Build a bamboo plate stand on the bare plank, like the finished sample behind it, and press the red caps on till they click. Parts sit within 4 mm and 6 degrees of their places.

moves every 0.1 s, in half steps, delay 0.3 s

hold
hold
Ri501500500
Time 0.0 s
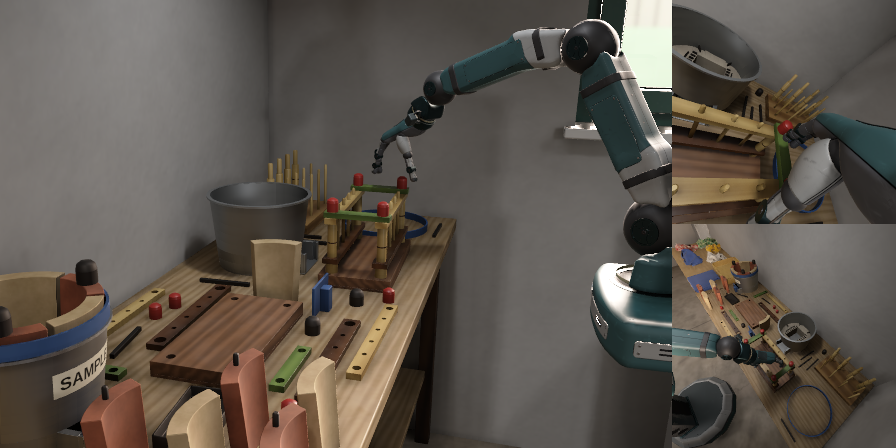C515 R537582662500600500432500574096t515488623i524605624m506606625e616506580

Ri502500500m501500500
Rm502500500
Rm502500500
hold
Ri501500500
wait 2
R500496500
R500484500e500484500
R500468500e500468500
R500456500e500456500
R500448500e501454499
R500446500e501454499
R500452500e500456500
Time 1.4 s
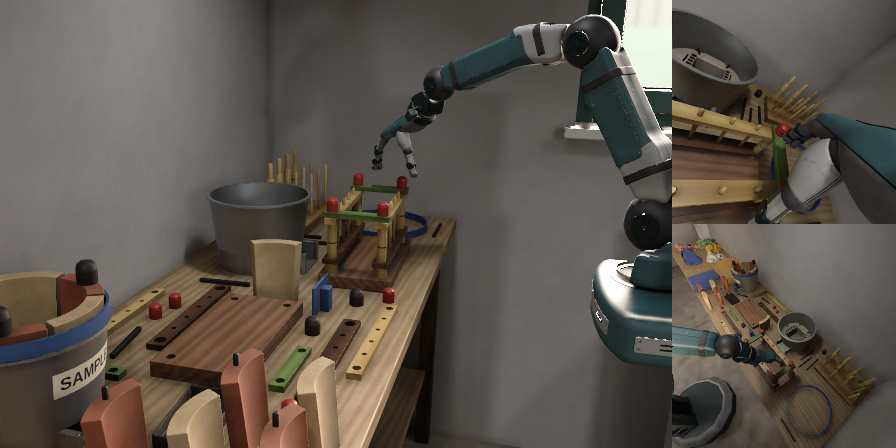C515 R537579662500600500432500574096t515488623i524605624m506606625e616502580

R500458500e500456500
R500456500e500456500
R500458500e500456500
R500458500e500456500
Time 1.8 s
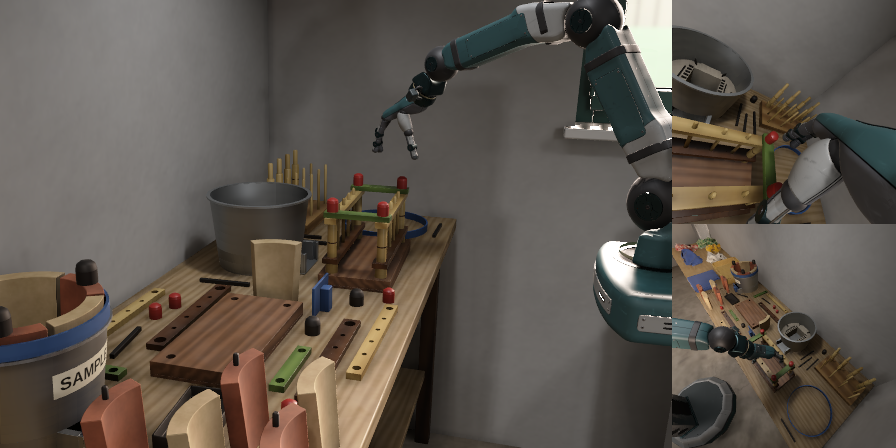C515 R537569662500600501432500574096t515488623i524605624m506606625e616493580

R500458500e500456500
R500460500e500456500
R500472500e499460501
R500488500
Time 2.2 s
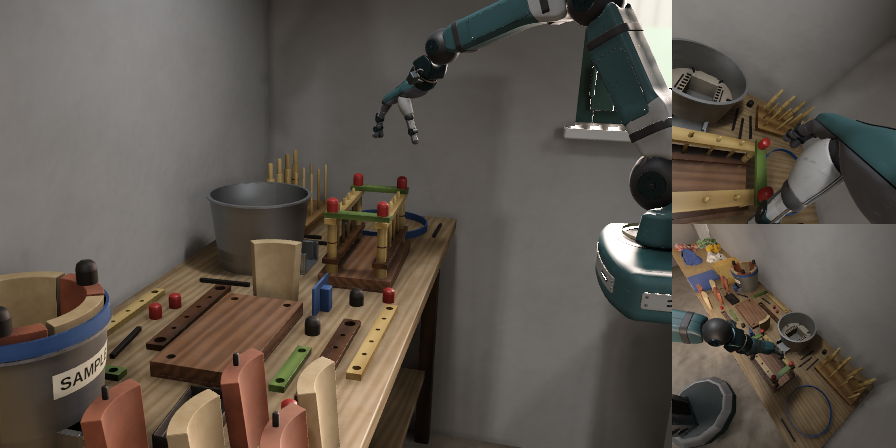C515 R537560662500600500432500574096t515488623i524605624m506606625e616484580

hold
hold
hold
hold
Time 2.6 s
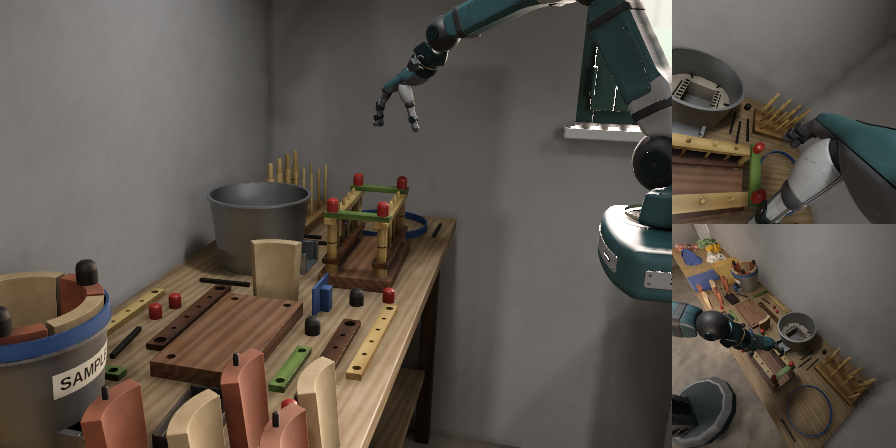C515 R537553662500600500432500574096t515488623i524605624m506606625e616476580

B500500499
B500500490
B500500474
R501500501 B500500455
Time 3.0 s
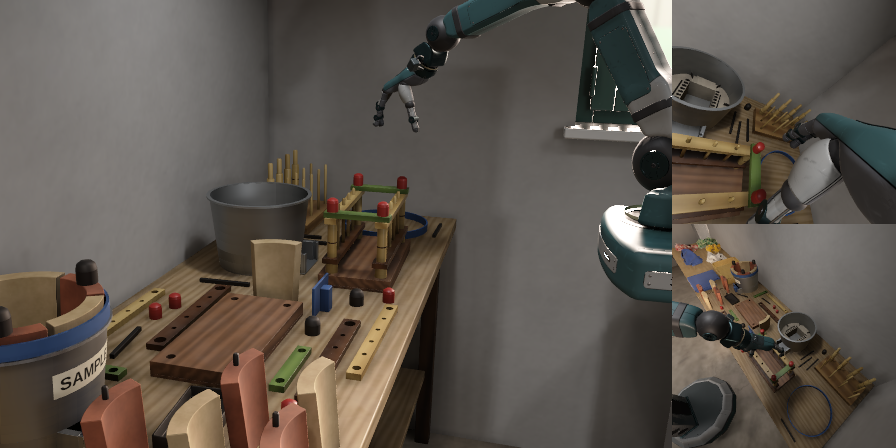C515 R537553662500600500432500574096t515488623i524605624m506606625e616477580

R503500503 B500500441
B500500434
R501498501 B500500434
B500500441
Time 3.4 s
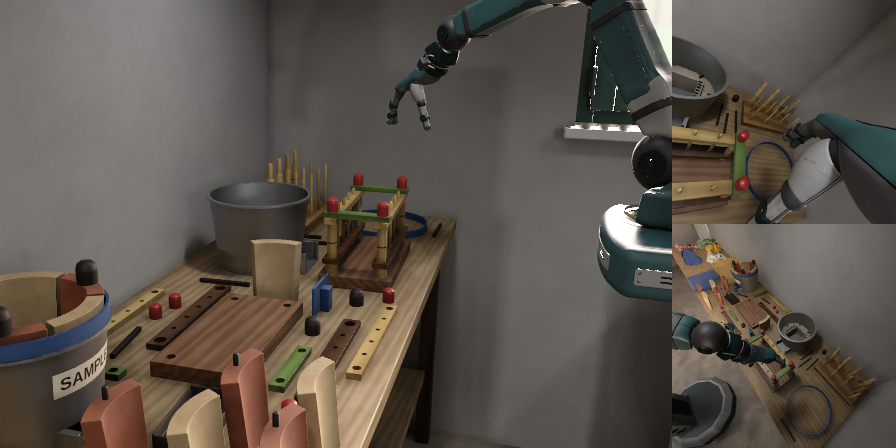C515 R548553672501600500439500579096t515488623i524605624m506606625e618477583

R500500500 B500500453
R499500499 B500500470
B502500488
R497500497 B509500499
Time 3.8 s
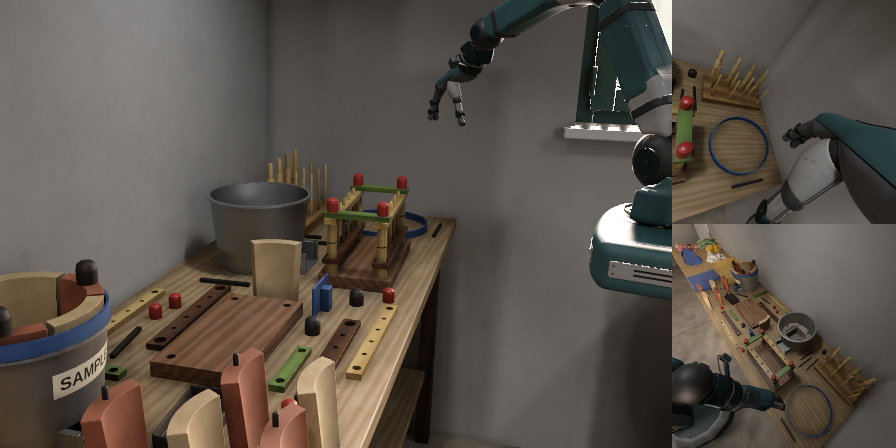C515 R572553691501600500454500589096t515488623i524605624m506606625e626477590

B521500502
B536500501
B548500501
B557500501
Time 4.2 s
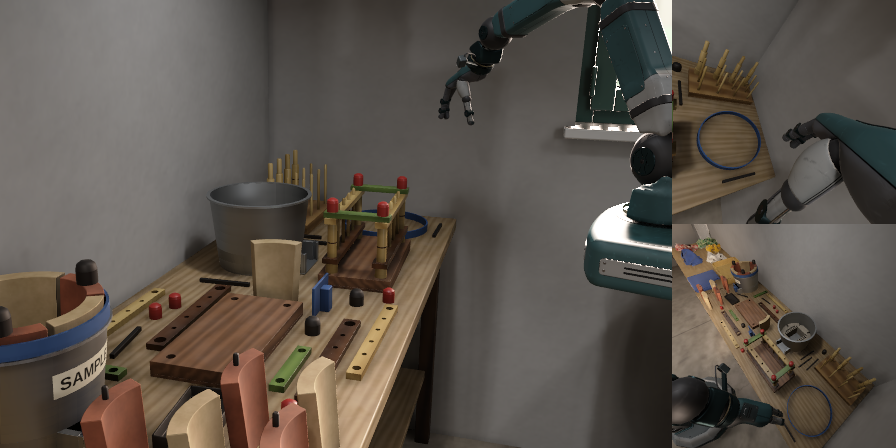C515 R576553694500600500458500591096t515488623i524605624m506606625e627477592

B563500500
B566500500
B565500500
B560500500
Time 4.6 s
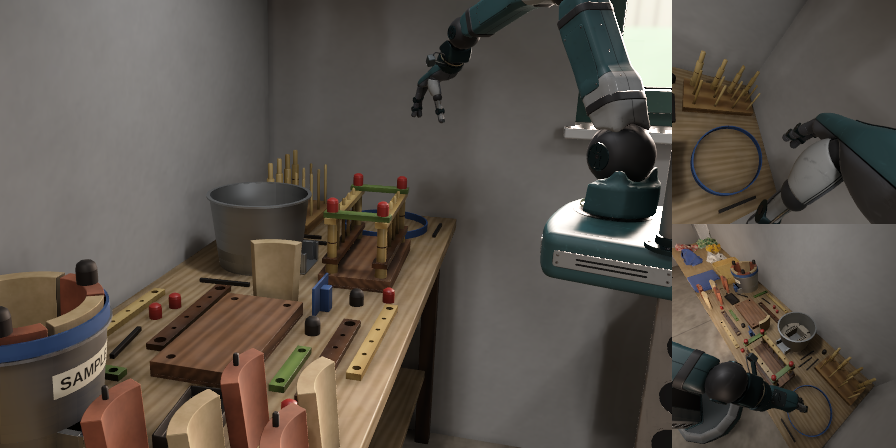C515 R557553704500600500457500590096t515488623i524605624m506606625e611477601

B553500500
B543500500
B531500500
B517500500
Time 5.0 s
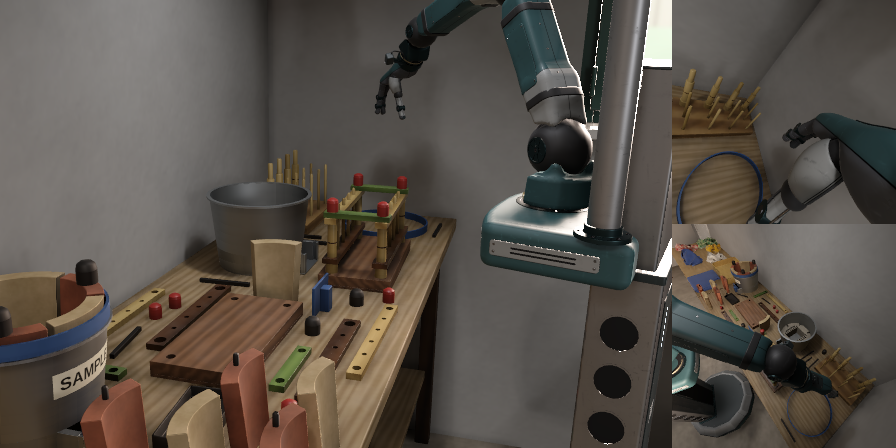C515 R537553716501600500457500590096t515488623i524605624m506606625e588477614

R504496498
hold
hold
hold
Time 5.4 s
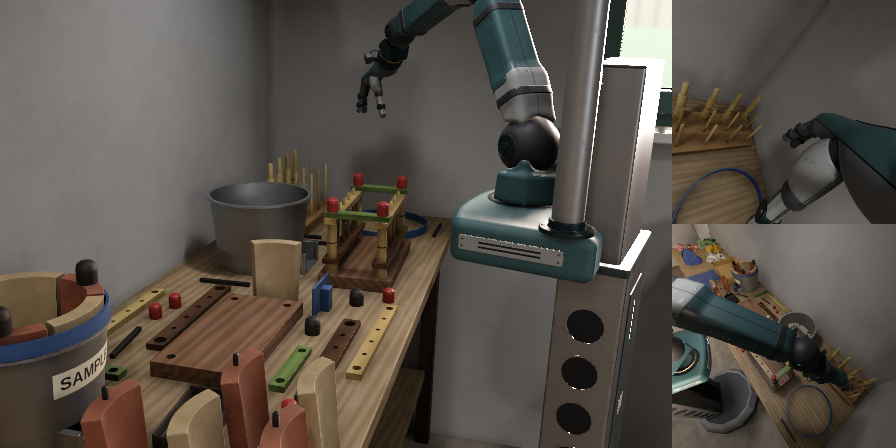C515 R525553723501600500457500590096t515488623i524605624m506606625e576477621

hold
hold
R487506499500498500500t500505501i500493501m500494500
R470512500500496500500t500511501i500485501m500488500
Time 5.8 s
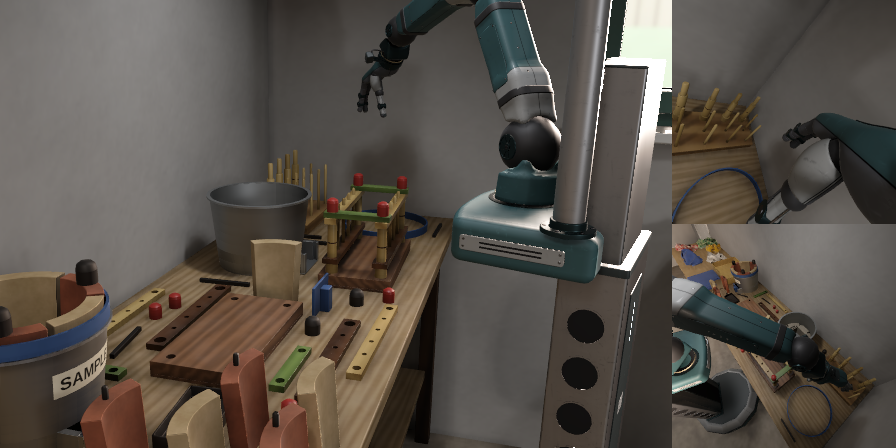C515 R525553723501600500457500590096t515488623i524605624m506606625e576477621

R452520499500492500500t500513501i500486501m500488500
R439524498500490500500t500513500i500489500m500488500
R428528499500488500500t500512500i500489500m500488500
R422530496500488500500t500513500i500490500m500488500
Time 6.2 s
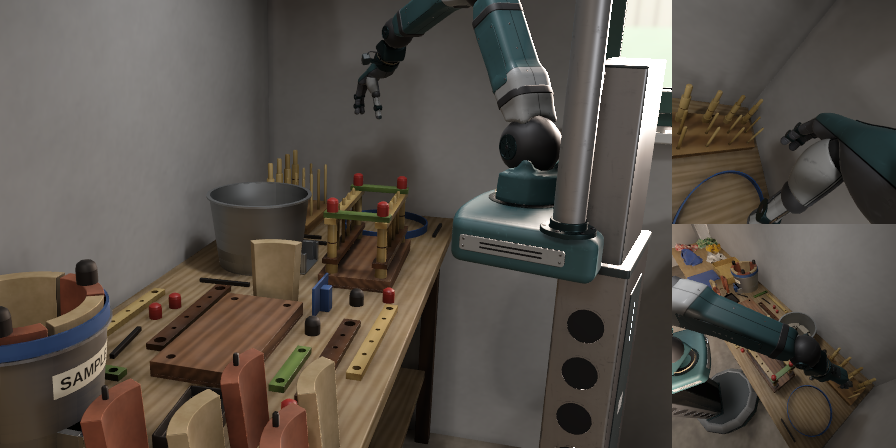C515 R522555723500600500456500590086t515495624i524595626m506598625e575477622

R421532498500488500500t500506500i500496500m500494500
R421530498501490501500t500505500i500497500m500495500
R419530496501490501500t500501500m500499500
R419530496500490500500t500510499i499494499m500495499
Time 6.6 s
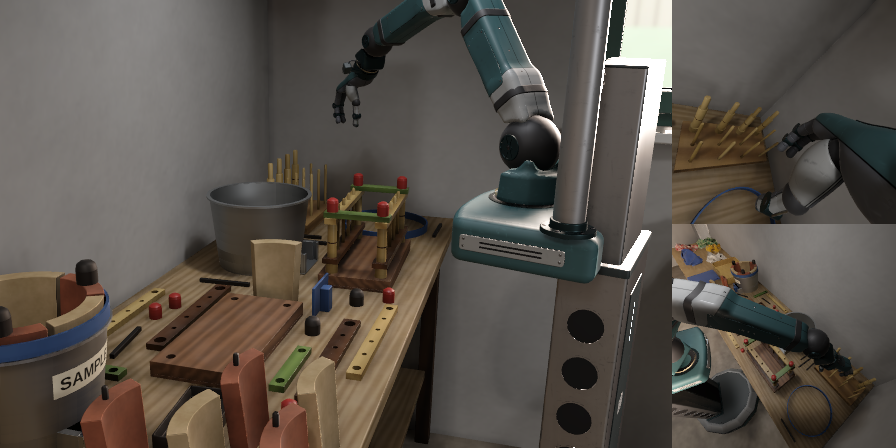C515 R507560723501600500448500586058t515510624i524582626m506584625e569482627

R421532498500490500500t500504500i500498500m500498500
R421532498501490501500t501512499i500494499m500493499
R421530498501490501500t500496500i500502500m501500500
R419530496501490501500i500502500m500501500
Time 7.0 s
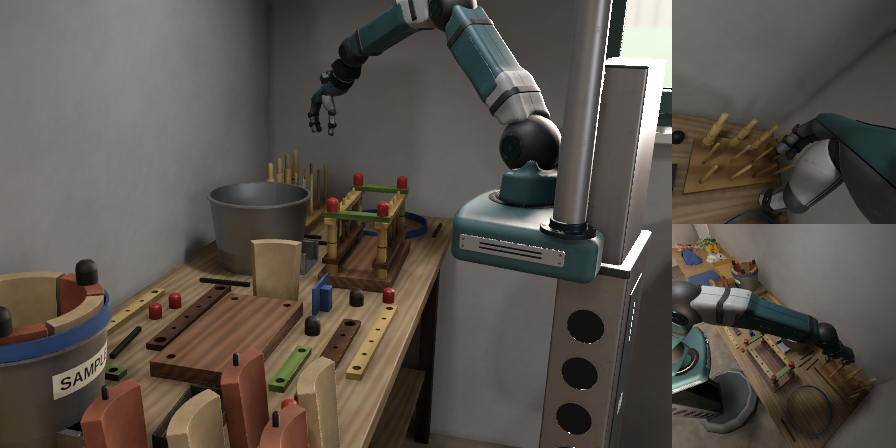C515 R493566723501600500442500582052t515514624i524580625m506581625e561489631

R421532498500492500500
R423532497500492500500
R428528496501492501500
R436524496501494501500
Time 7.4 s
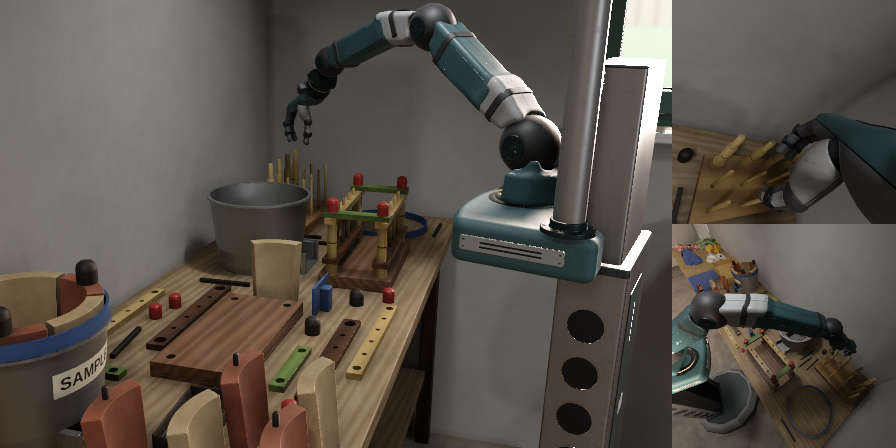C515 R477573722501600500437500577046t515517624i524578625m506578625e552499636

R450518498500496500500
R466514499500496500500
R482506499
hold
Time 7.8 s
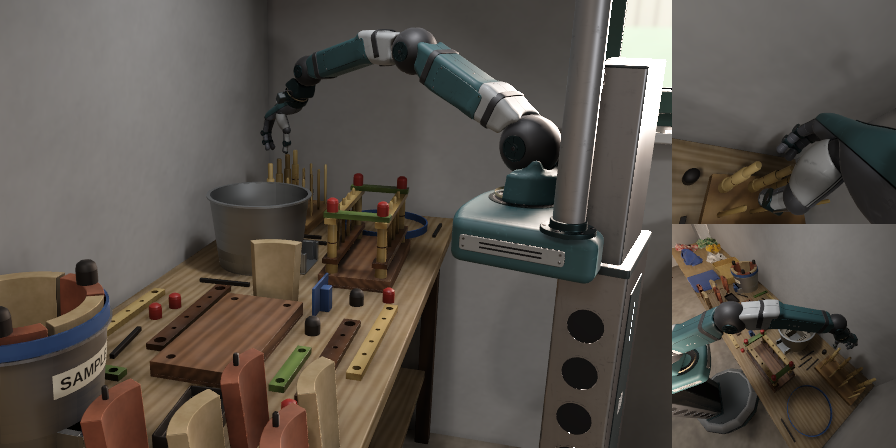C515 R461579722500600500432500573051t515514624i524579625m506580625e543511639

hold
hold
R500524500t500506500i500495500m500496500
R500548500
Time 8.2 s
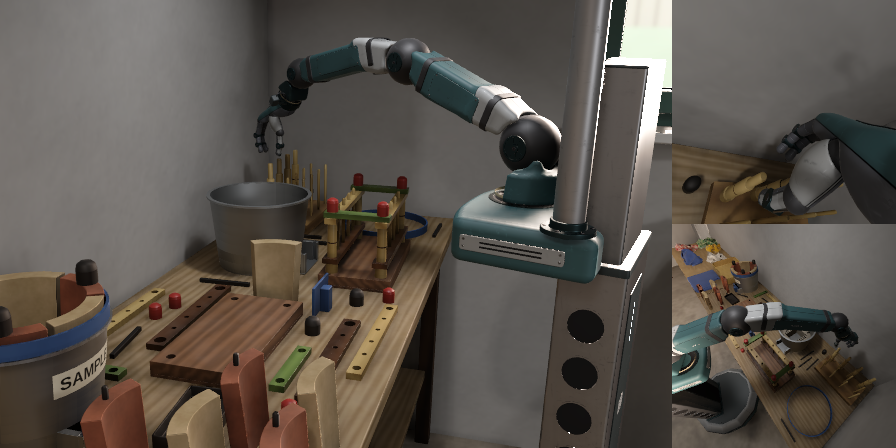C515 R457580722500600500431500572051t515514624i524579625m506580625e540516640

R500562500i500495500m500496500
R499560499501500501500t500504500i500495500m500496500
R500558497t500503500i500495500m500496500
R501556499t500503500i500495500m500496500
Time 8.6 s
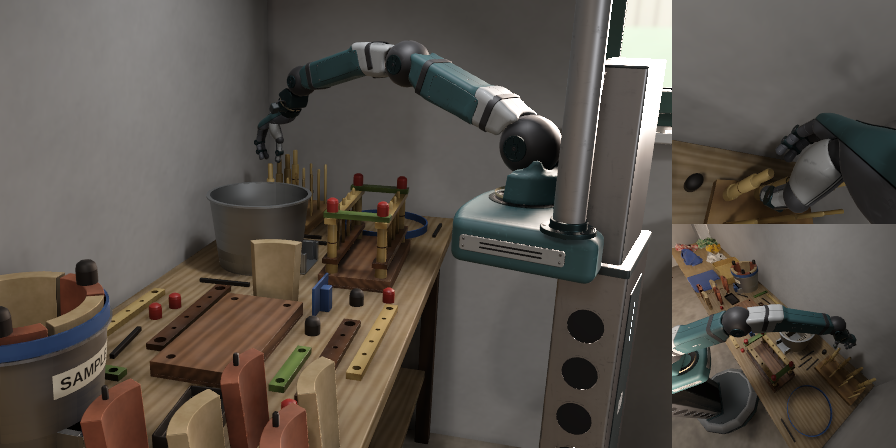C515 R457587722500600500431500572043t515518624i524575625m506576625e540518640

R500544500t500503500i500495500m500496500
R499530501t500503500i500495500m500496500
R500518500t500503500i500495500m500496500
R500510500t500504500i500495500m500496500
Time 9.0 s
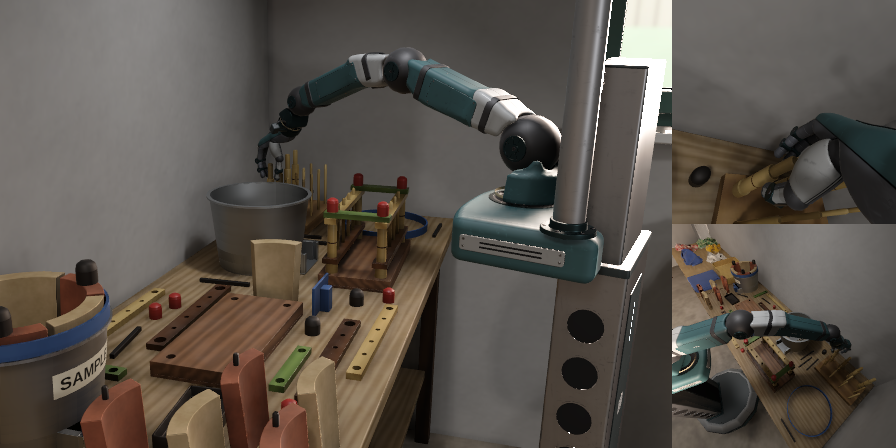C515 R457598721500600500431500572034t515522624i524570625m506572625e539521641

Ri500495500m500496500
Rt500504500i500495500m500496500
R500500500t500504500i500495500m500496500
Ri500495500m501496500
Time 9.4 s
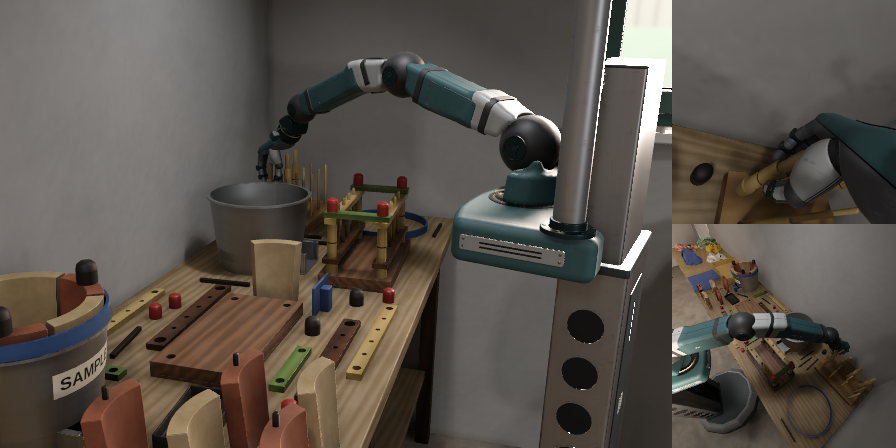C515 R457602721500600500431500572025t516525624i524564625m506567625e538524642

Rt499504500i500495500m501496500
Rt499501500i500498500m500496500
Rt500499500i500500499m500495500
Rt501504499i499497499m500499499
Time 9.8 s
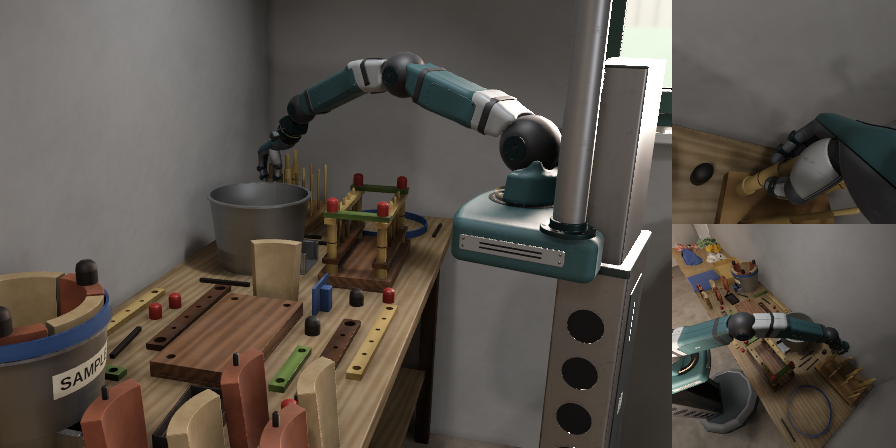C515 R457602721500600500431499572017t516529624i524559626m506562625e538524642

Rt501509498i499495499m500498499
Rm500500499
Rt500509498m499498499
Rt501509498i499495498m499497499
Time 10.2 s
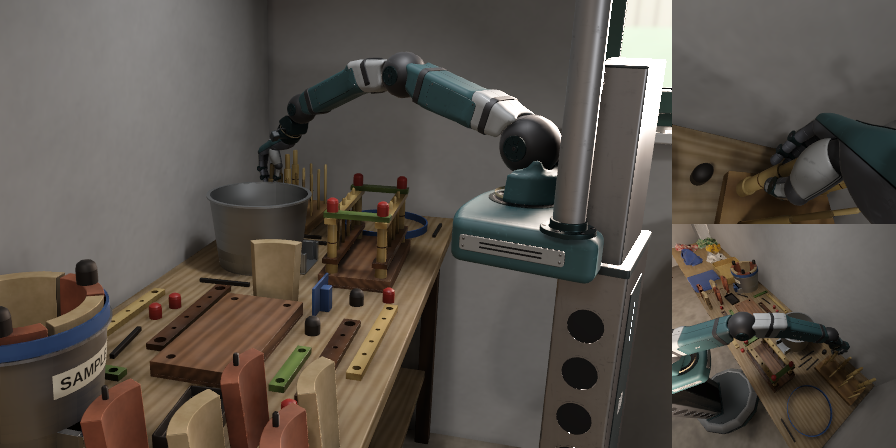C515 R457602721500600500431499572015t515528624i524557625m507560625e538524642

Rt501510498i499494498m500495499
hold
Ri499494498m500495498
R500496500t501511497i499493498
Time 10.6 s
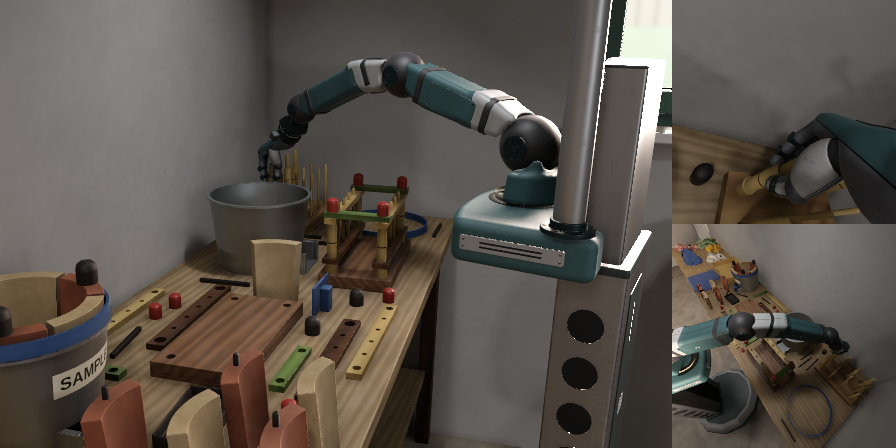C515 R457602721500600500431499572013t515530624i524557626m506561625e538524642

R500480500
R500460500
R501440499
R501428499
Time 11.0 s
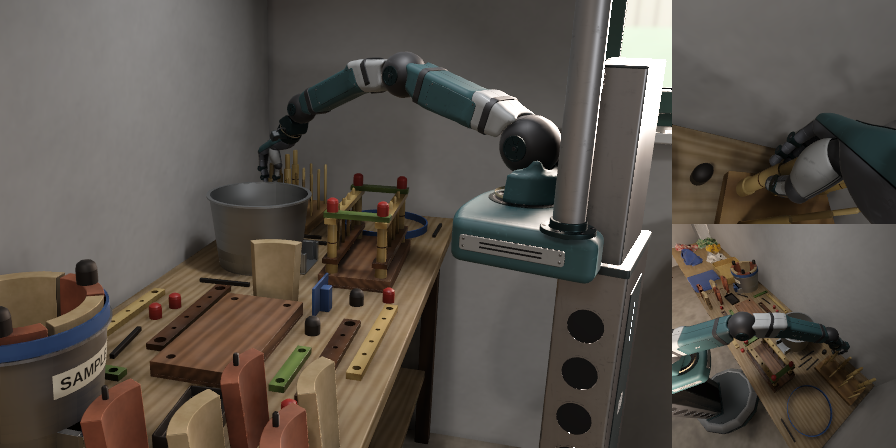C515 R457601721500600500431500572013t515530624i524556626m506560625e538524642

R500420500t502511497m500494498
R500418500t502512497
R500410494i498494497
R499400483m500494497
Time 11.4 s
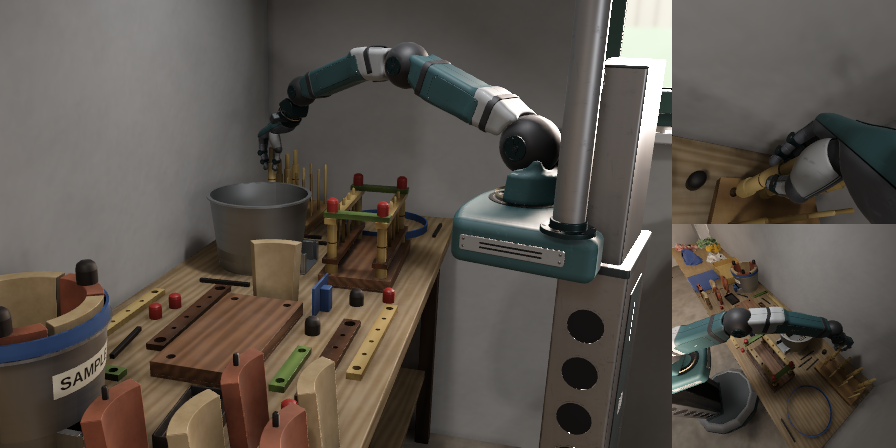C515 R457589721500600501431499572012t515531624i525555626m506560625e539519640

R497396465500496500500i498493497
R495404446500494500500
R493422425499492499500t501513496
R491438410499488499500
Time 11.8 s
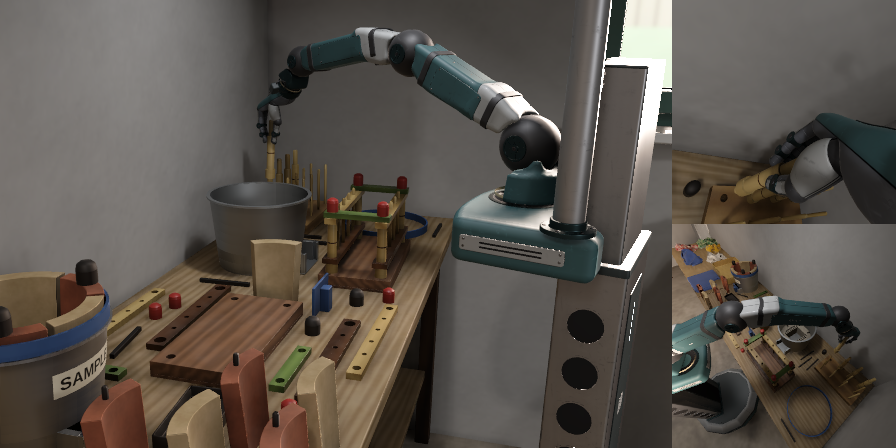C515 R457569719499600500431499572012t515531624i524555625m506560625e541512638

R489458397500486500500
R488476389500486500500
R488490386499486499500
R485496386499484499500
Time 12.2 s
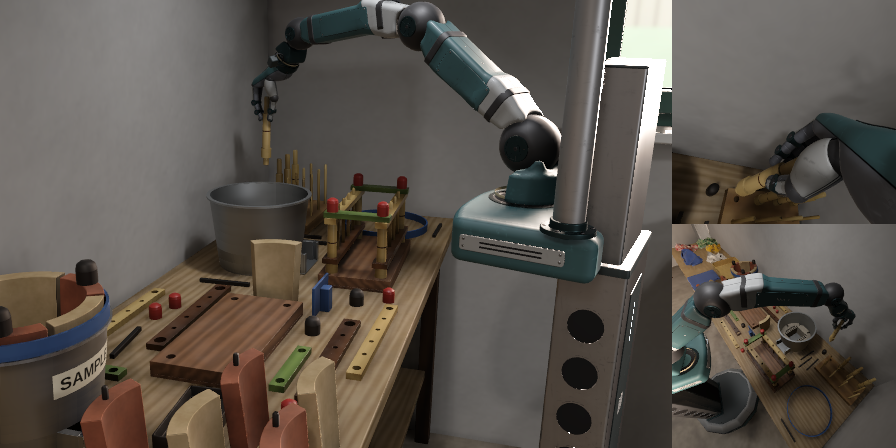C515 R456555706500600500427500568012t515531624i525555625m506560625e545498629

R484500385500484500500
R485502383500482500500
R488502383499482499500
R487500384499482499500
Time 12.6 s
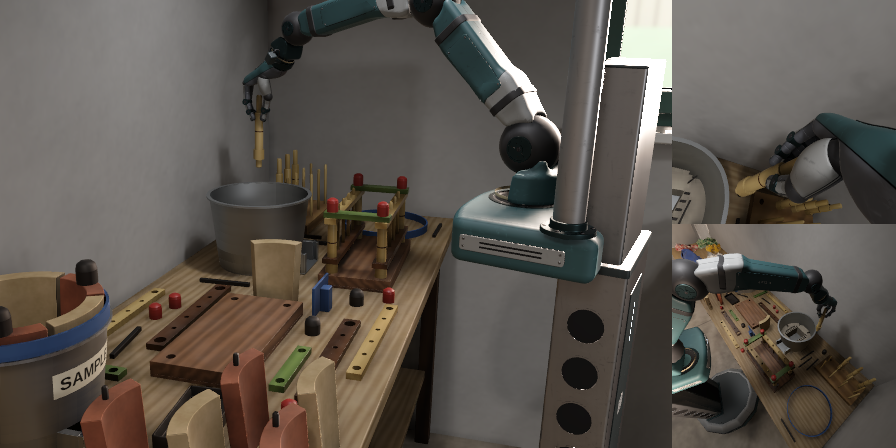C515 R453552680500600500419499558012t515531624i525555625m506561625e549486616

R485500383499482499500
R485500383500482500500
R485502383500480500500
R485500383500480500500
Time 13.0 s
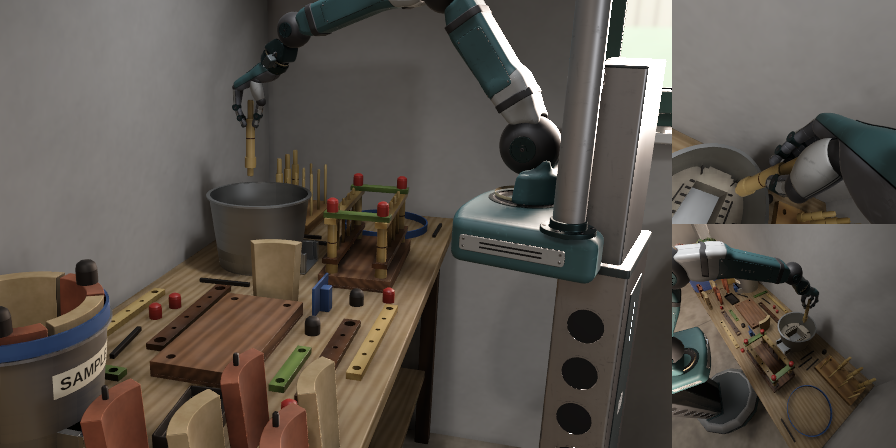C515 R451553657500600501412499547012t515531624i525555625m506561625e553479606

R487500382499480499500
R487500382499480499500
R485500383500480500500
R485502383500478500500
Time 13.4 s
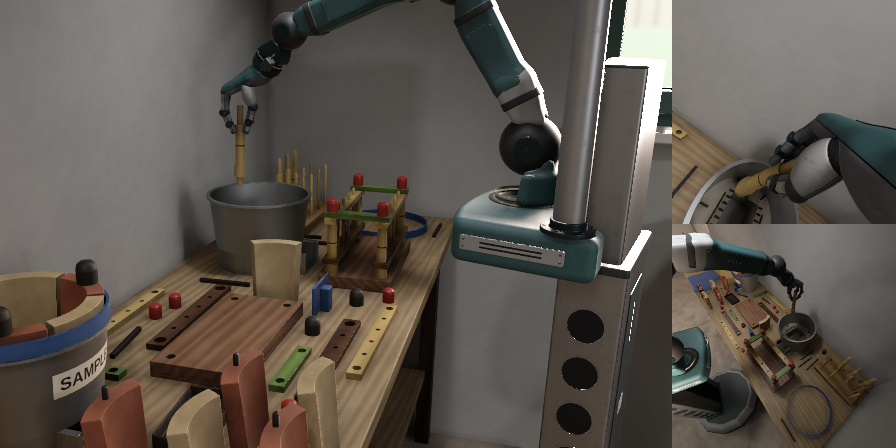C515 R448553633499600501406499534012t515531624i525555625m506561625e556476598

R487502382500478500500
R487500382500478500500t502512496i497492497
R487500382497480500500
R487500382499480499500
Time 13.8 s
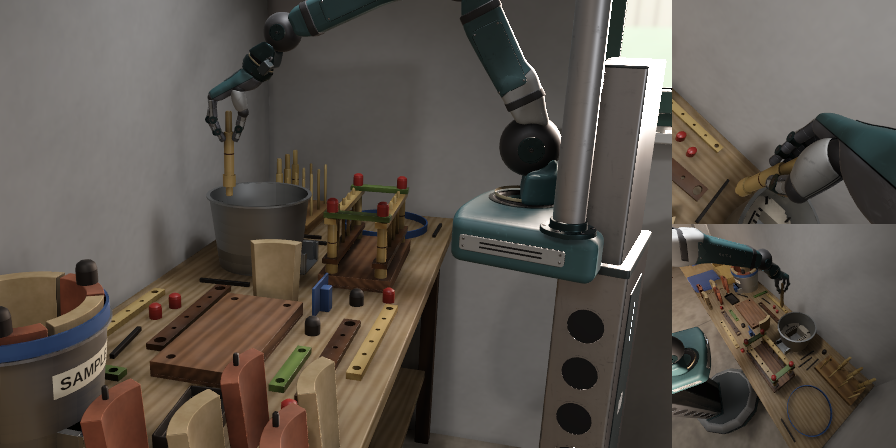C515 R446553610500600501402500519012t515531624i525555625m506561625e558474591

R490502382500478500500
R490500382500478500500
R490500382499478501500
R487500382499480501500
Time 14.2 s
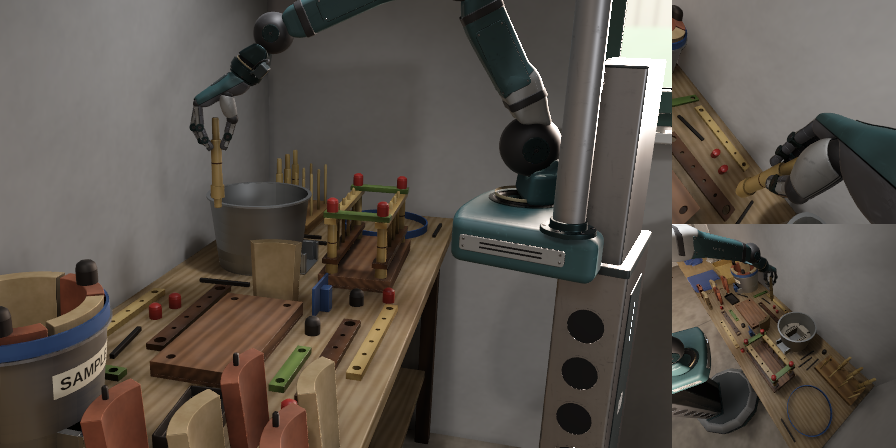C515 R443553586500600500400500504012t515531624i524555625m506560625e557474586

R487502382500480500500
R490502382500480500500
R490504382500480500500
R488506383500480500500
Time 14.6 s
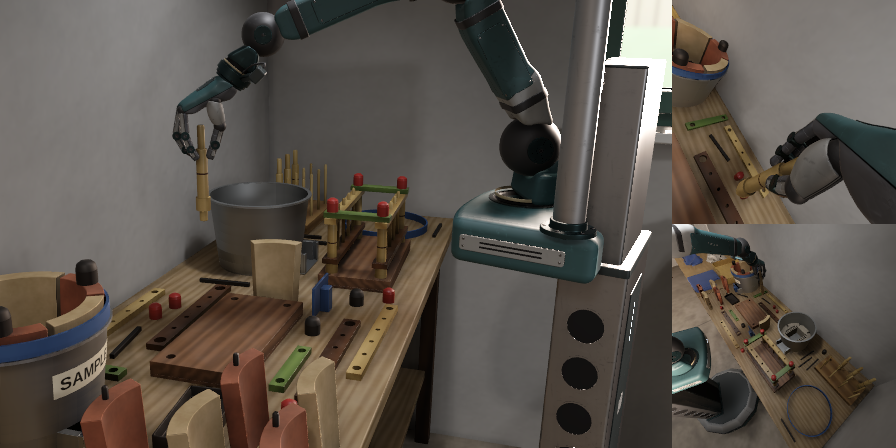C515 R441553563499600500401499489012t515531624i524555625m506560625e554475580

R488520386499482501500
R490534390499484501500
R493554401500486500500
R492572414500486500500
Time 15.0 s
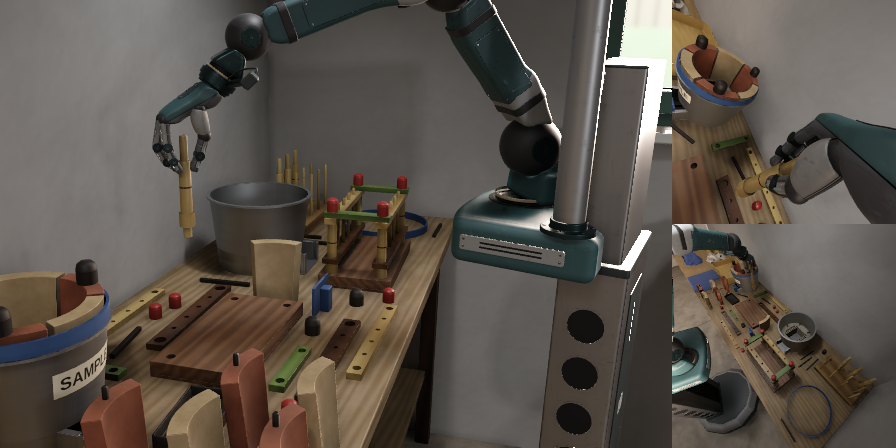C515 R438555539500600501403500474012t515531624i524555625m506560625e549479572

R495592435499490501500
R497602453499494501500
R499604475
R499600486500498500500
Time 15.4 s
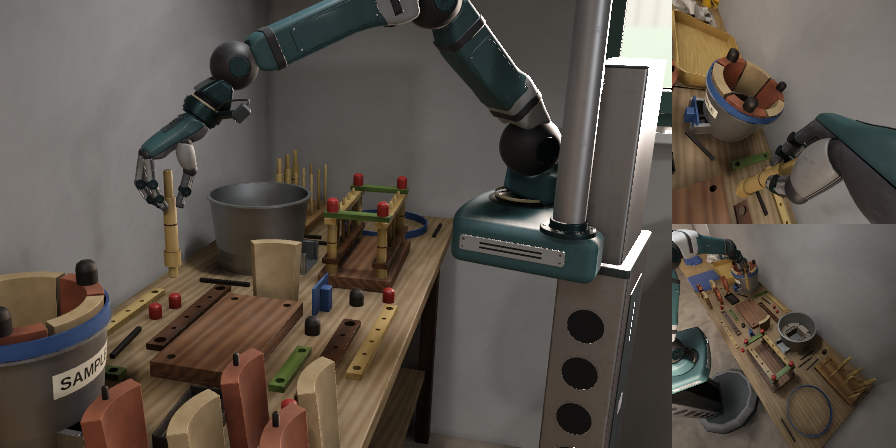C515 R436567520500600501407500464012t515531624i524555625m506560625e542486564

R500582494
R501558499
R501530501
hold
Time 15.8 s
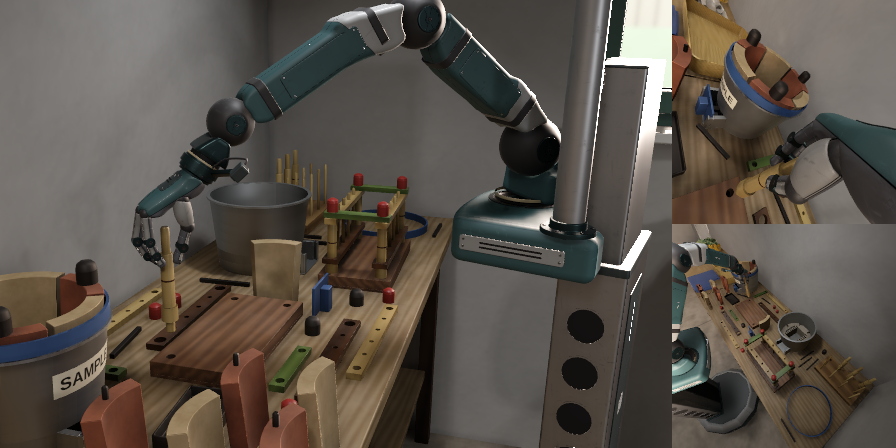C515 R436586515500600500407500462012t515531624i524555625m506560625e535494559

hold
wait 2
R500500500
R501502496500498500500
R500506492501496501500
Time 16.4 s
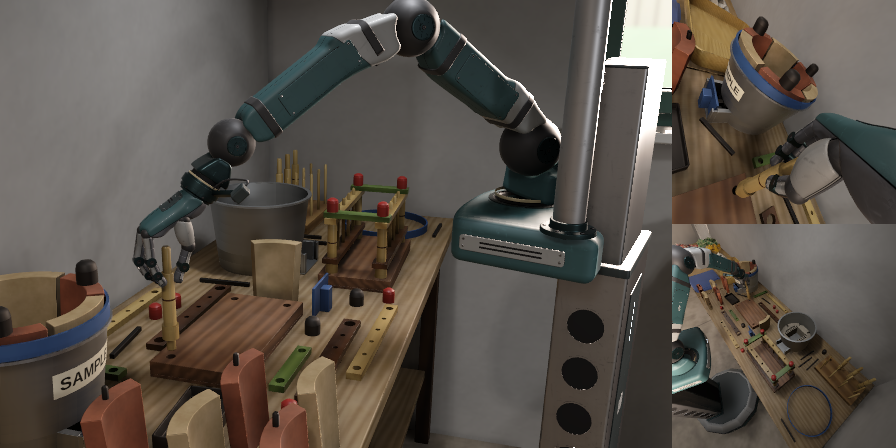C515 R436594515500600500407500462012t515531624i524555625m506560625e532497558

R498508493
R499508499
R500510500
R501510501
R500512500
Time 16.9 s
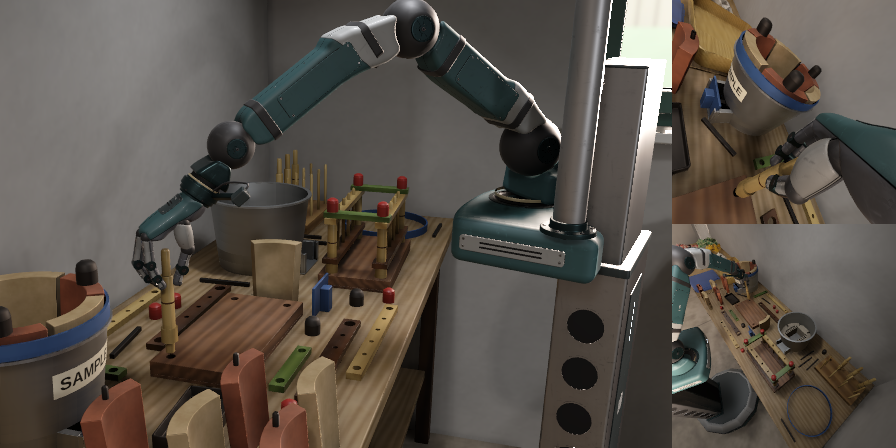C515 R436595514499600501408499461012t515531624i524555625m506560625e532498558

R500510500
R500510500
R500510500
R500512500
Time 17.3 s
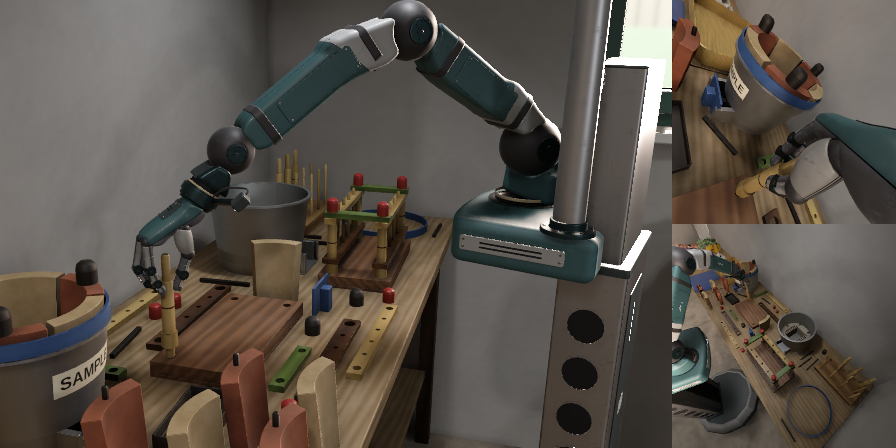C515 R436597514499600501408500461012t515531624i524555625m506560625e531499557

R500512500
R501512501
R501512501
R500508500
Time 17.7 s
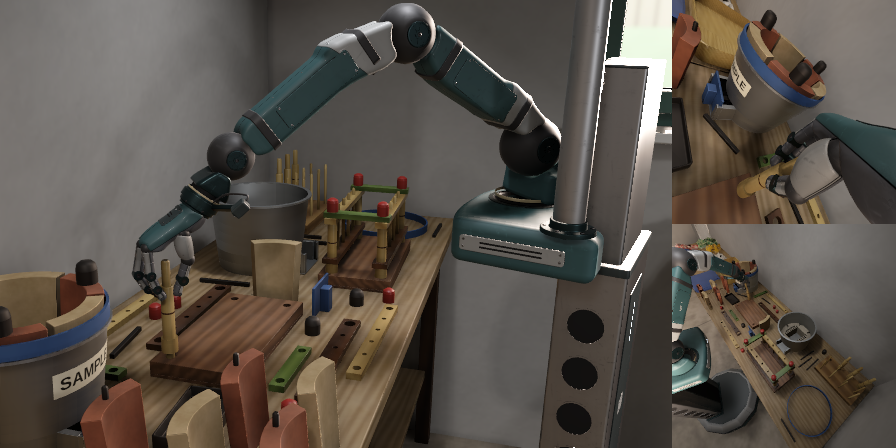C515 R436600514499600501408499461012t515531624i524555625m506560625e530500557

R500504500
hold
hold
Rt502512497
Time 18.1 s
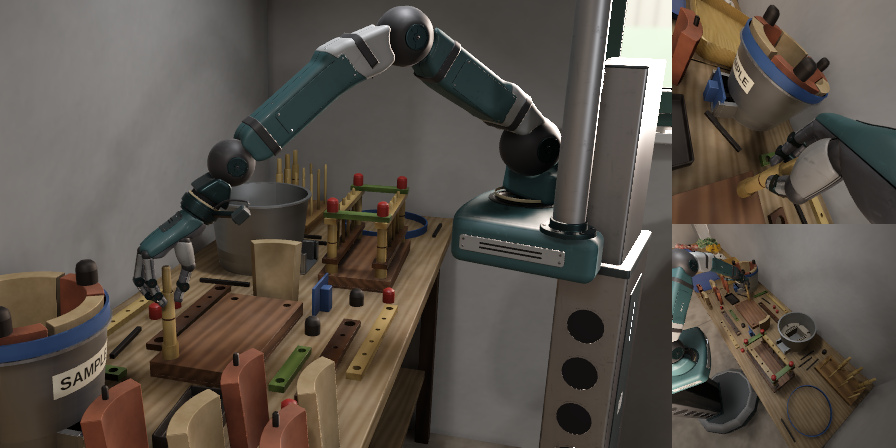C515 R436602514499600501408500461012t515531624i524555625m506560625e530502557

Rt501506499i499496499m500497499
Rt500499500i500501500m500501500
Rt500498500i500503500m500503500
Rt500496500i500505500m500504500
Rt500489500i501516500m500512500
Rt500483500i500519500m500518500
Rt500488500i500518500m500514500
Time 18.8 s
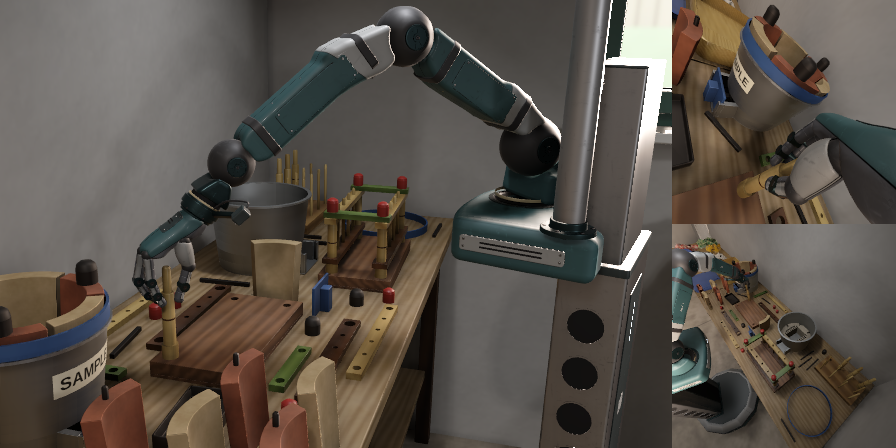C515 R436602514499600501408499461015t515529624i524557625m506562625e530502557

Rm500508500
hold
hold
hold
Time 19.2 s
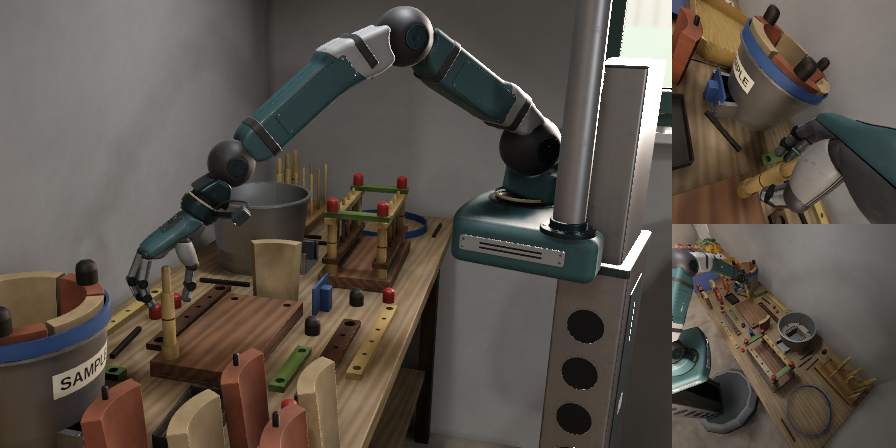C515 R436602514499600501408499461046t515515624i524575625m507578625e530502557

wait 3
R500494500
R500486500
R500472500
R501458501
R501440501
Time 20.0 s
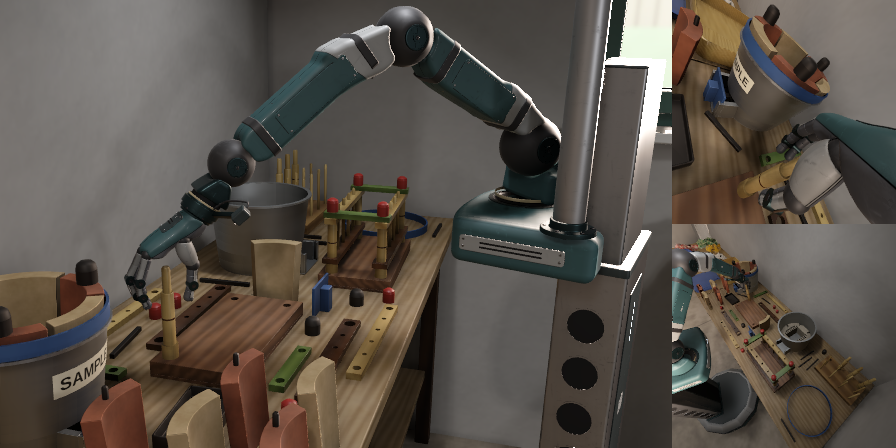C515 R436602514499600501408500461051t515514624i524579625m507580625e530501557

R500420500
R517418508
R546432521
R574454532
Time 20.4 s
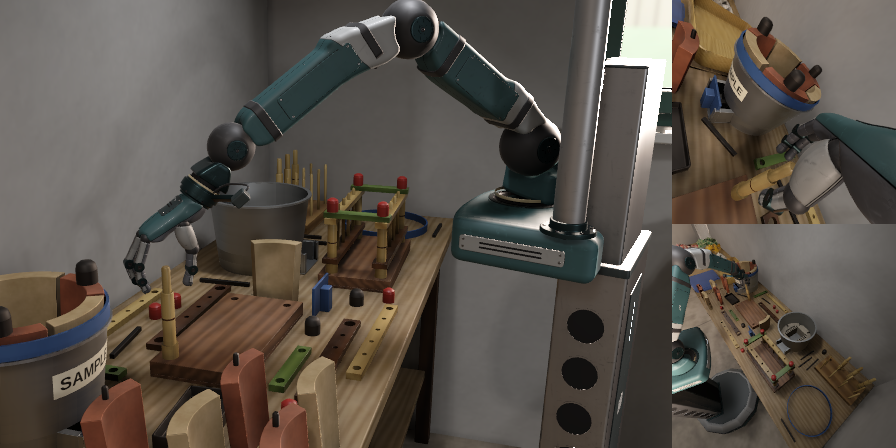C515 R436594514499600501408499461051t515514624i524579625m507580625e532498558

R589474539
R591488540
R588496537
R574498532
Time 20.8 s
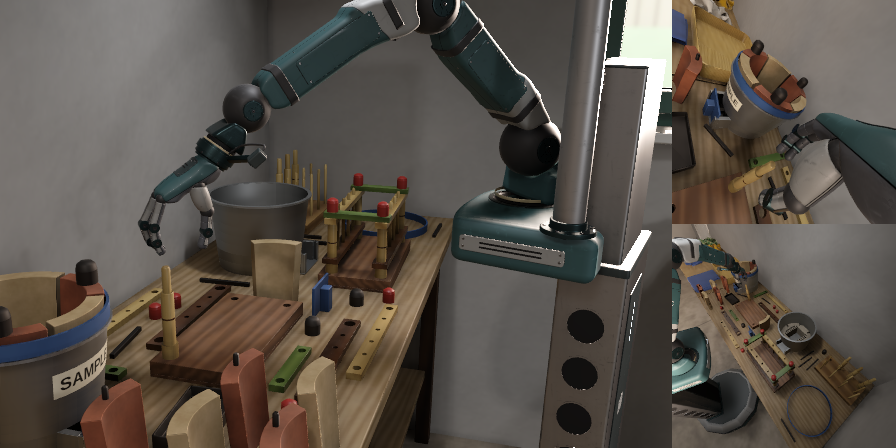C515 R444580518499600501408499461051t515514624i524579625m507580625e542487562

R555500523
R533500514
hold
hold
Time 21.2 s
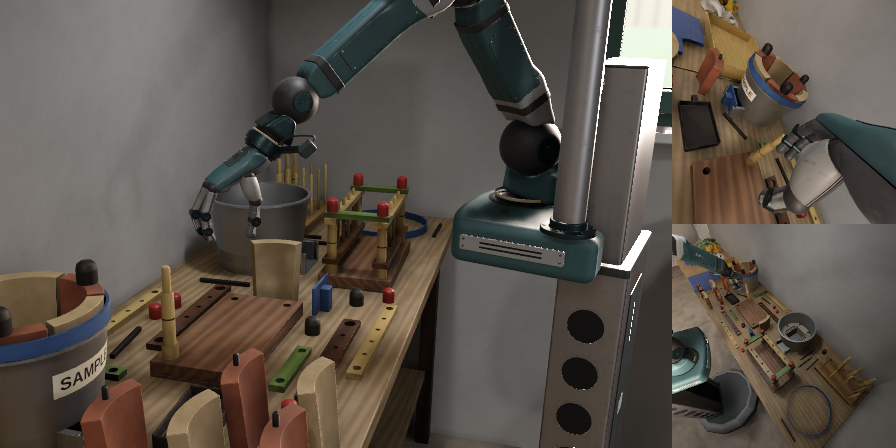C515 R461578525498600501408499461051t515514624i524579625m507580625e555477567

hold
hold
B500500496
B500500488
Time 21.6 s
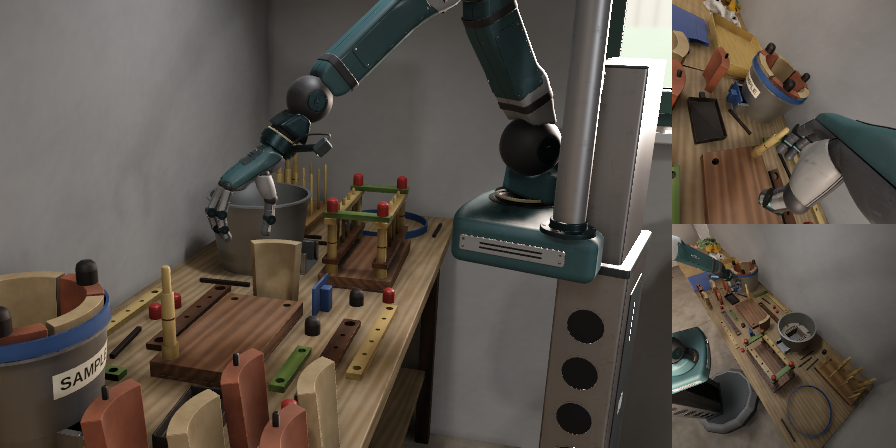C515 R466578527499600501408499461051t515514624i524579625m507580625e558475569

B500500479
R500500503 B500500471
B500500463
B500500455
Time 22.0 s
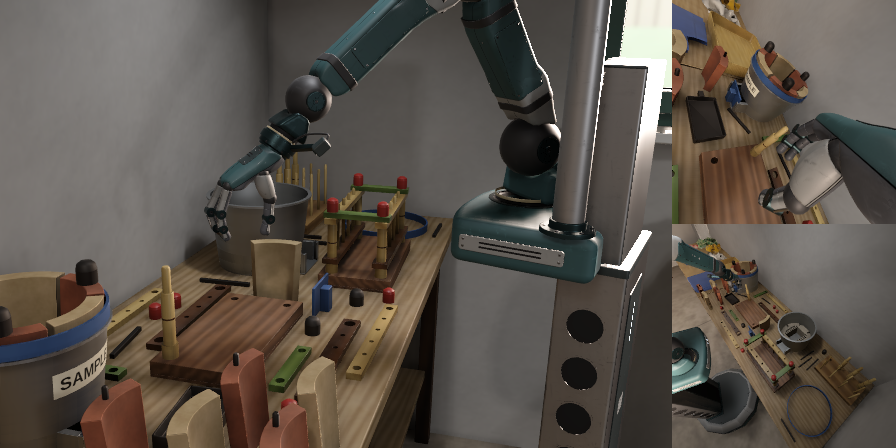C515 R465578529499600501408499462051t515514624i524579625m507580625e558475569

R499500501 B500500448
B500500442
R500500503 B500500436
B500500431
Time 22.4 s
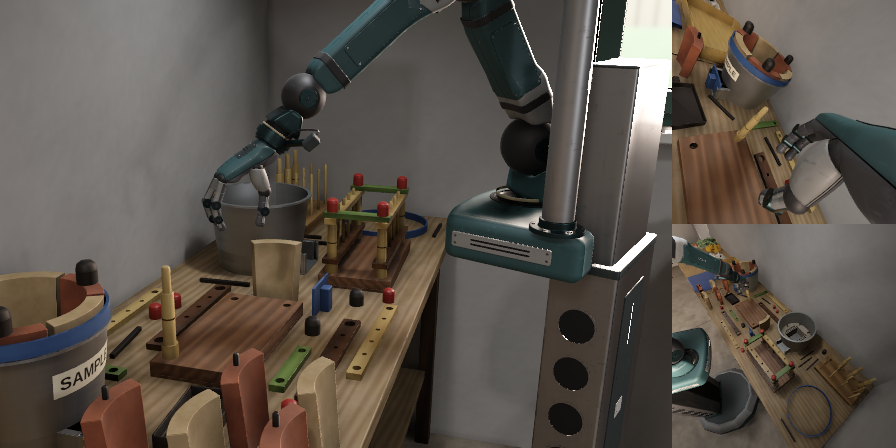C515 R461578543499600501404499472051t515514624i524579625m507580625e558475574

B500500426
B500500422
R500500500500502500500 B500500418
B500500415
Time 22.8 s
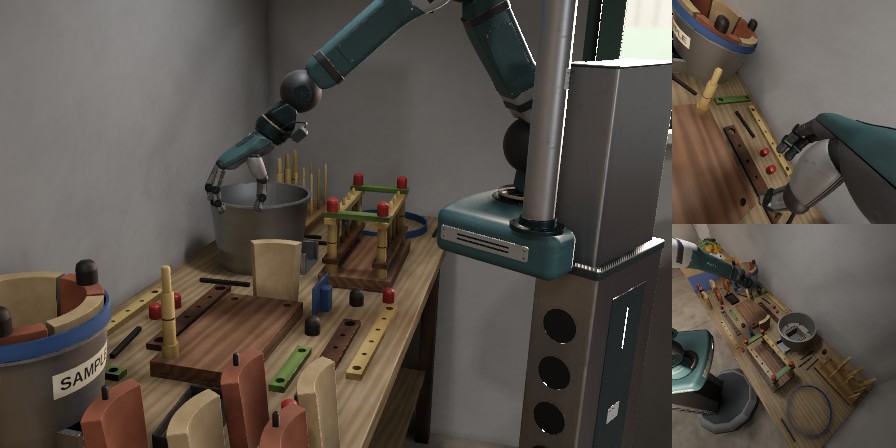C515 R458578571499600501401500489051t515514624i524579625m507580625e558475583

R501500501500500500500 B500500413
B500500412
B500500413
B500500413
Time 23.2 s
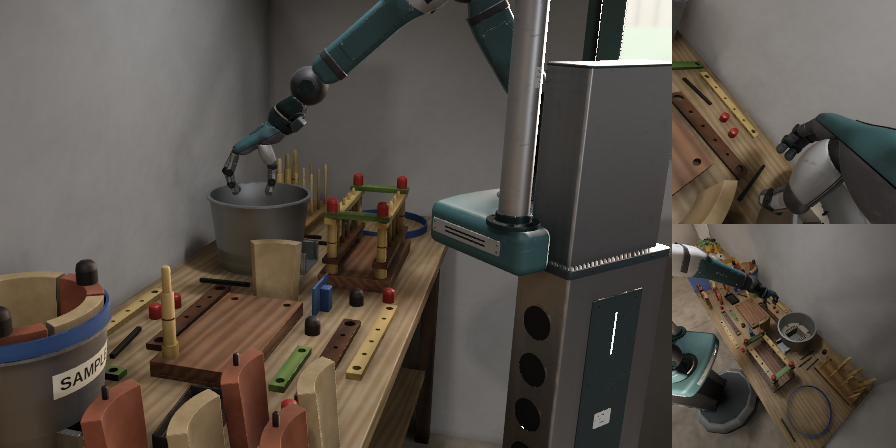C515 R460578605500600501401500513051t515514624i524579625m507580625e561475594

B500500414
B500500416
B500500419
B500500423
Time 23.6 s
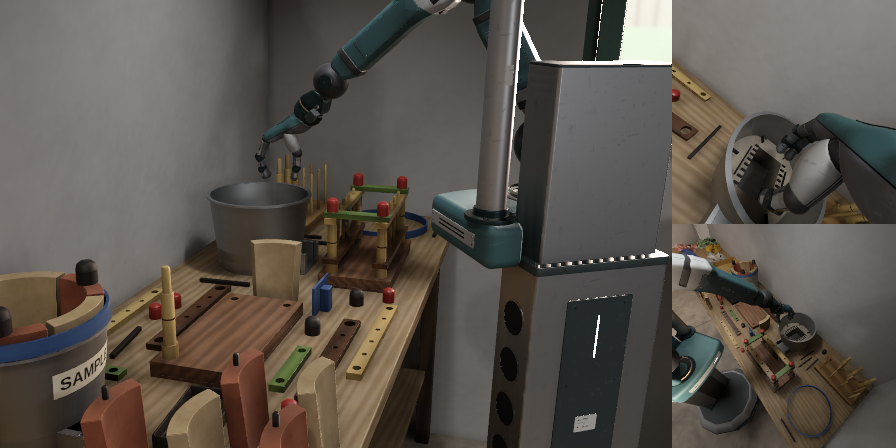C515 R473578641500600501407500537051t515514624i524579625m507580625e567475605

B500500428
B500500433
B500500438
R500500500 B500500444
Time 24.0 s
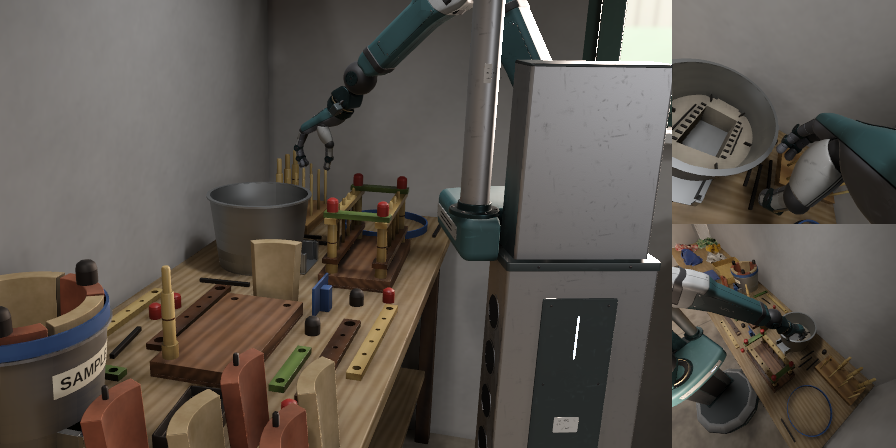C515 R492578671500600501419500558051t515514624i524579625m507580625e575475613

B500500452
B500500459
R500498500 B500500467
B500500475
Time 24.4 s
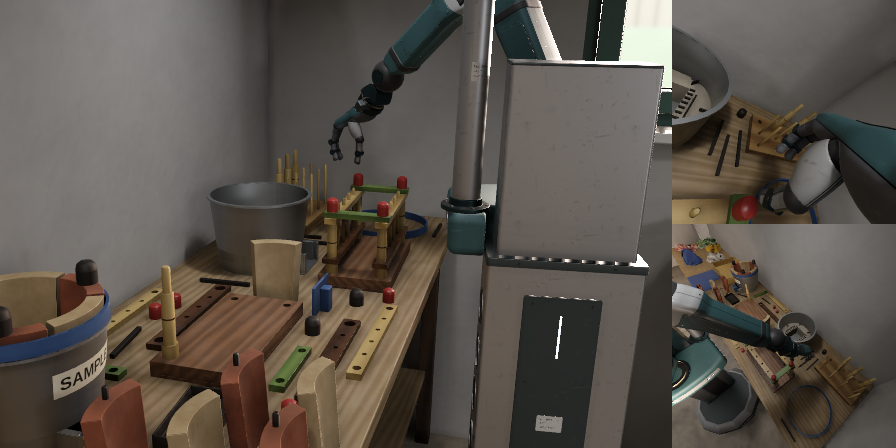C515 R511578690501600501430500572051t515514624i524579625m507580625e583475619

R499500499 B500500483
B500500491
R499500499 B504500497
B515500500
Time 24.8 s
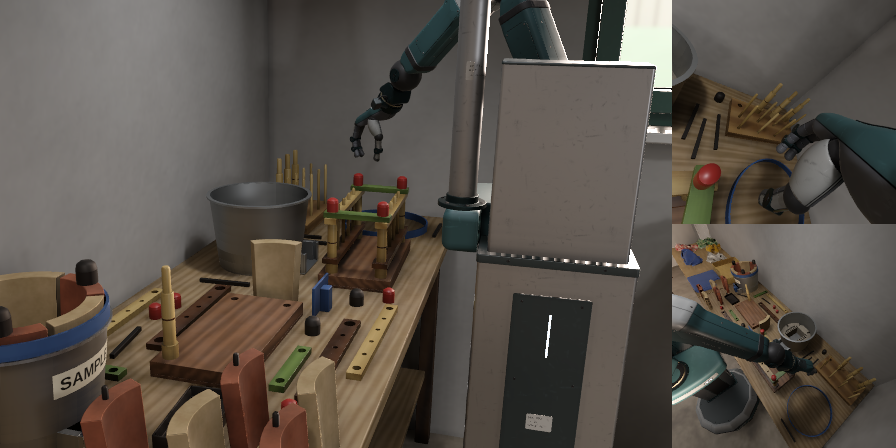C515 R523578699501600501438500578051t515514624i524579625m507580625e587475621

B529500501
B543500501
B553500500
B561500500
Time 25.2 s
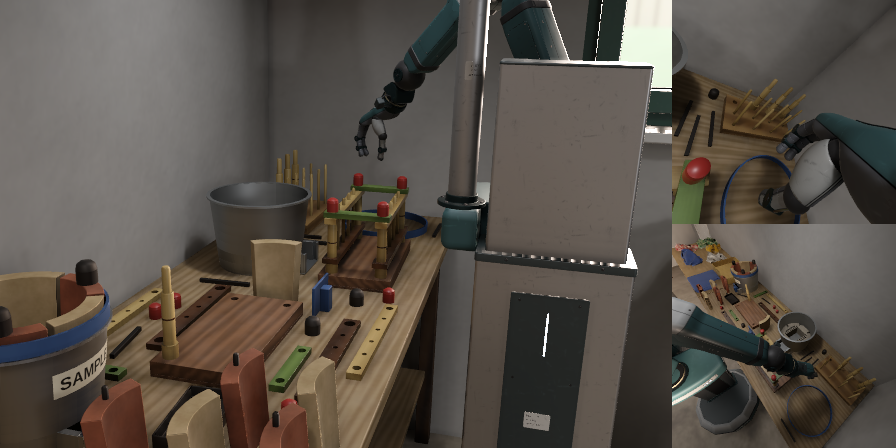C515 R525578702501600501439499579051t515514624i524579625m507580625e588475623

B563500500
B562500500
B557500500
B548500500
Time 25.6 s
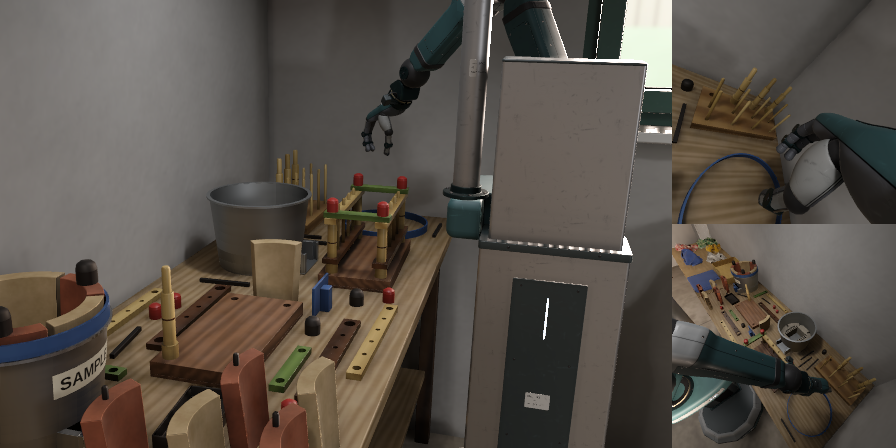C515 R530578722501600501439499579051t515514624i524579625m507580625e594475643

B536500500
B521500500
B508500502
B500500511
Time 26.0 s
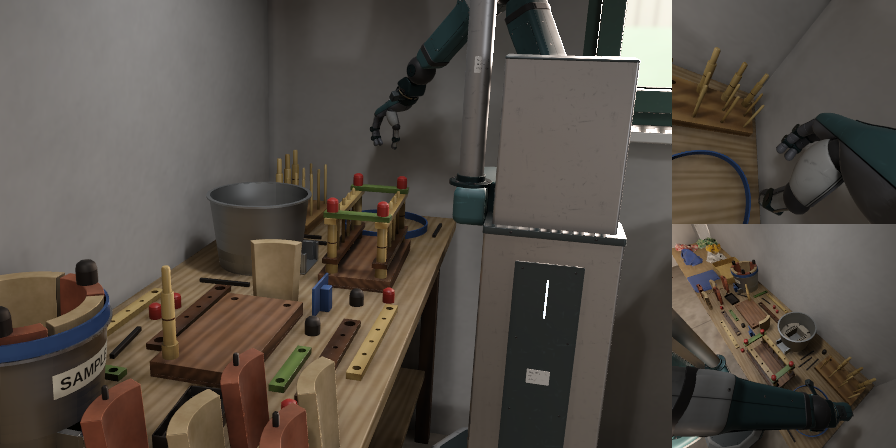C515 R537578745500600501439500579051t515514624i524579625m507580625e600475666

B499500525
R500500500 B500500541
B500500555
R499500499 B500500565
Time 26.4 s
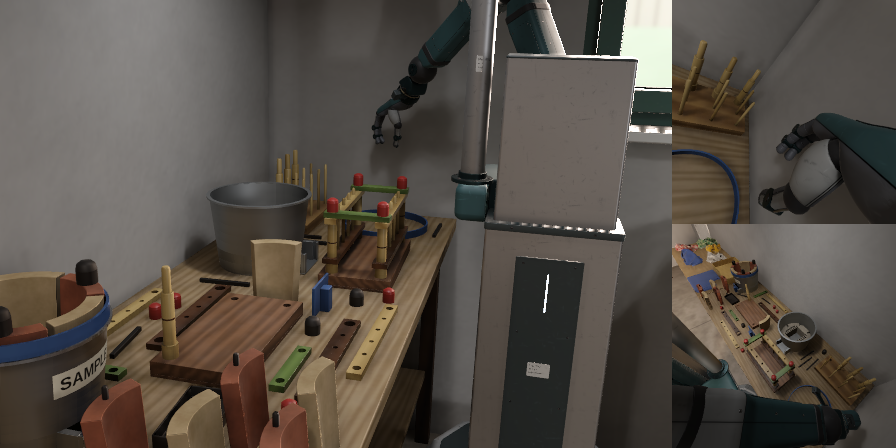C515 R537578749500600501438500579051t515514624i524579625m507580625e601475671

B500500572
B500500576
R500500500500500500500 B500500577
B500500574
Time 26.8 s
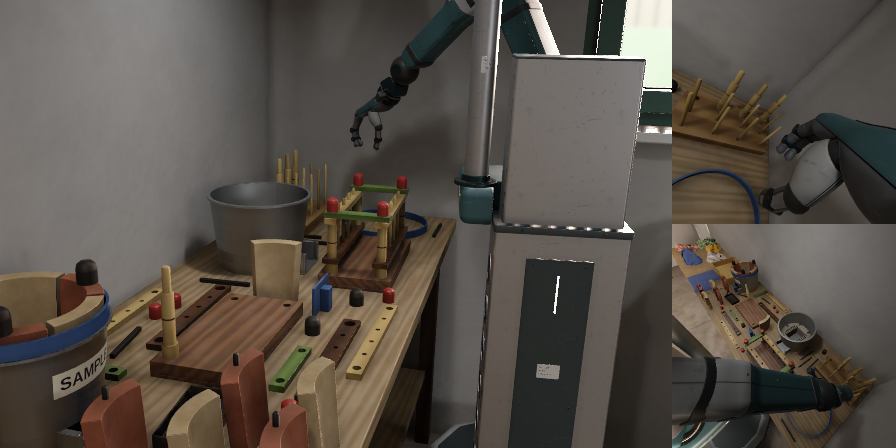C515 R523578738500600501429500571051t515514624i524579625m507580625e595475667

B500500568
B500500558
B500500546
R501500501 B500500533
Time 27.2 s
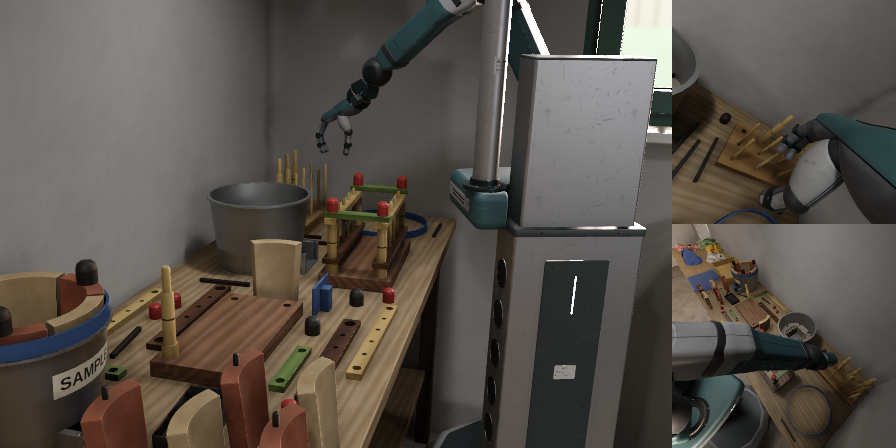C515 R498578711500600501414500552051t515514624i524579625m507580625e586475661

B500500518
R501500501
R501500501
hold
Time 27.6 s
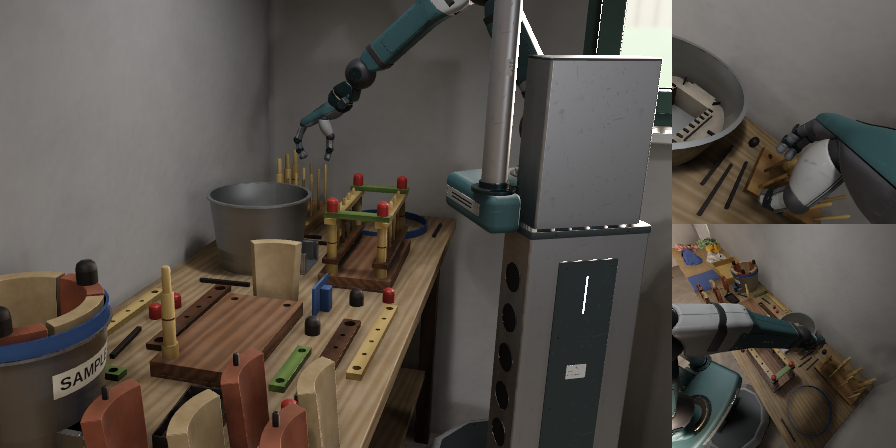C515 R488578693500600501408500539051t515514624i524579625m507580625e582475656

hold
R499500504
R489500520500502500500
R479502540500506500500
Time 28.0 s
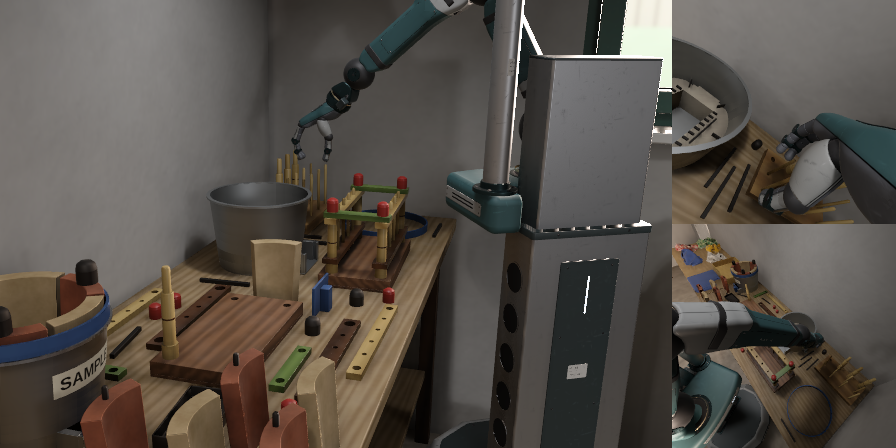C515 R487578692500600501408500538051t515514624i524579625m507580625e582475655

R467504562500510500500
R458506581500512500500
R451504591500512500500
R450504595500512500500
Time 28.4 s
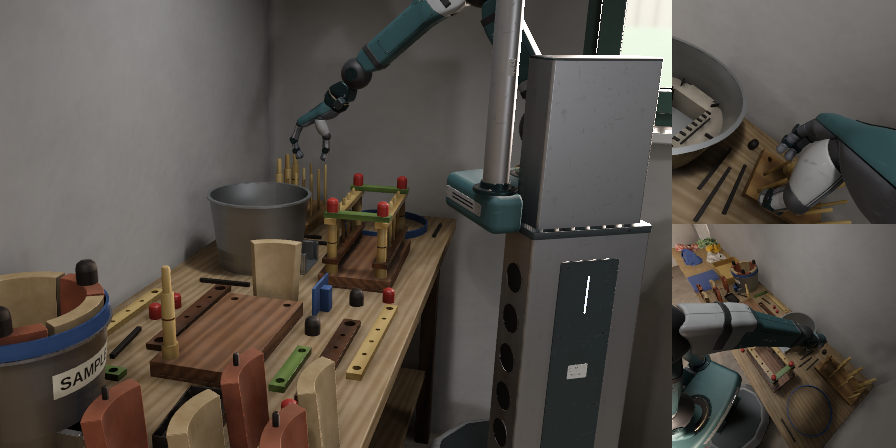C515 R485578696500600501408500540051t515514624i524579625m507580625e580476657

R452504597500512500500
R452506597501512501500
R453506593500510503500
R455504587501508501500
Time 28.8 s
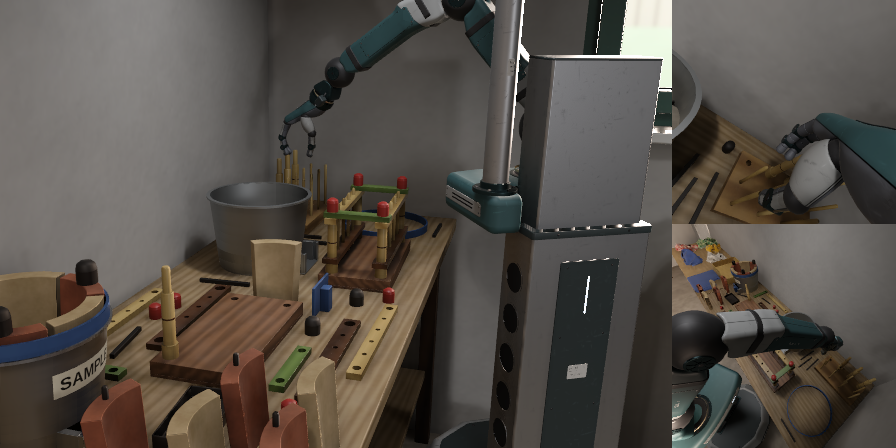C515 R475579713501600500412500547051t515514624i524579625m507580625e570484666

R466502569501506501500
R477502549501504501500
R488500525
hold
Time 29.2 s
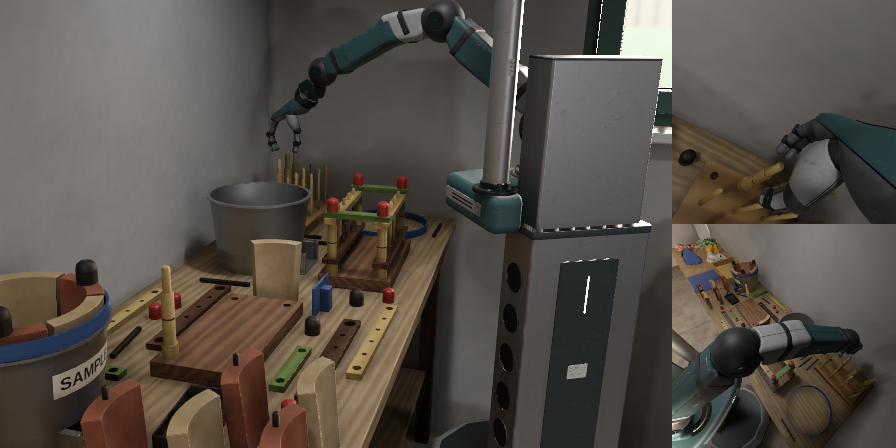C515 R465580732501600500416501554051t515514624i524579625m507580625e561497676

hold
R501500501
R501504501t500506500i500495500m500495500
R500522500
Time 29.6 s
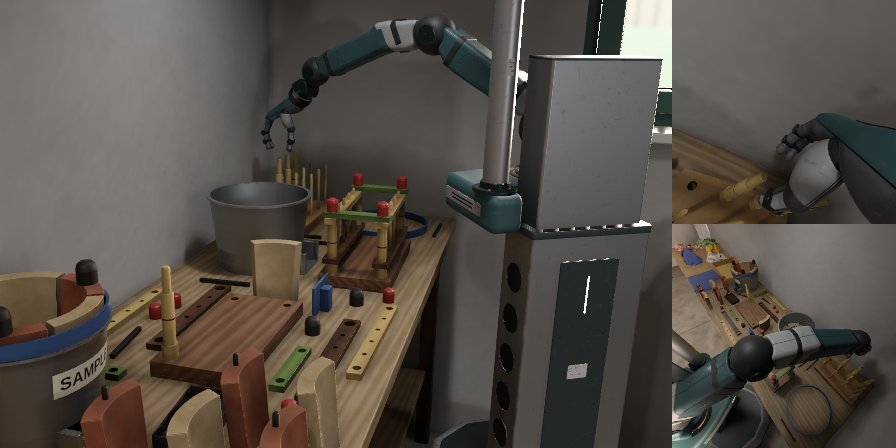C515 R462581739500600500417500555051t515514624i524579625m507580625e558503679

R500544500i500495500m500495500
R500558500t500504500i500495500m500495500
R500560500499502501500t500504500i500495500m500495500
R501560499t500504500i500495500m500495500
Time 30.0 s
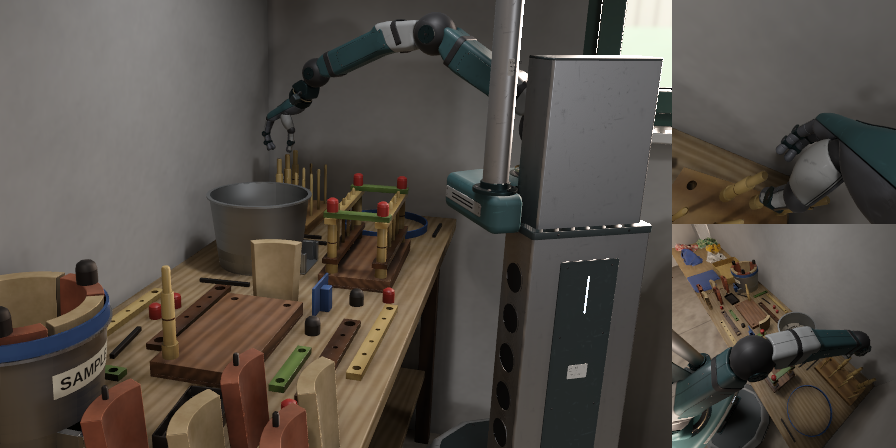C515 R462582739500600500417500555044t515517624i524576626m507576625e558503679

R500556500t500504500i500495500m500495500
R500544500t500504500i500495500m500495500
R500528500t500504500i500494500m500495500
R501516499t500504500i500494500m500495500
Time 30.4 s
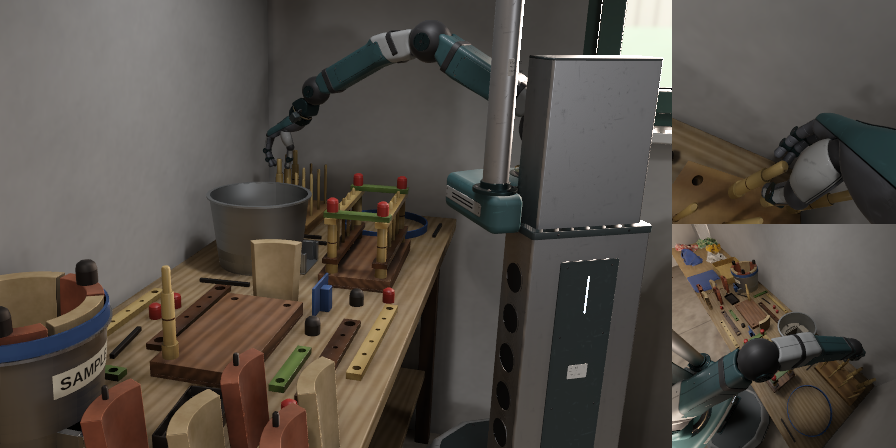C515 R462594739500600500417500556034t515522624i524570626m506571625e556508681

R501510501t500505500i500494500m500495500
Rt500505500i500494500m500495500
R500500500t500505500i500494500m500495500
Rt500499500i500499500m500495500
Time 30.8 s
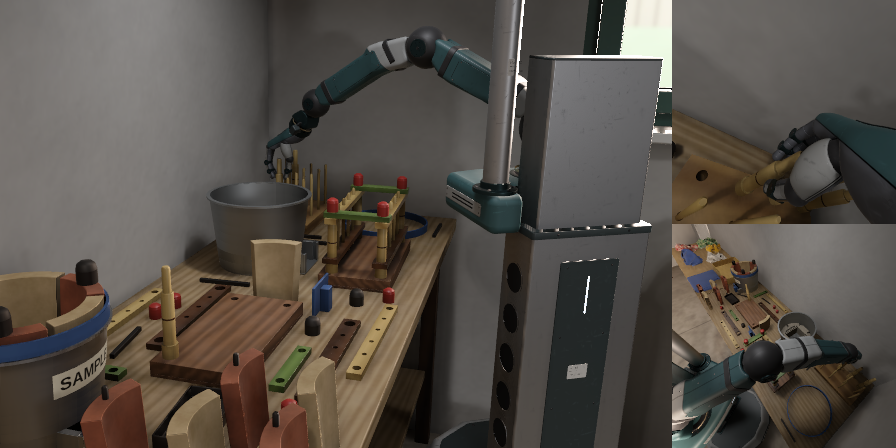C515 R462601739500600500417500556023t515526624i524564626m506565625e554511682

Rt500499500m500495500
Rt500505499i499496499m500499499
Rt501512497i499494498m500499498
hold
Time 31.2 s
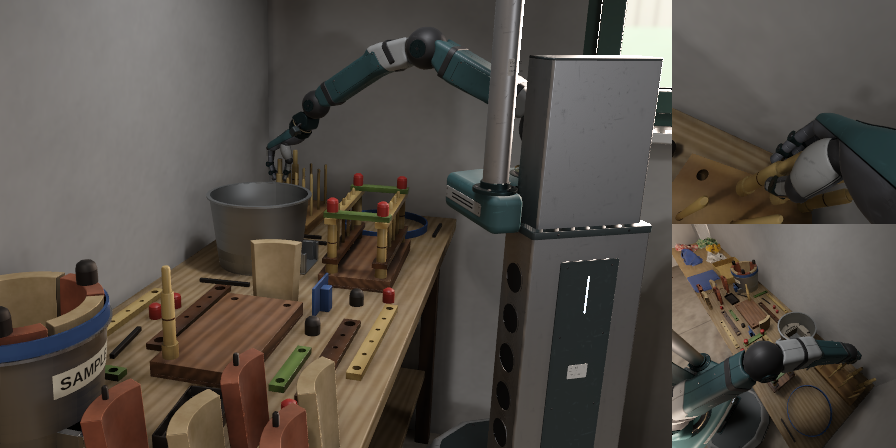C515 R462602739500600500417500556016t515529625i524559626m507559626e554511682

Rt501511497i499494498m500497498
R501496501i499493498
R501480501t502510498m499496499
R500458500
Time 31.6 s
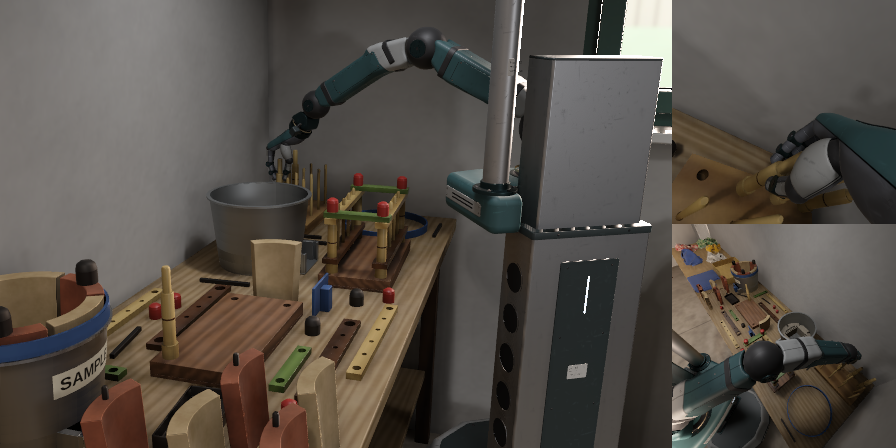C515 R462602739500600500417500556014t515530624i524559626m507559625e554511682

R501440499t502511498
R501428499t502512497i498492498
R501422501
R500418500i498491497m500496498
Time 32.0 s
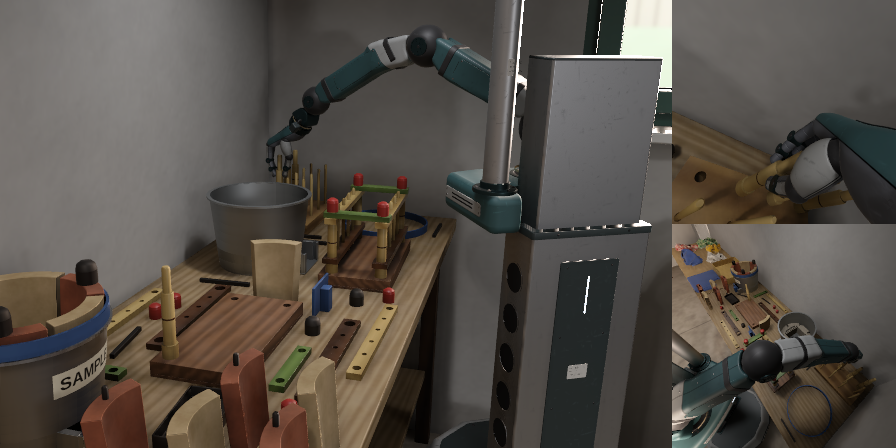C515 R462598739499600500417500556013t515530624i525559626m506559625e555509681

R501408493500498500500
R499398483
R499396466500496500500
R498404446500492500500t502513496
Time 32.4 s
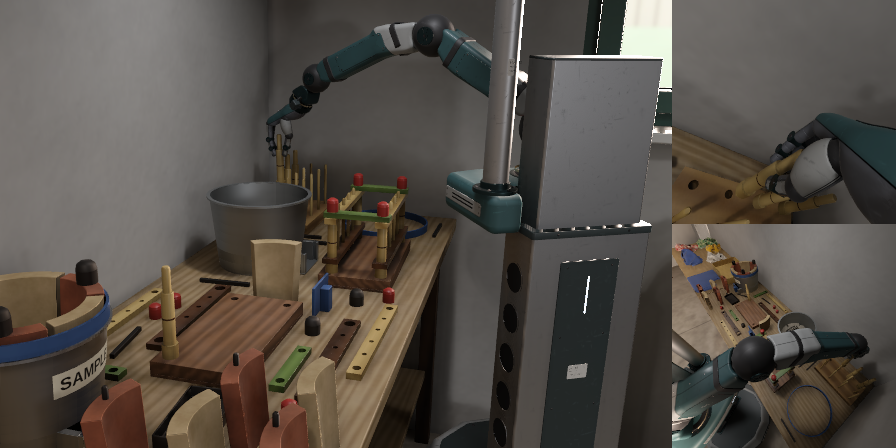C515 R462585739499600500417500556013t515531625i525559626m506558625e558503679

R494422424499488499500
R493438407499486499500
R493460396500484500500t502514496i497491497
R494476388500484500500
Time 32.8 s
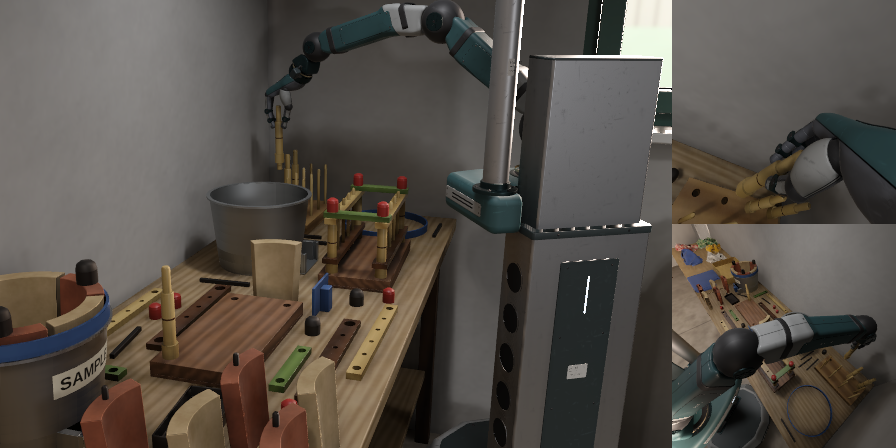C515 R462562732499600500415499553013t515530625i525558626m506558625e563495674

R492490384499484499500
R491498383499482499500
R491502383500482500500
R491500383500482500500
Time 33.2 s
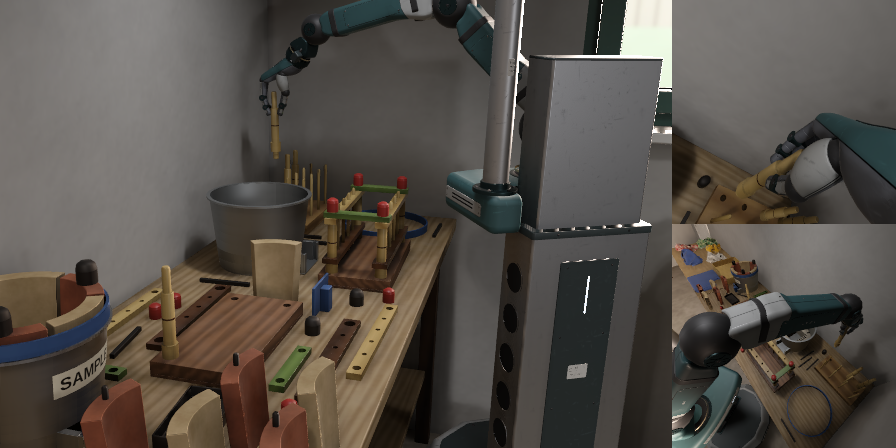C515 R461553712499600500410499544013t515531624i524559626m506558625e567486664

R491500383500480500500
R491502383499480499500
R492500381500480500500
R492500381500480500500
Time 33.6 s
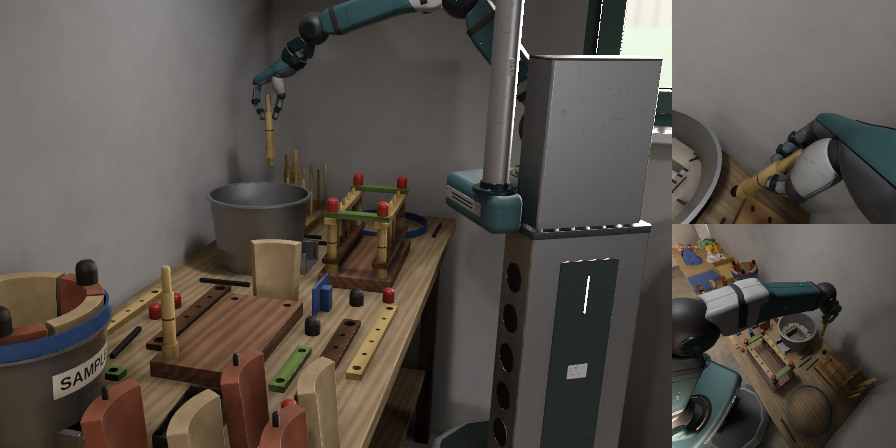C515 R459552688499600500405499532013t515531624i524559626m506558625e570481656

R492500381500480500500
R492500381499480499500i498490496
R492500381499480499500
R492500381499480501500
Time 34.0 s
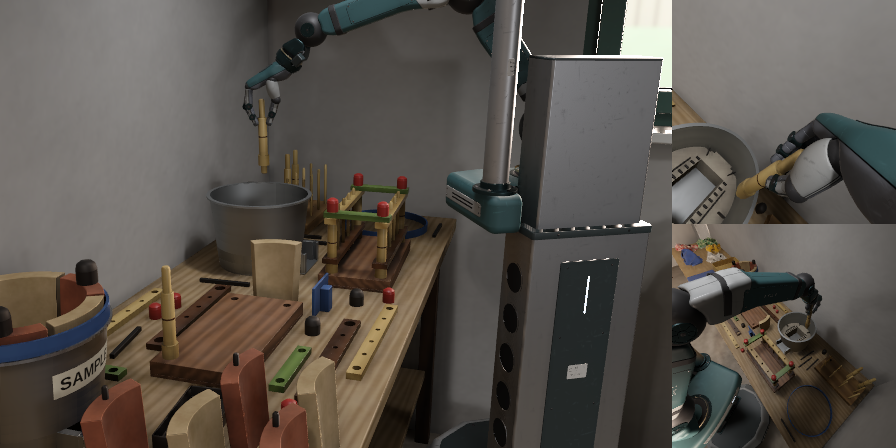C515 R458553665500600500402500517013t515531624i524559626m506558625e571479648

R492502381499480501500
R492502381500480500500
R492500381499480499500
R492500381500480500500
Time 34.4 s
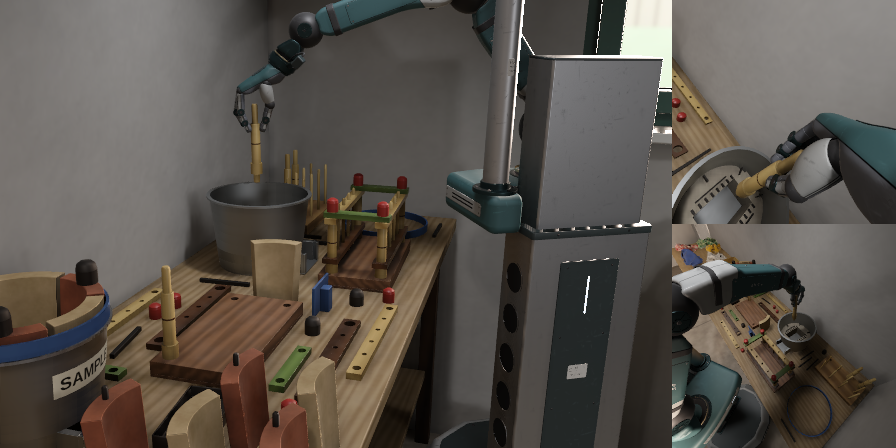C515 R456553641500600500400500503013t515531624i524559626m506558625e571479641

R494504383499480501500
R494508383499482501500
R495520384499482499500
R494532388500482500500
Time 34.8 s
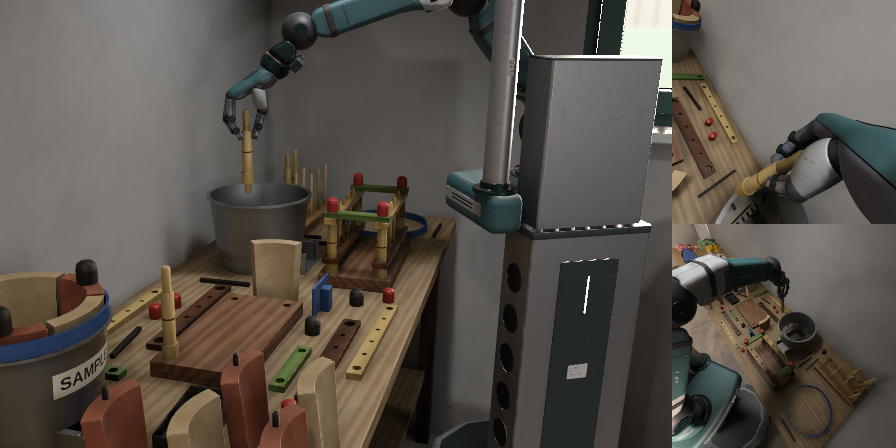C515 R454553617500600500401500488013t515531624i524559626m506558625e568481634

R495554400499484501500t501513496i498489496m500497499
R495572414499488501500
R499590434499492499500
R498602452500494500500
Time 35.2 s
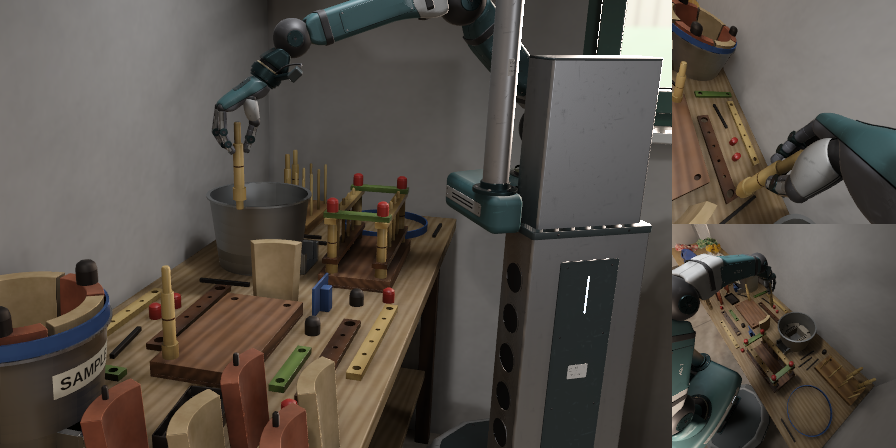C515 R453557594500600500403500475013t515531624i524559626m506558625e564486626

R499606472499496501500
R501602487
R501582496
R501558499
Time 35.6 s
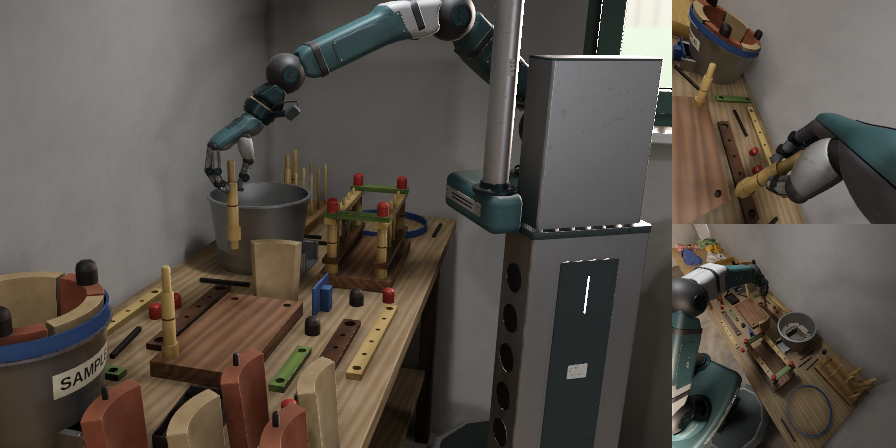C515 R452575580501600500405500468013t514531624i524559626m506558625e557494620

R503530500
hold
R500500500
hold
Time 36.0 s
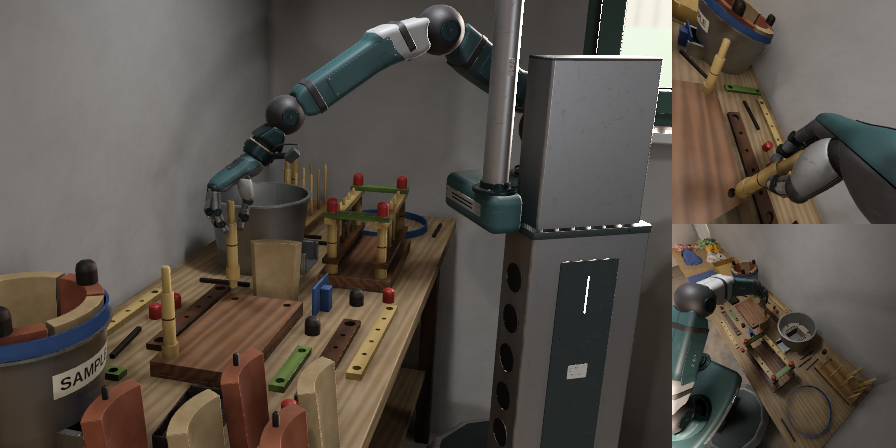C515 R452592578500600499405500468013t514531624i524559626m506558625e552500617

R500500500
R501502499
R503506497
R503510497499502501500
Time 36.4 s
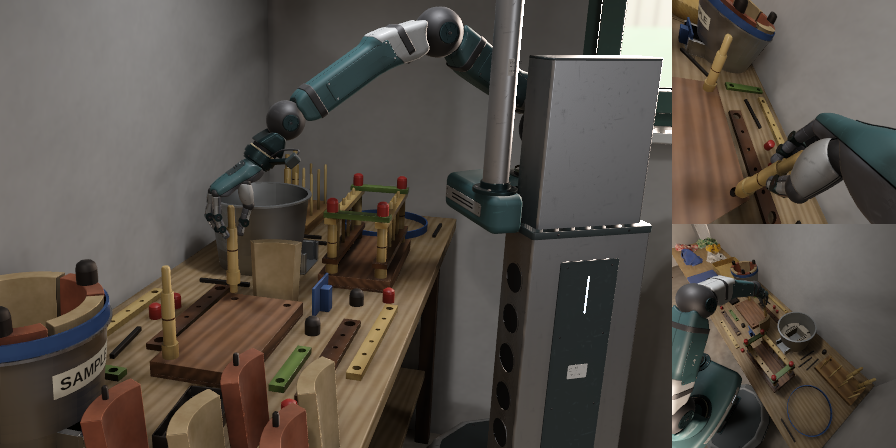C515 R452594578500600499405500468013t514531624i524559626m506558625e552501617

R501510499
R501510499
R500510500500500500500
R500510500
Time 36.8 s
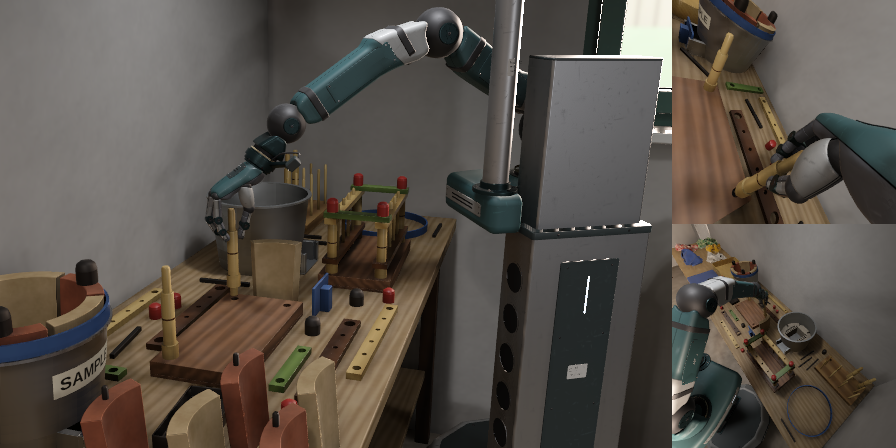C515 R452595578499600498405499468013t514531624i524559626m506558625e552501617

R500510500
R500510500
R500512500
R501512501
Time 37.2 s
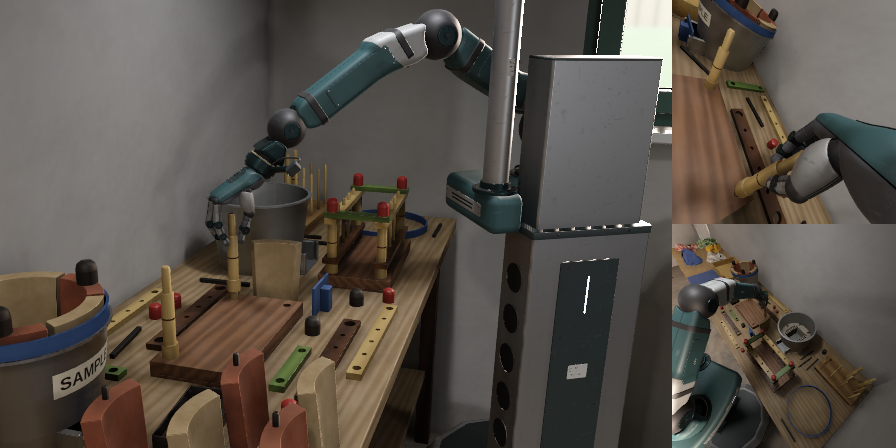C515 R452598578499600498405499468013t514531624i524559626m506558625e551502617

R501512501
R501512501
R500512500
R500508500
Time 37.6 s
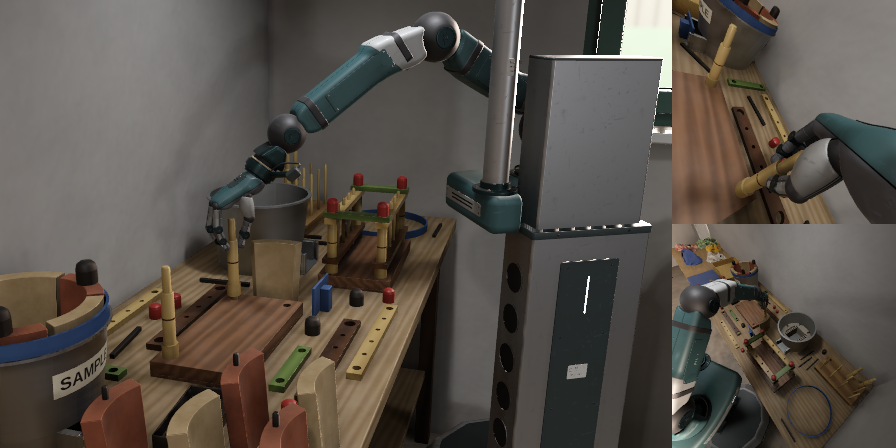C515 R452600578499600498405499468013t514531624i524559626m506558625e551503617

hold
hold
Rt502510498i499492498m500498500
Rt500503499i500498499m500499500
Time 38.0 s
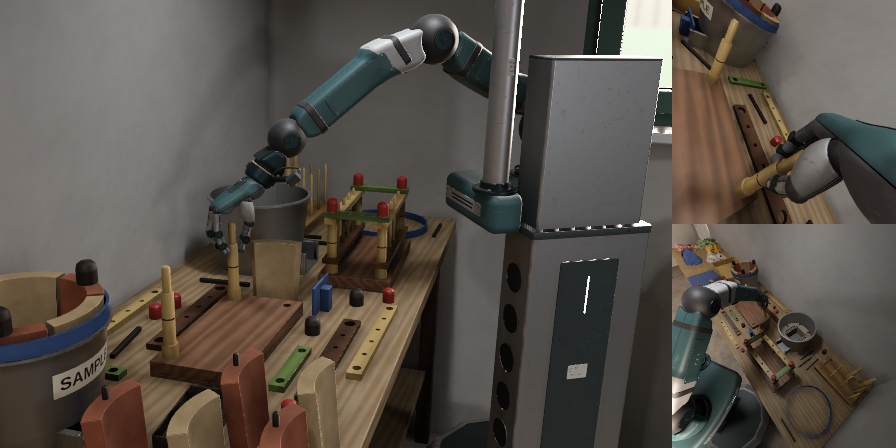C515 R452602578499600498405499469013t514531624i524559626m506558625e550504616

R500502500t500499500i500501500m500501500
Rt500497500i499504500m500504500
Rt500495500i500507500m500507500
Rt501482499i501519499m500518499
Rt501485500i500518499m500518500
Rt501490500
Ri499505500
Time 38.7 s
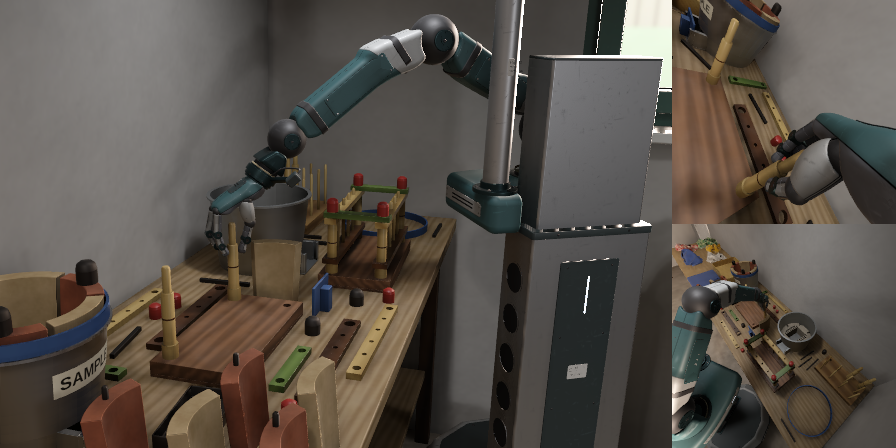C515 R452602578499600498405499469020t514527624i524562626m506562625e550504616

hold
hold
hold
hold
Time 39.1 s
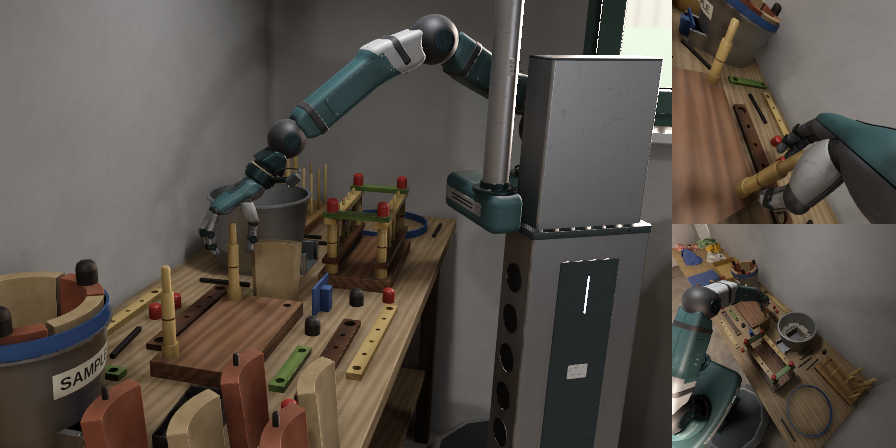C515 R452602578499600498405499469051t515514624i524580625m506580625e550504616

R501498499
R501496499
R500488500
R501478501
R501462501
R501446501
R499420501
R500408511500502500500
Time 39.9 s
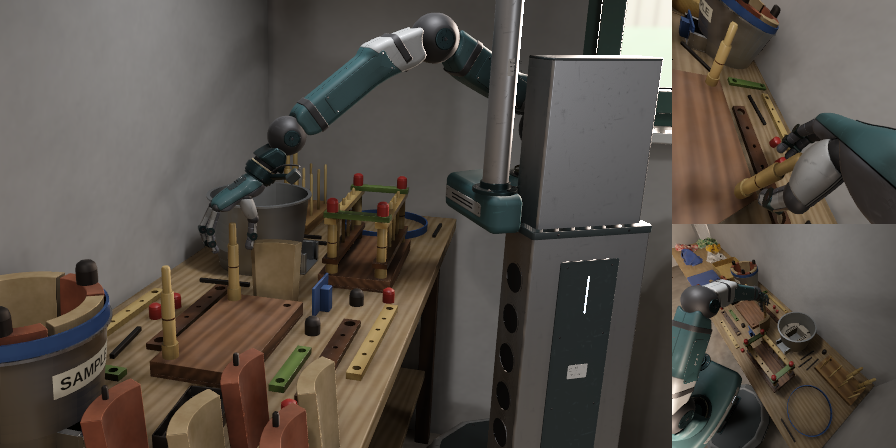C515 R452600578499600498405499468051t515514624i524580625m506580625e551503617

R505424548500508500500
R508452586501512499500
R507476607501516499500
R509488611500518500500
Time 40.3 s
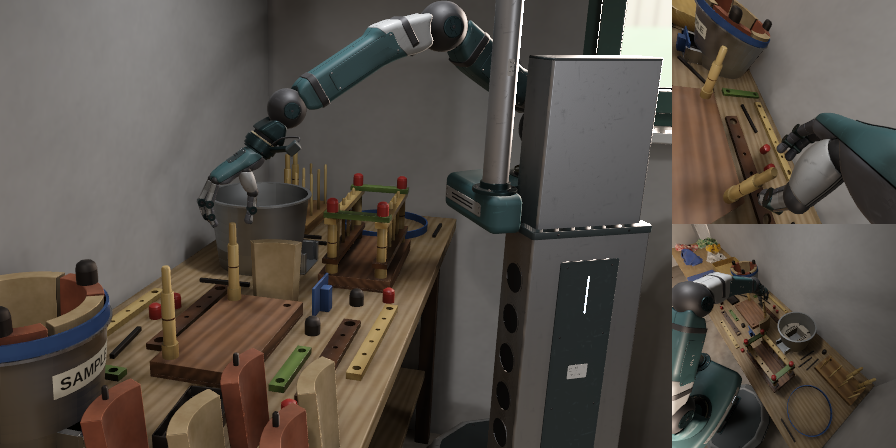C515 R452585578499600498405499469051t515514624i524580625m506580625e555497618

R510496613500518500500
R509498614501518499500
R508500616501518499500
R509500617501518499500
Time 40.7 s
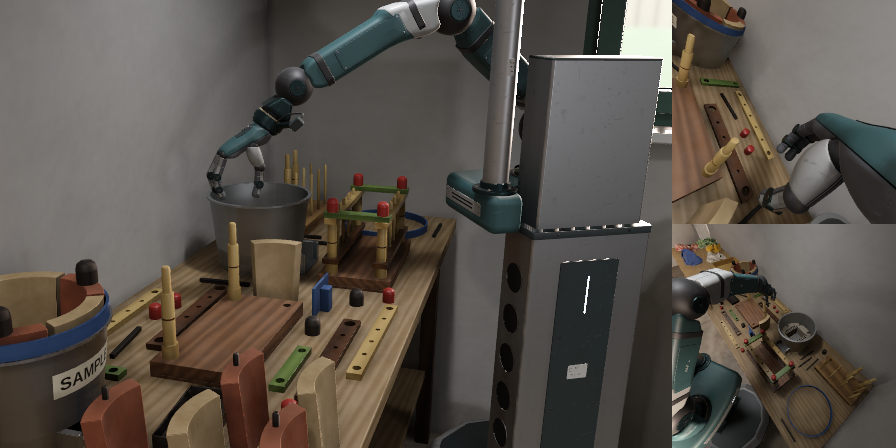C515 R454579595499600498403499477051t515514624i524580625m506580625e560489627

R509502617500520500500
R509500617500520500500
R509502617500520500500
R509502617501518499500
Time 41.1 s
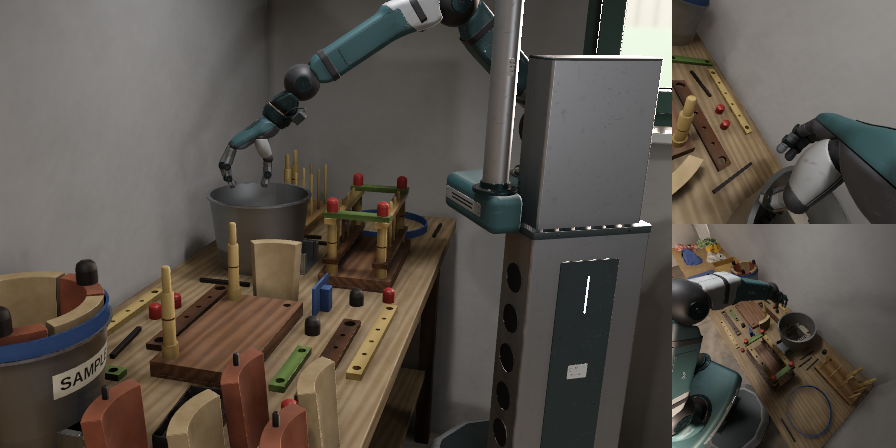C515 R456578621500600499400499492051t515514624i524580625m506580625e563485635

R510500616501518499500
R510500616500520500500
R509500617501520501500
R509502617501520501500
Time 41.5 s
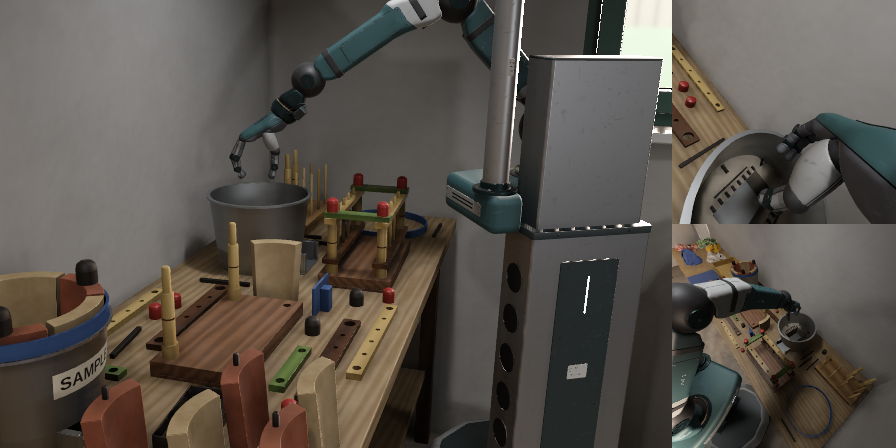C515 R457579644499600499400500507051t515514624i524580625m506580625e564484643

R509502617501520499500
R510502616501518499500
R510500616501518499500
R510500616501518501500
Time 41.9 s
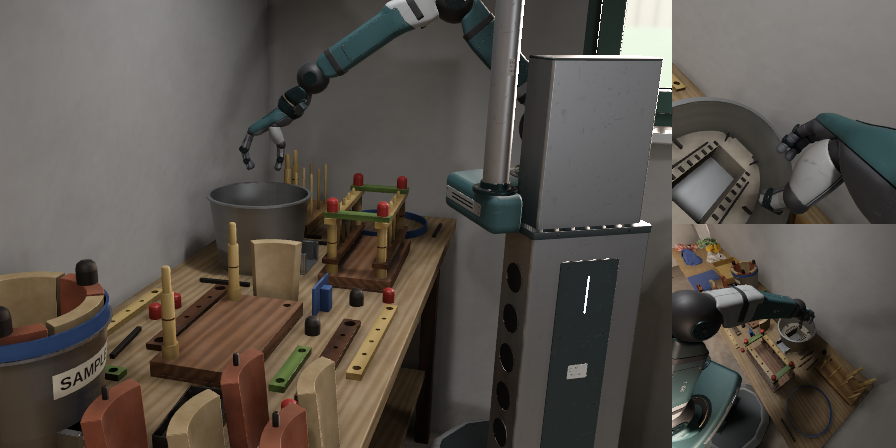C515 R459579667499600499402499521051t515514624i524580625m506580625e565484650

R510500616501518501500
R512502617500518500500
R510502616500518500500
R510502616500518500500
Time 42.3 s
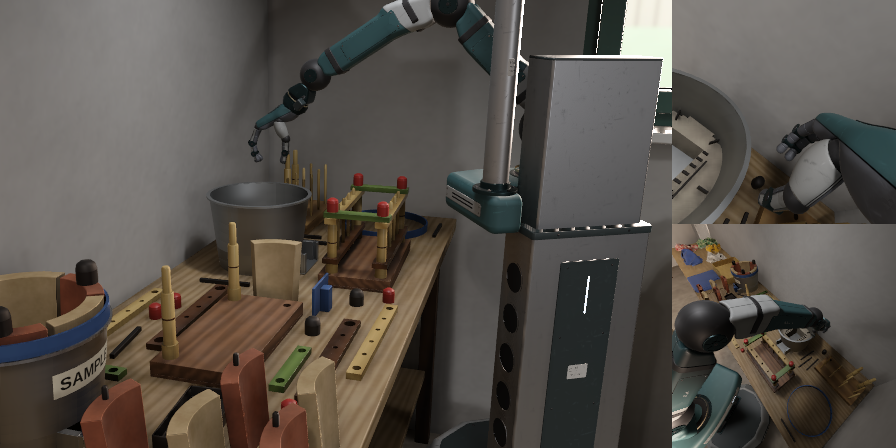C515 R461579688500600499405500532051t515514624i524580625m506580625e564487659

R510500616501516501500
R512500617501516501500
R513502616500516500500
R512502614500516500500
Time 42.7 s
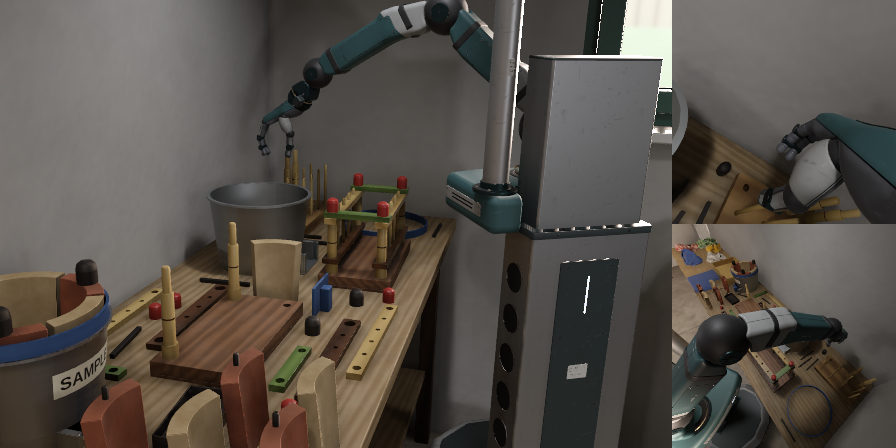C515 R462580711500600500410500544051t515514624i524580625m506580625e562492668

R510502610500514500500
R510502602501512501500
R509500582501510501500
R507500558501506501500
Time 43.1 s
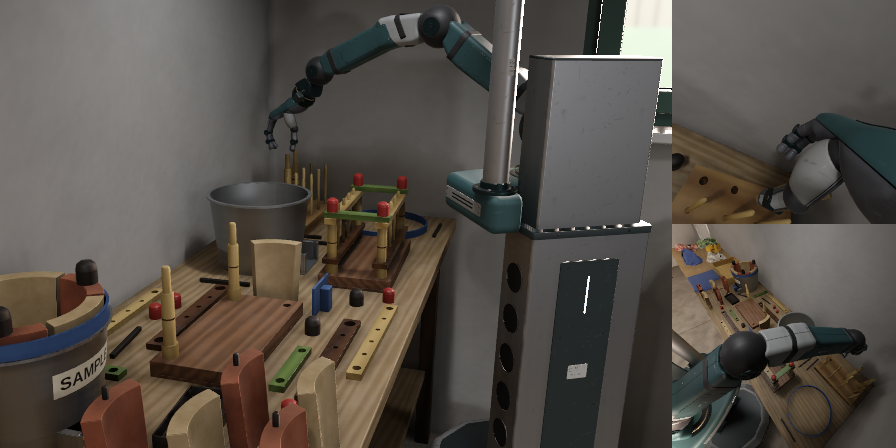C515 R464580737500600500417500556051t515514624i524580625m506580625e560500678

R505500530
R502500510500500500500
R501498501
hold
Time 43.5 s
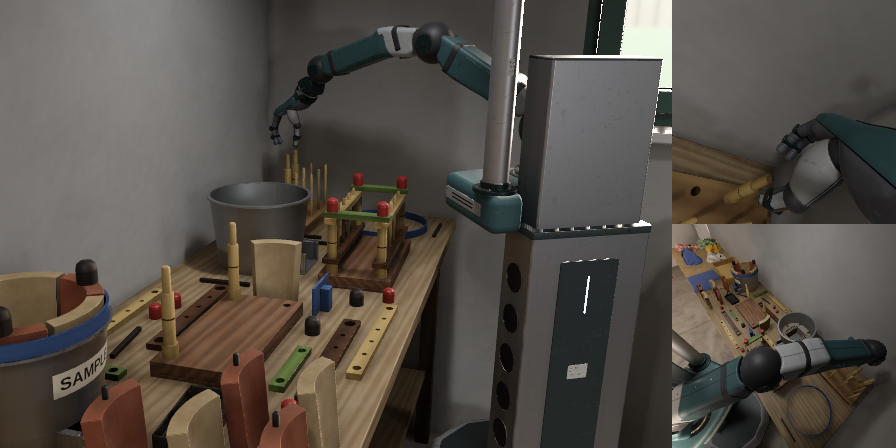C515 R466580754500600500421500562051t515514624i524580625m506580625e559509686

R501506501t500507500i500495500m500495500
R501526501
R503548500i500495500
R503560500t500505500i500495500m500495500
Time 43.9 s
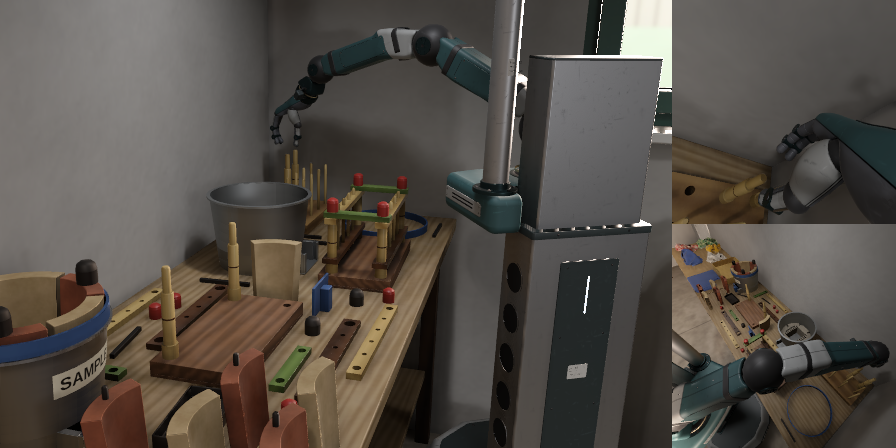C515 R466580755500600500422500562051t515514624i524580625m506580625e559509686

R501560499t500504500i500495500m500495500
R501560499t500504500i500495500
R501558499500502500500t500504500i500495500m501495500
R501542501t500504500i500495500m501495500
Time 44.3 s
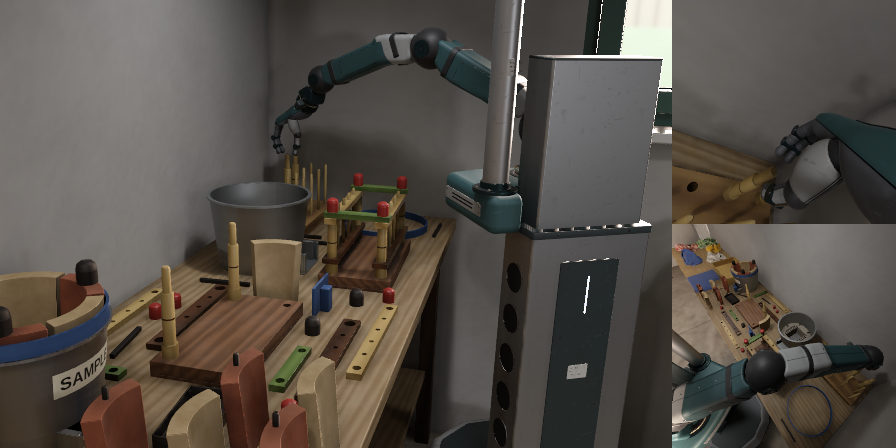C515 R466588756500600500422500562039t515520625i524574625m506574625e558512687

R501528501t500505500i500495500m500495500
R500514500t500505500i500495500m500495500
R500510500500500500500t500505500i500495500m500495500
Rt500505500i500495500m500495500
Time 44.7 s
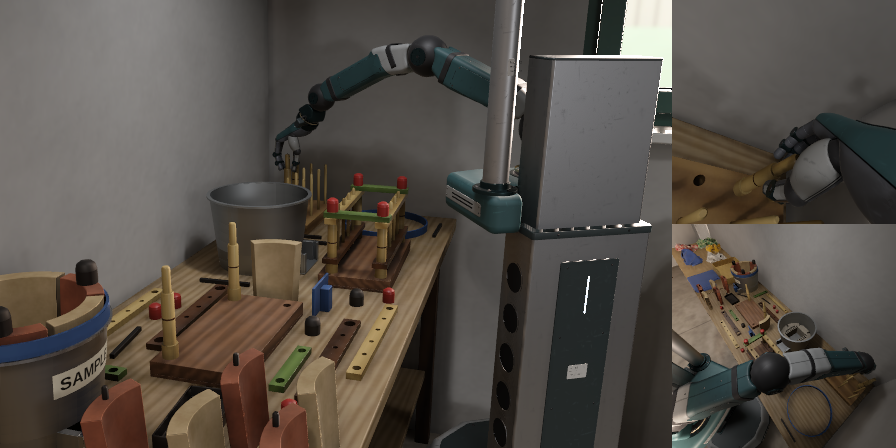C515 R466600755500600500422500563028t515525625i524568625m507568625e556516689

Rt500505500i500495500m500495500
Rt499500500i500499500m500495500
Rt500504499i500498499m500499499
Rt501509497i499496498m500498498
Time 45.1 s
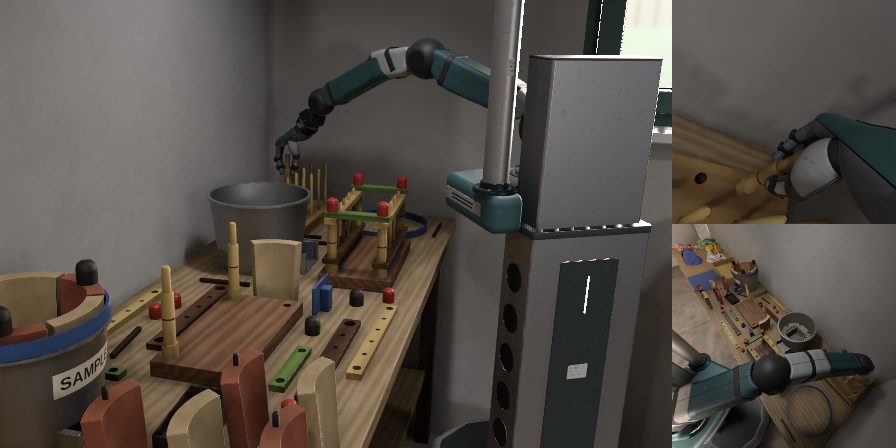C515 R466602755500600500422500563017t515530625i524562626m507562625e556517689

Rt501514496i499494498m499497498
Rt501511497i499495499
hold
R500494500i499494498
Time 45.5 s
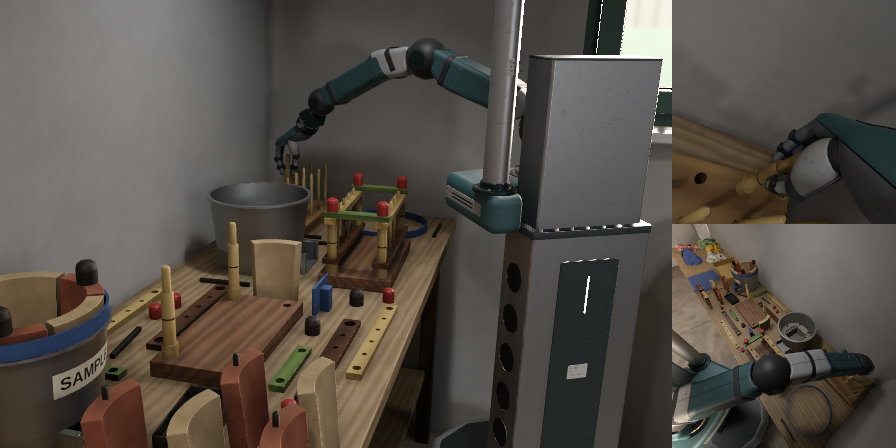C515 R466602756500600500422500563015t515531625i524561625m507561625e556517689

R500478500
R500458500m500496498
R501440499t501510497
R501430499m500495498
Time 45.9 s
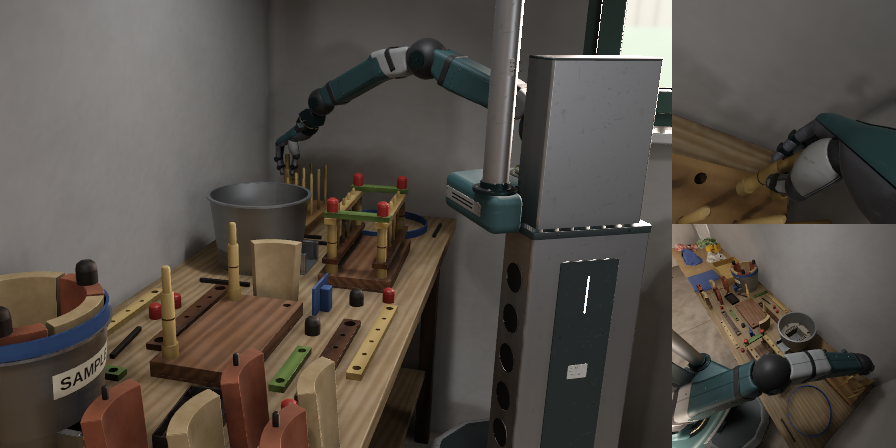C515 R466602755500600500422500563014t515532624i524561626m506561625e556517689

R500424500t501511497
R501420499i499494498
R504412487500498500500
R507406471
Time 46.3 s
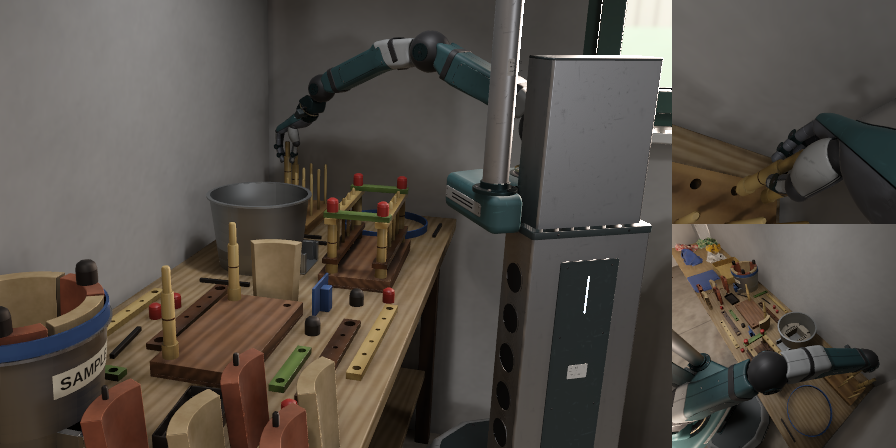C515 R467591755500600500422500563014t515532624i524561625m506560625e558512688

R513412447500494500500
R520426426500492500500
R523442410499490499500t501513496i499493498
R526456401499490499500m500495498
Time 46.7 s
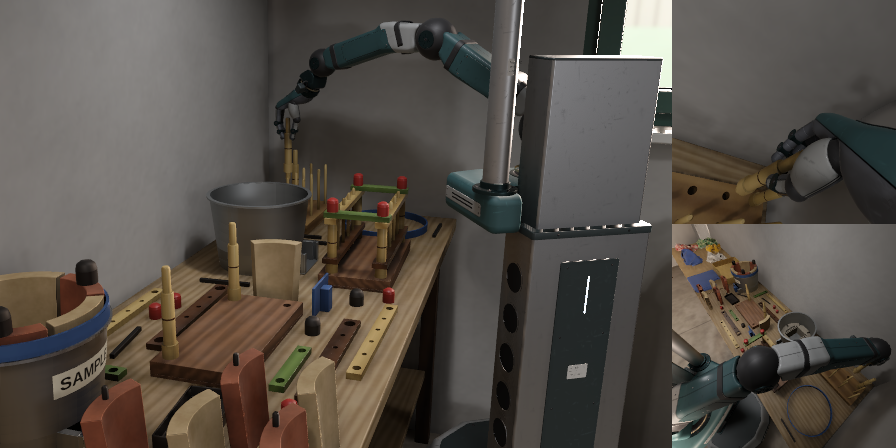C515 R467573753500600500421500562013t515532624i524561625m506560625e561504684

R524470394499488499500
R525478390499488499500
R525482390499486499500
R527484391500486500500
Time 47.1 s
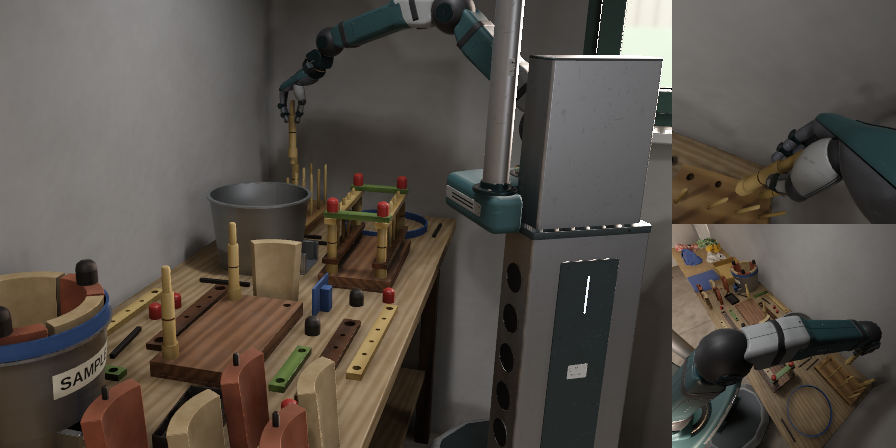C515 R472560736500600500418500557013t515532624i524561625m506560625e569489673

R525486390500486500500
R525486390499484499500
R524486394499484499500
R522488403499484499500
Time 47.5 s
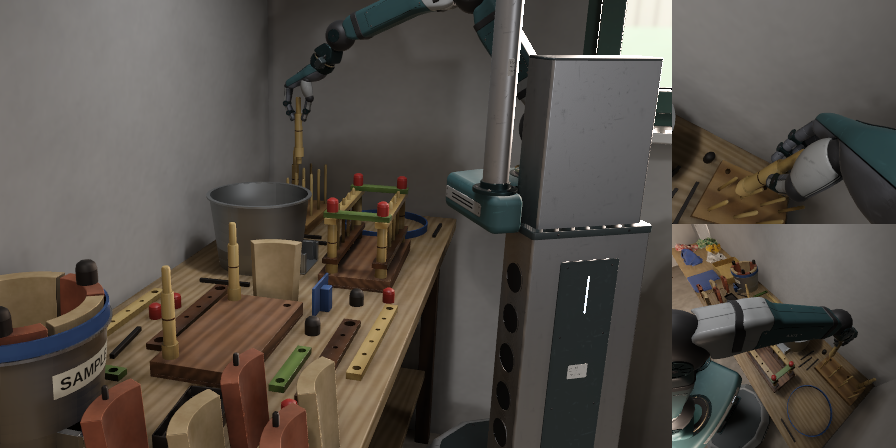C515 R477556714500600500413499549013t515532624i524561625m506560625e579478661

R517490420499488499500
R510492442499492499500
R504496469
hold
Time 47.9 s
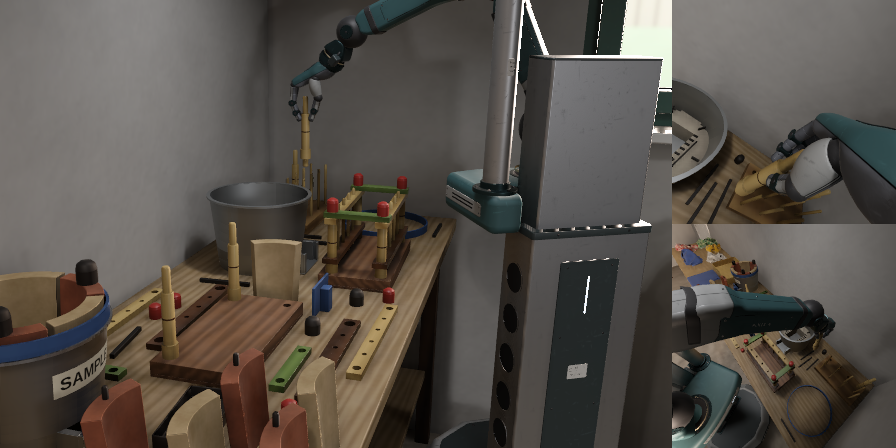C515 R483554693500600501408499539013t515532624i524561625m506560625e588472652

hold
R499500499500500500500
hold
B500500501
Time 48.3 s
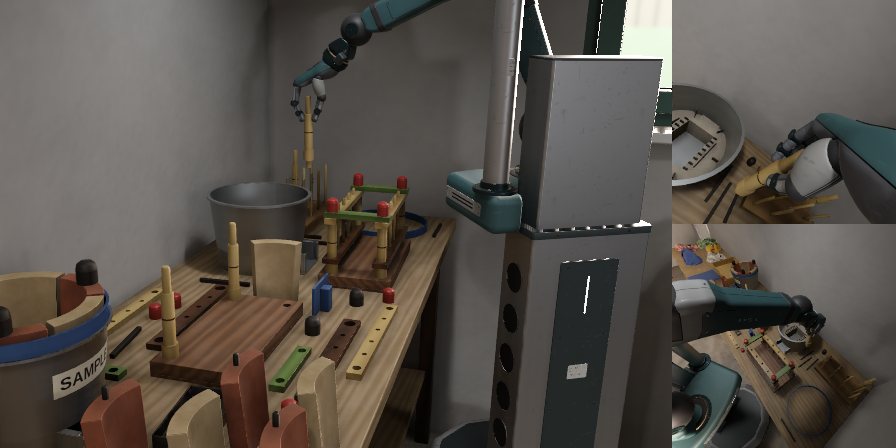C515 R485553685500600500406500535013t515532624i524561625m506560625e591470650

B500500508
B500500519
B500500533
R499498499 B500500544
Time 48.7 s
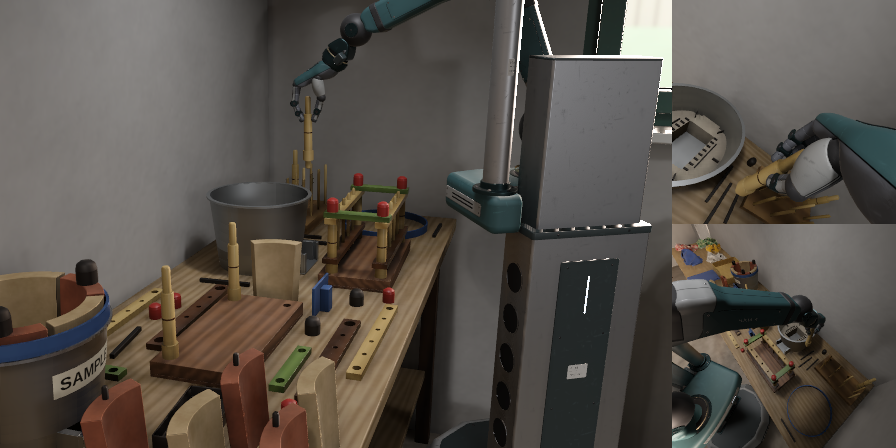C515 R484553685500600500406500535013t515532624i524561625m506560625e591470650

B500500555
R500500497 B500500564
B500500572
B500500578
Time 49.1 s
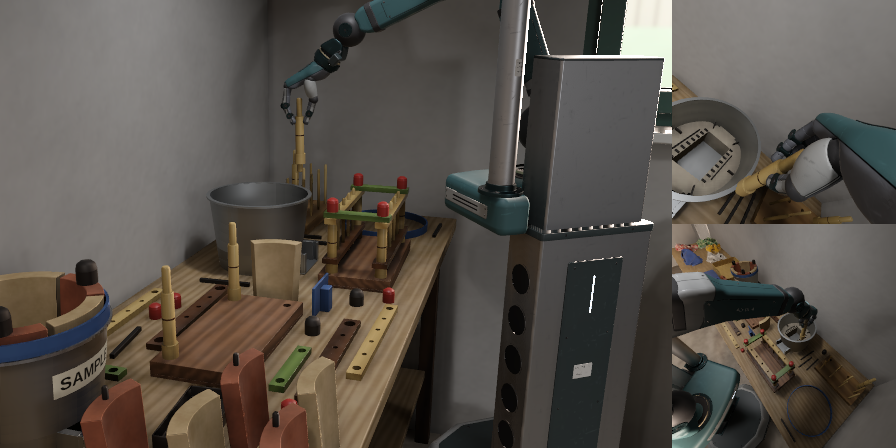C515 R479553671500600500403500525013t515532624i524561625m506560625e589470647

B500500581
R500498500500498500500 B500500581
B500500580
B500500576
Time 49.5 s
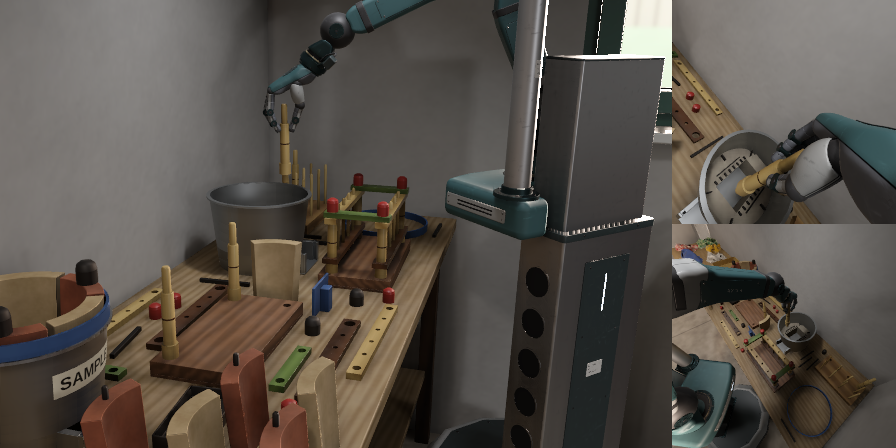C515 R473553639500600499400500504013t515532624i524561625m506560625e585470640

R500500500500500500500 B500500571
R501500501 B500500563
B500500554
B500500543
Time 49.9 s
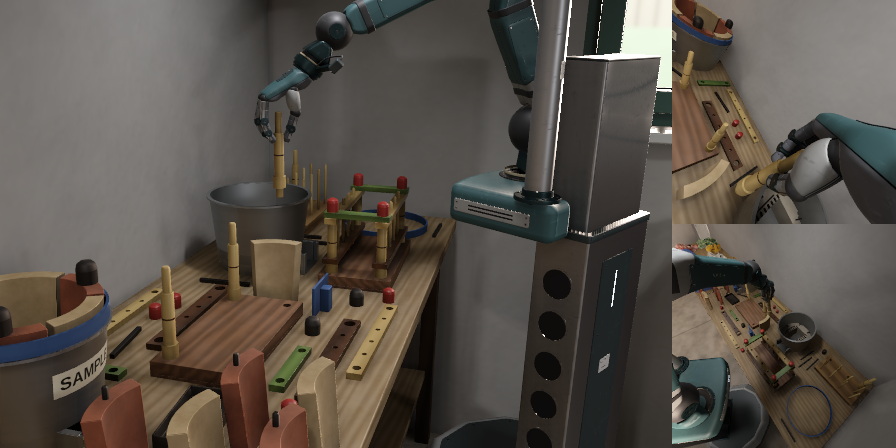C515 R473553606500600500402500481013t515532624i524561625m506560625e583470632

B500500531
R499500501 B500500518
hold
R500500503
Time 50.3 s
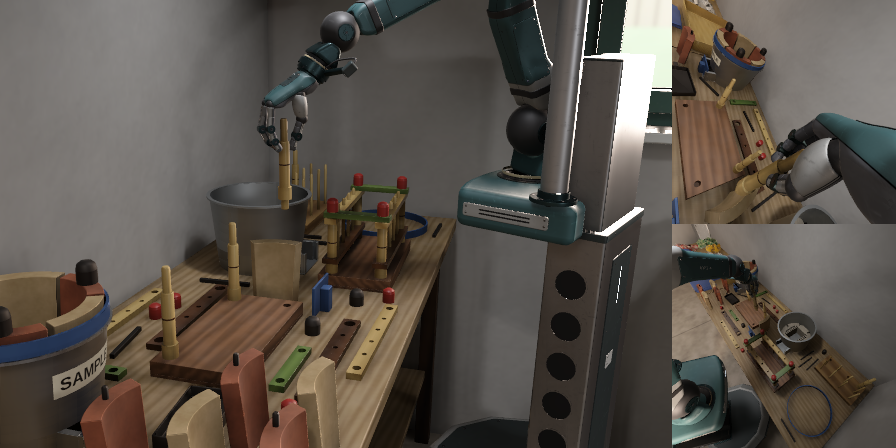C515 R478553584500600500406500467013t515532624i524561625m506560625e582470626

hold
hold
Ri498492497
hold
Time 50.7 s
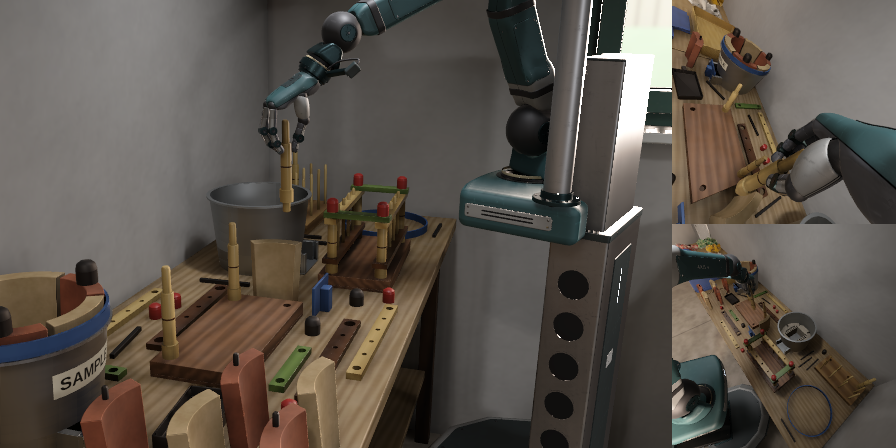C515 R478553582500600500406500465013t515532624i524561625m506560625e582470624

hold
R496508480500496500500
R491520459500492500500
R485532434500490500500
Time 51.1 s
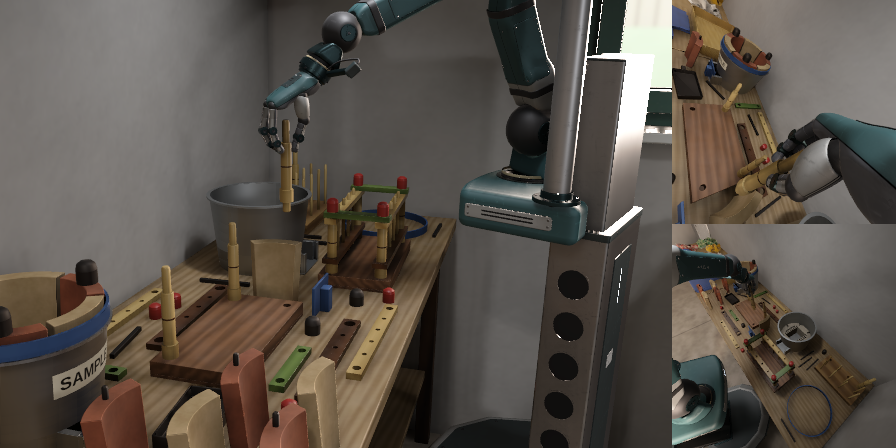C515 R479553582500600500406500465013t515532624i524561625m506560625e582470624

R481538417500488500500
R479542407500486500500
R479544402499486501500
R479544402499486501500
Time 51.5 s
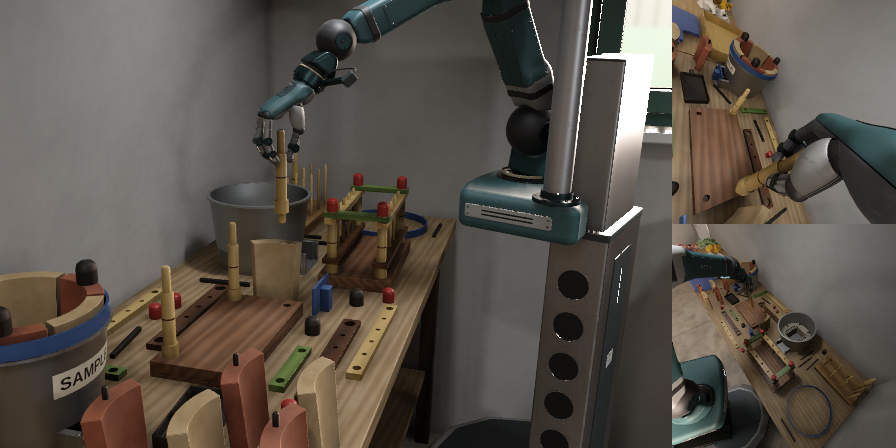C515 R476557572500600500408500460013t515532624i524561625m506560625e578472621

R479544402499486501500
R479546402500488500500
R482546402499488501500
R480544403499488501500
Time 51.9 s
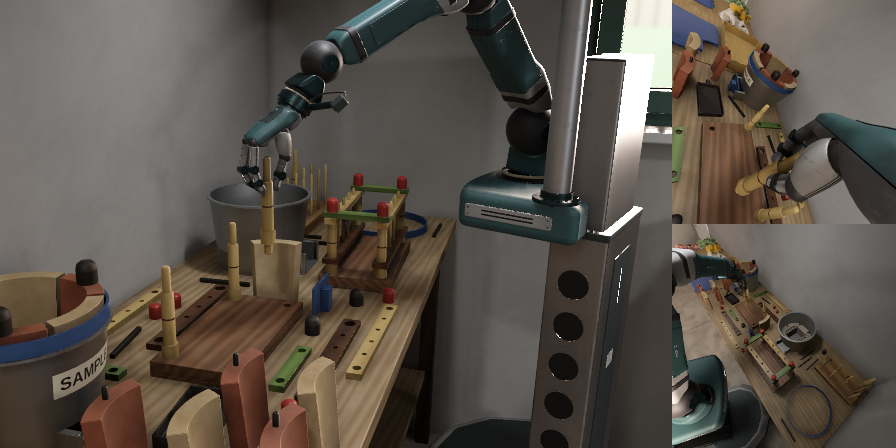C515 R472566553500600500413500451013t515532624i524561625m506560625e567480612

R480544403499490501500
R479548405499490501500
R481552406499490501500
R481552412499492501500
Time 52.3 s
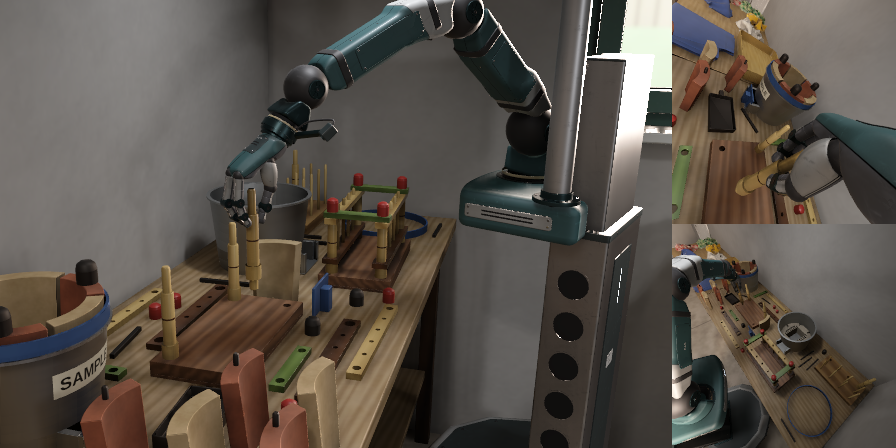C515 R467576533500600501418501443013t515532624i524561625m506560625e558491600

R483554421499494501500
R488550445499496501500
R494540468499496501500
R498520485
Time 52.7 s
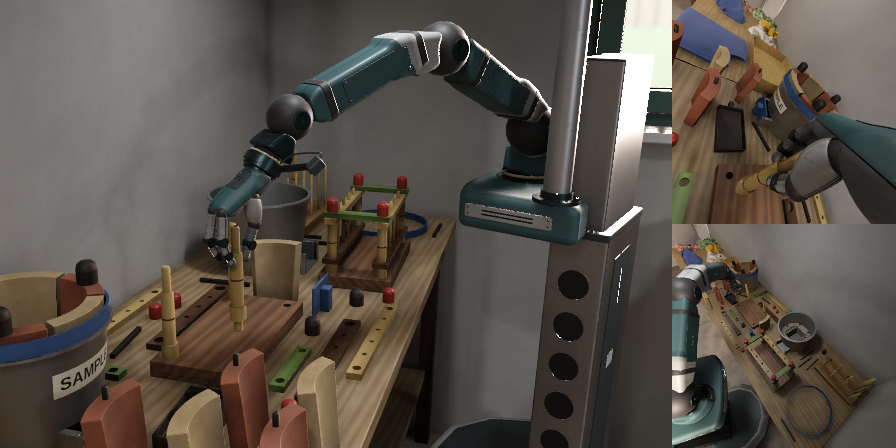C515 R463587514501600500422501438013t515532624i524561625m506560625e551507589

hold
R500500500
hold
hold
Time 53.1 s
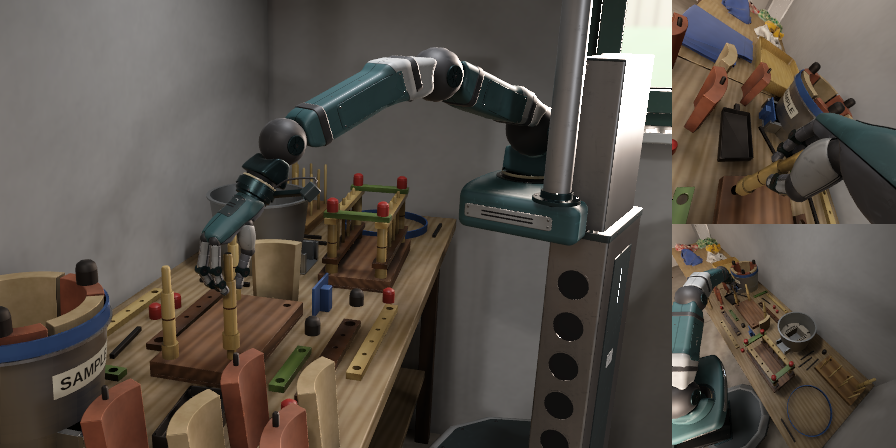C515 R462594508500600500423500436013t515532624i524561625m506560625e548519584

R501502501
R503506500
R503508500
R503510500
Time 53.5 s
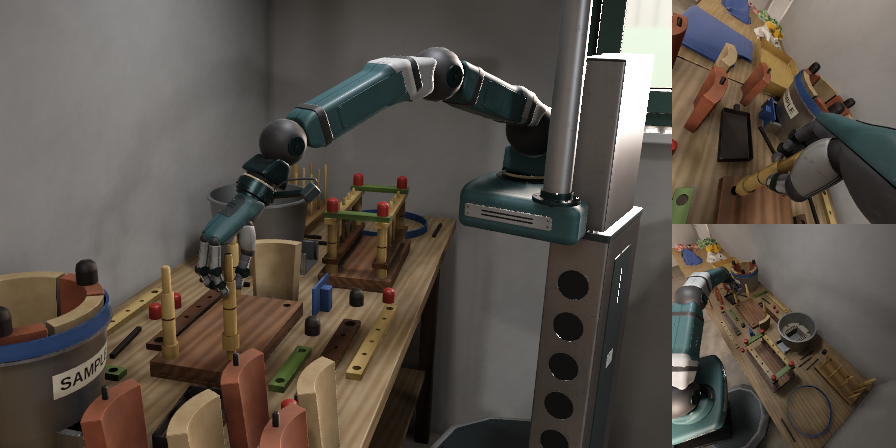C515 R462594508500600500423500436013t515532624i524561625m506560625e548519584

R501510501
R501510501
R500512500
R500512500
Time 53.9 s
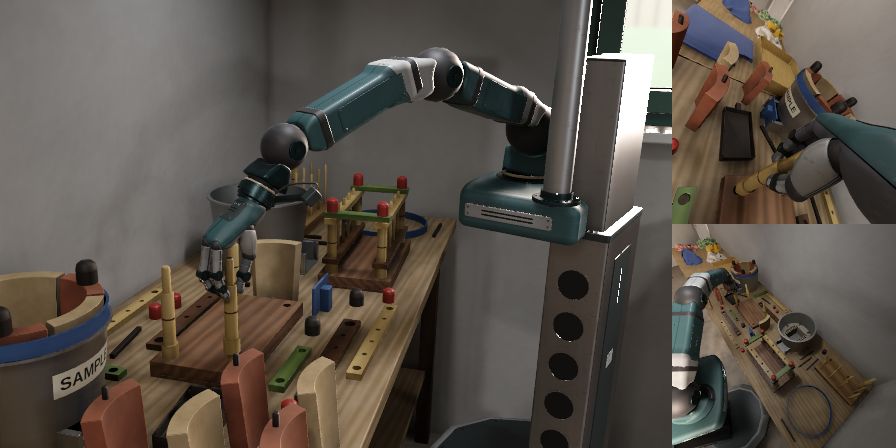C515 R462596508500600500423500436013t515532624i524561625m506560625e548519584

R500512500
R501510501
R501510501
R500510500
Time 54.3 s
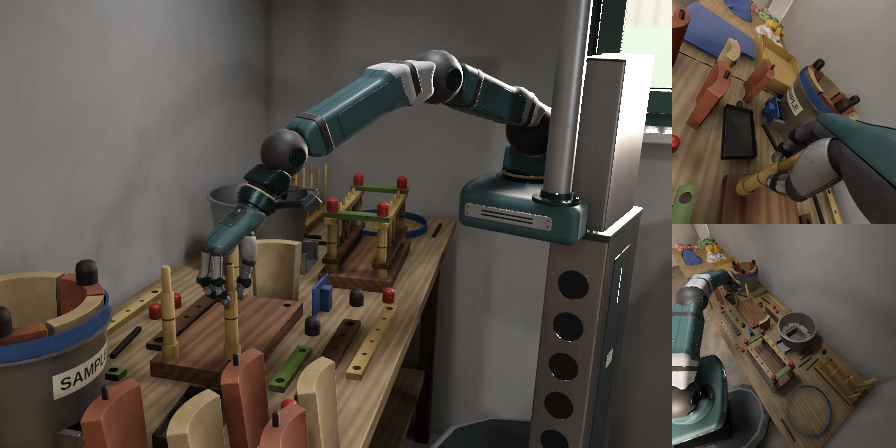C515 R462598508500600500423500436013t515532624i524561625m506560625e547520583

R500512500
R500512500
R501508501
R500504500
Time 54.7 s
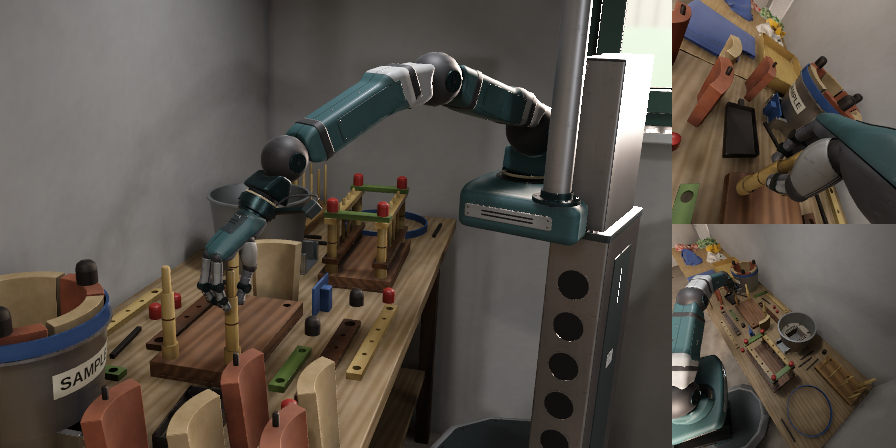C515 R462601508500600500423500436013t515532624i524561625m506560625e547521583

R500500500
hold
hold
Rt501506498i499496499m500497499
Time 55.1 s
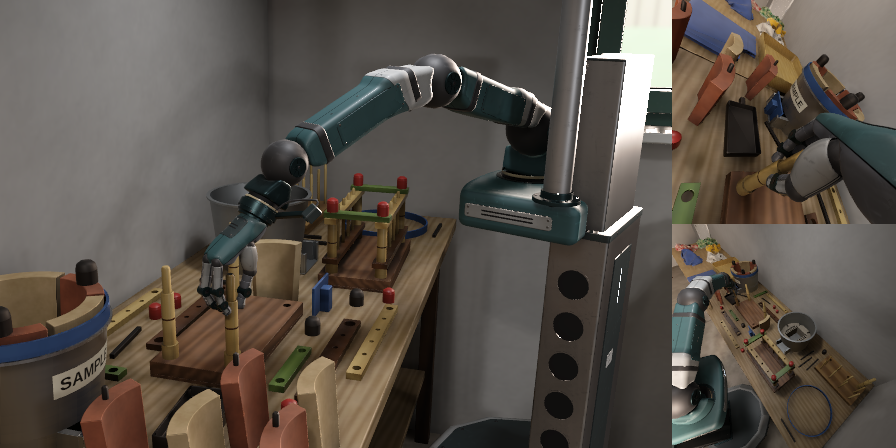C515 R462602508500600500423500436013t515532624i524561625m506560625e547522583

Rt500501500i500499500m500499500
R500502500t500498500i500502500m500502500
Rt500496500i500504500m500505500
Rt500490500i500511500m500512500
Rt500482500i500519500m500519500
Rt500486500i500515500m500515500
Rm500508500
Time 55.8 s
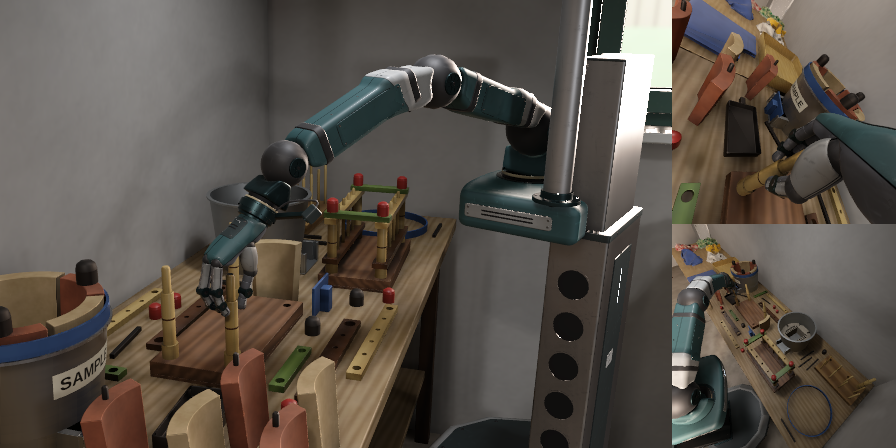C515 R462602508500600500423500436019t515529624i524563625m506564625e547522583

Ri500502500
hold
hold
hold
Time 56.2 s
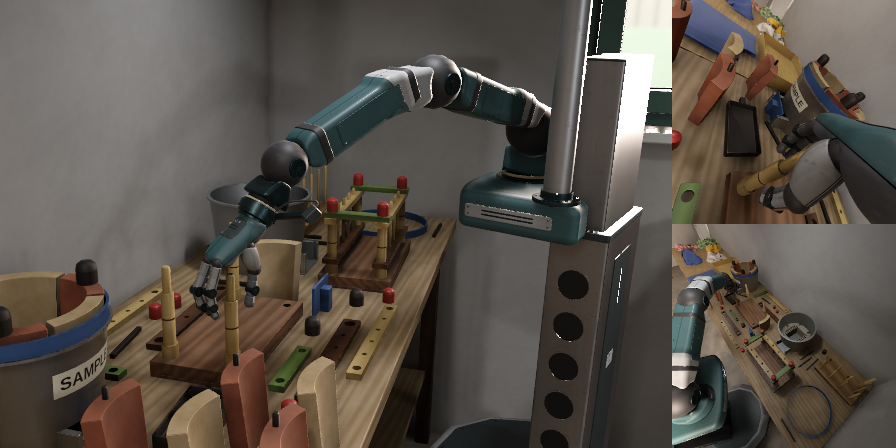C515 R462602508500600500423500436051t515514624i524580625m506580625e547522583

hold
R501498501
R501492501
R500484500
R500472500
R500458500
R500438500
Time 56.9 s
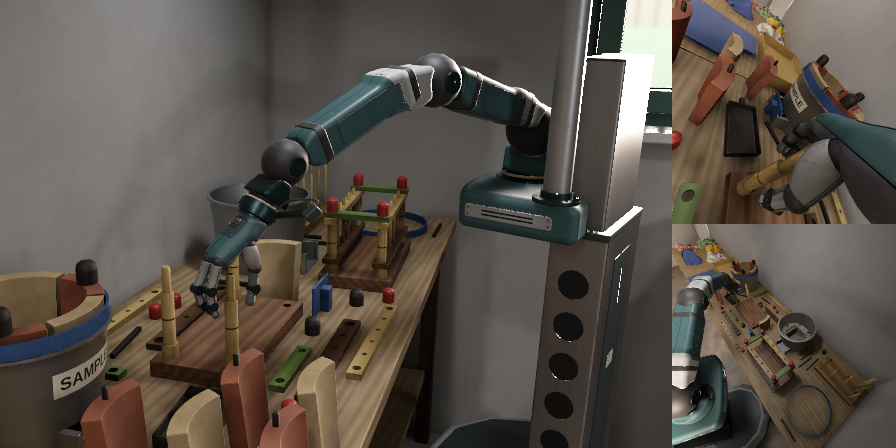C515 R462602508500600500423500436051t515513624i524580625m506580625e547522583

R500416500
R509416519
R529434551499502501500
R546460577499504501500
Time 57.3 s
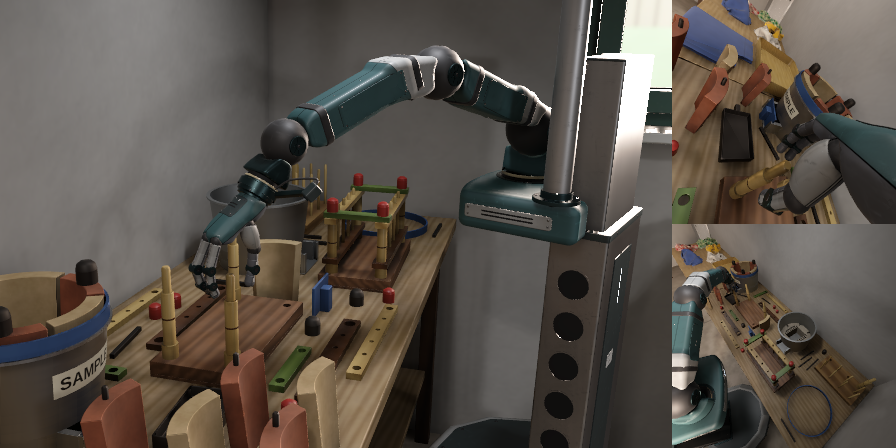C515 R462592508500600500423500436051t515513624i524580625m506580625e548518584

R553478590499506501500
R553494593499506501500
R555500594499508501500
R553502595499508501500
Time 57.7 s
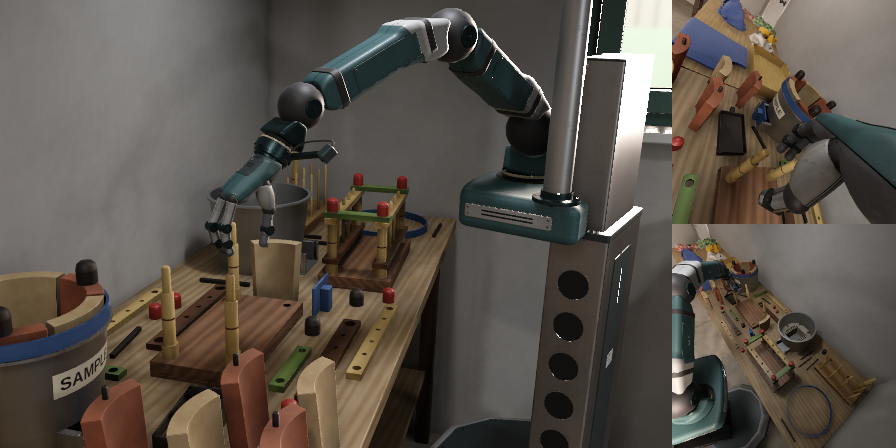C515 R469579519498600499422498438051t515513624i524580625m506580625e554502591

R555504594499508501500
R553506593500508500500
R550506590500508500500
R543504578500508500500
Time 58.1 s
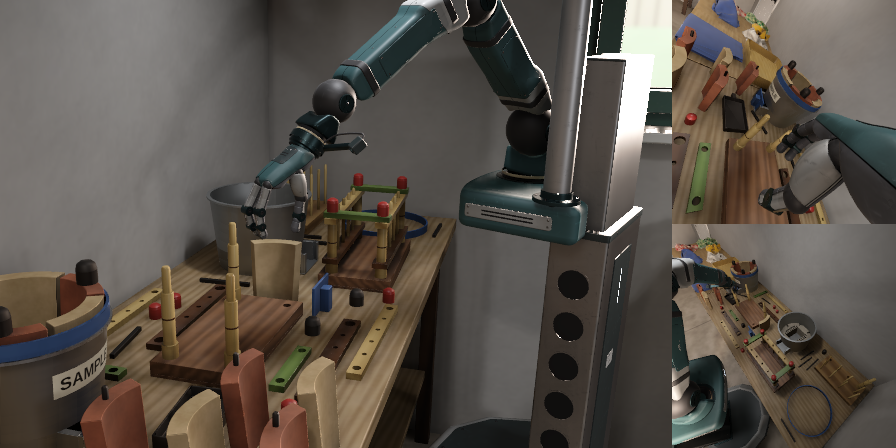C515 R480579538496600497418495442051t515513624i524580625m506580625e564485602

R532504560500506500500
R518502536
R506502517
hold
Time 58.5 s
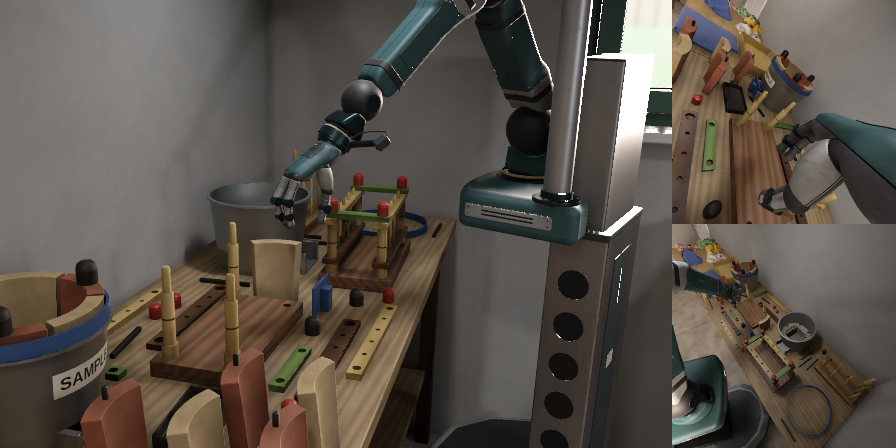C515 R489580553495600496416494447051t515513624i524580625m506580625e573477612

hold
R500500500500500500500
hold
hold
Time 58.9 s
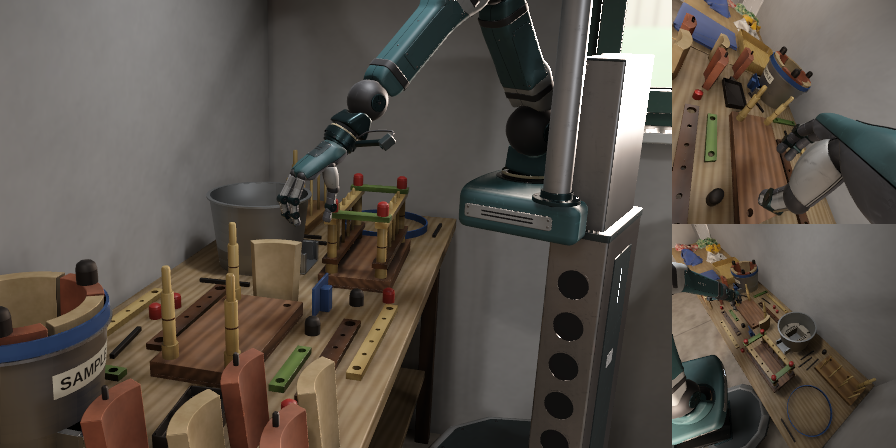C515 R491580558495600497415494448051t515513624i524580625m506580625e576475614

B500500498
B500500492
B500500483
B500500474
R500500503 B500500465
B500500457
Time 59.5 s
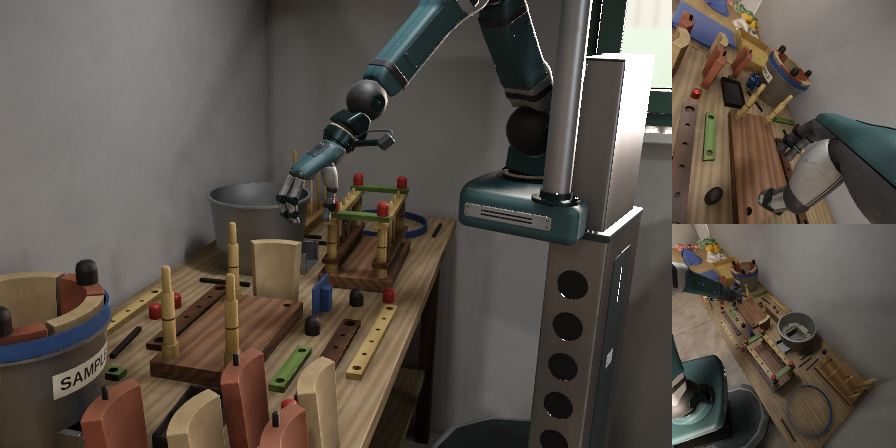C515 R490580560495600497414494449051t515513624i524580625m506580625e575475614

B500500449
R499500501 B500500442
B500500435
B500500429
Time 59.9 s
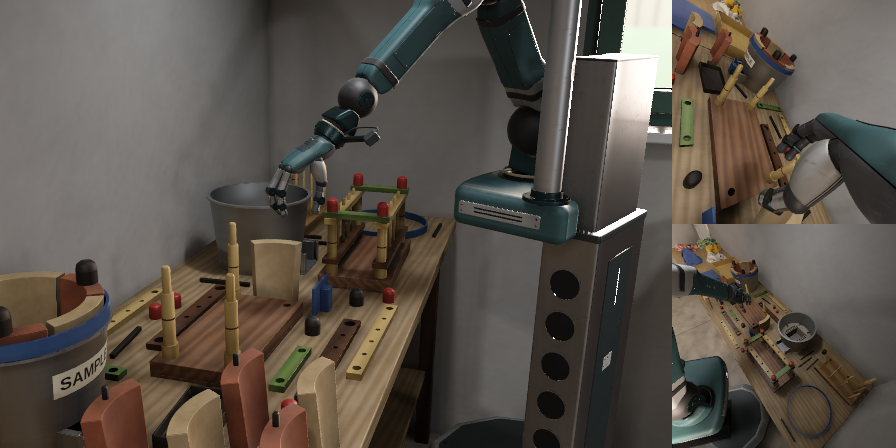C515 R484581574494600498409494459051t515513624i524580625m506580625e575475619

B500500424
R501498501 B500500420
B500500417
R500500503 B500500415
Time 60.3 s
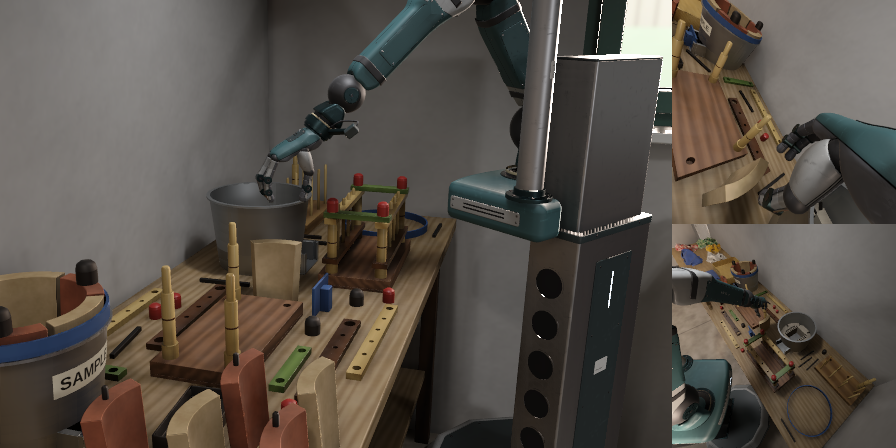C515 R477581601494600499403494477051t515513624i524580625m506580625e574475627

B500500414
B500500414
B500500414
B500500415
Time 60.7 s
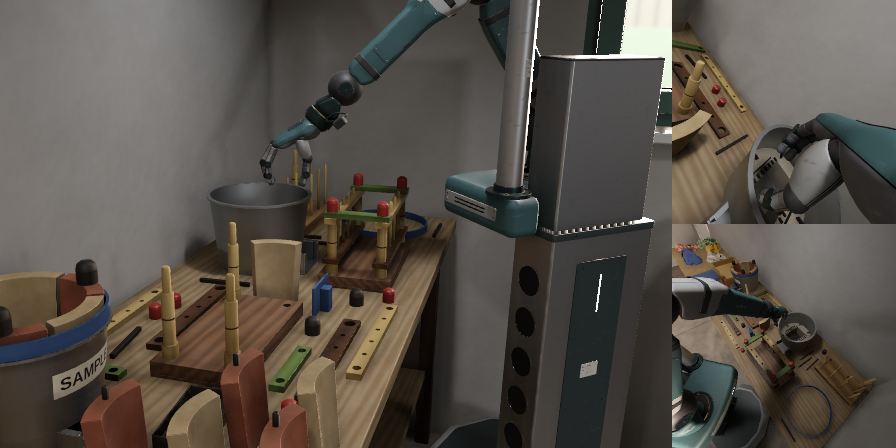C515 R475581637494600500400494501051t515513624i524580625m506580625e576475638

B500500418
B500500423
B500500427
B500500433
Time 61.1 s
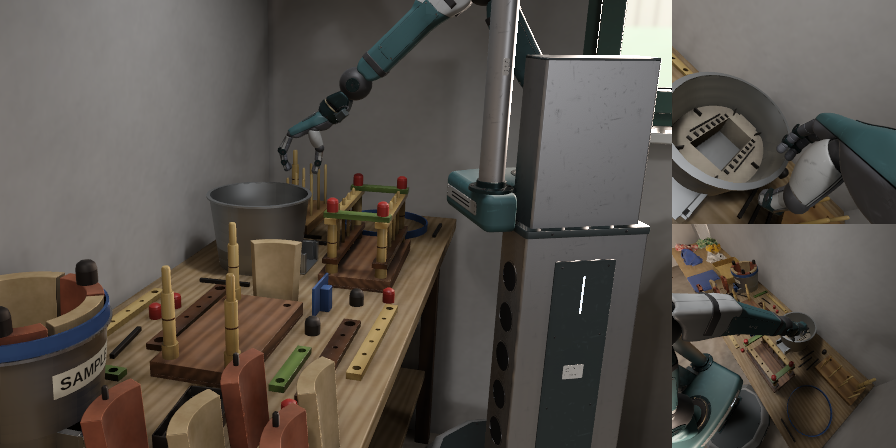C515 R482581672494600502403494525051t515513624i524580625m506580625e580475649

B500500438
B500500446
R501498499 B500500453
B500500461
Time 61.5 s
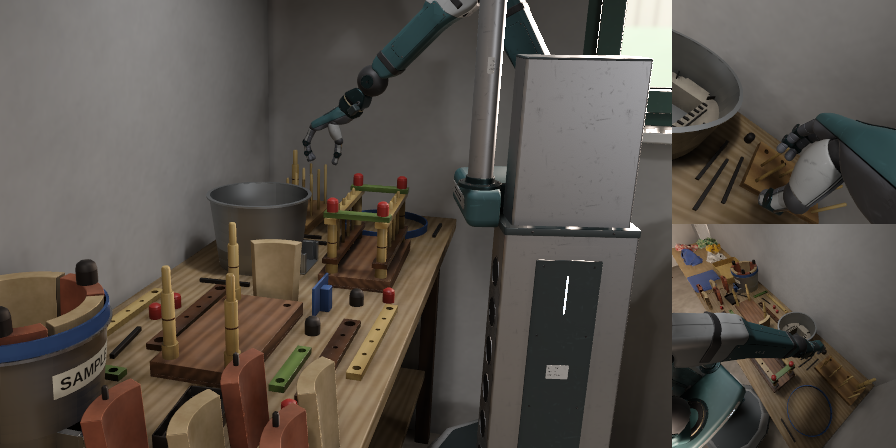C515 R495581699495600503411494544051t515513624i524580625m506580625e586475657

R499500499 B500500469
B500500478
B500500488
R500500497
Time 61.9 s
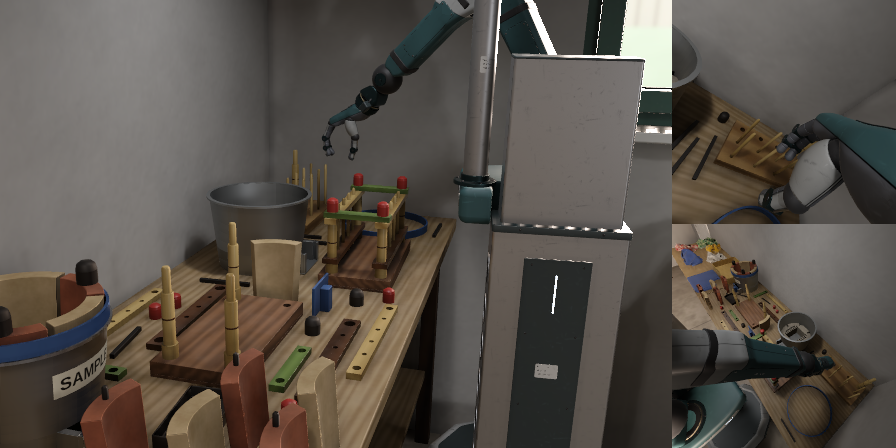C515 R505580715495600504417494555051t515513624i524580625m506580625e591475661

hold
hold
hold
R488500519500502500500
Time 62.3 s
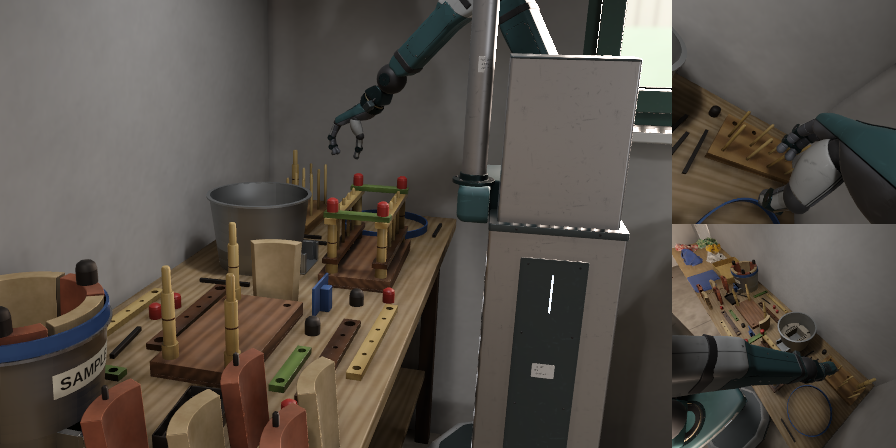C515 R508581718495600504419494558051t515513624i524580625m506580625e592475663

R475500539501504501500
R459500563501504501500
R448500577501506501500
R441500587503506503500
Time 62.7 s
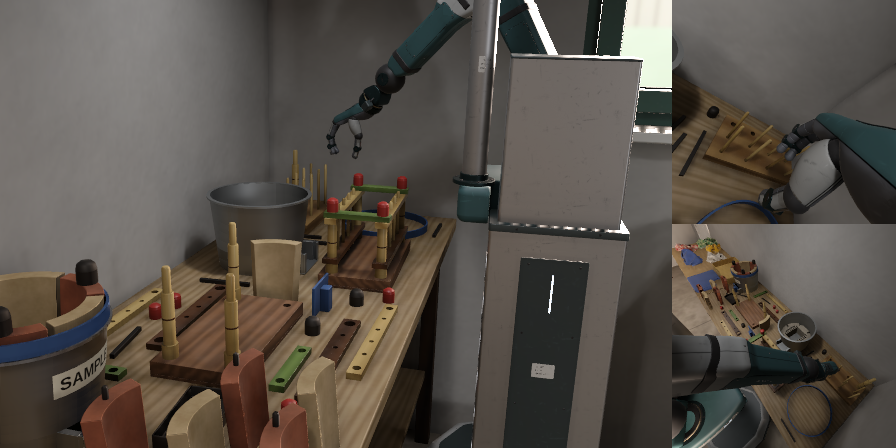C515 R507580719495600504419494558051t515513624i524580625m506580625e592475663

R441500590503506503500
R441500590503506503500
R440500592502506504500
R440500592503506506500
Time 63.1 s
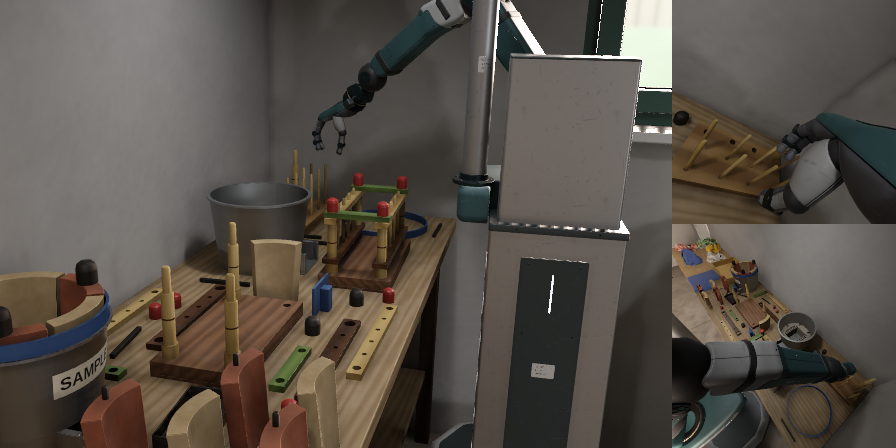C515 R495581736494600505421492561051t515513624i524580625m506580625e584483672

R440500592504504504500
R443498589504504504500
R445500583503504503500
R456500565
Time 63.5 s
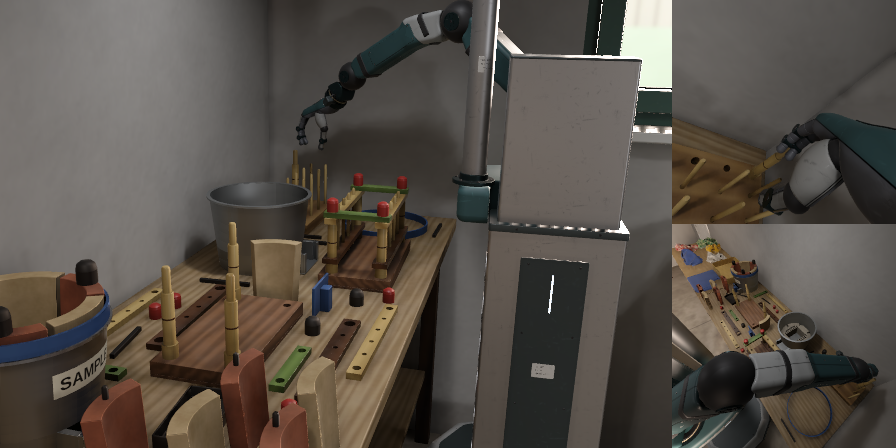C515 R483581755493600506424491565051t515513624i524580625m506580625e574495682

R471500546503502503500
R485498525
hold
hold
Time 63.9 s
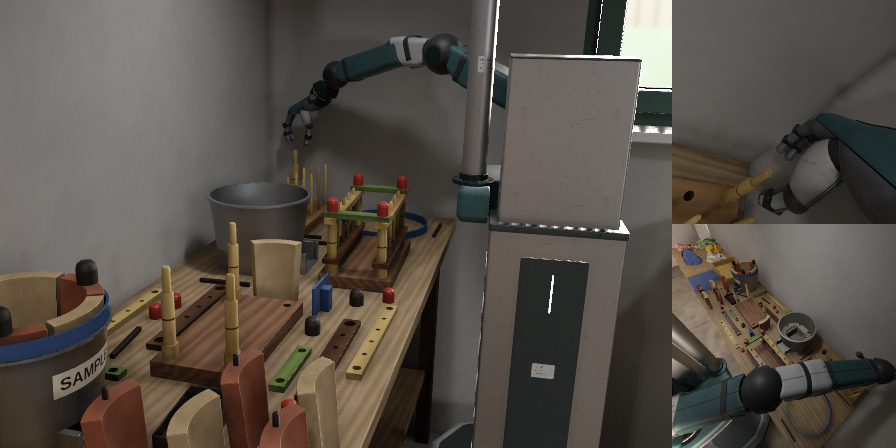C515 R472581770492599507426489566051t515513624i524580625m506580625e566515691

hold
hold
hold
R501498501
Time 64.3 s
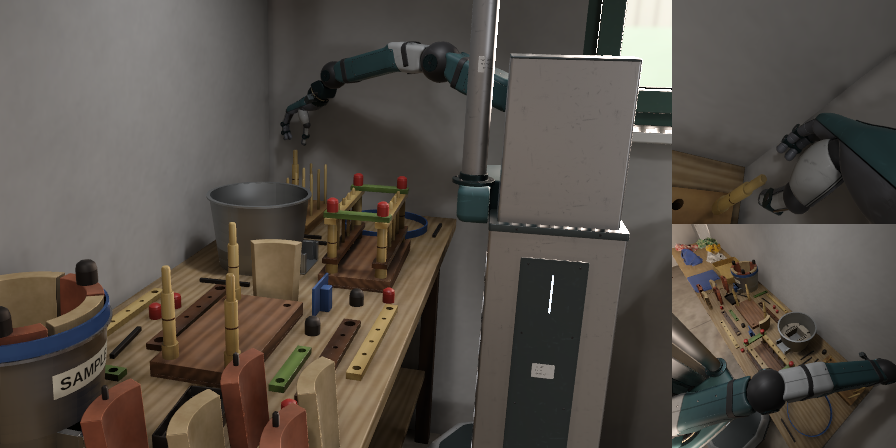C515 R471581772491599508426488566051t515513624i524580625m506580625e565520693

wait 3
R501522499t500506500i500495500m500495500
R501546499
R500562497i500495500
R499560499t500504500i500495500m500495500
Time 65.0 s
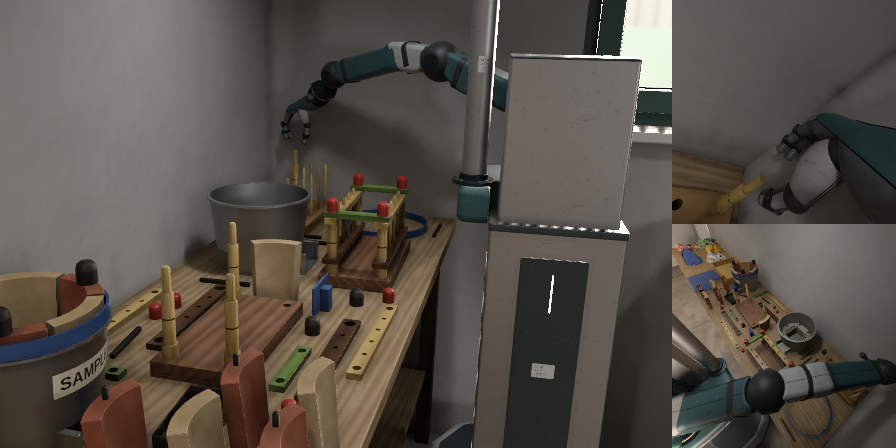C515 R471581772491599508426488566051t515514624i524580625m506580625e565519693

R500558500t500504500i500495500
R501556499t500504500i500495500m500495500
R500544500t500504500i500495500m500495500
R501528499t500504500i500495500
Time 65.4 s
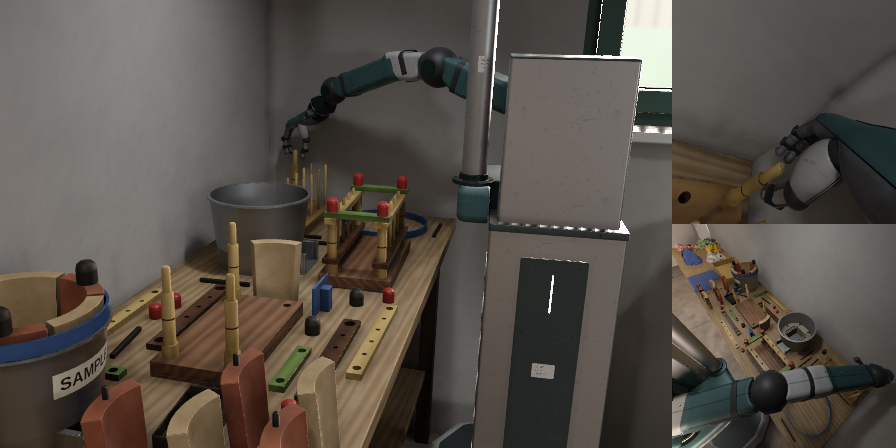C515 R471593772491599508426488566039t515520624i524573625m506573625e564523694

R500516500t500504500i500495500m500496500
R500510500t500505500i500495500m500495500
R500506500t500505500i500495500
Rt500505500i500495500m500495500
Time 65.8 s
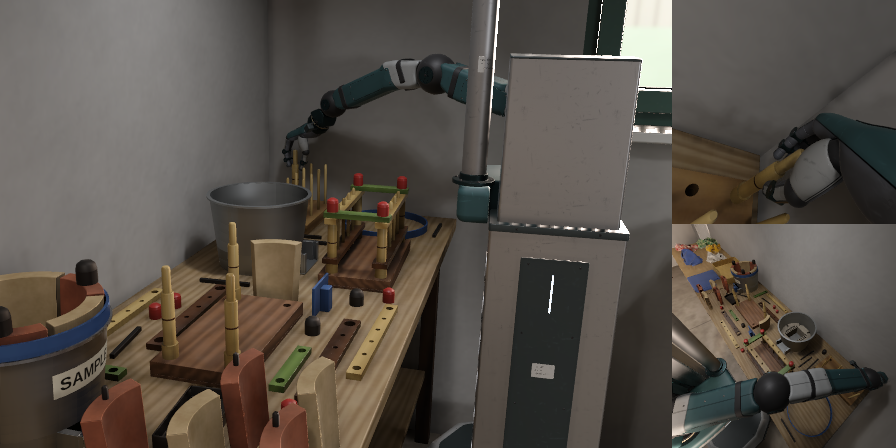C515 R471601772491599508426488566028t515524625i524567625m506568625e563527695

Rt500505500i500495500m500495500
Rt500505500i500494500
Rt500500499i500498500
Rt500505498i499498499m500499499
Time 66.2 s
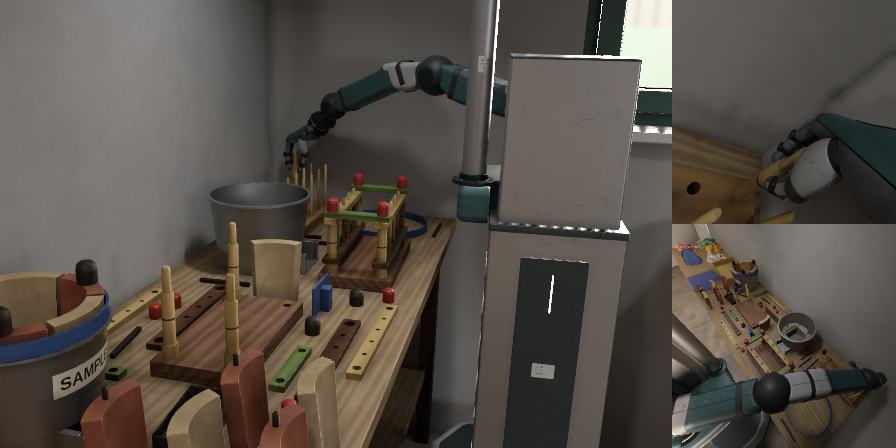C515 R471602772491599508426488566017t515530625i524562626m506563625e563528695

Rt501511497i499496498m500497498
Rt501515496i499494498m500495498
R500494500i499494498m500495498
R500480500i499493498m500494498
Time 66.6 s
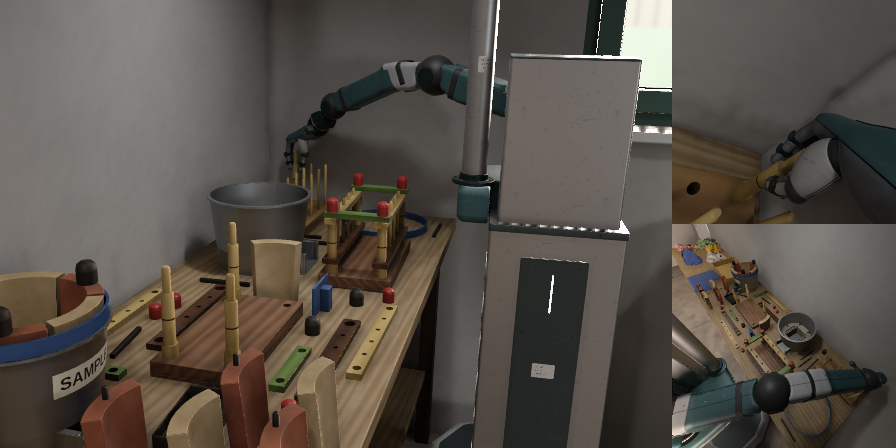C515 R471602772491599508426488566015t515530624i524559626m506561625e563528695

R500460500m500493497
R501444499
R503432500
R503426500
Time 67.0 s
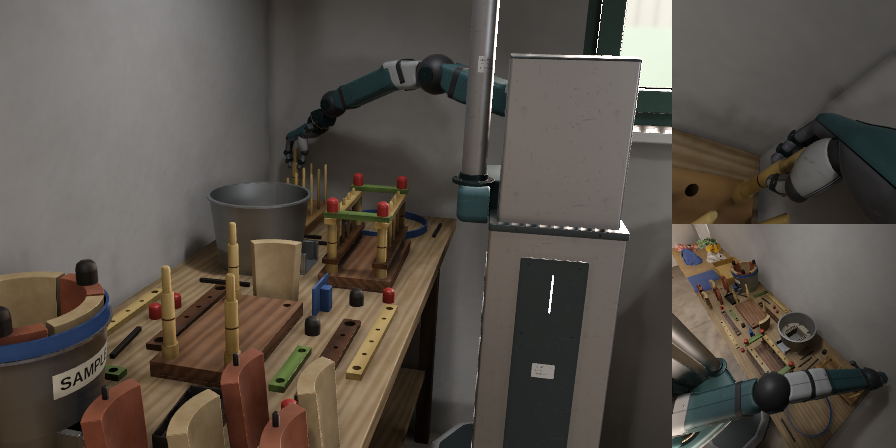C515 R471600772491599508426488566013t515532624i524559626m506561625e563527695

R501422499
R504416493
R511408483
R524406465500498500500
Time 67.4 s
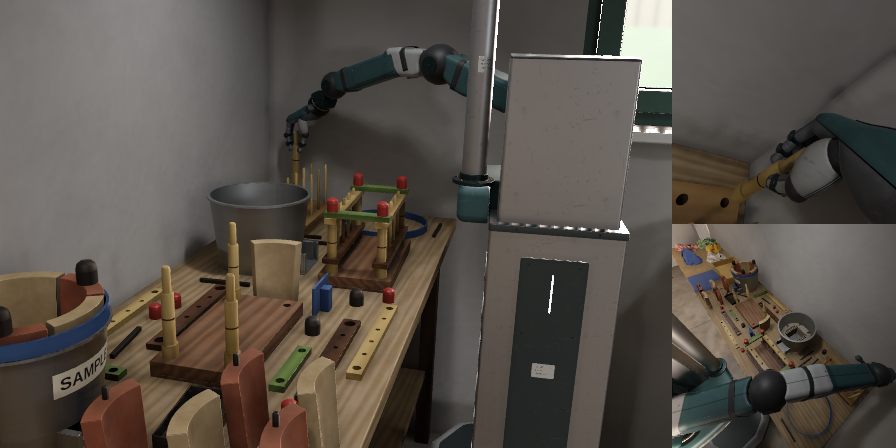C515 R471586772491599508426488566013t515532624i524559626m506561625e564521694

R535414448
R543426433499496499500
R548440424499496499500
R551452422499496499500
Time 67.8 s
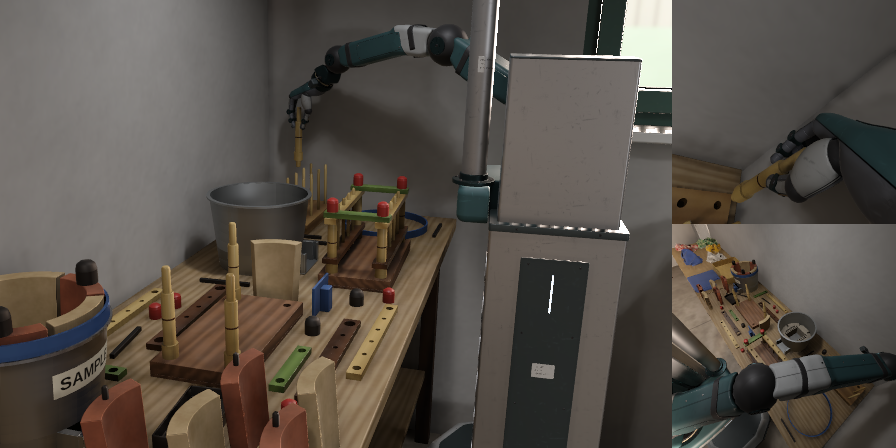C515 R475567767491599508426487566013t515532624i524559626m506561625e568509690

R549462423500496500500
R541474437499496499500
R529484454
R515492475499498499500
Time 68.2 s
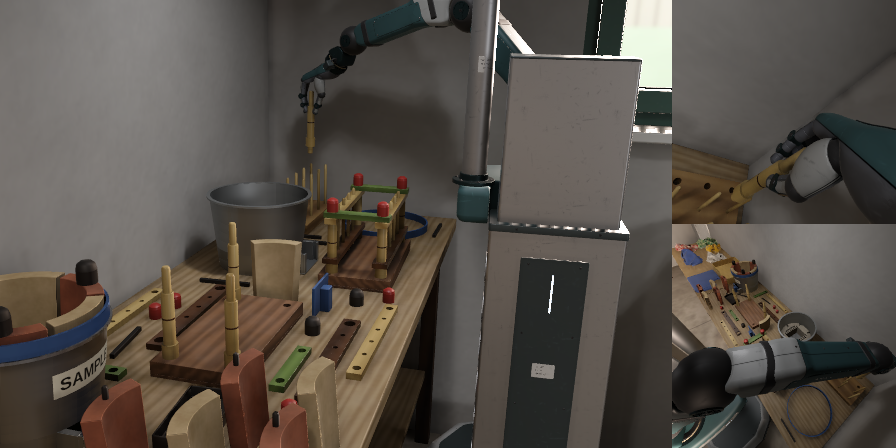C515 R484555752490599508424487564013t515532624i524559626m506561625e579489678

hold
hold
hold
Rt502513496
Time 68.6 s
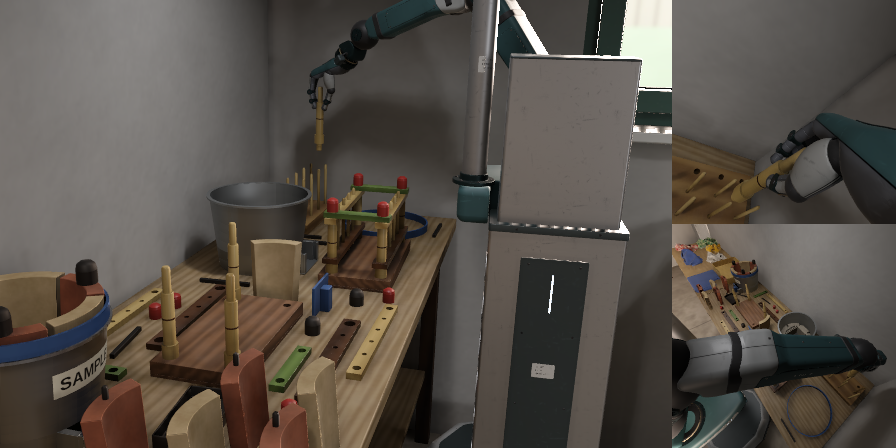C515 R490552744490599508423488562013t515532624i524559626m506561625e586481671

hold
R500500500 B496500500
B490500500
B482500499
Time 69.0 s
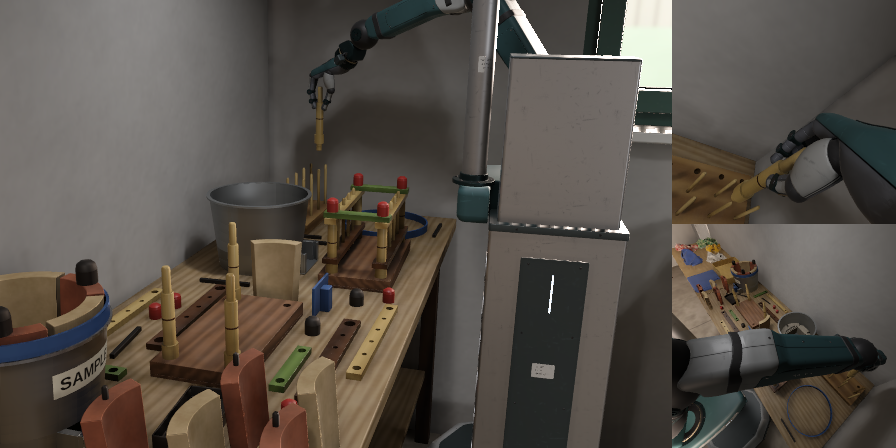C515 R490553744491599508423488562013t515532624i524559626m506561625e586481671

B474500500
B466500500
B459500500
B453500500
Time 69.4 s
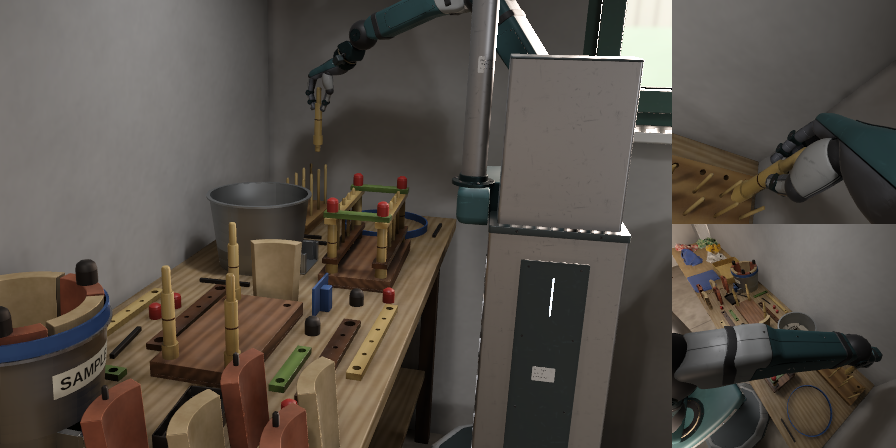C515 R489553740491599508423488562013t516532624i524559626m506561625e585481667

B448500500
B442500500
B437500500
B433500500
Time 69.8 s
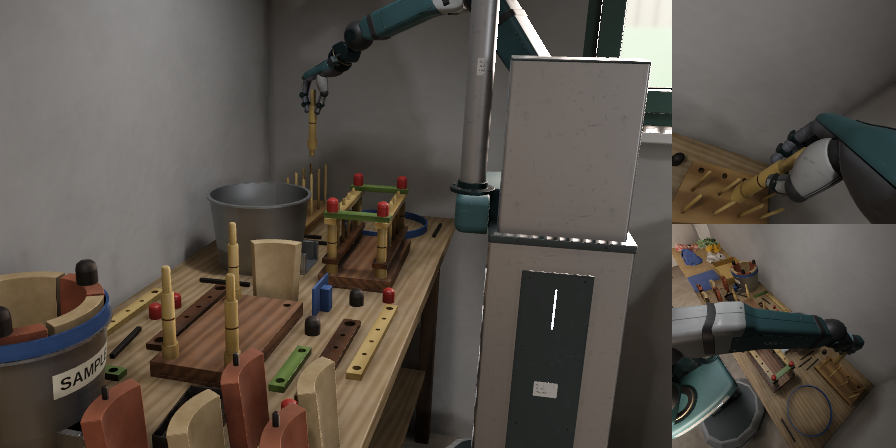C515 R485553722491599508423488562013t516532624i524559626m506561625e582481652

B430500500
B427500500
B425500500
B425500500
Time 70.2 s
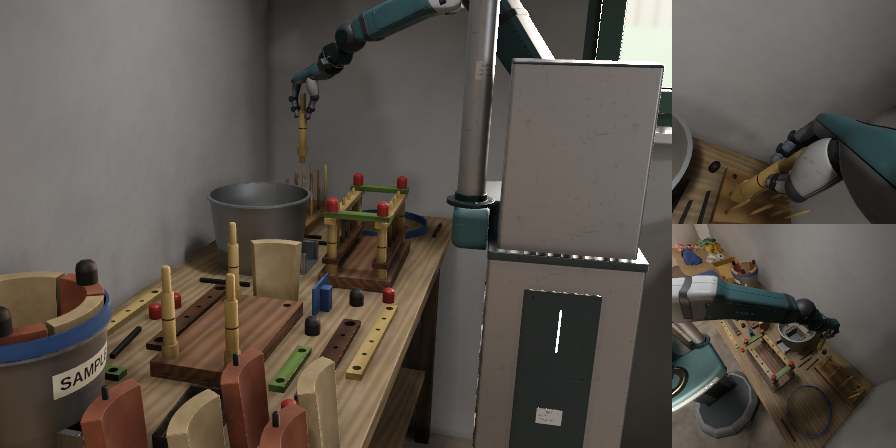C515 R480553696491599508423488562013t516532624i524559626m506561625e576481627

B425500500
B425500500
B426500500
B429500500
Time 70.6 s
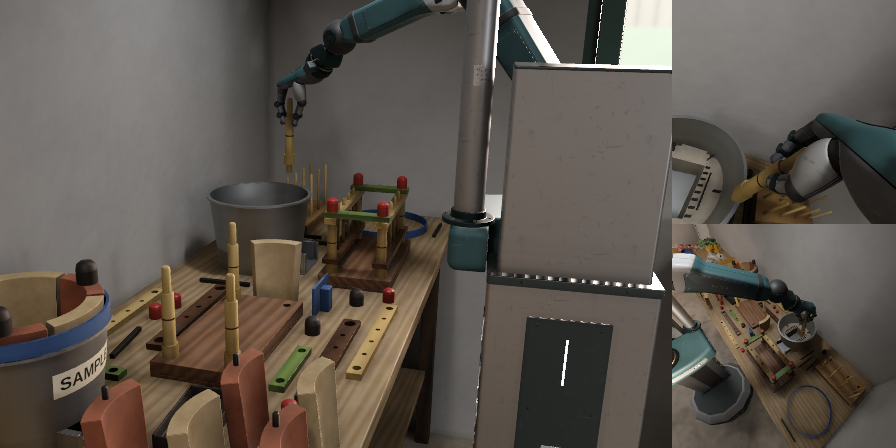C515 R474553669491599508423488562013t516532624i524559626m506561625e570481597

B432500500
B436500500
B440500500
B446500500
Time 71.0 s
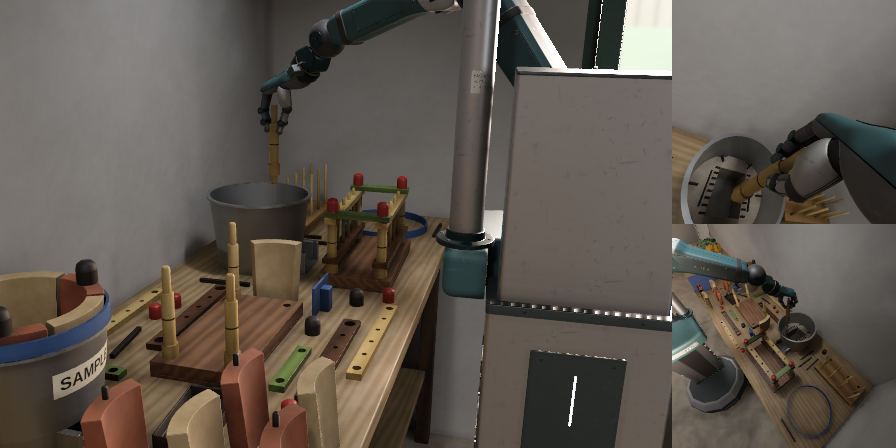C515 R467553636491599508423488562013t516532624i524559626m506561625e564481567

B452500500
B458500500
B464500500
B471500500
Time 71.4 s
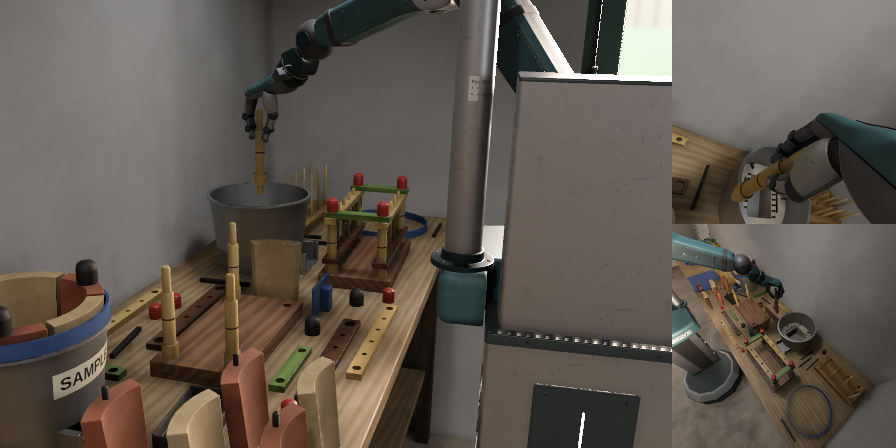C515 R462553612491599508423488562013t516532624i524559626m506561625e558481542

B479500500
B487500500
hold
hold
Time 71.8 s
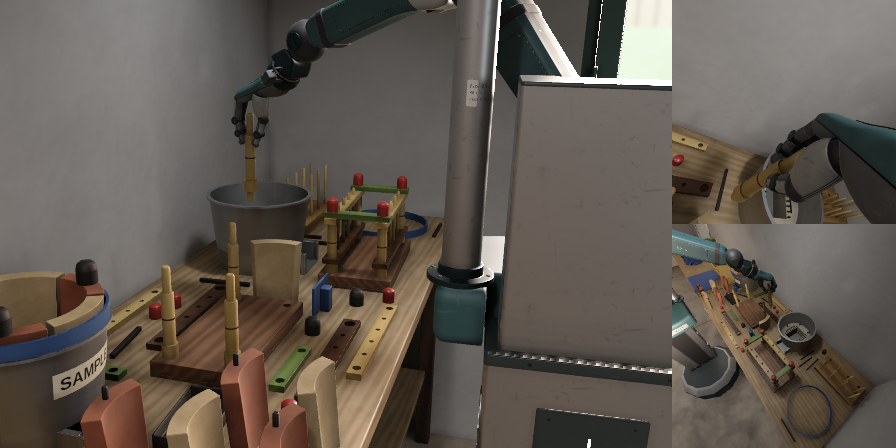C515 R459553598491599508423488562013t516532624i524559626m506561625e555481527

hold
hold
hold
hold
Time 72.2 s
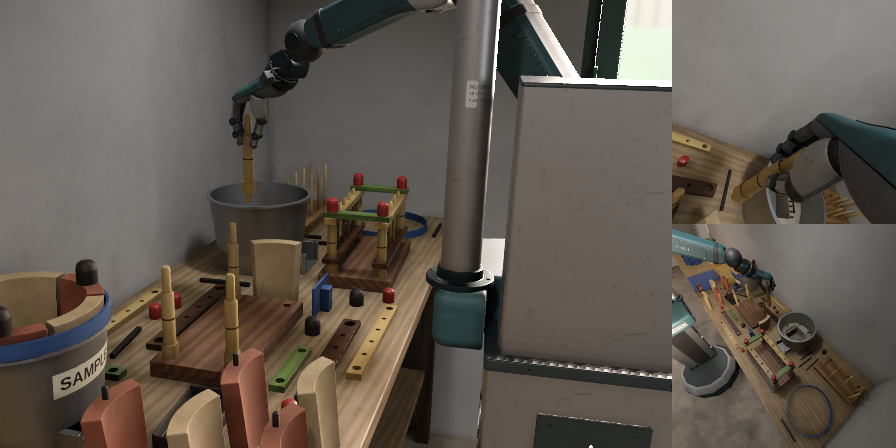C515 R459553597491599508423488562013t516532624i524559626m506561625e555481524

hold
R513500482
R528504463500498500500
R543508444
R554518433500496500500
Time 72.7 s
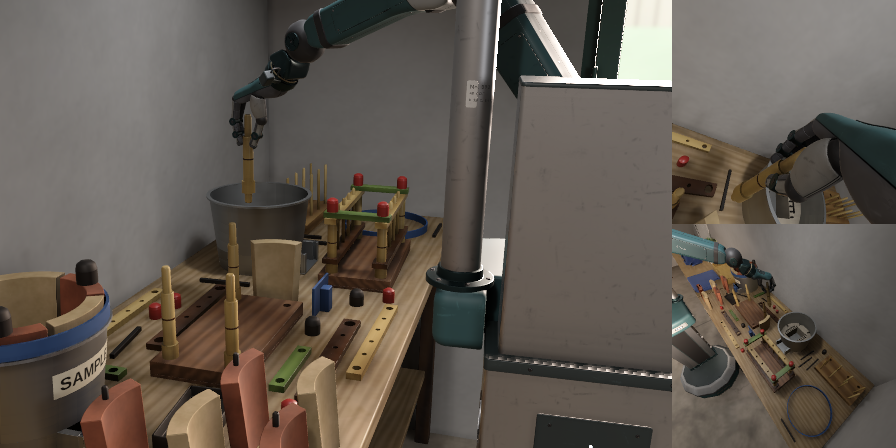C515 R459553597491599508423488562013t516532624i524559626m506561625e555481524

R558532428500496500500
R557546430499496499500t503512496i498493497
R547564437499496499500
R537580448499496499500
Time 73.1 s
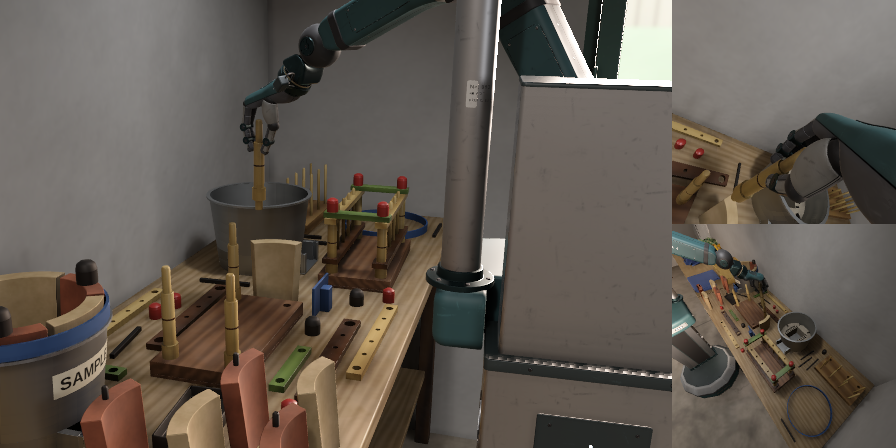C515 R466555587490599508422487561013t516532624i524559626m506561625e562475517

R528590463
R520596475499498499500
R511598485t500513497m500495498
R504592493
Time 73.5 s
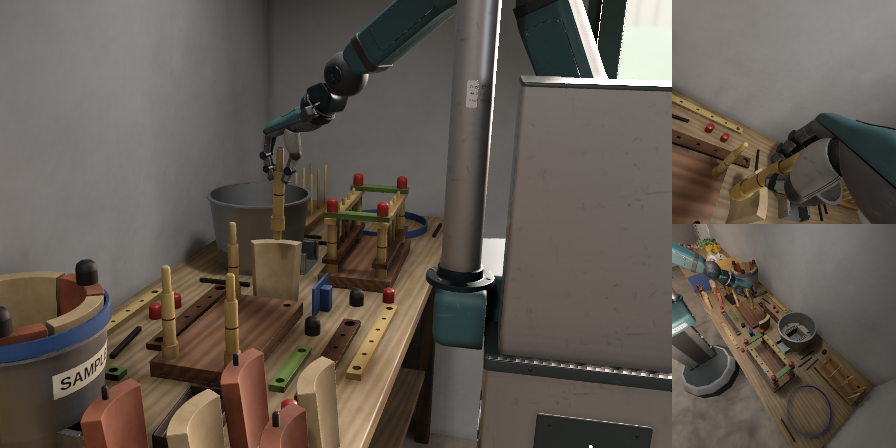C515 R477567574490599507420487559013t517531624i524559625m506560625e567472512

R501574499
R501550499
R501526499
hold
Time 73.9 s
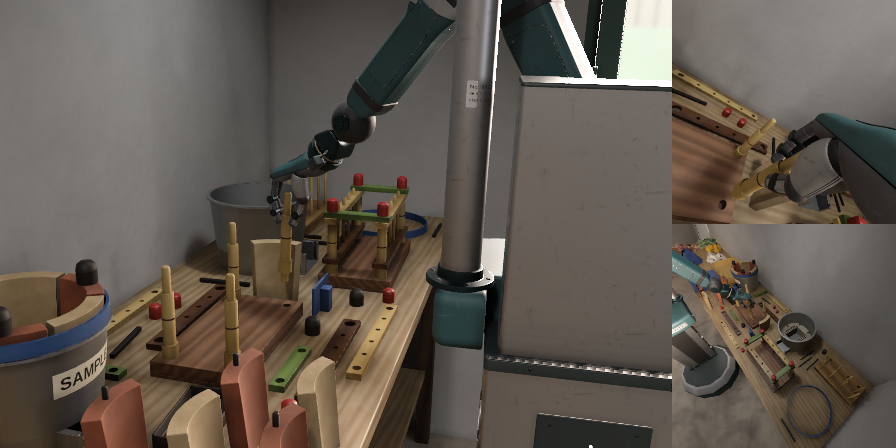C515 R479587570491599507420488558013t517531624i524559625m507560625e560476516

hold
hold
hold
hold
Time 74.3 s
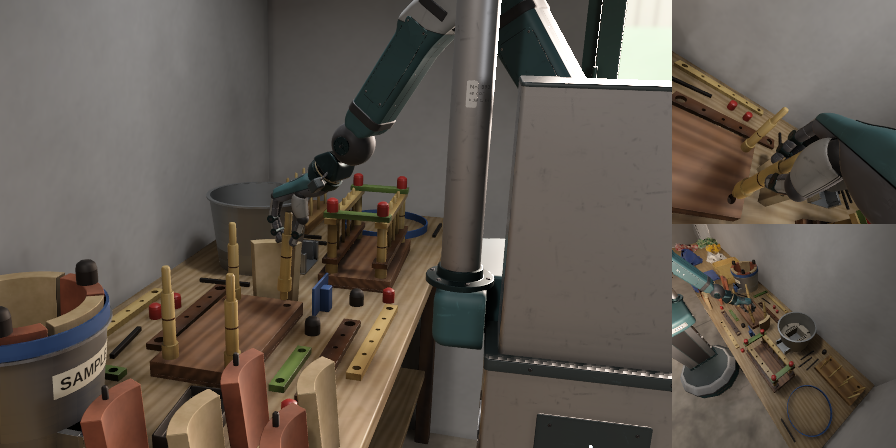C515 R480594570491599507420488558013t516531625i524559625m507560625e556478519

R499498501
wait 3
R499500499500498497500
hold
R499498499500496494500t499513496
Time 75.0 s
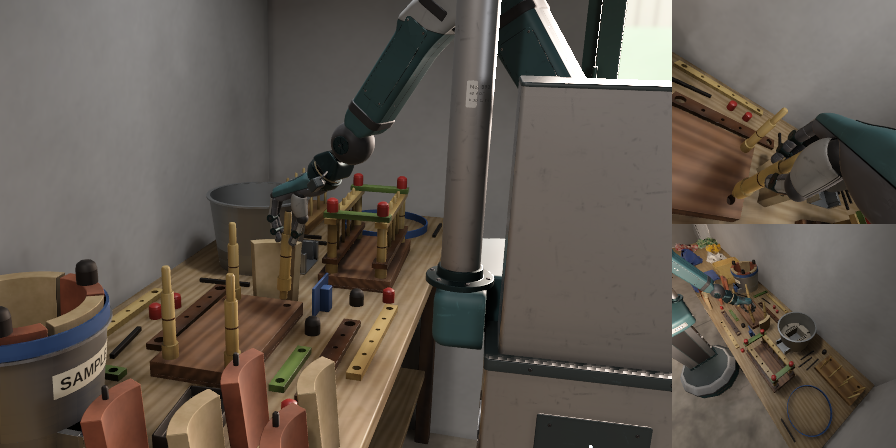C515 R479594570491599507420488558013t516531625i524559625m507560625e556478519

R500498500498496493500
R500498500498498493500
R500500500497498494500
hold
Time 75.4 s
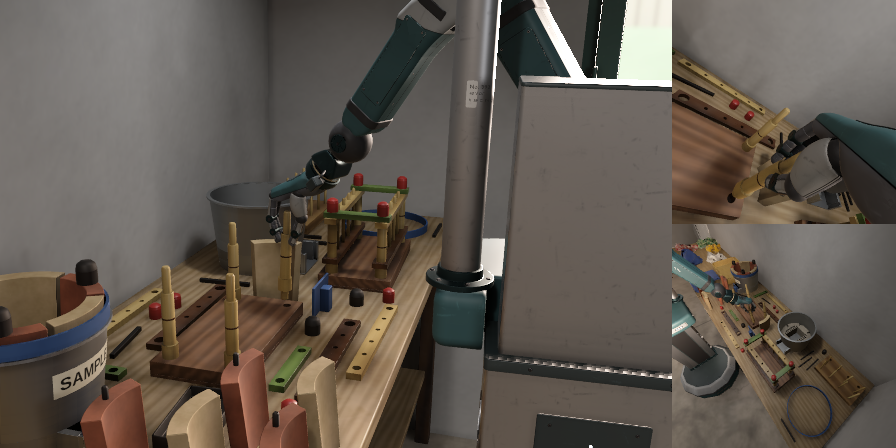C515 R479594570494600506418491556013t516531625i524559625m507560625e556478519

hold
R500500500
hold
R500502500
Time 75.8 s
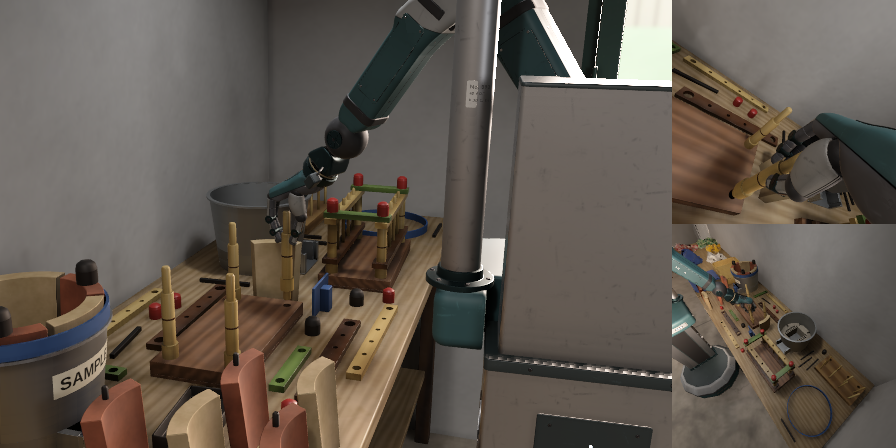C515 R479594570497600505417495556013t515532625i524559625m507560625e556478519

R499506501
R499510501t501513496i499494498
R499512501
R500512500
R500512500
R501512499
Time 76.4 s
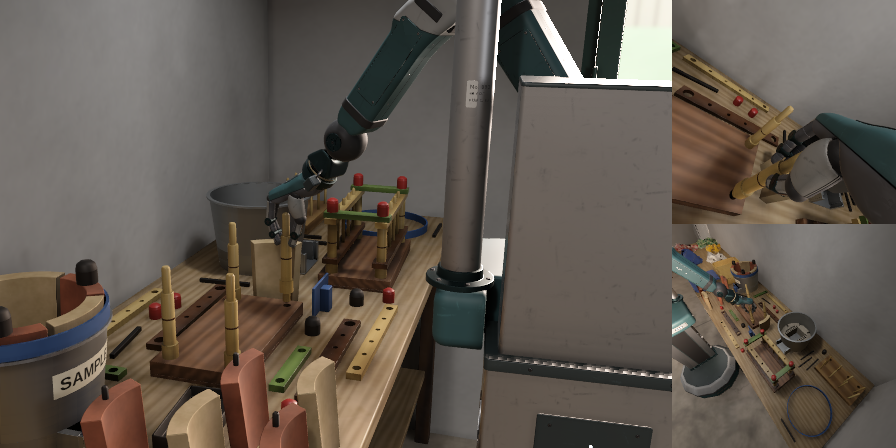C515 R479595570497600505417494556013t515532624i524559625m507560625e555479520

R500510500
R500510500
R501512501
R503512500
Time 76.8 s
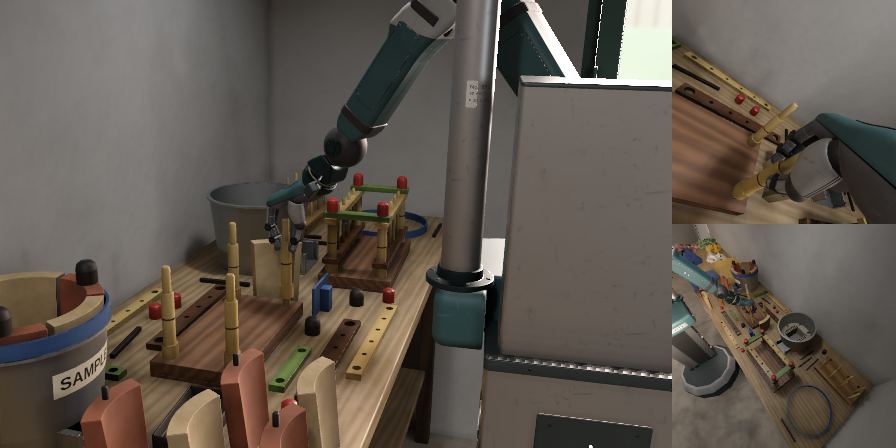C515 R479598570497600505417494556013t515532624i524559625m507560625e554480521

R500512500
R500512500
R500512500
hold
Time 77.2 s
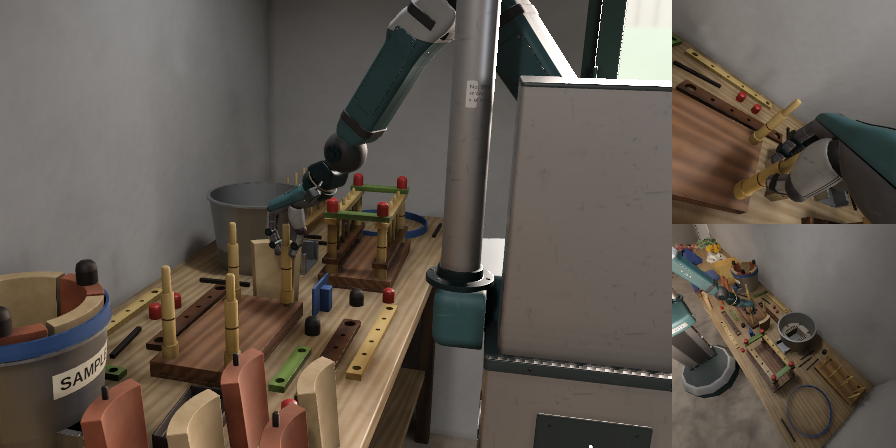C515 R479600570497600505417495556013t515532624i524559625m507560625e553481522

hold
hold
Rt501507498i500497499m500497499
R500500500t499500500i500499500m500499500
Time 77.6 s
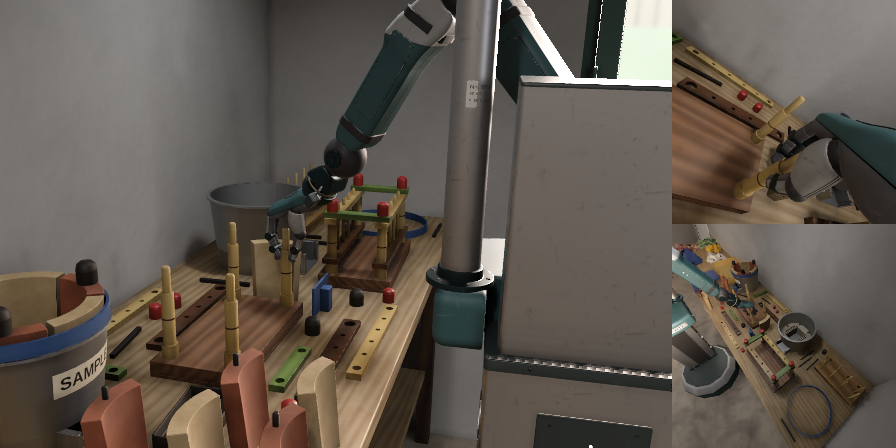C515 R479602570497600505417494556013t515532624i524559625m507560625e551482523

Rt500498500i500502500m500502500
Rt500496500i500505500m500504500
Rt500491500i501512500m500511500
Rt500488499i500515500m500514500
Rt500491500i499511500m500510500
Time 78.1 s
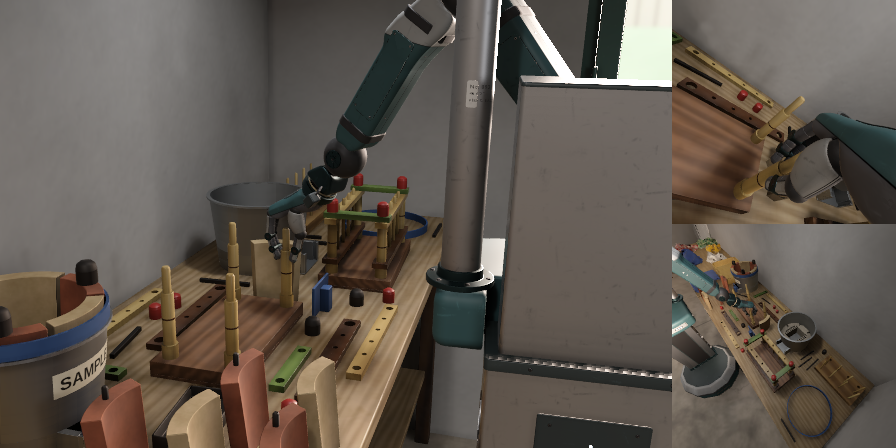C515 R479602570497600505417494556016t515529625i524560625m507562625e551482523

Rt500496500i499505500
hold
hold
hold
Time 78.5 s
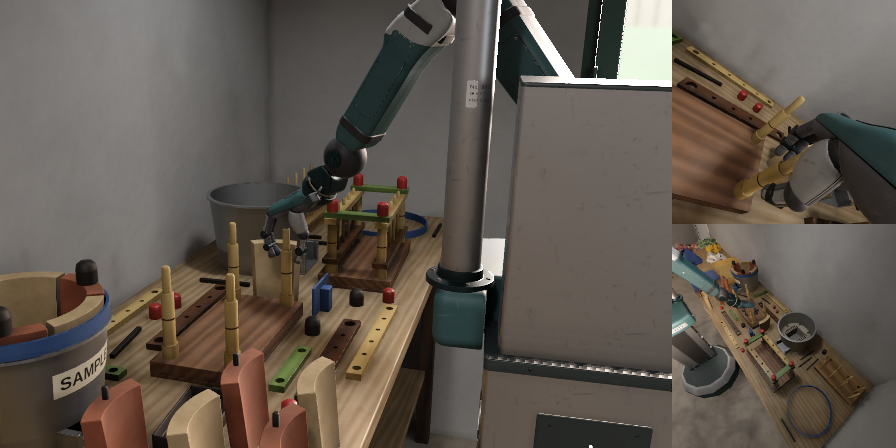C515 R479602570497600505417494556041t515519624i524574625m507575625e551482523

hold
R500494500
R500486500
R500472500
R501454499
R500430500
R497410500
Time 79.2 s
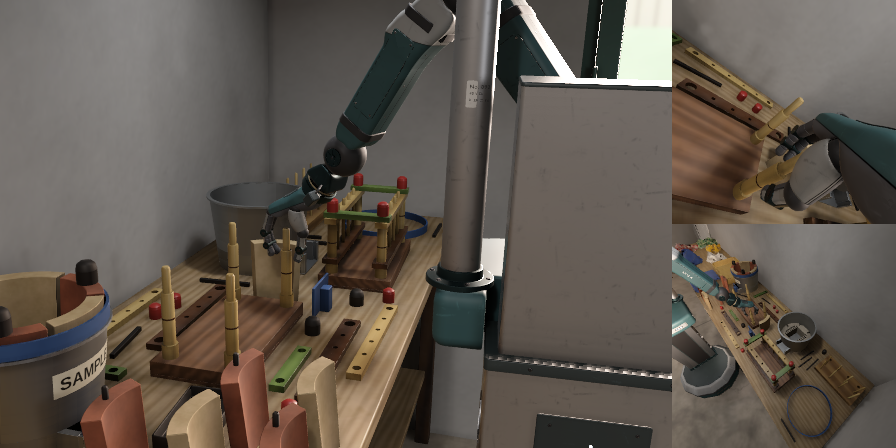C515 R479601570497600505417494556041t515519625i524574625m507575625e552482522

R472414501500494497500
R431440499503486494500
R397474500502480491500
R384498499501480493500
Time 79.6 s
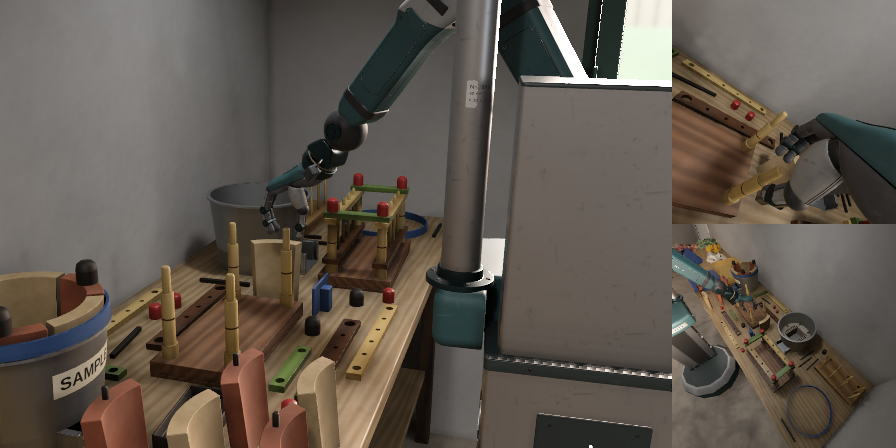C515 R479588570496600505417494556041t515519625i524574625m507575625e559476517

R385514498503482494500
R387530496504482496500
R397552497504484496500
R412574498503484494500
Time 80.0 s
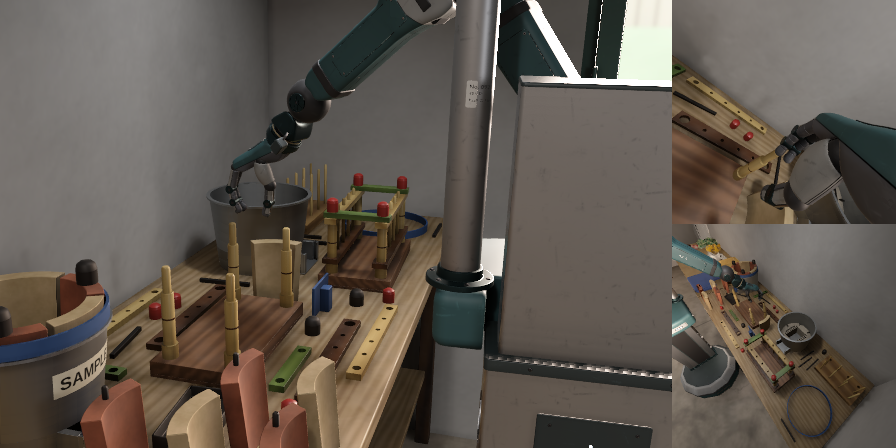C515 R461580570501600506411498546041t515519625i524574625m507575625e551481518

R433592496503486494500
R453606498504488496500
R472614498504490496500
R484614499504492496500
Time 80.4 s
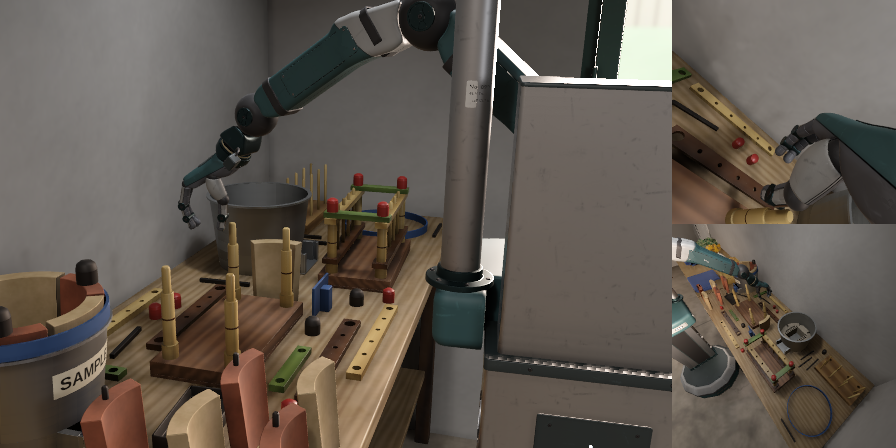C515 R440590570505600508406502534041t515519625i524574625m507575625e535496523

R493598499503494497500
R499574499501496499500
R501546499501498499500
R501520499
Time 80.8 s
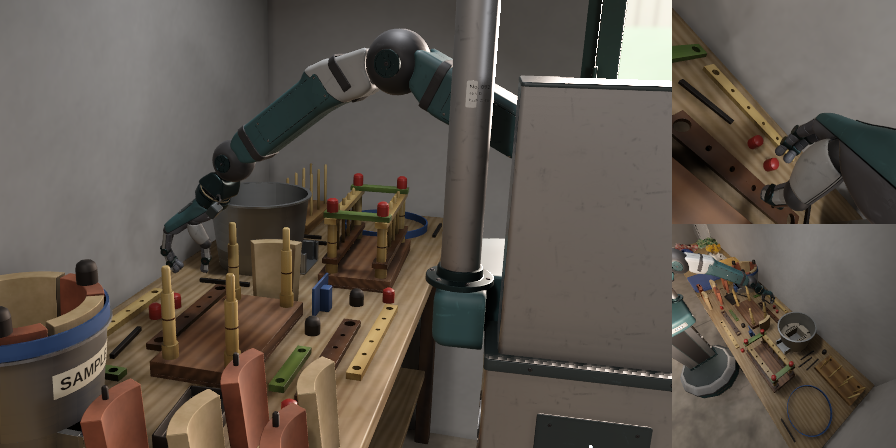C515 R433612570509599511404506527041t515519625i524574625m507575625e525512527

R500504500
hold
hold
R501524501
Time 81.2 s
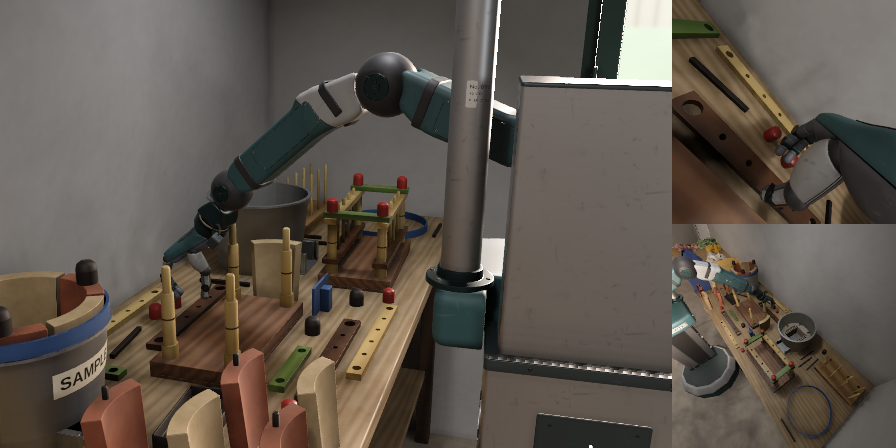C515 R433623570510599512403507525041t515519625i524574625m507575625e522519528

R501544501
R501546501
R500528500
R501516499
R500510500
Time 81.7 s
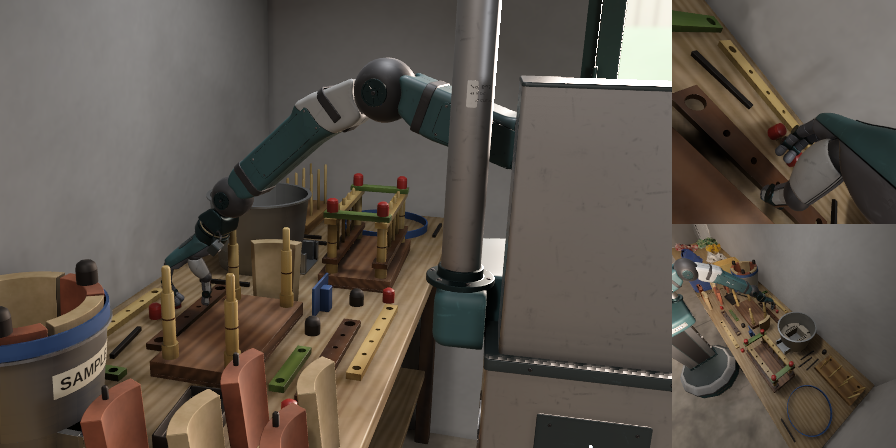C515 R433628570510599512404507525041t515519625i524574625m507575625e521522528

hold
hold
hold
Rt500507499i500496500m500495500
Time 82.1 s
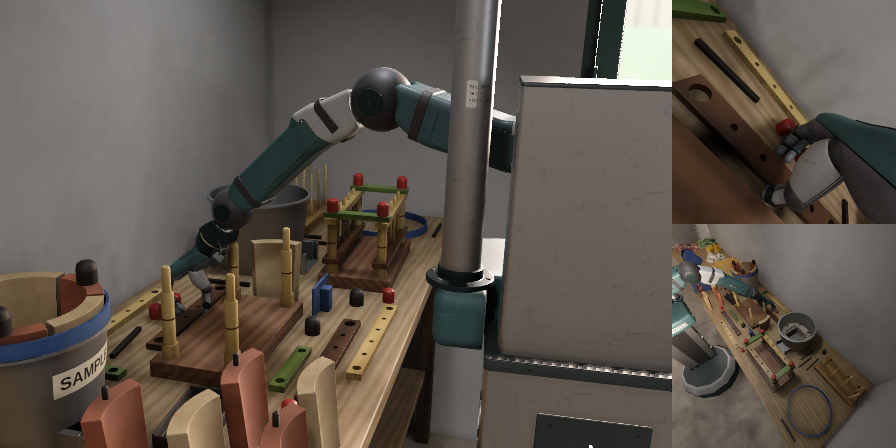C515 R433632570510599512403507525041t515519625i524574625m507575625e520525529

Rt500507499
Rt500506500
R503502500t500499500i500496500m500495500
Ri500496500m499500500
Rt501503500i500499500m500499500
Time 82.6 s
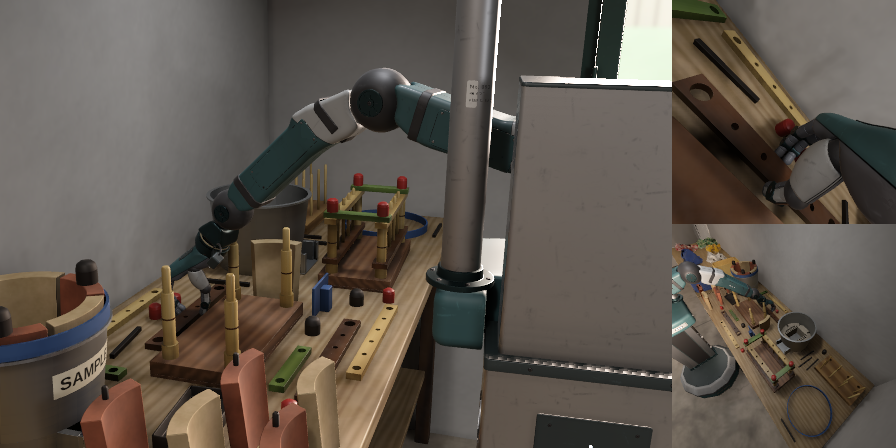C515 R432632570510599512403506525033t515523624i524571625m507571625e520525529

Rt501513498i500498500m500497499
Rt502520495i499495498m500492497
Rt502520495i499493498m499491497
Rt502519495i499490498m499489497
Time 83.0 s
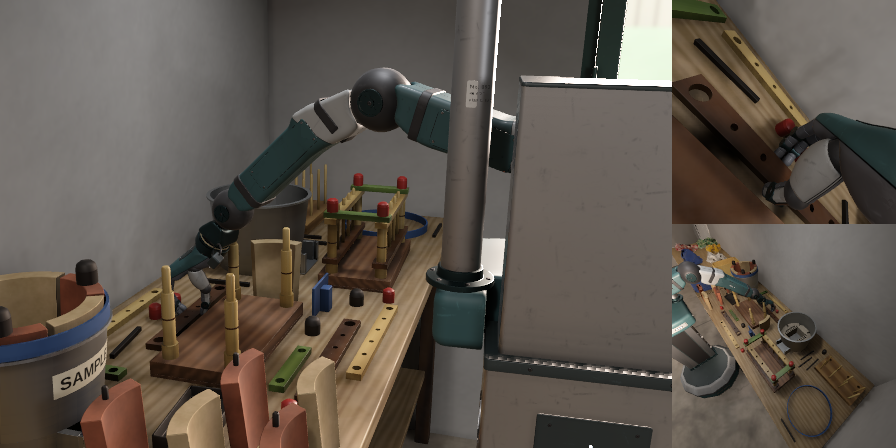C515 R433632570510599512403506525032t515523624i524569625m506570625e520525529

R501490501
R501468501
R500436500
R500410500t502518495i499492498m500492497
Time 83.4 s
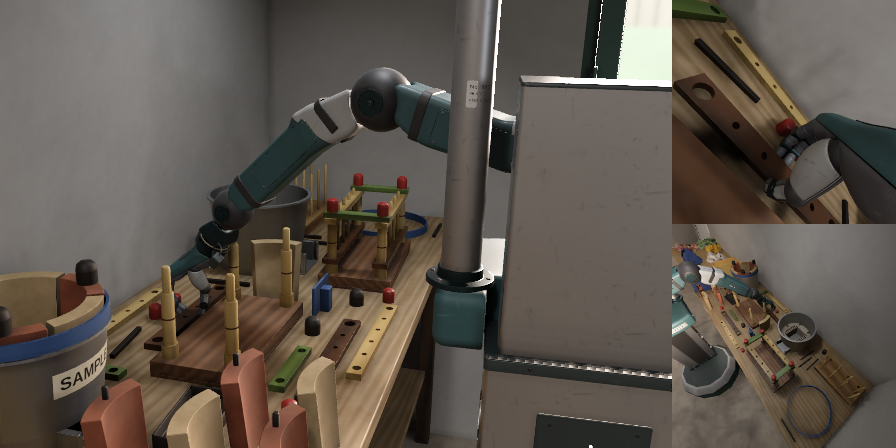C515 R433632570510599512403507525029t515526624i524570625m506569625e520525529

R503394500
R506386500
R508386500
R514386499
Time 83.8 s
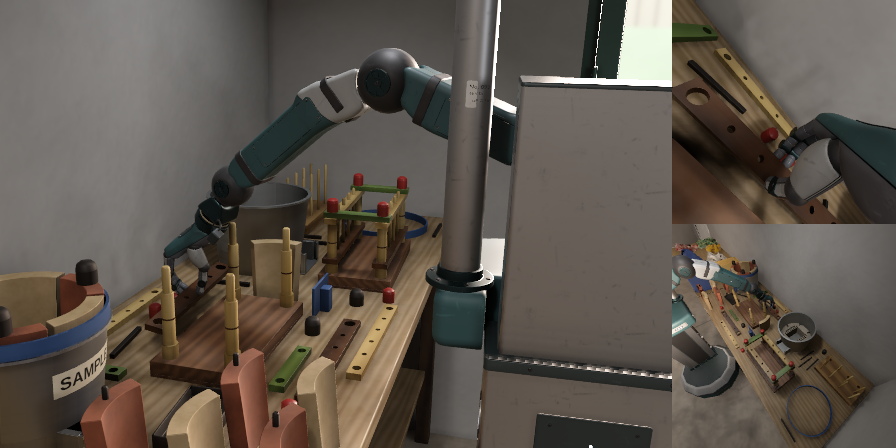C515 R433618570510599512403507525022t515529624i524566625m506566624e522517528

R520390499
R525396499
R527412500
R527434500500502500500
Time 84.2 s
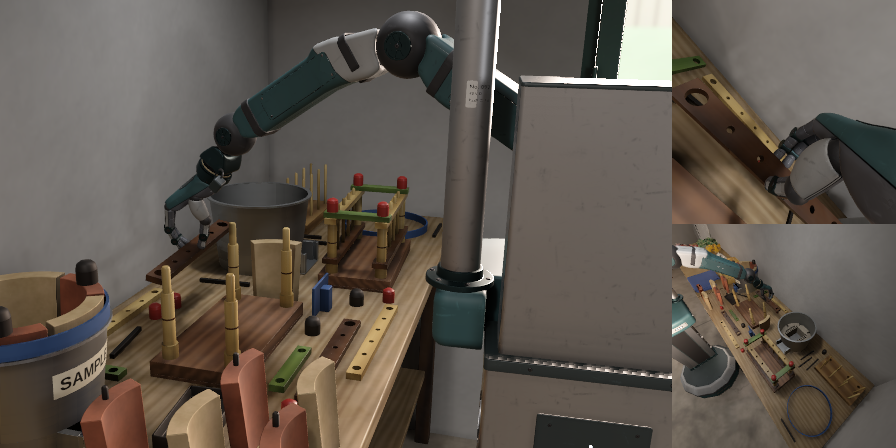C515 R435595570510599512404507525022t515529624i524566625m506566624e529504525

R520460502
R510484501
hold
R500500500
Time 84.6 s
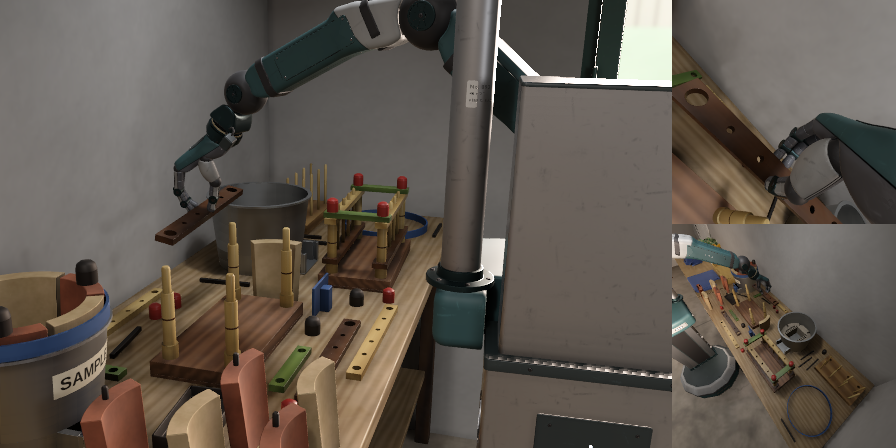C515 R440578570510599512404506526022t515529624i524566625m506566624e537493522

hold
B496500501
B484500503
B471500505
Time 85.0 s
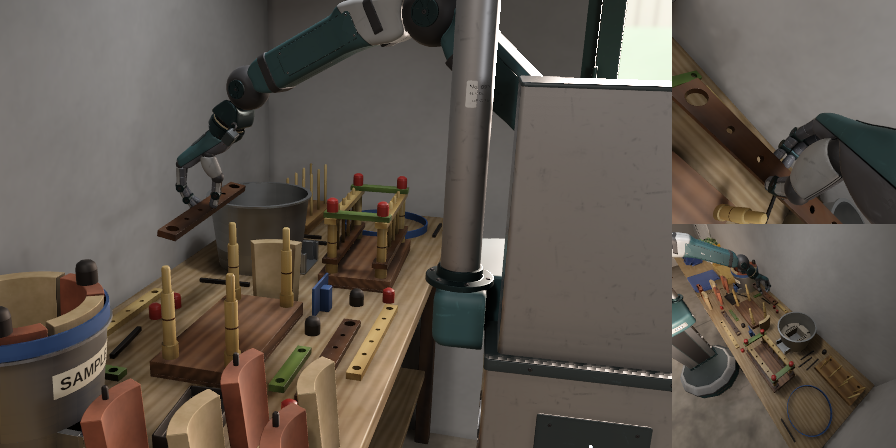C515 R441577570510599512404507526022t515529624i524566625m506566624e538492521

B466500506
B474500505
hold
Rt502519494i499492498
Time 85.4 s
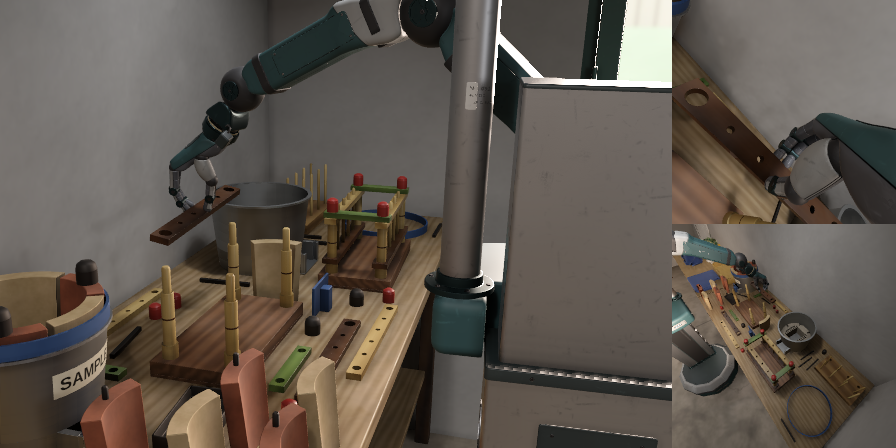C515 R439577561510599512404507526022t515529624i524566625m506566624e537492515

hold
hold
hold
hold
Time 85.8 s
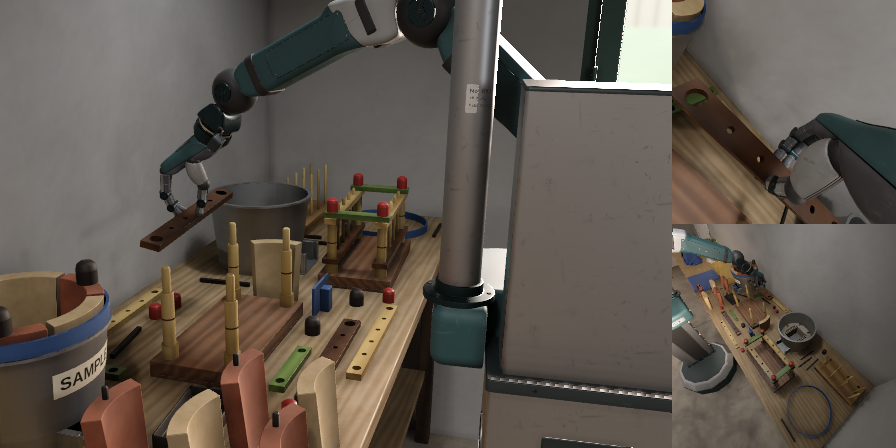C515 R437577556510599512403507525022t515529624i524566625m506566624e535492508

R508498488496500496500
R516500474494500492500
R524508465491500486500
R527518462488502481500
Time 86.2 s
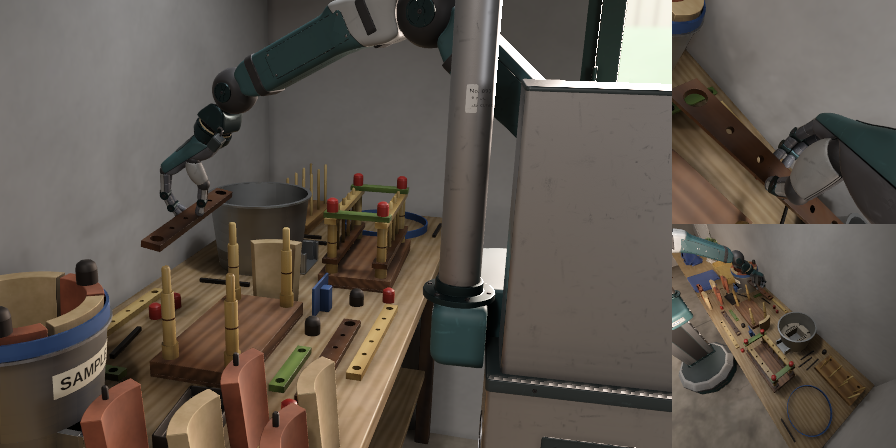C515 R437577555510599512403507525022t515529624i524566625m506566624e535492508

R517524472489502482500
R508526486492502488500
R503516494495502493500
R501506499
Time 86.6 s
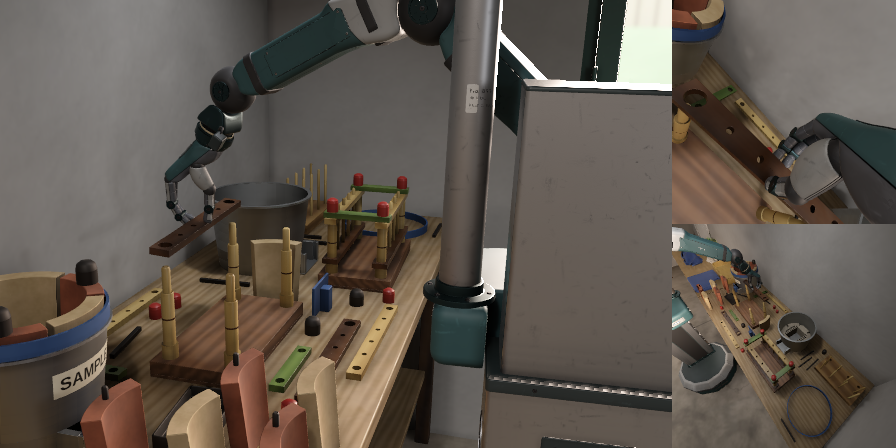C515 R442580548521598505405519525022t515529624i524566625m506566624e535491507

hold
hold
R500502500499500499500
R499506499499502499500t503519493m499492498
R499508499
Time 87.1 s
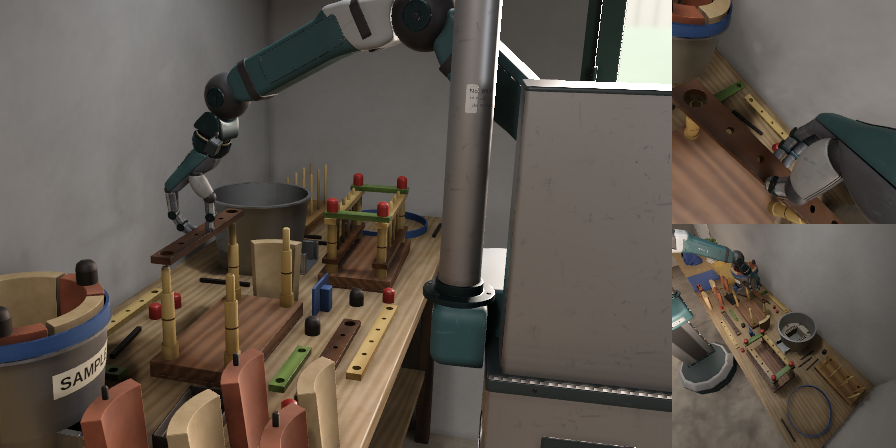C515 R443583547525597502406524525022t515529624i524566625m506566624e533493507

R500508500
R503508500
R501510501
R500514500
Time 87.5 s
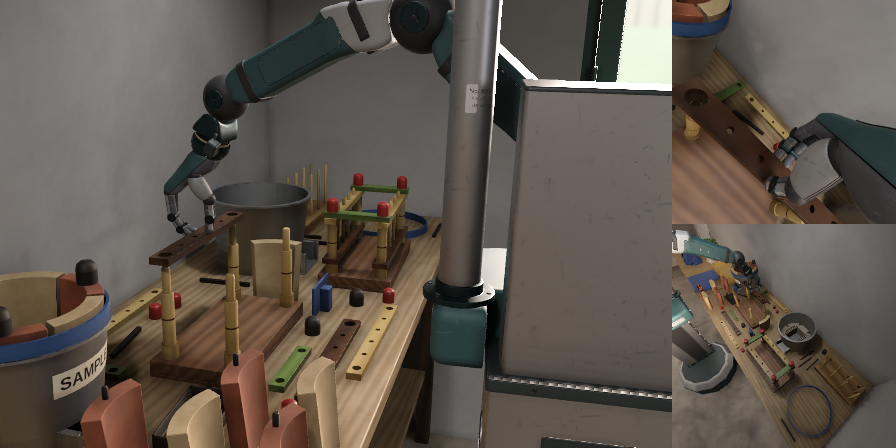C515 R443584547526597501407524526022t515529624i524566625m506566625e532494508

R500518500
R501526499
R500536500
R500540500
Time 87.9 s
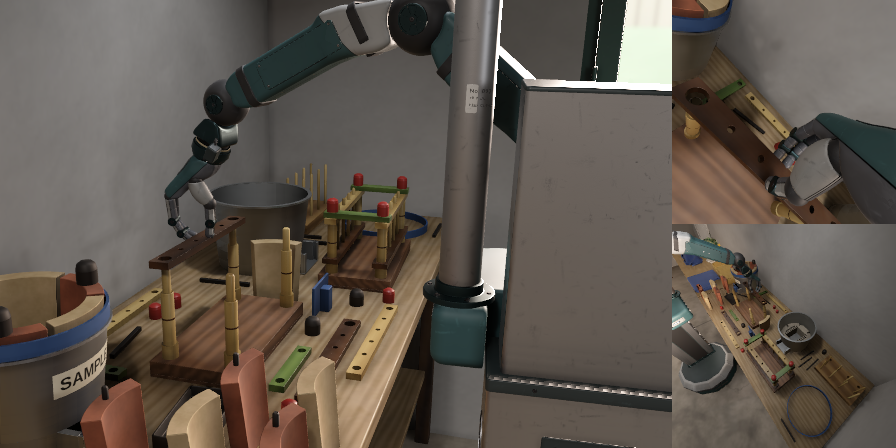C515 R443586547526597501407524526022t515529624i524566625m506566625e532495508

R500538500
R500530500
R500524500
R501514499
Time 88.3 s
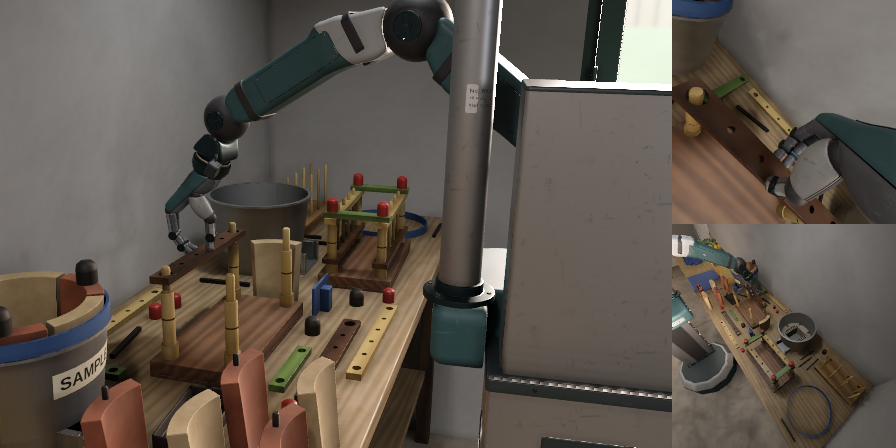C515 R443593547526597501407524526022t515529624i524566625m506566625e530497509

hold
hold
hold
R501518501
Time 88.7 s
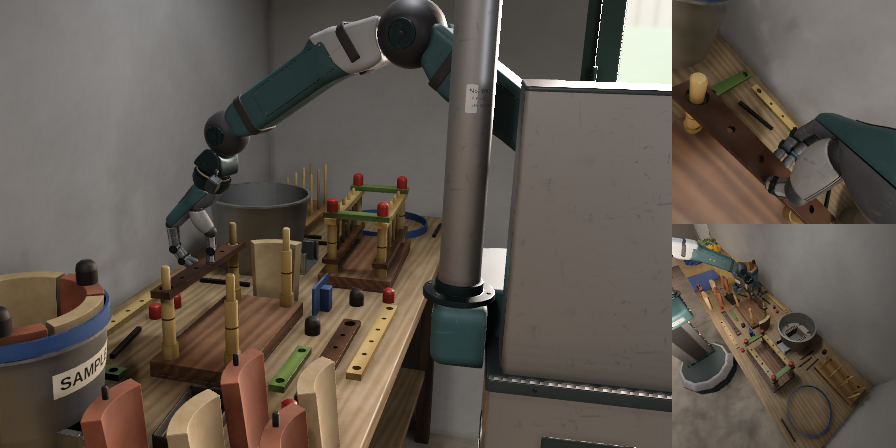C515 R443598547526597501407524526022t515529624i524566625m506566625e529499509

R501538501
R500554500
R500558500
R500560500
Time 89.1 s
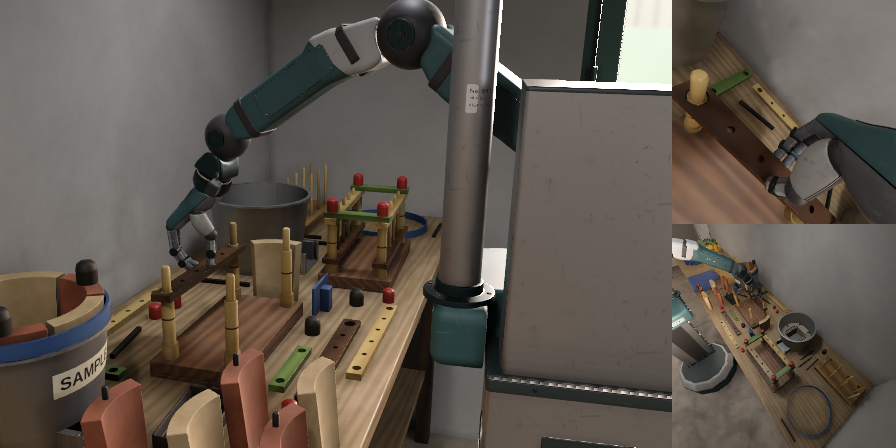C515 R443601547526597501407524526022t515529624i524566625m506566625e528499510

R500556500
R500542500
R501530499
hold
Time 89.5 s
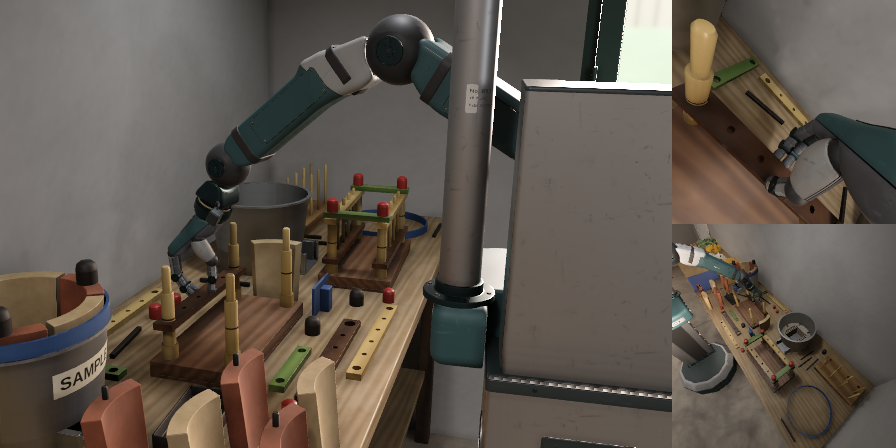C515 R443613547526597501407525526022t515529624i524566625m506566625e525505511

R500504500
hold
hold
Rt503515496i499494499m500494499
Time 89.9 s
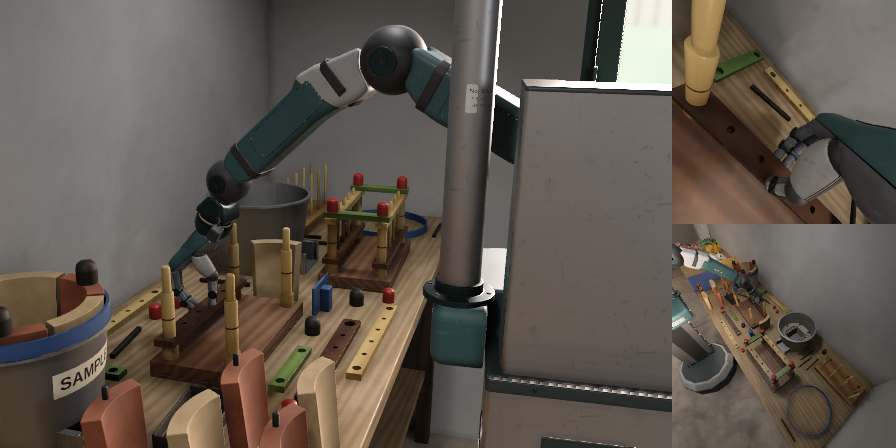C515 R443618547526597501407524526022t515529624i524566625m506566625e523509512

R501500501t501505499i500498500m500498500
Rt500499500i500501500m500501500
Rt500497500i500503500m500503500
Rt500495500i500505500m500505500
Rt500484500i500515500m500515500
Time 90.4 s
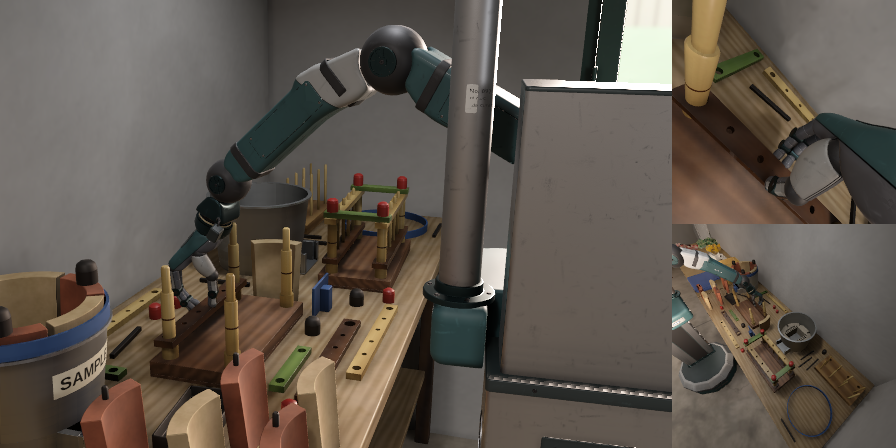C515 R443618547525597501406524526023t515529624i524567625m506566626e523509512

Ri500512500m500513500
Rt500489500
hold
hold
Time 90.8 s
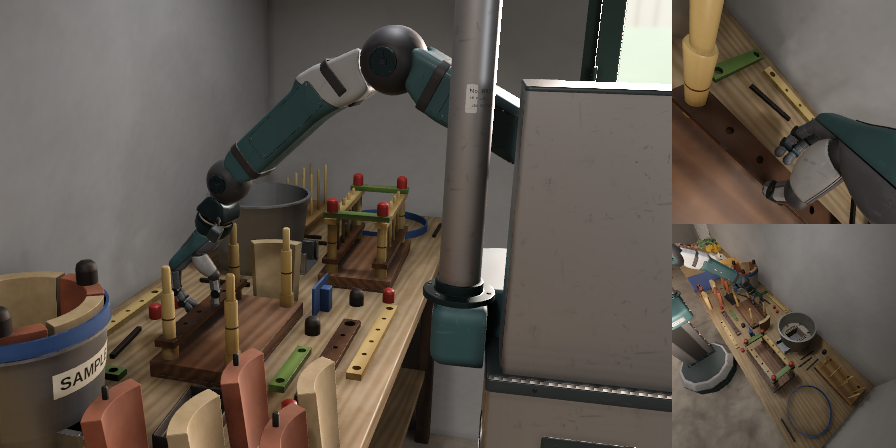C515 R443618547526597501407524526034t515523624i524573625m506572626e523509512

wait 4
R501498499
R501490499
R500480500
R501462499
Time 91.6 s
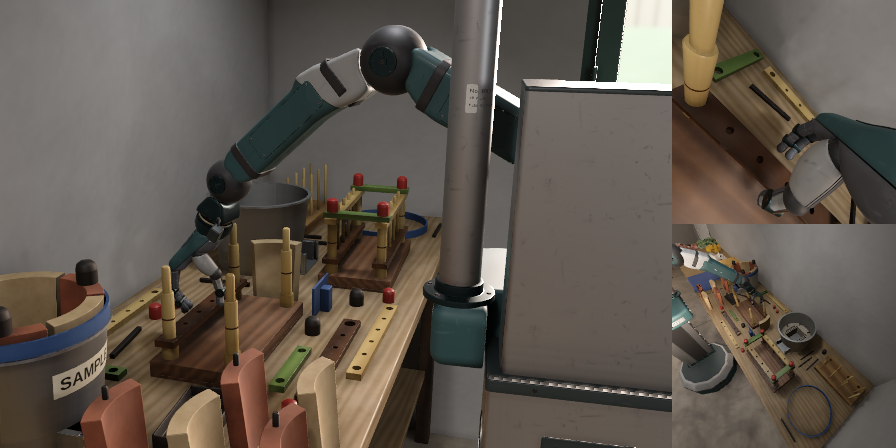C515 R443618547526597501407524526054t515512624i524581625m506582625e523509512

R510452495
R540454483
R574468467
R596482458
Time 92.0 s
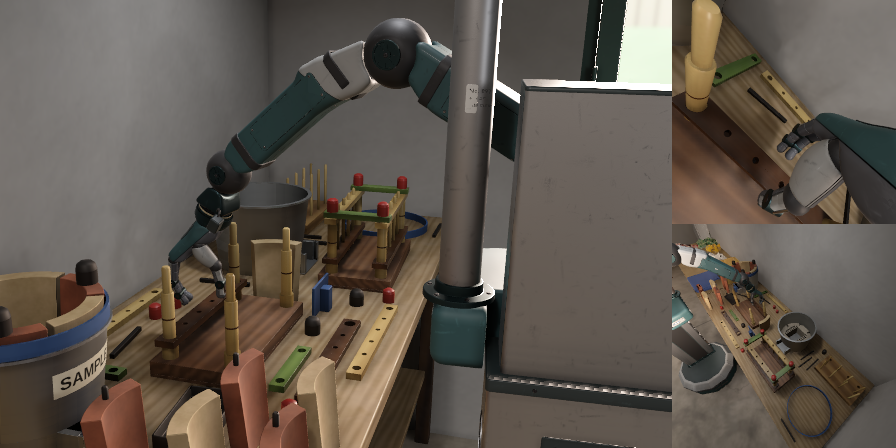C515 R443613547525597501406524526054t515512624i524581625m506582625e524506512

R603494453
R606500453
R604500455
R601500455499502499500
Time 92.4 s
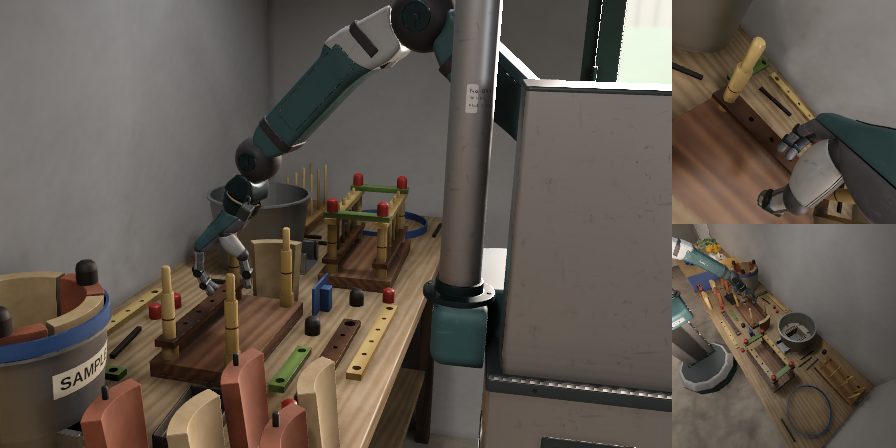C515 R459607540525597502406524526054t515512624i524581625m506582625e533493508

R594502457
R578502466
R554500477
R528500488
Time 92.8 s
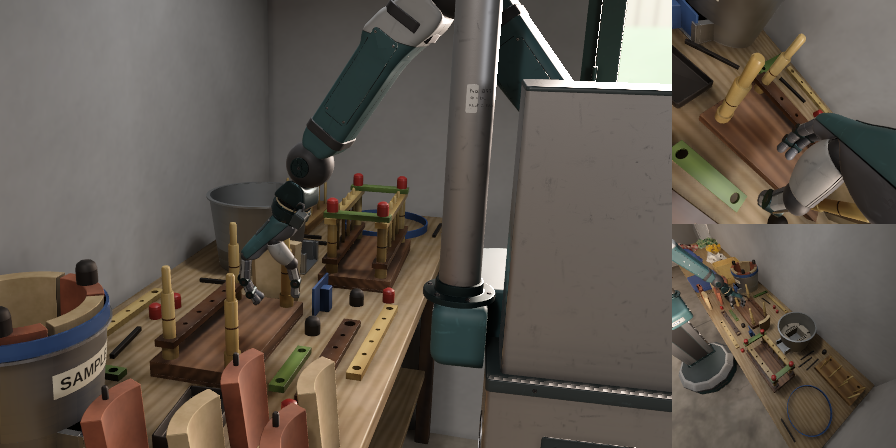C515 R480607530525597501407524527054t515512624i524581625m506582625e544482502

R510500495
hold
hold
hold
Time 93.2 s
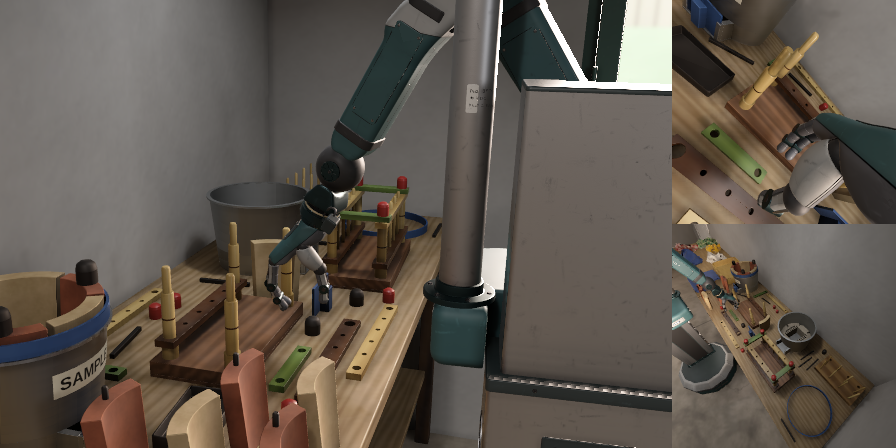C515 R490607526525597501407524527054t515512624i524581625m506582625e551478500

B500500494
B500500482
B500500467
R501500501 B500500455
R501500501 B500500444
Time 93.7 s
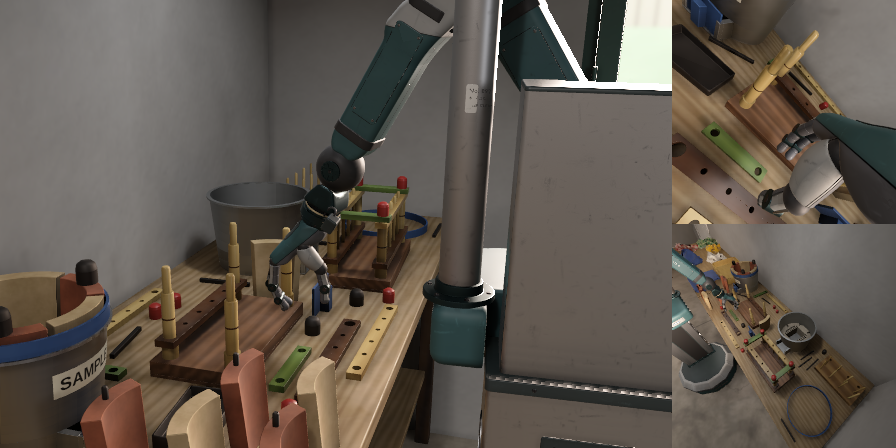C515 R490607527526597501407524528054t515512624i524581625m506582625e551477500

R501500501 B500500435
B500500428
B500500423
B500500420
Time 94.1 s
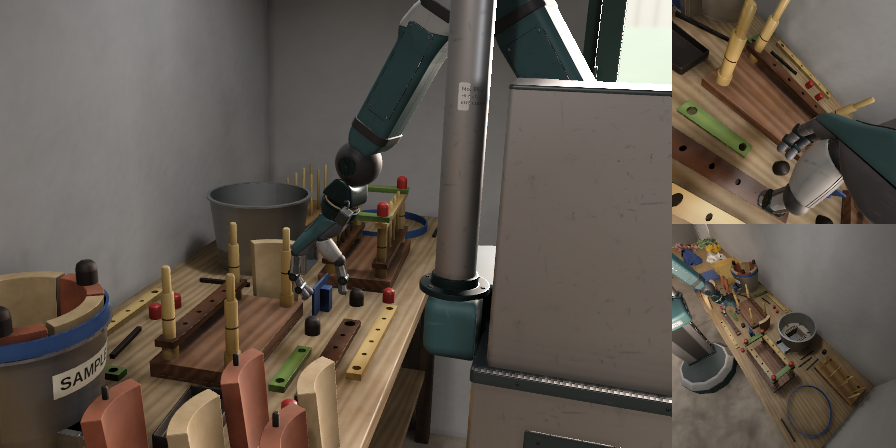C515 R500607540525597497412524540054t515512624i524581625m506582625e555478504

B500500420
R501500501 B500500423
B500500428
B500500434
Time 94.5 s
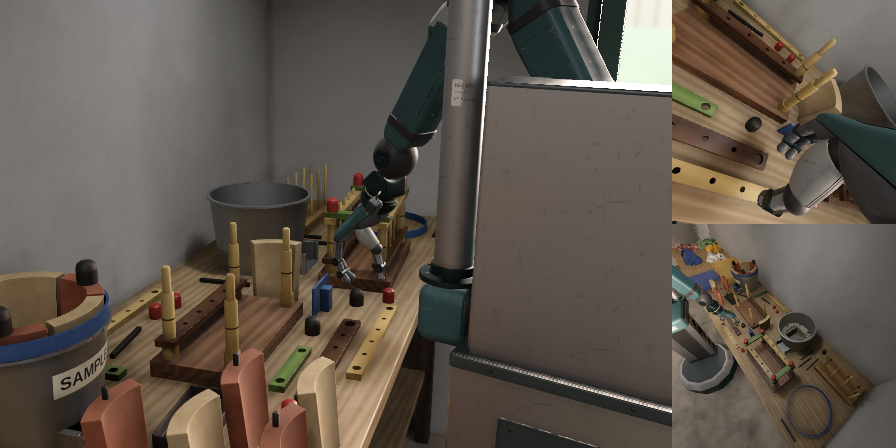C515 R518607557524597492423524559054t515512624i524581625m506582625e564478510

B501500443
R499500499 B501500454
B500500467
B500500480
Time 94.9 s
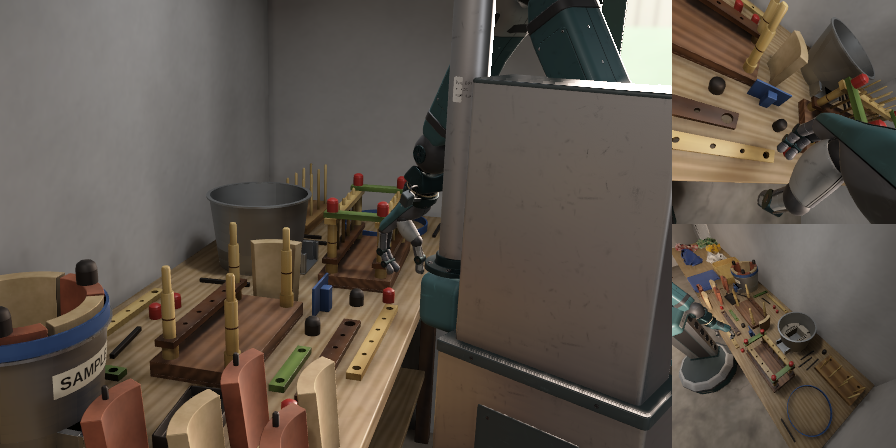C515 R538607570522597487436524573054t515512624i524581625m506582625e574478514

B502500492
R500500500 B513500499
R500500500 B527500501
B538500501
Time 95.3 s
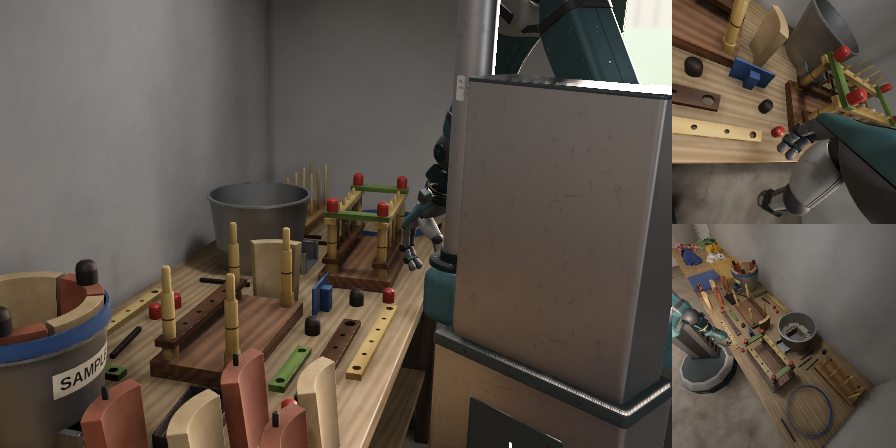C515 R547607573521597485443524578054t515512624i524581625m506582625e579478515

B536500500
B524500499
B508500503
R497498497 B500500516
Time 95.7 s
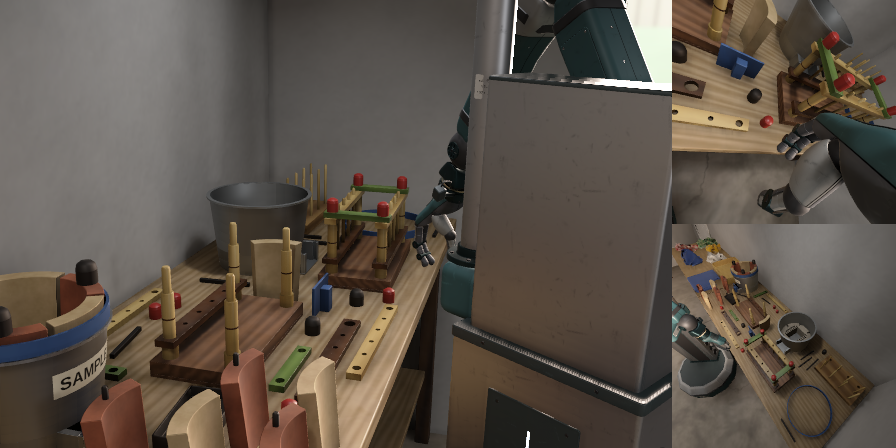C515 R554607579521597485442524578054t515512624i524581625m506582625e586478521

B498500536
R500500500 B500500553
R500500500 B500500564
B500500568
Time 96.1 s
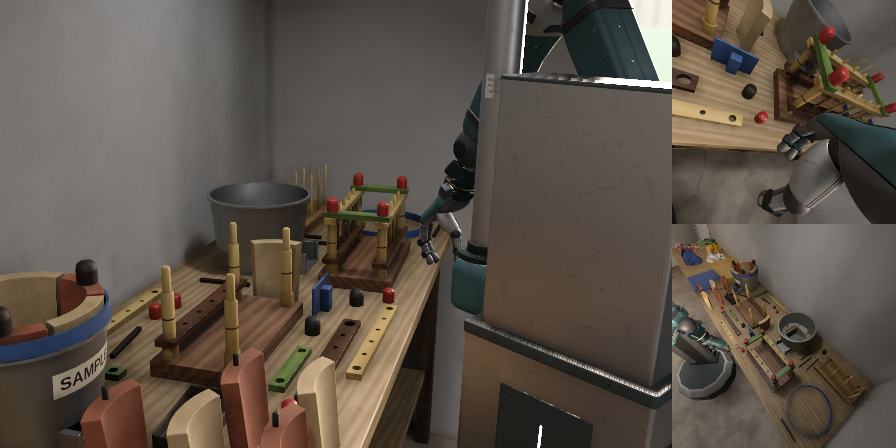C515 R555607582521597486441524577054t515512624i524581625m506582625e589478525

B500500567
B500500560
B500500547
B500500530
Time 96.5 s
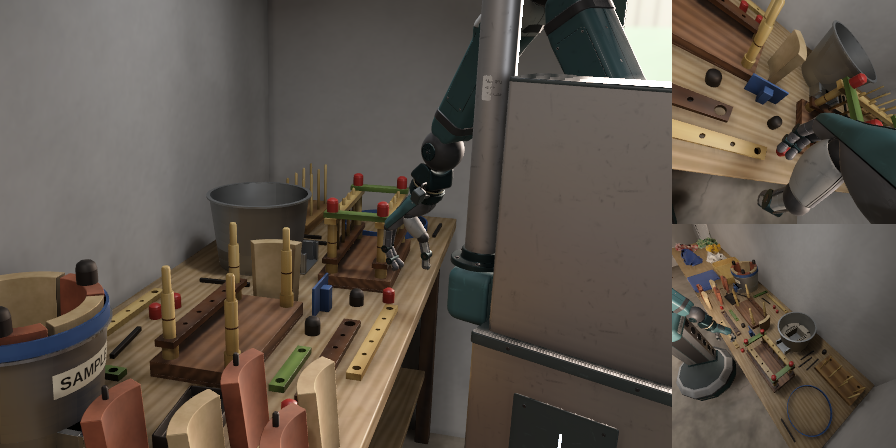C515 R537607572523597490428524565054t515512624i524581625m506582625e581478522

B500500513
R501500501
hold
hold
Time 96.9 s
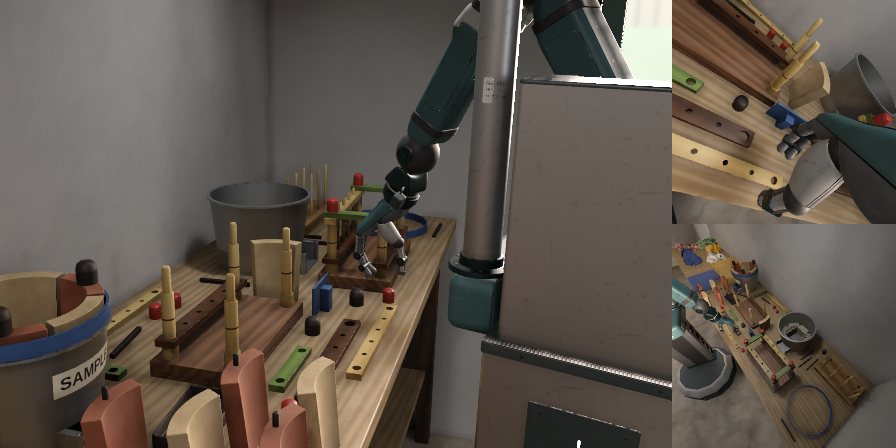C515 R526607564525597493421524556054t515512624i524581625m506582625e575478520

hold
R489508485503494503500
R477516468506488505500
R464528451509482508500
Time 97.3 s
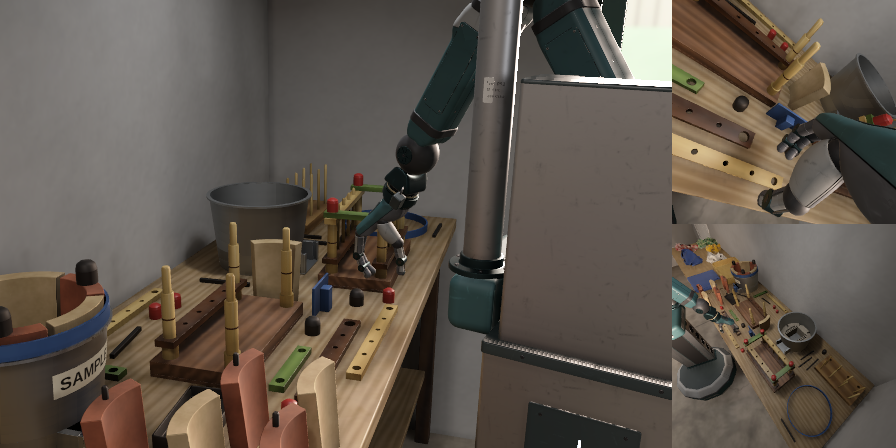C515 R526607564524597493420524555054t515512624i524581625m506582625e575478520

R454534438510478512500
R446538429512474514500
R445540424512474514500
R446540426511476515500
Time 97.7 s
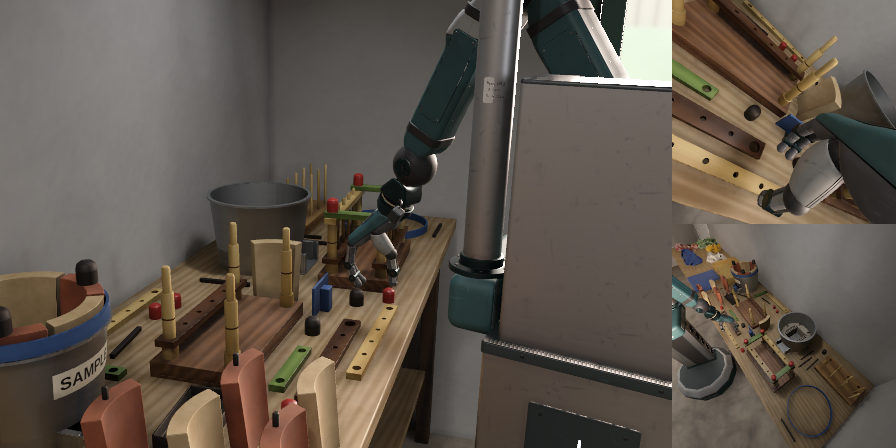C515 R520612558521598500414518549054t515512624i524581625m506582625e572479519

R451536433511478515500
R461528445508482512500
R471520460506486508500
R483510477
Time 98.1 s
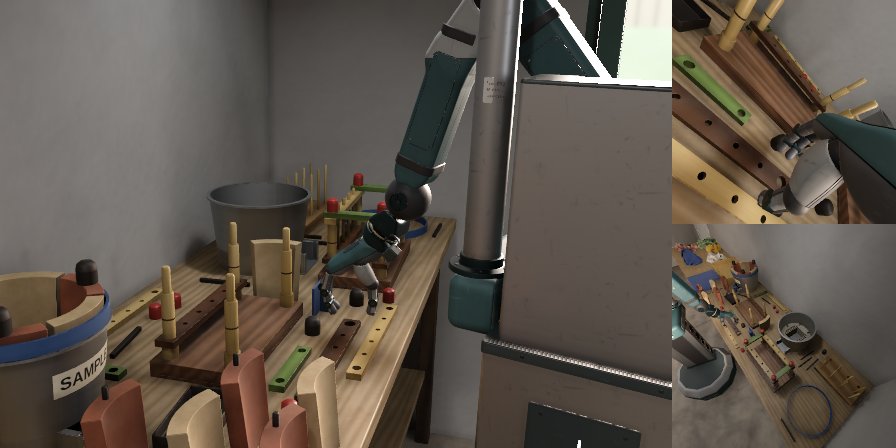C515 R509620544510599510406506533054t515512624i524581625m506582625e562483516

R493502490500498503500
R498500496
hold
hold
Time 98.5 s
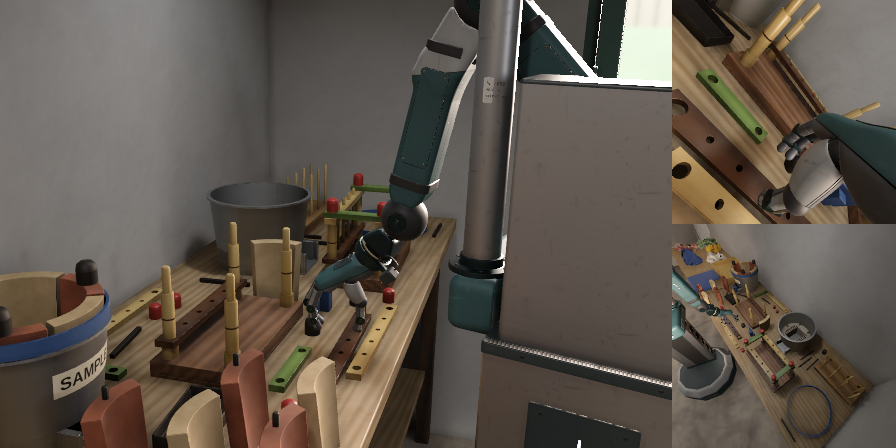C515 R504623537504599515403500525054t515512624i524581625m506582625e556487514

hold
R501476501496508502500t500506500i500495500m500495500
R500448503489516503500
R500422503485524505500i500495500m500495500
R503412503480530506500t500502500i500499500m500499500
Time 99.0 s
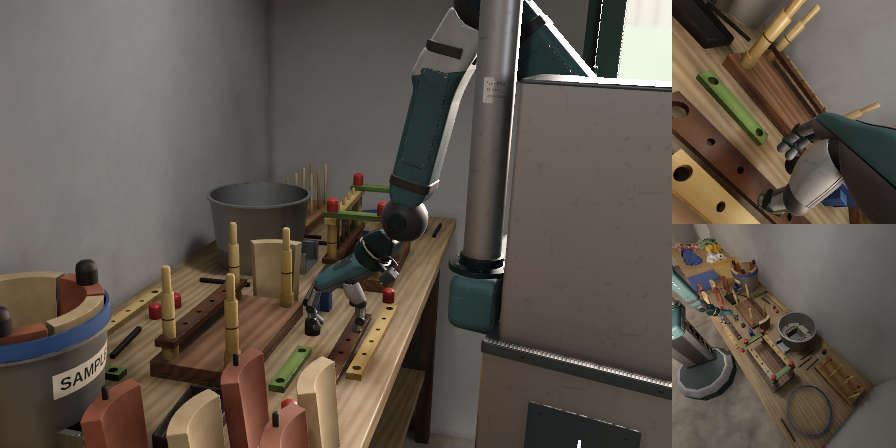C515 R504623537504599514403500526054t515512624i524581625m506582625e555487514

R506422503478534507500t500508499i500496499m500496499
R506438503478534507500t500502500i500498500m500498500
R509462502479534508500t500509499i500494500m500494499
R511482502479534508500t500498501i500500501m501500501
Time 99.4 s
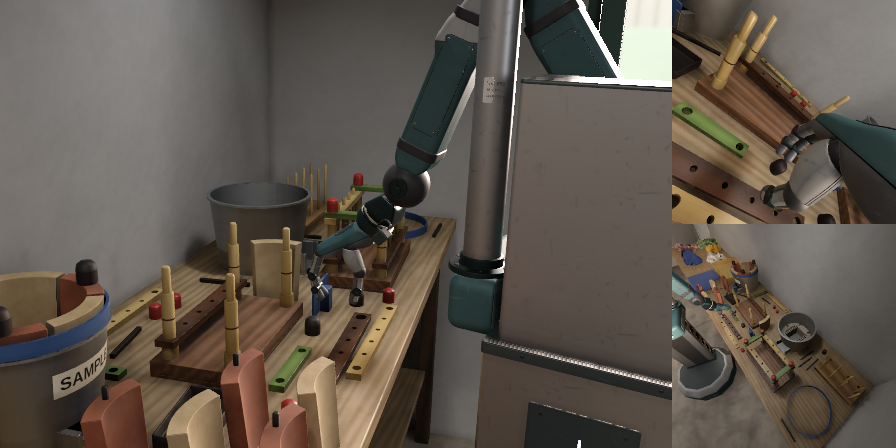C515 R504607537501600501410500543044t515518624i524576625m506577625e566478509

R513506501479534508500i500501500m501501500
R514526499478534507500
R517548499478534507500m500501500
R517562499479534508500
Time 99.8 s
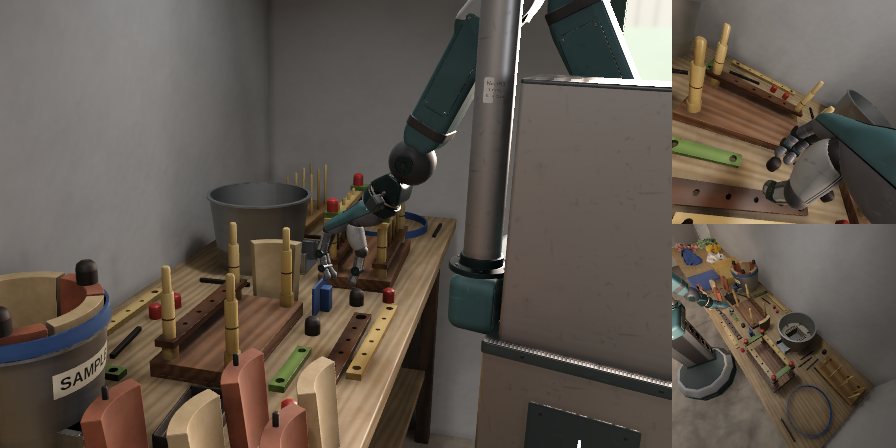C515 R505600537495599488421503561033t515524624i524572625m506572625e575473506

R517572499482532508500t500499500
R517572499485526505500
R514556499490518505500
R508536500494512503500
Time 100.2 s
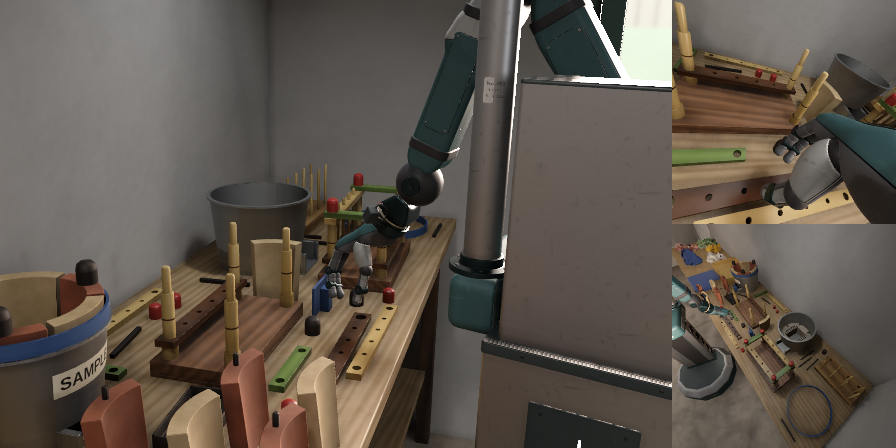C515 R508611536484595474441511580039t515520625i524574625m507575625e569477510

R506518500
hold
R500500500500500500500
R500498500
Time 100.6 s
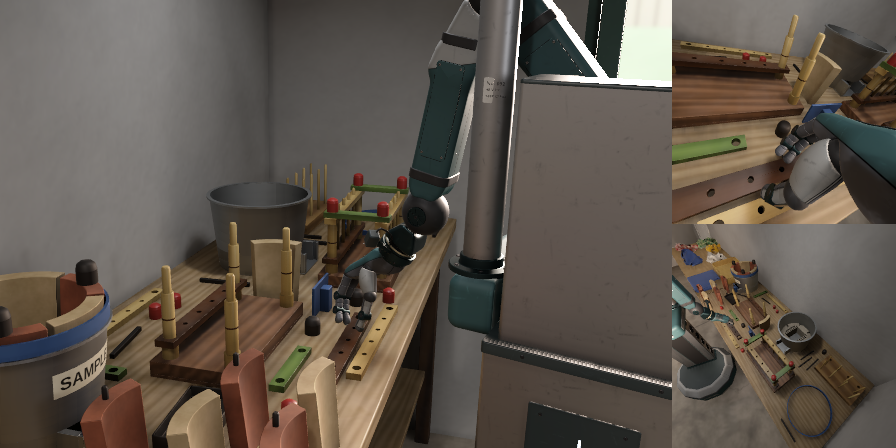C515 R510621535478593470451516585040t515519625i524574625m507575625e561484516

R500502500
R501516501
R501530501500502500500
R503532500
R503526500
R501516501
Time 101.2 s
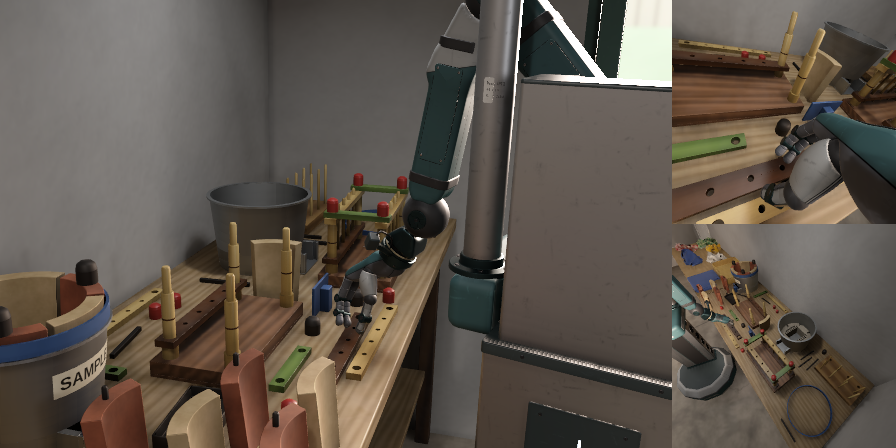C515 R511623536478593470451516586040t515519625i524574625m507575625e559485517

R500510500
R500504500
R499504499
R490502502
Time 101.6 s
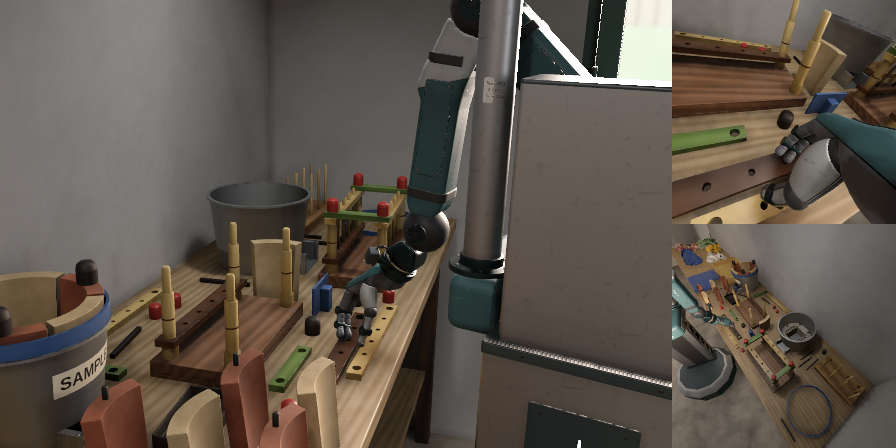C515 R511628536478593470451516586040t515519625i524574625m507574625e555490519

R480502504500498500500
R473502505m499503501
R476502505
R485502502m500504501
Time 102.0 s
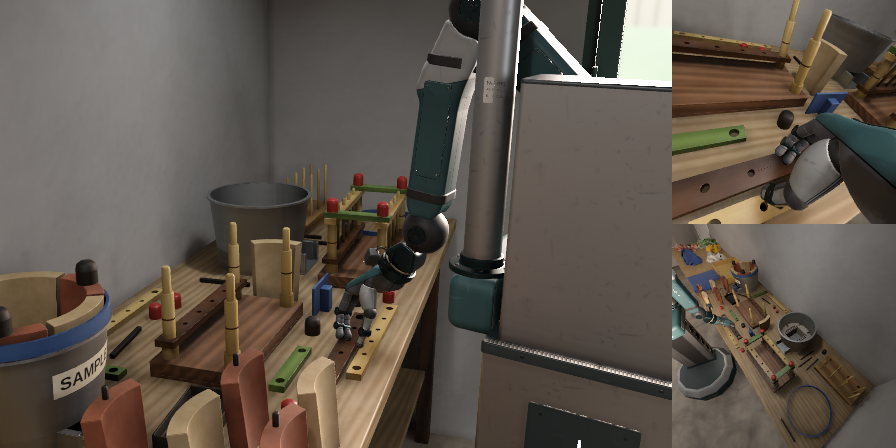C515 R510628536477593470451516586039t515519625i524574625m507572625e555490520

R493498499m500505502
R497482497
R500466497m500505501
R501458499m501500500
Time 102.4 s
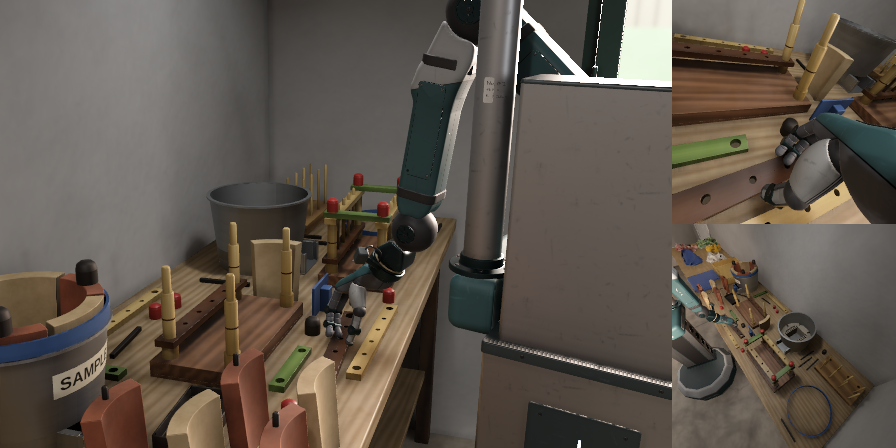C515 R506628537477593470450515585039t515519625i524574625m506572624e554491519

R501460499m500498499
R499474499
hold
Rm500499500
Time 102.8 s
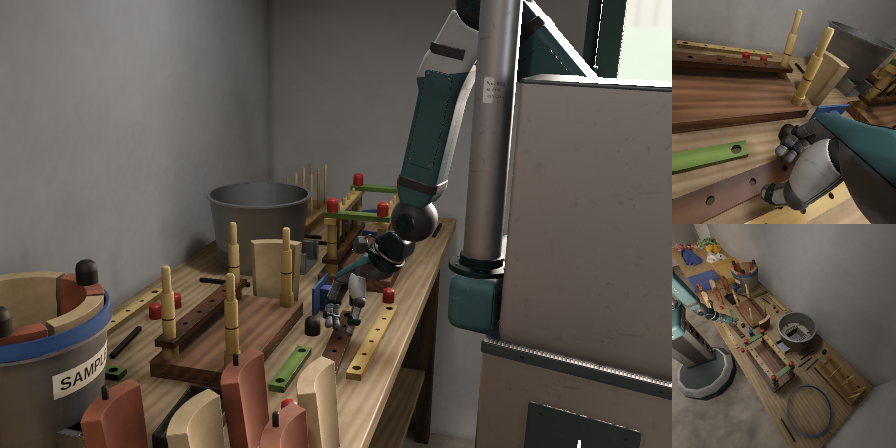C515 R506624537477593470450516585041t515519625i524574625m506577626e558487517

hold
hold
hold
hold
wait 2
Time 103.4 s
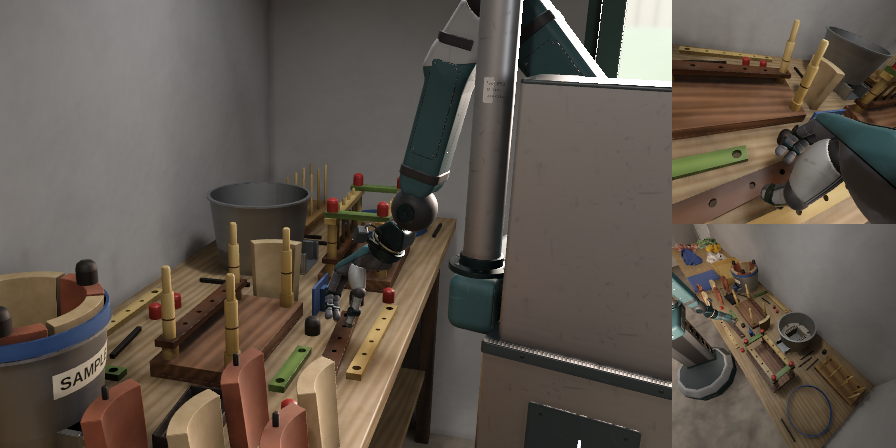C515 R506620537478593470450516585040t515519625i524574625m506574625e560484516

R499478499504492498500
R499452499508484497500
R500422497514476494500
R500404497517470494500
R497398497520468494500
R496404496521466492500
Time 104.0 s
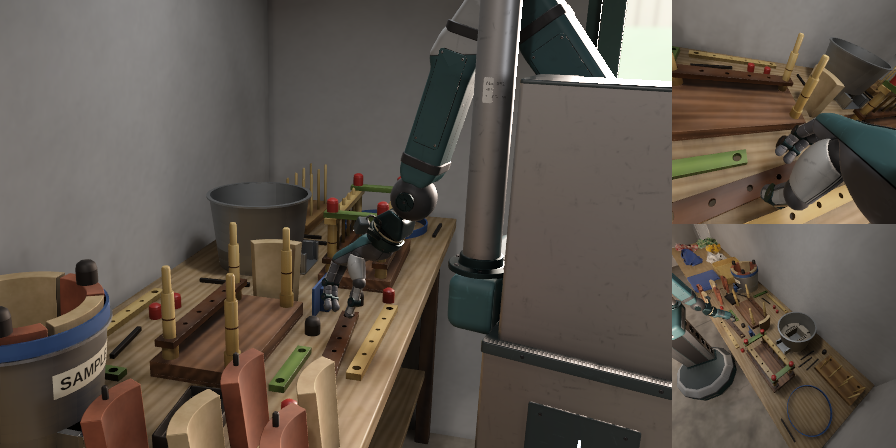C515 R506613537481594472445513582040t515519625i524574625m506574625e563481513

R494418495521466492500
R494440495521466492500
R494486495521466492500
R491534495521464492500
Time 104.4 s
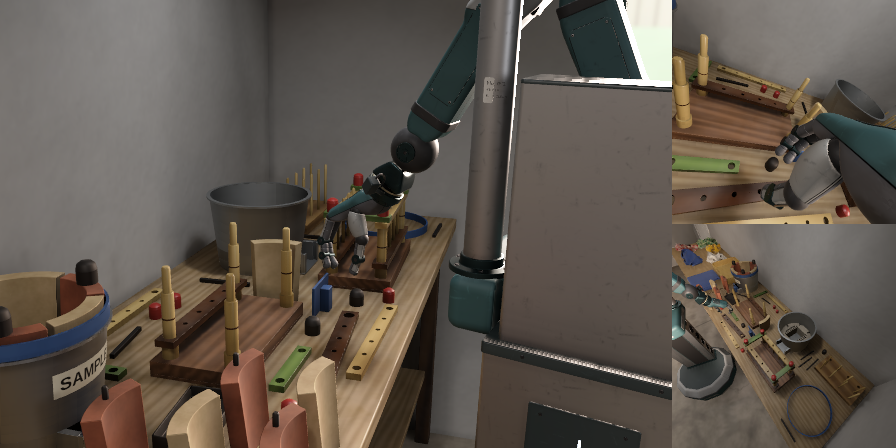C515 R505593537491598483427505568040t515519625i524574625m506574625e579471504

R491574495521466492500
R494594495521466492500
R497602494521468492500
R498602496521468495500
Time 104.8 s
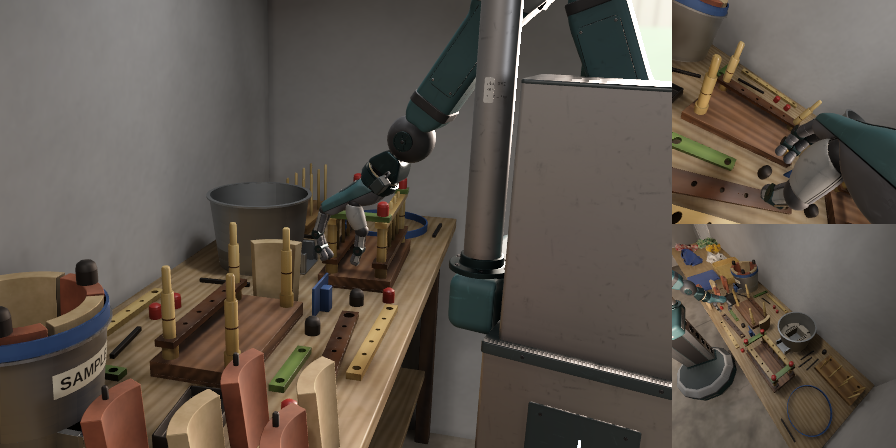C515 R504593537499600498412501548040t515519625i524574625m506574625e582470502

R498592496518472495500
R500576497515478495500
R500550497510486498500
R503528497506492500500
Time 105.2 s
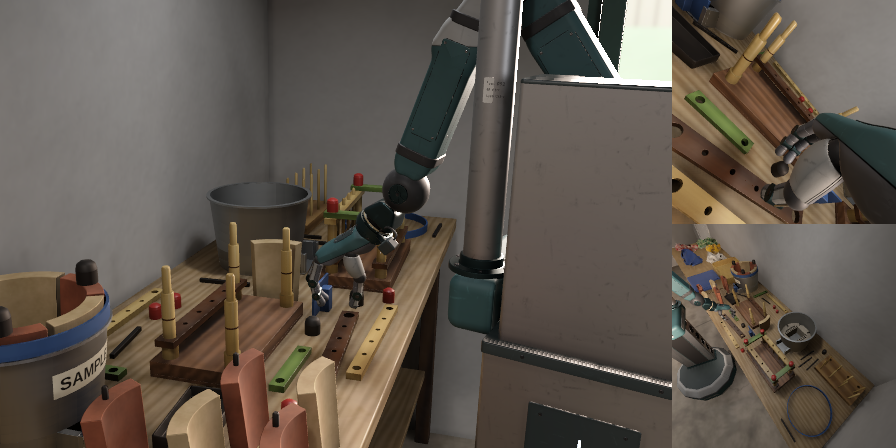C515 R504614537504599513404500527040t515519625i524574625m506574625e565479509

R501510499503496500500
hold
hold
hold
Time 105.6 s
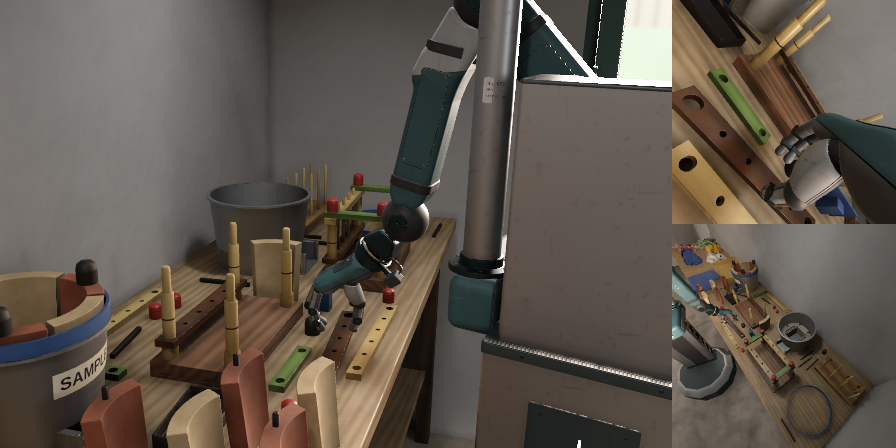C515 R504623536504598520402500518040t515519625i524574625m506574625e555487513

R500522500
R499544499
R499544499
R500528500
R500514500
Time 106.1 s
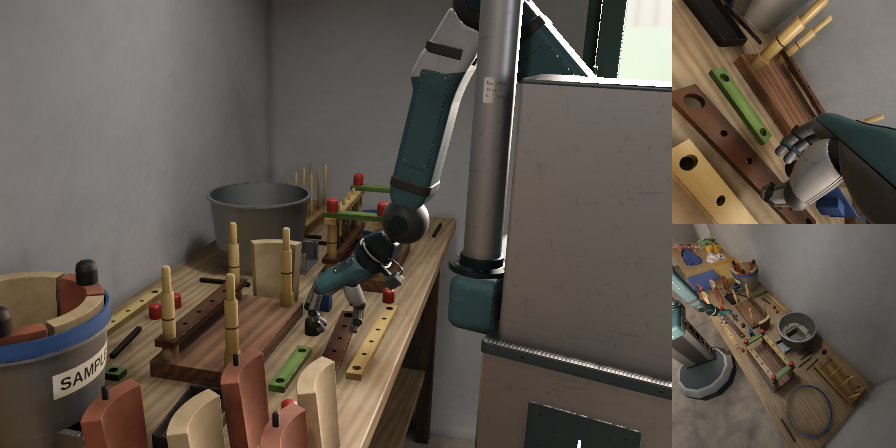C515 R504625536504598520402500517040t515519625i524574625m506574625e554488514

R500510500
hold
hold
hold
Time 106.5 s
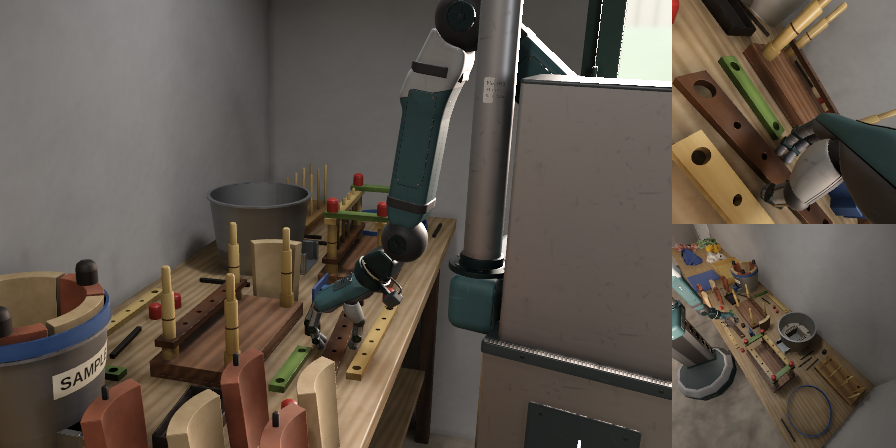C515 R504631536504598520402500518040t515519625i524574625m506574625e549493516

Rt500506500i500496500m500495500
hold
Ri500496500m500495500
Rt500500499i500496500m500495500
Ri500496500m500500499
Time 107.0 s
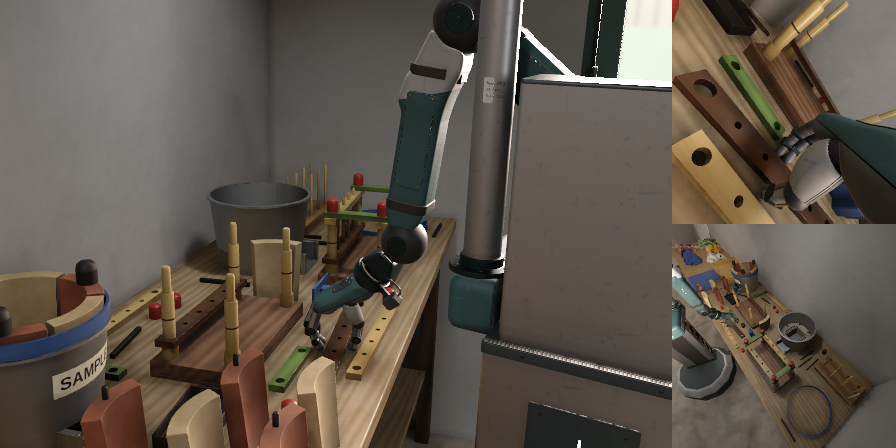C515 R504632536504598520402500518039t515520625i524574625m506574625e549494516

Ri500496500
R503502500i500495500
Rt500499500i500495500
Rt500503500i500498499m500499500
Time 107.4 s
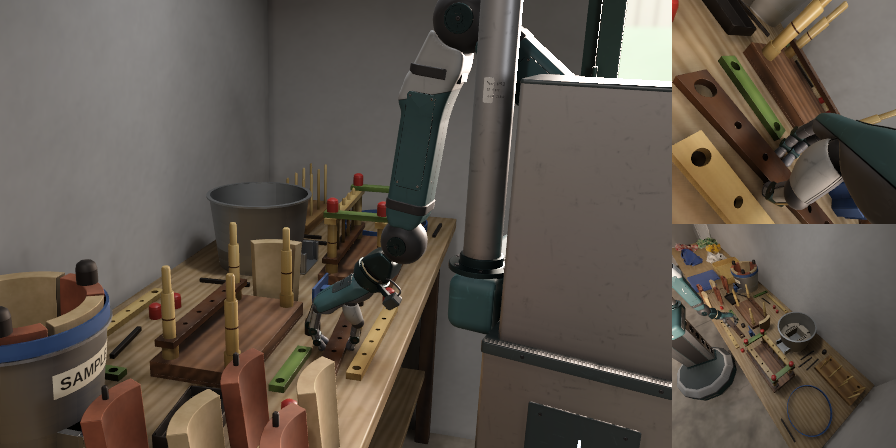C515 R504632536503598520402500518033t515522624i524570625m506570625e549494516

Rt501511498i500495498m500496499
Rt502519496i499493498m500492498
Rt502519496i499491498m500492498
Ri499490498m500492498
Ri499489498m499491498
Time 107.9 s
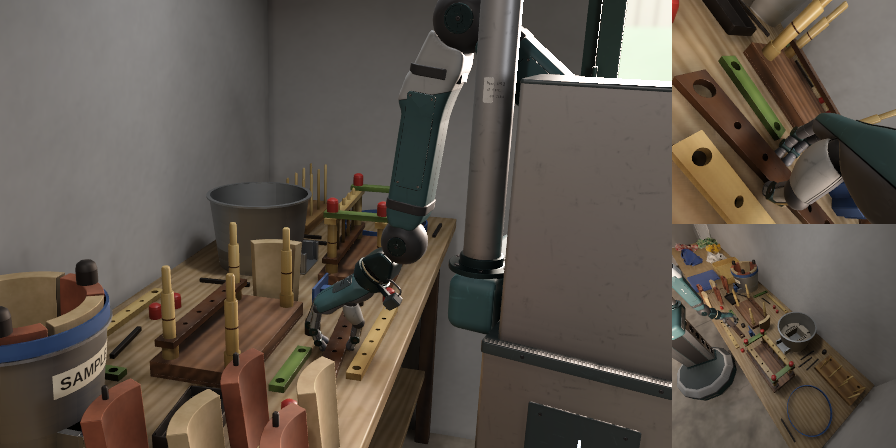C515 R504632536503598520402500518030t515524624i524569625m506569625e549494516

R501498501m499491497
R501482501t501518495
R499460501t501515496i499491498m500493498
R495432506500502500500t501512497i499493498m500495498
R489412512t501513497
R481404521500504500500t501516496i499492498m500493498
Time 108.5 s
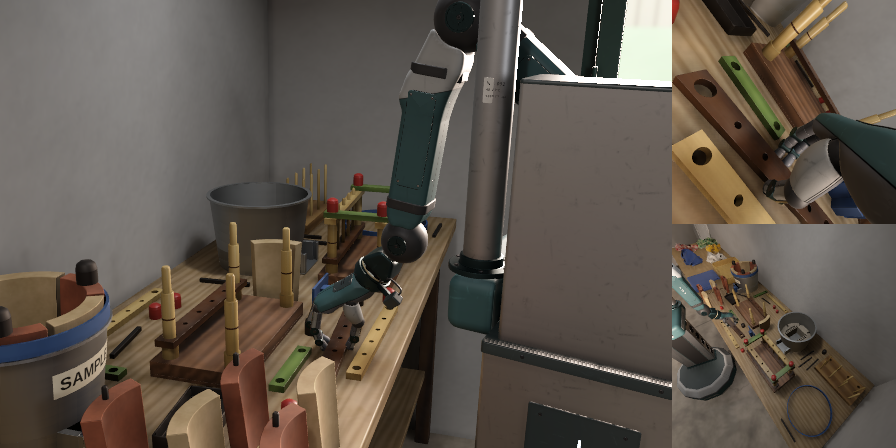C515 R504631536504598520402500518029t515524624i524568626m506568625e550493516

R474404528500504500500t501518495i499491497m500492497
R466408534500506500500t502519495i499490497
R461410540500506500500
R458414543500506500500
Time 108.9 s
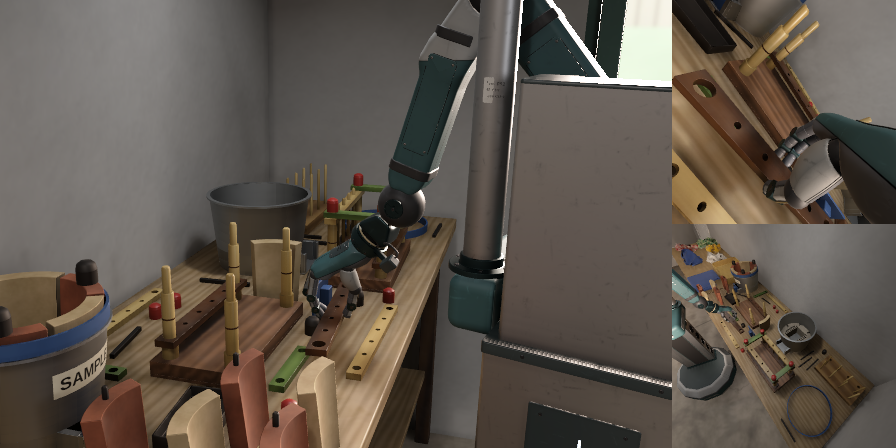C515 R502615539504598520402500519029t515524624i524568625m506568625e561482511

R457418547500506500500
R457424547
R458432546500504500500
R465446535500504500500
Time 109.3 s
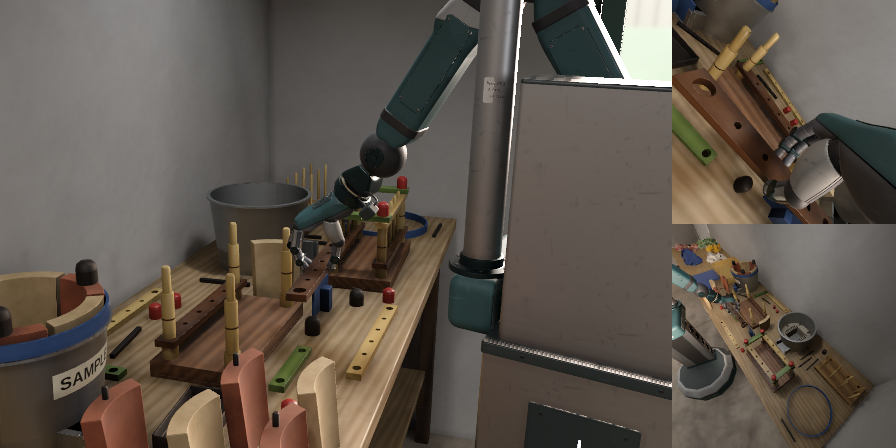C515 R494596546504598519403500522029t515524624i524568625m507568625e570476508

R476462526
R488480513
hold
hold
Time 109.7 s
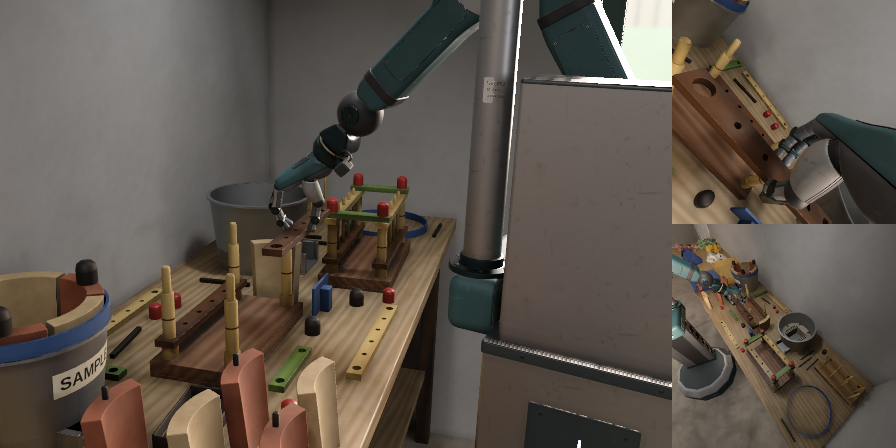C515 R485582555505598518403500525029t515524624i524568625m507568625e572475508

hold
B496500500
B484500500
B468500500
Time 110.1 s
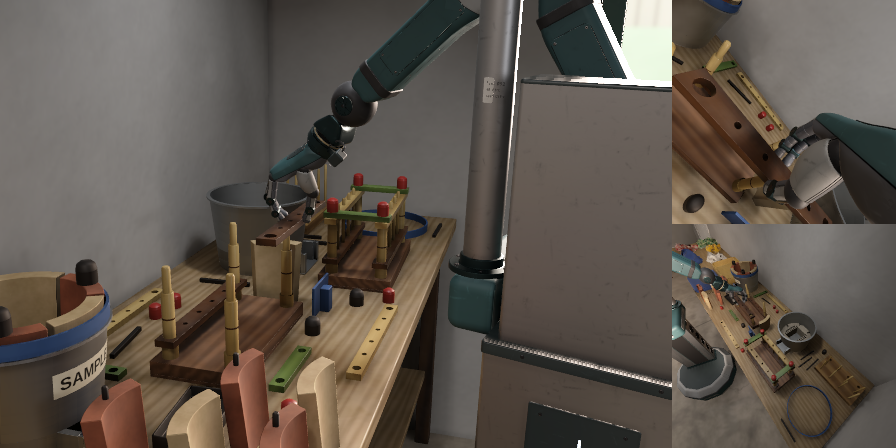C515 R484580557505598519403500526029t515524624i524568625m507568625e572475508

B454500501
B447500501
B448500500
B456500500
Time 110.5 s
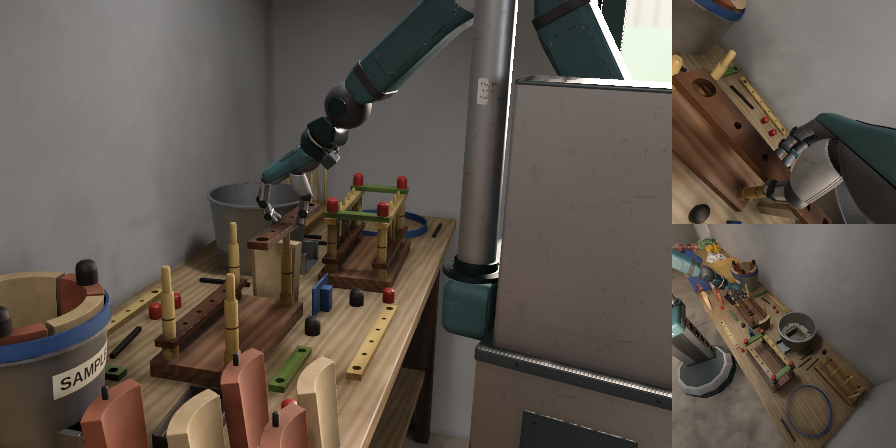C515 R479580549505598518403500526029t515524624i524568625m507568625e569475503

B469500500
R502500504 B486500500
hold
hold
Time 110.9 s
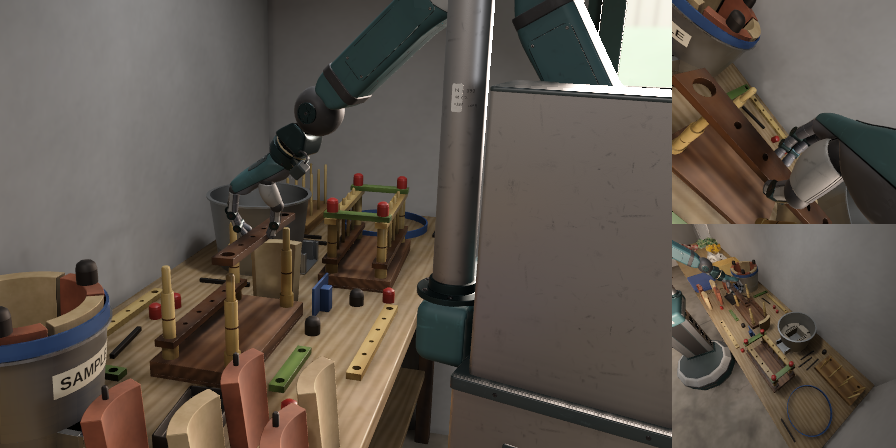C515 R469580532505598519403500526029t515524624i524568625m507568625e559475485

hold
hold
hold
hold
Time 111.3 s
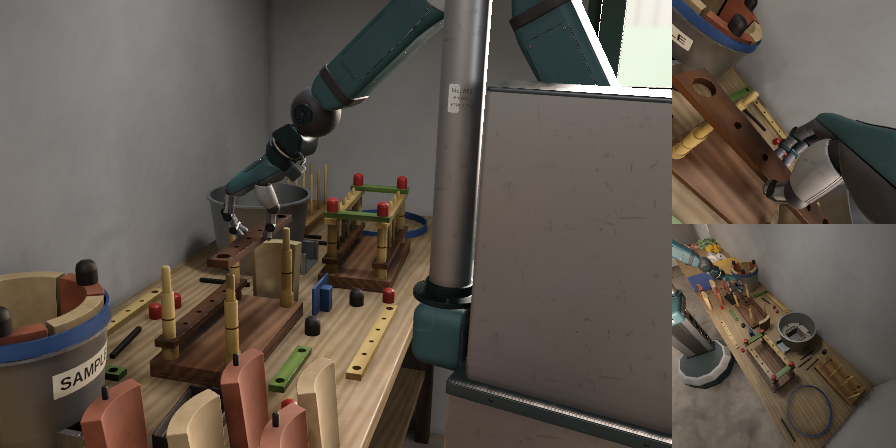C515 R469580531505598519403500526029t515524624i524568625m507568625e557475482

R507496522503502500500
R510498542503504500500
R510512545503504500500
R507526531504502498500
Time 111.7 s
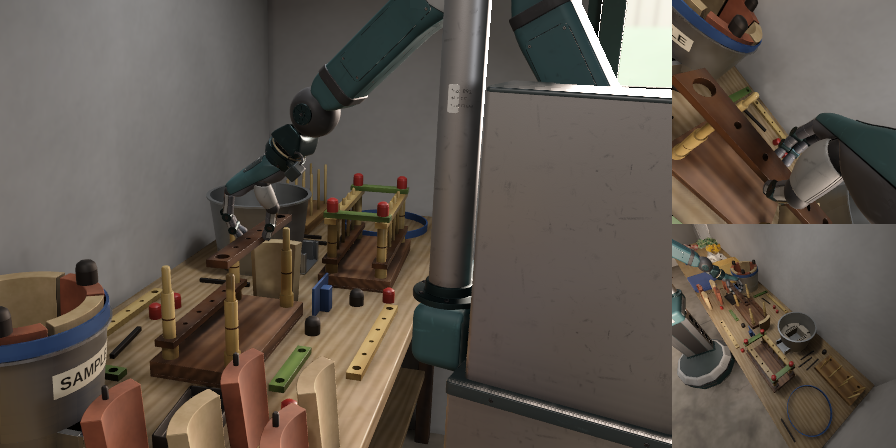C515 R468580531505598519403500526029t515524624i524568625m507568625e557475482

R505522515503500500500
hold
hold
hold
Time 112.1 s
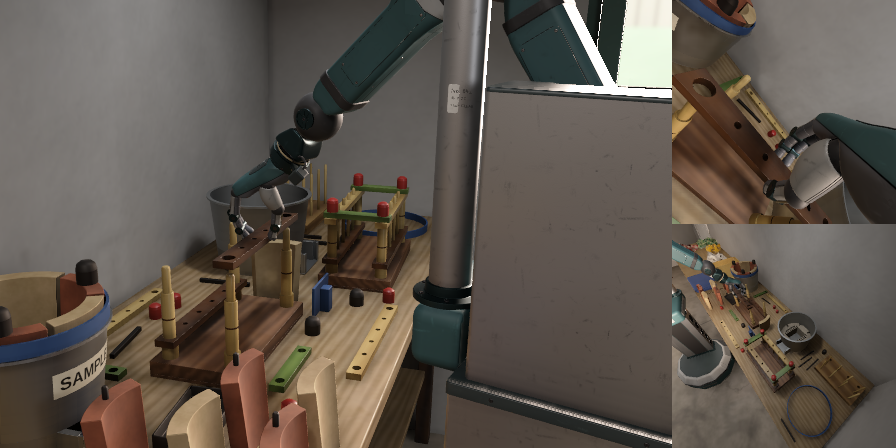C515 R470583539506598521404500528029t515524624i524568625m507568625e555477485

R501502499501498501500t503519495i498491498
R501506499503498503500
R501508499
R501508499501500501500
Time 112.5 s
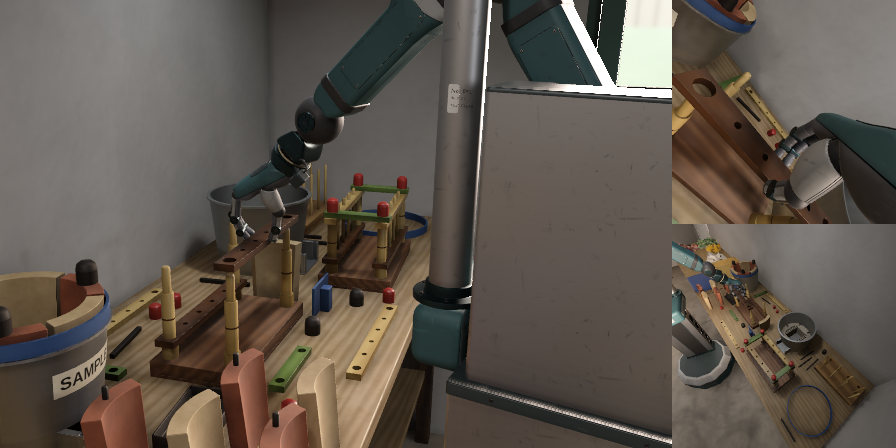C515 R470583539506598521404499528029t515524624i524568625m507568625e555477486

R500510500
R500510500
R500512500
R501516499
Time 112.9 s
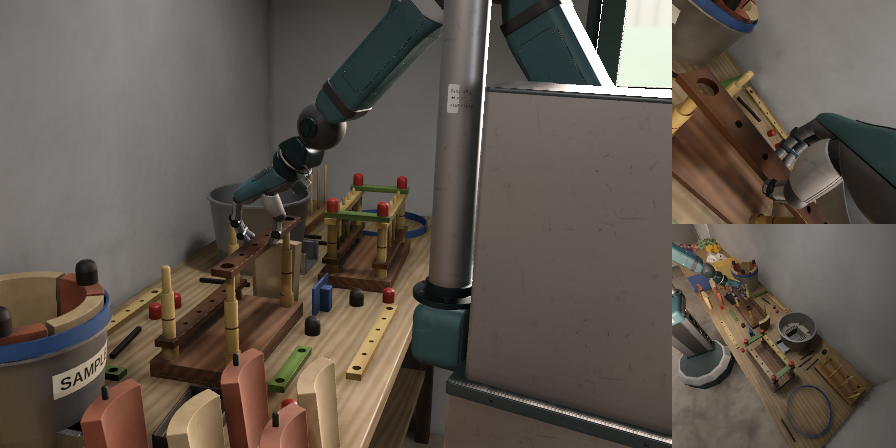C515 R470585539504597523404498527029t516525624i523568625m507568625e555477486

R501528499
R500538500
R500542500
R500536500
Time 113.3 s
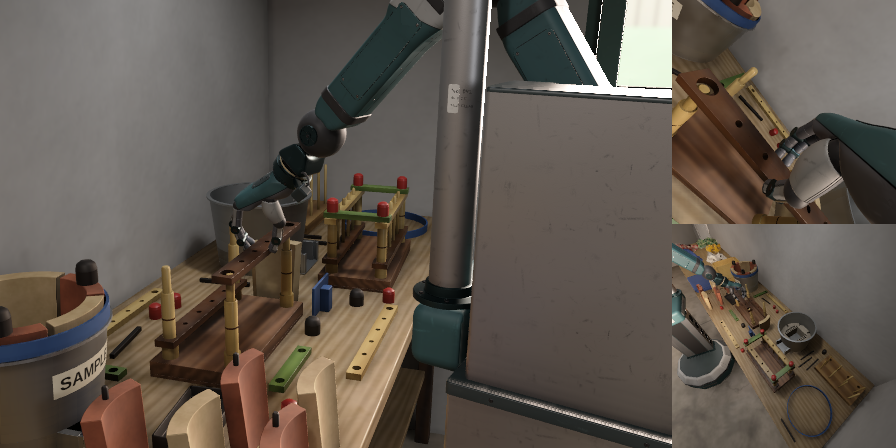C515 R470588539504597523404498527029t516525624i523568625m507568625e553478487

R501530499
R500524500
hold
R503514500
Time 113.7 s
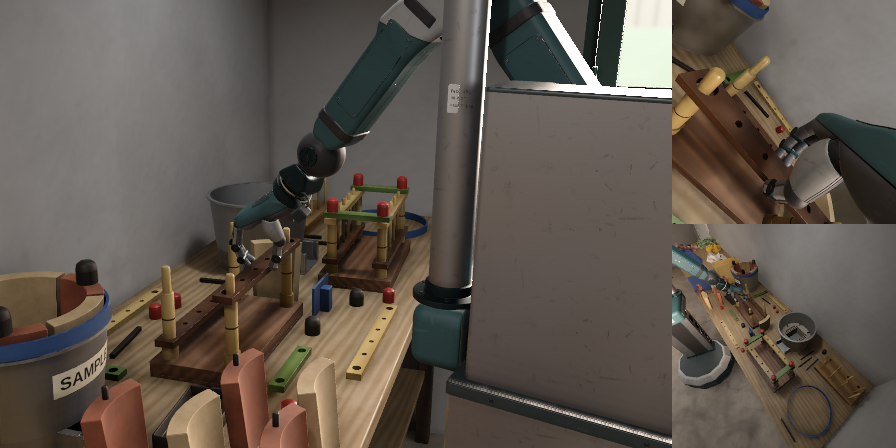C515 R470596539504597523404498527029t516525624i523568625m507568625e549481489

hold
hold
hold
R500502500
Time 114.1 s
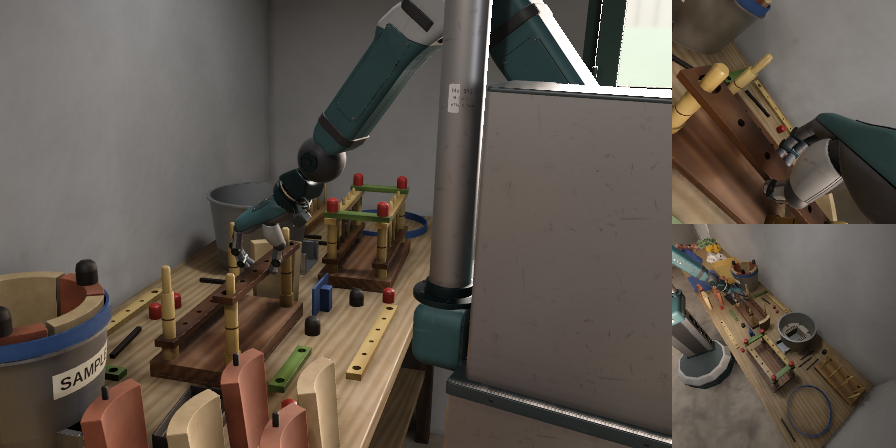C515 R470597539504597523404497527029t516525624i523568625m507568624e548482490

R500492500
R500484500
R500478500t501518495
R501484499
hold
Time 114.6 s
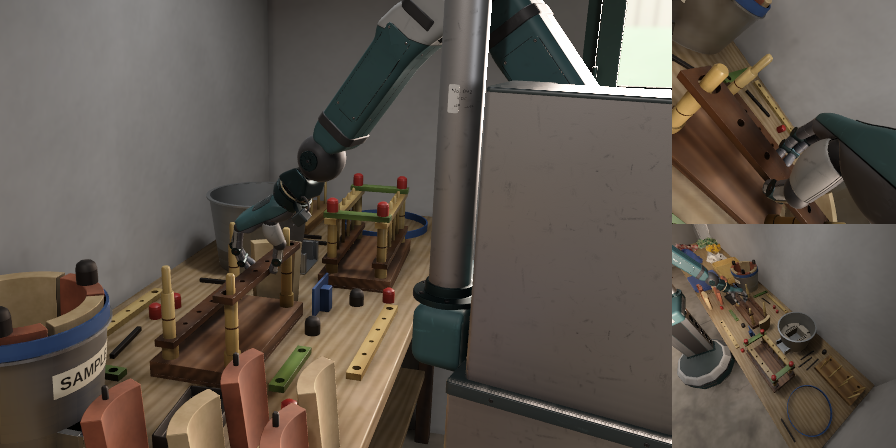C515 R470597539504597523404498527029t516525624i523568625m507568624e549482490

hold
R500504500501496496500
R500508500503494494500
R499514501
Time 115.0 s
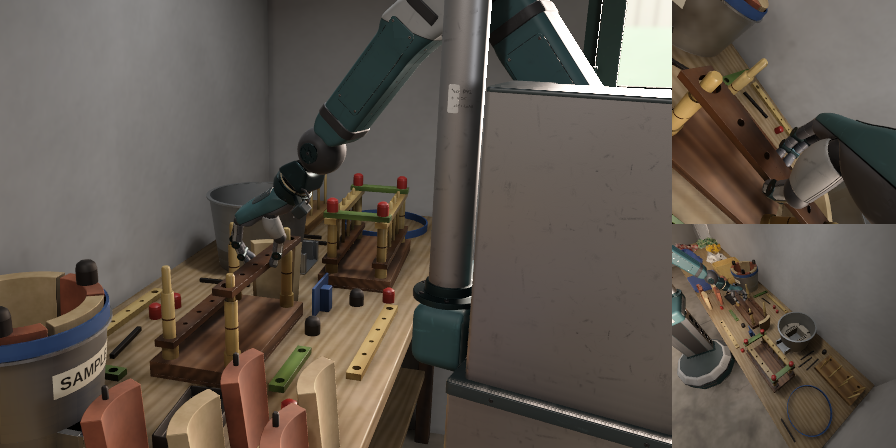C515 R470594539504597523404498527029t516525624i523568625m507568624e550481489

R500516500501498499500
R503518500
R501518499t500518495
R500512500
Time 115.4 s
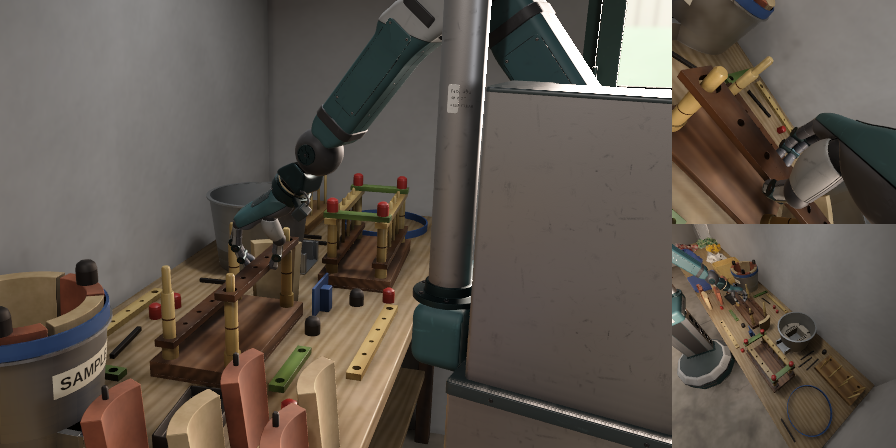C515 R470595539506597524403500525029t516525624i523568625m507568624e549482489

hold
hold
hold
R500518500
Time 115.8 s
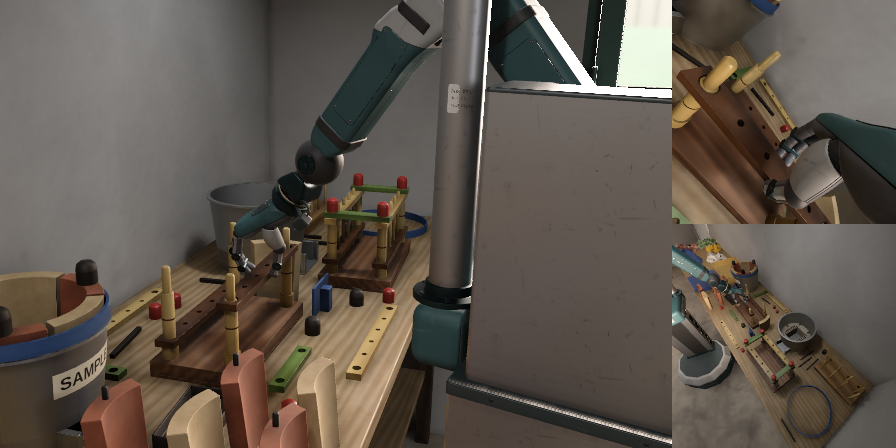C515 R470599539506597524403500524029t516525624i523568625m507568624e547483491

R500538500
R500554500
R500558500
R501560499
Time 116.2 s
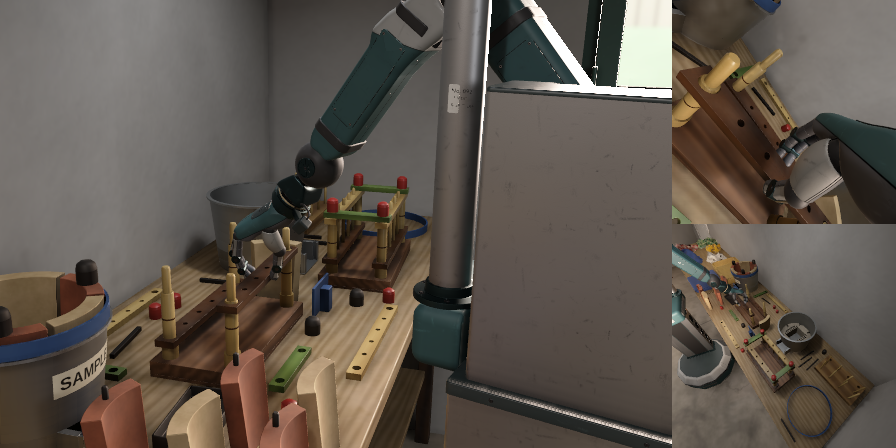C515 R470602539506597524403500524029t515525624i523568625m507568624e547484491

R501556499t500515496i500492498m499493498
R501544499t499512497i500494499m499495499
R500530500
R500514500
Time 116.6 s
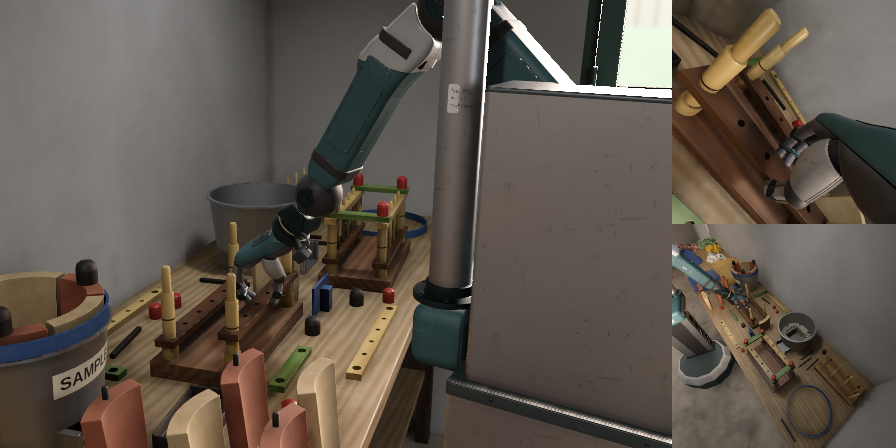C515 R470612539506597524403500524029t515525624i523568625m507568624e541490495

Ri499493498m500494498
hold
hold
hold
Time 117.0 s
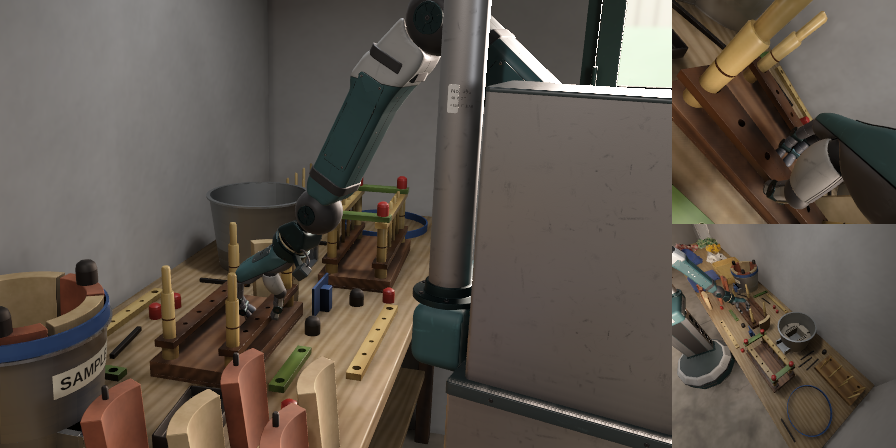C515 R471619539506597524403500524029t515525624i524569626m506569625e537494497

hold
Rt500508498i500496499m500496499
Rt500501500i500499500m500499500
R500500500t500498500i500502500m500502500
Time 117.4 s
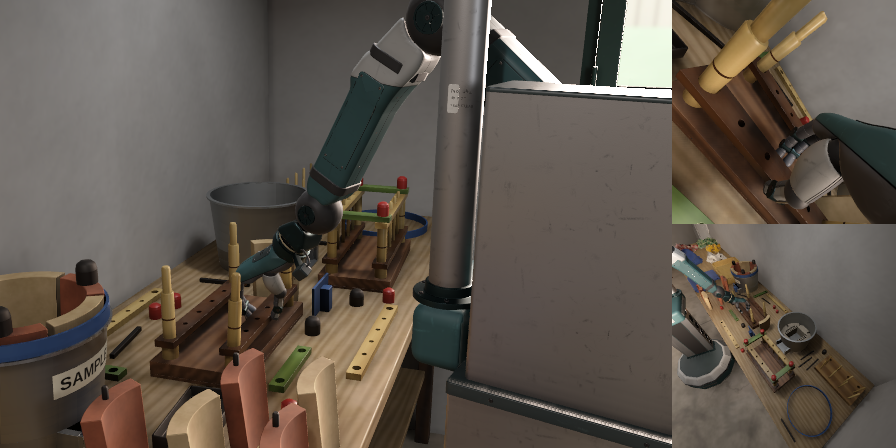C515 R471619539506597524403500524029t515524624i524568625m506569625e537494497

Rt500496500i500504500m500504500
Rt500493500i500508500m500508500
Ri500507500
R500500497t500496500
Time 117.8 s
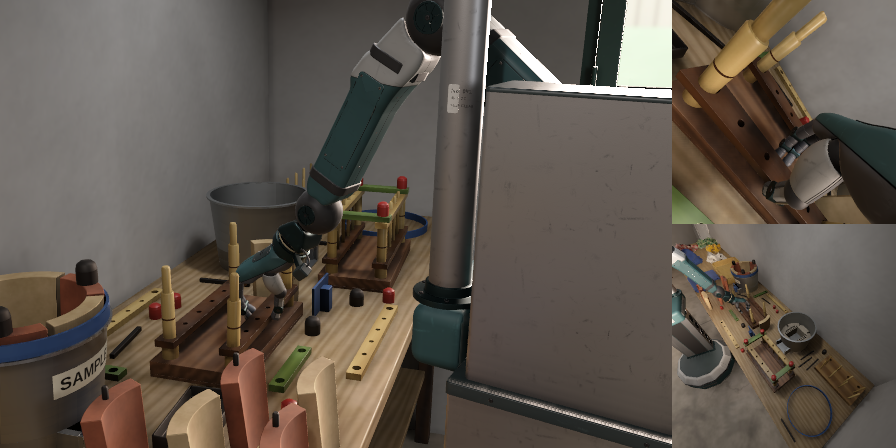C515 R471619539506597524403500524033t515522624i524570625m506570625e537494497

hold
hold
hold
R500496500
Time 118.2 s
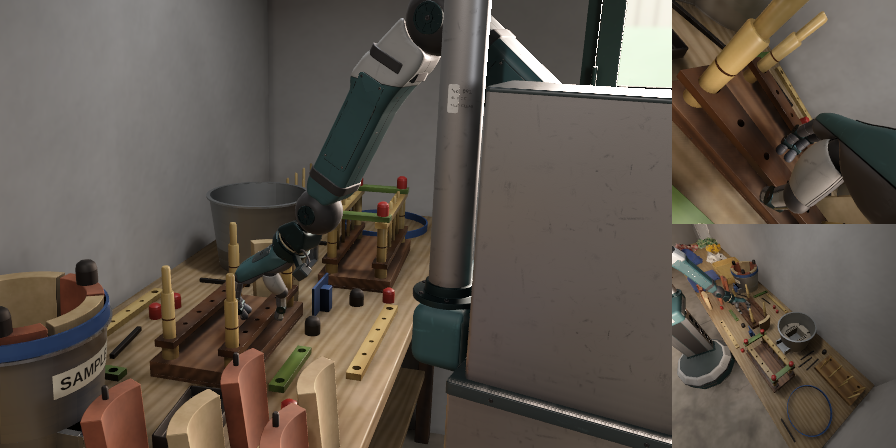C515 R470619539506597524403500524046t515516624i524577625m506577625e537494497

R500488500
R503476500
R507464495
R518458481497502500500
R539464455494504500500
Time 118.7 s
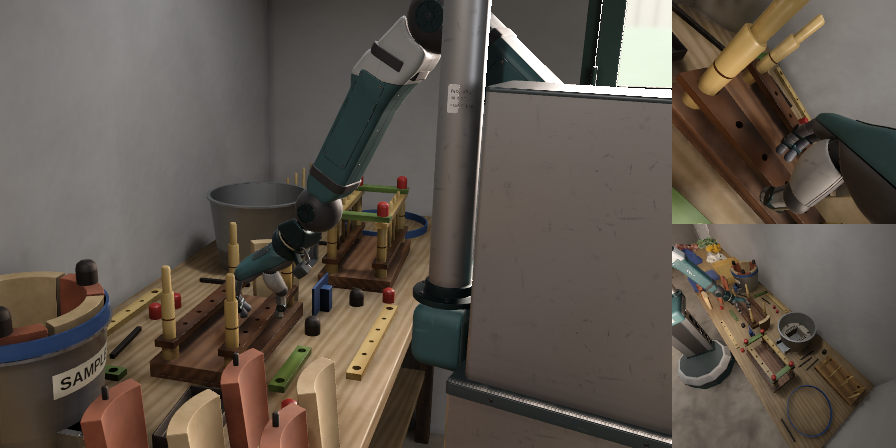C515 R470618539506597524403500524046t515516624i524577625m506577625e538493496

R558476434493502502500
R568490424
R570502421494500500500
R570512421493500502500
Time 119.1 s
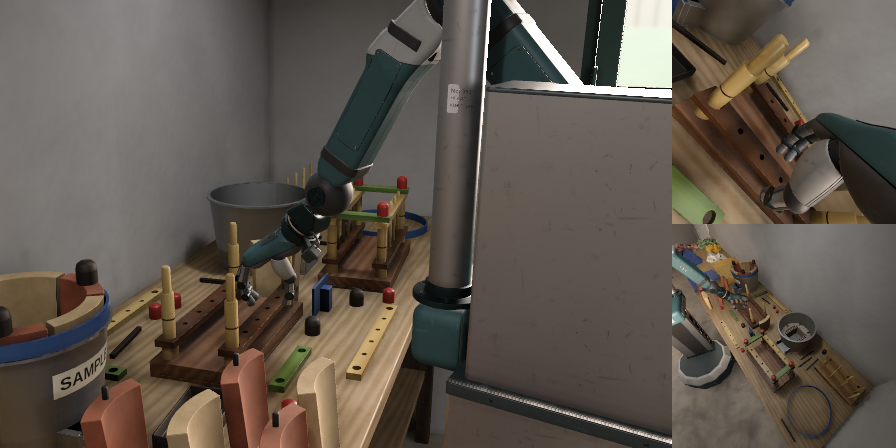C515 R476610533506597522403500525046t515516624i524577625m506577625e543487492

R566526425493502502500
R558544434492502500500
R543554450493502499500
R524554471494502500500
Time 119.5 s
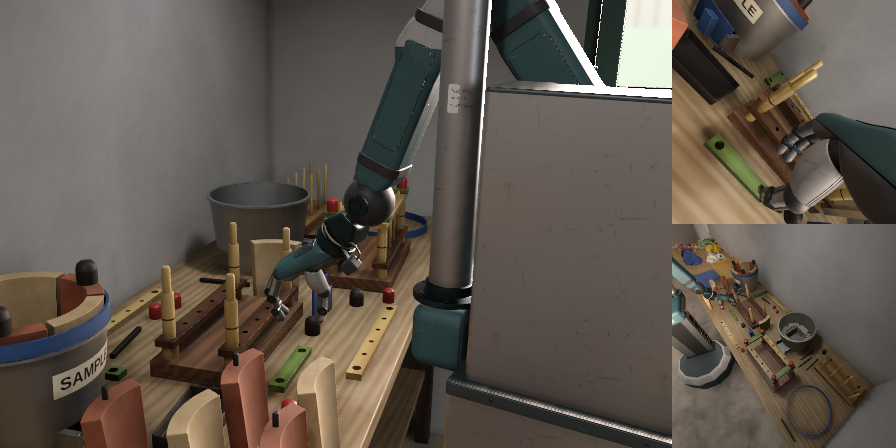C515 R491611516504598518403499525046t515516624i524577625m506577625e550480486

R511542485
R503522494
hold
hold
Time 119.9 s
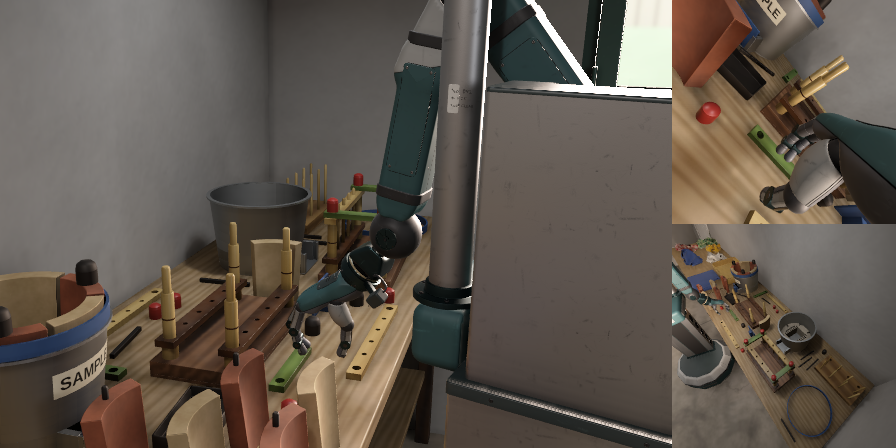C515 R498622508504599514404500527046t515516624i524577625m506577625e545483486

hold
B506500500
B519500500
B534500500
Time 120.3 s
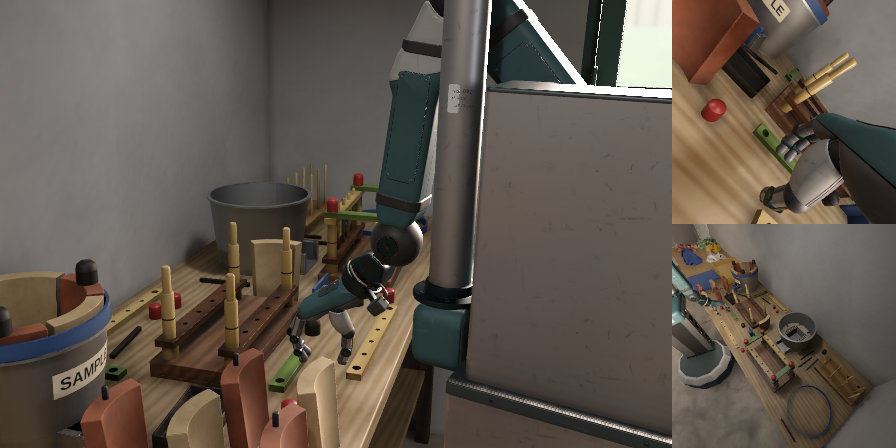C515 R498623507504599514404500527046t515516624i524577625m506577625e543485487

B547500500
B556500500
B561500500
R501500501 B560500500
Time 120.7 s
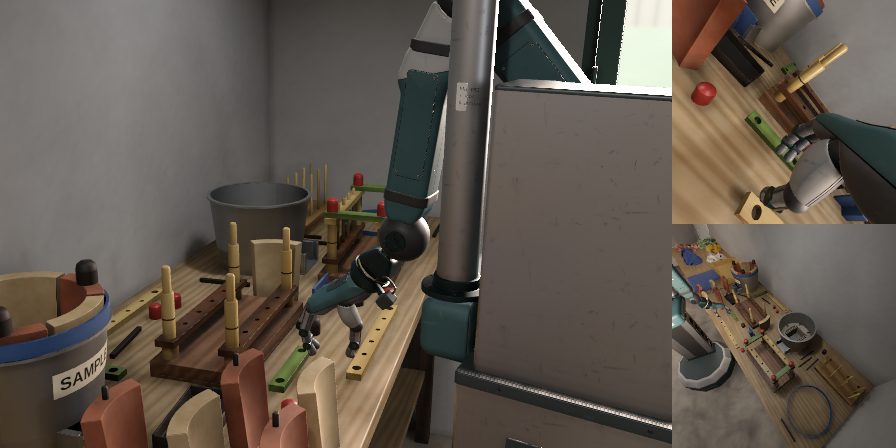C515 R503623515504599514404500527046t515516624i524577625m506577625e546485493

B554500500
B544500500
B531500500
B515500500
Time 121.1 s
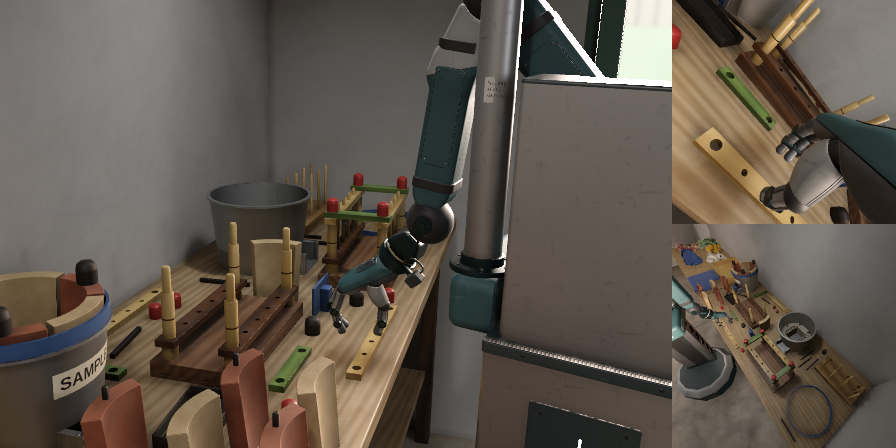C515 R514623534504599514404500527046t515516624i524577625m506577625e558485514

hold
hold
hold
hold
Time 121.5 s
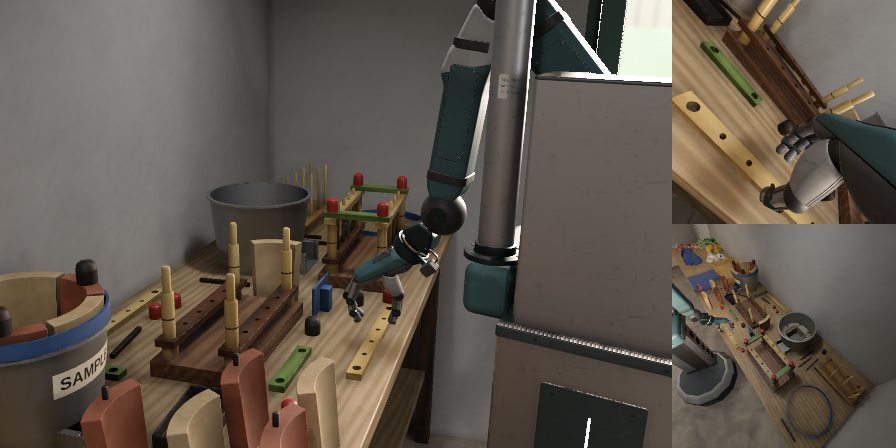C515 R521623546504599514404500527046t515516624i524577625m506577625e565485526

hold
hold
R501522501t500505500i500495500m500495500
R504544504
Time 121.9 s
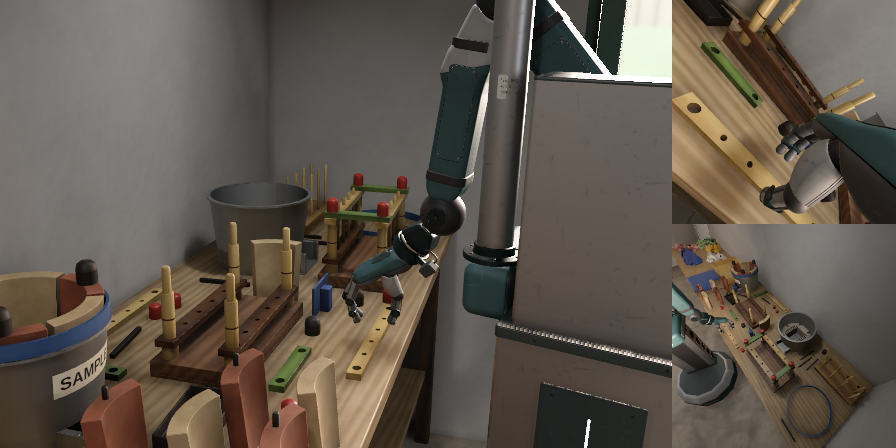C515 R521623546504599514404500527046t515516624i524577625m506577625e565485525

R502544504t500505500i500495500m500495500
R501528501500500500500t500504500i500495500m500495500
R503516500t500504500i500495500m500495500
R500512500i500495500m500495500
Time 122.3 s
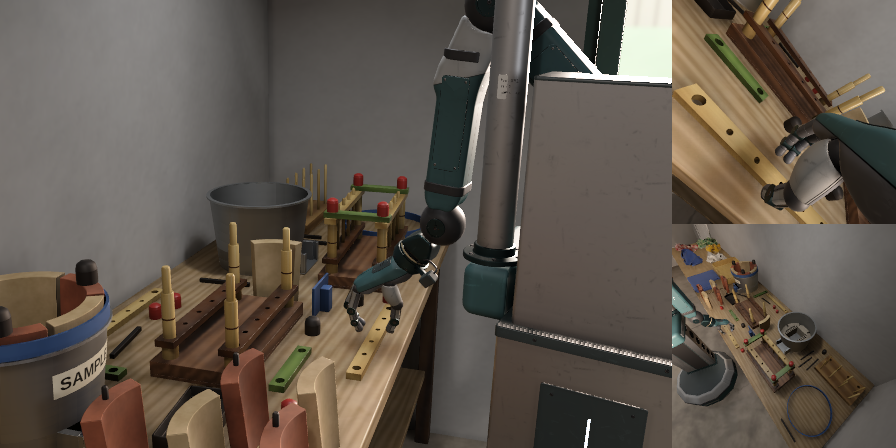C515 R521629546504599514404500527038t515520624i524573625m506573625e562488527

R499506501t500504500i500495500m500495500
Rt500504500i500495500m500495500
Rt500504500i500495500m500495500
Rt500504500i500494500m500498500
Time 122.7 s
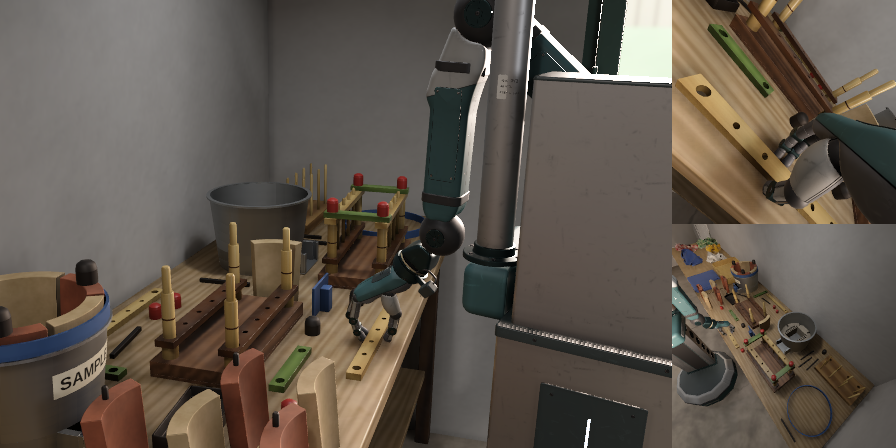C515 R521632546504599514404500527029t515524624i524567625m506568625e558492529

Rt500499500i500496500m500501500
Rt501507498i499496498m500496498
R503498500t501515496i499493497m500492497
R503478500t502521494i498491497m500490496
R500450500
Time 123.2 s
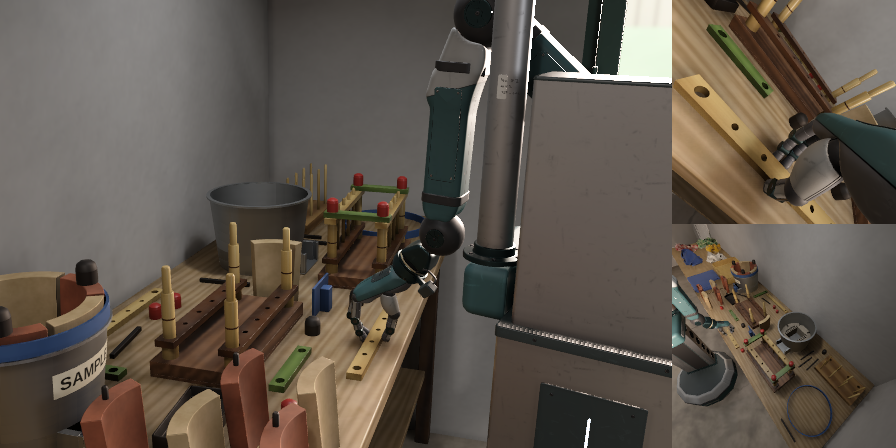C515 R521632546504599514404500527024t515525625i524564626m506565626e558492529

R499420501i499491497
R500400506500502500500
R501390514500504500500
R501390525500506500500
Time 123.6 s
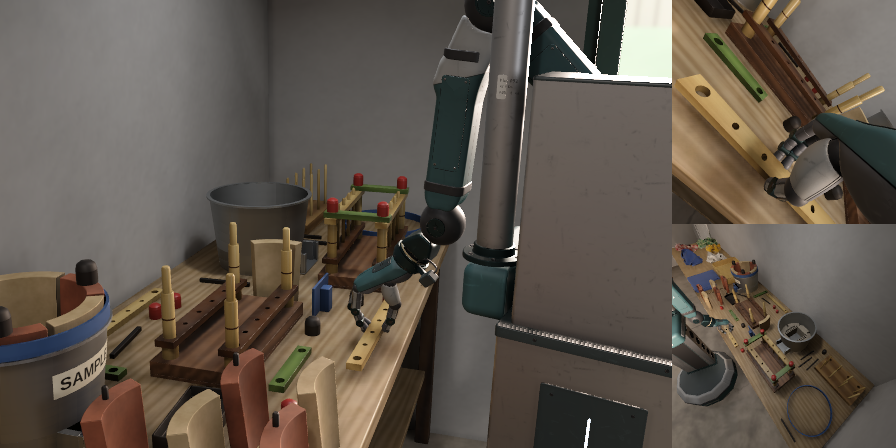C515 R521625546504599514404500527021t515528624i523563625m507563625e562488528

R500394541500510500500
R498402555500514500500
R499412572500518500500
R498424585500518500500
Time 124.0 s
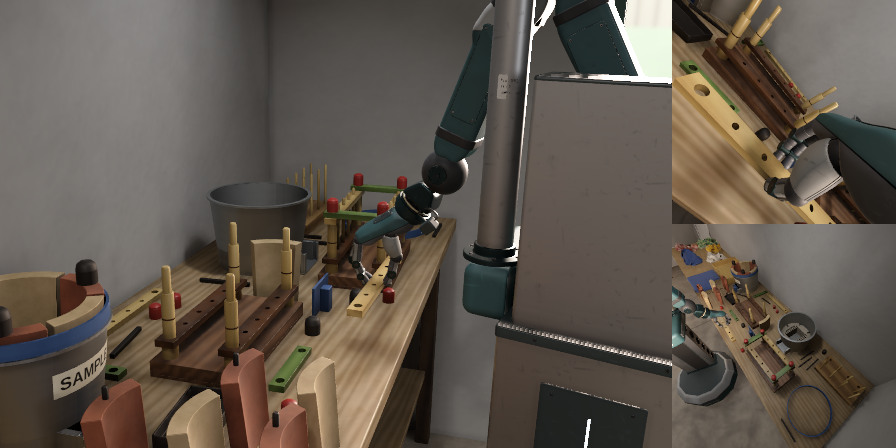C515 R521603550504599514405500530021t515527624i524563625m507563625e581474519

R498438596500520500500
R500448603500520500500
R502458610500520500500
R502464613500520500500
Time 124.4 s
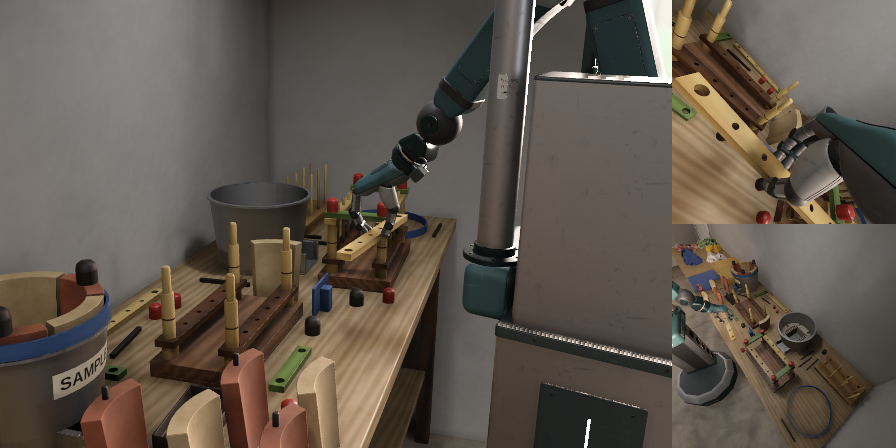C515 R520586565506599513409500542021t515527624i524563625m507563625e594469515

R502466613500518500500
R502468613501516501500
R502468613501516501500
R502468613501516501500
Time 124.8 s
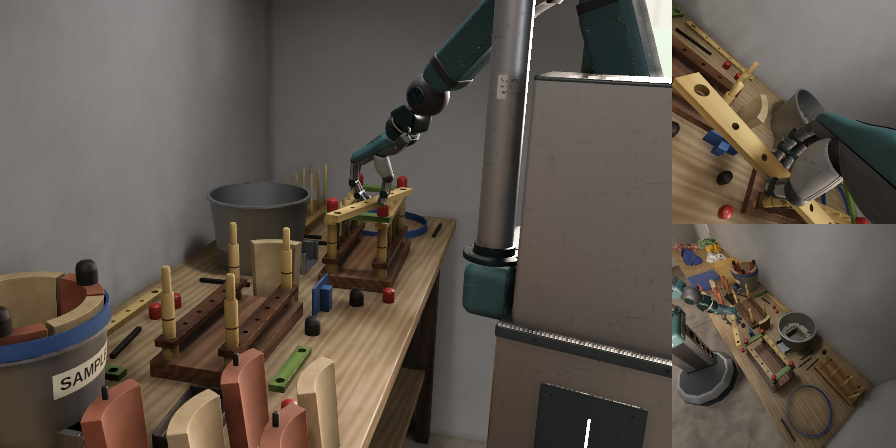C515 R520577587508599511416500555021t515527624i524563625m507563625e593470520

R502472613500514500500
R502480613501514501500
R502498610501512501500
R503516600501510501500
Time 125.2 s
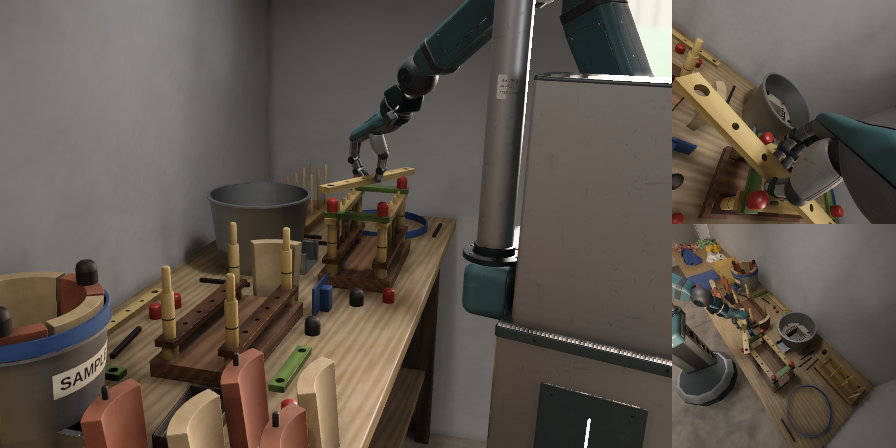C515 R519571610509599510423500564021t515527624i524563625m507563625e590474529

R501530569501506501500
R501538537501504501500
R502526513
hold
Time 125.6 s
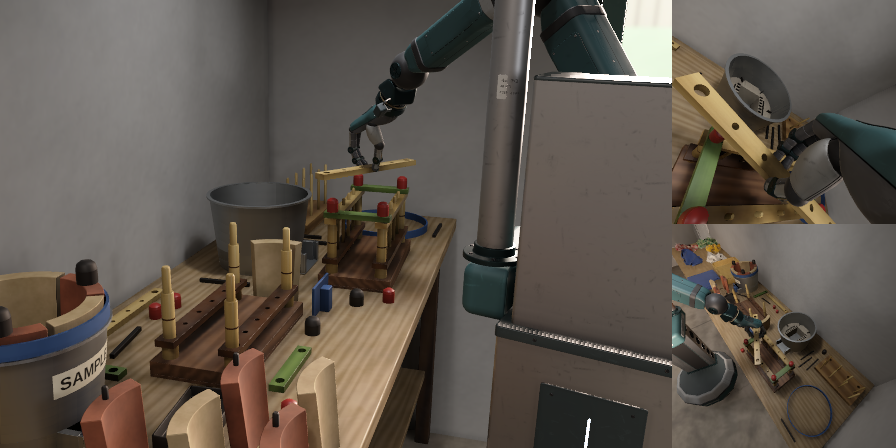C515 R519571631510599509429500570021t515527624i524563625m507563625e585481541

R501500499
hold
B499500500
B491500500
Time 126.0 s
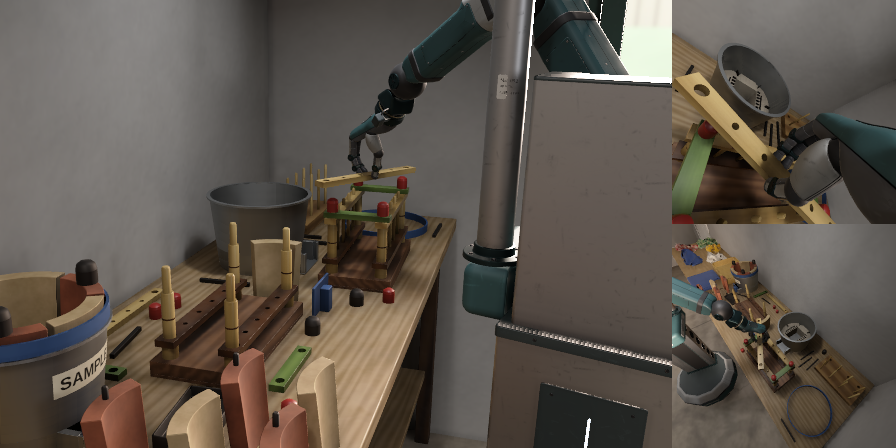C515 R520576634509599510430500571021t515527624i524563625m507563625e583485546

B477500500
B461500500
B449500500
B443500500
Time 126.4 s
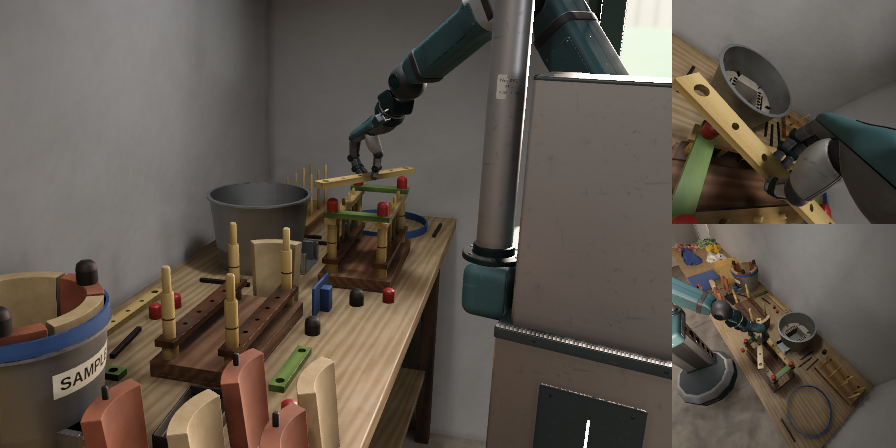C515 R519576633509599510430500571021t515527624i524563625m507563625e582484545

B443500500
B448500500
B459500500
B474500500
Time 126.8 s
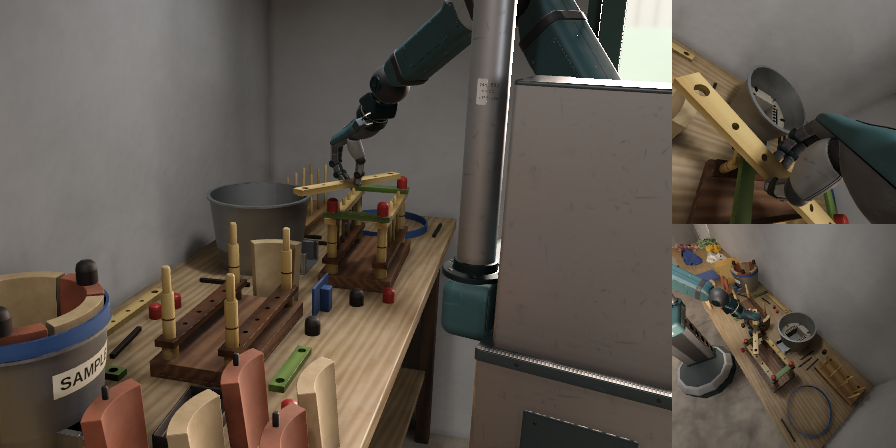C515 R508576614509599510430499571021t515527624i524563625m507563625e573484528

B490500502
B499500510
B501500524
R497500497 B500500540
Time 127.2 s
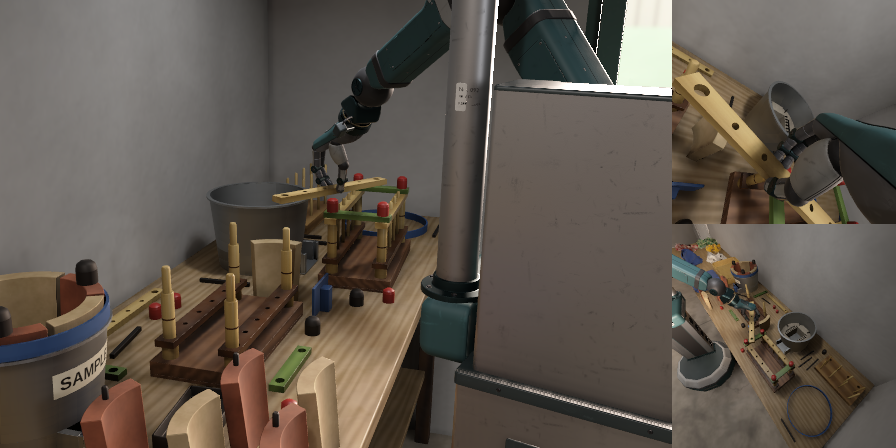C515 R500576600509599510430499571021t515527624i524563625m507563625e564484513

R496498496 B500500553
R499498499 B500500564
B500500571
B500500576
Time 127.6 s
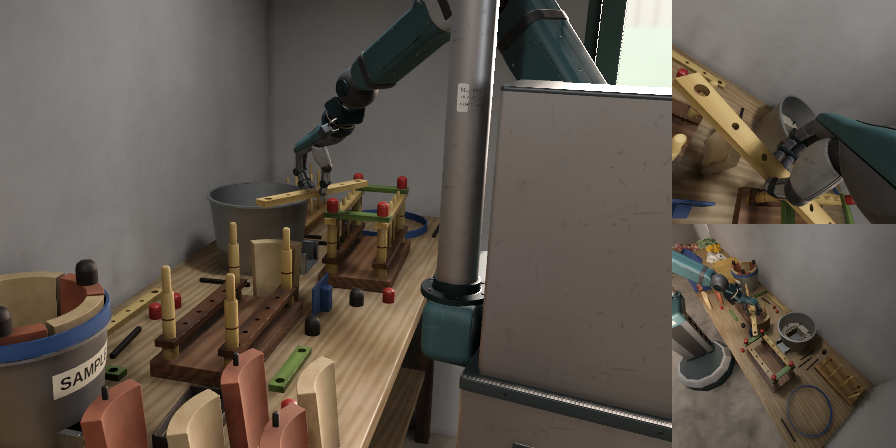C515 R489576593508599511424499565021t515527624i524563625m507563625e560484511

R499500499 B500500577
R500500500 B500500574
B500500568
B500500560
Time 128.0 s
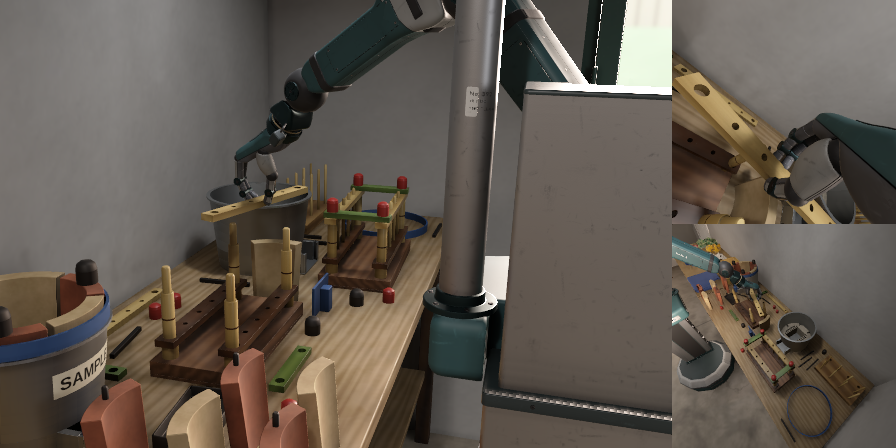C515 R463576570506599512412499548021t515527624i524563625m507563625e550484505

B500500548
R501498501 B500500534
B500500518
R501500501
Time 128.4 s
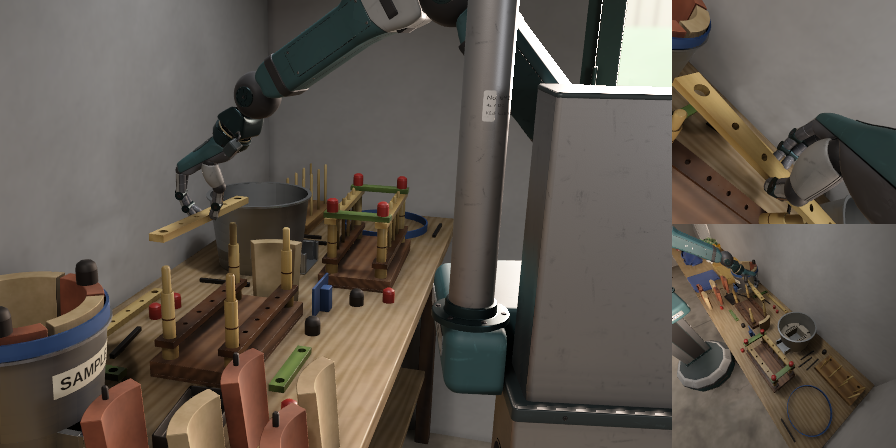C515 R443576545504599513405499531021t515527624i524563625m507563625e541484496

R501500501
R501500501
Rt503520494i499492498m499491497
hold
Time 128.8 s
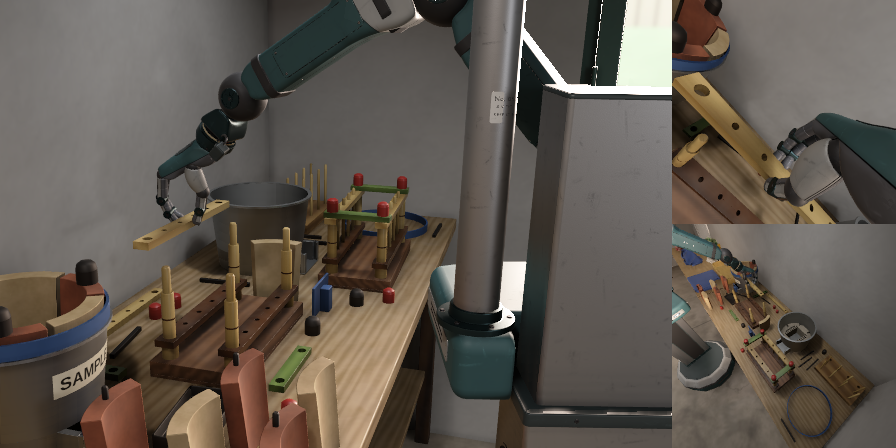C515 R439576538503599513403499526021t515527624i524563625m507563625e538484493

hold
R509516517501500499500
R517532532503502497500
R521538539503502497500
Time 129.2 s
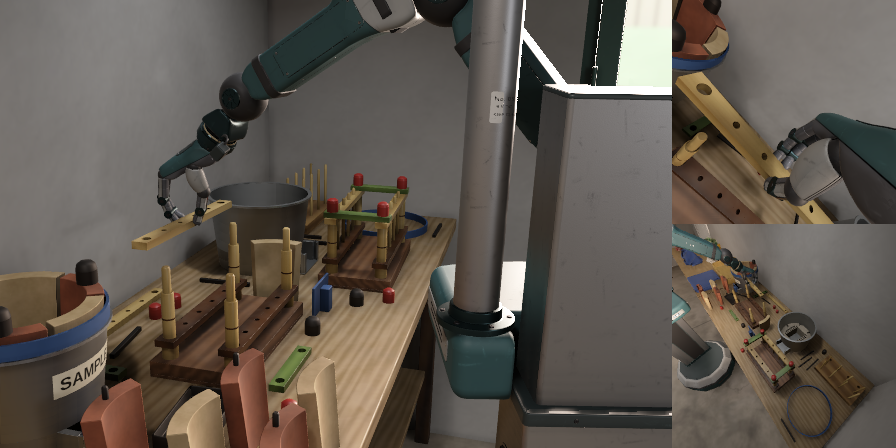C515 R439576538503599513404499526021t516528624i525564625m507563625e538484493

R518532536503500497500
R512518522503500497500
hold
hold
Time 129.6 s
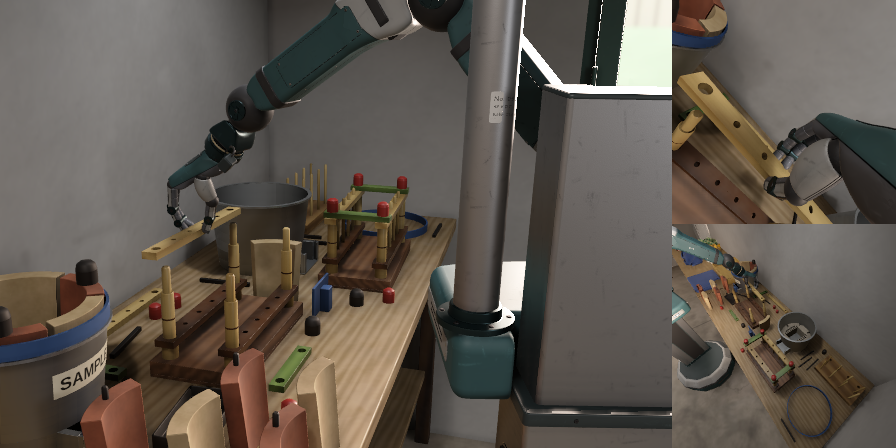C515 R443582545505599515404501527021t516528624i525564625m507563625e537486496

hold
R501502499504496501500
R501506499507494501500
R501506499t501519494i498490497
R503508500
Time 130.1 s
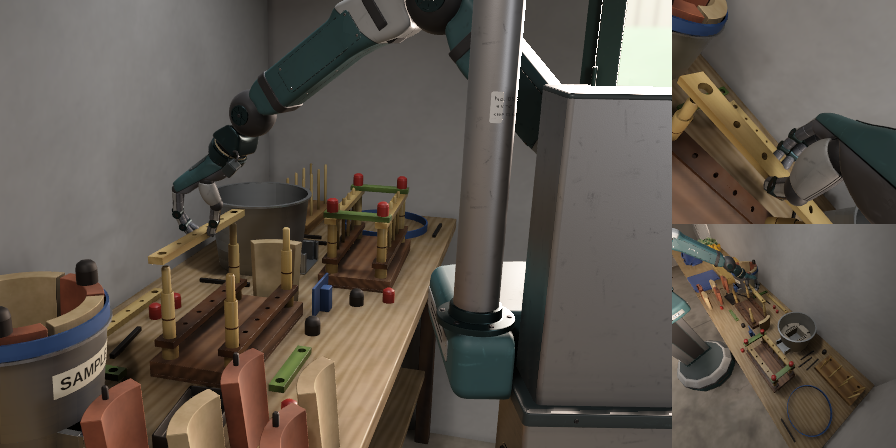C515 R444583546506599516404502527021t516528624i525564625m507563625e537487497

R503510500500500500500
R501512499
R500512500
R500514500
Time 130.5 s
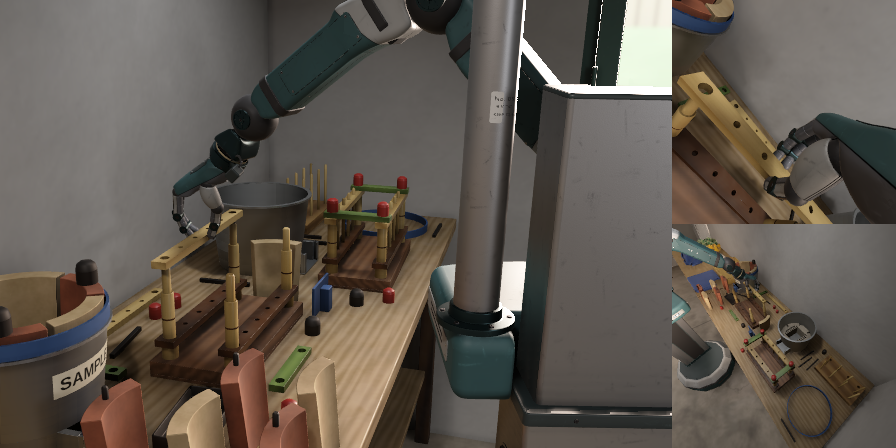C515 R444585546505598519403500524021t516528624i524564625m507563625e537487497

R500520500
R500528500
R500532500
R500532500
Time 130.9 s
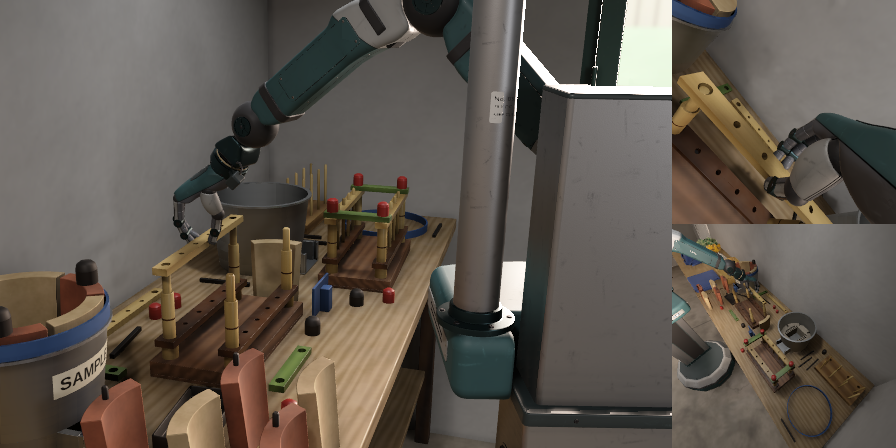C515 R444588546505598519403500524021t516528624i524564625m507564625e536488498

R500524500
R501518499
R500510500
hold
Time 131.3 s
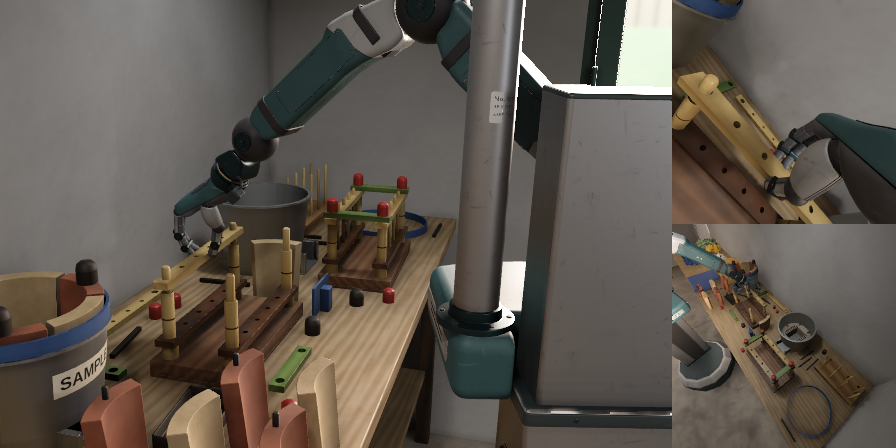C515 R444594546505598519403500524021t516528624i524564625m507564625e534490499

hold
hold
Rt500510498i499495499m500495498
Rt500499500i500499500m500499500
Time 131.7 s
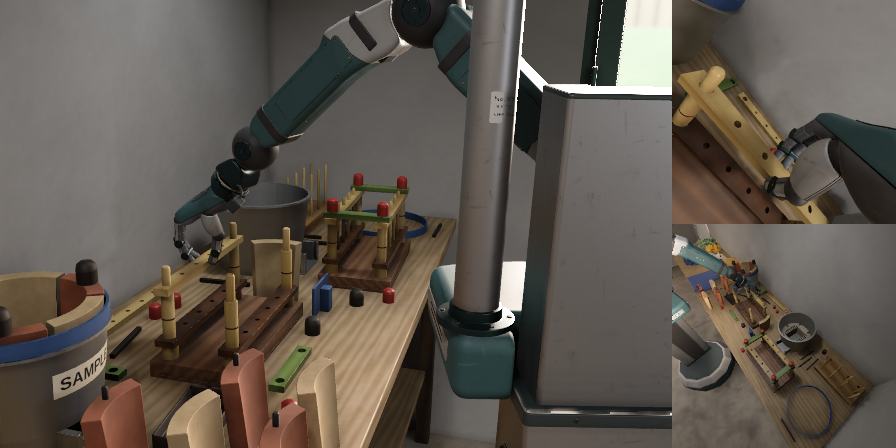C515 R444596546505598519403500524021t516528624i524564625m507564625e533492500

Rt500498500i500502500m500502500
Rt500496500i500504500m500504500
Rt500494500i500509500m500509500
Rm500508500
Rt499498500i500505500m500505500
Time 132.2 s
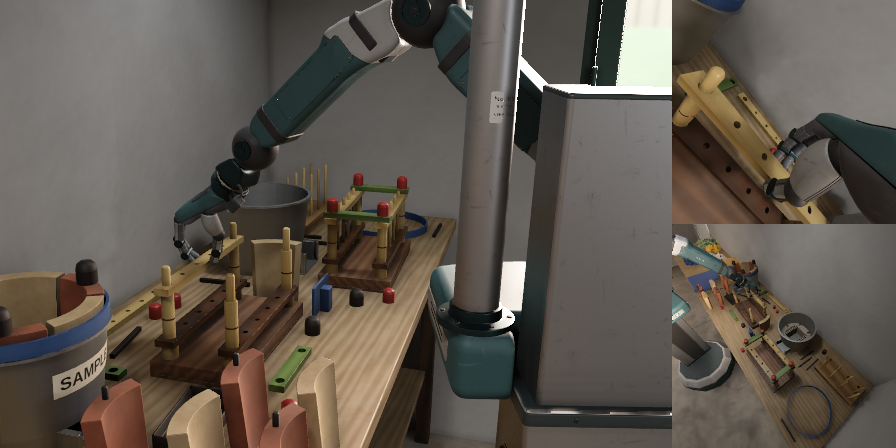C515 R444596546505598519403500524025t516525624i524565626m507565626e533492500

R500502500i500501500
hold
R500498500
R501492499
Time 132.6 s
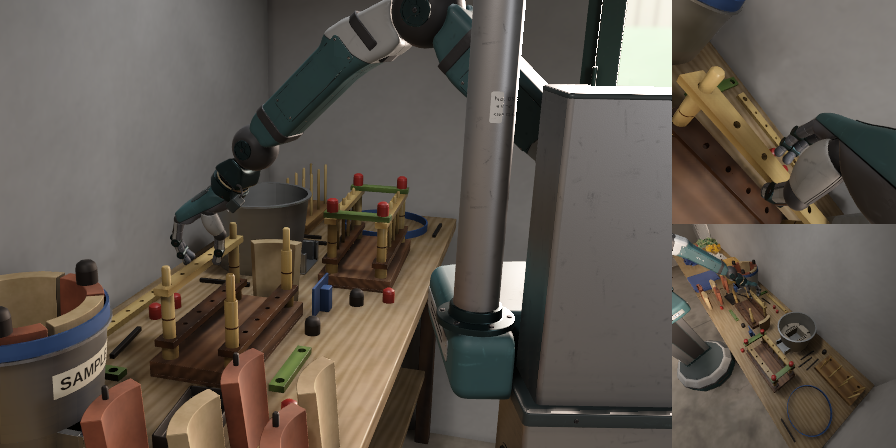C515 R444596546505598519403500524037t515521624i524573626m507573626e533492500

R501486499
R499474499
R496460499499502501500
R474456490497502503500
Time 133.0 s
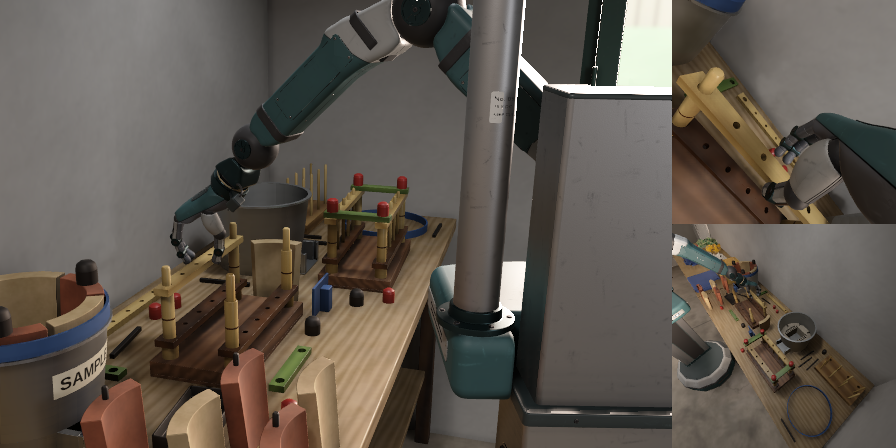C515 R444596546505598519403500524036t515521624i524573626m507573626e533491499

R442464477496500504500
R418486468495498506500
R411510464495498506500
R427526470495500506500
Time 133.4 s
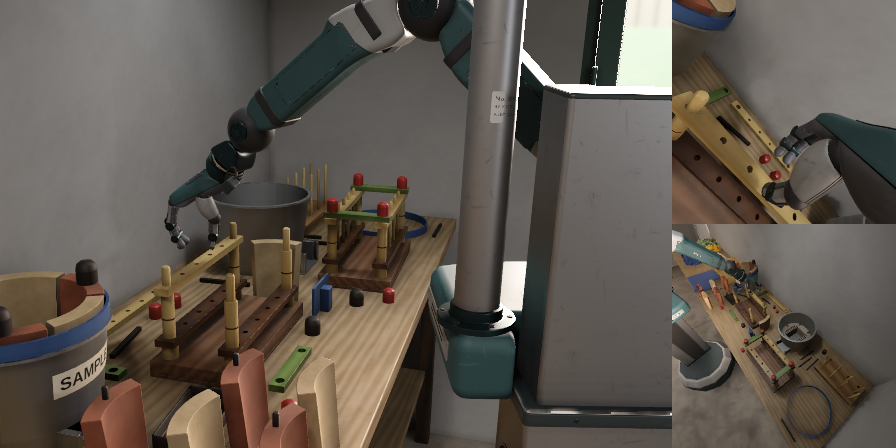C515 R440588545503598517403499525036t515521624i524573626m507573626e534489498

R454536479495502506500
R480530489
R494516495
hold
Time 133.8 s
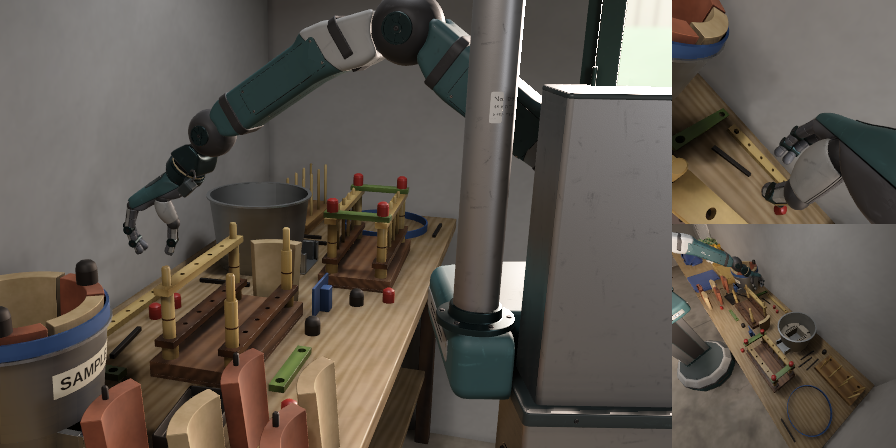C515 R424590539500599513403497525036t515521624i524573626m507573626e526497497

hold
hold
B504500500
B515500500
B531500500
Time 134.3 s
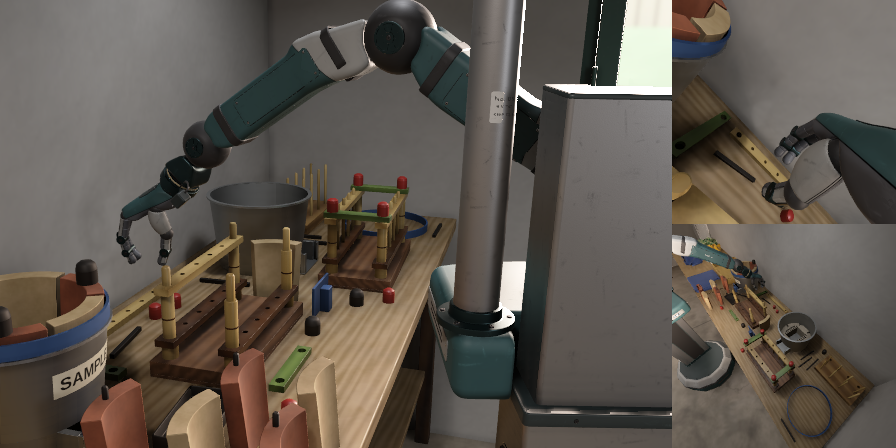C515 R422594537499599512403496525036t515521624i524573626m507573626e523500497

B545500500
B554500501
B558500501
B555500501
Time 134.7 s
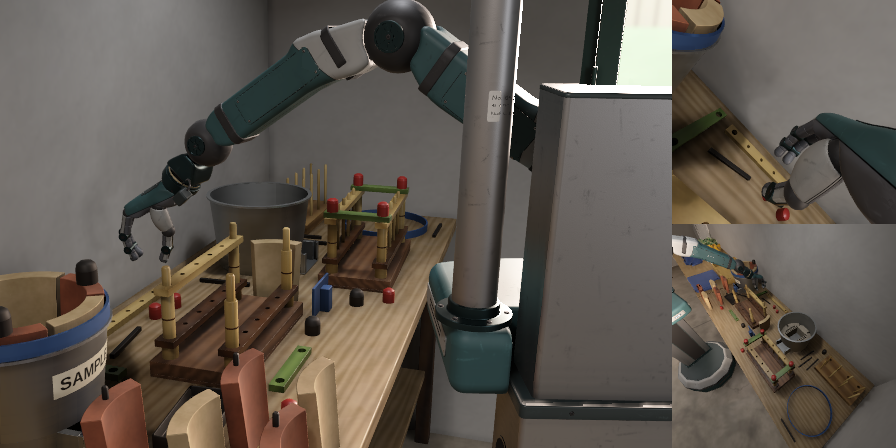C515 R422593541499599513403495525036t515521624i524573626m507573626e524500503

B547500500
B534500500
B518500500
hold
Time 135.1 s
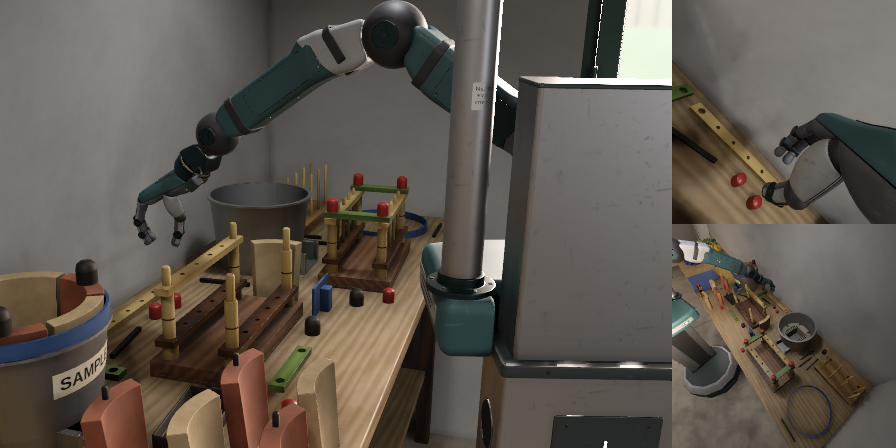C515 R422594566499599512403496525036t515521624i524573626m507573626e523500526

hold
hold
hold
hold
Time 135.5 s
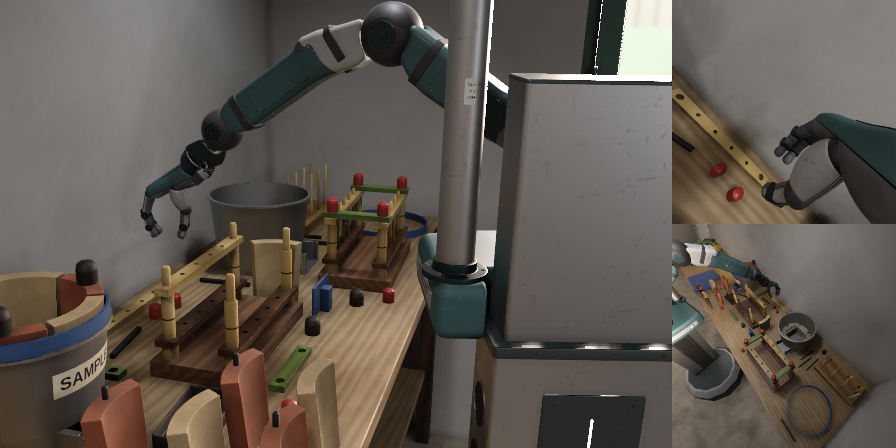C515 R422594575499599512403496525036t515521624i524573626m507573626e523500535

hold
hold
hold
R490514493499500501500t500502500i500498500m500498500
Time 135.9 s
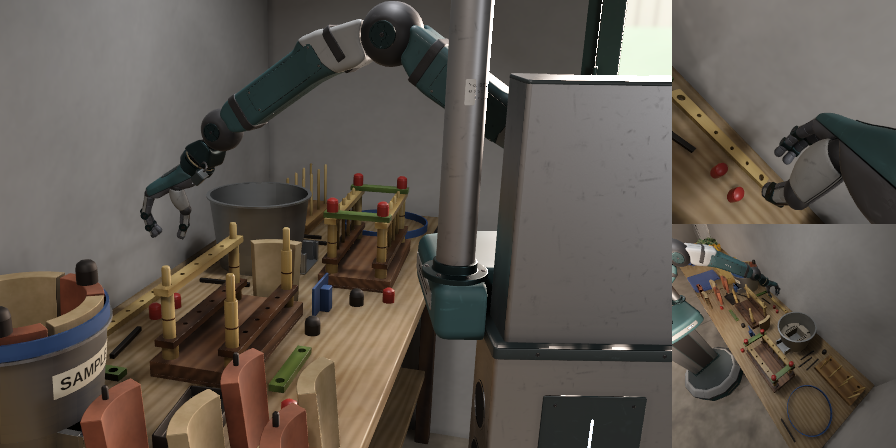C515 R422593575499599512403496525036t515521624i524573626m507573626e523500535

R477532487t500506499i499496499m500496499
R461554480497500503500t500503500i500498500m500498500
R451566477496500504500t500500501
R445574471495500506500t500498500i500501500
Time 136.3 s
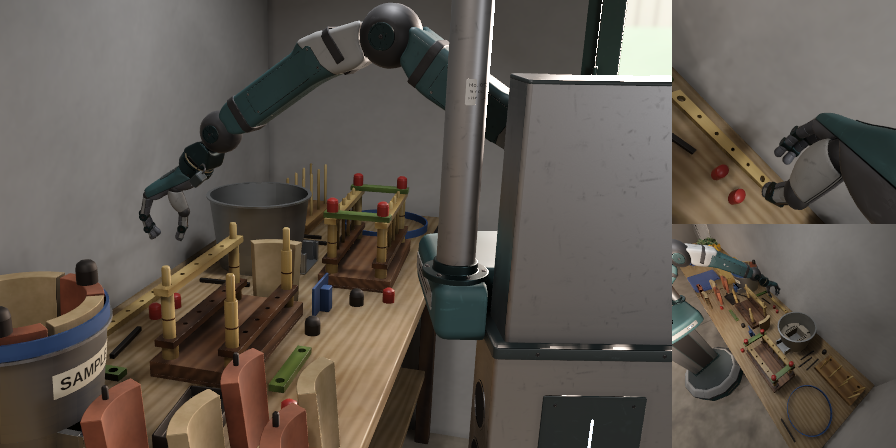C515 R421595574498599512403495525035t515522624i524572626m507572626e523501535

R444576470495500506500
R446574470495502506500t500499500
R451568471495502506500
R461552478
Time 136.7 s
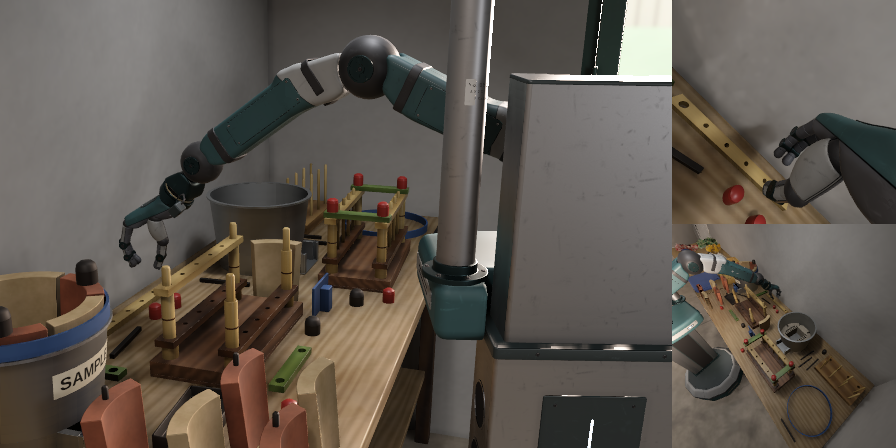C515 R411609569496600509403494525032t515524624i524570625m507570626e515513535

R471536484497500503500
R486518492
hold
hold
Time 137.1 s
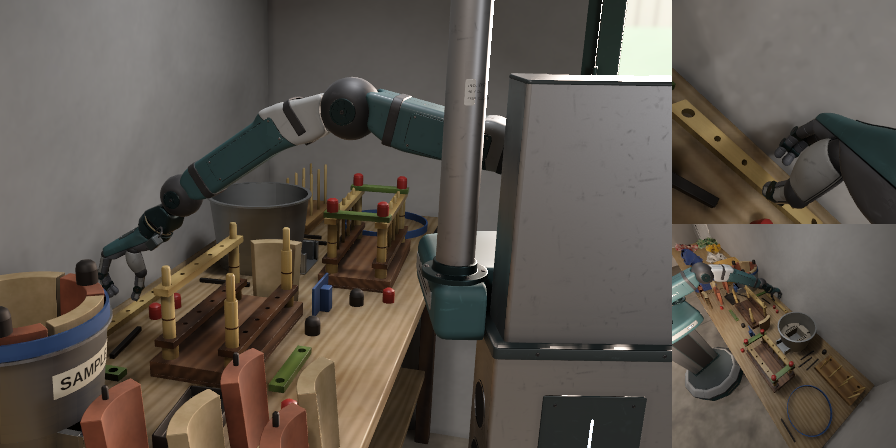C515 R401622564493600506404492526033t515523625i524571625m507570626e508529534

hold
R501522499
R504544498501500501500
R504544498
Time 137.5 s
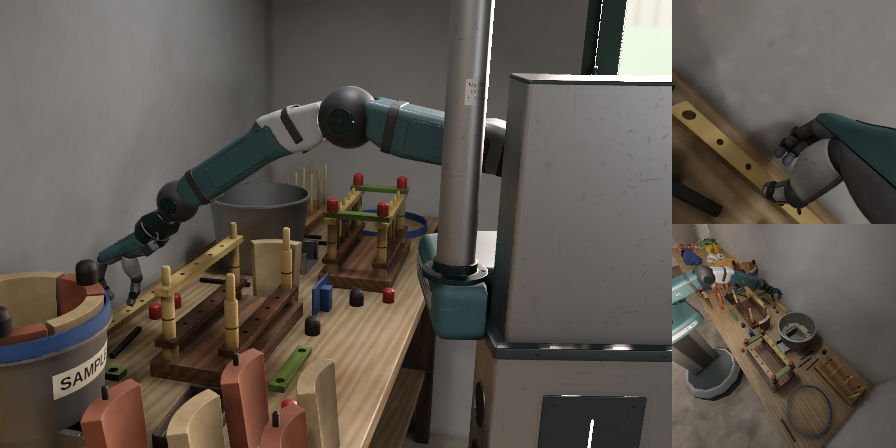C515 R400623563493600505404492526033t515523625i524571625m507570626e507532533

R501528499
R501516499
R500510500500500500500
R500504500
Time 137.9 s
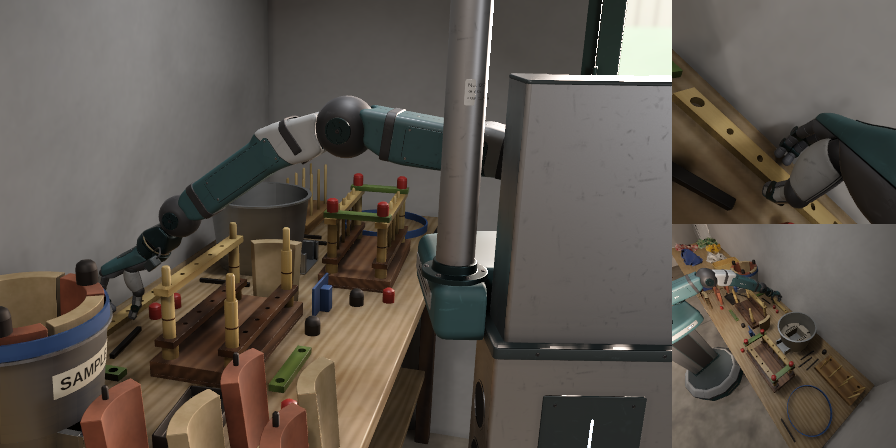C515 R400631563492600505404491526033t515523625i524571625m507570626e506536533

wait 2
Rt500506500i500496500m500494500
hold
Ri500496500m500494500
Rt501506499i500495500m500500499
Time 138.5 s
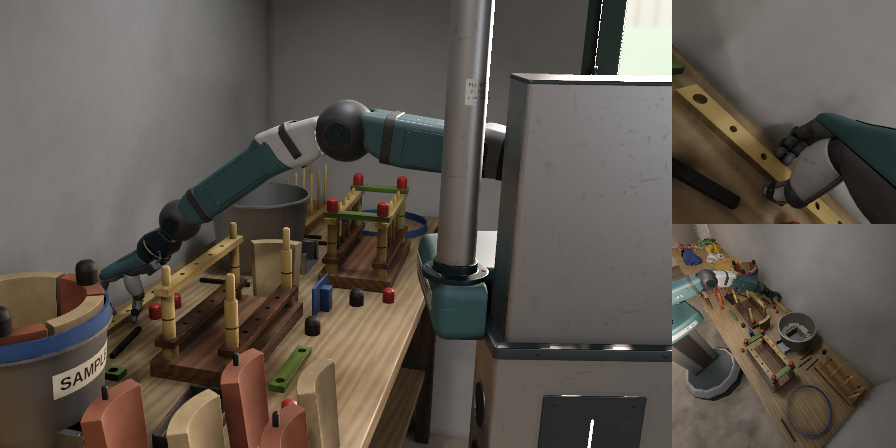C515 R400632563492600505404491526033t515523625i524571625m507570626e506538533

Rt501501499
Ri500495500
Rt501505499i500499499m499496499
Rt501513497i499496498m499493498
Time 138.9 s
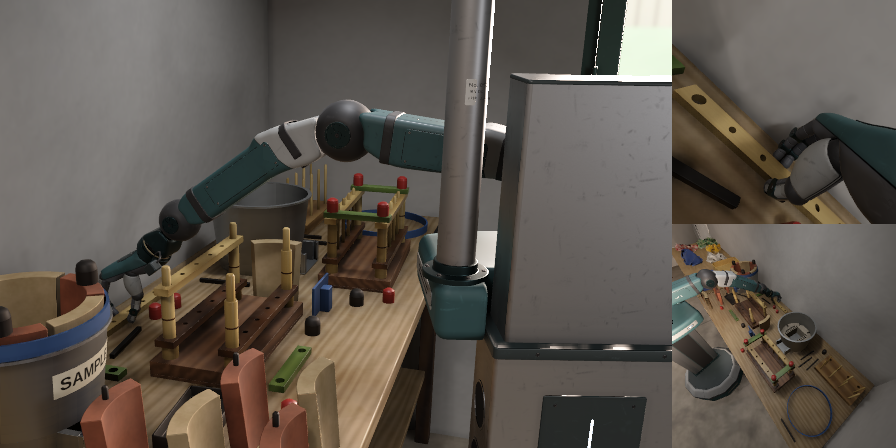C515 R400632563492600505404491526024t515526625i524566625m507566626e506538533

Rt502521494i499493497m499490497
Rt502521494i499492498
Rm500491497
Ri499491498
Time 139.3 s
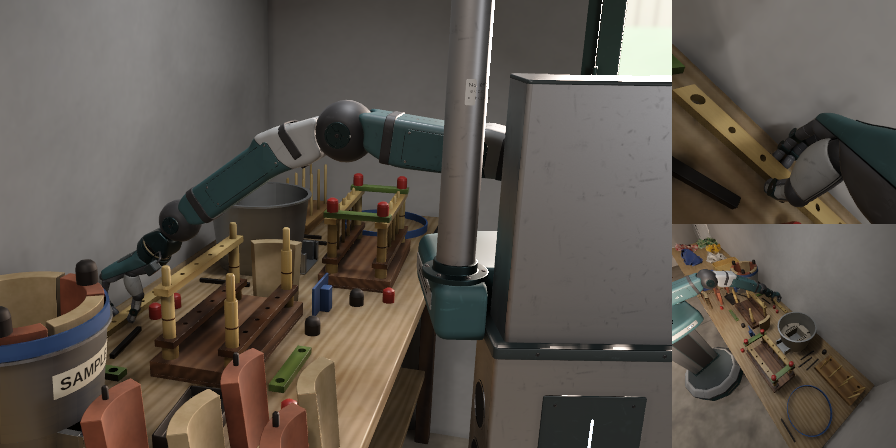C515 R400632563492600505404491526023t515527624i524565625m506565625e506538533

R500492500t502519495
R501470501
R507444498
R520424494
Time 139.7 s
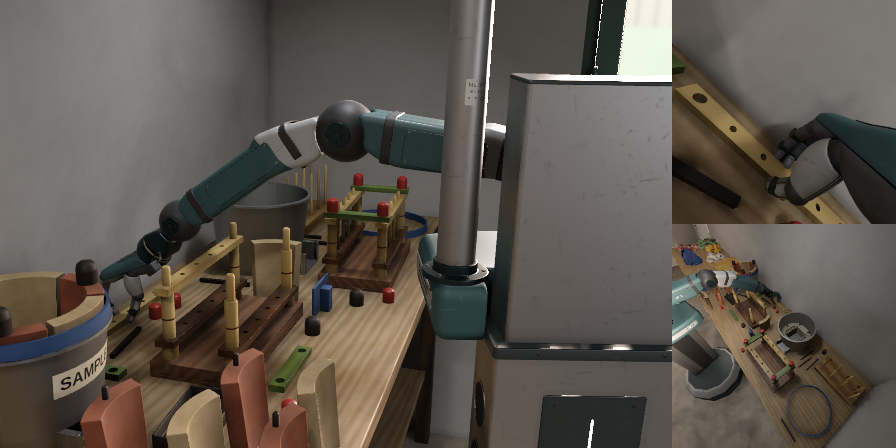C515 R400632563492600505404491526021t515529624i524565625m506565625e506538533

R533414487
R546408483
R556408478
R561408478
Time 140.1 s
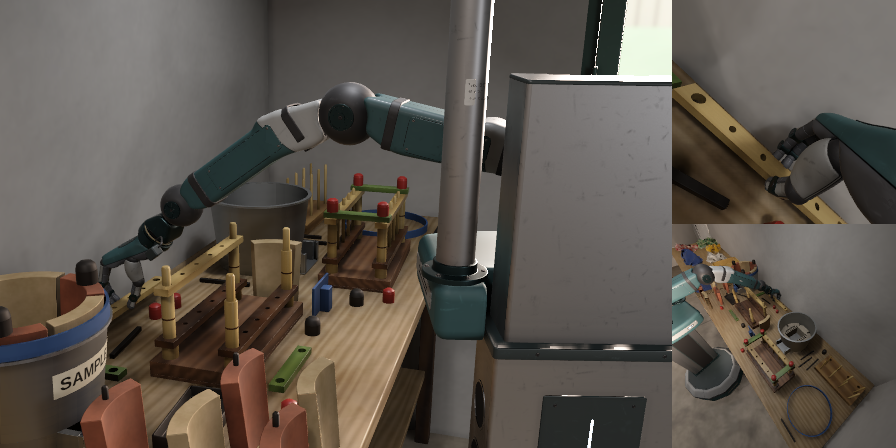C515 R402623562492600505404491526021t515529624i524565625m507565625e508528533

R566412476499500499500
R571418473
R578424471
R582430473
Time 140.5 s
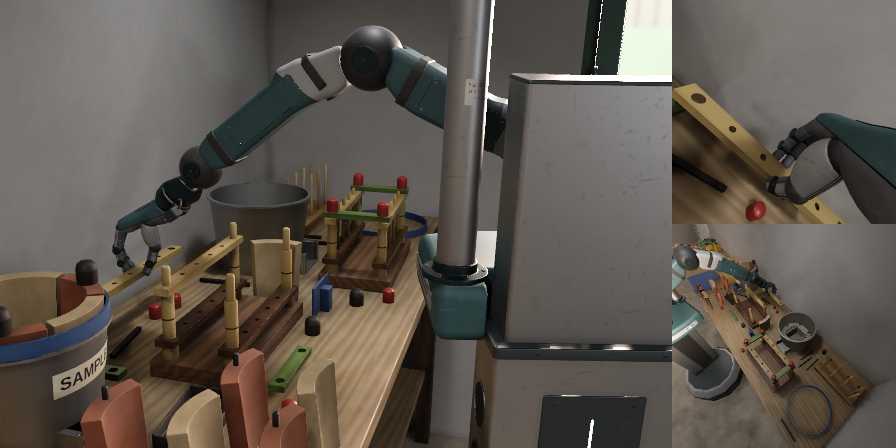C515 R413604558491599506404490526021t515529624i524565625m507565625e517507530

R587438471499500499500
R592446468
R595452468
R598456468499500499500
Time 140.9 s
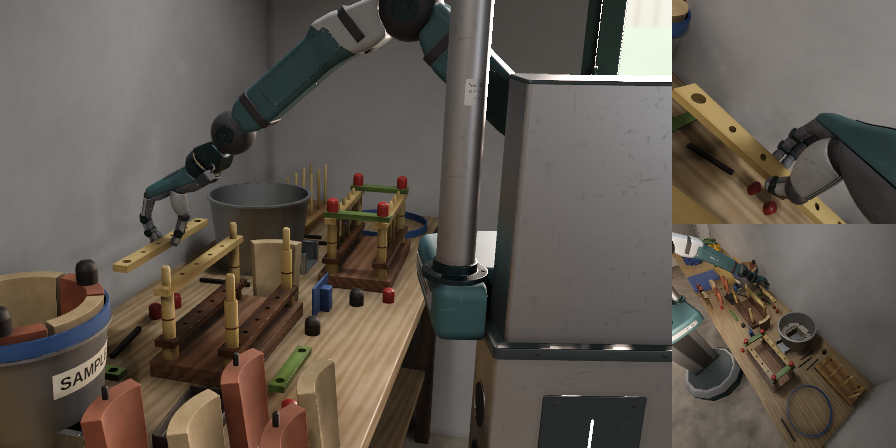C515 R428588553491599505404490526021t515529624i524564625m507565625e531488525

R599462466
R602468466
R596488469
R585520472
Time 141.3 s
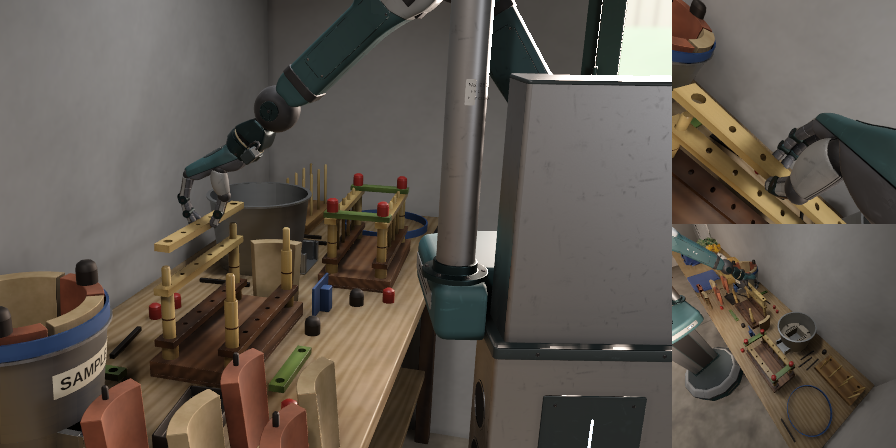C515 R448578547491599505404490526021t515529624i524564625m507565625e549475520

R559542481
R529550489499502499500
R510538495
R501520499499500499500
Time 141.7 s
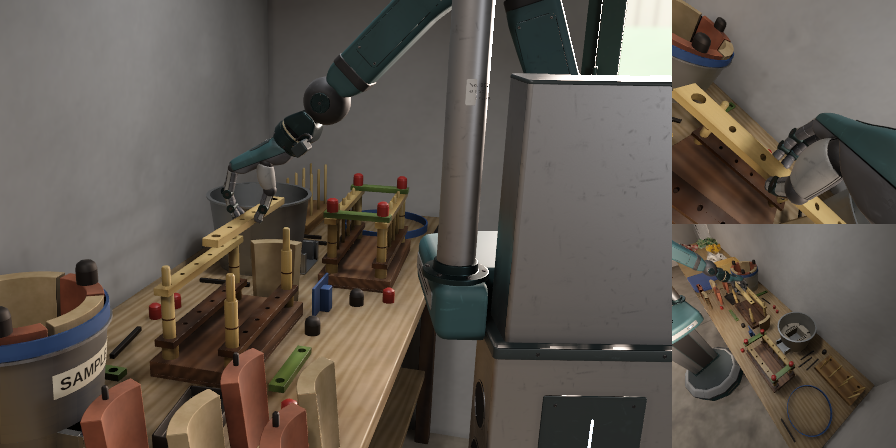C515 R467576540491599505404490526021t515529624i524564625m507565625e565469515

hold
hold
R499502501500500497500
R497504503498500496500
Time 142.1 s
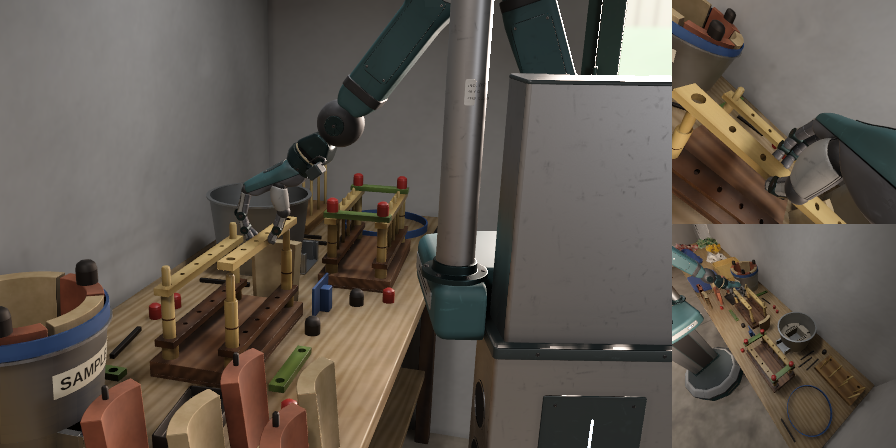C515 R471583539491600504404490527021t515529624i524564625m507565625e562469516

R497506503
R499506501
R501506501
R501508501
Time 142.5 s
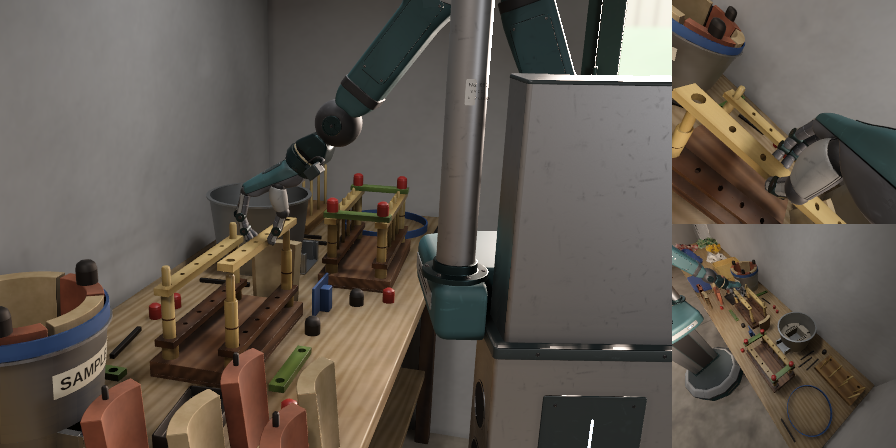C515 R471584539493600503404492527021t515529624i524564625m507565625e561470516

R500512500
R500516500
R500522500
R503528500
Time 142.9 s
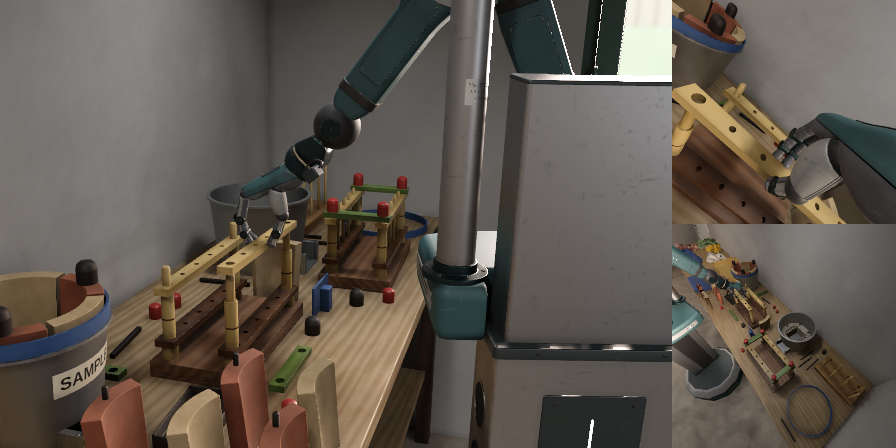C515 R471585539493600503404493527021t515529624i524564625m507565625e560470516

R500532500
R500532500
R500526500
R503518500
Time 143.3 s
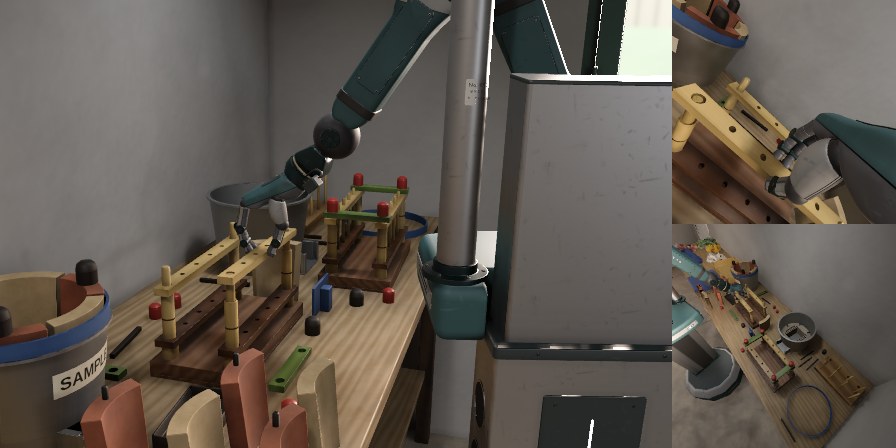C515 R471590539493600503404493527021t515529624i524564625m507565625e557471517

R501510499
R500504500
Rt502518494i498491497m499490496
hold
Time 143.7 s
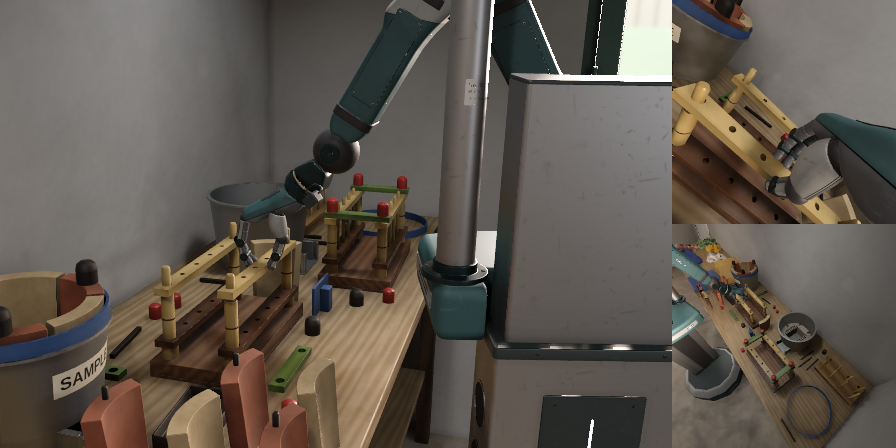C515 R471595539493600503404493527021t515529624i524564625m507565625e552473519

Rt501514496i499493498m500492497
Rt501505499i500498499m500497499
Rt500499500i501501500m500501500
Rt500497500i500504500m500504500
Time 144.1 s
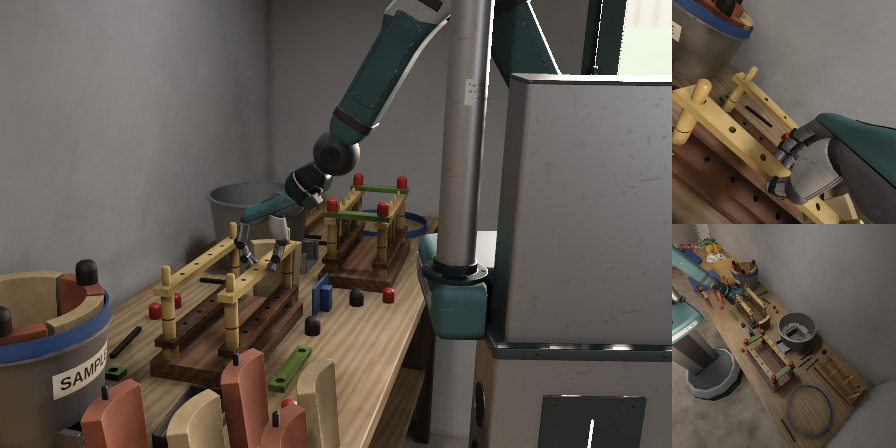C515 R471596539493600503404493527021t515529624i524564625m506564625e552474519

Rt500496500i500505500m500506500
Rt500493500i500507500m500508500
Rt500495500i500505500m500505500
Rt500497500m500502500
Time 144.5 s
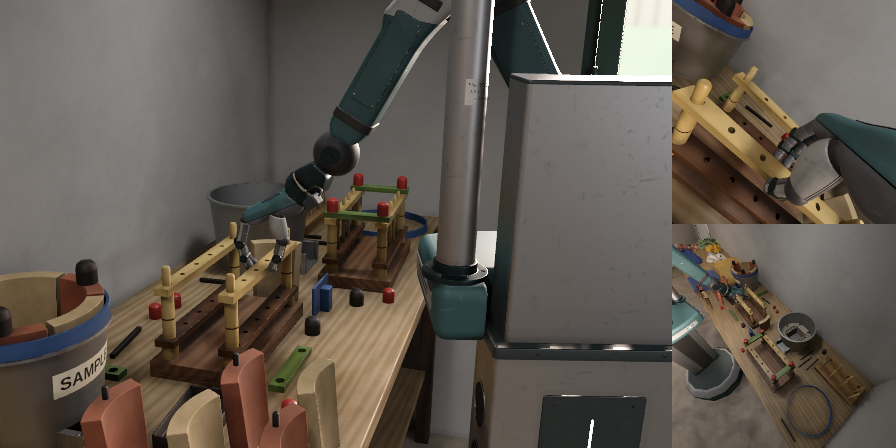C515 R471596539493600503404493527025t515526625i524566625m507566625e552474519

hold
hold
R500498500
R500490500
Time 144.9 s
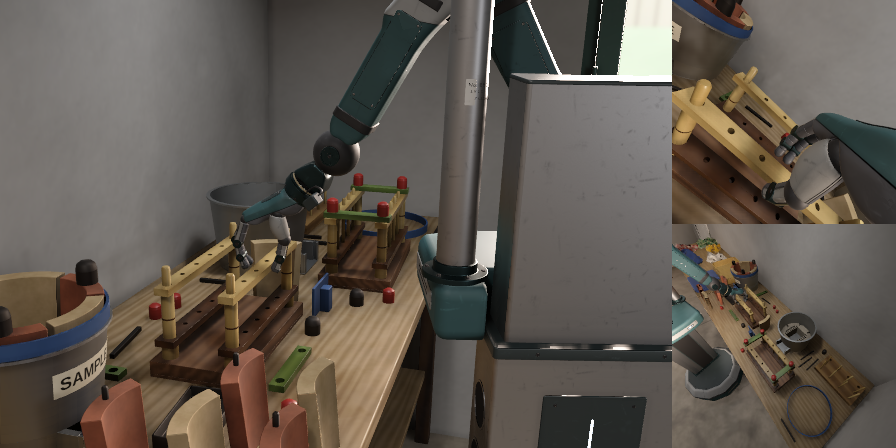C515 R471596539493600503404493527037t515521625i524573625m507573625e552474519

R500480500
R495468506
R482458513500502497500
R455460532498504496500
R428468548498506496500
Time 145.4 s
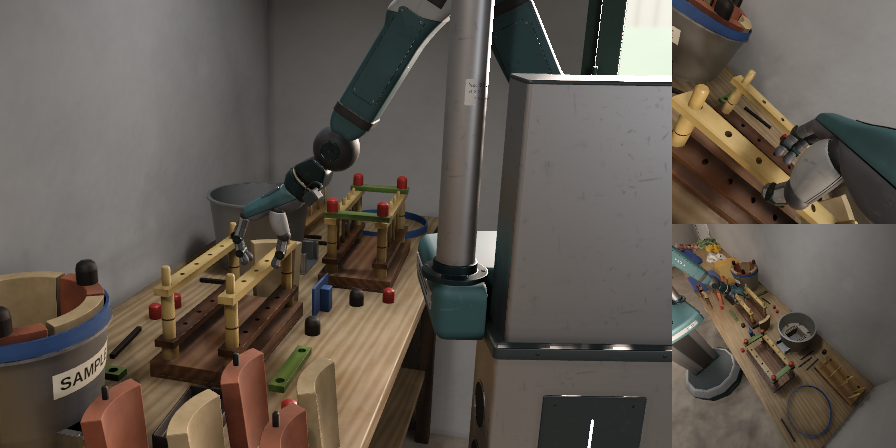C515 R471593539493600503404493527037t515521625i524573625m507573625e553473518

R413480562498508496500
R408488565497508497500
R406494566499508499500
R406496566499506499500
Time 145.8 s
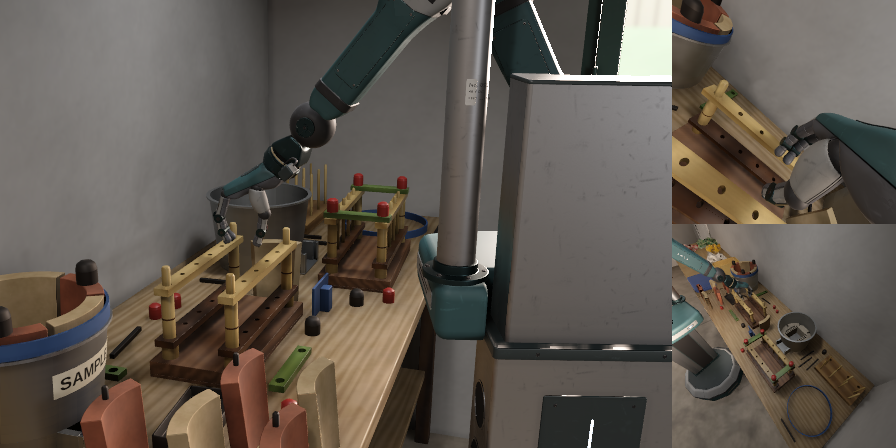C515 R460586546496600502405496530037t515521625i524573625m507572625e553473519

R411498564499506499500
R418498560499506499500
R434498548
R452498535500502500500
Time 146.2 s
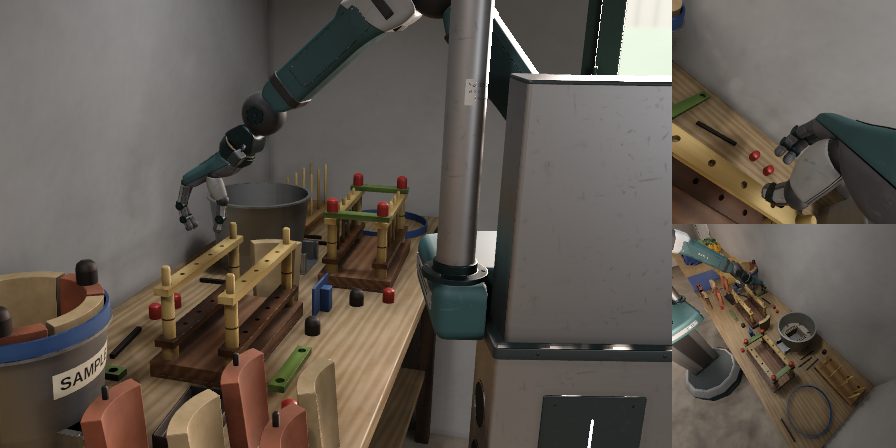C515 R440585560499600501406499535037t515521625i524573625m507572625e540482526

R475498518
hold
hold
hold
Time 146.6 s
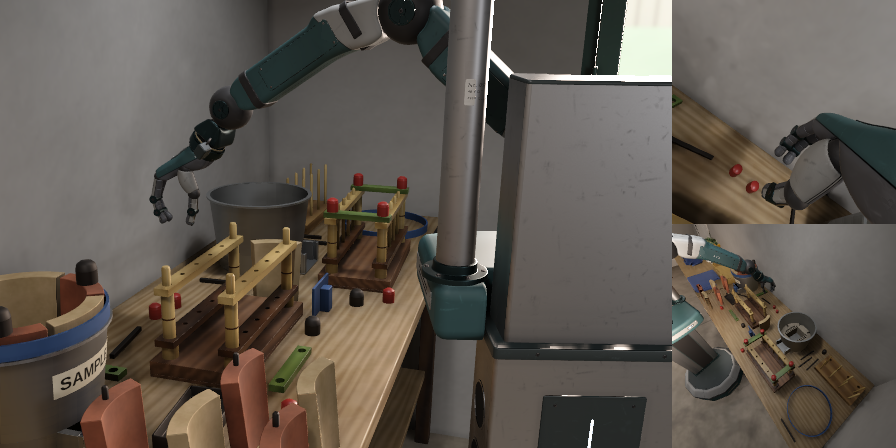C515 R428584568500600500407500537037t515521625i524573625m507572625e530492531

B500500499
B500500490
B500500473
R503500503 B500500454
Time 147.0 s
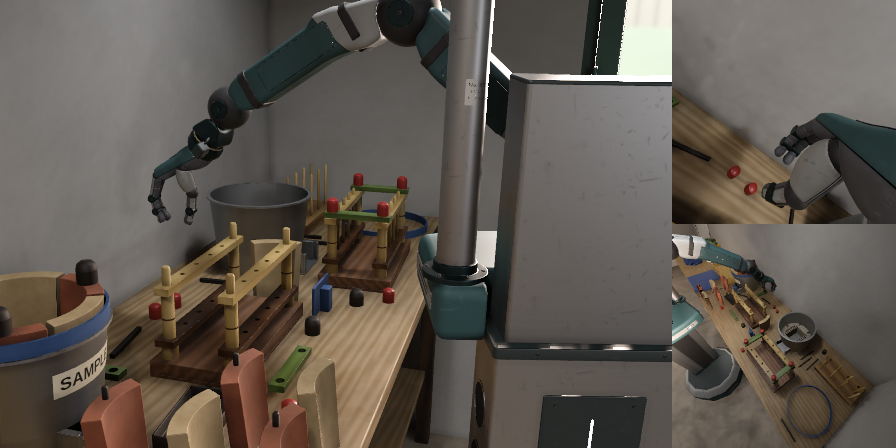C515 R428584569500600500407500537037t515521625i524573625m507572625e529492532

B500500441
R503500503 B500500436
B500500439
B500500449
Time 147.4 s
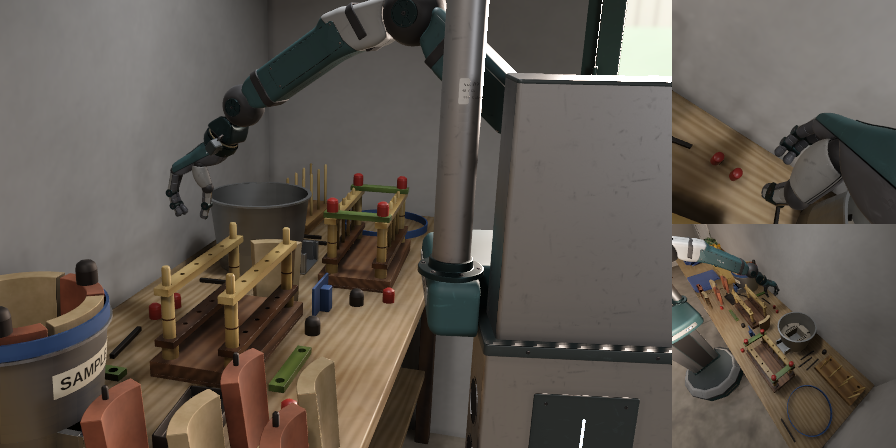C515 R435584583500600500411500546037t515521625i524573625m507572625e532492536

R499500499 B500500466
B500500485
R497500497 B505500498
B513500501
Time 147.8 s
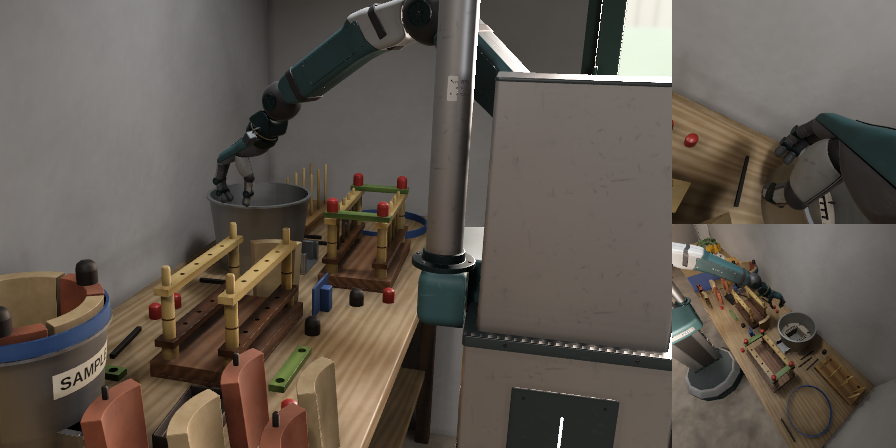C515 R452584607500600500420500560037t515521625i524573625m507572625e540492544

B523500501
B532500501
B541500501
B549500500
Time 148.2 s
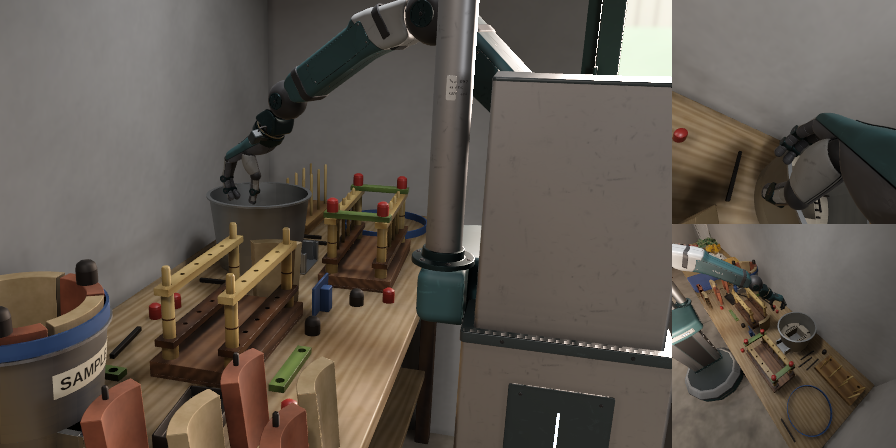C515 R454584611500600500420500561037t515521625i524573625m507572625e542492548

R501500501 B556500500
B562500500
B566500500
B570500500
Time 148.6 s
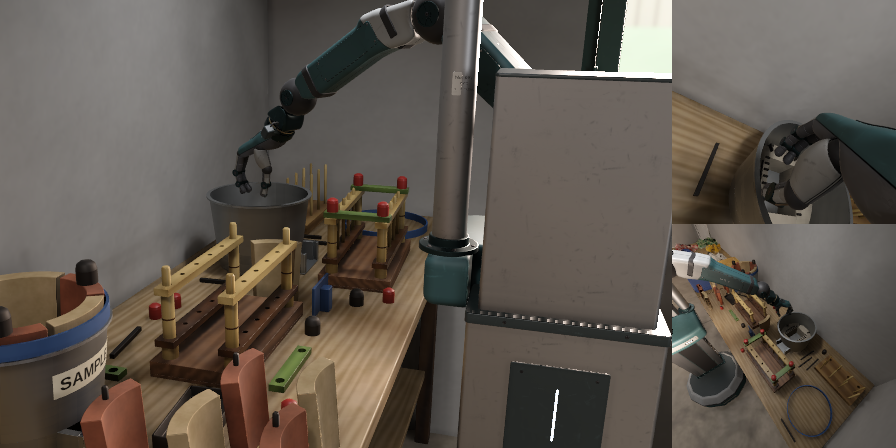C515 R458584628500600500420500560037t515521625i524573625m507572625e546492563

B572500500
B574500501
B572500501
B571500501
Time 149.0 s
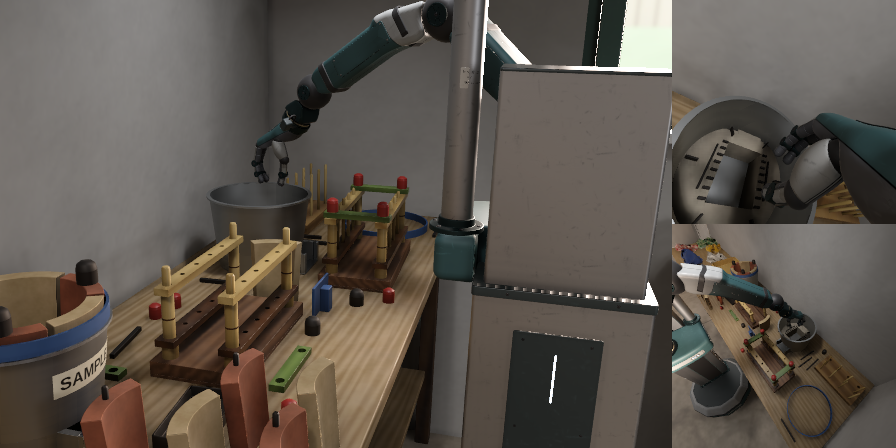C515 R465584651500600500420500560037t515521625i524573625m507572625e553492589

B567500500
B563500500
B558500500
B551500500
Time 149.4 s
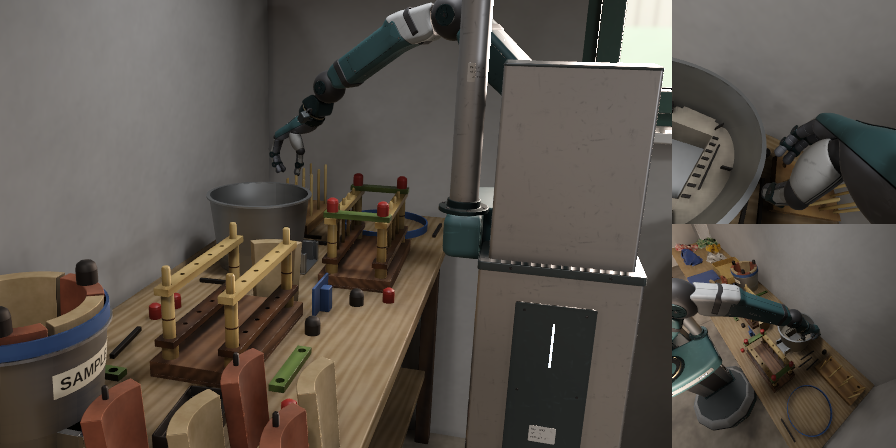C515 R473584684500600500420500560037t515521625i524573625m507572625e561492618

B543500500
B535500500
B526500500
B517500500
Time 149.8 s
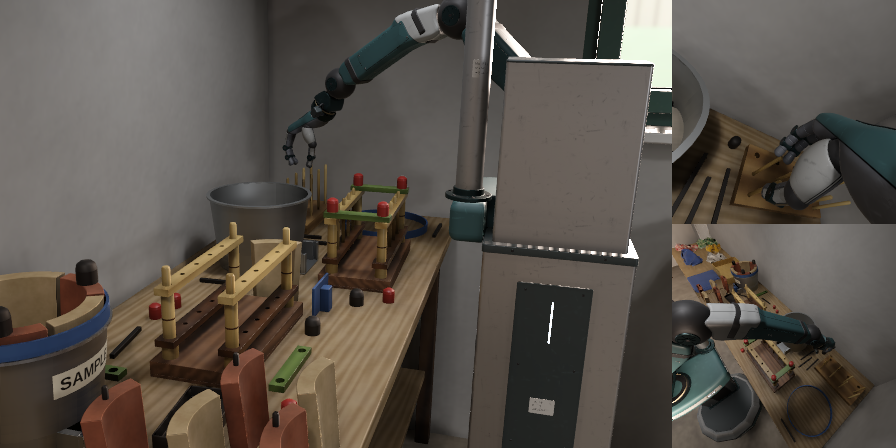C515 R479585706500600500420500560037t515521625i524573625m507572625e567492642

hold
hold
hold
R501514501t501504499i499499500m500499500 B501500500
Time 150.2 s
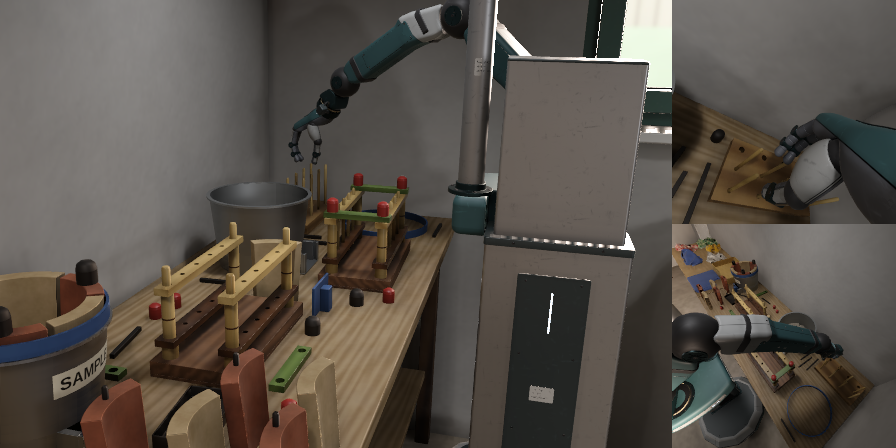C515 R482585716500600500420500560037t515521625i524573625m507572625e570492653

R503526506t501508499i499497500m500497500
R503522503t501504500i500499500m500499500
Rt500506499i500498499m500498499
R501500499t500497500i501500500m500500501
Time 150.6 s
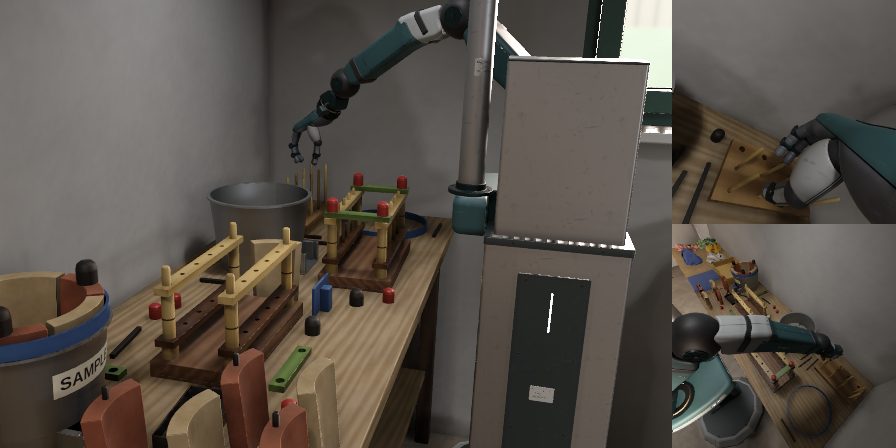C515 R482586716500600500420500560035t515522624i524572625m507572625e570493653

hold
Rt500495501i500501501m500501501
R500498500
hold
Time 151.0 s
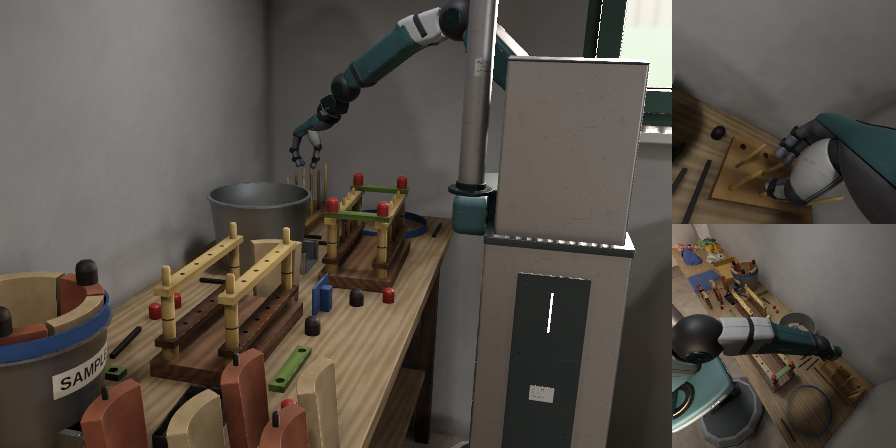C515 R482588716500600500420500560029t515526624i524570625m507570625e569494654

hold
R500498500
hold
hold
hold
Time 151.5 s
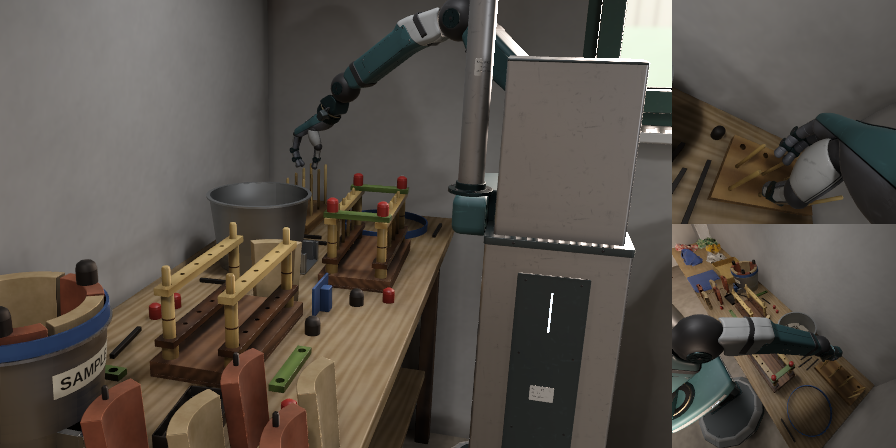C515 R482588716500600500420500560034t515522624i524571626m507571626e569494654

R496516499t500506500i500494500m500494500
R491532498
R490540496i500494500m500494500
R493538496t500505500i500494500m500494500
R497532497500500500500t500504500i500494500m500494500
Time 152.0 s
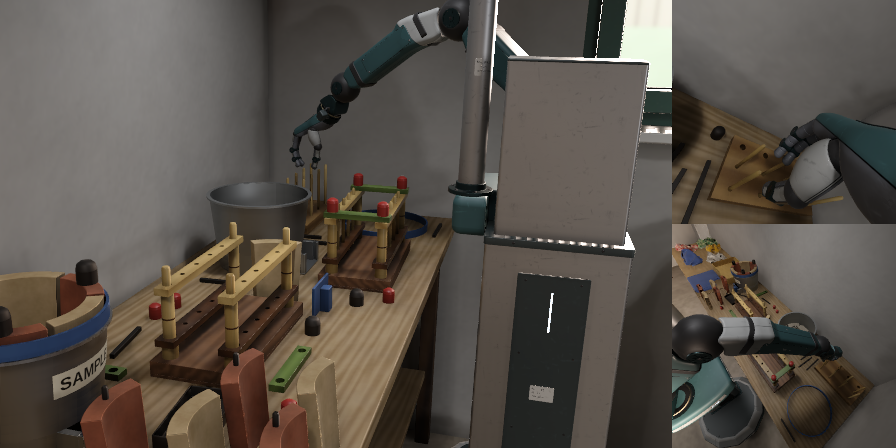C515 R482589716500600500420500560032t515523625i524570626m507570626e569494654

R499526499t500504500i500494500m500494500
R500516500t500505500i500494500m500494500
R500510500t500505500i500494500m500494500
Rt500505500i500494500m500494500
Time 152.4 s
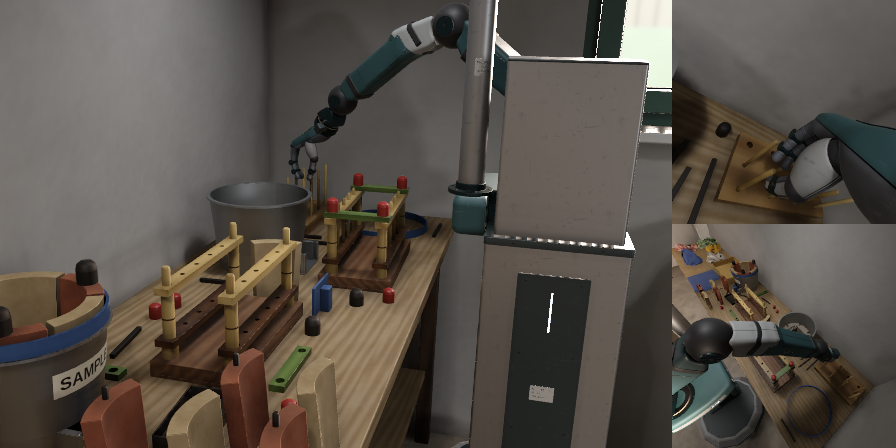C515 R480597715500600500420500560017t515530625i524562626m507562626e566498656

R500502500t500505500i500493500m500494500
Rt500505500
Rm500497499
Rt500503499i499497499
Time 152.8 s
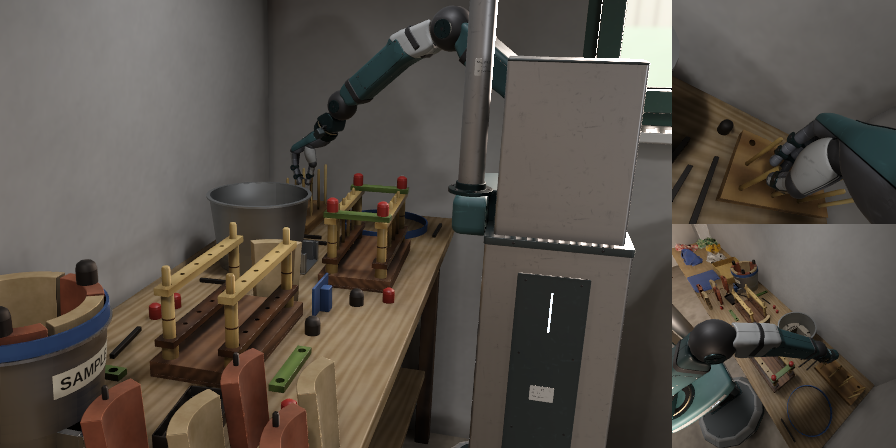C515 R480599715500600500420500560005t516535625i524555626m507555626e565499657

hold
hold
hold
hold
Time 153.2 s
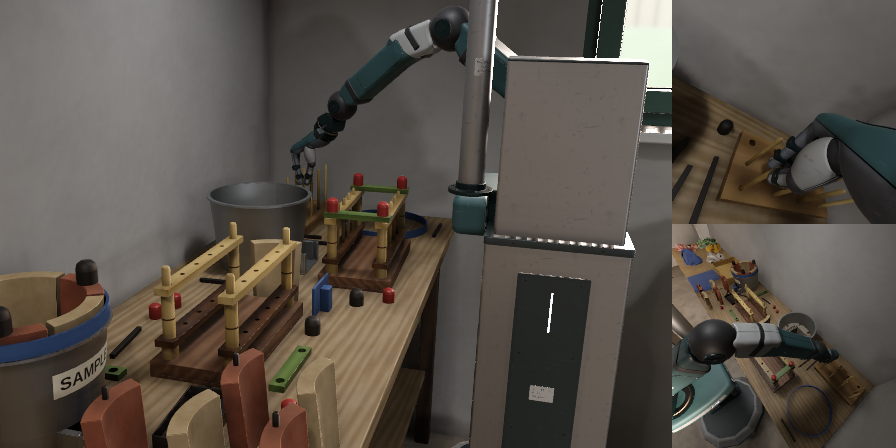C515 R480599715500600500420500560000t516537625i524552626m507552626e565499657

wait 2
R501482499
R501462501
R500442503
R499432507
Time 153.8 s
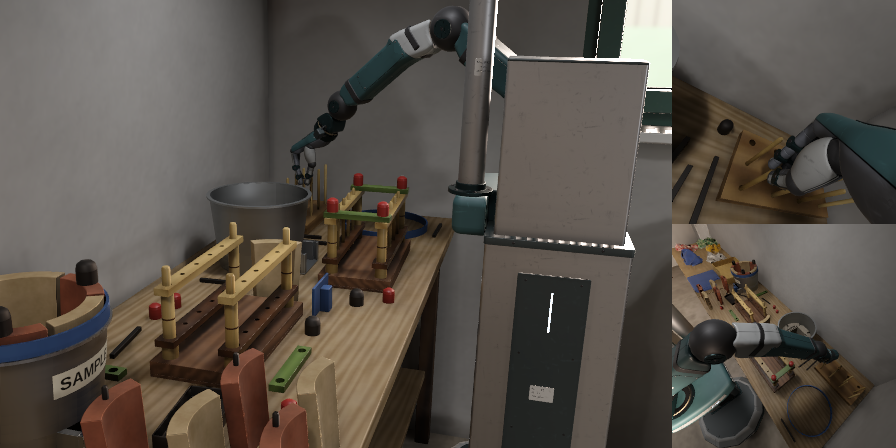C515 R480599715500600500420500560000t515537625i524552626m507552626e565499657

R496416516500502500500
R495402523499504499500
R494396527
R493396529500504500500
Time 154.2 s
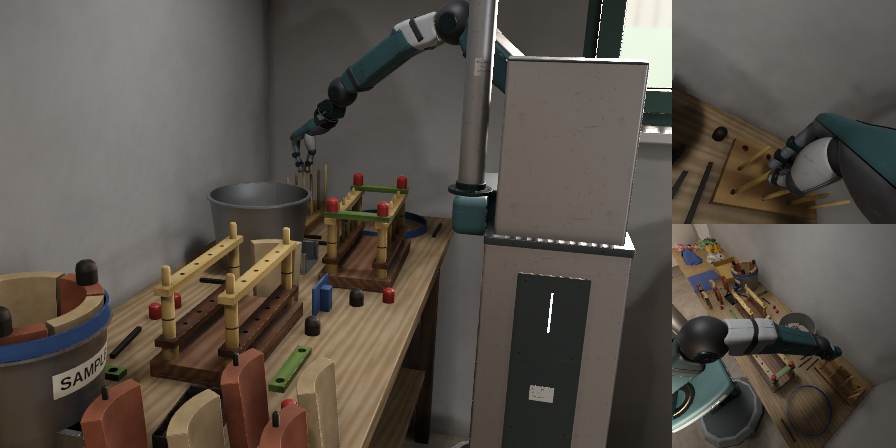C515 R480589716500600500420500560000t515537625i524552626m507552626e568495655

R494400530
R494406530500504500500
R495426523
R496448516
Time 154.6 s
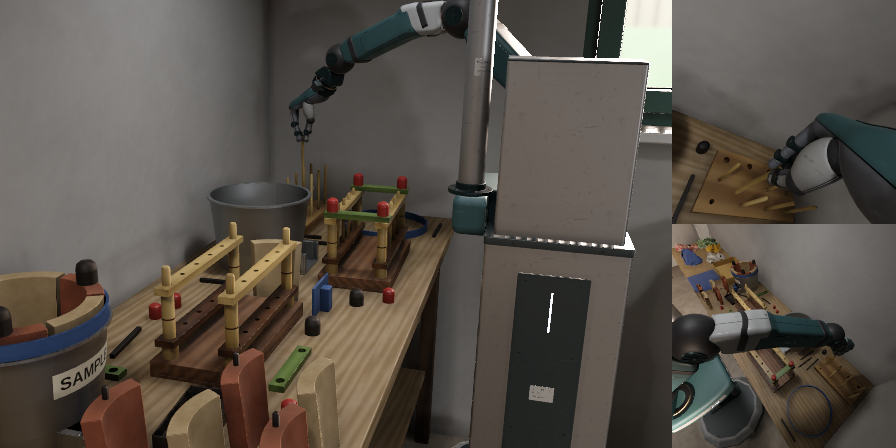C515 R479568721500600499422501562000t515537625i524552626m507552626e571492654

R498474509
R499490504
hold
hold
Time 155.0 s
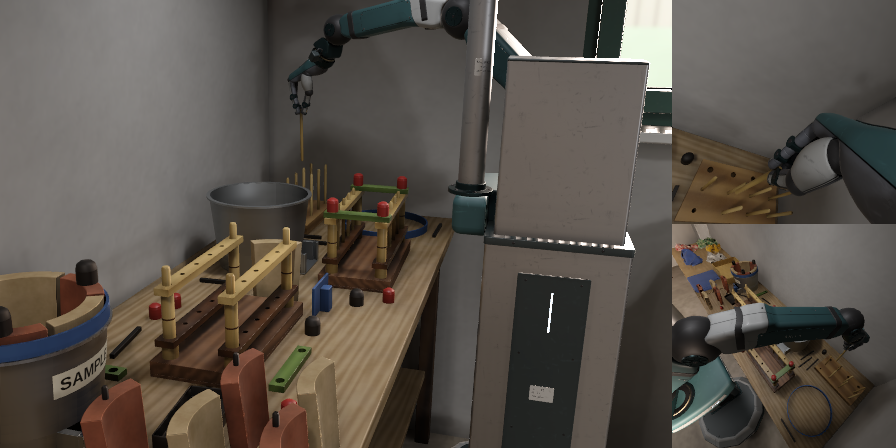C515 R478553726500600499423501563000t515537625i524552626m507552626e571493655

hold
B500500504
B500500512
B500500523
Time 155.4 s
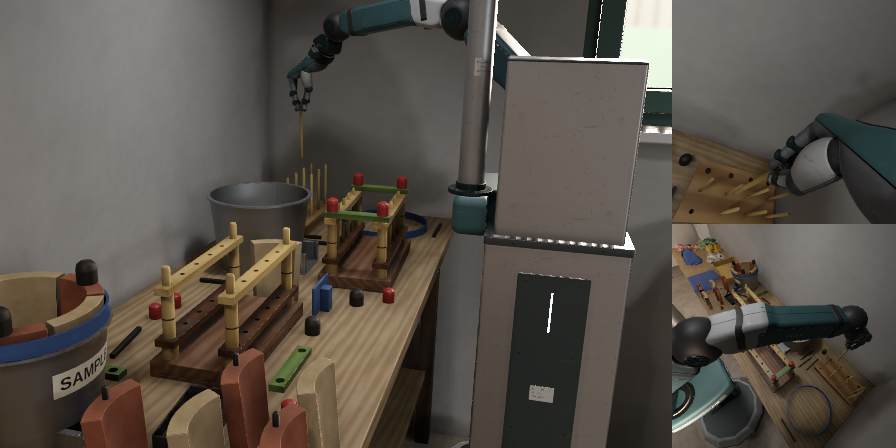C515 R477551726500600499423501563000t515537625i524552626m507552626e571493656

R500500497 B500500532
R500500497 B500500541
B500500549
B500500556
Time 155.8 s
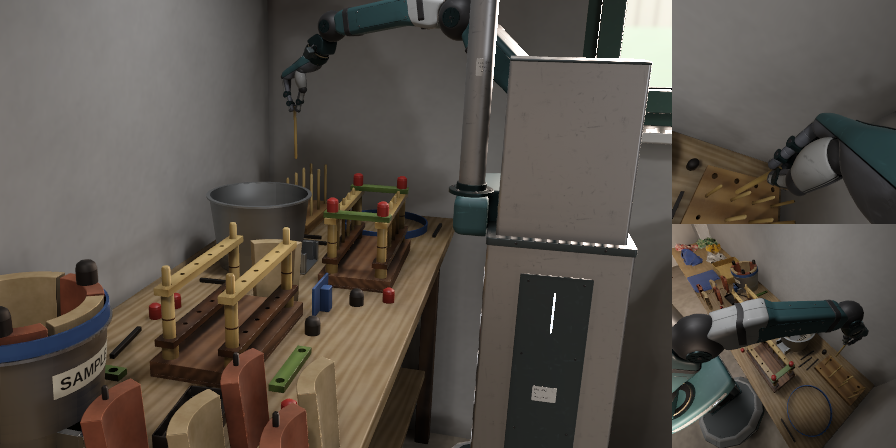C515 R472551720500600499420501560000t515537625i524552626m507552626e569493654

R499500499 B500500563
B500500569
R500498497 B500500574
B500500578
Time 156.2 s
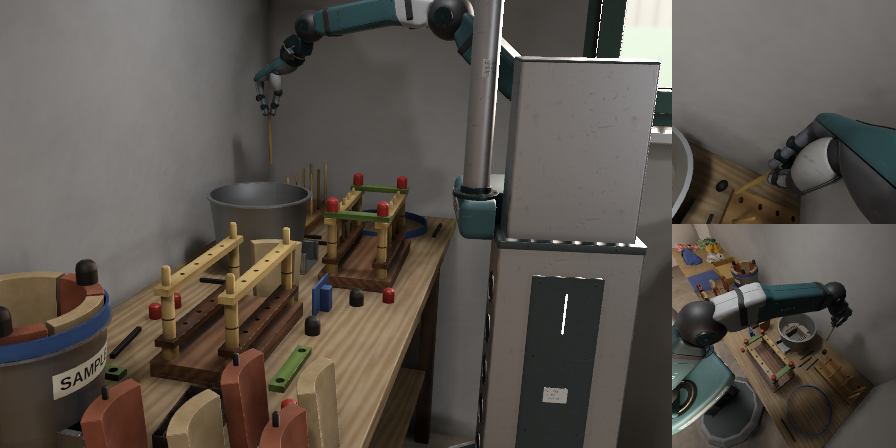C515 R456551698500600499412501548000t515537625i524552626m507552626e562493647

B500500582
B500500585
B500500586
R501500499 B500500586
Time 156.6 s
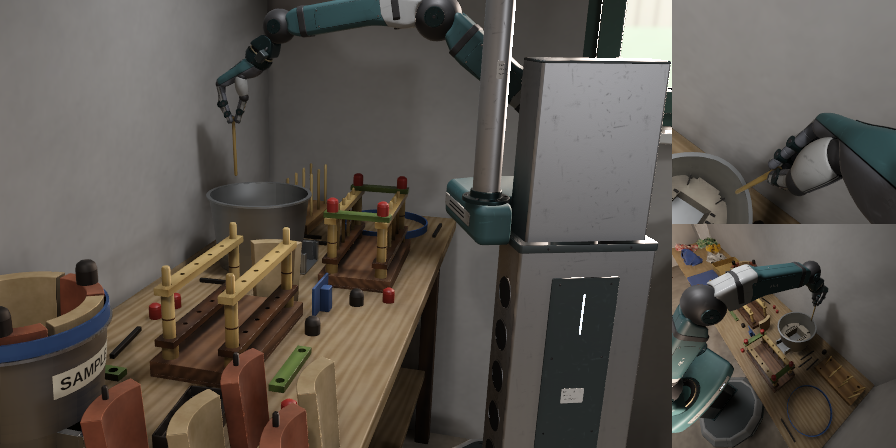C515 R439551661501600499404501528000t515537625i524552626m507552626e554493635

B500500586
B500500584
B500500581
B500500577
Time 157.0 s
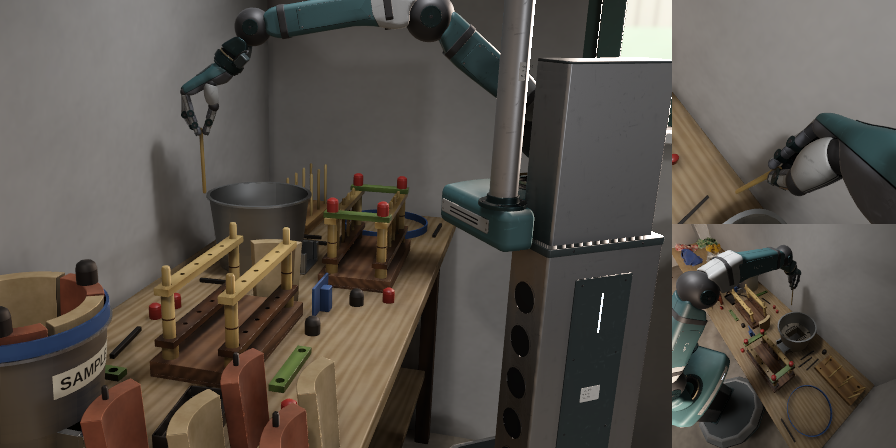C515 R430551616501600499400501503000t515537625i524552626m507552626e548493619

B500500573
R500500500 B500500567
B500500560
B500500553
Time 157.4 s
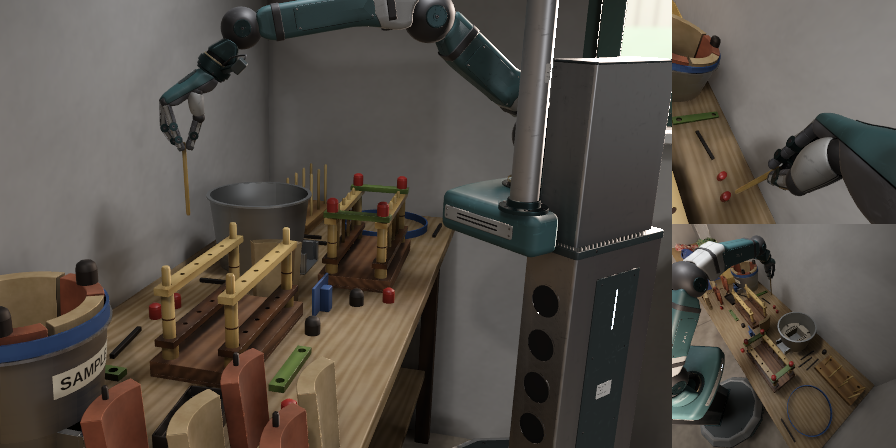C515 R432551573501600500402501480000t515537625i524552626m507552626e545493603

R500498503 B500500545
B500500537
B500500528
B500500518
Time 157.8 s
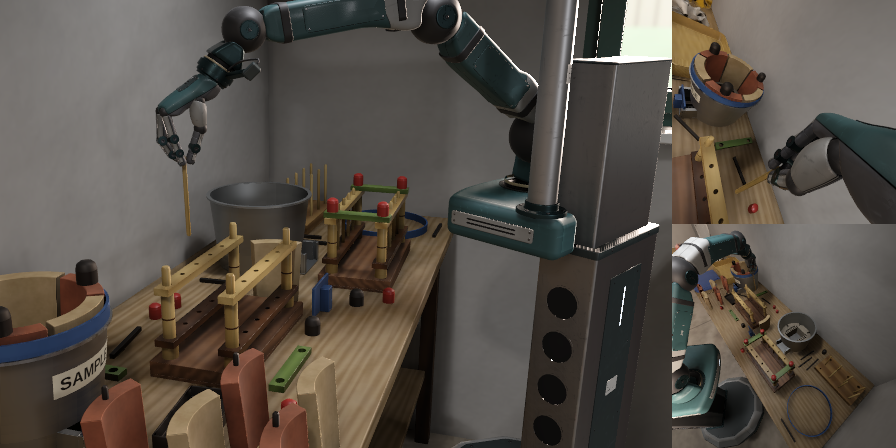C515 R439552542501600500407501464000t515537625i524552626m507552626e546493590

R499500501 B500500509
R499500504
R500500503
hold
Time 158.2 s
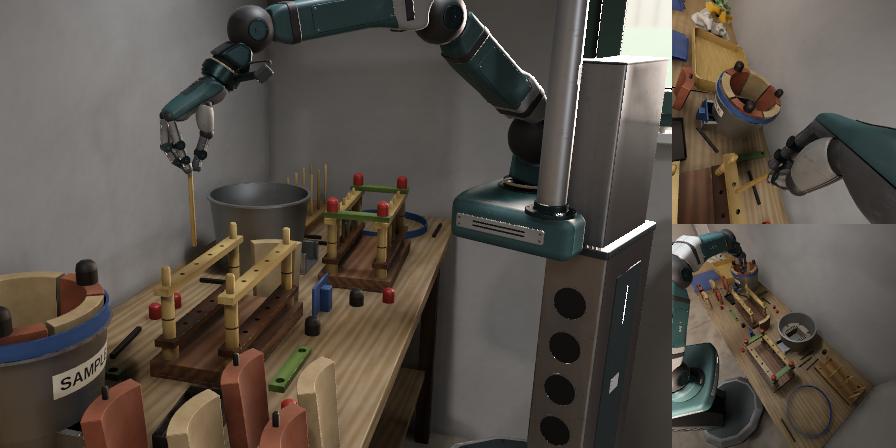C515 R444551530501600500410501457000t515537625i524552626m507552626e547493584

hold
hold
R504514493500498500500
R506530484
R508538483500496500500
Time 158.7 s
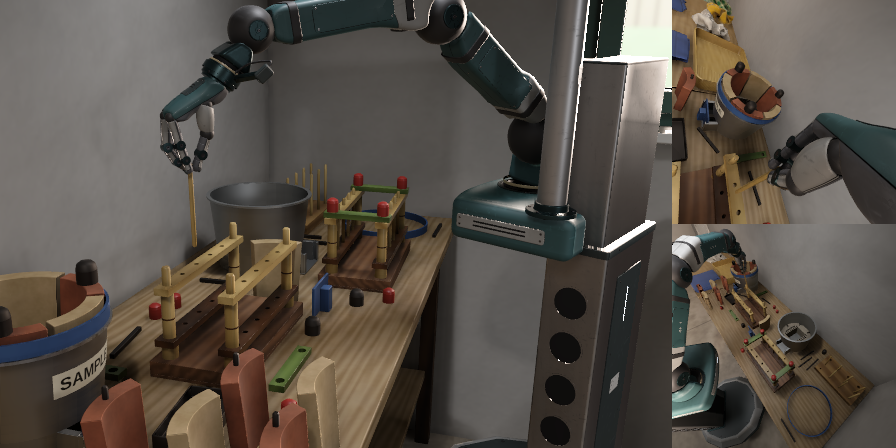C515 R444551530501600500410501457000t515537625i524552626m507552626e548493584

R506532484
R505518491
hold
hold
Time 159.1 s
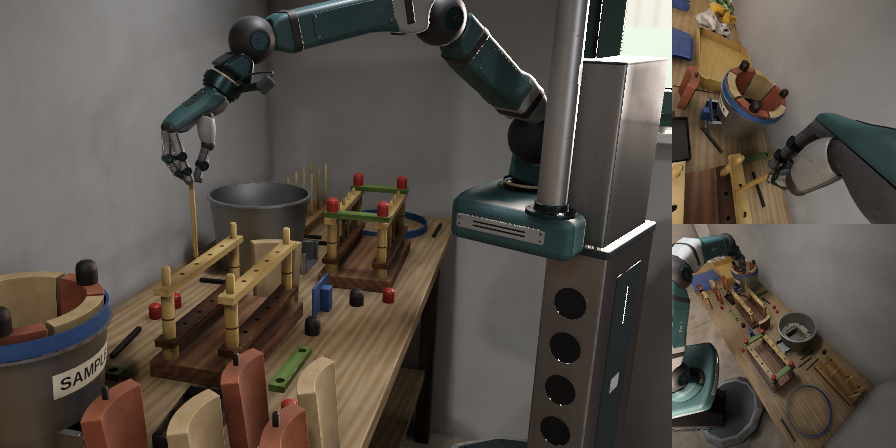C515 R445556528501600500410501456000t515537625i524552626m507552626e547494583

hold
R492502500
R485504502500502500500
R479506505499504499500
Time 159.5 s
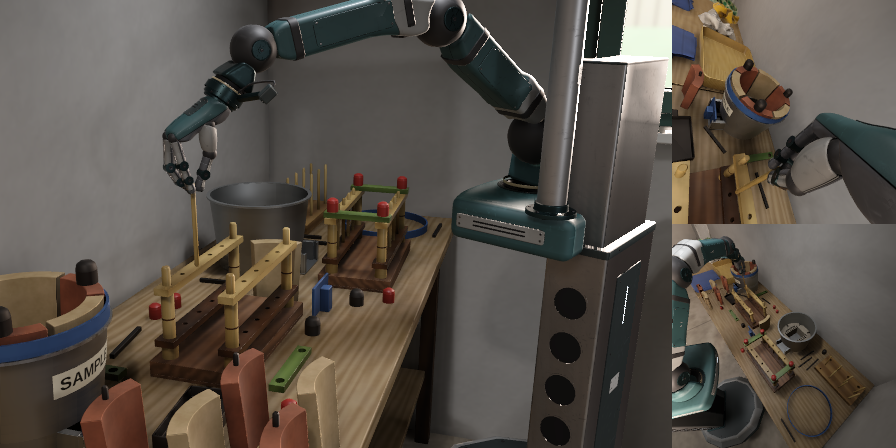C515 R445559526501600500411501455000t515537625i524552626m507552626e547494582

R479504505497504500500
R480504504497504500500
R482504502
R487506502500502500500
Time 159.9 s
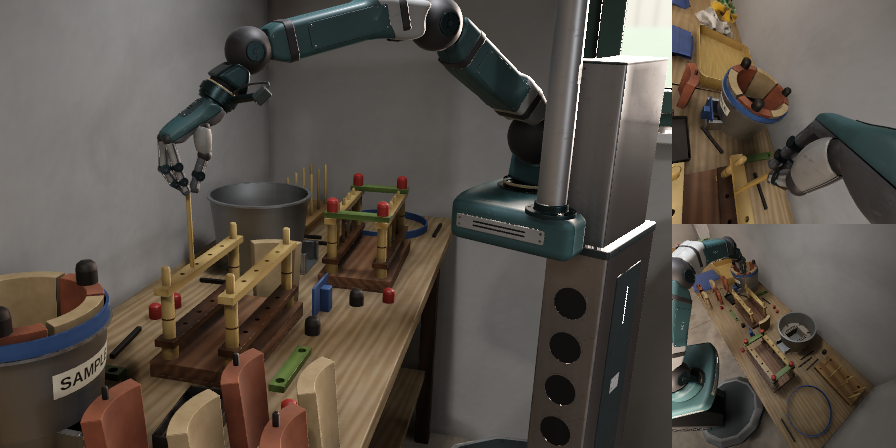C515 R442559527501600500410501457000t515537625i524552626m507552626e545496582

R494510503
R499510501
R500510500
R500512500
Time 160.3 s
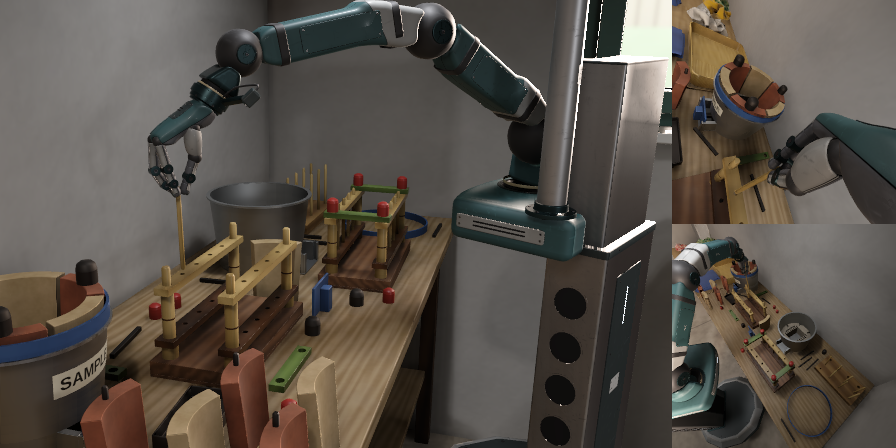C515 R439561527501600499409501459000t515537625i524552626m507552626e543500581

R500516500
R501518501
R501518501
R501512501
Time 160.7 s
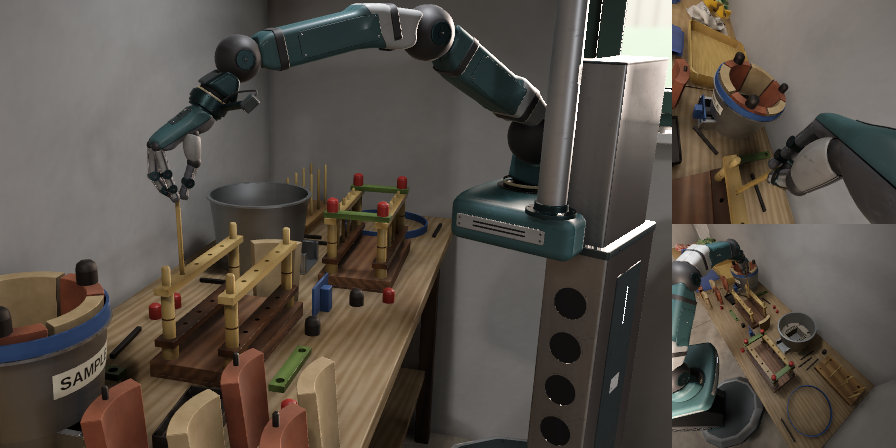C515 R439563527501600499409500459000t515537625i524552626m507552626e542500581

hold
R500500500
hold
R500504500
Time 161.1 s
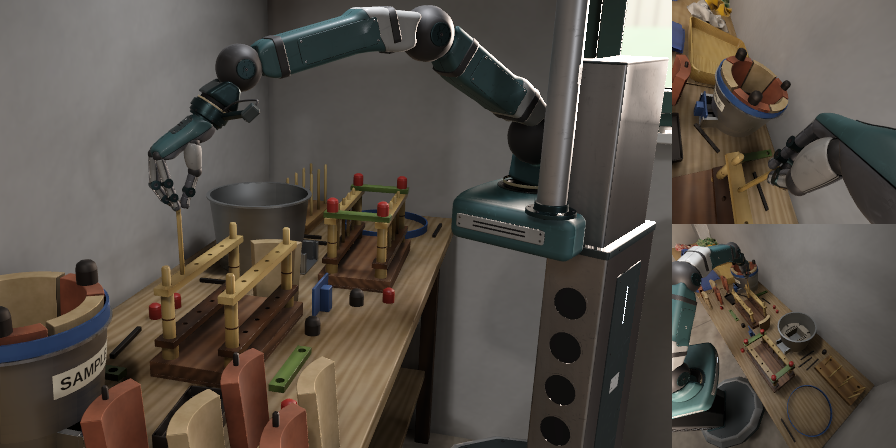C515 R439566527501600499409500459000t515537625i524552626m507552626e542501581

R500520500
R500538500
R500556500
R500562500
R501558501
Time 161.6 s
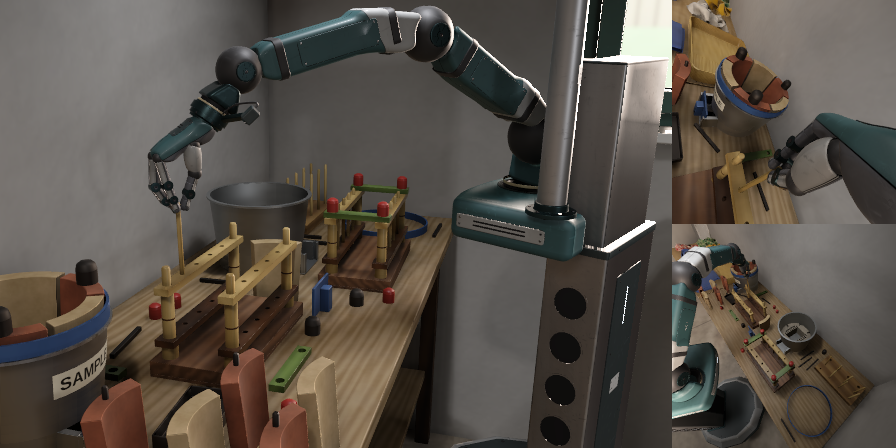C515 R439568527501600499409500459000t515537625i524552626m507552626e542501581

R501550501
R500536500499502501500
R500530500
R500530500500500500500
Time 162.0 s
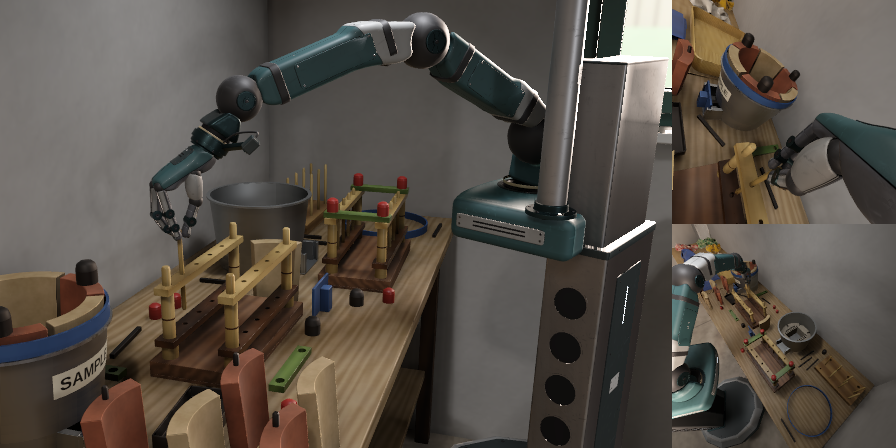C515 R439580527501600499409501459000t515537625i524552626m507552626e540504580

R501536501
R500536500
R500534500
R501522501
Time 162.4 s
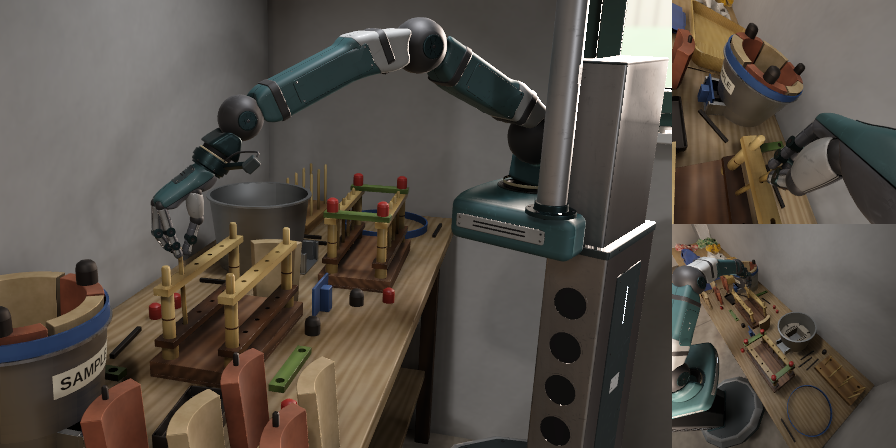C515 R439587527501600498409500459000t515537625i524552626m507552626e539506580

hold
hold
Rt500502499
R500500500t500498500i501506501m500504500
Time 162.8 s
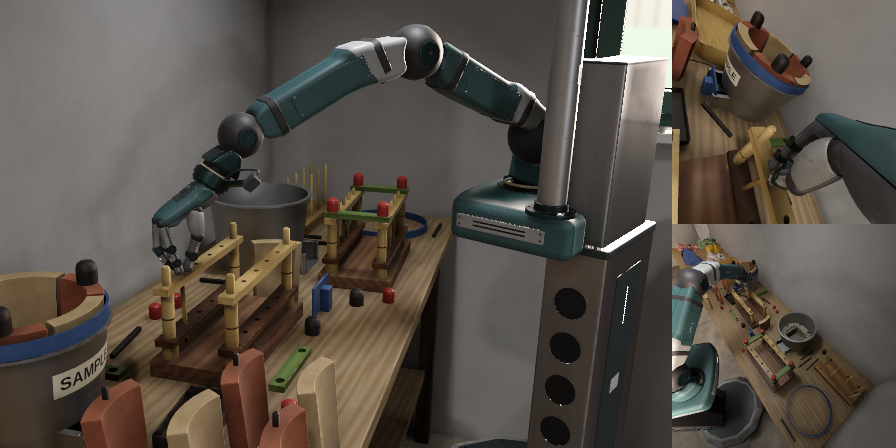C515 R439594527501600499409500459000t515537625i524552626m507552626e537509579

R500500500t500491500i501511501m500512501
Rt500487500i500513499m500514500
Rt500488500i500516499m500516500
Ri500514498
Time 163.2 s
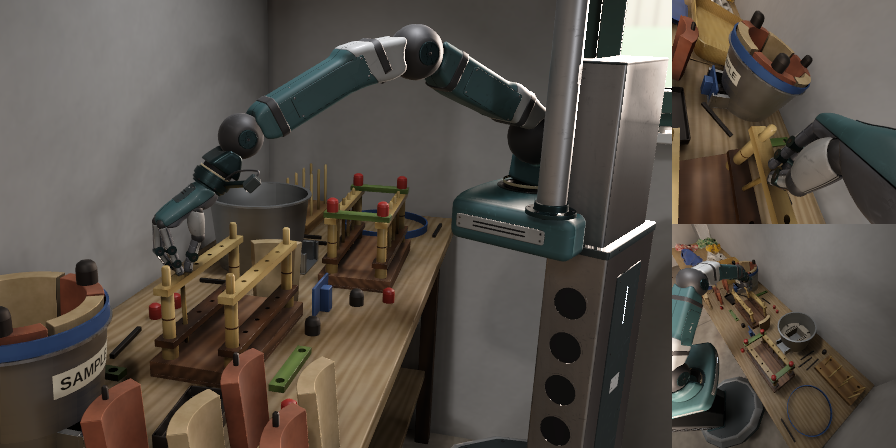C515 R439594527501600499409500459000t515537625i524552626m507552625e537509579

Ri499508500
Ri499502500
hold
Ri500499500
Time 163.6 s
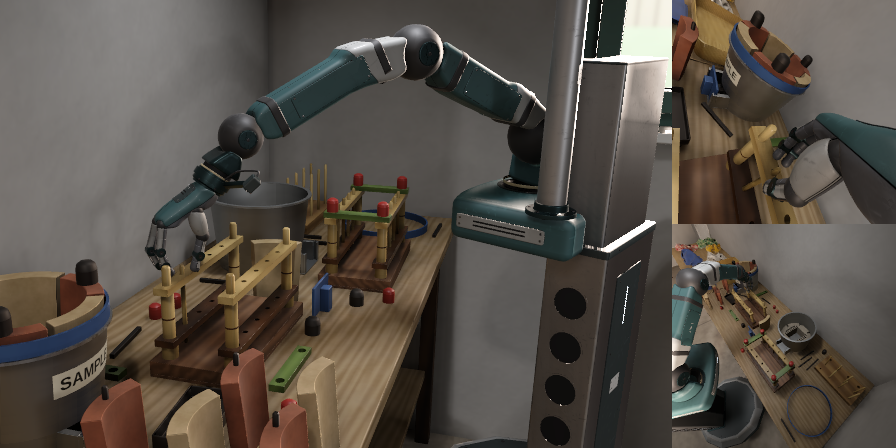C515 R439594527501600498409500459030t515524625i524569625m507569626e537509579

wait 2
R500496500
R500490500
R499480501
R500466506
R505454515500502500500
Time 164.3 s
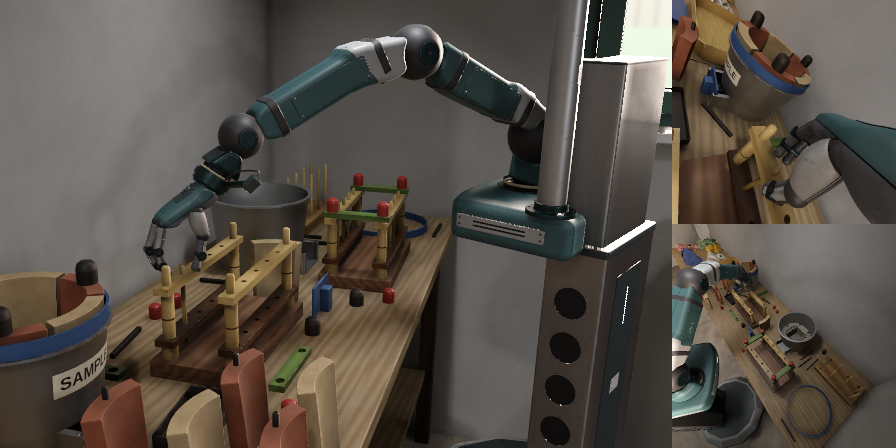C515 R439594527501600499409500459033t515523625i524571625m507571626e537509579

R513454548500506500500
R520462581500510500500
R524474604500514500500
R526484608500514500500
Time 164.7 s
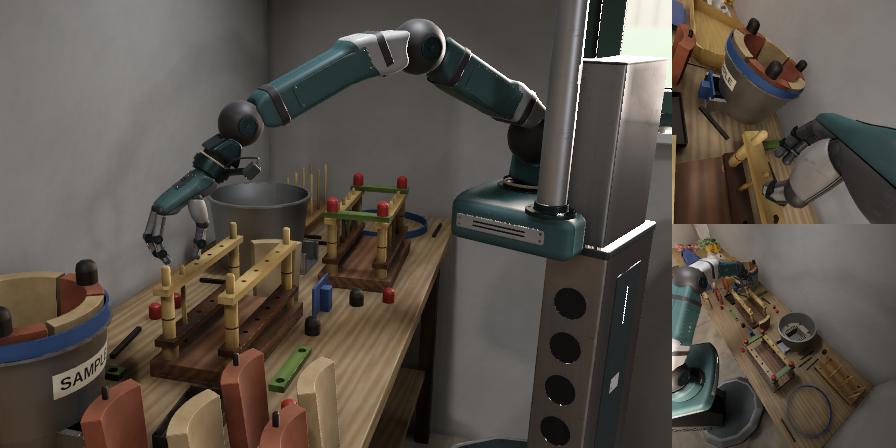C515 R439588529501600499409500459033t515523625i524571625m507571626e539505580

R526490611500516500500
R526494614501516499500
R526496614501516499500
R524496612501516499500
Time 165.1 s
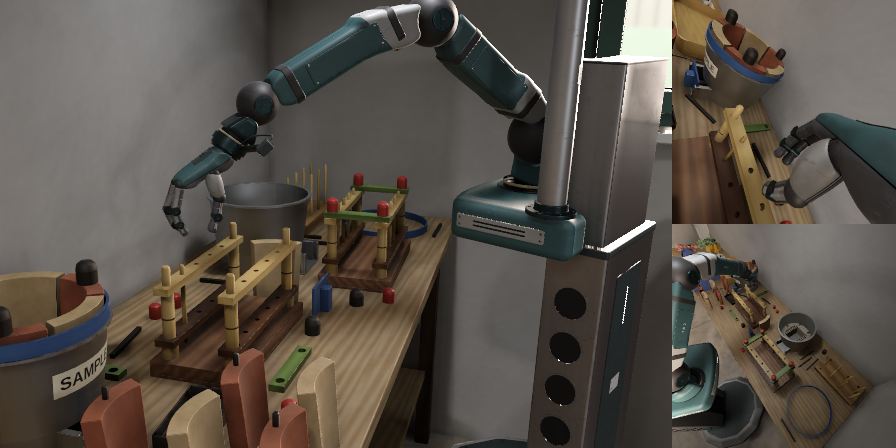C515 R443582547500600498405499468033t515523625i524571625m507571626e545493589

R524496612501518499500
R526496614500518500500
R527496615500520500500
R526496616501520499500
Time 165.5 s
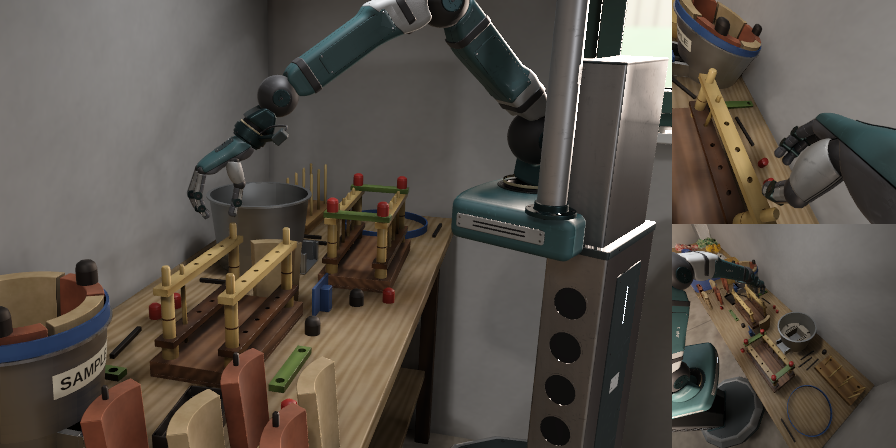C515 R448581567500600498403500477033t515523625i524571625m507571626e551485599

R524498615501520499500
R526498614501520499500
R527496615500520500500
R526496616500522500500
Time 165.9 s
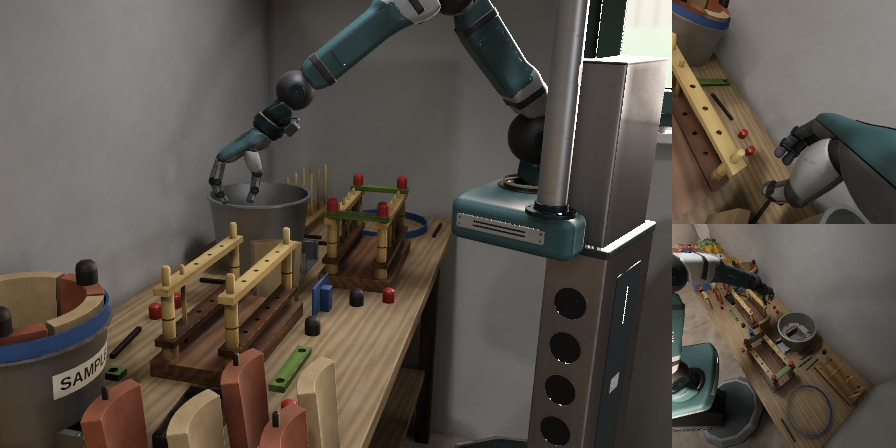C515 R454580593500600498400500493033t515523625i524571625m507571626e557480607

R526496616501522499500
R526498616501522499500
R527496615500522500500
R527498615500522500500
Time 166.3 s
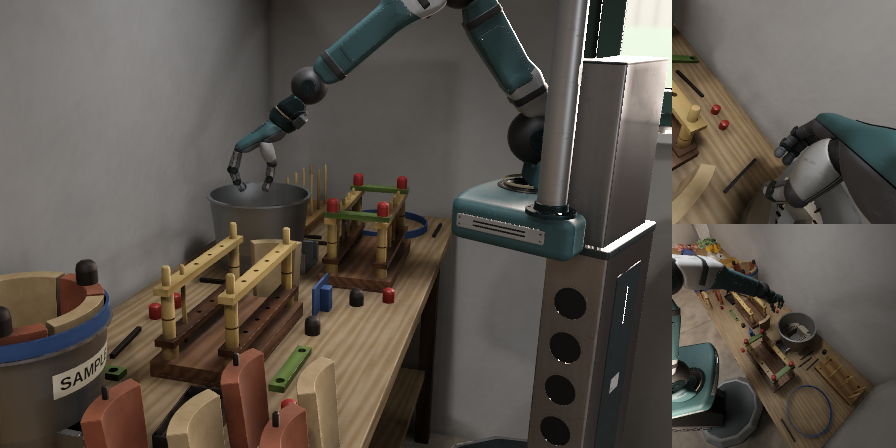C515 R460579616499600498400500508033t515523625i524571625m507571626e562477614

R527498615501522499500
R526496616501522499500
R529496616501522501500
R529496616501522501500
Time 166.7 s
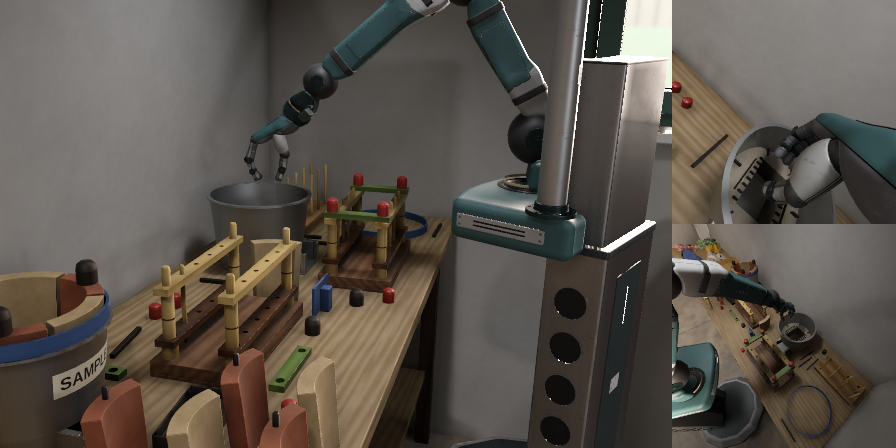C515 R465579638500600498403500524033t515523625i524571625m507571626e565476620

R530498615501522499500
R529498616501522499500
R527496615500522500500
R529496613500520500500
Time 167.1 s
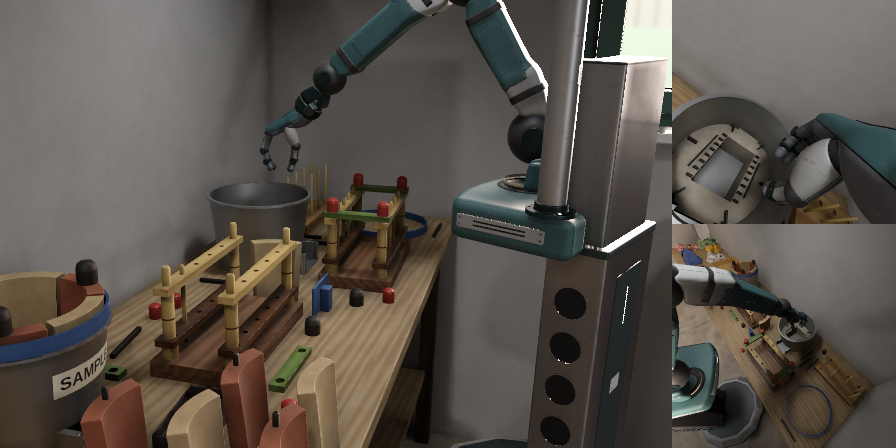C515 R470578659499600499407500537033t515523625i524571625m507571626e566476627

R530498615501520499500
R529498616503520500500
R529498616501520501500
R529500613501518501500
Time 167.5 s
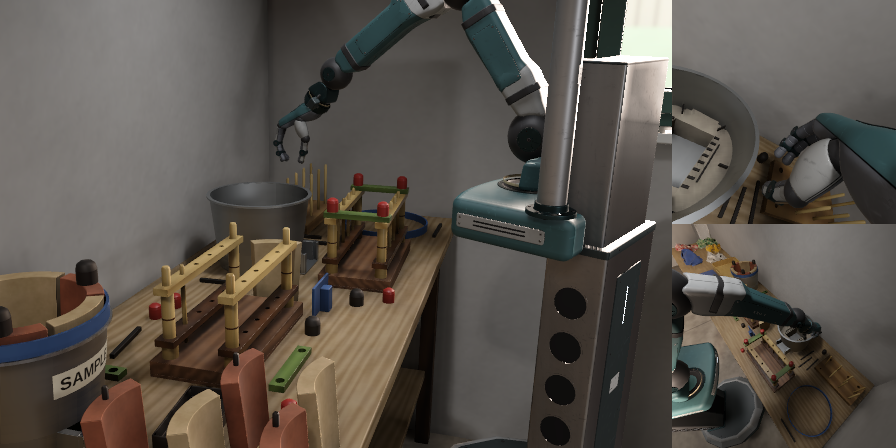C515 R475577681500600499414501552033t515523625i524571625m507571626e566478634

R530506612501518499500
R529514611501516499500
R527528604501516501500
R523542590501514501500
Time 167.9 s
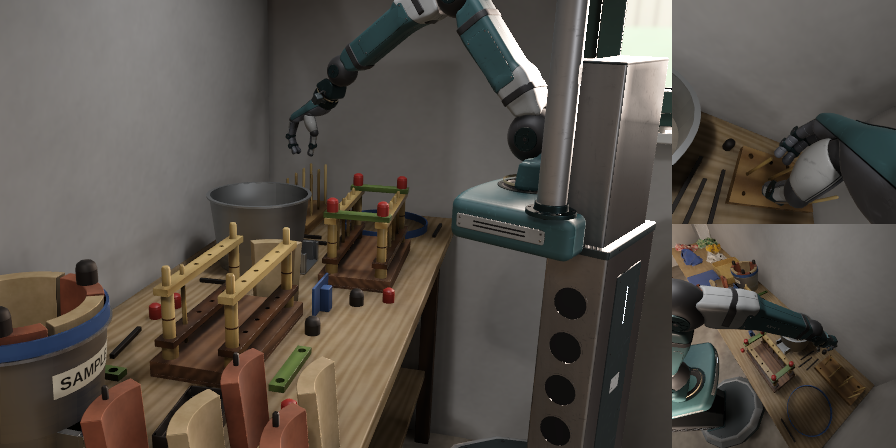C515 R481577707500600499423500564033t515523625i524571625m507571626e565482643

R518548560
R510544531
R505526513
R502510504500500500500
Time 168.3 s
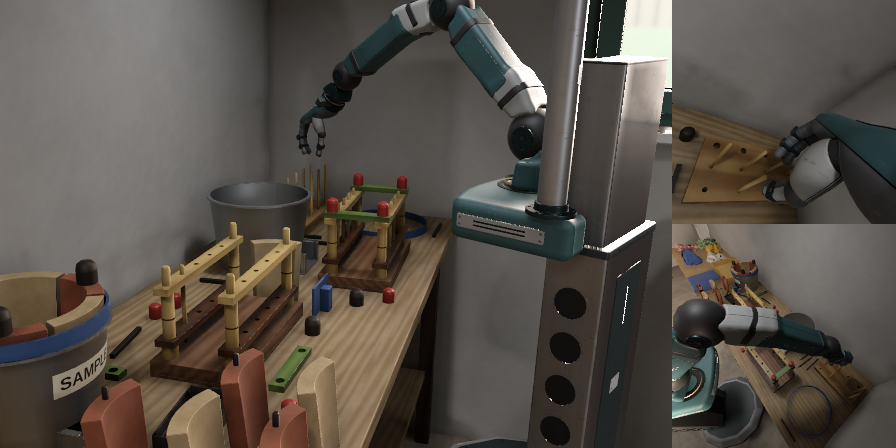C515 R486582728500600499431500573033t515523625i524571625m507571626e563489654

hold
hold
hold
hold
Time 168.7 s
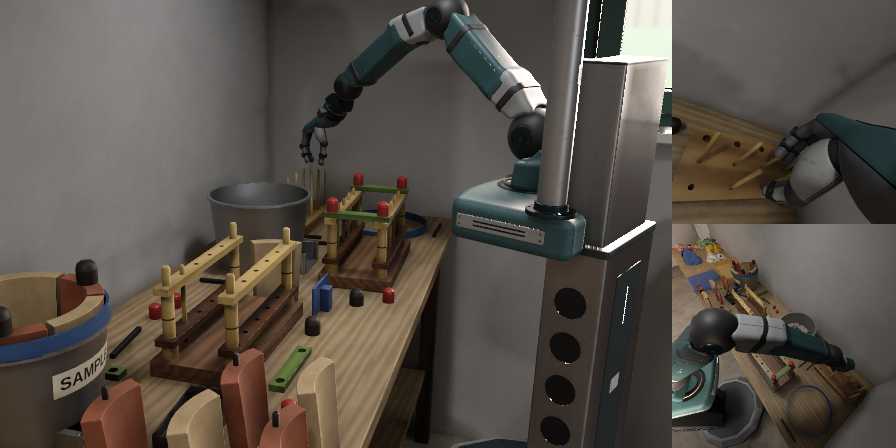C515 R487589732500600500432500574033t515523625i524571625m507571626e562493657

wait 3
R493514499t500506500i500495500m500494500
R487528499501498501500
R487536499m500494500
R493536499t500505500i500495500m500494500
R497530500t500504500i500495500m500494500
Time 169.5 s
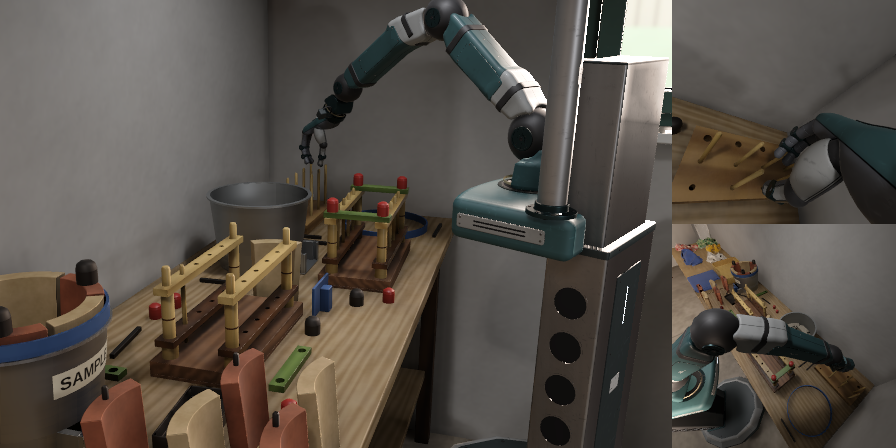C515 R486590732500600500432500573028t515525625i524569625m507569626e561494657

R499524499t500504500i500495500m500494500
R500516500t500505500i500495500m500494500
R500510500t499505500i500495500m500494500
R500506500t499505500i500495500m500494500
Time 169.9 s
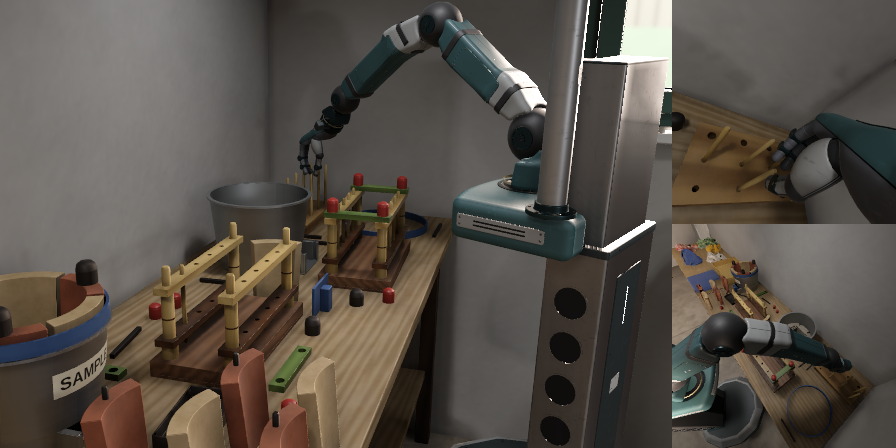C515 R485597732500600500432500573016t516531625i524563625m507561626e559497659

Rt500505500i500495500m500494500
R500500500t500505500i500495500
Rt500506500i500495500
Rt500503499i500498499m499498499
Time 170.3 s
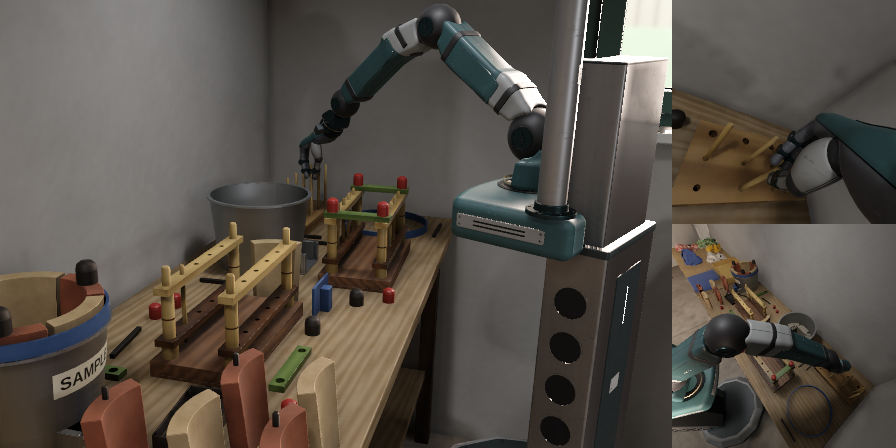C515 R485599732500600500432500573004t515537625i524557625m507554626e558498660

hold
R500498500
R500480500m500499499
R500458500t501504499i499497499m500498499
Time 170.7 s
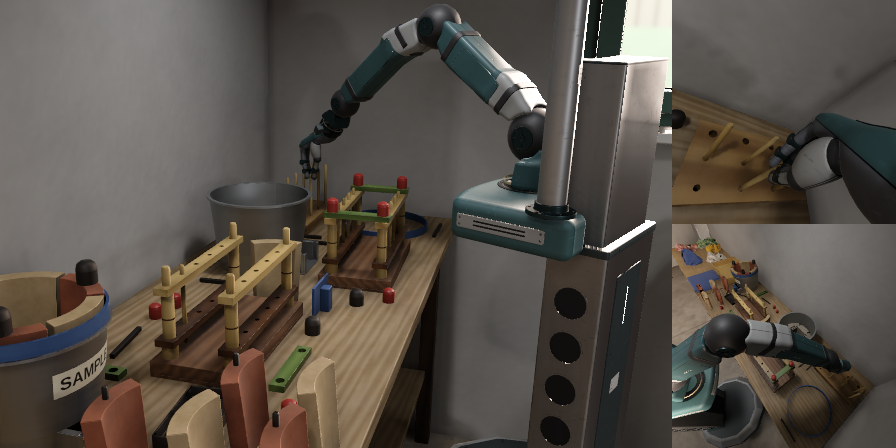C515 R485599732500600500432500573000t515539625i524555626m506551626e558498660

R501436499
R501420499
R500404494
R498392487500498500500
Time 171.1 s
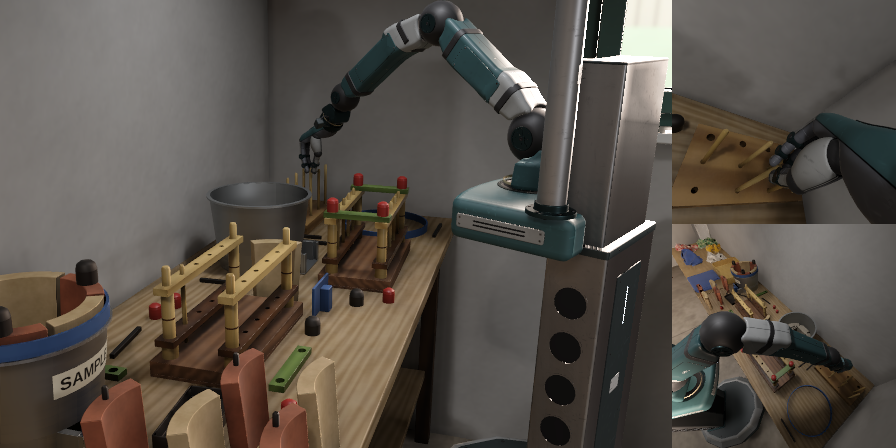C515 R485594732500600500432500573000t515539624i524555625m506550625e559497659

R495388473500496500500
R493394458500494500500
R488408437499490499500
R484424417499488499500
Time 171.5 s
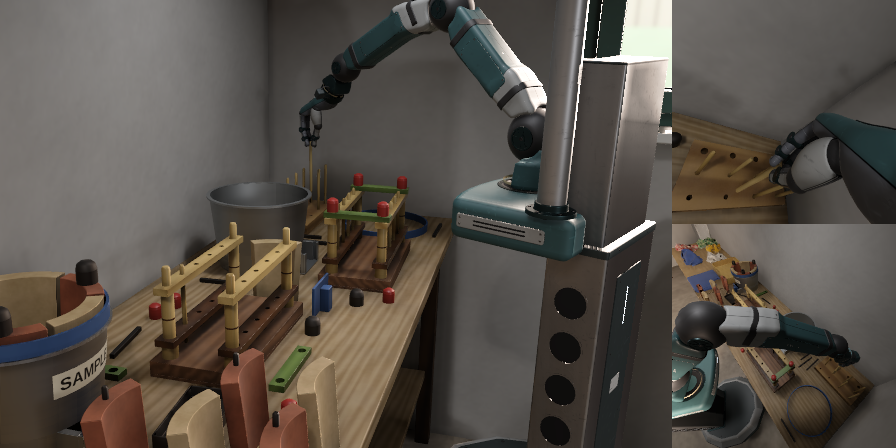C515 R484573730499600501431499572000t515540624i524555625m506550625e564489654

R480444400499486499500
R480462392500484500500
R477478386500482500500
R476490385500480500500
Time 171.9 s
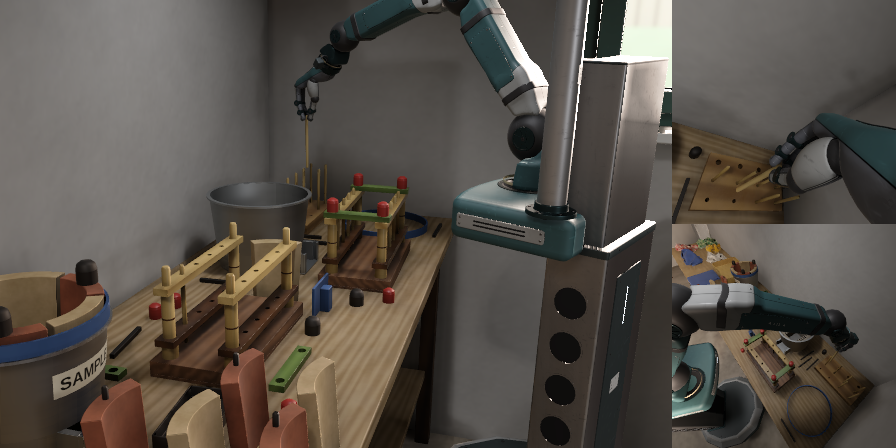C515 R482555716500600500426499567000t515540624i524555625m506550625e569481644

R475496382499480499500
R475496382499480499500
R474496381499478499500
R474496381500478500500
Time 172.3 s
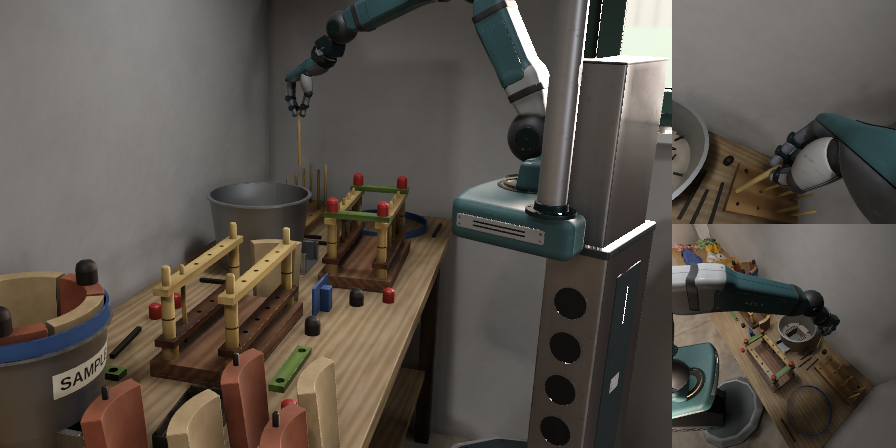C515 R478551694499600501417499557000t515540624i524555625m506550625e574474633

R474496381500478500500
R475496379500478500500
R475496379499476499500
R475498379499476499500
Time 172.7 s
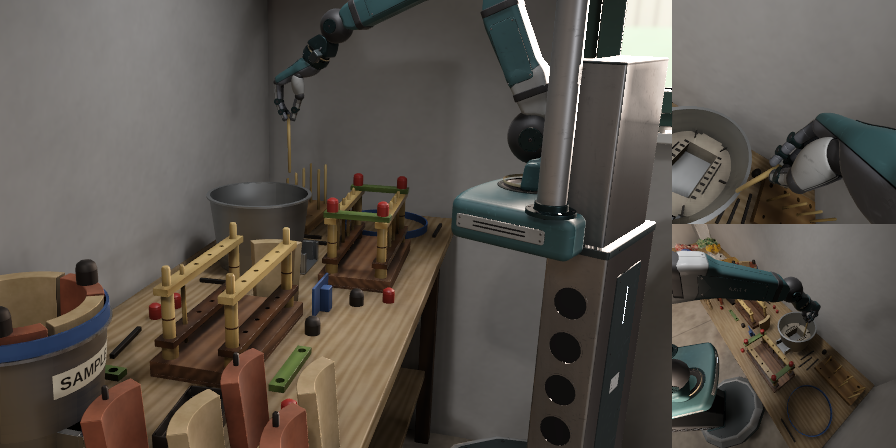C515 R474550673500600501411499545000t515540624i524555625m506550625e577471625

R475496379500476500500
R475496379499476501500
R477496378497476500500
R477496381499478499500
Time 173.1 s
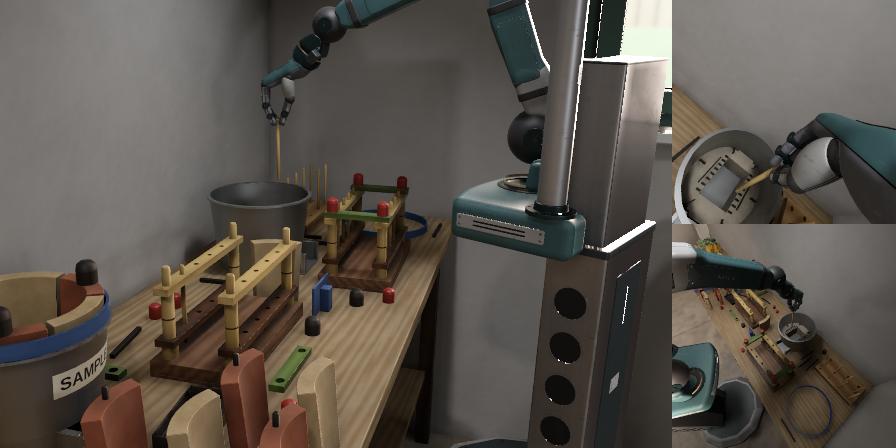C515 R469550646500600501404500527000t515540624i524555625m506550625e578470619

R477496381500476500500
R477496378499476501500
R477496378499478501500
R477496378500478500500
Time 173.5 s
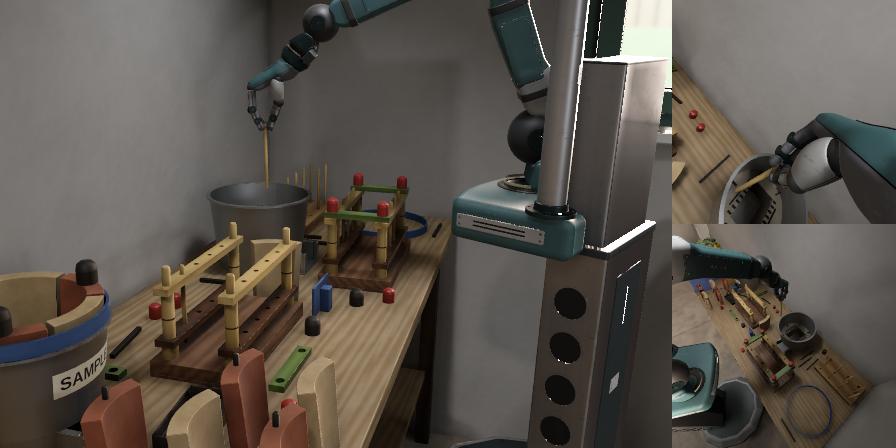C515 R464549622500600500401500510000t515540624i524555625m506550625e577470615

R478496379500478500500
R478496379500478500500
R478496379500480500500
R478496379500480500500
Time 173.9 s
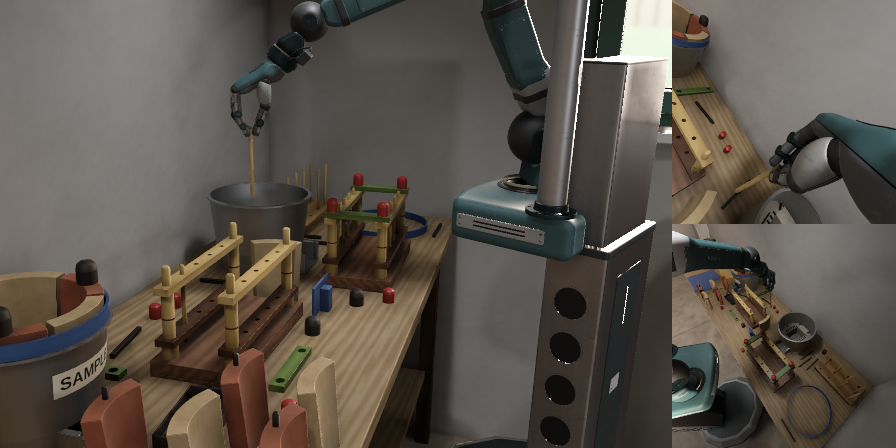C515 R459548598500600500400500493000t515540624i524555625m506550625e573471610

R480496381499480501500
R480498381499480501500
R480504381499482501500
R480514383500482500500
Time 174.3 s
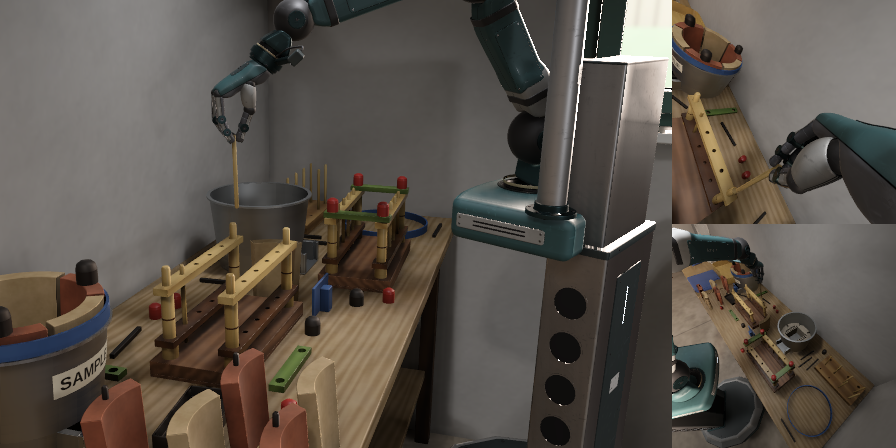C515 R455547574500600500402500478000t515540624i524555625m506550625e567475604

R481528390500484500500
R483540403499486501500
R489548433499492501500
R494546465499496501500
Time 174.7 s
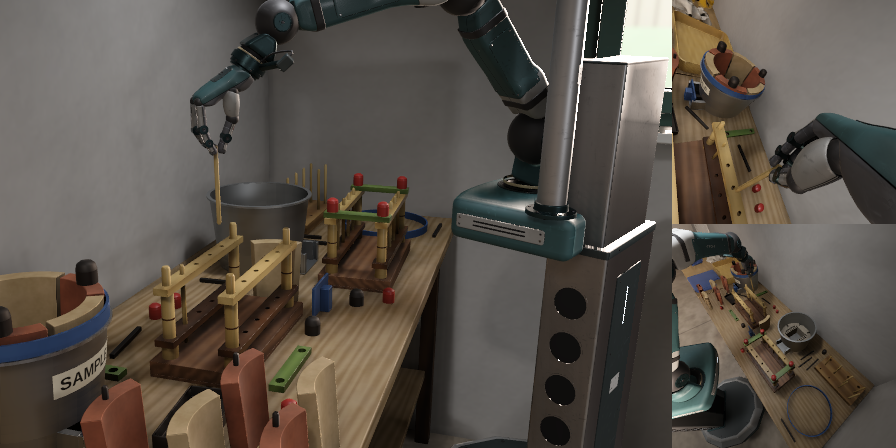C515 R450549550500600501406501465000t515540624i524555625m506550625e559480595

R500528489
hold
hold
hold
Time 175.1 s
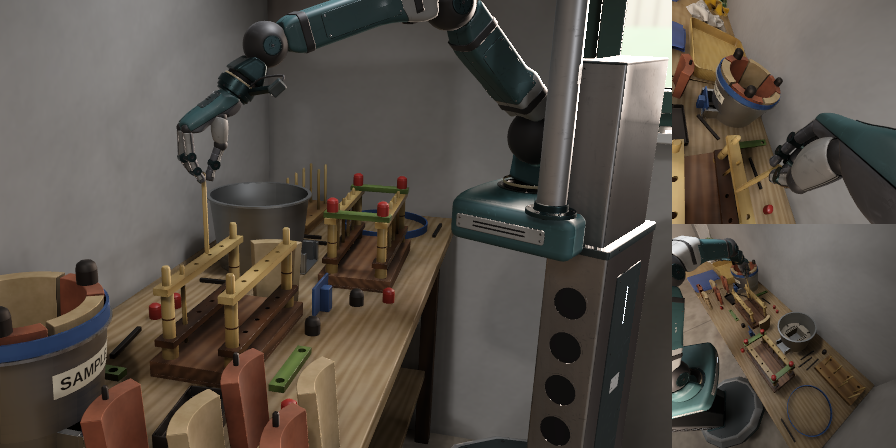C515 R448558539500600500408500460000t515540624i524555625m506550625e552487589

R500500500
hold
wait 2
R503500500
hold
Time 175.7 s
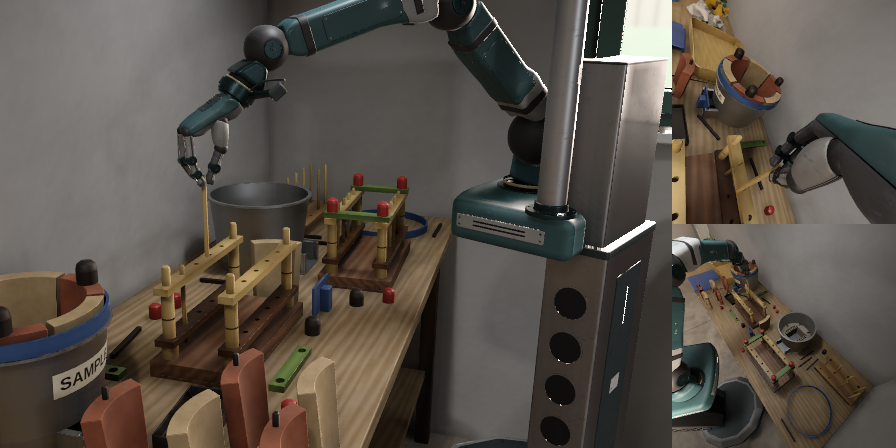C515 R448559538500600500408500460000t515540624i524555625m506550625e552487588

hold
hold
R487502505500502497500
R476504508500504497500
R469508510499506499500
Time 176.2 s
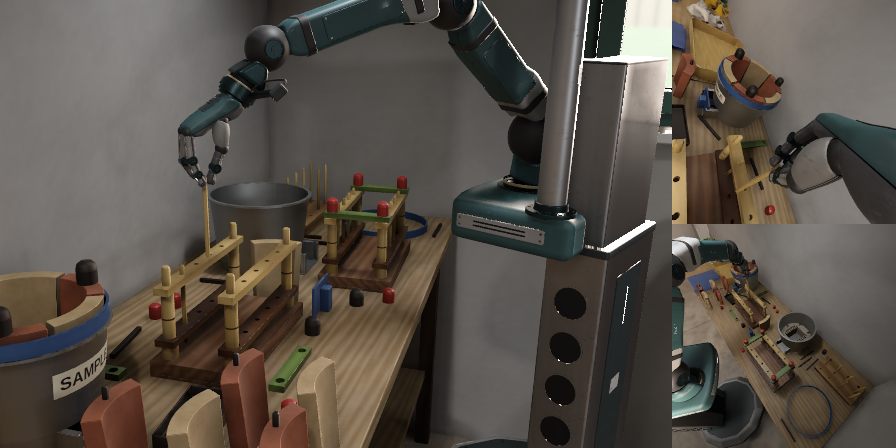C515 R448559538500600500408500460000t515540624i524555625m506550625e552487588

R473508508499506499500
R485506505
R494508503
R499508501
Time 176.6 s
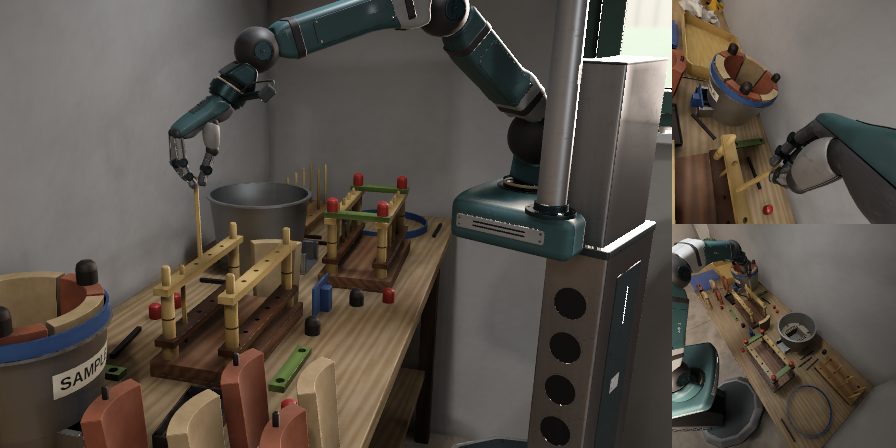C515 R444560540501600499407501463000t515540624i524555625m506550625e549490588

R501510501
R500512500
R500516500
R501518501
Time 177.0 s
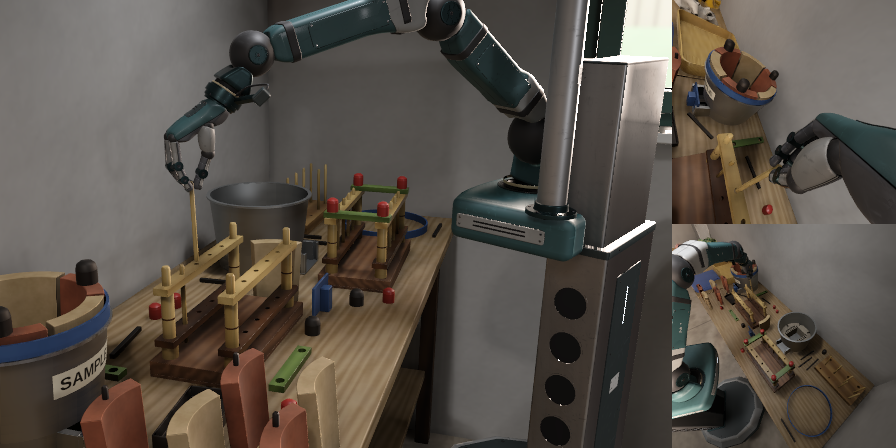C515 R442562540502600499407501464000t515540624i524555625m506550625e547492588

R501520501
hold
hold
R500500500
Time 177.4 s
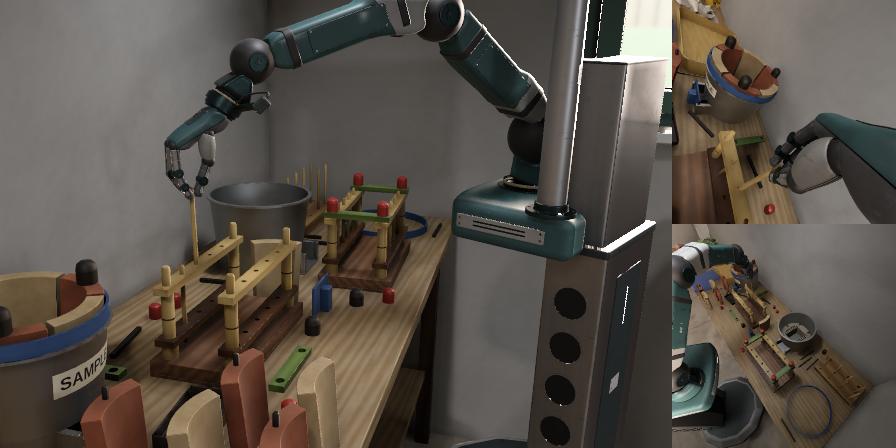C515 R442565540502600499407501464000t515540624i524555625m506550625e547492588

hold
R500504500
R500518500
R501538501499500501500
R501556501
R501564501
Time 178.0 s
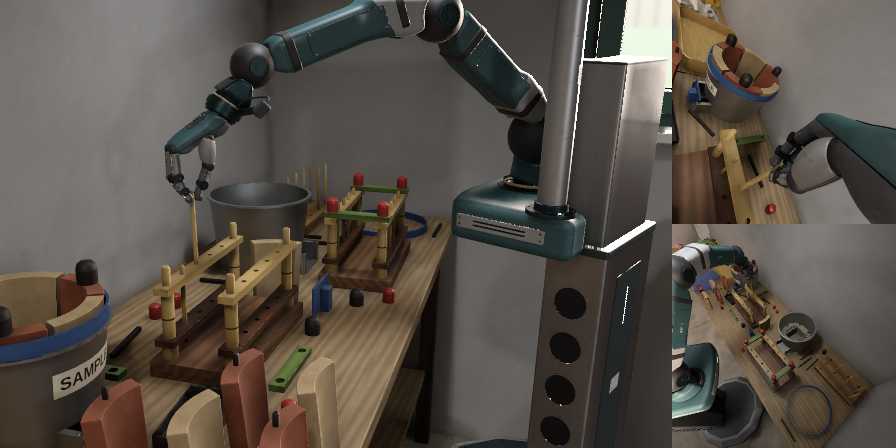C515 R442566540502600499407501464000t515540624i524555625m506550625e547493587

R500560500
R500550500
R500536500
R503528500
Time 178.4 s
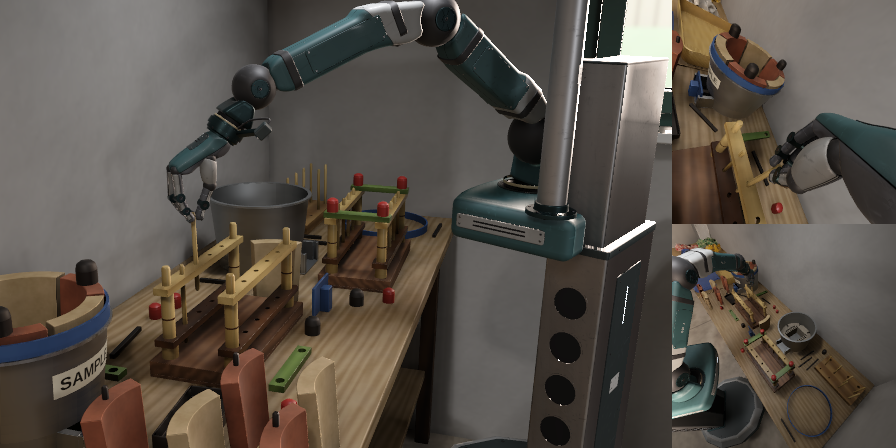C515 R442577540501600499407500464000t515540624i524555625m506550625e545495587

R501530501
R501534501
R500538500
R500534500
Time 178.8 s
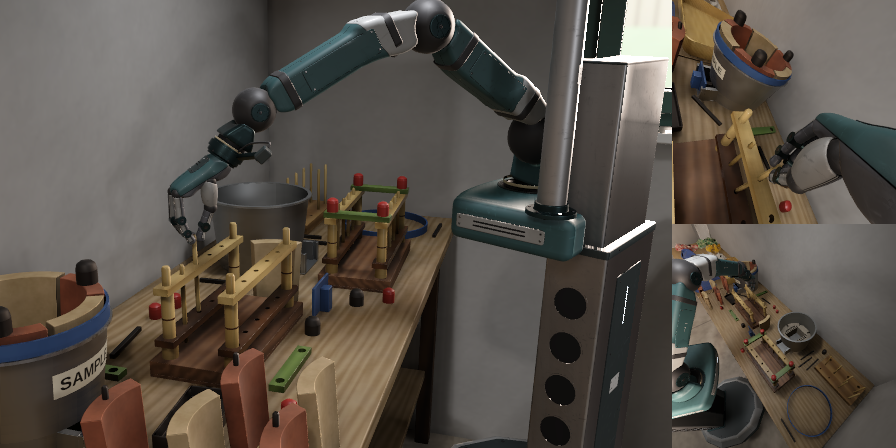C515 R442585540501600499407500464000t515540624i524555625m506550625e543498586

R500522500499502501500
hold
R501500501500500500500
hold
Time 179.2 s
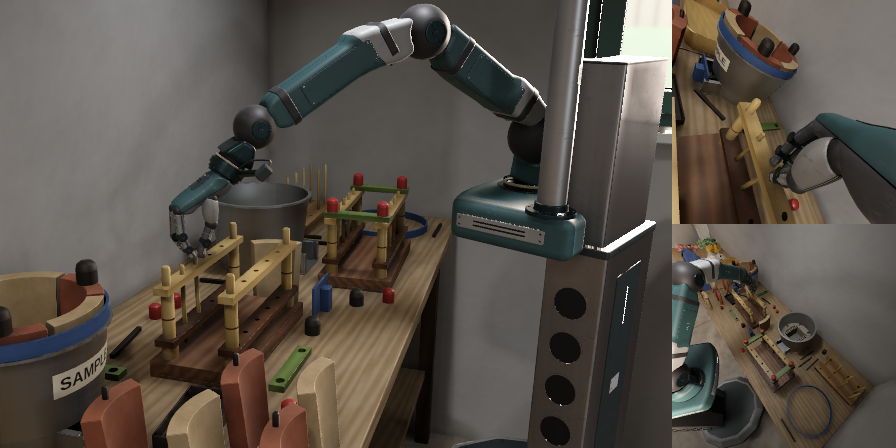C515 R443593540501600499407500464000t515540624i524555625m506550625e541500585

hold
Rt501502499
R500500500t500501500i500499500m500500501
Rt500499500i500501500m500501500
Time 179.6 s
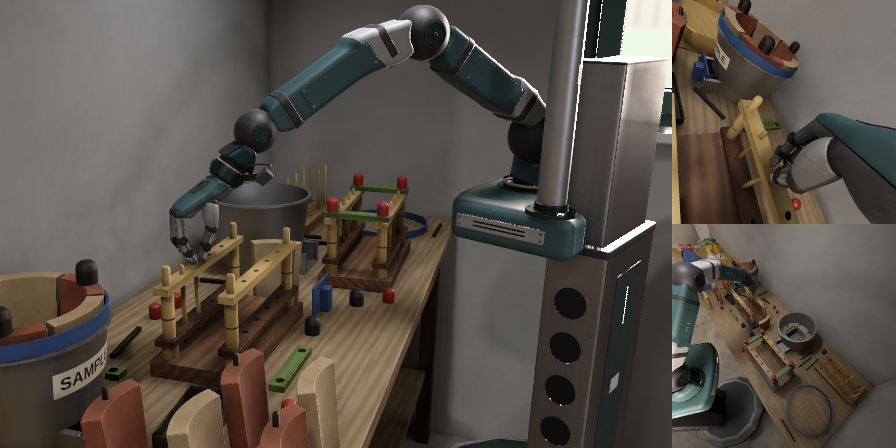C515 R443593540501600498407500464000t515540624i524555625m506549625e541500585

Rt500497500i500503500m500504500
Rt500495500i500505500m500506500
Rt500484500i500514500m500519500
Ri500515500m500519500
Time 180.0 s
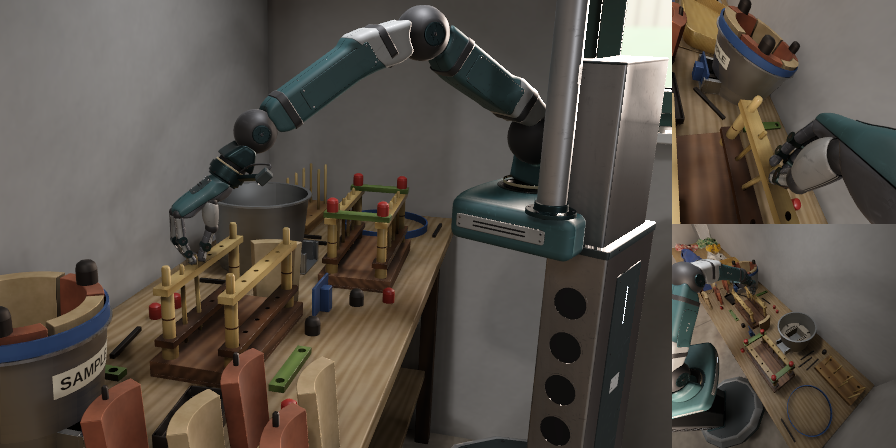C515 R442594540501600498407500464000t514539625i524556626m506550625e540501585

Ri500510500
hold
Rt501499500
hold
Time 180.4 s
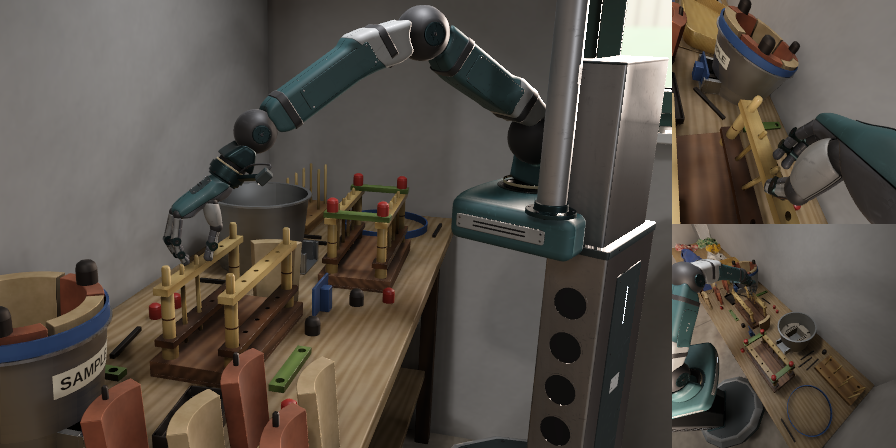C515 R442594540501600498407500464028t514525625i524569626m506568625e540501585

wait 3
R500498500
R500490500
R501480501
R501462501
R503448508
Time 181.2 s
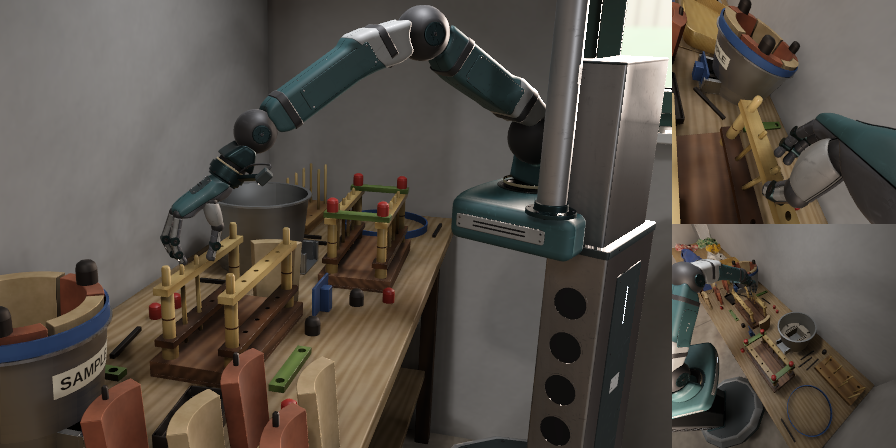C515 R442593540501600498407500464033t515523625i524571626m506571625e540501585

R509438535500504500500
R517440567500510500500
R522454594500514500500
R526474605500516500500
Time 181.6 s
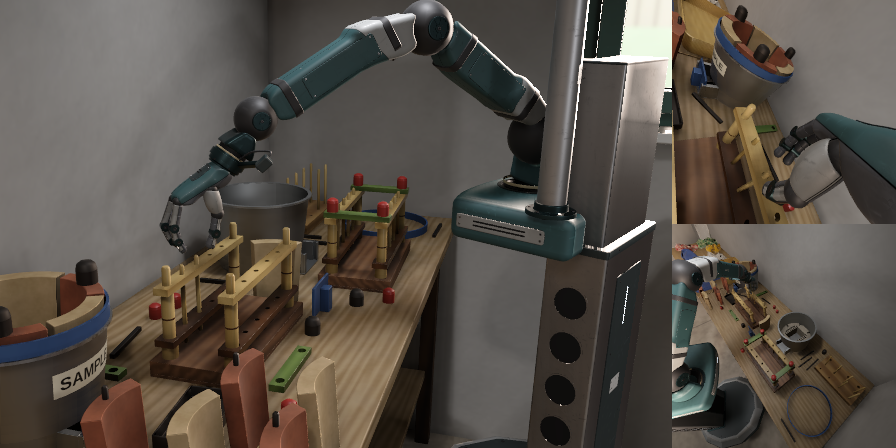C515 R443587541500600498407500464033t515523625i524571626m506572625e543497586

R526492611501516499500
R526500614501518499500
R524504615500518500500
R524506615500518500500
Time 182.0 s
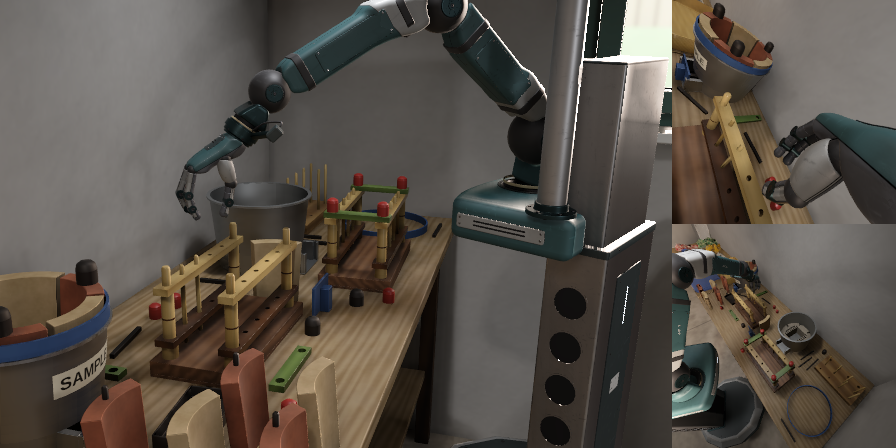C515 R447577558500600498404499473033t515523625i524571626m506572625e550487594

R527506615501518499500
R527506615501520499500
R527508615501520499500
R526508616500520500500
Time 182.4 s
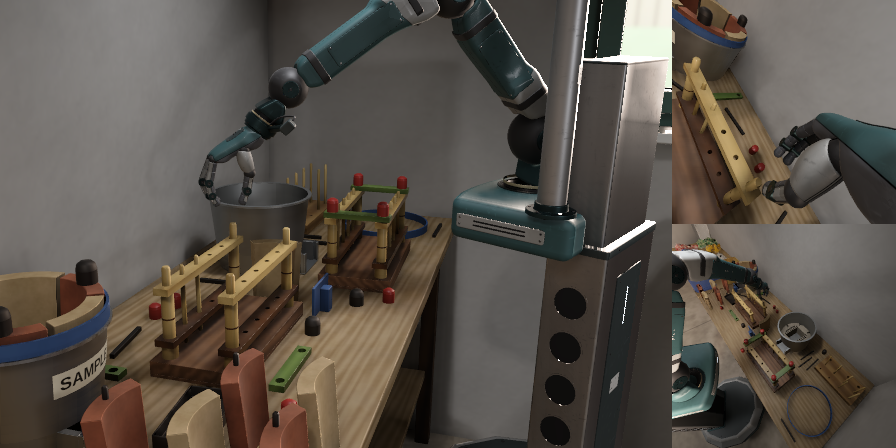C515 R452578580499600498401499485033t515523625i524571626m506572625e556481603

R526508616500522500500
R526506616500522500500
R526506616501522499500
R526506616501522499500
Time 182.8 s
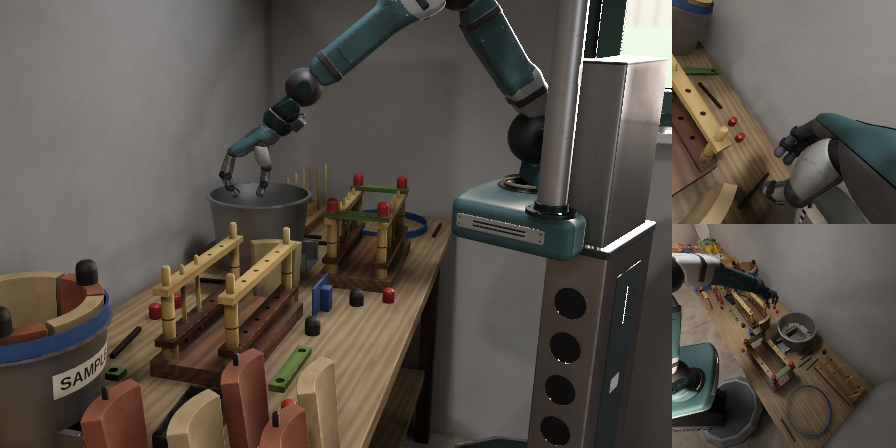C515 R458579603500600498400500500033t515523625i524571626m506572625e560478610

R529508616501522499500
R529508616501522501500
R529508616501522501500
R526506616500522500500
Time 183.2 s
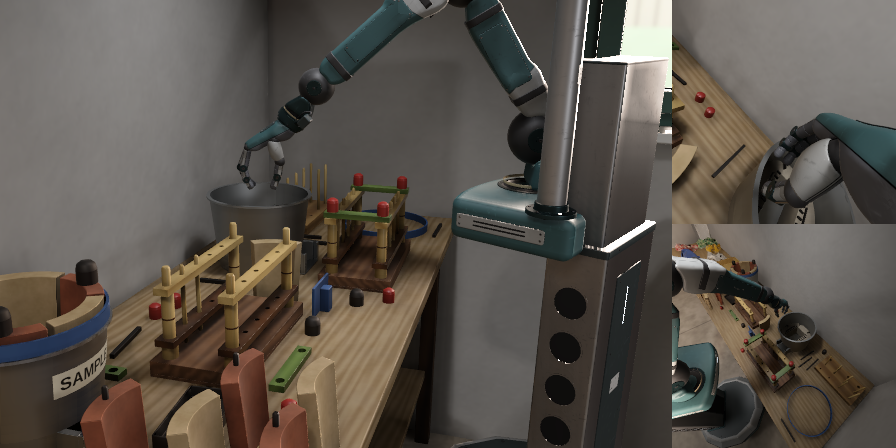C515 R463581626500600498401500516033t515523625i524571626m506572625e563476617

R527506615501522499500
R529506616501522499500
R530506618500522500500
R529508616500522500500
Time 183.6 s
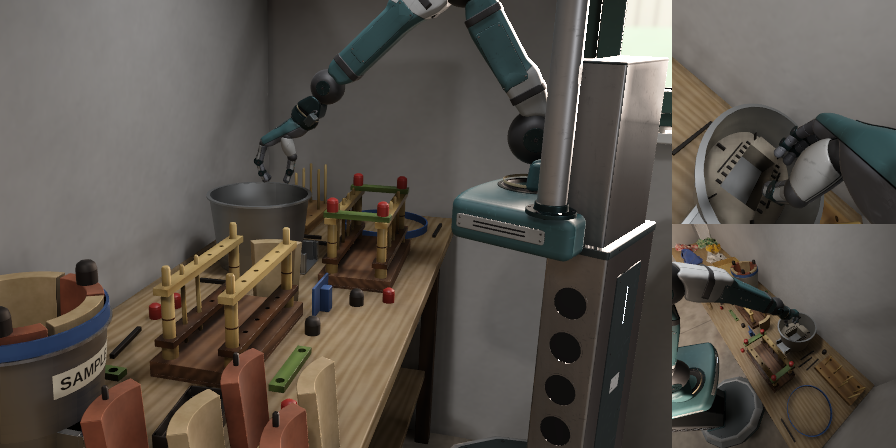C515 R468582646499600499404499530033t515523625i524571626m506572625e564476623

R529508616500522500500
R529508616501522501500
R529506616501520501500
R530506615501520499500
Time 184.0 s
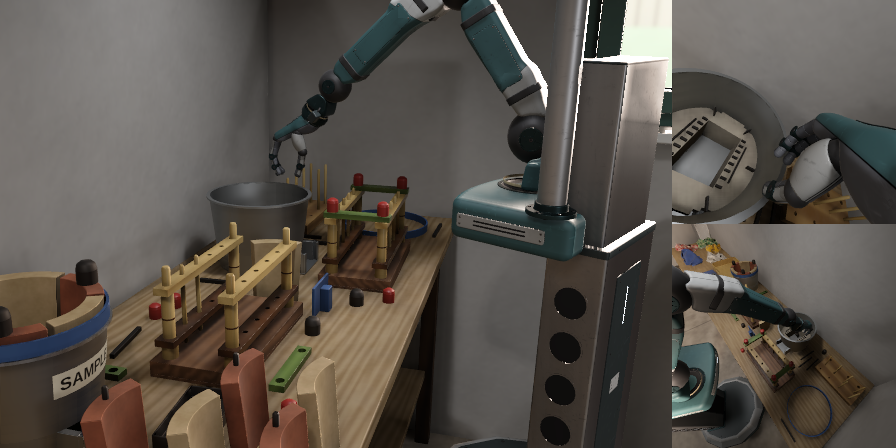C515 R474584672500600499411500546033t515523625i524571626m506572625e564478631

R530508615501518499500
R530508615501518501500
R529506613501518501500
R529506613500518500500
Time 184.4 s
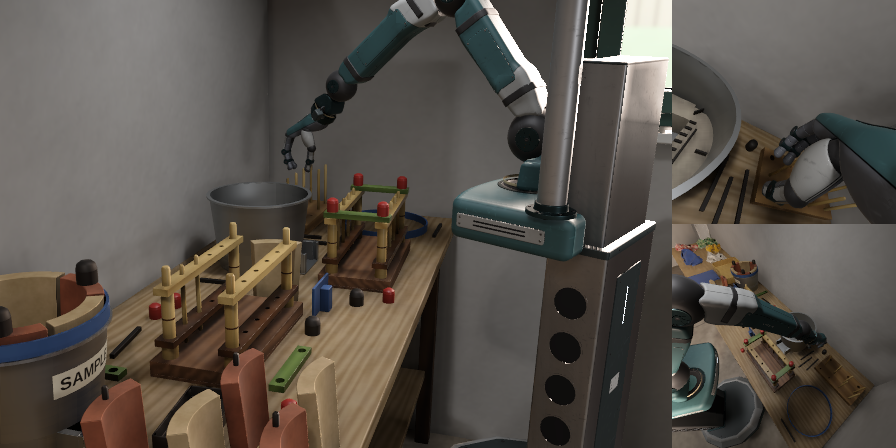C515 R479585696500600499419500559033t515523625i524571626m506572625e564482640

R530506615500518500500
R532508613500516500500
R530508609503514500500
R527506604503514500500
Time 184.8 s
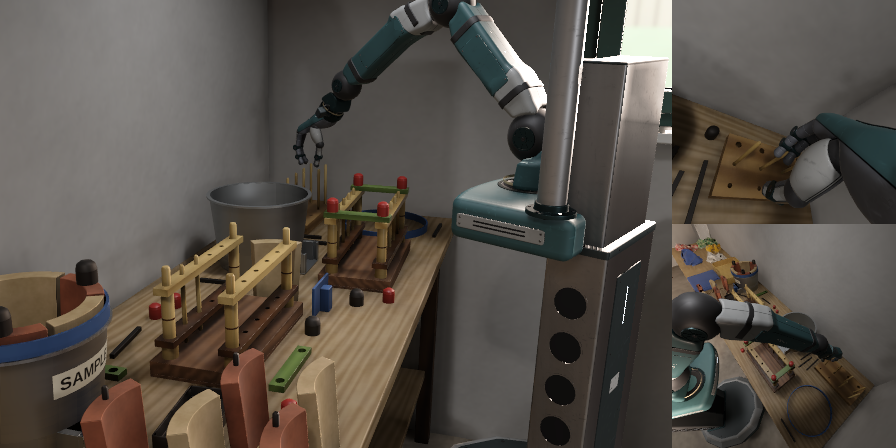C515 R485587719500600499428500569033t515523625i524571626m506572625e563487650

R522504583501510501500
R517504559500508500500
R510502531
R505500513
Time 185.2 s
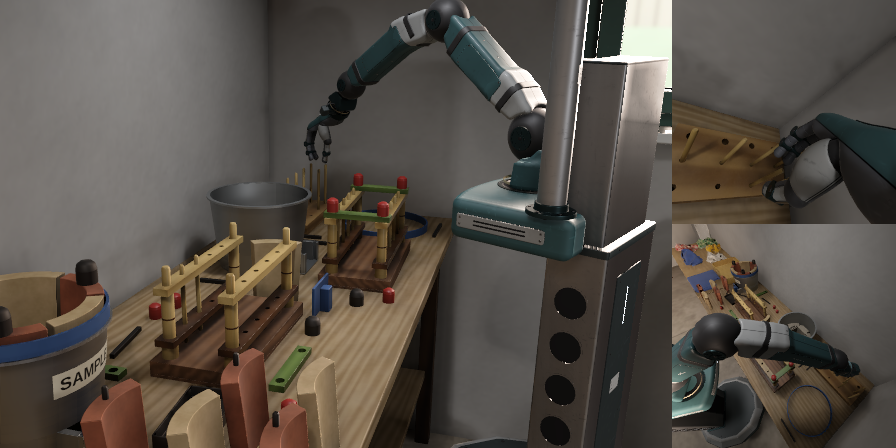C515 R490588741500600500436500577033t515523625i524571626m506572625e562496661

hold
hold
R492514500501498501500t500506500i499494500m500496501
R484528499
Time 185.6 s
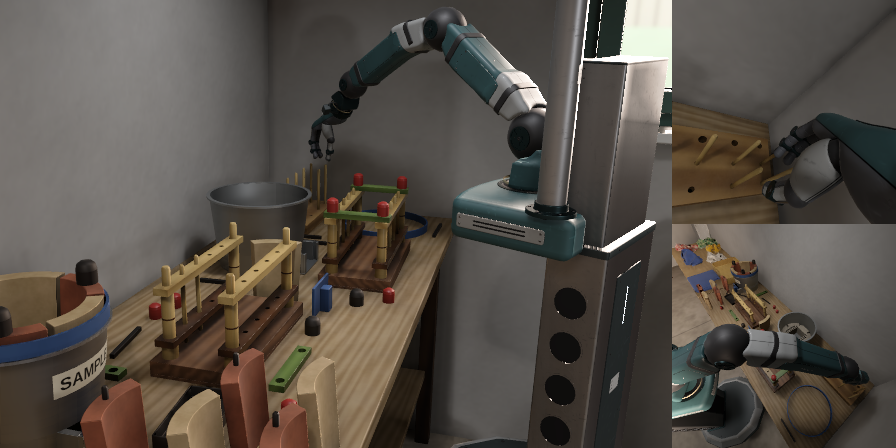C515 R492589749500600499439500579033t515523625i524571626m506572625e562500665

R484538499500498500500t500506500i500494500m500495500
R490538499500498500500t500505500i500494500m500494500
R494532500t500504500i500494500m500494500
R497524500t500504500i500494500m500495500
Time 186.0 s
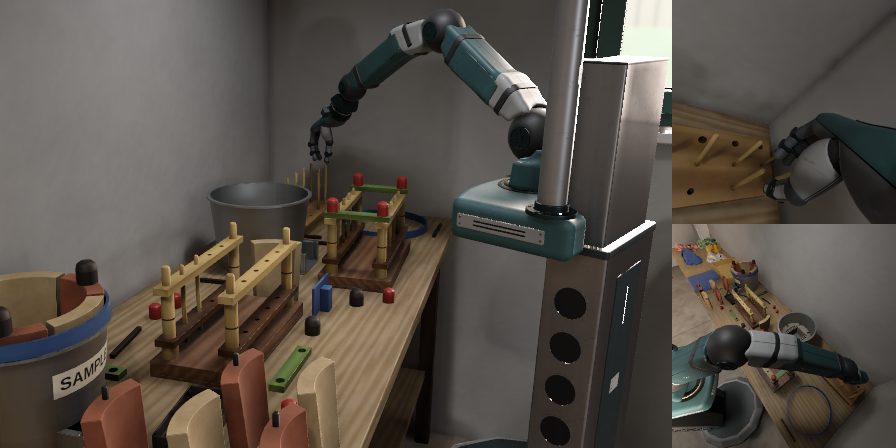C515 R491591749500600500438500579026t515527625i524567626m506569626e561501666

R500516500t500505500i500494500m500494500
R501512499t500505500i500494500m500494500
Rt500505500i500494500m500494500
Rt500505500i500493500m500494500
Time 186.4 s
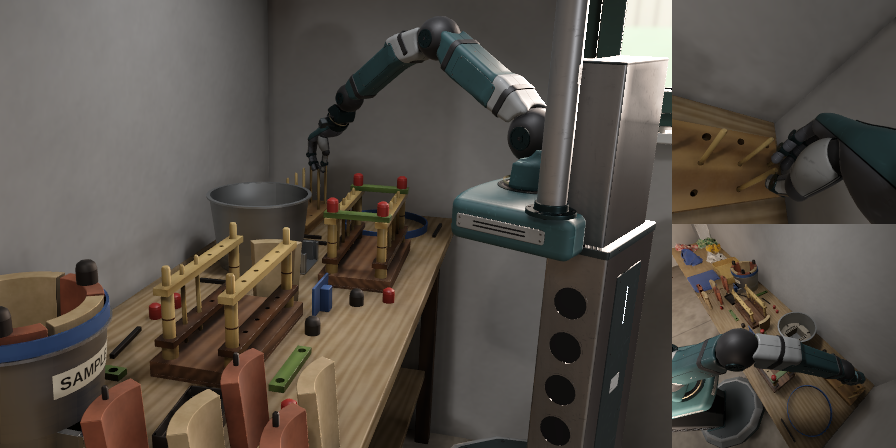C515 R489598749500600500438500578015t516532625i524560626m506562626e559505667

Rt499505500m500494500
Rt499505499m500495499
Rt500503499i499497499m500498499
hold
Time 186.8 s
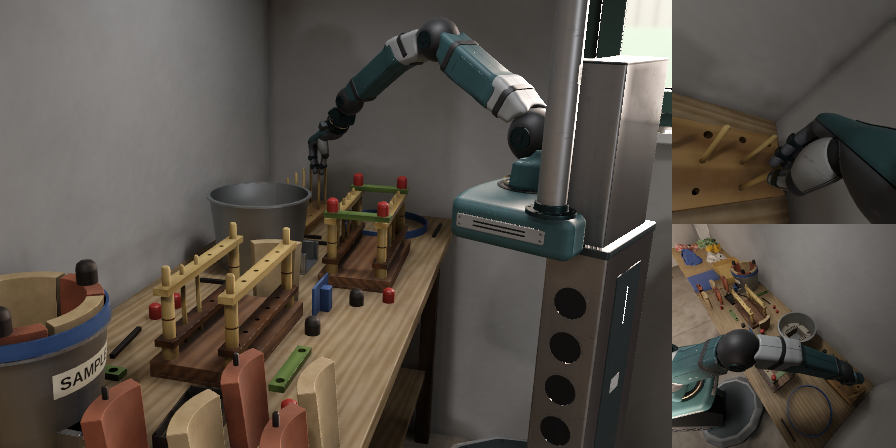C515 R489599749500600500438500578002t516537625i524554626m506556626e559506668

R500496500
R500480500m500499499
R500460500
R500440500
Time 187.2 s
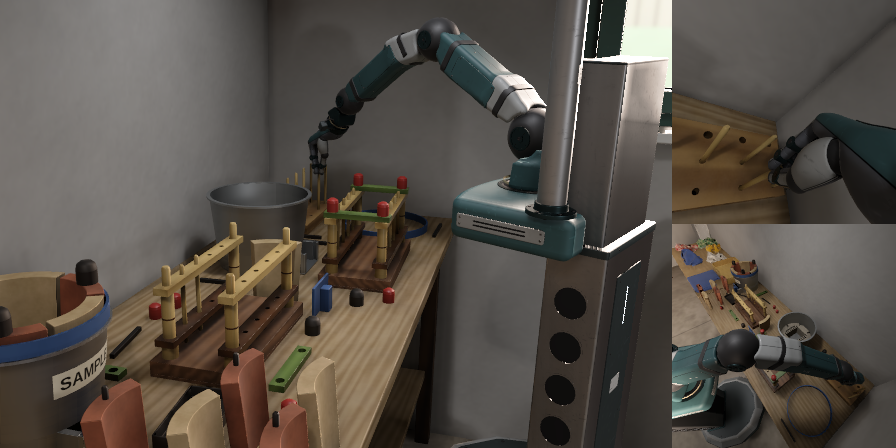C515 R489599749500600500438500578000t515539625i524551626m506553626e559506668

R501424499
R501408496
R498394490500498500500
R495392476500496500500
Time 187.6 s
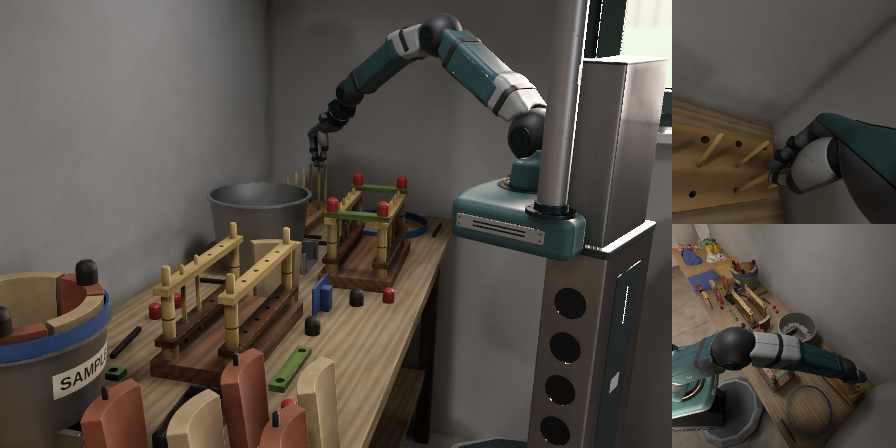C515 R489592749500600500438499578000t515539625i524551626m506554626e560502666

R493396461500494500500
R491408442500492500500
R487420426500490500500
R482440407499488499500
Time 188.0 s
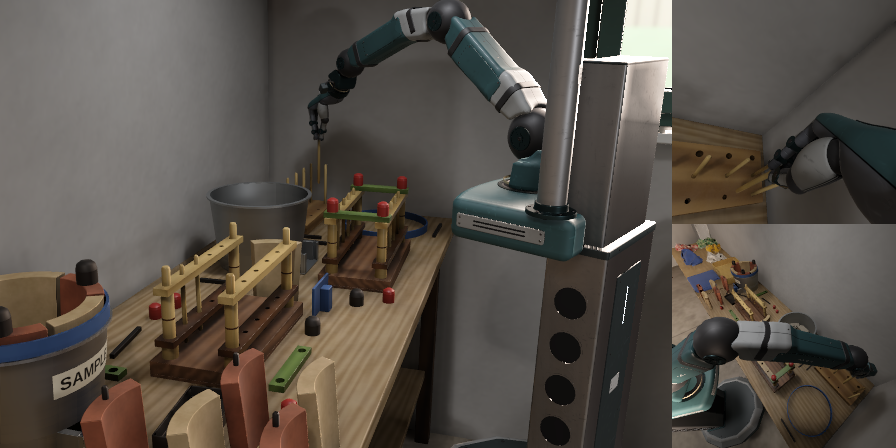C515 R489572747500600501437499578000t515539625i524551626m506554625e564494661

R479458399499486499500
R477476392499484499500
R477488389500484500500
R477494386500482500500
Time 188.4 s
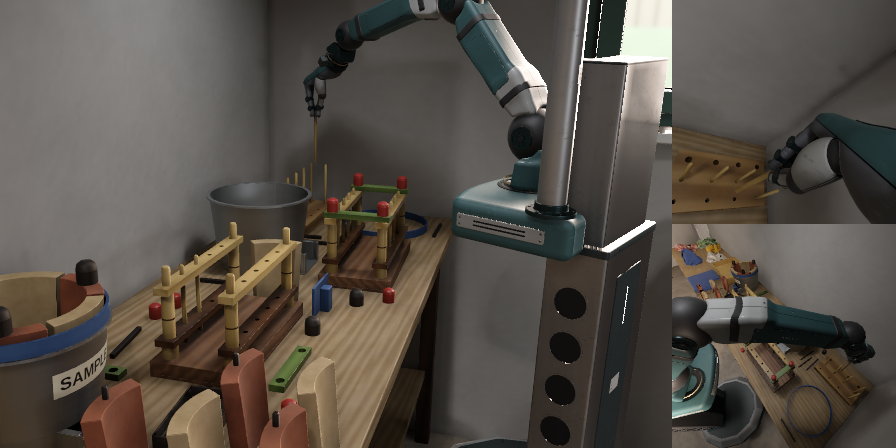C515 R487555732499600501432499573000t515539625i524551626m506554625e568484650

R476496385499482499500
R476496385499482499500
R477496386499482499500
R476496385500480500500
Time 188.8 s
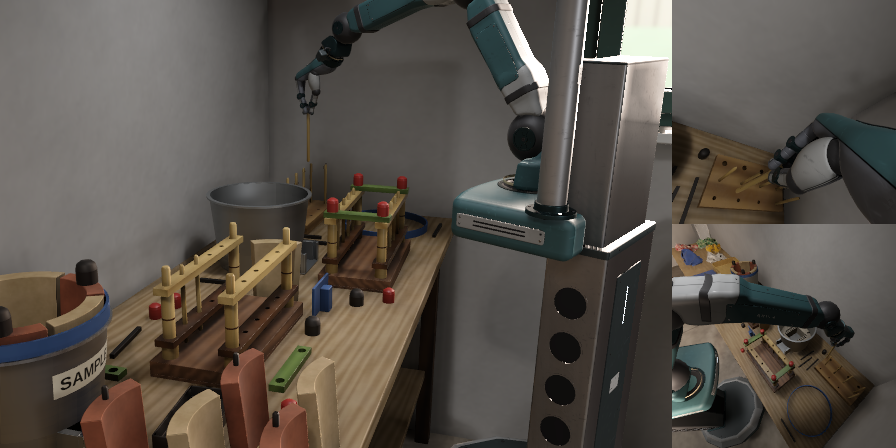C515 R483552710499600501423499564000t515539625i524551626m506554625e572476638

R476496385500480500500
R476498385499478499500
R477496383499478499500
R477496383500478500500
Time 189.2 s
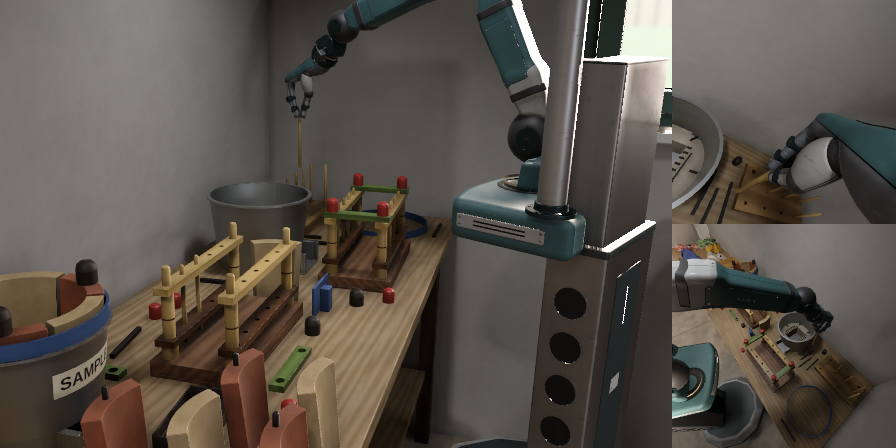C515 R478551687499600501415499553000t515539625i524551626m506554625e576472629

R475498382499478501500
R474496384499478501500
R477498383499476499500
R477496383499476499500
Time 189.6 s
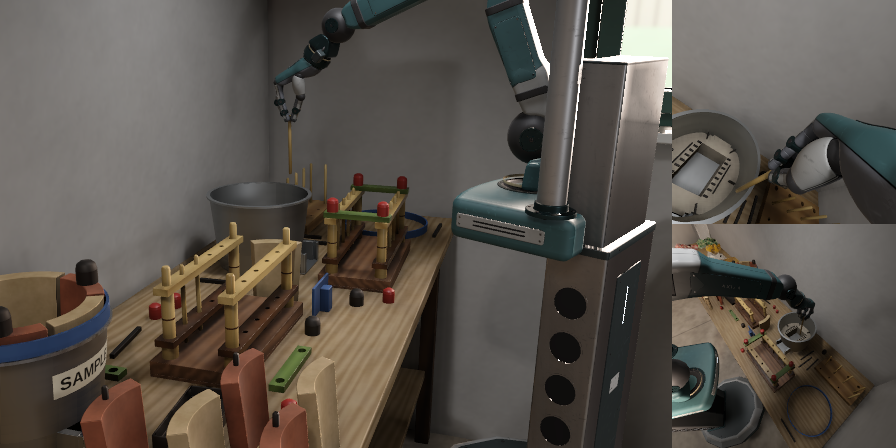C515 R474550664500600501408499539000t515539625i524551626m506554625e579470622

R477496383500476500500
R475496382499476501500
R475496382499478501500
R478496382499478499500
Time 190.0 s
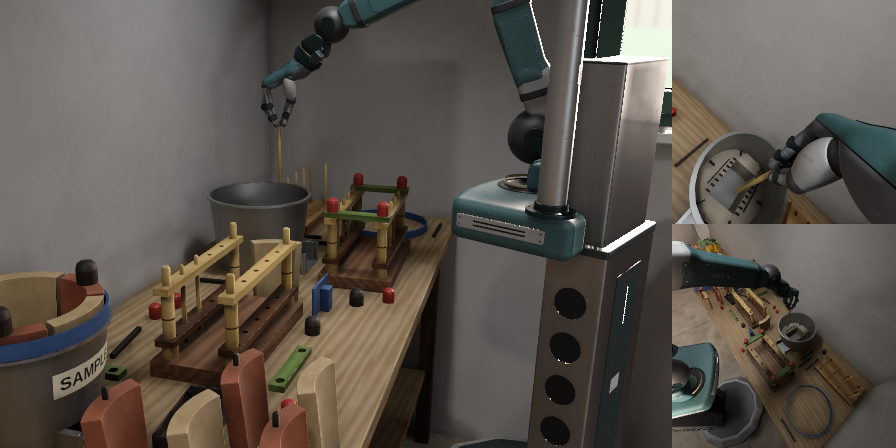C515 R469550641500600501403500523000t515539625i524551626m506554625e580469617

R480496383499476499500
R478498382500476500500
R477496383499478501500
R477496383499478501500
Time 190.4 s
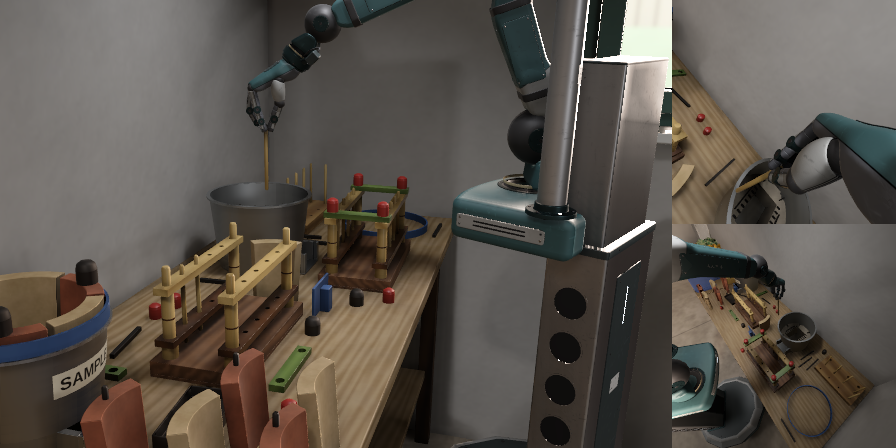C515 R465549618500600501400499507000t515539625i524551626m506554625e578470613

R480498383500478500500
R480498383499480499500
R480500383499480499500
R480506383499480501500
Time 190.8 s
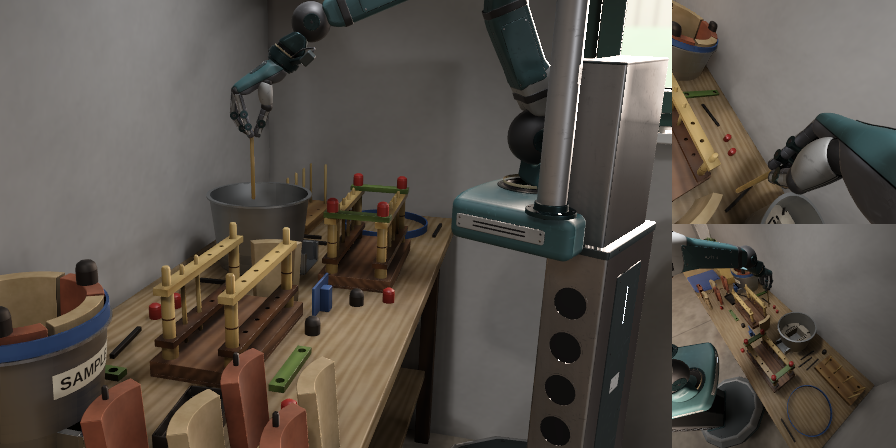C515 R460548594499600501400499490000t515539625i524551626m506554625e574471608

R480514386499482501500
R482528393499484501500
R485542407499486501500
R490548437499490501500
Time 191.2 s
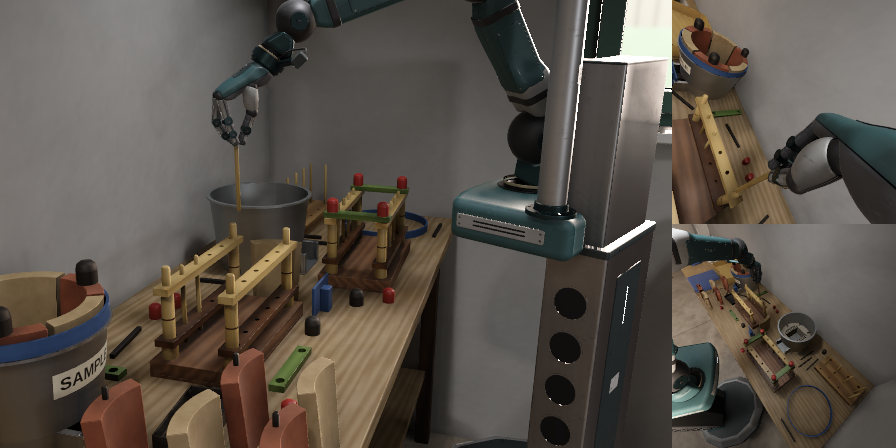C515 R456548571500600501403500475000t515539625i524551626m506554625e566475602

R496544466
R501526487500498500500
R501510496
hold
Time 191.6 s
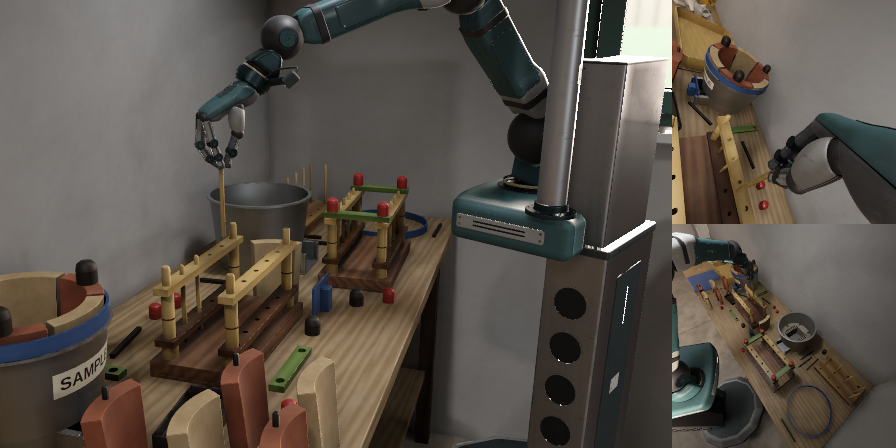C515 R452556553500600500406500466000t515539625i524551626m506554625e559480595

hold
R492500503500502500500
R483500504499504499500
R479502505499504499500
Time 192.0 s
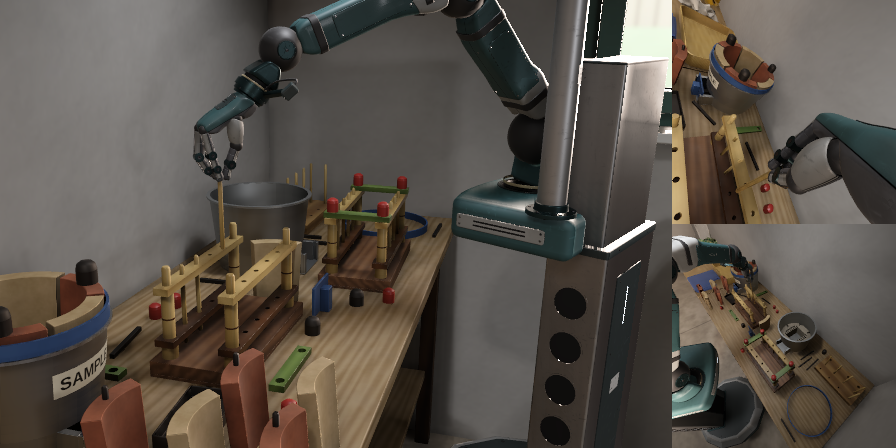C515 R452559551500600500406500465000t515539625i524551626m506554625e558481594

R479502505
R479502505500504500500
R480502504
R489506503
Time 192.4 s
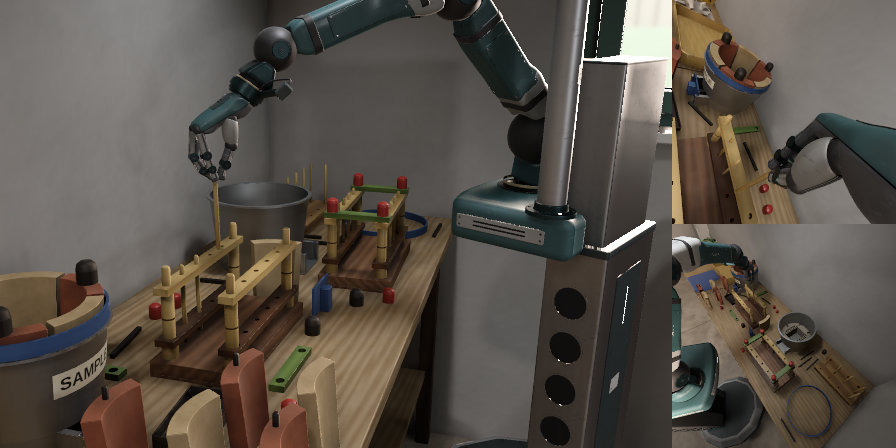C515 R450560552500600500406500467000t515539625i524551626m506554625e555483594

R496508502
R500510500
R500510500
R501512501
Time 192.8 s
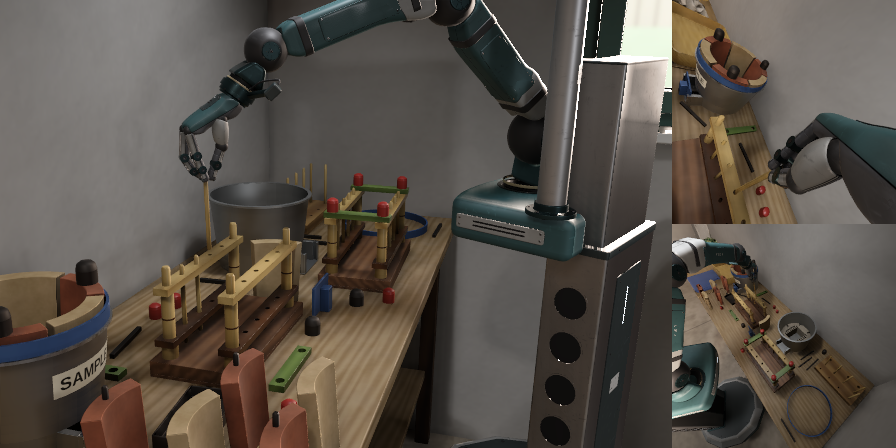C515 R446560552501600500405501468000t515539625i524551626m506554625e553485593

R501514501
R500518500
R500518500
R500512500
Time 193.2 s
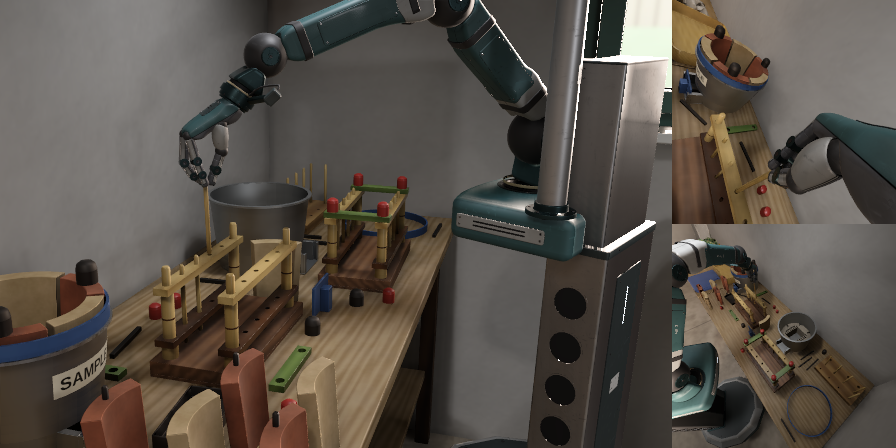C515 R446563552501600500405501468000t515539625i524551626m506554625e552486593

hold
hold
hold
R503520500
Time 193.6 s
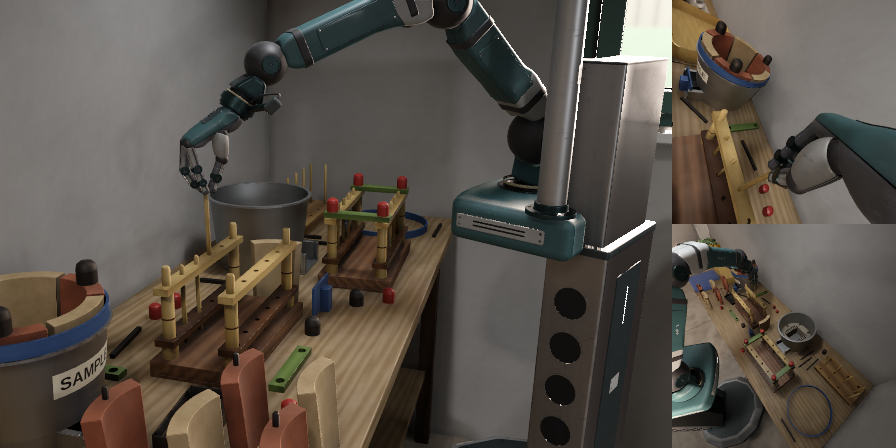C515 R446566552501600500405501468000t515539625i524551626m506554625e551486593

R503540500
R500558500499502499500
R500564500
R501560501
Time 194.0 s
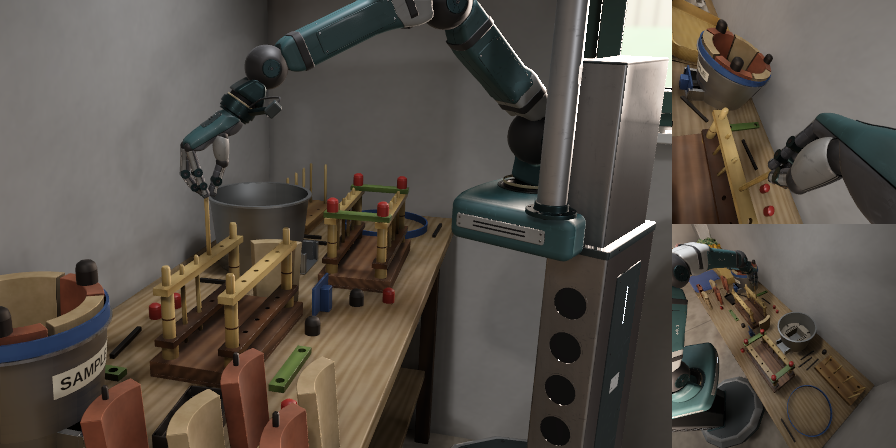C515 R446569552501600500405500468000t515539625i524551626m506554625e551487593

R503550500
R500536500
R500530500
R500528500
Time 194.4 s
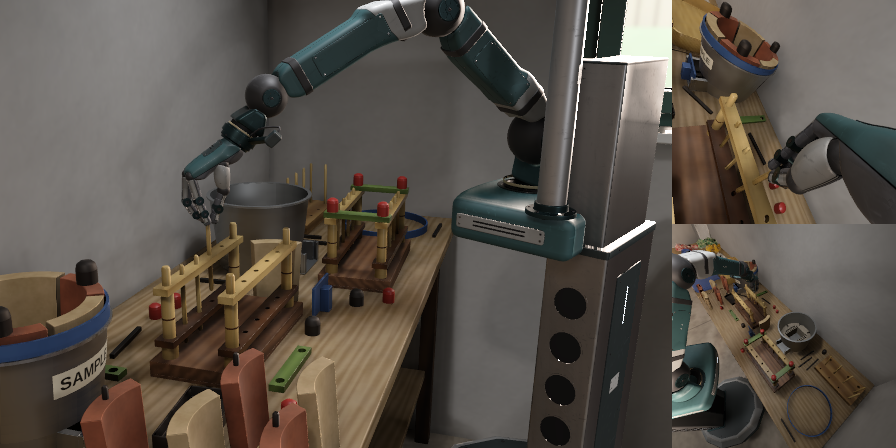C515 R446581552501600499405501469000t515539625i524551626m506554625e548490592

R501534501
R501538501
R500536500
R500522500
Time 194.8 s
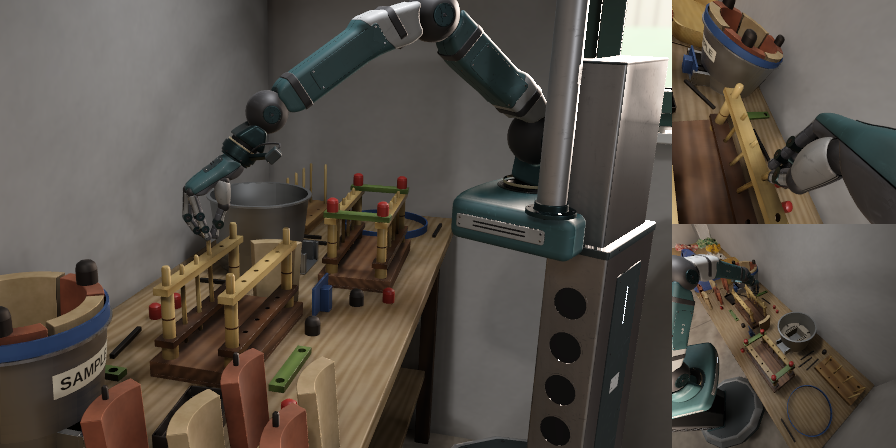C515 R446588552501600499405501469000t515539625i524551626m506554625e545492591

hold
hold
hold
Rt500501499i500500499m500501499
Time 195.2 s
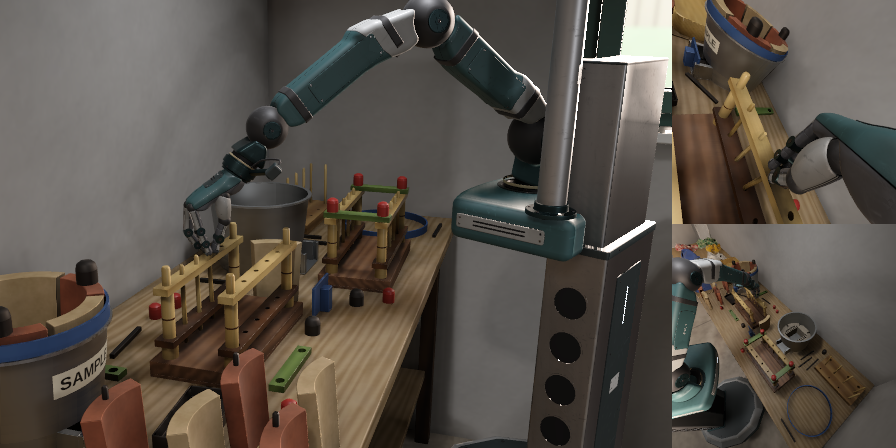C515 R446594552501600499405501469000t515539625i524551626m506554625e543495590

Rt500494500i501508501m500507500
Rt500487500i501516501m500512500
Rt500485500i500518500m500513500
Ri499514500m500512500
Rt500494500i499508499m500507500
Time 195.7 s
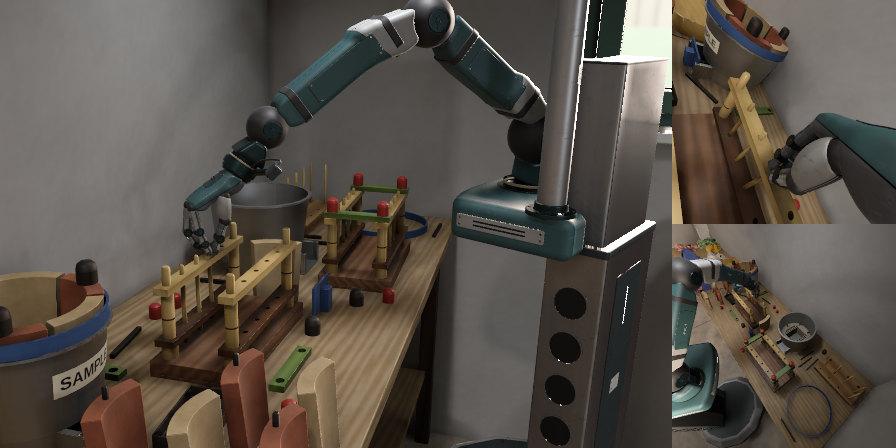C515 R446594552501600499405501469000t515539624i524551625m506554625e543495590

hold
hold
hold
hold
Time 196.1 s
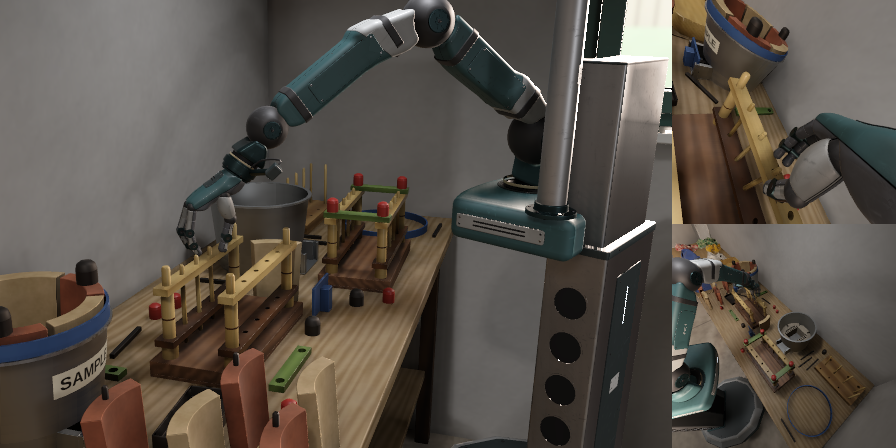C515 R446594552501600499405501469029t515525624i524569626m506569625e543495590

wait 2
R500494500
R501486501
R501472501
R502456504
R505442521500502500500
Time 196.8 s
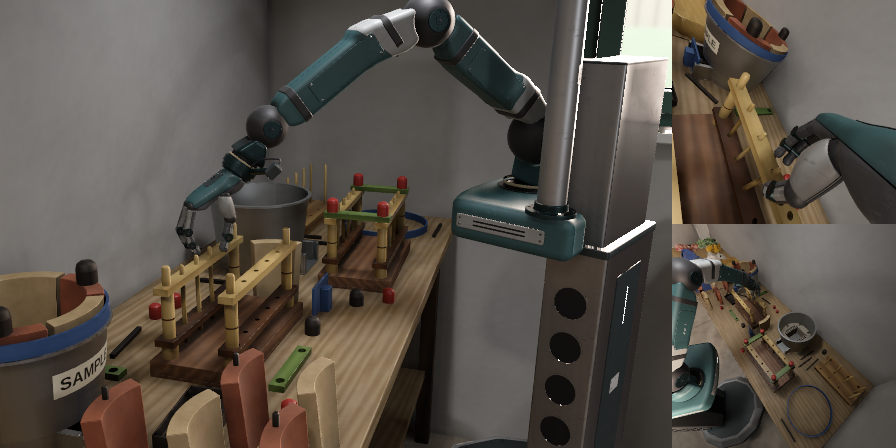C515 R446593552501600499405501469033t515523625i524571625m506571625e543495590

R513436553500508500500
R520446584500512500500
R524464604500516500500
R527484612501518499500
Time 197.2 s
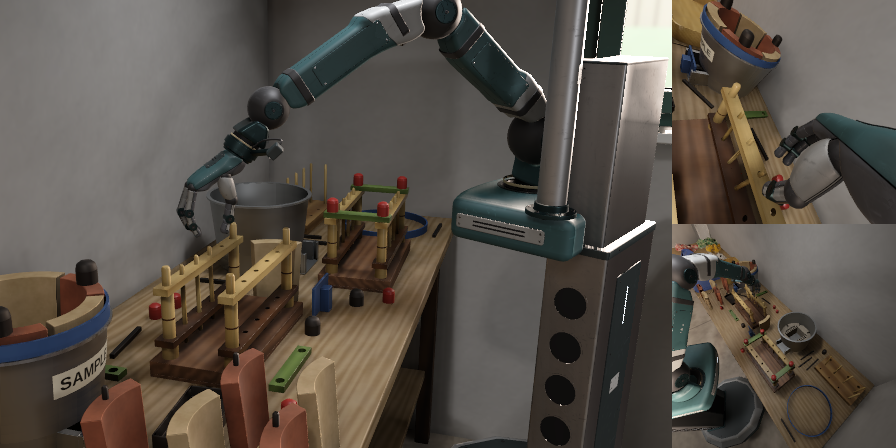C515 R447583555501600499405501470033t515523625i524571625m506571625e547491592

R527496615501520499500
R526502616500520500500
R527506618500520500500
R527508618501520499500
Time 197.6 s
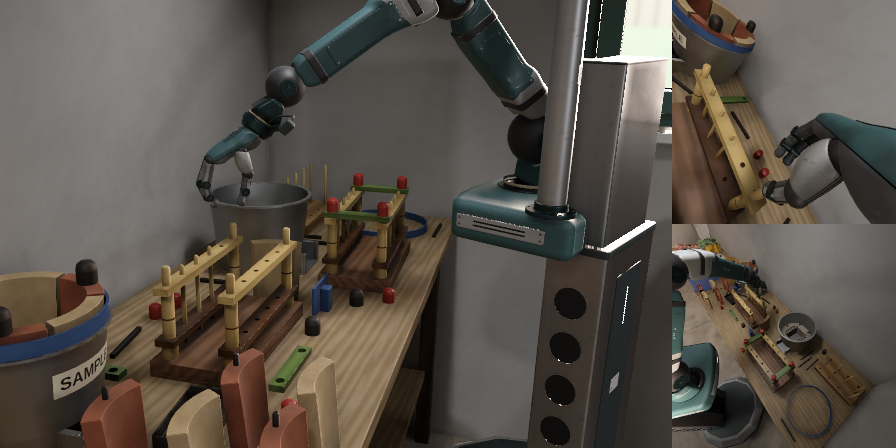C515 R452577576501600499402501482033t515523625i524571625m506571625e554482600

R527508618501522499500
R526506619500522500500
R527506618500522500500
R527506618501522499500
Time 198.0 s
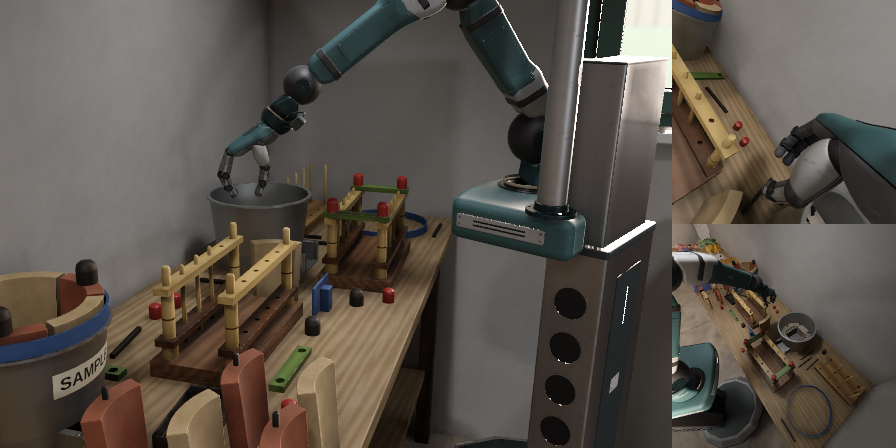C515 R458578599501600499400501496033t515523625i524571625m506571625e560478608

R529508619501522499500
R529508619500524500500
R529506619501524501500
R529506619503522500500
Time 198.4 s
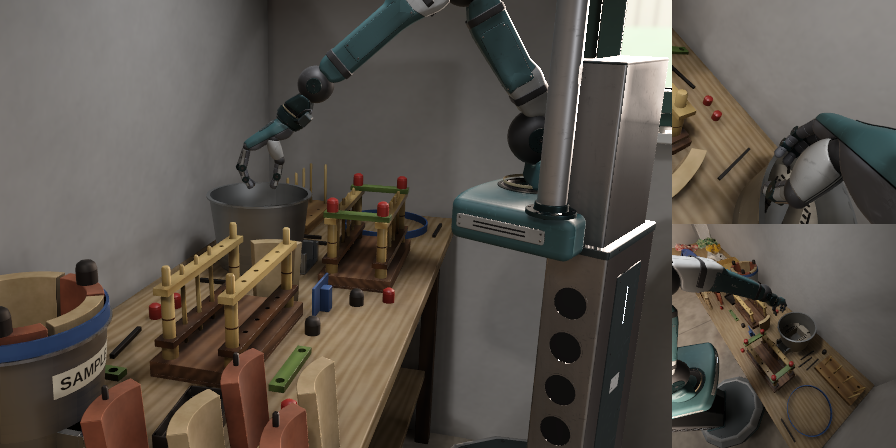C515 R463580623501600499401501513033t515523625i524571625m506571625e563476615

R529506619501522499500
R529508619500524500500
R529508619500524500500
R529506619500522500500
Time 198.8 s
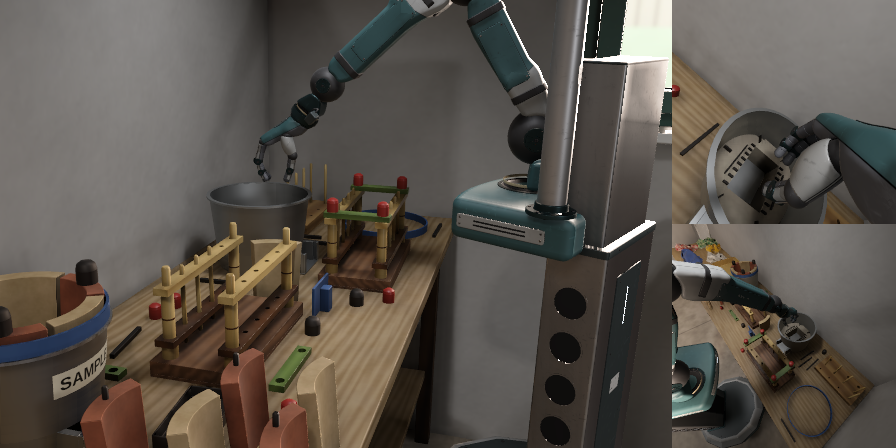C515 R469581646500600499404500529033t515523625i524571625m506571625e565476621

R529506619501522499500
R530506618501522501500
R530508618501522501500
R530506618501522501500
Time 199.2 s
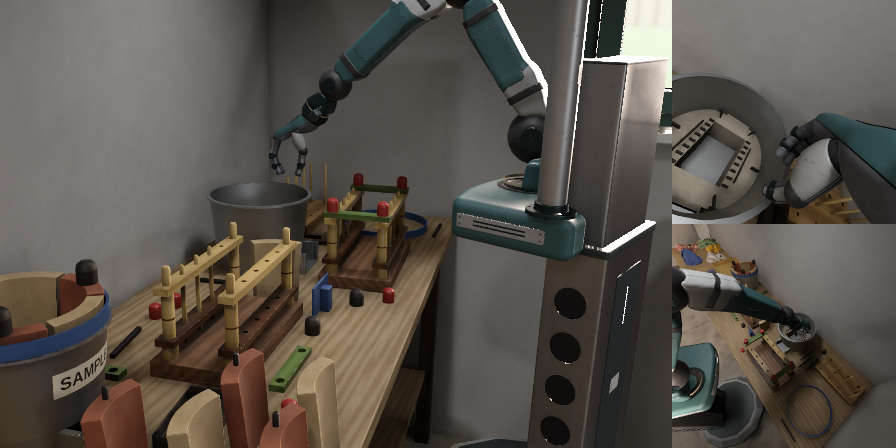C515 R474583670500600499411501545033t515523625i524571625m506571625e566477629

R530508618501520499500
R530506618501520499500
R530508618501520499500
R532508616501518501500
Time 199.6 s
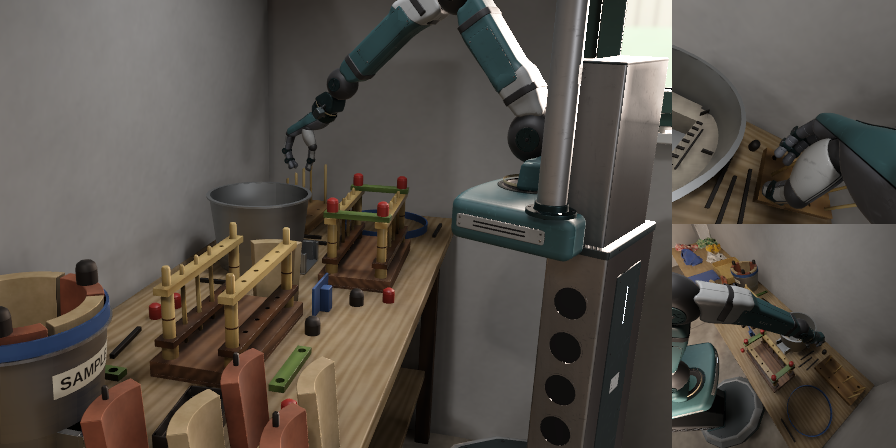C515 R480584693500600499419500558033t515523625i524571625m506571625e565480638

R532508616501518501500
R532506616501518501500
R530506615500516500500
R530506615501516499500
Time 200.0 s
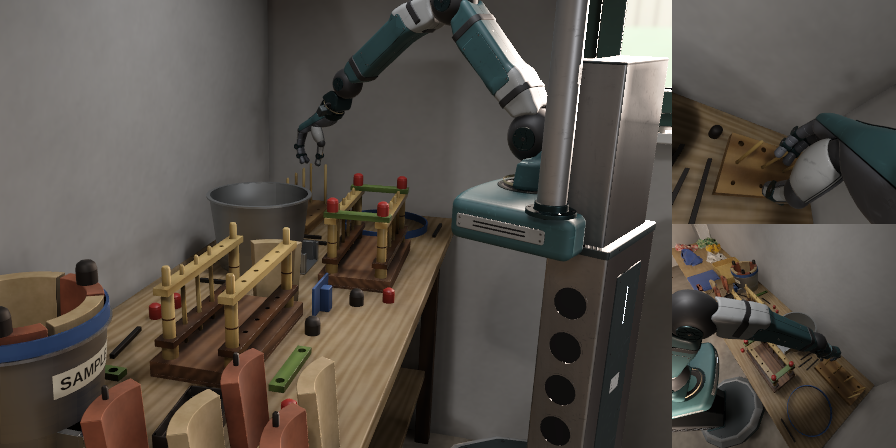C515 R486586717500600499428501569033t515523625i524571625m506571625e564485648

R530506615503514500500
R530508615501514501500
R530508612501514501500
R525506597501512501500
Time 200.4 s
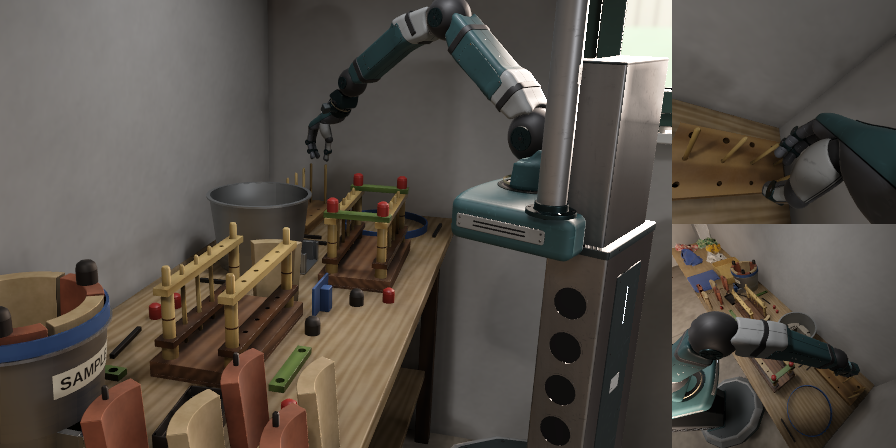C515 R491587740500600499436501577033t515523625i524571625m506571625e563493659

R520504573501508501500
R513502545
R508500521500502500500
hold
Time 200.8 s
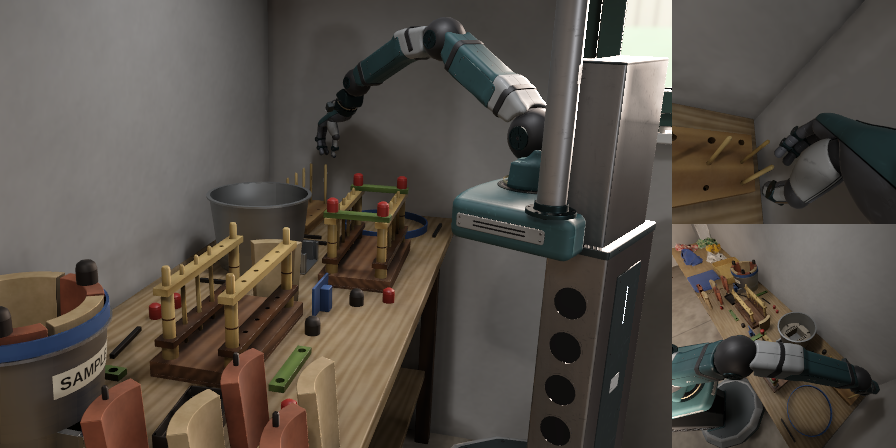C515 R496588762500600499444501583033t515523625i524571625m506571625e563505670

hold
hold
hold
hold
R497500500
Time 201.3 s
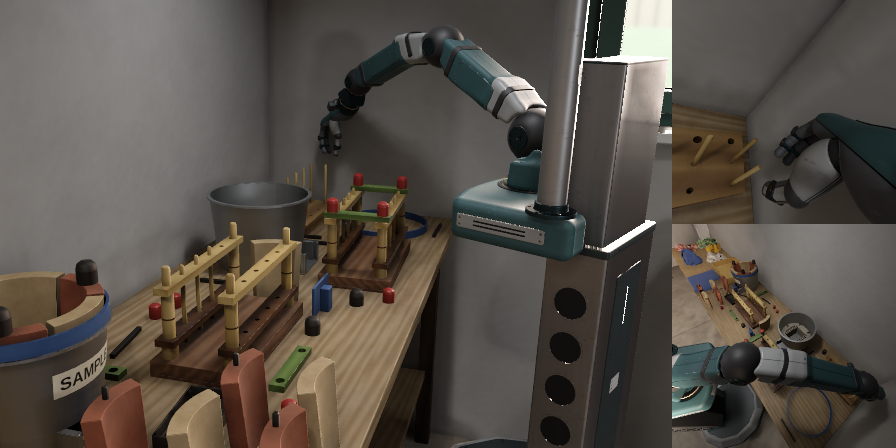C515 R498588766500600499445501584033t515523625i524571625m506571625e563510673

hold
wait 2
R492514500501498501500t500506500i500495500m500495500
R483528501
R482538502500498500500t500506500i500495500m500495500
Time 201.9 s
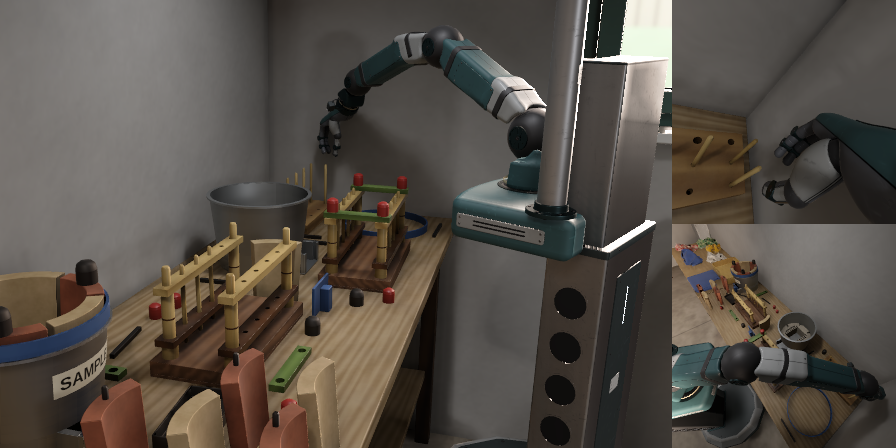C515 R497588766500600499445501584033t515523625i524571625m506571625e563510673

R489538500500498500500t500505500i500495500m500495500
R494532500t500504500i500495500m500495500
R499524499t500504500i500495500m500495500
R500516500t500505500i500495500m500495500
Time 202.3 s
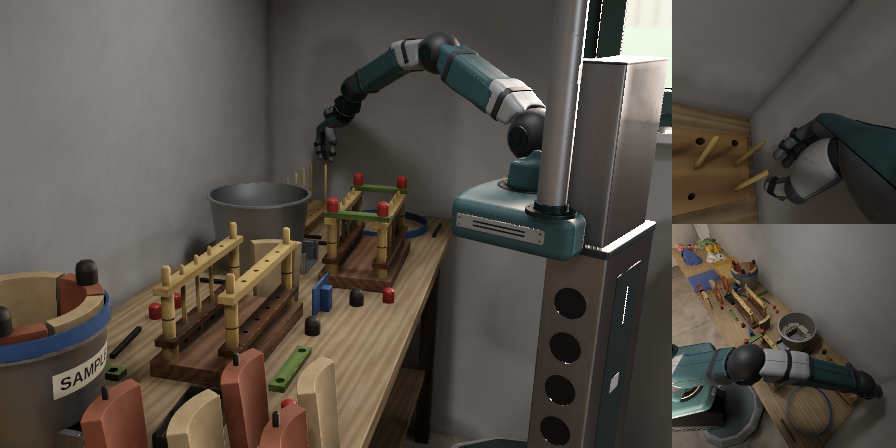C515 R495593766500600500444500583023t515528625i524567625m506566625e561513674

R500510500t500505500i500495500m500495500
Rt500505500i500495500m500495500
Rt500505500i500495500m500495500
Rt500505500i500495500m500495500
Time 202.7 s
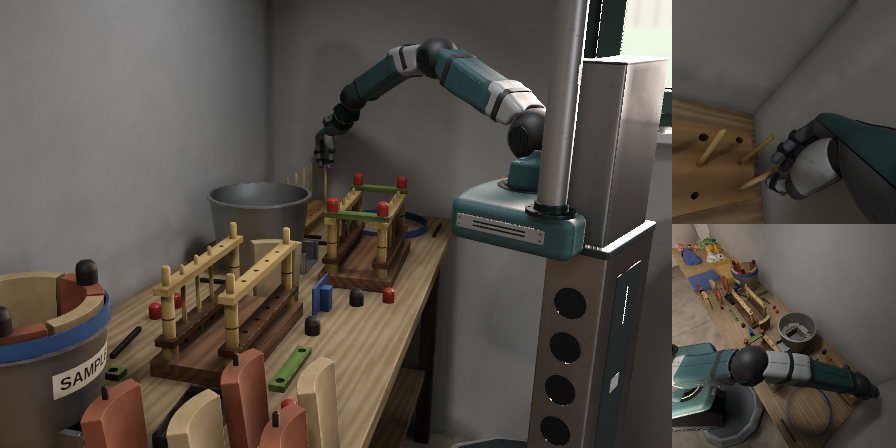C515 R494599766500600500444500583011t515534625i524560625m506560625e560516675

Rt500505500i500494500m500495500
Rt500502499i500499499m500499499
Rt500502499
R501498501i499500499
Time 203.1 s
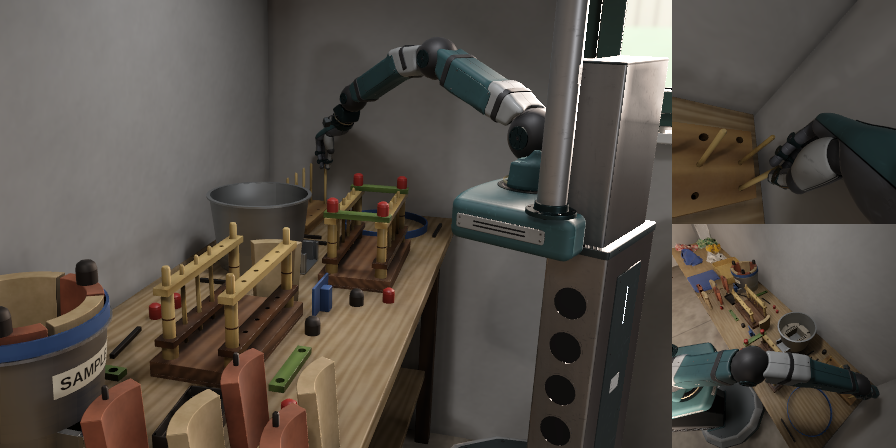C515 R494599766500600500444500583001t516539625i524555626m506554626e560516676

R500482500t500504499i499498500m500498500
R500460500i499497500
R500438497
R500424494
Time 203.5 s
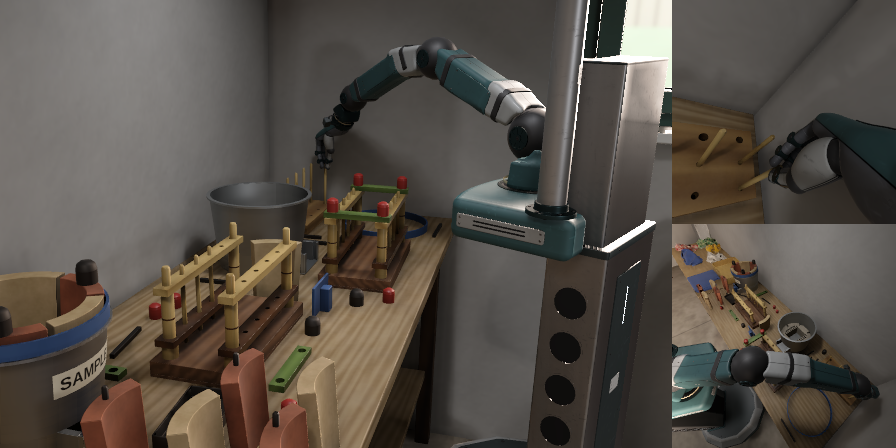C515 R494599766500600500444500583000t516540624i524555625m506554625e560516676

R498410485500498500500
R495400470500496500500
R489400449500494500500
R487410431500492500500
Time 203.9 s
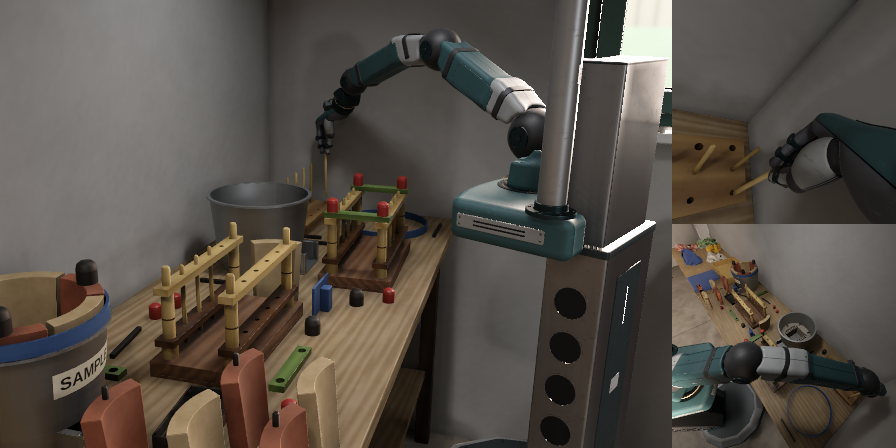C515 R494586765500600500444500583000t515540625i524554626m506553626e562511673

R484428414499490499500
R482444404499488499500
R479462396499486499500
R479474390499486499500
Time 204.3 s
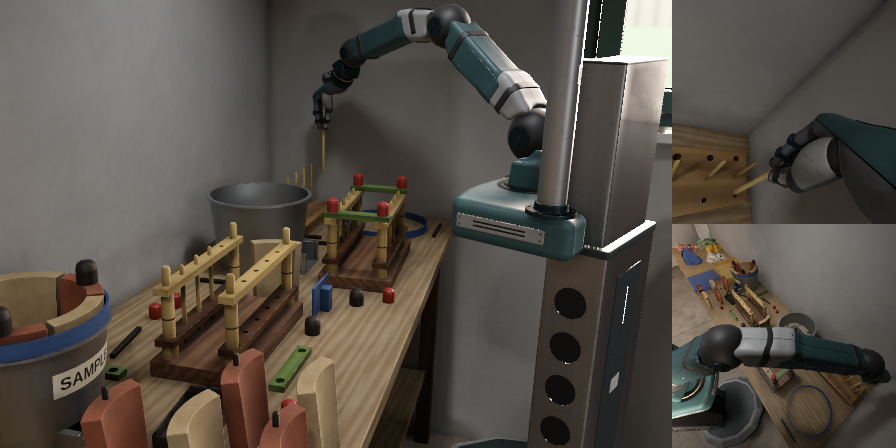C515 R492566754499600501440499580000t515540625i524554626m506553626e564498665

R476482388500484500500
R476486388500484500500
R476488388499484499500
R477488386499484499500
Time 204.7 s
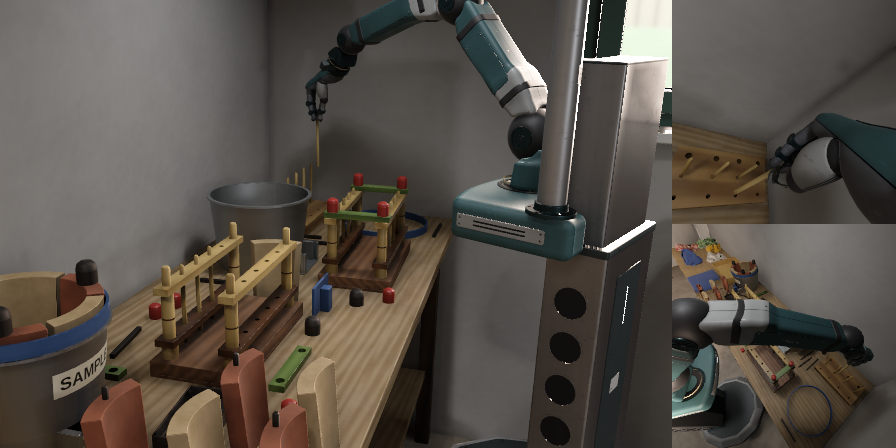C515 R488559733500600501432499573000t515540625i524554626m506553626e568485652

R476486385499482499500
R474486384499482499500
R476486385499480499500
R476488385500480500500
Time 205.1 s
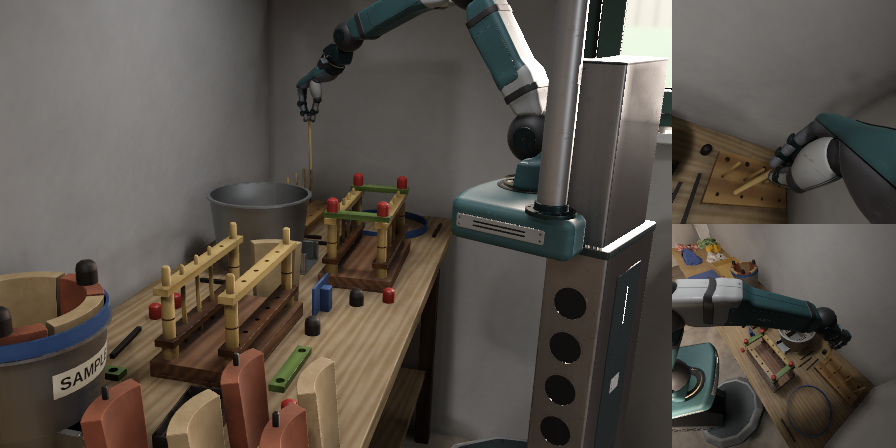C515 R484556710500600501424499565000t515540625i524554626m506553626e572477640

R476486385500480500500
R476486385497480500500
R476488385499478499500
R476488385500478500500
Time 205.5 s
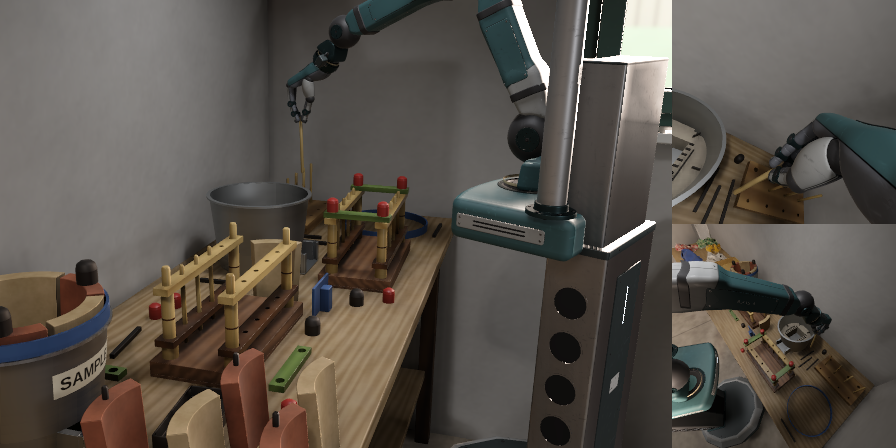C515 R479553686500600501415499553000t515540625i524554626m506553626e576473630

R474486384500478500500
R475486382499478499500
R475488382499476499500
R475488382500476500500
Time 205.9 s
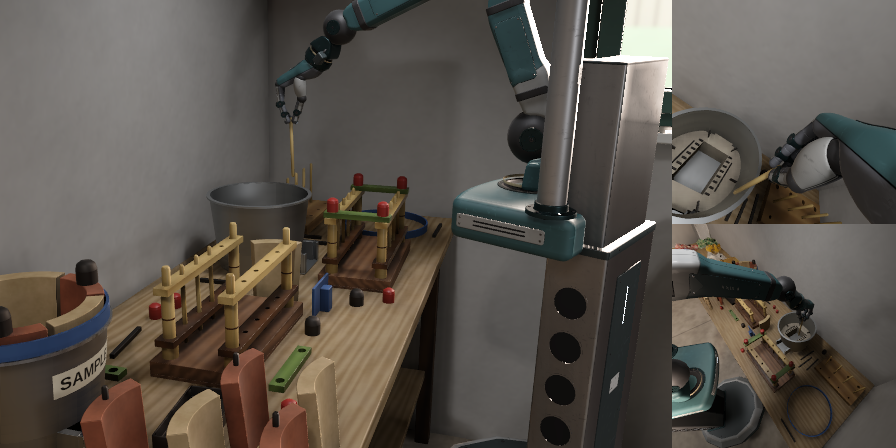C515 R475551664500600501408499539000t515540625i524554626m506553626e579470623

R477486383499476501500
R477486383499478501500
R477486383499478499500
R475486382499476499500
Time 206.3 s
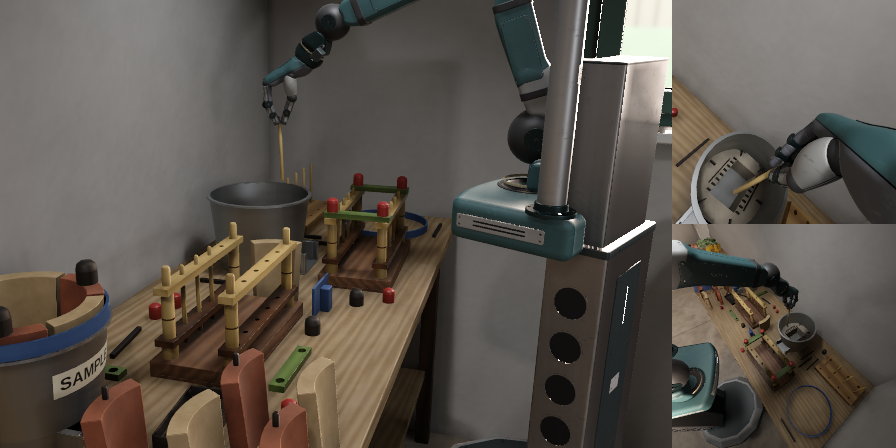C515 R471548643500600501403500525000t515540625i524554626m506553626e581469617

R475488382500476500500
R478488382499476501500
R480488383499478501500
R478488382499478499500
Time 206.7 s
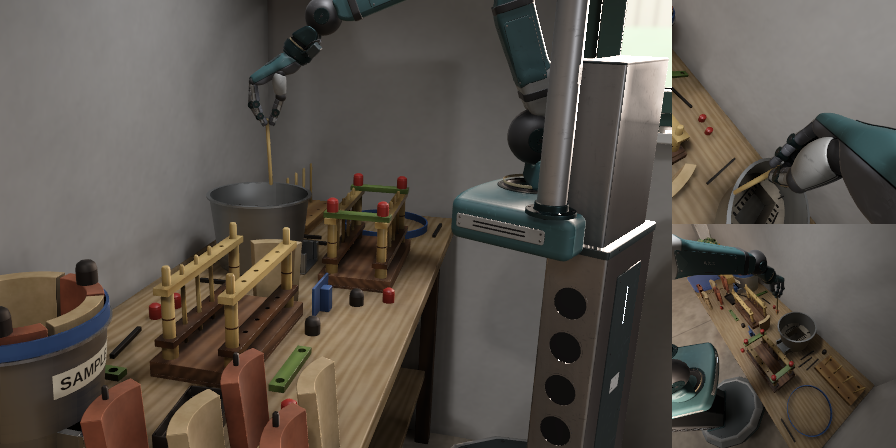C515 R466545617500600501400500506000t515540625i524554626m506553626e580469613

R478492382499478499500
R477498383500478500500
R478510385499480501500
R480526389499482501500
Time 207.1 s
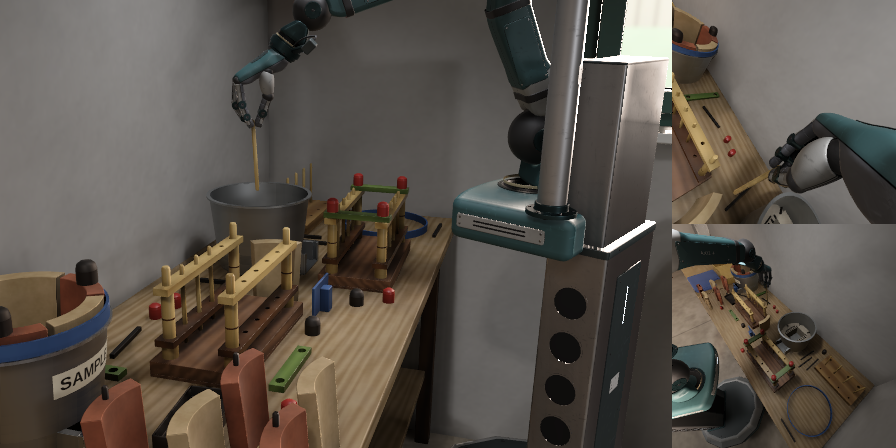C515 R462543597500600501400500492000t515540625i524554626m506553626e576470609

R483550406499484501500
R489568427500488500500
R494568456
R498554479499498501500
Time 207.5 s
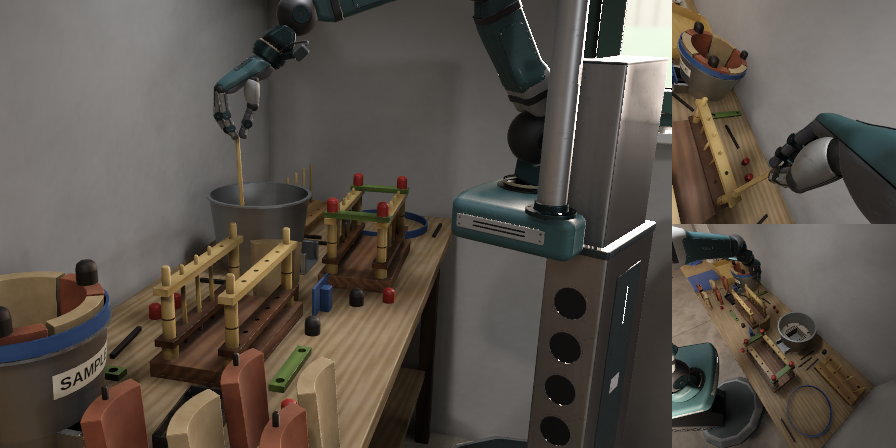C515 R457546572500600501403500476000t515540625i524554626m506553626e569474603

R501528493
hold
R500500500500500500500
R500500500
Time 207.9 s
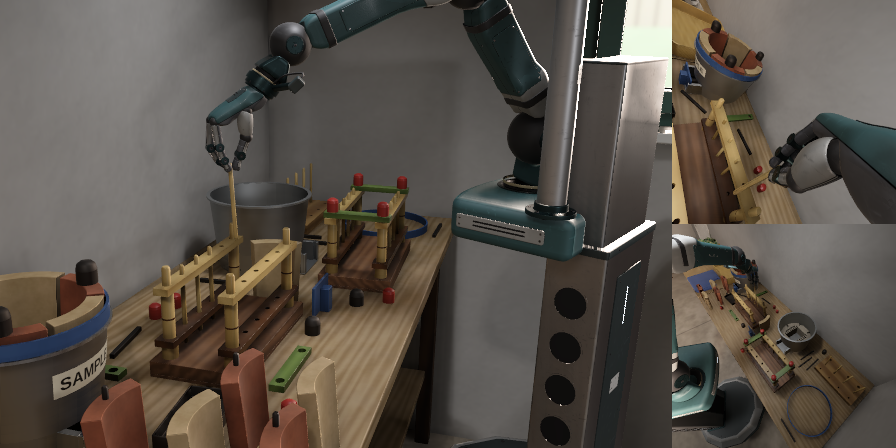C515 R455559564500600500404500472000t515540625i524554626m506553626e562478599

R499500501
R490502505499500501500
R479504508499502504500
R473504508499502504500
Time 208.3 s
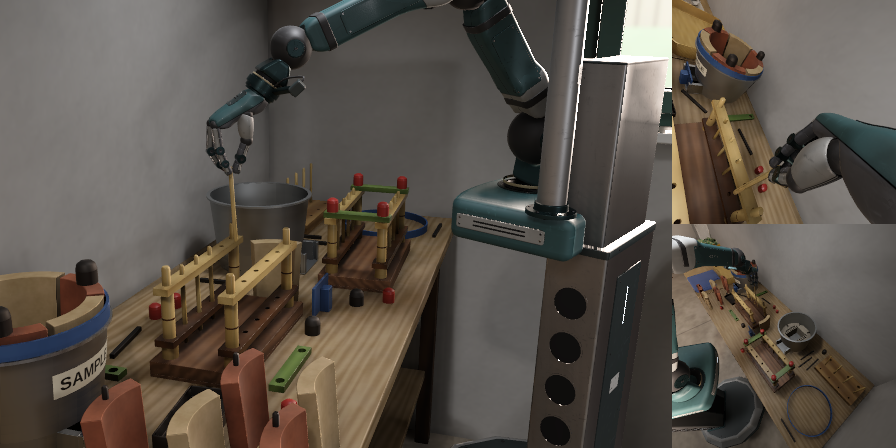C515 R455559563500600500404500472000t515540625i524554626m506553626e562478599

R473504508499502504500
R485506505
R494508503
R500510500
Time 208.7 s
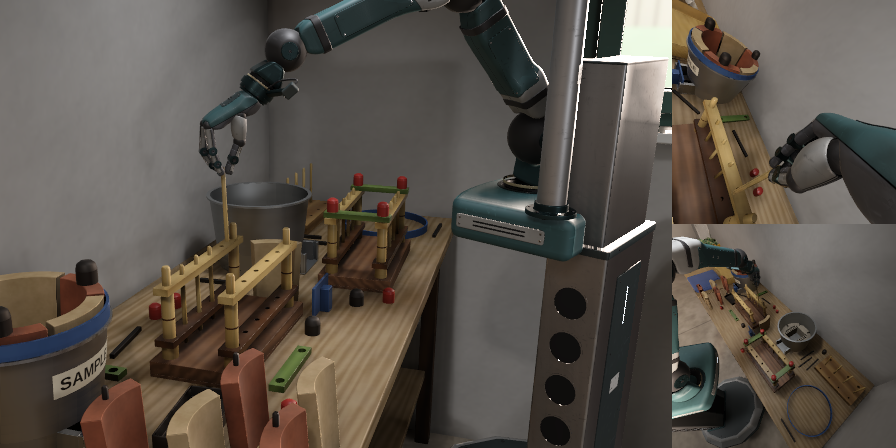C515 R451560565498600500404498473000t515540625i524554626m506553626e560479599

R500512500
R500514500
R501514501
R501518501
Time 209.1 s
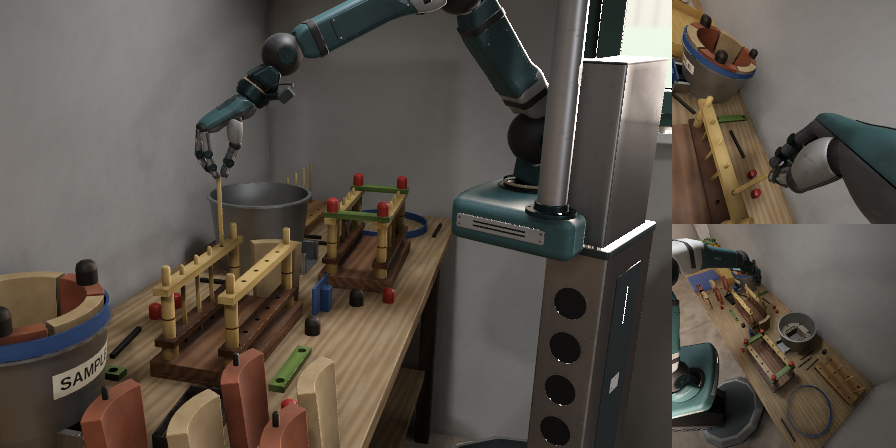C515 R449562565497600500404497473000t515540625i524554626m506553626e558480599

R500518500
R500512500
hold
hold
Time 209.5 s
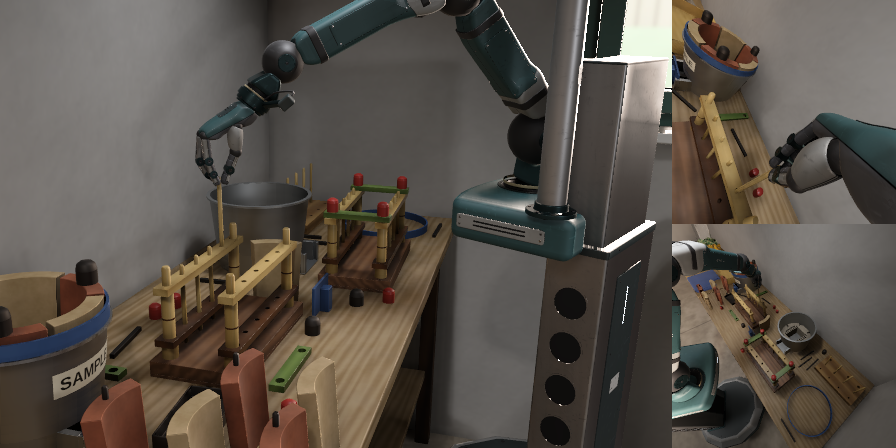C515 R450565565497600500404497473000t515540625i524554626m506553626e557481598

hold
R500500500
hold
hold
hold
R503500500
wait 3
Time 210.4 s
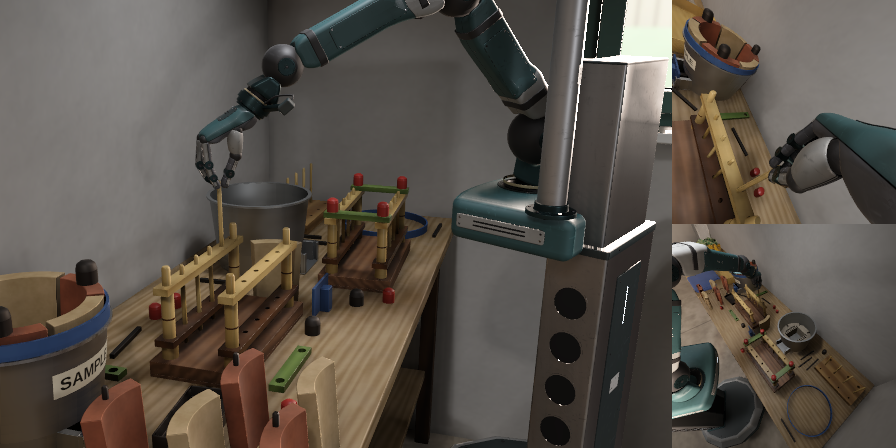C515 R450566565497600500404497473000t515540625i524554626m506553626e557481598

R499520501
R499540501
R499558501
R500562500
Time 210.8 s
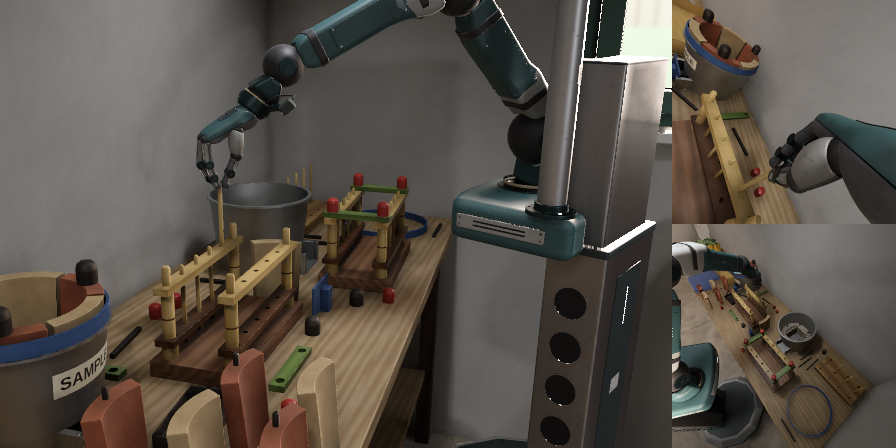C515 R450566565497600500404497473000t515540625i524554626m506553626e557481598

R500558500
R500550500
R500538500
R501528501
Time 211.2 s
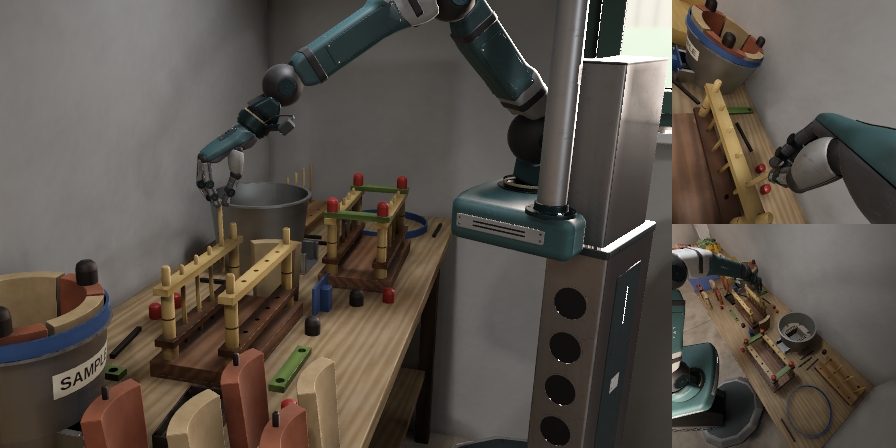C515 R450577565497600500404497473000t515540625i524554626m506553626e553484597

R501528501
R501534501
R500540500
R500534500
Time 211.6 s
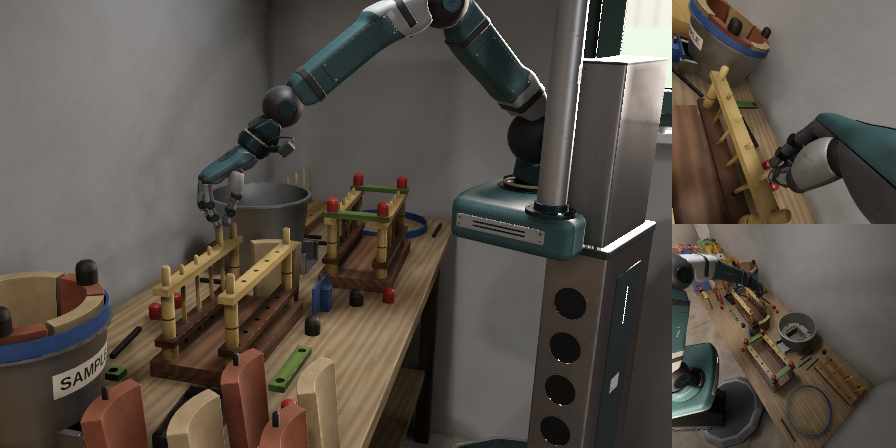C515 R450585565497600500404497473000t515540625i524554626m506553626e550486596

R500522500
hold
hold
hold
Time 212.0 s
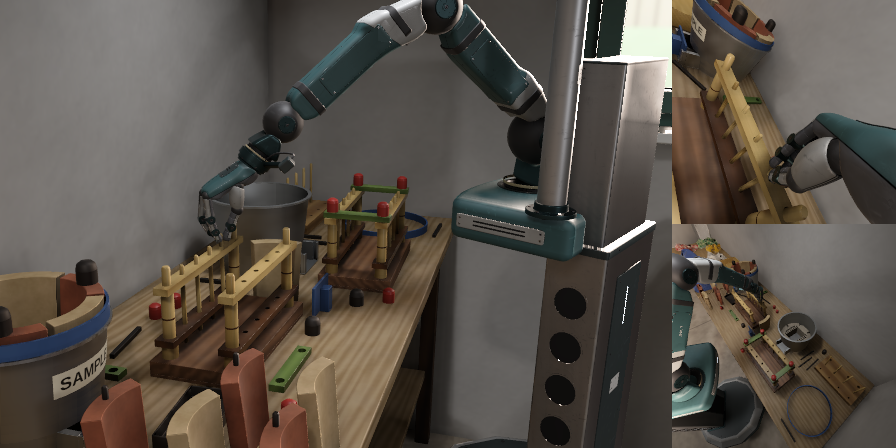C515 R450593565497600500404497473000t515540625i524554626m506553626e547489596

hold
Rt500502499i500498499m500498499
Rt500501500i500499500m500499500
Rt500499500i500501500m500501500
Rt500497500i500504500m500504500
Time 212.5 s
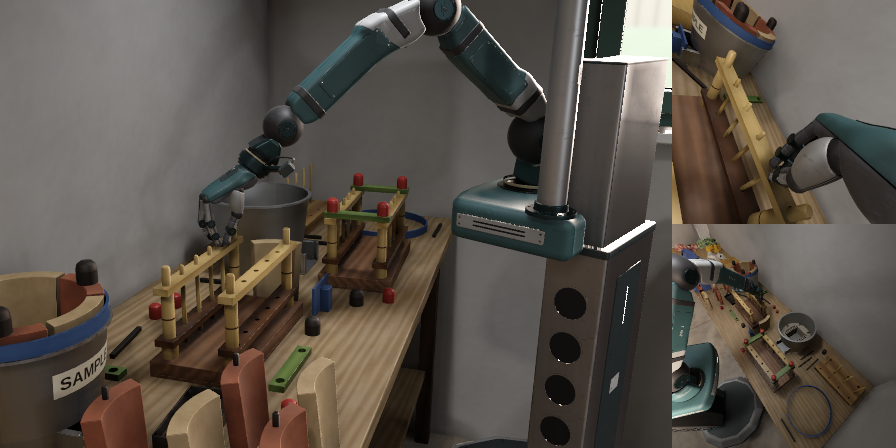C515 R450594565497600500404497473000t515540625i524554626m506553626e547490595

Rt500495500i500506500m500506500
Rt500484499i502520500m500514499
Ri500515500m500516500
Rt500489500m500512500
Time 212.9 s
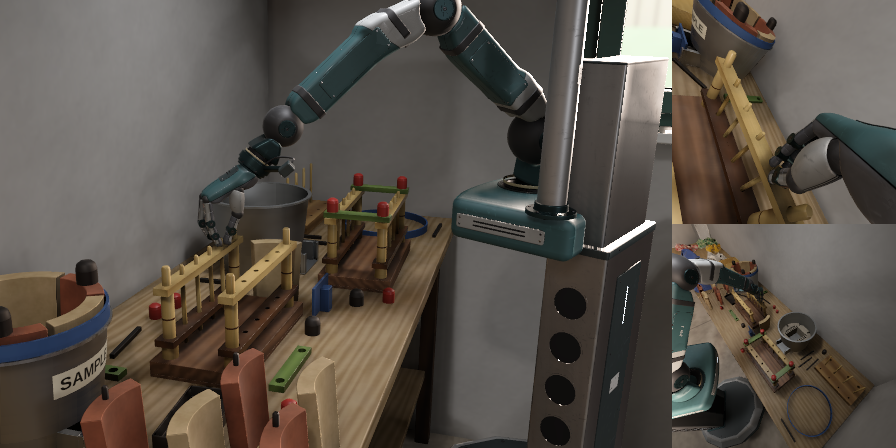C515 R450593565497600500404497473001t515538625i524555626m506554626e547490595

Ri499502499m500505500
hold
Ri500499500
hold
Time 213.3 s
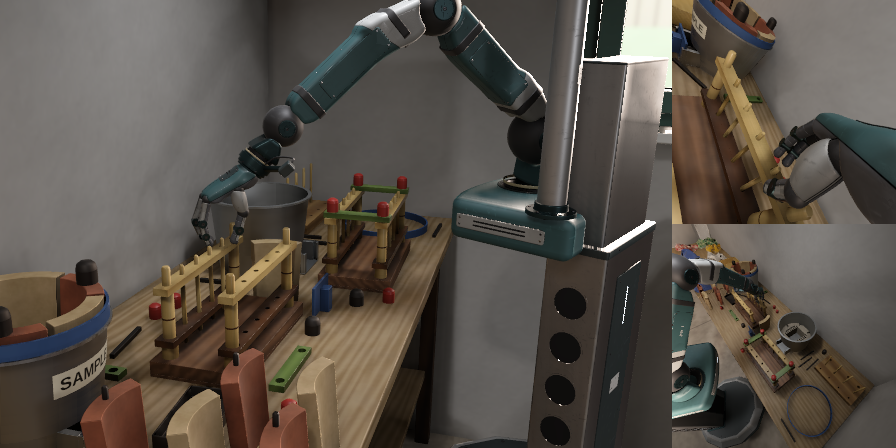C515 R450593565497600500404497473032t515524624i524571626m506570625e547490595

R501498501
R501490501
R500480500
R500462503
R500448508
R506438538500506500500
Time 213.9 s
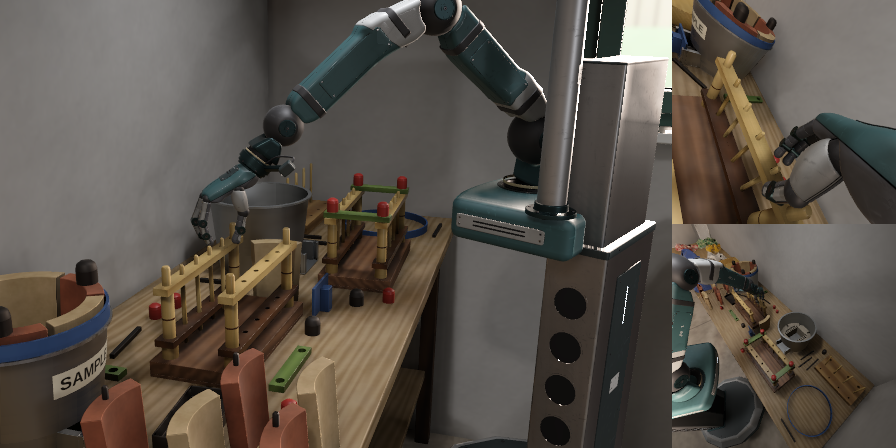C515 R450593565497600500404497473033t515522625i524571626m506571625e547489596

R510438569500512500500
R514454594500516500500
R516474607501518499500
R516490615500520497500
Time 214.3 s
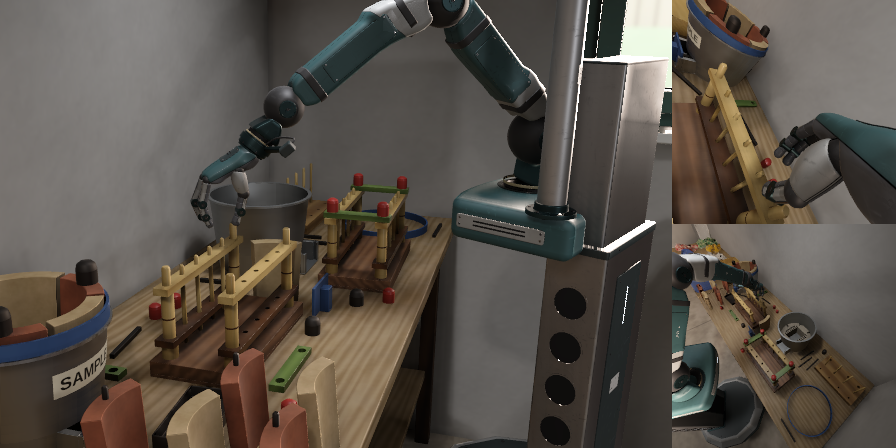C515 R450583568497600500403497475033t515522625i524571626m506571625e552485598

R516496618500522497500
R515502620500522500500
R515504620500522500500
R515504620501522499500
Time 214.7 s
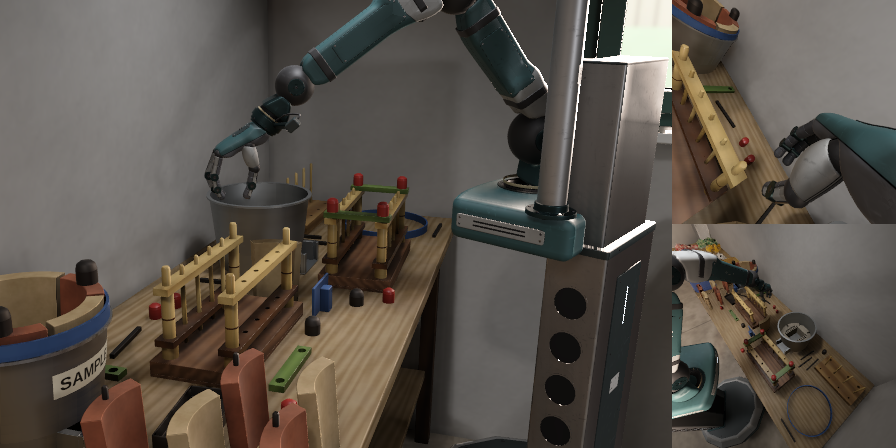C515 R453577586497600500401497485033t515522625i524571626m506571625e558479605

R518504620501522499500
R518506620501522499500
R518506620500524500500
R516504621500524500500
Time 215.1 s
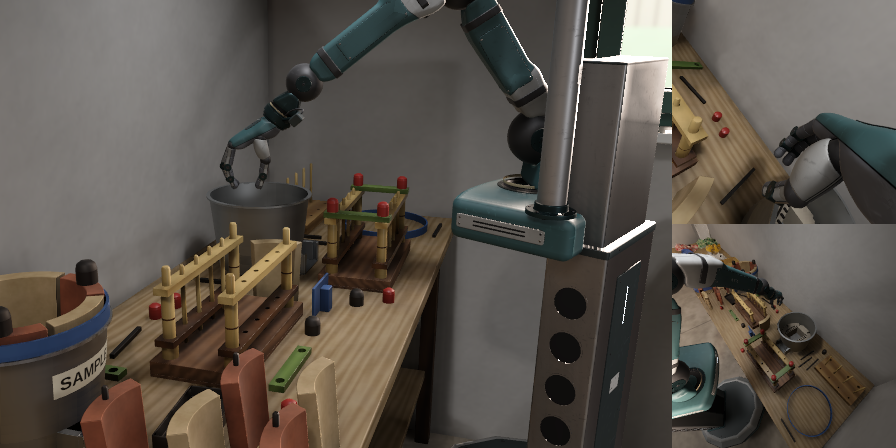C515 R456577609497600500400497501033t515522625i524571626m506571625e561478613

R518504620501522499500
R518504620501522499500
R518506620500522500500
R518504620500522500500
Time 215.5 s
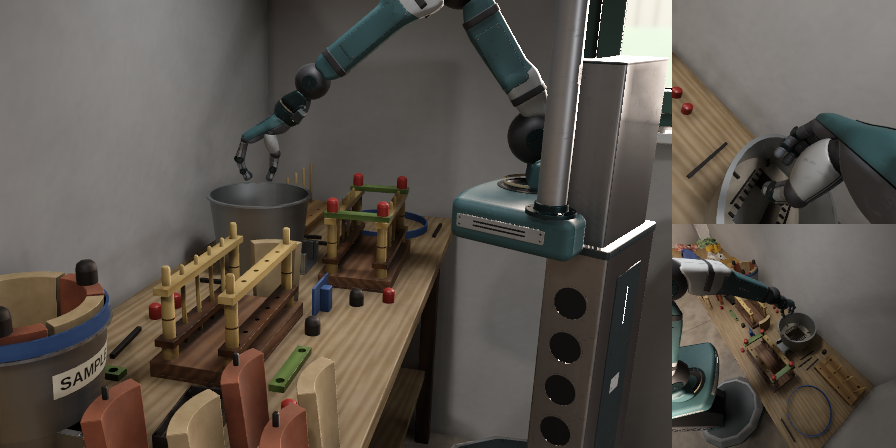C515 R460578636498600500402498520033t515522625i524571626m506571625e562477620

R518504620500522500500
R518504620501520499500
R518504620501520499500
R519506618500520500500
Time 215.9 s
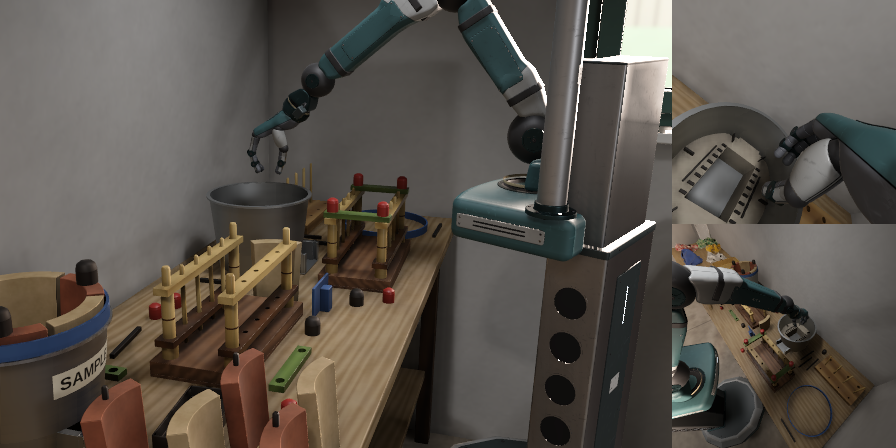C515 R463579660499600500406499535033t515522625i524571626m506571625e561479627

R519506618500520500500
R519508618500520500500
R519510618500518500500
R519516615501516501500
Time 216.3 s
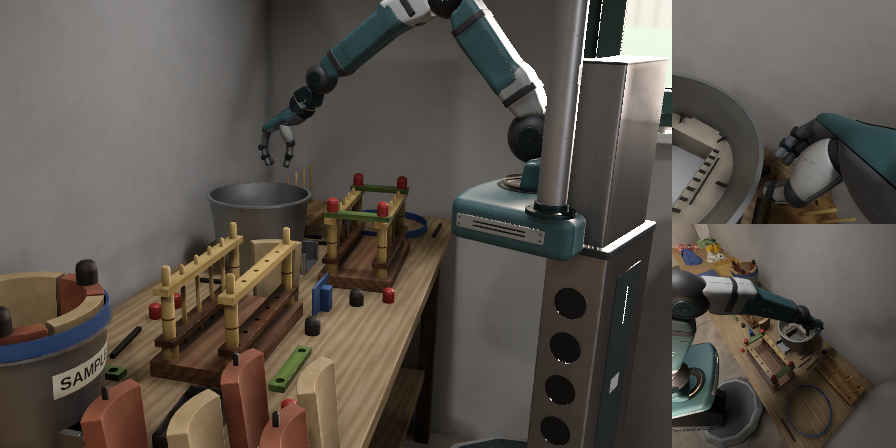C515 R466580684499600500413499549033t515522625i524571626m506571625e560483636

R517522605501516501500
R515528579500512500500
R509530549500506500500
R505520524
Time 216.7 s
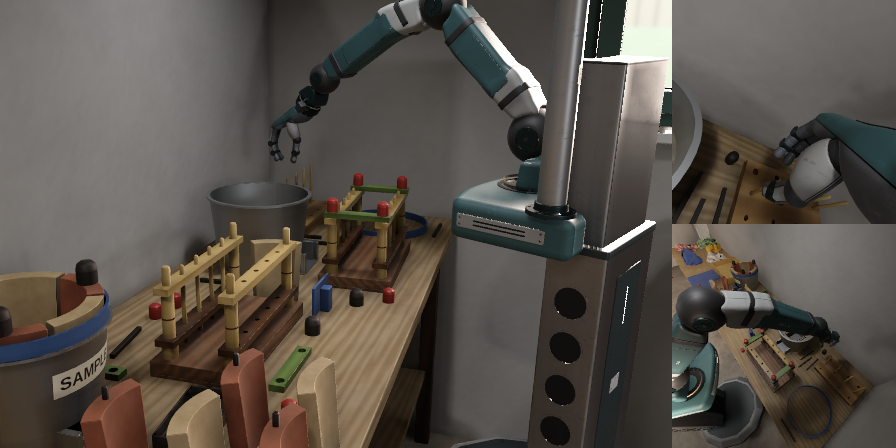C515 R469582707500600500420500560033t515522625i524571626m506571625e557489646

hold
R501500501500500500500
hold
hold
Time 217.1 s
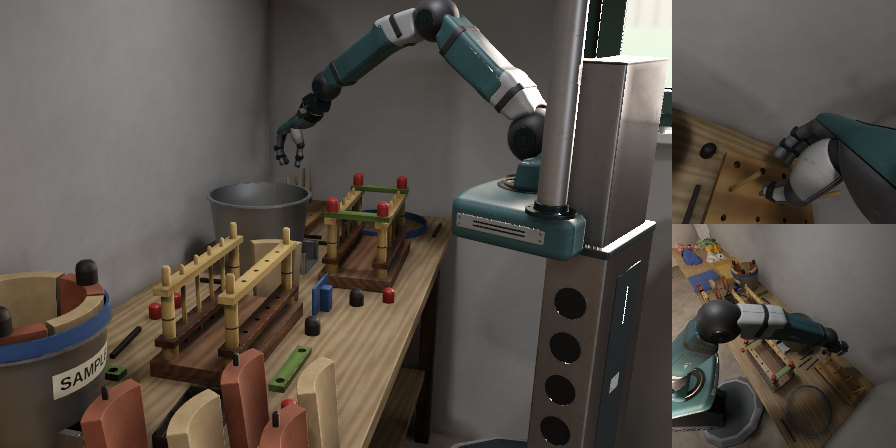C515 R471588719500600500424500565033t515522625i524571626m506571625e555494652

R497516497t500506500i500494500m500495500
R491532495
R490544496500498500500t500506500i500494500m500495500
R491542498t500506500i500494500m500495500
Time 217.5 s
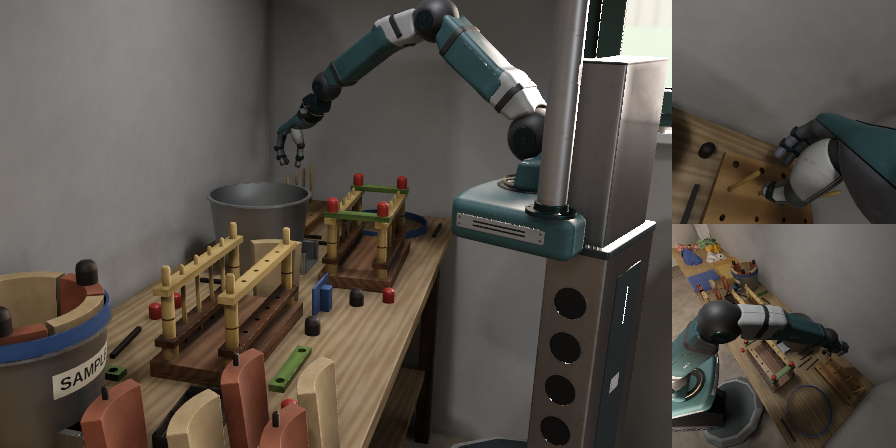C515 R471588719500600500424500565033t515522625i524571626m506571625e555495653

R497534497t500505500i500494500m500495500
R499524499t500505500i500494500m500495500
R500516500t500505500i500494500m500495500
R501510501t500505500i500494500m500495500
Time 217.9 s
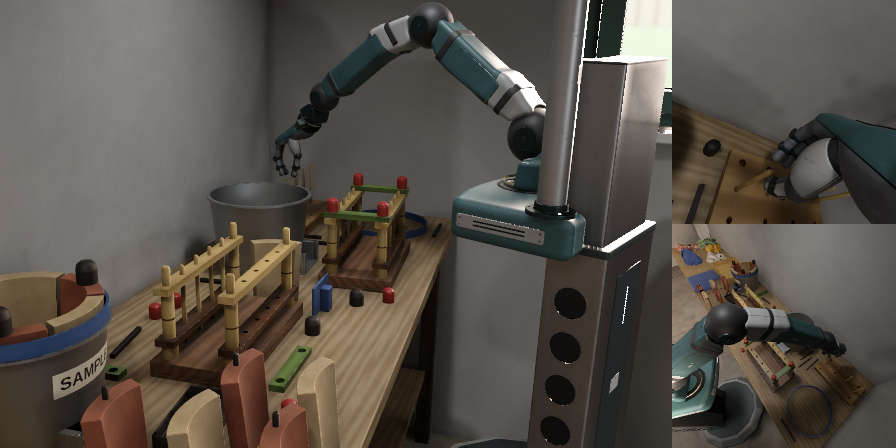C515 R470594718500600500423500564022t515528625i524565626m506566625e553498654

Rt500505500i500494500m500495500
Rt500506500i500494500m500495500
R500500500t500506500m500495500
Rt499505500m500495500
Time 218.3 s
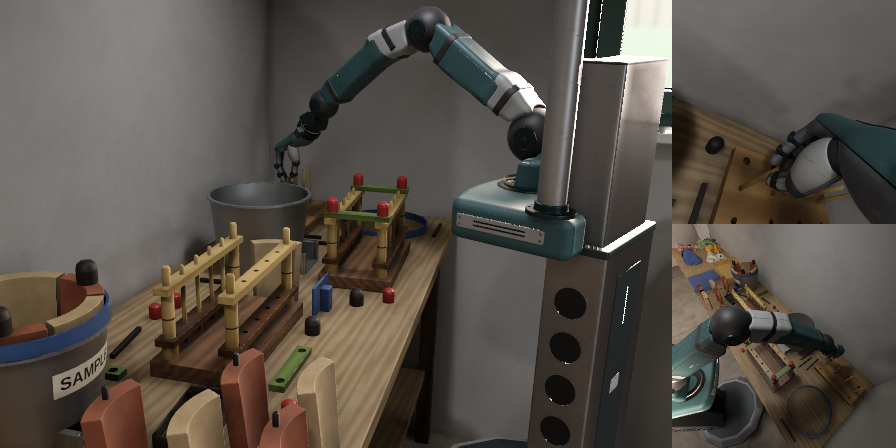C515 R469599718500600500423500564008t516535625i524557626m506559625e552500655

Rt500504499i499496499m500499499
Rt500504498
R500498500
R500480500i500499499
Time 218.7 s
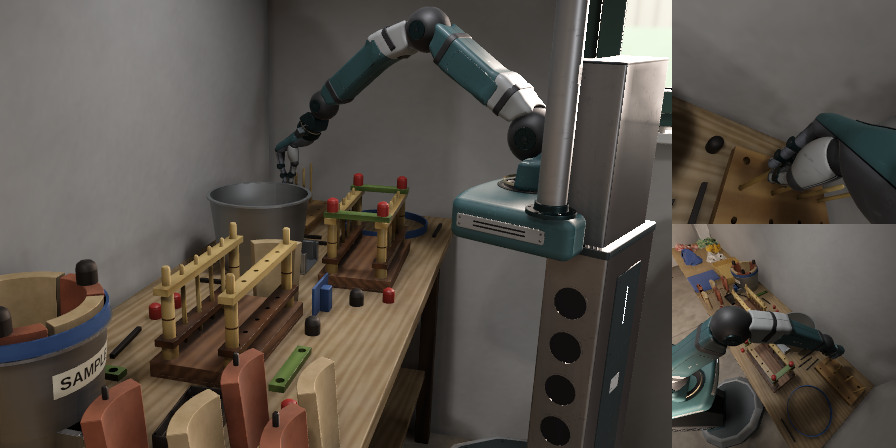C515 R469599718500600500423500564000t516539625i524552626m506554626e552500655

R500460500
R501440499
R501428499
R500408497
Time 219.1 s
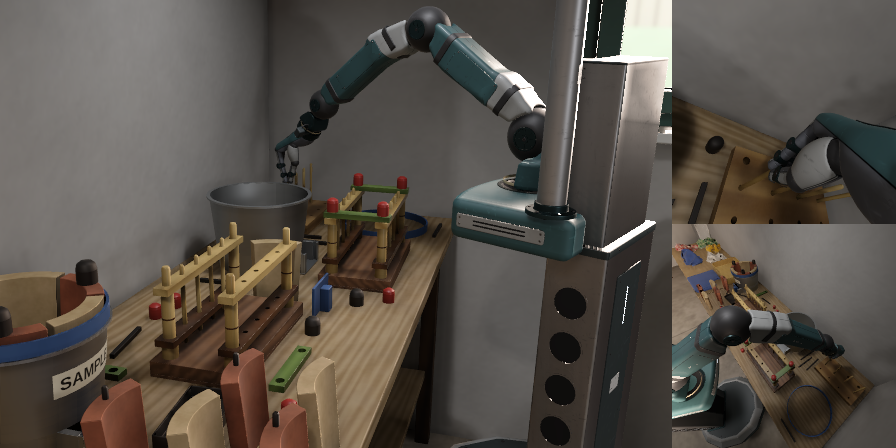C515 R469598718500600500423500564000t516540624i524550626m506556625e552499655

R500396492
R500392476500498500500
R500396462500494500500
R499406442500492500500
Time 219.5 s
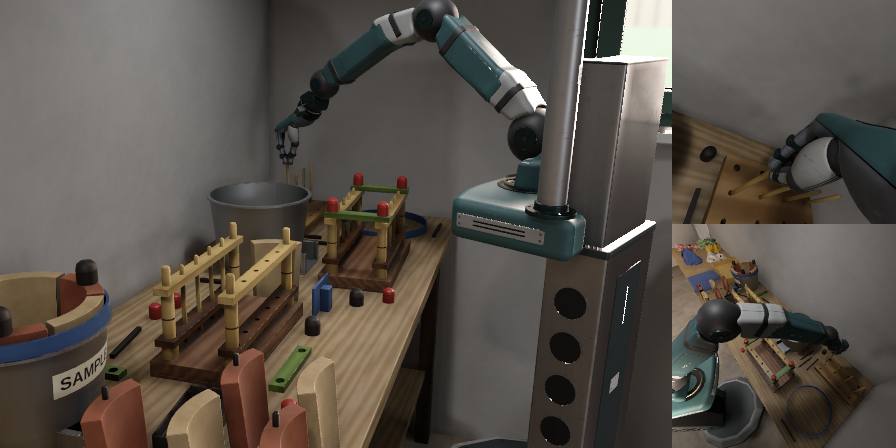C515 R469583718500600500423500564000t516541624i524550625m506556625e556493651

R500420424500490500500
R501440408499488499500
R502456398499486499500
R498474392499484499500
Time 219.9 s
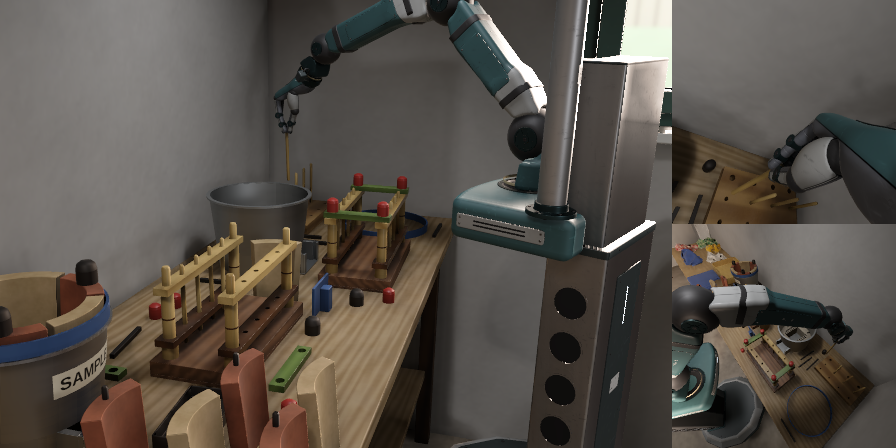C515 R469562711499600500421499561000t516541624i524550625m506556625e562484644

R498486387500482500500
R498494384500482500500
R500496385499480499500
R500496385499480499500
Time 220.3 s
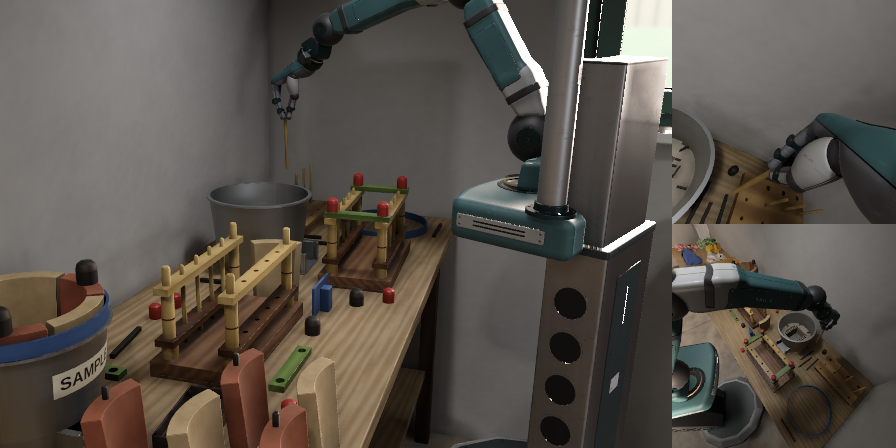C515 R470552691500600500415500553000t516541624i524550625m506556625e569476633

R498496384499480499500
R498496381499480499500
R498498381499478499500
R499498383500478500500
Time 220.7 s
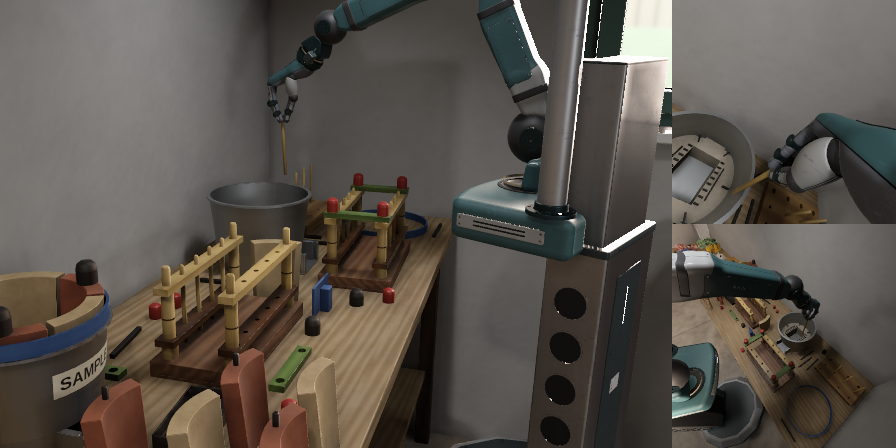C515 R470551668500600500409500541000t516541624i524550625m506556625e575472624

R499496383500478500500
R499496383500478500500
R498496381499476499500
R498496381499476499500
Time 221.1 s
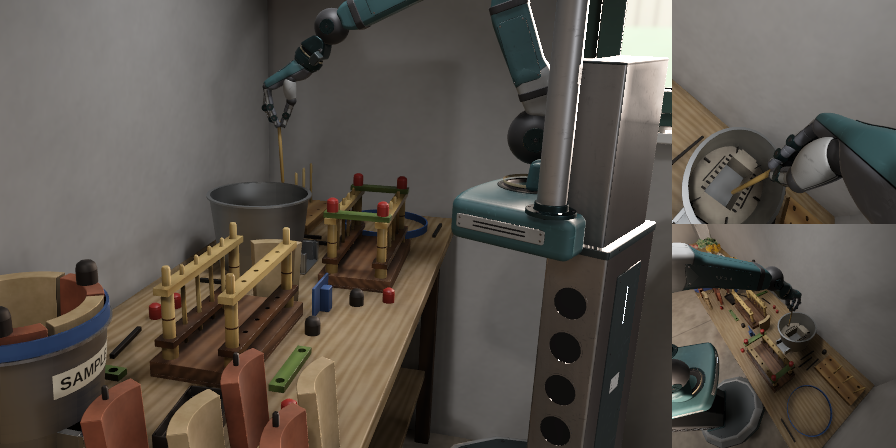C515 R470551644500600500403500526000t516541624i524550625m506556625e580469618

R498496381499476501500
R499496380499476501500
R501496381499476499500
R501496381499476499500
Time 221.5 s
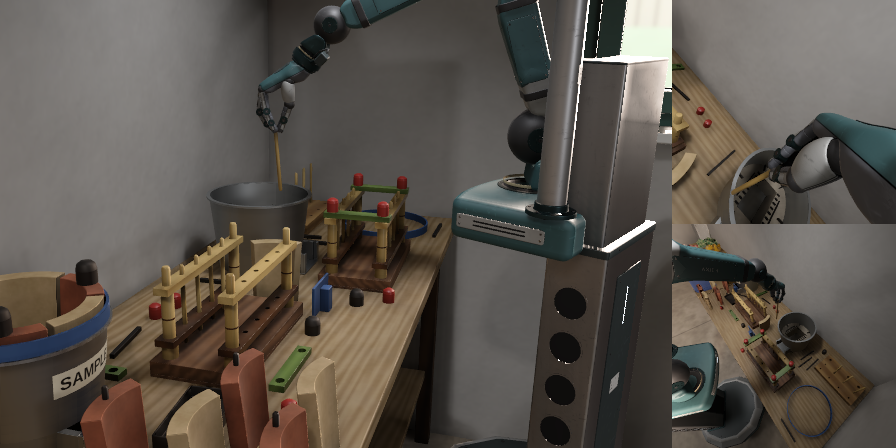C515 R470550621501600500400500510000t516541624i524550625m506556625e583468613

R501498381499476499500
R501498381500476500500
R501496381499478501500
R501496381499478501500
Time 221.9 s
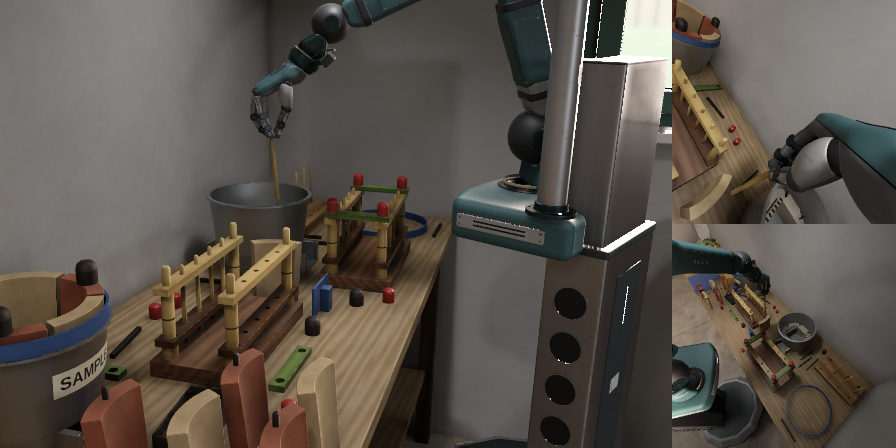C515 R471549598500600500400500492000t516541624i524550625m506556625e583468609

R501496381499478499500
R501496381499478499500
R501498381500478500500
R502498382499480501500
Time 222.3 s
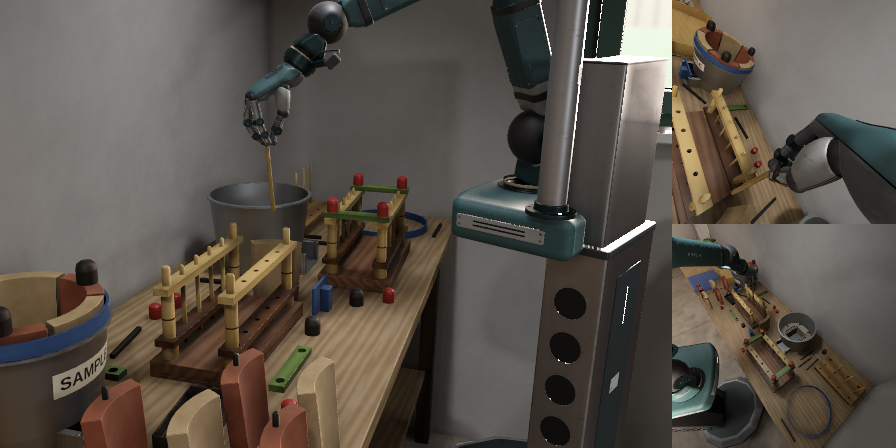C515 R471548574500600500403500476000t516541624i524550625m506556625e580469605

R502500382499480501500
R502506382500480500500
R502514385500482500500
R503528394497484500500
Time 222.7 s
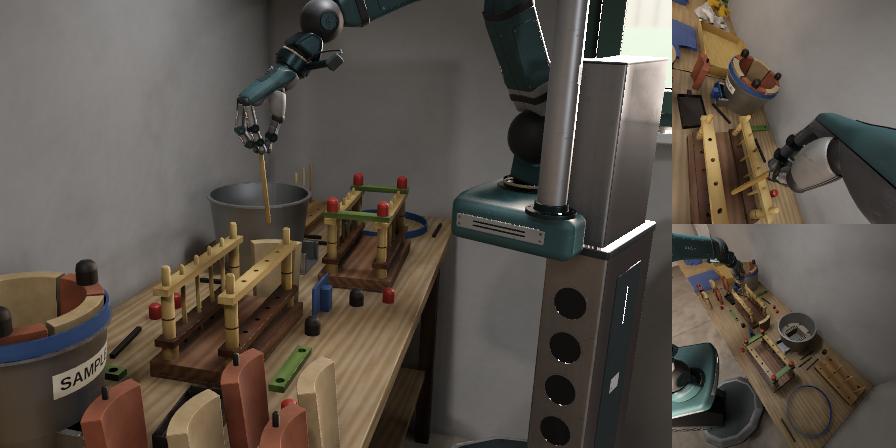C515 R471548551501600501408501461000t516541624i524550625m506556625e574472598

R503542408499486501500
R503548438
R503544467500496500500
R502526489
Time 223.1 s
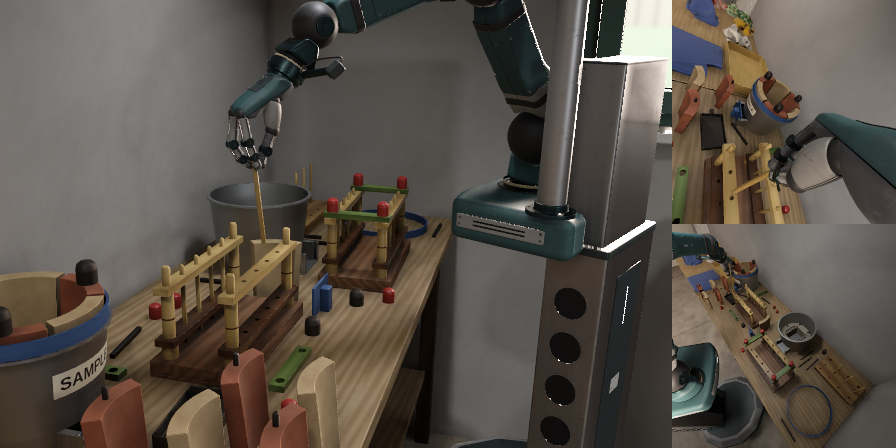C515 R471551528501600501414501449000t516541624i524550625m506556625e567477589

hold
R501500499499500501500
hold
hold
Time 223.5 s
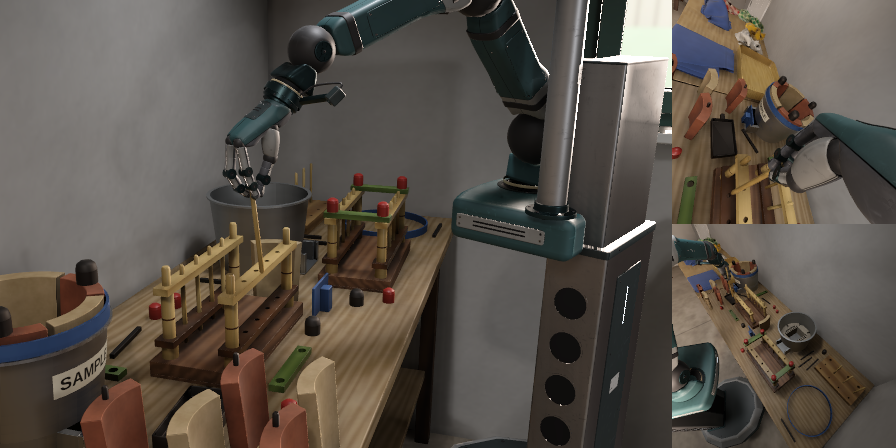C515 R471559519501600501416501445000t516541624i524550625m506556625e563481584

R493500505499500504500
R485502508499498507500
R481504509499498510500t499502500m500497499
R482504508499498510500
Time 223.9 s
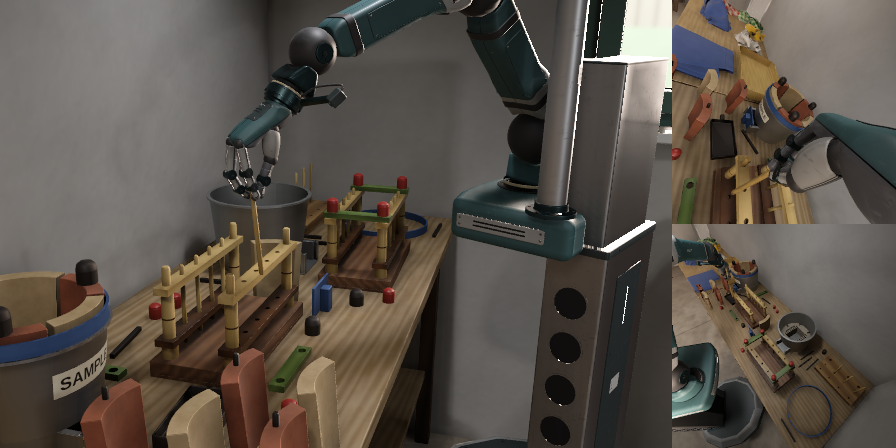C515 R471559519500600500416500445000t516541624i524550625m506556625e564481584

R487506505499498507500
R494508503
R499510501
R500510500
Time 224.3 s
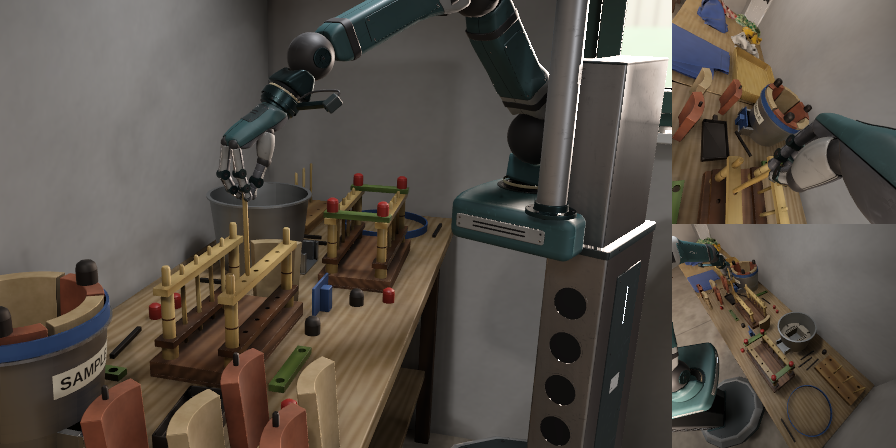C515 R467560520494600499417495444000t516541625i524550625m506555625e563481585

R501514501
R501516501
R500518500
R500520500t500503499i499499500
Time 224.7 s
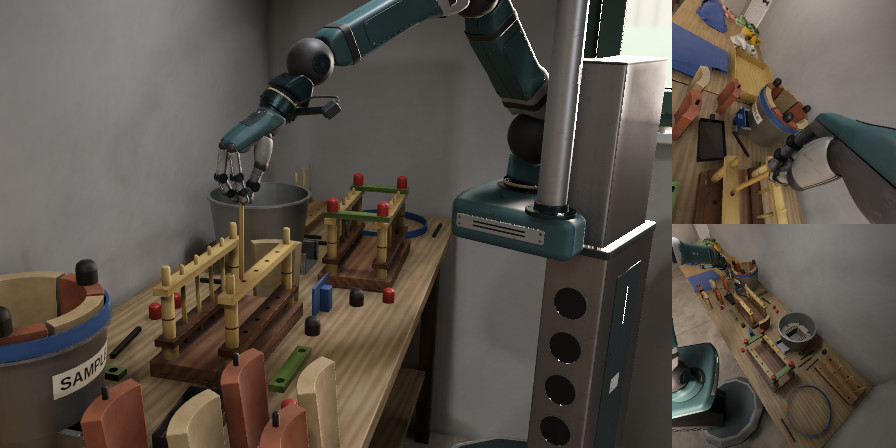C515 R466562521493600499418494444000t515541625i524550625m506555625e562481585

R500514500
hold
hold
R507490498
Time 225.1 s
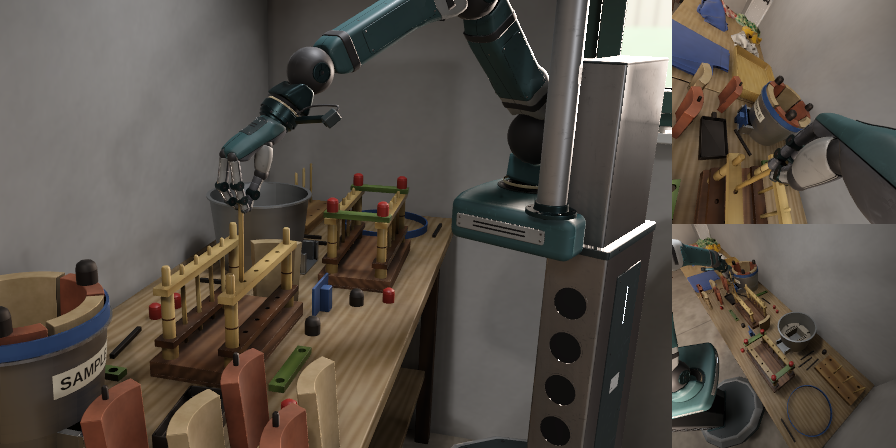C515 R467565521493600499418494444000t515542624i524550625m506553625e561482584

R514480497500498500500
R527478495i500497499
R534484493500496500500
R524492492
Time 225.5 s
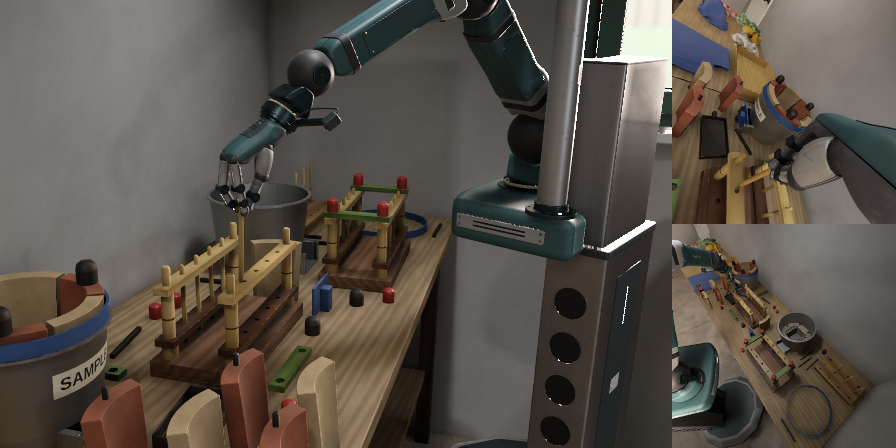C515 R467566520493600499418494444000t515543624i524551626m506553625e562482584

R510498495
hold
hold
R501484499503496500500i499499500
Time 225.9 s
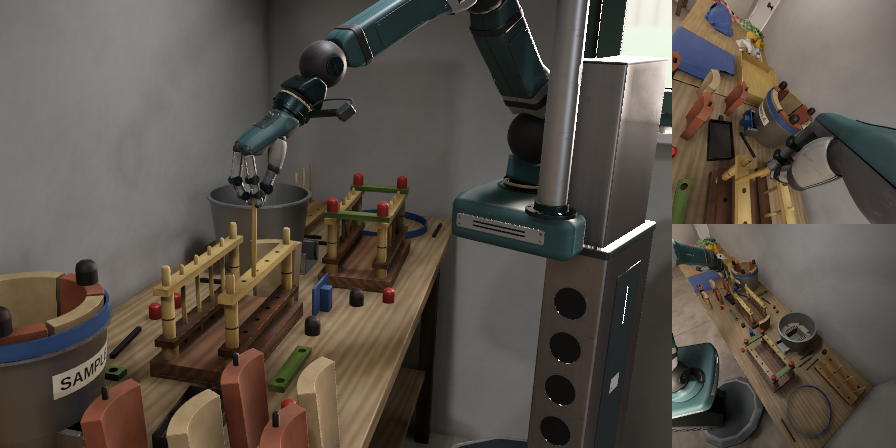C515 R472562519493600499419494442000t515543624i524549625m506553625e566479585

R501472499507492498500
R501478501511488500500
R500496503513486498500
R500514503513488498500
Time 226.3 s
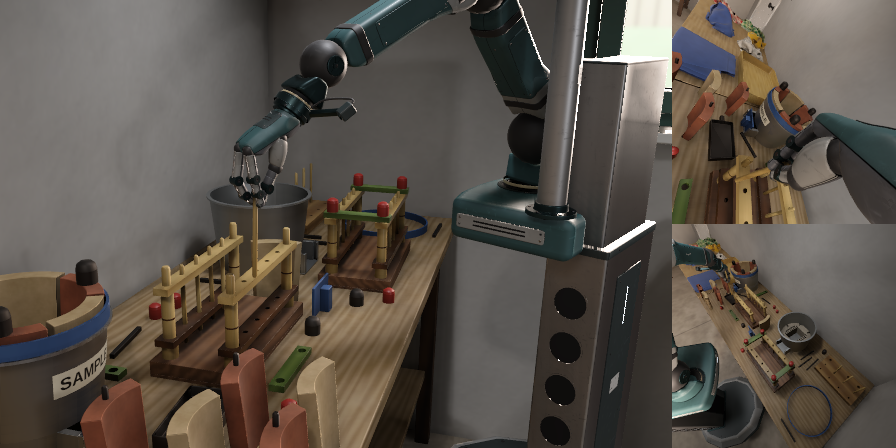C515 R472561519493600499419494441000t515543624i524549625m506553625e566479585

R500522500510490498500
R501518501
hold
R500500500
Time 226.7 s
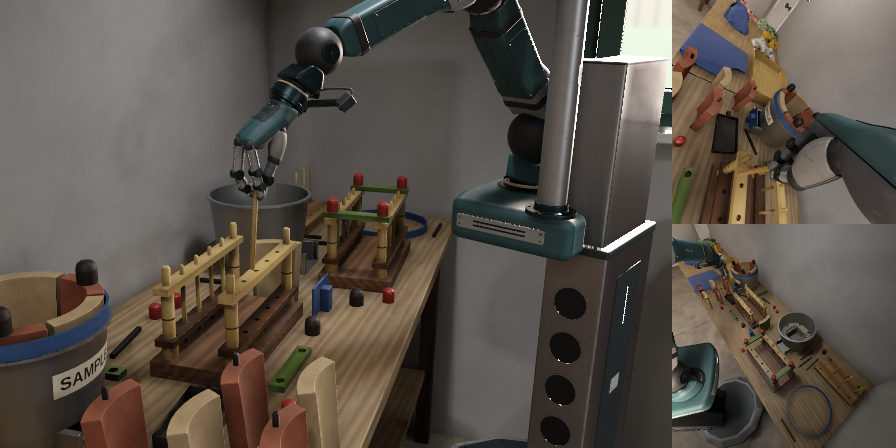C515 R472560520494600507425500434000t515543624i524549625m506553625e565480585

hold
R501500499
R510498498
R520494496500498500500
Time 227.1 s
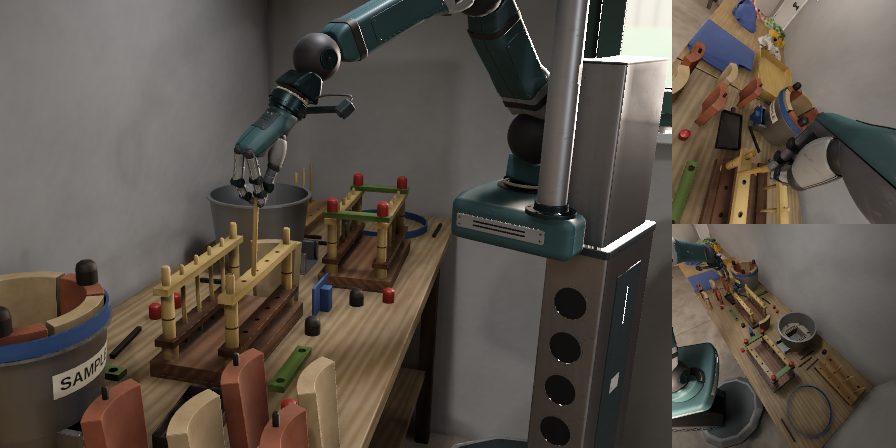C515 R473562520494599509426502432000t515543624i524549625m506553625e564481584

R524494495500496500500
R520494494
R511498497
hold
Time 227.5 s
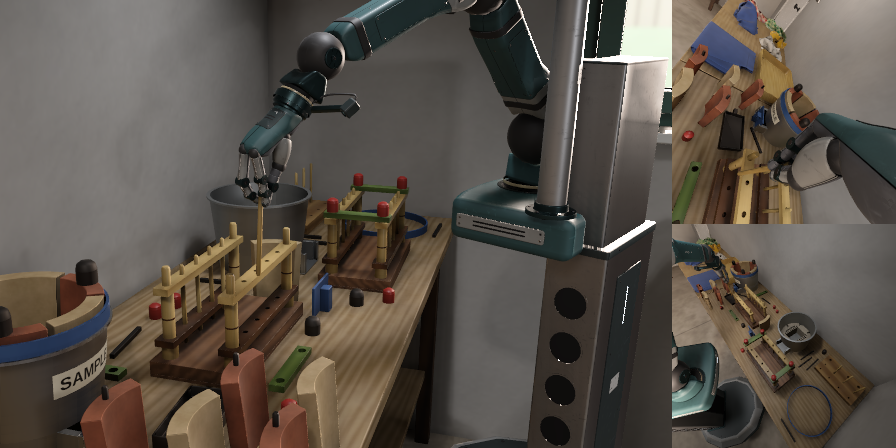C515 R475561519494599509427502432000t515543624i524549625m506553625e565480584

hold
R501498499
hold
hold
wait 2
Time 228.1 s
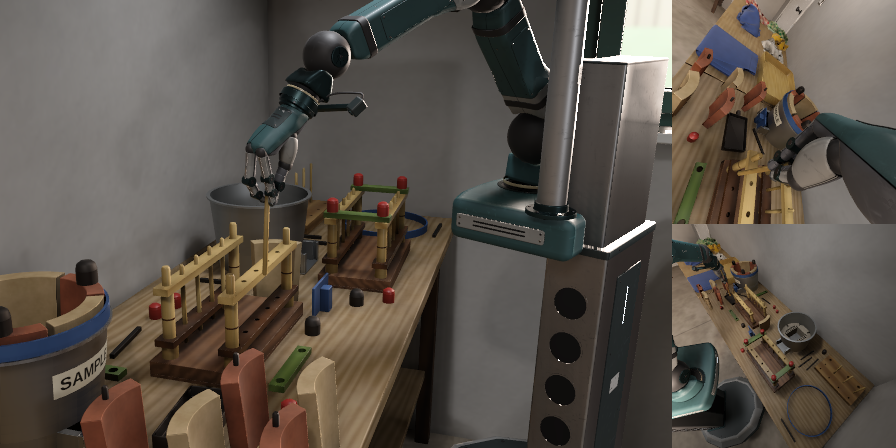C515 R477561518494599509428502431000t515543624i524549625m506553625e567479585

hold
R490502502503498500500
R479504505506498497500
R472508507506498497500
R472508507507498498500
R473506508507498498500
R473506508506498497500
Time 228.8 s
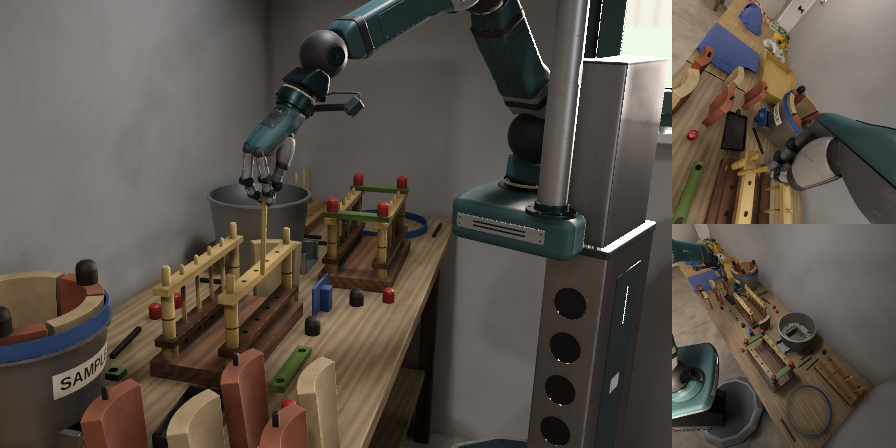C515 R475561519495599511428504430000t515543624i524549625m506553625e565480584

R472506507506498497500
R476508505506496497500
R485508505504498498500
R494510503
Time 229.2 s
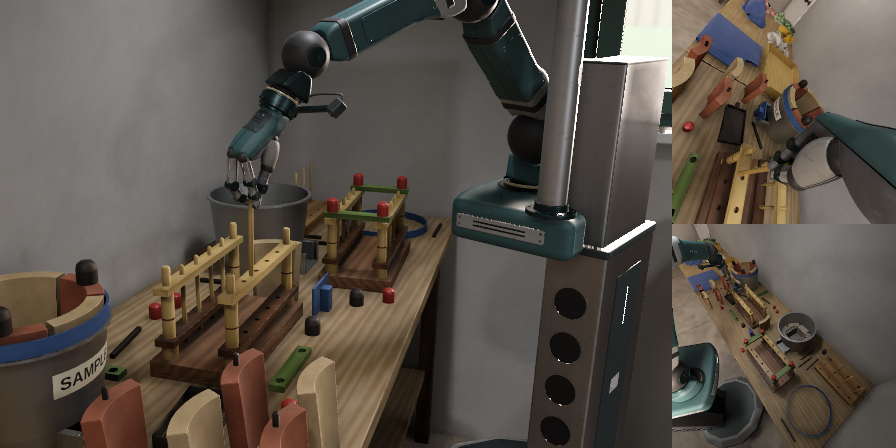C515 R470563520497599515429509430000t515543624i524549625m506553625e560484582

R500510503
R501510501
R500512500
R500516500
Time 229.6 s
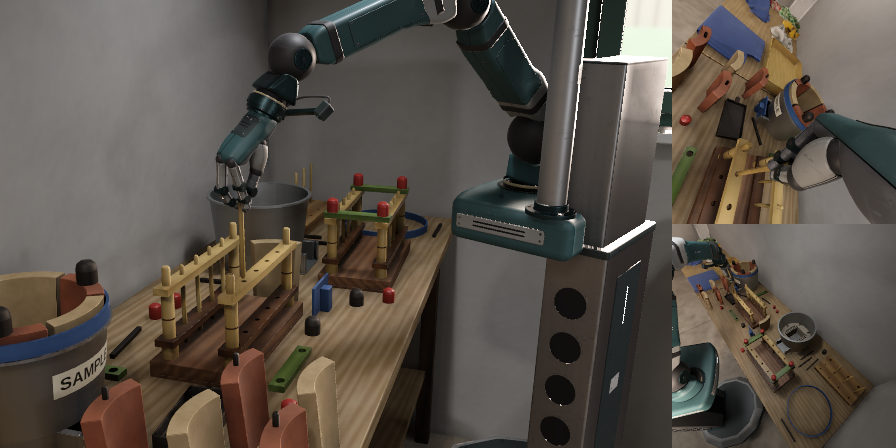C515 R466565521498598518430512429000t515543624i524549625m506553625e557487581

R500518500
R500518500
R501512501
hold
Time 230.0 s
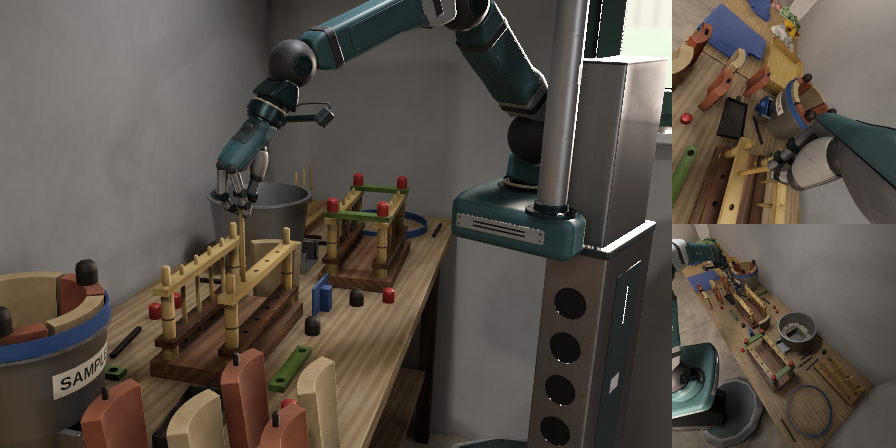C515 R466567521498598518430512429000t515543624i524549625m506553625e556487581

hold
hold
R499520499
R499542499
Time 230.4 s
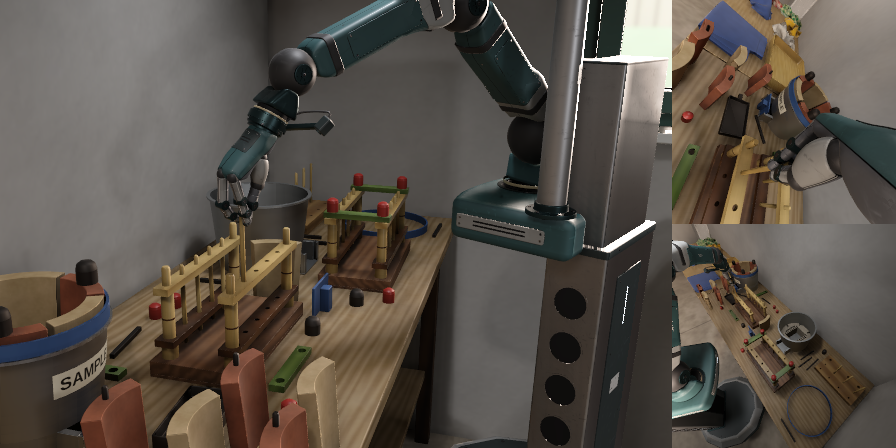C515 R466570521498598518430512429000t515543624i524549625m506553625e556488580

R500562500
R500566500
R501560501
R500548500500500500500
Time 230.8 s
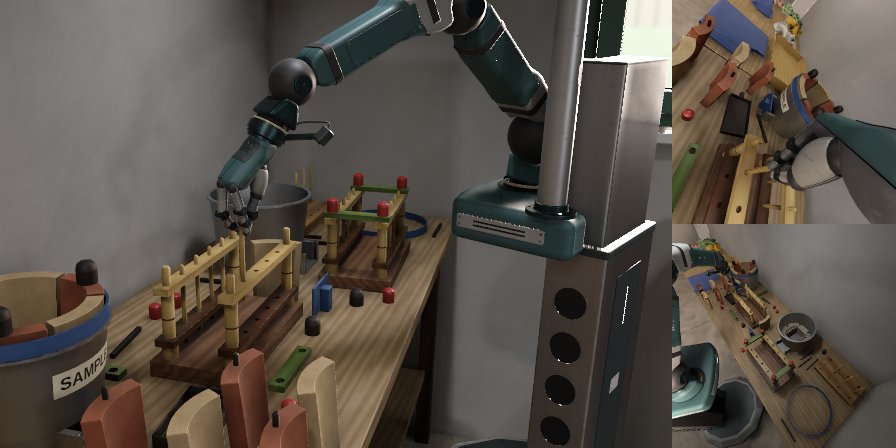C515 R466574521498598518430512429000t515543624i524549625m506553625e555489580

R500536500
R500530500
R501530501
R501530501
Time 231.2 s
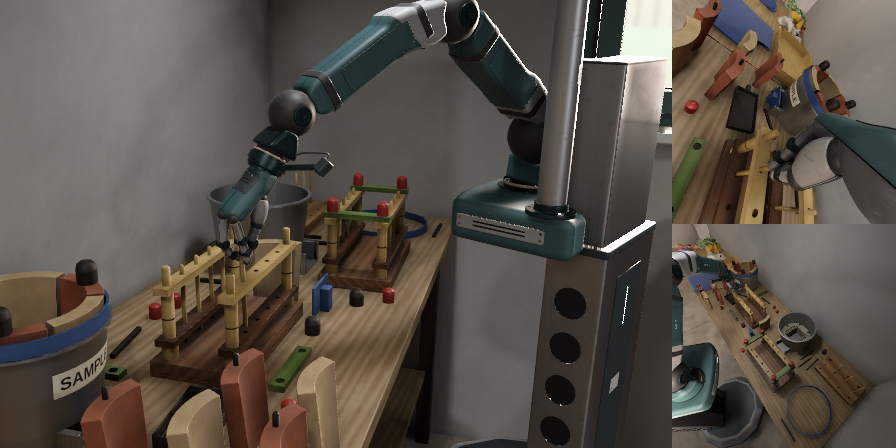C515 R466587521498598518430512429000t515543624i524549625m506553625e552492578

R500520500
hold
hold
hold
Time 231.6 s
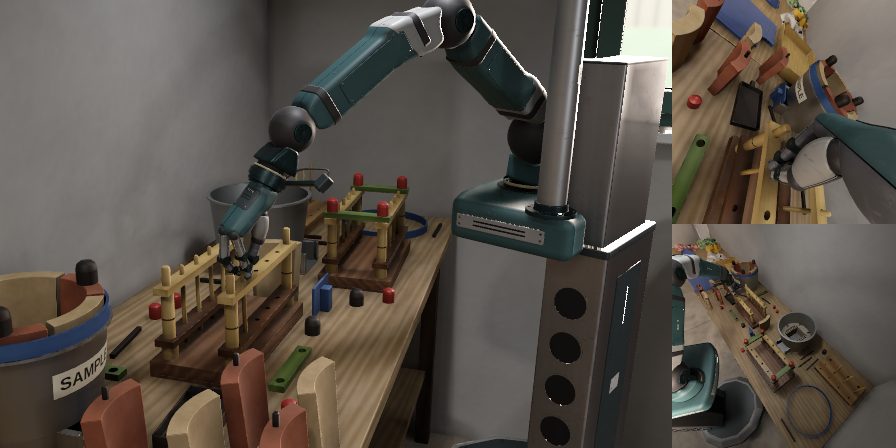C515 R466593521498598519430512429000t515543624i524549625m506553625e550495576

Rt501500500i499500500m500501500
R501500501t500492500i500505500m500508500
Rt500483500i501517501m500513500
Rt500481500i501521500m500513500
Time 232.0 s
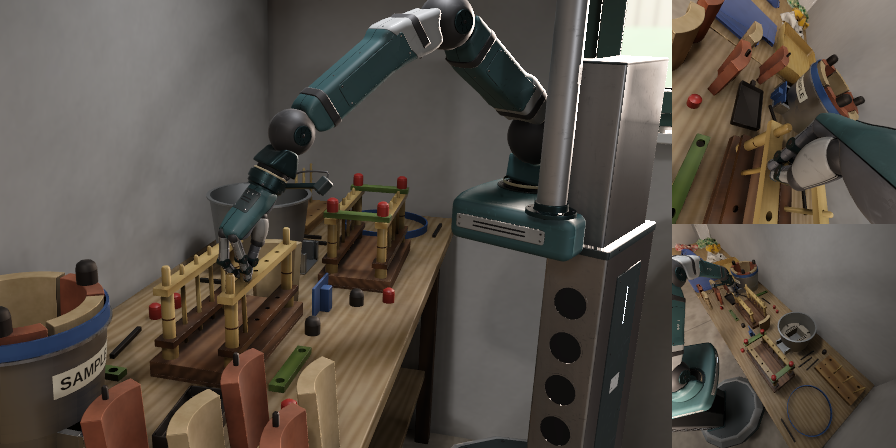C515 R466594521498598518430512429000t515543624i524549625m506553625e550495576

R500502500i502521499m500514501
Rt500493500i499516498m500510500
Ri499515498m501508500
Ri499513499
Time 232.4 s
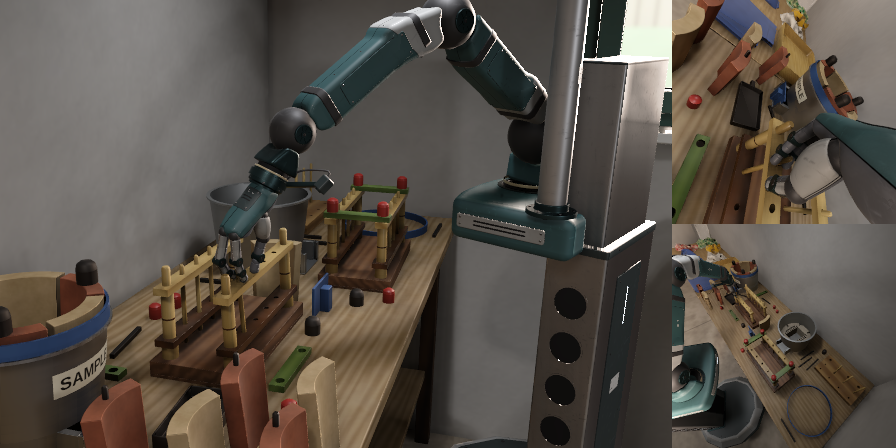C515 R466593521498598518430511429022t515527624i524561625m506566625e550495576

Ri500510500m500499500
Ri500506501m500496500
Ri500503502
R499504501501500499500i501500502
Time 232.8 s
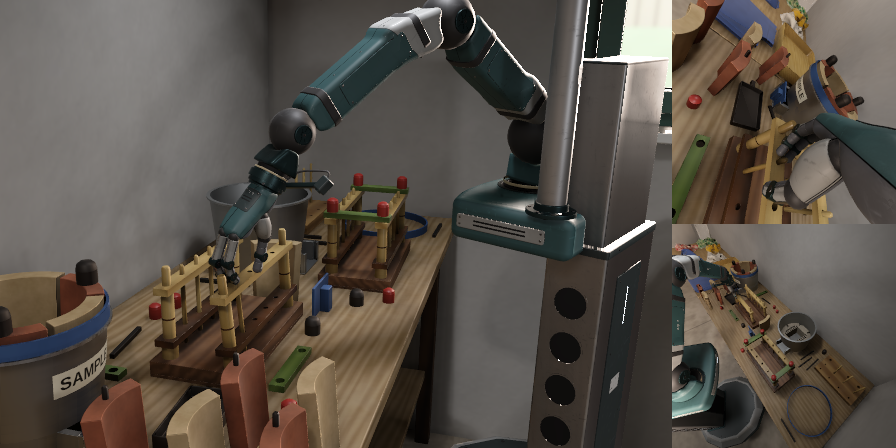C515 R466593521498598518430511429037t515523624i523574623m507576625e550495576

Ri501500502
Ri501500502m500499500
Ri501501502
hold
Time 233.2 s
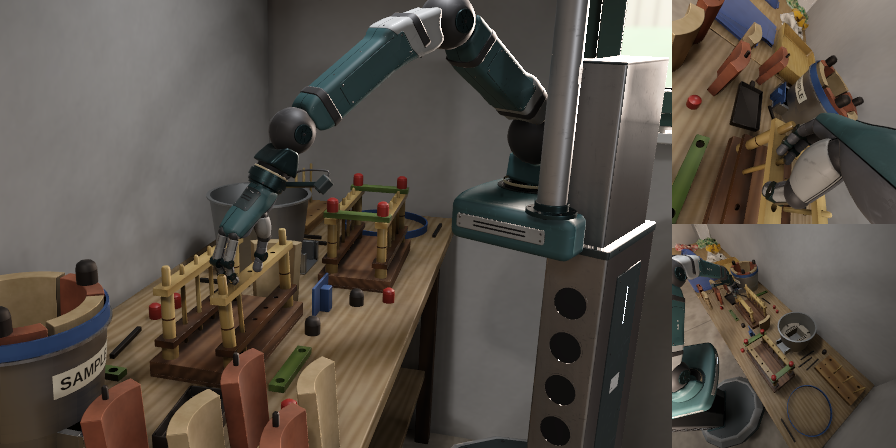C515 R466593521498598518430512429036t515522624i523574624m507572625e550495576

Ri501502502
R500504503
R500500503
R499492501
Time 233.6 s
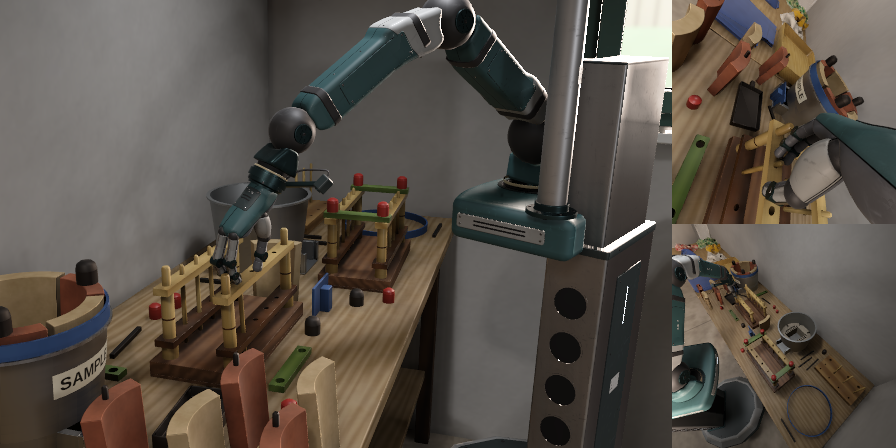C515 R466593521498598518430512429033t515522624i524571625m507571625e550495576

R499478501
R499456501i500500499
R501444520500504500500i500498499
R502440551497510500500
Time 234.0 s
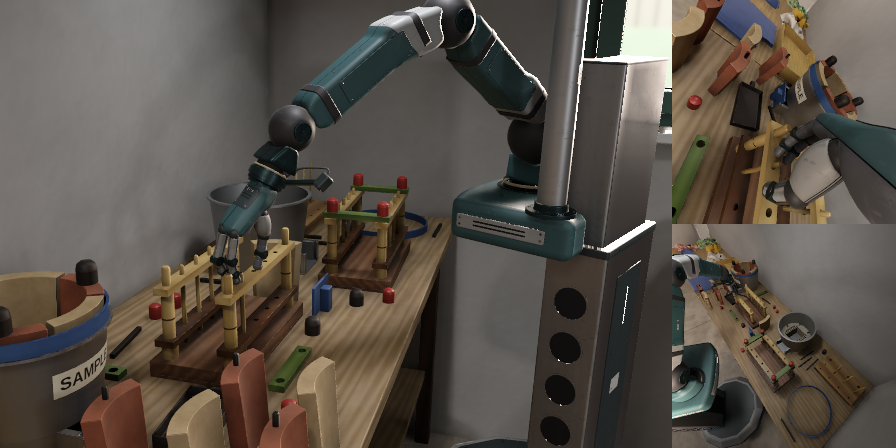C515 R466592521498598519430512429035t515522624i524573627m507571625e550495576

R505454583497516500500
R504472605497520500500
R503488615497522500500
R503496617497522500500
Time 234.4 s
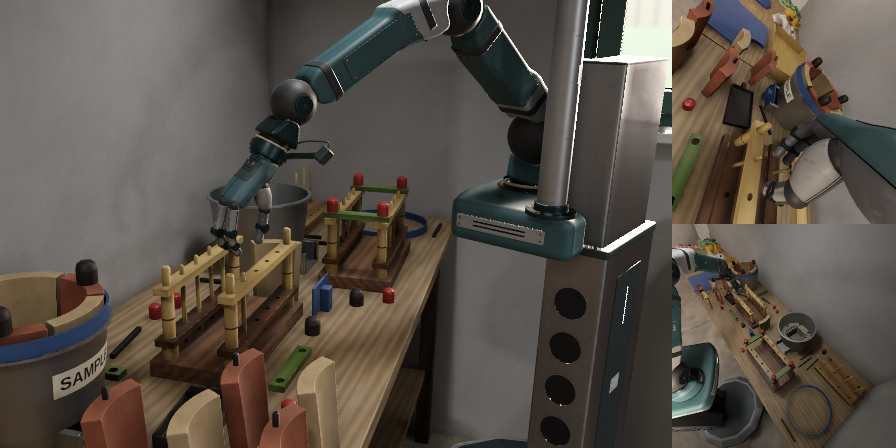C515 R466581528499598518427511432034t515522624i524572626m507571625e554489580

R506498620499524499500
R505500622499524499500
R503502620497524500500
R503502620499526501500
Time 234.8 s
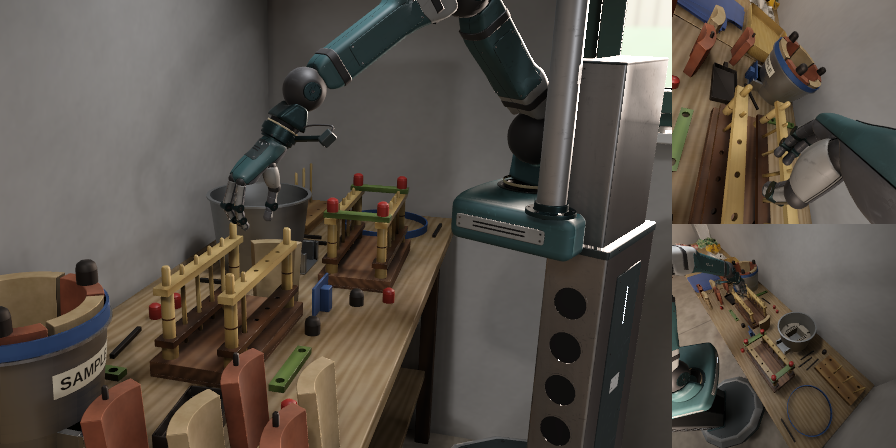C515 R468578550501599515417509444034t515522624i524571626m507571625e559481591

R503502620499526501500
R502502622499526501500
R505502622499528499500
R505500622497528500500
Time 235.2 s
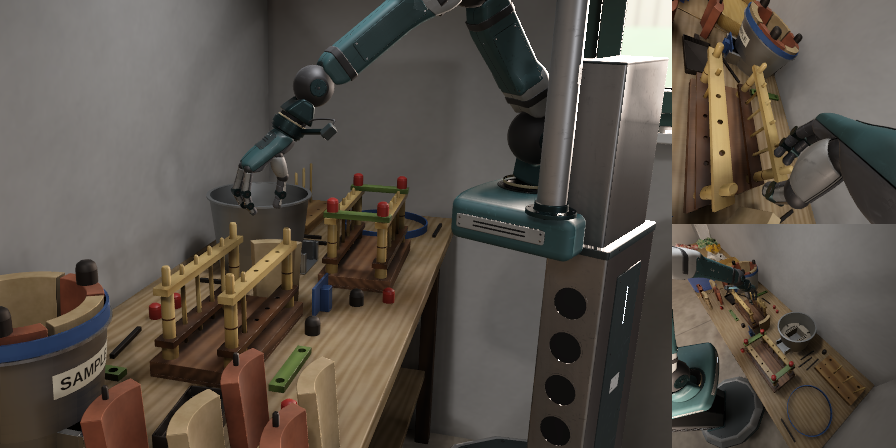C515 R469579574503599513409508460034t515522624i524571626m507571625e564477600

R505502622499528501500
R504502623499528501500
R504502623499528501500
R505502622499528501500
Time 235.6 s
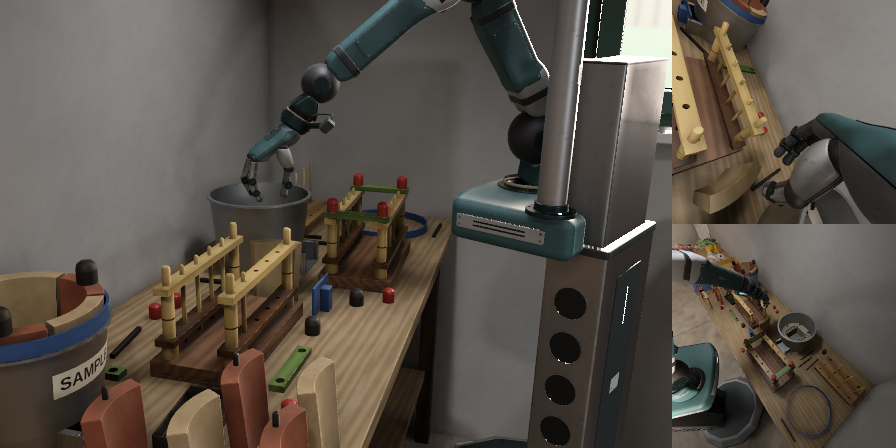C515 R470579598505599510402507479034t515522624i524571626m507571625e567474607

R506502623499528501500
R506502623499528501500
R506500623499526501500
R506500623500526503500
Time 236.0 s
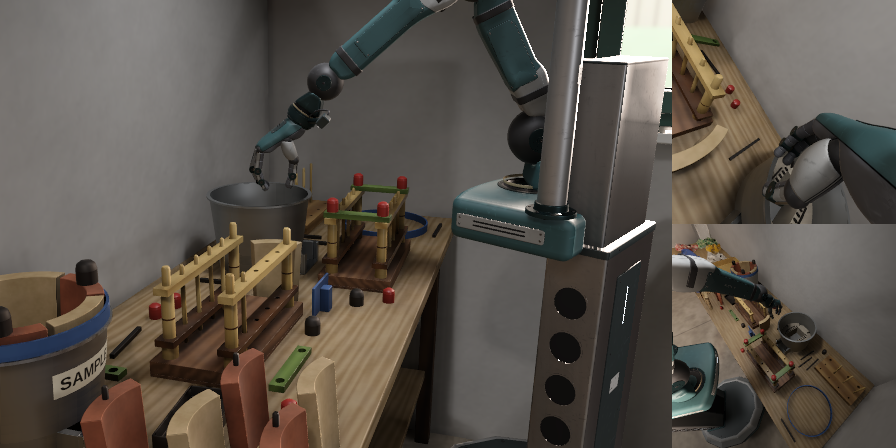C515 R471579622506600508400506499034t515522624i524571626m507571625e568474614

R508502621500526503500
R508502621499526501500
R508502621499526501500
R508502621500526503500
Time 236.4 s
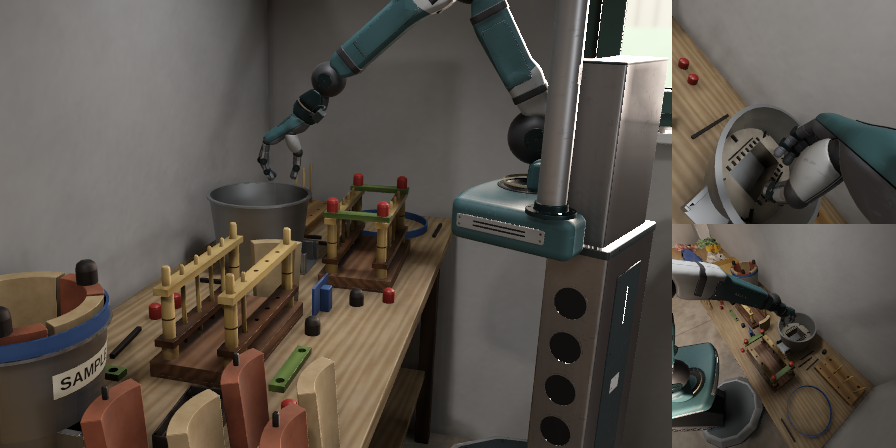C515 R472580646505600506402504519034t515522624i524571626m507571625e567475621

R508502621500526503500
R508500621500524503500
R508502621500524503500
R509502620500522503500
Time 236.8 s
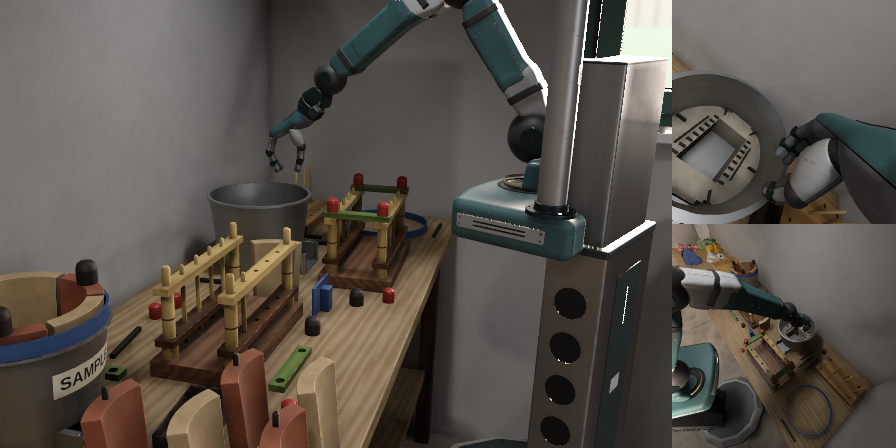C515 R473580670505600503407503537034t515522624i524571626m507571625e565477629

R508502619500522503500
R508502619500522503500
R508504619500520503500
R508506619500520503500
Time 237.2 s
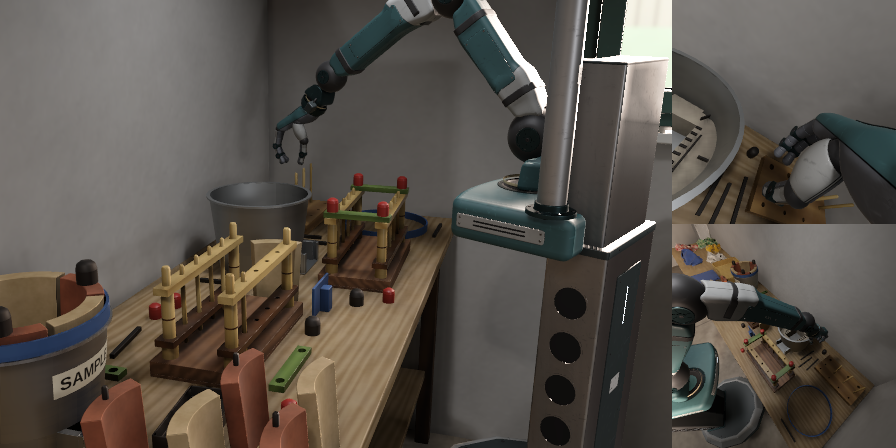C515 R474580694504600502414502552034t515522624i524571626m507571625e562482638

R510510616502520504500
R509516611502518504500
R507522593502514504500
R505530565500510503500
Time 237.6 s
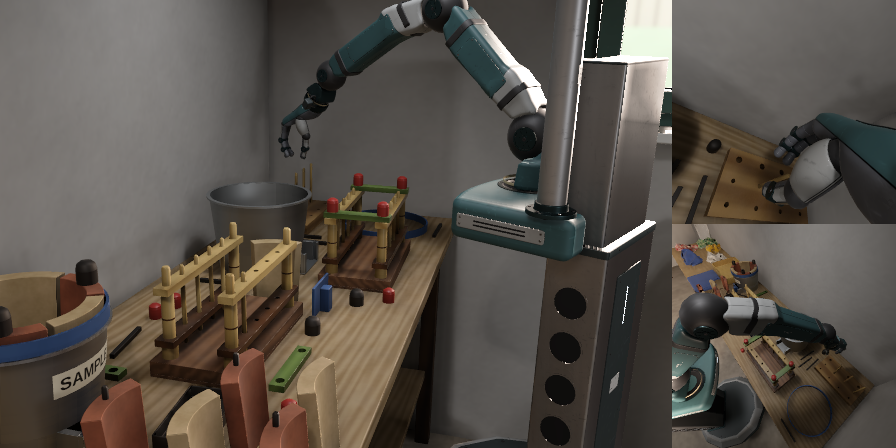C515 R475581718502600500423502564034t515522624i524571626m507571625e559489649

R504526534
R503512514501502501500
R502502504
hold
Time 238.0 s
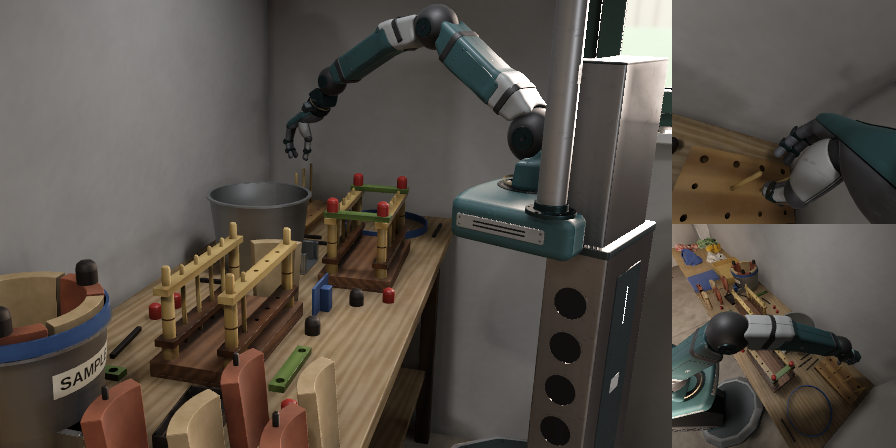C515 R476587735500600500429500571034t515522624i524571626m507571625e556499659

hold
hold
hold
R497500500
hold
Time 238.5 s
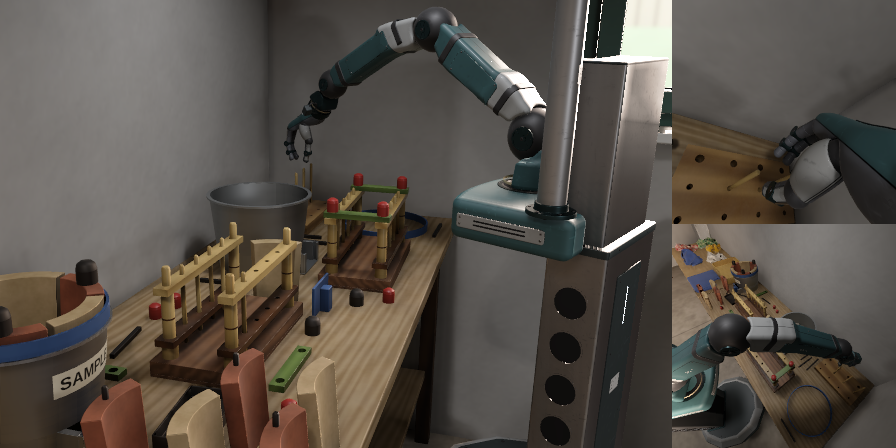C515 R476587736500600500430499571034t515522624i524571626m507571625e556500660

hold
hold
R496516499t500505500i500493500m500495500
R490534496499500499500
R490544496t500505500i499493499
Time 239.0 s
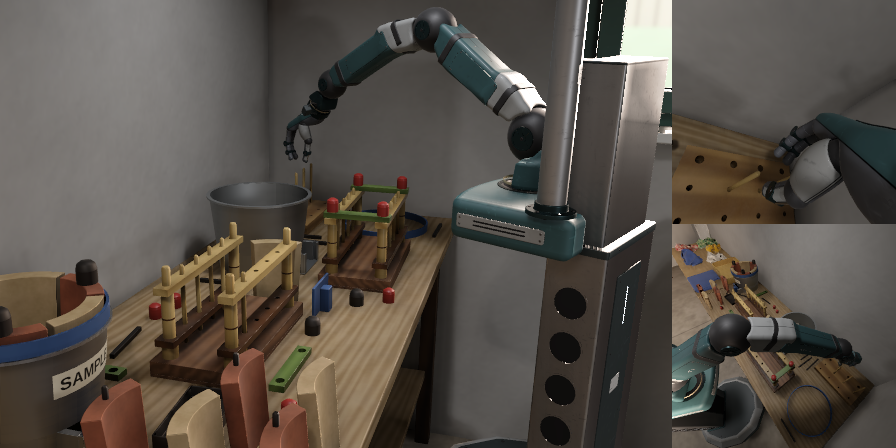C515 R476587736500600500430499571034t515522624i524571626m507571625e556500660

R494542497500500500500t500504500i499493499m500495500
R499534499t500504500i500494500m500495500
R500524500t500504500
R500516500t500504500i500496500m500495500
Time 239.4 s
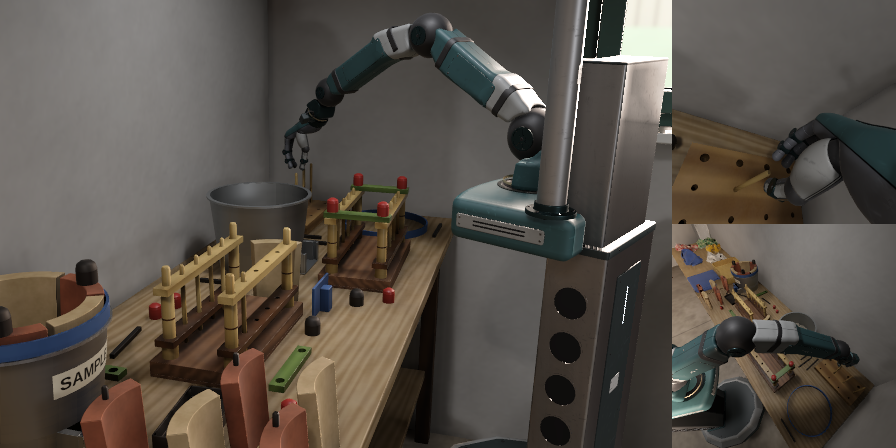C515 R474594735500600499429500571023t515527624i524564625m506566625e554503661

R500512500t500505500i500494500m500495500
Rt500505500i500494500m500495500
Rt500505500i500494500m500495500
Rt500505500i500495500m500495500
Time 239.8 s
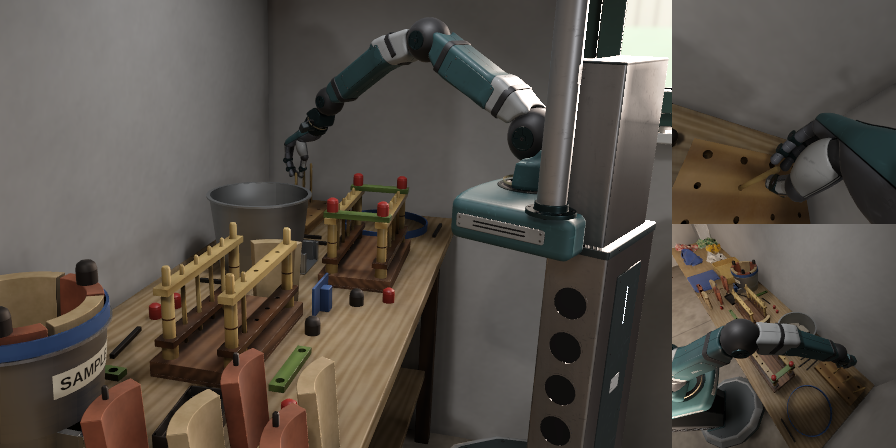C515 R474599735500600500429500571012t515532624i524558626m507560625e553506662

Rt500505500m500495500
Rt500505500m500495500
Rt500502499i499497499m500499499
R500496500
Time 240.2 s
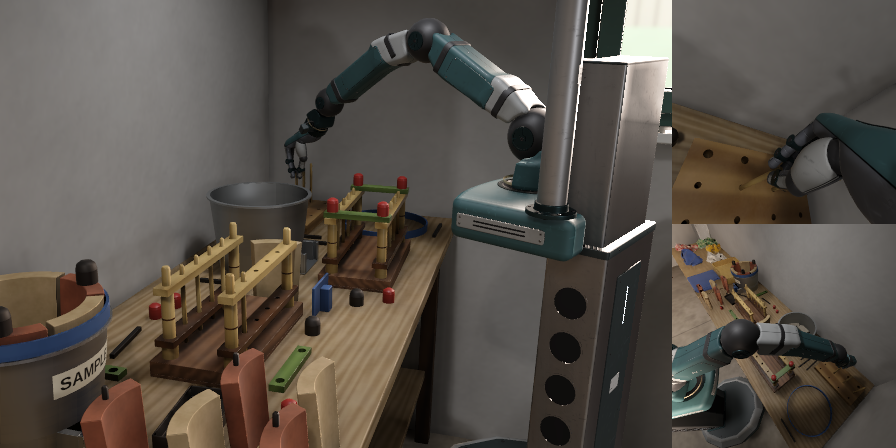C515 R474599735500600500429500571001t516537625i524552626m507555626e553506662

R500480500
R500460500t500503499i500499500
R501440499
R501424499
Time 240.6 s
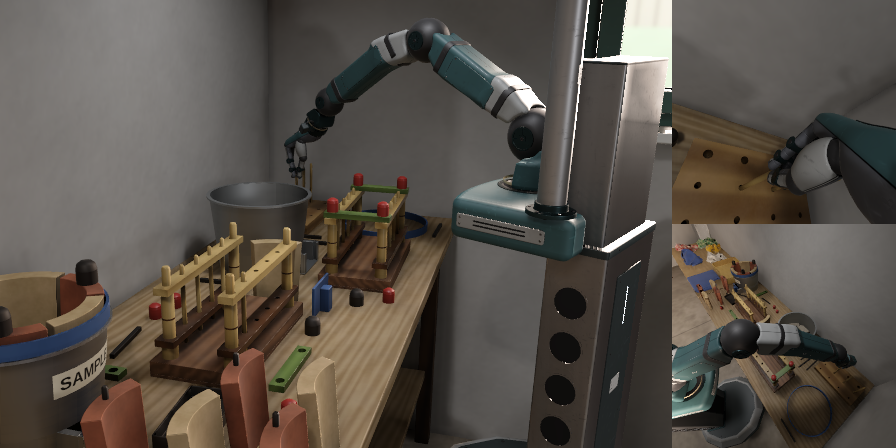C515 R474599735500600500429500571000t516538625i524550626m507554625e553506662

R498406496
R498394490500498500500
R500390476500496500500m500498499
R501394460499496499500
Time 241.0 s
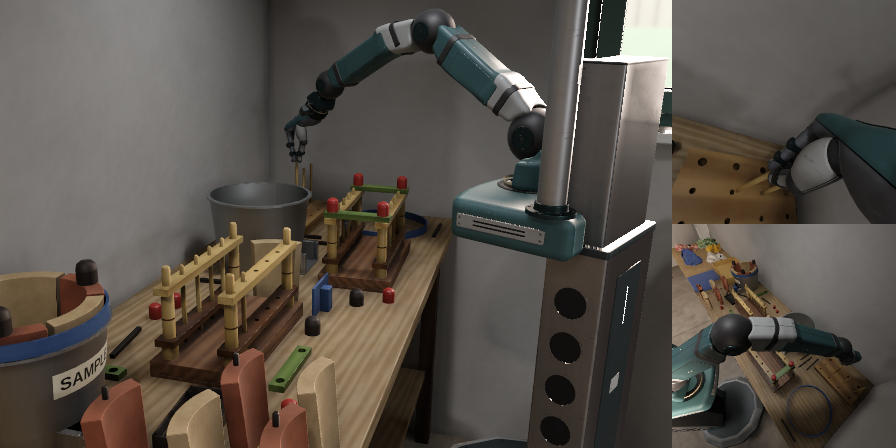C515 R474586735500600500429500571000t515538624i524550626m507554625e555501660

R499406439499492499500
R498422419499490499500
R499442404500488500500
R499458395500486500500
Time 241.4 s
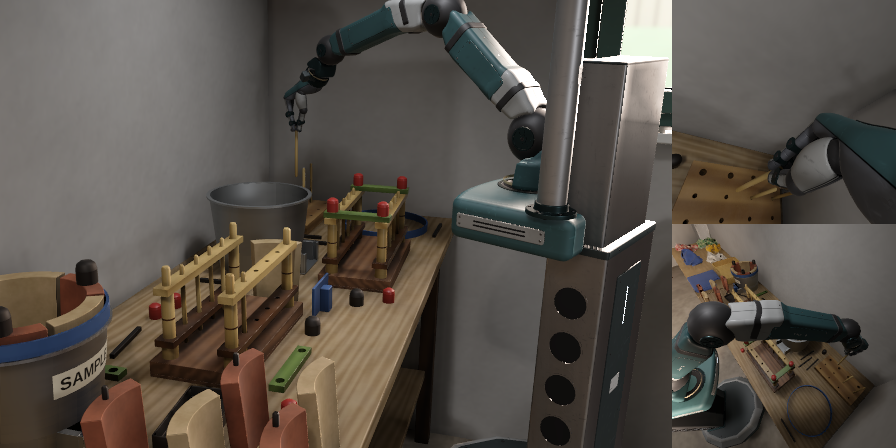C515 R474563729500600500428500569000t515538624i524550626m507554625e560492654

R498476390499486499500
R500488385499484499500
R498494384499484499500
R497496383500482500500
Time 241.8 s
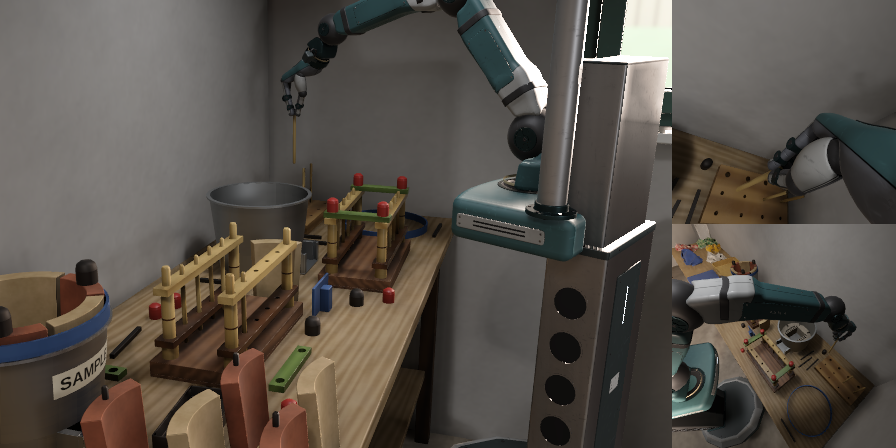C515 R474552709500600500422500562000t515538624i524550626m507554625e566481642

R497498383499482499500
R498496381499482499500
R498496381499480499500
R498496381500480500500
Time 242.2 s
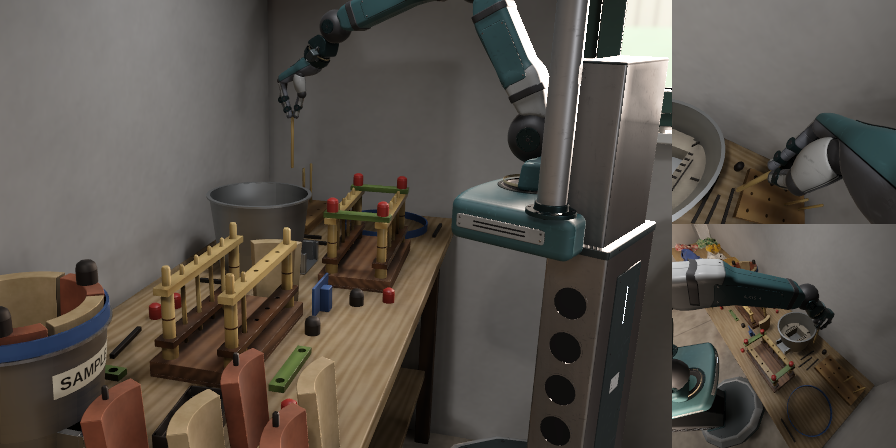C515 R474551686500600500415500552000t515538624i524550626m507554625e573474631

R495496381500478500500
R497496380499478499500
R497496380499478499500
R498496381499478499500
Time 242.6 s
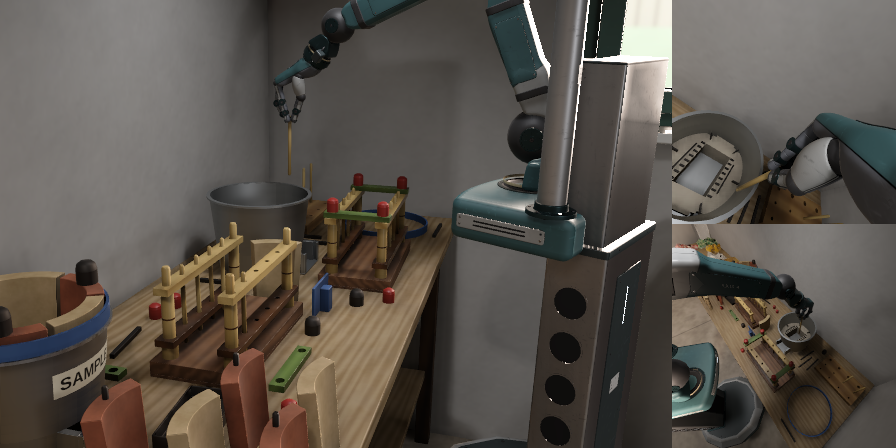C515 R474550662500600500408500539000t515538624i524550626m507554625e579470622

R497496380500476500500
R498496378500476500500
R498496378499476499500
R498496378499476499500
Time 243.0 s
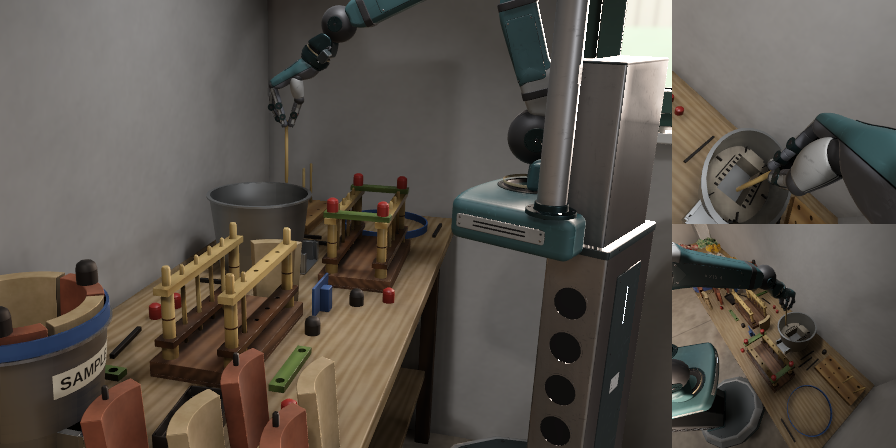C515 R474549639501600500403501524000t515538624i524550626m507554625e584468616

R498496378500474500500
R498496378499474501500
R498496378497476500500
R498496378499476499500
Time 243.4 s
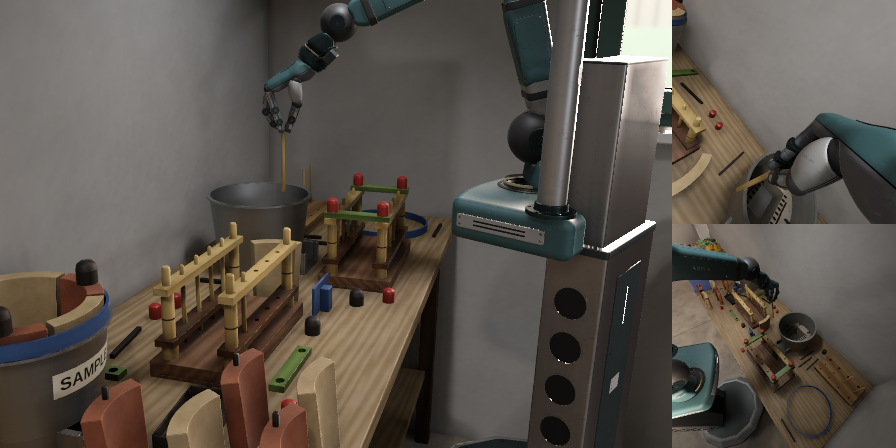C515 R474549615501600500400501506000t515538624i524550626m507554625e586467613

R499496377499474499500
R499496377500476500500
R499496377499476501500
R501496378499476501500
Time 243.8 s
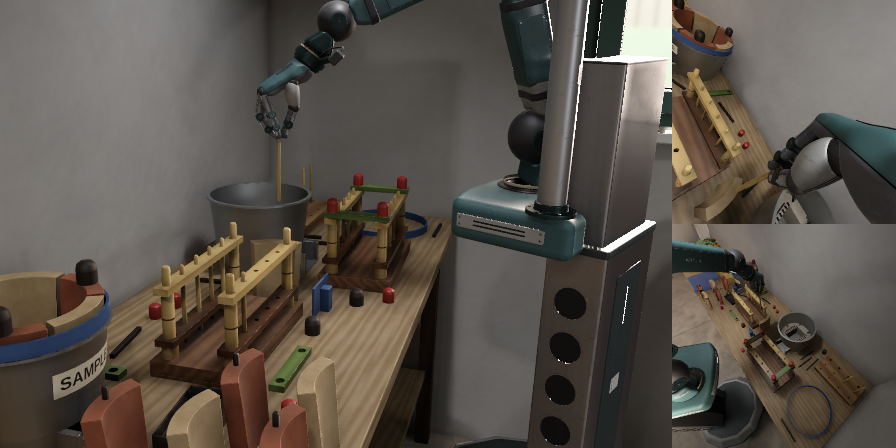C515 R474548591501600500401501488000t515538624i524550626m507554625e585468609

R501498378500478500500
R499498380499478499500
R499506380499478499500
R501514381499480501500
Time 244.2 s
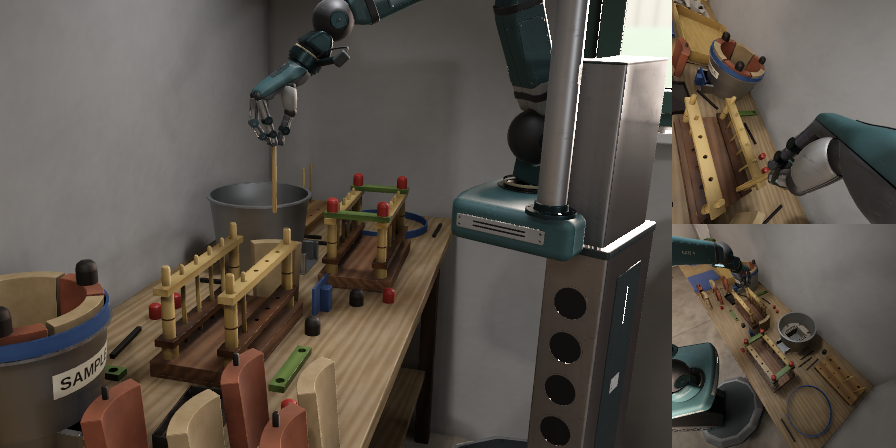C515 R474547567501600500404501471000t515538624i524550626m507554625e582469605

R503528388499482501500
R503540402499484501500
R502548433500490500500
R501546463
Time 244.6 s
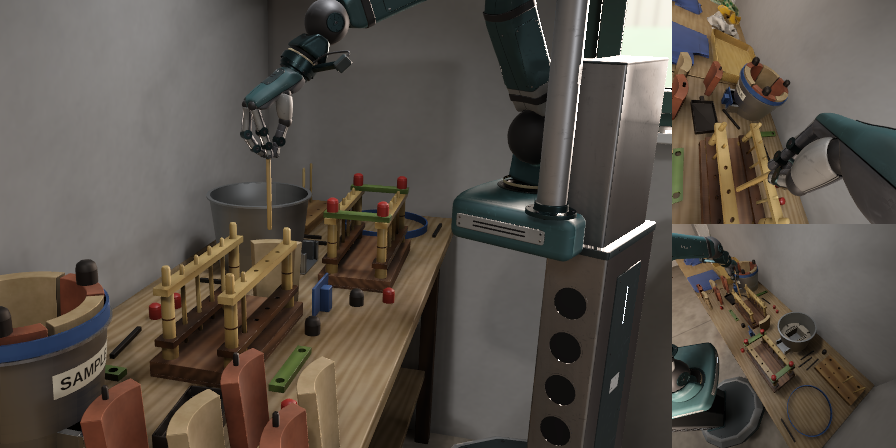C515 R474549543501600500410501457000t515538624i524550626m507554625e575472598

R501528487499498501500
hold
hold
hold
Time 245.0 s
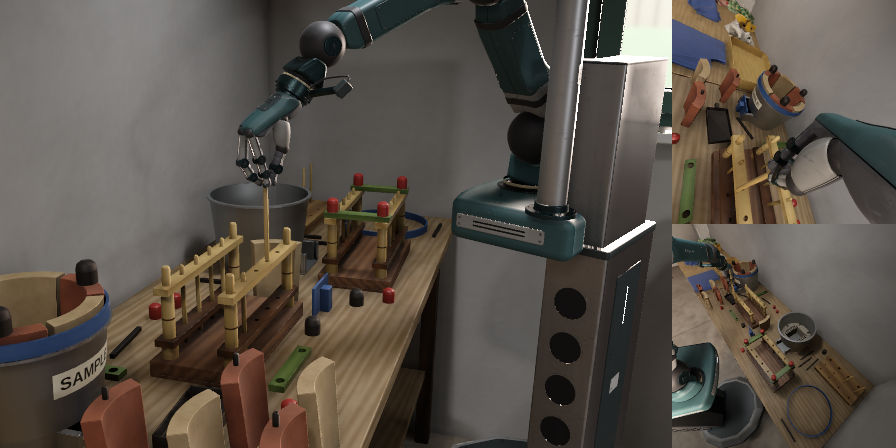C515 R474558532502600500413502451000t515538624i524550626m507554625e569476591

hold
hold
hold
R501500501
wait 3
R511498497
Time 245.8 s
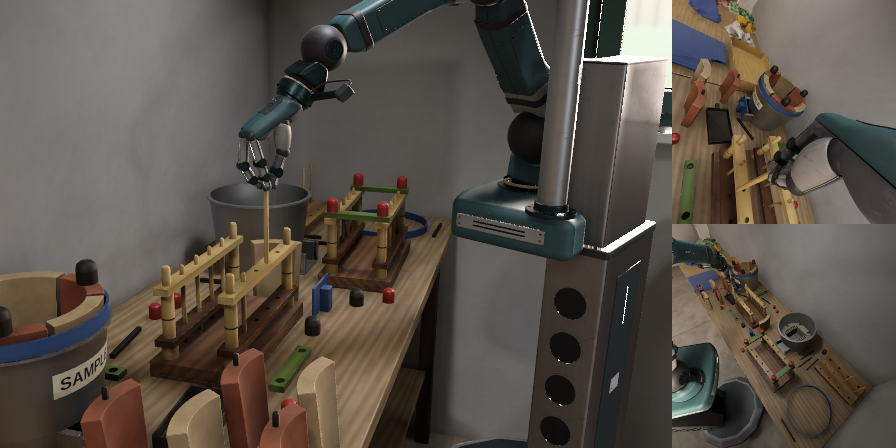C515 R474559532501600500413501451000t515538624i524550626m507554625e569476591

R521496495500498500500
R524494495
R520494496500498500500
R511496497
hold
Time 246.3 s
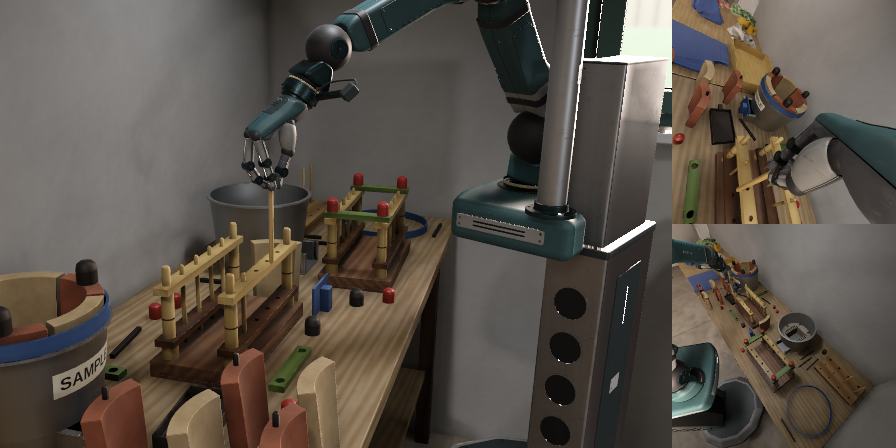C515 R477558531501600500414501450000t515538624i524550626m507554625e570475591

hold
hold
R493504502
R483506504501502499500
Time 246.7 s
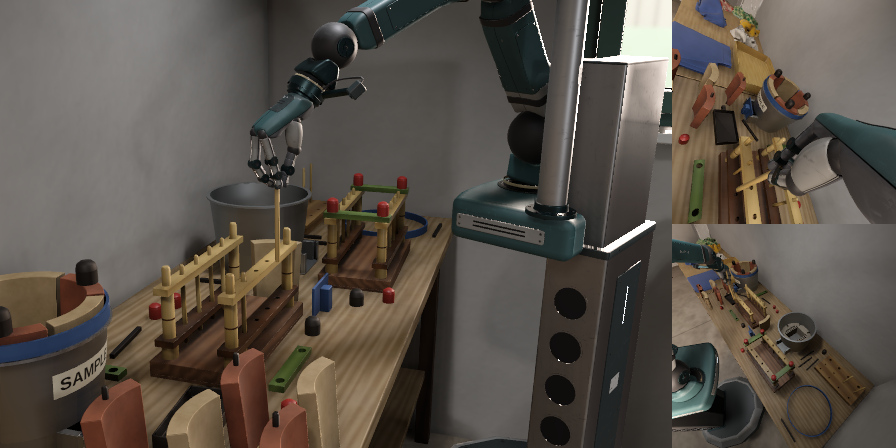C515 R479557530501600500414501449000t515538624i524550626m507554625e572474592

R476506505
R475508507500504500500
R476506508
R478506509500502500500
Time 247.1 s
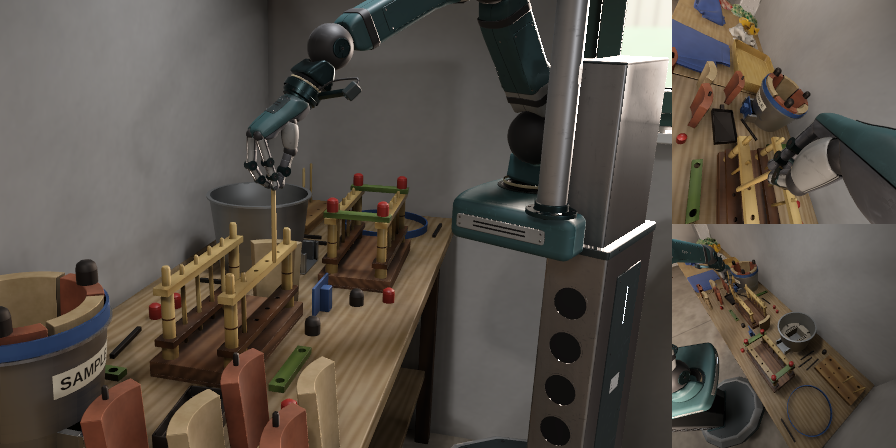C515 R477558531502600500414502450000t515538624i524550626m507554625e571475591

R478506507500502500500
R479506505500502500500
R487508505500502500500
R494508503
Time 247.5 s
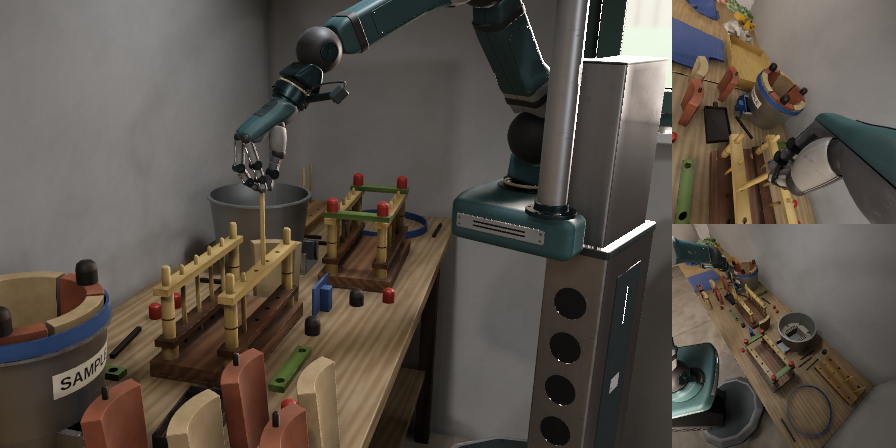C515 R472560532502600500413502451000t515538624i524550626m507554625e567477590

R499510501
R500510500
R500514500
R500516500
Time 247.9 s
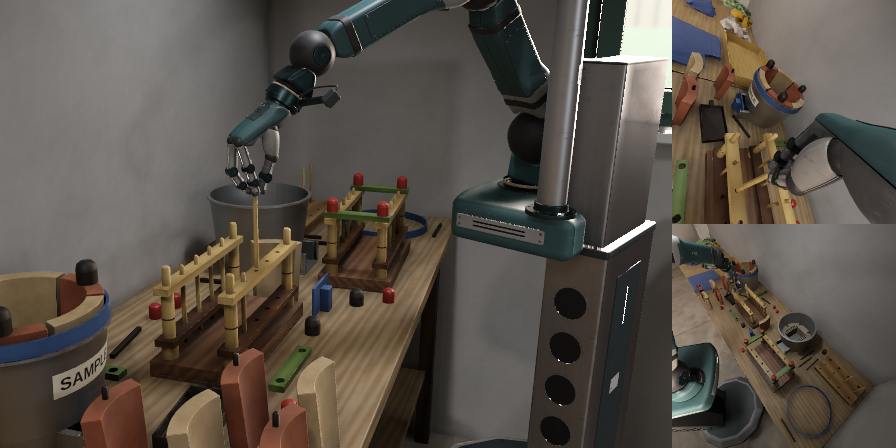C515 R469561533502600500412502452000t515538624i524550626m507554625e565478590

R501518501
R501518501
R500512500
hold
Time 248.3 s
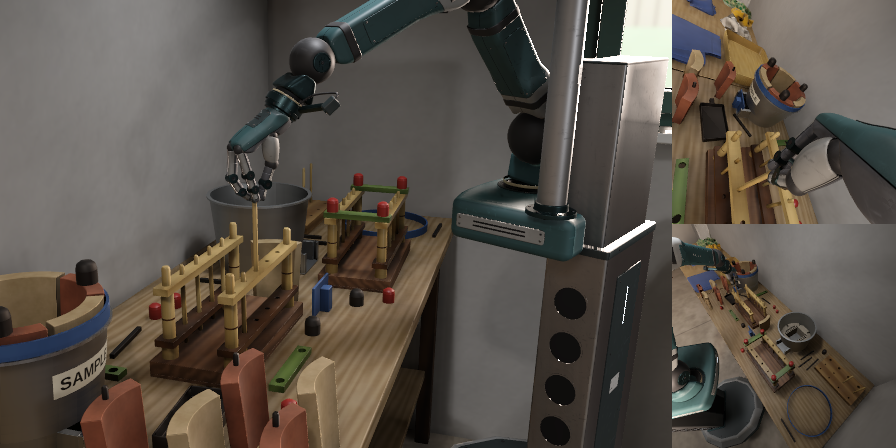C515 R469564533502600500412502452000t515538624i524550626m507554625e564479589

R500500500
hold
R501502501
R500518500
R499538501
R499556501
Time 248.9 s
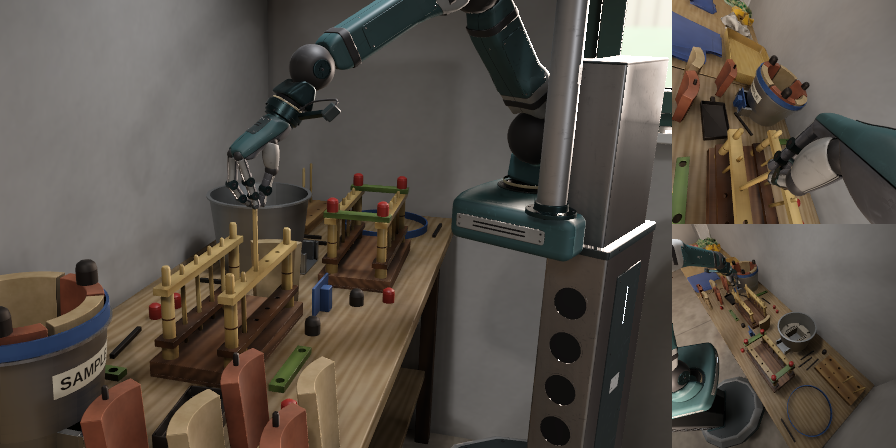C515 R469566533502600500412502452000t515538624i524550626m507554625e564479589

R500564503
R501560501
R500550500
R500536500
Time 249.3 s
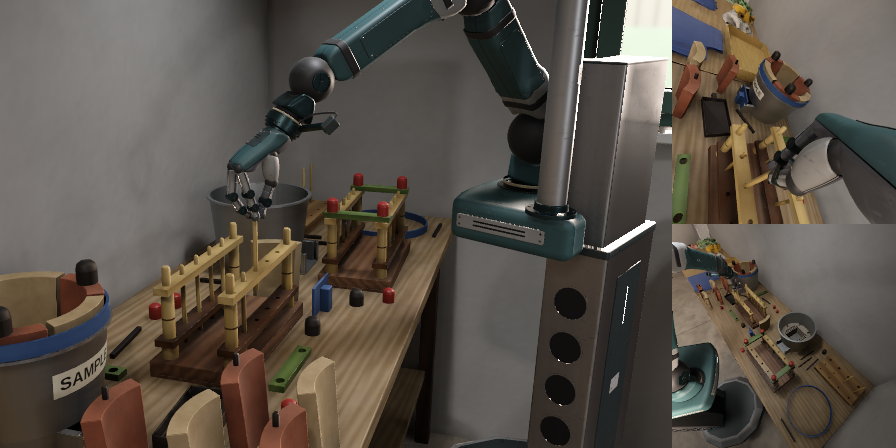C515 R469573533502600500412502452000t515538624i524550626m507554625e561481588

R500528500
R500528500
R500534500
R500538500
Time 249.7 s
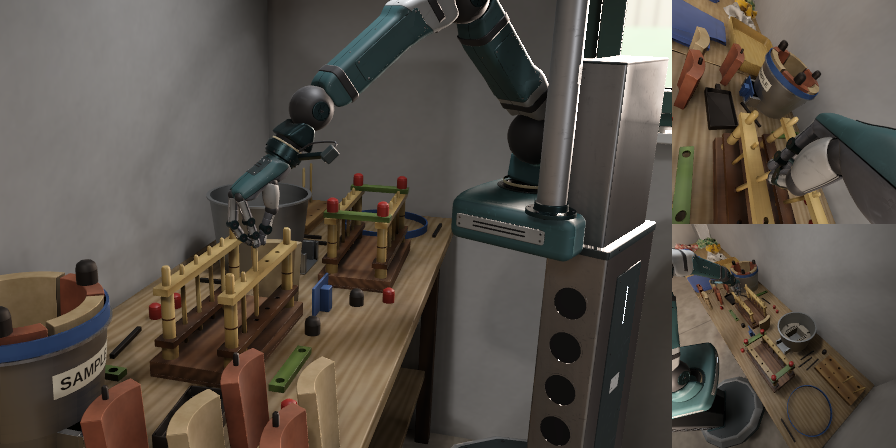C515 R469584533502600500412502452000t515538624i524550626m507554625e558484586

R500536500
R501522501
hold
hold
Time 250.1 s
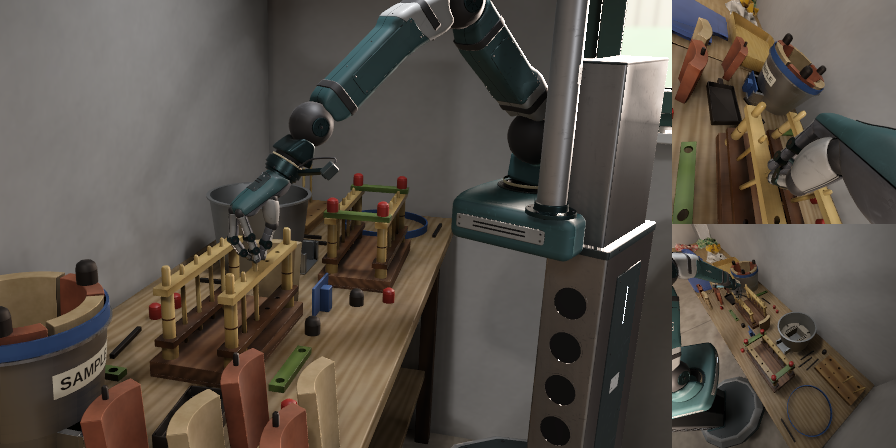C515 R469591533502600500412502452000t515538624i524550626m507554625e555487584

hold
hold
R500500500t500501500m500499500
Rt500499500i500501500m500501500
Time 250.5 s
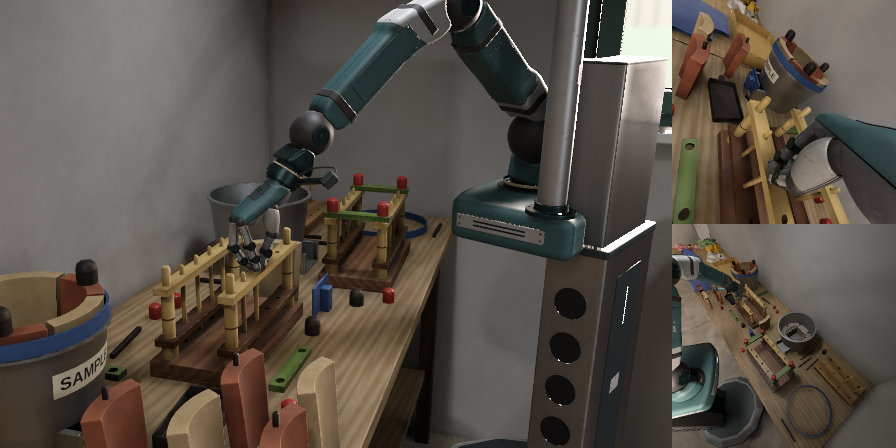C515 R469594533502600500412502453000t515538624i524550626m507554625e554488584

Rt500497500i500504501m500504500
R500500500t500495500i501507501m500506500
Rt500483500i501525500m500517500
Rt500487500i501522500m500514500
Ri500513498
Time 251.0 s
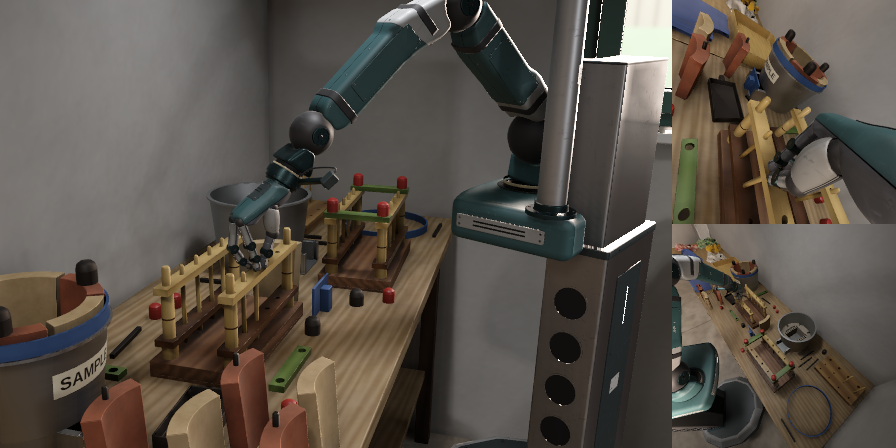C515 R469594533502600500412502452002t515536625i523549625m507556625e554488584

Ri499508499m500503500
Ri499502500
Ri500502500
hold
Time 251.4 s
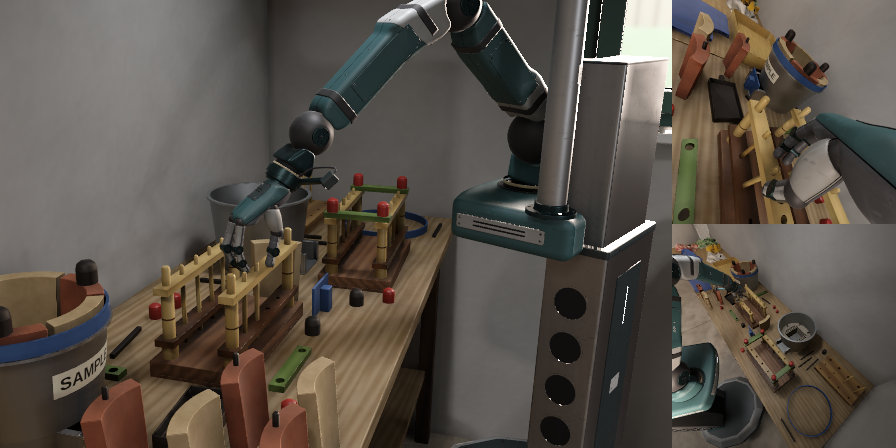C515 R469594533502600500412502452032t515523625i524569626m507571625e554488584

Rt500501500
hold
R500496500
R500490500
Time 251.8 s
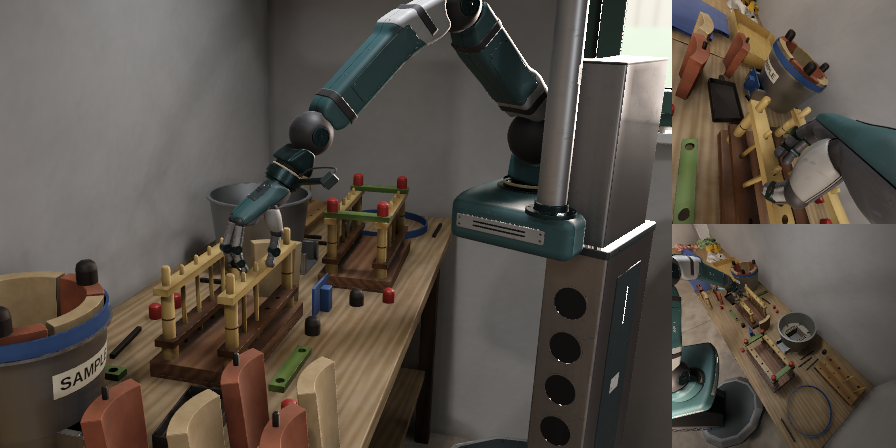C515 R469594533502600500412502452034t515522625i524571625m507571625e554488584

R500480500
R500462503
R500448511499502501500
R502438540500506500500
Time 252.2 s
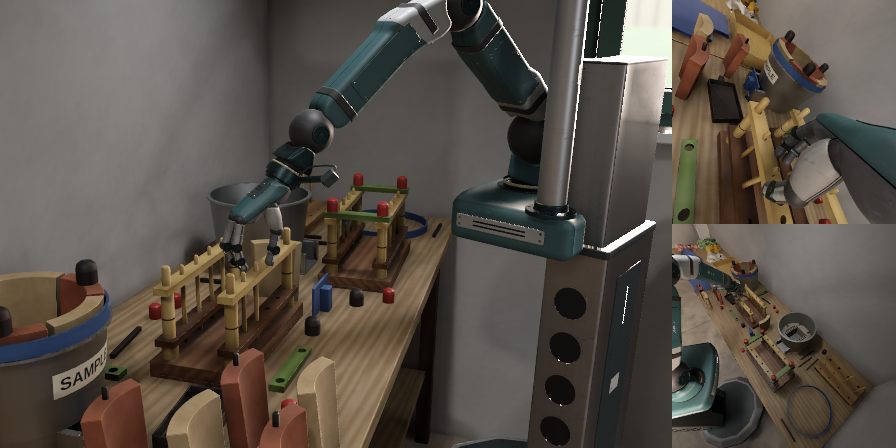C515 R469592533502600500412502452033t515523625i524571625m507571625e554487584

R504440572500512500500
R505456597500516500500
R506476612500518500500
R506492617500520500500
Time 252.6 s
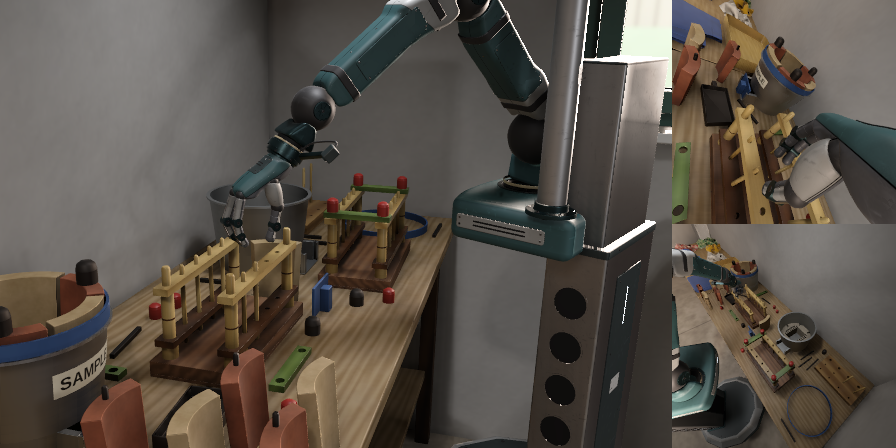C515 R469583536501600500411501454033t515523625i524571625m507571625e559483587

R506500620500522500500
R505504622501522499500
R503506620501522499500
R505508622501524499500
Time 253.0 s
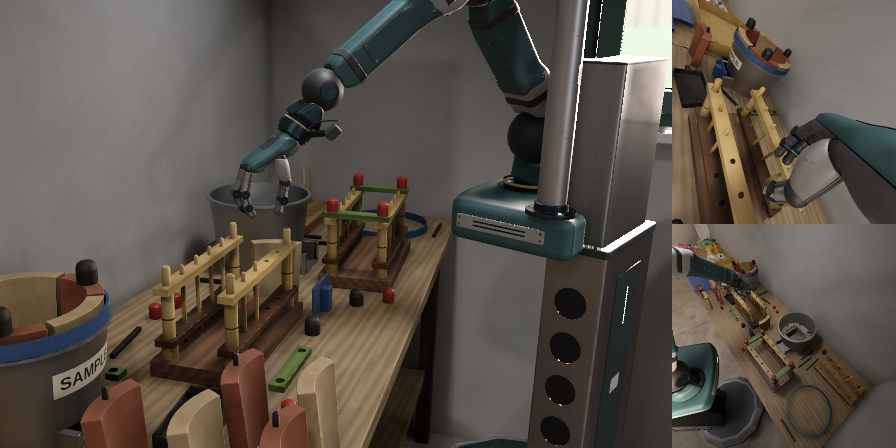C515 R471577560501600499405500468033t515523625i524571625m507571625e565476597

R506506623500524500500
R506506623501524501500
R504508623501524501500
R504508623501524499500
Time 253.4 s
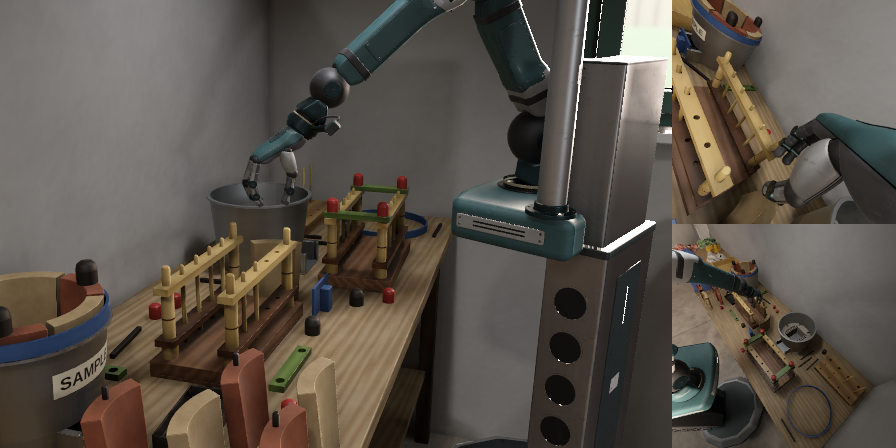C515 R472578584501600499401501484033t515523625i524571625m507571625e569473604

R505508624501526499500
R506506623500526500500
R506506623501526501500
R505508624503524500500
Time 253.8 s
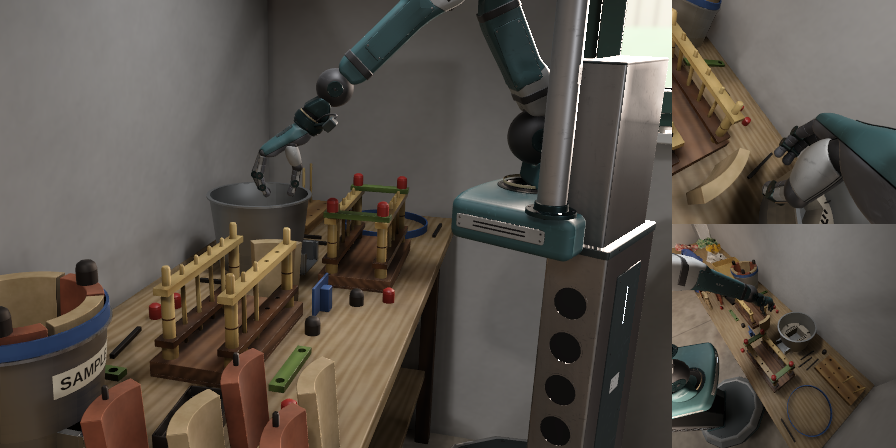C515 R473580608501600499400501502033t515523625i524571625m507571625e571472611

R505508624501524499500
R508508624500526500500
R509506623501524501500
R508506624501524501500
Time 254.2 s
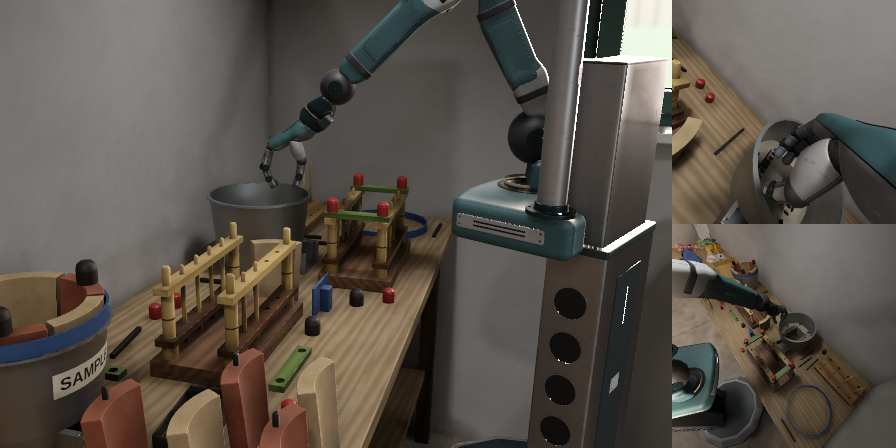C515 R474581632501600499402501520033t515523625i524571625m507571625e570473617

R506506623500524500500
R506508623500522500500
R509508623503522500500
R509506623501520501500
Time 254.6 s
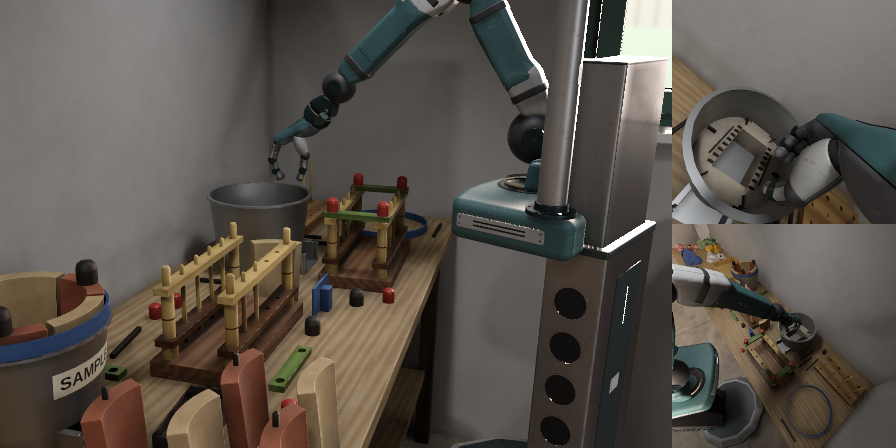C515 R475583657500600499407501537033t515523625i524571625m507571625e568475624

R508506621501520501500
R508506621500520500500
R509508620500518500500
R509506620501518501500
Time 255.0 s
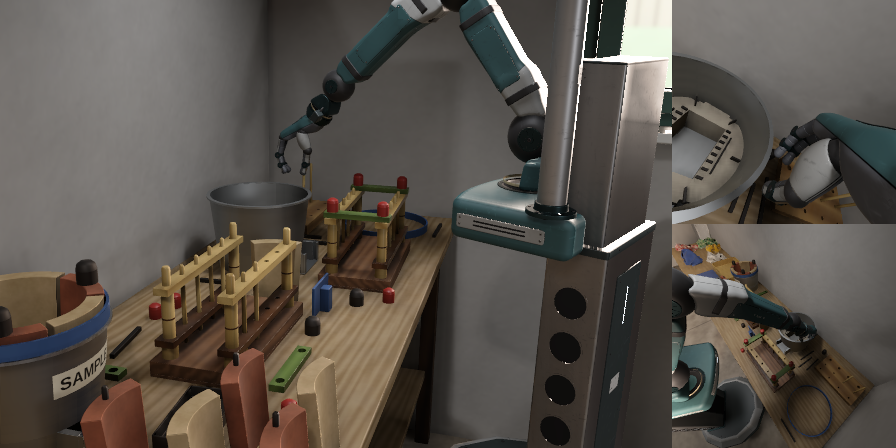C515 R476584681500600499414500551033t515523625i524571625m507571625e565478633

R509506620501516501500
R509506620501516501500
R509508620501516501500
R509508620500516500500
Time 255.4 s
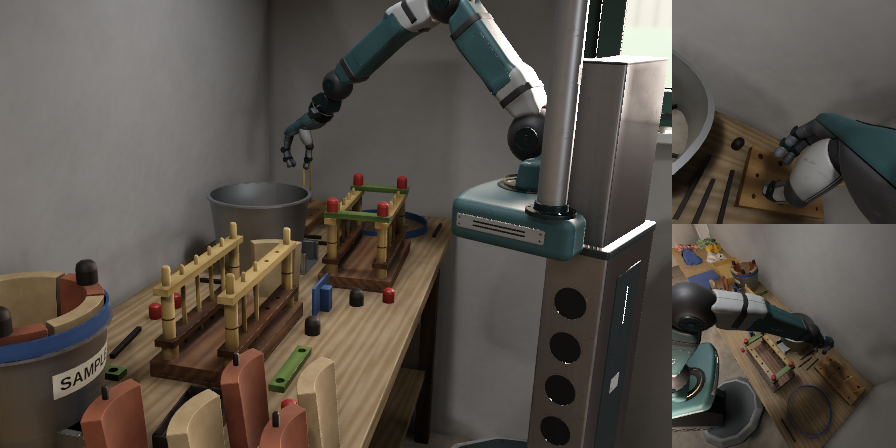C515 R477585702500600499421501561033t515523625i524571625m507571625e561485643

R508508619500514500500
R508506616501512501500
R509506609501512501500
R508504589501510501500
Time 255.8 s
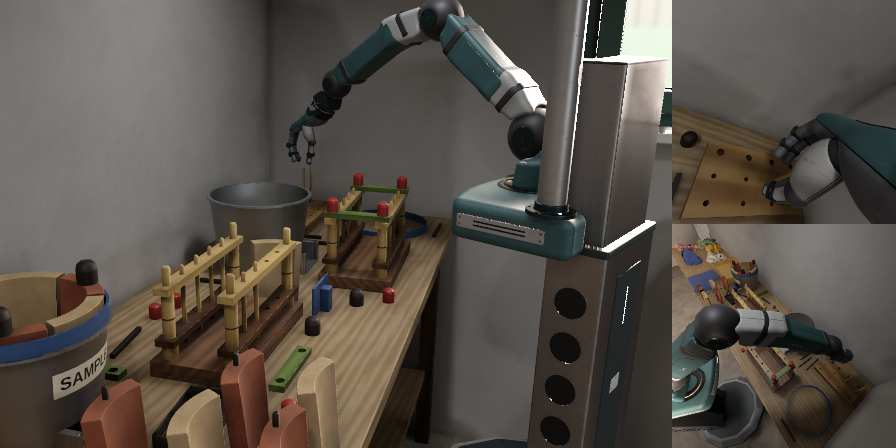C515 R479587730501600499429501571033t515523625i524571625m507571625e558494655

R505504562501506501500
R504502534
hold
hold
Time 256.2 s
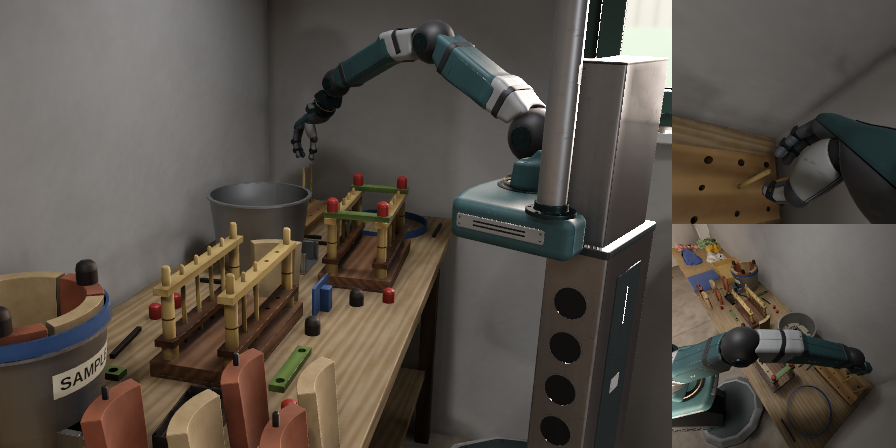C515 R480588750500600499435501576033t515523625i524571625m507571625e556507666

hold
R496514499t500505500i500495500m499495500
R490528496
R490538496500498500500t500505500i500495500m500495500
R494536497t500505500i500495500m500495500
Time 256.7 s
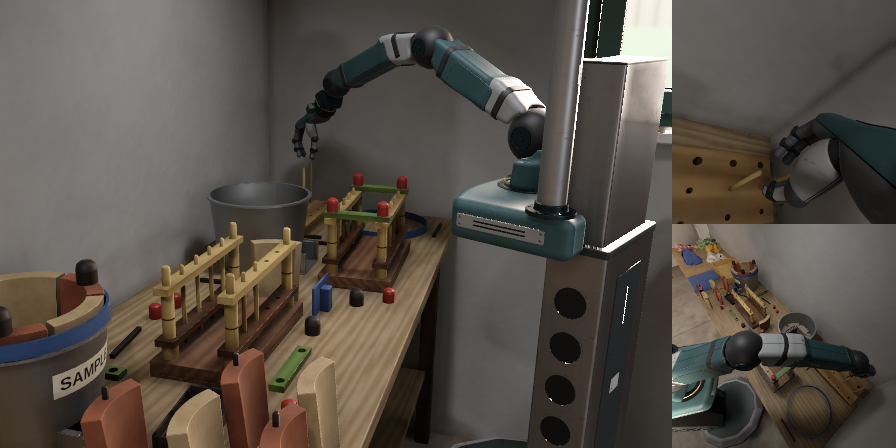C515 R480589753500600500436500576033t515523625i524571625m507571625e556510668

R499530499t500505500i500495500m500495500
R497524500i500495500m500495500
R499516499t500505500i500495500m500495500
R500510500t500505500i500495500m500495500
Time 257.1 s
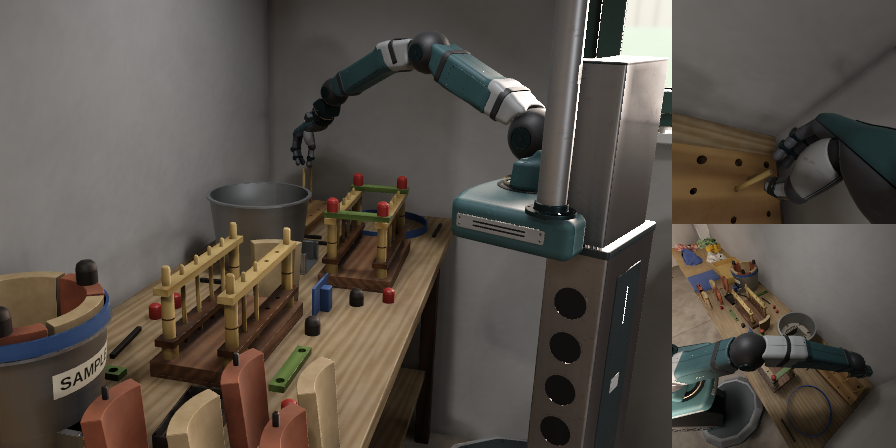C515 R479595752500600500435500576022t515529625i524565625m506565625e554513669

R500504500t500505500i500495500m500495500
Rt499505500i500495500m500495500
R500500500t499505500i500495500m500495500
Rt500505500i500494500m500495500
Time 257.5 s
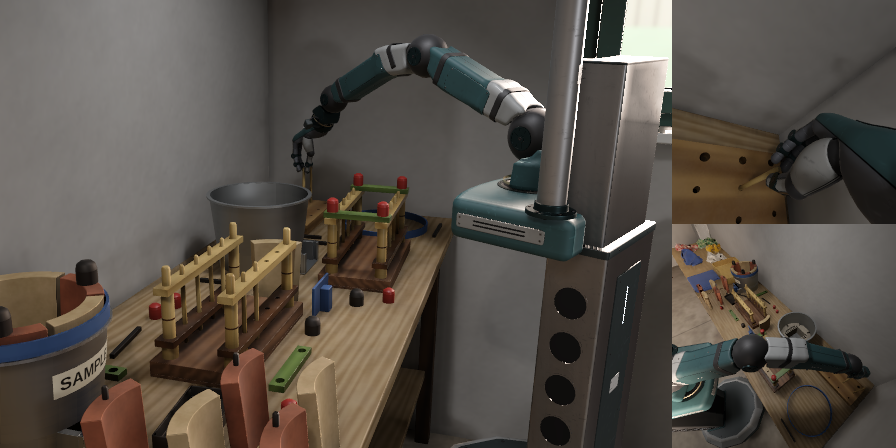C515 R478599752500600500435500576010t516534625i524559625m506559625e554515670

Rt500503500i499497500m500499500
Rt500503499i499499499m500500499
R500498500m500500499
R500480500
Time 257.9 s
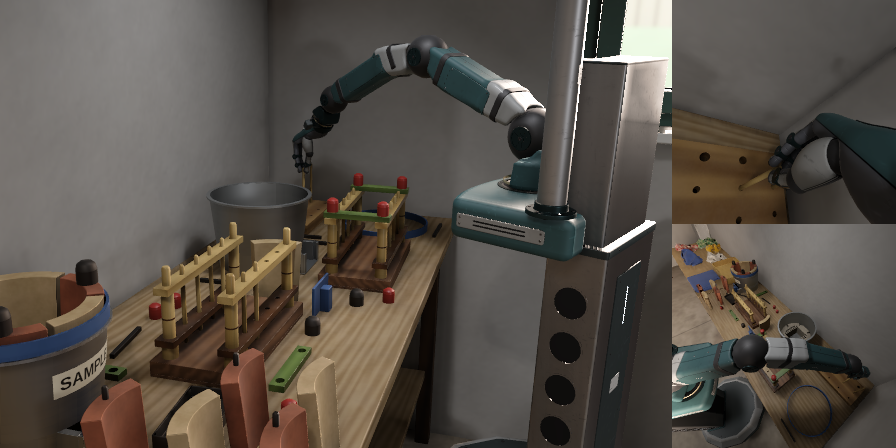C515 R478599752500600500435500576000t515539625i525554626m506554626e554515670

R500458500
R501436499
R501422499
R500404494
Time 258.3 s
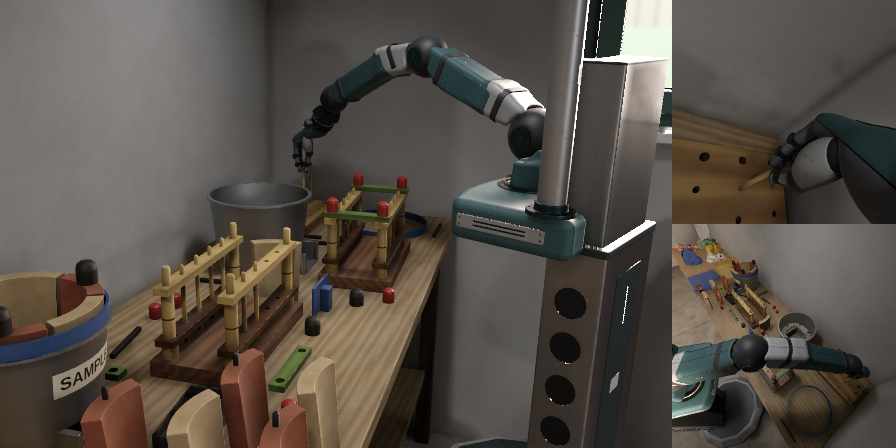C515 R478598752500600500435500576000t515540625i524554626m506554625e554514670

R500392489
R500388473500498500500
R501394457500496500500
R500408435500492500500
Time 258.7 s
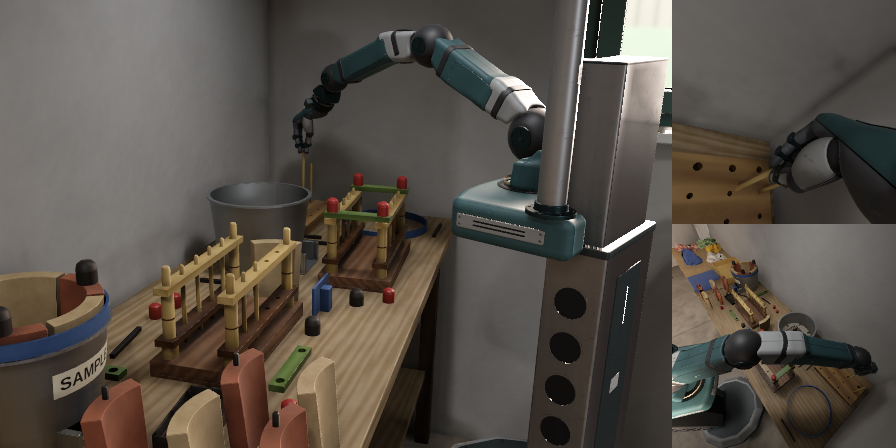C515 R478582752500600500435500576000t515540625i524555625m506554625e556508667

R501424416500490500500
R499442401499488499500
R500460391499488499500
R498480387499486499500
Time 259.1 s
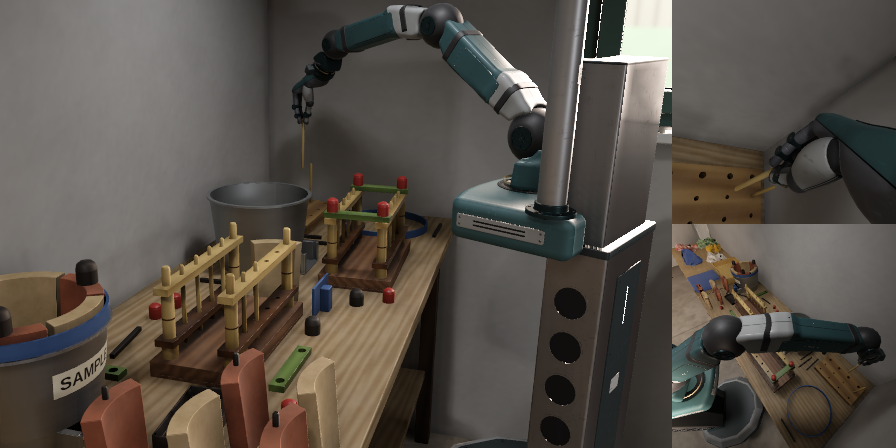C515 R479561743500600500433499574000t515540625i524555625m506554625e560496659

R498490384500486500500
R498494381499484499500
R497496380499484499500
R497496380499482499500
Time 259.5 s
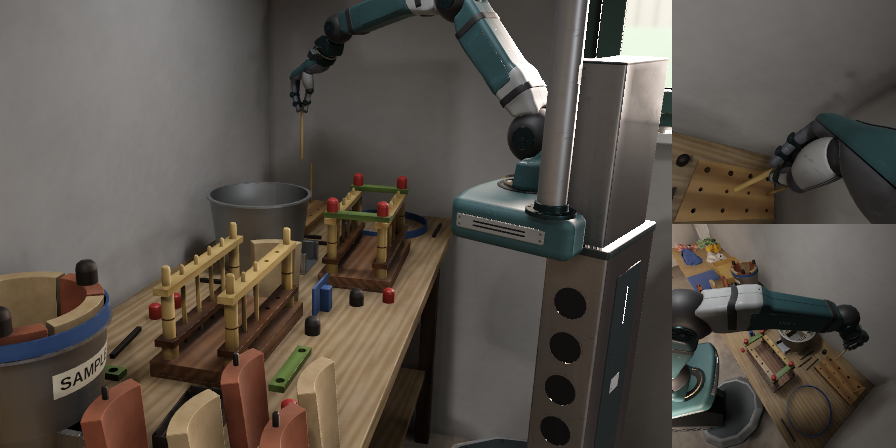C515 R479552722500600501426499568000t515540625i524555625m506554625e567483646

R498496381499482499500
R498496381499482499500
R497498380499480499500
R497496380500480500500
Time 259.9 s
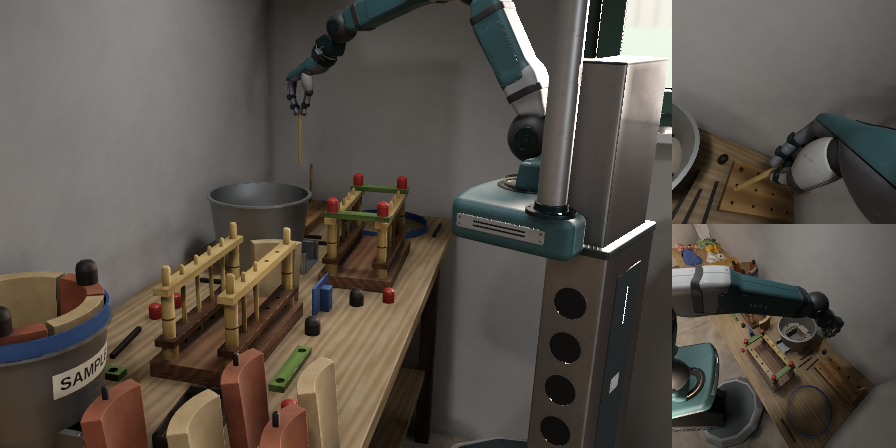C515 R479551698500600501419499558000t515540625i524555625m506554625e573474633

R497496380500480500500
R498496378499478499500
R496496377499478499500
R495496378499476499500
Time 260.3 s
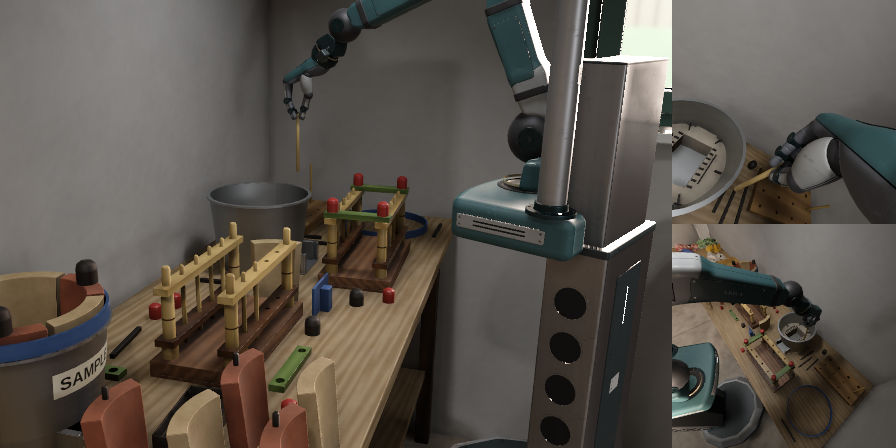C515 R479550674500600501411500546000t515540625i524555625m506554625e580470624

R495496378500476500500
R496496377499476501500
R498496376497476500500
R498496376499474499500
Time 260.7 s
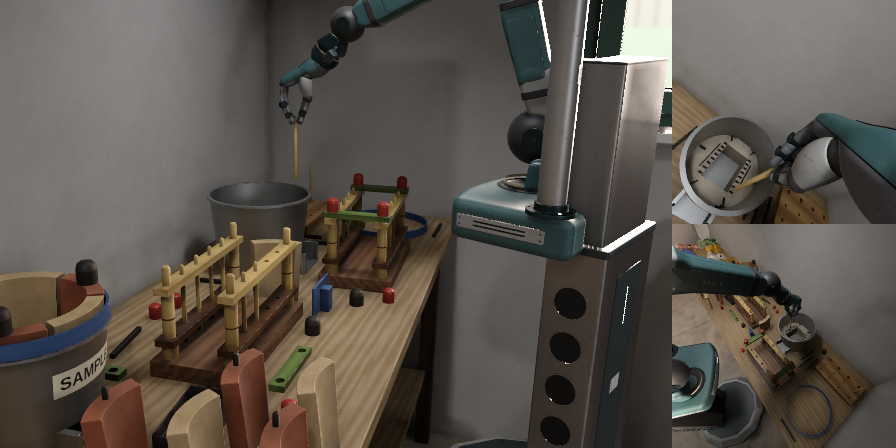C515 R479549650500600501405500531000t515540625i524555625m506554625e587468617

R496496377499472499500
R496496377500474500500
R498496376499474499500
R498496376499474499500
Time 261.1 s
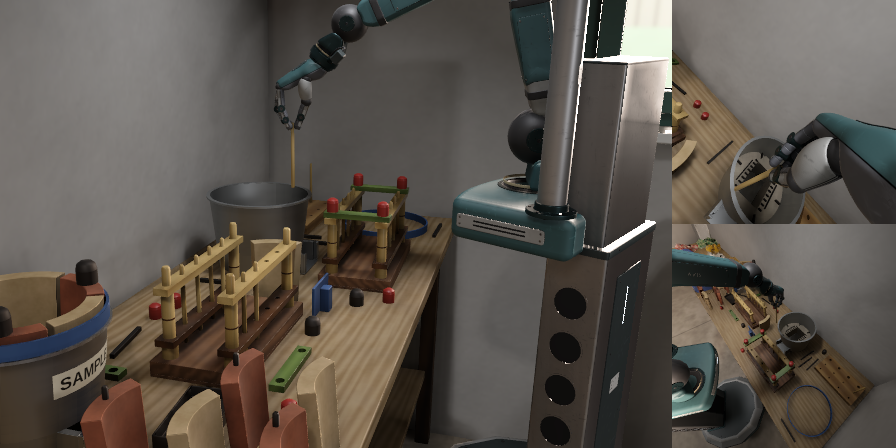C515 R479549626500600500401500514000t515540625i524555625m506554625e591467613

R496496374499474501500
R498496376499474501500
R499496374500474500500
R499496374499474499500
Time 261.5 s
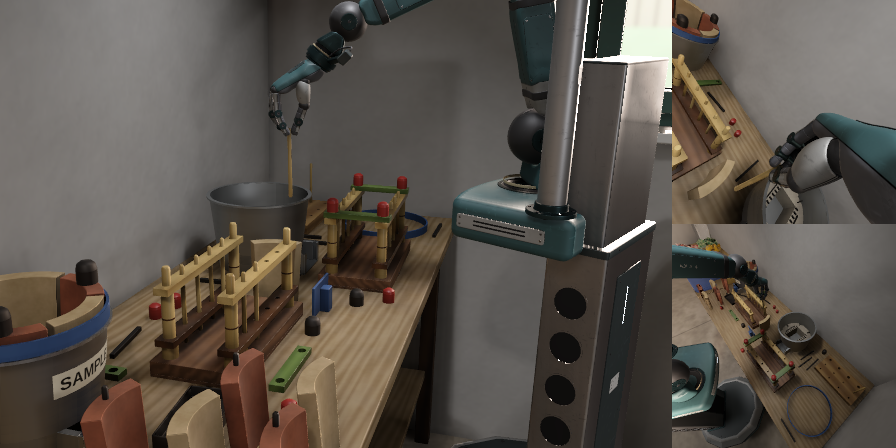C515 R479548602501600501400501495000t515540625i524555625m506554625e591467610

R499498374499474499500
R498504376499476501500
R499512377499478501500
R500528385499480499500
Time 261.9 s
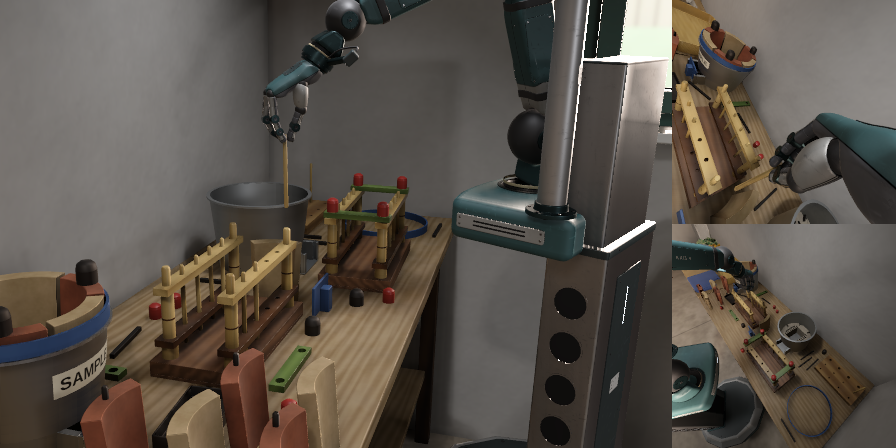C515 R479547577500600501403501476000t515540625i524555625m506554625e587467607

R500542397500482500500
R500548429499488501500
R501546460499494501500
R501528484
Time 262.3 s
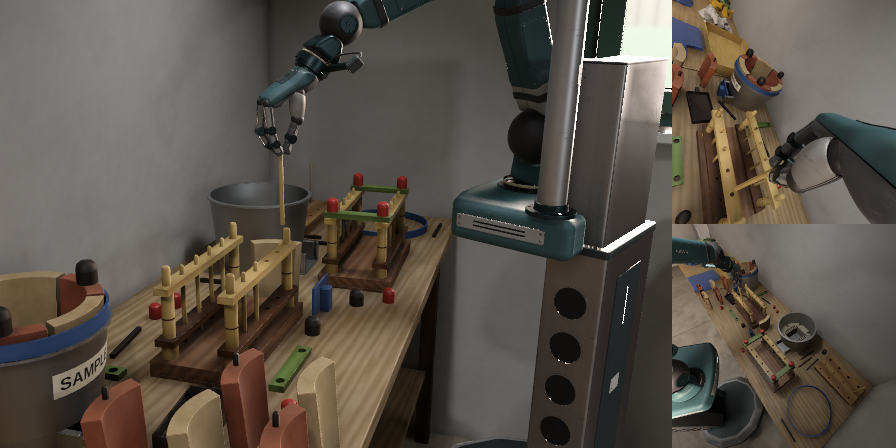C515 R479550554501600501408501461000t515540625i524555625m506554625e581469601

R501512493
hold
hold
R490502505
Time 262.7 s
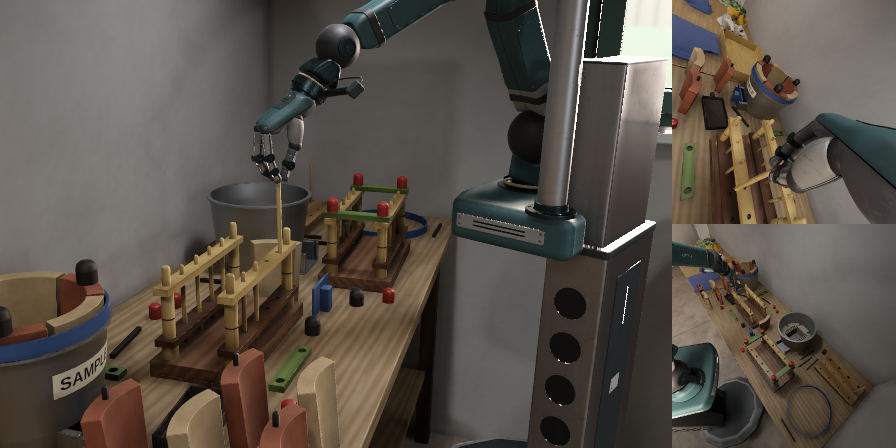C515 R478558544500600500411500455000t515540625i524555625m506554625e575472597

R479504508500500503500
R474506511502500504500
R476508511
R485508508
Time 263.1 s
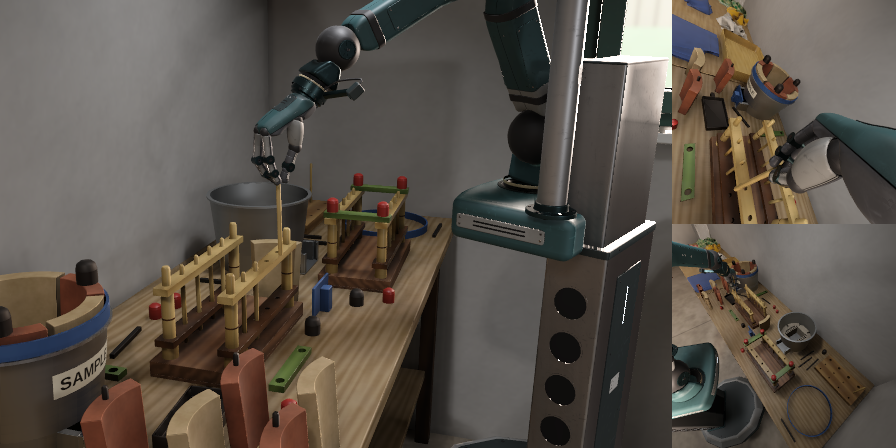C515 R478559544500600500411500455000t515540625i524555625m506554625e575472597

R492508503
R499510501
R501512501
R501514501
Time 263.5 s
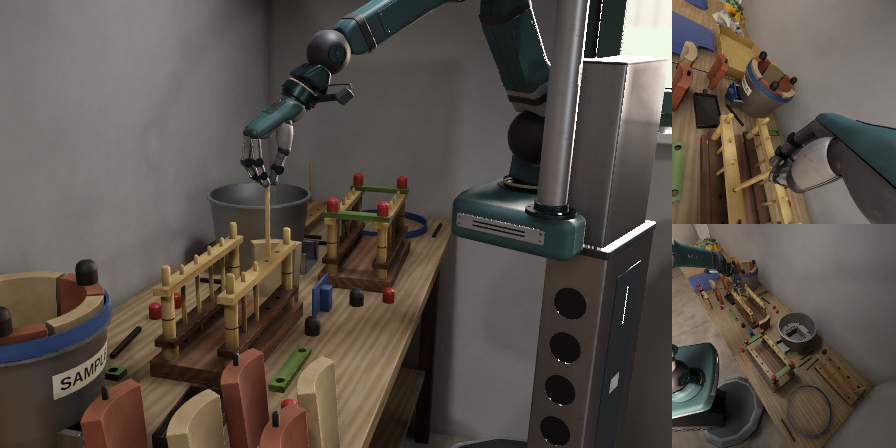C515 R473560546498600501410499455000t515540625i524555625m506554625e572473596

R500514500
R500518500
R500518500
R500512500
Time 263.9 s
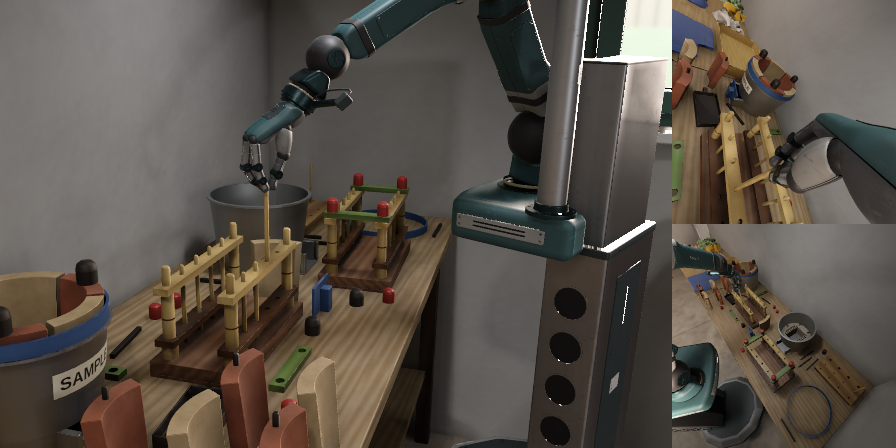C515 R473563546498600501410499455000t515540625i524555625m506554625e571474596

hold
hold
hold
R499520501
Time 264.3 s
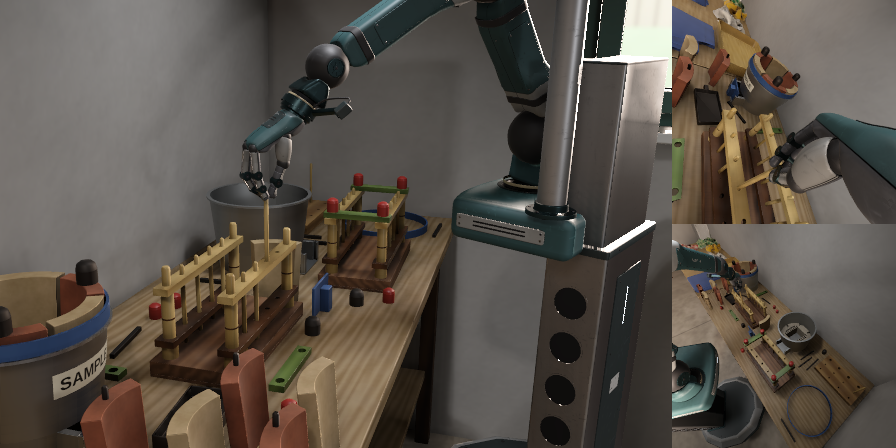C515 R473566546498600501410499455000t515540625i524555625m506554625e570474595

R499540501
R500558500
R500562500499500501500
R501560501
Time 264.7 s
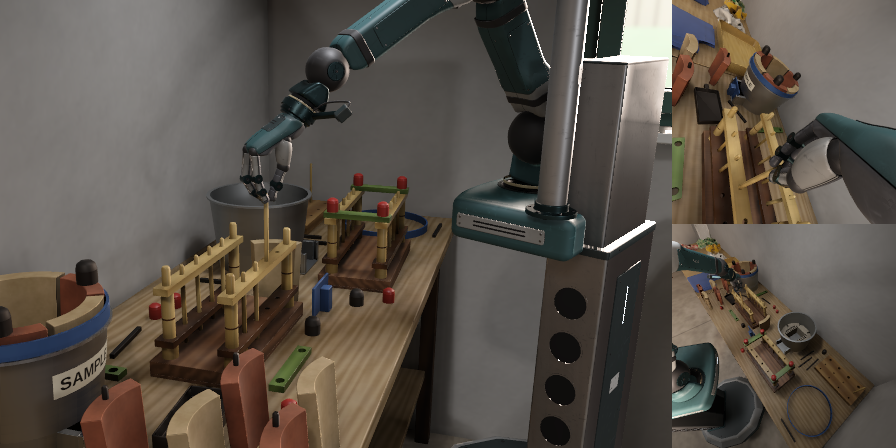C515 R473569546498600501410499455000t515540625i524555625m506554625e569475595

R501552501
R500538500
R500528500
R500530500
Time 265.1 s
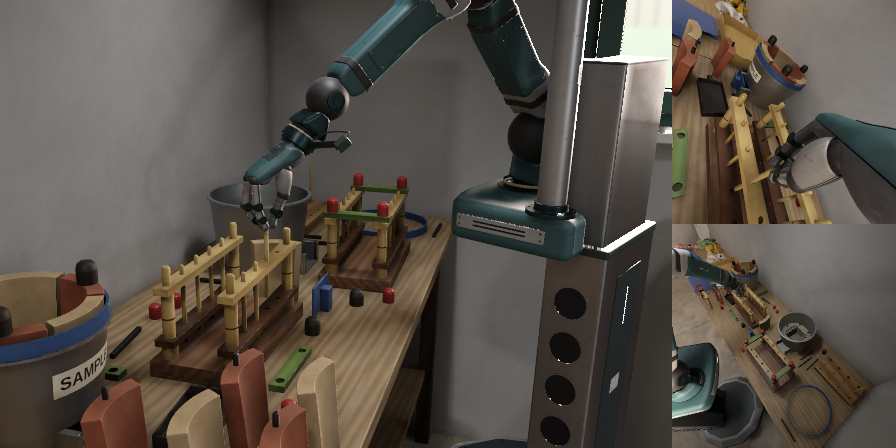C515 R473581546498600501410498456000t515540625i524555625m506554625e564478592

R500536500
R500538500
R500534500
R500520500
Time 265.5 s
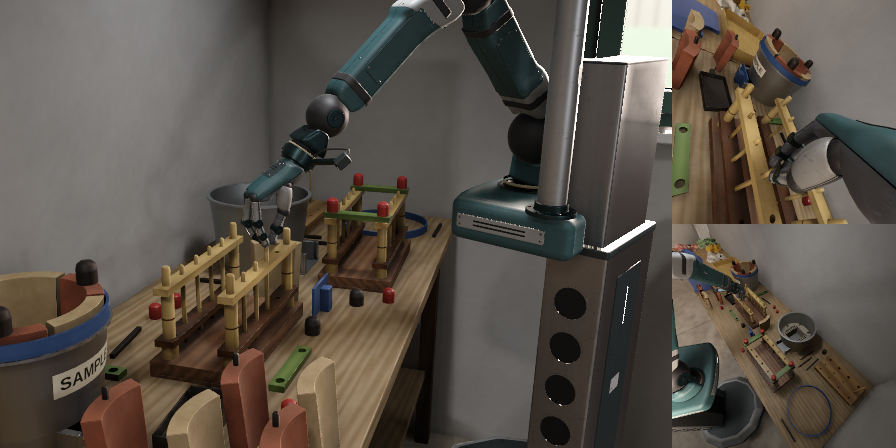C515 R473588546498600501410498456000t515540625i524555625m506554625e561480591

hold
hold
hold
Rt501500500i500500499m500501500
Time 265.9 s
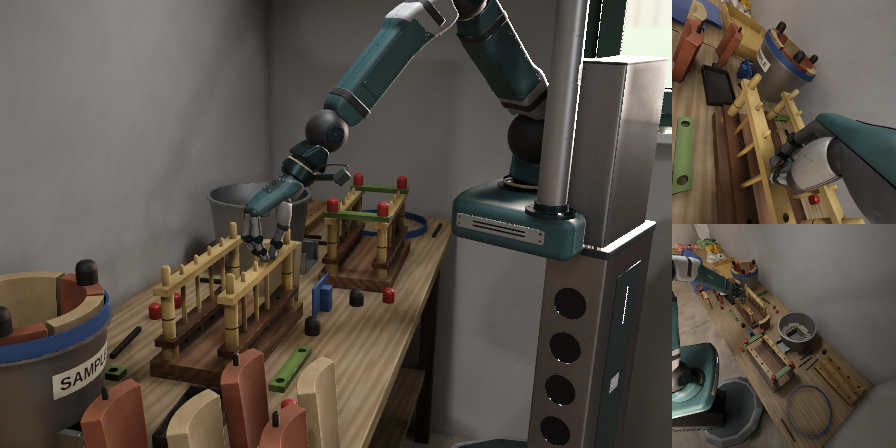C515 R473594546498600501410498456000t515540625i524555625m506554625e558483589

Rt500493500i500506500m500507500
R501500501t500486500i501513501m500512500
Rt500484500i501513500m500515500
Ri500511500
R499500501
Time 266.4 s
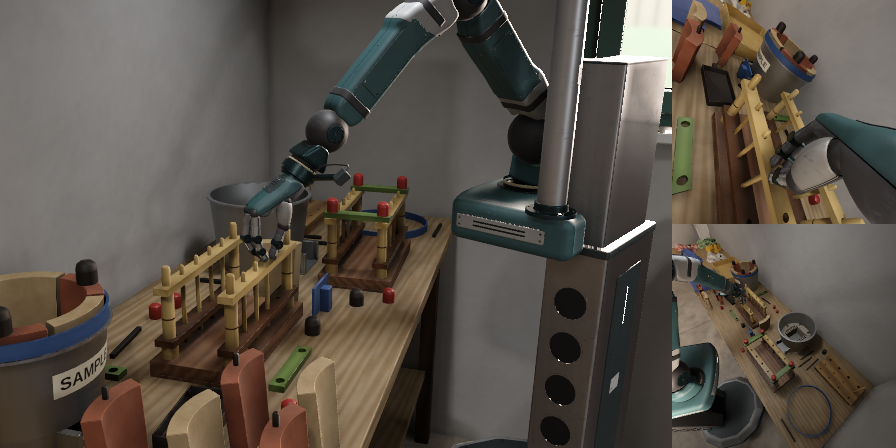C515 R473594546498600501410498456005t515537625i524557625m506558625e558483589

Ri499503500
R500500500
hold
hold
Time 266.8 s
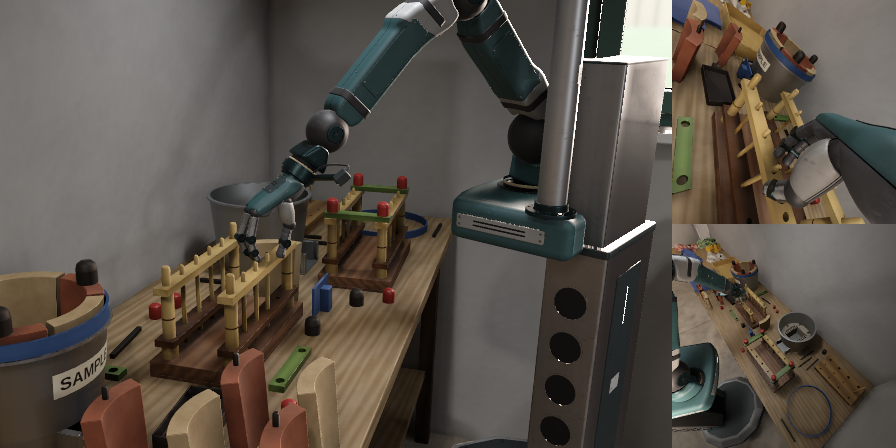C515 R473594546497600501410498456031t515524625i524570625m506570625e558483589

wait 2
R500494500
R500486500
R500474500
R500464500
R486458495
R460454485499502499500
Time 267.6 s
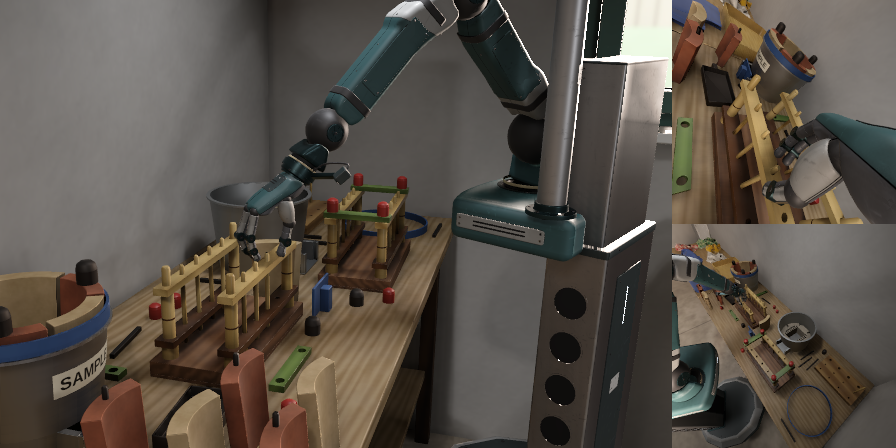C515 R473593546498600501410498456033t515523625i524571625m506571625e558482590

R438464476
R428476472
R434488474500502500500
R450494481
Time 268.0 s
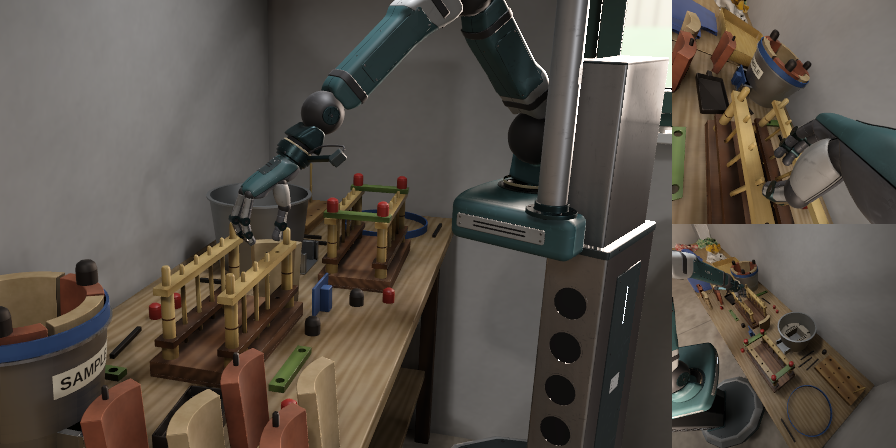C515 R469584544498600501410498456033t515523625i524571625m506571625e560481590

R470498488
R488498495500500500500
hold
R500500500
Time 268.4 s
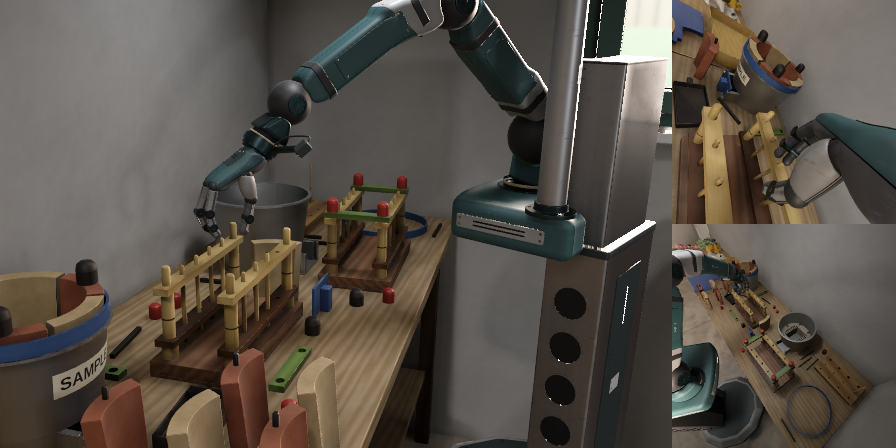C515 R456581539499600500410499457033t515523625i524571625m506571625e553487587

hold
hold
B500500498
B500500492
B500500483
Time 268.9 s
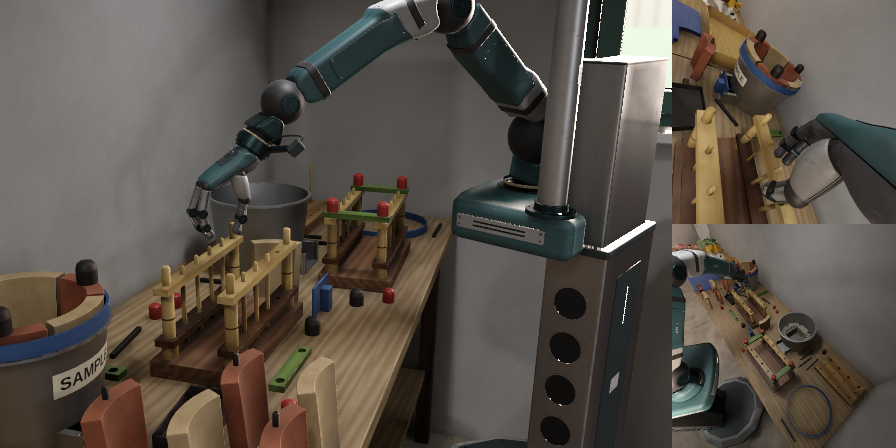C515 R455581538499600500410499457033t515523625i524571625m506571625e551489587

B500500473
R500500503 B500500464
B500500455
B500500447
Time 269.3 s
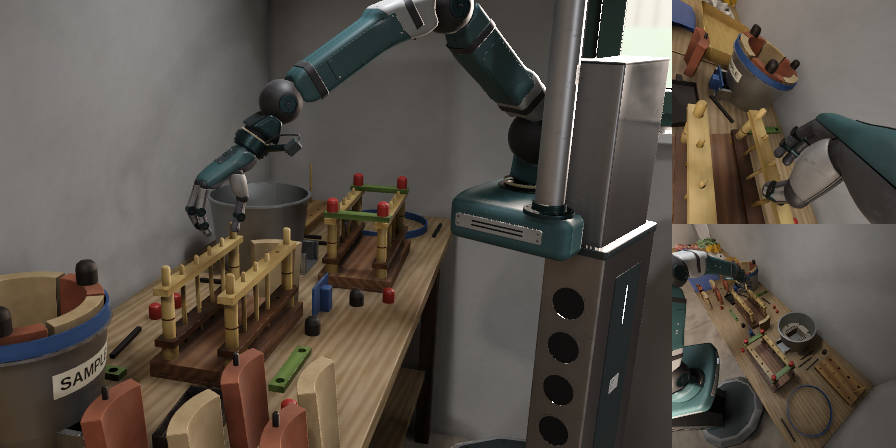C515 R453581543499600501408499460033t515523625i524571625m506571625e551488588

B500500440
R500498503 B500500434
B500500428
B500500423
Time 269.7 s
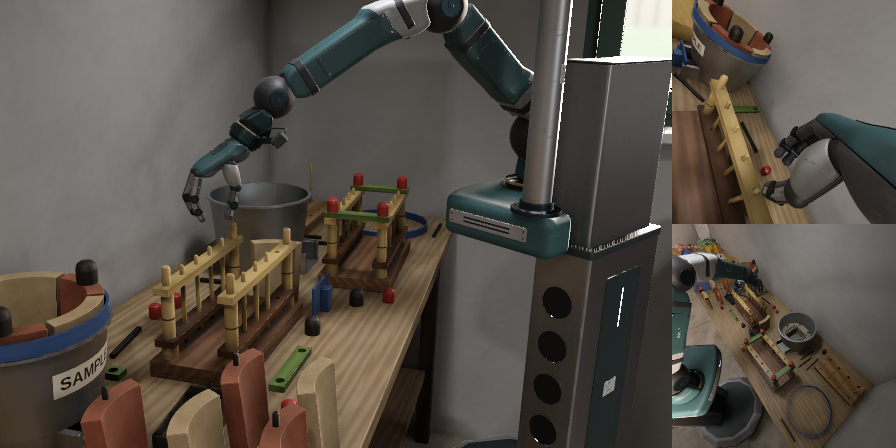C515 R447581562499600501404499471033t515523625i524571625m506571625e550488596

B500500419
B500500417
B500500415
R501500501 B500500414
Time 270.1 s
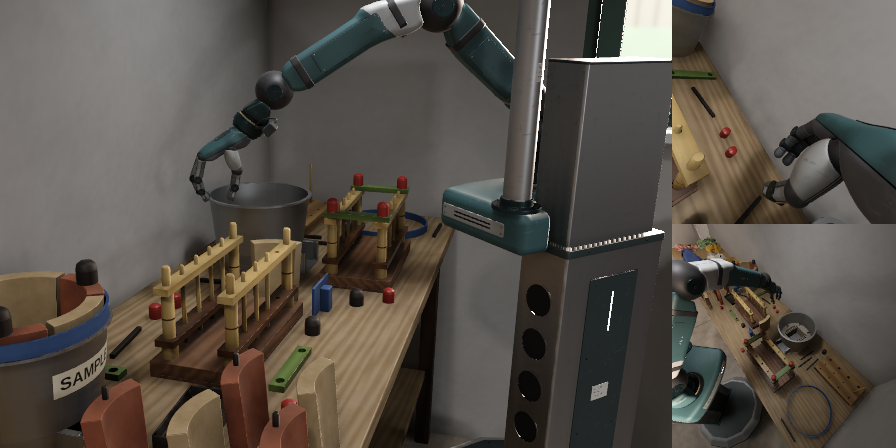C515 R443581603499600501400499494033t515523625i524571625m506571625e550488610

B500500414
B500500415
B500500418
B500500421
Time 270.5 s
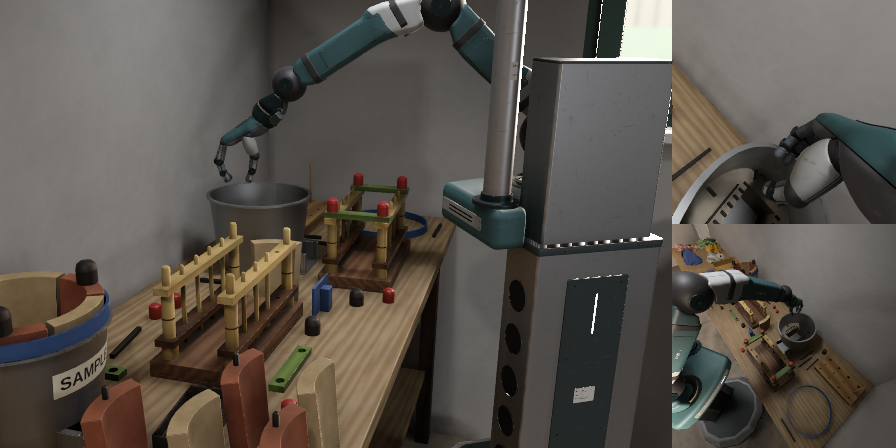C515 R448581645499600501402499518033t515523625i524571625m506571625e554488625

R500500500 B500500425
B500500430
B500500437
B500500444
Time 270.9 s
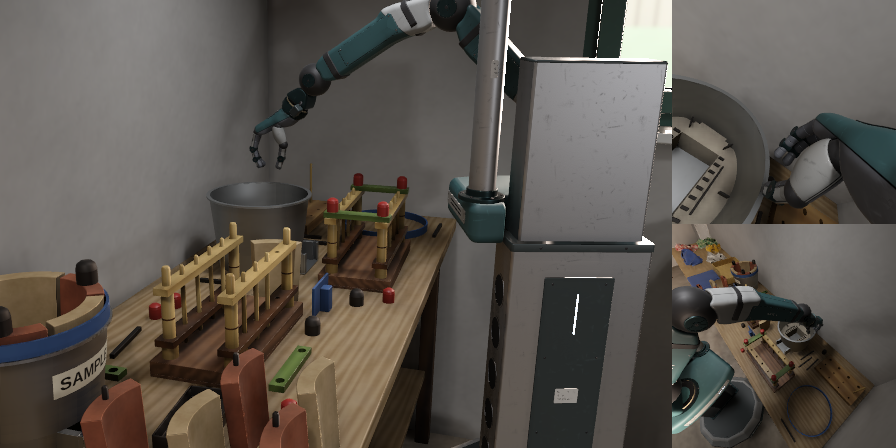C515 R463581682500600501409499540033t515523625i524571625m506571625e562488639

B500500452
R500500500 B500500460
B500500469
R499500499 B500500478
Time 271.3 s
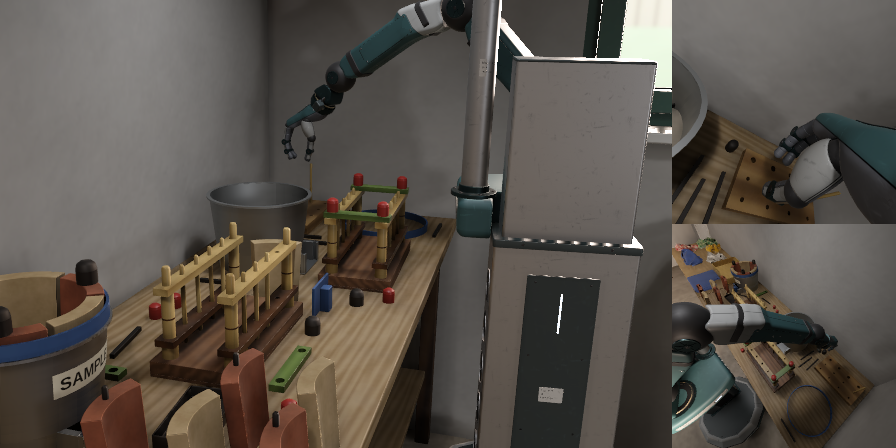C515 R480581708500600501417499556033t515523625i524571625m506571625e570488649

B500500487
R500498497 B503500495
B512500499
B527500501
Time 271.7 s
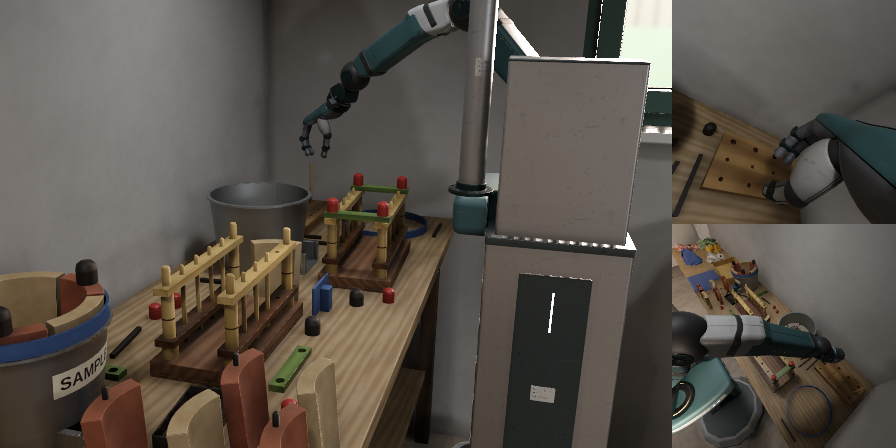C515 R489581719500600501422499563033t515523625i524571625m506571625e574489653

R502502504 B543500500
B554500500
B558500500
B556500500
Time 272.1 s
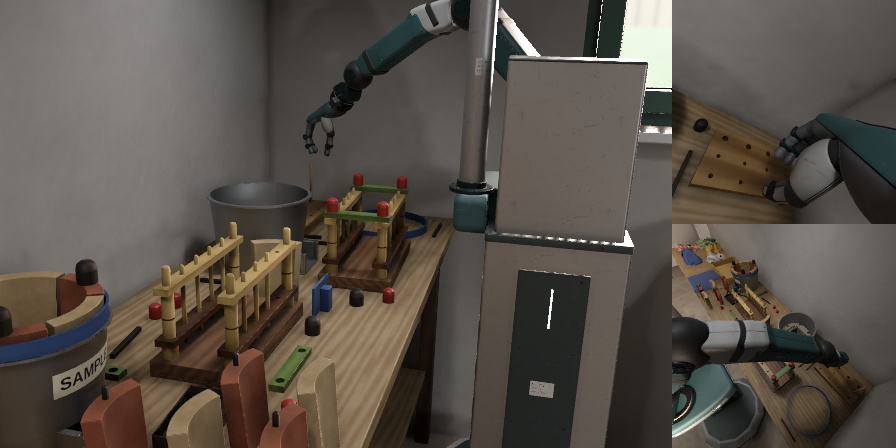C515 R491580726500600502422499563033t515523625i524571625m506571625e576488658

B549500499
B537500499
B521500500
hold
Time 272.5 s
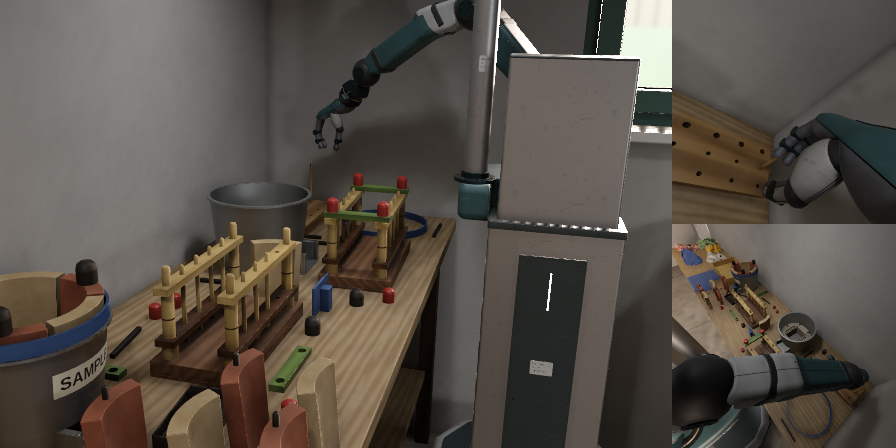C515 R497581749500600501422499563033t515523625i524571625m506571625e582488680

hold
hold
hold
hold
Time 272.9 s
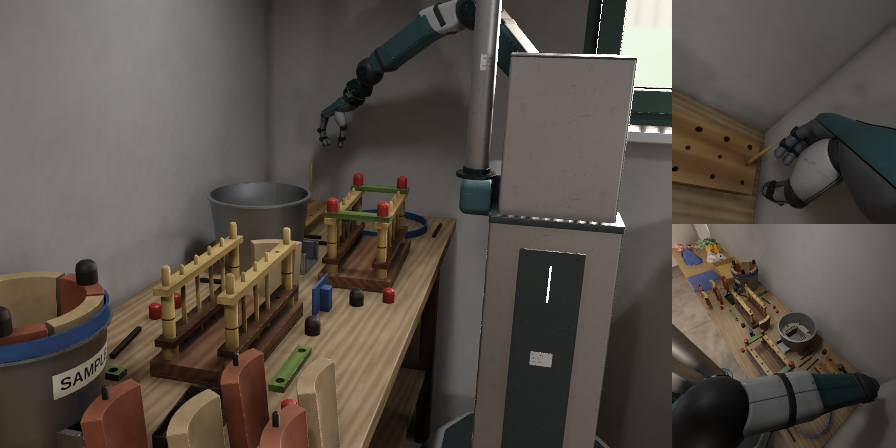C515 R499581756500600501422499563033t515523625i524571625m506571625e585488690

hold
R485508513
R469518531500502500500
R451528550
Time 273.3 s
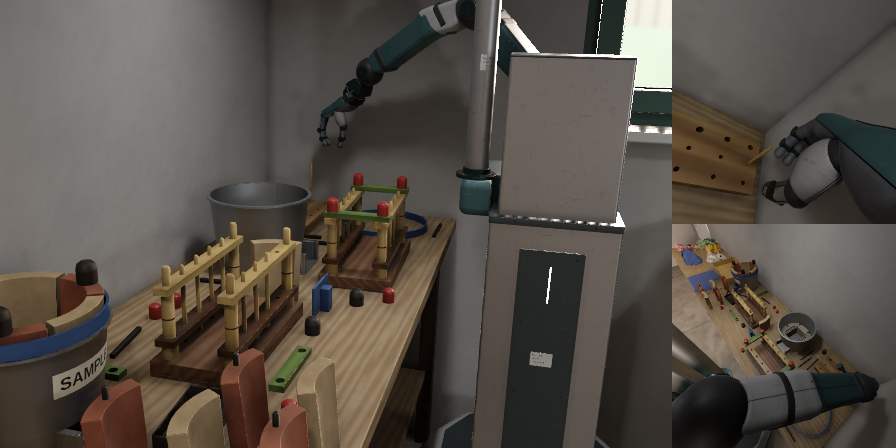C515 R499581756500600501422499563033t515523625i524571625m506571625e584488690

R443530556497502500500
R451526550
R463520537499502501500
R482510519
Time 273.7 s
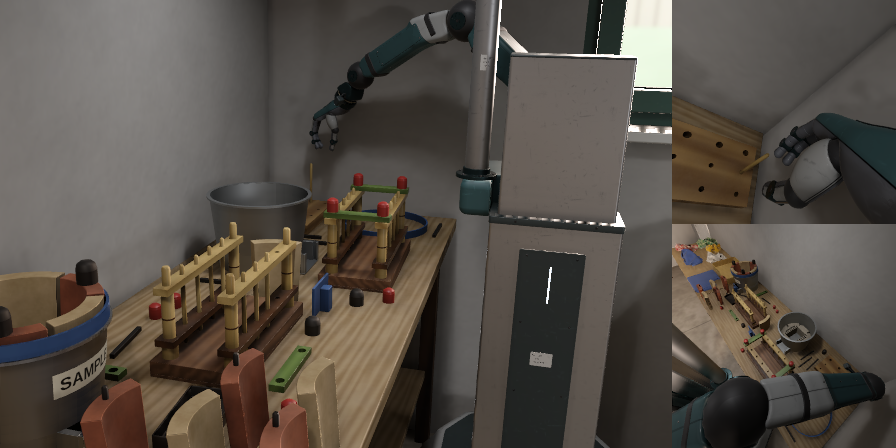C515 R492585763500600501423500564033t515523625i524571625m506571625e580495694

R495502506
R500498500501500501500
R500498500
hold
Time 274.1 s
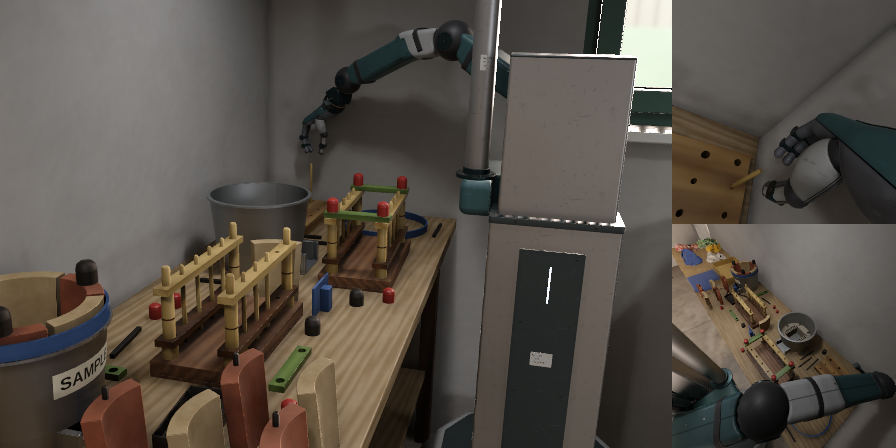C515 R485588770500600499424501565033t515523625i524571625m506571625e573507700

hold
R494514497t500507500i500495500m500495500
R489530498500498500500
R489540498i500495500m500495500
R491538498t500505500i500495500m500495500
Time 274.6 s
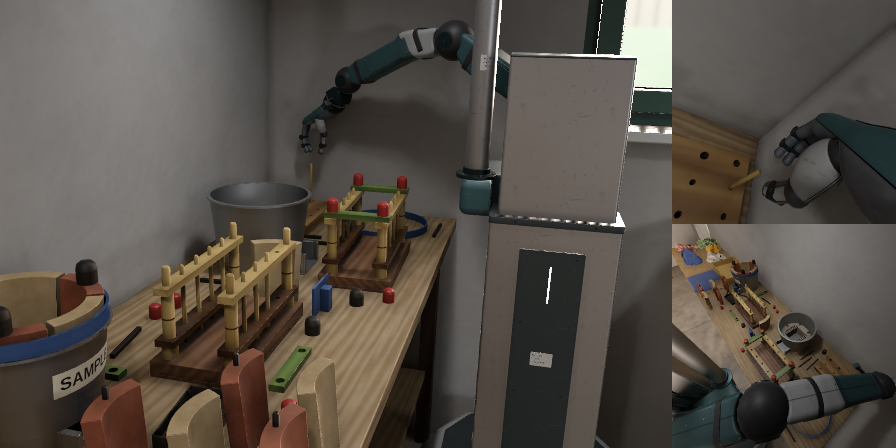C515 R485588770500600500424500565033t515523625i524571625m506571625e573507700

R497532497t500505500i500495500m500495500
R500524500t500505500i500495500m500495500
R501518501t500505500i500495500m500495500
R500512500t500505500i500495500m500495500
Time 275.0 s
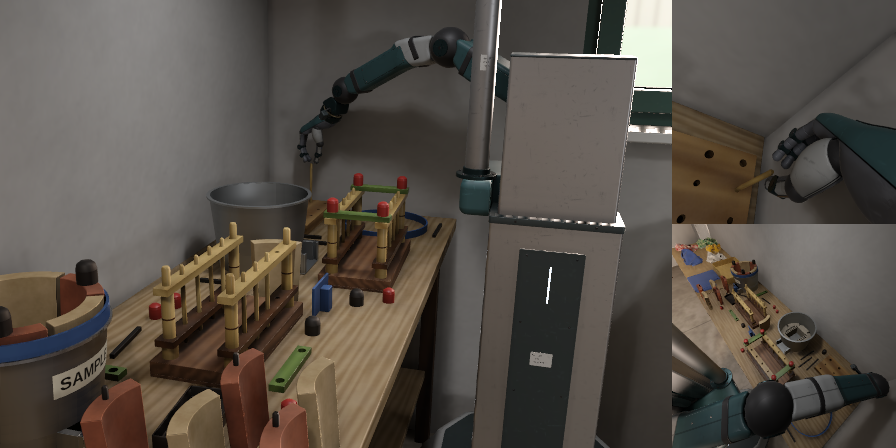C515 R483596769500600500423500564019t515531625i524564625m506564625e571511701

Rt500505500i500495500m500495500
Rt500505500i500494500m500495500
Rt500505500i500494500m500495500
Rt500505500i500494500m500495500
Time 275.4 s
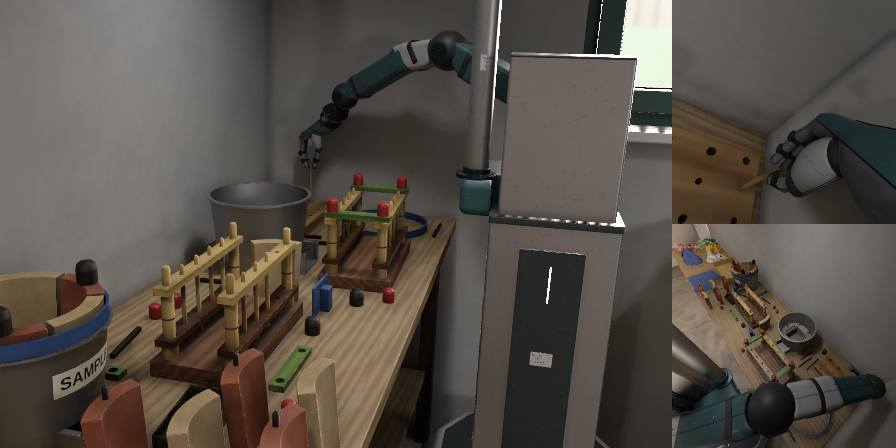C515 R483599769500600500423500564007t515536625i524558626m506558625e570513701

Rt500504499i499499499m500499499
hold
R503498500
R501482499
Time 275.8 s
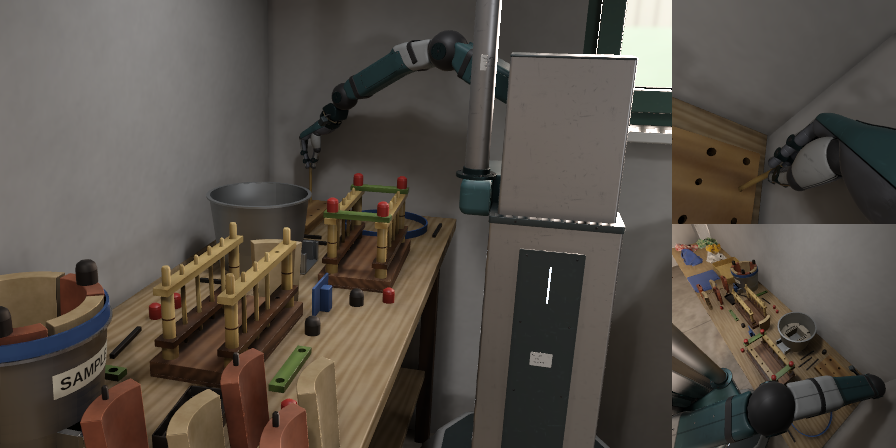C515 R483599769500600500423500564000t515539625i524553626m506554626e570513701

R501462499
R508446494
R521440484
R541438467
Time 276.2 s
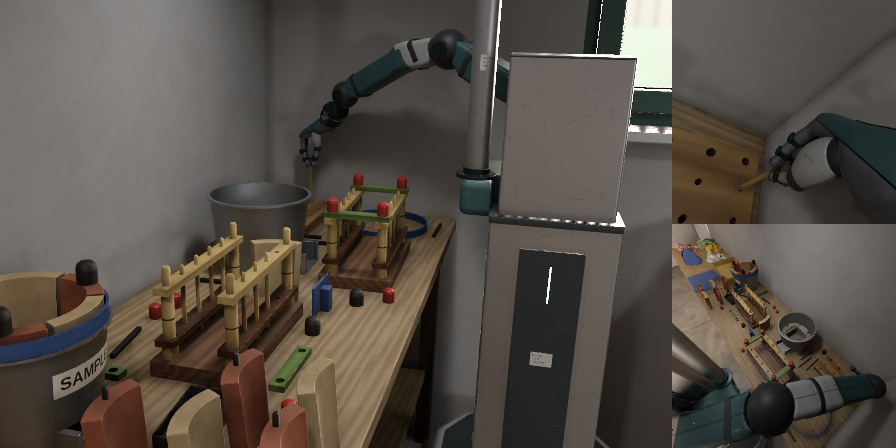C515 R483597769500600500423500564000t515541625i524555625m506555625e571512701

R559440451
R571444443
R575448442
R577452440
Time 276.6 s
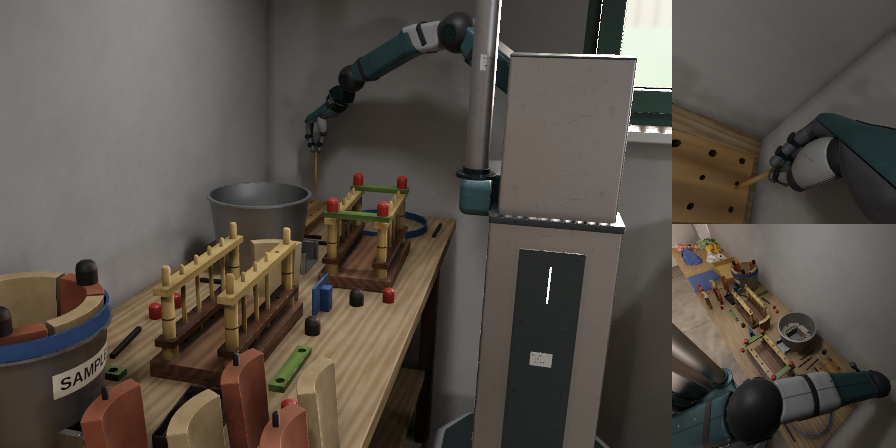C515 R489585764500600500423500564000t515541625i524555625m506555625e575502697

R577454437
R578456436
R580456437
R578456439
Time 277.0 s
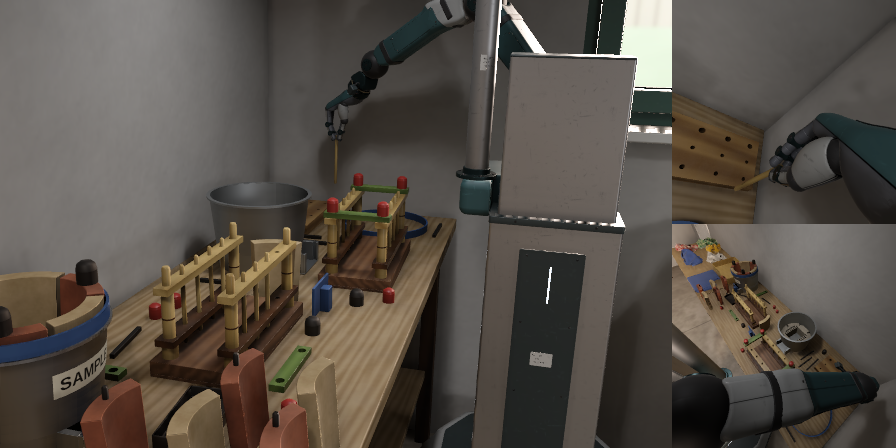C515 R502576754499600501423499564000t515541625i524555625m506555625e588485687

R577456437
R578456436499500499500
R578456439
R575458442
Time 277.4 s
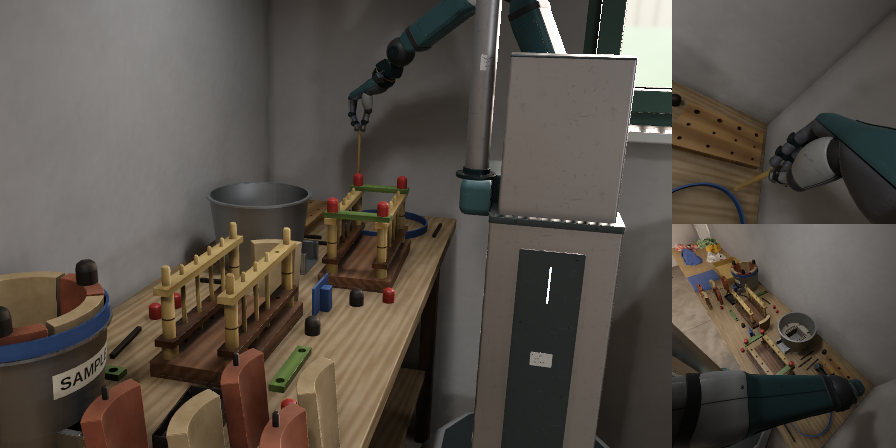C515 R520565739499600501423499564000t515541625i524555625m506555625e603473675

R570460445499502499500
R556468454
R540478469
R521490484
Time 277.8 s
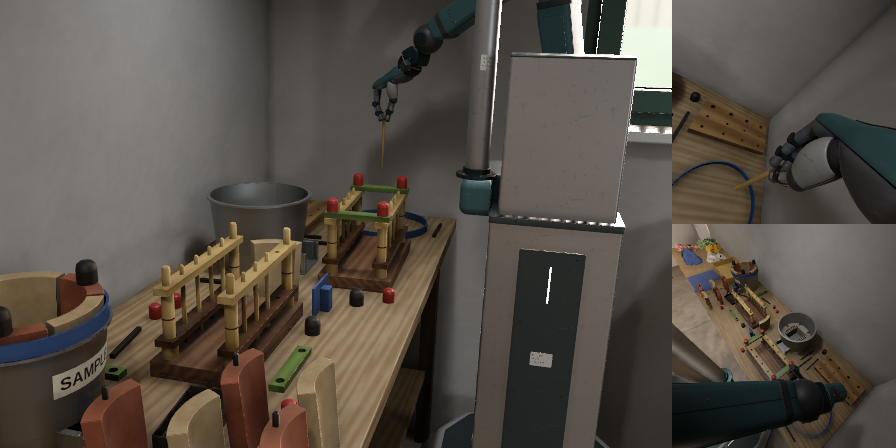C515 R536557727499600501424499564000t515541625i524555625m506555625e619467661

hold
hold
hold
B498500500
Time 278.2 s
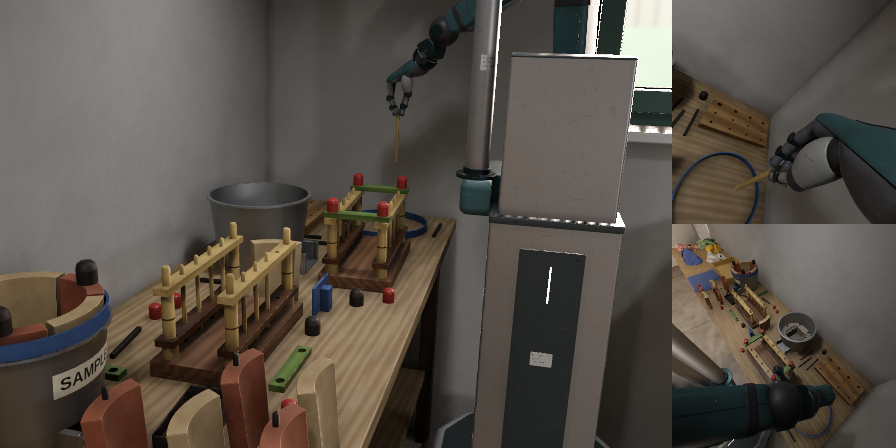C515 R543553721500600500424499565000t515541625i524555625m506555625e629466652

B492500500
B483500500
B474500500
R500498497 B466500500
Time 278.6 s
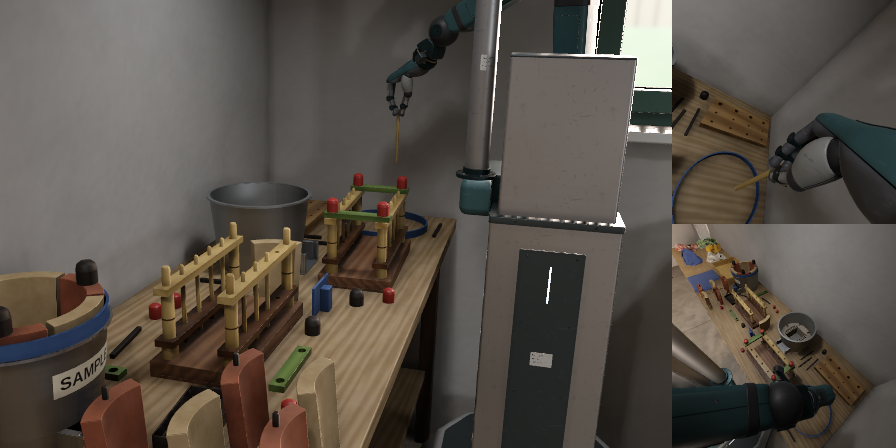C515 R543553721500600500424500565000t515541625i524555625m506555625e629466652

B458500500
B450500499
B443500499
B438500499
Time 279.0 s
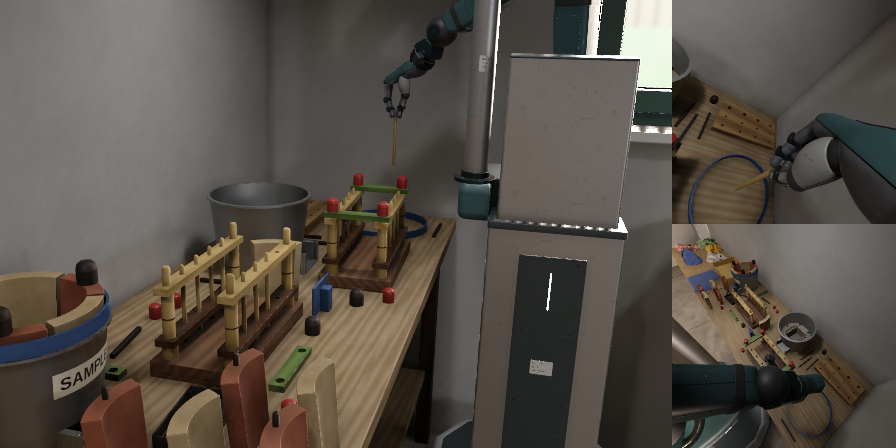C515 R540553710500600500424500565000t515541625i524555625m506555625e627466643

B434500500
B430500500
B428500499
B426500499
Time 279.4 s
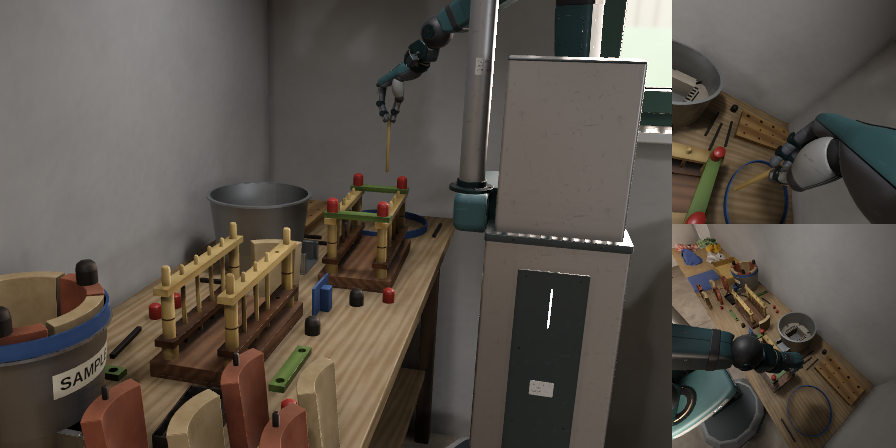C515 R534553687500600500424500565000t515541625i524555625m506555625e621466621

B426500499
B427500499
B430500499
B433500499
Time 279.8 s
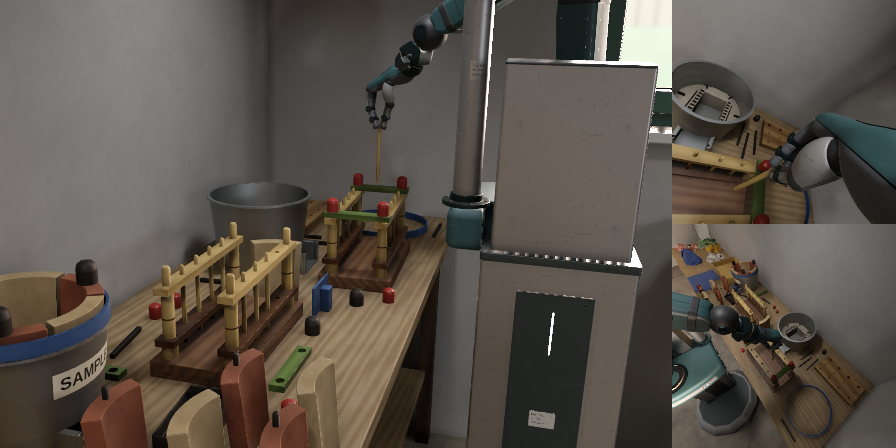C515 R527553658500600500424500565000t515541625i524555625m506555625e613466592

B437500500
B443500500
B449500500
B456500499
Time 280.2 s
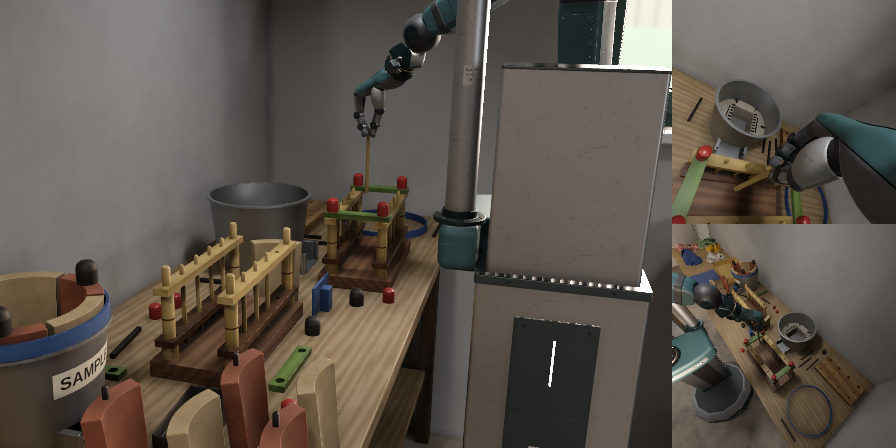C515 R519553630500600500424500565000t515541625i524555625m506555625e606466564

B464500499
B472500500
B481500500
B490500500
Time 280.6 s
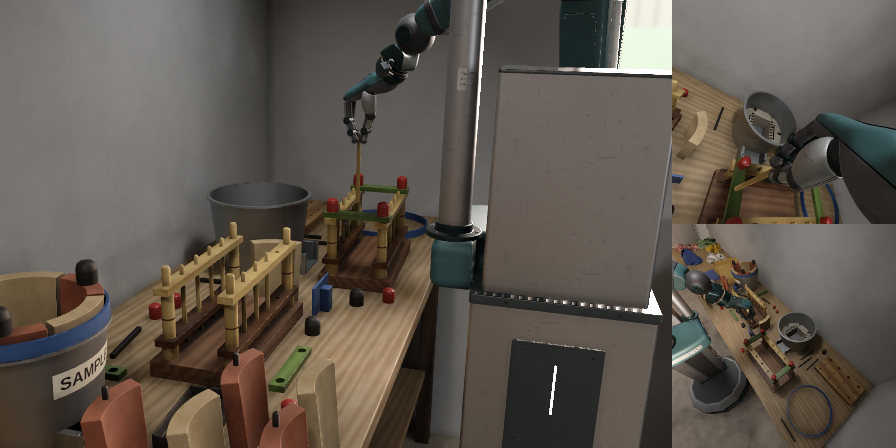C515 R514553610500600500424500566000t515541625i524555625m506555625e600466543

B497500504
B500500515
B501500530
R497500497 B501500545
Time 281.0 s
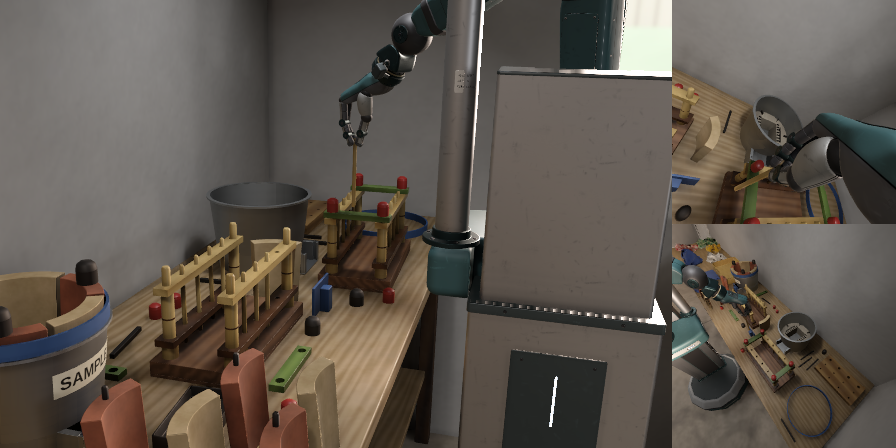C515 R512553604500600500424500566000t515541625i524555625m506555625e598466534

B500500558
R499500499 B500500567
B500500573
B500500576
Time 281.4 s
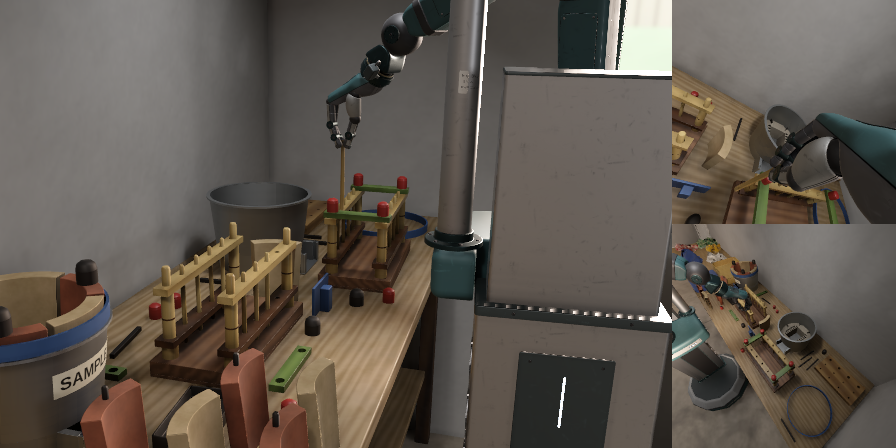C515 R504553596500600500419500558000t515541625i524555625m506555625e597466535

B500500576
B500500573
B500500566
B500500556
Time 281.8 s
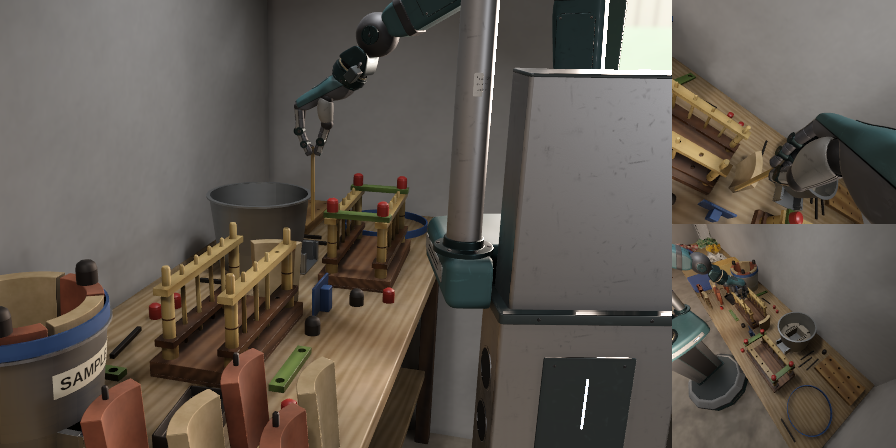C515 R490553575500600500408500540000t515541625i524555625m506555625e594466535

B500500543
B500500529
R501500501 B500500514
hold
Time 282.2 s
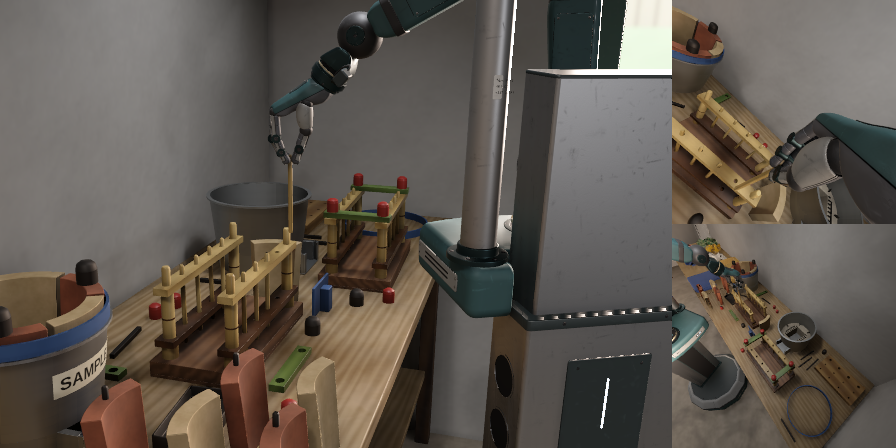C515 R482553556500600500403500522000t515541625i524555625m506555625e591466535

hold
hold
hold
R502512510500502500500
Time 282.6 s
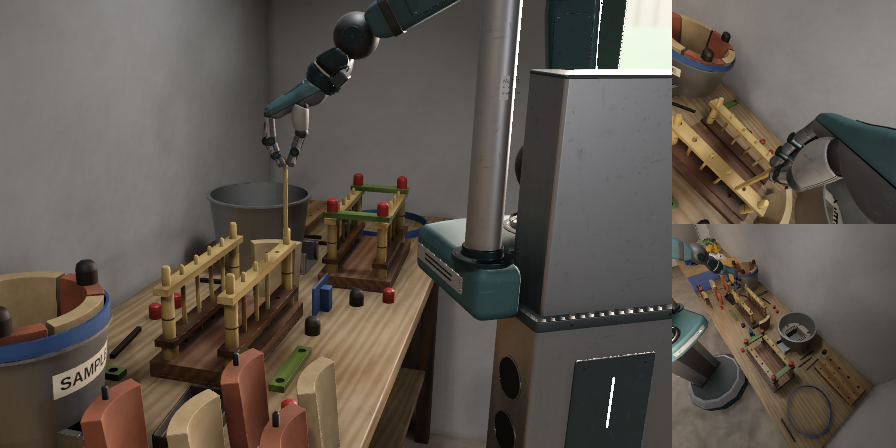C515 R481553551500600500402500519000t515541625i524555625m506555625e590466535

R501524520500506500500
R501528523499506499500
R499524521499506499500
R502514513
R502504507
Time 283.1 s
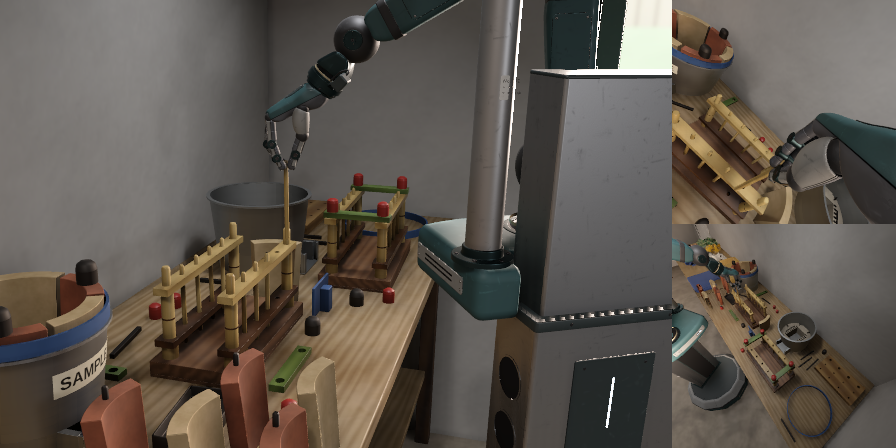C515 R481555553500600500402500520000t515541625i524555625m506555625e589466535

hold
R500500500
hold
R492504503501498501500
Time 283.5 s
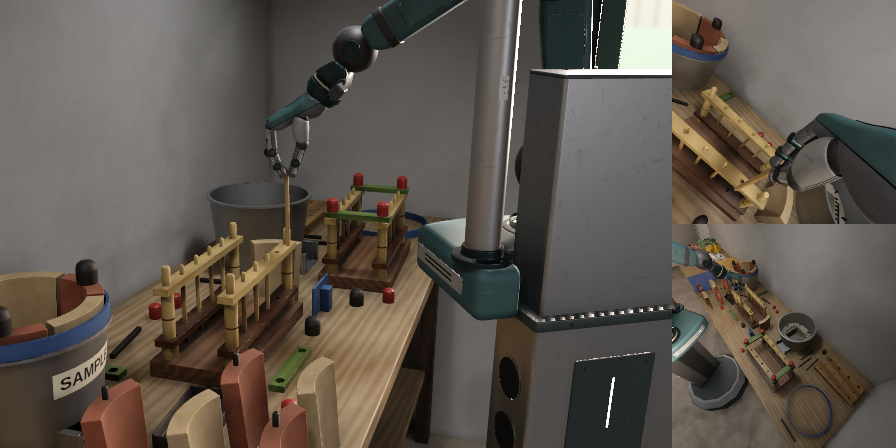C515 R481559556501600499403501523000t515541625i524555625m506555625e587466535

R483506506503498503500
R478506509503496503500
R479506508503496503500
R489508506
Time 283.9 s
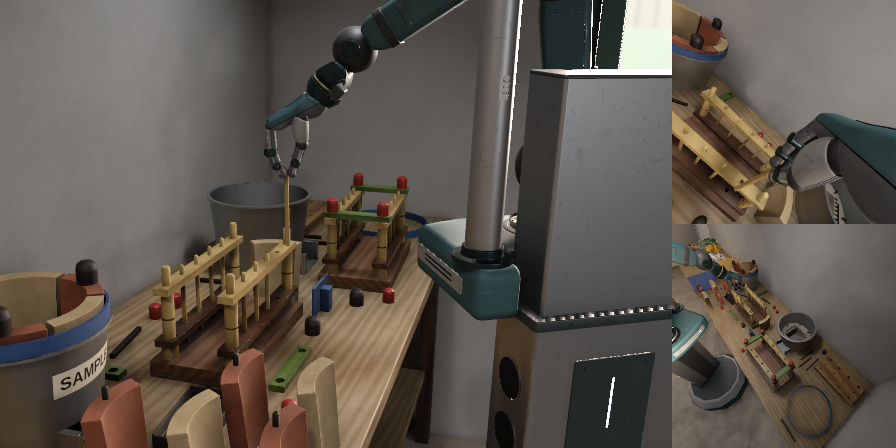C515 R481559556501600500403501523000t515541625i524555625m506555625e586466536

R497510503
R499510501500500500500
R500510500
R500514500
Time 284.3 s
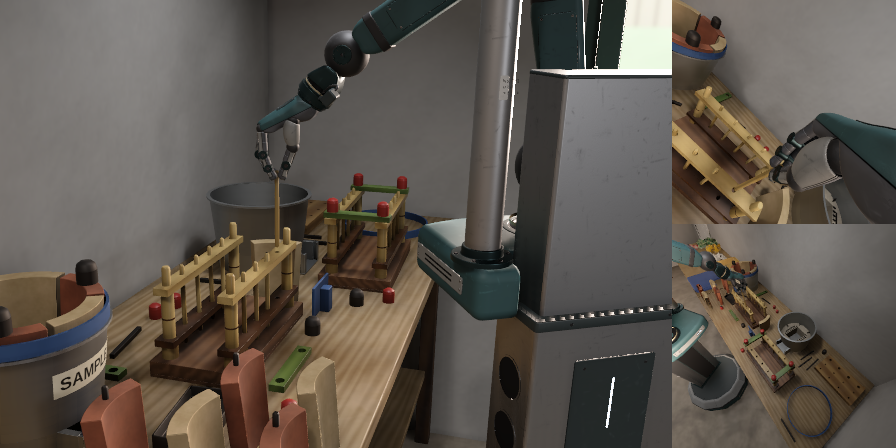C515 R477560558499600502402498521000t515541625i524555625m506555625e582466537

R501516499
R500518500
R500518500
R501512501
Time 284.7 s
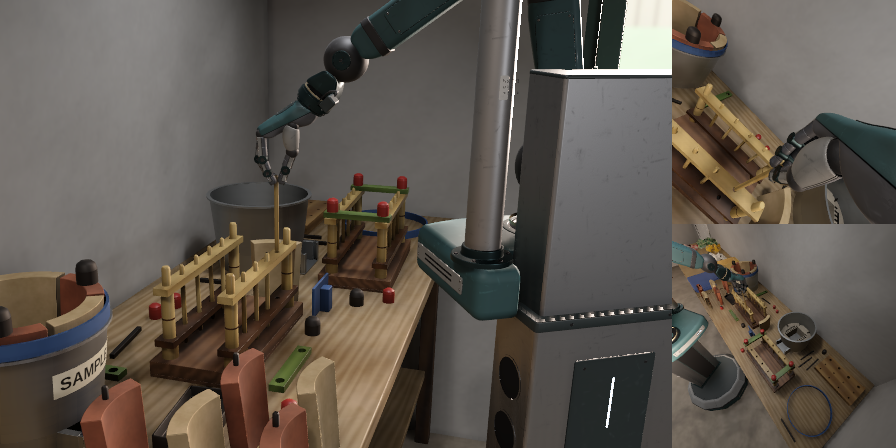C515 R477563558499600502402498521000t515541625i524555625m506555625e581466537

hold
R500500500
hold
hold
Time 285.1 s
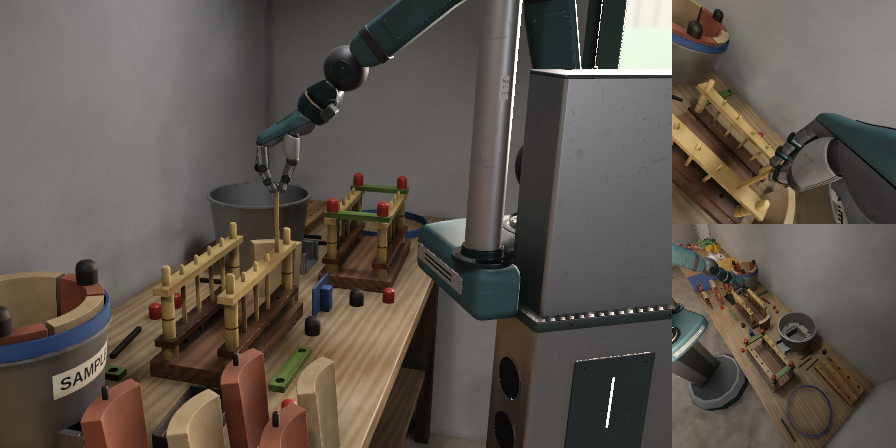C515 R477566558499600502402499521000t515541625i524555625m506555625e579466537

hold
R500518500
R500540500
R500558500
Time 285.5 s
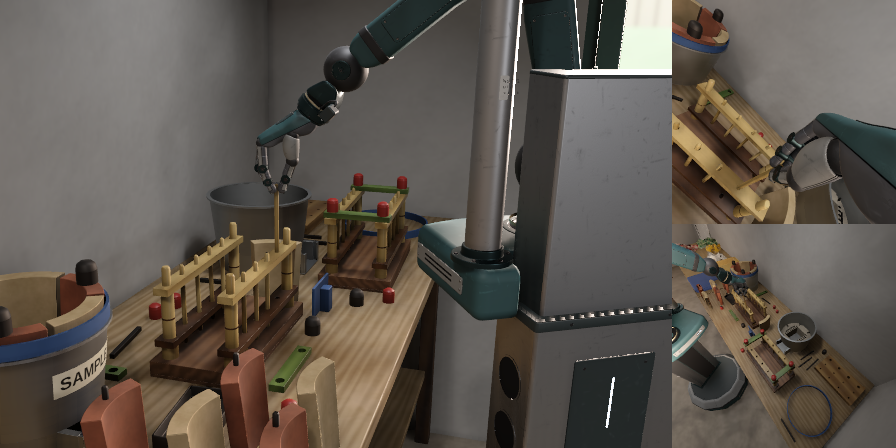C515 R477566558499600502402498521000t515541625i524555625m506555625e579466537

R500564500
R501560501
R501550501
R500536500
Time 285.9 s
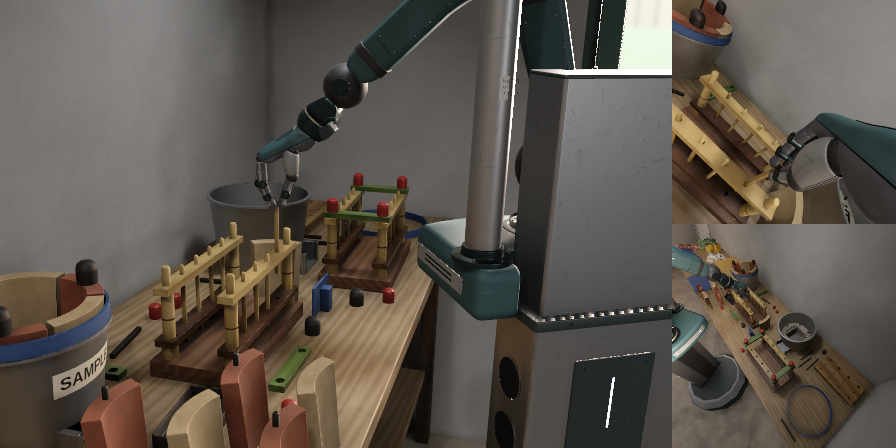C515 R477575558499600502402499521000t515541625i524555625m506555625e574467538

R501528499
R501530499
R500534500
R500538500
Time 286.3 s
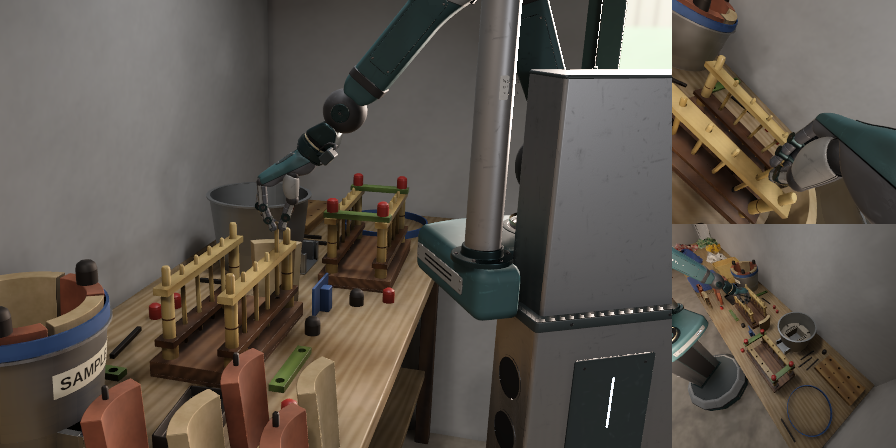C515 R477584558499600502402498521000t515541625i524555625m506555625e567469540

R500534500
R500522500
hold
hold
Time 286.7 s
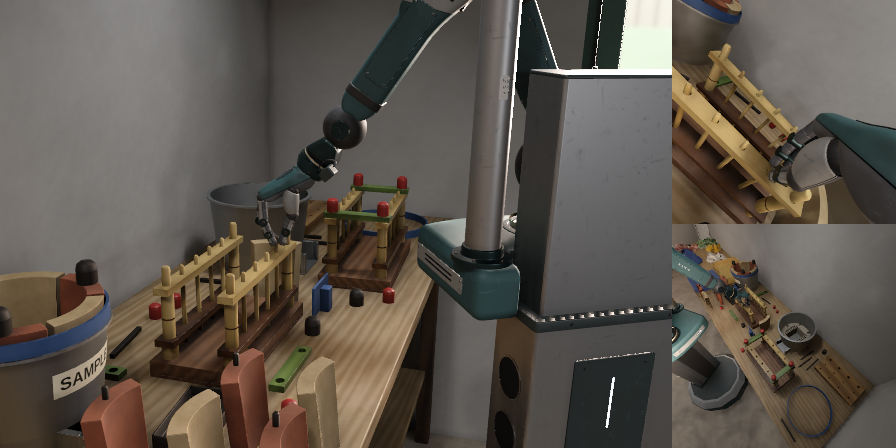C515 R477592558499600502402499521000t515541625i524555625m506555625e561471541

hold
Rt500501499i500499500m500500499
Rt500496500i500503500m500503500
Rt500492500i500507500m500507500
Rt500490500i501509500m500507500
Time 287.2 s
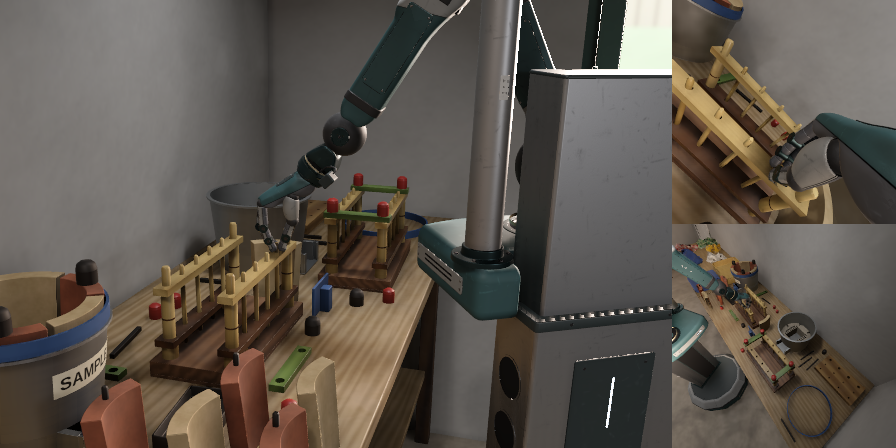C515 R477593558499600502402498521000t515541625i524555625m506555625e559472542

Ri500506500m500506500
Rm500503500
hold
hold
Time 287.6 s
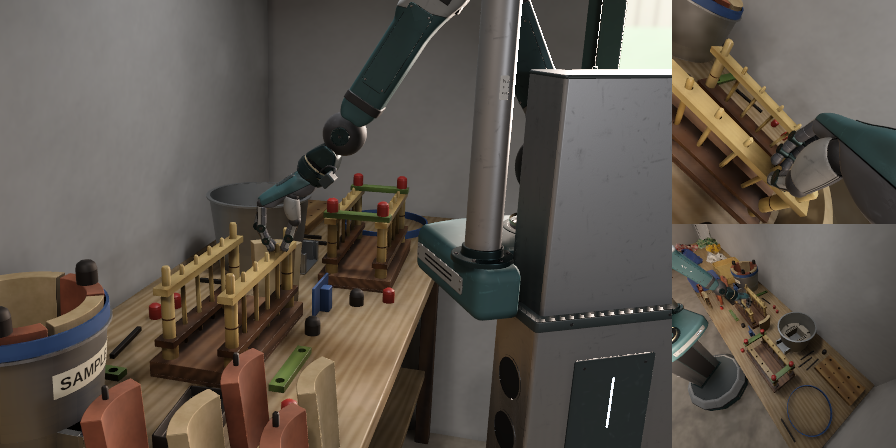C515 R477593558499600502402498521011t515534625i524560625m506561625e559472542

hold
hold
R500494500
R500486500
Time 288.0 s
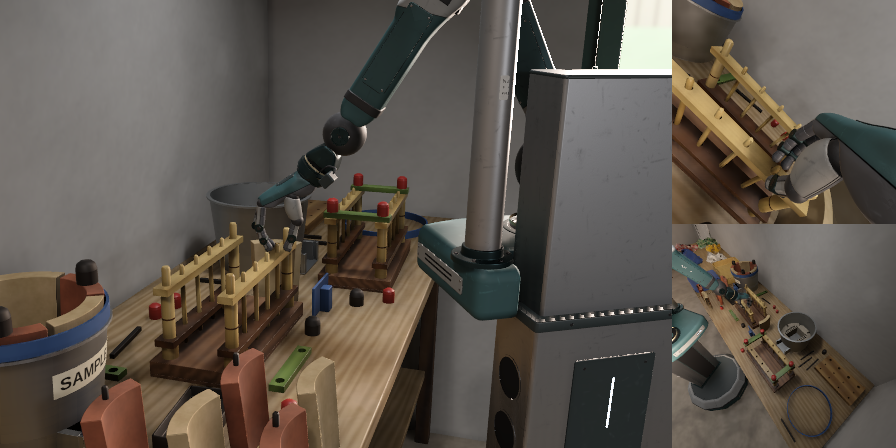C515 R477593558499600502402498521018t515530624i524563625m506564625e559472542

R500472500
R500458500
R487442496497502500500
R466430493493506502500
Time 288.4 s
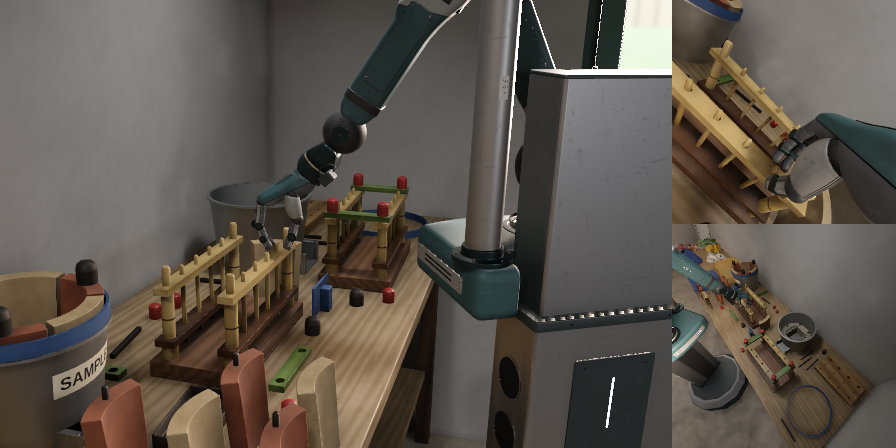C515 R476592558499600502402498521018t515530624i524563625m506564625e560471542

R437442488487512502500
R412472484482518502500
R396502480478522504500
R391516476478522504500
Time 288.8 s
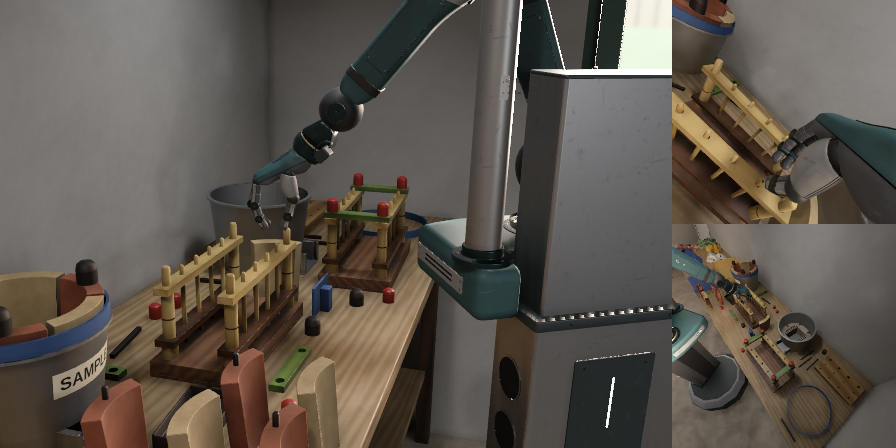C515 R473581557498600500403498523018t515530624i524563625m506564625e566469540

R394520473478522504500
R396522475478524504500
R397528473476526505500
R398532469476526505500
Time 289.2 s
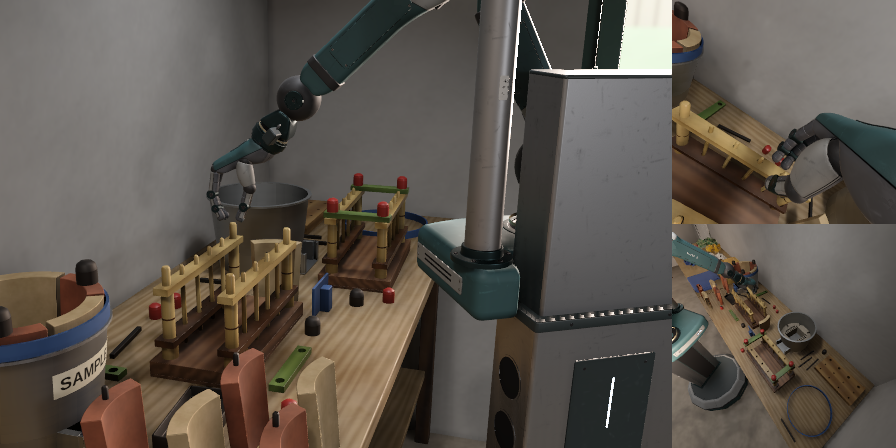C515 R453579553496599486407501536018t515530624i524563625m506564625e553474541

R401538466478524504500
R404542463476524502500
R409548460475526504500
R418554457475528504500
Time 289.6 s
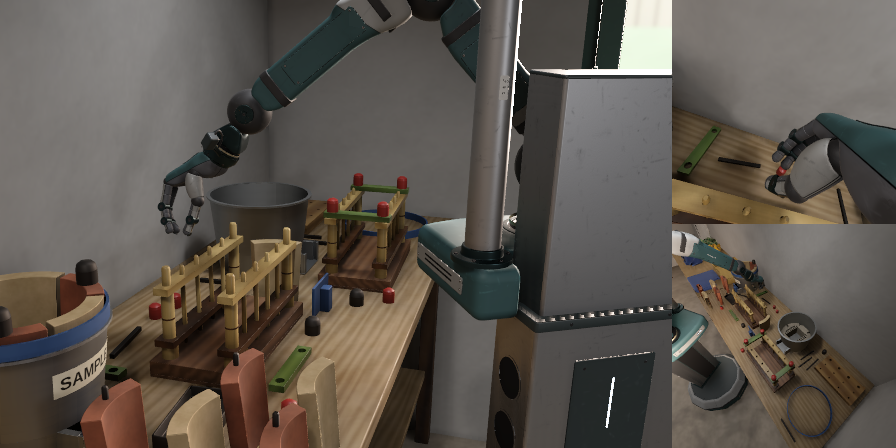C515 R432584546490595471414507551018t515530624i524563625m506564625e537484541

R422562452473528503500
R426566451473528503500
R431570448473528503500
R436572446473528503500
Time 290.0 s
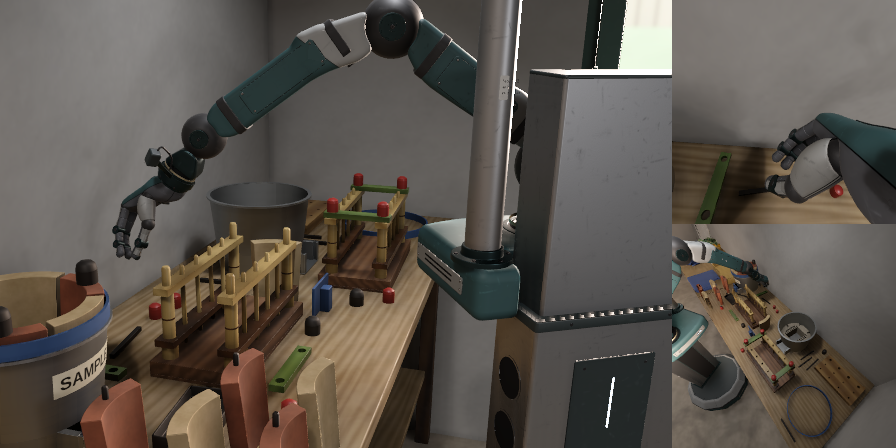C515 R413593538483589457425517564018t515530624i524563625m506564625e522499539

R438574446473528500500
R444574448473528500500
R454566455477526501500
R467550465483520501500
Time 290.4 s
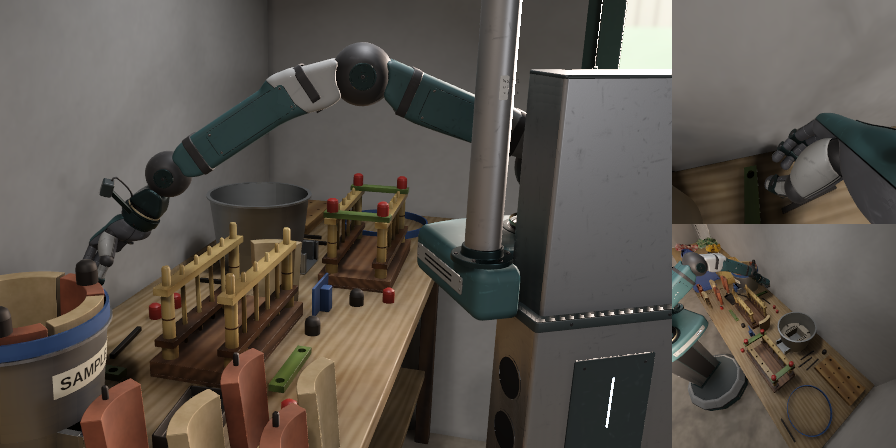C515 R398607526473579445438529573018t515530624i524563625m506564625e511518535

R481532477489512500500
hold
R497502500
hold
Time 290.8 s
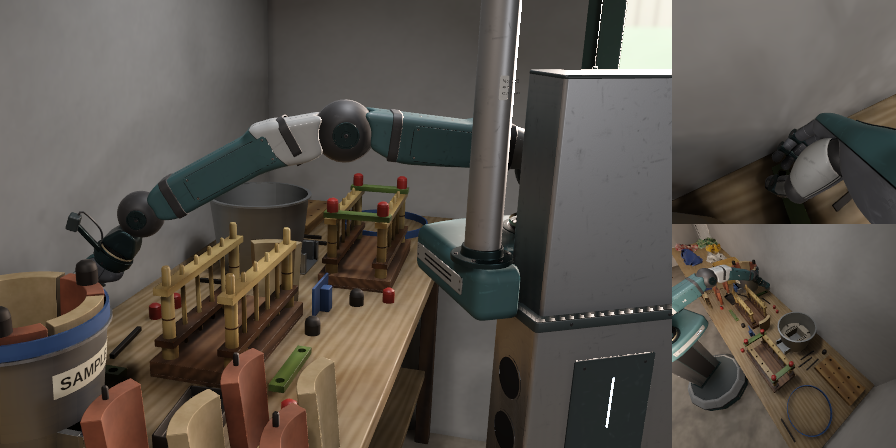C515 R388620517464570439452542577018t515530624i524563625m506564625e505539531

R500500500
Rt500503500i500499500m500499500
hold
hold
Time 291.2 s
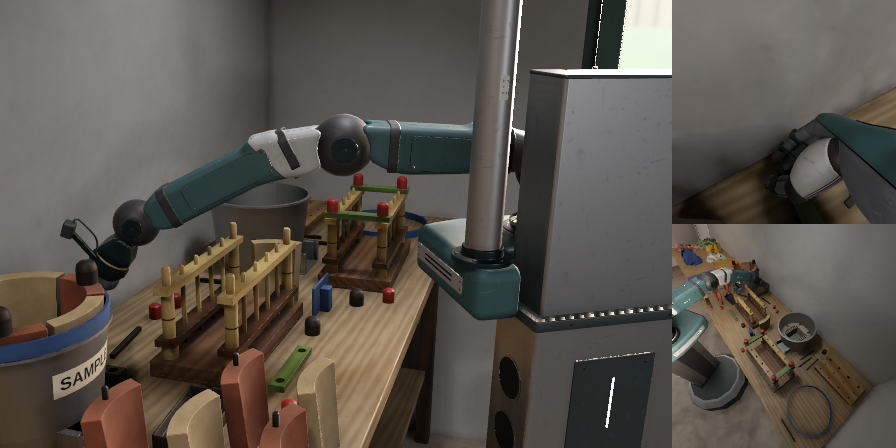C515 R386621515462569438454544577018t515530624i524563625m506564625e505543530

Rt500502500i500498500m500499500
hold
Rt500502500m500499500
Rt499499500m500498500
Rm500499500
Rm500499500
R501508501
R504526501500502500500
R506534503
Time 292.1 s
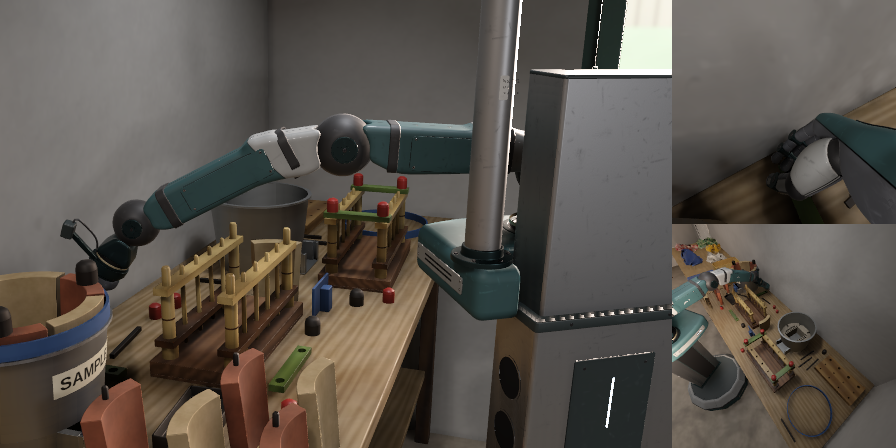C515 R386621515462569438453544577013t515533624i524561625m506561625e505543530

R504530501
R501520501
R500514500500500500500
R500508500
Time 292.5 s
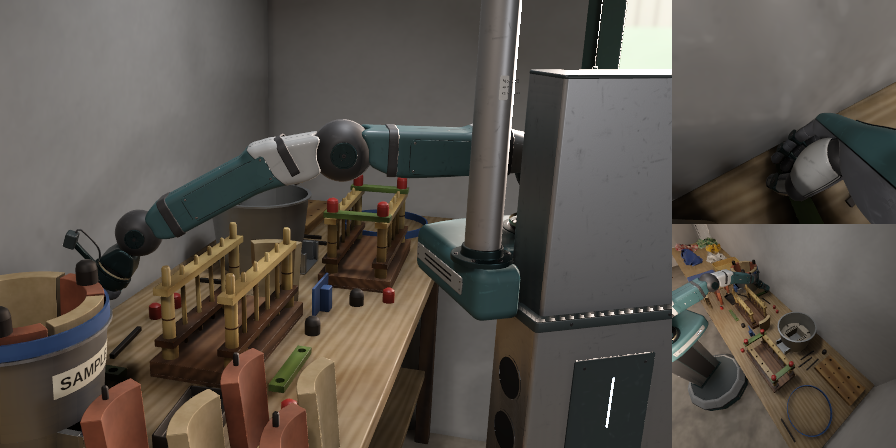C515 R387626516462569438454544577013t515533624i524561625m506561625e505545530

Rm500502501
R503506506
R508504518499504499500m500504502
R511504532499506499500
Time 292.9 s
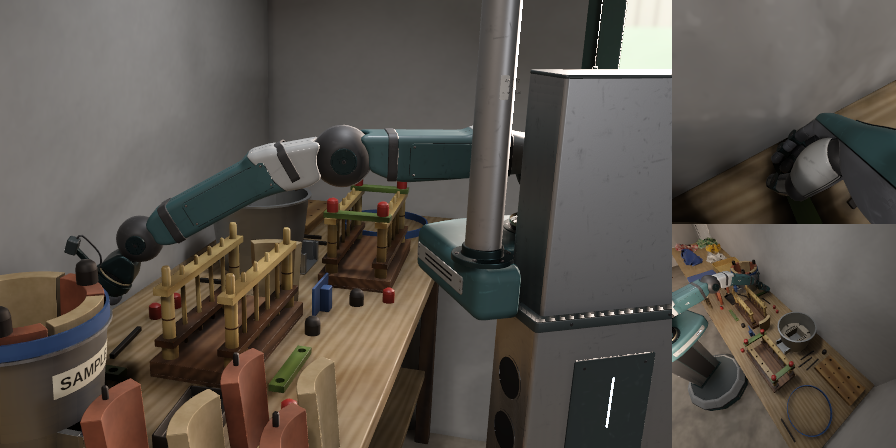C515 R387628516462569438454544577012t515533624i524561625m506558624e505547531

R513504536500506500500m500506502
R513504539500506500500m500506502
R512504541501506499500m500507503
R513504542500506497500
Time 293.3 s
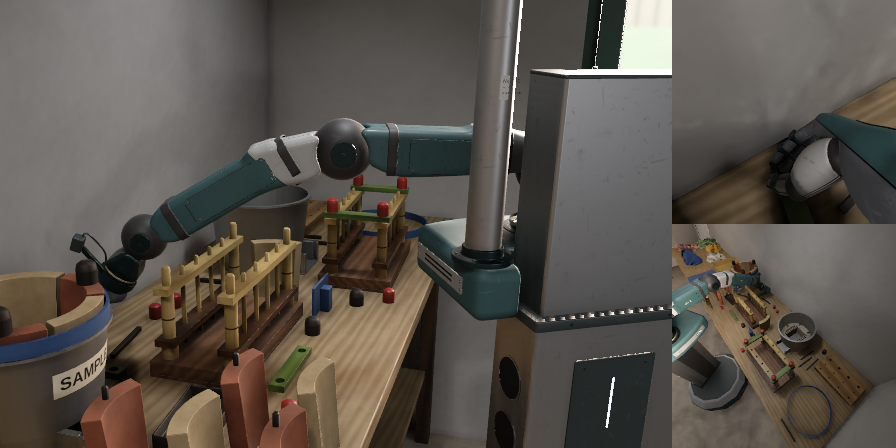C515 R388628520460569439456544578012t515533624i524561625m506558624e505545532

R513504539500506497500m500507503
R512506541500506500500m500508503
R512506541500506500500
R514506540501506499500
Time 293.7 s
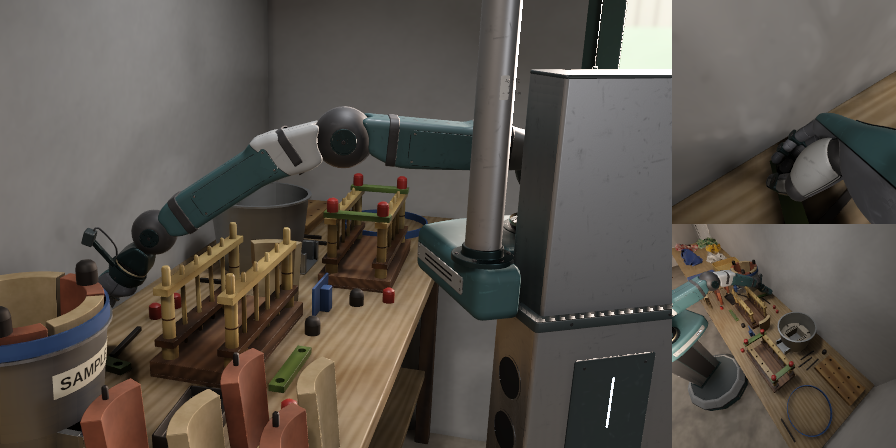C515 R390628528458569441459544580012t515533624i524561625m506559625e505541535

R514506540500506497500m500508502
R513506542500506497500m500509502
R513506539500506500500
R513506539500506500500
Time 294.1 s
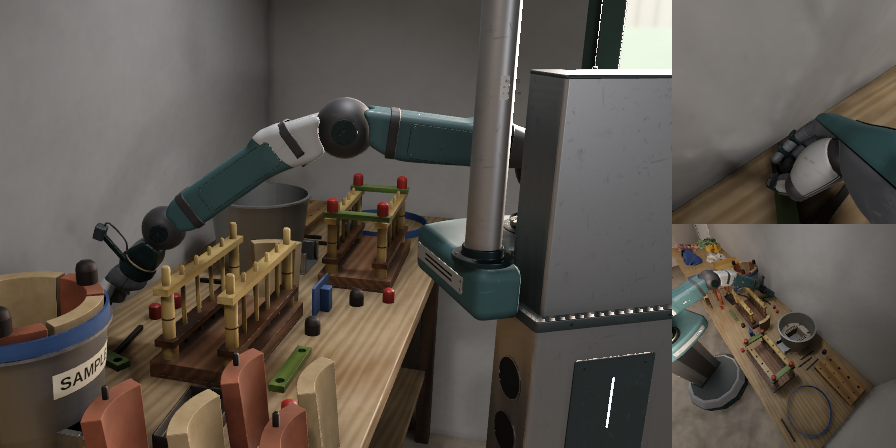C515 R392628536455569442462544582012t515533624i524561625m506559625e506537539

R512506541500506500500
R512506541500506497500m500508503
R514508540500506497500
R514508538500506497500
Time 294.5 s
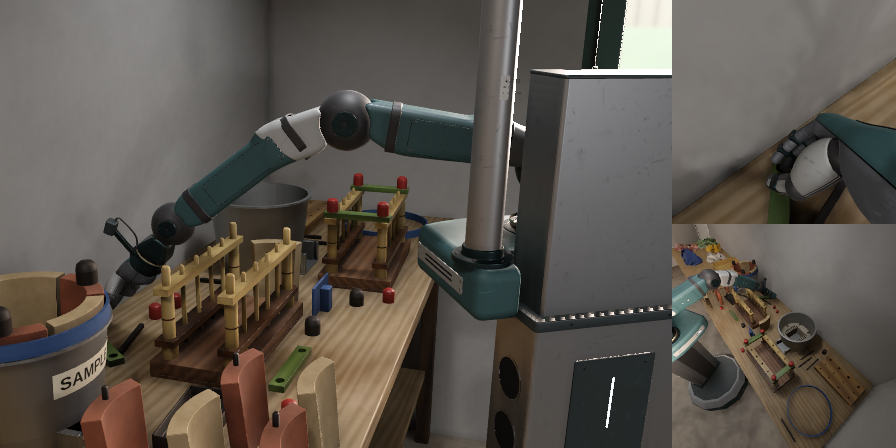C515 R394628544453568444465544583013t515533624i524561625m506561625e506535542

R511506535500506500500
R510506528
R506506517m499507503
R503496506
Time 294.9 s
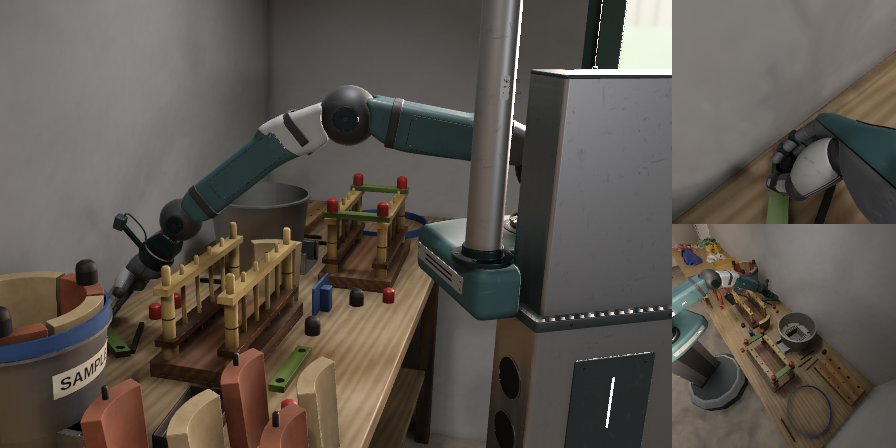C515 R396628552451569446469544584013t515533624i524561625m507561625e507533545

R501478501
R501464501
R501456499m501497499
R501466499m501494498
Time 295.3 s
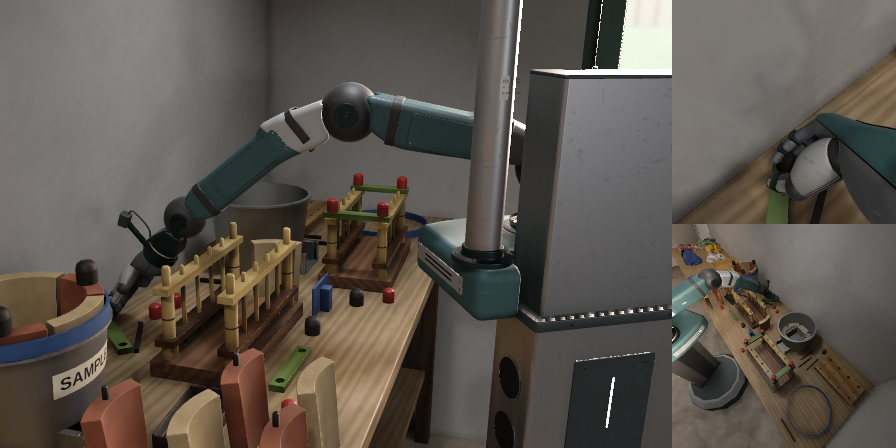C515 R397627555450569447470544585014t515533624i524561625m506563626e508532547

R499482499m501494497
Rm500496498
hold
hold
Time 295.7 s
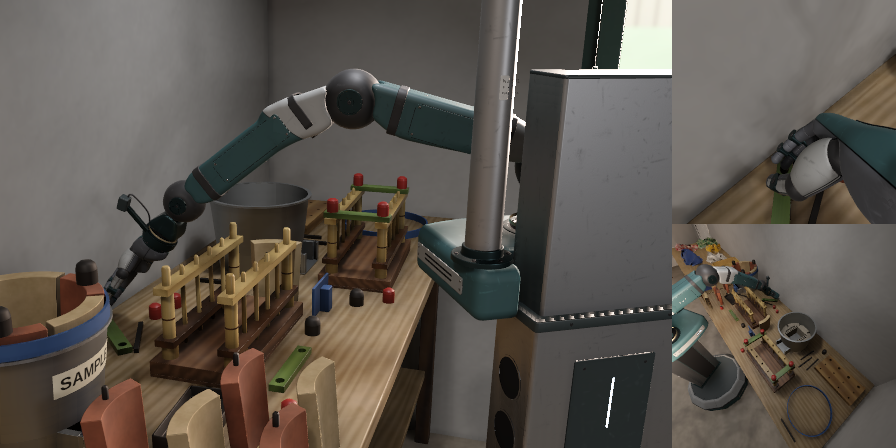C515 R397620555450569447470544585014t515533624i524561625m507564627e509527547

Rt500499500i500503500m500499500
Rt500490502i500513503m499492494
Rt500474502i498522503m499482476
Rt501468501i495532500m499484461
Rt501467498i494526498m501492460
Rt500477497i494519497m501499475
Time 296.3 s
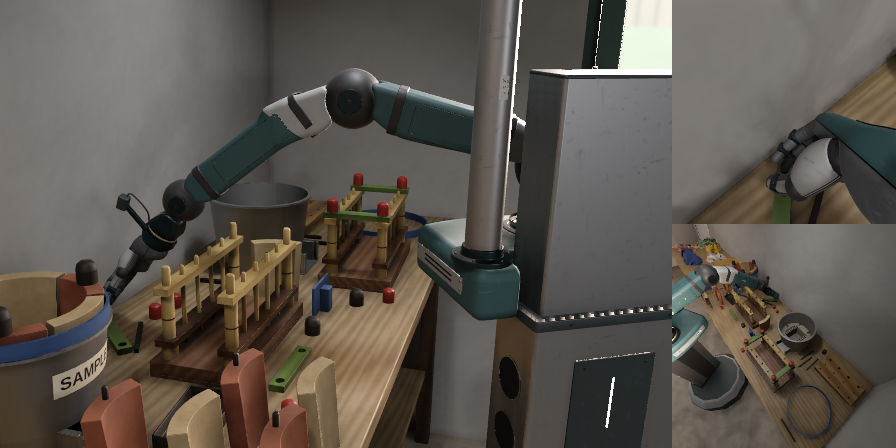C515 R397620555450569447470544585016t515531625i524564626m506559624e509526547

Rt500486497i496510498m501499489
Ri498508497m500500495
R501500501t500497499i499505498m500500496
hold
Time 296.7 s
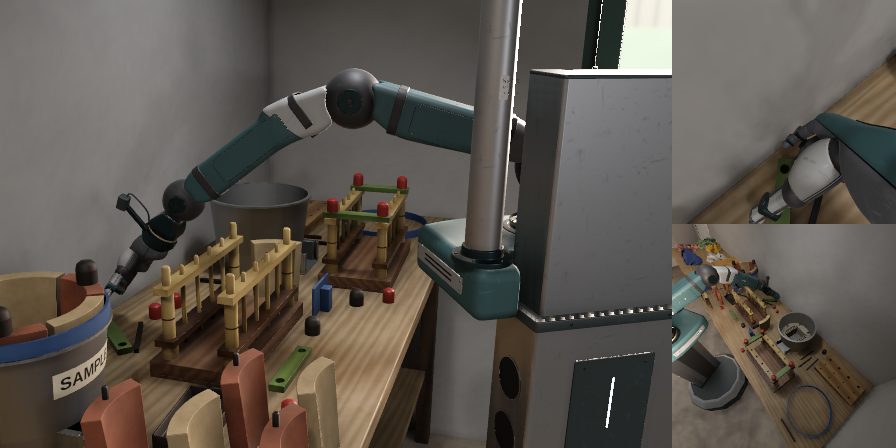C515 R397620555450569447470544585061t515494625i518597626m506544580e509526547

R503490500501498499500t500511501i499489500
R504474493504492496500t500516501
R509458484508486494500t500515501i500489500
R517448472510480493500t500512500i500490500
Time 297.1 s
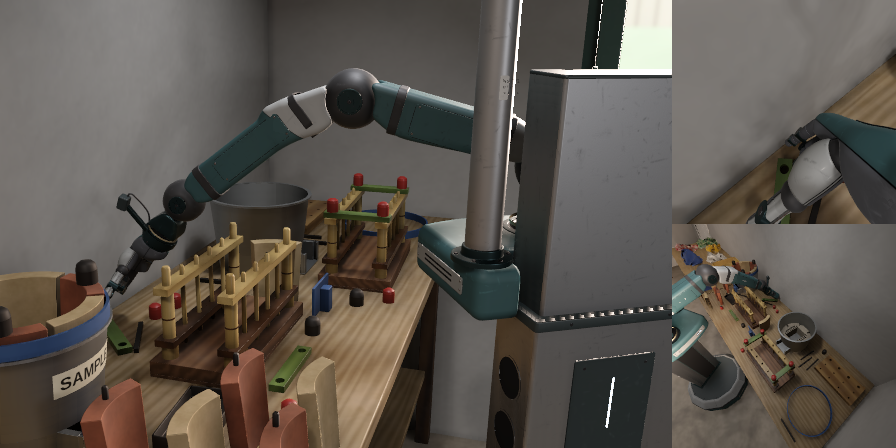C515 R397620555451569447470544585069t515488623i516602625m506543574e509526547

R527442462512474492500t500512500i500488500
R534442455514472491500t500512500i500488500
R535446450514470491500t500504500i500499500m500500499
R536454446514468488500t500502500i500497500m500501500
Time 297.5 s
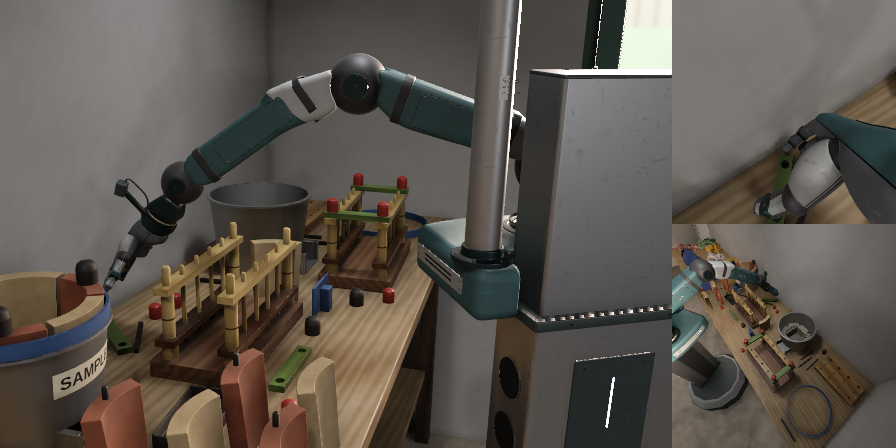C515 R400611551460574446462540583044t515506624i515587626m506543574e511520546

R535466448514468488500t500502500
R531482452514468491500t500501500i500495500m500500499
R525502458514466491500t500502500i500499500m500500501
R520520467515466489500t500502500i500497500m500500499
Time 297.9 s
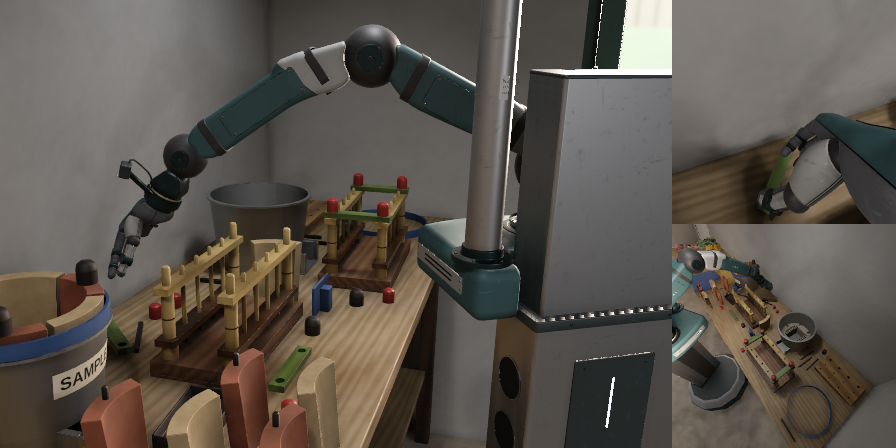C515 R408601541477582447447535577033t515514625i515580626m506544574e516509541

R514538473514468488500i500501500m500500501
R510554477514468491500t500501500
R508564483512470492500
R502566489511472491500
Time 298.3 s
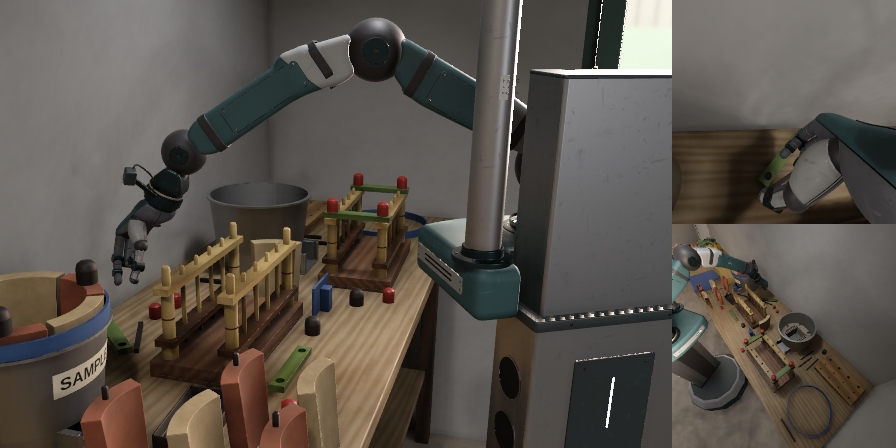C515 R414603533495588453432532566029t515516625i515576626m506544574e517506538

R501560493510478493500
R501548496507484495500
R501530499504492498500
R500512500
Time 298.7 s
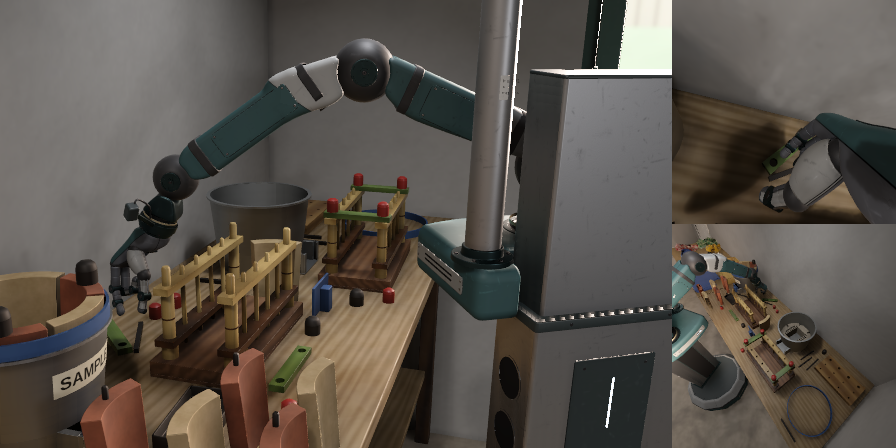C515 R416616531510591461422531554029t515516625i515577626m506544574e513514537

R500502500500500500500
hold
hold
R500518500
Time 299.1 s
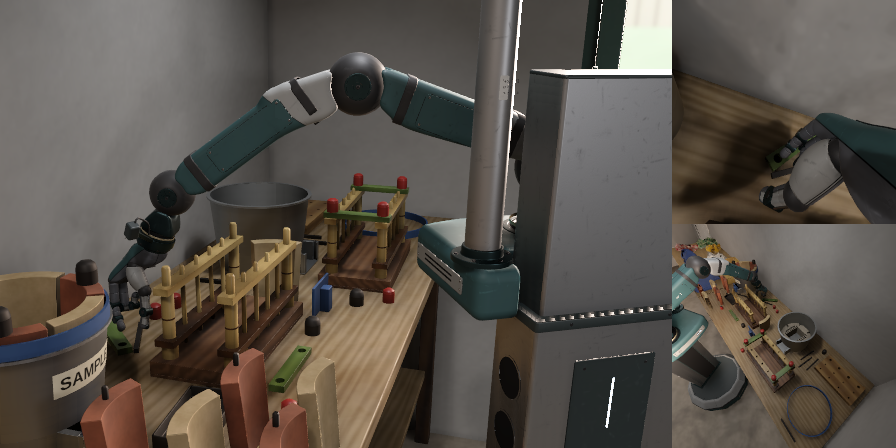C515 R416621530513592463419531550029t515516625i515577626m506544574e511519536

R500534500500498500500
R500536500
R500524500
R500516500
R500510500
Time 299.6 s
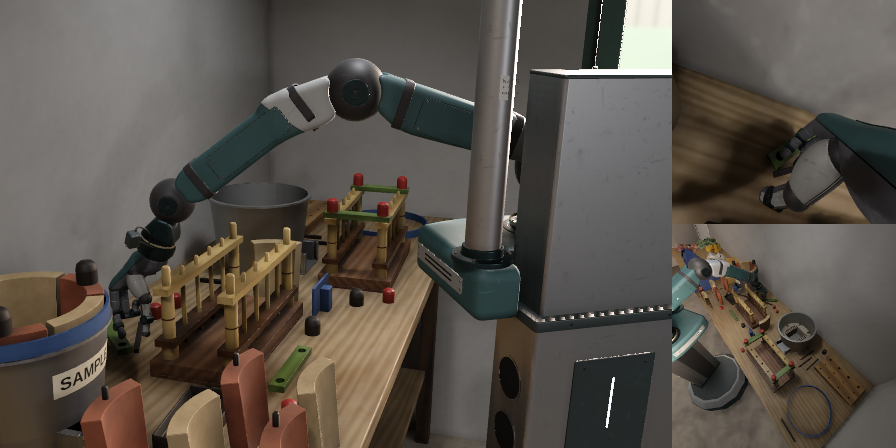C515 R416626530514592464419531549029t515516625i515577626m506544574e510522536

hold
R499502499
R486500495
R473500488500498500500
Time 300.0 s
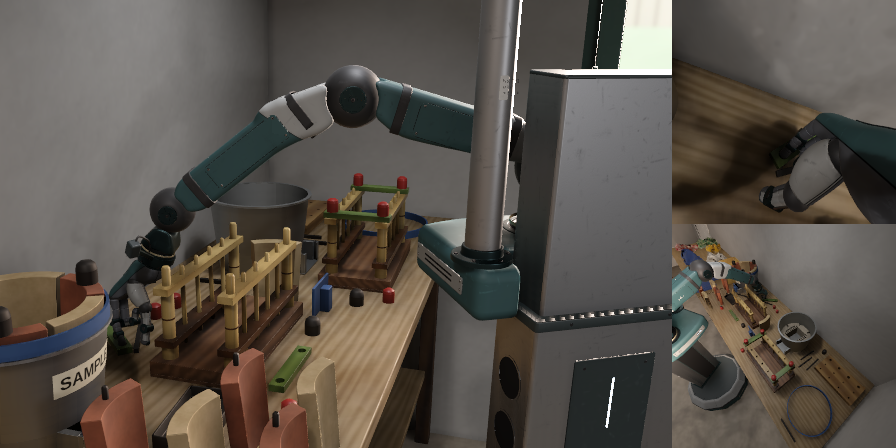C515 R416629530513592464419531549029t515516625i515577626m506544574e509524536

R464498486
R463500485500498500500
R463500485500498500500
R463500485500496503500
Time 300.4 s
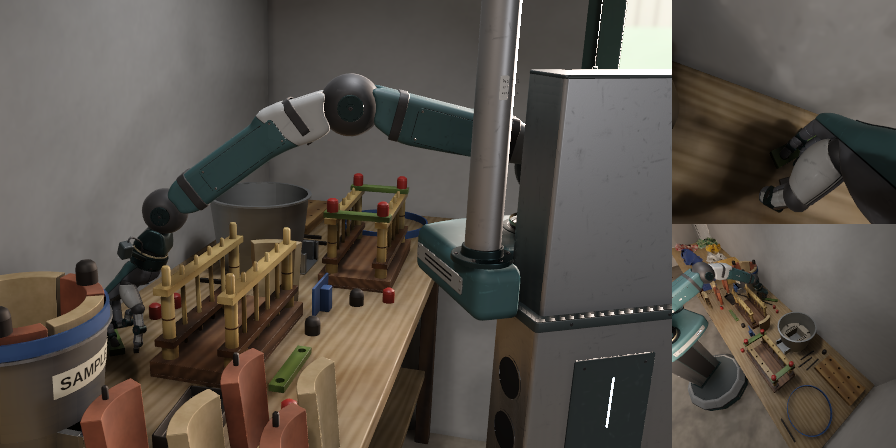C515 R412629529514592464418531549029t515516625i515577626m506544574e508528536

R464498483
R468498484
R481500491500500500500
R493498496
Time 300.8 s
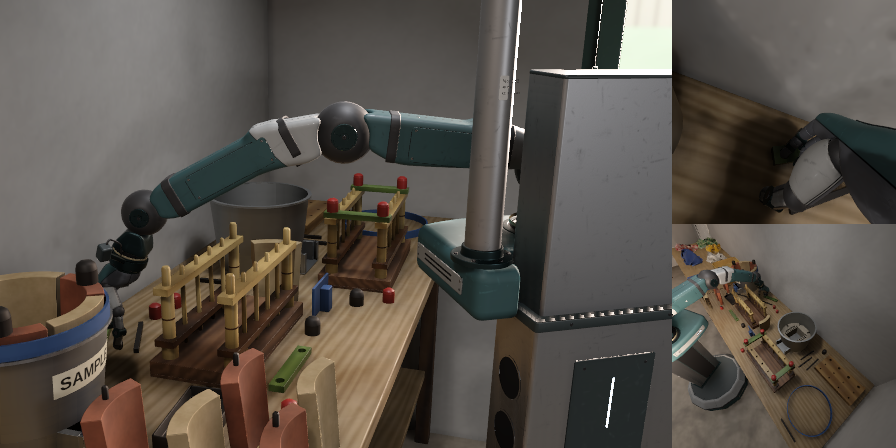C515 R404629526514592464417531547029t515516625i515577626m506544574e505539534

R500480500
R501464501
R500456500
R500462500
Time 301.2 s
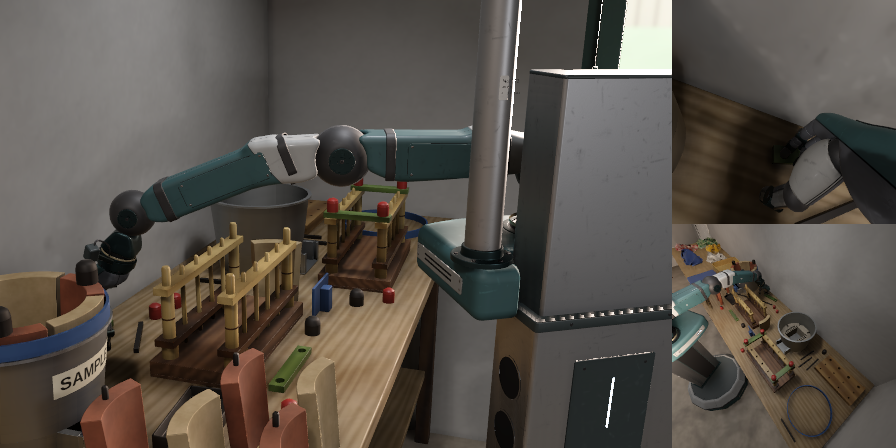C515 R401628524514592464417531547029t515516625i515577626m506544574e505548533

R500474500
hold
hold
hold
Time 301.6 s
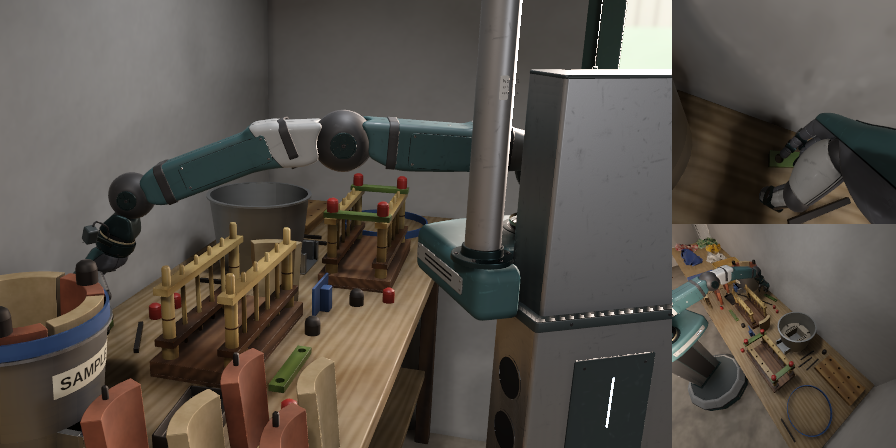C515 R401620524514592464417531547029t515516625i515577626m506544574e505542533

R500488500503492503500
R499476501507484507500
R498472509510474509500
R495476514515470511500
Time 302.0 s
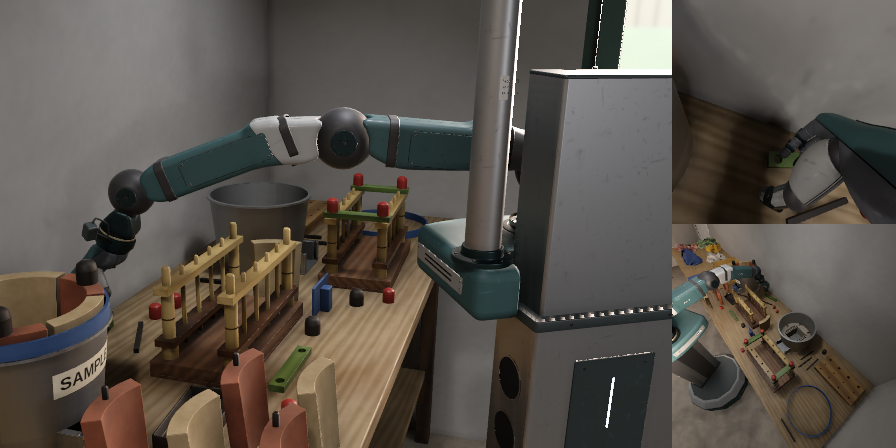C515 R401620524514592464417531546029t515516625i515577626m506544574e505541534

R492488523516468512500
R490498529518468513500
R489514533520468513500
R487522537520468513500
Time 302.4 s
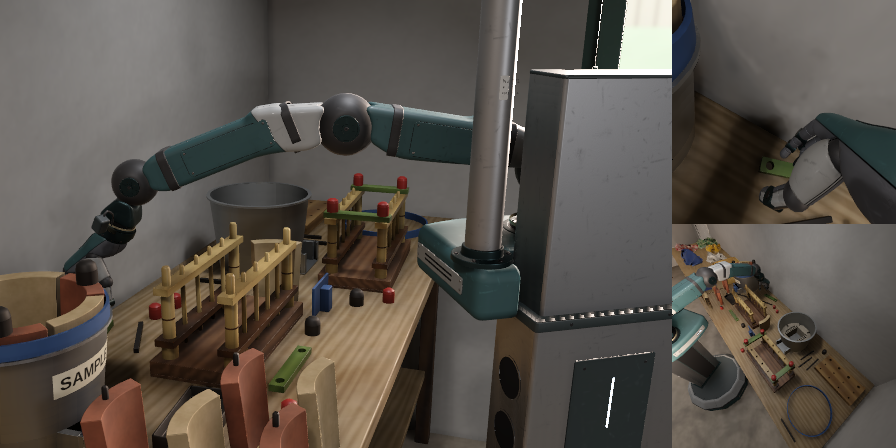C515 R400615526513596475408521532029t515516625i515577626m506544574e506535534

R487530540522472512500
R487532540519474512500
R489528533516480509500
R491522524512486508500
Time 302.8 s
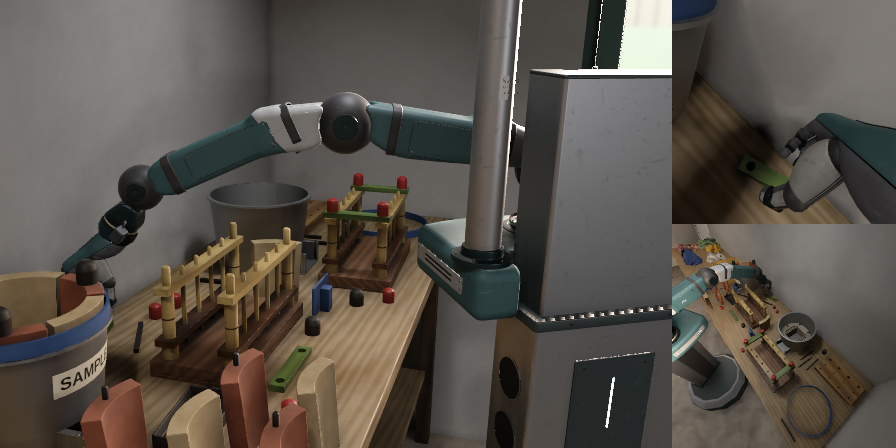C515 R397618534508599492401509513029t515516625i515577626m506544574e506535536

R496512513
R500504506501498501500
hold
hold
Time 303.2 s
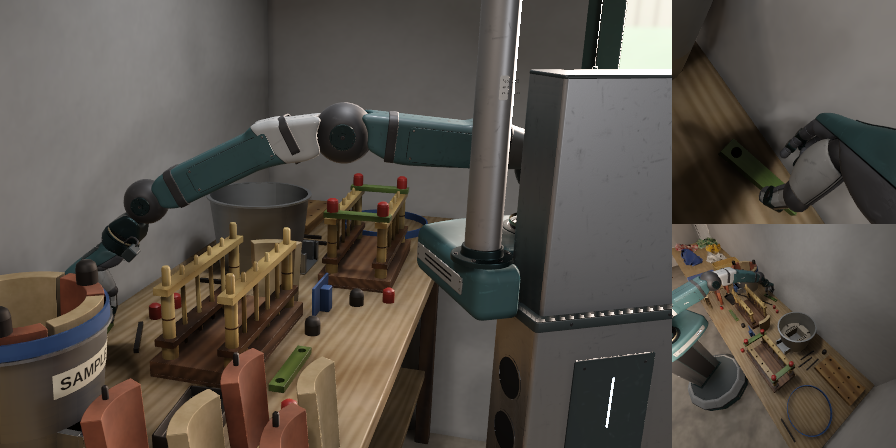C515 R395624541502600503400502500029t515516625i515577626m506544574e505539539

R500522500t500505500i500494500
R499542499
R500544500t500505500i500494500
R500528500t500504500i500494500
R500514500t500504500i500494500
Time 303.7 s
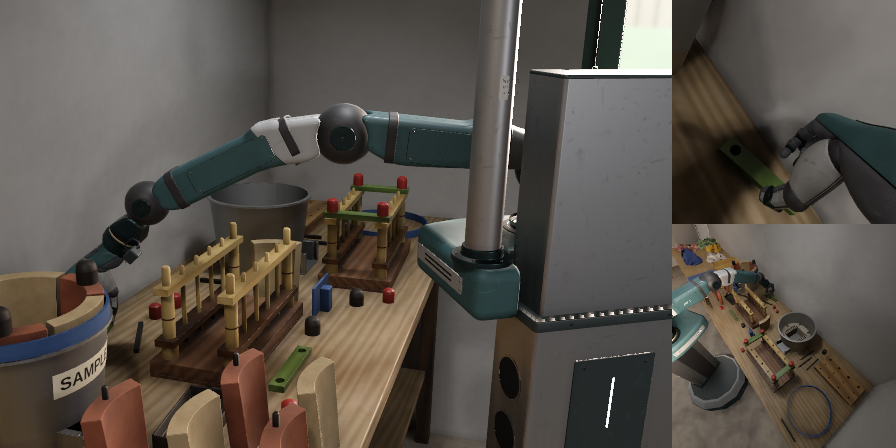C515 R395625541502600504400502500028t515517625i515577626m506544574e505541539

R500510500t500504500i500494500
Rt500505500i500494500
Rt500505500i500494500
Rt499505500i500493500
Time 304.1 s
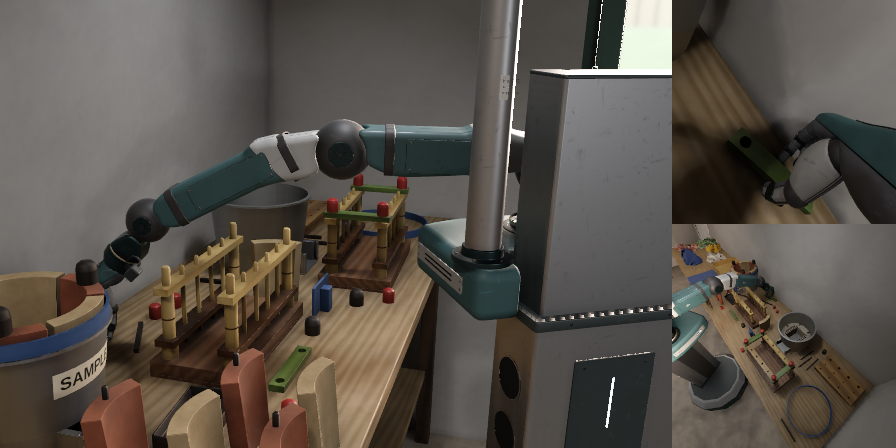C515 R395632541502600504400502500019t515523625i515569626m506544574e505547539

Rt499502499i500496499
Rt500507498i501491497m500500498
Rt501512496i502487495m500500497
R501498501t501515496i502486495
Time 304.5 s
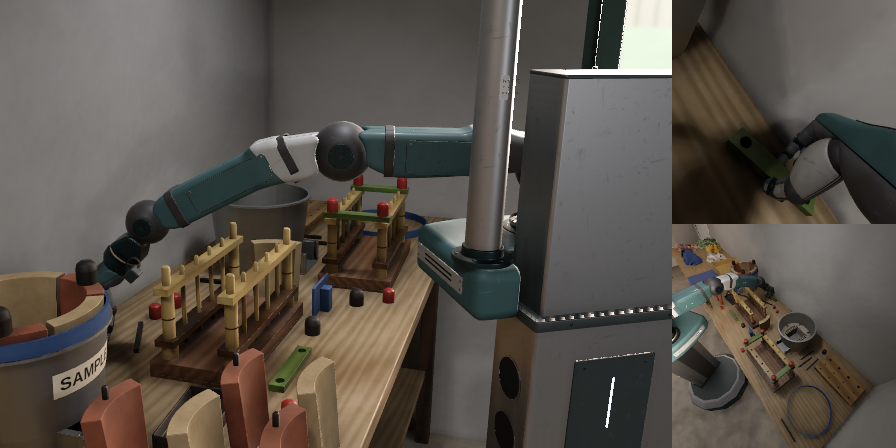C515 R394632541502600504400502500013t515526625i515564626m506544574e505547539

R503478500503496503500t502515496i502487496m500500497
R506452500507490504500m500500497
R516424501513482507500m500500497
R526408505520474511500m500500497
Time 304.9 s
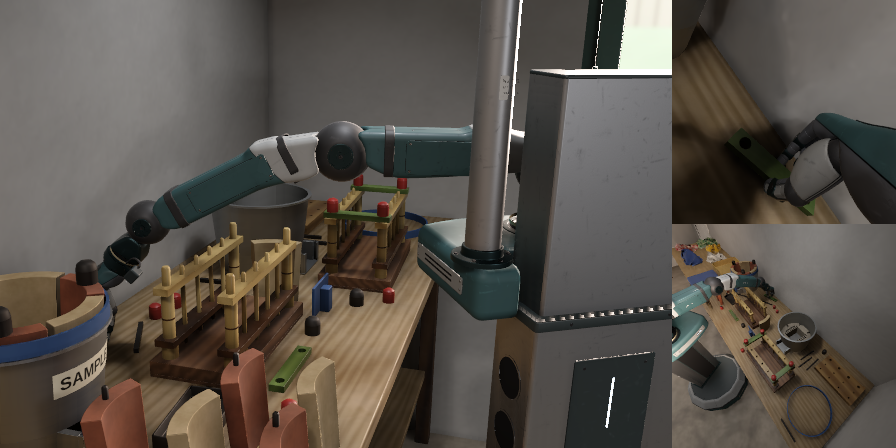C515 R394632541502600504400502500012t515526624i515562625m506544572e505547539

R534398507525470512500
R540396507526470510500m500500497
R540398507526472510500
R540400507526472510500m500500497
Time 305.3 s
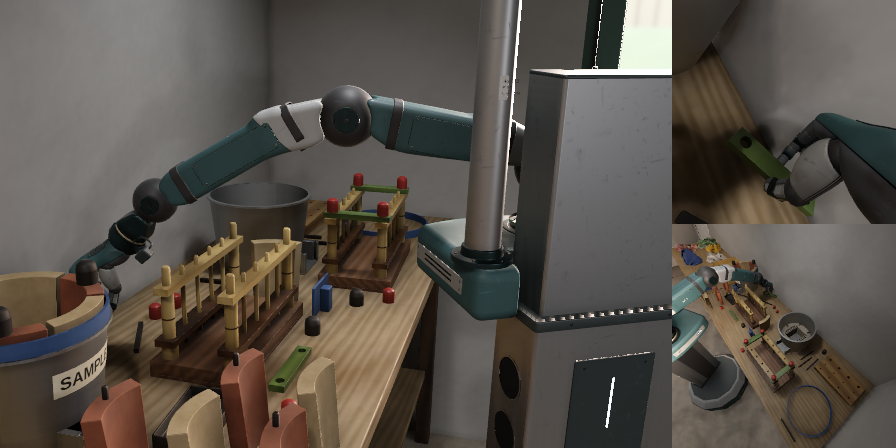C515 R396621541497599510400498491011t515527624i515563625m506544569e507529539

R541402508527472509500
R543404510529474510500m500500497
R541408511529474510500
R540412510529474510500
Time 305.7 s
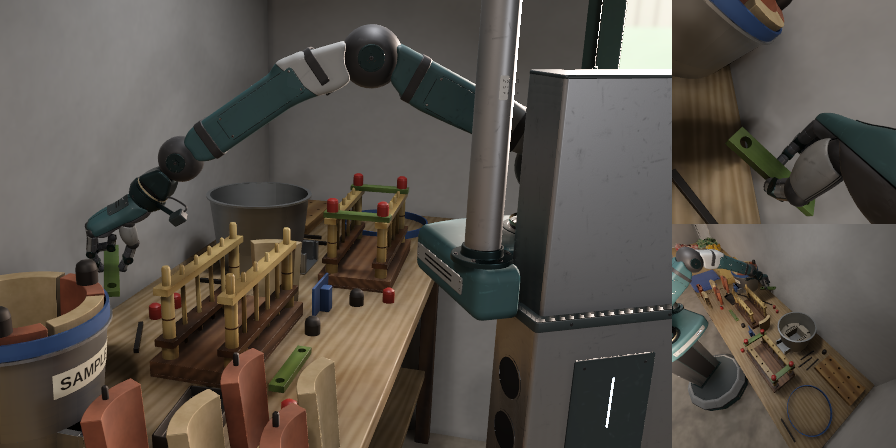C515 R405598544483594529406493467011t515527624i515563625m506544566e517506538

R539422508532476510500
R536434508532476510500
R529460507527480509500
R520484505523484508500
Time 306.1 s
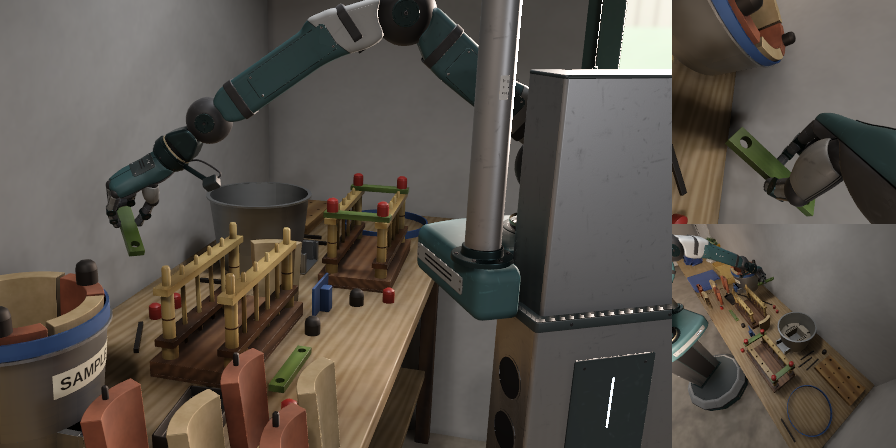C515 R413578546469585543414495448011t516527624i515563625m507544563e530491537

R510498504514490505500
hold
hold
hold
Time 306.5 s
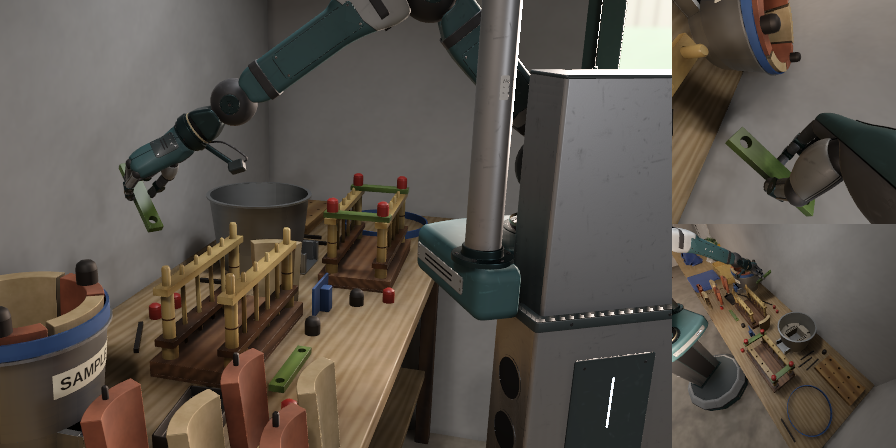C515 R418568548456572553424501436011t516527624i515563625m507544563e538483537

hold
hold
hold
R501500501
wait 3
B500500497
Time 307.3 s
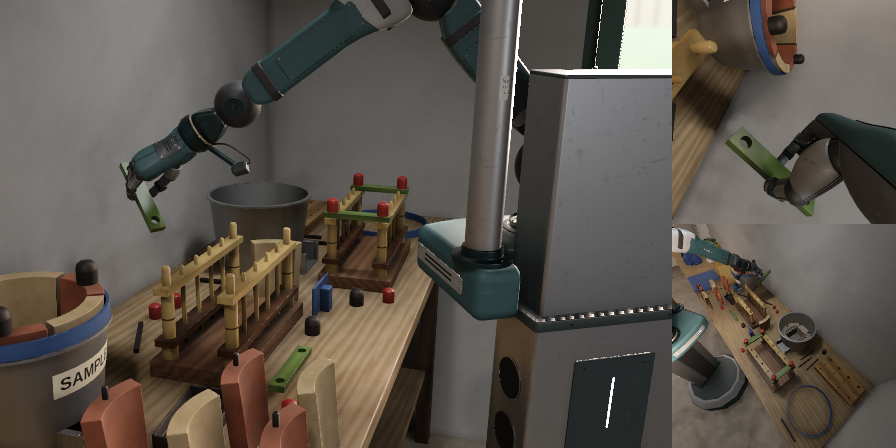C515 R419568548454571554425502434011t516527624i515563625m507544563e538483537

B500500487
R500500503 B500500472
B500500456
R502500504 B500500443
B500500433
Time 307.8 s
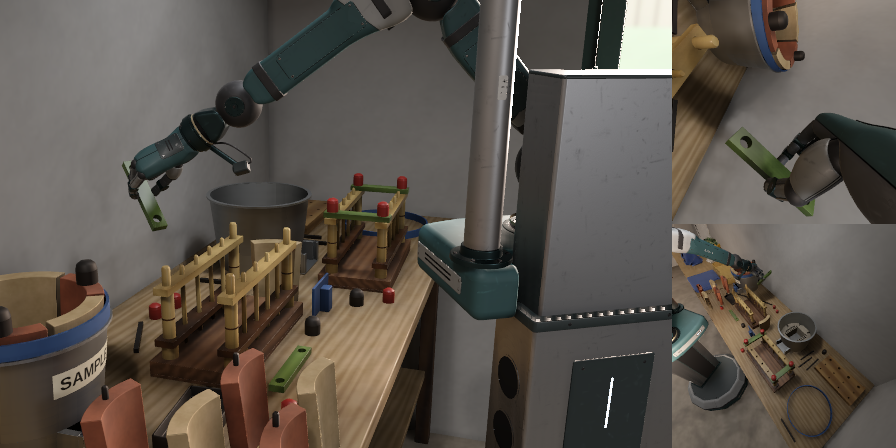C515 R419568552456570555423502436011t516527624i515563625m507544563e539483538

R501498501500500500500 B500500427
R501498501 B500500424
B500500424
B500500428
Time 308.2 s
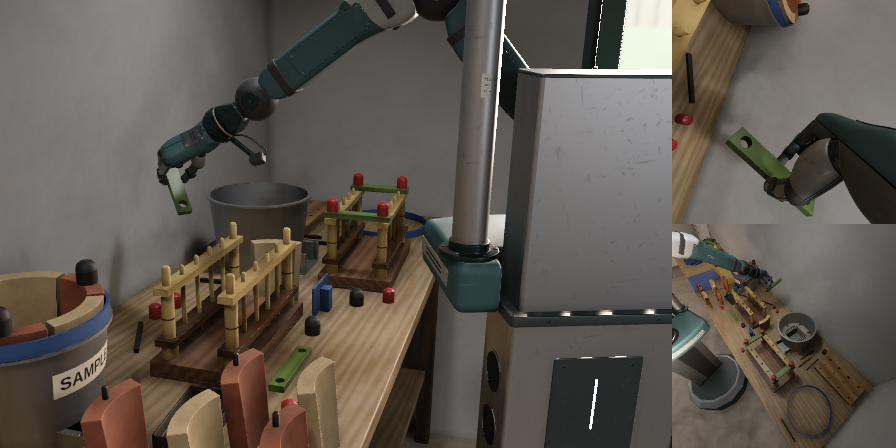C515 R426568577464570561415502448011t516527624i515563625m507544563e542483546

R500500500 B500500434
B500500444
B500500456
R500500497 B500500471
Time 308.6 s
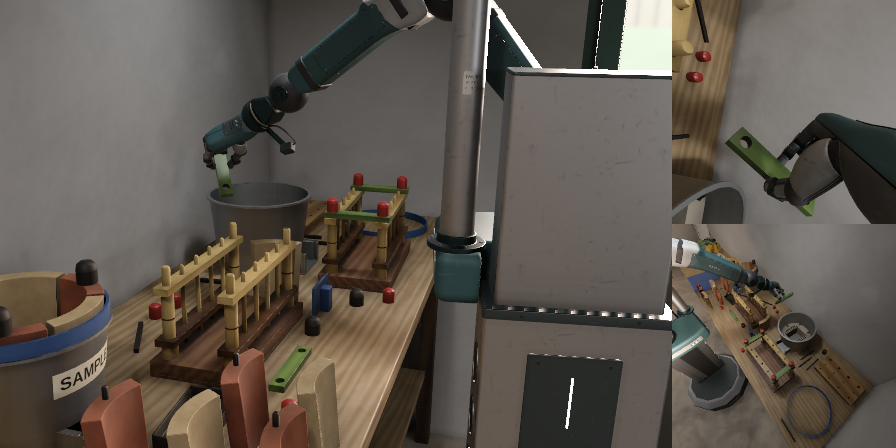C515 R444568615480570568405502470011t516527624i515563625m507544563e549483557

B500500486
R498498496 B504500497
R499498499 B513500501
B524500501
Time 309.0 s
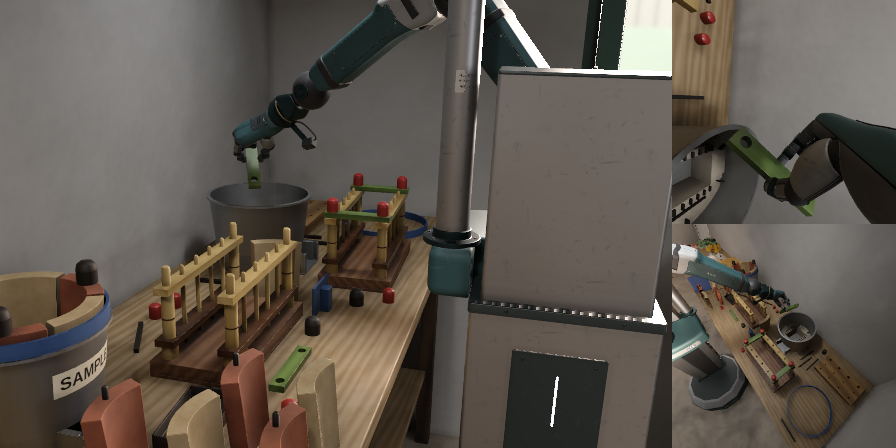C515 R456569632487571570402502481011t516527624i515563625m507544563e554483562

B535500501
B544500501
B553500501
B559500500
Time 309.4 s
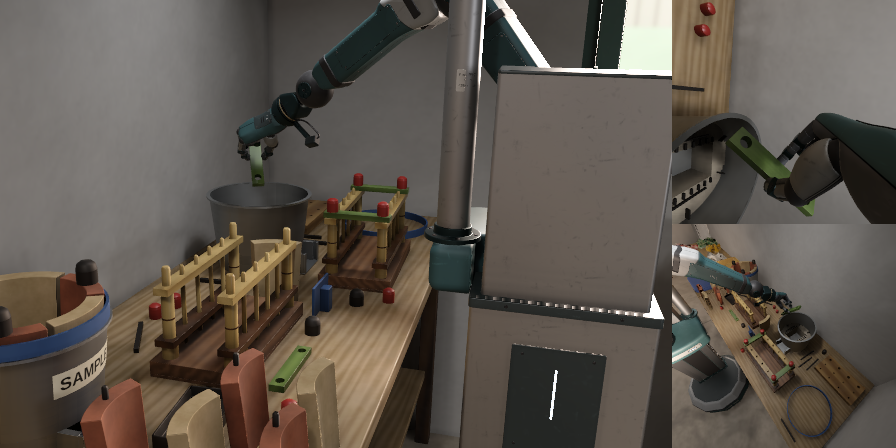C515 R458568638488570570402502481011t516527624i515563625m507544563e555483567

B565500500
B569500500
B571500500
B571500500
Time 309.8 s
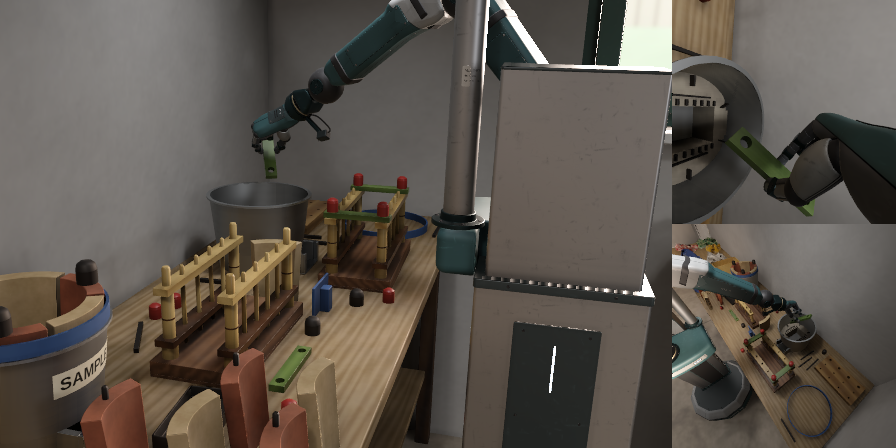C515 R462568656487570570402502481011t516527624i515563625m507544563e561483587

B569500500
B566500500
B560500500
B554500500
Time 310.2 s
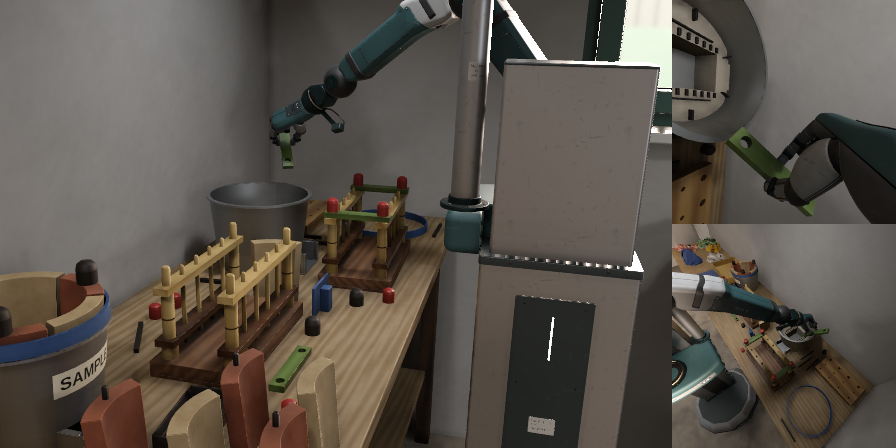C515 R471568688487571570402502481011t516527624i515563625m507544563e568483615

B545500500
B536500500
B525500500
B514500500
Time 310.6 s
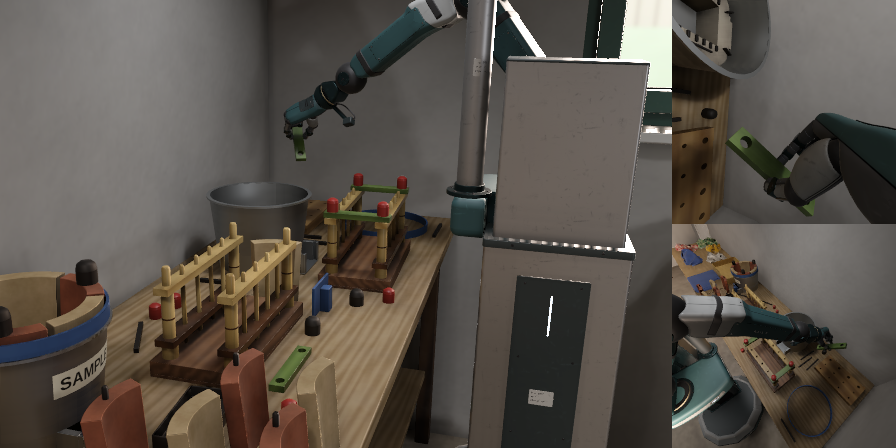C515 R477568711487571570402502481011t516527624i515563625m507544563e575483640

B505500502
B500500507
B499500516
B500500526
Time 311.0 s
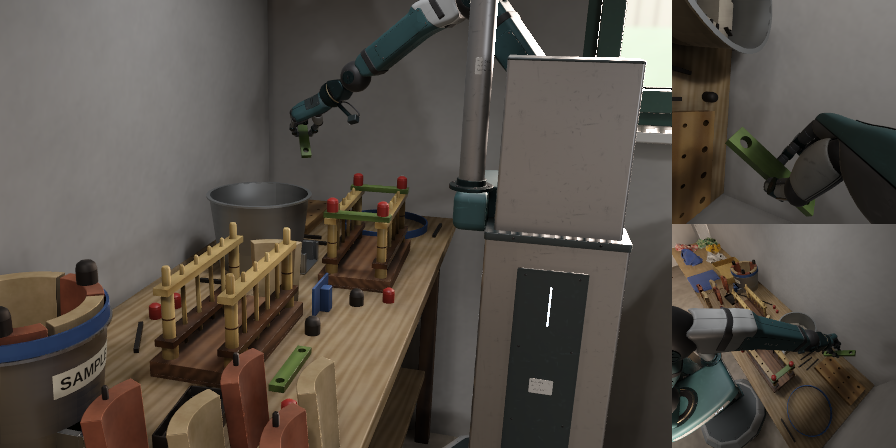C515 R479568720487571570402502481011t516527624i515563625m507544563e578483651

R500500500 B500500535
B500500543
R500500497 B500500551
B500500558
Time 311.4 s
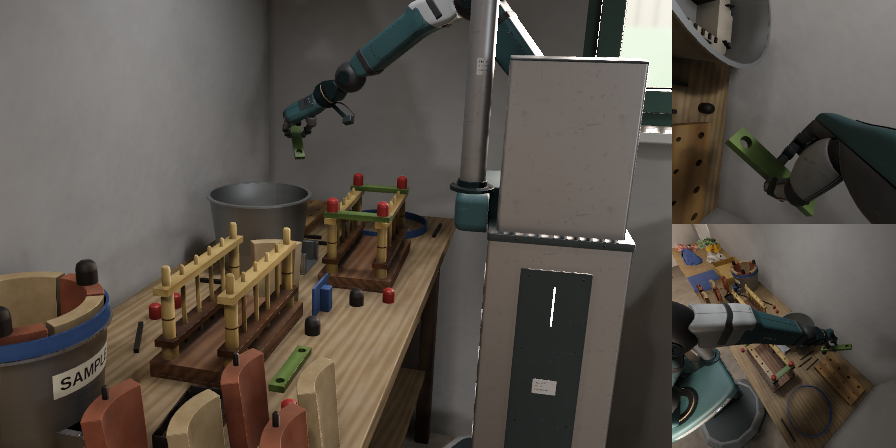C515 R475568714485571569403502477011t516527624i515563625m507544563e576483649

B500500564
R499498499 B500500570
B500500575
R500500497500500500500 B500500579
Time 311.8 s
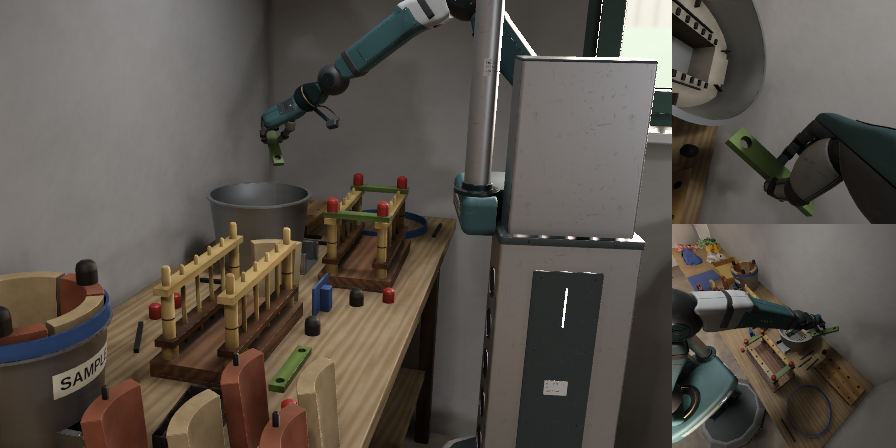C515 R461569693475571566407502463011t516527624i515563625m507544563e571483643

R501500499 B500500583
B500500586
B500500586
B500500586
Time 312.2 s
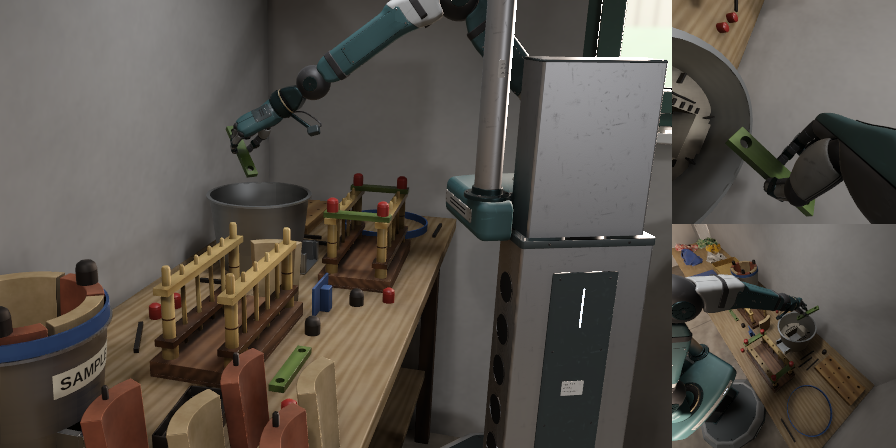C515 R445568653460571558419502442011t516527624i515563625m507544563e564483632

B500500586
B500500584
B500500581
B500500578
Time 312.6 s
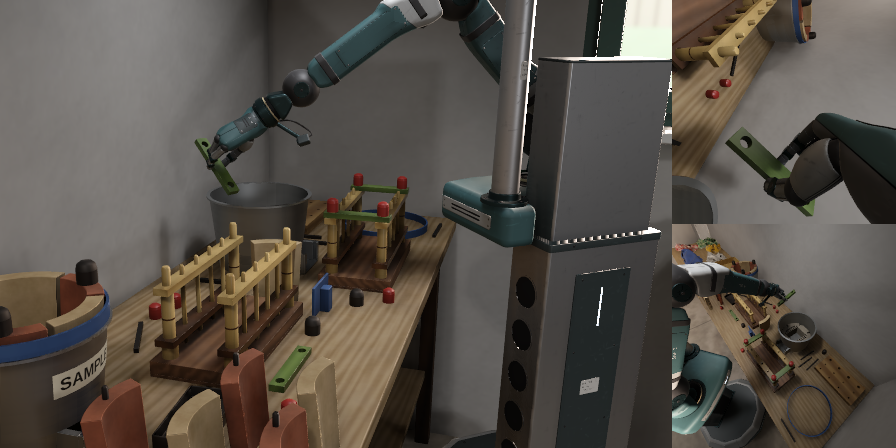C515 R440568609447571546436502424011t516527624i515563625m507544563e560483619

B500500574
B500500568
B500500561
B500500554
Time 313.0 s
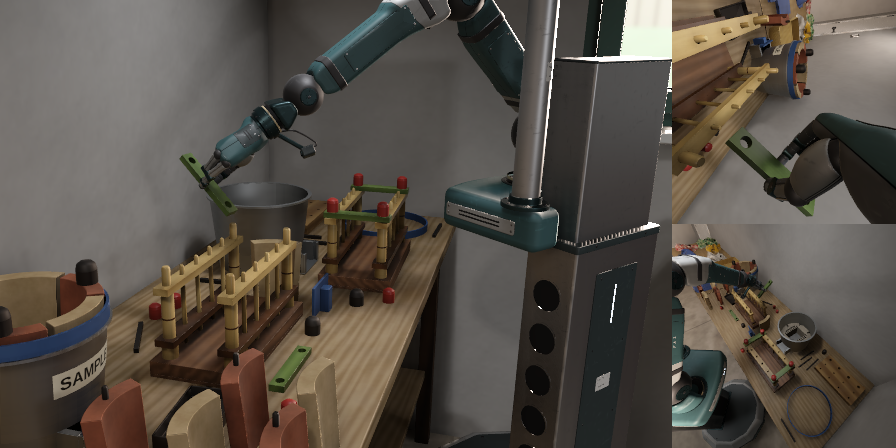C515 R445568568437571533455502411011t516527624i515563625m507544563e559483605

R501500501 B500500546
B500500538
B500500530
R499498501 B500500521
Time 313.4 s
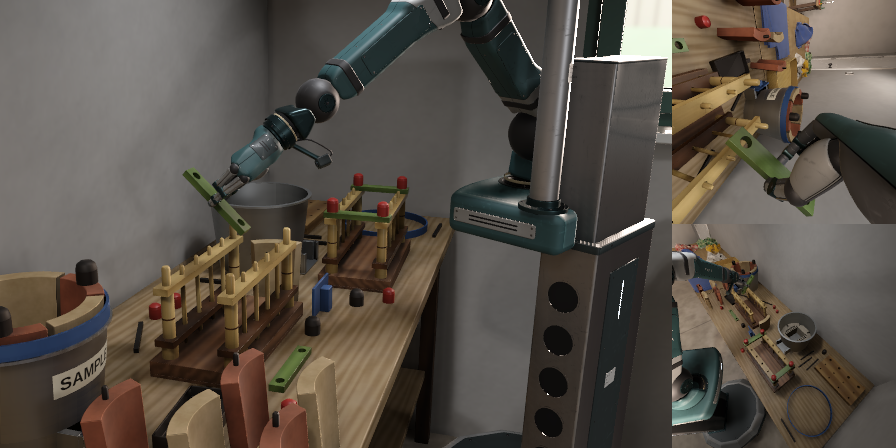C515 R454568539433571522471502404011t516527624i515563625m507544563e561483594

B500500512
R497500503
R500500503
hold
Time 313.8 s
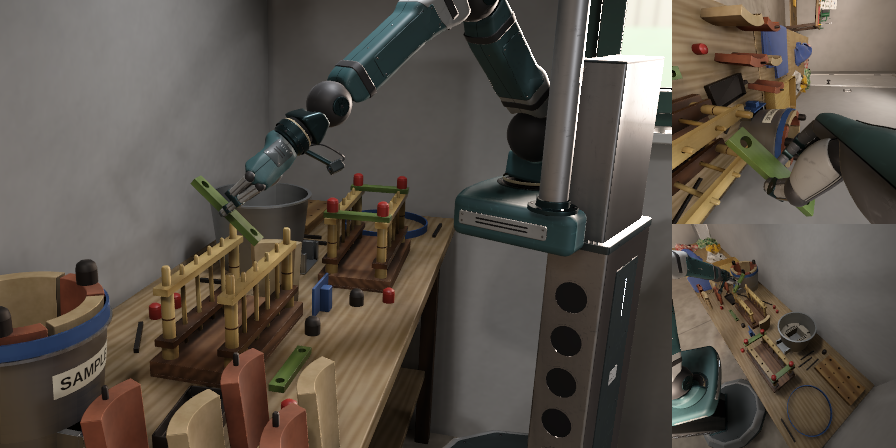C515 R460568527431571516479502402011t516527624i515563625m507544563e563483589

hold
hold
R495516506500502500500
R491530513
R488538516499504499500
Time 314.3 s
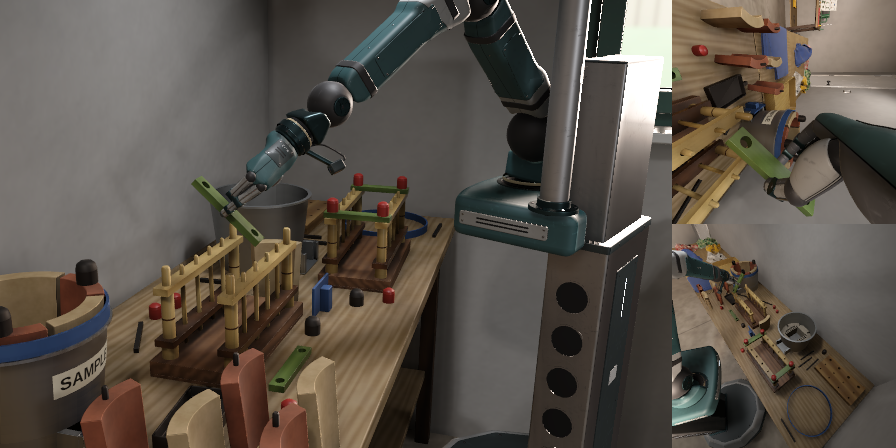C515 R460568526431571516479502402011t516527624i515563625m507544563e563483589

R489532512499504499500
R493520507
hold
hold
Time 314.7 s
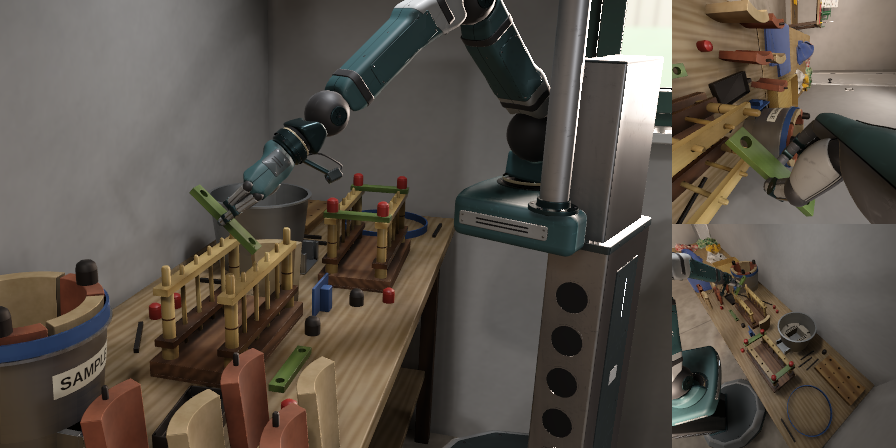C515 R459573529432571517477502403011t516527624i515563625m507544563e560485589

R501498501
hold
hold
hold
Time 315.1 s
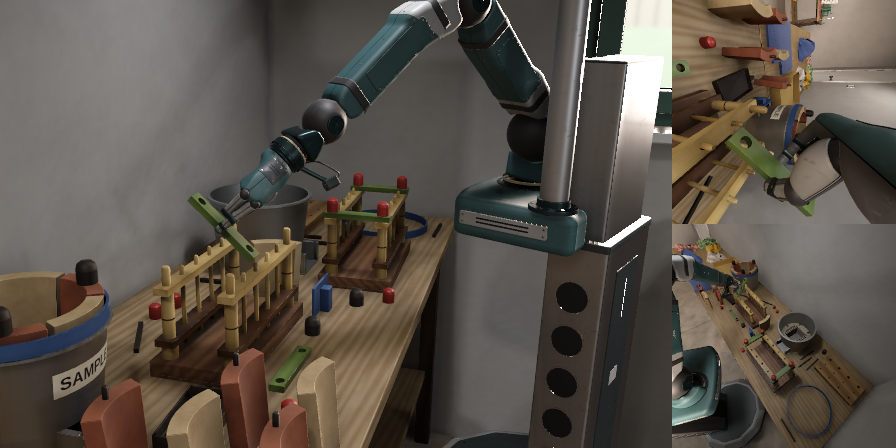C515 R458576530432571518476501403011t516527624i515563625m507544563e559486588

R501498499
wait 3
R500516500
R499532499
R497536500
R496530499
R493524502
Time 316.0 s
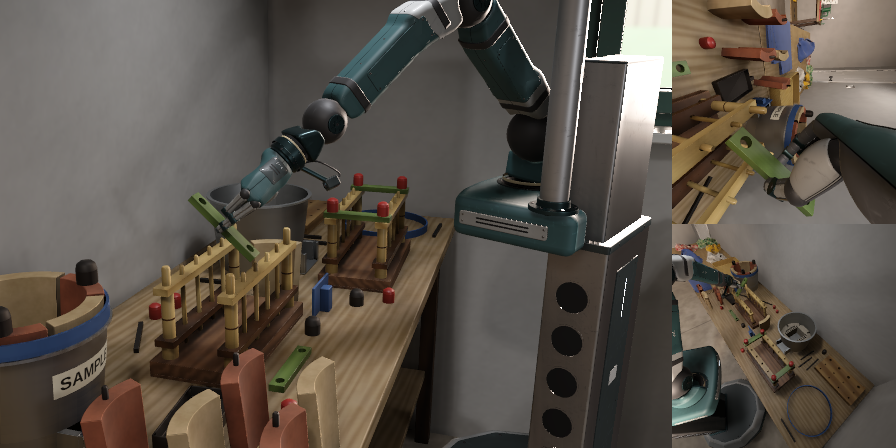C515 R458576529432571518476501403011t516527624i515563625m507544563e559486588

R486522503
R485520505501502499500
R485520505
R487522505
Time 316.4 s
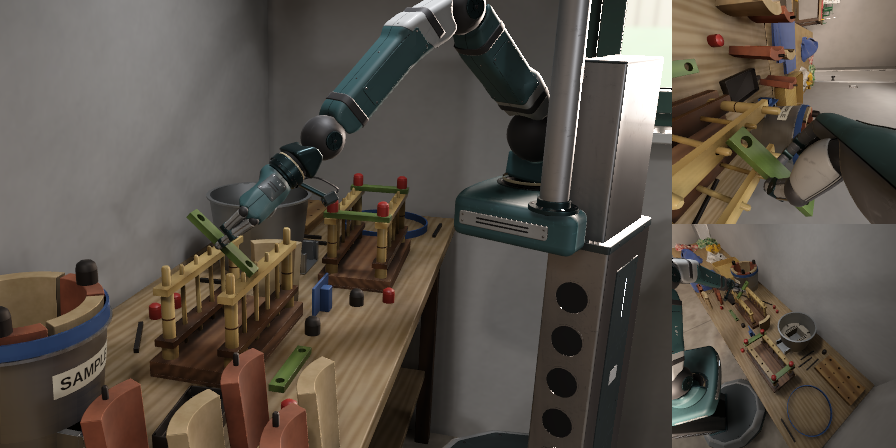C515 R457583529432571518476501403011t516527624i515563625m507544563e556489586

R489522503
R492524503499500501500
R493524502
R493524502500500500500
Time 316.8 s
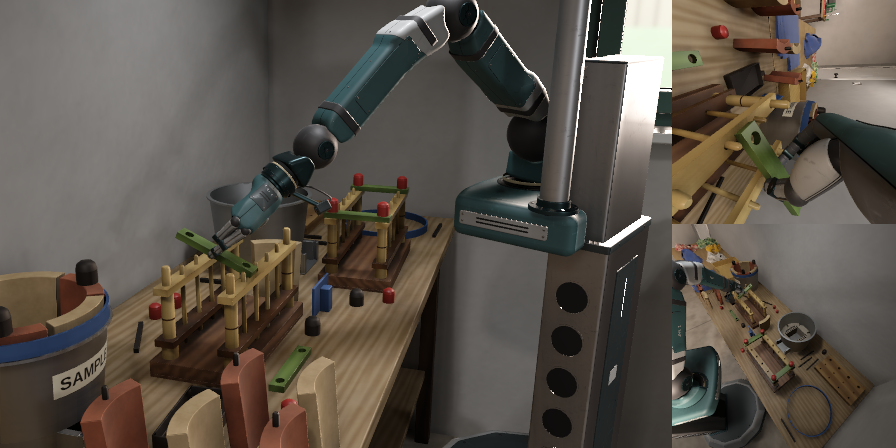C515 R454588530433571519475502403011t516527624i515563625m507544563e553492585

R494518503
R497490503
R500460497
R498438479498500496500
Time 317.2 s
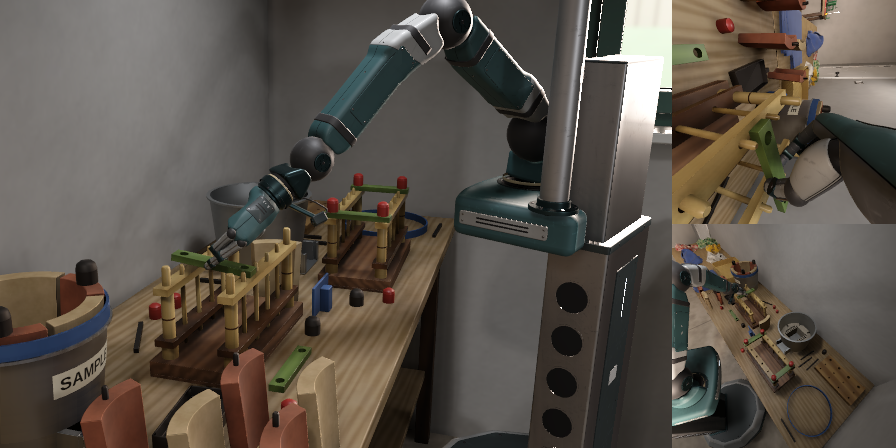C515 R452593530432571520474502403011t516527624i515563625m507544563e550496584

R495436458497500492500
R490456431495500487500
R489482414495500485500
R491506424497500486500
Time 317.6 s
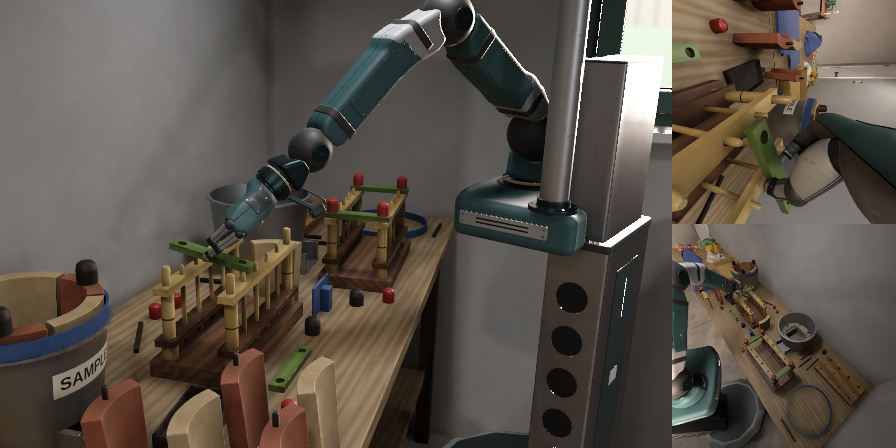C515 R452589530433571520474502403011t516527624i515563625m507544563e552494585

R494516451497502489500
R499512477
hold
hold
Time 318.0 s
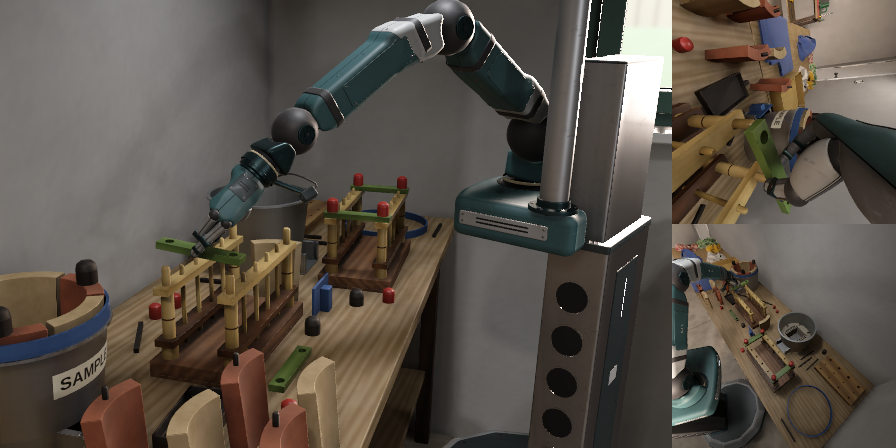C515 R450582514441579517474502403011t516527624i515563625m507544563e550499579

hold
R501502499503498497500
R500504497505498494500
R500506497
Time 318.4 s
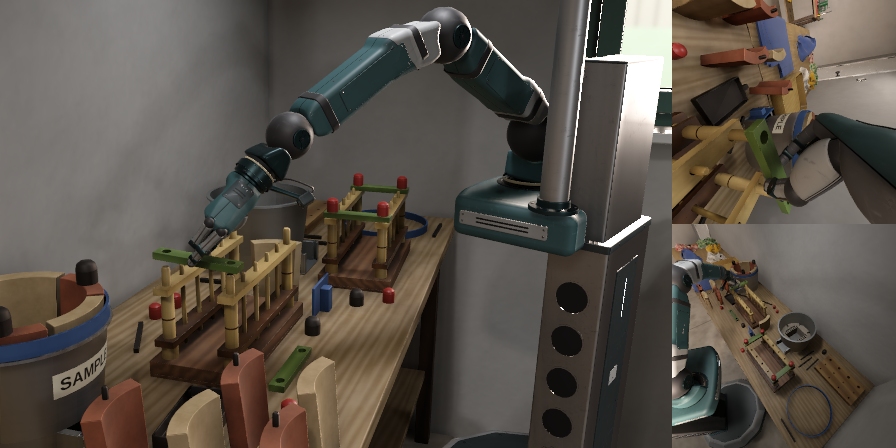C515 R450584511443580517474502404011t516527624i515563625m507544563e549501577

R500506500
R501506501
R501510501
R500514500
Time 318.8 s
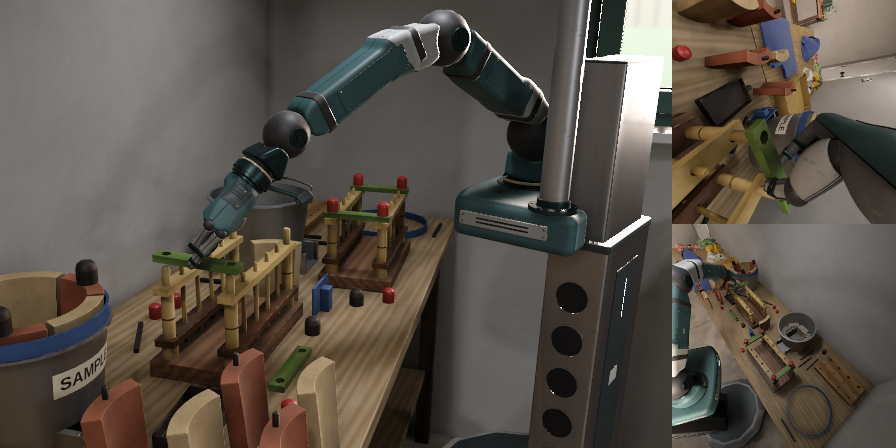C515 R450585510445581519474505403011t516527624i515563625m507544563e548503577

R500516500
R500520500
R500526500
R500526500
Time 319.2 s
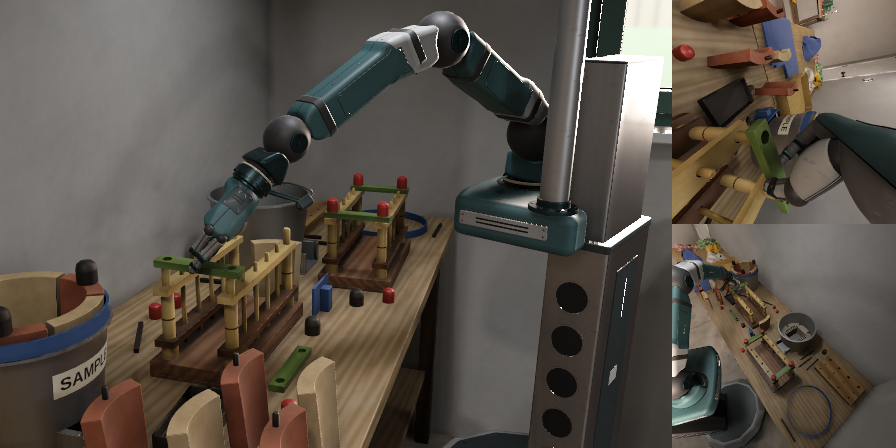C515 R450587511445581519474505403011t516527624i515563625m507544563e548503576

R501522501
R501512501
hold
hold
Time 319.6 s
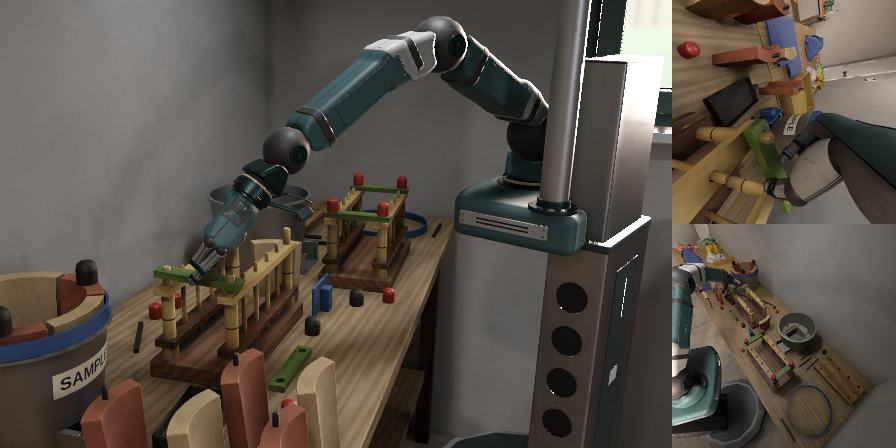C515 R450592510445581519474505403011t516527624i515563625m507544563e547506576

Rt500510498i502490497m500501500
R500500500t500504499i501496499
Rt500499500i500501500m500499500
Rt500497500i499503500m500499500
Rt500495500i499505500
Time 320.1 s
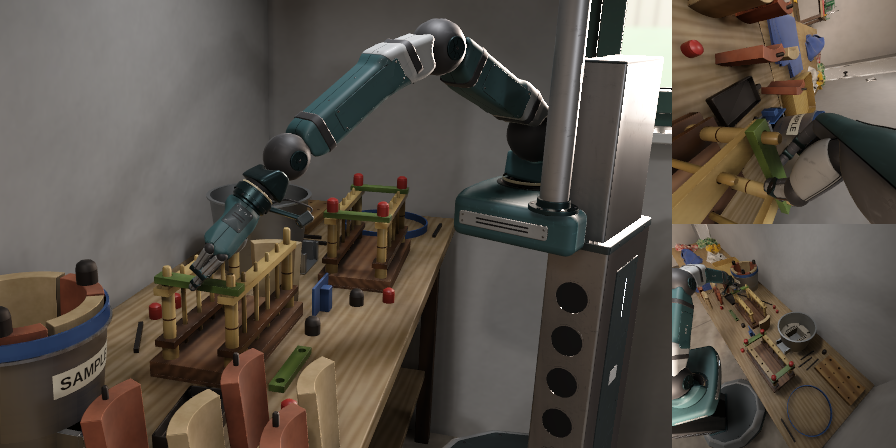C515 R450593511445581519474505403011t516527624i515563625m507544563e547506575

Rt500487500i500515500m500501504
Rt500490500i500512500m500500504
Rt500495500m500498507
Rm500499507
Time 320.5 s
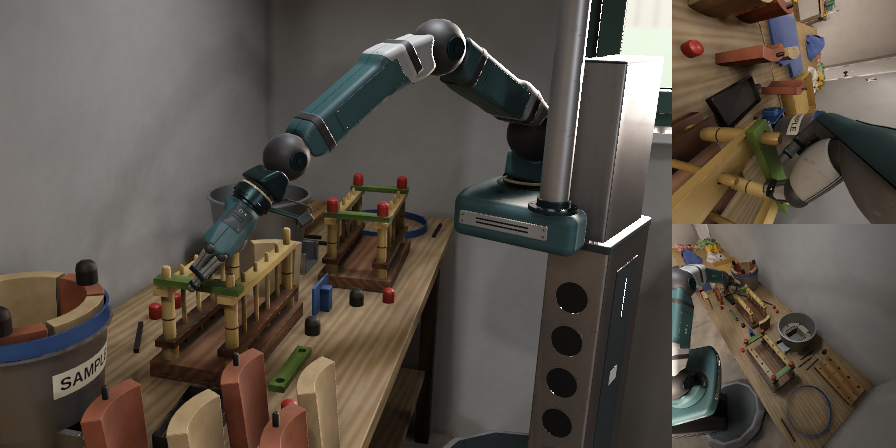C515 R450594511445581519474505403016t515524624i515566626m507544563e547506575

Rm500500506
Rm500501504
hold
R501498501i500499500
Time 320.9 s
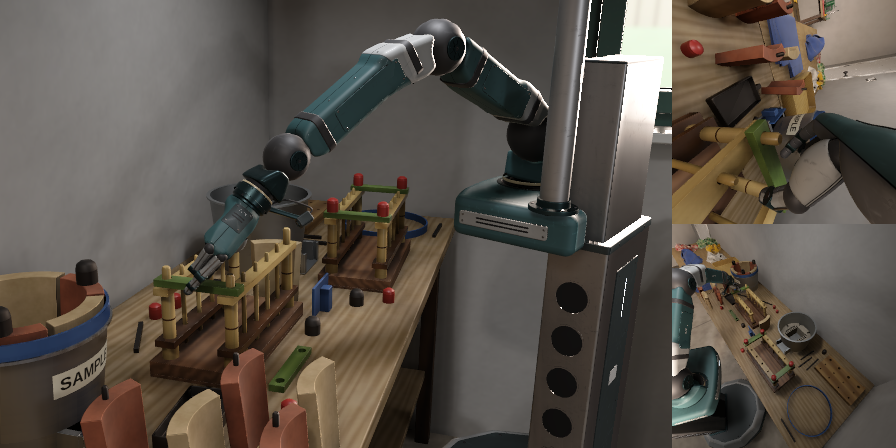C515 R450593511445581519474505403029t515516624i515578626m507542570e547506575

R501490501
R500480500
R500466500497504497500
R500452500493508496500
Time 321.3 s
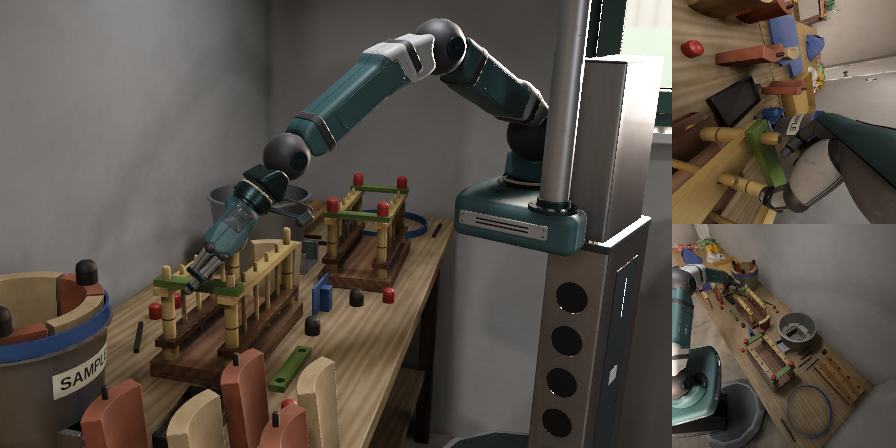C515 R450593511445581519474505403029t515516624i515578626m507543574e547506575

R500430503487514493500
R501412501481522488500
R506402503478526485500
R510402504475528485500
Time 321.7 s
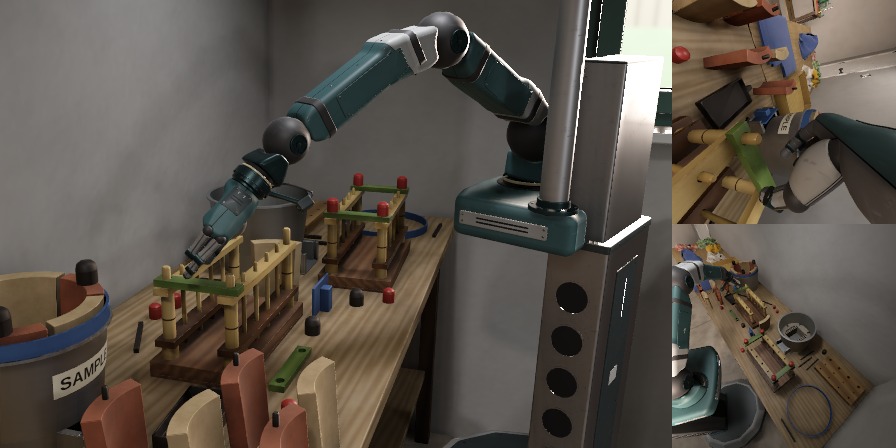C515 R450585511447583518471502404029t515516624i515577626m507543574e548503576

R523406508473528486500
R534418510474528484500
R543456510474526484500
R544502511474526484500
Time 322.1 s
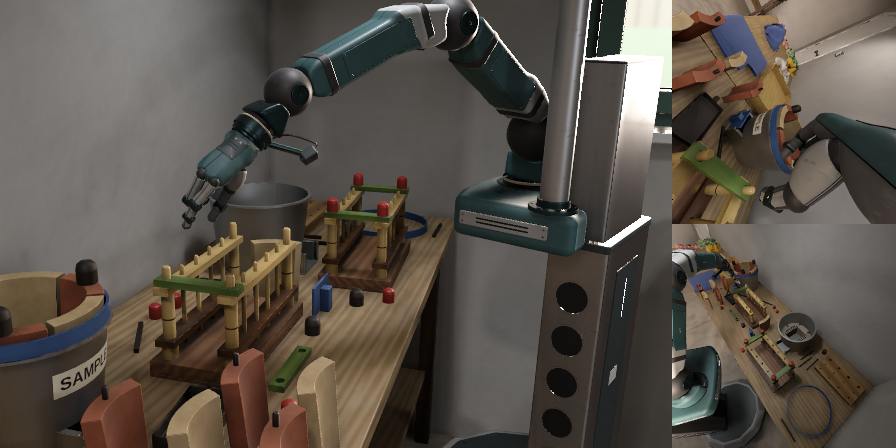C515 R451568511457589513456492411029t515516624i515577626m507543574e552496580

R537542510472526483500
R527562509474526484500
R516576506475526485500
R509580505475524485500
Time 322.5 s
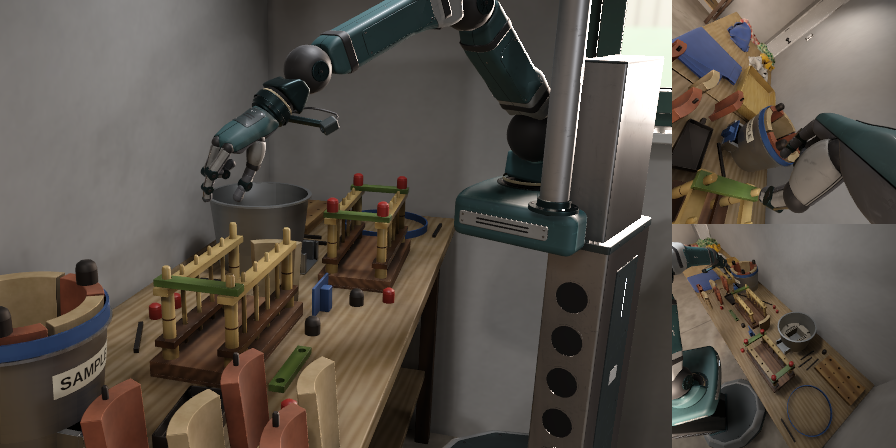C515 R461560513470596500436481425029t515516624i515577626m507543574e560487585

R504574504480520489500
R503558503486516492500
R500538503491510495500
R499520501494506497500
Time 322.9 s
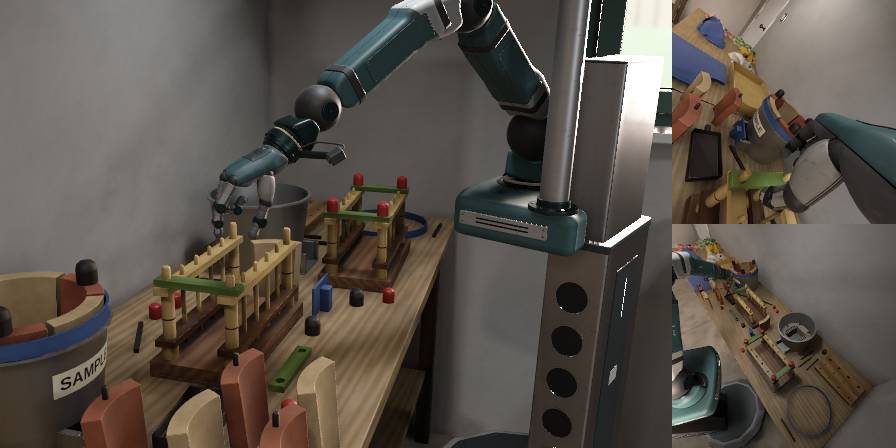C515 R464575513480597487422476442029t515516624i515577626m507543574e559488585

hold
hold
hold
B500500495
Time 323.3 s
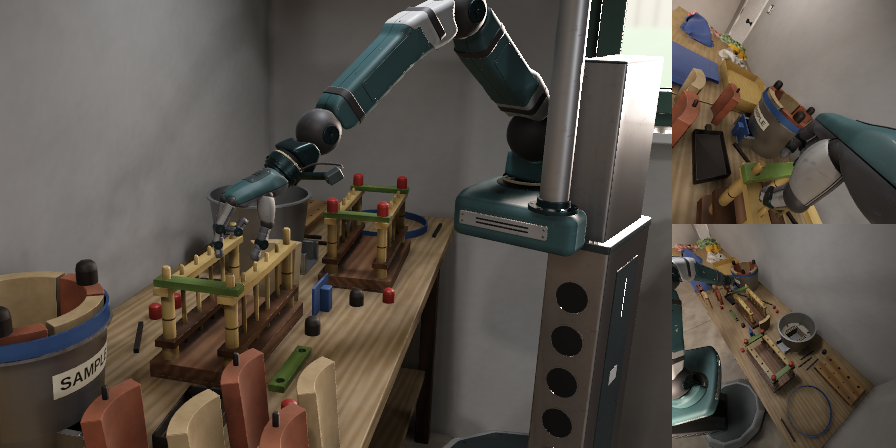C515 R464582513482597482418475449029t515516624i515577626m507543574e556491583

B500500482
B500500465
R500500503 B500500456
R500500503 B500500462
B500500479
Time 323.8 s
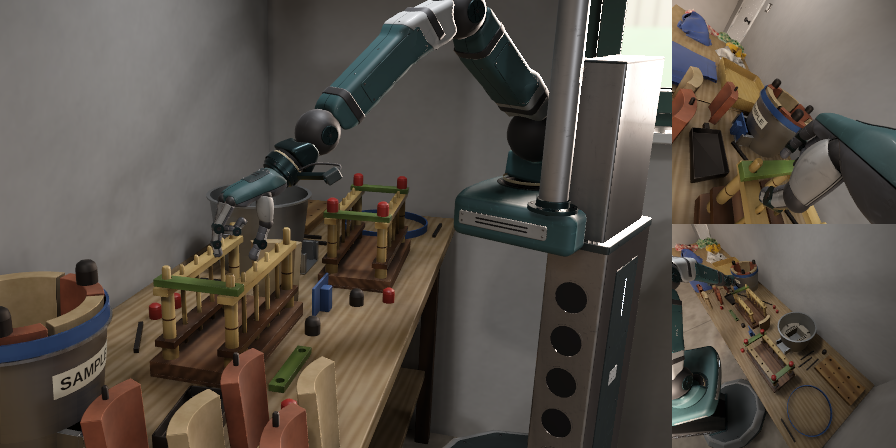C515 R463583516482597483417475450029t515516624i515577626m507543574e556491584

B492500494
R503500497 B478500501
B462500501
R504498496 B454500500
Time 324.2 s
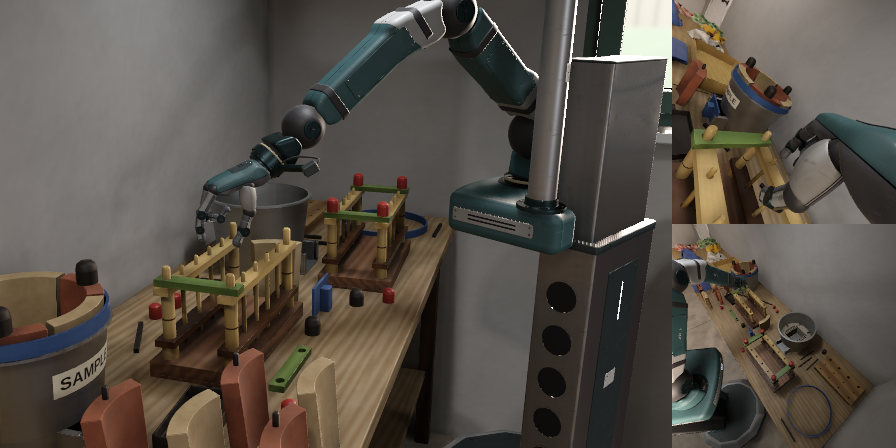C515 R454583533480597484412475459029t515516624i515577626m507543574e553491591

B454500500
B464500500
B481500500
hold
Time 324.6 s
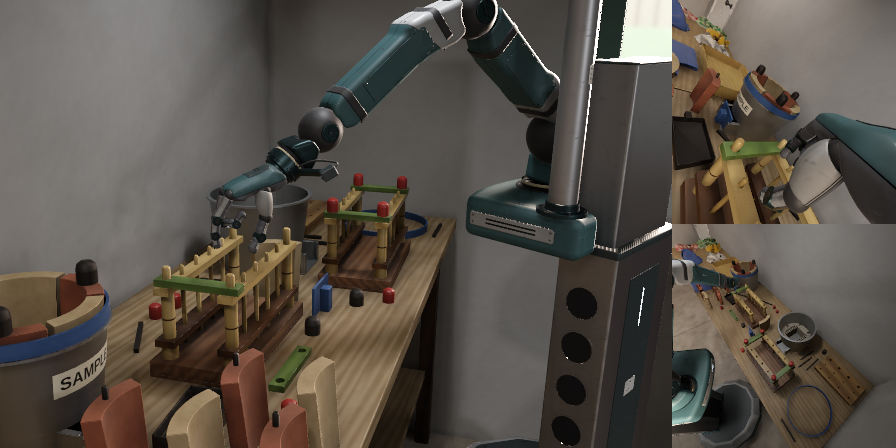C515 R464583523480597484412475459029t515516624i515577626m507543574e563491581

hold
hold
hold
hold
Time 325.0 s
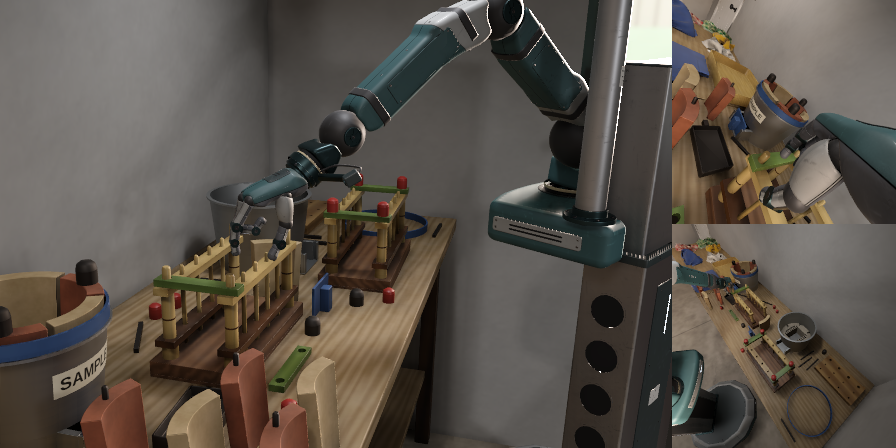C515 R471583516480597485412475459029t515516624i515577626m507543574e569491574

hold
R504488501494506497500
R511478502488512495500
R527480506480516492500
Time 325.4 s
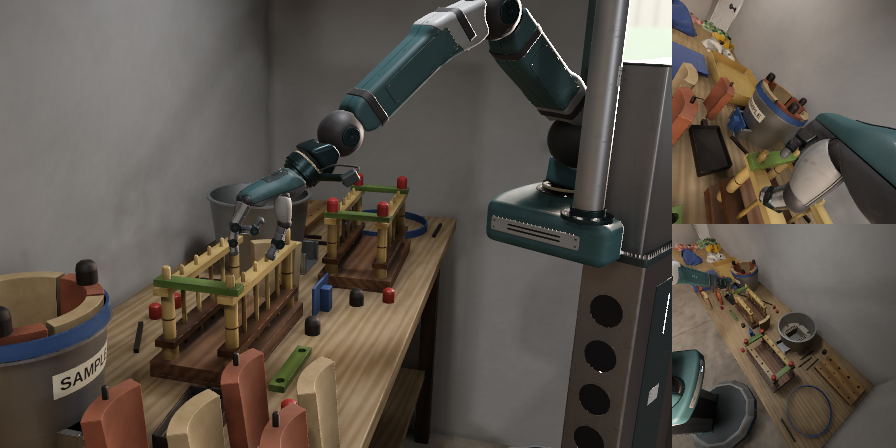C515 R470583516480597484412475459029t515516624i515577626m507543574e569491575

R543496510474520490500
R549526509471522487500
R547552508470524486500
R537570507470524486500
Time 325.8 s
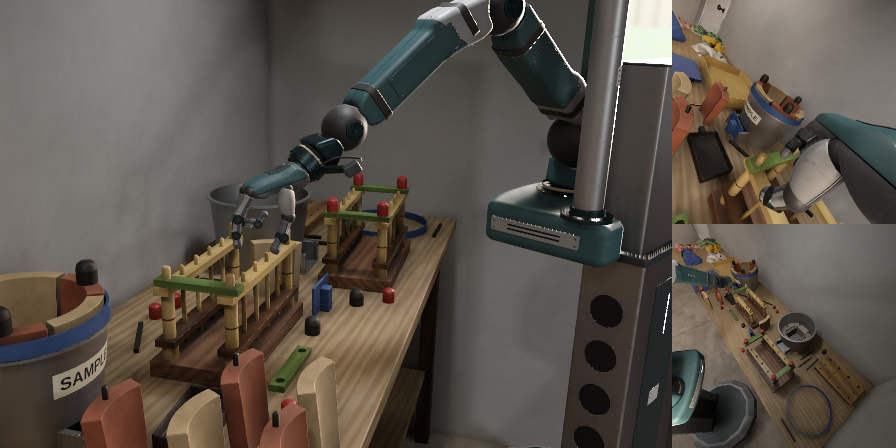C515 R473580517482596478409475467029t515516624i515577626m507543574e572488576

R526578507471524487500
R516580506471524487500
R510582504471524487500
R507584504473522488500
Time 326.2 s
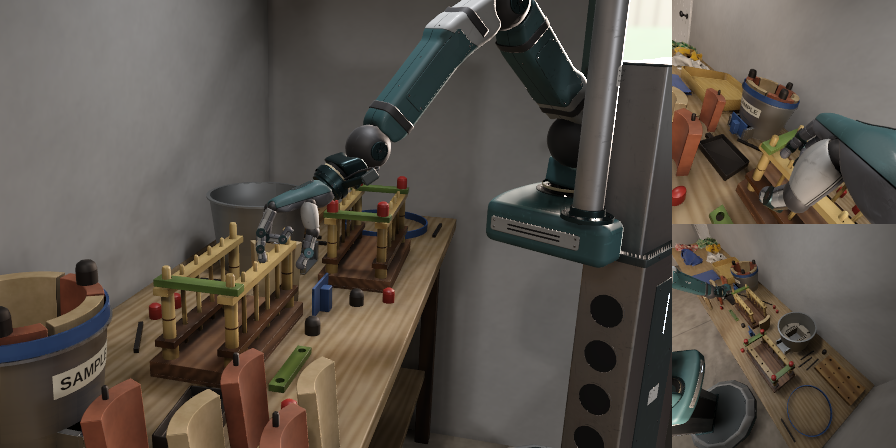C515 R482588518486591461403479488029t515516624i515577626m507543574e573487576

R504584504473522488500
R503580506473522488500
R502576504474520490500
R502564504478516491500
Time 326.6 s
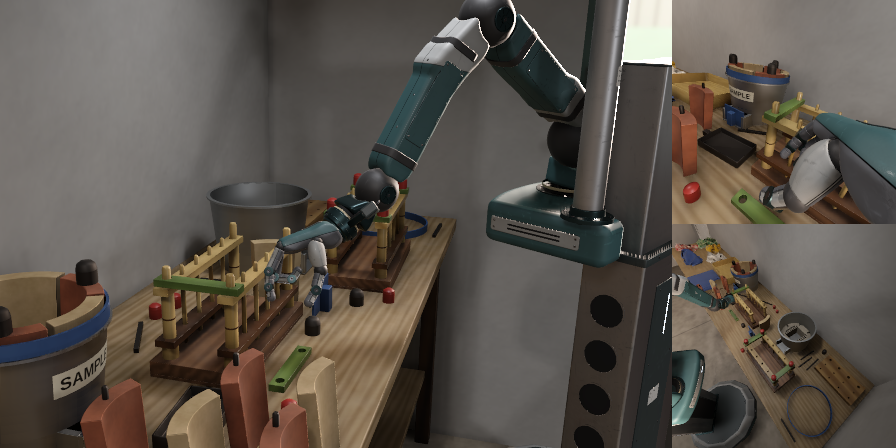C515 R485605518486582445401488508029t515516624i515577626m507543574e566495572

R500548503484512494500
R500526503491508495500
R500512503
hold
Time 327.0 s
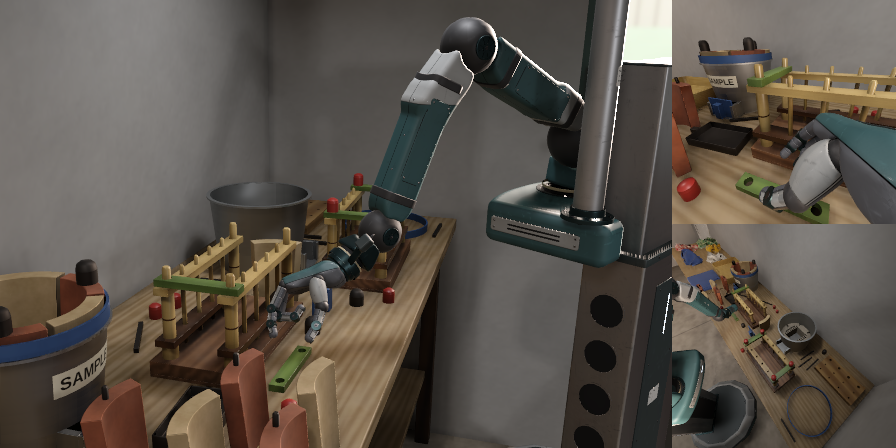C515 R485620518483573433403499523029t515516624i515577626m507543574e558507568

hold
R500500500
hold
R500504500499500501500t500505500i500494500
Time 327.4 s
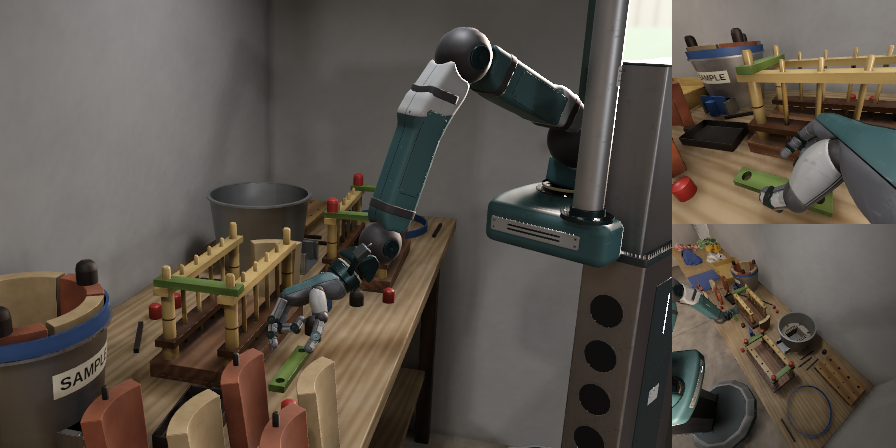C515 R485624518483570431404502527029t515516624i515577626m507543574e557510568

R503524500
R503544500i501494500
R501542499t499504500i500493500
R500530500t500504500i500494500
R501516501t500504500i500494500
R500510503t500504500i500493500
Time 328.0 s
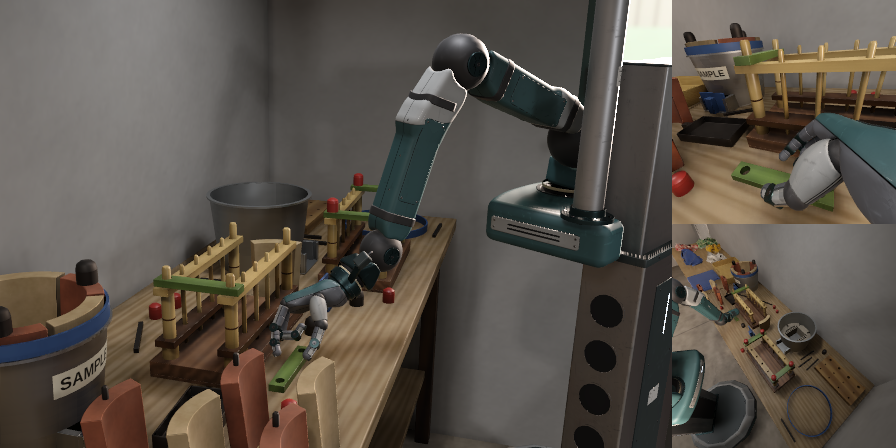C515 R485629518482570431404502526022t515520624i515572626m507543574e555513567

Rt500504500i500493500
Rt500504500i501493500
Rt500502500i500495499
Rt500507498i501491497m500500499
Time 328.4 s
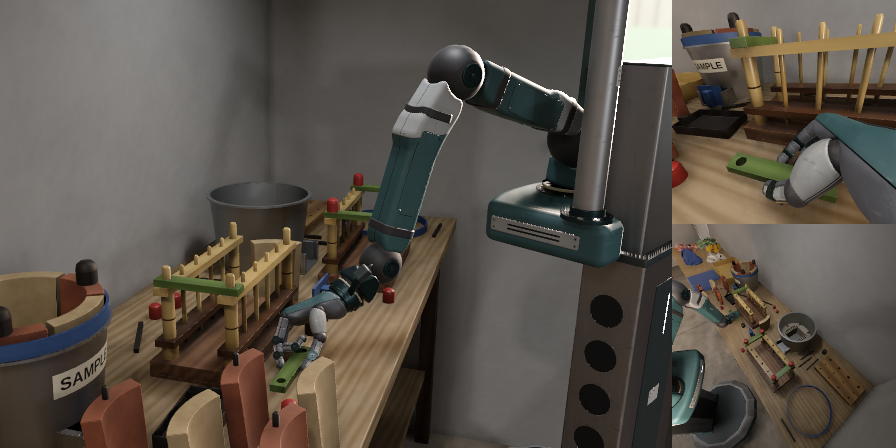C515 R485633518482570431404501527015t515524624i515565626m507543574e554517566

Rt501512497i502486495m500500497
Rt501514496i502486495
R501500499t501515496i502486495m500500497
R501480499m500500497
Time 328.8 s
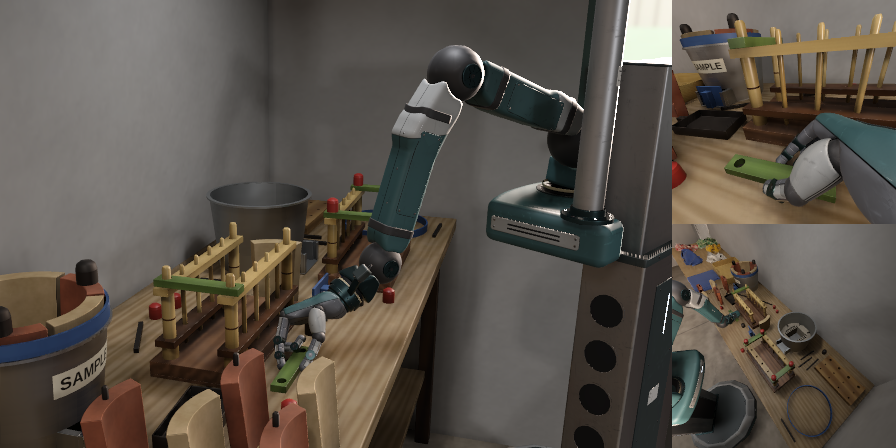C515 R485633518482570431404501527013t515525625i516562626m507543574e554517566

R501454499t501512497i502488496m500500497
R501422501t500508499i501492498m500500497
R501402501t500506499i501493498m500500497
R500390500t500507499m500500497
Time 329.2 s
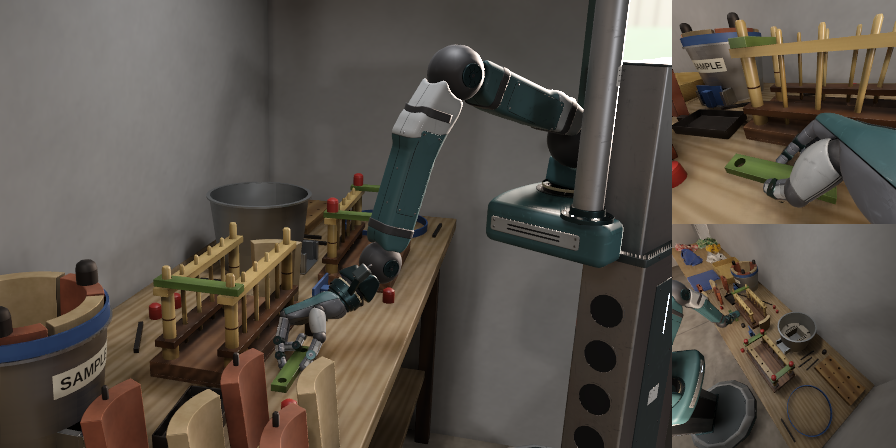C515 R485632518482570431404502527012t515526624i516561626m507544570e554516566

R500388500t501508498i501492498
R499386501m500501498
R496388502i501493498
R489388506500502500500m500501500
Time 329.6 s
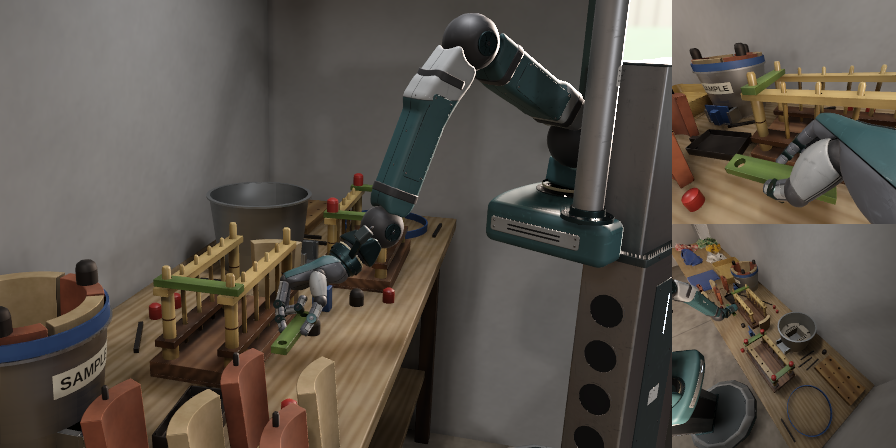C515 R485613518482570431404501527013t515525625i516562626m507544566e561502570

R476396514500504500500
R449428529500510500500
R422466543500514500500
R407488553500516500500
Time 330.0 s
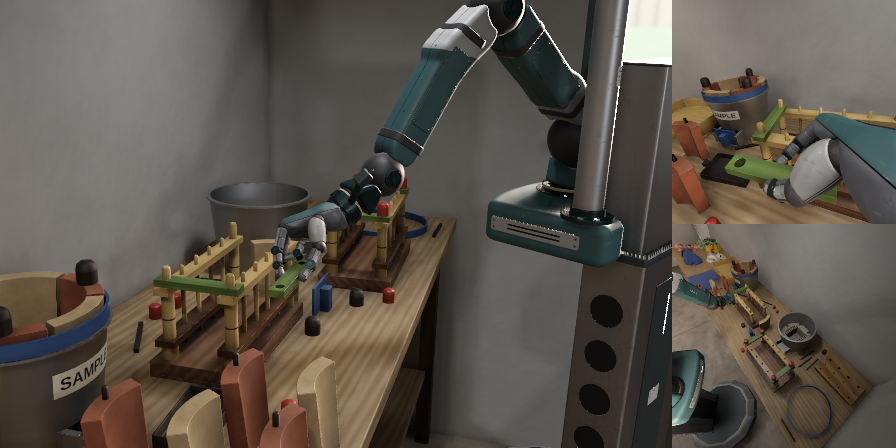C515 R485593519482570431404501527013t515526624i515562626m507545565e572487576

R408494562499516501500
R411494570499516501500t501508499i501491498
R412494574499516501500t501510498i502489497m500500499
R418496574500516500500t500508499i501491498
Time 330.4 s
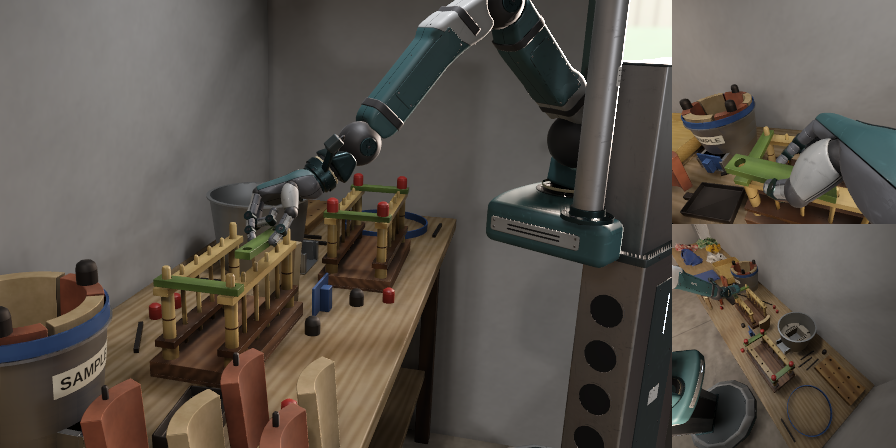C515 R470580527476570433406502535013t515526624i515562626m507545565e571487581

R425496572500514500500t501510498i502490497m500500498
R442494560499512501500t501511497i501489496
R458496546499508501500t501510498i501490497
R478498526t501507498i501493498
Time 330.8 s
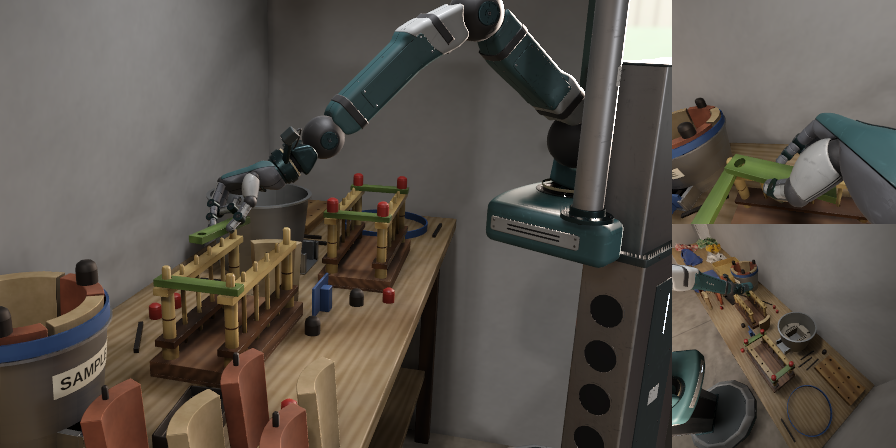C515 R452579541469570435411502545013t515526624i516562626m507545564e563492585

R492500512500502500500m500500501
hold
Rm499500502
R501498501
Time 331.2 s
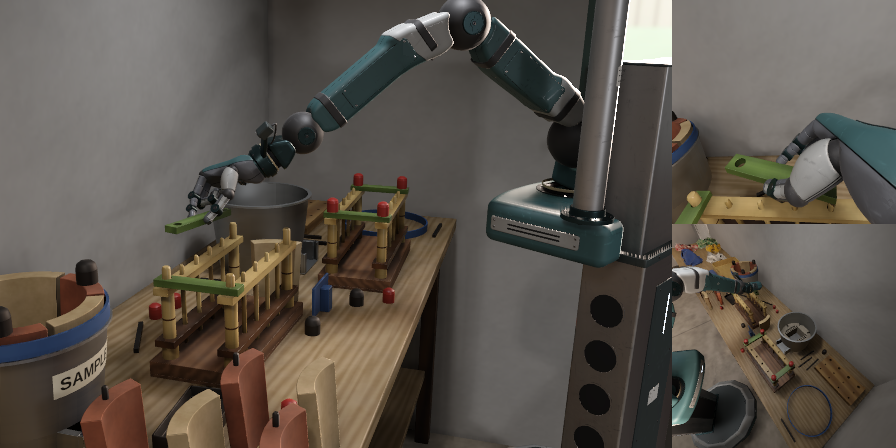C515 R443578550465569437414502551013t515526624i515562626m507545563e559496588

hold
B500500498
B500500491
R500500500 B500500482
B500500471
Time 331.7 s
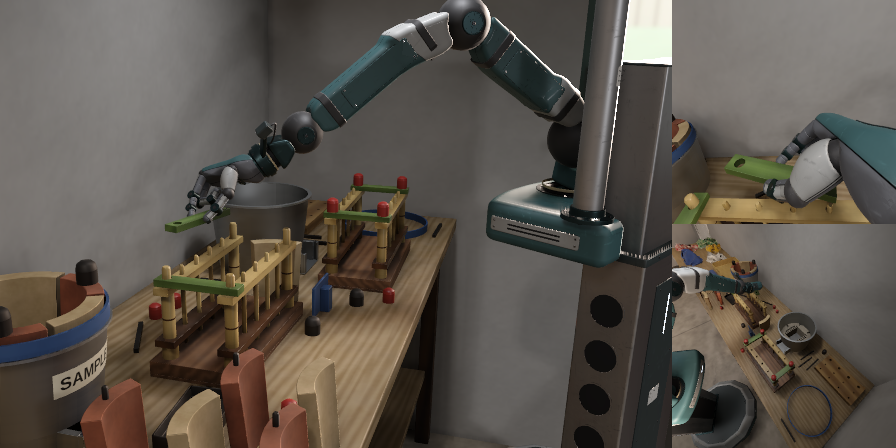C515 R442578550464569437414502551013t515525624i516562626m506545565e559496588

R500500503 B500500461
B500500452
B500500445
R500498503 B500500438
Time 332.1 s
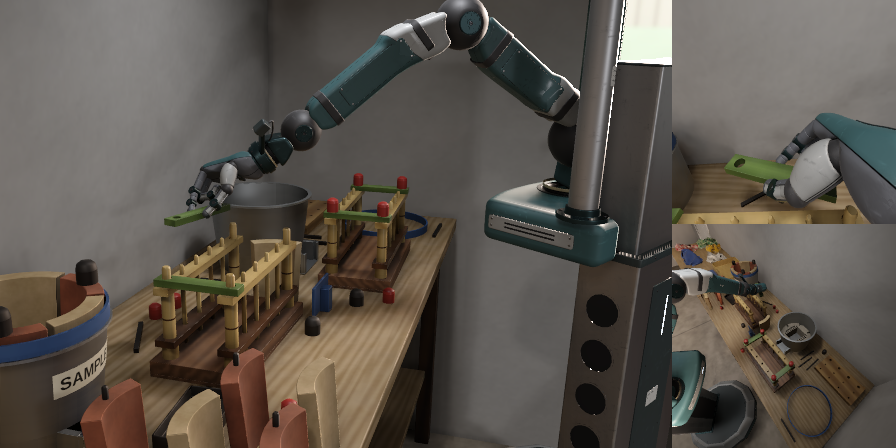C515 R440578562461569439417502556013t515525624i516562626m506545565e559496591

B500500431
B500500425
R501500501 B500500421
B500500418
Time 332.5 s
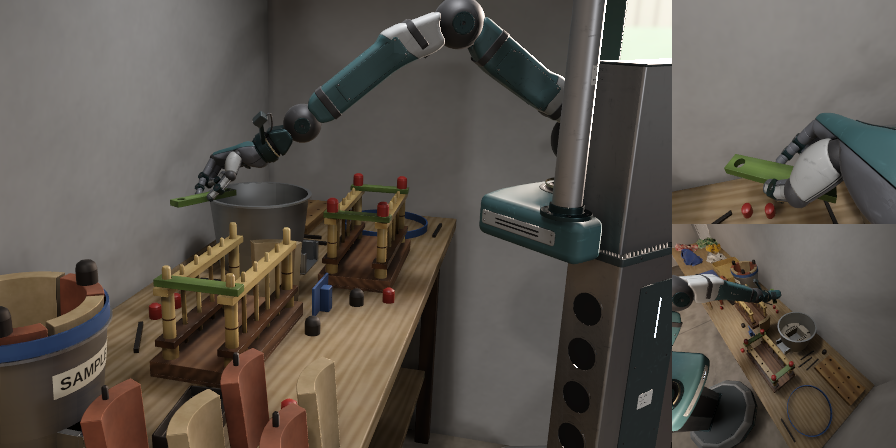C515 R438578594451569447428502569013t515525624i516562626m506545565e560496603

B500500416
B500500415
B500500415
B500500416
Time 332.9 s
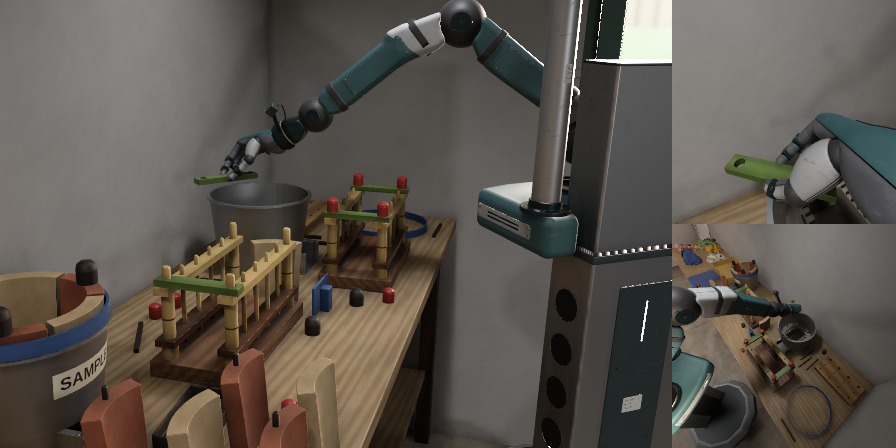C515 R443578639440569460445502584013t515525624i516562626m506545565e564496619

B500500419
B500500424
B500500429
B500500435
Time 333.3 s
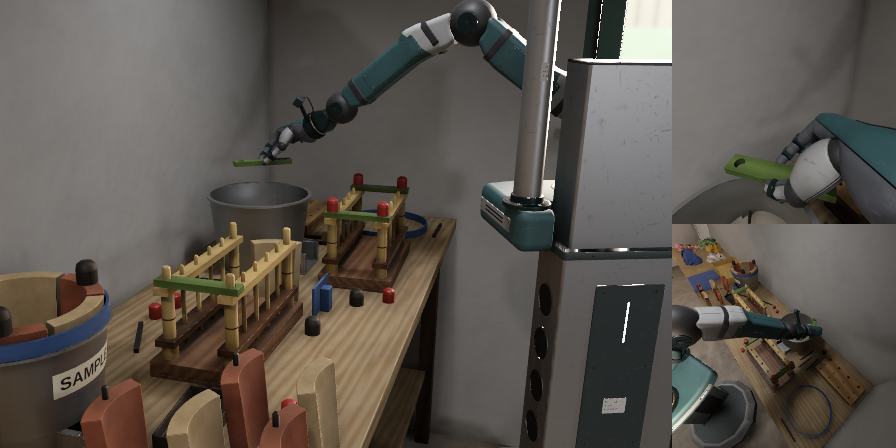C515 R460578684432569475467502595013t515525624i516562626m506545565e572496635

B500500442
R500498500 B500500450
B500500458
R499500499 B500500467
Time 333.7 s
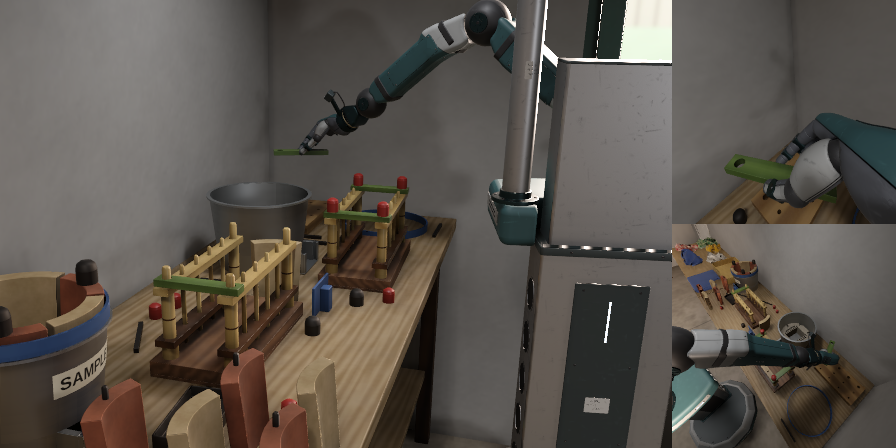C515 R482578716429569489487502599013t515525624i516562626m506545565e583496647

B500500477
B500500487
R499498499 B499500496
B496500500
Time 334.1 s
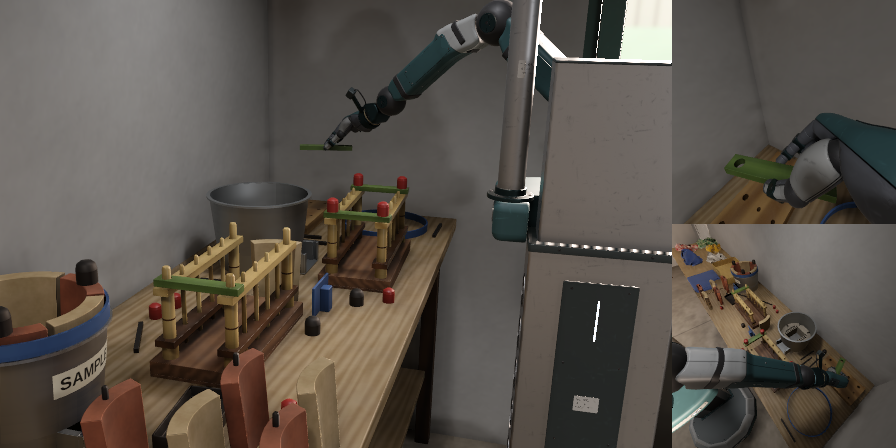C515 R497578733428569497498502600013t515525624i516562626m506545565e590496653

B491500501
R501500499 B485500501
B479500501
B474500501
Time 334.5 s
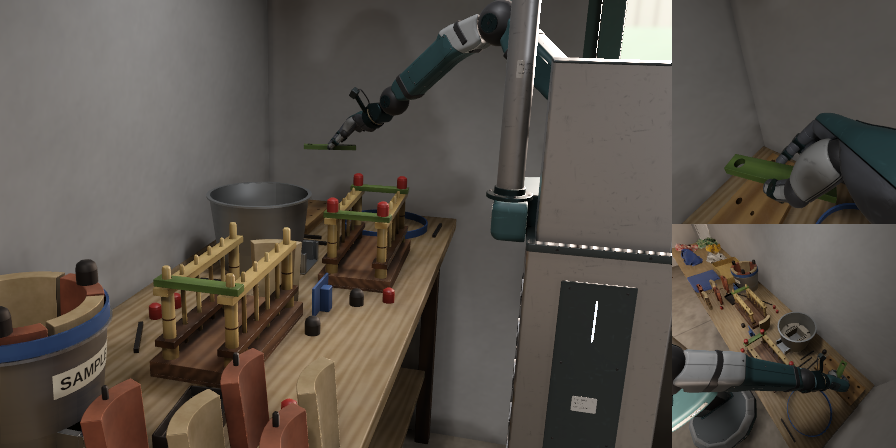C515 R498578733428569498500502600013t515525624i516562626m506545565e591496653

B469500500
B464500500
B458500500
B454500501
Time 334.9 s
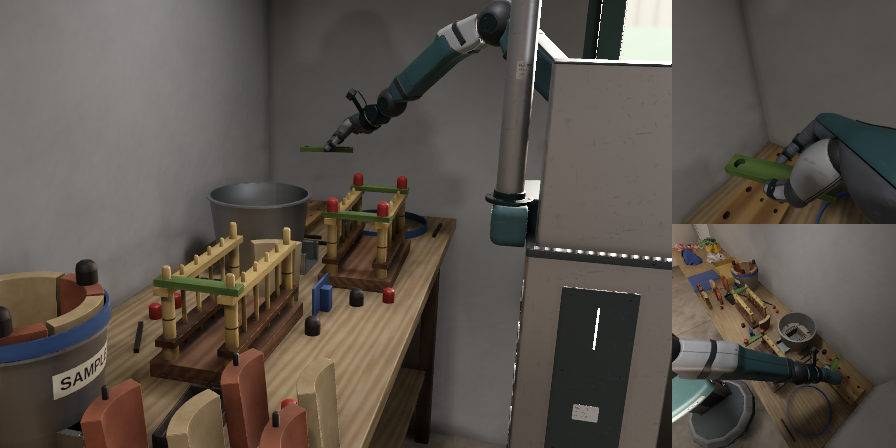C515 R496578724428569498499502600013t515525624i516562626m506545565e589496645

B450500501
B446500501
B441500501
B438500501
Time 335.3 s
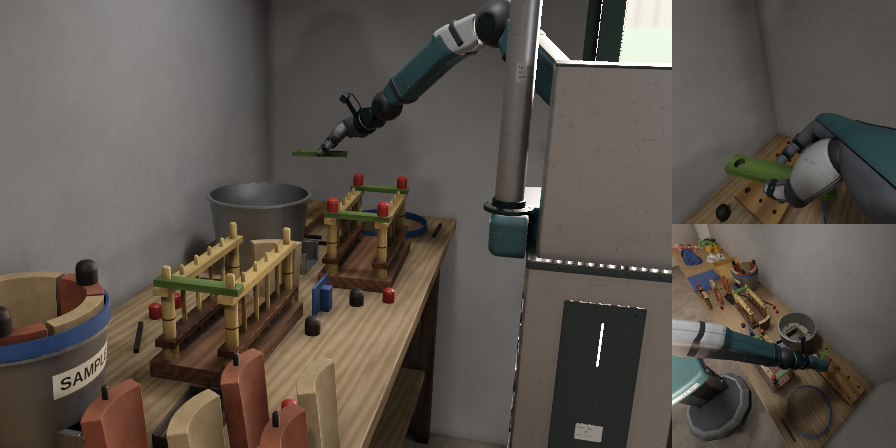C515 R491578707428569498499502600013t515525624i516562626m506545565e585496629

B435500501
B432500501
B429500501
B427500501
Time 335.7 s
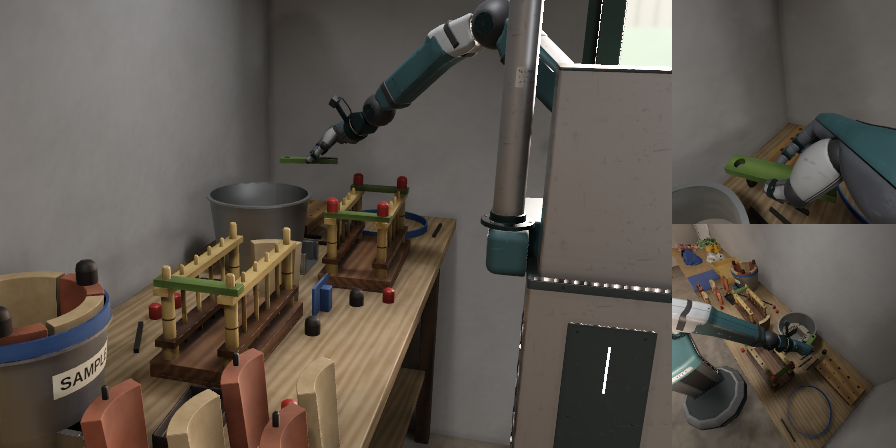C515 R486578686428569498499502600013t515525624i516562626m506545565e579496606

B426500501
B424500501
B423500501
B421500501
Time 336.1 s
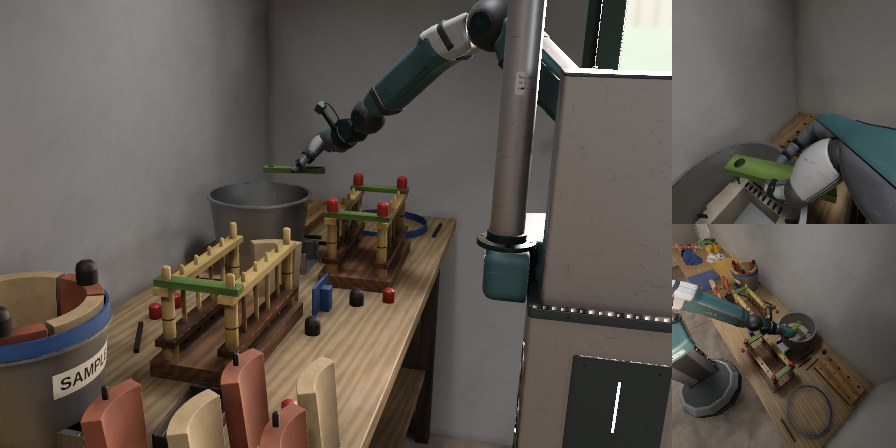C515 R478578654428569498499502600013t515525624i516562626m506545565e572496578

B422500501
Rt502508499 B422500501
B422500501
B422500501
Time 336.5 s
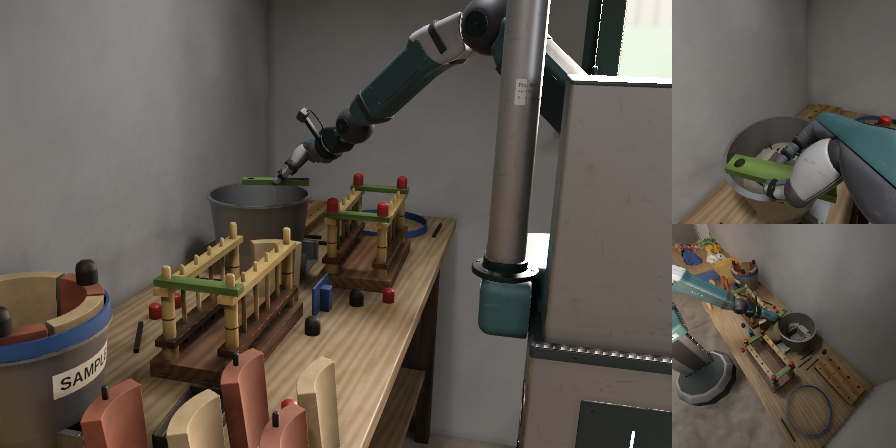C515 R470578622428569498498502600013t515525624i516562626m506545565e564496546

B424500501
B426500501
B428500501
B430500501
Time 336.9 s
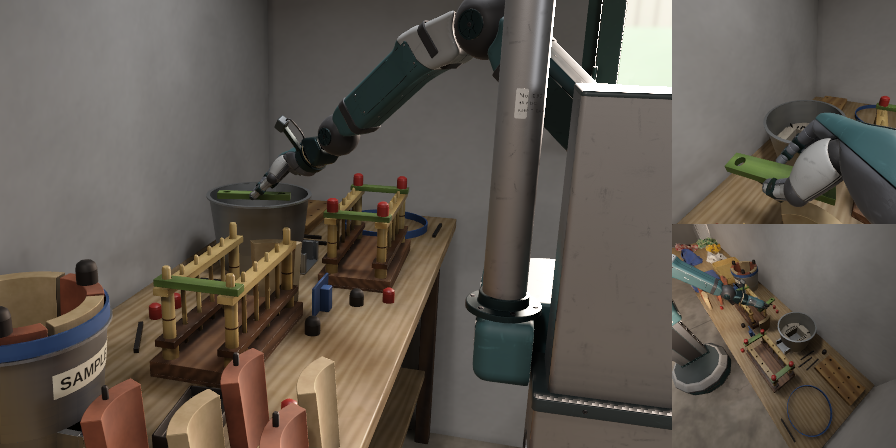C515 R462578590428569497498502600013t516525624i516562626m506545565e556496515

B433500501
B436500501
B439500500
B443500500
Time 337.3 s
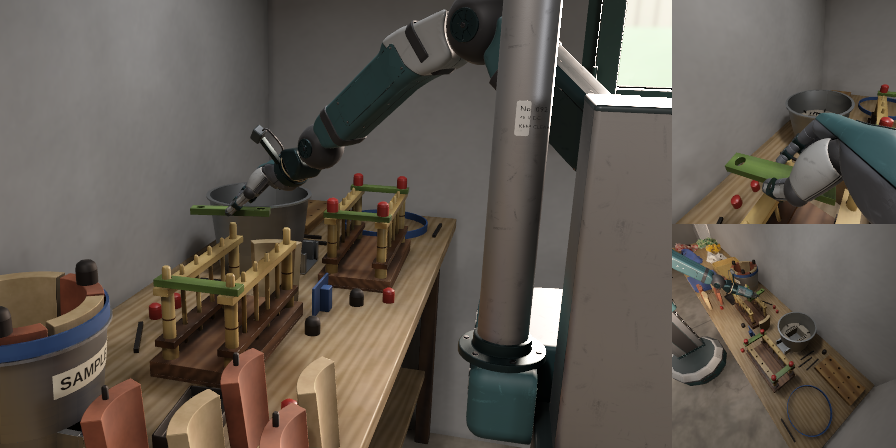C515 R455578561428569497498502600013t516525625i516562626m506545565e549496485

B447500501
B451500501
B455500501
B460500500
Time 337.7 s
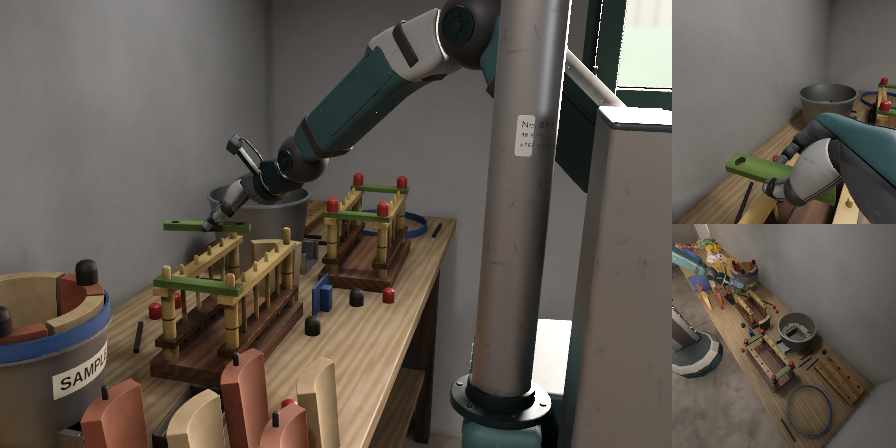C515 R449578537428569497498502600013t516525625i516562626m506545565e543496460

B465500500
B471500500
Rt500507498 B476500501
B481500501
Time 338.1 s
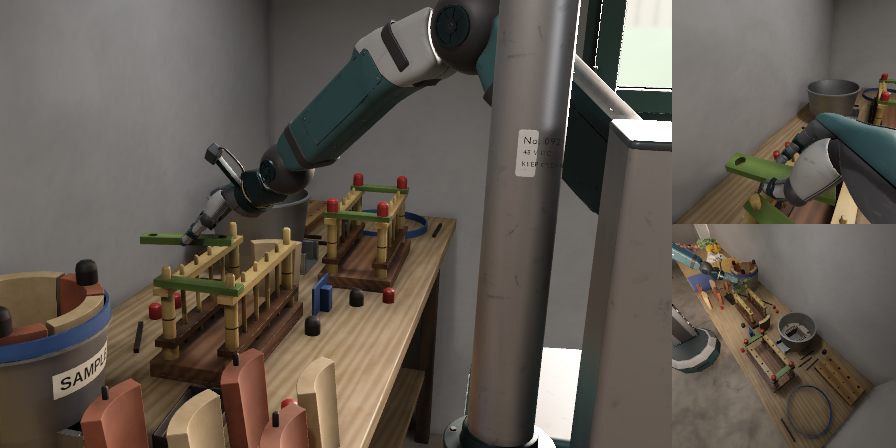C515 R445578519428569497498502600013t516525625i516562626m506545565e539496442

B486500500
B492500500
hold
hold
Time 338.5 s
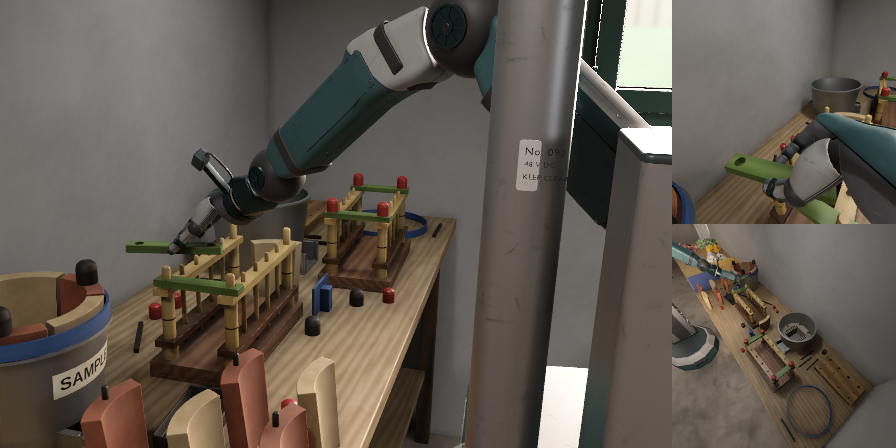C515 R442578509428569497498502600013t516525624i516562626m506545565e536496431

R509500519500502500500
R517498540500506500500
R527500565499510501500
R533500582499514501500
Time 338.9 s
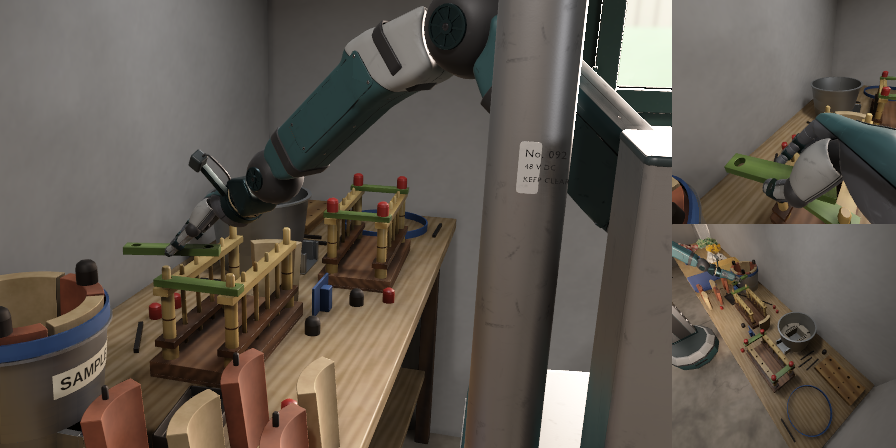C515 R442578508428569497498502600013t516525624i516562626m506545565e536496429

R538498592499514501500
R541498595500514500500
R541500597501514501500
R542500599501514501500t500508499
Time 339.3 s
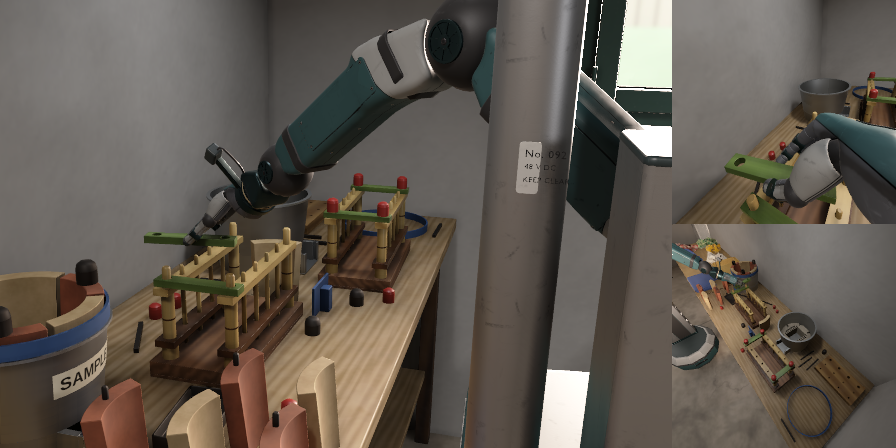C515 R446578520427569501504503600013t516525624i516562626m506545565e537499434

R542500599499514501500i501492498
R542498596499514501500i501493498
R542502596501514501500
R542506596501512501500t500509498i501491497
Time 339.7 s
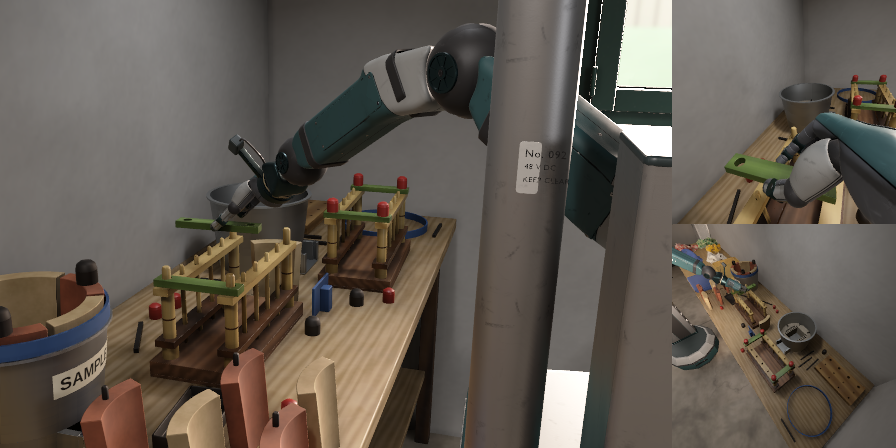C515 R455578543428568509515503599013t516525624i516562626m506545565e539507443

R539512593501512501500t500510498i501490497m500500499
R536516585500510503500t500511498i501488497
R527522563500508503500t501513497i502487496m500500498
R519524539501506501500t501511498i502489497
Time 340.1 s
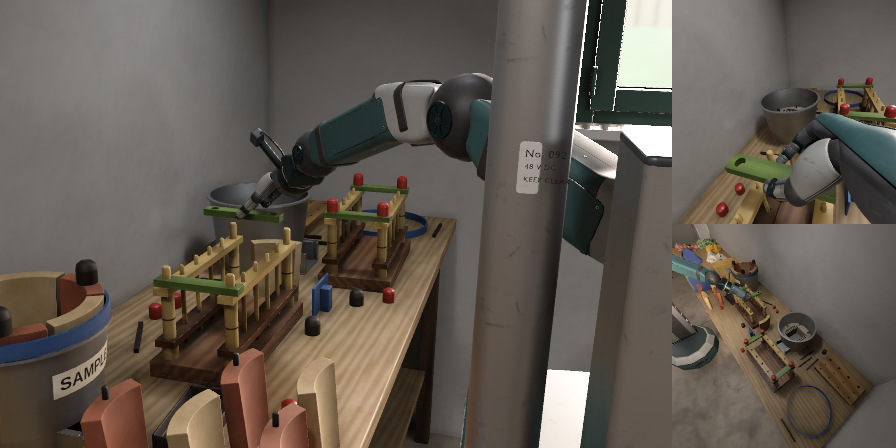C515 R463579563428568515524504597013t515526624i516562626m506545565e540521452

R509514519t501510498i501490497
R505504507t501507498i501493498
Rm500500501
hold
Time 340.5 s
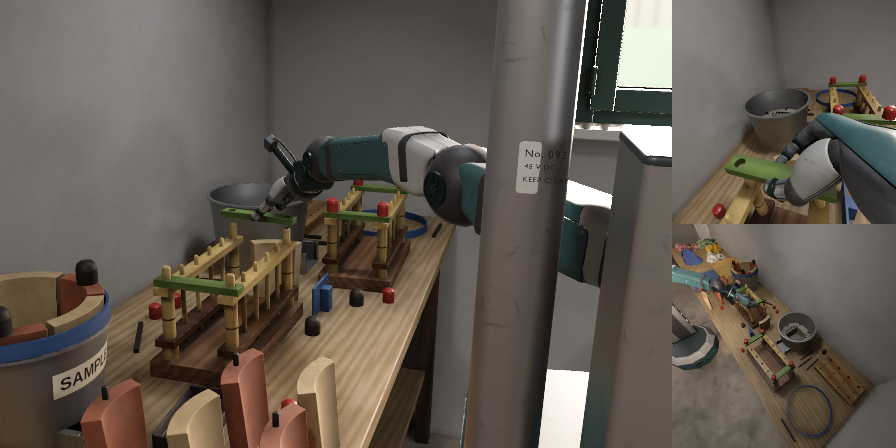C515 R468584574429568518529504596012t515526625i516562626m506545563e542542458

R501496499m500500502
R509486490
R520476475
R535474453t501508499i501492498
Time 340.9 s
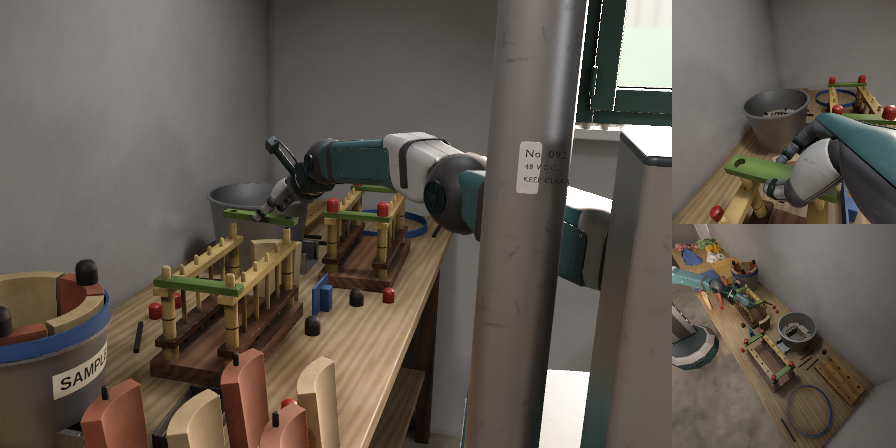C515 R468584574429567519529504596013t515526624i516562626m506545564e542544459

R547484437500502500500t501510498i501490497
R556494427t501511498i501489497m500500499
R562502418499502499500t501512497i501487496
R564506415t501514497i502486496m500500498
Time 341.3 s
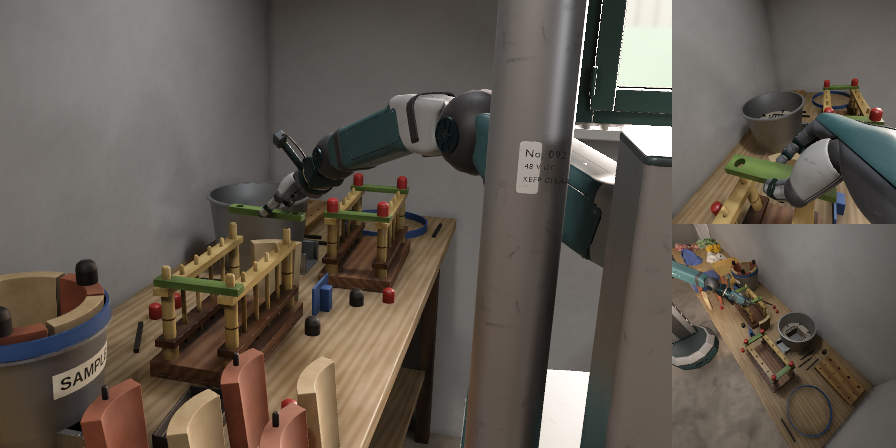C515 R473580568428567520529503596013t515526624i516562626m506545565e544525456

R566508414499502499500t501515496i502485495
R564510415499502499500
R564510415499502499500
R563510414499502499500t501514496
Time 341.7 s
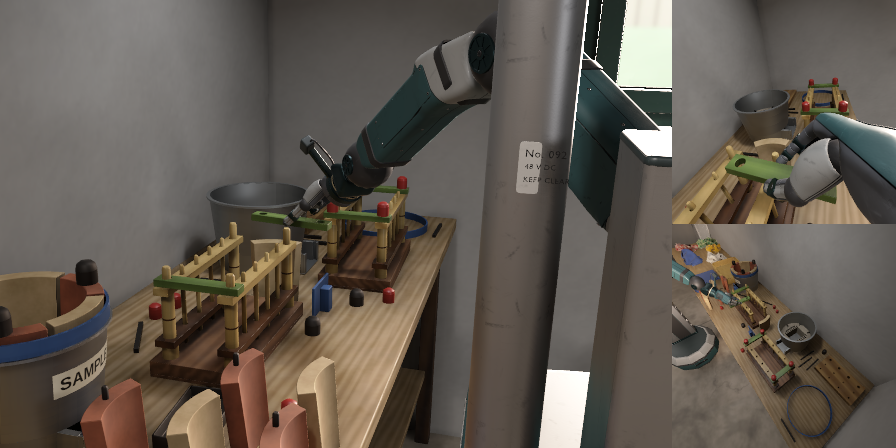C515 R486580552429567521531503595012t515526624i515562626m506545563e550503446

R563510414499502499500
R563512417499504499500
R563512417
R562512418499504499500
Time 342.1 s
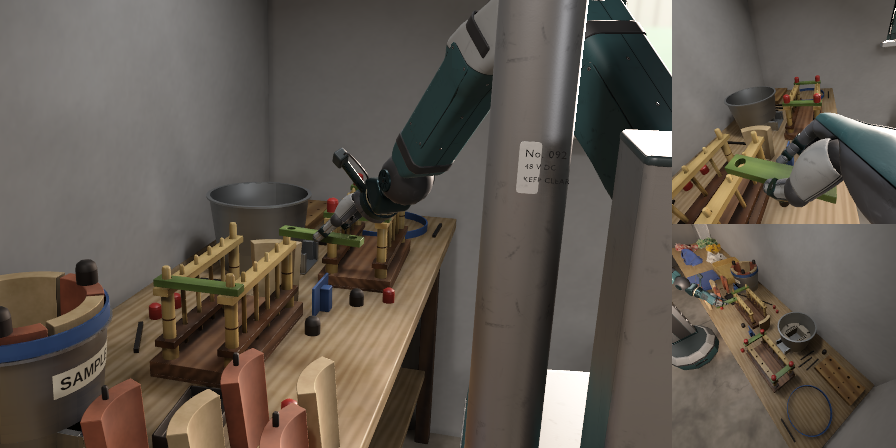C515 R500581534429567523533502594012t515526624i515562626m506545563e557489437

R559510421499504499500
R548508436
R535506453499502499500
R519506474t501513497i502487496
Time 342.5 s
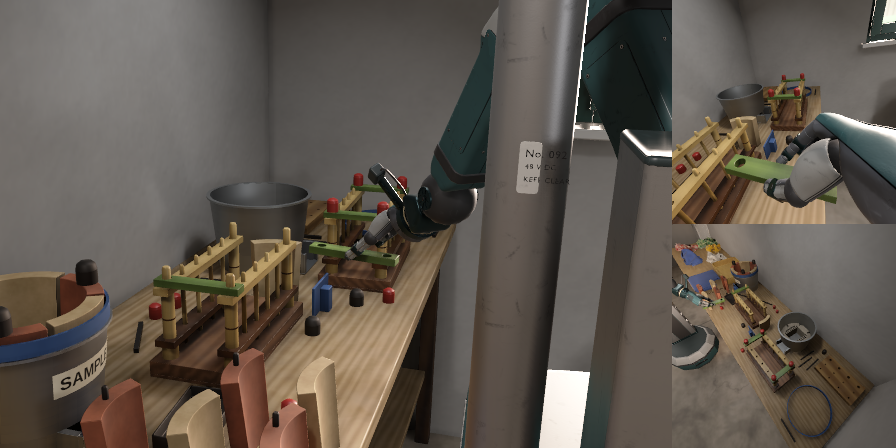C515 R513583517430567525536502593012t515526624i515561626m506545563e563481428

R508504488t501509498i501491497
Rt501507499i501493498
Rm500500501
Rm500500502
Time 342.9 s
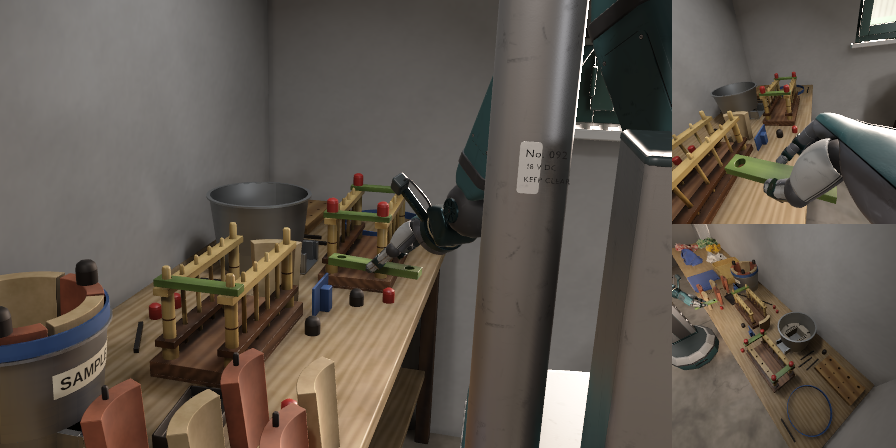C515 R519584509431568526537502593012t515526624i515561626m506545563e566477423

hold
B499500503
B499500514
B500500532
R497500500 B501500545
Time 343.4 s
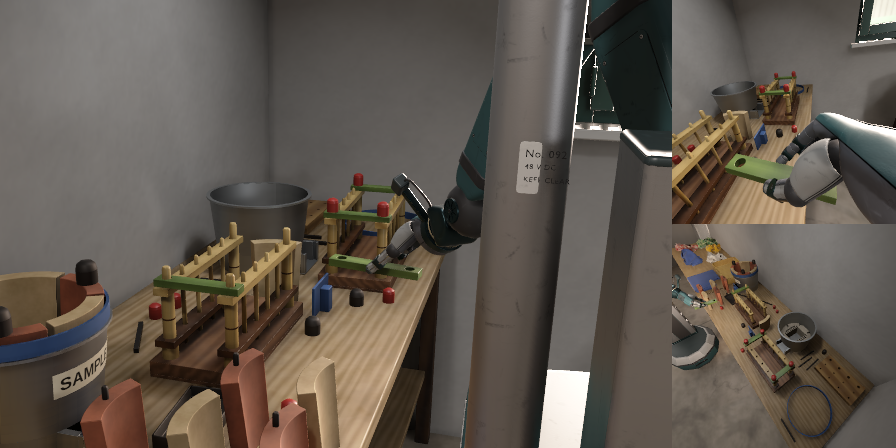C515 R519584509431568526537502593013t515525624i515562626m506545564e566477423

R497500500 B500500547
B500500535
hold
R504500501
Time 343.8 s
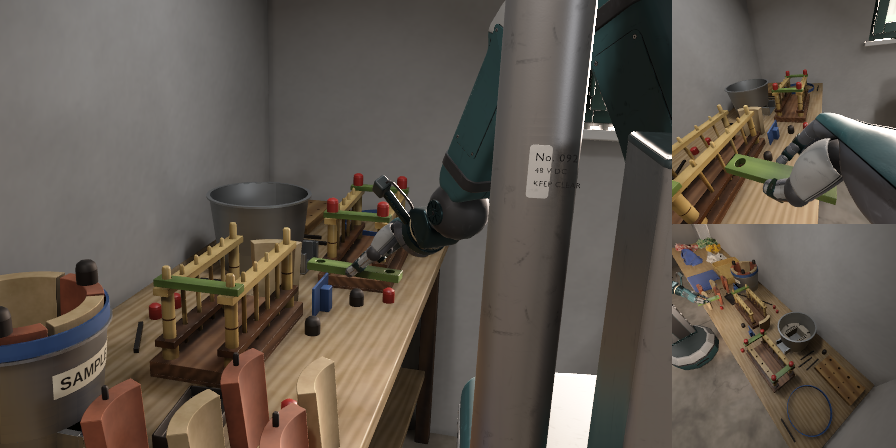C515 R509584504429568520530502595013t515525624i515562626m506545564e562477422

R503500503
hold
hold
hold
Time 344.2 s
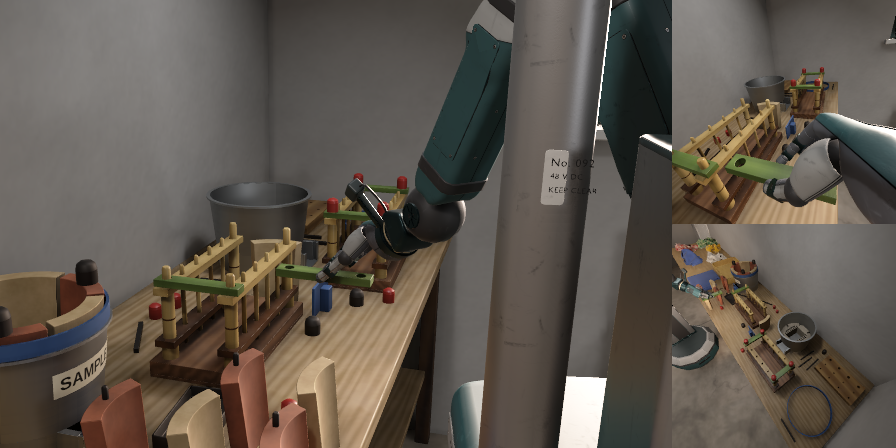C515 R501584499428568516524502597013t515525624i515562626m506545565e559477421

R490498523
R479496549500502500500
R468494576
R460490594
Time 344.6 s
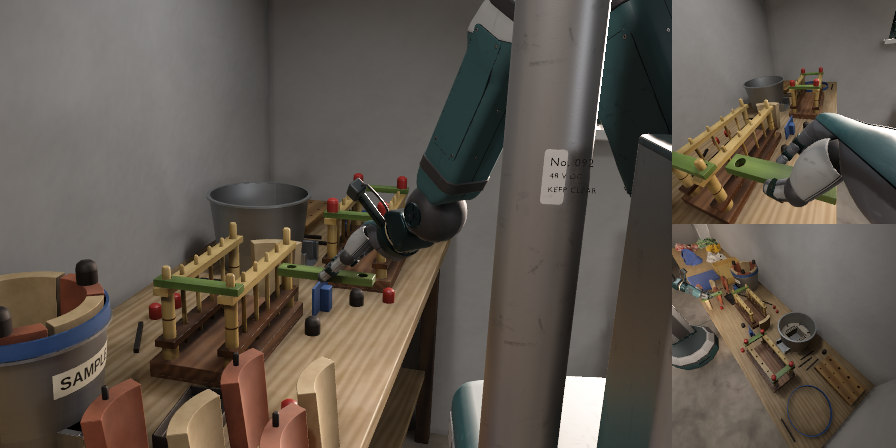C515 R501584499428568516524502597013t515525624i515562626m506545565e559477421

R456490604501502499500t500509498
R455490608t500510498i501491498
R456490609t501511497i502490497m500500499
R456488609501502501500t501512497i502488496
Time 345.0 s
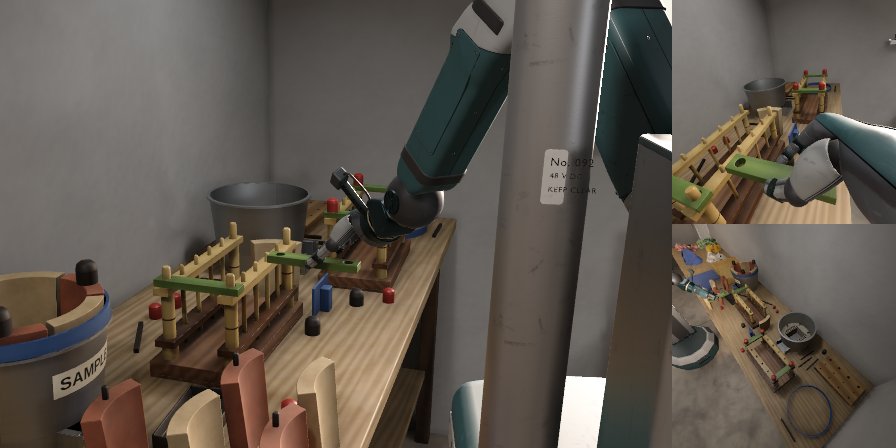C515 R496583511429568517525502597013t515525624i515562626m506545565e556481427

R456488609501502501500t501513497i502486496
R456490609t501514496i502485495
R456492609503502500500m500501499
R456496609
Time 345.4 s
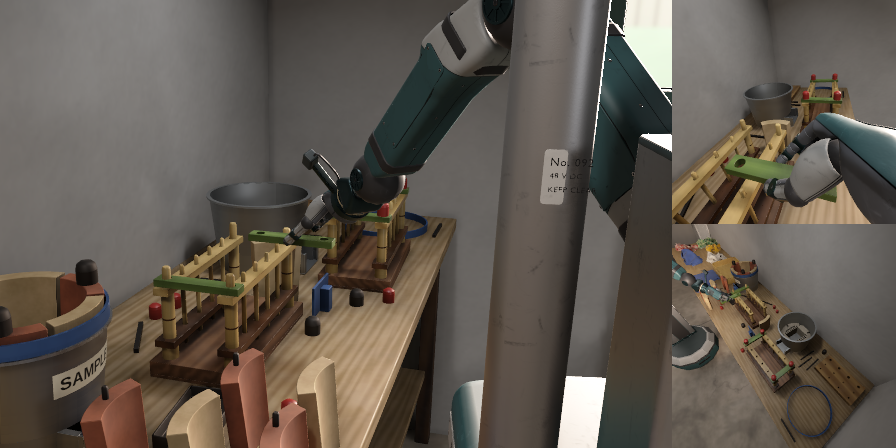C515 R484581535429569518526502597012t515526624i516562626m506545564e550492438

R458500605
R462506598
R472516575
R482526552
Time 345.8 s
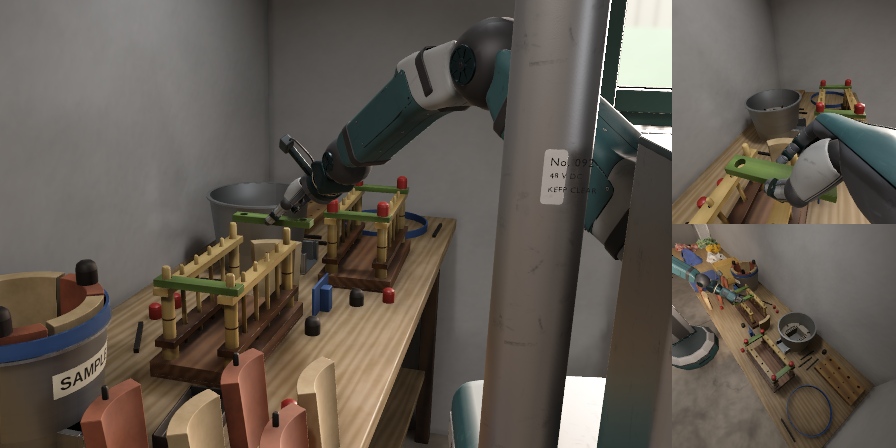C515 R474579557430569519527501596012t515526624i515561626m506545563e545508449

R491520527
hold
Rt501511498i501490497
Rt501507499i501493498
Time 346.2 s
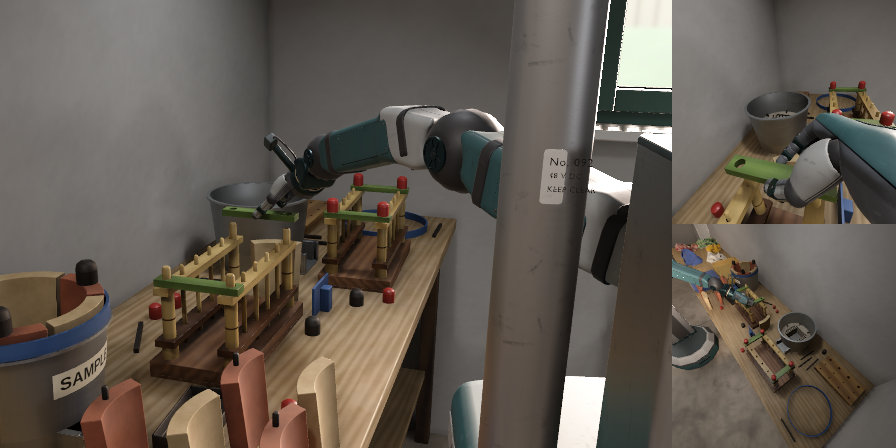C515 R468582573430569519527501596013t515526624i515561626m506546563e541534458

R501500501m500499501
R501502501500502503500
R503506500497504506500i501493498m500499502
R503508500496504504500
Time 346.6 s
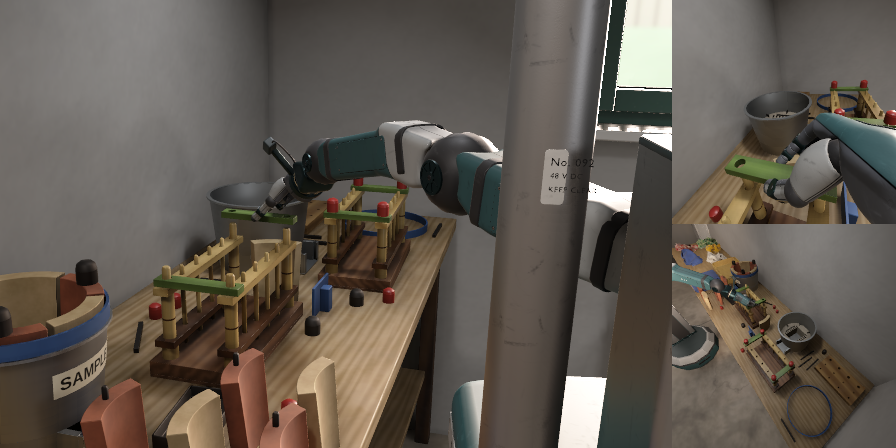C515 R467584574430568520527501596013t515526624i515562626m506546563e540538459

R501510501
R500510500
R500510500
R500512500
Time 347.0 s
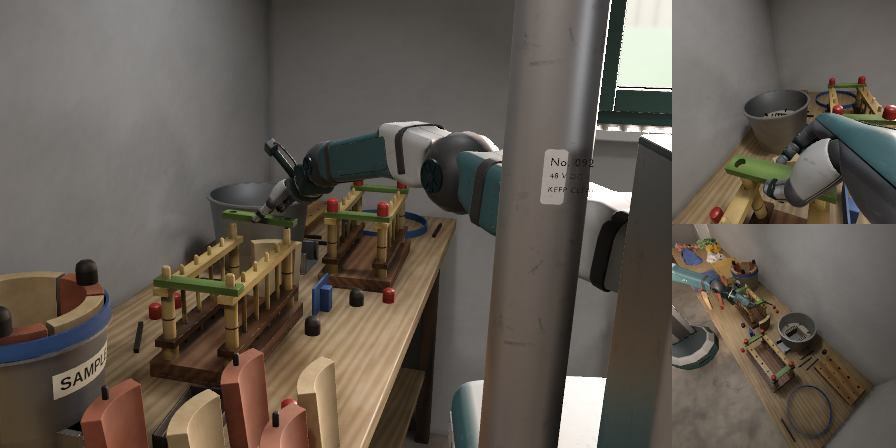C515 R468585574428567520529503596013t515525624i515562626m506544564e541538459

R500516500
R500520500
R500526500
R500526500
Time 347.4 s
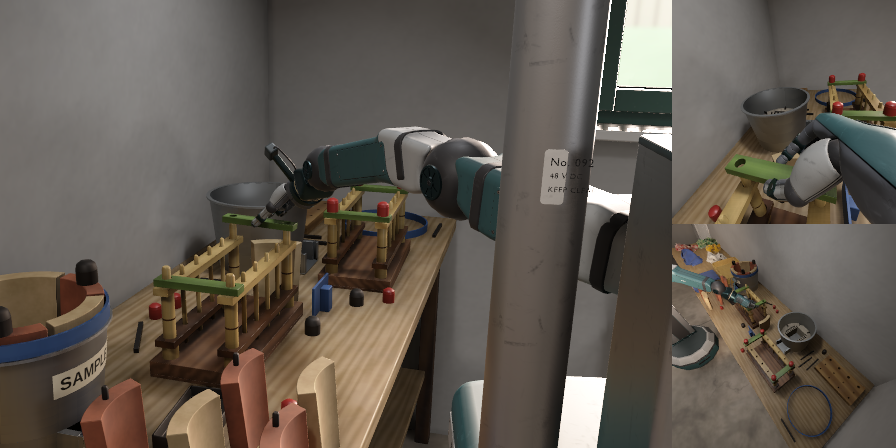C515 R468587575428567520529503596013t515525624i515562626m506544565e540540459

R501524501
R503514500
hold
R500500500
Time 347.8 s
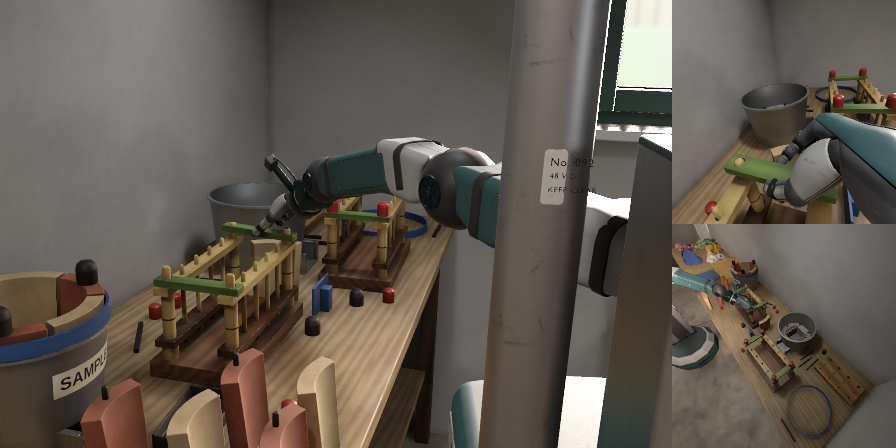C515 R467592575428567520529503596013t515525624i515562626m506544565e540543459

hold
R500500500
Rt501507499i501494499
Rt500503500i500498500
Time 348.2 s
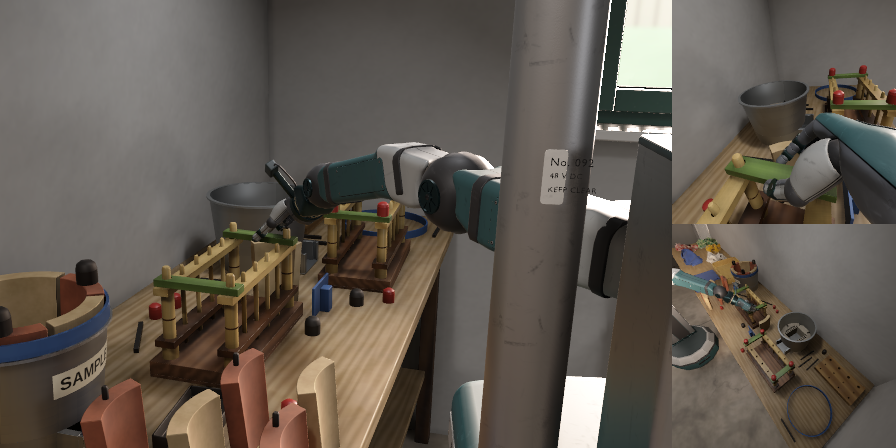C515 R468594575428567520529503596013t515525624i515562626m506544565e540545459

Rt500499500i500501500
Rt500497500i500502500
Rt500495499i500504499
Rt500486500i500517499m500499503
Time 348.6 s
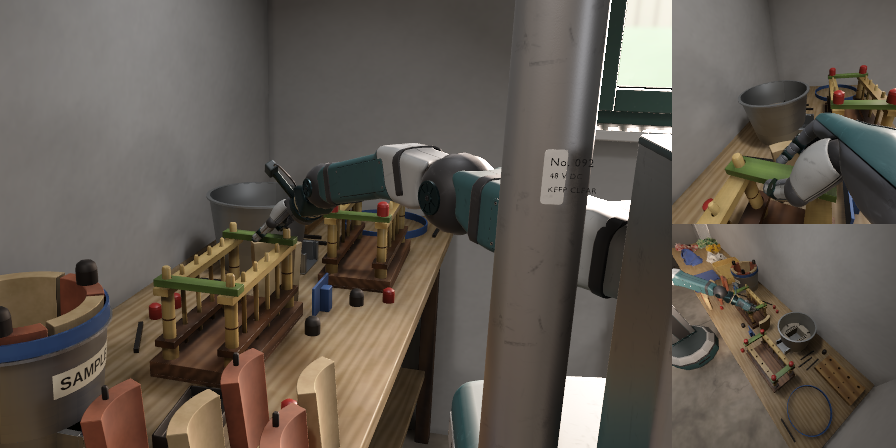C515 R468594575428567520529503596013t515525625i515563626m506544565e540545459

Rt501489500m500498504
Rt500494500i500512500m500498505
Rm500500506
Rm500501505
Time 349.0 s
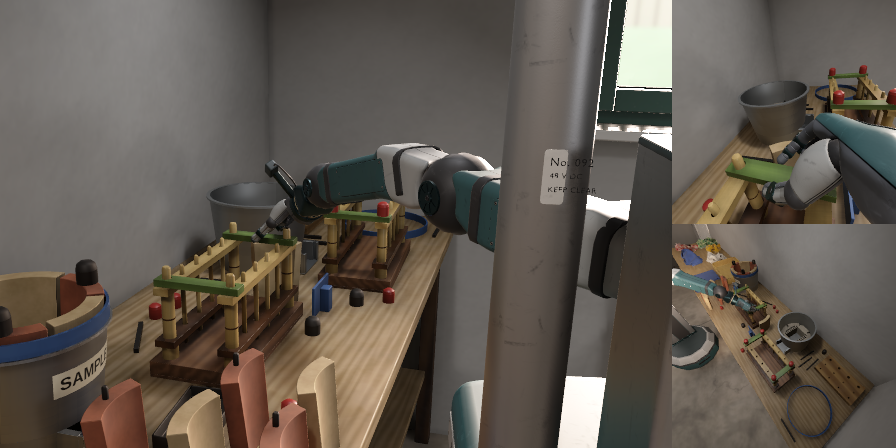C515 R468594575428567520529503596021t515520624i515568626m506544565e540545459

Rt500501500i500499500m500501504
hold
hold
R500492500
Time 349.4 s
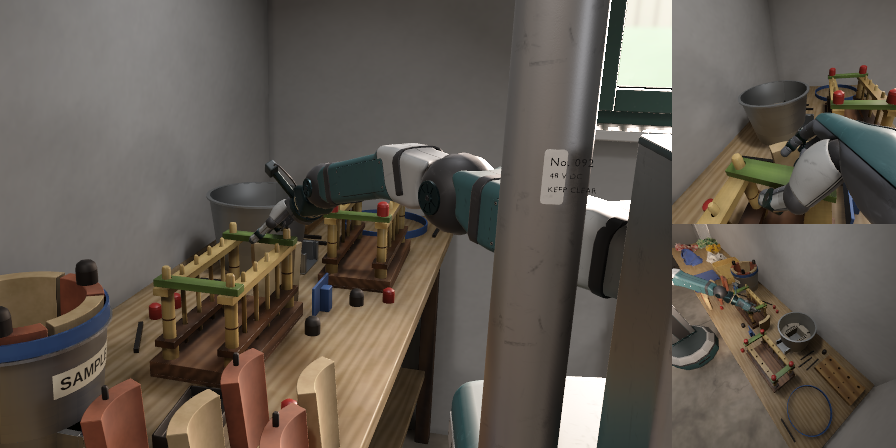C515 R468594575428567520529503596033t515513624i515580626m506543572e540545459

R500482500
R500466500
R501454499
R501448499
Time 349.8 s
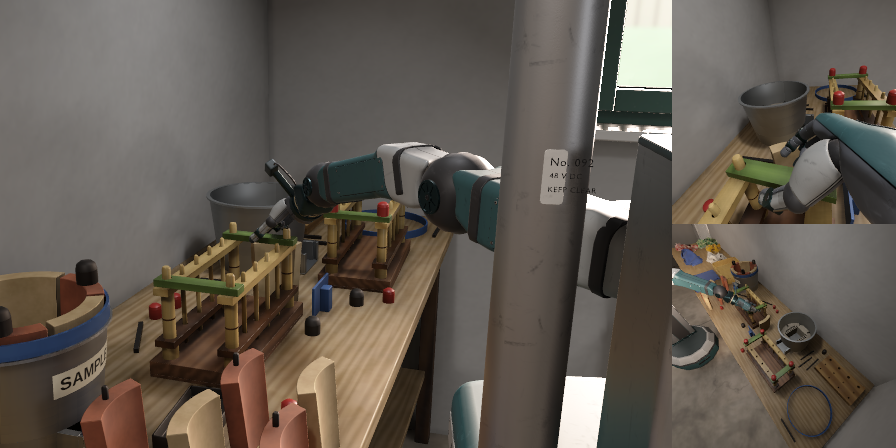C515 R468593575428567520529503596032t515514624i515579626m506543574e540544459

R500448500
R500466500
hold
hold
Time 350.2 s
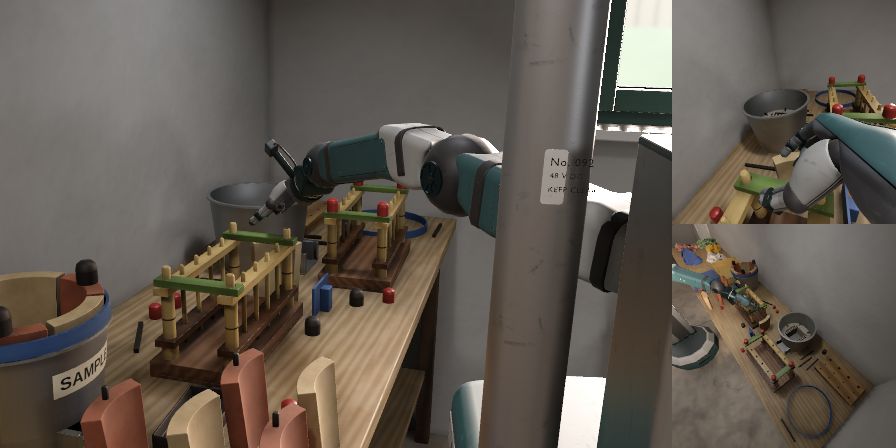C515 R468584574428567520529503596032t515514624i515579626m506543574e540539459

R500500500
hold
Rt500498500i500503500m500500502
Rt500491501i502511501m499502517
Rt500482501i505517501m498521540
Rt500479499i508522499m499545546
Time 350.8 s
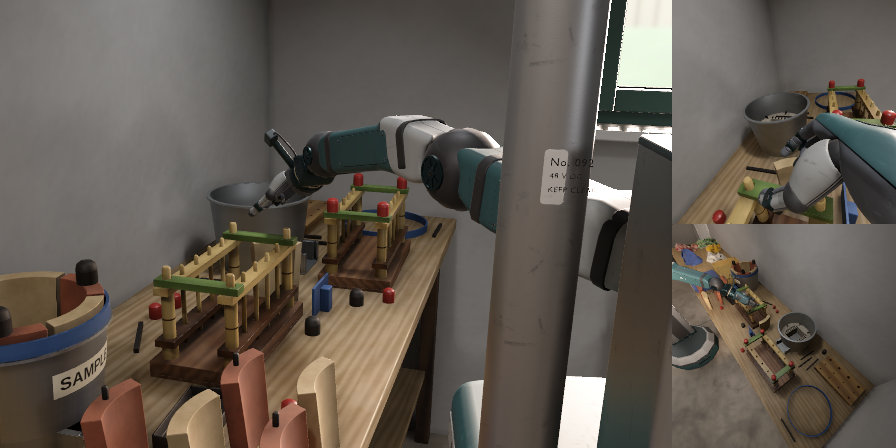C515 R468581574428567520529503596032t515514624i515579626m506543574e541537458

Rt500482497i506514498m501555534
Ri504510498m502539515
Rt500494499m502523502
Rm501512499
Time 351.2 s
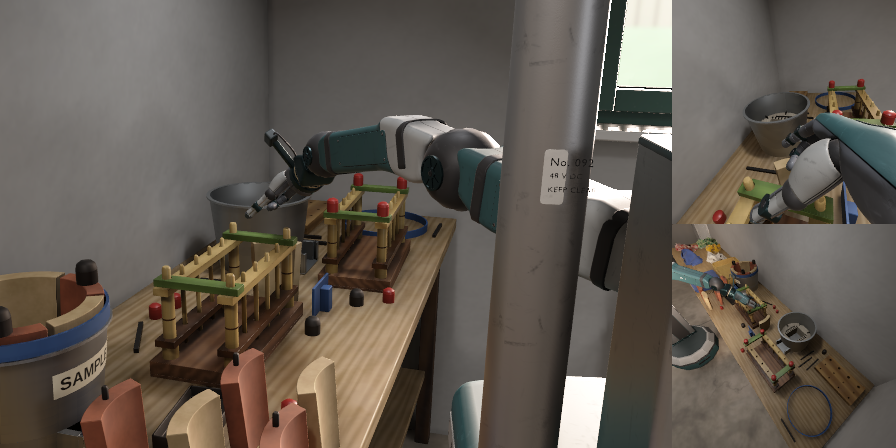C515 R468581575428567520529503596074t515496625i521600626m504570619e541537458

Rm500508499
R500498500t500504501i501497500m500497499
R500478497500496494500t500515502i500488501m500488500
R502456491500492489500t500516501i500489500
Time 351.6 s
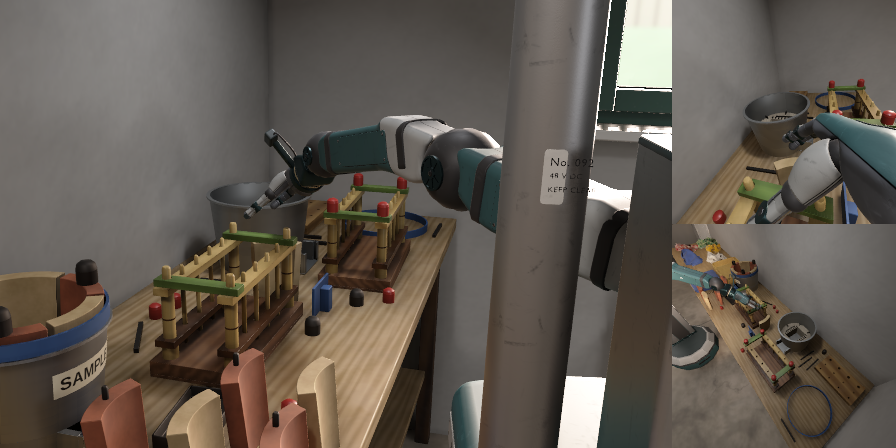C515 R468581575428567520529503596096t515487623i523604625m507604626e541537458

R506444473501486479500t500513500m500488500
R511450447499480472500t500510500i500494499m500488500
R514468423500476467500t500511500i500489500m500488500
R517492407500474467500t500507500i500488500m500495500
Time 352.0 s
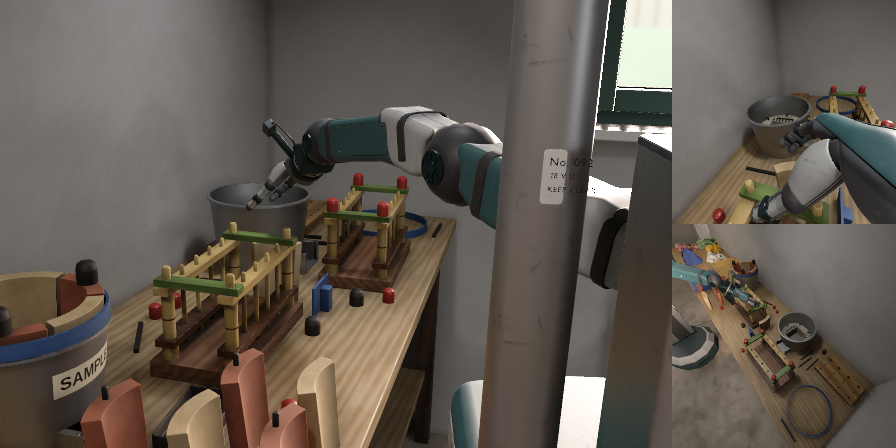C515 R468575573432571517526501597076t515502625i523592626m507594625e541535458

R519516400499472469500t500504500i500496500m500495500
R518532397499474472500t500499500m500499500
R517542396497474473500t500503500i500499500m500497500
R517548396498474476500t500501500m500498500
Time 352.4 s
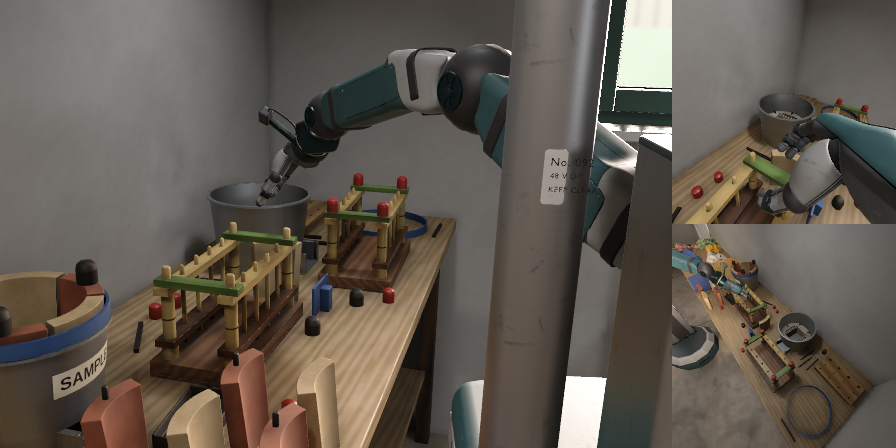C515 R472571557447584507509497600055t515512624i523581626m507583625e543513451

R518552397498474476500t500503500i500499500
R518552397499474477500t500501500i500498500
R517550396498472479500t500504500m500498500
R517550396498472479500t500501500m500499500
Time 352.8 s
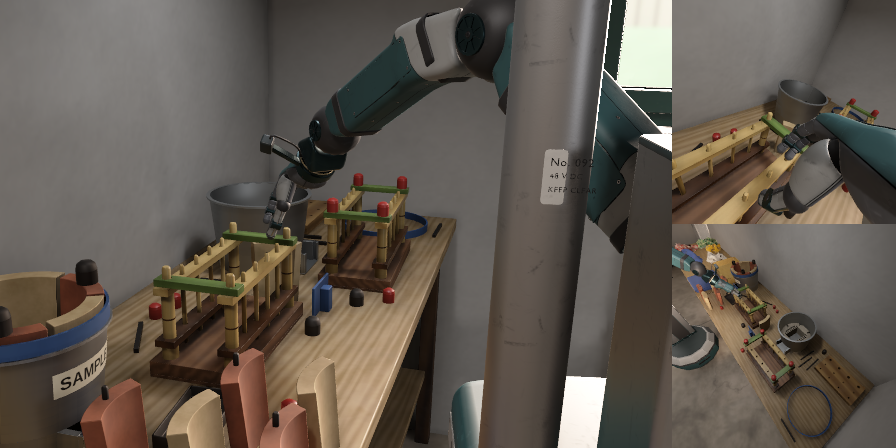C515 R476580535462592498489497599052t515513624i523581626m507580625e545498441

R517552399498470479500
R517554399498470479500t500499500m500501500
R516558400498468479500t500499500
R516562403498468479500
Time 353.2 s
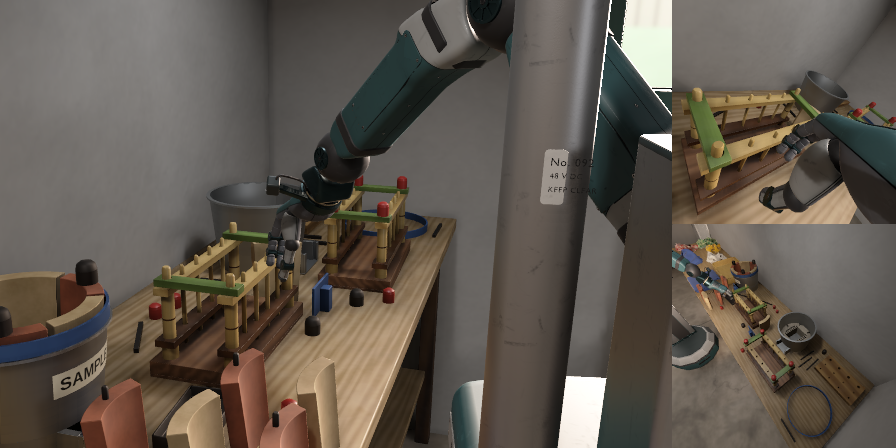C515 R481591514478597492470501595048t515516625i523579626m506579625e547490433

R513568412498466479500
R511574420499466480500
R507574439498472482500
R505564459499478486500
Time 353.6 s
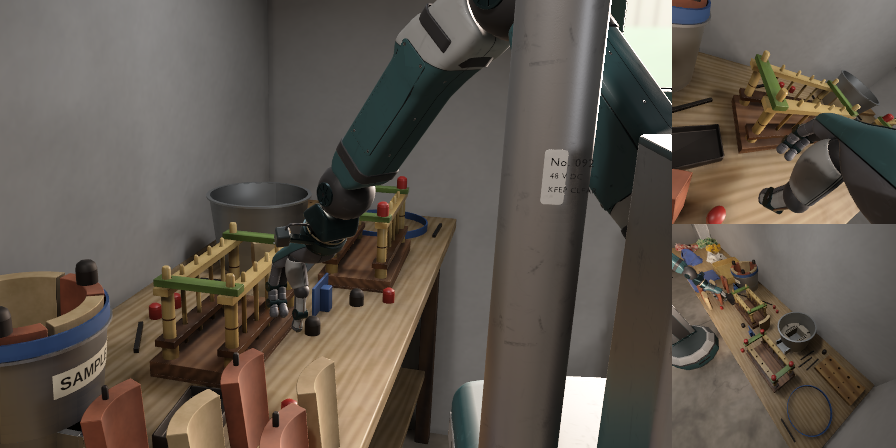C515 R486603494495599489450507586050t515515625i523579626m507579625e546487428

R502546477500486492500
R500526489500492494500
R498510496
hold
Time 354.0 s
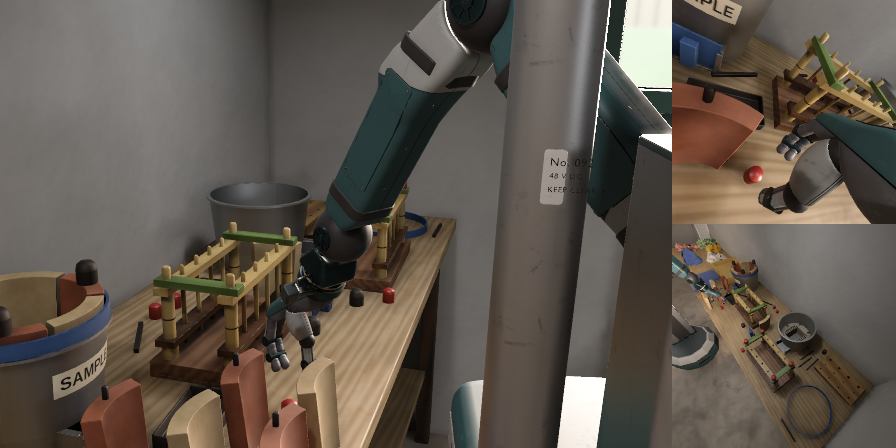C515 R488617483508599489435514575050t515515625i523579626m507579625e541490429

R500500500500500500500
hold
Rt500504500i501496500m500496500
R496512499t500505500i500495500m500495500
R491526498i500495500m500495500
R491536498500498500500t500505500i500494500m500495500
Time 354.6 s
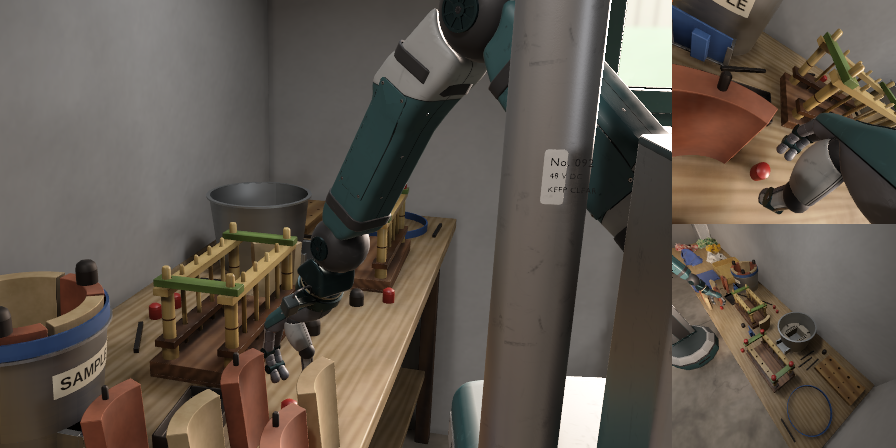C515 R488620482510599489434515573050t515515625i523579626m507579625e539492430

R493536499t500504500i500494500m500495500
R497532500t500504500i500494500m500495500
R500526500t500504500i500494500m500495500
R500518500500500500500t500505500i500494500m500495500
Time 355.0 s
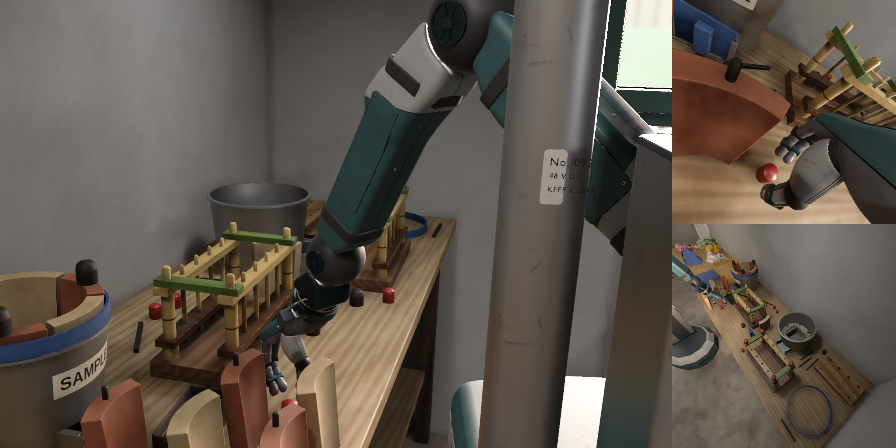C515 R487625481510599489433515573038t515520625i524572626m506573625e537495432

R500512500t500505500i500494500m500495500
Rt500505500i500494500m500495500
Rt500505500i500494500m500495500
Rt500505500i500494500m500495500
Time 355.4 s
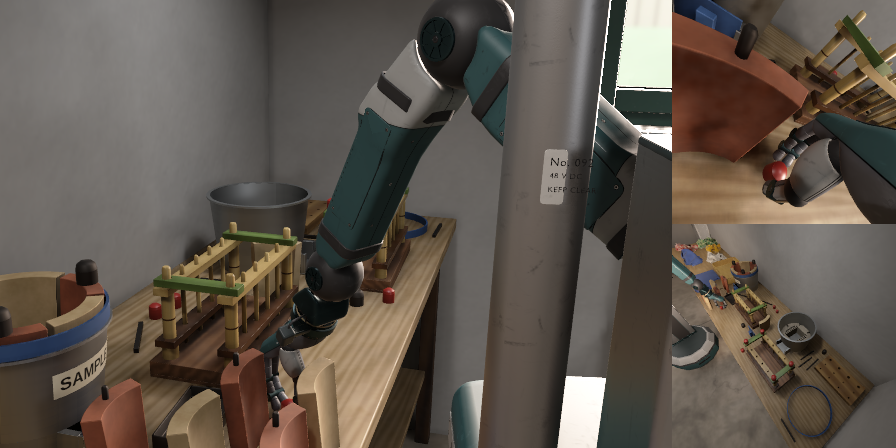C515 R486630481511599489433515573026t515525625i524565626m506567625e535499434

Rt500501499i500498499m500499499
Rt500507498i499496498m500498498
Rt501514496i499494497m500495497
Rt502518495i498492497m499493497
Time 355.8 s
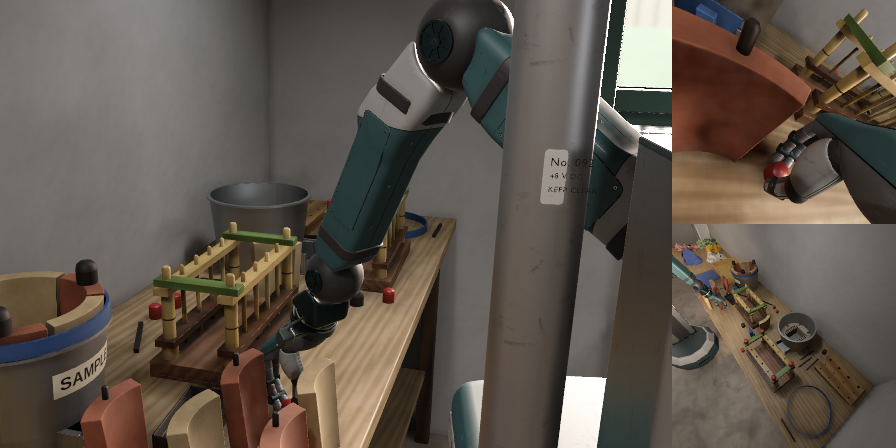C515 R486630481510599489433515573019t515527625i524560626m506562626e535499434

R500480500
R500454500
R497424503
R493402507
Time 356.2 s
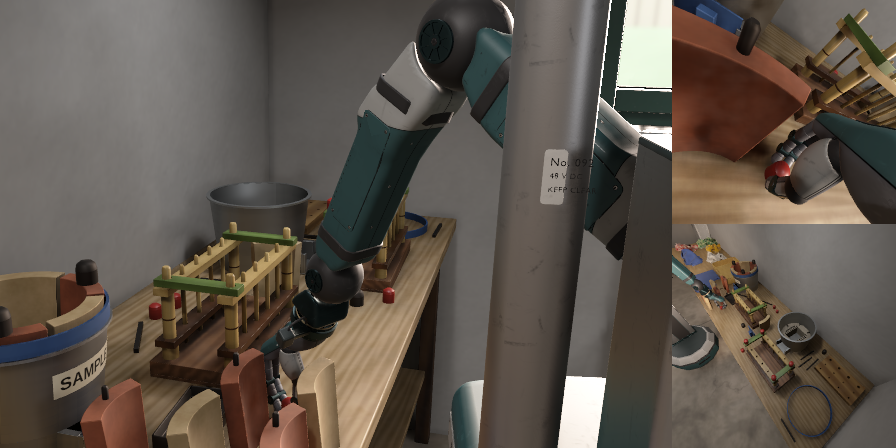C515 R486630481511599489433516573016t515530624i524559625m506562625e535499434

R486390515
R480388522
R470394532
R459400541
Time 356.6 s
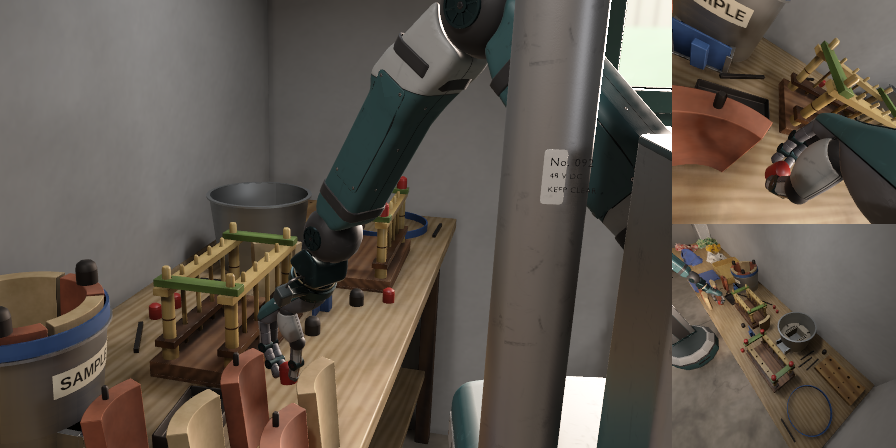C515 R485614482510599489433515573016t515530624i523560625m506562625e539491429

R448412553
R440424562
R436438569
R435448571
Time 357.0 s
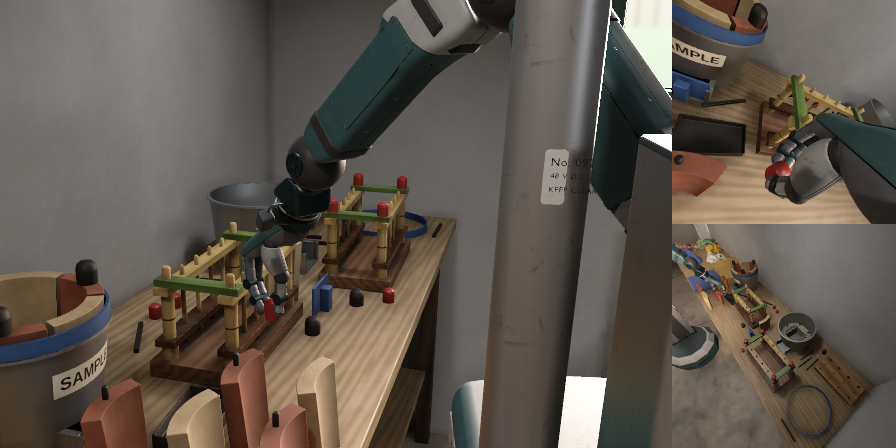C515 R480594488510599489433515573016t515530624i523560625m506562625e544485424

R447472557
R461498540
R478508521t501514496
hold
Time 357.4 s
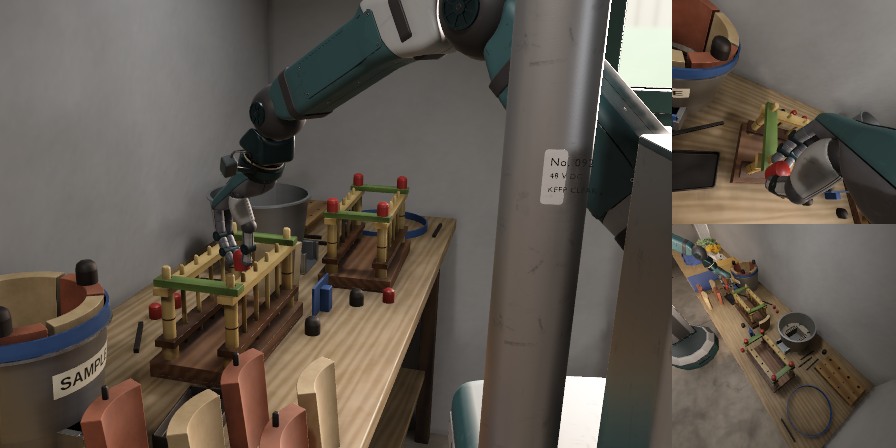C515 R465580504511599488433516573016t515530624i523560625m506562625e539491429

hold
hold
R500502500504500504500
R501504499507502507500
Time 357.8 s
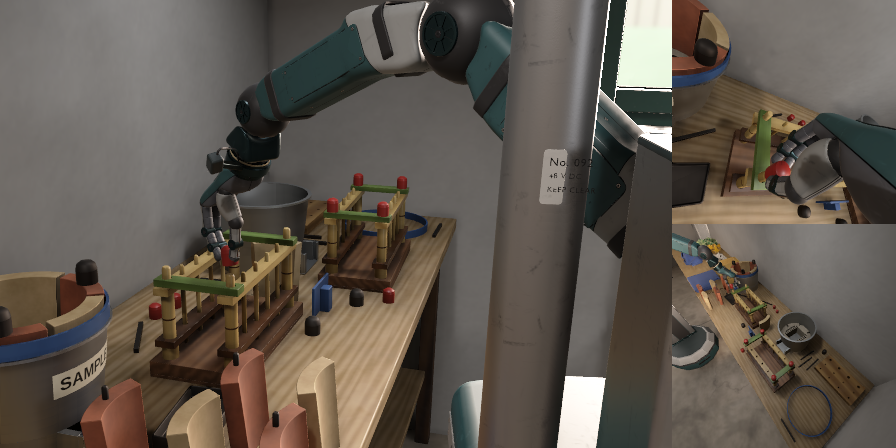C515 R461581507511599488433516573016t515530624i523560625m506562625e535497433

R503504497509502508500
R503506497507502510500
R501506499507502510500
R501506499506502508500
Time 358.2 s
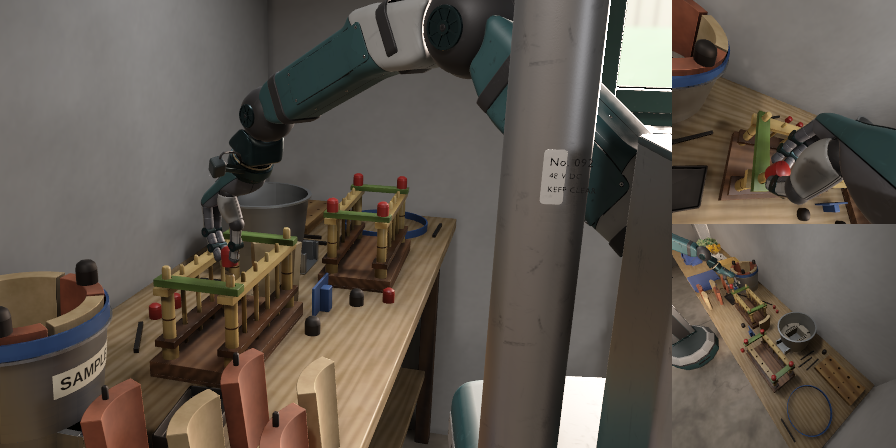C515 R461581507507599491433511573016t515530624i523560625m506562625e536496432

R501506499
R500508500501500501500
R500510500
R501512501
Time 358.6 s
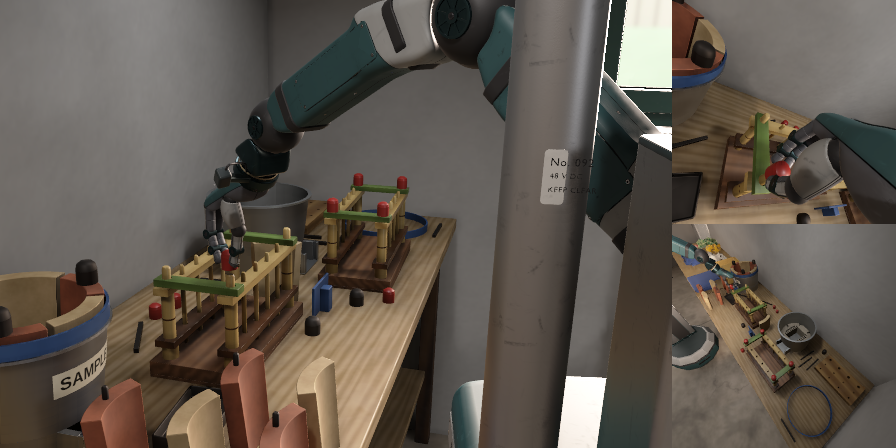C515 R461582507501600496434504575016t515530624i523560625m506562625e538493431

R501514501
R500516500
R501518499
R501520499
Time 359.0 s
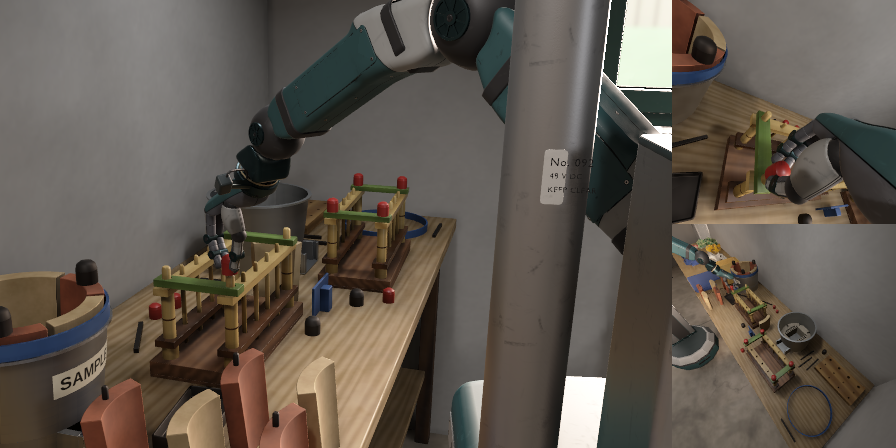C515 R461585507501600497434503575016t515530624i523560625m506562625e537494431

hold
R500504500
hold
hold
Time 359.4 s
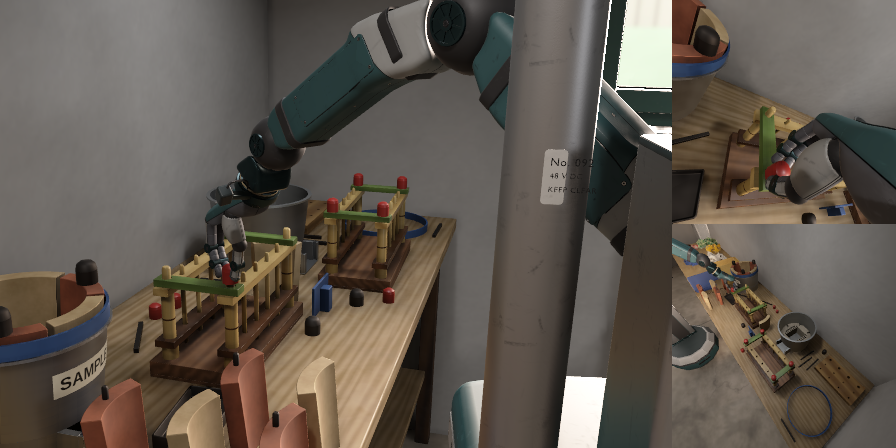C515 R462588507501600497434503575016t515530624i523560625m506562625e537495432

R500502500t501523492i498488496m500489496
R500504500t503531487i498484494m500485494
R500506500
R500510500t504531487i497484494m499484493
R500514500
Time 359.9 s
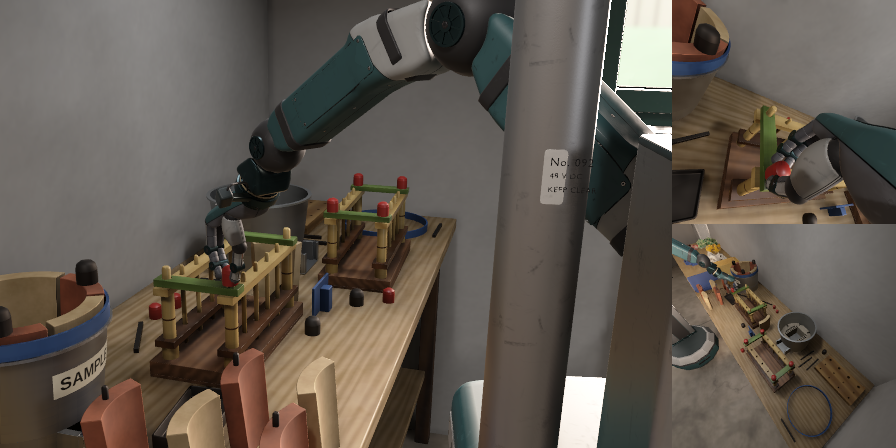C515 R462589507501600497434503575015t514531624i523559625m506562625e537495432

R500518500
hold
hold
hold
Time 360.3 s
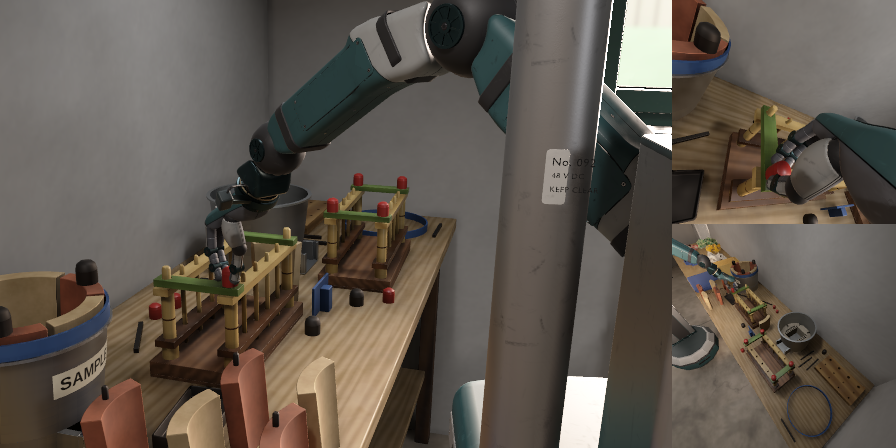C515 R461589507501600497434503575014t514531624i523558625m505562625e536496432

R501522499
R501526499
hold
hold
R503518500
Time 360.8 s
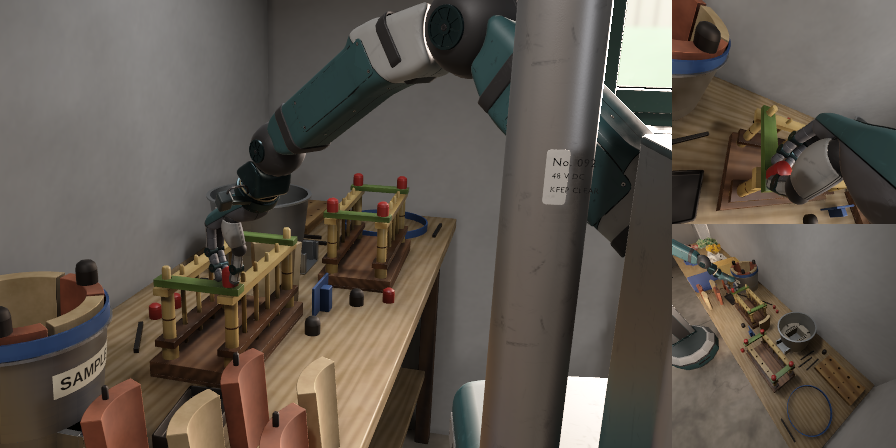C515 R461590507501600497434502575014t514531624i523558625m505562625e536496432

R503512500
R501506499
R501502499
R501502499
hold
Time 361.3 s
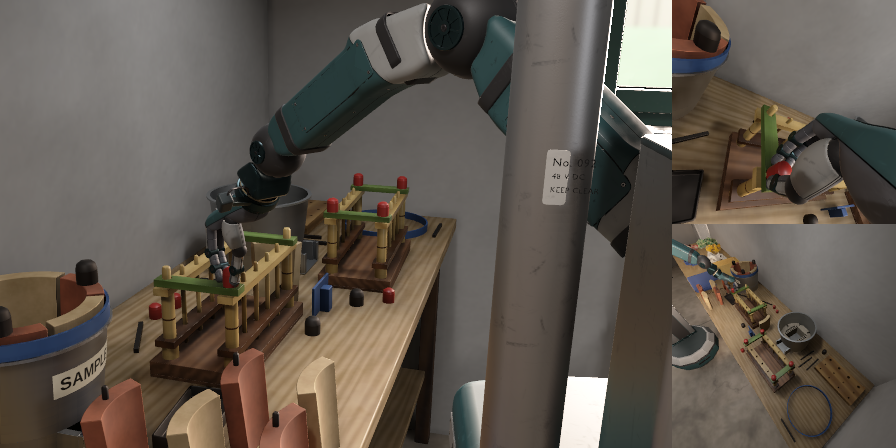C515 R461590507501600497434502575014t515531624i523558625m505561624e536496432

hold
Rt502517495i499492497m500492497
Rt501500500i500499500m500499500
Rt500498500i500502500m500502500
Rt500497499i500505500m500504500
Rt500492499i500512500m500511500
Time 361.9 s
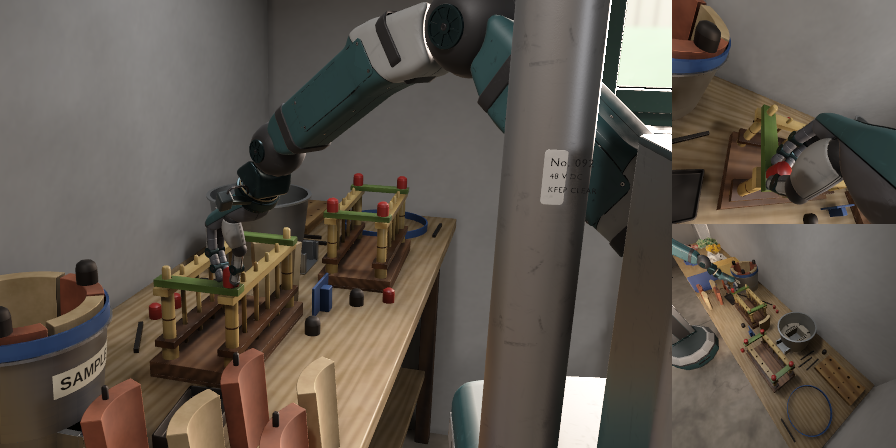C515 R461590507501600497434503575014t515531624i523558625m505561625e536496432

Rt500483499i500521499m501519500
Rt500486500i500517500m501514500
Rt500492500
Rt500499501
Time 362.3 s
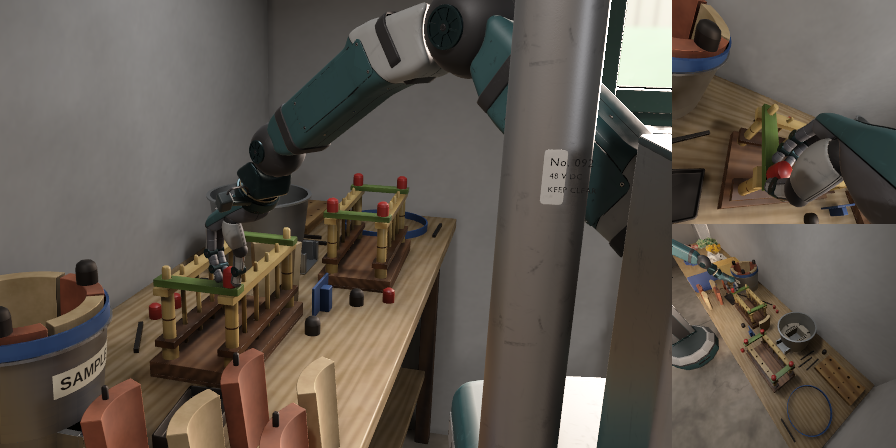C515 R462590507501600497434503575023t515526624i523563625m505566625e536496432

Rm500500501
Ri501500500
hold
R500494500
R500486500
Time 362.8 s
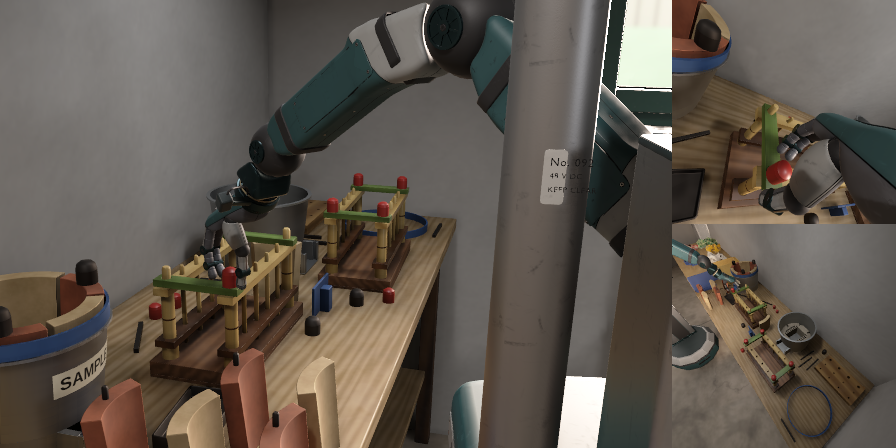C515 R462590507501600497434503575051t515514624i523580625m506580625e536496432

R500472500
R501458499
R515448489501500501500
R540446471503502503500
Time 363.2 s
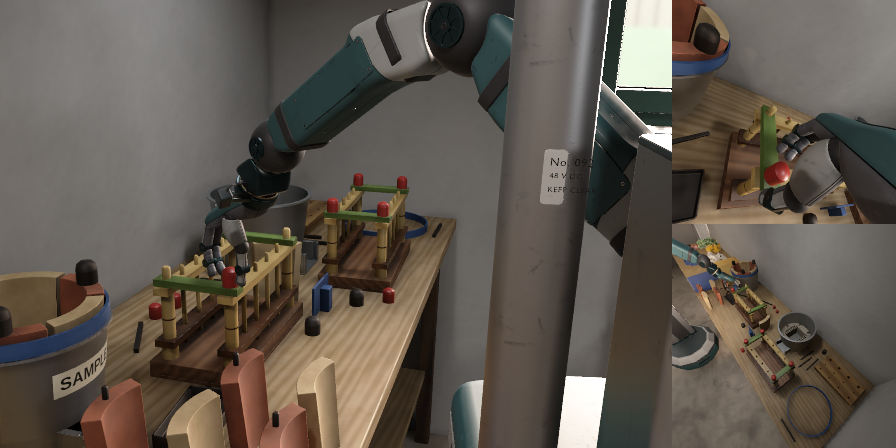C515 R461588507501600497434503575050t515514625i524579625m506580626e536496432

R563460455503502503500
R578490442503502503500
R584518439501504501500
R584532439501504501500
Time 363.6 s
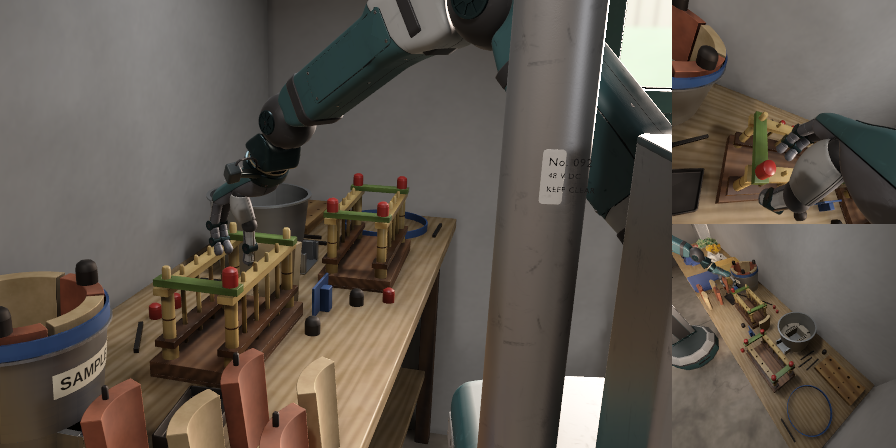C515 R466578503500600498434501575050t515514625i524579625m506580626e541489428

R584538439501504501500
R582544440501504501500
R581548442501504501500
R578554444501504501500
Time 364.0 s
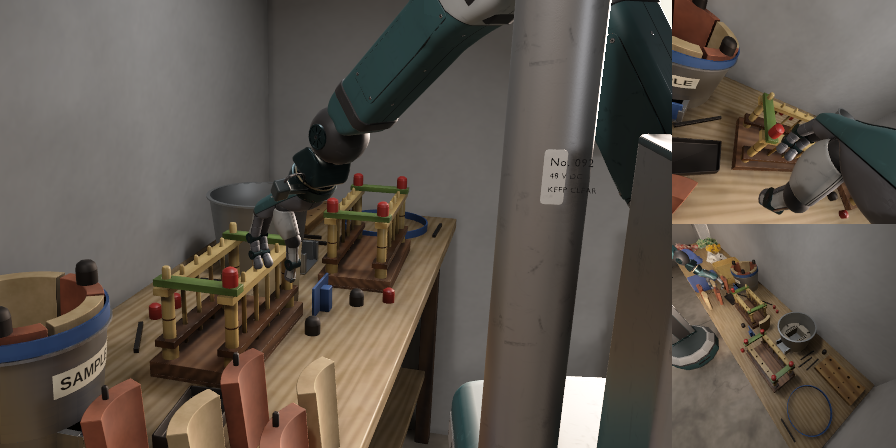C515 R483582491498600501436498577050t515514625i524579625m506580626e551478418

R573562447501504501500
R569572452501504501500
R558582461503504500500
R544588470501504501500
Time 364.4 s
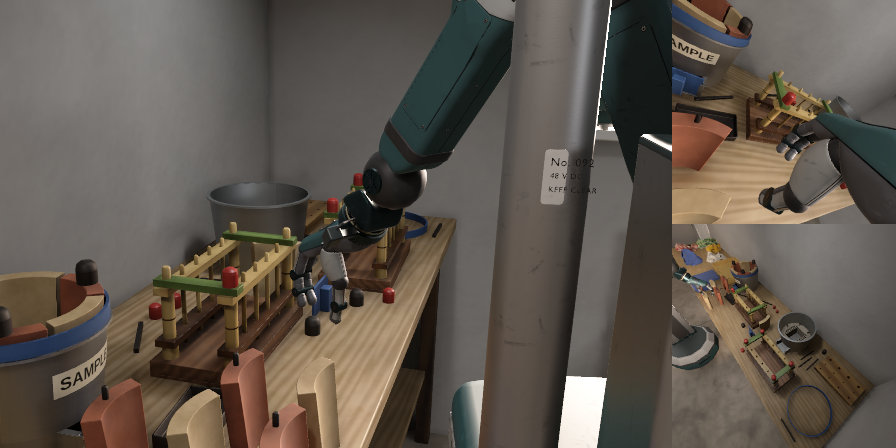C515 R500592479496600503439496579050t515514625i524579625m506580626e558474413

R529580480501502501500
R515564489
R507542495501500501500
hold
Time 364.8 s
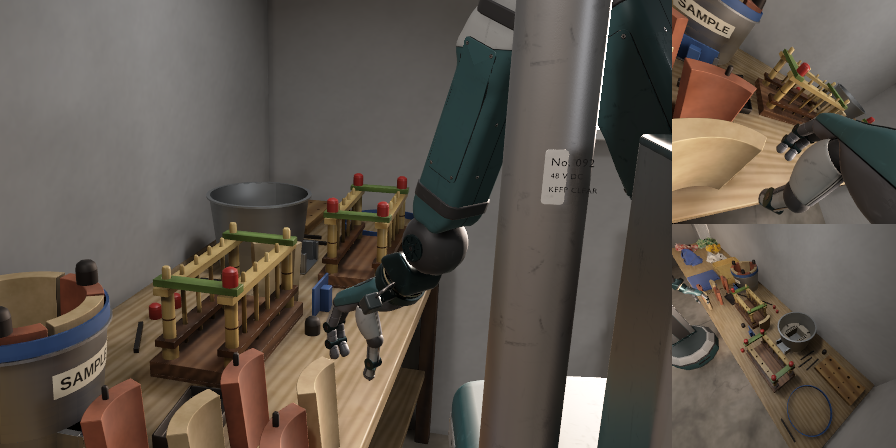C515 R510609471495600505441494581050t515514625i524579625m506580626e555477418

R501504501
hold
hold
hold
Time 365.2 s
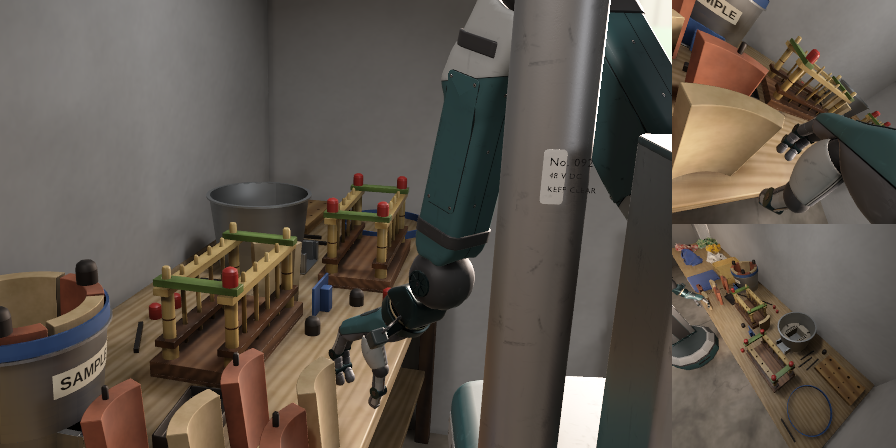C515 R512616470495600506441492581050t515514625i524579625m506580626e550482425

hold
B504500500
B512500500
B522500500
B531500500
B539500500
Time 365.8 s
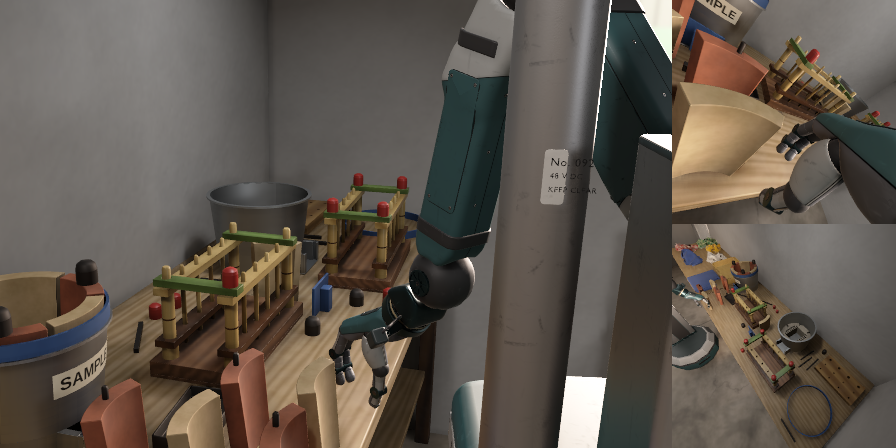C515 R512616470495600506441493581050t515514625i524579625m506580626e551482425

B547500500
B554500500
B560500500
B564500499
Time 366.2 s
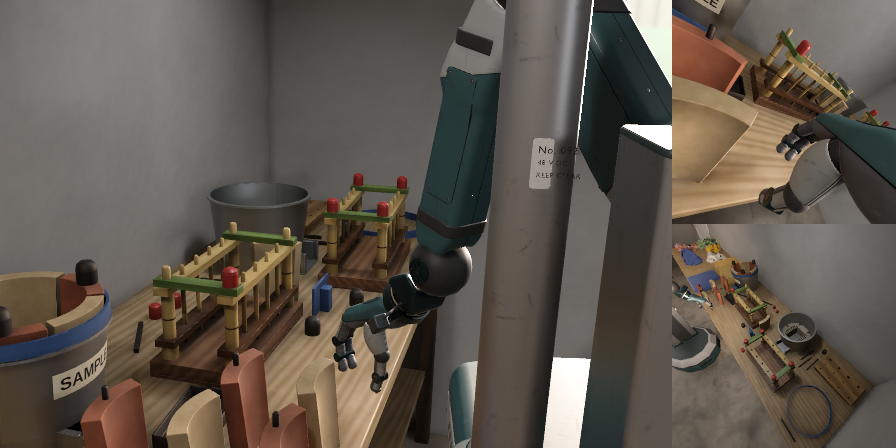C515 R513616482495600506441492581050t515514625i524579625m506580626e552482437

B568500499
B571500499
B573500500
B574500499
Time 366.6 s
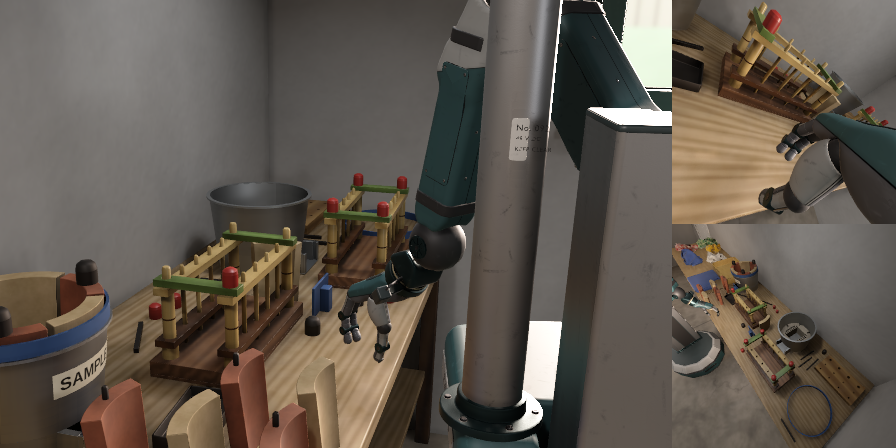C515 R515616506495600506441493581050t515514625i524579625m506580626e554482461

B573500499
B571500499
B568500500
B564500500
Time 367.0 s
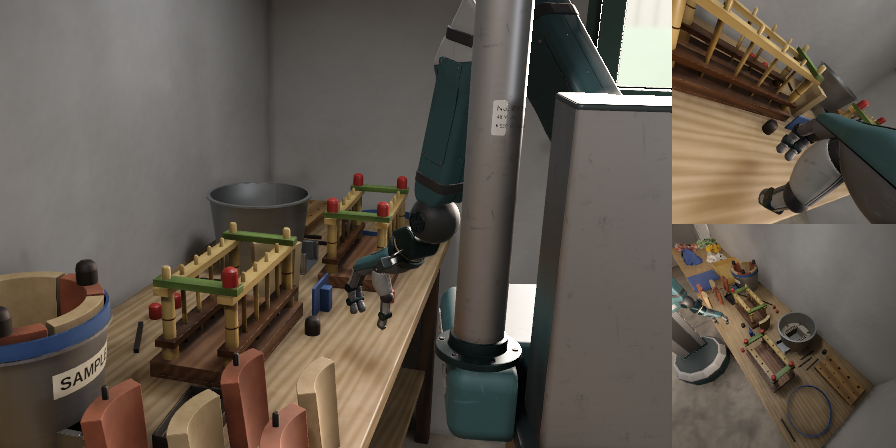C515 R518616536495600506442493581050t515514625i524579625m506580626e557482491

B559500500
B553500499
B546500499
B538500500
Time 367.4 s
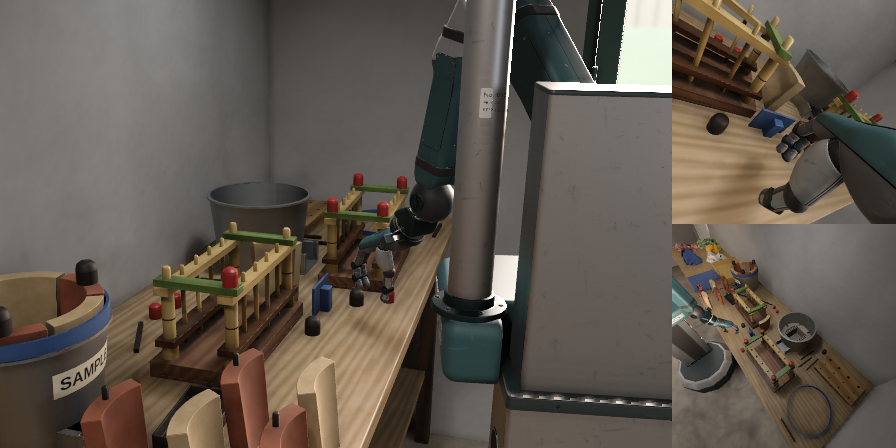C515 R521616565495600505442493581050t515514625i524579625m506580626e560482519

B530500500
B521500500
B512500500
hold
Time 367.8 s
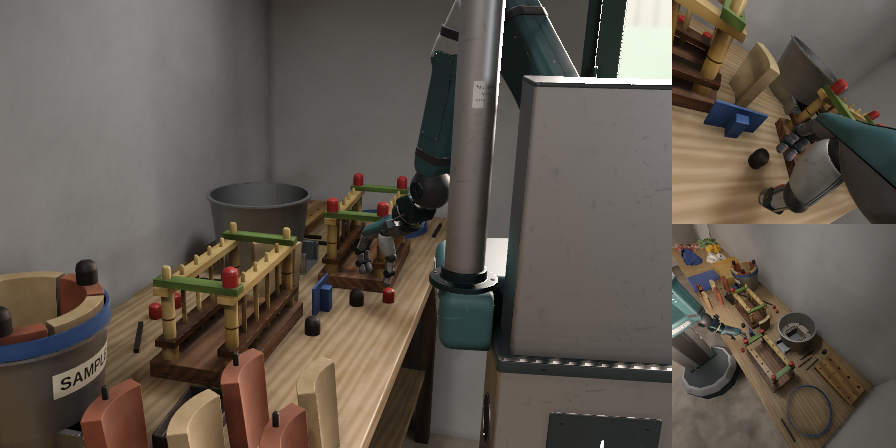C515 R523616585495600505442493581050t515514625i524579625m506580626e561482539

hold
hold
hold
hold
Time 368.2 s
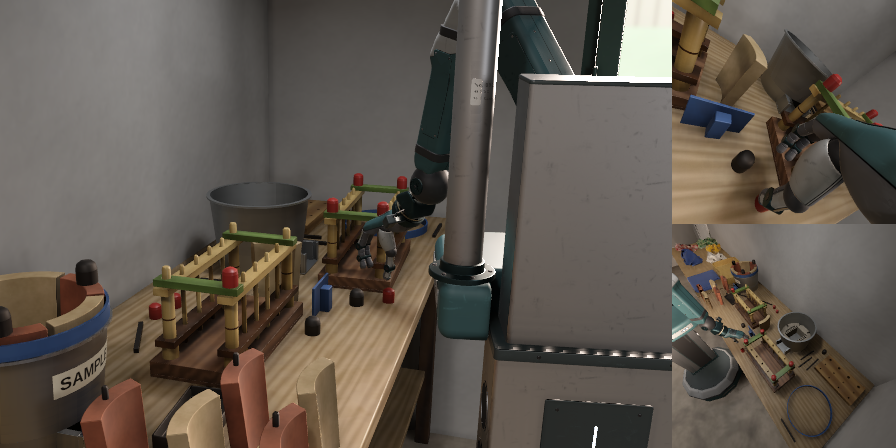C515 R524616591495600505442493581050t515514625i524579625m506580626e562482545

R520506505506504503500
R537514510510508507500
R544518514512510508500
R540516513512510505500
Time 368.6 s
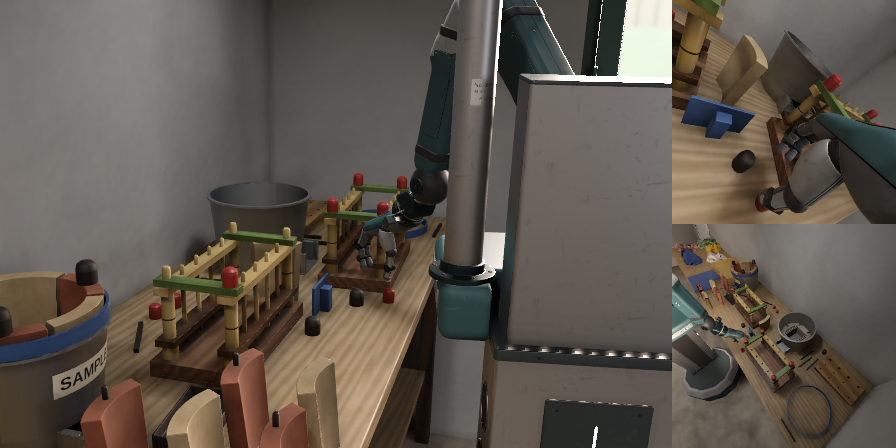C515 R524616591495600506442493581050t515514625i524579625m506580626e562482545

R526510507
hold
R503500503
hold
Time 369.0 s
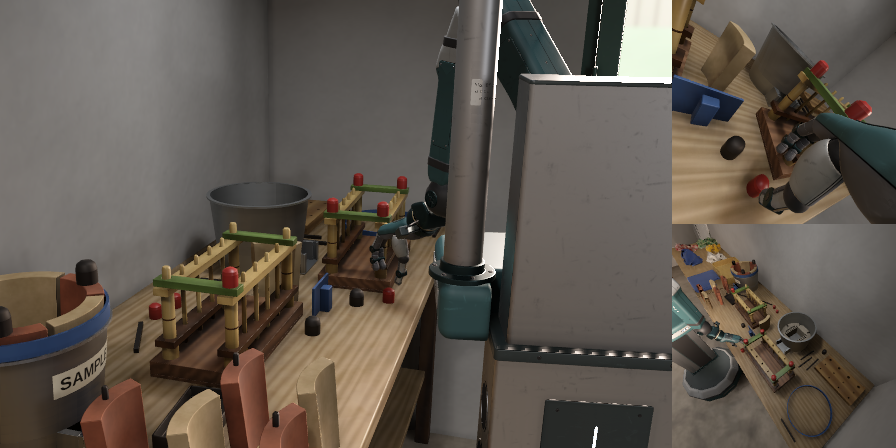C515 R531619593491599513448484584050t515514625i524579625m506580626e563485550

hold
hold
hold
R499500501
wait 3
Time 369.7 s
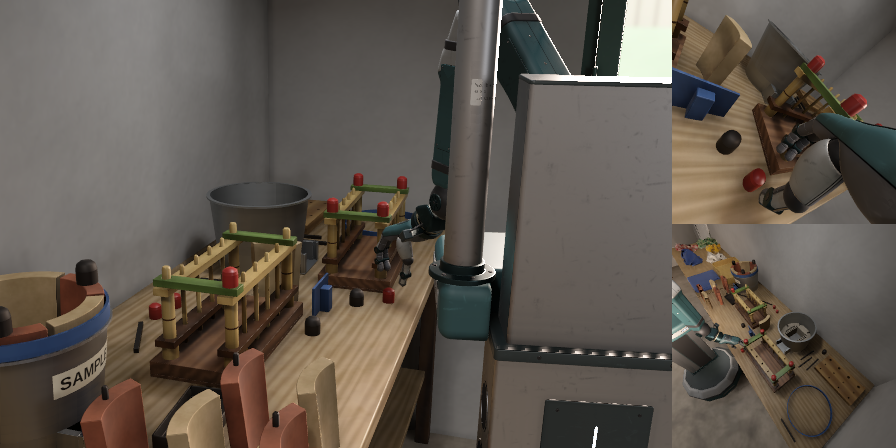C515 R532620594491599514448483584050t515514625i524579625m506580626e563486551

R496514499501500501500t500505500i500495500m500494500
R491530498
R491538498500498500500i500495500
R493536499500498500500t500505500i500495500m500494500
R496530499t500505500i500495500m500494500
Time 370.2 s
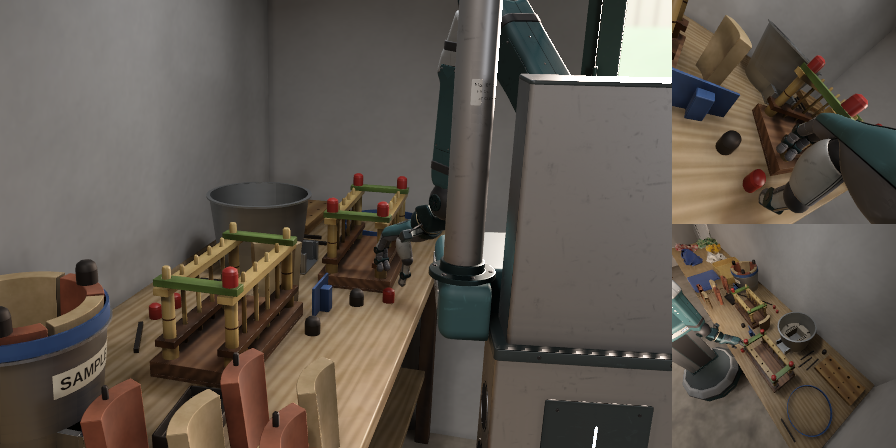C515 R532621594491598515448483584049t515515625i524579625m506579626e562487552

R499524499i500495500m500494500
R500518500t500505500i500495500m500494500
R500510500t500505500i500495500m501494500
R500504500t500505500i500495500m501494500
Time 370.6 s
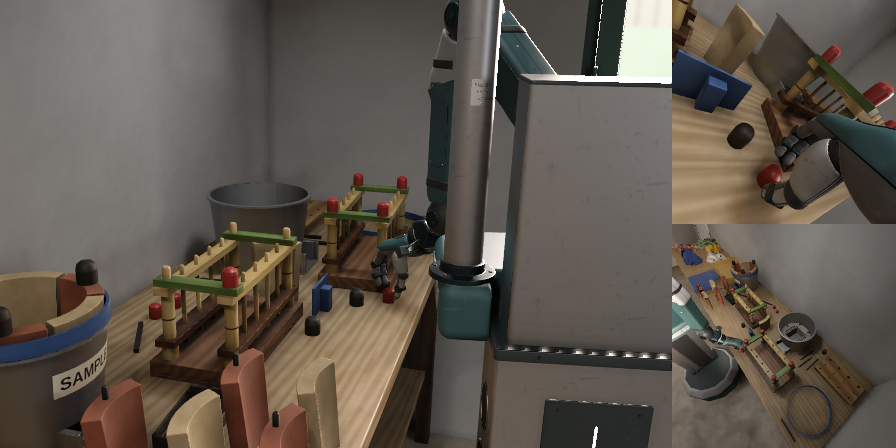C515 R530628594491598515447482583035t515521625i524572625m506571626e558493557

Rt500506499i500495500m500494499
Rt500506499i500495500m500494499
Rt500500499i500495500m500500499
Ri500495500
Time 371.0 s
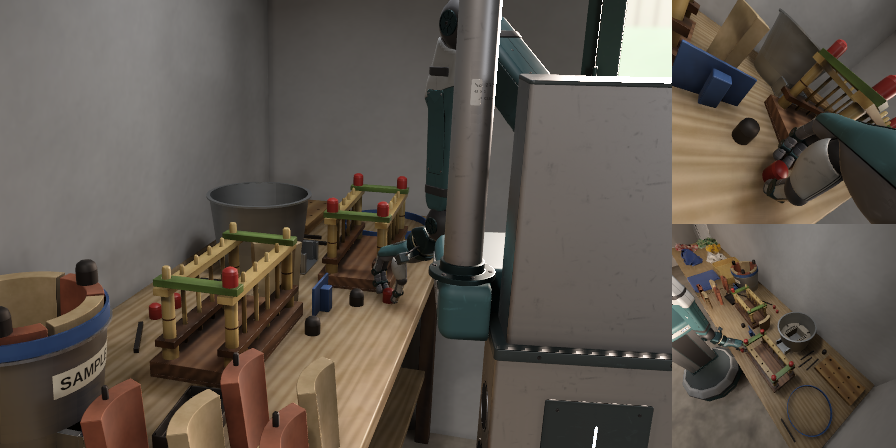C515 R530630594490598515447482583024t515526625i524566625m507564626e557496559

Rt500502500i499500500m500498500
R500496500t501509498i499498499m499495499
R497478497t501515497i499497498m499493498
R491456495500498500500t501511498m500495498
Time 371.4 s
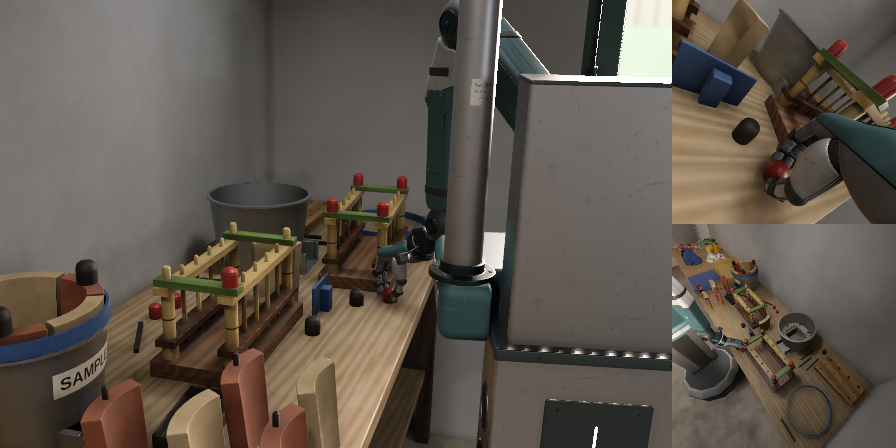C515 R530630594490598515447482583020t515526624i524561626m507562625e557496559

R473434486500492500500t501512497i499495498m500494497
R451422477500486500500i499495499
R435420470500482500500
R428422466500480500500
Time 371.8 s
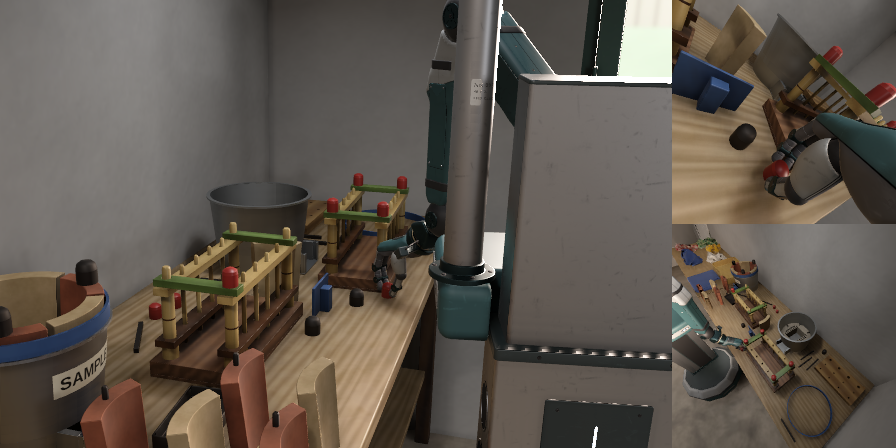C515 R530626593490598515447482583018t515529624i524561625m506561626e558492556

R424422465500480500500t500513496i499494498m500493497
R422424464500480500500
R421426462500480500500t501515496i499493498m499492497
R419428461500480500500
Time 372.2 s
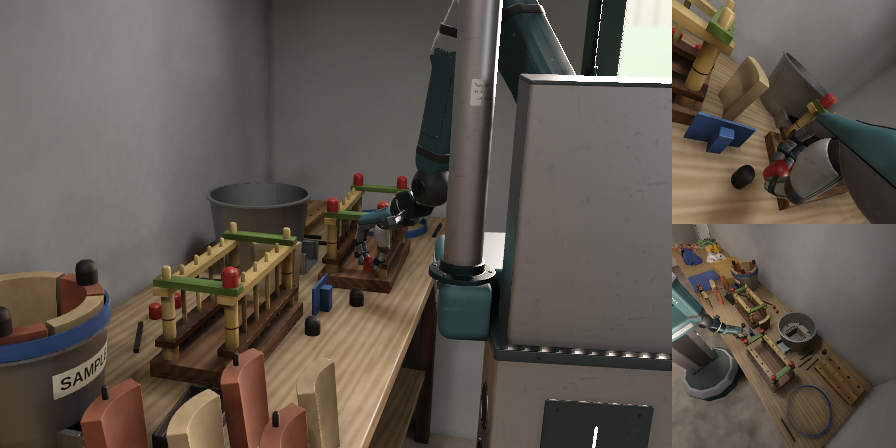C515 R518610588489598514437482576017t515529624i524561625m506561625e562480540

R419428461499480501500
R419430461499482501500
R418434462500482503500
R421444462501482501500
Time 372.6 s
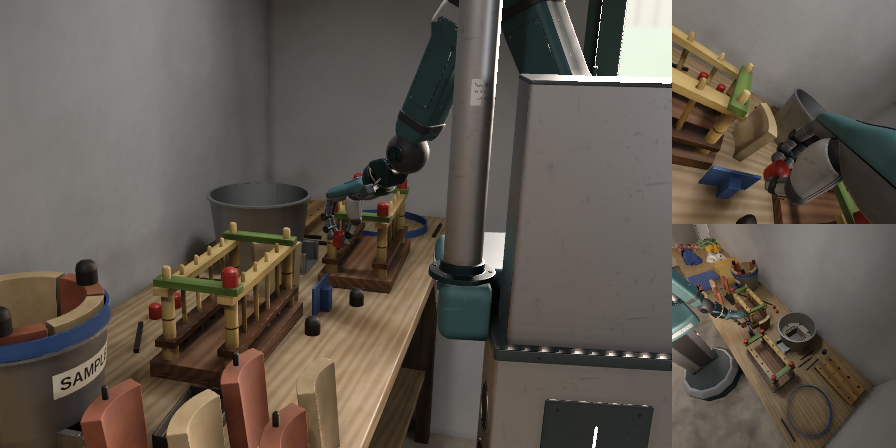C515 R502595580487598512427482566017t515529624i524561625m506561625e566473527

R436468469500486500500
R455492478499492501500
R477504487499496501500
hold
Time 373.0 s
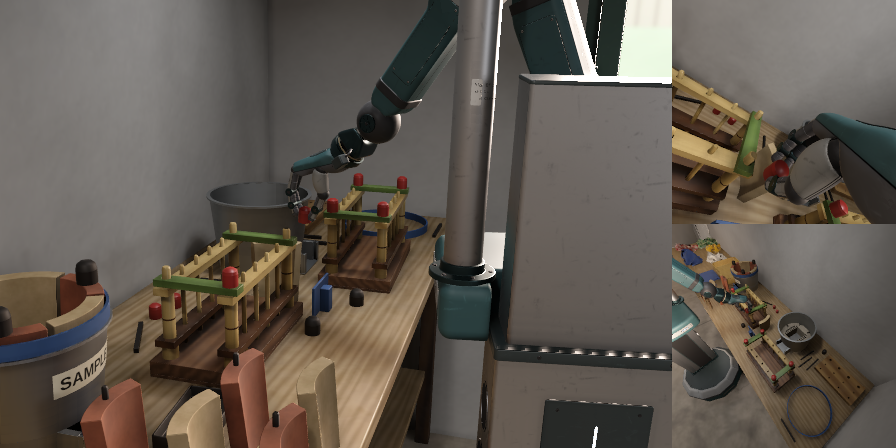C515 R486581573485598511419482556017t515529624i524561625m506561625e569470520

hold
hold
R497502500497502497500
R497504500494502497500
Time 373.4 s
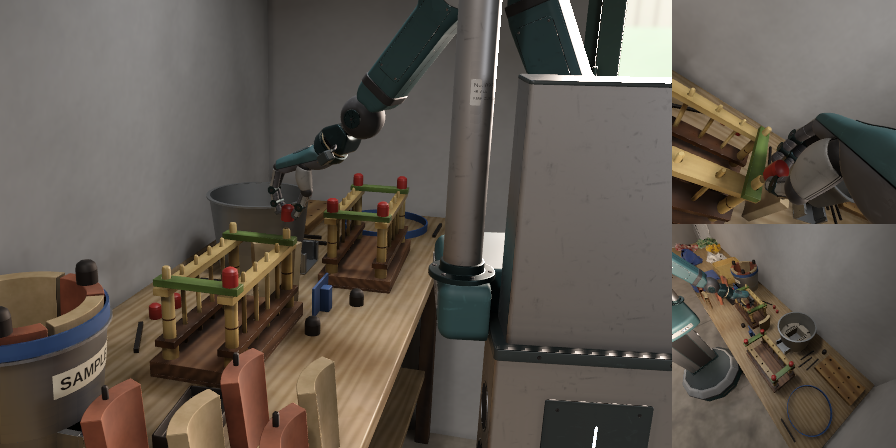C515 R480580570485598509417482553017t515529624i524561625m506561625e566471520

R497506500493502496500
R499506501493504496500
R499506501491504495500
R497506500494502495500
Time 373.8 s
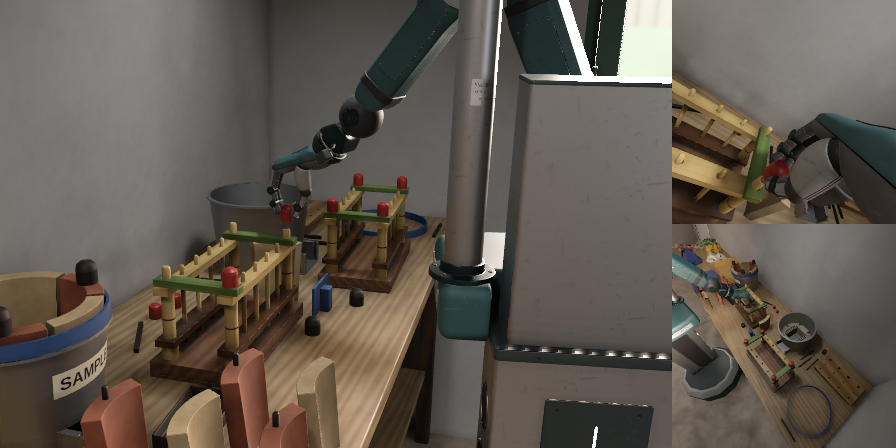C515 R479581570486599508417484554017t515529624i524561625m506561625e566471520

R497508500
R500508500499500499500t500515496
R501510501
R500512500
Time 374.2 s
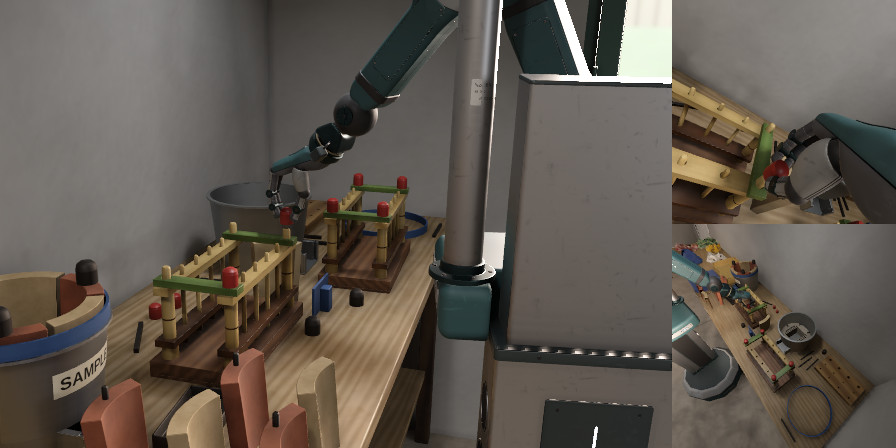C515 R479582570490599503418490556017t515529624i524561625m506561625e564472521

R500514500
R500516500
R501518501
R500518500
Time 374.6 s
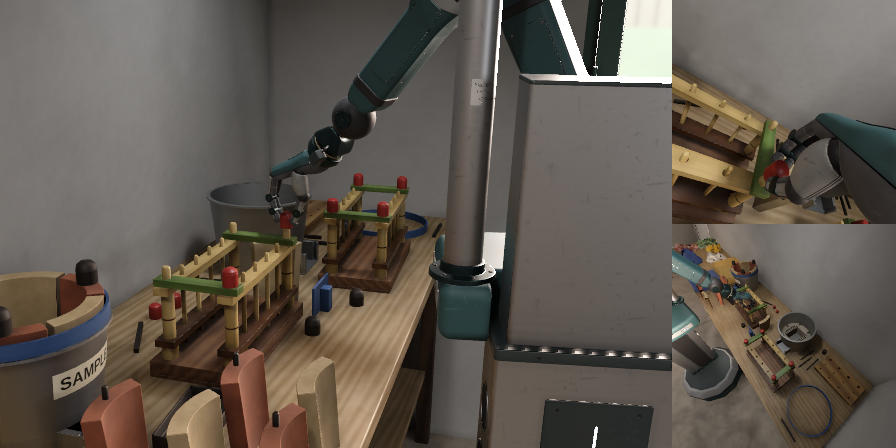C515 R479584570490600502418491556017t514529624i524561625m506561625e563473522

R500512500
hold
hold
hold
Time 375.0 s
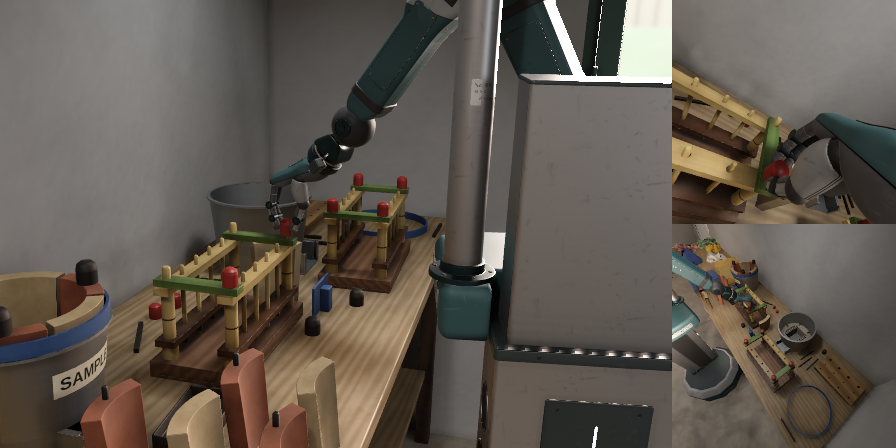C515 R479588570490600502418491556017t514529624i524561625m506561625e561474524

R500500500t502524492i498490496m500487494
R500504500t503531487i497486494m500484492
R500508500t503532487i497485494m499483492
R500512500t504533486m499482491
R501514499t503529489i498487496m499483493
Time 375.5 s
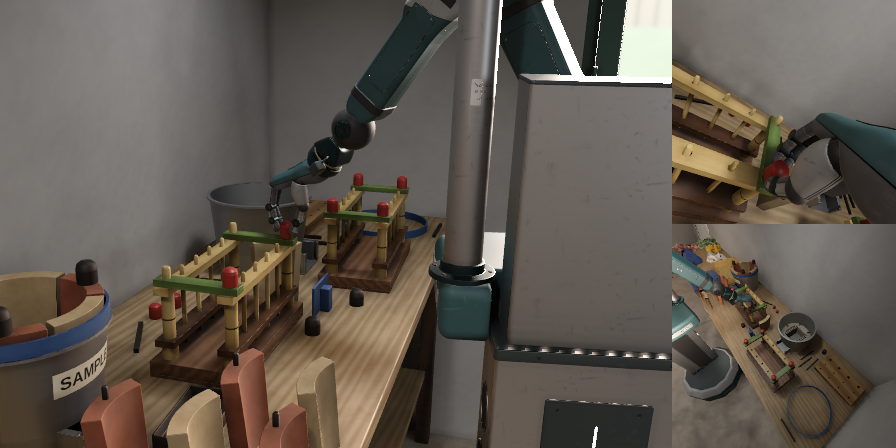C515 R479589570490600502418491556016t514529624i524560625m506561625e560474524

R501520499t504532487i498486495m500482491
R501524499
R501528499
R501526499t504533486i498486494m496483493
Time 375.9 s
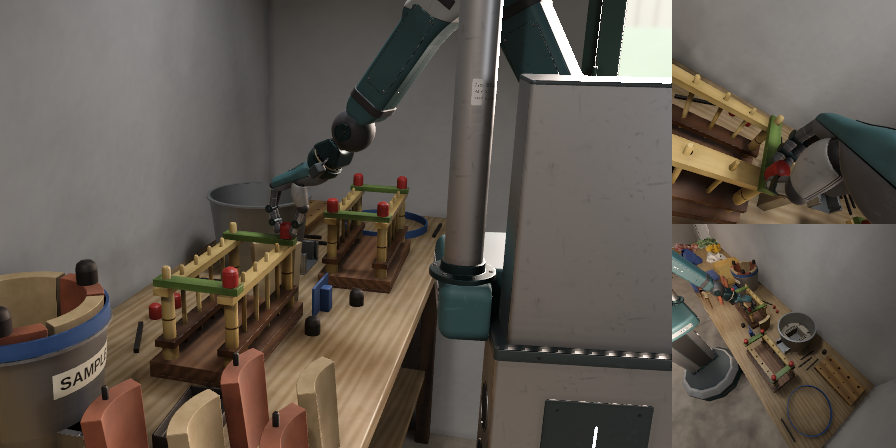C515 R479589570490599503418490556015t514530624i523559625m507561625e560474524

R501520499
R501506499
R503494500
R501492501
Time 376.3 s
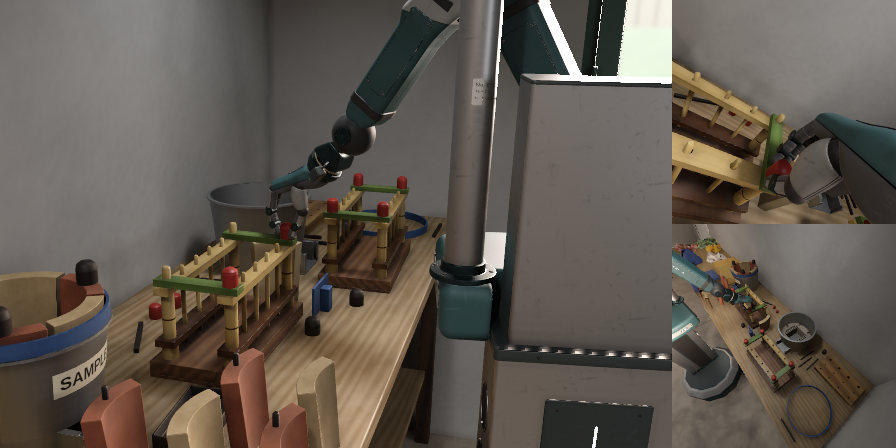C515 R479591570490599503418490556014t516530624i523558624m509561625e559475525

Rt501527489i498489496m501483492
Rt500520492i498492497m502486493
R500498500t500522492i498491497m502485493
Rt500518494i498493498m501488495
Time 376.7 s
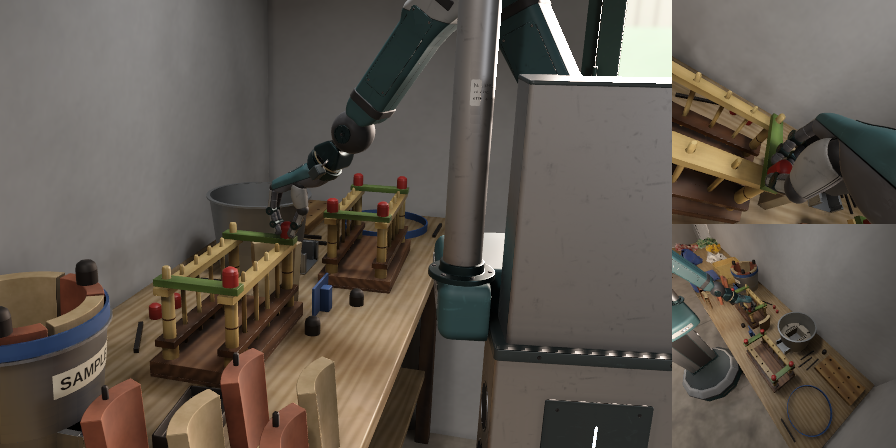C515 R479590570491600502418491556012t517532624i524558624m504561626e560475524

Rt500507498i499497499m499496498
Rt500500499i500501500m499501500
R500500500t500498500i500503500m499503500
Rt500496500i500505500m499505500
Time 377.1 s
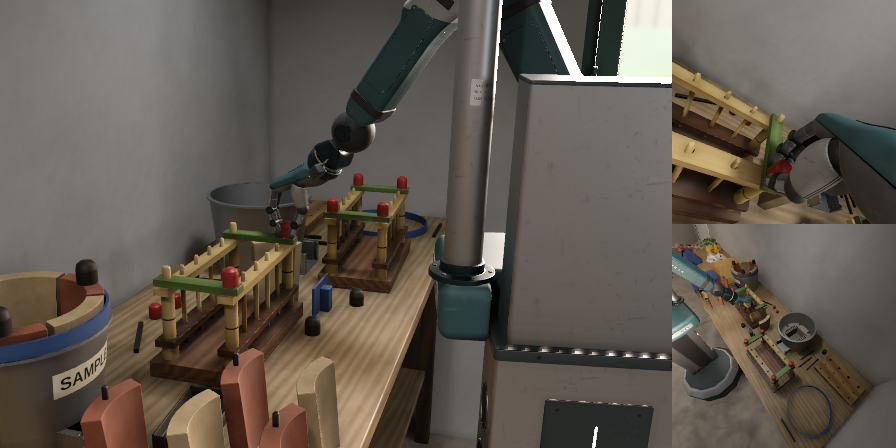C515 R479590570490600502418491556013t517531624i524558625m506561626e560475524

Rt499484500i500515500m500516499
Rt498482500i500520500m501517499
Rt498488500i500515500m502512499
Rm502504500
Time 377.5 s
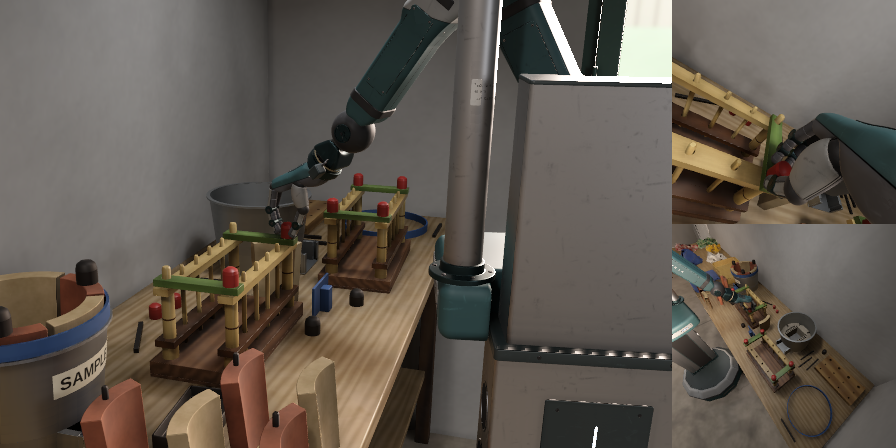C515 R479590570490600502418491556019t517529624i524561625m504565626e560475524

hold
hold
hold
R501496499
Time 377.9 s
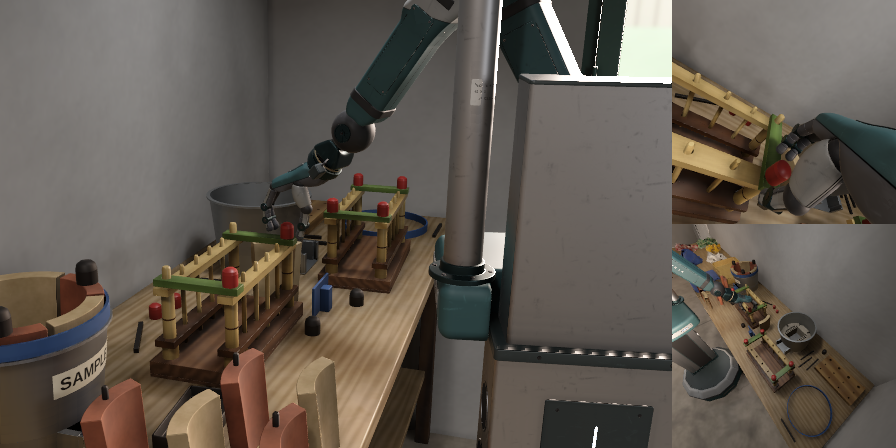C515 R479590570490600502418491556051t515514624i524579625m506580625e560474524

R501490499i500500501
R500480500
R499464501
R492450503
R458450510498496496500
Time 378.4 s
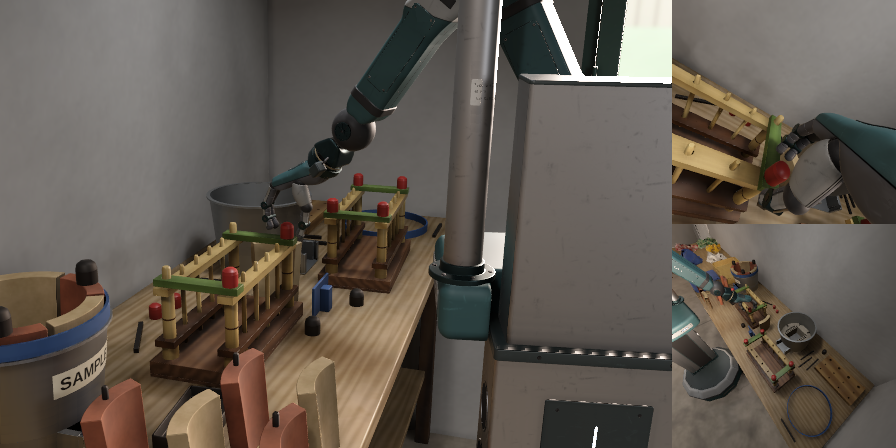C515 R479589570490600502418491556051t515514624i524579625m506580625e560474524

R420462519497494492500
R395480526495492490500
R389492526497492492500
R389500526498492493500
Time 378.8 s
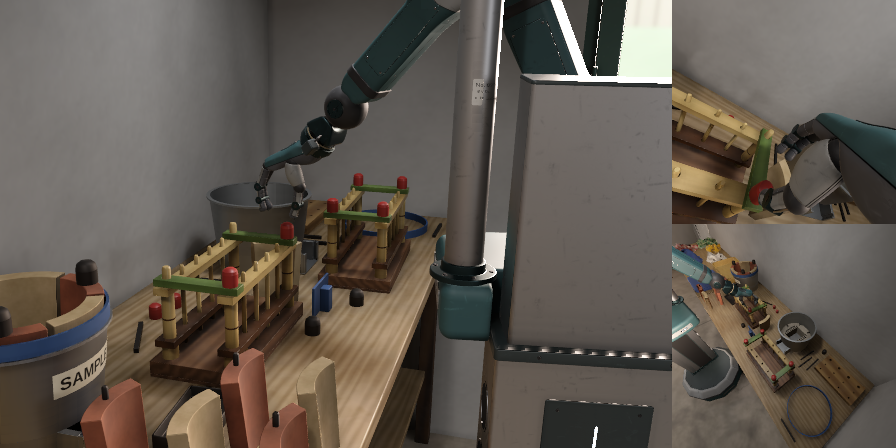C515 R474579571492600502417493555051t515514624i524579626m506580625e563473522

R389508526497494494500
R389522526497494494500
R393538524498494493500
R406560522497494492500
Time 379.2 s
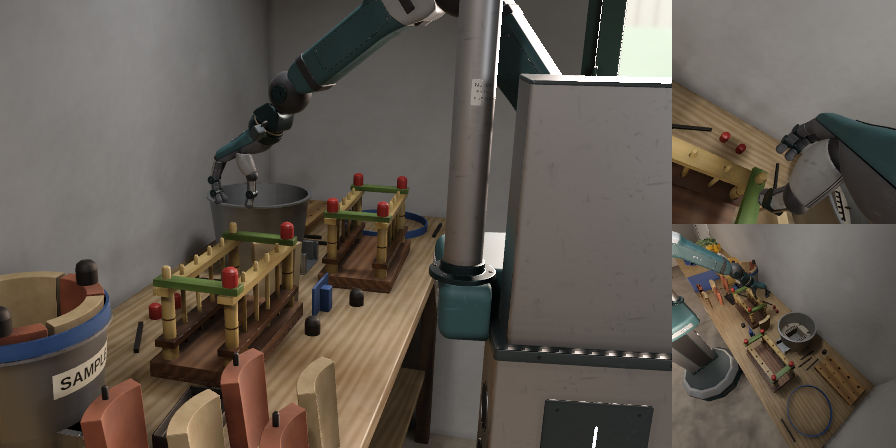C515 R451578577499600498414500550051t515514624i524579626m506580625e549481528

R421578517497494492500
R441596514497496492500
R458606510498496493500
R475610507497498494500
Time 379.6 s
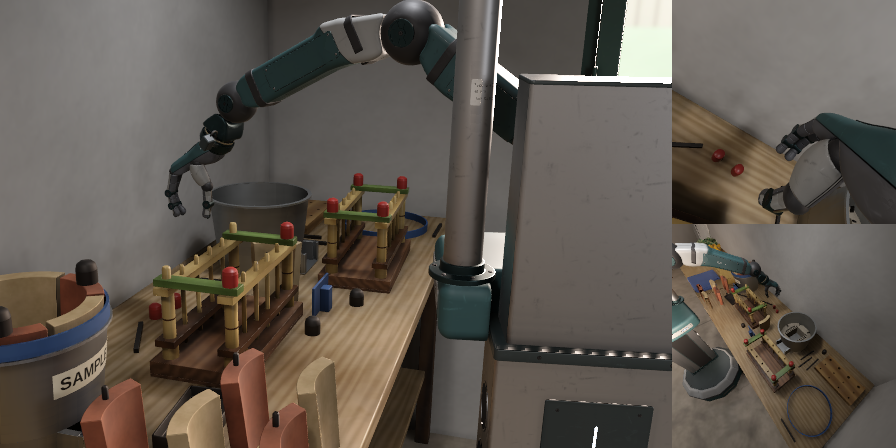C515 R431587581506600496412507547051t515514624i524579626m506580625e531499535

R487604502497498494500
R497584500
R500560500500500497500
R500530500
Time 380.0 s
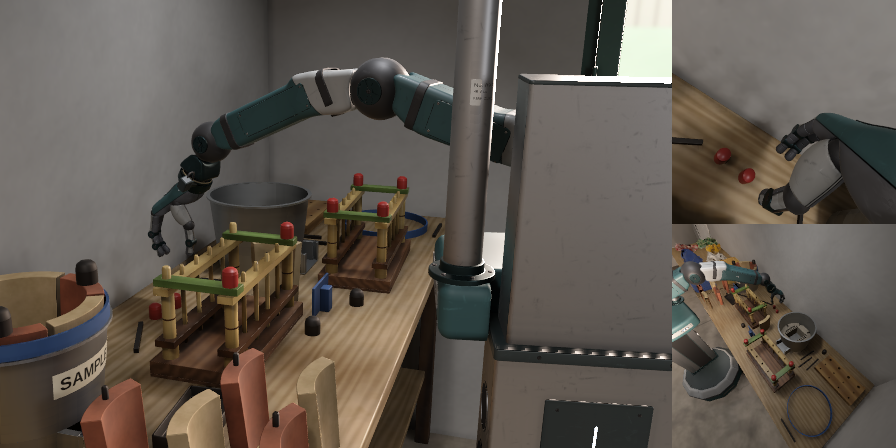C515 R423606583511599494411513544051t515514624i524579626m506580625e520521540

R500512500500500500500
hold
hold
R497514497t500505501i500494500m500495500
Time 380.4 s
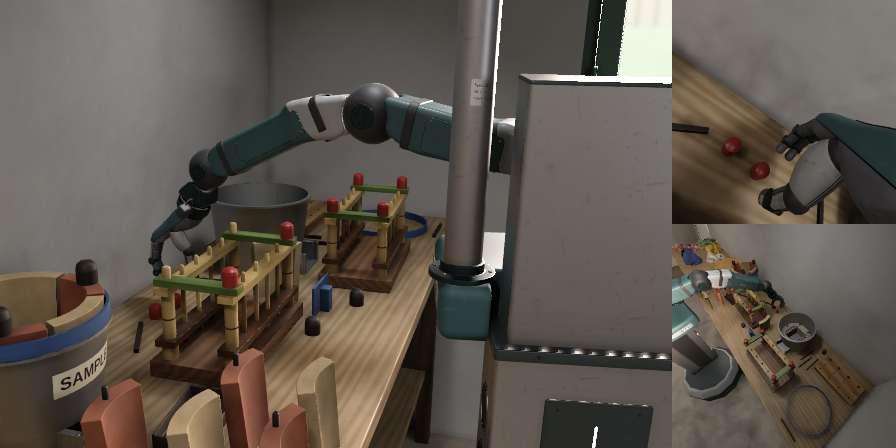C515 R423619583514599493412516544051t515514624i524579626m506580625e517532541

R493530496500498500500
R493540496t500505500i500494500m500495500
R496538496t500505500i500493500m500495500
R497532497t500505500i500493500m500495500
R499526499t500504500i500493500m500495500
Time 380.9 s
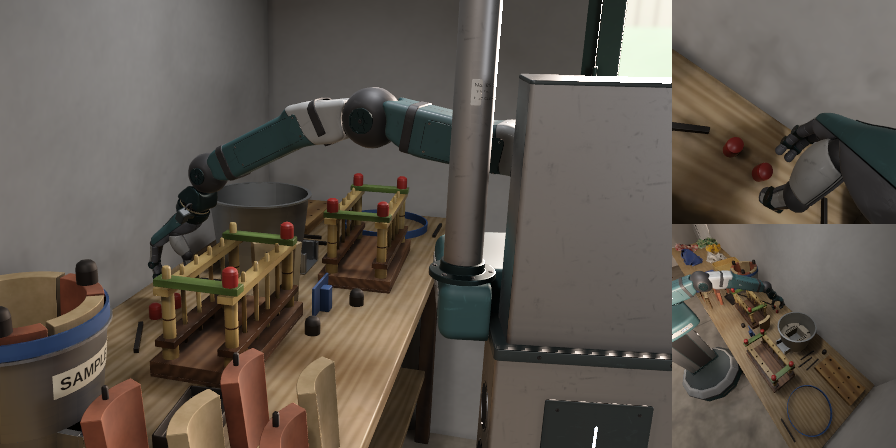C515 R422622583514599493411516543044t515517625i524575626m506576625e517534541

R500516500t500505500i500493500m500495500
R501510499t500505500i500493500m500495500
R500504500t500505500i500493500m500495500
R500502500t500505500i500493500m500495500
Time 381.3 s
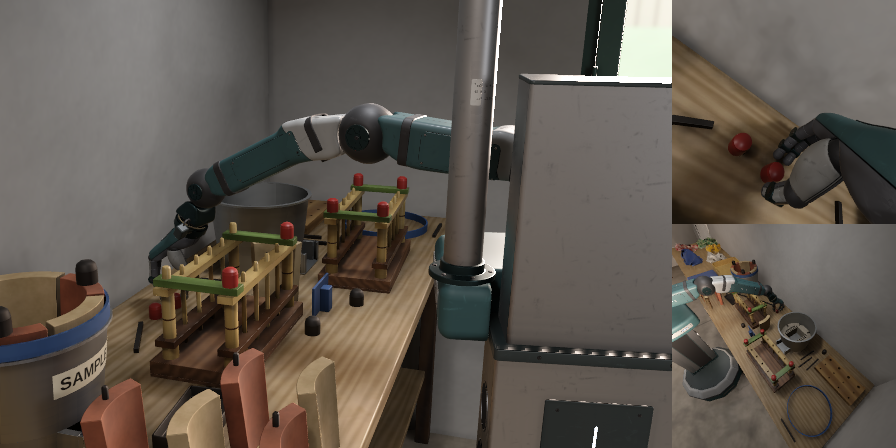C515 R421629582514599493411516543032t515522625i524567626m506571625e516540541

Rt500501500i500493500m500495500
Ri500499499m500495500
Rt500505498i499497498m500499499
Rt501513497i499495498m500498498
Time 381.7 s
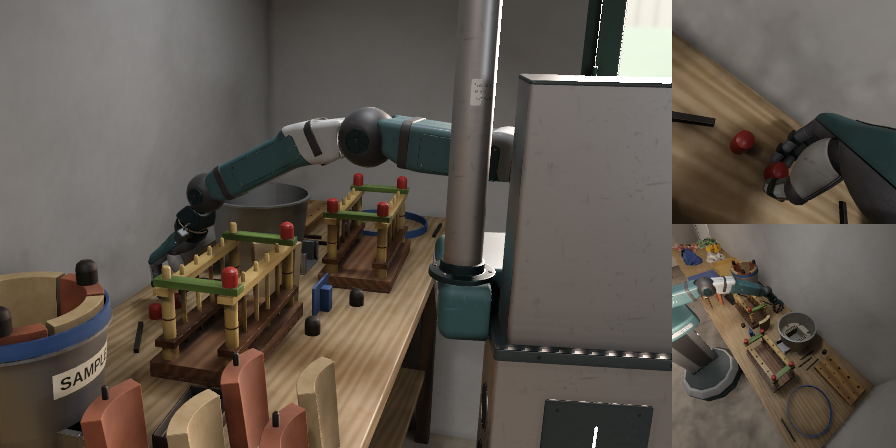C515 R421630582514599493411516543020t515527625i524560626m506565625e515541541

R500496500t501519495i498492498m500495497
R500476500i498491497m500493497
R503450500m500492497
R506422500m500490496
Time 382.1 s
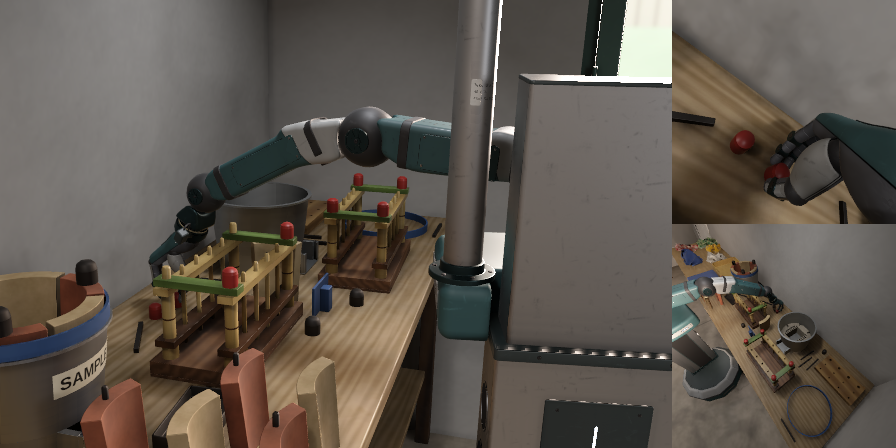C515 R421630582514599493411516543017t515528624i524557625m506563625e515541541

R510402498
R517392496i499494498
R528392496
R541394494500502500500
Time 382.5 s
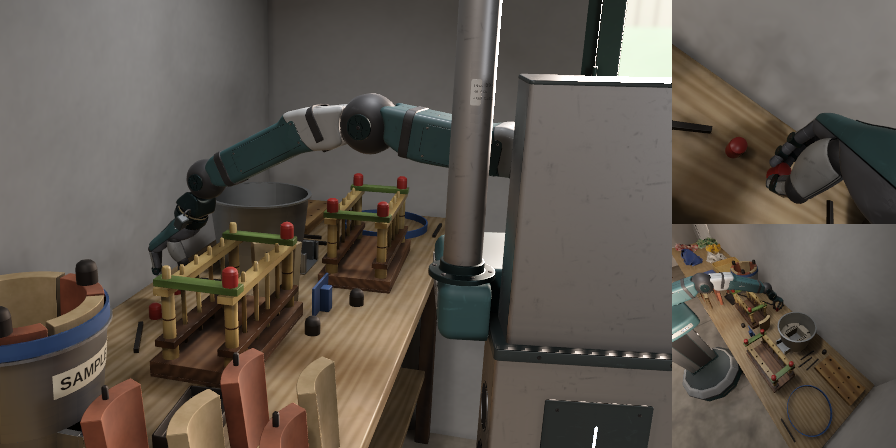C515 R422621582514599493411515543012t515532624i524554625m506563625e516534540

R552400494499504499500
R565410492499504499500
R577422490499504499500
R586434489499504499500
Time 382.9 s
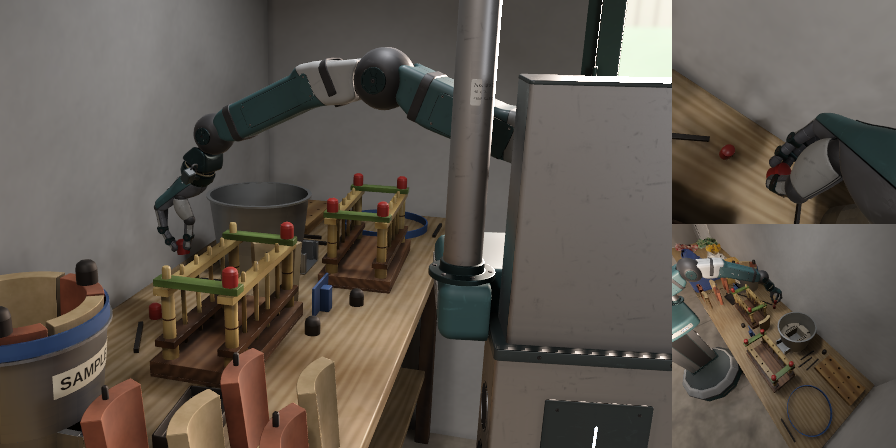C515 R427599581513599494411515544012t515531624i524553625m506563625e523515538

R587446488499504499500
R569476490499504499500
R545502495t502514496i498496499
R523512499
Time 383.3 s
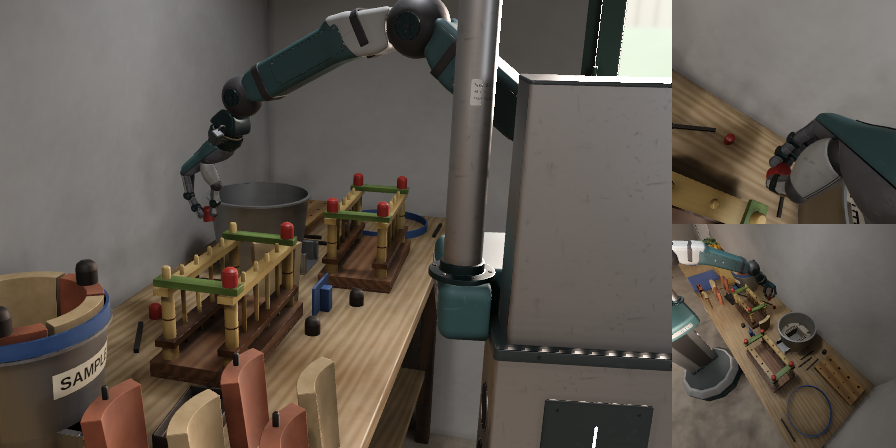C515 R442583579513599493413515547012t515531624i524553625m506563625e535495534

hold
R503500500500500500500
R500500500
hold
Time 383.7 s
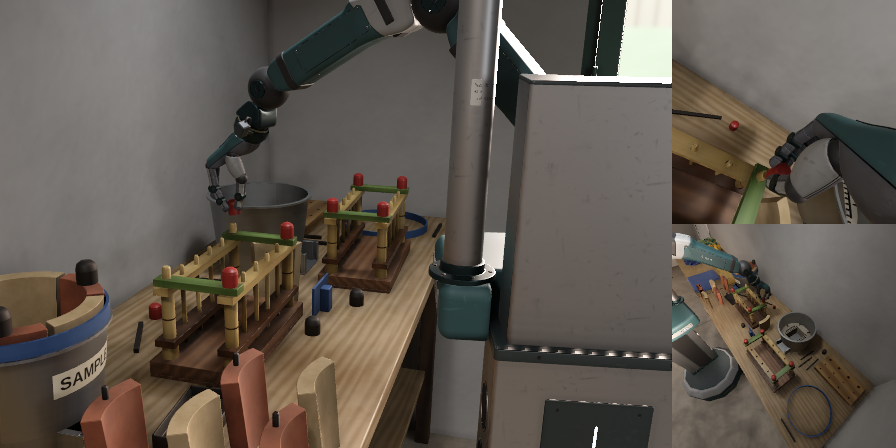C515 R453581578513599492414515548012t515532624i524554625m506563625e542487532

R500498500
R500484500502502504500
R501474499506502511500
R501482493508502518500
R498498490509502522500
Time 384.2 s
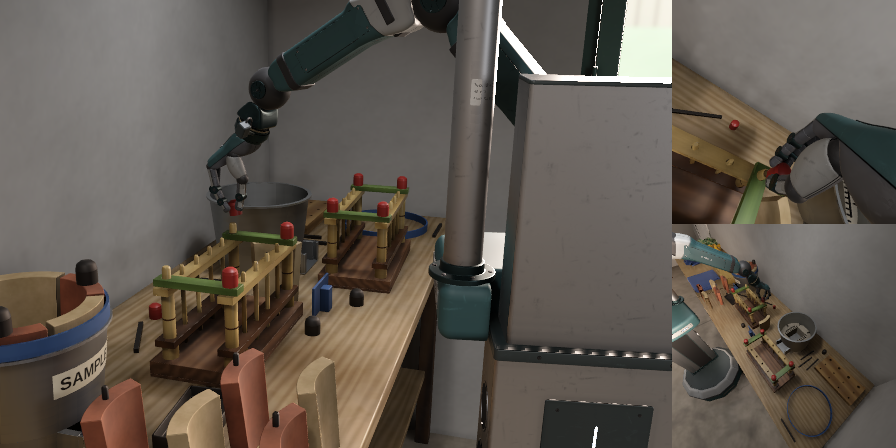C515 R453580578514599492414515548012t516532624i524554625m506563625e542487532

R497516492508502518500
R501524496506502514500
R501518499
hold
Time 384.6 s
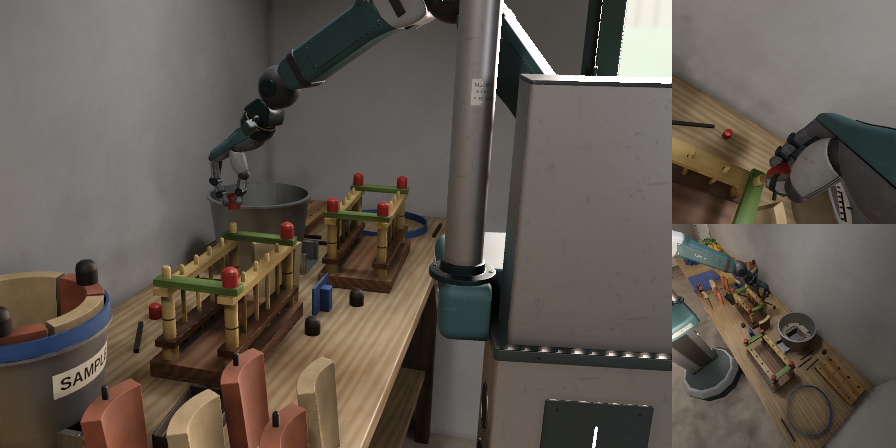C515 R452577577502600497414503550012t516532624i524554625m506563625e546483529

hold
hold
R501506499
R501512499501500501500
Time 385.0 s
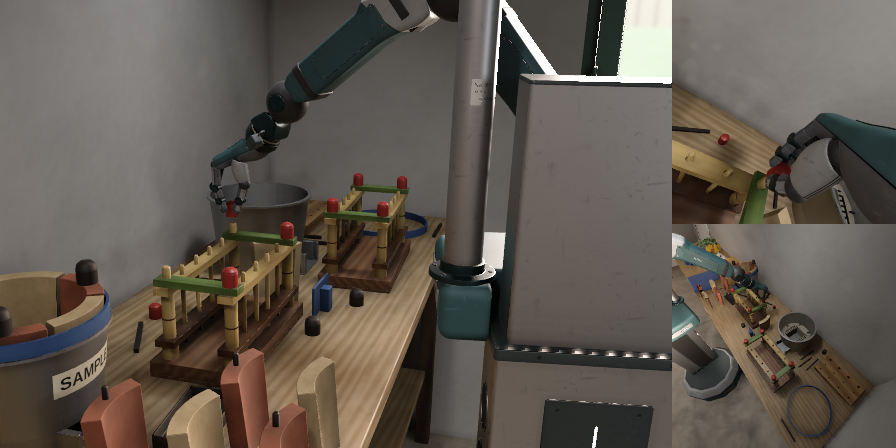C515 R452581576496600500414497551012t516532624i524554625m506563625e547483529

R500516500
R500516500
R501516501
R500518500
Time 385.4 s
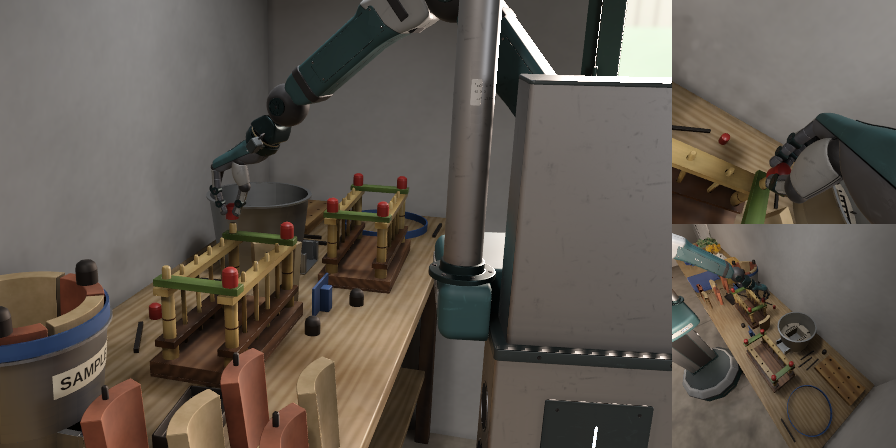C515 R452582576495600500414496551012t516532624i524554625m506563625e546483529

R500520500
R500522500
R501516499
hold
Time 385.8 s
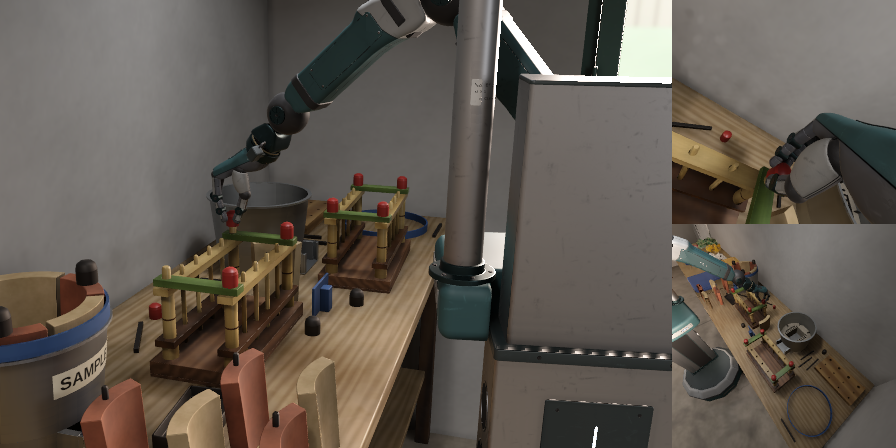C515 R452586576495600500414496551012t516532624i524554625m506563625e545484530

R500500500
hold
Rt500510497i500497499m500492497
Rt500503499i500499499m500497499
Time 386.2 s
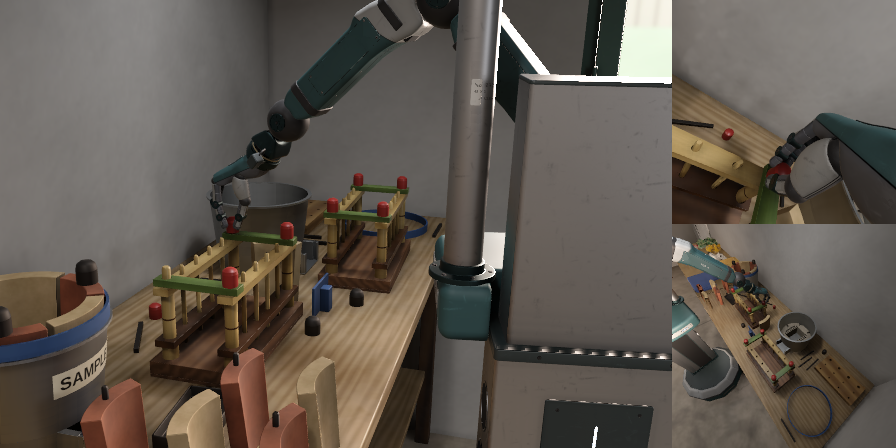C515 R452589576495600500414496551012t516532624i523554625m506563625e544485530

Rt500499500i500501500m500501500
Rt500497500i500503500m500503500
Rt500495500i500505500m500505500
Rt500489500i500518500m500511500
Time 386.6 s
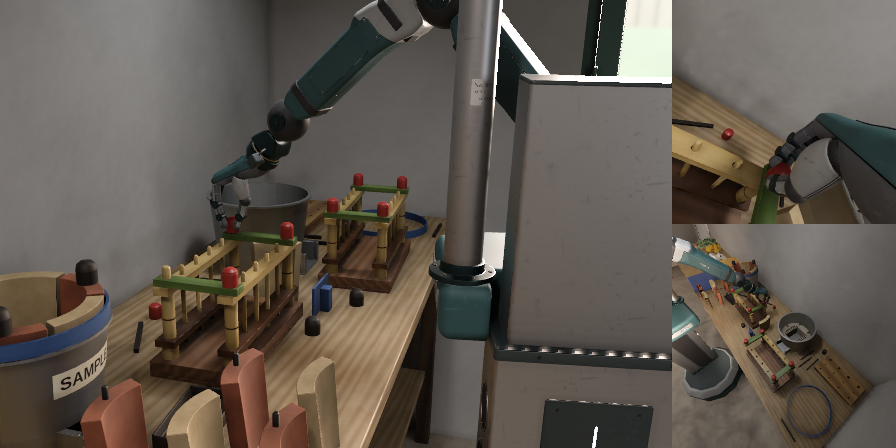C515 R452589576495600500414496551013t515531624i524554625m506564625e544486531

Rt500492500m500508500
Rt500496500i500512500m500503500
hold
hold
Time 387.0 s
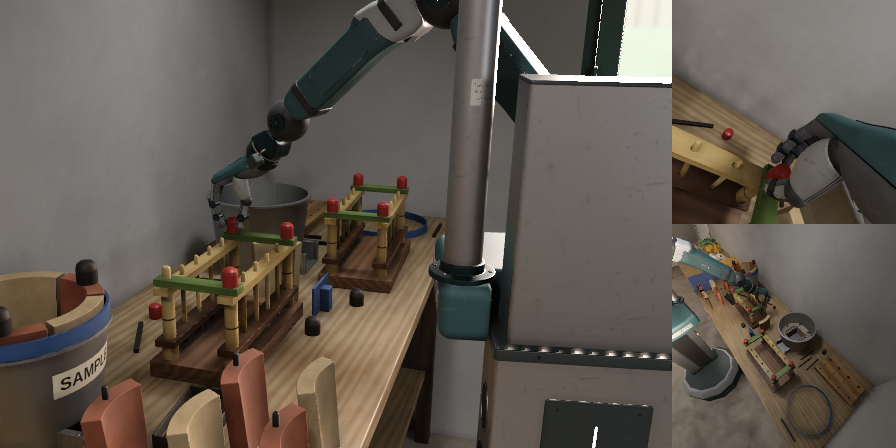C515 R452589576495600500414496551030t515523624i524565625m506571625e544486531

hold
Ri500499500
R500498500
R500490500
R500480500
R503466500
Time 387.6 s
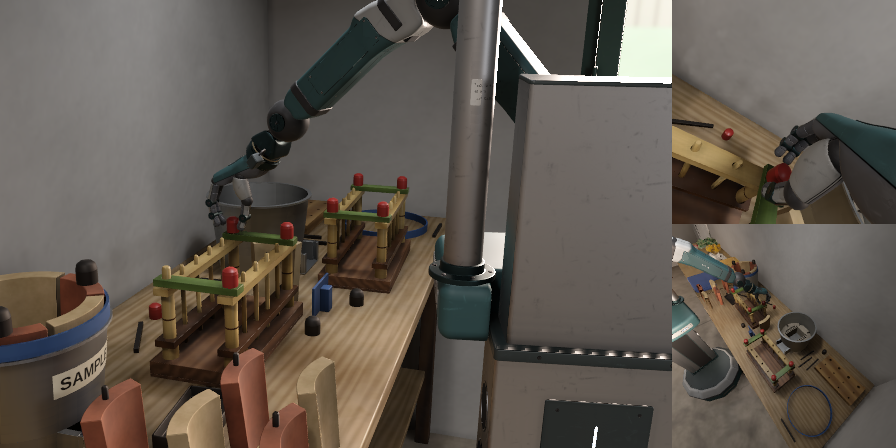C515 R452589576495600500414496551036t515522624i524572625m506572625e544486531

R503454503499500499500
R505450507500498494500
R507458510500496492500
R506476505
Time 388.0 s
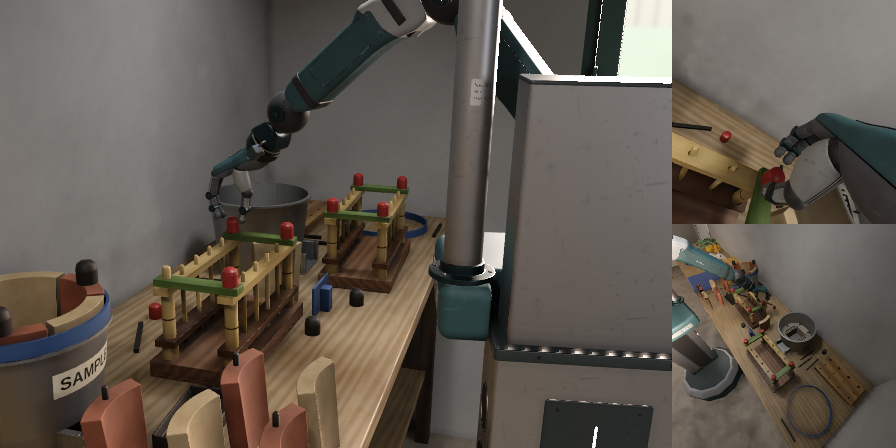C515 R452584576495600500414496551035t515522624i524571625m506572625e545484530

R503490503
hold
hold
R500504500t500505500i500494500m500494500
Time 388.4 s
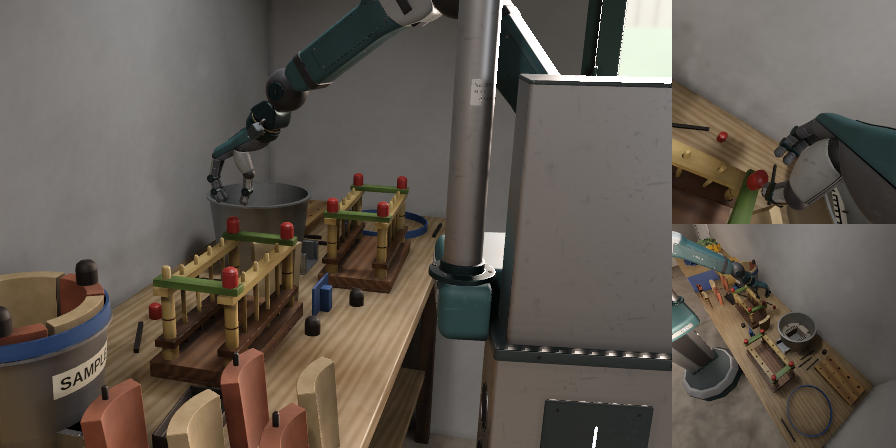C515 R453577578499600500413499549035t515522624i524571625m506572625e548482529

R500508500499500499500t500511500i500488500m500488500
R501508501t500511500i500488500m500488500
R501508501t500511500i500494500
R503506500t500503500i500495500m500495500
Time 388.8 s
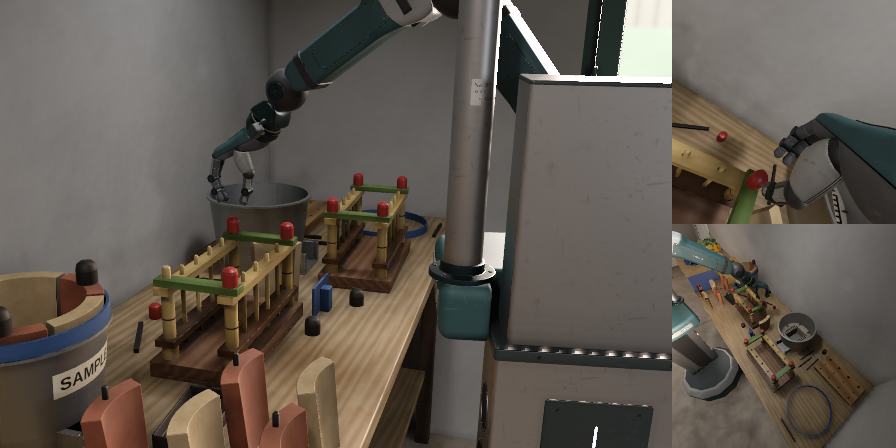C515 R453577578499600500413500549031t515524624i524569625m506569625e548482529

R501506499t500503500m500497500
R500506500i499498499m500499499
R500508500t500509497i499495498m500495498
R500508500t500503499i499498499m500498499
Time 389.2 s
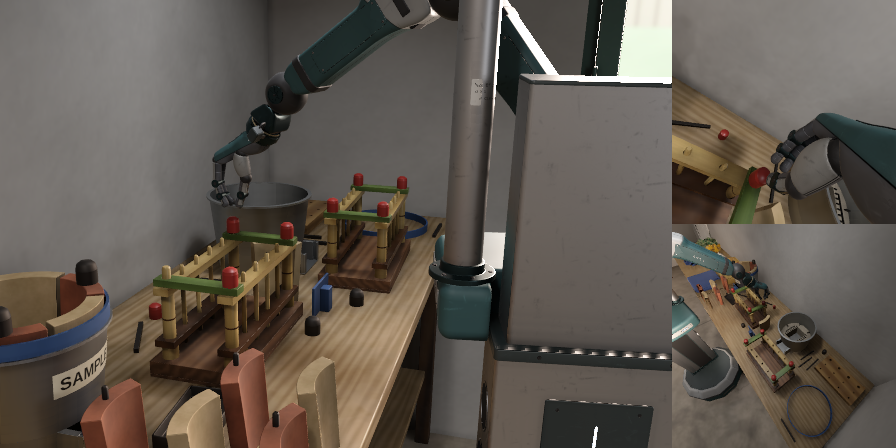C515 R453579578500600500413500549010t516534624i524560626m506559625e547483529

R500508500t500508497i499495499m500496498
R500508500t501511496i499494498m499495498
R501508501t501511496i499494498m499494498
R501512501m500496499
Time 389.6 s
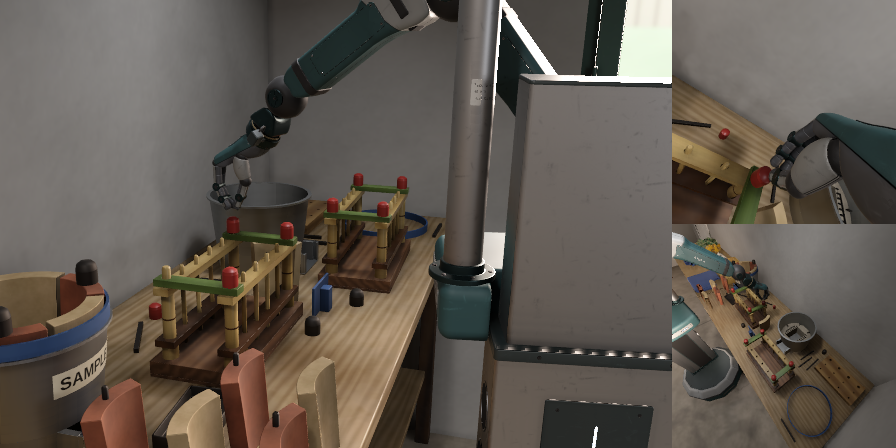C515 R453580578500600500413500549001t516539623i523555624m506555624e547483529

R501518499t500493502i501503501m501504502
R501516499t500493503i501504501m501505502
R500512500i501504502
R500510500m500503501
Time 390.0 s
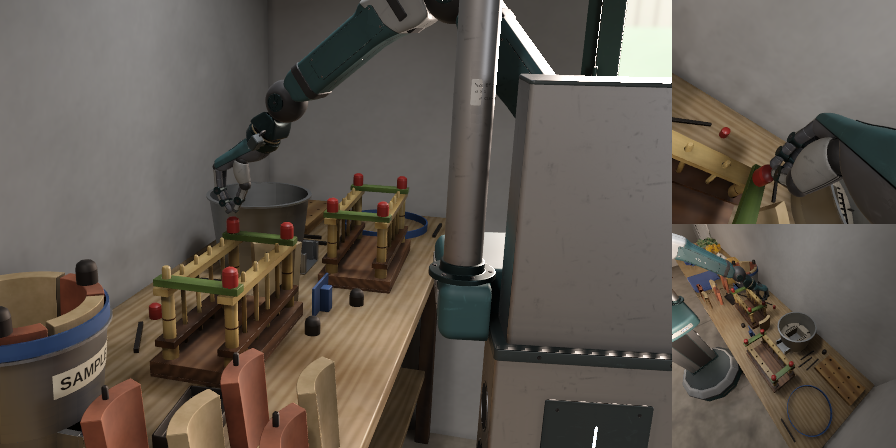C515 R453582578500600500413500549000t516544621i523553624m506551623e546484530

R500514500m500504502
R500520500m500505503
R503524500m500506504
R503528500m500507505
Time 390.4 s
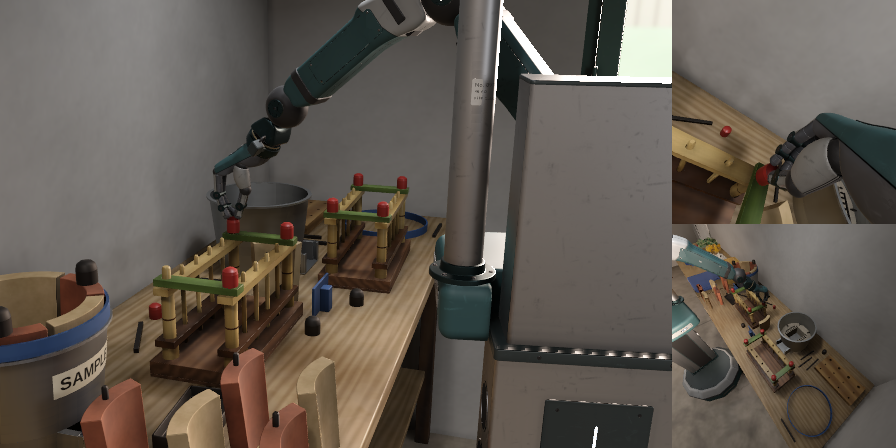C515 R453584578500600500413500549003t515537624i524557626m506553623e545484530

R501532499i500500499m501508506
Rm501510507
R503532497498500496500t500501500m501511507
Rm501513508
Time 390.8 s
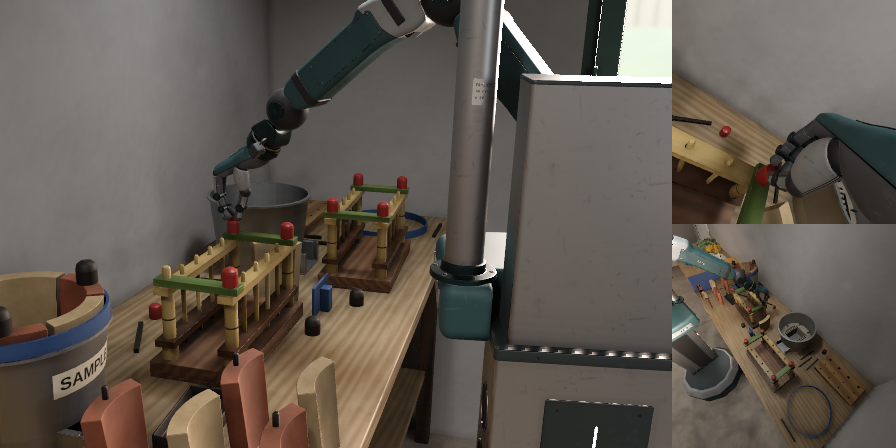C515 R453585578499600501413499549003t515536624i524557626m506552621e545485531

Rm501514509
R503530497t500494500i500507501m501523509
R503514497t500480500i500517501m500536507
R503492497t500472499i499517501m500546505
R497470497t500481499i500516499m499546502
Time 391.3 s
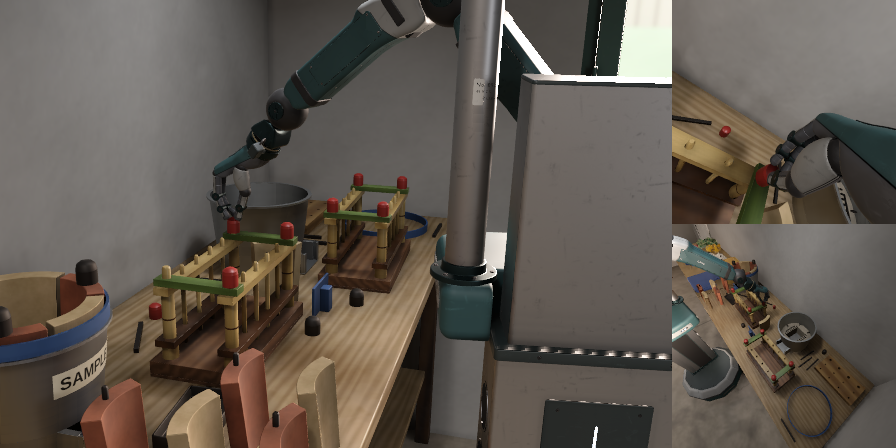C515 R453585578499600501413499549004t515536625i524557625m506552622e544485531

R486454498499498499500t500493499i500509499m499523498
R457464490500494500500t500501500m500492498
R426494483500492500500m501482500
R407534480500490500500m501484500
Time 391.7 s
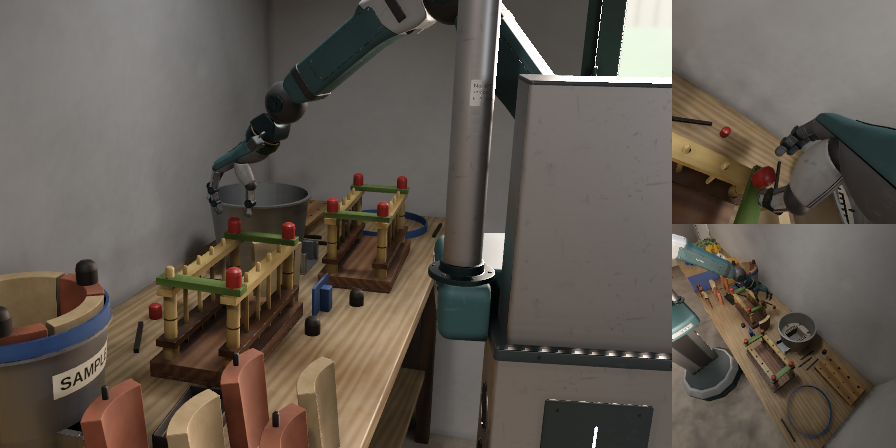C515 R453581578500600500413501549059t515512624i524576625m506596626e546484530

R410558480500490500500
R418572479501490501500
R423580480500492503500
R430590482500494503500
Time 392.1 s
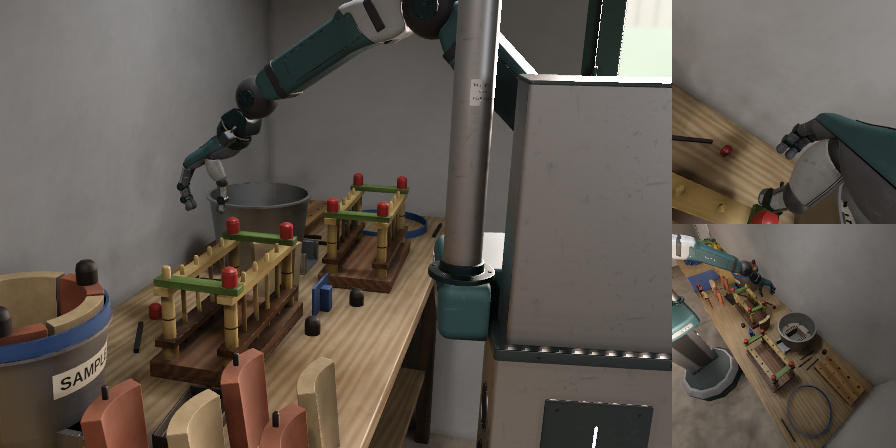C515 R438582575501600500410501544051t515514624i524579625m506581626e539489530

R440596485500494503500
R456598489
R469598493
R483580495
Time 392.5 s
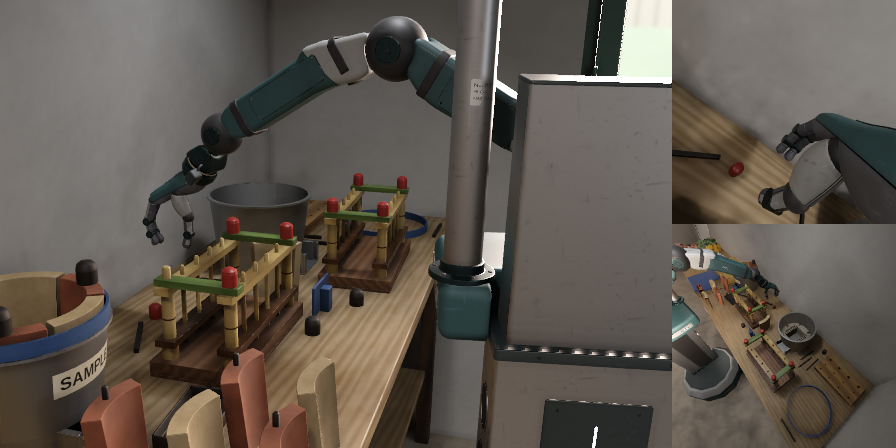C515 R423599571501600500408501539050t515514624i524579625m507580625e525506532

R493558496500498500500
R499530499
hold
hold
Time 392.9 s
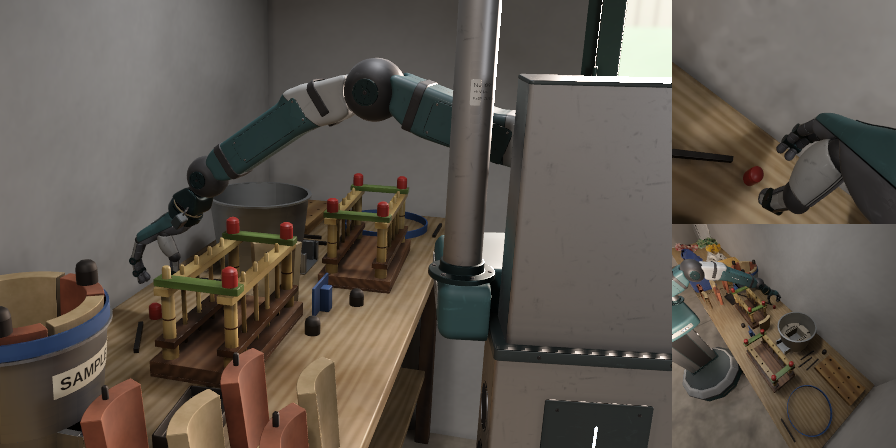C515 R417617570501600499407501537050t515514624i524579625m507580625e517521534

hold
R496514496500500503500t500504500i500495500m500495500
R491528495
R491538495m500495500
R493536496t500504500i500496500m500495500
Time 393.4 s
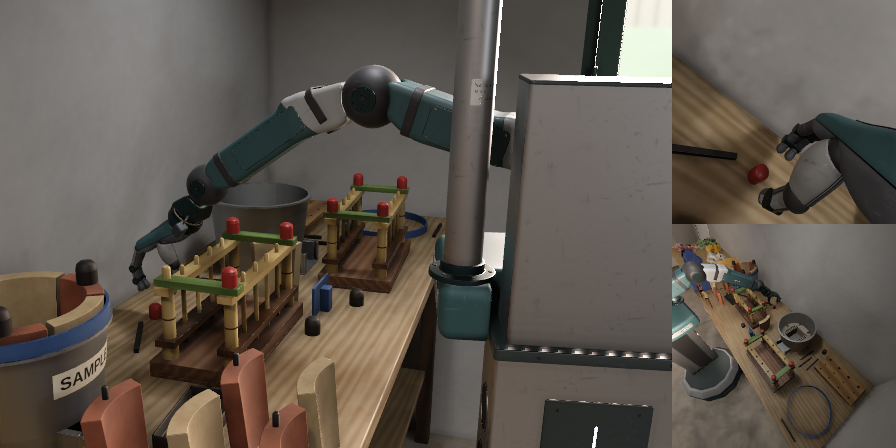C515 R417620570501600500407501537050t515514624i524579625m507580625e517524534

R497532497i500496500m500495500
R500524500t500504500i500496500m500495500
R500516500t500504500i500496500m500495500
R500510500t500504500i500496500m500495500
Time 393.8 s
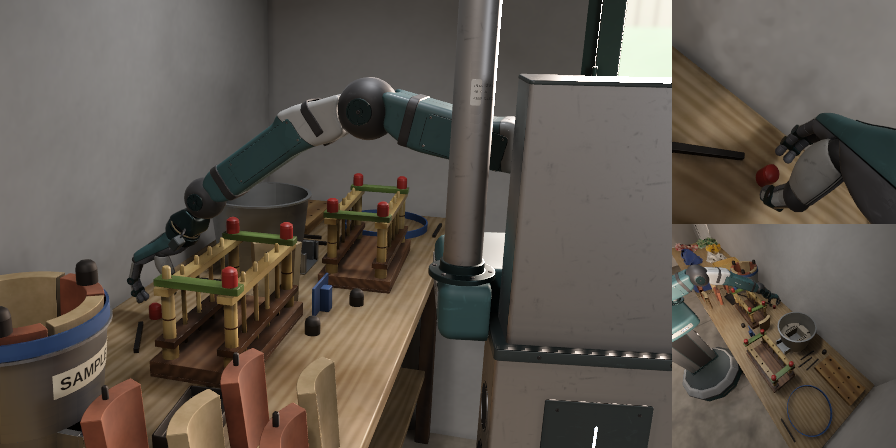C515 R415626569500600500407500537041t515518624i524574625m506574625e515530534

Rt500504500i500496500m500495500
Rt500504500i500496500m500495500
Rt500504500i500496500m500495500
Rt499504500i500496500m500495500
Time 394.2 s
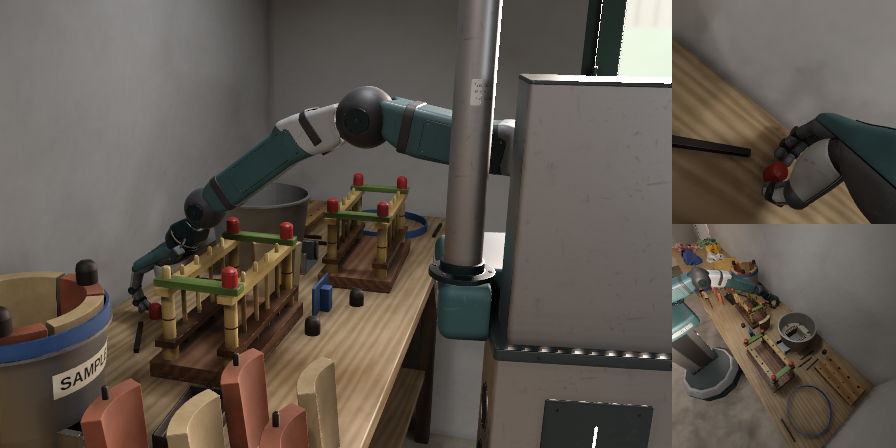C515 R415630568500600500407500537031t516523624i524569625m506568625e514532534

Rt499504500i500496500m500495500
Rt499499500i500496500m500499499
R503496500t500499500i500496500m500500499
R501476499i500496500
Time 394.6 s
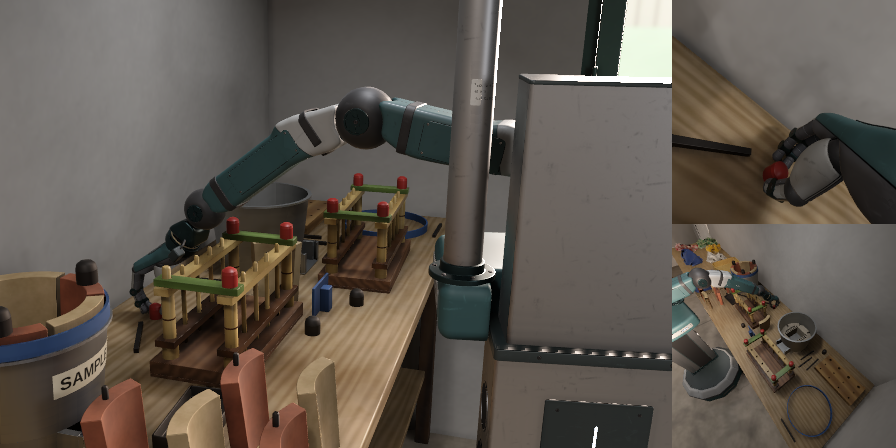C515 R415630569500600500407500537022t516526624i524564625m506562626e514533534

R501448496500498500500i500496500
R506420484t500505499i499500500m500499500
R514404470500496500500t501511498i499498499m500496499
R519398453500494500500t501515496i499496498m500495498
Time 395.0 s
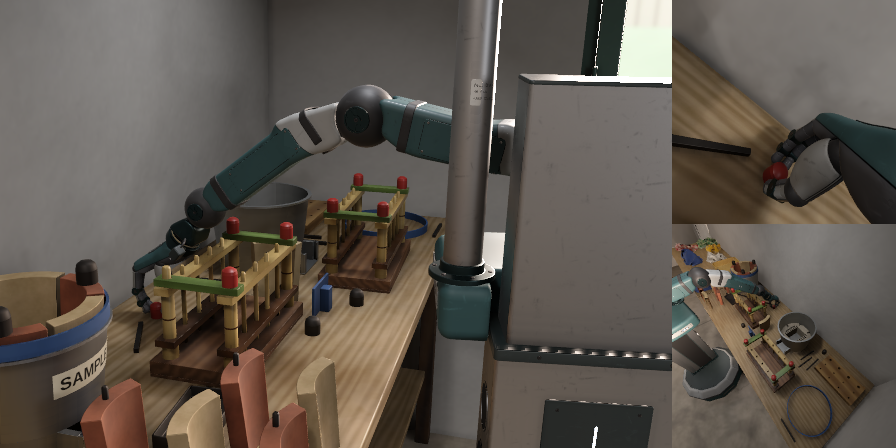C515 R415629568500600500407500537021t515525625i524560625m506562625e514531534

R523404437500492500500t501514496i499494497m499494497
R527414424500490500500t501514496i499492497m499493497
R531422417500488500500t501514496m499492497
R533430408499488499500
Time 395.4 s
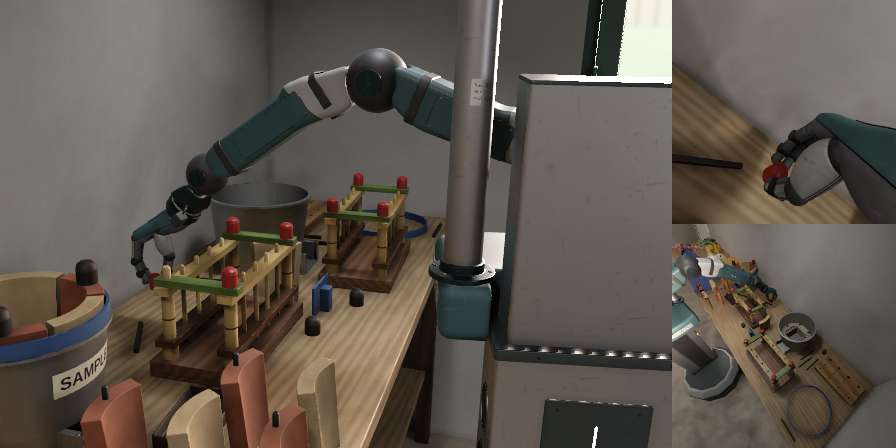C515 R417613564499600500406499535018t515527624i524560625m507561625e519515530

R536436405499486499500
R536440402499486499500
R536444399499484499500
R536450399499484499500
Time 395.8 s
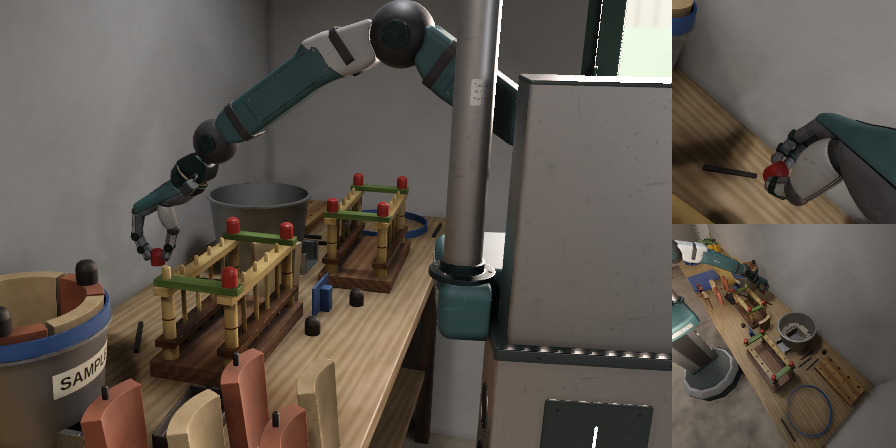C515 R424594546498600500404498527016t515529624i524559625m506561625e527498522

R534458404499484499500
R527480421499488499500
R518500445499492499500
R507508471t500511497i498495498m500494497
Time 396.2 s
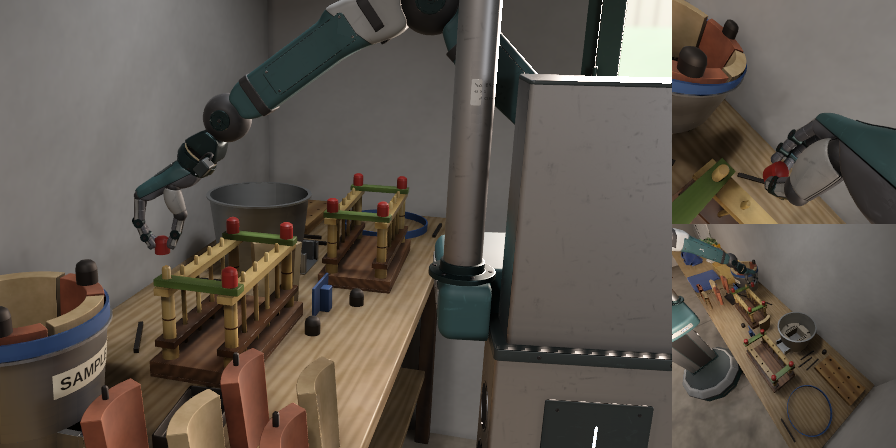C515 R431582527499600500401499517016t515529624i524559625m506561625e537486513

R502504489500498500500t499509498i499496499m501495498
hold
hold
hold
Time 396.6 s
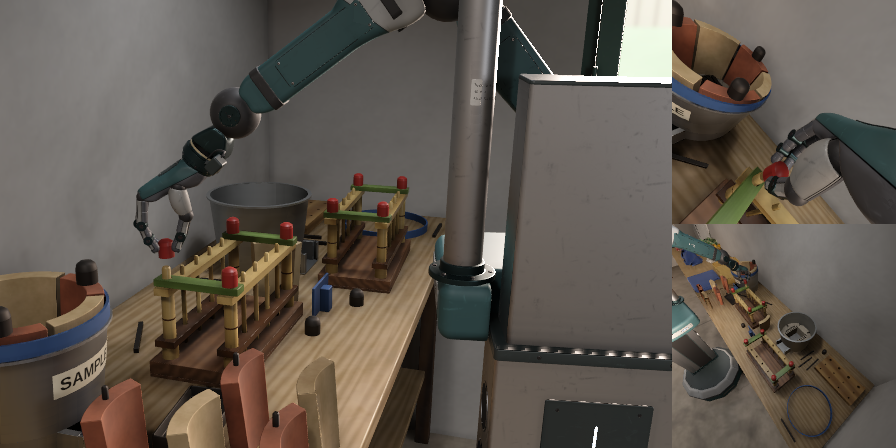C515 R435581515499600500401499510016t515529624i524559625m506561625e541483509

hold
R500506497501498501500
R498512496
R498514496501498501500
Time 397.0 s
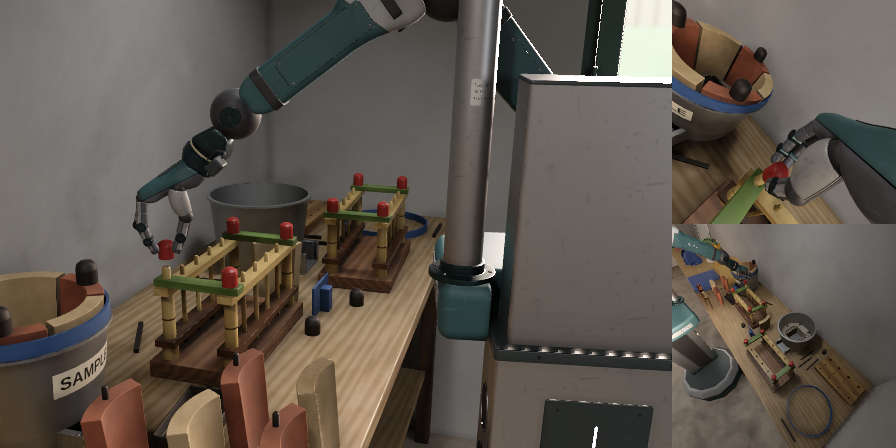C515 R435581515499600500400499510017t515528624i524559625m507561625e540483509

R500512500
R501510501
R501510501
R500514500
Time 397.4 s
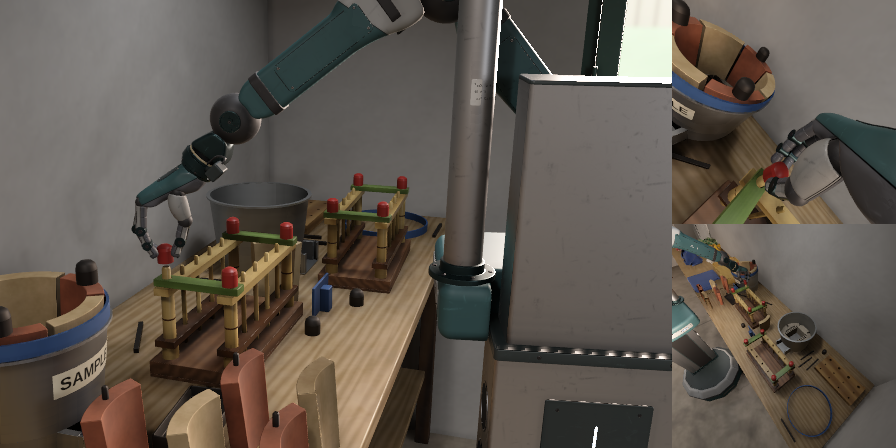C515 R435583514498600500400498509017t515528624i524559625m507561625e540484509

R500516500
R500518500
R501518499
R501512499
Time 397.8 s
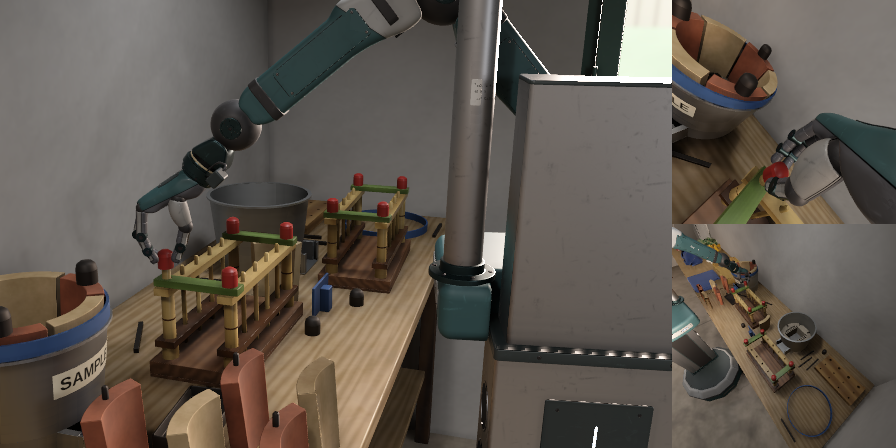C515 R435585514498600501400498508017t515528624i524559625m507561625e539484509

Rt501510498
R500500500
hold
Rt502512496i499495498m499493497
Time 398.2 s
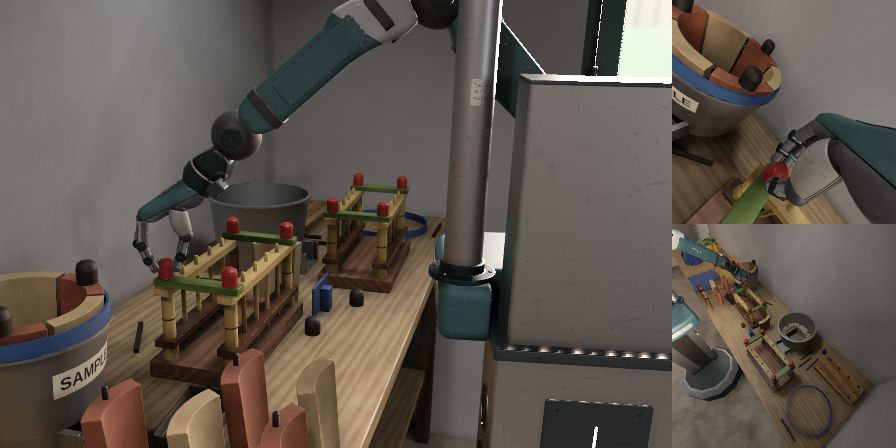C515 R435588514498600501400498508017t514528624i524559625m507561625e537486509

R500500500t502520494i498491497m499490496
R500504500t502522493i498490497m499489495
R500508500t502523493i498489496m499488495
R501512501t502522493
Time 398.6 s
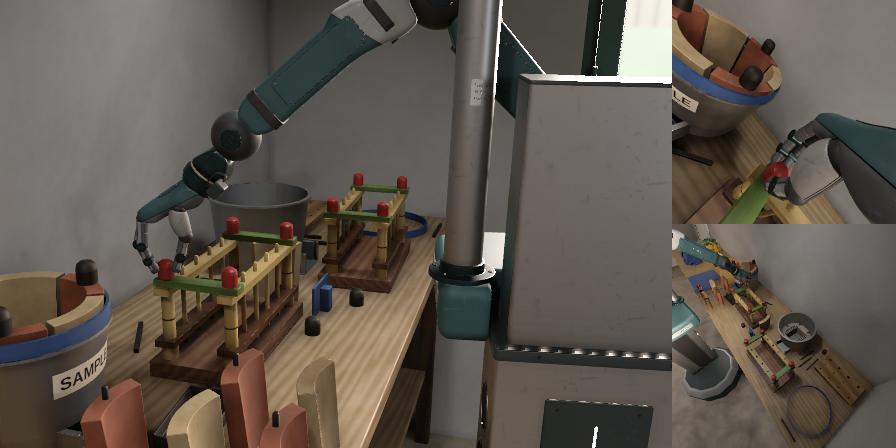C515 R435588514498600501400498508017t515528624i524559625m507561625e537486509

R503516500t502525491i497488495m500487494
R503522500t503528489i497487495m500485493
R500526500t503531487i496486494m500484492
R501530499
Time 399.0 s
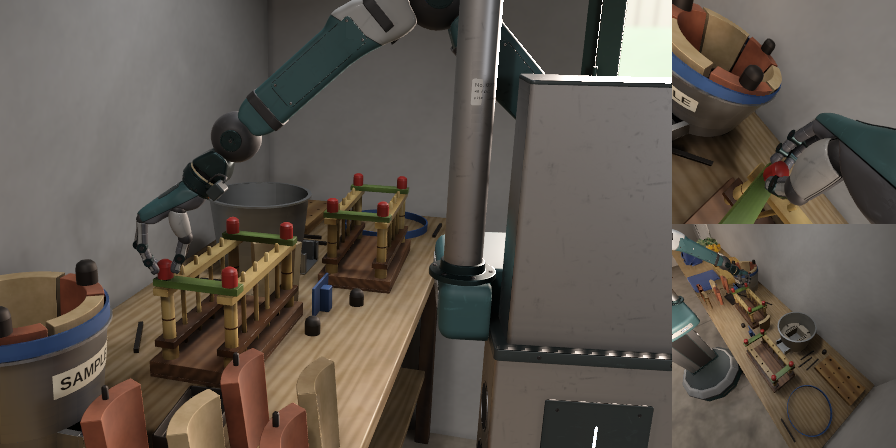C515 R435589514498600501400497508015t515529624i524558625m505560625e537486509

Rt504532487m500485493
R504526498t504532487
R503514500
R501500499
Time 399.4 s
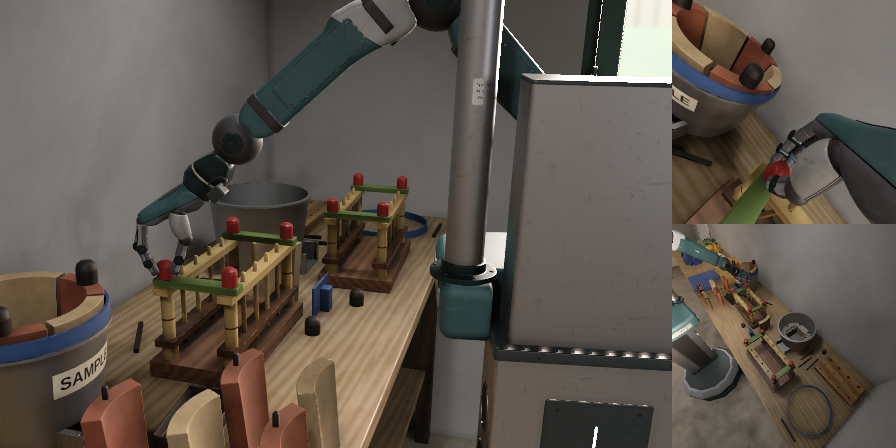C515 R435590515496600501400496508014t515529624i524558625m506560624e536486509

R501500499
R501500499
hold
Rt504530488i498487495m499486494
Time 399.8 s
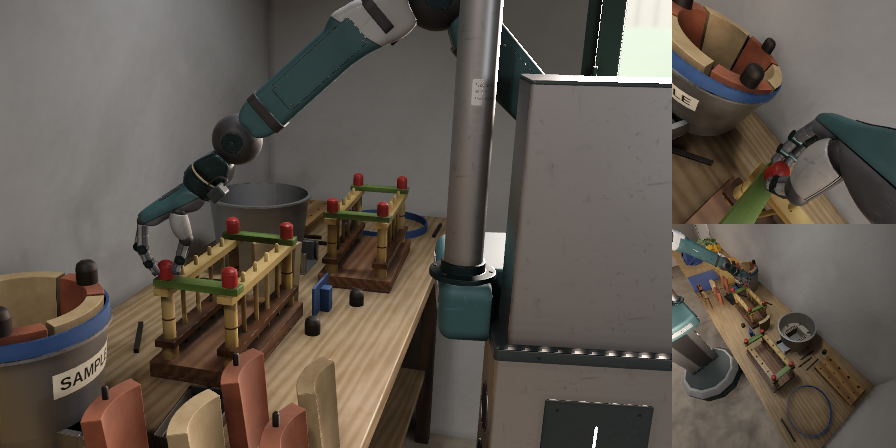C515 R435590514498600501400497508015t515529624i523558624m507560624e537486509

Rt502520493i499492497m499491496
R500502500t501507498i499497499m500497499
Rt500499500i499501500m500501500
Rt500497500i499503500m500503500
Rt500495500i500505500m500505500
Rt500485500i501518500m500516500
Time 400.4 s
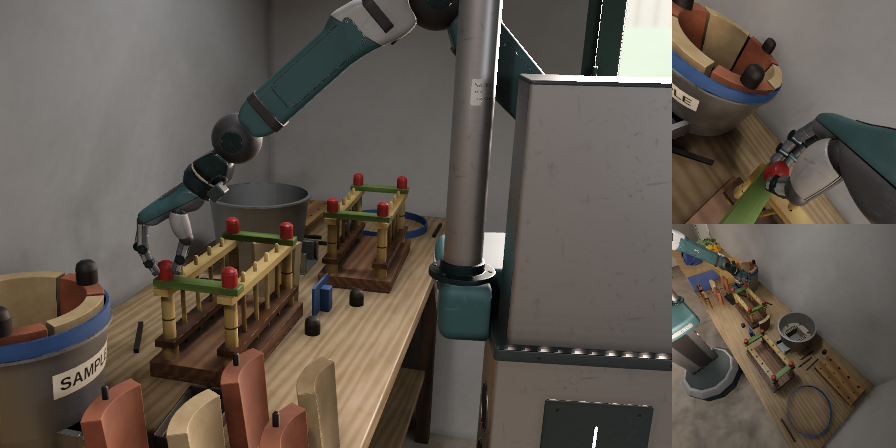C515 R435589514498600501400498508016t515529624i524558625m507560624e537486509

Rt500475500i500531500m500528500
Rt500481500i500525500m500523500
Rm500513500
Rt500498500i500503500
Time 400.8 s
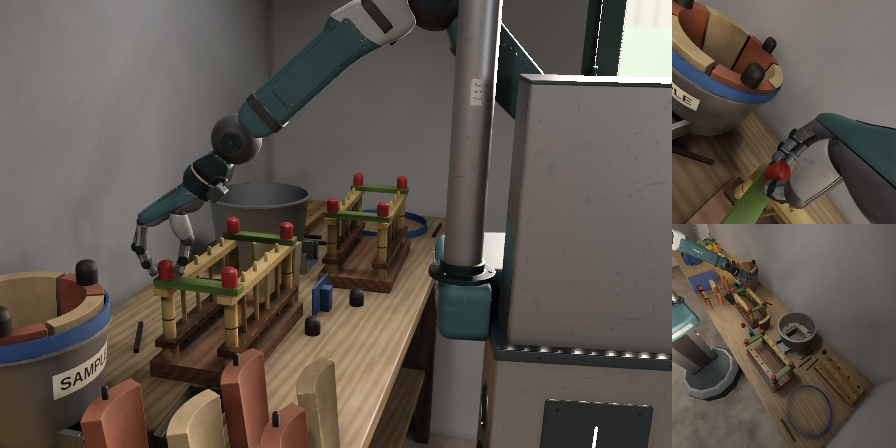C515 R435590514498600501400498508028t515522624i524565625m507567625e537486509

hold
hold
hold
hold
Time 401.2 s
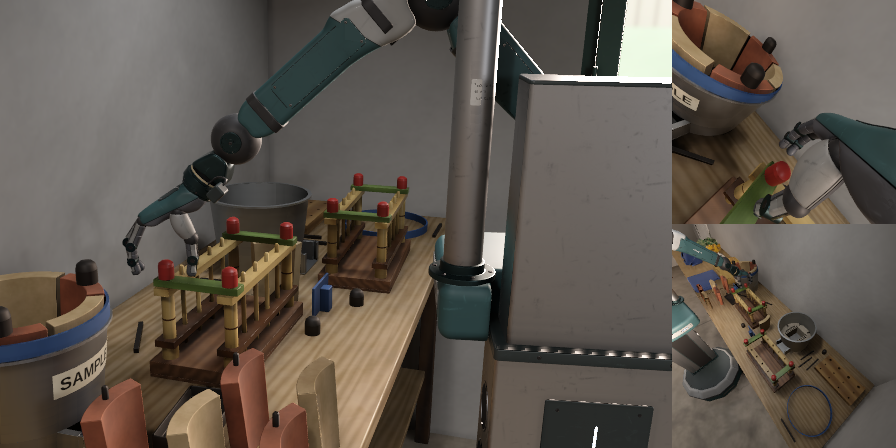C515 R435590514498600501400498508070t515504624i524589625m507589625e537486509

R500496500
R500490500
R501480501
R503466500
R508454500
R530440497
R555430496
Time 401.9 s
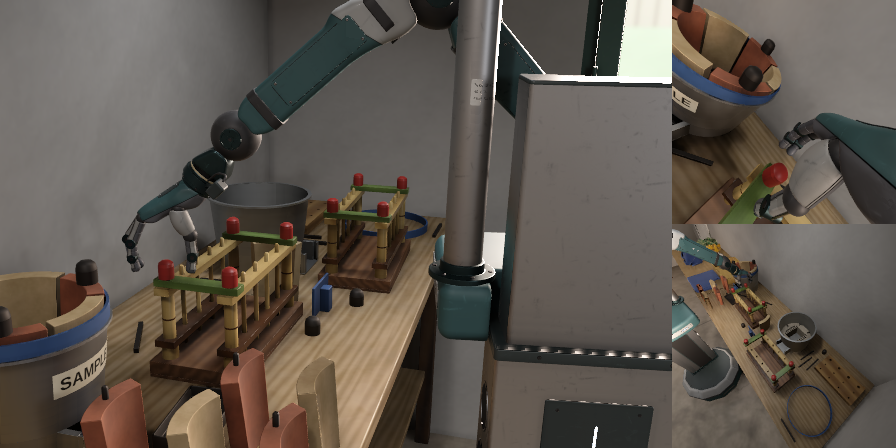C515 R435588514498600501400498508070t515504624i524589625m507589625e537485509

R569420496
R572420496
R569424496
R565430495
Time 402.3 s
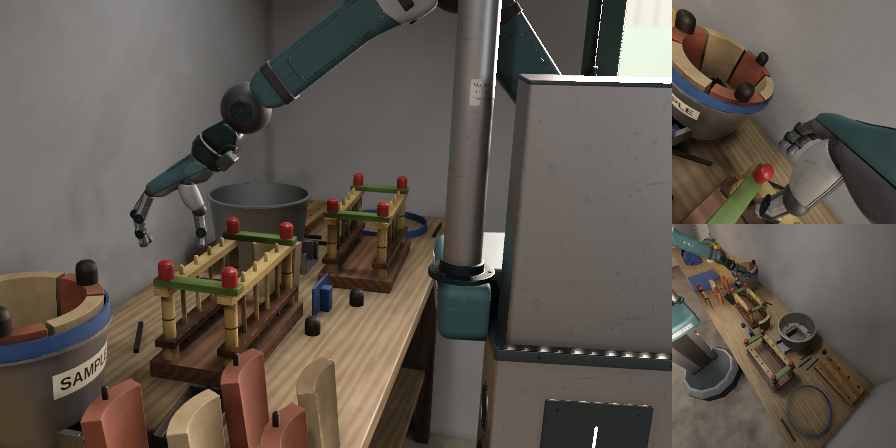C515 R441576514498600501400498508070t515504624i524589625m507589625e547479508

R552442496
R538460497
R518480498
hold
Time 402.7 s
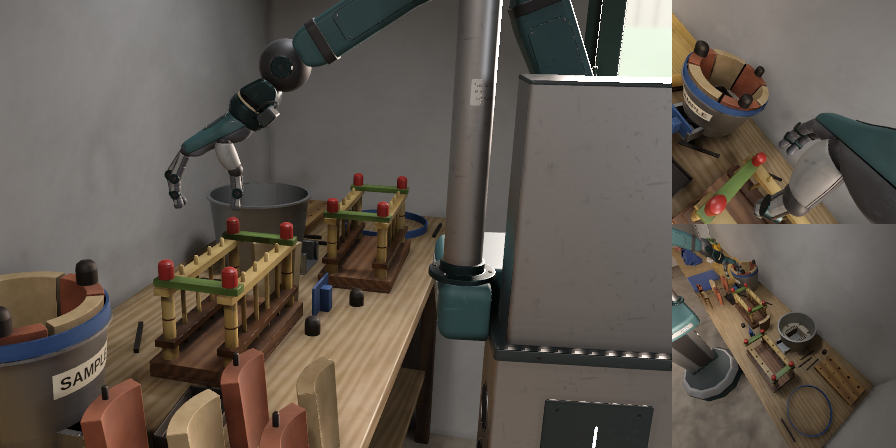C515 R455560513497600501400497509070t515504624i524589625m507589625e565470507

R500500500
hold
hold
hold
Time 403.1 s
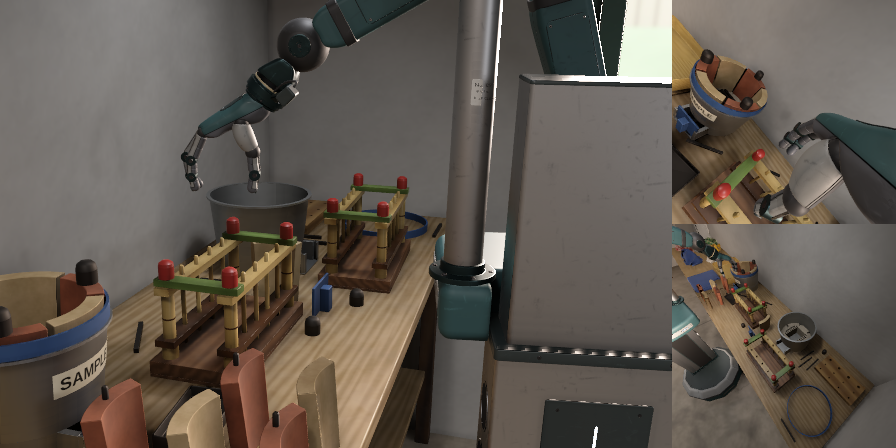C515 R460555513498600501400498509070t515504624i524589625m507589625e571468506

hold
hold
hold
hold
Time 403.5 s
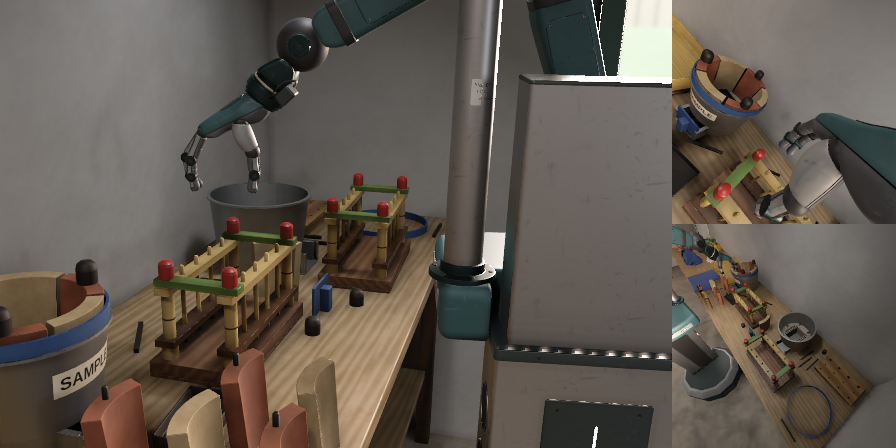C515 R460555513498600501400498509070t515504624i524589625m507589625e571468506

hold
hold
hold
hold
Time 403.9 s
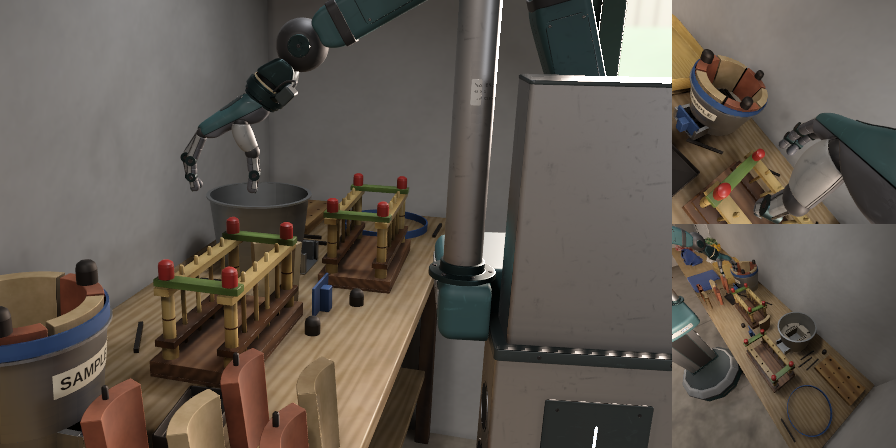C515 R460555513498600501400498509070t515504624i524589625m507589625e571468506

done
